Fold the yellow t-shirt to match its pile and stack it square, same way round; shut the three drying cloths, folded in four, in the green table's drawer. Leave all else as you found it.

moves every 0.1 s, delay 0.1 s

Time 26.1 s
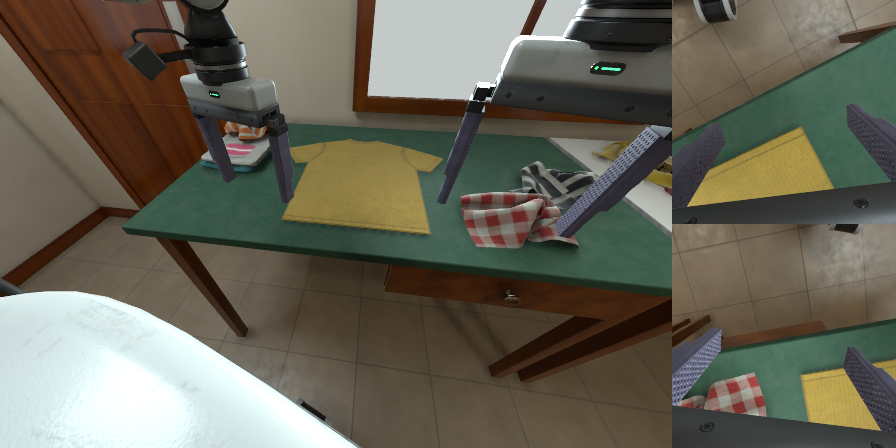C544 R554550311500600500411500545128e597496251 L464562342500600500411500545128e401491301 E527544

hold
R500498500 L500498500
R500494500e500494500 L500494500e500494500
R500488500e500487500 L500488500e500487500
R500483500e500482500 L500483500e500482500
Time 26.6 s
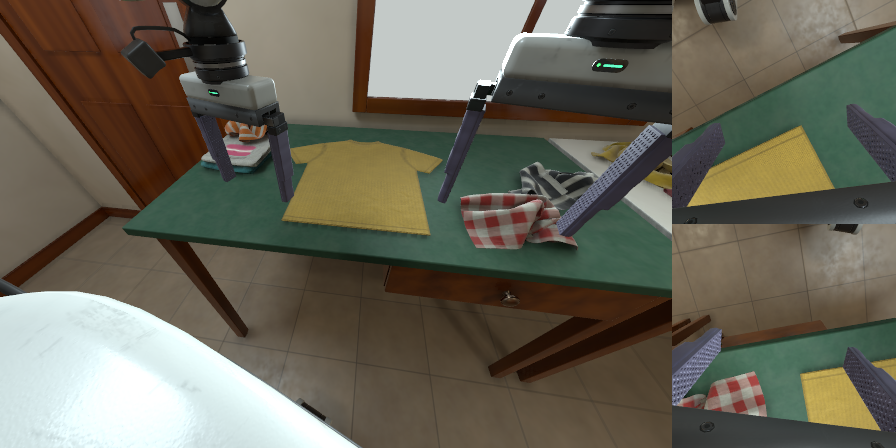C544 R554549311500600500411500545128e597496250 L464561342500600500411500545128e401492301 E527544

R500478500e500480500 L500478500e500480500
R500474500e499478500 L500473500e500478499
R500476500e499478500 L500476500e500478499
R500479500e500479500 L500480500e500479500
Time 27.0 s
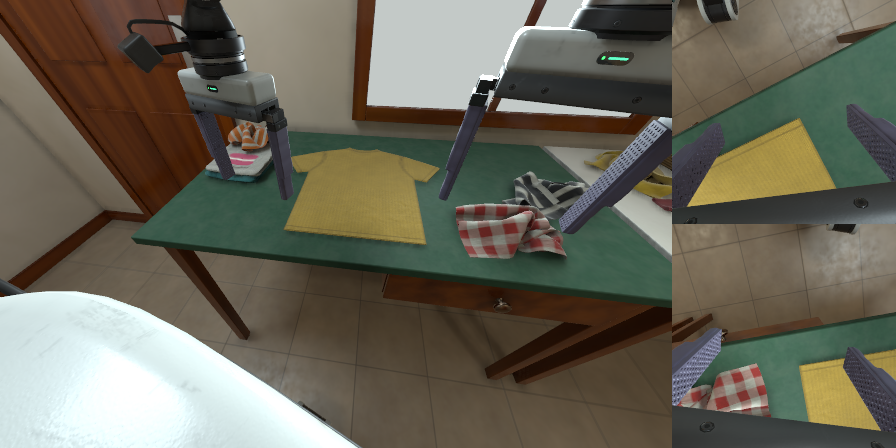C544 R554548311500600500411500545128e597496251 L464560342500600500411500545128e401492301 E527544

R500479500e500479500 L500479500e500479500
R500480500e500479500 L500480500e500479500
R500480500e500479500 L500480500e500479500
R500480500e500479500 L500480500e500479500
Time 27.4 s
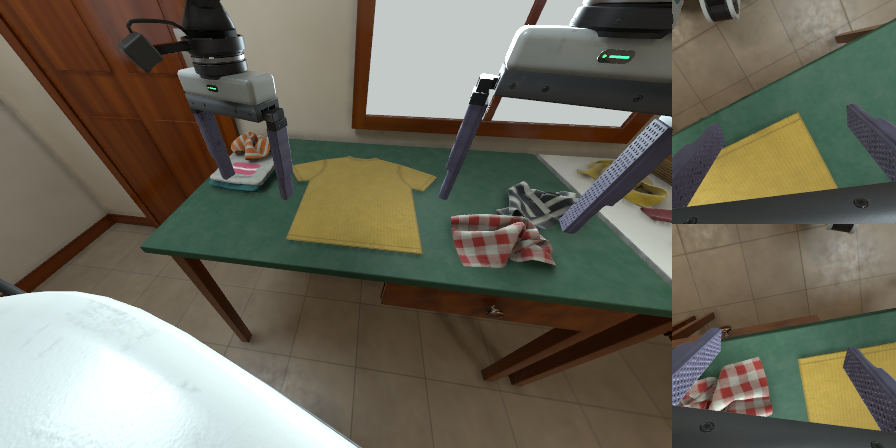C544 R554548311500600500411500545128e597495251 L464560342500600500411500545128e401491301 E527544

R500479500e500479500 L500479500e500479500
R500479500e500480500 L500479500e500479500
R500480500e500480500 L500480500e500480500
R500481500e500480500 L500481500e500480500
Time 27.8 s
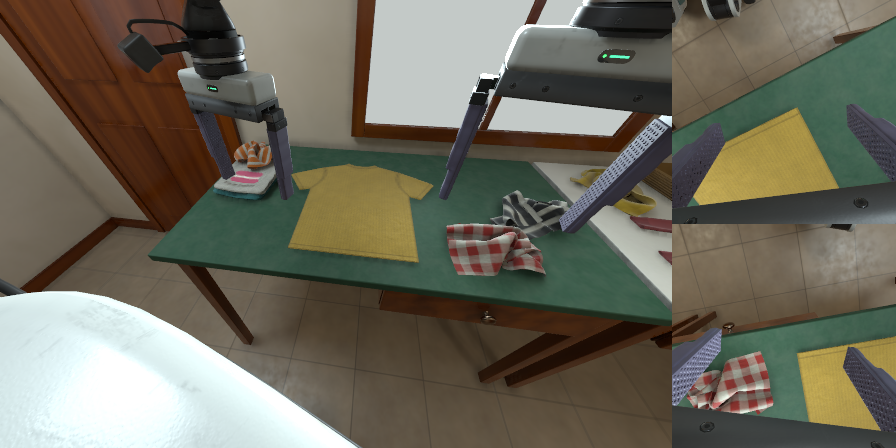C544 R554548311500600500411500545128e597496251 L464560342500600500411500545128e401492301 E527544

R500481500e500480500 L500480500e500480500
R500479500e500480500 L500479500e500480500
R500480500e500480500 L500480500e500480500
R500481500e501480500 L500482500e500480500
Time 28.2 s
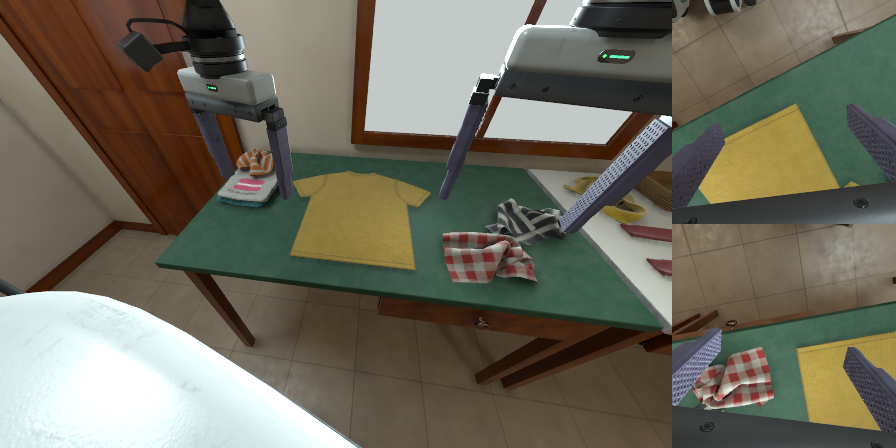C544 R554548311500600500411500545128e597496251 L464560342500600500411500545128e401492301 E527544

R500485500e502481500 L500485500e499481501
R500490500e502486500 L500489500e499486502
R500496500 Le500493501
hold
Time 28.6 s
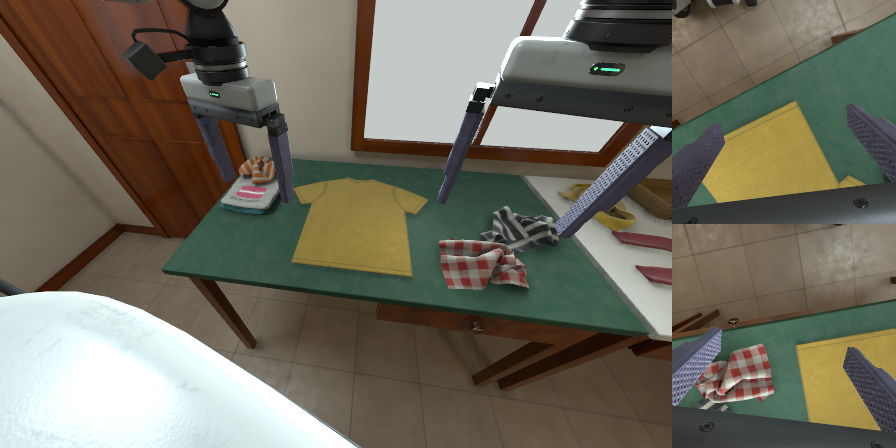C544 R554550311500600500411500545128e597496251 L464562342500600500411500545128e401492301 E527544

R500499500
hold
hold
E499500
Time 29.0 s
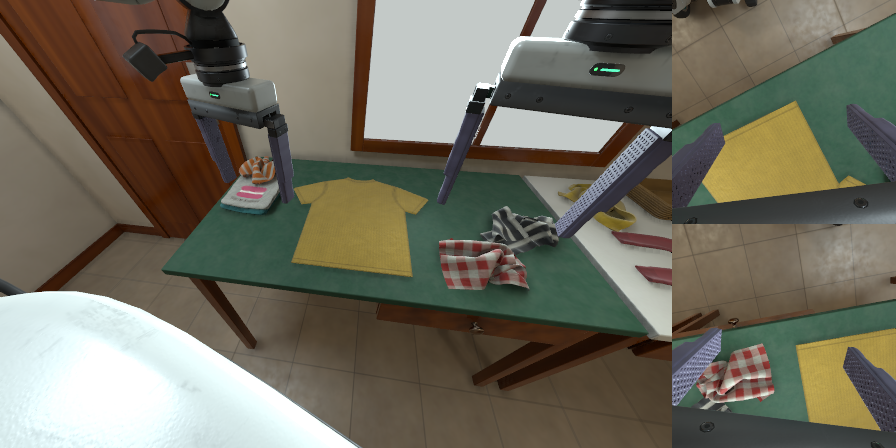C544 R554550311500600500411500545128e597496251 L464562342500600500411500545128e401491301 E527544

E485503
E458508
E424515
E394521
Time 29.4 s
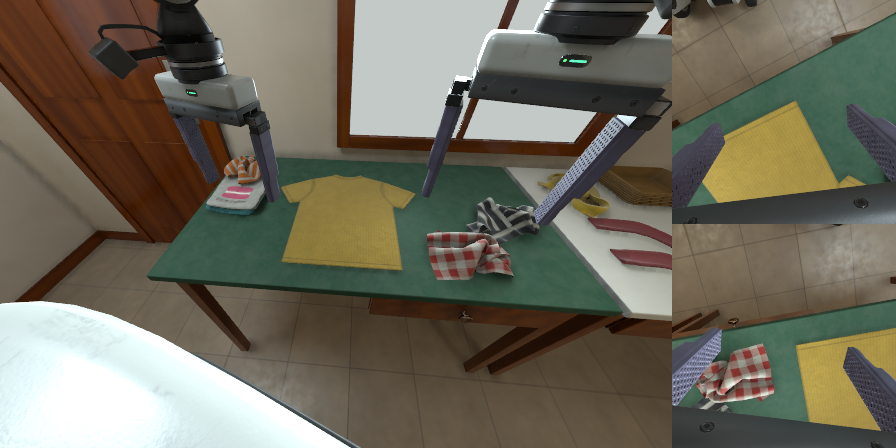C545 R547550316500600500407500536128e595495260 L454562338500600500407500536128e395491291 E522545

E374525
E367526
E376524
E399519
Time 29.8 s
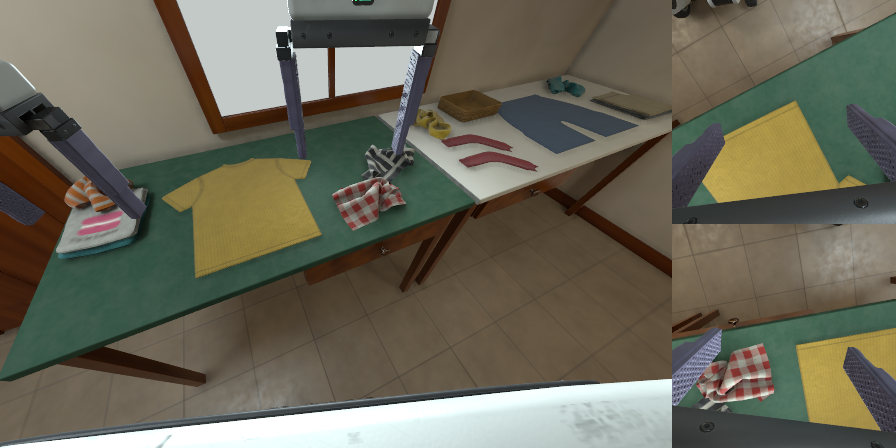C551 R500548329500600500401500484128e570494305 L409560301500600500401500484128e381489231 E491551

E434513
hold
hold
hold
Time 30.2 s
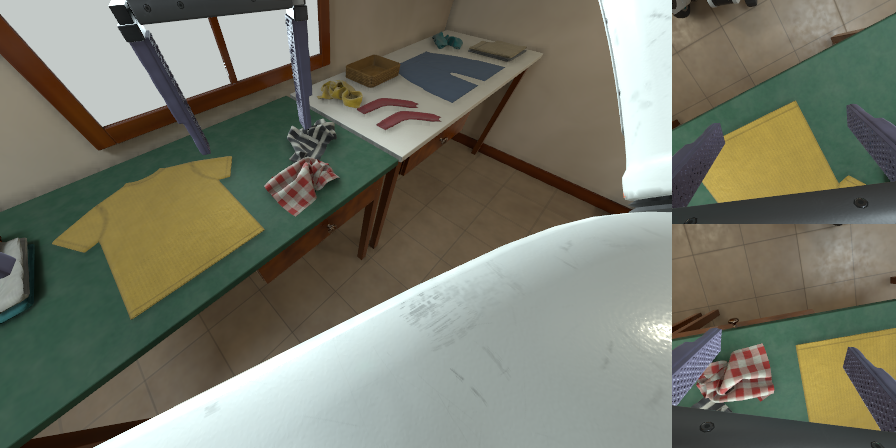C555 R473547325500600500410500457128e547493323 L394559273500600500410500457128e388489198 E475554

hold
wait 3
B501500503
B502500509
B504500517
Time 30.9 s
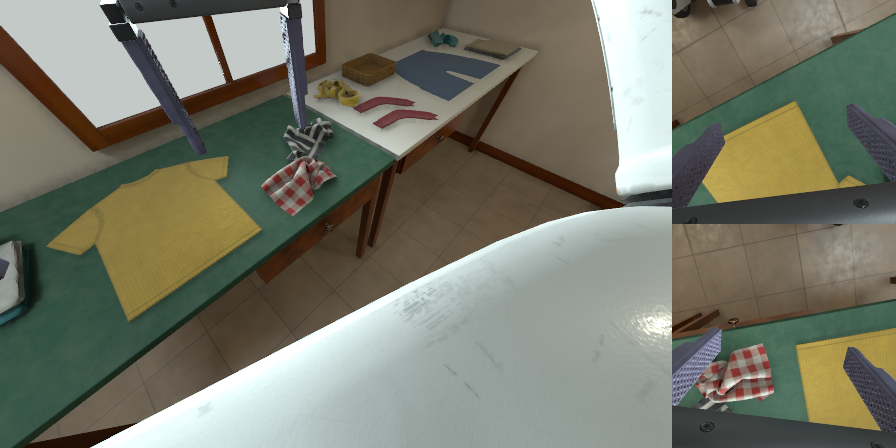C555 R473547325500600500410500456128e546493323 L394559272500600500410500456128e388489197 E474554

B506500525
R499500500 B508500533
L499500499 B509500541
B511501548
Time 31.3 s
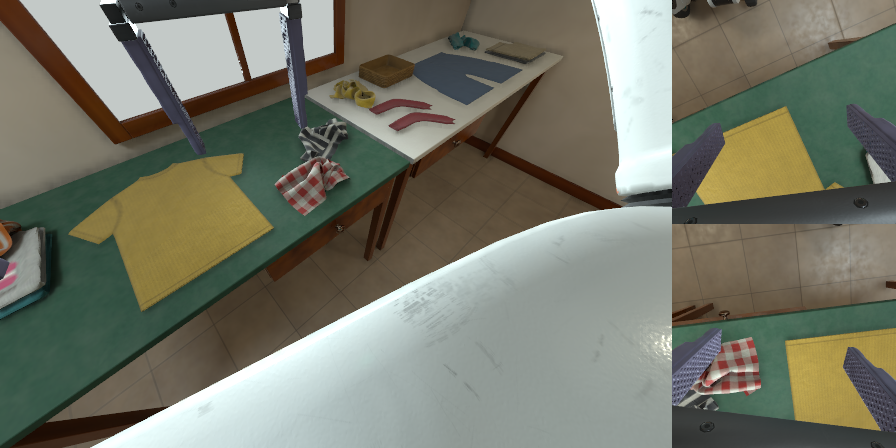C555 R473547325500600500410500456128e546493323 L394559272500600500410500456128e388488197 E474554

B513501555
R499500500 B514501561
B515501566
B516501570
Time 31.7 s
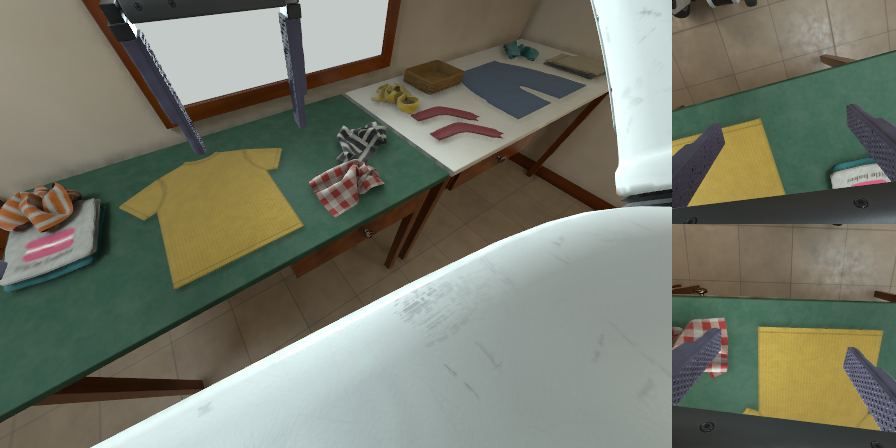C555 R473547325500600500410500456128e543493325 L393559271500600500410500456128e388489194 E474554

R499500499 L500500499 B517501574
B518501578
B518501580
B519502582
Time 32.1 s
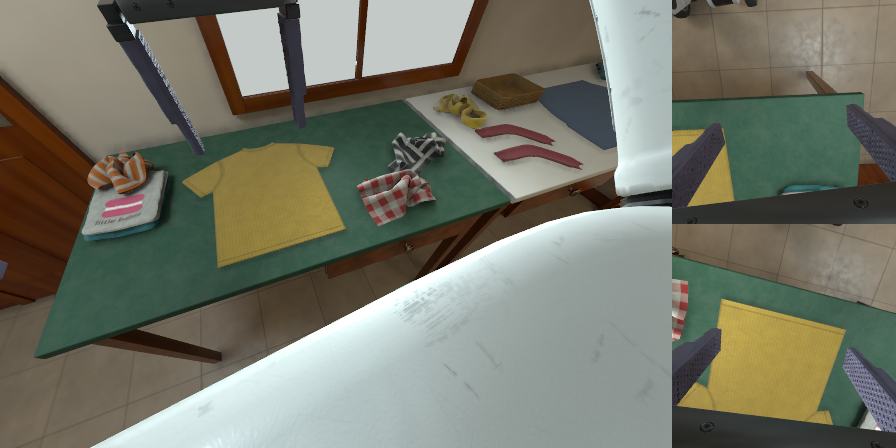C555 R472547325500600500410500456128e546493323 L394559271500600500410500456128e388489196 E474554

B519502583
B519501583
B519501581
B518501580
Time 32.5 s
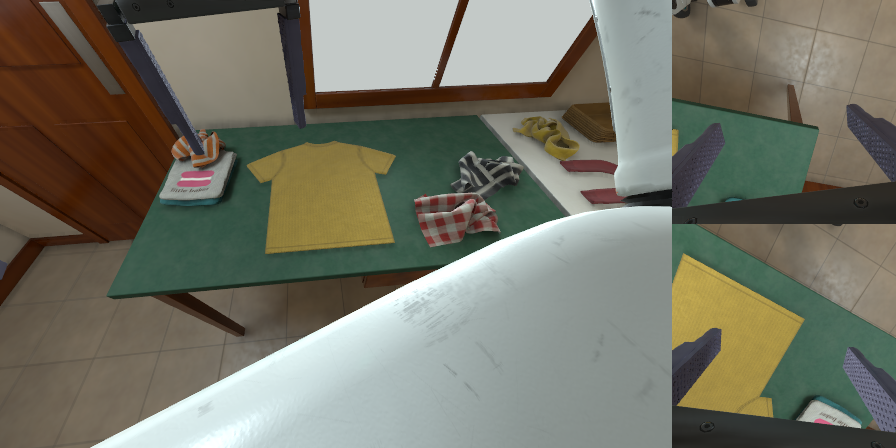C555 R472547325500600500410500456128e546493323 L394559271500600500410500456128e388489196 E474554

B518502577
B517501574
B516501570
B515501565
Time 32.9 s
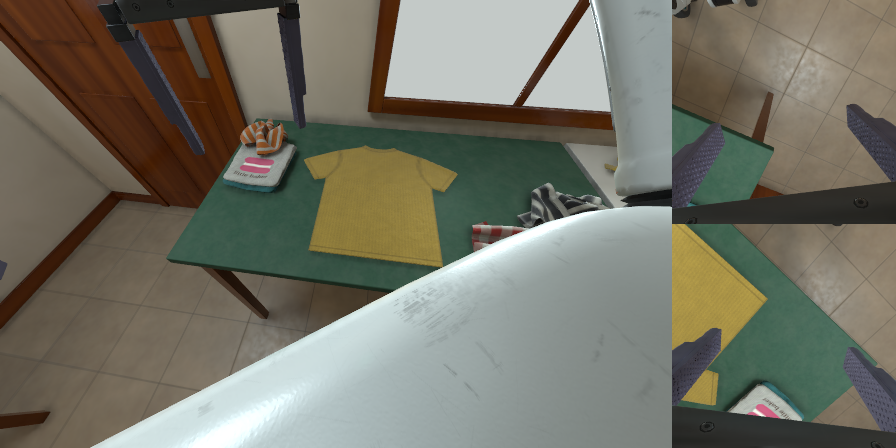C555 R472547325500600500410500456128e546493323 L394559271500600500410500456128e388489196 E474554

B514501560
B512501554
B510500547
R501500500 B509500540
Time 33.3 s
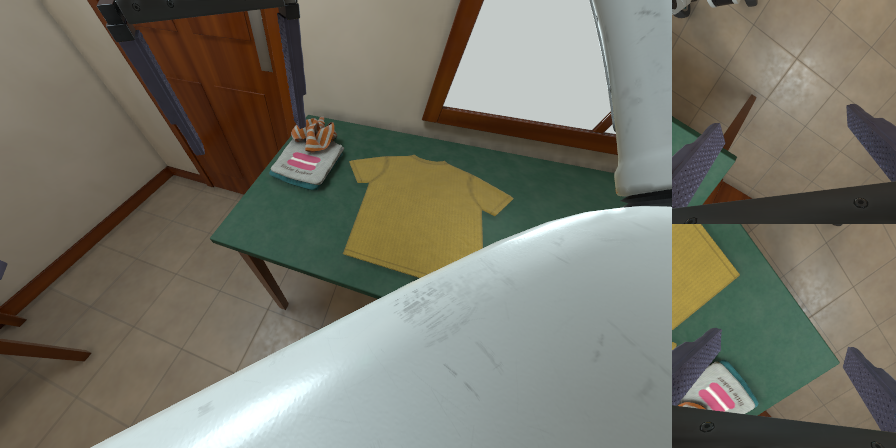C555 R472547325500600500410500456128e546493323 L394559271500600500410500456128e388489196 E474554

L501500501 B508500532
R501500501 B506500524
B504500516
L501499500 B502500509
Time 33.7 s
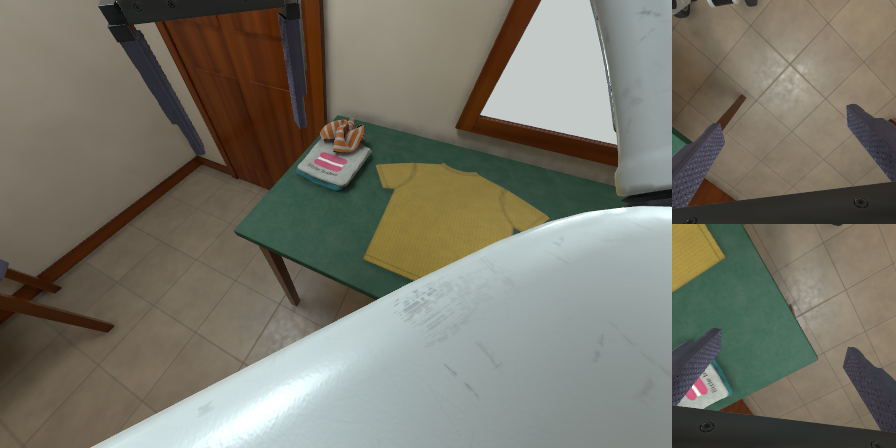C555 R473547325500600500410500456128e546493323 L394559272500600500410500456128e388489196 E474554

B501500499
R501500500 B504500488
B509500476
L500501502 B513500465
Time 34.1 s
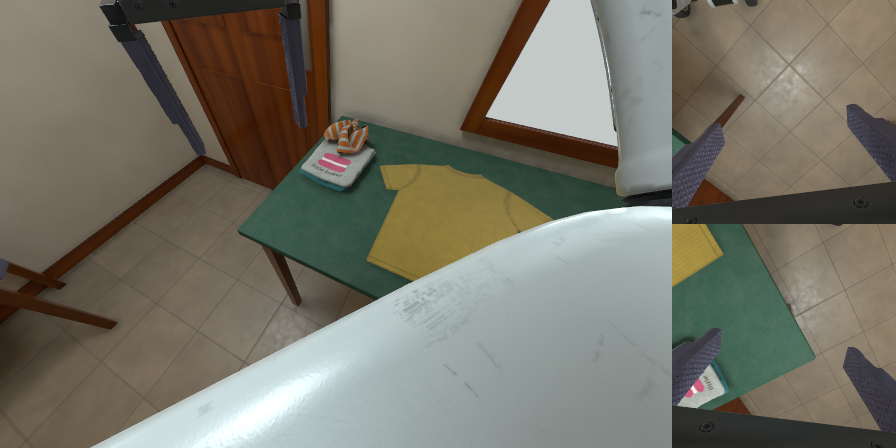C555 R473547325500600500410500456128e546493323 L394559272500600500410500456128e388489197 E474554

R500501502 B517500455
R501500501 B520499445
L501499501 B523498437
L501500502 B525498431
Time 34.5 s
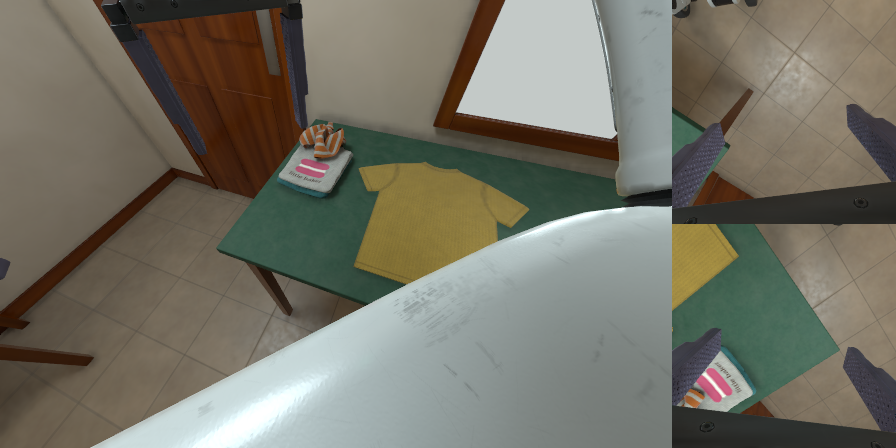C555 R473547325500600500410500456128e549493323 L394559272500600500410500456128e387488201 E474554

B527498426
B528498423
R501500500 B528498422
B527498423
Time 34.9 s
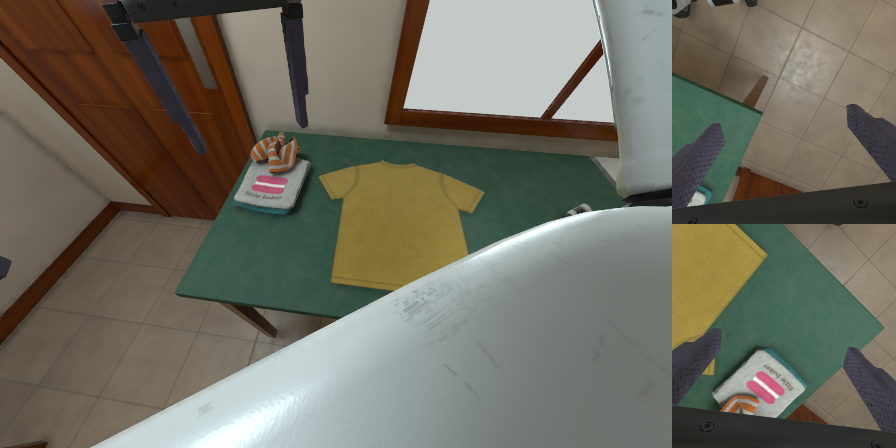C555 R473547325500600500410500456128e547493323 L394559272500600500410500456128e388488198 E474554

B527498426
B525499430
B523499436
B520499444
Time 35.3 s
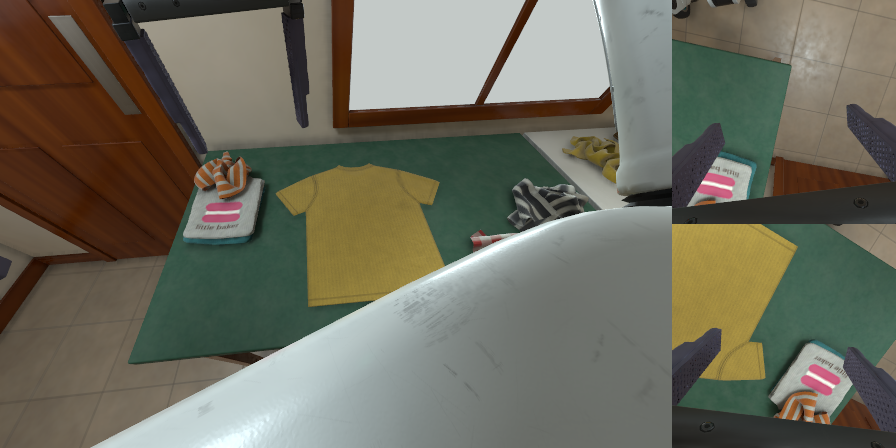C555 R473547325500600500410500456128e547493323 L394559272500600500410500456128e388488197 E474554

R500500499 B517499453
L500499499 B513499463
R499500499 B510500474
B505500486
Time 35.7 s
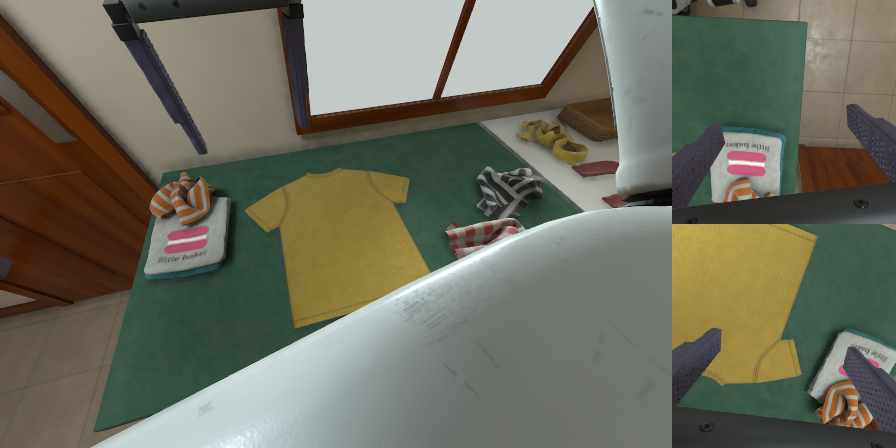C555 R473547325500600500410500456128e547493323 L394559272500600500410500456128e388488197 E474554

R499499499 L499500498
hold
R500499499
hold
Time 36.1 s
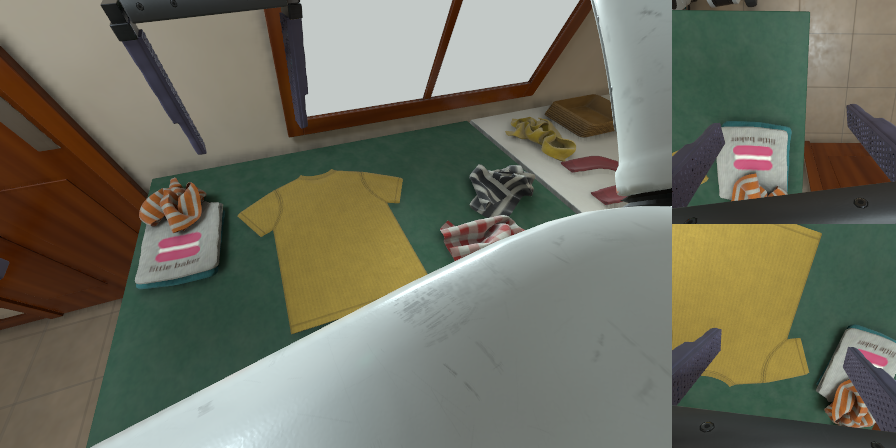C555 R473547325500600500410500456128e547493323 L394559272500600500410500456128e388488197 E474554

hold
hold
hold
E507499
E528495
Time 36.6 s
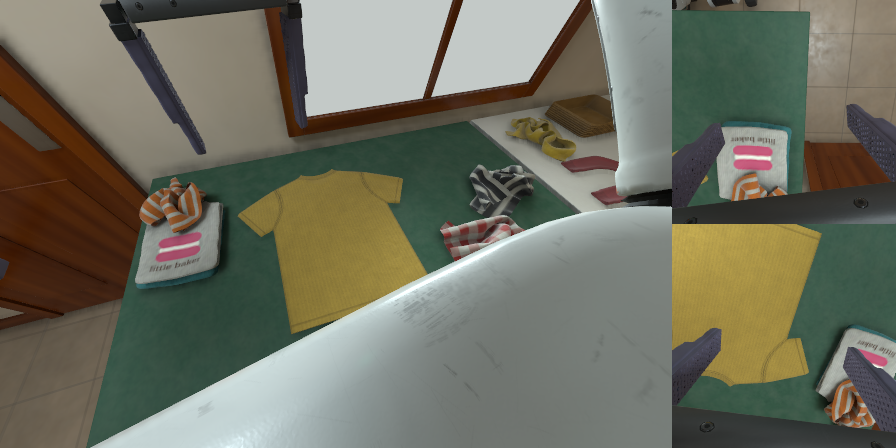C555 R473547325500600500410500456128e547493323 L394559272500600500410500456128e388488197 E474554

E554492
E571489
E566490
E543493
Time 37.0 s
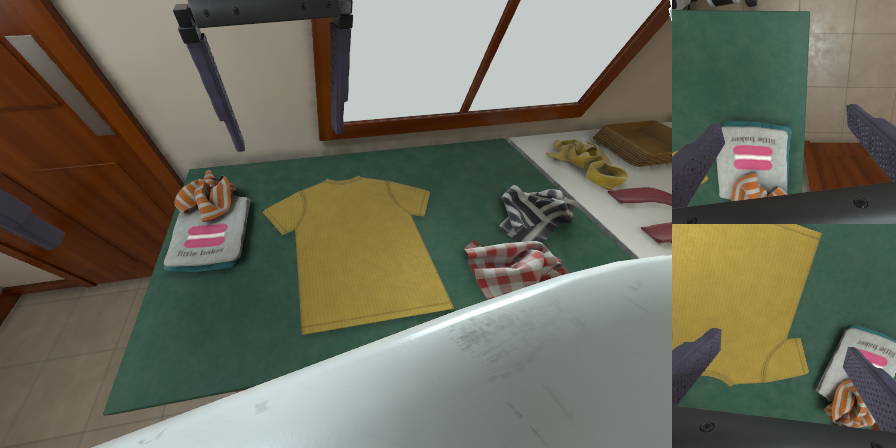C553 R489547328500600500404500473128e561493313 L402559290500600500404500473128e383489217 E484553

hold
hold
hold
hold
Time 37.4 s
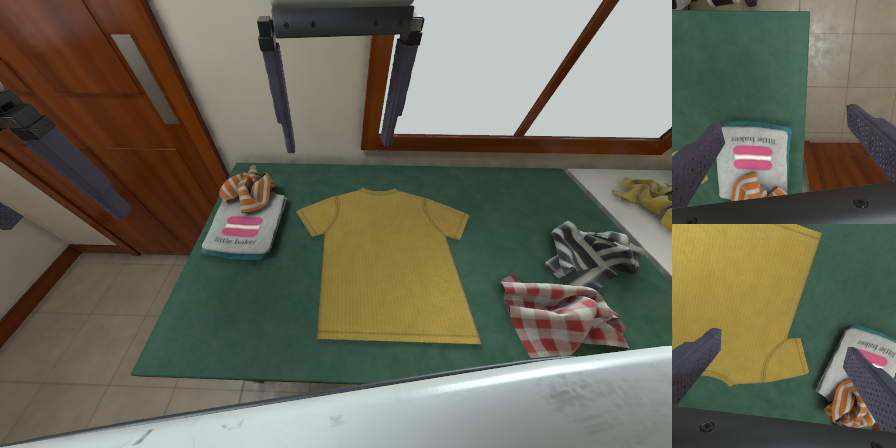C552 R503548329500600500401500487128e572494303 L411560304500600500401500487128e381489235 E493552

hold
hold
R499502501500503500460
R498504503500507501460
R498506504501508501460
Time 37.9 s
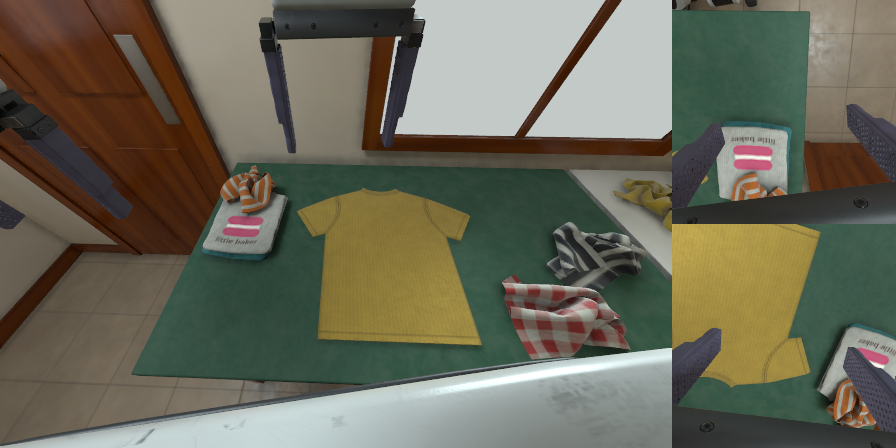C552 R502548329500600500400500491128e572494303 L411560304500600500401500487128e381489235 E493552

R498506503501508501460
R498505503501508500460
R498505504500508500460
R497506504500509501460
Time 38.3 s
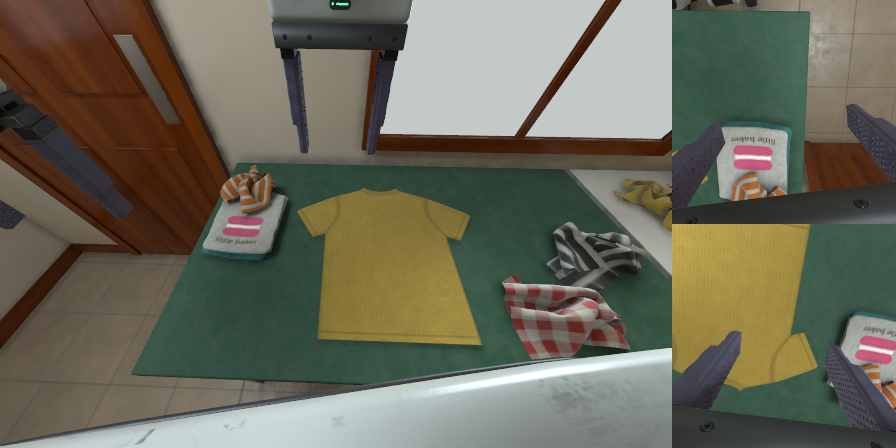C552 R502550330499600501400499501088e572494304 L411560304500600500401500487128e381489235 E493552

R497507504501509501473
R498506504501509501500
R497506503501509501500
R497507504501510501500
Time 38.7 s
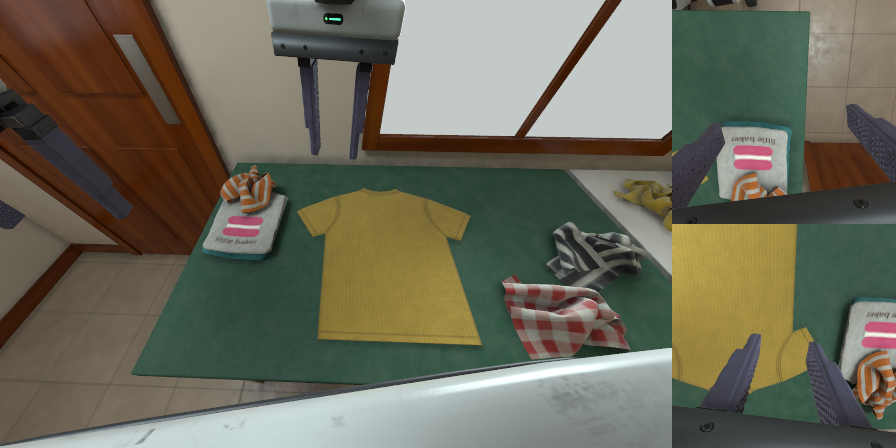C552 R500553332498600502401498517048e571495304 L411560304500600500401500487128e381489235 E493552

R498508504500510501500
R497508505500511501500
R497508505501511501500
R497509505501512501500
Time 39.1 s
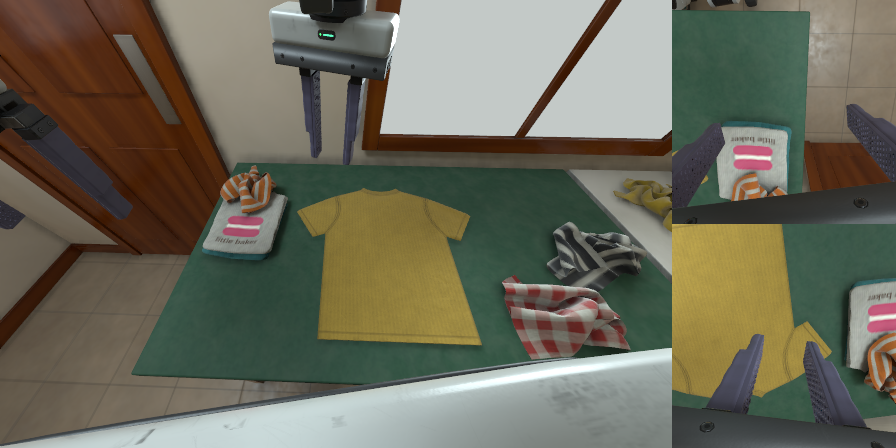C552 R499557334497600503405496532042e571496305 L411560304500600500401500487128e381489235 E493552

R497509505501512501500e498498499
R497509506501512501500
R496509506501513501500
R496511507501514502500
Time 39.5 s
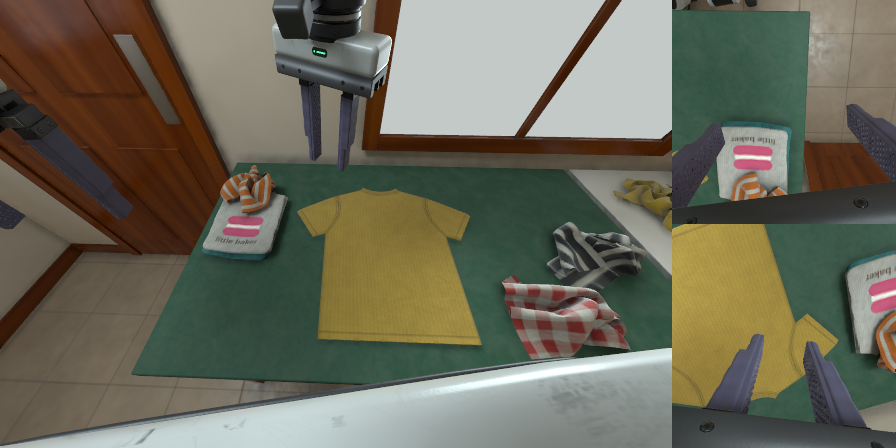C552 R498561337497600505413495549042e570495305 L411560304500600500401500487128e381489235 E493552

R496511507501514502500
R497512507501515501500
R496512507501515501500
R495512507501516502500
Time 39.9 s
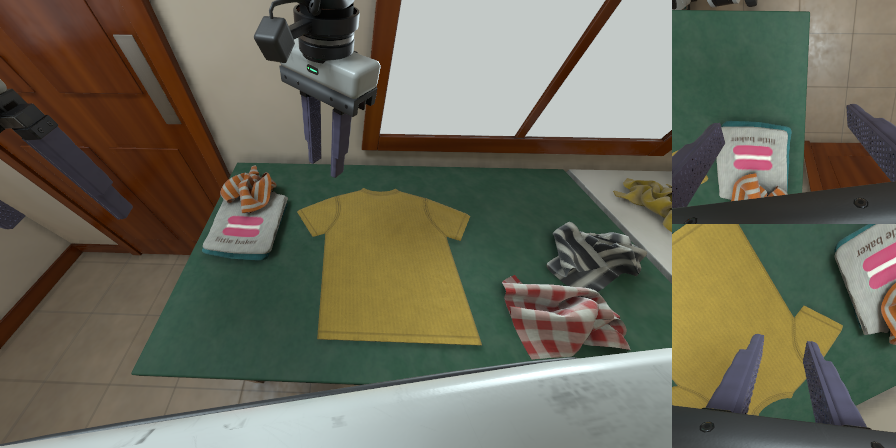C552 R496566340496600507426492567042e568497305 L411560304500600500401500487128e381489235 E493552

R496512508501516502500
R496513508502516501500
R496514508502517501500
R495514508501517502500
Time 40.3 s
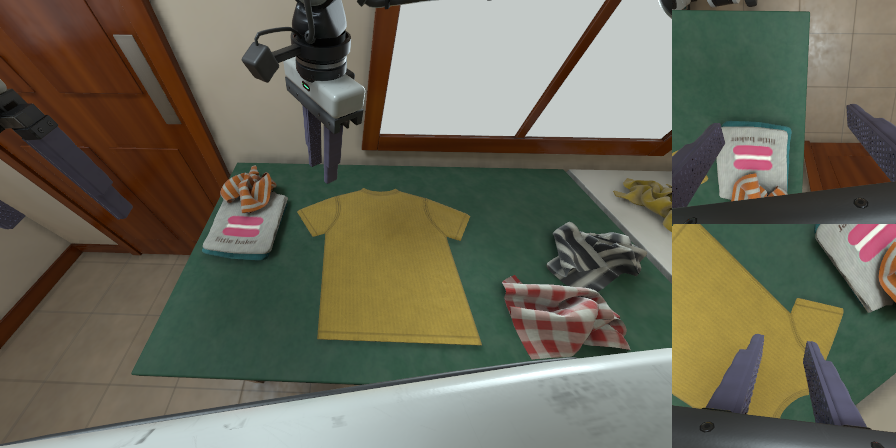C552 R494572343496599510445489583042e566498306 L411560304500600500401500487128e381489235 E493552

R496514509501517502500e492501501
R496515509501517501500
R496514509501517501500
R495515508502518502500
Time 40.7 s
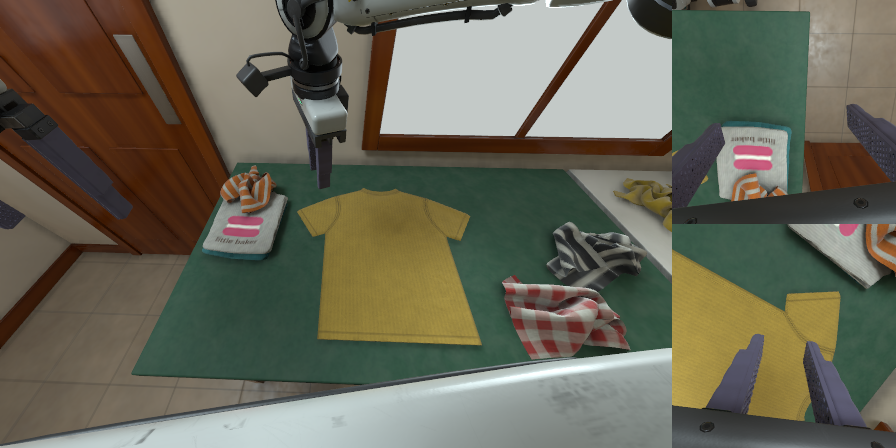C552 R492578347497599512469487594042e562499307 L411560304500600500401500487128e381489235 E493552

R496514509502517502500
R498509505501510501500
R499503502
hold
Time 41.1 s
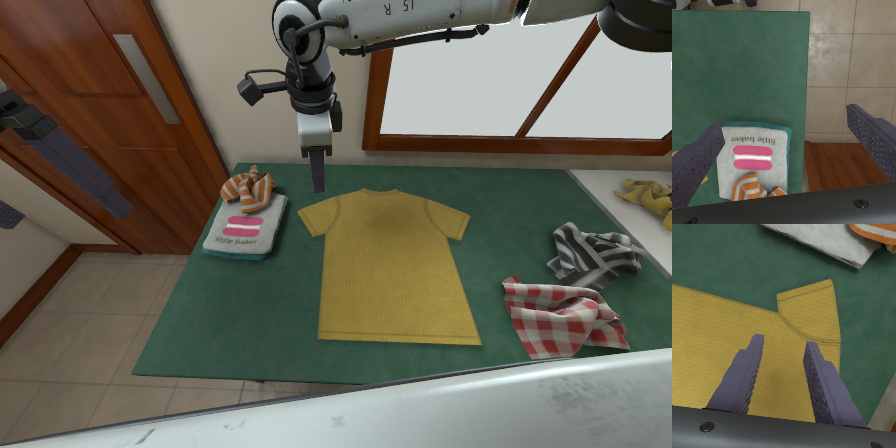C552 R491583350498599515488485598042e559501308 L411560304500600500401500487128e381489235 E493552

hold
R498507503500507502500
R496513507500515503500
R495517509501518503500
R494516510501518504500
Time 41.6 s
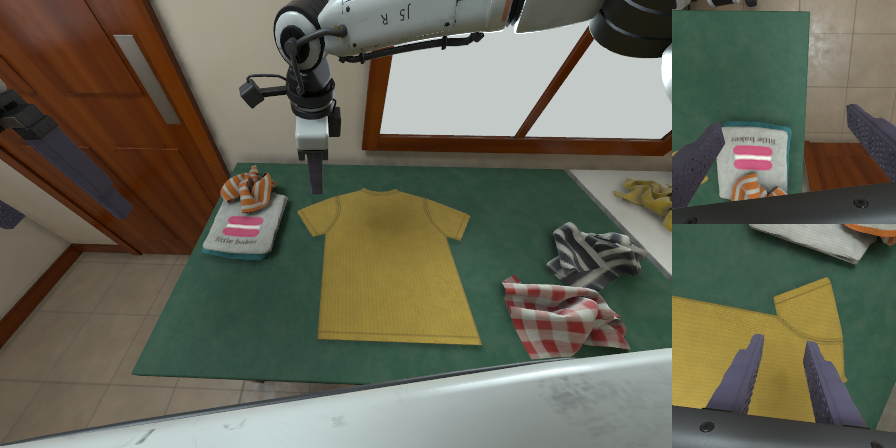C552 R490585351497599515499485599042e558502309 L411560304500600500401500487128e381489235 E493552

R495516510501517505500
R495516510501517504500
R495517509501517504500
R495516509501516504500e492505501
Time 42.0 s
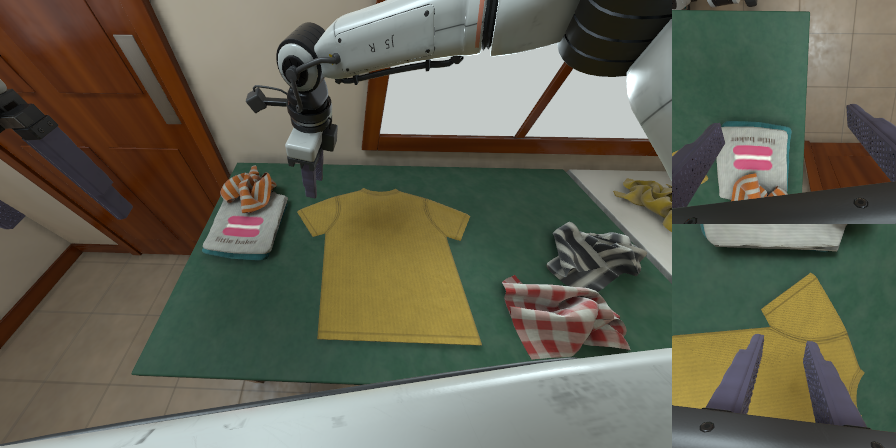C552 R488592355496598517523484596042e555506310 L411560304500600500401500487128e381489235 E493552

R496516509502516504500
R495515509502516504500
R495515509501515504500
R496515509501515504500
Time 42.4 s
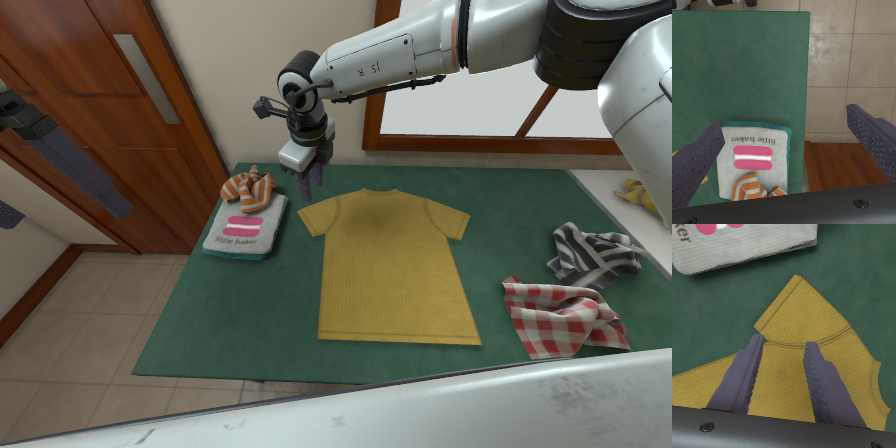C552 R486600359495598520549485586042e551508311 L411560304500600500401500487128e381489235 E493552

R496515508501514504500
R496515508501514503500
R496514508501514503500
R496514508501513503500
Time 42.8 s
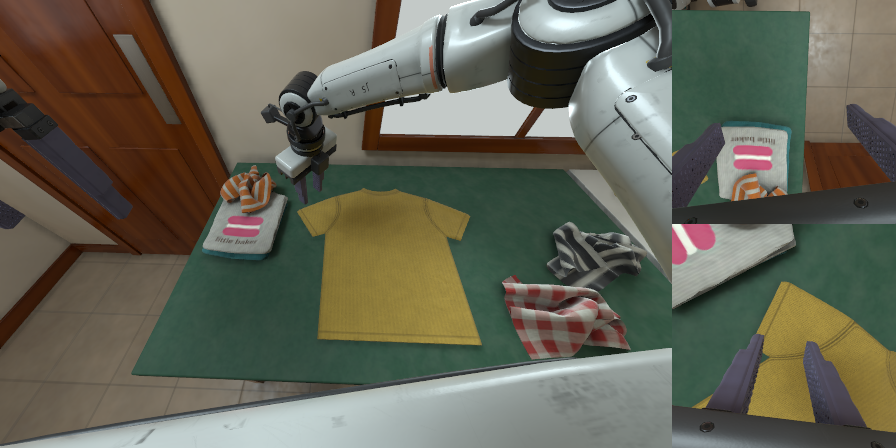C552 R484605362494597522566487574042e548513311 L411560304500600500401500487128e381489235 E493552

R496513508501512503500e497515503
R497513507500512503500
R497512507501512503500
R496512507501511503500
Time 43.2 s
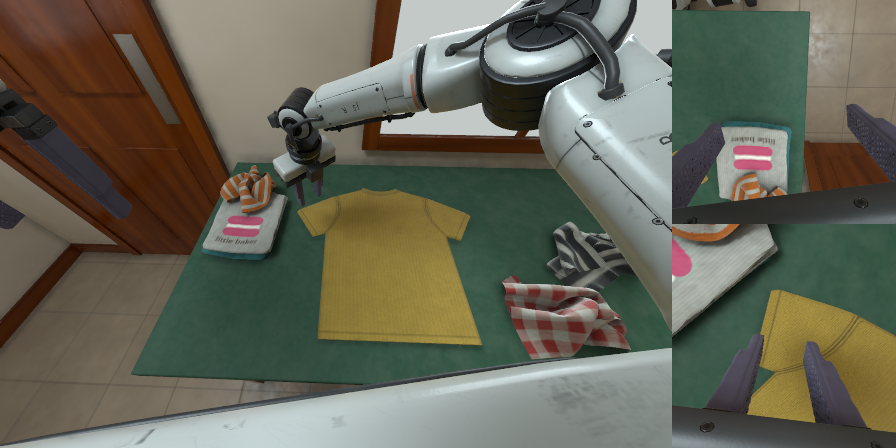C552 R483612366494597524581490558042e545518312 L411560304500600500401500487128e381489235 E493552

R497512506501510503500e496512502
R498511506501510502500e497514502
R498511506501510502500e496515502
R497510506501509502500e494513501
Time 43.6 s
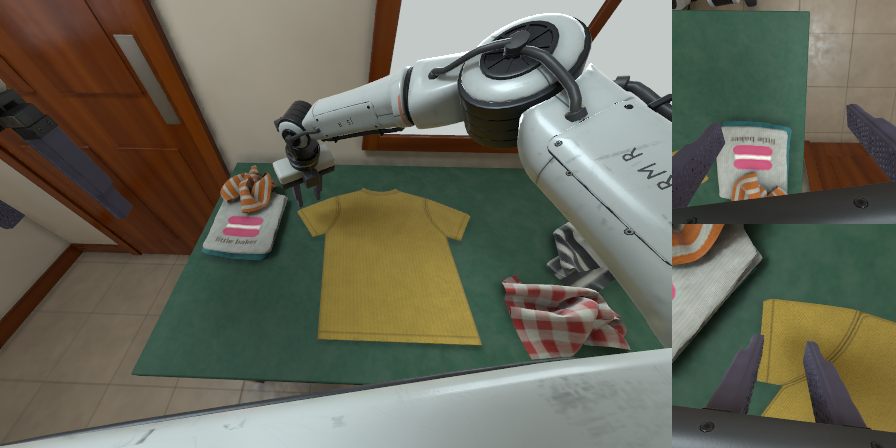C552 R481617369495596526590493544042e543524313 L411560304500600500401500487128e381489235 E493552

R497510506501509503500e494509500
R497510506500509503500
R497509505500508502500
R498509505501508502500
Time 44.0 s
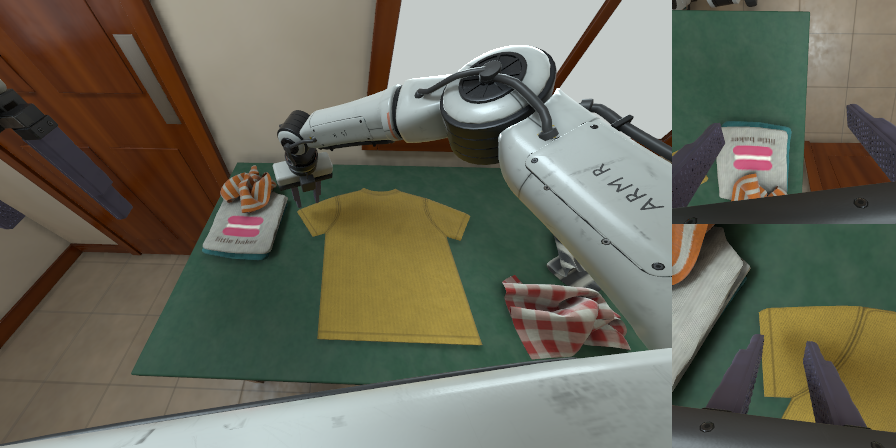C552 R480622372495596527595496531042e540529313 L411560304500600500401500487128e381489235 E493552

R498509505501508502500e496512500
R498509505501508502500e497514500
R498509505500508502500
R498508504500507502500
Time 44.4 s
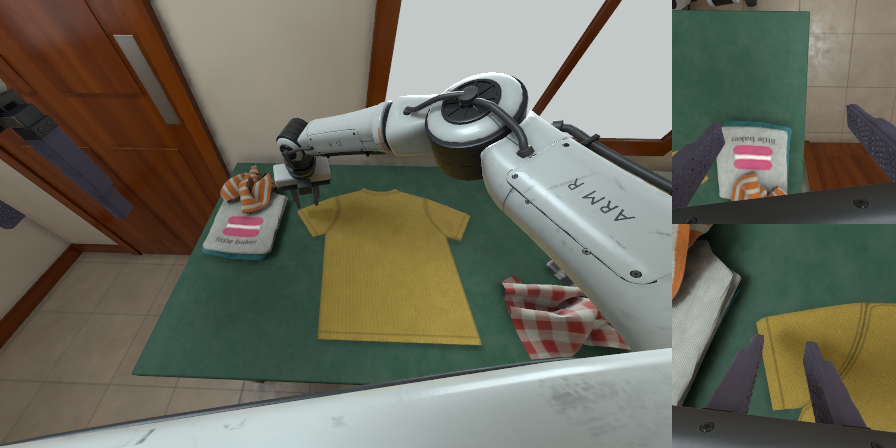C552 R479625373496596529598498520042e538534313 L411560304500600500401500487128e381489235 E493552

R499504503501504501500
hold
R500500500
hold
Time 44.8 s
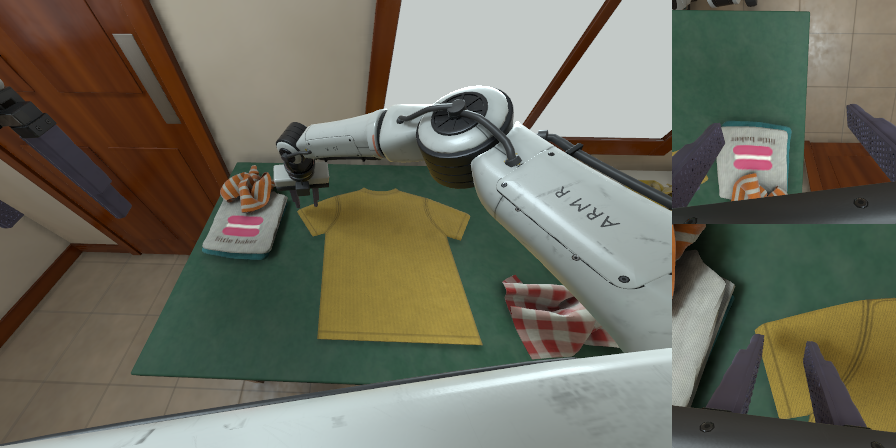C552 R479628375496595530599500512042e537536312 L411559304500600500401500487128e381489235 E493552

hold
L499500499
L496501498500498500500
L492502497501496499500
L488502496501494498500e493505489
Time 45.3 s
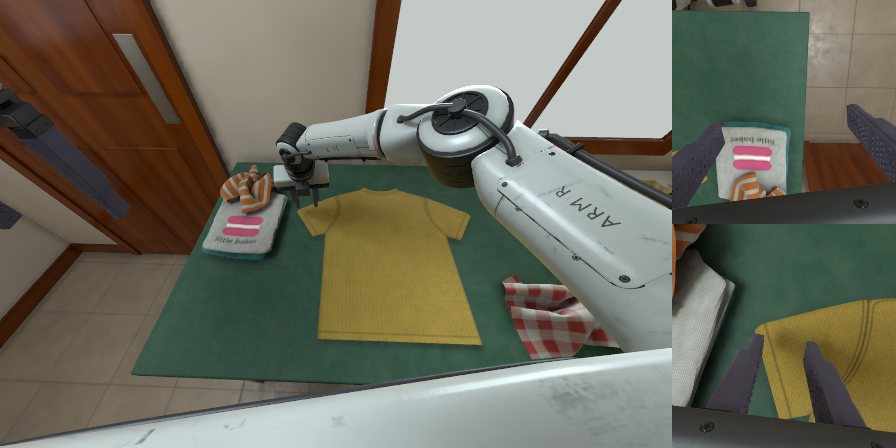C552 R479628375496595530599500512042e537536312 L410559304500600500401500487128e381489234 E493552

L485503494501493498500e493506486
L484505492501491498500e491510483
L483509490501490497500e489515481
L482511489501489495500e488518480
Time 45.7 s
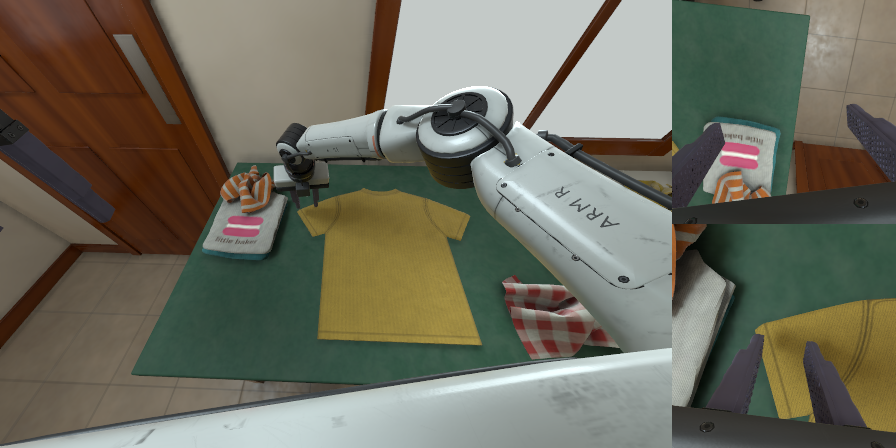C552 R479628375496595530599500512042e537536312 L405561302503600502403503478128e377493228 E493552

L484514488501488494500e487523479
L487518488501488494500e487527480
L492522489500489493500e487530483
L497525491500490491500e488534486
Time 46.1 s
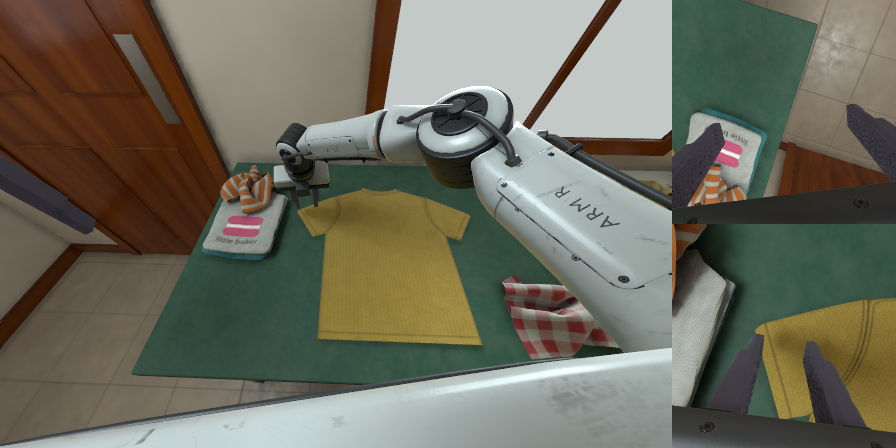C552 R479628375496595530599500512042e537536312 L397567296511599506409513459128e372504219 E493552

L504527493499491490500e489537491
L513529496499493490500e490541496
L521530499498495490500e491543501
L529529502498497490500e493543509
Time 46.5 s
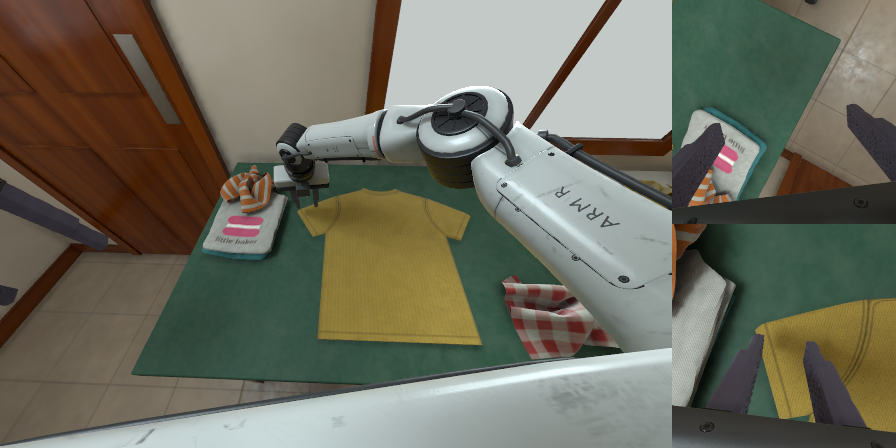C552 R479628375496595530599500512042e537536312 L398577293523597507418524449128e367520215 E493552

L537528504498500490500e496543515
L544525507498503491500e498543523
L549521508498505493500e501538530
L553516509499507495500e504532535
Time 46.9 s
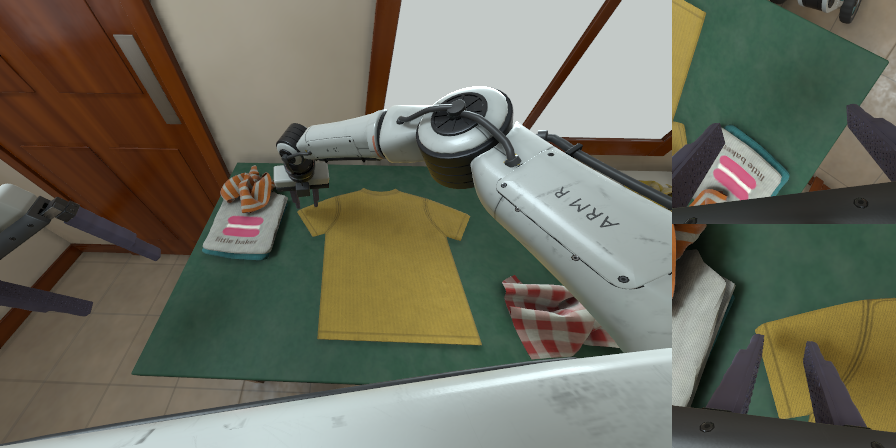C552 R479628375496595530599500512042e537536312 L412590294538592505423534445128e365539221 E493552

L555512507499509497500e507526540
L555509505499511498500e510518544
L553507503500512500500e512511545
L549505500501513503500e514504546
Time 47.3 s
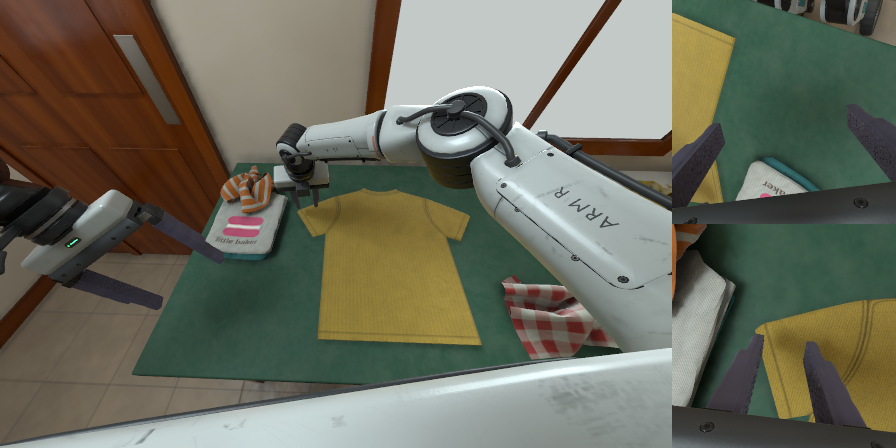C552 R479628375496595530599500512042e536536312 L438598298544590497419538456128e368551239 E493552

L544504497502513505500e516500544
L538504495503512507500e518494542
L531504494503512508500e519487540
L525504495504511509500e520483537
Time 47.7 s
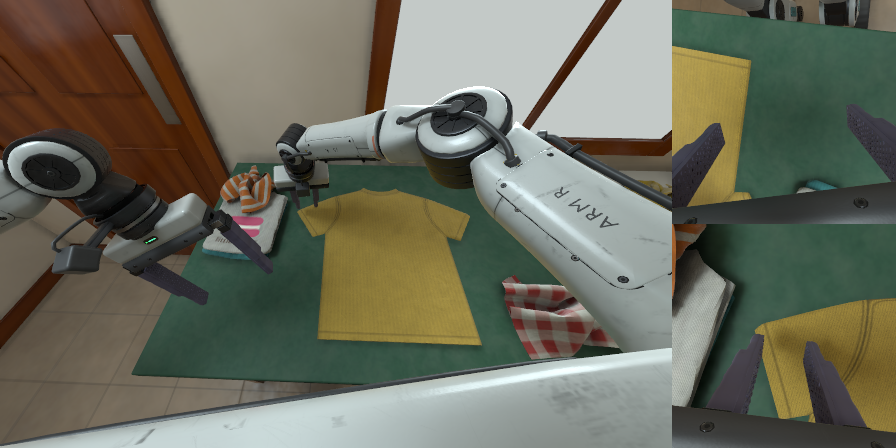C552 R479628375496595530599500512042e536536312 L456599297537592491410533471128e375551259 E493552

L519504495504510510500e520482533
L513504495504509510500e519480528
L508505496505508510500e519479524
L505504498505507509500e516481519
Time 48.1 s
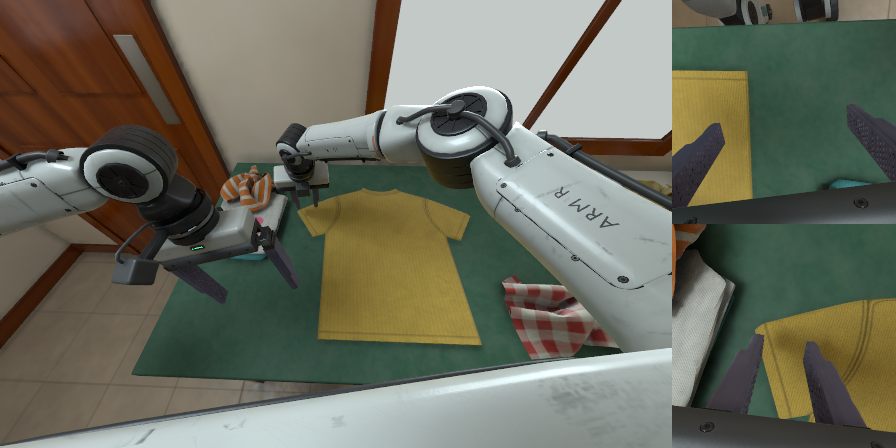C552 R479628375496595530599500512042e536536312 L466601295521597492403520488128e383543274 E493552

L502503499504506508500e516482516
L500503499504505508500e513485513
L499502500503504507500e510486510
L499501500502503505500
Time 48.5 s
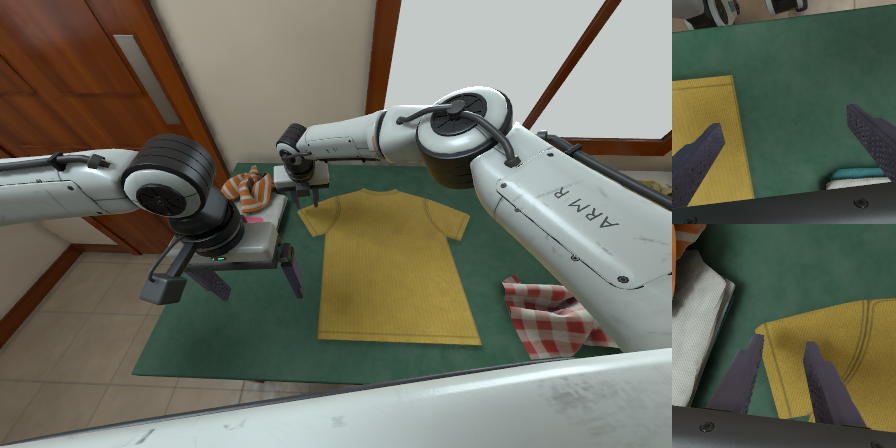C552 R479628375496595530599500512042e536536312 L467603294505600498400505500128e390536281 E493552

L499501500
L499501500501501501500
hold
hold
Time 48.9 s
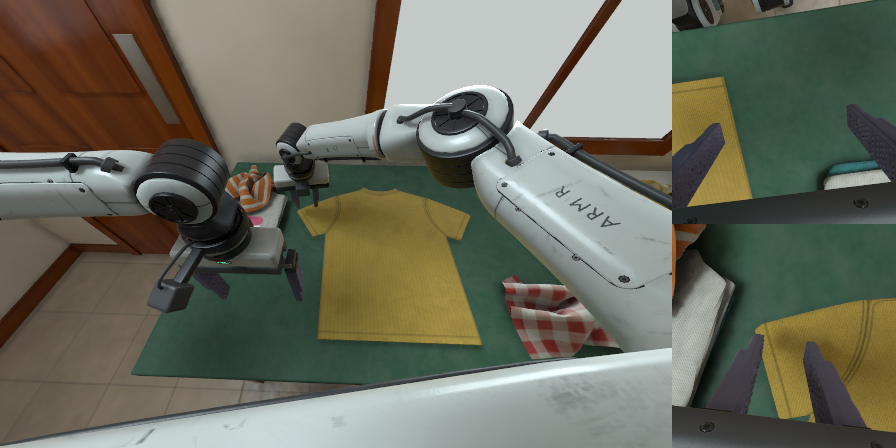C552 R478628375496595530599500512042e537536312 L467603294500600500400500503128e393533283 E493552

R500502501 L507505498500500500460e506499505
R500503502 L515510496500500500460
R500505502 L520514495500500500460
R500505502e499509500 L522517495
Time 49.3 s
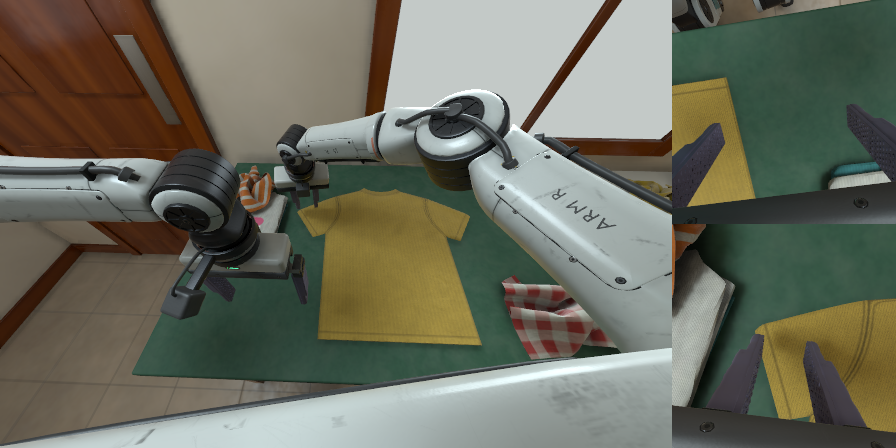C552 R479629375496595530599500512042e536537312 L469605294500600500400500503128e396534286 E493552

R500506502e499510500 L525521494500500500460
R501507502e499510500 L527525494500500500460
R500507501500500500500e497509500 L529528494500500499460
R500508501 L529530494500500499476
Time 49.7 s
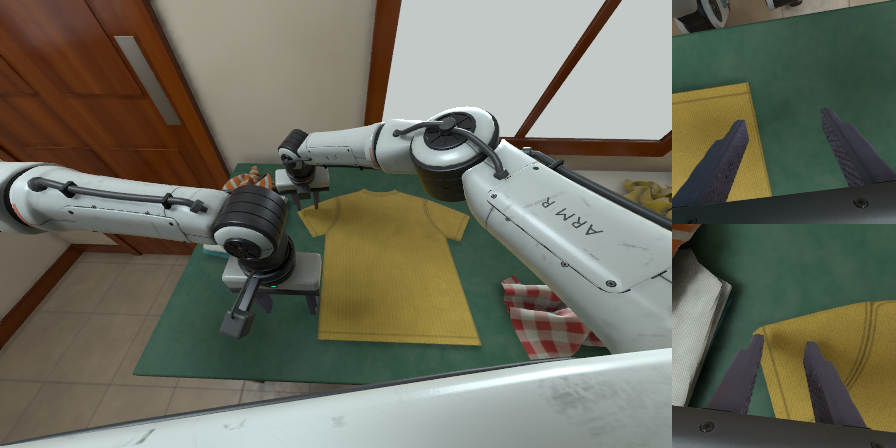C552 R479632376496595530599500512042e536541312 L481616291499600500400499503066e406539292 E493552

R499508500 L528530494
R500507500 L526528495
R500506500 L521526496
R500506500 L517524497
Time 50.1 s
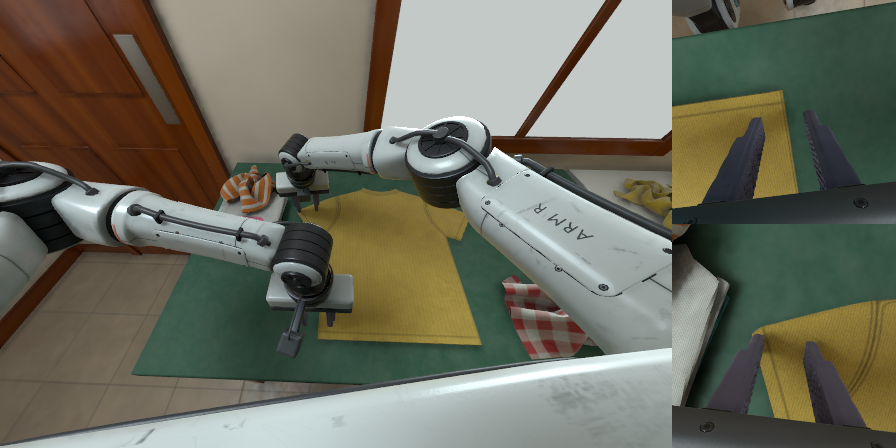C552 R478635376496595530599500512042e535543311 L493628289500600500400500503042e419548297 E493552

R500505500 L515521497e516510502
R500504500 L512517498
L507509500
hold
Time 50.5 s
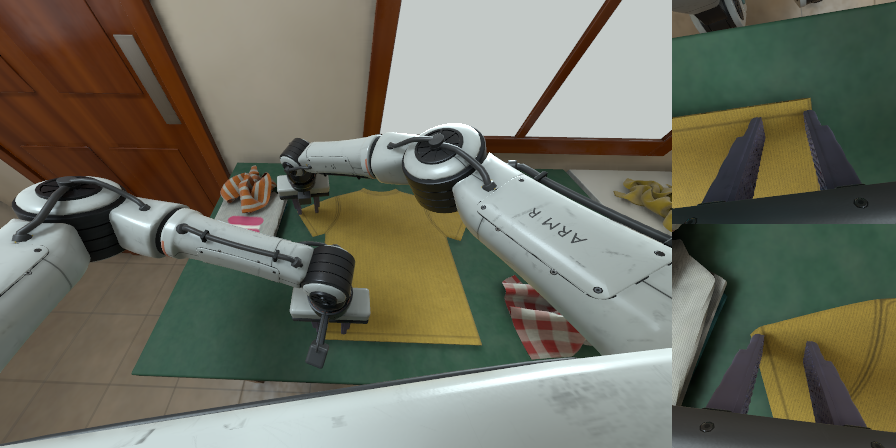C552 R479637376496595530599500512042e534545311 L499636288500600500400500503042e427553298 E493552

hold
R500500500
R500501500 L500501500
R500502500
R500503501
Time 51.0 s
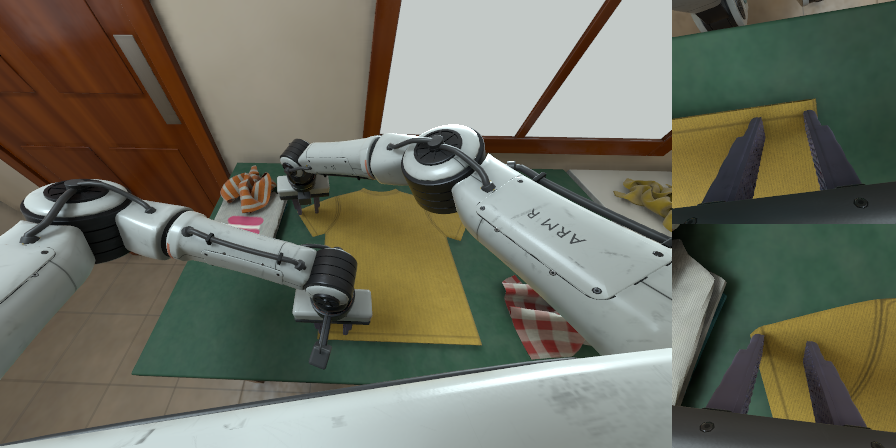C552 R479637376496595530599500512042e534545311 L500638288500600500400500503042e427554298 E493552

L500501500
R499502500 L500502500
hold
R500501501
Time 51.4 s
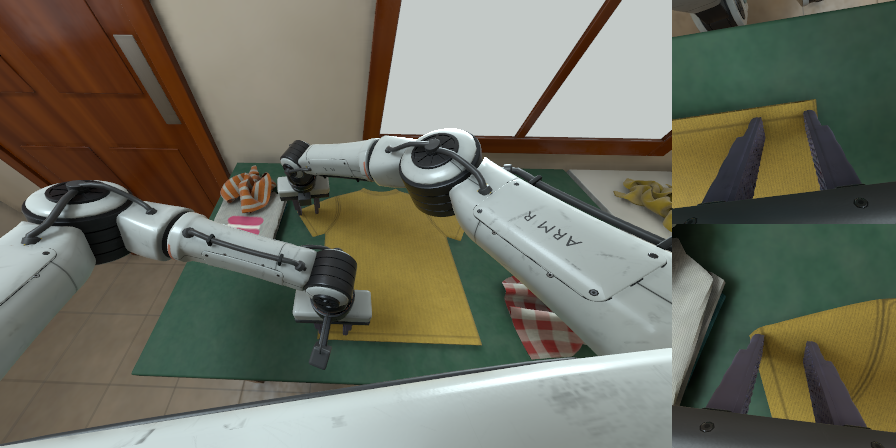C552 R478638376496595530599500512042e533546310 L500639288500600500400500503042e427554297 E493552

L500501500
R500501500
hold
hold
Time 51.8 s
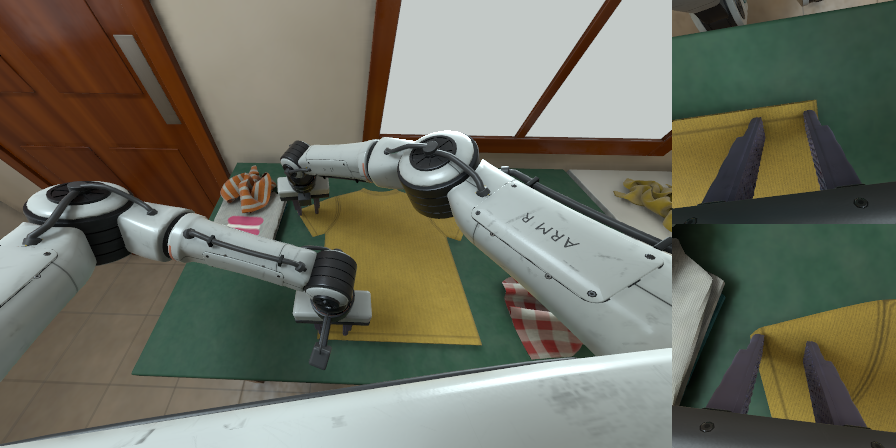C552 R478638377496595530599500512042e533547310 L500639287500600500400500503042e427554297 E493552

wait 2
R500501500 L500502500
R500502501 L500503500
L500503500
R500502500 L500503500
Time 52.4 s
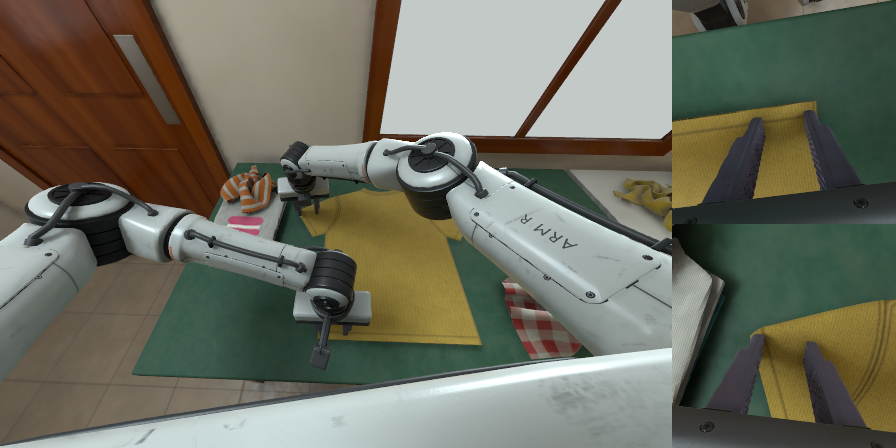C552 R478639377496595530599500512042e533547310 L500639288500600500400500503042e427555297 E493552

hold
hold
R500503501
hold
hold
L500502500
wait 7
R500503500500500500494 L500502500500500500494
hold
hold
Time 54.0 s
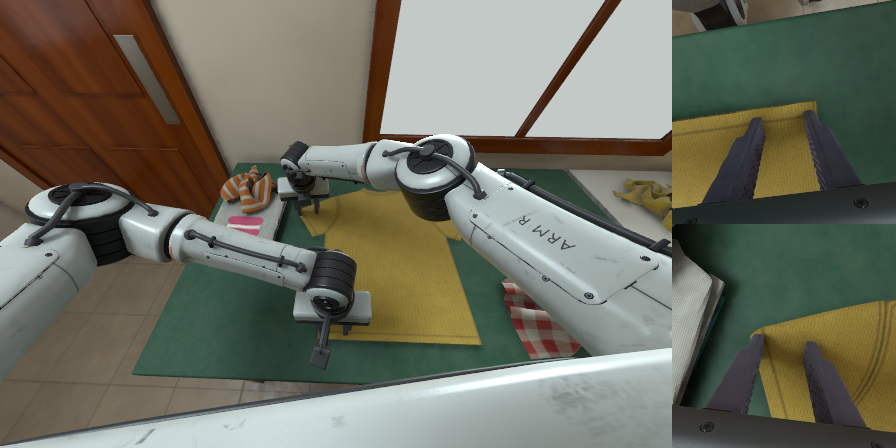C552 R478639377496595530599500512042e532547310 L500639288500600500400500503042e427555298 E493552

L500503500
R501504500500500500494 L500503500500500500494
L499502500500500500494
R501503500499500500494 L499502500500500500494
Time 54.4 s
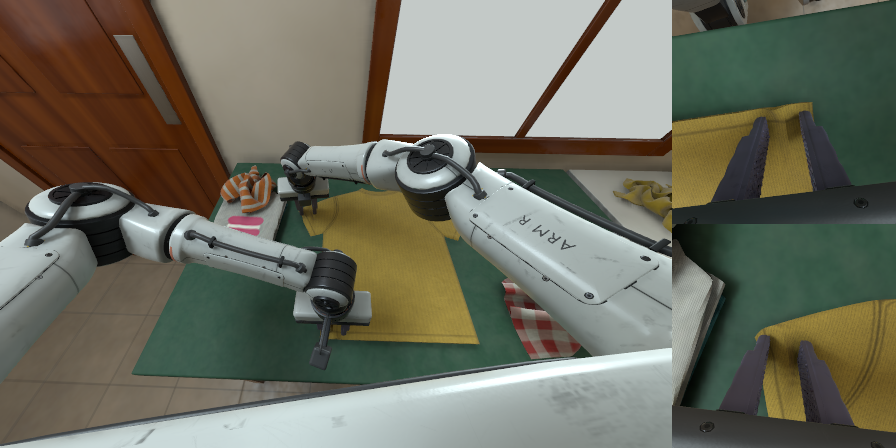C552 R478639377496595530599500512030e533547310 L500640288500600500400500503033e427555298 E493552

L499503500500499500494
R500504500500500499494 L499503500500499501494
L499502500500500501494
R501503499500500500494 L500503500499500500494
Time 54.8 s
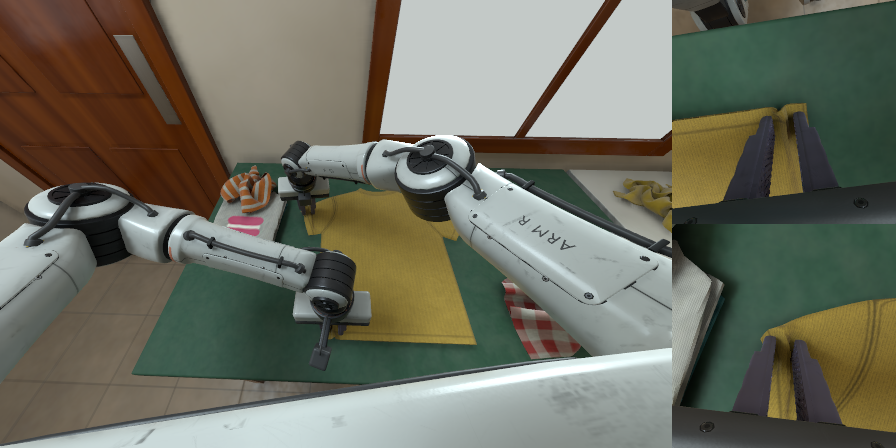C552 R478639377496595530599500512018e532548310 L500640288500600500400500503021e427555298 E493552

L499503500499500500494
R501504500499500500496 L499503500500500500494
hold
R500504500500500499497 L499503500500500500497
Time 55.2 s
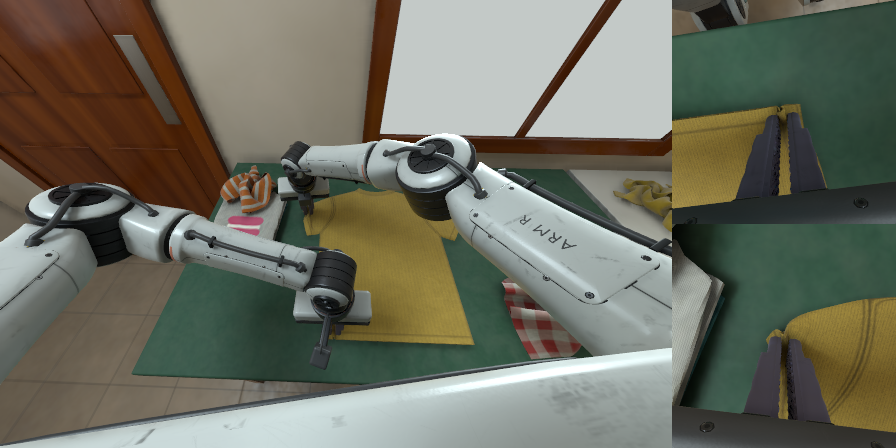C552 R478639377496595530599500512007e532548310 L500639288500600500400500503010e427555297 E493552

hold
R500504499500500500497 L499502500500500501497
hold
hold
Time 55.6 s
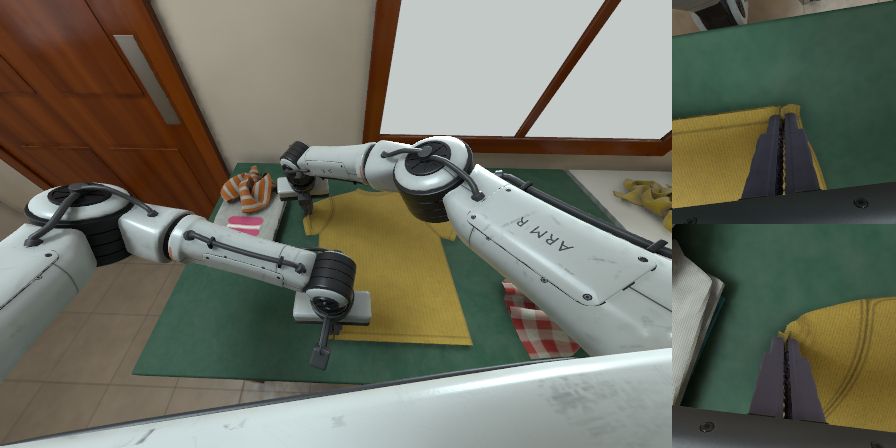C552 R478639377497595530599500512003e532548310 L500639288500600500400500503004e427555298 E493552

R501503499499500500504 L499503500499500500504
hold
R500504500
hold
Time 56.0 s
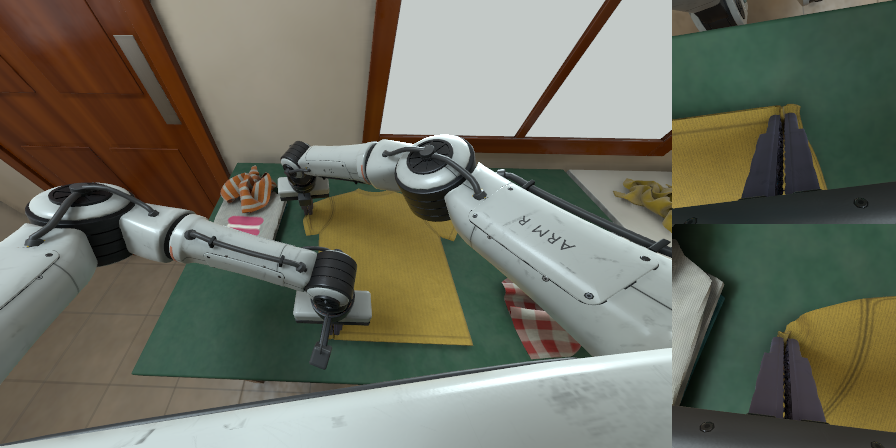C552 R478639377496595529599500512003e532547310 L500639288500600500400500503004e427555297 E493552

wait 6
R500503500
hold
hold
R501500499501500500500 L500501500
R501497499 L500500499
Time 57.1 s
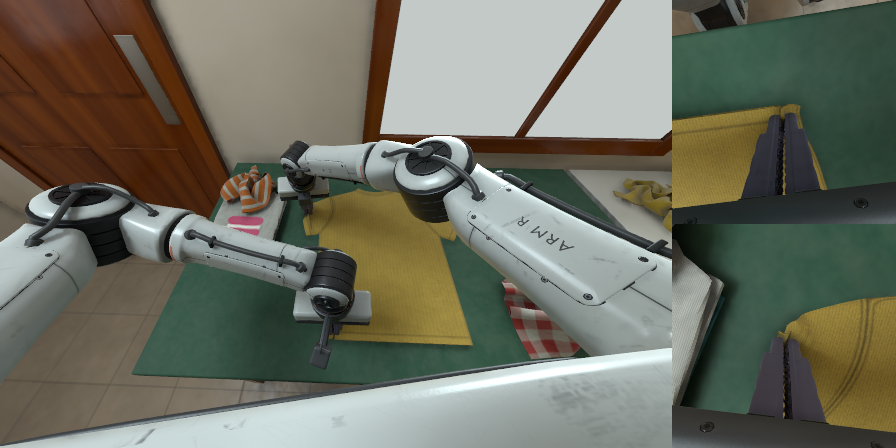C552 R478639377496596529599500512003e532548310 L500639288500600500400500503004e427555298 E493552

R501494499 L500499499
R501491499500501500500 L500497500
R501491499 L500496500
R502492500501501500500 L500496500
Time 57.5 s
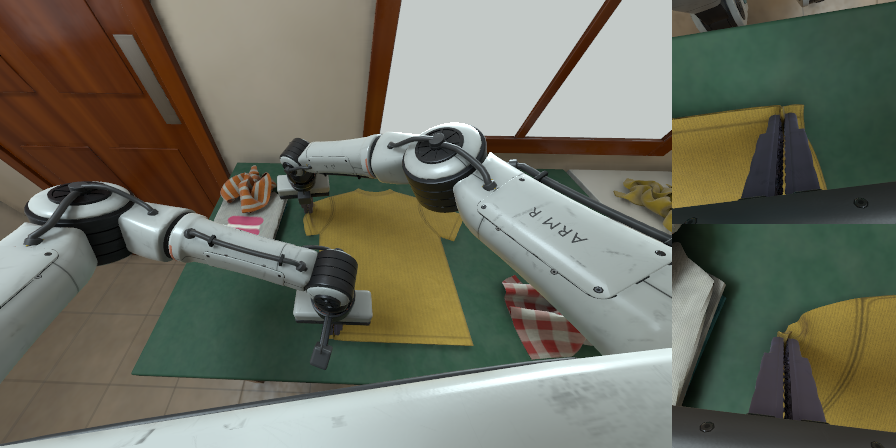C552 R479636376497595530599500511003e534545311 L500638287500600500400500503004e427555297 E493552

R502492500 L500496500
R503492499 L501496500
R503491499 L501496500
R504491499501501500500 L501496499
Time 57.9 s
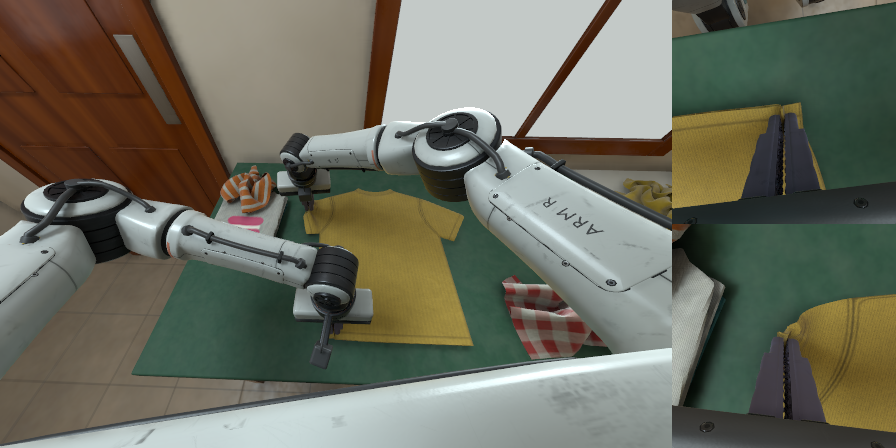C552 R480632376497595531599500511003e537541312 L500637287500600500400500503004e427554298 E493552

R504491499 L501496499
R505490499501501500500 L501496500
R505490499 L502495500
R506490500500501500500 L502495500
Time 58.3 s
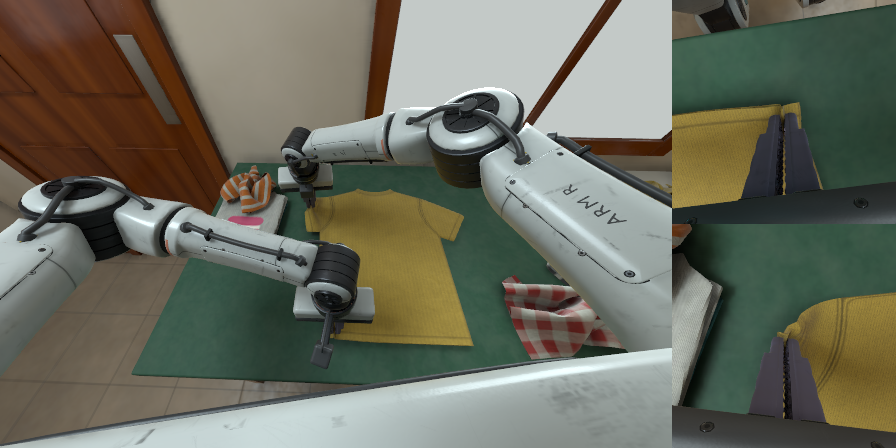C552 R482628376497594533600500509003e540536313 L501635287500600500400500503004e428553298 E493552

R506490499500501500500 L502496500
R507489499501501500500 L501496500
R508489500501501501500 L502495500
R508489500500501502500 L502495500501500501500
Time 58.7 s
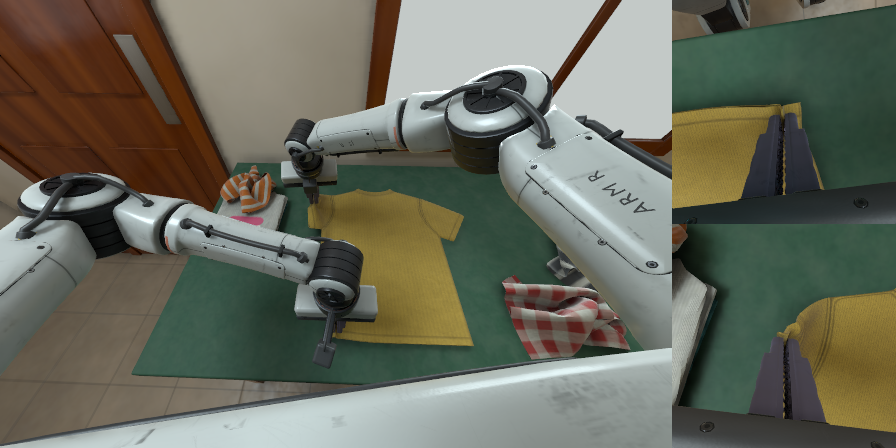C552 R485623376498594534600500508003e544532314 L501633287500600500400500503004e428552298 E493552

R510489500499501503500 L503495500
R512488500499501505500 L504495500500500502500
R515487499499500506500 L505495499500499503500
R518486499499500506500 L507495499500500503500
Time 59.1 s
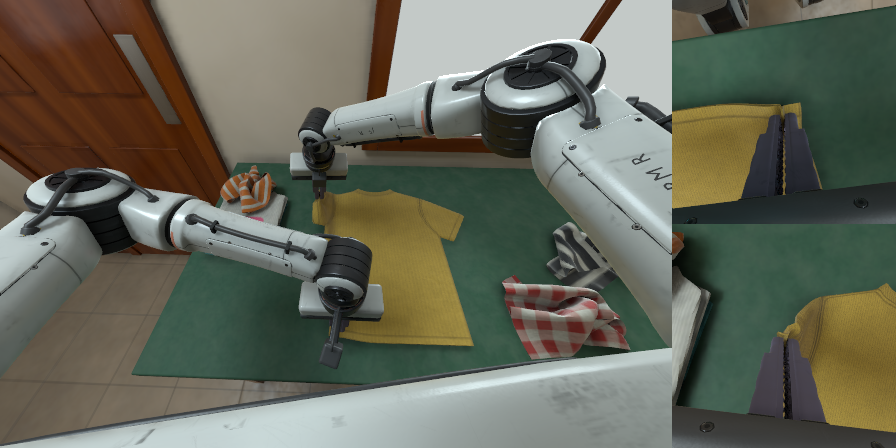C552 R489618376493594533600506507003e551527315 L503630287497600500400497503004e431551299 E493552

R520486499498501506500 L507495500500500502500
R521487500498501506500 L507495500500500502500
R523489499498500506500 L508495500500500502500
R524491499498500506500 L509496500500500503500
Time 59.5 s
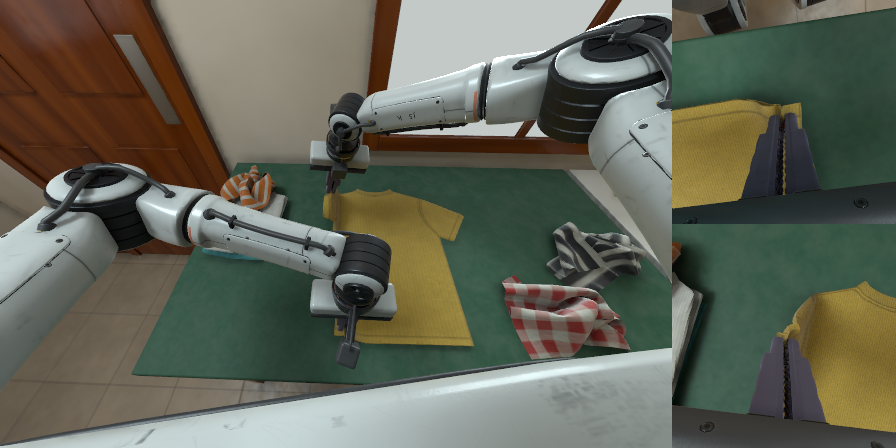C552 R498613375484594531599515506003e566523315 L506628287494600500400494503004e436550300 E493552

R523493500498500506500 L508497500500500503500
R523496500499501506500 L507498500500500503500
R522499499499501506500 L506500500
R521501499499500506500 L506501499500500502500
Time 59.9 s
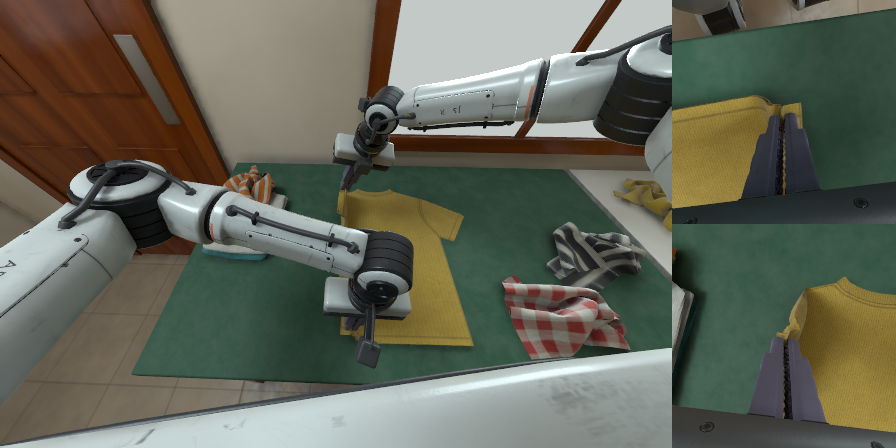C552 R508610375476592530597524505003e580522313 L509627287490599500401490503004e443549300 E493552

R521504499498499507500e526505492 L506502499501500503500
R521506500499499507500e525509492 L506502500501500503500
R521508500499499506500e524510491 L506502500500500503500
R520509499499500506500e523513491 L505502500
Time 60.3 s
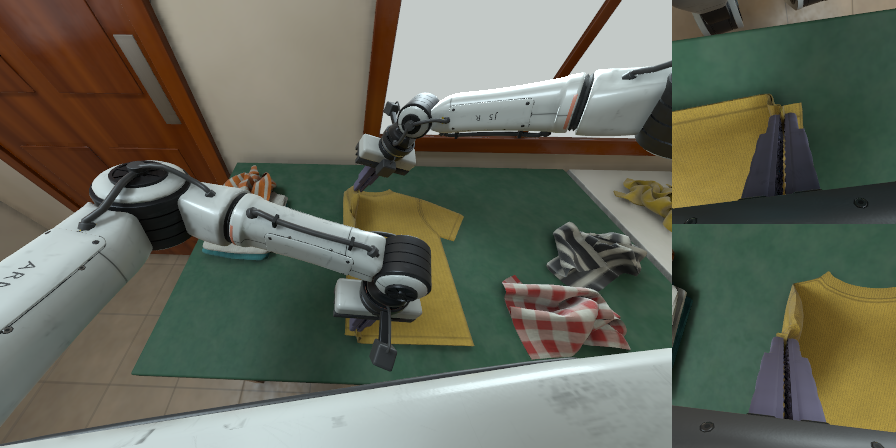C552 R516611375468590528595532505003e592525309 L512628287486599501401486503004e448549300 E493552

R519509500499500506500e521514491 L505502500500500502500
R518510500499500506500e519515491 L505503500500500502500
R516510500499499506500e516512491 L504503500500500503500
R514510499499499506500e514512492 L503503500e509499499
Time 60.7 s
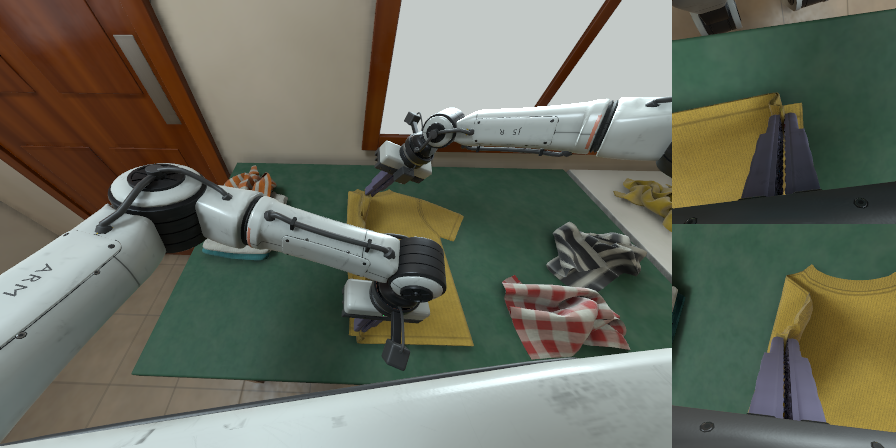C552 R525615375460588527591541505003e601531306 L514629287483599501402483503004e452550299 E493552

R512509500500500505500e512512493 L502502500500500502500
R511508500500500504500e511510493 L502502500
R510509499500500503500e509510493 L502503499
R509509500501500503500 L502503500
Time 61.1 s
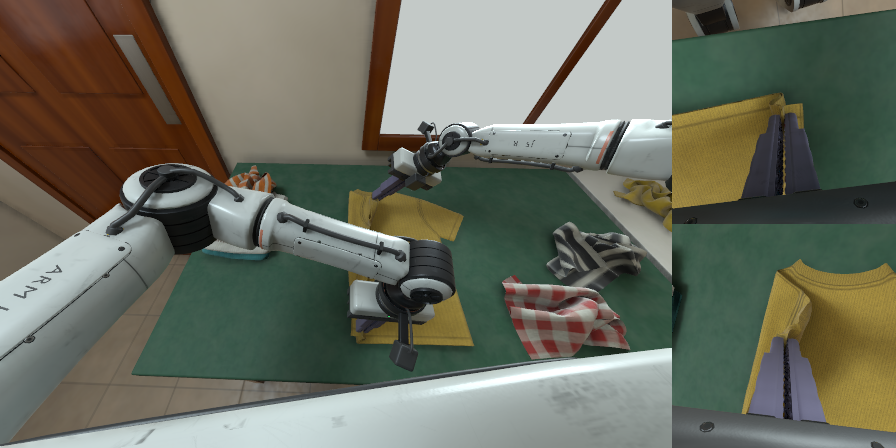C552 R531620375452584526588548505003e606535302 L515630287480598501402480503004e456549299 E493552

R508509500501501503500 L502503500
R508508500500501503500 L501503500
R507508500500500502500 L501503500
R506508500500500502500 L501503500
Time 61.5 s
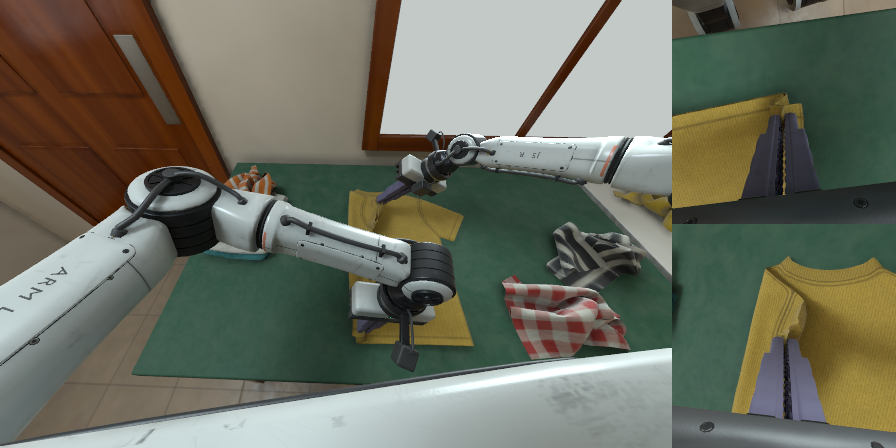C552 R535623375449582527586551505003e609539300 L516631287480598501402480503004e456550299 E493552

R506508500500500502500 L502503499
R506508500500500502500 L502503499
R504508500501500502500 L501503500
R504508500501500502500 L500503501
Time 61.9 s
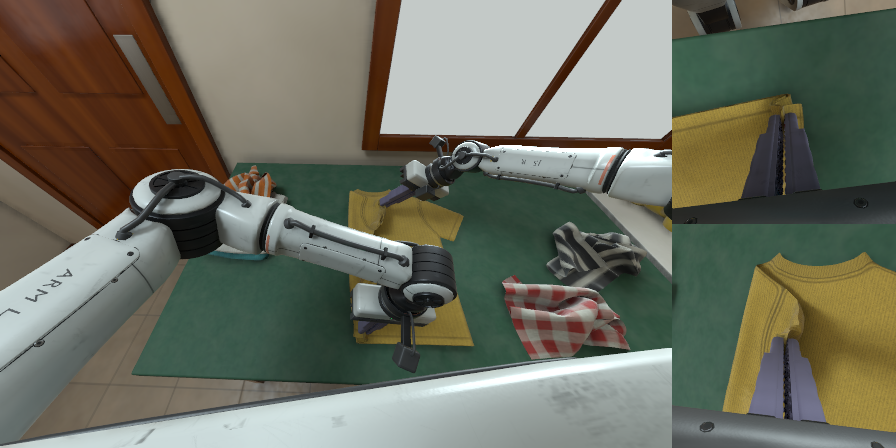C552 R537627375447580527584554505003e610543299 L516633287480598501402480503004e457551298 E493552

R504508500500501502500 L500502500
R503508500500501502500 L501502500
R502507500500500502500 L501502500
R502507499500500502500 L500502500
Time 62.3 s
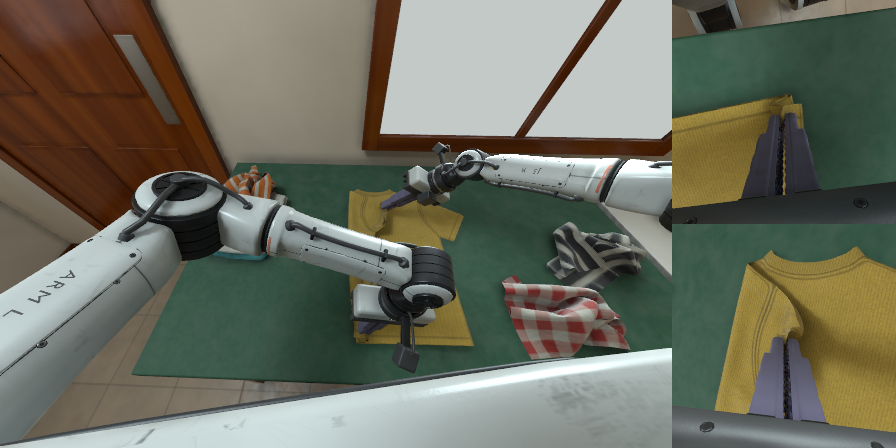C552 R538630375445579527583556505003e611546298 L517634287480598501402480503004e457551298 E493552

R502507500500500502500 L500502500
R502507500500500502500 L500503500
hold
hold
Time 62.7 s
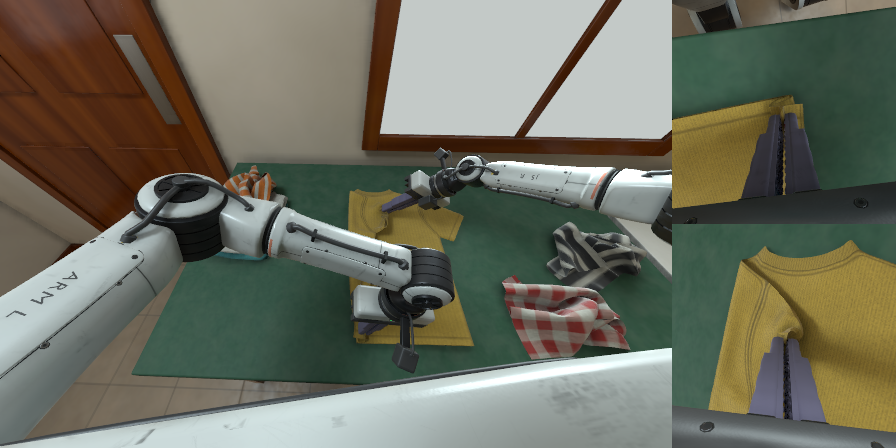C552 R539634374443577527581558505003e612549297 L517635287480598501402480503004e458552298 E493552

hold
hold
R500500500
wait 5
R499502500 L496501500
R497504500 L492502500
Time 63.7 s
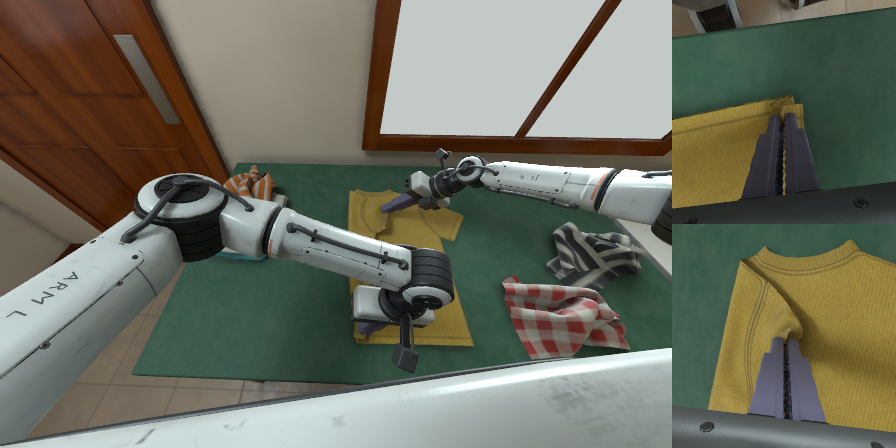C552 R539633374443577527581558505003e612549297 L517635287480598501402480503004e458552298 E493552

R496505500 L490502500
R497504500 L490502500
R498503500
L498501500
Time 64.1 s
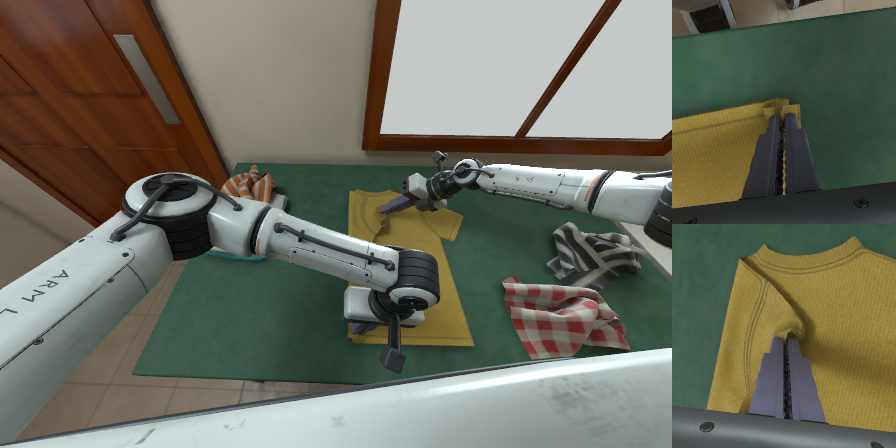C552 R538635374443577527581559505003e611550297 L513636287480598501402480503004e454552298 E493552

hold
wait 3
R501500500500500500527 L500500500500500500526
hold
hold
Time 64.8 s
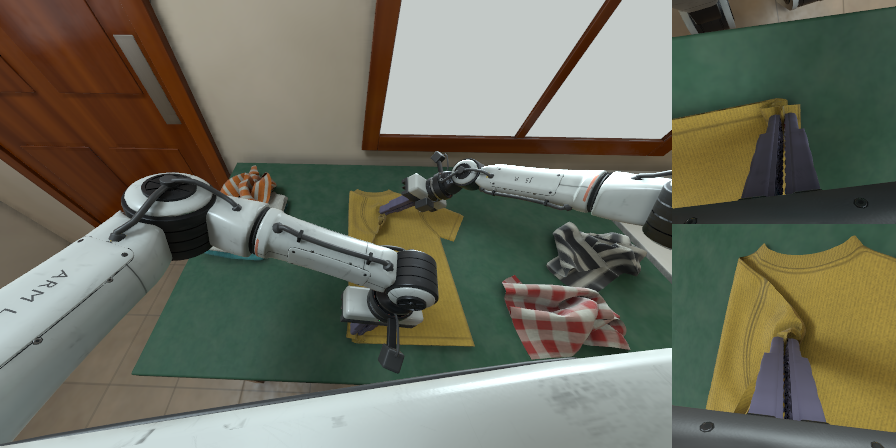C552 R538635374443577527581558505003e610550297 L512636287480598501402480503004e454552299 E493552

hold
hold
hold
L501500500
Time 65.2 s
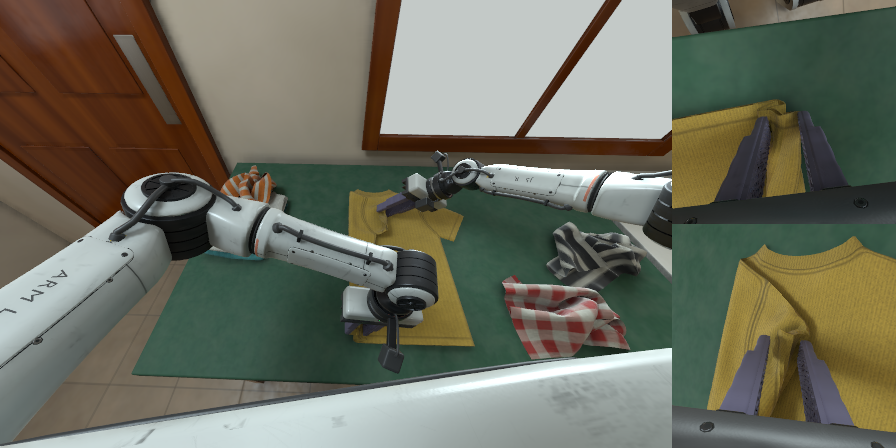C552 R538635374443577527581559505030e611550297 L512636287480598501402480503030e454552299 E493552

R501500500
L502501500
R502500500 L502501500
R503500500 L503501500
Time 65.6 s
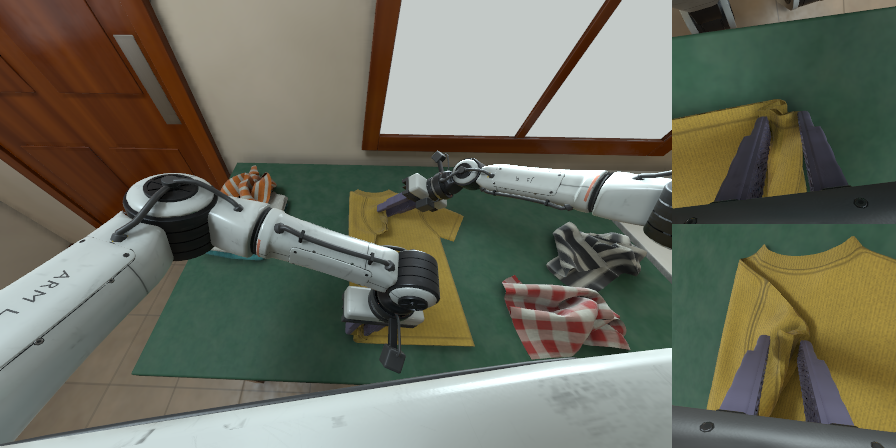C552 R538635374443577527581559505030e611550297 L513636287480598501402480503030e454552298 E493552

R504499500 L504500500
R504499500 L505500500
R505499500 L506501500500500499500
R508500499 L508501500500500498500
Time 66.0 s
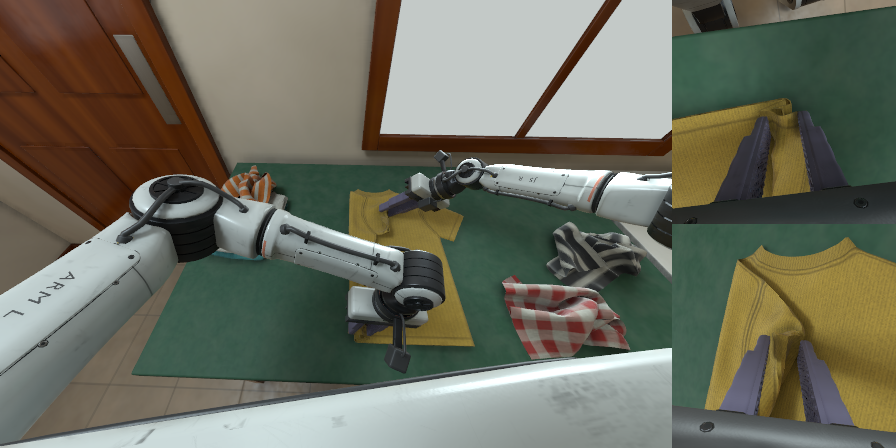C552 R540635374443577527581559505030e611550297 L514636287480598501402480503030e456553298 E493552

R512500499 L511501500500500496500
R515499500 L514501499500500494500
R518498500 L515501499500500493500
R519498500 L515500500500499493500
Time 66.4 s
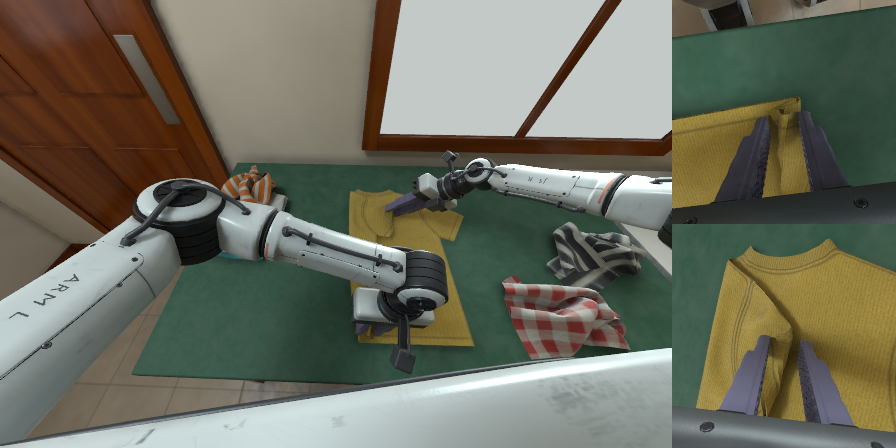C552 R545635374443577527581558505030e613550295 L519637287486599500401485503030e456554298 E493552

R519497500 L515498500500499493500
R518495500 L515496501500500494500
R515492500 L512493501500501495500
R511491501500500499500 L509491501500500495500
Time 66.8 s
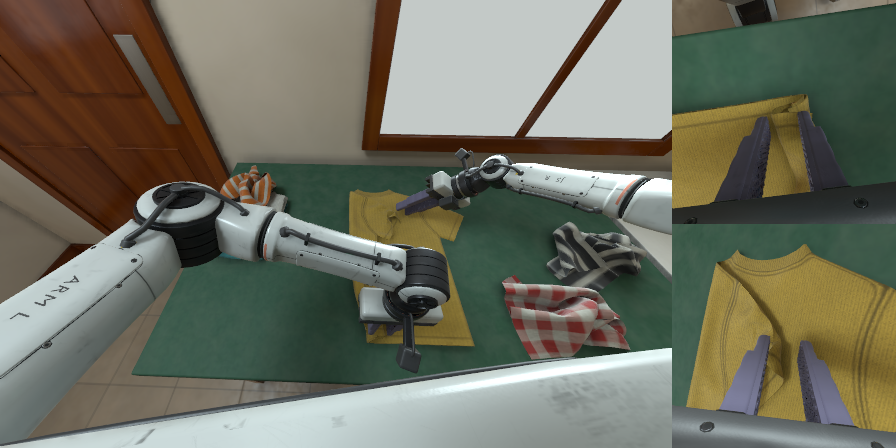C552 R554633374443577527581559505030e617550292 L526635287496600500400496503030e456555298 E493552

R505489502501499495500 L504490501
R501488502501499492500 L500489501
R499486503501499491500 L499487501e497489503
R497486503501499491500 L498486501
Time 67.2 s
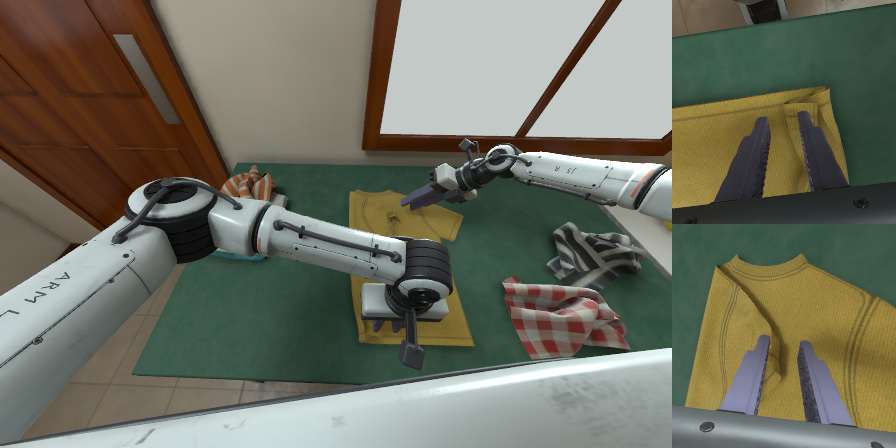C552 R556628375449581528585552506030e618546292 L528631287500600500400500502030e454554298 E493552

R495485503501499492500 L497487501
R494485503501499493500e494483508 L496487501
R493485503501499493500 L496487502
R493486503500499494500 L496488501
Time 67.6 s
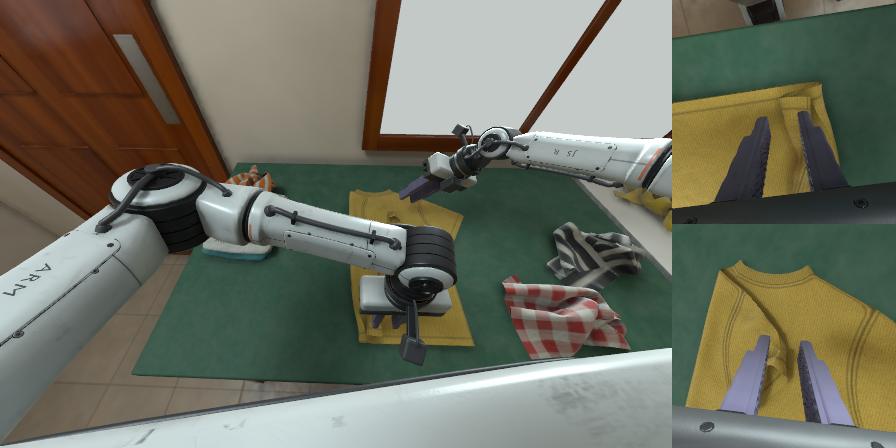C552 R554622376457586528590542508030e616539294 L527625288500600501400500502030e453549299 E493552

R496492502500500496500 L497493500
R498497501
hold
hold
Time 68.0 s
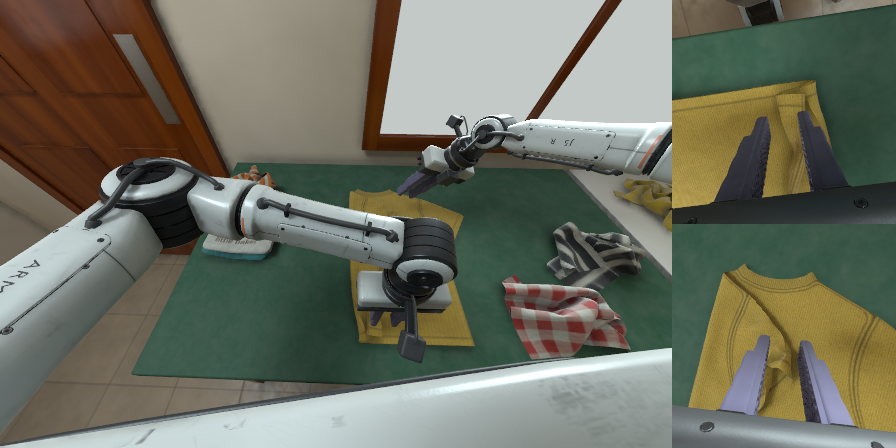C552 R552618377462588529593537509030e614535296 L525622288500600501400500502030e452548300 E493552

R489502504500500498505 L498501502500500499500
R479503508499501495500 L495502503500500498500
R472504511499502493500 L492503504500500498500
R471506512499503492500 L492504503499500497500
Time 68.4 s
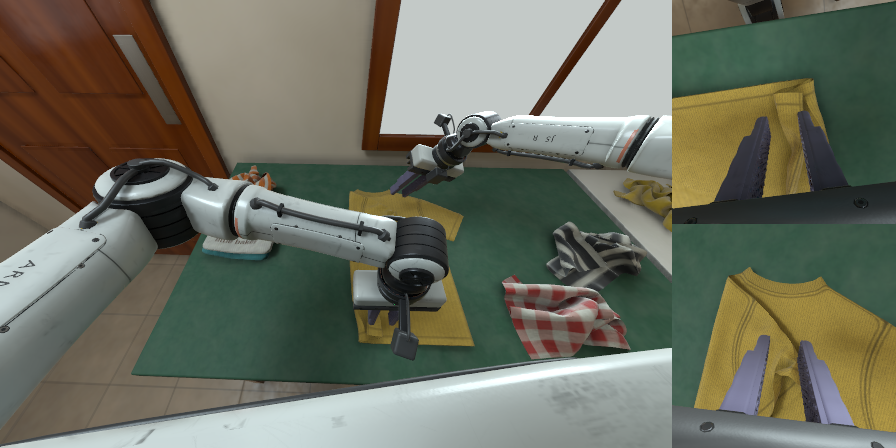C552 R547619379465589528594534508030e610535300 L524622289501600501400501502030e450548300 E493552

R468508513498503491500 L493505503499500497500
R466510514498503489500 L492507504500500497500
R466512514498503488500 L491509505500500496500
R468513512499504488500 L491511504500500496500
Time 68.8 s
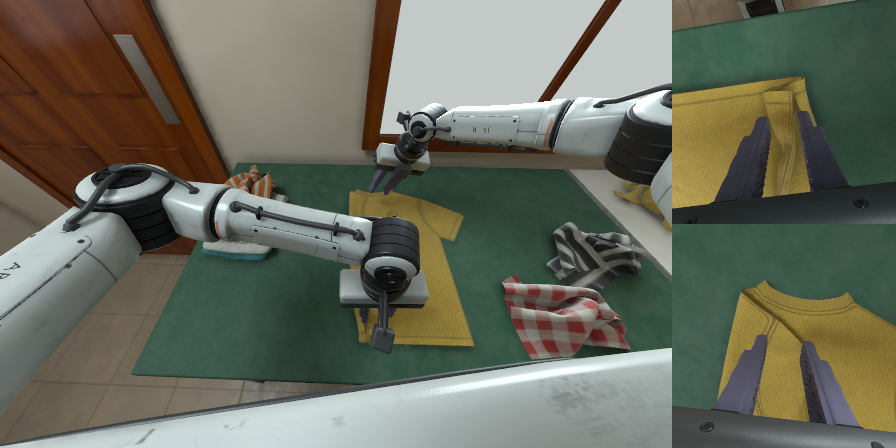C552 R532623385482595527598518503035e592533310 L521625290506600500400506502030e443550300 E493552

R473515510499504487500 L493512502500500496500
R477515508499503487500 L494513501500500497500
R481516506499503491500 L494513501500500498500
R485516505500502494500 L495514501
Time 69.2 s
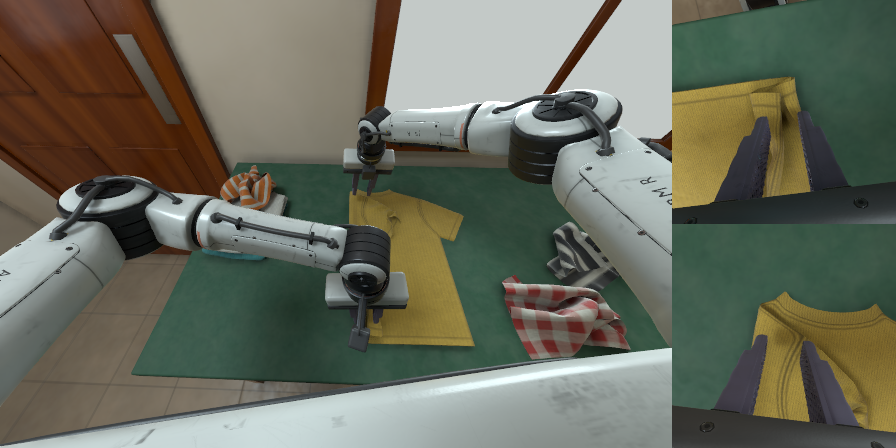C552 R520629389501597525600500498035e566538316 L517631291511599500401511502030e436553299 E493552

R490515503500501495500 L497514501
R492514502500501496500 L497513500
R494514502501501497500 L498511500
R496512502501500498500 L498510500
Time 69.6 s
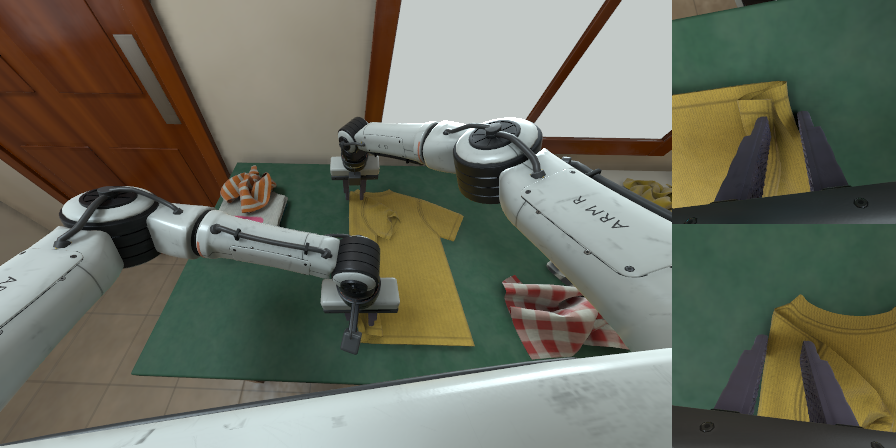C552 R516636390508597524600493495035e552545315 L516636291512599500401512503030e434557298 E493552

R498507501500500498500 L499506500
hold
L500500500
hold
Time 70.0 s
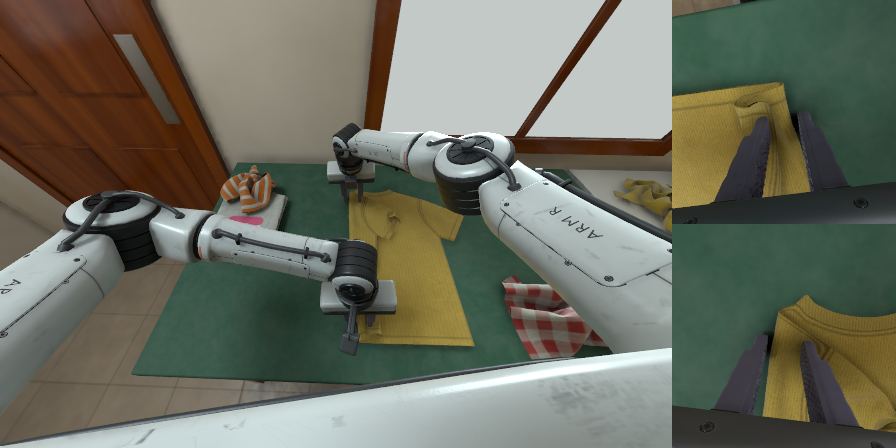C552 R515638390510596524599491495035e546549314 L516638292512599500401512502030e434558297 E493552

hold
R500501500 L500501500
L500502500
R500502501
hold
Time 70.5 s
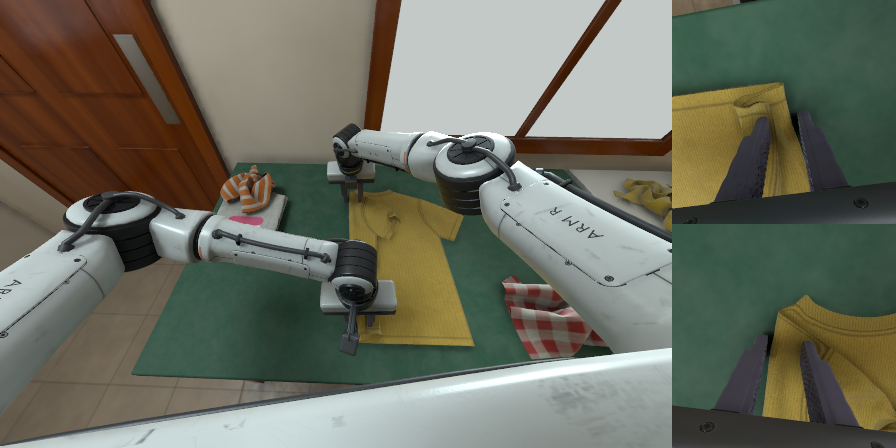C552 R515638391510596525599491495035e546549314 L516639292512599500401512502030e434558297 E493552

R500502500 L500501500
L500502500
hold
R500502500 L500502500
R500503501
hold
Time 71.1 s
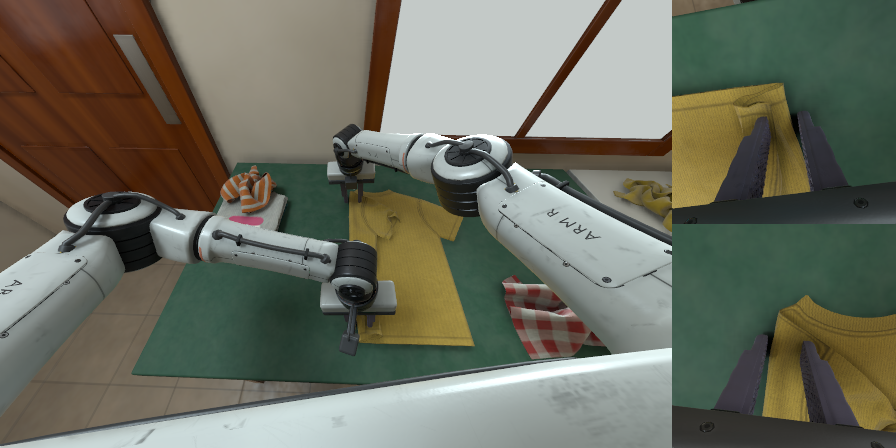C552 R515639391510596525599491495035e545549313 L516639292512599500401512502030e434559297 E493552

L500503500
hold
L500502500
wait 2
R500502500501500501494 L500502500500500500494
hold
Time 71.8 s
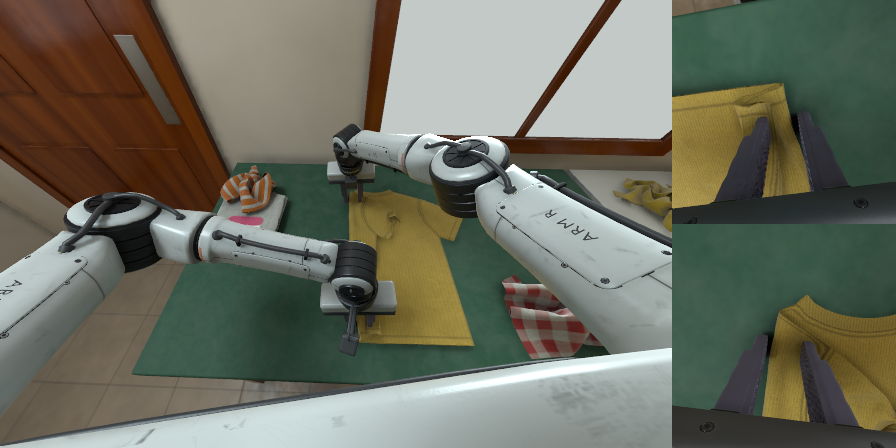C552 R515639391510596524599491495035e545550313 L516639292512599500401512502030e434559298 E493552

R500502501500500500500
hold
R500503500500500500494
L499503500500500501494
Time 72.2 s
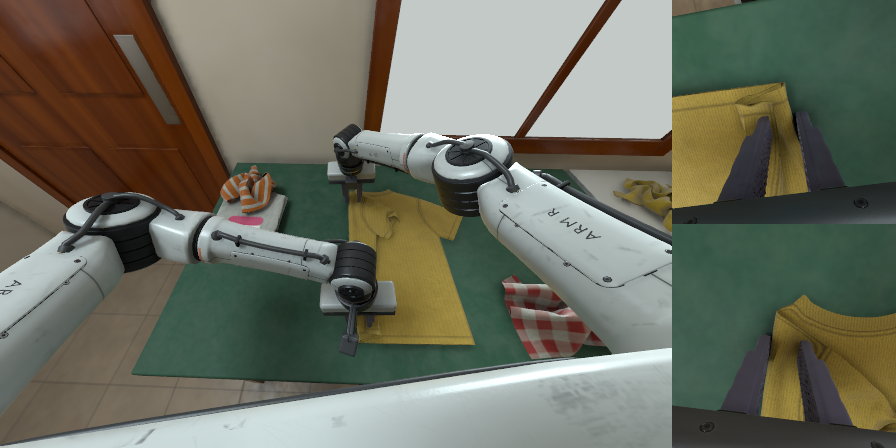C552 R516639391510596525599491495029e546549314 L516639292513599500401513502024e434559297 E493552

R500503500500500500494
L499503500499500501494
R499503500500500501494
L499503500500500501495
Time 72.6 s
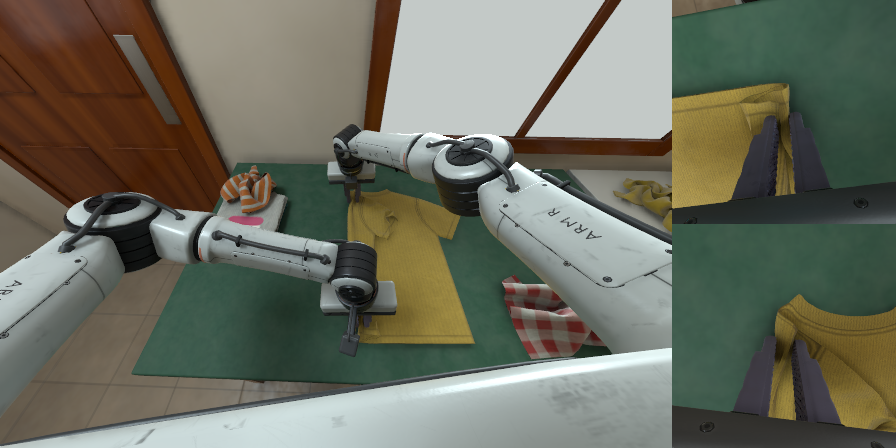C552 R516639391510596525599491495017e546549314 L516639292512599500401512502014e434559298 E493552

R499504500499500500496
L499503501500500501497
R499504500500500500497
hold
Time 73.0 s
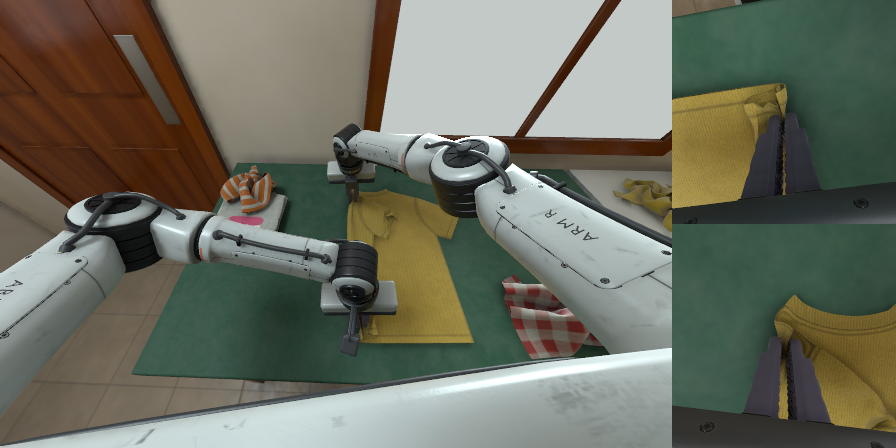C552 R516639391510596525599491495007e545550313 L516639292512599500401512502004e434559298 E493552

hold
L499503500500500500497
R500504499500500501497
hold
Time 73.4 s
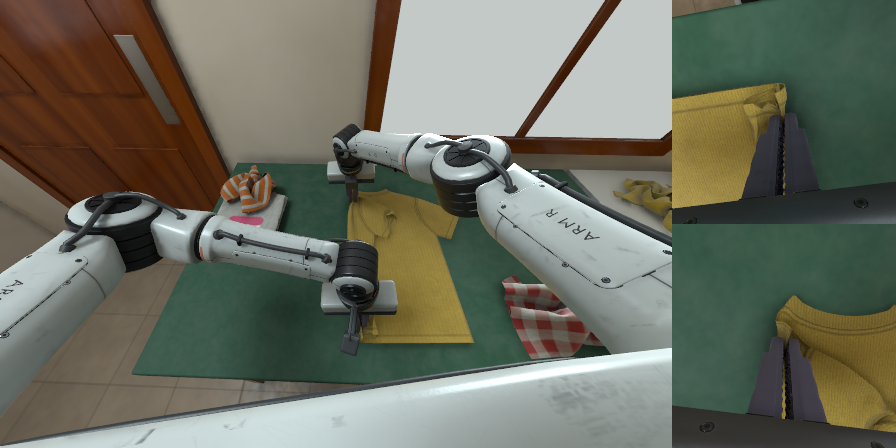C552 R515639391510596525599491495004e545550314 L516639292512599500401512502004e434559298 E493552

L499503501500500501504
R500504500499500500504
hold
hold
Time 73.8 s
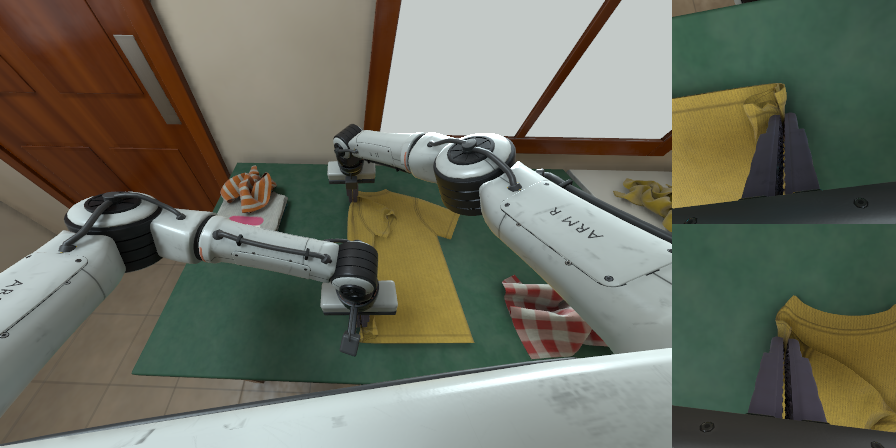C552 R515639391510596525599491495004e546549314 L516639292512599500401512502004e434559298 E493552

hold
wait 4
R498500499 L497500500
R495497499501499501500 L495497501
R494495500502499501500 L493494501
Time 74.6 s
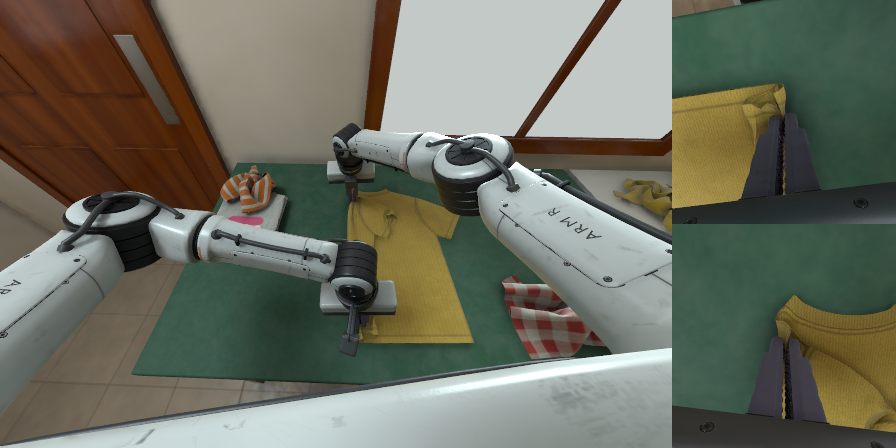C552 R515638391510596525599491495004e546549314 L515638292512599500401512502004e434558297 E493552

R494492501502500501500 L493492500
R493491501502500501500 L493491500499501500500
R492491501 L493491500
R492490500502500500500 L492490501
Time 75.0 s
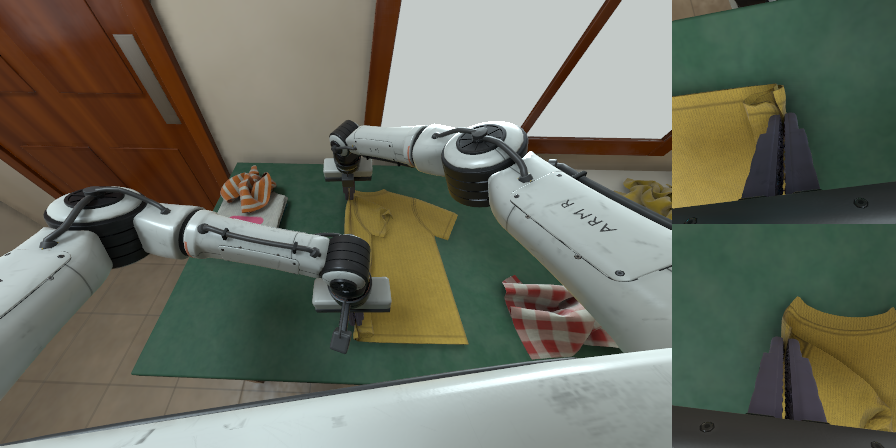C552 R512635391508596528600493495004e548546314 L513635292512599500401512503004e431556298 E493552

R491489500502500501500 L491489500
R490488500503499501500 L490488500
R489487501503499501500 L489487500
R488487501503500501500 L487486501
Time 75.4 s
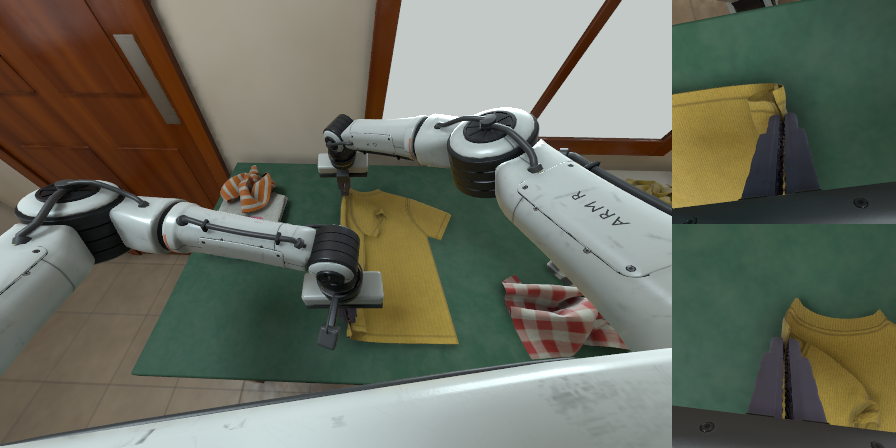C552 R508631391507595531600494496004e548542315 L509631292512599499401512503004e426554297 E493552

R485485501503500502500 L486486500
R483484500503499502500 L484485500
R482483500504498503500 L482483501500500499500
R481482500505498503500 L480481501499500498500
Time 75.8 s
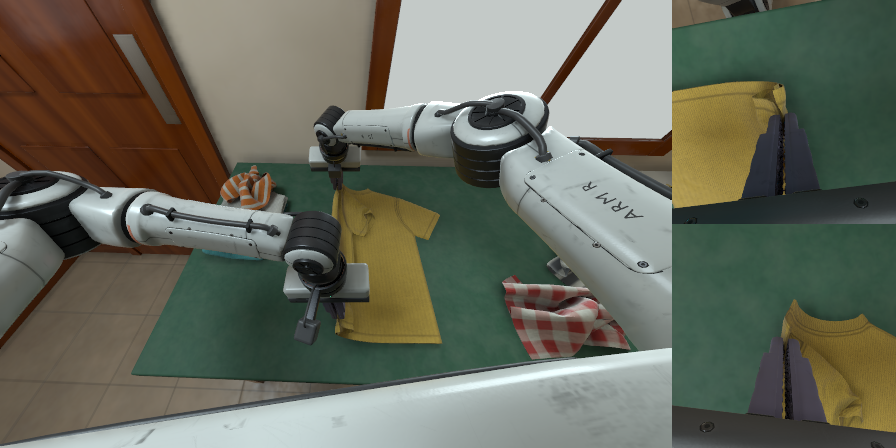C552 R501623391504593536600497496004e548538315 L502623292512599500401512503004e420550296 E493552

R479481501505499503500 L479481501499500498500e473485492
R477480501504499503500 L477481500e474485491
R477480501504498503500 L476481500500500499500
R477481501505498503500 L476481501500500498500
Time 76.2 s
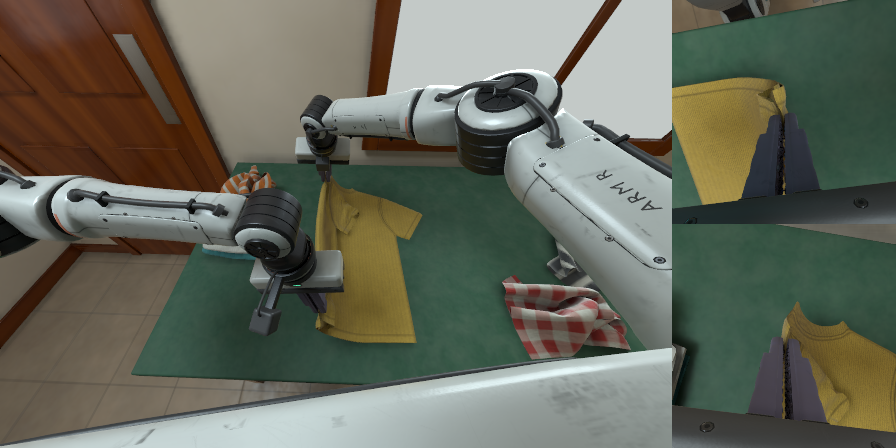C552 R492615391499591542600501498004e546533315 L492615292515599499401515503004e408544293 E493552

R477481501505498503500 L477481501
R477483500505499503500 L478483501499500499500
R479485501505499503500 L479485501499500498500
R481487501504498503500 L481487501
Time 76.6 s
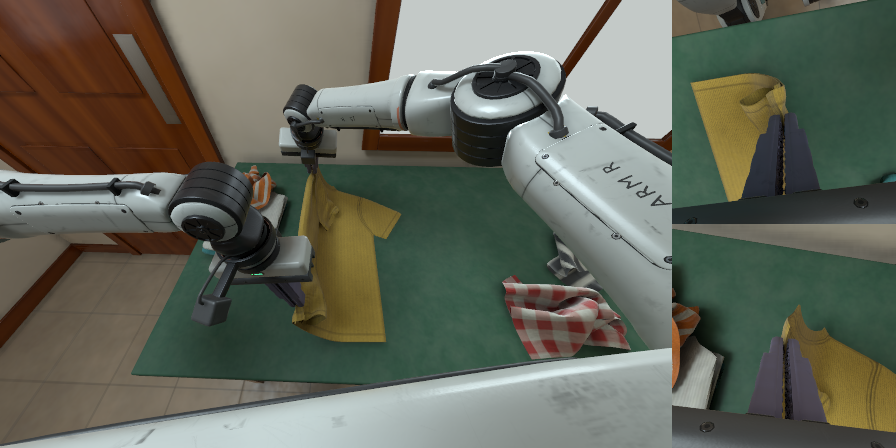C552 R483608391495588548600505501004e543529314 L483607293517598499402517503004e397540286 E493552

R482489501503498503500 L483489500
R484491501503499503500 L485491500500500503500
R486492501503498503500 L486493500500500505500
R487493501502498503500 L487494501500500506500
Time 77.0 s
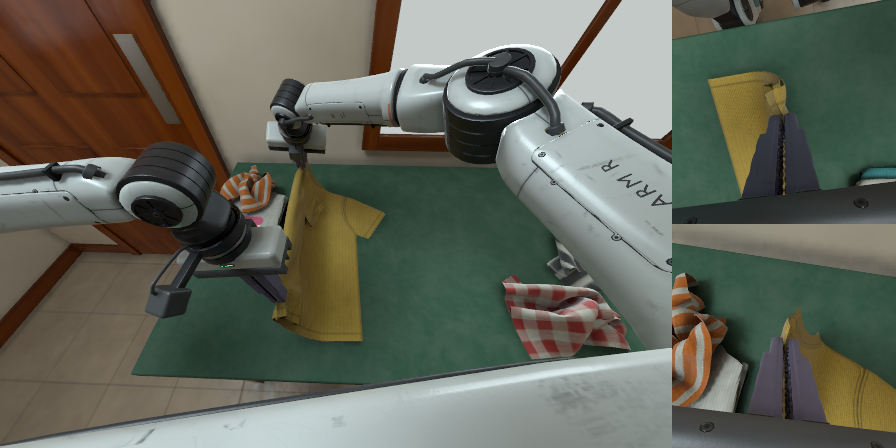C552 R475603392491585552600509503004e540528313 L476602293518598499402518503004e390538281 E493552

R488494501502498503500 L488494501500500506500
R489495500 L489495500500500506500
R490496500501499502500 L490496500500500506500
R491496500501499503500 L491497500500500505500
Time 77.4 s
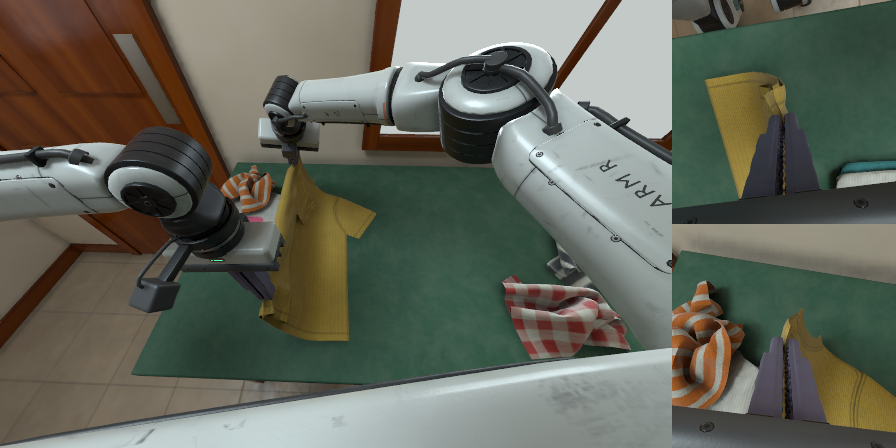C552 R470600392486583554599513506004e539527312 L470600293508600499400508503004e390535281 E493552

R491497500502498502500 L492497501500500505500
R492497501502498502500 L493497500500500505500
R493498501 L493497500500500504500
R496499500
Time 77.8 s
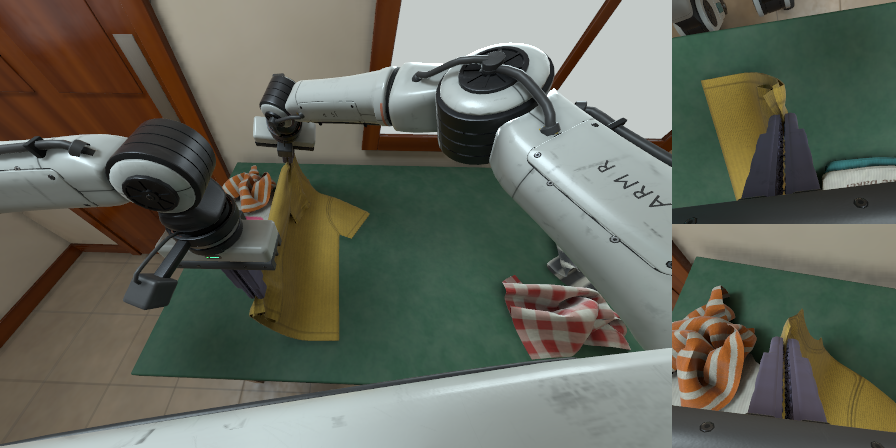C552 R466598392482581556598516509004e538527312 L466598293501600499400501503004e391532282 E493552

hold
hold
L500500500
hold
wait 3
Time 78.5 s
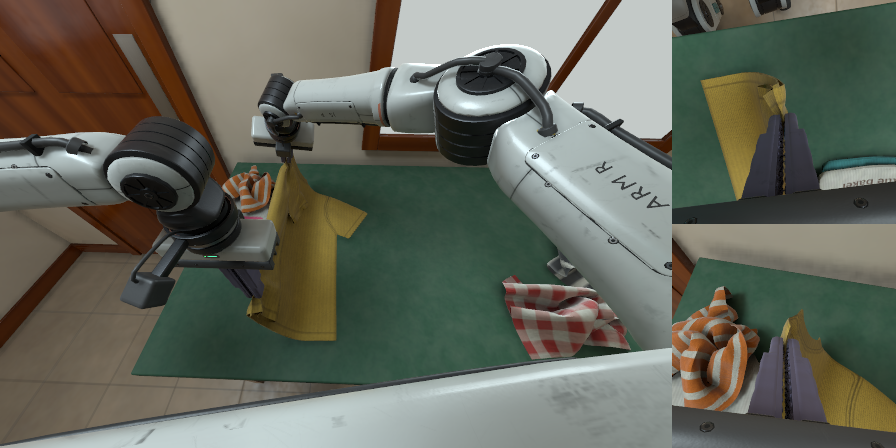C552 R465598392482581556598516509004e537527312 L466598293500600499400500503004e391532282 E493552

R505500501500499501500 L504500500500500501500
R509500501500499502500 L508500499500500502500
R511500500499499502500 L510500499500500503500e514494511
R511500500499499502500 L510501500500500503500
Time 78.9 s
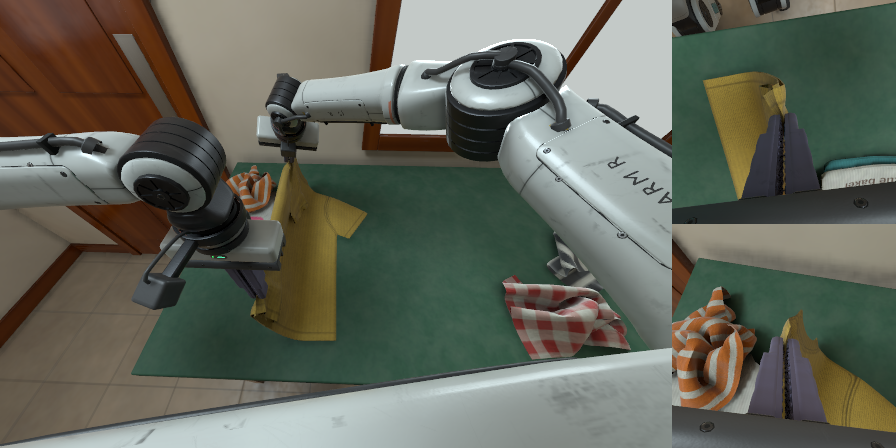C552 R468598392480581555598518509004e540527313 L468598293498600499400498503004e394532284 E493552

R510500500499499502500 L510501500
R511501500499498502500 L510501499500500502500
R512501500499498503500 L511502499501500502500
R513501500 L512502499501500503500
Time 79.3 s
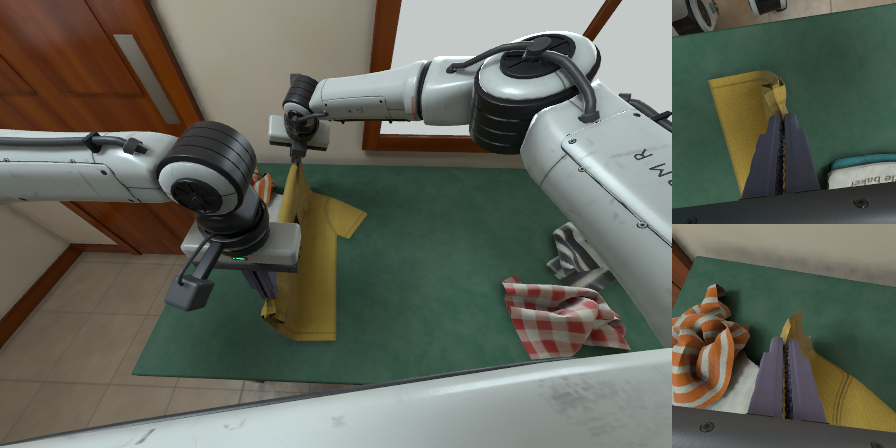C552 R473599392476581554597521511004e547525314 L472599293494600500400494503004e400530288 E493552

R513502500499499503500 L512502499500500503500
R513502500499498503500 L512502500500501503500
R514502500499498503500e518497501 L513503500500500503500
R514502499499498503500 L514503499500500503500
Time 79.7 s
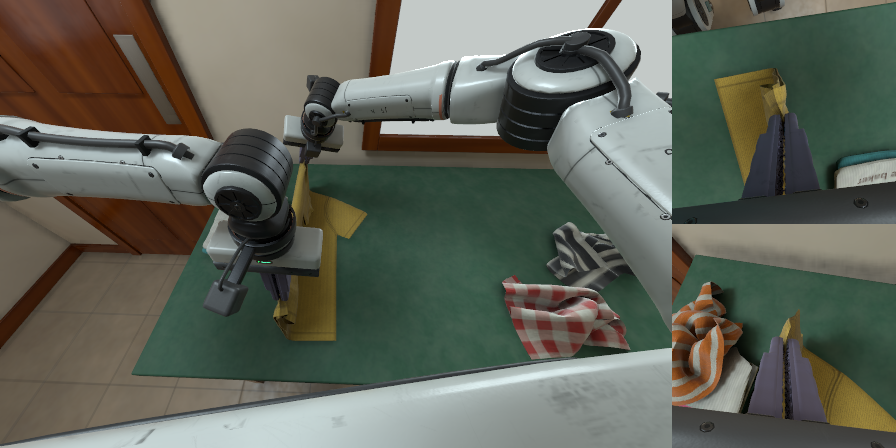C552 R478599392472581552596525513004e556525315 L477600293491600500401491503004e408530293 E493552

R515502500499498503500 L514503499500500504500
R516503500499498503500 L514504500500500504500
R517505500498498504500 L515506499500500504500
R517507500498498504500 L516508499500500504500
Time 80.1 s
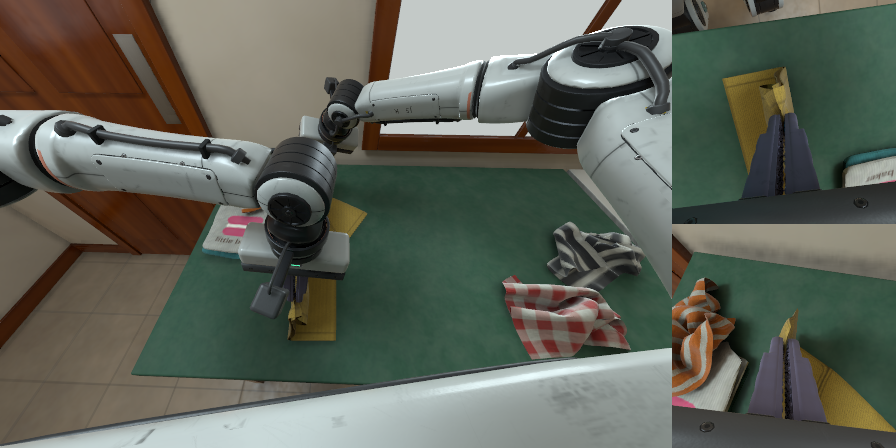C552 R484600392467580550595529515004e564524315 L483601293485599500401485503004e418530297 E493552

R517510500498497504500 L517510499500500504500
R517512499498497505500 L517512499500500504500
R518514499498498505500 L516513499501500504500
R518515499498498505500 L516515500501500504500
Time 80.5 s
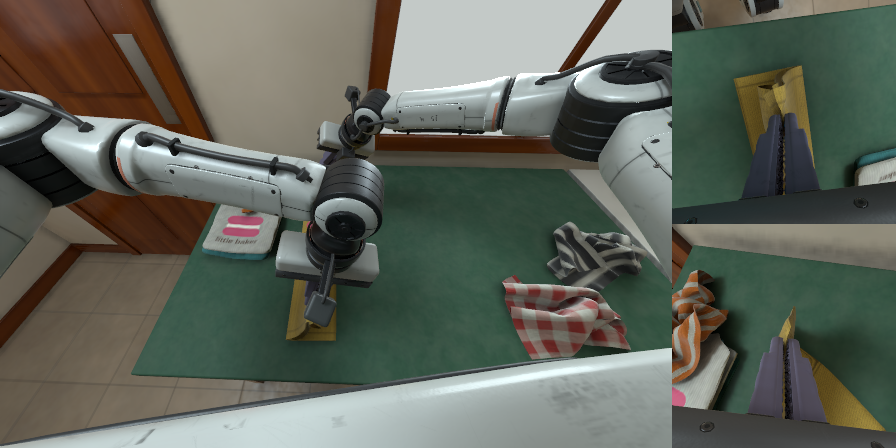C552 R492604392460579546592536518004e574529315 L490605292478598500402479503004e430532300 E493552

R517516500498497505500 L516515500500500504500
R516516500498497505500 L515515499500500503500
R515516500497497505500 L514516499
R514516500497498505500 L513517500
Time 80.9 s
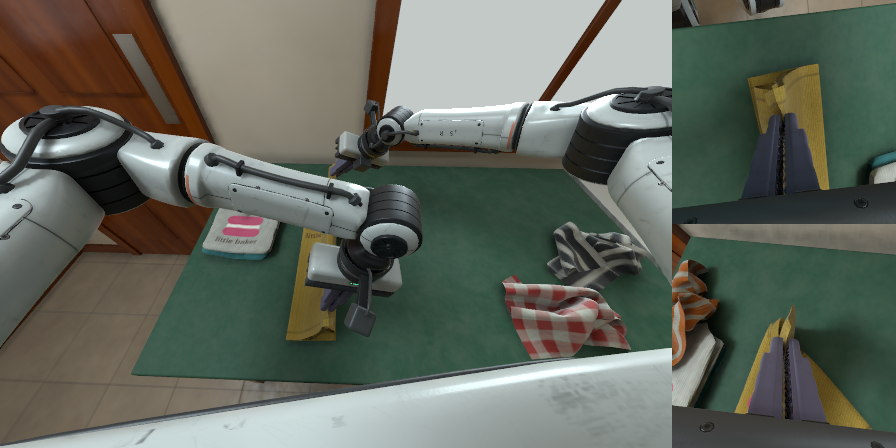C552 R499611392453577542588543520004e582536313 L497612292472596500404472503004e442535301 E493552

R514518500497498506500 L512517500500501500500
R513518500497497506500 L511517499e513505499
R513516500497497506500 L511516499500500500500e512505499
R512514500498498505500 L511514500
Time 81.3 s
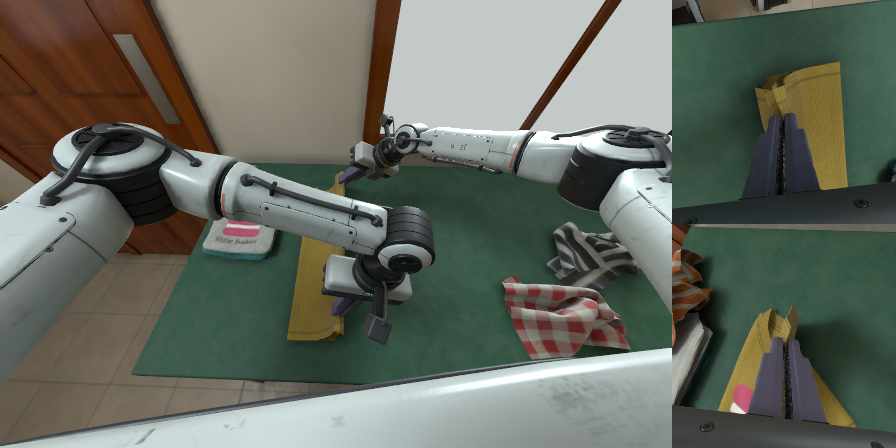C552 R505619391445575536583551521004e587546311 L502619292472596500404472504004e448539301 E493552

R512514499498498504500 L512513499500500499500
R512511500498498504500 L513511499500500498500
R513510499498498504500 L512510499500500497500
R512509500498499504500 L512509500500500496500
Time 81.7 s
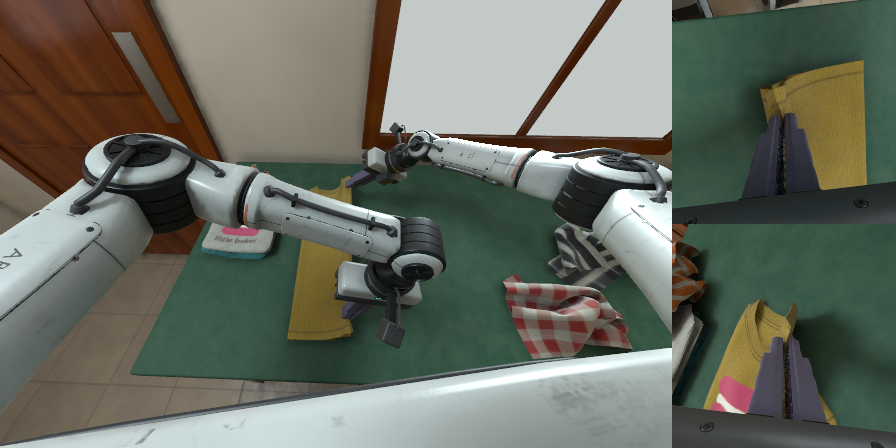C552 R511624391438572531579558521004e590553309 L508625292474596500404474503004e453541300 E493552

R512508500498499504500 L512508500500500497500
R511508499499499503500 L511507499500500497500
R510507499499499503500 L511507499500500497500
R509506500499499503500 L510506500500500497500
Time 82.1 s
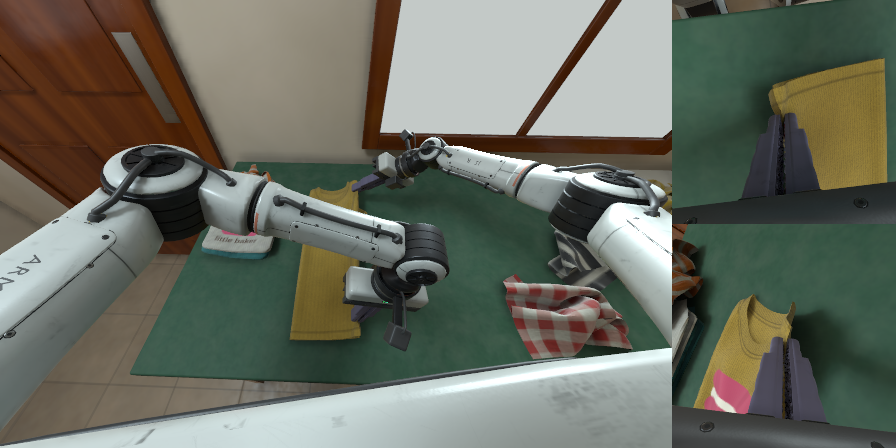C552 R516627391434569529575563521004e591558307 L513628292478598500402478503004e455544300 E493552

R509506500499499502500 L509505500500500497500
R508505500499499502500 L508505499
R508505500 L507505499500500498500
R508505500499500501500 L507505500500500497500
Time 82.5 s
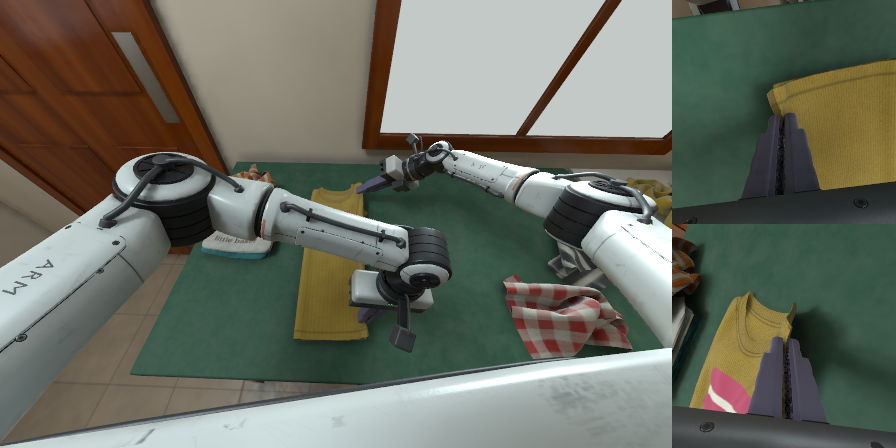C552 R520630391431568527573565521004e591561306 L516630291482598500402482503004e456546299 E493552

R507504500500500501500 L507504500
R506504499500499501500 L506504500500500498500
R506504500499499501500 L506503500500500498500
R506503500499500501500 L505503500500500498500
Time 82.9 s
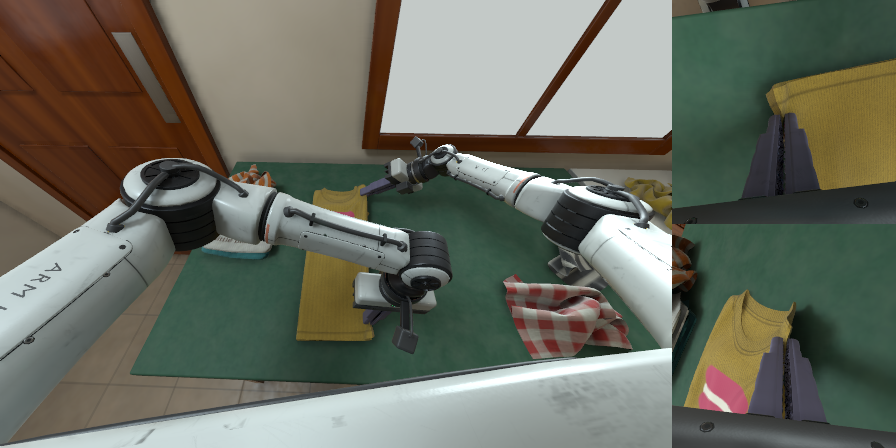C552 R523632391430567526571567522004e591562306 L519632291485599500401485503004e457548299 E493552

R505503500500500501500e497500499 L505503499500500498500
R505502500500500501500 L505503499500500498500
R502502500 L503502500
hold
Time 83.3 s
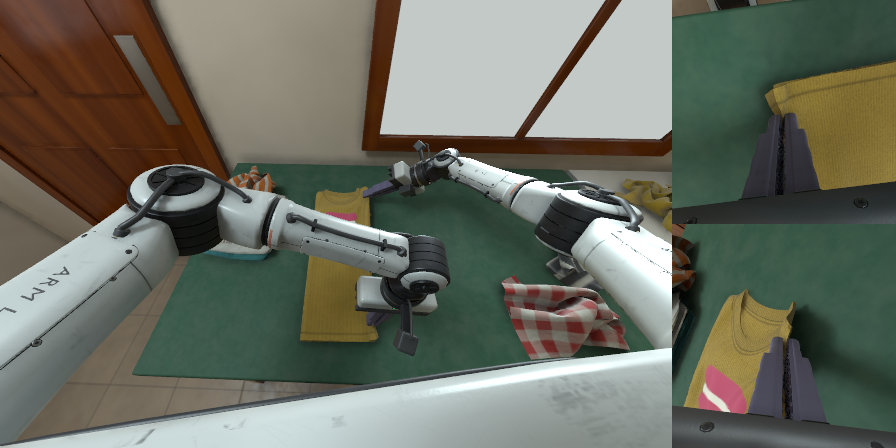C552 R525634391429566525570568521004e590564305 L522635291488599500401488503004e457550299 E493551

R501500500
hold
hold
hold
R500500500500500501500
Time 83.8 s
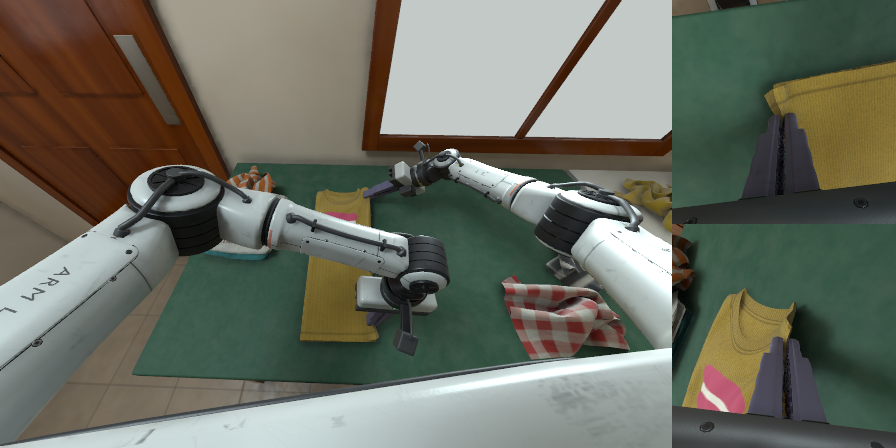C552 R525634391429566525570568521004e590564305 L522635291488599500401488503004e457550298 E493552

hold
R501501500 L501501500
R503501500 L504502500500500498500
R505502500 L505503500499500497500
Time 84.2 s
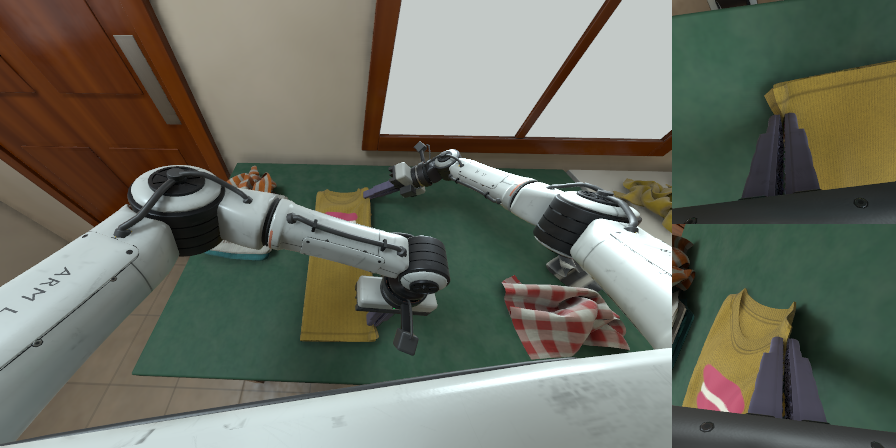C552 R526635391429566525570568521004e589565305 L522635291488599500401488503004e457550298 E493552

R505503500 L505503499499500497500
R503502500 L504502499500500498500
R501501500
R501500500
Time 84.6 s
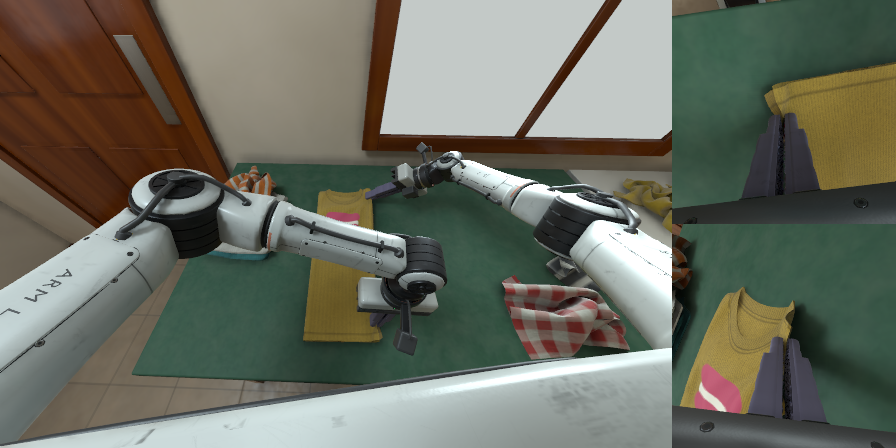C552 R527636391429565525570568521004e590565305 L524636291492600500400492503004e457551298 E493552

hold
R500500500500500500518 L500500500500500500519
hold
hold
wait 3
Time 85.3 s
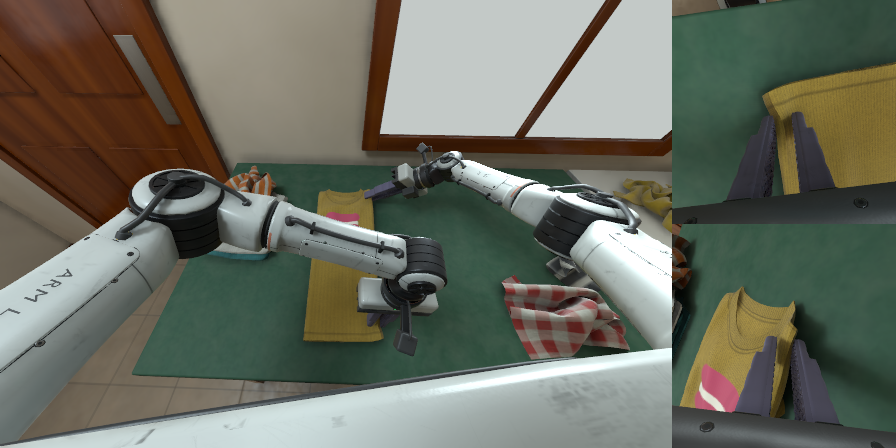C552 R528636391429566525570568521016e590565305 L524636291492600500400492503018e457551298 E493552

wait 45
R501500500
hold
R501499500 L501499500
R501499500
R502499500
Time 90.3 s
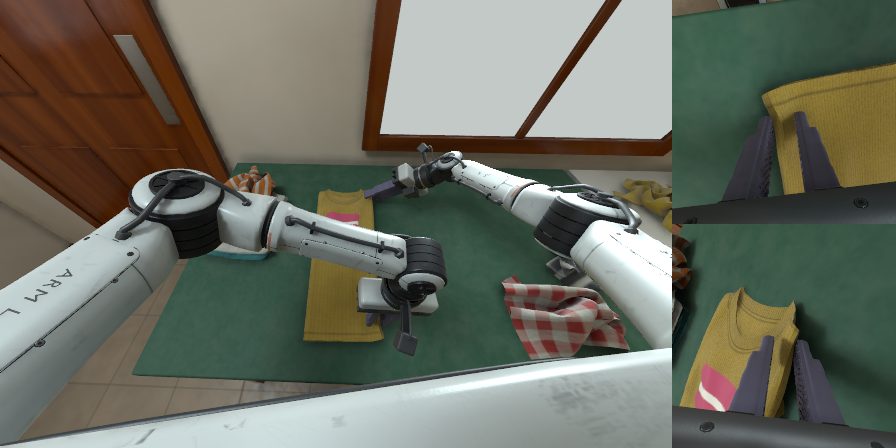C552 R528636391429565525570568521022e590565305 L524636291492600500400492503023e457551298 E493552

R502499500 L501499500
R503498500 L502498500500500499500
R505497500 L502497500500500498500
R510494500 L503494500500500497500
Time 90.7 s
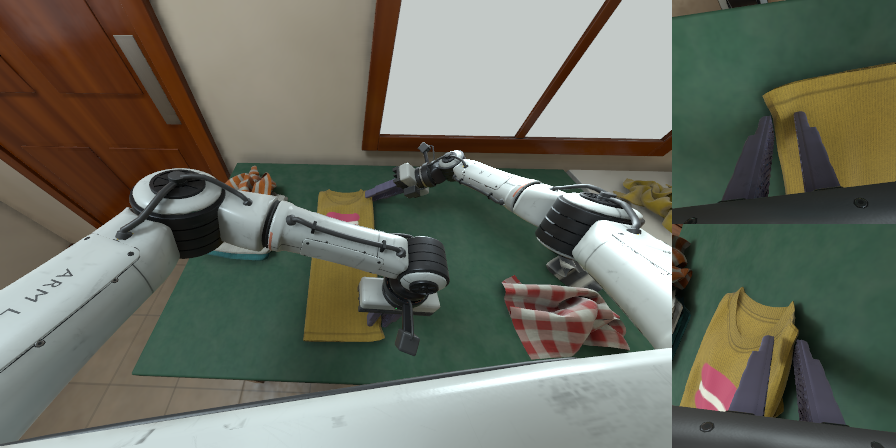C552 R529635391429565525570568521022e590565305 L525636291492600500400492503023e457551298 E493552

R514490499 L506490500500500495500
R513485500501500498500 L504484500500500495500
R508479501502502495500 L499478501500500497500
R503472500503503492500 L493472500
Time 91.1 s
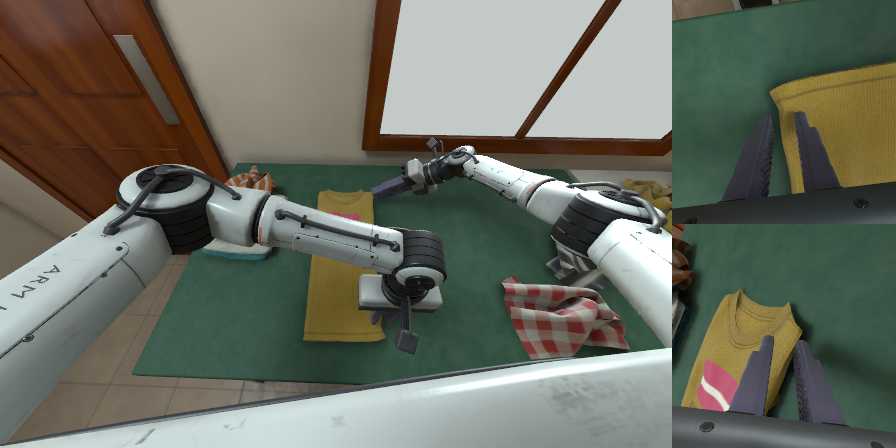C552 R534631391429566525571567522022e595562304 L526631291498600500400498503023e454549299 E493552

R502466499505504490500 L487468500
R500466497505503490500 L481471501499497500500
R497470496503501493500 L478479501499492500500
R493474495502500495500 L475486502500489500500e475490501
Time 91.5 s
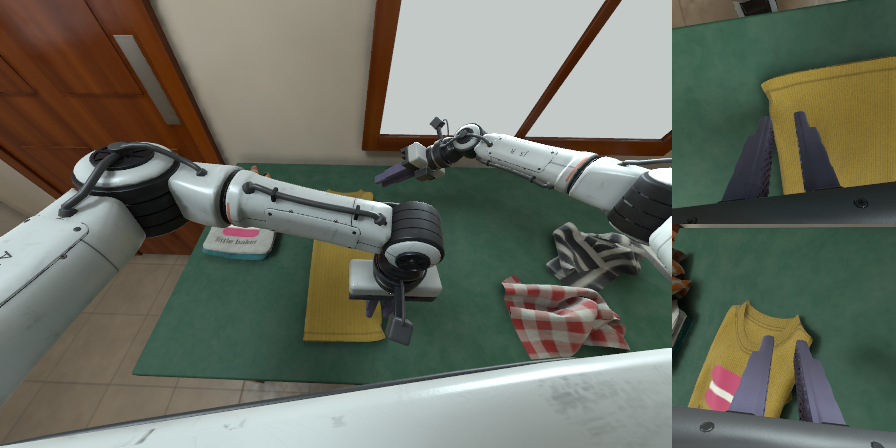C552 R535617390440573533580556522022e605550302 L521619292500600500400500501023e447543301 E493552

R490476493502500495500 L473489502500489500500e473489501
R487477491502500495500e502480502 L470490503500490501500
R485480489501500495500 L468491503499490501500
R483479490502500496500 L466491504500490500500
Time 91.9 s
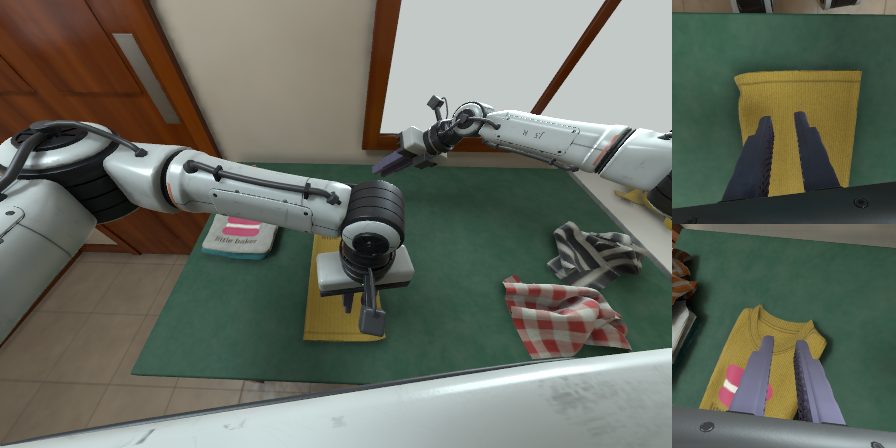C552 R531606387447577536585548523022e608540301 L509612292500600500401500486023e435538301 E493552

R482484488502500496500 L465494504500491500500
R482485488501500497500 L466495505500491501500
R482487488501500497500 L467496504500492501500
R482489488501500497500 L468497504500493500500
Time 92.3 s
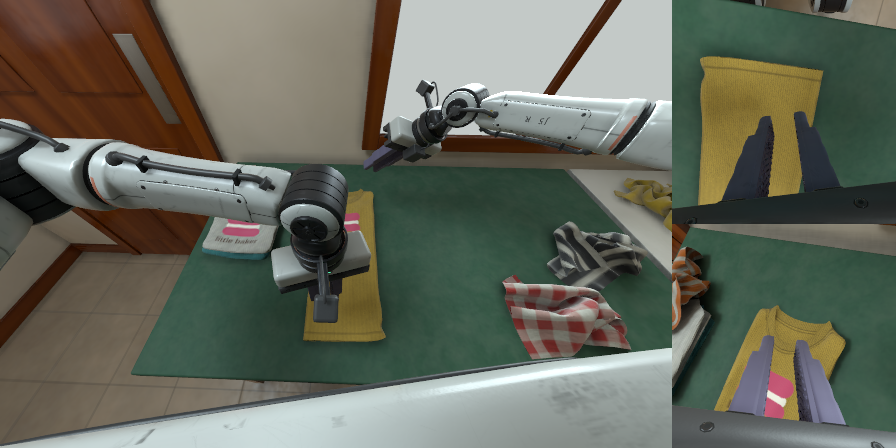C552 R524599383451578538587543524022e607533302 L496610294500600500404500473023e420536298 E493552

R482491488501500497500 L468497504499493500500
R483493489501500497500 L470498504499494501500
R483494490501500497500 L472499503500494501500
R484495490501500498500 L472500503500495501500
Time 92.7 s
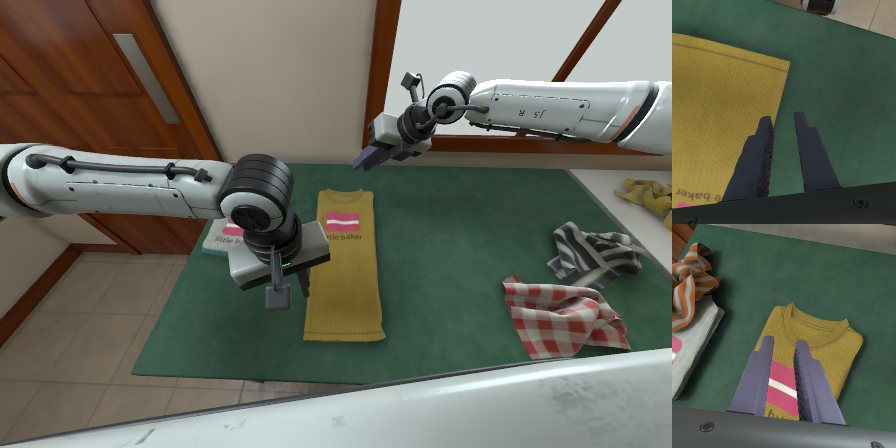C552 R516594378455580540589538525022e604529304 L481608296500600500408500462023e406536292 E493552

R484496490501500498500 L472500503500495500500
R489498492 L480500502500496500500
L492500501
L499500501
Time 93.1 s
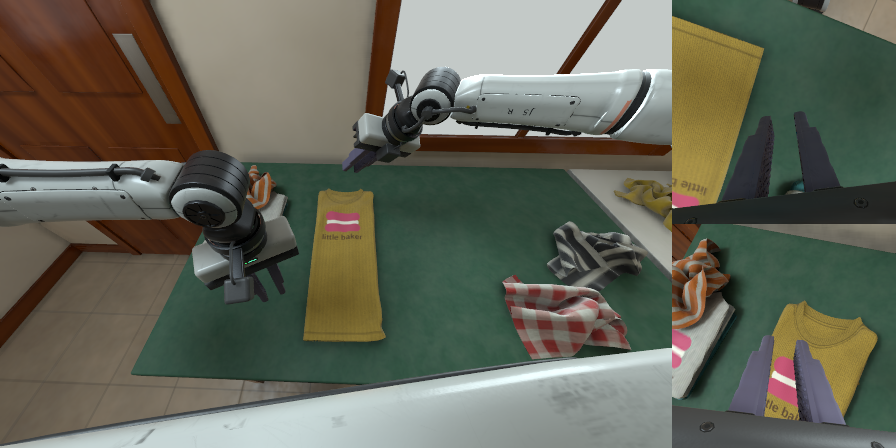C552 R510592374458581541590535525022e601526305 L470608297500600500411500455023e395536286 E493552

hold
R500500500500500500528 L500500500500500500540
R501500499499502500500 L498499503500500500540
R503501497498504500500 L494497507501501501540
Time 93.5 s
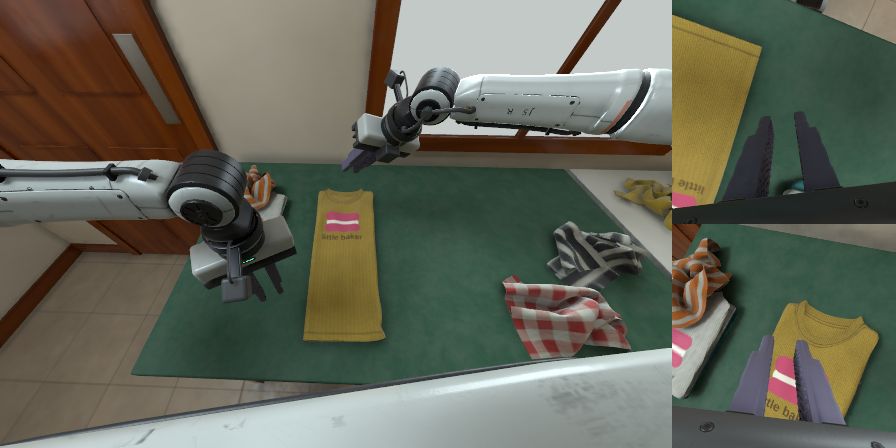C552 R510592373458581541590535525022e601526305 L469608297500600500411500455023e395536285 E493552

R504502496497506500500 L491496511501502501540
R505503496496507501500 L491496512501502501520
R505503496496507501500 L491496512502501501500e494495496
R506503495495508501500 L491496513502501501500e494495496
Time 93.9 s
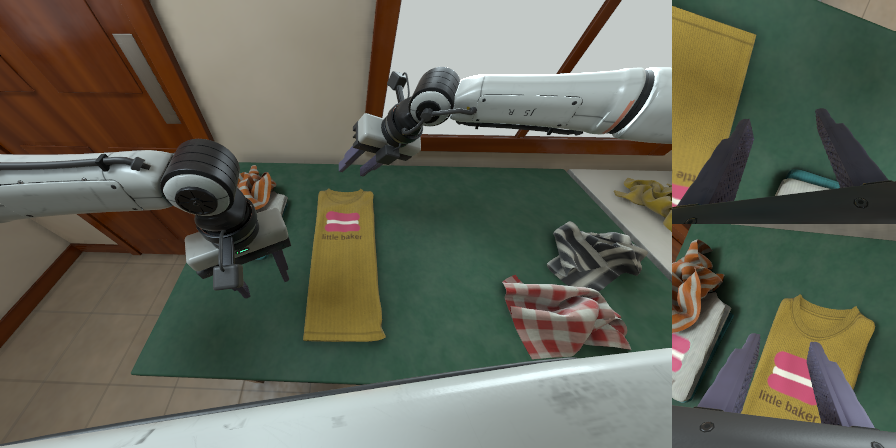C552 R511593372460582541592536516050e601526305 L466606301499600501410500457070e394535284 E493552

R505503495495508501500 L490496513502502501500e495496496
R505504495495509501500 L489497514502502501500e496496496
R506504495495509501500 L489497515502502501500
R507503494494510501500 L489496516502502500500
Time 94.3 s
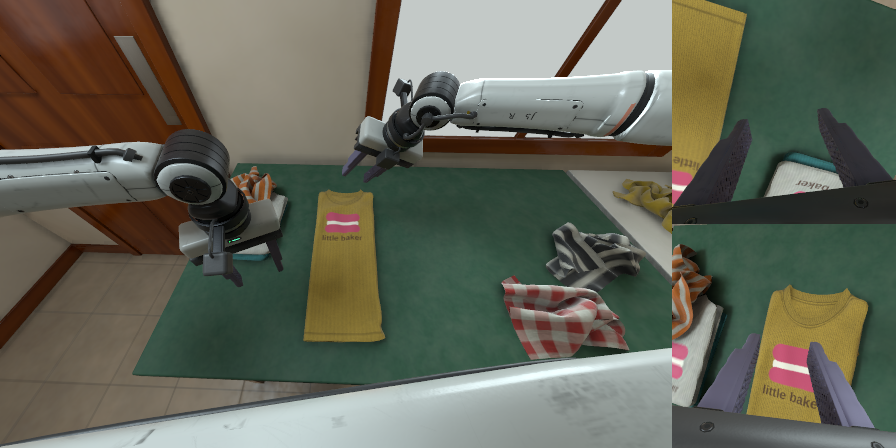C552 R513595370464584540592538504050e601526305 L463606306498600504409500459070e392534282 E493551

R506503493494511501500 L488495517503503500500
R506505493494511501500 L487496518503503501500
R507506493493511502500e499495500 L487497519502503502500
R508506492493512502500e499495500 L487497519502502501500
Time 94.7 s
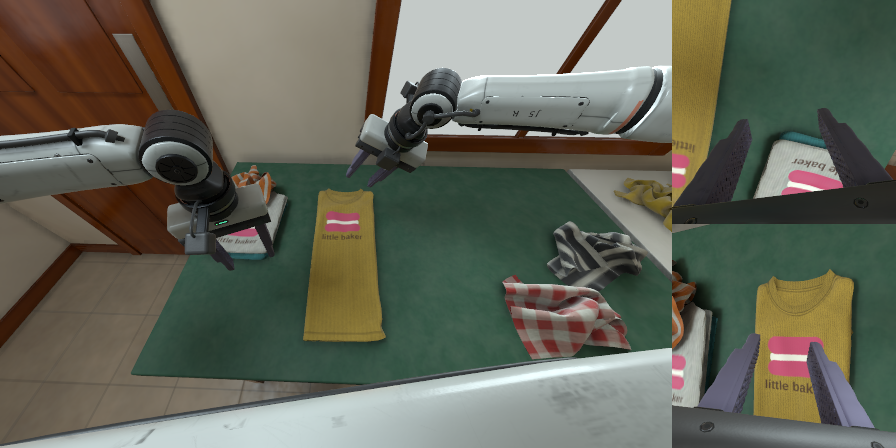C552 R516596367468587538591539486050e602525305 L457603313498600507407501462070e389532280 E493552

R507505492493513502500e500499500 L487498520503502501500
R506506491492514501500 L486498521504503501500
R506506491492514501500 L486498522504503501500
R505506491492514502500 L487498522503503501500
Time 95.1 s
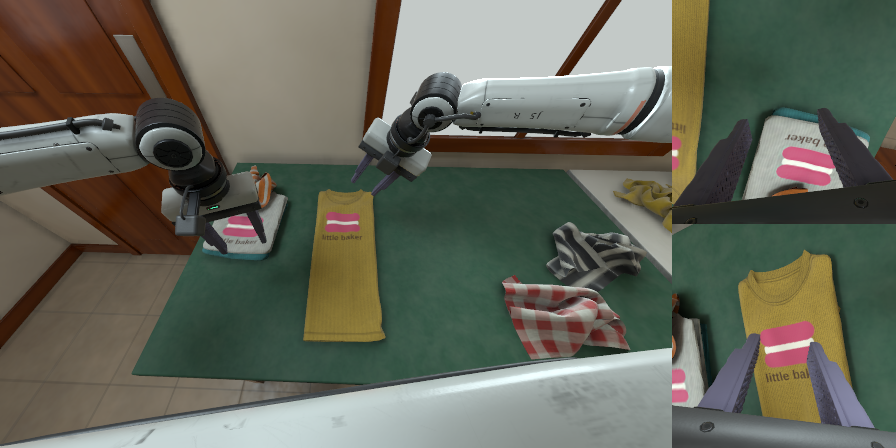C552 R519599364473590534585539465050e602525304 L452603322496599511406500466070e388532279 E493552

R505507490491515502500 L487499522503504502500
R505507491491515502500 L487499523504504502500
R503507491492515501500 L488499523503503501500
R502507490492515501500 L488500523503503501500
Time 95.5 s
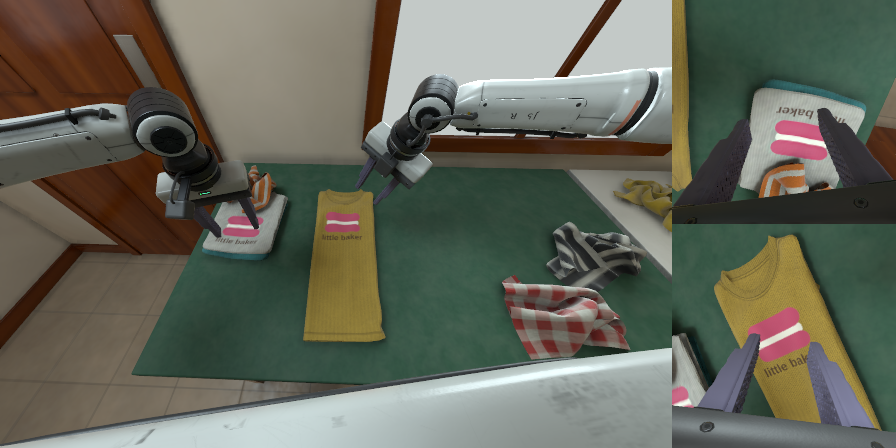C552 R521602360477593528574535442050e601525305 L446602331495599516404500471070e387532278 E493552

R502507490493514500500 L489501523503502501500
R503507491494514499500 L489502522503502501500
R503508491494513498500 L490502522503502501500e502500502
R502508490495513498500 L490503521503502501500e502500502
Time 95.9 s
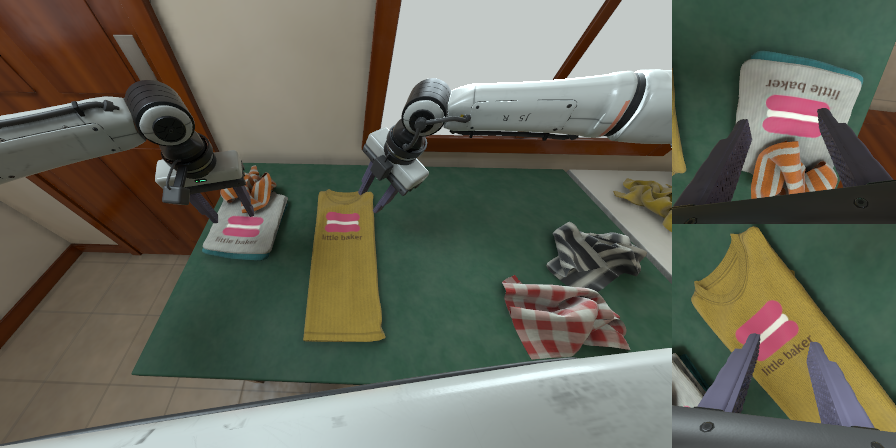C552 R523605355483596522556528422050e599525306 L440602342494598520403500475070e388533279 E493552

R501507491495512498500 L491504521503501500500e502501502
R502507491495512498500 L492505520503501500500e502503502
R502507492495512498500 L492506519503501501500e503504503
R501507492495511499500 L492507518503502501500e503504503
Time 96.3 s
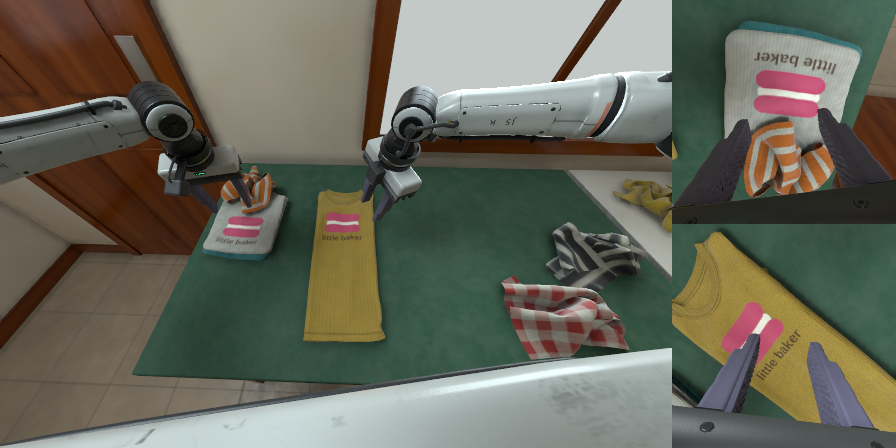C552 R524609351490598517541520411050e596526308 L436604352494597524403500477070e389534280 E493552

R501506492495510499500 L493506517e503502502
R501506492496510498500 L494506516502501500500
R501505494496510498500 L494506515502501500500
R501505494496509499500 L495506514502501501500
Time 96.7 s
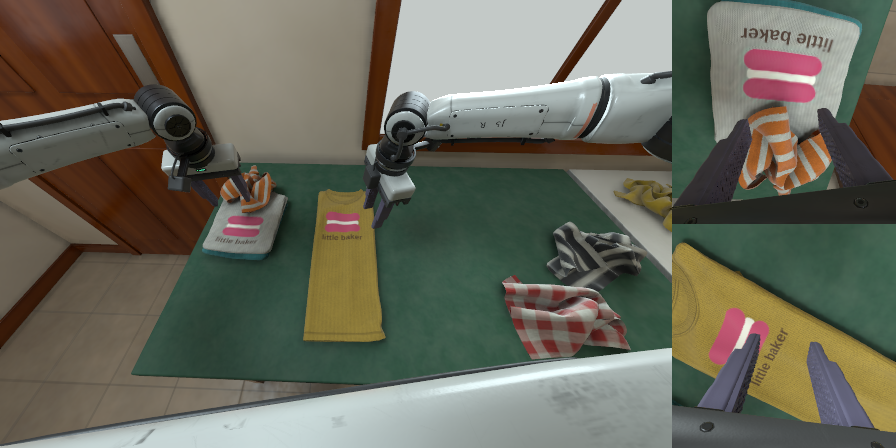C552 R524611348494599511526512404050e594526309 L433607359494596527402500479070e391535282 E493552

R501506494497508499500e495498502 L496507513502501501500
R501505494497508499500 L496507512502501500500
R500504494497507499500 L495506511502501500500
R500504494497507499500 L496505511502501500500
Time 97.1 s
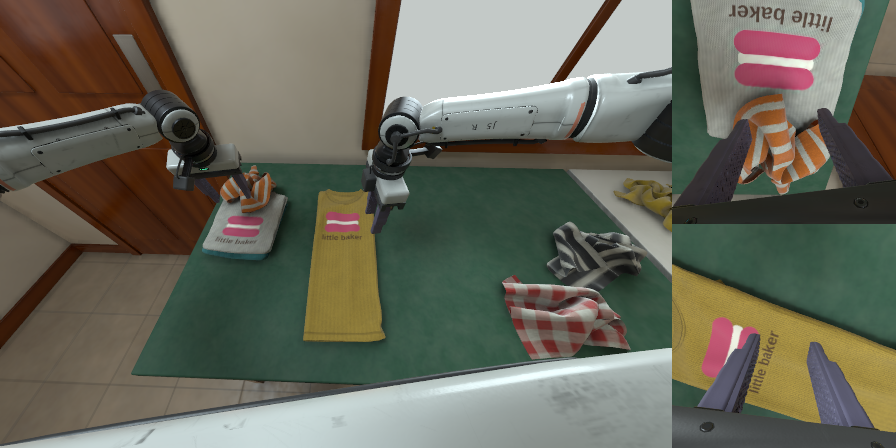C552 R525613345497600507513507401050e592526310 L430610365494595530402500481070e392537283 E493552

R500504495497507499500 L498506511502501501500
R501504496497506499500 L498506510
R500504496497506499500 L497506509501501500500
R500504495498506500500 L498505509502501500500
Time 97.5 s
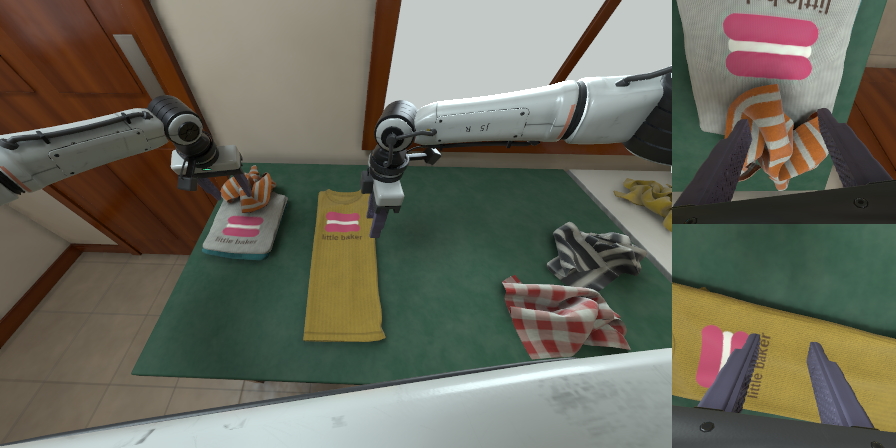C552 R525615343499600503504503400050e591527310 L429612369494595532402499482070e394539285 E493552

R500503496499504500500 L499504506
R500501499499502500500
hold
L499500500
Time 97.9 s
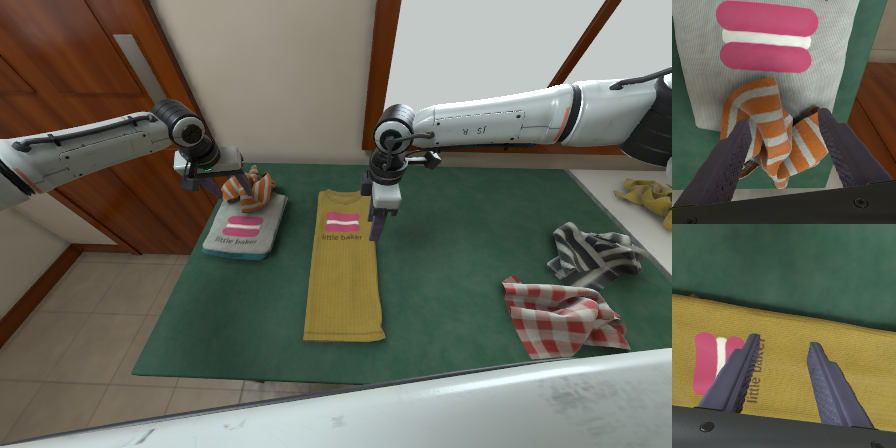C552 R525616342500600500497500400050e590527310 L429614372494594533401500483070e395540285 E493552

R500500500
L500504501
L500511503
L501518504
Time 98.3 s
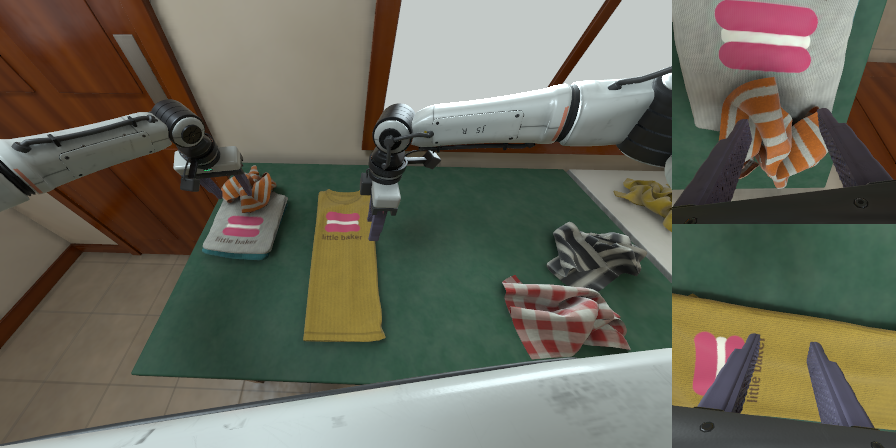C552 R525616342500600500497500400050e590527311 L428614372494594534401500483070e395540285 E493552

L501522505
L501522505
L500519504
L500512503
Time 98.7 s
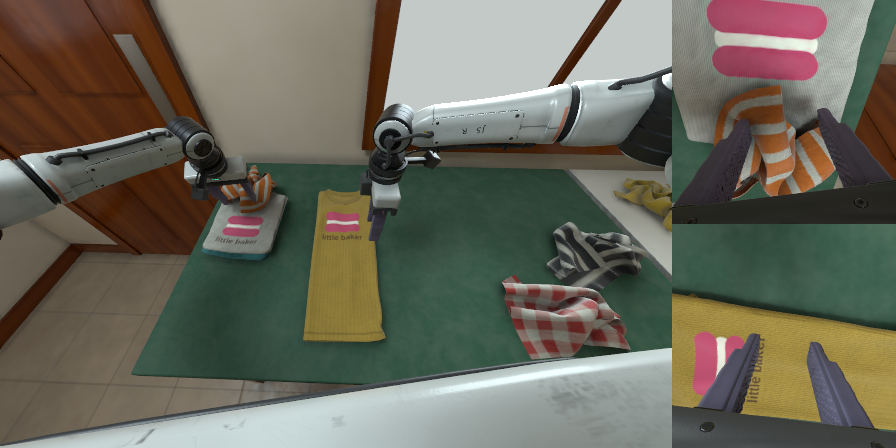C552 R525616342500600500497500400050e590527311 L429623374494594533401500483070e398545287 E493552

hold
hold
L500500500500500499494
hold
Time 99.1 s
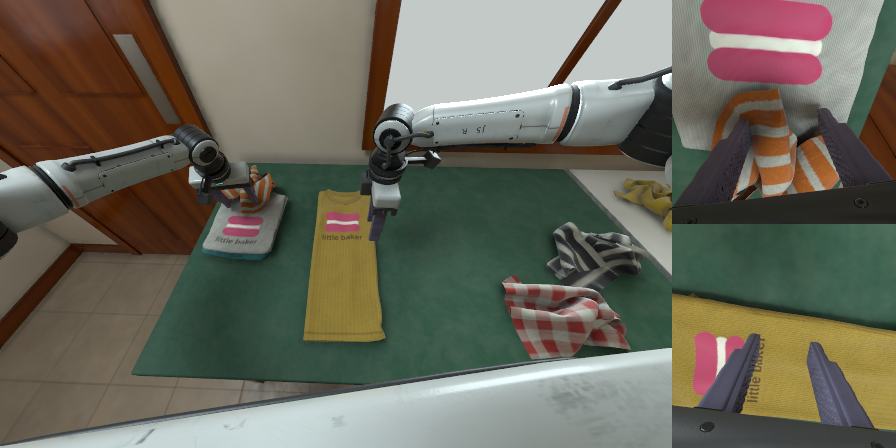C552 R525616342500600500497500400050e590527311 L429626375494594533401500483070e399546287 E493552

L500500500500500500500
hold
L500500500500500500494
hold
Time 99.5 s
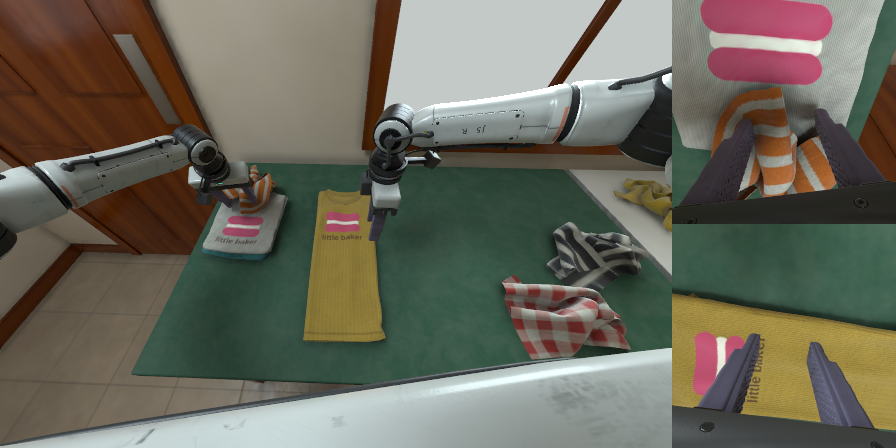C552 R525616342500600500497500400050e590527311 L429626375494594534401500483064e399546287 E493552

L500500500500500500494
hold
L500500500500500500494
hold
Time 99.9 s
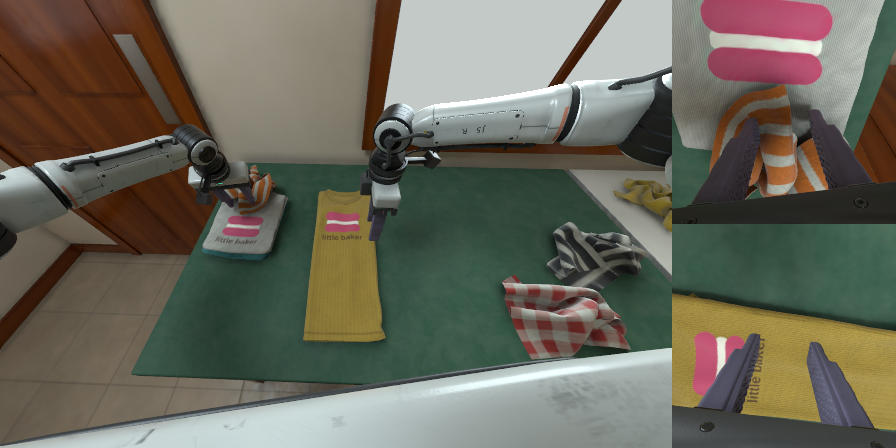C552 R525616342500600500497500400050e590527311 L429626375494594533401500483052e399547287 E493552

L500500500500500500494
Le500497500
L500500500500500500494
hold
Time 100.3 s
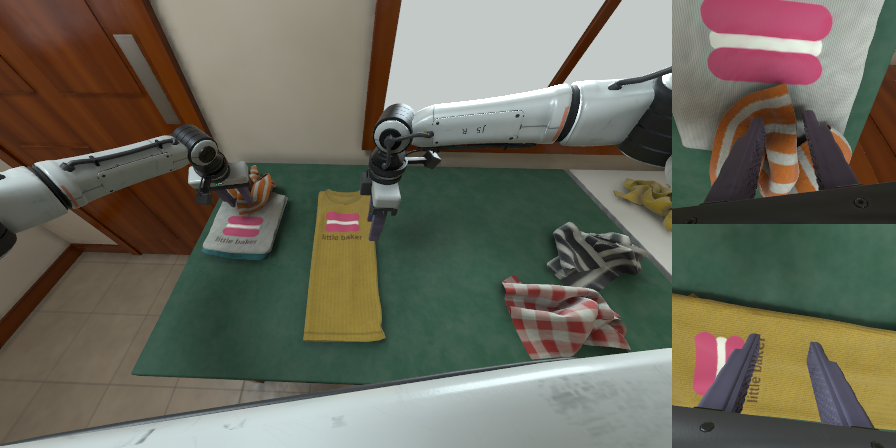C552 R525616342500600500497500400050e590527311 L429626375494594533401500483040e399546287 E493552

L500500500500500500494
hold
L500500500500500500494
hold
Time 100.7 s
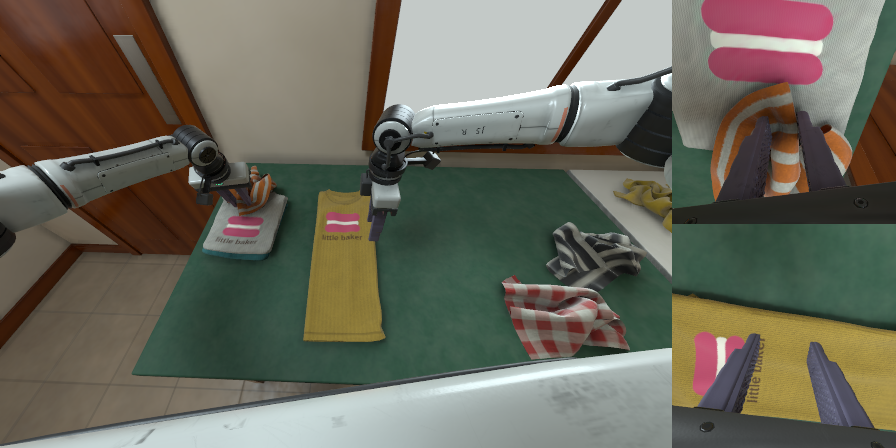C552 R525616342500600500497500400050e590527311 L429626375495594534401500483028e399546287 E493552

L500500500500500500494
hold
L500500500500500500494
hold
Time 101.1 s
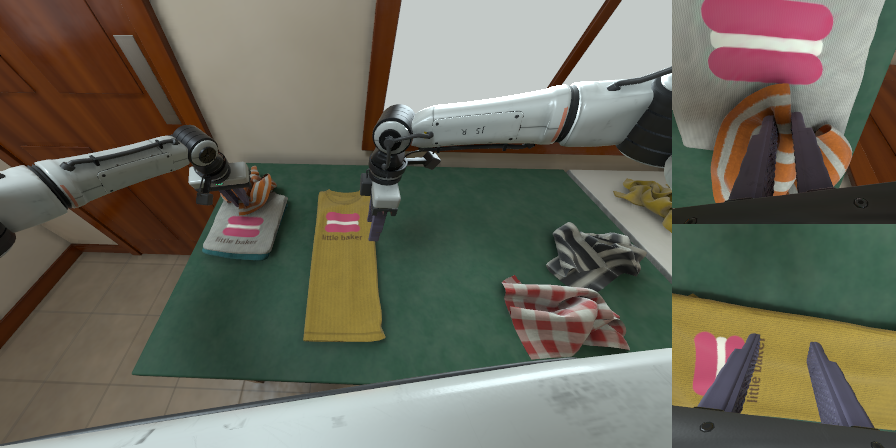C552 R525616342500600500497500400050e590527311 L429626375495594534401500483016e399546287 E493552

L500500500500500500496
hold
hold
hold
L499492500501500501497
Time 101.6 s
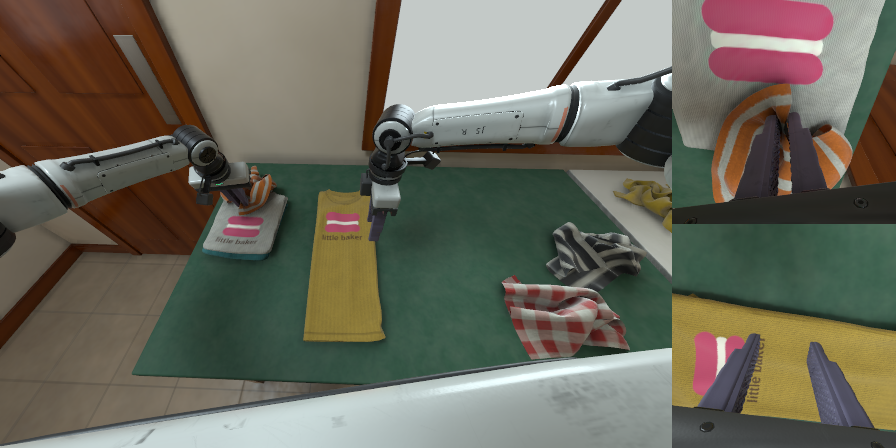C552 R525616342500600500497500400050e590527311 L429626375495594534401500483011e399546287 E493552

L500484499502501501500
L500479499502501500497
L500479498502501500500
L500477498503501500500
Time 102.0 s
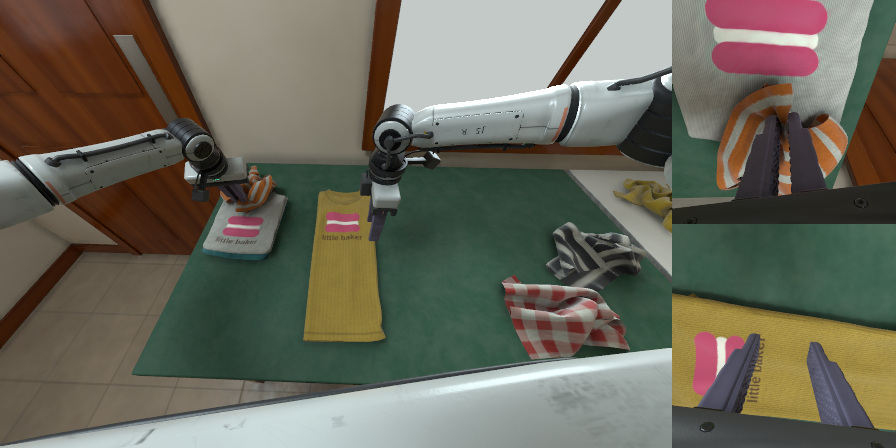C552 R525616342499600500497500400050e590527311 L429621375494593536401500484010e397544286 E493552

L501475498503502500500
L500474498502502500500e493484496
L500472498503502501500e494484495
L500469497504501501500
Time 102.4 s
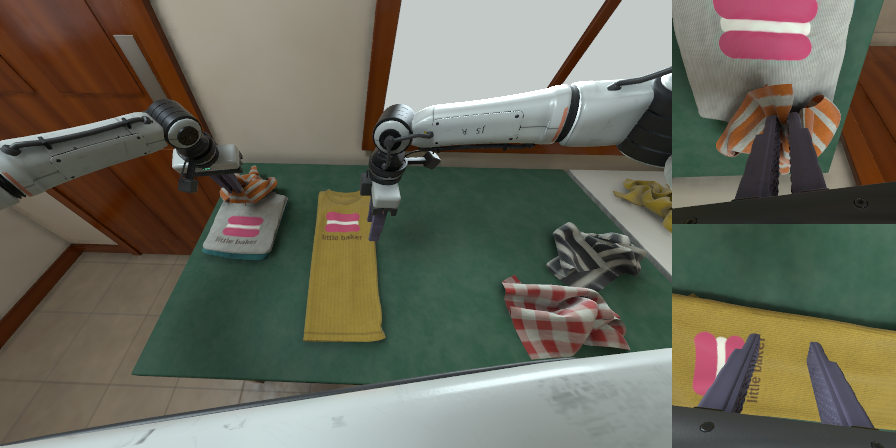C552 R525616342500600500497500400050e590528311 L429611374495592539401500486010e393538284 E493552

L500467497504501500500
L500465497505501500500
L500462498507502501500
L500460497509501501500
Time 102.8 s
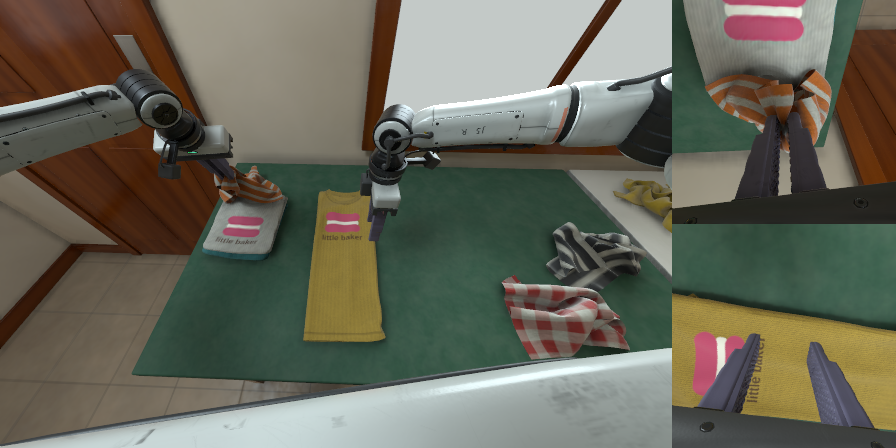C552 R525616342500600500497500400050e590527311 L429596373495589546401500488010e389533280 E493552

L500458497509501501500e490485488
L500456497509501501500e491483488
L500455496509502501500
L500454495509502500500
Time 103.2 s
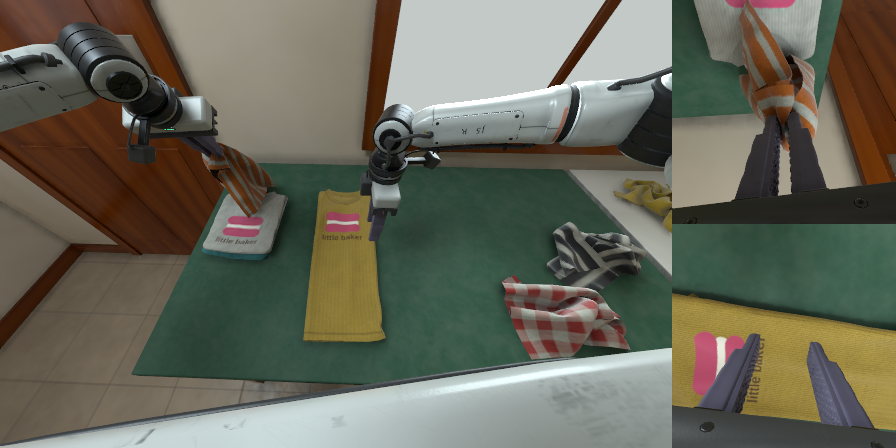C552 R525616342499600500497500400050e590527311 L429577371494581558400500490010e385527275 E493552

L500455494509501500500
L499455494510501501500
L499456493510502501500e493487486
L500458491509502501500
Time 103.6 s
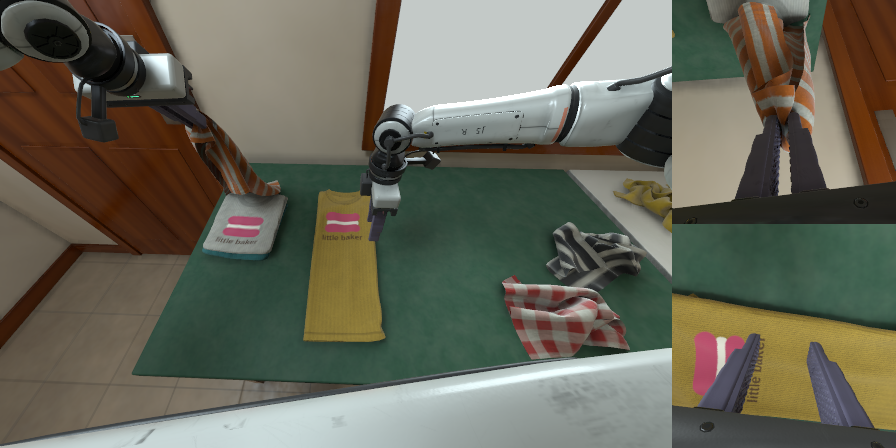C552 R525616342499600500497500400050e590527311 L429557369495572569400500493010e381523269 E493552

L499459490508502500500
L499461490508502500500
L498463489508502500500
L498465488508502500500
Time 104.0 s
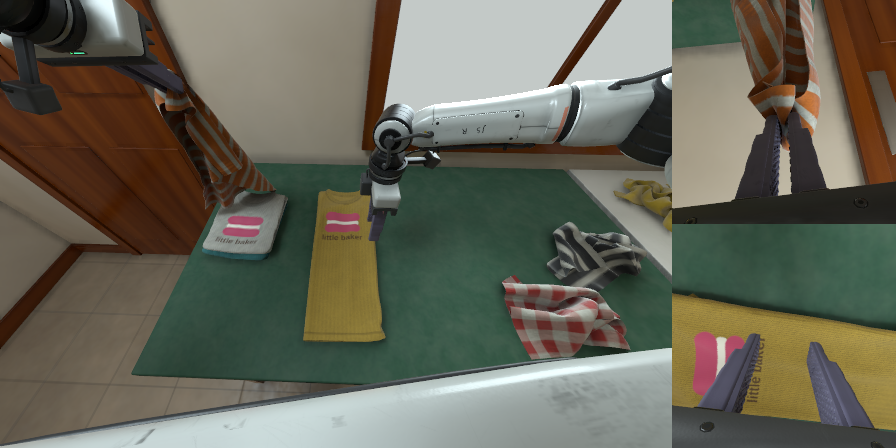C552 R525616342499600500497500400050e590527311 L428539364497562578400500496010e378518263 E493552

L498468488508502500500
L497470488507502500500
L497472488506502500500e495494486
L498474489506502500500
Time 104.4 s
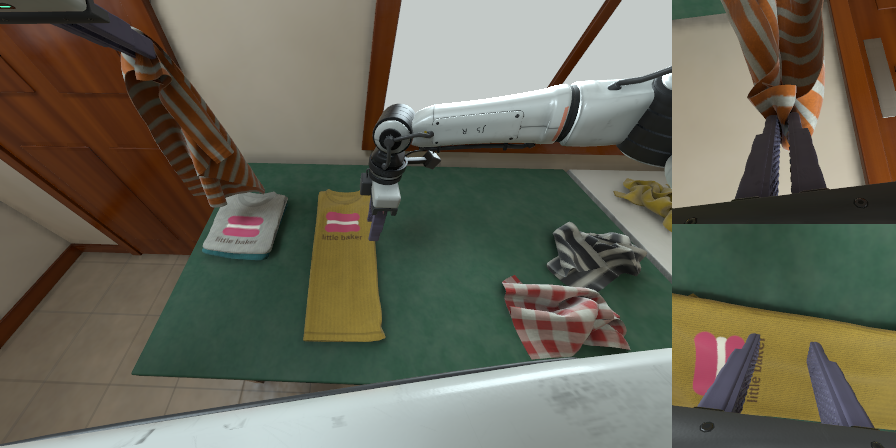C552 R525616342499600500497500400050e590527311 L427525359499553585400501499010e375517257 E493552

L498477489505502500500
L498479489505501500500
L497480490505501500500
L498481490504501500500
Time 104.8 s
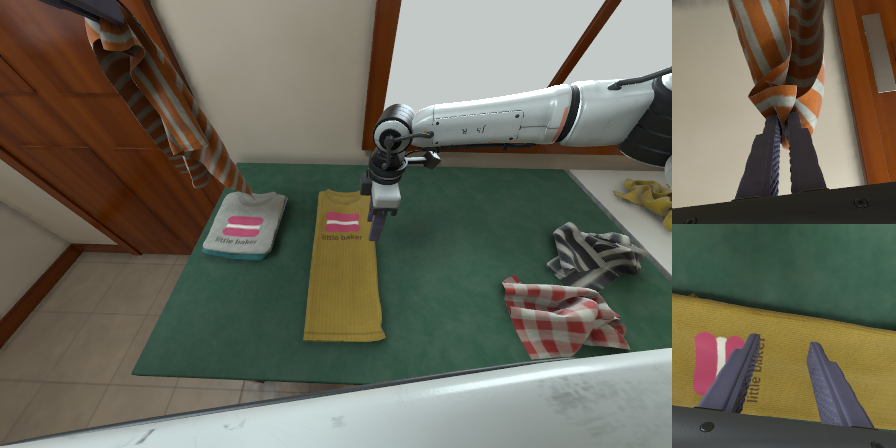C552 R525616342499600500497500400050e590527311 L427516355501547588400501501010e373516252 E493552

L498483491504501500500
L499489494
hold
hold
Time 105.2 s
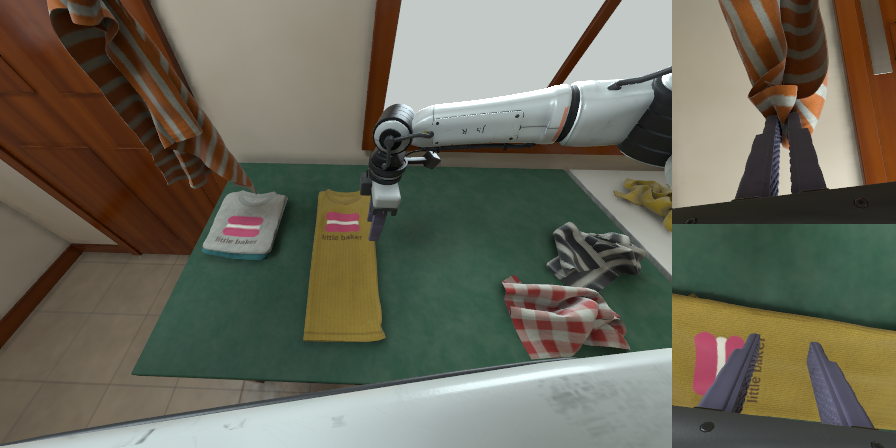C552 R525616342500600500497500400050e590527311 L426508350503541591400500503010e371516249 E493552

L500500501
hold
hold
hold
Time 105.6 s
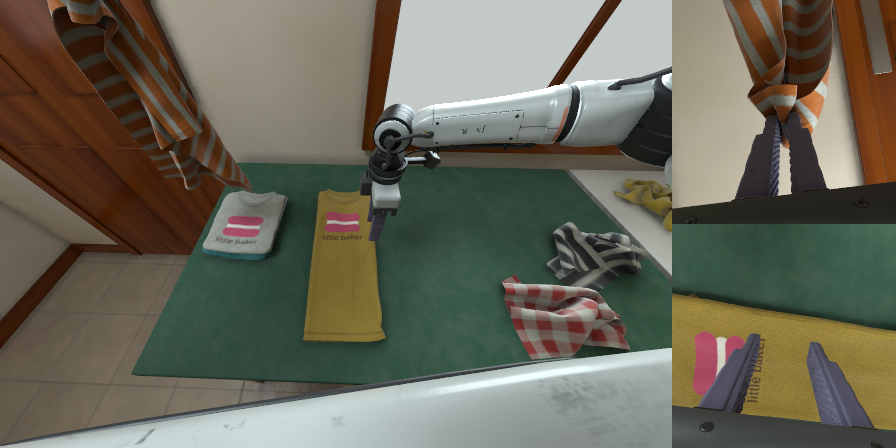C552 R525616342500600500497500400050e590527311 L426507350502541591400500503010e372516249 E493552

hold
hold
hold
hold
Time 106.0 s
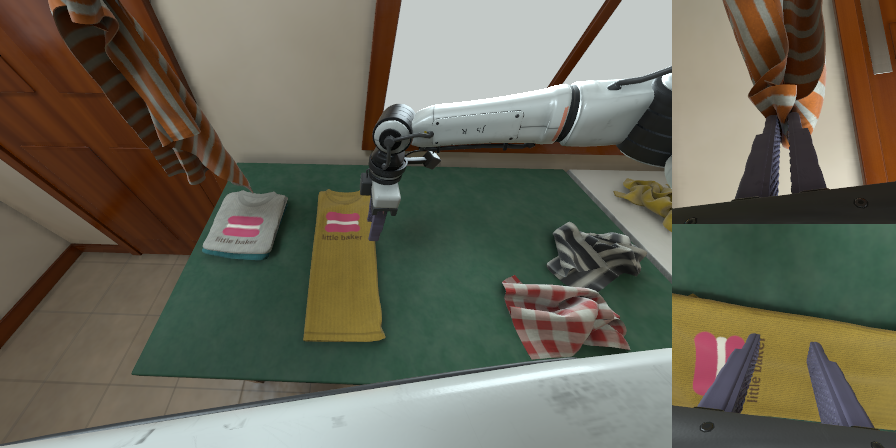C552 R525616342500600500497500400050e590527311 L426508351503541591400500503010e372516249 E493552

hold
hold
hold
hold
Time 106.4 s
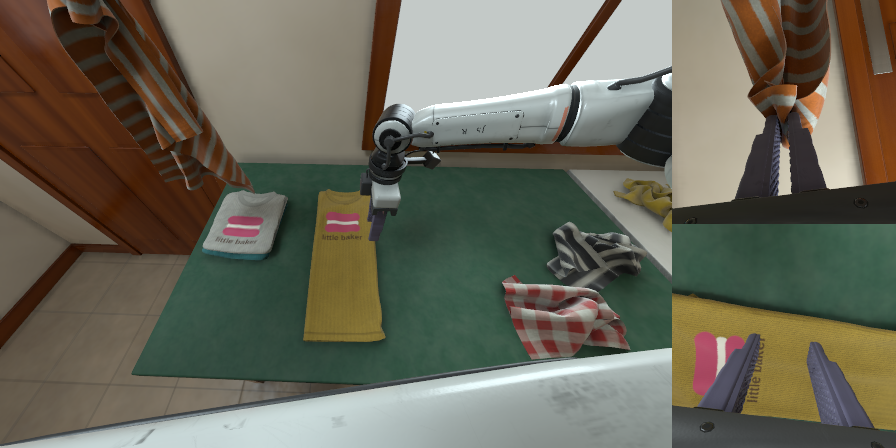C552 R525616342500600500497500400050e590527311 L426508351503541591400500503010e372516249 E493552

hold
hold
hold
hold
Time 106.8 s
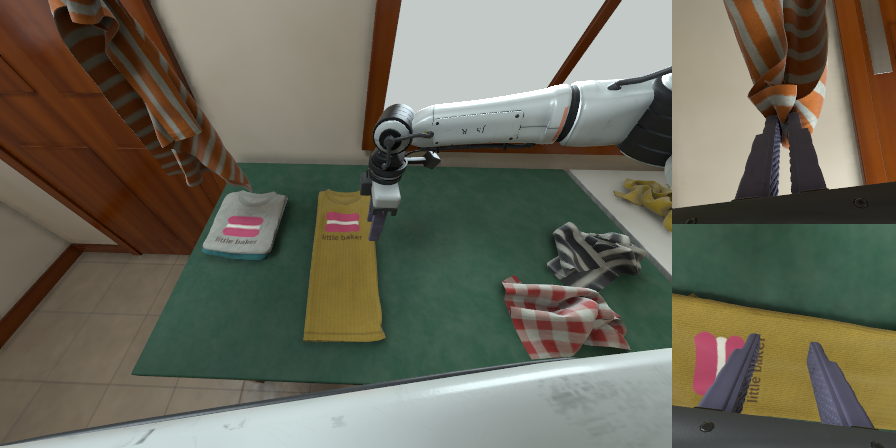C552 R525616342500600500497500400050e590527311 L426508351503541591400500503010e372516249 E493552

hold
hold
hold
hold
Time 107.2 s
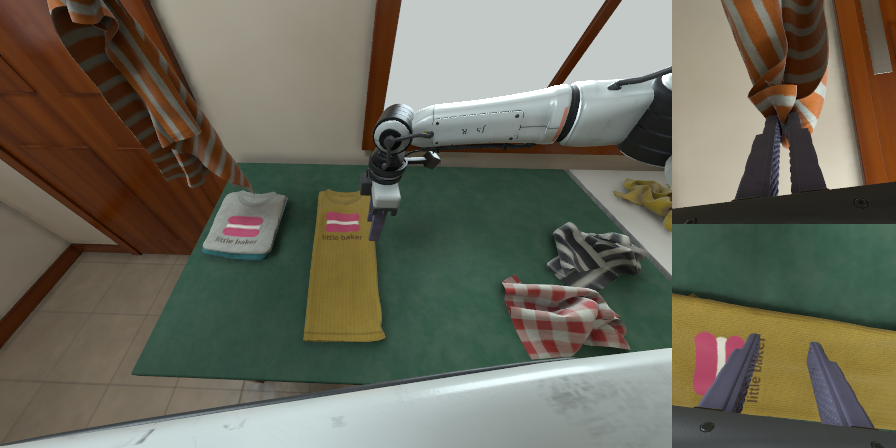C552 R525616342500600500497500400050e590527311 L426508351503541591400500503010e372516249 E493552

hold
hold
hold
hold
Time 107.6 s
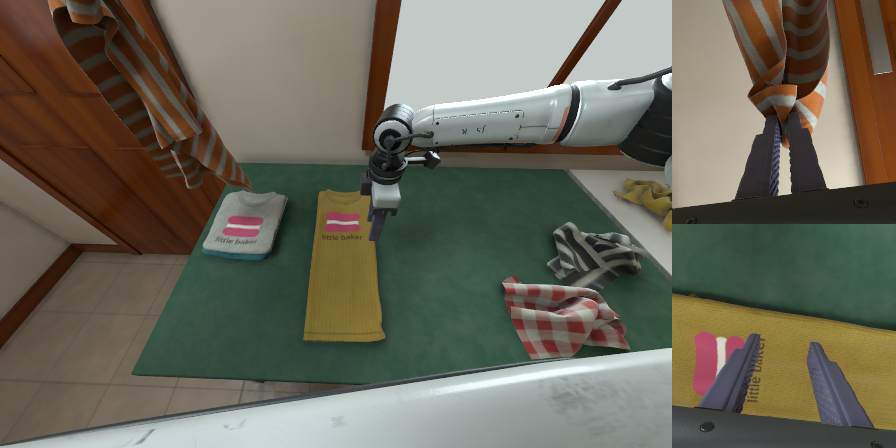C552 R525616342500600500497500400050e590527311 L426508351503541591400500503010e372516249 E493552

hold
hold
hold
hold
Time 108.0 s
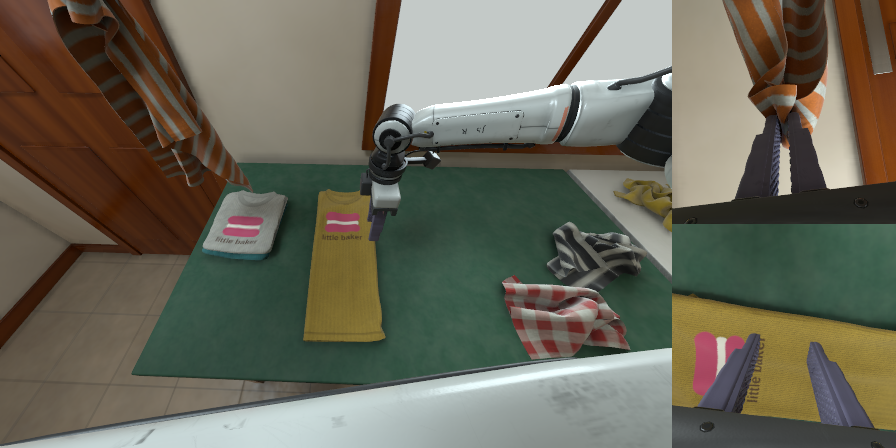C552 R525616342500600500497500400050e590527311 L426508351503541591400500503010e372516249 E493552

hold
hold
hold
hold
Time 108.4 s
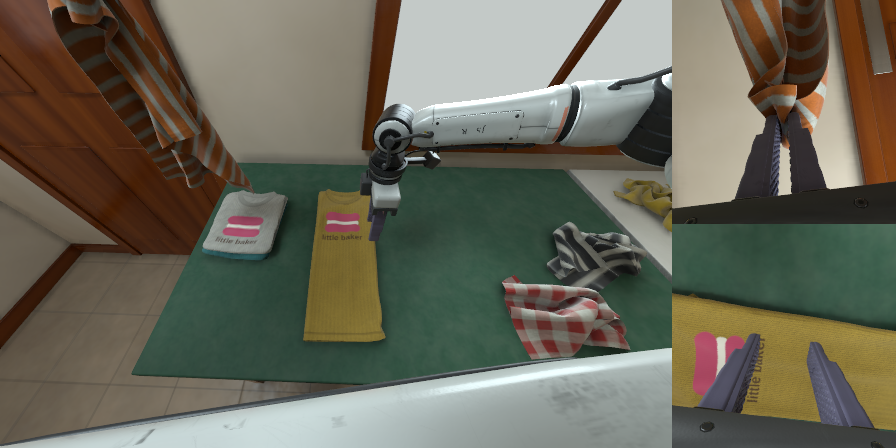C552 R525616342500600500497500400050e590527311 L426508351503541591400500503010e372516249 E493552

hold
hold
hold
hold
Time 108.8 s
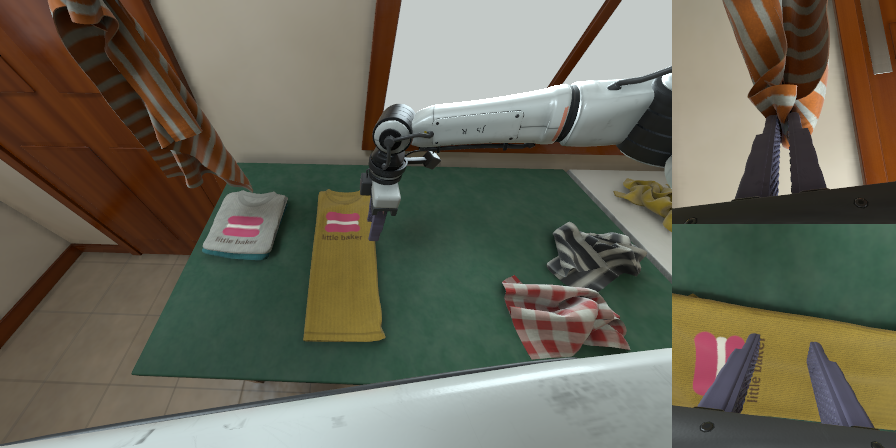C552 R525616342500600500497500400050e590527311 L426508351503541591400500503010e372516249 E493552

hold
hold
hold
hold
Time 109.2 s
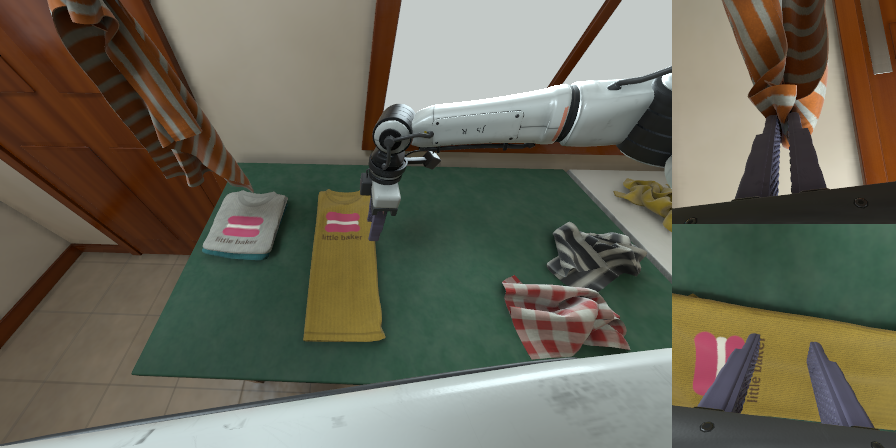C552 R525616342500600500497500400050e590527311 L426508351503541591400500503010e372516249 E493552

hold
hold
hold
hold
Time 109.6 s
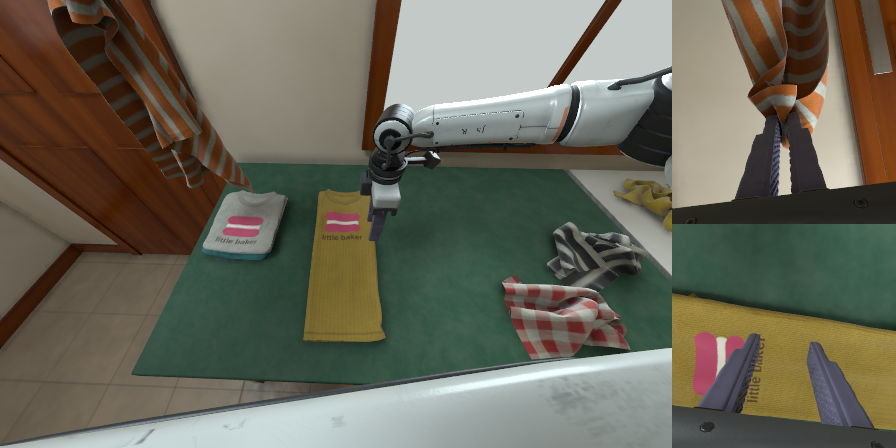C552 R525616342500600500497500400050e590527311 L426508351503541591400500503010e372516249 E493552

hold
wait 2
L504501494498501500500
L508501488496501499500
L510501486495501499500
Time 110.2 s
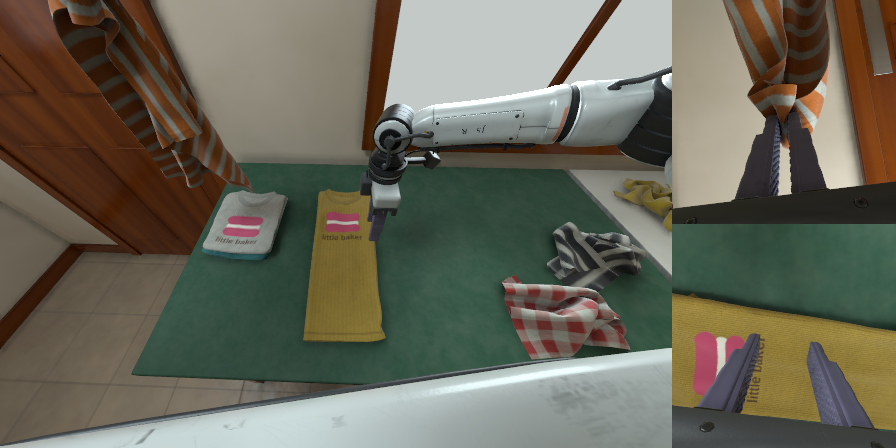C552 R525616342500600500497500400050e590527311 L426508350503541591400500503010e372516249 E493552

L510502486495501499500
L509503486495501499500
L509503486495501499500
L510504485494501499500
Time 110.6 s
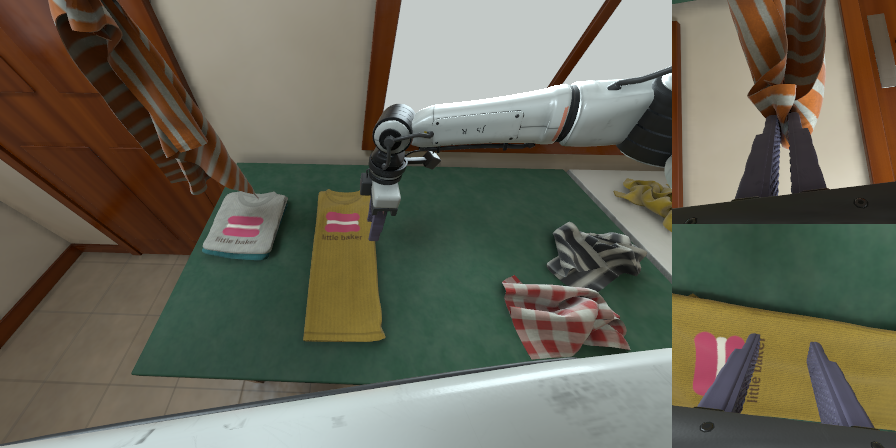C552 R525616342500600500497500400050e590527311 L430509343505548587400502504010e372514249 E493552

L510504484494501499500
L510504484494501499500e502492498
L510505483494501499500
L510506482493501499500
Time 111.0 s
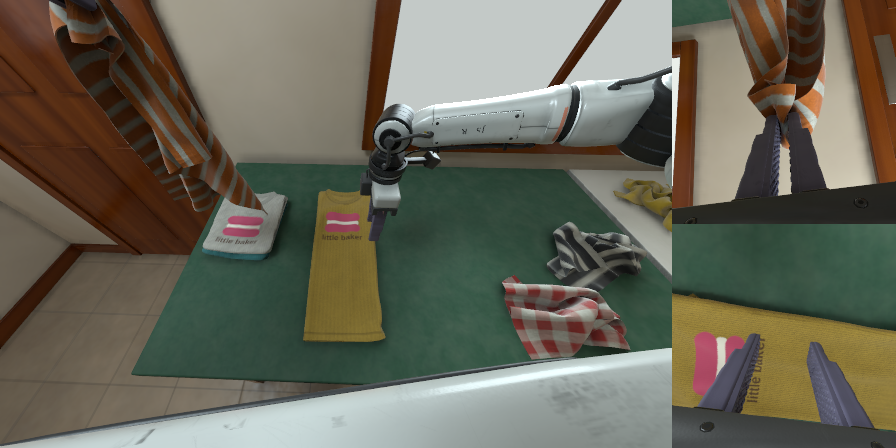C552 R525616342500600500497500400050e590527311 L434510338507555583400504506010e373511249 E493552

L511506482493501498500
L511506482493501498500
L510507480493501499500
L510507479493501499500
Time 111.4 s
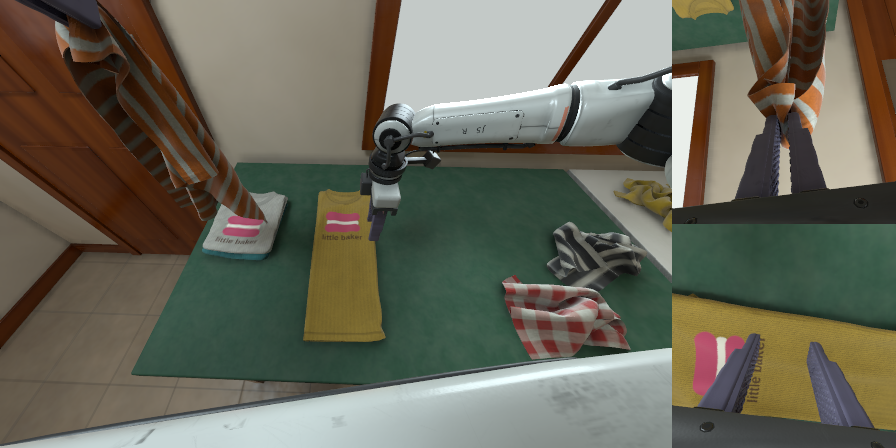C552 R525616342500600500497500400050e590527311 L439513329509563577400507506010e374509250 E493552

L510507478492501498500
L511508476492501498500
L511510474492501498500
L511512471492501498500
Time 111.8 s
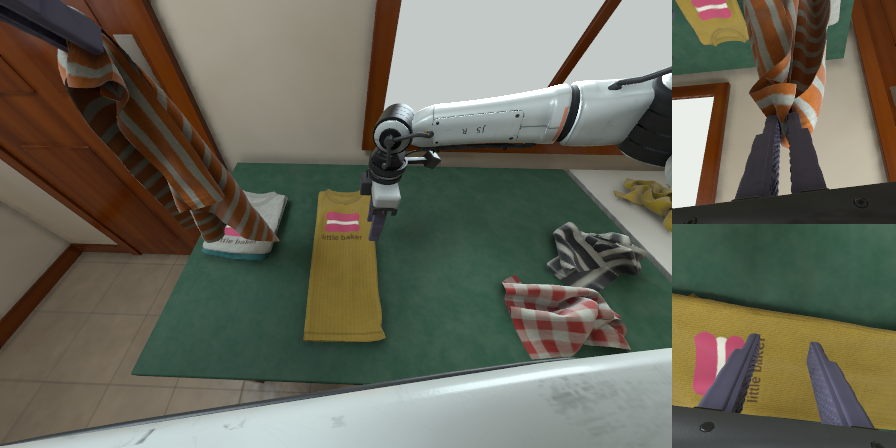C552 R525616342500600500497500400050e590527310 L444516319512571569401510507010e375507250 E493552

L512513470492502498500e500496495
L512515469492502499500
L511517468491501498500
L511519469490501498500
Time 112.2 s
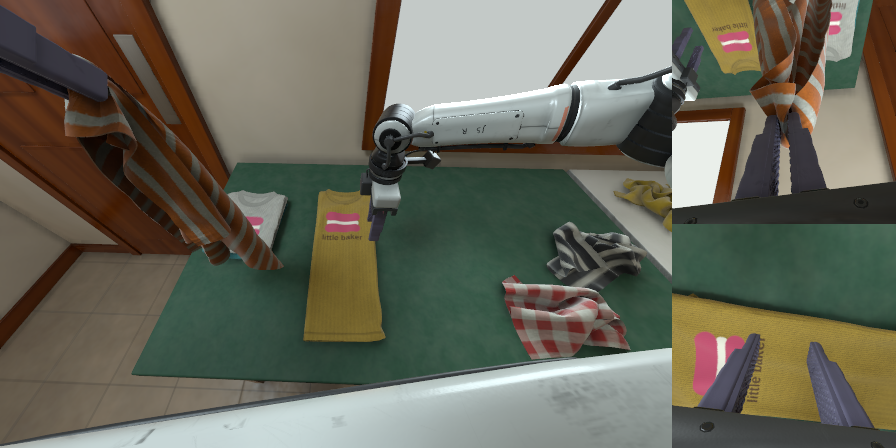C552 R525616342500600500497500400050e590527311 L449522306515578560401513508010e375505248 E493552

L509519472491502498500
L507521477491502498500
L505522481490502498500
L503524487491501498500
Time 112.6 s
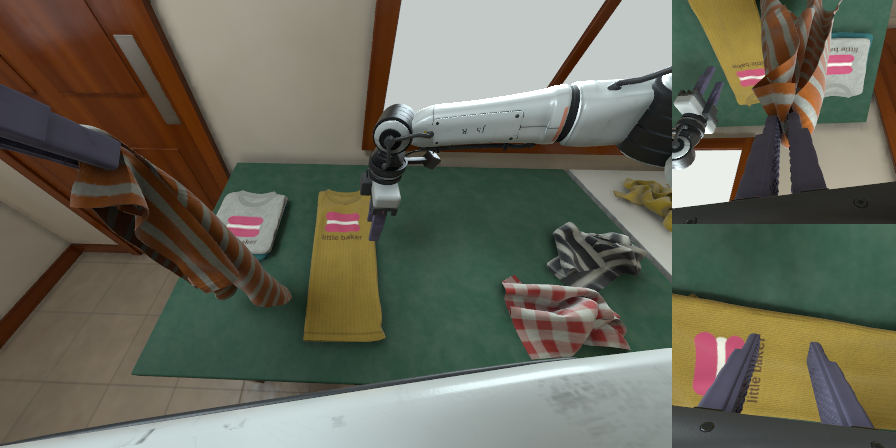C552 R525616342499600500497500400050e590527311 L453530294519585549402517507010e374507248 E493552

L499525493492501499500
L494528496492501500500
L491530497493501500500e492515491
L488533497494501500500
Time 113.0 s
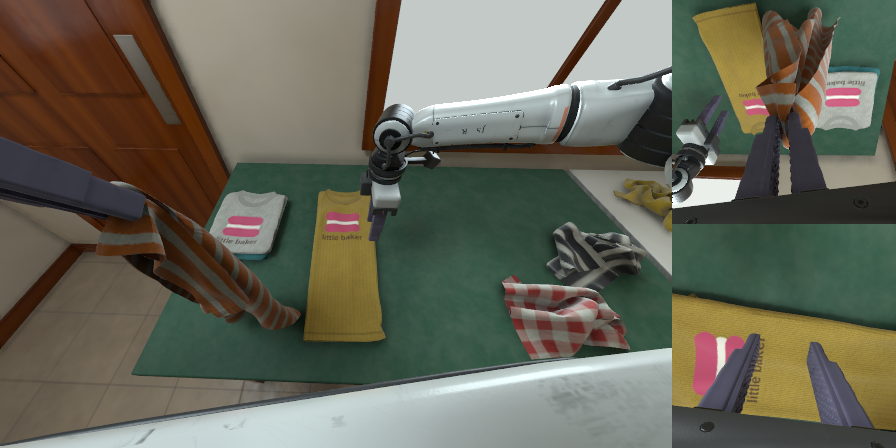C552 R525616342499600500497500400050e590527311 L453542290521590537402519507010e372511247 E493552

L487531497494501501500
L491520498
L497507499499500500500
hold
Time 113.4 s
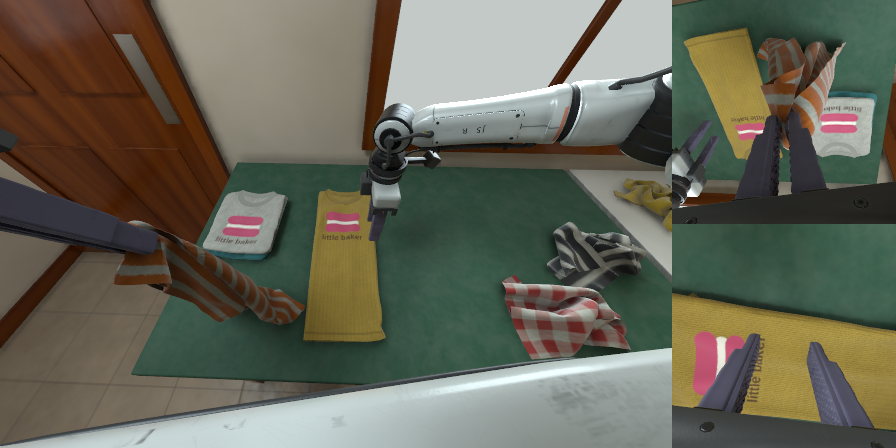C552 R525616342500600500497500400050e590527310 L448554289521593530402520506010e369518243 E493552

L500499500
hold
hold
hold
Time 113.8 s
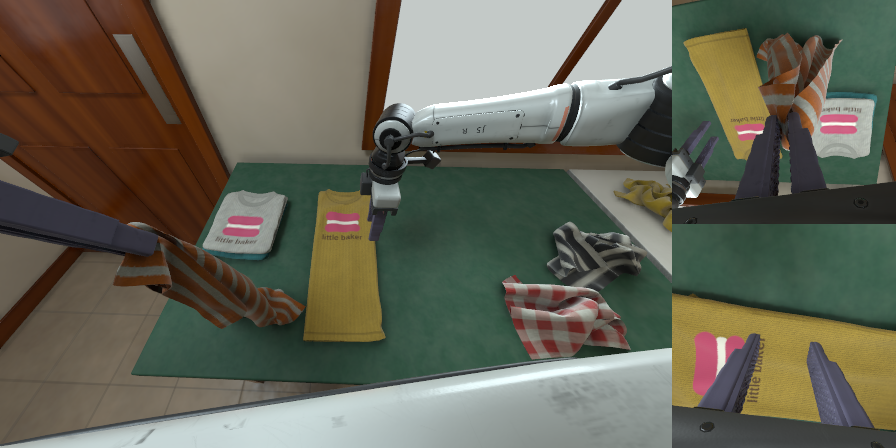C552 R525616342499600500497500400050e590527311 L448554289521593530402520506010e369518242 E493552

hold
L493515499497500500500
L486530498494500500500
L482535497493500500500
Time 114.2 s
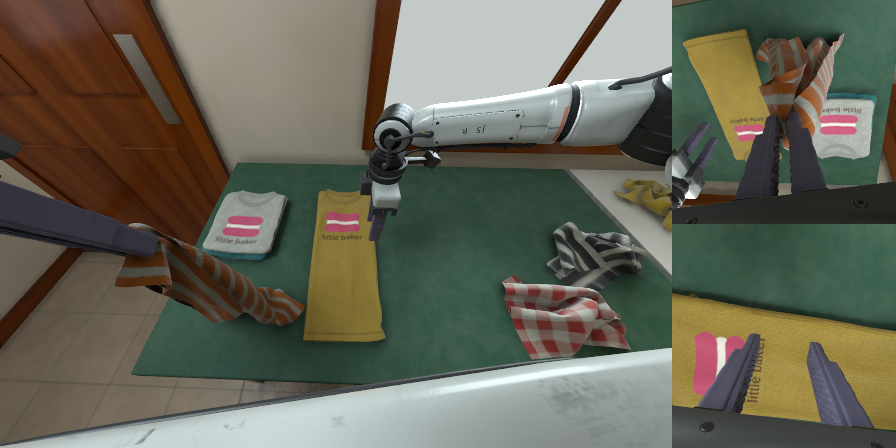C552 R525616342499600500497500400050e590527311 L448554289521593530402520506010e368520241 E493552

R500500500 L483534497494501501500
L485532498495501502500
L485530498496500502500
L484528498497500502500
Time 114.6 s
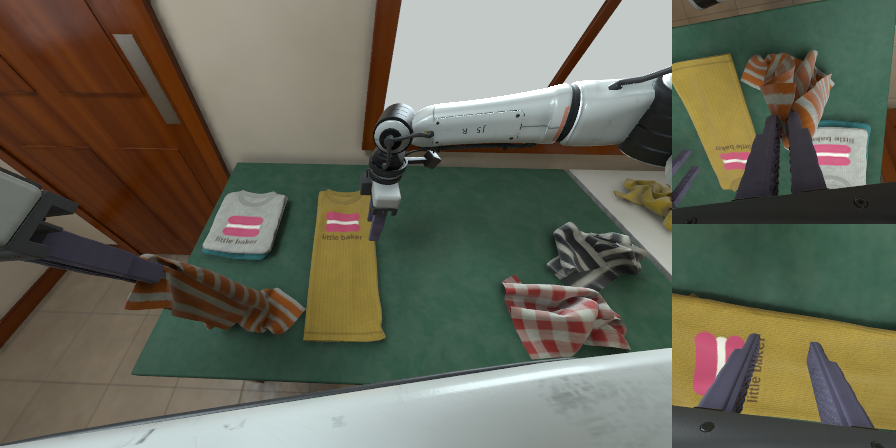C552 R525616342499600500497500400050e590527311 L440571288520596519402519505010e366527235 E493552

L484528498498500503500
L484527499499500503500
L484526499498499503500
L484525498498499502500
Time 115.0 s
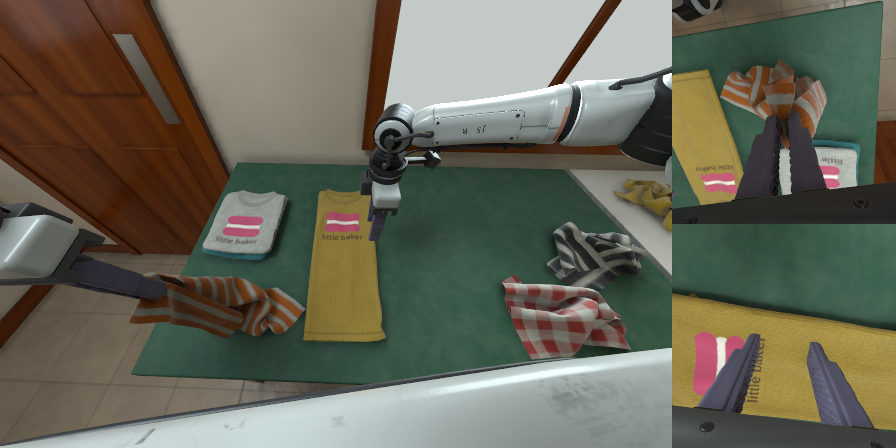C552 R525616342499600500497500400050e590527311 L434582287517597516402517505010e365532229 E493552

L485524498498500502500
L485524498498500502500
L486523499499500502500
L487522499499500503500
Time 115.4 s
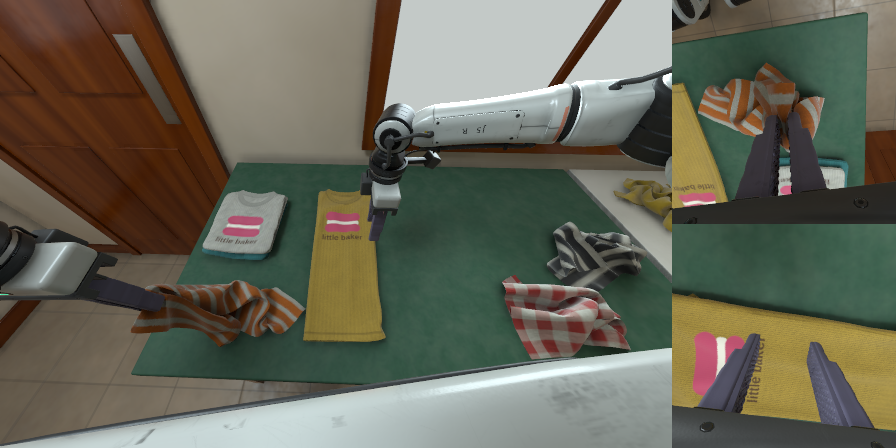C552 R525616342499600500497500400050e590527311 L426594286514598512401514504010e365535224 E493552

L488521499498500503500
L488520500498500502500
L488520500498500502500
L490519499498500502500
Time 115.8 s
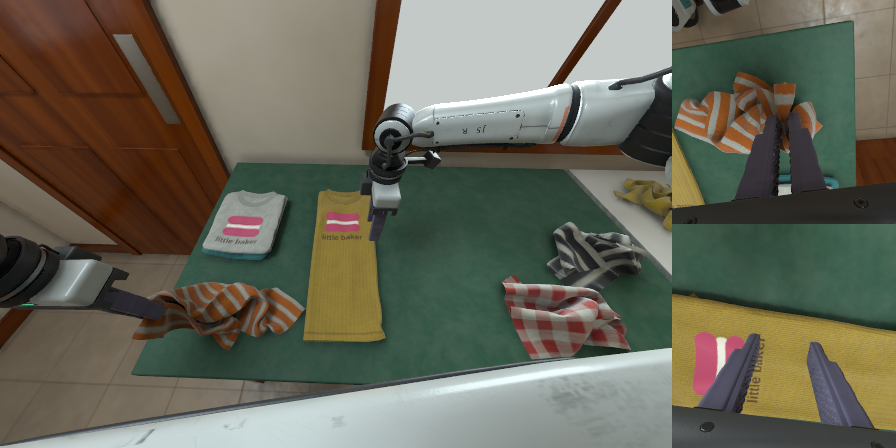C552 R525616342499600500497500400050e590527310 L421604286511599509401510504010e365536222 E493552

L491518499498500503500
L491518499498500503500
L491517499498500502500
L491516500499500502500
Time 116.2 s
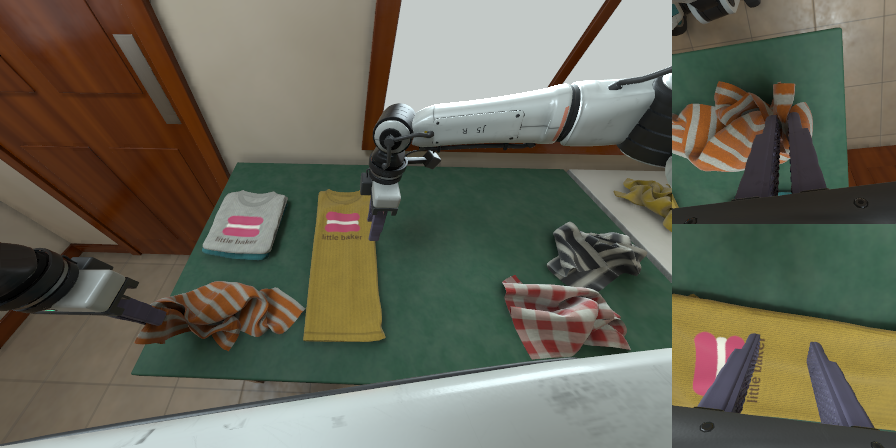C552 R525616342500600500497500400050e590527310 L416612285507600506400507504010e365537223 E493552

L492516500498500502500
L493515500498500502500
L493514499498500502500
L493514499499500502500
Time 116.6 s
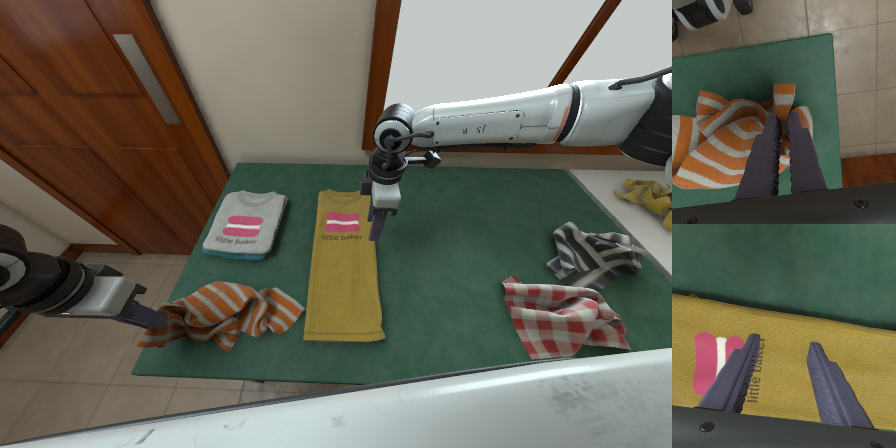C552 R525616342500600500497500400050e590527310 L413619285504600503400504503010e365538225 E493552

L493514499499500502500
L493514500498500502500e499500507
L494513500498500502500e500499508
L496508500
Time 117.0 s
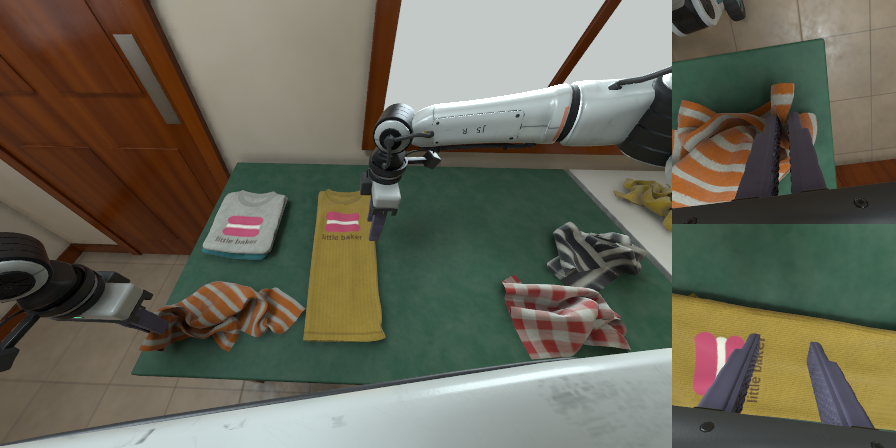C552 R525616342500600500497500400050e590527311 L410626285502600500400501504010e365539227 E493552

hold
hold
hold
L500499500500499500540
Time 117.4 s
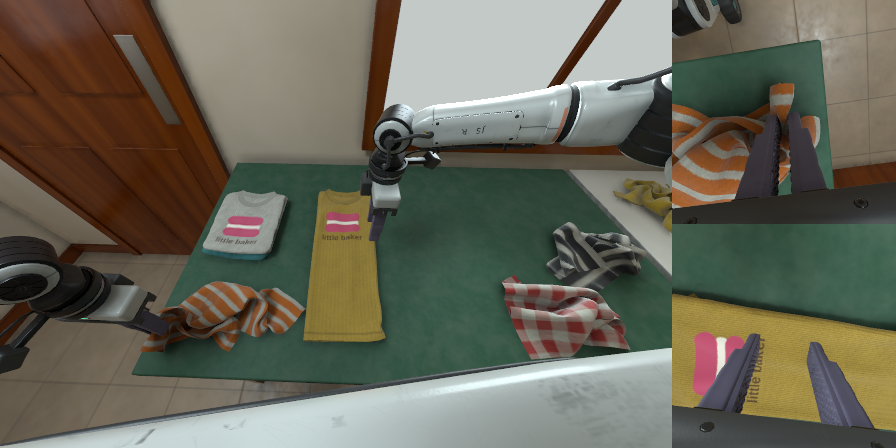C552 R525616342500600500497500400050e590527311 L409628285500600500400500503010e365539228 E493552

hold
hold
hold
hold
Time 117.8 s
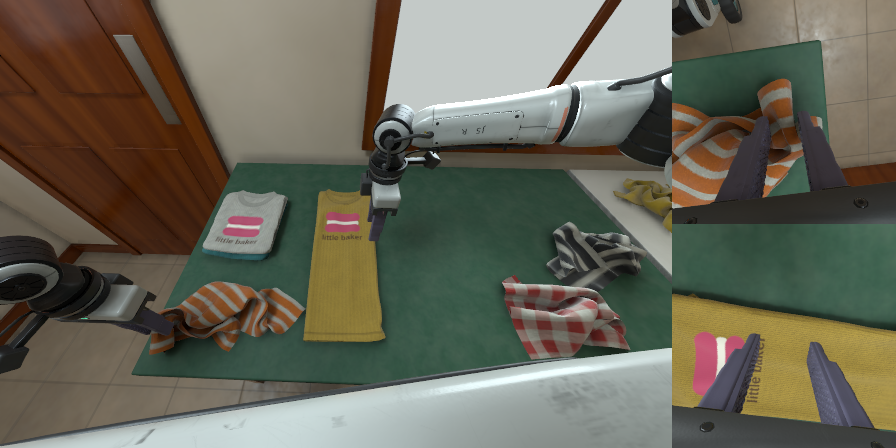C552 R525616342500600500497500400050e590527311 L409628285500600500400500503041e365539228 E493552

hold
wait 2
L500499501
hold
L500498500
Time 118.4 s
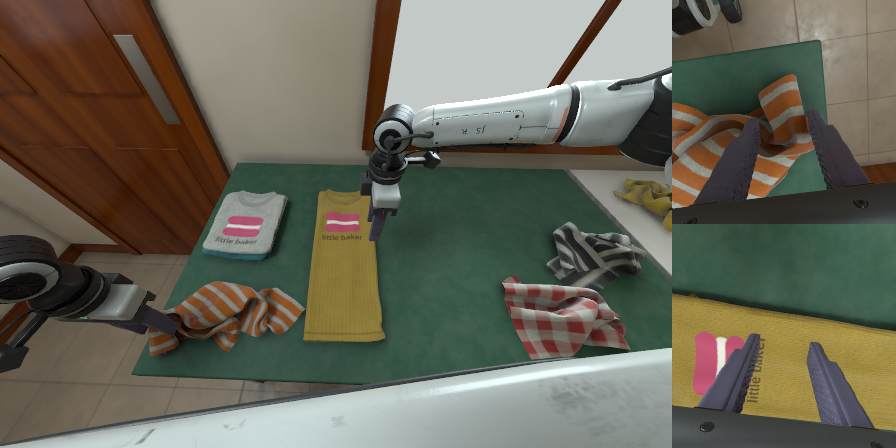C552 R525616342500600500497500400050e590527311 L409627285500600500400500503050e365539228 E493552

hold
L500498500
L500497500
L500496500
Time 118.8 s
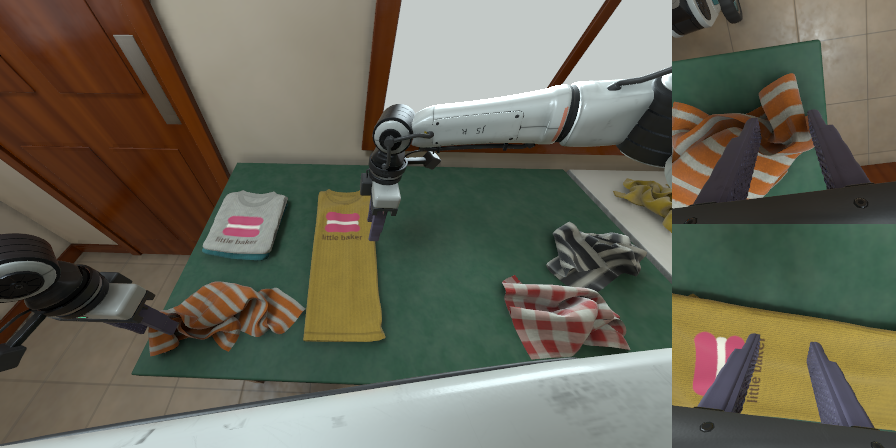C552 R525616342500600500497500400050e590527311 L409626285500600500400500503050e365539228 E493552

L500496500
L500496500500501500500
L500493500500502500500
L500490501500503500500
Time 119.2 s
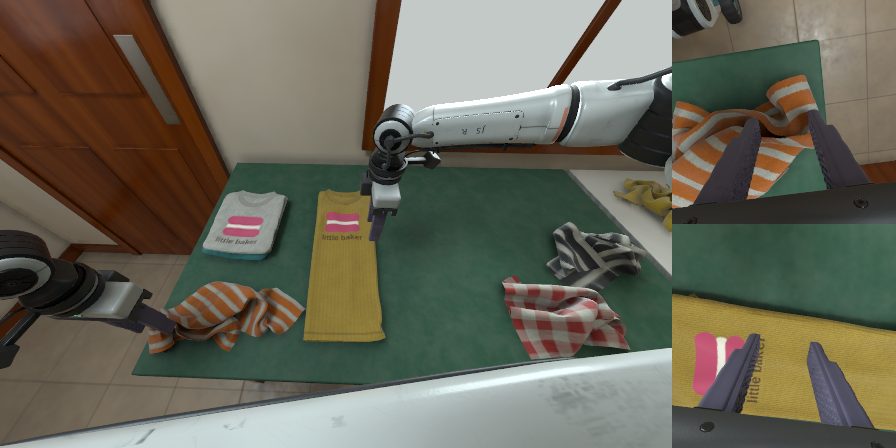C552 R525616342500600500497500400050e590527311 L409625285500600500400500504050e365538227 E493552

L501485501500505500500
L501480502500505500500
L502477503500505500500
L502477504500506500500
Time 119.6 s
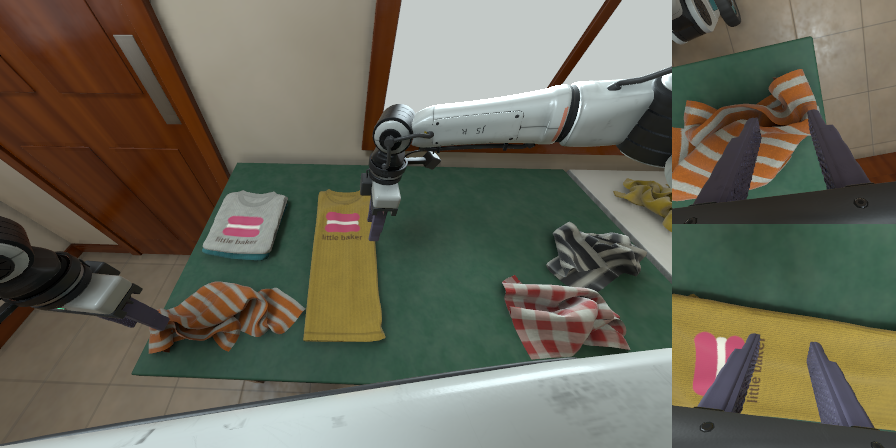C552 R525616342500600500497500400050e590527311 L409617286500600500401500510050e365537226 E493552

L503481505500507500500
L504487506500508500500
R500500500500500501500 L506492508500510500500
R499501500500500502500 L510495510500511500500
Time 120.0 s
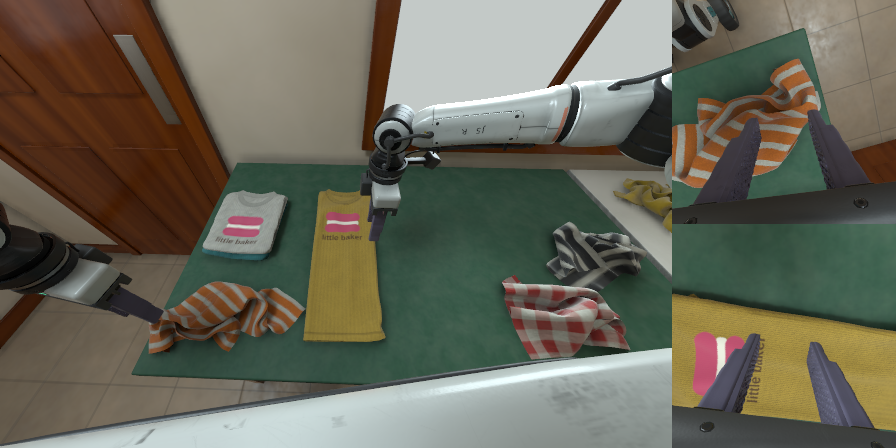C552 R525616342499600500497500400050e590527311 L411610288500600500402500521050e365536228 E493552

R499502500500500502500 L515496512500512500500
R500502500500500502500 L519497515500513500500
R500502500500500502500e503502499 L523497518500514500500e507495534
R500503500500500502500 L527497520500514500500
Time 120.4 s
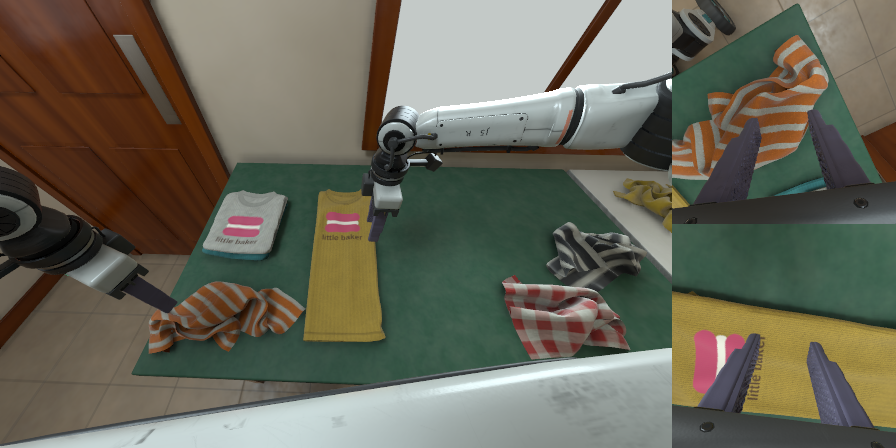C552 R524617342496600500497500400050e592528310 L418608294500600500408500540050e366536237 E493552

R499504500500500502500 L530497522500514500500
R499504500500500502500 L533498522500514500500
R499504500500500502500 L535498524500514500500
R500504500500500502500 L536498525501514500500
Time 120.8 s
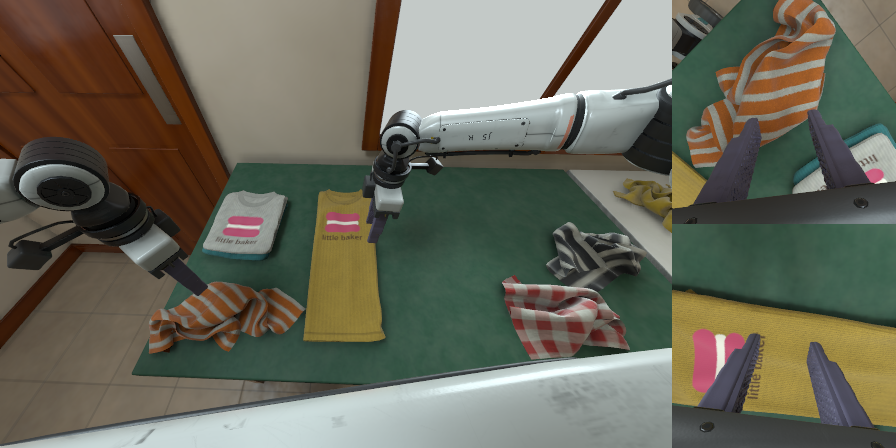C552 R524619342493600500497500400050e593529310 L431607303500600499419500558050e371534255 E493552

R500504500500500503500 L536498525501515499500e526495539
R499503500 L534499523500514499500
R500502500500500501500 L521499514500508500500
L507499505
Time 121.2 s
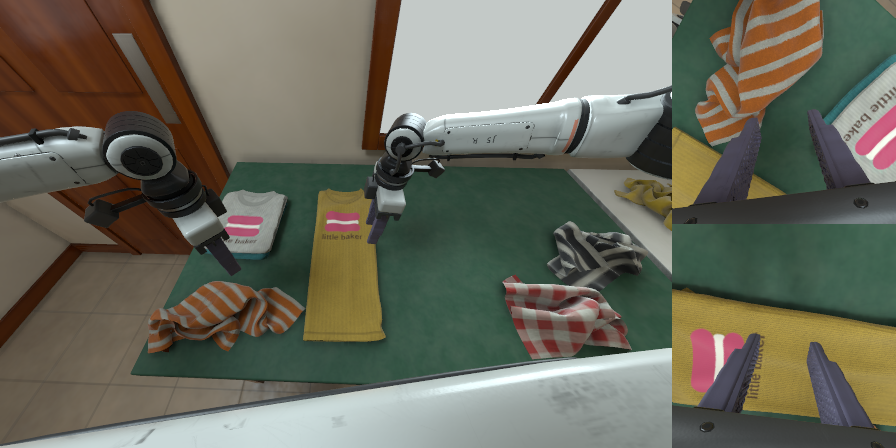C552 R524619342490600500497500400050e594530309 L445606313500600499431500573050e382532272 E493552

L499500500501500499500
L499500500
hold
L502500502500501500500
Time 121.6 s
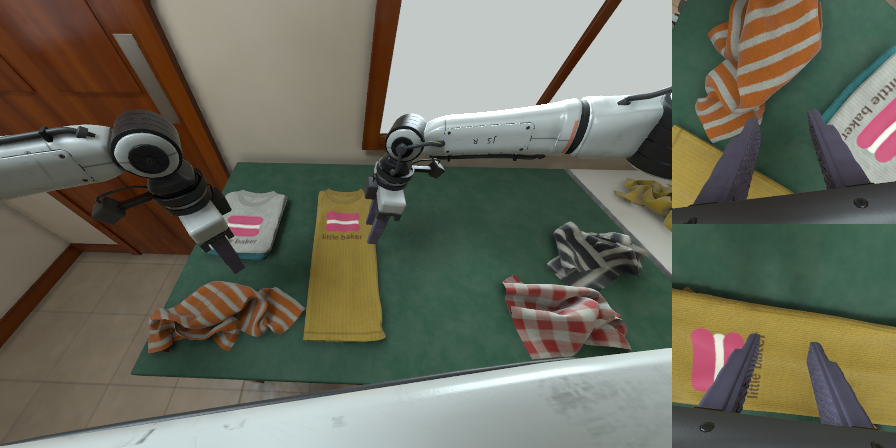C552 R524619342490600500497500400050e595531309 L446606314500600500433500574050e383532274 E493552

R499502500500500501500 L513500509500506500500
R499503500500500502500 L525500517500512500500
R500504500500500503500 L531501520500514500500
R500504500500500503500 L530502520501514499500
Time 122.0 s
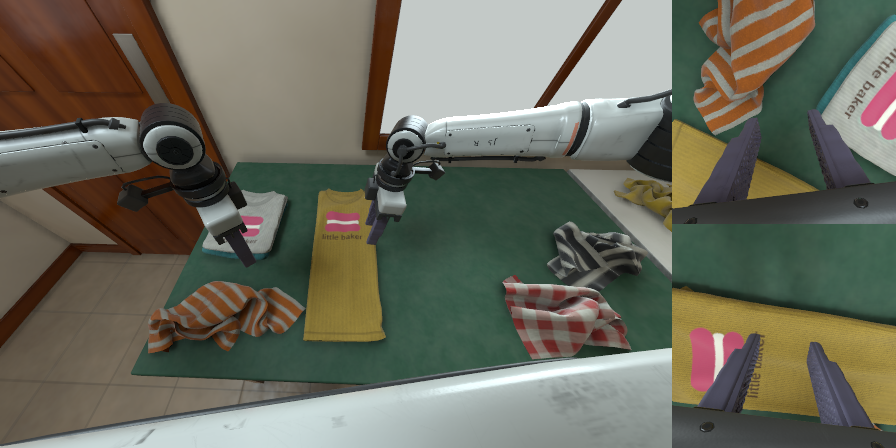C552 R524620342488599500497500400050e595531309 L454606319500600500442501582050e388533279 E493552

R500503500500500502500 L529504519501513498500
R499502500501500502500 L530507520501512498500
R500503500501500503500 L531511521501512498500
R501503500500500503500 L531512520501512498500e527505516
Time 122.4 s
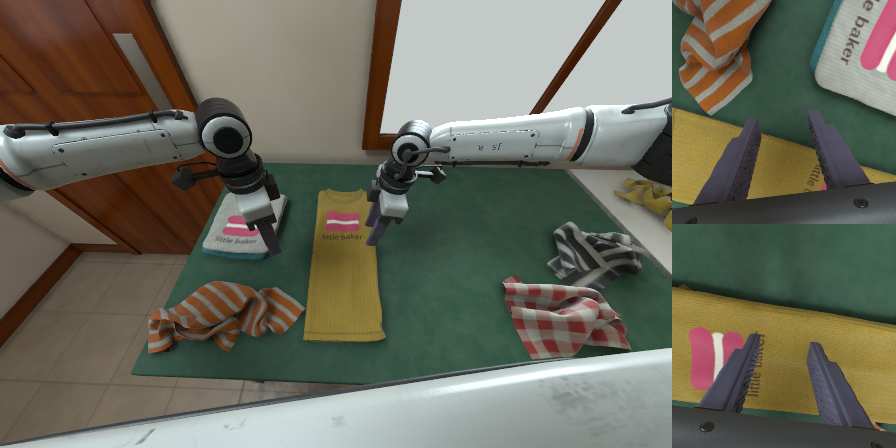C552 R524622342485599501497500400050e597532308 L465608326502600500457501590050e399535288 E493552

R500503500500500503500 L529514519501512498500
R500503500500500502500 L527515518502511498500
R500503499500500502500 L525516516502511497500
R500503500500500503500 L523515515501511497500
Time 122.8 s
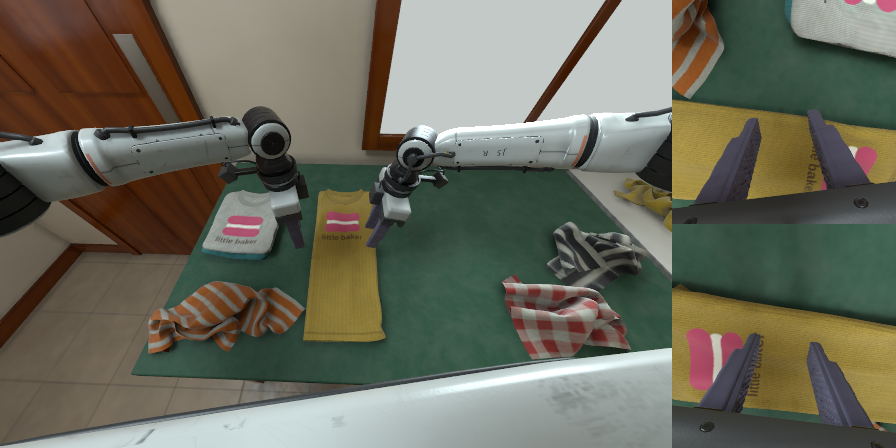C552 R524623342481598501497500400050e599534307 L478614335505600500474501597050e411538295 E493552

R500503500 L520515513501511498500
R501503500500500502500 L517515510501510499500
R500504500500500502500 L513514508501509498500
R500504500500500502500 L510513506501509498500
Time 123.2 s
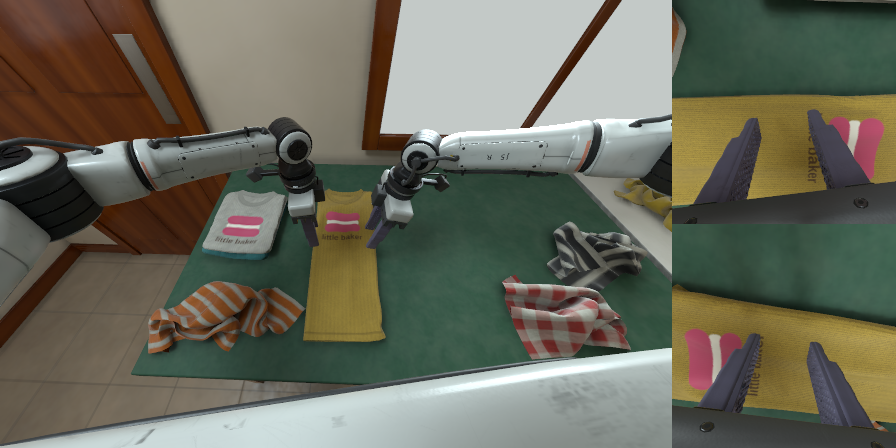C552 R524625341477597501497500400050e601535306 L487621341508600500492501600050e420543298 E493552

R499504500500500502500 L506511504501508499500
R500504500 L504510501501506499500
R500505500 L503509500
R500505500 L502509500
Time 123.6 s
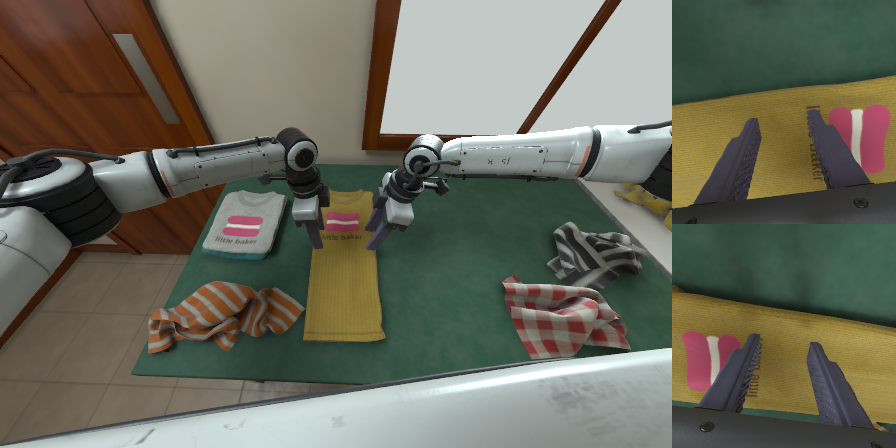C552 R524627342475597501497500400050e602537305 L490626342510600500503500600050e424547298 E493552

R499506500 L501509500500500500500
R499507500 L501508500
R499507500 L501507500
R500506500 L501507500e502501500
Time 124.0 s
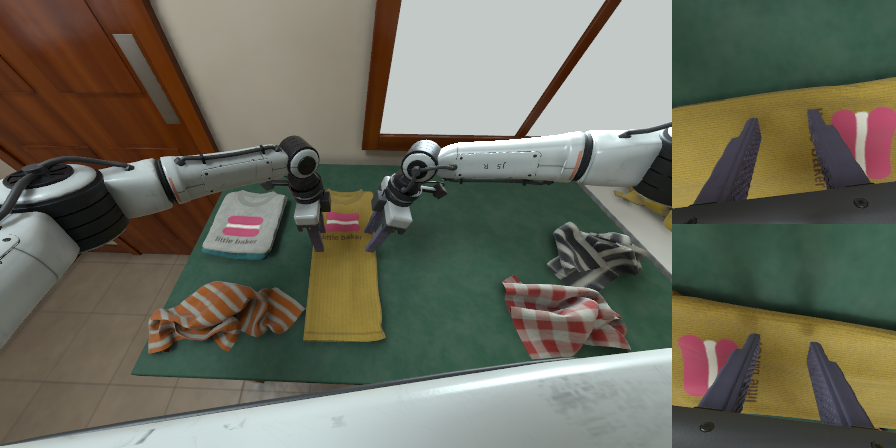C552 R523629342475597501497500400050e601538306 L491630342510600500503500600050e425549298 E493552

R500506500 L501507500e502500500
R500507500 L501507500
R500508500 L501507500
R499507500 L501507500
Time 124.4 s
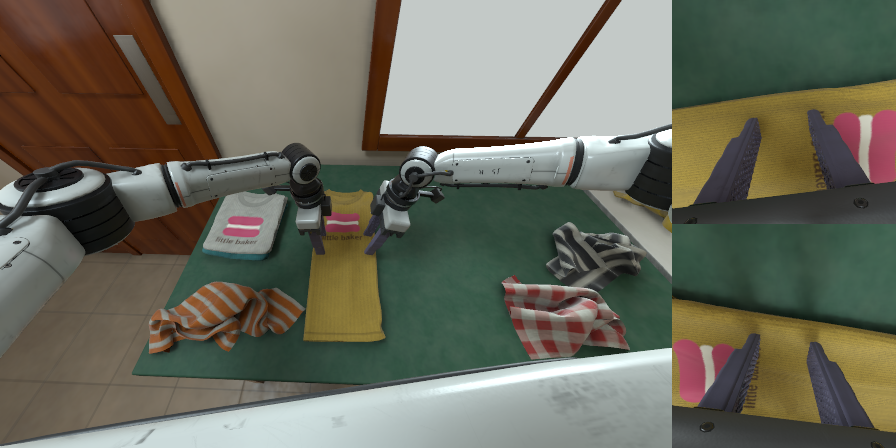C552 R523632342475597501497500400050e601540306 L491633342510600500503500600050e426550298 E493552

R499507500 L500507500
R500507500 L500506500
R500507500 L500506500
R499506500 L500505500
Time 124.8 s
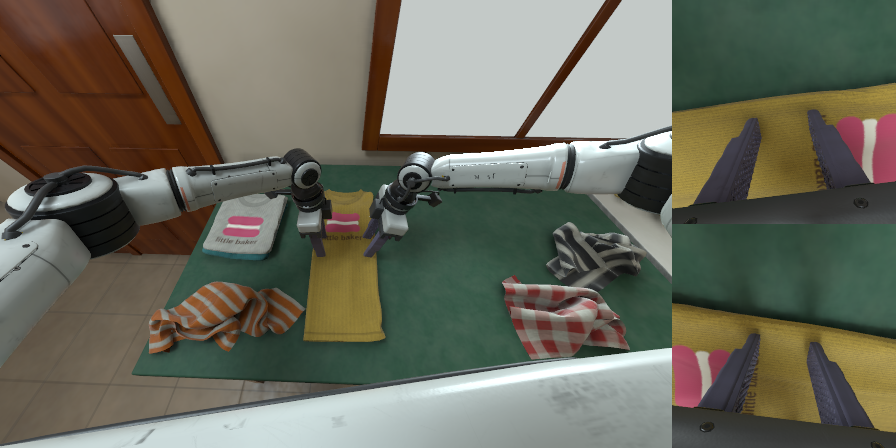C552 R523636342475597501497500400050e600541306 L491636342510600500503500600050e426552298 E493552

R499504500 L500503500
hold
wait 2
R500500500 L500501500
R500501500 L500503500
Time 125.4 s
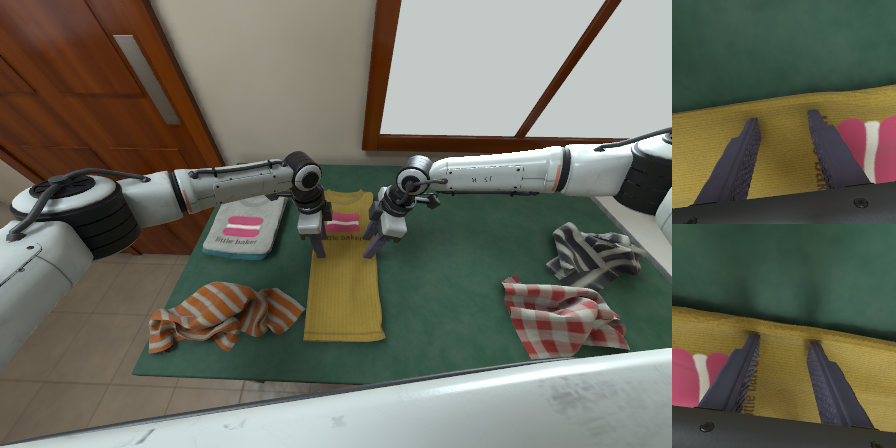C552 R523637342475597501497500400050e599542306 L491637342510600500503500600050e427552298 E493552

R499502500 L500504500
R499502500 L500504500
R500502500 L501504500
L501504500
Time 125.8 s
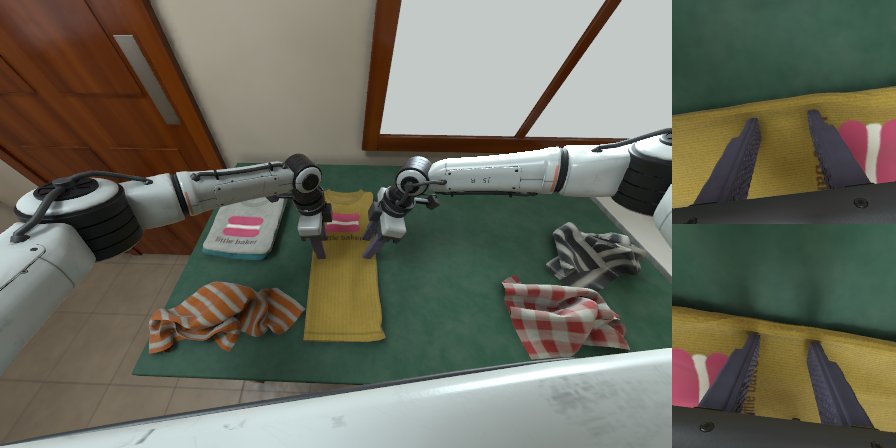C552 R523638342475597501497500400050e599542307 L491639342510600500503500600050e427553298 E493552

R500502500 L501505500
L500505500
R499502500
R500502500 L500504500
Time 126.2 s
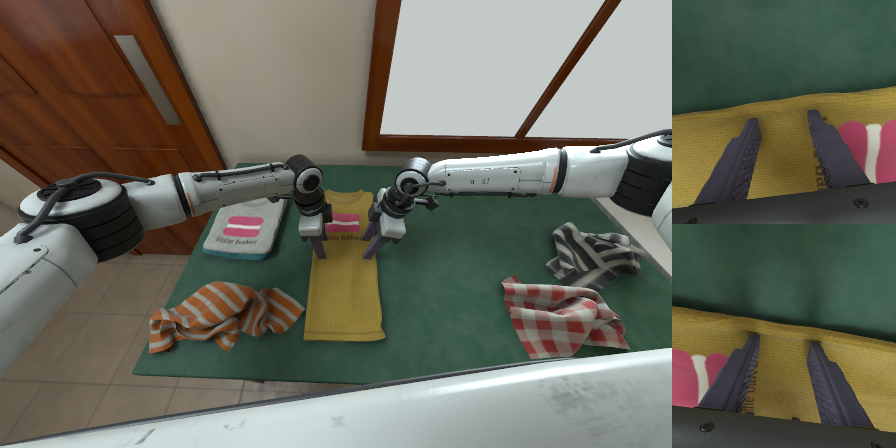C552 R523638342475597501497500400050e599543307 L491639342510600500503500600050e427554298 E493552

R500502500
R500503500
L500503500
hold
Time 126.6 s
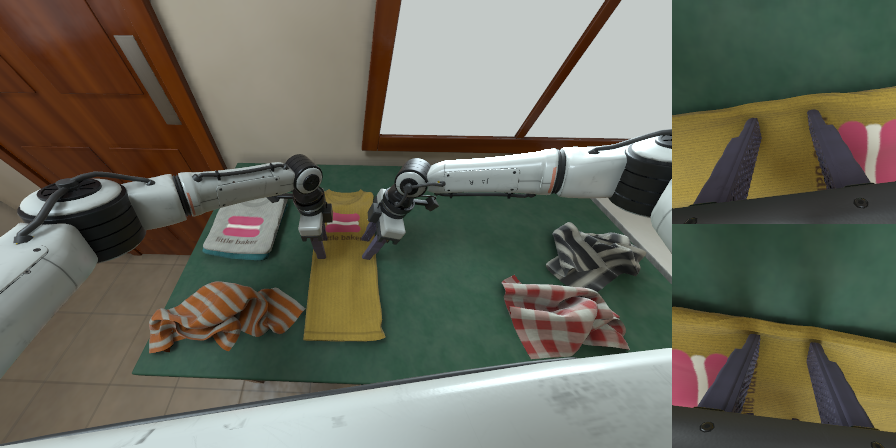C552 R522639342475597501497500400050e599543307 L491639342510600500503500600050e427554298 E493552

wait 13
R500502500500500500493 L500503500500500500493
hold
L500504500
R500503500 L500504499500500500493
hold
R500502500500500500493 L500504499499500500493
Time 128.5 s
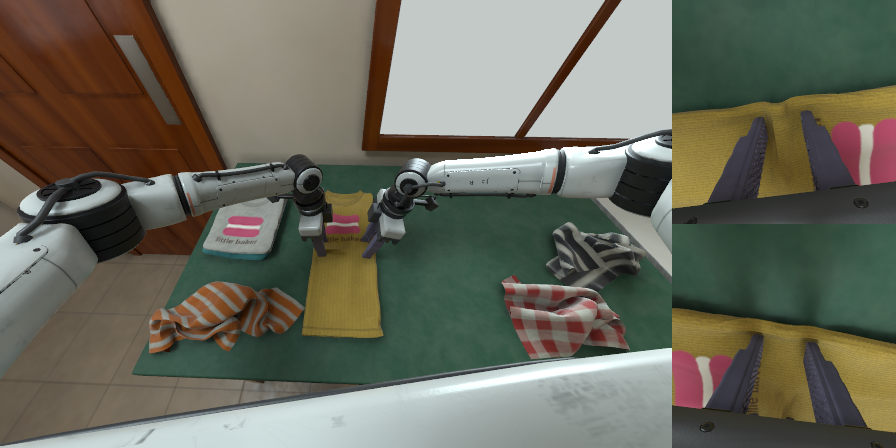C552 R522639342475597501497500400043e599543307 L491639342510600500503499600036e427554298 E493552

hold
R500503501500500500493 L500504499500500500493
hold
R500503500500500500493 L499504499499501500493
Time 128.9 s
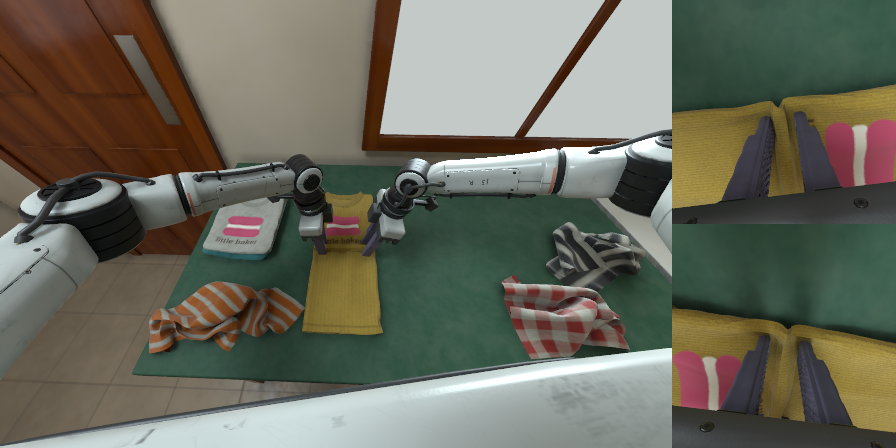C552 R522639342475597501497500400029e599543307 L491639342510600500503499600023e427554298 E493552

hold
R501503500499500500493 L499503500499500500493
hold
R501503500500500500494 L500504499500500500496
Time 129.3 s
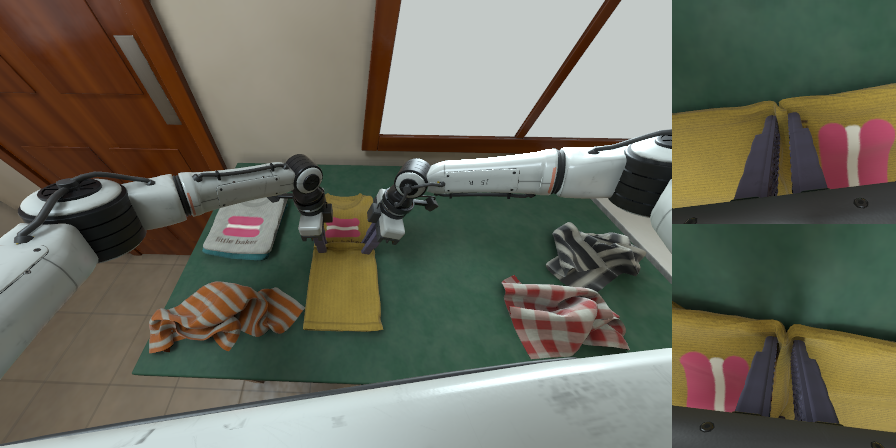C552 R522639342475597501497500400016e599543307 L491639342510600500503500600011e427554298 E493552

hold
R501504500500500500496 L499504499500500500497
hold
R501503500500500500497
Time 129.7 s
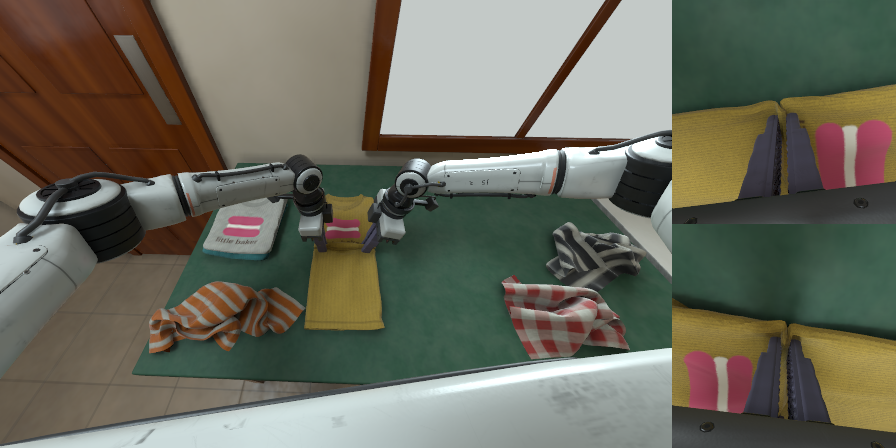C552 R522639342475597501497500400008e599543307 L491639342510599500503499600007e427554298 E493552

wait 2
L499503500
R501504500
hold
L499504500
R501503500499500499500
hold
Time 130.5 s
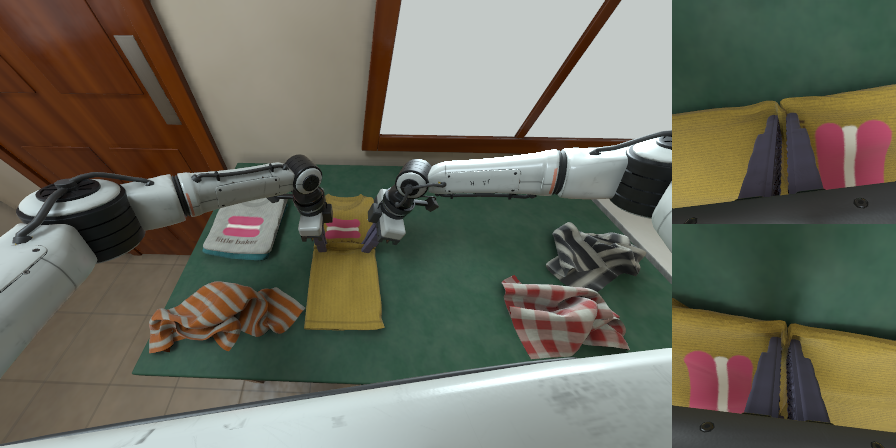C552 R522639342474597501497501400007e599543307 L491639342510599500503499600007e427554298 E493552

R500504500
hold
L499503500
R501503500
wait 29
R501499500 L499499500
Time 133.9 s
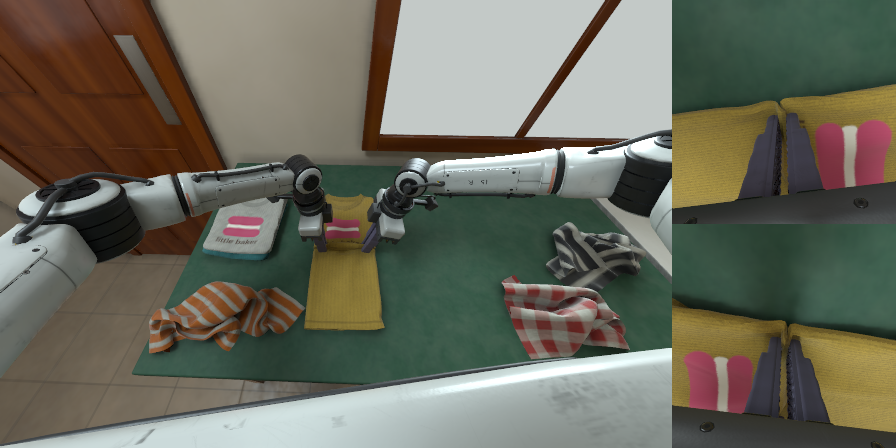C552 R522639342475597501497500400007e599543307 L491639342510599500503499600007e427554298 E493552

R501494500 L499494500
R500491500 L500491500
R500489500 L500489500
R500488500 L500488500
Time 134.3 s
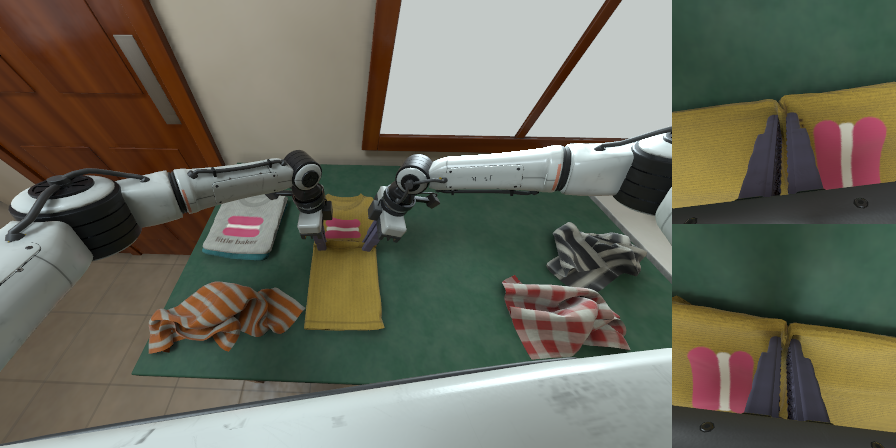C552 R522636341475597501497500400007e599542306 L491636342510599500503500600007e426552298 E493552

R500488500 L500488500
R500489499 L500489500
R500488500 L500489500499500500500
R500488500 L500488500
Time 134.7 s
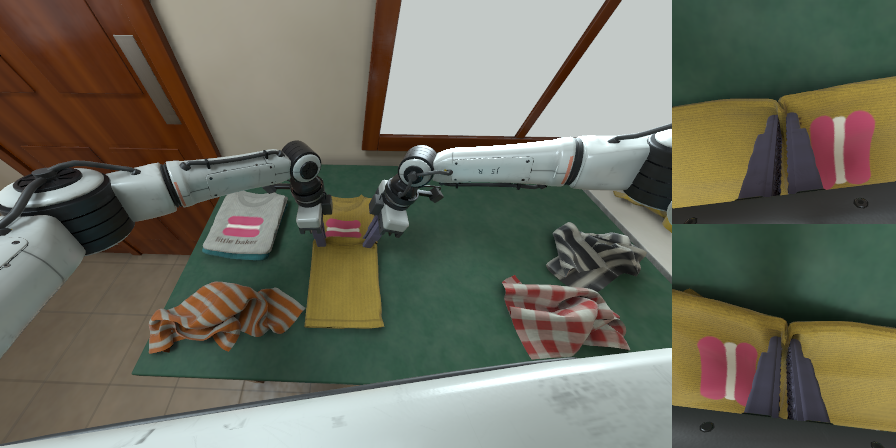C552 R522631341475597501497500400007e600540306 L491631342510599500503500600007e425550298 E493552

R500488500 L500487500
R500488500 L500487500
R500487500 L500487500
R500486499 L500487500
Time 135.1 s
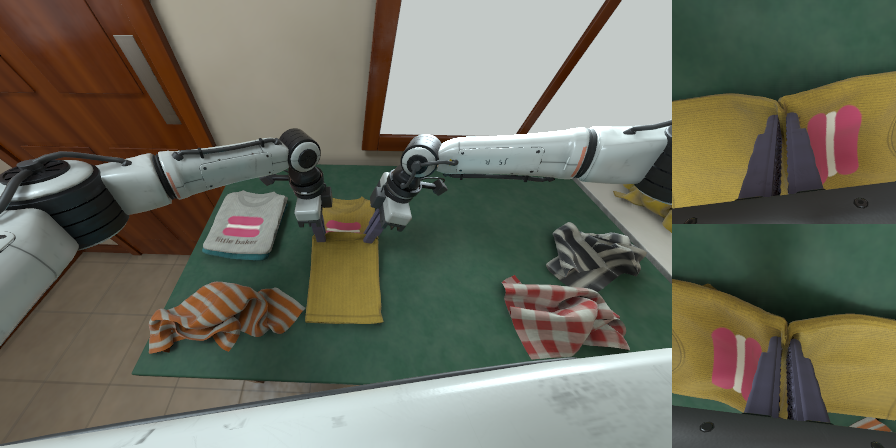C552 R522625341475597501497500400007e601537306 L491625342510599499503500600007e425548298 E493552

R500486500 L500486500
R500485500 L500485500
R500485500 L500485500
R500485500 L500484500e499489501
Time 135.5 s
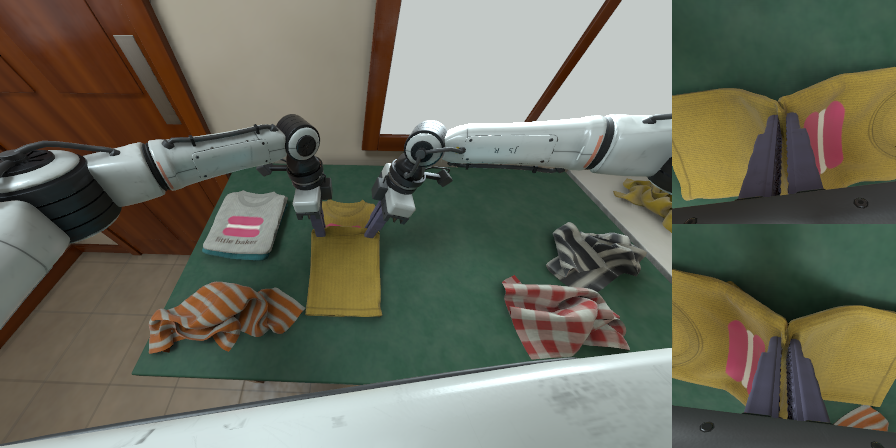C552 R522619341475597501497500400007e602535305 L491619342510599499503500600007e424545299 E493552

R500484500 L500484500
R500483500501500500500 L500483501501500500500
R500482501502500500500 L500482501502500500500
R500482501502500500500 L499481501502500500500
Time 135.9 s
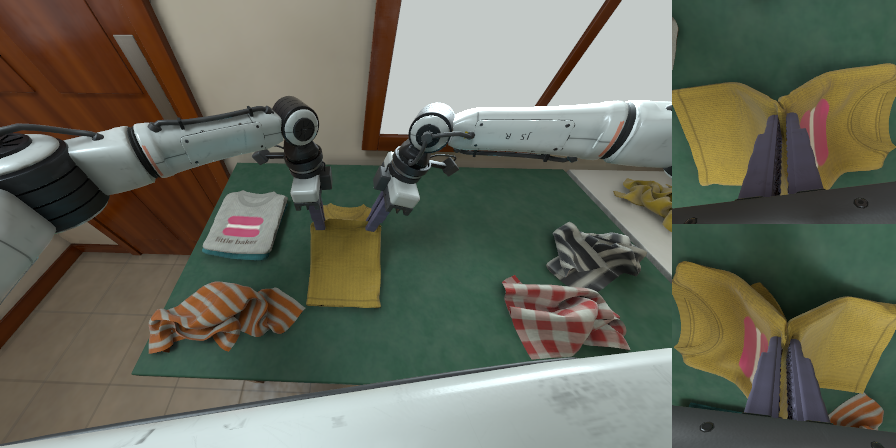C552 R522612341475597502497501400007e603532304 L491612342510599500503499600007e424540299 E493552

R500482500502499500500 L499482500502501500500
R500480501502499500500 L500481501502501500500
R500480501502500500500e502487497 L500480501502500500500
R499480501503500500500 L500479501503500500500
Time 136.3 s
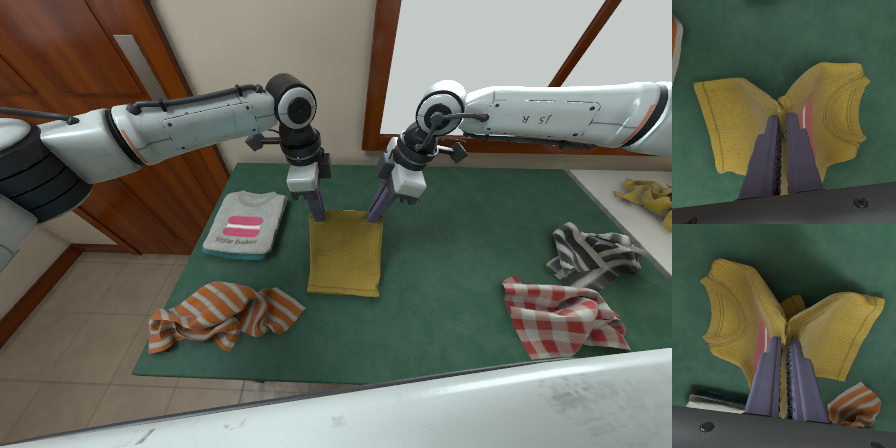C552 R522603342475597505498504400007e605528303 L491603343510599504503496600007e422537298 E493552

R499479500 L499479501503500500500
R499478500502500500500 L499479501502500500500e498487499
R500478501503500499500 L499478501502500500500e497485498
R500479501503500499500 L499478500502500500500
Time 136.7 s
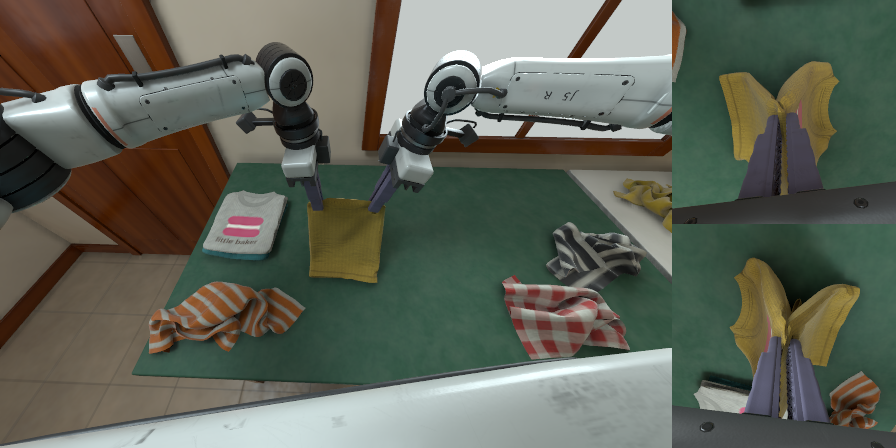C552 R522595342475596508497508400007e605523302 L491595343510599507503492600007e421532298 E493552

R499478501503500500500 L499478500503500500500
R497477502504500501500 L498477502504500500500
R496477502505500500500 L497477503505500500500
R495475504506500500500 L495475504506500500500
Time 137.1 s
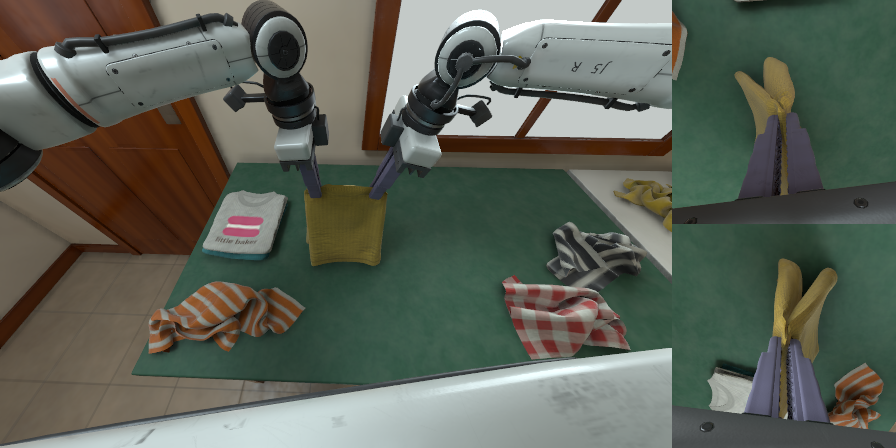C552 R521584343475596514497514401007e606519300 L490584344510599513503487599007e419526297 E493552

R492473505507500501500 L492474505507500501500
R489473506508500501500 L489473506508500501500
R487475507508499500500 L487474507508500500500
R486478508507499501500 L486478508507500500500e487488492
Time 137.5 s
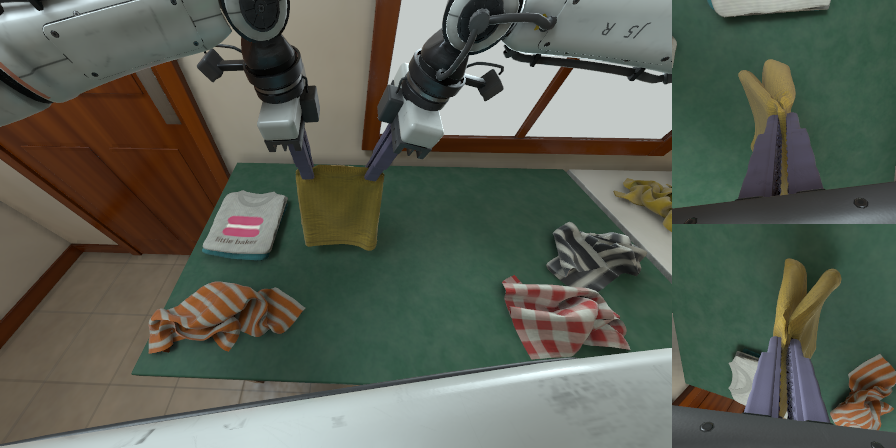C552 R517573345474593524497524403007e605515300 L486573346510597524503476597007e415521295 E493552

R485482508507500501500 L485483509507500500500
R486488509507500501500 L486488509507500501500
R486493508507500501500 L486492507506500501500
R491496505 L491496505504500500500
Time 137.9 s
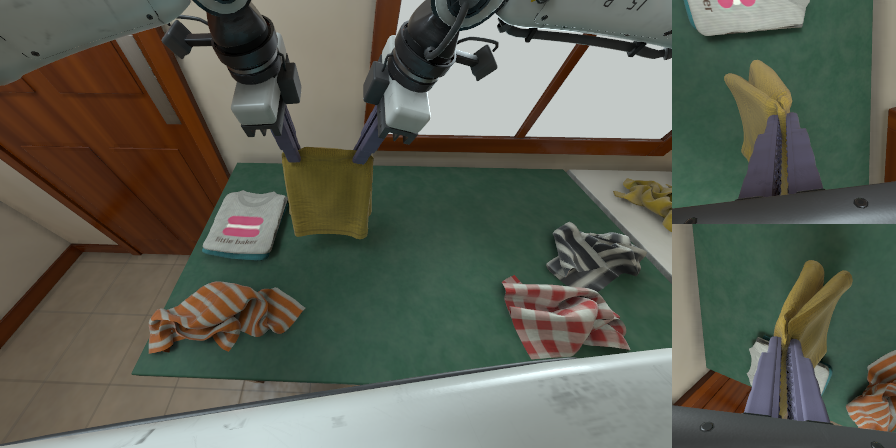C552 R511566348473590533498534406007e601511301 L480566350509594534503466594007e410517292 E493552

hold
hold
hold
hold
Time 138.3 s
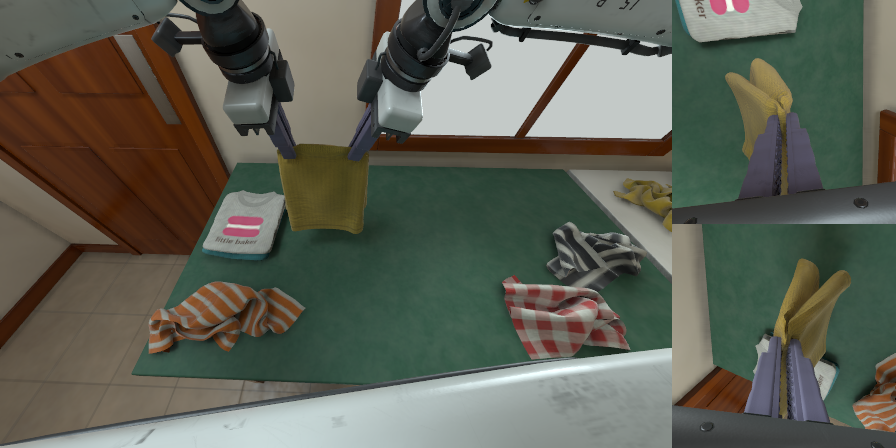C552 R510565349473589535497536407007e599510302 L479565350509593536503464593007e408517291 E493552

hold
hold
hold
hold
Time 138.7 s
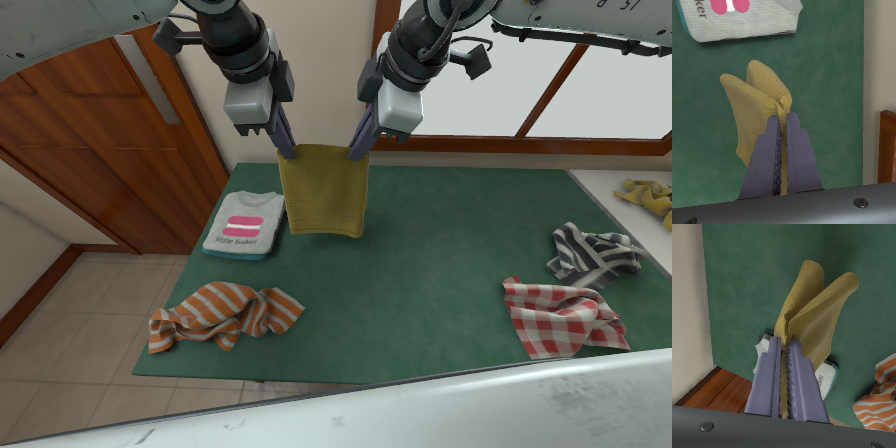C552 R510565349473589535497536407007e599510302 L479565350509593536503464593007e408517291 E493552

R492498505503499500500 L492499504502500500500
R484497509505499501500 L484497509504500500500
R480497511506499501500 L479496511505500500500
R479496511506500501500e484494506 L479496511506500501500
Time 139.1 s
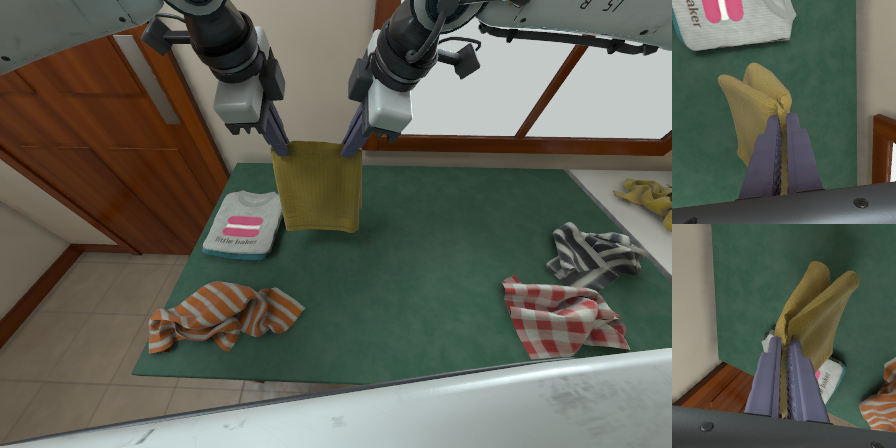C552 R505565352472588539498540408007e597510303 L474565353509592539503461592007e405518289 E493552

R479496512506500501500e483494506 L480497512506499501500
R478496513505499501500e482496506 L479497512505499501500
R478498513505499501500 L477497513505500500500
R477497514506499501500 L477497514506500500500
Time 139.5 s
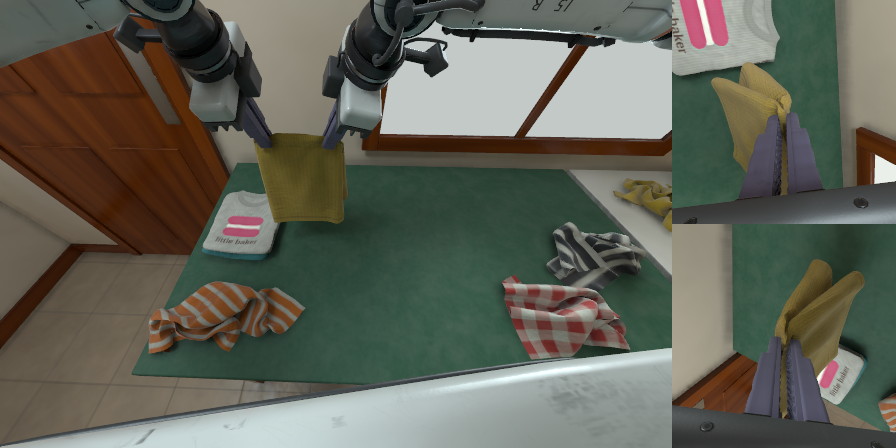C552 R496563357470584545498547412007e589508306 L465563358508588546503453588007e399518286 E493552

R477497513506499501500 L477497514506500501500
R478497513505500502500 L478498514505499501500
R479498514505500502500 L478499514505499500500e489500491
R479498514505499501500 L479499514505500500500e489501491
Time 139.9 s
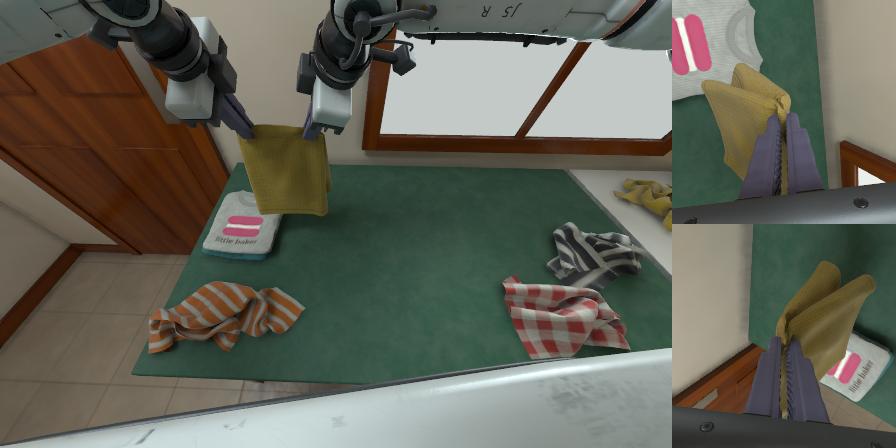C552 R487562362469580551498553415007e581508309 L456562363507585552502447585007e394521282 E493552

R479498514505499501500 L479497514505500501500
R480498514505499501500 L480498513504499501500
R482499513505500501500 L482499513505499500500
R483498513505500501500 L482499513505500500500
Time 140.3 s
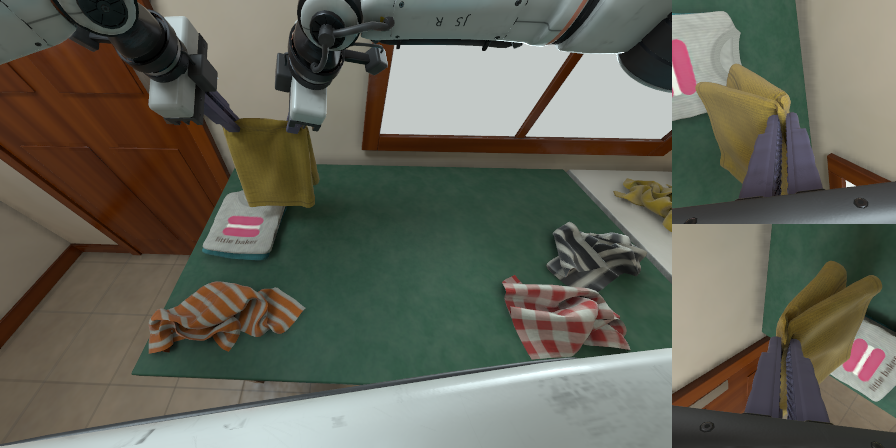C552 R477561369467576556498559419007e573509311 L446562370506581559502441581007e390522279 E493552

R483498512505499501500 L483498513504500500500
R484499512505499501500 L484498513504500501500
R486499512504499501500 L486499512504500501500
R487499512504499501500 L487500511504499500500
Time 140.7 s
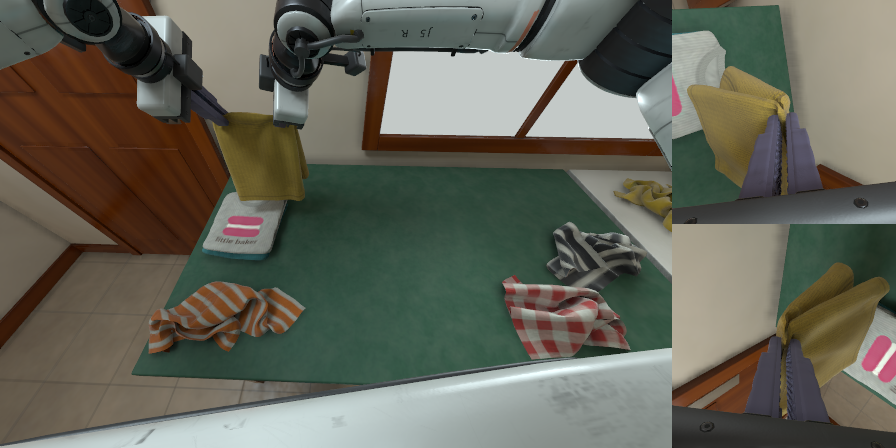C552 R471561374466572560498564423007e566510312 L440561375506578563503437578007e387524277 E493552

R487499511504500501500 L487500511504499500500
R488500511504500501500 L487500511503500500500
R488500511503499501500 L488500511503500500500
R489500512503499501500 L489501511503499500500
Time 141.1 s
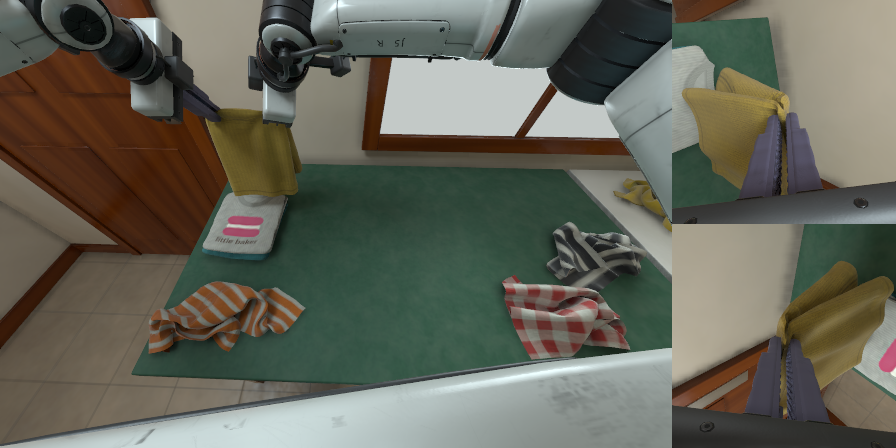C552 R464561379464568564498568426007e560512313 L433561380505574567502433574007e386525276 E493552

R489501511503499501500 L490501511503499501500
R491501510503500500500 L490501511503500501500
R491501510503500500500 L491501511503500500500
R491501510503499501500 L490501510503499500500
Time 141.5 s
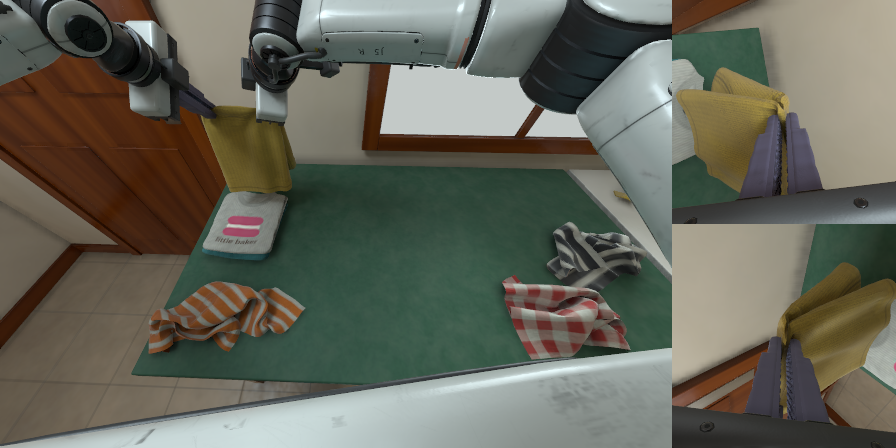C552 R460561384463566566498570429007e555514313 L429562385504571570502430571007e386527276 E493552

R491501510503499501500 L491501510503500500500
R492501510503500501500 L491501510503500500500
R492501510503500500500 L492501509503500500500
R492501509503499500500 L492501509
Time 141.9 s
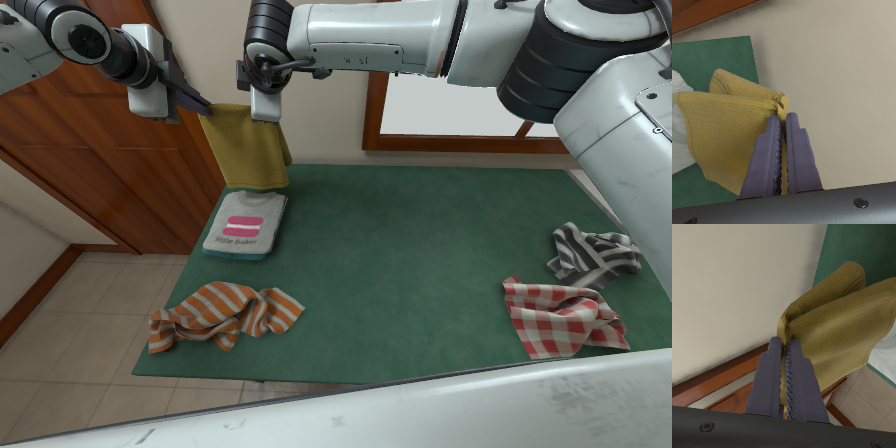C552 R456562388462563568498573432007e551516313 L425562390504569573502427569006e385529276 E493552

R492501509503499501500 L492501509502499501497
R493502509 L493502510503499501500
R494501509502500500500 L493502509
R493501509503499500500 L493501509502500500500e501500501
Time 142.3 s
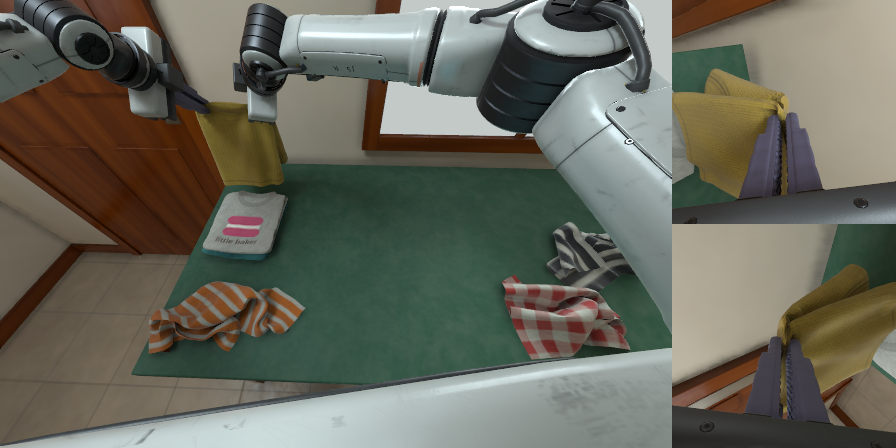C552 R453563392461561569498575434007e547519313 L422563394503566575502425566006e386530277 E493552

R493501509503499501500 L493500509503500500500e501498501
R494501509502500501500e491502498 L494501508e501500501
R496500505 L496501505
hold
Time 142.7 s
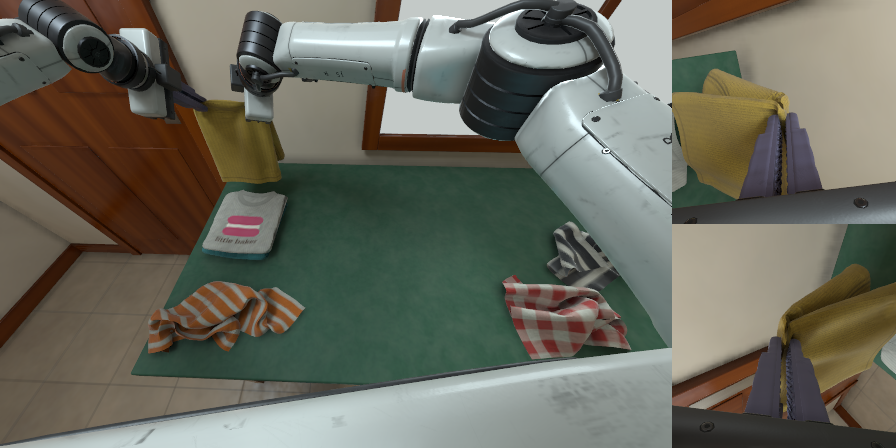C552 R450563396460558571498577436007e543521312 L419564397503564576502424564006e387530277 E493552

hold
hold
hold
R500500500
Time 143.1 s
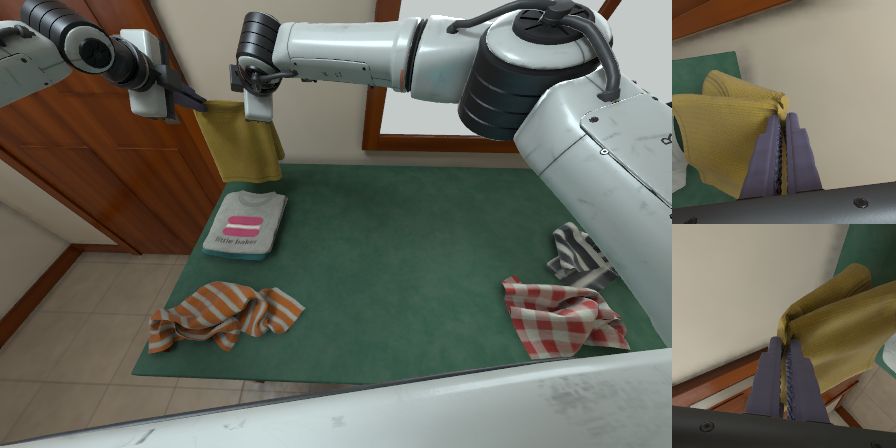C552 R450563396460558571498577436007e543520312 L419564397503564576502424564006e387530277 E493552

hold
hold
hold
hold
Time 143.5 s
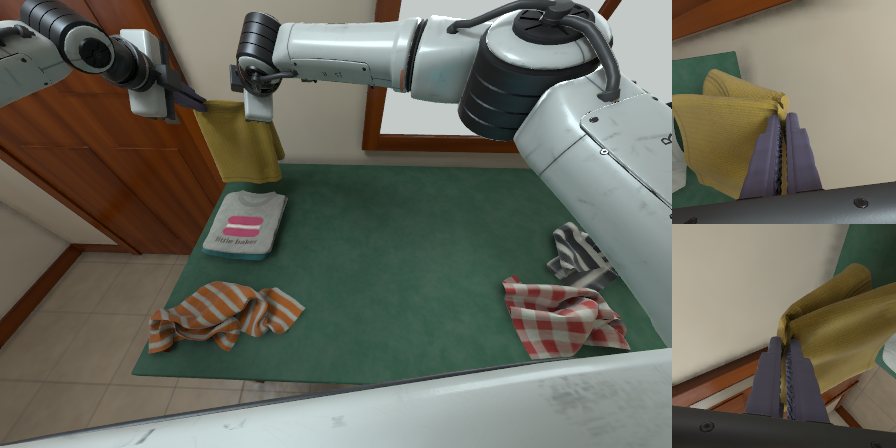C552 R450563396460558571498577436007e543520312 L419564397503564576502424564006e387530277 E493552

hold
hold
hold
hold
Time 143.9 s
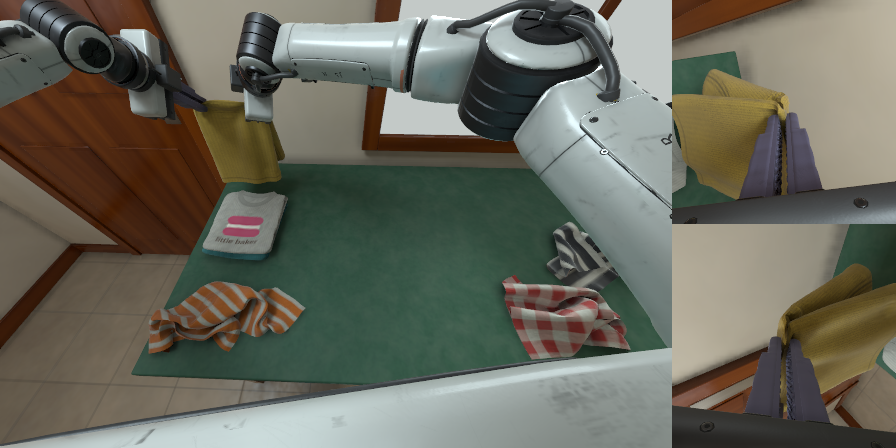C552 R450563396460558571498577436007e543520312 L419564397503564576502424564006e387530277 E493552

hold
hold
hold
hold
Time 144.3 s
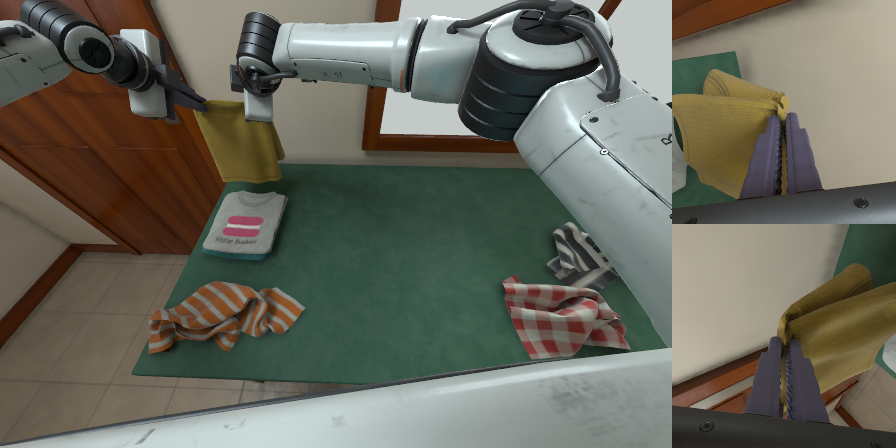C552 R450563396460558571498577436007e543520312 L419564397503564576502424564006e387530277 E493552

hold
hold
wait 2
R500501505502500500500 L500501505502500500500
R500503510 L500503510503499500500
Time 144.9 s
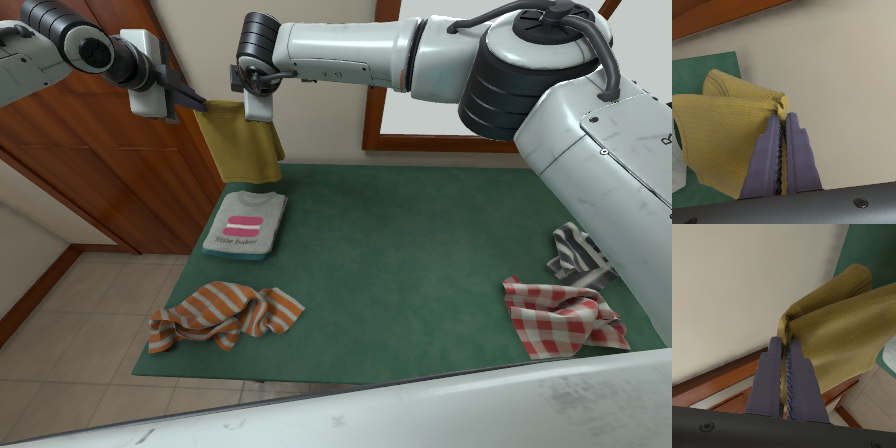C552 R450563396460558571498577436007e543520312 L419564397503564576502424564006e387530277 E493552

R500505512503499500500 L501504512503499500500
R501505511 L501504511503500500500
R501505510503500500500 L501504510504500500500
R500505509503500501500 L500505509504500500500
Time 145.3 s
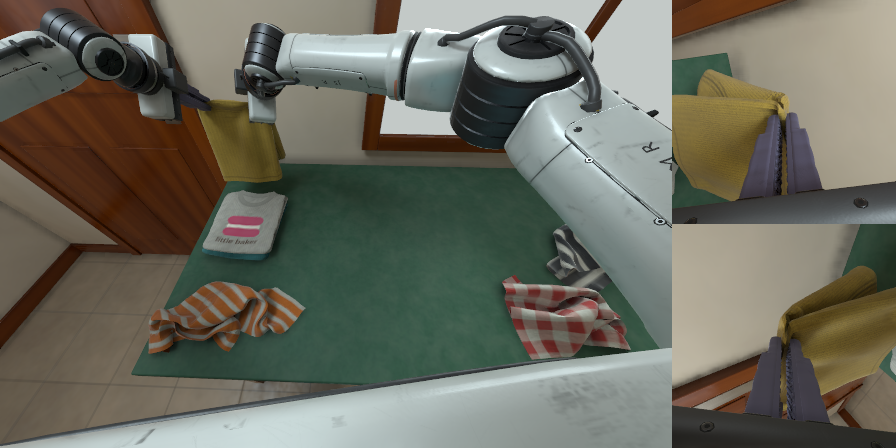C552 R450565400460556572499579439007e541523312 L419565402503561579502421561006e389531279 E493552

R500506508503500501500 L500506507504500500500
R500507506503499500500 L500506506504500500500
R500507504504499500500 L500507504503499500500
R500507503 L500508502502499500500
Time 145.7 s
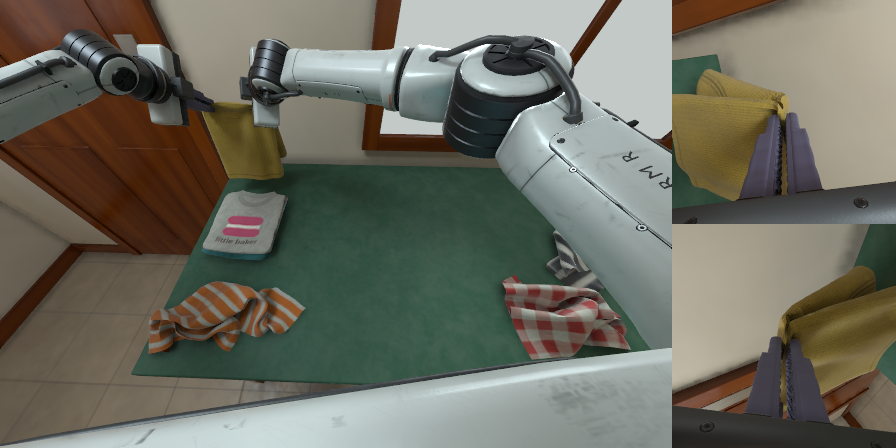C552 R450568404459553574498581442007e540526313 L419568405503557582502418557006e389534280 E493552

R500510501502500500500 L501511500
R500512499 L500513498501500500500
R500515498e503515502 L499514497
R500515497e505519502 L499514496
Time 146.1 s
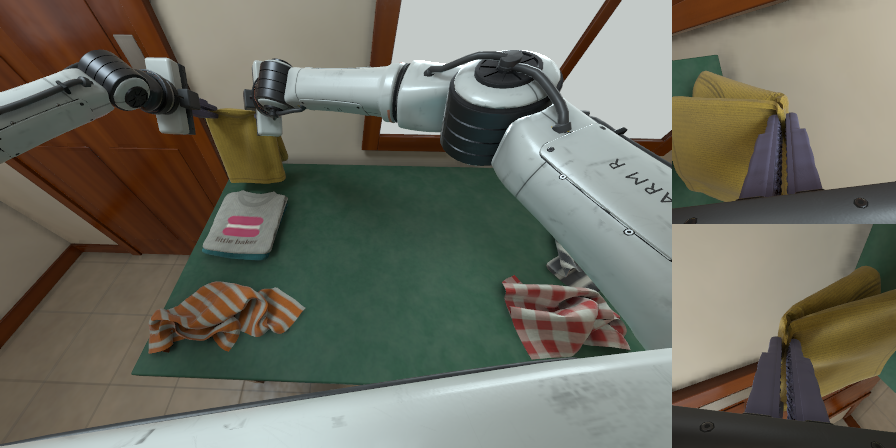C552 R450572404459550576499583444006e541528313 L419572406502556583501417556006e389537280 E493552

R500513496e503515502 L500511495
R500508495e505509501 L500507494499500500500
R500506492499500500500e506506501 L499505491
R500505489498500500500e507505501 L500504488498501500500
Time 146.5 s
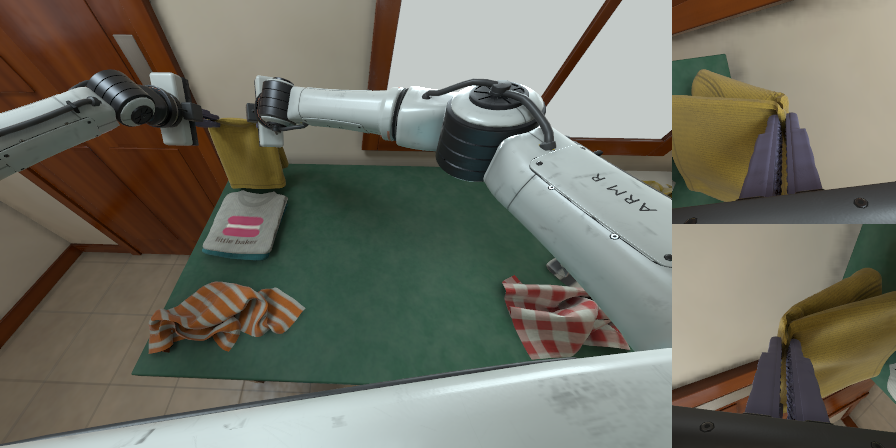C552 R450578403459550576499583444006e542535314 L419577403502556583501417556006e387539278 E493552

R500503486498501500500 L500503484498501500500
R500502483498501500500e507509502 L499502482498500500500e493500494
R499501480498500500500e509513501 L499502480498500500500e489496490
R499503478498500500500e506509502 L500502478497500499500
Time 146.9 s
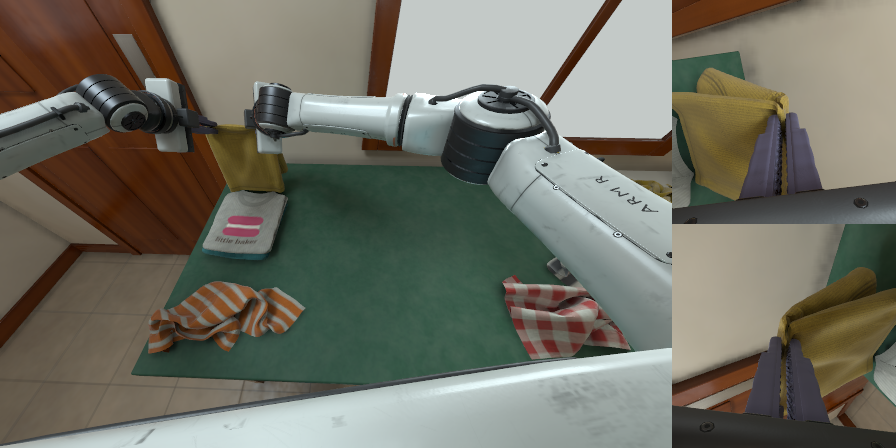C552 R450579397459553575498581442007e545537315 L419578397502558581502419558006e384539275 E493552

R500503478498501499500e505506501 L499502478497500499500
R499503478497501499500e503510500 L499503478497501500500
R499504479497500500500 L499505479497501500500
R499505480497500500500 L500505480497500500500
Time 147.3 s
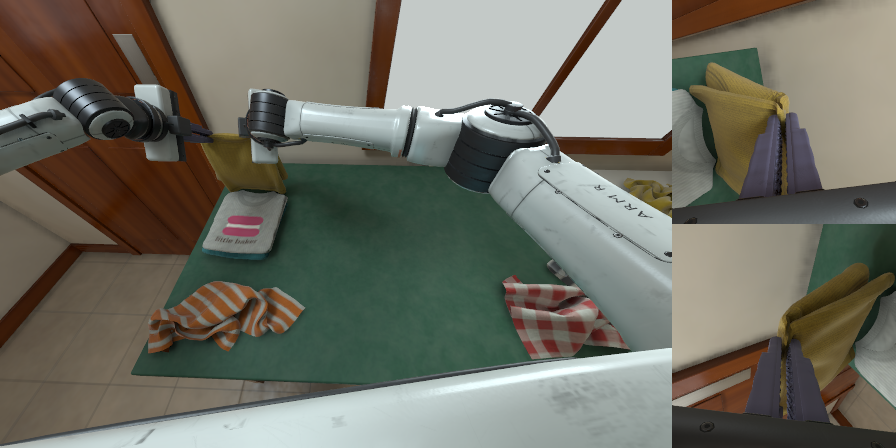C552 R450580388460555573498579439007e548541315 L419579389503561579501421561006e379537269 E493552

R500507480496500500500e502508500 L500508480496500500500
R499508479495500500500e502512499 L499509481495500500500
R499509480496500500500e500513499 L499510481495500500500
R499510480496501500500e500514498 L500510480496500500500
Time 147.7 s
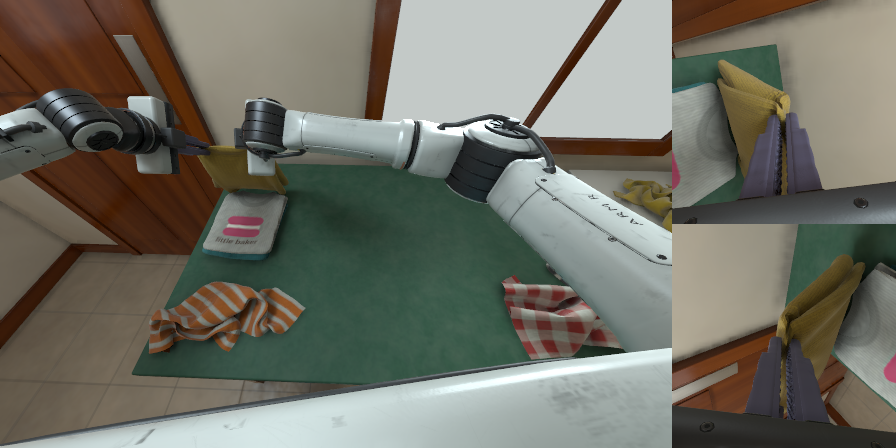C552 R449584378460560569498575434007e550545315 L418583379503566575501425566006e376537264 E493552

R500511480496501500500e501516497 L499511480496500500500
R499511480495500500500e499515497 L499512481495500500500
R499512482495500499500e499513497 L500512482495500500500
R499513482496500500500e499514497 L500512482495500500500
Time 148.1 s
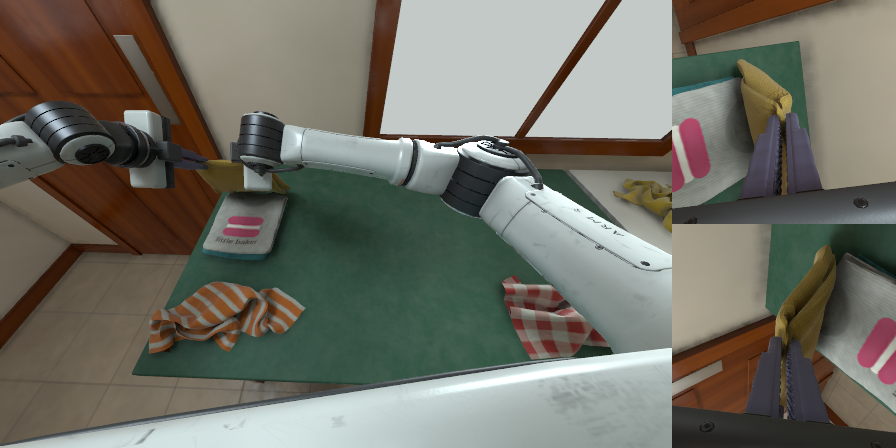C552 R449588370461564566498571430007e550552314 L418587371503570572501428570006e374538260 E493552

R499512482496500500500e500515496 L499512483496500500500
R500513483496500500500e499514496 L500513484496501500500
R499513484496500500500e499515495 L500513484495500500500
R500514485496500500500e499515495 L499514484495500500500
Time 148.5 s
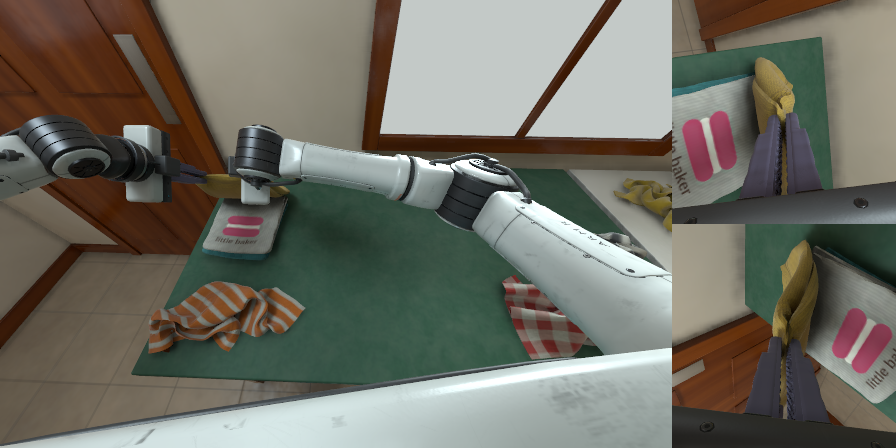C552 R449593362461568561498566425006e549558312 L418593363504575567502433575006e372538257 E493552

R499514485496500500500e499516494 L499514485496500500500
R500514486496500500500e499513495 L500514485496500500500
R499514486496500500500e499512495 L500514486496500500500
R500514487496500500500e499513494 L500514488496500500500
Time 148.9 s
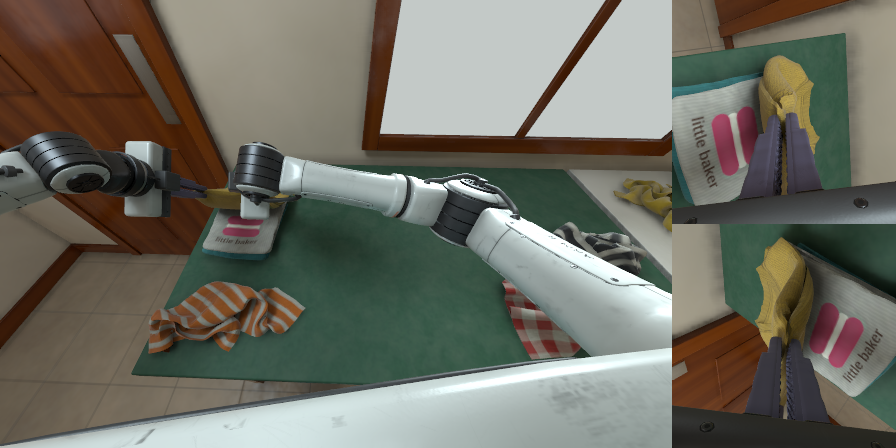C552 R448599355461572557498562421006e549564310 L418599356503579562502438579006e371539254 E493552

R500514488496500500500e499513494 L499514489496500500500
R499513489497500500500e500511495 L500513489496500501500
R499512489497500500500e500510495 L500513489497500501500
R500512490497500500500e500510495 L500512490497500500500
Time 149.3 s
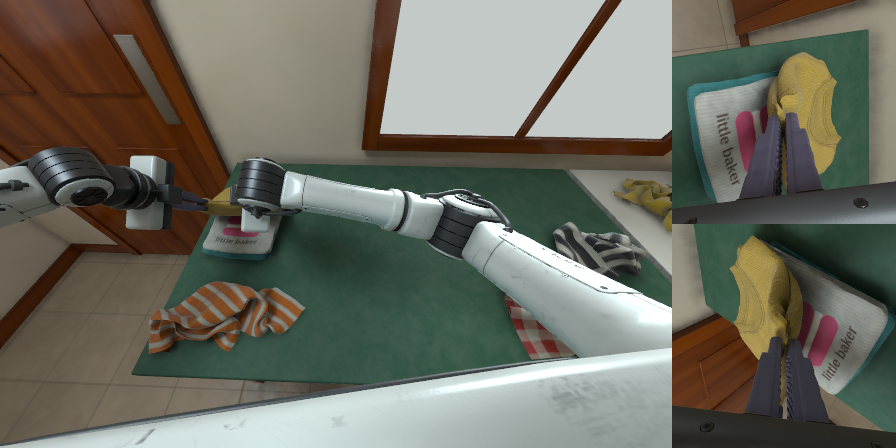C552 R448605351461575554498558418006e548569307 L418604352503581558502442581006e370540253 E493552

R500512491497500500500e500509495 L499512492
R499512492e500509495 L500511493498500500500
R499511492498500500500e500508495 L500511493497500500500
R500511492498500500500e500508495 L500511492497500500500
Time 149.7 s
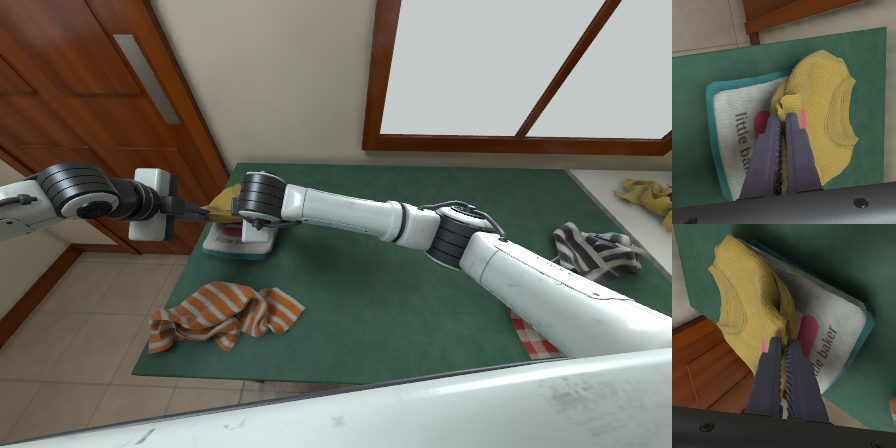C552 R448611346461577551498555416006e548574305 L418610347503583555502445583006e370541252 E493552

R500511494498500500500 L500511493498500500500
R500511494498500500500 L500511494498500500500
R500510494498500500500 L500510495498500500500
R500509495498500500500 L500510495498500500500
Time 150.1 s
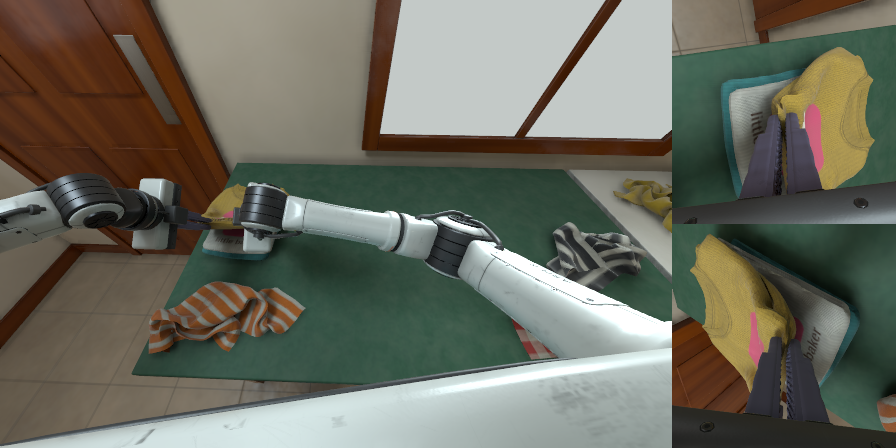C552 R448615344461578549498553415006e548577303 L418614345503585553502447585006e370542251 E493552

R500509495498500500500 L500509495498500500500
R500510495498500500500 L500509495
R500510495498500500500 L500509495498500500500
R500509496498500500500e500508495 L499509495
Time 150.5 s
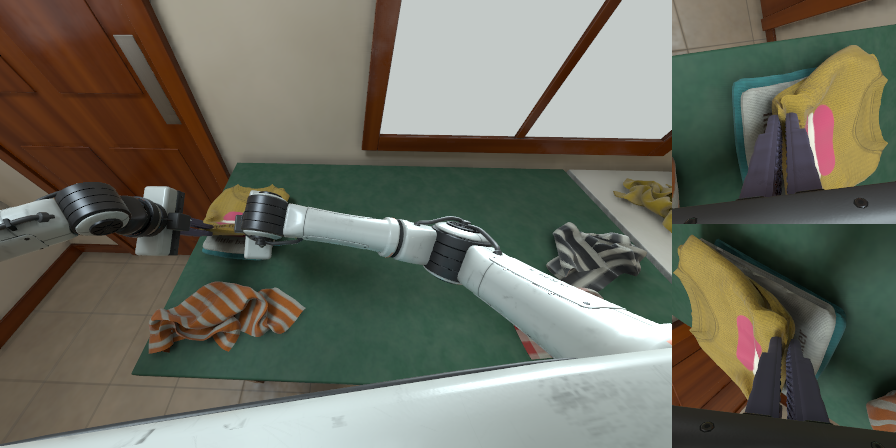C552 R448620341461579547498550413006e548579302 L418619342503586550502450586006e370543251 E493552

R500508496 L500509496498500500500
R500508496498500500500 L500508497
R500505498 L500505498
R500502499
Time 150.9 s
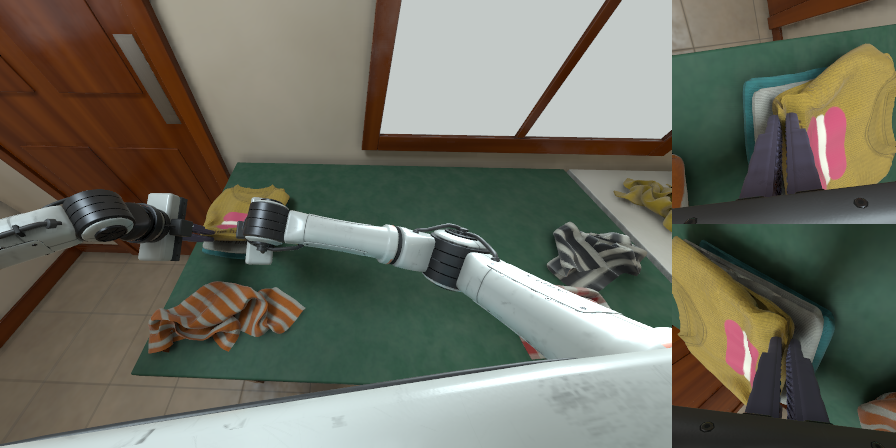C552 R448623339461580545498548412006e548581300 L418623340503587548502451587006e370544251 E493552

hold
hold
R501502498500500501500 L501502498499500501500
R502505496499499501500 L502505496498500501500
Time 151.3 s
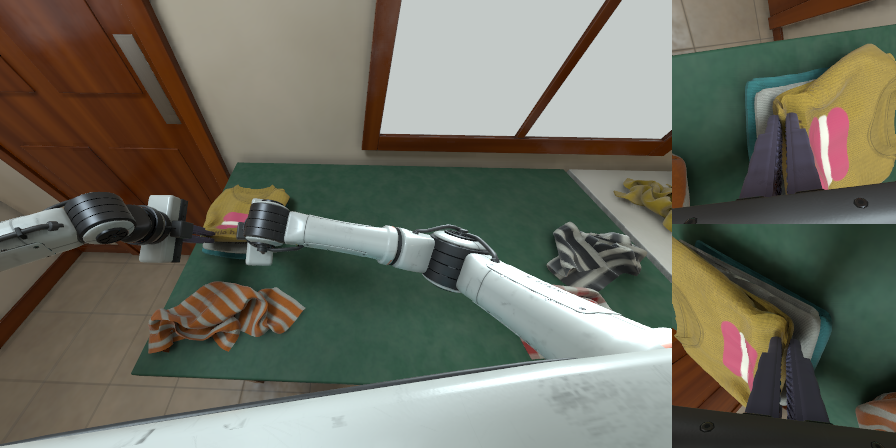C552 R448624339460580545497548412006e548581300 L418623340503587548502452587006e370544251 E493552

R502506495498499501500 L503506495
R502505495 L502506495498500501500
R501504497499500501500
hold
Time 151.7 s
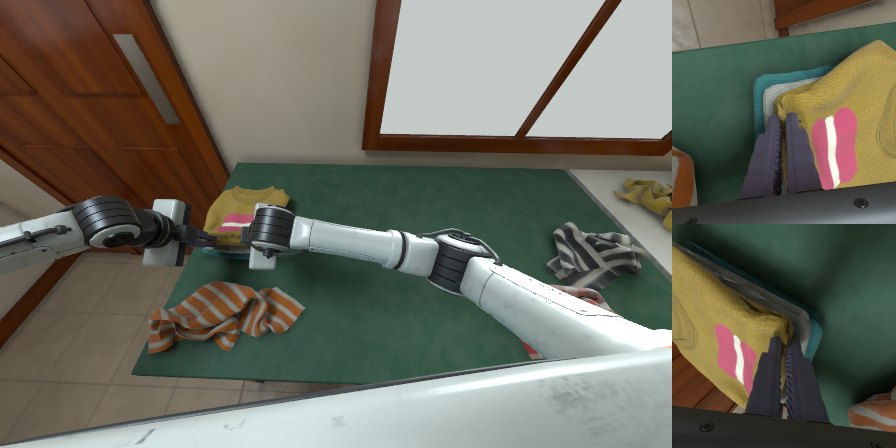C552 R449626337459580543498546411006e550583299 L419626338502589546503454589006e370545252 E493552

hold
hold
R501501500499500500519 L500500500500499500520
hold
hold
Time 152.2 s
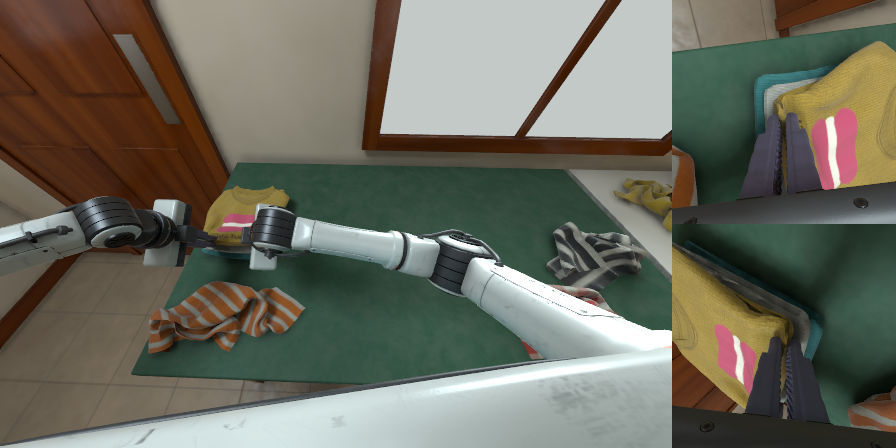C552 R449626337458580543497546411011e551583299 L418626338501588547502453588006e370545252 E493552

hold
hold
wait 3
R500499499
L500499499
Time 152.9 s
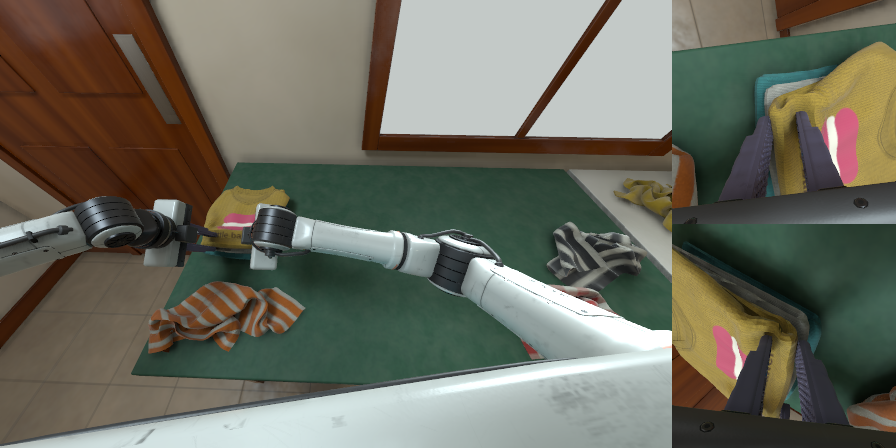C552 R449626337458580542497546411025e551583299 L419626338501589546502454589026e371545252 E493552

R500499499
R500499499 L500498499
R500498498 L500498498
R499497496499500500500 L500498496498501500500
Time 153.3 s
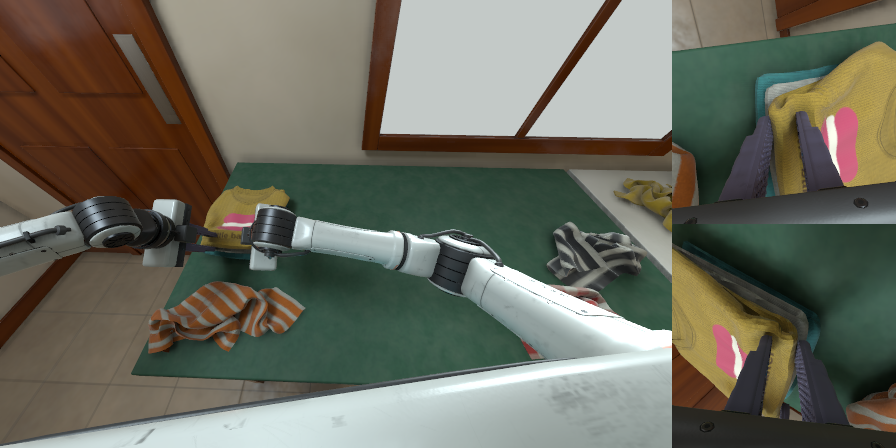C552 R449626336458580543497546411025e551583299 L419625338501589546502454589026e370545252 E493552

R499496493497500500500 L499496493497501500500
R500494490496500500500 L499494490496500500500
R501489488496500500500 L500490487496500500500
R500482487495500500500e496498500 L501483487495500500500
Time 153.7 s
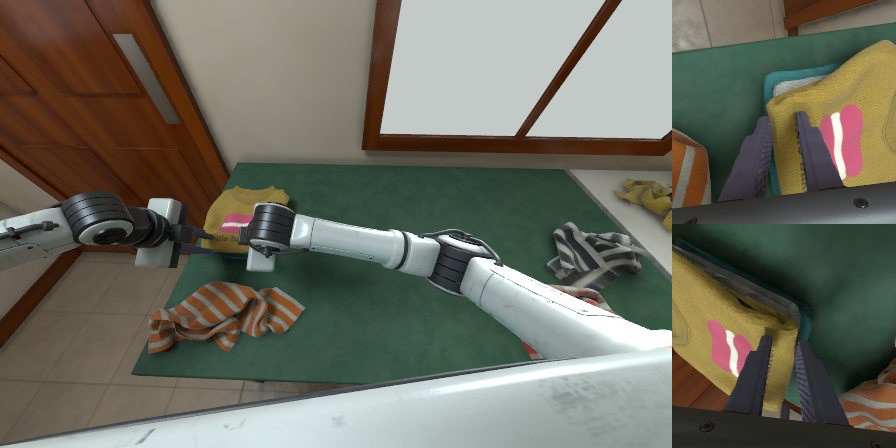C552 R449623333458582539497542409025e551583299 L418623334502591542503458591026e370544251 E493552

R501476487494500500500e494496501 L502476488494500500500
R503472489494500500500e494494504 L502470489494500500500
R507473490494500499500e495493505 L501471488495500499500
R512479490494500497500e497494504 L498476489496501497500
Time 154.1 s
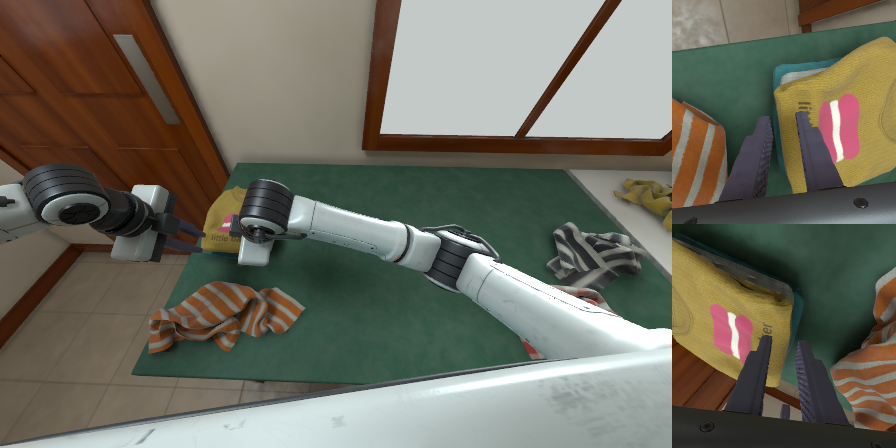C552 R450612328458585532497534406025e549581300 L419612329502594535503465594026e369540249 E493552

R517484491494501497500e502496503 L494480489497501496500
R523487491493501497500e507498502 L491482490497501497500
R529489492494501497500e511500502 L488483490498501497500
R532490492494500497500e514502501 L486485491498501497500
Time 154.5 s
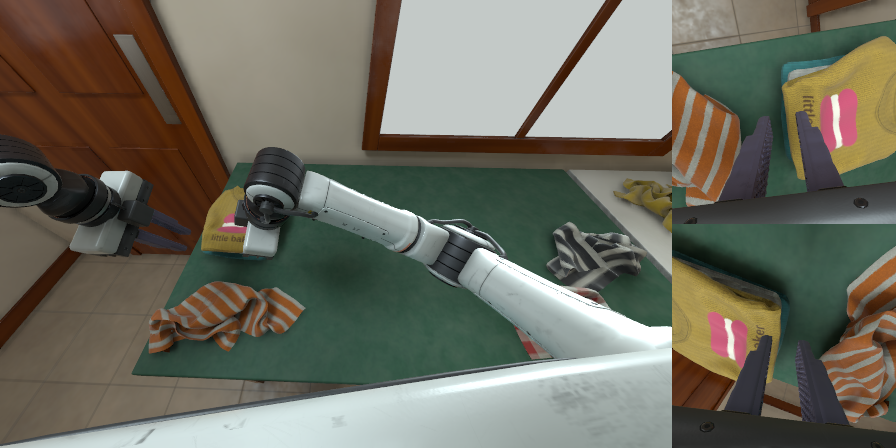C552 R457606324462589525497526404025e550580301 L417604325507595531502469595026e367537244 E493552

R534492493494500497500e517503500 L484488491498501497500
R534494494495501497500 L483490492498501498500
R535496495496501497500 L483492493498500498500
R534496495496501497500 L483493494498500498500
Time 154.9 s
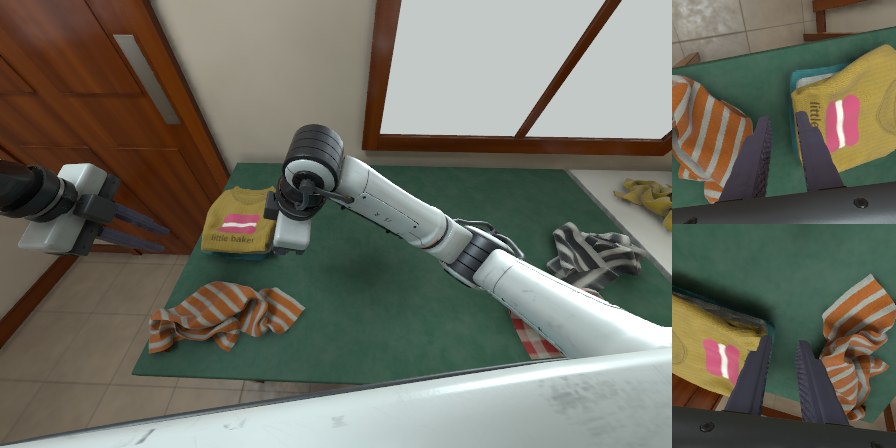C552 R473602321466592518497518402025e557581302 L409598320511595528502471596026e366535236 E493552

R533497496496500497500 L483495494498501498500
R532498497496500498500 L483497494498501498500
R531499497496500498500 L484498495
R530500497497501498500 L485498495499500499500
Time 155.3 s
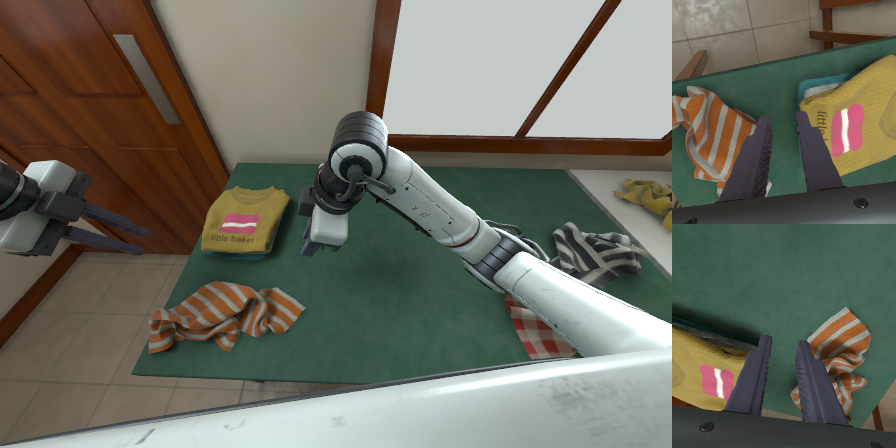C552 R488601319469594513497512401025e567582301 L402596318515596525502474596026e365535231 E493552

R523500498498501498500 L488499496499500499500
R511500499 L494500498
hold
hold
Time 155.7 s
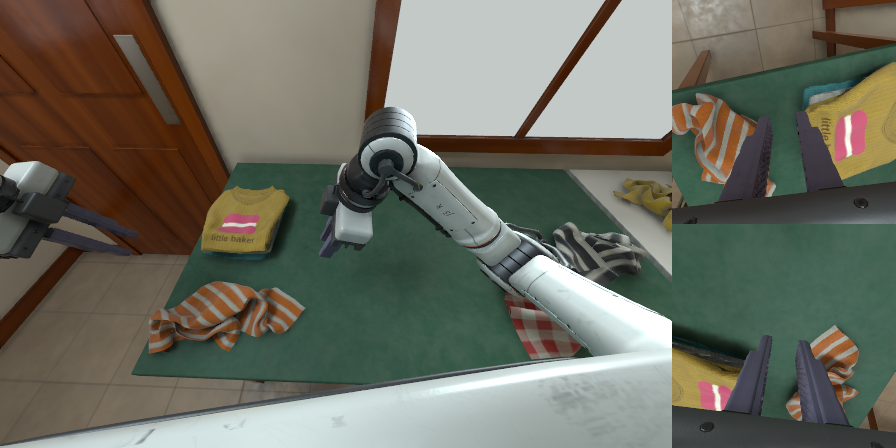C552 R495601319470595511497510401025e574582300 L398595316516596525502475597026e365535228 E493552

hold
R495502511503498500493 L497502511501500500493
R491504522505497499500 L494504524503500500500
R489505528507497499500 L492507531505500500500
R488505530508497499500 L492507532506500501500
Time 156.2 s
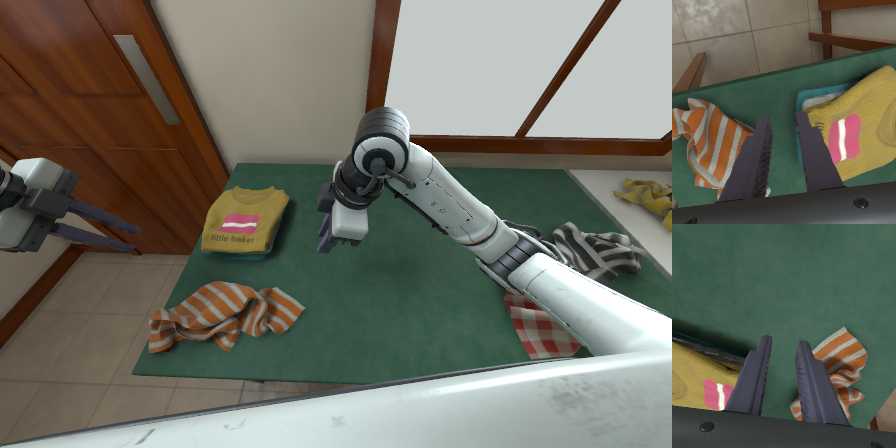C552 R494602323471595513499514401025e573581301 L397596321516595526502473596026e365536232 E493551

R486506533510496499493 L492508535506499501493
R485508536511495499500 L491510539507499501500e503501521
R485510539512495498496 L491513542508500501496e505501522
R484511541514494498500 L492514543509500501500
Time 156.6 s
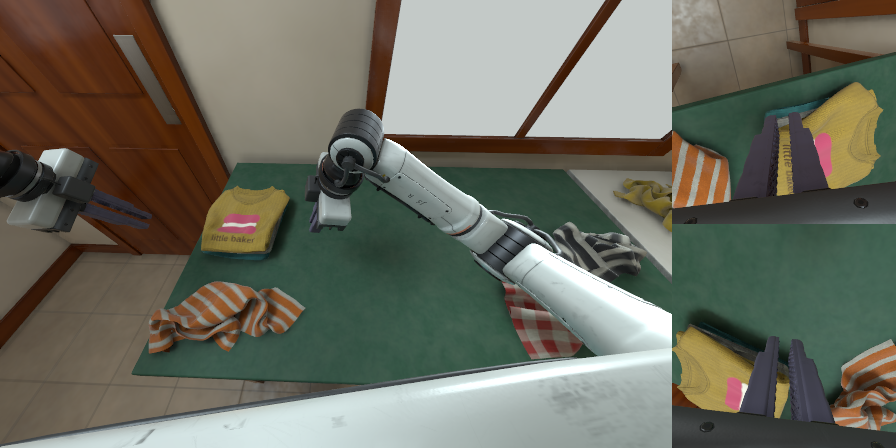C552 R489604335472593522505525403012e570578303 L393600334515593533502466594012e366537240 E493551

R483513541515494499497 L495516542509499501497
R484515540515494499500 L497518541509499501500
R486517538513495498500 L499520539509499500500
R487518536511498498500 L501521536509500500500
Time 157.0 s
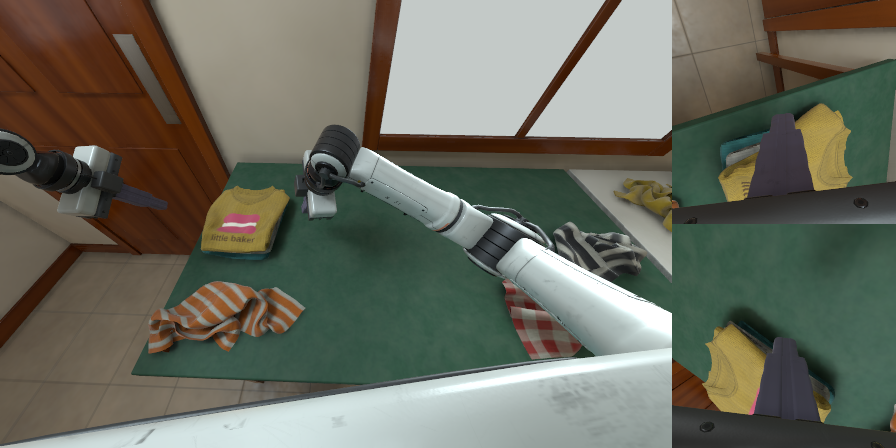C552 R482609353472588538514543411000e567577304 L391606353514589544502455589000e369539250 E493552

R488519532510499499500 L502522532508500500500
R490520528510499499500 L502522529507500500500
R491520524509499499500 L503522525507500500500e510511517
R492519521508499499500 L504521521506499500500
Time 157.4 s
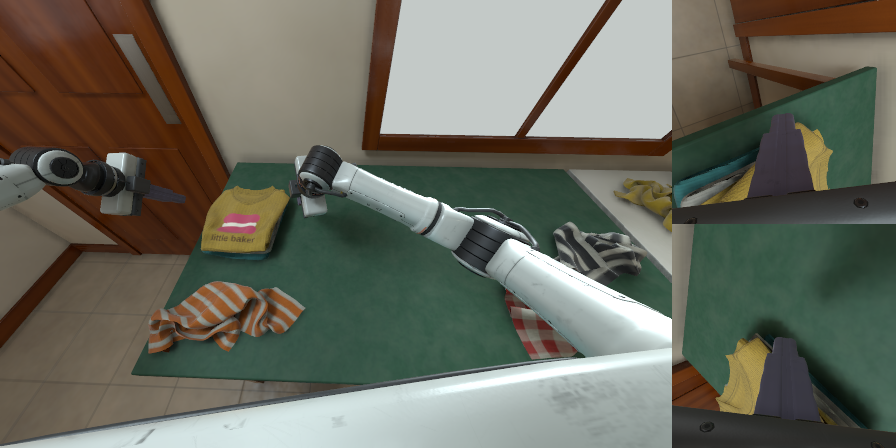C552 R476618369473581552519557420000e561578304 L391617369514582555502444583000e374545259 E493552

R494517517507499500500 L504519517505499500500
R495516514506500500500 L505517514505500500500
R496514512505500499500 L505515511505500500500
R497513509504499499500 L504514509
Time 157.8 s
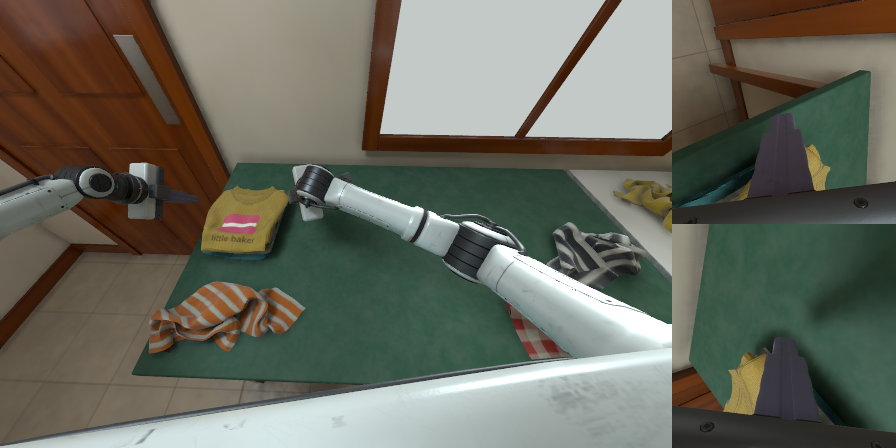C552 R473626377474576560521565427000e558580303 L393625377514578561502438578000e378550264 E493552

R498508505 L503508505502500500500
R499502502501500500500 L501502502
R500499500
hold
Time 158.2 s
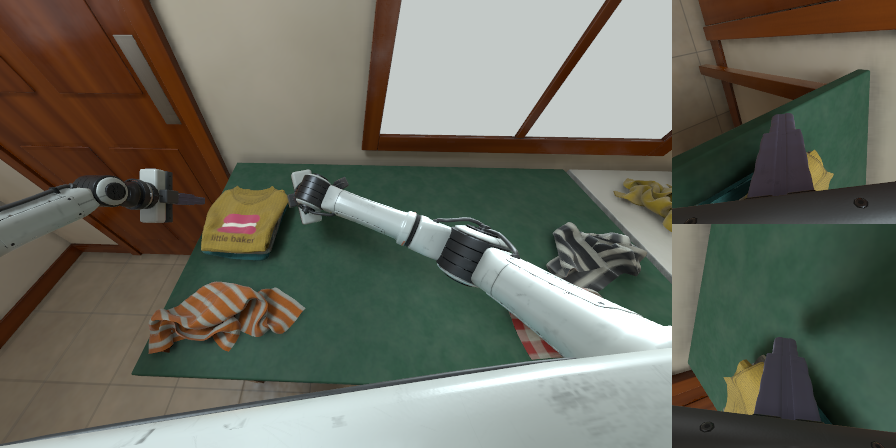C552 R472630380474574562522567429000e556580302 L394629380514576564502435576000e379553266 E493552

hold
R499500500 L502501500
R498500500 L504501500
R497501500 L506502500
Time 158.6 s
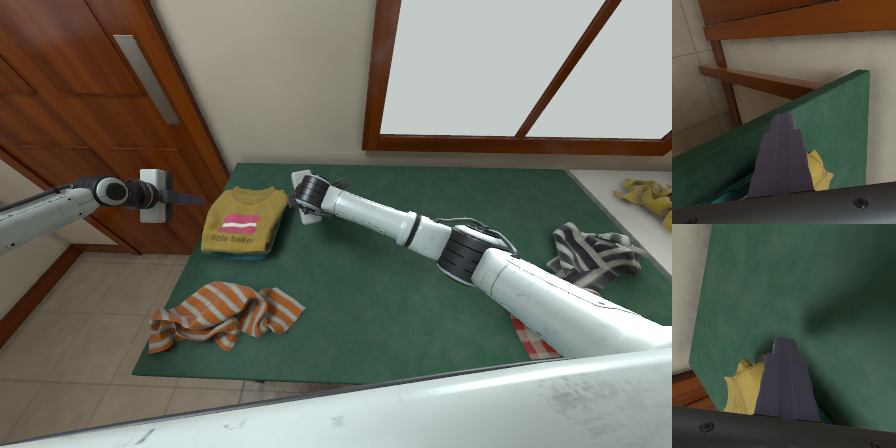C552 R472630379474574562522567430000e556580302 L394629380514576564502435576000e379553266 E493552

R497501501 L506501500
R496501500 L507501499
R496500500 L508501500
R495500500 L508501500
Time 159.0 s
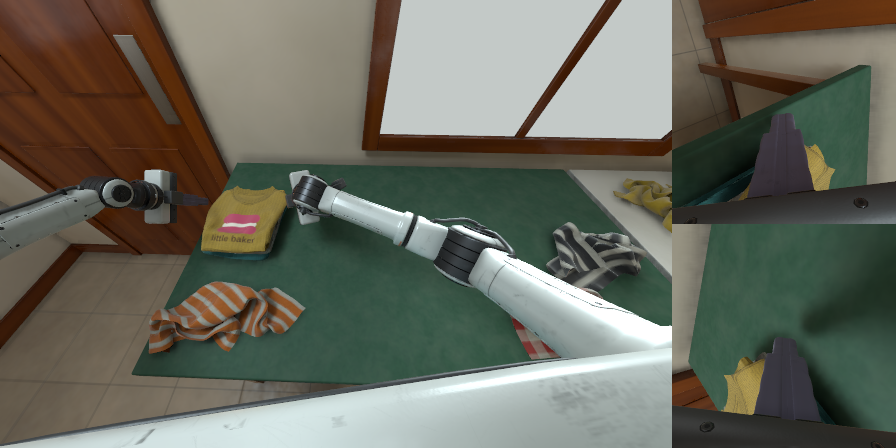C552 R471630380474574562522567430000e554580302 L397630380514576564502435576000e380553266 E493552

R494500500 L508501500
R493501500 L508501499
R493501500 L510500499
R493500500 L510500500
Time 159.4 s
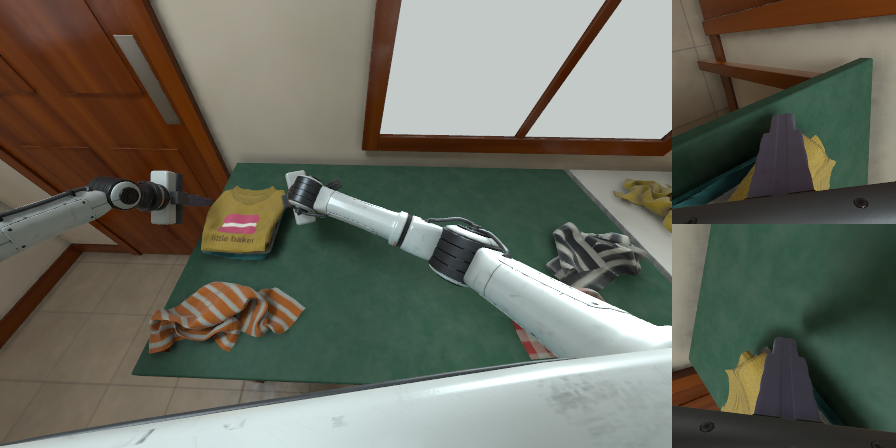C552 R468631380474574562522567430000e552580302 L401630379514576564502435576000e380553267 E493552

R493500500 L509500500
R492500501 L509499500
R491499500 L508499500
R492498500e494495503 L508498500e501496503
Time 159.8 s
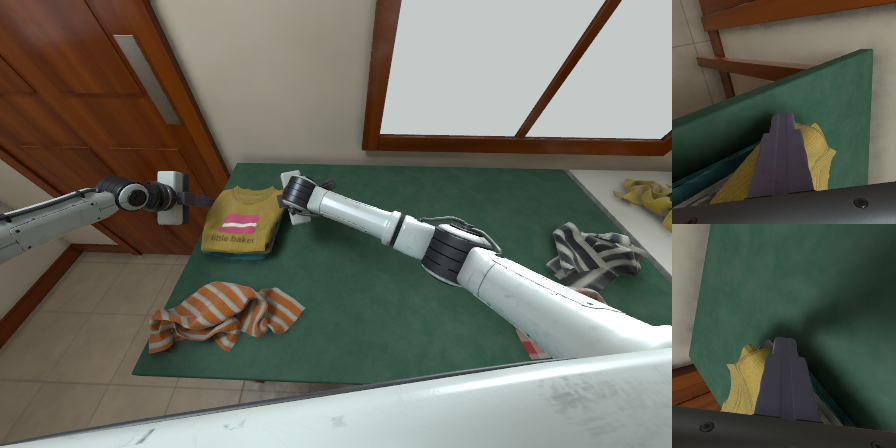C552 R465631380474574562522567430000e548579302 L405630379514576564502435576000e380553267 E493552

R493497500e495492504 L508498500
R491497500e494492504 L509497500
R490497499e494493503 L509498500
R489497499e494495502 L509499499
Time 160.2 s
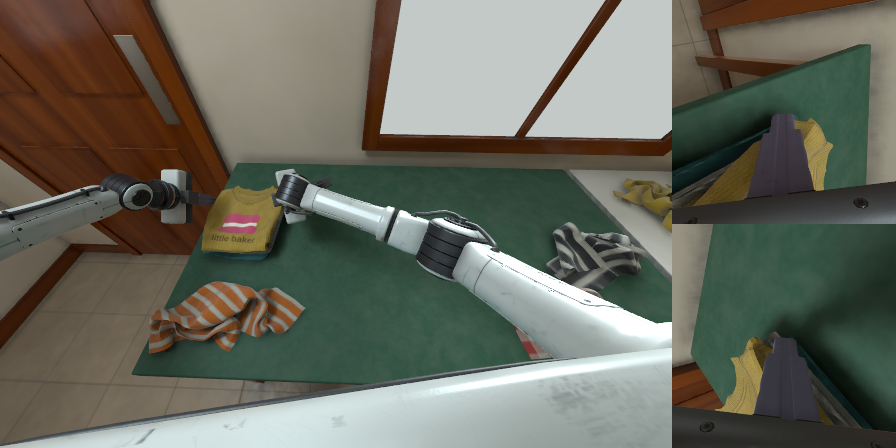C552 R462630380475574563522567429000e546576303 L407629379513576564502435576000e380552268 E493552

R487496499 L510498499
R486495498 L512499499
R487495497 L510501499
R497498500
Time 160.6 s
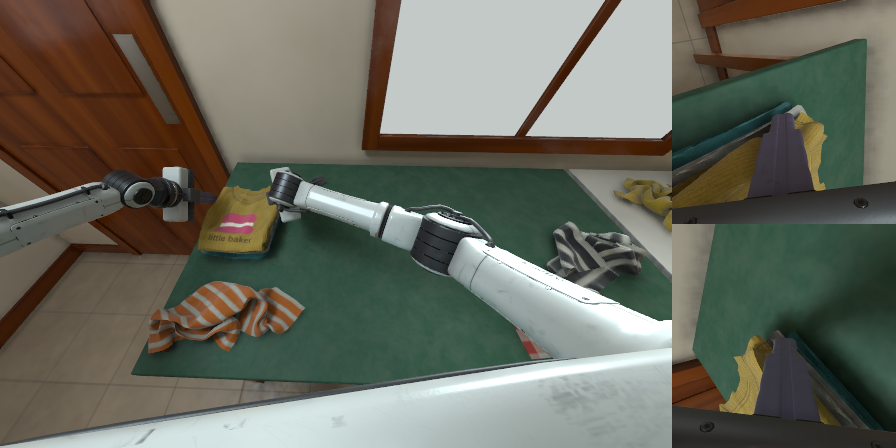C552 R459628380475574562522567429000e543574304 L410627379513575564502435576000e380551268 E493552

hold
L501501500
hold
R500501500
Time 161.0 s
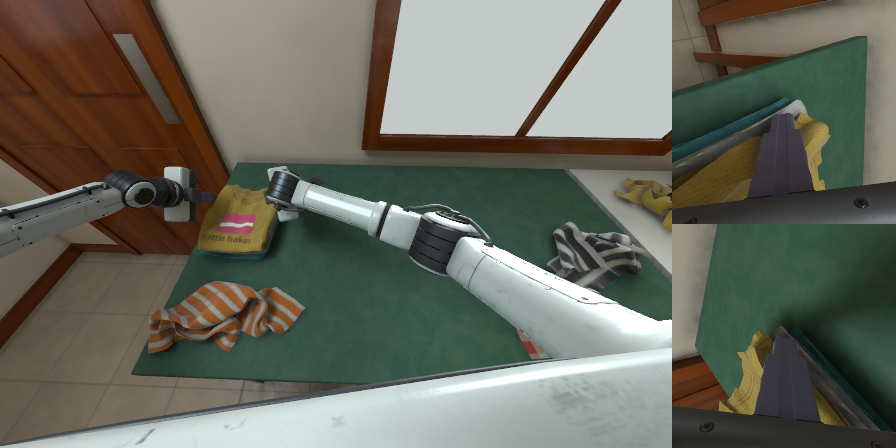C552 R458627380474574562522567430000e542574304 L410627379514576564502435576000e381551268 E493552

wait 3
R500500500500500500530 L500501500500500500530
R502500500 L498501500
R504500500 L496501500
R505500500 L495501500
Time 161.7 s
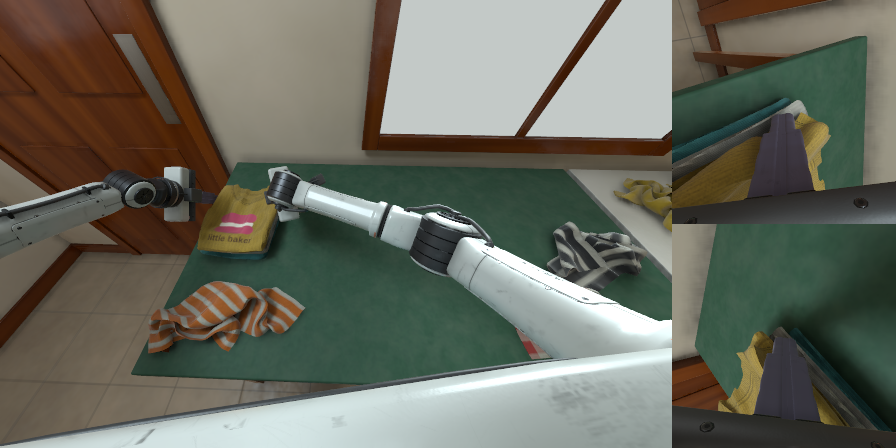C552 R459628380474574562522567430000e543574304 L410627379514575564502435576000e380551268 E493552

R505499500 L494500500
R505500500 L492507496
R505500501 L490508496
R506499501 L488507496
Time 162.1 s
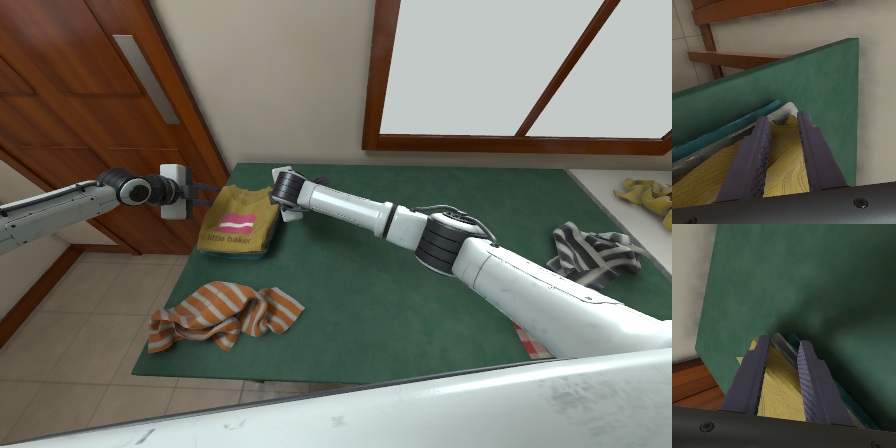C552 R460627380474574563522568430030e545575304 L409625380515574565501434575029e380551268 E493552

R507499500 L487506497
R508499500 L488505499
R508499500 L487503499
R509498500 L486501499
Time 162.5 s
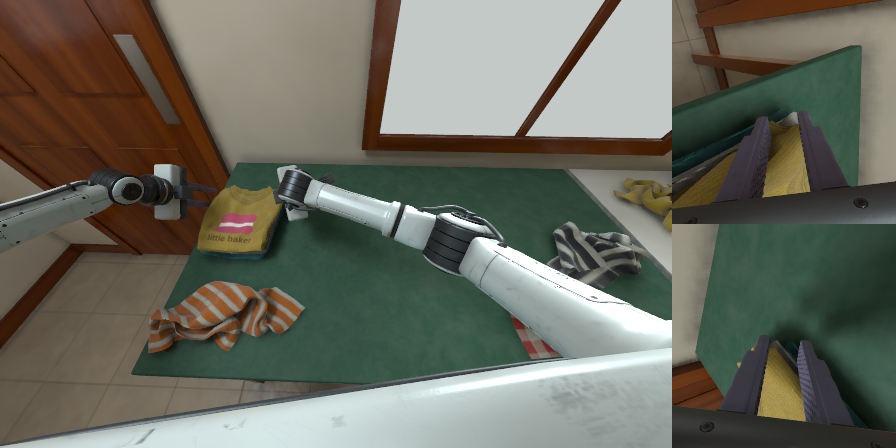C552 R464626380474574563522568430030e549575304 L405625380515575564501435576030e379551267 E493552

R510496499 L487496500
R512491497 L486490498
R513487494 L484485496
R514483491 L484482493
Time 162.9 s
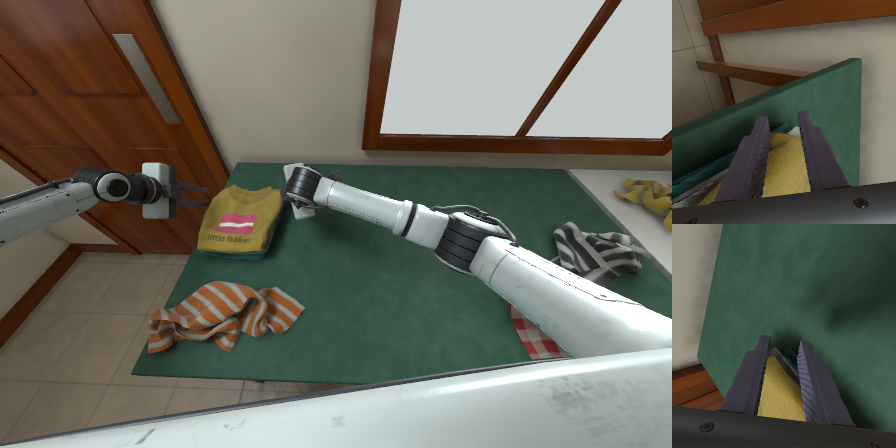C552 R469624379474574562522568430030e554576305 L399623378514576564502435576030e378550265 E493552

R515481489 L486481490
R516481487499500500500 L490481487498500500500
R517483485497499500500 L494481485496500500500
R519484482494497499500 L498481480494500500500e493486490
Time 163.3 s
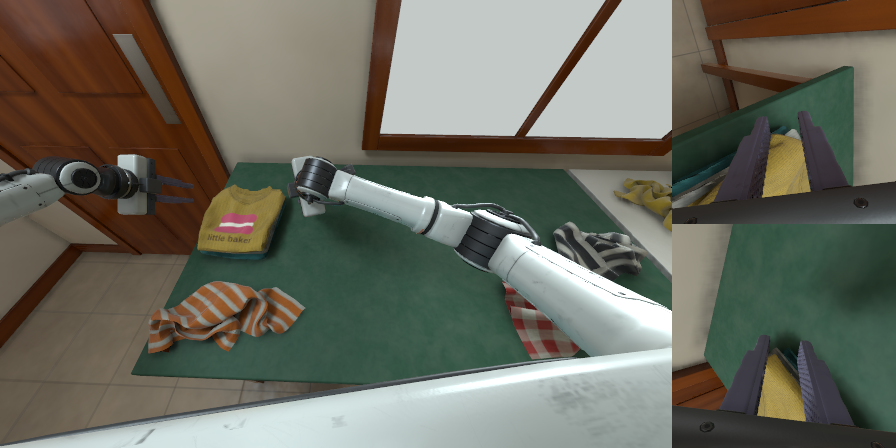C552 R476616373474574562522567429030e562575306 L393615374514577563502437577030e374546260 E493552

R520484478493496498500 L500481475492500500500e493484489
R520483474493496498500 L500481470491500500500
R521484471492496498500 L500482466491500500500
R521485470492496498500 L500483464491500500500
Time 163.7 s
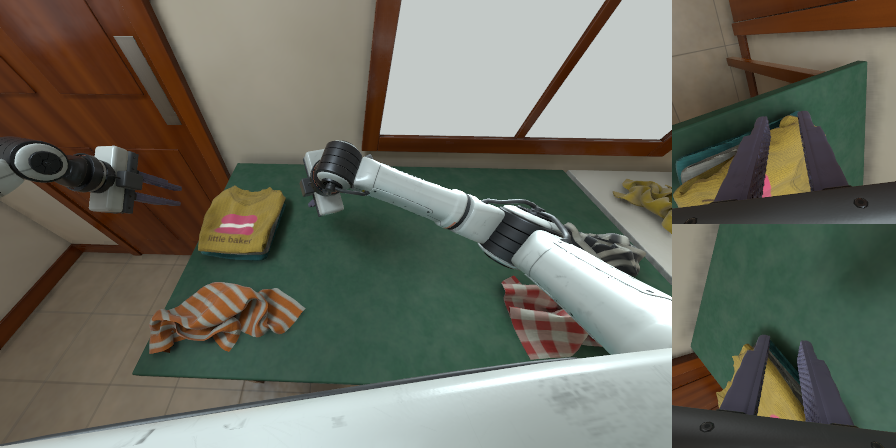C552 R483610365472580554527560425030e572573306 L393609364514583555502445583030e371541254 E493552

R521488469492496498500e521493500 L500485463491500500500
R520491469492497499500e520494499 L501488464491500500500
R519494470492497499500 L501492465491501500500
R517498472492496497500 L502496467492501500500
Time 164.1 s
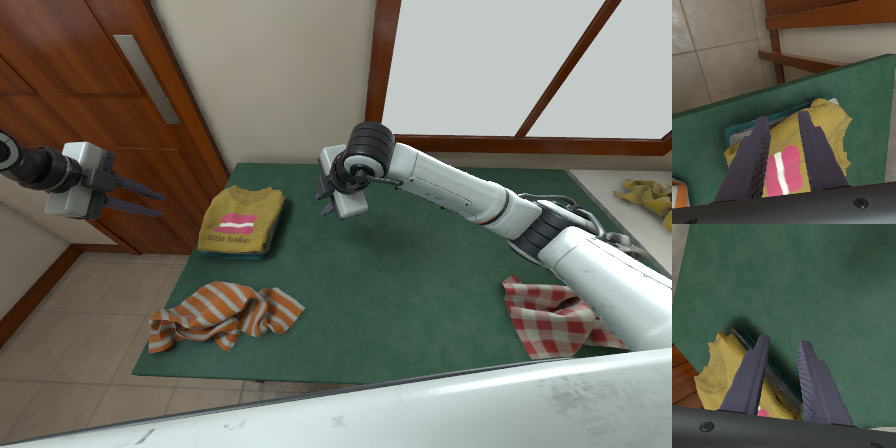C552 R493604352471586543532551420030e581570306 L393601348513589544502456590030e368537245 E493552

R516501474492496496500 L504499468492500501500
R515502476493496495500 L507501470492500501500
R515502476493496495500 L510500471492500501500
R514501478494497495500 L513500472492500500500
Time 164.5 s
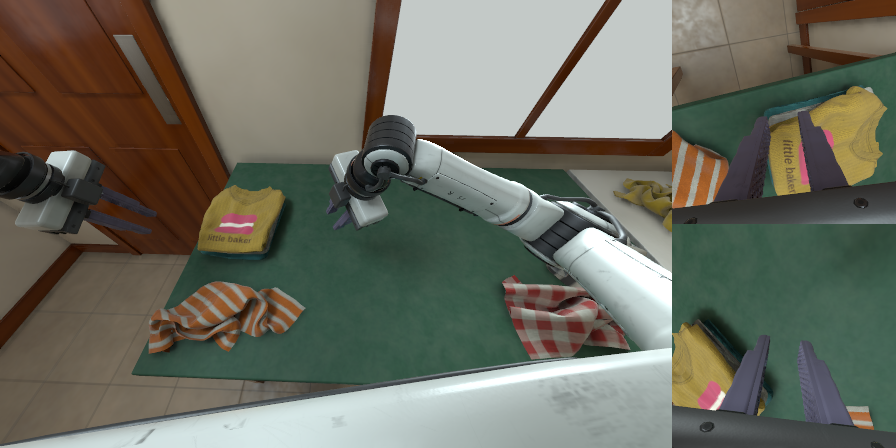C552 R501604339474592531541539417030e587569304 L396600333512594532503467595030e366536239 E493552

R513501479494497496500 L514500473493500500500
R512502480494497496500e503499499 L515501475493500500500e499495496
R511503481494497496500e505498499 L515501476494500500500
R510502483495497497500 L515500478494500501500
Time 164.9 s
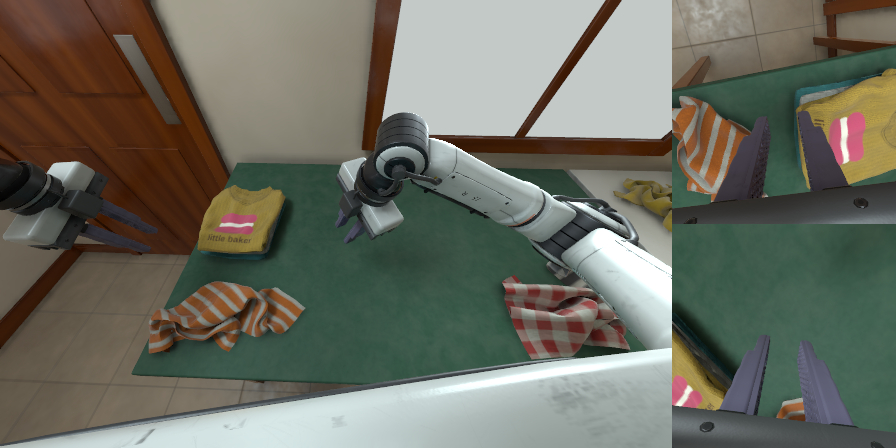C552 R506604329479595522547529416030e589569304 L402600321512597522503477597030e366535237 E493552

R509502483496497497500 L515500479494500501500
R509502484496497497500 L515500480495500500500
R508502485495498497500e506494501 L514500480495500500500
R508502485496498497500e506488503 L514500481495500500500
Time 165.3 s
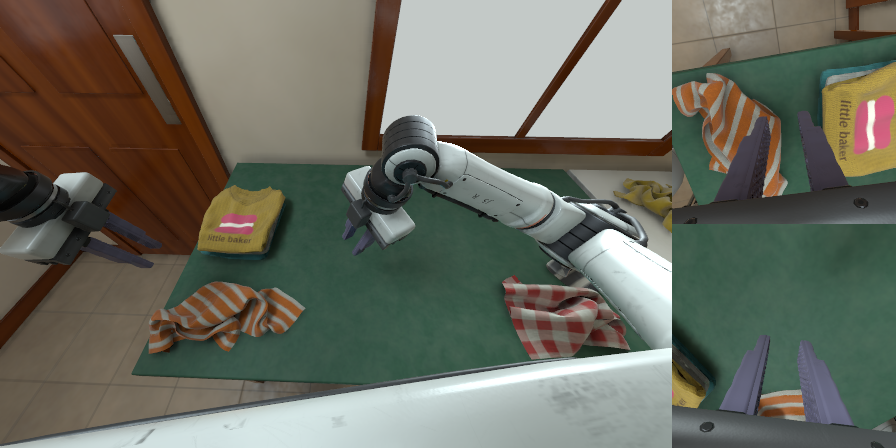C552 R511605322482597515551522417030e591568303 L408600312511598515502485599030e365535236 E493552

R507502487496498497500e505491502 L513500483496500500500
R504502492 L508500489
L502500496499500500500
R500500500
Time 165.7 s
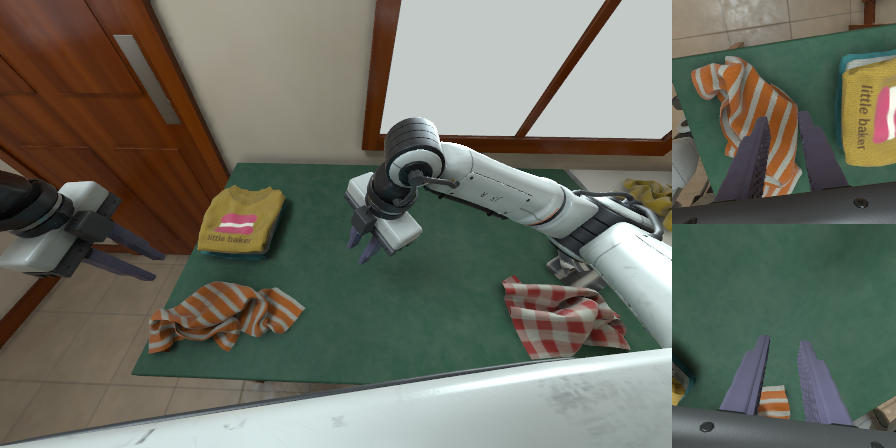C552 R513606318485598510553517417030e593565303 L413600306510599511502489599030e365535235 E493552

hold
R499500500500500500506 L501501499500501500503
R493504496500498499500 L506504496500503500500
R487509493500495498500 L511508491499505501500
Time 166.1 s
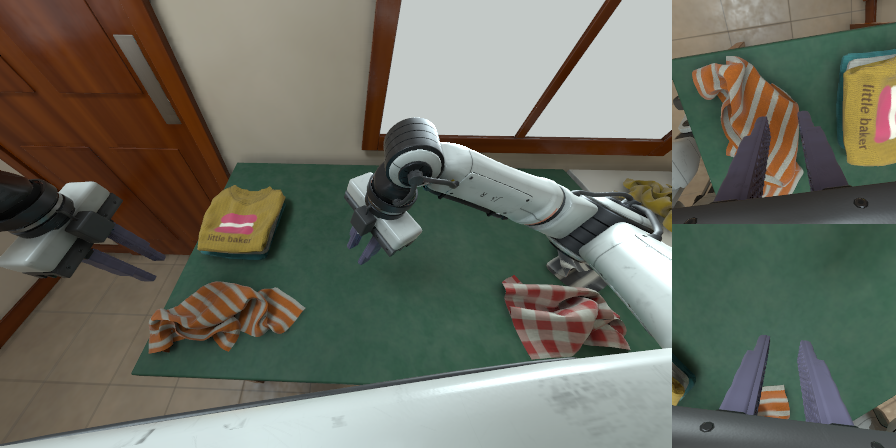C552 R512606318485598510554516417030e593565303 L413601306510599510503489599030e365535235 E493552

R483513490500494498500 L514510488499507502500
R480514488499493498500 L517512486500509502500
R475516486499492498500 L520514483500510502500
R472519484499491497500 L523516480499511502500
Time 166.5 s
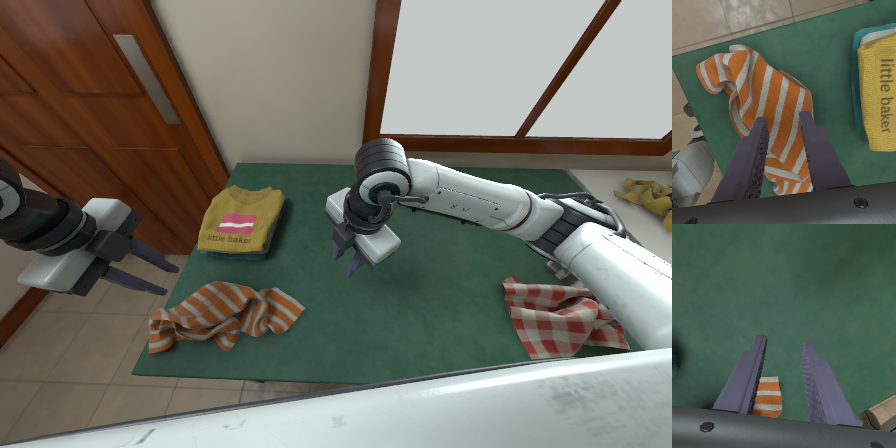C552 R506611314487599508561514422036e586567305 L419605301509599509513490599033e366535237 E493552

R469521482499490497500 L525518479499513502500
R468521482499489497500 L526518478500513503500
R469521483500489497500 L525517478500513503500
R471519484500490498500 L524517479499512502500
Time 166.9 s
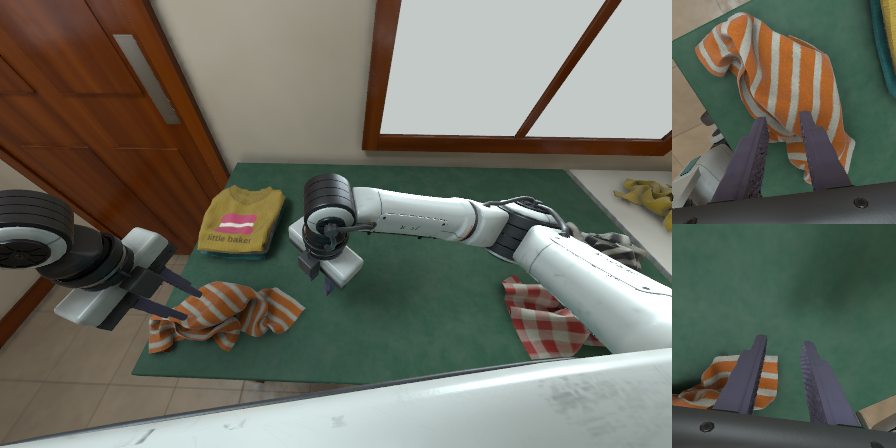C552 R491621306492600505574509433036e571571307 L431613291506600507534492594033e367537241 E493552

R475517485499492498500 L522515482499511502500
R478515487499493498500 L519512485500509502500
R481512490500493499500 L515510487500508501500e506502515
R485510492500494499500 L512509489499506501500
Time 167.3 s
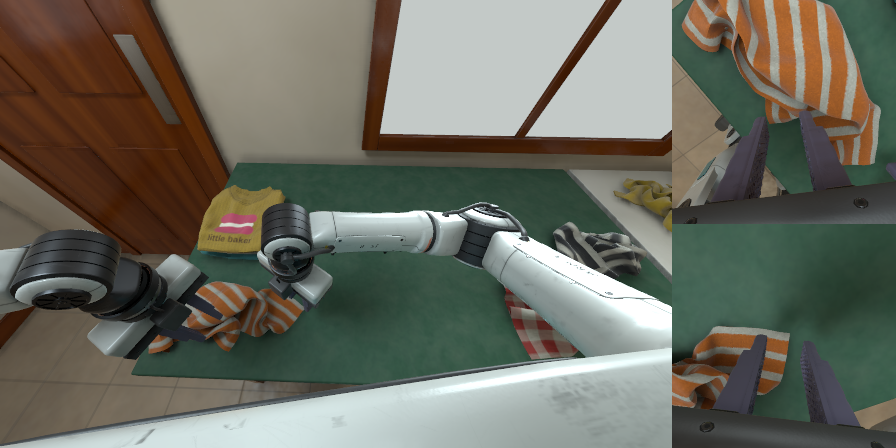C552 R481628299495600503582506443036e558574306 L440619283503600505548494588033e369541249 E493552

R492506495 L507505494500504500500
R497502498 L503502498
L500500500500500500500
hold
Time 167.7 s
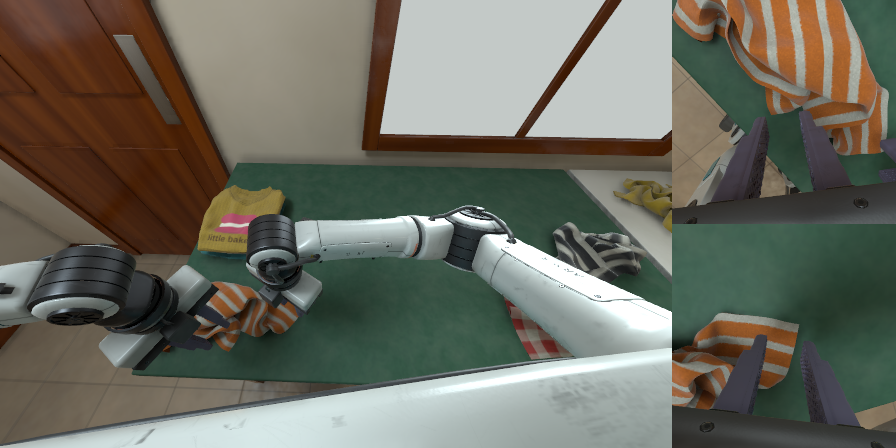C552 R477630298496600503584505446036e554574306 L442621281503600505552494585033e370541253 E493552

L500500501500499500497
L500500500500496500500
L500500500500494500500
L500500500500492500500
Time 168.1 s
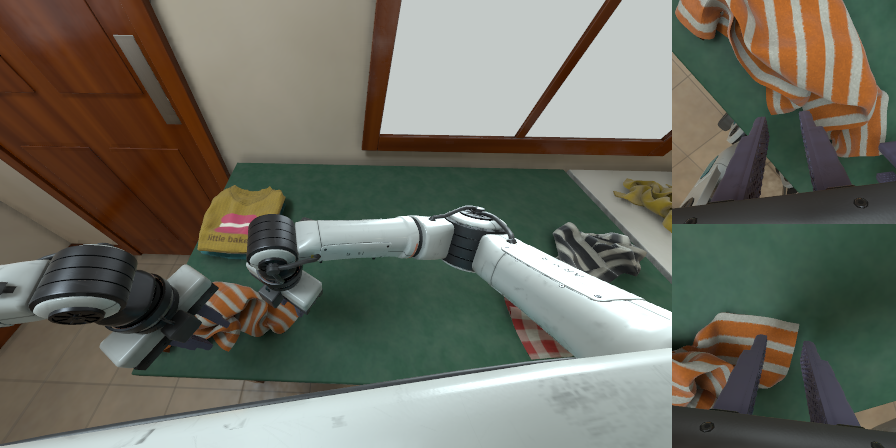C552 R477630298496600503584505446036e554575306 L442621281503600505550494586033e371541253 E493552

L501500500500492500500
L501500500500492500500
L500501500500491500500
L500501500500490500500
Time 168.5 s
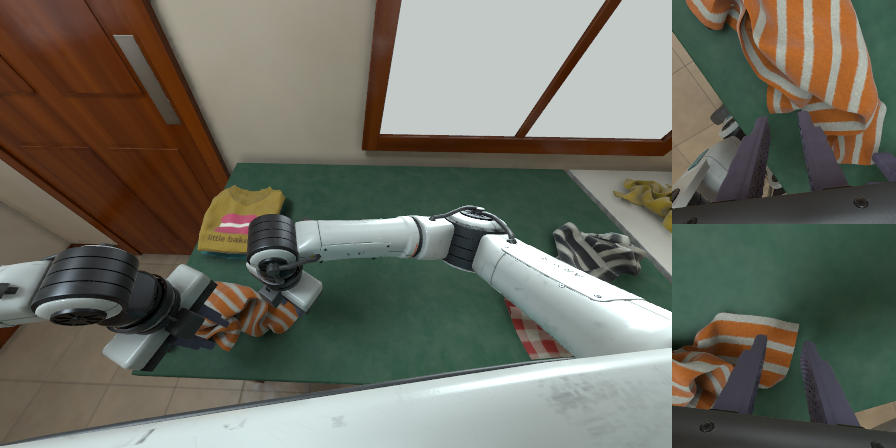C552 R477630298496600503584505446036e554575306 L442621281502600505538494592030e371542253 E493552

R500501500 L500500500500490500500
L501500500500490500500
L501501500500489500500
L500502500500488500500
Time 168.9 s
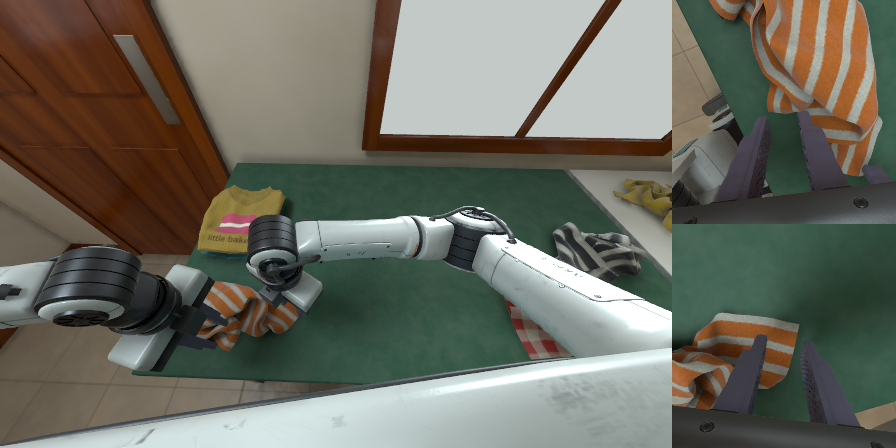C552 R477630298496600503584505446036e554575306 L443621281501600505523494597030e371543254 E493552

L500502500500487500500
R500501500 L500501500500487500500
L500501500500486500500
R500501500 L500502500500485500500
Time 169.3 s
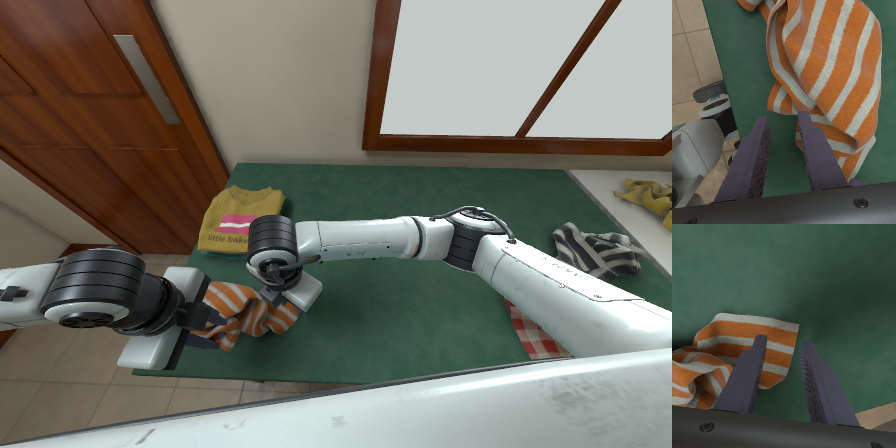C552 R477631298496600503584505446036e554575305 L443622281500600506504494600030e372544255 E493552

R500501501 L500502500500485500500
R500502501 L501502500500484500500
L501503500500484500500
R500501500 L500504500500483500500
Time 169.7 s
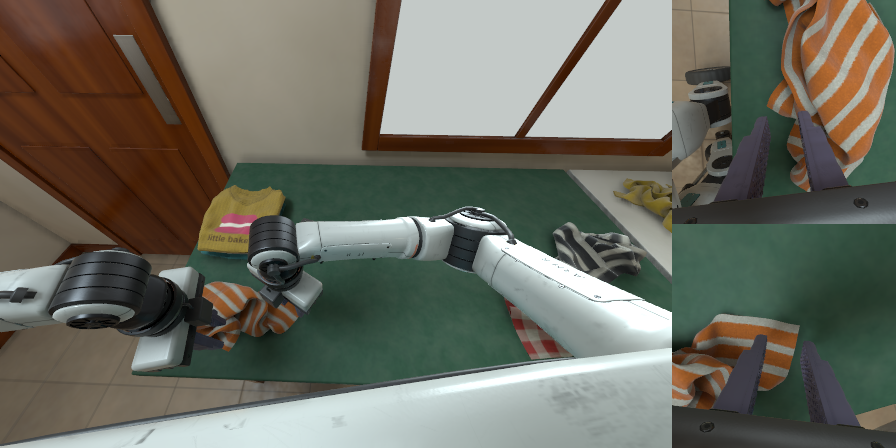C552 R477631298496600503584505446036e554575305 L443623281499600506483494598030e372545256 E493552

R500502500 L500504500500483500500e501501503
L500503499500483500500e501500503
R500502500 L500503500500482500500
R500502500 L500504500499482499500
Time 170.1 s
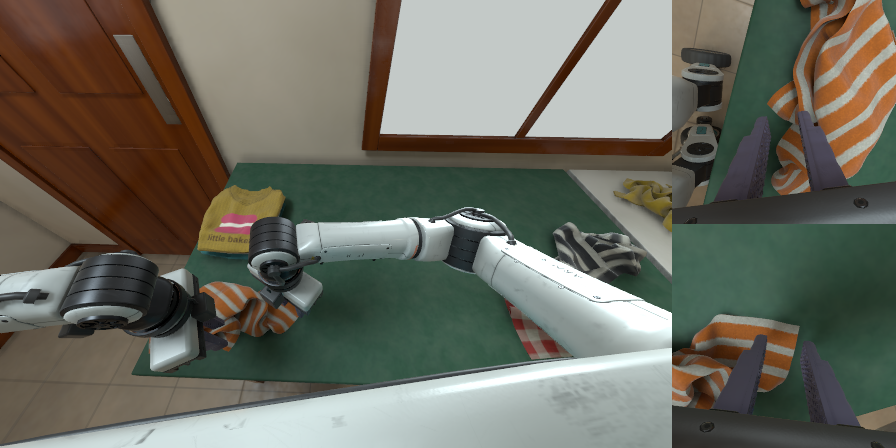C552 R477632298496600503584505446036e554575305 L443624281498600505458494591030e373546257 E493552

R500502500 L500505500500482499500
R500502500 L500505499500482500500
R500503500 L500505499500482500500
R500503500 L500504500500482500500
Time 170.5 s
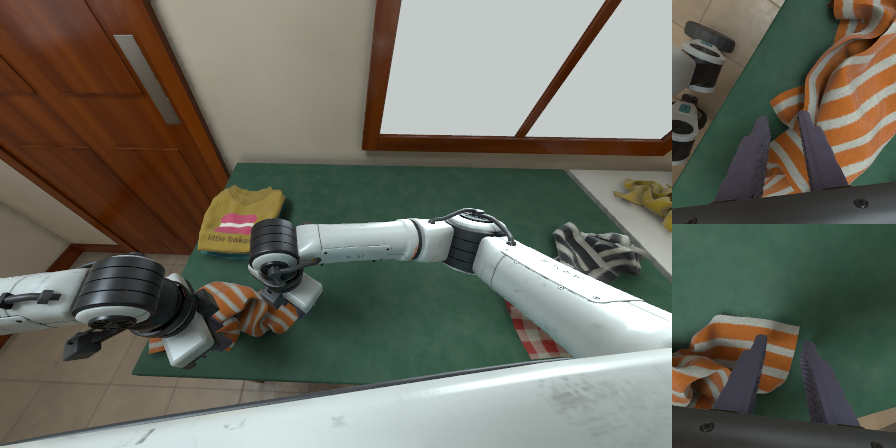C552 R477633298496600503584505446036e554575305 L443626281497600504435495576030e373548257 E493552

R500502500 L500505500500482500500
R500502500 L500505500500483500500
R500503500 L500505500500484500500
R500503500 L500505500500484500500
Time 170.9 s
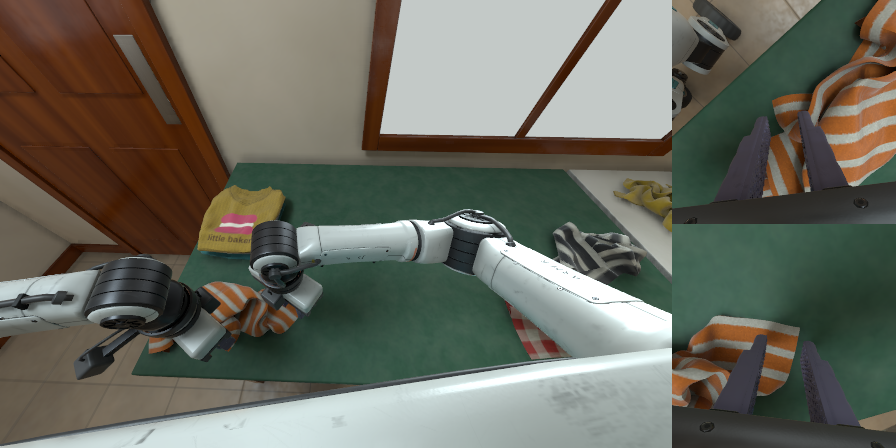C552 R477634298496600503584505446036e554576305 L443629281496600503415495553030e374550258 E493552

R500502500 L500504500500484500500
R500502500 L500504500500485500500e501501502
R500502500 L500505500500488500500
R500503500 L500505500500493500500
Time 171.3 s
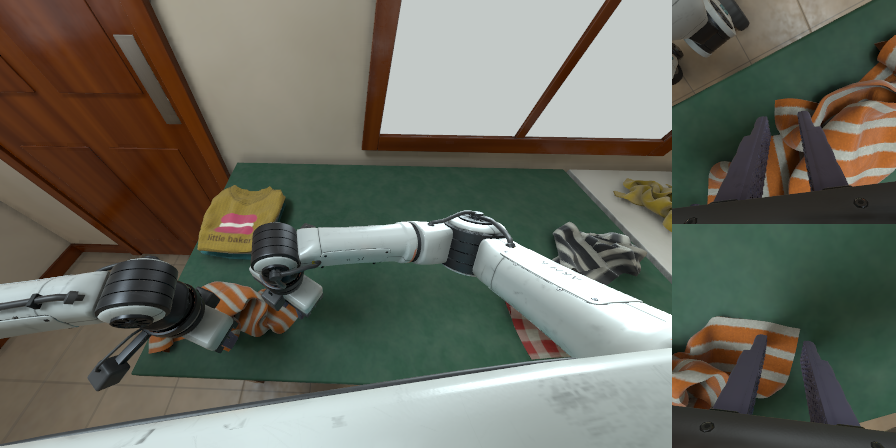C552 R477635298496600503584505446036e554576305 L443631281495600502405495532030e375552258 E493552

R500503500 L500505499
R500503500 L499506500
R500503500 L499507500
R500504500 L499507500
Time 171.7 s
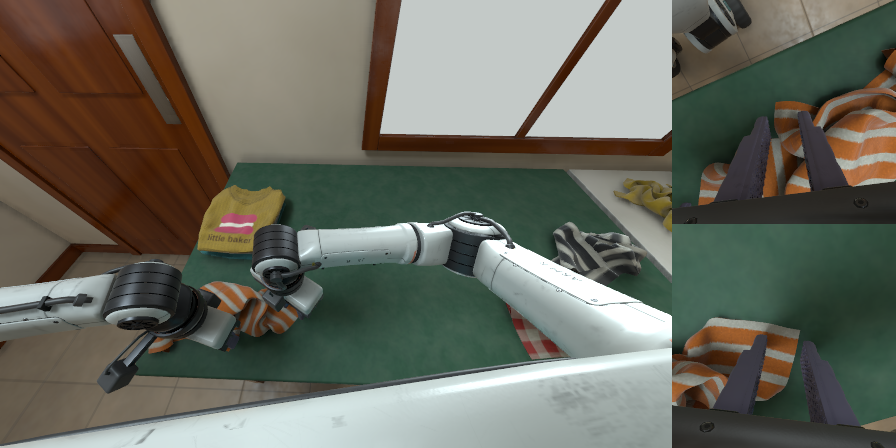C552 R477636298496600503584505446036e555577304 L443633281495600502404495528030e375553258 E493552

R500504500 L499507500
R500504500 L499507500
R500504500 L499506500
R500503500 L499506500
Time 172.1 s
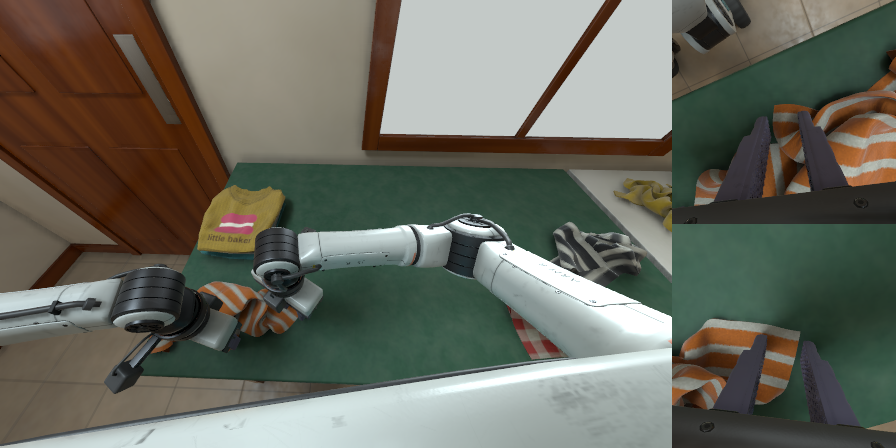C552 R477638298496600503584505446036e555577304 L442636281495600502404495528030e375554258 E493552

R500503500 L499506500
R500503500 L499506500
R500503500 L499505500
R500502500 L500503500
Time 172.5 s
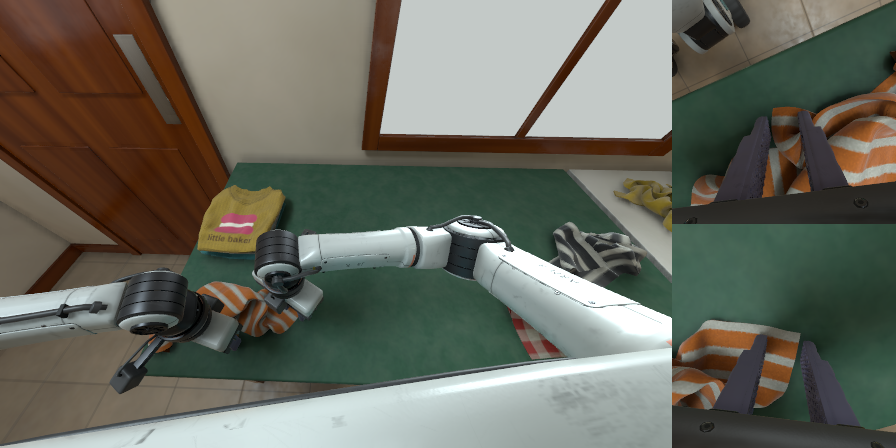C552 R477639298496600503584505446036e555578304 L442639281495600502404495529030e375555257 E493552

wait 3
L500501500
R500501500
L500501500
R500501500 L500502500
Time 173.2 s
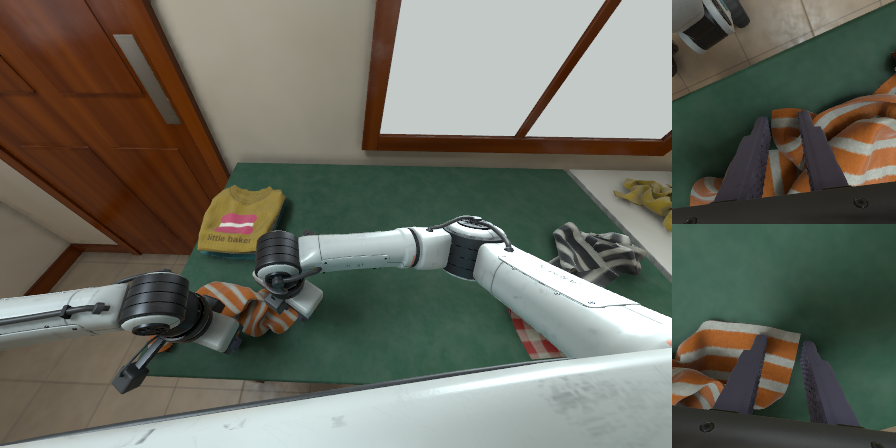C552 R477640298496600503584505446036e555578304 L442639281495600502404495528030e375555257 E493552

R500501500
R500502500
hold
L500501500
R500501500
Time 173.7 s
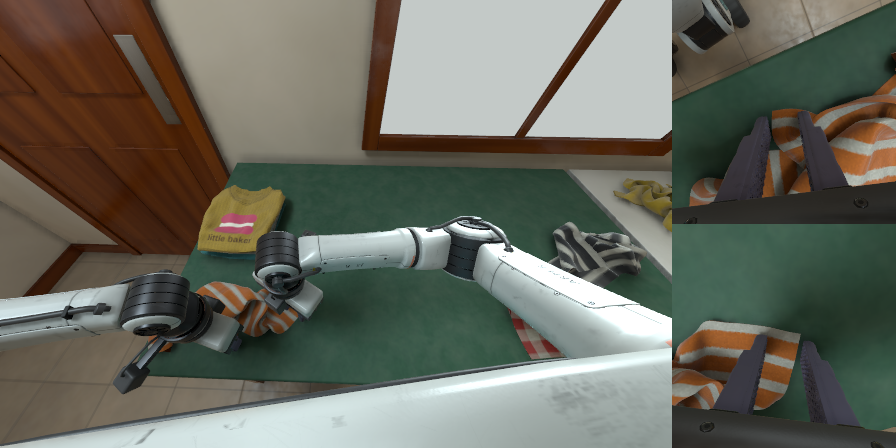C552 R477640298496600503584505446036e555578304 L442640281495600502404495528030e375556257 E493552

hold
L500502500
R500502500
hold
L500501500
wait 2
R500502500500500500494 L500501500499500500494
hold
R500501500
R498501501500500501494
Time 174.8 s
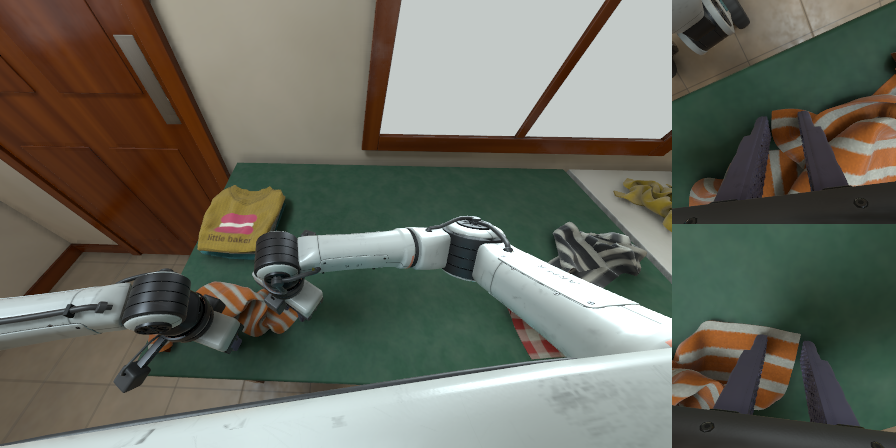C552 R477640298496600503584505446035e554578304 L442640281495600502404495529030e375556258 E493552

L500501500500500499494
R500501501500500501494 L500502500500500499494
R500502501 L500502500500500500494
R500502500500500500494 L500501499500500500494
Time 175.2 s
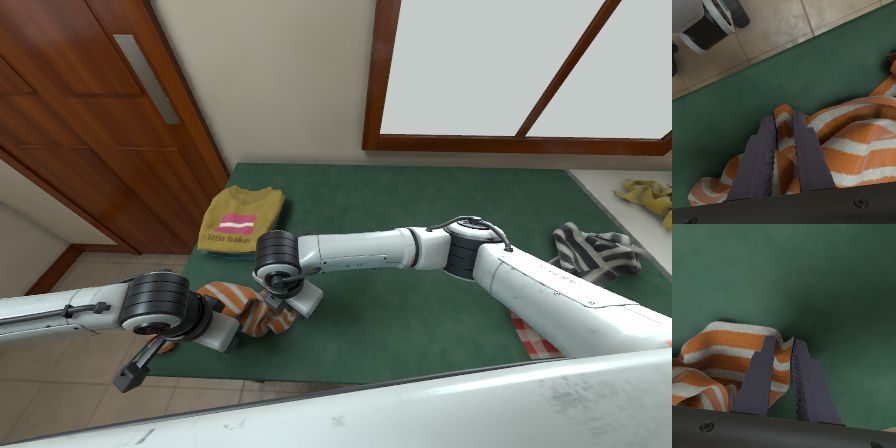C552 R477640298496600502584505446019e555578304 L442640281495600502404495529019e375555257 E493552

L500501499500500500494
R500502500500500500496 L500502500
L500502500499500499497
R501503500500500500497
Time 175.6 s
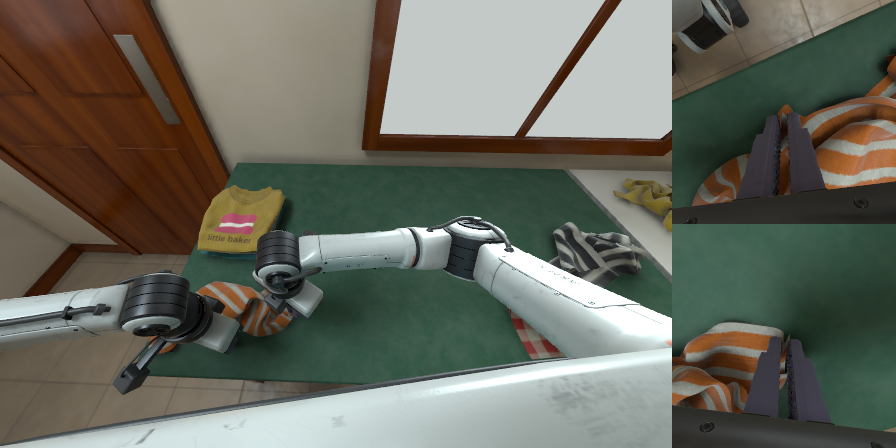C552 R477640298495600503584506446008e555578304 L442640281495600502404494528009e375556258 E493552

L500502500500500500497
R501503500500500499497
hold
L500502499499500500504
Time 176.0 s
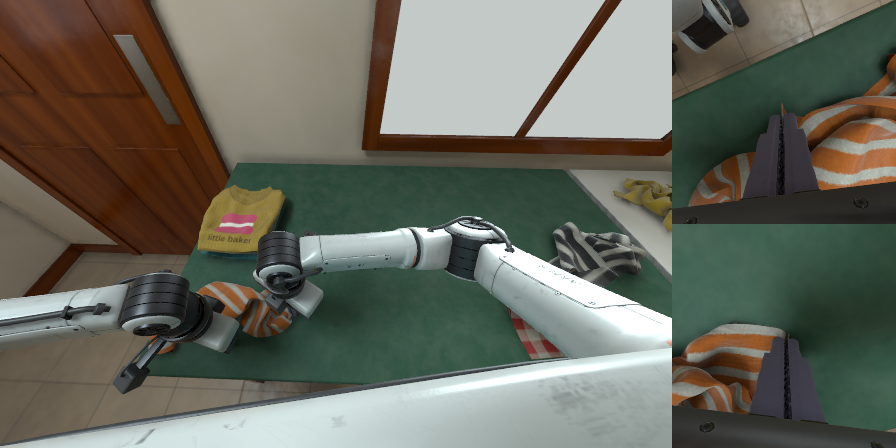C552 R477640298495600503584506446002e555578304 L442640281495600502404495528003e375556257 E493552

R501502500499500499504
hold
R501503500
hold
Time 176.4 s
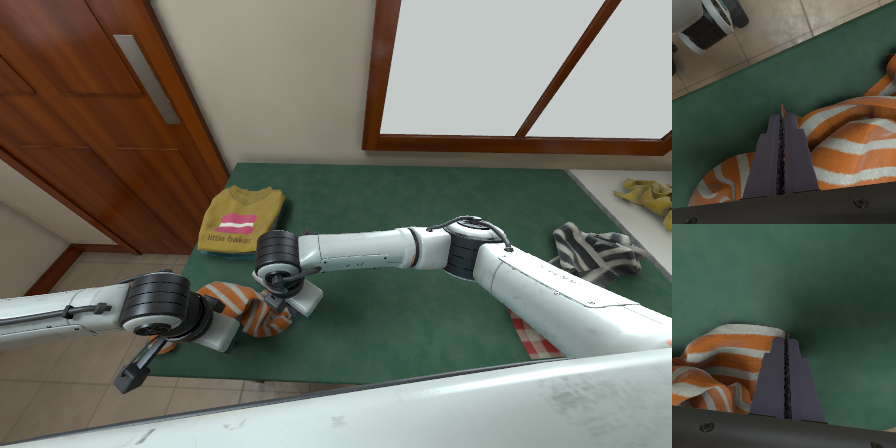C552 R477640298495600502584505447002e555578304 L442640281495600502404494528003e375556258 E493552

L500501500
hold
L500502500
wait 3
R502500500500502500500 L500499500500501499500
R503497500500503499500 L500497500499502499500
R503495501500503499500 L500495501499503499500
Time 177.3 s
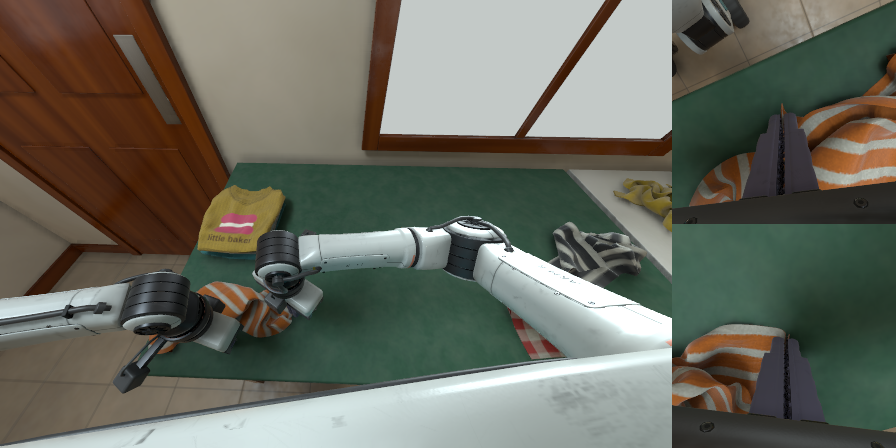C552 R477640298495600502584505446002e555578304 L442639281495600502404495529003e375555257 E493552

R502494501500503500500 L500494501500503499500
R503493501499503500500 L501493501500503499500
R504493501499503499500 L501493501500503500500
R504492501500503499500 L500493501500503500500
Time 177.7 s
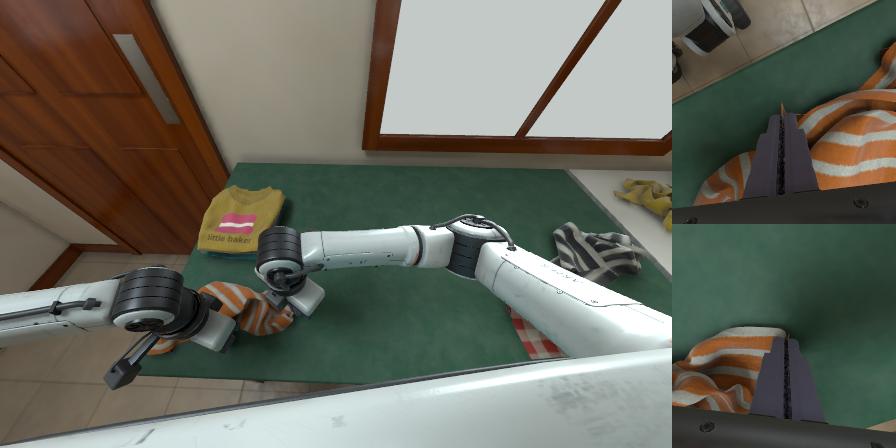C552 R479637298496600502581504442002e556578304 L442637281497600502406497533003e374554257 E493552

R504492501500504499500 L500492501500503499500
R505492501499504499500 L500492502499503499500
R506492501499504499500 L501492502499504500500
R507491502500504499500 L501491502499504500500
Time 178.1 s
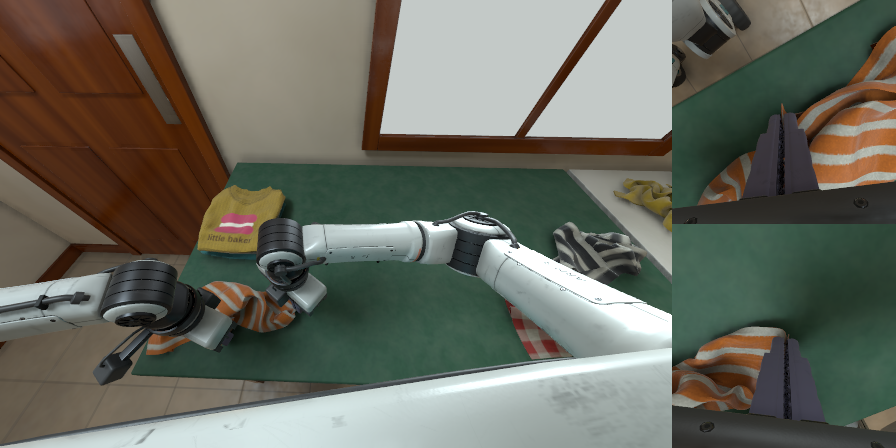C552 R480634299497600502578503438002e556577305 L442633282498600501407497537003e374552256 E493552

R507490502500504499500 L501490502500504499500
R507489502499505499500 L500489502500504499500
R508488502499505499500 L501488503500504499500
R509487502500505499500e507490506 L501488504499505499500
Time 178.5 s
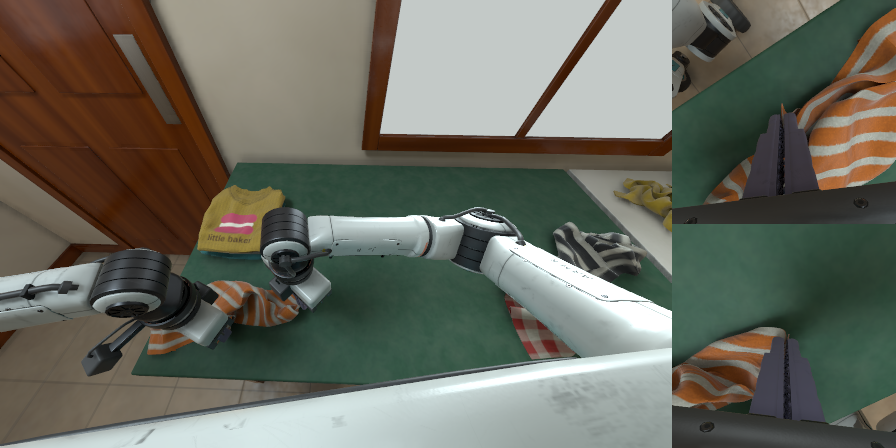C552 R483630299499600501575502434002e558575305 L442630283498600501409498542003e373550257 E493552

R510487502500505499500e509484509 L501487503499505499500
R511486503499505499500e509485508 L501486504499505499500
R512485502499506499500e510485507 L501486504500506499500
R513484503499507499500e512482508 L501485504500507500500
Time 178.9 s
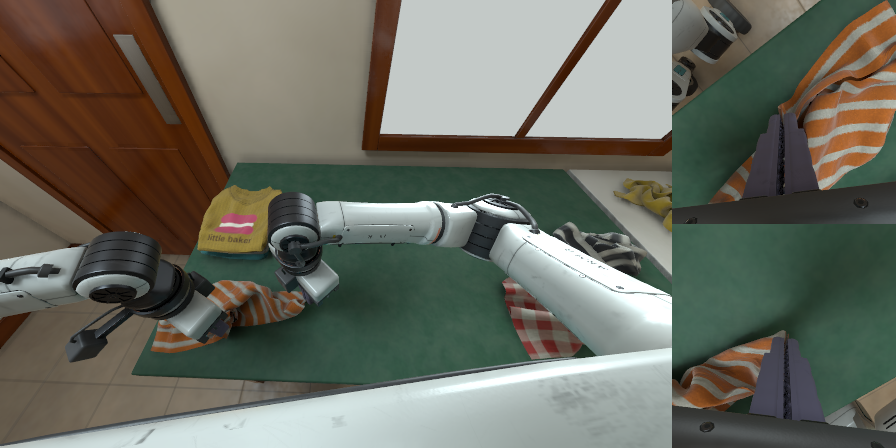C552 R488623301500600501569501427002e561570308 L443623284500600500413500550003e373547257 E493552

R514484503500507500500e514483507 L502483505500509500500
R516482504500508500500e515483506 L503482506500511500500
R517481504500509500500e517480506 L505481507500512500500
R520479505500509500500e519482504 L506479507500512501500
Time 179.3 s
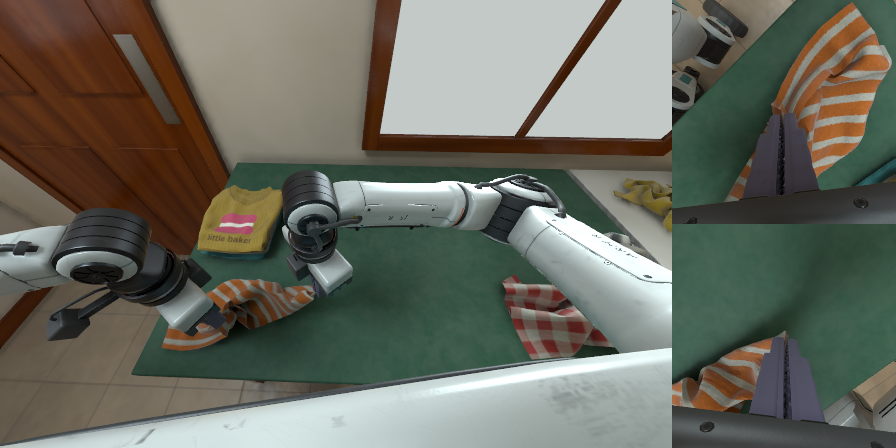C552 R493617302500600501562501421002e567563311 L443617286501600500419500559003e373544259 E493552

R522479505500509500500e522480503 L507479508501512501500
R524478505500509500500e524475502 L508478509501513500500
R525477505500509499500e526472501 L509477509500513500500
R526476506500509500500e527472498 L510476510500513500500
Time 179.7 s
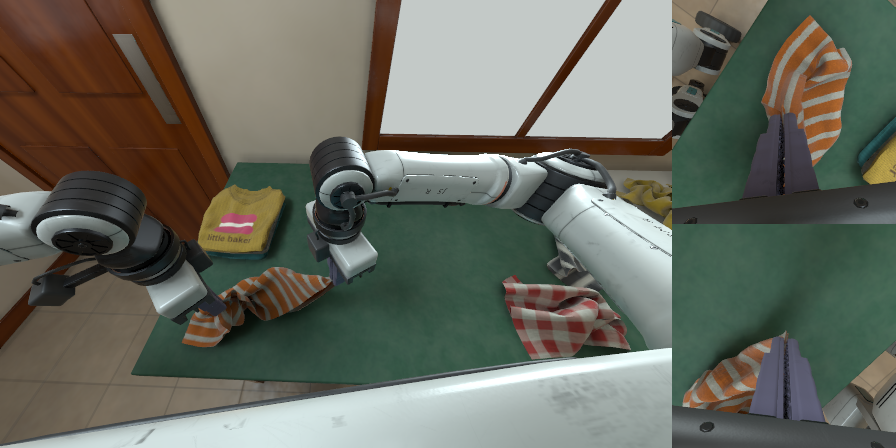C552 R502608304499600501550501413002e577553313 L446608289500600501431499573003e376540264 E493552

R527477506500509500500e528475496 L512477510500513500500
R528477506500509500500e528474493 L512477510501512500500e511488514
R527477506500509499500e526476492 L511477510501512500500
R526477506500509500500e525477490 L511477511501513500500
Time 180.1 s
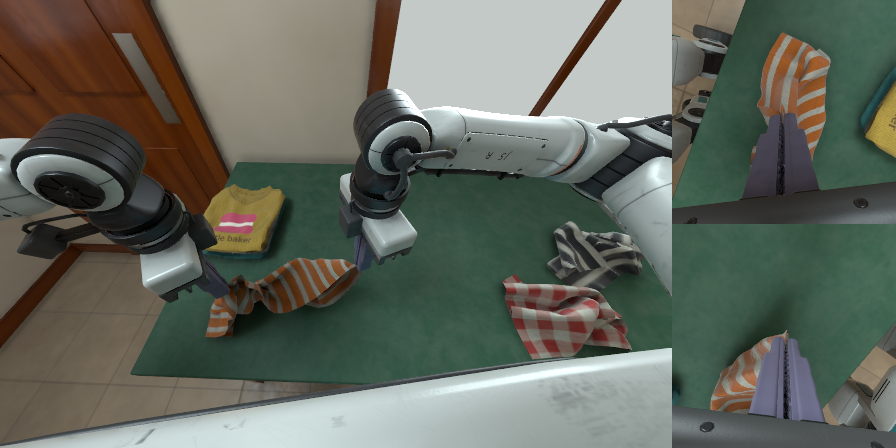C552 R515596307499600502536502407002e589541311 L451596294500600501449499586003e380535270 E493552

R526479506500509500500 L512479511500513500500
R525479506500508500500e525479486 L512479512500511500500
R523481505500507500500e523481486 L511481511501510500500
R521481505500506500500e521484486 L510482511501508500500
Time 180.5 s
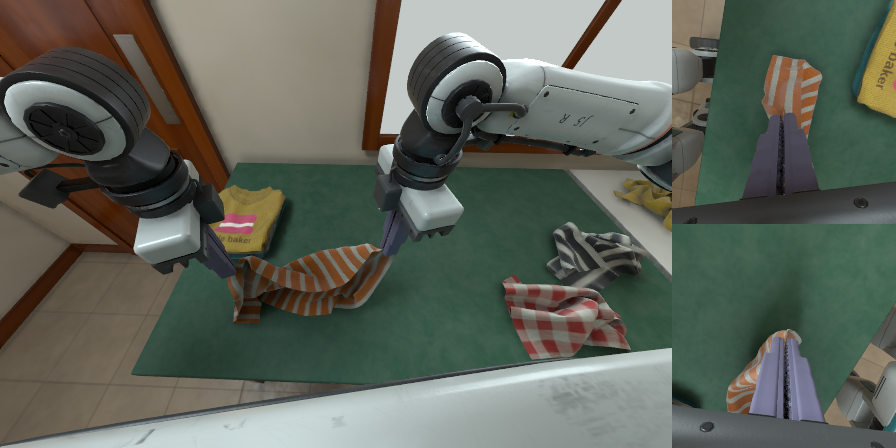C552 R526587309499600502524502403002e601532306 L456586299500600502465499594003e385530276 E493551

R521482505500505501500e521485484 L511482511501507499500
R521483505500504501500e519488484 L512483511501506498500
R520484505501504501500 L511484511501506498500
R519484505501504501500 L510485512501506499500
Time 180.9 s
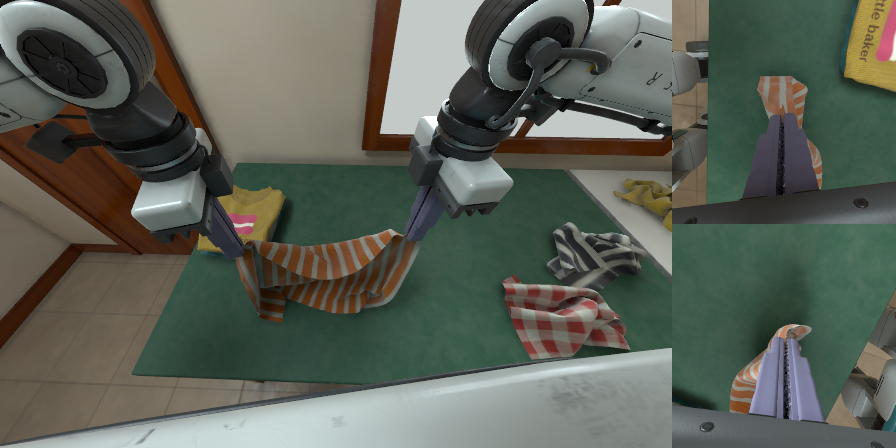C552 R534580311498600503517503401002e610526299 L460580303501600503475498597003e390527280 E493552

R518485505500504501500 L511485511501505499500
R517486505500504501500 L511485511501505499500
R516487504500504501500 L511486511501505499500
R516487504500504500500 L510488511501505499500
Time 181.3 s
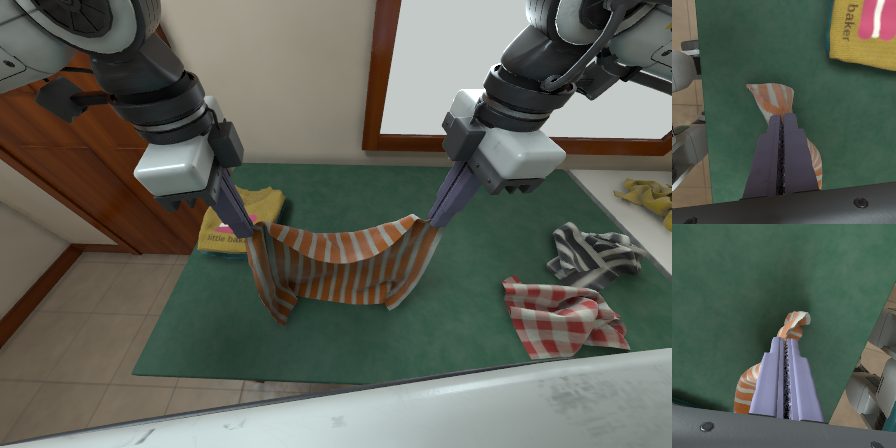C552 R543573314496600503511504401002e616525293 L465573308504600504483497599003e394524284 E493552

R516488504500503500500e510494488 L510489510501505499500
R514489504501503501500e510491486 L510489510501504499500
R513489504501503501500e509494488 L509489509501504499500e509488503
R513490504500503501500 L509490509500504499500e506483500
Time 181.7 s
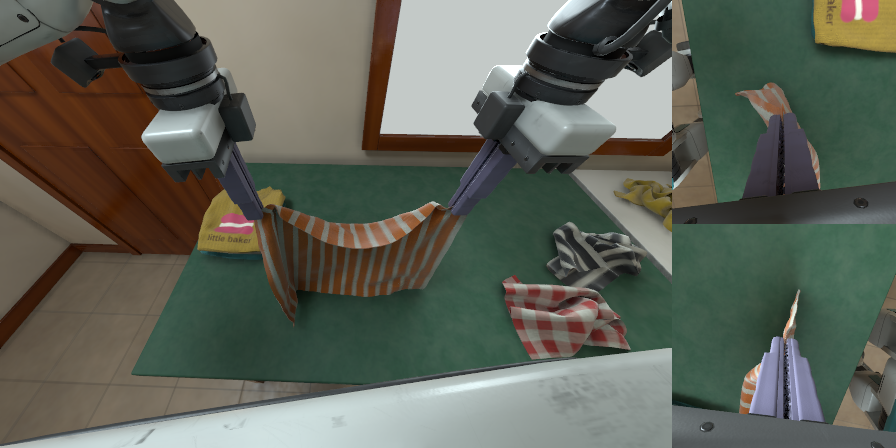C552 R550567315495600504505504400002e621523288 L470567313505600504491496600003e399522286 E493552

R512491503500503501500 L509490509500504499500e507486501
R512491503 L509491509501503499500
R512491503500502500500 L508492508501503499500
R510491503500503500500 L508492508501503499500
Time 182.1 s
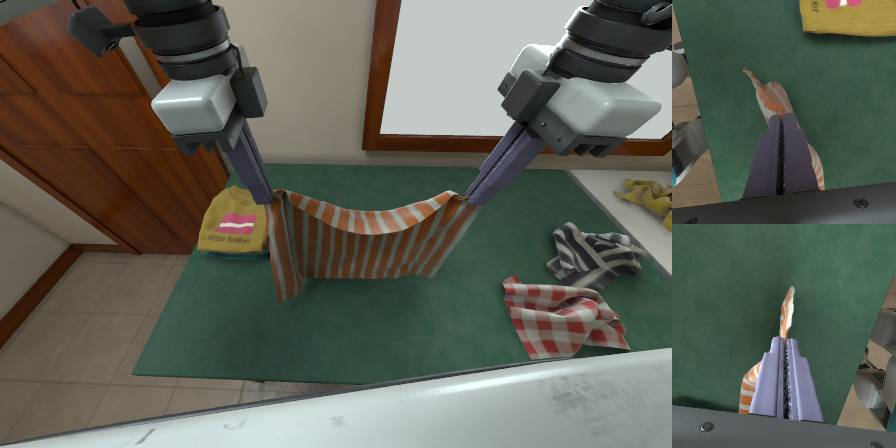C552 R555563317494600505502505400002e623522284 L474563317507600504496496600003e402516287 E493552

R510492503500503501500 L508492508500503499500
R511493503500502501500 L507492507500503499500
R510493502500502501500 L507493506501503499500
R505495501 L504495504501502500500
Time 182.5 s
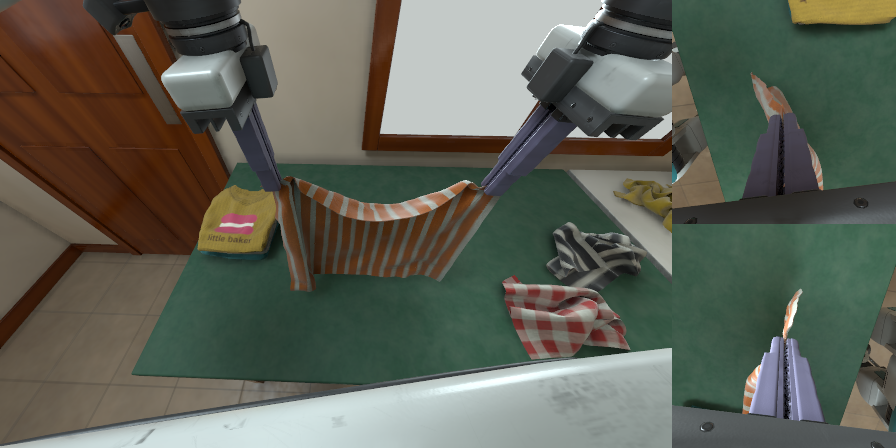C552 R560559318492600505498505400002e625523281 L477559320509600504501496600003e406515289 E493552

hold
hold
hold
hold
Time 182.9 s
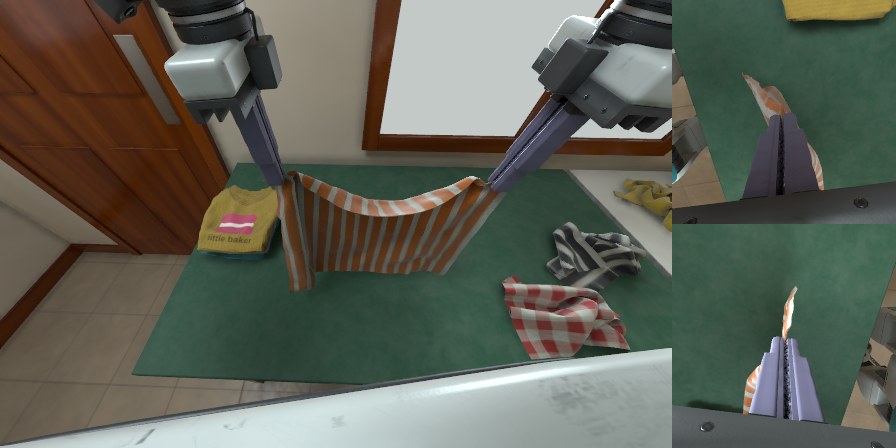C552 R562558319492600505497505400002e626523281 L479558321509600505503495600003e407515290 E493552

hold
hold
hold
hold
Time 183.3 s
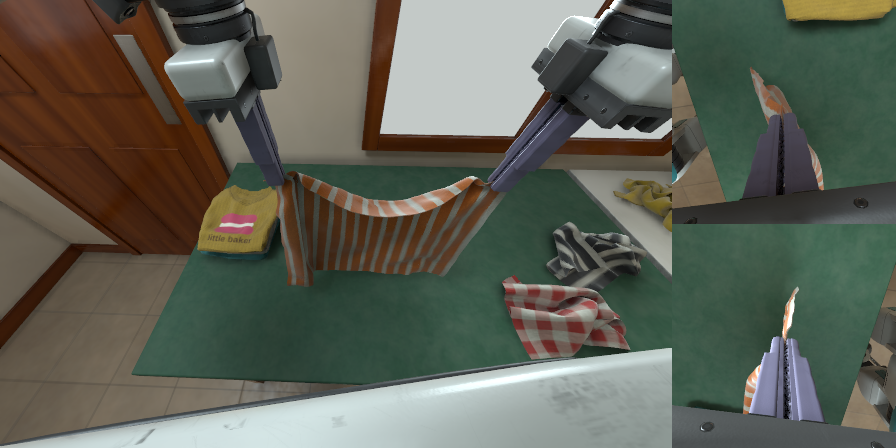C552 R561558319492600505497505400002e626523281 L478558321509600505503495600003e407515290 E493552

R501500500
hold
hold
hold
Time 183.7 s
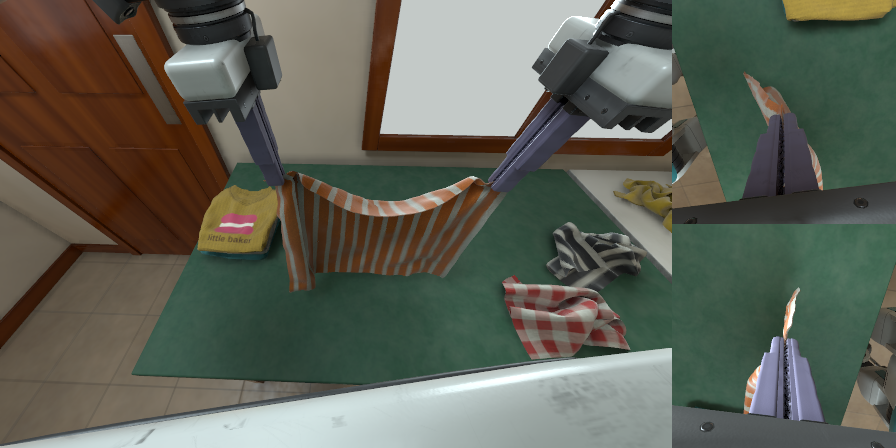C552 R562558319492600505497505400002e626523281 L478558321509600505503495600003e407515290 E493552

hold
hold
hold
hold
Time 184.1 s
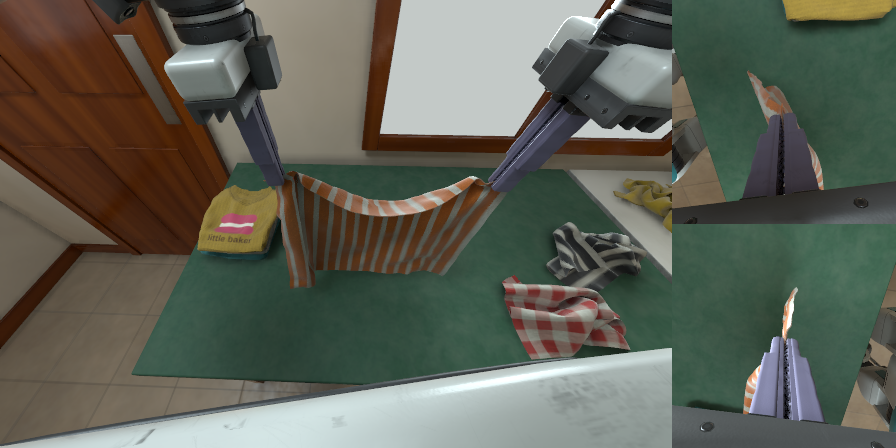C552 R562558319492600505497505400002e626523281 L478558321509600505503495600003e407515290 E493552

hold
hold
hold
hold
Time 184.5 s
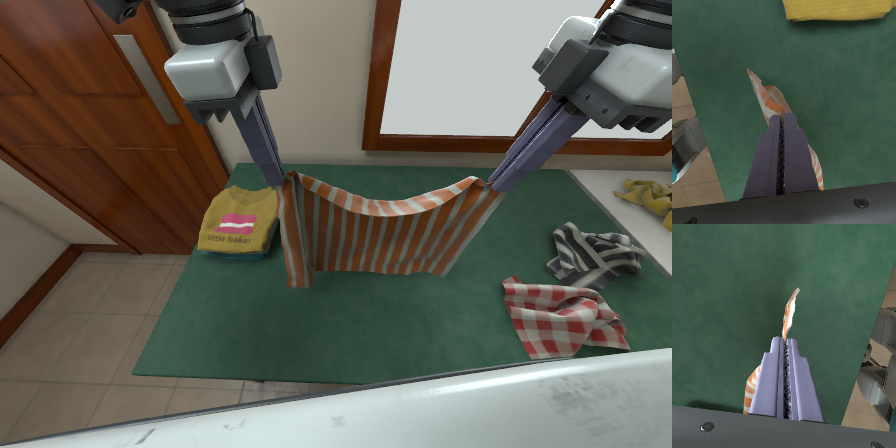C552 R562558319492600505497505400002e626523281 L478558321509600505503495600003e407515290 E493552

hold
hold
hold
hold
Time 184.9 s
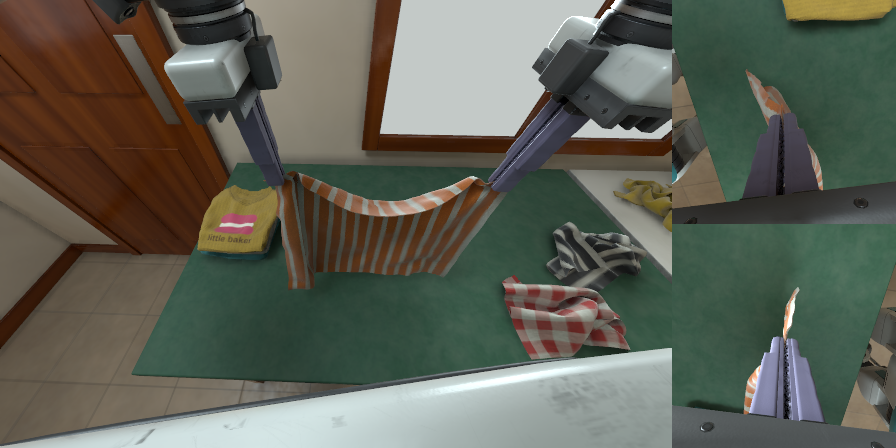C552 R562558319492600505497505400002e626523281 L478558321509600505503495600003e407515290 E493552

hold
hold
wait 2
R503501498 L499500499499500500500
R506501497 L496501497499500499500
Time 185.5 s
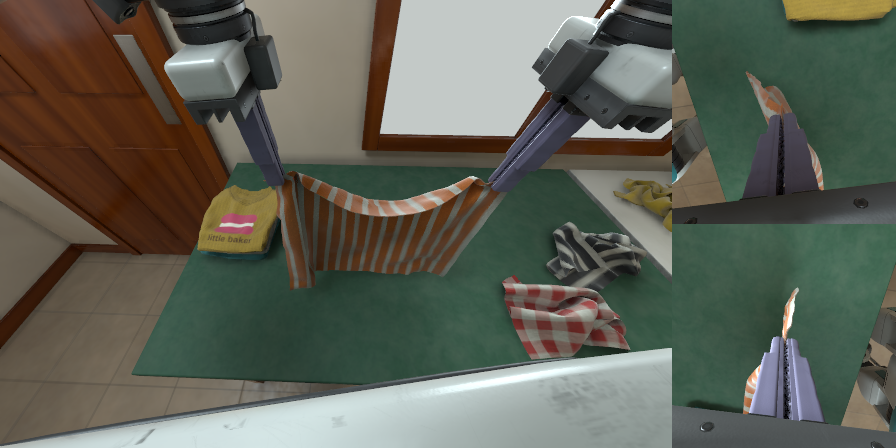C552 R562558318492600505497505400002e626523281 L478558321509600505503495600003e407515290 E493552

R509501495499500501500 L494501495499500499500
R511501493 L493501494499500499500
R513501492498500501500 L492501493498501499500
R514501492498500502500 L492502493498501499500
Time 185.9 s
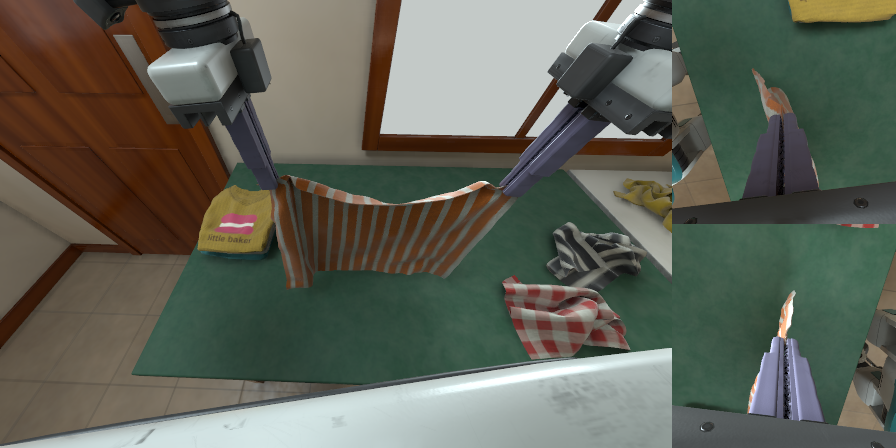C552 R565559316491600504497504400002e628524277 L476558320510599503502496600003e405516288 E493552

R513501492 L492502493498500499500
R512502493498500501500 L493502493498500499500
R510501494 L494501495498500499500
R508501496 L495501497
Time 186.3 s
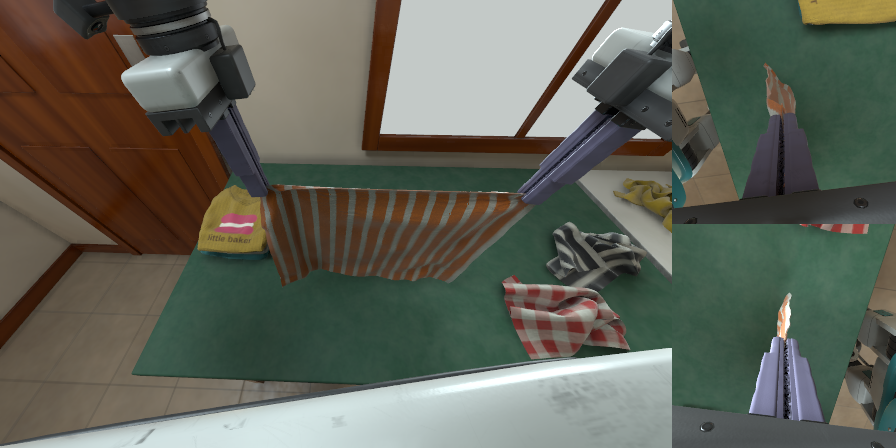C552 R571559313489599502497501400002e632526271 L473559317512599501503499600003e401517287 E493552

R506500498 L496500498
R503500499
hold
hold
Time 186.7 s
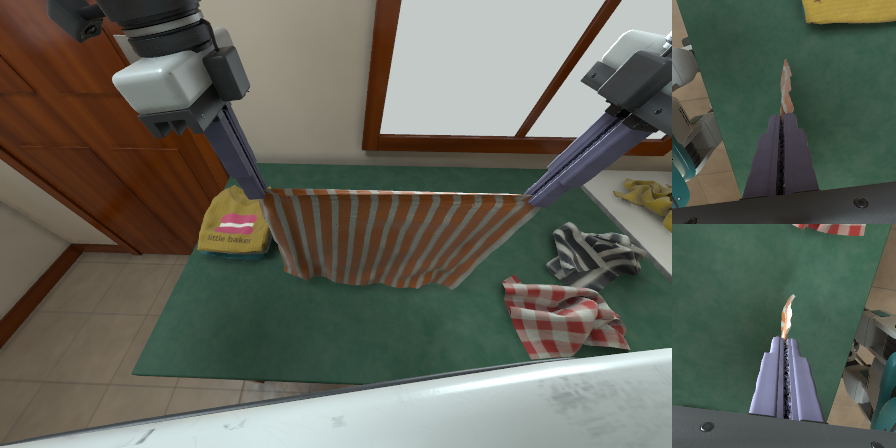C552 R573559312488599501497501400002e633527269 L472559315513599500503500600003e399518286 E493552

hold
hold
hold
hold
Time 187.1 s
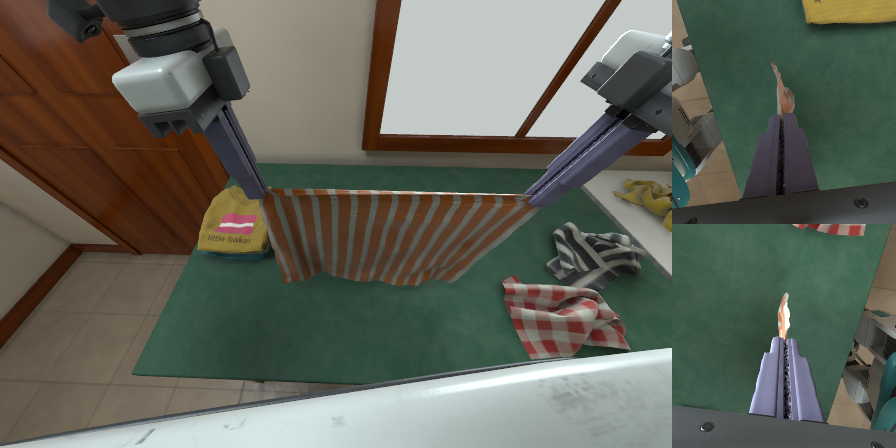C552 R573559312488599501497501400002e633527269 L472559315513599500503500600003e399518286 E493552

hold
hold
hold
hold
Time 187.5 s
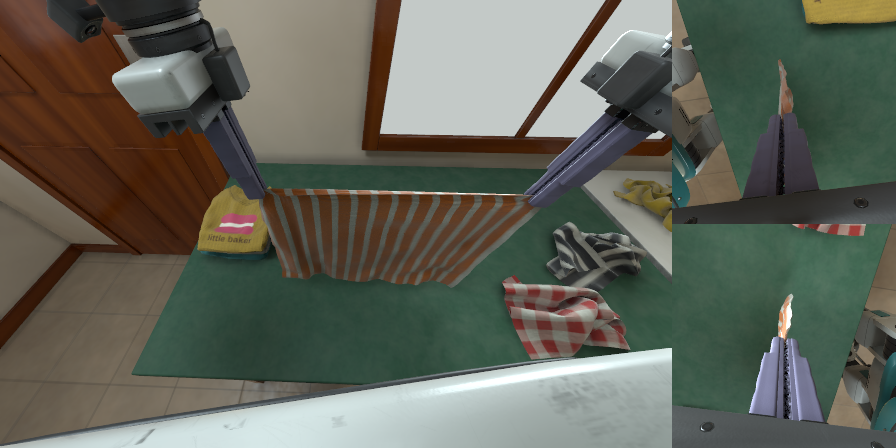C552 R573559312488599501497501400002e633527269 L472559315513599500503500600003e399518286 E493552

hold
hold
hold
hold
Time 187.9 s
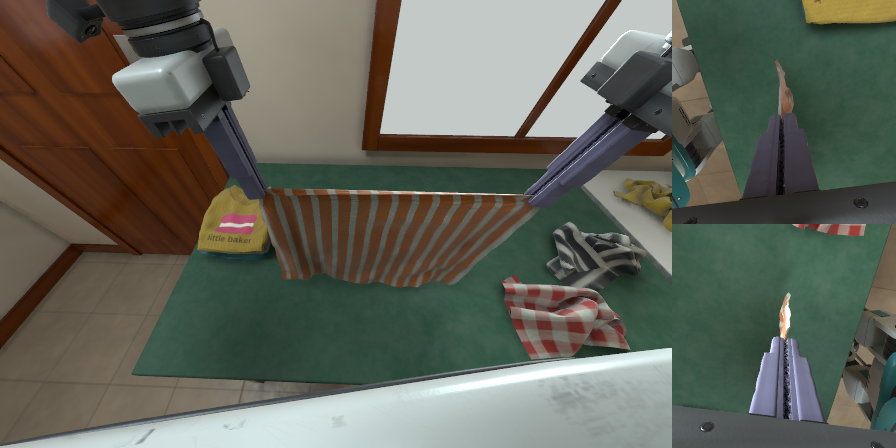C552 R573559312488599501497501400002e633527269 L472559315513599500503500600003e399518286 E493552

hold
hold
hold
hold
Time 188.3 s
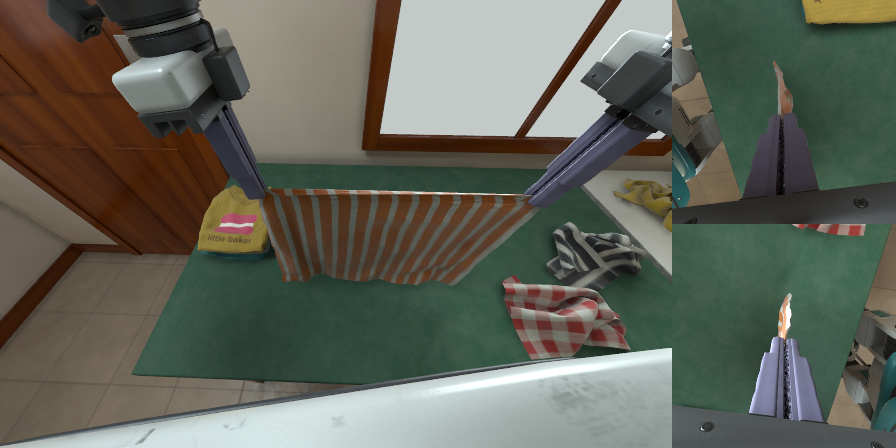C552 R573559312488599501497501400002e633527269 L472559315513599500503500600003e399518286 E493552

hold
hold
hold
hold
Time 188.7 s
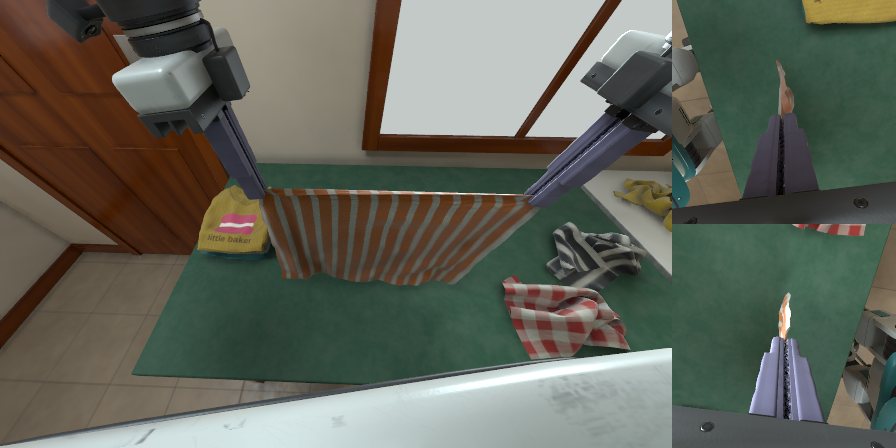C552 R573559312488599501497501400002e633527269 L472559315513599500503500600003e399518286 E493552

hold
R502505504 L498505504
R502510507501501499500 L499510507501500501500
R501513509502501499500 L500513509502500501500
R501514509502500499500 L500514510503500500500
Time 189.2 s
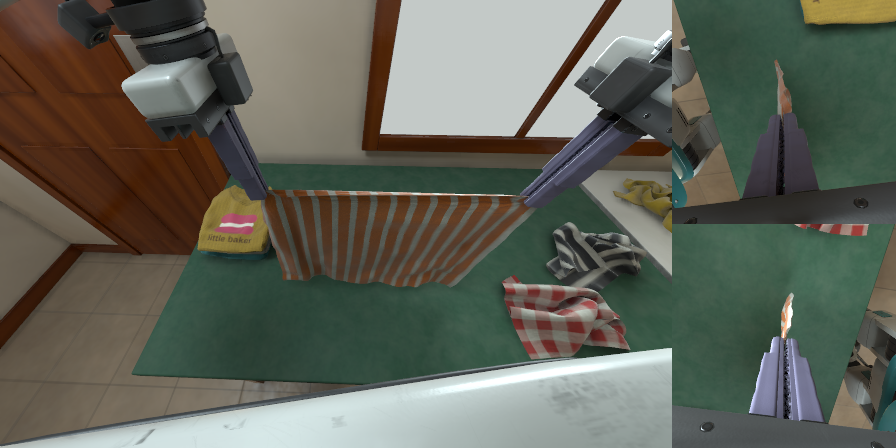C552 R573561313488599501497501400002e633528269 L472561317513599500503500600003e400519286 E493551

R501515510502500499500 L499515511503500500500
R501515512503500499500 L499515512
R502516514 L499516514502500501500
R502517516502500499500 L499517516502500501500e500505501
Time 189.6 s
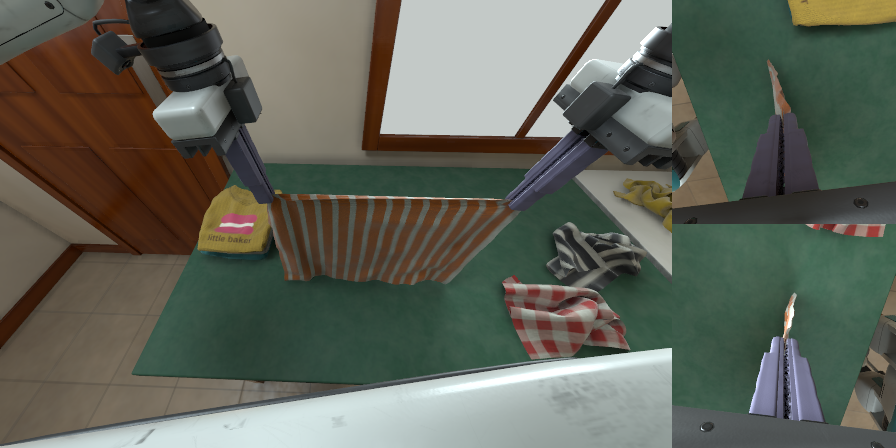C552 R572567318488599505497504400002e633529269 L473567321513599503503496600003e400522287 E493552

R501518518 L499518518502500500500
R502519520502501500500 L499518521502499500500
R502519523 L500520523502500501500
R502520524502500499500 L500520524502500501500
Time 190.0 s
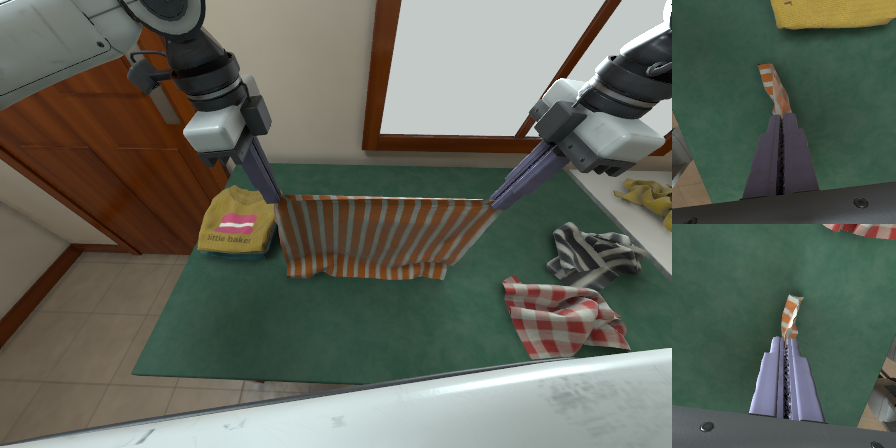C552 R573575325488599507497506400002e632531271 L473575328513599505503494600003e401525288 E493552

R502521525503500499500 L500520526503500500500
R502520526 L499520526
R502520527502501499500e495501510 L499521526502500501500
R502520527502500499500e494499511 L499520527503499501500
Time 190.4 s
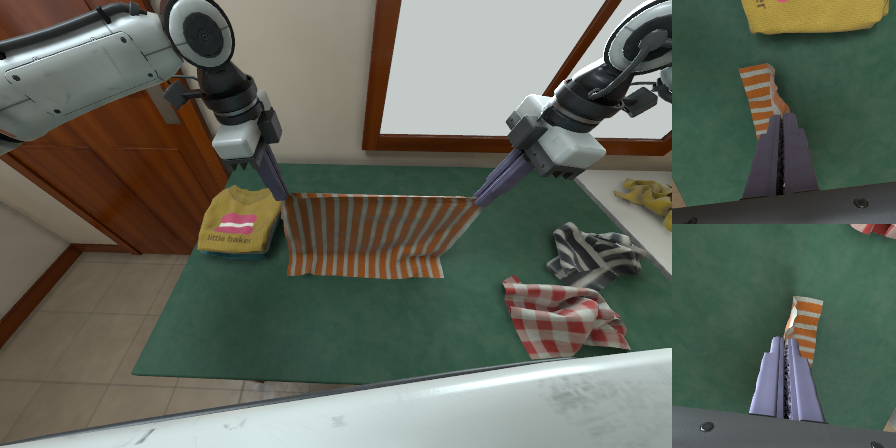C552 R573583336488599509497509400002e631533275 L473583339514599508503492600003e404530291 E493552

R503519527503500499500e494503511 L500520527
R503519525503501499500e495505509 L499519526503500500500
R502518525503501499500 L499518525
R502516524 L499516524503500501500
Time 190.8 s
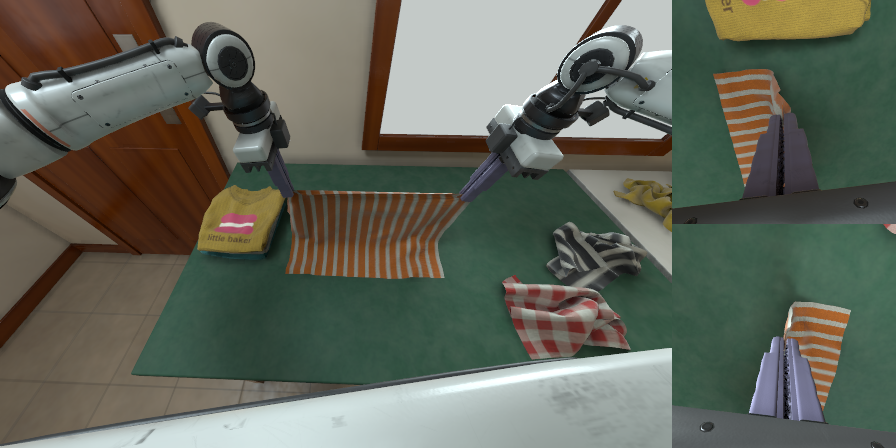C552 R574592346488599512497512401002e628533280 L474592350513599510503489599003e409534293 E493552

R502514523502500499500 L499514523
R502513521502500499500 L499513522502500501500
R502511520503500499500 L499511520503500500500
R502509519503500499500 L499510519503500500500
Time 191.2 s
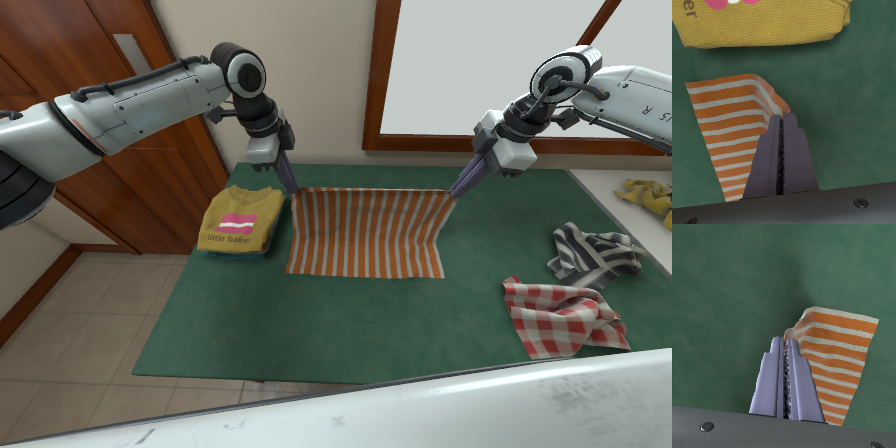C552 R574598356488598514497514401002e624535285 L474598359513598513503487599003e414537296 E493552

R502508517503501499500 L499508518503499501500e508499502
R502508516503501499500 L499507517503499501500
R502507515503500500500 L499505516503500500500
R502505514502500500500 L498506513503500500500
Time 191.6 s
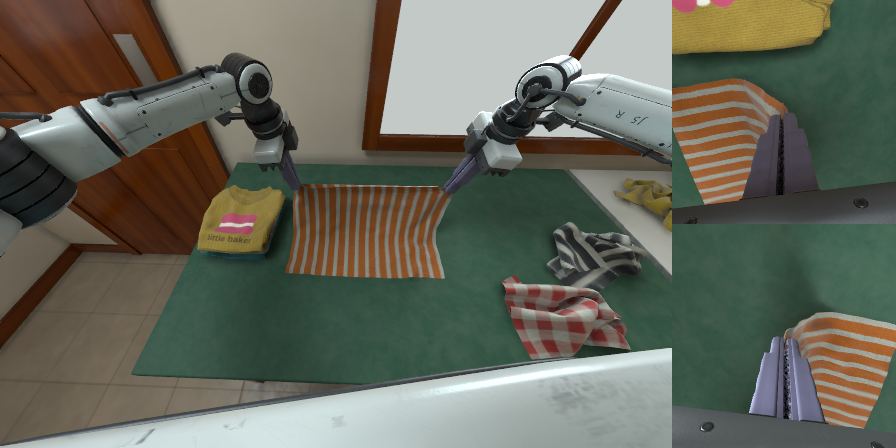C552 R574601363489598518497518402002e622536288 L474601367513598516503483599003e418538297 E493552

R501503509 L498503509
R501502503501500499500
hold
R502500500
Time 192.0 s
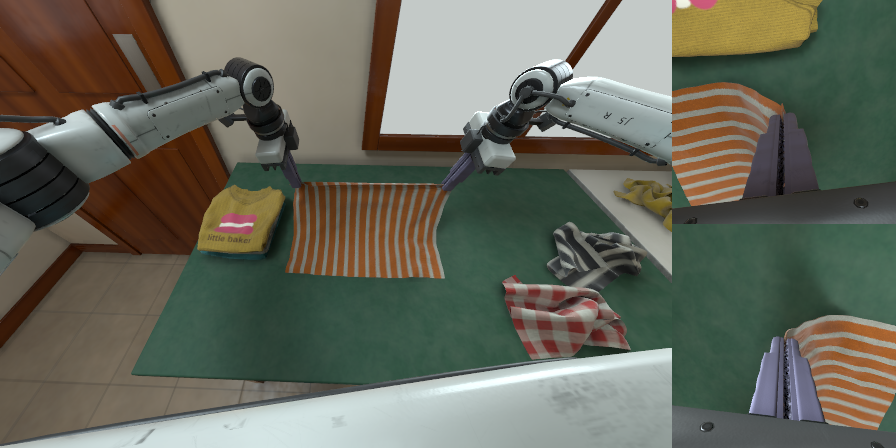C552 R574603367488597520497519402002e621537289 L474603370514597519503481598003e420539298 E493552

hold
hold
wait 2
R500501495501501499500 L497500497501500501500
R498501490502501499500 L495501492502500501500
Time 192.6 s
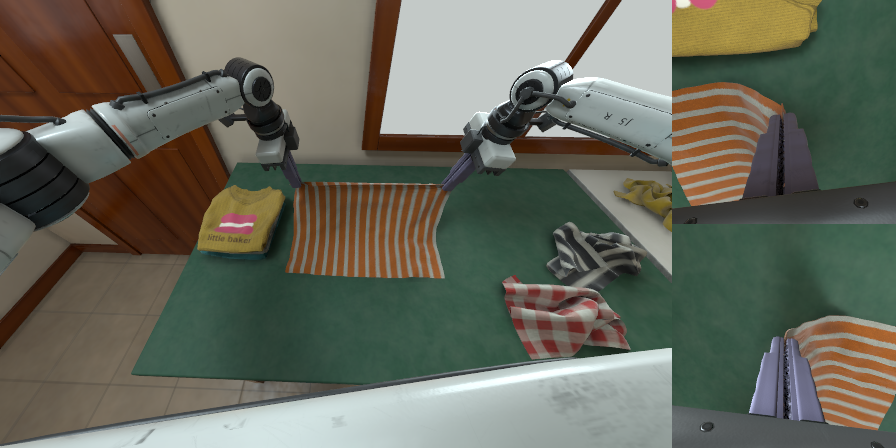C552 R574603367488597520497520402002e621537289 L475603370514597519503481598003e420539298 E493552

R497501488503500499500 L494501488503500500500
R498502488503500500500 L495501487503500500500
R498503487502500500500 L495502487503500501500
R497503485503500499500 L496503485503499501500
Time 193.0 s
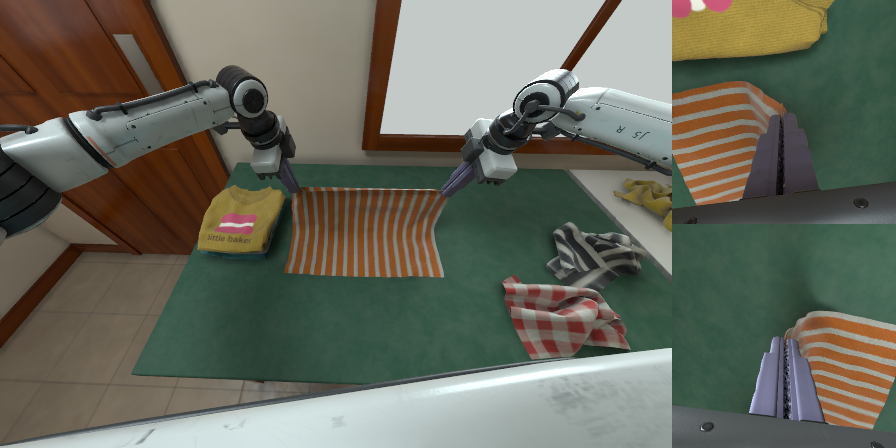C552 R573603362489596524497524403002e624537285 L473603365514596523503476597003e413539295 E493552

R497504484503500499500 L496504484503499500500
R498505482504501500500 L496505483503500500500
R499506481504501500500 L496506482504500500500
R499507480504500499500 L497507480504500500500
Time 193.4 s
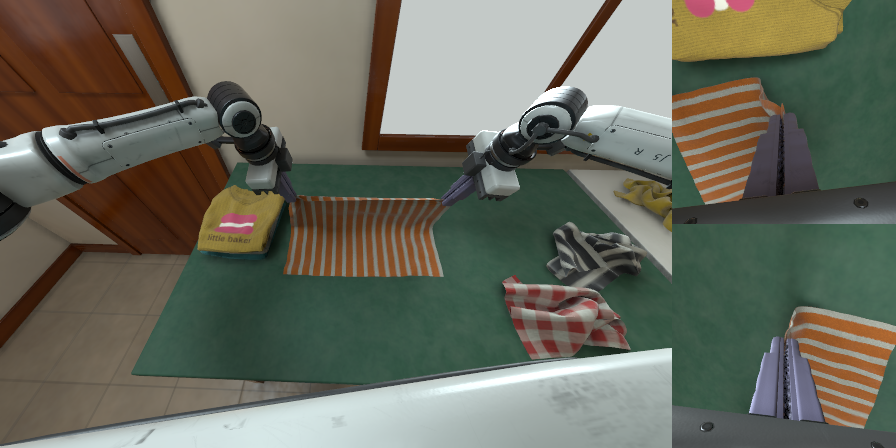C552 R571605354489595529497529404002e628538279 L472605358514595528503472596003e406540292 E493552

R500509479504500499500 L498509479505500500500
R500512478504500500500 L498511479505500501500
R500514478505500500500 L498513478505500501500e486504490
R500515478505500499500 L498515478505500500500e487504490
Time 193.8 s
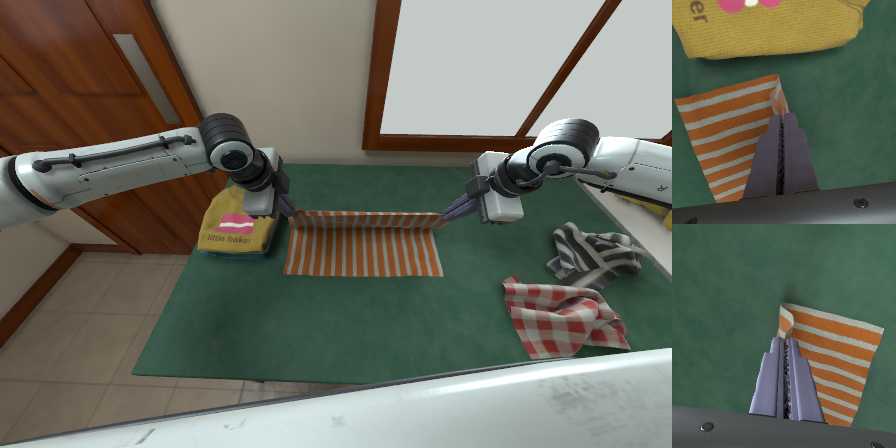C552 R571609345489593535497535406002e632539271 L472609349514593535503465593003e399543287 E493552

R500516478505500499500 L498516479505500500500
R500517479505501500500 L498517480504500500500
R500518481505501500500 L498518481504499500500
R500518482504500500500 L498518482505499500500
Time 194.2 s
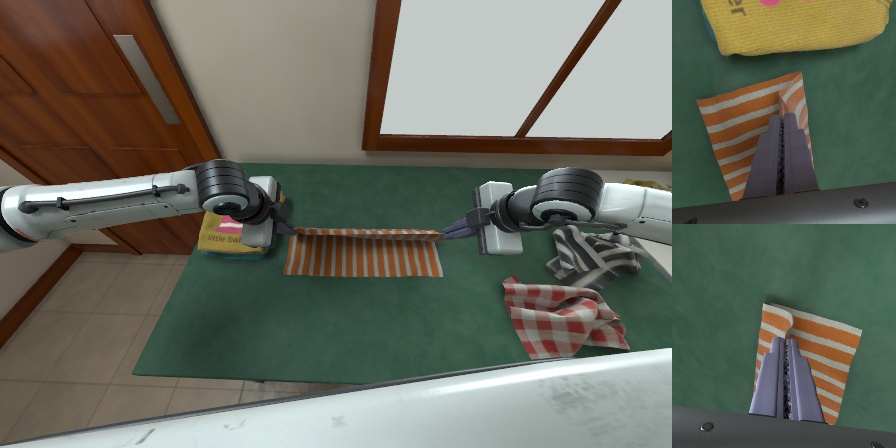C552 R571616337490590542497542409002e635539263 L471615341514590540503459591003e394546283 E493552

R500518484504500499500 L499518484505500500500
R500518486504500499500 L499519486504500500500
R500518487504500500500 L499518488503500500500
R500517489503500500500 L499517490503500501500
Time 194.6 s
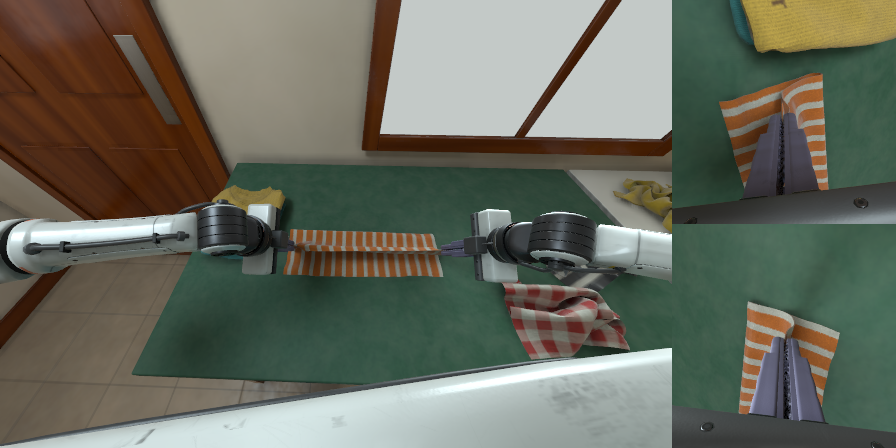C552 R570624330490587548498548412002e637540259 L471624333514587547502452588003e391551280 E493552

R500516491502500500500 L498516492503500501500
R500515493502500500500 L499515493
R500514494 L499513494501500500500
R501513495e499507499 L499513495501500500500
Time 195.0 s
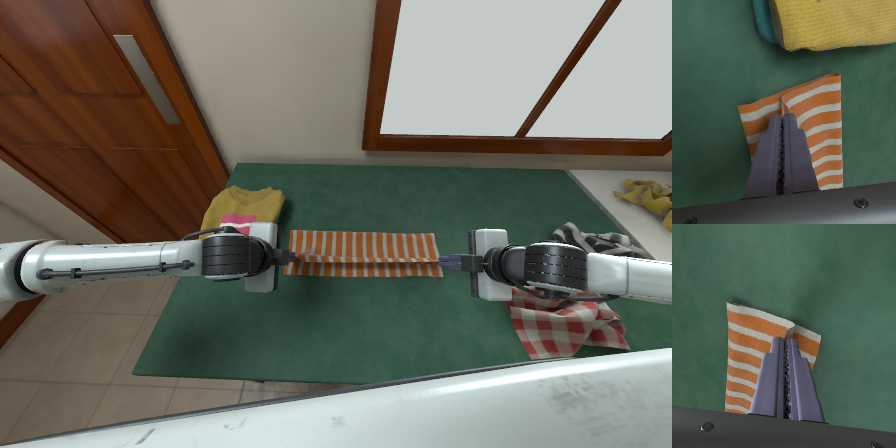C552 R570631326489585551498551414002e637541258 L471631329514586550503450586003e391556278 E493552

R500512497501500499500e499511498 L499512496
R500510497e501512494 L499510497501500500500
R501507497501501500500e500509495 L499507498
R501504499
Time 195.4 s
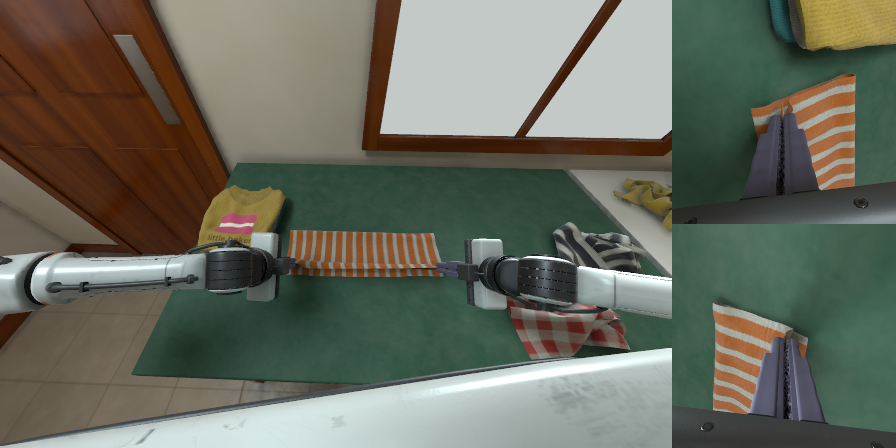C552 R570635324490585551498552414002e637545257 L471635328514585551503448586003e390559276 E493552

hold
hold
R501500500
R501500500500500500523 L500500501501499500522
L499500501
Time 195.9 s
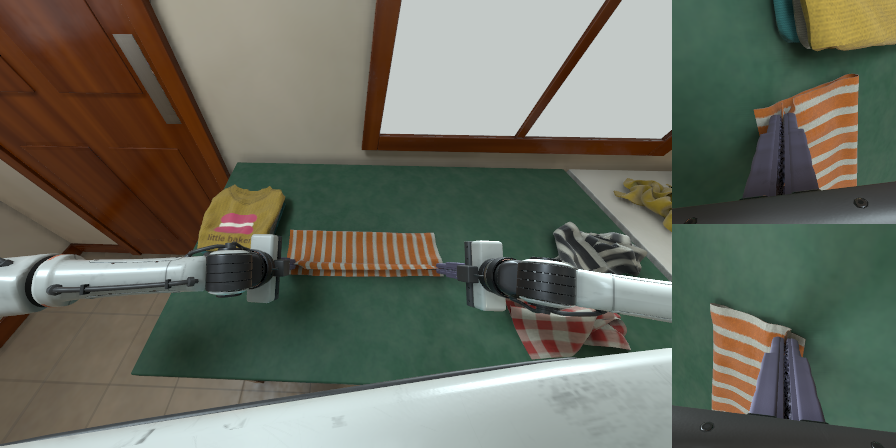C552 R570636324490585552497552415002e637546257 L471636327514585551503448586003e390560276 E493552

hold
hold
hold
hold
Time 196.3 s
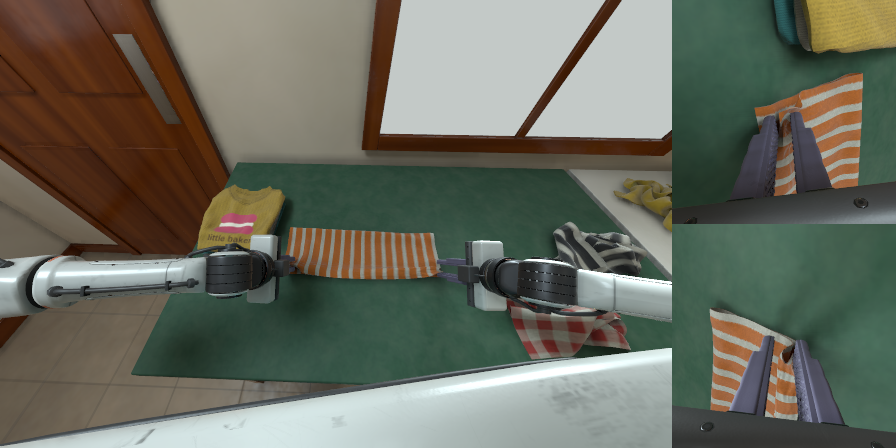C552 R571636324490585552497552415025e637546256 L471636328514585552502448585025e390560276 E493552

hold
R500499500
L500499499
R501499499
hold
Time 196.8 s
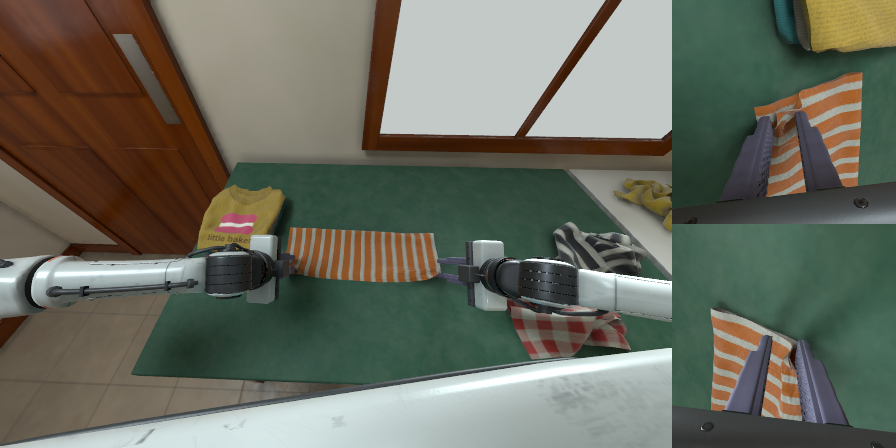C552 R571635324490585552497552415025e637546256 L471635327514585552502448585025e390560276 E493552

L499499500
R500499499 L499499499
L500498499
R500498499 L500498499
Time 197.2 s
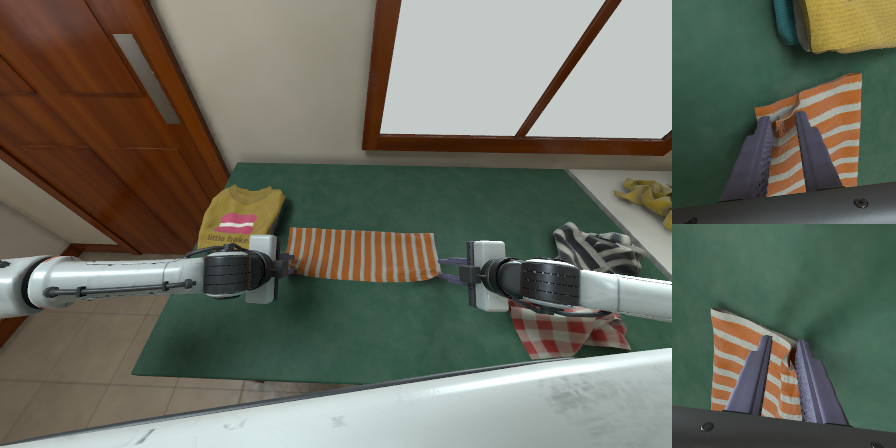C552 R571635324490585552497552415025e637545256 L470635327514584552502448585025e390560276 E493552

R500498498 L500498498499500500500
R500498496499500500500 L500498496
R500497494498500500500 L500498494498500500500
R500496493498500500500 L500497493497500500500e499493502
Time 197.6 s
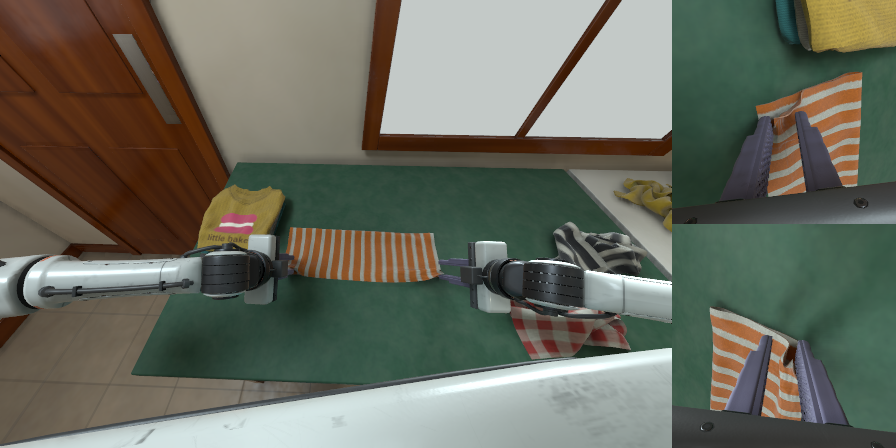C552 R571634323490585551497551414025e637544255 L470634326514585551502449586025e390559276 E493552

R500495492498500500500 L500495492
R499493491497500500500 L500493491497500501500
R500490492496500500500 L499491491496500501500
R500486493495500500500 L500486493495500500500
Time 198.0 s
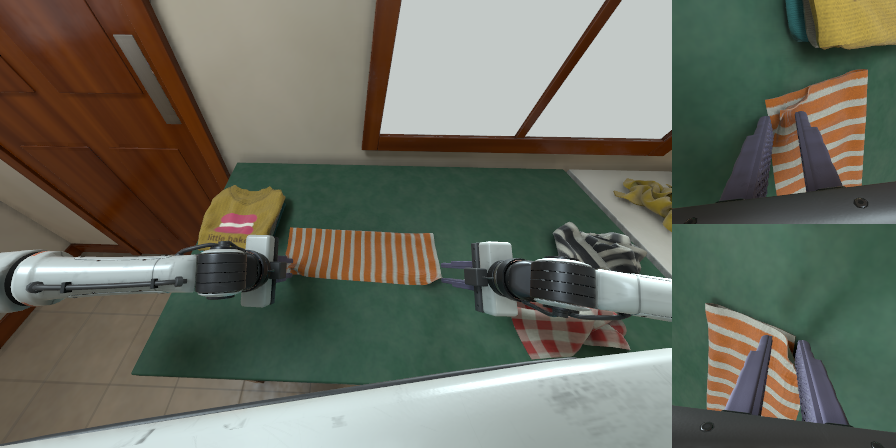C552 R571632319490587548497548412025e638542254 L470632322513587547502453588025e389557276 E493552

R500482493494500500500 L499481494494500500500
R501479493493499499500 L499479493493500500500
R502480493493496498500 L498479492493500500500
R507481492493493497500 L493481492494500501500
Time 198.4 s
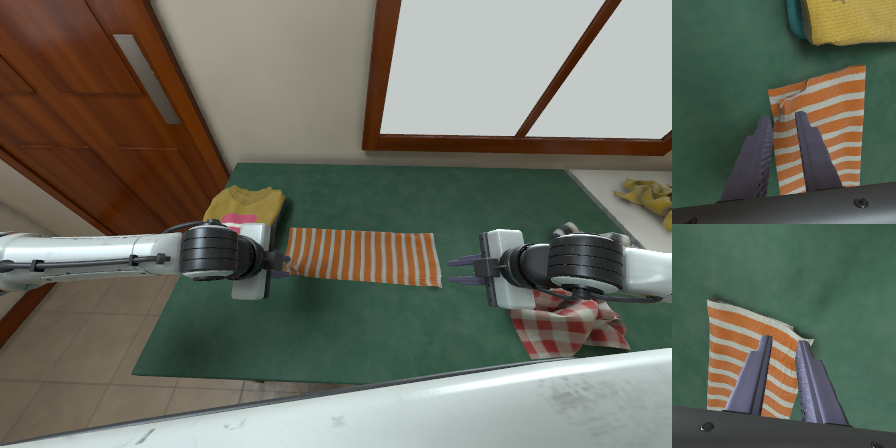C552 R571623316490591539499540408025e638538252 L470623319514591539502461592025e388552277 E493552

R514480491494491496500 L486482491494500501500
R522480490494490496500 L479482490494500501500
R529482489493489495500 L474482490494500501500
R533483490493489495500 L471484490494500501500
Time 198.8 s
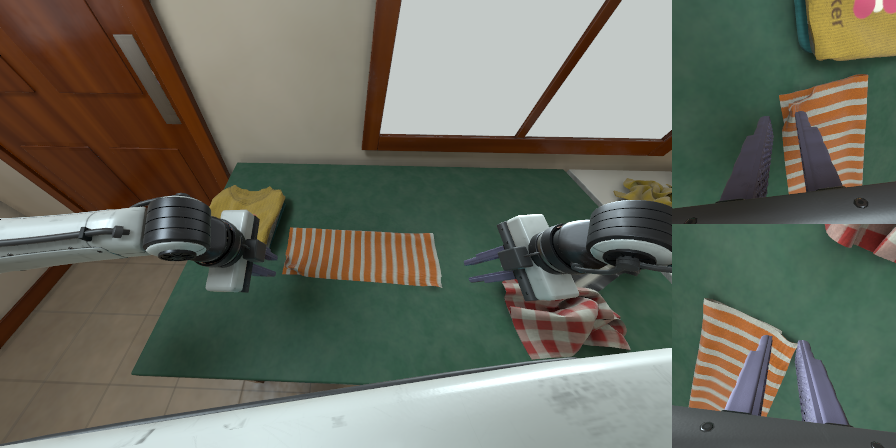C552 R579615312491595529514530406025e639530246 L463615315513594531503469595025e384546274 E493552

R534485489493489495500 L471486490494500501500
R533488488494490495500 L472488491494500501500
R531492487494490495500 L475490492494500501500
R528495486495489496500 L479492494495499501500
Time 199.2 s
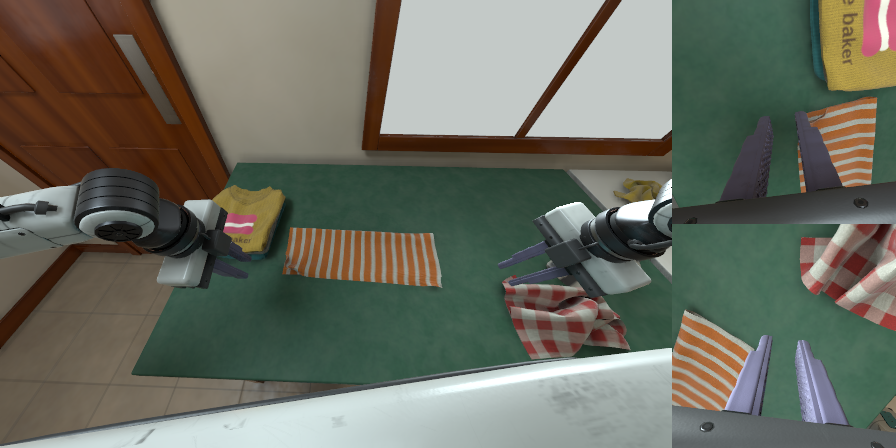C552 R591609308494598520528521406025e638520237 L452610311512597523503476597025e376541264 E493552

R525497486498489496500 L483493495496499500500e492491487
R522498485500489497500 L485494495497500500500
R520498483500488497500 L486494495
R516499487500491497500 L490496497499500500500
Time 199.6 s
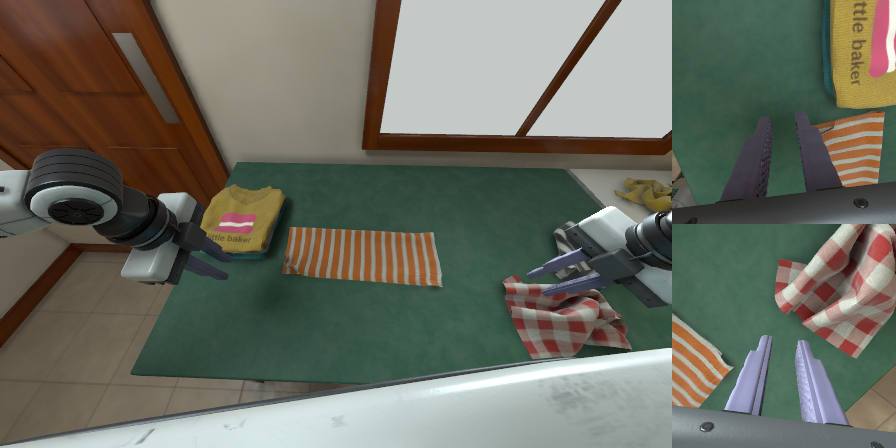C552 R602607302496599515544515412025e635513228 L444606309511598517503482598025e372537258 E493552

R508500494
R502500499
R500500500
hold
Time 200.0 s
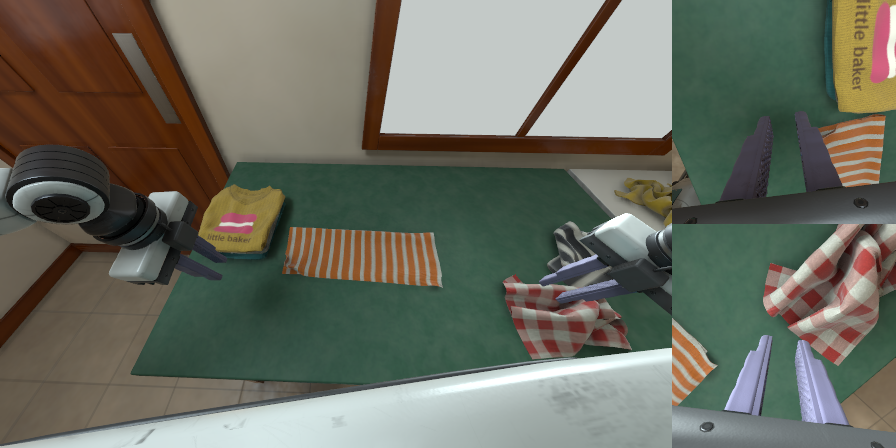C552 R607607298497599515552514416025e633510224 L441605308511598516503483599025e371536255 E493552

R504500496500497500500 L497499499499500500500
R511500488500493499500 L493497498
R516499482500491498500 L490496497498500501500
R516499480500491497500 L490497496
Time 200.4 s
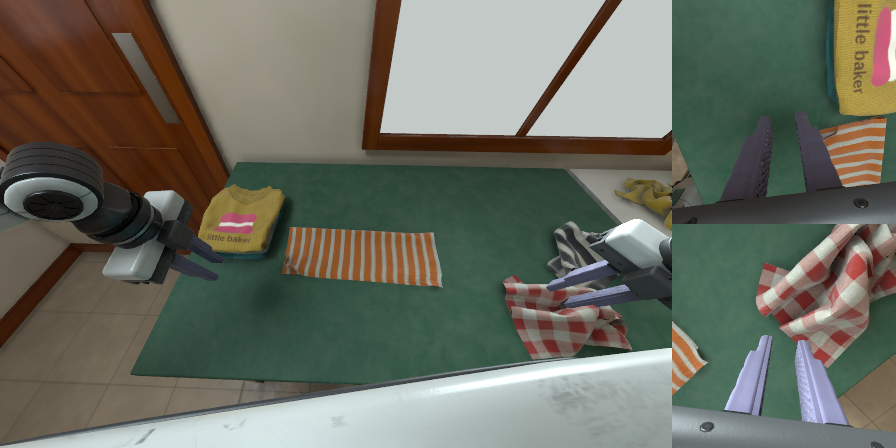C552 R609607296497599515556514418025e632508221 L440605307512598515503484599025e371536254 E493552

R515499480500491497500 L491497498498500500500
R514499481500492498500 L492497498
R513500481500493498500 L493498498499500500500
R513500481500493498500 L494499498499500500500
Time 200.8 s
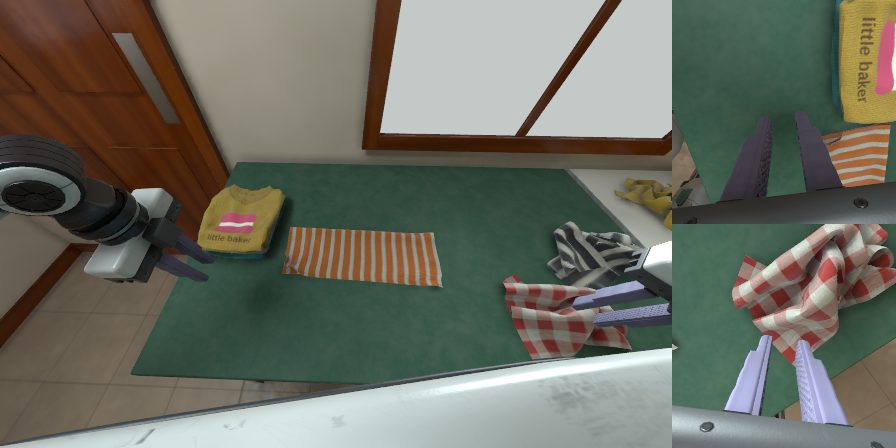C552 R616606286499599515568512427025e627503212 L436603306511599513503487599025e370536251 E493552

R512500482500493498500 L494499499498500500500
R511500483500493498500 L495499499
R511500483499493499500 L495499499499500500500
R511499483499494499500 L495499499499500500500
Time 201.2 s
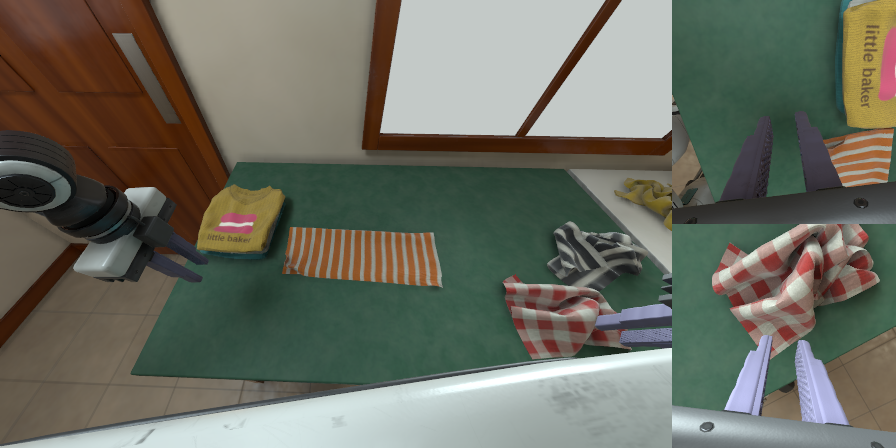C552 R621606278500599515576510435025e622501204 L433603306511599511503489599025e369536249 E493552

R510501481501493498500 L497500499
R508503478503490497500
R506503480502490497500e487509474
R503502490501494498500e495513482
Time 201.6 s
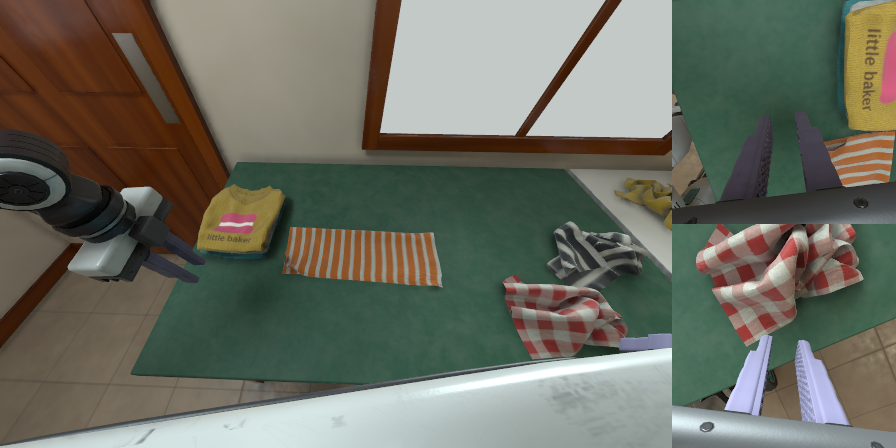C552 R625607270501598518583509445025e616500196 L432603305511599510503490599025e369536248 E493552

Re500507494 L500500500
hold
hold
hold
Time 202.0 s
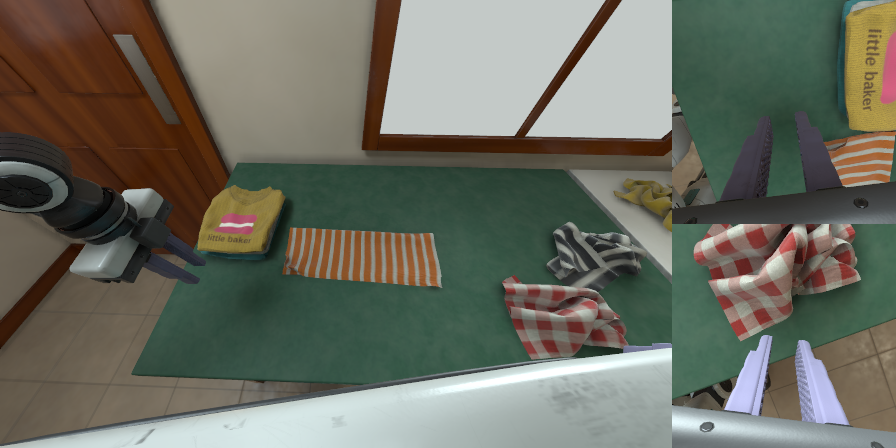C552 R626608268502598518585508448025e615504192 L432603305511599510503490599025e369536248 E493552

hold
R499500501500501501500
R496501505501501502500
R491501511503501504500
R486502517504502507500
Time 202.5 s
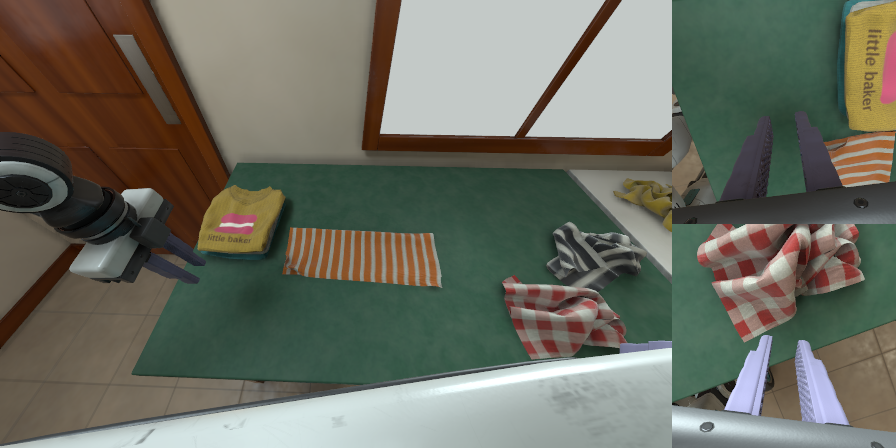C552 R624608270500598519585510448025e615504192 L432603305511599510503490599025e369536248 E493552

R481502523505502509500e511506509
R476502528507503511500e512506512
R471500533508504513500e514509513
R466498537508505516500e516512516
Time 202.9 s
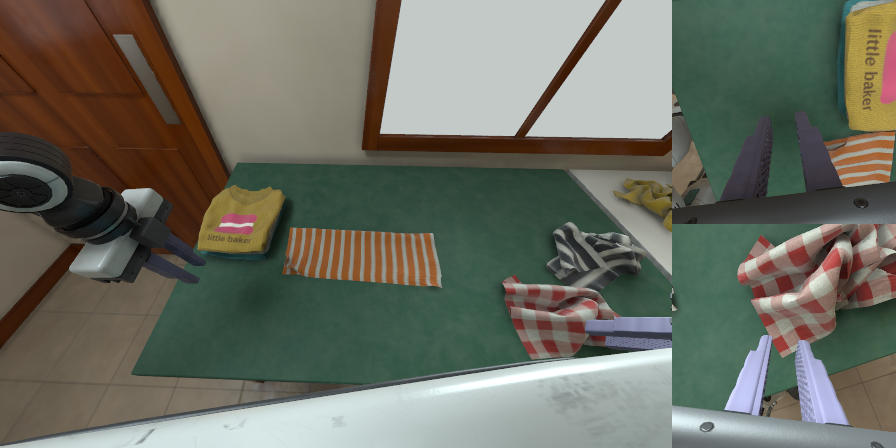C552 R615609281486595528580527446025e620507196 L432603305511599510503490599025e369536248 E493552

R462495541508506518500e518515519
R459492545508507520500e519516522
R457488548508508522500e519517525
R455485549507509523500e518519528
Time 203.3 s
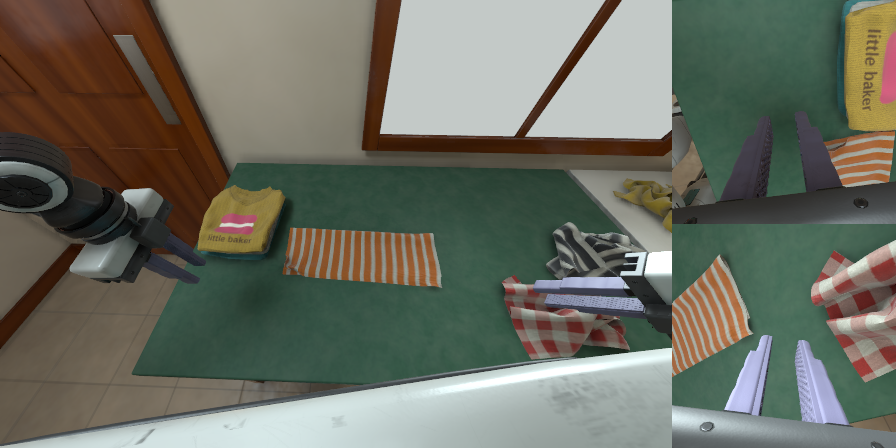C552 R598606299464584540563554443025e628513204 L432603305511599510503490599025e369536248 E493552

R454480551506510525500e517520531
R453477552504511527500e517522534
R454475552502512528500e515523538
R454473551500513529500e512522540
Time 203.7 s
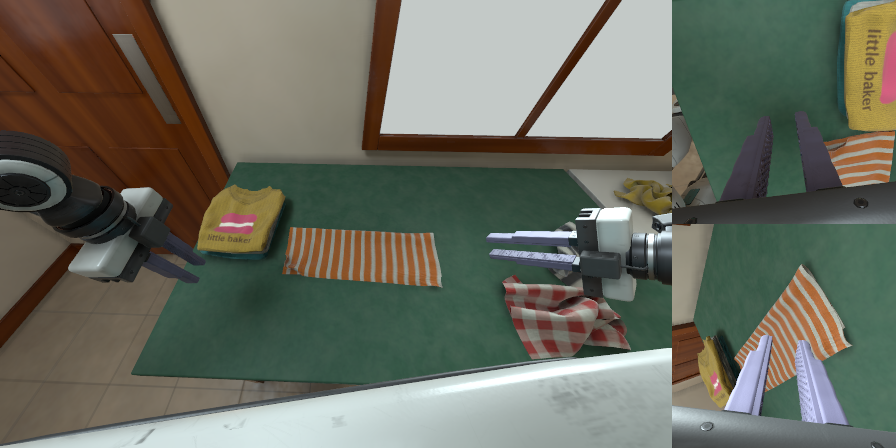C552 R578598321443563553528575440025e635521218 L432603305511599510503490599025e369536248 E493552

R455474550497514529500e509523543
R456475549494514529500e506523545
R458477548491514529500e502522549
R458482545488514529500
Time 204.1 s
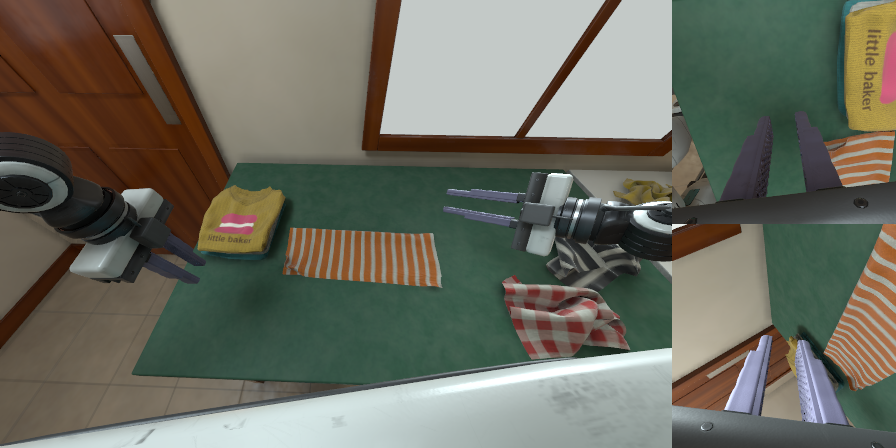C552 R559587343432540562482573434025e639531238 L432603305511599510503490599025e369536248 E493552

R456487542485513527500
R454493537482512525500
R452498532479512524500
R450504525476511521500e479516551
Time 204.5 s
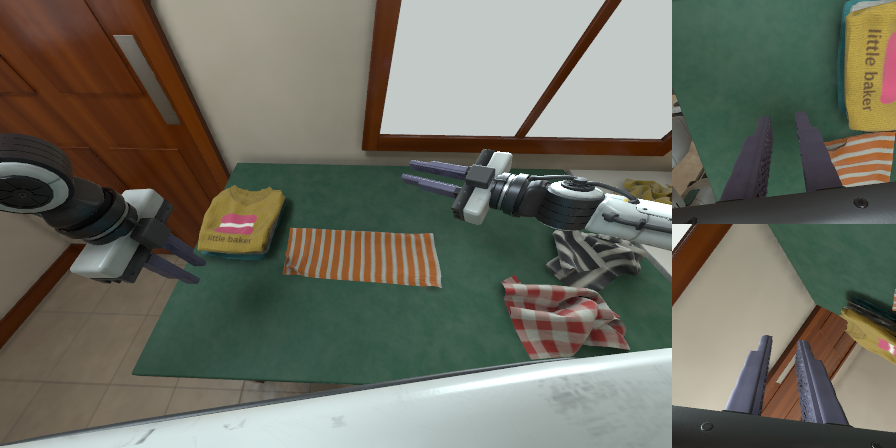C552 R542583358431529566449546427025e636540260 L432603305511599510503490599025e369536248 E493552

R447510517474509518500e474514550
R445516509472508515500e470512548
R445519502472508511500
R447523496471507507500
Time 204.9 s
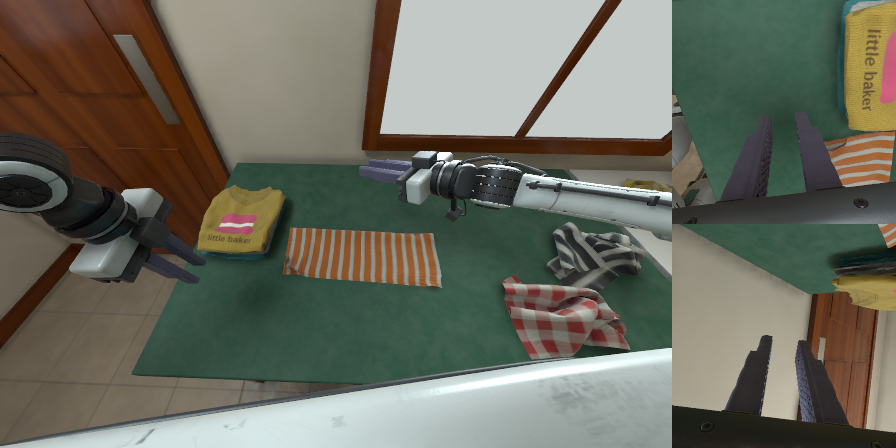C552 R519586366432536564431499427025e625546282 L432603305511599510503490599025e369536248 E493552

R451525492471507504500
R458526489473508500500
R466527488474510496500
R473525487476511492500
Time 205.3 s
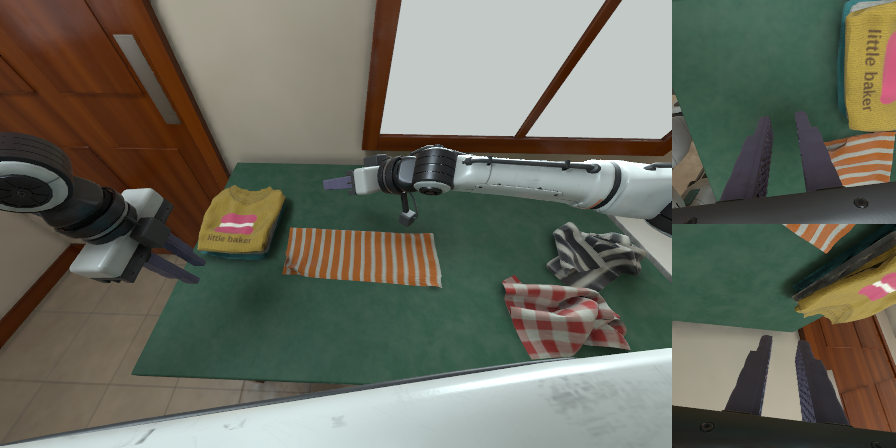C552 R496599363438560550423465447025e609547299 L432603305511599510503490599025e369536248 E493552

R480523486478511489500
R487519486481511488500
R493515485483511487500
R496510483485511486500e463486514
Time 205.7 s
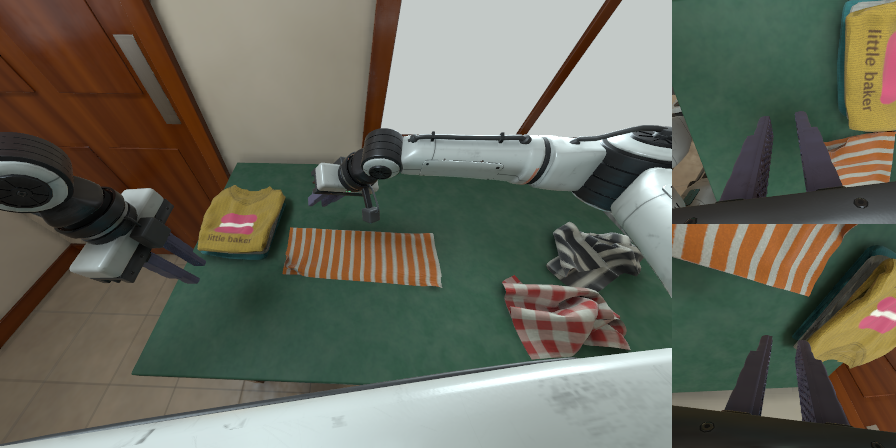C552 R488607357454580539412464469025e591545310 L432603305511599510503490599025e369536248 E493552

R498507482487510486500e465486511
R500504482489509486500e468488508
R501501482490508487500e470488506
R502498483492506488500
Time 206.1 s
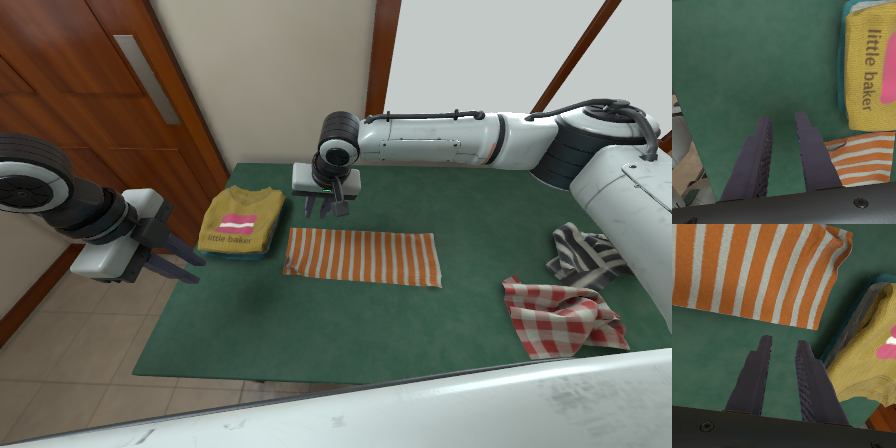C552 R487611349480595525402481492025e576540315 L432603305511599510503490599025e369536248 E493552

R502496484494505490500
R502497486495505492500
R501497488496504493500
R501497492497503494500
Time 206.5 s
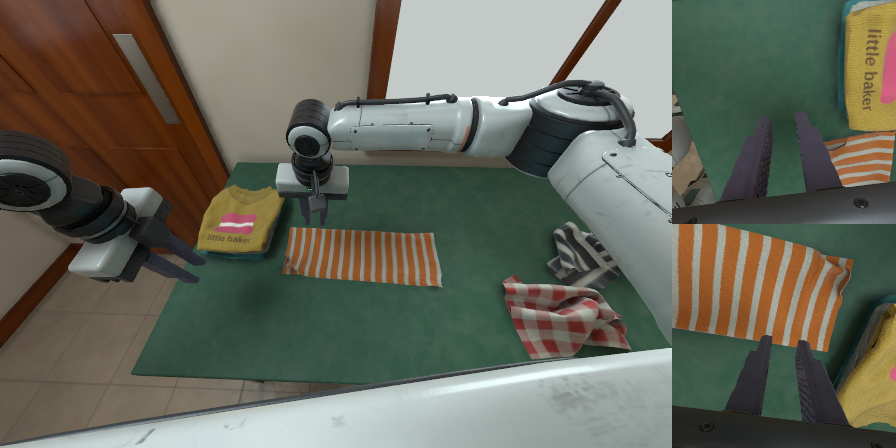C552 R488609342495598517400495501025e566536316 L432603305511599510503490599025e369536248 E493552

R501498494498501496500
hold
hold
hold
R490506499498501499514
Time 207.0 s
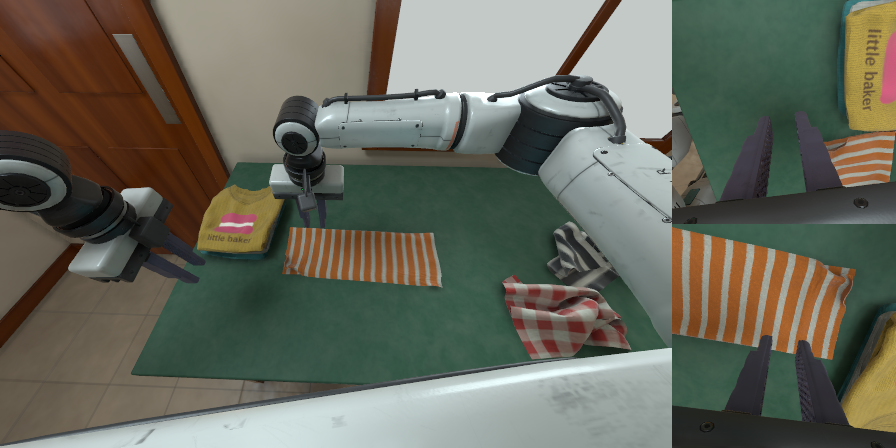C552 R488608340500599515400500502025e562534316 L432603305511599510503490599025e369536248 E493552

R480513498496501499500
R474520498495500498500
R472526498494500498500
R474532498493500498500
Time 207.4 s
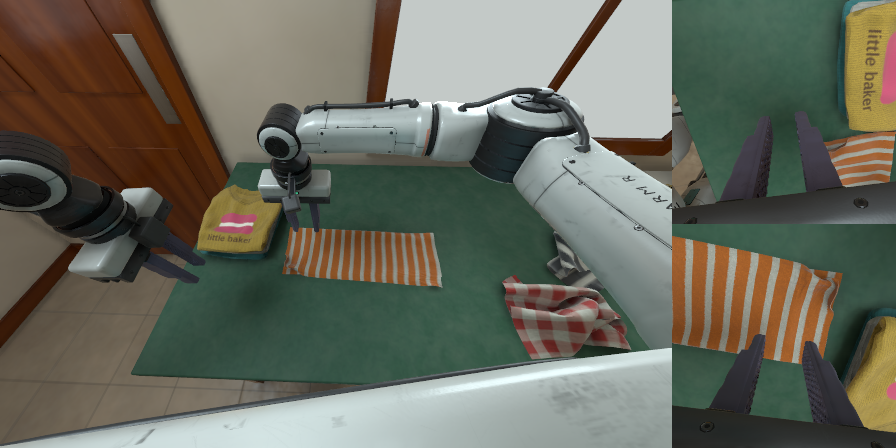C552 R481613339502599510400502503039e553538316 L432603305511599510503490599025e369536248 E493552

R477536498493500498500
R483537499496500498500e468518488
R489535500
R495530500500500501500
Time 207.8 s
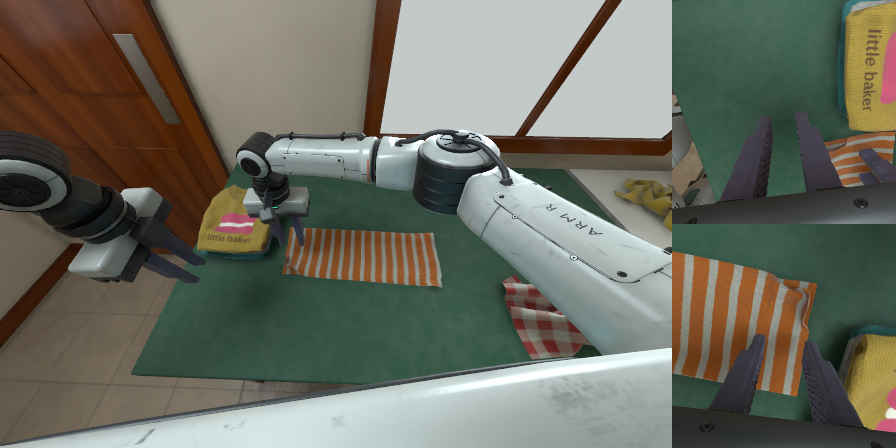C552 R472628338506600500400506503039e536547311 L432603305511599510503490599025e369536248 E493552

R498525500500500501500
R498515501
hold
R500500500
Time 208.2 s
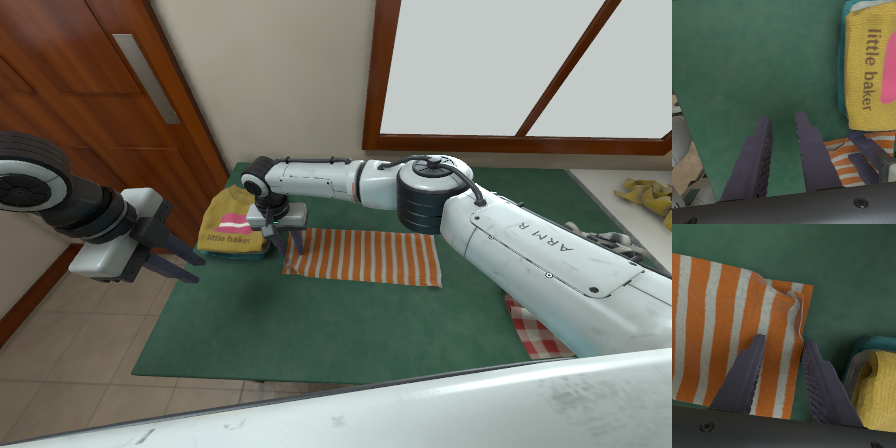C552 R470638338506600499400506503039e532553308 L432603305511599510503490599025e369536248 E493552

hold
hold
R500501500
hold
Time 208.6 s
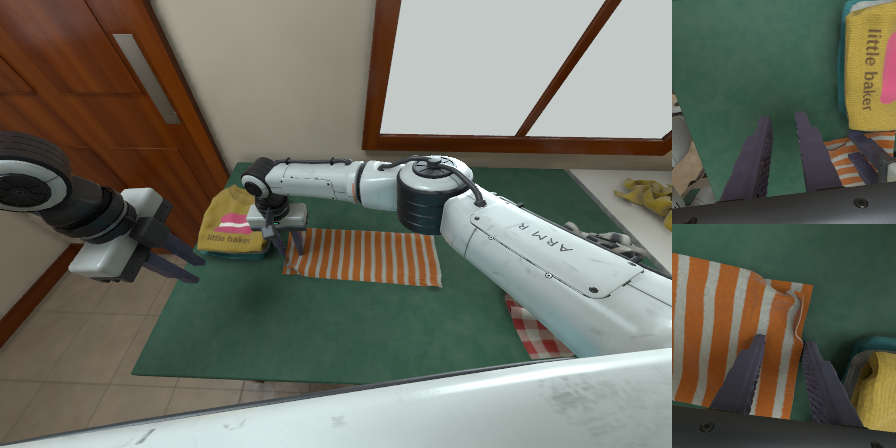C552 R470639339506600500400506503039e532553308 L432603305511599510503490599025e369536248 E493552

R500501500
R500501500
R500502500
hold
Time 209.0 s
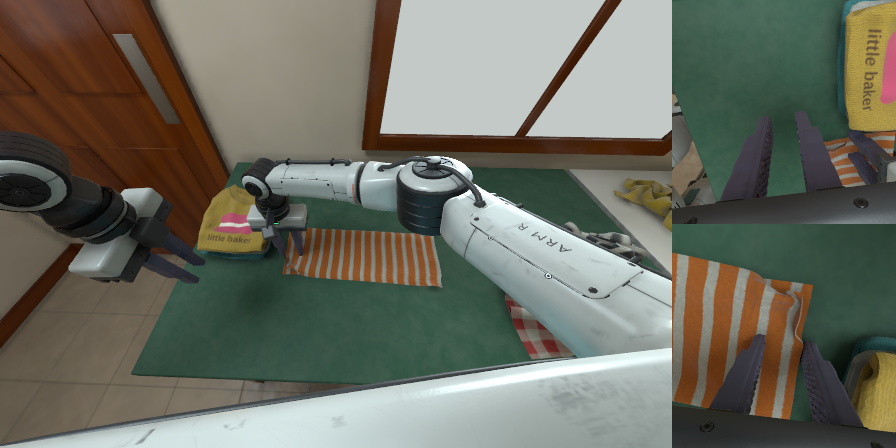C552 R470639339506600500400506503039e532553308 L432603305511599510503490599025e369536248 E493552

R500501500
hold
R500502500
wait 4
R500502500500500499494
hold
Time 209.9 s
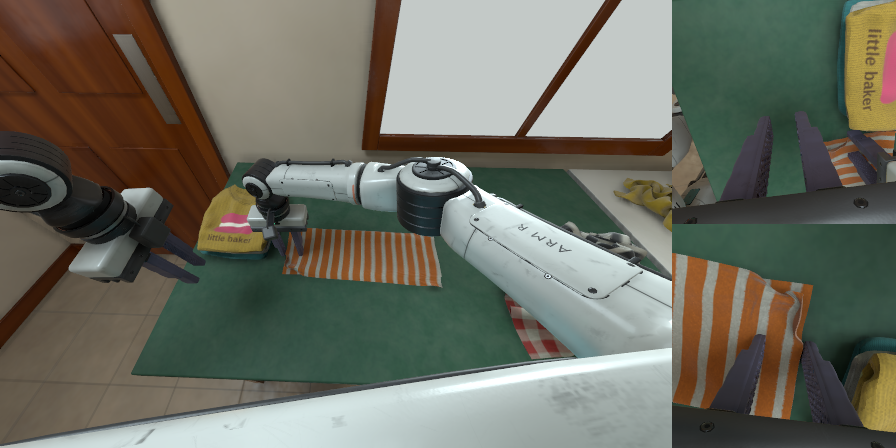C552 R470640339506600500400506503039e532554308 L432603305511599510503490599025e369536248 E493552

hold
R501502500500500500494
hold
R501502500500500500494
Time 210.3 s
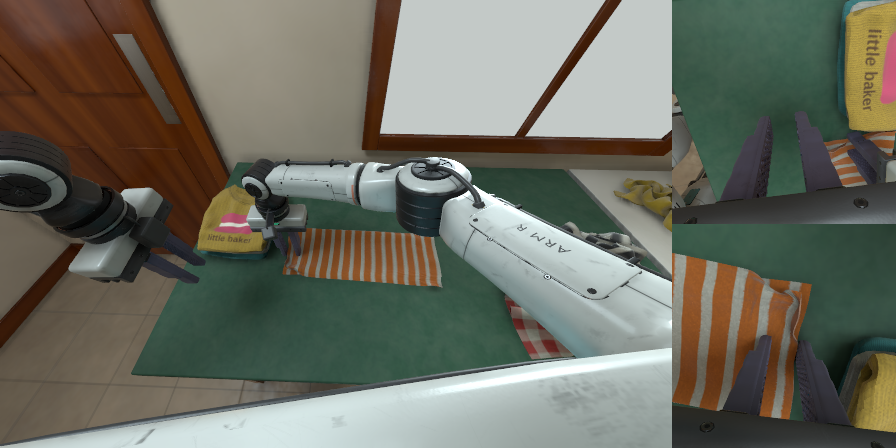C552 R470640339505600500400505503027e532554308 L432603305511599510503490599025e369536248 E493552

hold
R501502500500500499494
hold
R500503500500500500494
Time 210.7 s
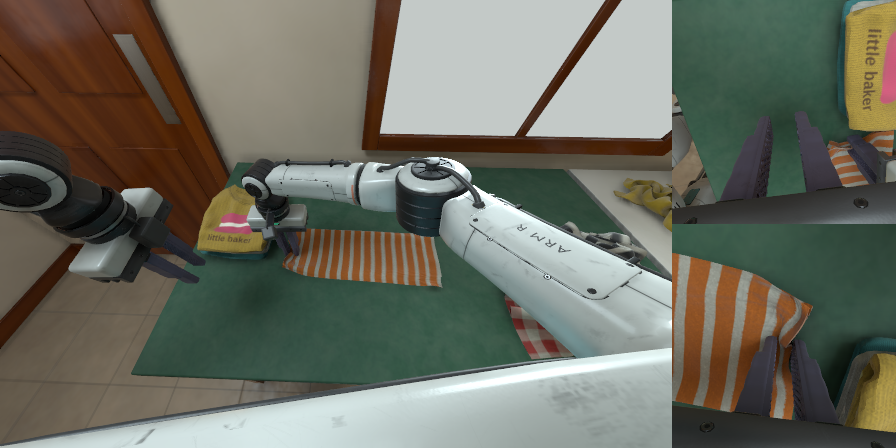C552 R470640339506600500400506503016e532554308 L432603305511599510503490599025e369536248 E493552

hold
R500503500500500500497
R500502500
R500502500500500500497
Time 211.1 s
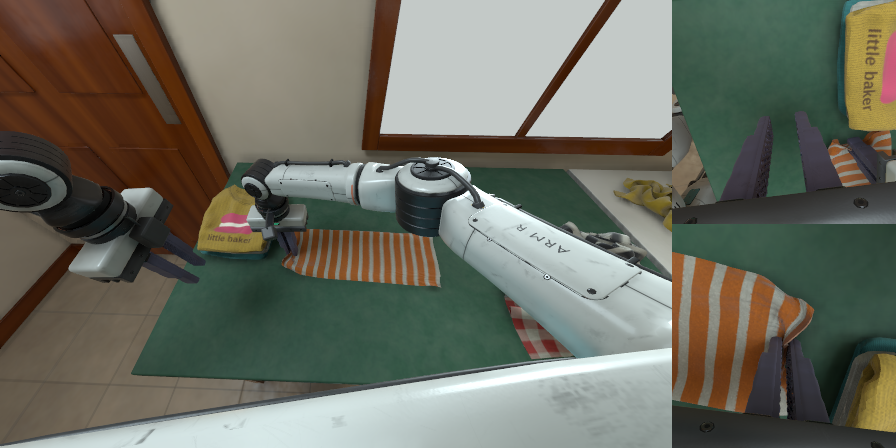C552 R470640339506600500400506503006e532554308 L432603305511599510503490599025e369536249 E493552

hold
R500503500
hold
hold
R499502500
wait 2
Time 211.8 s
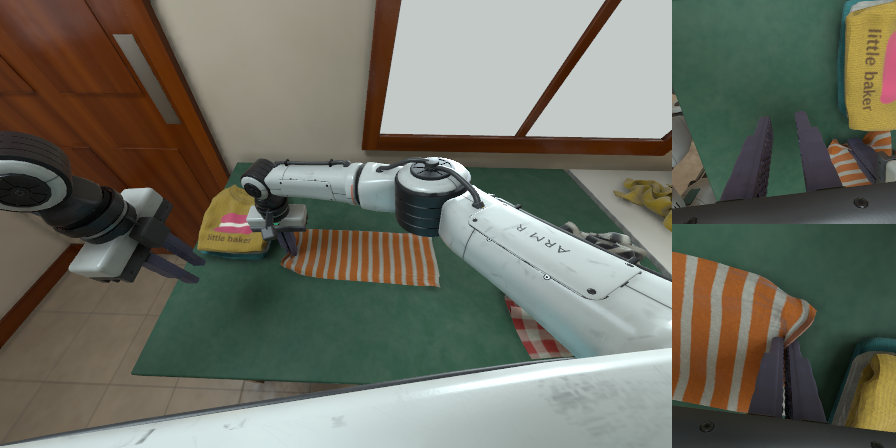C552 R470639339507600500400507503003e532553308 L432603305511599510503490599025e369536248 E493552

R500503500
hold
R500502500
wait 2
R501497500499500502500
R503492500499500503500
R504487500500500504500
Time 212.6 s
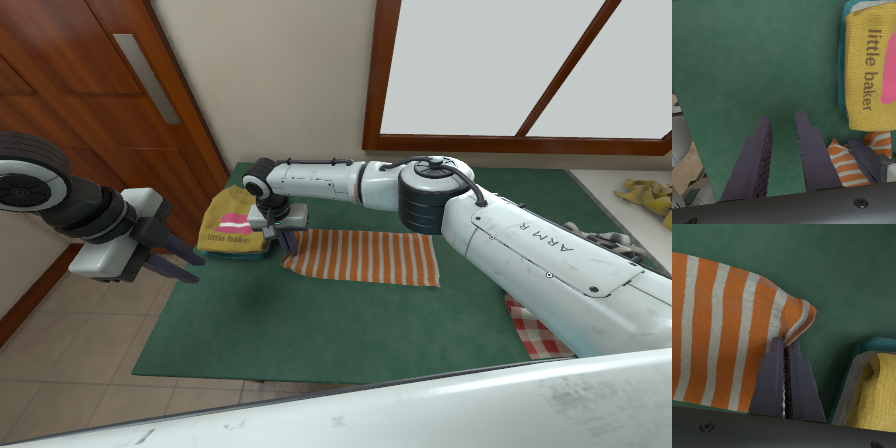C552 R470639338506600500400506503003e533553309 L432603305511599510503490599025e369536248 E493552

R504485500500500504500
R505485500500500504500
R506484500500500504500
R508483499500500505500
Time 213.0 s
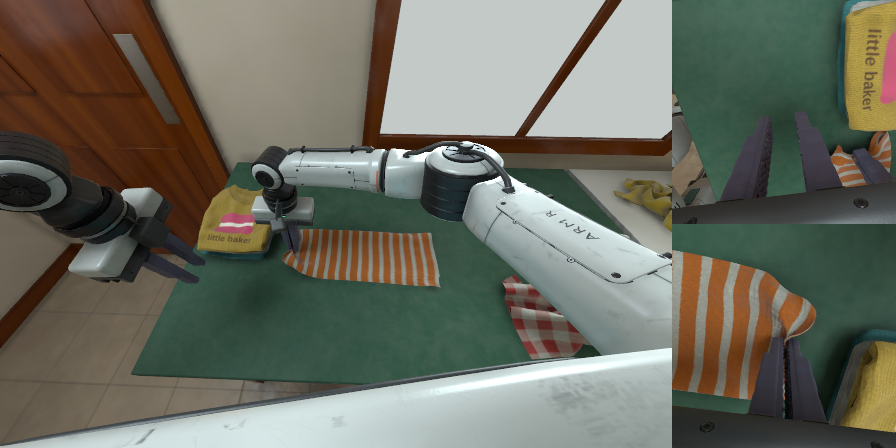C552 R472633339500600500400500503003e541551312 L432603305511599510503490599025e369536248 E493552

R509482499499500505500
R511481500499500505500
R512481500500500505500e529489504
R514480499500500506500
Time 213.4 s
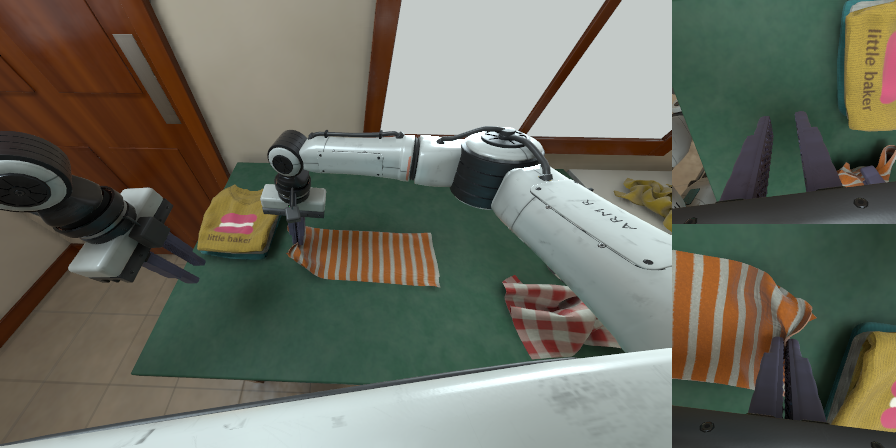C552 R477624338491600500400491503003e552548315 L432603305511599510503490599025e369536248 E493552

R517479499500500506500
R519479499499500506500
R520479499499500507500
R521481499500500507500
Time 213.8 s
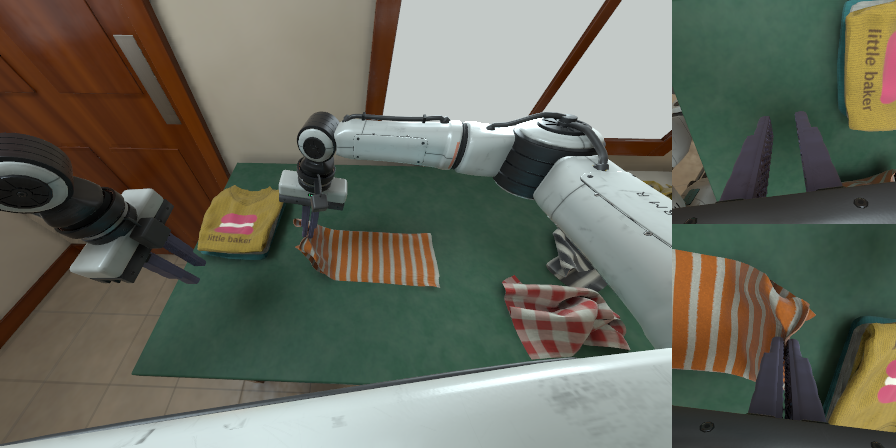C552 R484615338482598500402482503003e566544316 L432603305511599510503490599025e369536248 E493552

R521482499500500506500
R521484499500500506500
R521486499500500507500
R521489499500500508500e533500489
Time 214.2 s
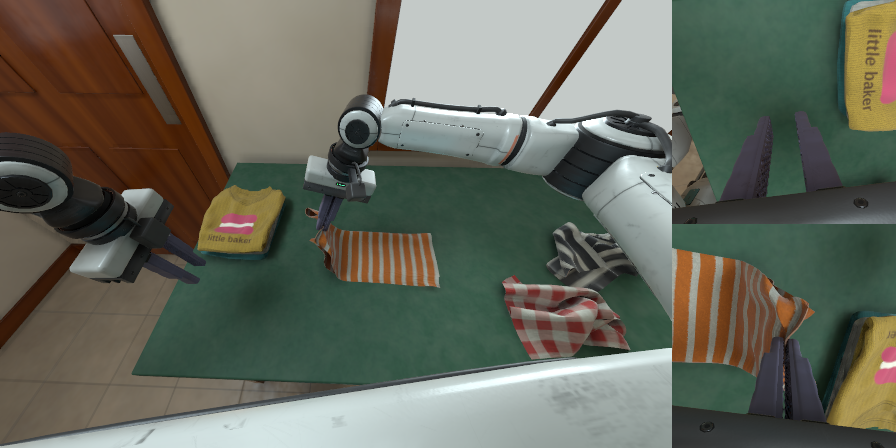C552 R494608338472596501404472503003e582543313 L432603305511599510503490599025e369536248 E493552

R520490499500500507500e531499488
R520491499500500506500e527499488
R519492499500500506500
R517493499499500506500
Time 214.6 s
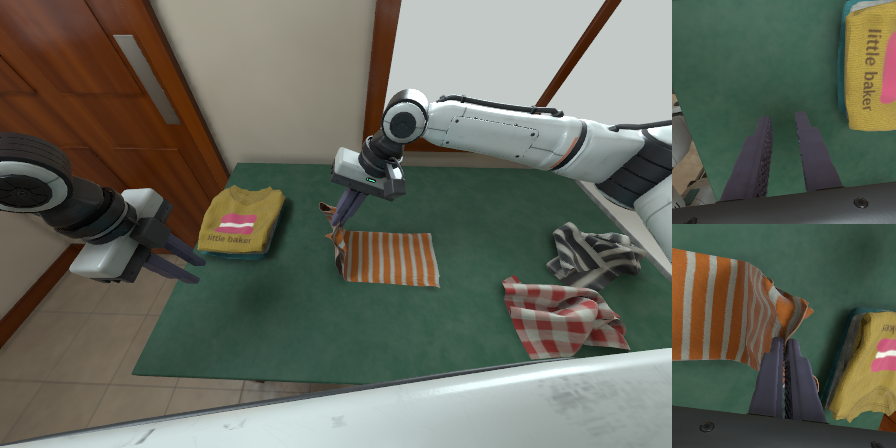C552 R501604337463593501407463503003e596543308 L432603305511599510503490599025e369536248 E493552

R516494499499500505500
R515495499500500504500
R514496499500500504500
R514497499500500504500
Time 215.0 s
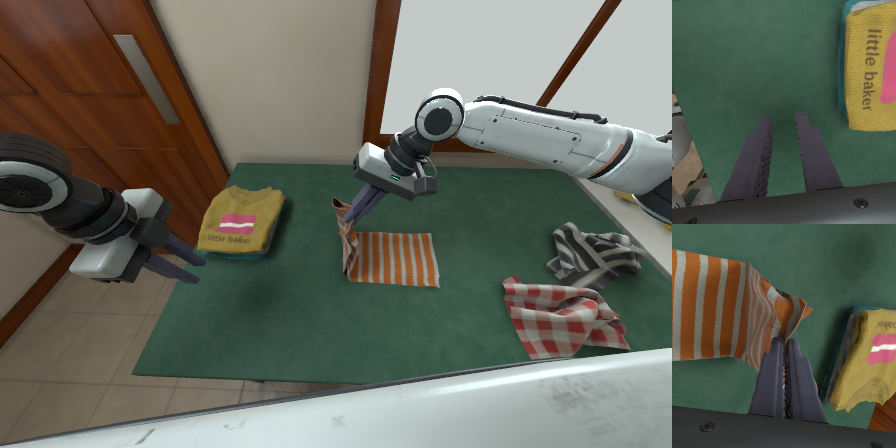C552 R509601337455589501411455503003e605543302 L432603305511599510503490599025e369536248 E493552

R512497500500500503500
R507498500500500502500
hold
hold
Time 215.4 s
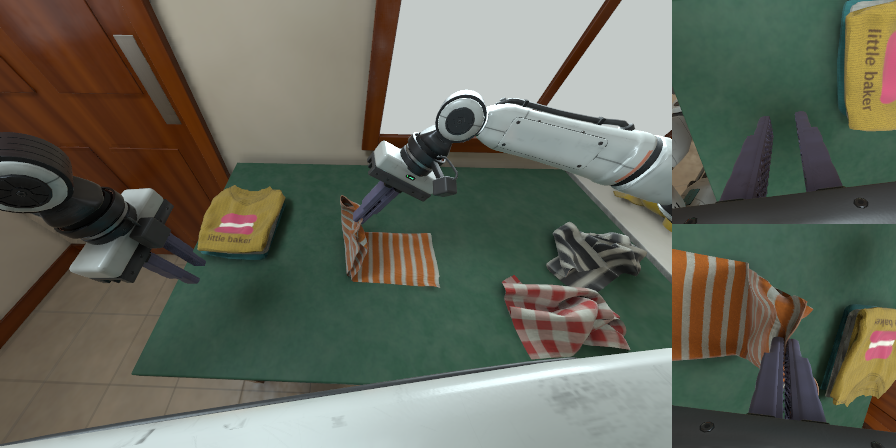C552 R513600337452587501413452503003e611544298 L432603305511599510503490599025e369536248 E493552

R500500500
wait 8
R505500500500500501500
R510500499500500503500
R512500499500500504500
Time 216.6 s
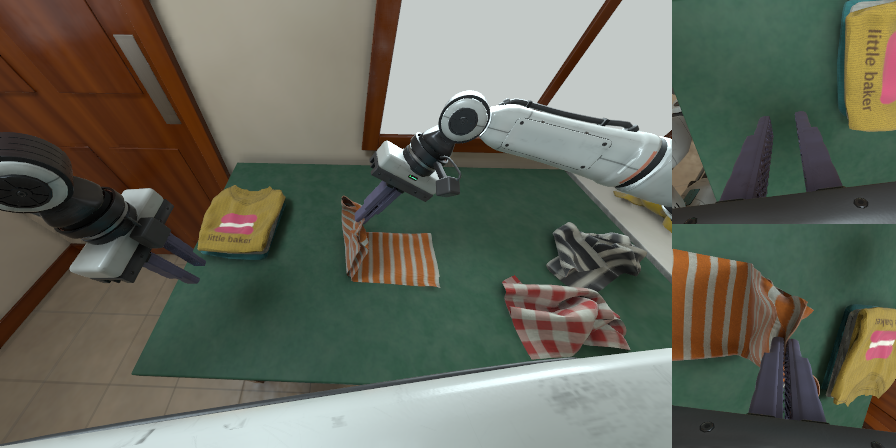C552 R515600337451587501413451503003e612544298 L432603305511599510503490599025e369536248 E493552

R513501500500500504500
R513501499500500503500
R514502499500500504500
R515502499500500504500
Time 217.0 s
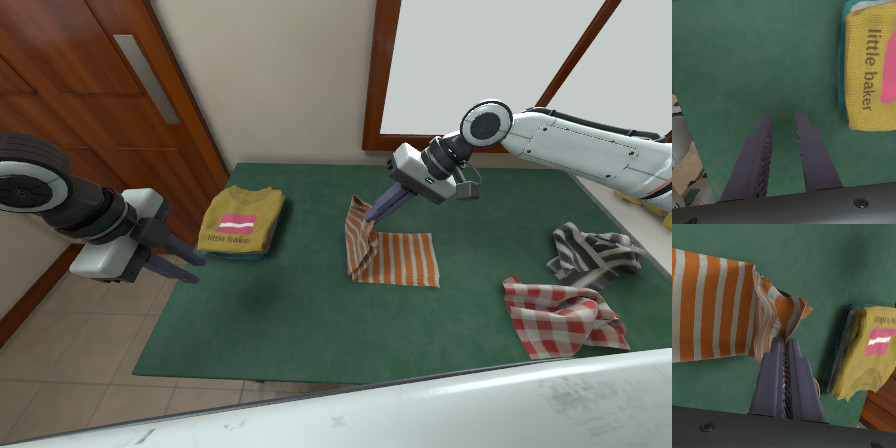C552 R520600336446584501416446503003e617545292 L432603305511599510503490599025e369536248 E493552

R517502500500500505500
R517503499500500505500
R518504499500500505500
R519504499500500506500
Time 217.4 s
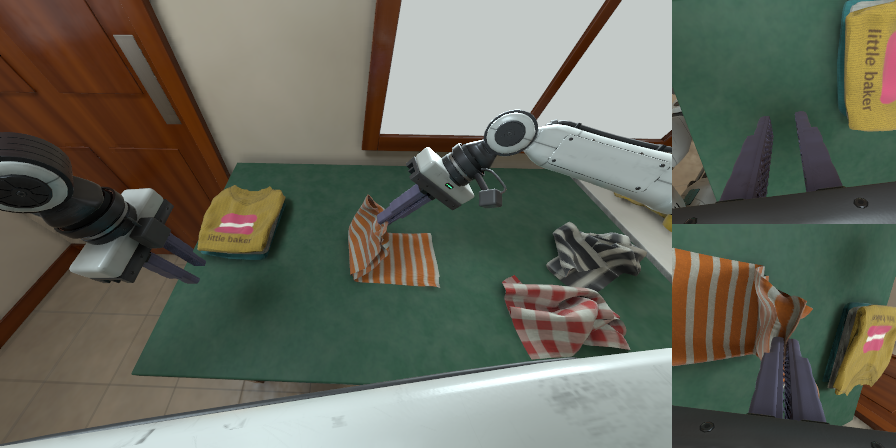C552 R527601336441580501420441503003e623546285 L432603305511599510503490599025e369536248 E493552

R520504499500500506500
R521507499500500506500
R521509500500500505500
R521511499500500505500
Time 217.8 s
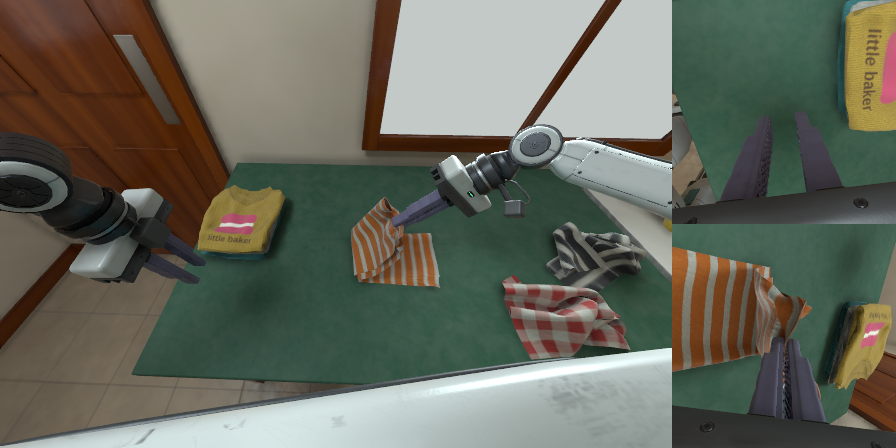C552 R537604336433574501426433503003e628547277 L432603305511599510503490599025e369536248 E493552

R521514499501500505500
R521516499501500506500
R521517499500500506500
R519518499500500505500
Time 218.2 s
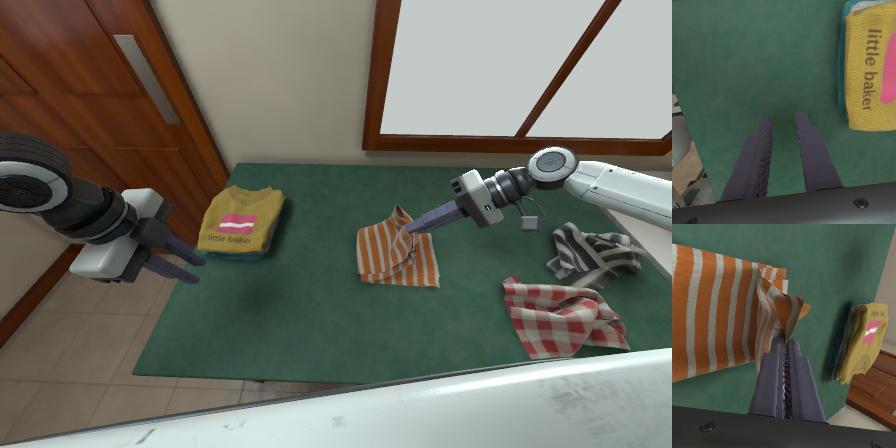C552 R546610335427568502432427502003e631548271 L432603305511599510503490599025e369536248 E493552

R517518499500500505500
R515517499500500504500
R514516499500500503500
R512516499500500502500
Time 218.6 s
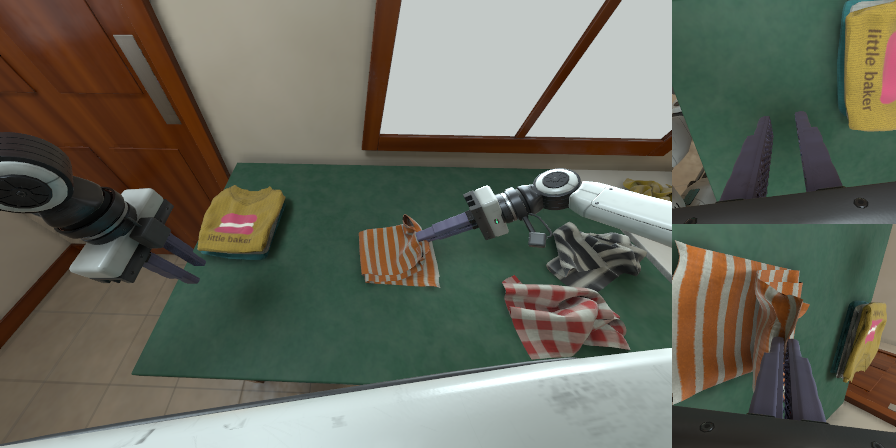C552 R553617335422563502437422502003e632549268 L432603305511599510503490599025e369536248 E493552

R511517499500500502500e499502502
R510516499500500502500
R510514500
R508515499500500501500
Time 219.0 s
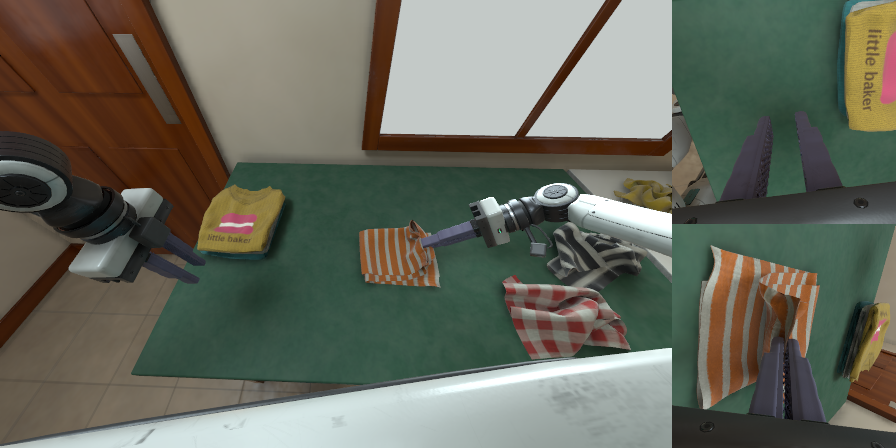C552 R558624335420560502440420502003e632551268 L432603305511599510503490599025e369536248 E493552

R507514500500500501500
R506513499500500501500
R506512499500500502500
R505511499
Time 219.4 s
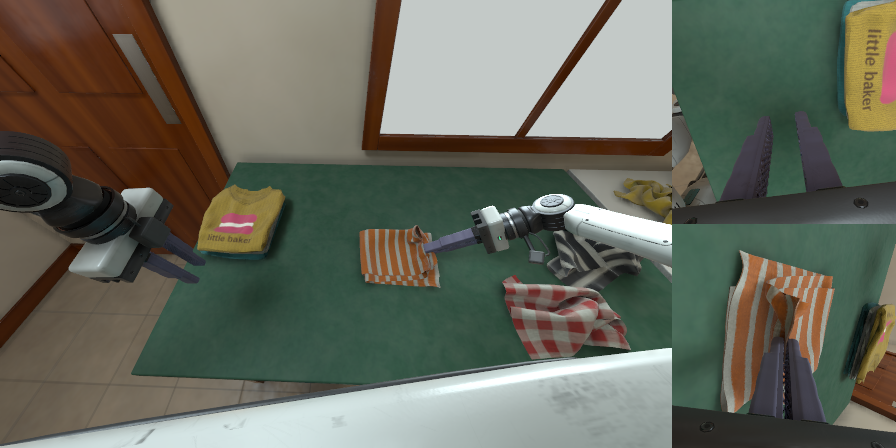C552 R561630334419559502441419502003e631553269 L432603305511599510503490599025e369536248 E493552

R504510500500500501500
R502507500
hold
hold
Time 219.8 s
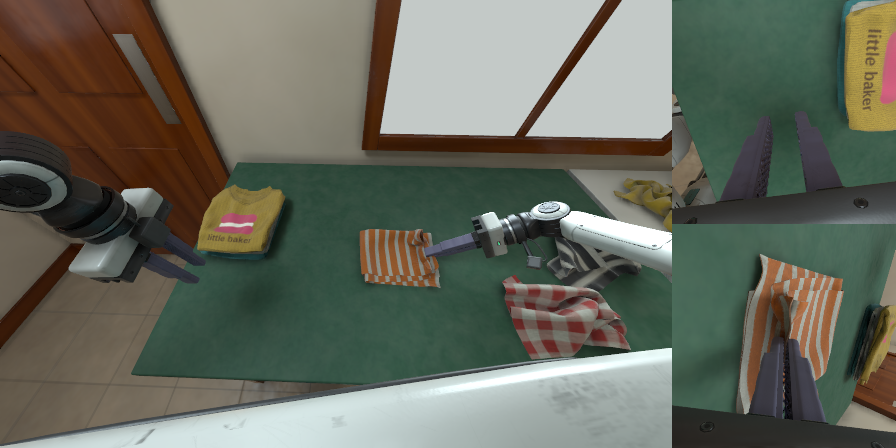C552 R562634334418558502442418502003e630556270 L432603305511599510503490599025e369536248 E493552

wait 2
R501500499
R503500498500500501500
R503500498
R502501498500500501500
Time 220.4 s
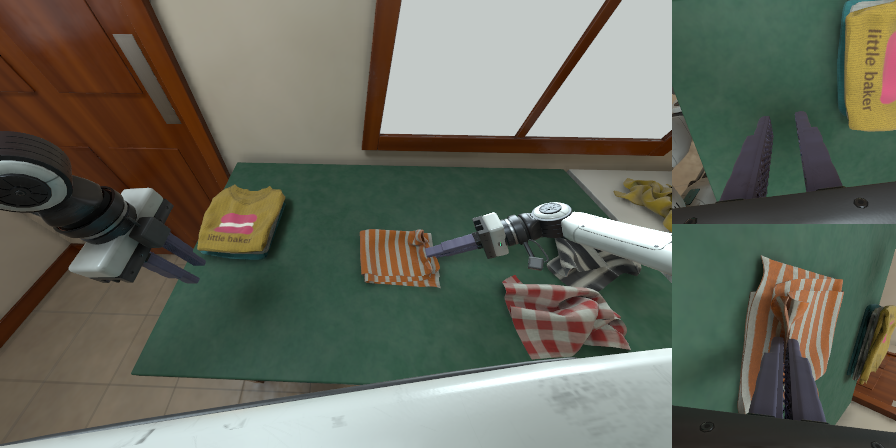C552 R563634334418557502443418502003e630556269 L432603305511599510503490599025e369536248 E493552

R501501498
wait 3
R500500500500500500515
hold
R500499500
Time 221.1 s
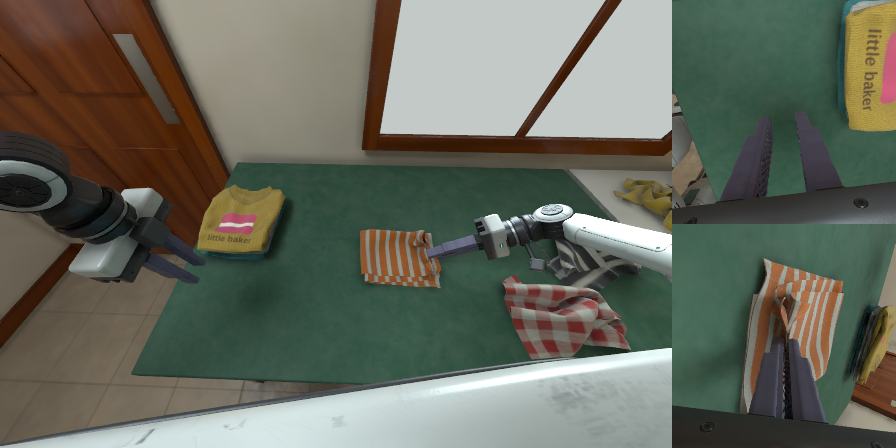C552 R563634333418557502443418502003e630556269 L432603305511599510503490599025e369536248 E493552

hold
hold
hold
hold
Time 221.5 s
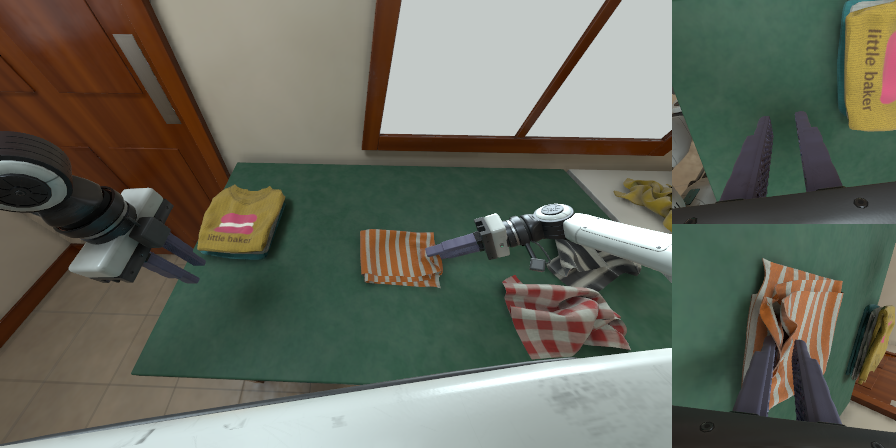C552 R563634333418557502443418502018e631556269 L432603305511599510503490599025e369536248 E493552

hold
R501500500
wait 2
R501499500
hold
R501499500
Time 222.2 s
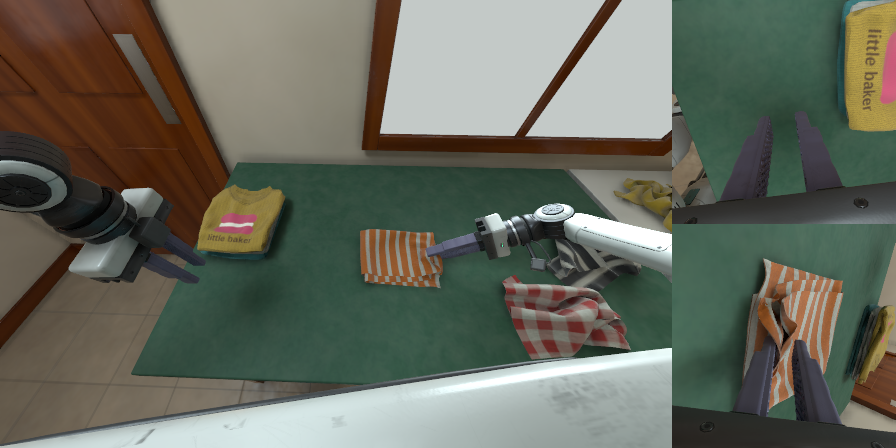C552 R564633333418557502443418502018e631555269 L432603305511599510503490599025e369536248 E493552

R502500500
R503500500
R505500500
R508500500
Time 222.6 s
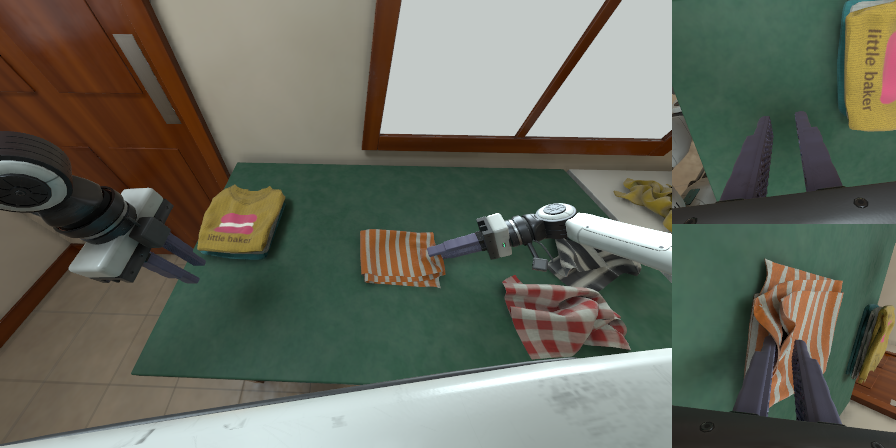C552 R565633333418557502443418502018e631555269 L432603305511599510503490599025e369536248 E493552

R511500499
R512500499
R513499500
R513499500
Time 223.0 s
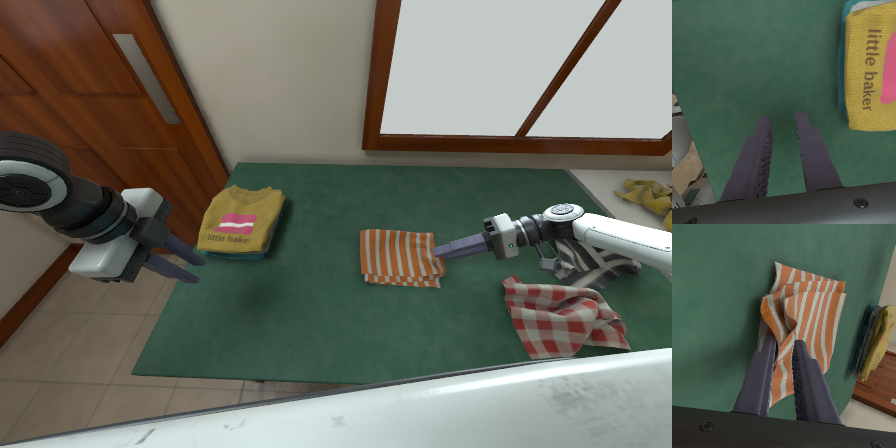C552 R568633333418557502443418502018e631555268 L432603305511599510503490599025e369536248 E493552

R514497500500500499500
R515495499
R515491499500500496500
R515488499500500493500
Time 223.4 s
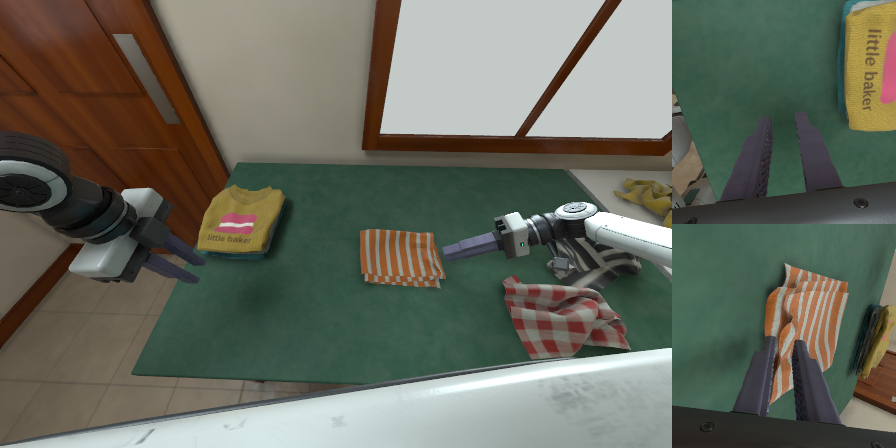C552 R575632333418557502443418502018e632554267 L432603305511599510503490599025e369536248 E493552

R514482498500500490500
R513477496500500489500
R511475496500500488500
R509477496499500488500
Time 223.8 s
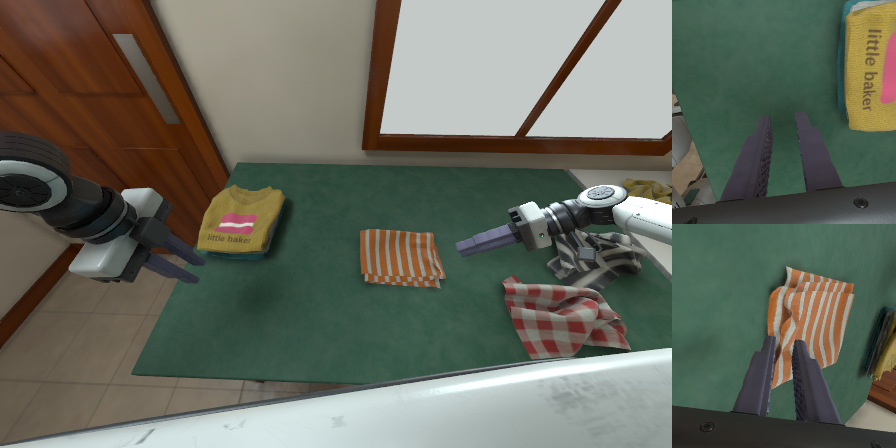C552 R581624332427568502432427502018e635546262 L432603305511599510503490599025e369536248 E493552

R508480495499500488500
R507482493499500488500
R506483492500500489500
R505484492500499490500
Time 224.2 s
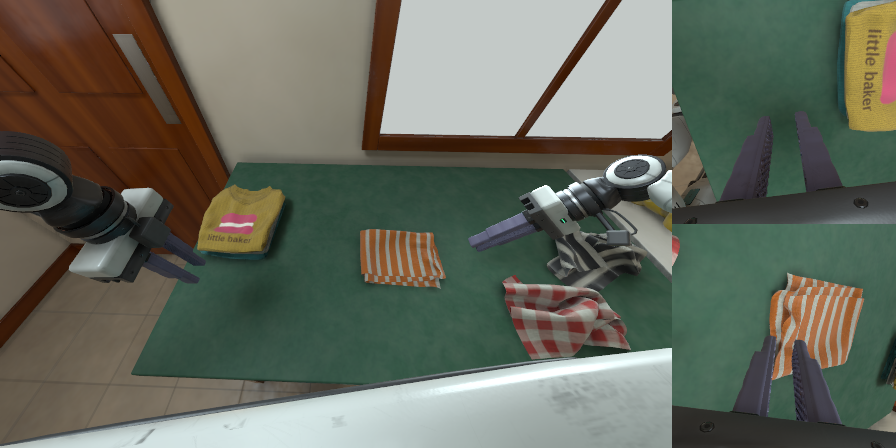C552 R585615330441581502420441503018e637540257 L432603305511599510503490599025e369536248 E493552

R505485492499499491500
R504486492499500491500
R503487492499500491500
R502488492500500492500
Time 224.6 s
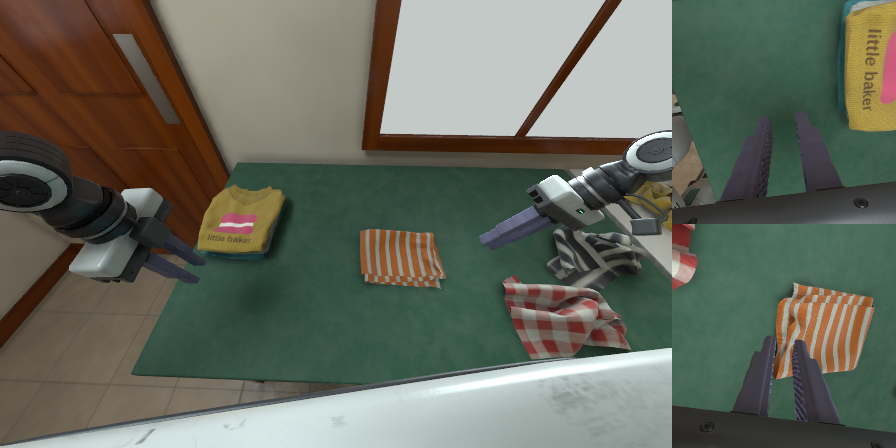C552 R587609327452588502412452502018e638537253 L432603305511599510503490599025e369536248 E493552

R502491493500500494500
hold
hold
hold
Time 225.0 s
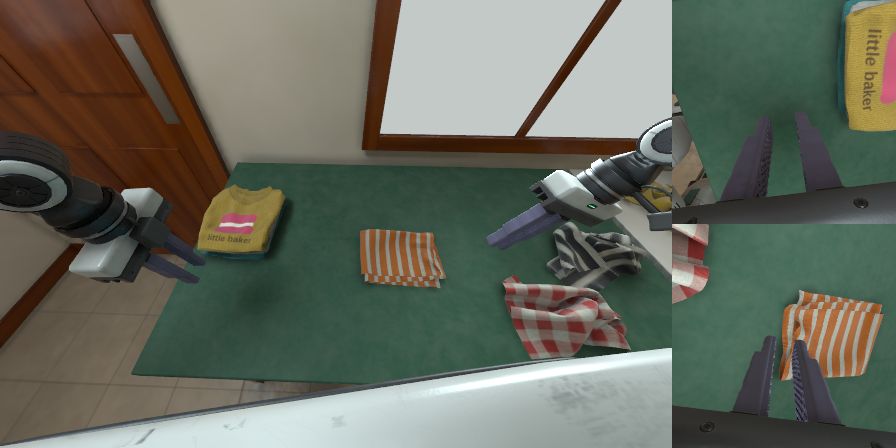C552 R588605323462592502408462503018e638535252 L432603305511599510503490599025e369536248 E493552

hold
B500500501
B497500508
B492500522
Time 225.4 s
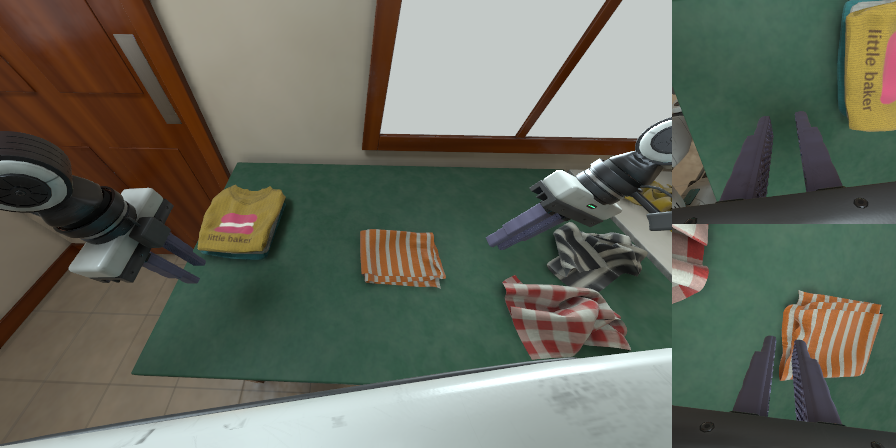C552 R588605323461592501408461503018e638535251 L432603305511599510503490599025e369536249 E493552

R499499500 L499500499 B486500538
B482499552
R499499500 L499500499 B479499562
B477498568
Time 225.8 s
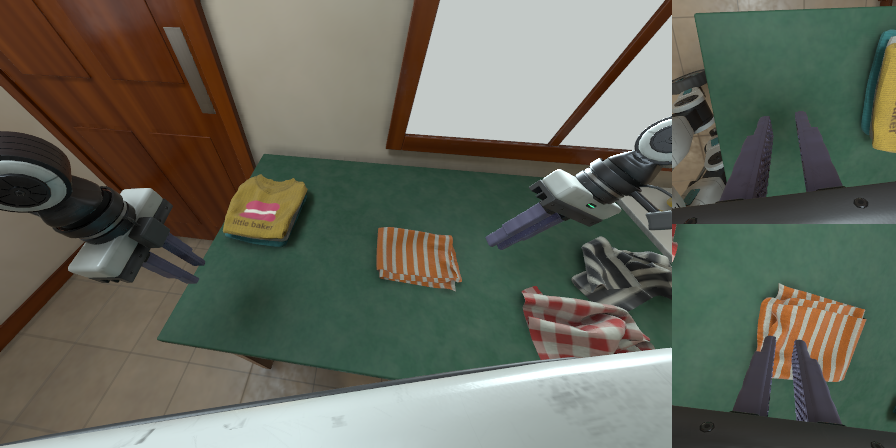C552 R588605324461592501408461503018e639535250 L432603305511599510503490599025e369536253 E493552

B475498570
R500500500 B476498568
B478499562
B482499553
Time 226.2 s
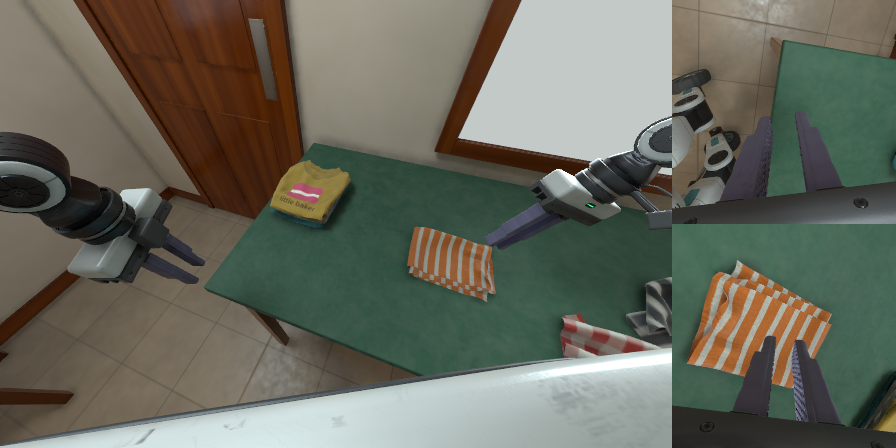C552 R588605324461592501408461503018e638536252 L432603305511599510503490599025e369536248 E493552

L500500501499500501500 B486500541
R501500500 B491500526
L501500501 B496500511
R501500500 L501500501500500500500 B497500507
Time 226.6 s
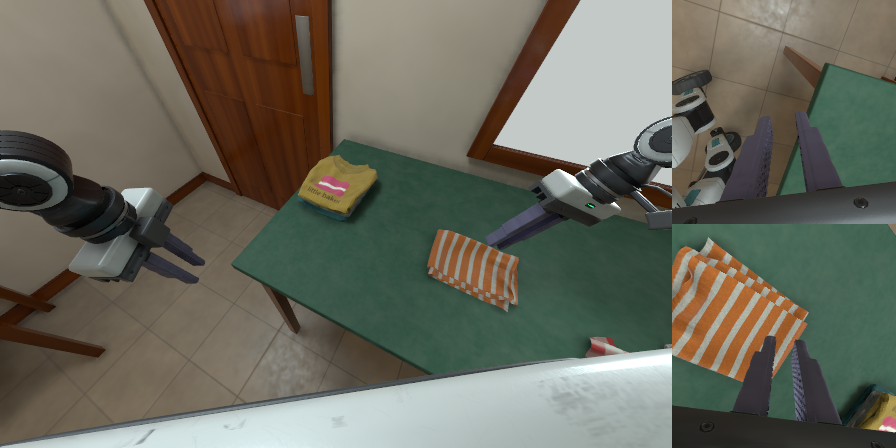C552 R588605324461592501408461503018e638536252 L432603305511599510503490599025e369536249 E493551

B493500515
R500500499 B486499527
R499499499 L499500498 B479499539
B473499549
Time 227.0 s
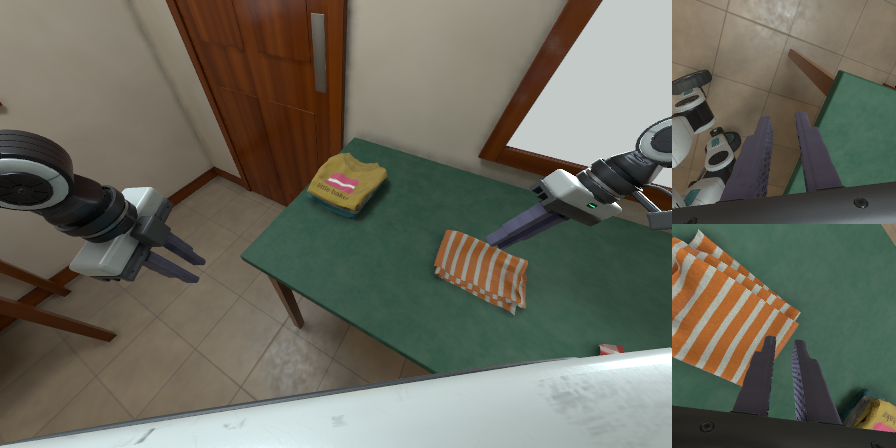C552 R588605323461592501408461503018e638535251 L432603305511599509503490599025e369536248 E493552

B468499557
R499500500 L499500499 B465498564
B462497571
B460497575
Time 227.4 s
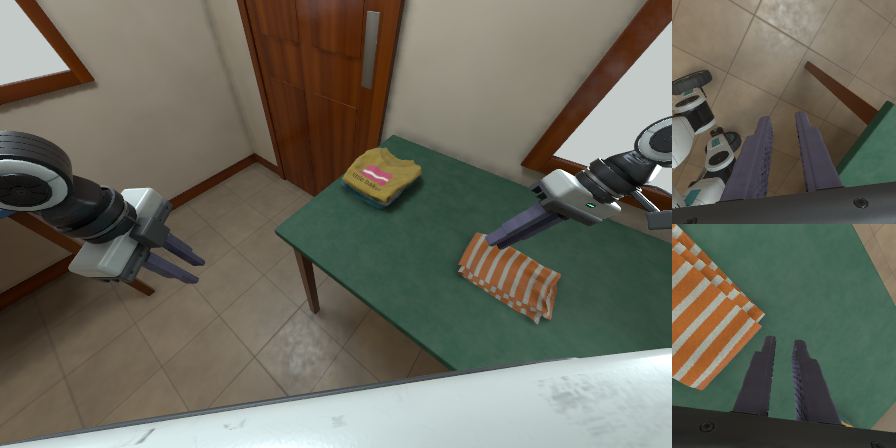C552 R588605324461592501408461503018e638536252 L432603305511599510503490599025e369536248 E493552

B459497577
B458497578
B459497577
B460497574
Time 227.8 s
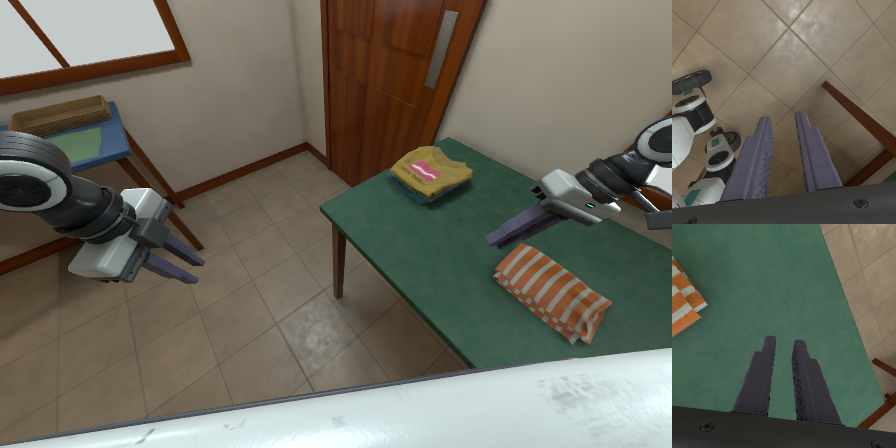C552 R588605324461592501408461503018e639536250 L432603305511599510503490599025e369536255 E493552

B463498570
B466498564
B470498556
B475499547
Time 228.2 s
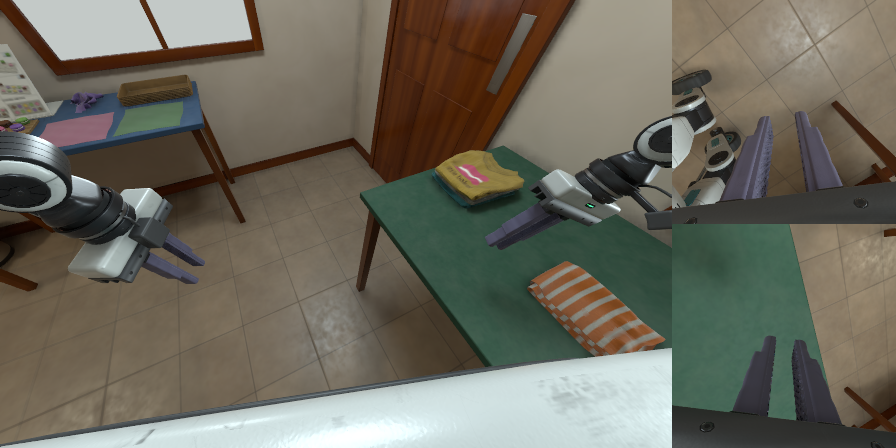C552 R588605324461592501408461503018e639536251 L432603305511599510503490599025e369536253 E493551

B480499537
L501500501 B486500526
R501500500 L501500501 B492500515
R502500500 L501500501 B498500504
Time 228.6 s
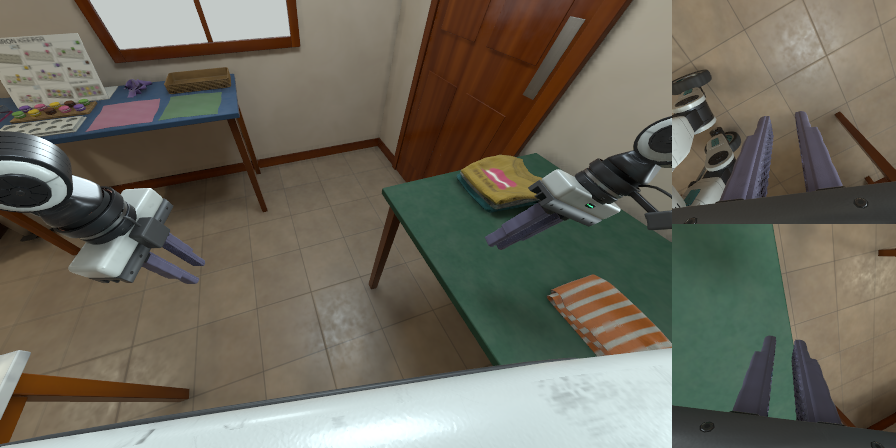C552 R588605324461592501408461503018e638536252 L432603305511599510503490599025e369536249 E493551

B500500495
B501500487
L500500500 B500500479
R500500499 B500500472
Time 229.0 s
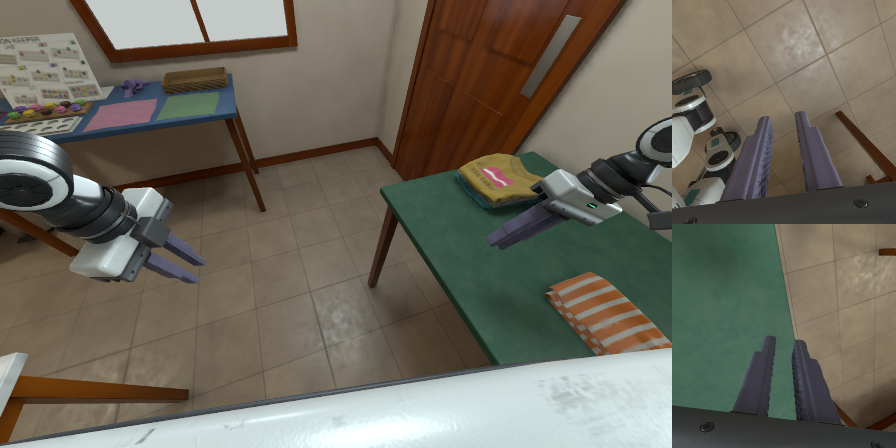C552 R588605324461592501408461503018e638535252 L432603305511599510503490599025e369536249 E493552

B499500465
L501500500 B500500458
R501500500 B500500451
B500500445
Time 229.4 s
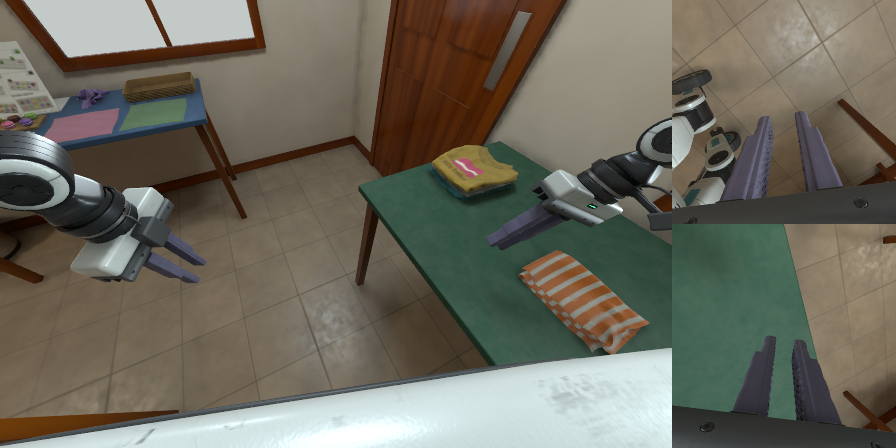C552 R588605323461592502408461503018e638535254 L432603305511599510503490599025e368536246 E493552

L500500501 B500500440
R500500499 B500500435
B500500430
B500500426
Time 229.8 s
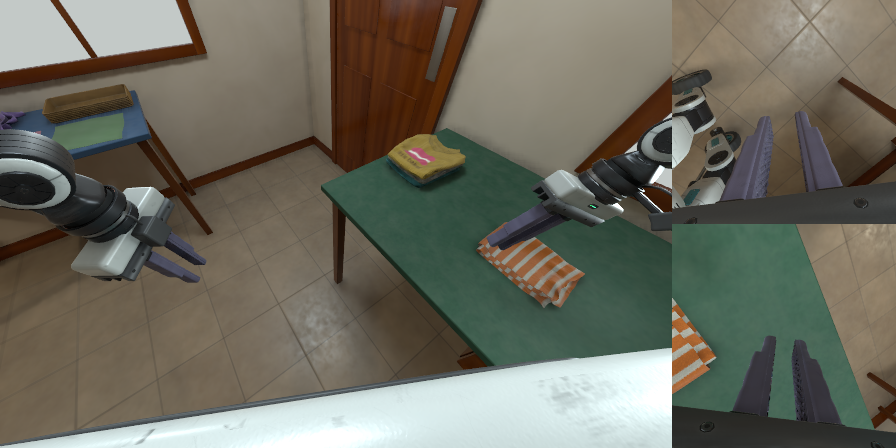C552 R588605323461592502408461503018e638535251 L432603306511599509503490599025e369536249 E493552

R501500499 B500500423
L501500500 B500500420
B500500418
B500500417
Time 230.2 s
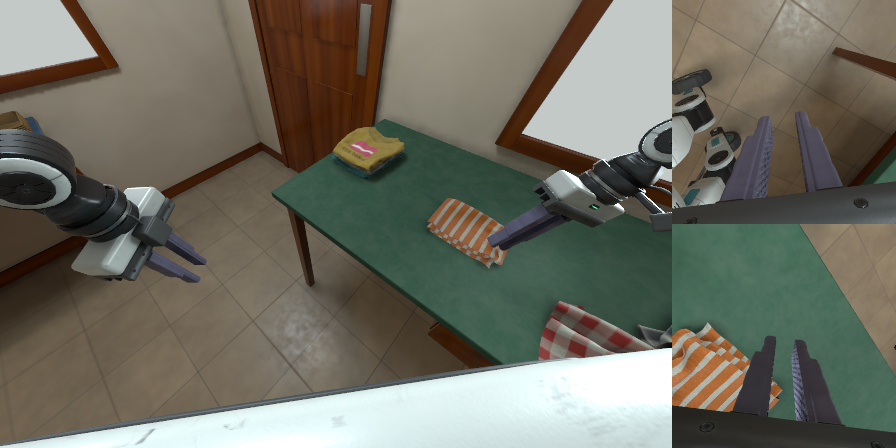C552 R588605323461592502408461503018e637535255 L433603306511599509503490599025e368536245 E493552

B500500417
B500500417
B500500418
B500500419
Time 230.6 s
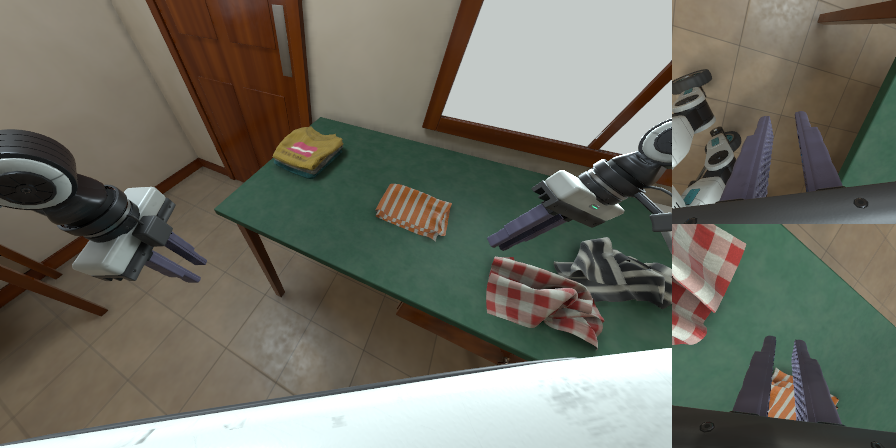C552 R588605323461592502408461503018e637535255 L433603306511599509503490599025e368536245 E493552

B500500422
B500500425
B500500428
B500500432
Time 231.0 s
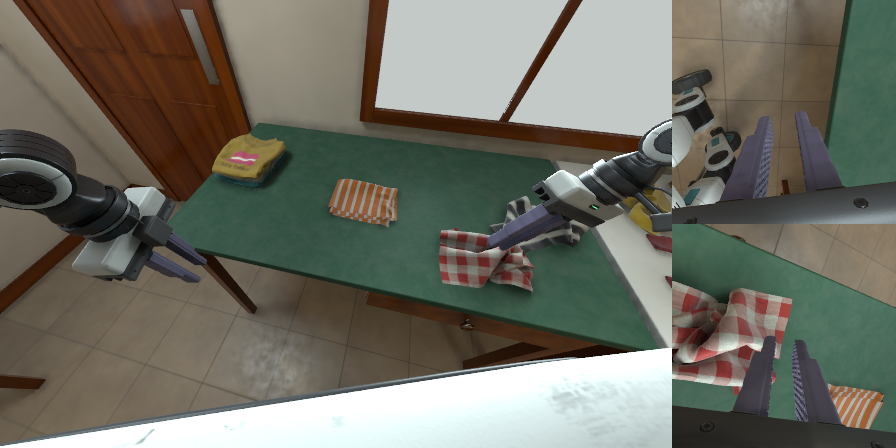C552 R588605323461592502408461503018e638535255 L433603306511599509503490599025e368536246 E493552

B500500437
B500500443
R499500501 L499500500 B500500449
B500500455
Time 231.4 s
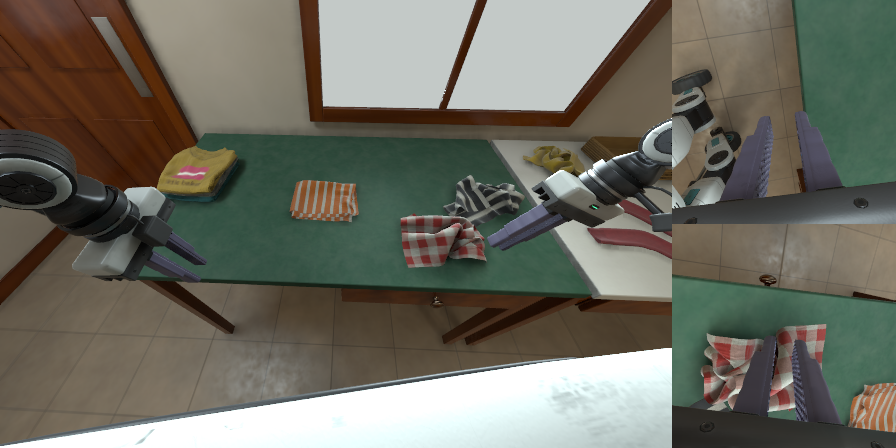C552 R588605323461592502408461503018e638535254 L432603306511599509503490599025e368536247 E493552

B500500461
L500500499 B500500468
B500500476
B500500483
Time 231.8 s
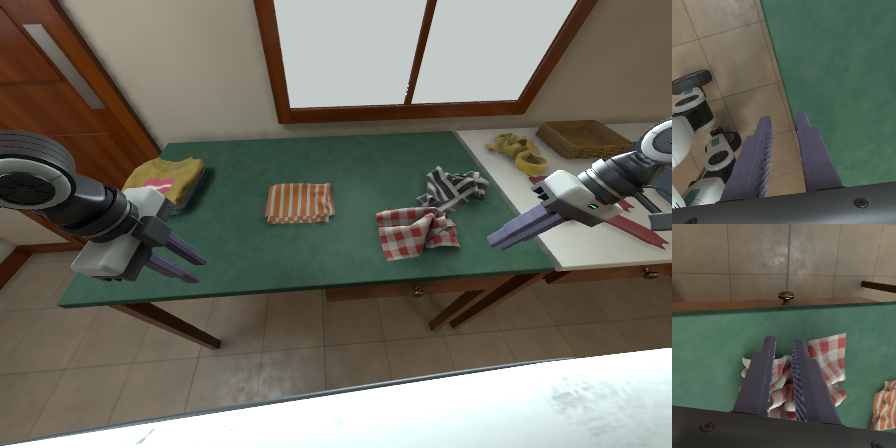C552 R588605323461592502408461503018e638535251 L432603305511599509503490599025e369536249 E493552

R499500501 L499500500 B500500491
hold
hold
hold
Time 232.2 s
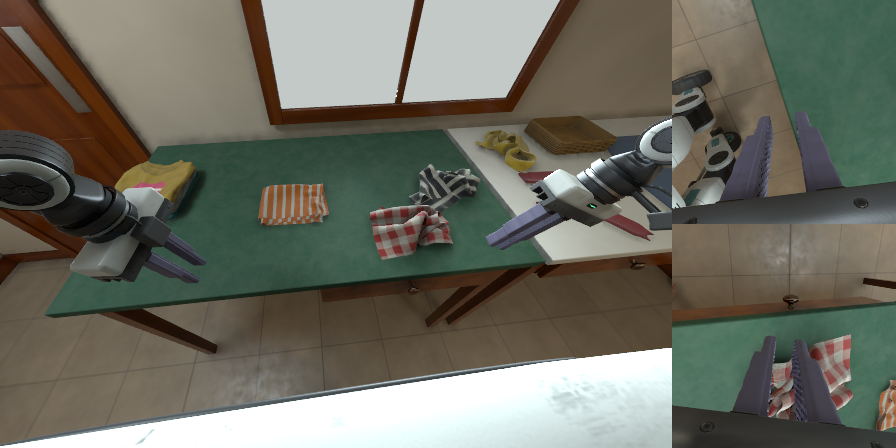C552 R588605324461592501408461503018e638535252 L432603305511599509503490599025e369536249 E493552

hold
E499501
E488504
E469509
E457512
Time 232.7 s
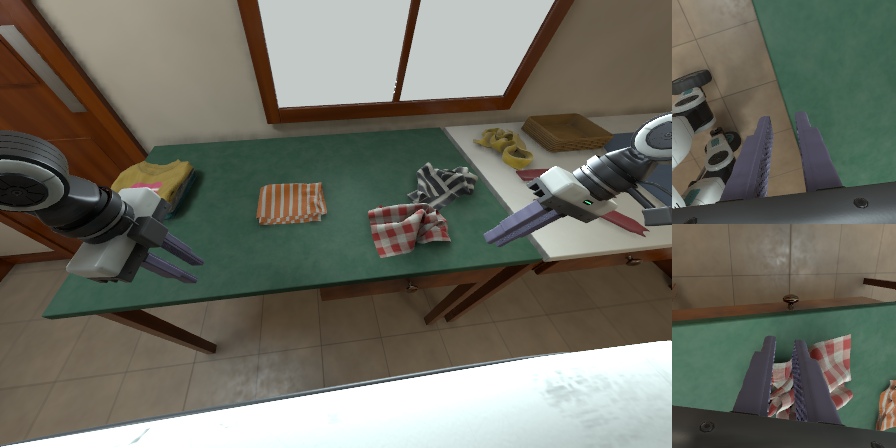C552 R587605325461592501408461502018e638535253 L431603305511599510502490599025e369536248 E492552

E462510
hold
hold
hold
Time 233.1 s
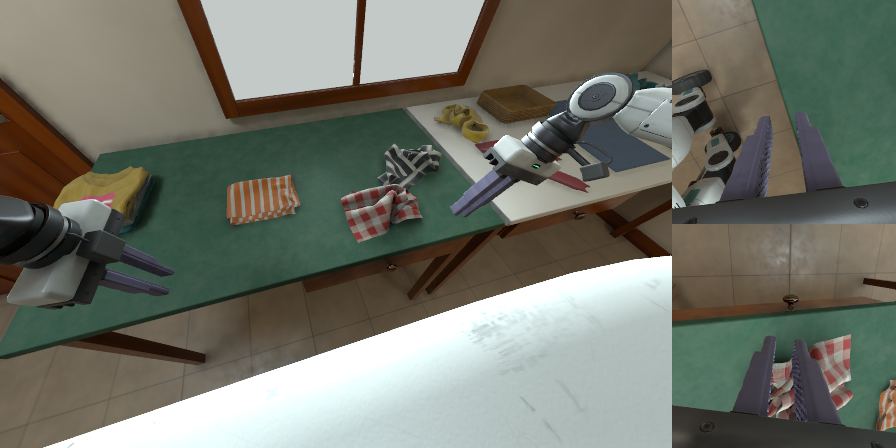C555 R572604338462592495409461487018e634535276 L421602293509599511486490598025e369535227 E483554

hold
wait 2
R498507494502499499540
R496514488505498498540
R495518485507498497540
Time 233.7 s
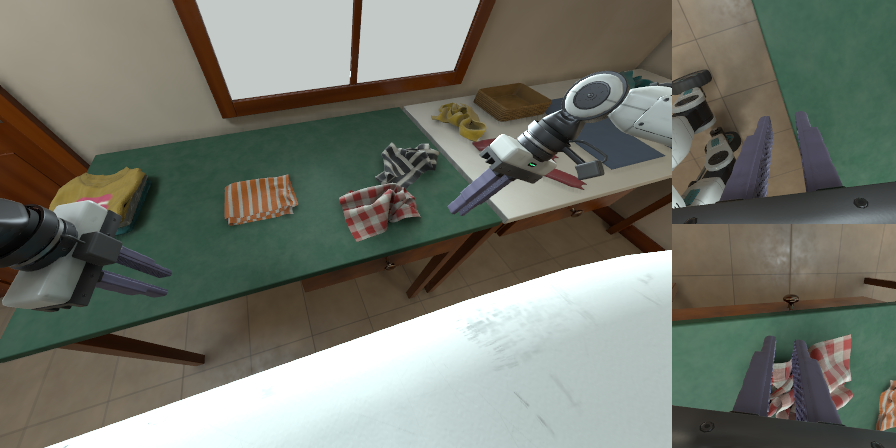C555 R571605337462592495409462485018e634534276 L421602293509599511485490598025e369535226 E483554

R494519484508498497533
R492523483509497497500
R491526483509496497500
R489529484510496496500
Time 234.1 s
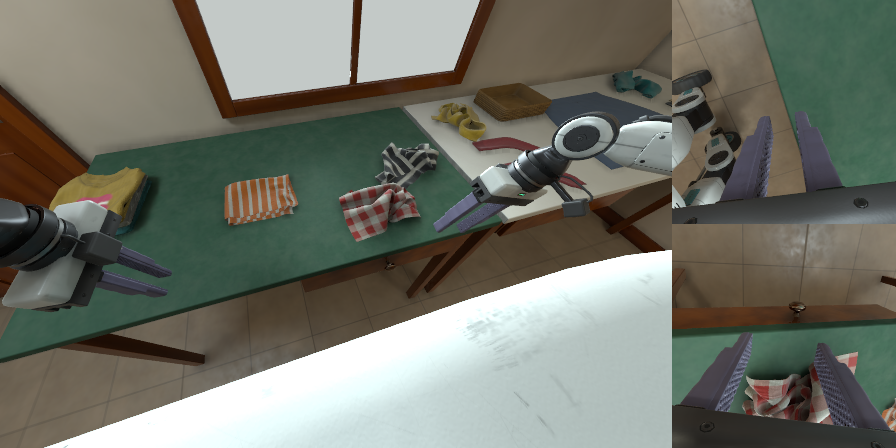C555 R568614330467594505408468478065e635531270 L421602293509599511485490598025e369535226 E483554

R486532485512496495500
R483534489512497495500
R481534493511498495500
R481534496510500495500
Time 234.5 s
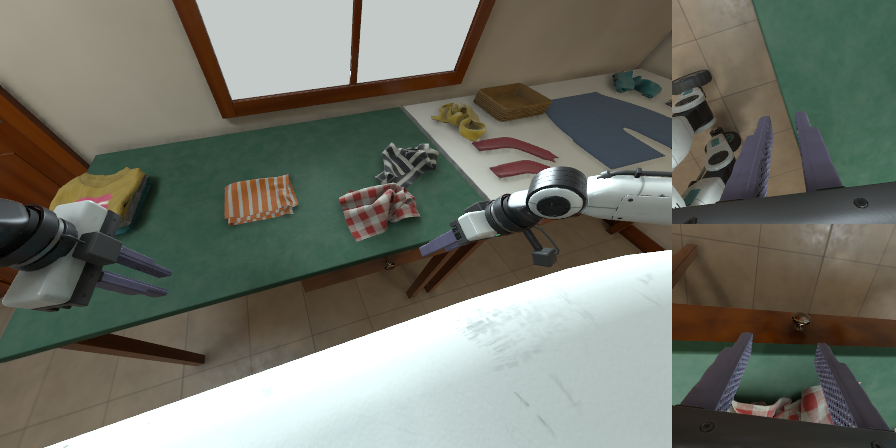C555 R562628324472594519407479468065e635531271 L421602293509599511485490598025e369535226 E483554

R481534498509502495500
R482531501508503495500
R483528503507503495500
R485525504506502496500
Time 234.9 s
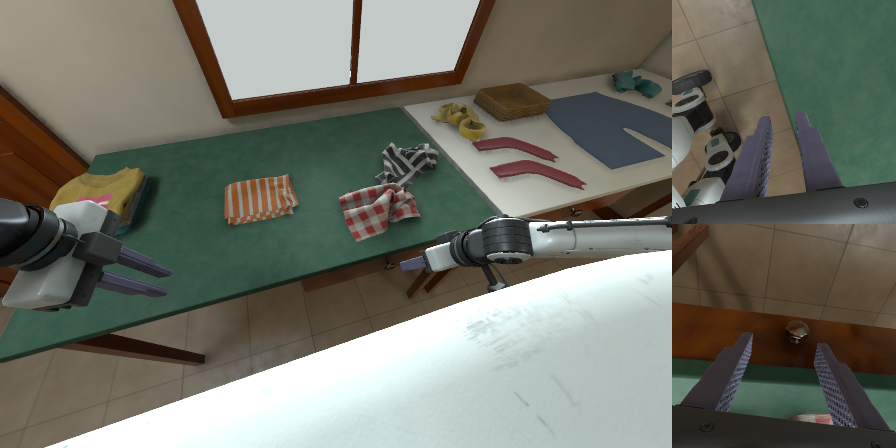C555 R554643322480593531406490468065e631545281 L421602293509599511485490598025e369535226 E483554

R486522504506502496500
R487519505505502497500
R488516505504501498500e485521512
R494510503502501498500
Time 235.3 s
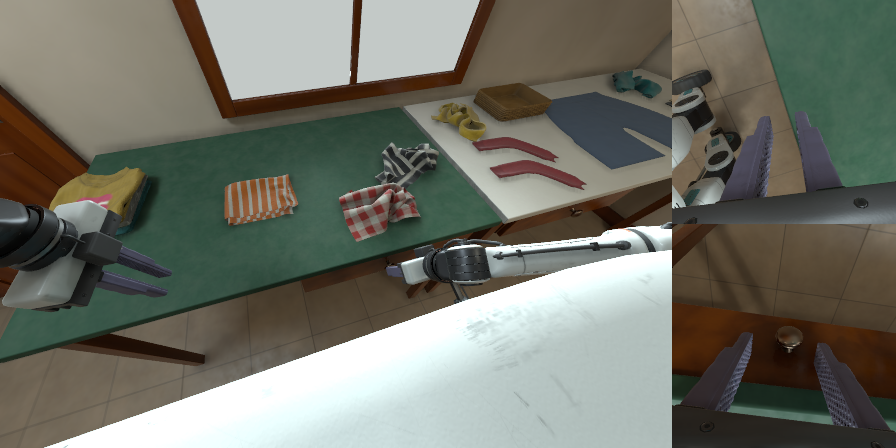C555 R547653324486591540405498470065e624559288 L421602293509599511485490598025e369535226 E483554

R498503501
R500500500500500500500
hold
R500501500
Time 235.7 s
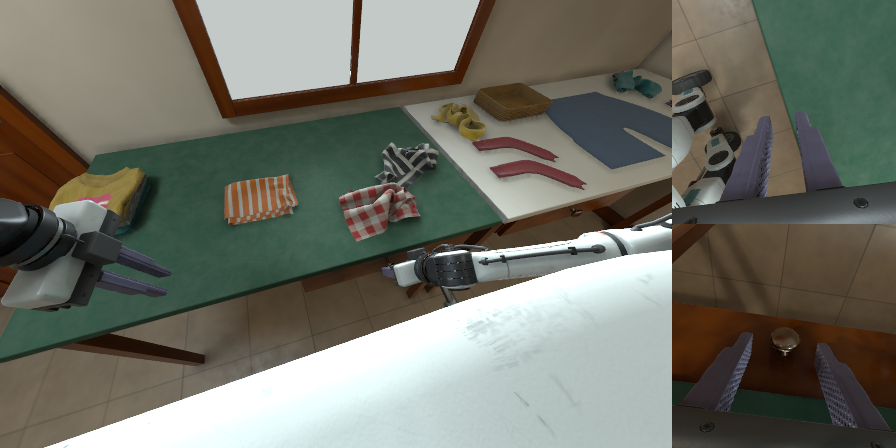C555 R545655325487590542404500471065e621562290 L421602293509599511485490598025e369535226 E483554

R499504502
R498509505
R497513507
R497516509
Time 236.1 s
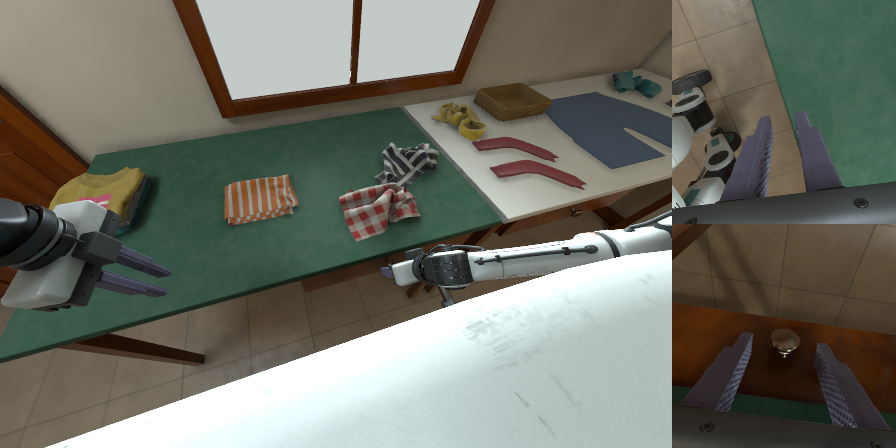C555 R545657326487590541404500471065e621563291 L421602293509599511485490598025e369535226 E483554

R496517510
R497517509
R497515507
R498511506
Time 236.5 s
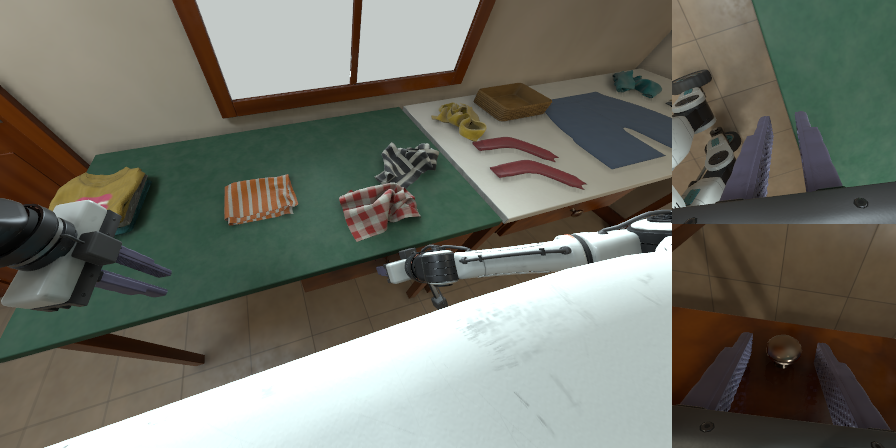C555 R543665330487590541404500471065e617567292 L421602293509599511485490598025e369535226 E483554

R499506503
hold
hold
hold
R500500500500500500460
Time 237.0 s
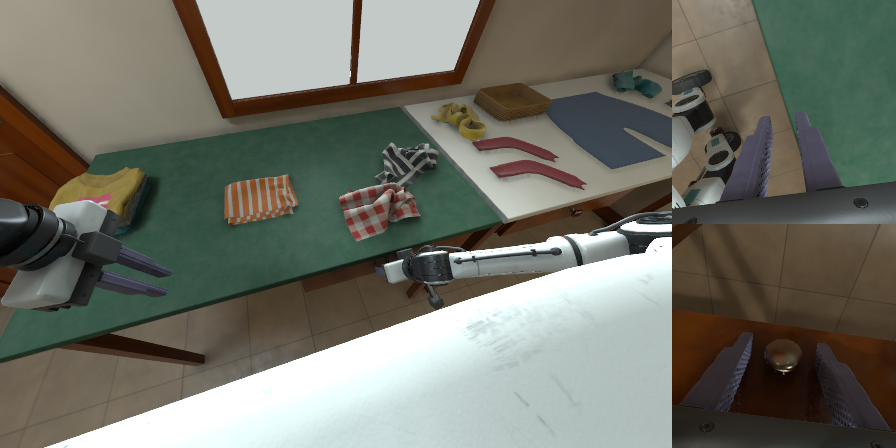C555 R543667331487590541404500471065e616569293 L421602293509599511485490598025e369535226 E483554

R500500500500500500460
R500500500500500500460
R500500500500500500460
R500500500500500500464
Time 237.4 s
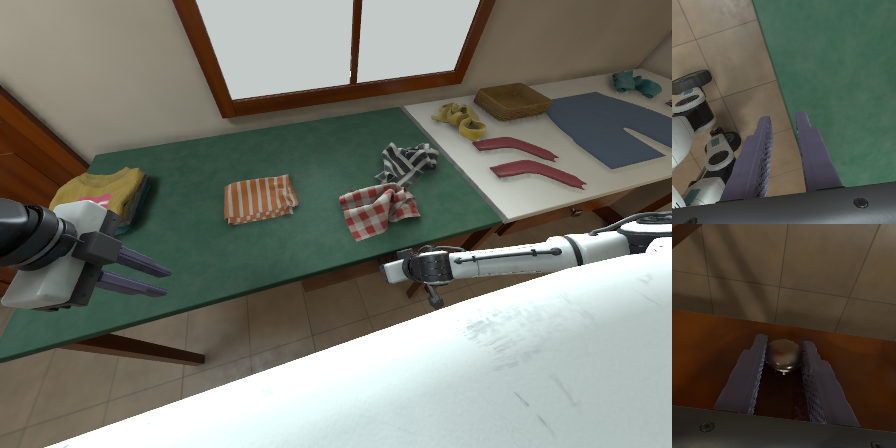C555 R543667331487590541404500471035e616569293 L421602293509599511485490598025e369535226 E483554

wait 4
R501499498
R501499496
R502500493
R503500490
R504500487
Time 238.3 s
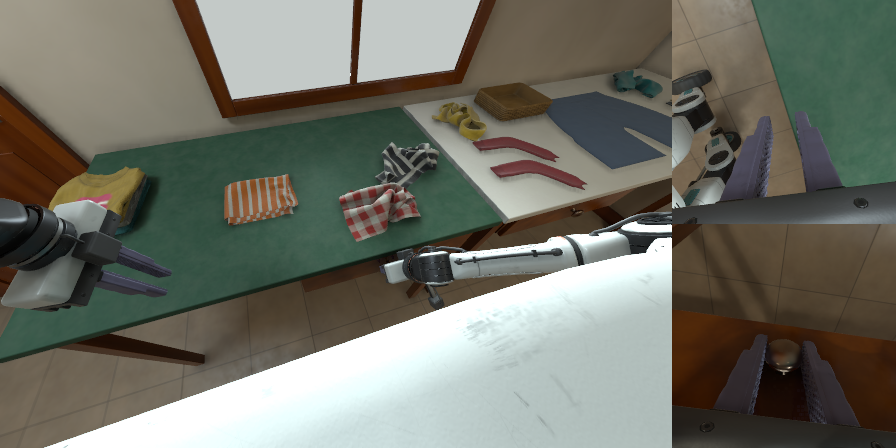C555 R543667331487590542404500471036e616569292 L421602293509599511485490598025e369535226 E483554

R505500483
R506500480
R506500478
R507500477
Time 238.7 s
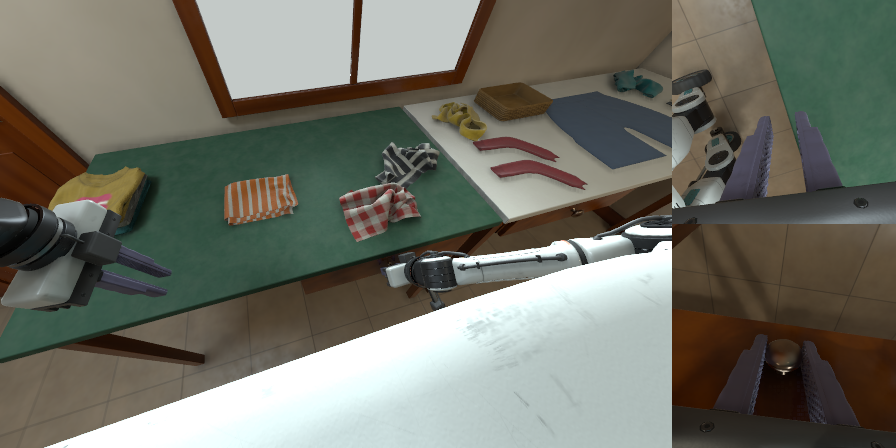C555 R544667329487589543404500471036e617569291 L421602293509599511485490598025e369535225 E483554

R507500475
R508500473
R509500471
R509500470
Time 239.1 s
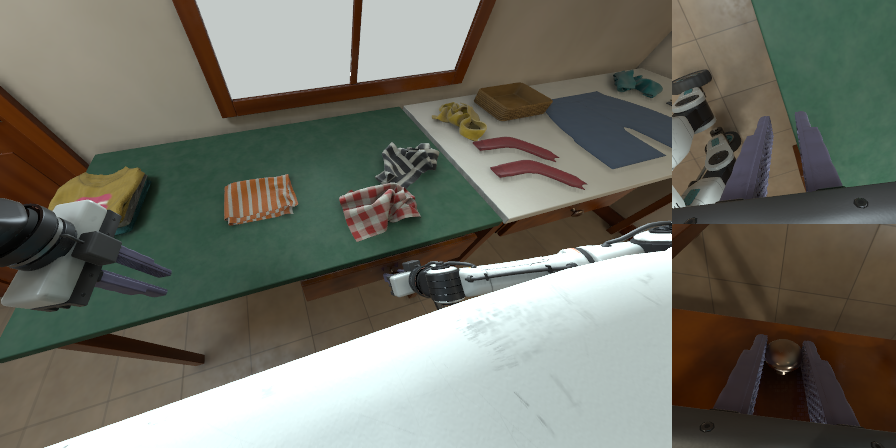C555 R545667323487589544404500471036e619569288 L421602293509599511485490598025e369535225 E483554

R509500469
R510500467
R510500466
R511500465497500499500
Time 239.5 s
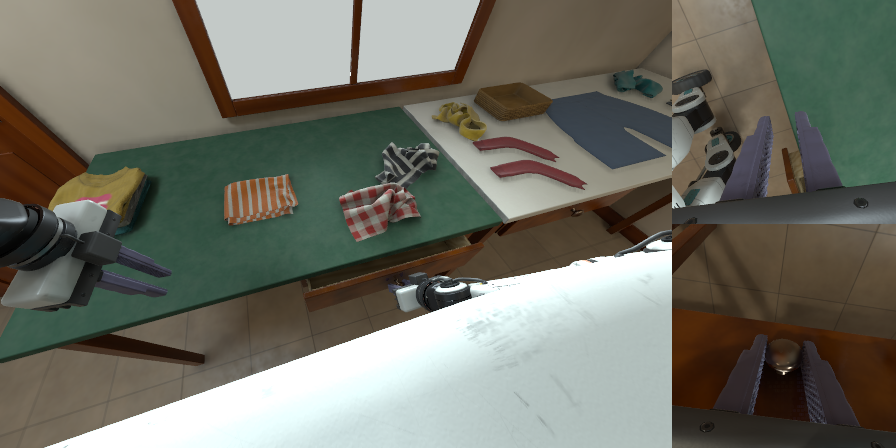C555 R548667314487589544404500471036e621568285 L421602292509599511485490598025e369535225 E483554

R511500465
R511500464
R511500464497500500500
R511500464
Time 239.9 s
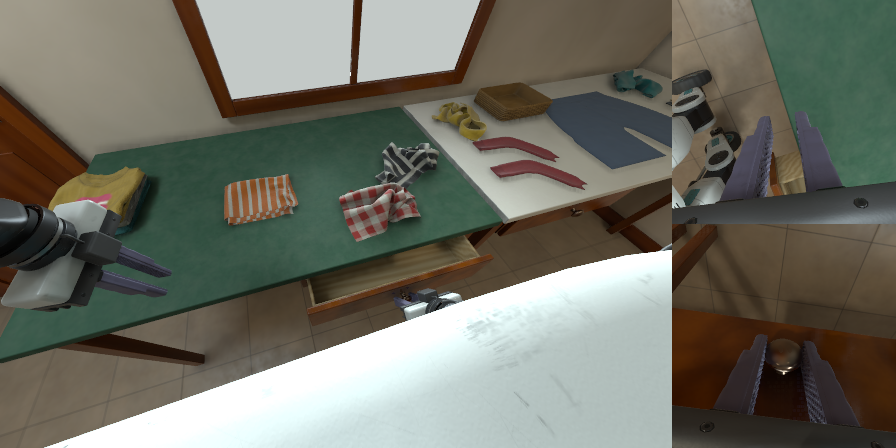C555 R551667306486589544404500471036e624567281 L421602293509599511485490598025e369535225 E483554

R511500464
R511500465497500499500
R510500466
R510500467
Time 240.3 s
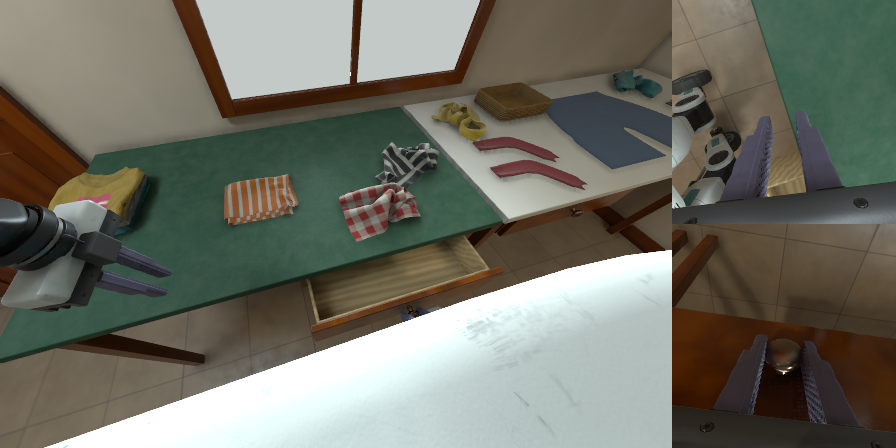C555 R554667294486588545404500471036e626567277 L421602293509599511485490598025e369535225 E483554

R510500468497501499500
R510500469
R509500472
R508500474497501500500
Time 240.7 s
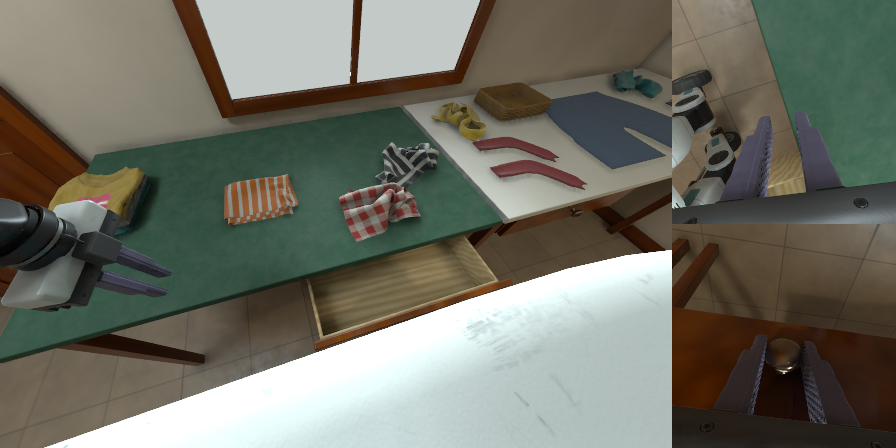C555 R557667286486588545404499471036e627567274 L421602293509599511485490598025e369535226 E483554

R508500475
R508500476
R507500478
R506500479
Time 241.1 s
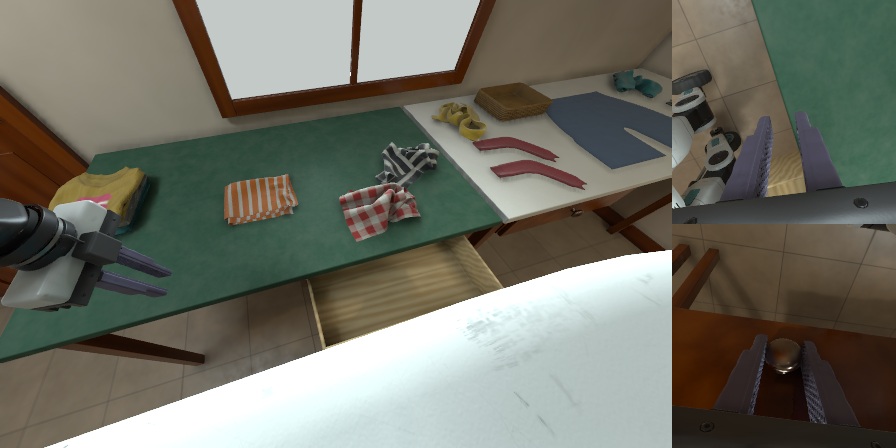C555 R558667281486588546404499471036e627568272 L421602293509599511485490598025e369535226 E483554

R506500480
R506500481
R506500482
R506500483
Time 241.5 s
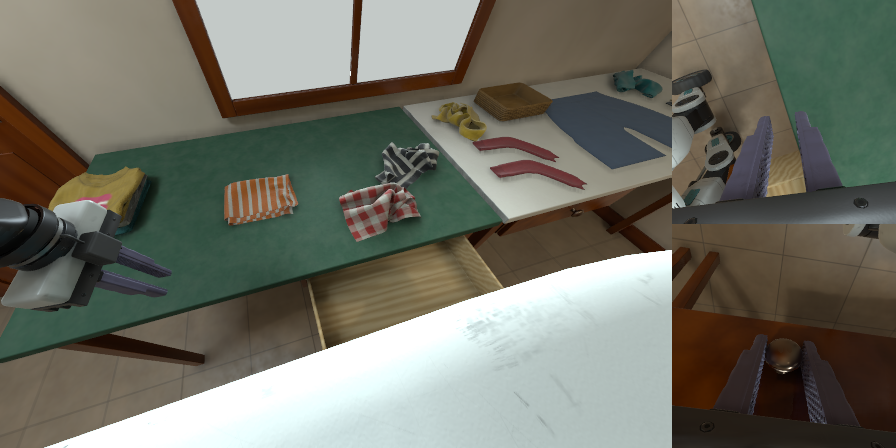C555 R559667278486588546404499471036e628568271 L421602293509599511485490598025e369535226 E483554

R505500484
hold
hold
hold
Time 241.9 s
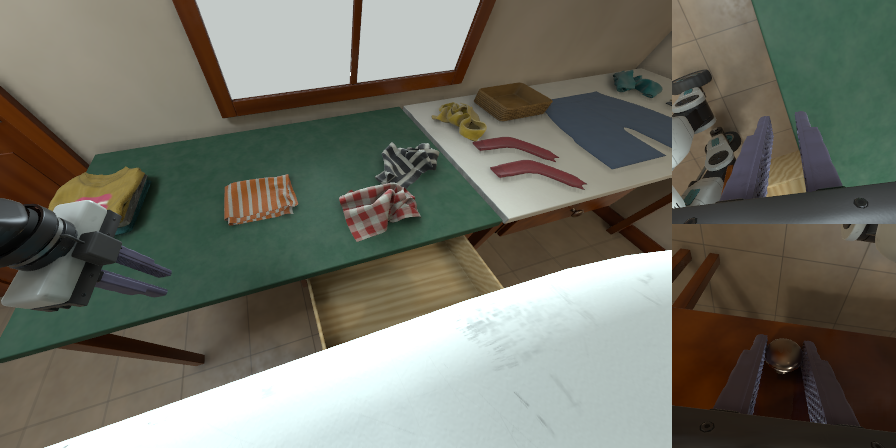C555 R560667276486588546404499471036e628568271 L421602293509599511485490598025e369535226 E483554

R500500500500500500500
hold
hold
hold
R500500499500500500516
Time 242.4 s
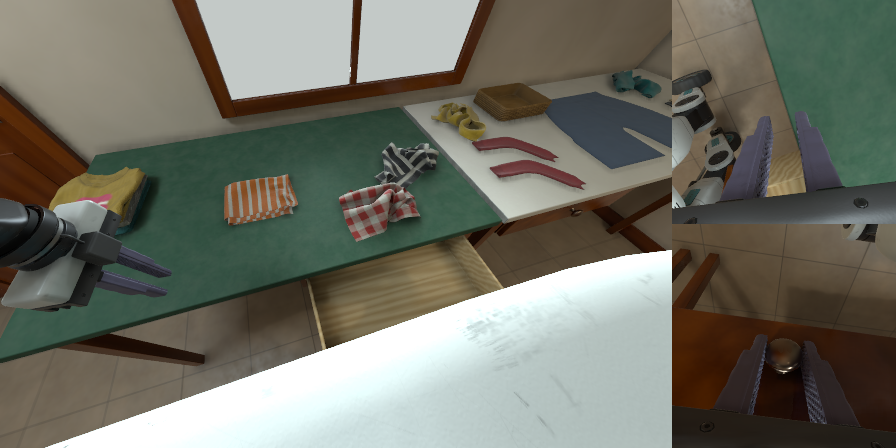C555 R559667276485588546404499471036e628568271 L421602293509599511485490598025e369535226 E483554

hold
hold
hold
hold
hold
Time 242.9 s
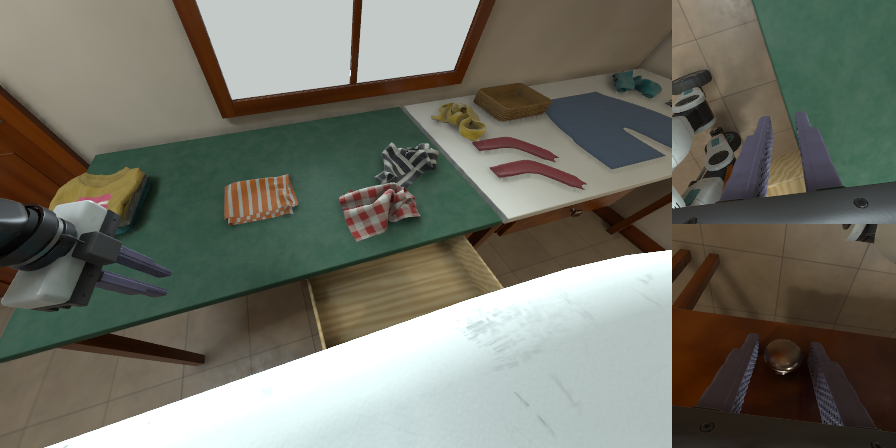C555 R560667276486588546404499471052e628568271 L421602293509599511485490598025e369535226 E483554

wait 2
R504498490495500498500
R507497481491500497500
R507497484490500497500
R505498490491500497500
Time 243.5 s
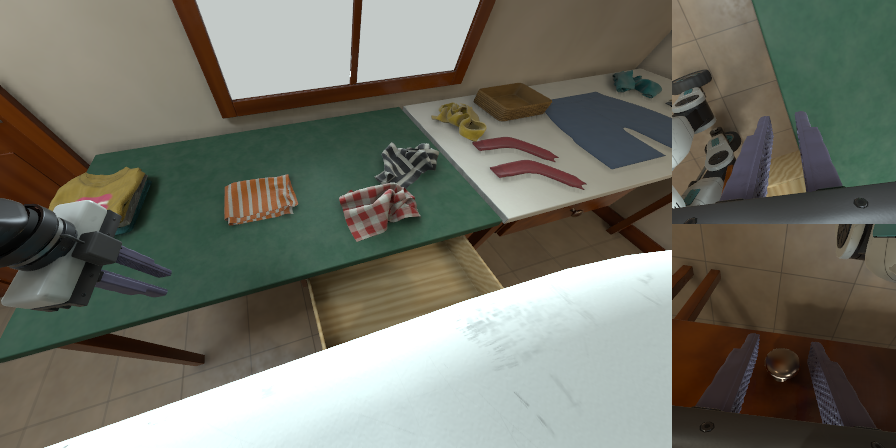C555 R561666271488592538404499471052e628566271 L421602293509599511485490598025e369535226 E483554

R503499494491500497500
R502500494491500497500
R501499494491500498500
R502499494491500498500
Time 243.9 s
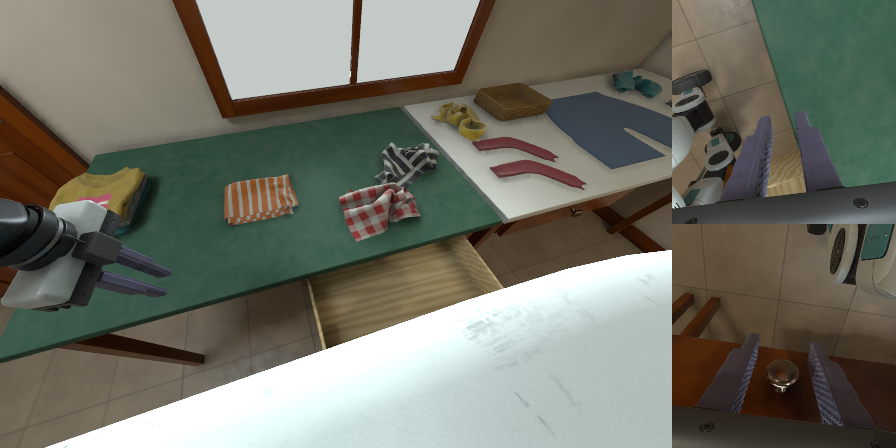C555 R563666268492596527404500471052e629563273 L421602293509599511485490598025e369535226 E483554

R502499495491500497500
R502500495491500497500
R503500496490500497500
R503500496489500497500
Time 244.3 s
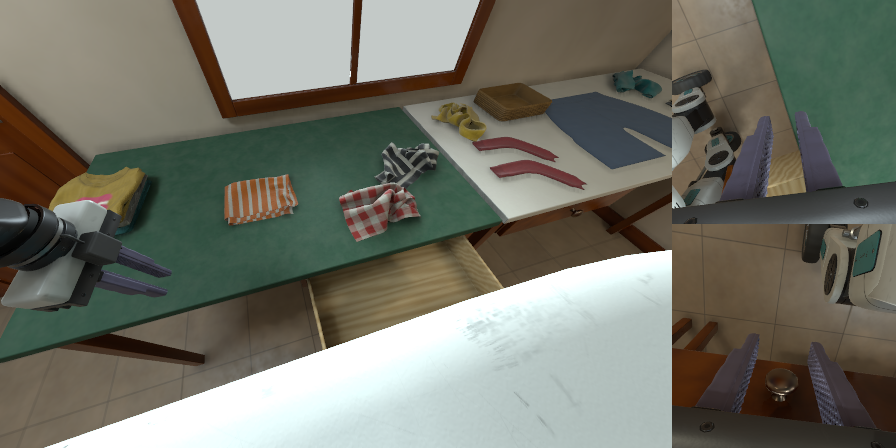C555 R564666266496599512404500471052e629561275 L421602293509599511485490598025e369535226 E483554

R502499496489500497500
R503498496489500497500
R504497497489500496500
R505496498488500496500
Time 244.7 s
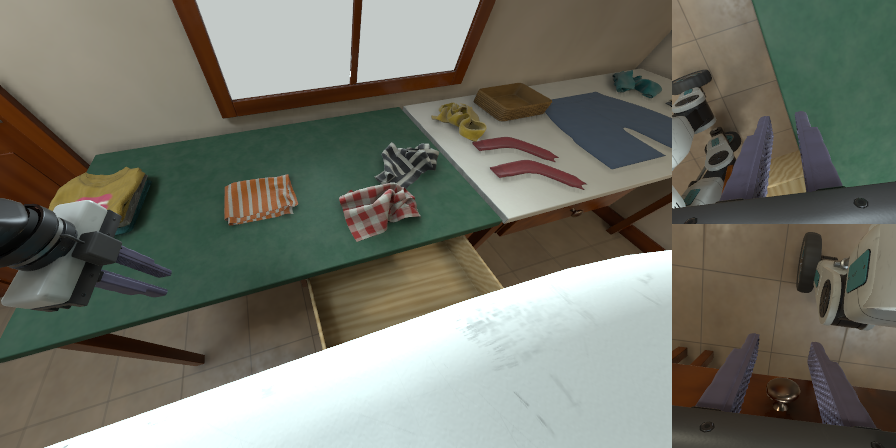C555 R565665264501600495404499471052e629560278 L421602293509599511485490598025e369535226 E483554

R505494499487500496500
R506492499487500496500
R507490500486500496500
R508488500486500496500
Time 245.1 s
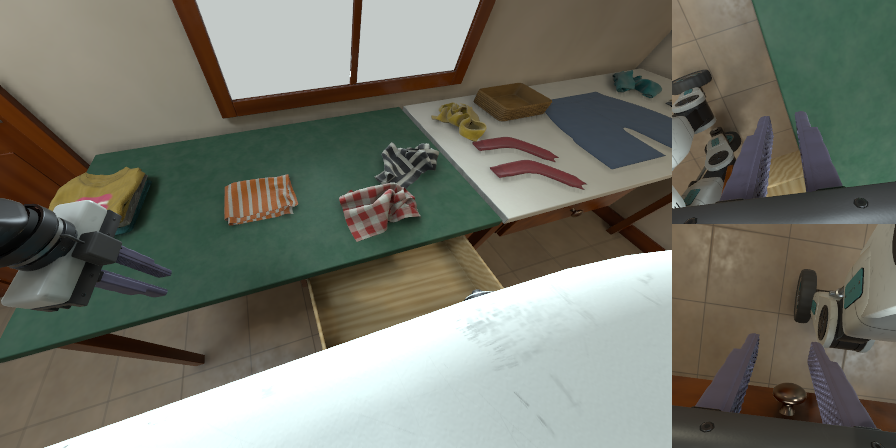C555 R567662264507597477404500471052e628559281 L421602293509599511485490598025e369535226 E483554

R509483503487500496500
R510478506488500496500
R511471511488500496500
R509467515489500497500
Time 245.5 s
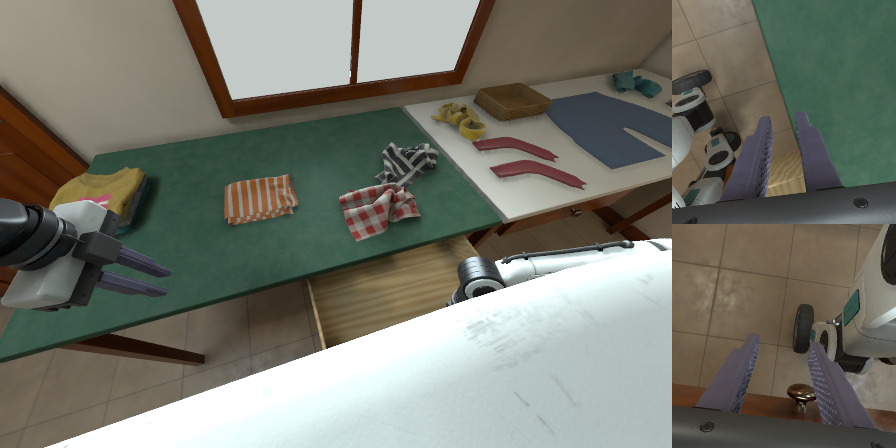C555 R571654266512590459404500471052e627556283 L421602293509599511485490598025e369535226 E483554

R504468518492500498500
R499472520496500499500
R493477524501500500500
R489481529505500501500
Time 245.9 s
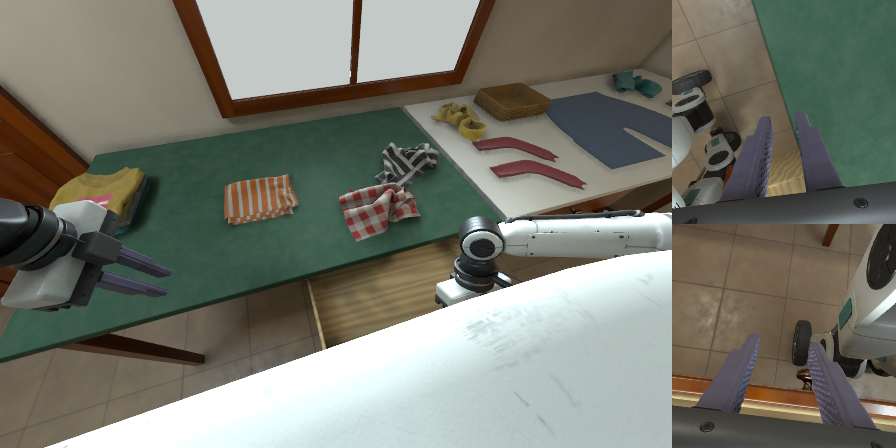C555 R572640274514586451404499471052e628552285 L421602293509599511485490598025e369535226 E483554

R484483534507500501500
R481484536507500502500e490502515
R479485538507500502500
R478486538508501502500
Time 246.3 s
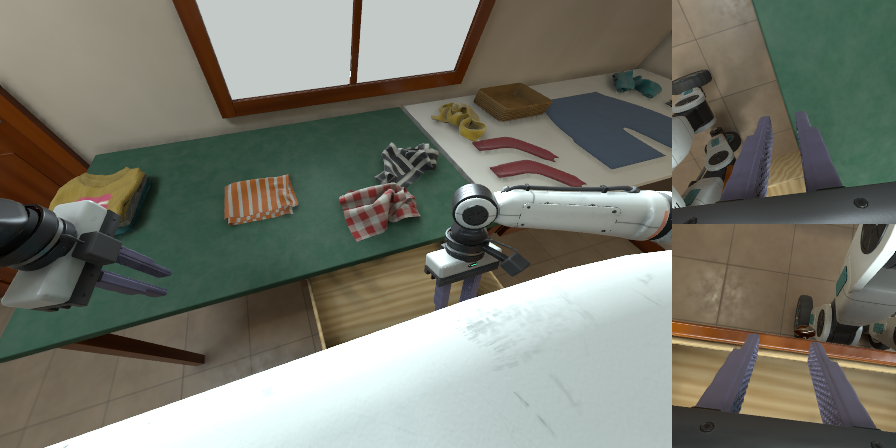C555 R565633289512591460404500471052e625552289 L421602293509599511485490598025e369535226 E483554

R477486536508501502500
R477486534508500503500
R475485530508500503500
R475485525508500503500
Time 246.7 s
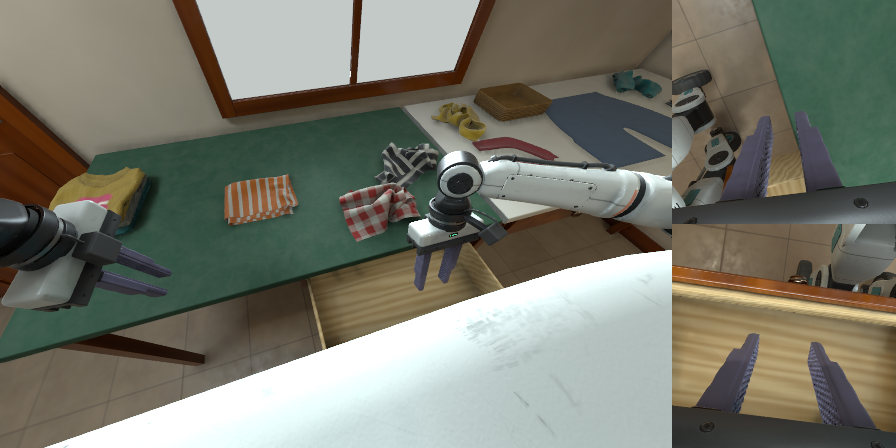C555 R555627305508595470404499472052e620554296 L421602293509599511485490598025e369535226 E483554

R483490515
hold
hold
hold
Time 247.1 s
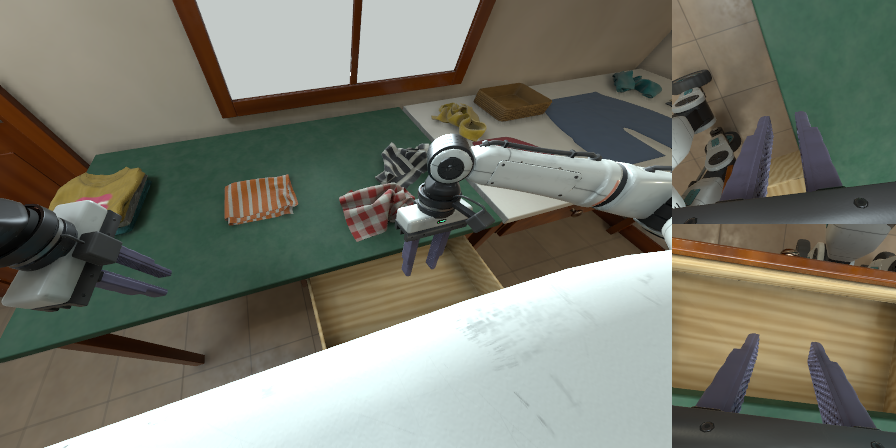C555 R549623310506597476404499472052e616555301 L421602293509599511485490598025e369535226 E483554

hold
R485493509504500502500
R470485518507500504500
R462482521508500504500
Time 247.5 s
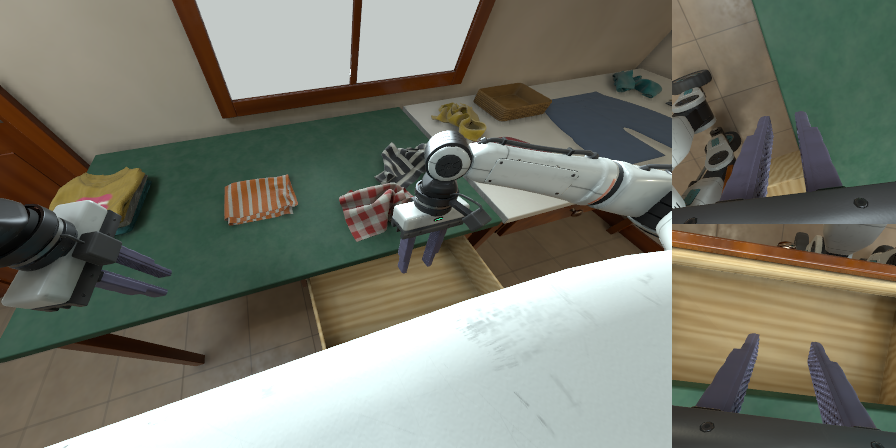C555 R545621312504598479404498472052e614556302 L421602293509599511485490598025e368535226 E483554

R461484519508501503500
R461486518508501503500e473501521
R462488519508500504500
R463491520508500504500
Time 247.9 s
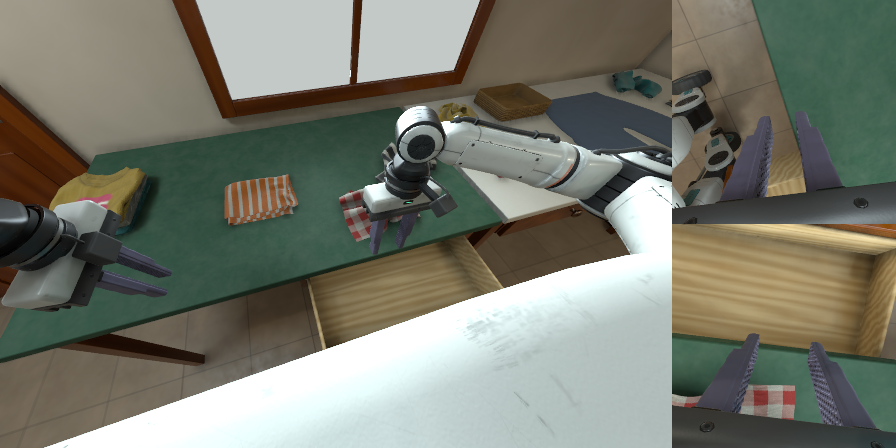C555 R530615320500599489404497472052e603558311 L421602293509599511485490598025e369535226 E483554

R464494520508500504500
R465498520507500504500
R467500521507501504500
R468502522506501503500
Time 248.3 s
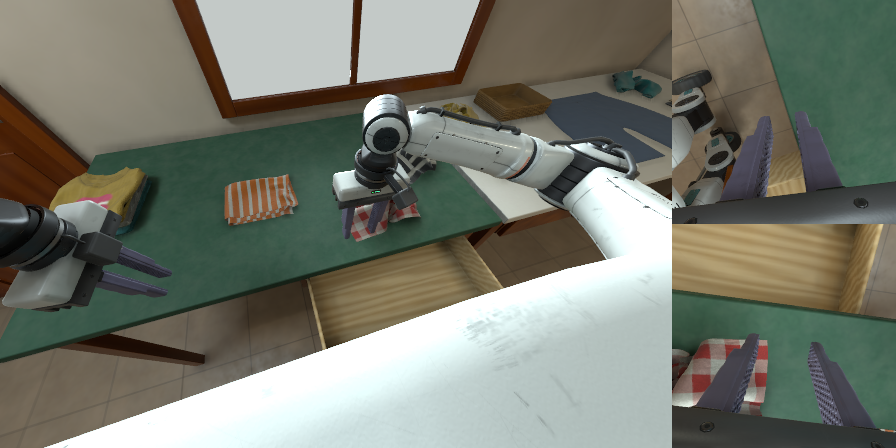C555 R514612328494600501404495472052e591559317 L421602293509599511485490598025e369535226 E483554

R469503522506500503500
R469503521506500504500
R470503521506501504500
R472503521506501503500
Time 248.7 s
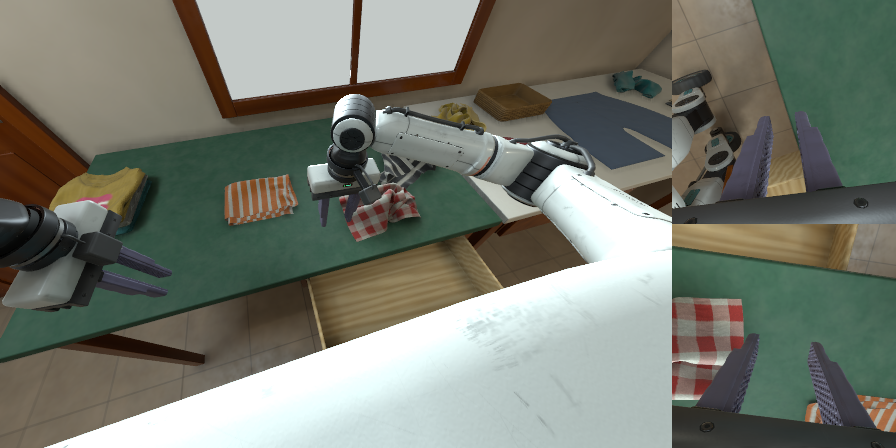C555 R500613338490599509404493472052e581560321 L421602293509599511485490598025e369535226 E483554

R474504521506500503500
R475505521505500503500
R477505520505500503500
R479504520505500503500
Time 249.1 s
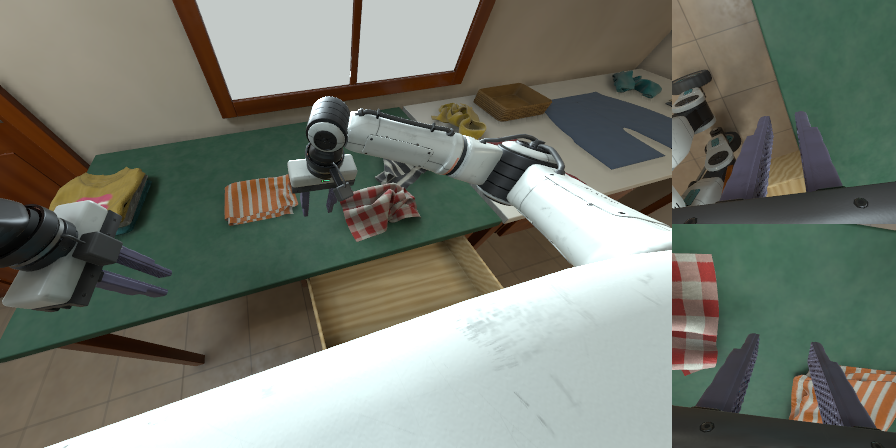C555 R487615348485597518404491472052e571561322 L421602293509599511485490598025e369535226 E483554

R481504520505501502500e486498502
R483505519504501501500
R485506518503500501500
R486507518502500501500
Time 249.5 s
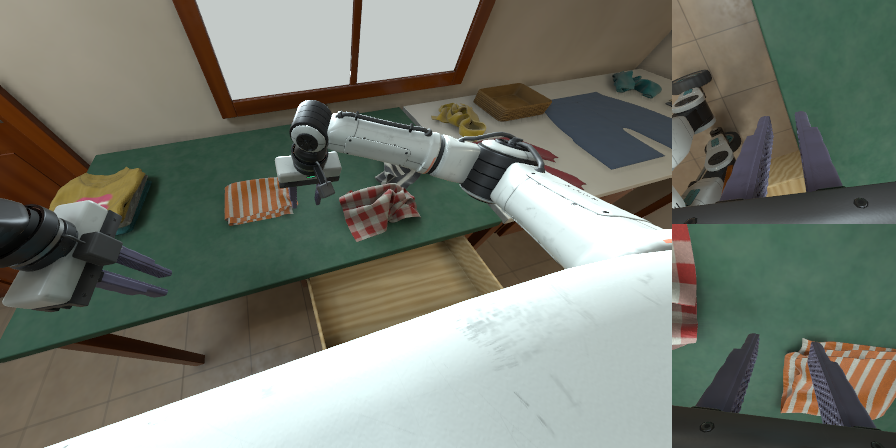C555 R480617355484596523404491472052e564561323 L421602293509599511485490598025e369535226 E483554

R487507518502500500500
R487507517502500500500
R488508516502500500500
R489509516502500500500
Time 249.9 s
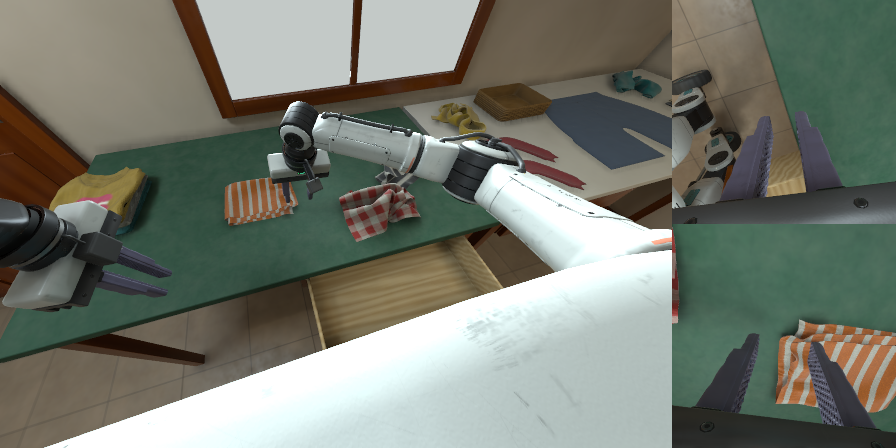C555 R473621364483595526404491472052e557561323 L421602293509599511485490598025e369535226 E483554

R489509516502500500500
R490509516502500500500
R491509515502500500500
R491510515502500500500
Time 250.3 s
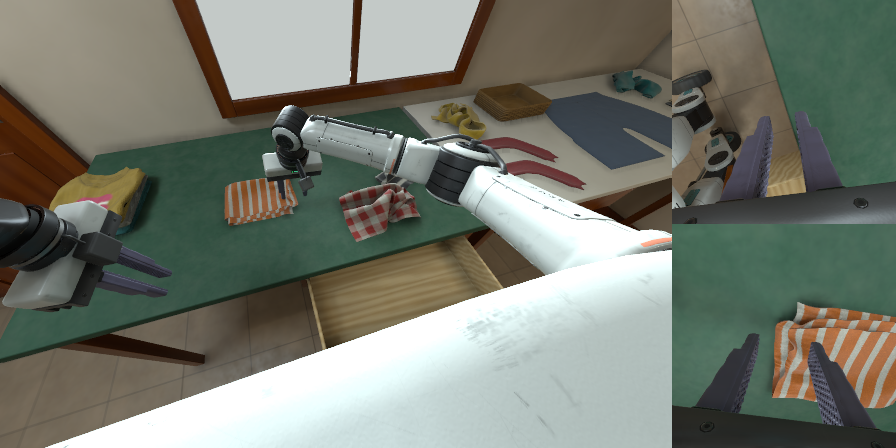C555 R469625371484595528404492471052e550562322 L421602293509599511485490598025e369535226 E483554

R491510515502501501500
R492509515502501501500
R494509514502500500500
R496505509
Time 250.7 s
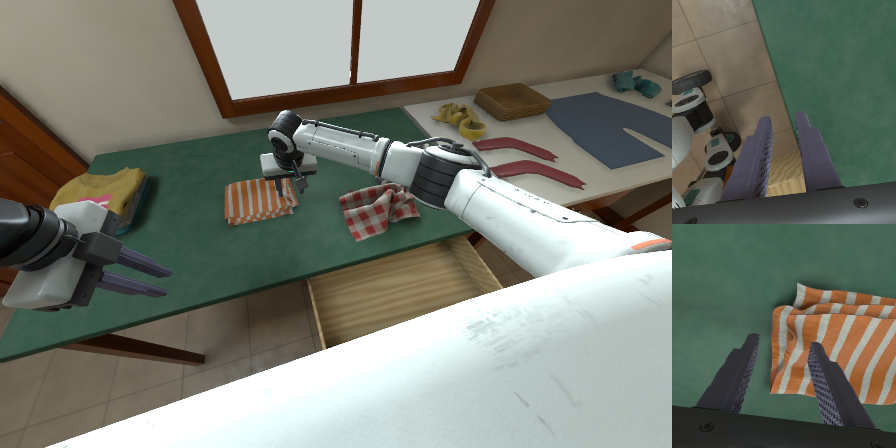C555 R465629377484594530404492472052e543562321 L421602293509599511485490598025e369535226 E483554

hold
hold
hold
R496507506501500500500
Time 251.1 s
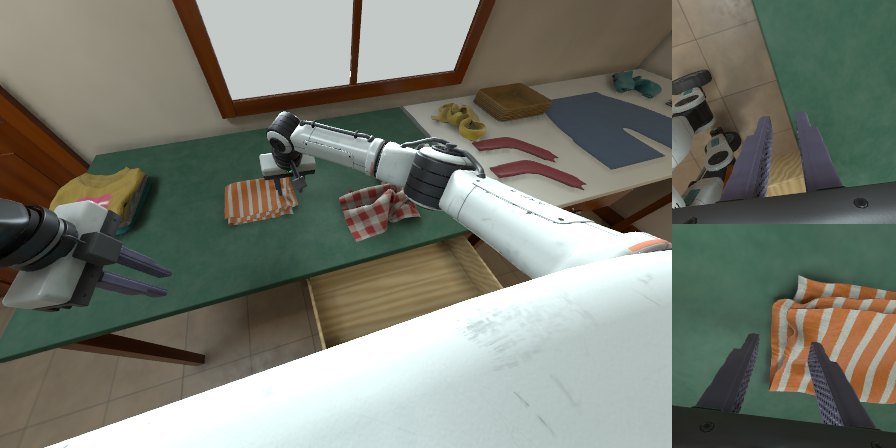C555 R465630379484594531404493472052e540562320 L421602293509599511485490598025e369535226 E483554

R491514511
R488516513502500501500
R489513513
R495508508
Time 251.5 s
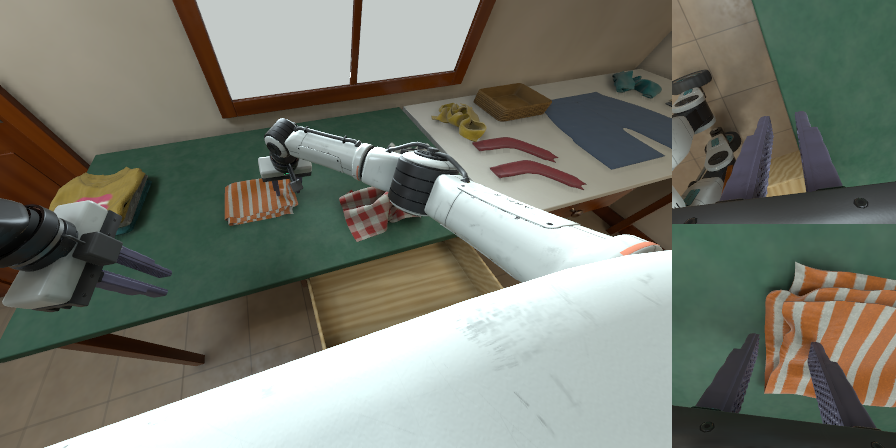C555 R461635383483593533404493472052e534562318 L421602293509599511485490598025e369535226 E483554

R498502502501499500500
hold
hold
R500501501
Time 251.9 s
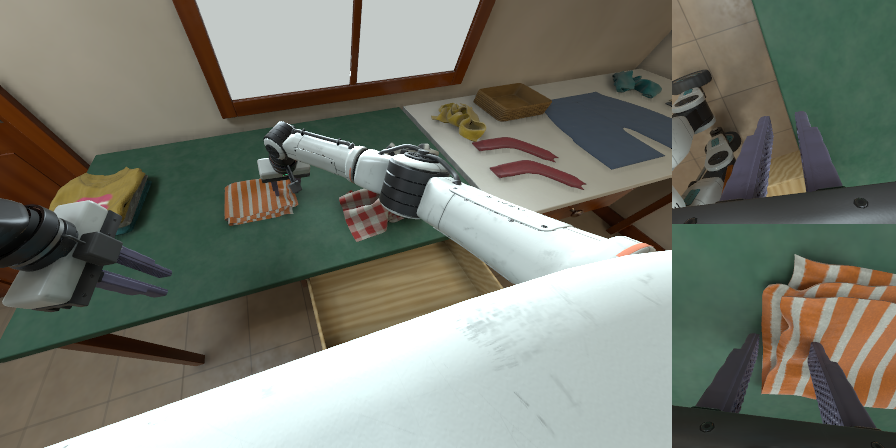C555 R460637385483593534405493471052e530562316 L421602293509599511485490598025e369535226 E483554

R500502501
R499502501
R499502500
R499502500
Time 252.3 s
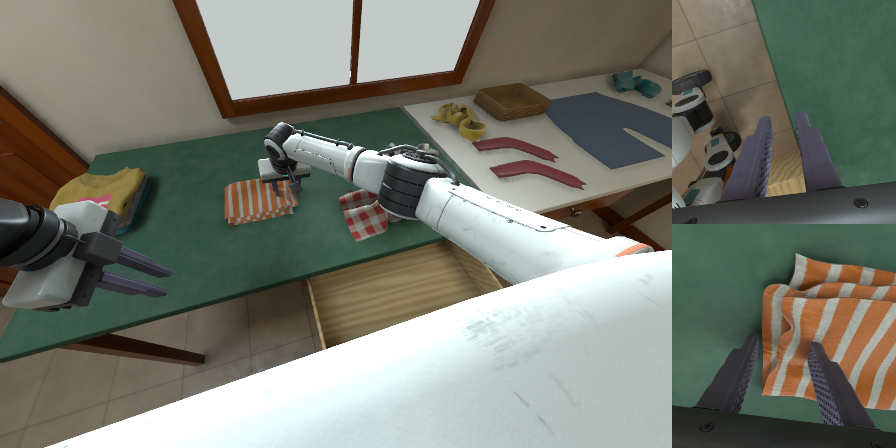C555 R460637385483593534405493471052e529562316 L421602293509599511485490598025e369535226 E483554

hold
hold
R500502501
hold
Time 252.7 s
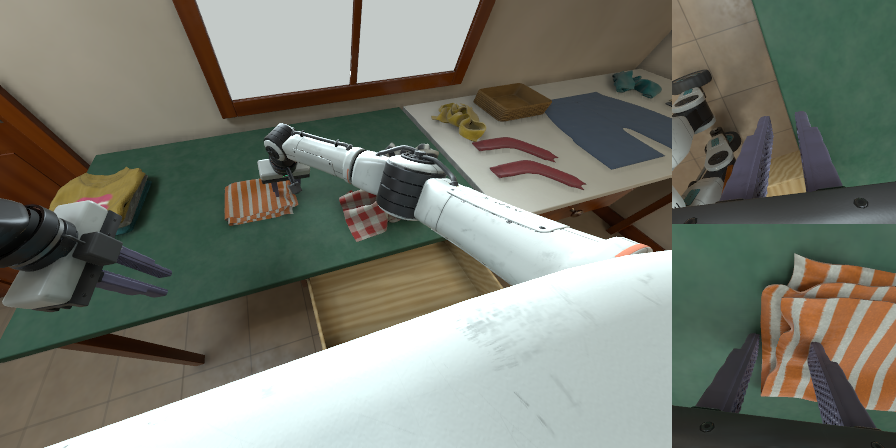C555 R460638385483593534405493471052e529562316 L421602293509599511485490598025e369535226 E483554

hold
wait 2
R500503501
hold
hold
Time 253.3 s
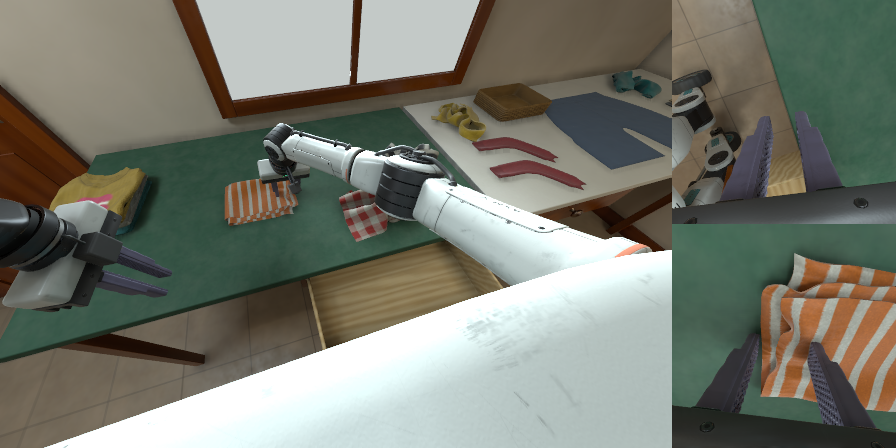C555 R460638385483593534405493471052e528562315 L421602293509599511485490598025e369535226 E483554

R500502501500500500494
hold
R500503501
R500502501500500501500
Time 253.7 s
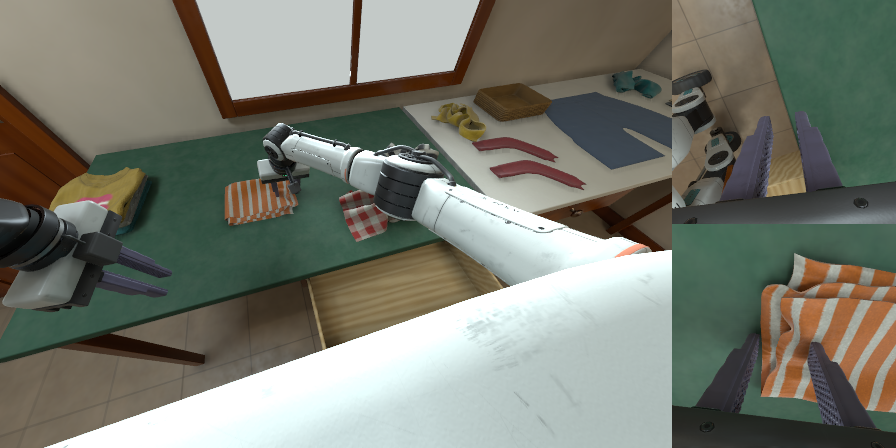C555 R460638385484593534404494471052e527562315 L421602293509599511485490598025e369535226 E483554

R501502501500500501494
hold
R501503501500500500494
hold
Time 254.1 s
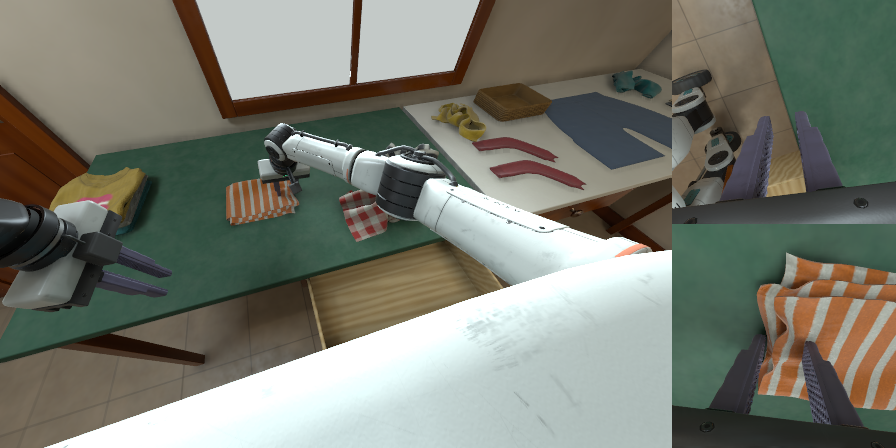C555 R460638386482592534405492471033e528562316 L421602293509599511485490598025e369535226 E483554

R500503500500500499494
hold
R501503500500500500494
hold
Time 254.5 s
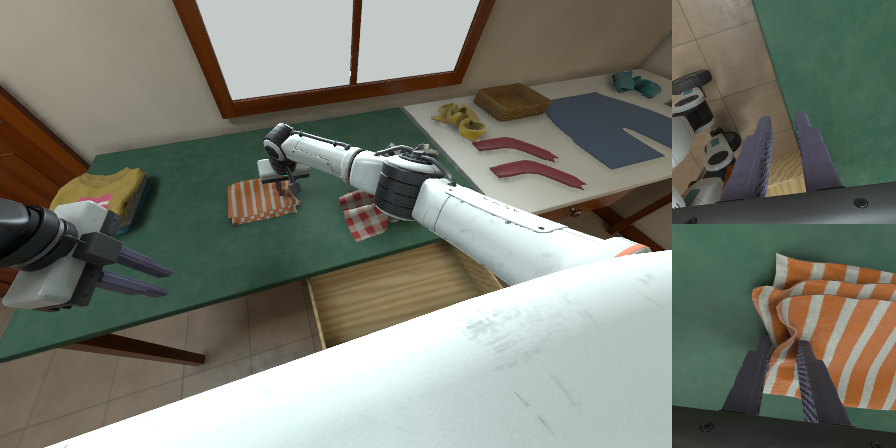C555 R459638386483593534405493471028e528562315 L421602293509599511485490598025e369535226 E483554

R502504500500501499494
hold
R502504500499500499494
hold
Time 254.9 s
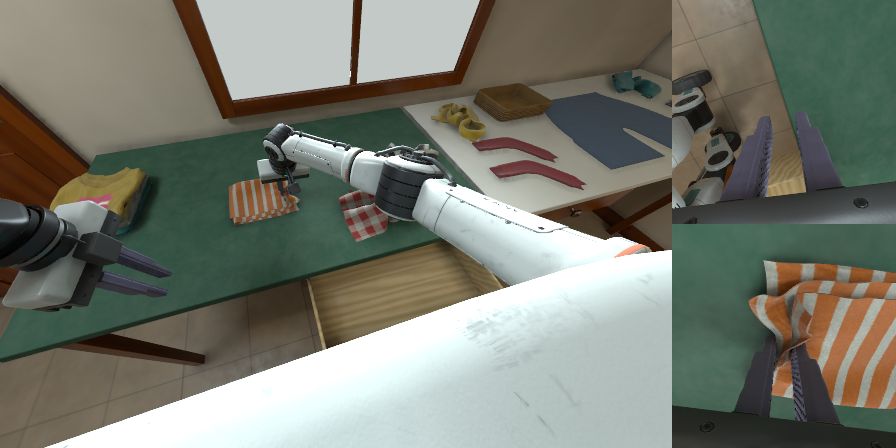C555 R459638386483592534405493471011e528562315 L421602293509599511485490598025e369535226 E483554

R502504500500500500496
hold
R502505500500501499497
hold
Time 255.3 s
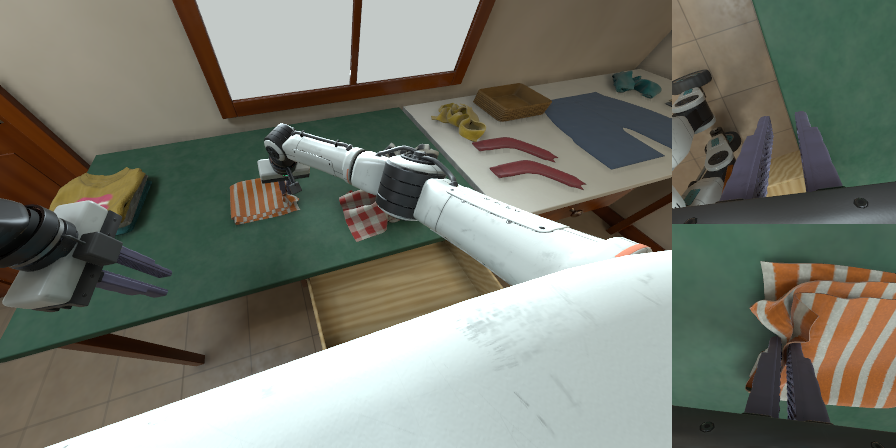C555 R459638386482592534405492471007e528562316 L421602293509599511485490598025e369535226 E483554

hold
R501504500
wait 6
R501505500
hold
hold
hold
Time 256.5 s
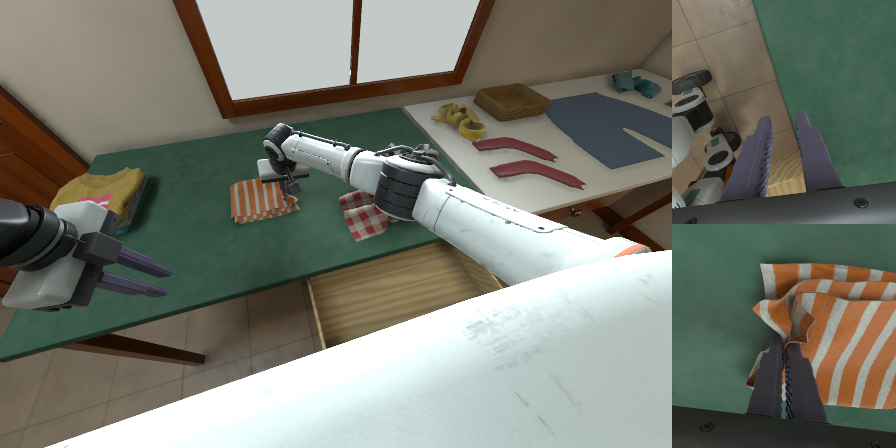C555 R459638386483592534404493471005e528562315 L421602293509599511485490598025e369535226 E483554

R502499499499500500500
R503493498
R503486498499500500500
R503481497498500501500
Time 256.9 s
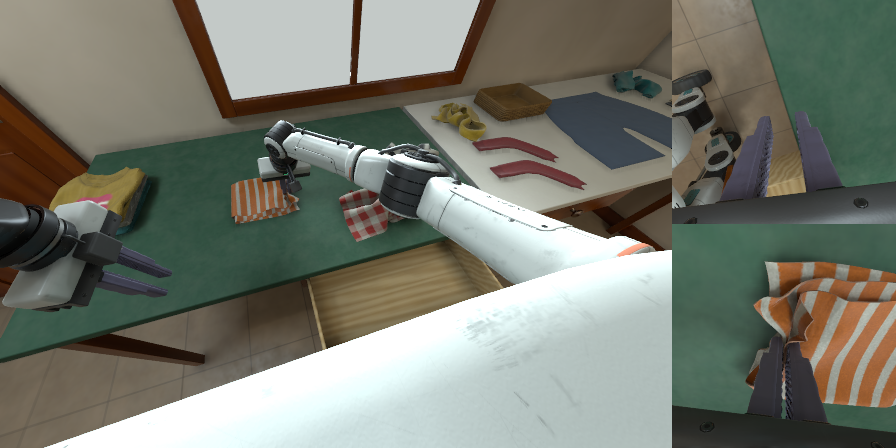C555 R460636385483593533404493471004e530562316 L421602293509599511485490598025e369535226 E483554

R503479497
R503479497498499501500
R503482498
R502486498
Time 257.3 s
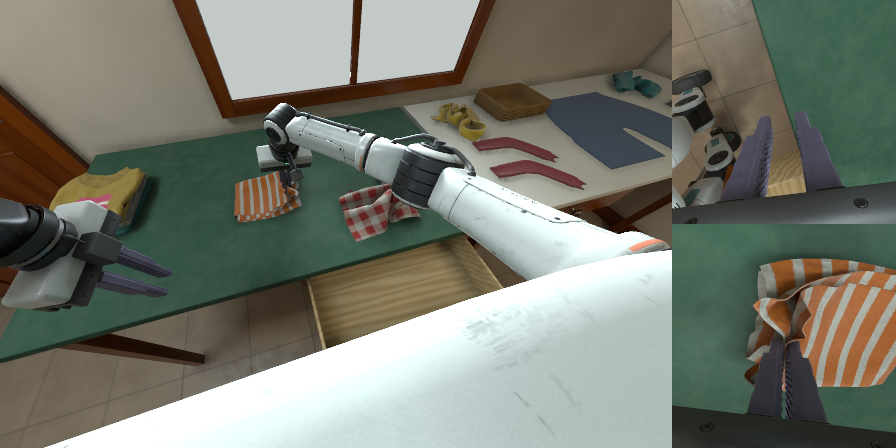C555 R461627384481593531405490471004e535560319 L421602293509599511485490598025e369535226 E483554

R501493498
hold
hold
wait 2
R501503501499500503500
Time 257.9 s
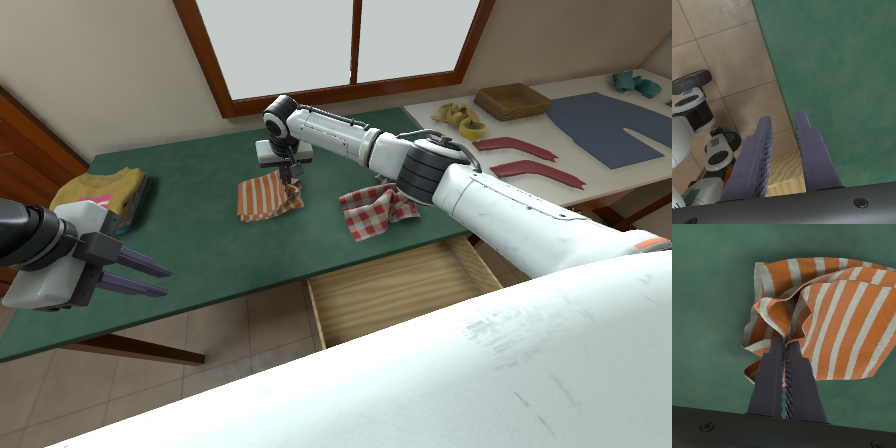C555 R462624383481593531405490471004e537559320 L421602293509599511485490598025e369535226 E483554

R502506502498500507500
R504508503497501510500
R504508503497500512500
R504510502496500514500
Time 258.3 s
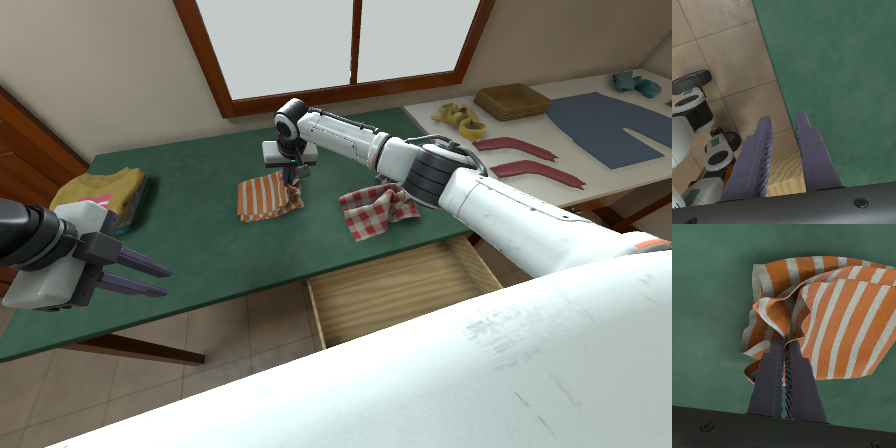C555 R463626384473592528406481472004e541562320 L421602293509599511485490598025e369535226 E483554

R504511503496500515500
R503511503496500516500
R503510503496501516500
R502510502497501514500
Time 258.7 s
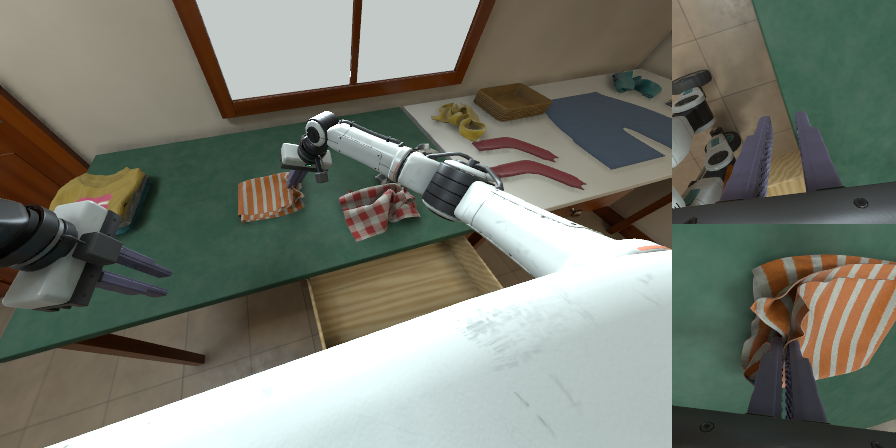C555 R464631385454586523412460473004e551569319 L421602293509599511485490598025e369535226 E483554

R501508502497500512500
R501507502497500510500
R501506501498500508500
R500503500499501505500
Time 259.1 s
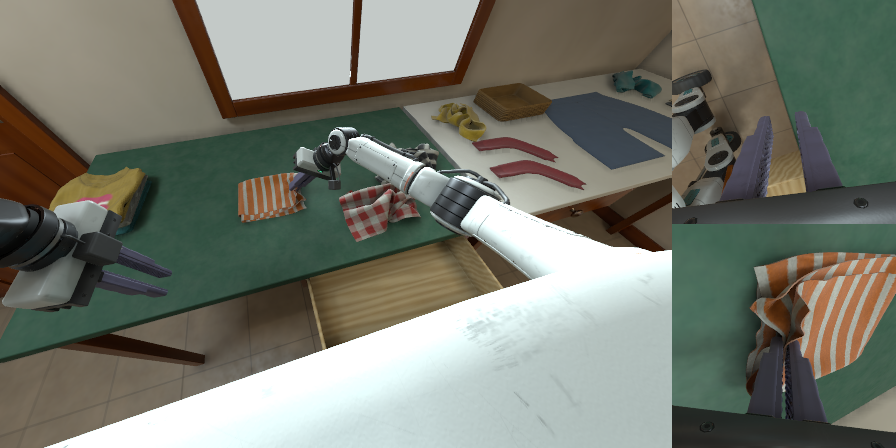C555 R465634386439577519421443476004e555575317 L421602293509599511485490598025e369535226 E483554

hold
R500500500500500500500
hold
hold
hold
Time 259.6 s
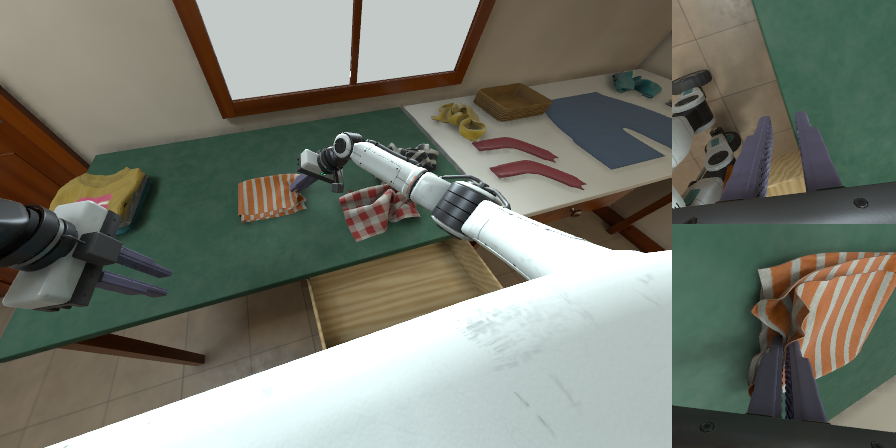C555 R465635386436574519424439477004e556576316 L421602293509599511485490598025e369535226 E483554

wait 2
R499499500500500500514
R499498500
R500497500
R501497500
R501497500
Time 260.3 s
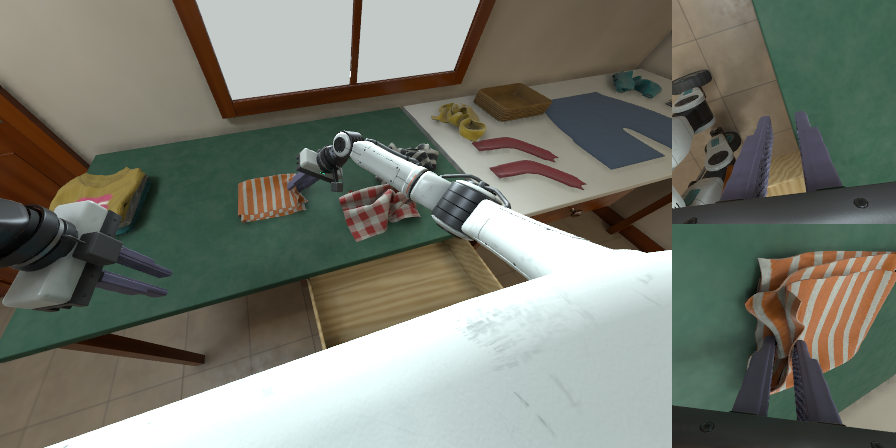C555 R465634386436574519424440477018e556576316 L421602293509599511485490598025e369535226 E483554

R500498500501500500500e504498502
R501498501
R504499502500500501500
R508500502499500502500
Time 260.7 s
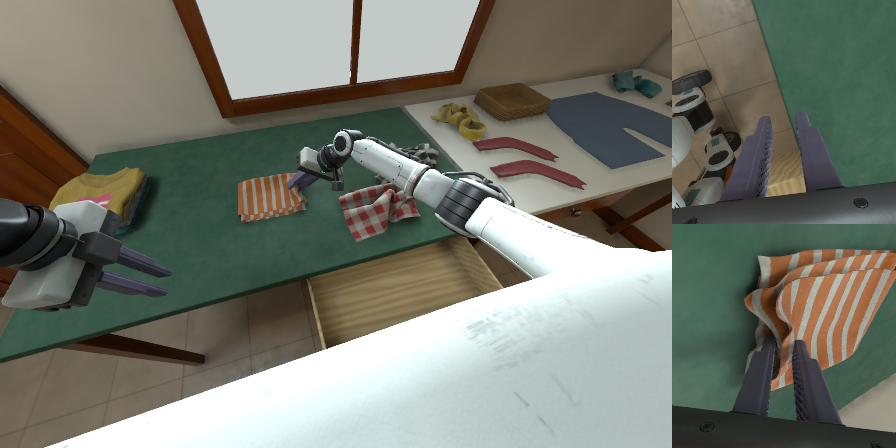C555 R466633386436574519424440477018e558575316 L421602293509599511485490598025e369535226 E483554

R514500503
R518499505
R520497507501500498500
R518495506502500495500
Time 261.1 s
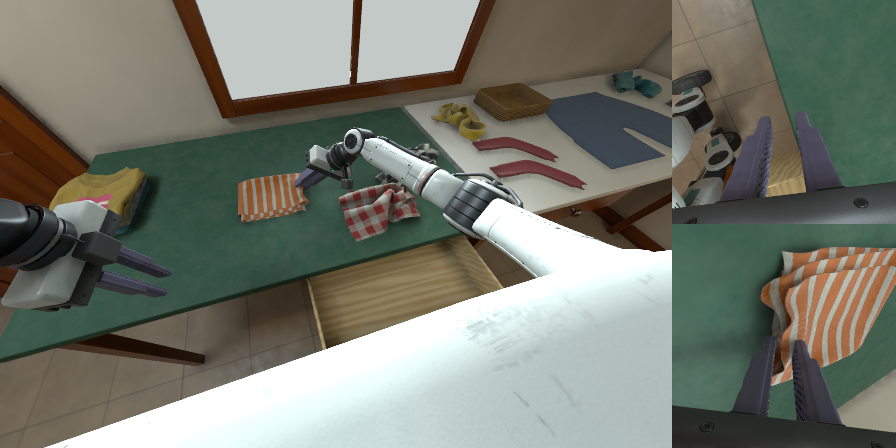C555 R472633388435573519424439477018e561576316 L421602293509599511485490598025e369535226 E483554

R516492505502500491500
R510491502503499488500
R503490500504499485500
R499490498504500485500
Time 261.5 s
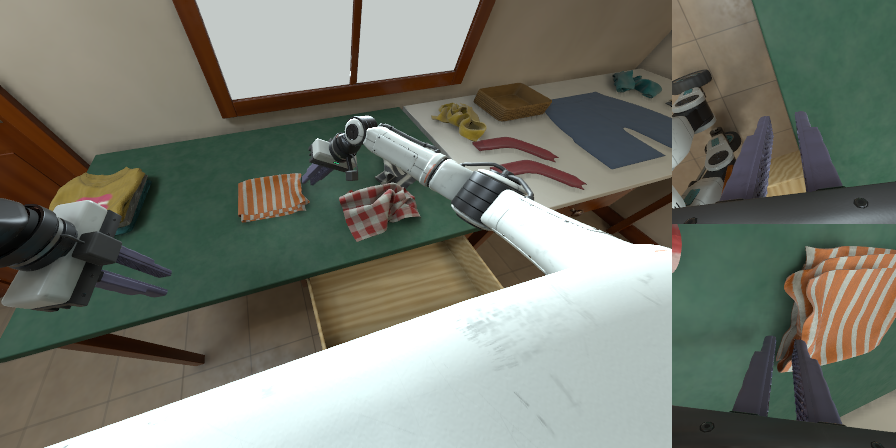C555 R478629390446581522417451474018e564572318 L421602293509599511485490598025e369535226 E483554

R497489497504501487500
R495490496504500488500
R492490496504500489500
R491490495503500490500
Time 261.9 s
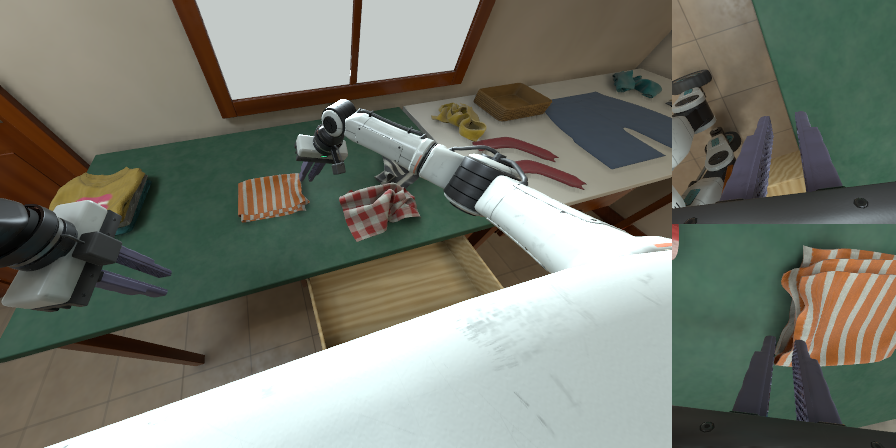C555 R476625389461588527409468472018e559566321 L421602293509599511485490598025e369535226 E483554

R491491495502500492500
R494495497501500495500
hold
hold
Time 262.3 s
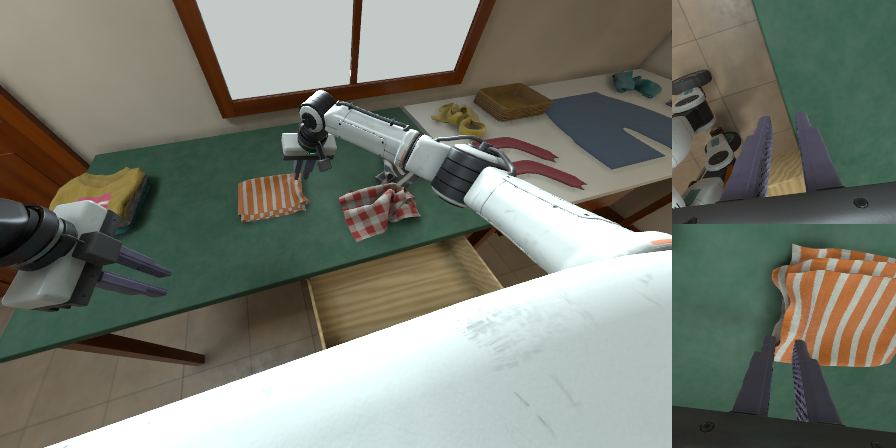C555 R473622387472591530406480472018e553563322 L421602293509599511485490598025e369535226 E483554

hold
R494501498501500499532
R488502496501500497500
R485503495501500495500
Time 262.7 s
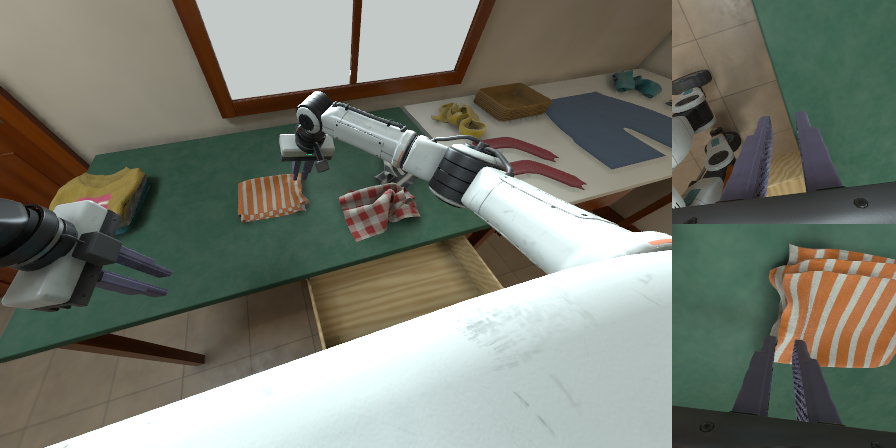C555 R471622386473591531406482471018e552563322 L421602293509599511485490598025e368535226 E483554

R484505496502500494500
R484509496502500493500
R485511496502500493500
R488512498502500494500
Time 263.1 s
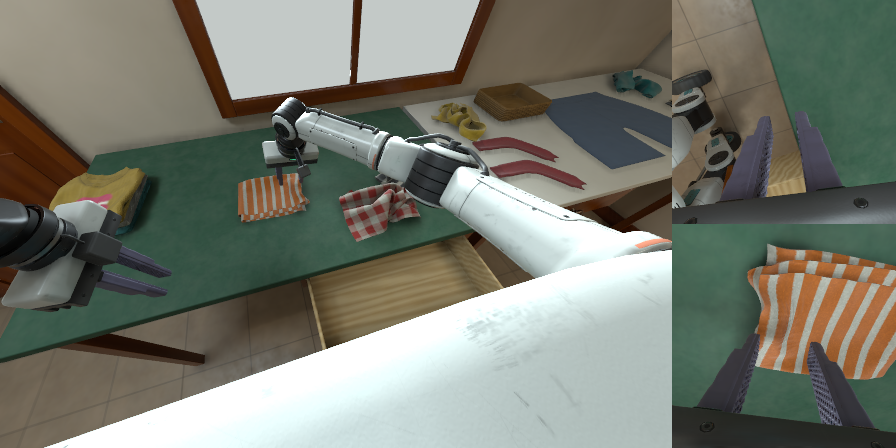C555 R465625385480593532405490471050e541561321 L421602293509599511485490598025e369535226 E483554

R491514500502500495500
R494516501502500496500
R495516501
R497515502500500499500
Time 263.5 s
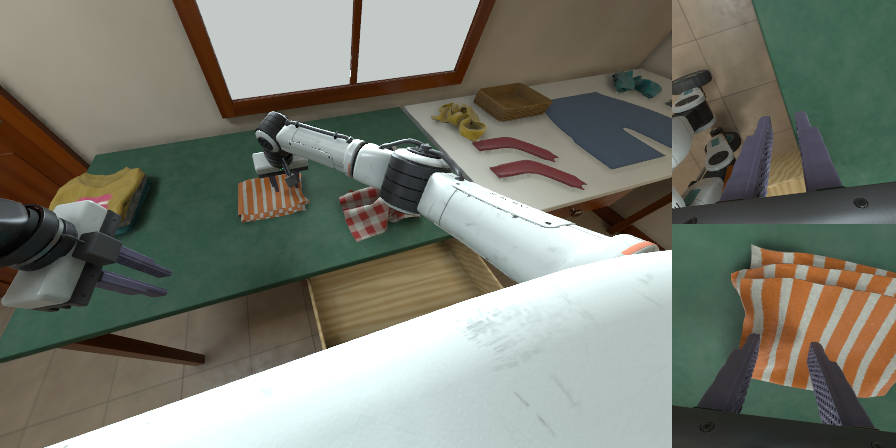C555 R461631384488593535404498471050e530560317 L421602293509599511485490598025e369535226 E483554

R498513502500500499500
R499508501
hold
hold
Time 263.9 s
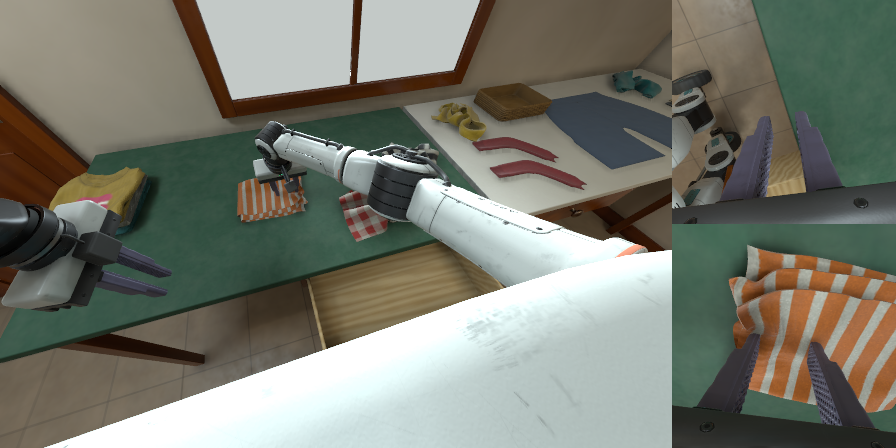C555 R460636385489593535404500471050e525561314 L421602293509599511485490598025e369535226 E483554

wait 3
R499501501
R499502501
hold
R500501501
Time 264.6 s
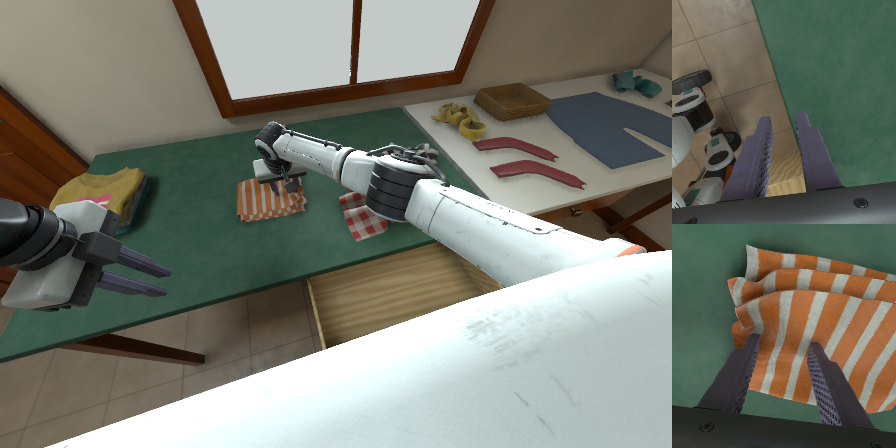C555 R460636385489593535404500471050e524561314 L421602293509599511485490598025e369535226 E483554

R500502501
hold
R500502500
hold
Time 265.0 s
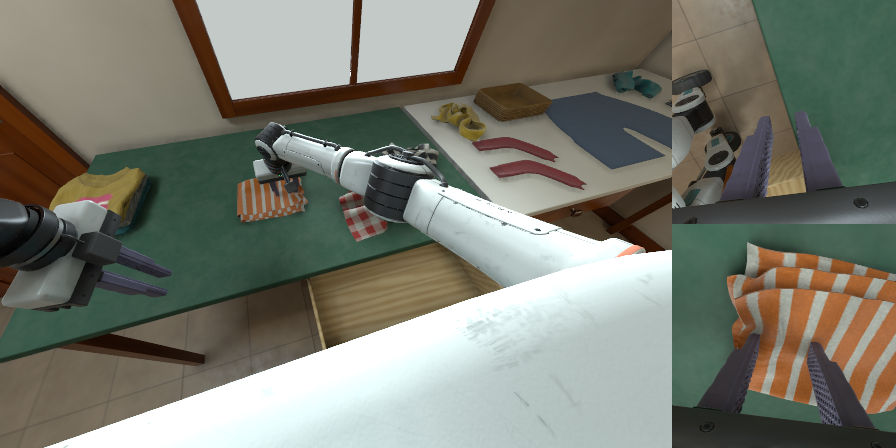C555 R460637385489593535404500471050e523561313 L421602293509599511485490598025e369535226 E483554

R500502500
R500503501
hold
hold
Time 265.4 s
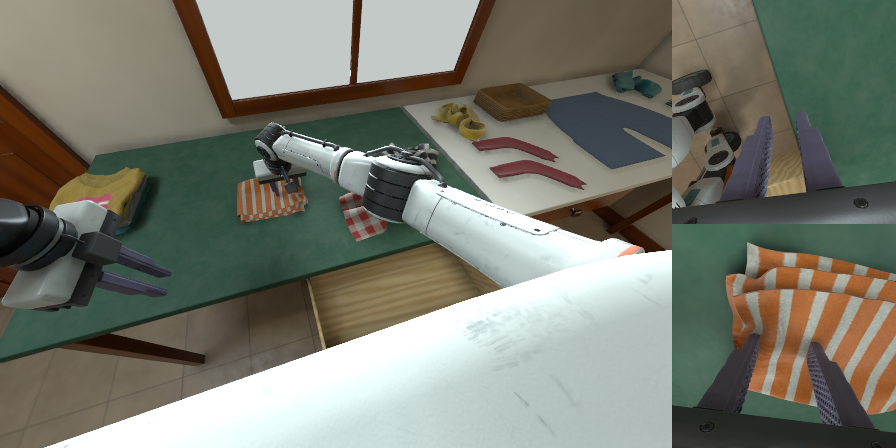C555 R460637386489593535404500471050e523560313 L421602293509599511485490598025e369535226 E483554

hold
R500502500500500500494
hold
R500503500
hold
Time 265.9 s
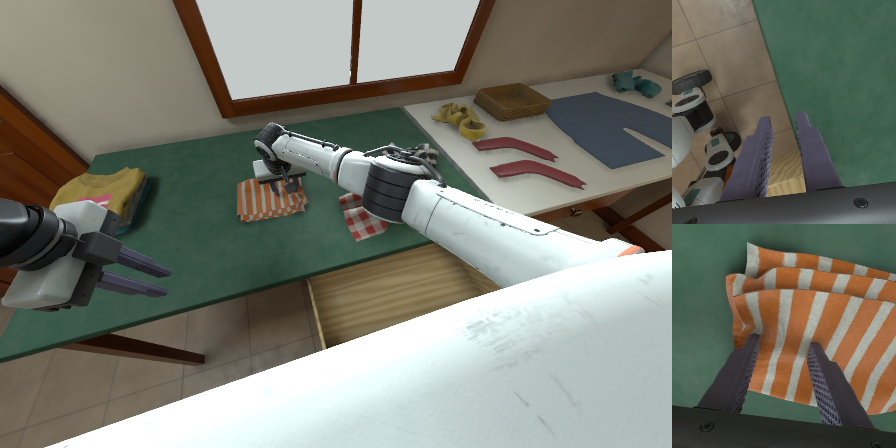C555 R460637385490593536404501471050e522560313 L421602293509599511485490598025e369535226 E483554

R500503500500500500494
R500503500500500500494
R500503500499500501494
R500503500499499501494
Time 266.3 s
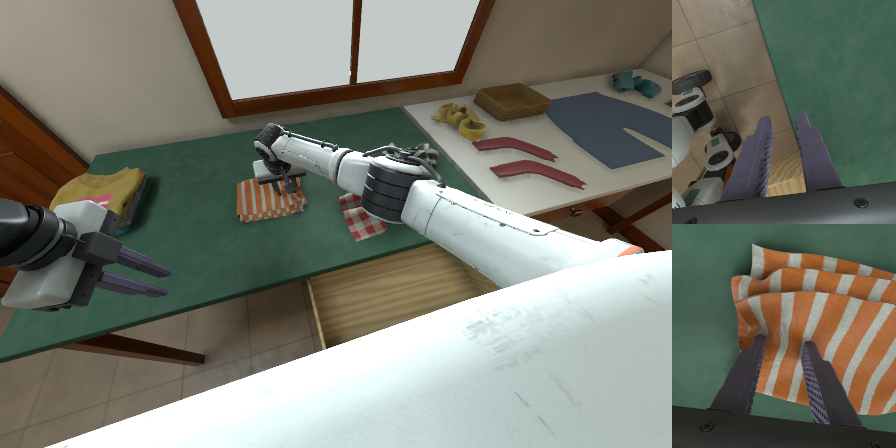C555 R460637386490593536404501471039e522560313 L421602293509599511485490598025e369535226 E483554

R500503500500500500494
R500504500500500500494
R500503500500500501494
R500504500499500501494
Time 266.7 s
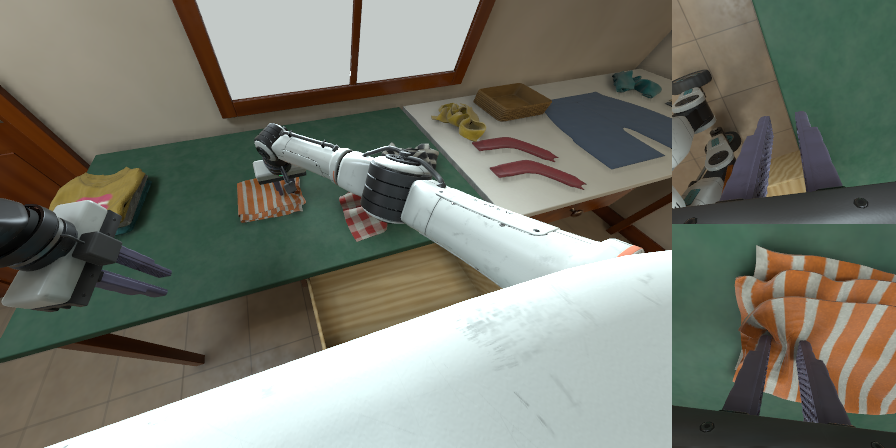C555 R460637386490593536404501471024e522560313 L421602293509599511485490598025e369535226 E483554

R500504499499500500494
R499504499500500500494
R499504499500500500494
R500504500499500501494
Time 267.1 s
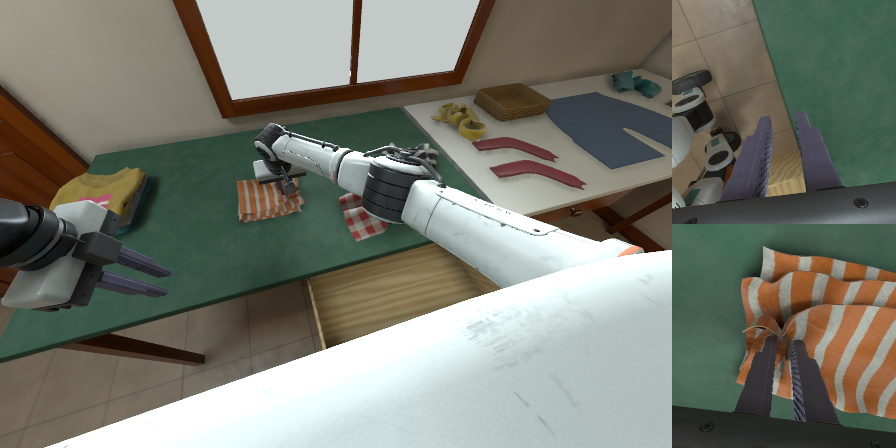C555 R460637386490593536404501471013e522560313 L421602293509599511485490598025e369535226 E483554

R500504500499500501495
hold
R500504499499500500497
hold
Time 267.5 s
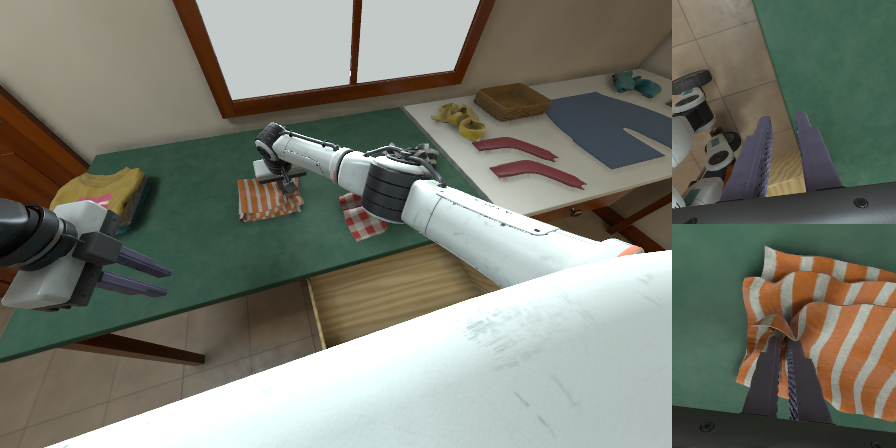C555 R460637386489593536404500470007e522560313 L421602293509599511485490598025e369535226 E483554

hold
hold
R501505500500500500497
R501505500500500500504
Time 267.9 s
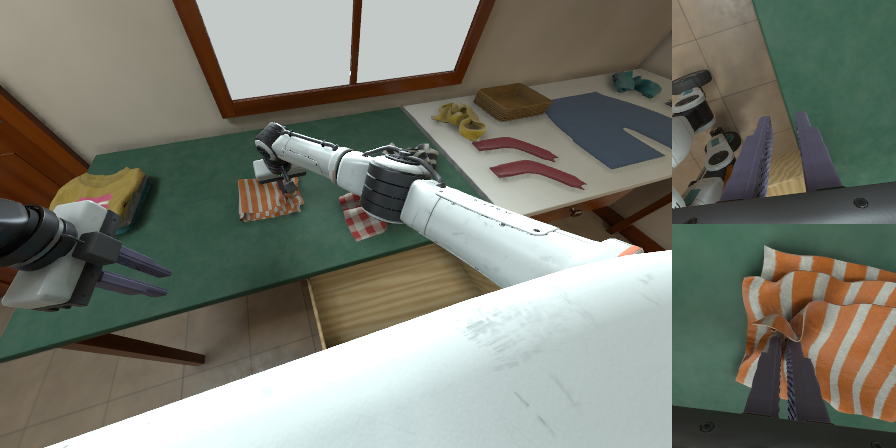C555 R459637386489593536405500470006e522560313 L421602293509599511485490598025e369535226 E483554

R501504499499501500504
hold
R501505500
hold
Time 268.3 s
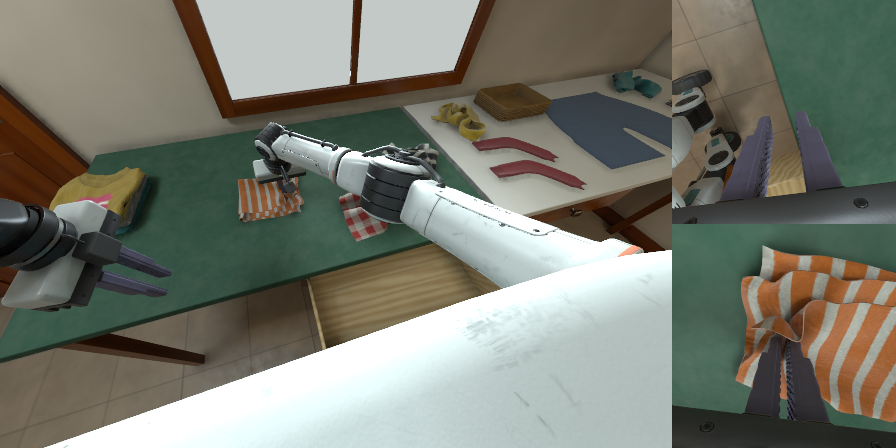C555 R459637386489593536404500471007e522560313 L421602293509599511485490598025e369535226 E483554

R502504499500500500500
hold
hold
hold
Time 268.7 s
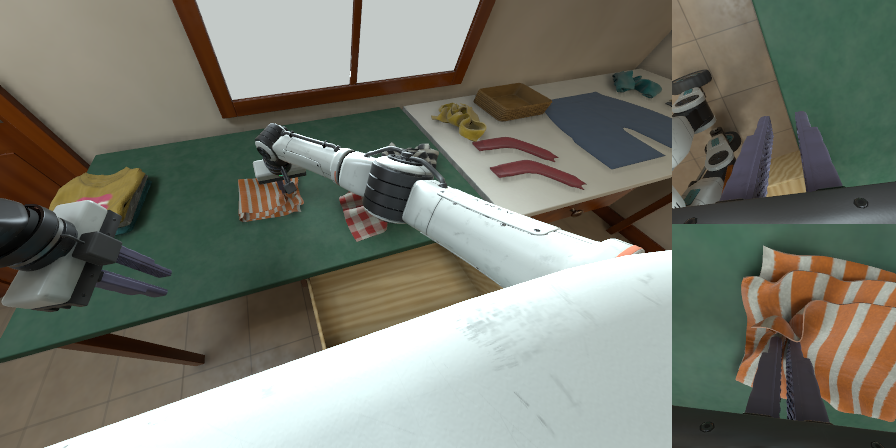C555 R459637386489593536404500471006e523561313 L421602293509599511485490598025e369535226 E483554

R502500499499500500500
R503495498498500501500
R504490497497500502500
R504486497498500502504
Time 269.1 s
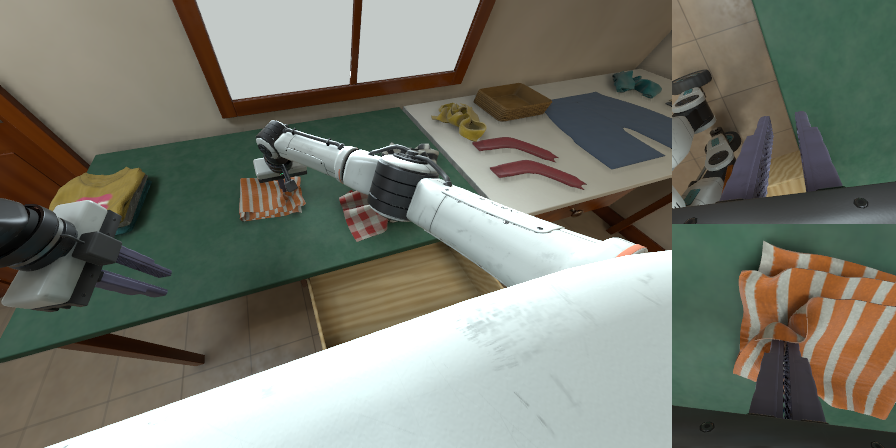C555 R460635385488593535404499471003e525561314 L421602293509599511485490598025e369535226 E483554

R503481497498500502500
R503479497497500503500
R503480497497500503500
R503483497498501503500
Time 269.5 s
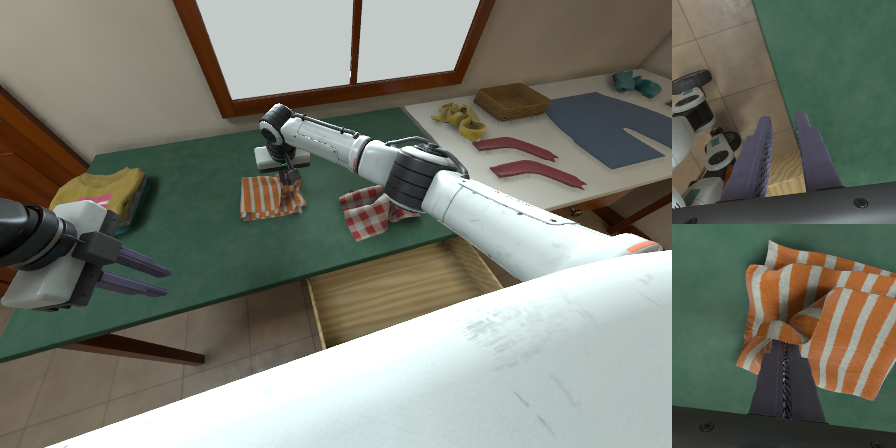C555 R462627384484594531405494471002e532560318 L421602293509599511485490598025e369535226 E483554

R503486497498501502500
R502489498
R501494499499500501500
hold
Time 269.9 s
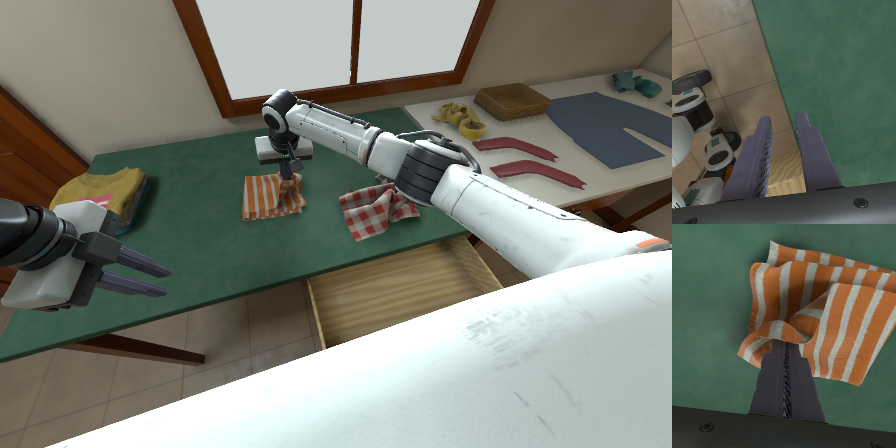C555 R463621383482594529405491472002e536559320 L421602293509599511485490598025e369535226 E483554

hold
hold
hold
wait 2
R498503500
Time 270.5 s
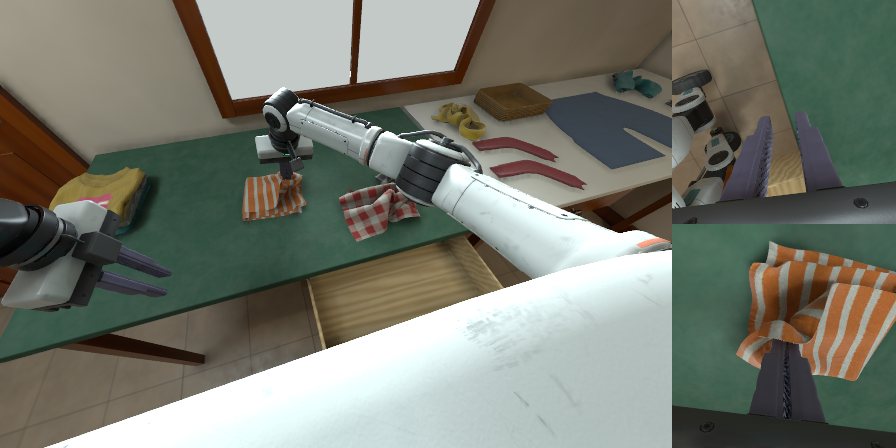C555 R463621383482594529405490472002e537559320 L421602293509599511485490598025e369535226 E483554

R496506500501500500500
R495509501
R494510501
R495512501501500501500
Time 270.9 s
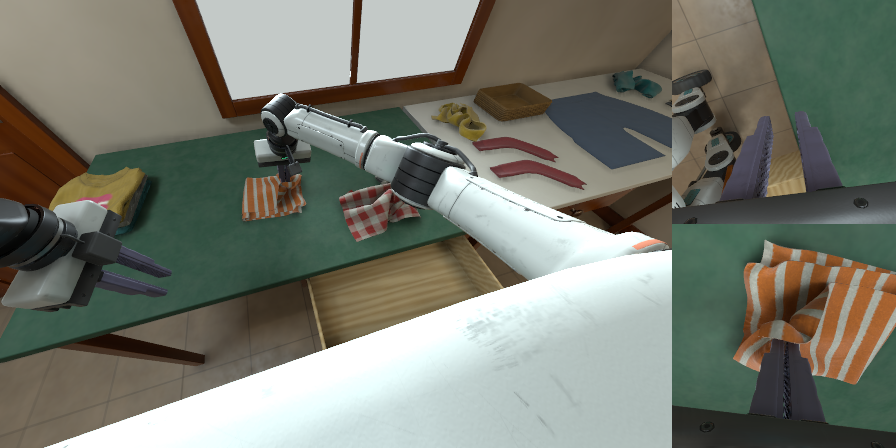C555 R461624383482594530405490472002e535560319 L421602293509599511485490598025e369535226 E483554

R494513501
R495514502502500499500
R497514502502500498500
R498514502501500498500
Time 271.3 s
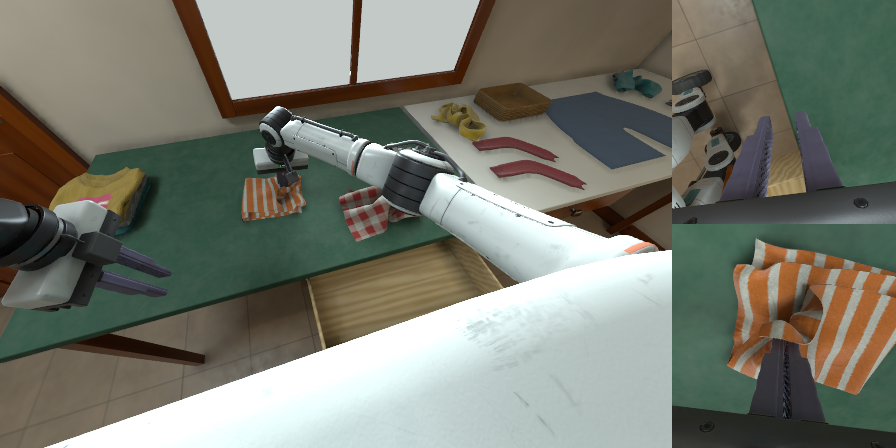C555 R459630383482593532405491471002e531561317 L421602293509599511485490598025e369535226 E483554

R499512502501500498500
R499510501501500498500
R499508501
R500506501500500499500
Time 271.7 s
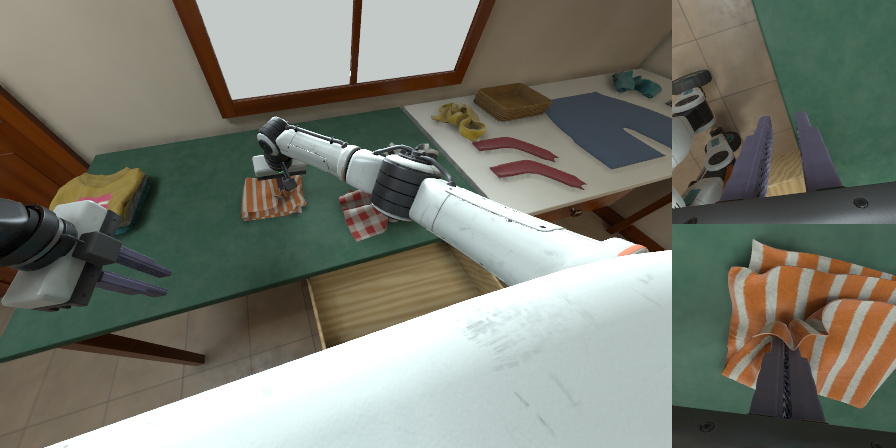C555 R458634384484593533404494471002e526561315 L421602293509599511485490598025e369535226 E483554

hold
hold
hold
hold
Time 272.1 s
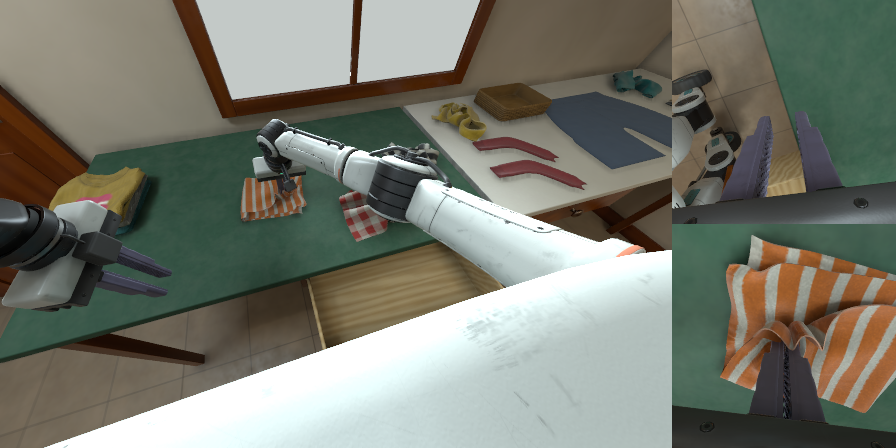C555 R458636384485593533404495471002e525561314 L421602293509599511485490598025e369535226 E483554

hold
R500500500500500500540
R501499500501500500540
R501499500501500500540
R500498500500500500528
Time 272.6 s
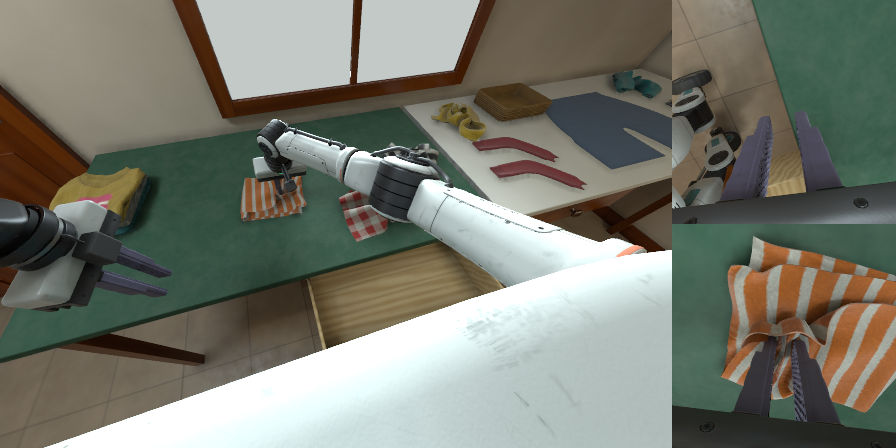C555 R459635384485593534404495471028e526562314 L421602293509599511485490598025e369535226 E483554

R500498500500500499500
R500498500
R501498500
R502498501
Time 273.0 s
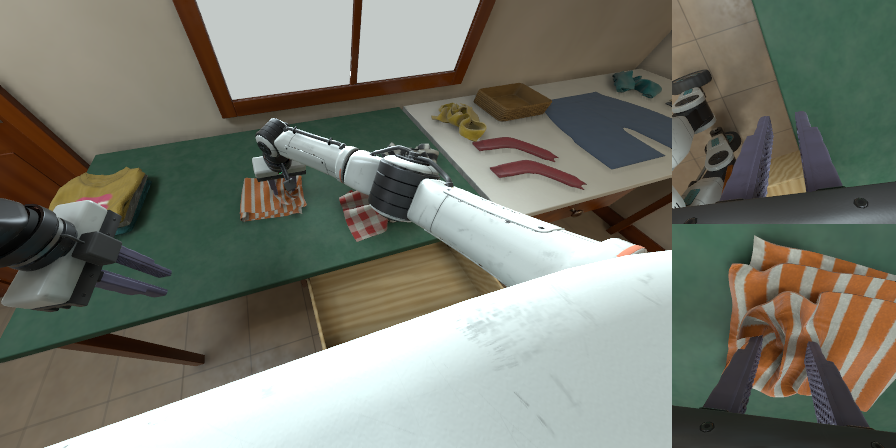C555 R459635384486593534404496471045e526561314 L421602293509599511485490598025e369535226 E483554

R502499501501500500500
R501499500
R502499499500500499500
R502499499500500499500
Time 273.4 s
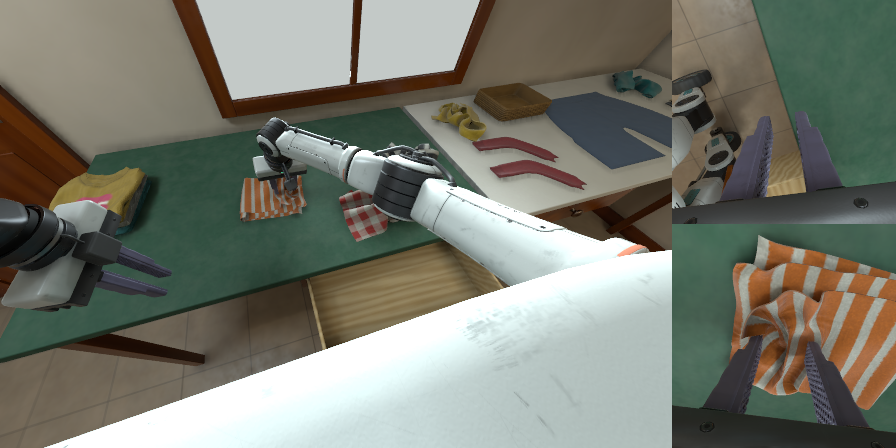C555 R459634385486593535404496471045e527562315 L421602293509599511485490598025e369535226 E483554

R504500495500500499500
R507501490500500498500
R509500487500500498500e517504507
R509499484499500498500
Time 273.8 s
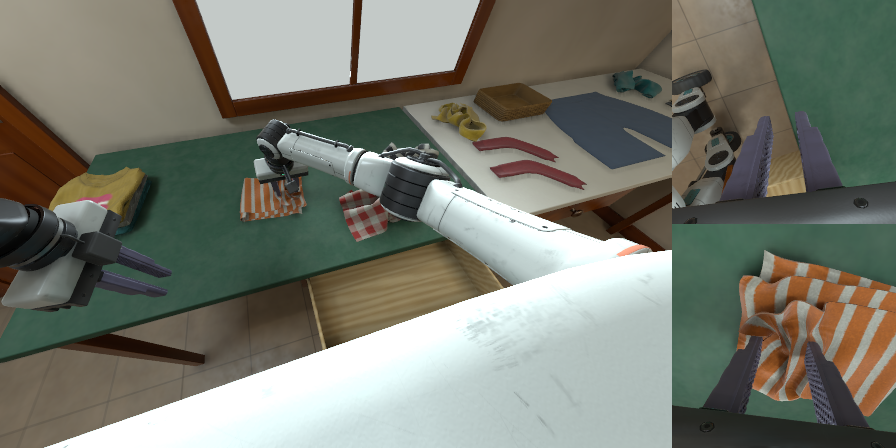C555 R461634382488593535404499471045e530563316 L421602293509599511485490598025e369535226 E483554

R509500483
R509501482498500499500
R509501482
R509499483498500500500
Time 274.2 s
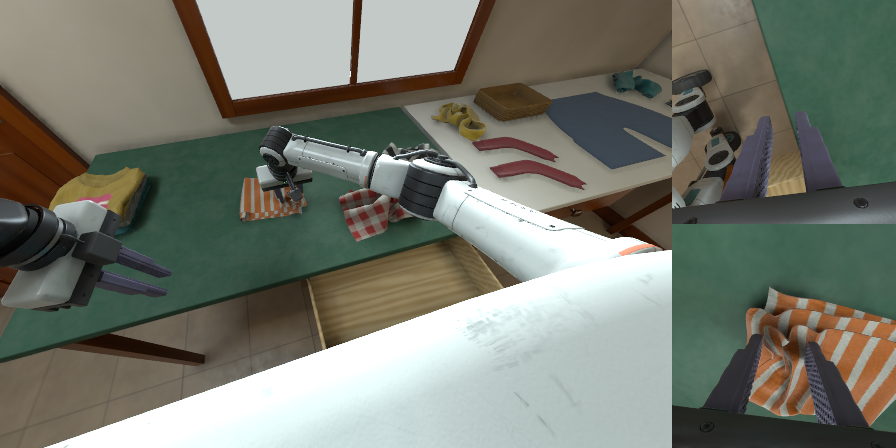C555 R465634375490594534404500471045e539566318 L421602293509599511485490598025e369535226 E483554

R509499483498500499500
R509499483498500499500
R509495483498500499500
R510490484497500500500
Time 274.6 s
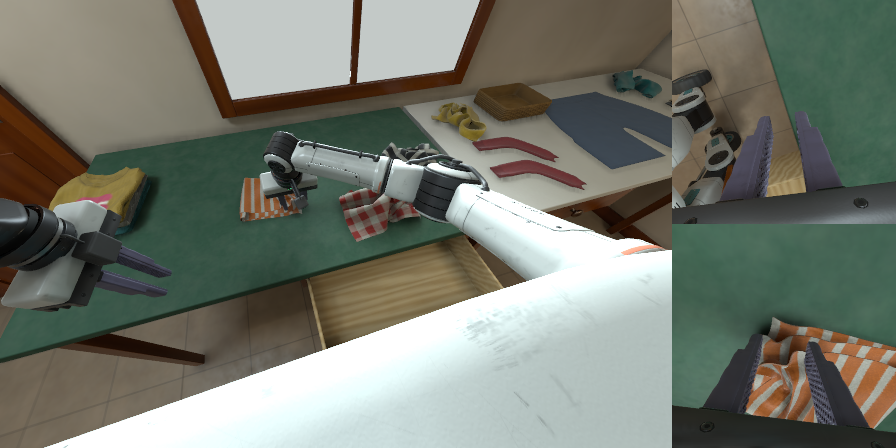C555 R469634367491594532404500471045e545568319 L421602293509599511485490598025e369535226 E483554

R510487486497500500500
R511486490497500500500
R511485492497500502500
R513484494497500503500
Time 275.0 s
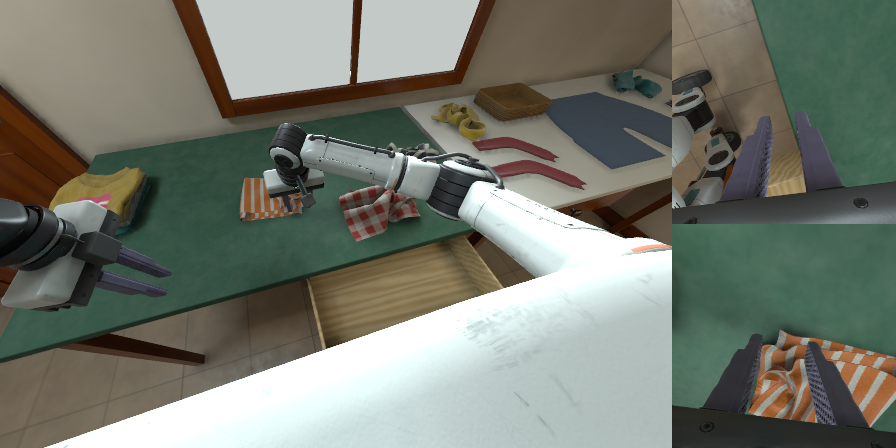C555 R474627361490596528404498471045e552568320 L421602293509599511485490598025e369535226 E483554

R514485496497500502500
R514485498497500502500
R515485498498500502500
R515485499498500502500
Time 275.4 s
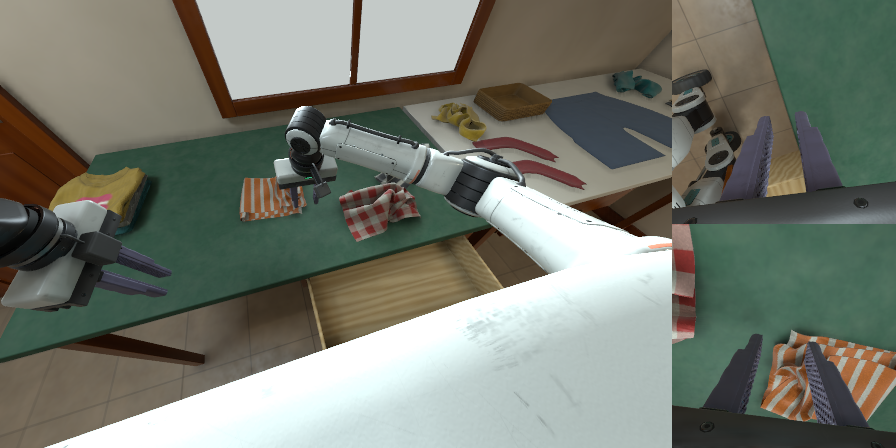C555 R480621360486596524404493471045e559567321 L421602293509599511485490598025e369535226 E483554

R515485500498500502500e516492503
R514486501498500501500
R509491501
hold
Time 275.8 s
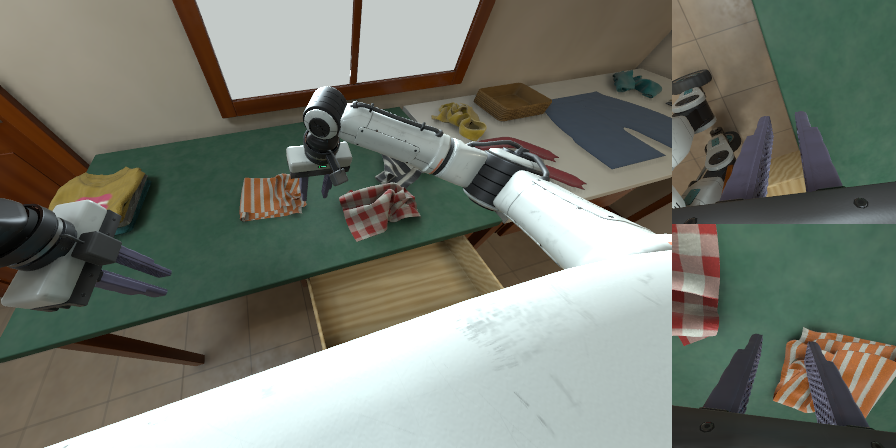C555 R486614360484596522405490471045e567564322 L421602293509599511485490598025e369535226 E483554

hold
hold
R502499500 L501501506500497499527
R505498500 L502502512500493499500
R506498500 L503503514500492499500
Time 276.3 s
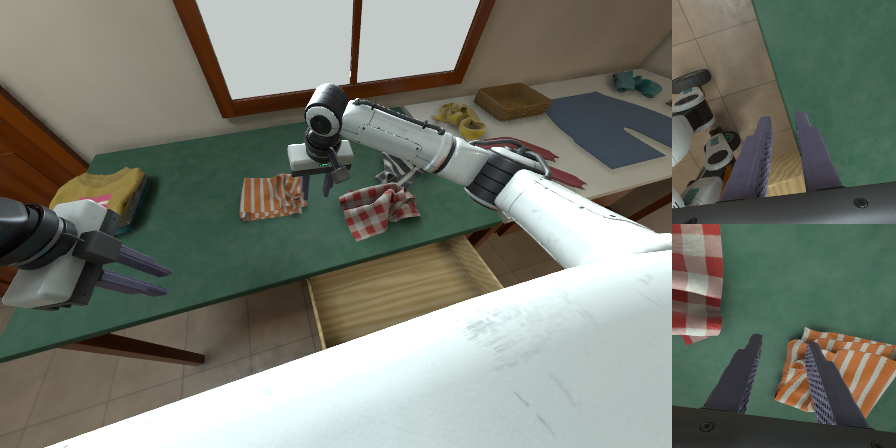C555 R487614360484596521405491471045e567564322 L421602293509599511485490598025e369535227 E483554

R506498499 L503502515500492499500
R507498499499500499500 L502502515501492498500
R507498500 L502503515501491498500
R507497500500500499500 L502503515500491498500
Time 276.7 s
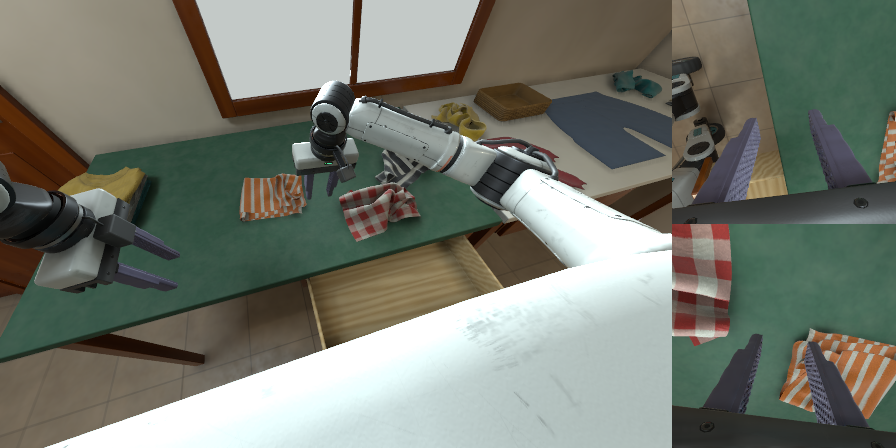C555 R489613359484596521405491471045e570563322 L422603299509599512473491596052e370536232 E483554

R508497500 L503503516500491499500
R508497500500500499500 L503503517501490499500
R509498499 L503503518501489498500
R510497499500500499500 L503503519500489498500
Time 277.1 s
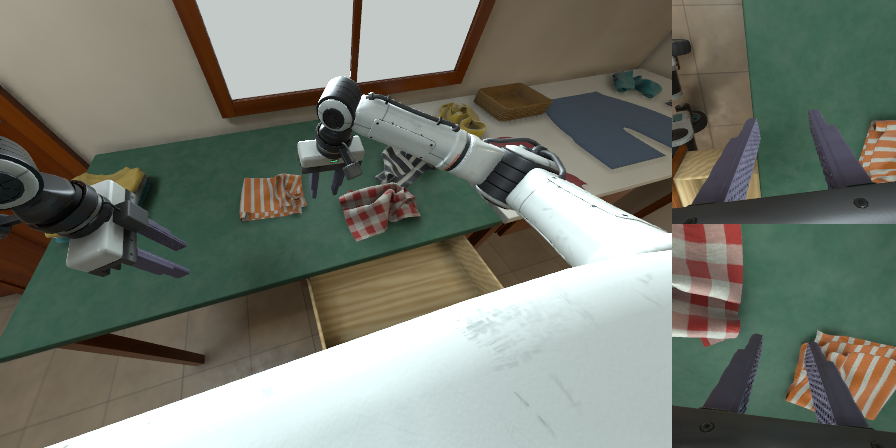C555 R493612359486597521405492471045e572563322 L423605307510598515458491590052e371537237 E483554

R511497499 L503504519500489498500
R511497500499500499500 L503504520501488498500
R512497499 L503504521501487497500
R512497499500500499500 L503504522501486497500e507500515
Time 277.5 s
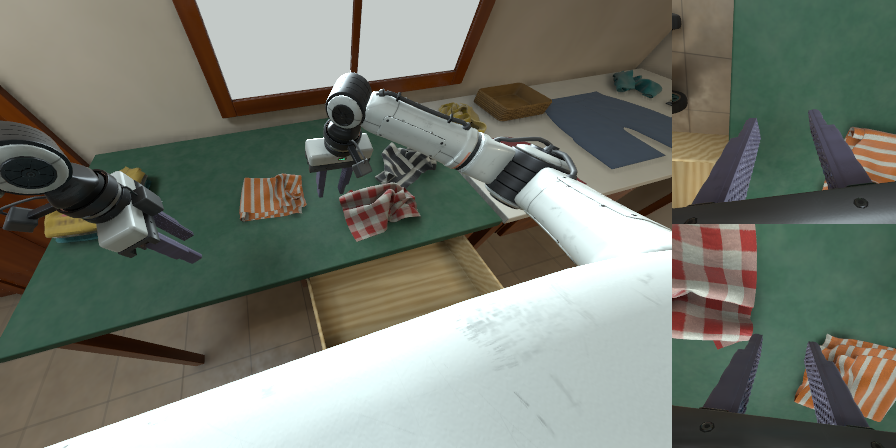C555 R497611359487597521404493471045e575562321 L424606314510598516444492583052e373538243 E483554

R514497499500500498500 L503505522501485498500
R515497500 L503505522501485498500
R515496499500500499500 L504506522500485497500
R516496499500500498500 L503505524501484497500
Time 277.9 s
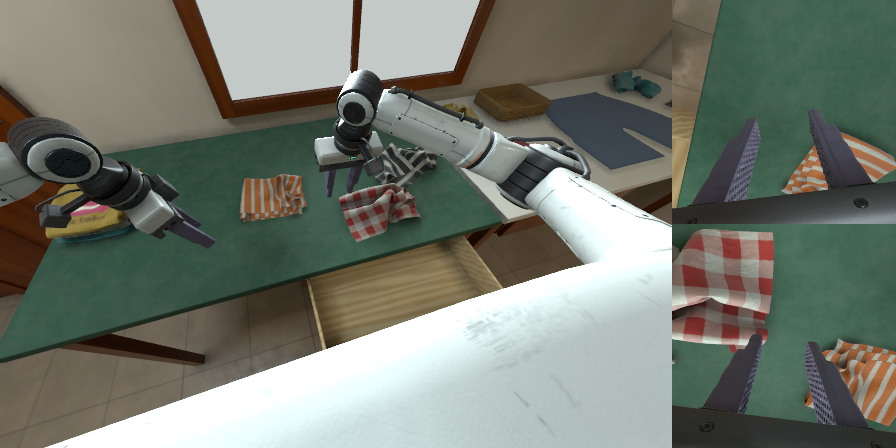C555 R503610359489597520404495471045e580562320 L426609324510598519428494569052e377539250 E483554

R516497499 L503506524501484497500
R517497499499500499500 L503506523501483497500
R518497499499500498500 L503506524501483497500
R519496499 L503506524501483497500
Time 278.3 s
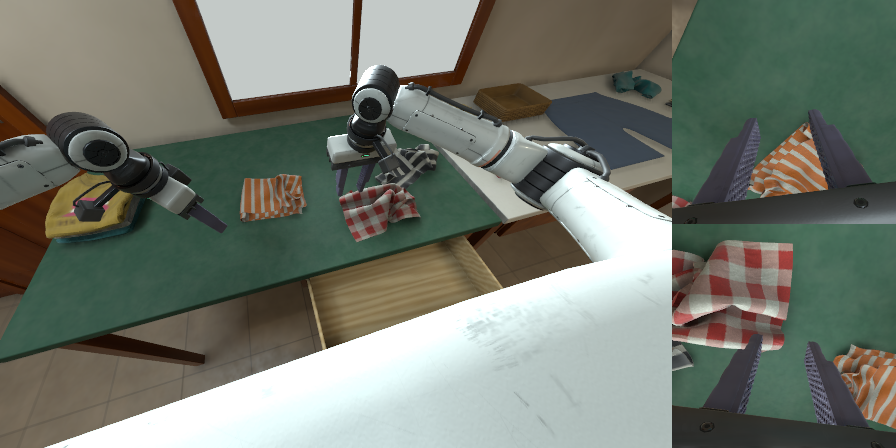C555 R511608358491598520404497471045e585561319 L427611335510597522411498546052e381542257 E483554

R519496499500500499500 L503507523501483497500e512502516
R519497499499500498500 L503506522501482497500
R520498499 L503506522501482497500
R520498499 L502507521501486498500
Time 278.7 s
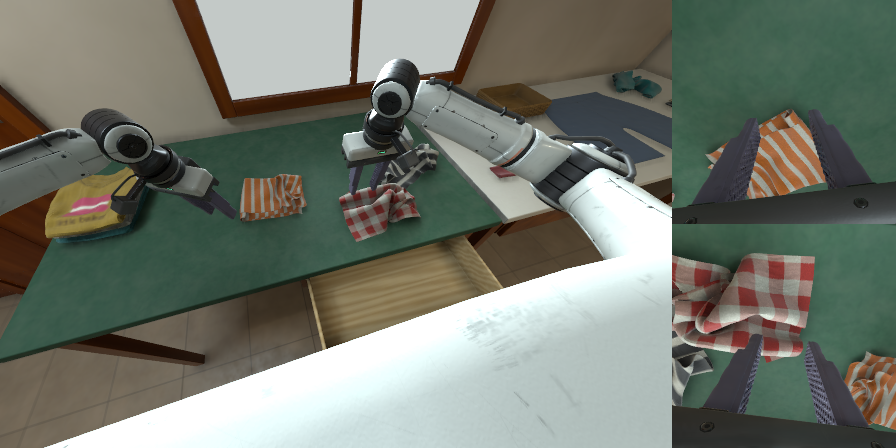C555 R519606358493598519404499471045e591559317 L429614345508596526402502521052e386543263 E483554

R520498498500500499500 L502507520501490498500
R520497499499500499500 L503506520501493499500
R521498499 L503507521501495500500
R521498498499500499500 L502507520501497500500
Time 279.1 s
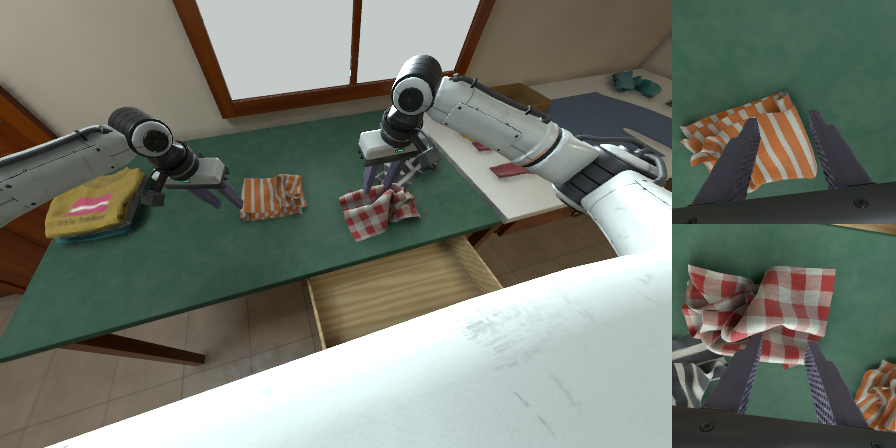C555 R528605358494598519404500471045e598558314 L430617354506596527400505504052e392545269 E483554

R521498498499500499500 L502506519501497500500
R520497499 L502506518501497500500
R520498499499500500500 L502506517501497500500
R520499498499500500500 L502506516501497500500
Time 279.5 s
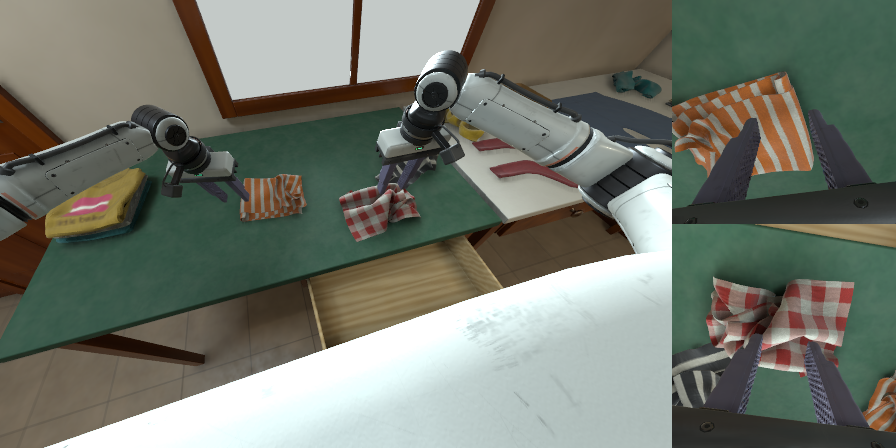C555 R537604357495598518404500471045e605556310 L431620363505596528400505499052e399547275 E483554

R520499498 L502506514500497500500
R519499499499500500500 L501506512500497500500
R518499499 L501506511501497500500
R517499499499500499500 L501506509501497500500
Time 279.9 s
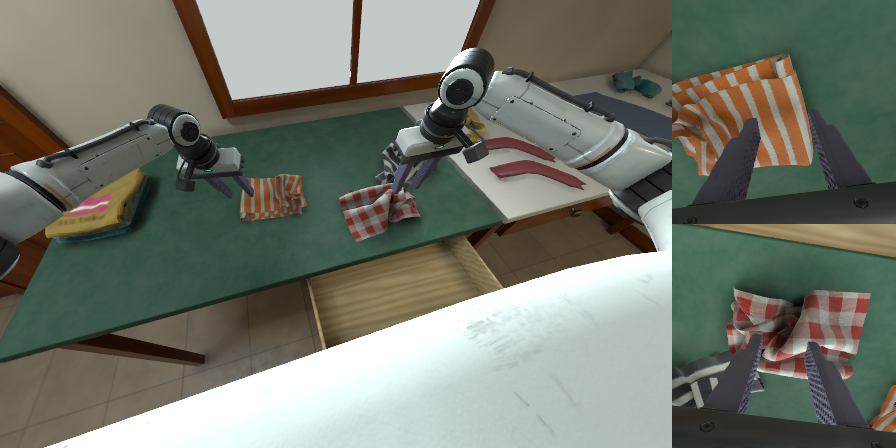C555 R545604356495598517404500471045e611554306 L431623369504596529400506495052e405549279 E483554

R517499499499500499500 L501506508501497500500
R516499499 L501506507
R515500499499500500500 L500505505500498500500
R514500499 L500505504
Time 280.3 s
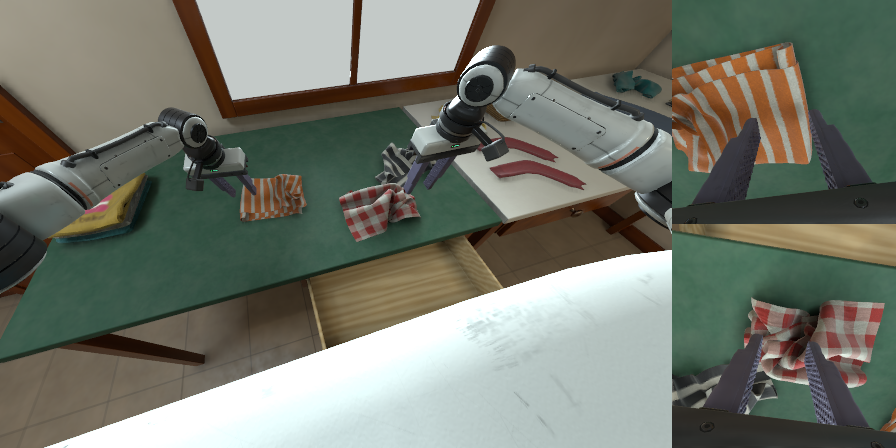C555 R553603356495599515404500471045e615552302 L432625373503595530401506491052e409550281 E483554

R514500499499500500500 L500505504
R514500499499500499500 L500505503
R513500499499501499500 L500505502
R513500499 L500506502
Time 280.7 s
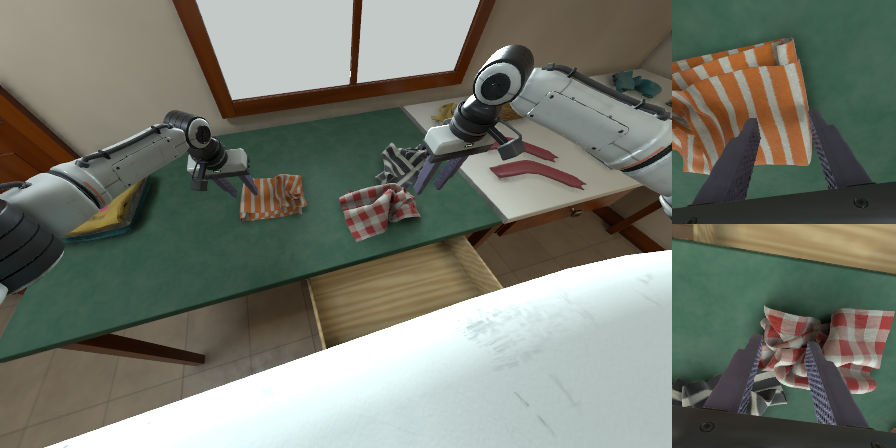C555 R559603355496599514404500471045e619550299 L432627374503596530401506490052e412551282 E483554

R513500499499500500500 L500505502
R513500499 L500504502
R511500499499500500500 L500504501
R507500500 L500503500
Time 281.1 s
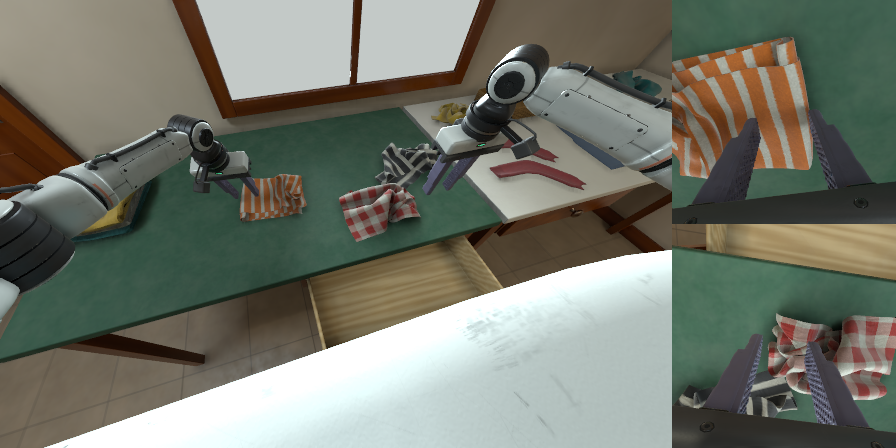C555 R564603355496599513404500471045e622548296 L432630375503595530401506490052e414552283 E483554

hold
hold
hold
L499504500500499500505
L499507500
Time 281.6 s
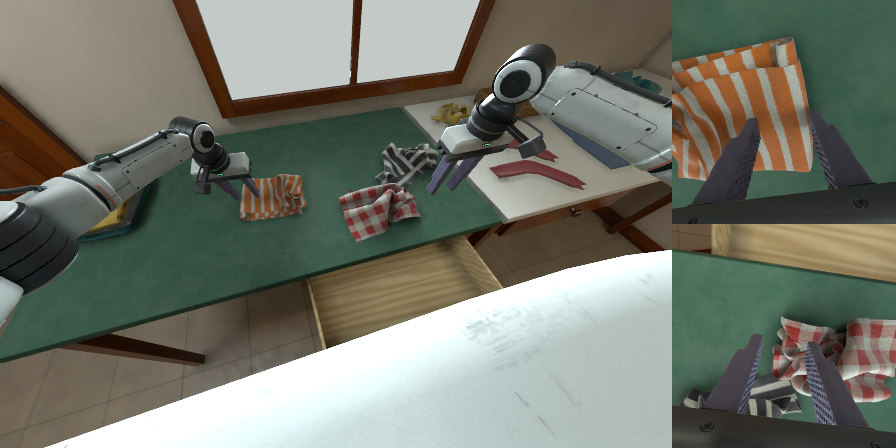C555 R566603355496599512404500471045e622548295 L432631375503595530401506490052e414553283 E483554

L499511501
L499512501
L500511501
L501508501
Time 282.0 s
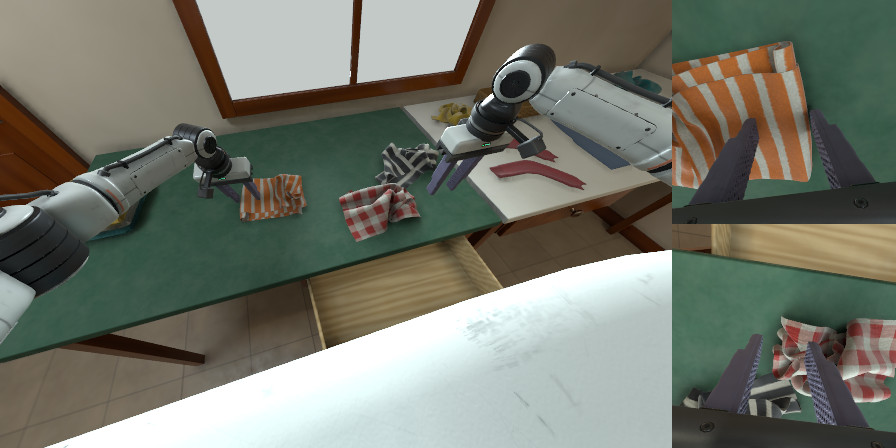C555 R566603355496599512404500471045e622548295 L431635375503596529401506489057e416555283 E483554

L501505501
hold
L500500500
hold
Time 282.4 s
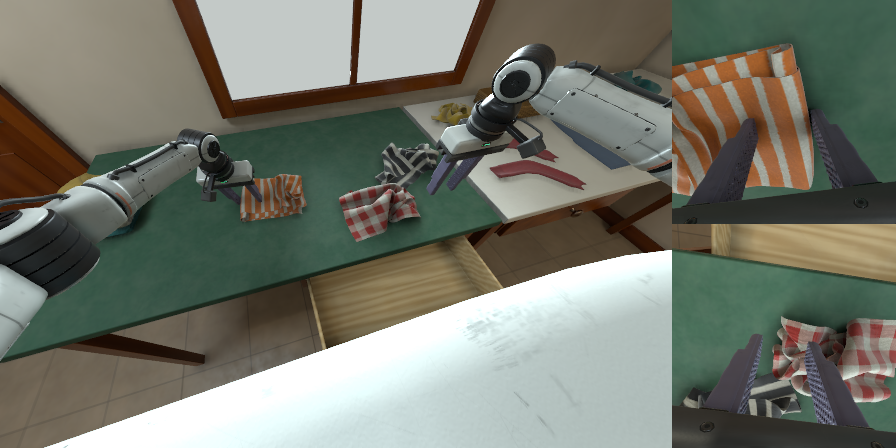C555 R566603355496599512404500471045e622548295 L431637376503595530401506489057e418556283 E483554

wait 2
L500501500
hold
L500501500
L500501501
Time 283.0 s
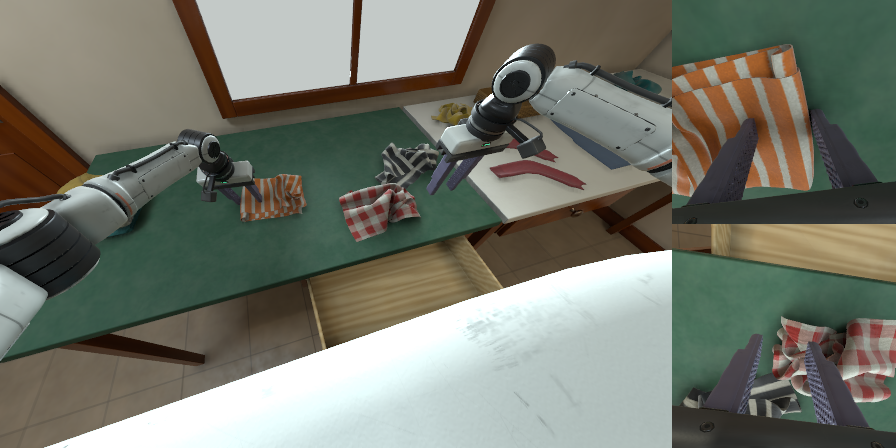C555 R566603355496599512404500471045e622548295 L431637376502595530401506489057e418556283 E483554

hold
L500501500
L500501500
hold
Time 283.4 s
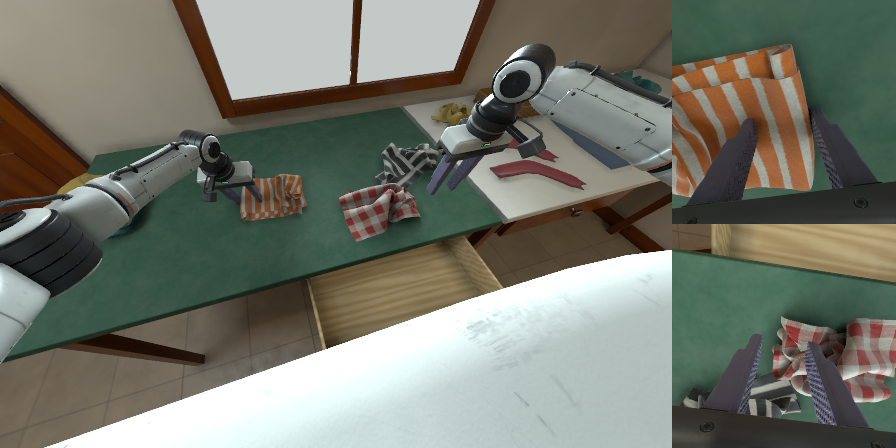C555 R566603355496599512404500471045e622548295 L431638376502595530401506489057e418556283 E483554

hold
L500501500
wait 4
L500501501
hold
hold
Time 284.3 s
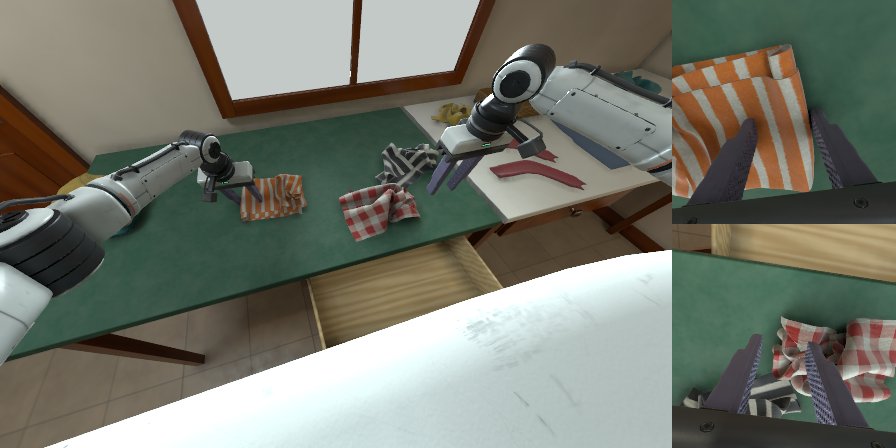C555 R566603355496599512404500471045e622548295 L431638376502595530401506489057e418557284 E483554

hold
L500502500
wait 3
L500501500500501500494
hold
R500500500
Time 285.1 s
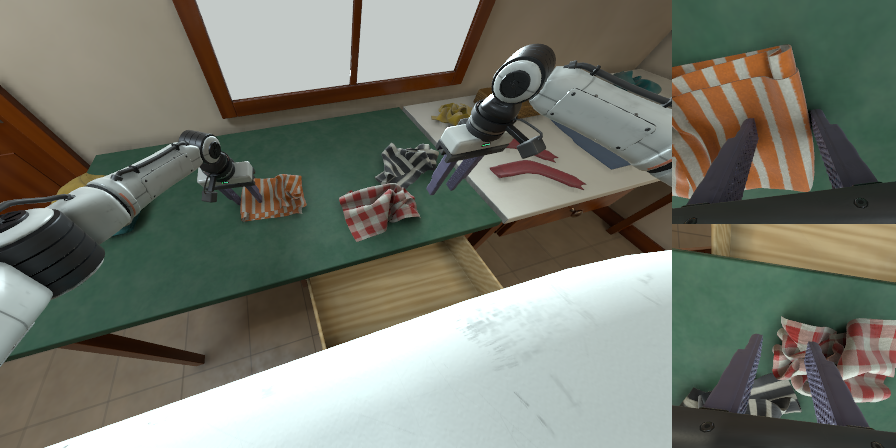C555 R566603355496599512404500471045e622548295 L431638376502595530401506489057e418557284 E483554

L500501500500500500494
L500502500
L500502500500500500494
hold
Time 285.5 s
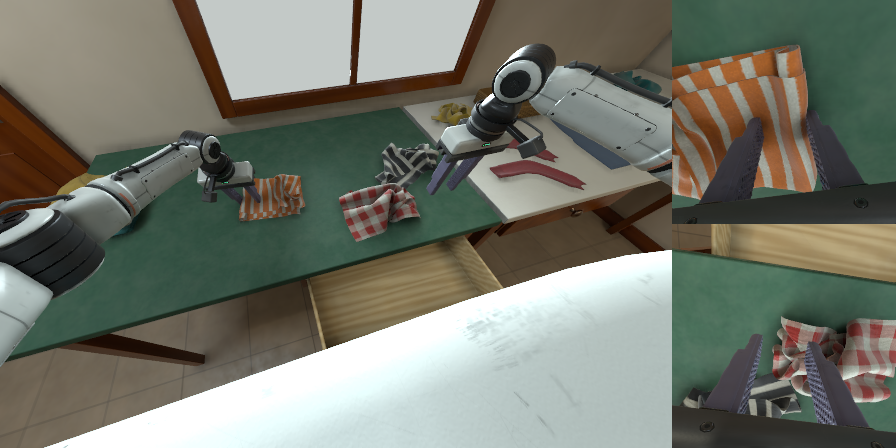C555 R566603355496599512404500471045e622548295 L432638376503595530401506490039e418557284 E483554

L499502500500500501494
hold
L499502500500500500494
hold
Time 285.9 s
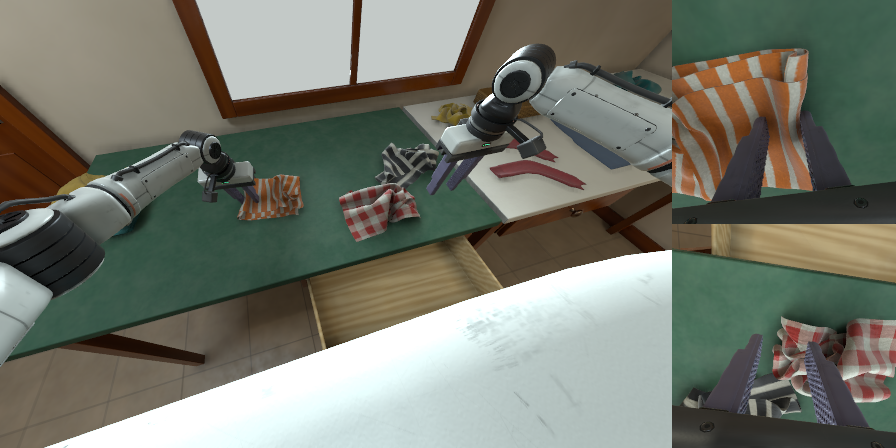C555 R566603355496599512404500471045e622548295 L432638376502595530401506490033e418557284 E483554

L499503500500500500494
hold
L499503500500500501494
hold
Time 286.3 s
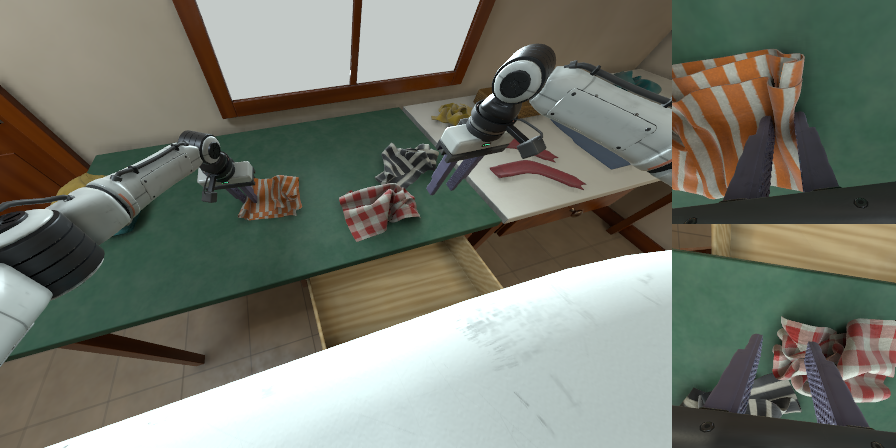C555 R566603355496599512404500471045e622548295 L432638376503595530401506490017e418557284 E483554

L499504500499500501494
hold
L499503499
L500503499500499500500
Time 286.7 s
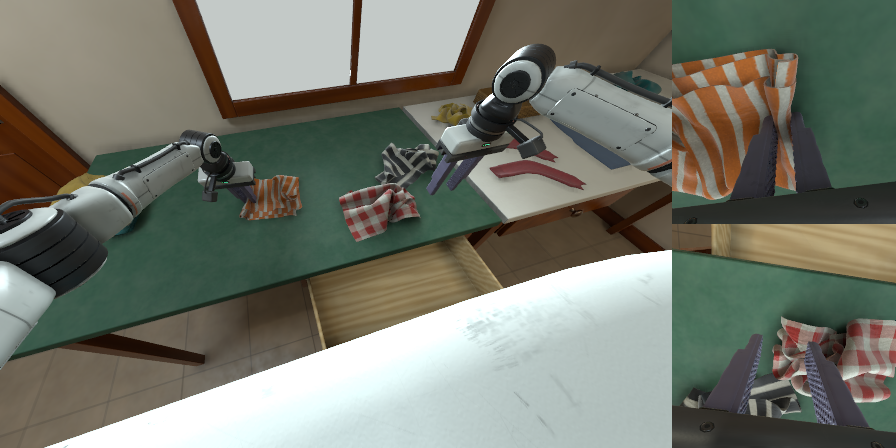C555 R566603355496599512404500471045e622548295 L432638376502595530401506490015e419557284 E483554

L501503500500499500495
L502504500
L505504500500500500504
L506503500
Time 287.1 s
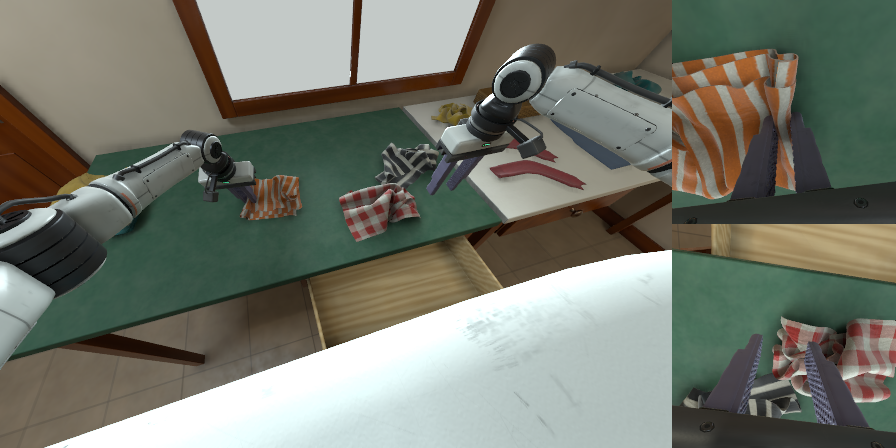C555 R566603355496599512404500471045e622548295 L432638376502595530401506489014e419557284 E483554

L506503500
L506504500
L504503500
L503503499
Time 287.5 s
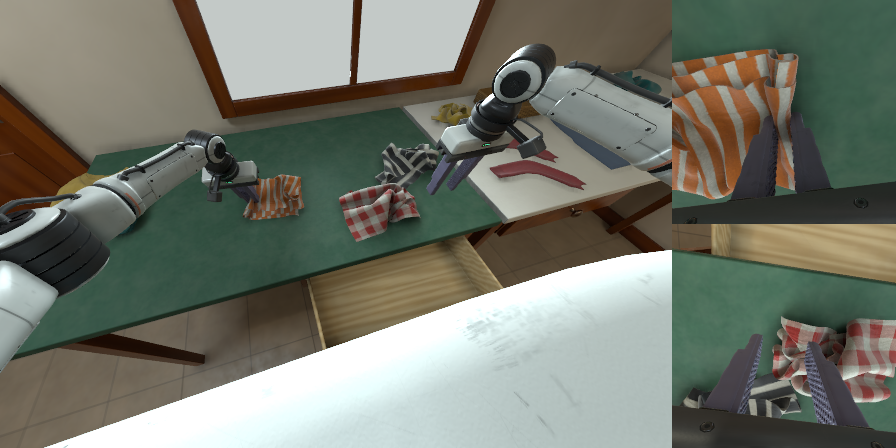C555 R566603355496599512404500471045e622548295 L434638377502595530401506489014e420557284 E483554

hold
hold
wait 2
L502495499
L504487499499500499500
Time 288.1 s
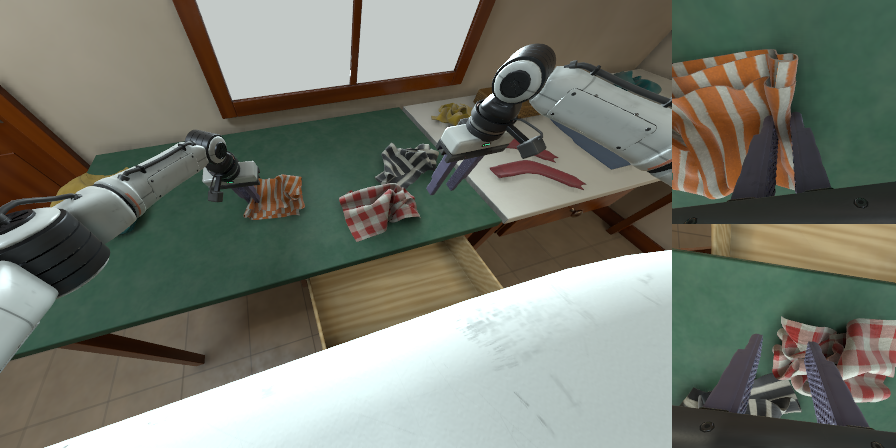C555 R566603355496599512404500471045e622548295 L434638377502595530401506489014e420557284 E483554

L504480500500500499504
L505478499500500498500
L506476498
L507475498500500498500
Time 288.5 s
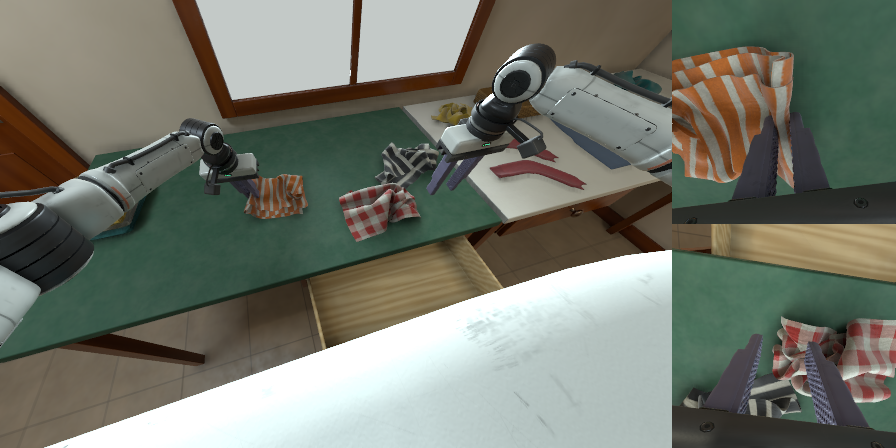C555 R566603355496599512404500471045e622548295 L436632376503595530401507489013e417554284 E483554

L510473497499500498500
L511471496498499499500
L513469494498498499500
L516466492498498499500e497481502
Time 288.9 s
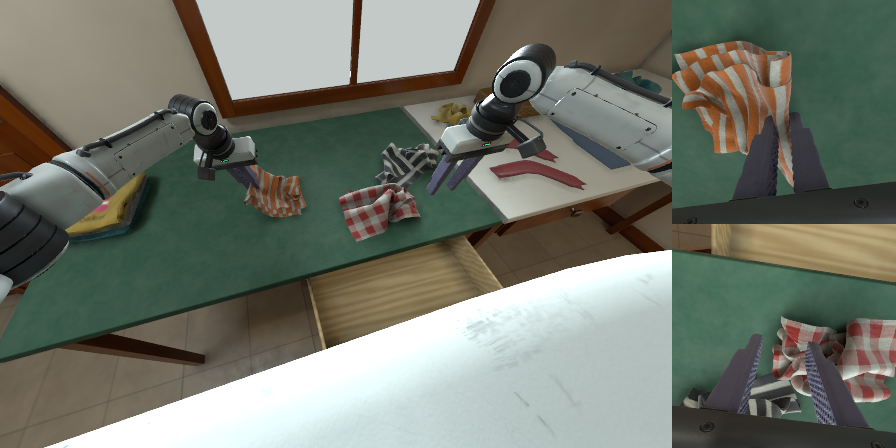C555 R566603355496599512404500471045e622548295 L440619375506596529401509488013e414549284 E483554

Re500497501 L518465489497498499500
L521465488497498499500
L523467486497498498500
L523470484496498498500
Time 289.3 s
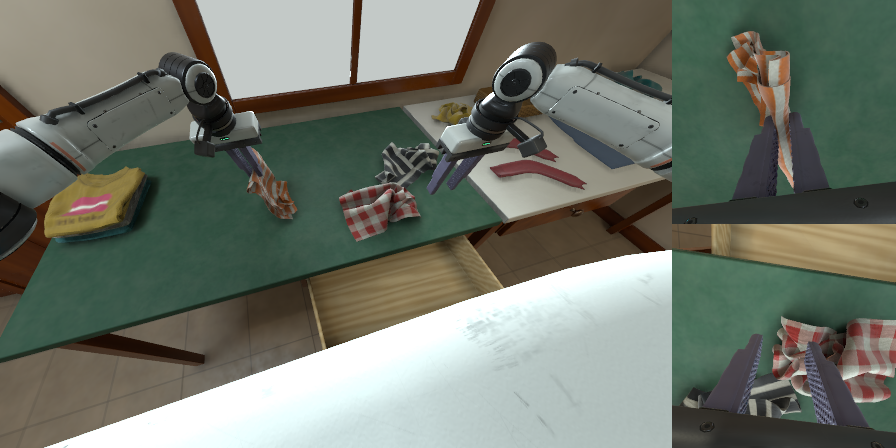C555 R566603355496599512404500471045e622547295 L448603371506596526402510485013e413540284 E483554

L522474482496497499500
L523478480496497499500
L522481478496498499500
L521483477497498499500e501489501
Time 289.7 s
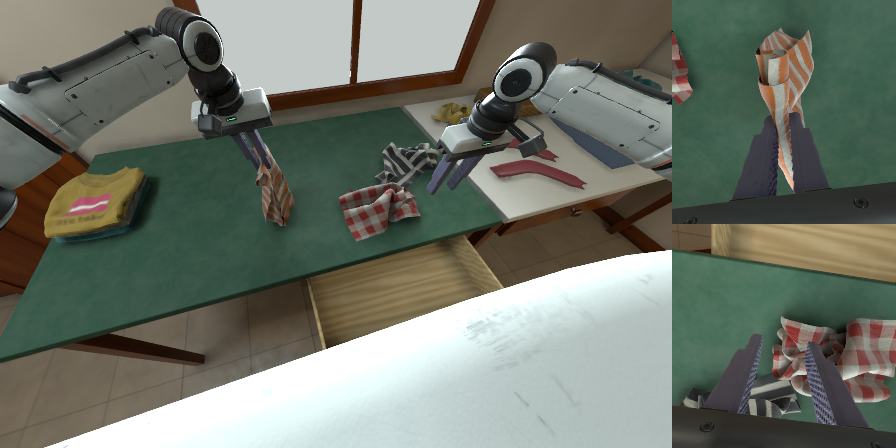C555 R566603355496599512404500471045e622547295 L458592363507597522403512480013e414535285 E483554

Re499500501 L520485476497498499500e499490500
L519487476496498499500e499493499
L519489477497498499500
L518493477497499499500
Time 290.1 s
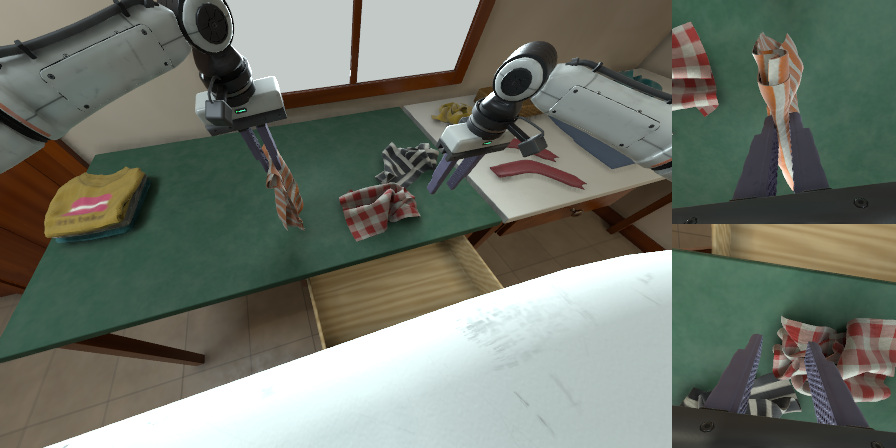C555 R566603355496599512404500471045e622546295 L466585354508598518403512477013e413531285 E483554

L516493479497499499500
L514494481
L513496481498499500500
L511497483498499500500
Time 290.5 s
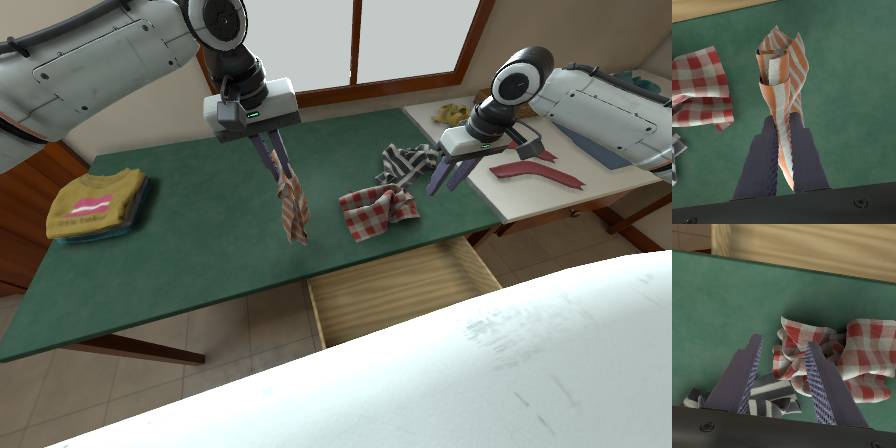C555 R566604355496599512404500471045e622547295 L474583343508599514404512474013e414531285 E483554

L507498490498499499500
hold
hold
L500500500
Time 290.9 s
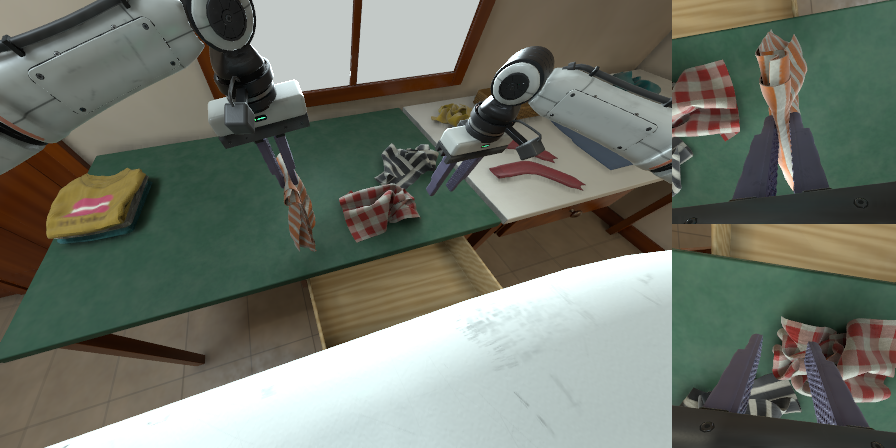C555 R566604355496599512404500471045e622547295 L477582339509599512405512473013e414531285 E483554

hold
hold
hold
hold
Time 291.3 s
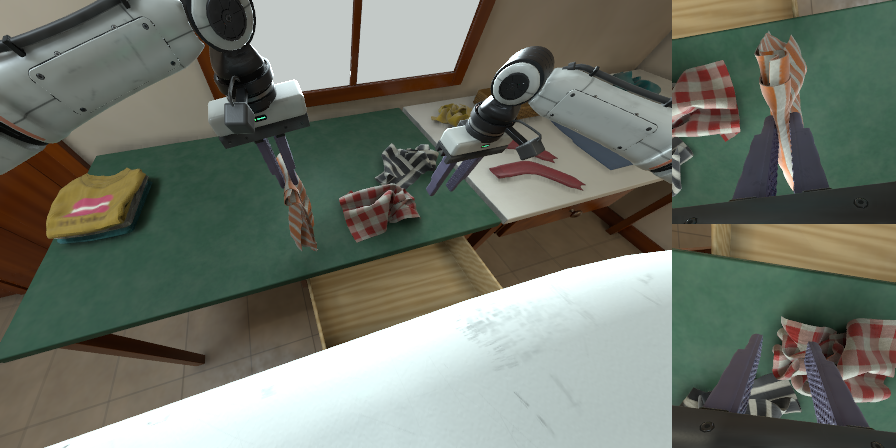C555 R566604355496599512404500471045e622547295 L477582339509599512405512473013e414531285 E483554

hold
hold
hold
hold
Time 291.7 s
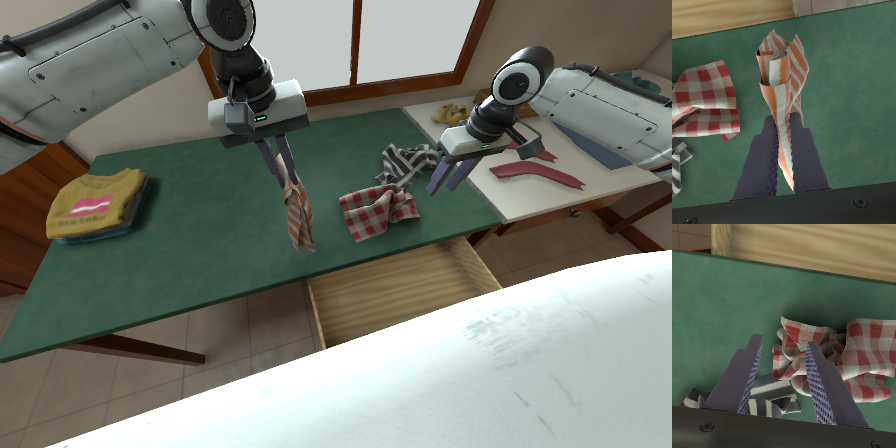C555 R566604355496599512404500471045e623547295 L477582339509599512405512473013e414531285 E483554

hold
hold
hold
hold
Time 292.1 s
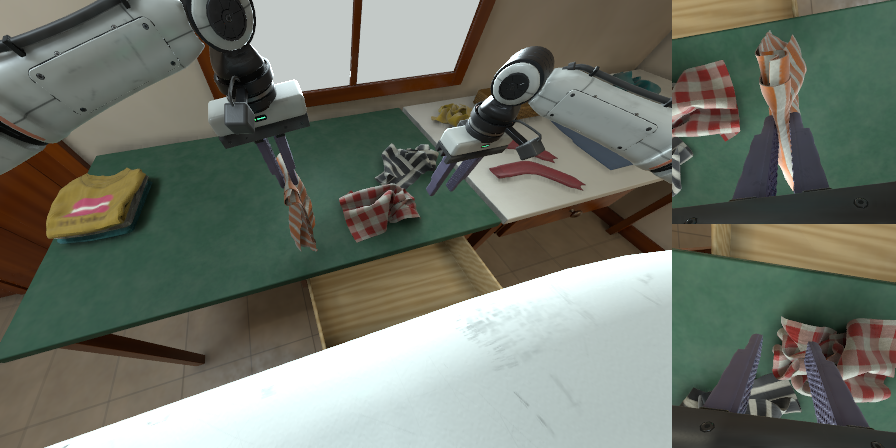C555 R566604355496599512404500471045e623547295 L477582339509599512405512473013e414531285 E483554

hold
hold
hold
L507500496501500499500
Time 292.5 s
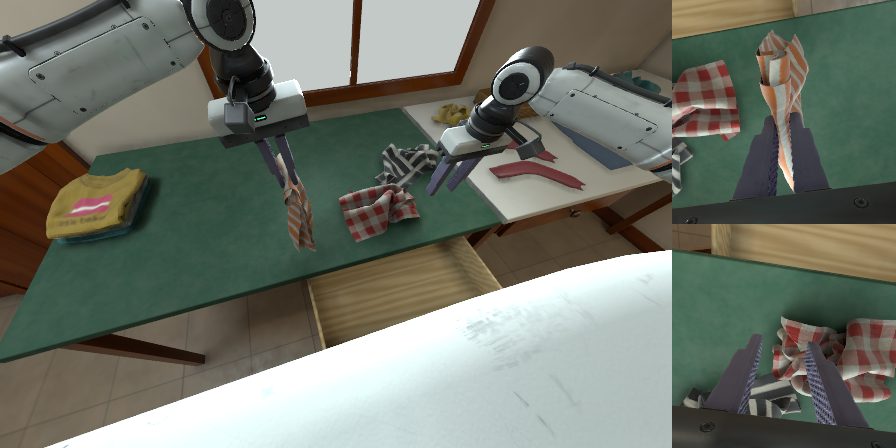C555 R566604355496599512404500471045e623547295 L477582339509599512405512473013e414531285 E483554

L514500493501500498500
L518500491501500497500e501499500
L519500490501500497500
L519500489501500497500
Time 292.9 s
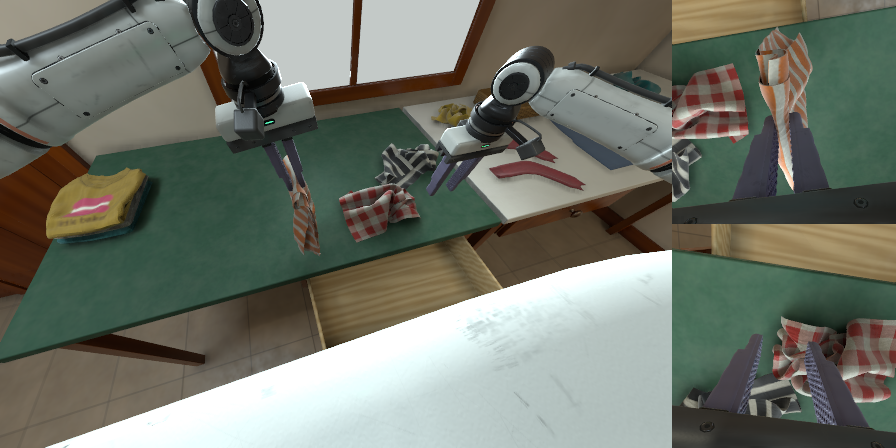C555 R566603355496599512404500471045e622547295 L482581336511598514405515473013e414531285 E483554

L521500489501500496500
L523501488501500496500
L525501487502500496500
L528501486502499495500
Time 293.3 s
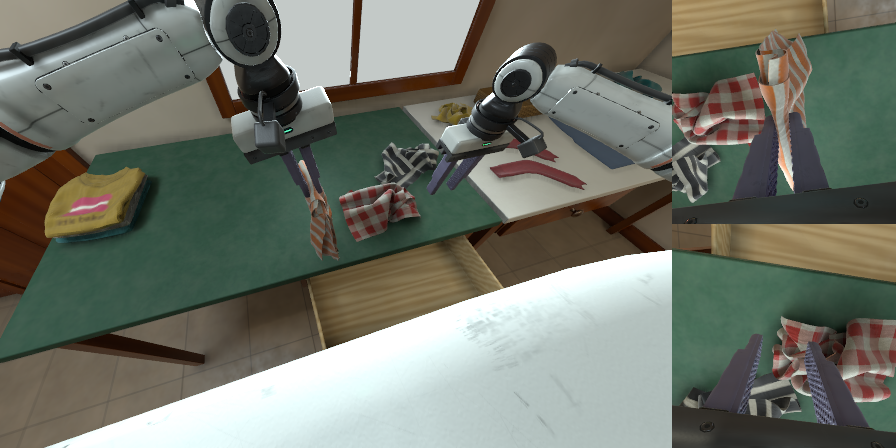C555 R566603355496599512404500471045e622547295 L491581331516597515406520473013e416532286 E483554

L529501485502499495500
L531502484502500494500
L533502484502500494500
L536503483502500494500
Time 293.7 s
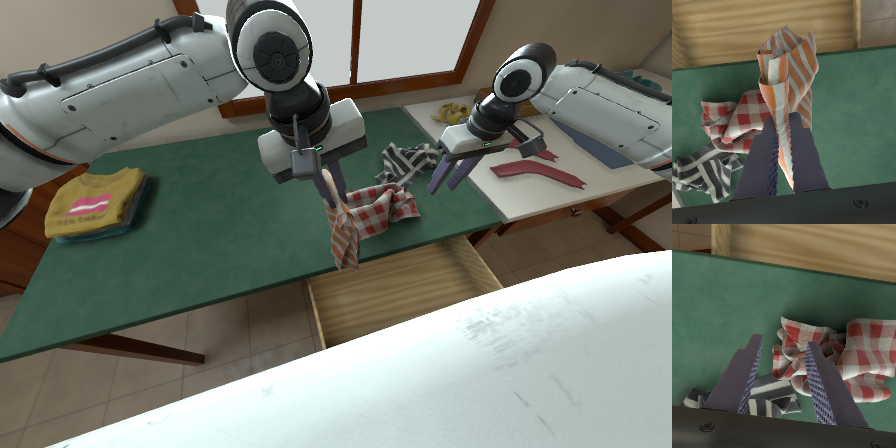C555 R566603355496599512404500471045e622547295 L504582325523595519408528473012e419534287 E483554

L538504481502500494500
L539506479503500493500e515505504
L539508479503499492504
L538509481503499493500
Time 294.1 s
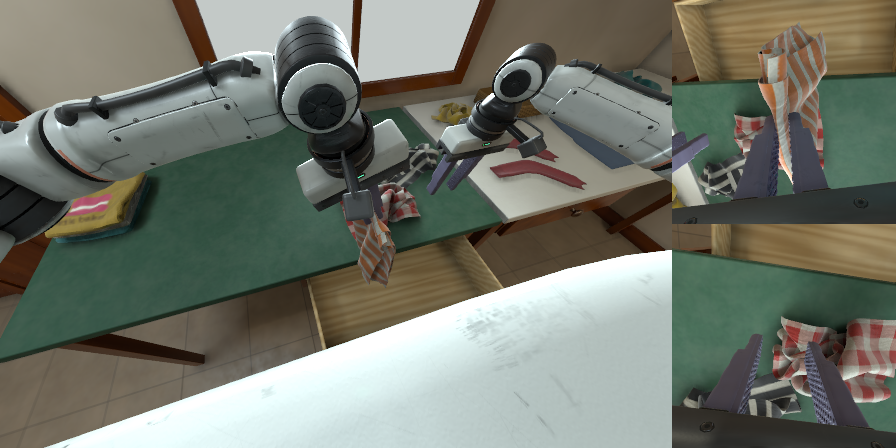C555 R566603355496599512404500471045e622547295 L520584317532592523411537473012e426536289 E483554

L536511484503500493500
L531512489503500493500
L526514493503500494500
L521516496502500495500
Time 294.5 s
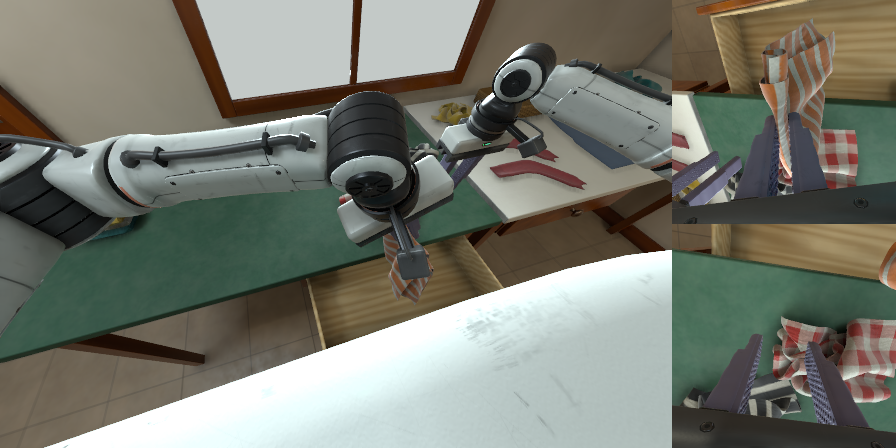C555 R566603355496599512404500471045e622547295 L534588310540588526415546474011e434541290 E483554

L518519499502500496500
L515522500502499496500
L514523500502499497500e507512499
L511523500502500497500
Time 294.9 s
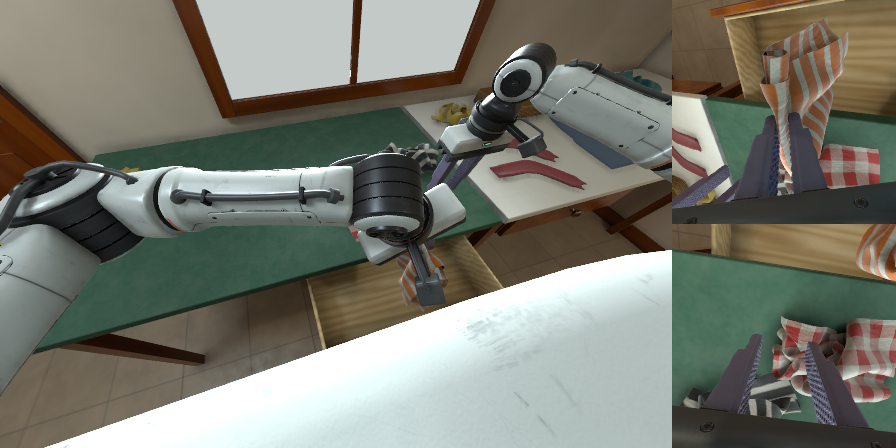C555 R566603355496599512404500471045e622547295 L544597309546583530419554476011e438548290 E483554

L510523500501500497500
L508523500501499497500
L507522501
L506521501501500498500
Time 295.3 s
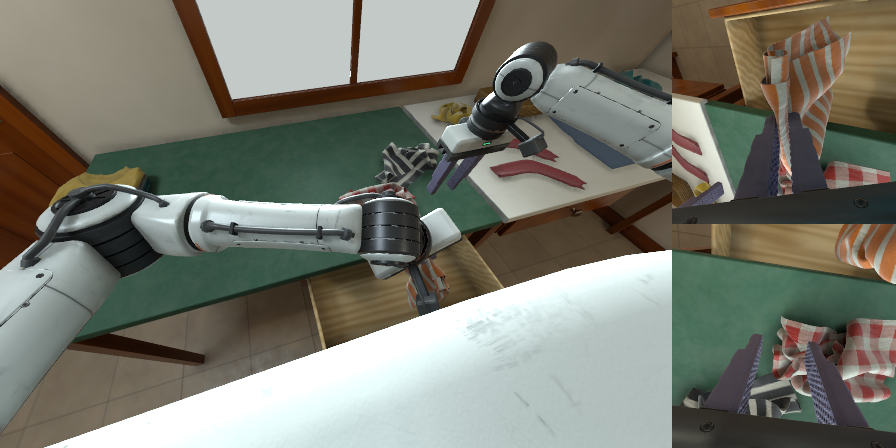C555 R566603355496599512404500471045e622547295 L548607309549581532422557476011e440554289 E483554

L505519501501500498500
L502512501
L501504500501500500504
hold
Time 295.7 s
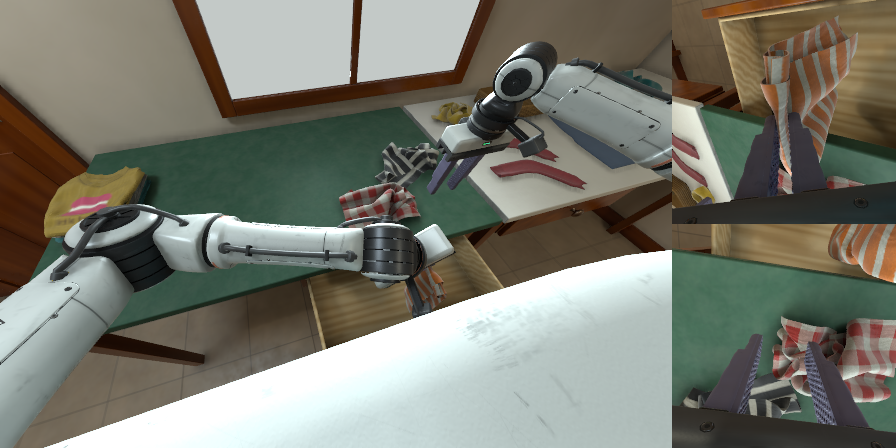C555 R566603355496599512404500471045e622547295 L551614310551579533423560477011e441559287 E483554

L500499500500500500500
hold
L499500500
L500500500500500500504
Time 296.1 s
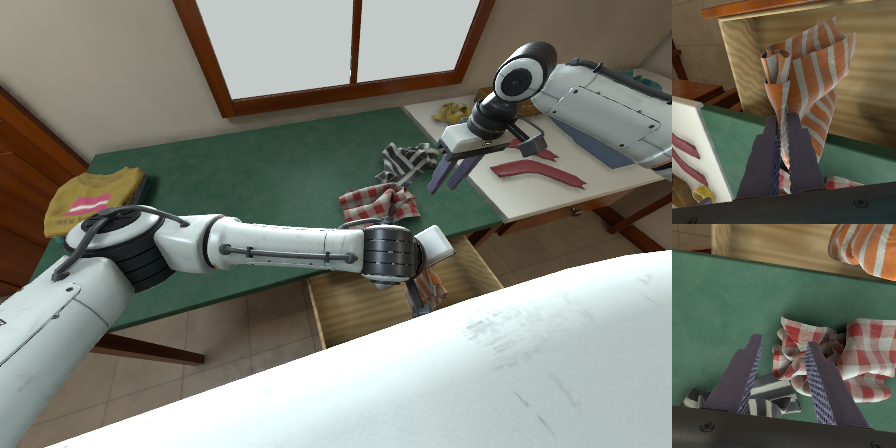C555 R566603355496599512404500471045e622547295 L551614310551579534423560477009e441559287 E483554

L500500500
hold
hold
hold
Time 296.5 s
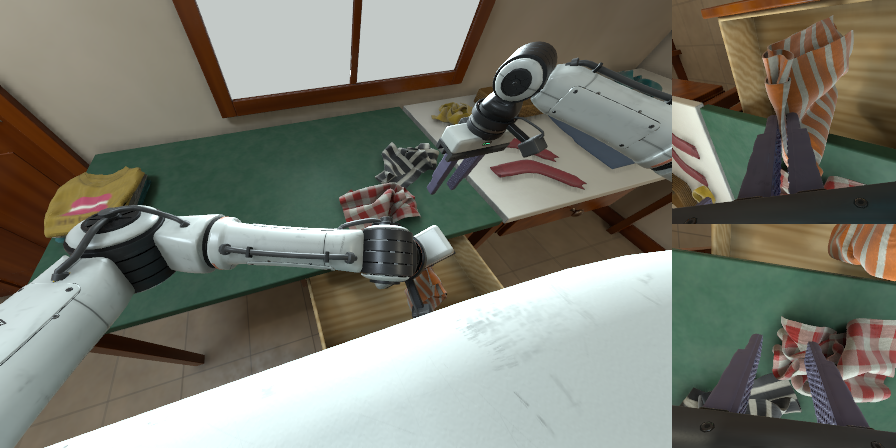C555 R566603355496599512404500471045e622547295 L551614310551579534423560477008e441560287 E483554

hold
hold
hold
hold
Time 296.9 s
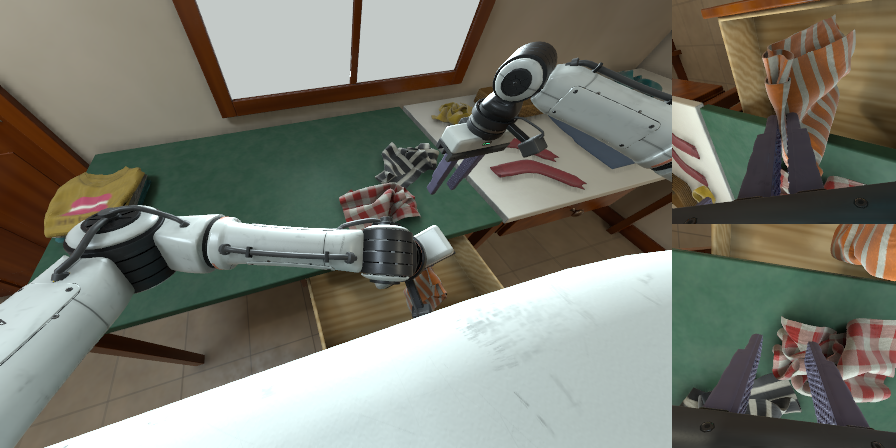C555 R566603355496599512404500471045e622547295 L551614310551579533423560477008e441560287 E483554

hold
hold
hold
hold
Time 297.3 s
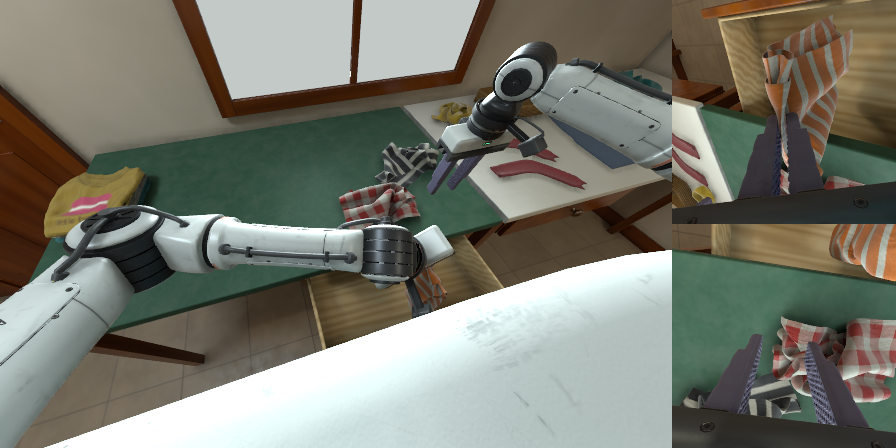C555 R566603355496599512404500471045e622547295 L551614310551579534423560477008e441560287 E483554

hold
hold
L500506500
L500513501501499500500e501502499
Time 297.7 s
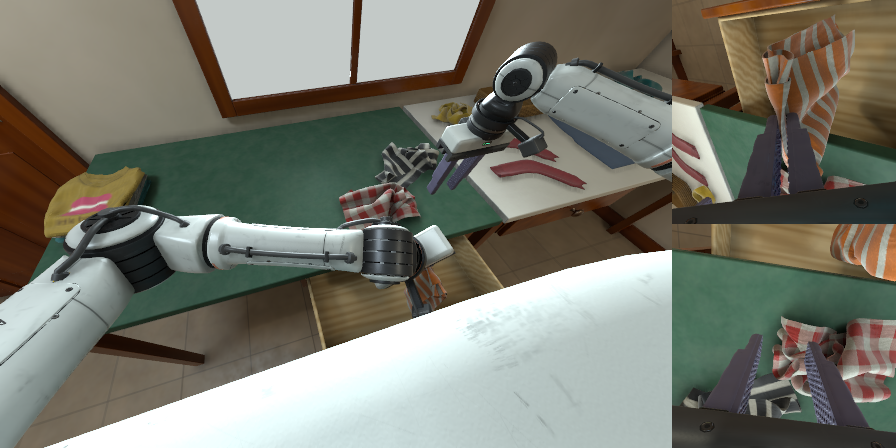C555 R566603355496599512404500471045e622547295 L551614310551579534423560477008e441560287 E483554

L499516501e501505498
L499515501
L499517501500500501500
L498517501501499501500
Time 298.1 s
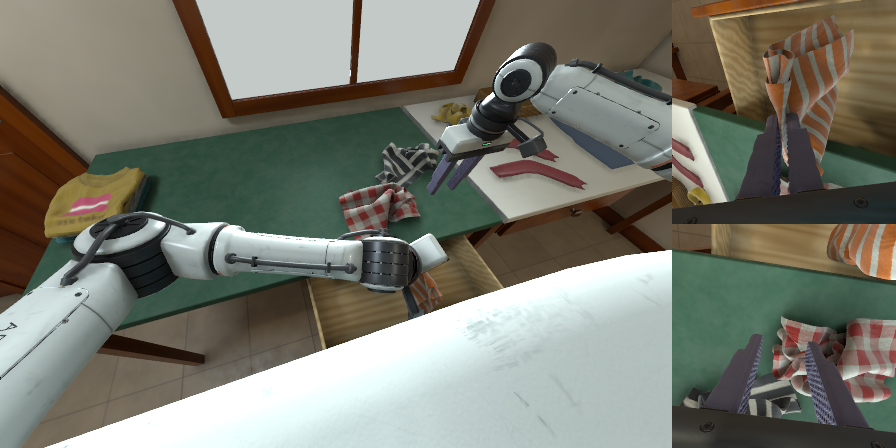C555 R566603355496599512404500471045e622547295 L550620310551579535423560477008e441562287 E483554

L495518500501499501500
L489519499501499501500
L485520498
L482521496500500502500e488506496
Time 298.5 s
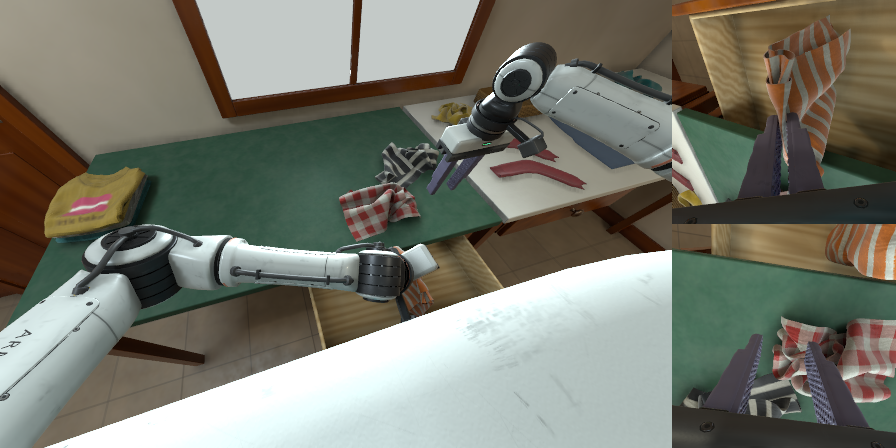C555 R566603355496599512404500471045e622547295 L549628310549579536423559477008e440567285 E483554

L479520496500499503500e488503497
L477520495500499504500
L476520495500499504500
L475521495500499504500
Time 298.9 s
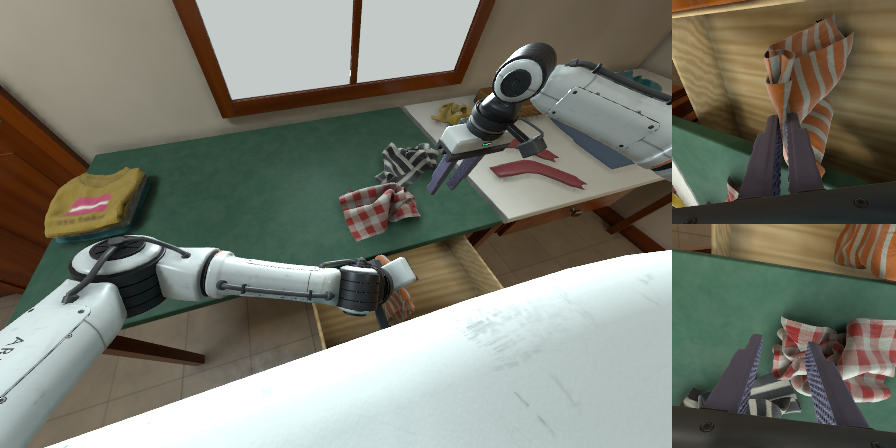C555 R566603355496599512404500471045e622547295 L540636309547580537421557476008e434569283 E483554

L476522495499500505500
L477523494499500505500e490503496
L478524495499500505500e491503496
L480524494498500504500e492505495
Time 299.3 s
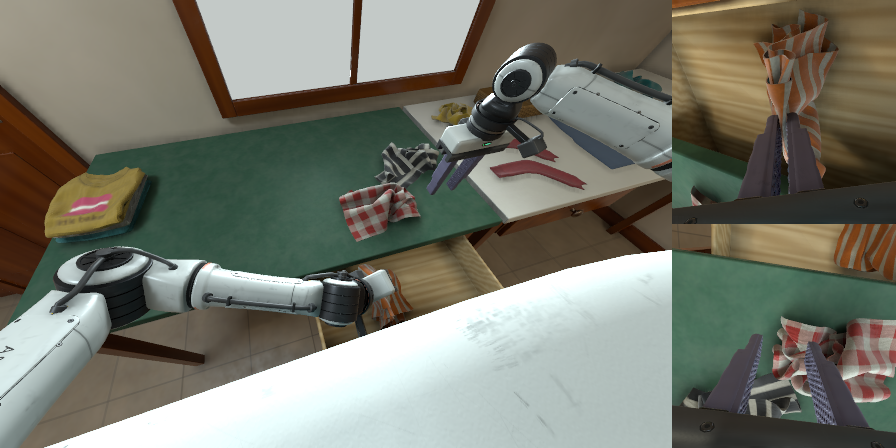C555 R566603355496599512404500471045e622547295 L529647306540584537417551475008e429572280 E483554

L480522495498500504500e493504496
L482520495499500504500e494504496
L483519495499500505500e496503497
L483518495498500505500e498502498
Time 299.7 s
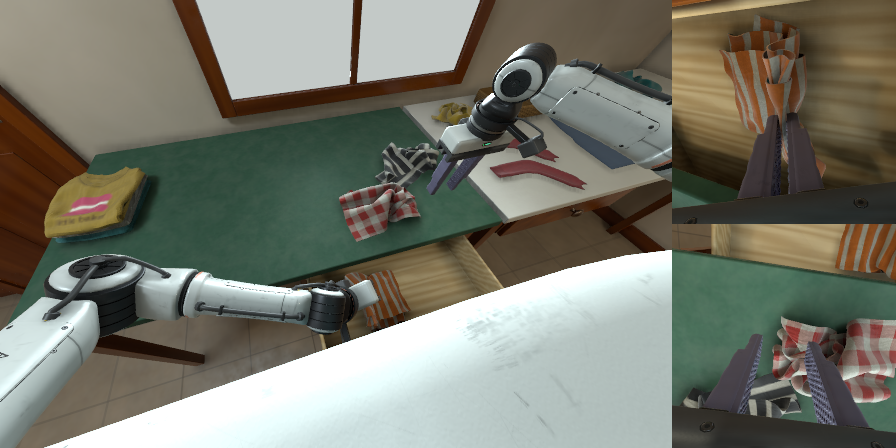C555 R566603355496599512404500471045e622547295 L520657304535587535415545474008e425574278 E483554

L484517496498500505500
L486515496499500505500
L488513496499500505500
L488512496499500505500
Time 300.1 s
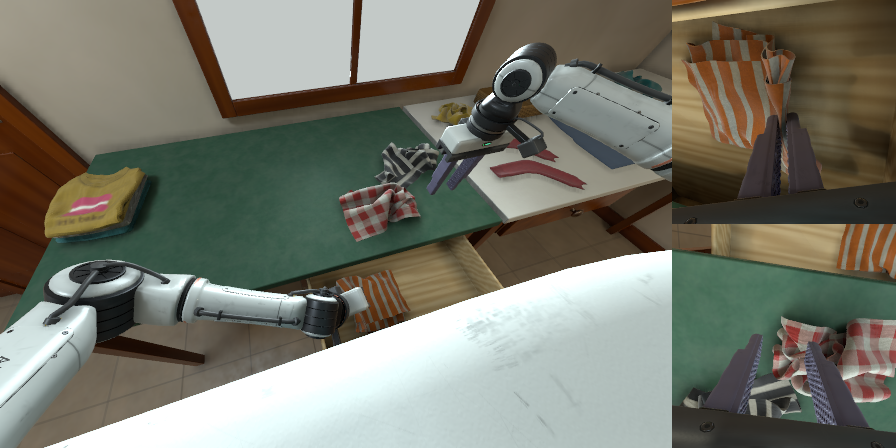C555 R566603355496599512404500471045e622547295 L513664302529590533412538474008e424575277 E483554

L489511497499500504500
L490510497499500503500
L494506498499500502500
hold
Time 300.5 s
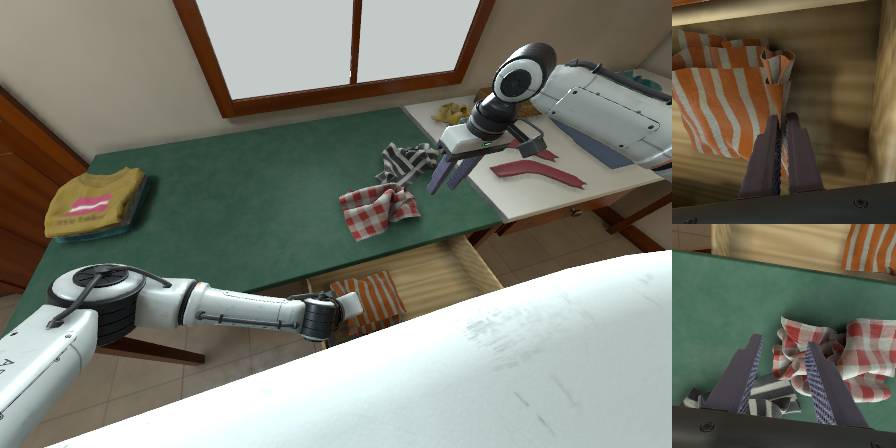C555 R566603355496599512404500471045e622547295 L509669301524592532410533473008e424576276 E483554

hold
hold
L498503500499500502500
L496507499499500503500
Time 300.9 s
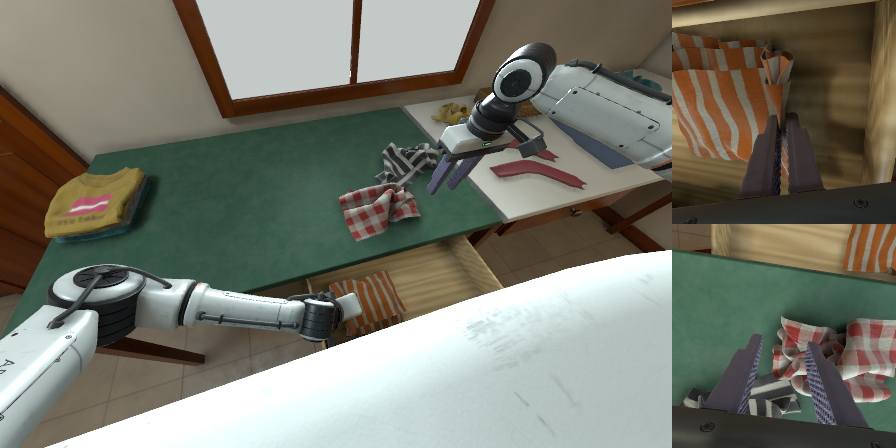C555 R566603355496599512404500471045e622547295 L508670300523592531409532473008e424576276 E483554

L495509499499500504500e506499502
L495508499499500504500e507499503
L497505500
hold
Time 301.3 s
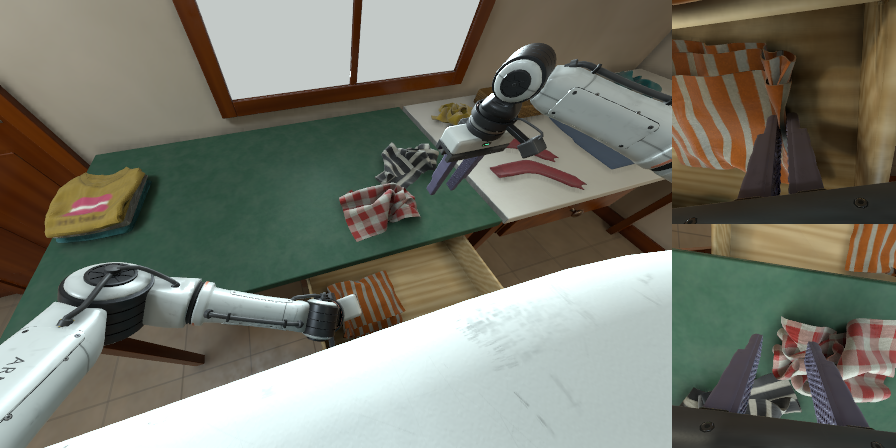C555 R566603355496599512404500471045e622547295 L506673300519594530408527473008e426576277 E483554

hold
hold
L500500500500500500519
hold
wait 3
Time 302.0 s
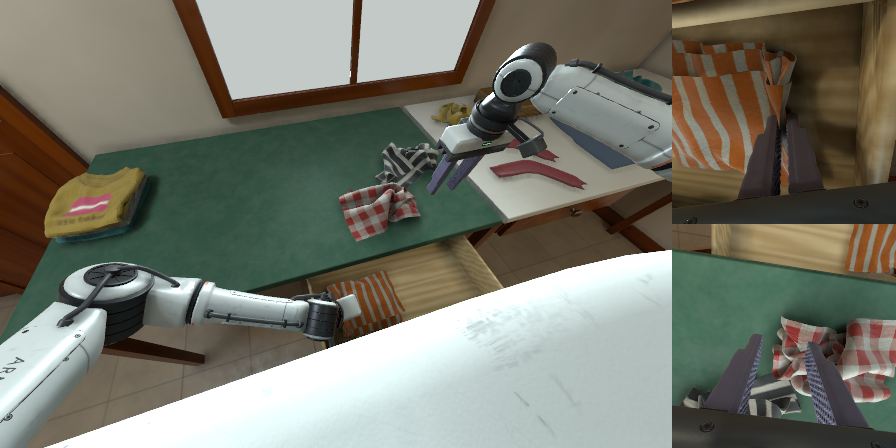C555 R566603355496599512404500471045e622547295 L506673300518594530408527472008e426576277 E483554

hold
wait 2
L500500500500500501500
L499500500499500502500
L498500499499500502500
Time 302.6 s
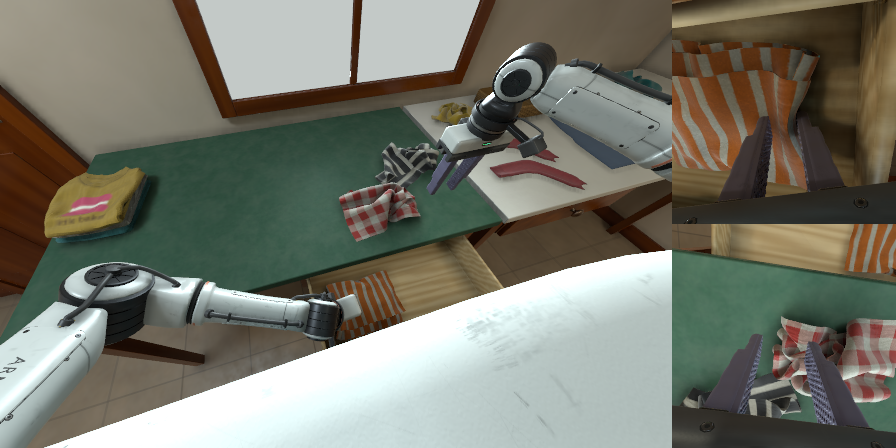C555 R566603355496599512404500471045e622547295 L506673300518594530408526472027e427576277 E483554

L498499499499500502500
L498499499499500503500
L498498500498500503500
L497497500498500503500
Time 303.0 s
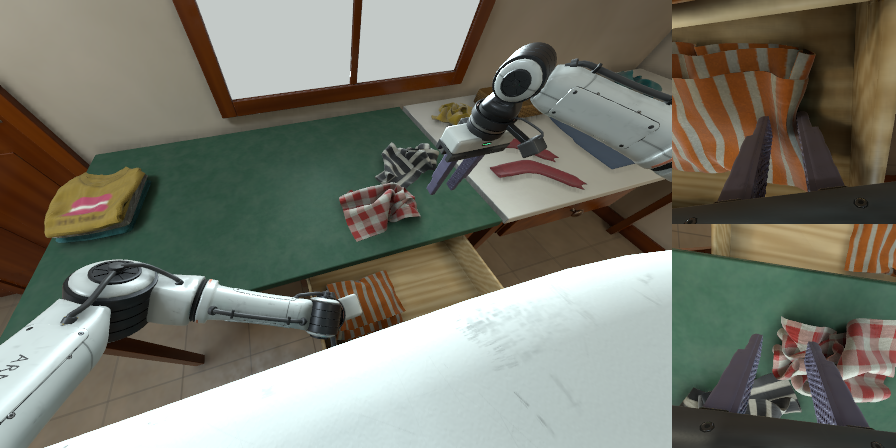C555 R566603355496599512404500471045e622547295 L505673299514595528407522472027e428576278 E483554

L496497499498500503500
L496496498498501504500
L497494498498501504500
L496491498497500503500
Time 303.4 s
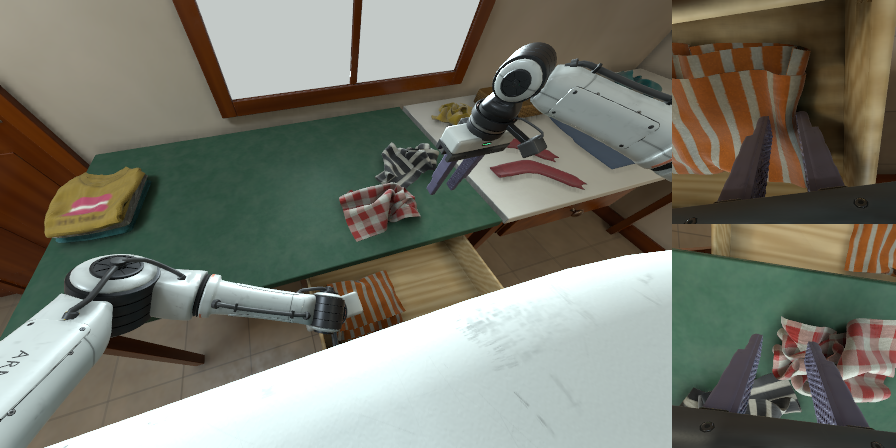C555 R566603355496599512404500471045e622547295 L504672299509596525406517472027e429574279 E483554

L495487499497500503500
L494483499497500503500e498486507
L496480498497500501500e496484507
L497476499497500500500
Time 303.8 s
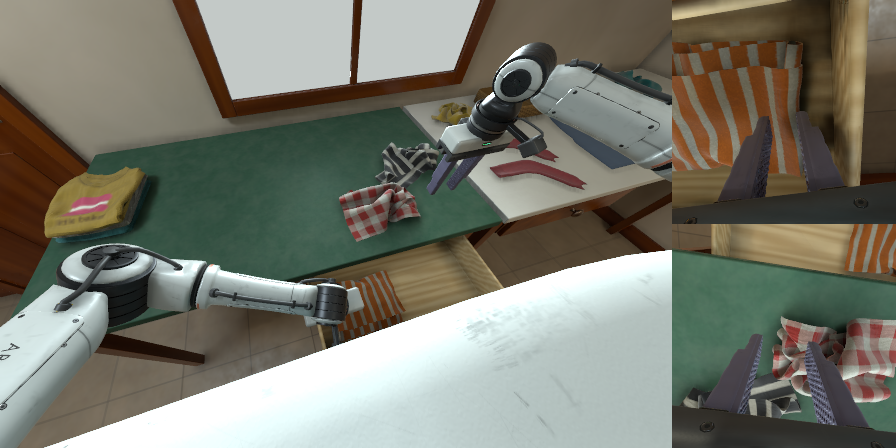C555 R566603355496599512404500471045e622547295 L502667298506597522405512472027e429570281 E483554

L498472500497501499500
L498469500497501499500
L498468500497500499500
L499468500497500498500e491481504
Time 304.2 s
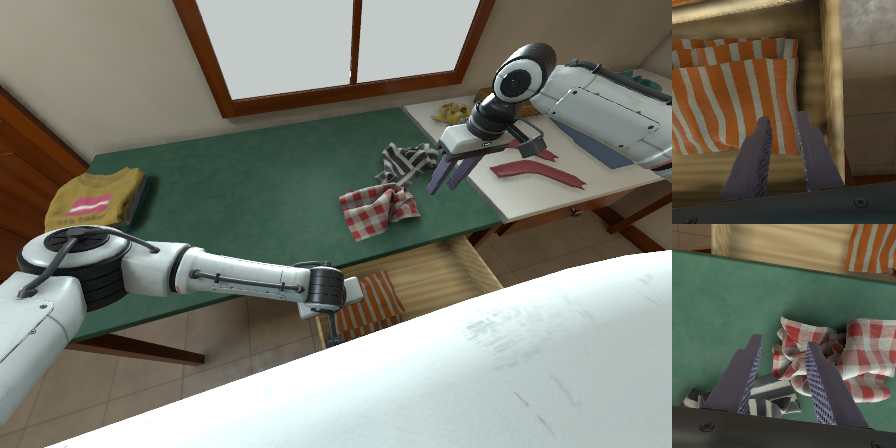C555 R566603355496599512404500471045e622547295 L500654298506598517405511472027e425563283 E483554

L499470501e492481504
L499473501499500499500e493484503
L499476501e494487502
L499477502500500499500e494488501
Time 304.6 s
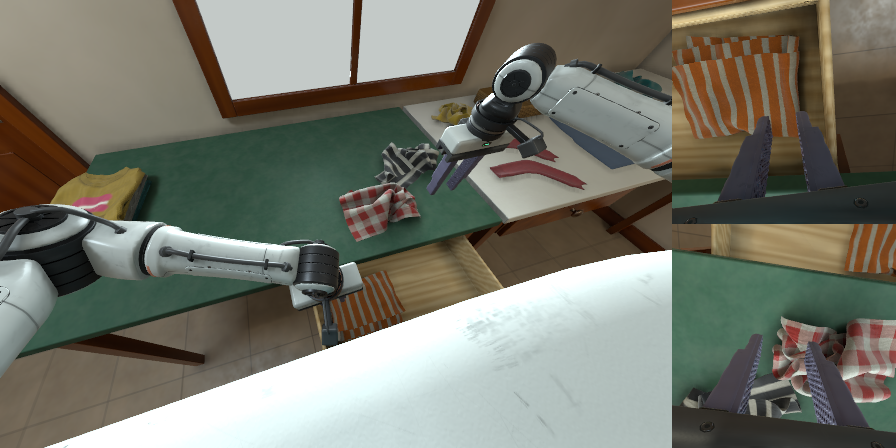C555 R566603355496599512404500471045e622547295 L500641298509599514405512472027e422555285 E483554

L499478502500500499500e494488501
L499480501e495489501
L499482502499500499500e496491500
L499484502e495491500
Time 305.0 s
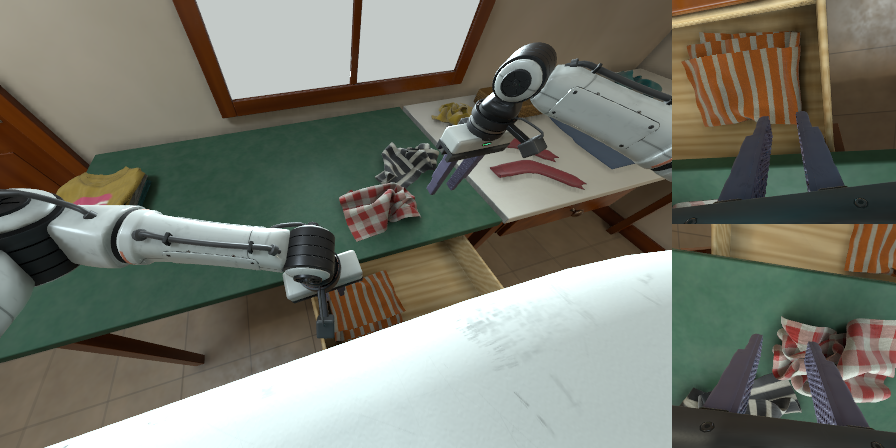C555 R566603355496599512404500471045e622547295 L500631299510599514405514472027e419550285 E483554

L499484502500500499500e497492500
L500488501e499492501
Le501495501
hold
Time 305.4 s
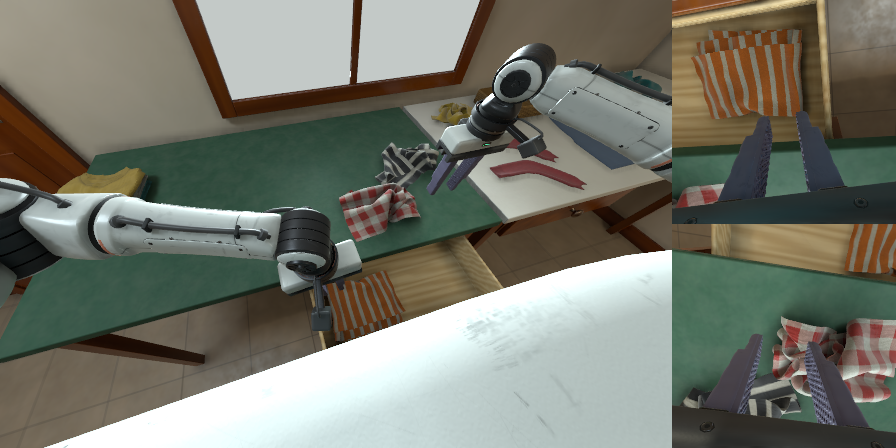C555 R566603355496599512404500471045e622547295 L499625299511598514405515472027e418547285 E483554

L500500500
hold
R500501500500498499494 L501499502500502500510
R499502500502496498500 L502498504500504500500
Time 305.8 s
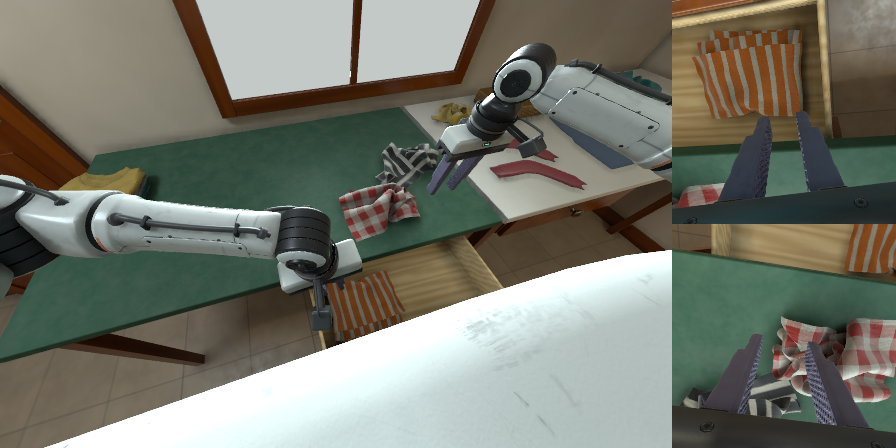C555 R566603355496599512404500471045e622547295 L499625299511598514405515472027e418546286 E483554

R499502500504494497500 L503498506499506500500
R500502499504494497500 L503498506499507500500
R499502499504494497497 L503497506500507500500
R499503500505493497500 L503497507500507500500
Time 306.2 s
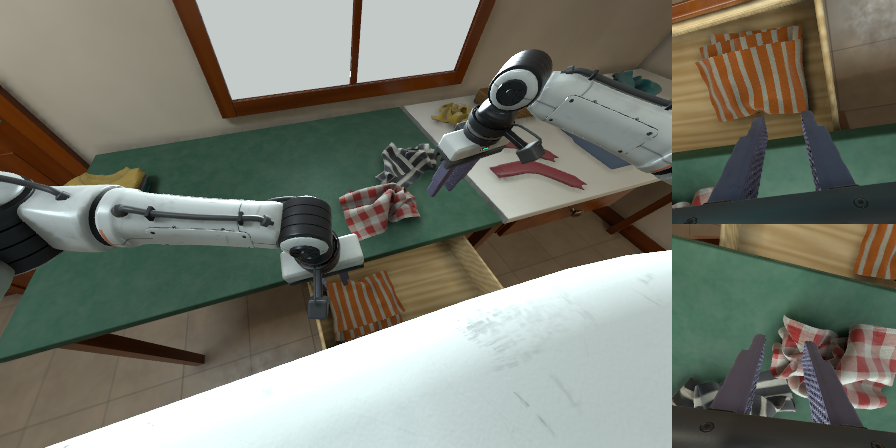C555 R566604355499599516407505464039e623547295 L500624302512599512403515479037e418546286 E483554

R499503500505492497500 L504498507500508500500
R499503499505492497500 L504498507499509500500
R499504499505492496500 L504498508499509500500
R499505500506491496500 L505498509500510500500
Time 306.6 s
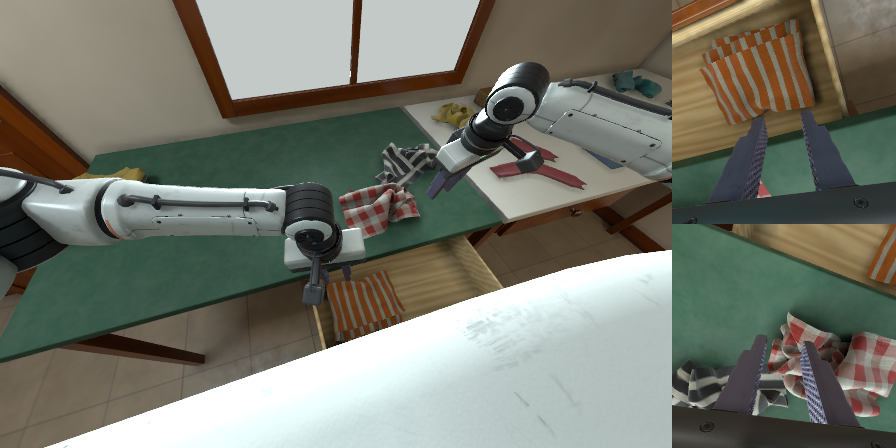C555 R565605354502597525413513453036e624546293 L502623305514599509401514493037e419545286 E483554

R499505500506490496500 L505498510500511500500
R499504499507490496500 L505498510499511500500
R498505499507490495500 L505498510499511500500
R498506500507489495500 L505498510500512500500
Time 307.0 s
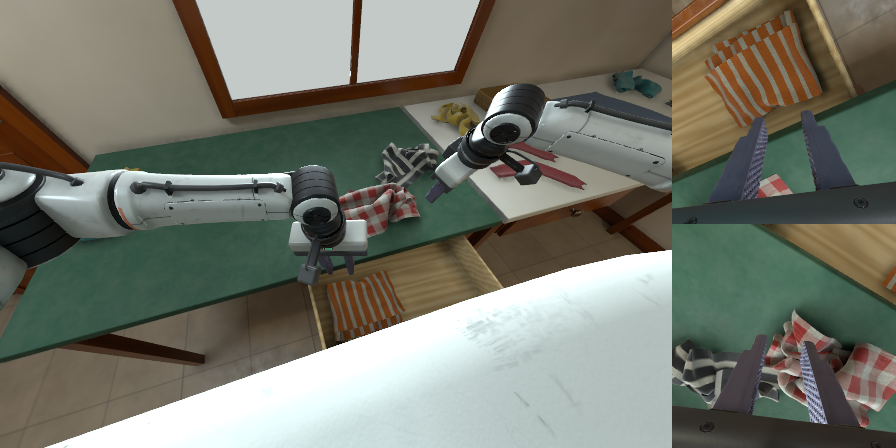C555 R565607354504594535421524443036e626546291 L504622309515599506401514509037e422544287 E483554

R498506500508488495500 L506499511500513500500
R499507500508488495500 L506499512499514500500
R499508500508487494500 L506499512499514500500
R498508500509486494500 L506499513500514500500
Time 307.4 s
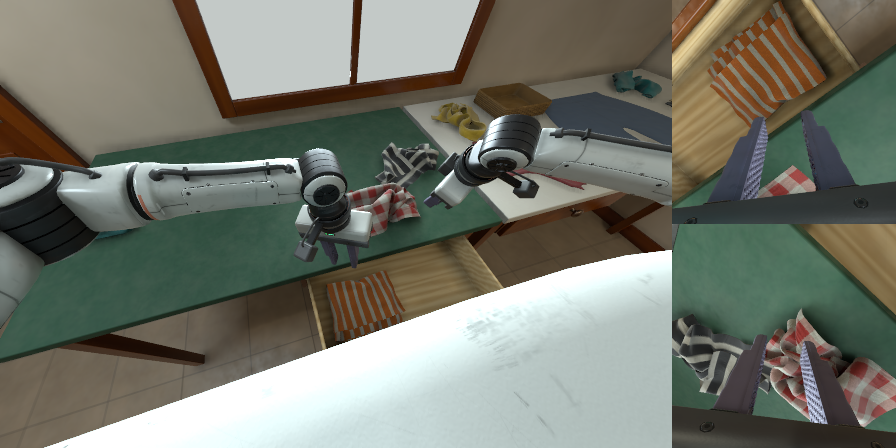C555 R564610354504589546435537434036e627545288 L507621314516599501405515528037e425545288 E483554

R498508499509486494500 L506500513500515500500
R498508500509487494500 L506500513499515500500
R498508500509487494500 L507500513500515500500
R499509500509486494500 L507500514501515500500
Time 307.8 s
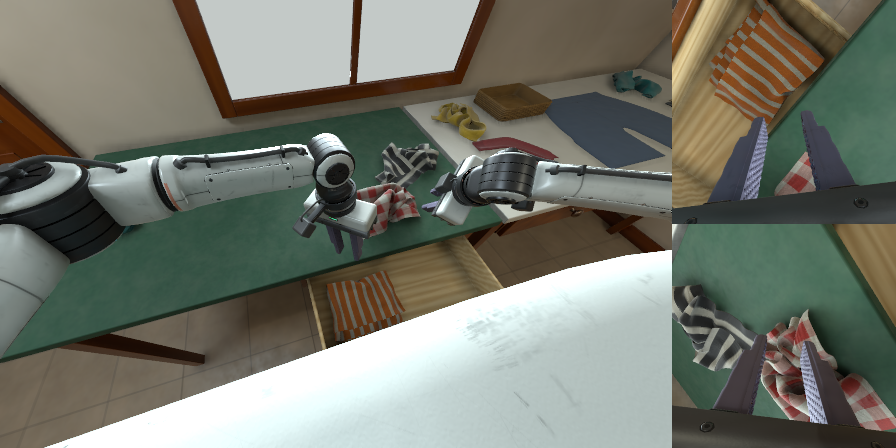C555 R563613354502582557451550428036e629544285 L509621319515599497412515546037e431545290 E483554

R499509499509486494500 L507501514503515499500e512497502
R499510499509486494500 L506502515506515499500
R498510499509486494500 L506503516508514498500
R498511499509486494500 L507504515509514498500
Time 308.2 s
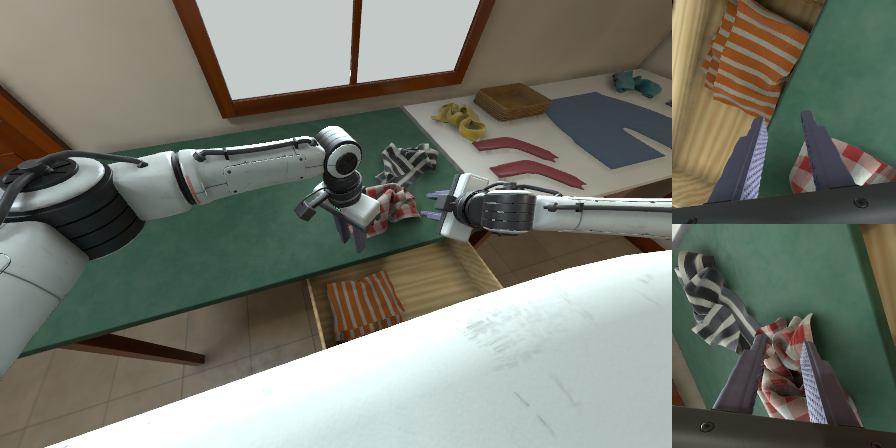C555 R563618354495573568475565429036e631543281 L512622326516599499427512568037e436545290 E483554

R498511499509486495500 L507505514508513498500
R498511499509487495500 L507505514507513498500
R499510500508488495500 L507506514507512498500
R498510500508489495500 L506507512507511498500
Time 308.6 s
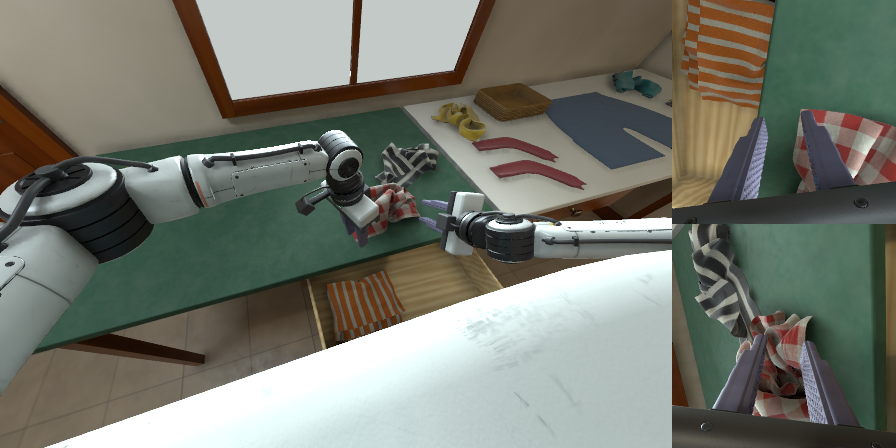C555 R562623353487565575492575434036e632542279 L515624332519598506441507580037e438547290 E483554

R499509499507489495500 L505507511507511498500
R498508499507489495500 L505506510506510498500
R499507500506491496500 L505506510506509499500
R498507500505491496500 L505507509505509499500
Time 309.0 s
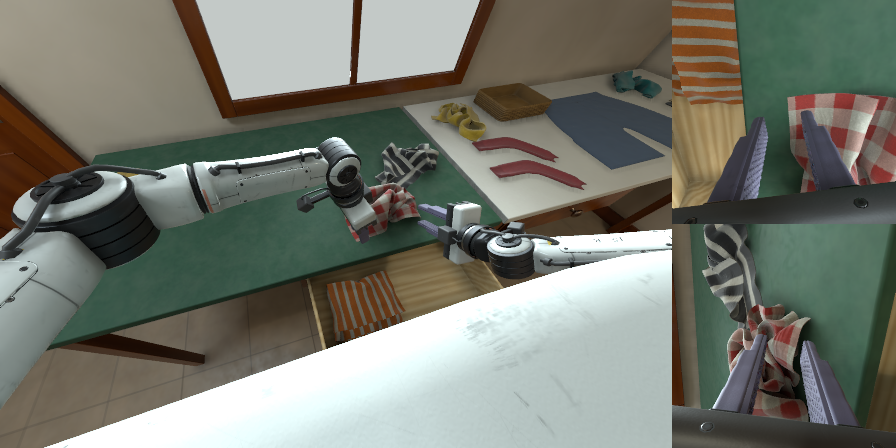C555 R562627353478558579509582443036e632543278 L517626337523597512455500589037e438549290 E483554

R499507501504493497500 L504507508504507499500
R499507501 L503507506
R499506502 L503507506
R499505503 L502509506
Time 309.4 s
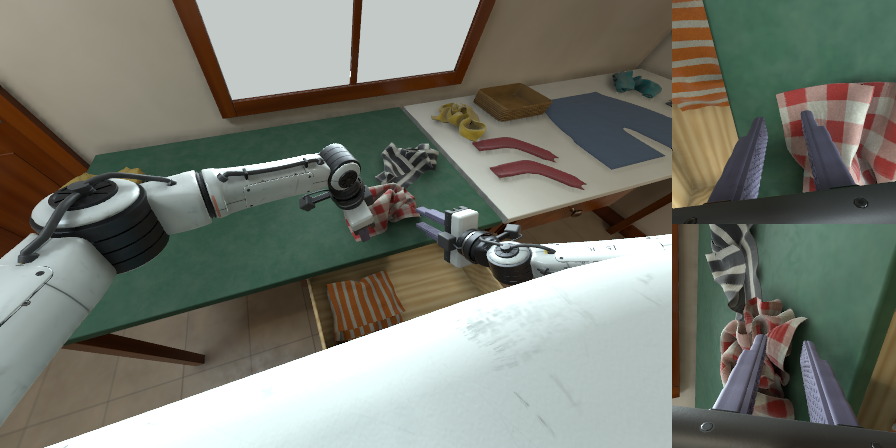C555 R561630353473554580517584449036e632544278 L519629340525596515464495593037e440551290 E483554

R499504504 L502510505
R499504505 L502510504
R499503504 L502507504
hold
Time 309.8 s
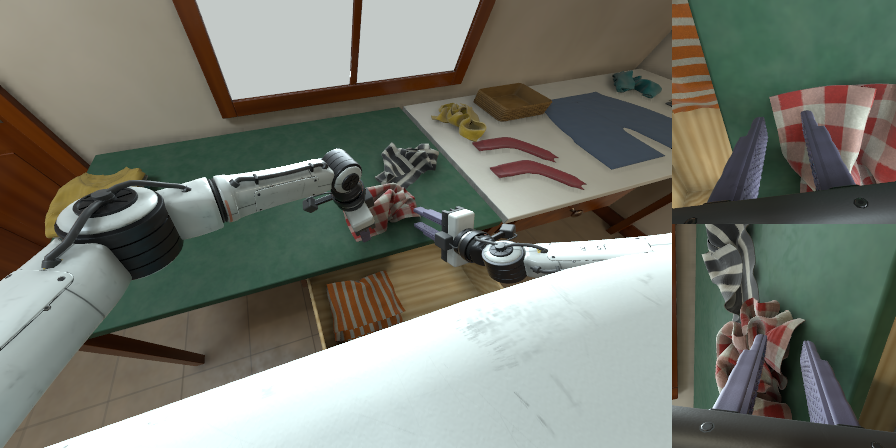C555 R560632355473554580517584449036e632547279 L520634342526596515464495593037e443554289 E483554

hold
hold
R500500503 L500501500
R499500506 L500502500
R497501509 L500503500
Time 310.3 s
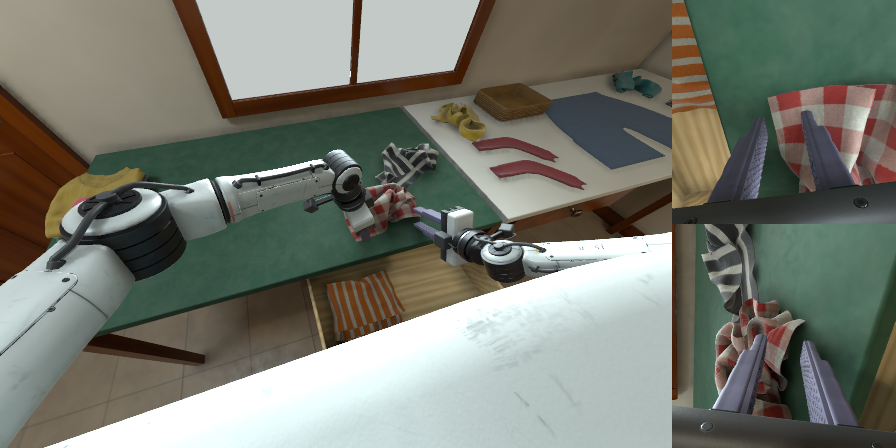C555 R560632356473554580517584449036e631547279 L520634343526596515464495593037e444554289 E483554

R496501510 L501503500
R496501511 L501503500
R497500511 L501503500
R497500509 L501503500
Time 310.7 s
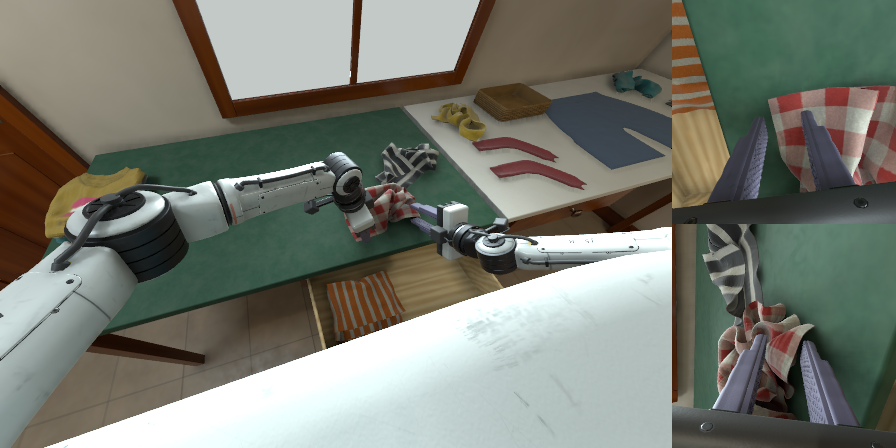C555 R559633360473554580517584449036e630549281 L521636343526596515464495593037e445555289 E483554

R498501507 L501503500
R499500504
hold
hold
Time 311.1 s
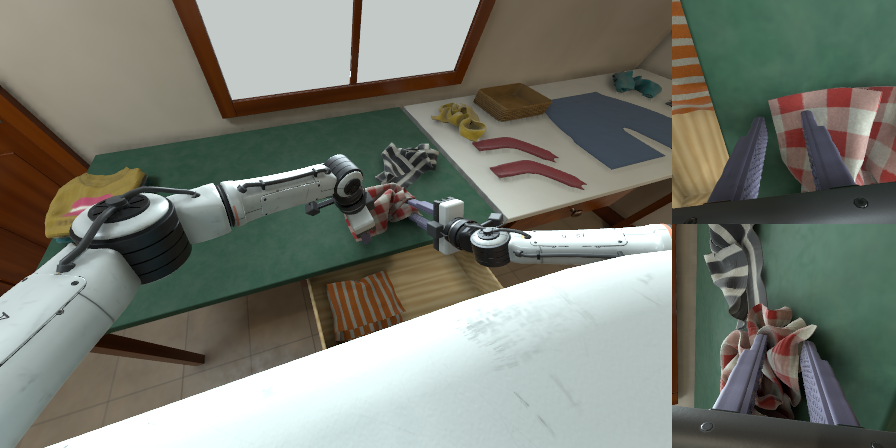C555 R558633363473554580517584449036e629551282 L521637343526596515464495593037e445556289 E483554

hold
R500500500501500500494 L499501500
L499502500
R500501500500500500500 L500502500
L500502501
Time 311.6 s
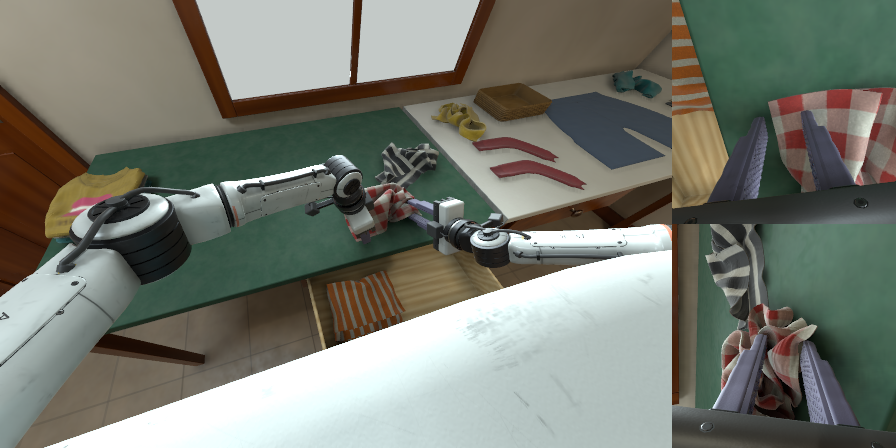C555 R558632363473553580517585449036e629551282 L521637343526596515464495593037e445556289 E483554

R500500500 L500502500
R500500500500500500494 L500502500
hold
R500500500500500500494 L500501500
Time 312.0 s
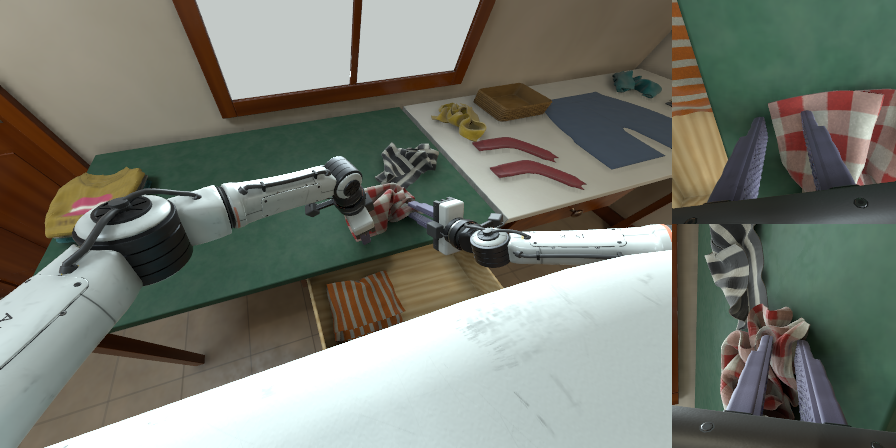C555 R558633363473554580517584449024e629551282 L521638343526596515464495593037e445556289 E483554

hold
R500500500500500500494
hold
R500500500500500500496
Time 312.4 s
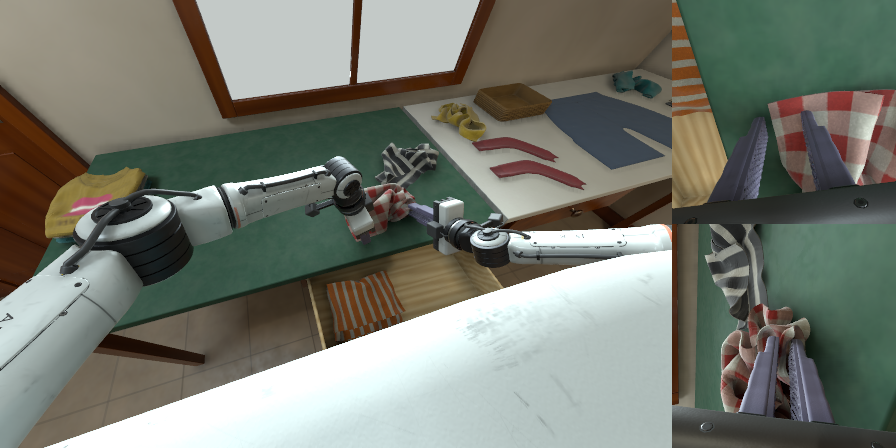C555 R558633363473554580517584449012e629551282 L521638343526596515464495593037e445556289 E483554

hold
R500500500500500500497
L500502500
hold
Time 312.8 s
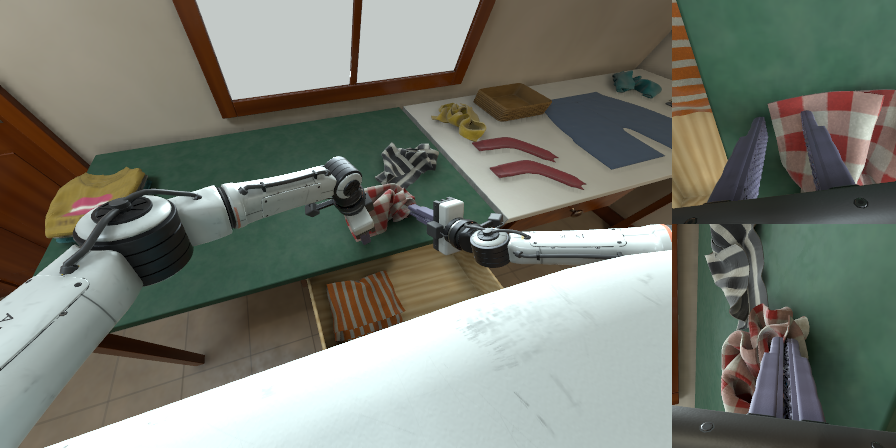C555 R558633363473554580517584449003e629551282 L521638343526596515464495593037e445556289 E483554

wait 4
L501503500
L501502500
hold
hold
L500502500500500500494
hold
hold
hold
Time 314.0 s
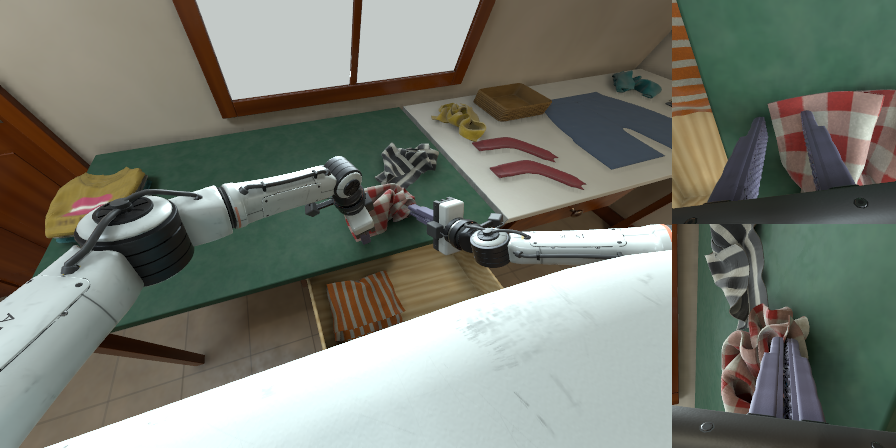C555 R558633363473554580517584449003e629551282 L521638343526596514464496593037e446557289 E483554

hold
L500502500500500500494
hold
L500503500500500500494
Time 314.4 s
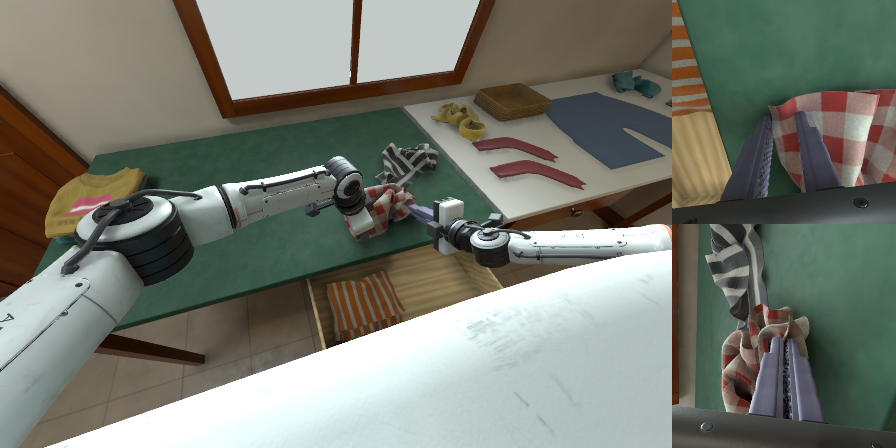C555 R558633363473554580517584449003e629551282 L521638343526596515464495593025e446557289 E483554

hold
L500503500500500500494
hold
L500503500500500500496
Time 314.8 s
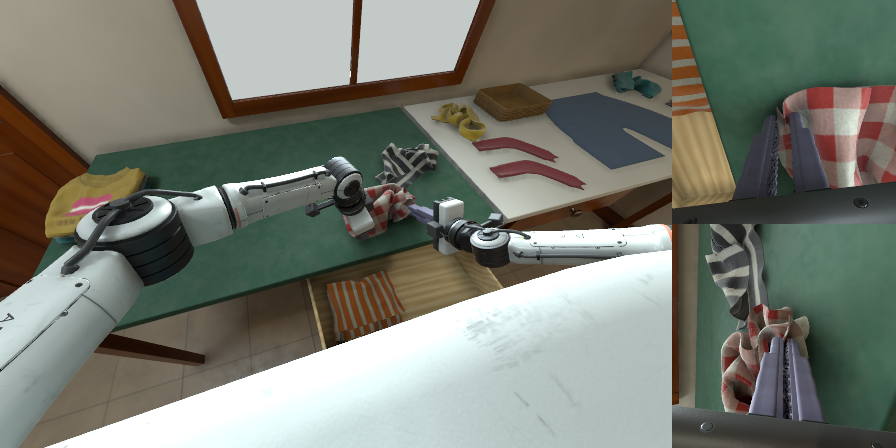C555 R558633363473554580517584449003e629551282 L521638343526595515464495593013e446557289 E483554

hold
L500504499499500500497
hold
L500503499
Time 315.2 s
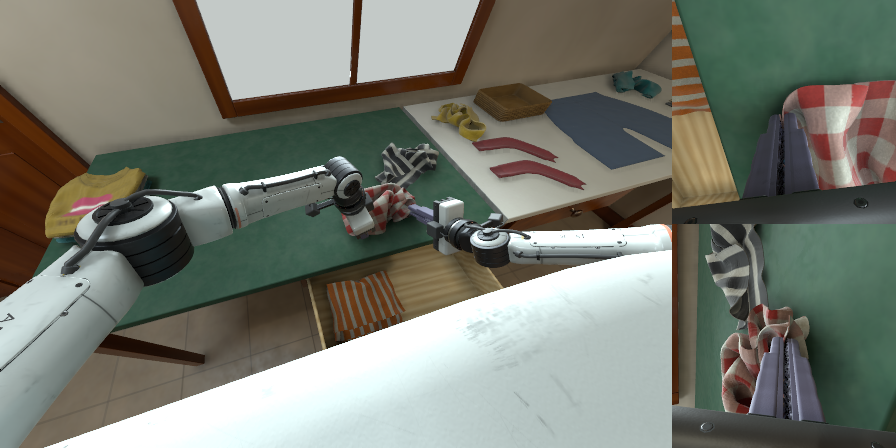C555 R558633363473554580517584449003e629551282 L521638344526595515464495593003e446557289 E483554

hold
L500503499500500500497
hold
hold
L500503499499500500504
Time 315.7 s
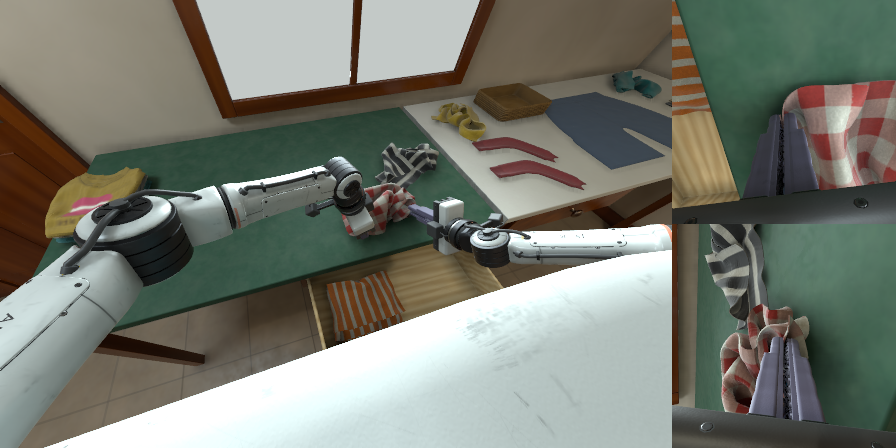C555 R558633363473554580517584449003e629551282 L521638343526595515464495593003e445557289 E483554

hold
hold
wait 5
R500496501498500500500 L498497499500501501500
R500491501497501499500 L497492499
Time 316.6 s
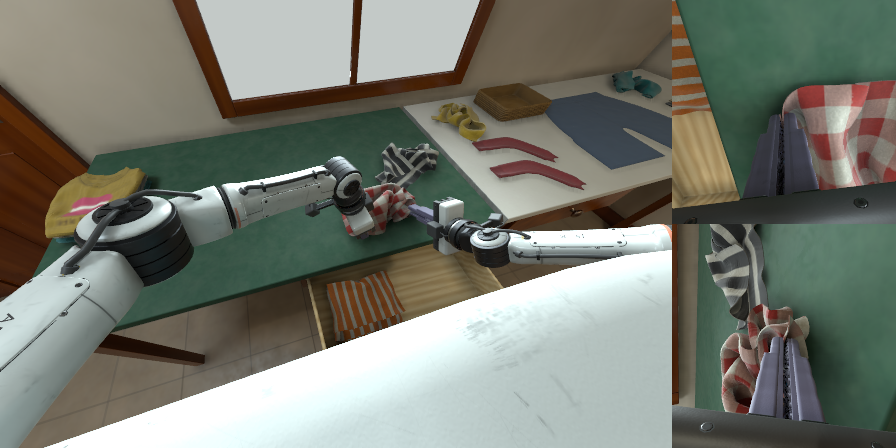C555 R558633363473554580517584449003e629551282 L521638343526595515464495593003e445557289 E483554

R500488500497501499500 L496488500501501500500
R499488499496501499500 L496487500501502500500
R498487500496500499500 L495486500501502500500
R499487500496500498500 L495485500501502500500
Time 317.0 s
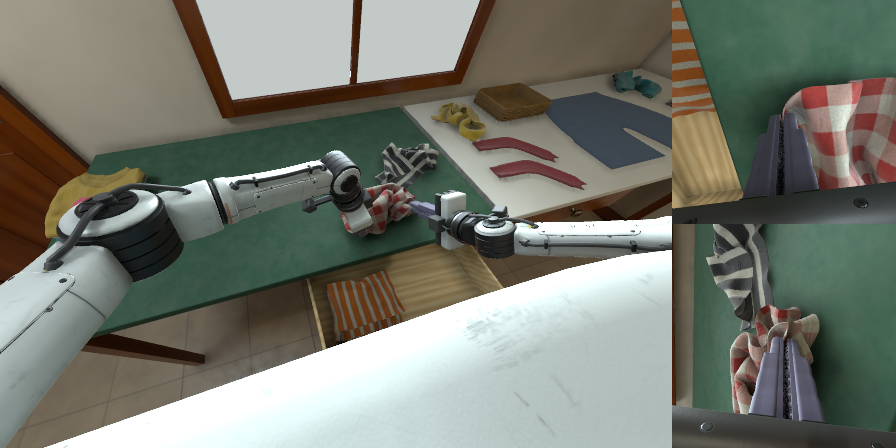C555 R558628363475558578518581445003e630548281 L519634343526595515466494594003e443554289 E483554

R498486500496501498500 L494484499501502501500
R498484500495501499500 L492482499501502501500
R498483499494501499500 L491481498501502500500
R498481498494501498500 L490480498501502500500
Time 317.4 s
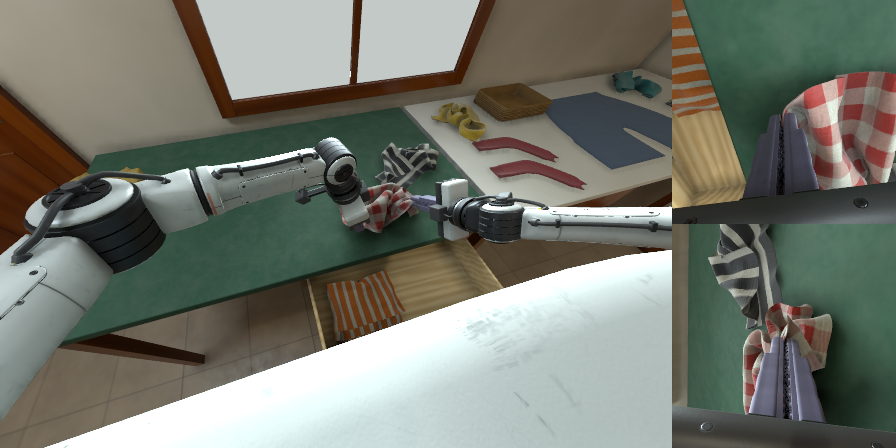C555 R557623363477563574519578440003e631544281 L517628343525595516468492595003e438551290 E483554

R497480498494501498500 L489478497501502501500
R497479497494500498500 L488476496501501502500e488483501
R496477496493500498500 L486474496501501503500e487480500
R494475495492500498500 L482472495501500504500e486480499
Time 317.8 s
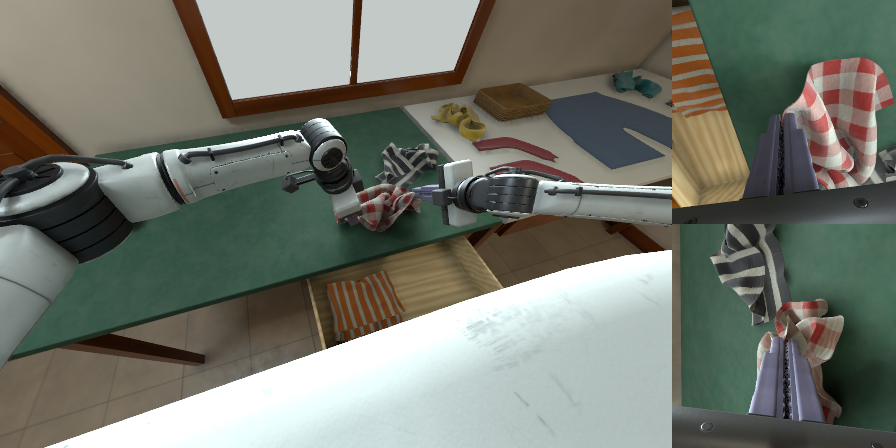C555 R556614362479570569520572433003e631541281 L512618341525595517471490595003e432545290 E483554

R492475494492500498500 L479470494501499504500e484479498
R491474492492500498500 L477470492501500505500e482478497
R491472491491501497500 L475468491501500505500
R490471491491500497500 L474467491501499505500
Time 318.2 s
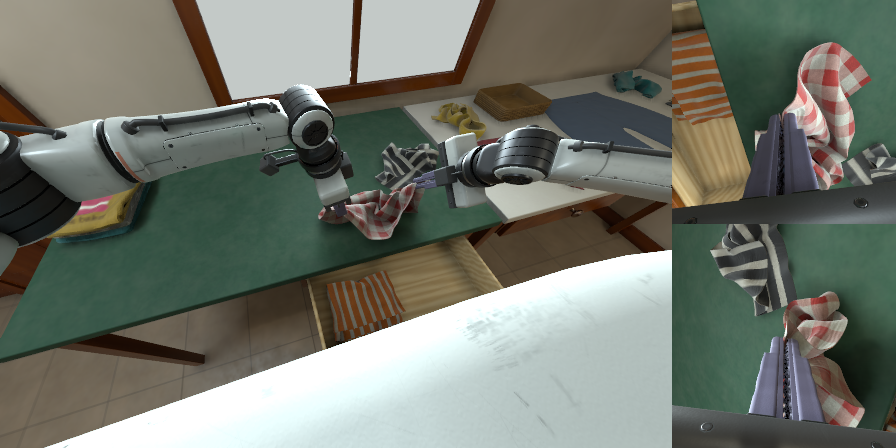C555 R553602360482578559523562425003e630540283 L503604339519596520471486595003e425536289 E483554

R489472490491500497500 L473468491501499504500
R489472489491500498500 L472468490501500504500
R490472489491500498500e485498523 L472469490501500505500
R491473490492500497500 L473470490501499505500e484477489
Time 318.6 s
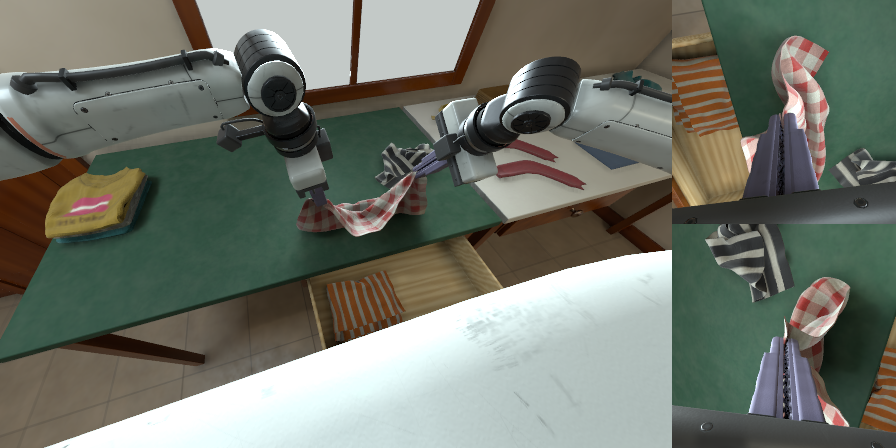C555 R548589355485586548525551417003e626542291 L491590334512597522472482594003e416527285 E483554

R491473491493500498500 L474472490500499505500
R491475491494501498500 L475473489500499504500
R492476491495501498500 L476475489500499504500
R492477491495500498500 L476477489500499504500
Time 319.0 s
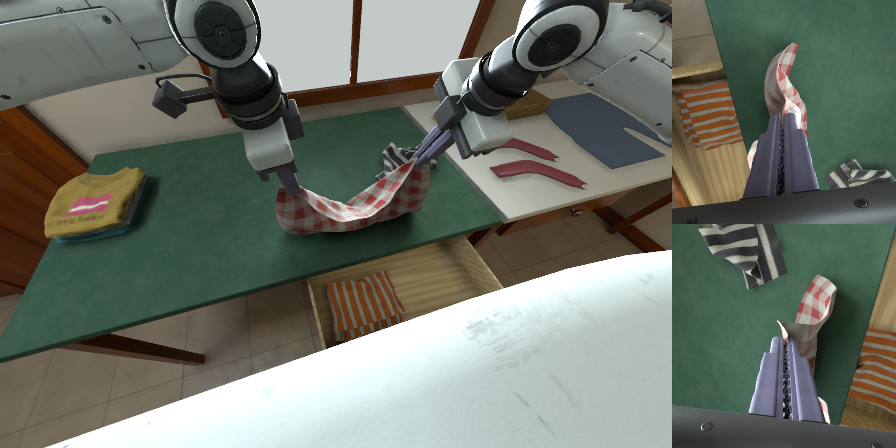C555 R544577351488591539526541413003e619540301 L480577330506597523472479594003e409518280 E483554

R493479491496500499500 L477479489499500504500
R493480492496500499500 L479479489499500504500
R493482492496500499500e489488511 L480481489500499503500
R494483492496500499500e491484508 L481483489500499503500e493494493
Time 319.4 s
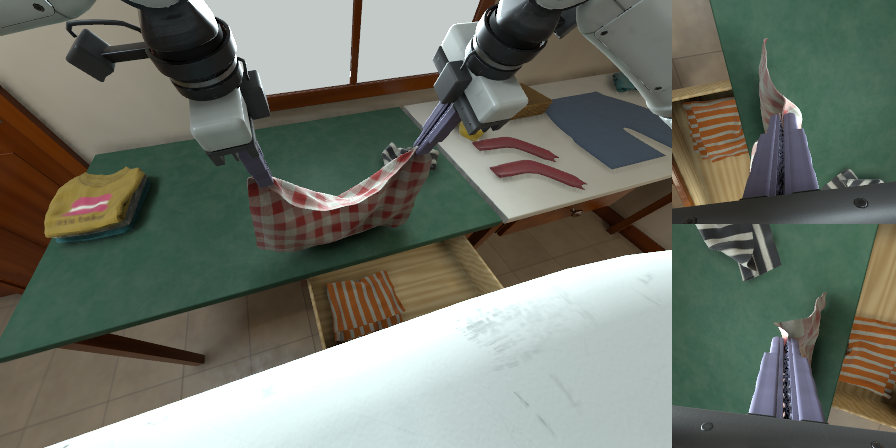C555 R541567347490594533527534410003e613538307 L470567325500597523472478594003e404513276 E483554

R494484492497500499500e493483506 L482484490500499503500e491490489
R495485493497500499500e492482505 L484486491500500503500
R495486494497500499500e495482503 L485486491500500502500
R495488494497500499500e496484502 L485488491500499502500
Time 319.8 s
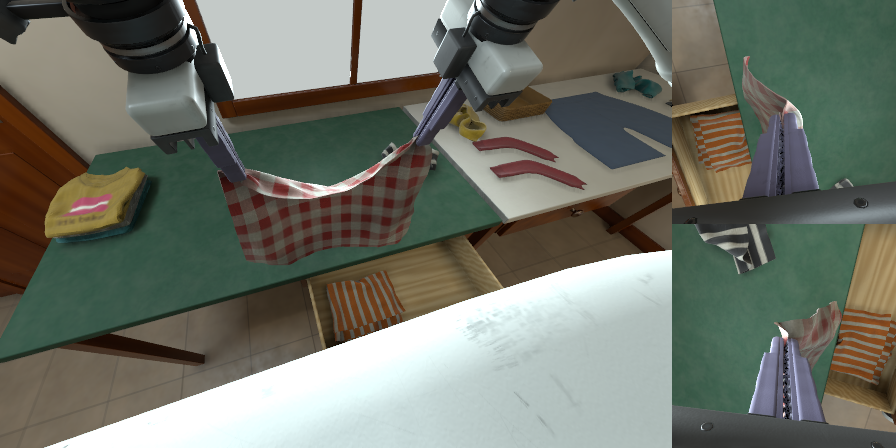C555 R539561344492595529528530409003e609531310 L463561321497597523472477593003e399509271 E483554

R496488493497500500500e495487502 L485488492500499503500
R497489494497500500500e494488502 L487489493
R498493496 L493493496
hold
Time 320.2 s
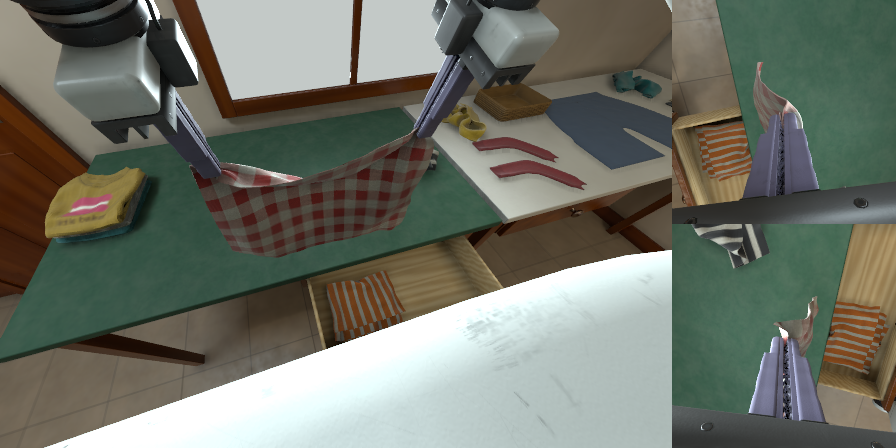C555 R537555341493597524528525407003e607525311 L456555317493597524472475593003e396507267 E483554

L500500500
hold
hold
hold
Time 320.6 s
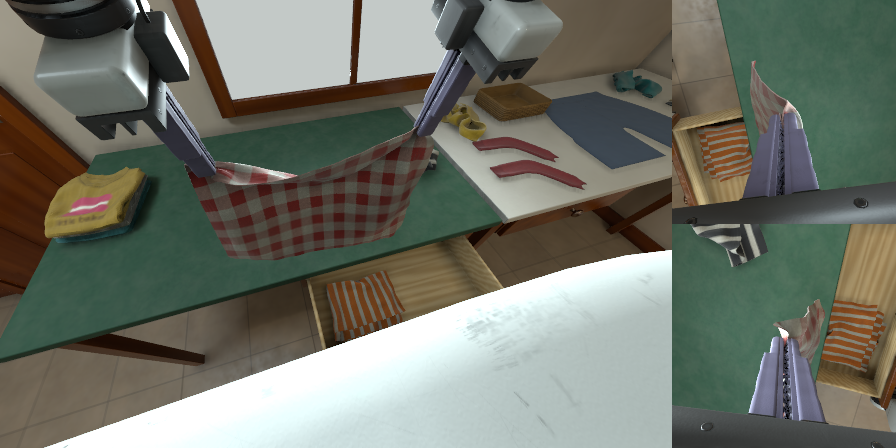C555 R537554340492597524528525407003e607524311 L455554316493597523472476593003e396507266 E483554

hold
hold
hold
hold
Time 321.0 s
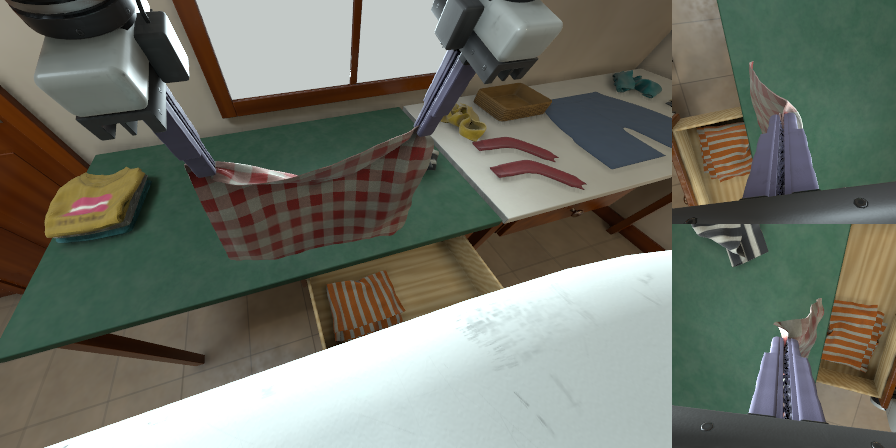C555 R537554340492597524528525407003e607524311 L455554316493597523472476593003e396507266 E483554

hold
hold
hold
hold
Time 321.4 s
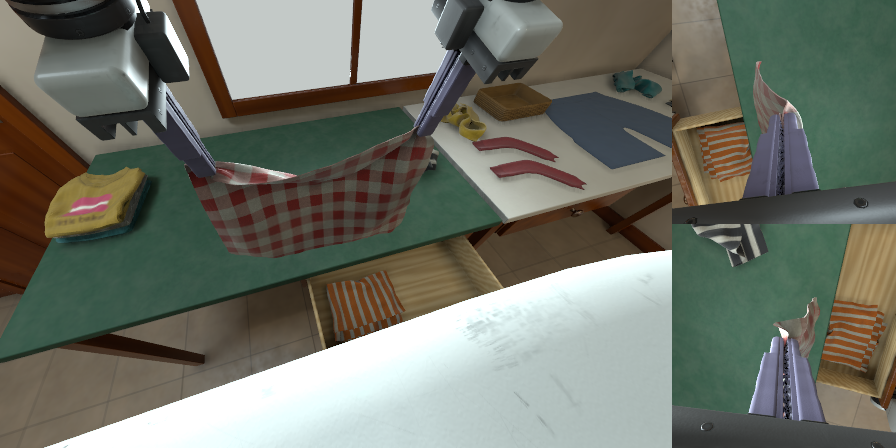C555 R537554340492597524528525407003e607524311 L455554316493597523472476593003e396507266 E483554

hold
hold
hold
hold
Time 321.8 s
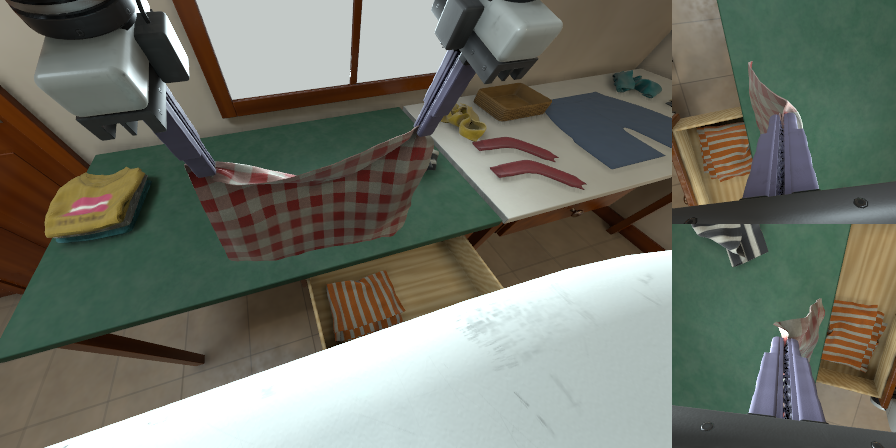C555 R537554340492597524528525407003e607524311 L455554316493597523472476593003e396507266 E483554

hold
hold
hold
hold
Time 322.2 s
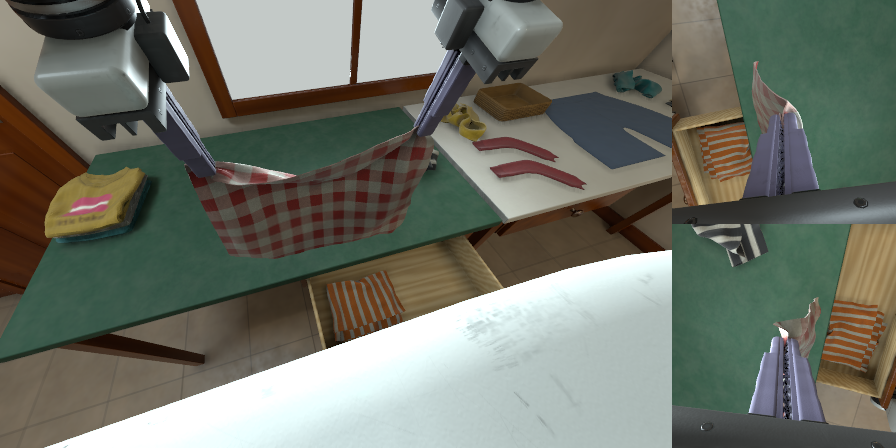C555 R537554340492597524528525407003e607524311 L455554316493597523472476593003e396507266 E483554

hold
hold
hold
hold
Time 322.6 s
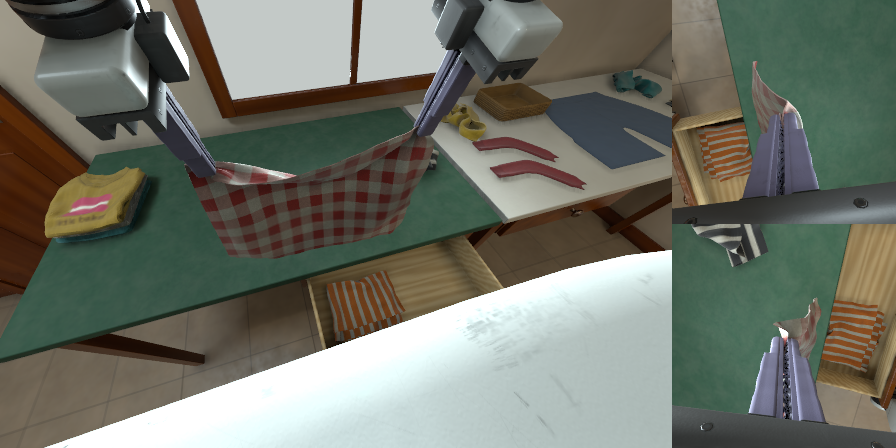C555 R537554340492597524528525407003e607524311 L455554316493597523472476593003e396507266 E483554

hold
hold
hold
R503500501 L496500499
R505500502e504497496 L492500498
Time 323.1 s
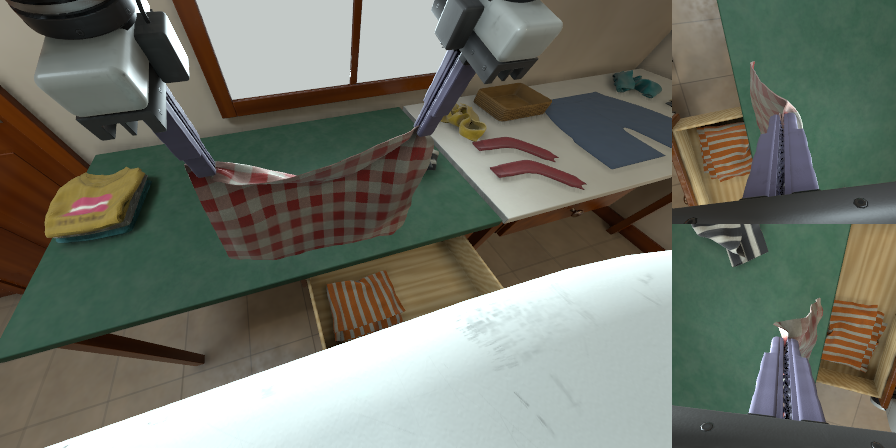C555 R537554340492597524528525407003e607524311 L455554316493597523472476593003e396507266 E483554

R506500502e506495494 L491500497
R506500502e507497494 L492500497
R505500501 L495500499
L497500500
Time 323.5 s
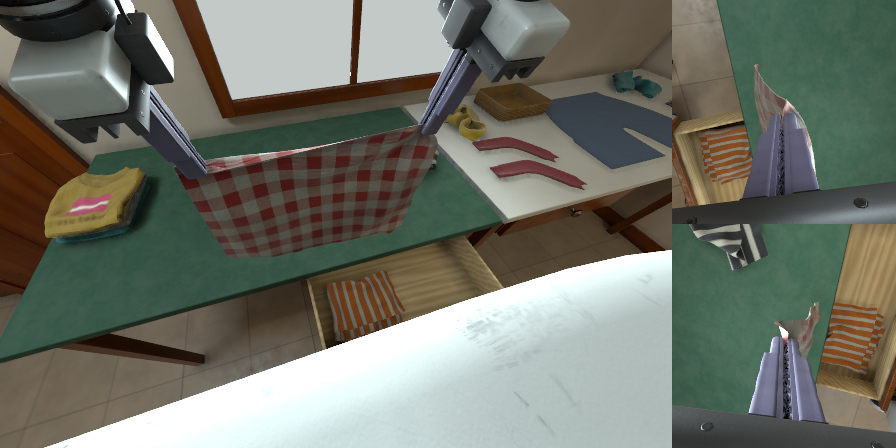C555 R539554341492597524528525407003e609523309 L452554315493597524472475593003e393507264 E483554

R501500500500500499500
hold
hold
hold
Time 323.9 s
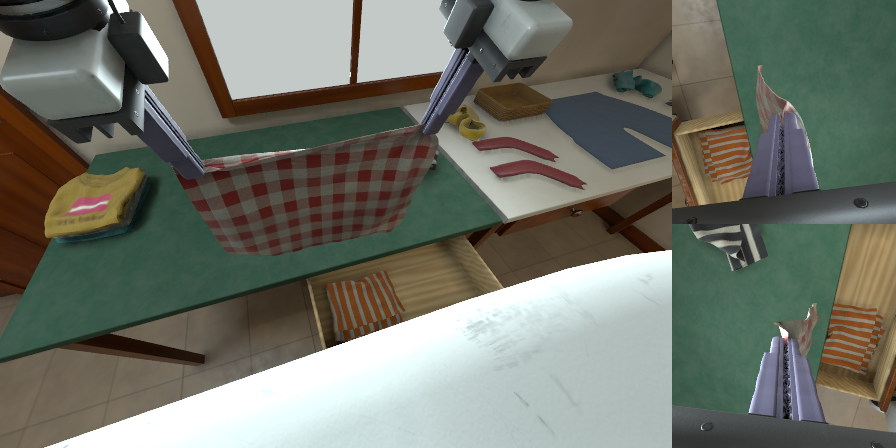C555 R539554341492597524528525407003e609523309 L452554315494597524472476593003e393508264 E483554

hold
hold
hold
hold
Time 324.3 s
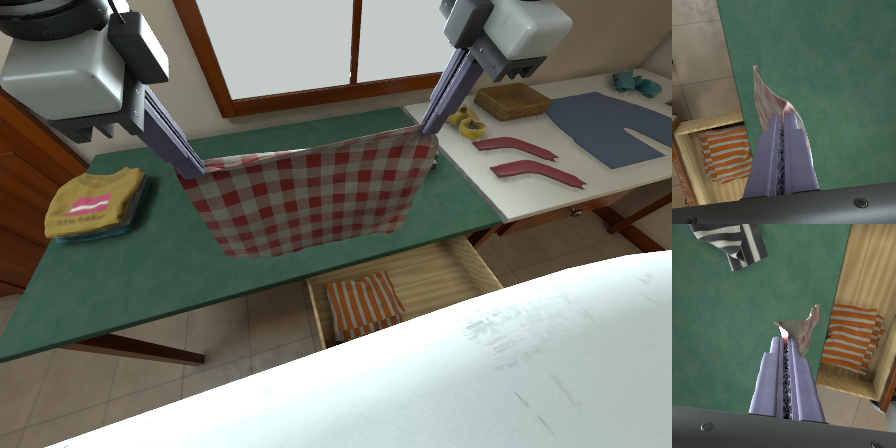C555 R539554341493597524528525407003e609523309 L452554315494597524472476593003e393508264 E483554

hold
hold
hold
hold
hold
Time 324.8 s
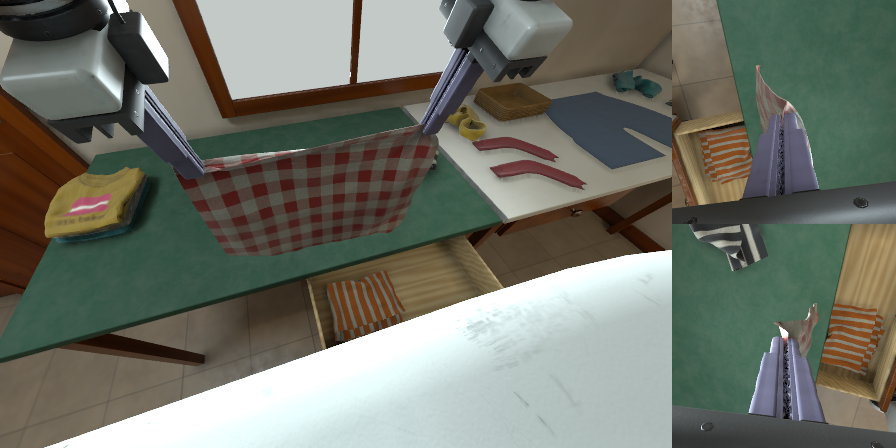C555 R539554341493597524528525407003e609523309 L452554315494597524472476593003e393508264 E483554

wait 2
R503503494e505497495 L501503493
R505505487499500499500e508495492 L503505486499500501500
R506506484498500499500e508497492 L504506484498500501500
R505508484497500499500 L504508485497499500500
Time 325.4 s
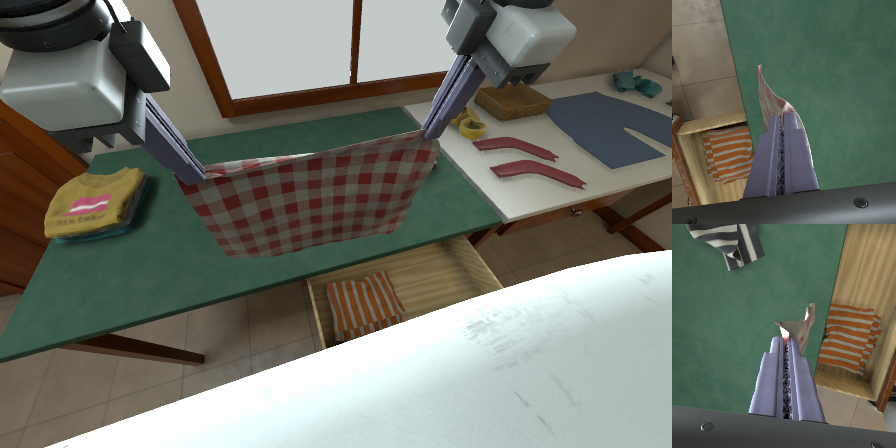C555 R540555339493597524528525407003e611522307 L453556313493597523472476593003e392508263 E483554

R504510487 L503510487
R504512488498501499500 L503511488498500500500
R504514490498501499500 L502514490498500500500
R503517493498500499500 L501517492
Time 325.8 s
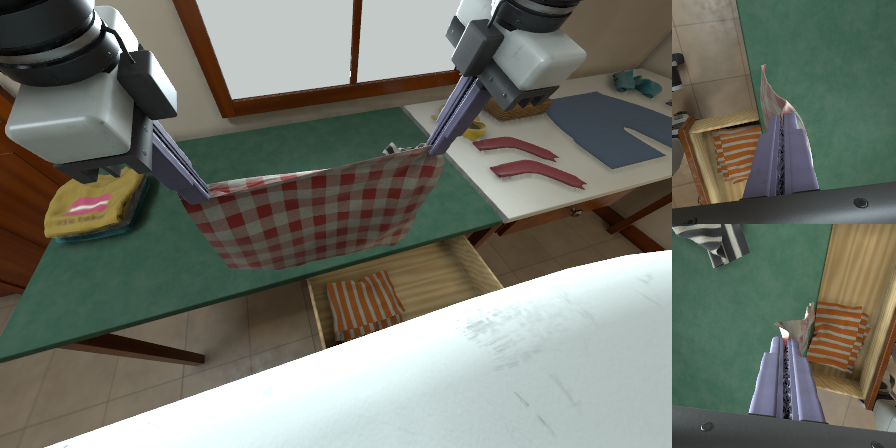C555 R542559333494598521528522407003e614522305 L454559307494598520472479594003e392509263 E483554

R502521495 L501521494499500500500
R502524496 L501524496
R502523499 L500523499
R500519503501500500500 L498520503501500501500
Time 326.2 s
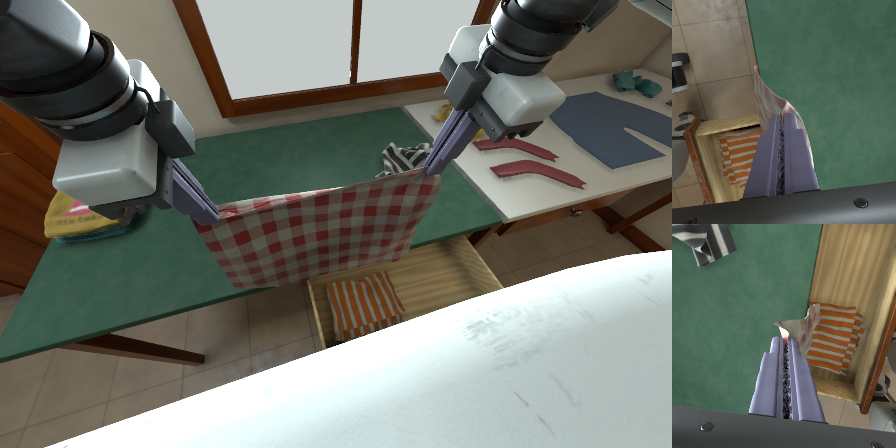C555 R542566331494598519528520406003e616526303 L455566304494598519472480594003e390513264 E483554

R497516513502500501500 L495516513502500501500e499505501
R494513524503500501500 L492513524503500501500
R492511531503500501500 L490512530503500501500
R491511533504500500500 L490512532503500502500
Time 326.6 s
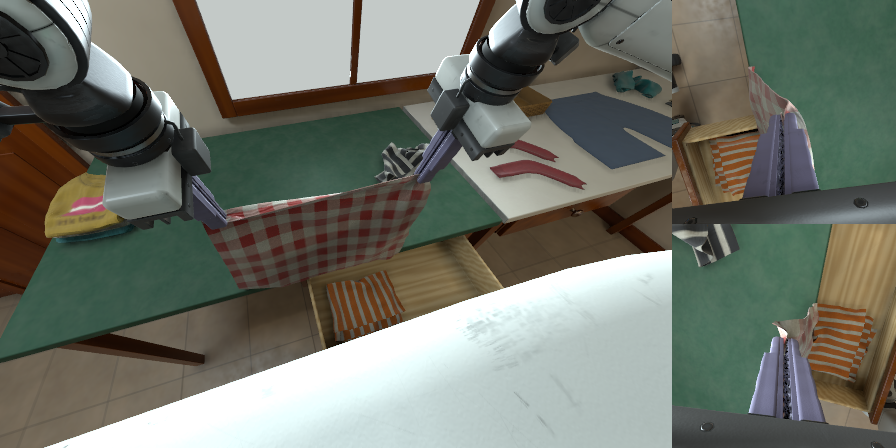C555 R541575336493597522528523407003e616529304 L453575310494597521472478593003e390516265 E483554

R491511532504501500500 L490511532504500502500
R491511531504501501500 L490511531504500501500
R492511531503500501500 L489511531503500501500
R492511532503500501500 L490511531503499502500
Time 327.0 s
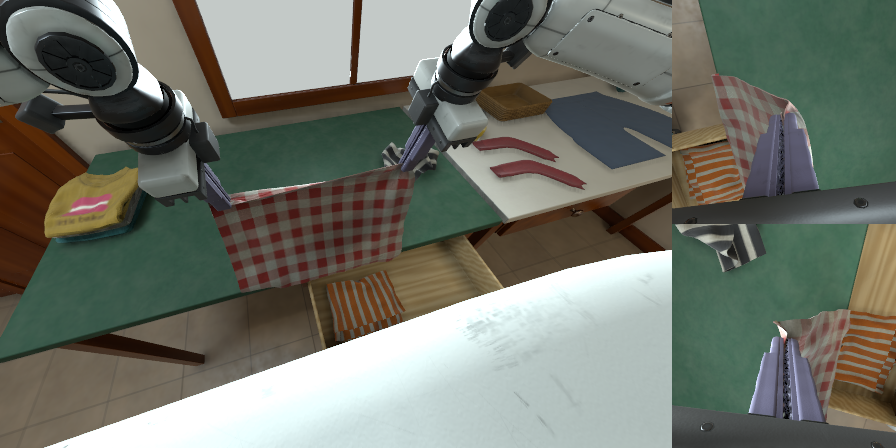C555 R537579347492596525527526408003e612531308 L450579321492596525473474593003e391520267 E483554

R492511532503500501500 L490511531504499502500e505504506
R492511531504500500500 L490512531504500501500e504504505
R492511530504500500500 L490512530503500501500
R492512529504500501500 L490513529503500502500
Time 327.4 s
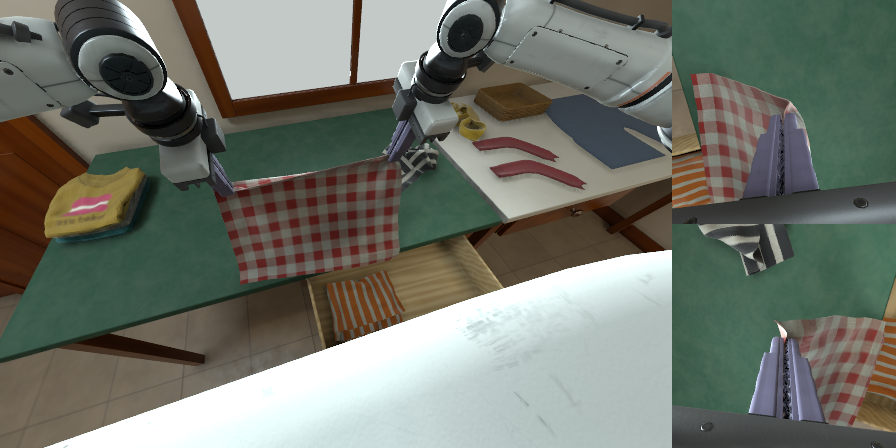C555 R533584361491595529527530409003e607533312 L446584335491595529473469591003e393522269 E483554

R493513529 L491512528504500502500
R493512527503500501500 L491512527
R493511526504500500500 L491512525503500501500
R494511524503501500500 L491512524503500501500
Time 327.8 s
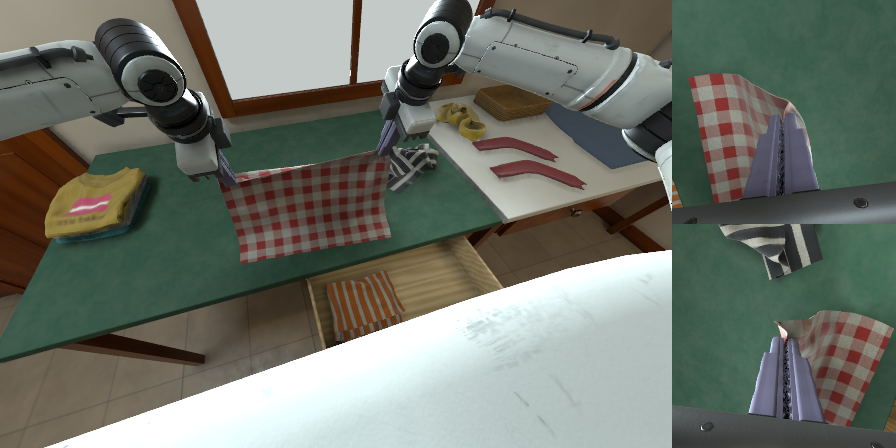C555 R529590374489594533527535410003e602535316 L442590348490594533473465590003e396526273 E483554

R495511523503501501500 L492510523503500501500
R495510522 L493510521503500501500
R495509520502500500500 L493510519
R495509519 L493509519
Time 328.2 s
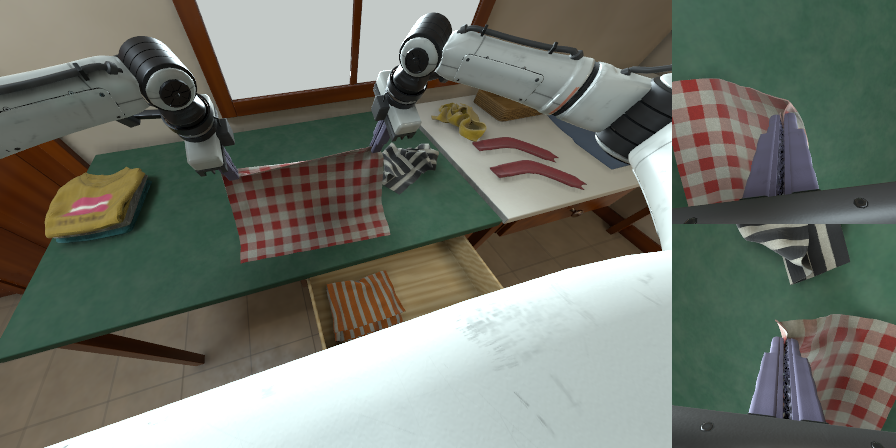C555 R526594384488592537526538412003e597538318 L439594358489592537474462589003e398530275 E483554

R496508518 L494508517501499501500
R497507516502500500500e492499504 L494507516
R497507515 L494507515501500501500e507501504
R497506515 L494507514501500501500
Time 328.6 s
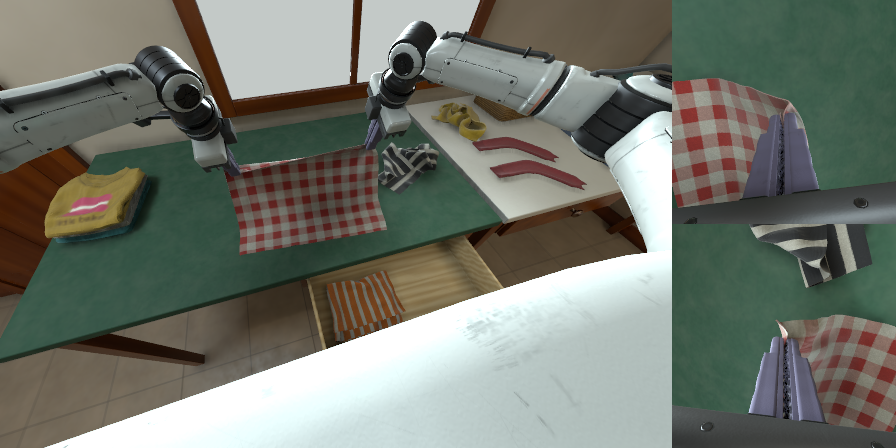C555 R524597390489592537527539412003e592539321 L437597364489592537473461588003e402532278 E483554

R497507514 L495506514
R497506512 L495505513501500501500
R499504508 L496503508
hold
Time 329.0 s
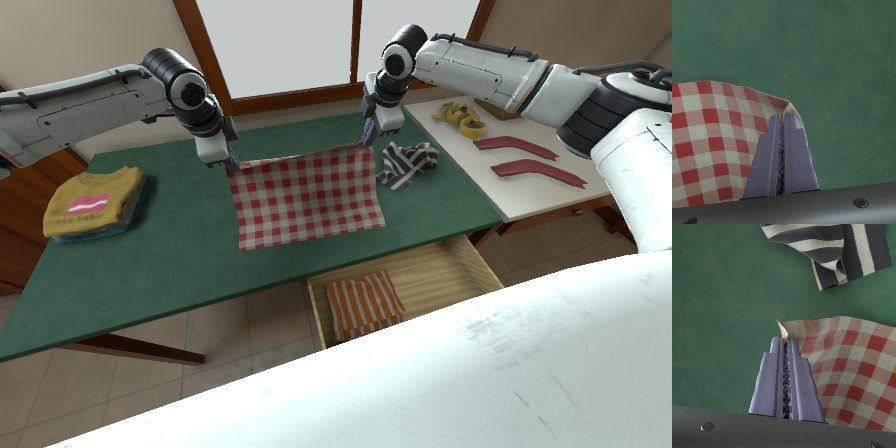C555 R522599397488592538527540412003e588539323 L435599371488592538474460588003e405532280 E483554

hold
hold
hold
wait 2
R500503500501501500500 L497505504
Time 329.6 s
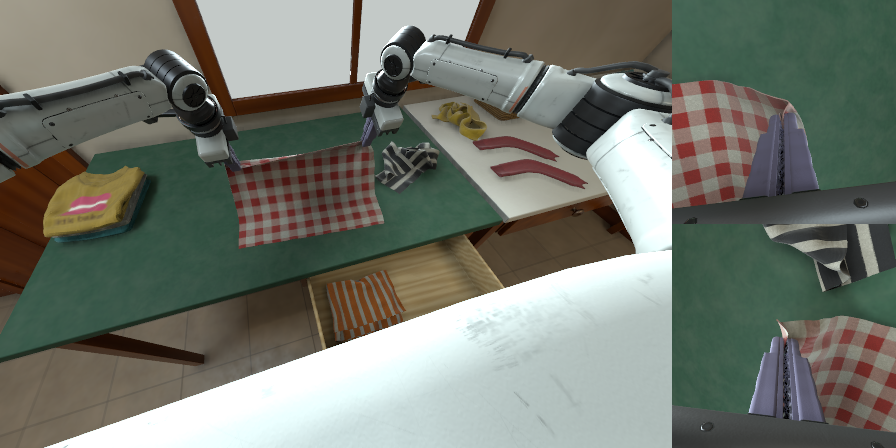C555 R522599398488591539527540413003e587539323 L435600372488591539474459588003e405533280 E483554

R499506499501502500500 L495509507500501501500
R499508499500502500500 L494511508
R499508499500502500500 L495511507500501500500
R499509499500502500500 L495511505500502500500
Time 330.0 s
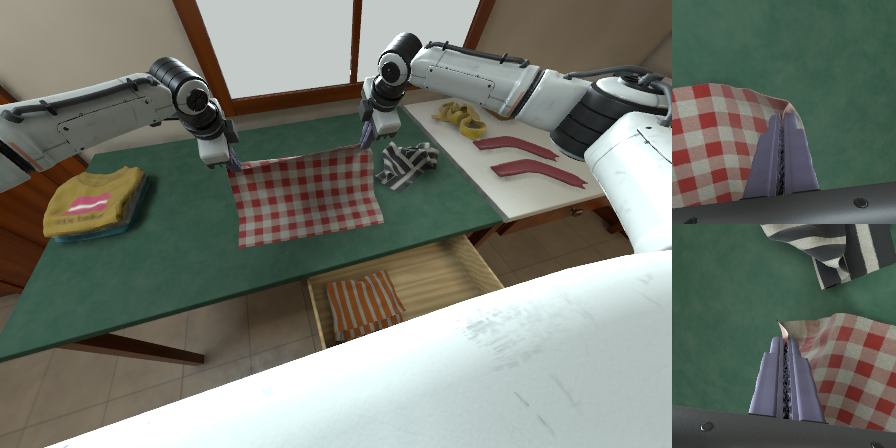C555 R521602397489591540525541412003e587540323 L433603374489591539475460588003e407535281 E483554

R499510498500502500500 L495511503
R500509495 L496510499501501501500
R501509491501502500500 L498510495501501501500
R503509486 L499510490501501501500
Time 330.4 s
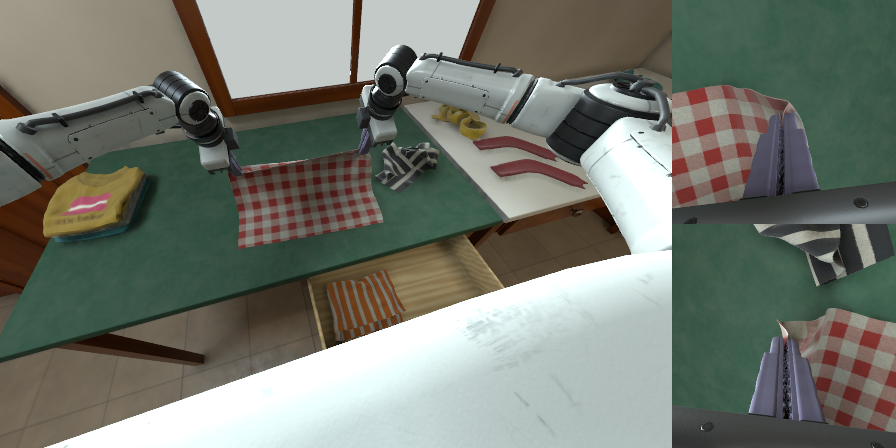C555 R521605396489591540523541412003e587542323 L432607375490591539477459589003e407537281 E483554

R503510481501501500500 L500510485501501501500
R505510477501501500500 L501510481501501500500
R506511474501502500500 L502511479501501500500
R506512473501502500500e515501492 L502512478502501501500e485500489
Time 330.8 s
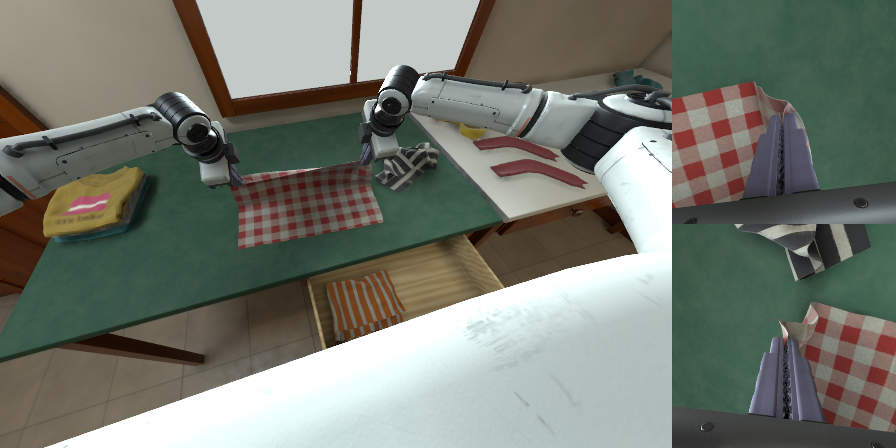C555 R522609387490590542521543412003e592544320 L433612368491590541479457588003e401539278 E483554

R506514474502501500500 L502513479
R506515476502501500500 L503514479502500501500
R506517476502501500500 L503516479502500501500
R505517477503501501500 L502515479503500501500
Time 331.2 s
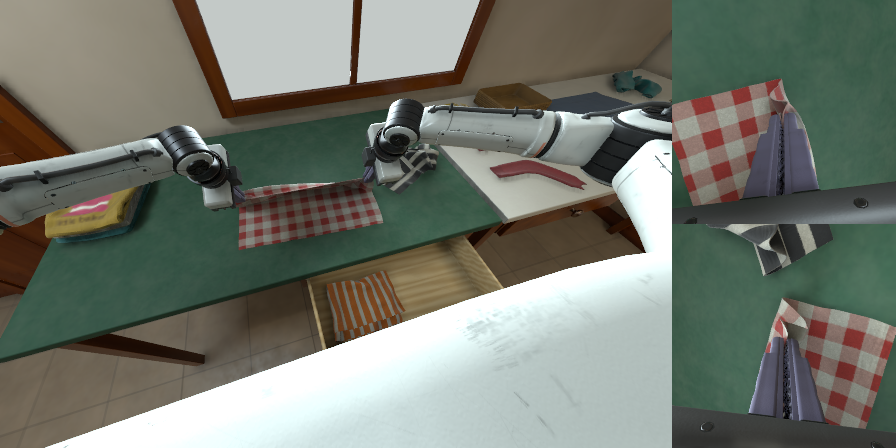C555 R524616376490589545519546413003e598546317 L435618359490589545481454587003e395541273 E483554

R505517478 L502515480503500501500
R505516480502500500500 L503515482502500501500
R505515482503500500500 L502514484502500501500
R504515483 L501513486502500501500
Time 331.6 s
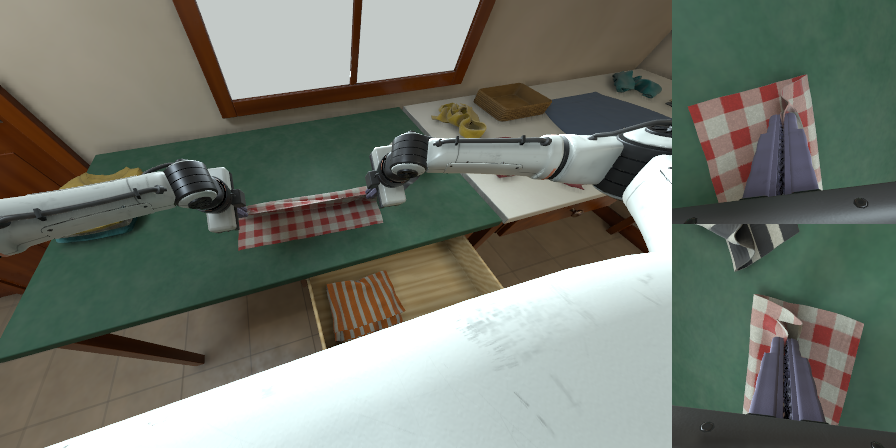C555 R526623367489587548519550415003e603549313 L436624351489587548482451585003e392544269 E483554

R504514485502501500500 L501512487502500501500
R504513488502501500500 L501512489502500501500
R504512489502500500500 L501511490502500501500
R503510491502500500500 L501510492502500501500
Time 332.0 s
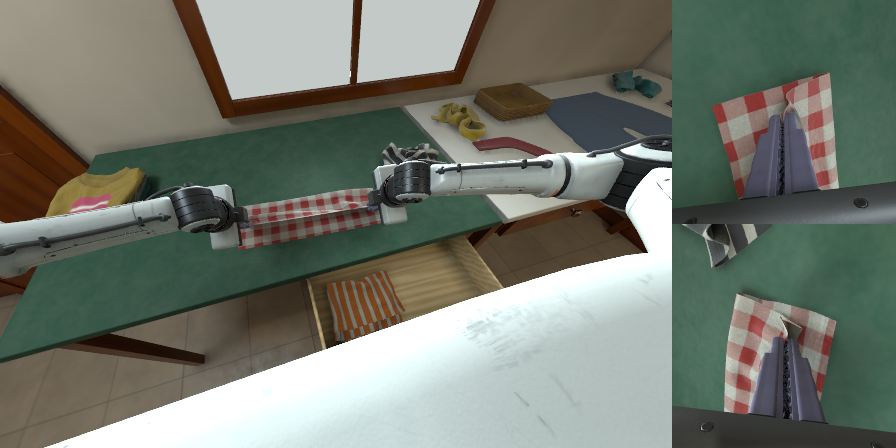C555 R527629361489585551518552417003e605553311 L437630346489585551482448583003e390548267 E483554

R502509491 L501509492
R502509492501500500500 L501508493501499500500
R503509493502500500500 L500507494502499500500
L500505496
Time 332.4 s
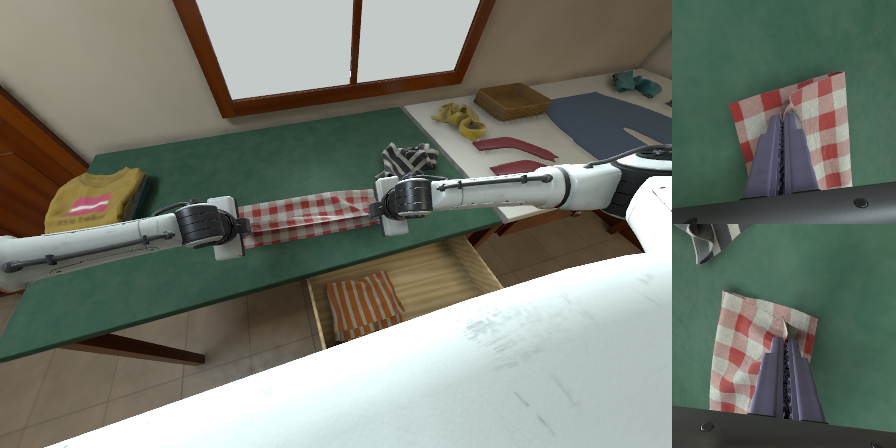C555 R528633357488584553518554418003e607555309 L438633343489584553482446582003e389550265 E483554

hold
L499500500
hold
L499500500500500501500
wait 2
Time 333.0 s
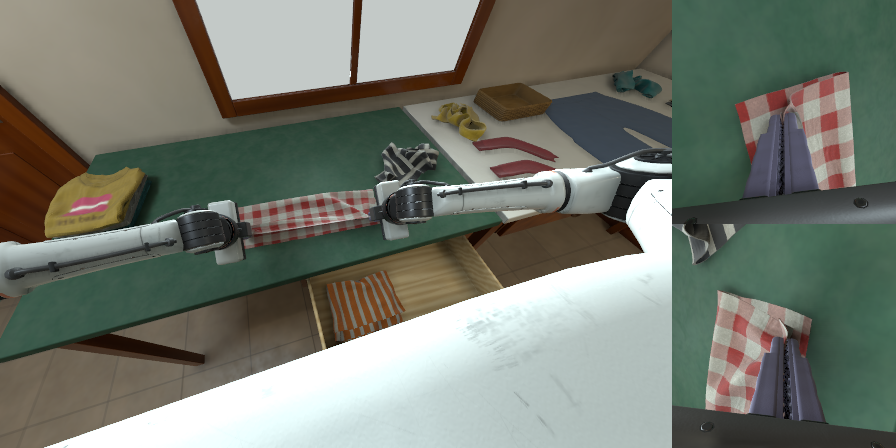C555 R528634357488584554518555418003e607556309 L438634342488584554482445582003e389552265 E483554

R501501500501500500500 L499501499501500501500
R501503500502500501500 L500503497502500501500e499500499
R501504500503501501500 L500504495503500501500
R500503500 L500503496
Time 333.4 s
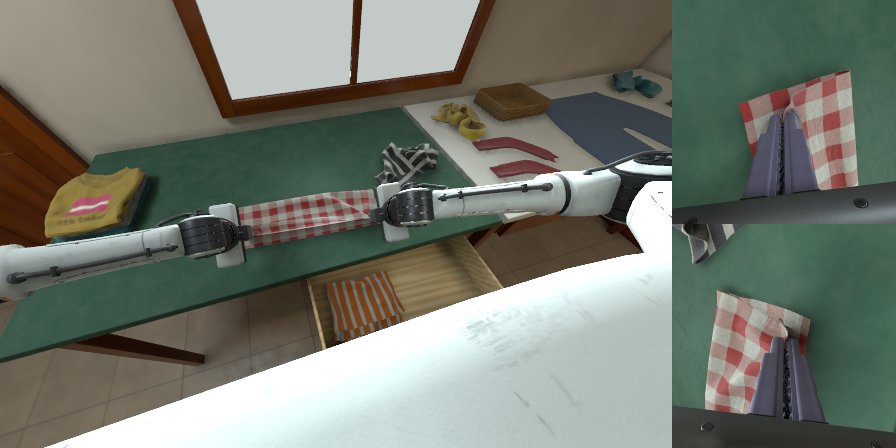C555 R528634357488583555518556419003e607556308 L439635341488583555483444581003e389552264 E483554

R500502500501500500500
L499501499
hold
hold
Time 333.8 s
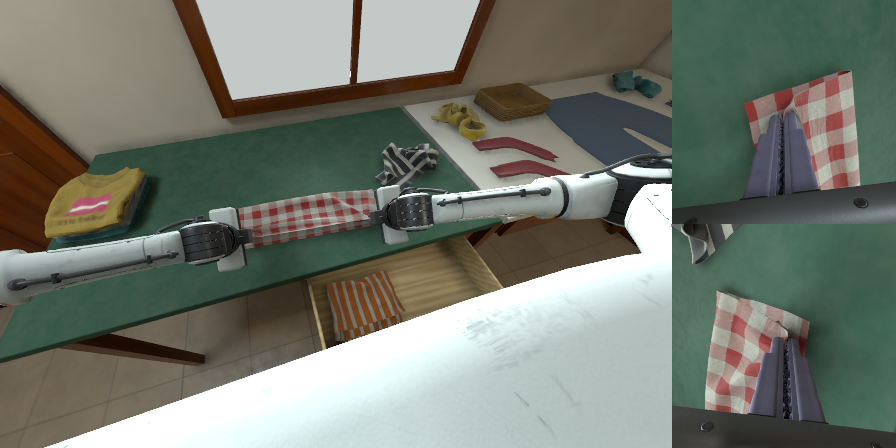C555 R528635357487582557517558420003e607557308 L439635340488582556483442580003e388553264 E483554

R500500500501500500515 L499500500501500500516
hold
hold
hold
hold
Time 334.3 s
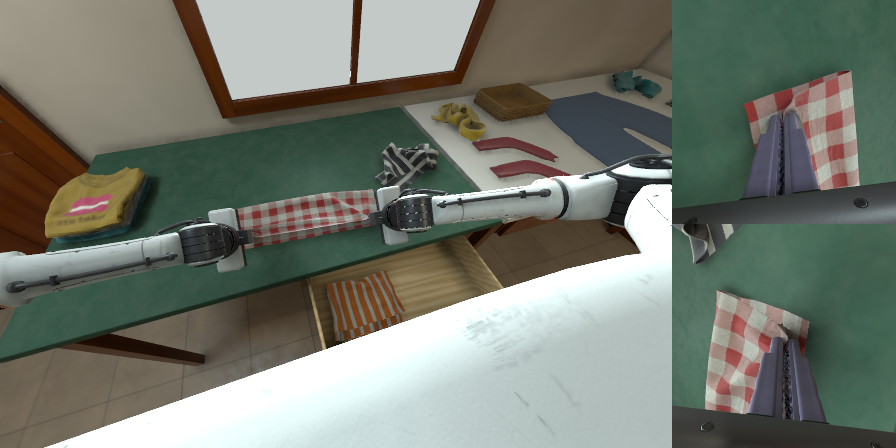C555 R528635357488581557517559421013e607557308 L438635340488581557483442580003e388553263 E483554

hold
hold
L501500500
R504500500 L497500499
R510499501 L490499496
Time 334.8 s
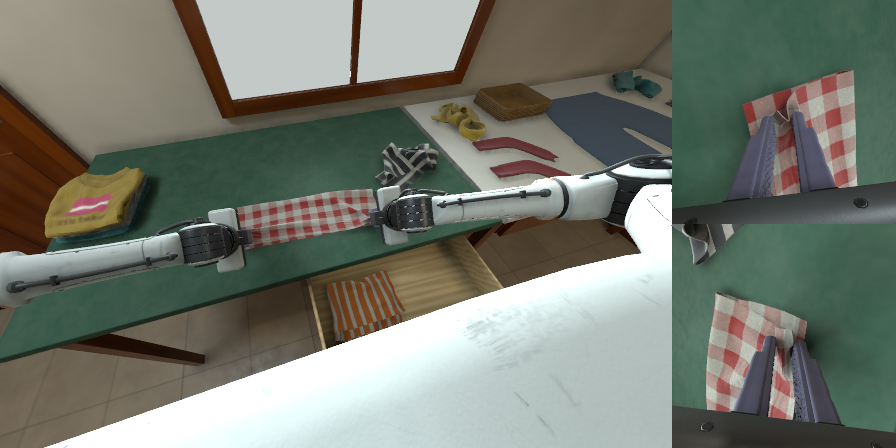C555 R528635357488581557517559421018e607557308 L438635340488581557483442580019e388553263 E483554

R517498502 L483498494
R521496503 L479496493
R523493504 L477492492
R525489505 L475487492499499500500
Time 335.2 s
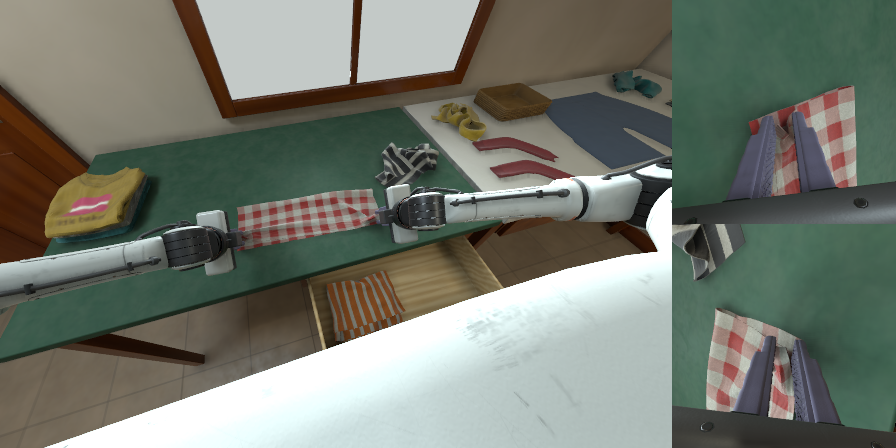C555 R535635357488581557517559421018e613555304 L432635338488581557483442580019e384551258 E483554

R521484505498502500500 L475482491497499499500
R511480502494506499500 L478479489494499499500
R503477500491509499500e495487509 L481476488492499498500e490475488
R499474499491509499500 L485474487491499498500
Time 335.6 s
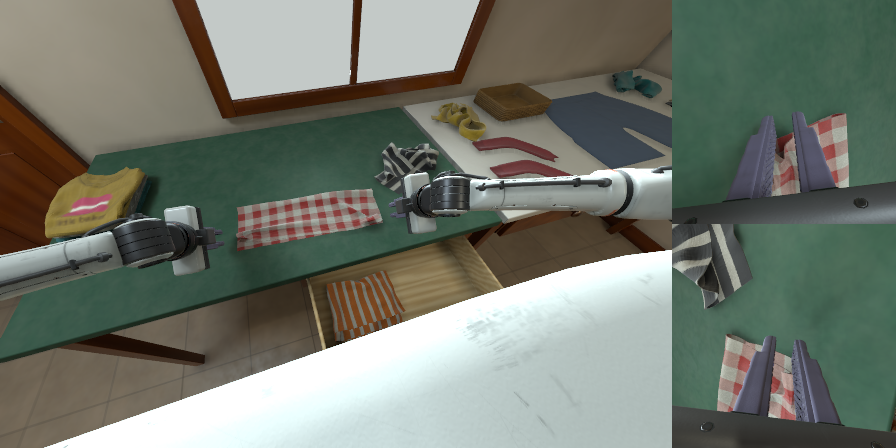C555 R543629359489582556515557419018e618549300 L423629334488583554482444581019e377545250 E483554

R499472500492508499500 L489473487492499499500
R498473500492507499500 L492474489493499499500
R497475501493506499500 L495477491494499499500
R497477501495505499500 L497479492494499499500
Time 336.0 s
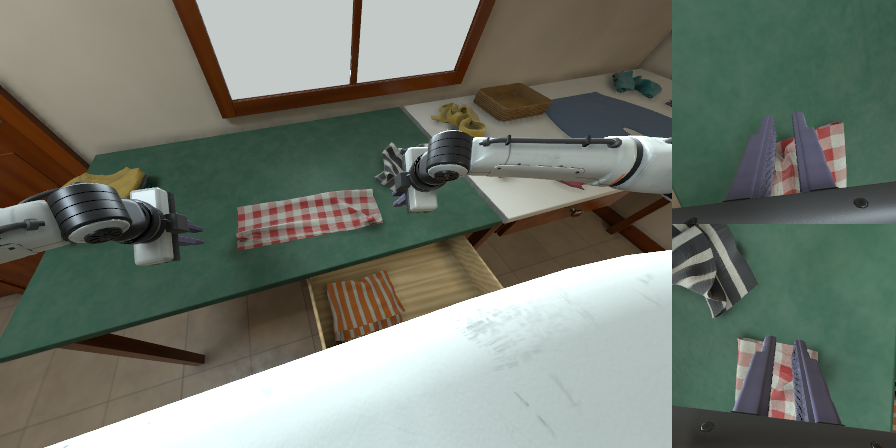C555 R542616359497590544504544410018e615544305 L417616328490590543479456587019e374536246 E483554

R497483500496504499500 L499485494496499499500
L500492498
L500499499
hold
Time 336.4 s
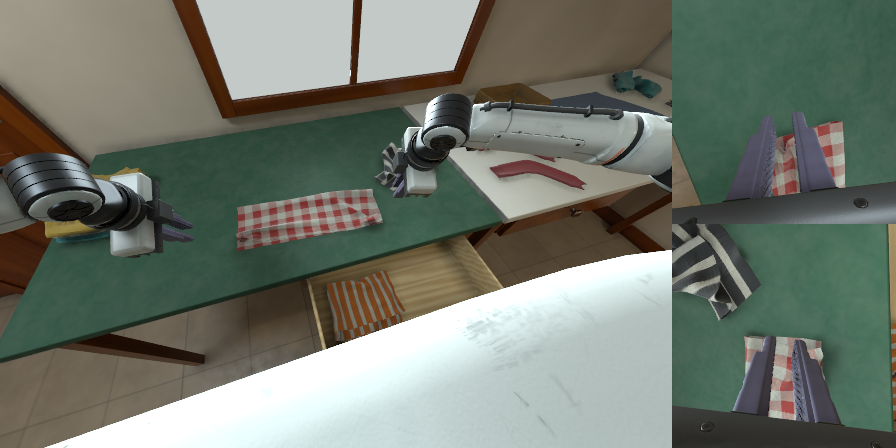C555 R541609359500592539499539408018e612542308 L416609326490592538478461589019e374532244 E483554

hold
hold
R495500500500503501534
R491500500499506502500
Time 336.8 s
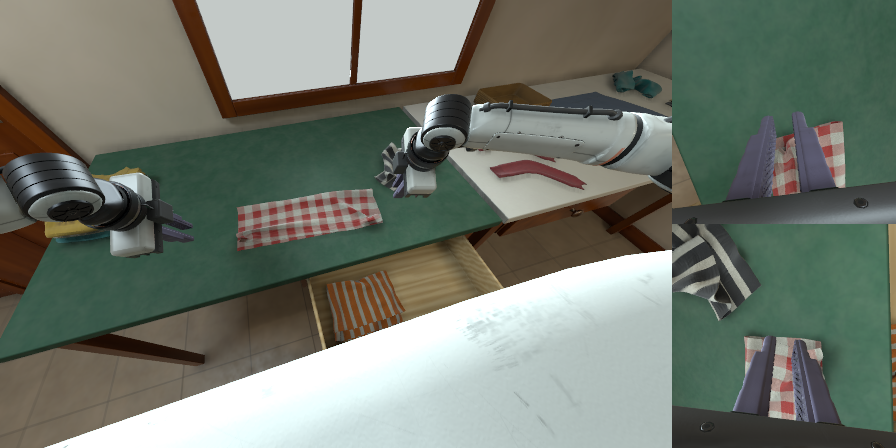C555 R541609359501592539499539408018e612542308 L416609325490592538478461589019e374532244 E483554

R489500500498508502500
R488501500498508502500
R487501500498509502500
R487501500498509502500
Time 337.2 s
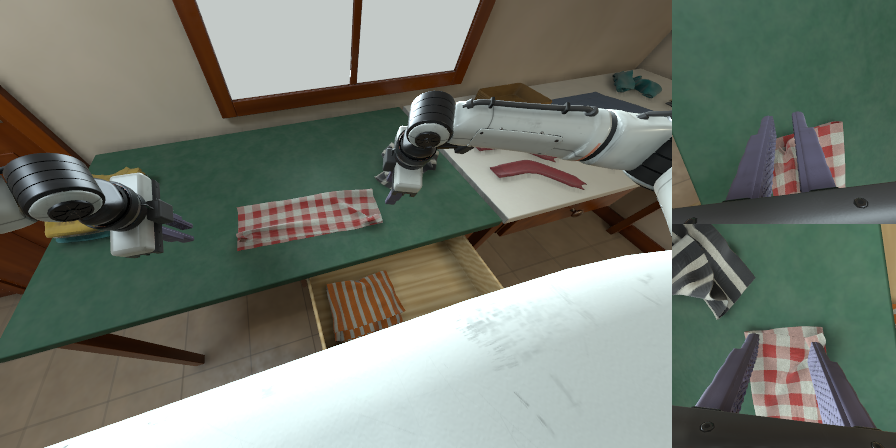C555 R536610359502593536487536408052e607543311 L416609325490592538478461589019e374532244 E483554

R485501500498510502500
R484501500498511503500
R483502500498512503500
R482502500497512503500e480501511
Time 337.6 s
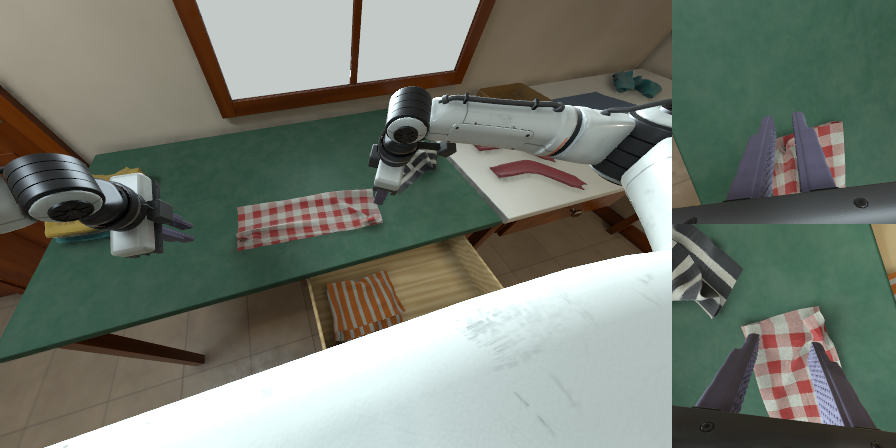C555 R531610359504594533473533410052e600545316 L416609325490592538478461589019e374532244 E483554

R479502500497513504500e479499511
R478503500497514504500e478503510
R477504499497515504500
R476504500497516504500
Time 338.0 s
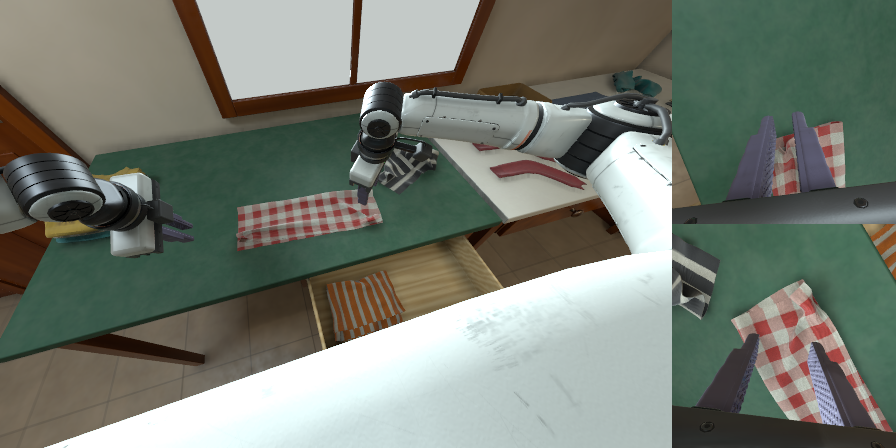C555 R521611359505596527451526417052e591546321 L416609325490592538478461589019e374533244 E483554

R475504501496516504500
R475505500496516504500
R473506500497517504500
R472507501497517504500
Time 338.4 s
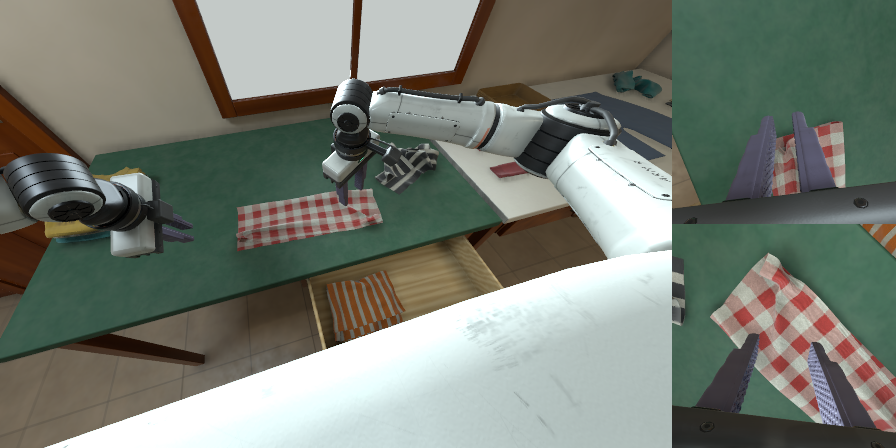C555 R511613359506598521433519428052e580549324 L416609325490592538478461589019e374533244 E483554

R471509501497516504500
R471511501497516505500
R472512501497516505500
R474513502497515504500
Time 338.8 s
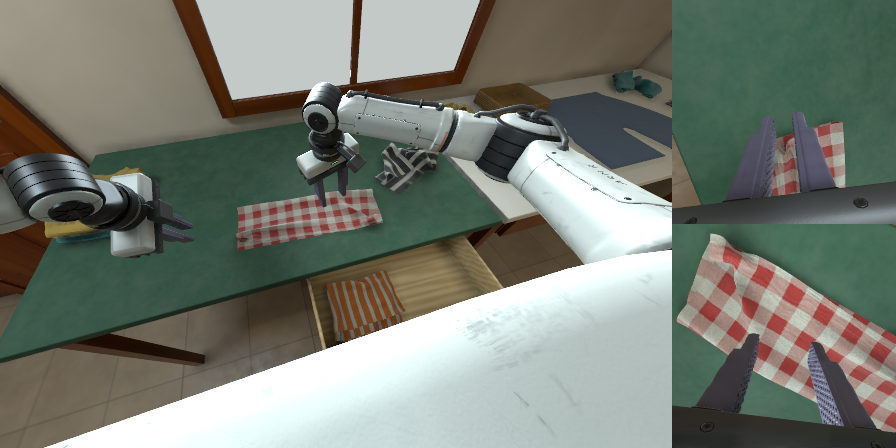C555 R497618359504599514414510449052e567552325 L416609325490592538478461589019e374533244 E483554

R476513502497514504500e478505499
R479513501497513504500e481504499
R483512500498512503500
R486512500498511503500
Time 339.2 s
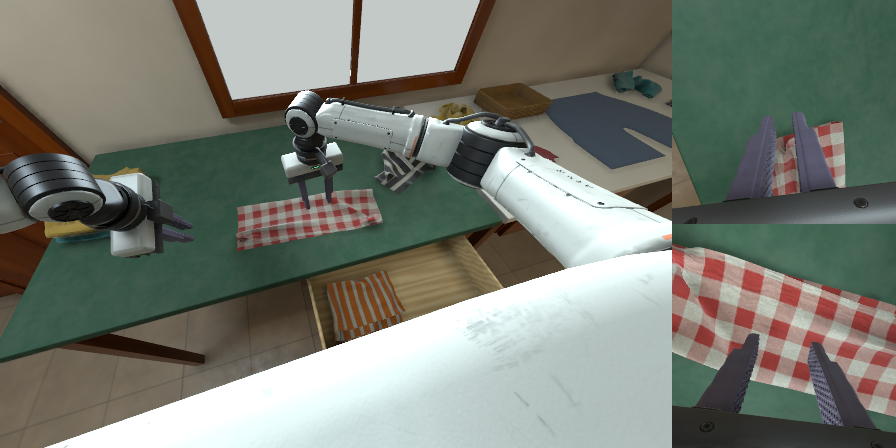C555 R487623360501600508405504468052e557555325 L416609325490592538478461589019e374532244 E483554

R490511501499509503500
R492511501499506502500
R494510501
R495510500500501500500
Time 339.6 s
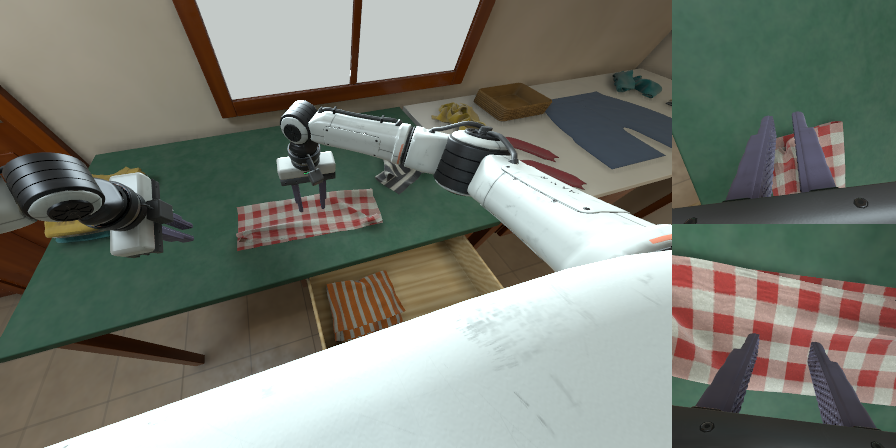C555 R483628360499600506402500480052e552557324 L416609325490592538478461589019e374532244 E483554

R497511500
R497510500
R498506500
hold
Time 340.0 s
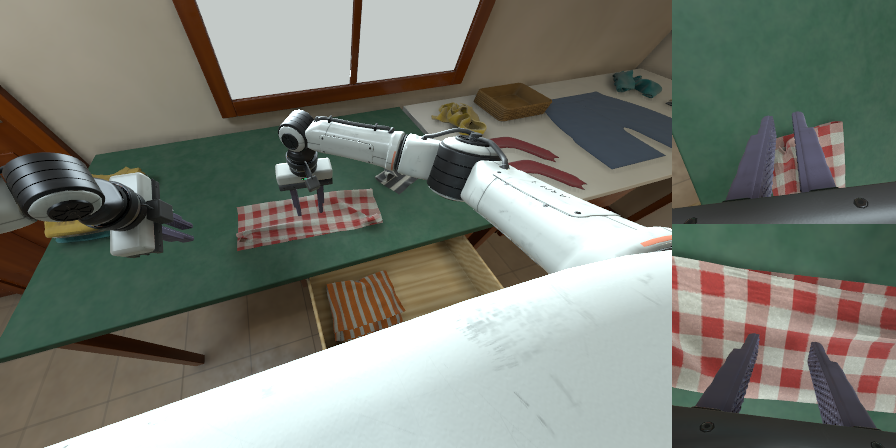C555 R481632360499600506402500480052e550559323 L416609325490592538478461589019e374532244 E483554

hold
hold
R500506500
R500511500
R500513500
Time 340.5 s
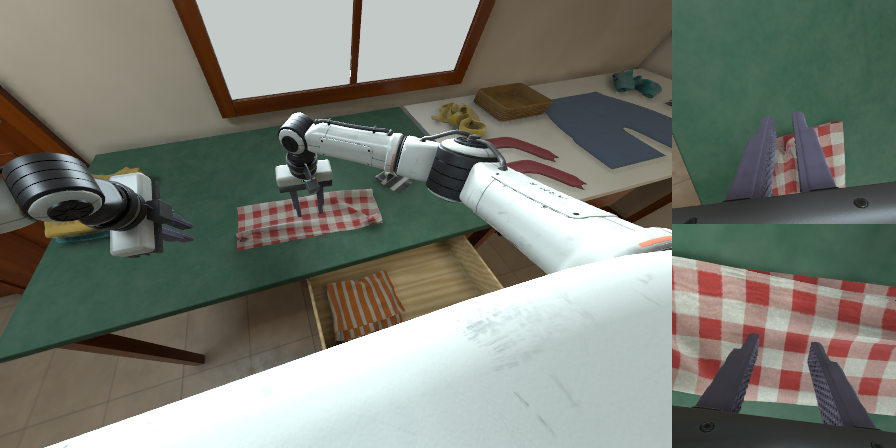C555 R481634360499600506402500480052e549560323 L416609325490592538478461589019e374532244 E483554

R499512500
R499507500
hold
hold
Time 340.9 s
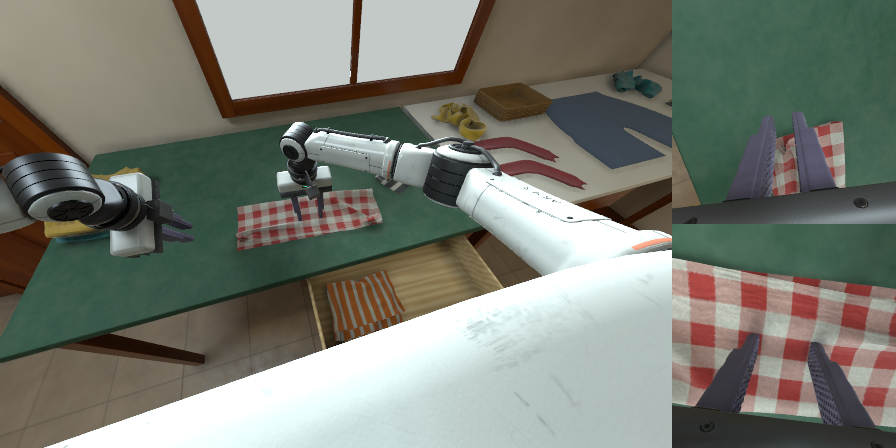C555 R481638360499600506402500480052e548562322 L416609325490592538478461589019e374532244 E483554

R500500500
R500501500
R500502500
R500502500
hold
R500502500
hold
hold
R500503500
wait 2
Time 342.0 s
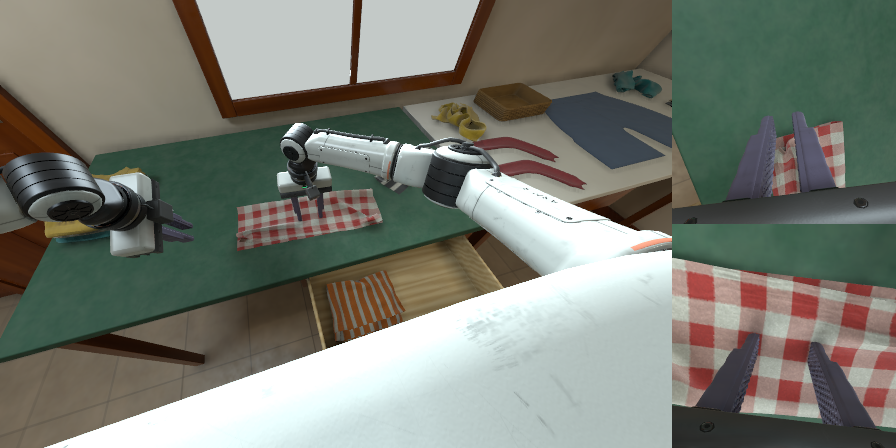C555 R481638360499600506402500480052e548562322 L416609325490592538478461589019e374532244 E483554

hold
R500503500500500500494
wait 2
R501502500
R501502500500500500494
R501503500
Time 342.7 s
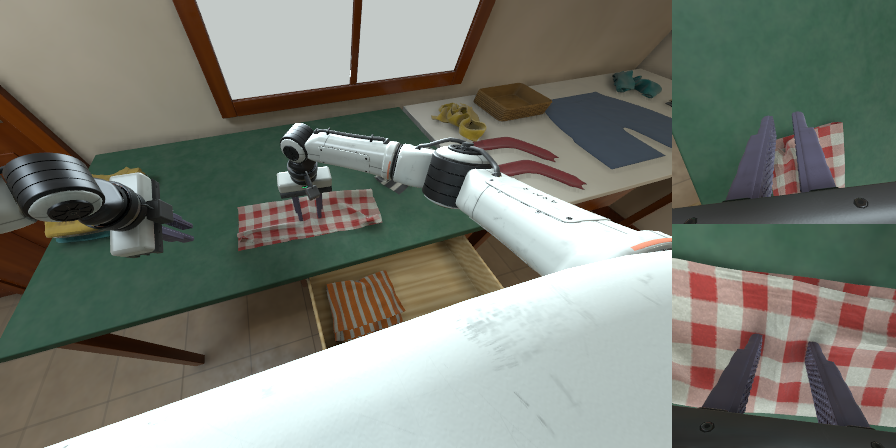C555 R481638360499600506402500480046e548562322 L416609325490592538478461589019e374532244 E483554

R500503500500500500494
hold
R501503500500500500494
hold
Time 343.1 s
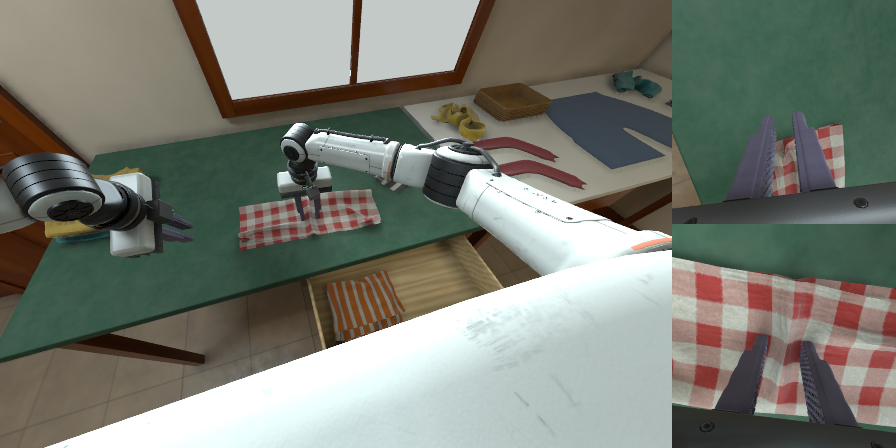C555 R481638360499600506402500480034e548562322 L416609325490592538478461589019e374532244 E483554

R501503500500500500494
hold
R500503500500500500494
hold
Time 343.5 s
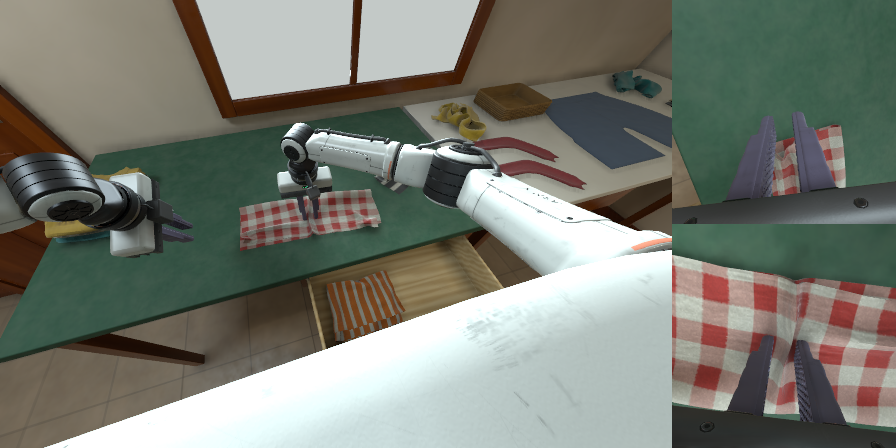C555 R481638360498600506402500480023e548562322 L416609325490592538478461589019e374532244 E483554

R501504500500500500494
hold
R501503500500500500496
hold
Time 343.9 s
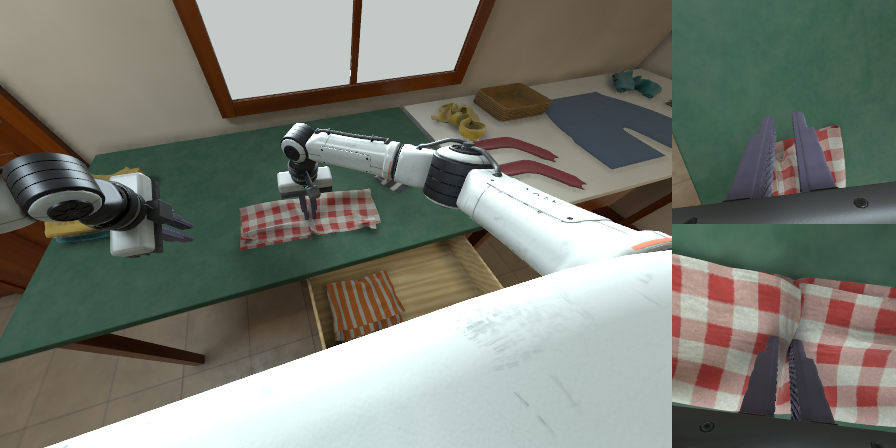C555 R481638360498600506402500480011e549563322 L416609325490592538478461589019e374532244 E483554

R501503500500500499497
hold
R501504500
hold
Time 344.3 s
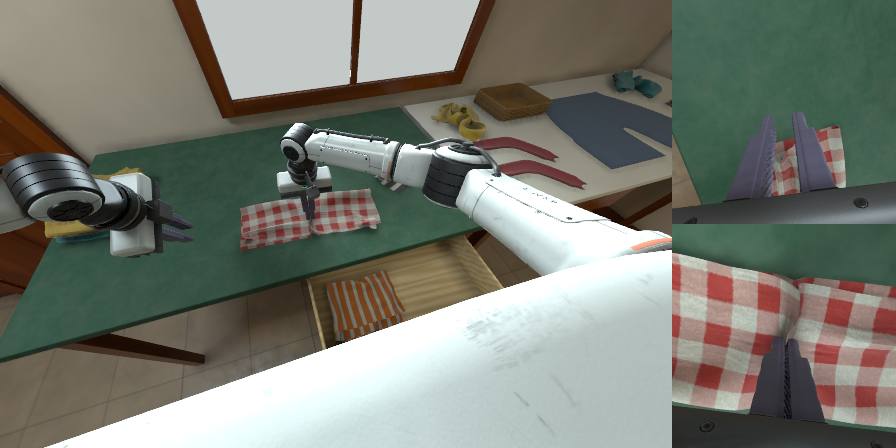C555 R481638360499600506402500480002e548562322 L416609325490592538478461589019e374532244 E483554

R501503500
R501503500500500500504
hold
R501504500
hold
hold
R501503500
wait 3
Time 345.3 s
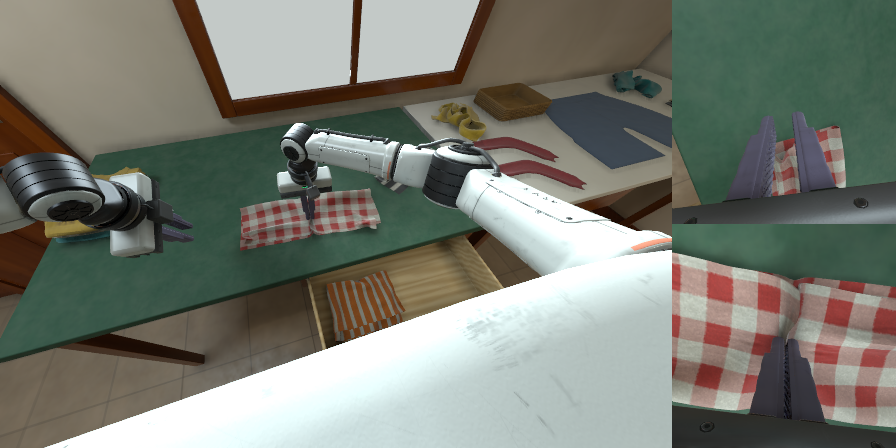C555 R481638360499600506402500480002e548563322 L416609325490592538478461589019e374532244 E483554

R501501500
R501497500
R501493500
R500489500499500500500
R500488500
R500488500
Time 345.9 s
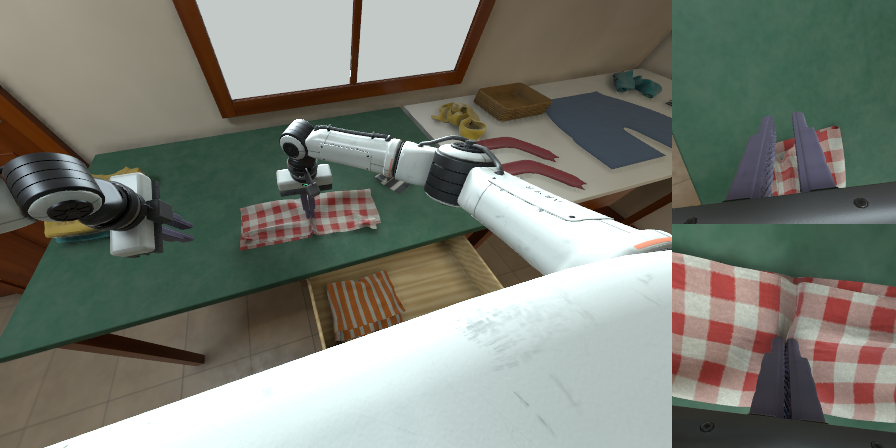C555 R481636360499600506402500480002e549561322 L416609325490592538478461589019e374532244 E483554

R500490500
R501493500
R501496500
hold
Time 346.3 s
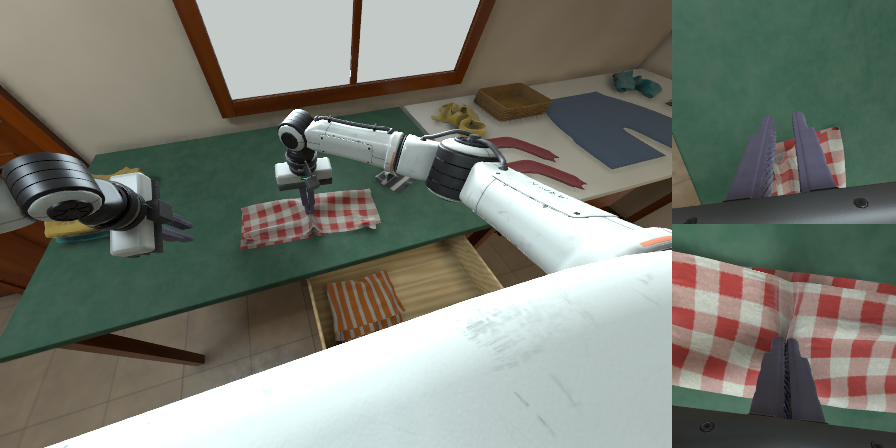C555 R481632360499600506402500480002e549560323 L416609325490592538478461589019e374532244 E483554

hold
hold
R499503500
R499506500
R500509500
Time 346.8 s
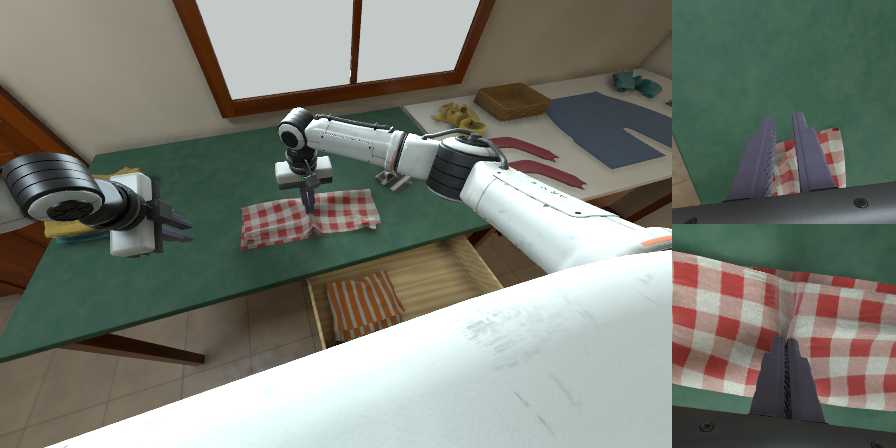C555 R481631360499600505402500480002e549560323 L416609325490592538478461589019e374532244 E483554

R501511500
R500512500
R500511500
R500509500
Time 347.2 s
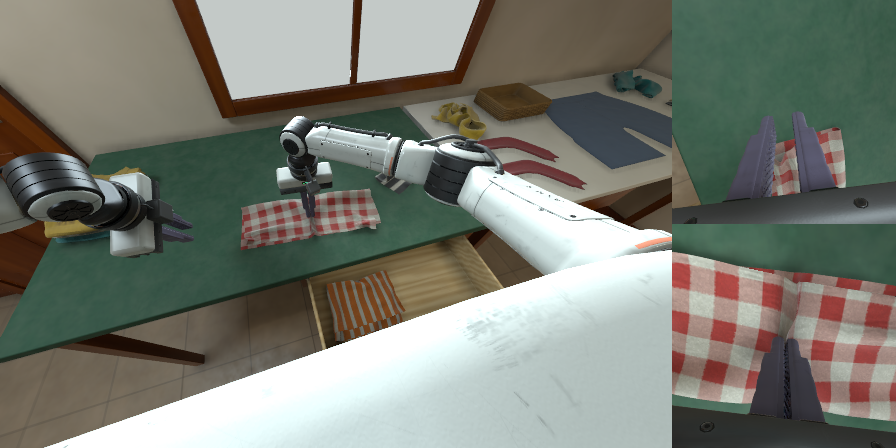C555 R481636360499600505402500480002e549562322 L416609325490592538478461589019e374532244 E483554

R500507500
hold
R500502500
hold
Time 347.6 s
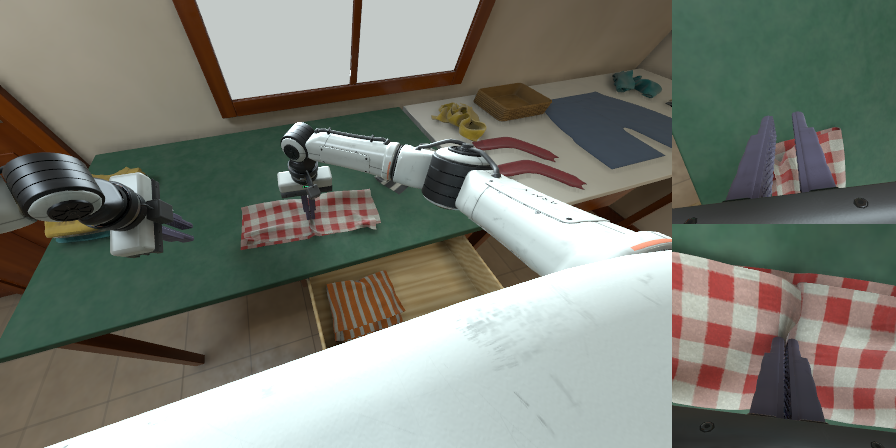C555 R481638360499600505402500480002e548563322 L416609325490592538478461589019e374532244 E483554

hold
R500502500500501500540
R500501500500501500540
R500500500500500500540
R500500500500500500540
R500500500500500500525
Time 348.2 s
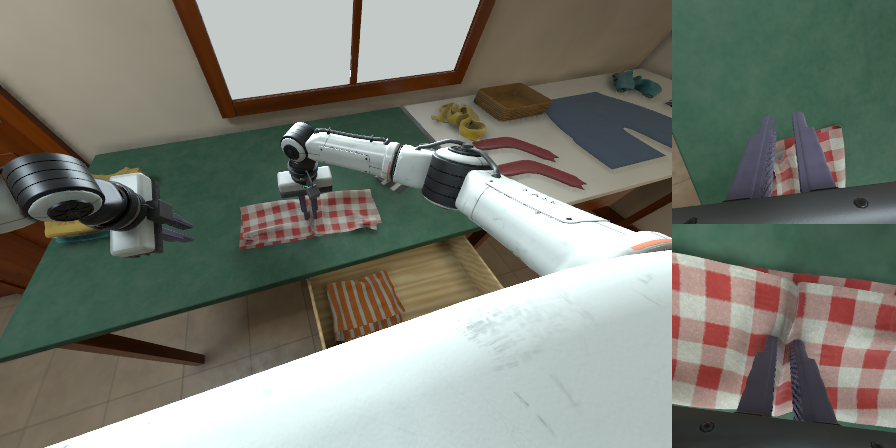C555 R481638360499600505402500480025e548563322 L416609325490592538478461589019e374532244 E483554

hold
hold
hold
R500501500
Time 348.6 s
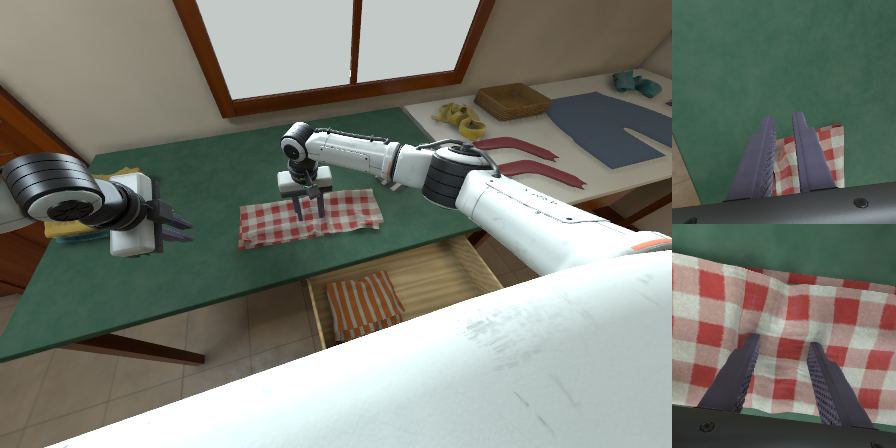C555 R481638360499600505402500480050e548563321 L416609325490592538478461589019e374532244 E483554

hold
hold
R500500500
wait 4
R499493500501500500494 L493498494499499500500
R498486500502499500500 L487497487498499500500
R496481499503499501500 L484496483498498499500
R495482498503499501500 L483496482498498499500
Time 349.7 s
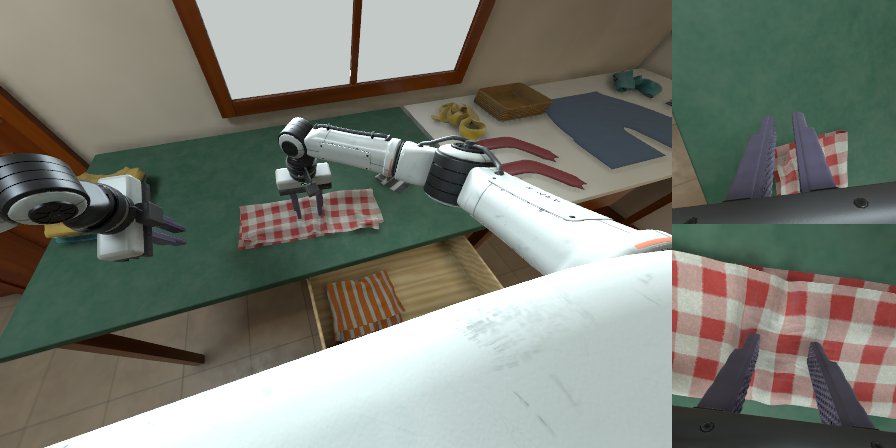C555 R481634360499600508402500479047e549562322 L412608322490593536477463590019e373532241 E483554

R493484498503499501496 L484496482498498499500
R489486497504499501500 L485496483497498500500
R483488495506497501500 L487496485497498500500
R477491494508495502500 L489496486
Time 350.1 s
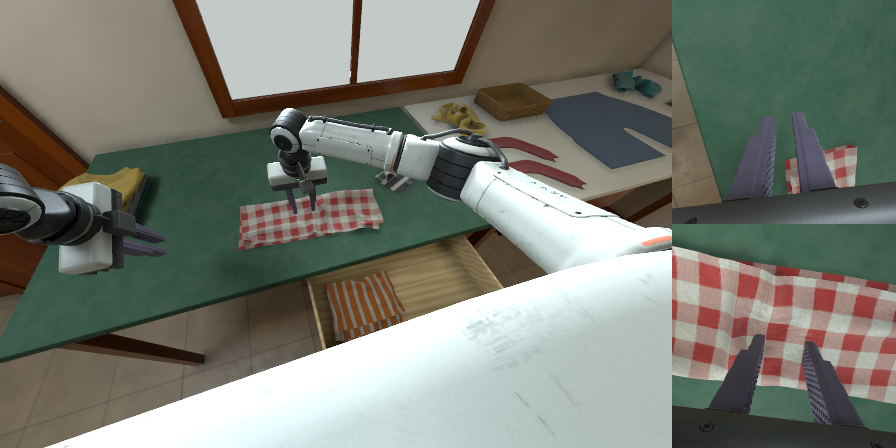C555 R477628359497599514403500478040e550560323 L406606314490594533473466590019e370532232 E483554

R469492493510495503500 L489497486498500500500
R462492490511494504500 L490497487498500499500
R458493489511494504500e477497496 L491497488498500499500
R457495489511494503500e473496494 L491497488498500500500e498496488
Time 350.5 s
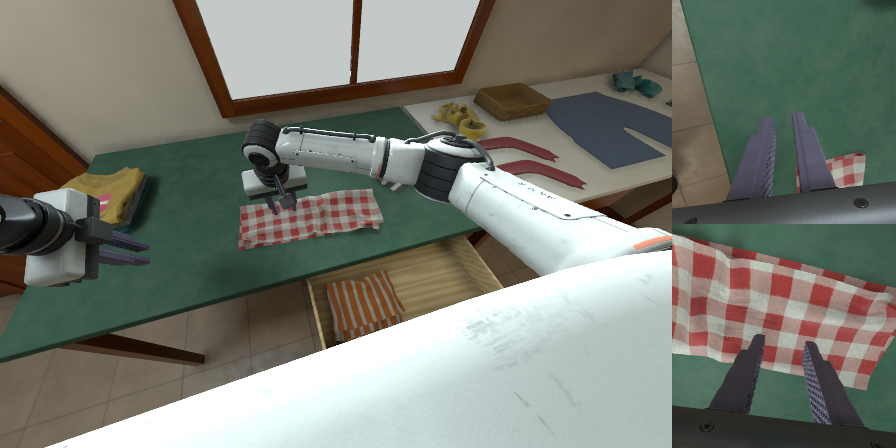C555 R462624355490596528405499469040e544559322 L401605308491595530473468591019e369532225 E483554

R459497491510495502500e470498491 L492497488498500500500
R463501491508496501500e470501488 L492496487
R466506493506497500500e468501486 L494495487
R469510494504498499500e467502483 L495494487
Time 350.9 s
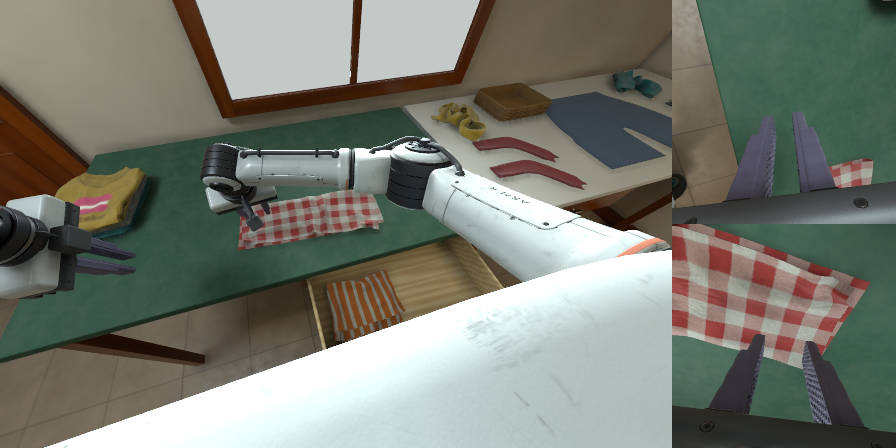C555 R447623351486591538407501463040e531558318 L398604303491595528473470591019e368531219 E483554

R475511496503499499500e472502484 L495496489
R482512498503499499500 L495497492
R489511500 L495498496
R495510501 L496499498
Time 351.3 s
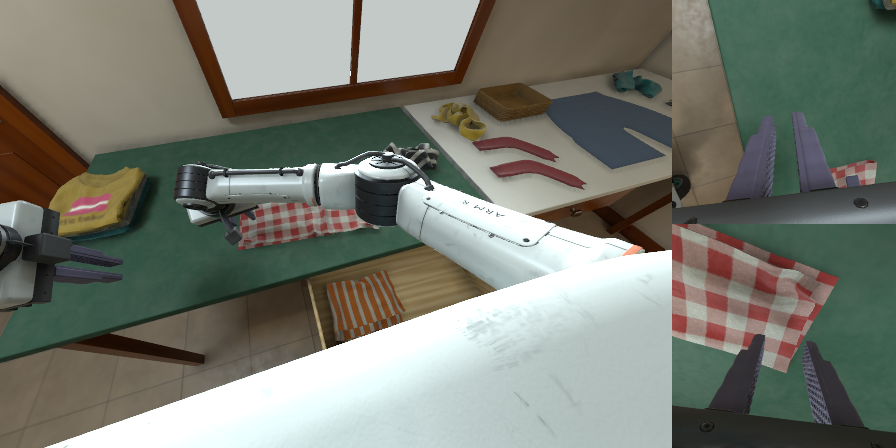C555 R435628349488589543408506462040e519559311 L396601299491595528473470591019e368532213 E483554

R498511501 L496500499
R499510501 L497500499
R499506500
hold
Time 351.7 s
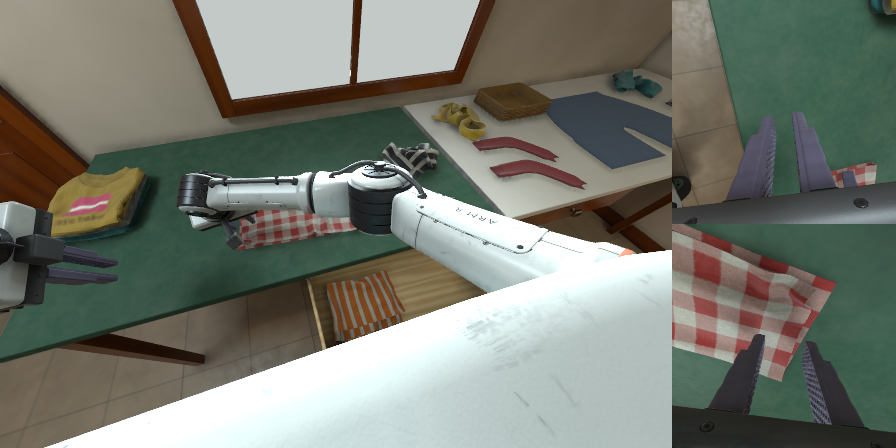C555 R434633350487589543408506461040e516561309 L394601298491595528473470592019e368532211 E483554

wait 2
R500500500
R499501501
hold
R500501500
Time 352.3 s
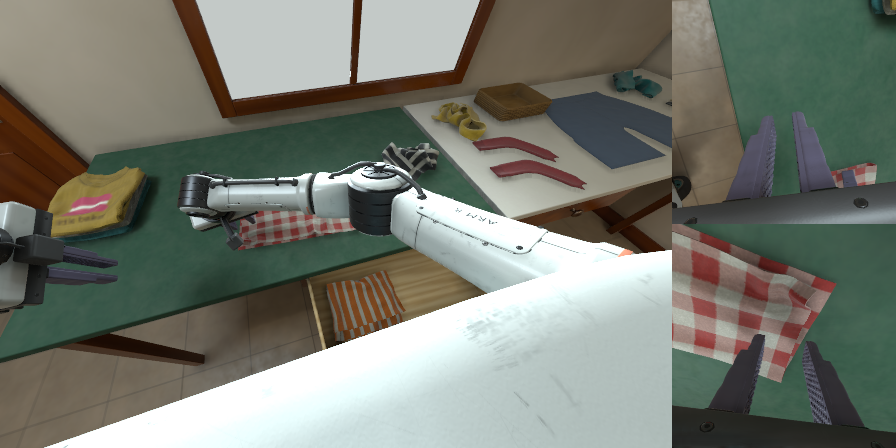C555 R434633350487589543408505461040e516561308 L394601298491595528473470592019e368532211 E483554

R500501500
R500502501
hold
R500501501
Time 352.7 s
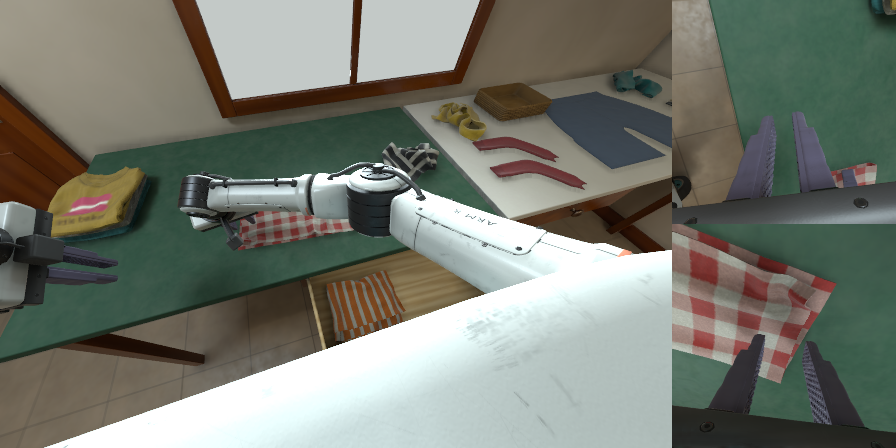C555 R434634350487589543408505461040e516561308 L394601298491595528473470592019e368532211 E483554

R500501501
R500502501
hold
R500501500
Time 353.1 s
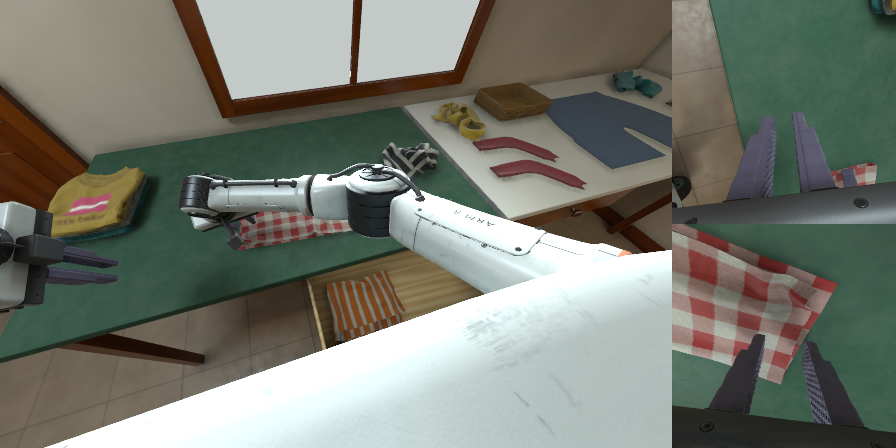C555 R434634350487589543408505462040e516562308 L394601298491595528473470592019e368532211 E483554

hold
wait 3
R500501501
R500502501
hold
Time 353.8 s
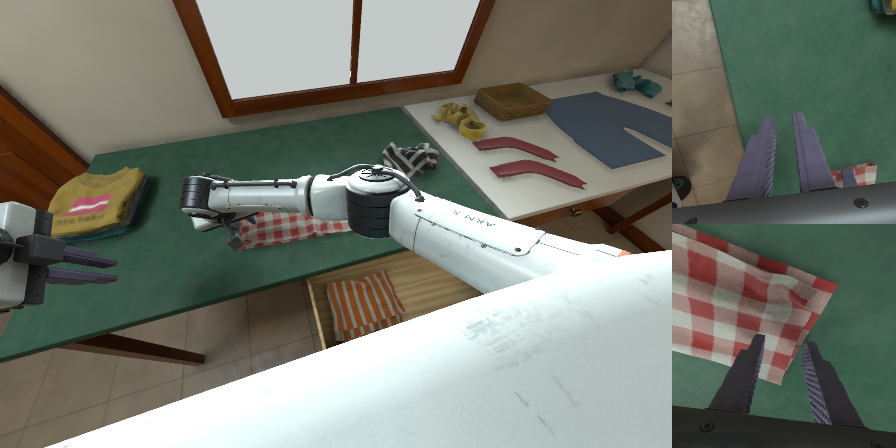C555 R434634351487589543408505461040e516562308 L394601298491595528473470592019e368532211 E483554

R500501500
R500501501
hold
R500501500
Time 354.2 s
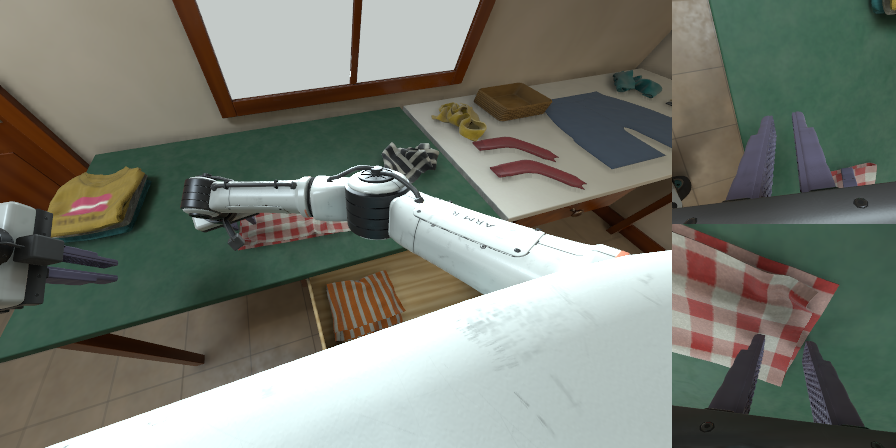C555 R434635351487589543408505461040e515562307 L394601298491595528473470592019e368532211 E483554

R500501500
hold
hold
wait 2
R499501501
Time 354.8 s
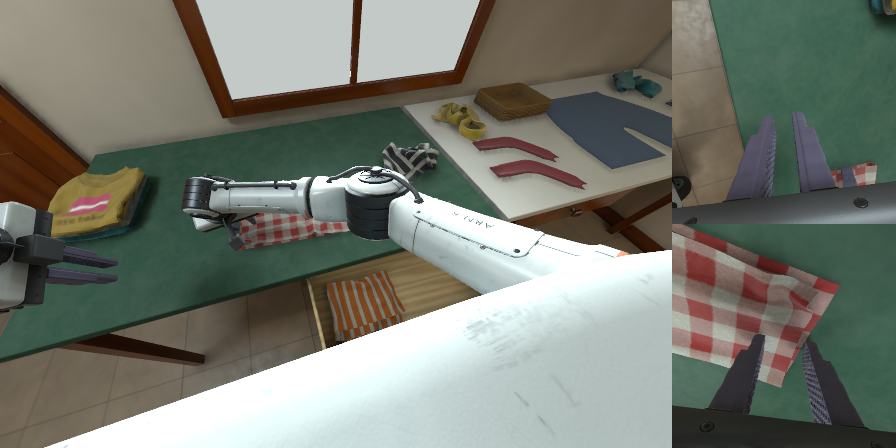C555 R434635351487589543408505461040e515562307 L394601298491595528473470592019e368532211 E483554

R499502501
hold
hold
R500501501e498495501
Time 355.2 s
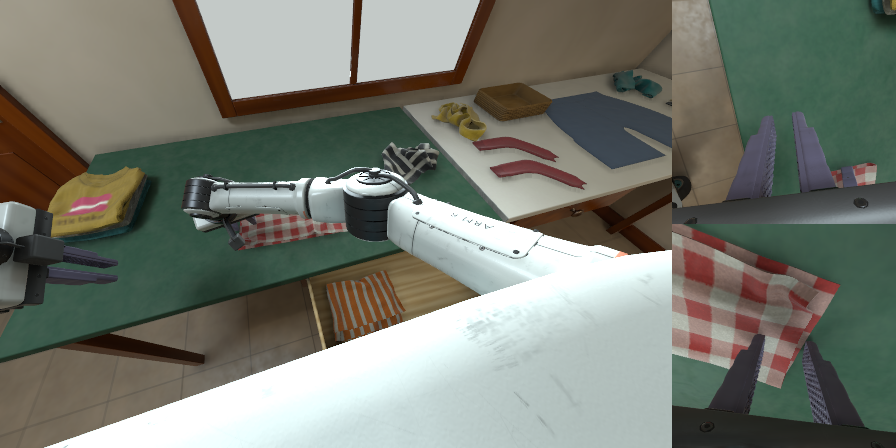C555 R434636351487589543408505461040e515562307 L394601298491595528473470592019e368532211 E483554

R500502501
hold
hold
hold
R500500500500500499494
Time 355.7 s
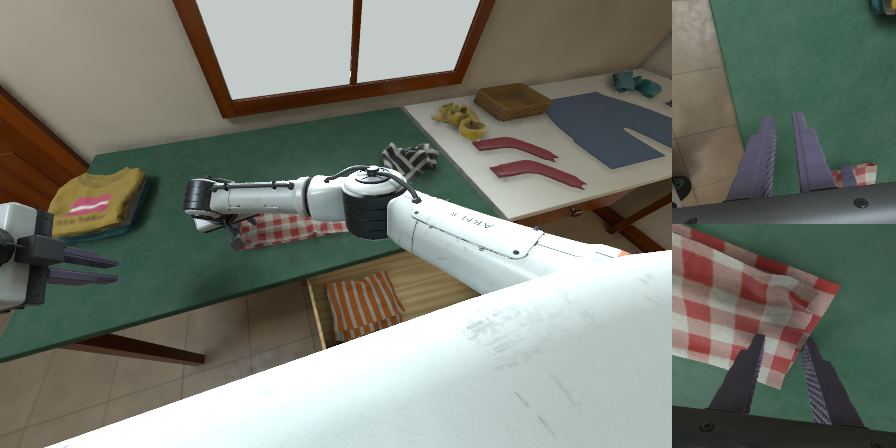C555 R434637351487589543408505461040e515561307 L394602298491595528473470592019e368532211 E483554

hold
hold
hold
R500500501500500501494
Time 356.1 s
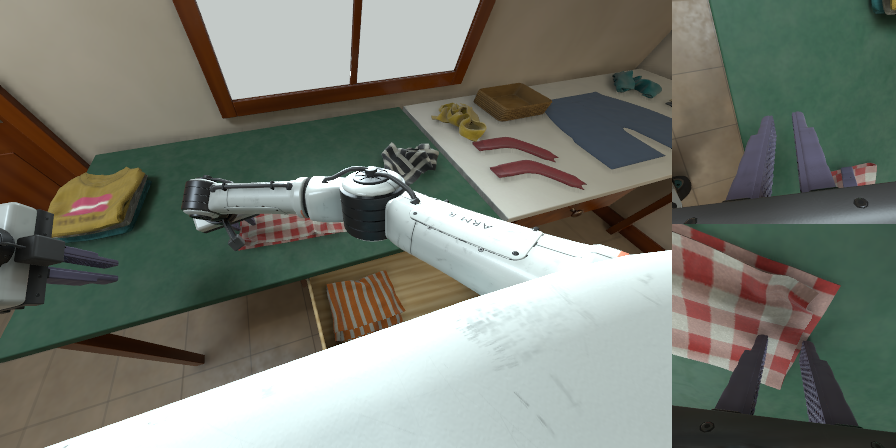C555 R434637351488589543408506461034e514561306 L394602298491595528473470592019e368532211 E483554

hold
R500500500500500500494
hold
R500500500500500500494
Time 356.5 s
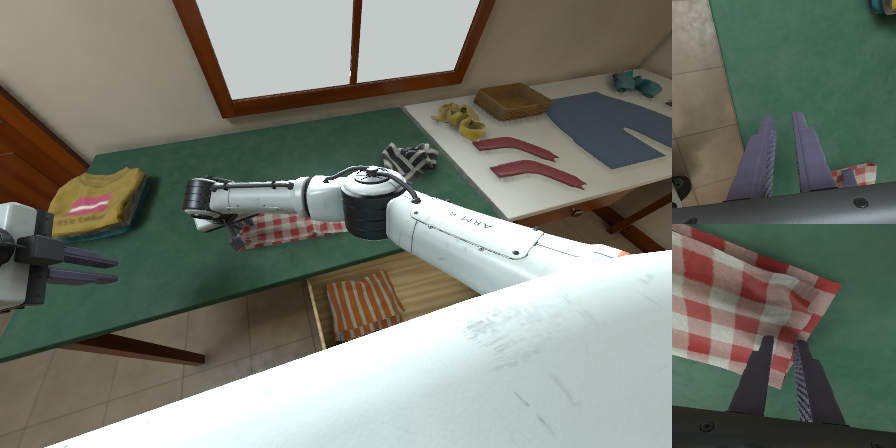C555 R434637352487589543408506461022e514561307 L394602298491595528473470592019e368532211 E483554

hold
R500500500500500500494
hold
R500500500500500500497
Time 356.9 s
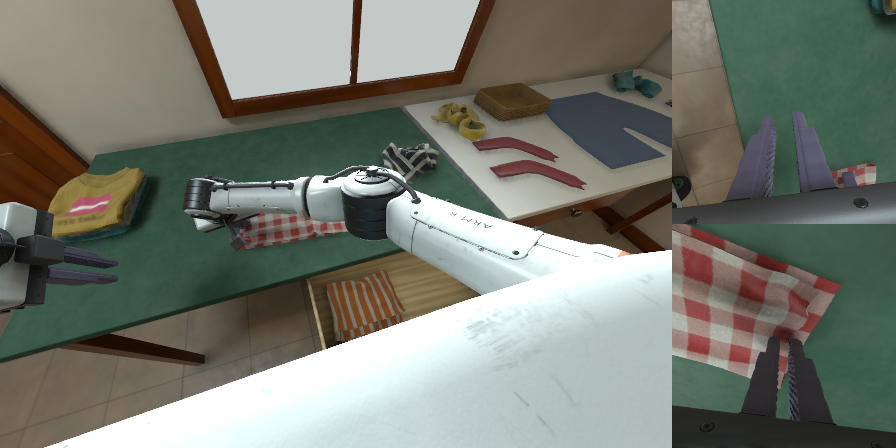C555 R434637352487589543408506461010e514561307 L394602298491595528473470592019e368532211 E483554

hold
R500501500500500500497
R500502500
R500502501
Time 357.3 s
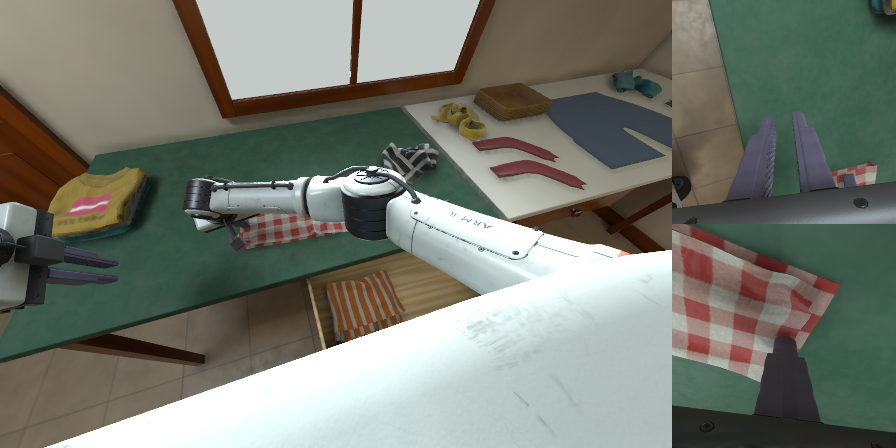C555 R434637352487589543408506461000e514561307 L394602298491595528473470592019e368532211 E483554

Re498496501
R500502500
hold
R500502501
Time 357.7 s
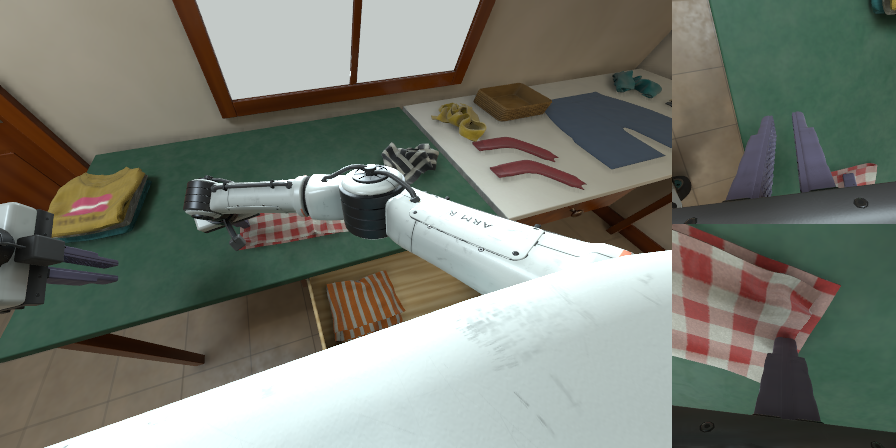C555 R434637352487589544408506461000e514560307 L394602298491595528473470592019e368532211 E483554

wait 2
R500503500
hold
Re499497500
hold
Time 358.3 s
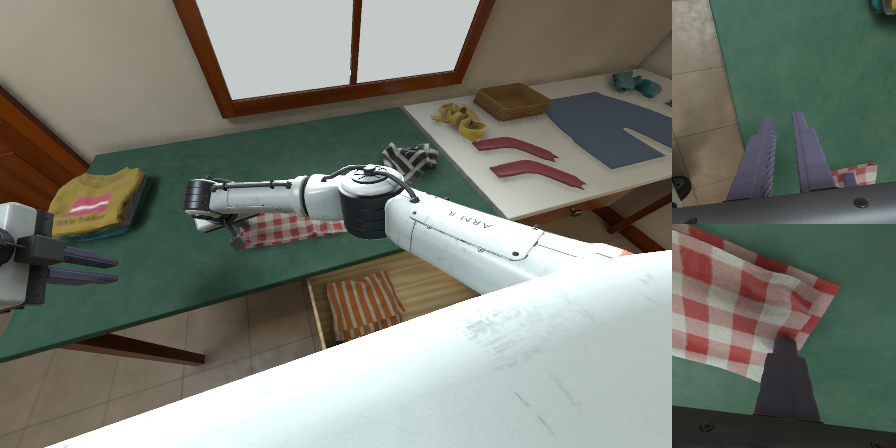C555 R433637352487589544408506461000e514560307 L394602298491595528473470592019e368532212 E483554

hold
hold
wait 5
R500499498501499500500
R500496496502497500500
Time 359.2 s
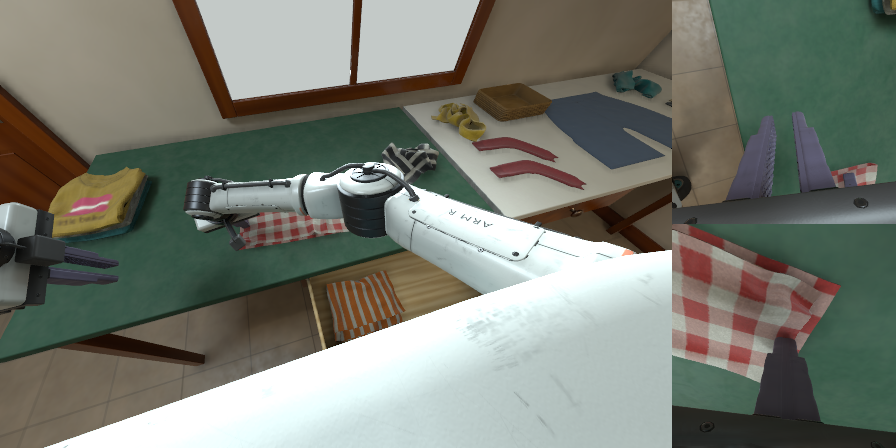C555 R433637352487589544408506461000e513560307 L394602298491595528473470592019e368532212 E483554

R501493496502497500500
R501492496501497501500 L500500500
R500495497
hold
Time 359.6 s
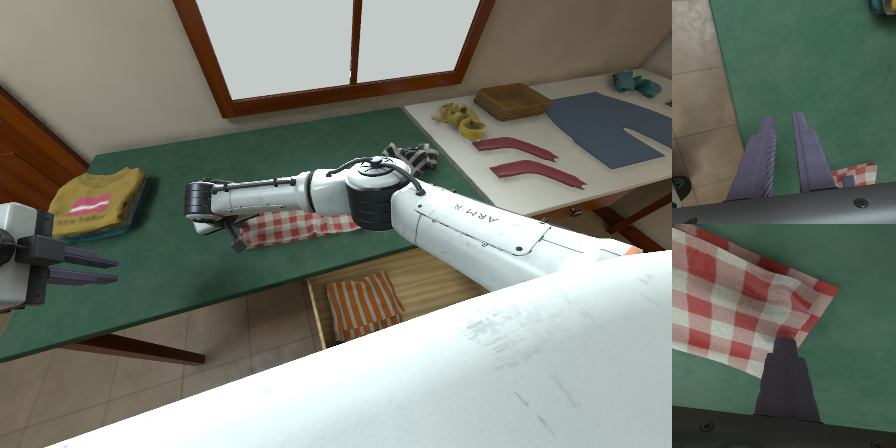C555 R434635350485588545410506458000e517559310 L394602298491595528473470592019e368532211 E483554

hold
hold
R500500500500500500540
hold
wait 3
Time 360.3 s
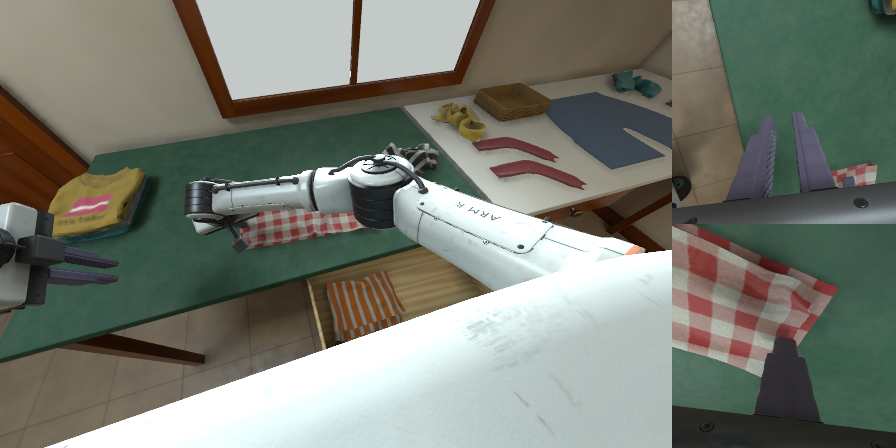C555 R434635350484588545410506457000e517559310 L394602298491595528473470592019e368532211 E483554

hold
hold
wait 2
R500501500
R500502500
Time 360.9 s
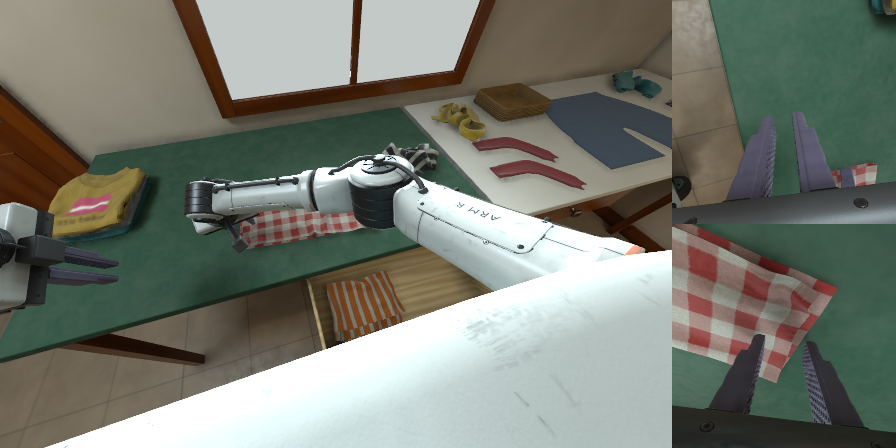C555 R434635350484588545410506457040e517559310 L394602298491595528473470592019e368532211 E483554

R500504500
R500505500
R500506500
R500505500
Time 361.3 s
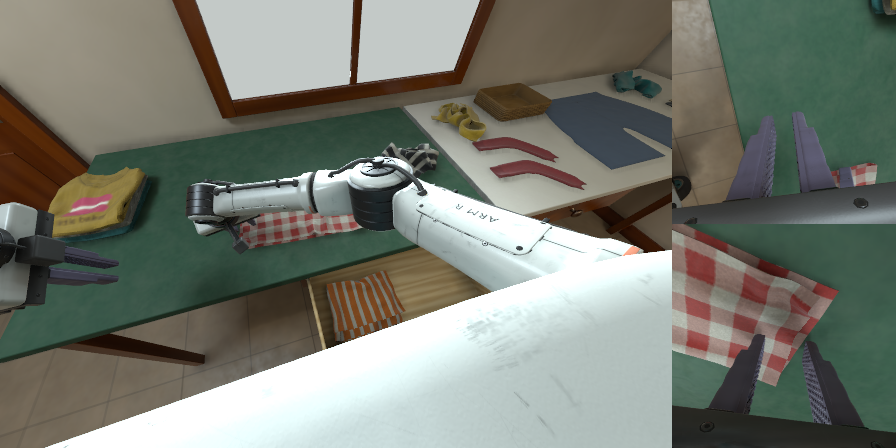C555 R434636350484588545410506457040e517560309 L394602298491595528473470592019e368532211 E483554

R500504500
R500503500
hold
hold
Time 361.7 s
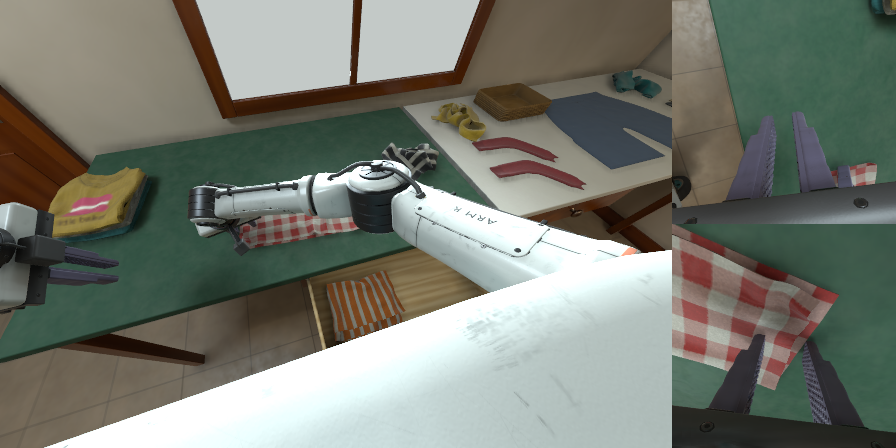C555 R433637350484588545410506457040e516560309 L394602298491595528473470592019e368532212 E483554

hold
hold
R500503500
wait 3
R500504500
hold
R501503500
hold
R501503500500500499500
hold
hold
R500503500500500500494
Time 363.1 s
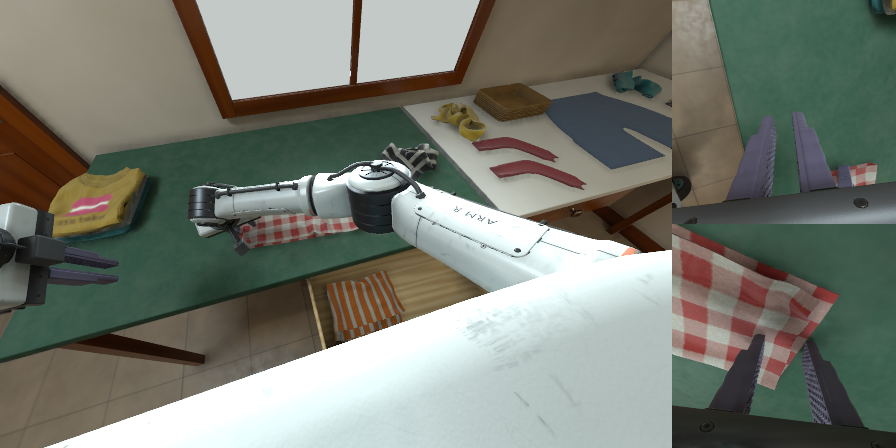C555 R433637350484588546410506457040e516560309 L394602298491595528473470592019e368532212 E483554

hold
hold
hold
R501503500500500499494
hold
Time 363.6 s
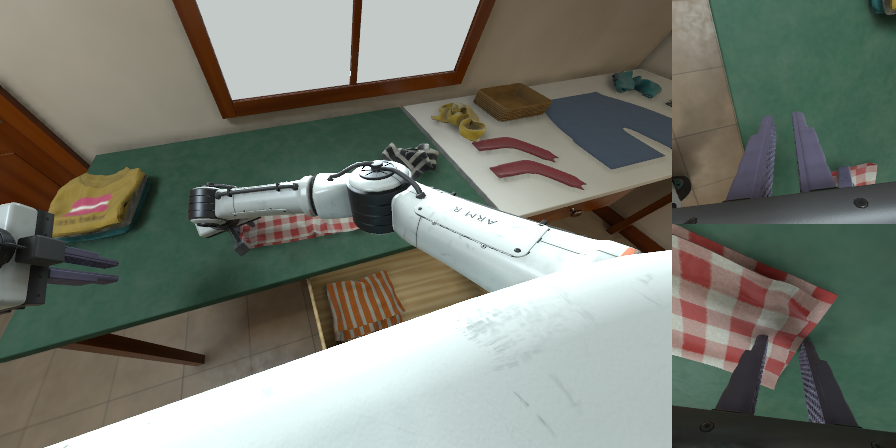C555 R433637350484587546410506457034e517560309 L394602298491595528473470592019e368532212 E483554

R501503500500500499494
hold
R501504500499500500494
hold
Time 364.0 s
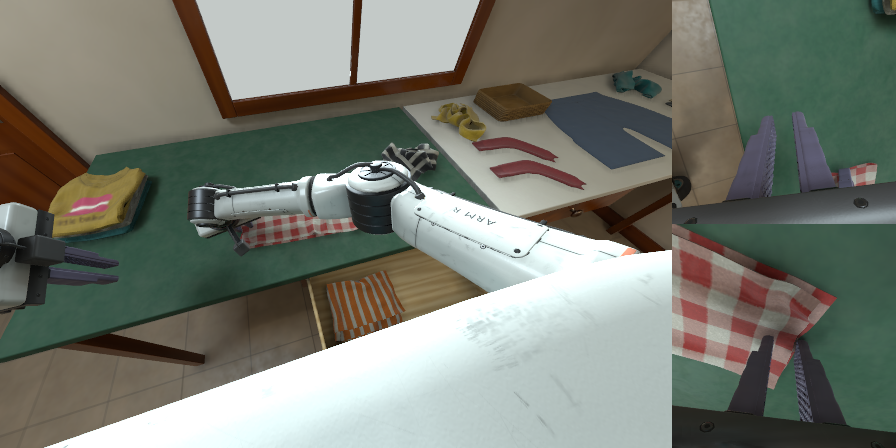C555 R433637350484587546410506457022e516560309 L394602298491595528473470592019e368532212 E483554

R501504501500500499494
hold
R501504500500501500496
hold
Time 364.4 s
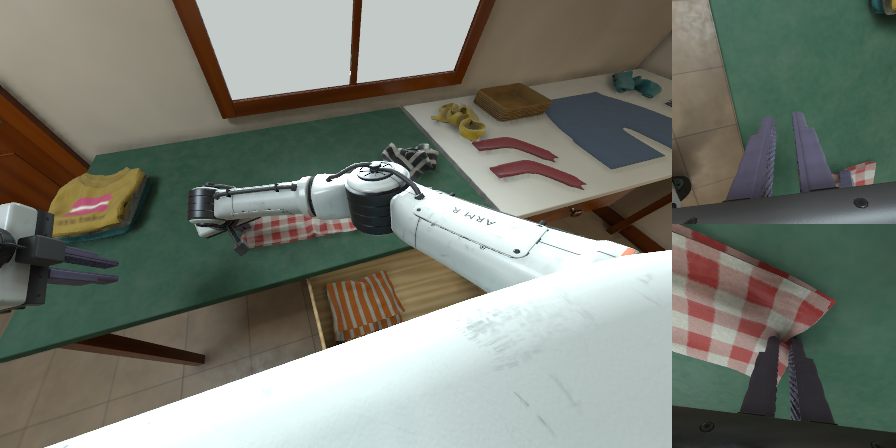C555 R433637350484587546410506457011e516560309 L394602298491595528473470591019e368532212 E483554

R501504500499500500497
hold
hold
hold
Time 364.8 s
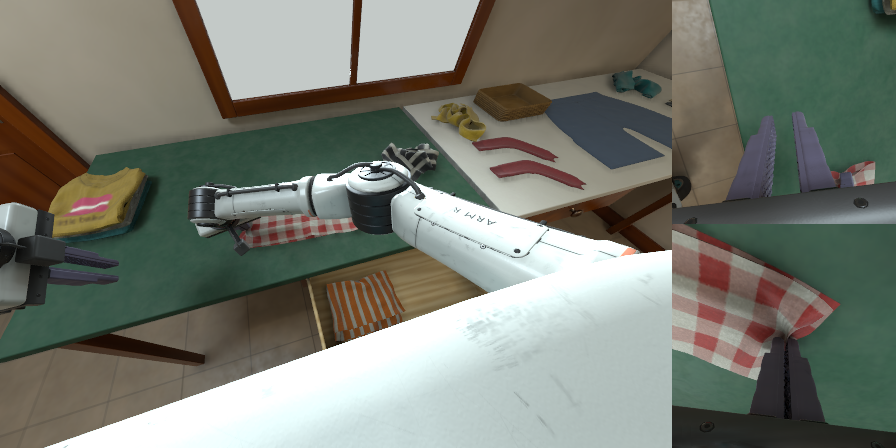C555 R433637350484587546410506457002e516560309 L394602298491595528473470592019e368532212 E483554

hold
R501505500499500500504
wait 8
R500501500500500500500
hold
hold
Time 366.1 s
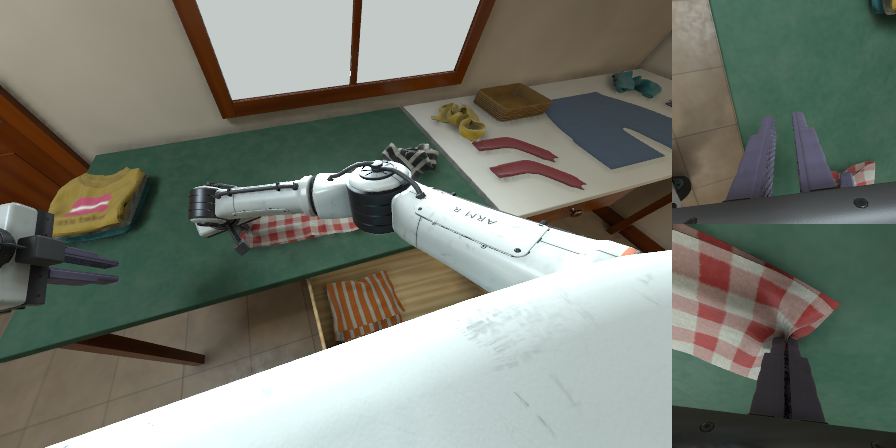C555 R433637350484587546410506457002e517560309 L394602298491595528473470592019e368532211 E483554

R500501500
R500500500
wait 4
R500502500500500500534
R500504500
R501504499
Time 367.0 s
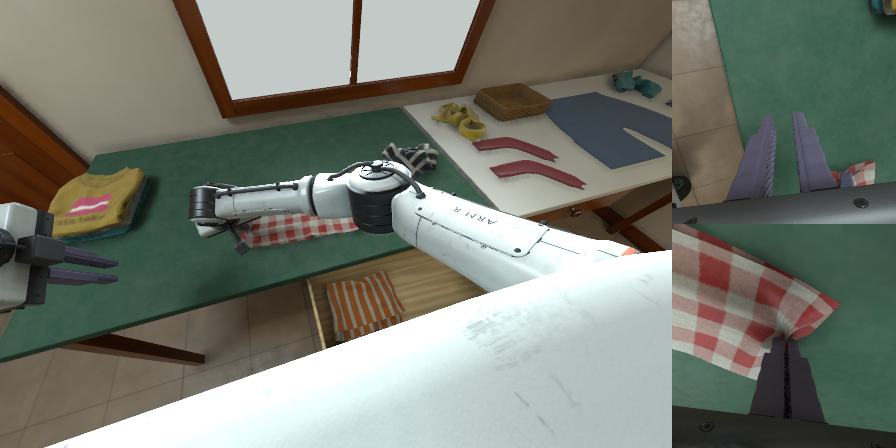C555 R433637350484587546410506457002e517560309 L394602298491595528473470592019e368532211 E483554

hold
R501504500499500499500
hold
hold
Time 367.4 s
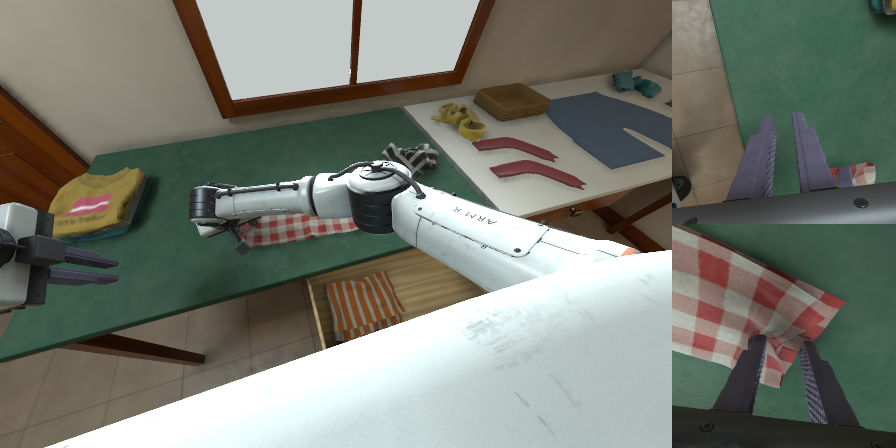C555 R434637351484587546410506457036e516561309 L394602298491595528473470592019e368532212 E483554

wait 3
R500504499
R500503499
R500502499
R500501499
R500499499
R500496499
R500492499
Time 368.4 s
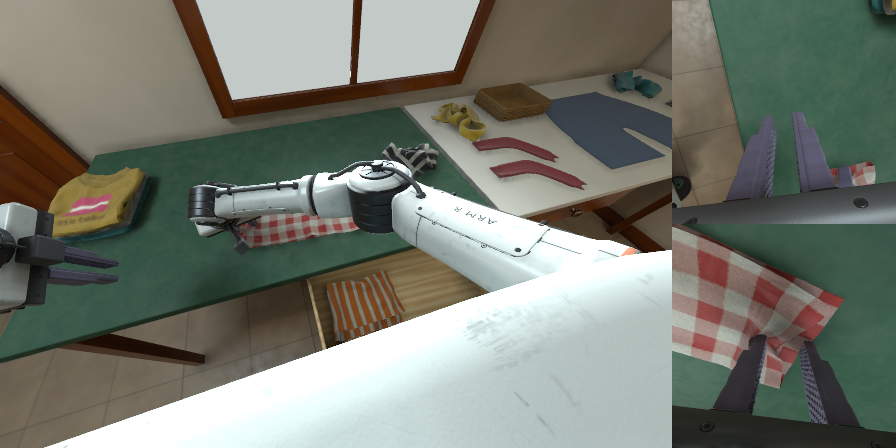C555 R434637350484588545410506457036e517560309 L394602298491595528473470592019e368532211 E483554

R501488499500501500500
R505483499498502501500
R512478500495503501500
R519478502493503501500
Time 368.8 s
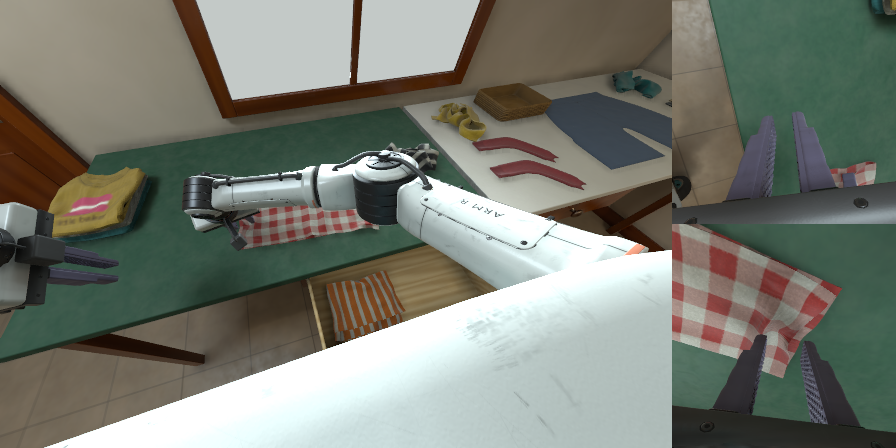C555 R435631350484589544409504458036e518558311 L394602298491595528473470592019e368532211 E483554

R525481503493504501500
R530486504494504500500e527490517
R534491506494504499500e528492515
R539494508494504498500
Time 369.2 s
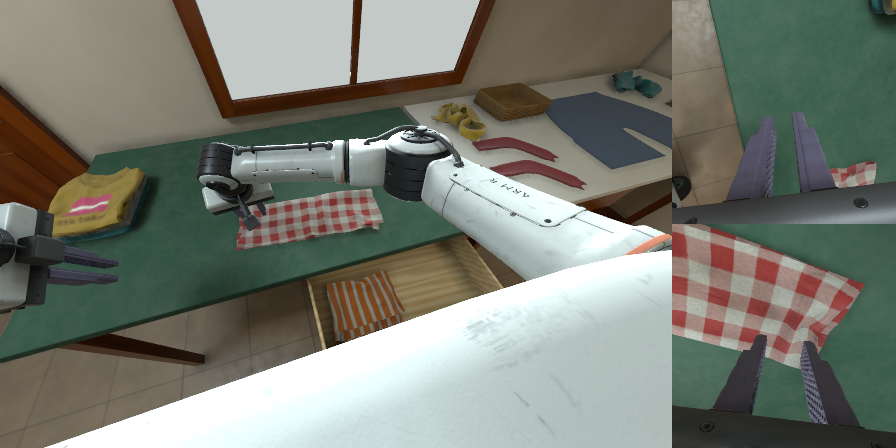C555 R447623351486592536407500463036e529554318 L394602298491595528473470592019e368532211 E483554

R543495508494504498500
R546496510494504497500
R548497511494504497500
R549498511494504498500
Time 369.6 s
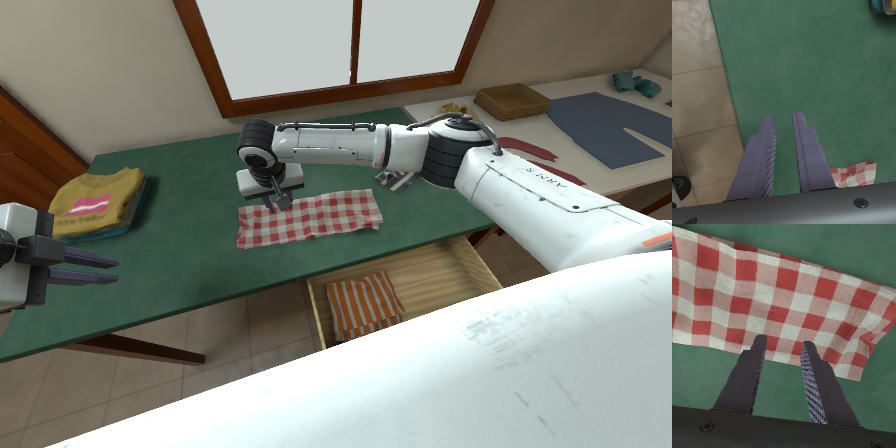C555 R463621355490595530405500468036e544553324 L394602298491595528473470592019e368532211 E483554

R549498511494505498500e538494505
R547499510494504498500
R543499509494503498500
R541501509494503498500
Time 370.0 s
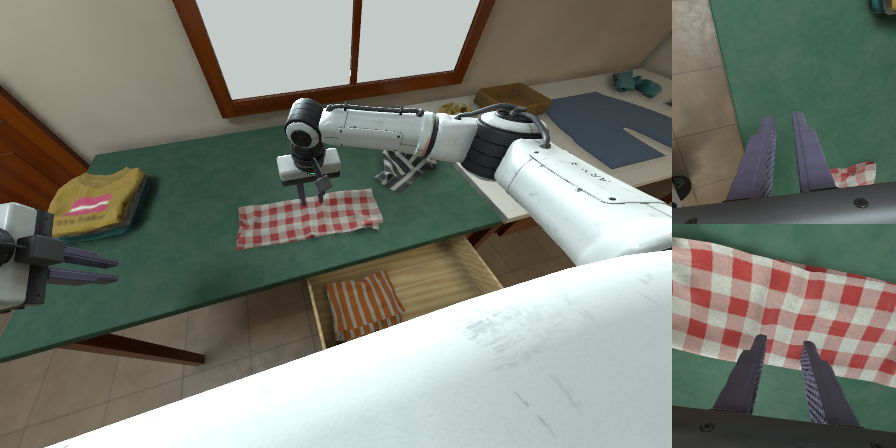C555 R486620360494598521403500475036e561551326 L394602298491595528473470592019e368532211 E483554

R540502510495502499500
R539503509495502500500
R539503509495502500500
R537504508495501500500
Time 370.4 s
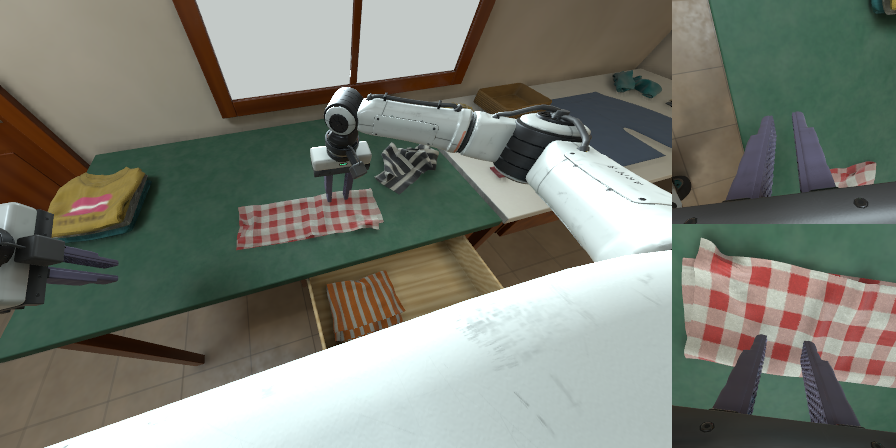C555 R504621364495599513402498478036e574552325 L394602298491595528473470592019e368532211 E483554

R533505508495501500500e520497495
R530505507496501500500
R526505507496501499500
R522506505496501499500
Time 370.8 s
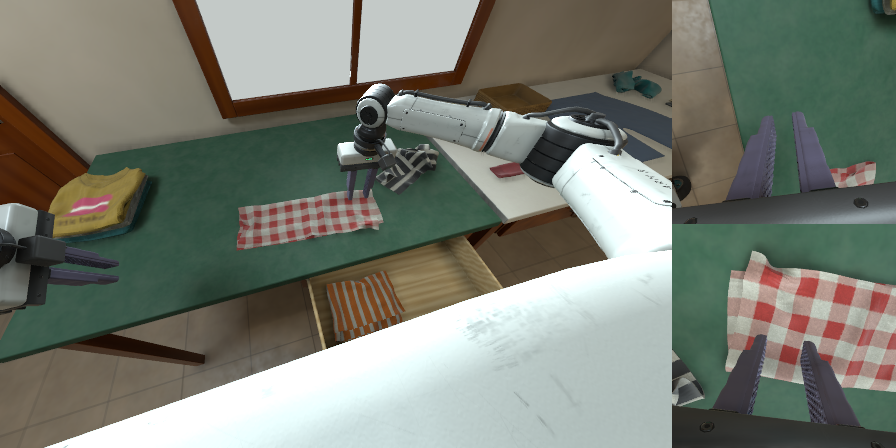C555 R518623367495600506402497480036e583551322 L394602298491595528473470592019e368532211 E483554

R518506504497501500500
R515506503497501500500
R511505502497501500500
R507505502497501500500
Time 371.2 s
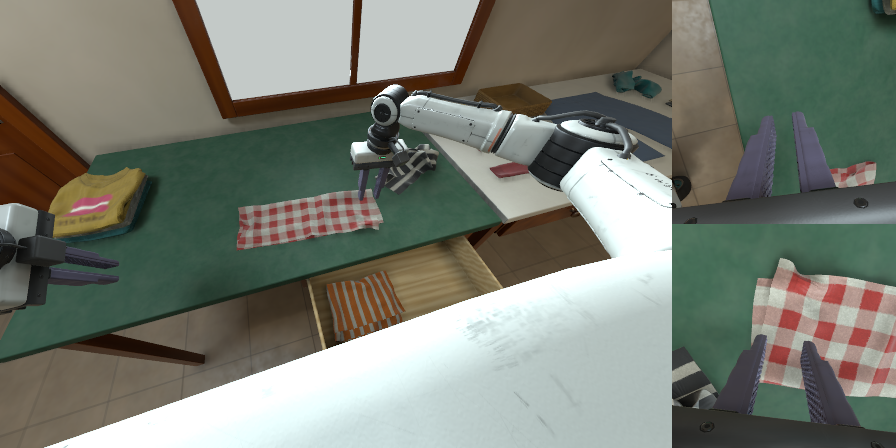C555 R525626369496600501402496481036e586552321 L394602298491595528473470592019e368532211 E483554

R505506501
R503507500
R503509500
R502510501
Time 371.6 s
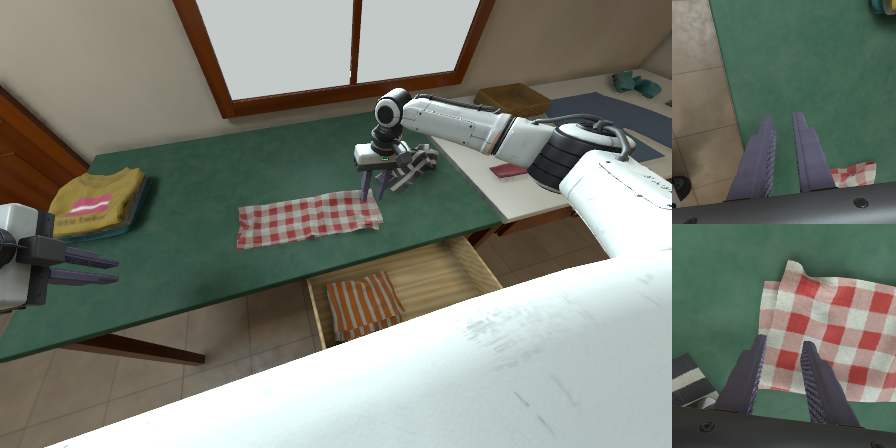C555 R527628369495600499402495482036e587553321 L394602298491595528473470592019e368532211 E483554

R502510501
R500508500
R500504500
hold
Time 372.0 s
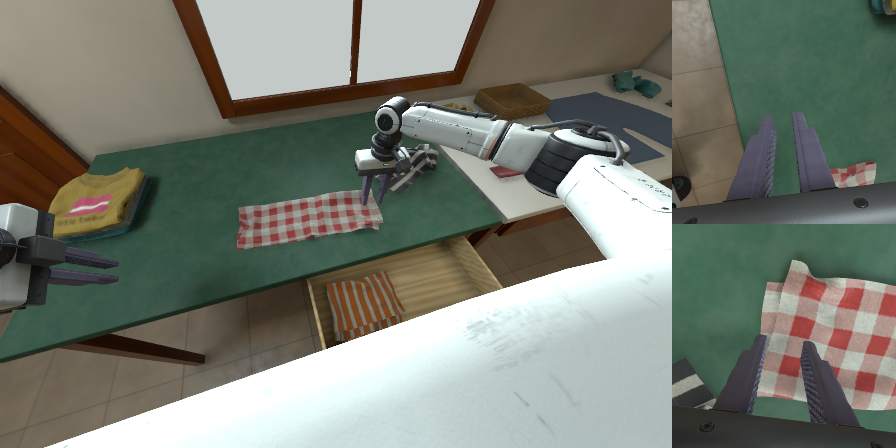C555 R528632369496600499402495482036e587555320 L394602298491595528473470592019e368532211 E483554

hold
R502502500500500500508
R504504500500501501500
R505507501
R504509501
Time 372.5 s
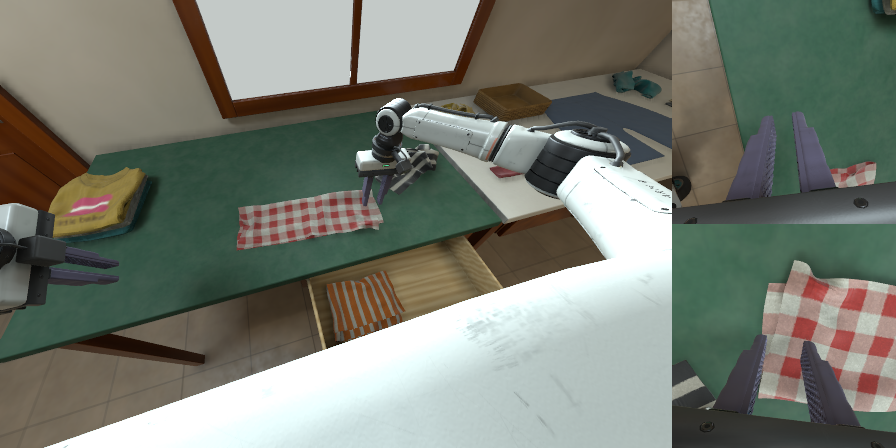C555 R528633369495600499402495482036e587555320 L394602298491595528473470592019e368532211 E483554

R502511500500500501500
R501510500
R501509500
R500507500
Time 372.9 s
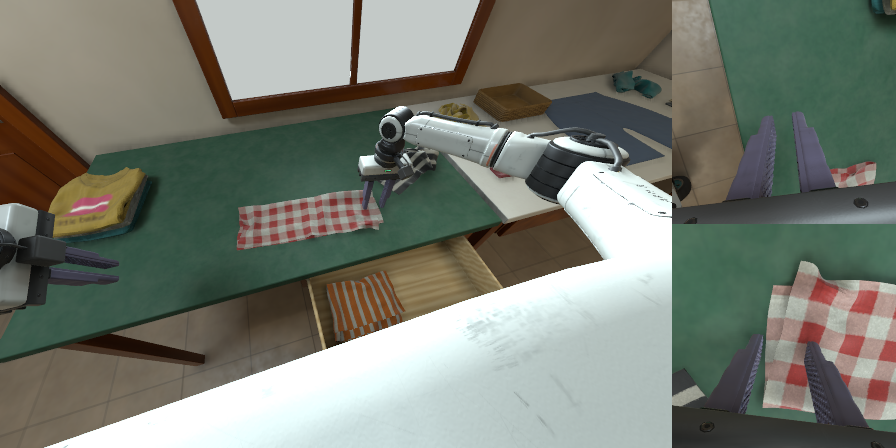C555 R530637370494600499402494483044e588557319 L394602298491595528473470592019e368532211 E483554

R500504500
hold
hold
R500501500
R500502500
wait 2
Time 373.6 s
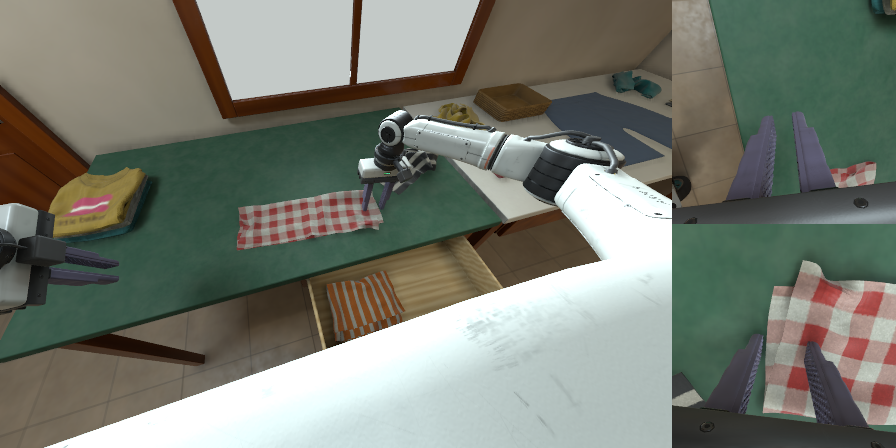C555 R530639370494600499402494483044e587558319 L394602298491595528473470592019e368532212 E483554

R500503500
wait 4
R500502500
hold
hold
R500502500499500501494
hold
hold
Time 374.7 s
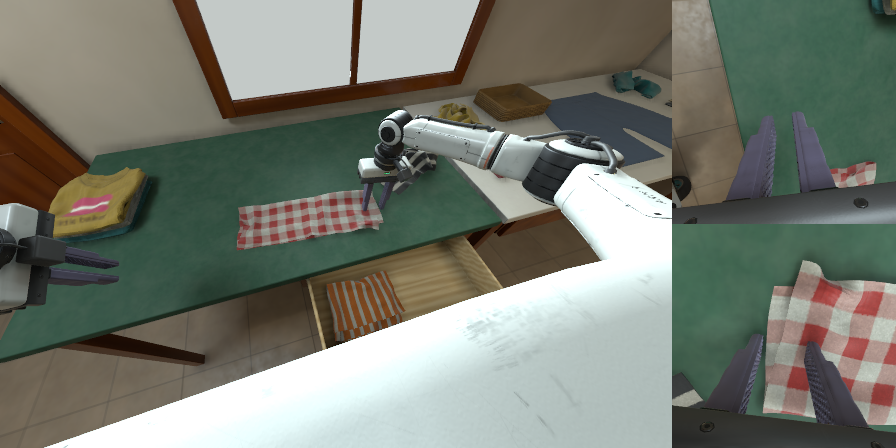C555 R530639370494600499402494483044e587558319 L394602298491595528473470592019e368532212 E483554

hold
R499502500500500500494
hold
R498502500500500501494
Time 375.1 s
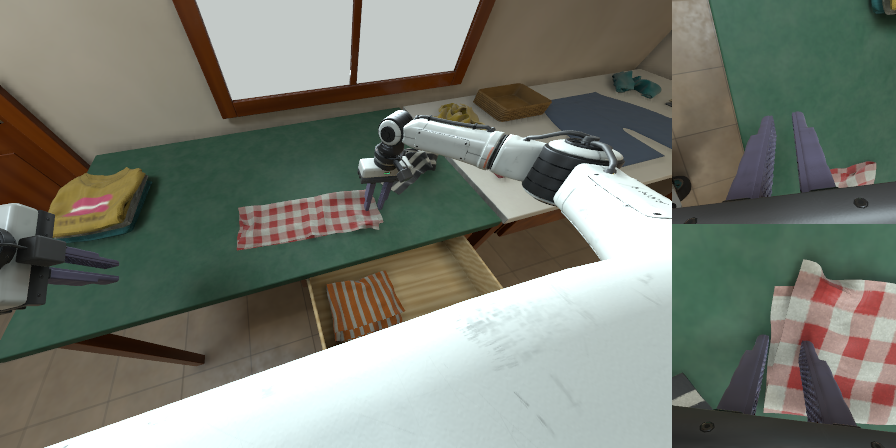C555 R530639370494600499402494483032e587558319 L394602298491595528473470592019e368532212 E483554

hold
R499503499500500501494
hold
R500503499500500500494
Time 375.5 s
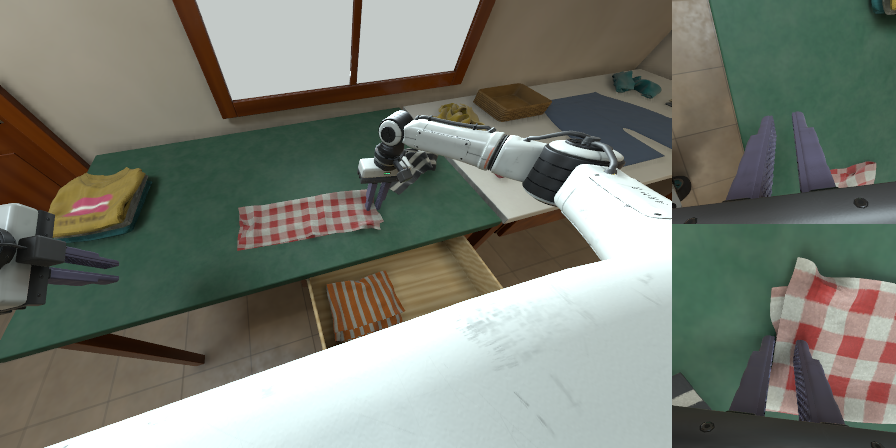C555 R530639370493600499402493483021e587558319 L394602298491595528473470592019e368532212 E483554

hold
R501503500499500499494
hold
R500503499500500500496
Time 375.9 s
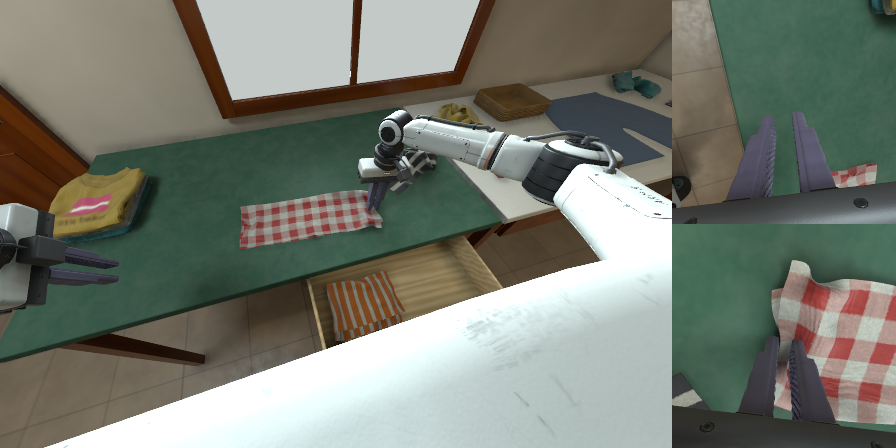C555 R530639370494600498402493483013e587558319 L394602298491595528473470591019e368532212 E483554

hold
R501503500500500500496
hold
R501504499500500499497
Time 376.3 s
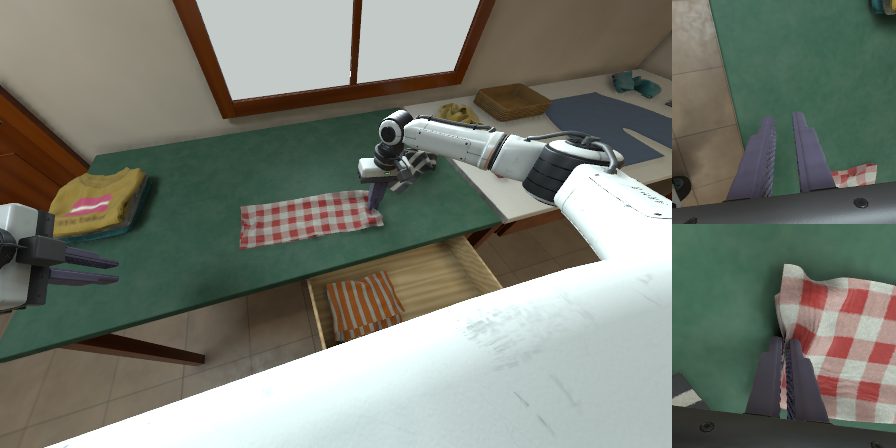C555 R530639370493600499402493483006e587558319 L394602298491595528473470592019e368532212 E483554

hold
hold
R501503499
hold
R501504500
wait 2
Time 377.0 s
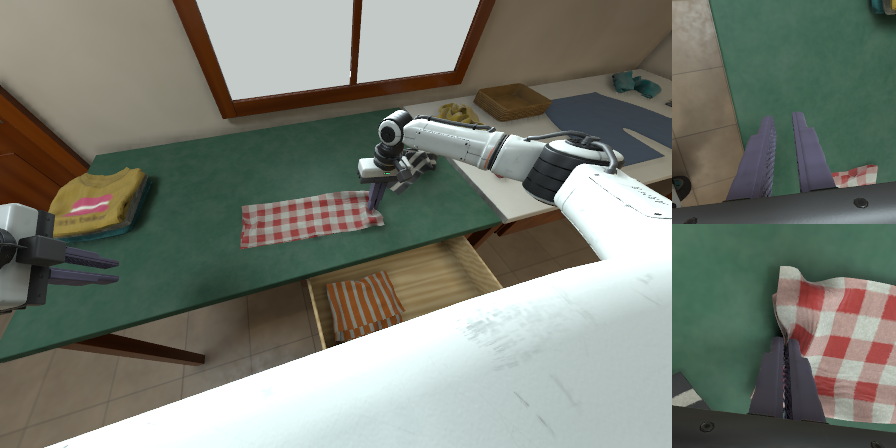C555 R530639370494600499402493483003e587558319 L394602298491595528473470592019e368532212 E483554

R501500499
R500496499499500501500
R499493499
R499491500500500501500
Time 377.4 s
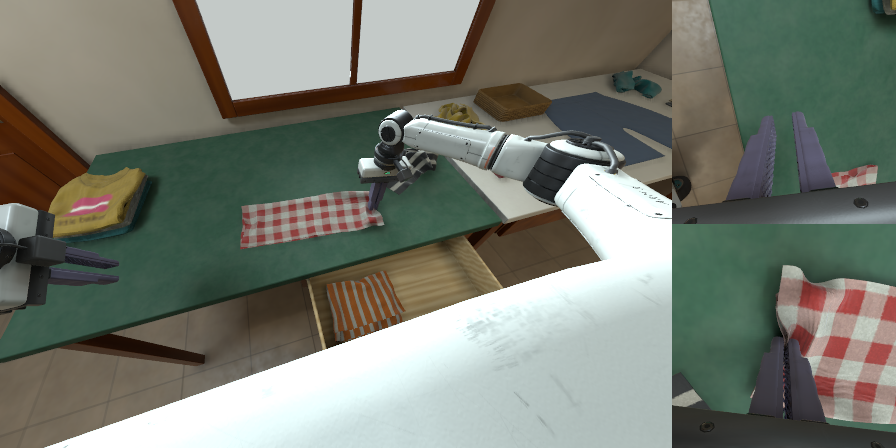C555 R530639369494600499402493483003e588558319 L394602298491595528473470592019e368532211 E483554

R498490500500500501500
R498489500
R498489499500500501500
R498489499500500502500
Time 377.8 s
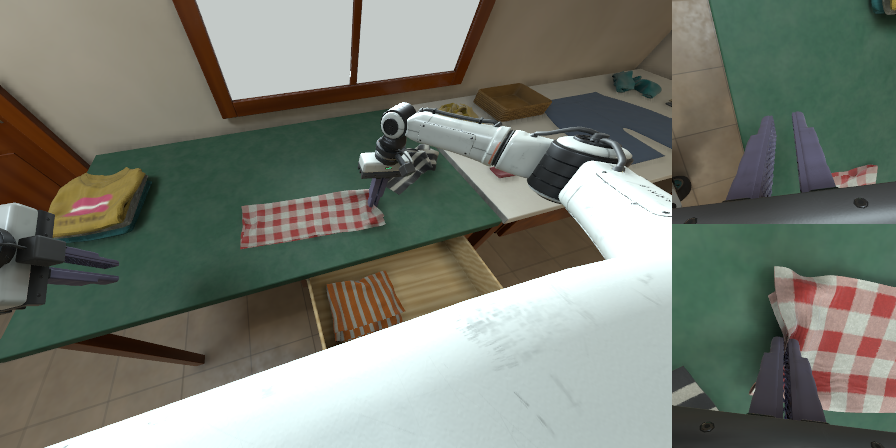C555 R529634369492600498402491483003e588557319 L394602298491595528473470592019e368532211 E483554

R498489499
R497488499499499501500
R497487499499499502500
R497486499
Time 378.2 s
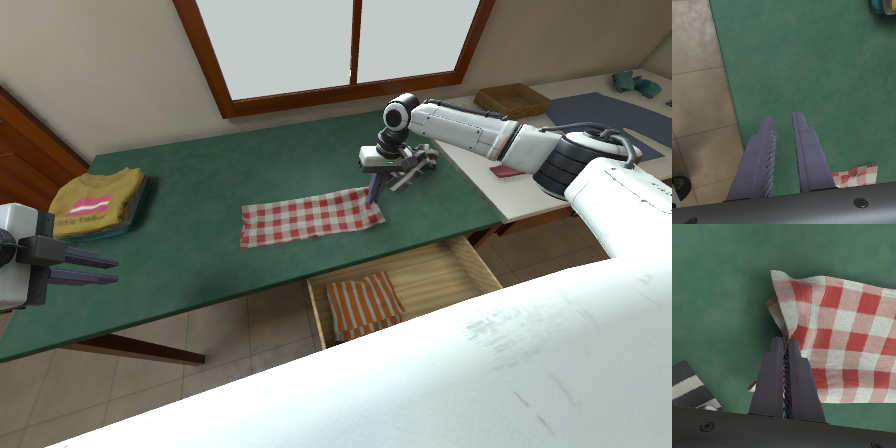C555 R528630369490599498402490483003e590555319 L394602298491595528473470592019e368532211 E483554

R497485499500500502500
R496484499500500502500
R495483499499500502500
R495482498499500502500
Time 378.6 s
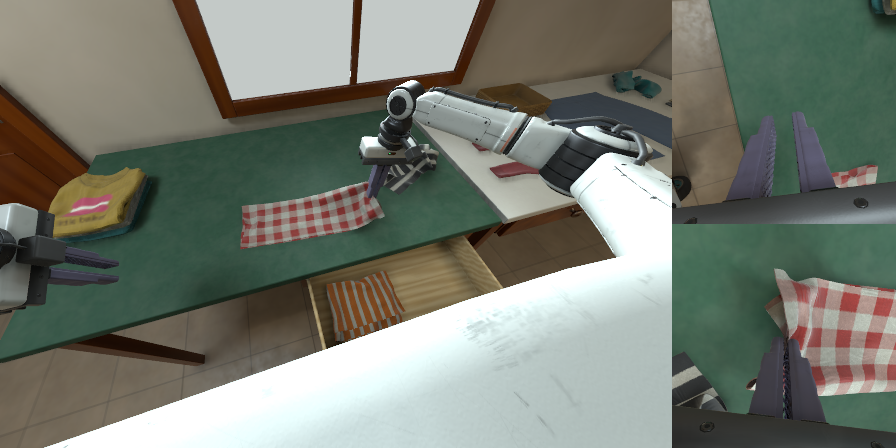C555 R527623368486599497403486482003e591553319 L394602298491595528473470592019e368532211 E483554

R494482498499499502500
R494481498500499502500
R493479498500500502500
R492478498499500502500
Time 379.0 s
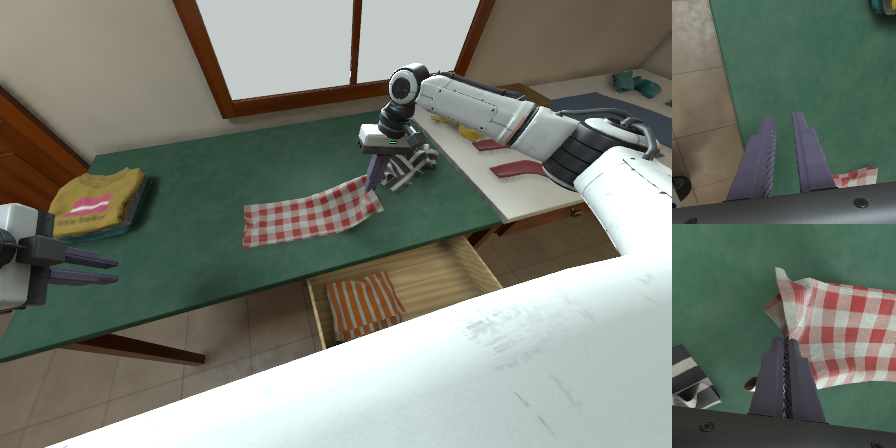C555 R524615368484599496403483481003e591551320 L394602298491595528473470592019e368532211 E483554

R491478497499499502500
R490477497499499503500e498489503
R488476496499499503500
R488475496500499502500
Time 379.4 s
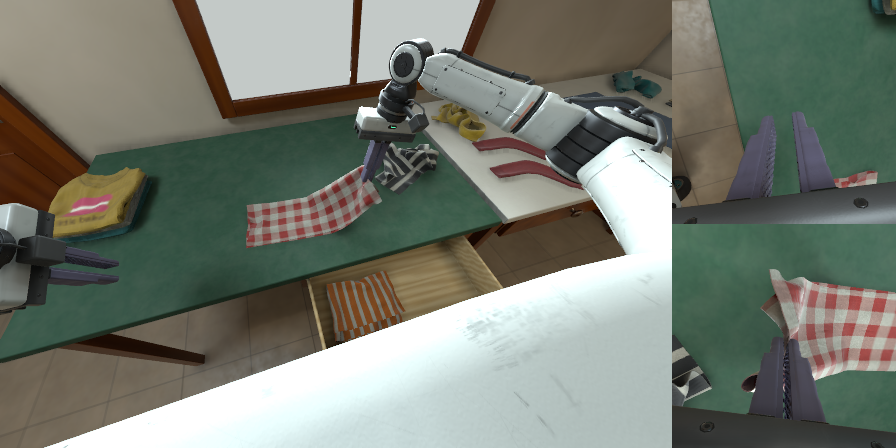C555 R521606367481598496404480481003e590547321 L394602298491595528473470592019e368532211 E483554

R487474496500499502500
R486473496499499503500
R486473496499499503500
R486472495499499503500
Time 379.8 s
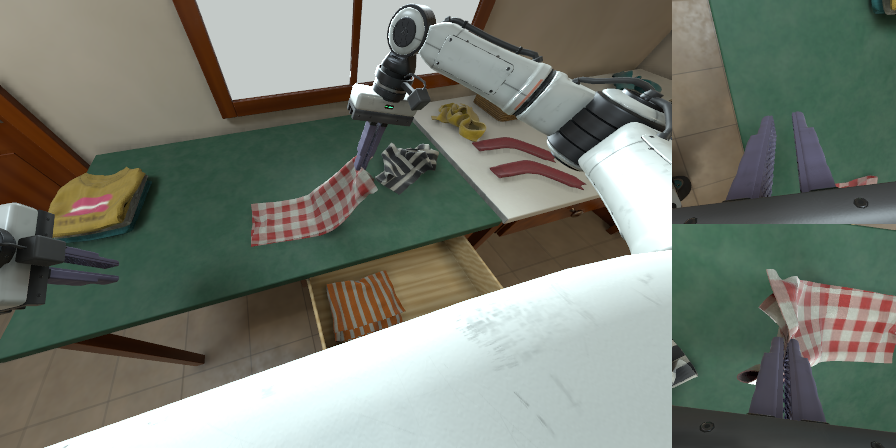C555 R515593365477597494405476480003e588543322 L394602298491595528473470592019e368532211 E483554

R485471495499499503500
R485471495499499503500
R485470495499499504500
R485468495499499504500
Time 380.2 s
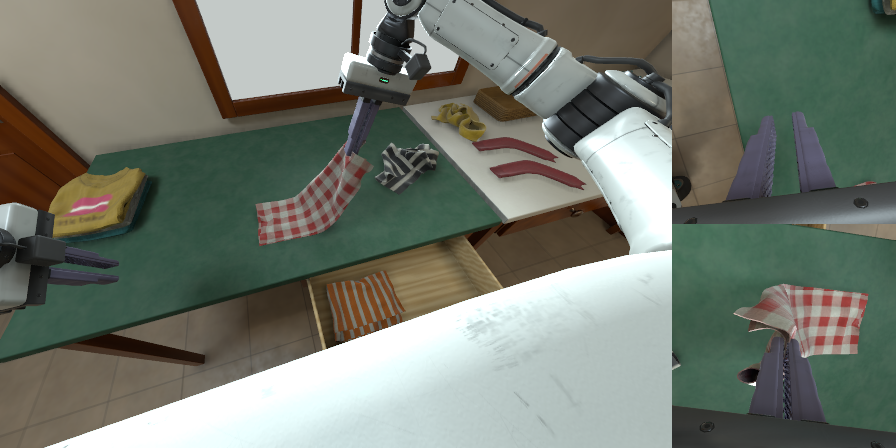C555 R508581363473596493406472478003e584539324 L394602298491595528473470592019e368532211 E483554

R484465493499499503500e489483503 Le500501500
R483464492500499503500
R482463491500498504500
R483464491499498503500
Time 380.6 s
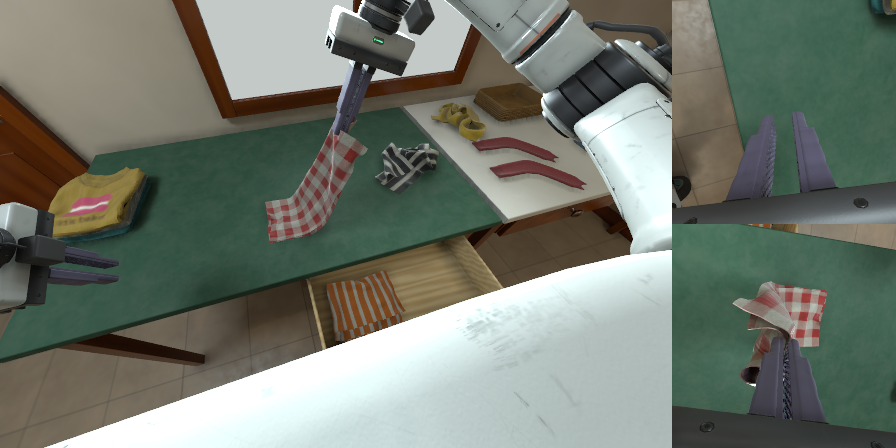C555 R501566360468594492408467477003e579532325 L394602298491595528473470592019e368532211 E483554

R489477494499499502500
hold
hold
hold
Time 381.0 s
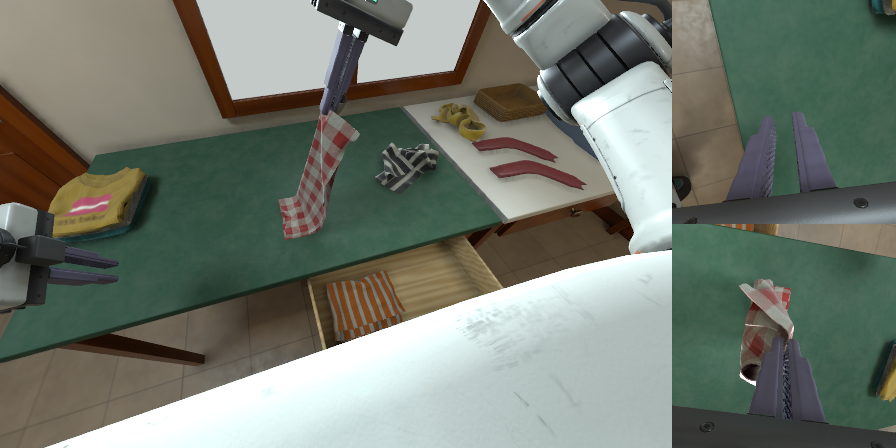C555 R497556357466593490410464476003e575528326 L394602298491595528473470592019e368532211 E483554

hold
hold
hold
hold
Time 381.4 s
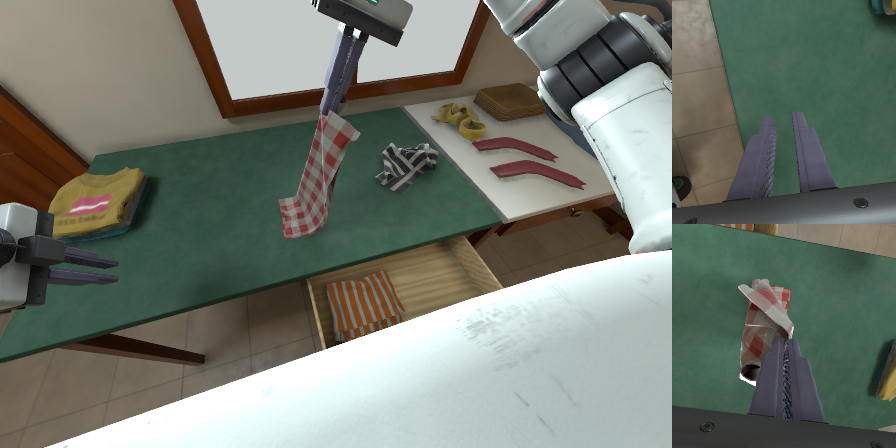C555 R497556357465593490410464476003e575528326 L394602298491595528473470592019e368532211 E483554

hold
R493485496500500501500
R487470491499499503500
R485466488499498503500
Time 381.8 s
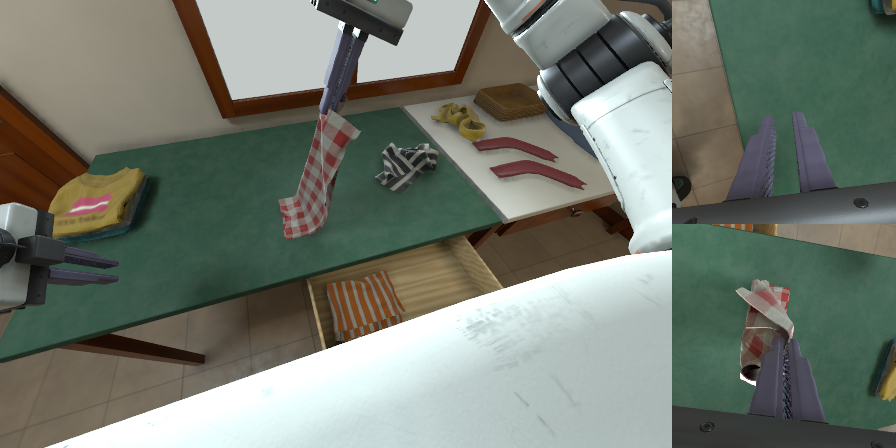C555 R496556357465593490410464476003e574527326 L394602298491595528473470592019e368532211 E483554

R488471488499499503500
R492476489499499504500
R495481489
R499486488500499502500e504493498
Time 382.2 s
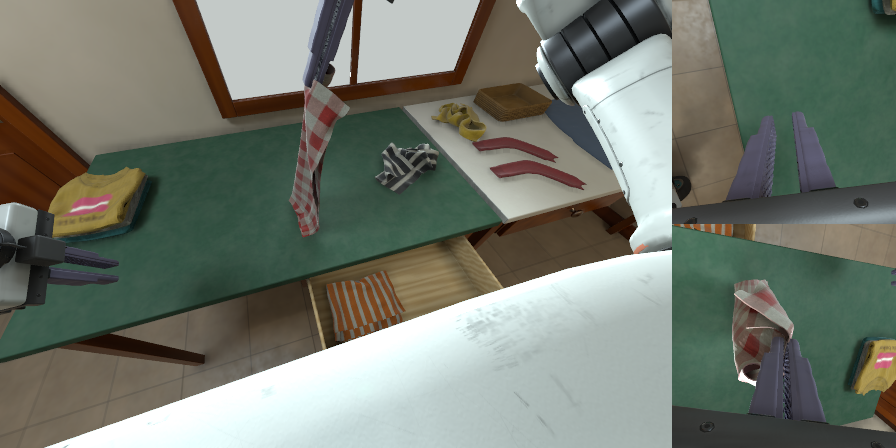C555 R491541352461591488412459475003e570522326 L394602298491595528473470592019e368532211 E483554

R502491486500499502500e512493497
R506493483e517492496
R509495478e518495496
R510495473
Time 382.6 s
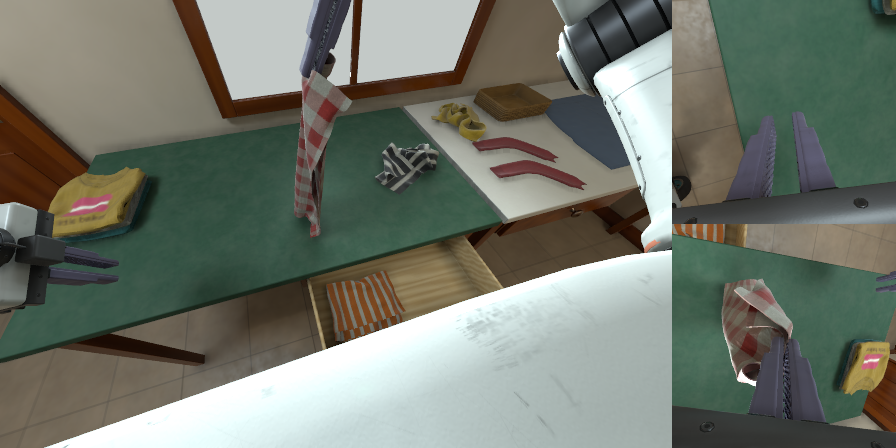C555 R491537347459590488414457474003e574518325 L394602298491595528473470592019e368532211 E483554

R511496471
R512496471
R512497472
R511498473
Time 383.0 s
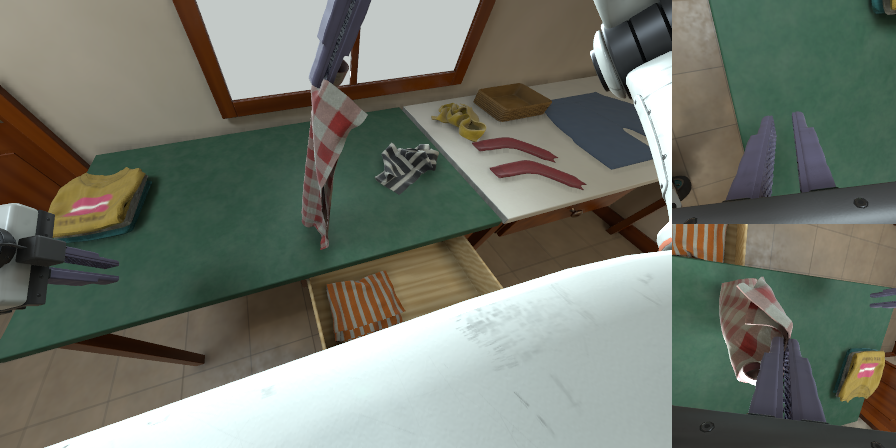C555 R496535333458590488414457474003e581519323 L394602298491595528473470592019e368532211 E483554

R510499475
R509500478
R509500480499499499500
R509501482
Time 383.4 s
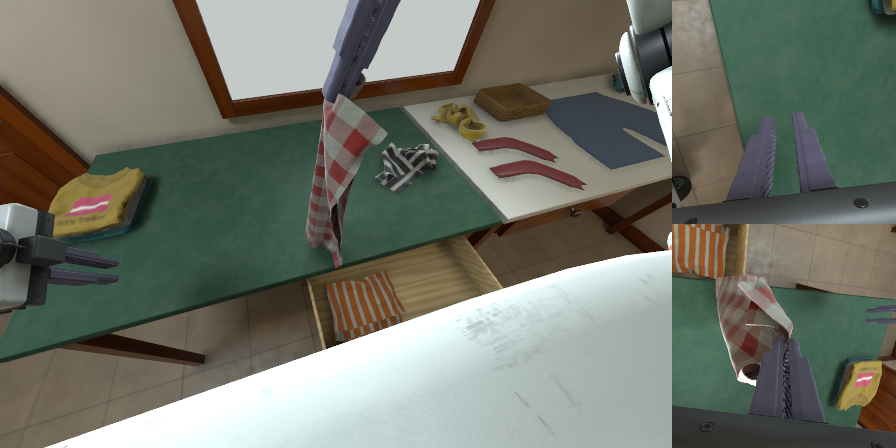C555 R500534324458590488414457474003e587520321 L394602298491595528473470592019e368532211 E483554

R508501483500500499500
R507502485e509497495
R507502486500500499500
R508502486
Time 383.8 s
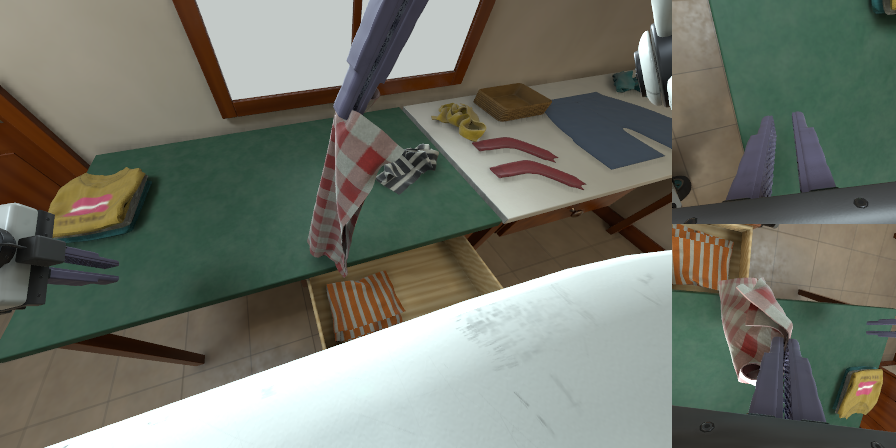C555 R504535315460591488413458474003e591519320 L394602298491595528473470592019e368532211 E483554

R507502487500500499500
R506503488
R506503489500499499500
R506503490
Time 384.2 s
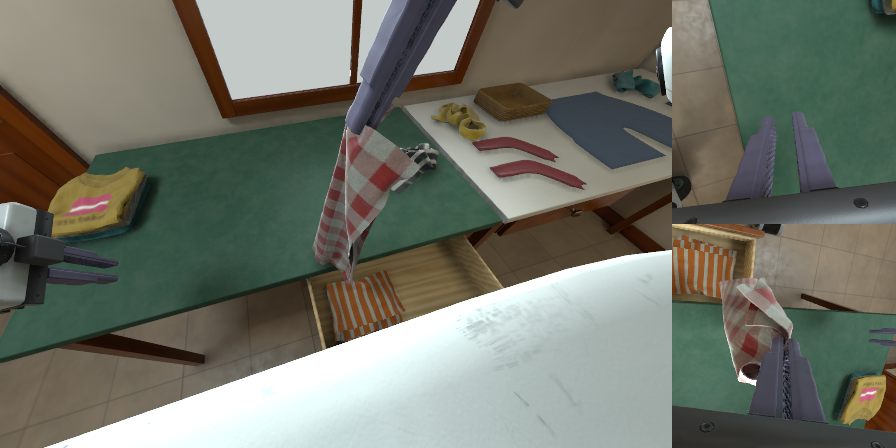C555 R507535309461591488412459474003e594519318 L394602298491595528473470592019e368532211 E483554

R506503491
R505503491500500499500
R505503491
R504502492
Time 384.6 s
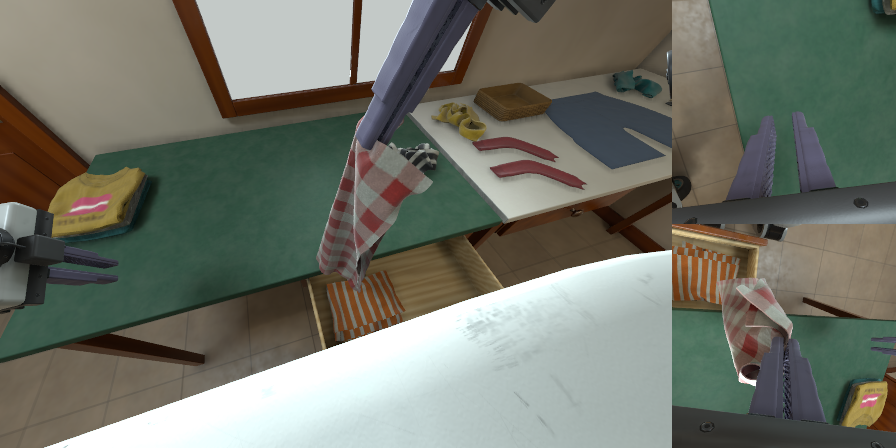C555 R510537305462592488412460474003e596519317 L394602298491595528473470592019e368532211 E483554

R504503492
R505503492
R505503493
R503501496500500499500
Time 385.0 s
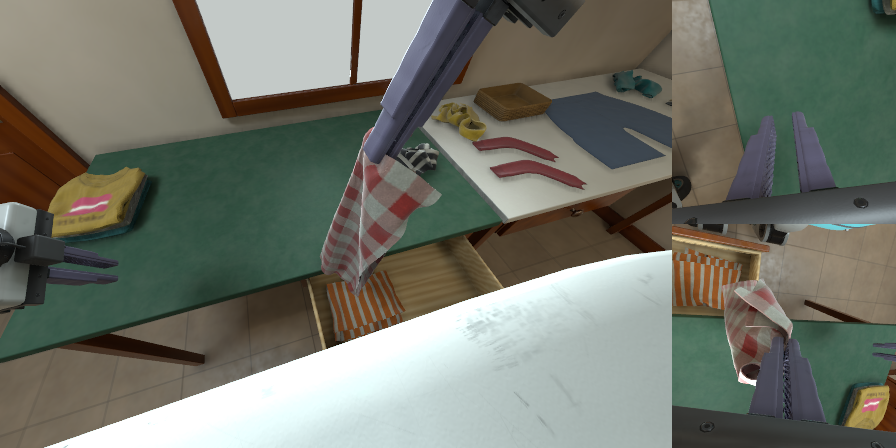C555 R512538302462592488412460474003e598520316 L394602298491595528473470592019e368532211 E483554

hold
hold
hold
hold
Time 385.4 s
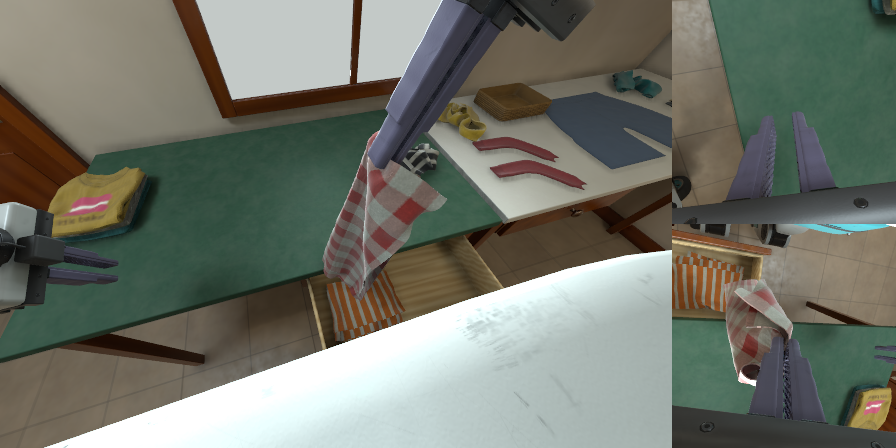C555 R512538301463592488412461474003e598519316 L394602298491595528473470592019e368532211 E483554

hold
hold
hold
hold
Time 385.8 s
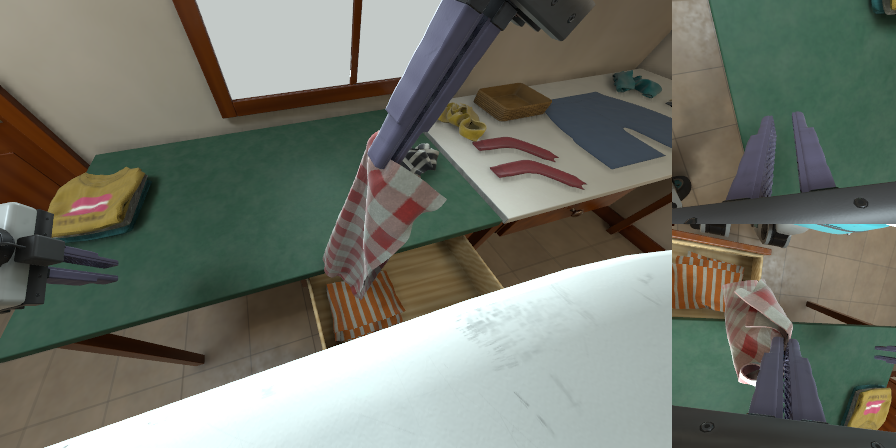C555 R512538301463592488412461474003e598519316 L394602298491595528473470592019e368532211 E483554

hold
hold
hold
hold
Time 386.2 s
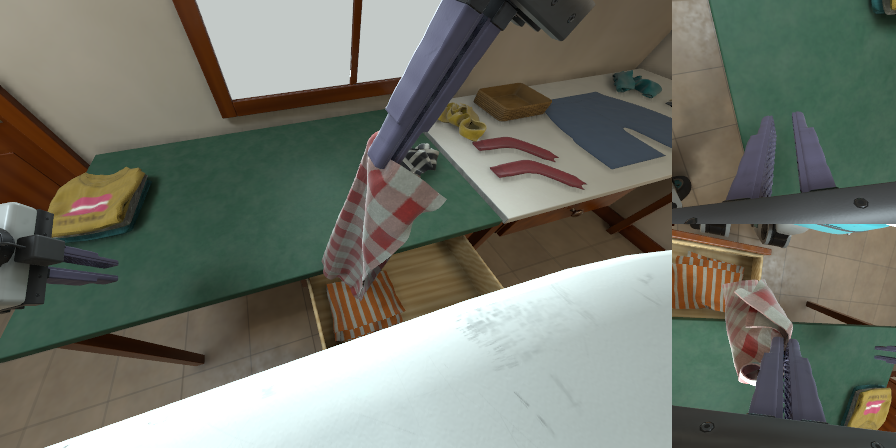C555 R512538301463592488412461474003e598519316 L394602298491595528473470592019e368532211 E483554

hold
hold
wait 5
R502499498
R504498495
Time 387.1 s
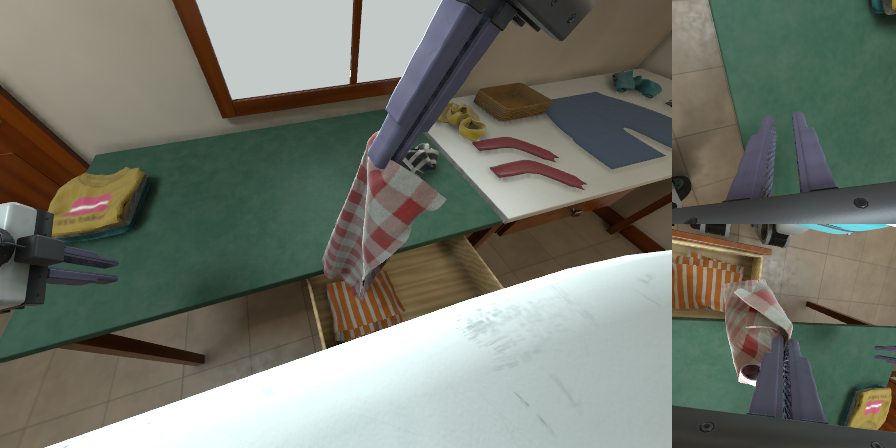C555 R512538300463592488412461474003e598519316 L394602298491595528473470592019e368532211 E483554

R506497493
R507497493
R507497493500500499500
R508498493
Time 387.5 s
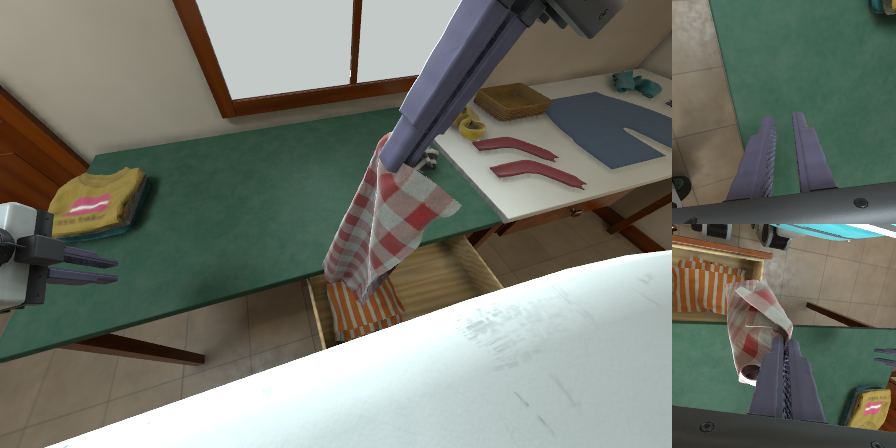C555 R515537298463592488412461474003e600519315 L394602298491595528473470592019e368532211 E483554

R508499496501500499500
R509502499501500498500
R509508502
R509514503500500498500
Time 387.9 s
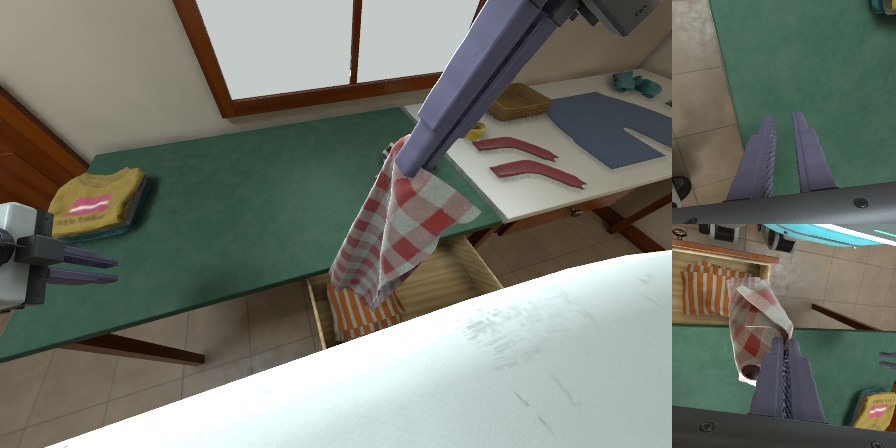C555 R519538296465593489411464473003e602518314 L394602298491595528473470592019e368532211 E483554

R510519504501500497500
R511523505501500497500
R510524505501500497500
R510522505501500497500
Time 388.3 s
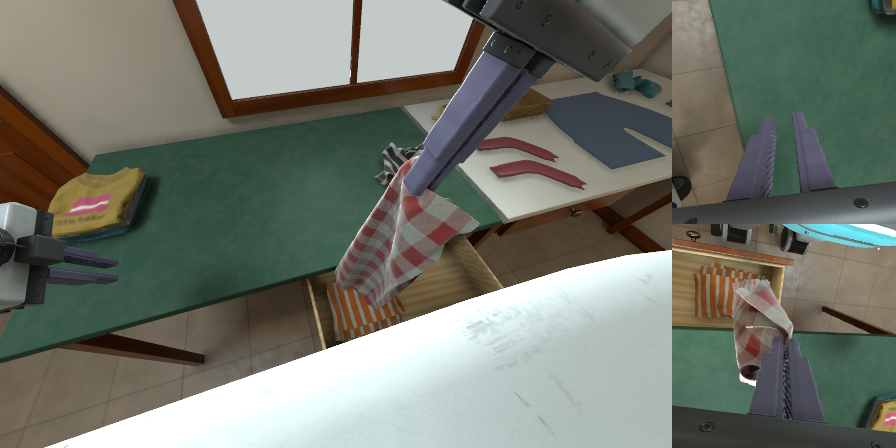C555 R523546298469594490409467473003e606523311 L394602298491595528473470592019e368532211 E483554

R509520505501500497500
R508519505
R507517505501500498500
R506515505501500497500
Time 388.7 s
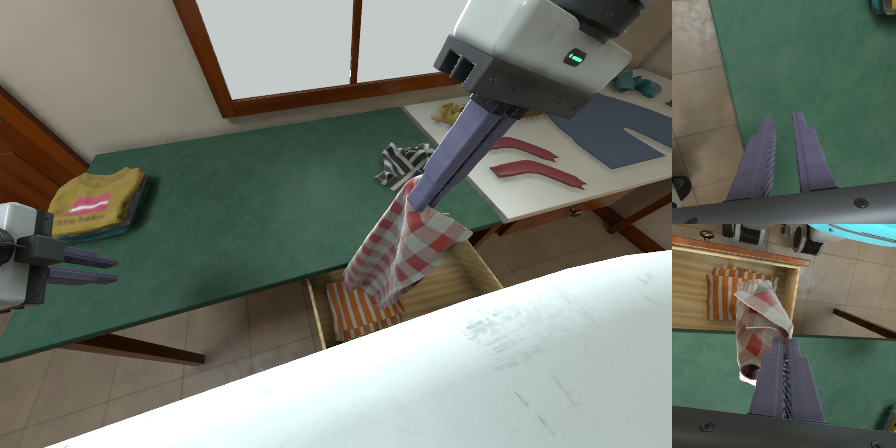C555 R527555300472596491408471473003e611527309 L394602298491595528473470592019e368532211 E483554

R504513504
R504511504500500498500
R504509503
R503508503501500499500
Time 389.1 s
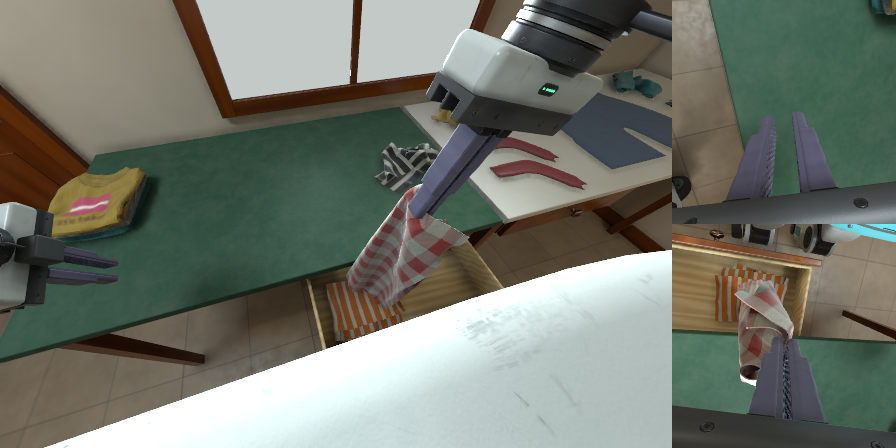C555 R529560302475596492408474472003e612530308 L394602298491595528473470592019e368532211 E483554

R502506502
R501505502501500499500
R501503501
hold
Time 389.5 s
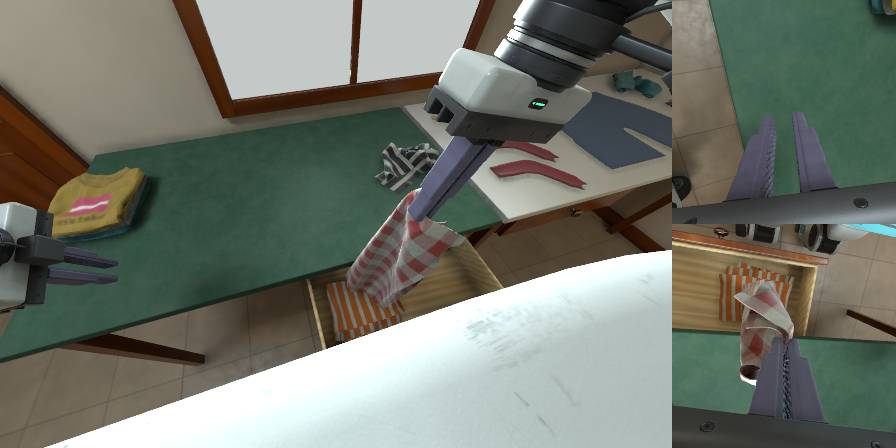C555 R530563303476597493407475472003e613531307 L394602298491595528473470592019e368532211 E483554

hold
hold
hold
hold
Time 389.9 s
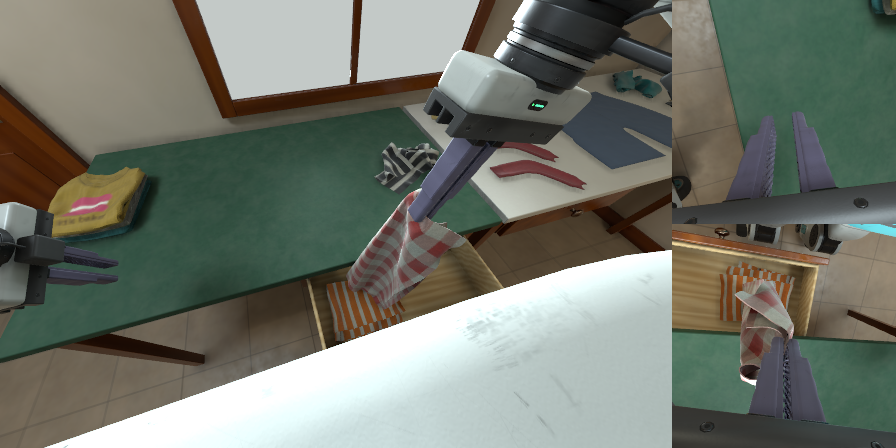C555 R530563303476597493407475472003e613531307 L394602298491595528473470592019e368532211 E483554

hold
hold
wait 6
R503504501500500499500
R506507502500500498500
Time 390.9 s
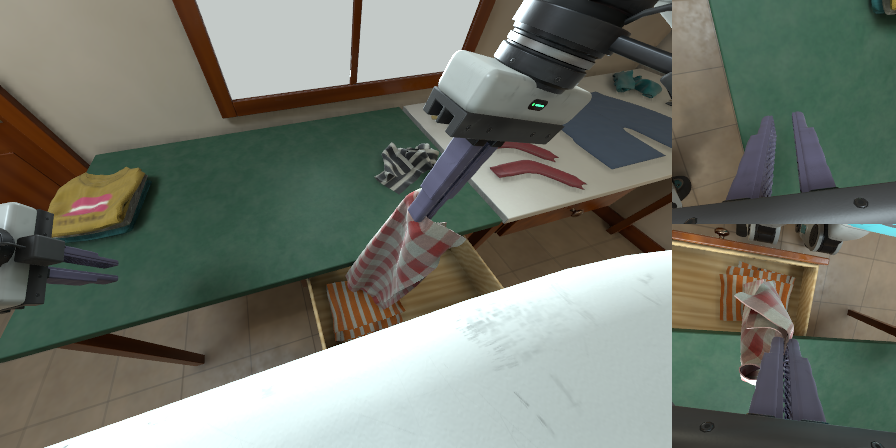C555 R530563303476597493407475472003e613531307 L394602298491595528473470592019e368532211 E483554

R508508502501500497500
R509508501501500496500
R509509501501500496500
R509510502501500496500
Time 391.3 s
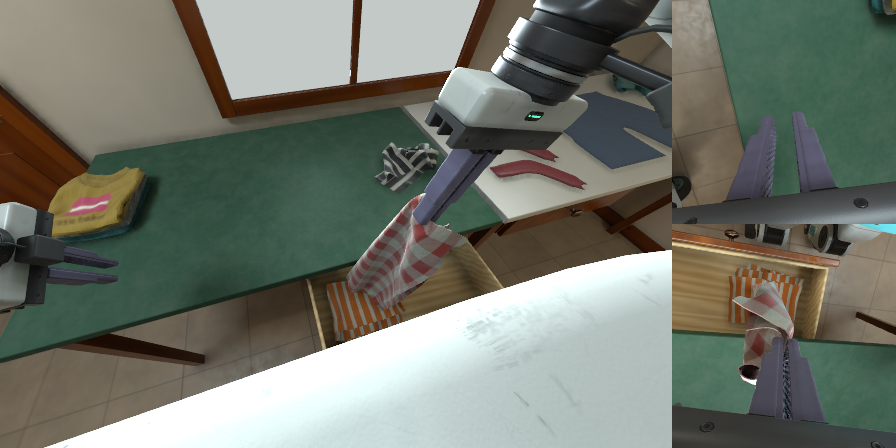C555 R533567304480598494406479472003e614532306 L394602298491595528473470592019e368532211 E483554

R510511503501500496500
R512512503502500496500
R513512503502500495500
R513512503502500495500
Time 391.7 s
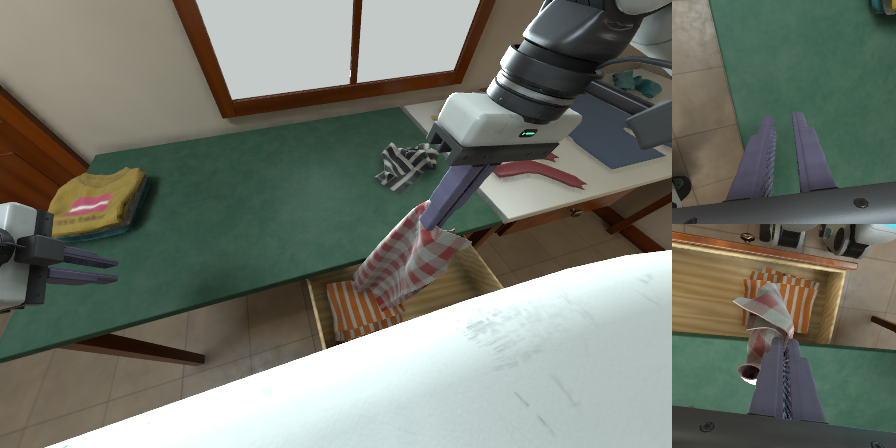C555 R537571305485599495405484472003e616533304 L394602298491595528473470592019e368532211 E483554

R515513505501500495500
R517514505501500494500
R518515505502500494500
R519515505502500494500
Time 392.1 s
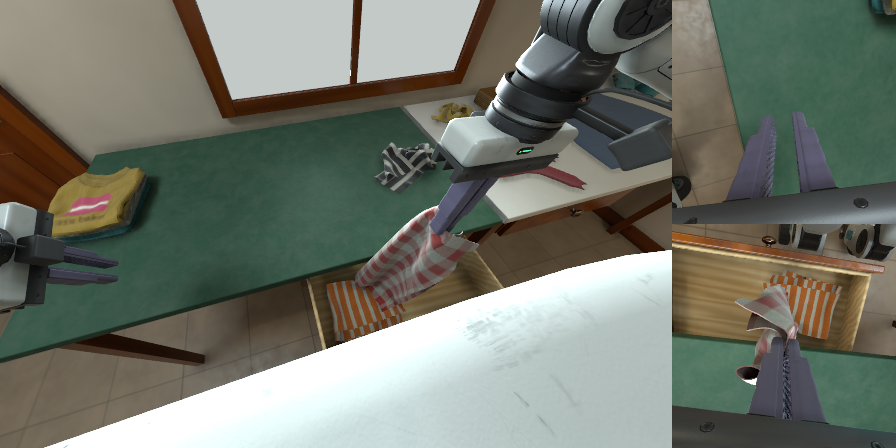C555 R544577307494600497404493472003e619535301 L394602298491595528473470592019e368532211 E483554

R521516506502500493500
R522516507502500493500
R523516507503500493500
R524517507503500493500
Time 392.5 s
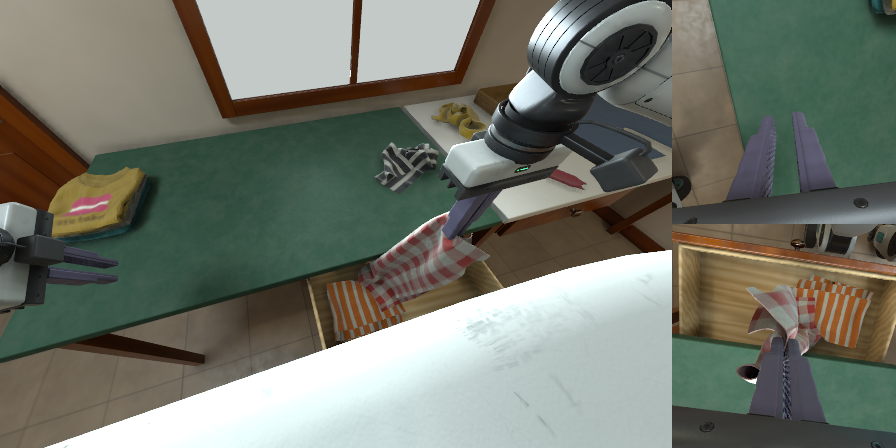C555 R551584309502600500404502471003e622536297 L394602298491595528473470592019e368532211 E483554

R524518507502500492500
R525518507502500492500
R525518508502500493500
R525518507502500494500
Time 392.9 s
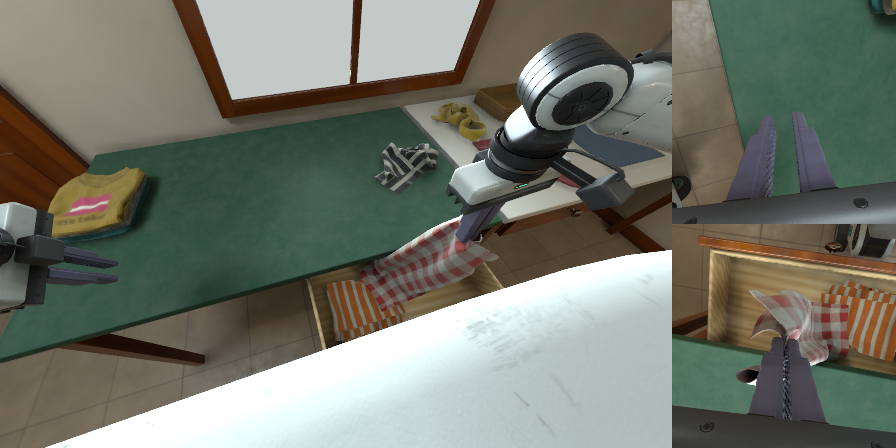C555 R563592312514599503405515472003e626538292 L394602298491595528473470592019e368532211 E483554

R525518507502500494500
R524517507502499494500
R524517508502499494500
R523517507502500495500
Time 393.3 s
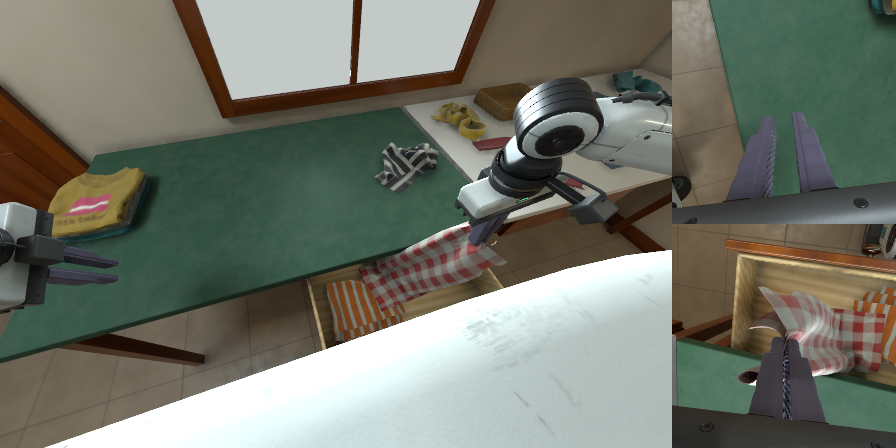C555 R574600316523597506407524472003e629538286 L394602298491595528473470592019e368532211 E483554

R523516507502500495500
R522515506502500495500
R521514506502500495500
R520514506502500495500
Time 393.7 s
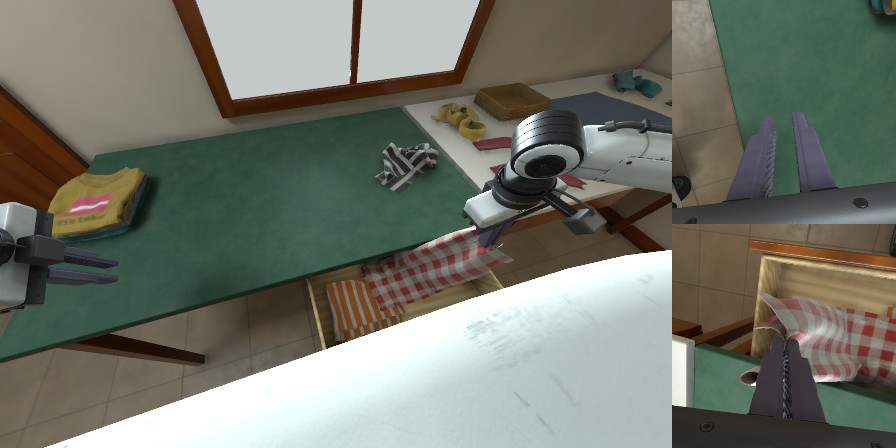C555 R584607319530595508409531472003e631537281 L394602298491595528473470592019e368532211 E483554

R519513506502500495500
R517512506502500496500
R516511505501500496500
R515510504501500496500
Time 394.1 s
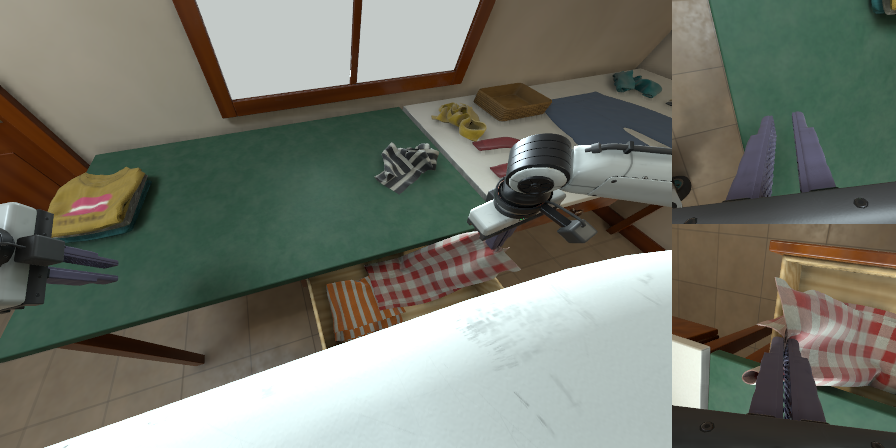C555 R592613321537592511412538473003e633537279 L394602298491595528473470592019e368532211 E483554

R514509504501500497500
R513509504501500497500
R512508504501500497500
R510507504501500497500
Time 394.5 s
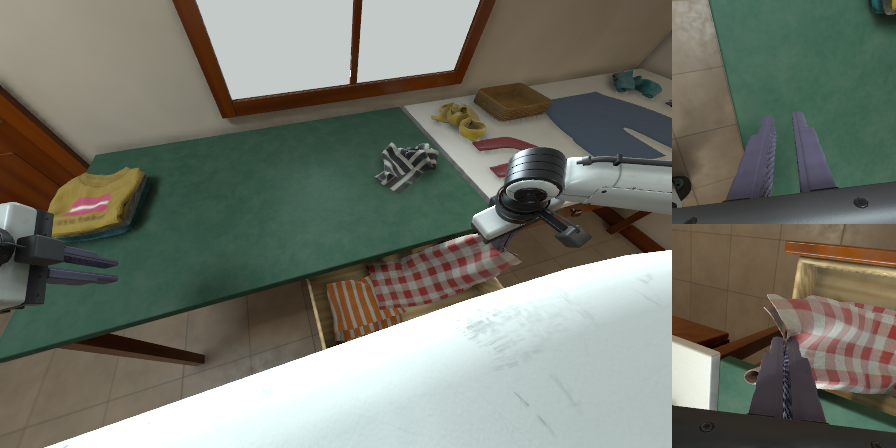C555 R599618323541590512414543474003e633537278 L394602298491595528473470592019e368532211 E483554

R509507504501500498500
R509506503501500498500
R509506502501500498500
R508505503501500498500
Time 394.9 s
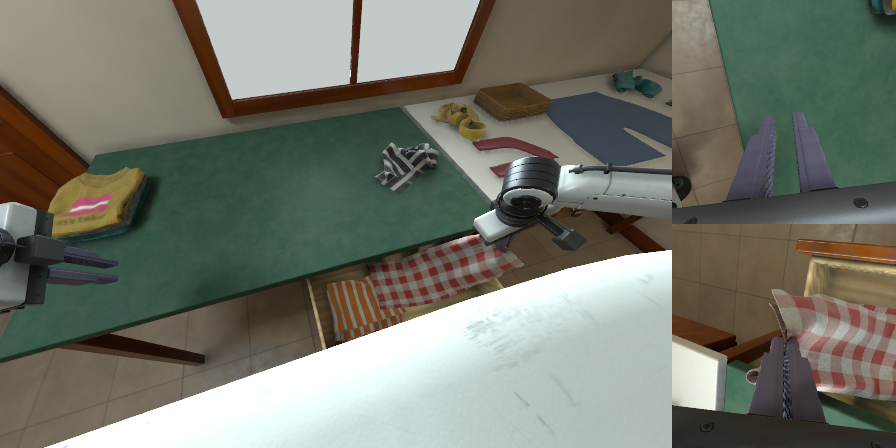C555 R603621325544589513415546474003e633537277 L394602298491595528473470592019e368532211 E483554

R505503502
R502501501500500499500
hold
hold
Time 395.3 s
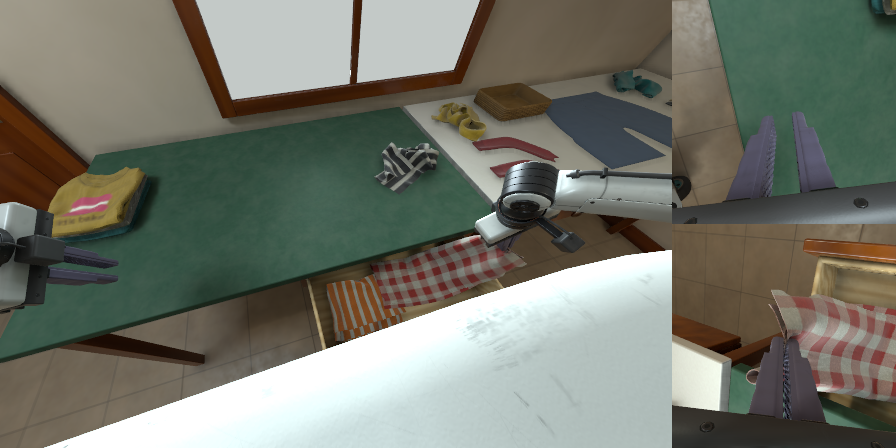C555 R605622326546588514416548475003e633537277 L394602298491595528473470592019e368532211 E483554

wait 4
R504500501
R509500503500500499500
R512500503501500498500
R514500504501500497500
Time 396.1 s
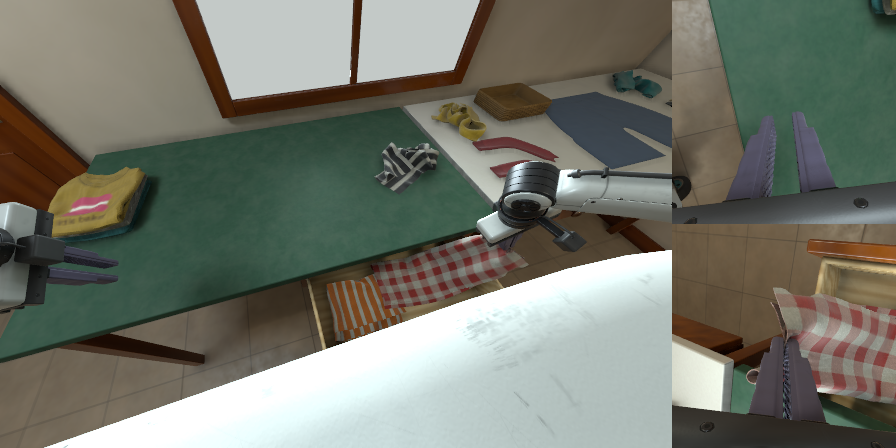C555 R607622326546588513416548475003e633537277 L394602298491595528473470592019e368532211 E483554

R517501505501500496500
R518502506501500496500
R518504506501500496500
R517506506502500496500
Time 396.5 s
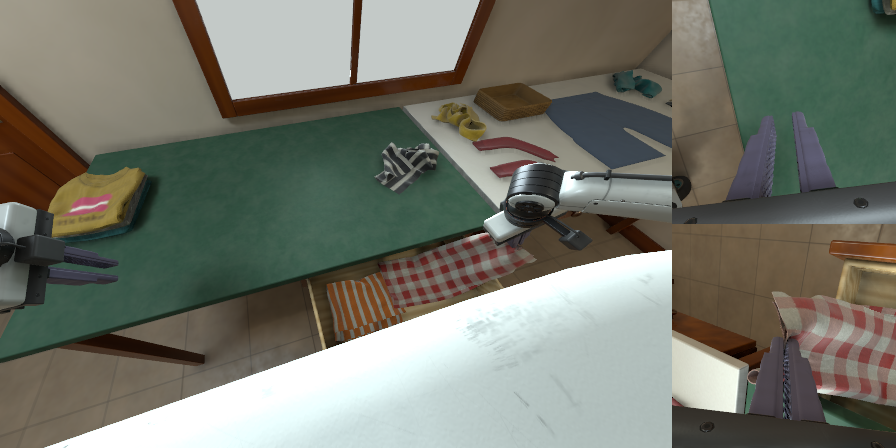C555 R613623328550585515418552475003e634536275 L394602298491595528473470592019e368532211 E483554

R509509505502499497500
R499510503
R492511501
R489510499501500500500
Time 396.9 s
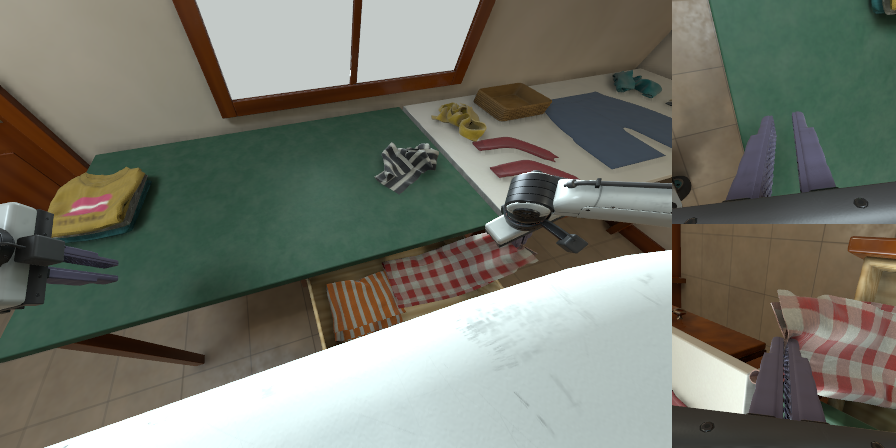C555 R618626330554582517421557476003e633537276 L394602298491595528473470592019e368532211 E483554

R487510498
R487508497
R491505498
hold
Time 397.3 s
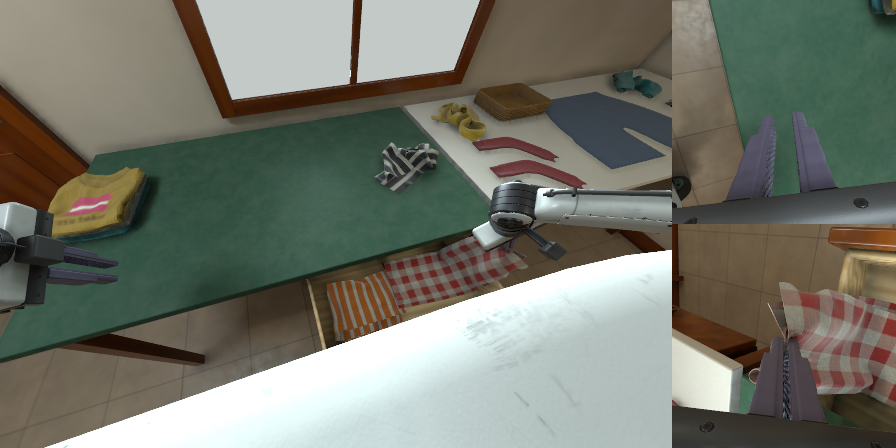C555 R613631330554582518421557476003e632541280 L394602298491595528473470592019e368532211 E483554

hold
hold
hold
hold
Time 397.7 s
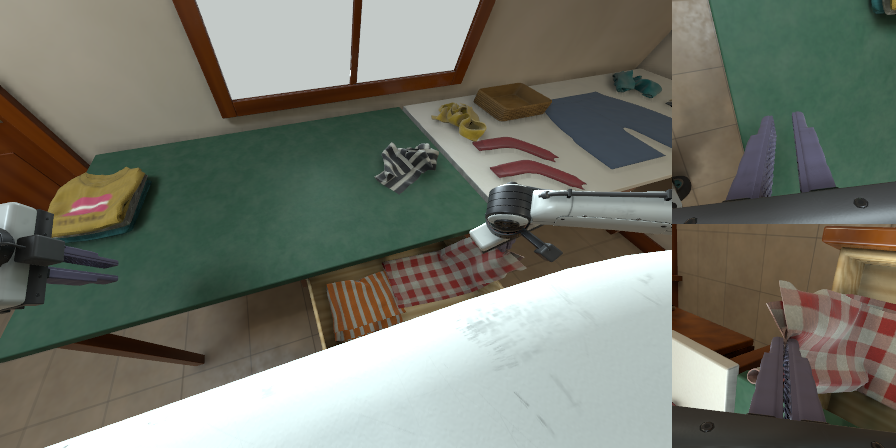C555 R612631330554582518421557476003e631541281 L394602298491595528473470592019e368532211 E483554

R495500499
R489500499
R486501498500499501500
R486501498e496501509
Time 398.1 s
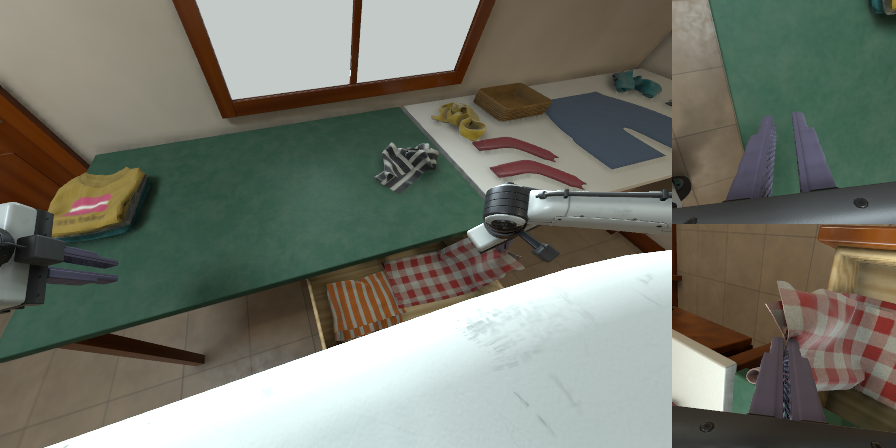C555 R610631329554582518421557476003e631542282 L394602298491595528473470592019e368532211 E483554

R485501498
R484501499501500500500
R483503497
R482502497500500501500
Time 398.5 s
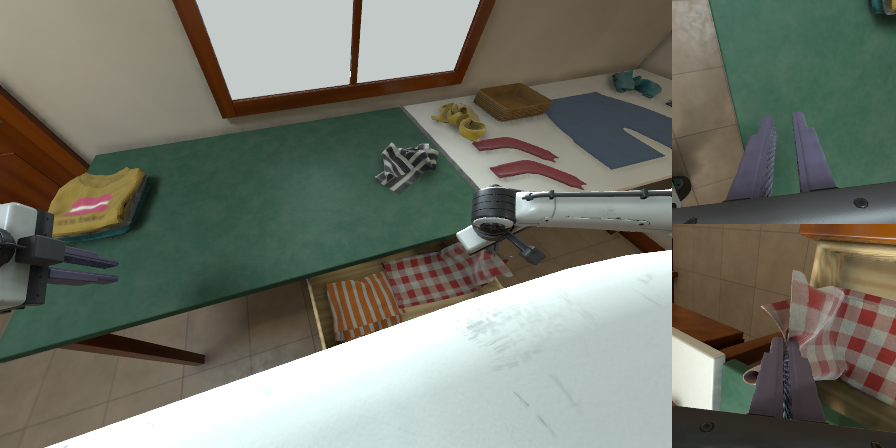C555 R604631329553583518421556476003e629544286 L394602298491595528473470592019e368532211 E483554

R481503497
R480503497500500501500
R478504497
R477505497501499501500
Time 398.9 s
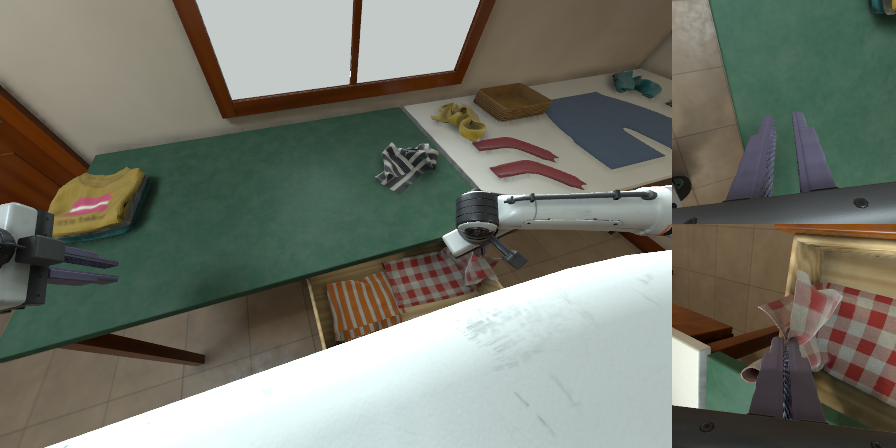C555 R595633327552584519420555476003e625548291 L394602298491595528473470592019e368532211 E483554

R476507497
R475508496500500501500
R473510496500500501500
R473512496
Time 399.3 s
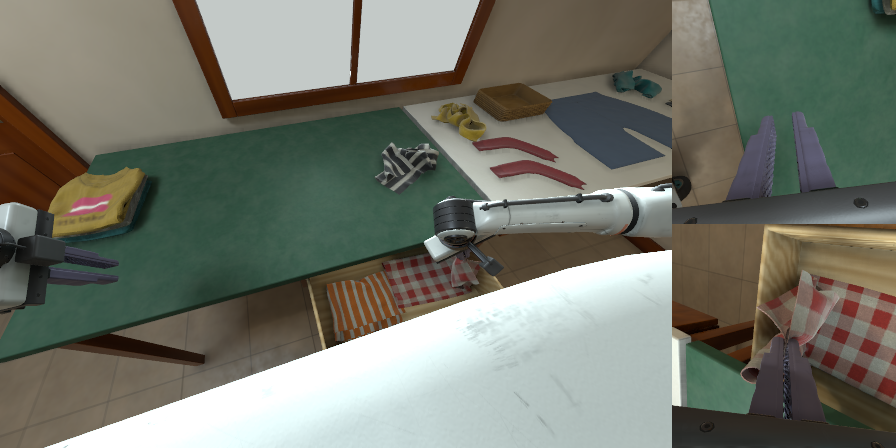C555 R586635326551584520420554476003e619553297 L394602298491595528473470592019e368532211 E483554

R474514496500499501500
R475515497500499502500
R477515497
R478516496501500502500
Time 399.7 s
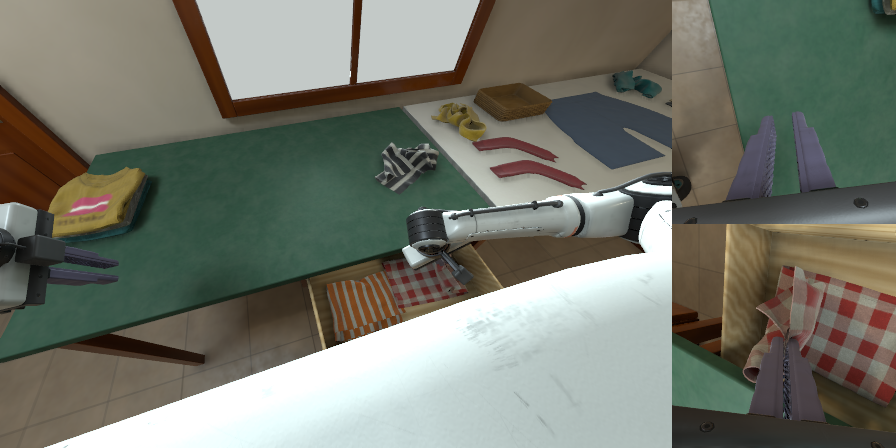C555 R573641324549585520419553475003e611561303 L394602298491595528473470592019e368532211 E483554

R479518497
R481519497500499502500
R482520497e484511506
R483520497
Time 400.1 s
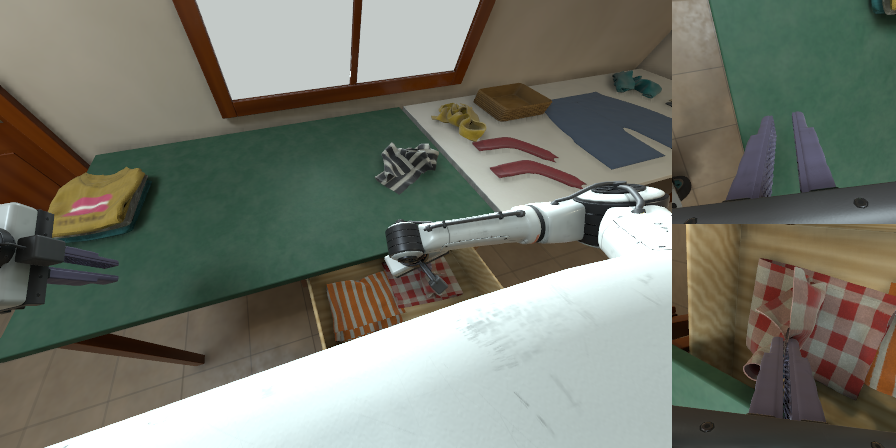C555 R564649322547586521418551475003e603568306 L394602298491595528473470592019e368532211 E483554

R485518498501500501500
R487518498
R489517498
R490516497500499501500
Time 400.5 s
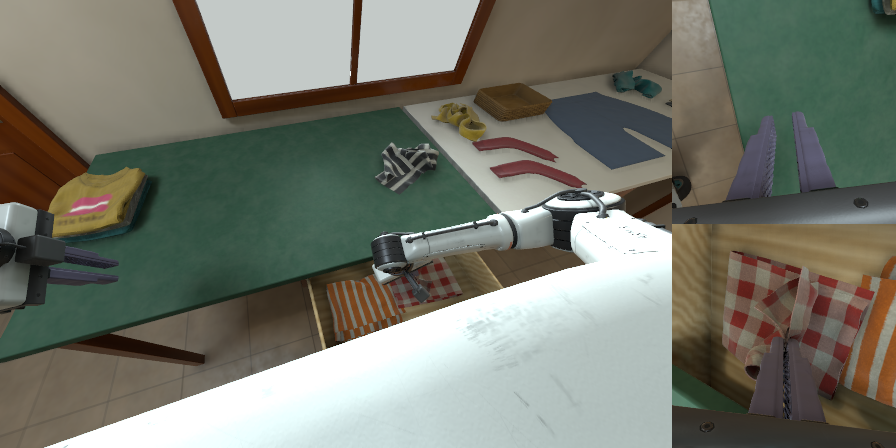C555 R558656321546586521417551475003e597573307 L394602298491595528473470592019e368532211 E483554

R492515497
R493514498500500501500
R493513499
R494512499
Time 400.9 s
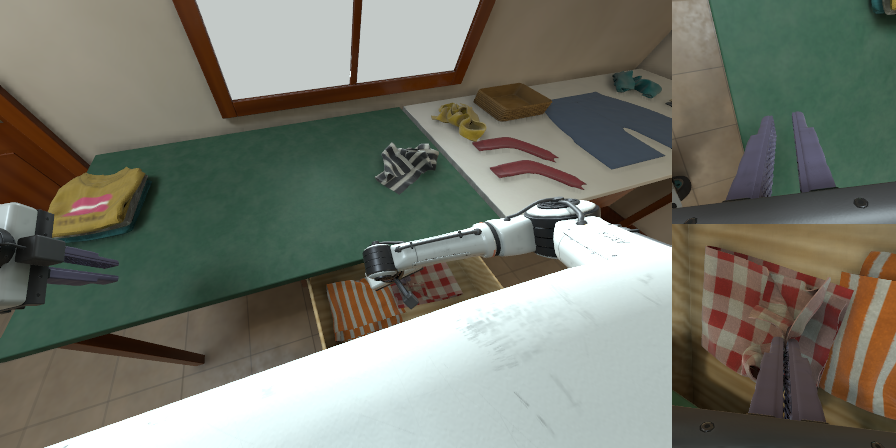C555 R554663320545586522417550475003e592577307 L394602298491595528473470592019e368532211 E483554

R495512498
R495511499
R497507499
hold
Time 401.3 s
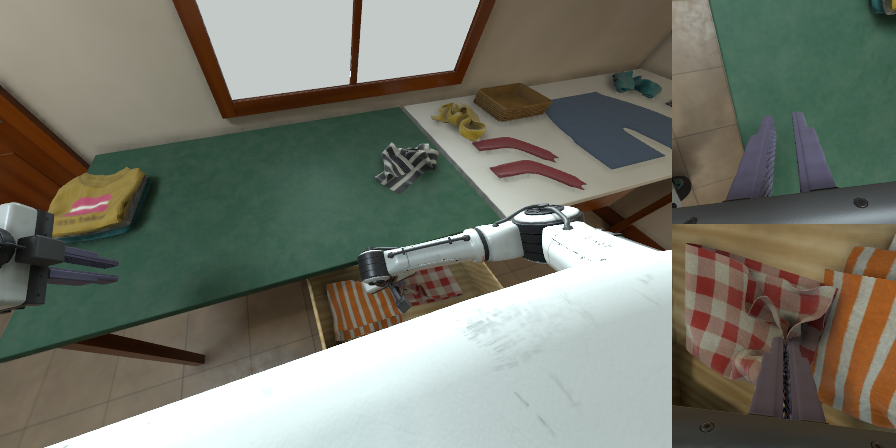C555 R551669320545587522417550475003e589580306 L394602298491595528473470592019e368532211 E483554

R500500500
hold
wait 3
R500500500500500500517
hold
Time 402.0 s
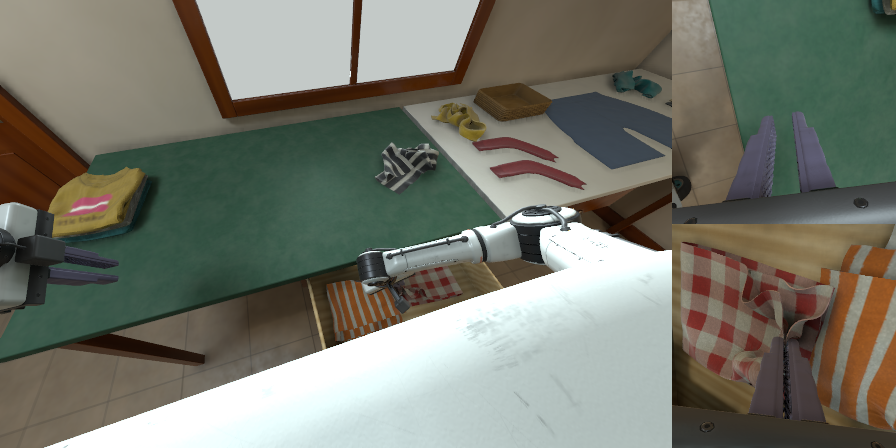C555 R551670320545587522417549475003e589581306 L394602298491595528473470592019e368532211 E483554

hold
hold
hold
hold
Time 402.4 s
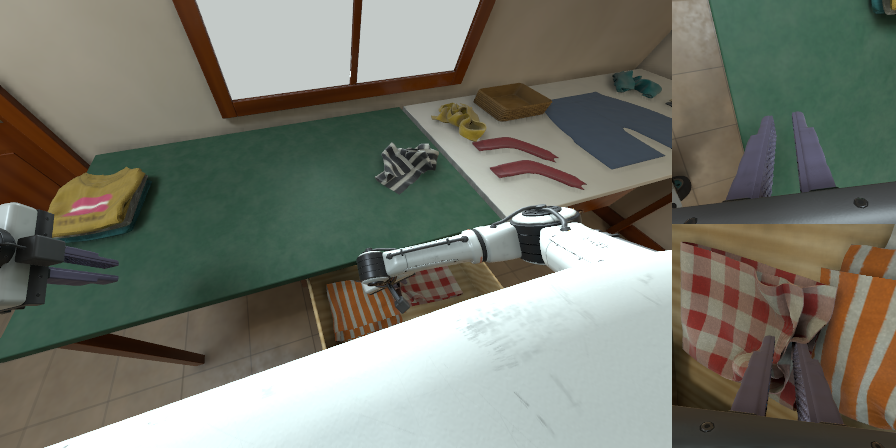C555 R551670320545587522417549475020e589581306 L394602298491595528473470592019e368532211 E483554

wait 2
R499500499
R497500498500500499500
R496501498
R496501498500500498500
R495501497
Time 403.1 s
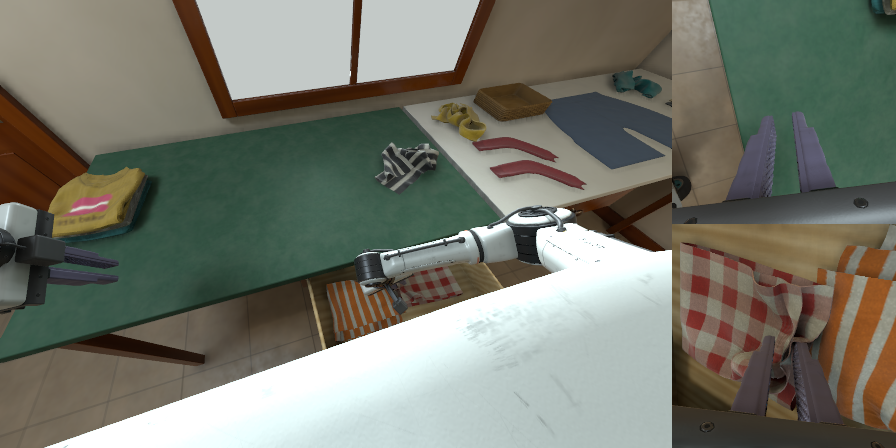C555 R550670319546586522417550475020e588581306 L394602298491595528473470592019e368532211 E483554

R494501497501500499500
R494500497501500499500
R494500496
R493500496500500499500e490502503
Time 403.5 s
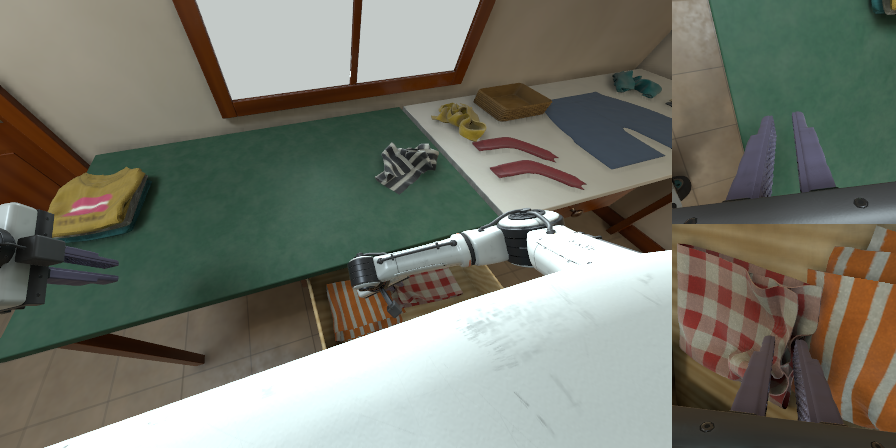C555 R548670318548585522418552475020e584583306 L394602298491595528473470592019e368532211 E483554

R491499495
R491498495
R491498493
R491497493500500501500
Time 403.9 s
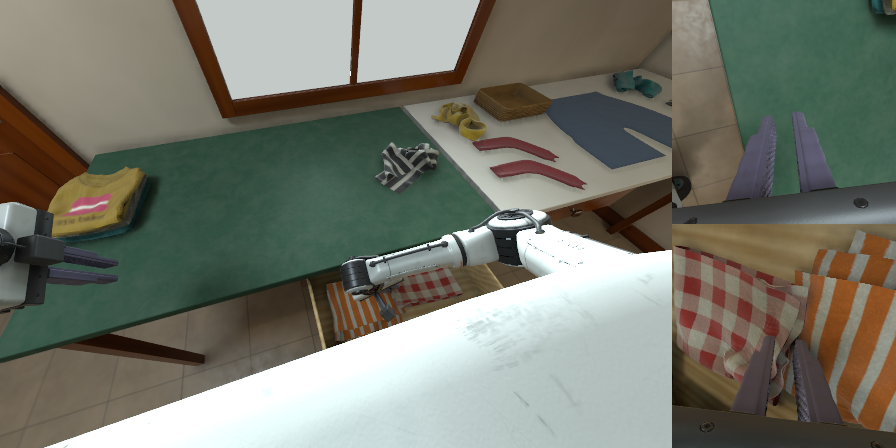C555 R544670316548585523419553475020e581584307 L394602298491595528473470592019e368532211 E483554

R492494494499500503500
R493488494498500504500
R494480494497501505500
R495475495496501507500
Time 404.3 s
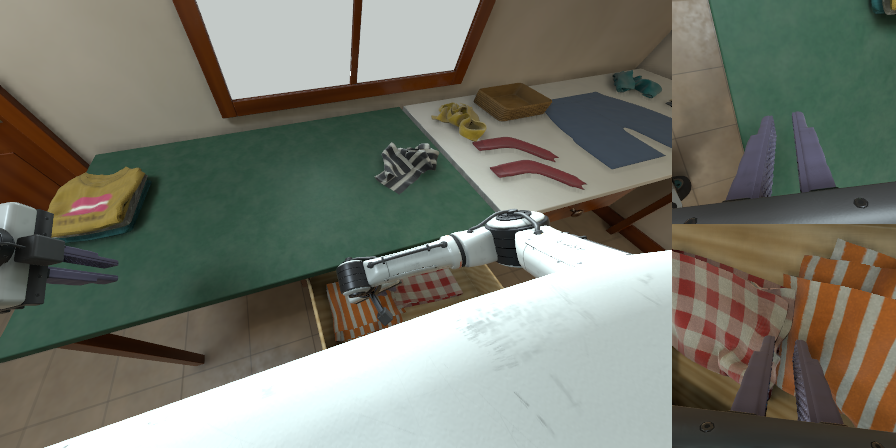C555 R541668313546586522417551475020e581584307 L394602298491595528473470592019e368532211 E483554

R498473498496501508500
R502471500497501508500
R506468502497500508500e527477502
R510467503496500508500
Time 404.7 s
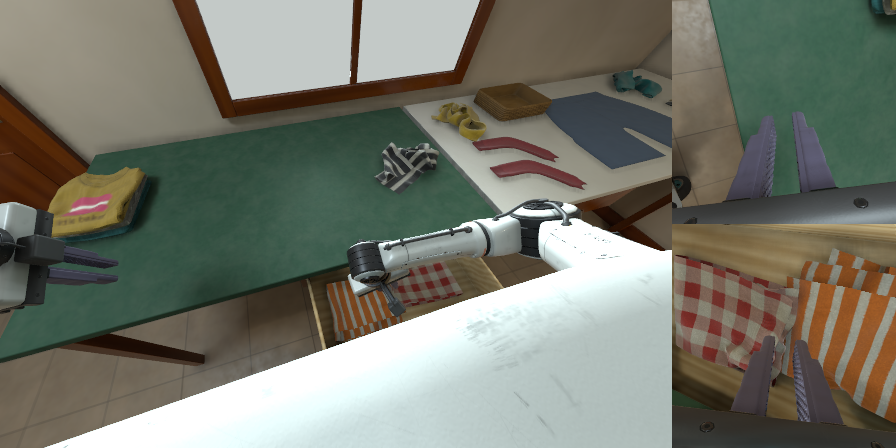C555 R539657312537592517412540474020e589578308 L394602298491595528473470592019e368532211 E483554

R513466504496501508500
R514468504496501508500
R514470505496500508500
R513473505497500507500
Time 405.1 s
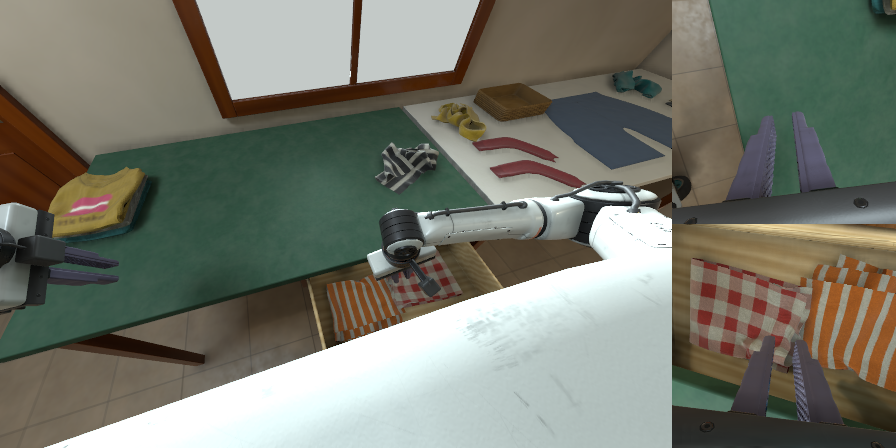C555 R545641313523597511407525472020e604567306 L394602298491595528473470592019e368532211 E483554

R513475505497500506500
R512478506497500505500
R511480508498501504500
R511482508498501504500
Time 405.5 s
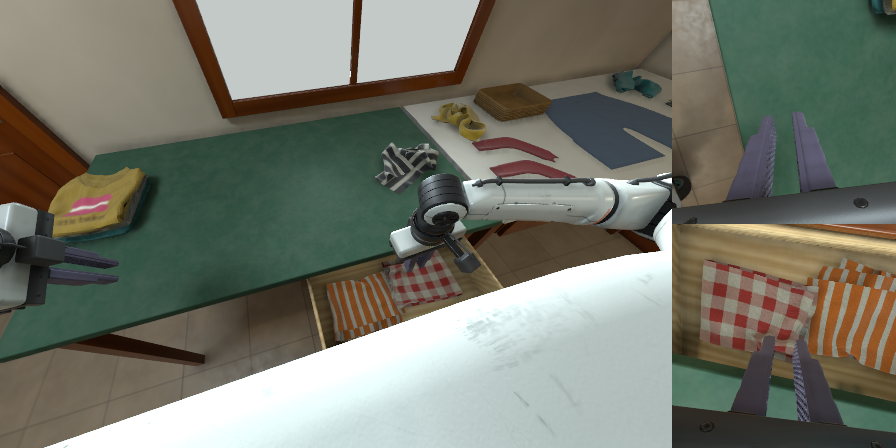C555 R550629316513599506405514471020e615556301 L394602298491595528473470592019e368532211 E483554

R510483509498500504500
R510485509498500504500
R509487509498500504500
R509488509498500503500
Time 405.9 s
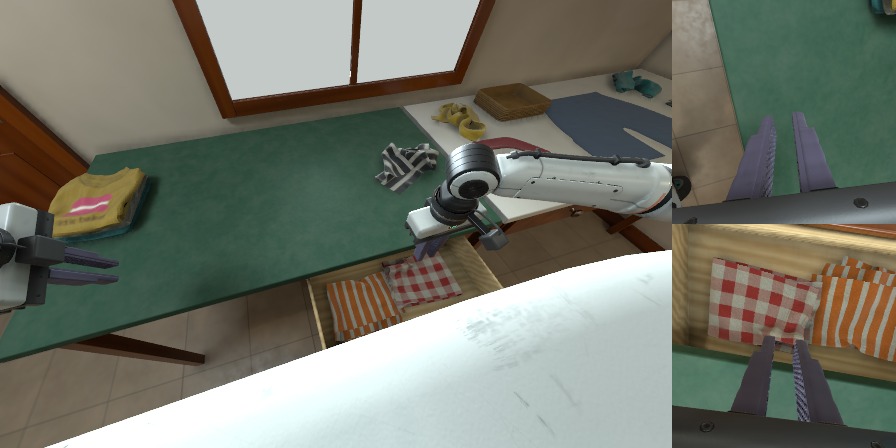C555 R554622319507600503405508471020e622550295 L394602298491595528473470592019e368532211 E483554

R509489508498500503500
R508490508499500503500
R508490508499500503500
R506492506499500502500
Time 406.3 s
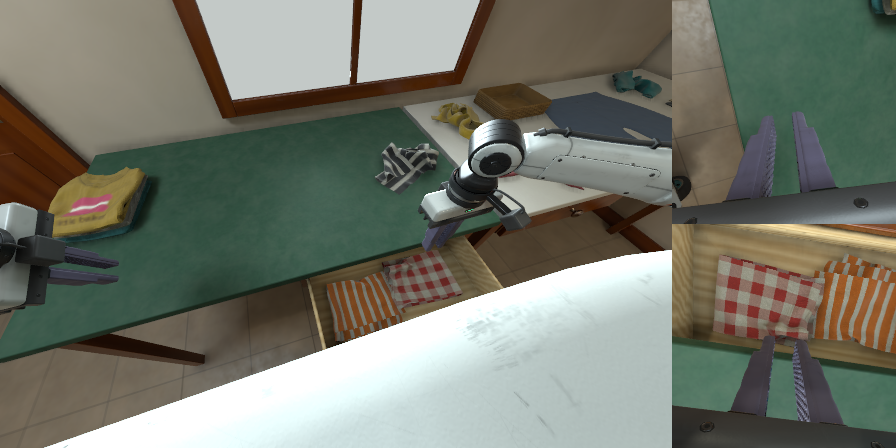C555 R558617323502600501404502471020e625545291 L394602298491595528473470592019e368532211 E483554

hold
hold
hold
R501501509500498500494 L504500501499499499500
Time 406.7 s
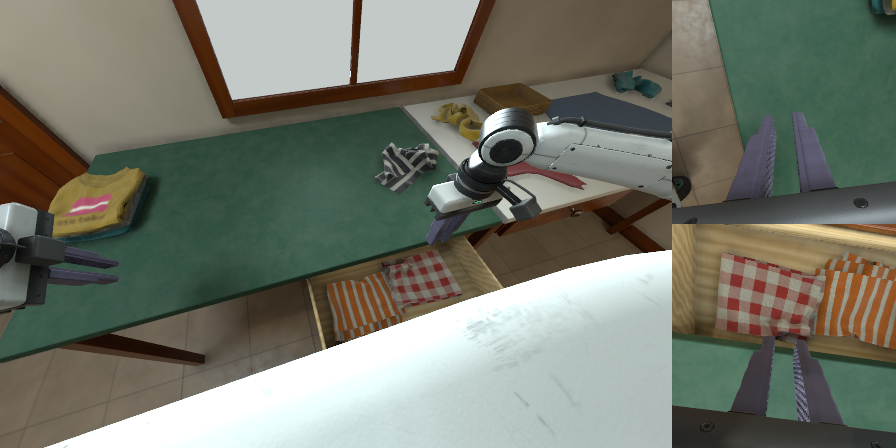C555 R560615325500600500404500471020e626544290 L394602298491595528473470592019e368532211 E483554

R501501519500496500500 L509500503499499498500
R500501524501495500500 L513501504499499498500
R500501525501494500495 L514501504499499498500
R500501528502494500500 L515500504499499497500
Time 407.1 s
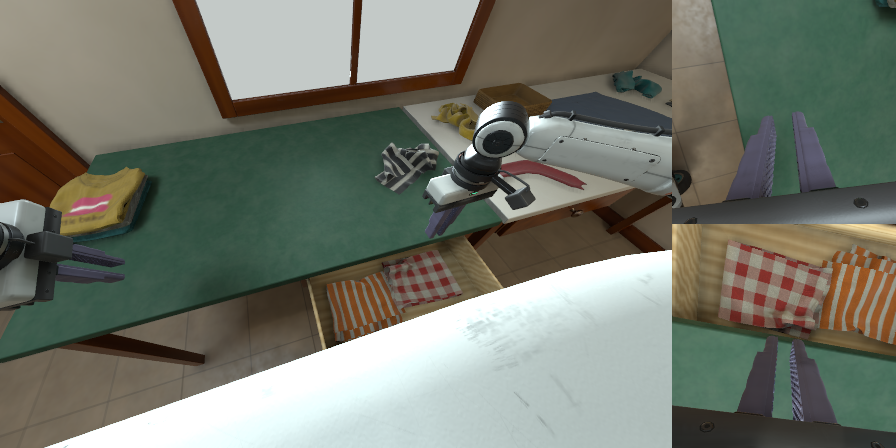C555 R560615330500600500405500467014e625545292 L397602299492596527471472592019e368532214 E483554

R500502531502493500500 L517500505499498497500
R499503534502492500500e488503515 L520501506499498497500
R499504537502491500500 L522502507498498497500
R499505539502491500500 L523502507498498496500
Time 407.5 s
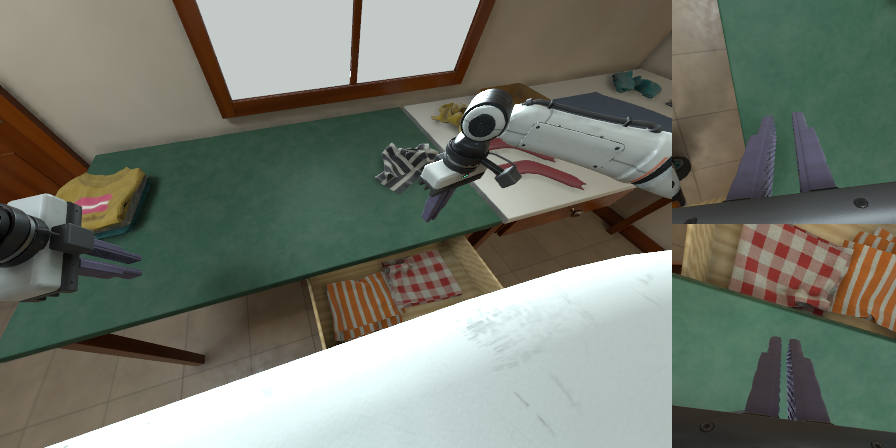C555 R560616344500600502410500456007e620547298 L405602301496597525468475591019e368531221 E483554

R498506540502491500503 L525502508498498496500e503494521
R497507541503491500503 L527502508498497496500
R496509542503491500503 L528503509498497496500
R495512542502492500497 L530506509497497495500
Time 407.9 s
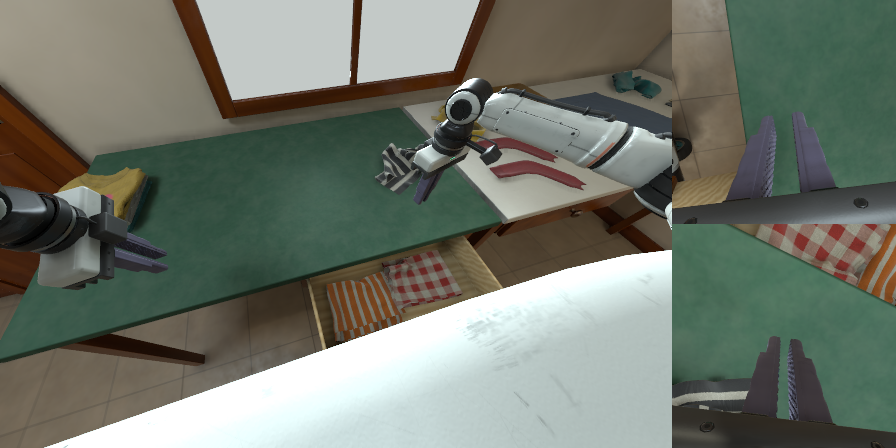C555 R559619362499600504417501444010e613550306 L416603305500598522463479591019e370530231 E483554

R495514542502494500500 L531507509497496496500
R495517539502495500500 L529506509498496496500
R496519533502495500500 L527505508498497496500
R496519525502495500500 L521504506498497497500e508498518
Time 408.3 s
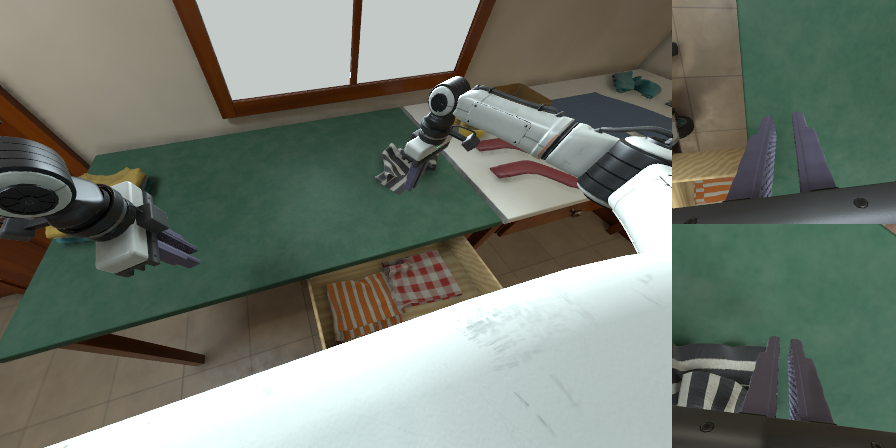C555 R557625379498600505423502436005e600554314 L429606308505598518457486589019e373530243 E483554

R497518518502496500500 L516503504498497498500
R498517512 L511501504499498498500
R498517508 L508500503
R498518505 L506500501
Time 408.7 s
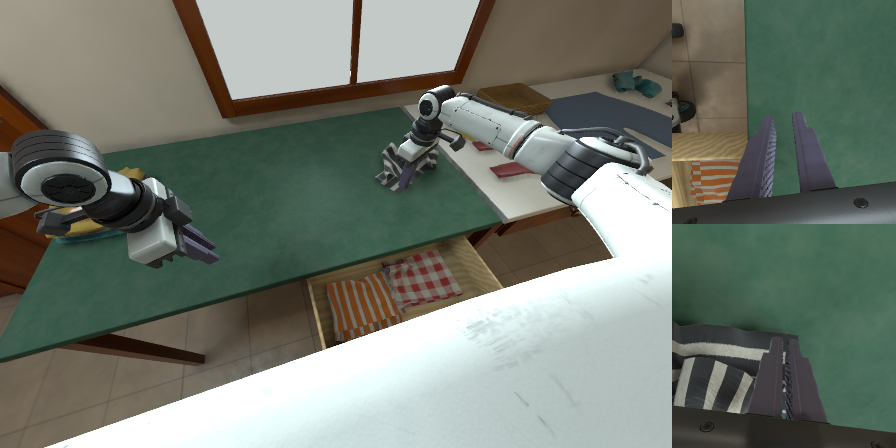C555 R555632387498600506427503432004e592557317 L436607311507598516453490588019e377530249 E483554

R499517503 L505500501
R500510502 L503500501
hold
hold
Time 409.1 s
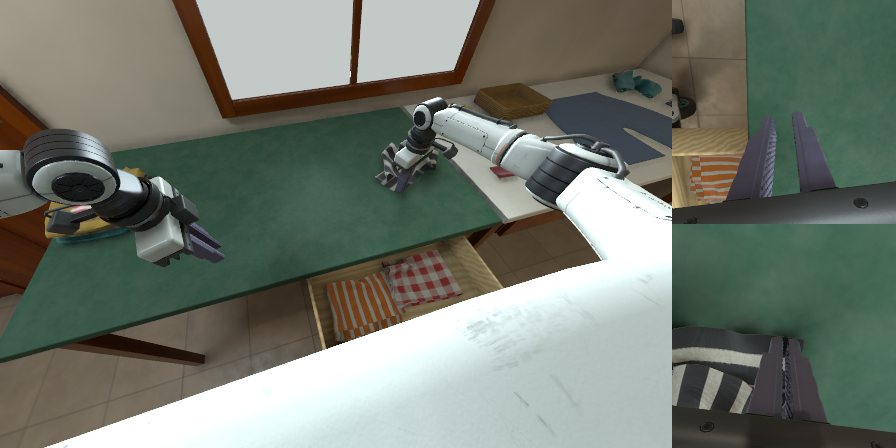C555 R555639389498600507427503432004e589559318 L438607311508598516453490588019e377530251 E483554

hold
R500502500
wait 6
R498502498
R494502494
R491502490
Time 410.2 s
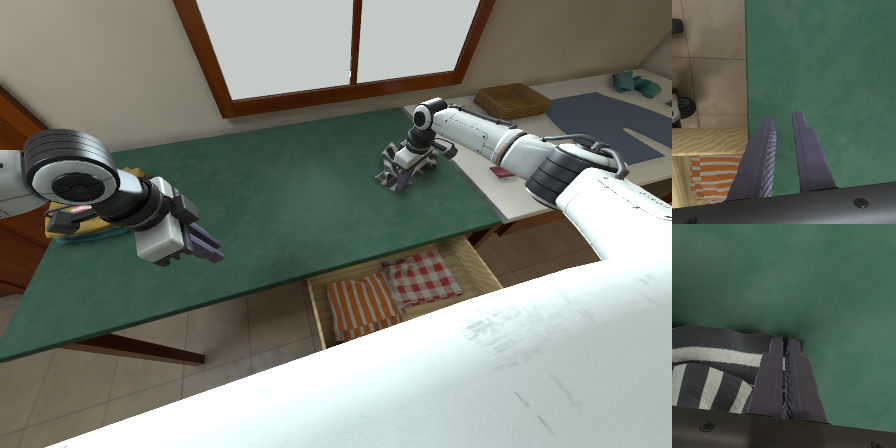C555 R555639389498600507427503432004e589559318 L438607311508598516453490588019e377530251 E483554

R489502489
R489502488
R489503487
R488503486
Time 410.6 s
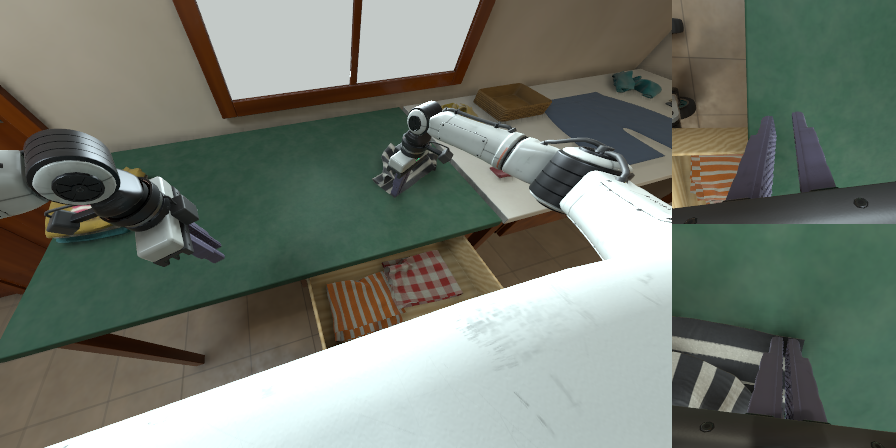C555 R550639385498600508427503432004e591560317 L438607311508598516453490588019e377530251 E483554

R486503484
R484503483
R484503482
R483504481
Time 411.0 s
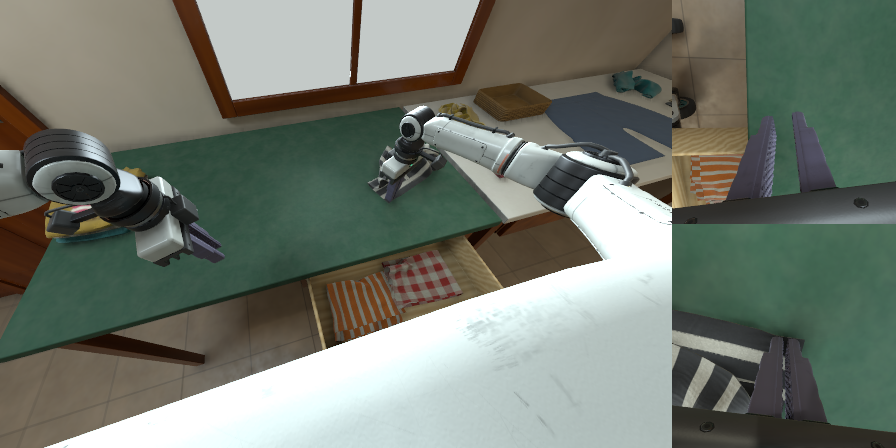C555 R545639380498600508427504432004e592561316 L438607311508598516453490588019e377530251 E483554

R481504479
R480504478
R480504477
R479504476
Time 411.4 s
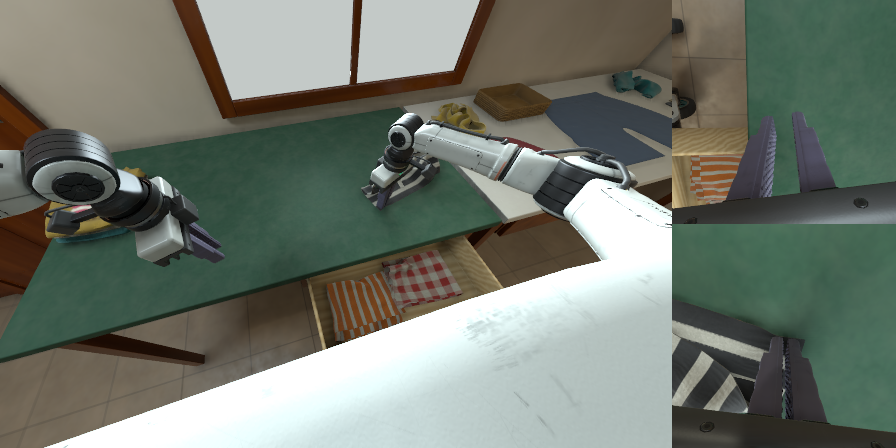C555 R536639371498600508427504432004e593563315 L438607312508598516453490588019e377530251 E483554

R478504476
R478504476
R478504476
R479504477
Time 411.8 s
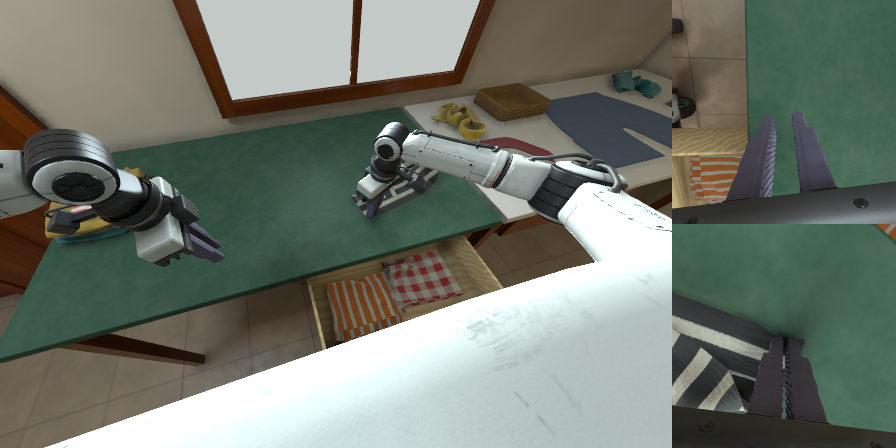C555 R527639362498600508427504432004e591565315 L438607311508598516453490588019e377530251 E483554

R480504478
R480504478
R481504479
R483504481
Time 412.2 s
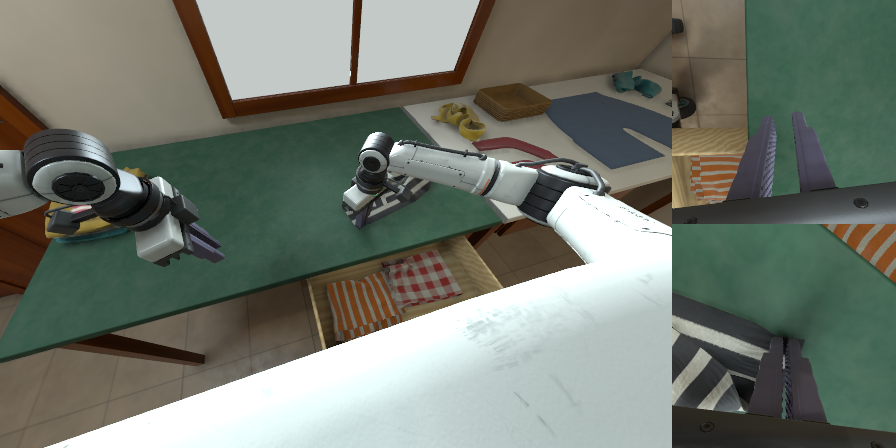C555 R519639353498600508427504432004e588567315 L438607311508598516453490588019e377530251 E483554

R484504482
R485504483
R487504484
R488503486
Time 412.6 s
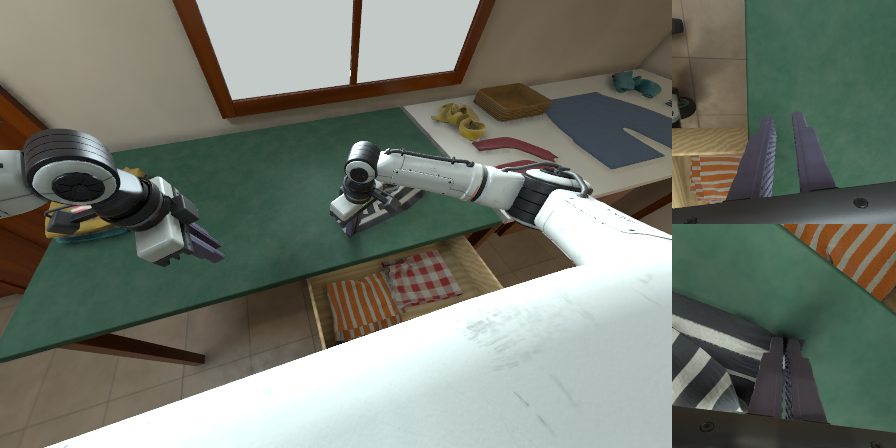C555 R512639346498600508427503432004e584569316 L438607311508598516453490588019e377530251 E483554

R489503487
R490503488
R490503488
R492503491
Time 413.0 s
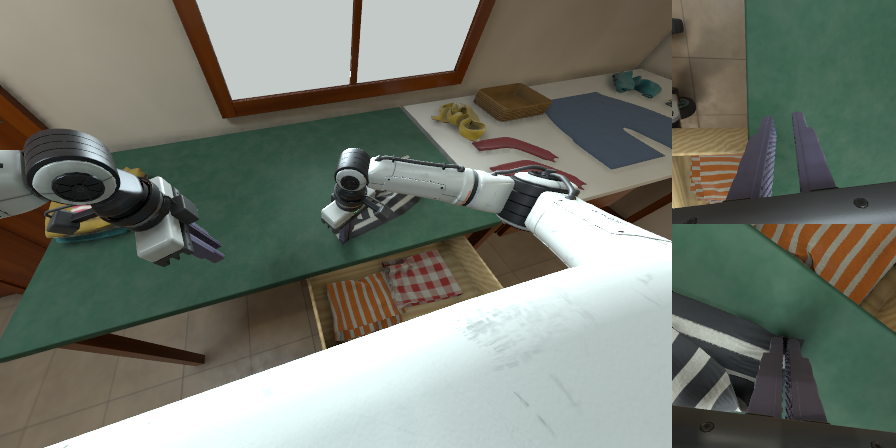C555 R507639340498600508427503432004e581570316 L438607311508598516453490588019e377530251 E483554

R496503495
hold
hold
hold
R501499499500499499529 L501500500500500500515
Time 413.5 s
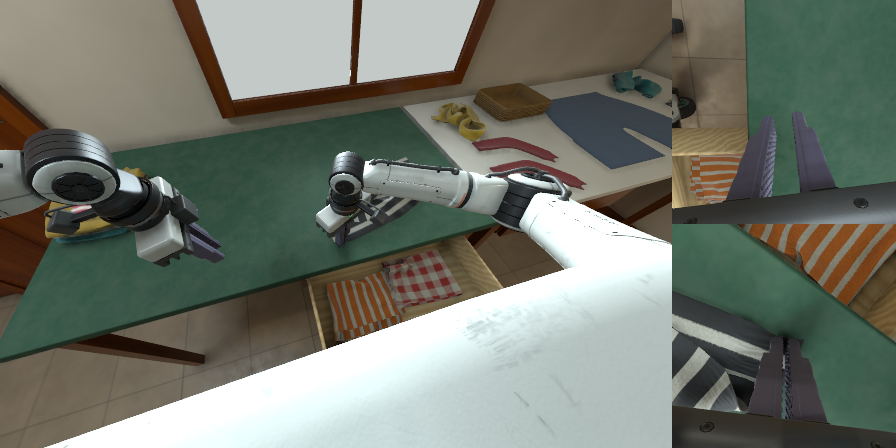C555 R505639338498600507427503432004e579571316 L438607311508598516453490588019e377530251 E483554

R502494499500498499500
R501490501500497500500 L502500501
R501489501500497500500 L503501501
R502490501500497499500 L504501501
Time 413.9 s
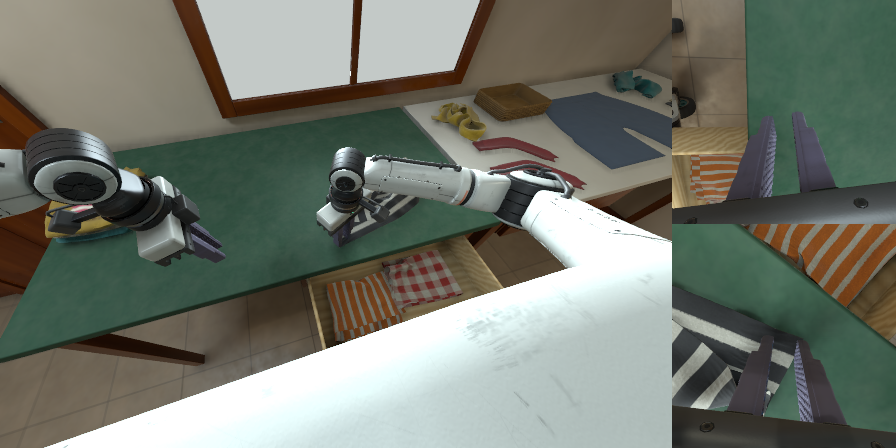C555 R505636338498600507429504429032e580570317 L439607312508598516453490588027e378530251 E483554

R503490501500496499500 L504501501
R504490502500495499500 L505501502
R505490502500493499500 L507502502499500500500
R508490503500490499500 L510503503
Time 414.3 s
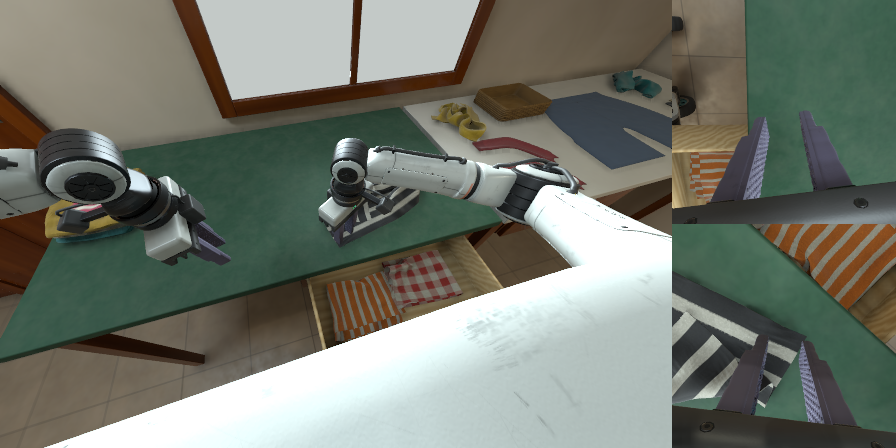C555 R506632339499600507434505425033e580568317 L441607312508598516453490588034e379530253 E483554

R512490505500488498500 L512503504499500501500
R517490508500488498500 L515504506499499501500
R522490510500487498500 L519505507
R527490513500486498500 L522506509499500500500
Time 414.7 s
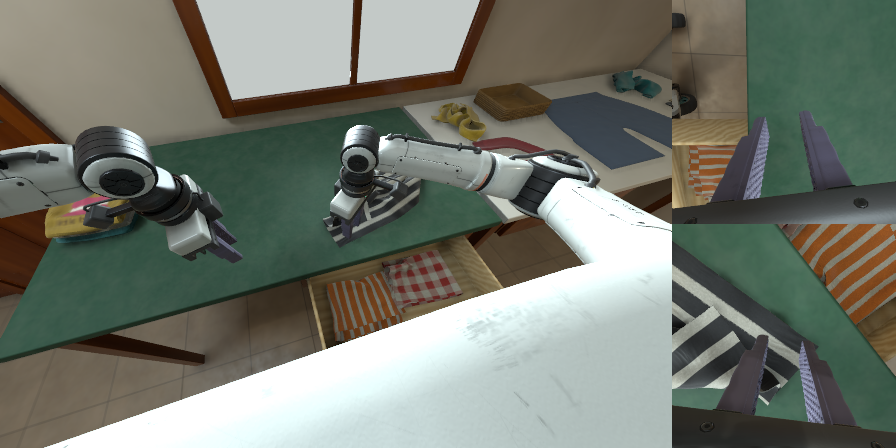C555 R513627341500600507449506415033e584564318 L447609314507599514452491587034e382530259 E483554

R531490516500485497500 L525506510499500501500
R535490518500484497500 L528508511499499501500e523501525
R537491519500484497500 L530509512499499500500e526500525
R538492521500484497500 L531509512498500500500e526503523
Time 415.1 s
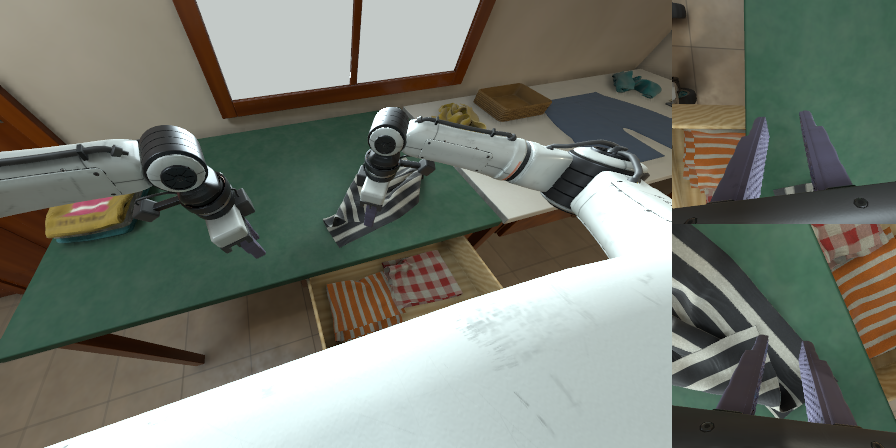C555 R524624347502600507467508406033e594559316 L457612318506599512452492587034e391532269 E483554

R538493521500483497500e521487492 L531508512
R537494521500482497500e520486491 L530508512499499500500
R535496521501482497500 L530509511
R535498523500482497500 L530510511
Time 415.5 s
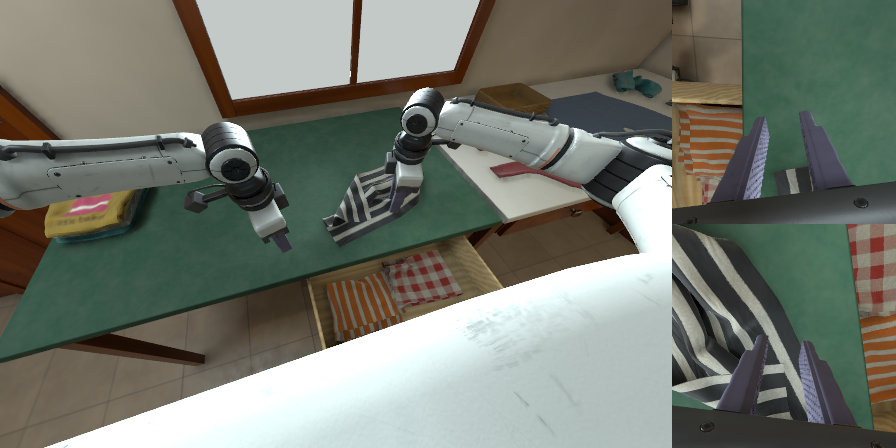C555 R541620356504600508492509401033e603553312 L470615324506599510451494587034e403533279 E483554

R535497526500482497500 L531509512
R535497528501482497500 L532508513
R535498529501482497500 L532509512
R533498529501483497500 L530509511
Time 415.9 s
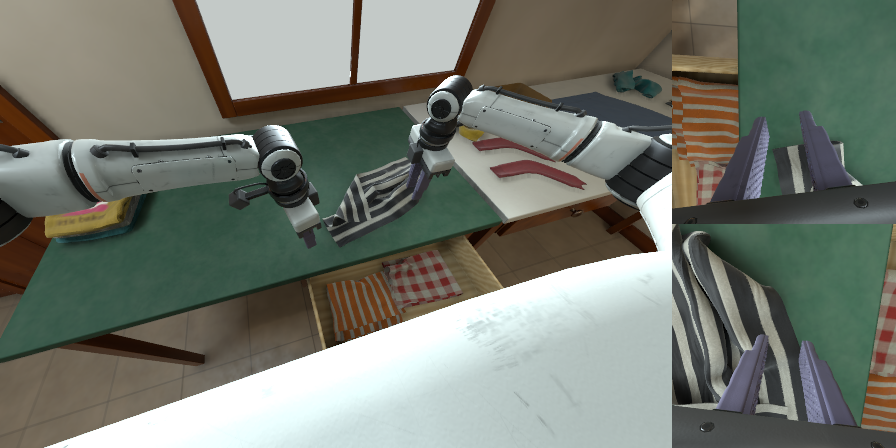C555 R556619367505599510519509402033e608550310 L484619329506599509451495587034e416537286 E483554

R531498527501484497500 L528510511
R528498524500484497500 L525509510
R524498522500485497500 L523509509
R519499519501486497500 L519509508e523505504
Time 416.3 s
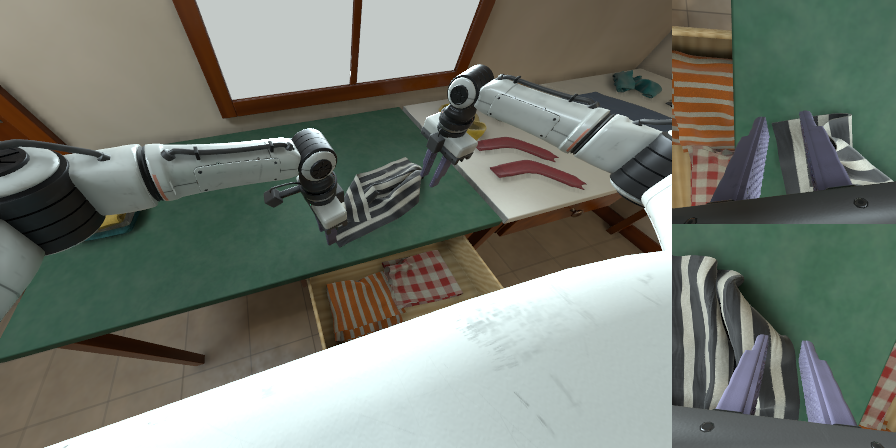C555 R570618379507599511543507410033e608549310 L496624333506599510451494587034e429541289 E483554

R516500516501487498500 L516508506e520504503
R513500513501488498500 L513508505e516505502
R510500510501489498500 L510508504
R507501507500493499500 L507508503
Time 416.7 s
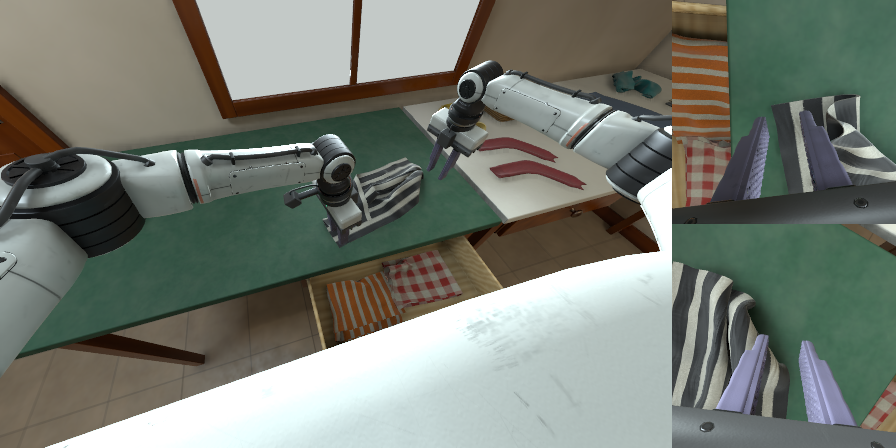C555 R577618386507599513560506420033e607549311 L503628336506599510451494587034e437544291 E483554

R505502505500497499500 L505508503
R504504504 L504508502
R504506503 L503508502
R503508502 L503508502
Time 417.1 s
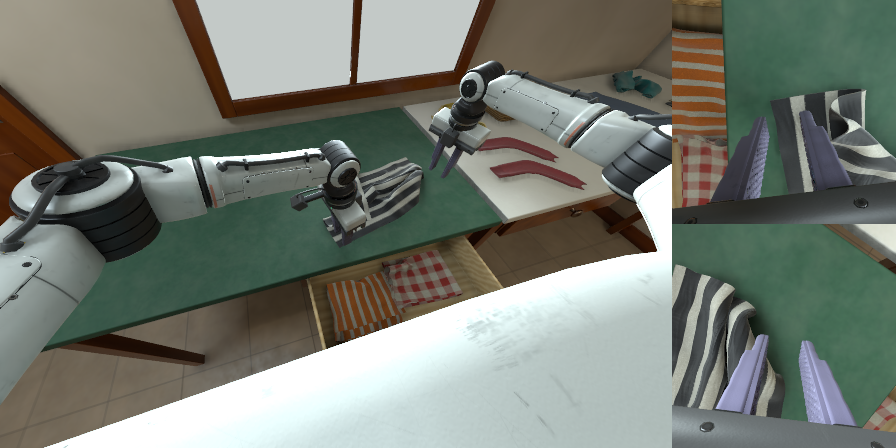C555 R580619389508599514566505425033e606549311 L506631337506599510451494587034e441546291 E483554

R502507502 L503507502
R501504501 L502504501
hold
L499500500
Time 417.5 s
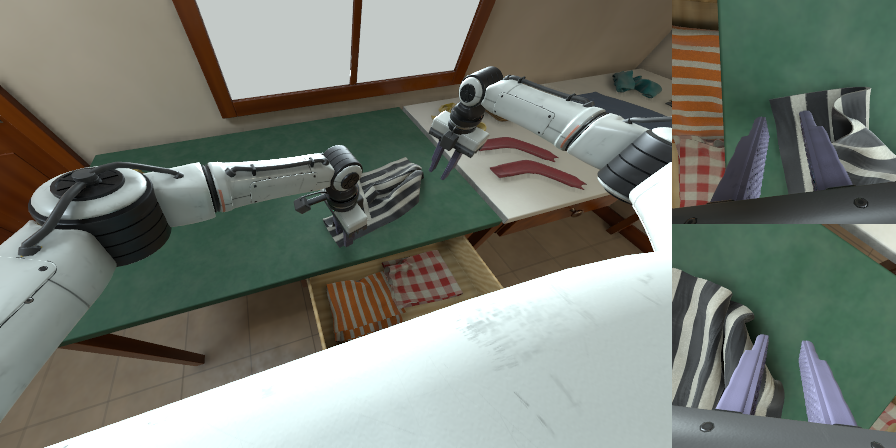C555 R581621390508599514566505425033e605550312 L507634338506599510451494587034e443548290 E483554

hold
R499501499
R493501495499500501500
R487501490498501502500
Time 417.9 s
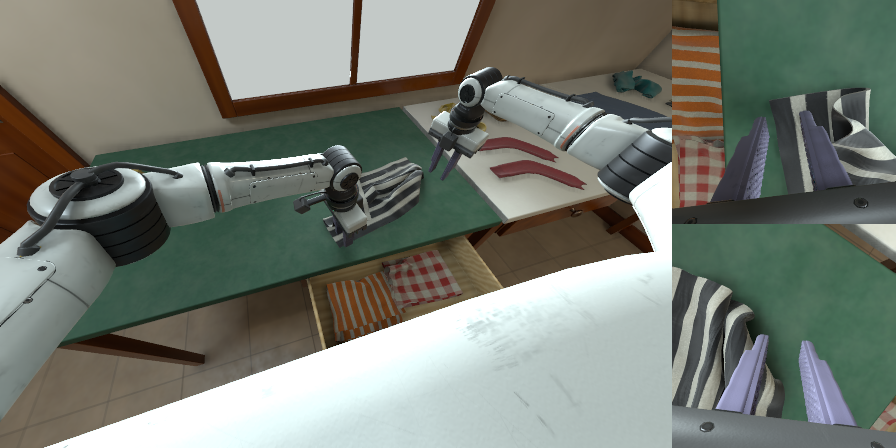C555 R580622389508599514566505425033e605550311 L507634338506599510451494587034e442548290 E483554

R483501487498501503500 L499500500
R482501485498501504500 L498501501500499501500
R480502483497501504500e504498497
R478504482496501504500 L499501500500499500500
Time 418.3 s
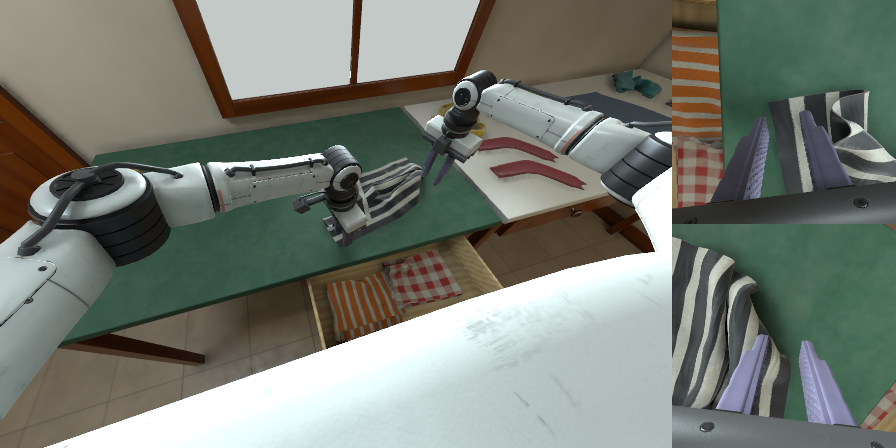C555 R574622384504599511565506424033e607550311 L506634338505599510450494587034e443548290 E483554

R476505481496501505500 L499502499
R475507480496501505500 L499502500
R478512480497501503500 L500503500
R480517481 L500503500
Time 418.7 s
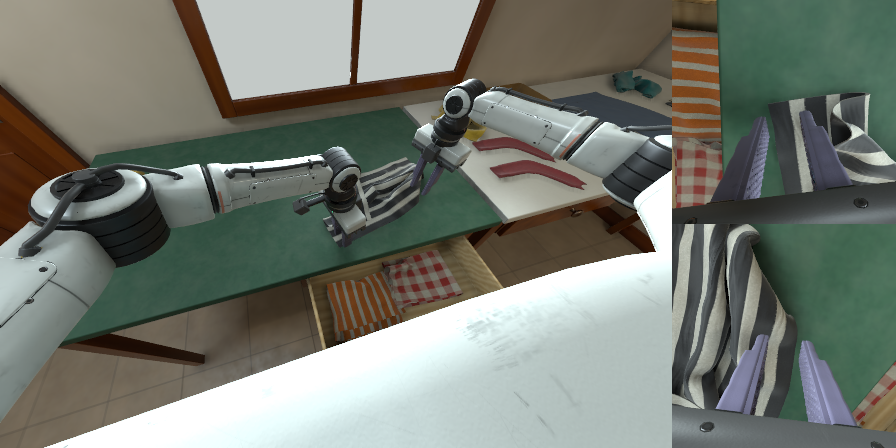C555 R563625375497600505563506422033e607551310 L506635338505599510450494586034e442548290 E483554

R484520485 L500504500
R489521490 L500504500
R494519495 L500505500
R498516499 L500505500
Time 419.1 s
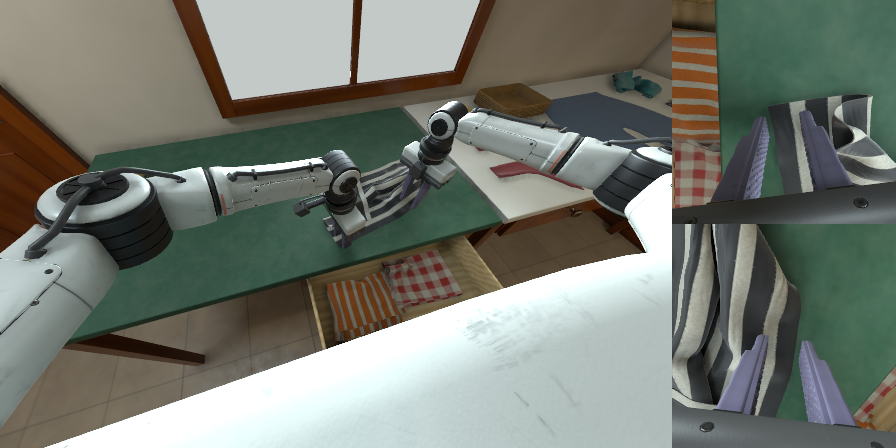C555 R556633369497600504563505422033e607555309 L506636338505599510450494586034e443549290 E483554

R499514500 L500505500
R499511500 L500505500
R500506500 L500504500
hold
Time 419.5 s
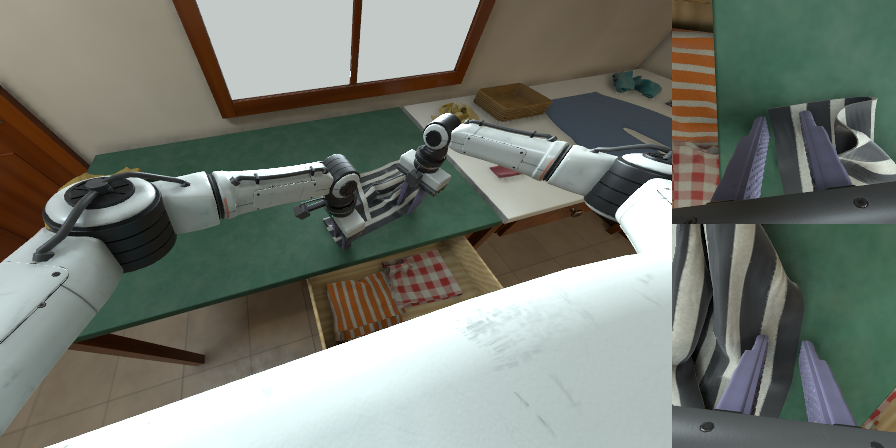C555 R556639369497600504563506422033e605557309 L506639338505599510450494586034e443551290 E483554

hold
hold
R500501500
hold
R500502500
L500502500
R500503500
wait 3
R500502500
hold
hold
R500502500500500500494 L500502500500499500494
hold
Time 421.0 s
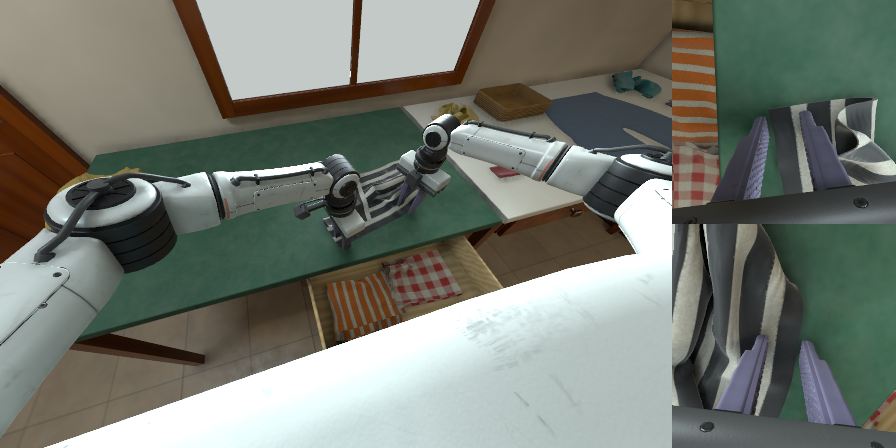C555 R556639369497600504563505422033e605557310 L506639338505599510450494586034e443551290 E483554

L500502500500500500500
hold
R499502501501500501494
L500502502500500500494
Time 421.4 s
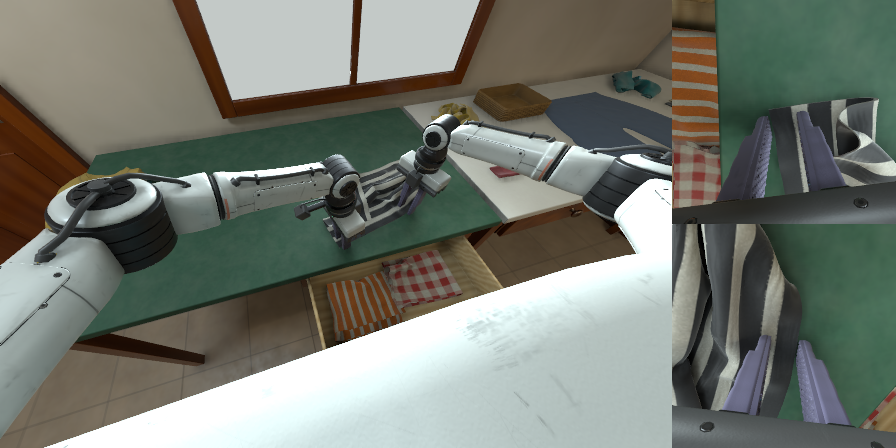C555 R556639369497600504563505422027e605557310 L506639338505599510449494586028e443551290 E483554

R499503501501500500494
L500502502501500500494
R499503501500500500494
L500502501500500500494
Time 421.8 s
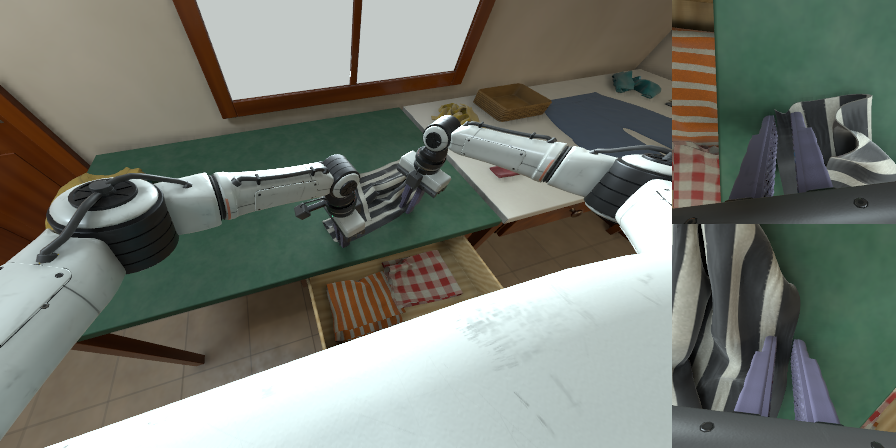C555 R556639369497600505563506422016e606557309 L506639338505599510449495586016e444551290 E483554

R500503501500500501496
L500503500500500500497
hold
L499502500500500500497
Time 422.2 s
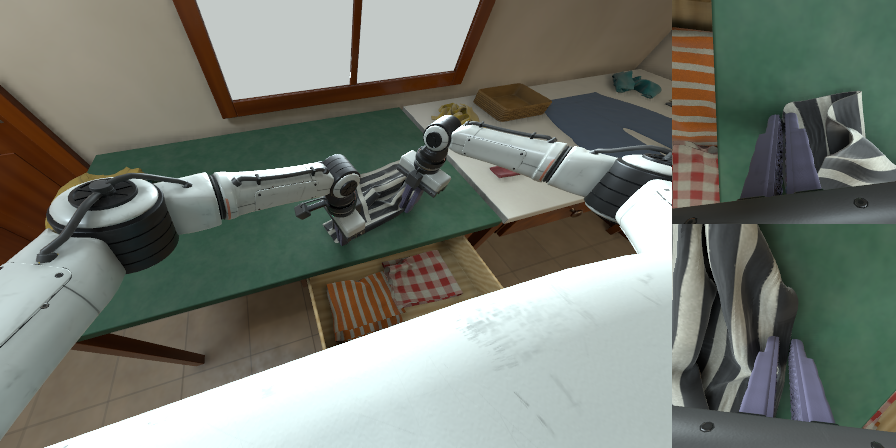C555 R556639369496600505562506422012e606557309 L506639339505599510449494586005e444551290 E483554

R501504500500500499496
hold
R501503500 L500503500
R501503500499500500500
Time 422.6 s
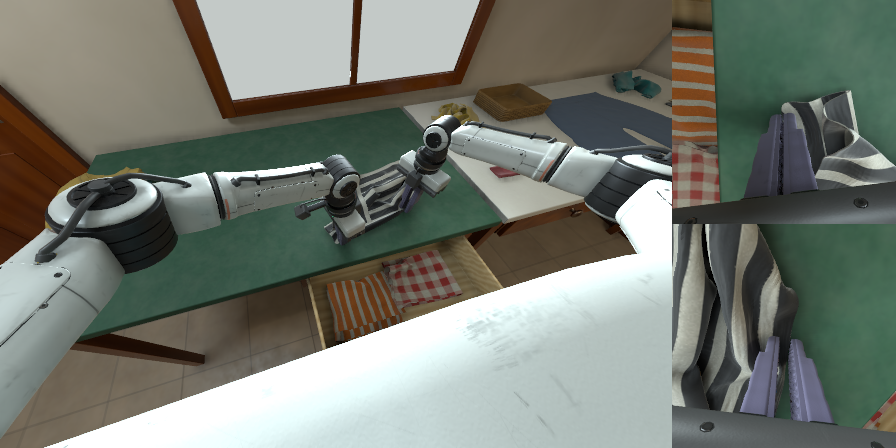C555 R556639369496600505563506422011e606557309 L506639339506599510450494586002e443551290 E483554

L499503499499500500504
R501504500
R501504500500500500497
hold
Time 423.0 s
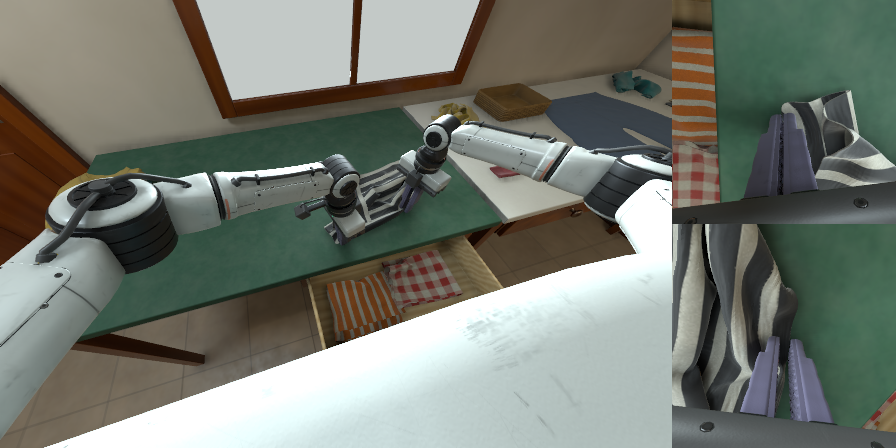C555 R556639369496600505562506422011e606557309 L506639339506599510450494586002e443551290 E483554

R501503500
hold
R501503500500500499497
R501503500500500499497
R501503500499500500497
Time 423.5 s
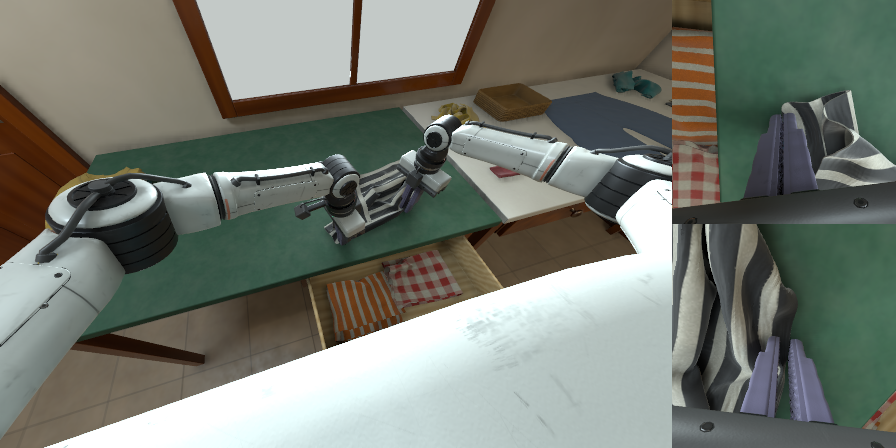C555 R556639369496600505562506422011e606557309 L506639339506599510450494586002e443551290 E483554

R501503500499500500497
R501503500500500499497
R501504500500500499497
R501504500500500500497
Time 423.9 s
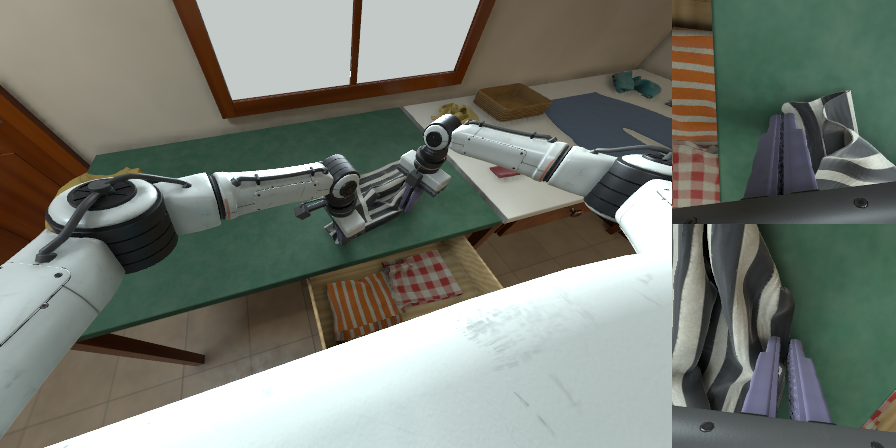C555 R556639369496600505562506422009e606557309 L506639339506599510450494586002e443551290 E483554

hold
hold
R501498500 L499497500500499501500
R501492500500501499500 L498491500500499502500
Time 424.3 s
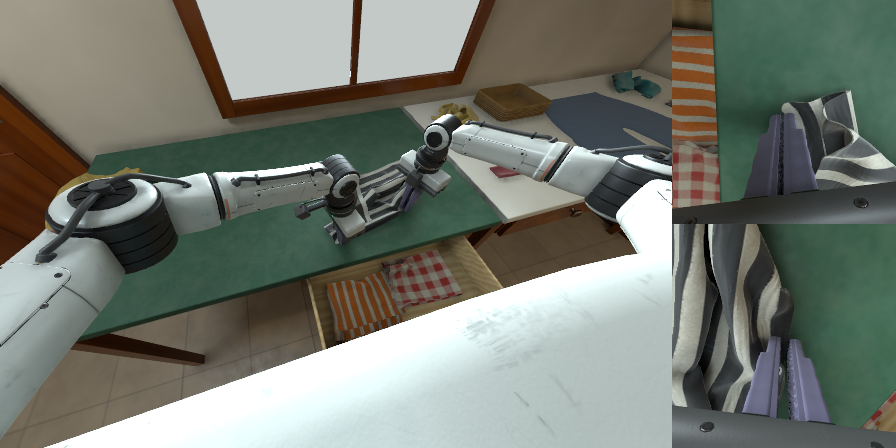C555 R556639369496600505562507422009e606557309 L506639339506599510450494586002e443551290 E483554

R500487500500502500497 L498487500500499502500
R498484500 L498485500499499502500
R498483500501502500500 L498484500499500502500
R498483500 L498484500499500502500
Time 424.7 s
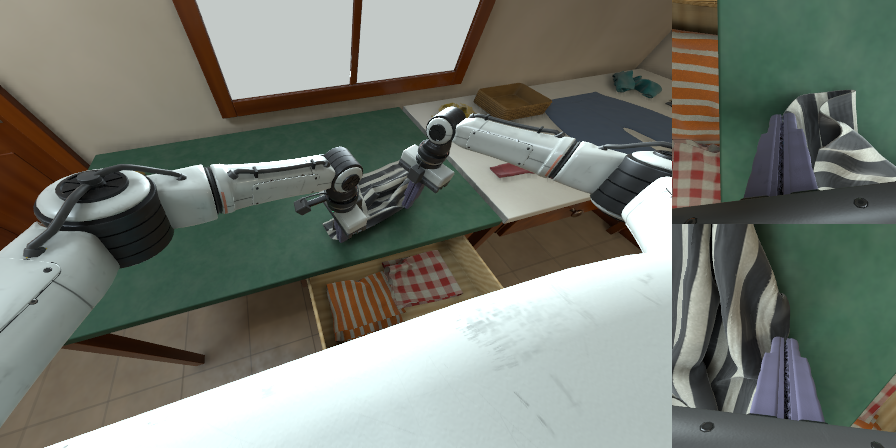C555 R556634369496600505561506421002e607556309 L505634339503599510448493585002e443548291 E483554

R497482500500502500500 L496484500499499502500
R496481500500502500504 L495483501500500502500
R494478500500502500500 L491482501
R492476500 L488480501
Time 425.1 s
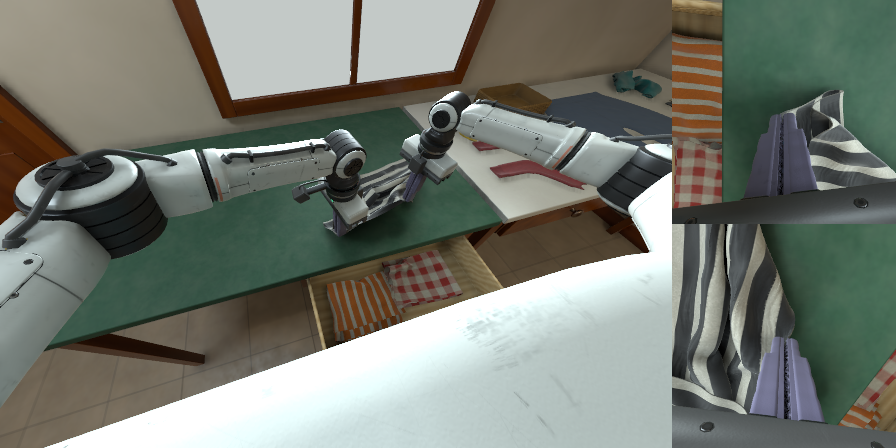C555 R554626369496600506559507419002e607553309 L504626339500600509449492585002e443544291 E483554

R487475500500501500500 L483480502499501500500e483485499
R483476499500502500500 L480482502499502500500
R481480499 L477488501
R479488498500501500500 L476495499500501500500
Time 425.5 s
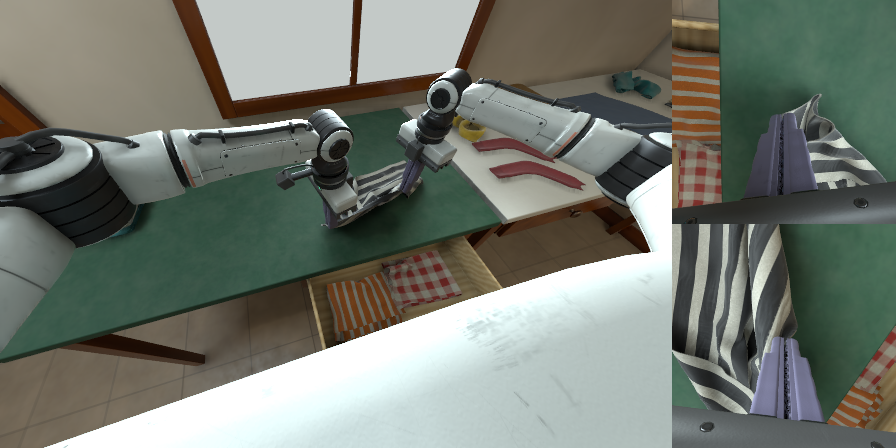C555 R549616369496600506557507418002e605551312 L497619339500600509450492586002e436539291 E483554

R477497497500502500500 L474502499500502500500
R476505496500502500500 L473507499500502501500
R474512495500502500500 L472510498499502501500
R473516494500502500500 L471512497499502500500
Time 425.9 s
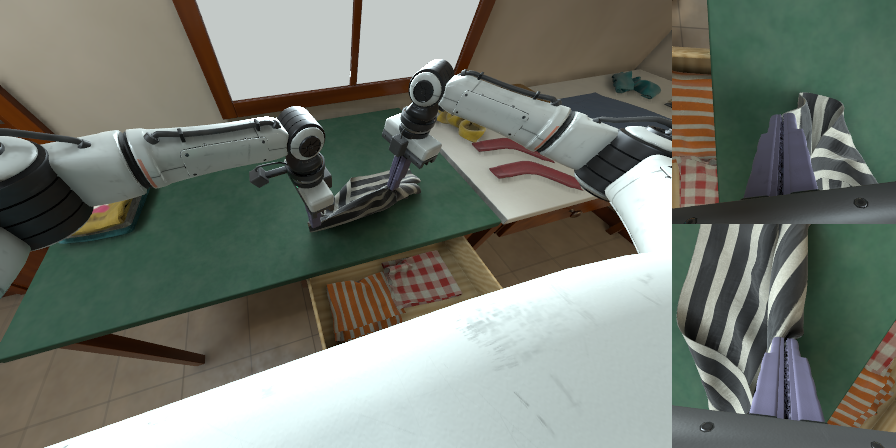C555 R539614367496600506555507417002e599551315 L486619339500600510452492587002e426539289 E483554

R473517493500502500500 L471512496500502500500
R473517493501502500500 L472512495500502501500e477501491
R475516493501502500500e485507506 L475511495e481500492
R477514493500502500500 L476509496499501500500e482501492
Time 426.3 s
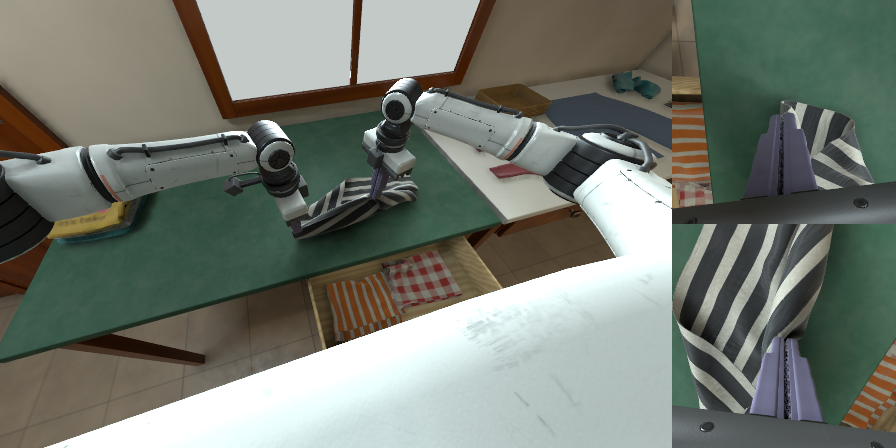C555 R527621364496600506552507415002e592556318 L474623337500600509455492589002e416540286 E483554

R478511493 L478508496500502500500
R479512493500501500500 L479508496
R481511494500501500500 L481508496500501500500
R483510494500502500500 L482508496499501500500
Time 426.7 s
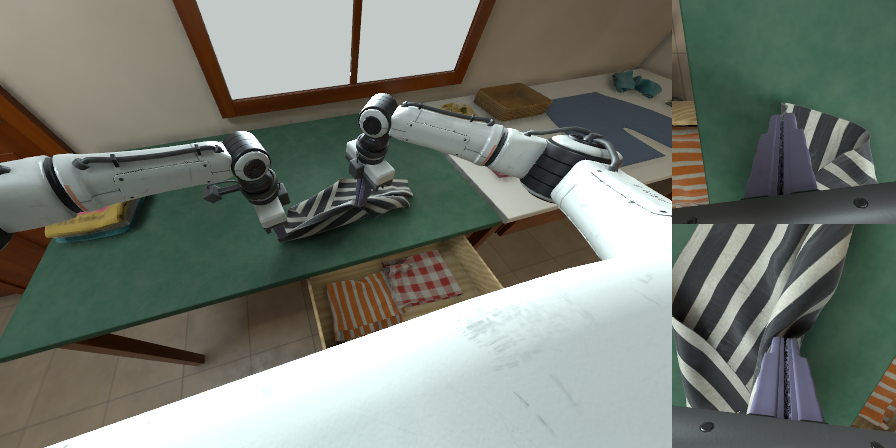C555 R517626361497600507550507414002e585558320 L464627336500600510457492590002e408541282 E483554

R484509494 L483507496
R485508494 L485506497500501500500
R486508494500501501500 L486505497
R488507495 L487505496500501501500
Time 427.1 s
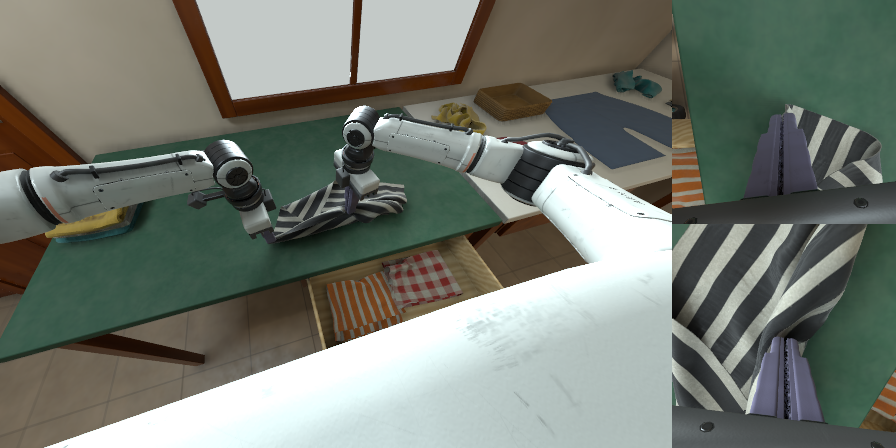C555 R511629359497600507549507413002e580560321 L457629334501600509458492590002e403542279 E483554

R489507495500501500500 L488505496
R490506496 L489505497500501500500
R493504497 L493504498
hold
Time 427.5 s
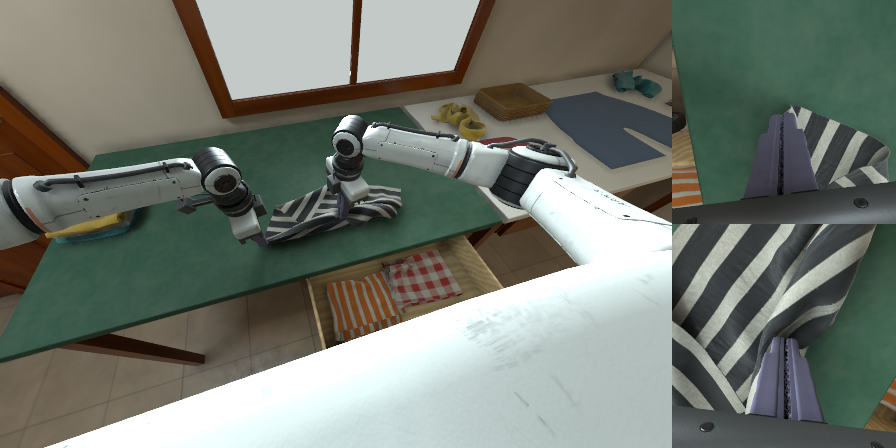C555 R505633356497600507548507412002e576562321 L451632332500600509459492591002e399543276 E483554

hold
hold
hold
R502501494502501501500 L502501495502501501500
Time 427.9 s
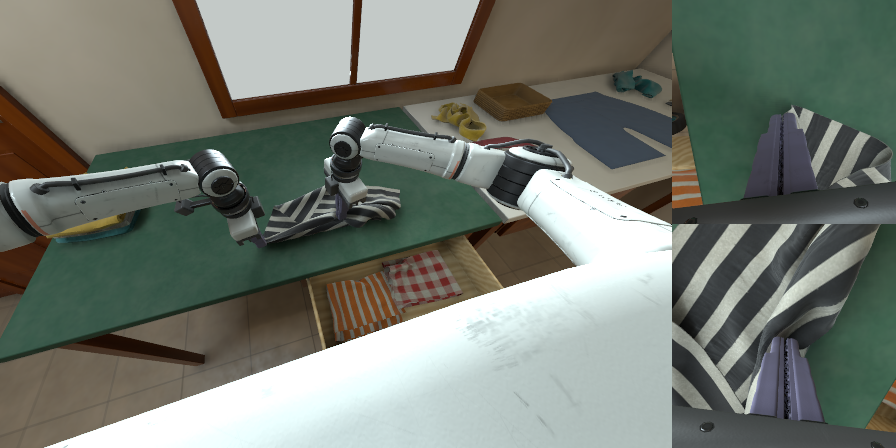C555 R505633356497600507548507412002e575562321 L451632332501600509459492591002e399543276 E483554

R503502487505501502500 L503503488504501502500
R505503480507501503500 L504504482507501503500e493496495
R505503477507501504500 L505505479508501503500
R506504475507502505500 L505506478508501503500
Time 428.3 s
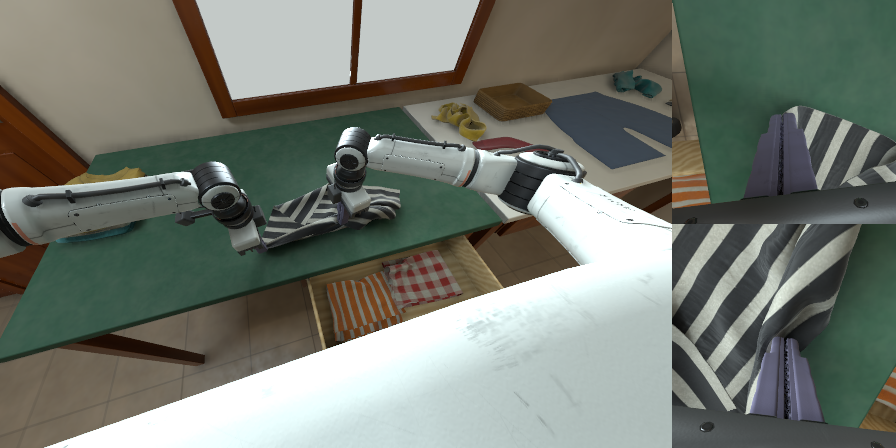C555 R505634352495599512547513412002e581564319 L452633329499599513460487591002e397542274 E483554

R506504476507502505500 L505506478508501503500
R505504479507501504500 L505504481507501503500
R504503484505500502500 L504503485505501502500
R502501492502500501500 L502502492502501501500
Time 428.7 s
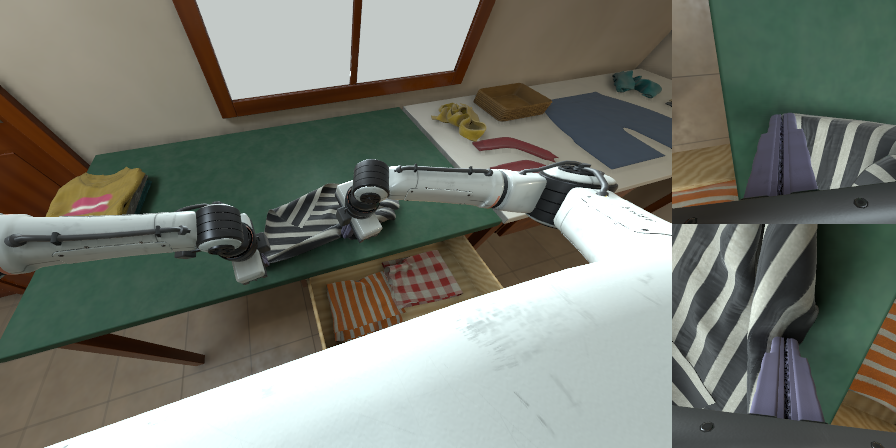C555 R508635342488597523543526414002e591567314 L454635319494596526463474589002e394544272 E483554

hold
R500500500
hold
hold
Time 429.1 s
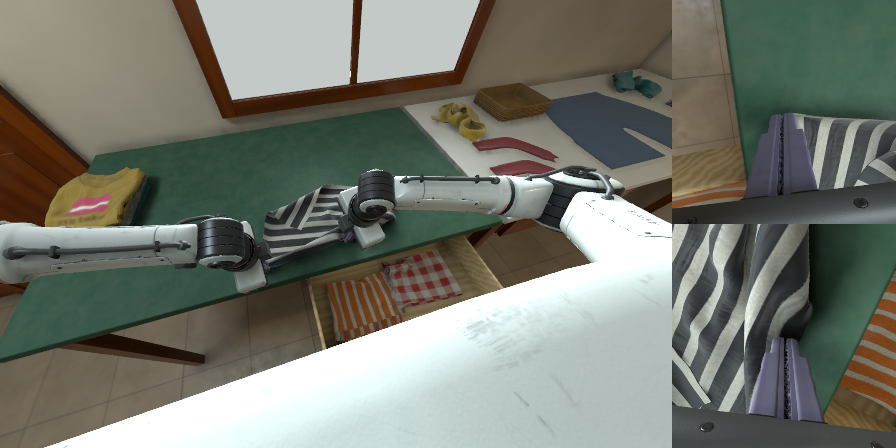C555 R509636339487596526543529414002e593567313 L455636316493595529464471589002e394544271 E483554

R500500500501500500531 L500500500500500500525
hold
hold
hold
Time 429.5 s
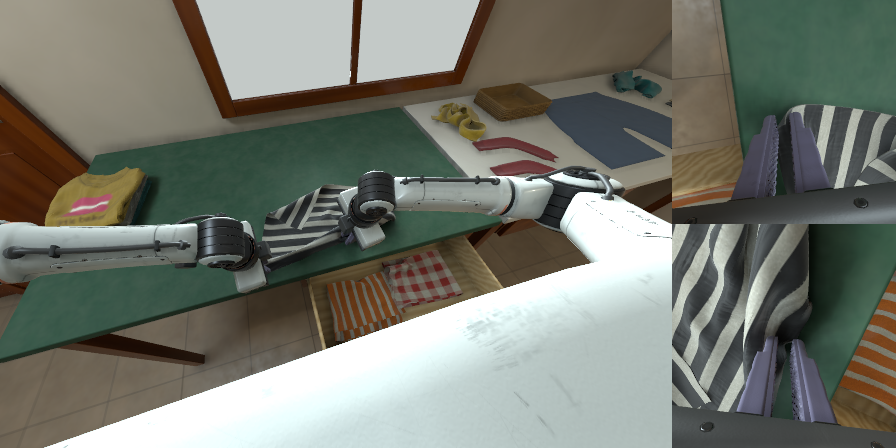C555 R509636339487595527543530415025e593567313 L455636317493595529464471589025e394544272 E483554

hold
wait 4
R501497499 L499497498
R501493497 L498493496
R501491497 L497491496
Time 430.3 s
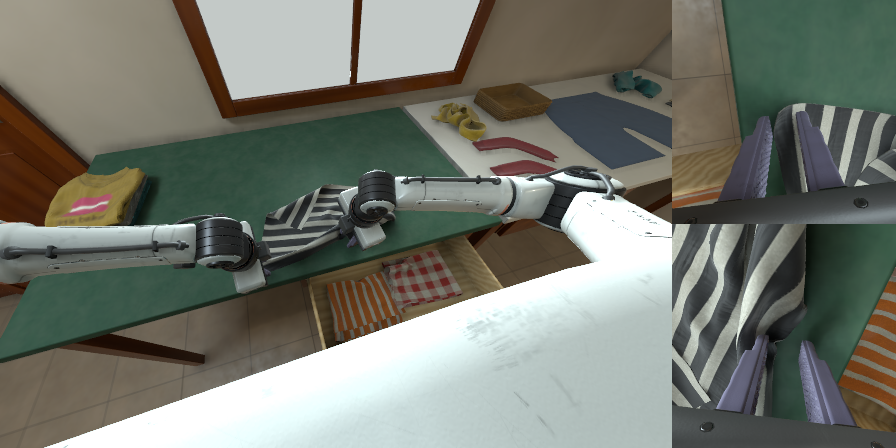C555 R509635338487595527543530415033e593567313 L454635316493596529464471589027e394544271 E483554

R502491497 L497491496
R502490498 L498491497
R502490499 L498490498
R502490500 L498490498
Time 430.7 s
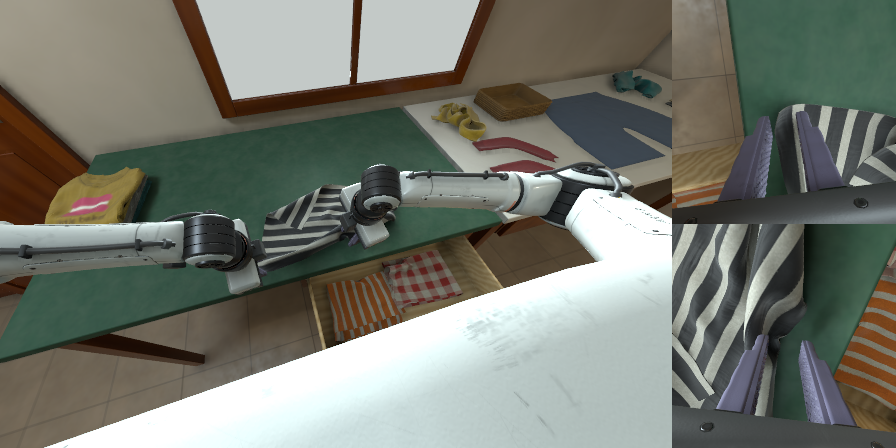C555 R510630337486595527543530415033e594566313 L453631314493595529464471589027e392542270 E483554

R503490500499501500500 L499490498
R505490501498503499500 L500490500499497500500
R507490505497505499500 L501489503498494499500e504492504
R512489510495507499500 L502489506497491498500e506491506
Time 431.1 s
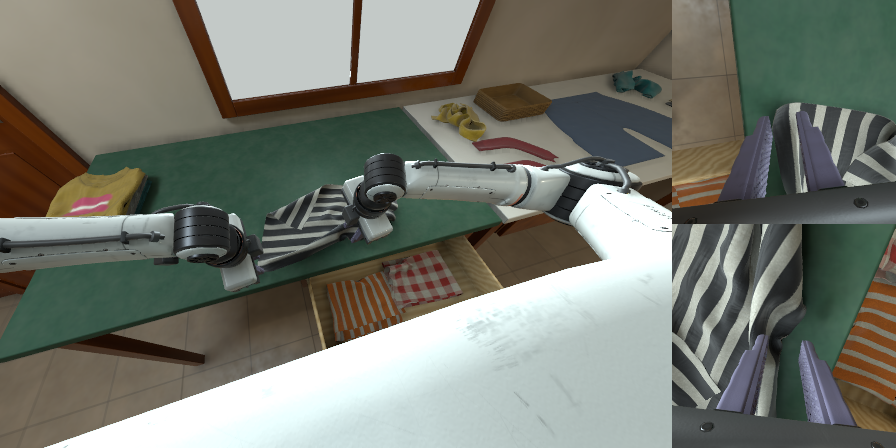C555 R512626338488596525540528413033e595564314 L453627314493596528461472588027e391539269 E483554

R518488515494509498500e504487503 L502488510496490498500
R522488521494510498500 L503488514496489498500
R526489526494510498500 L505489517496489497500
R528491529494510498500 L506491518496489497500
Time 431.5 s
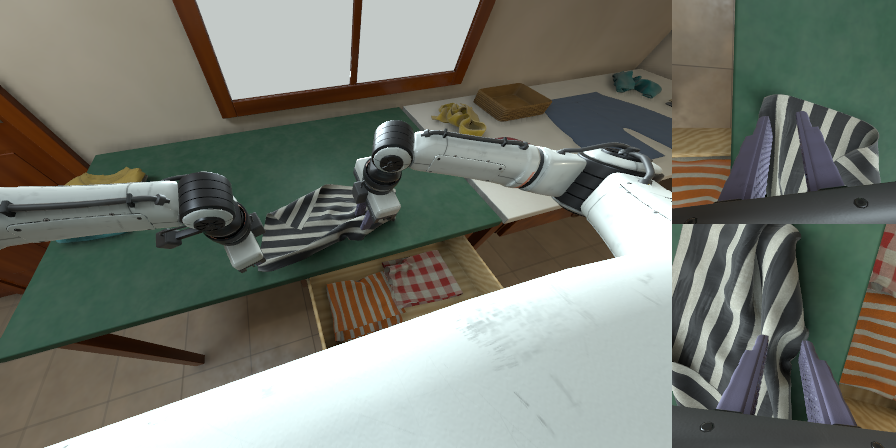C555 R520621345493598518529519406033e597559315 L454621319492597521447478582027e394536272 E483554

R528492530494510498500 L507492519496489498500
R526495527495510498500 L507495519497488498500
R523498525495510499500 L507498518498488498500
R520500524496509499500 L507500516498490498500
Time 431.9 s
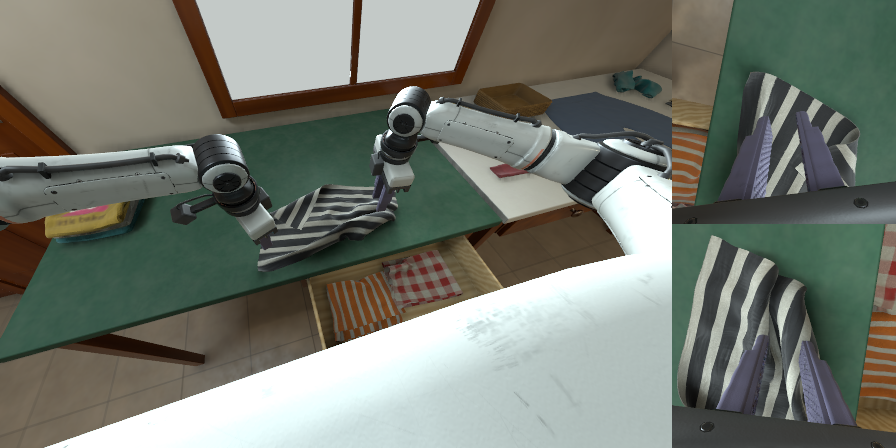C555 R531618357498599510514510402033e598555314 L457618327493599514433484572027e400536277 E483554

R518501523496508499500 L507500517499491498500
R516502521497507500500 L507500516499491498500
R515503521497507500500 L507501515499491498500
R514504520497507500500 L508501515499491498500
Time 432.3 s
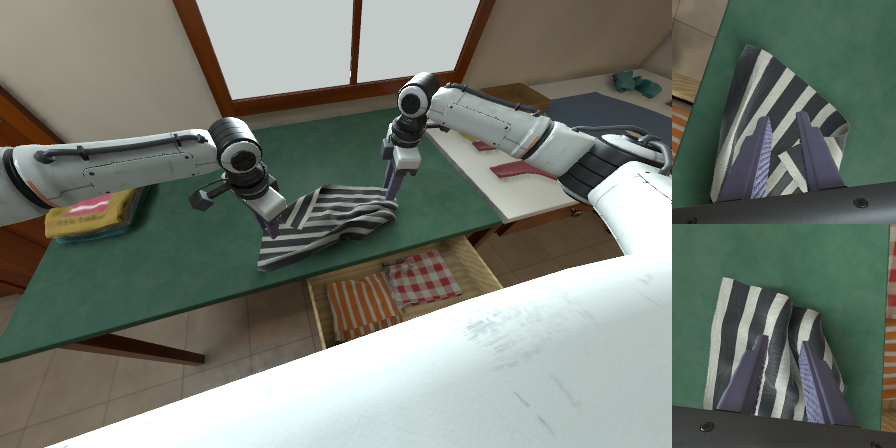C555 R538619366499600504504504400033e597555316 L460619333494599511424488564027e406537281 E483554

R513505518497506500500 L508502515499492498500
R511506517498506500500 L507502513500493498500
R510506516498506500500 L507502512500493499500
R509506515498505500500 L507502511499494499500
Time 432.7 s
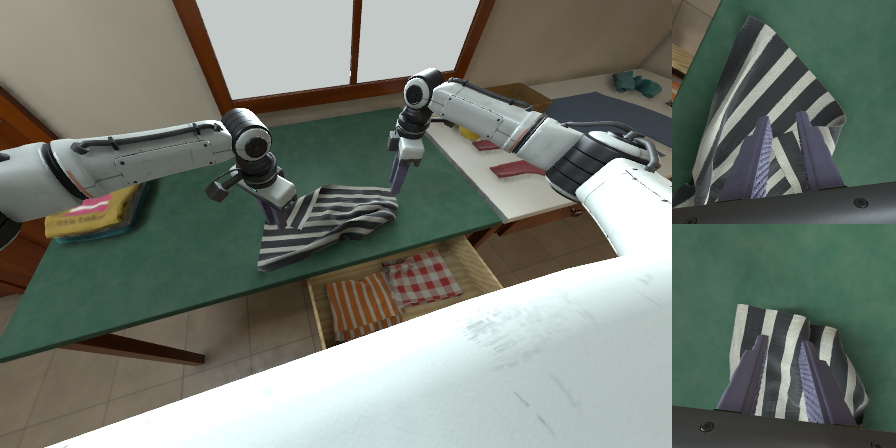C555 R544621374499600499494499400033e593555317 L463619339495599509416491554027e411539284 E483554

R508506513498504500500 L506502511499494499500
R508506512499504500500 L505502510500495499500
R507506512499504500500 L506502509500495499500
R506506512499504499500 L506502509500495499500
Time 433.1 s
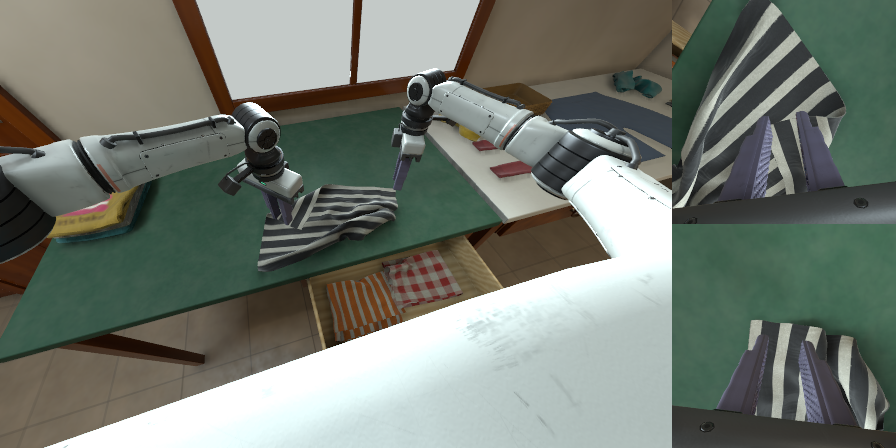C555 R547623380499600496487496401033e589555319 L466620344496600507412493546027e417541286 E483554

R505506510499503499500 L505502508500496499500
R503504505499502500500 L502502505
L501501501500499500500
R500500500
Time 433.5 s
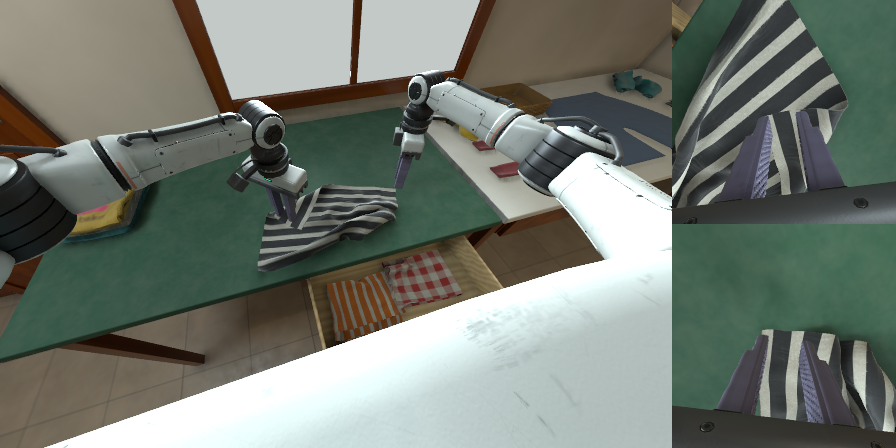C555 R550626384499600494482494402033e585555321 L468621347497600506409494541027e421542287 E483554

L500500500
R500501500 L500501501500500500503
R498503502 L502505503499500499500
R496506503500499500500 L505509506
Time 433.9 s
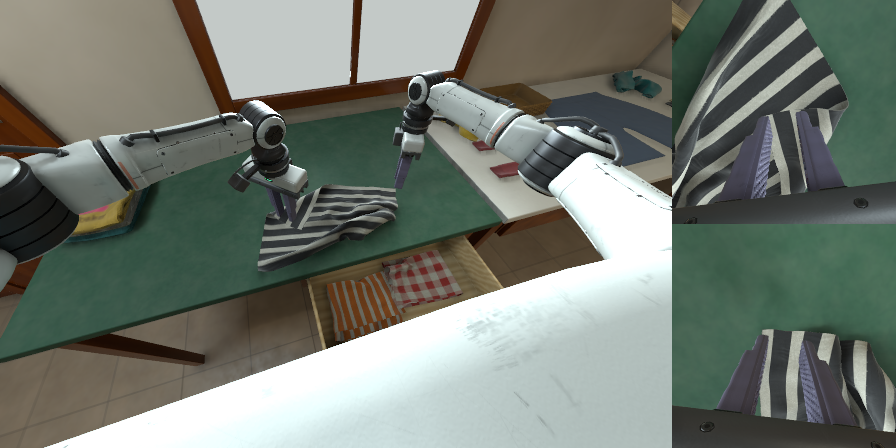C555 R550626384499600494482494402033e584555321 L468621348497600506409495541027e421542287 E483554

R495509504 L507514508498499499500
R494511505500499500500 L507517509497498499500
R495513505500499500500 L507520508497498499500
R496514503 L506521507497499499500
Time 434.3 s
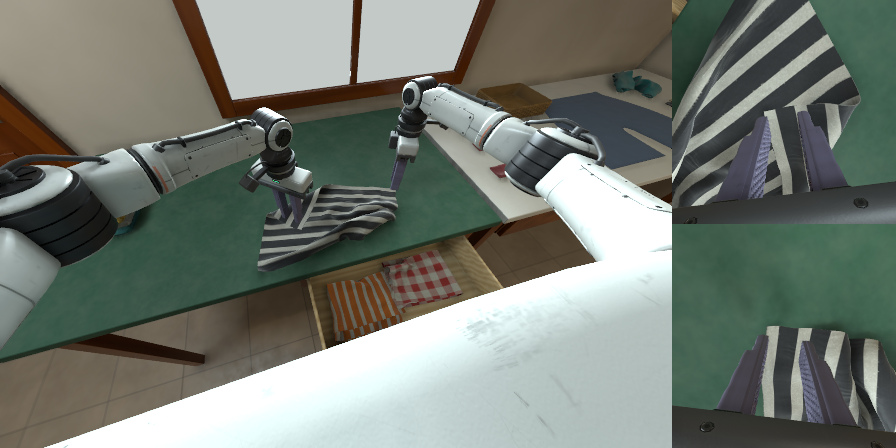C555 R548629386499600494483494402033e580556322 L470627351498600503408497539030e428546289 E483554

R498515502501499500500 L504520505
R500514502 L502518503
R500512501 L500515502
R499510500 L500512501
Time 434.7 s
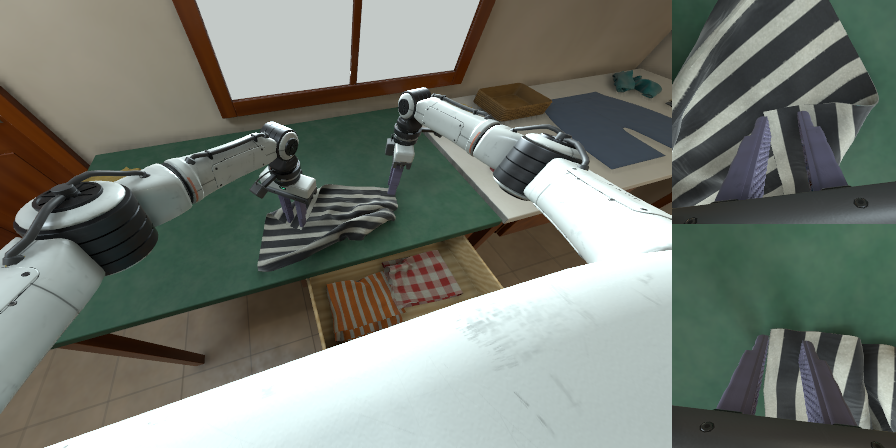C555 R547636387499600494485494401033e577558322 L472636353499600500408500539030e436552289 E483554

hold
L500502500
R500500501
hold
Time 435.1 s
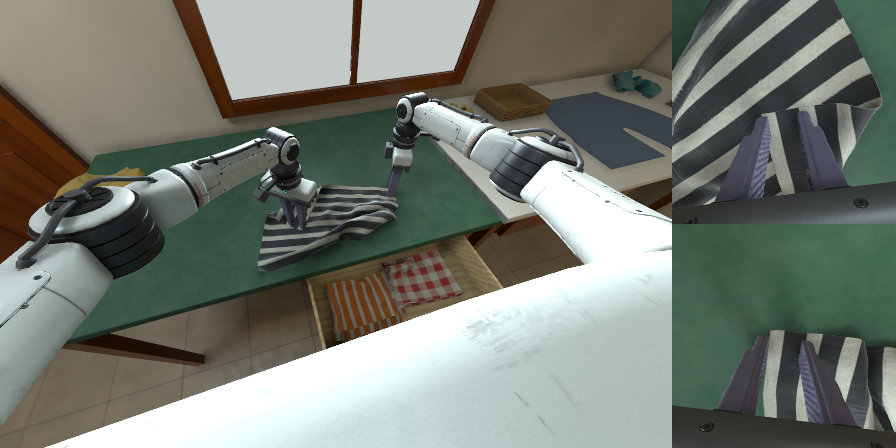C555 R546638387499600495485494401033e576559322 L472639353499600500408499539030e438553289 E483554

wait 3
R500501500
L500502500
R501502500
R500502500 L499503500
hold
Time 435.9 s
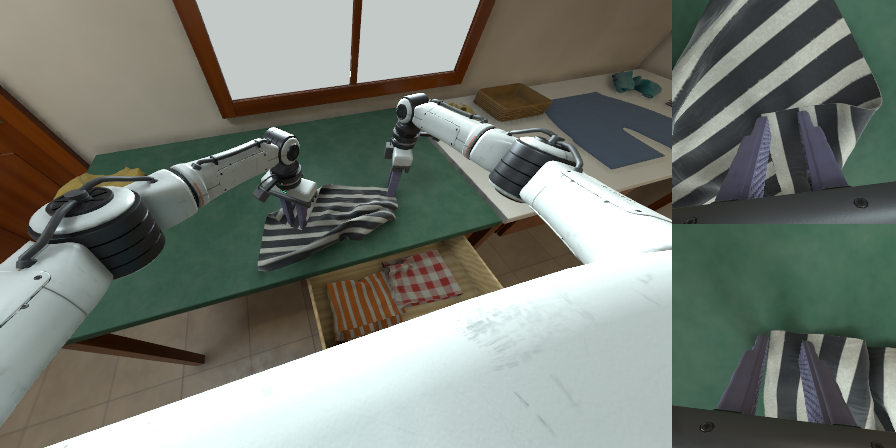C555 R546639387499600495485495401033e576560322 L472639353499600500408499539030e438553289 E483554

R500502500
hold
hold
R500503500
hold
R500502500
R500502500499500500500
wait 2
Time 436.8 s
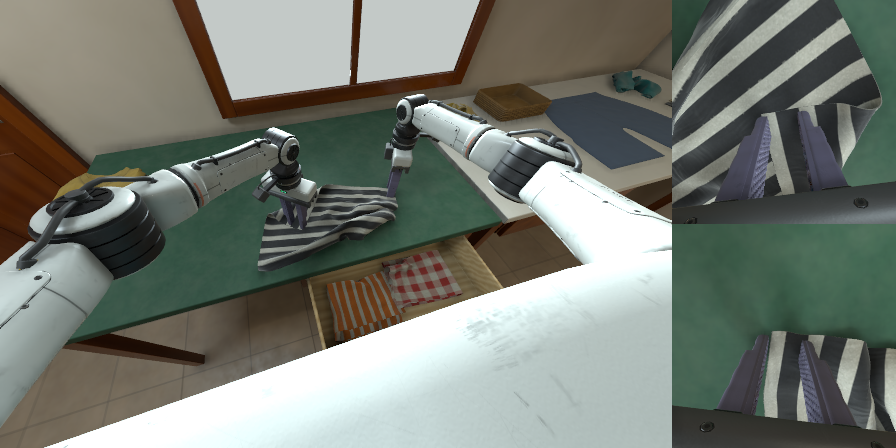C555 R546639387499600495485495401033e575560322 L472639353499600500408499539030e438554289 E483554

hold
R500502500500500500494 L500503500500499500494
hold
hold
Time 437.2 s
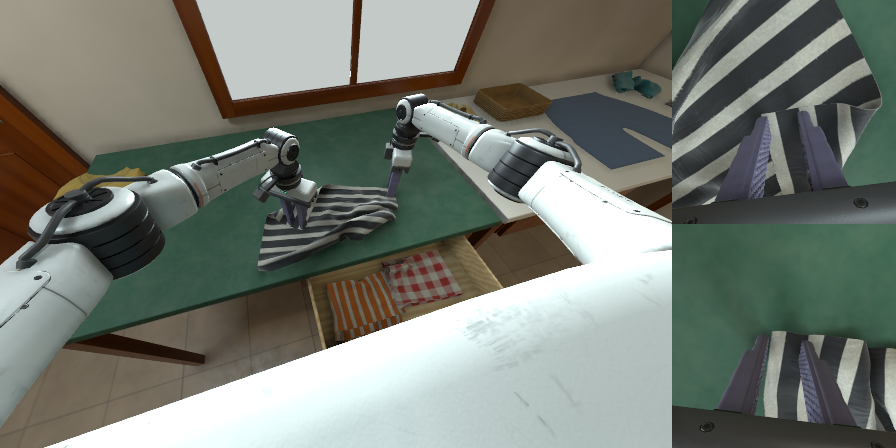C555 R546639387499600495484495401033e575560322 L472639353499600500408499538030e438554289 E483554

hold
R500502500499500500494 L499504500499500500494
hold
R500503500500500500494 L499503500500500500494
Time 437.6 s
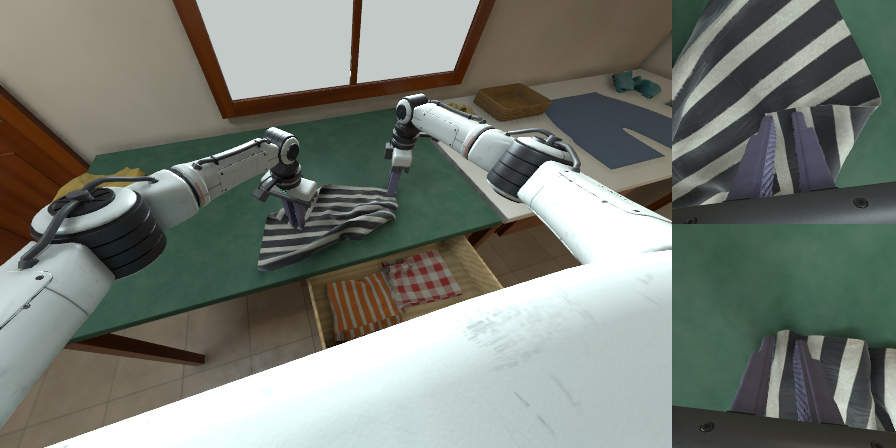C555 R546639387499600494484494401021e575560323 L472639353500600500408500538019e438554289 E483554

hold
R500503500500500500495 L499503500500500500496
hold
R500503500499500500497 L499503499500500500497
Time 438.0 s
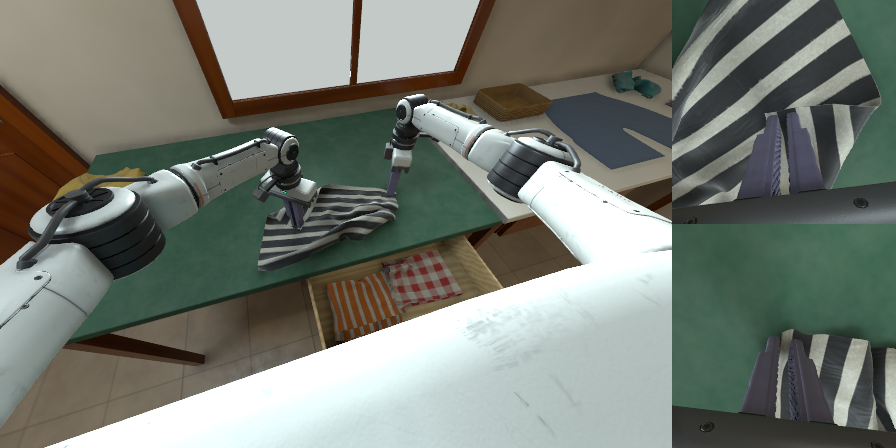C555 R546639387499600495484494401011e575560322 L472639353500600500408500538008e438554289 E483554

hold
R500503499500500500497
L499503500499500501500
hold
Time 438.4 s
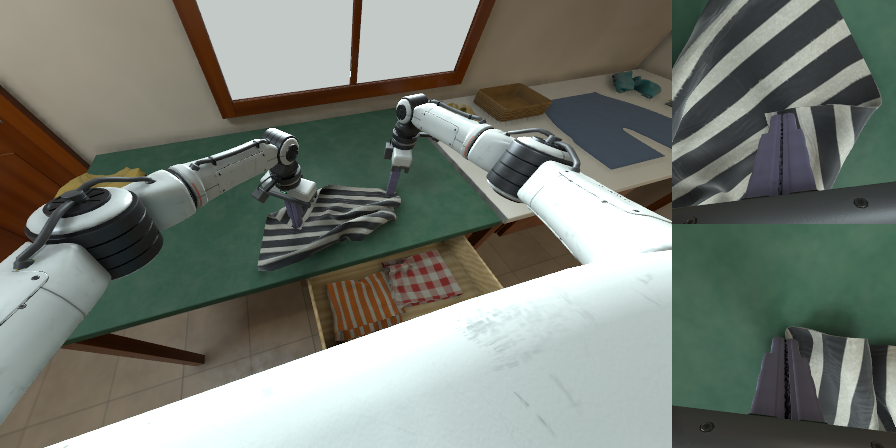C555 R546639387499600494484494401001e575560322 L472639353500600500408500538000e437554289 E483554

R501504500
R501504500500500500497
R501504500500500500504
hold
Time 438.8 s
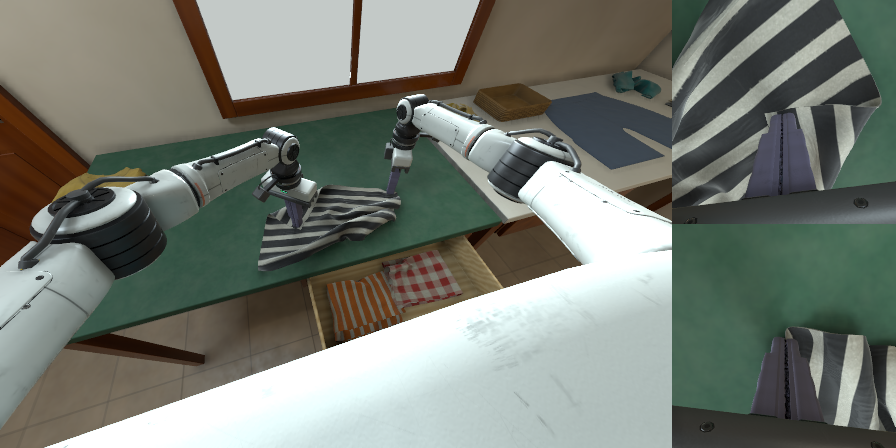C555 R546639387498600495484494401001e575560322 L472639353499600500408499538000e438554289 E483554

hold
hold
L499504500
hold
L499503499
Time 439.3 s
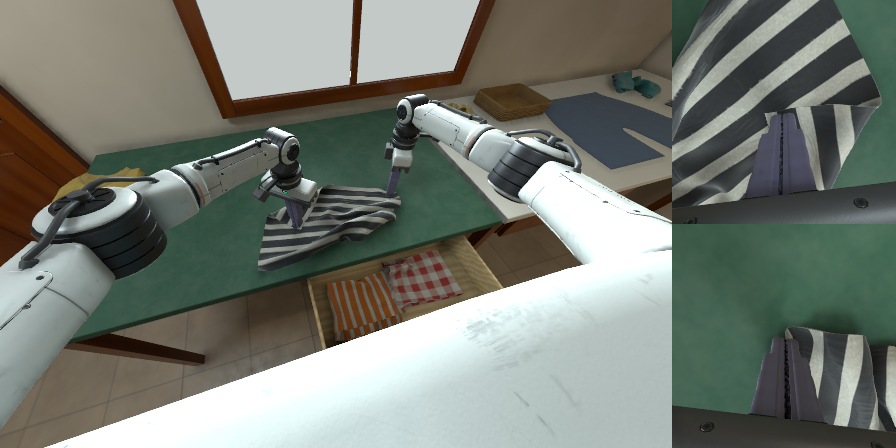C555 R546639387498600495484494401001e575560322 L472639353499600500408499538000e438554289 E483554

hold
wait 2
L499504500
R501503500
hold
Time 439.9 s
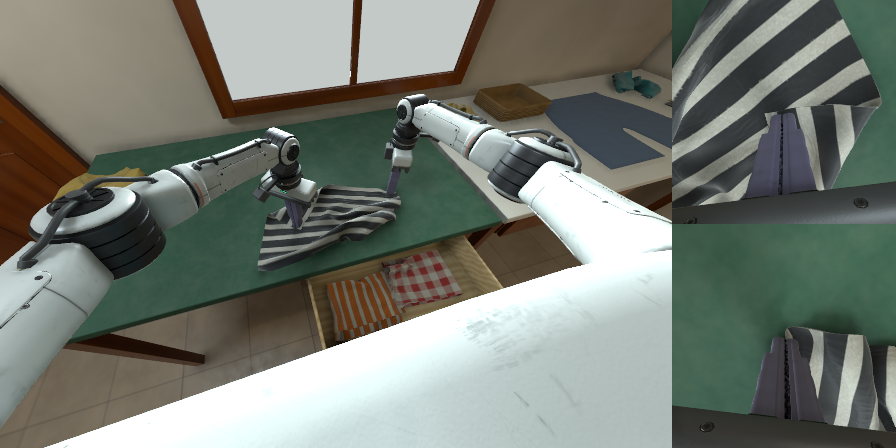C555 R546639387498600495484494401001e575560322 L472639353499600500408499538000e438554289 E483554

R500504500
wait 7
L499503500
R501503500
hold
L500504500
R500504500
hold
L499503500
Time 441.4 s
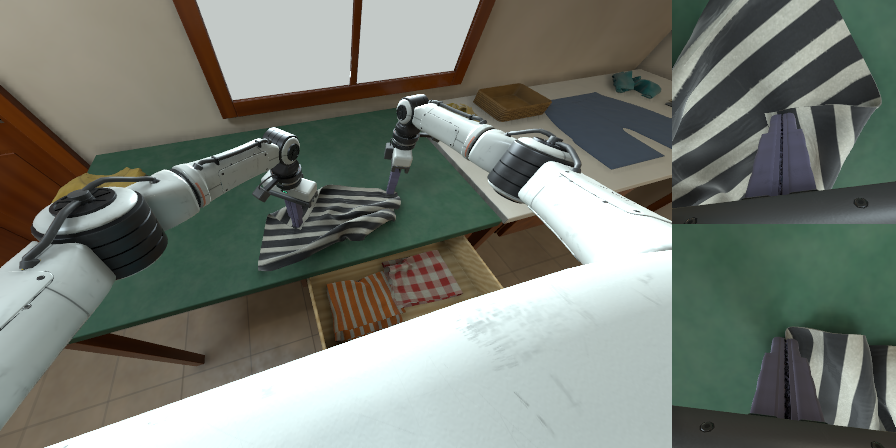C555 R546639387498600495484495401001e575560323 L472639353499600500408499538000e438554289 E483554

hold
L499504500
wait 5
L499503500
R501503500
hold
hold
R500504500 L499504500
hold
hold
hold
L499497500
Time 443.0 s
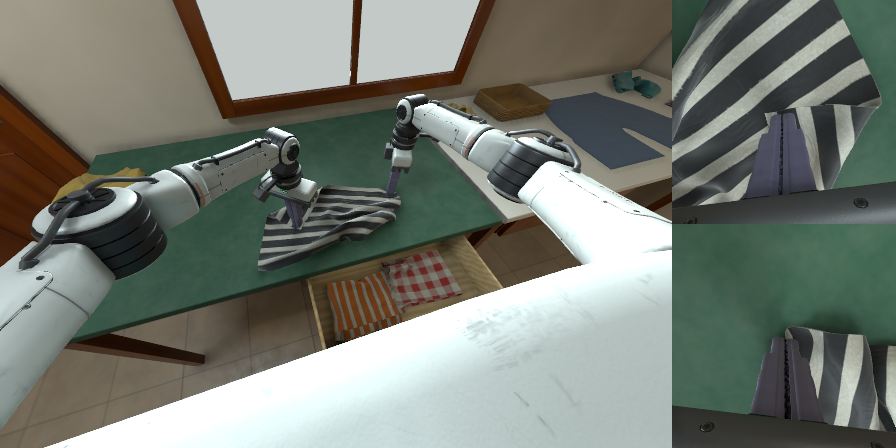C555 R546639387498600495484494401001e575560323 L472639353499600500408499538000e438554289 E483554

L499491500
L500491500
hold
hold
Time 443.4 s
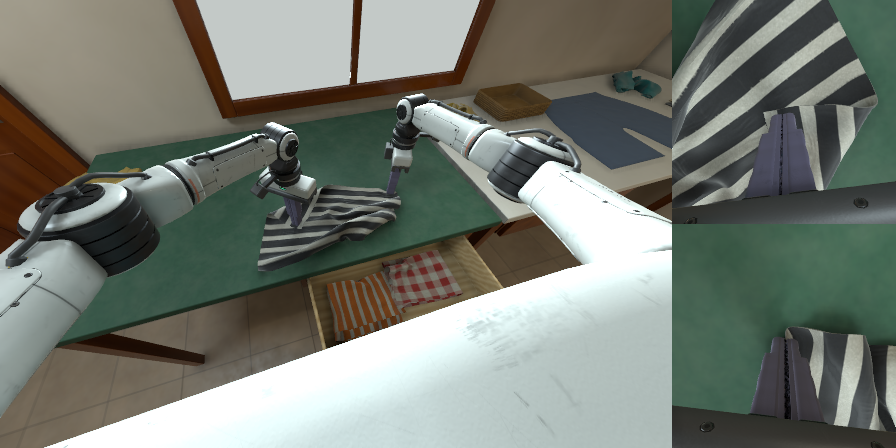C555 R546639387499600494484494401001e575560322 L472636353499600500408499538000e437552289 E483554

L500501501
hold
hold
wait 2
L502500501500500500535
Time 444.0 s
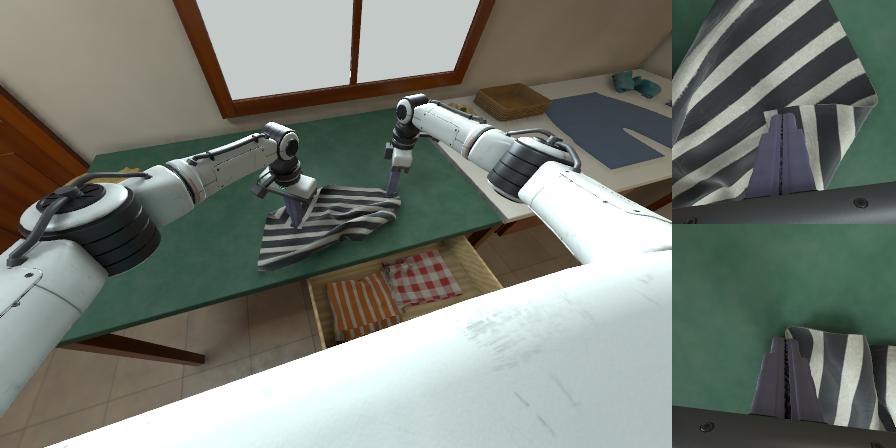C555 R546639387499600494484494401001e575560322 L472636353499600500408499538000e437552289 E483554

L503499501
hold
L500501501
L500504500
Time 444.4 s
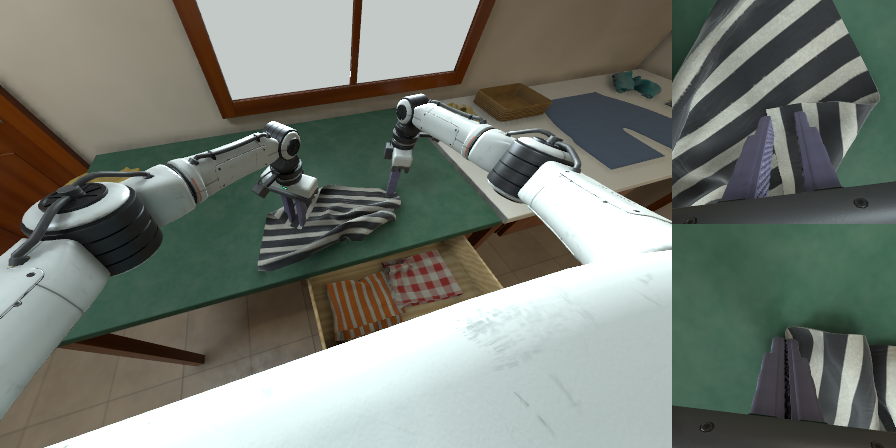C555 R546639387498600494484494401001e575560322 L473635353499600500408499538034e437552290 E483554

L500506500
L500506500
L500506501
L500505501
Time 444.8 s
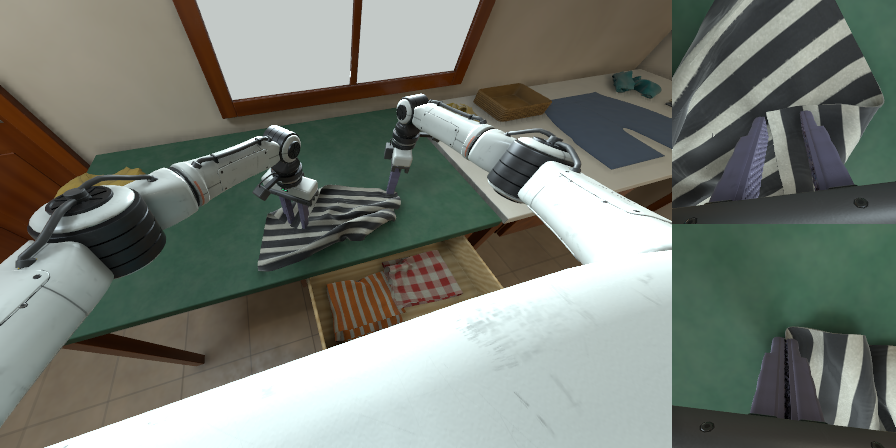C555 R546639387499600494484494401001e575560322 L473638353499600500408499538035e438553289 E483554

L500504501
hold
L500502500
hold
hold
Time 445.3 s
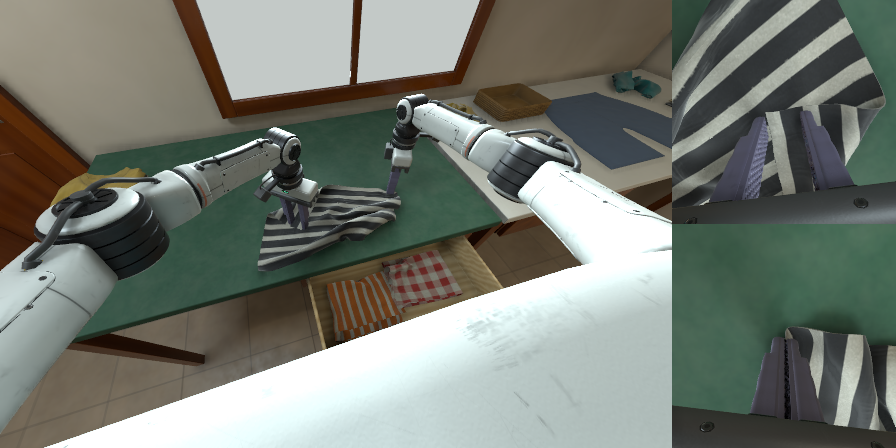C555 R546639387498600495484494401001e575560322 L473639353499600500408499538035e439554289 E483554

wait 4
L500502501500500500500
hold
hold
L500502500
hold
hold
L500502500500500500494
L500503500
hold
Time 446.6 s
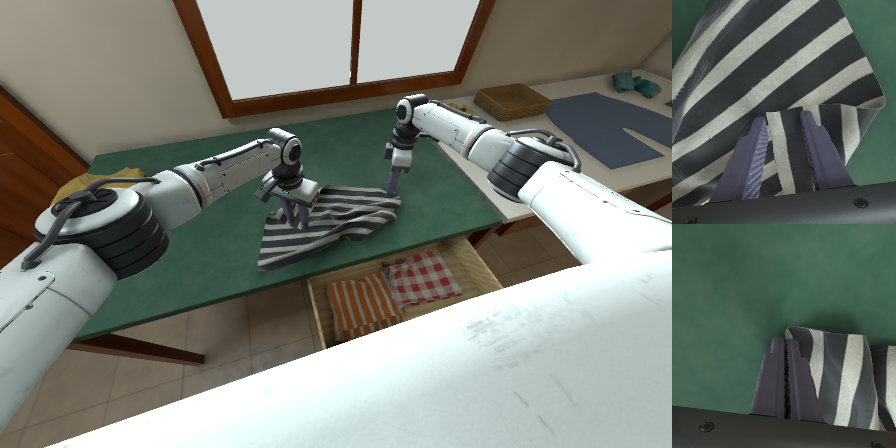C555 R546639387498600495484494401001e575560322 L473639353499600500408499538035e439554289 E483554

hold
L500502500500500500494
hold
L501503500499500499494
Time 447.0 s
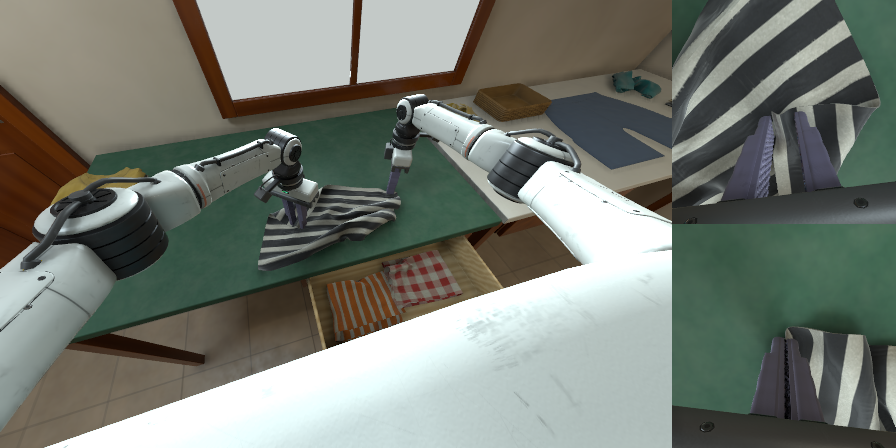C555 R546639387499600495484494401001e575560322 L473639353498600501408498539024e438554289 E483554

hold
L501503500500500500494
hold
L501502499500500500496
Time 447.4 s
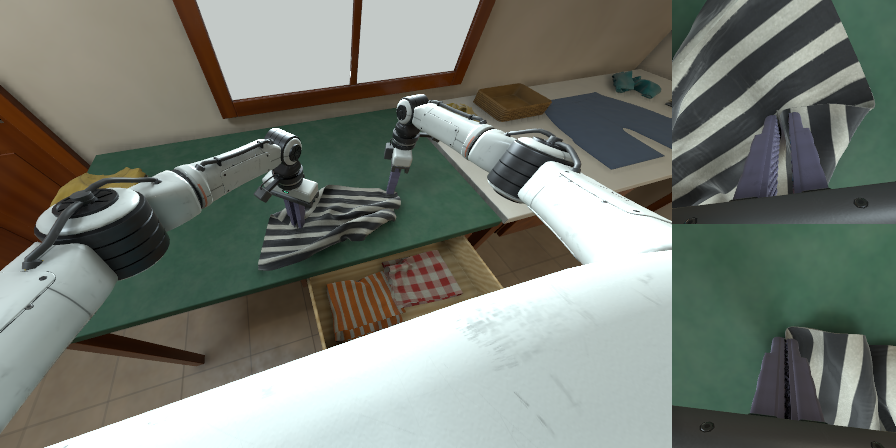C555 R546639387499600495484494401001e575560322 L473639354498600501408498538012e439554289 E483554

L501503499499500499500
L500503500499500499497
hold
hold
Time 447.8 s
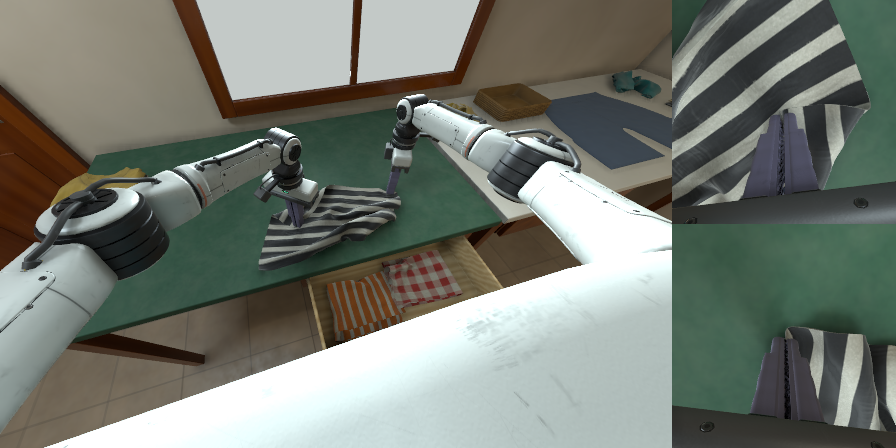C555 R546639387498600495484494401001e575560322 L473639354499600500408499539003e439554289 E483554

L500504500
hold
L501503500500500500504
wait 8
R500498499500498499500 L500497500500502500500
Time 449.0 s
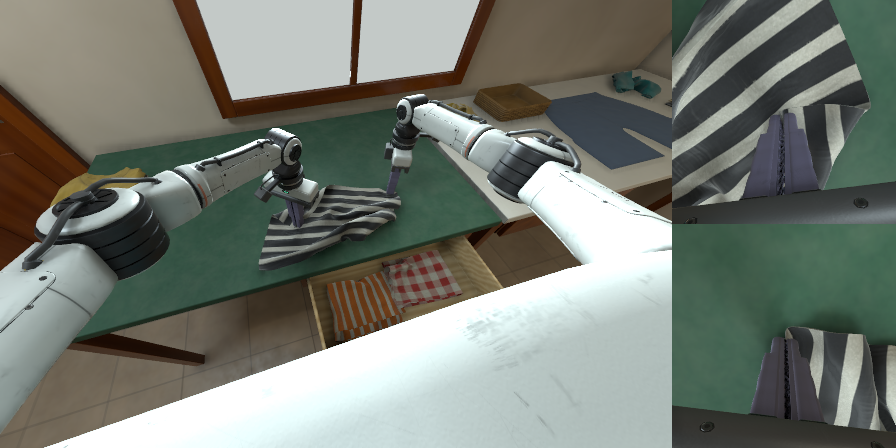C555 R546639387498600495484494401001e575560322 L473639354498600501408498539003e439554289 E483554

R500492499501497499500 L499491501500505500500
R499486500502497500500 L497486501500506500500
R499483499503497500500 L497484500500506501500
R498482498503496500500 L497483500500507501500
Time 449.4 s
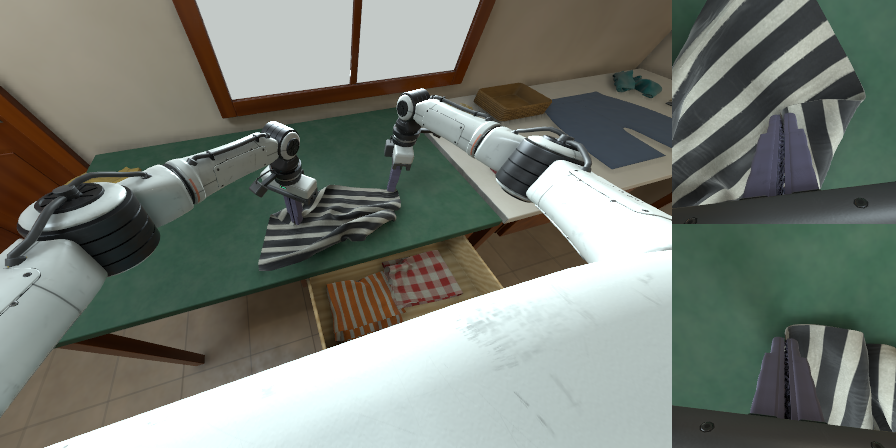C555 R546635387499600497488497401001e578559322 L472634354498600501411498545003e437552289 E483554

R498481498502496500500 L497482500500507501500
R498480497502496500500 L496480500501508501500
R498478496503496499500 L496479500501508501500
R498476495503495499500 L495476500500509501500
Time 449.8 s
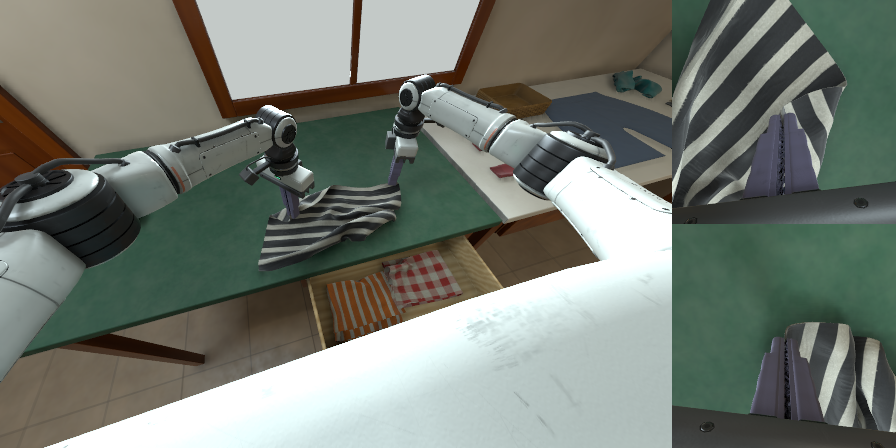C555 R545628386500600500493500400001e584557321 L471627353497600502415496553003e433548289 E483554

R497474494503495500500 L494475498500510501500
R496472493503495500500 L492472497501510501500e485483499
R496470490503495500500 L490470495502510502500e481480497
R495468487503494500500 L489468492502510502500e477479494
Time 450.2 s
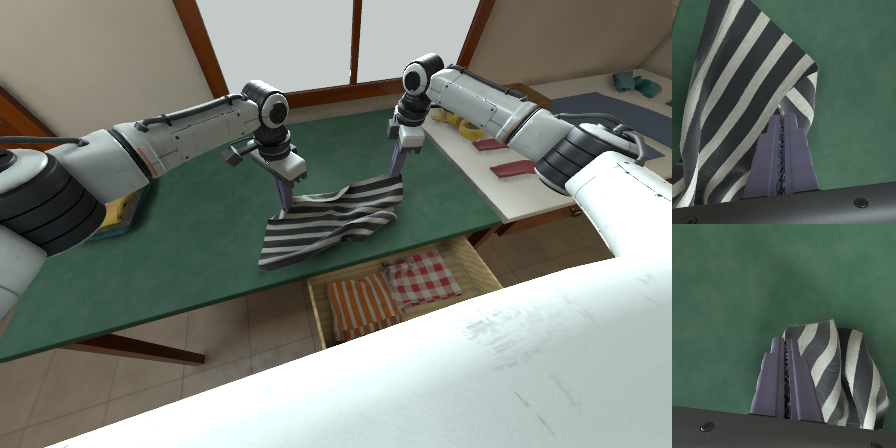C555 R544615383500600506502506400001e589553320 L467615353495600505425493566003e428542289 E483554

R495466485503494501500 L488467488502511502500
R495465483503494501500e514486496 L487465485502511502500
R495464481503495500500 L487464483502511502500
R495464479503495500500 L486463481502511502500
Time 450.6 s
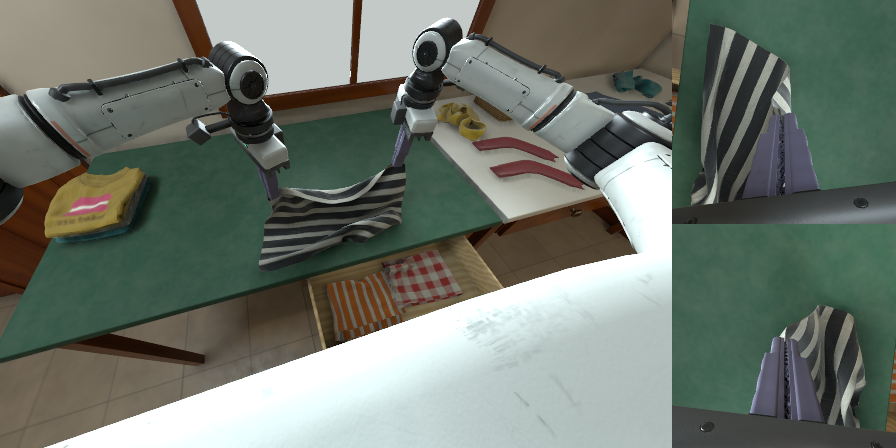C555 R542601377499599511509511401001e596548318 L463601348494599509436489576003e417533286 E483554

R495464478503494500500 L487464480502511502500
R496465478503494500500 L488465480502511502500
R496466479502495501500 L489466481502510502500
R497468480502496501500e508482496 L491468482502508502500e485481487
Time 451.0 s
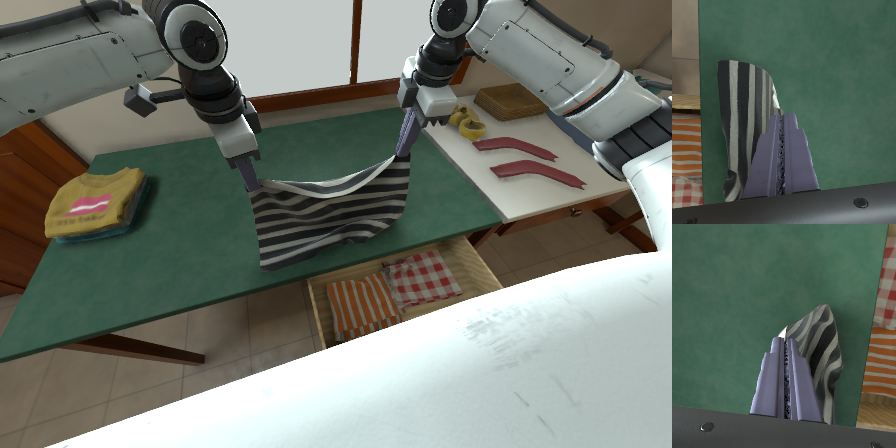C555 R540586367498599517518517403001e600543316 L457586340492599514450484585003e406525280 E483554

R498470480502497500500e509478496 L493470482501507501500
R499472479501497500500e508478495 L494471481501506501500e494492494
R499474480501497501500e508477494 L495473481501505501500e490487489
R500475481e507479494 L496476482501504501500
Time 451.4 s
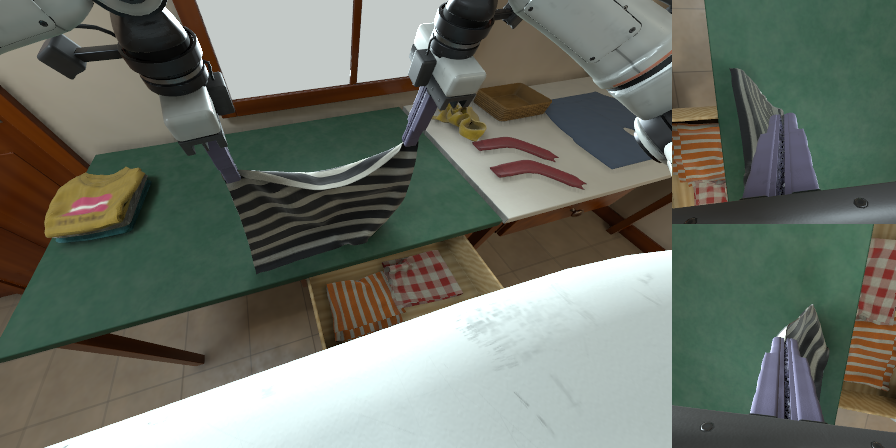C555 R539571357496598520523521405001e604535314 L454570330492598519461480590003e400519275 E483554

R500477481501498500500e505483495 L497477482501504500500
R500479483501498500500e505486495 L497480484501504500500
R500481484501498500500e504485495 L497481485501504501500
R500483485500498500500e505485494 L498482485500503501500
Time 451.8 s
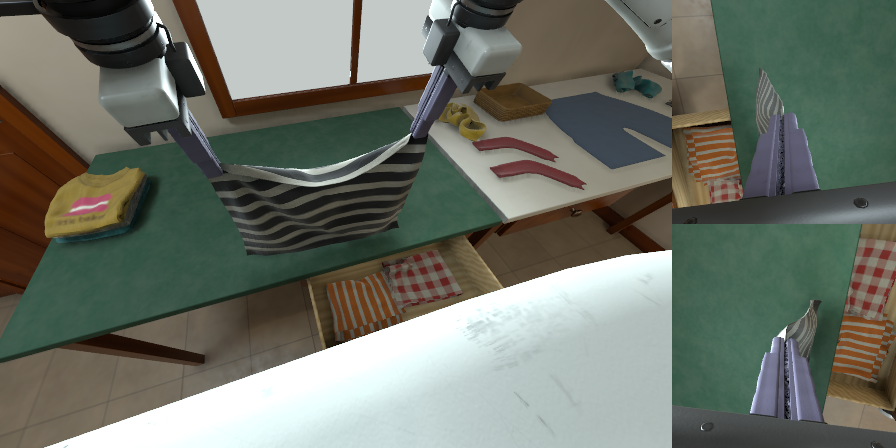C555 R539562351495597522525523406001e607527312 L452562324493597521466478591003e396513270 E483554

R501484486500498501500e505485493 L498483486500503500500
R501484486501498501500 L499485487501503500500
R500486487 L499486488501503501500e496489491
R500492493 L499492492e498490493
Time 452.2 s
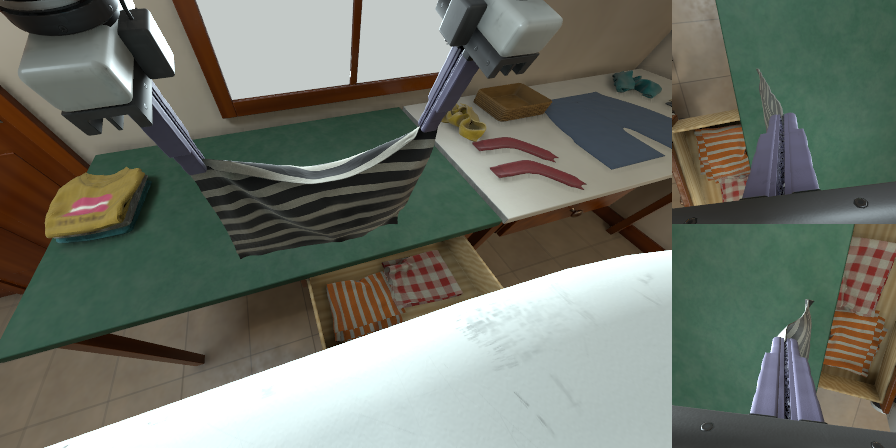C555 R539555344493597523528524407001e609521309 L452554318493597523470476592003e394510266 E483554

hold
hold
R500500500
hold
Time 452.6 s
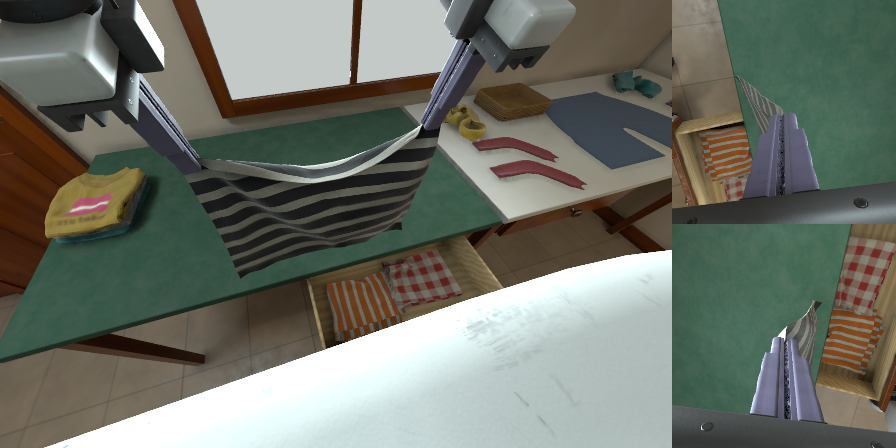C555 R539553342493597523528524407001e609521309 L451552316493597523472476593003e393507264 E483554

hold
hold
hold
hold
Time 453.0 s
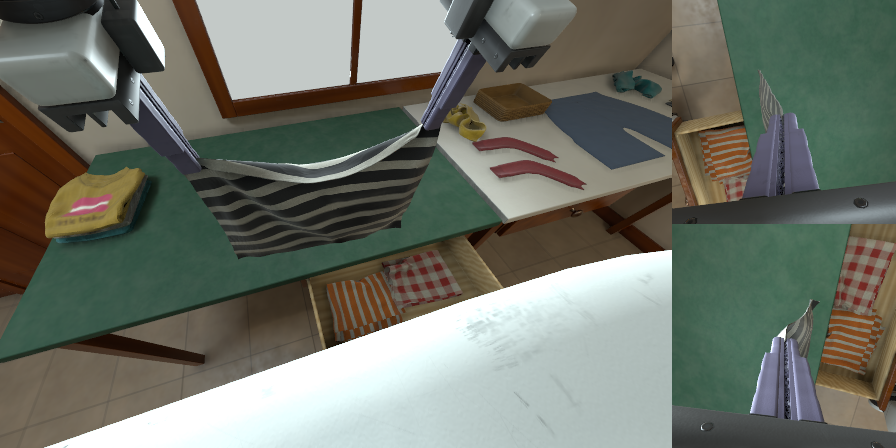C555 R539553342493597523528524407001e609521309 L451553316493597523472476593003e393507265 E483554

hold
hold
hold
hold
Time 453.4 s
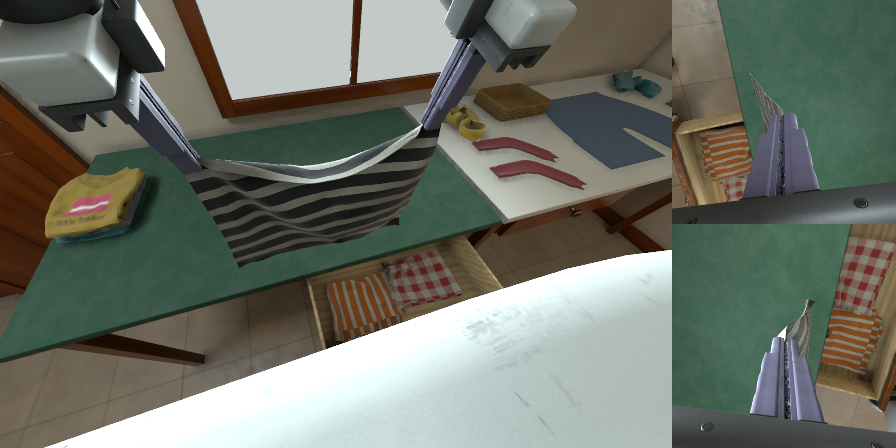C555 R539553342493597523528524407001e609521309 L451553316493597523472476593003e393507265 E483554

hold
hold
hold
hold
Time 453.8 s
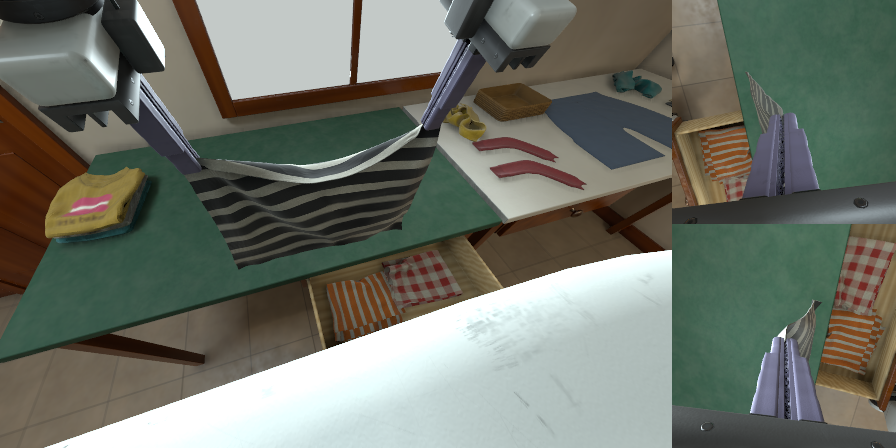C555 R539553342493597523528524407001e609521309 L451553316493597523472476593003e393507265 E483554

hold
hold
hold
hold
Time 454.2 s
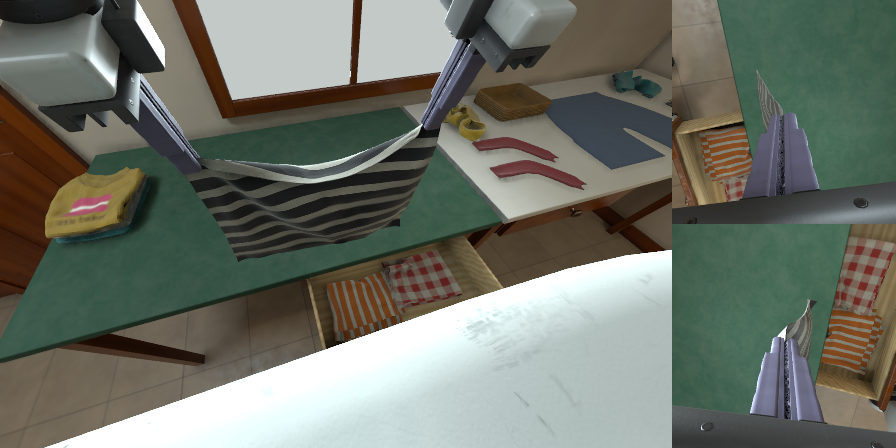C555 R539553342493597523528524407001e609521309 L451553316493597523472476593003e393507265 E483554

hold
hold
hold
hold
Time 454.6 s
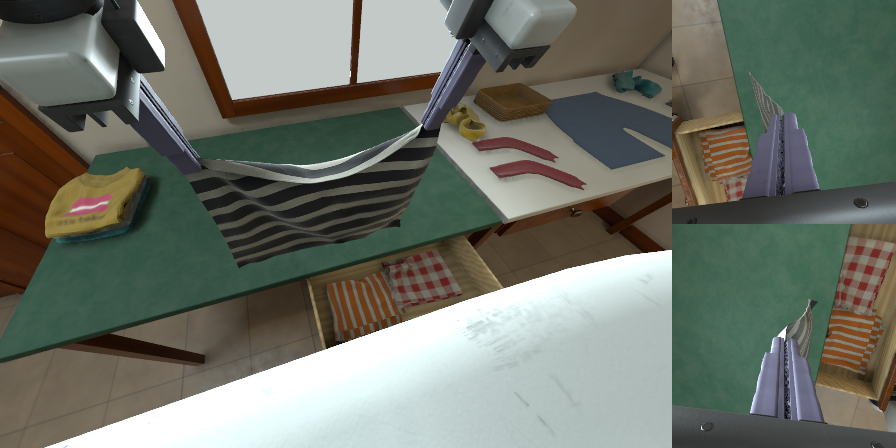C555 R539553342493597523528524407001e609521309 L451553316493597523472476593003e393507265 E483554

hold
hold
hold
hold
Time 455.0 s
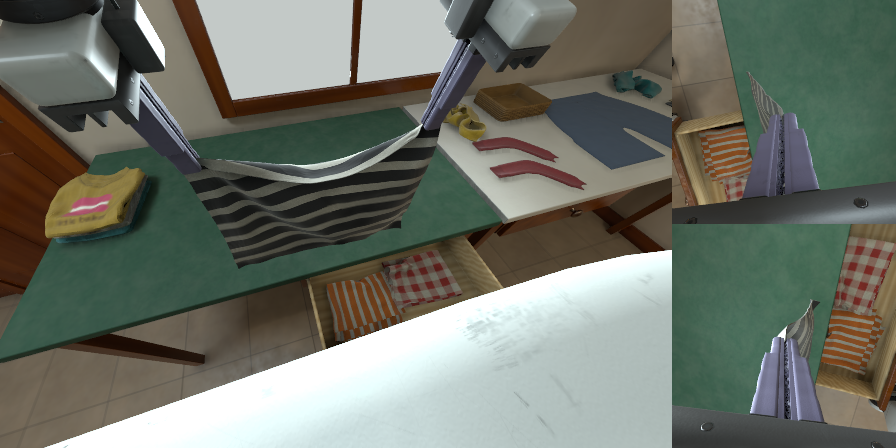C555 R539553342493597523528524407001e609521309 L451553316493597523472476593003e393507265 E483554

hold
hold
hold
hold
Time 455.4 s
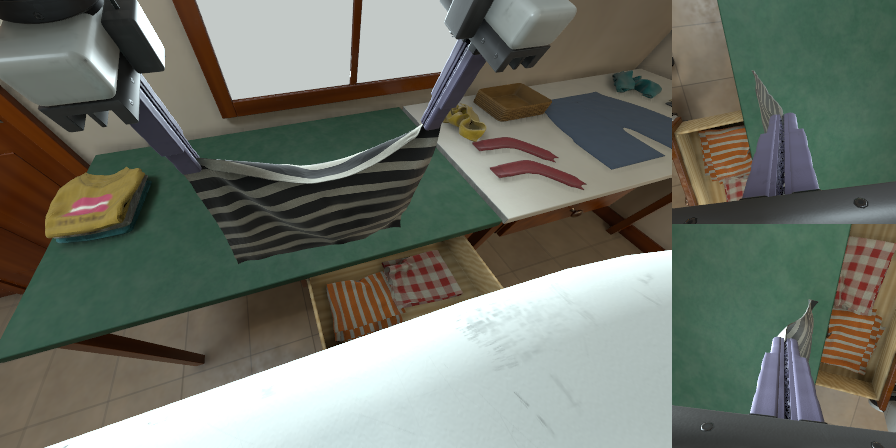C555 R539553342493597523528524407001e609521309 L451553316493597523472476593003e393507265 E483554

hold
R502500501 L497500499
R505500502 L494500498
R506500502 L493500498
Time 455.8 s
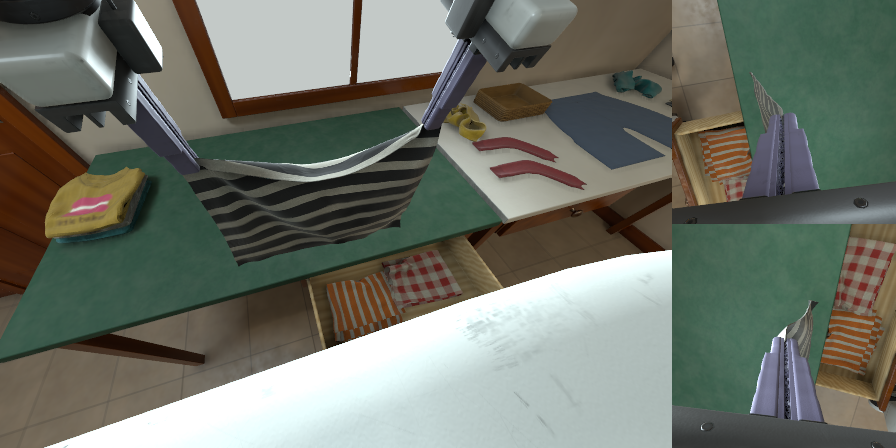C555 R540553342493597523528524407001e609521309 L451553316493597523472476593003e393508264 E483554

R506500501 L494500498
R504500501 L496500499
hold
hold
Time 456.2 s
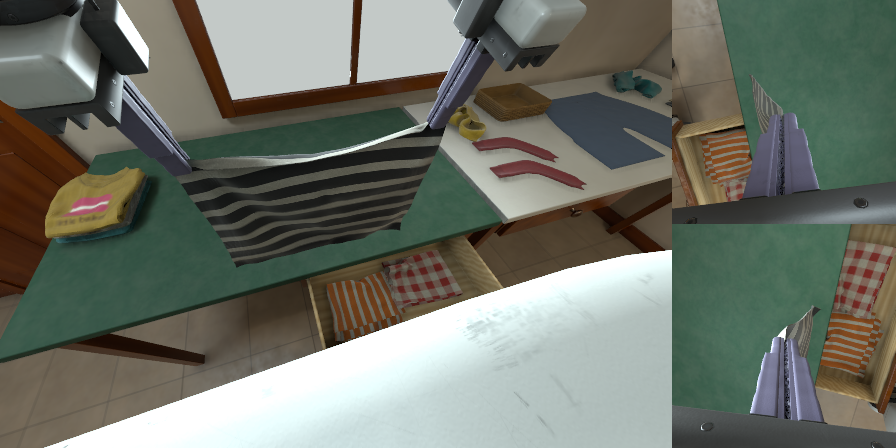C555 R542553343493597523528524407001e611521308 L448552315493597523472476593003e391508263 E483554

hold
hold
hold
hold
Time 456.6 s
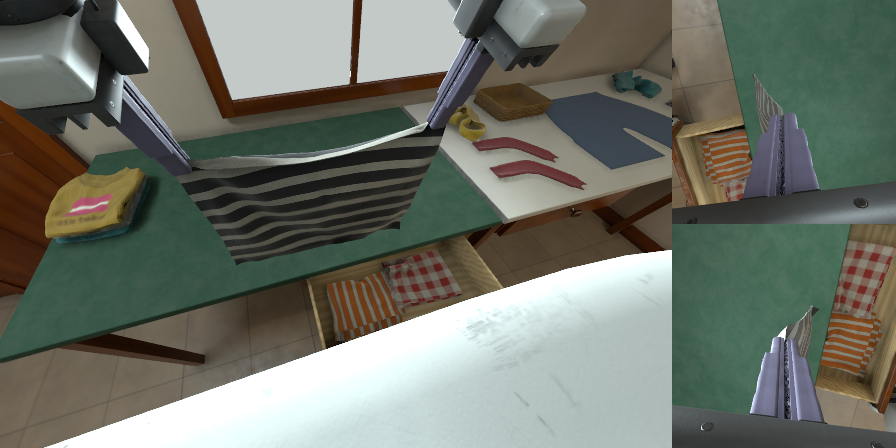C555 R542553343493597523528524407001e611521308 L448553315493597523472476593003e391508263 E483554

hold
R503503494 L501503493
R506507489499500499500 L501507487499500499500
R506509487498500499500 L501509486498500499500
R505511489 L501511488
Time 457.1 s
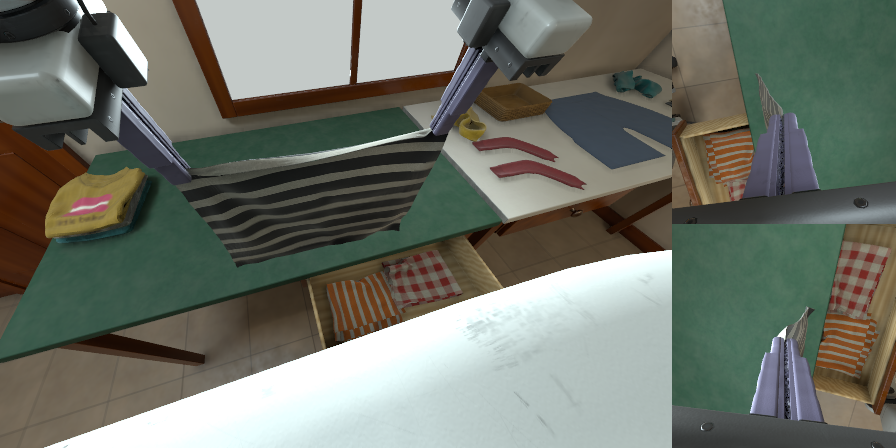C555 R543554341494597523528524407001e612522306 L449554312493597523472476593003e390509262 E483554

R504513492 L502513491498500500500
R503515494499500500500 L502515493
R502519495 L502519495
R501522496 L501522496
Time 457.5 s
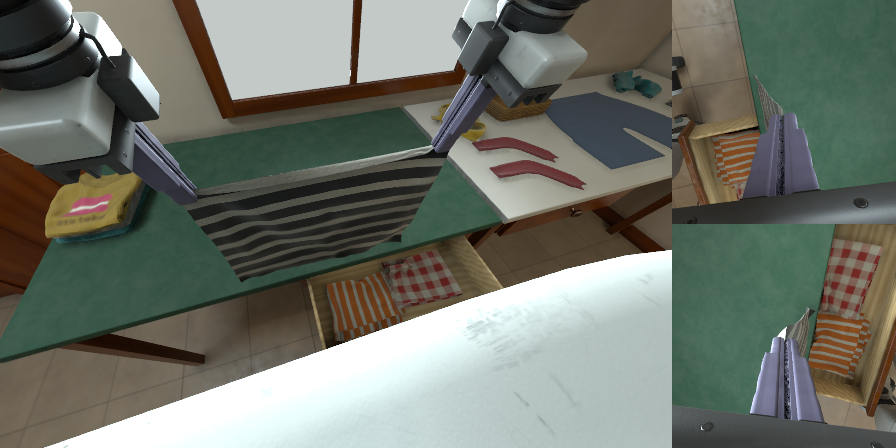C555 R545561337494598521528522407001e615524304 L450561308494598520471479593003e389511261 E483554

R501521499 L500521499
R499520504 L498520504501500500500
R496519513501500500500 L495519513
R494517522502500500500 L493517522502500500500e499506501
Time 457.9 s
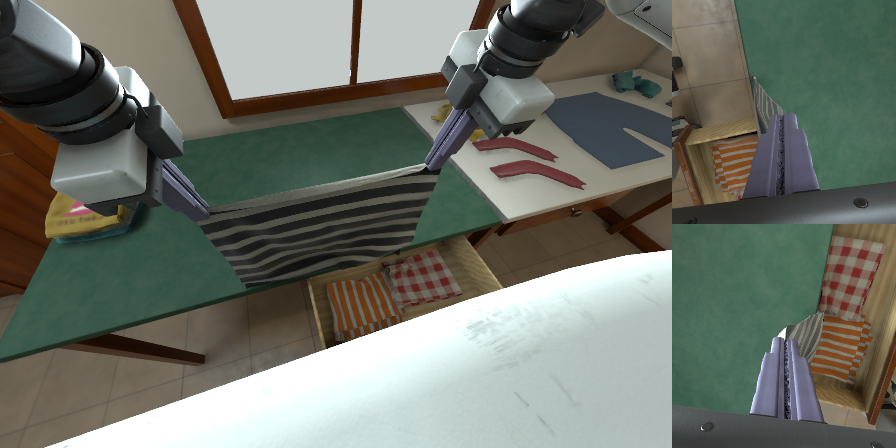C555 R545570337494598521528522407001e617528303 L449570309494598521472478593003e387516262 E483554

R492516527502500501500e494502506 L492516527502500501500e500506503
R492515528503500501500 L492515528503500501500
R492514529504500501500 L492514529503500501500
R491513530 L491513530504501501500
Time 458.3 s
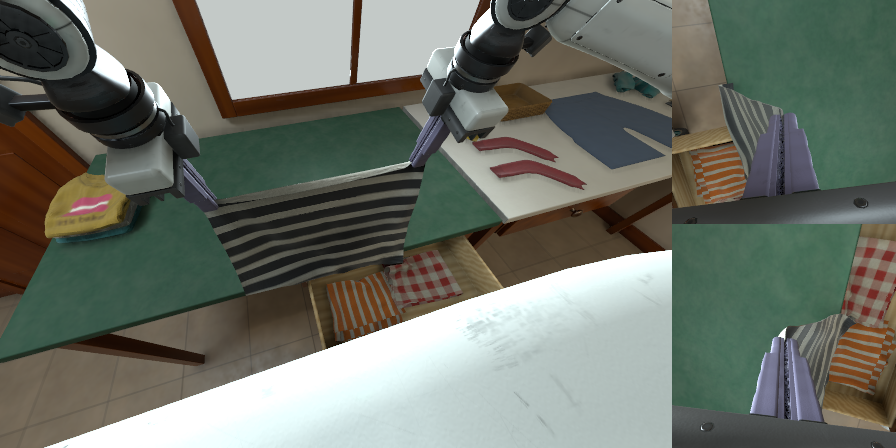C555 R541577349493597524528525407001e614529305 L446577320493597523471475593003e388520264 E483554

R491512531503500501500 L490513531504501501500
R491513531504500501500 L490512531504500501500
R491513530505500501500 L491512531504500501500
R491513530504500501500 L491513530504500501500
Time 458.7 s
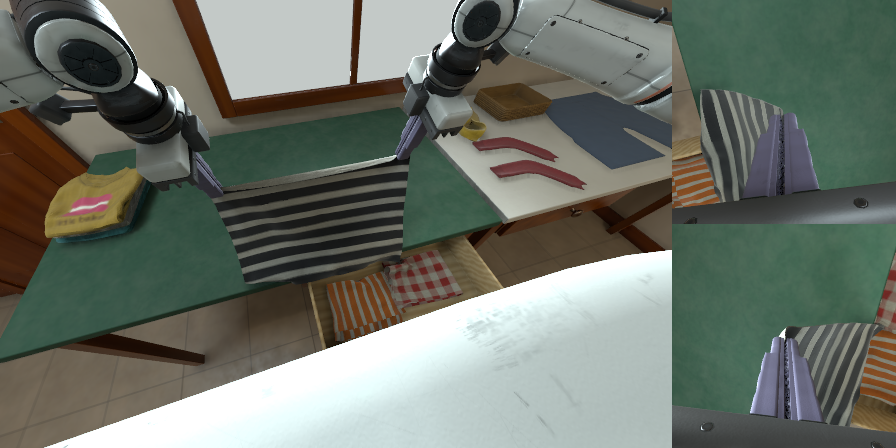C555 R538582360492596527528529408001e610532310 L442582331492596527472472592003e389524266 E483554

R492513529504500501500 L491514529504500501500e506505507
R492513528504500501500 L492513528504500501500
R492513526504500501500 L492512526504500501500
R493513525503500501500 L492512525503500501500
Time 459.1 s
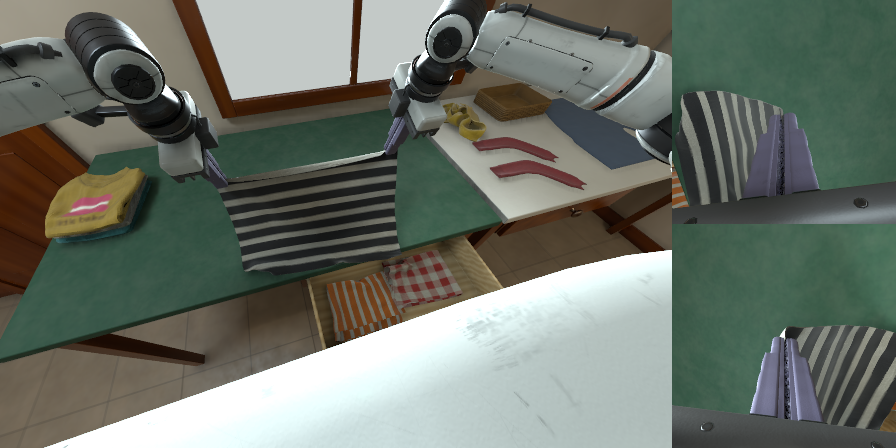C555 R533589374490594533528534410001e605535314 L438589346491594532473466590003e392527269 E483554

R493512524503500501500 L493512524503500501500
R494511522503500501500e489502507 L494512522503500501500
R495510520 L494511520
R494509518502500500500 L494510519502500501500
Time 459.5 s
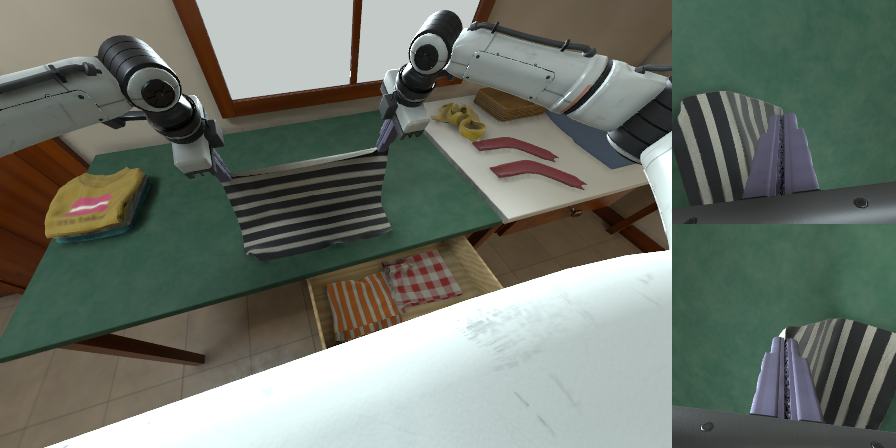C555 R530594384489593536527538411001e600537317 L435594356489593536473463589003e395530272 E483554

R495510517 L495510517
R496510516502500500500 L496509515
R496509514 L496509514501500500500
R496508513 L496508514502500500500
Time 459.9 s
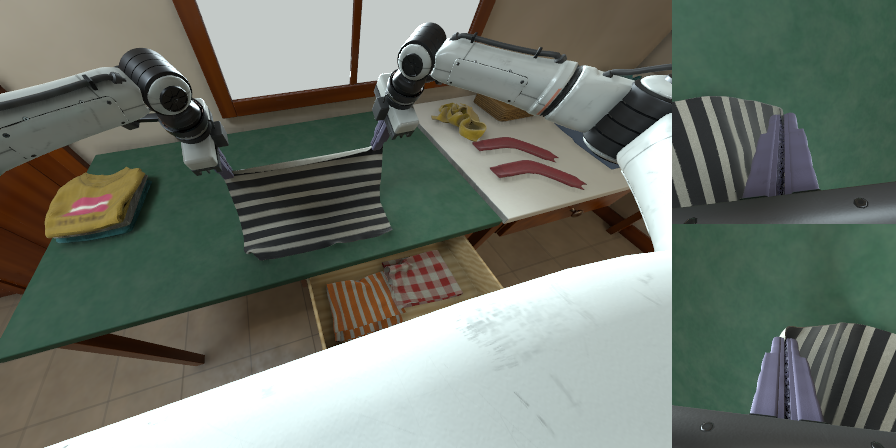C555 R528598391489592537527539412001e595538319 L433598362489592537473462588003e398533275 E483554

R496508513 L496508513
R497508511 L496507511
R498505507501500500500 L498505506
L499501502
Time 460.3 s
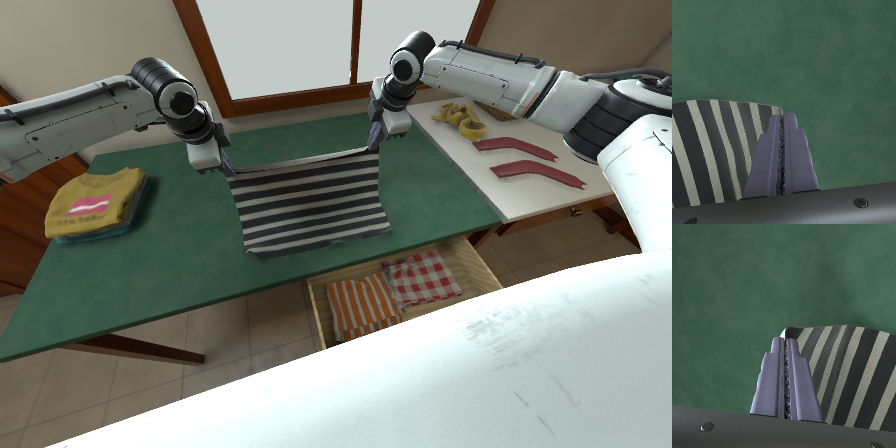C555 R527602397489592538527539412001e591540321 L431602368489592538473460588003e401536277 E483554

hold
hold
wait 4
L500500501
R502498504 L501498505501500501500
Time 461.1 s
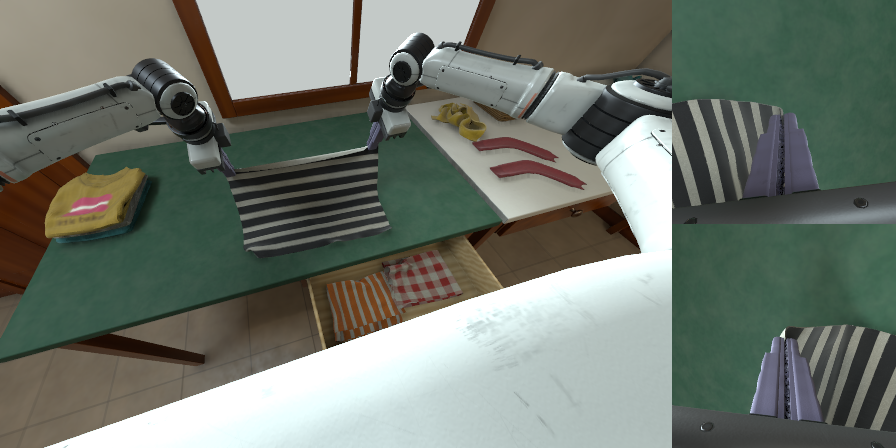C555 R526602397489592538527540413001e591540321 L431602368489592538473460588003e401536278 E483554

R504496508501501501500 L503497509
R505496512502501501500 L504496513502500501500
R506497514 L504496516e512497508
R506497517502500501500 L504497519502500501500e516497509
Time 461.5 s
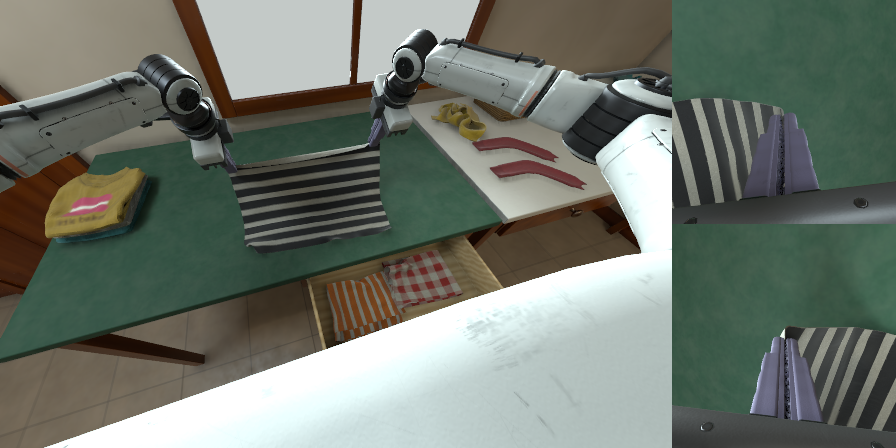C555 R528600400488591540526542413001e590540321 L432600372488591539474459587003e404536280 E483554

R506498519503500501500 L504498522503500501500e517500510
R506502520 L505501523503500501500e520503510
R505504519502500500500 L504504522503500501500
R503507511 L502508514
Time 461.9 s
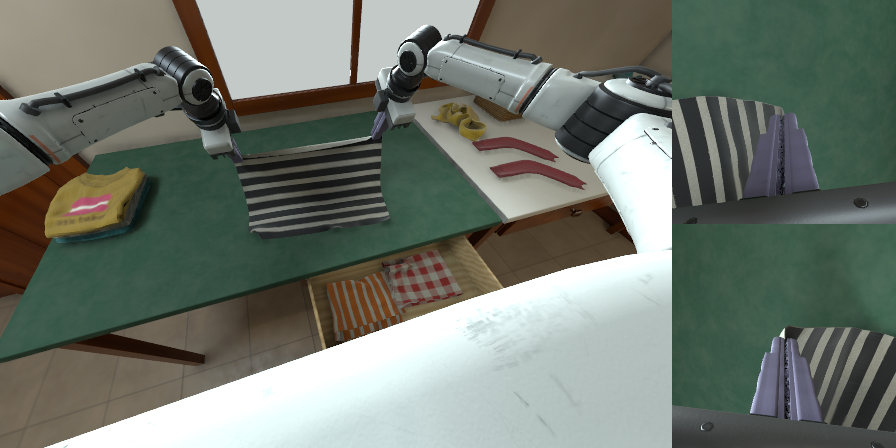C555 R530600408487590542526544414001e588540322 L434600381487590542474456586003e412535284 E483554

R501509502 L501509504
R500510495501501500500 L499510496
R500510492 L498511492
R500507495 L499507494
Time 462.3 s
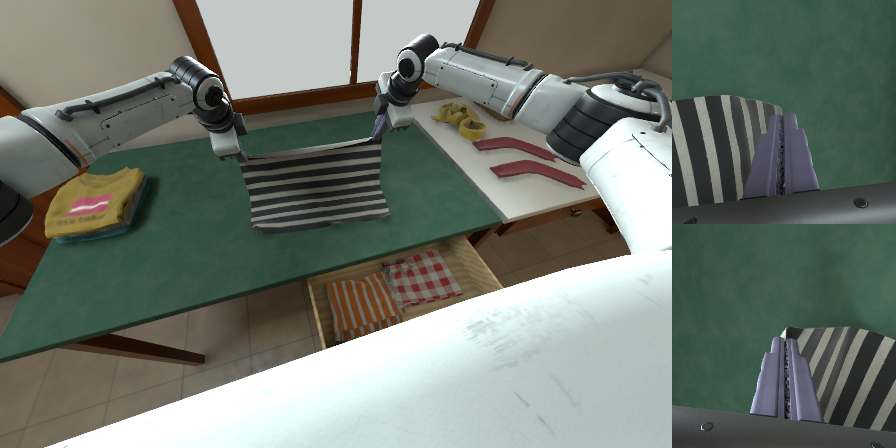C555 R531603410487589543525545414001e587542322 L435603384486589544474454585003e415538285 E483554

R500502499
R500500500
hold
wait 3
R501502496 L501502498
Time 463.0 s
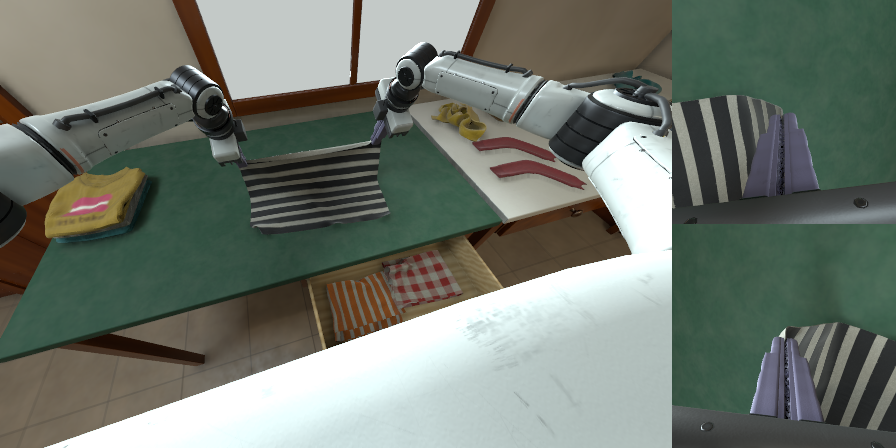C555 R531605408487589543525545414001e588543322 L435605382487589544474454585003e413539284 E483554

R502503491501501500500 L501504495500501500500
R503504489 L500506493
R502505488500501500500e509499496 L500506493501502500500
R502506488500502500500e509498496 L501507492
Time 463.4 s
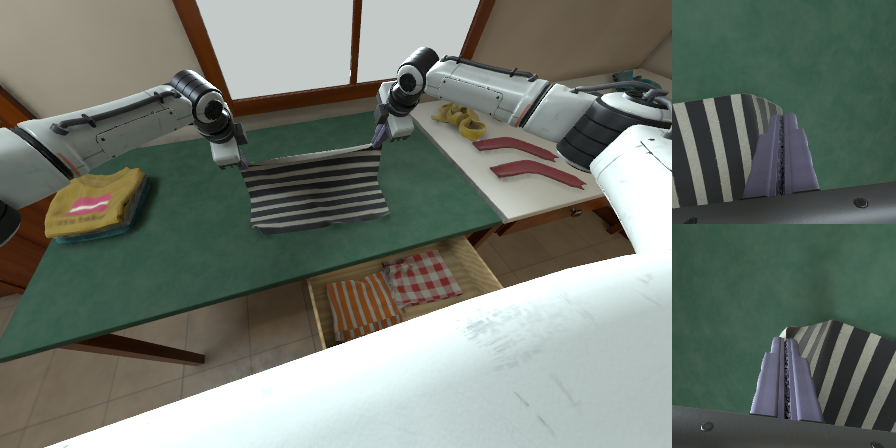C555 R531606406487589544524546415001e591544321 L435606381487589544475454585003e411539283 E483554

R502506487500502500500 L502508491500502500500
R503507485500502500500 L502509490
R503508483500502500500 L502509489500502500500
R504510482500502500500 L502510488500503500500
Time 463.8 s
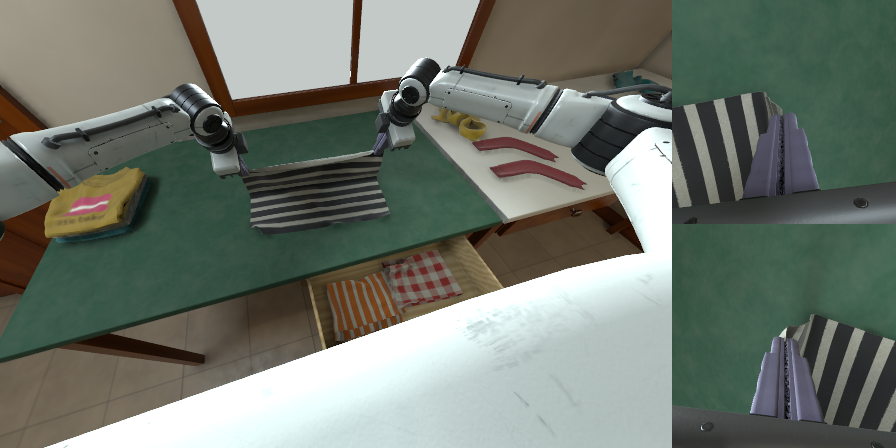C555 R532609400488589545522546414001e596543319 L436610377488589545477454586003e407540281 E483554

R504510481500502500500 L502511487500503500500
R504511480501502500500 L502511485501502500500
R504512478502502500500 L504512483502501500500e489502493
R505513477502501501500 L504513481502501501500
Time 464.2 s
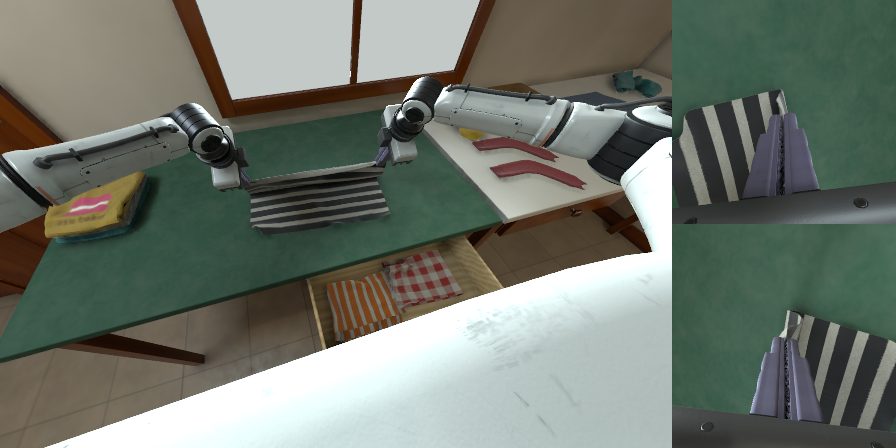C555 R534613391490588546519547414001e601545315 L437614371490588546481453586003e402542278 E483554

R505514477502501501500 L504513481502501501500
R505515477 L504514481502501500500
R504515478502501500500 L503514481502501500500
R504515480502501500500 L504514482502501501500
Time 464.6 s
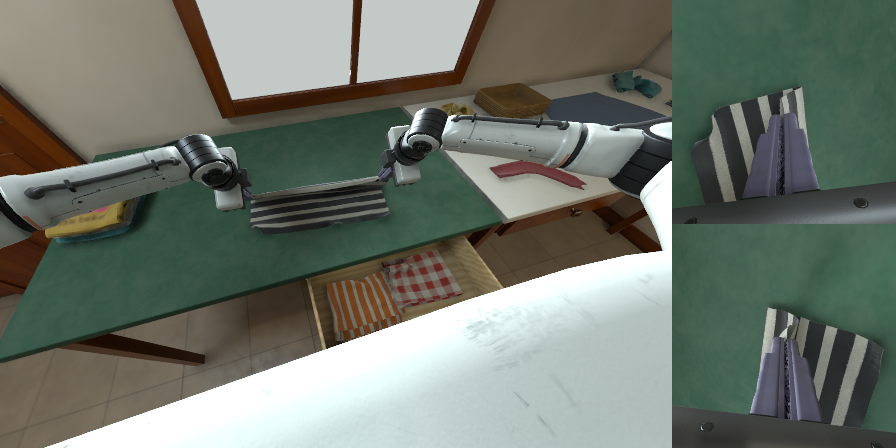C555 R536619381490587549517550415001e607547311 L439620363490586549482450585003e397544274 E483554

R504515482502500500500 L504514484502500501500
R504514484502500501500 L503513486502500501500
R503513485502500501500 L502513487502500500500
R502513487502500500500 L502511488502500500500
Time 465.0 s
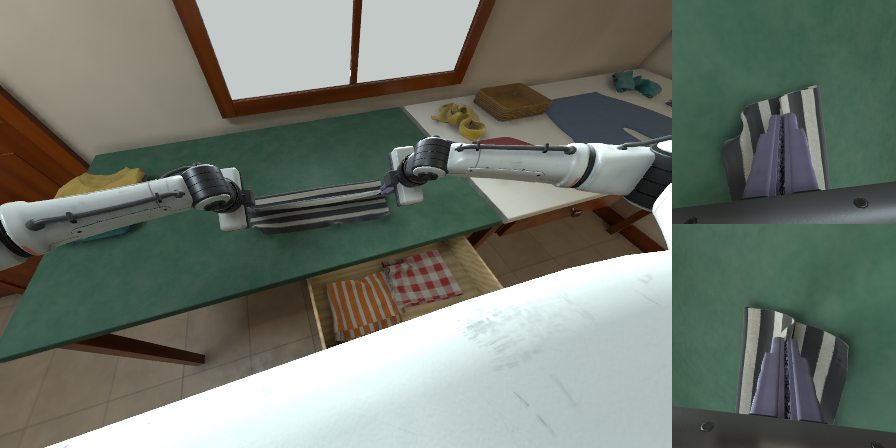C555 R538625374490585552517553417001e611550307 L440626356489585552483447583003e395548271 E483554

R502512489502500500500 L502511489502500501500
R502511491502500500500 L501510491502500501500
R502509492502500500500 L501508493502500500500
R501508494 L502508495
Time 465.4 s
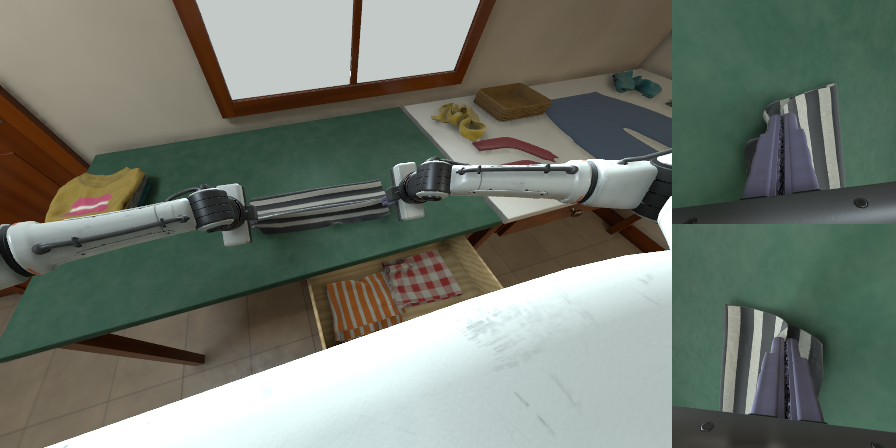C555 R539630368489583554516555418001e613552305 L441631351489583554484444581003e393551269 E483554

R501507495501500501500 L501507496502500500500
R501506496502500501500 L501506496502500501500
R501505497 L500505496e500501500
R500503498e499499501 L500503498e500499501
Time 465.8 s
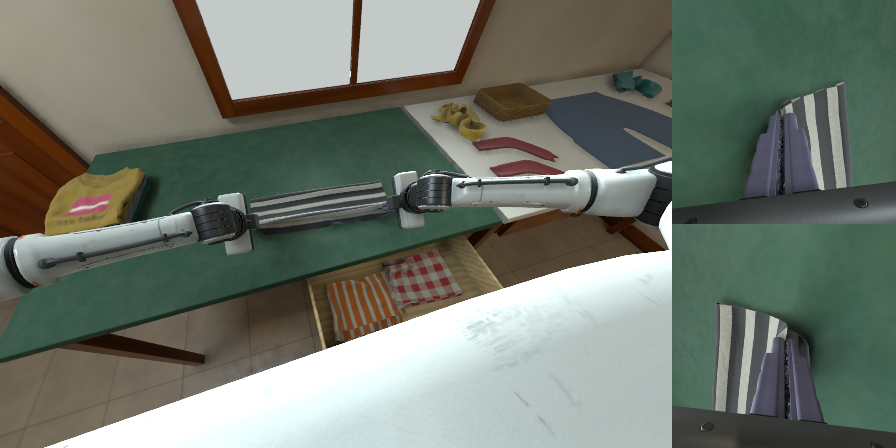C555 R539634366488582557516558420001e614554303 L442634349488581557484442580003e393554268 E483554

Le500499500
hold
hold
hold
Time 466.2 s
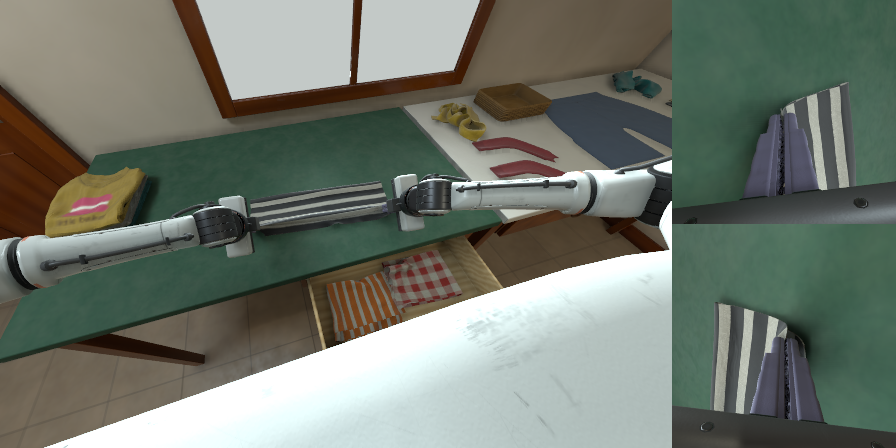C555 R539635365488581557516558420001e614553304 L442635348488581557484442580003e393554268 E483554

hold
R501498500498500499500 L500497500499500500500
R501495499497500499500 L500495499497500499500
R500492499495501499500 L500493499495500499500
R500492497494500499500 L500493499494500499500
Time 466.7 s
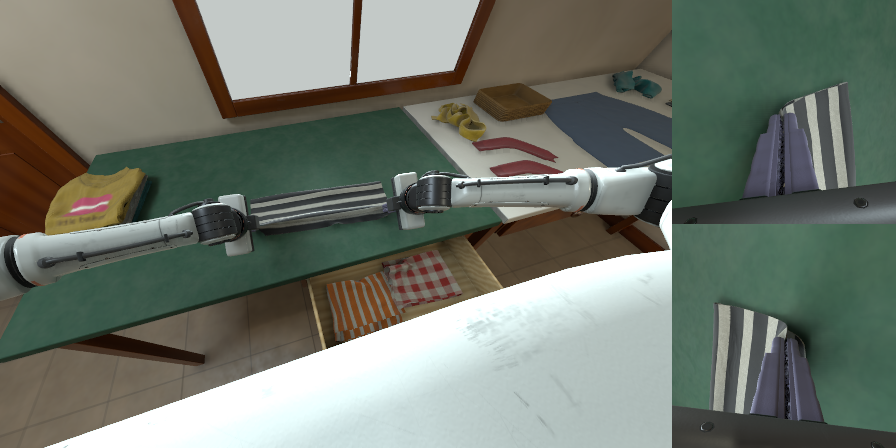C555 R539634365489583555516556419001e613553304 L442634348489583555483444581003e393553268 E483554

R501495496493500499500 L500494498493500499500
R502497495492500498500 L501497497492500499500
R501499492491500498500 L502499493491500498500
R502501489491500498500 L502501489491500498500
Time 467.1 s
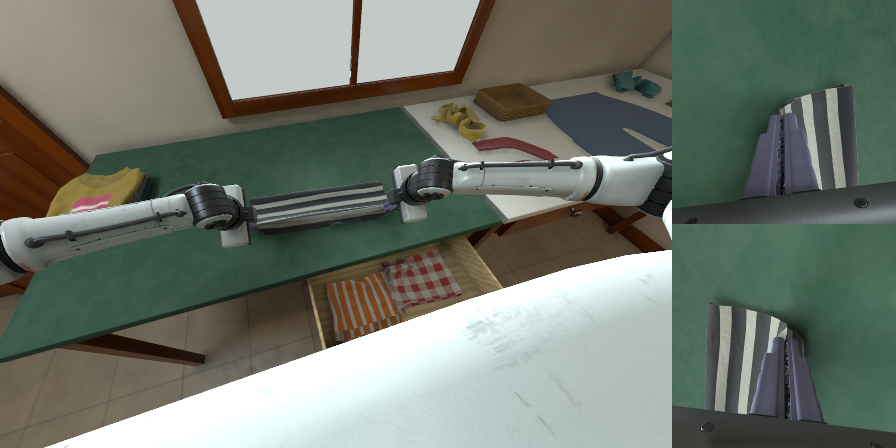C555 R540632363491588546517547413001e613550305 L442632347490588546483453586003e393549270 E483554

R502503489492500499500 L501503489491500498500
R502504492493500499500 L502505492492500498500
R501508499495500499500 L501508498495500499500
R499510504 L499510504
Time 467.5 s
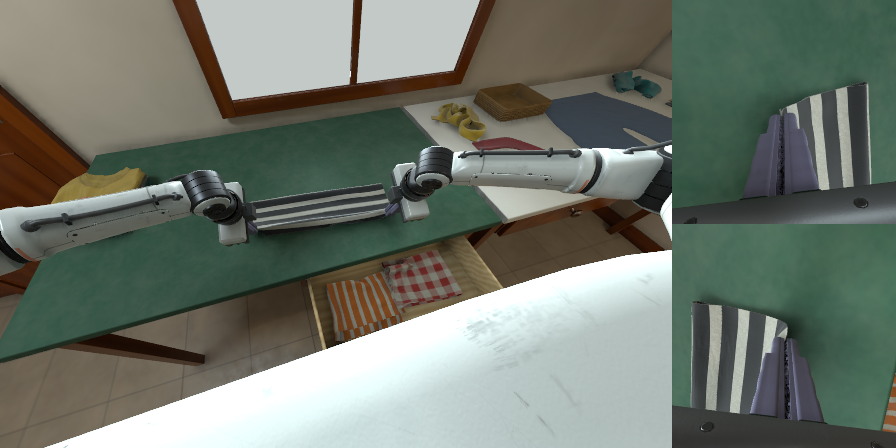C555 R540632359492593536518537409001e612549306 L443632343493593536481463591003e394548271 E483554

R498509507501500500500 L498509508501500501500
R498505509 L498505509502500501500
R500502506 L499502506502500500500
R500501502501500500500
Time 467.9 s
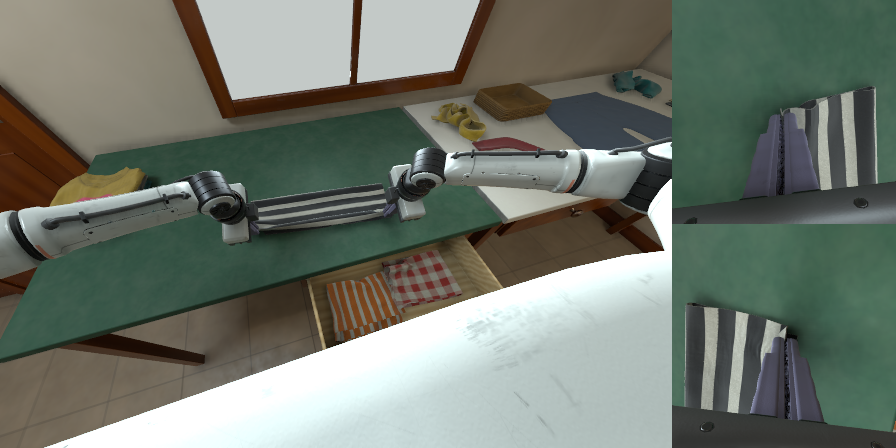C555 R540636362493594534518535408001e610551308 L442636346493594534482465592003e396550272 E483554

hold
hold
R500500500500500500519 L499500500500500500517
hold
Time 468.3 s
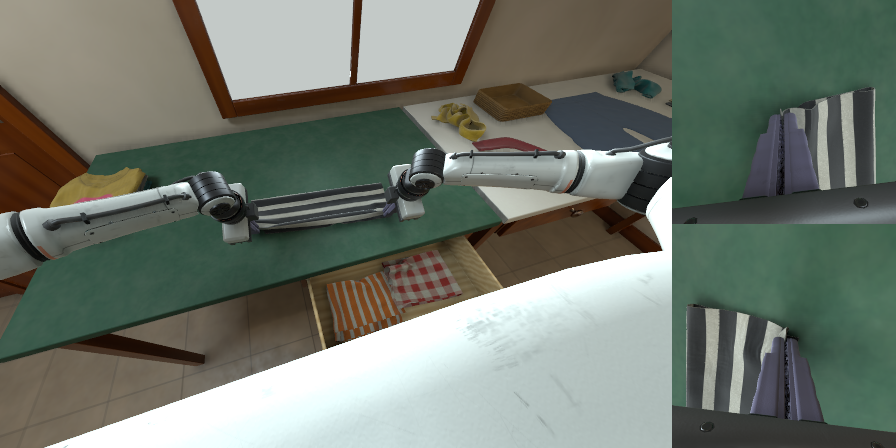C555 R540636362493593535518536408001e610551308 L442636346493593535482464591003e396550272 E483554

hold
hold
hold
hold
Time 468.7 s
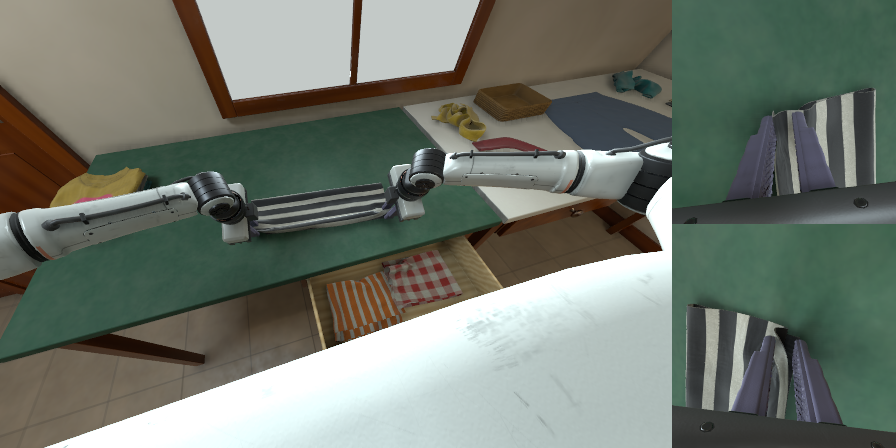C555 R540636362493593535518536408020e610551308 L442636346493593535482464591020e396550272 E483554

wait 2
R501500500
R504500501 L497499499
R508500501 L492499498e495495497
R511499501501500500500 L489499498501500500500
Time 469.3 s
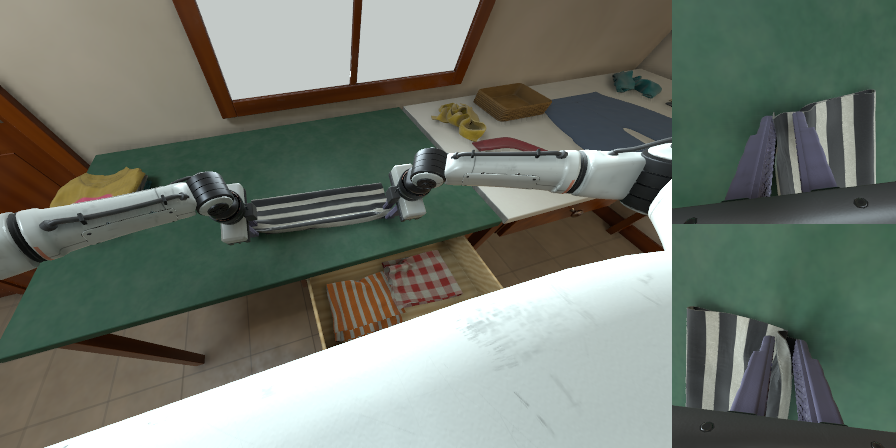C555 R541636363493593535518536408020e610551307 L441636346493593535481464591020e396550272 E483554

R513499502 L488499497
R515498502501500500500 L486499496501500500500
R518496503 L484497497
R519492503 L483493496
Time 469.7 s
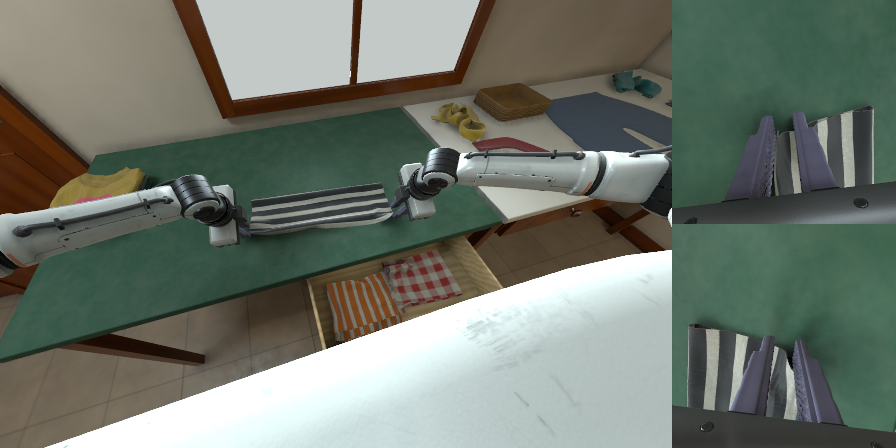C555 R547635363493593536518537409020e614550304 L435636345493593537481463591020e392549268 E483554

R519489503500501501500 L482488495
R512487502498505500500 L481485493499499500500
R505486502496509500500 L481483490498499500500
R500485505494511500500 L481482487497499500500
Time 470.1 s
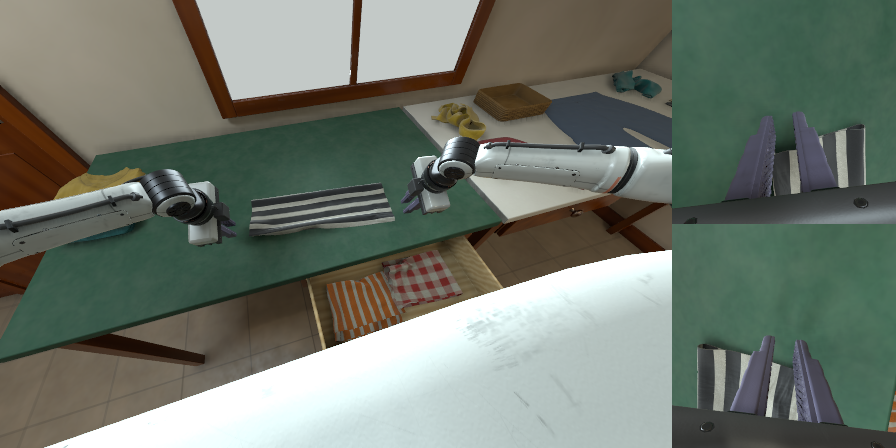C555 R553631364493593536515536408020e618547301 L428631343493593536481463591020e386546263 E483554

R499485506493512500500 L483480484497498500500
R498485507494511500500 L486479481497498499500
R498486508495510499500 L488479480
R497486509496509499500e488493513 L489480481498499500500e490486483
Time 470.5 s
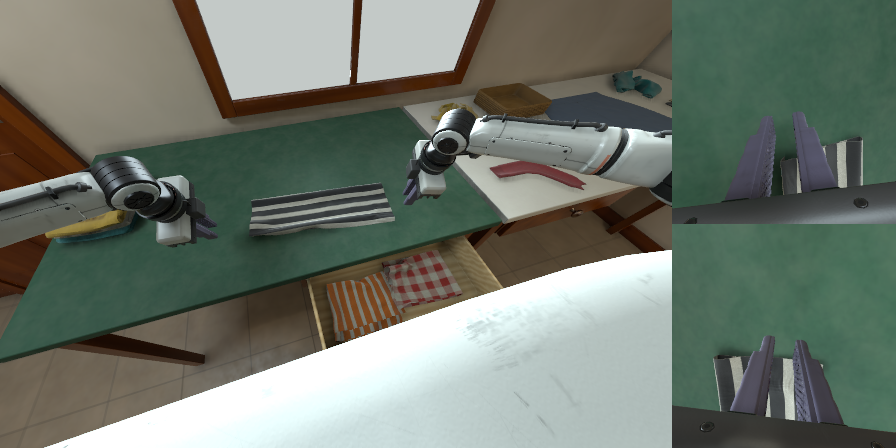C555 R553624367499596527498527404020e614546305 L420621334493594532479467592020e381541256 E483554

R498488509496508500500e489494511 L491482482498499500500
R498489509496507500500 L492484483498499500500
R498491507497506500500 L494485486498499500500
R499494505 L496491492
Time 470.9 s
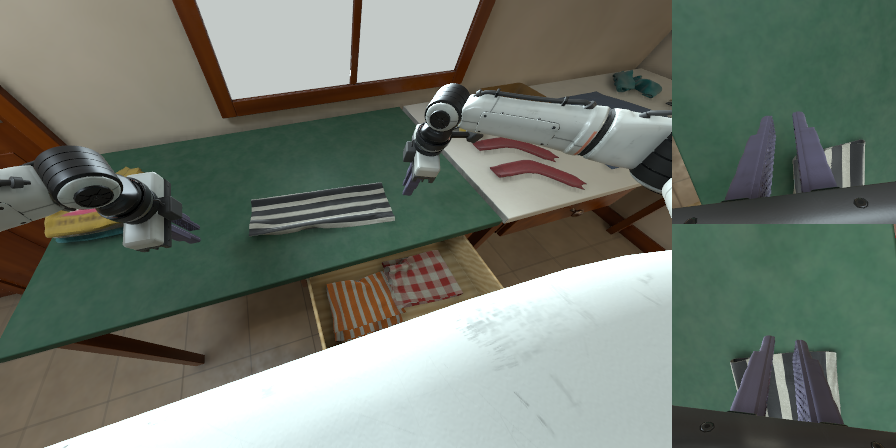C555 R552619371502598521487521403020e609544310 L417614328493595531478468592020e376536249 E483554

R500498502500501500500 L499497497
hold
hold
R499501500499503500523
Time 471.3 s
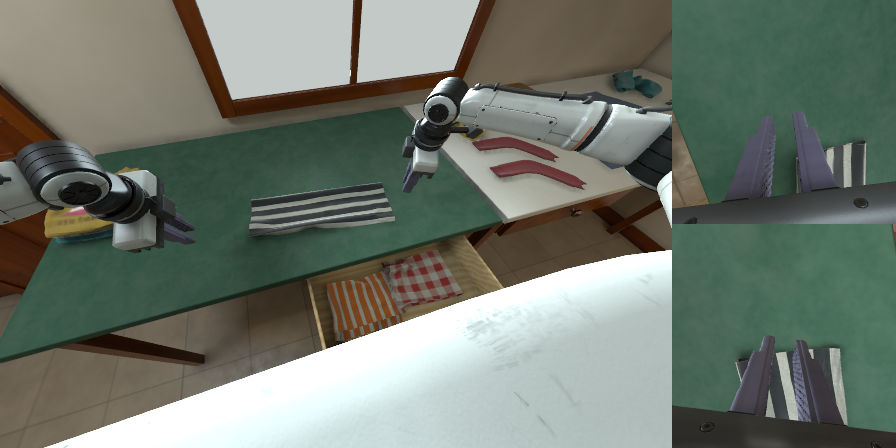C555 R552618372503598520484520403020e608543311 L416611325492595529477470592020e375535247 E483554

R498501500499506501500
R498501501499508501500
R498500501499508501500
R497500500498508502500
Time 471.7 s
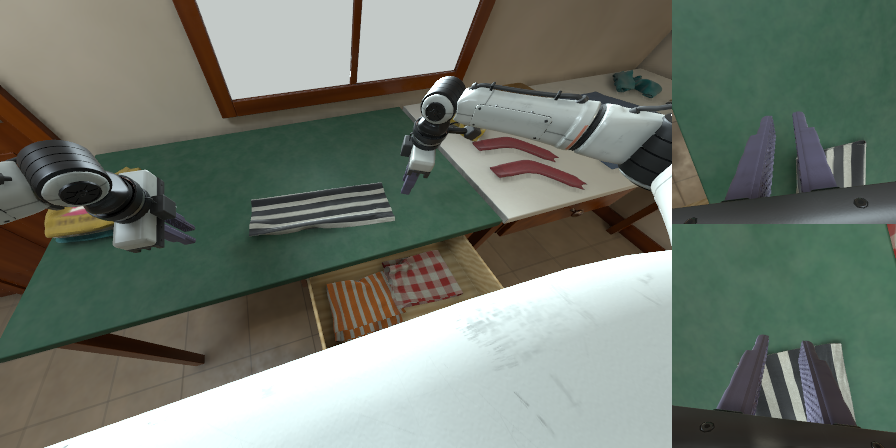C555 R551618372503598518475519405042e607544312 L416611325492595529477470592020e375535247 E483554

R497501500498509502500
R498502501498511502500
R497501501498511502500
R496501501498512502500
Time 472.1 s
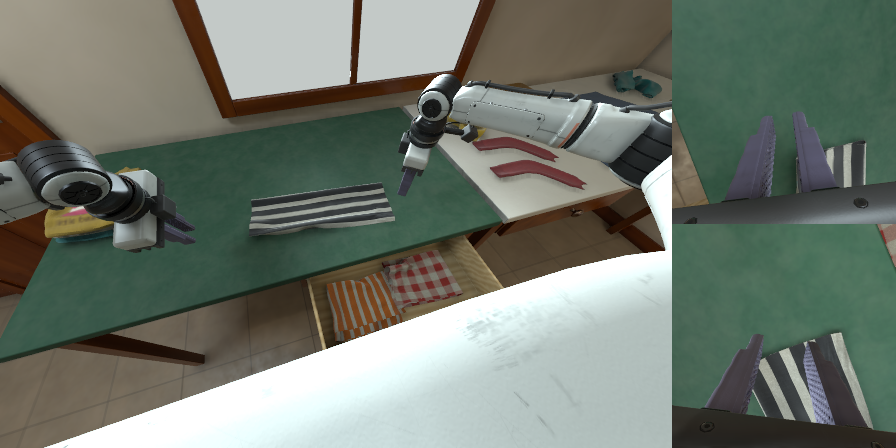C555 R550618372503599515461515409043e605544313 L416612325492595529477470592020e375535247 E483554

R496502501498513502500
R496503501498514502500
R495503500498514502500
R494503500498515502500
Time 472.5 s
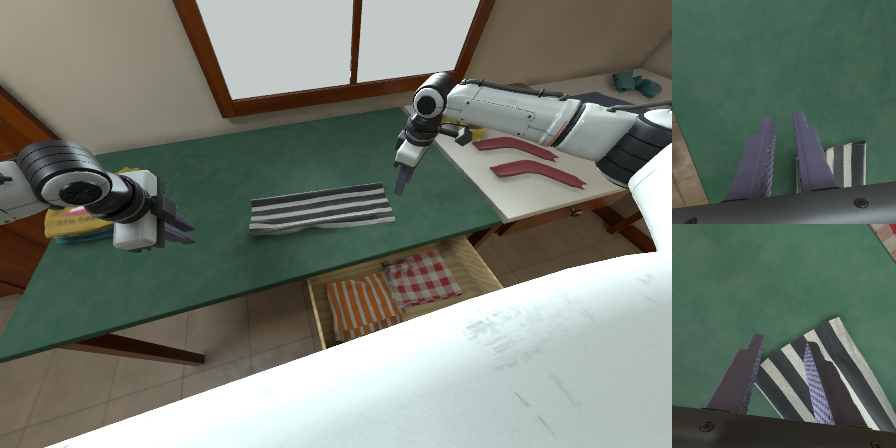C555 R548619373502599511443511418043e602545314 L416612325492595529477470592020e375535247 E483554

R495503501497516503500
R494503501497516503500
R494504501497516503500e493501504
R493504501497517503500e494500503
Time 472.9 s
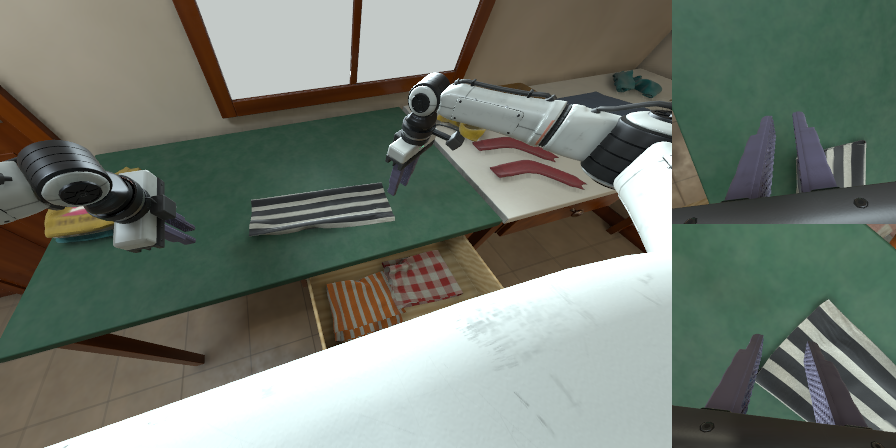C555 R546621373501600506425505434043e599547316 L416612325492595529477470592020e375535247 E483554

R492504501498517503500e494502503
R493505501498516503500e494504503
R493505501497515503500e494503503
R493506500497514502500
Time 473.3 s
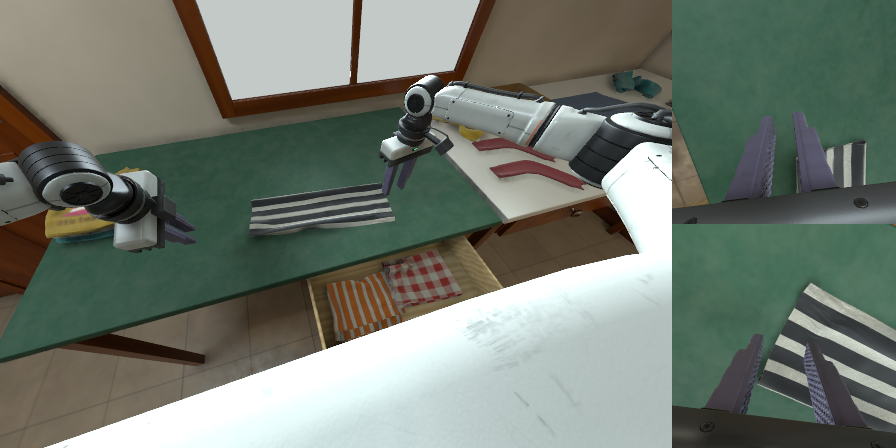C555 R543623373497600503411499455043e597548317 L416612325492595529477470592020e375535247 E483554

R494506500498514502500
R494506500498513502500
R495506500498512502500 L500500500
R496506500499510502500
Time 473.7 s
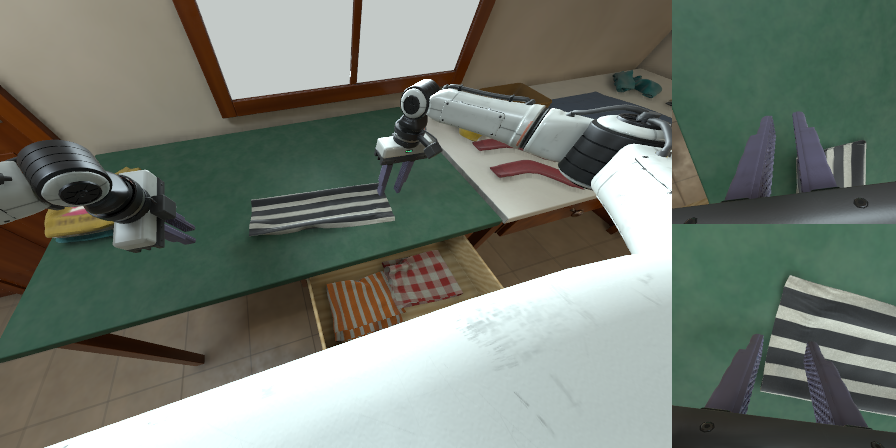C555 R540625373495600500404495474043e594549318 L416611325492595529477470592020e375535247 E483554

R497506500499507502500
R498507499499504501500
R498509499
R499509500
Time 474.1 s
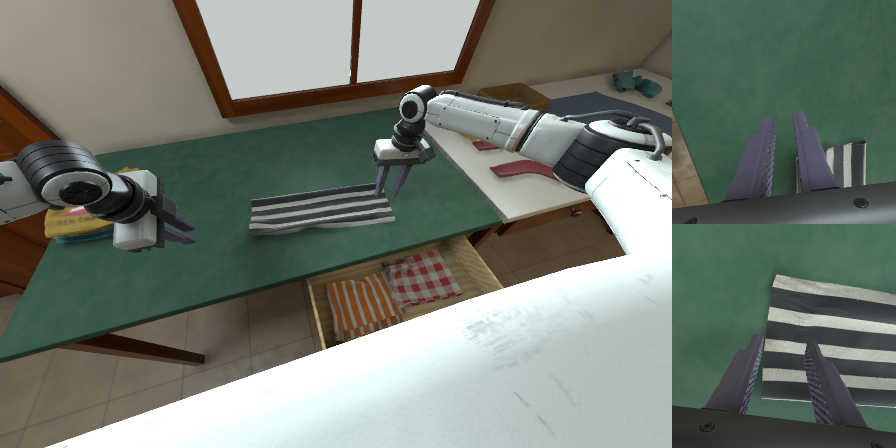C555 R539628373492600499402492483043e594551318 L416612325492595529477470592020e375535247 E483554

R499508500
R499505500
hold
hold
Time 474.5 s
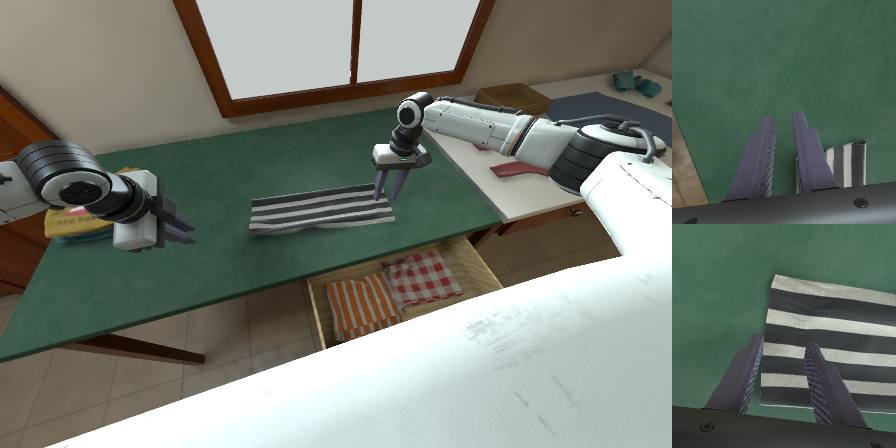C555 R538631373493600499402493483043e593552318 L416612325492595529477470592020e375535247 E483554

R500502501
R500505503
R500508504
R500510503
R501510502
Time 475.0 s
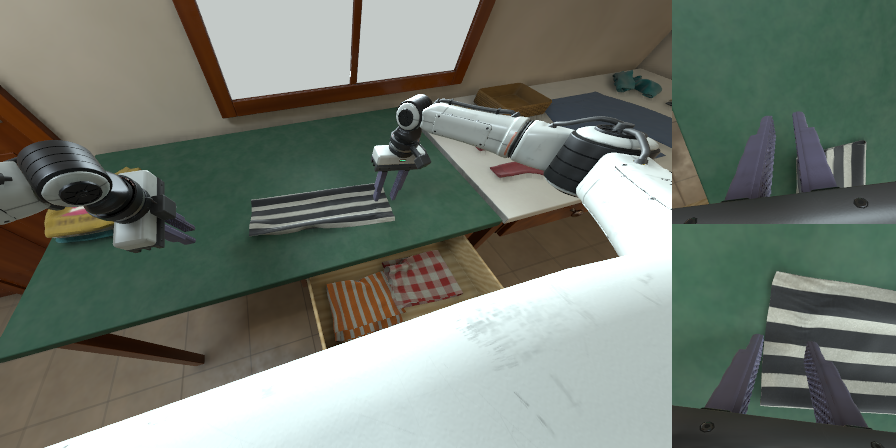C555 R538633374493600499402492483043e592553319 L416612325492595529477470592020e375535247 E483554

R501510501
R500508501
R500507500
hold
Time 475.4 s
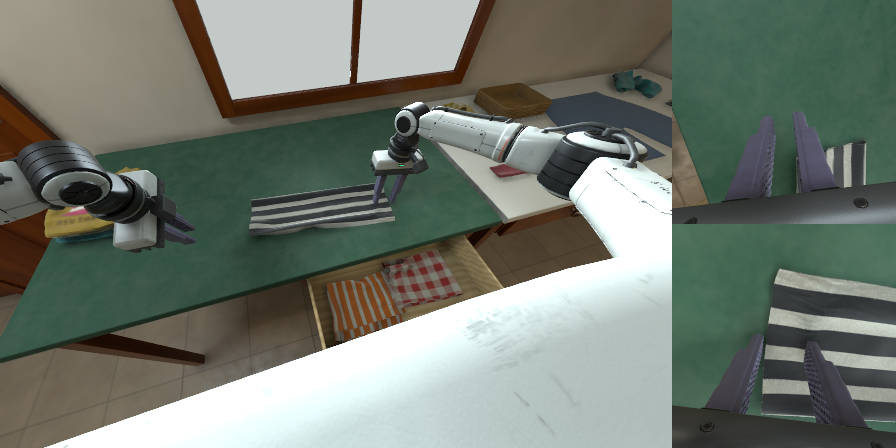C555 R538637375493600499402492483043e590555319 L416612325492595529477470592020e375535247 E483554

R500501500
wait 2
R500500500
R500501500
R500502500
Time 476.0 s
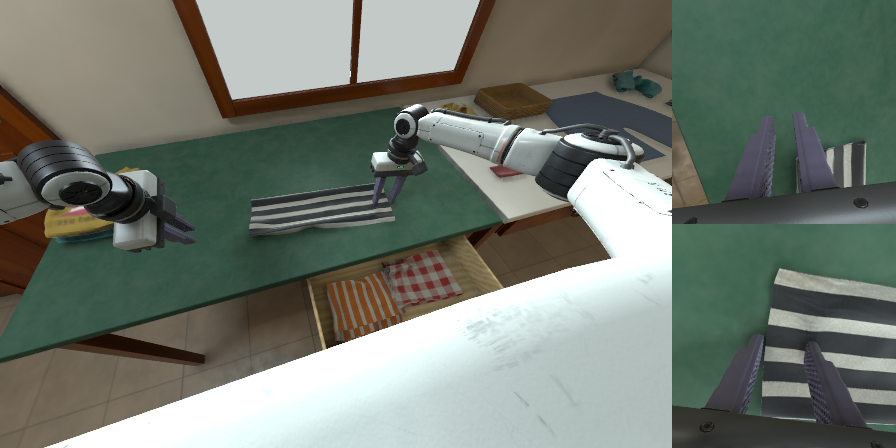C555 R538638375493600499402493483043e590555319 L416612325492595529477470592020e375535247 E483554

hold
R500501500
R500502500
hold
hold
R500503500
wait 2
R500502500500500500494
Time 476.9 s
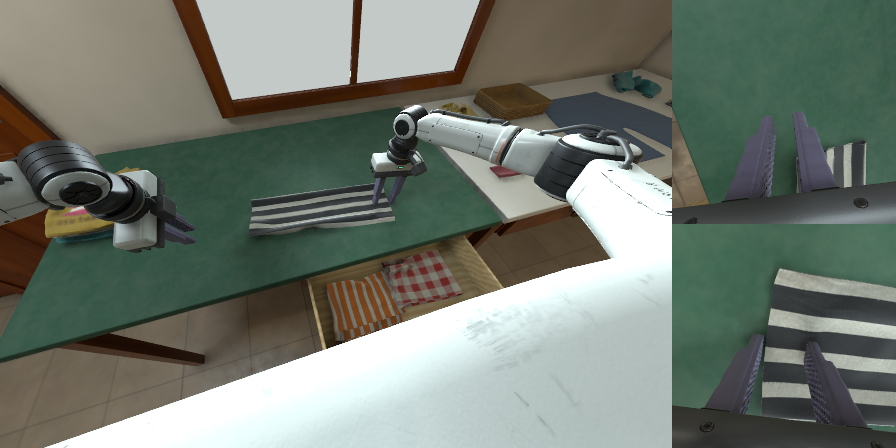C555 R538639375493600499402493483043e590556319 L416612326492595529477470592020e375535248 E483554

hold
hold
hold
R499502500500500501494
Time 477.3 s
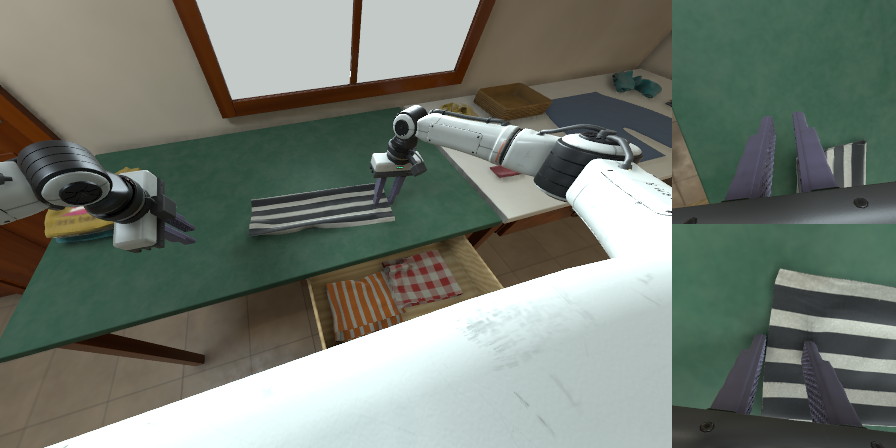C555 R539639375494600499402493483038e590556319 L416612325492595529477470592020e375535247 E483554

hold
R499502500500500501494
hold
R499503500500500500494
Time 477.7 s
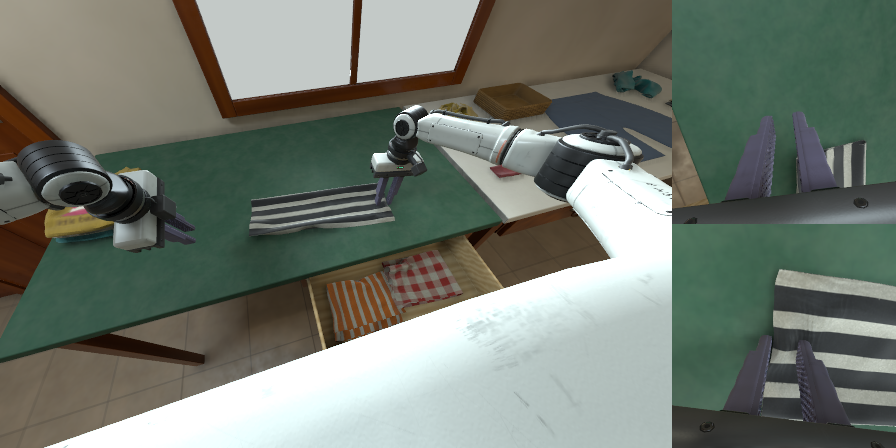C555 R539639375493600499402493483027e590556319 L416612325492595529477470592020e375535247 E483554

hold
R499502499500500500494
hold
R500503500500500501494
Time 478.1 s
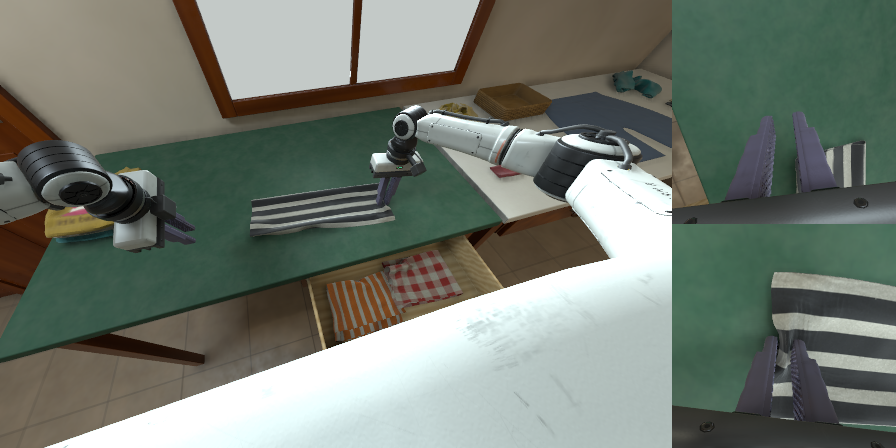C555 R538639375493600499402493483015e590556319 L416612325492595529477470592020e375535247 E483554

hold
R501503499500500500497
hold
R501504500500500499497
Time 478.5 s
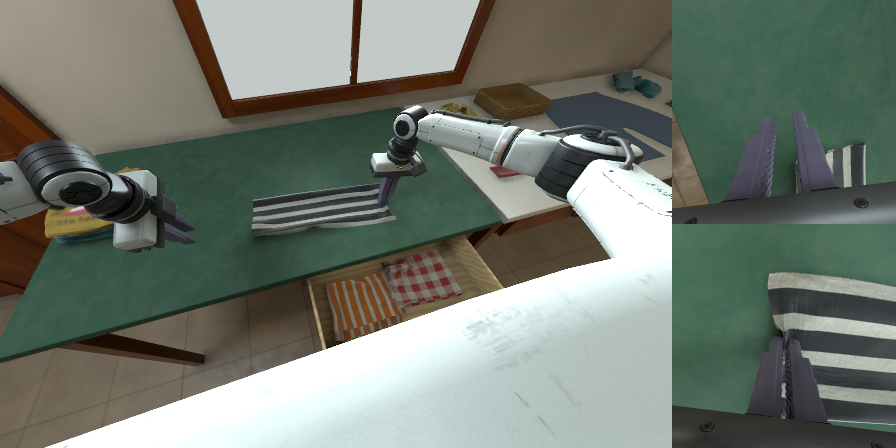C555 R538639375492600500402492483005e590556319 L416612325492595529477470592020e375535247 E483554

hold
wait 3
R501504499500500500504
hold
hold
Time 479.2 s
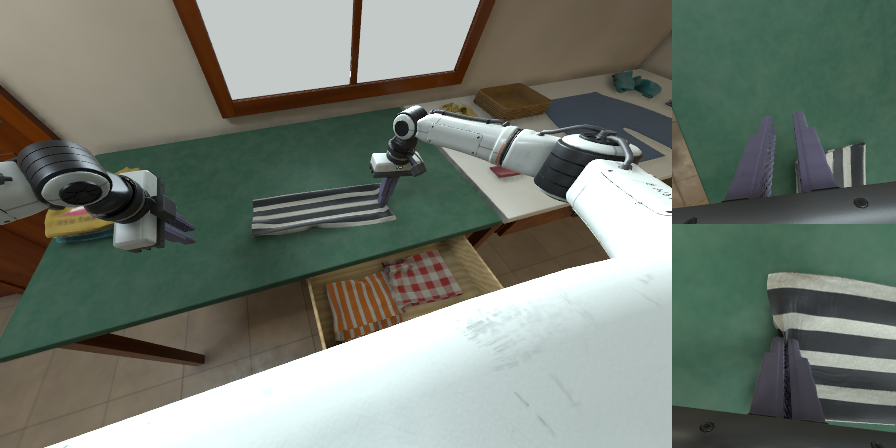C555 R538639375493600500402493483002e590556319 L416612326492595529477470592020e375535248 E483554

hold
hold
R501505500
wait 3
R501499499499500500500
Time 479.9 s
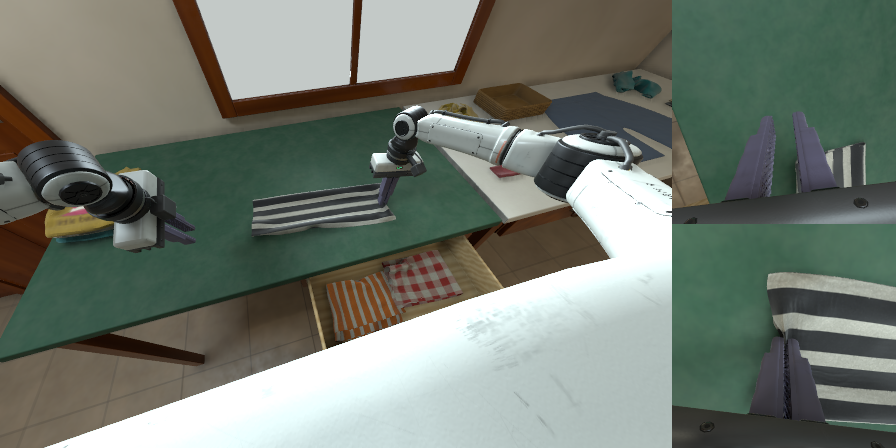C555 R538639375493600500402493483002e590556319 L416612326492595529477470592020e375535248 E483554

R500493499
R498486499500500501500
R497480499500500502500
R497478499499500502500
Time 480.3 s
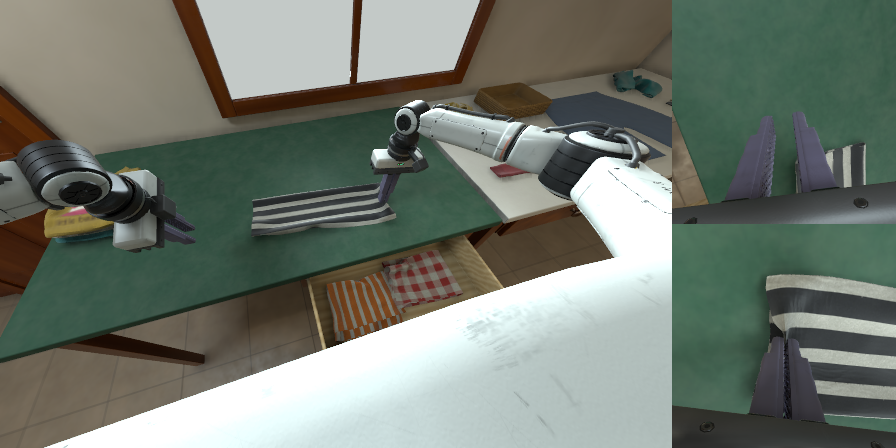C555 R538634374492600499402492483002e591555319 L416612325492595529477470592020e375535247 E483554

R497480499499500502500
R497483499499500502500
R498487498
R499493499
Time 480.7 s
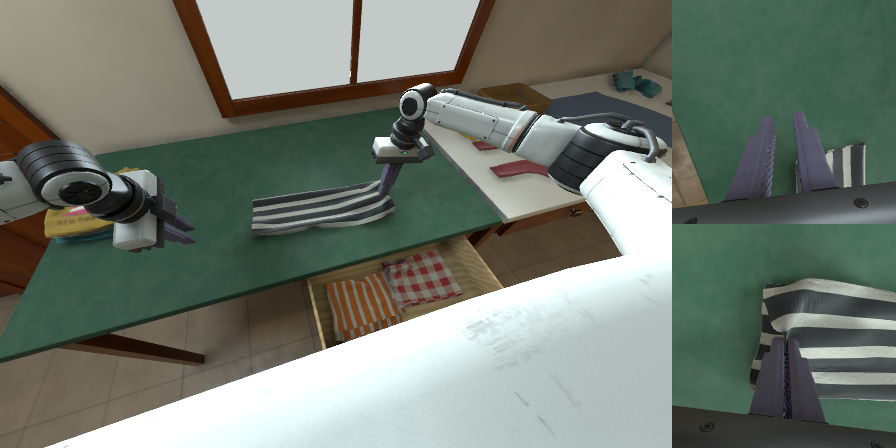C555 R536626374489599498402489483002e593552319 L416612325492595529477470592020e375535247 E483554

R499497500
hold
hold
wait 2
R499506500
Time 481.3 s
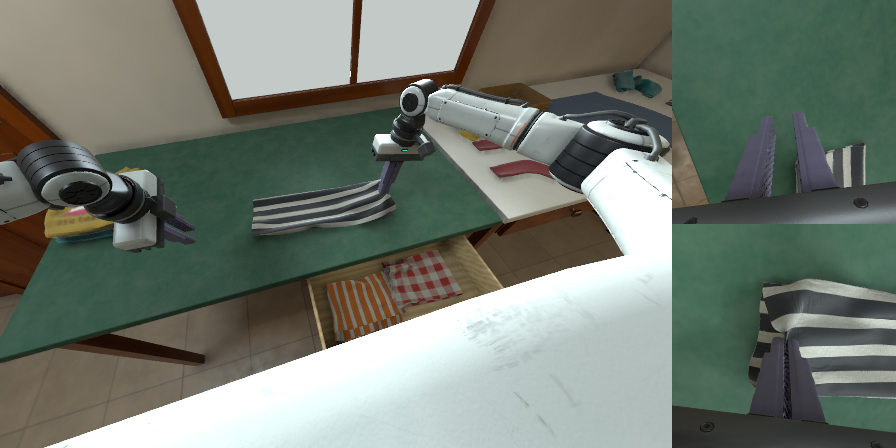C555 R536625374489599498402488483002e593551319 L416612325492595529477470592020e375535247 E483554

R497513500
R496518500
R495520500501500499500
R496519500
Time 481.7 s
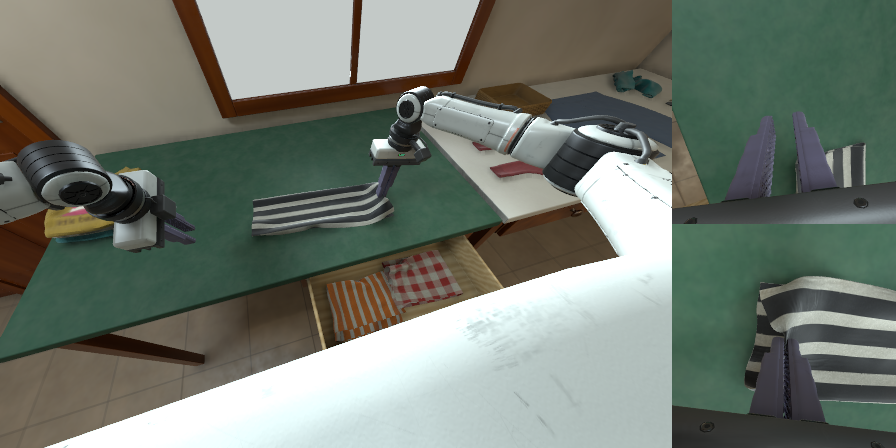C555 R535630374489599497402488483002e591553319 L416612325492595529477470592020e375535247 E483554

R496515500
R498508500
hold
hold
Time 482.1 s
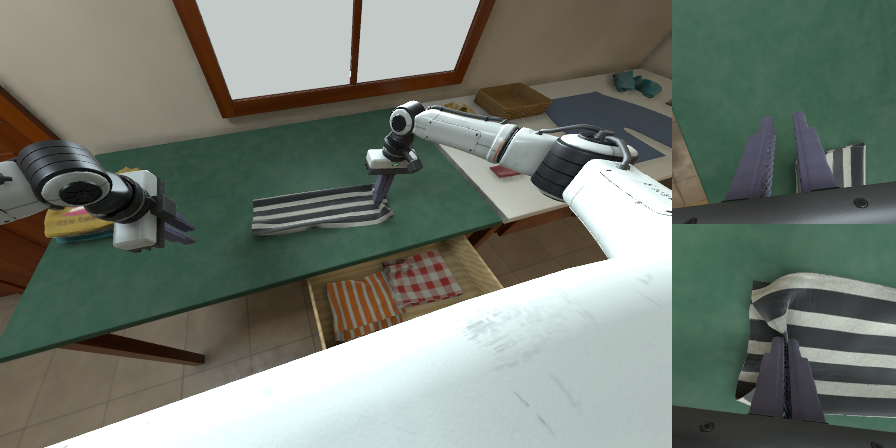C555 R533636374490599498402489483002e589556319 L416612325492595529477470592020e375535247 E483554

R501501500500499499540
R501501500500499499540
R500501500500500500540
R500501500500501500540e500496501
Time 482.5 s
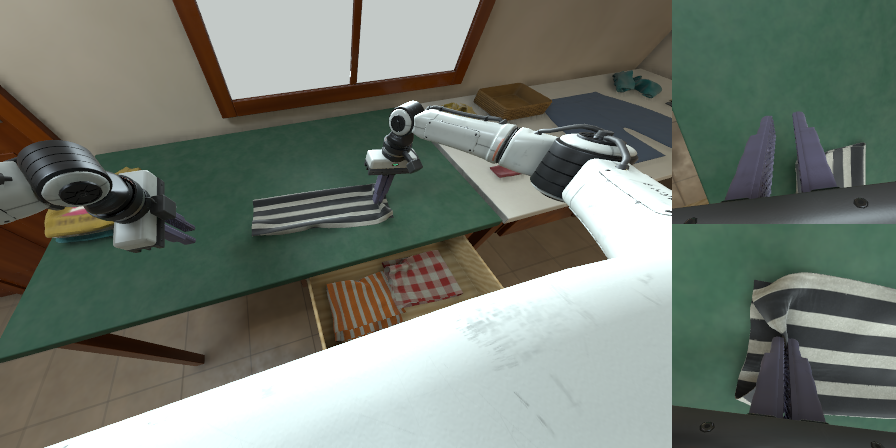C555 R533636374490600498402490482002e589556319 L416612325492595529477470592020e375535247 E483554

R500500500500500500540
R500499500500500500520
R500500499
hold
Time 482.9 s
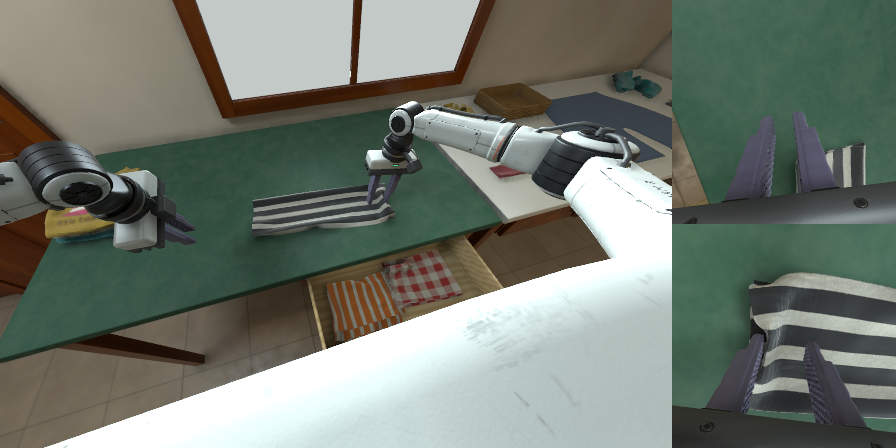C555 R534636374490600498402490483048e589555319 L416612325492595529477470592020e375535247 E483554

hold
R500500500
R502500501
R504499502
R506498502
R506498502
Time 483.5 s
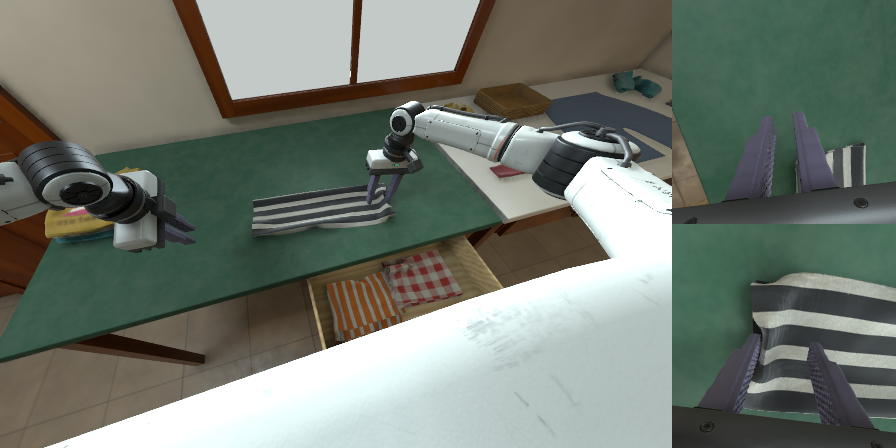C555 R534636374490600498402490482050e589555319 L416612325492595529477470592020e375535247 E483554

R506499502
R504500501
R503500500
R501500500
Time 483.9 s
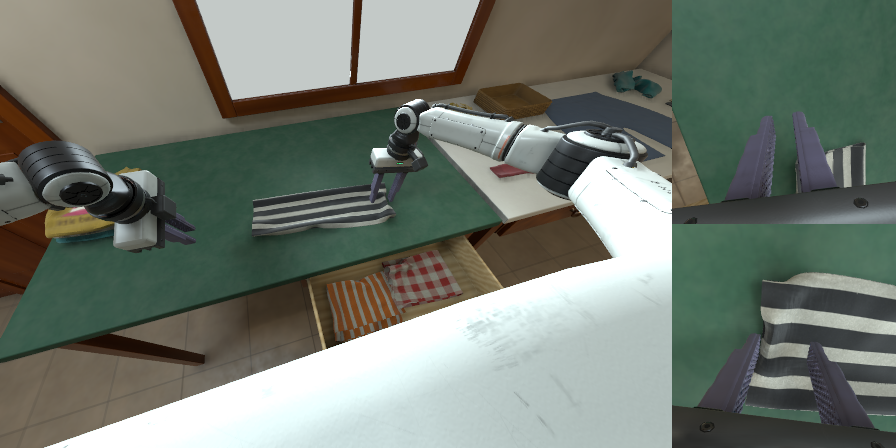C555 R537635375490600498402490483050e590555319 L416612325492595529477470592020e375535247 E483554

hold
hold
R501503501500501501500
R503506501500502501500
R503507500
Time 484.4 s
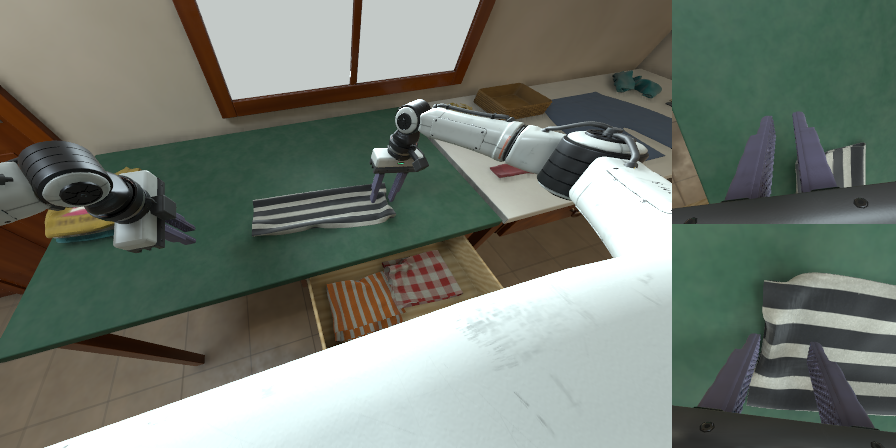C555 R537636375490599498402490483050e591555319 L416612325492595529477470592020e375535247 E483554

R501506500
R500504500
hold
hold
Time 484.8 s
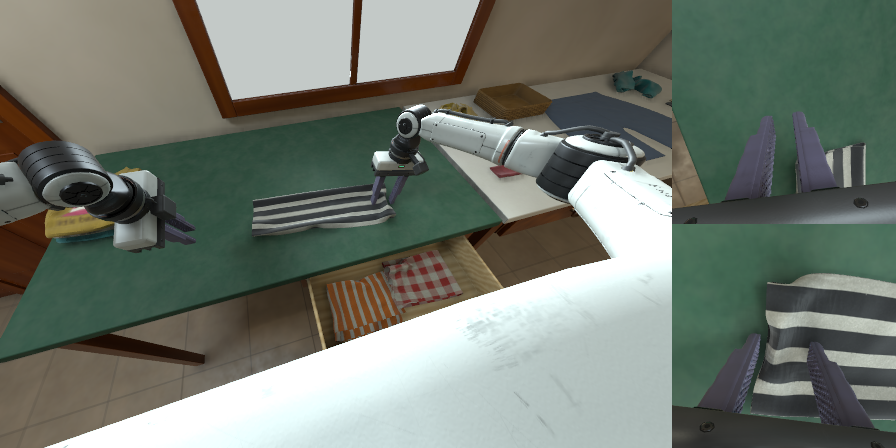C555 R538638375489599498402489484050e591556318 L416612325492595529477470592020e375535247 E483554

hold
R499501500
R499502500
hold
R499503500
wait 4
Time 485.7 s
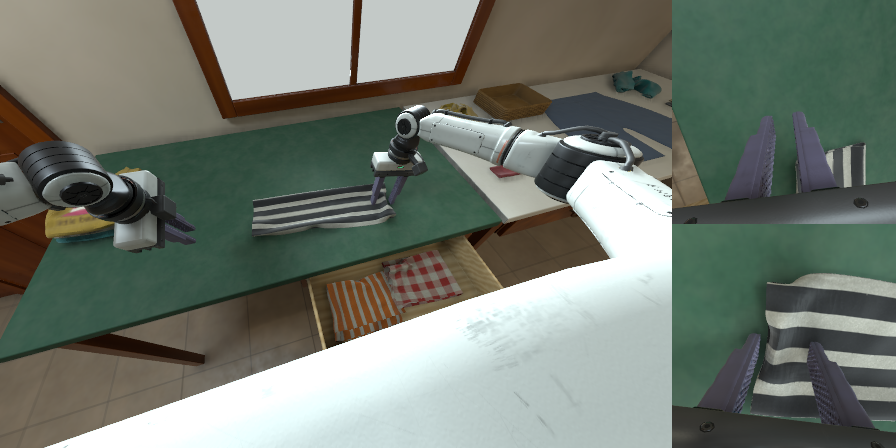C555 R538638375490600498402490484050e590556319 L416612326492595529477470592020e375535248 E483554

hold
hold
R499503500500500501494
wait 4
R499503500500500501494
hold
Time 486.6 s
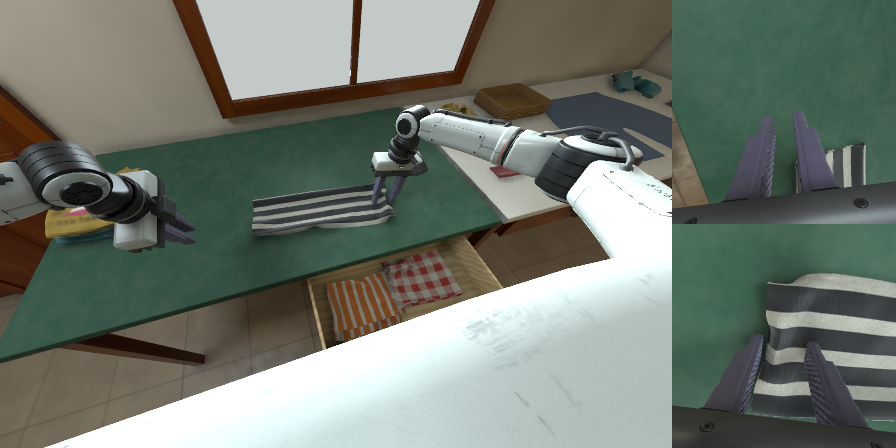C555 R538639375490599499402490484044e590556319 L416612326492595529477470592020e375535248 E483554

R499503500500500501494
hold
R499503500500500500494
hold
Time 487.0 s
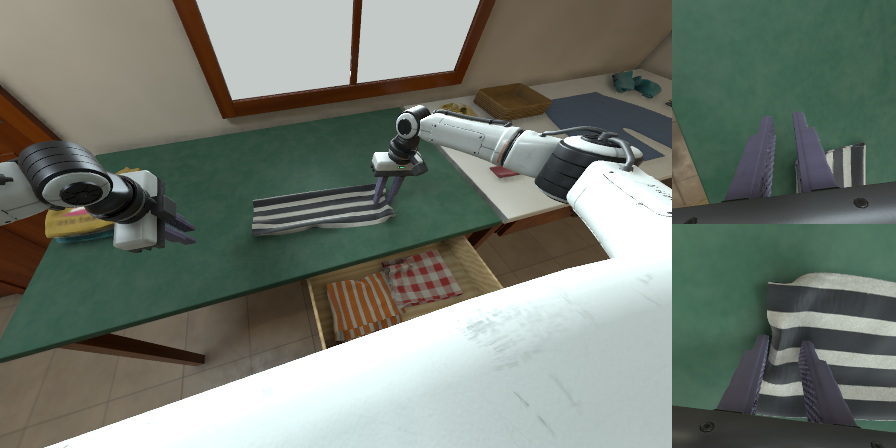C555 R538639375490599499402490484032e590556319 L416612326492595529477470592020e375535248 E483554

R499502500500500501494
R499503500
R500503500500500501494
hold
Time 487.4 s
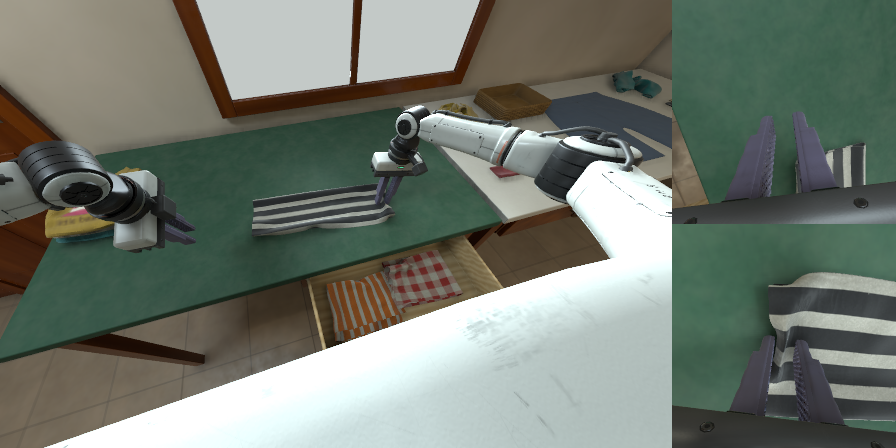C555 R538639375490599499402490484021e590556319 L416612326492595529477470592020e375535247 E483554

R499503499500500500495
hold
R499503499499500500497
hold
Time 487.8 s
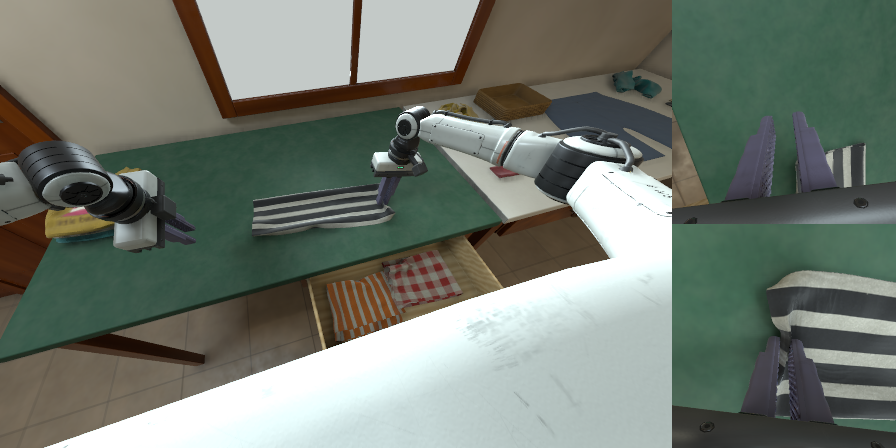C555 R538639375490599499402490485010e590556318 L416612325492595529477470592020e375535247 E483554

R500504500500500500497
hold
hold
hold
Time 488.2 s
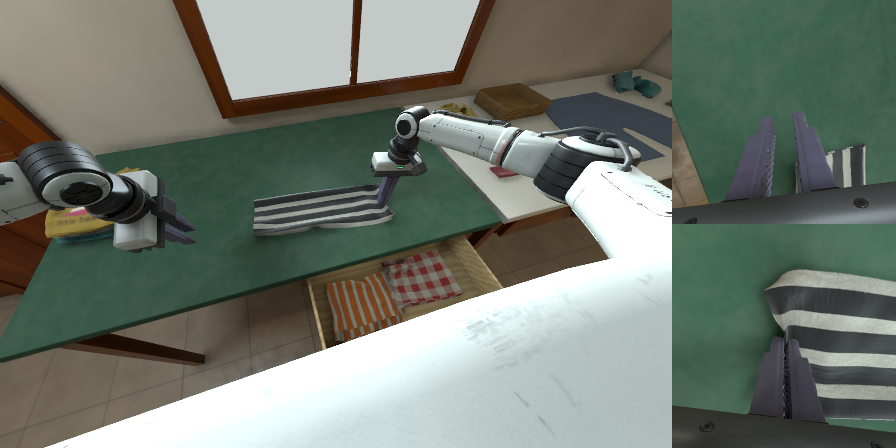C555 R537639375489599499402489485003e590556319 L416612326492595529477470592020e375535248 E483554

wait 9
R500498499
R499491498499499501500
R498484499
R498478499500500501500
R498476499500500501500
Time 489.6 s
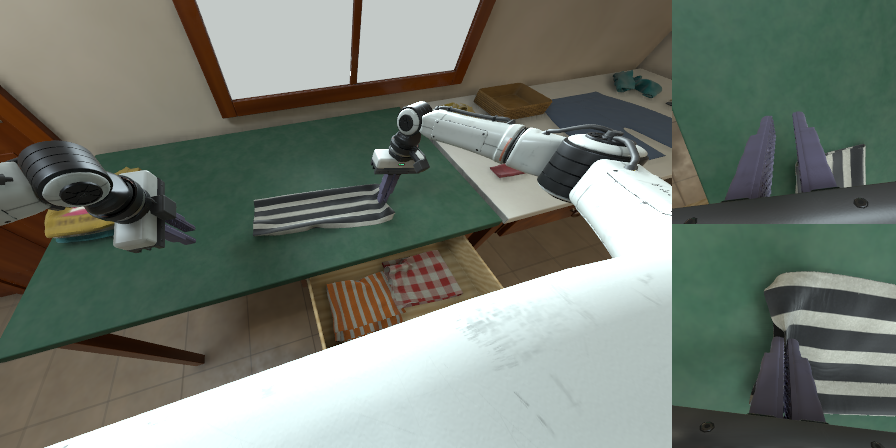C555 R537635374488599498402488484002e591555318 L416612325492595529477470593020e375535247 E483554

R498478499
R498482499499499501500
R498485499
R499492499500500501500
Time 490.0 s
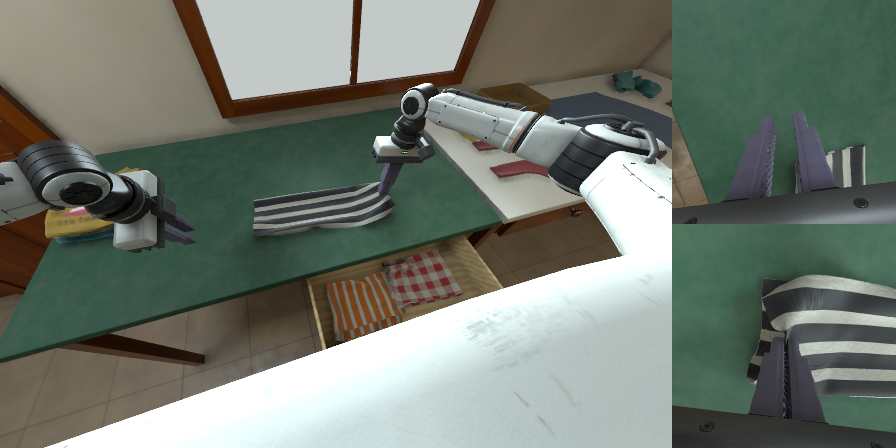C555 R536626374487599497402487483002e593552318 L416612325492595529477470592020e375535247 E483554

hold
hold
hold
R500500500
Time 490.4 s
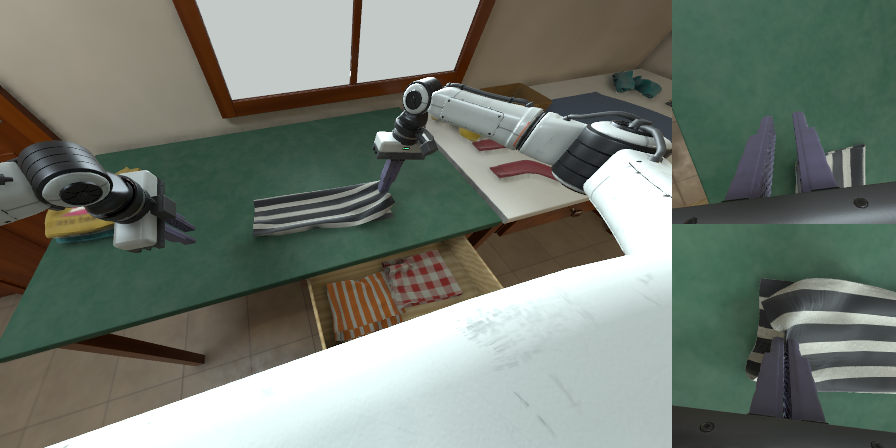C555 R536624374486599497402486483002e594551318 L416612325492595529477470592020e375535247 E483554

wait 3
R499504500500500499500
R498509501500500498500
R496513501500500497500
R494514500501500497500
R494516499501500497500
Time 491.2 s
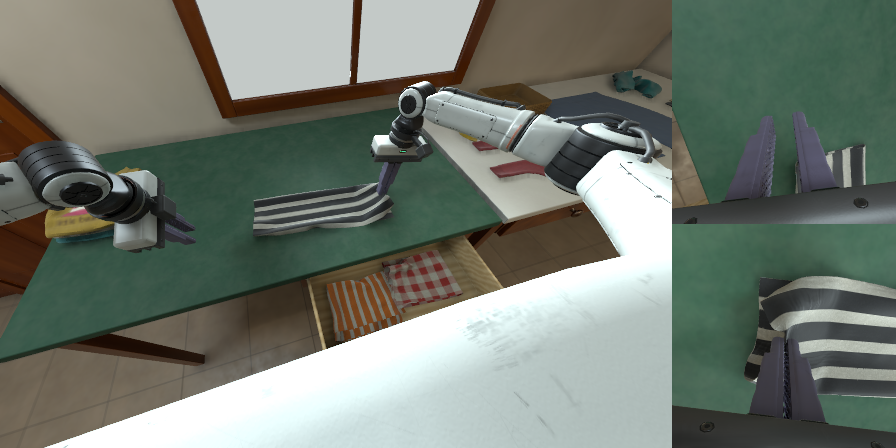C555 R535627374489599497402488483002e591552319 L416612325492595529477470592020e375535247 E483554

R492516498501500497500
R491515498501501497500
R490513498
R492510498500500498500
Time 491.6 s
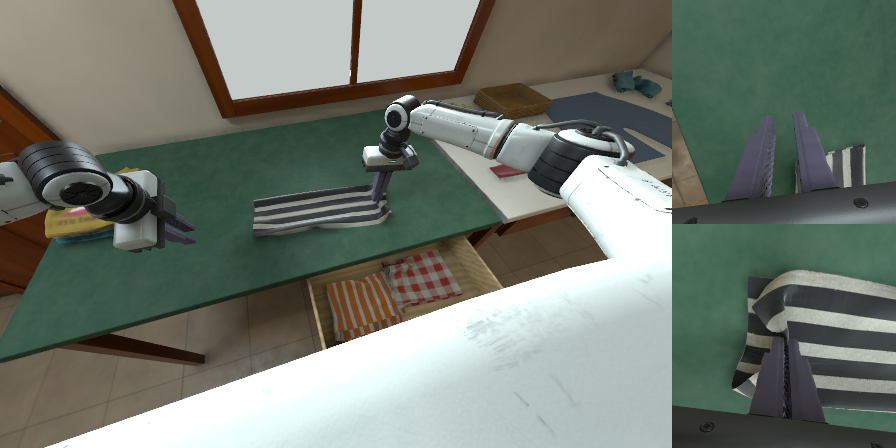C555 R531634373493600499402493484002e587555320 L416612325492595529477470592020e375535247 E483554

R493507498
Re496498502
R498501500
hold
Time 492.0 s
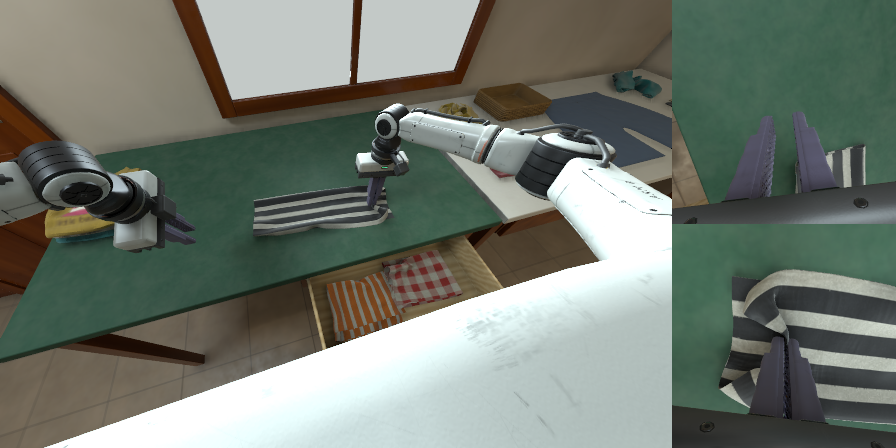C555 R529637373495600499401495484002e584556321 L416612325492595529477470592020e375535247 E483554

hold
hold
R501500500500500500540
R501500500500500500540
R500500500500500500540
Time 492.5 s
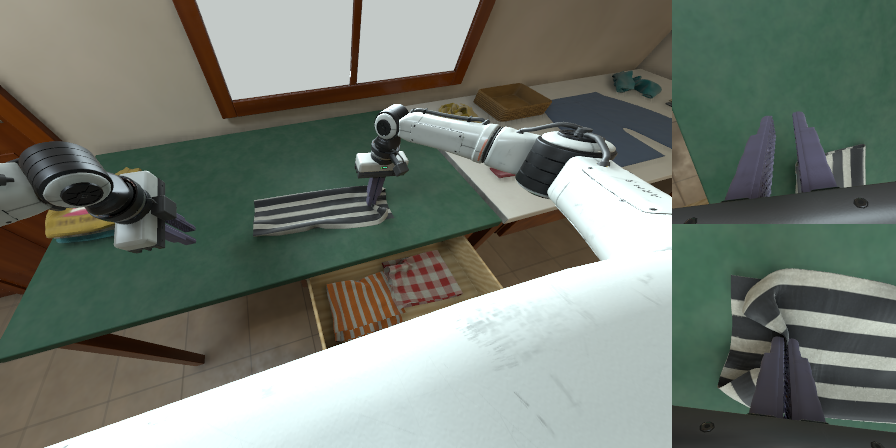C555 R529637373495600499401495484002e584556321 L416612325492595529477470592020e375535247 E483554

R500500500500500500531
hold
R500500500
hold
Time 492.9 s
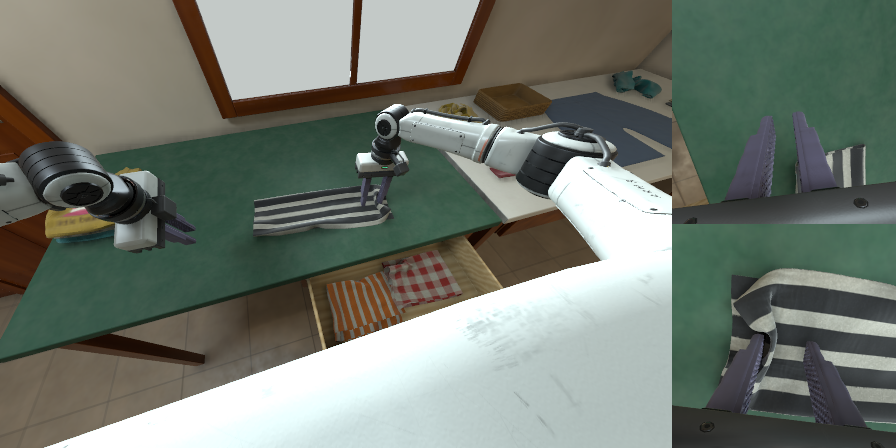C555 R529637373495600499401495484042e584556321 L416612325492595529477470592020e375535247 E483554

R500498500
R500496500
R502492500
R504490501
R510490503
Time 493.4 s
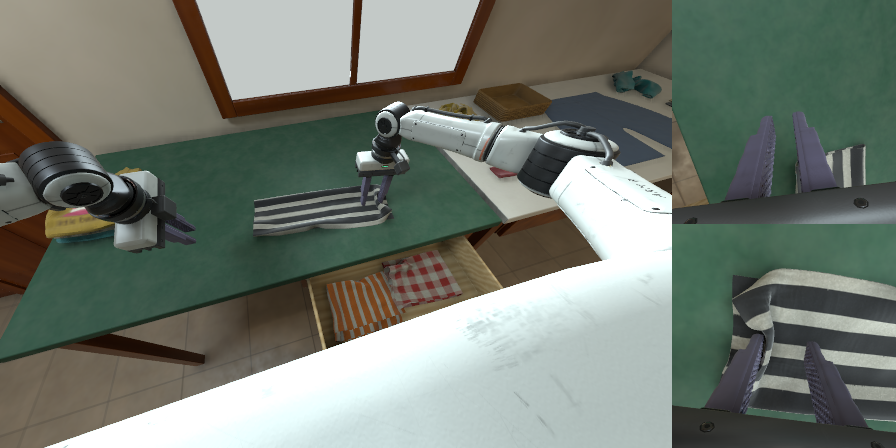C555 R529636373495600499401495484043e585555321 L416612325492595529477470592020e375535247 E483554

R514493505
R515498505
R513502504
R508503502
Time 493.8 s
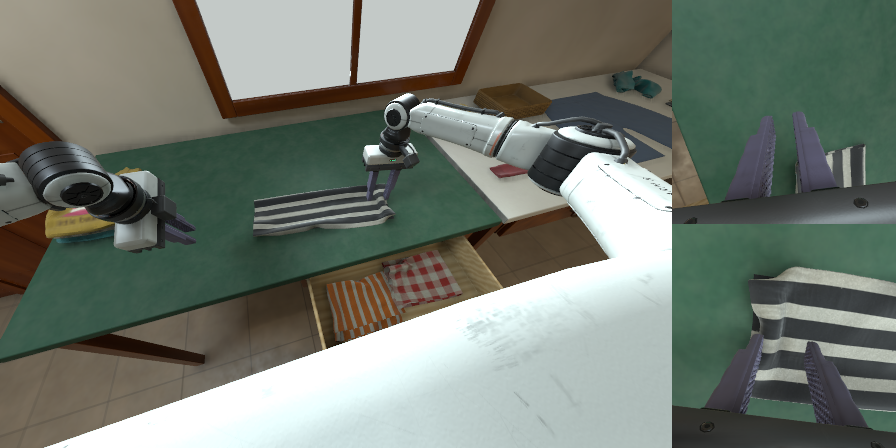C555 R534633374495600499401495484043e588554320 L416612325492595529477470592020e375535247 E483554

hold
hold
hold
R502502499500499499500
R504504499
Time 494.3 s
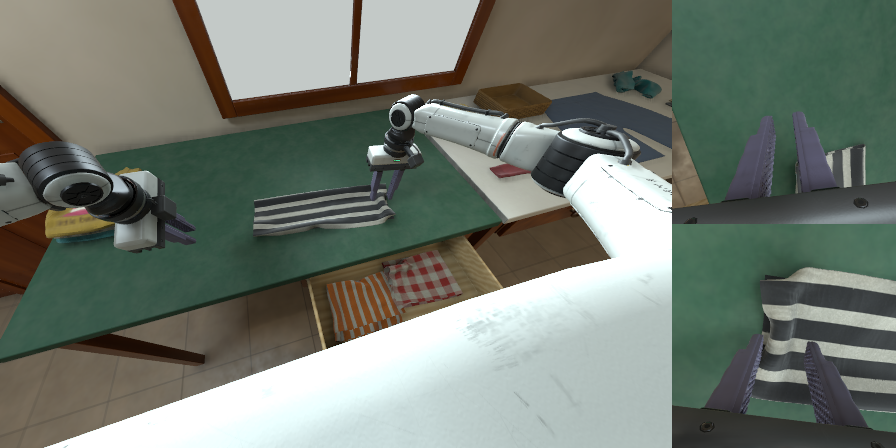C555 R536633375495600499401495484043e588554320 L416612325492595529477470592020e375535247 E483554

R504506499500499499500
R504508499
R502510499500499500500
R501510500
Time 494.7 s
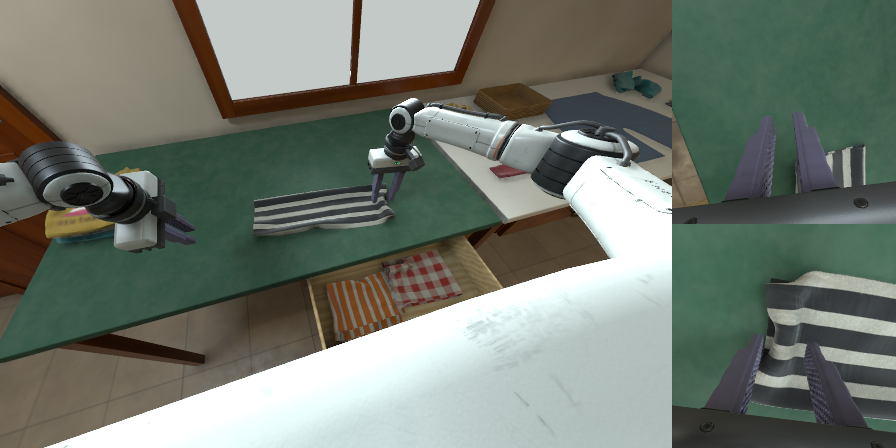C555 R537636374496600499402496482043e589555319 L416612325492595529477470592020e375535247 E483554

R500508500
R500506500
hold
hold
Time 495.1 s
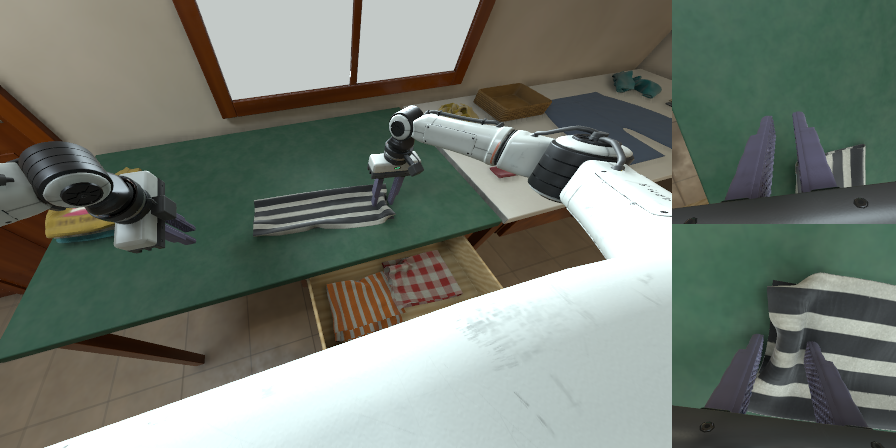C555 R538639374496600499402496482044e588557319 L416612325492595529477470592020e375535247 E483554

hold
R500502500
hold
R500503500
hold
hold
R500504500
hold
hold
R500503500
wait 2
R500503500500500500497
hold
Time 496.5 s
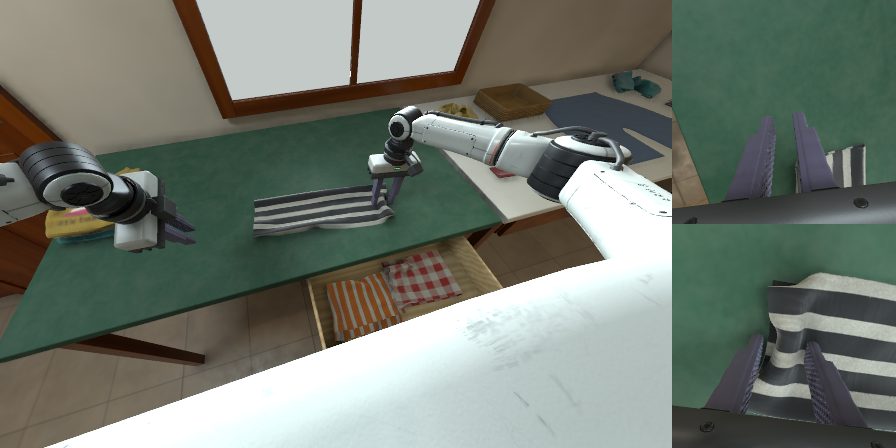C555 R538639375496600499402496482044e588557319 L416612326492595529477470592020e375535248 E483554

R500503500500500500496
hold
R500503500500500500497
hold
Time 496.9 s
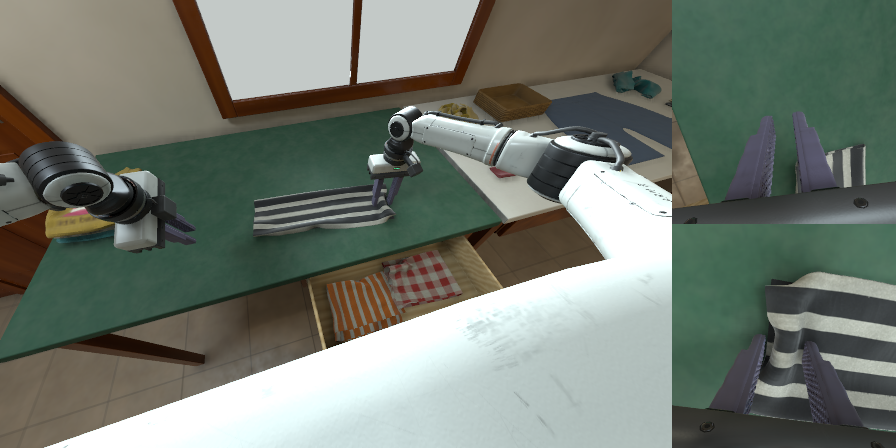C555 R538639375496600499402496482039e588557319 L416612326492595529477470592020e375535248 E483554

R501503500500500500497
hold
R501504499500500500497
hold
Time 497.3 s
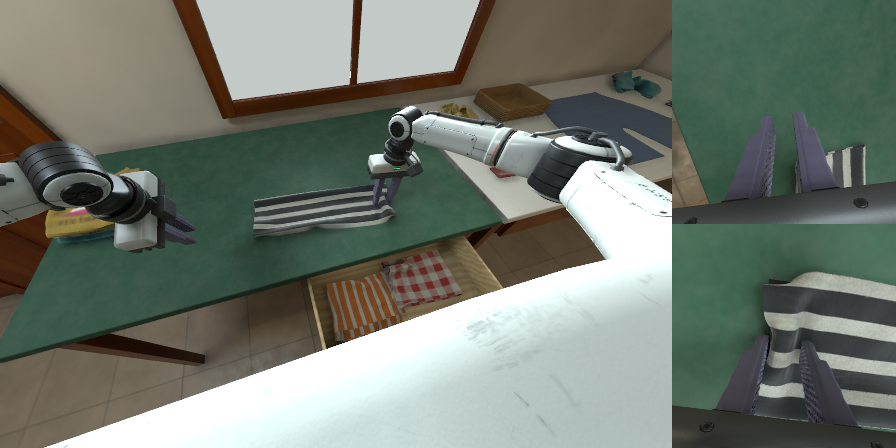C555 R538639375496600499402496482033e588557319 L416612326492595529477470592020e375535248 E483554

R501504499499500500497
hold
R501504499500500499497
hold
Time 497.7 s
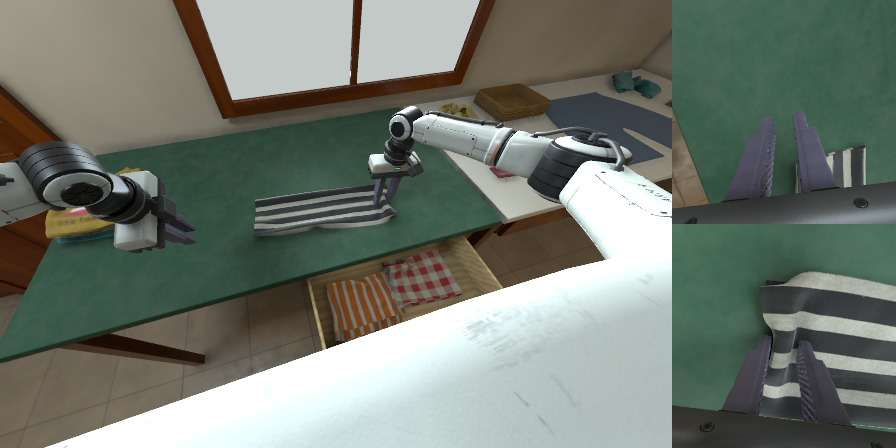C555 R538639375495600499402495482028e588557319 L416612326492595529477470592020e375535248 E483554

R501505499500500499497
hold
R502504499499500500497
hold
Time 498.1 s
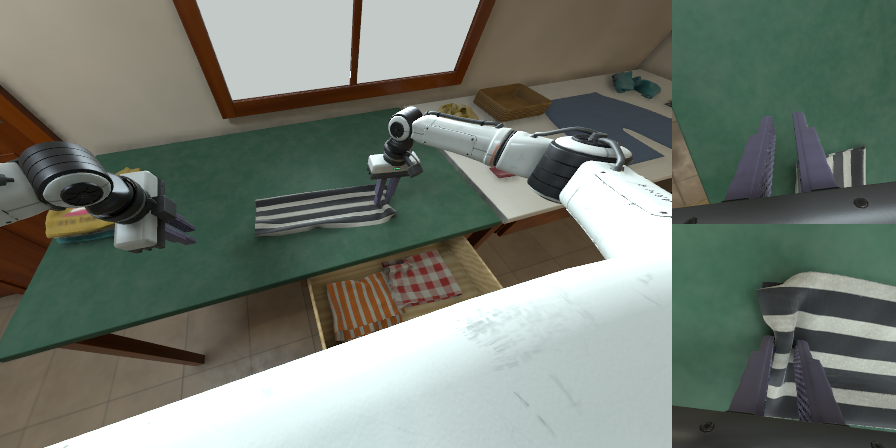C555 R537639375496600500402496482022e588557319 L416612326492595529477470592020e375535248 E483554

R502505500500500499497
hold
R502505499500500499497
hold
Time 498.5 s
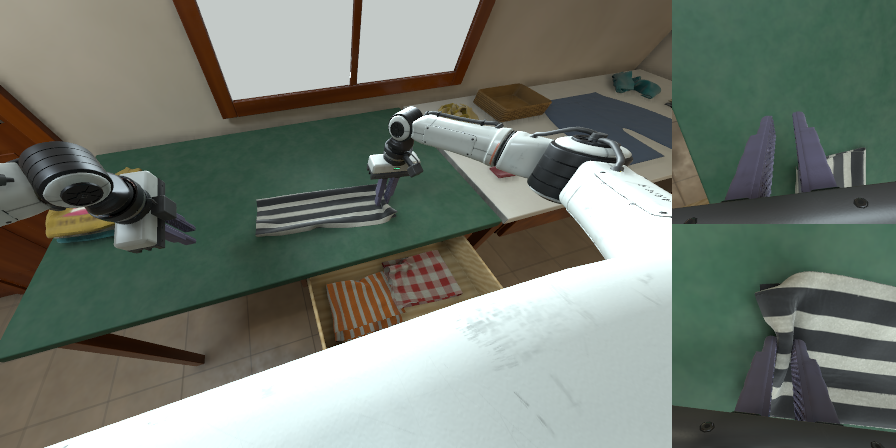C555 R537639375495600500402495481016e588557319 L416612326492595529477470592020e375535248 E483554

R502505499499500499497
hold
hold
R502504499
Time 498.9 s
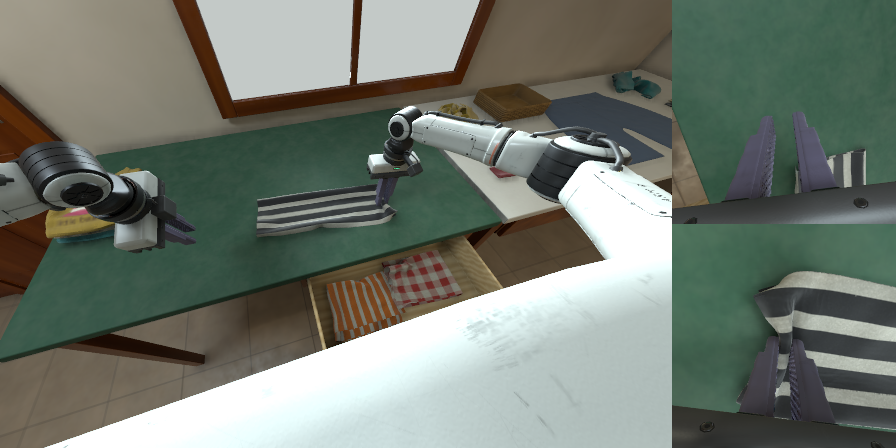C555 R537639375496600499402496481012e588557319 L416612326492595529477470592020e375535248 E483554

hold
hold
hold
R502505499
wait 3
R502504499
hold
hold
R502505499
hold
hold
R502504499500500500496
hold
hold
R502504499499500499497
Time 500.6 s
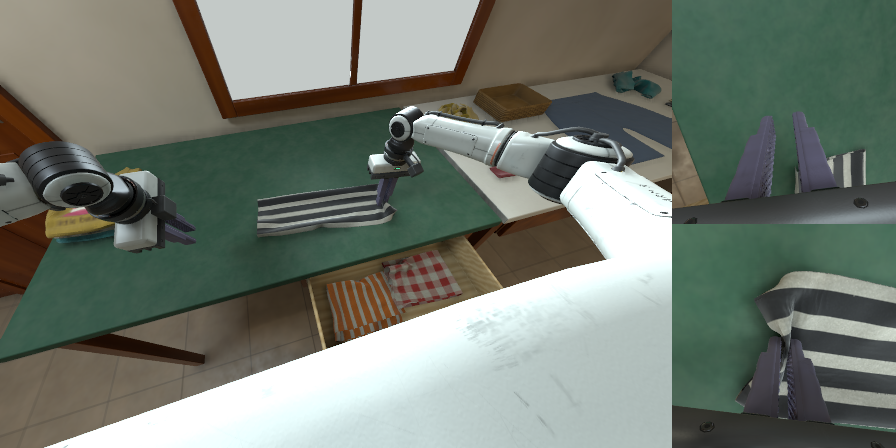C555 R538639375495600500402495481007e589557319 L416612326492595529477470592020e375535248 E483554

hold
R500504499500500499497
hold
hold
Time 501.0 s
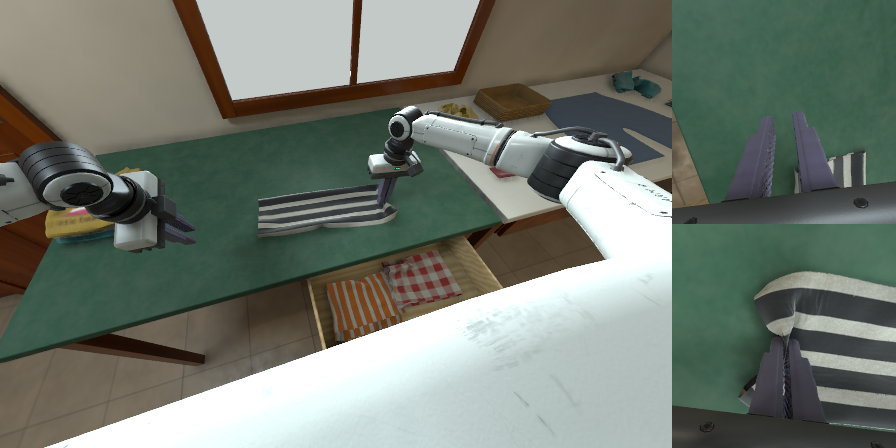C555 R538639375496600500402496481003e588557319 L416612326492595529477470592020e375535248 E483554

R500504499499500500504
hold
hold
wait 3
R500498499500500501500
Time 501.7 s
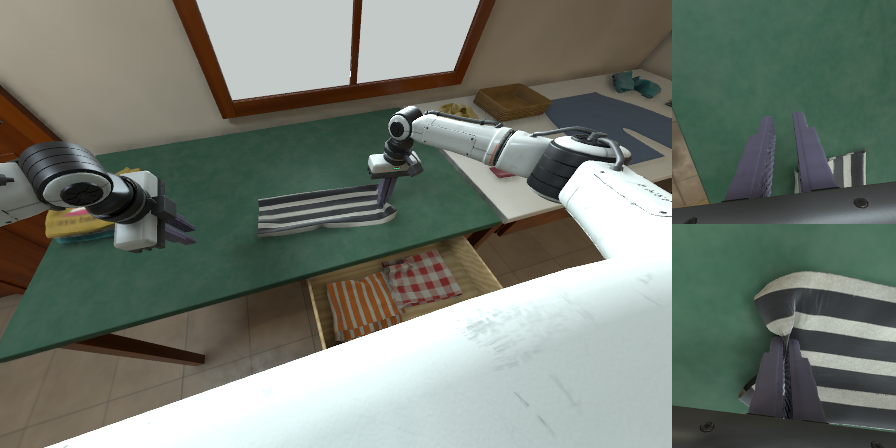C555 R538639375496600499402496481003e588557319 L416612326492595529477470592020e375535248 E483554

R499491499499500502500
R498483499499501503500
R497478499499501503500
R497477500500500503500
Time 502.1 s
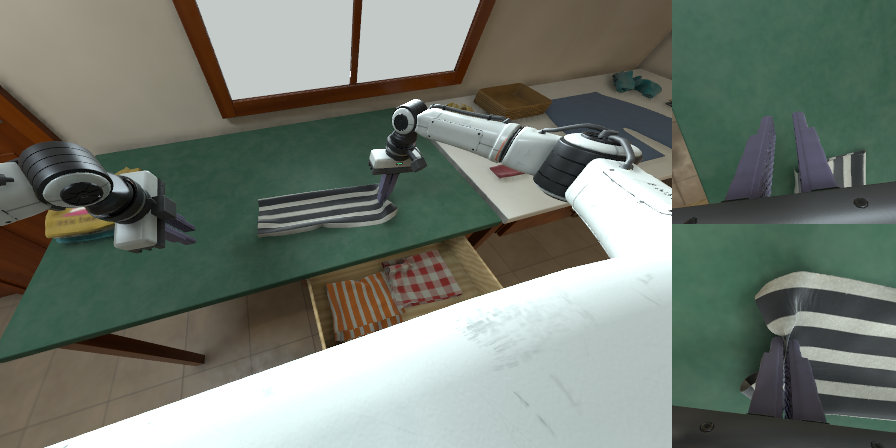C555 R537635374494600498402493482003e590556319 L416612325492595529477470592020e375535247 E483554

R496478499499500503500
R498481499499500503500
R499485500
R499492500
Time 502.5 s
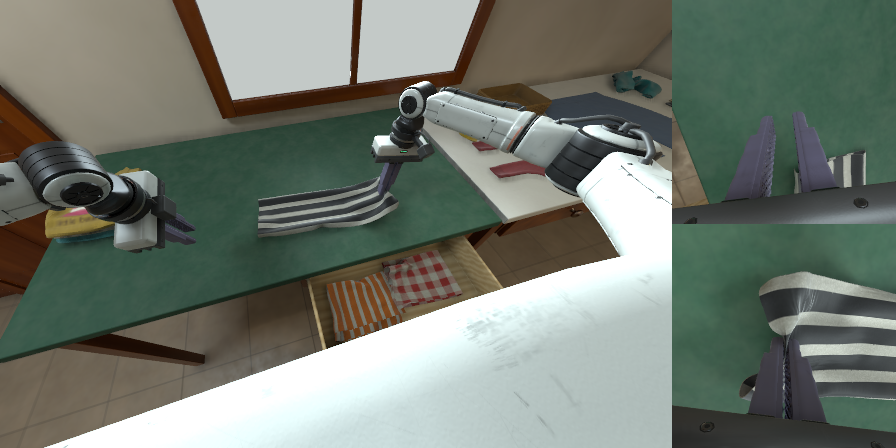C555 R536625374489599498402488482003e592553319 L416612325492595529477470592020e375535247 E483554

hold
hold
R500500500
R500499500
R498496500500500501500
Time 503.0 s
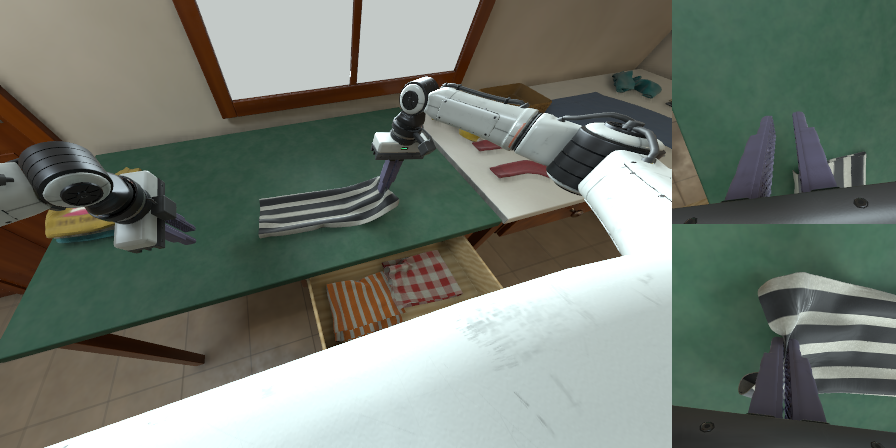C555 R536624374489599497402488482003e592552319 L416612325492595529477470592020e375535247 E483554

R497493500
R496491500500500501500
R495490500
R495489500499500501500
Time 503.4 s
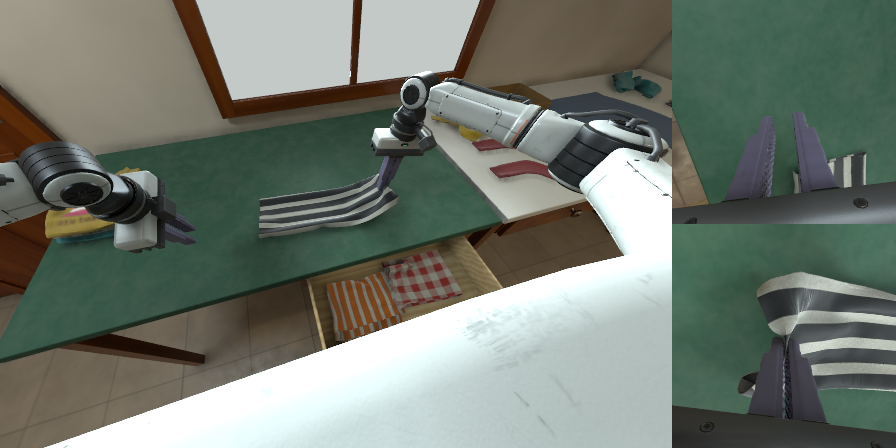C555 R534621374487599498403487482003e593551319 L416612325492595529477470592020e375535247 E483554

R495489500499500502500
R495489500
R495488499500500501500
R493487499500500502500
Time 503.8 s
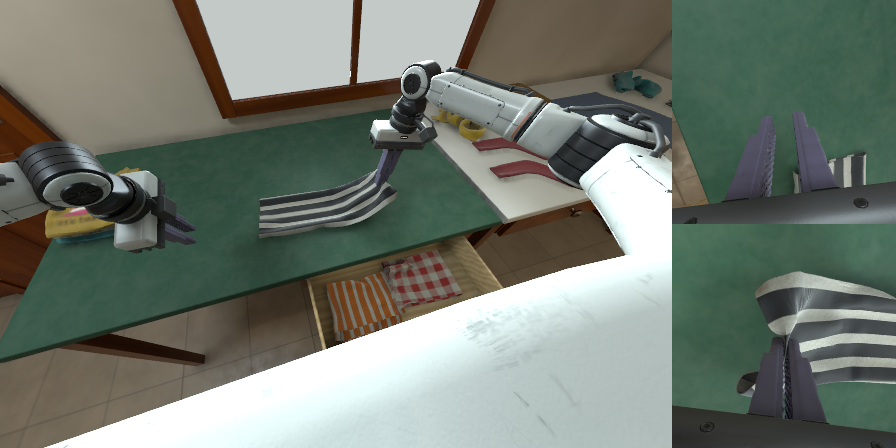C555 R532617374485599497403485482003e592550319 L416612325492595529477470592020e375535247 E483554

R493486499
R493485499499499502500
R492484499499499502500
R491483499500500502500e499491502
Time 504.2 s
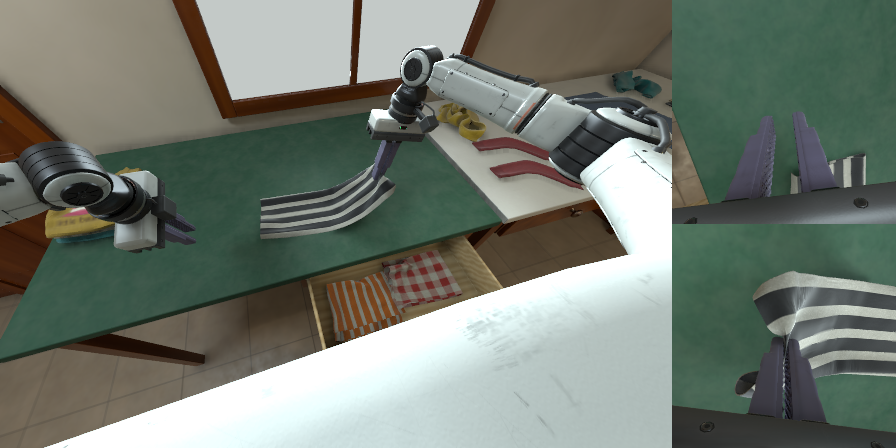C555 R529611373483598496403483481003e591548320 L416612325492595529477470592020e375535247 E483554

R490481498500500502500
R490480497499500503500
R490479497499499503500
R488478497499499503500
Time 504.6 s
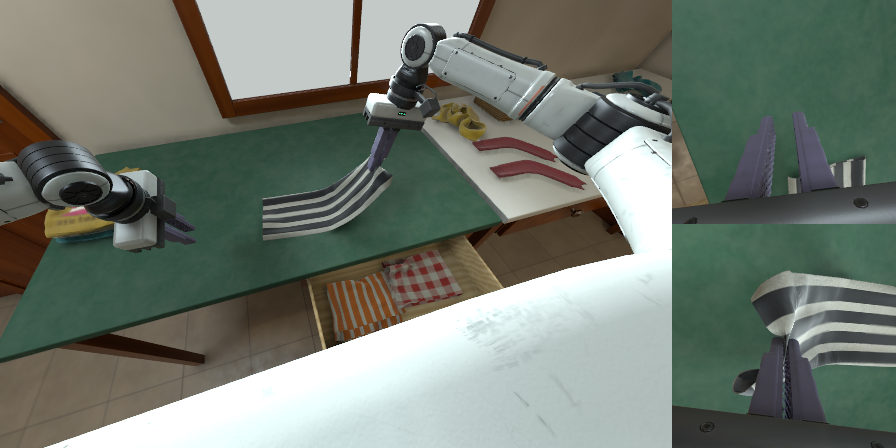C555 R525601372479598495404479481003e590544321 L416612325492595529477470592020e375535247 E483554

R487477497499499503500
R486476497499500503500
R486475497499500503500
R485473496500499503500
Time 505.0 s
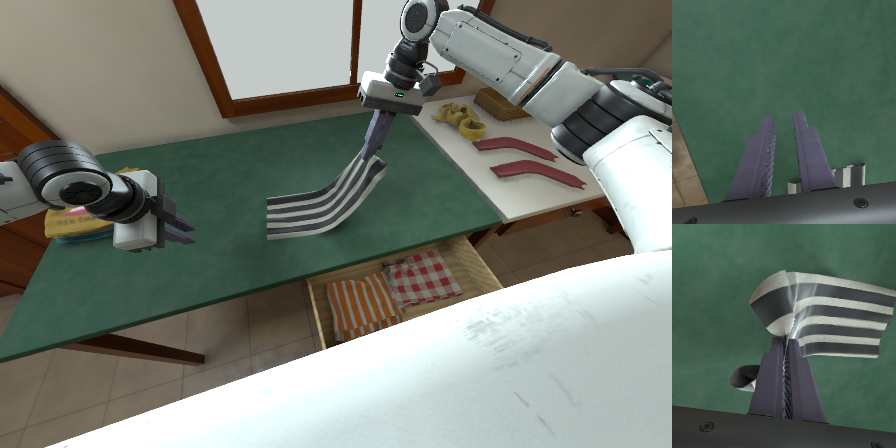C555 R519591371475597494405474481003e588541322 L416612325492595529477470592020e375535247 E483554

R484473495500499504500
R483471494499499504500
R482470494499499503500
R480468493499499503500e487484504 Le500500500
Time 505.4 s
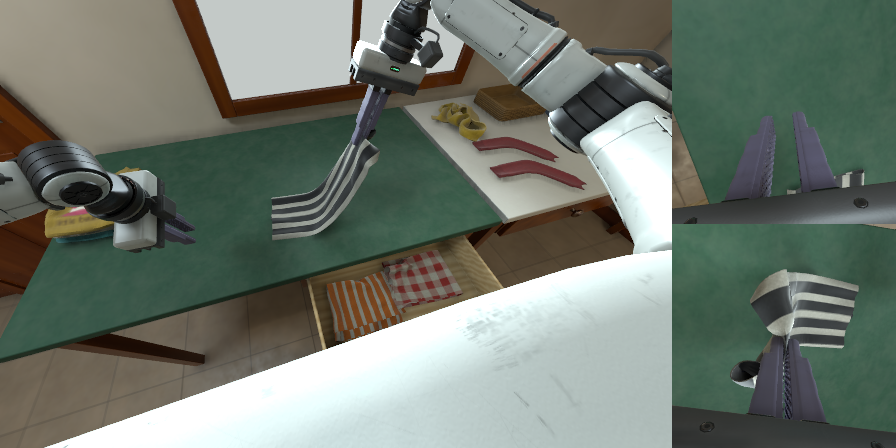C555 R512578369470595493407469479003e585538324 L416612325492595529477470592020e375535247 E483554

R479466492499498503500
R478465491499498504500
R477464490499498504500
R477465488499498503500
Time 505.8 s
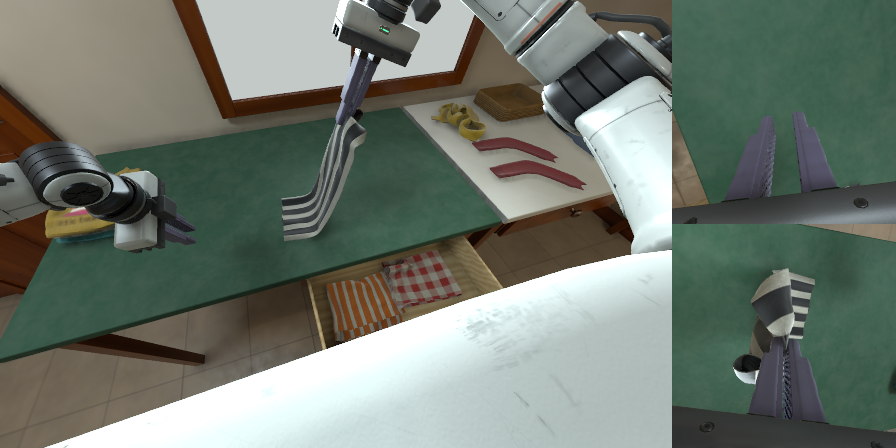C555 R503564365466594491409465478003e578531325 L416612325492595529477470592020e375535247 E483554

R477466487499498503500
R478469487499498504500
R480472488499499504500
R488484492
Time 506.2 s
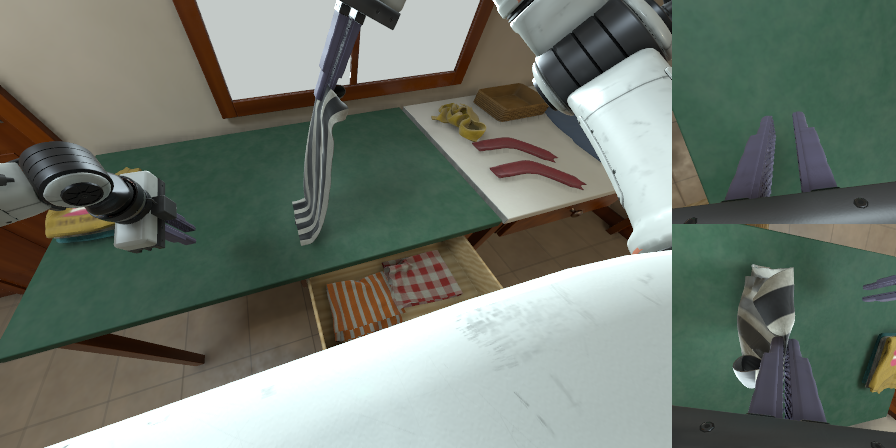C555 R493550360462592489412460476003e571525326 L416612325492595529477470592020e375535247 E483554

R496495497500499501500
R499500500
hold
hold
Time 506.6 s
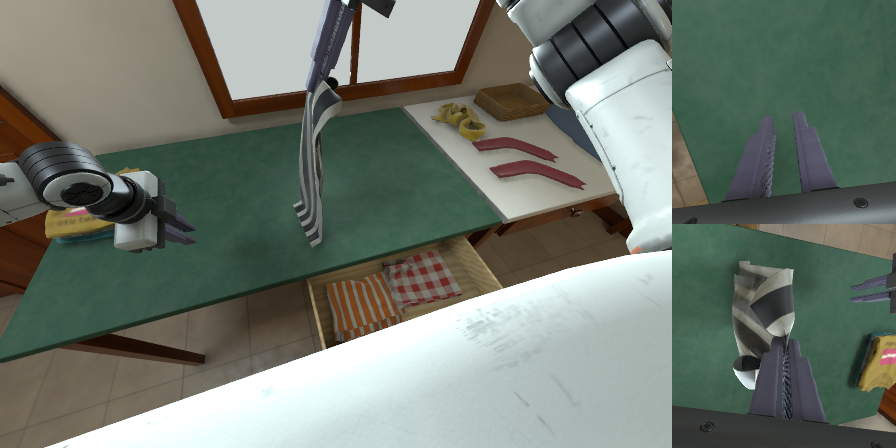C555 R491547358461591488412459475003e569523326 L416612325492595529477470592020e375535247 E483554

hold
hold
hold
R493492494500500501500
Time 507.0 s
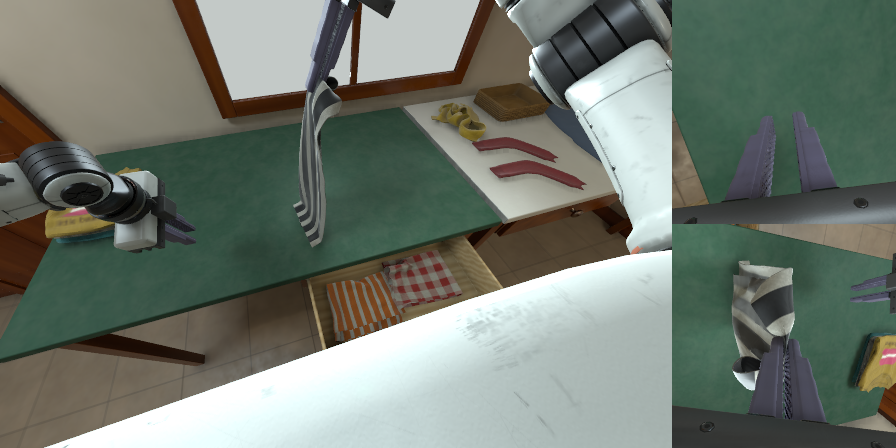C555 R491547358461591488412459475003e569523326 L416612325492595529477470592020e375535247 E483554

R485485488499499503500e495492499
R483485482
R487488479
R490490473500500502500
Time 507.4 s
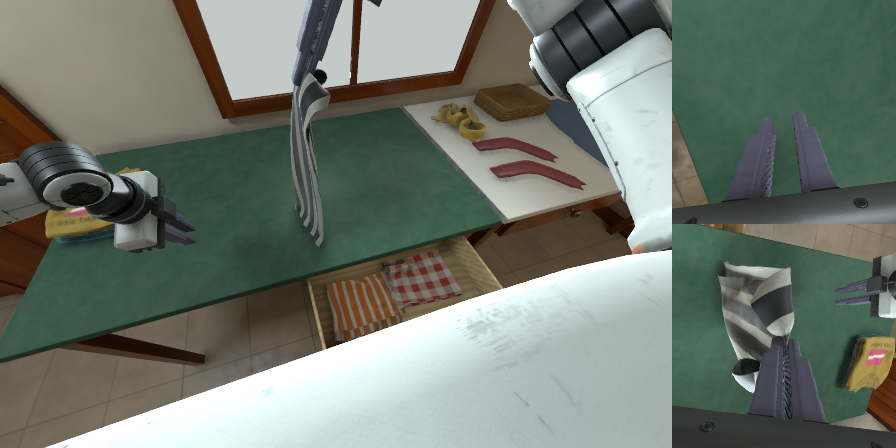C555 R485542352459590487414457475003e567521326 L416612325492595529477470592020e375535247 E483554

R492491468
R494493464
R496494462499499501500
R497494462
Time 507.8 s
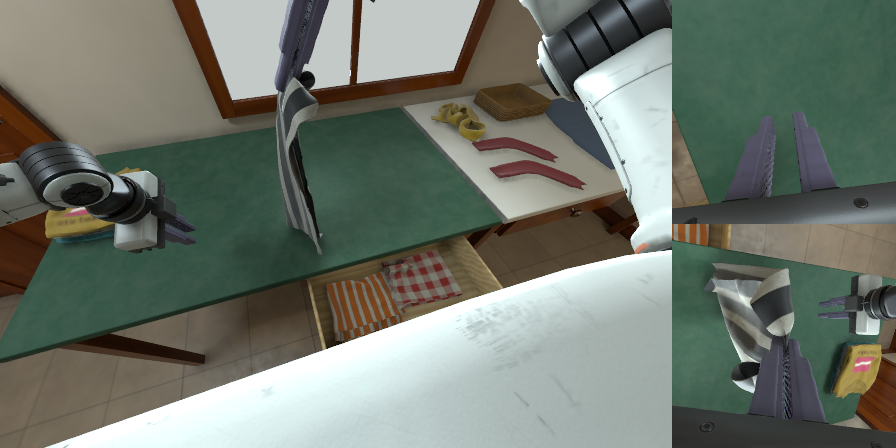C555 R482538338457589488414455475003e569521326 L416612325492595529477470592020e375535247 E483554

R499496462
R500497465499500501500e508497498
R500498468
R500499471
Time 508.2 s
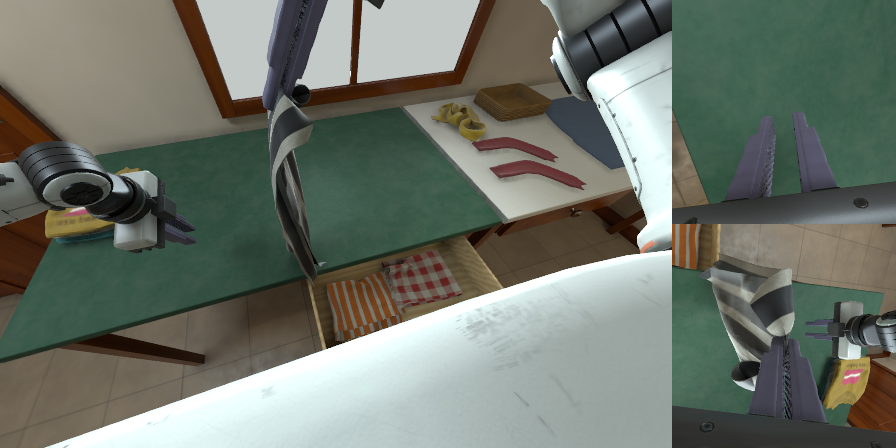C555 R482536322456589487415454475003e572520325 L416612325492595529477470593020e375535247 E483554

R500499473
R501500476
R501500477499500499500
R501500478
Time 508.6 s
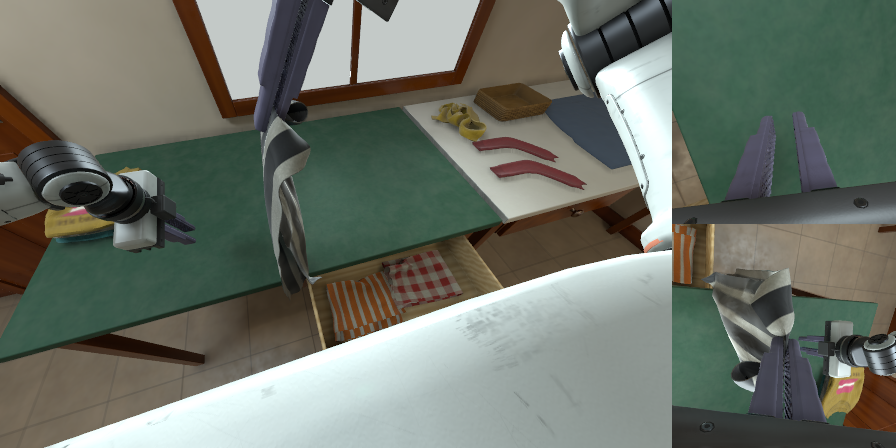C555 R482536311456589487415454475003e573519325 L416612325492595529477470592020e375535247 E483554

R501500479500499499500
R502501481
R502500482
R502500483
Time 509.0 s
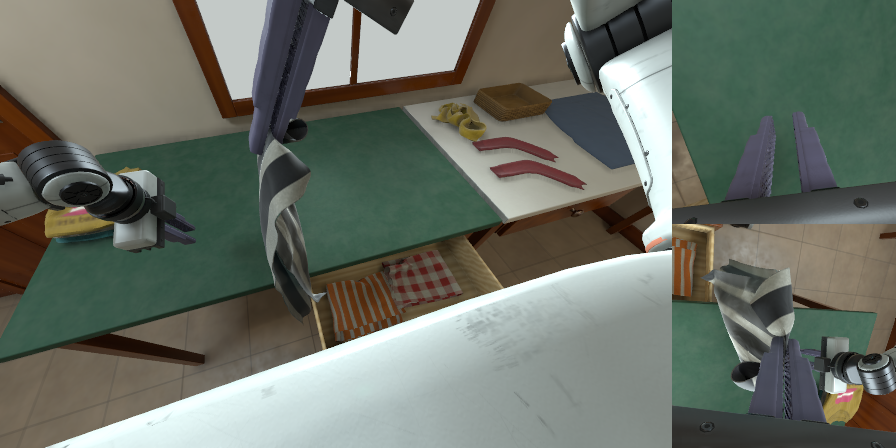C555 R483536303457589487414455474003e573518325 L416612325492595529477470592020e375535247 E483554

R501500484
R501501486500500499500
R502501487
R502501487
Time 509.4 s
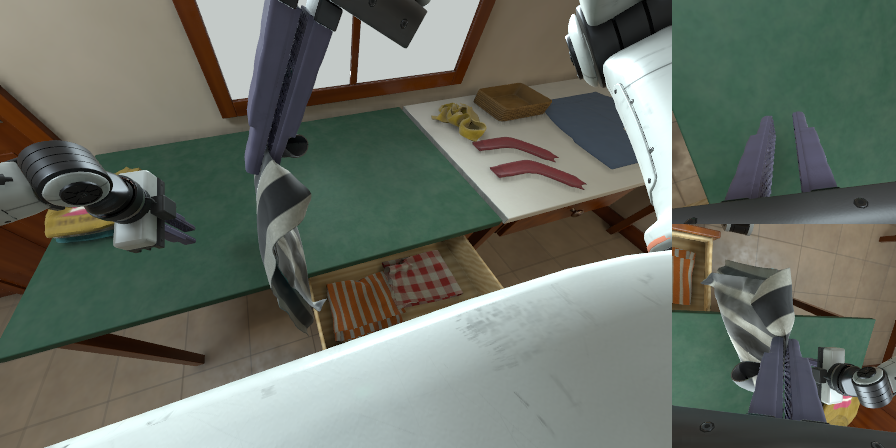C555 R483537295458590487414456474003e572516324 L416612325492595529477470592020e375535247 E483554

R502501488
R502501489
R502501489
R502500490
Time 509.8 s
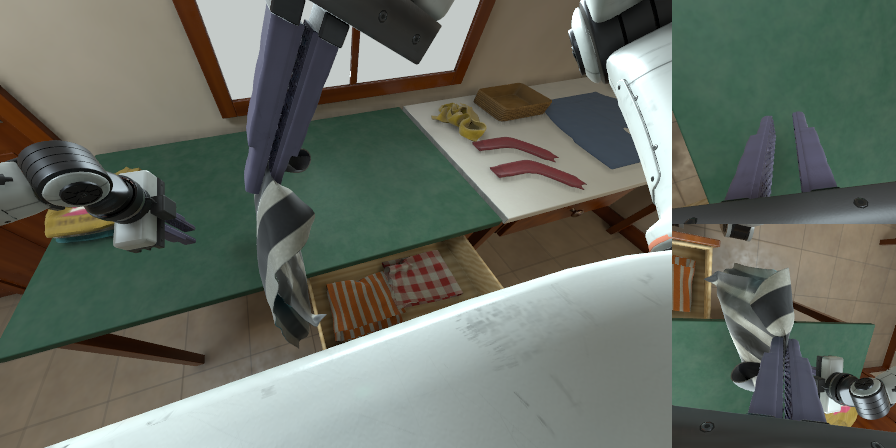C555 R484537291458590487414456474003e572515324 L416612325492595529477470592020e375535247 E483554

R502500491
R501500494
hold
hold
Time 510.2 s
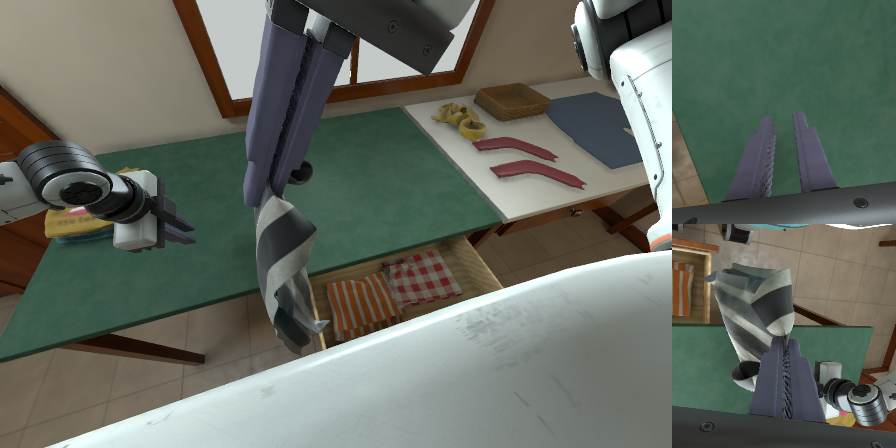C555 R485537287458590487414456474003e572515324 L416612325492595529477470592020e375535247 E483554

hold
hold
hold
hold
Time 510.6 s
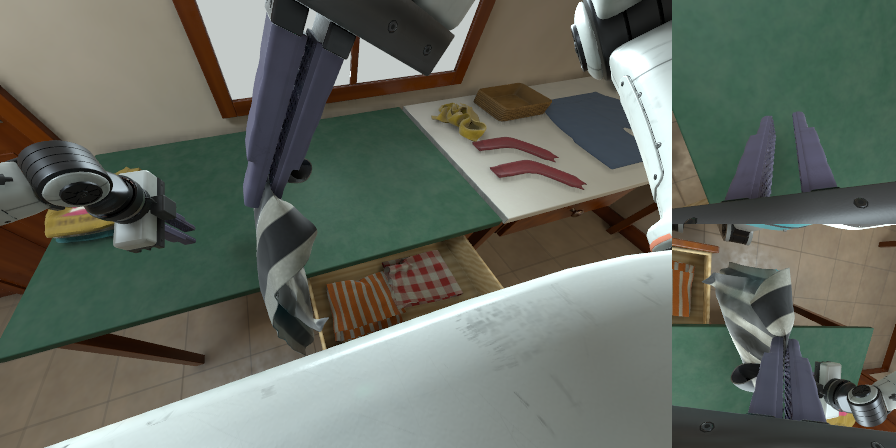C555 R485537287458590487414456474003e572515324 L416612325492595529477470592020e375535247 E483554

hold
hold
hold
hold
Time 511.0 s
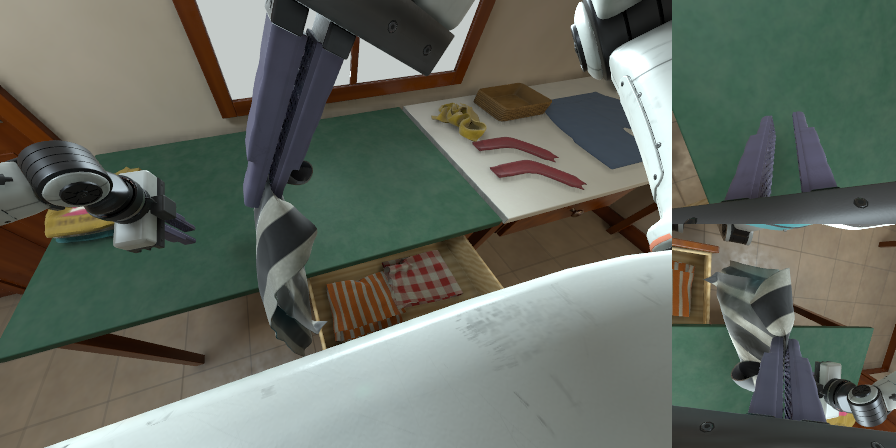C555 R485537287458590487414456474003e572515324 L416612325492595529477470592020e375535247 E483554

hold
hold
hold
hold
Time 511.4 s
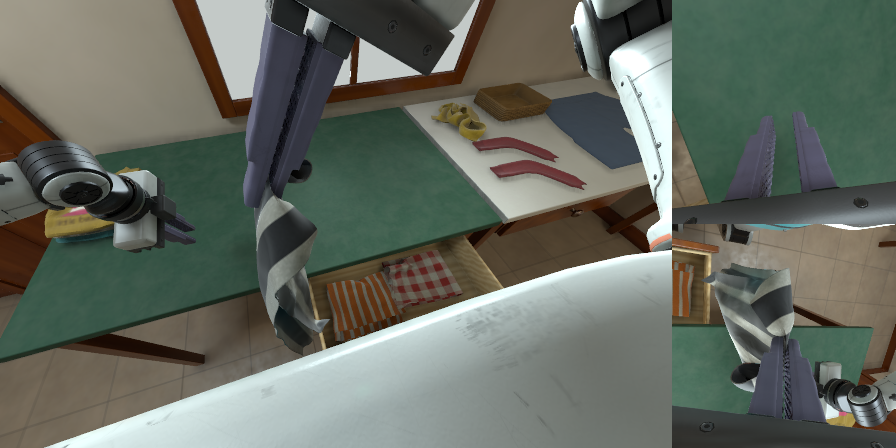C555 R485537287458590487414456474003e572515324 L416612325492595529477470592020e375535247 E483554

hold
hold
hold
hold
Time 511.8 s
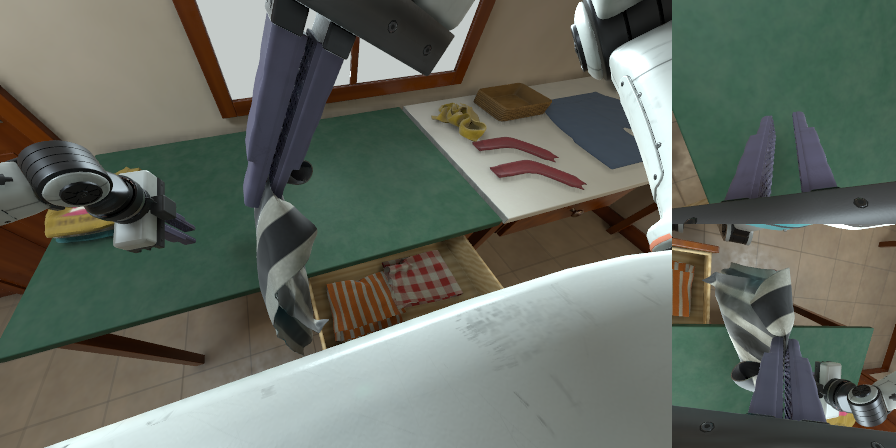C555 R485537287458590487414456474003e572515324 L416612325492595529477470592020e375535247 E483554

hold
hold
hold
hold
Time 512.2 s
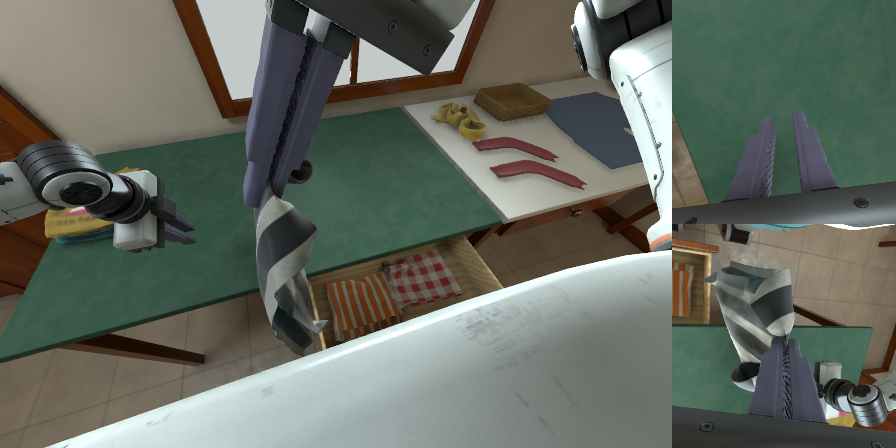C555 R485537287458590487414456474003e572515324 L416612325492595529477470592020e375535247 E483554

hold
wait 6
R496502500500500499500
R492505499
R490506499
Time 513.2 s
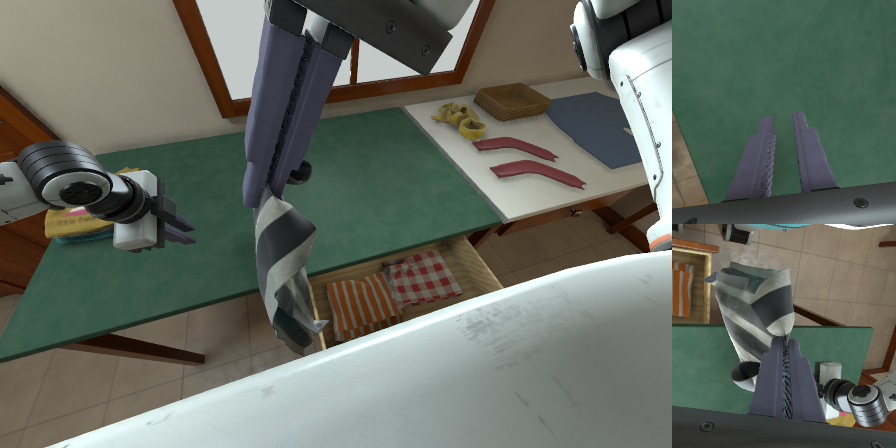C555 R484537287458590487414456474003e571514324 L416612325492595529477470592020e375535247 E483554

R490506499501500500500
R491505499
R491506499
R491507499
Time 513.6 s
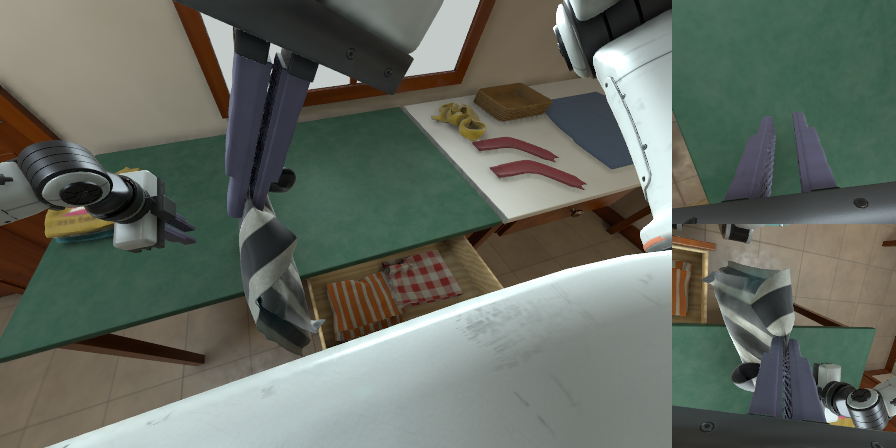C555 R480540287459590488413457474003e567514324 L416612325492595529477470592020e375535247 E483554

R491507499500500499500
R492507499
R493508499
R494509499
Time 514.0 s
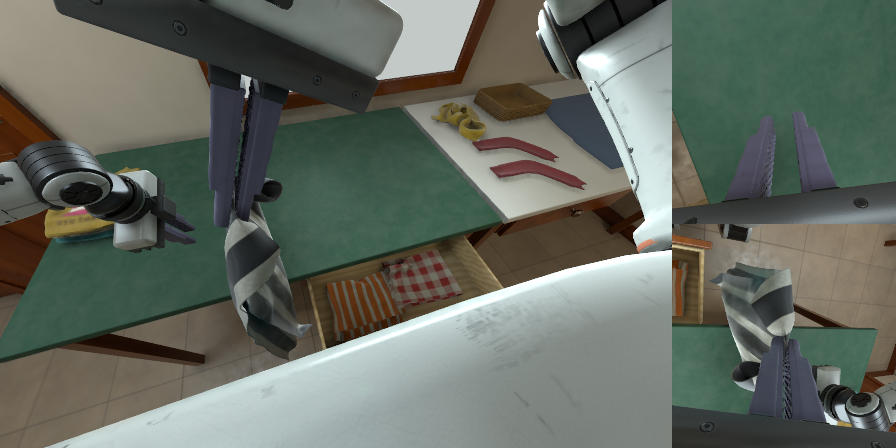C555 R476543286460591488413458474003e563515325 L416612325492595529477470592020e375535247 E483554

R495510500500500500500
R496511501500500499500
R498512500
R499513500501500499500
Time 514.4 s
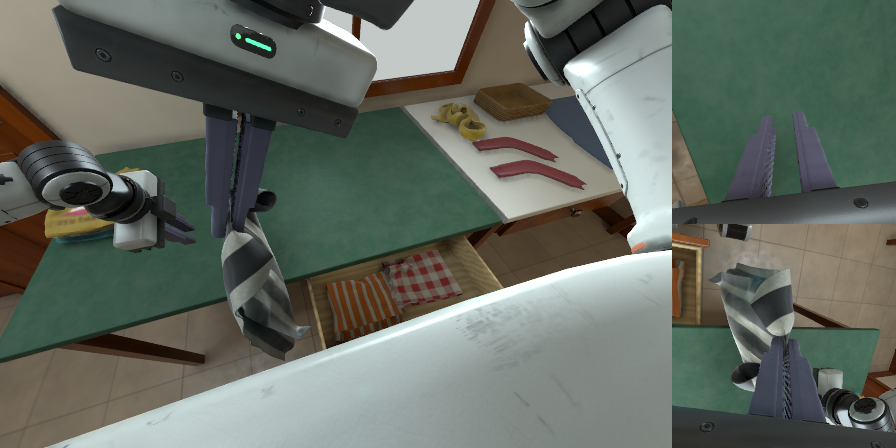C555 R474547286460591488413459474003e562517325 L416612325492595529477470592020e375535247 E483554

R499515501501500499500
R499517501500500498500
R499519501e500506501
R499520501501500499500e501505501
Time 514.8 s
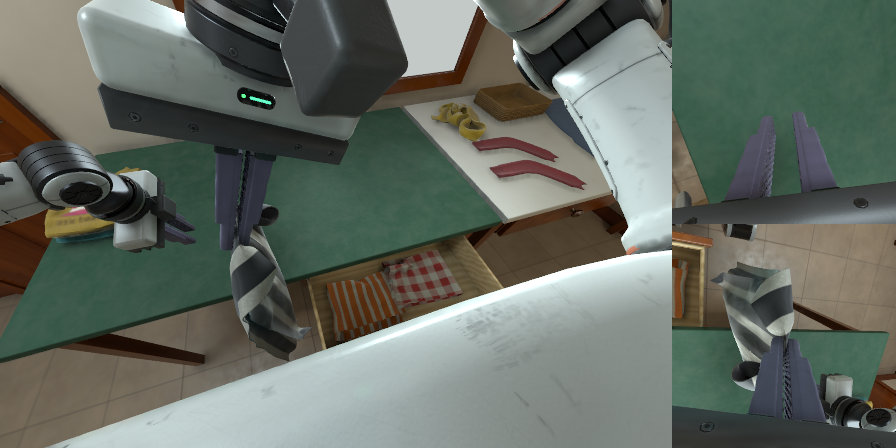C555 R474554286463592488412461474003e561520326 L416612325492595529477470592020e375535247 E483554

R499520501501500499500
R499521501
R499522501500500498500
R500521501
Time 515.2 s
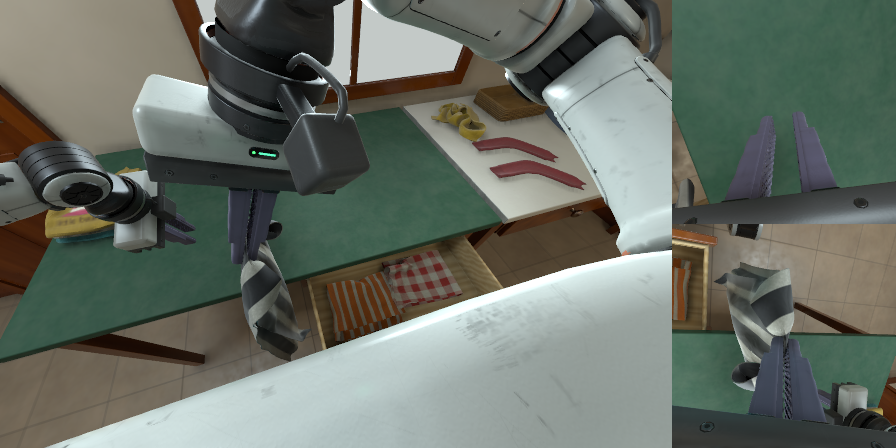C555 R473562287464593489411463473003e561523327 L416612325492595529477470592020e375535247 E483554

R500520501501500498500
R502518502501500497500
R505517503501500496500
R511515505502500496500
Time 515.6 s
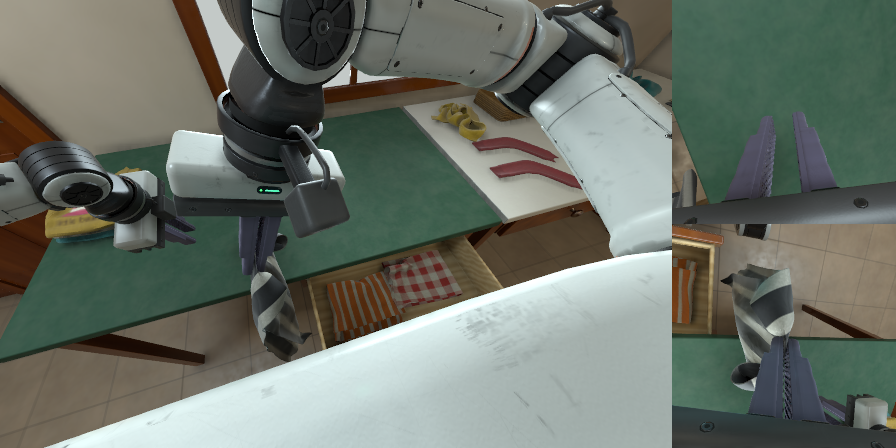C555 R473572287468594490410466473003e560527327 L416612325492595529477470592020e375535247 E483554

R518514507502500496500
R523513509501500495500
R526513510501500494500
R528513510502500494500
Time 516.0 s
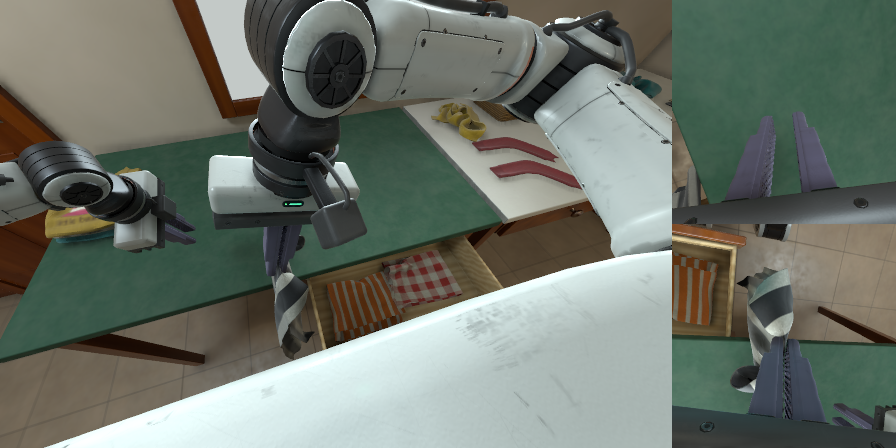C555 R480579290474596492408472472003e564529327 L416612325492595529477470592020e375535247 E483554

R528513509502500494500
R526513509502500495500
R524514509502500495500
R523515509501500494500
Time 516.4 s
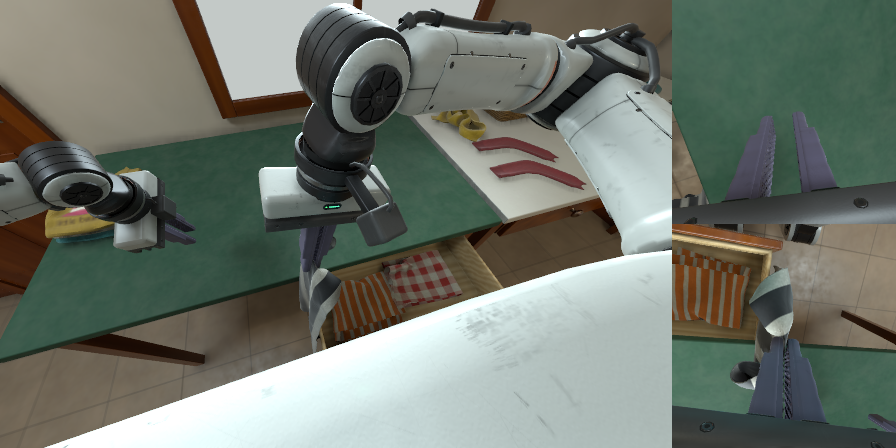C555 R492584294481598494406480472003e573531327 L416612325492595529477470592020e375535247 E483554

R521513508501500495500
R514508504501500497500
hold
hold
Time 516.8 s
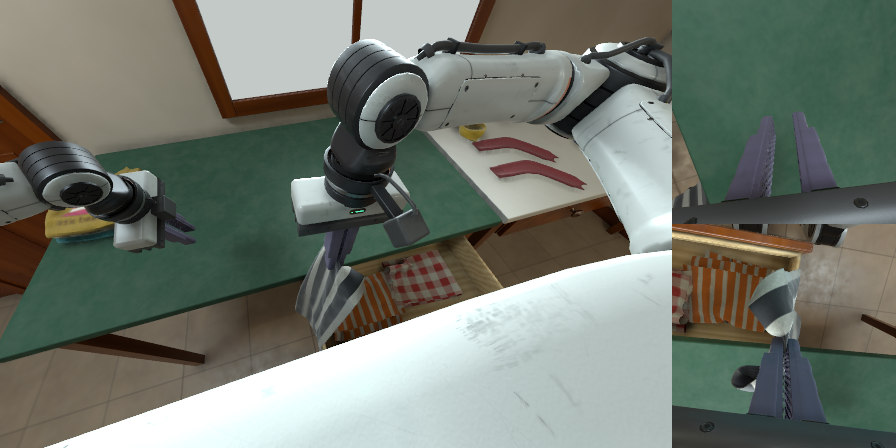C555 R500590297487599496405486472003e579533325 L416612325492595529477470592020e375535247 E483554

hold
hold
hold
hold
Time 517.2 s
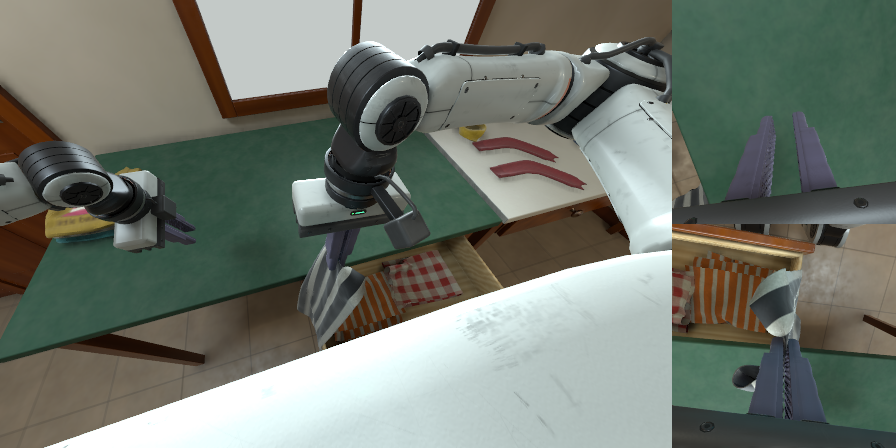C555 R501590297488599496405487472003e579533325 L416612325492595529477470592020e375535247 E483554

hold
hold
R510506504501500498500
R520512507501500496500
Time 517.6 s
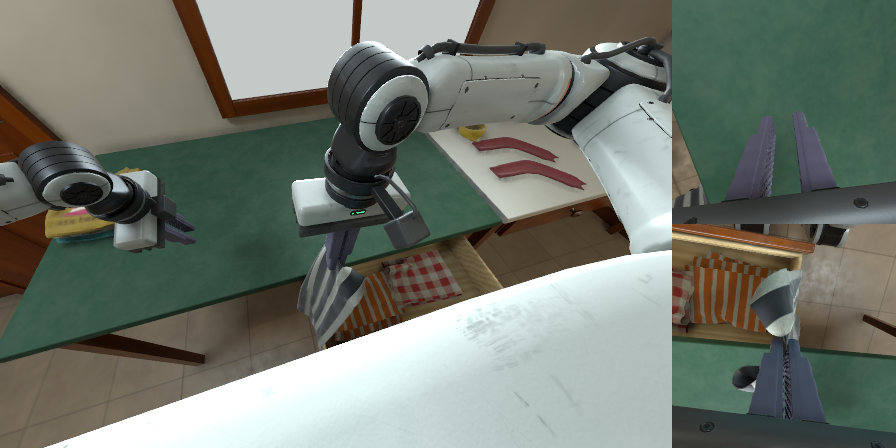C555 R500590297488599496405487472003e579533325 L416612325492595529477470592020e375535247 E483554

R524514509501500495500
R524514508501500494500e515502496
R524514508502500494500e515501496
R523513508502500495500e515501495
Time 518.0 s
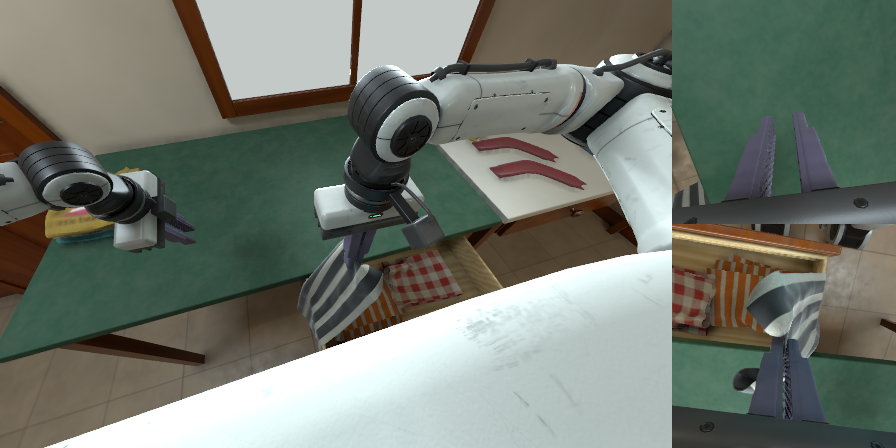C555 R510596301494600497404494472003e585535323 L416612325492595529477470592020e375535247 E483554

R523512508502500495500
R523512508502500495500
R522512508501500495500
R522512508501500495500
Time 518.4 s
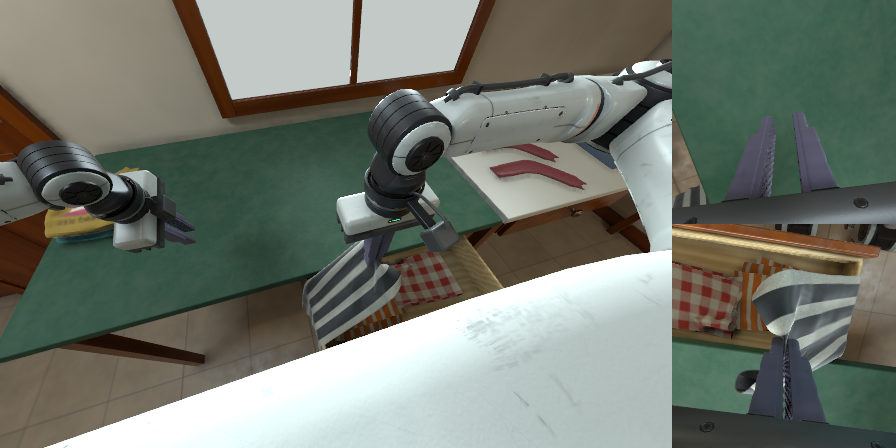C555 R520601304501600500404501471003e592536321 L416612325492595529477470592020e375535247 E483554

R522511508502500494500
R521511507502500494500
R520510507502500495500
R521509507502500496500
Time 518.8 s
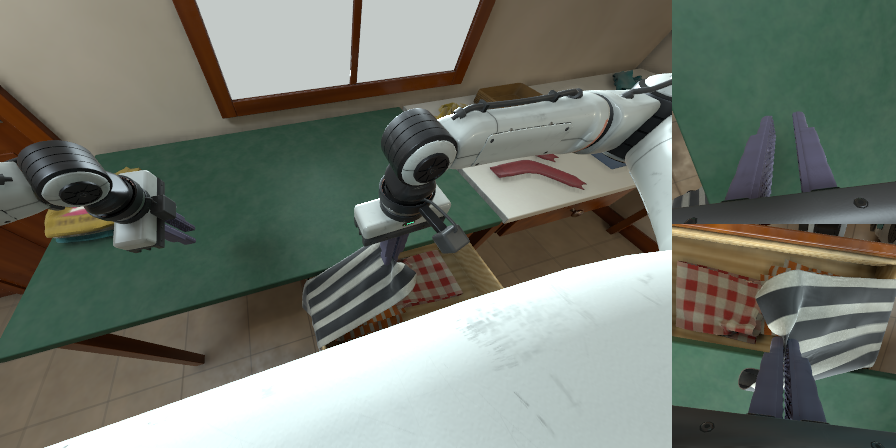C555 R529606308509600502405510471003e597538318 L416612325492595529477470592020e375535247 E483554

R520509507501500496500
R519508506501500495500
R518508506501500495500
R518507506502500496500
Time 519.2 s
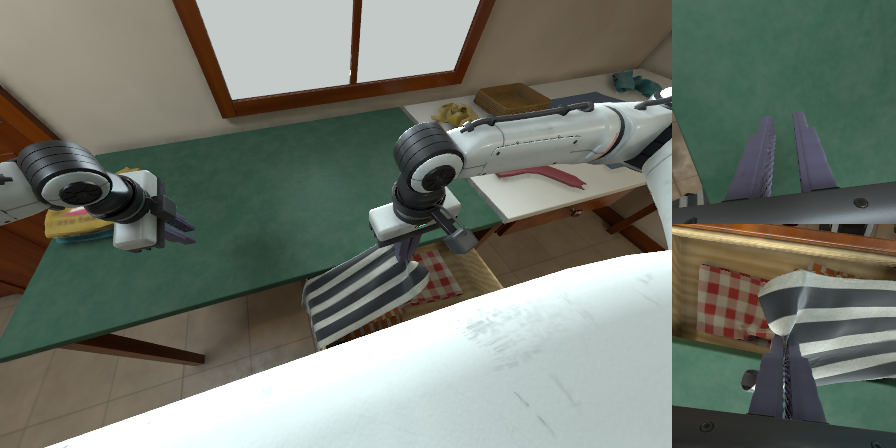C555 R538610311516599504405516472003e602539315 L416612325492595529477470592020e375535247 E483554

R518506506502500496500
R517505505501500496500
R515505506501500496500
R515505506501500496500
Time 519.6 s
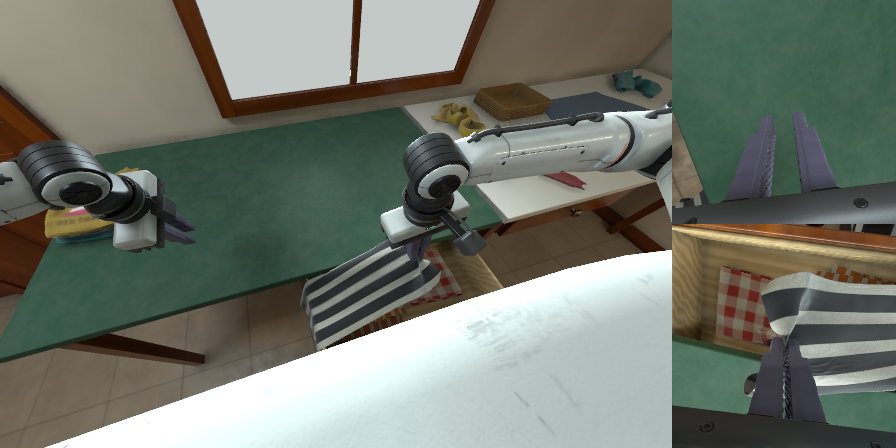C555 R545613313521598506407522472003e606540313 L416612325492595529477470592020e375535247 E483554

R515505505501500496500
R514504504501500496500
R513504504501500496500
R513504504501500497500
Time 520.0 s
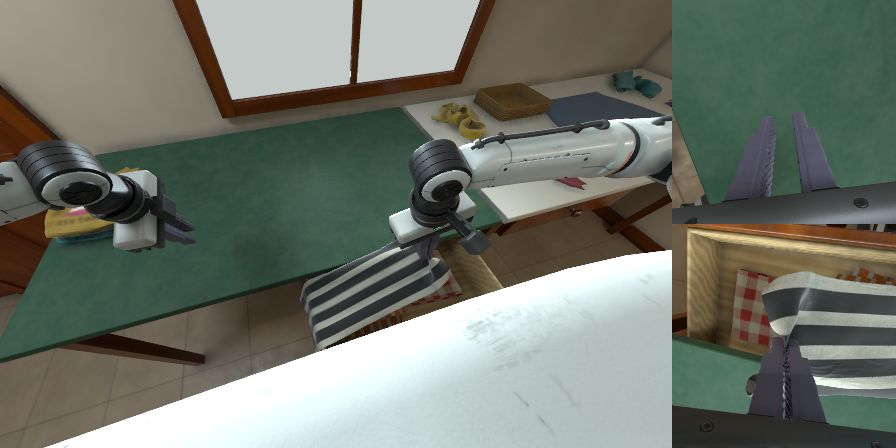C555 R552615315527596507408528472003e608541311 L416612325492595529477470592020e375535247 E483554

R513503504501500497500e506496496
R512503504501500497500
R510502504501500497500
R510503504501500498500
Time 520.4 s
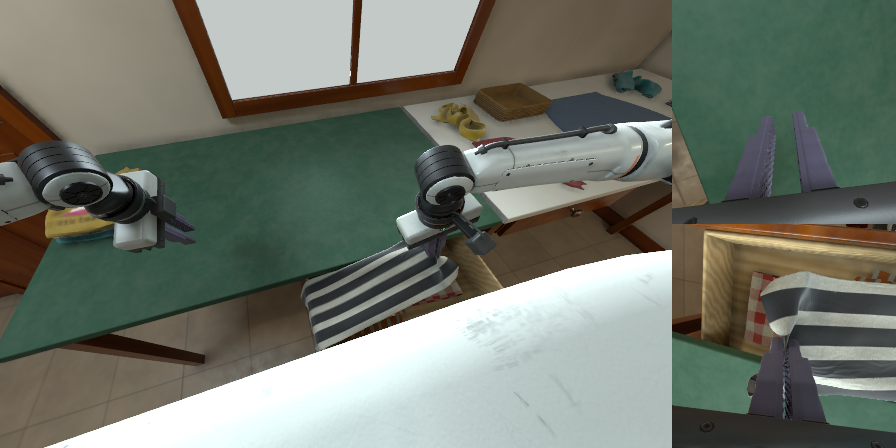C555 R557617317531595509409532473003e610540309 L416612325492595529477470592020e375535247 E483554

R511503504501500498500
R511502503501500497500
R510502503501500497500
R509502503501500498500
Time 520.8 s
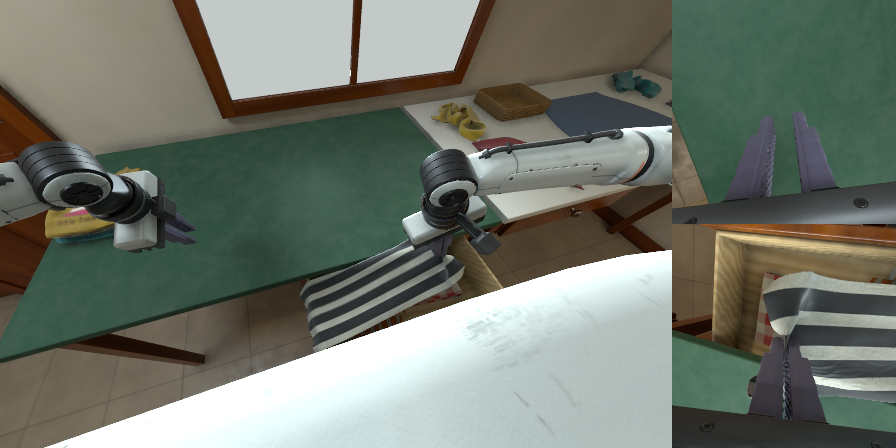C555 R562618319534593510410535473003e612540307 L416612325492595529477470592020e375535247 E483554

R509502503501500498500
R509501503501500498500
R505501502500500498500
hold
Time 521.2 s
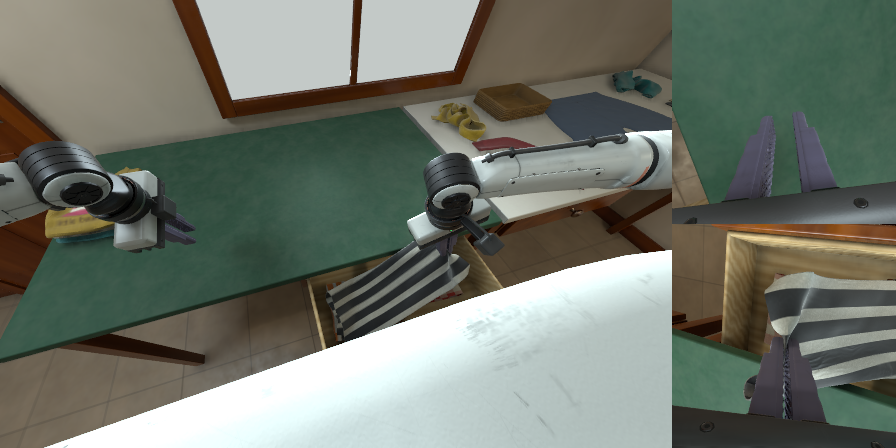C555 R565619320537592511411538473003e614541306 L416612325492595529477470592020e375535247 E483554

R500500499
hold
R500500500
hold
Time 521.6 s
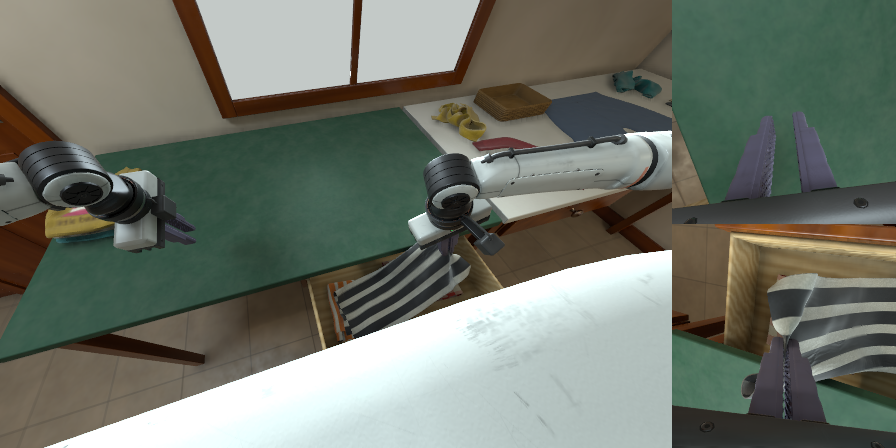C555 R566619320538592511412539473003e614541306 L416612325492595529477470592020e375535247 E483554

hold
hold
hold
hold
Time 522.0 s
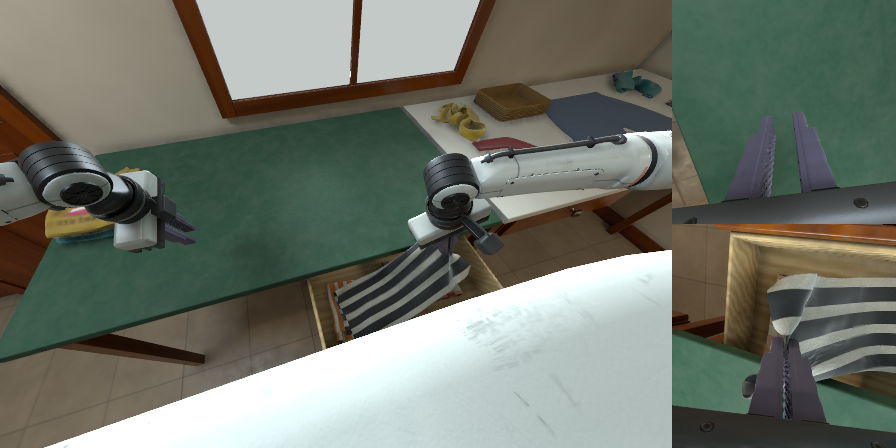C555 R566619320538592511412539473003e614541306 L416612325492595529477470592020e375535247 E483554

hold
hold
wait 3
R502506501500499499500
R504512503501498498500
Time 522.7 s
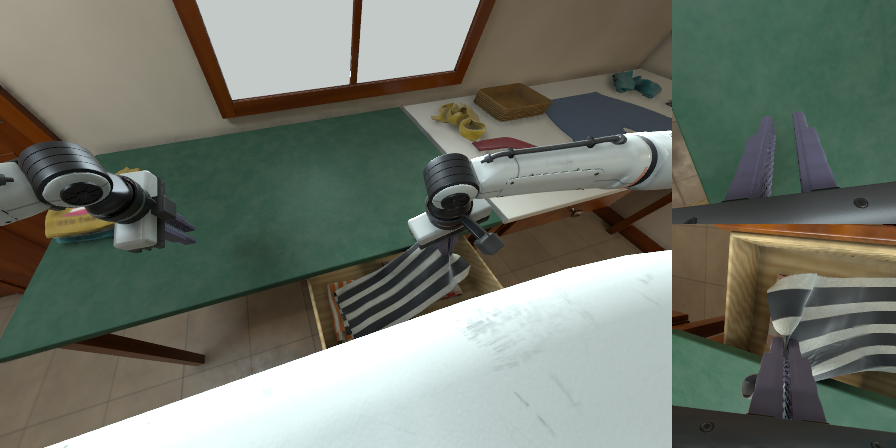C555 R566619320538592511412539473003e614541306 L416612325492595529477470592020e375535247 E483554

R505513503501498498500
R503511502501498498500
R500509501501498497500
R498507500501498497500
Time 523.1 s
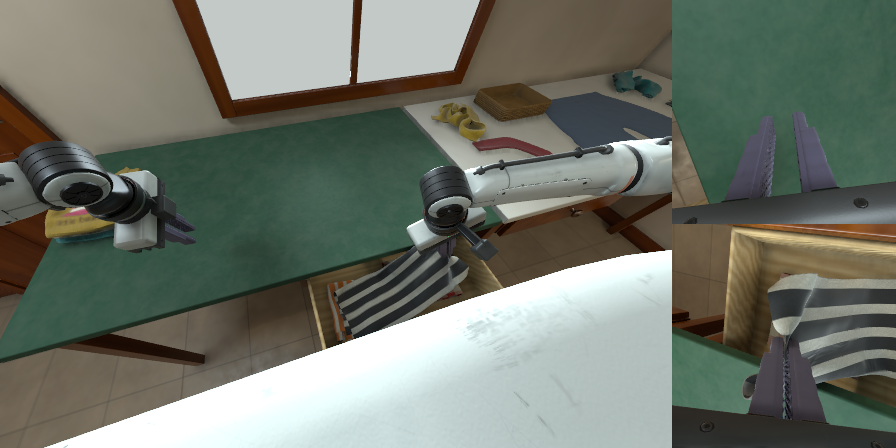C555 R568623321540591513414541472003e613543306 L416612325492595529477470592020e375535247 E483554

R493504498501498498500
R488503496501499498500
R482502494501499498500
R478502492501498497500
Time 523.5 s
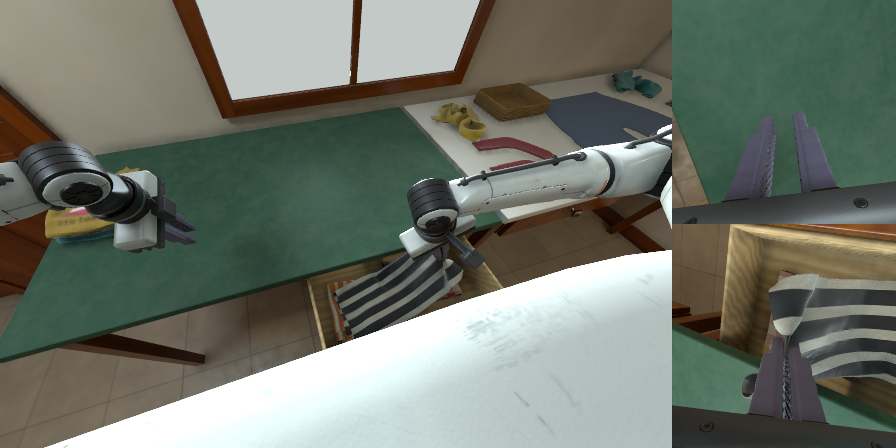C555 R565626320543589515416546470003e608545310 L416612325492595529477470592020e375535247 E483554

R476503491501498497500e467506520
R476504491500498498500e465501519
R477505492500499498500e467499517
R477507491500499499500e466498515
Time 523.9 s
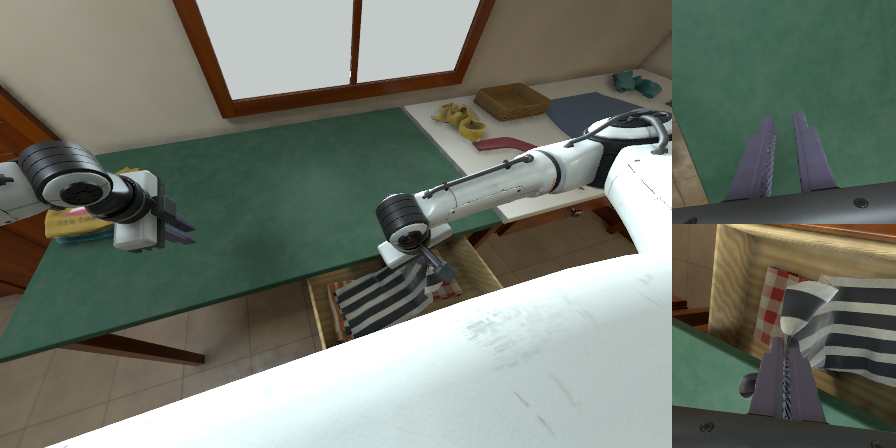C555 R555627317546587518419549468003e595548319 L416612325492595529477470592020e375535247 E483554

R477509490500499499500e466500513
R477510490500498499500e466504510
R477511490501498499500e463502509
R477512490e463503506
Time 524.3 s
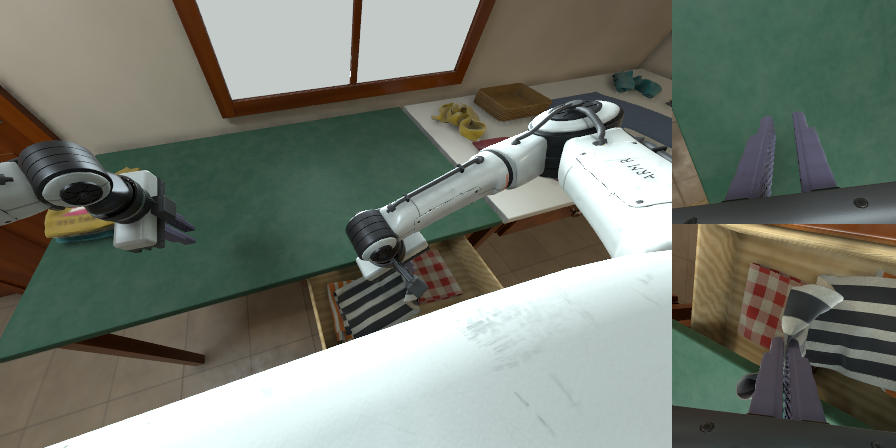C555 R545631313548586519421551467003e579548324 L416612325492595529477470592020e375535247 E483554

R478513490500499499500e467508503
R480515490500499499500
R480516491
R481516491500499500500
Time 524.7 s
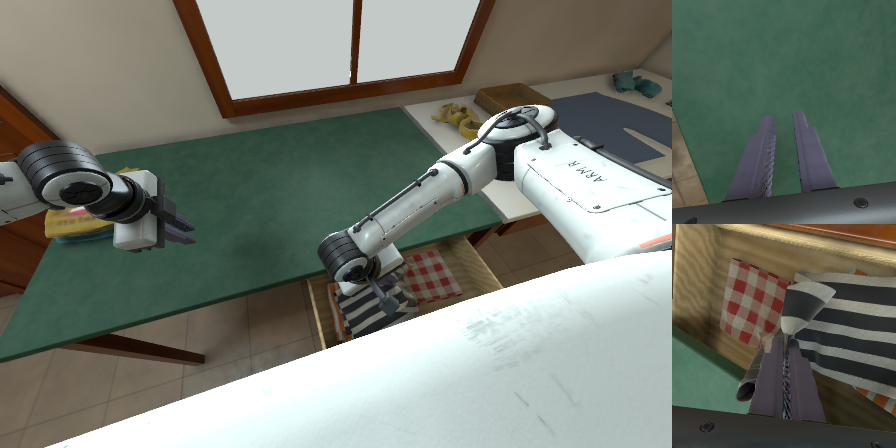C555 R535637308549585521422553466003e565551326 L416612325492595529477470592020e375535247 E483554

R482517491
R483518492500499501500
R484518492500499501500
R485517493
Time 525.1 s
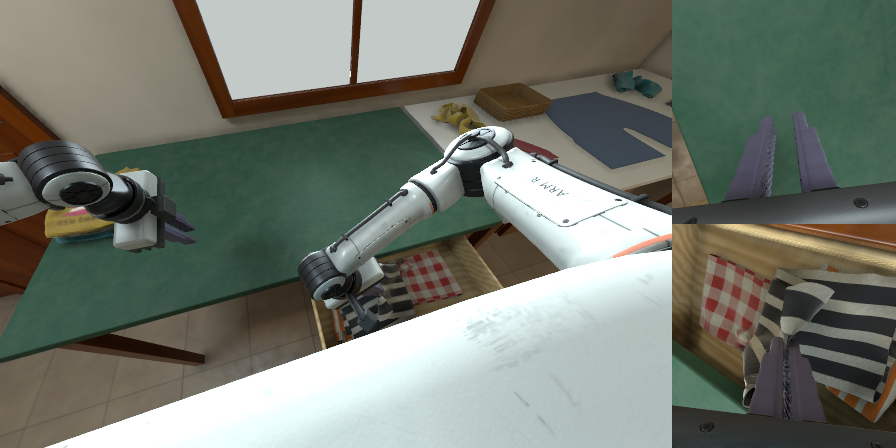C555 R528643305549585521423553466003e555558324 L416612325492595529477470592020e375535247 E483554

R487517494500499500500
R489516495
R490515495
R491514496
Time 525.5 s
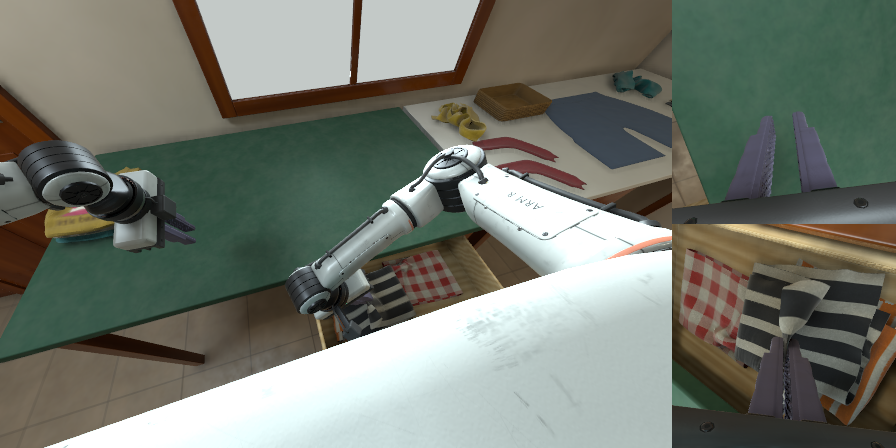C555 R522652302549585522423553465003e549564321 L416612325492595529477470592020e375535247 E483554

R492514496
R492513497e490505495
R493512497
R494512497
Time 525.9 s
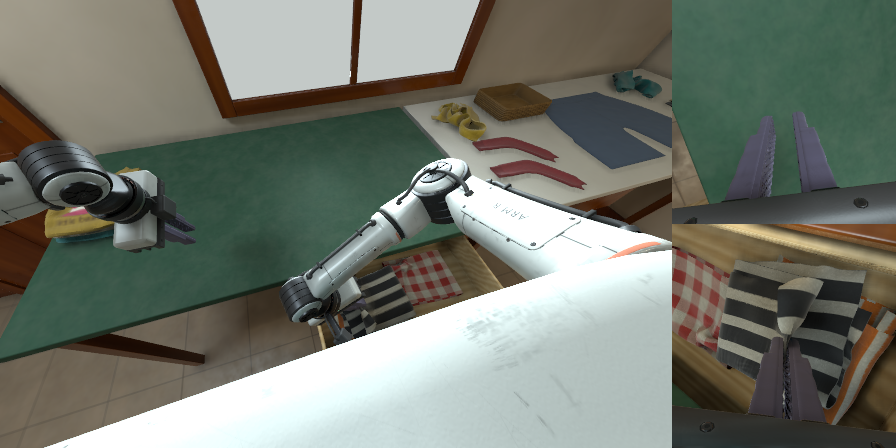C555 R518658300549585522423553465003e544568318 L416612325492595529477470592020e375535247 E483554

R495512497
R495510498
R497506499
hold
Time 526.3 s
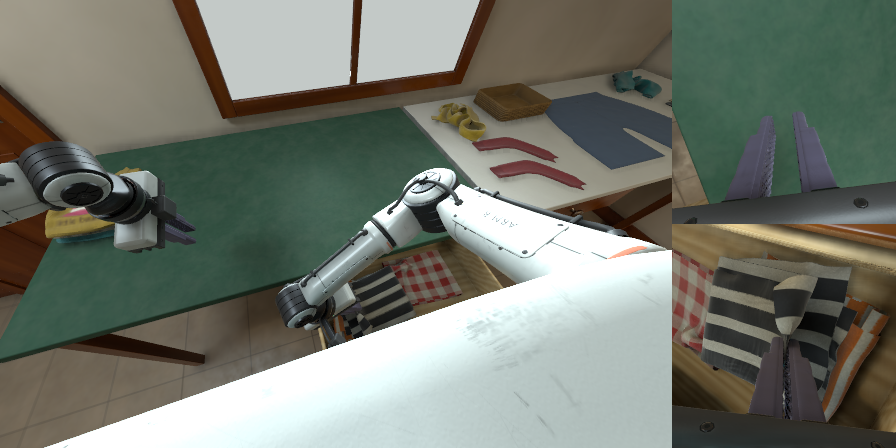C555 R516663299548585522423553464003e541571316 L416612325492595529477470592020e375535247 E483554

hold
hold
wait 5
R498502499501500498500
R495503497501500497500
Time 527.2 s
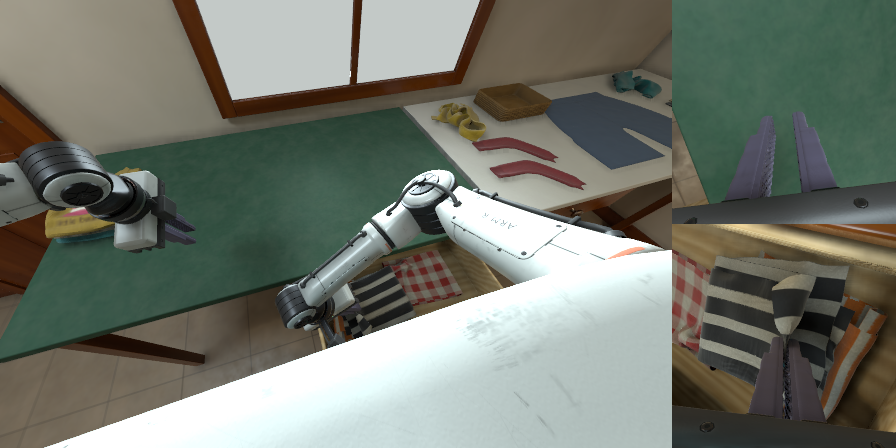C555 R515664299548585522423553464003e541571316 L416612325492595529477470592020e375535247 E483554

R494504496501500497500
R495504497502500497500
hold
hold
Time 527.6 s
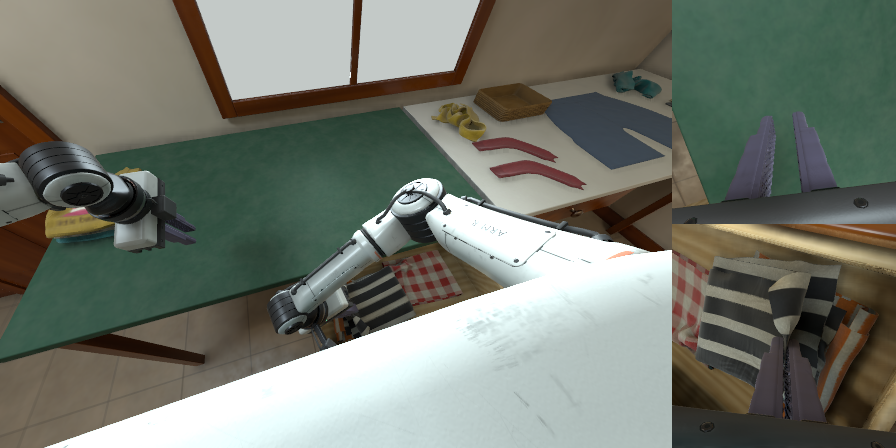C555 R513665298552582524425557466003e536574313 L416612325492595529477470592020e375535247 E483554

hold
hold
R500500500500500499513
hold
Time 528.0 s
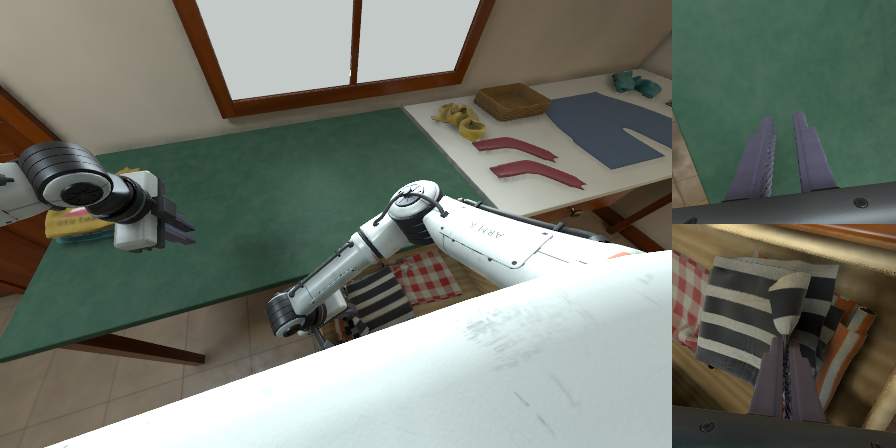C555 R513665298552582524426558466003e536574313 L416612325492595529477470592020e375535247 E483554

hold
hold
hold
hold
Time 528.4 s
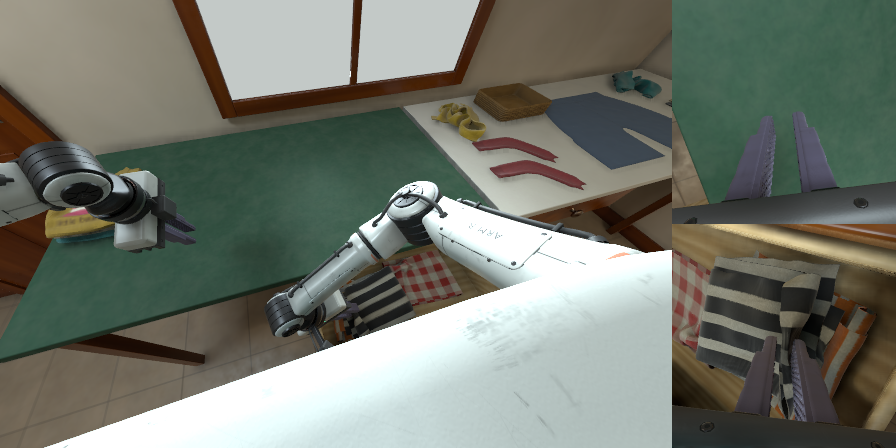C555 R513665298553581524426558466016e535574312 L416612325492595529477470592020e375535247 E483554

hold
R498500499500500501500
R496501498
R495501498499500501500
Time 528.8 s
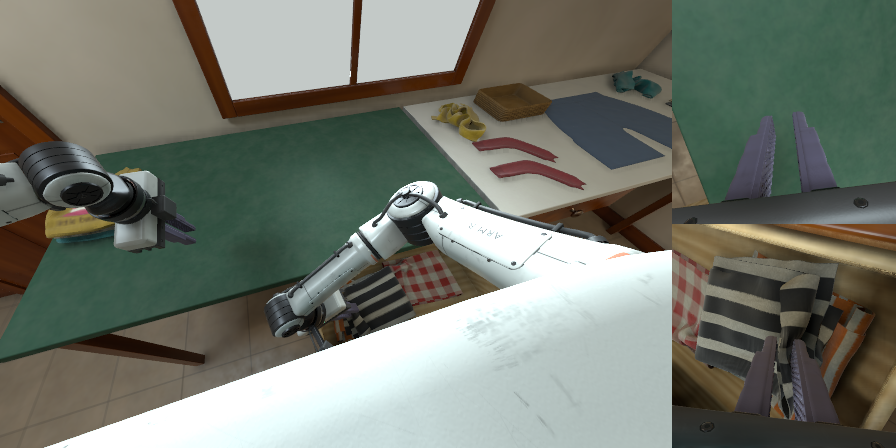C555 R513665297552582524426558466016e535574312 L416612325492595529477470592020e375535247 E483554

R495501498499500501500
R496501498499500501500
R496501498499500502500
R495500498
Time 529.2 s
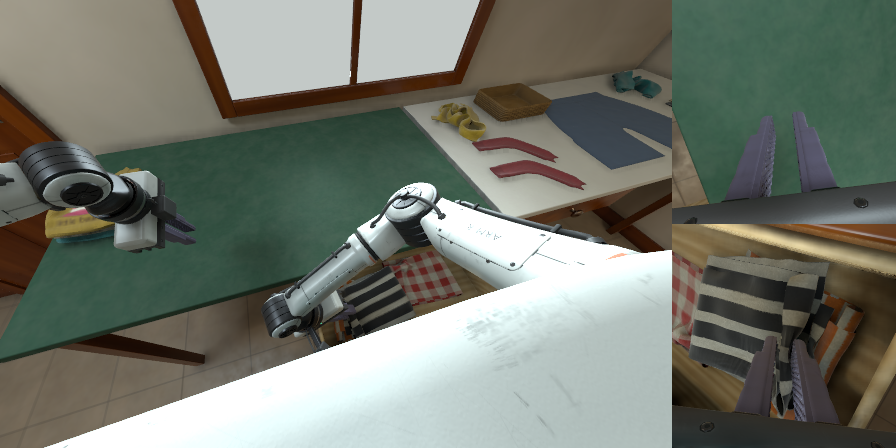C555 R511666296551583523425556465016e535574312 L416612325492595529477470592020e375535247 E483554

R495500498500500502500
R494500498499500503500
R494500498498500504500
R494499498498500505500
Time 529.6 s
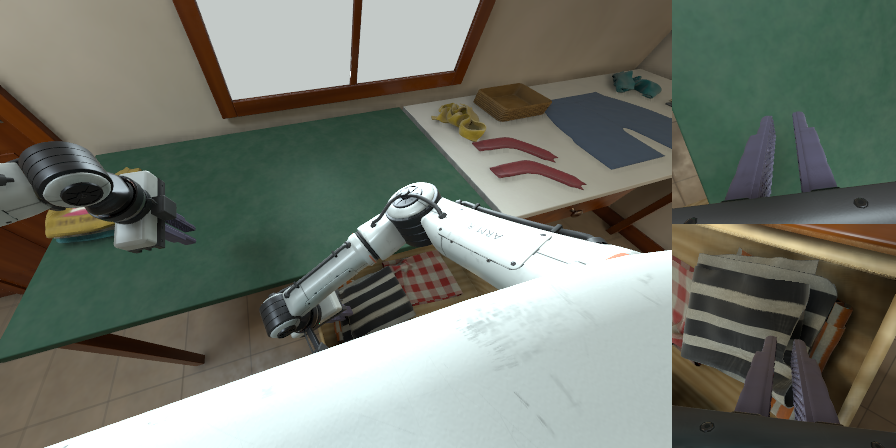C555 R508666296548585522423553465016e535574312 L416612325492595529477470592020e375535247 E483554

R494499497498500505500
R493498497497500505500
R494496498497500505500
R495492499498500506500
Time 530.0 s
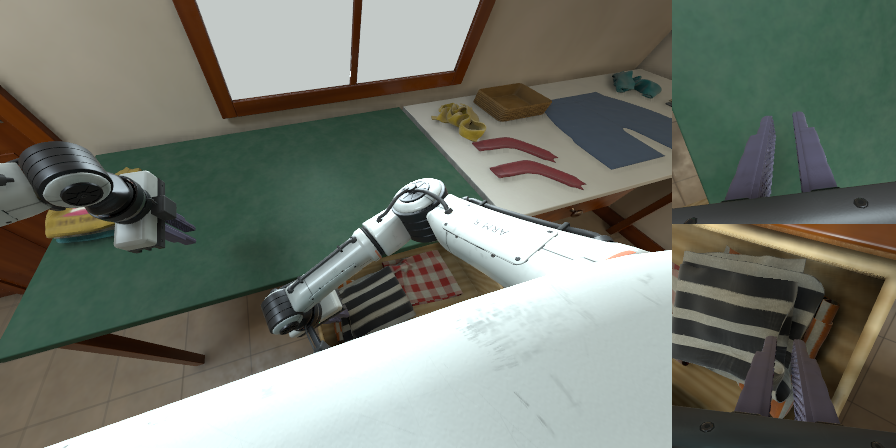C555 R506665294542589519419546463016e537573314 L416612325492595529477470592020e375535247 E483554

R495488499498501506500e509490509
R496483499497502506500e510487510
R497479499497501506500
R501476500497502506500
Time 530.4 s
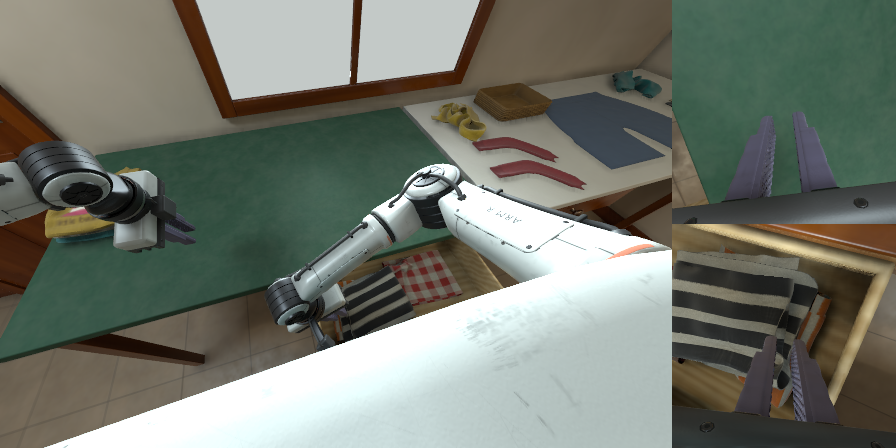C555 R504659294533593515415536462016e542569317 L416612325492595529477470592020e375535247 E483554

R505474502497502506500
R511472506497502507500
R517471508497503508500
R522472509497503507500
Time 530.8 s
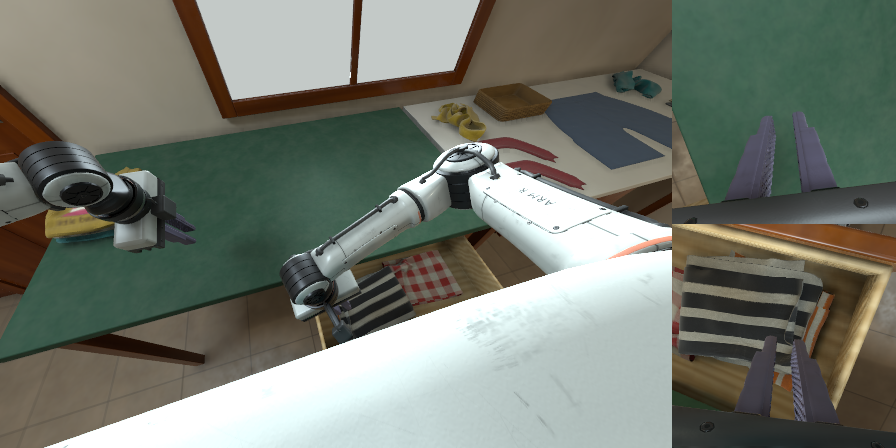C555 R507647295523597510410525464016e553563322 L416612325492595529477470592020e375535247 E483554

R524474509497502507500
R524479508497502506500
R523483508497502505500e543482497
R523485508498502504500
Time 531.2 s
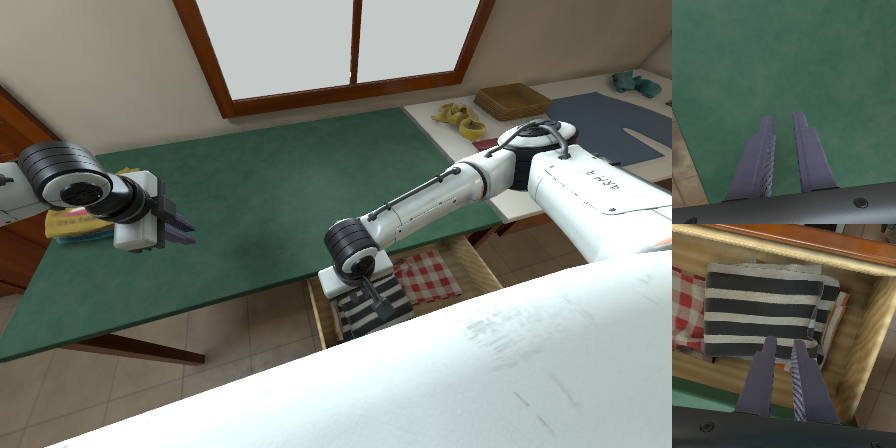C555 R517636299513599505407514466016e574554324 L416612325492595529477470592020e375535247 E483554

R524486508499501504500
R524487508499501504500
R525488508498501504500
R525489508498501503500
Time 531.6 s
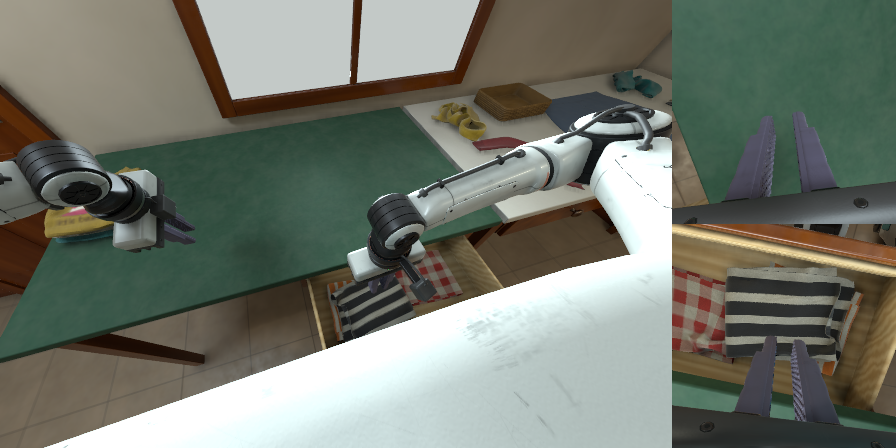C555 R527630303506600502406506467016e592548320 L416612325492595529477470592020e375535247 E483554

R524490507499501503500
R523491507499501503500
R523493507499501503500
R523494507499501503500
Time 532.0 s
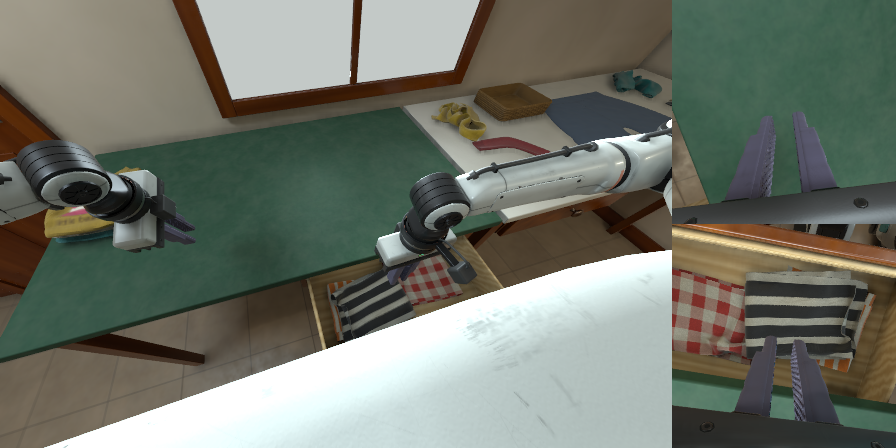C555 R538626306501600500405501469016e609543310 L416612325492595529477470592020e375535247 E483554

R522495507499501503500
R521495507499501502500
R520496507499501502500
R520497506499501502500
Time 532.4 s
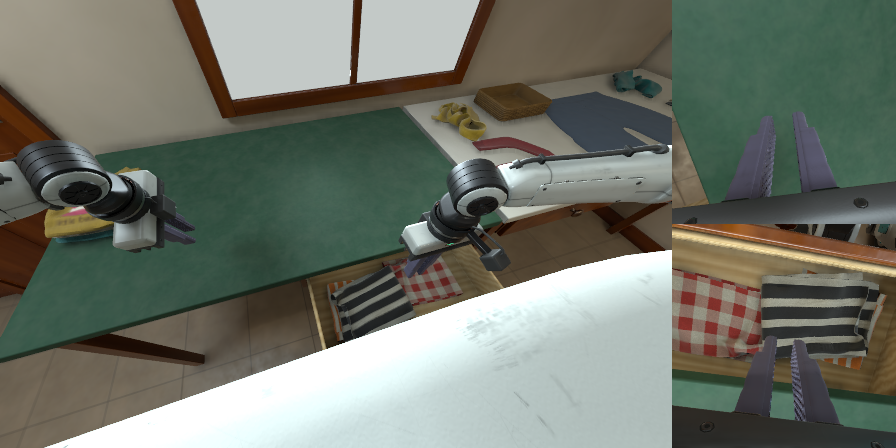C555 R547623309496600499405496470016e621540298 L416612325492595529477470592020e375535247 E483554

R519498506499500502500
R518498505500500502500
R518498505500501502500
R517499505499501502500
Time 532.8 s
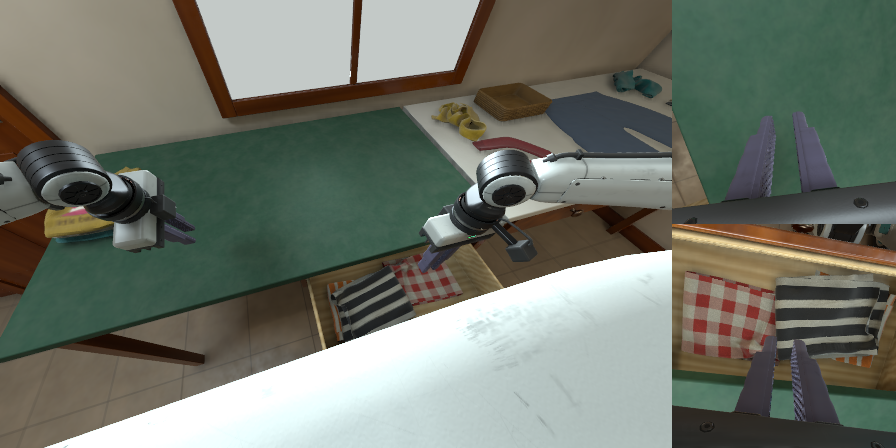C555 R554622311493600498405493470016e628538288 L416612325492595529477470592020e375535247 E483554

R516500505
R510500503500500501500
hold
hold
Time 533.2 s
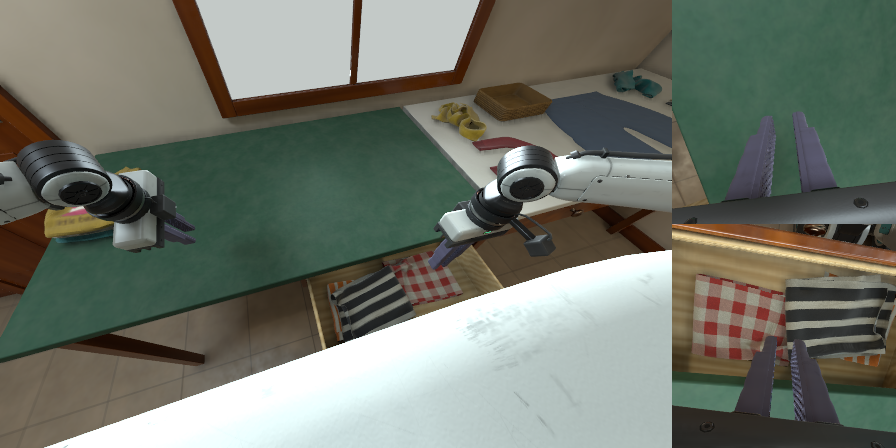C555 R560622313490599497405490471016e632537281 L416612325492595529477470592020e375535247 E483554

hold
R502502495497500498540
R503503489495500497540
R504504487494500497540
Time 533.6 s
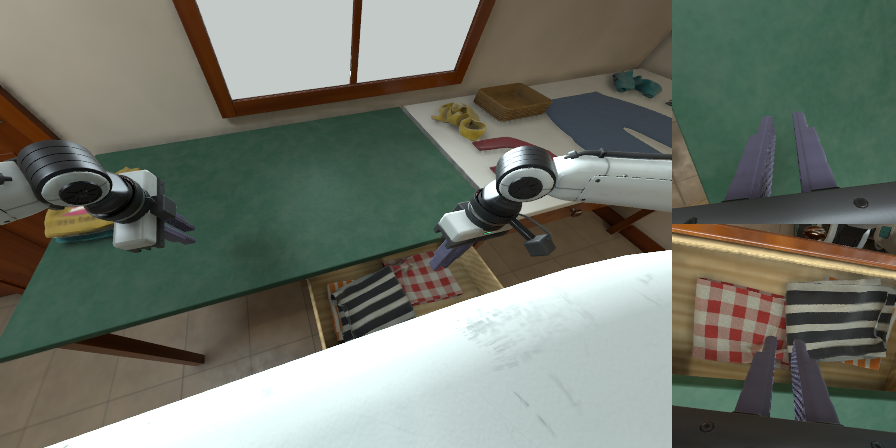C555 R561623312492600495405491471017e631537281 L416612325492595529477470592020e375535247 E483554

R504504486494499497540
R504504486494499496522
R504505485494500496500
R505505485494500497500
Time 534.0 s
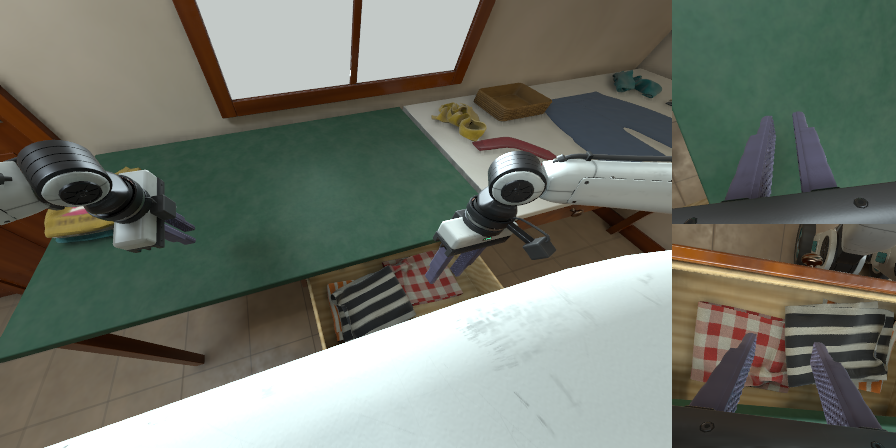C555 R562624306496599487404493471057e630538283 L416612325492595529477470592020e375535247 E483554

R505506484493499497500
R505506483492499496500
R505507482492500495500
R505507482493500496500e496500508
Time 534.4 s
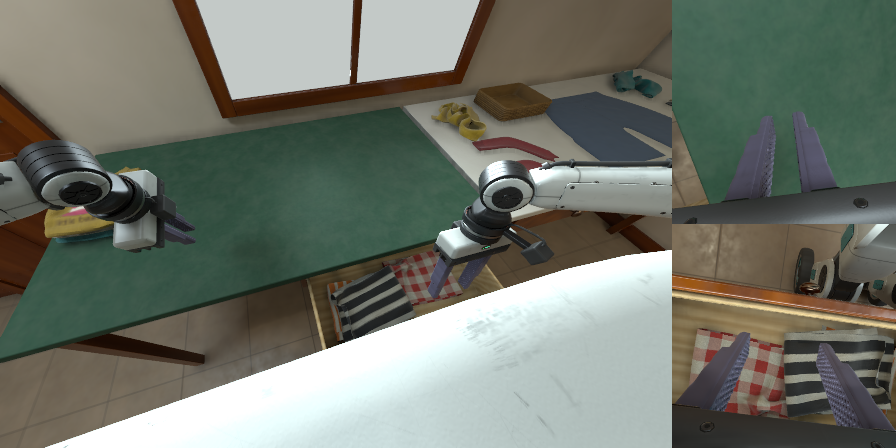C555 R565627299502597477404495471070e629539286 L416612325492595529477470592020e375535247 E483554

R505508481494499497500
R505509480495500497500
R506511477495500497500
R506512477495500498500
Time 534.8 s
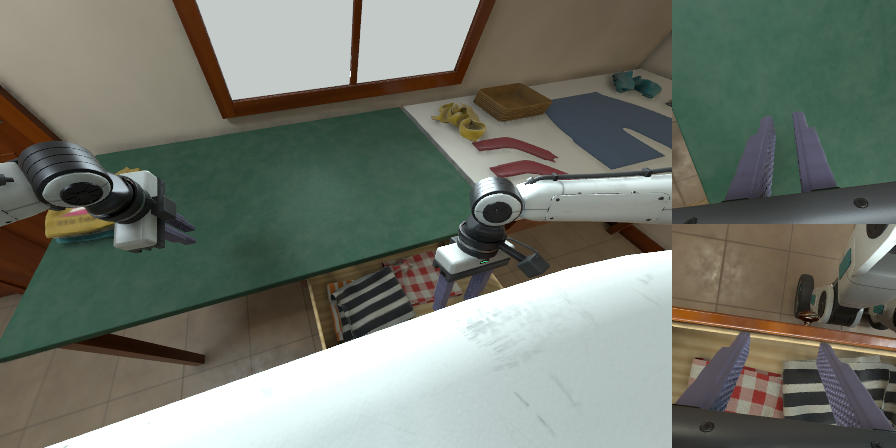C555 R567631290508594467404498472070e628540288 L416612325492595529477470592020e375535247 E483554

R506513476494500498500
R506515476494500497500
R505516476494500497500
R504517477495500498500
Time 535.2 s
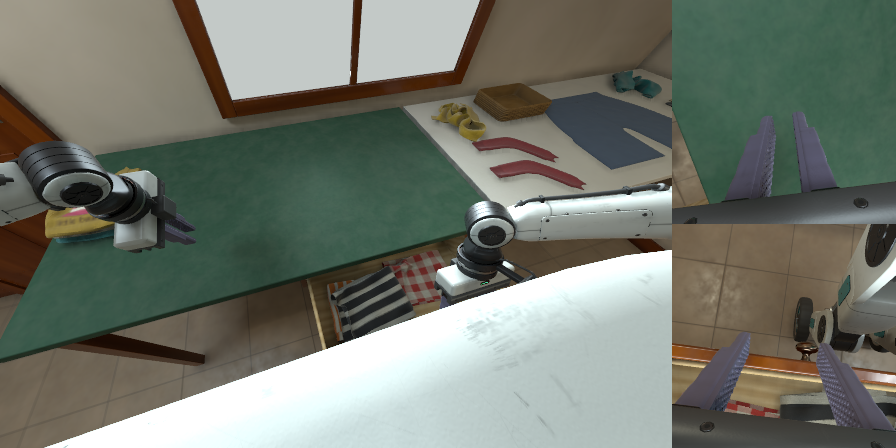C555 R570636281511591460404499472070e627542289 L416612325492595529477470592020e375535247 E483554

R503520480497500498500
R500524483501500500500
R497527485506500502500
R494529486508500502500
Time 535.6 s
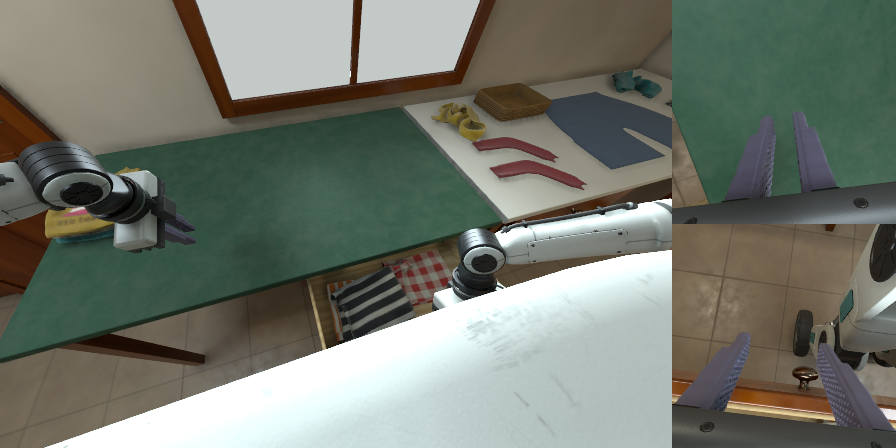C555 R571645272513589456404500471070e625546291 L416612325492595529477470592020e375535247 E483554

R492529488508500502500e493512508
R492525493509500503500e494510506
R492520497511500504500
R493516498512500504500
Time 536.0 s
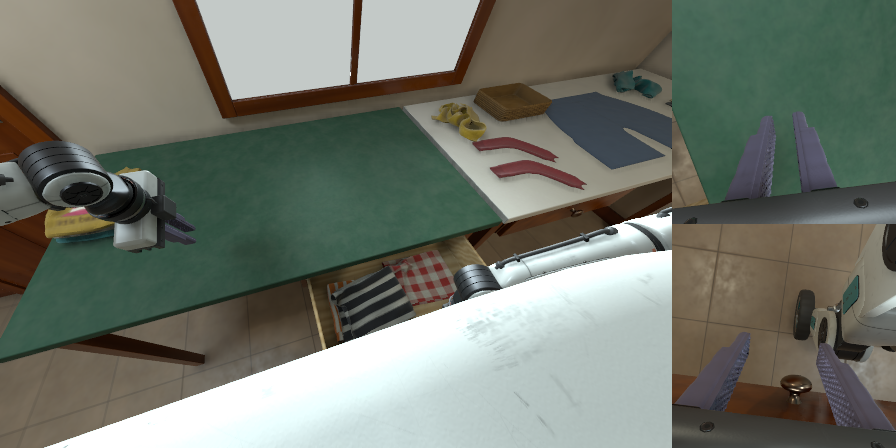C555 R568658266510594468404500471070e623551293 L416612325492595529477470593020e375535247 E483554

R493513499513500504500
R493511501513500504500
R494509502513500504500
R495507502513500504500
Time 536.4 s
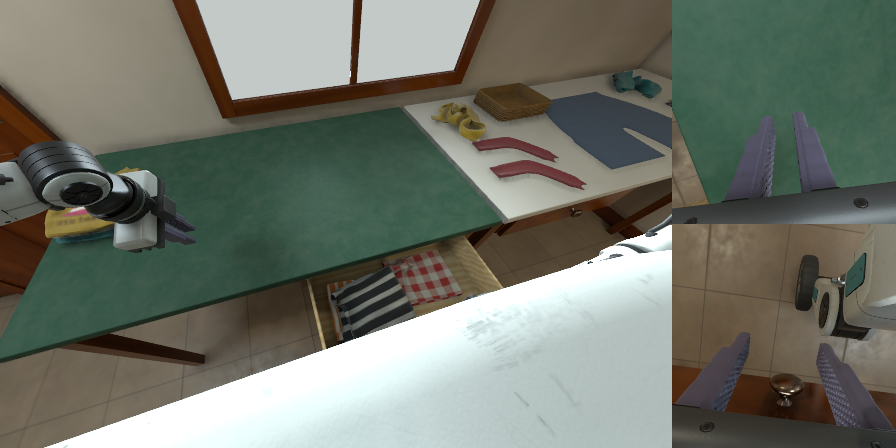C555 R565664266504599488404500471070e622556292 L416612325492595529477470592020e375535247 E483554

R496506503512500504500
R497505504511500504500
R497504505511500503500e503509490
R497503505511500503500
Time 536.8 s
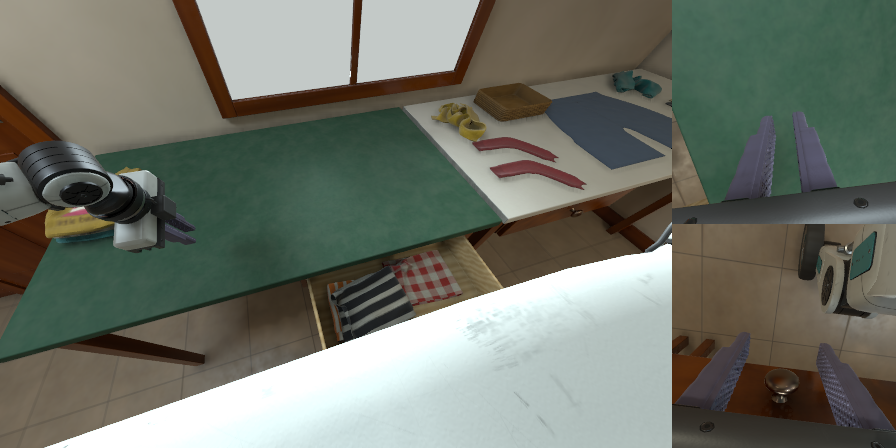C555 R563667267498600505404500472070e623559289 L416612325492595529477470592020e375535247 E483554

R497502505510500503500
R498502506509499503500
R498502506509500502500
R498502506508500502500
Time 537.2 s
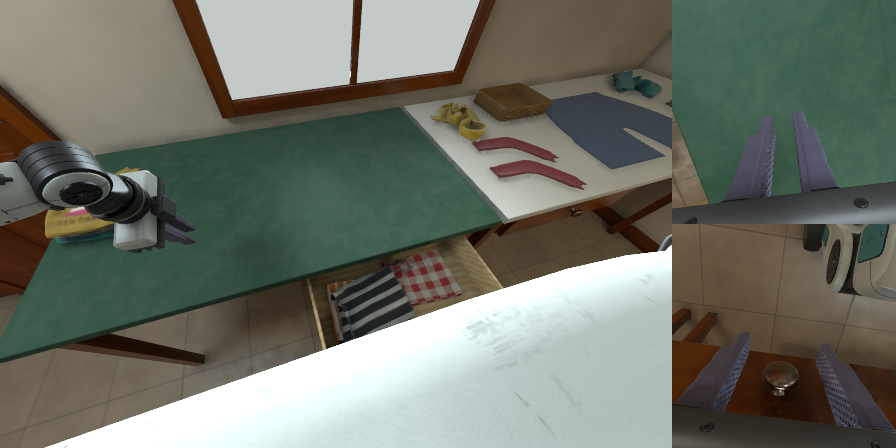C555 R562668269494598520404500471070e624563286 L416612325492595529477470592020e375535247 E483554

R498501506508500502500
R498500506508500502500
R498500506507500502500
R498500505506500502500
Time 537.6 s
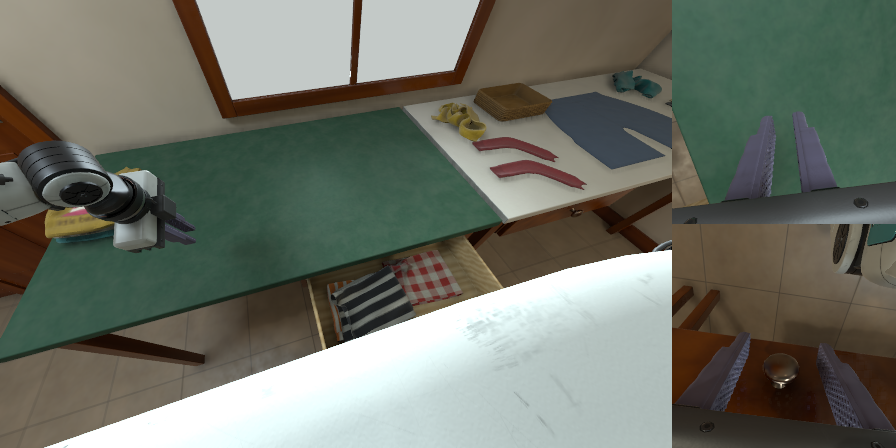C555 R561668272491595531404500471070e623566284 L416612325492595529477470592020e375535247 E483554

R498500506506500502500
R498500506506500502500
R498500505506500502500
R499499503
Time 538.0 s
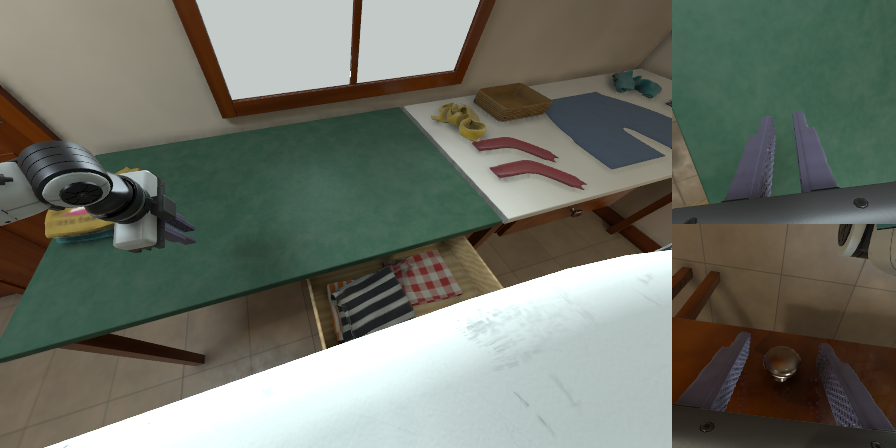C555 R560668274488591539404500471070e623568283 L416612325492595529477470592020e375535247 E483554

R500500501501500500500
R500500501
hold
R500500500500500500491
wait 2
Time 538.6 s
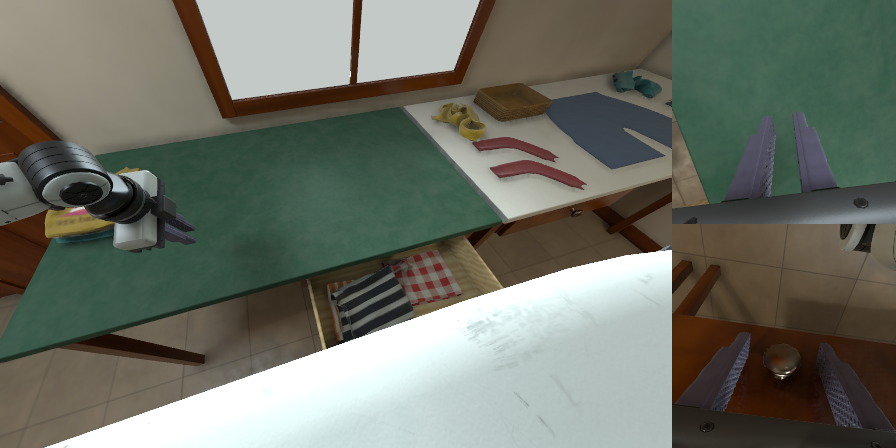C555 R560668275488590541404500472070e622569283 L416612325492595529477470592020e375535247 E483554

hold
hold
R500500500500500500491
hold
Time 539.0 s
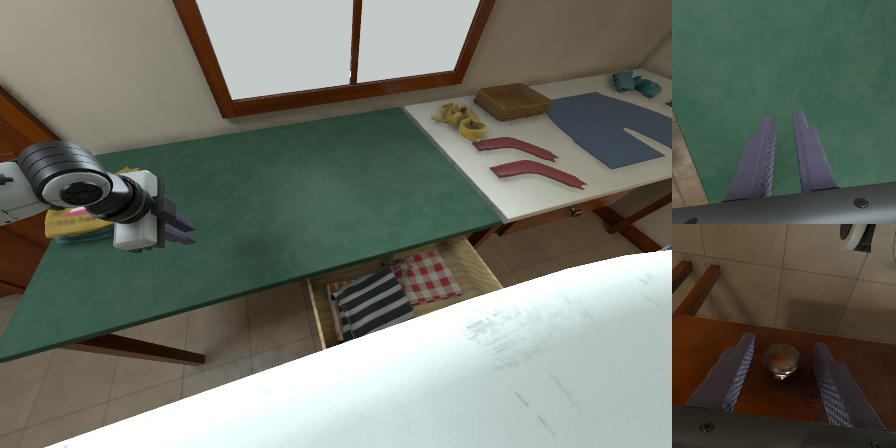C555 R560668275488590541404500472061e622569283 L416612325492595529477470592020e375535247 E483554

R500500500500500500491
hold
R500500500500500500491
hold
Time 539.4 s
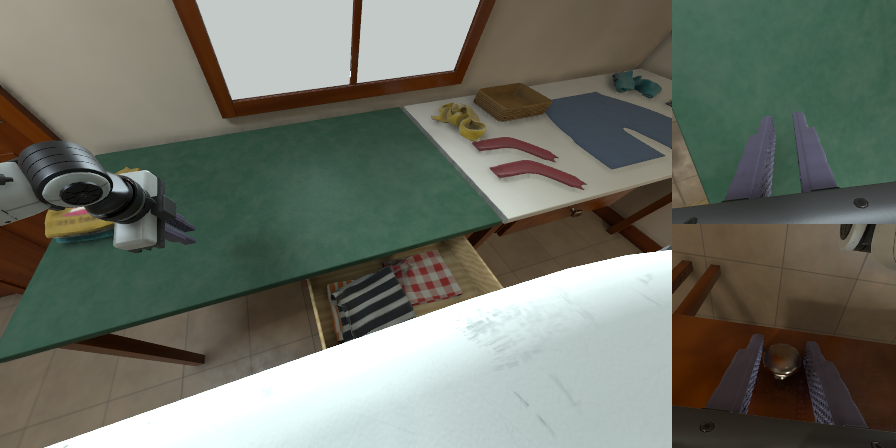C555 R560668275488590541404500472036e622569283 L416612325492595529477470592020e375535247 E483554

R499500500500500500491
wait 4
R499500501
R498500503
R497500506
R496500509
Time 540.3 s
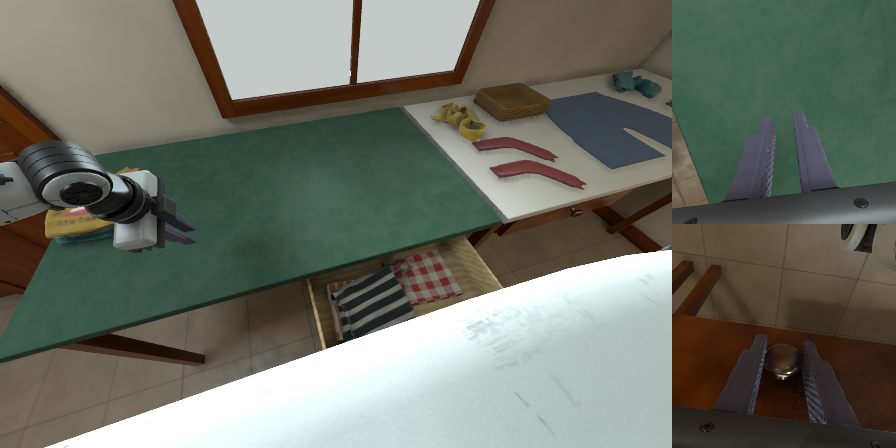C555 R560668275488590541404500472036e622569283 L416612325492595529477470592020e375535247 E483554

R495500513
R494500517
R493500522
R492500525
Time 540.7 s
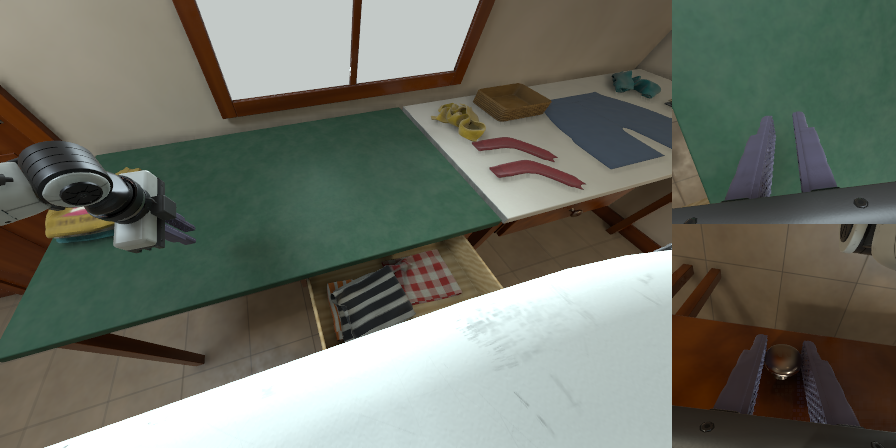C555 R560668276488591539404500471036e622568284 L416612326492595529477470592020e375535248 E483554

R491500526
R491500527
R491500529
R490500531
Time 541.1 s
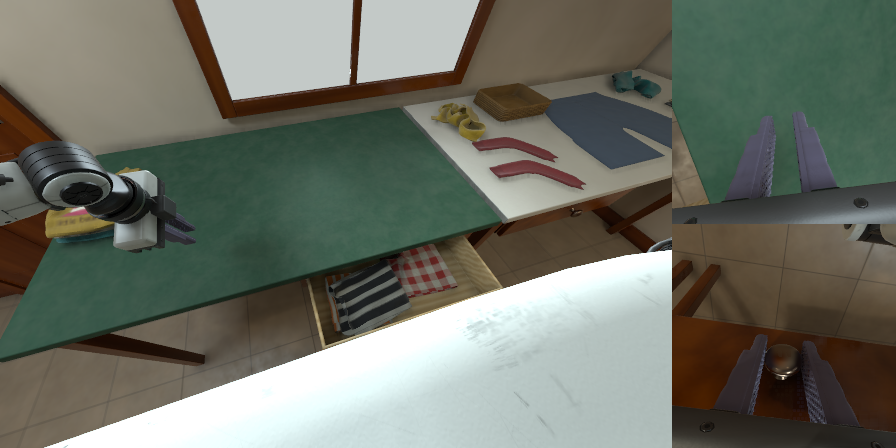C555 R558668281489591539404500471036e622567285 L416612326492595529477470592020e375535248 E483554

R490500533
R489500534
R489500535
R489500536
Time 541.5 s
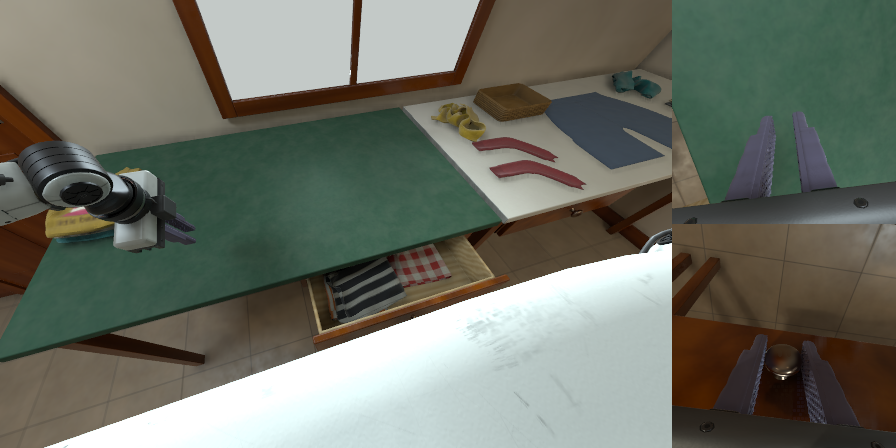C555 R555668290489592539404500471036e621565287 L416612326492595529477470592020e375535248 E483554

R489500536
R489500536
R489500535
R489500535
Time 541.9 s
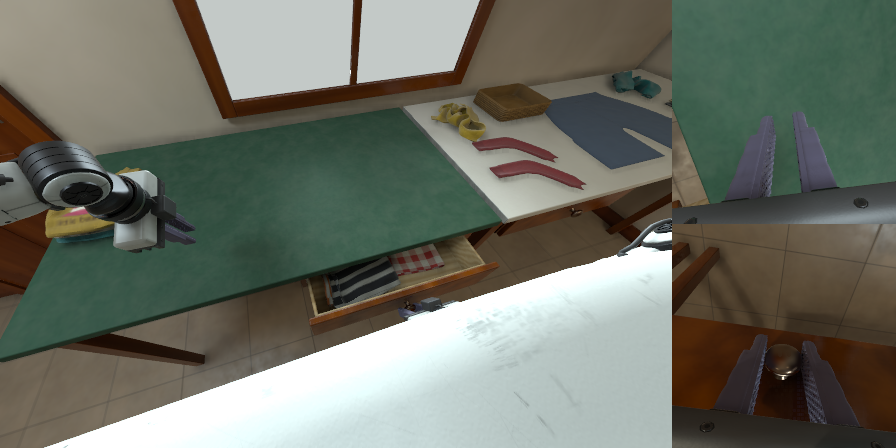C555 R553668299489592539404500471036e620564290 L416612326492595529477470592020e375535248 E483554

R489500534
R489500534
R490500531
R491500529
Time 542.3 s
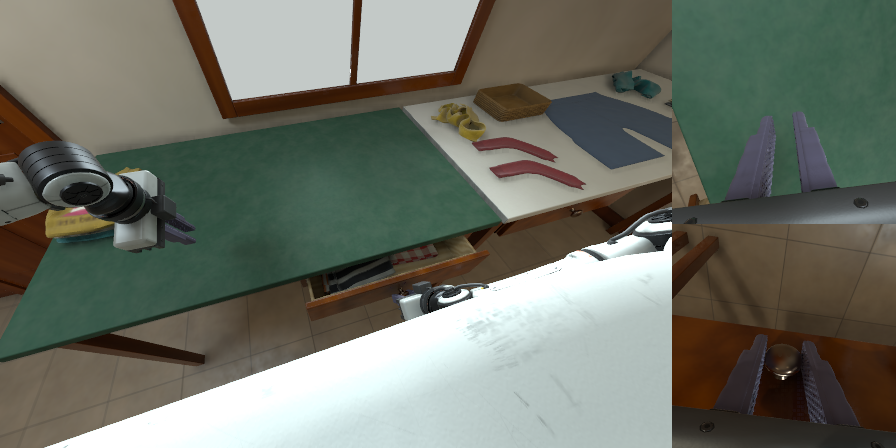C555 R550668309489591539404500471036e618564293 L416612326492595529477470592020e375535248 E483554

R491500528
R492500527
R492500525
R493500522
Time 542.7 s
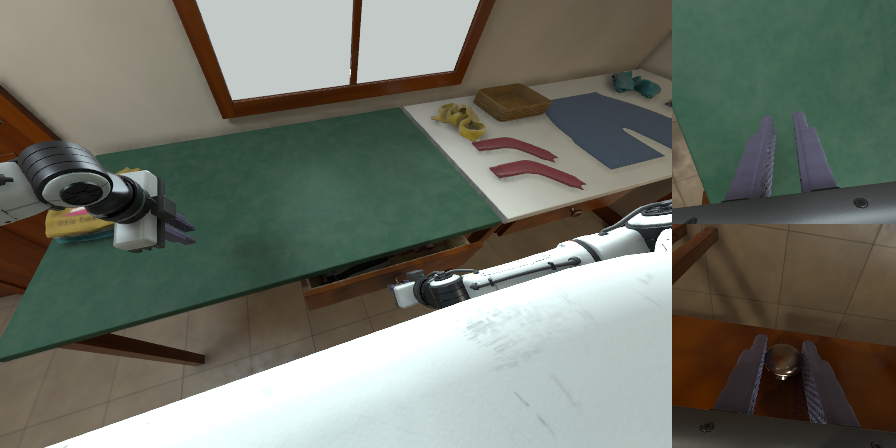C555 R548668316489591539404501471036e617564295 L416612326492595529477470592020e375535248 E483554

R493500521
R494501520
R494501519
R494501518
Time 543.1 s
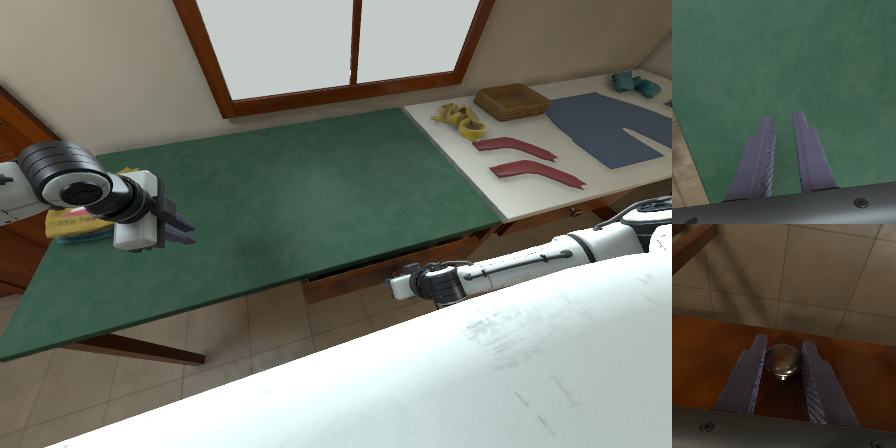C555 R546668321489591539404500471036e616564297 L416612326492595529477470592020e375535248 E483554

R495501516
hold
R496501512
hold
hold
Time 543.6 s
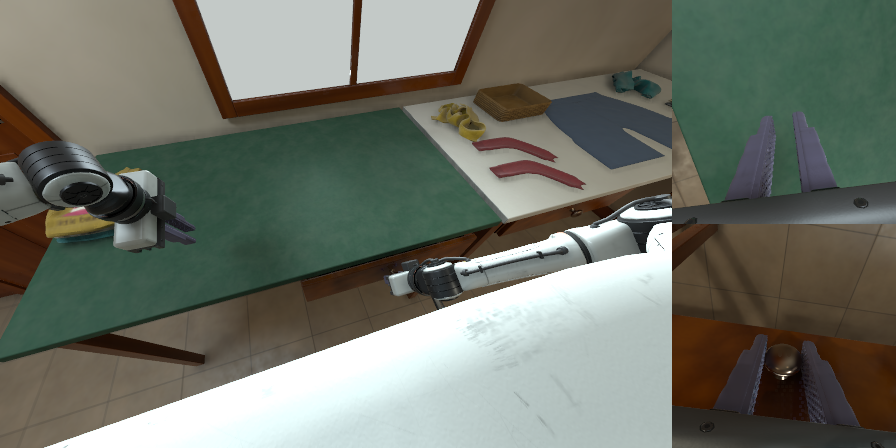C555 R545668323489591540404500471036e615564297 L416612326492595529477470592020e375535248 E483554

R496501513
R495500515
R495500516
R495500516
R495500516
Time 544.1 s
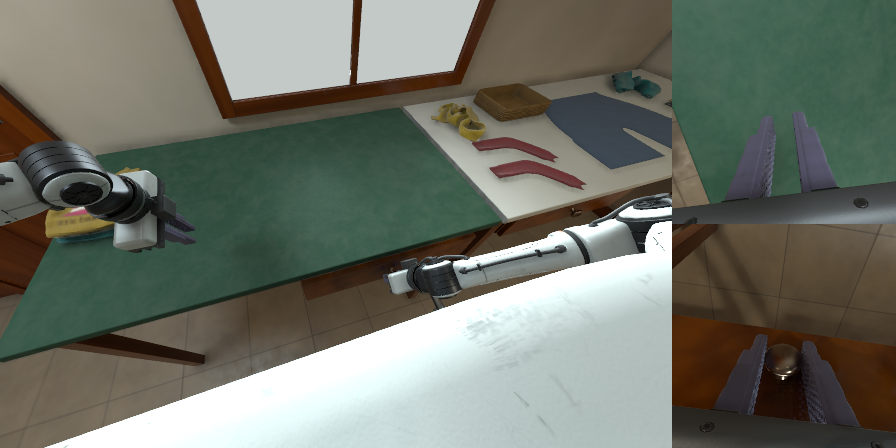C555 R545668325489591540404500471036e615564298 L416612326492595529477470592020e375535248 E483554

R495500516
R495500516
R495500516
R495500516
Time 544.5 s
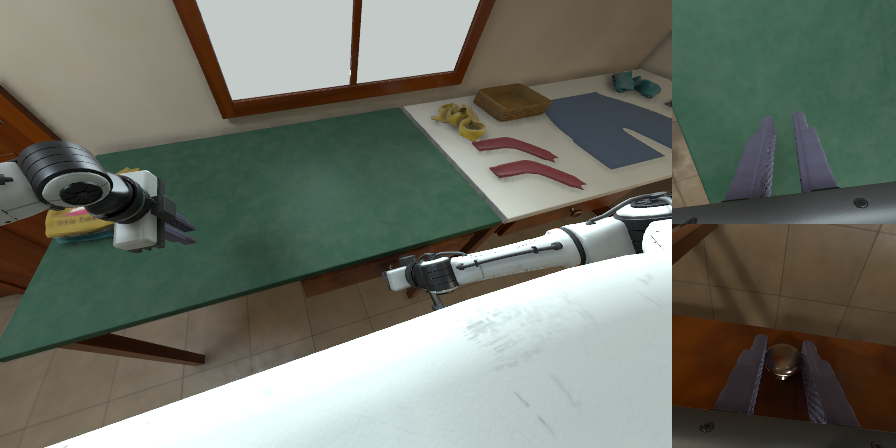C555 R544668326489591539404500471036e614564298 L416612326492595529477470592020e375535248 E483554

R495500516
R495500516
R495500516
R495500516
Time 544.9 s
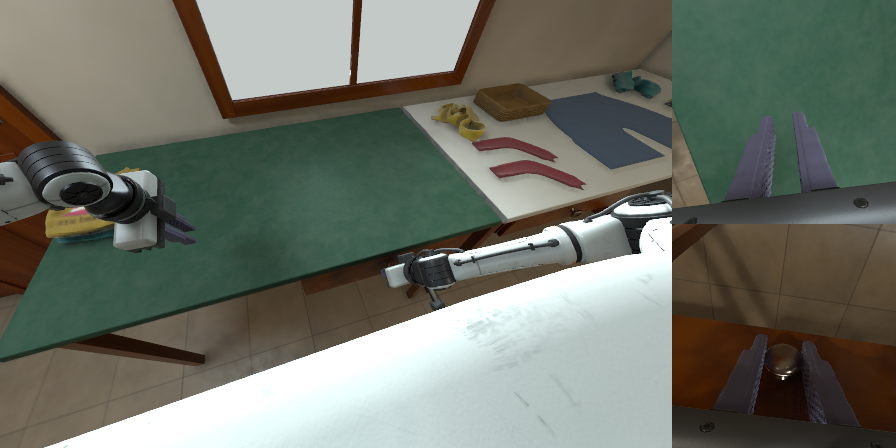C555 R544668328489591539404500471036e613564299 L416612326492595529477470592020e375535248 E483554

R495500516
R495500516
R495500516
R495500516
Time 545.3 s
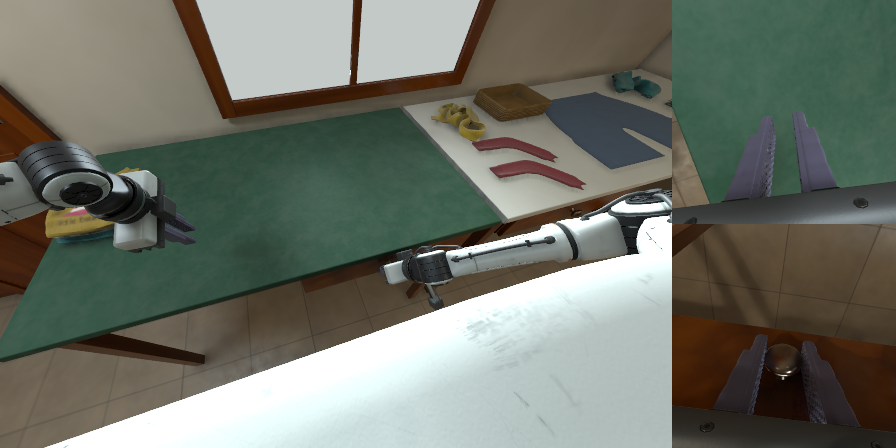C555 R543668331489591539404500471036e613564300 L416612326492595529477470592020e375535248 E483554

R495500517
R494500519
R494499520
R494499520
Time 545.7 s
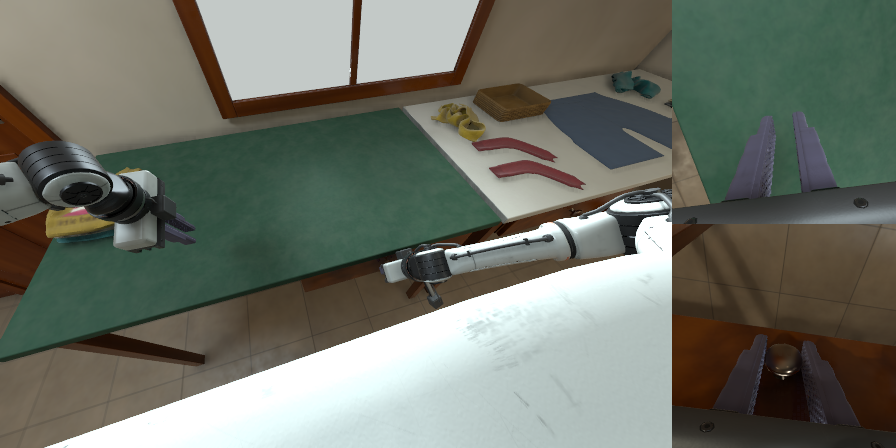C554 R543668331489591539404500471036e612564300 L416612326492595530477469592020e375535248 E483554

hold
hold
hold
R495499514
R496499511
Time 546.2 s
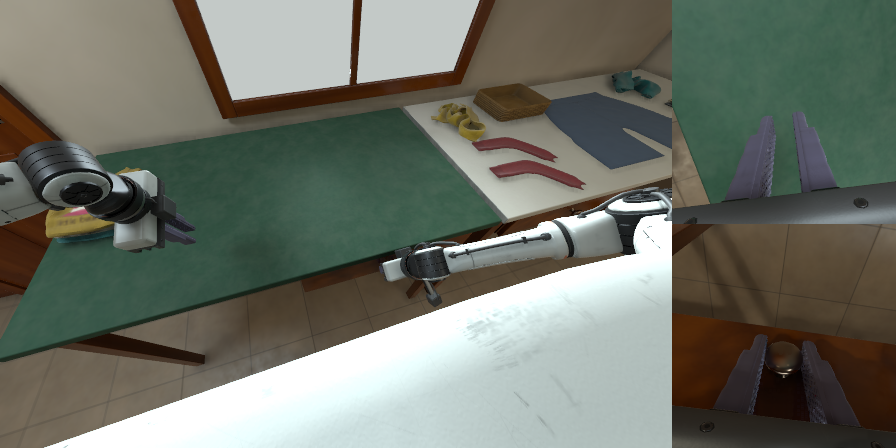C554 R543668332489592539404500471036e612564301 L416612326492595530477470592020e375535248 E483554

R497499507
R498499504
hold
hold
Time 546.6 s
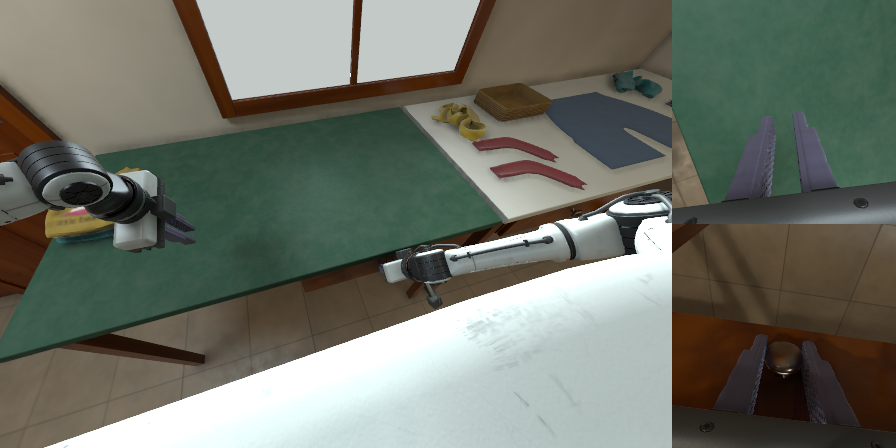C555 R543668331489591540404501471036e613565299 L416612325492595529477470592020e375535247 E483554

R499499503501500501540 L500500500500500500540
R499499502501500501540 L500500500500500500540
R499499501501500501540 L500500500500500500540
R499499501501500501540 L500500500500500500540
R501500498501500501531 L500501498500500500540
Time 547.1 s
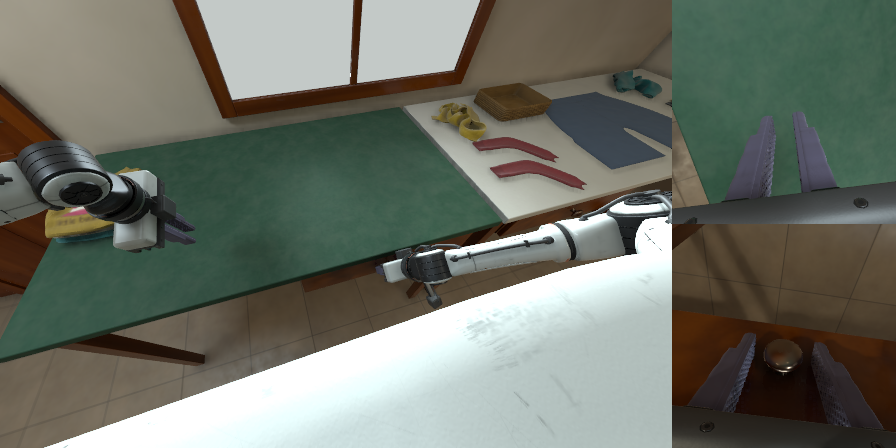C555 R543668332488590541404500471059e613565299 L416612325492595529477470592020e375535247 E483554

R502499496 L500501495500500500540
R502498492 L500500492500500500530
R503497489 L499500490
R505496485e506496496 L499500487
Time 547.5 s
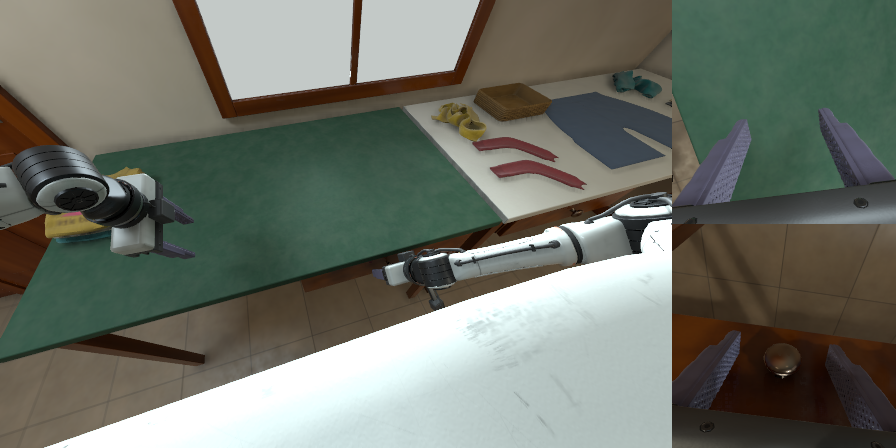C555 R543667329487590542404500471090e614564298 L416612323492595529477470592083e375535246 E483554

R507494481501500500500e508495494 L500500483
R508492479502500501500e509495491 L499500479
R508491476 L499500476
R510487476502500501500 L499501474
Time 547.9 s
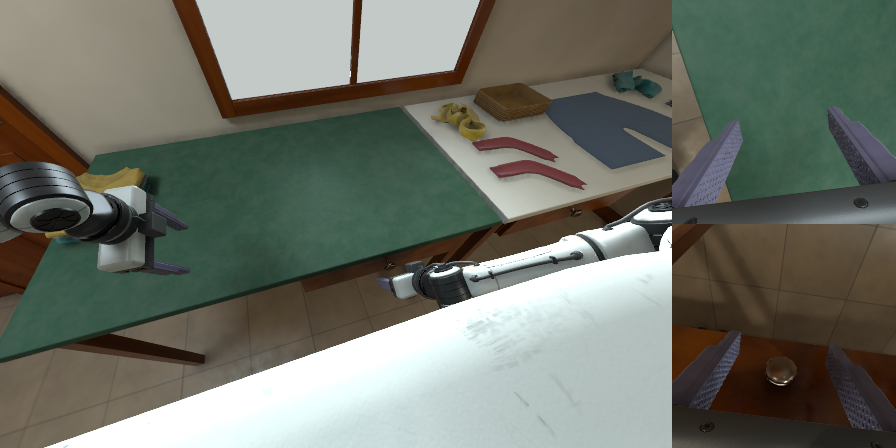C555 R547664321486589543404499471090e617563295 L416612315492595530477469592090e372535240 E483554

R511485475503500501500 L499501473
R511484477504500501500 L499501474
R510483480504500501500 L500500475
R510484483503500501500 L500500478
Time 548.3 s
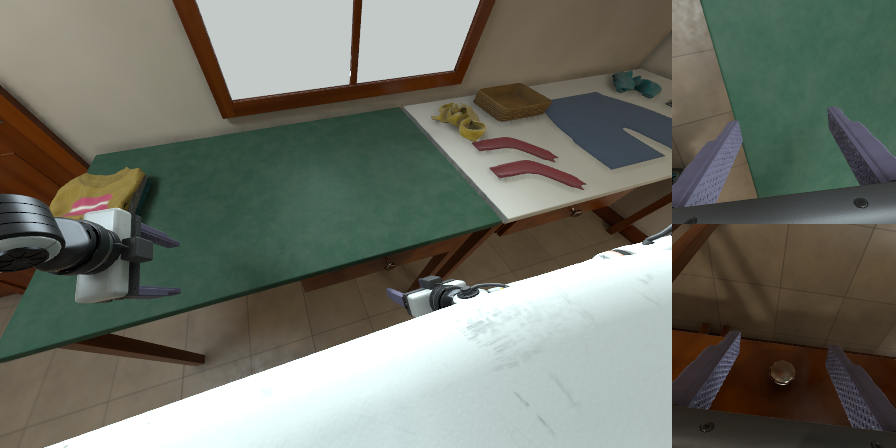C555 R551658311485587547404499471090e623559289 L415612304492595530477469592090e370536231 E483554

R509485486502500501500 L499500482
R507487489502500500500 L499501486
R505490491502500500500 L500501488
R504493494 L500500491
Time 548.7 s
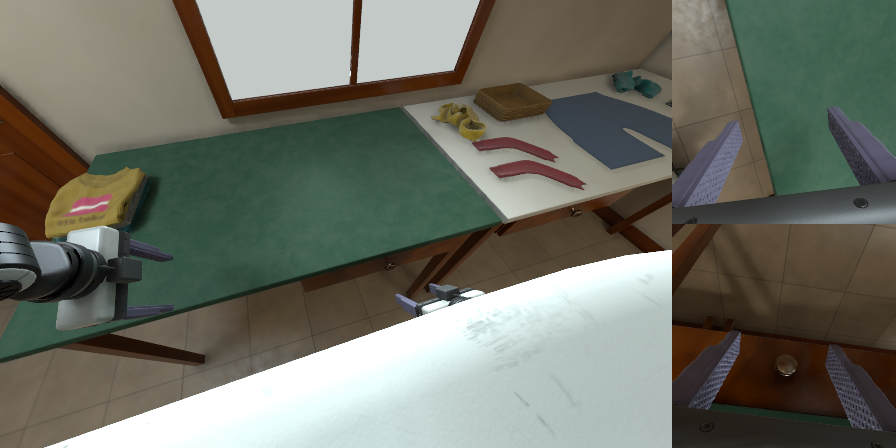C555 R555651305484585550404499471090e628555284 L415612296492595530477469592090e368536224 E483554

R504495496 L499500494
R502497498 L500500497
hold
hold
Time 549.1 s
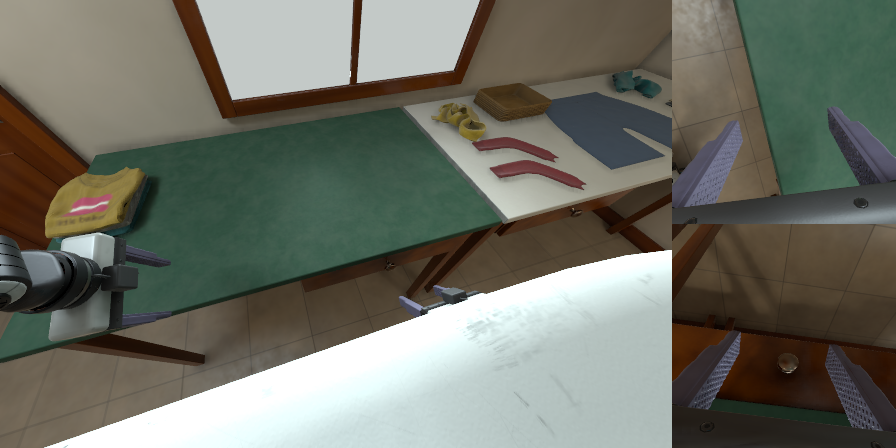C555 R556649303484585551404499471090e629553282 L415612294492595529477470592090e368536221 E483554

hold
hold
hold
hold
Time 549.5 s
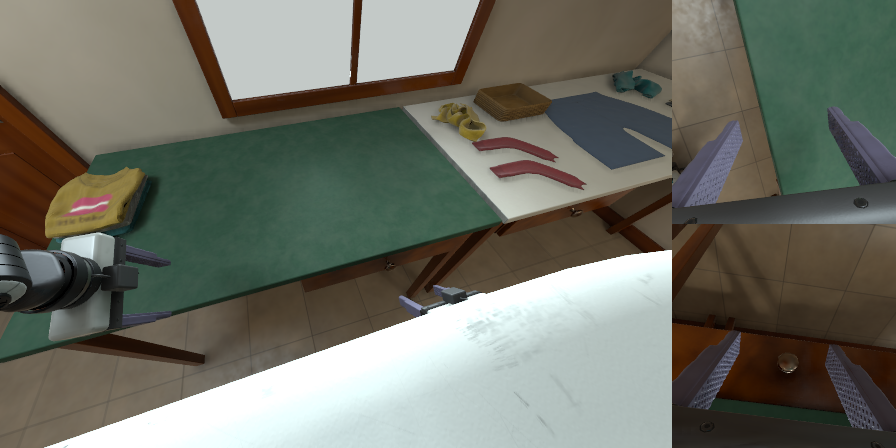C555 R556649303484585551404499471090e629553282 L415612294492595529477470592090e368536221 E483554

hold
hold
hold
hold
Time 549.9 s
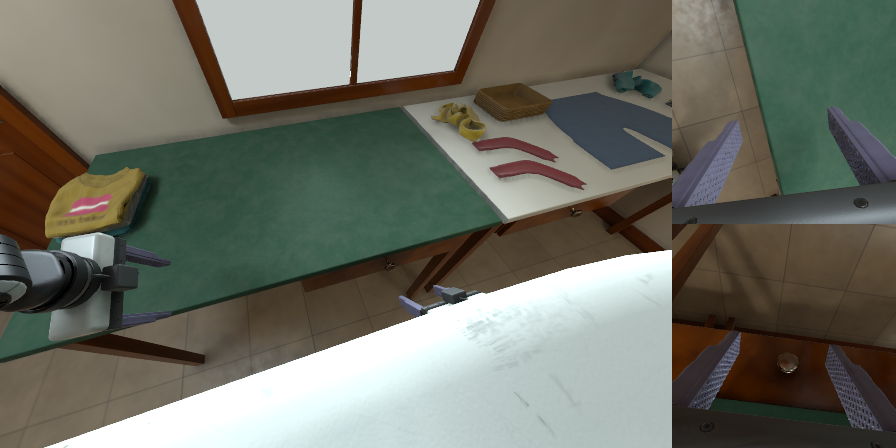C555 R556649303484585551404499471090e629553282 L415612294492595529477470592090e368536221 E483554

done
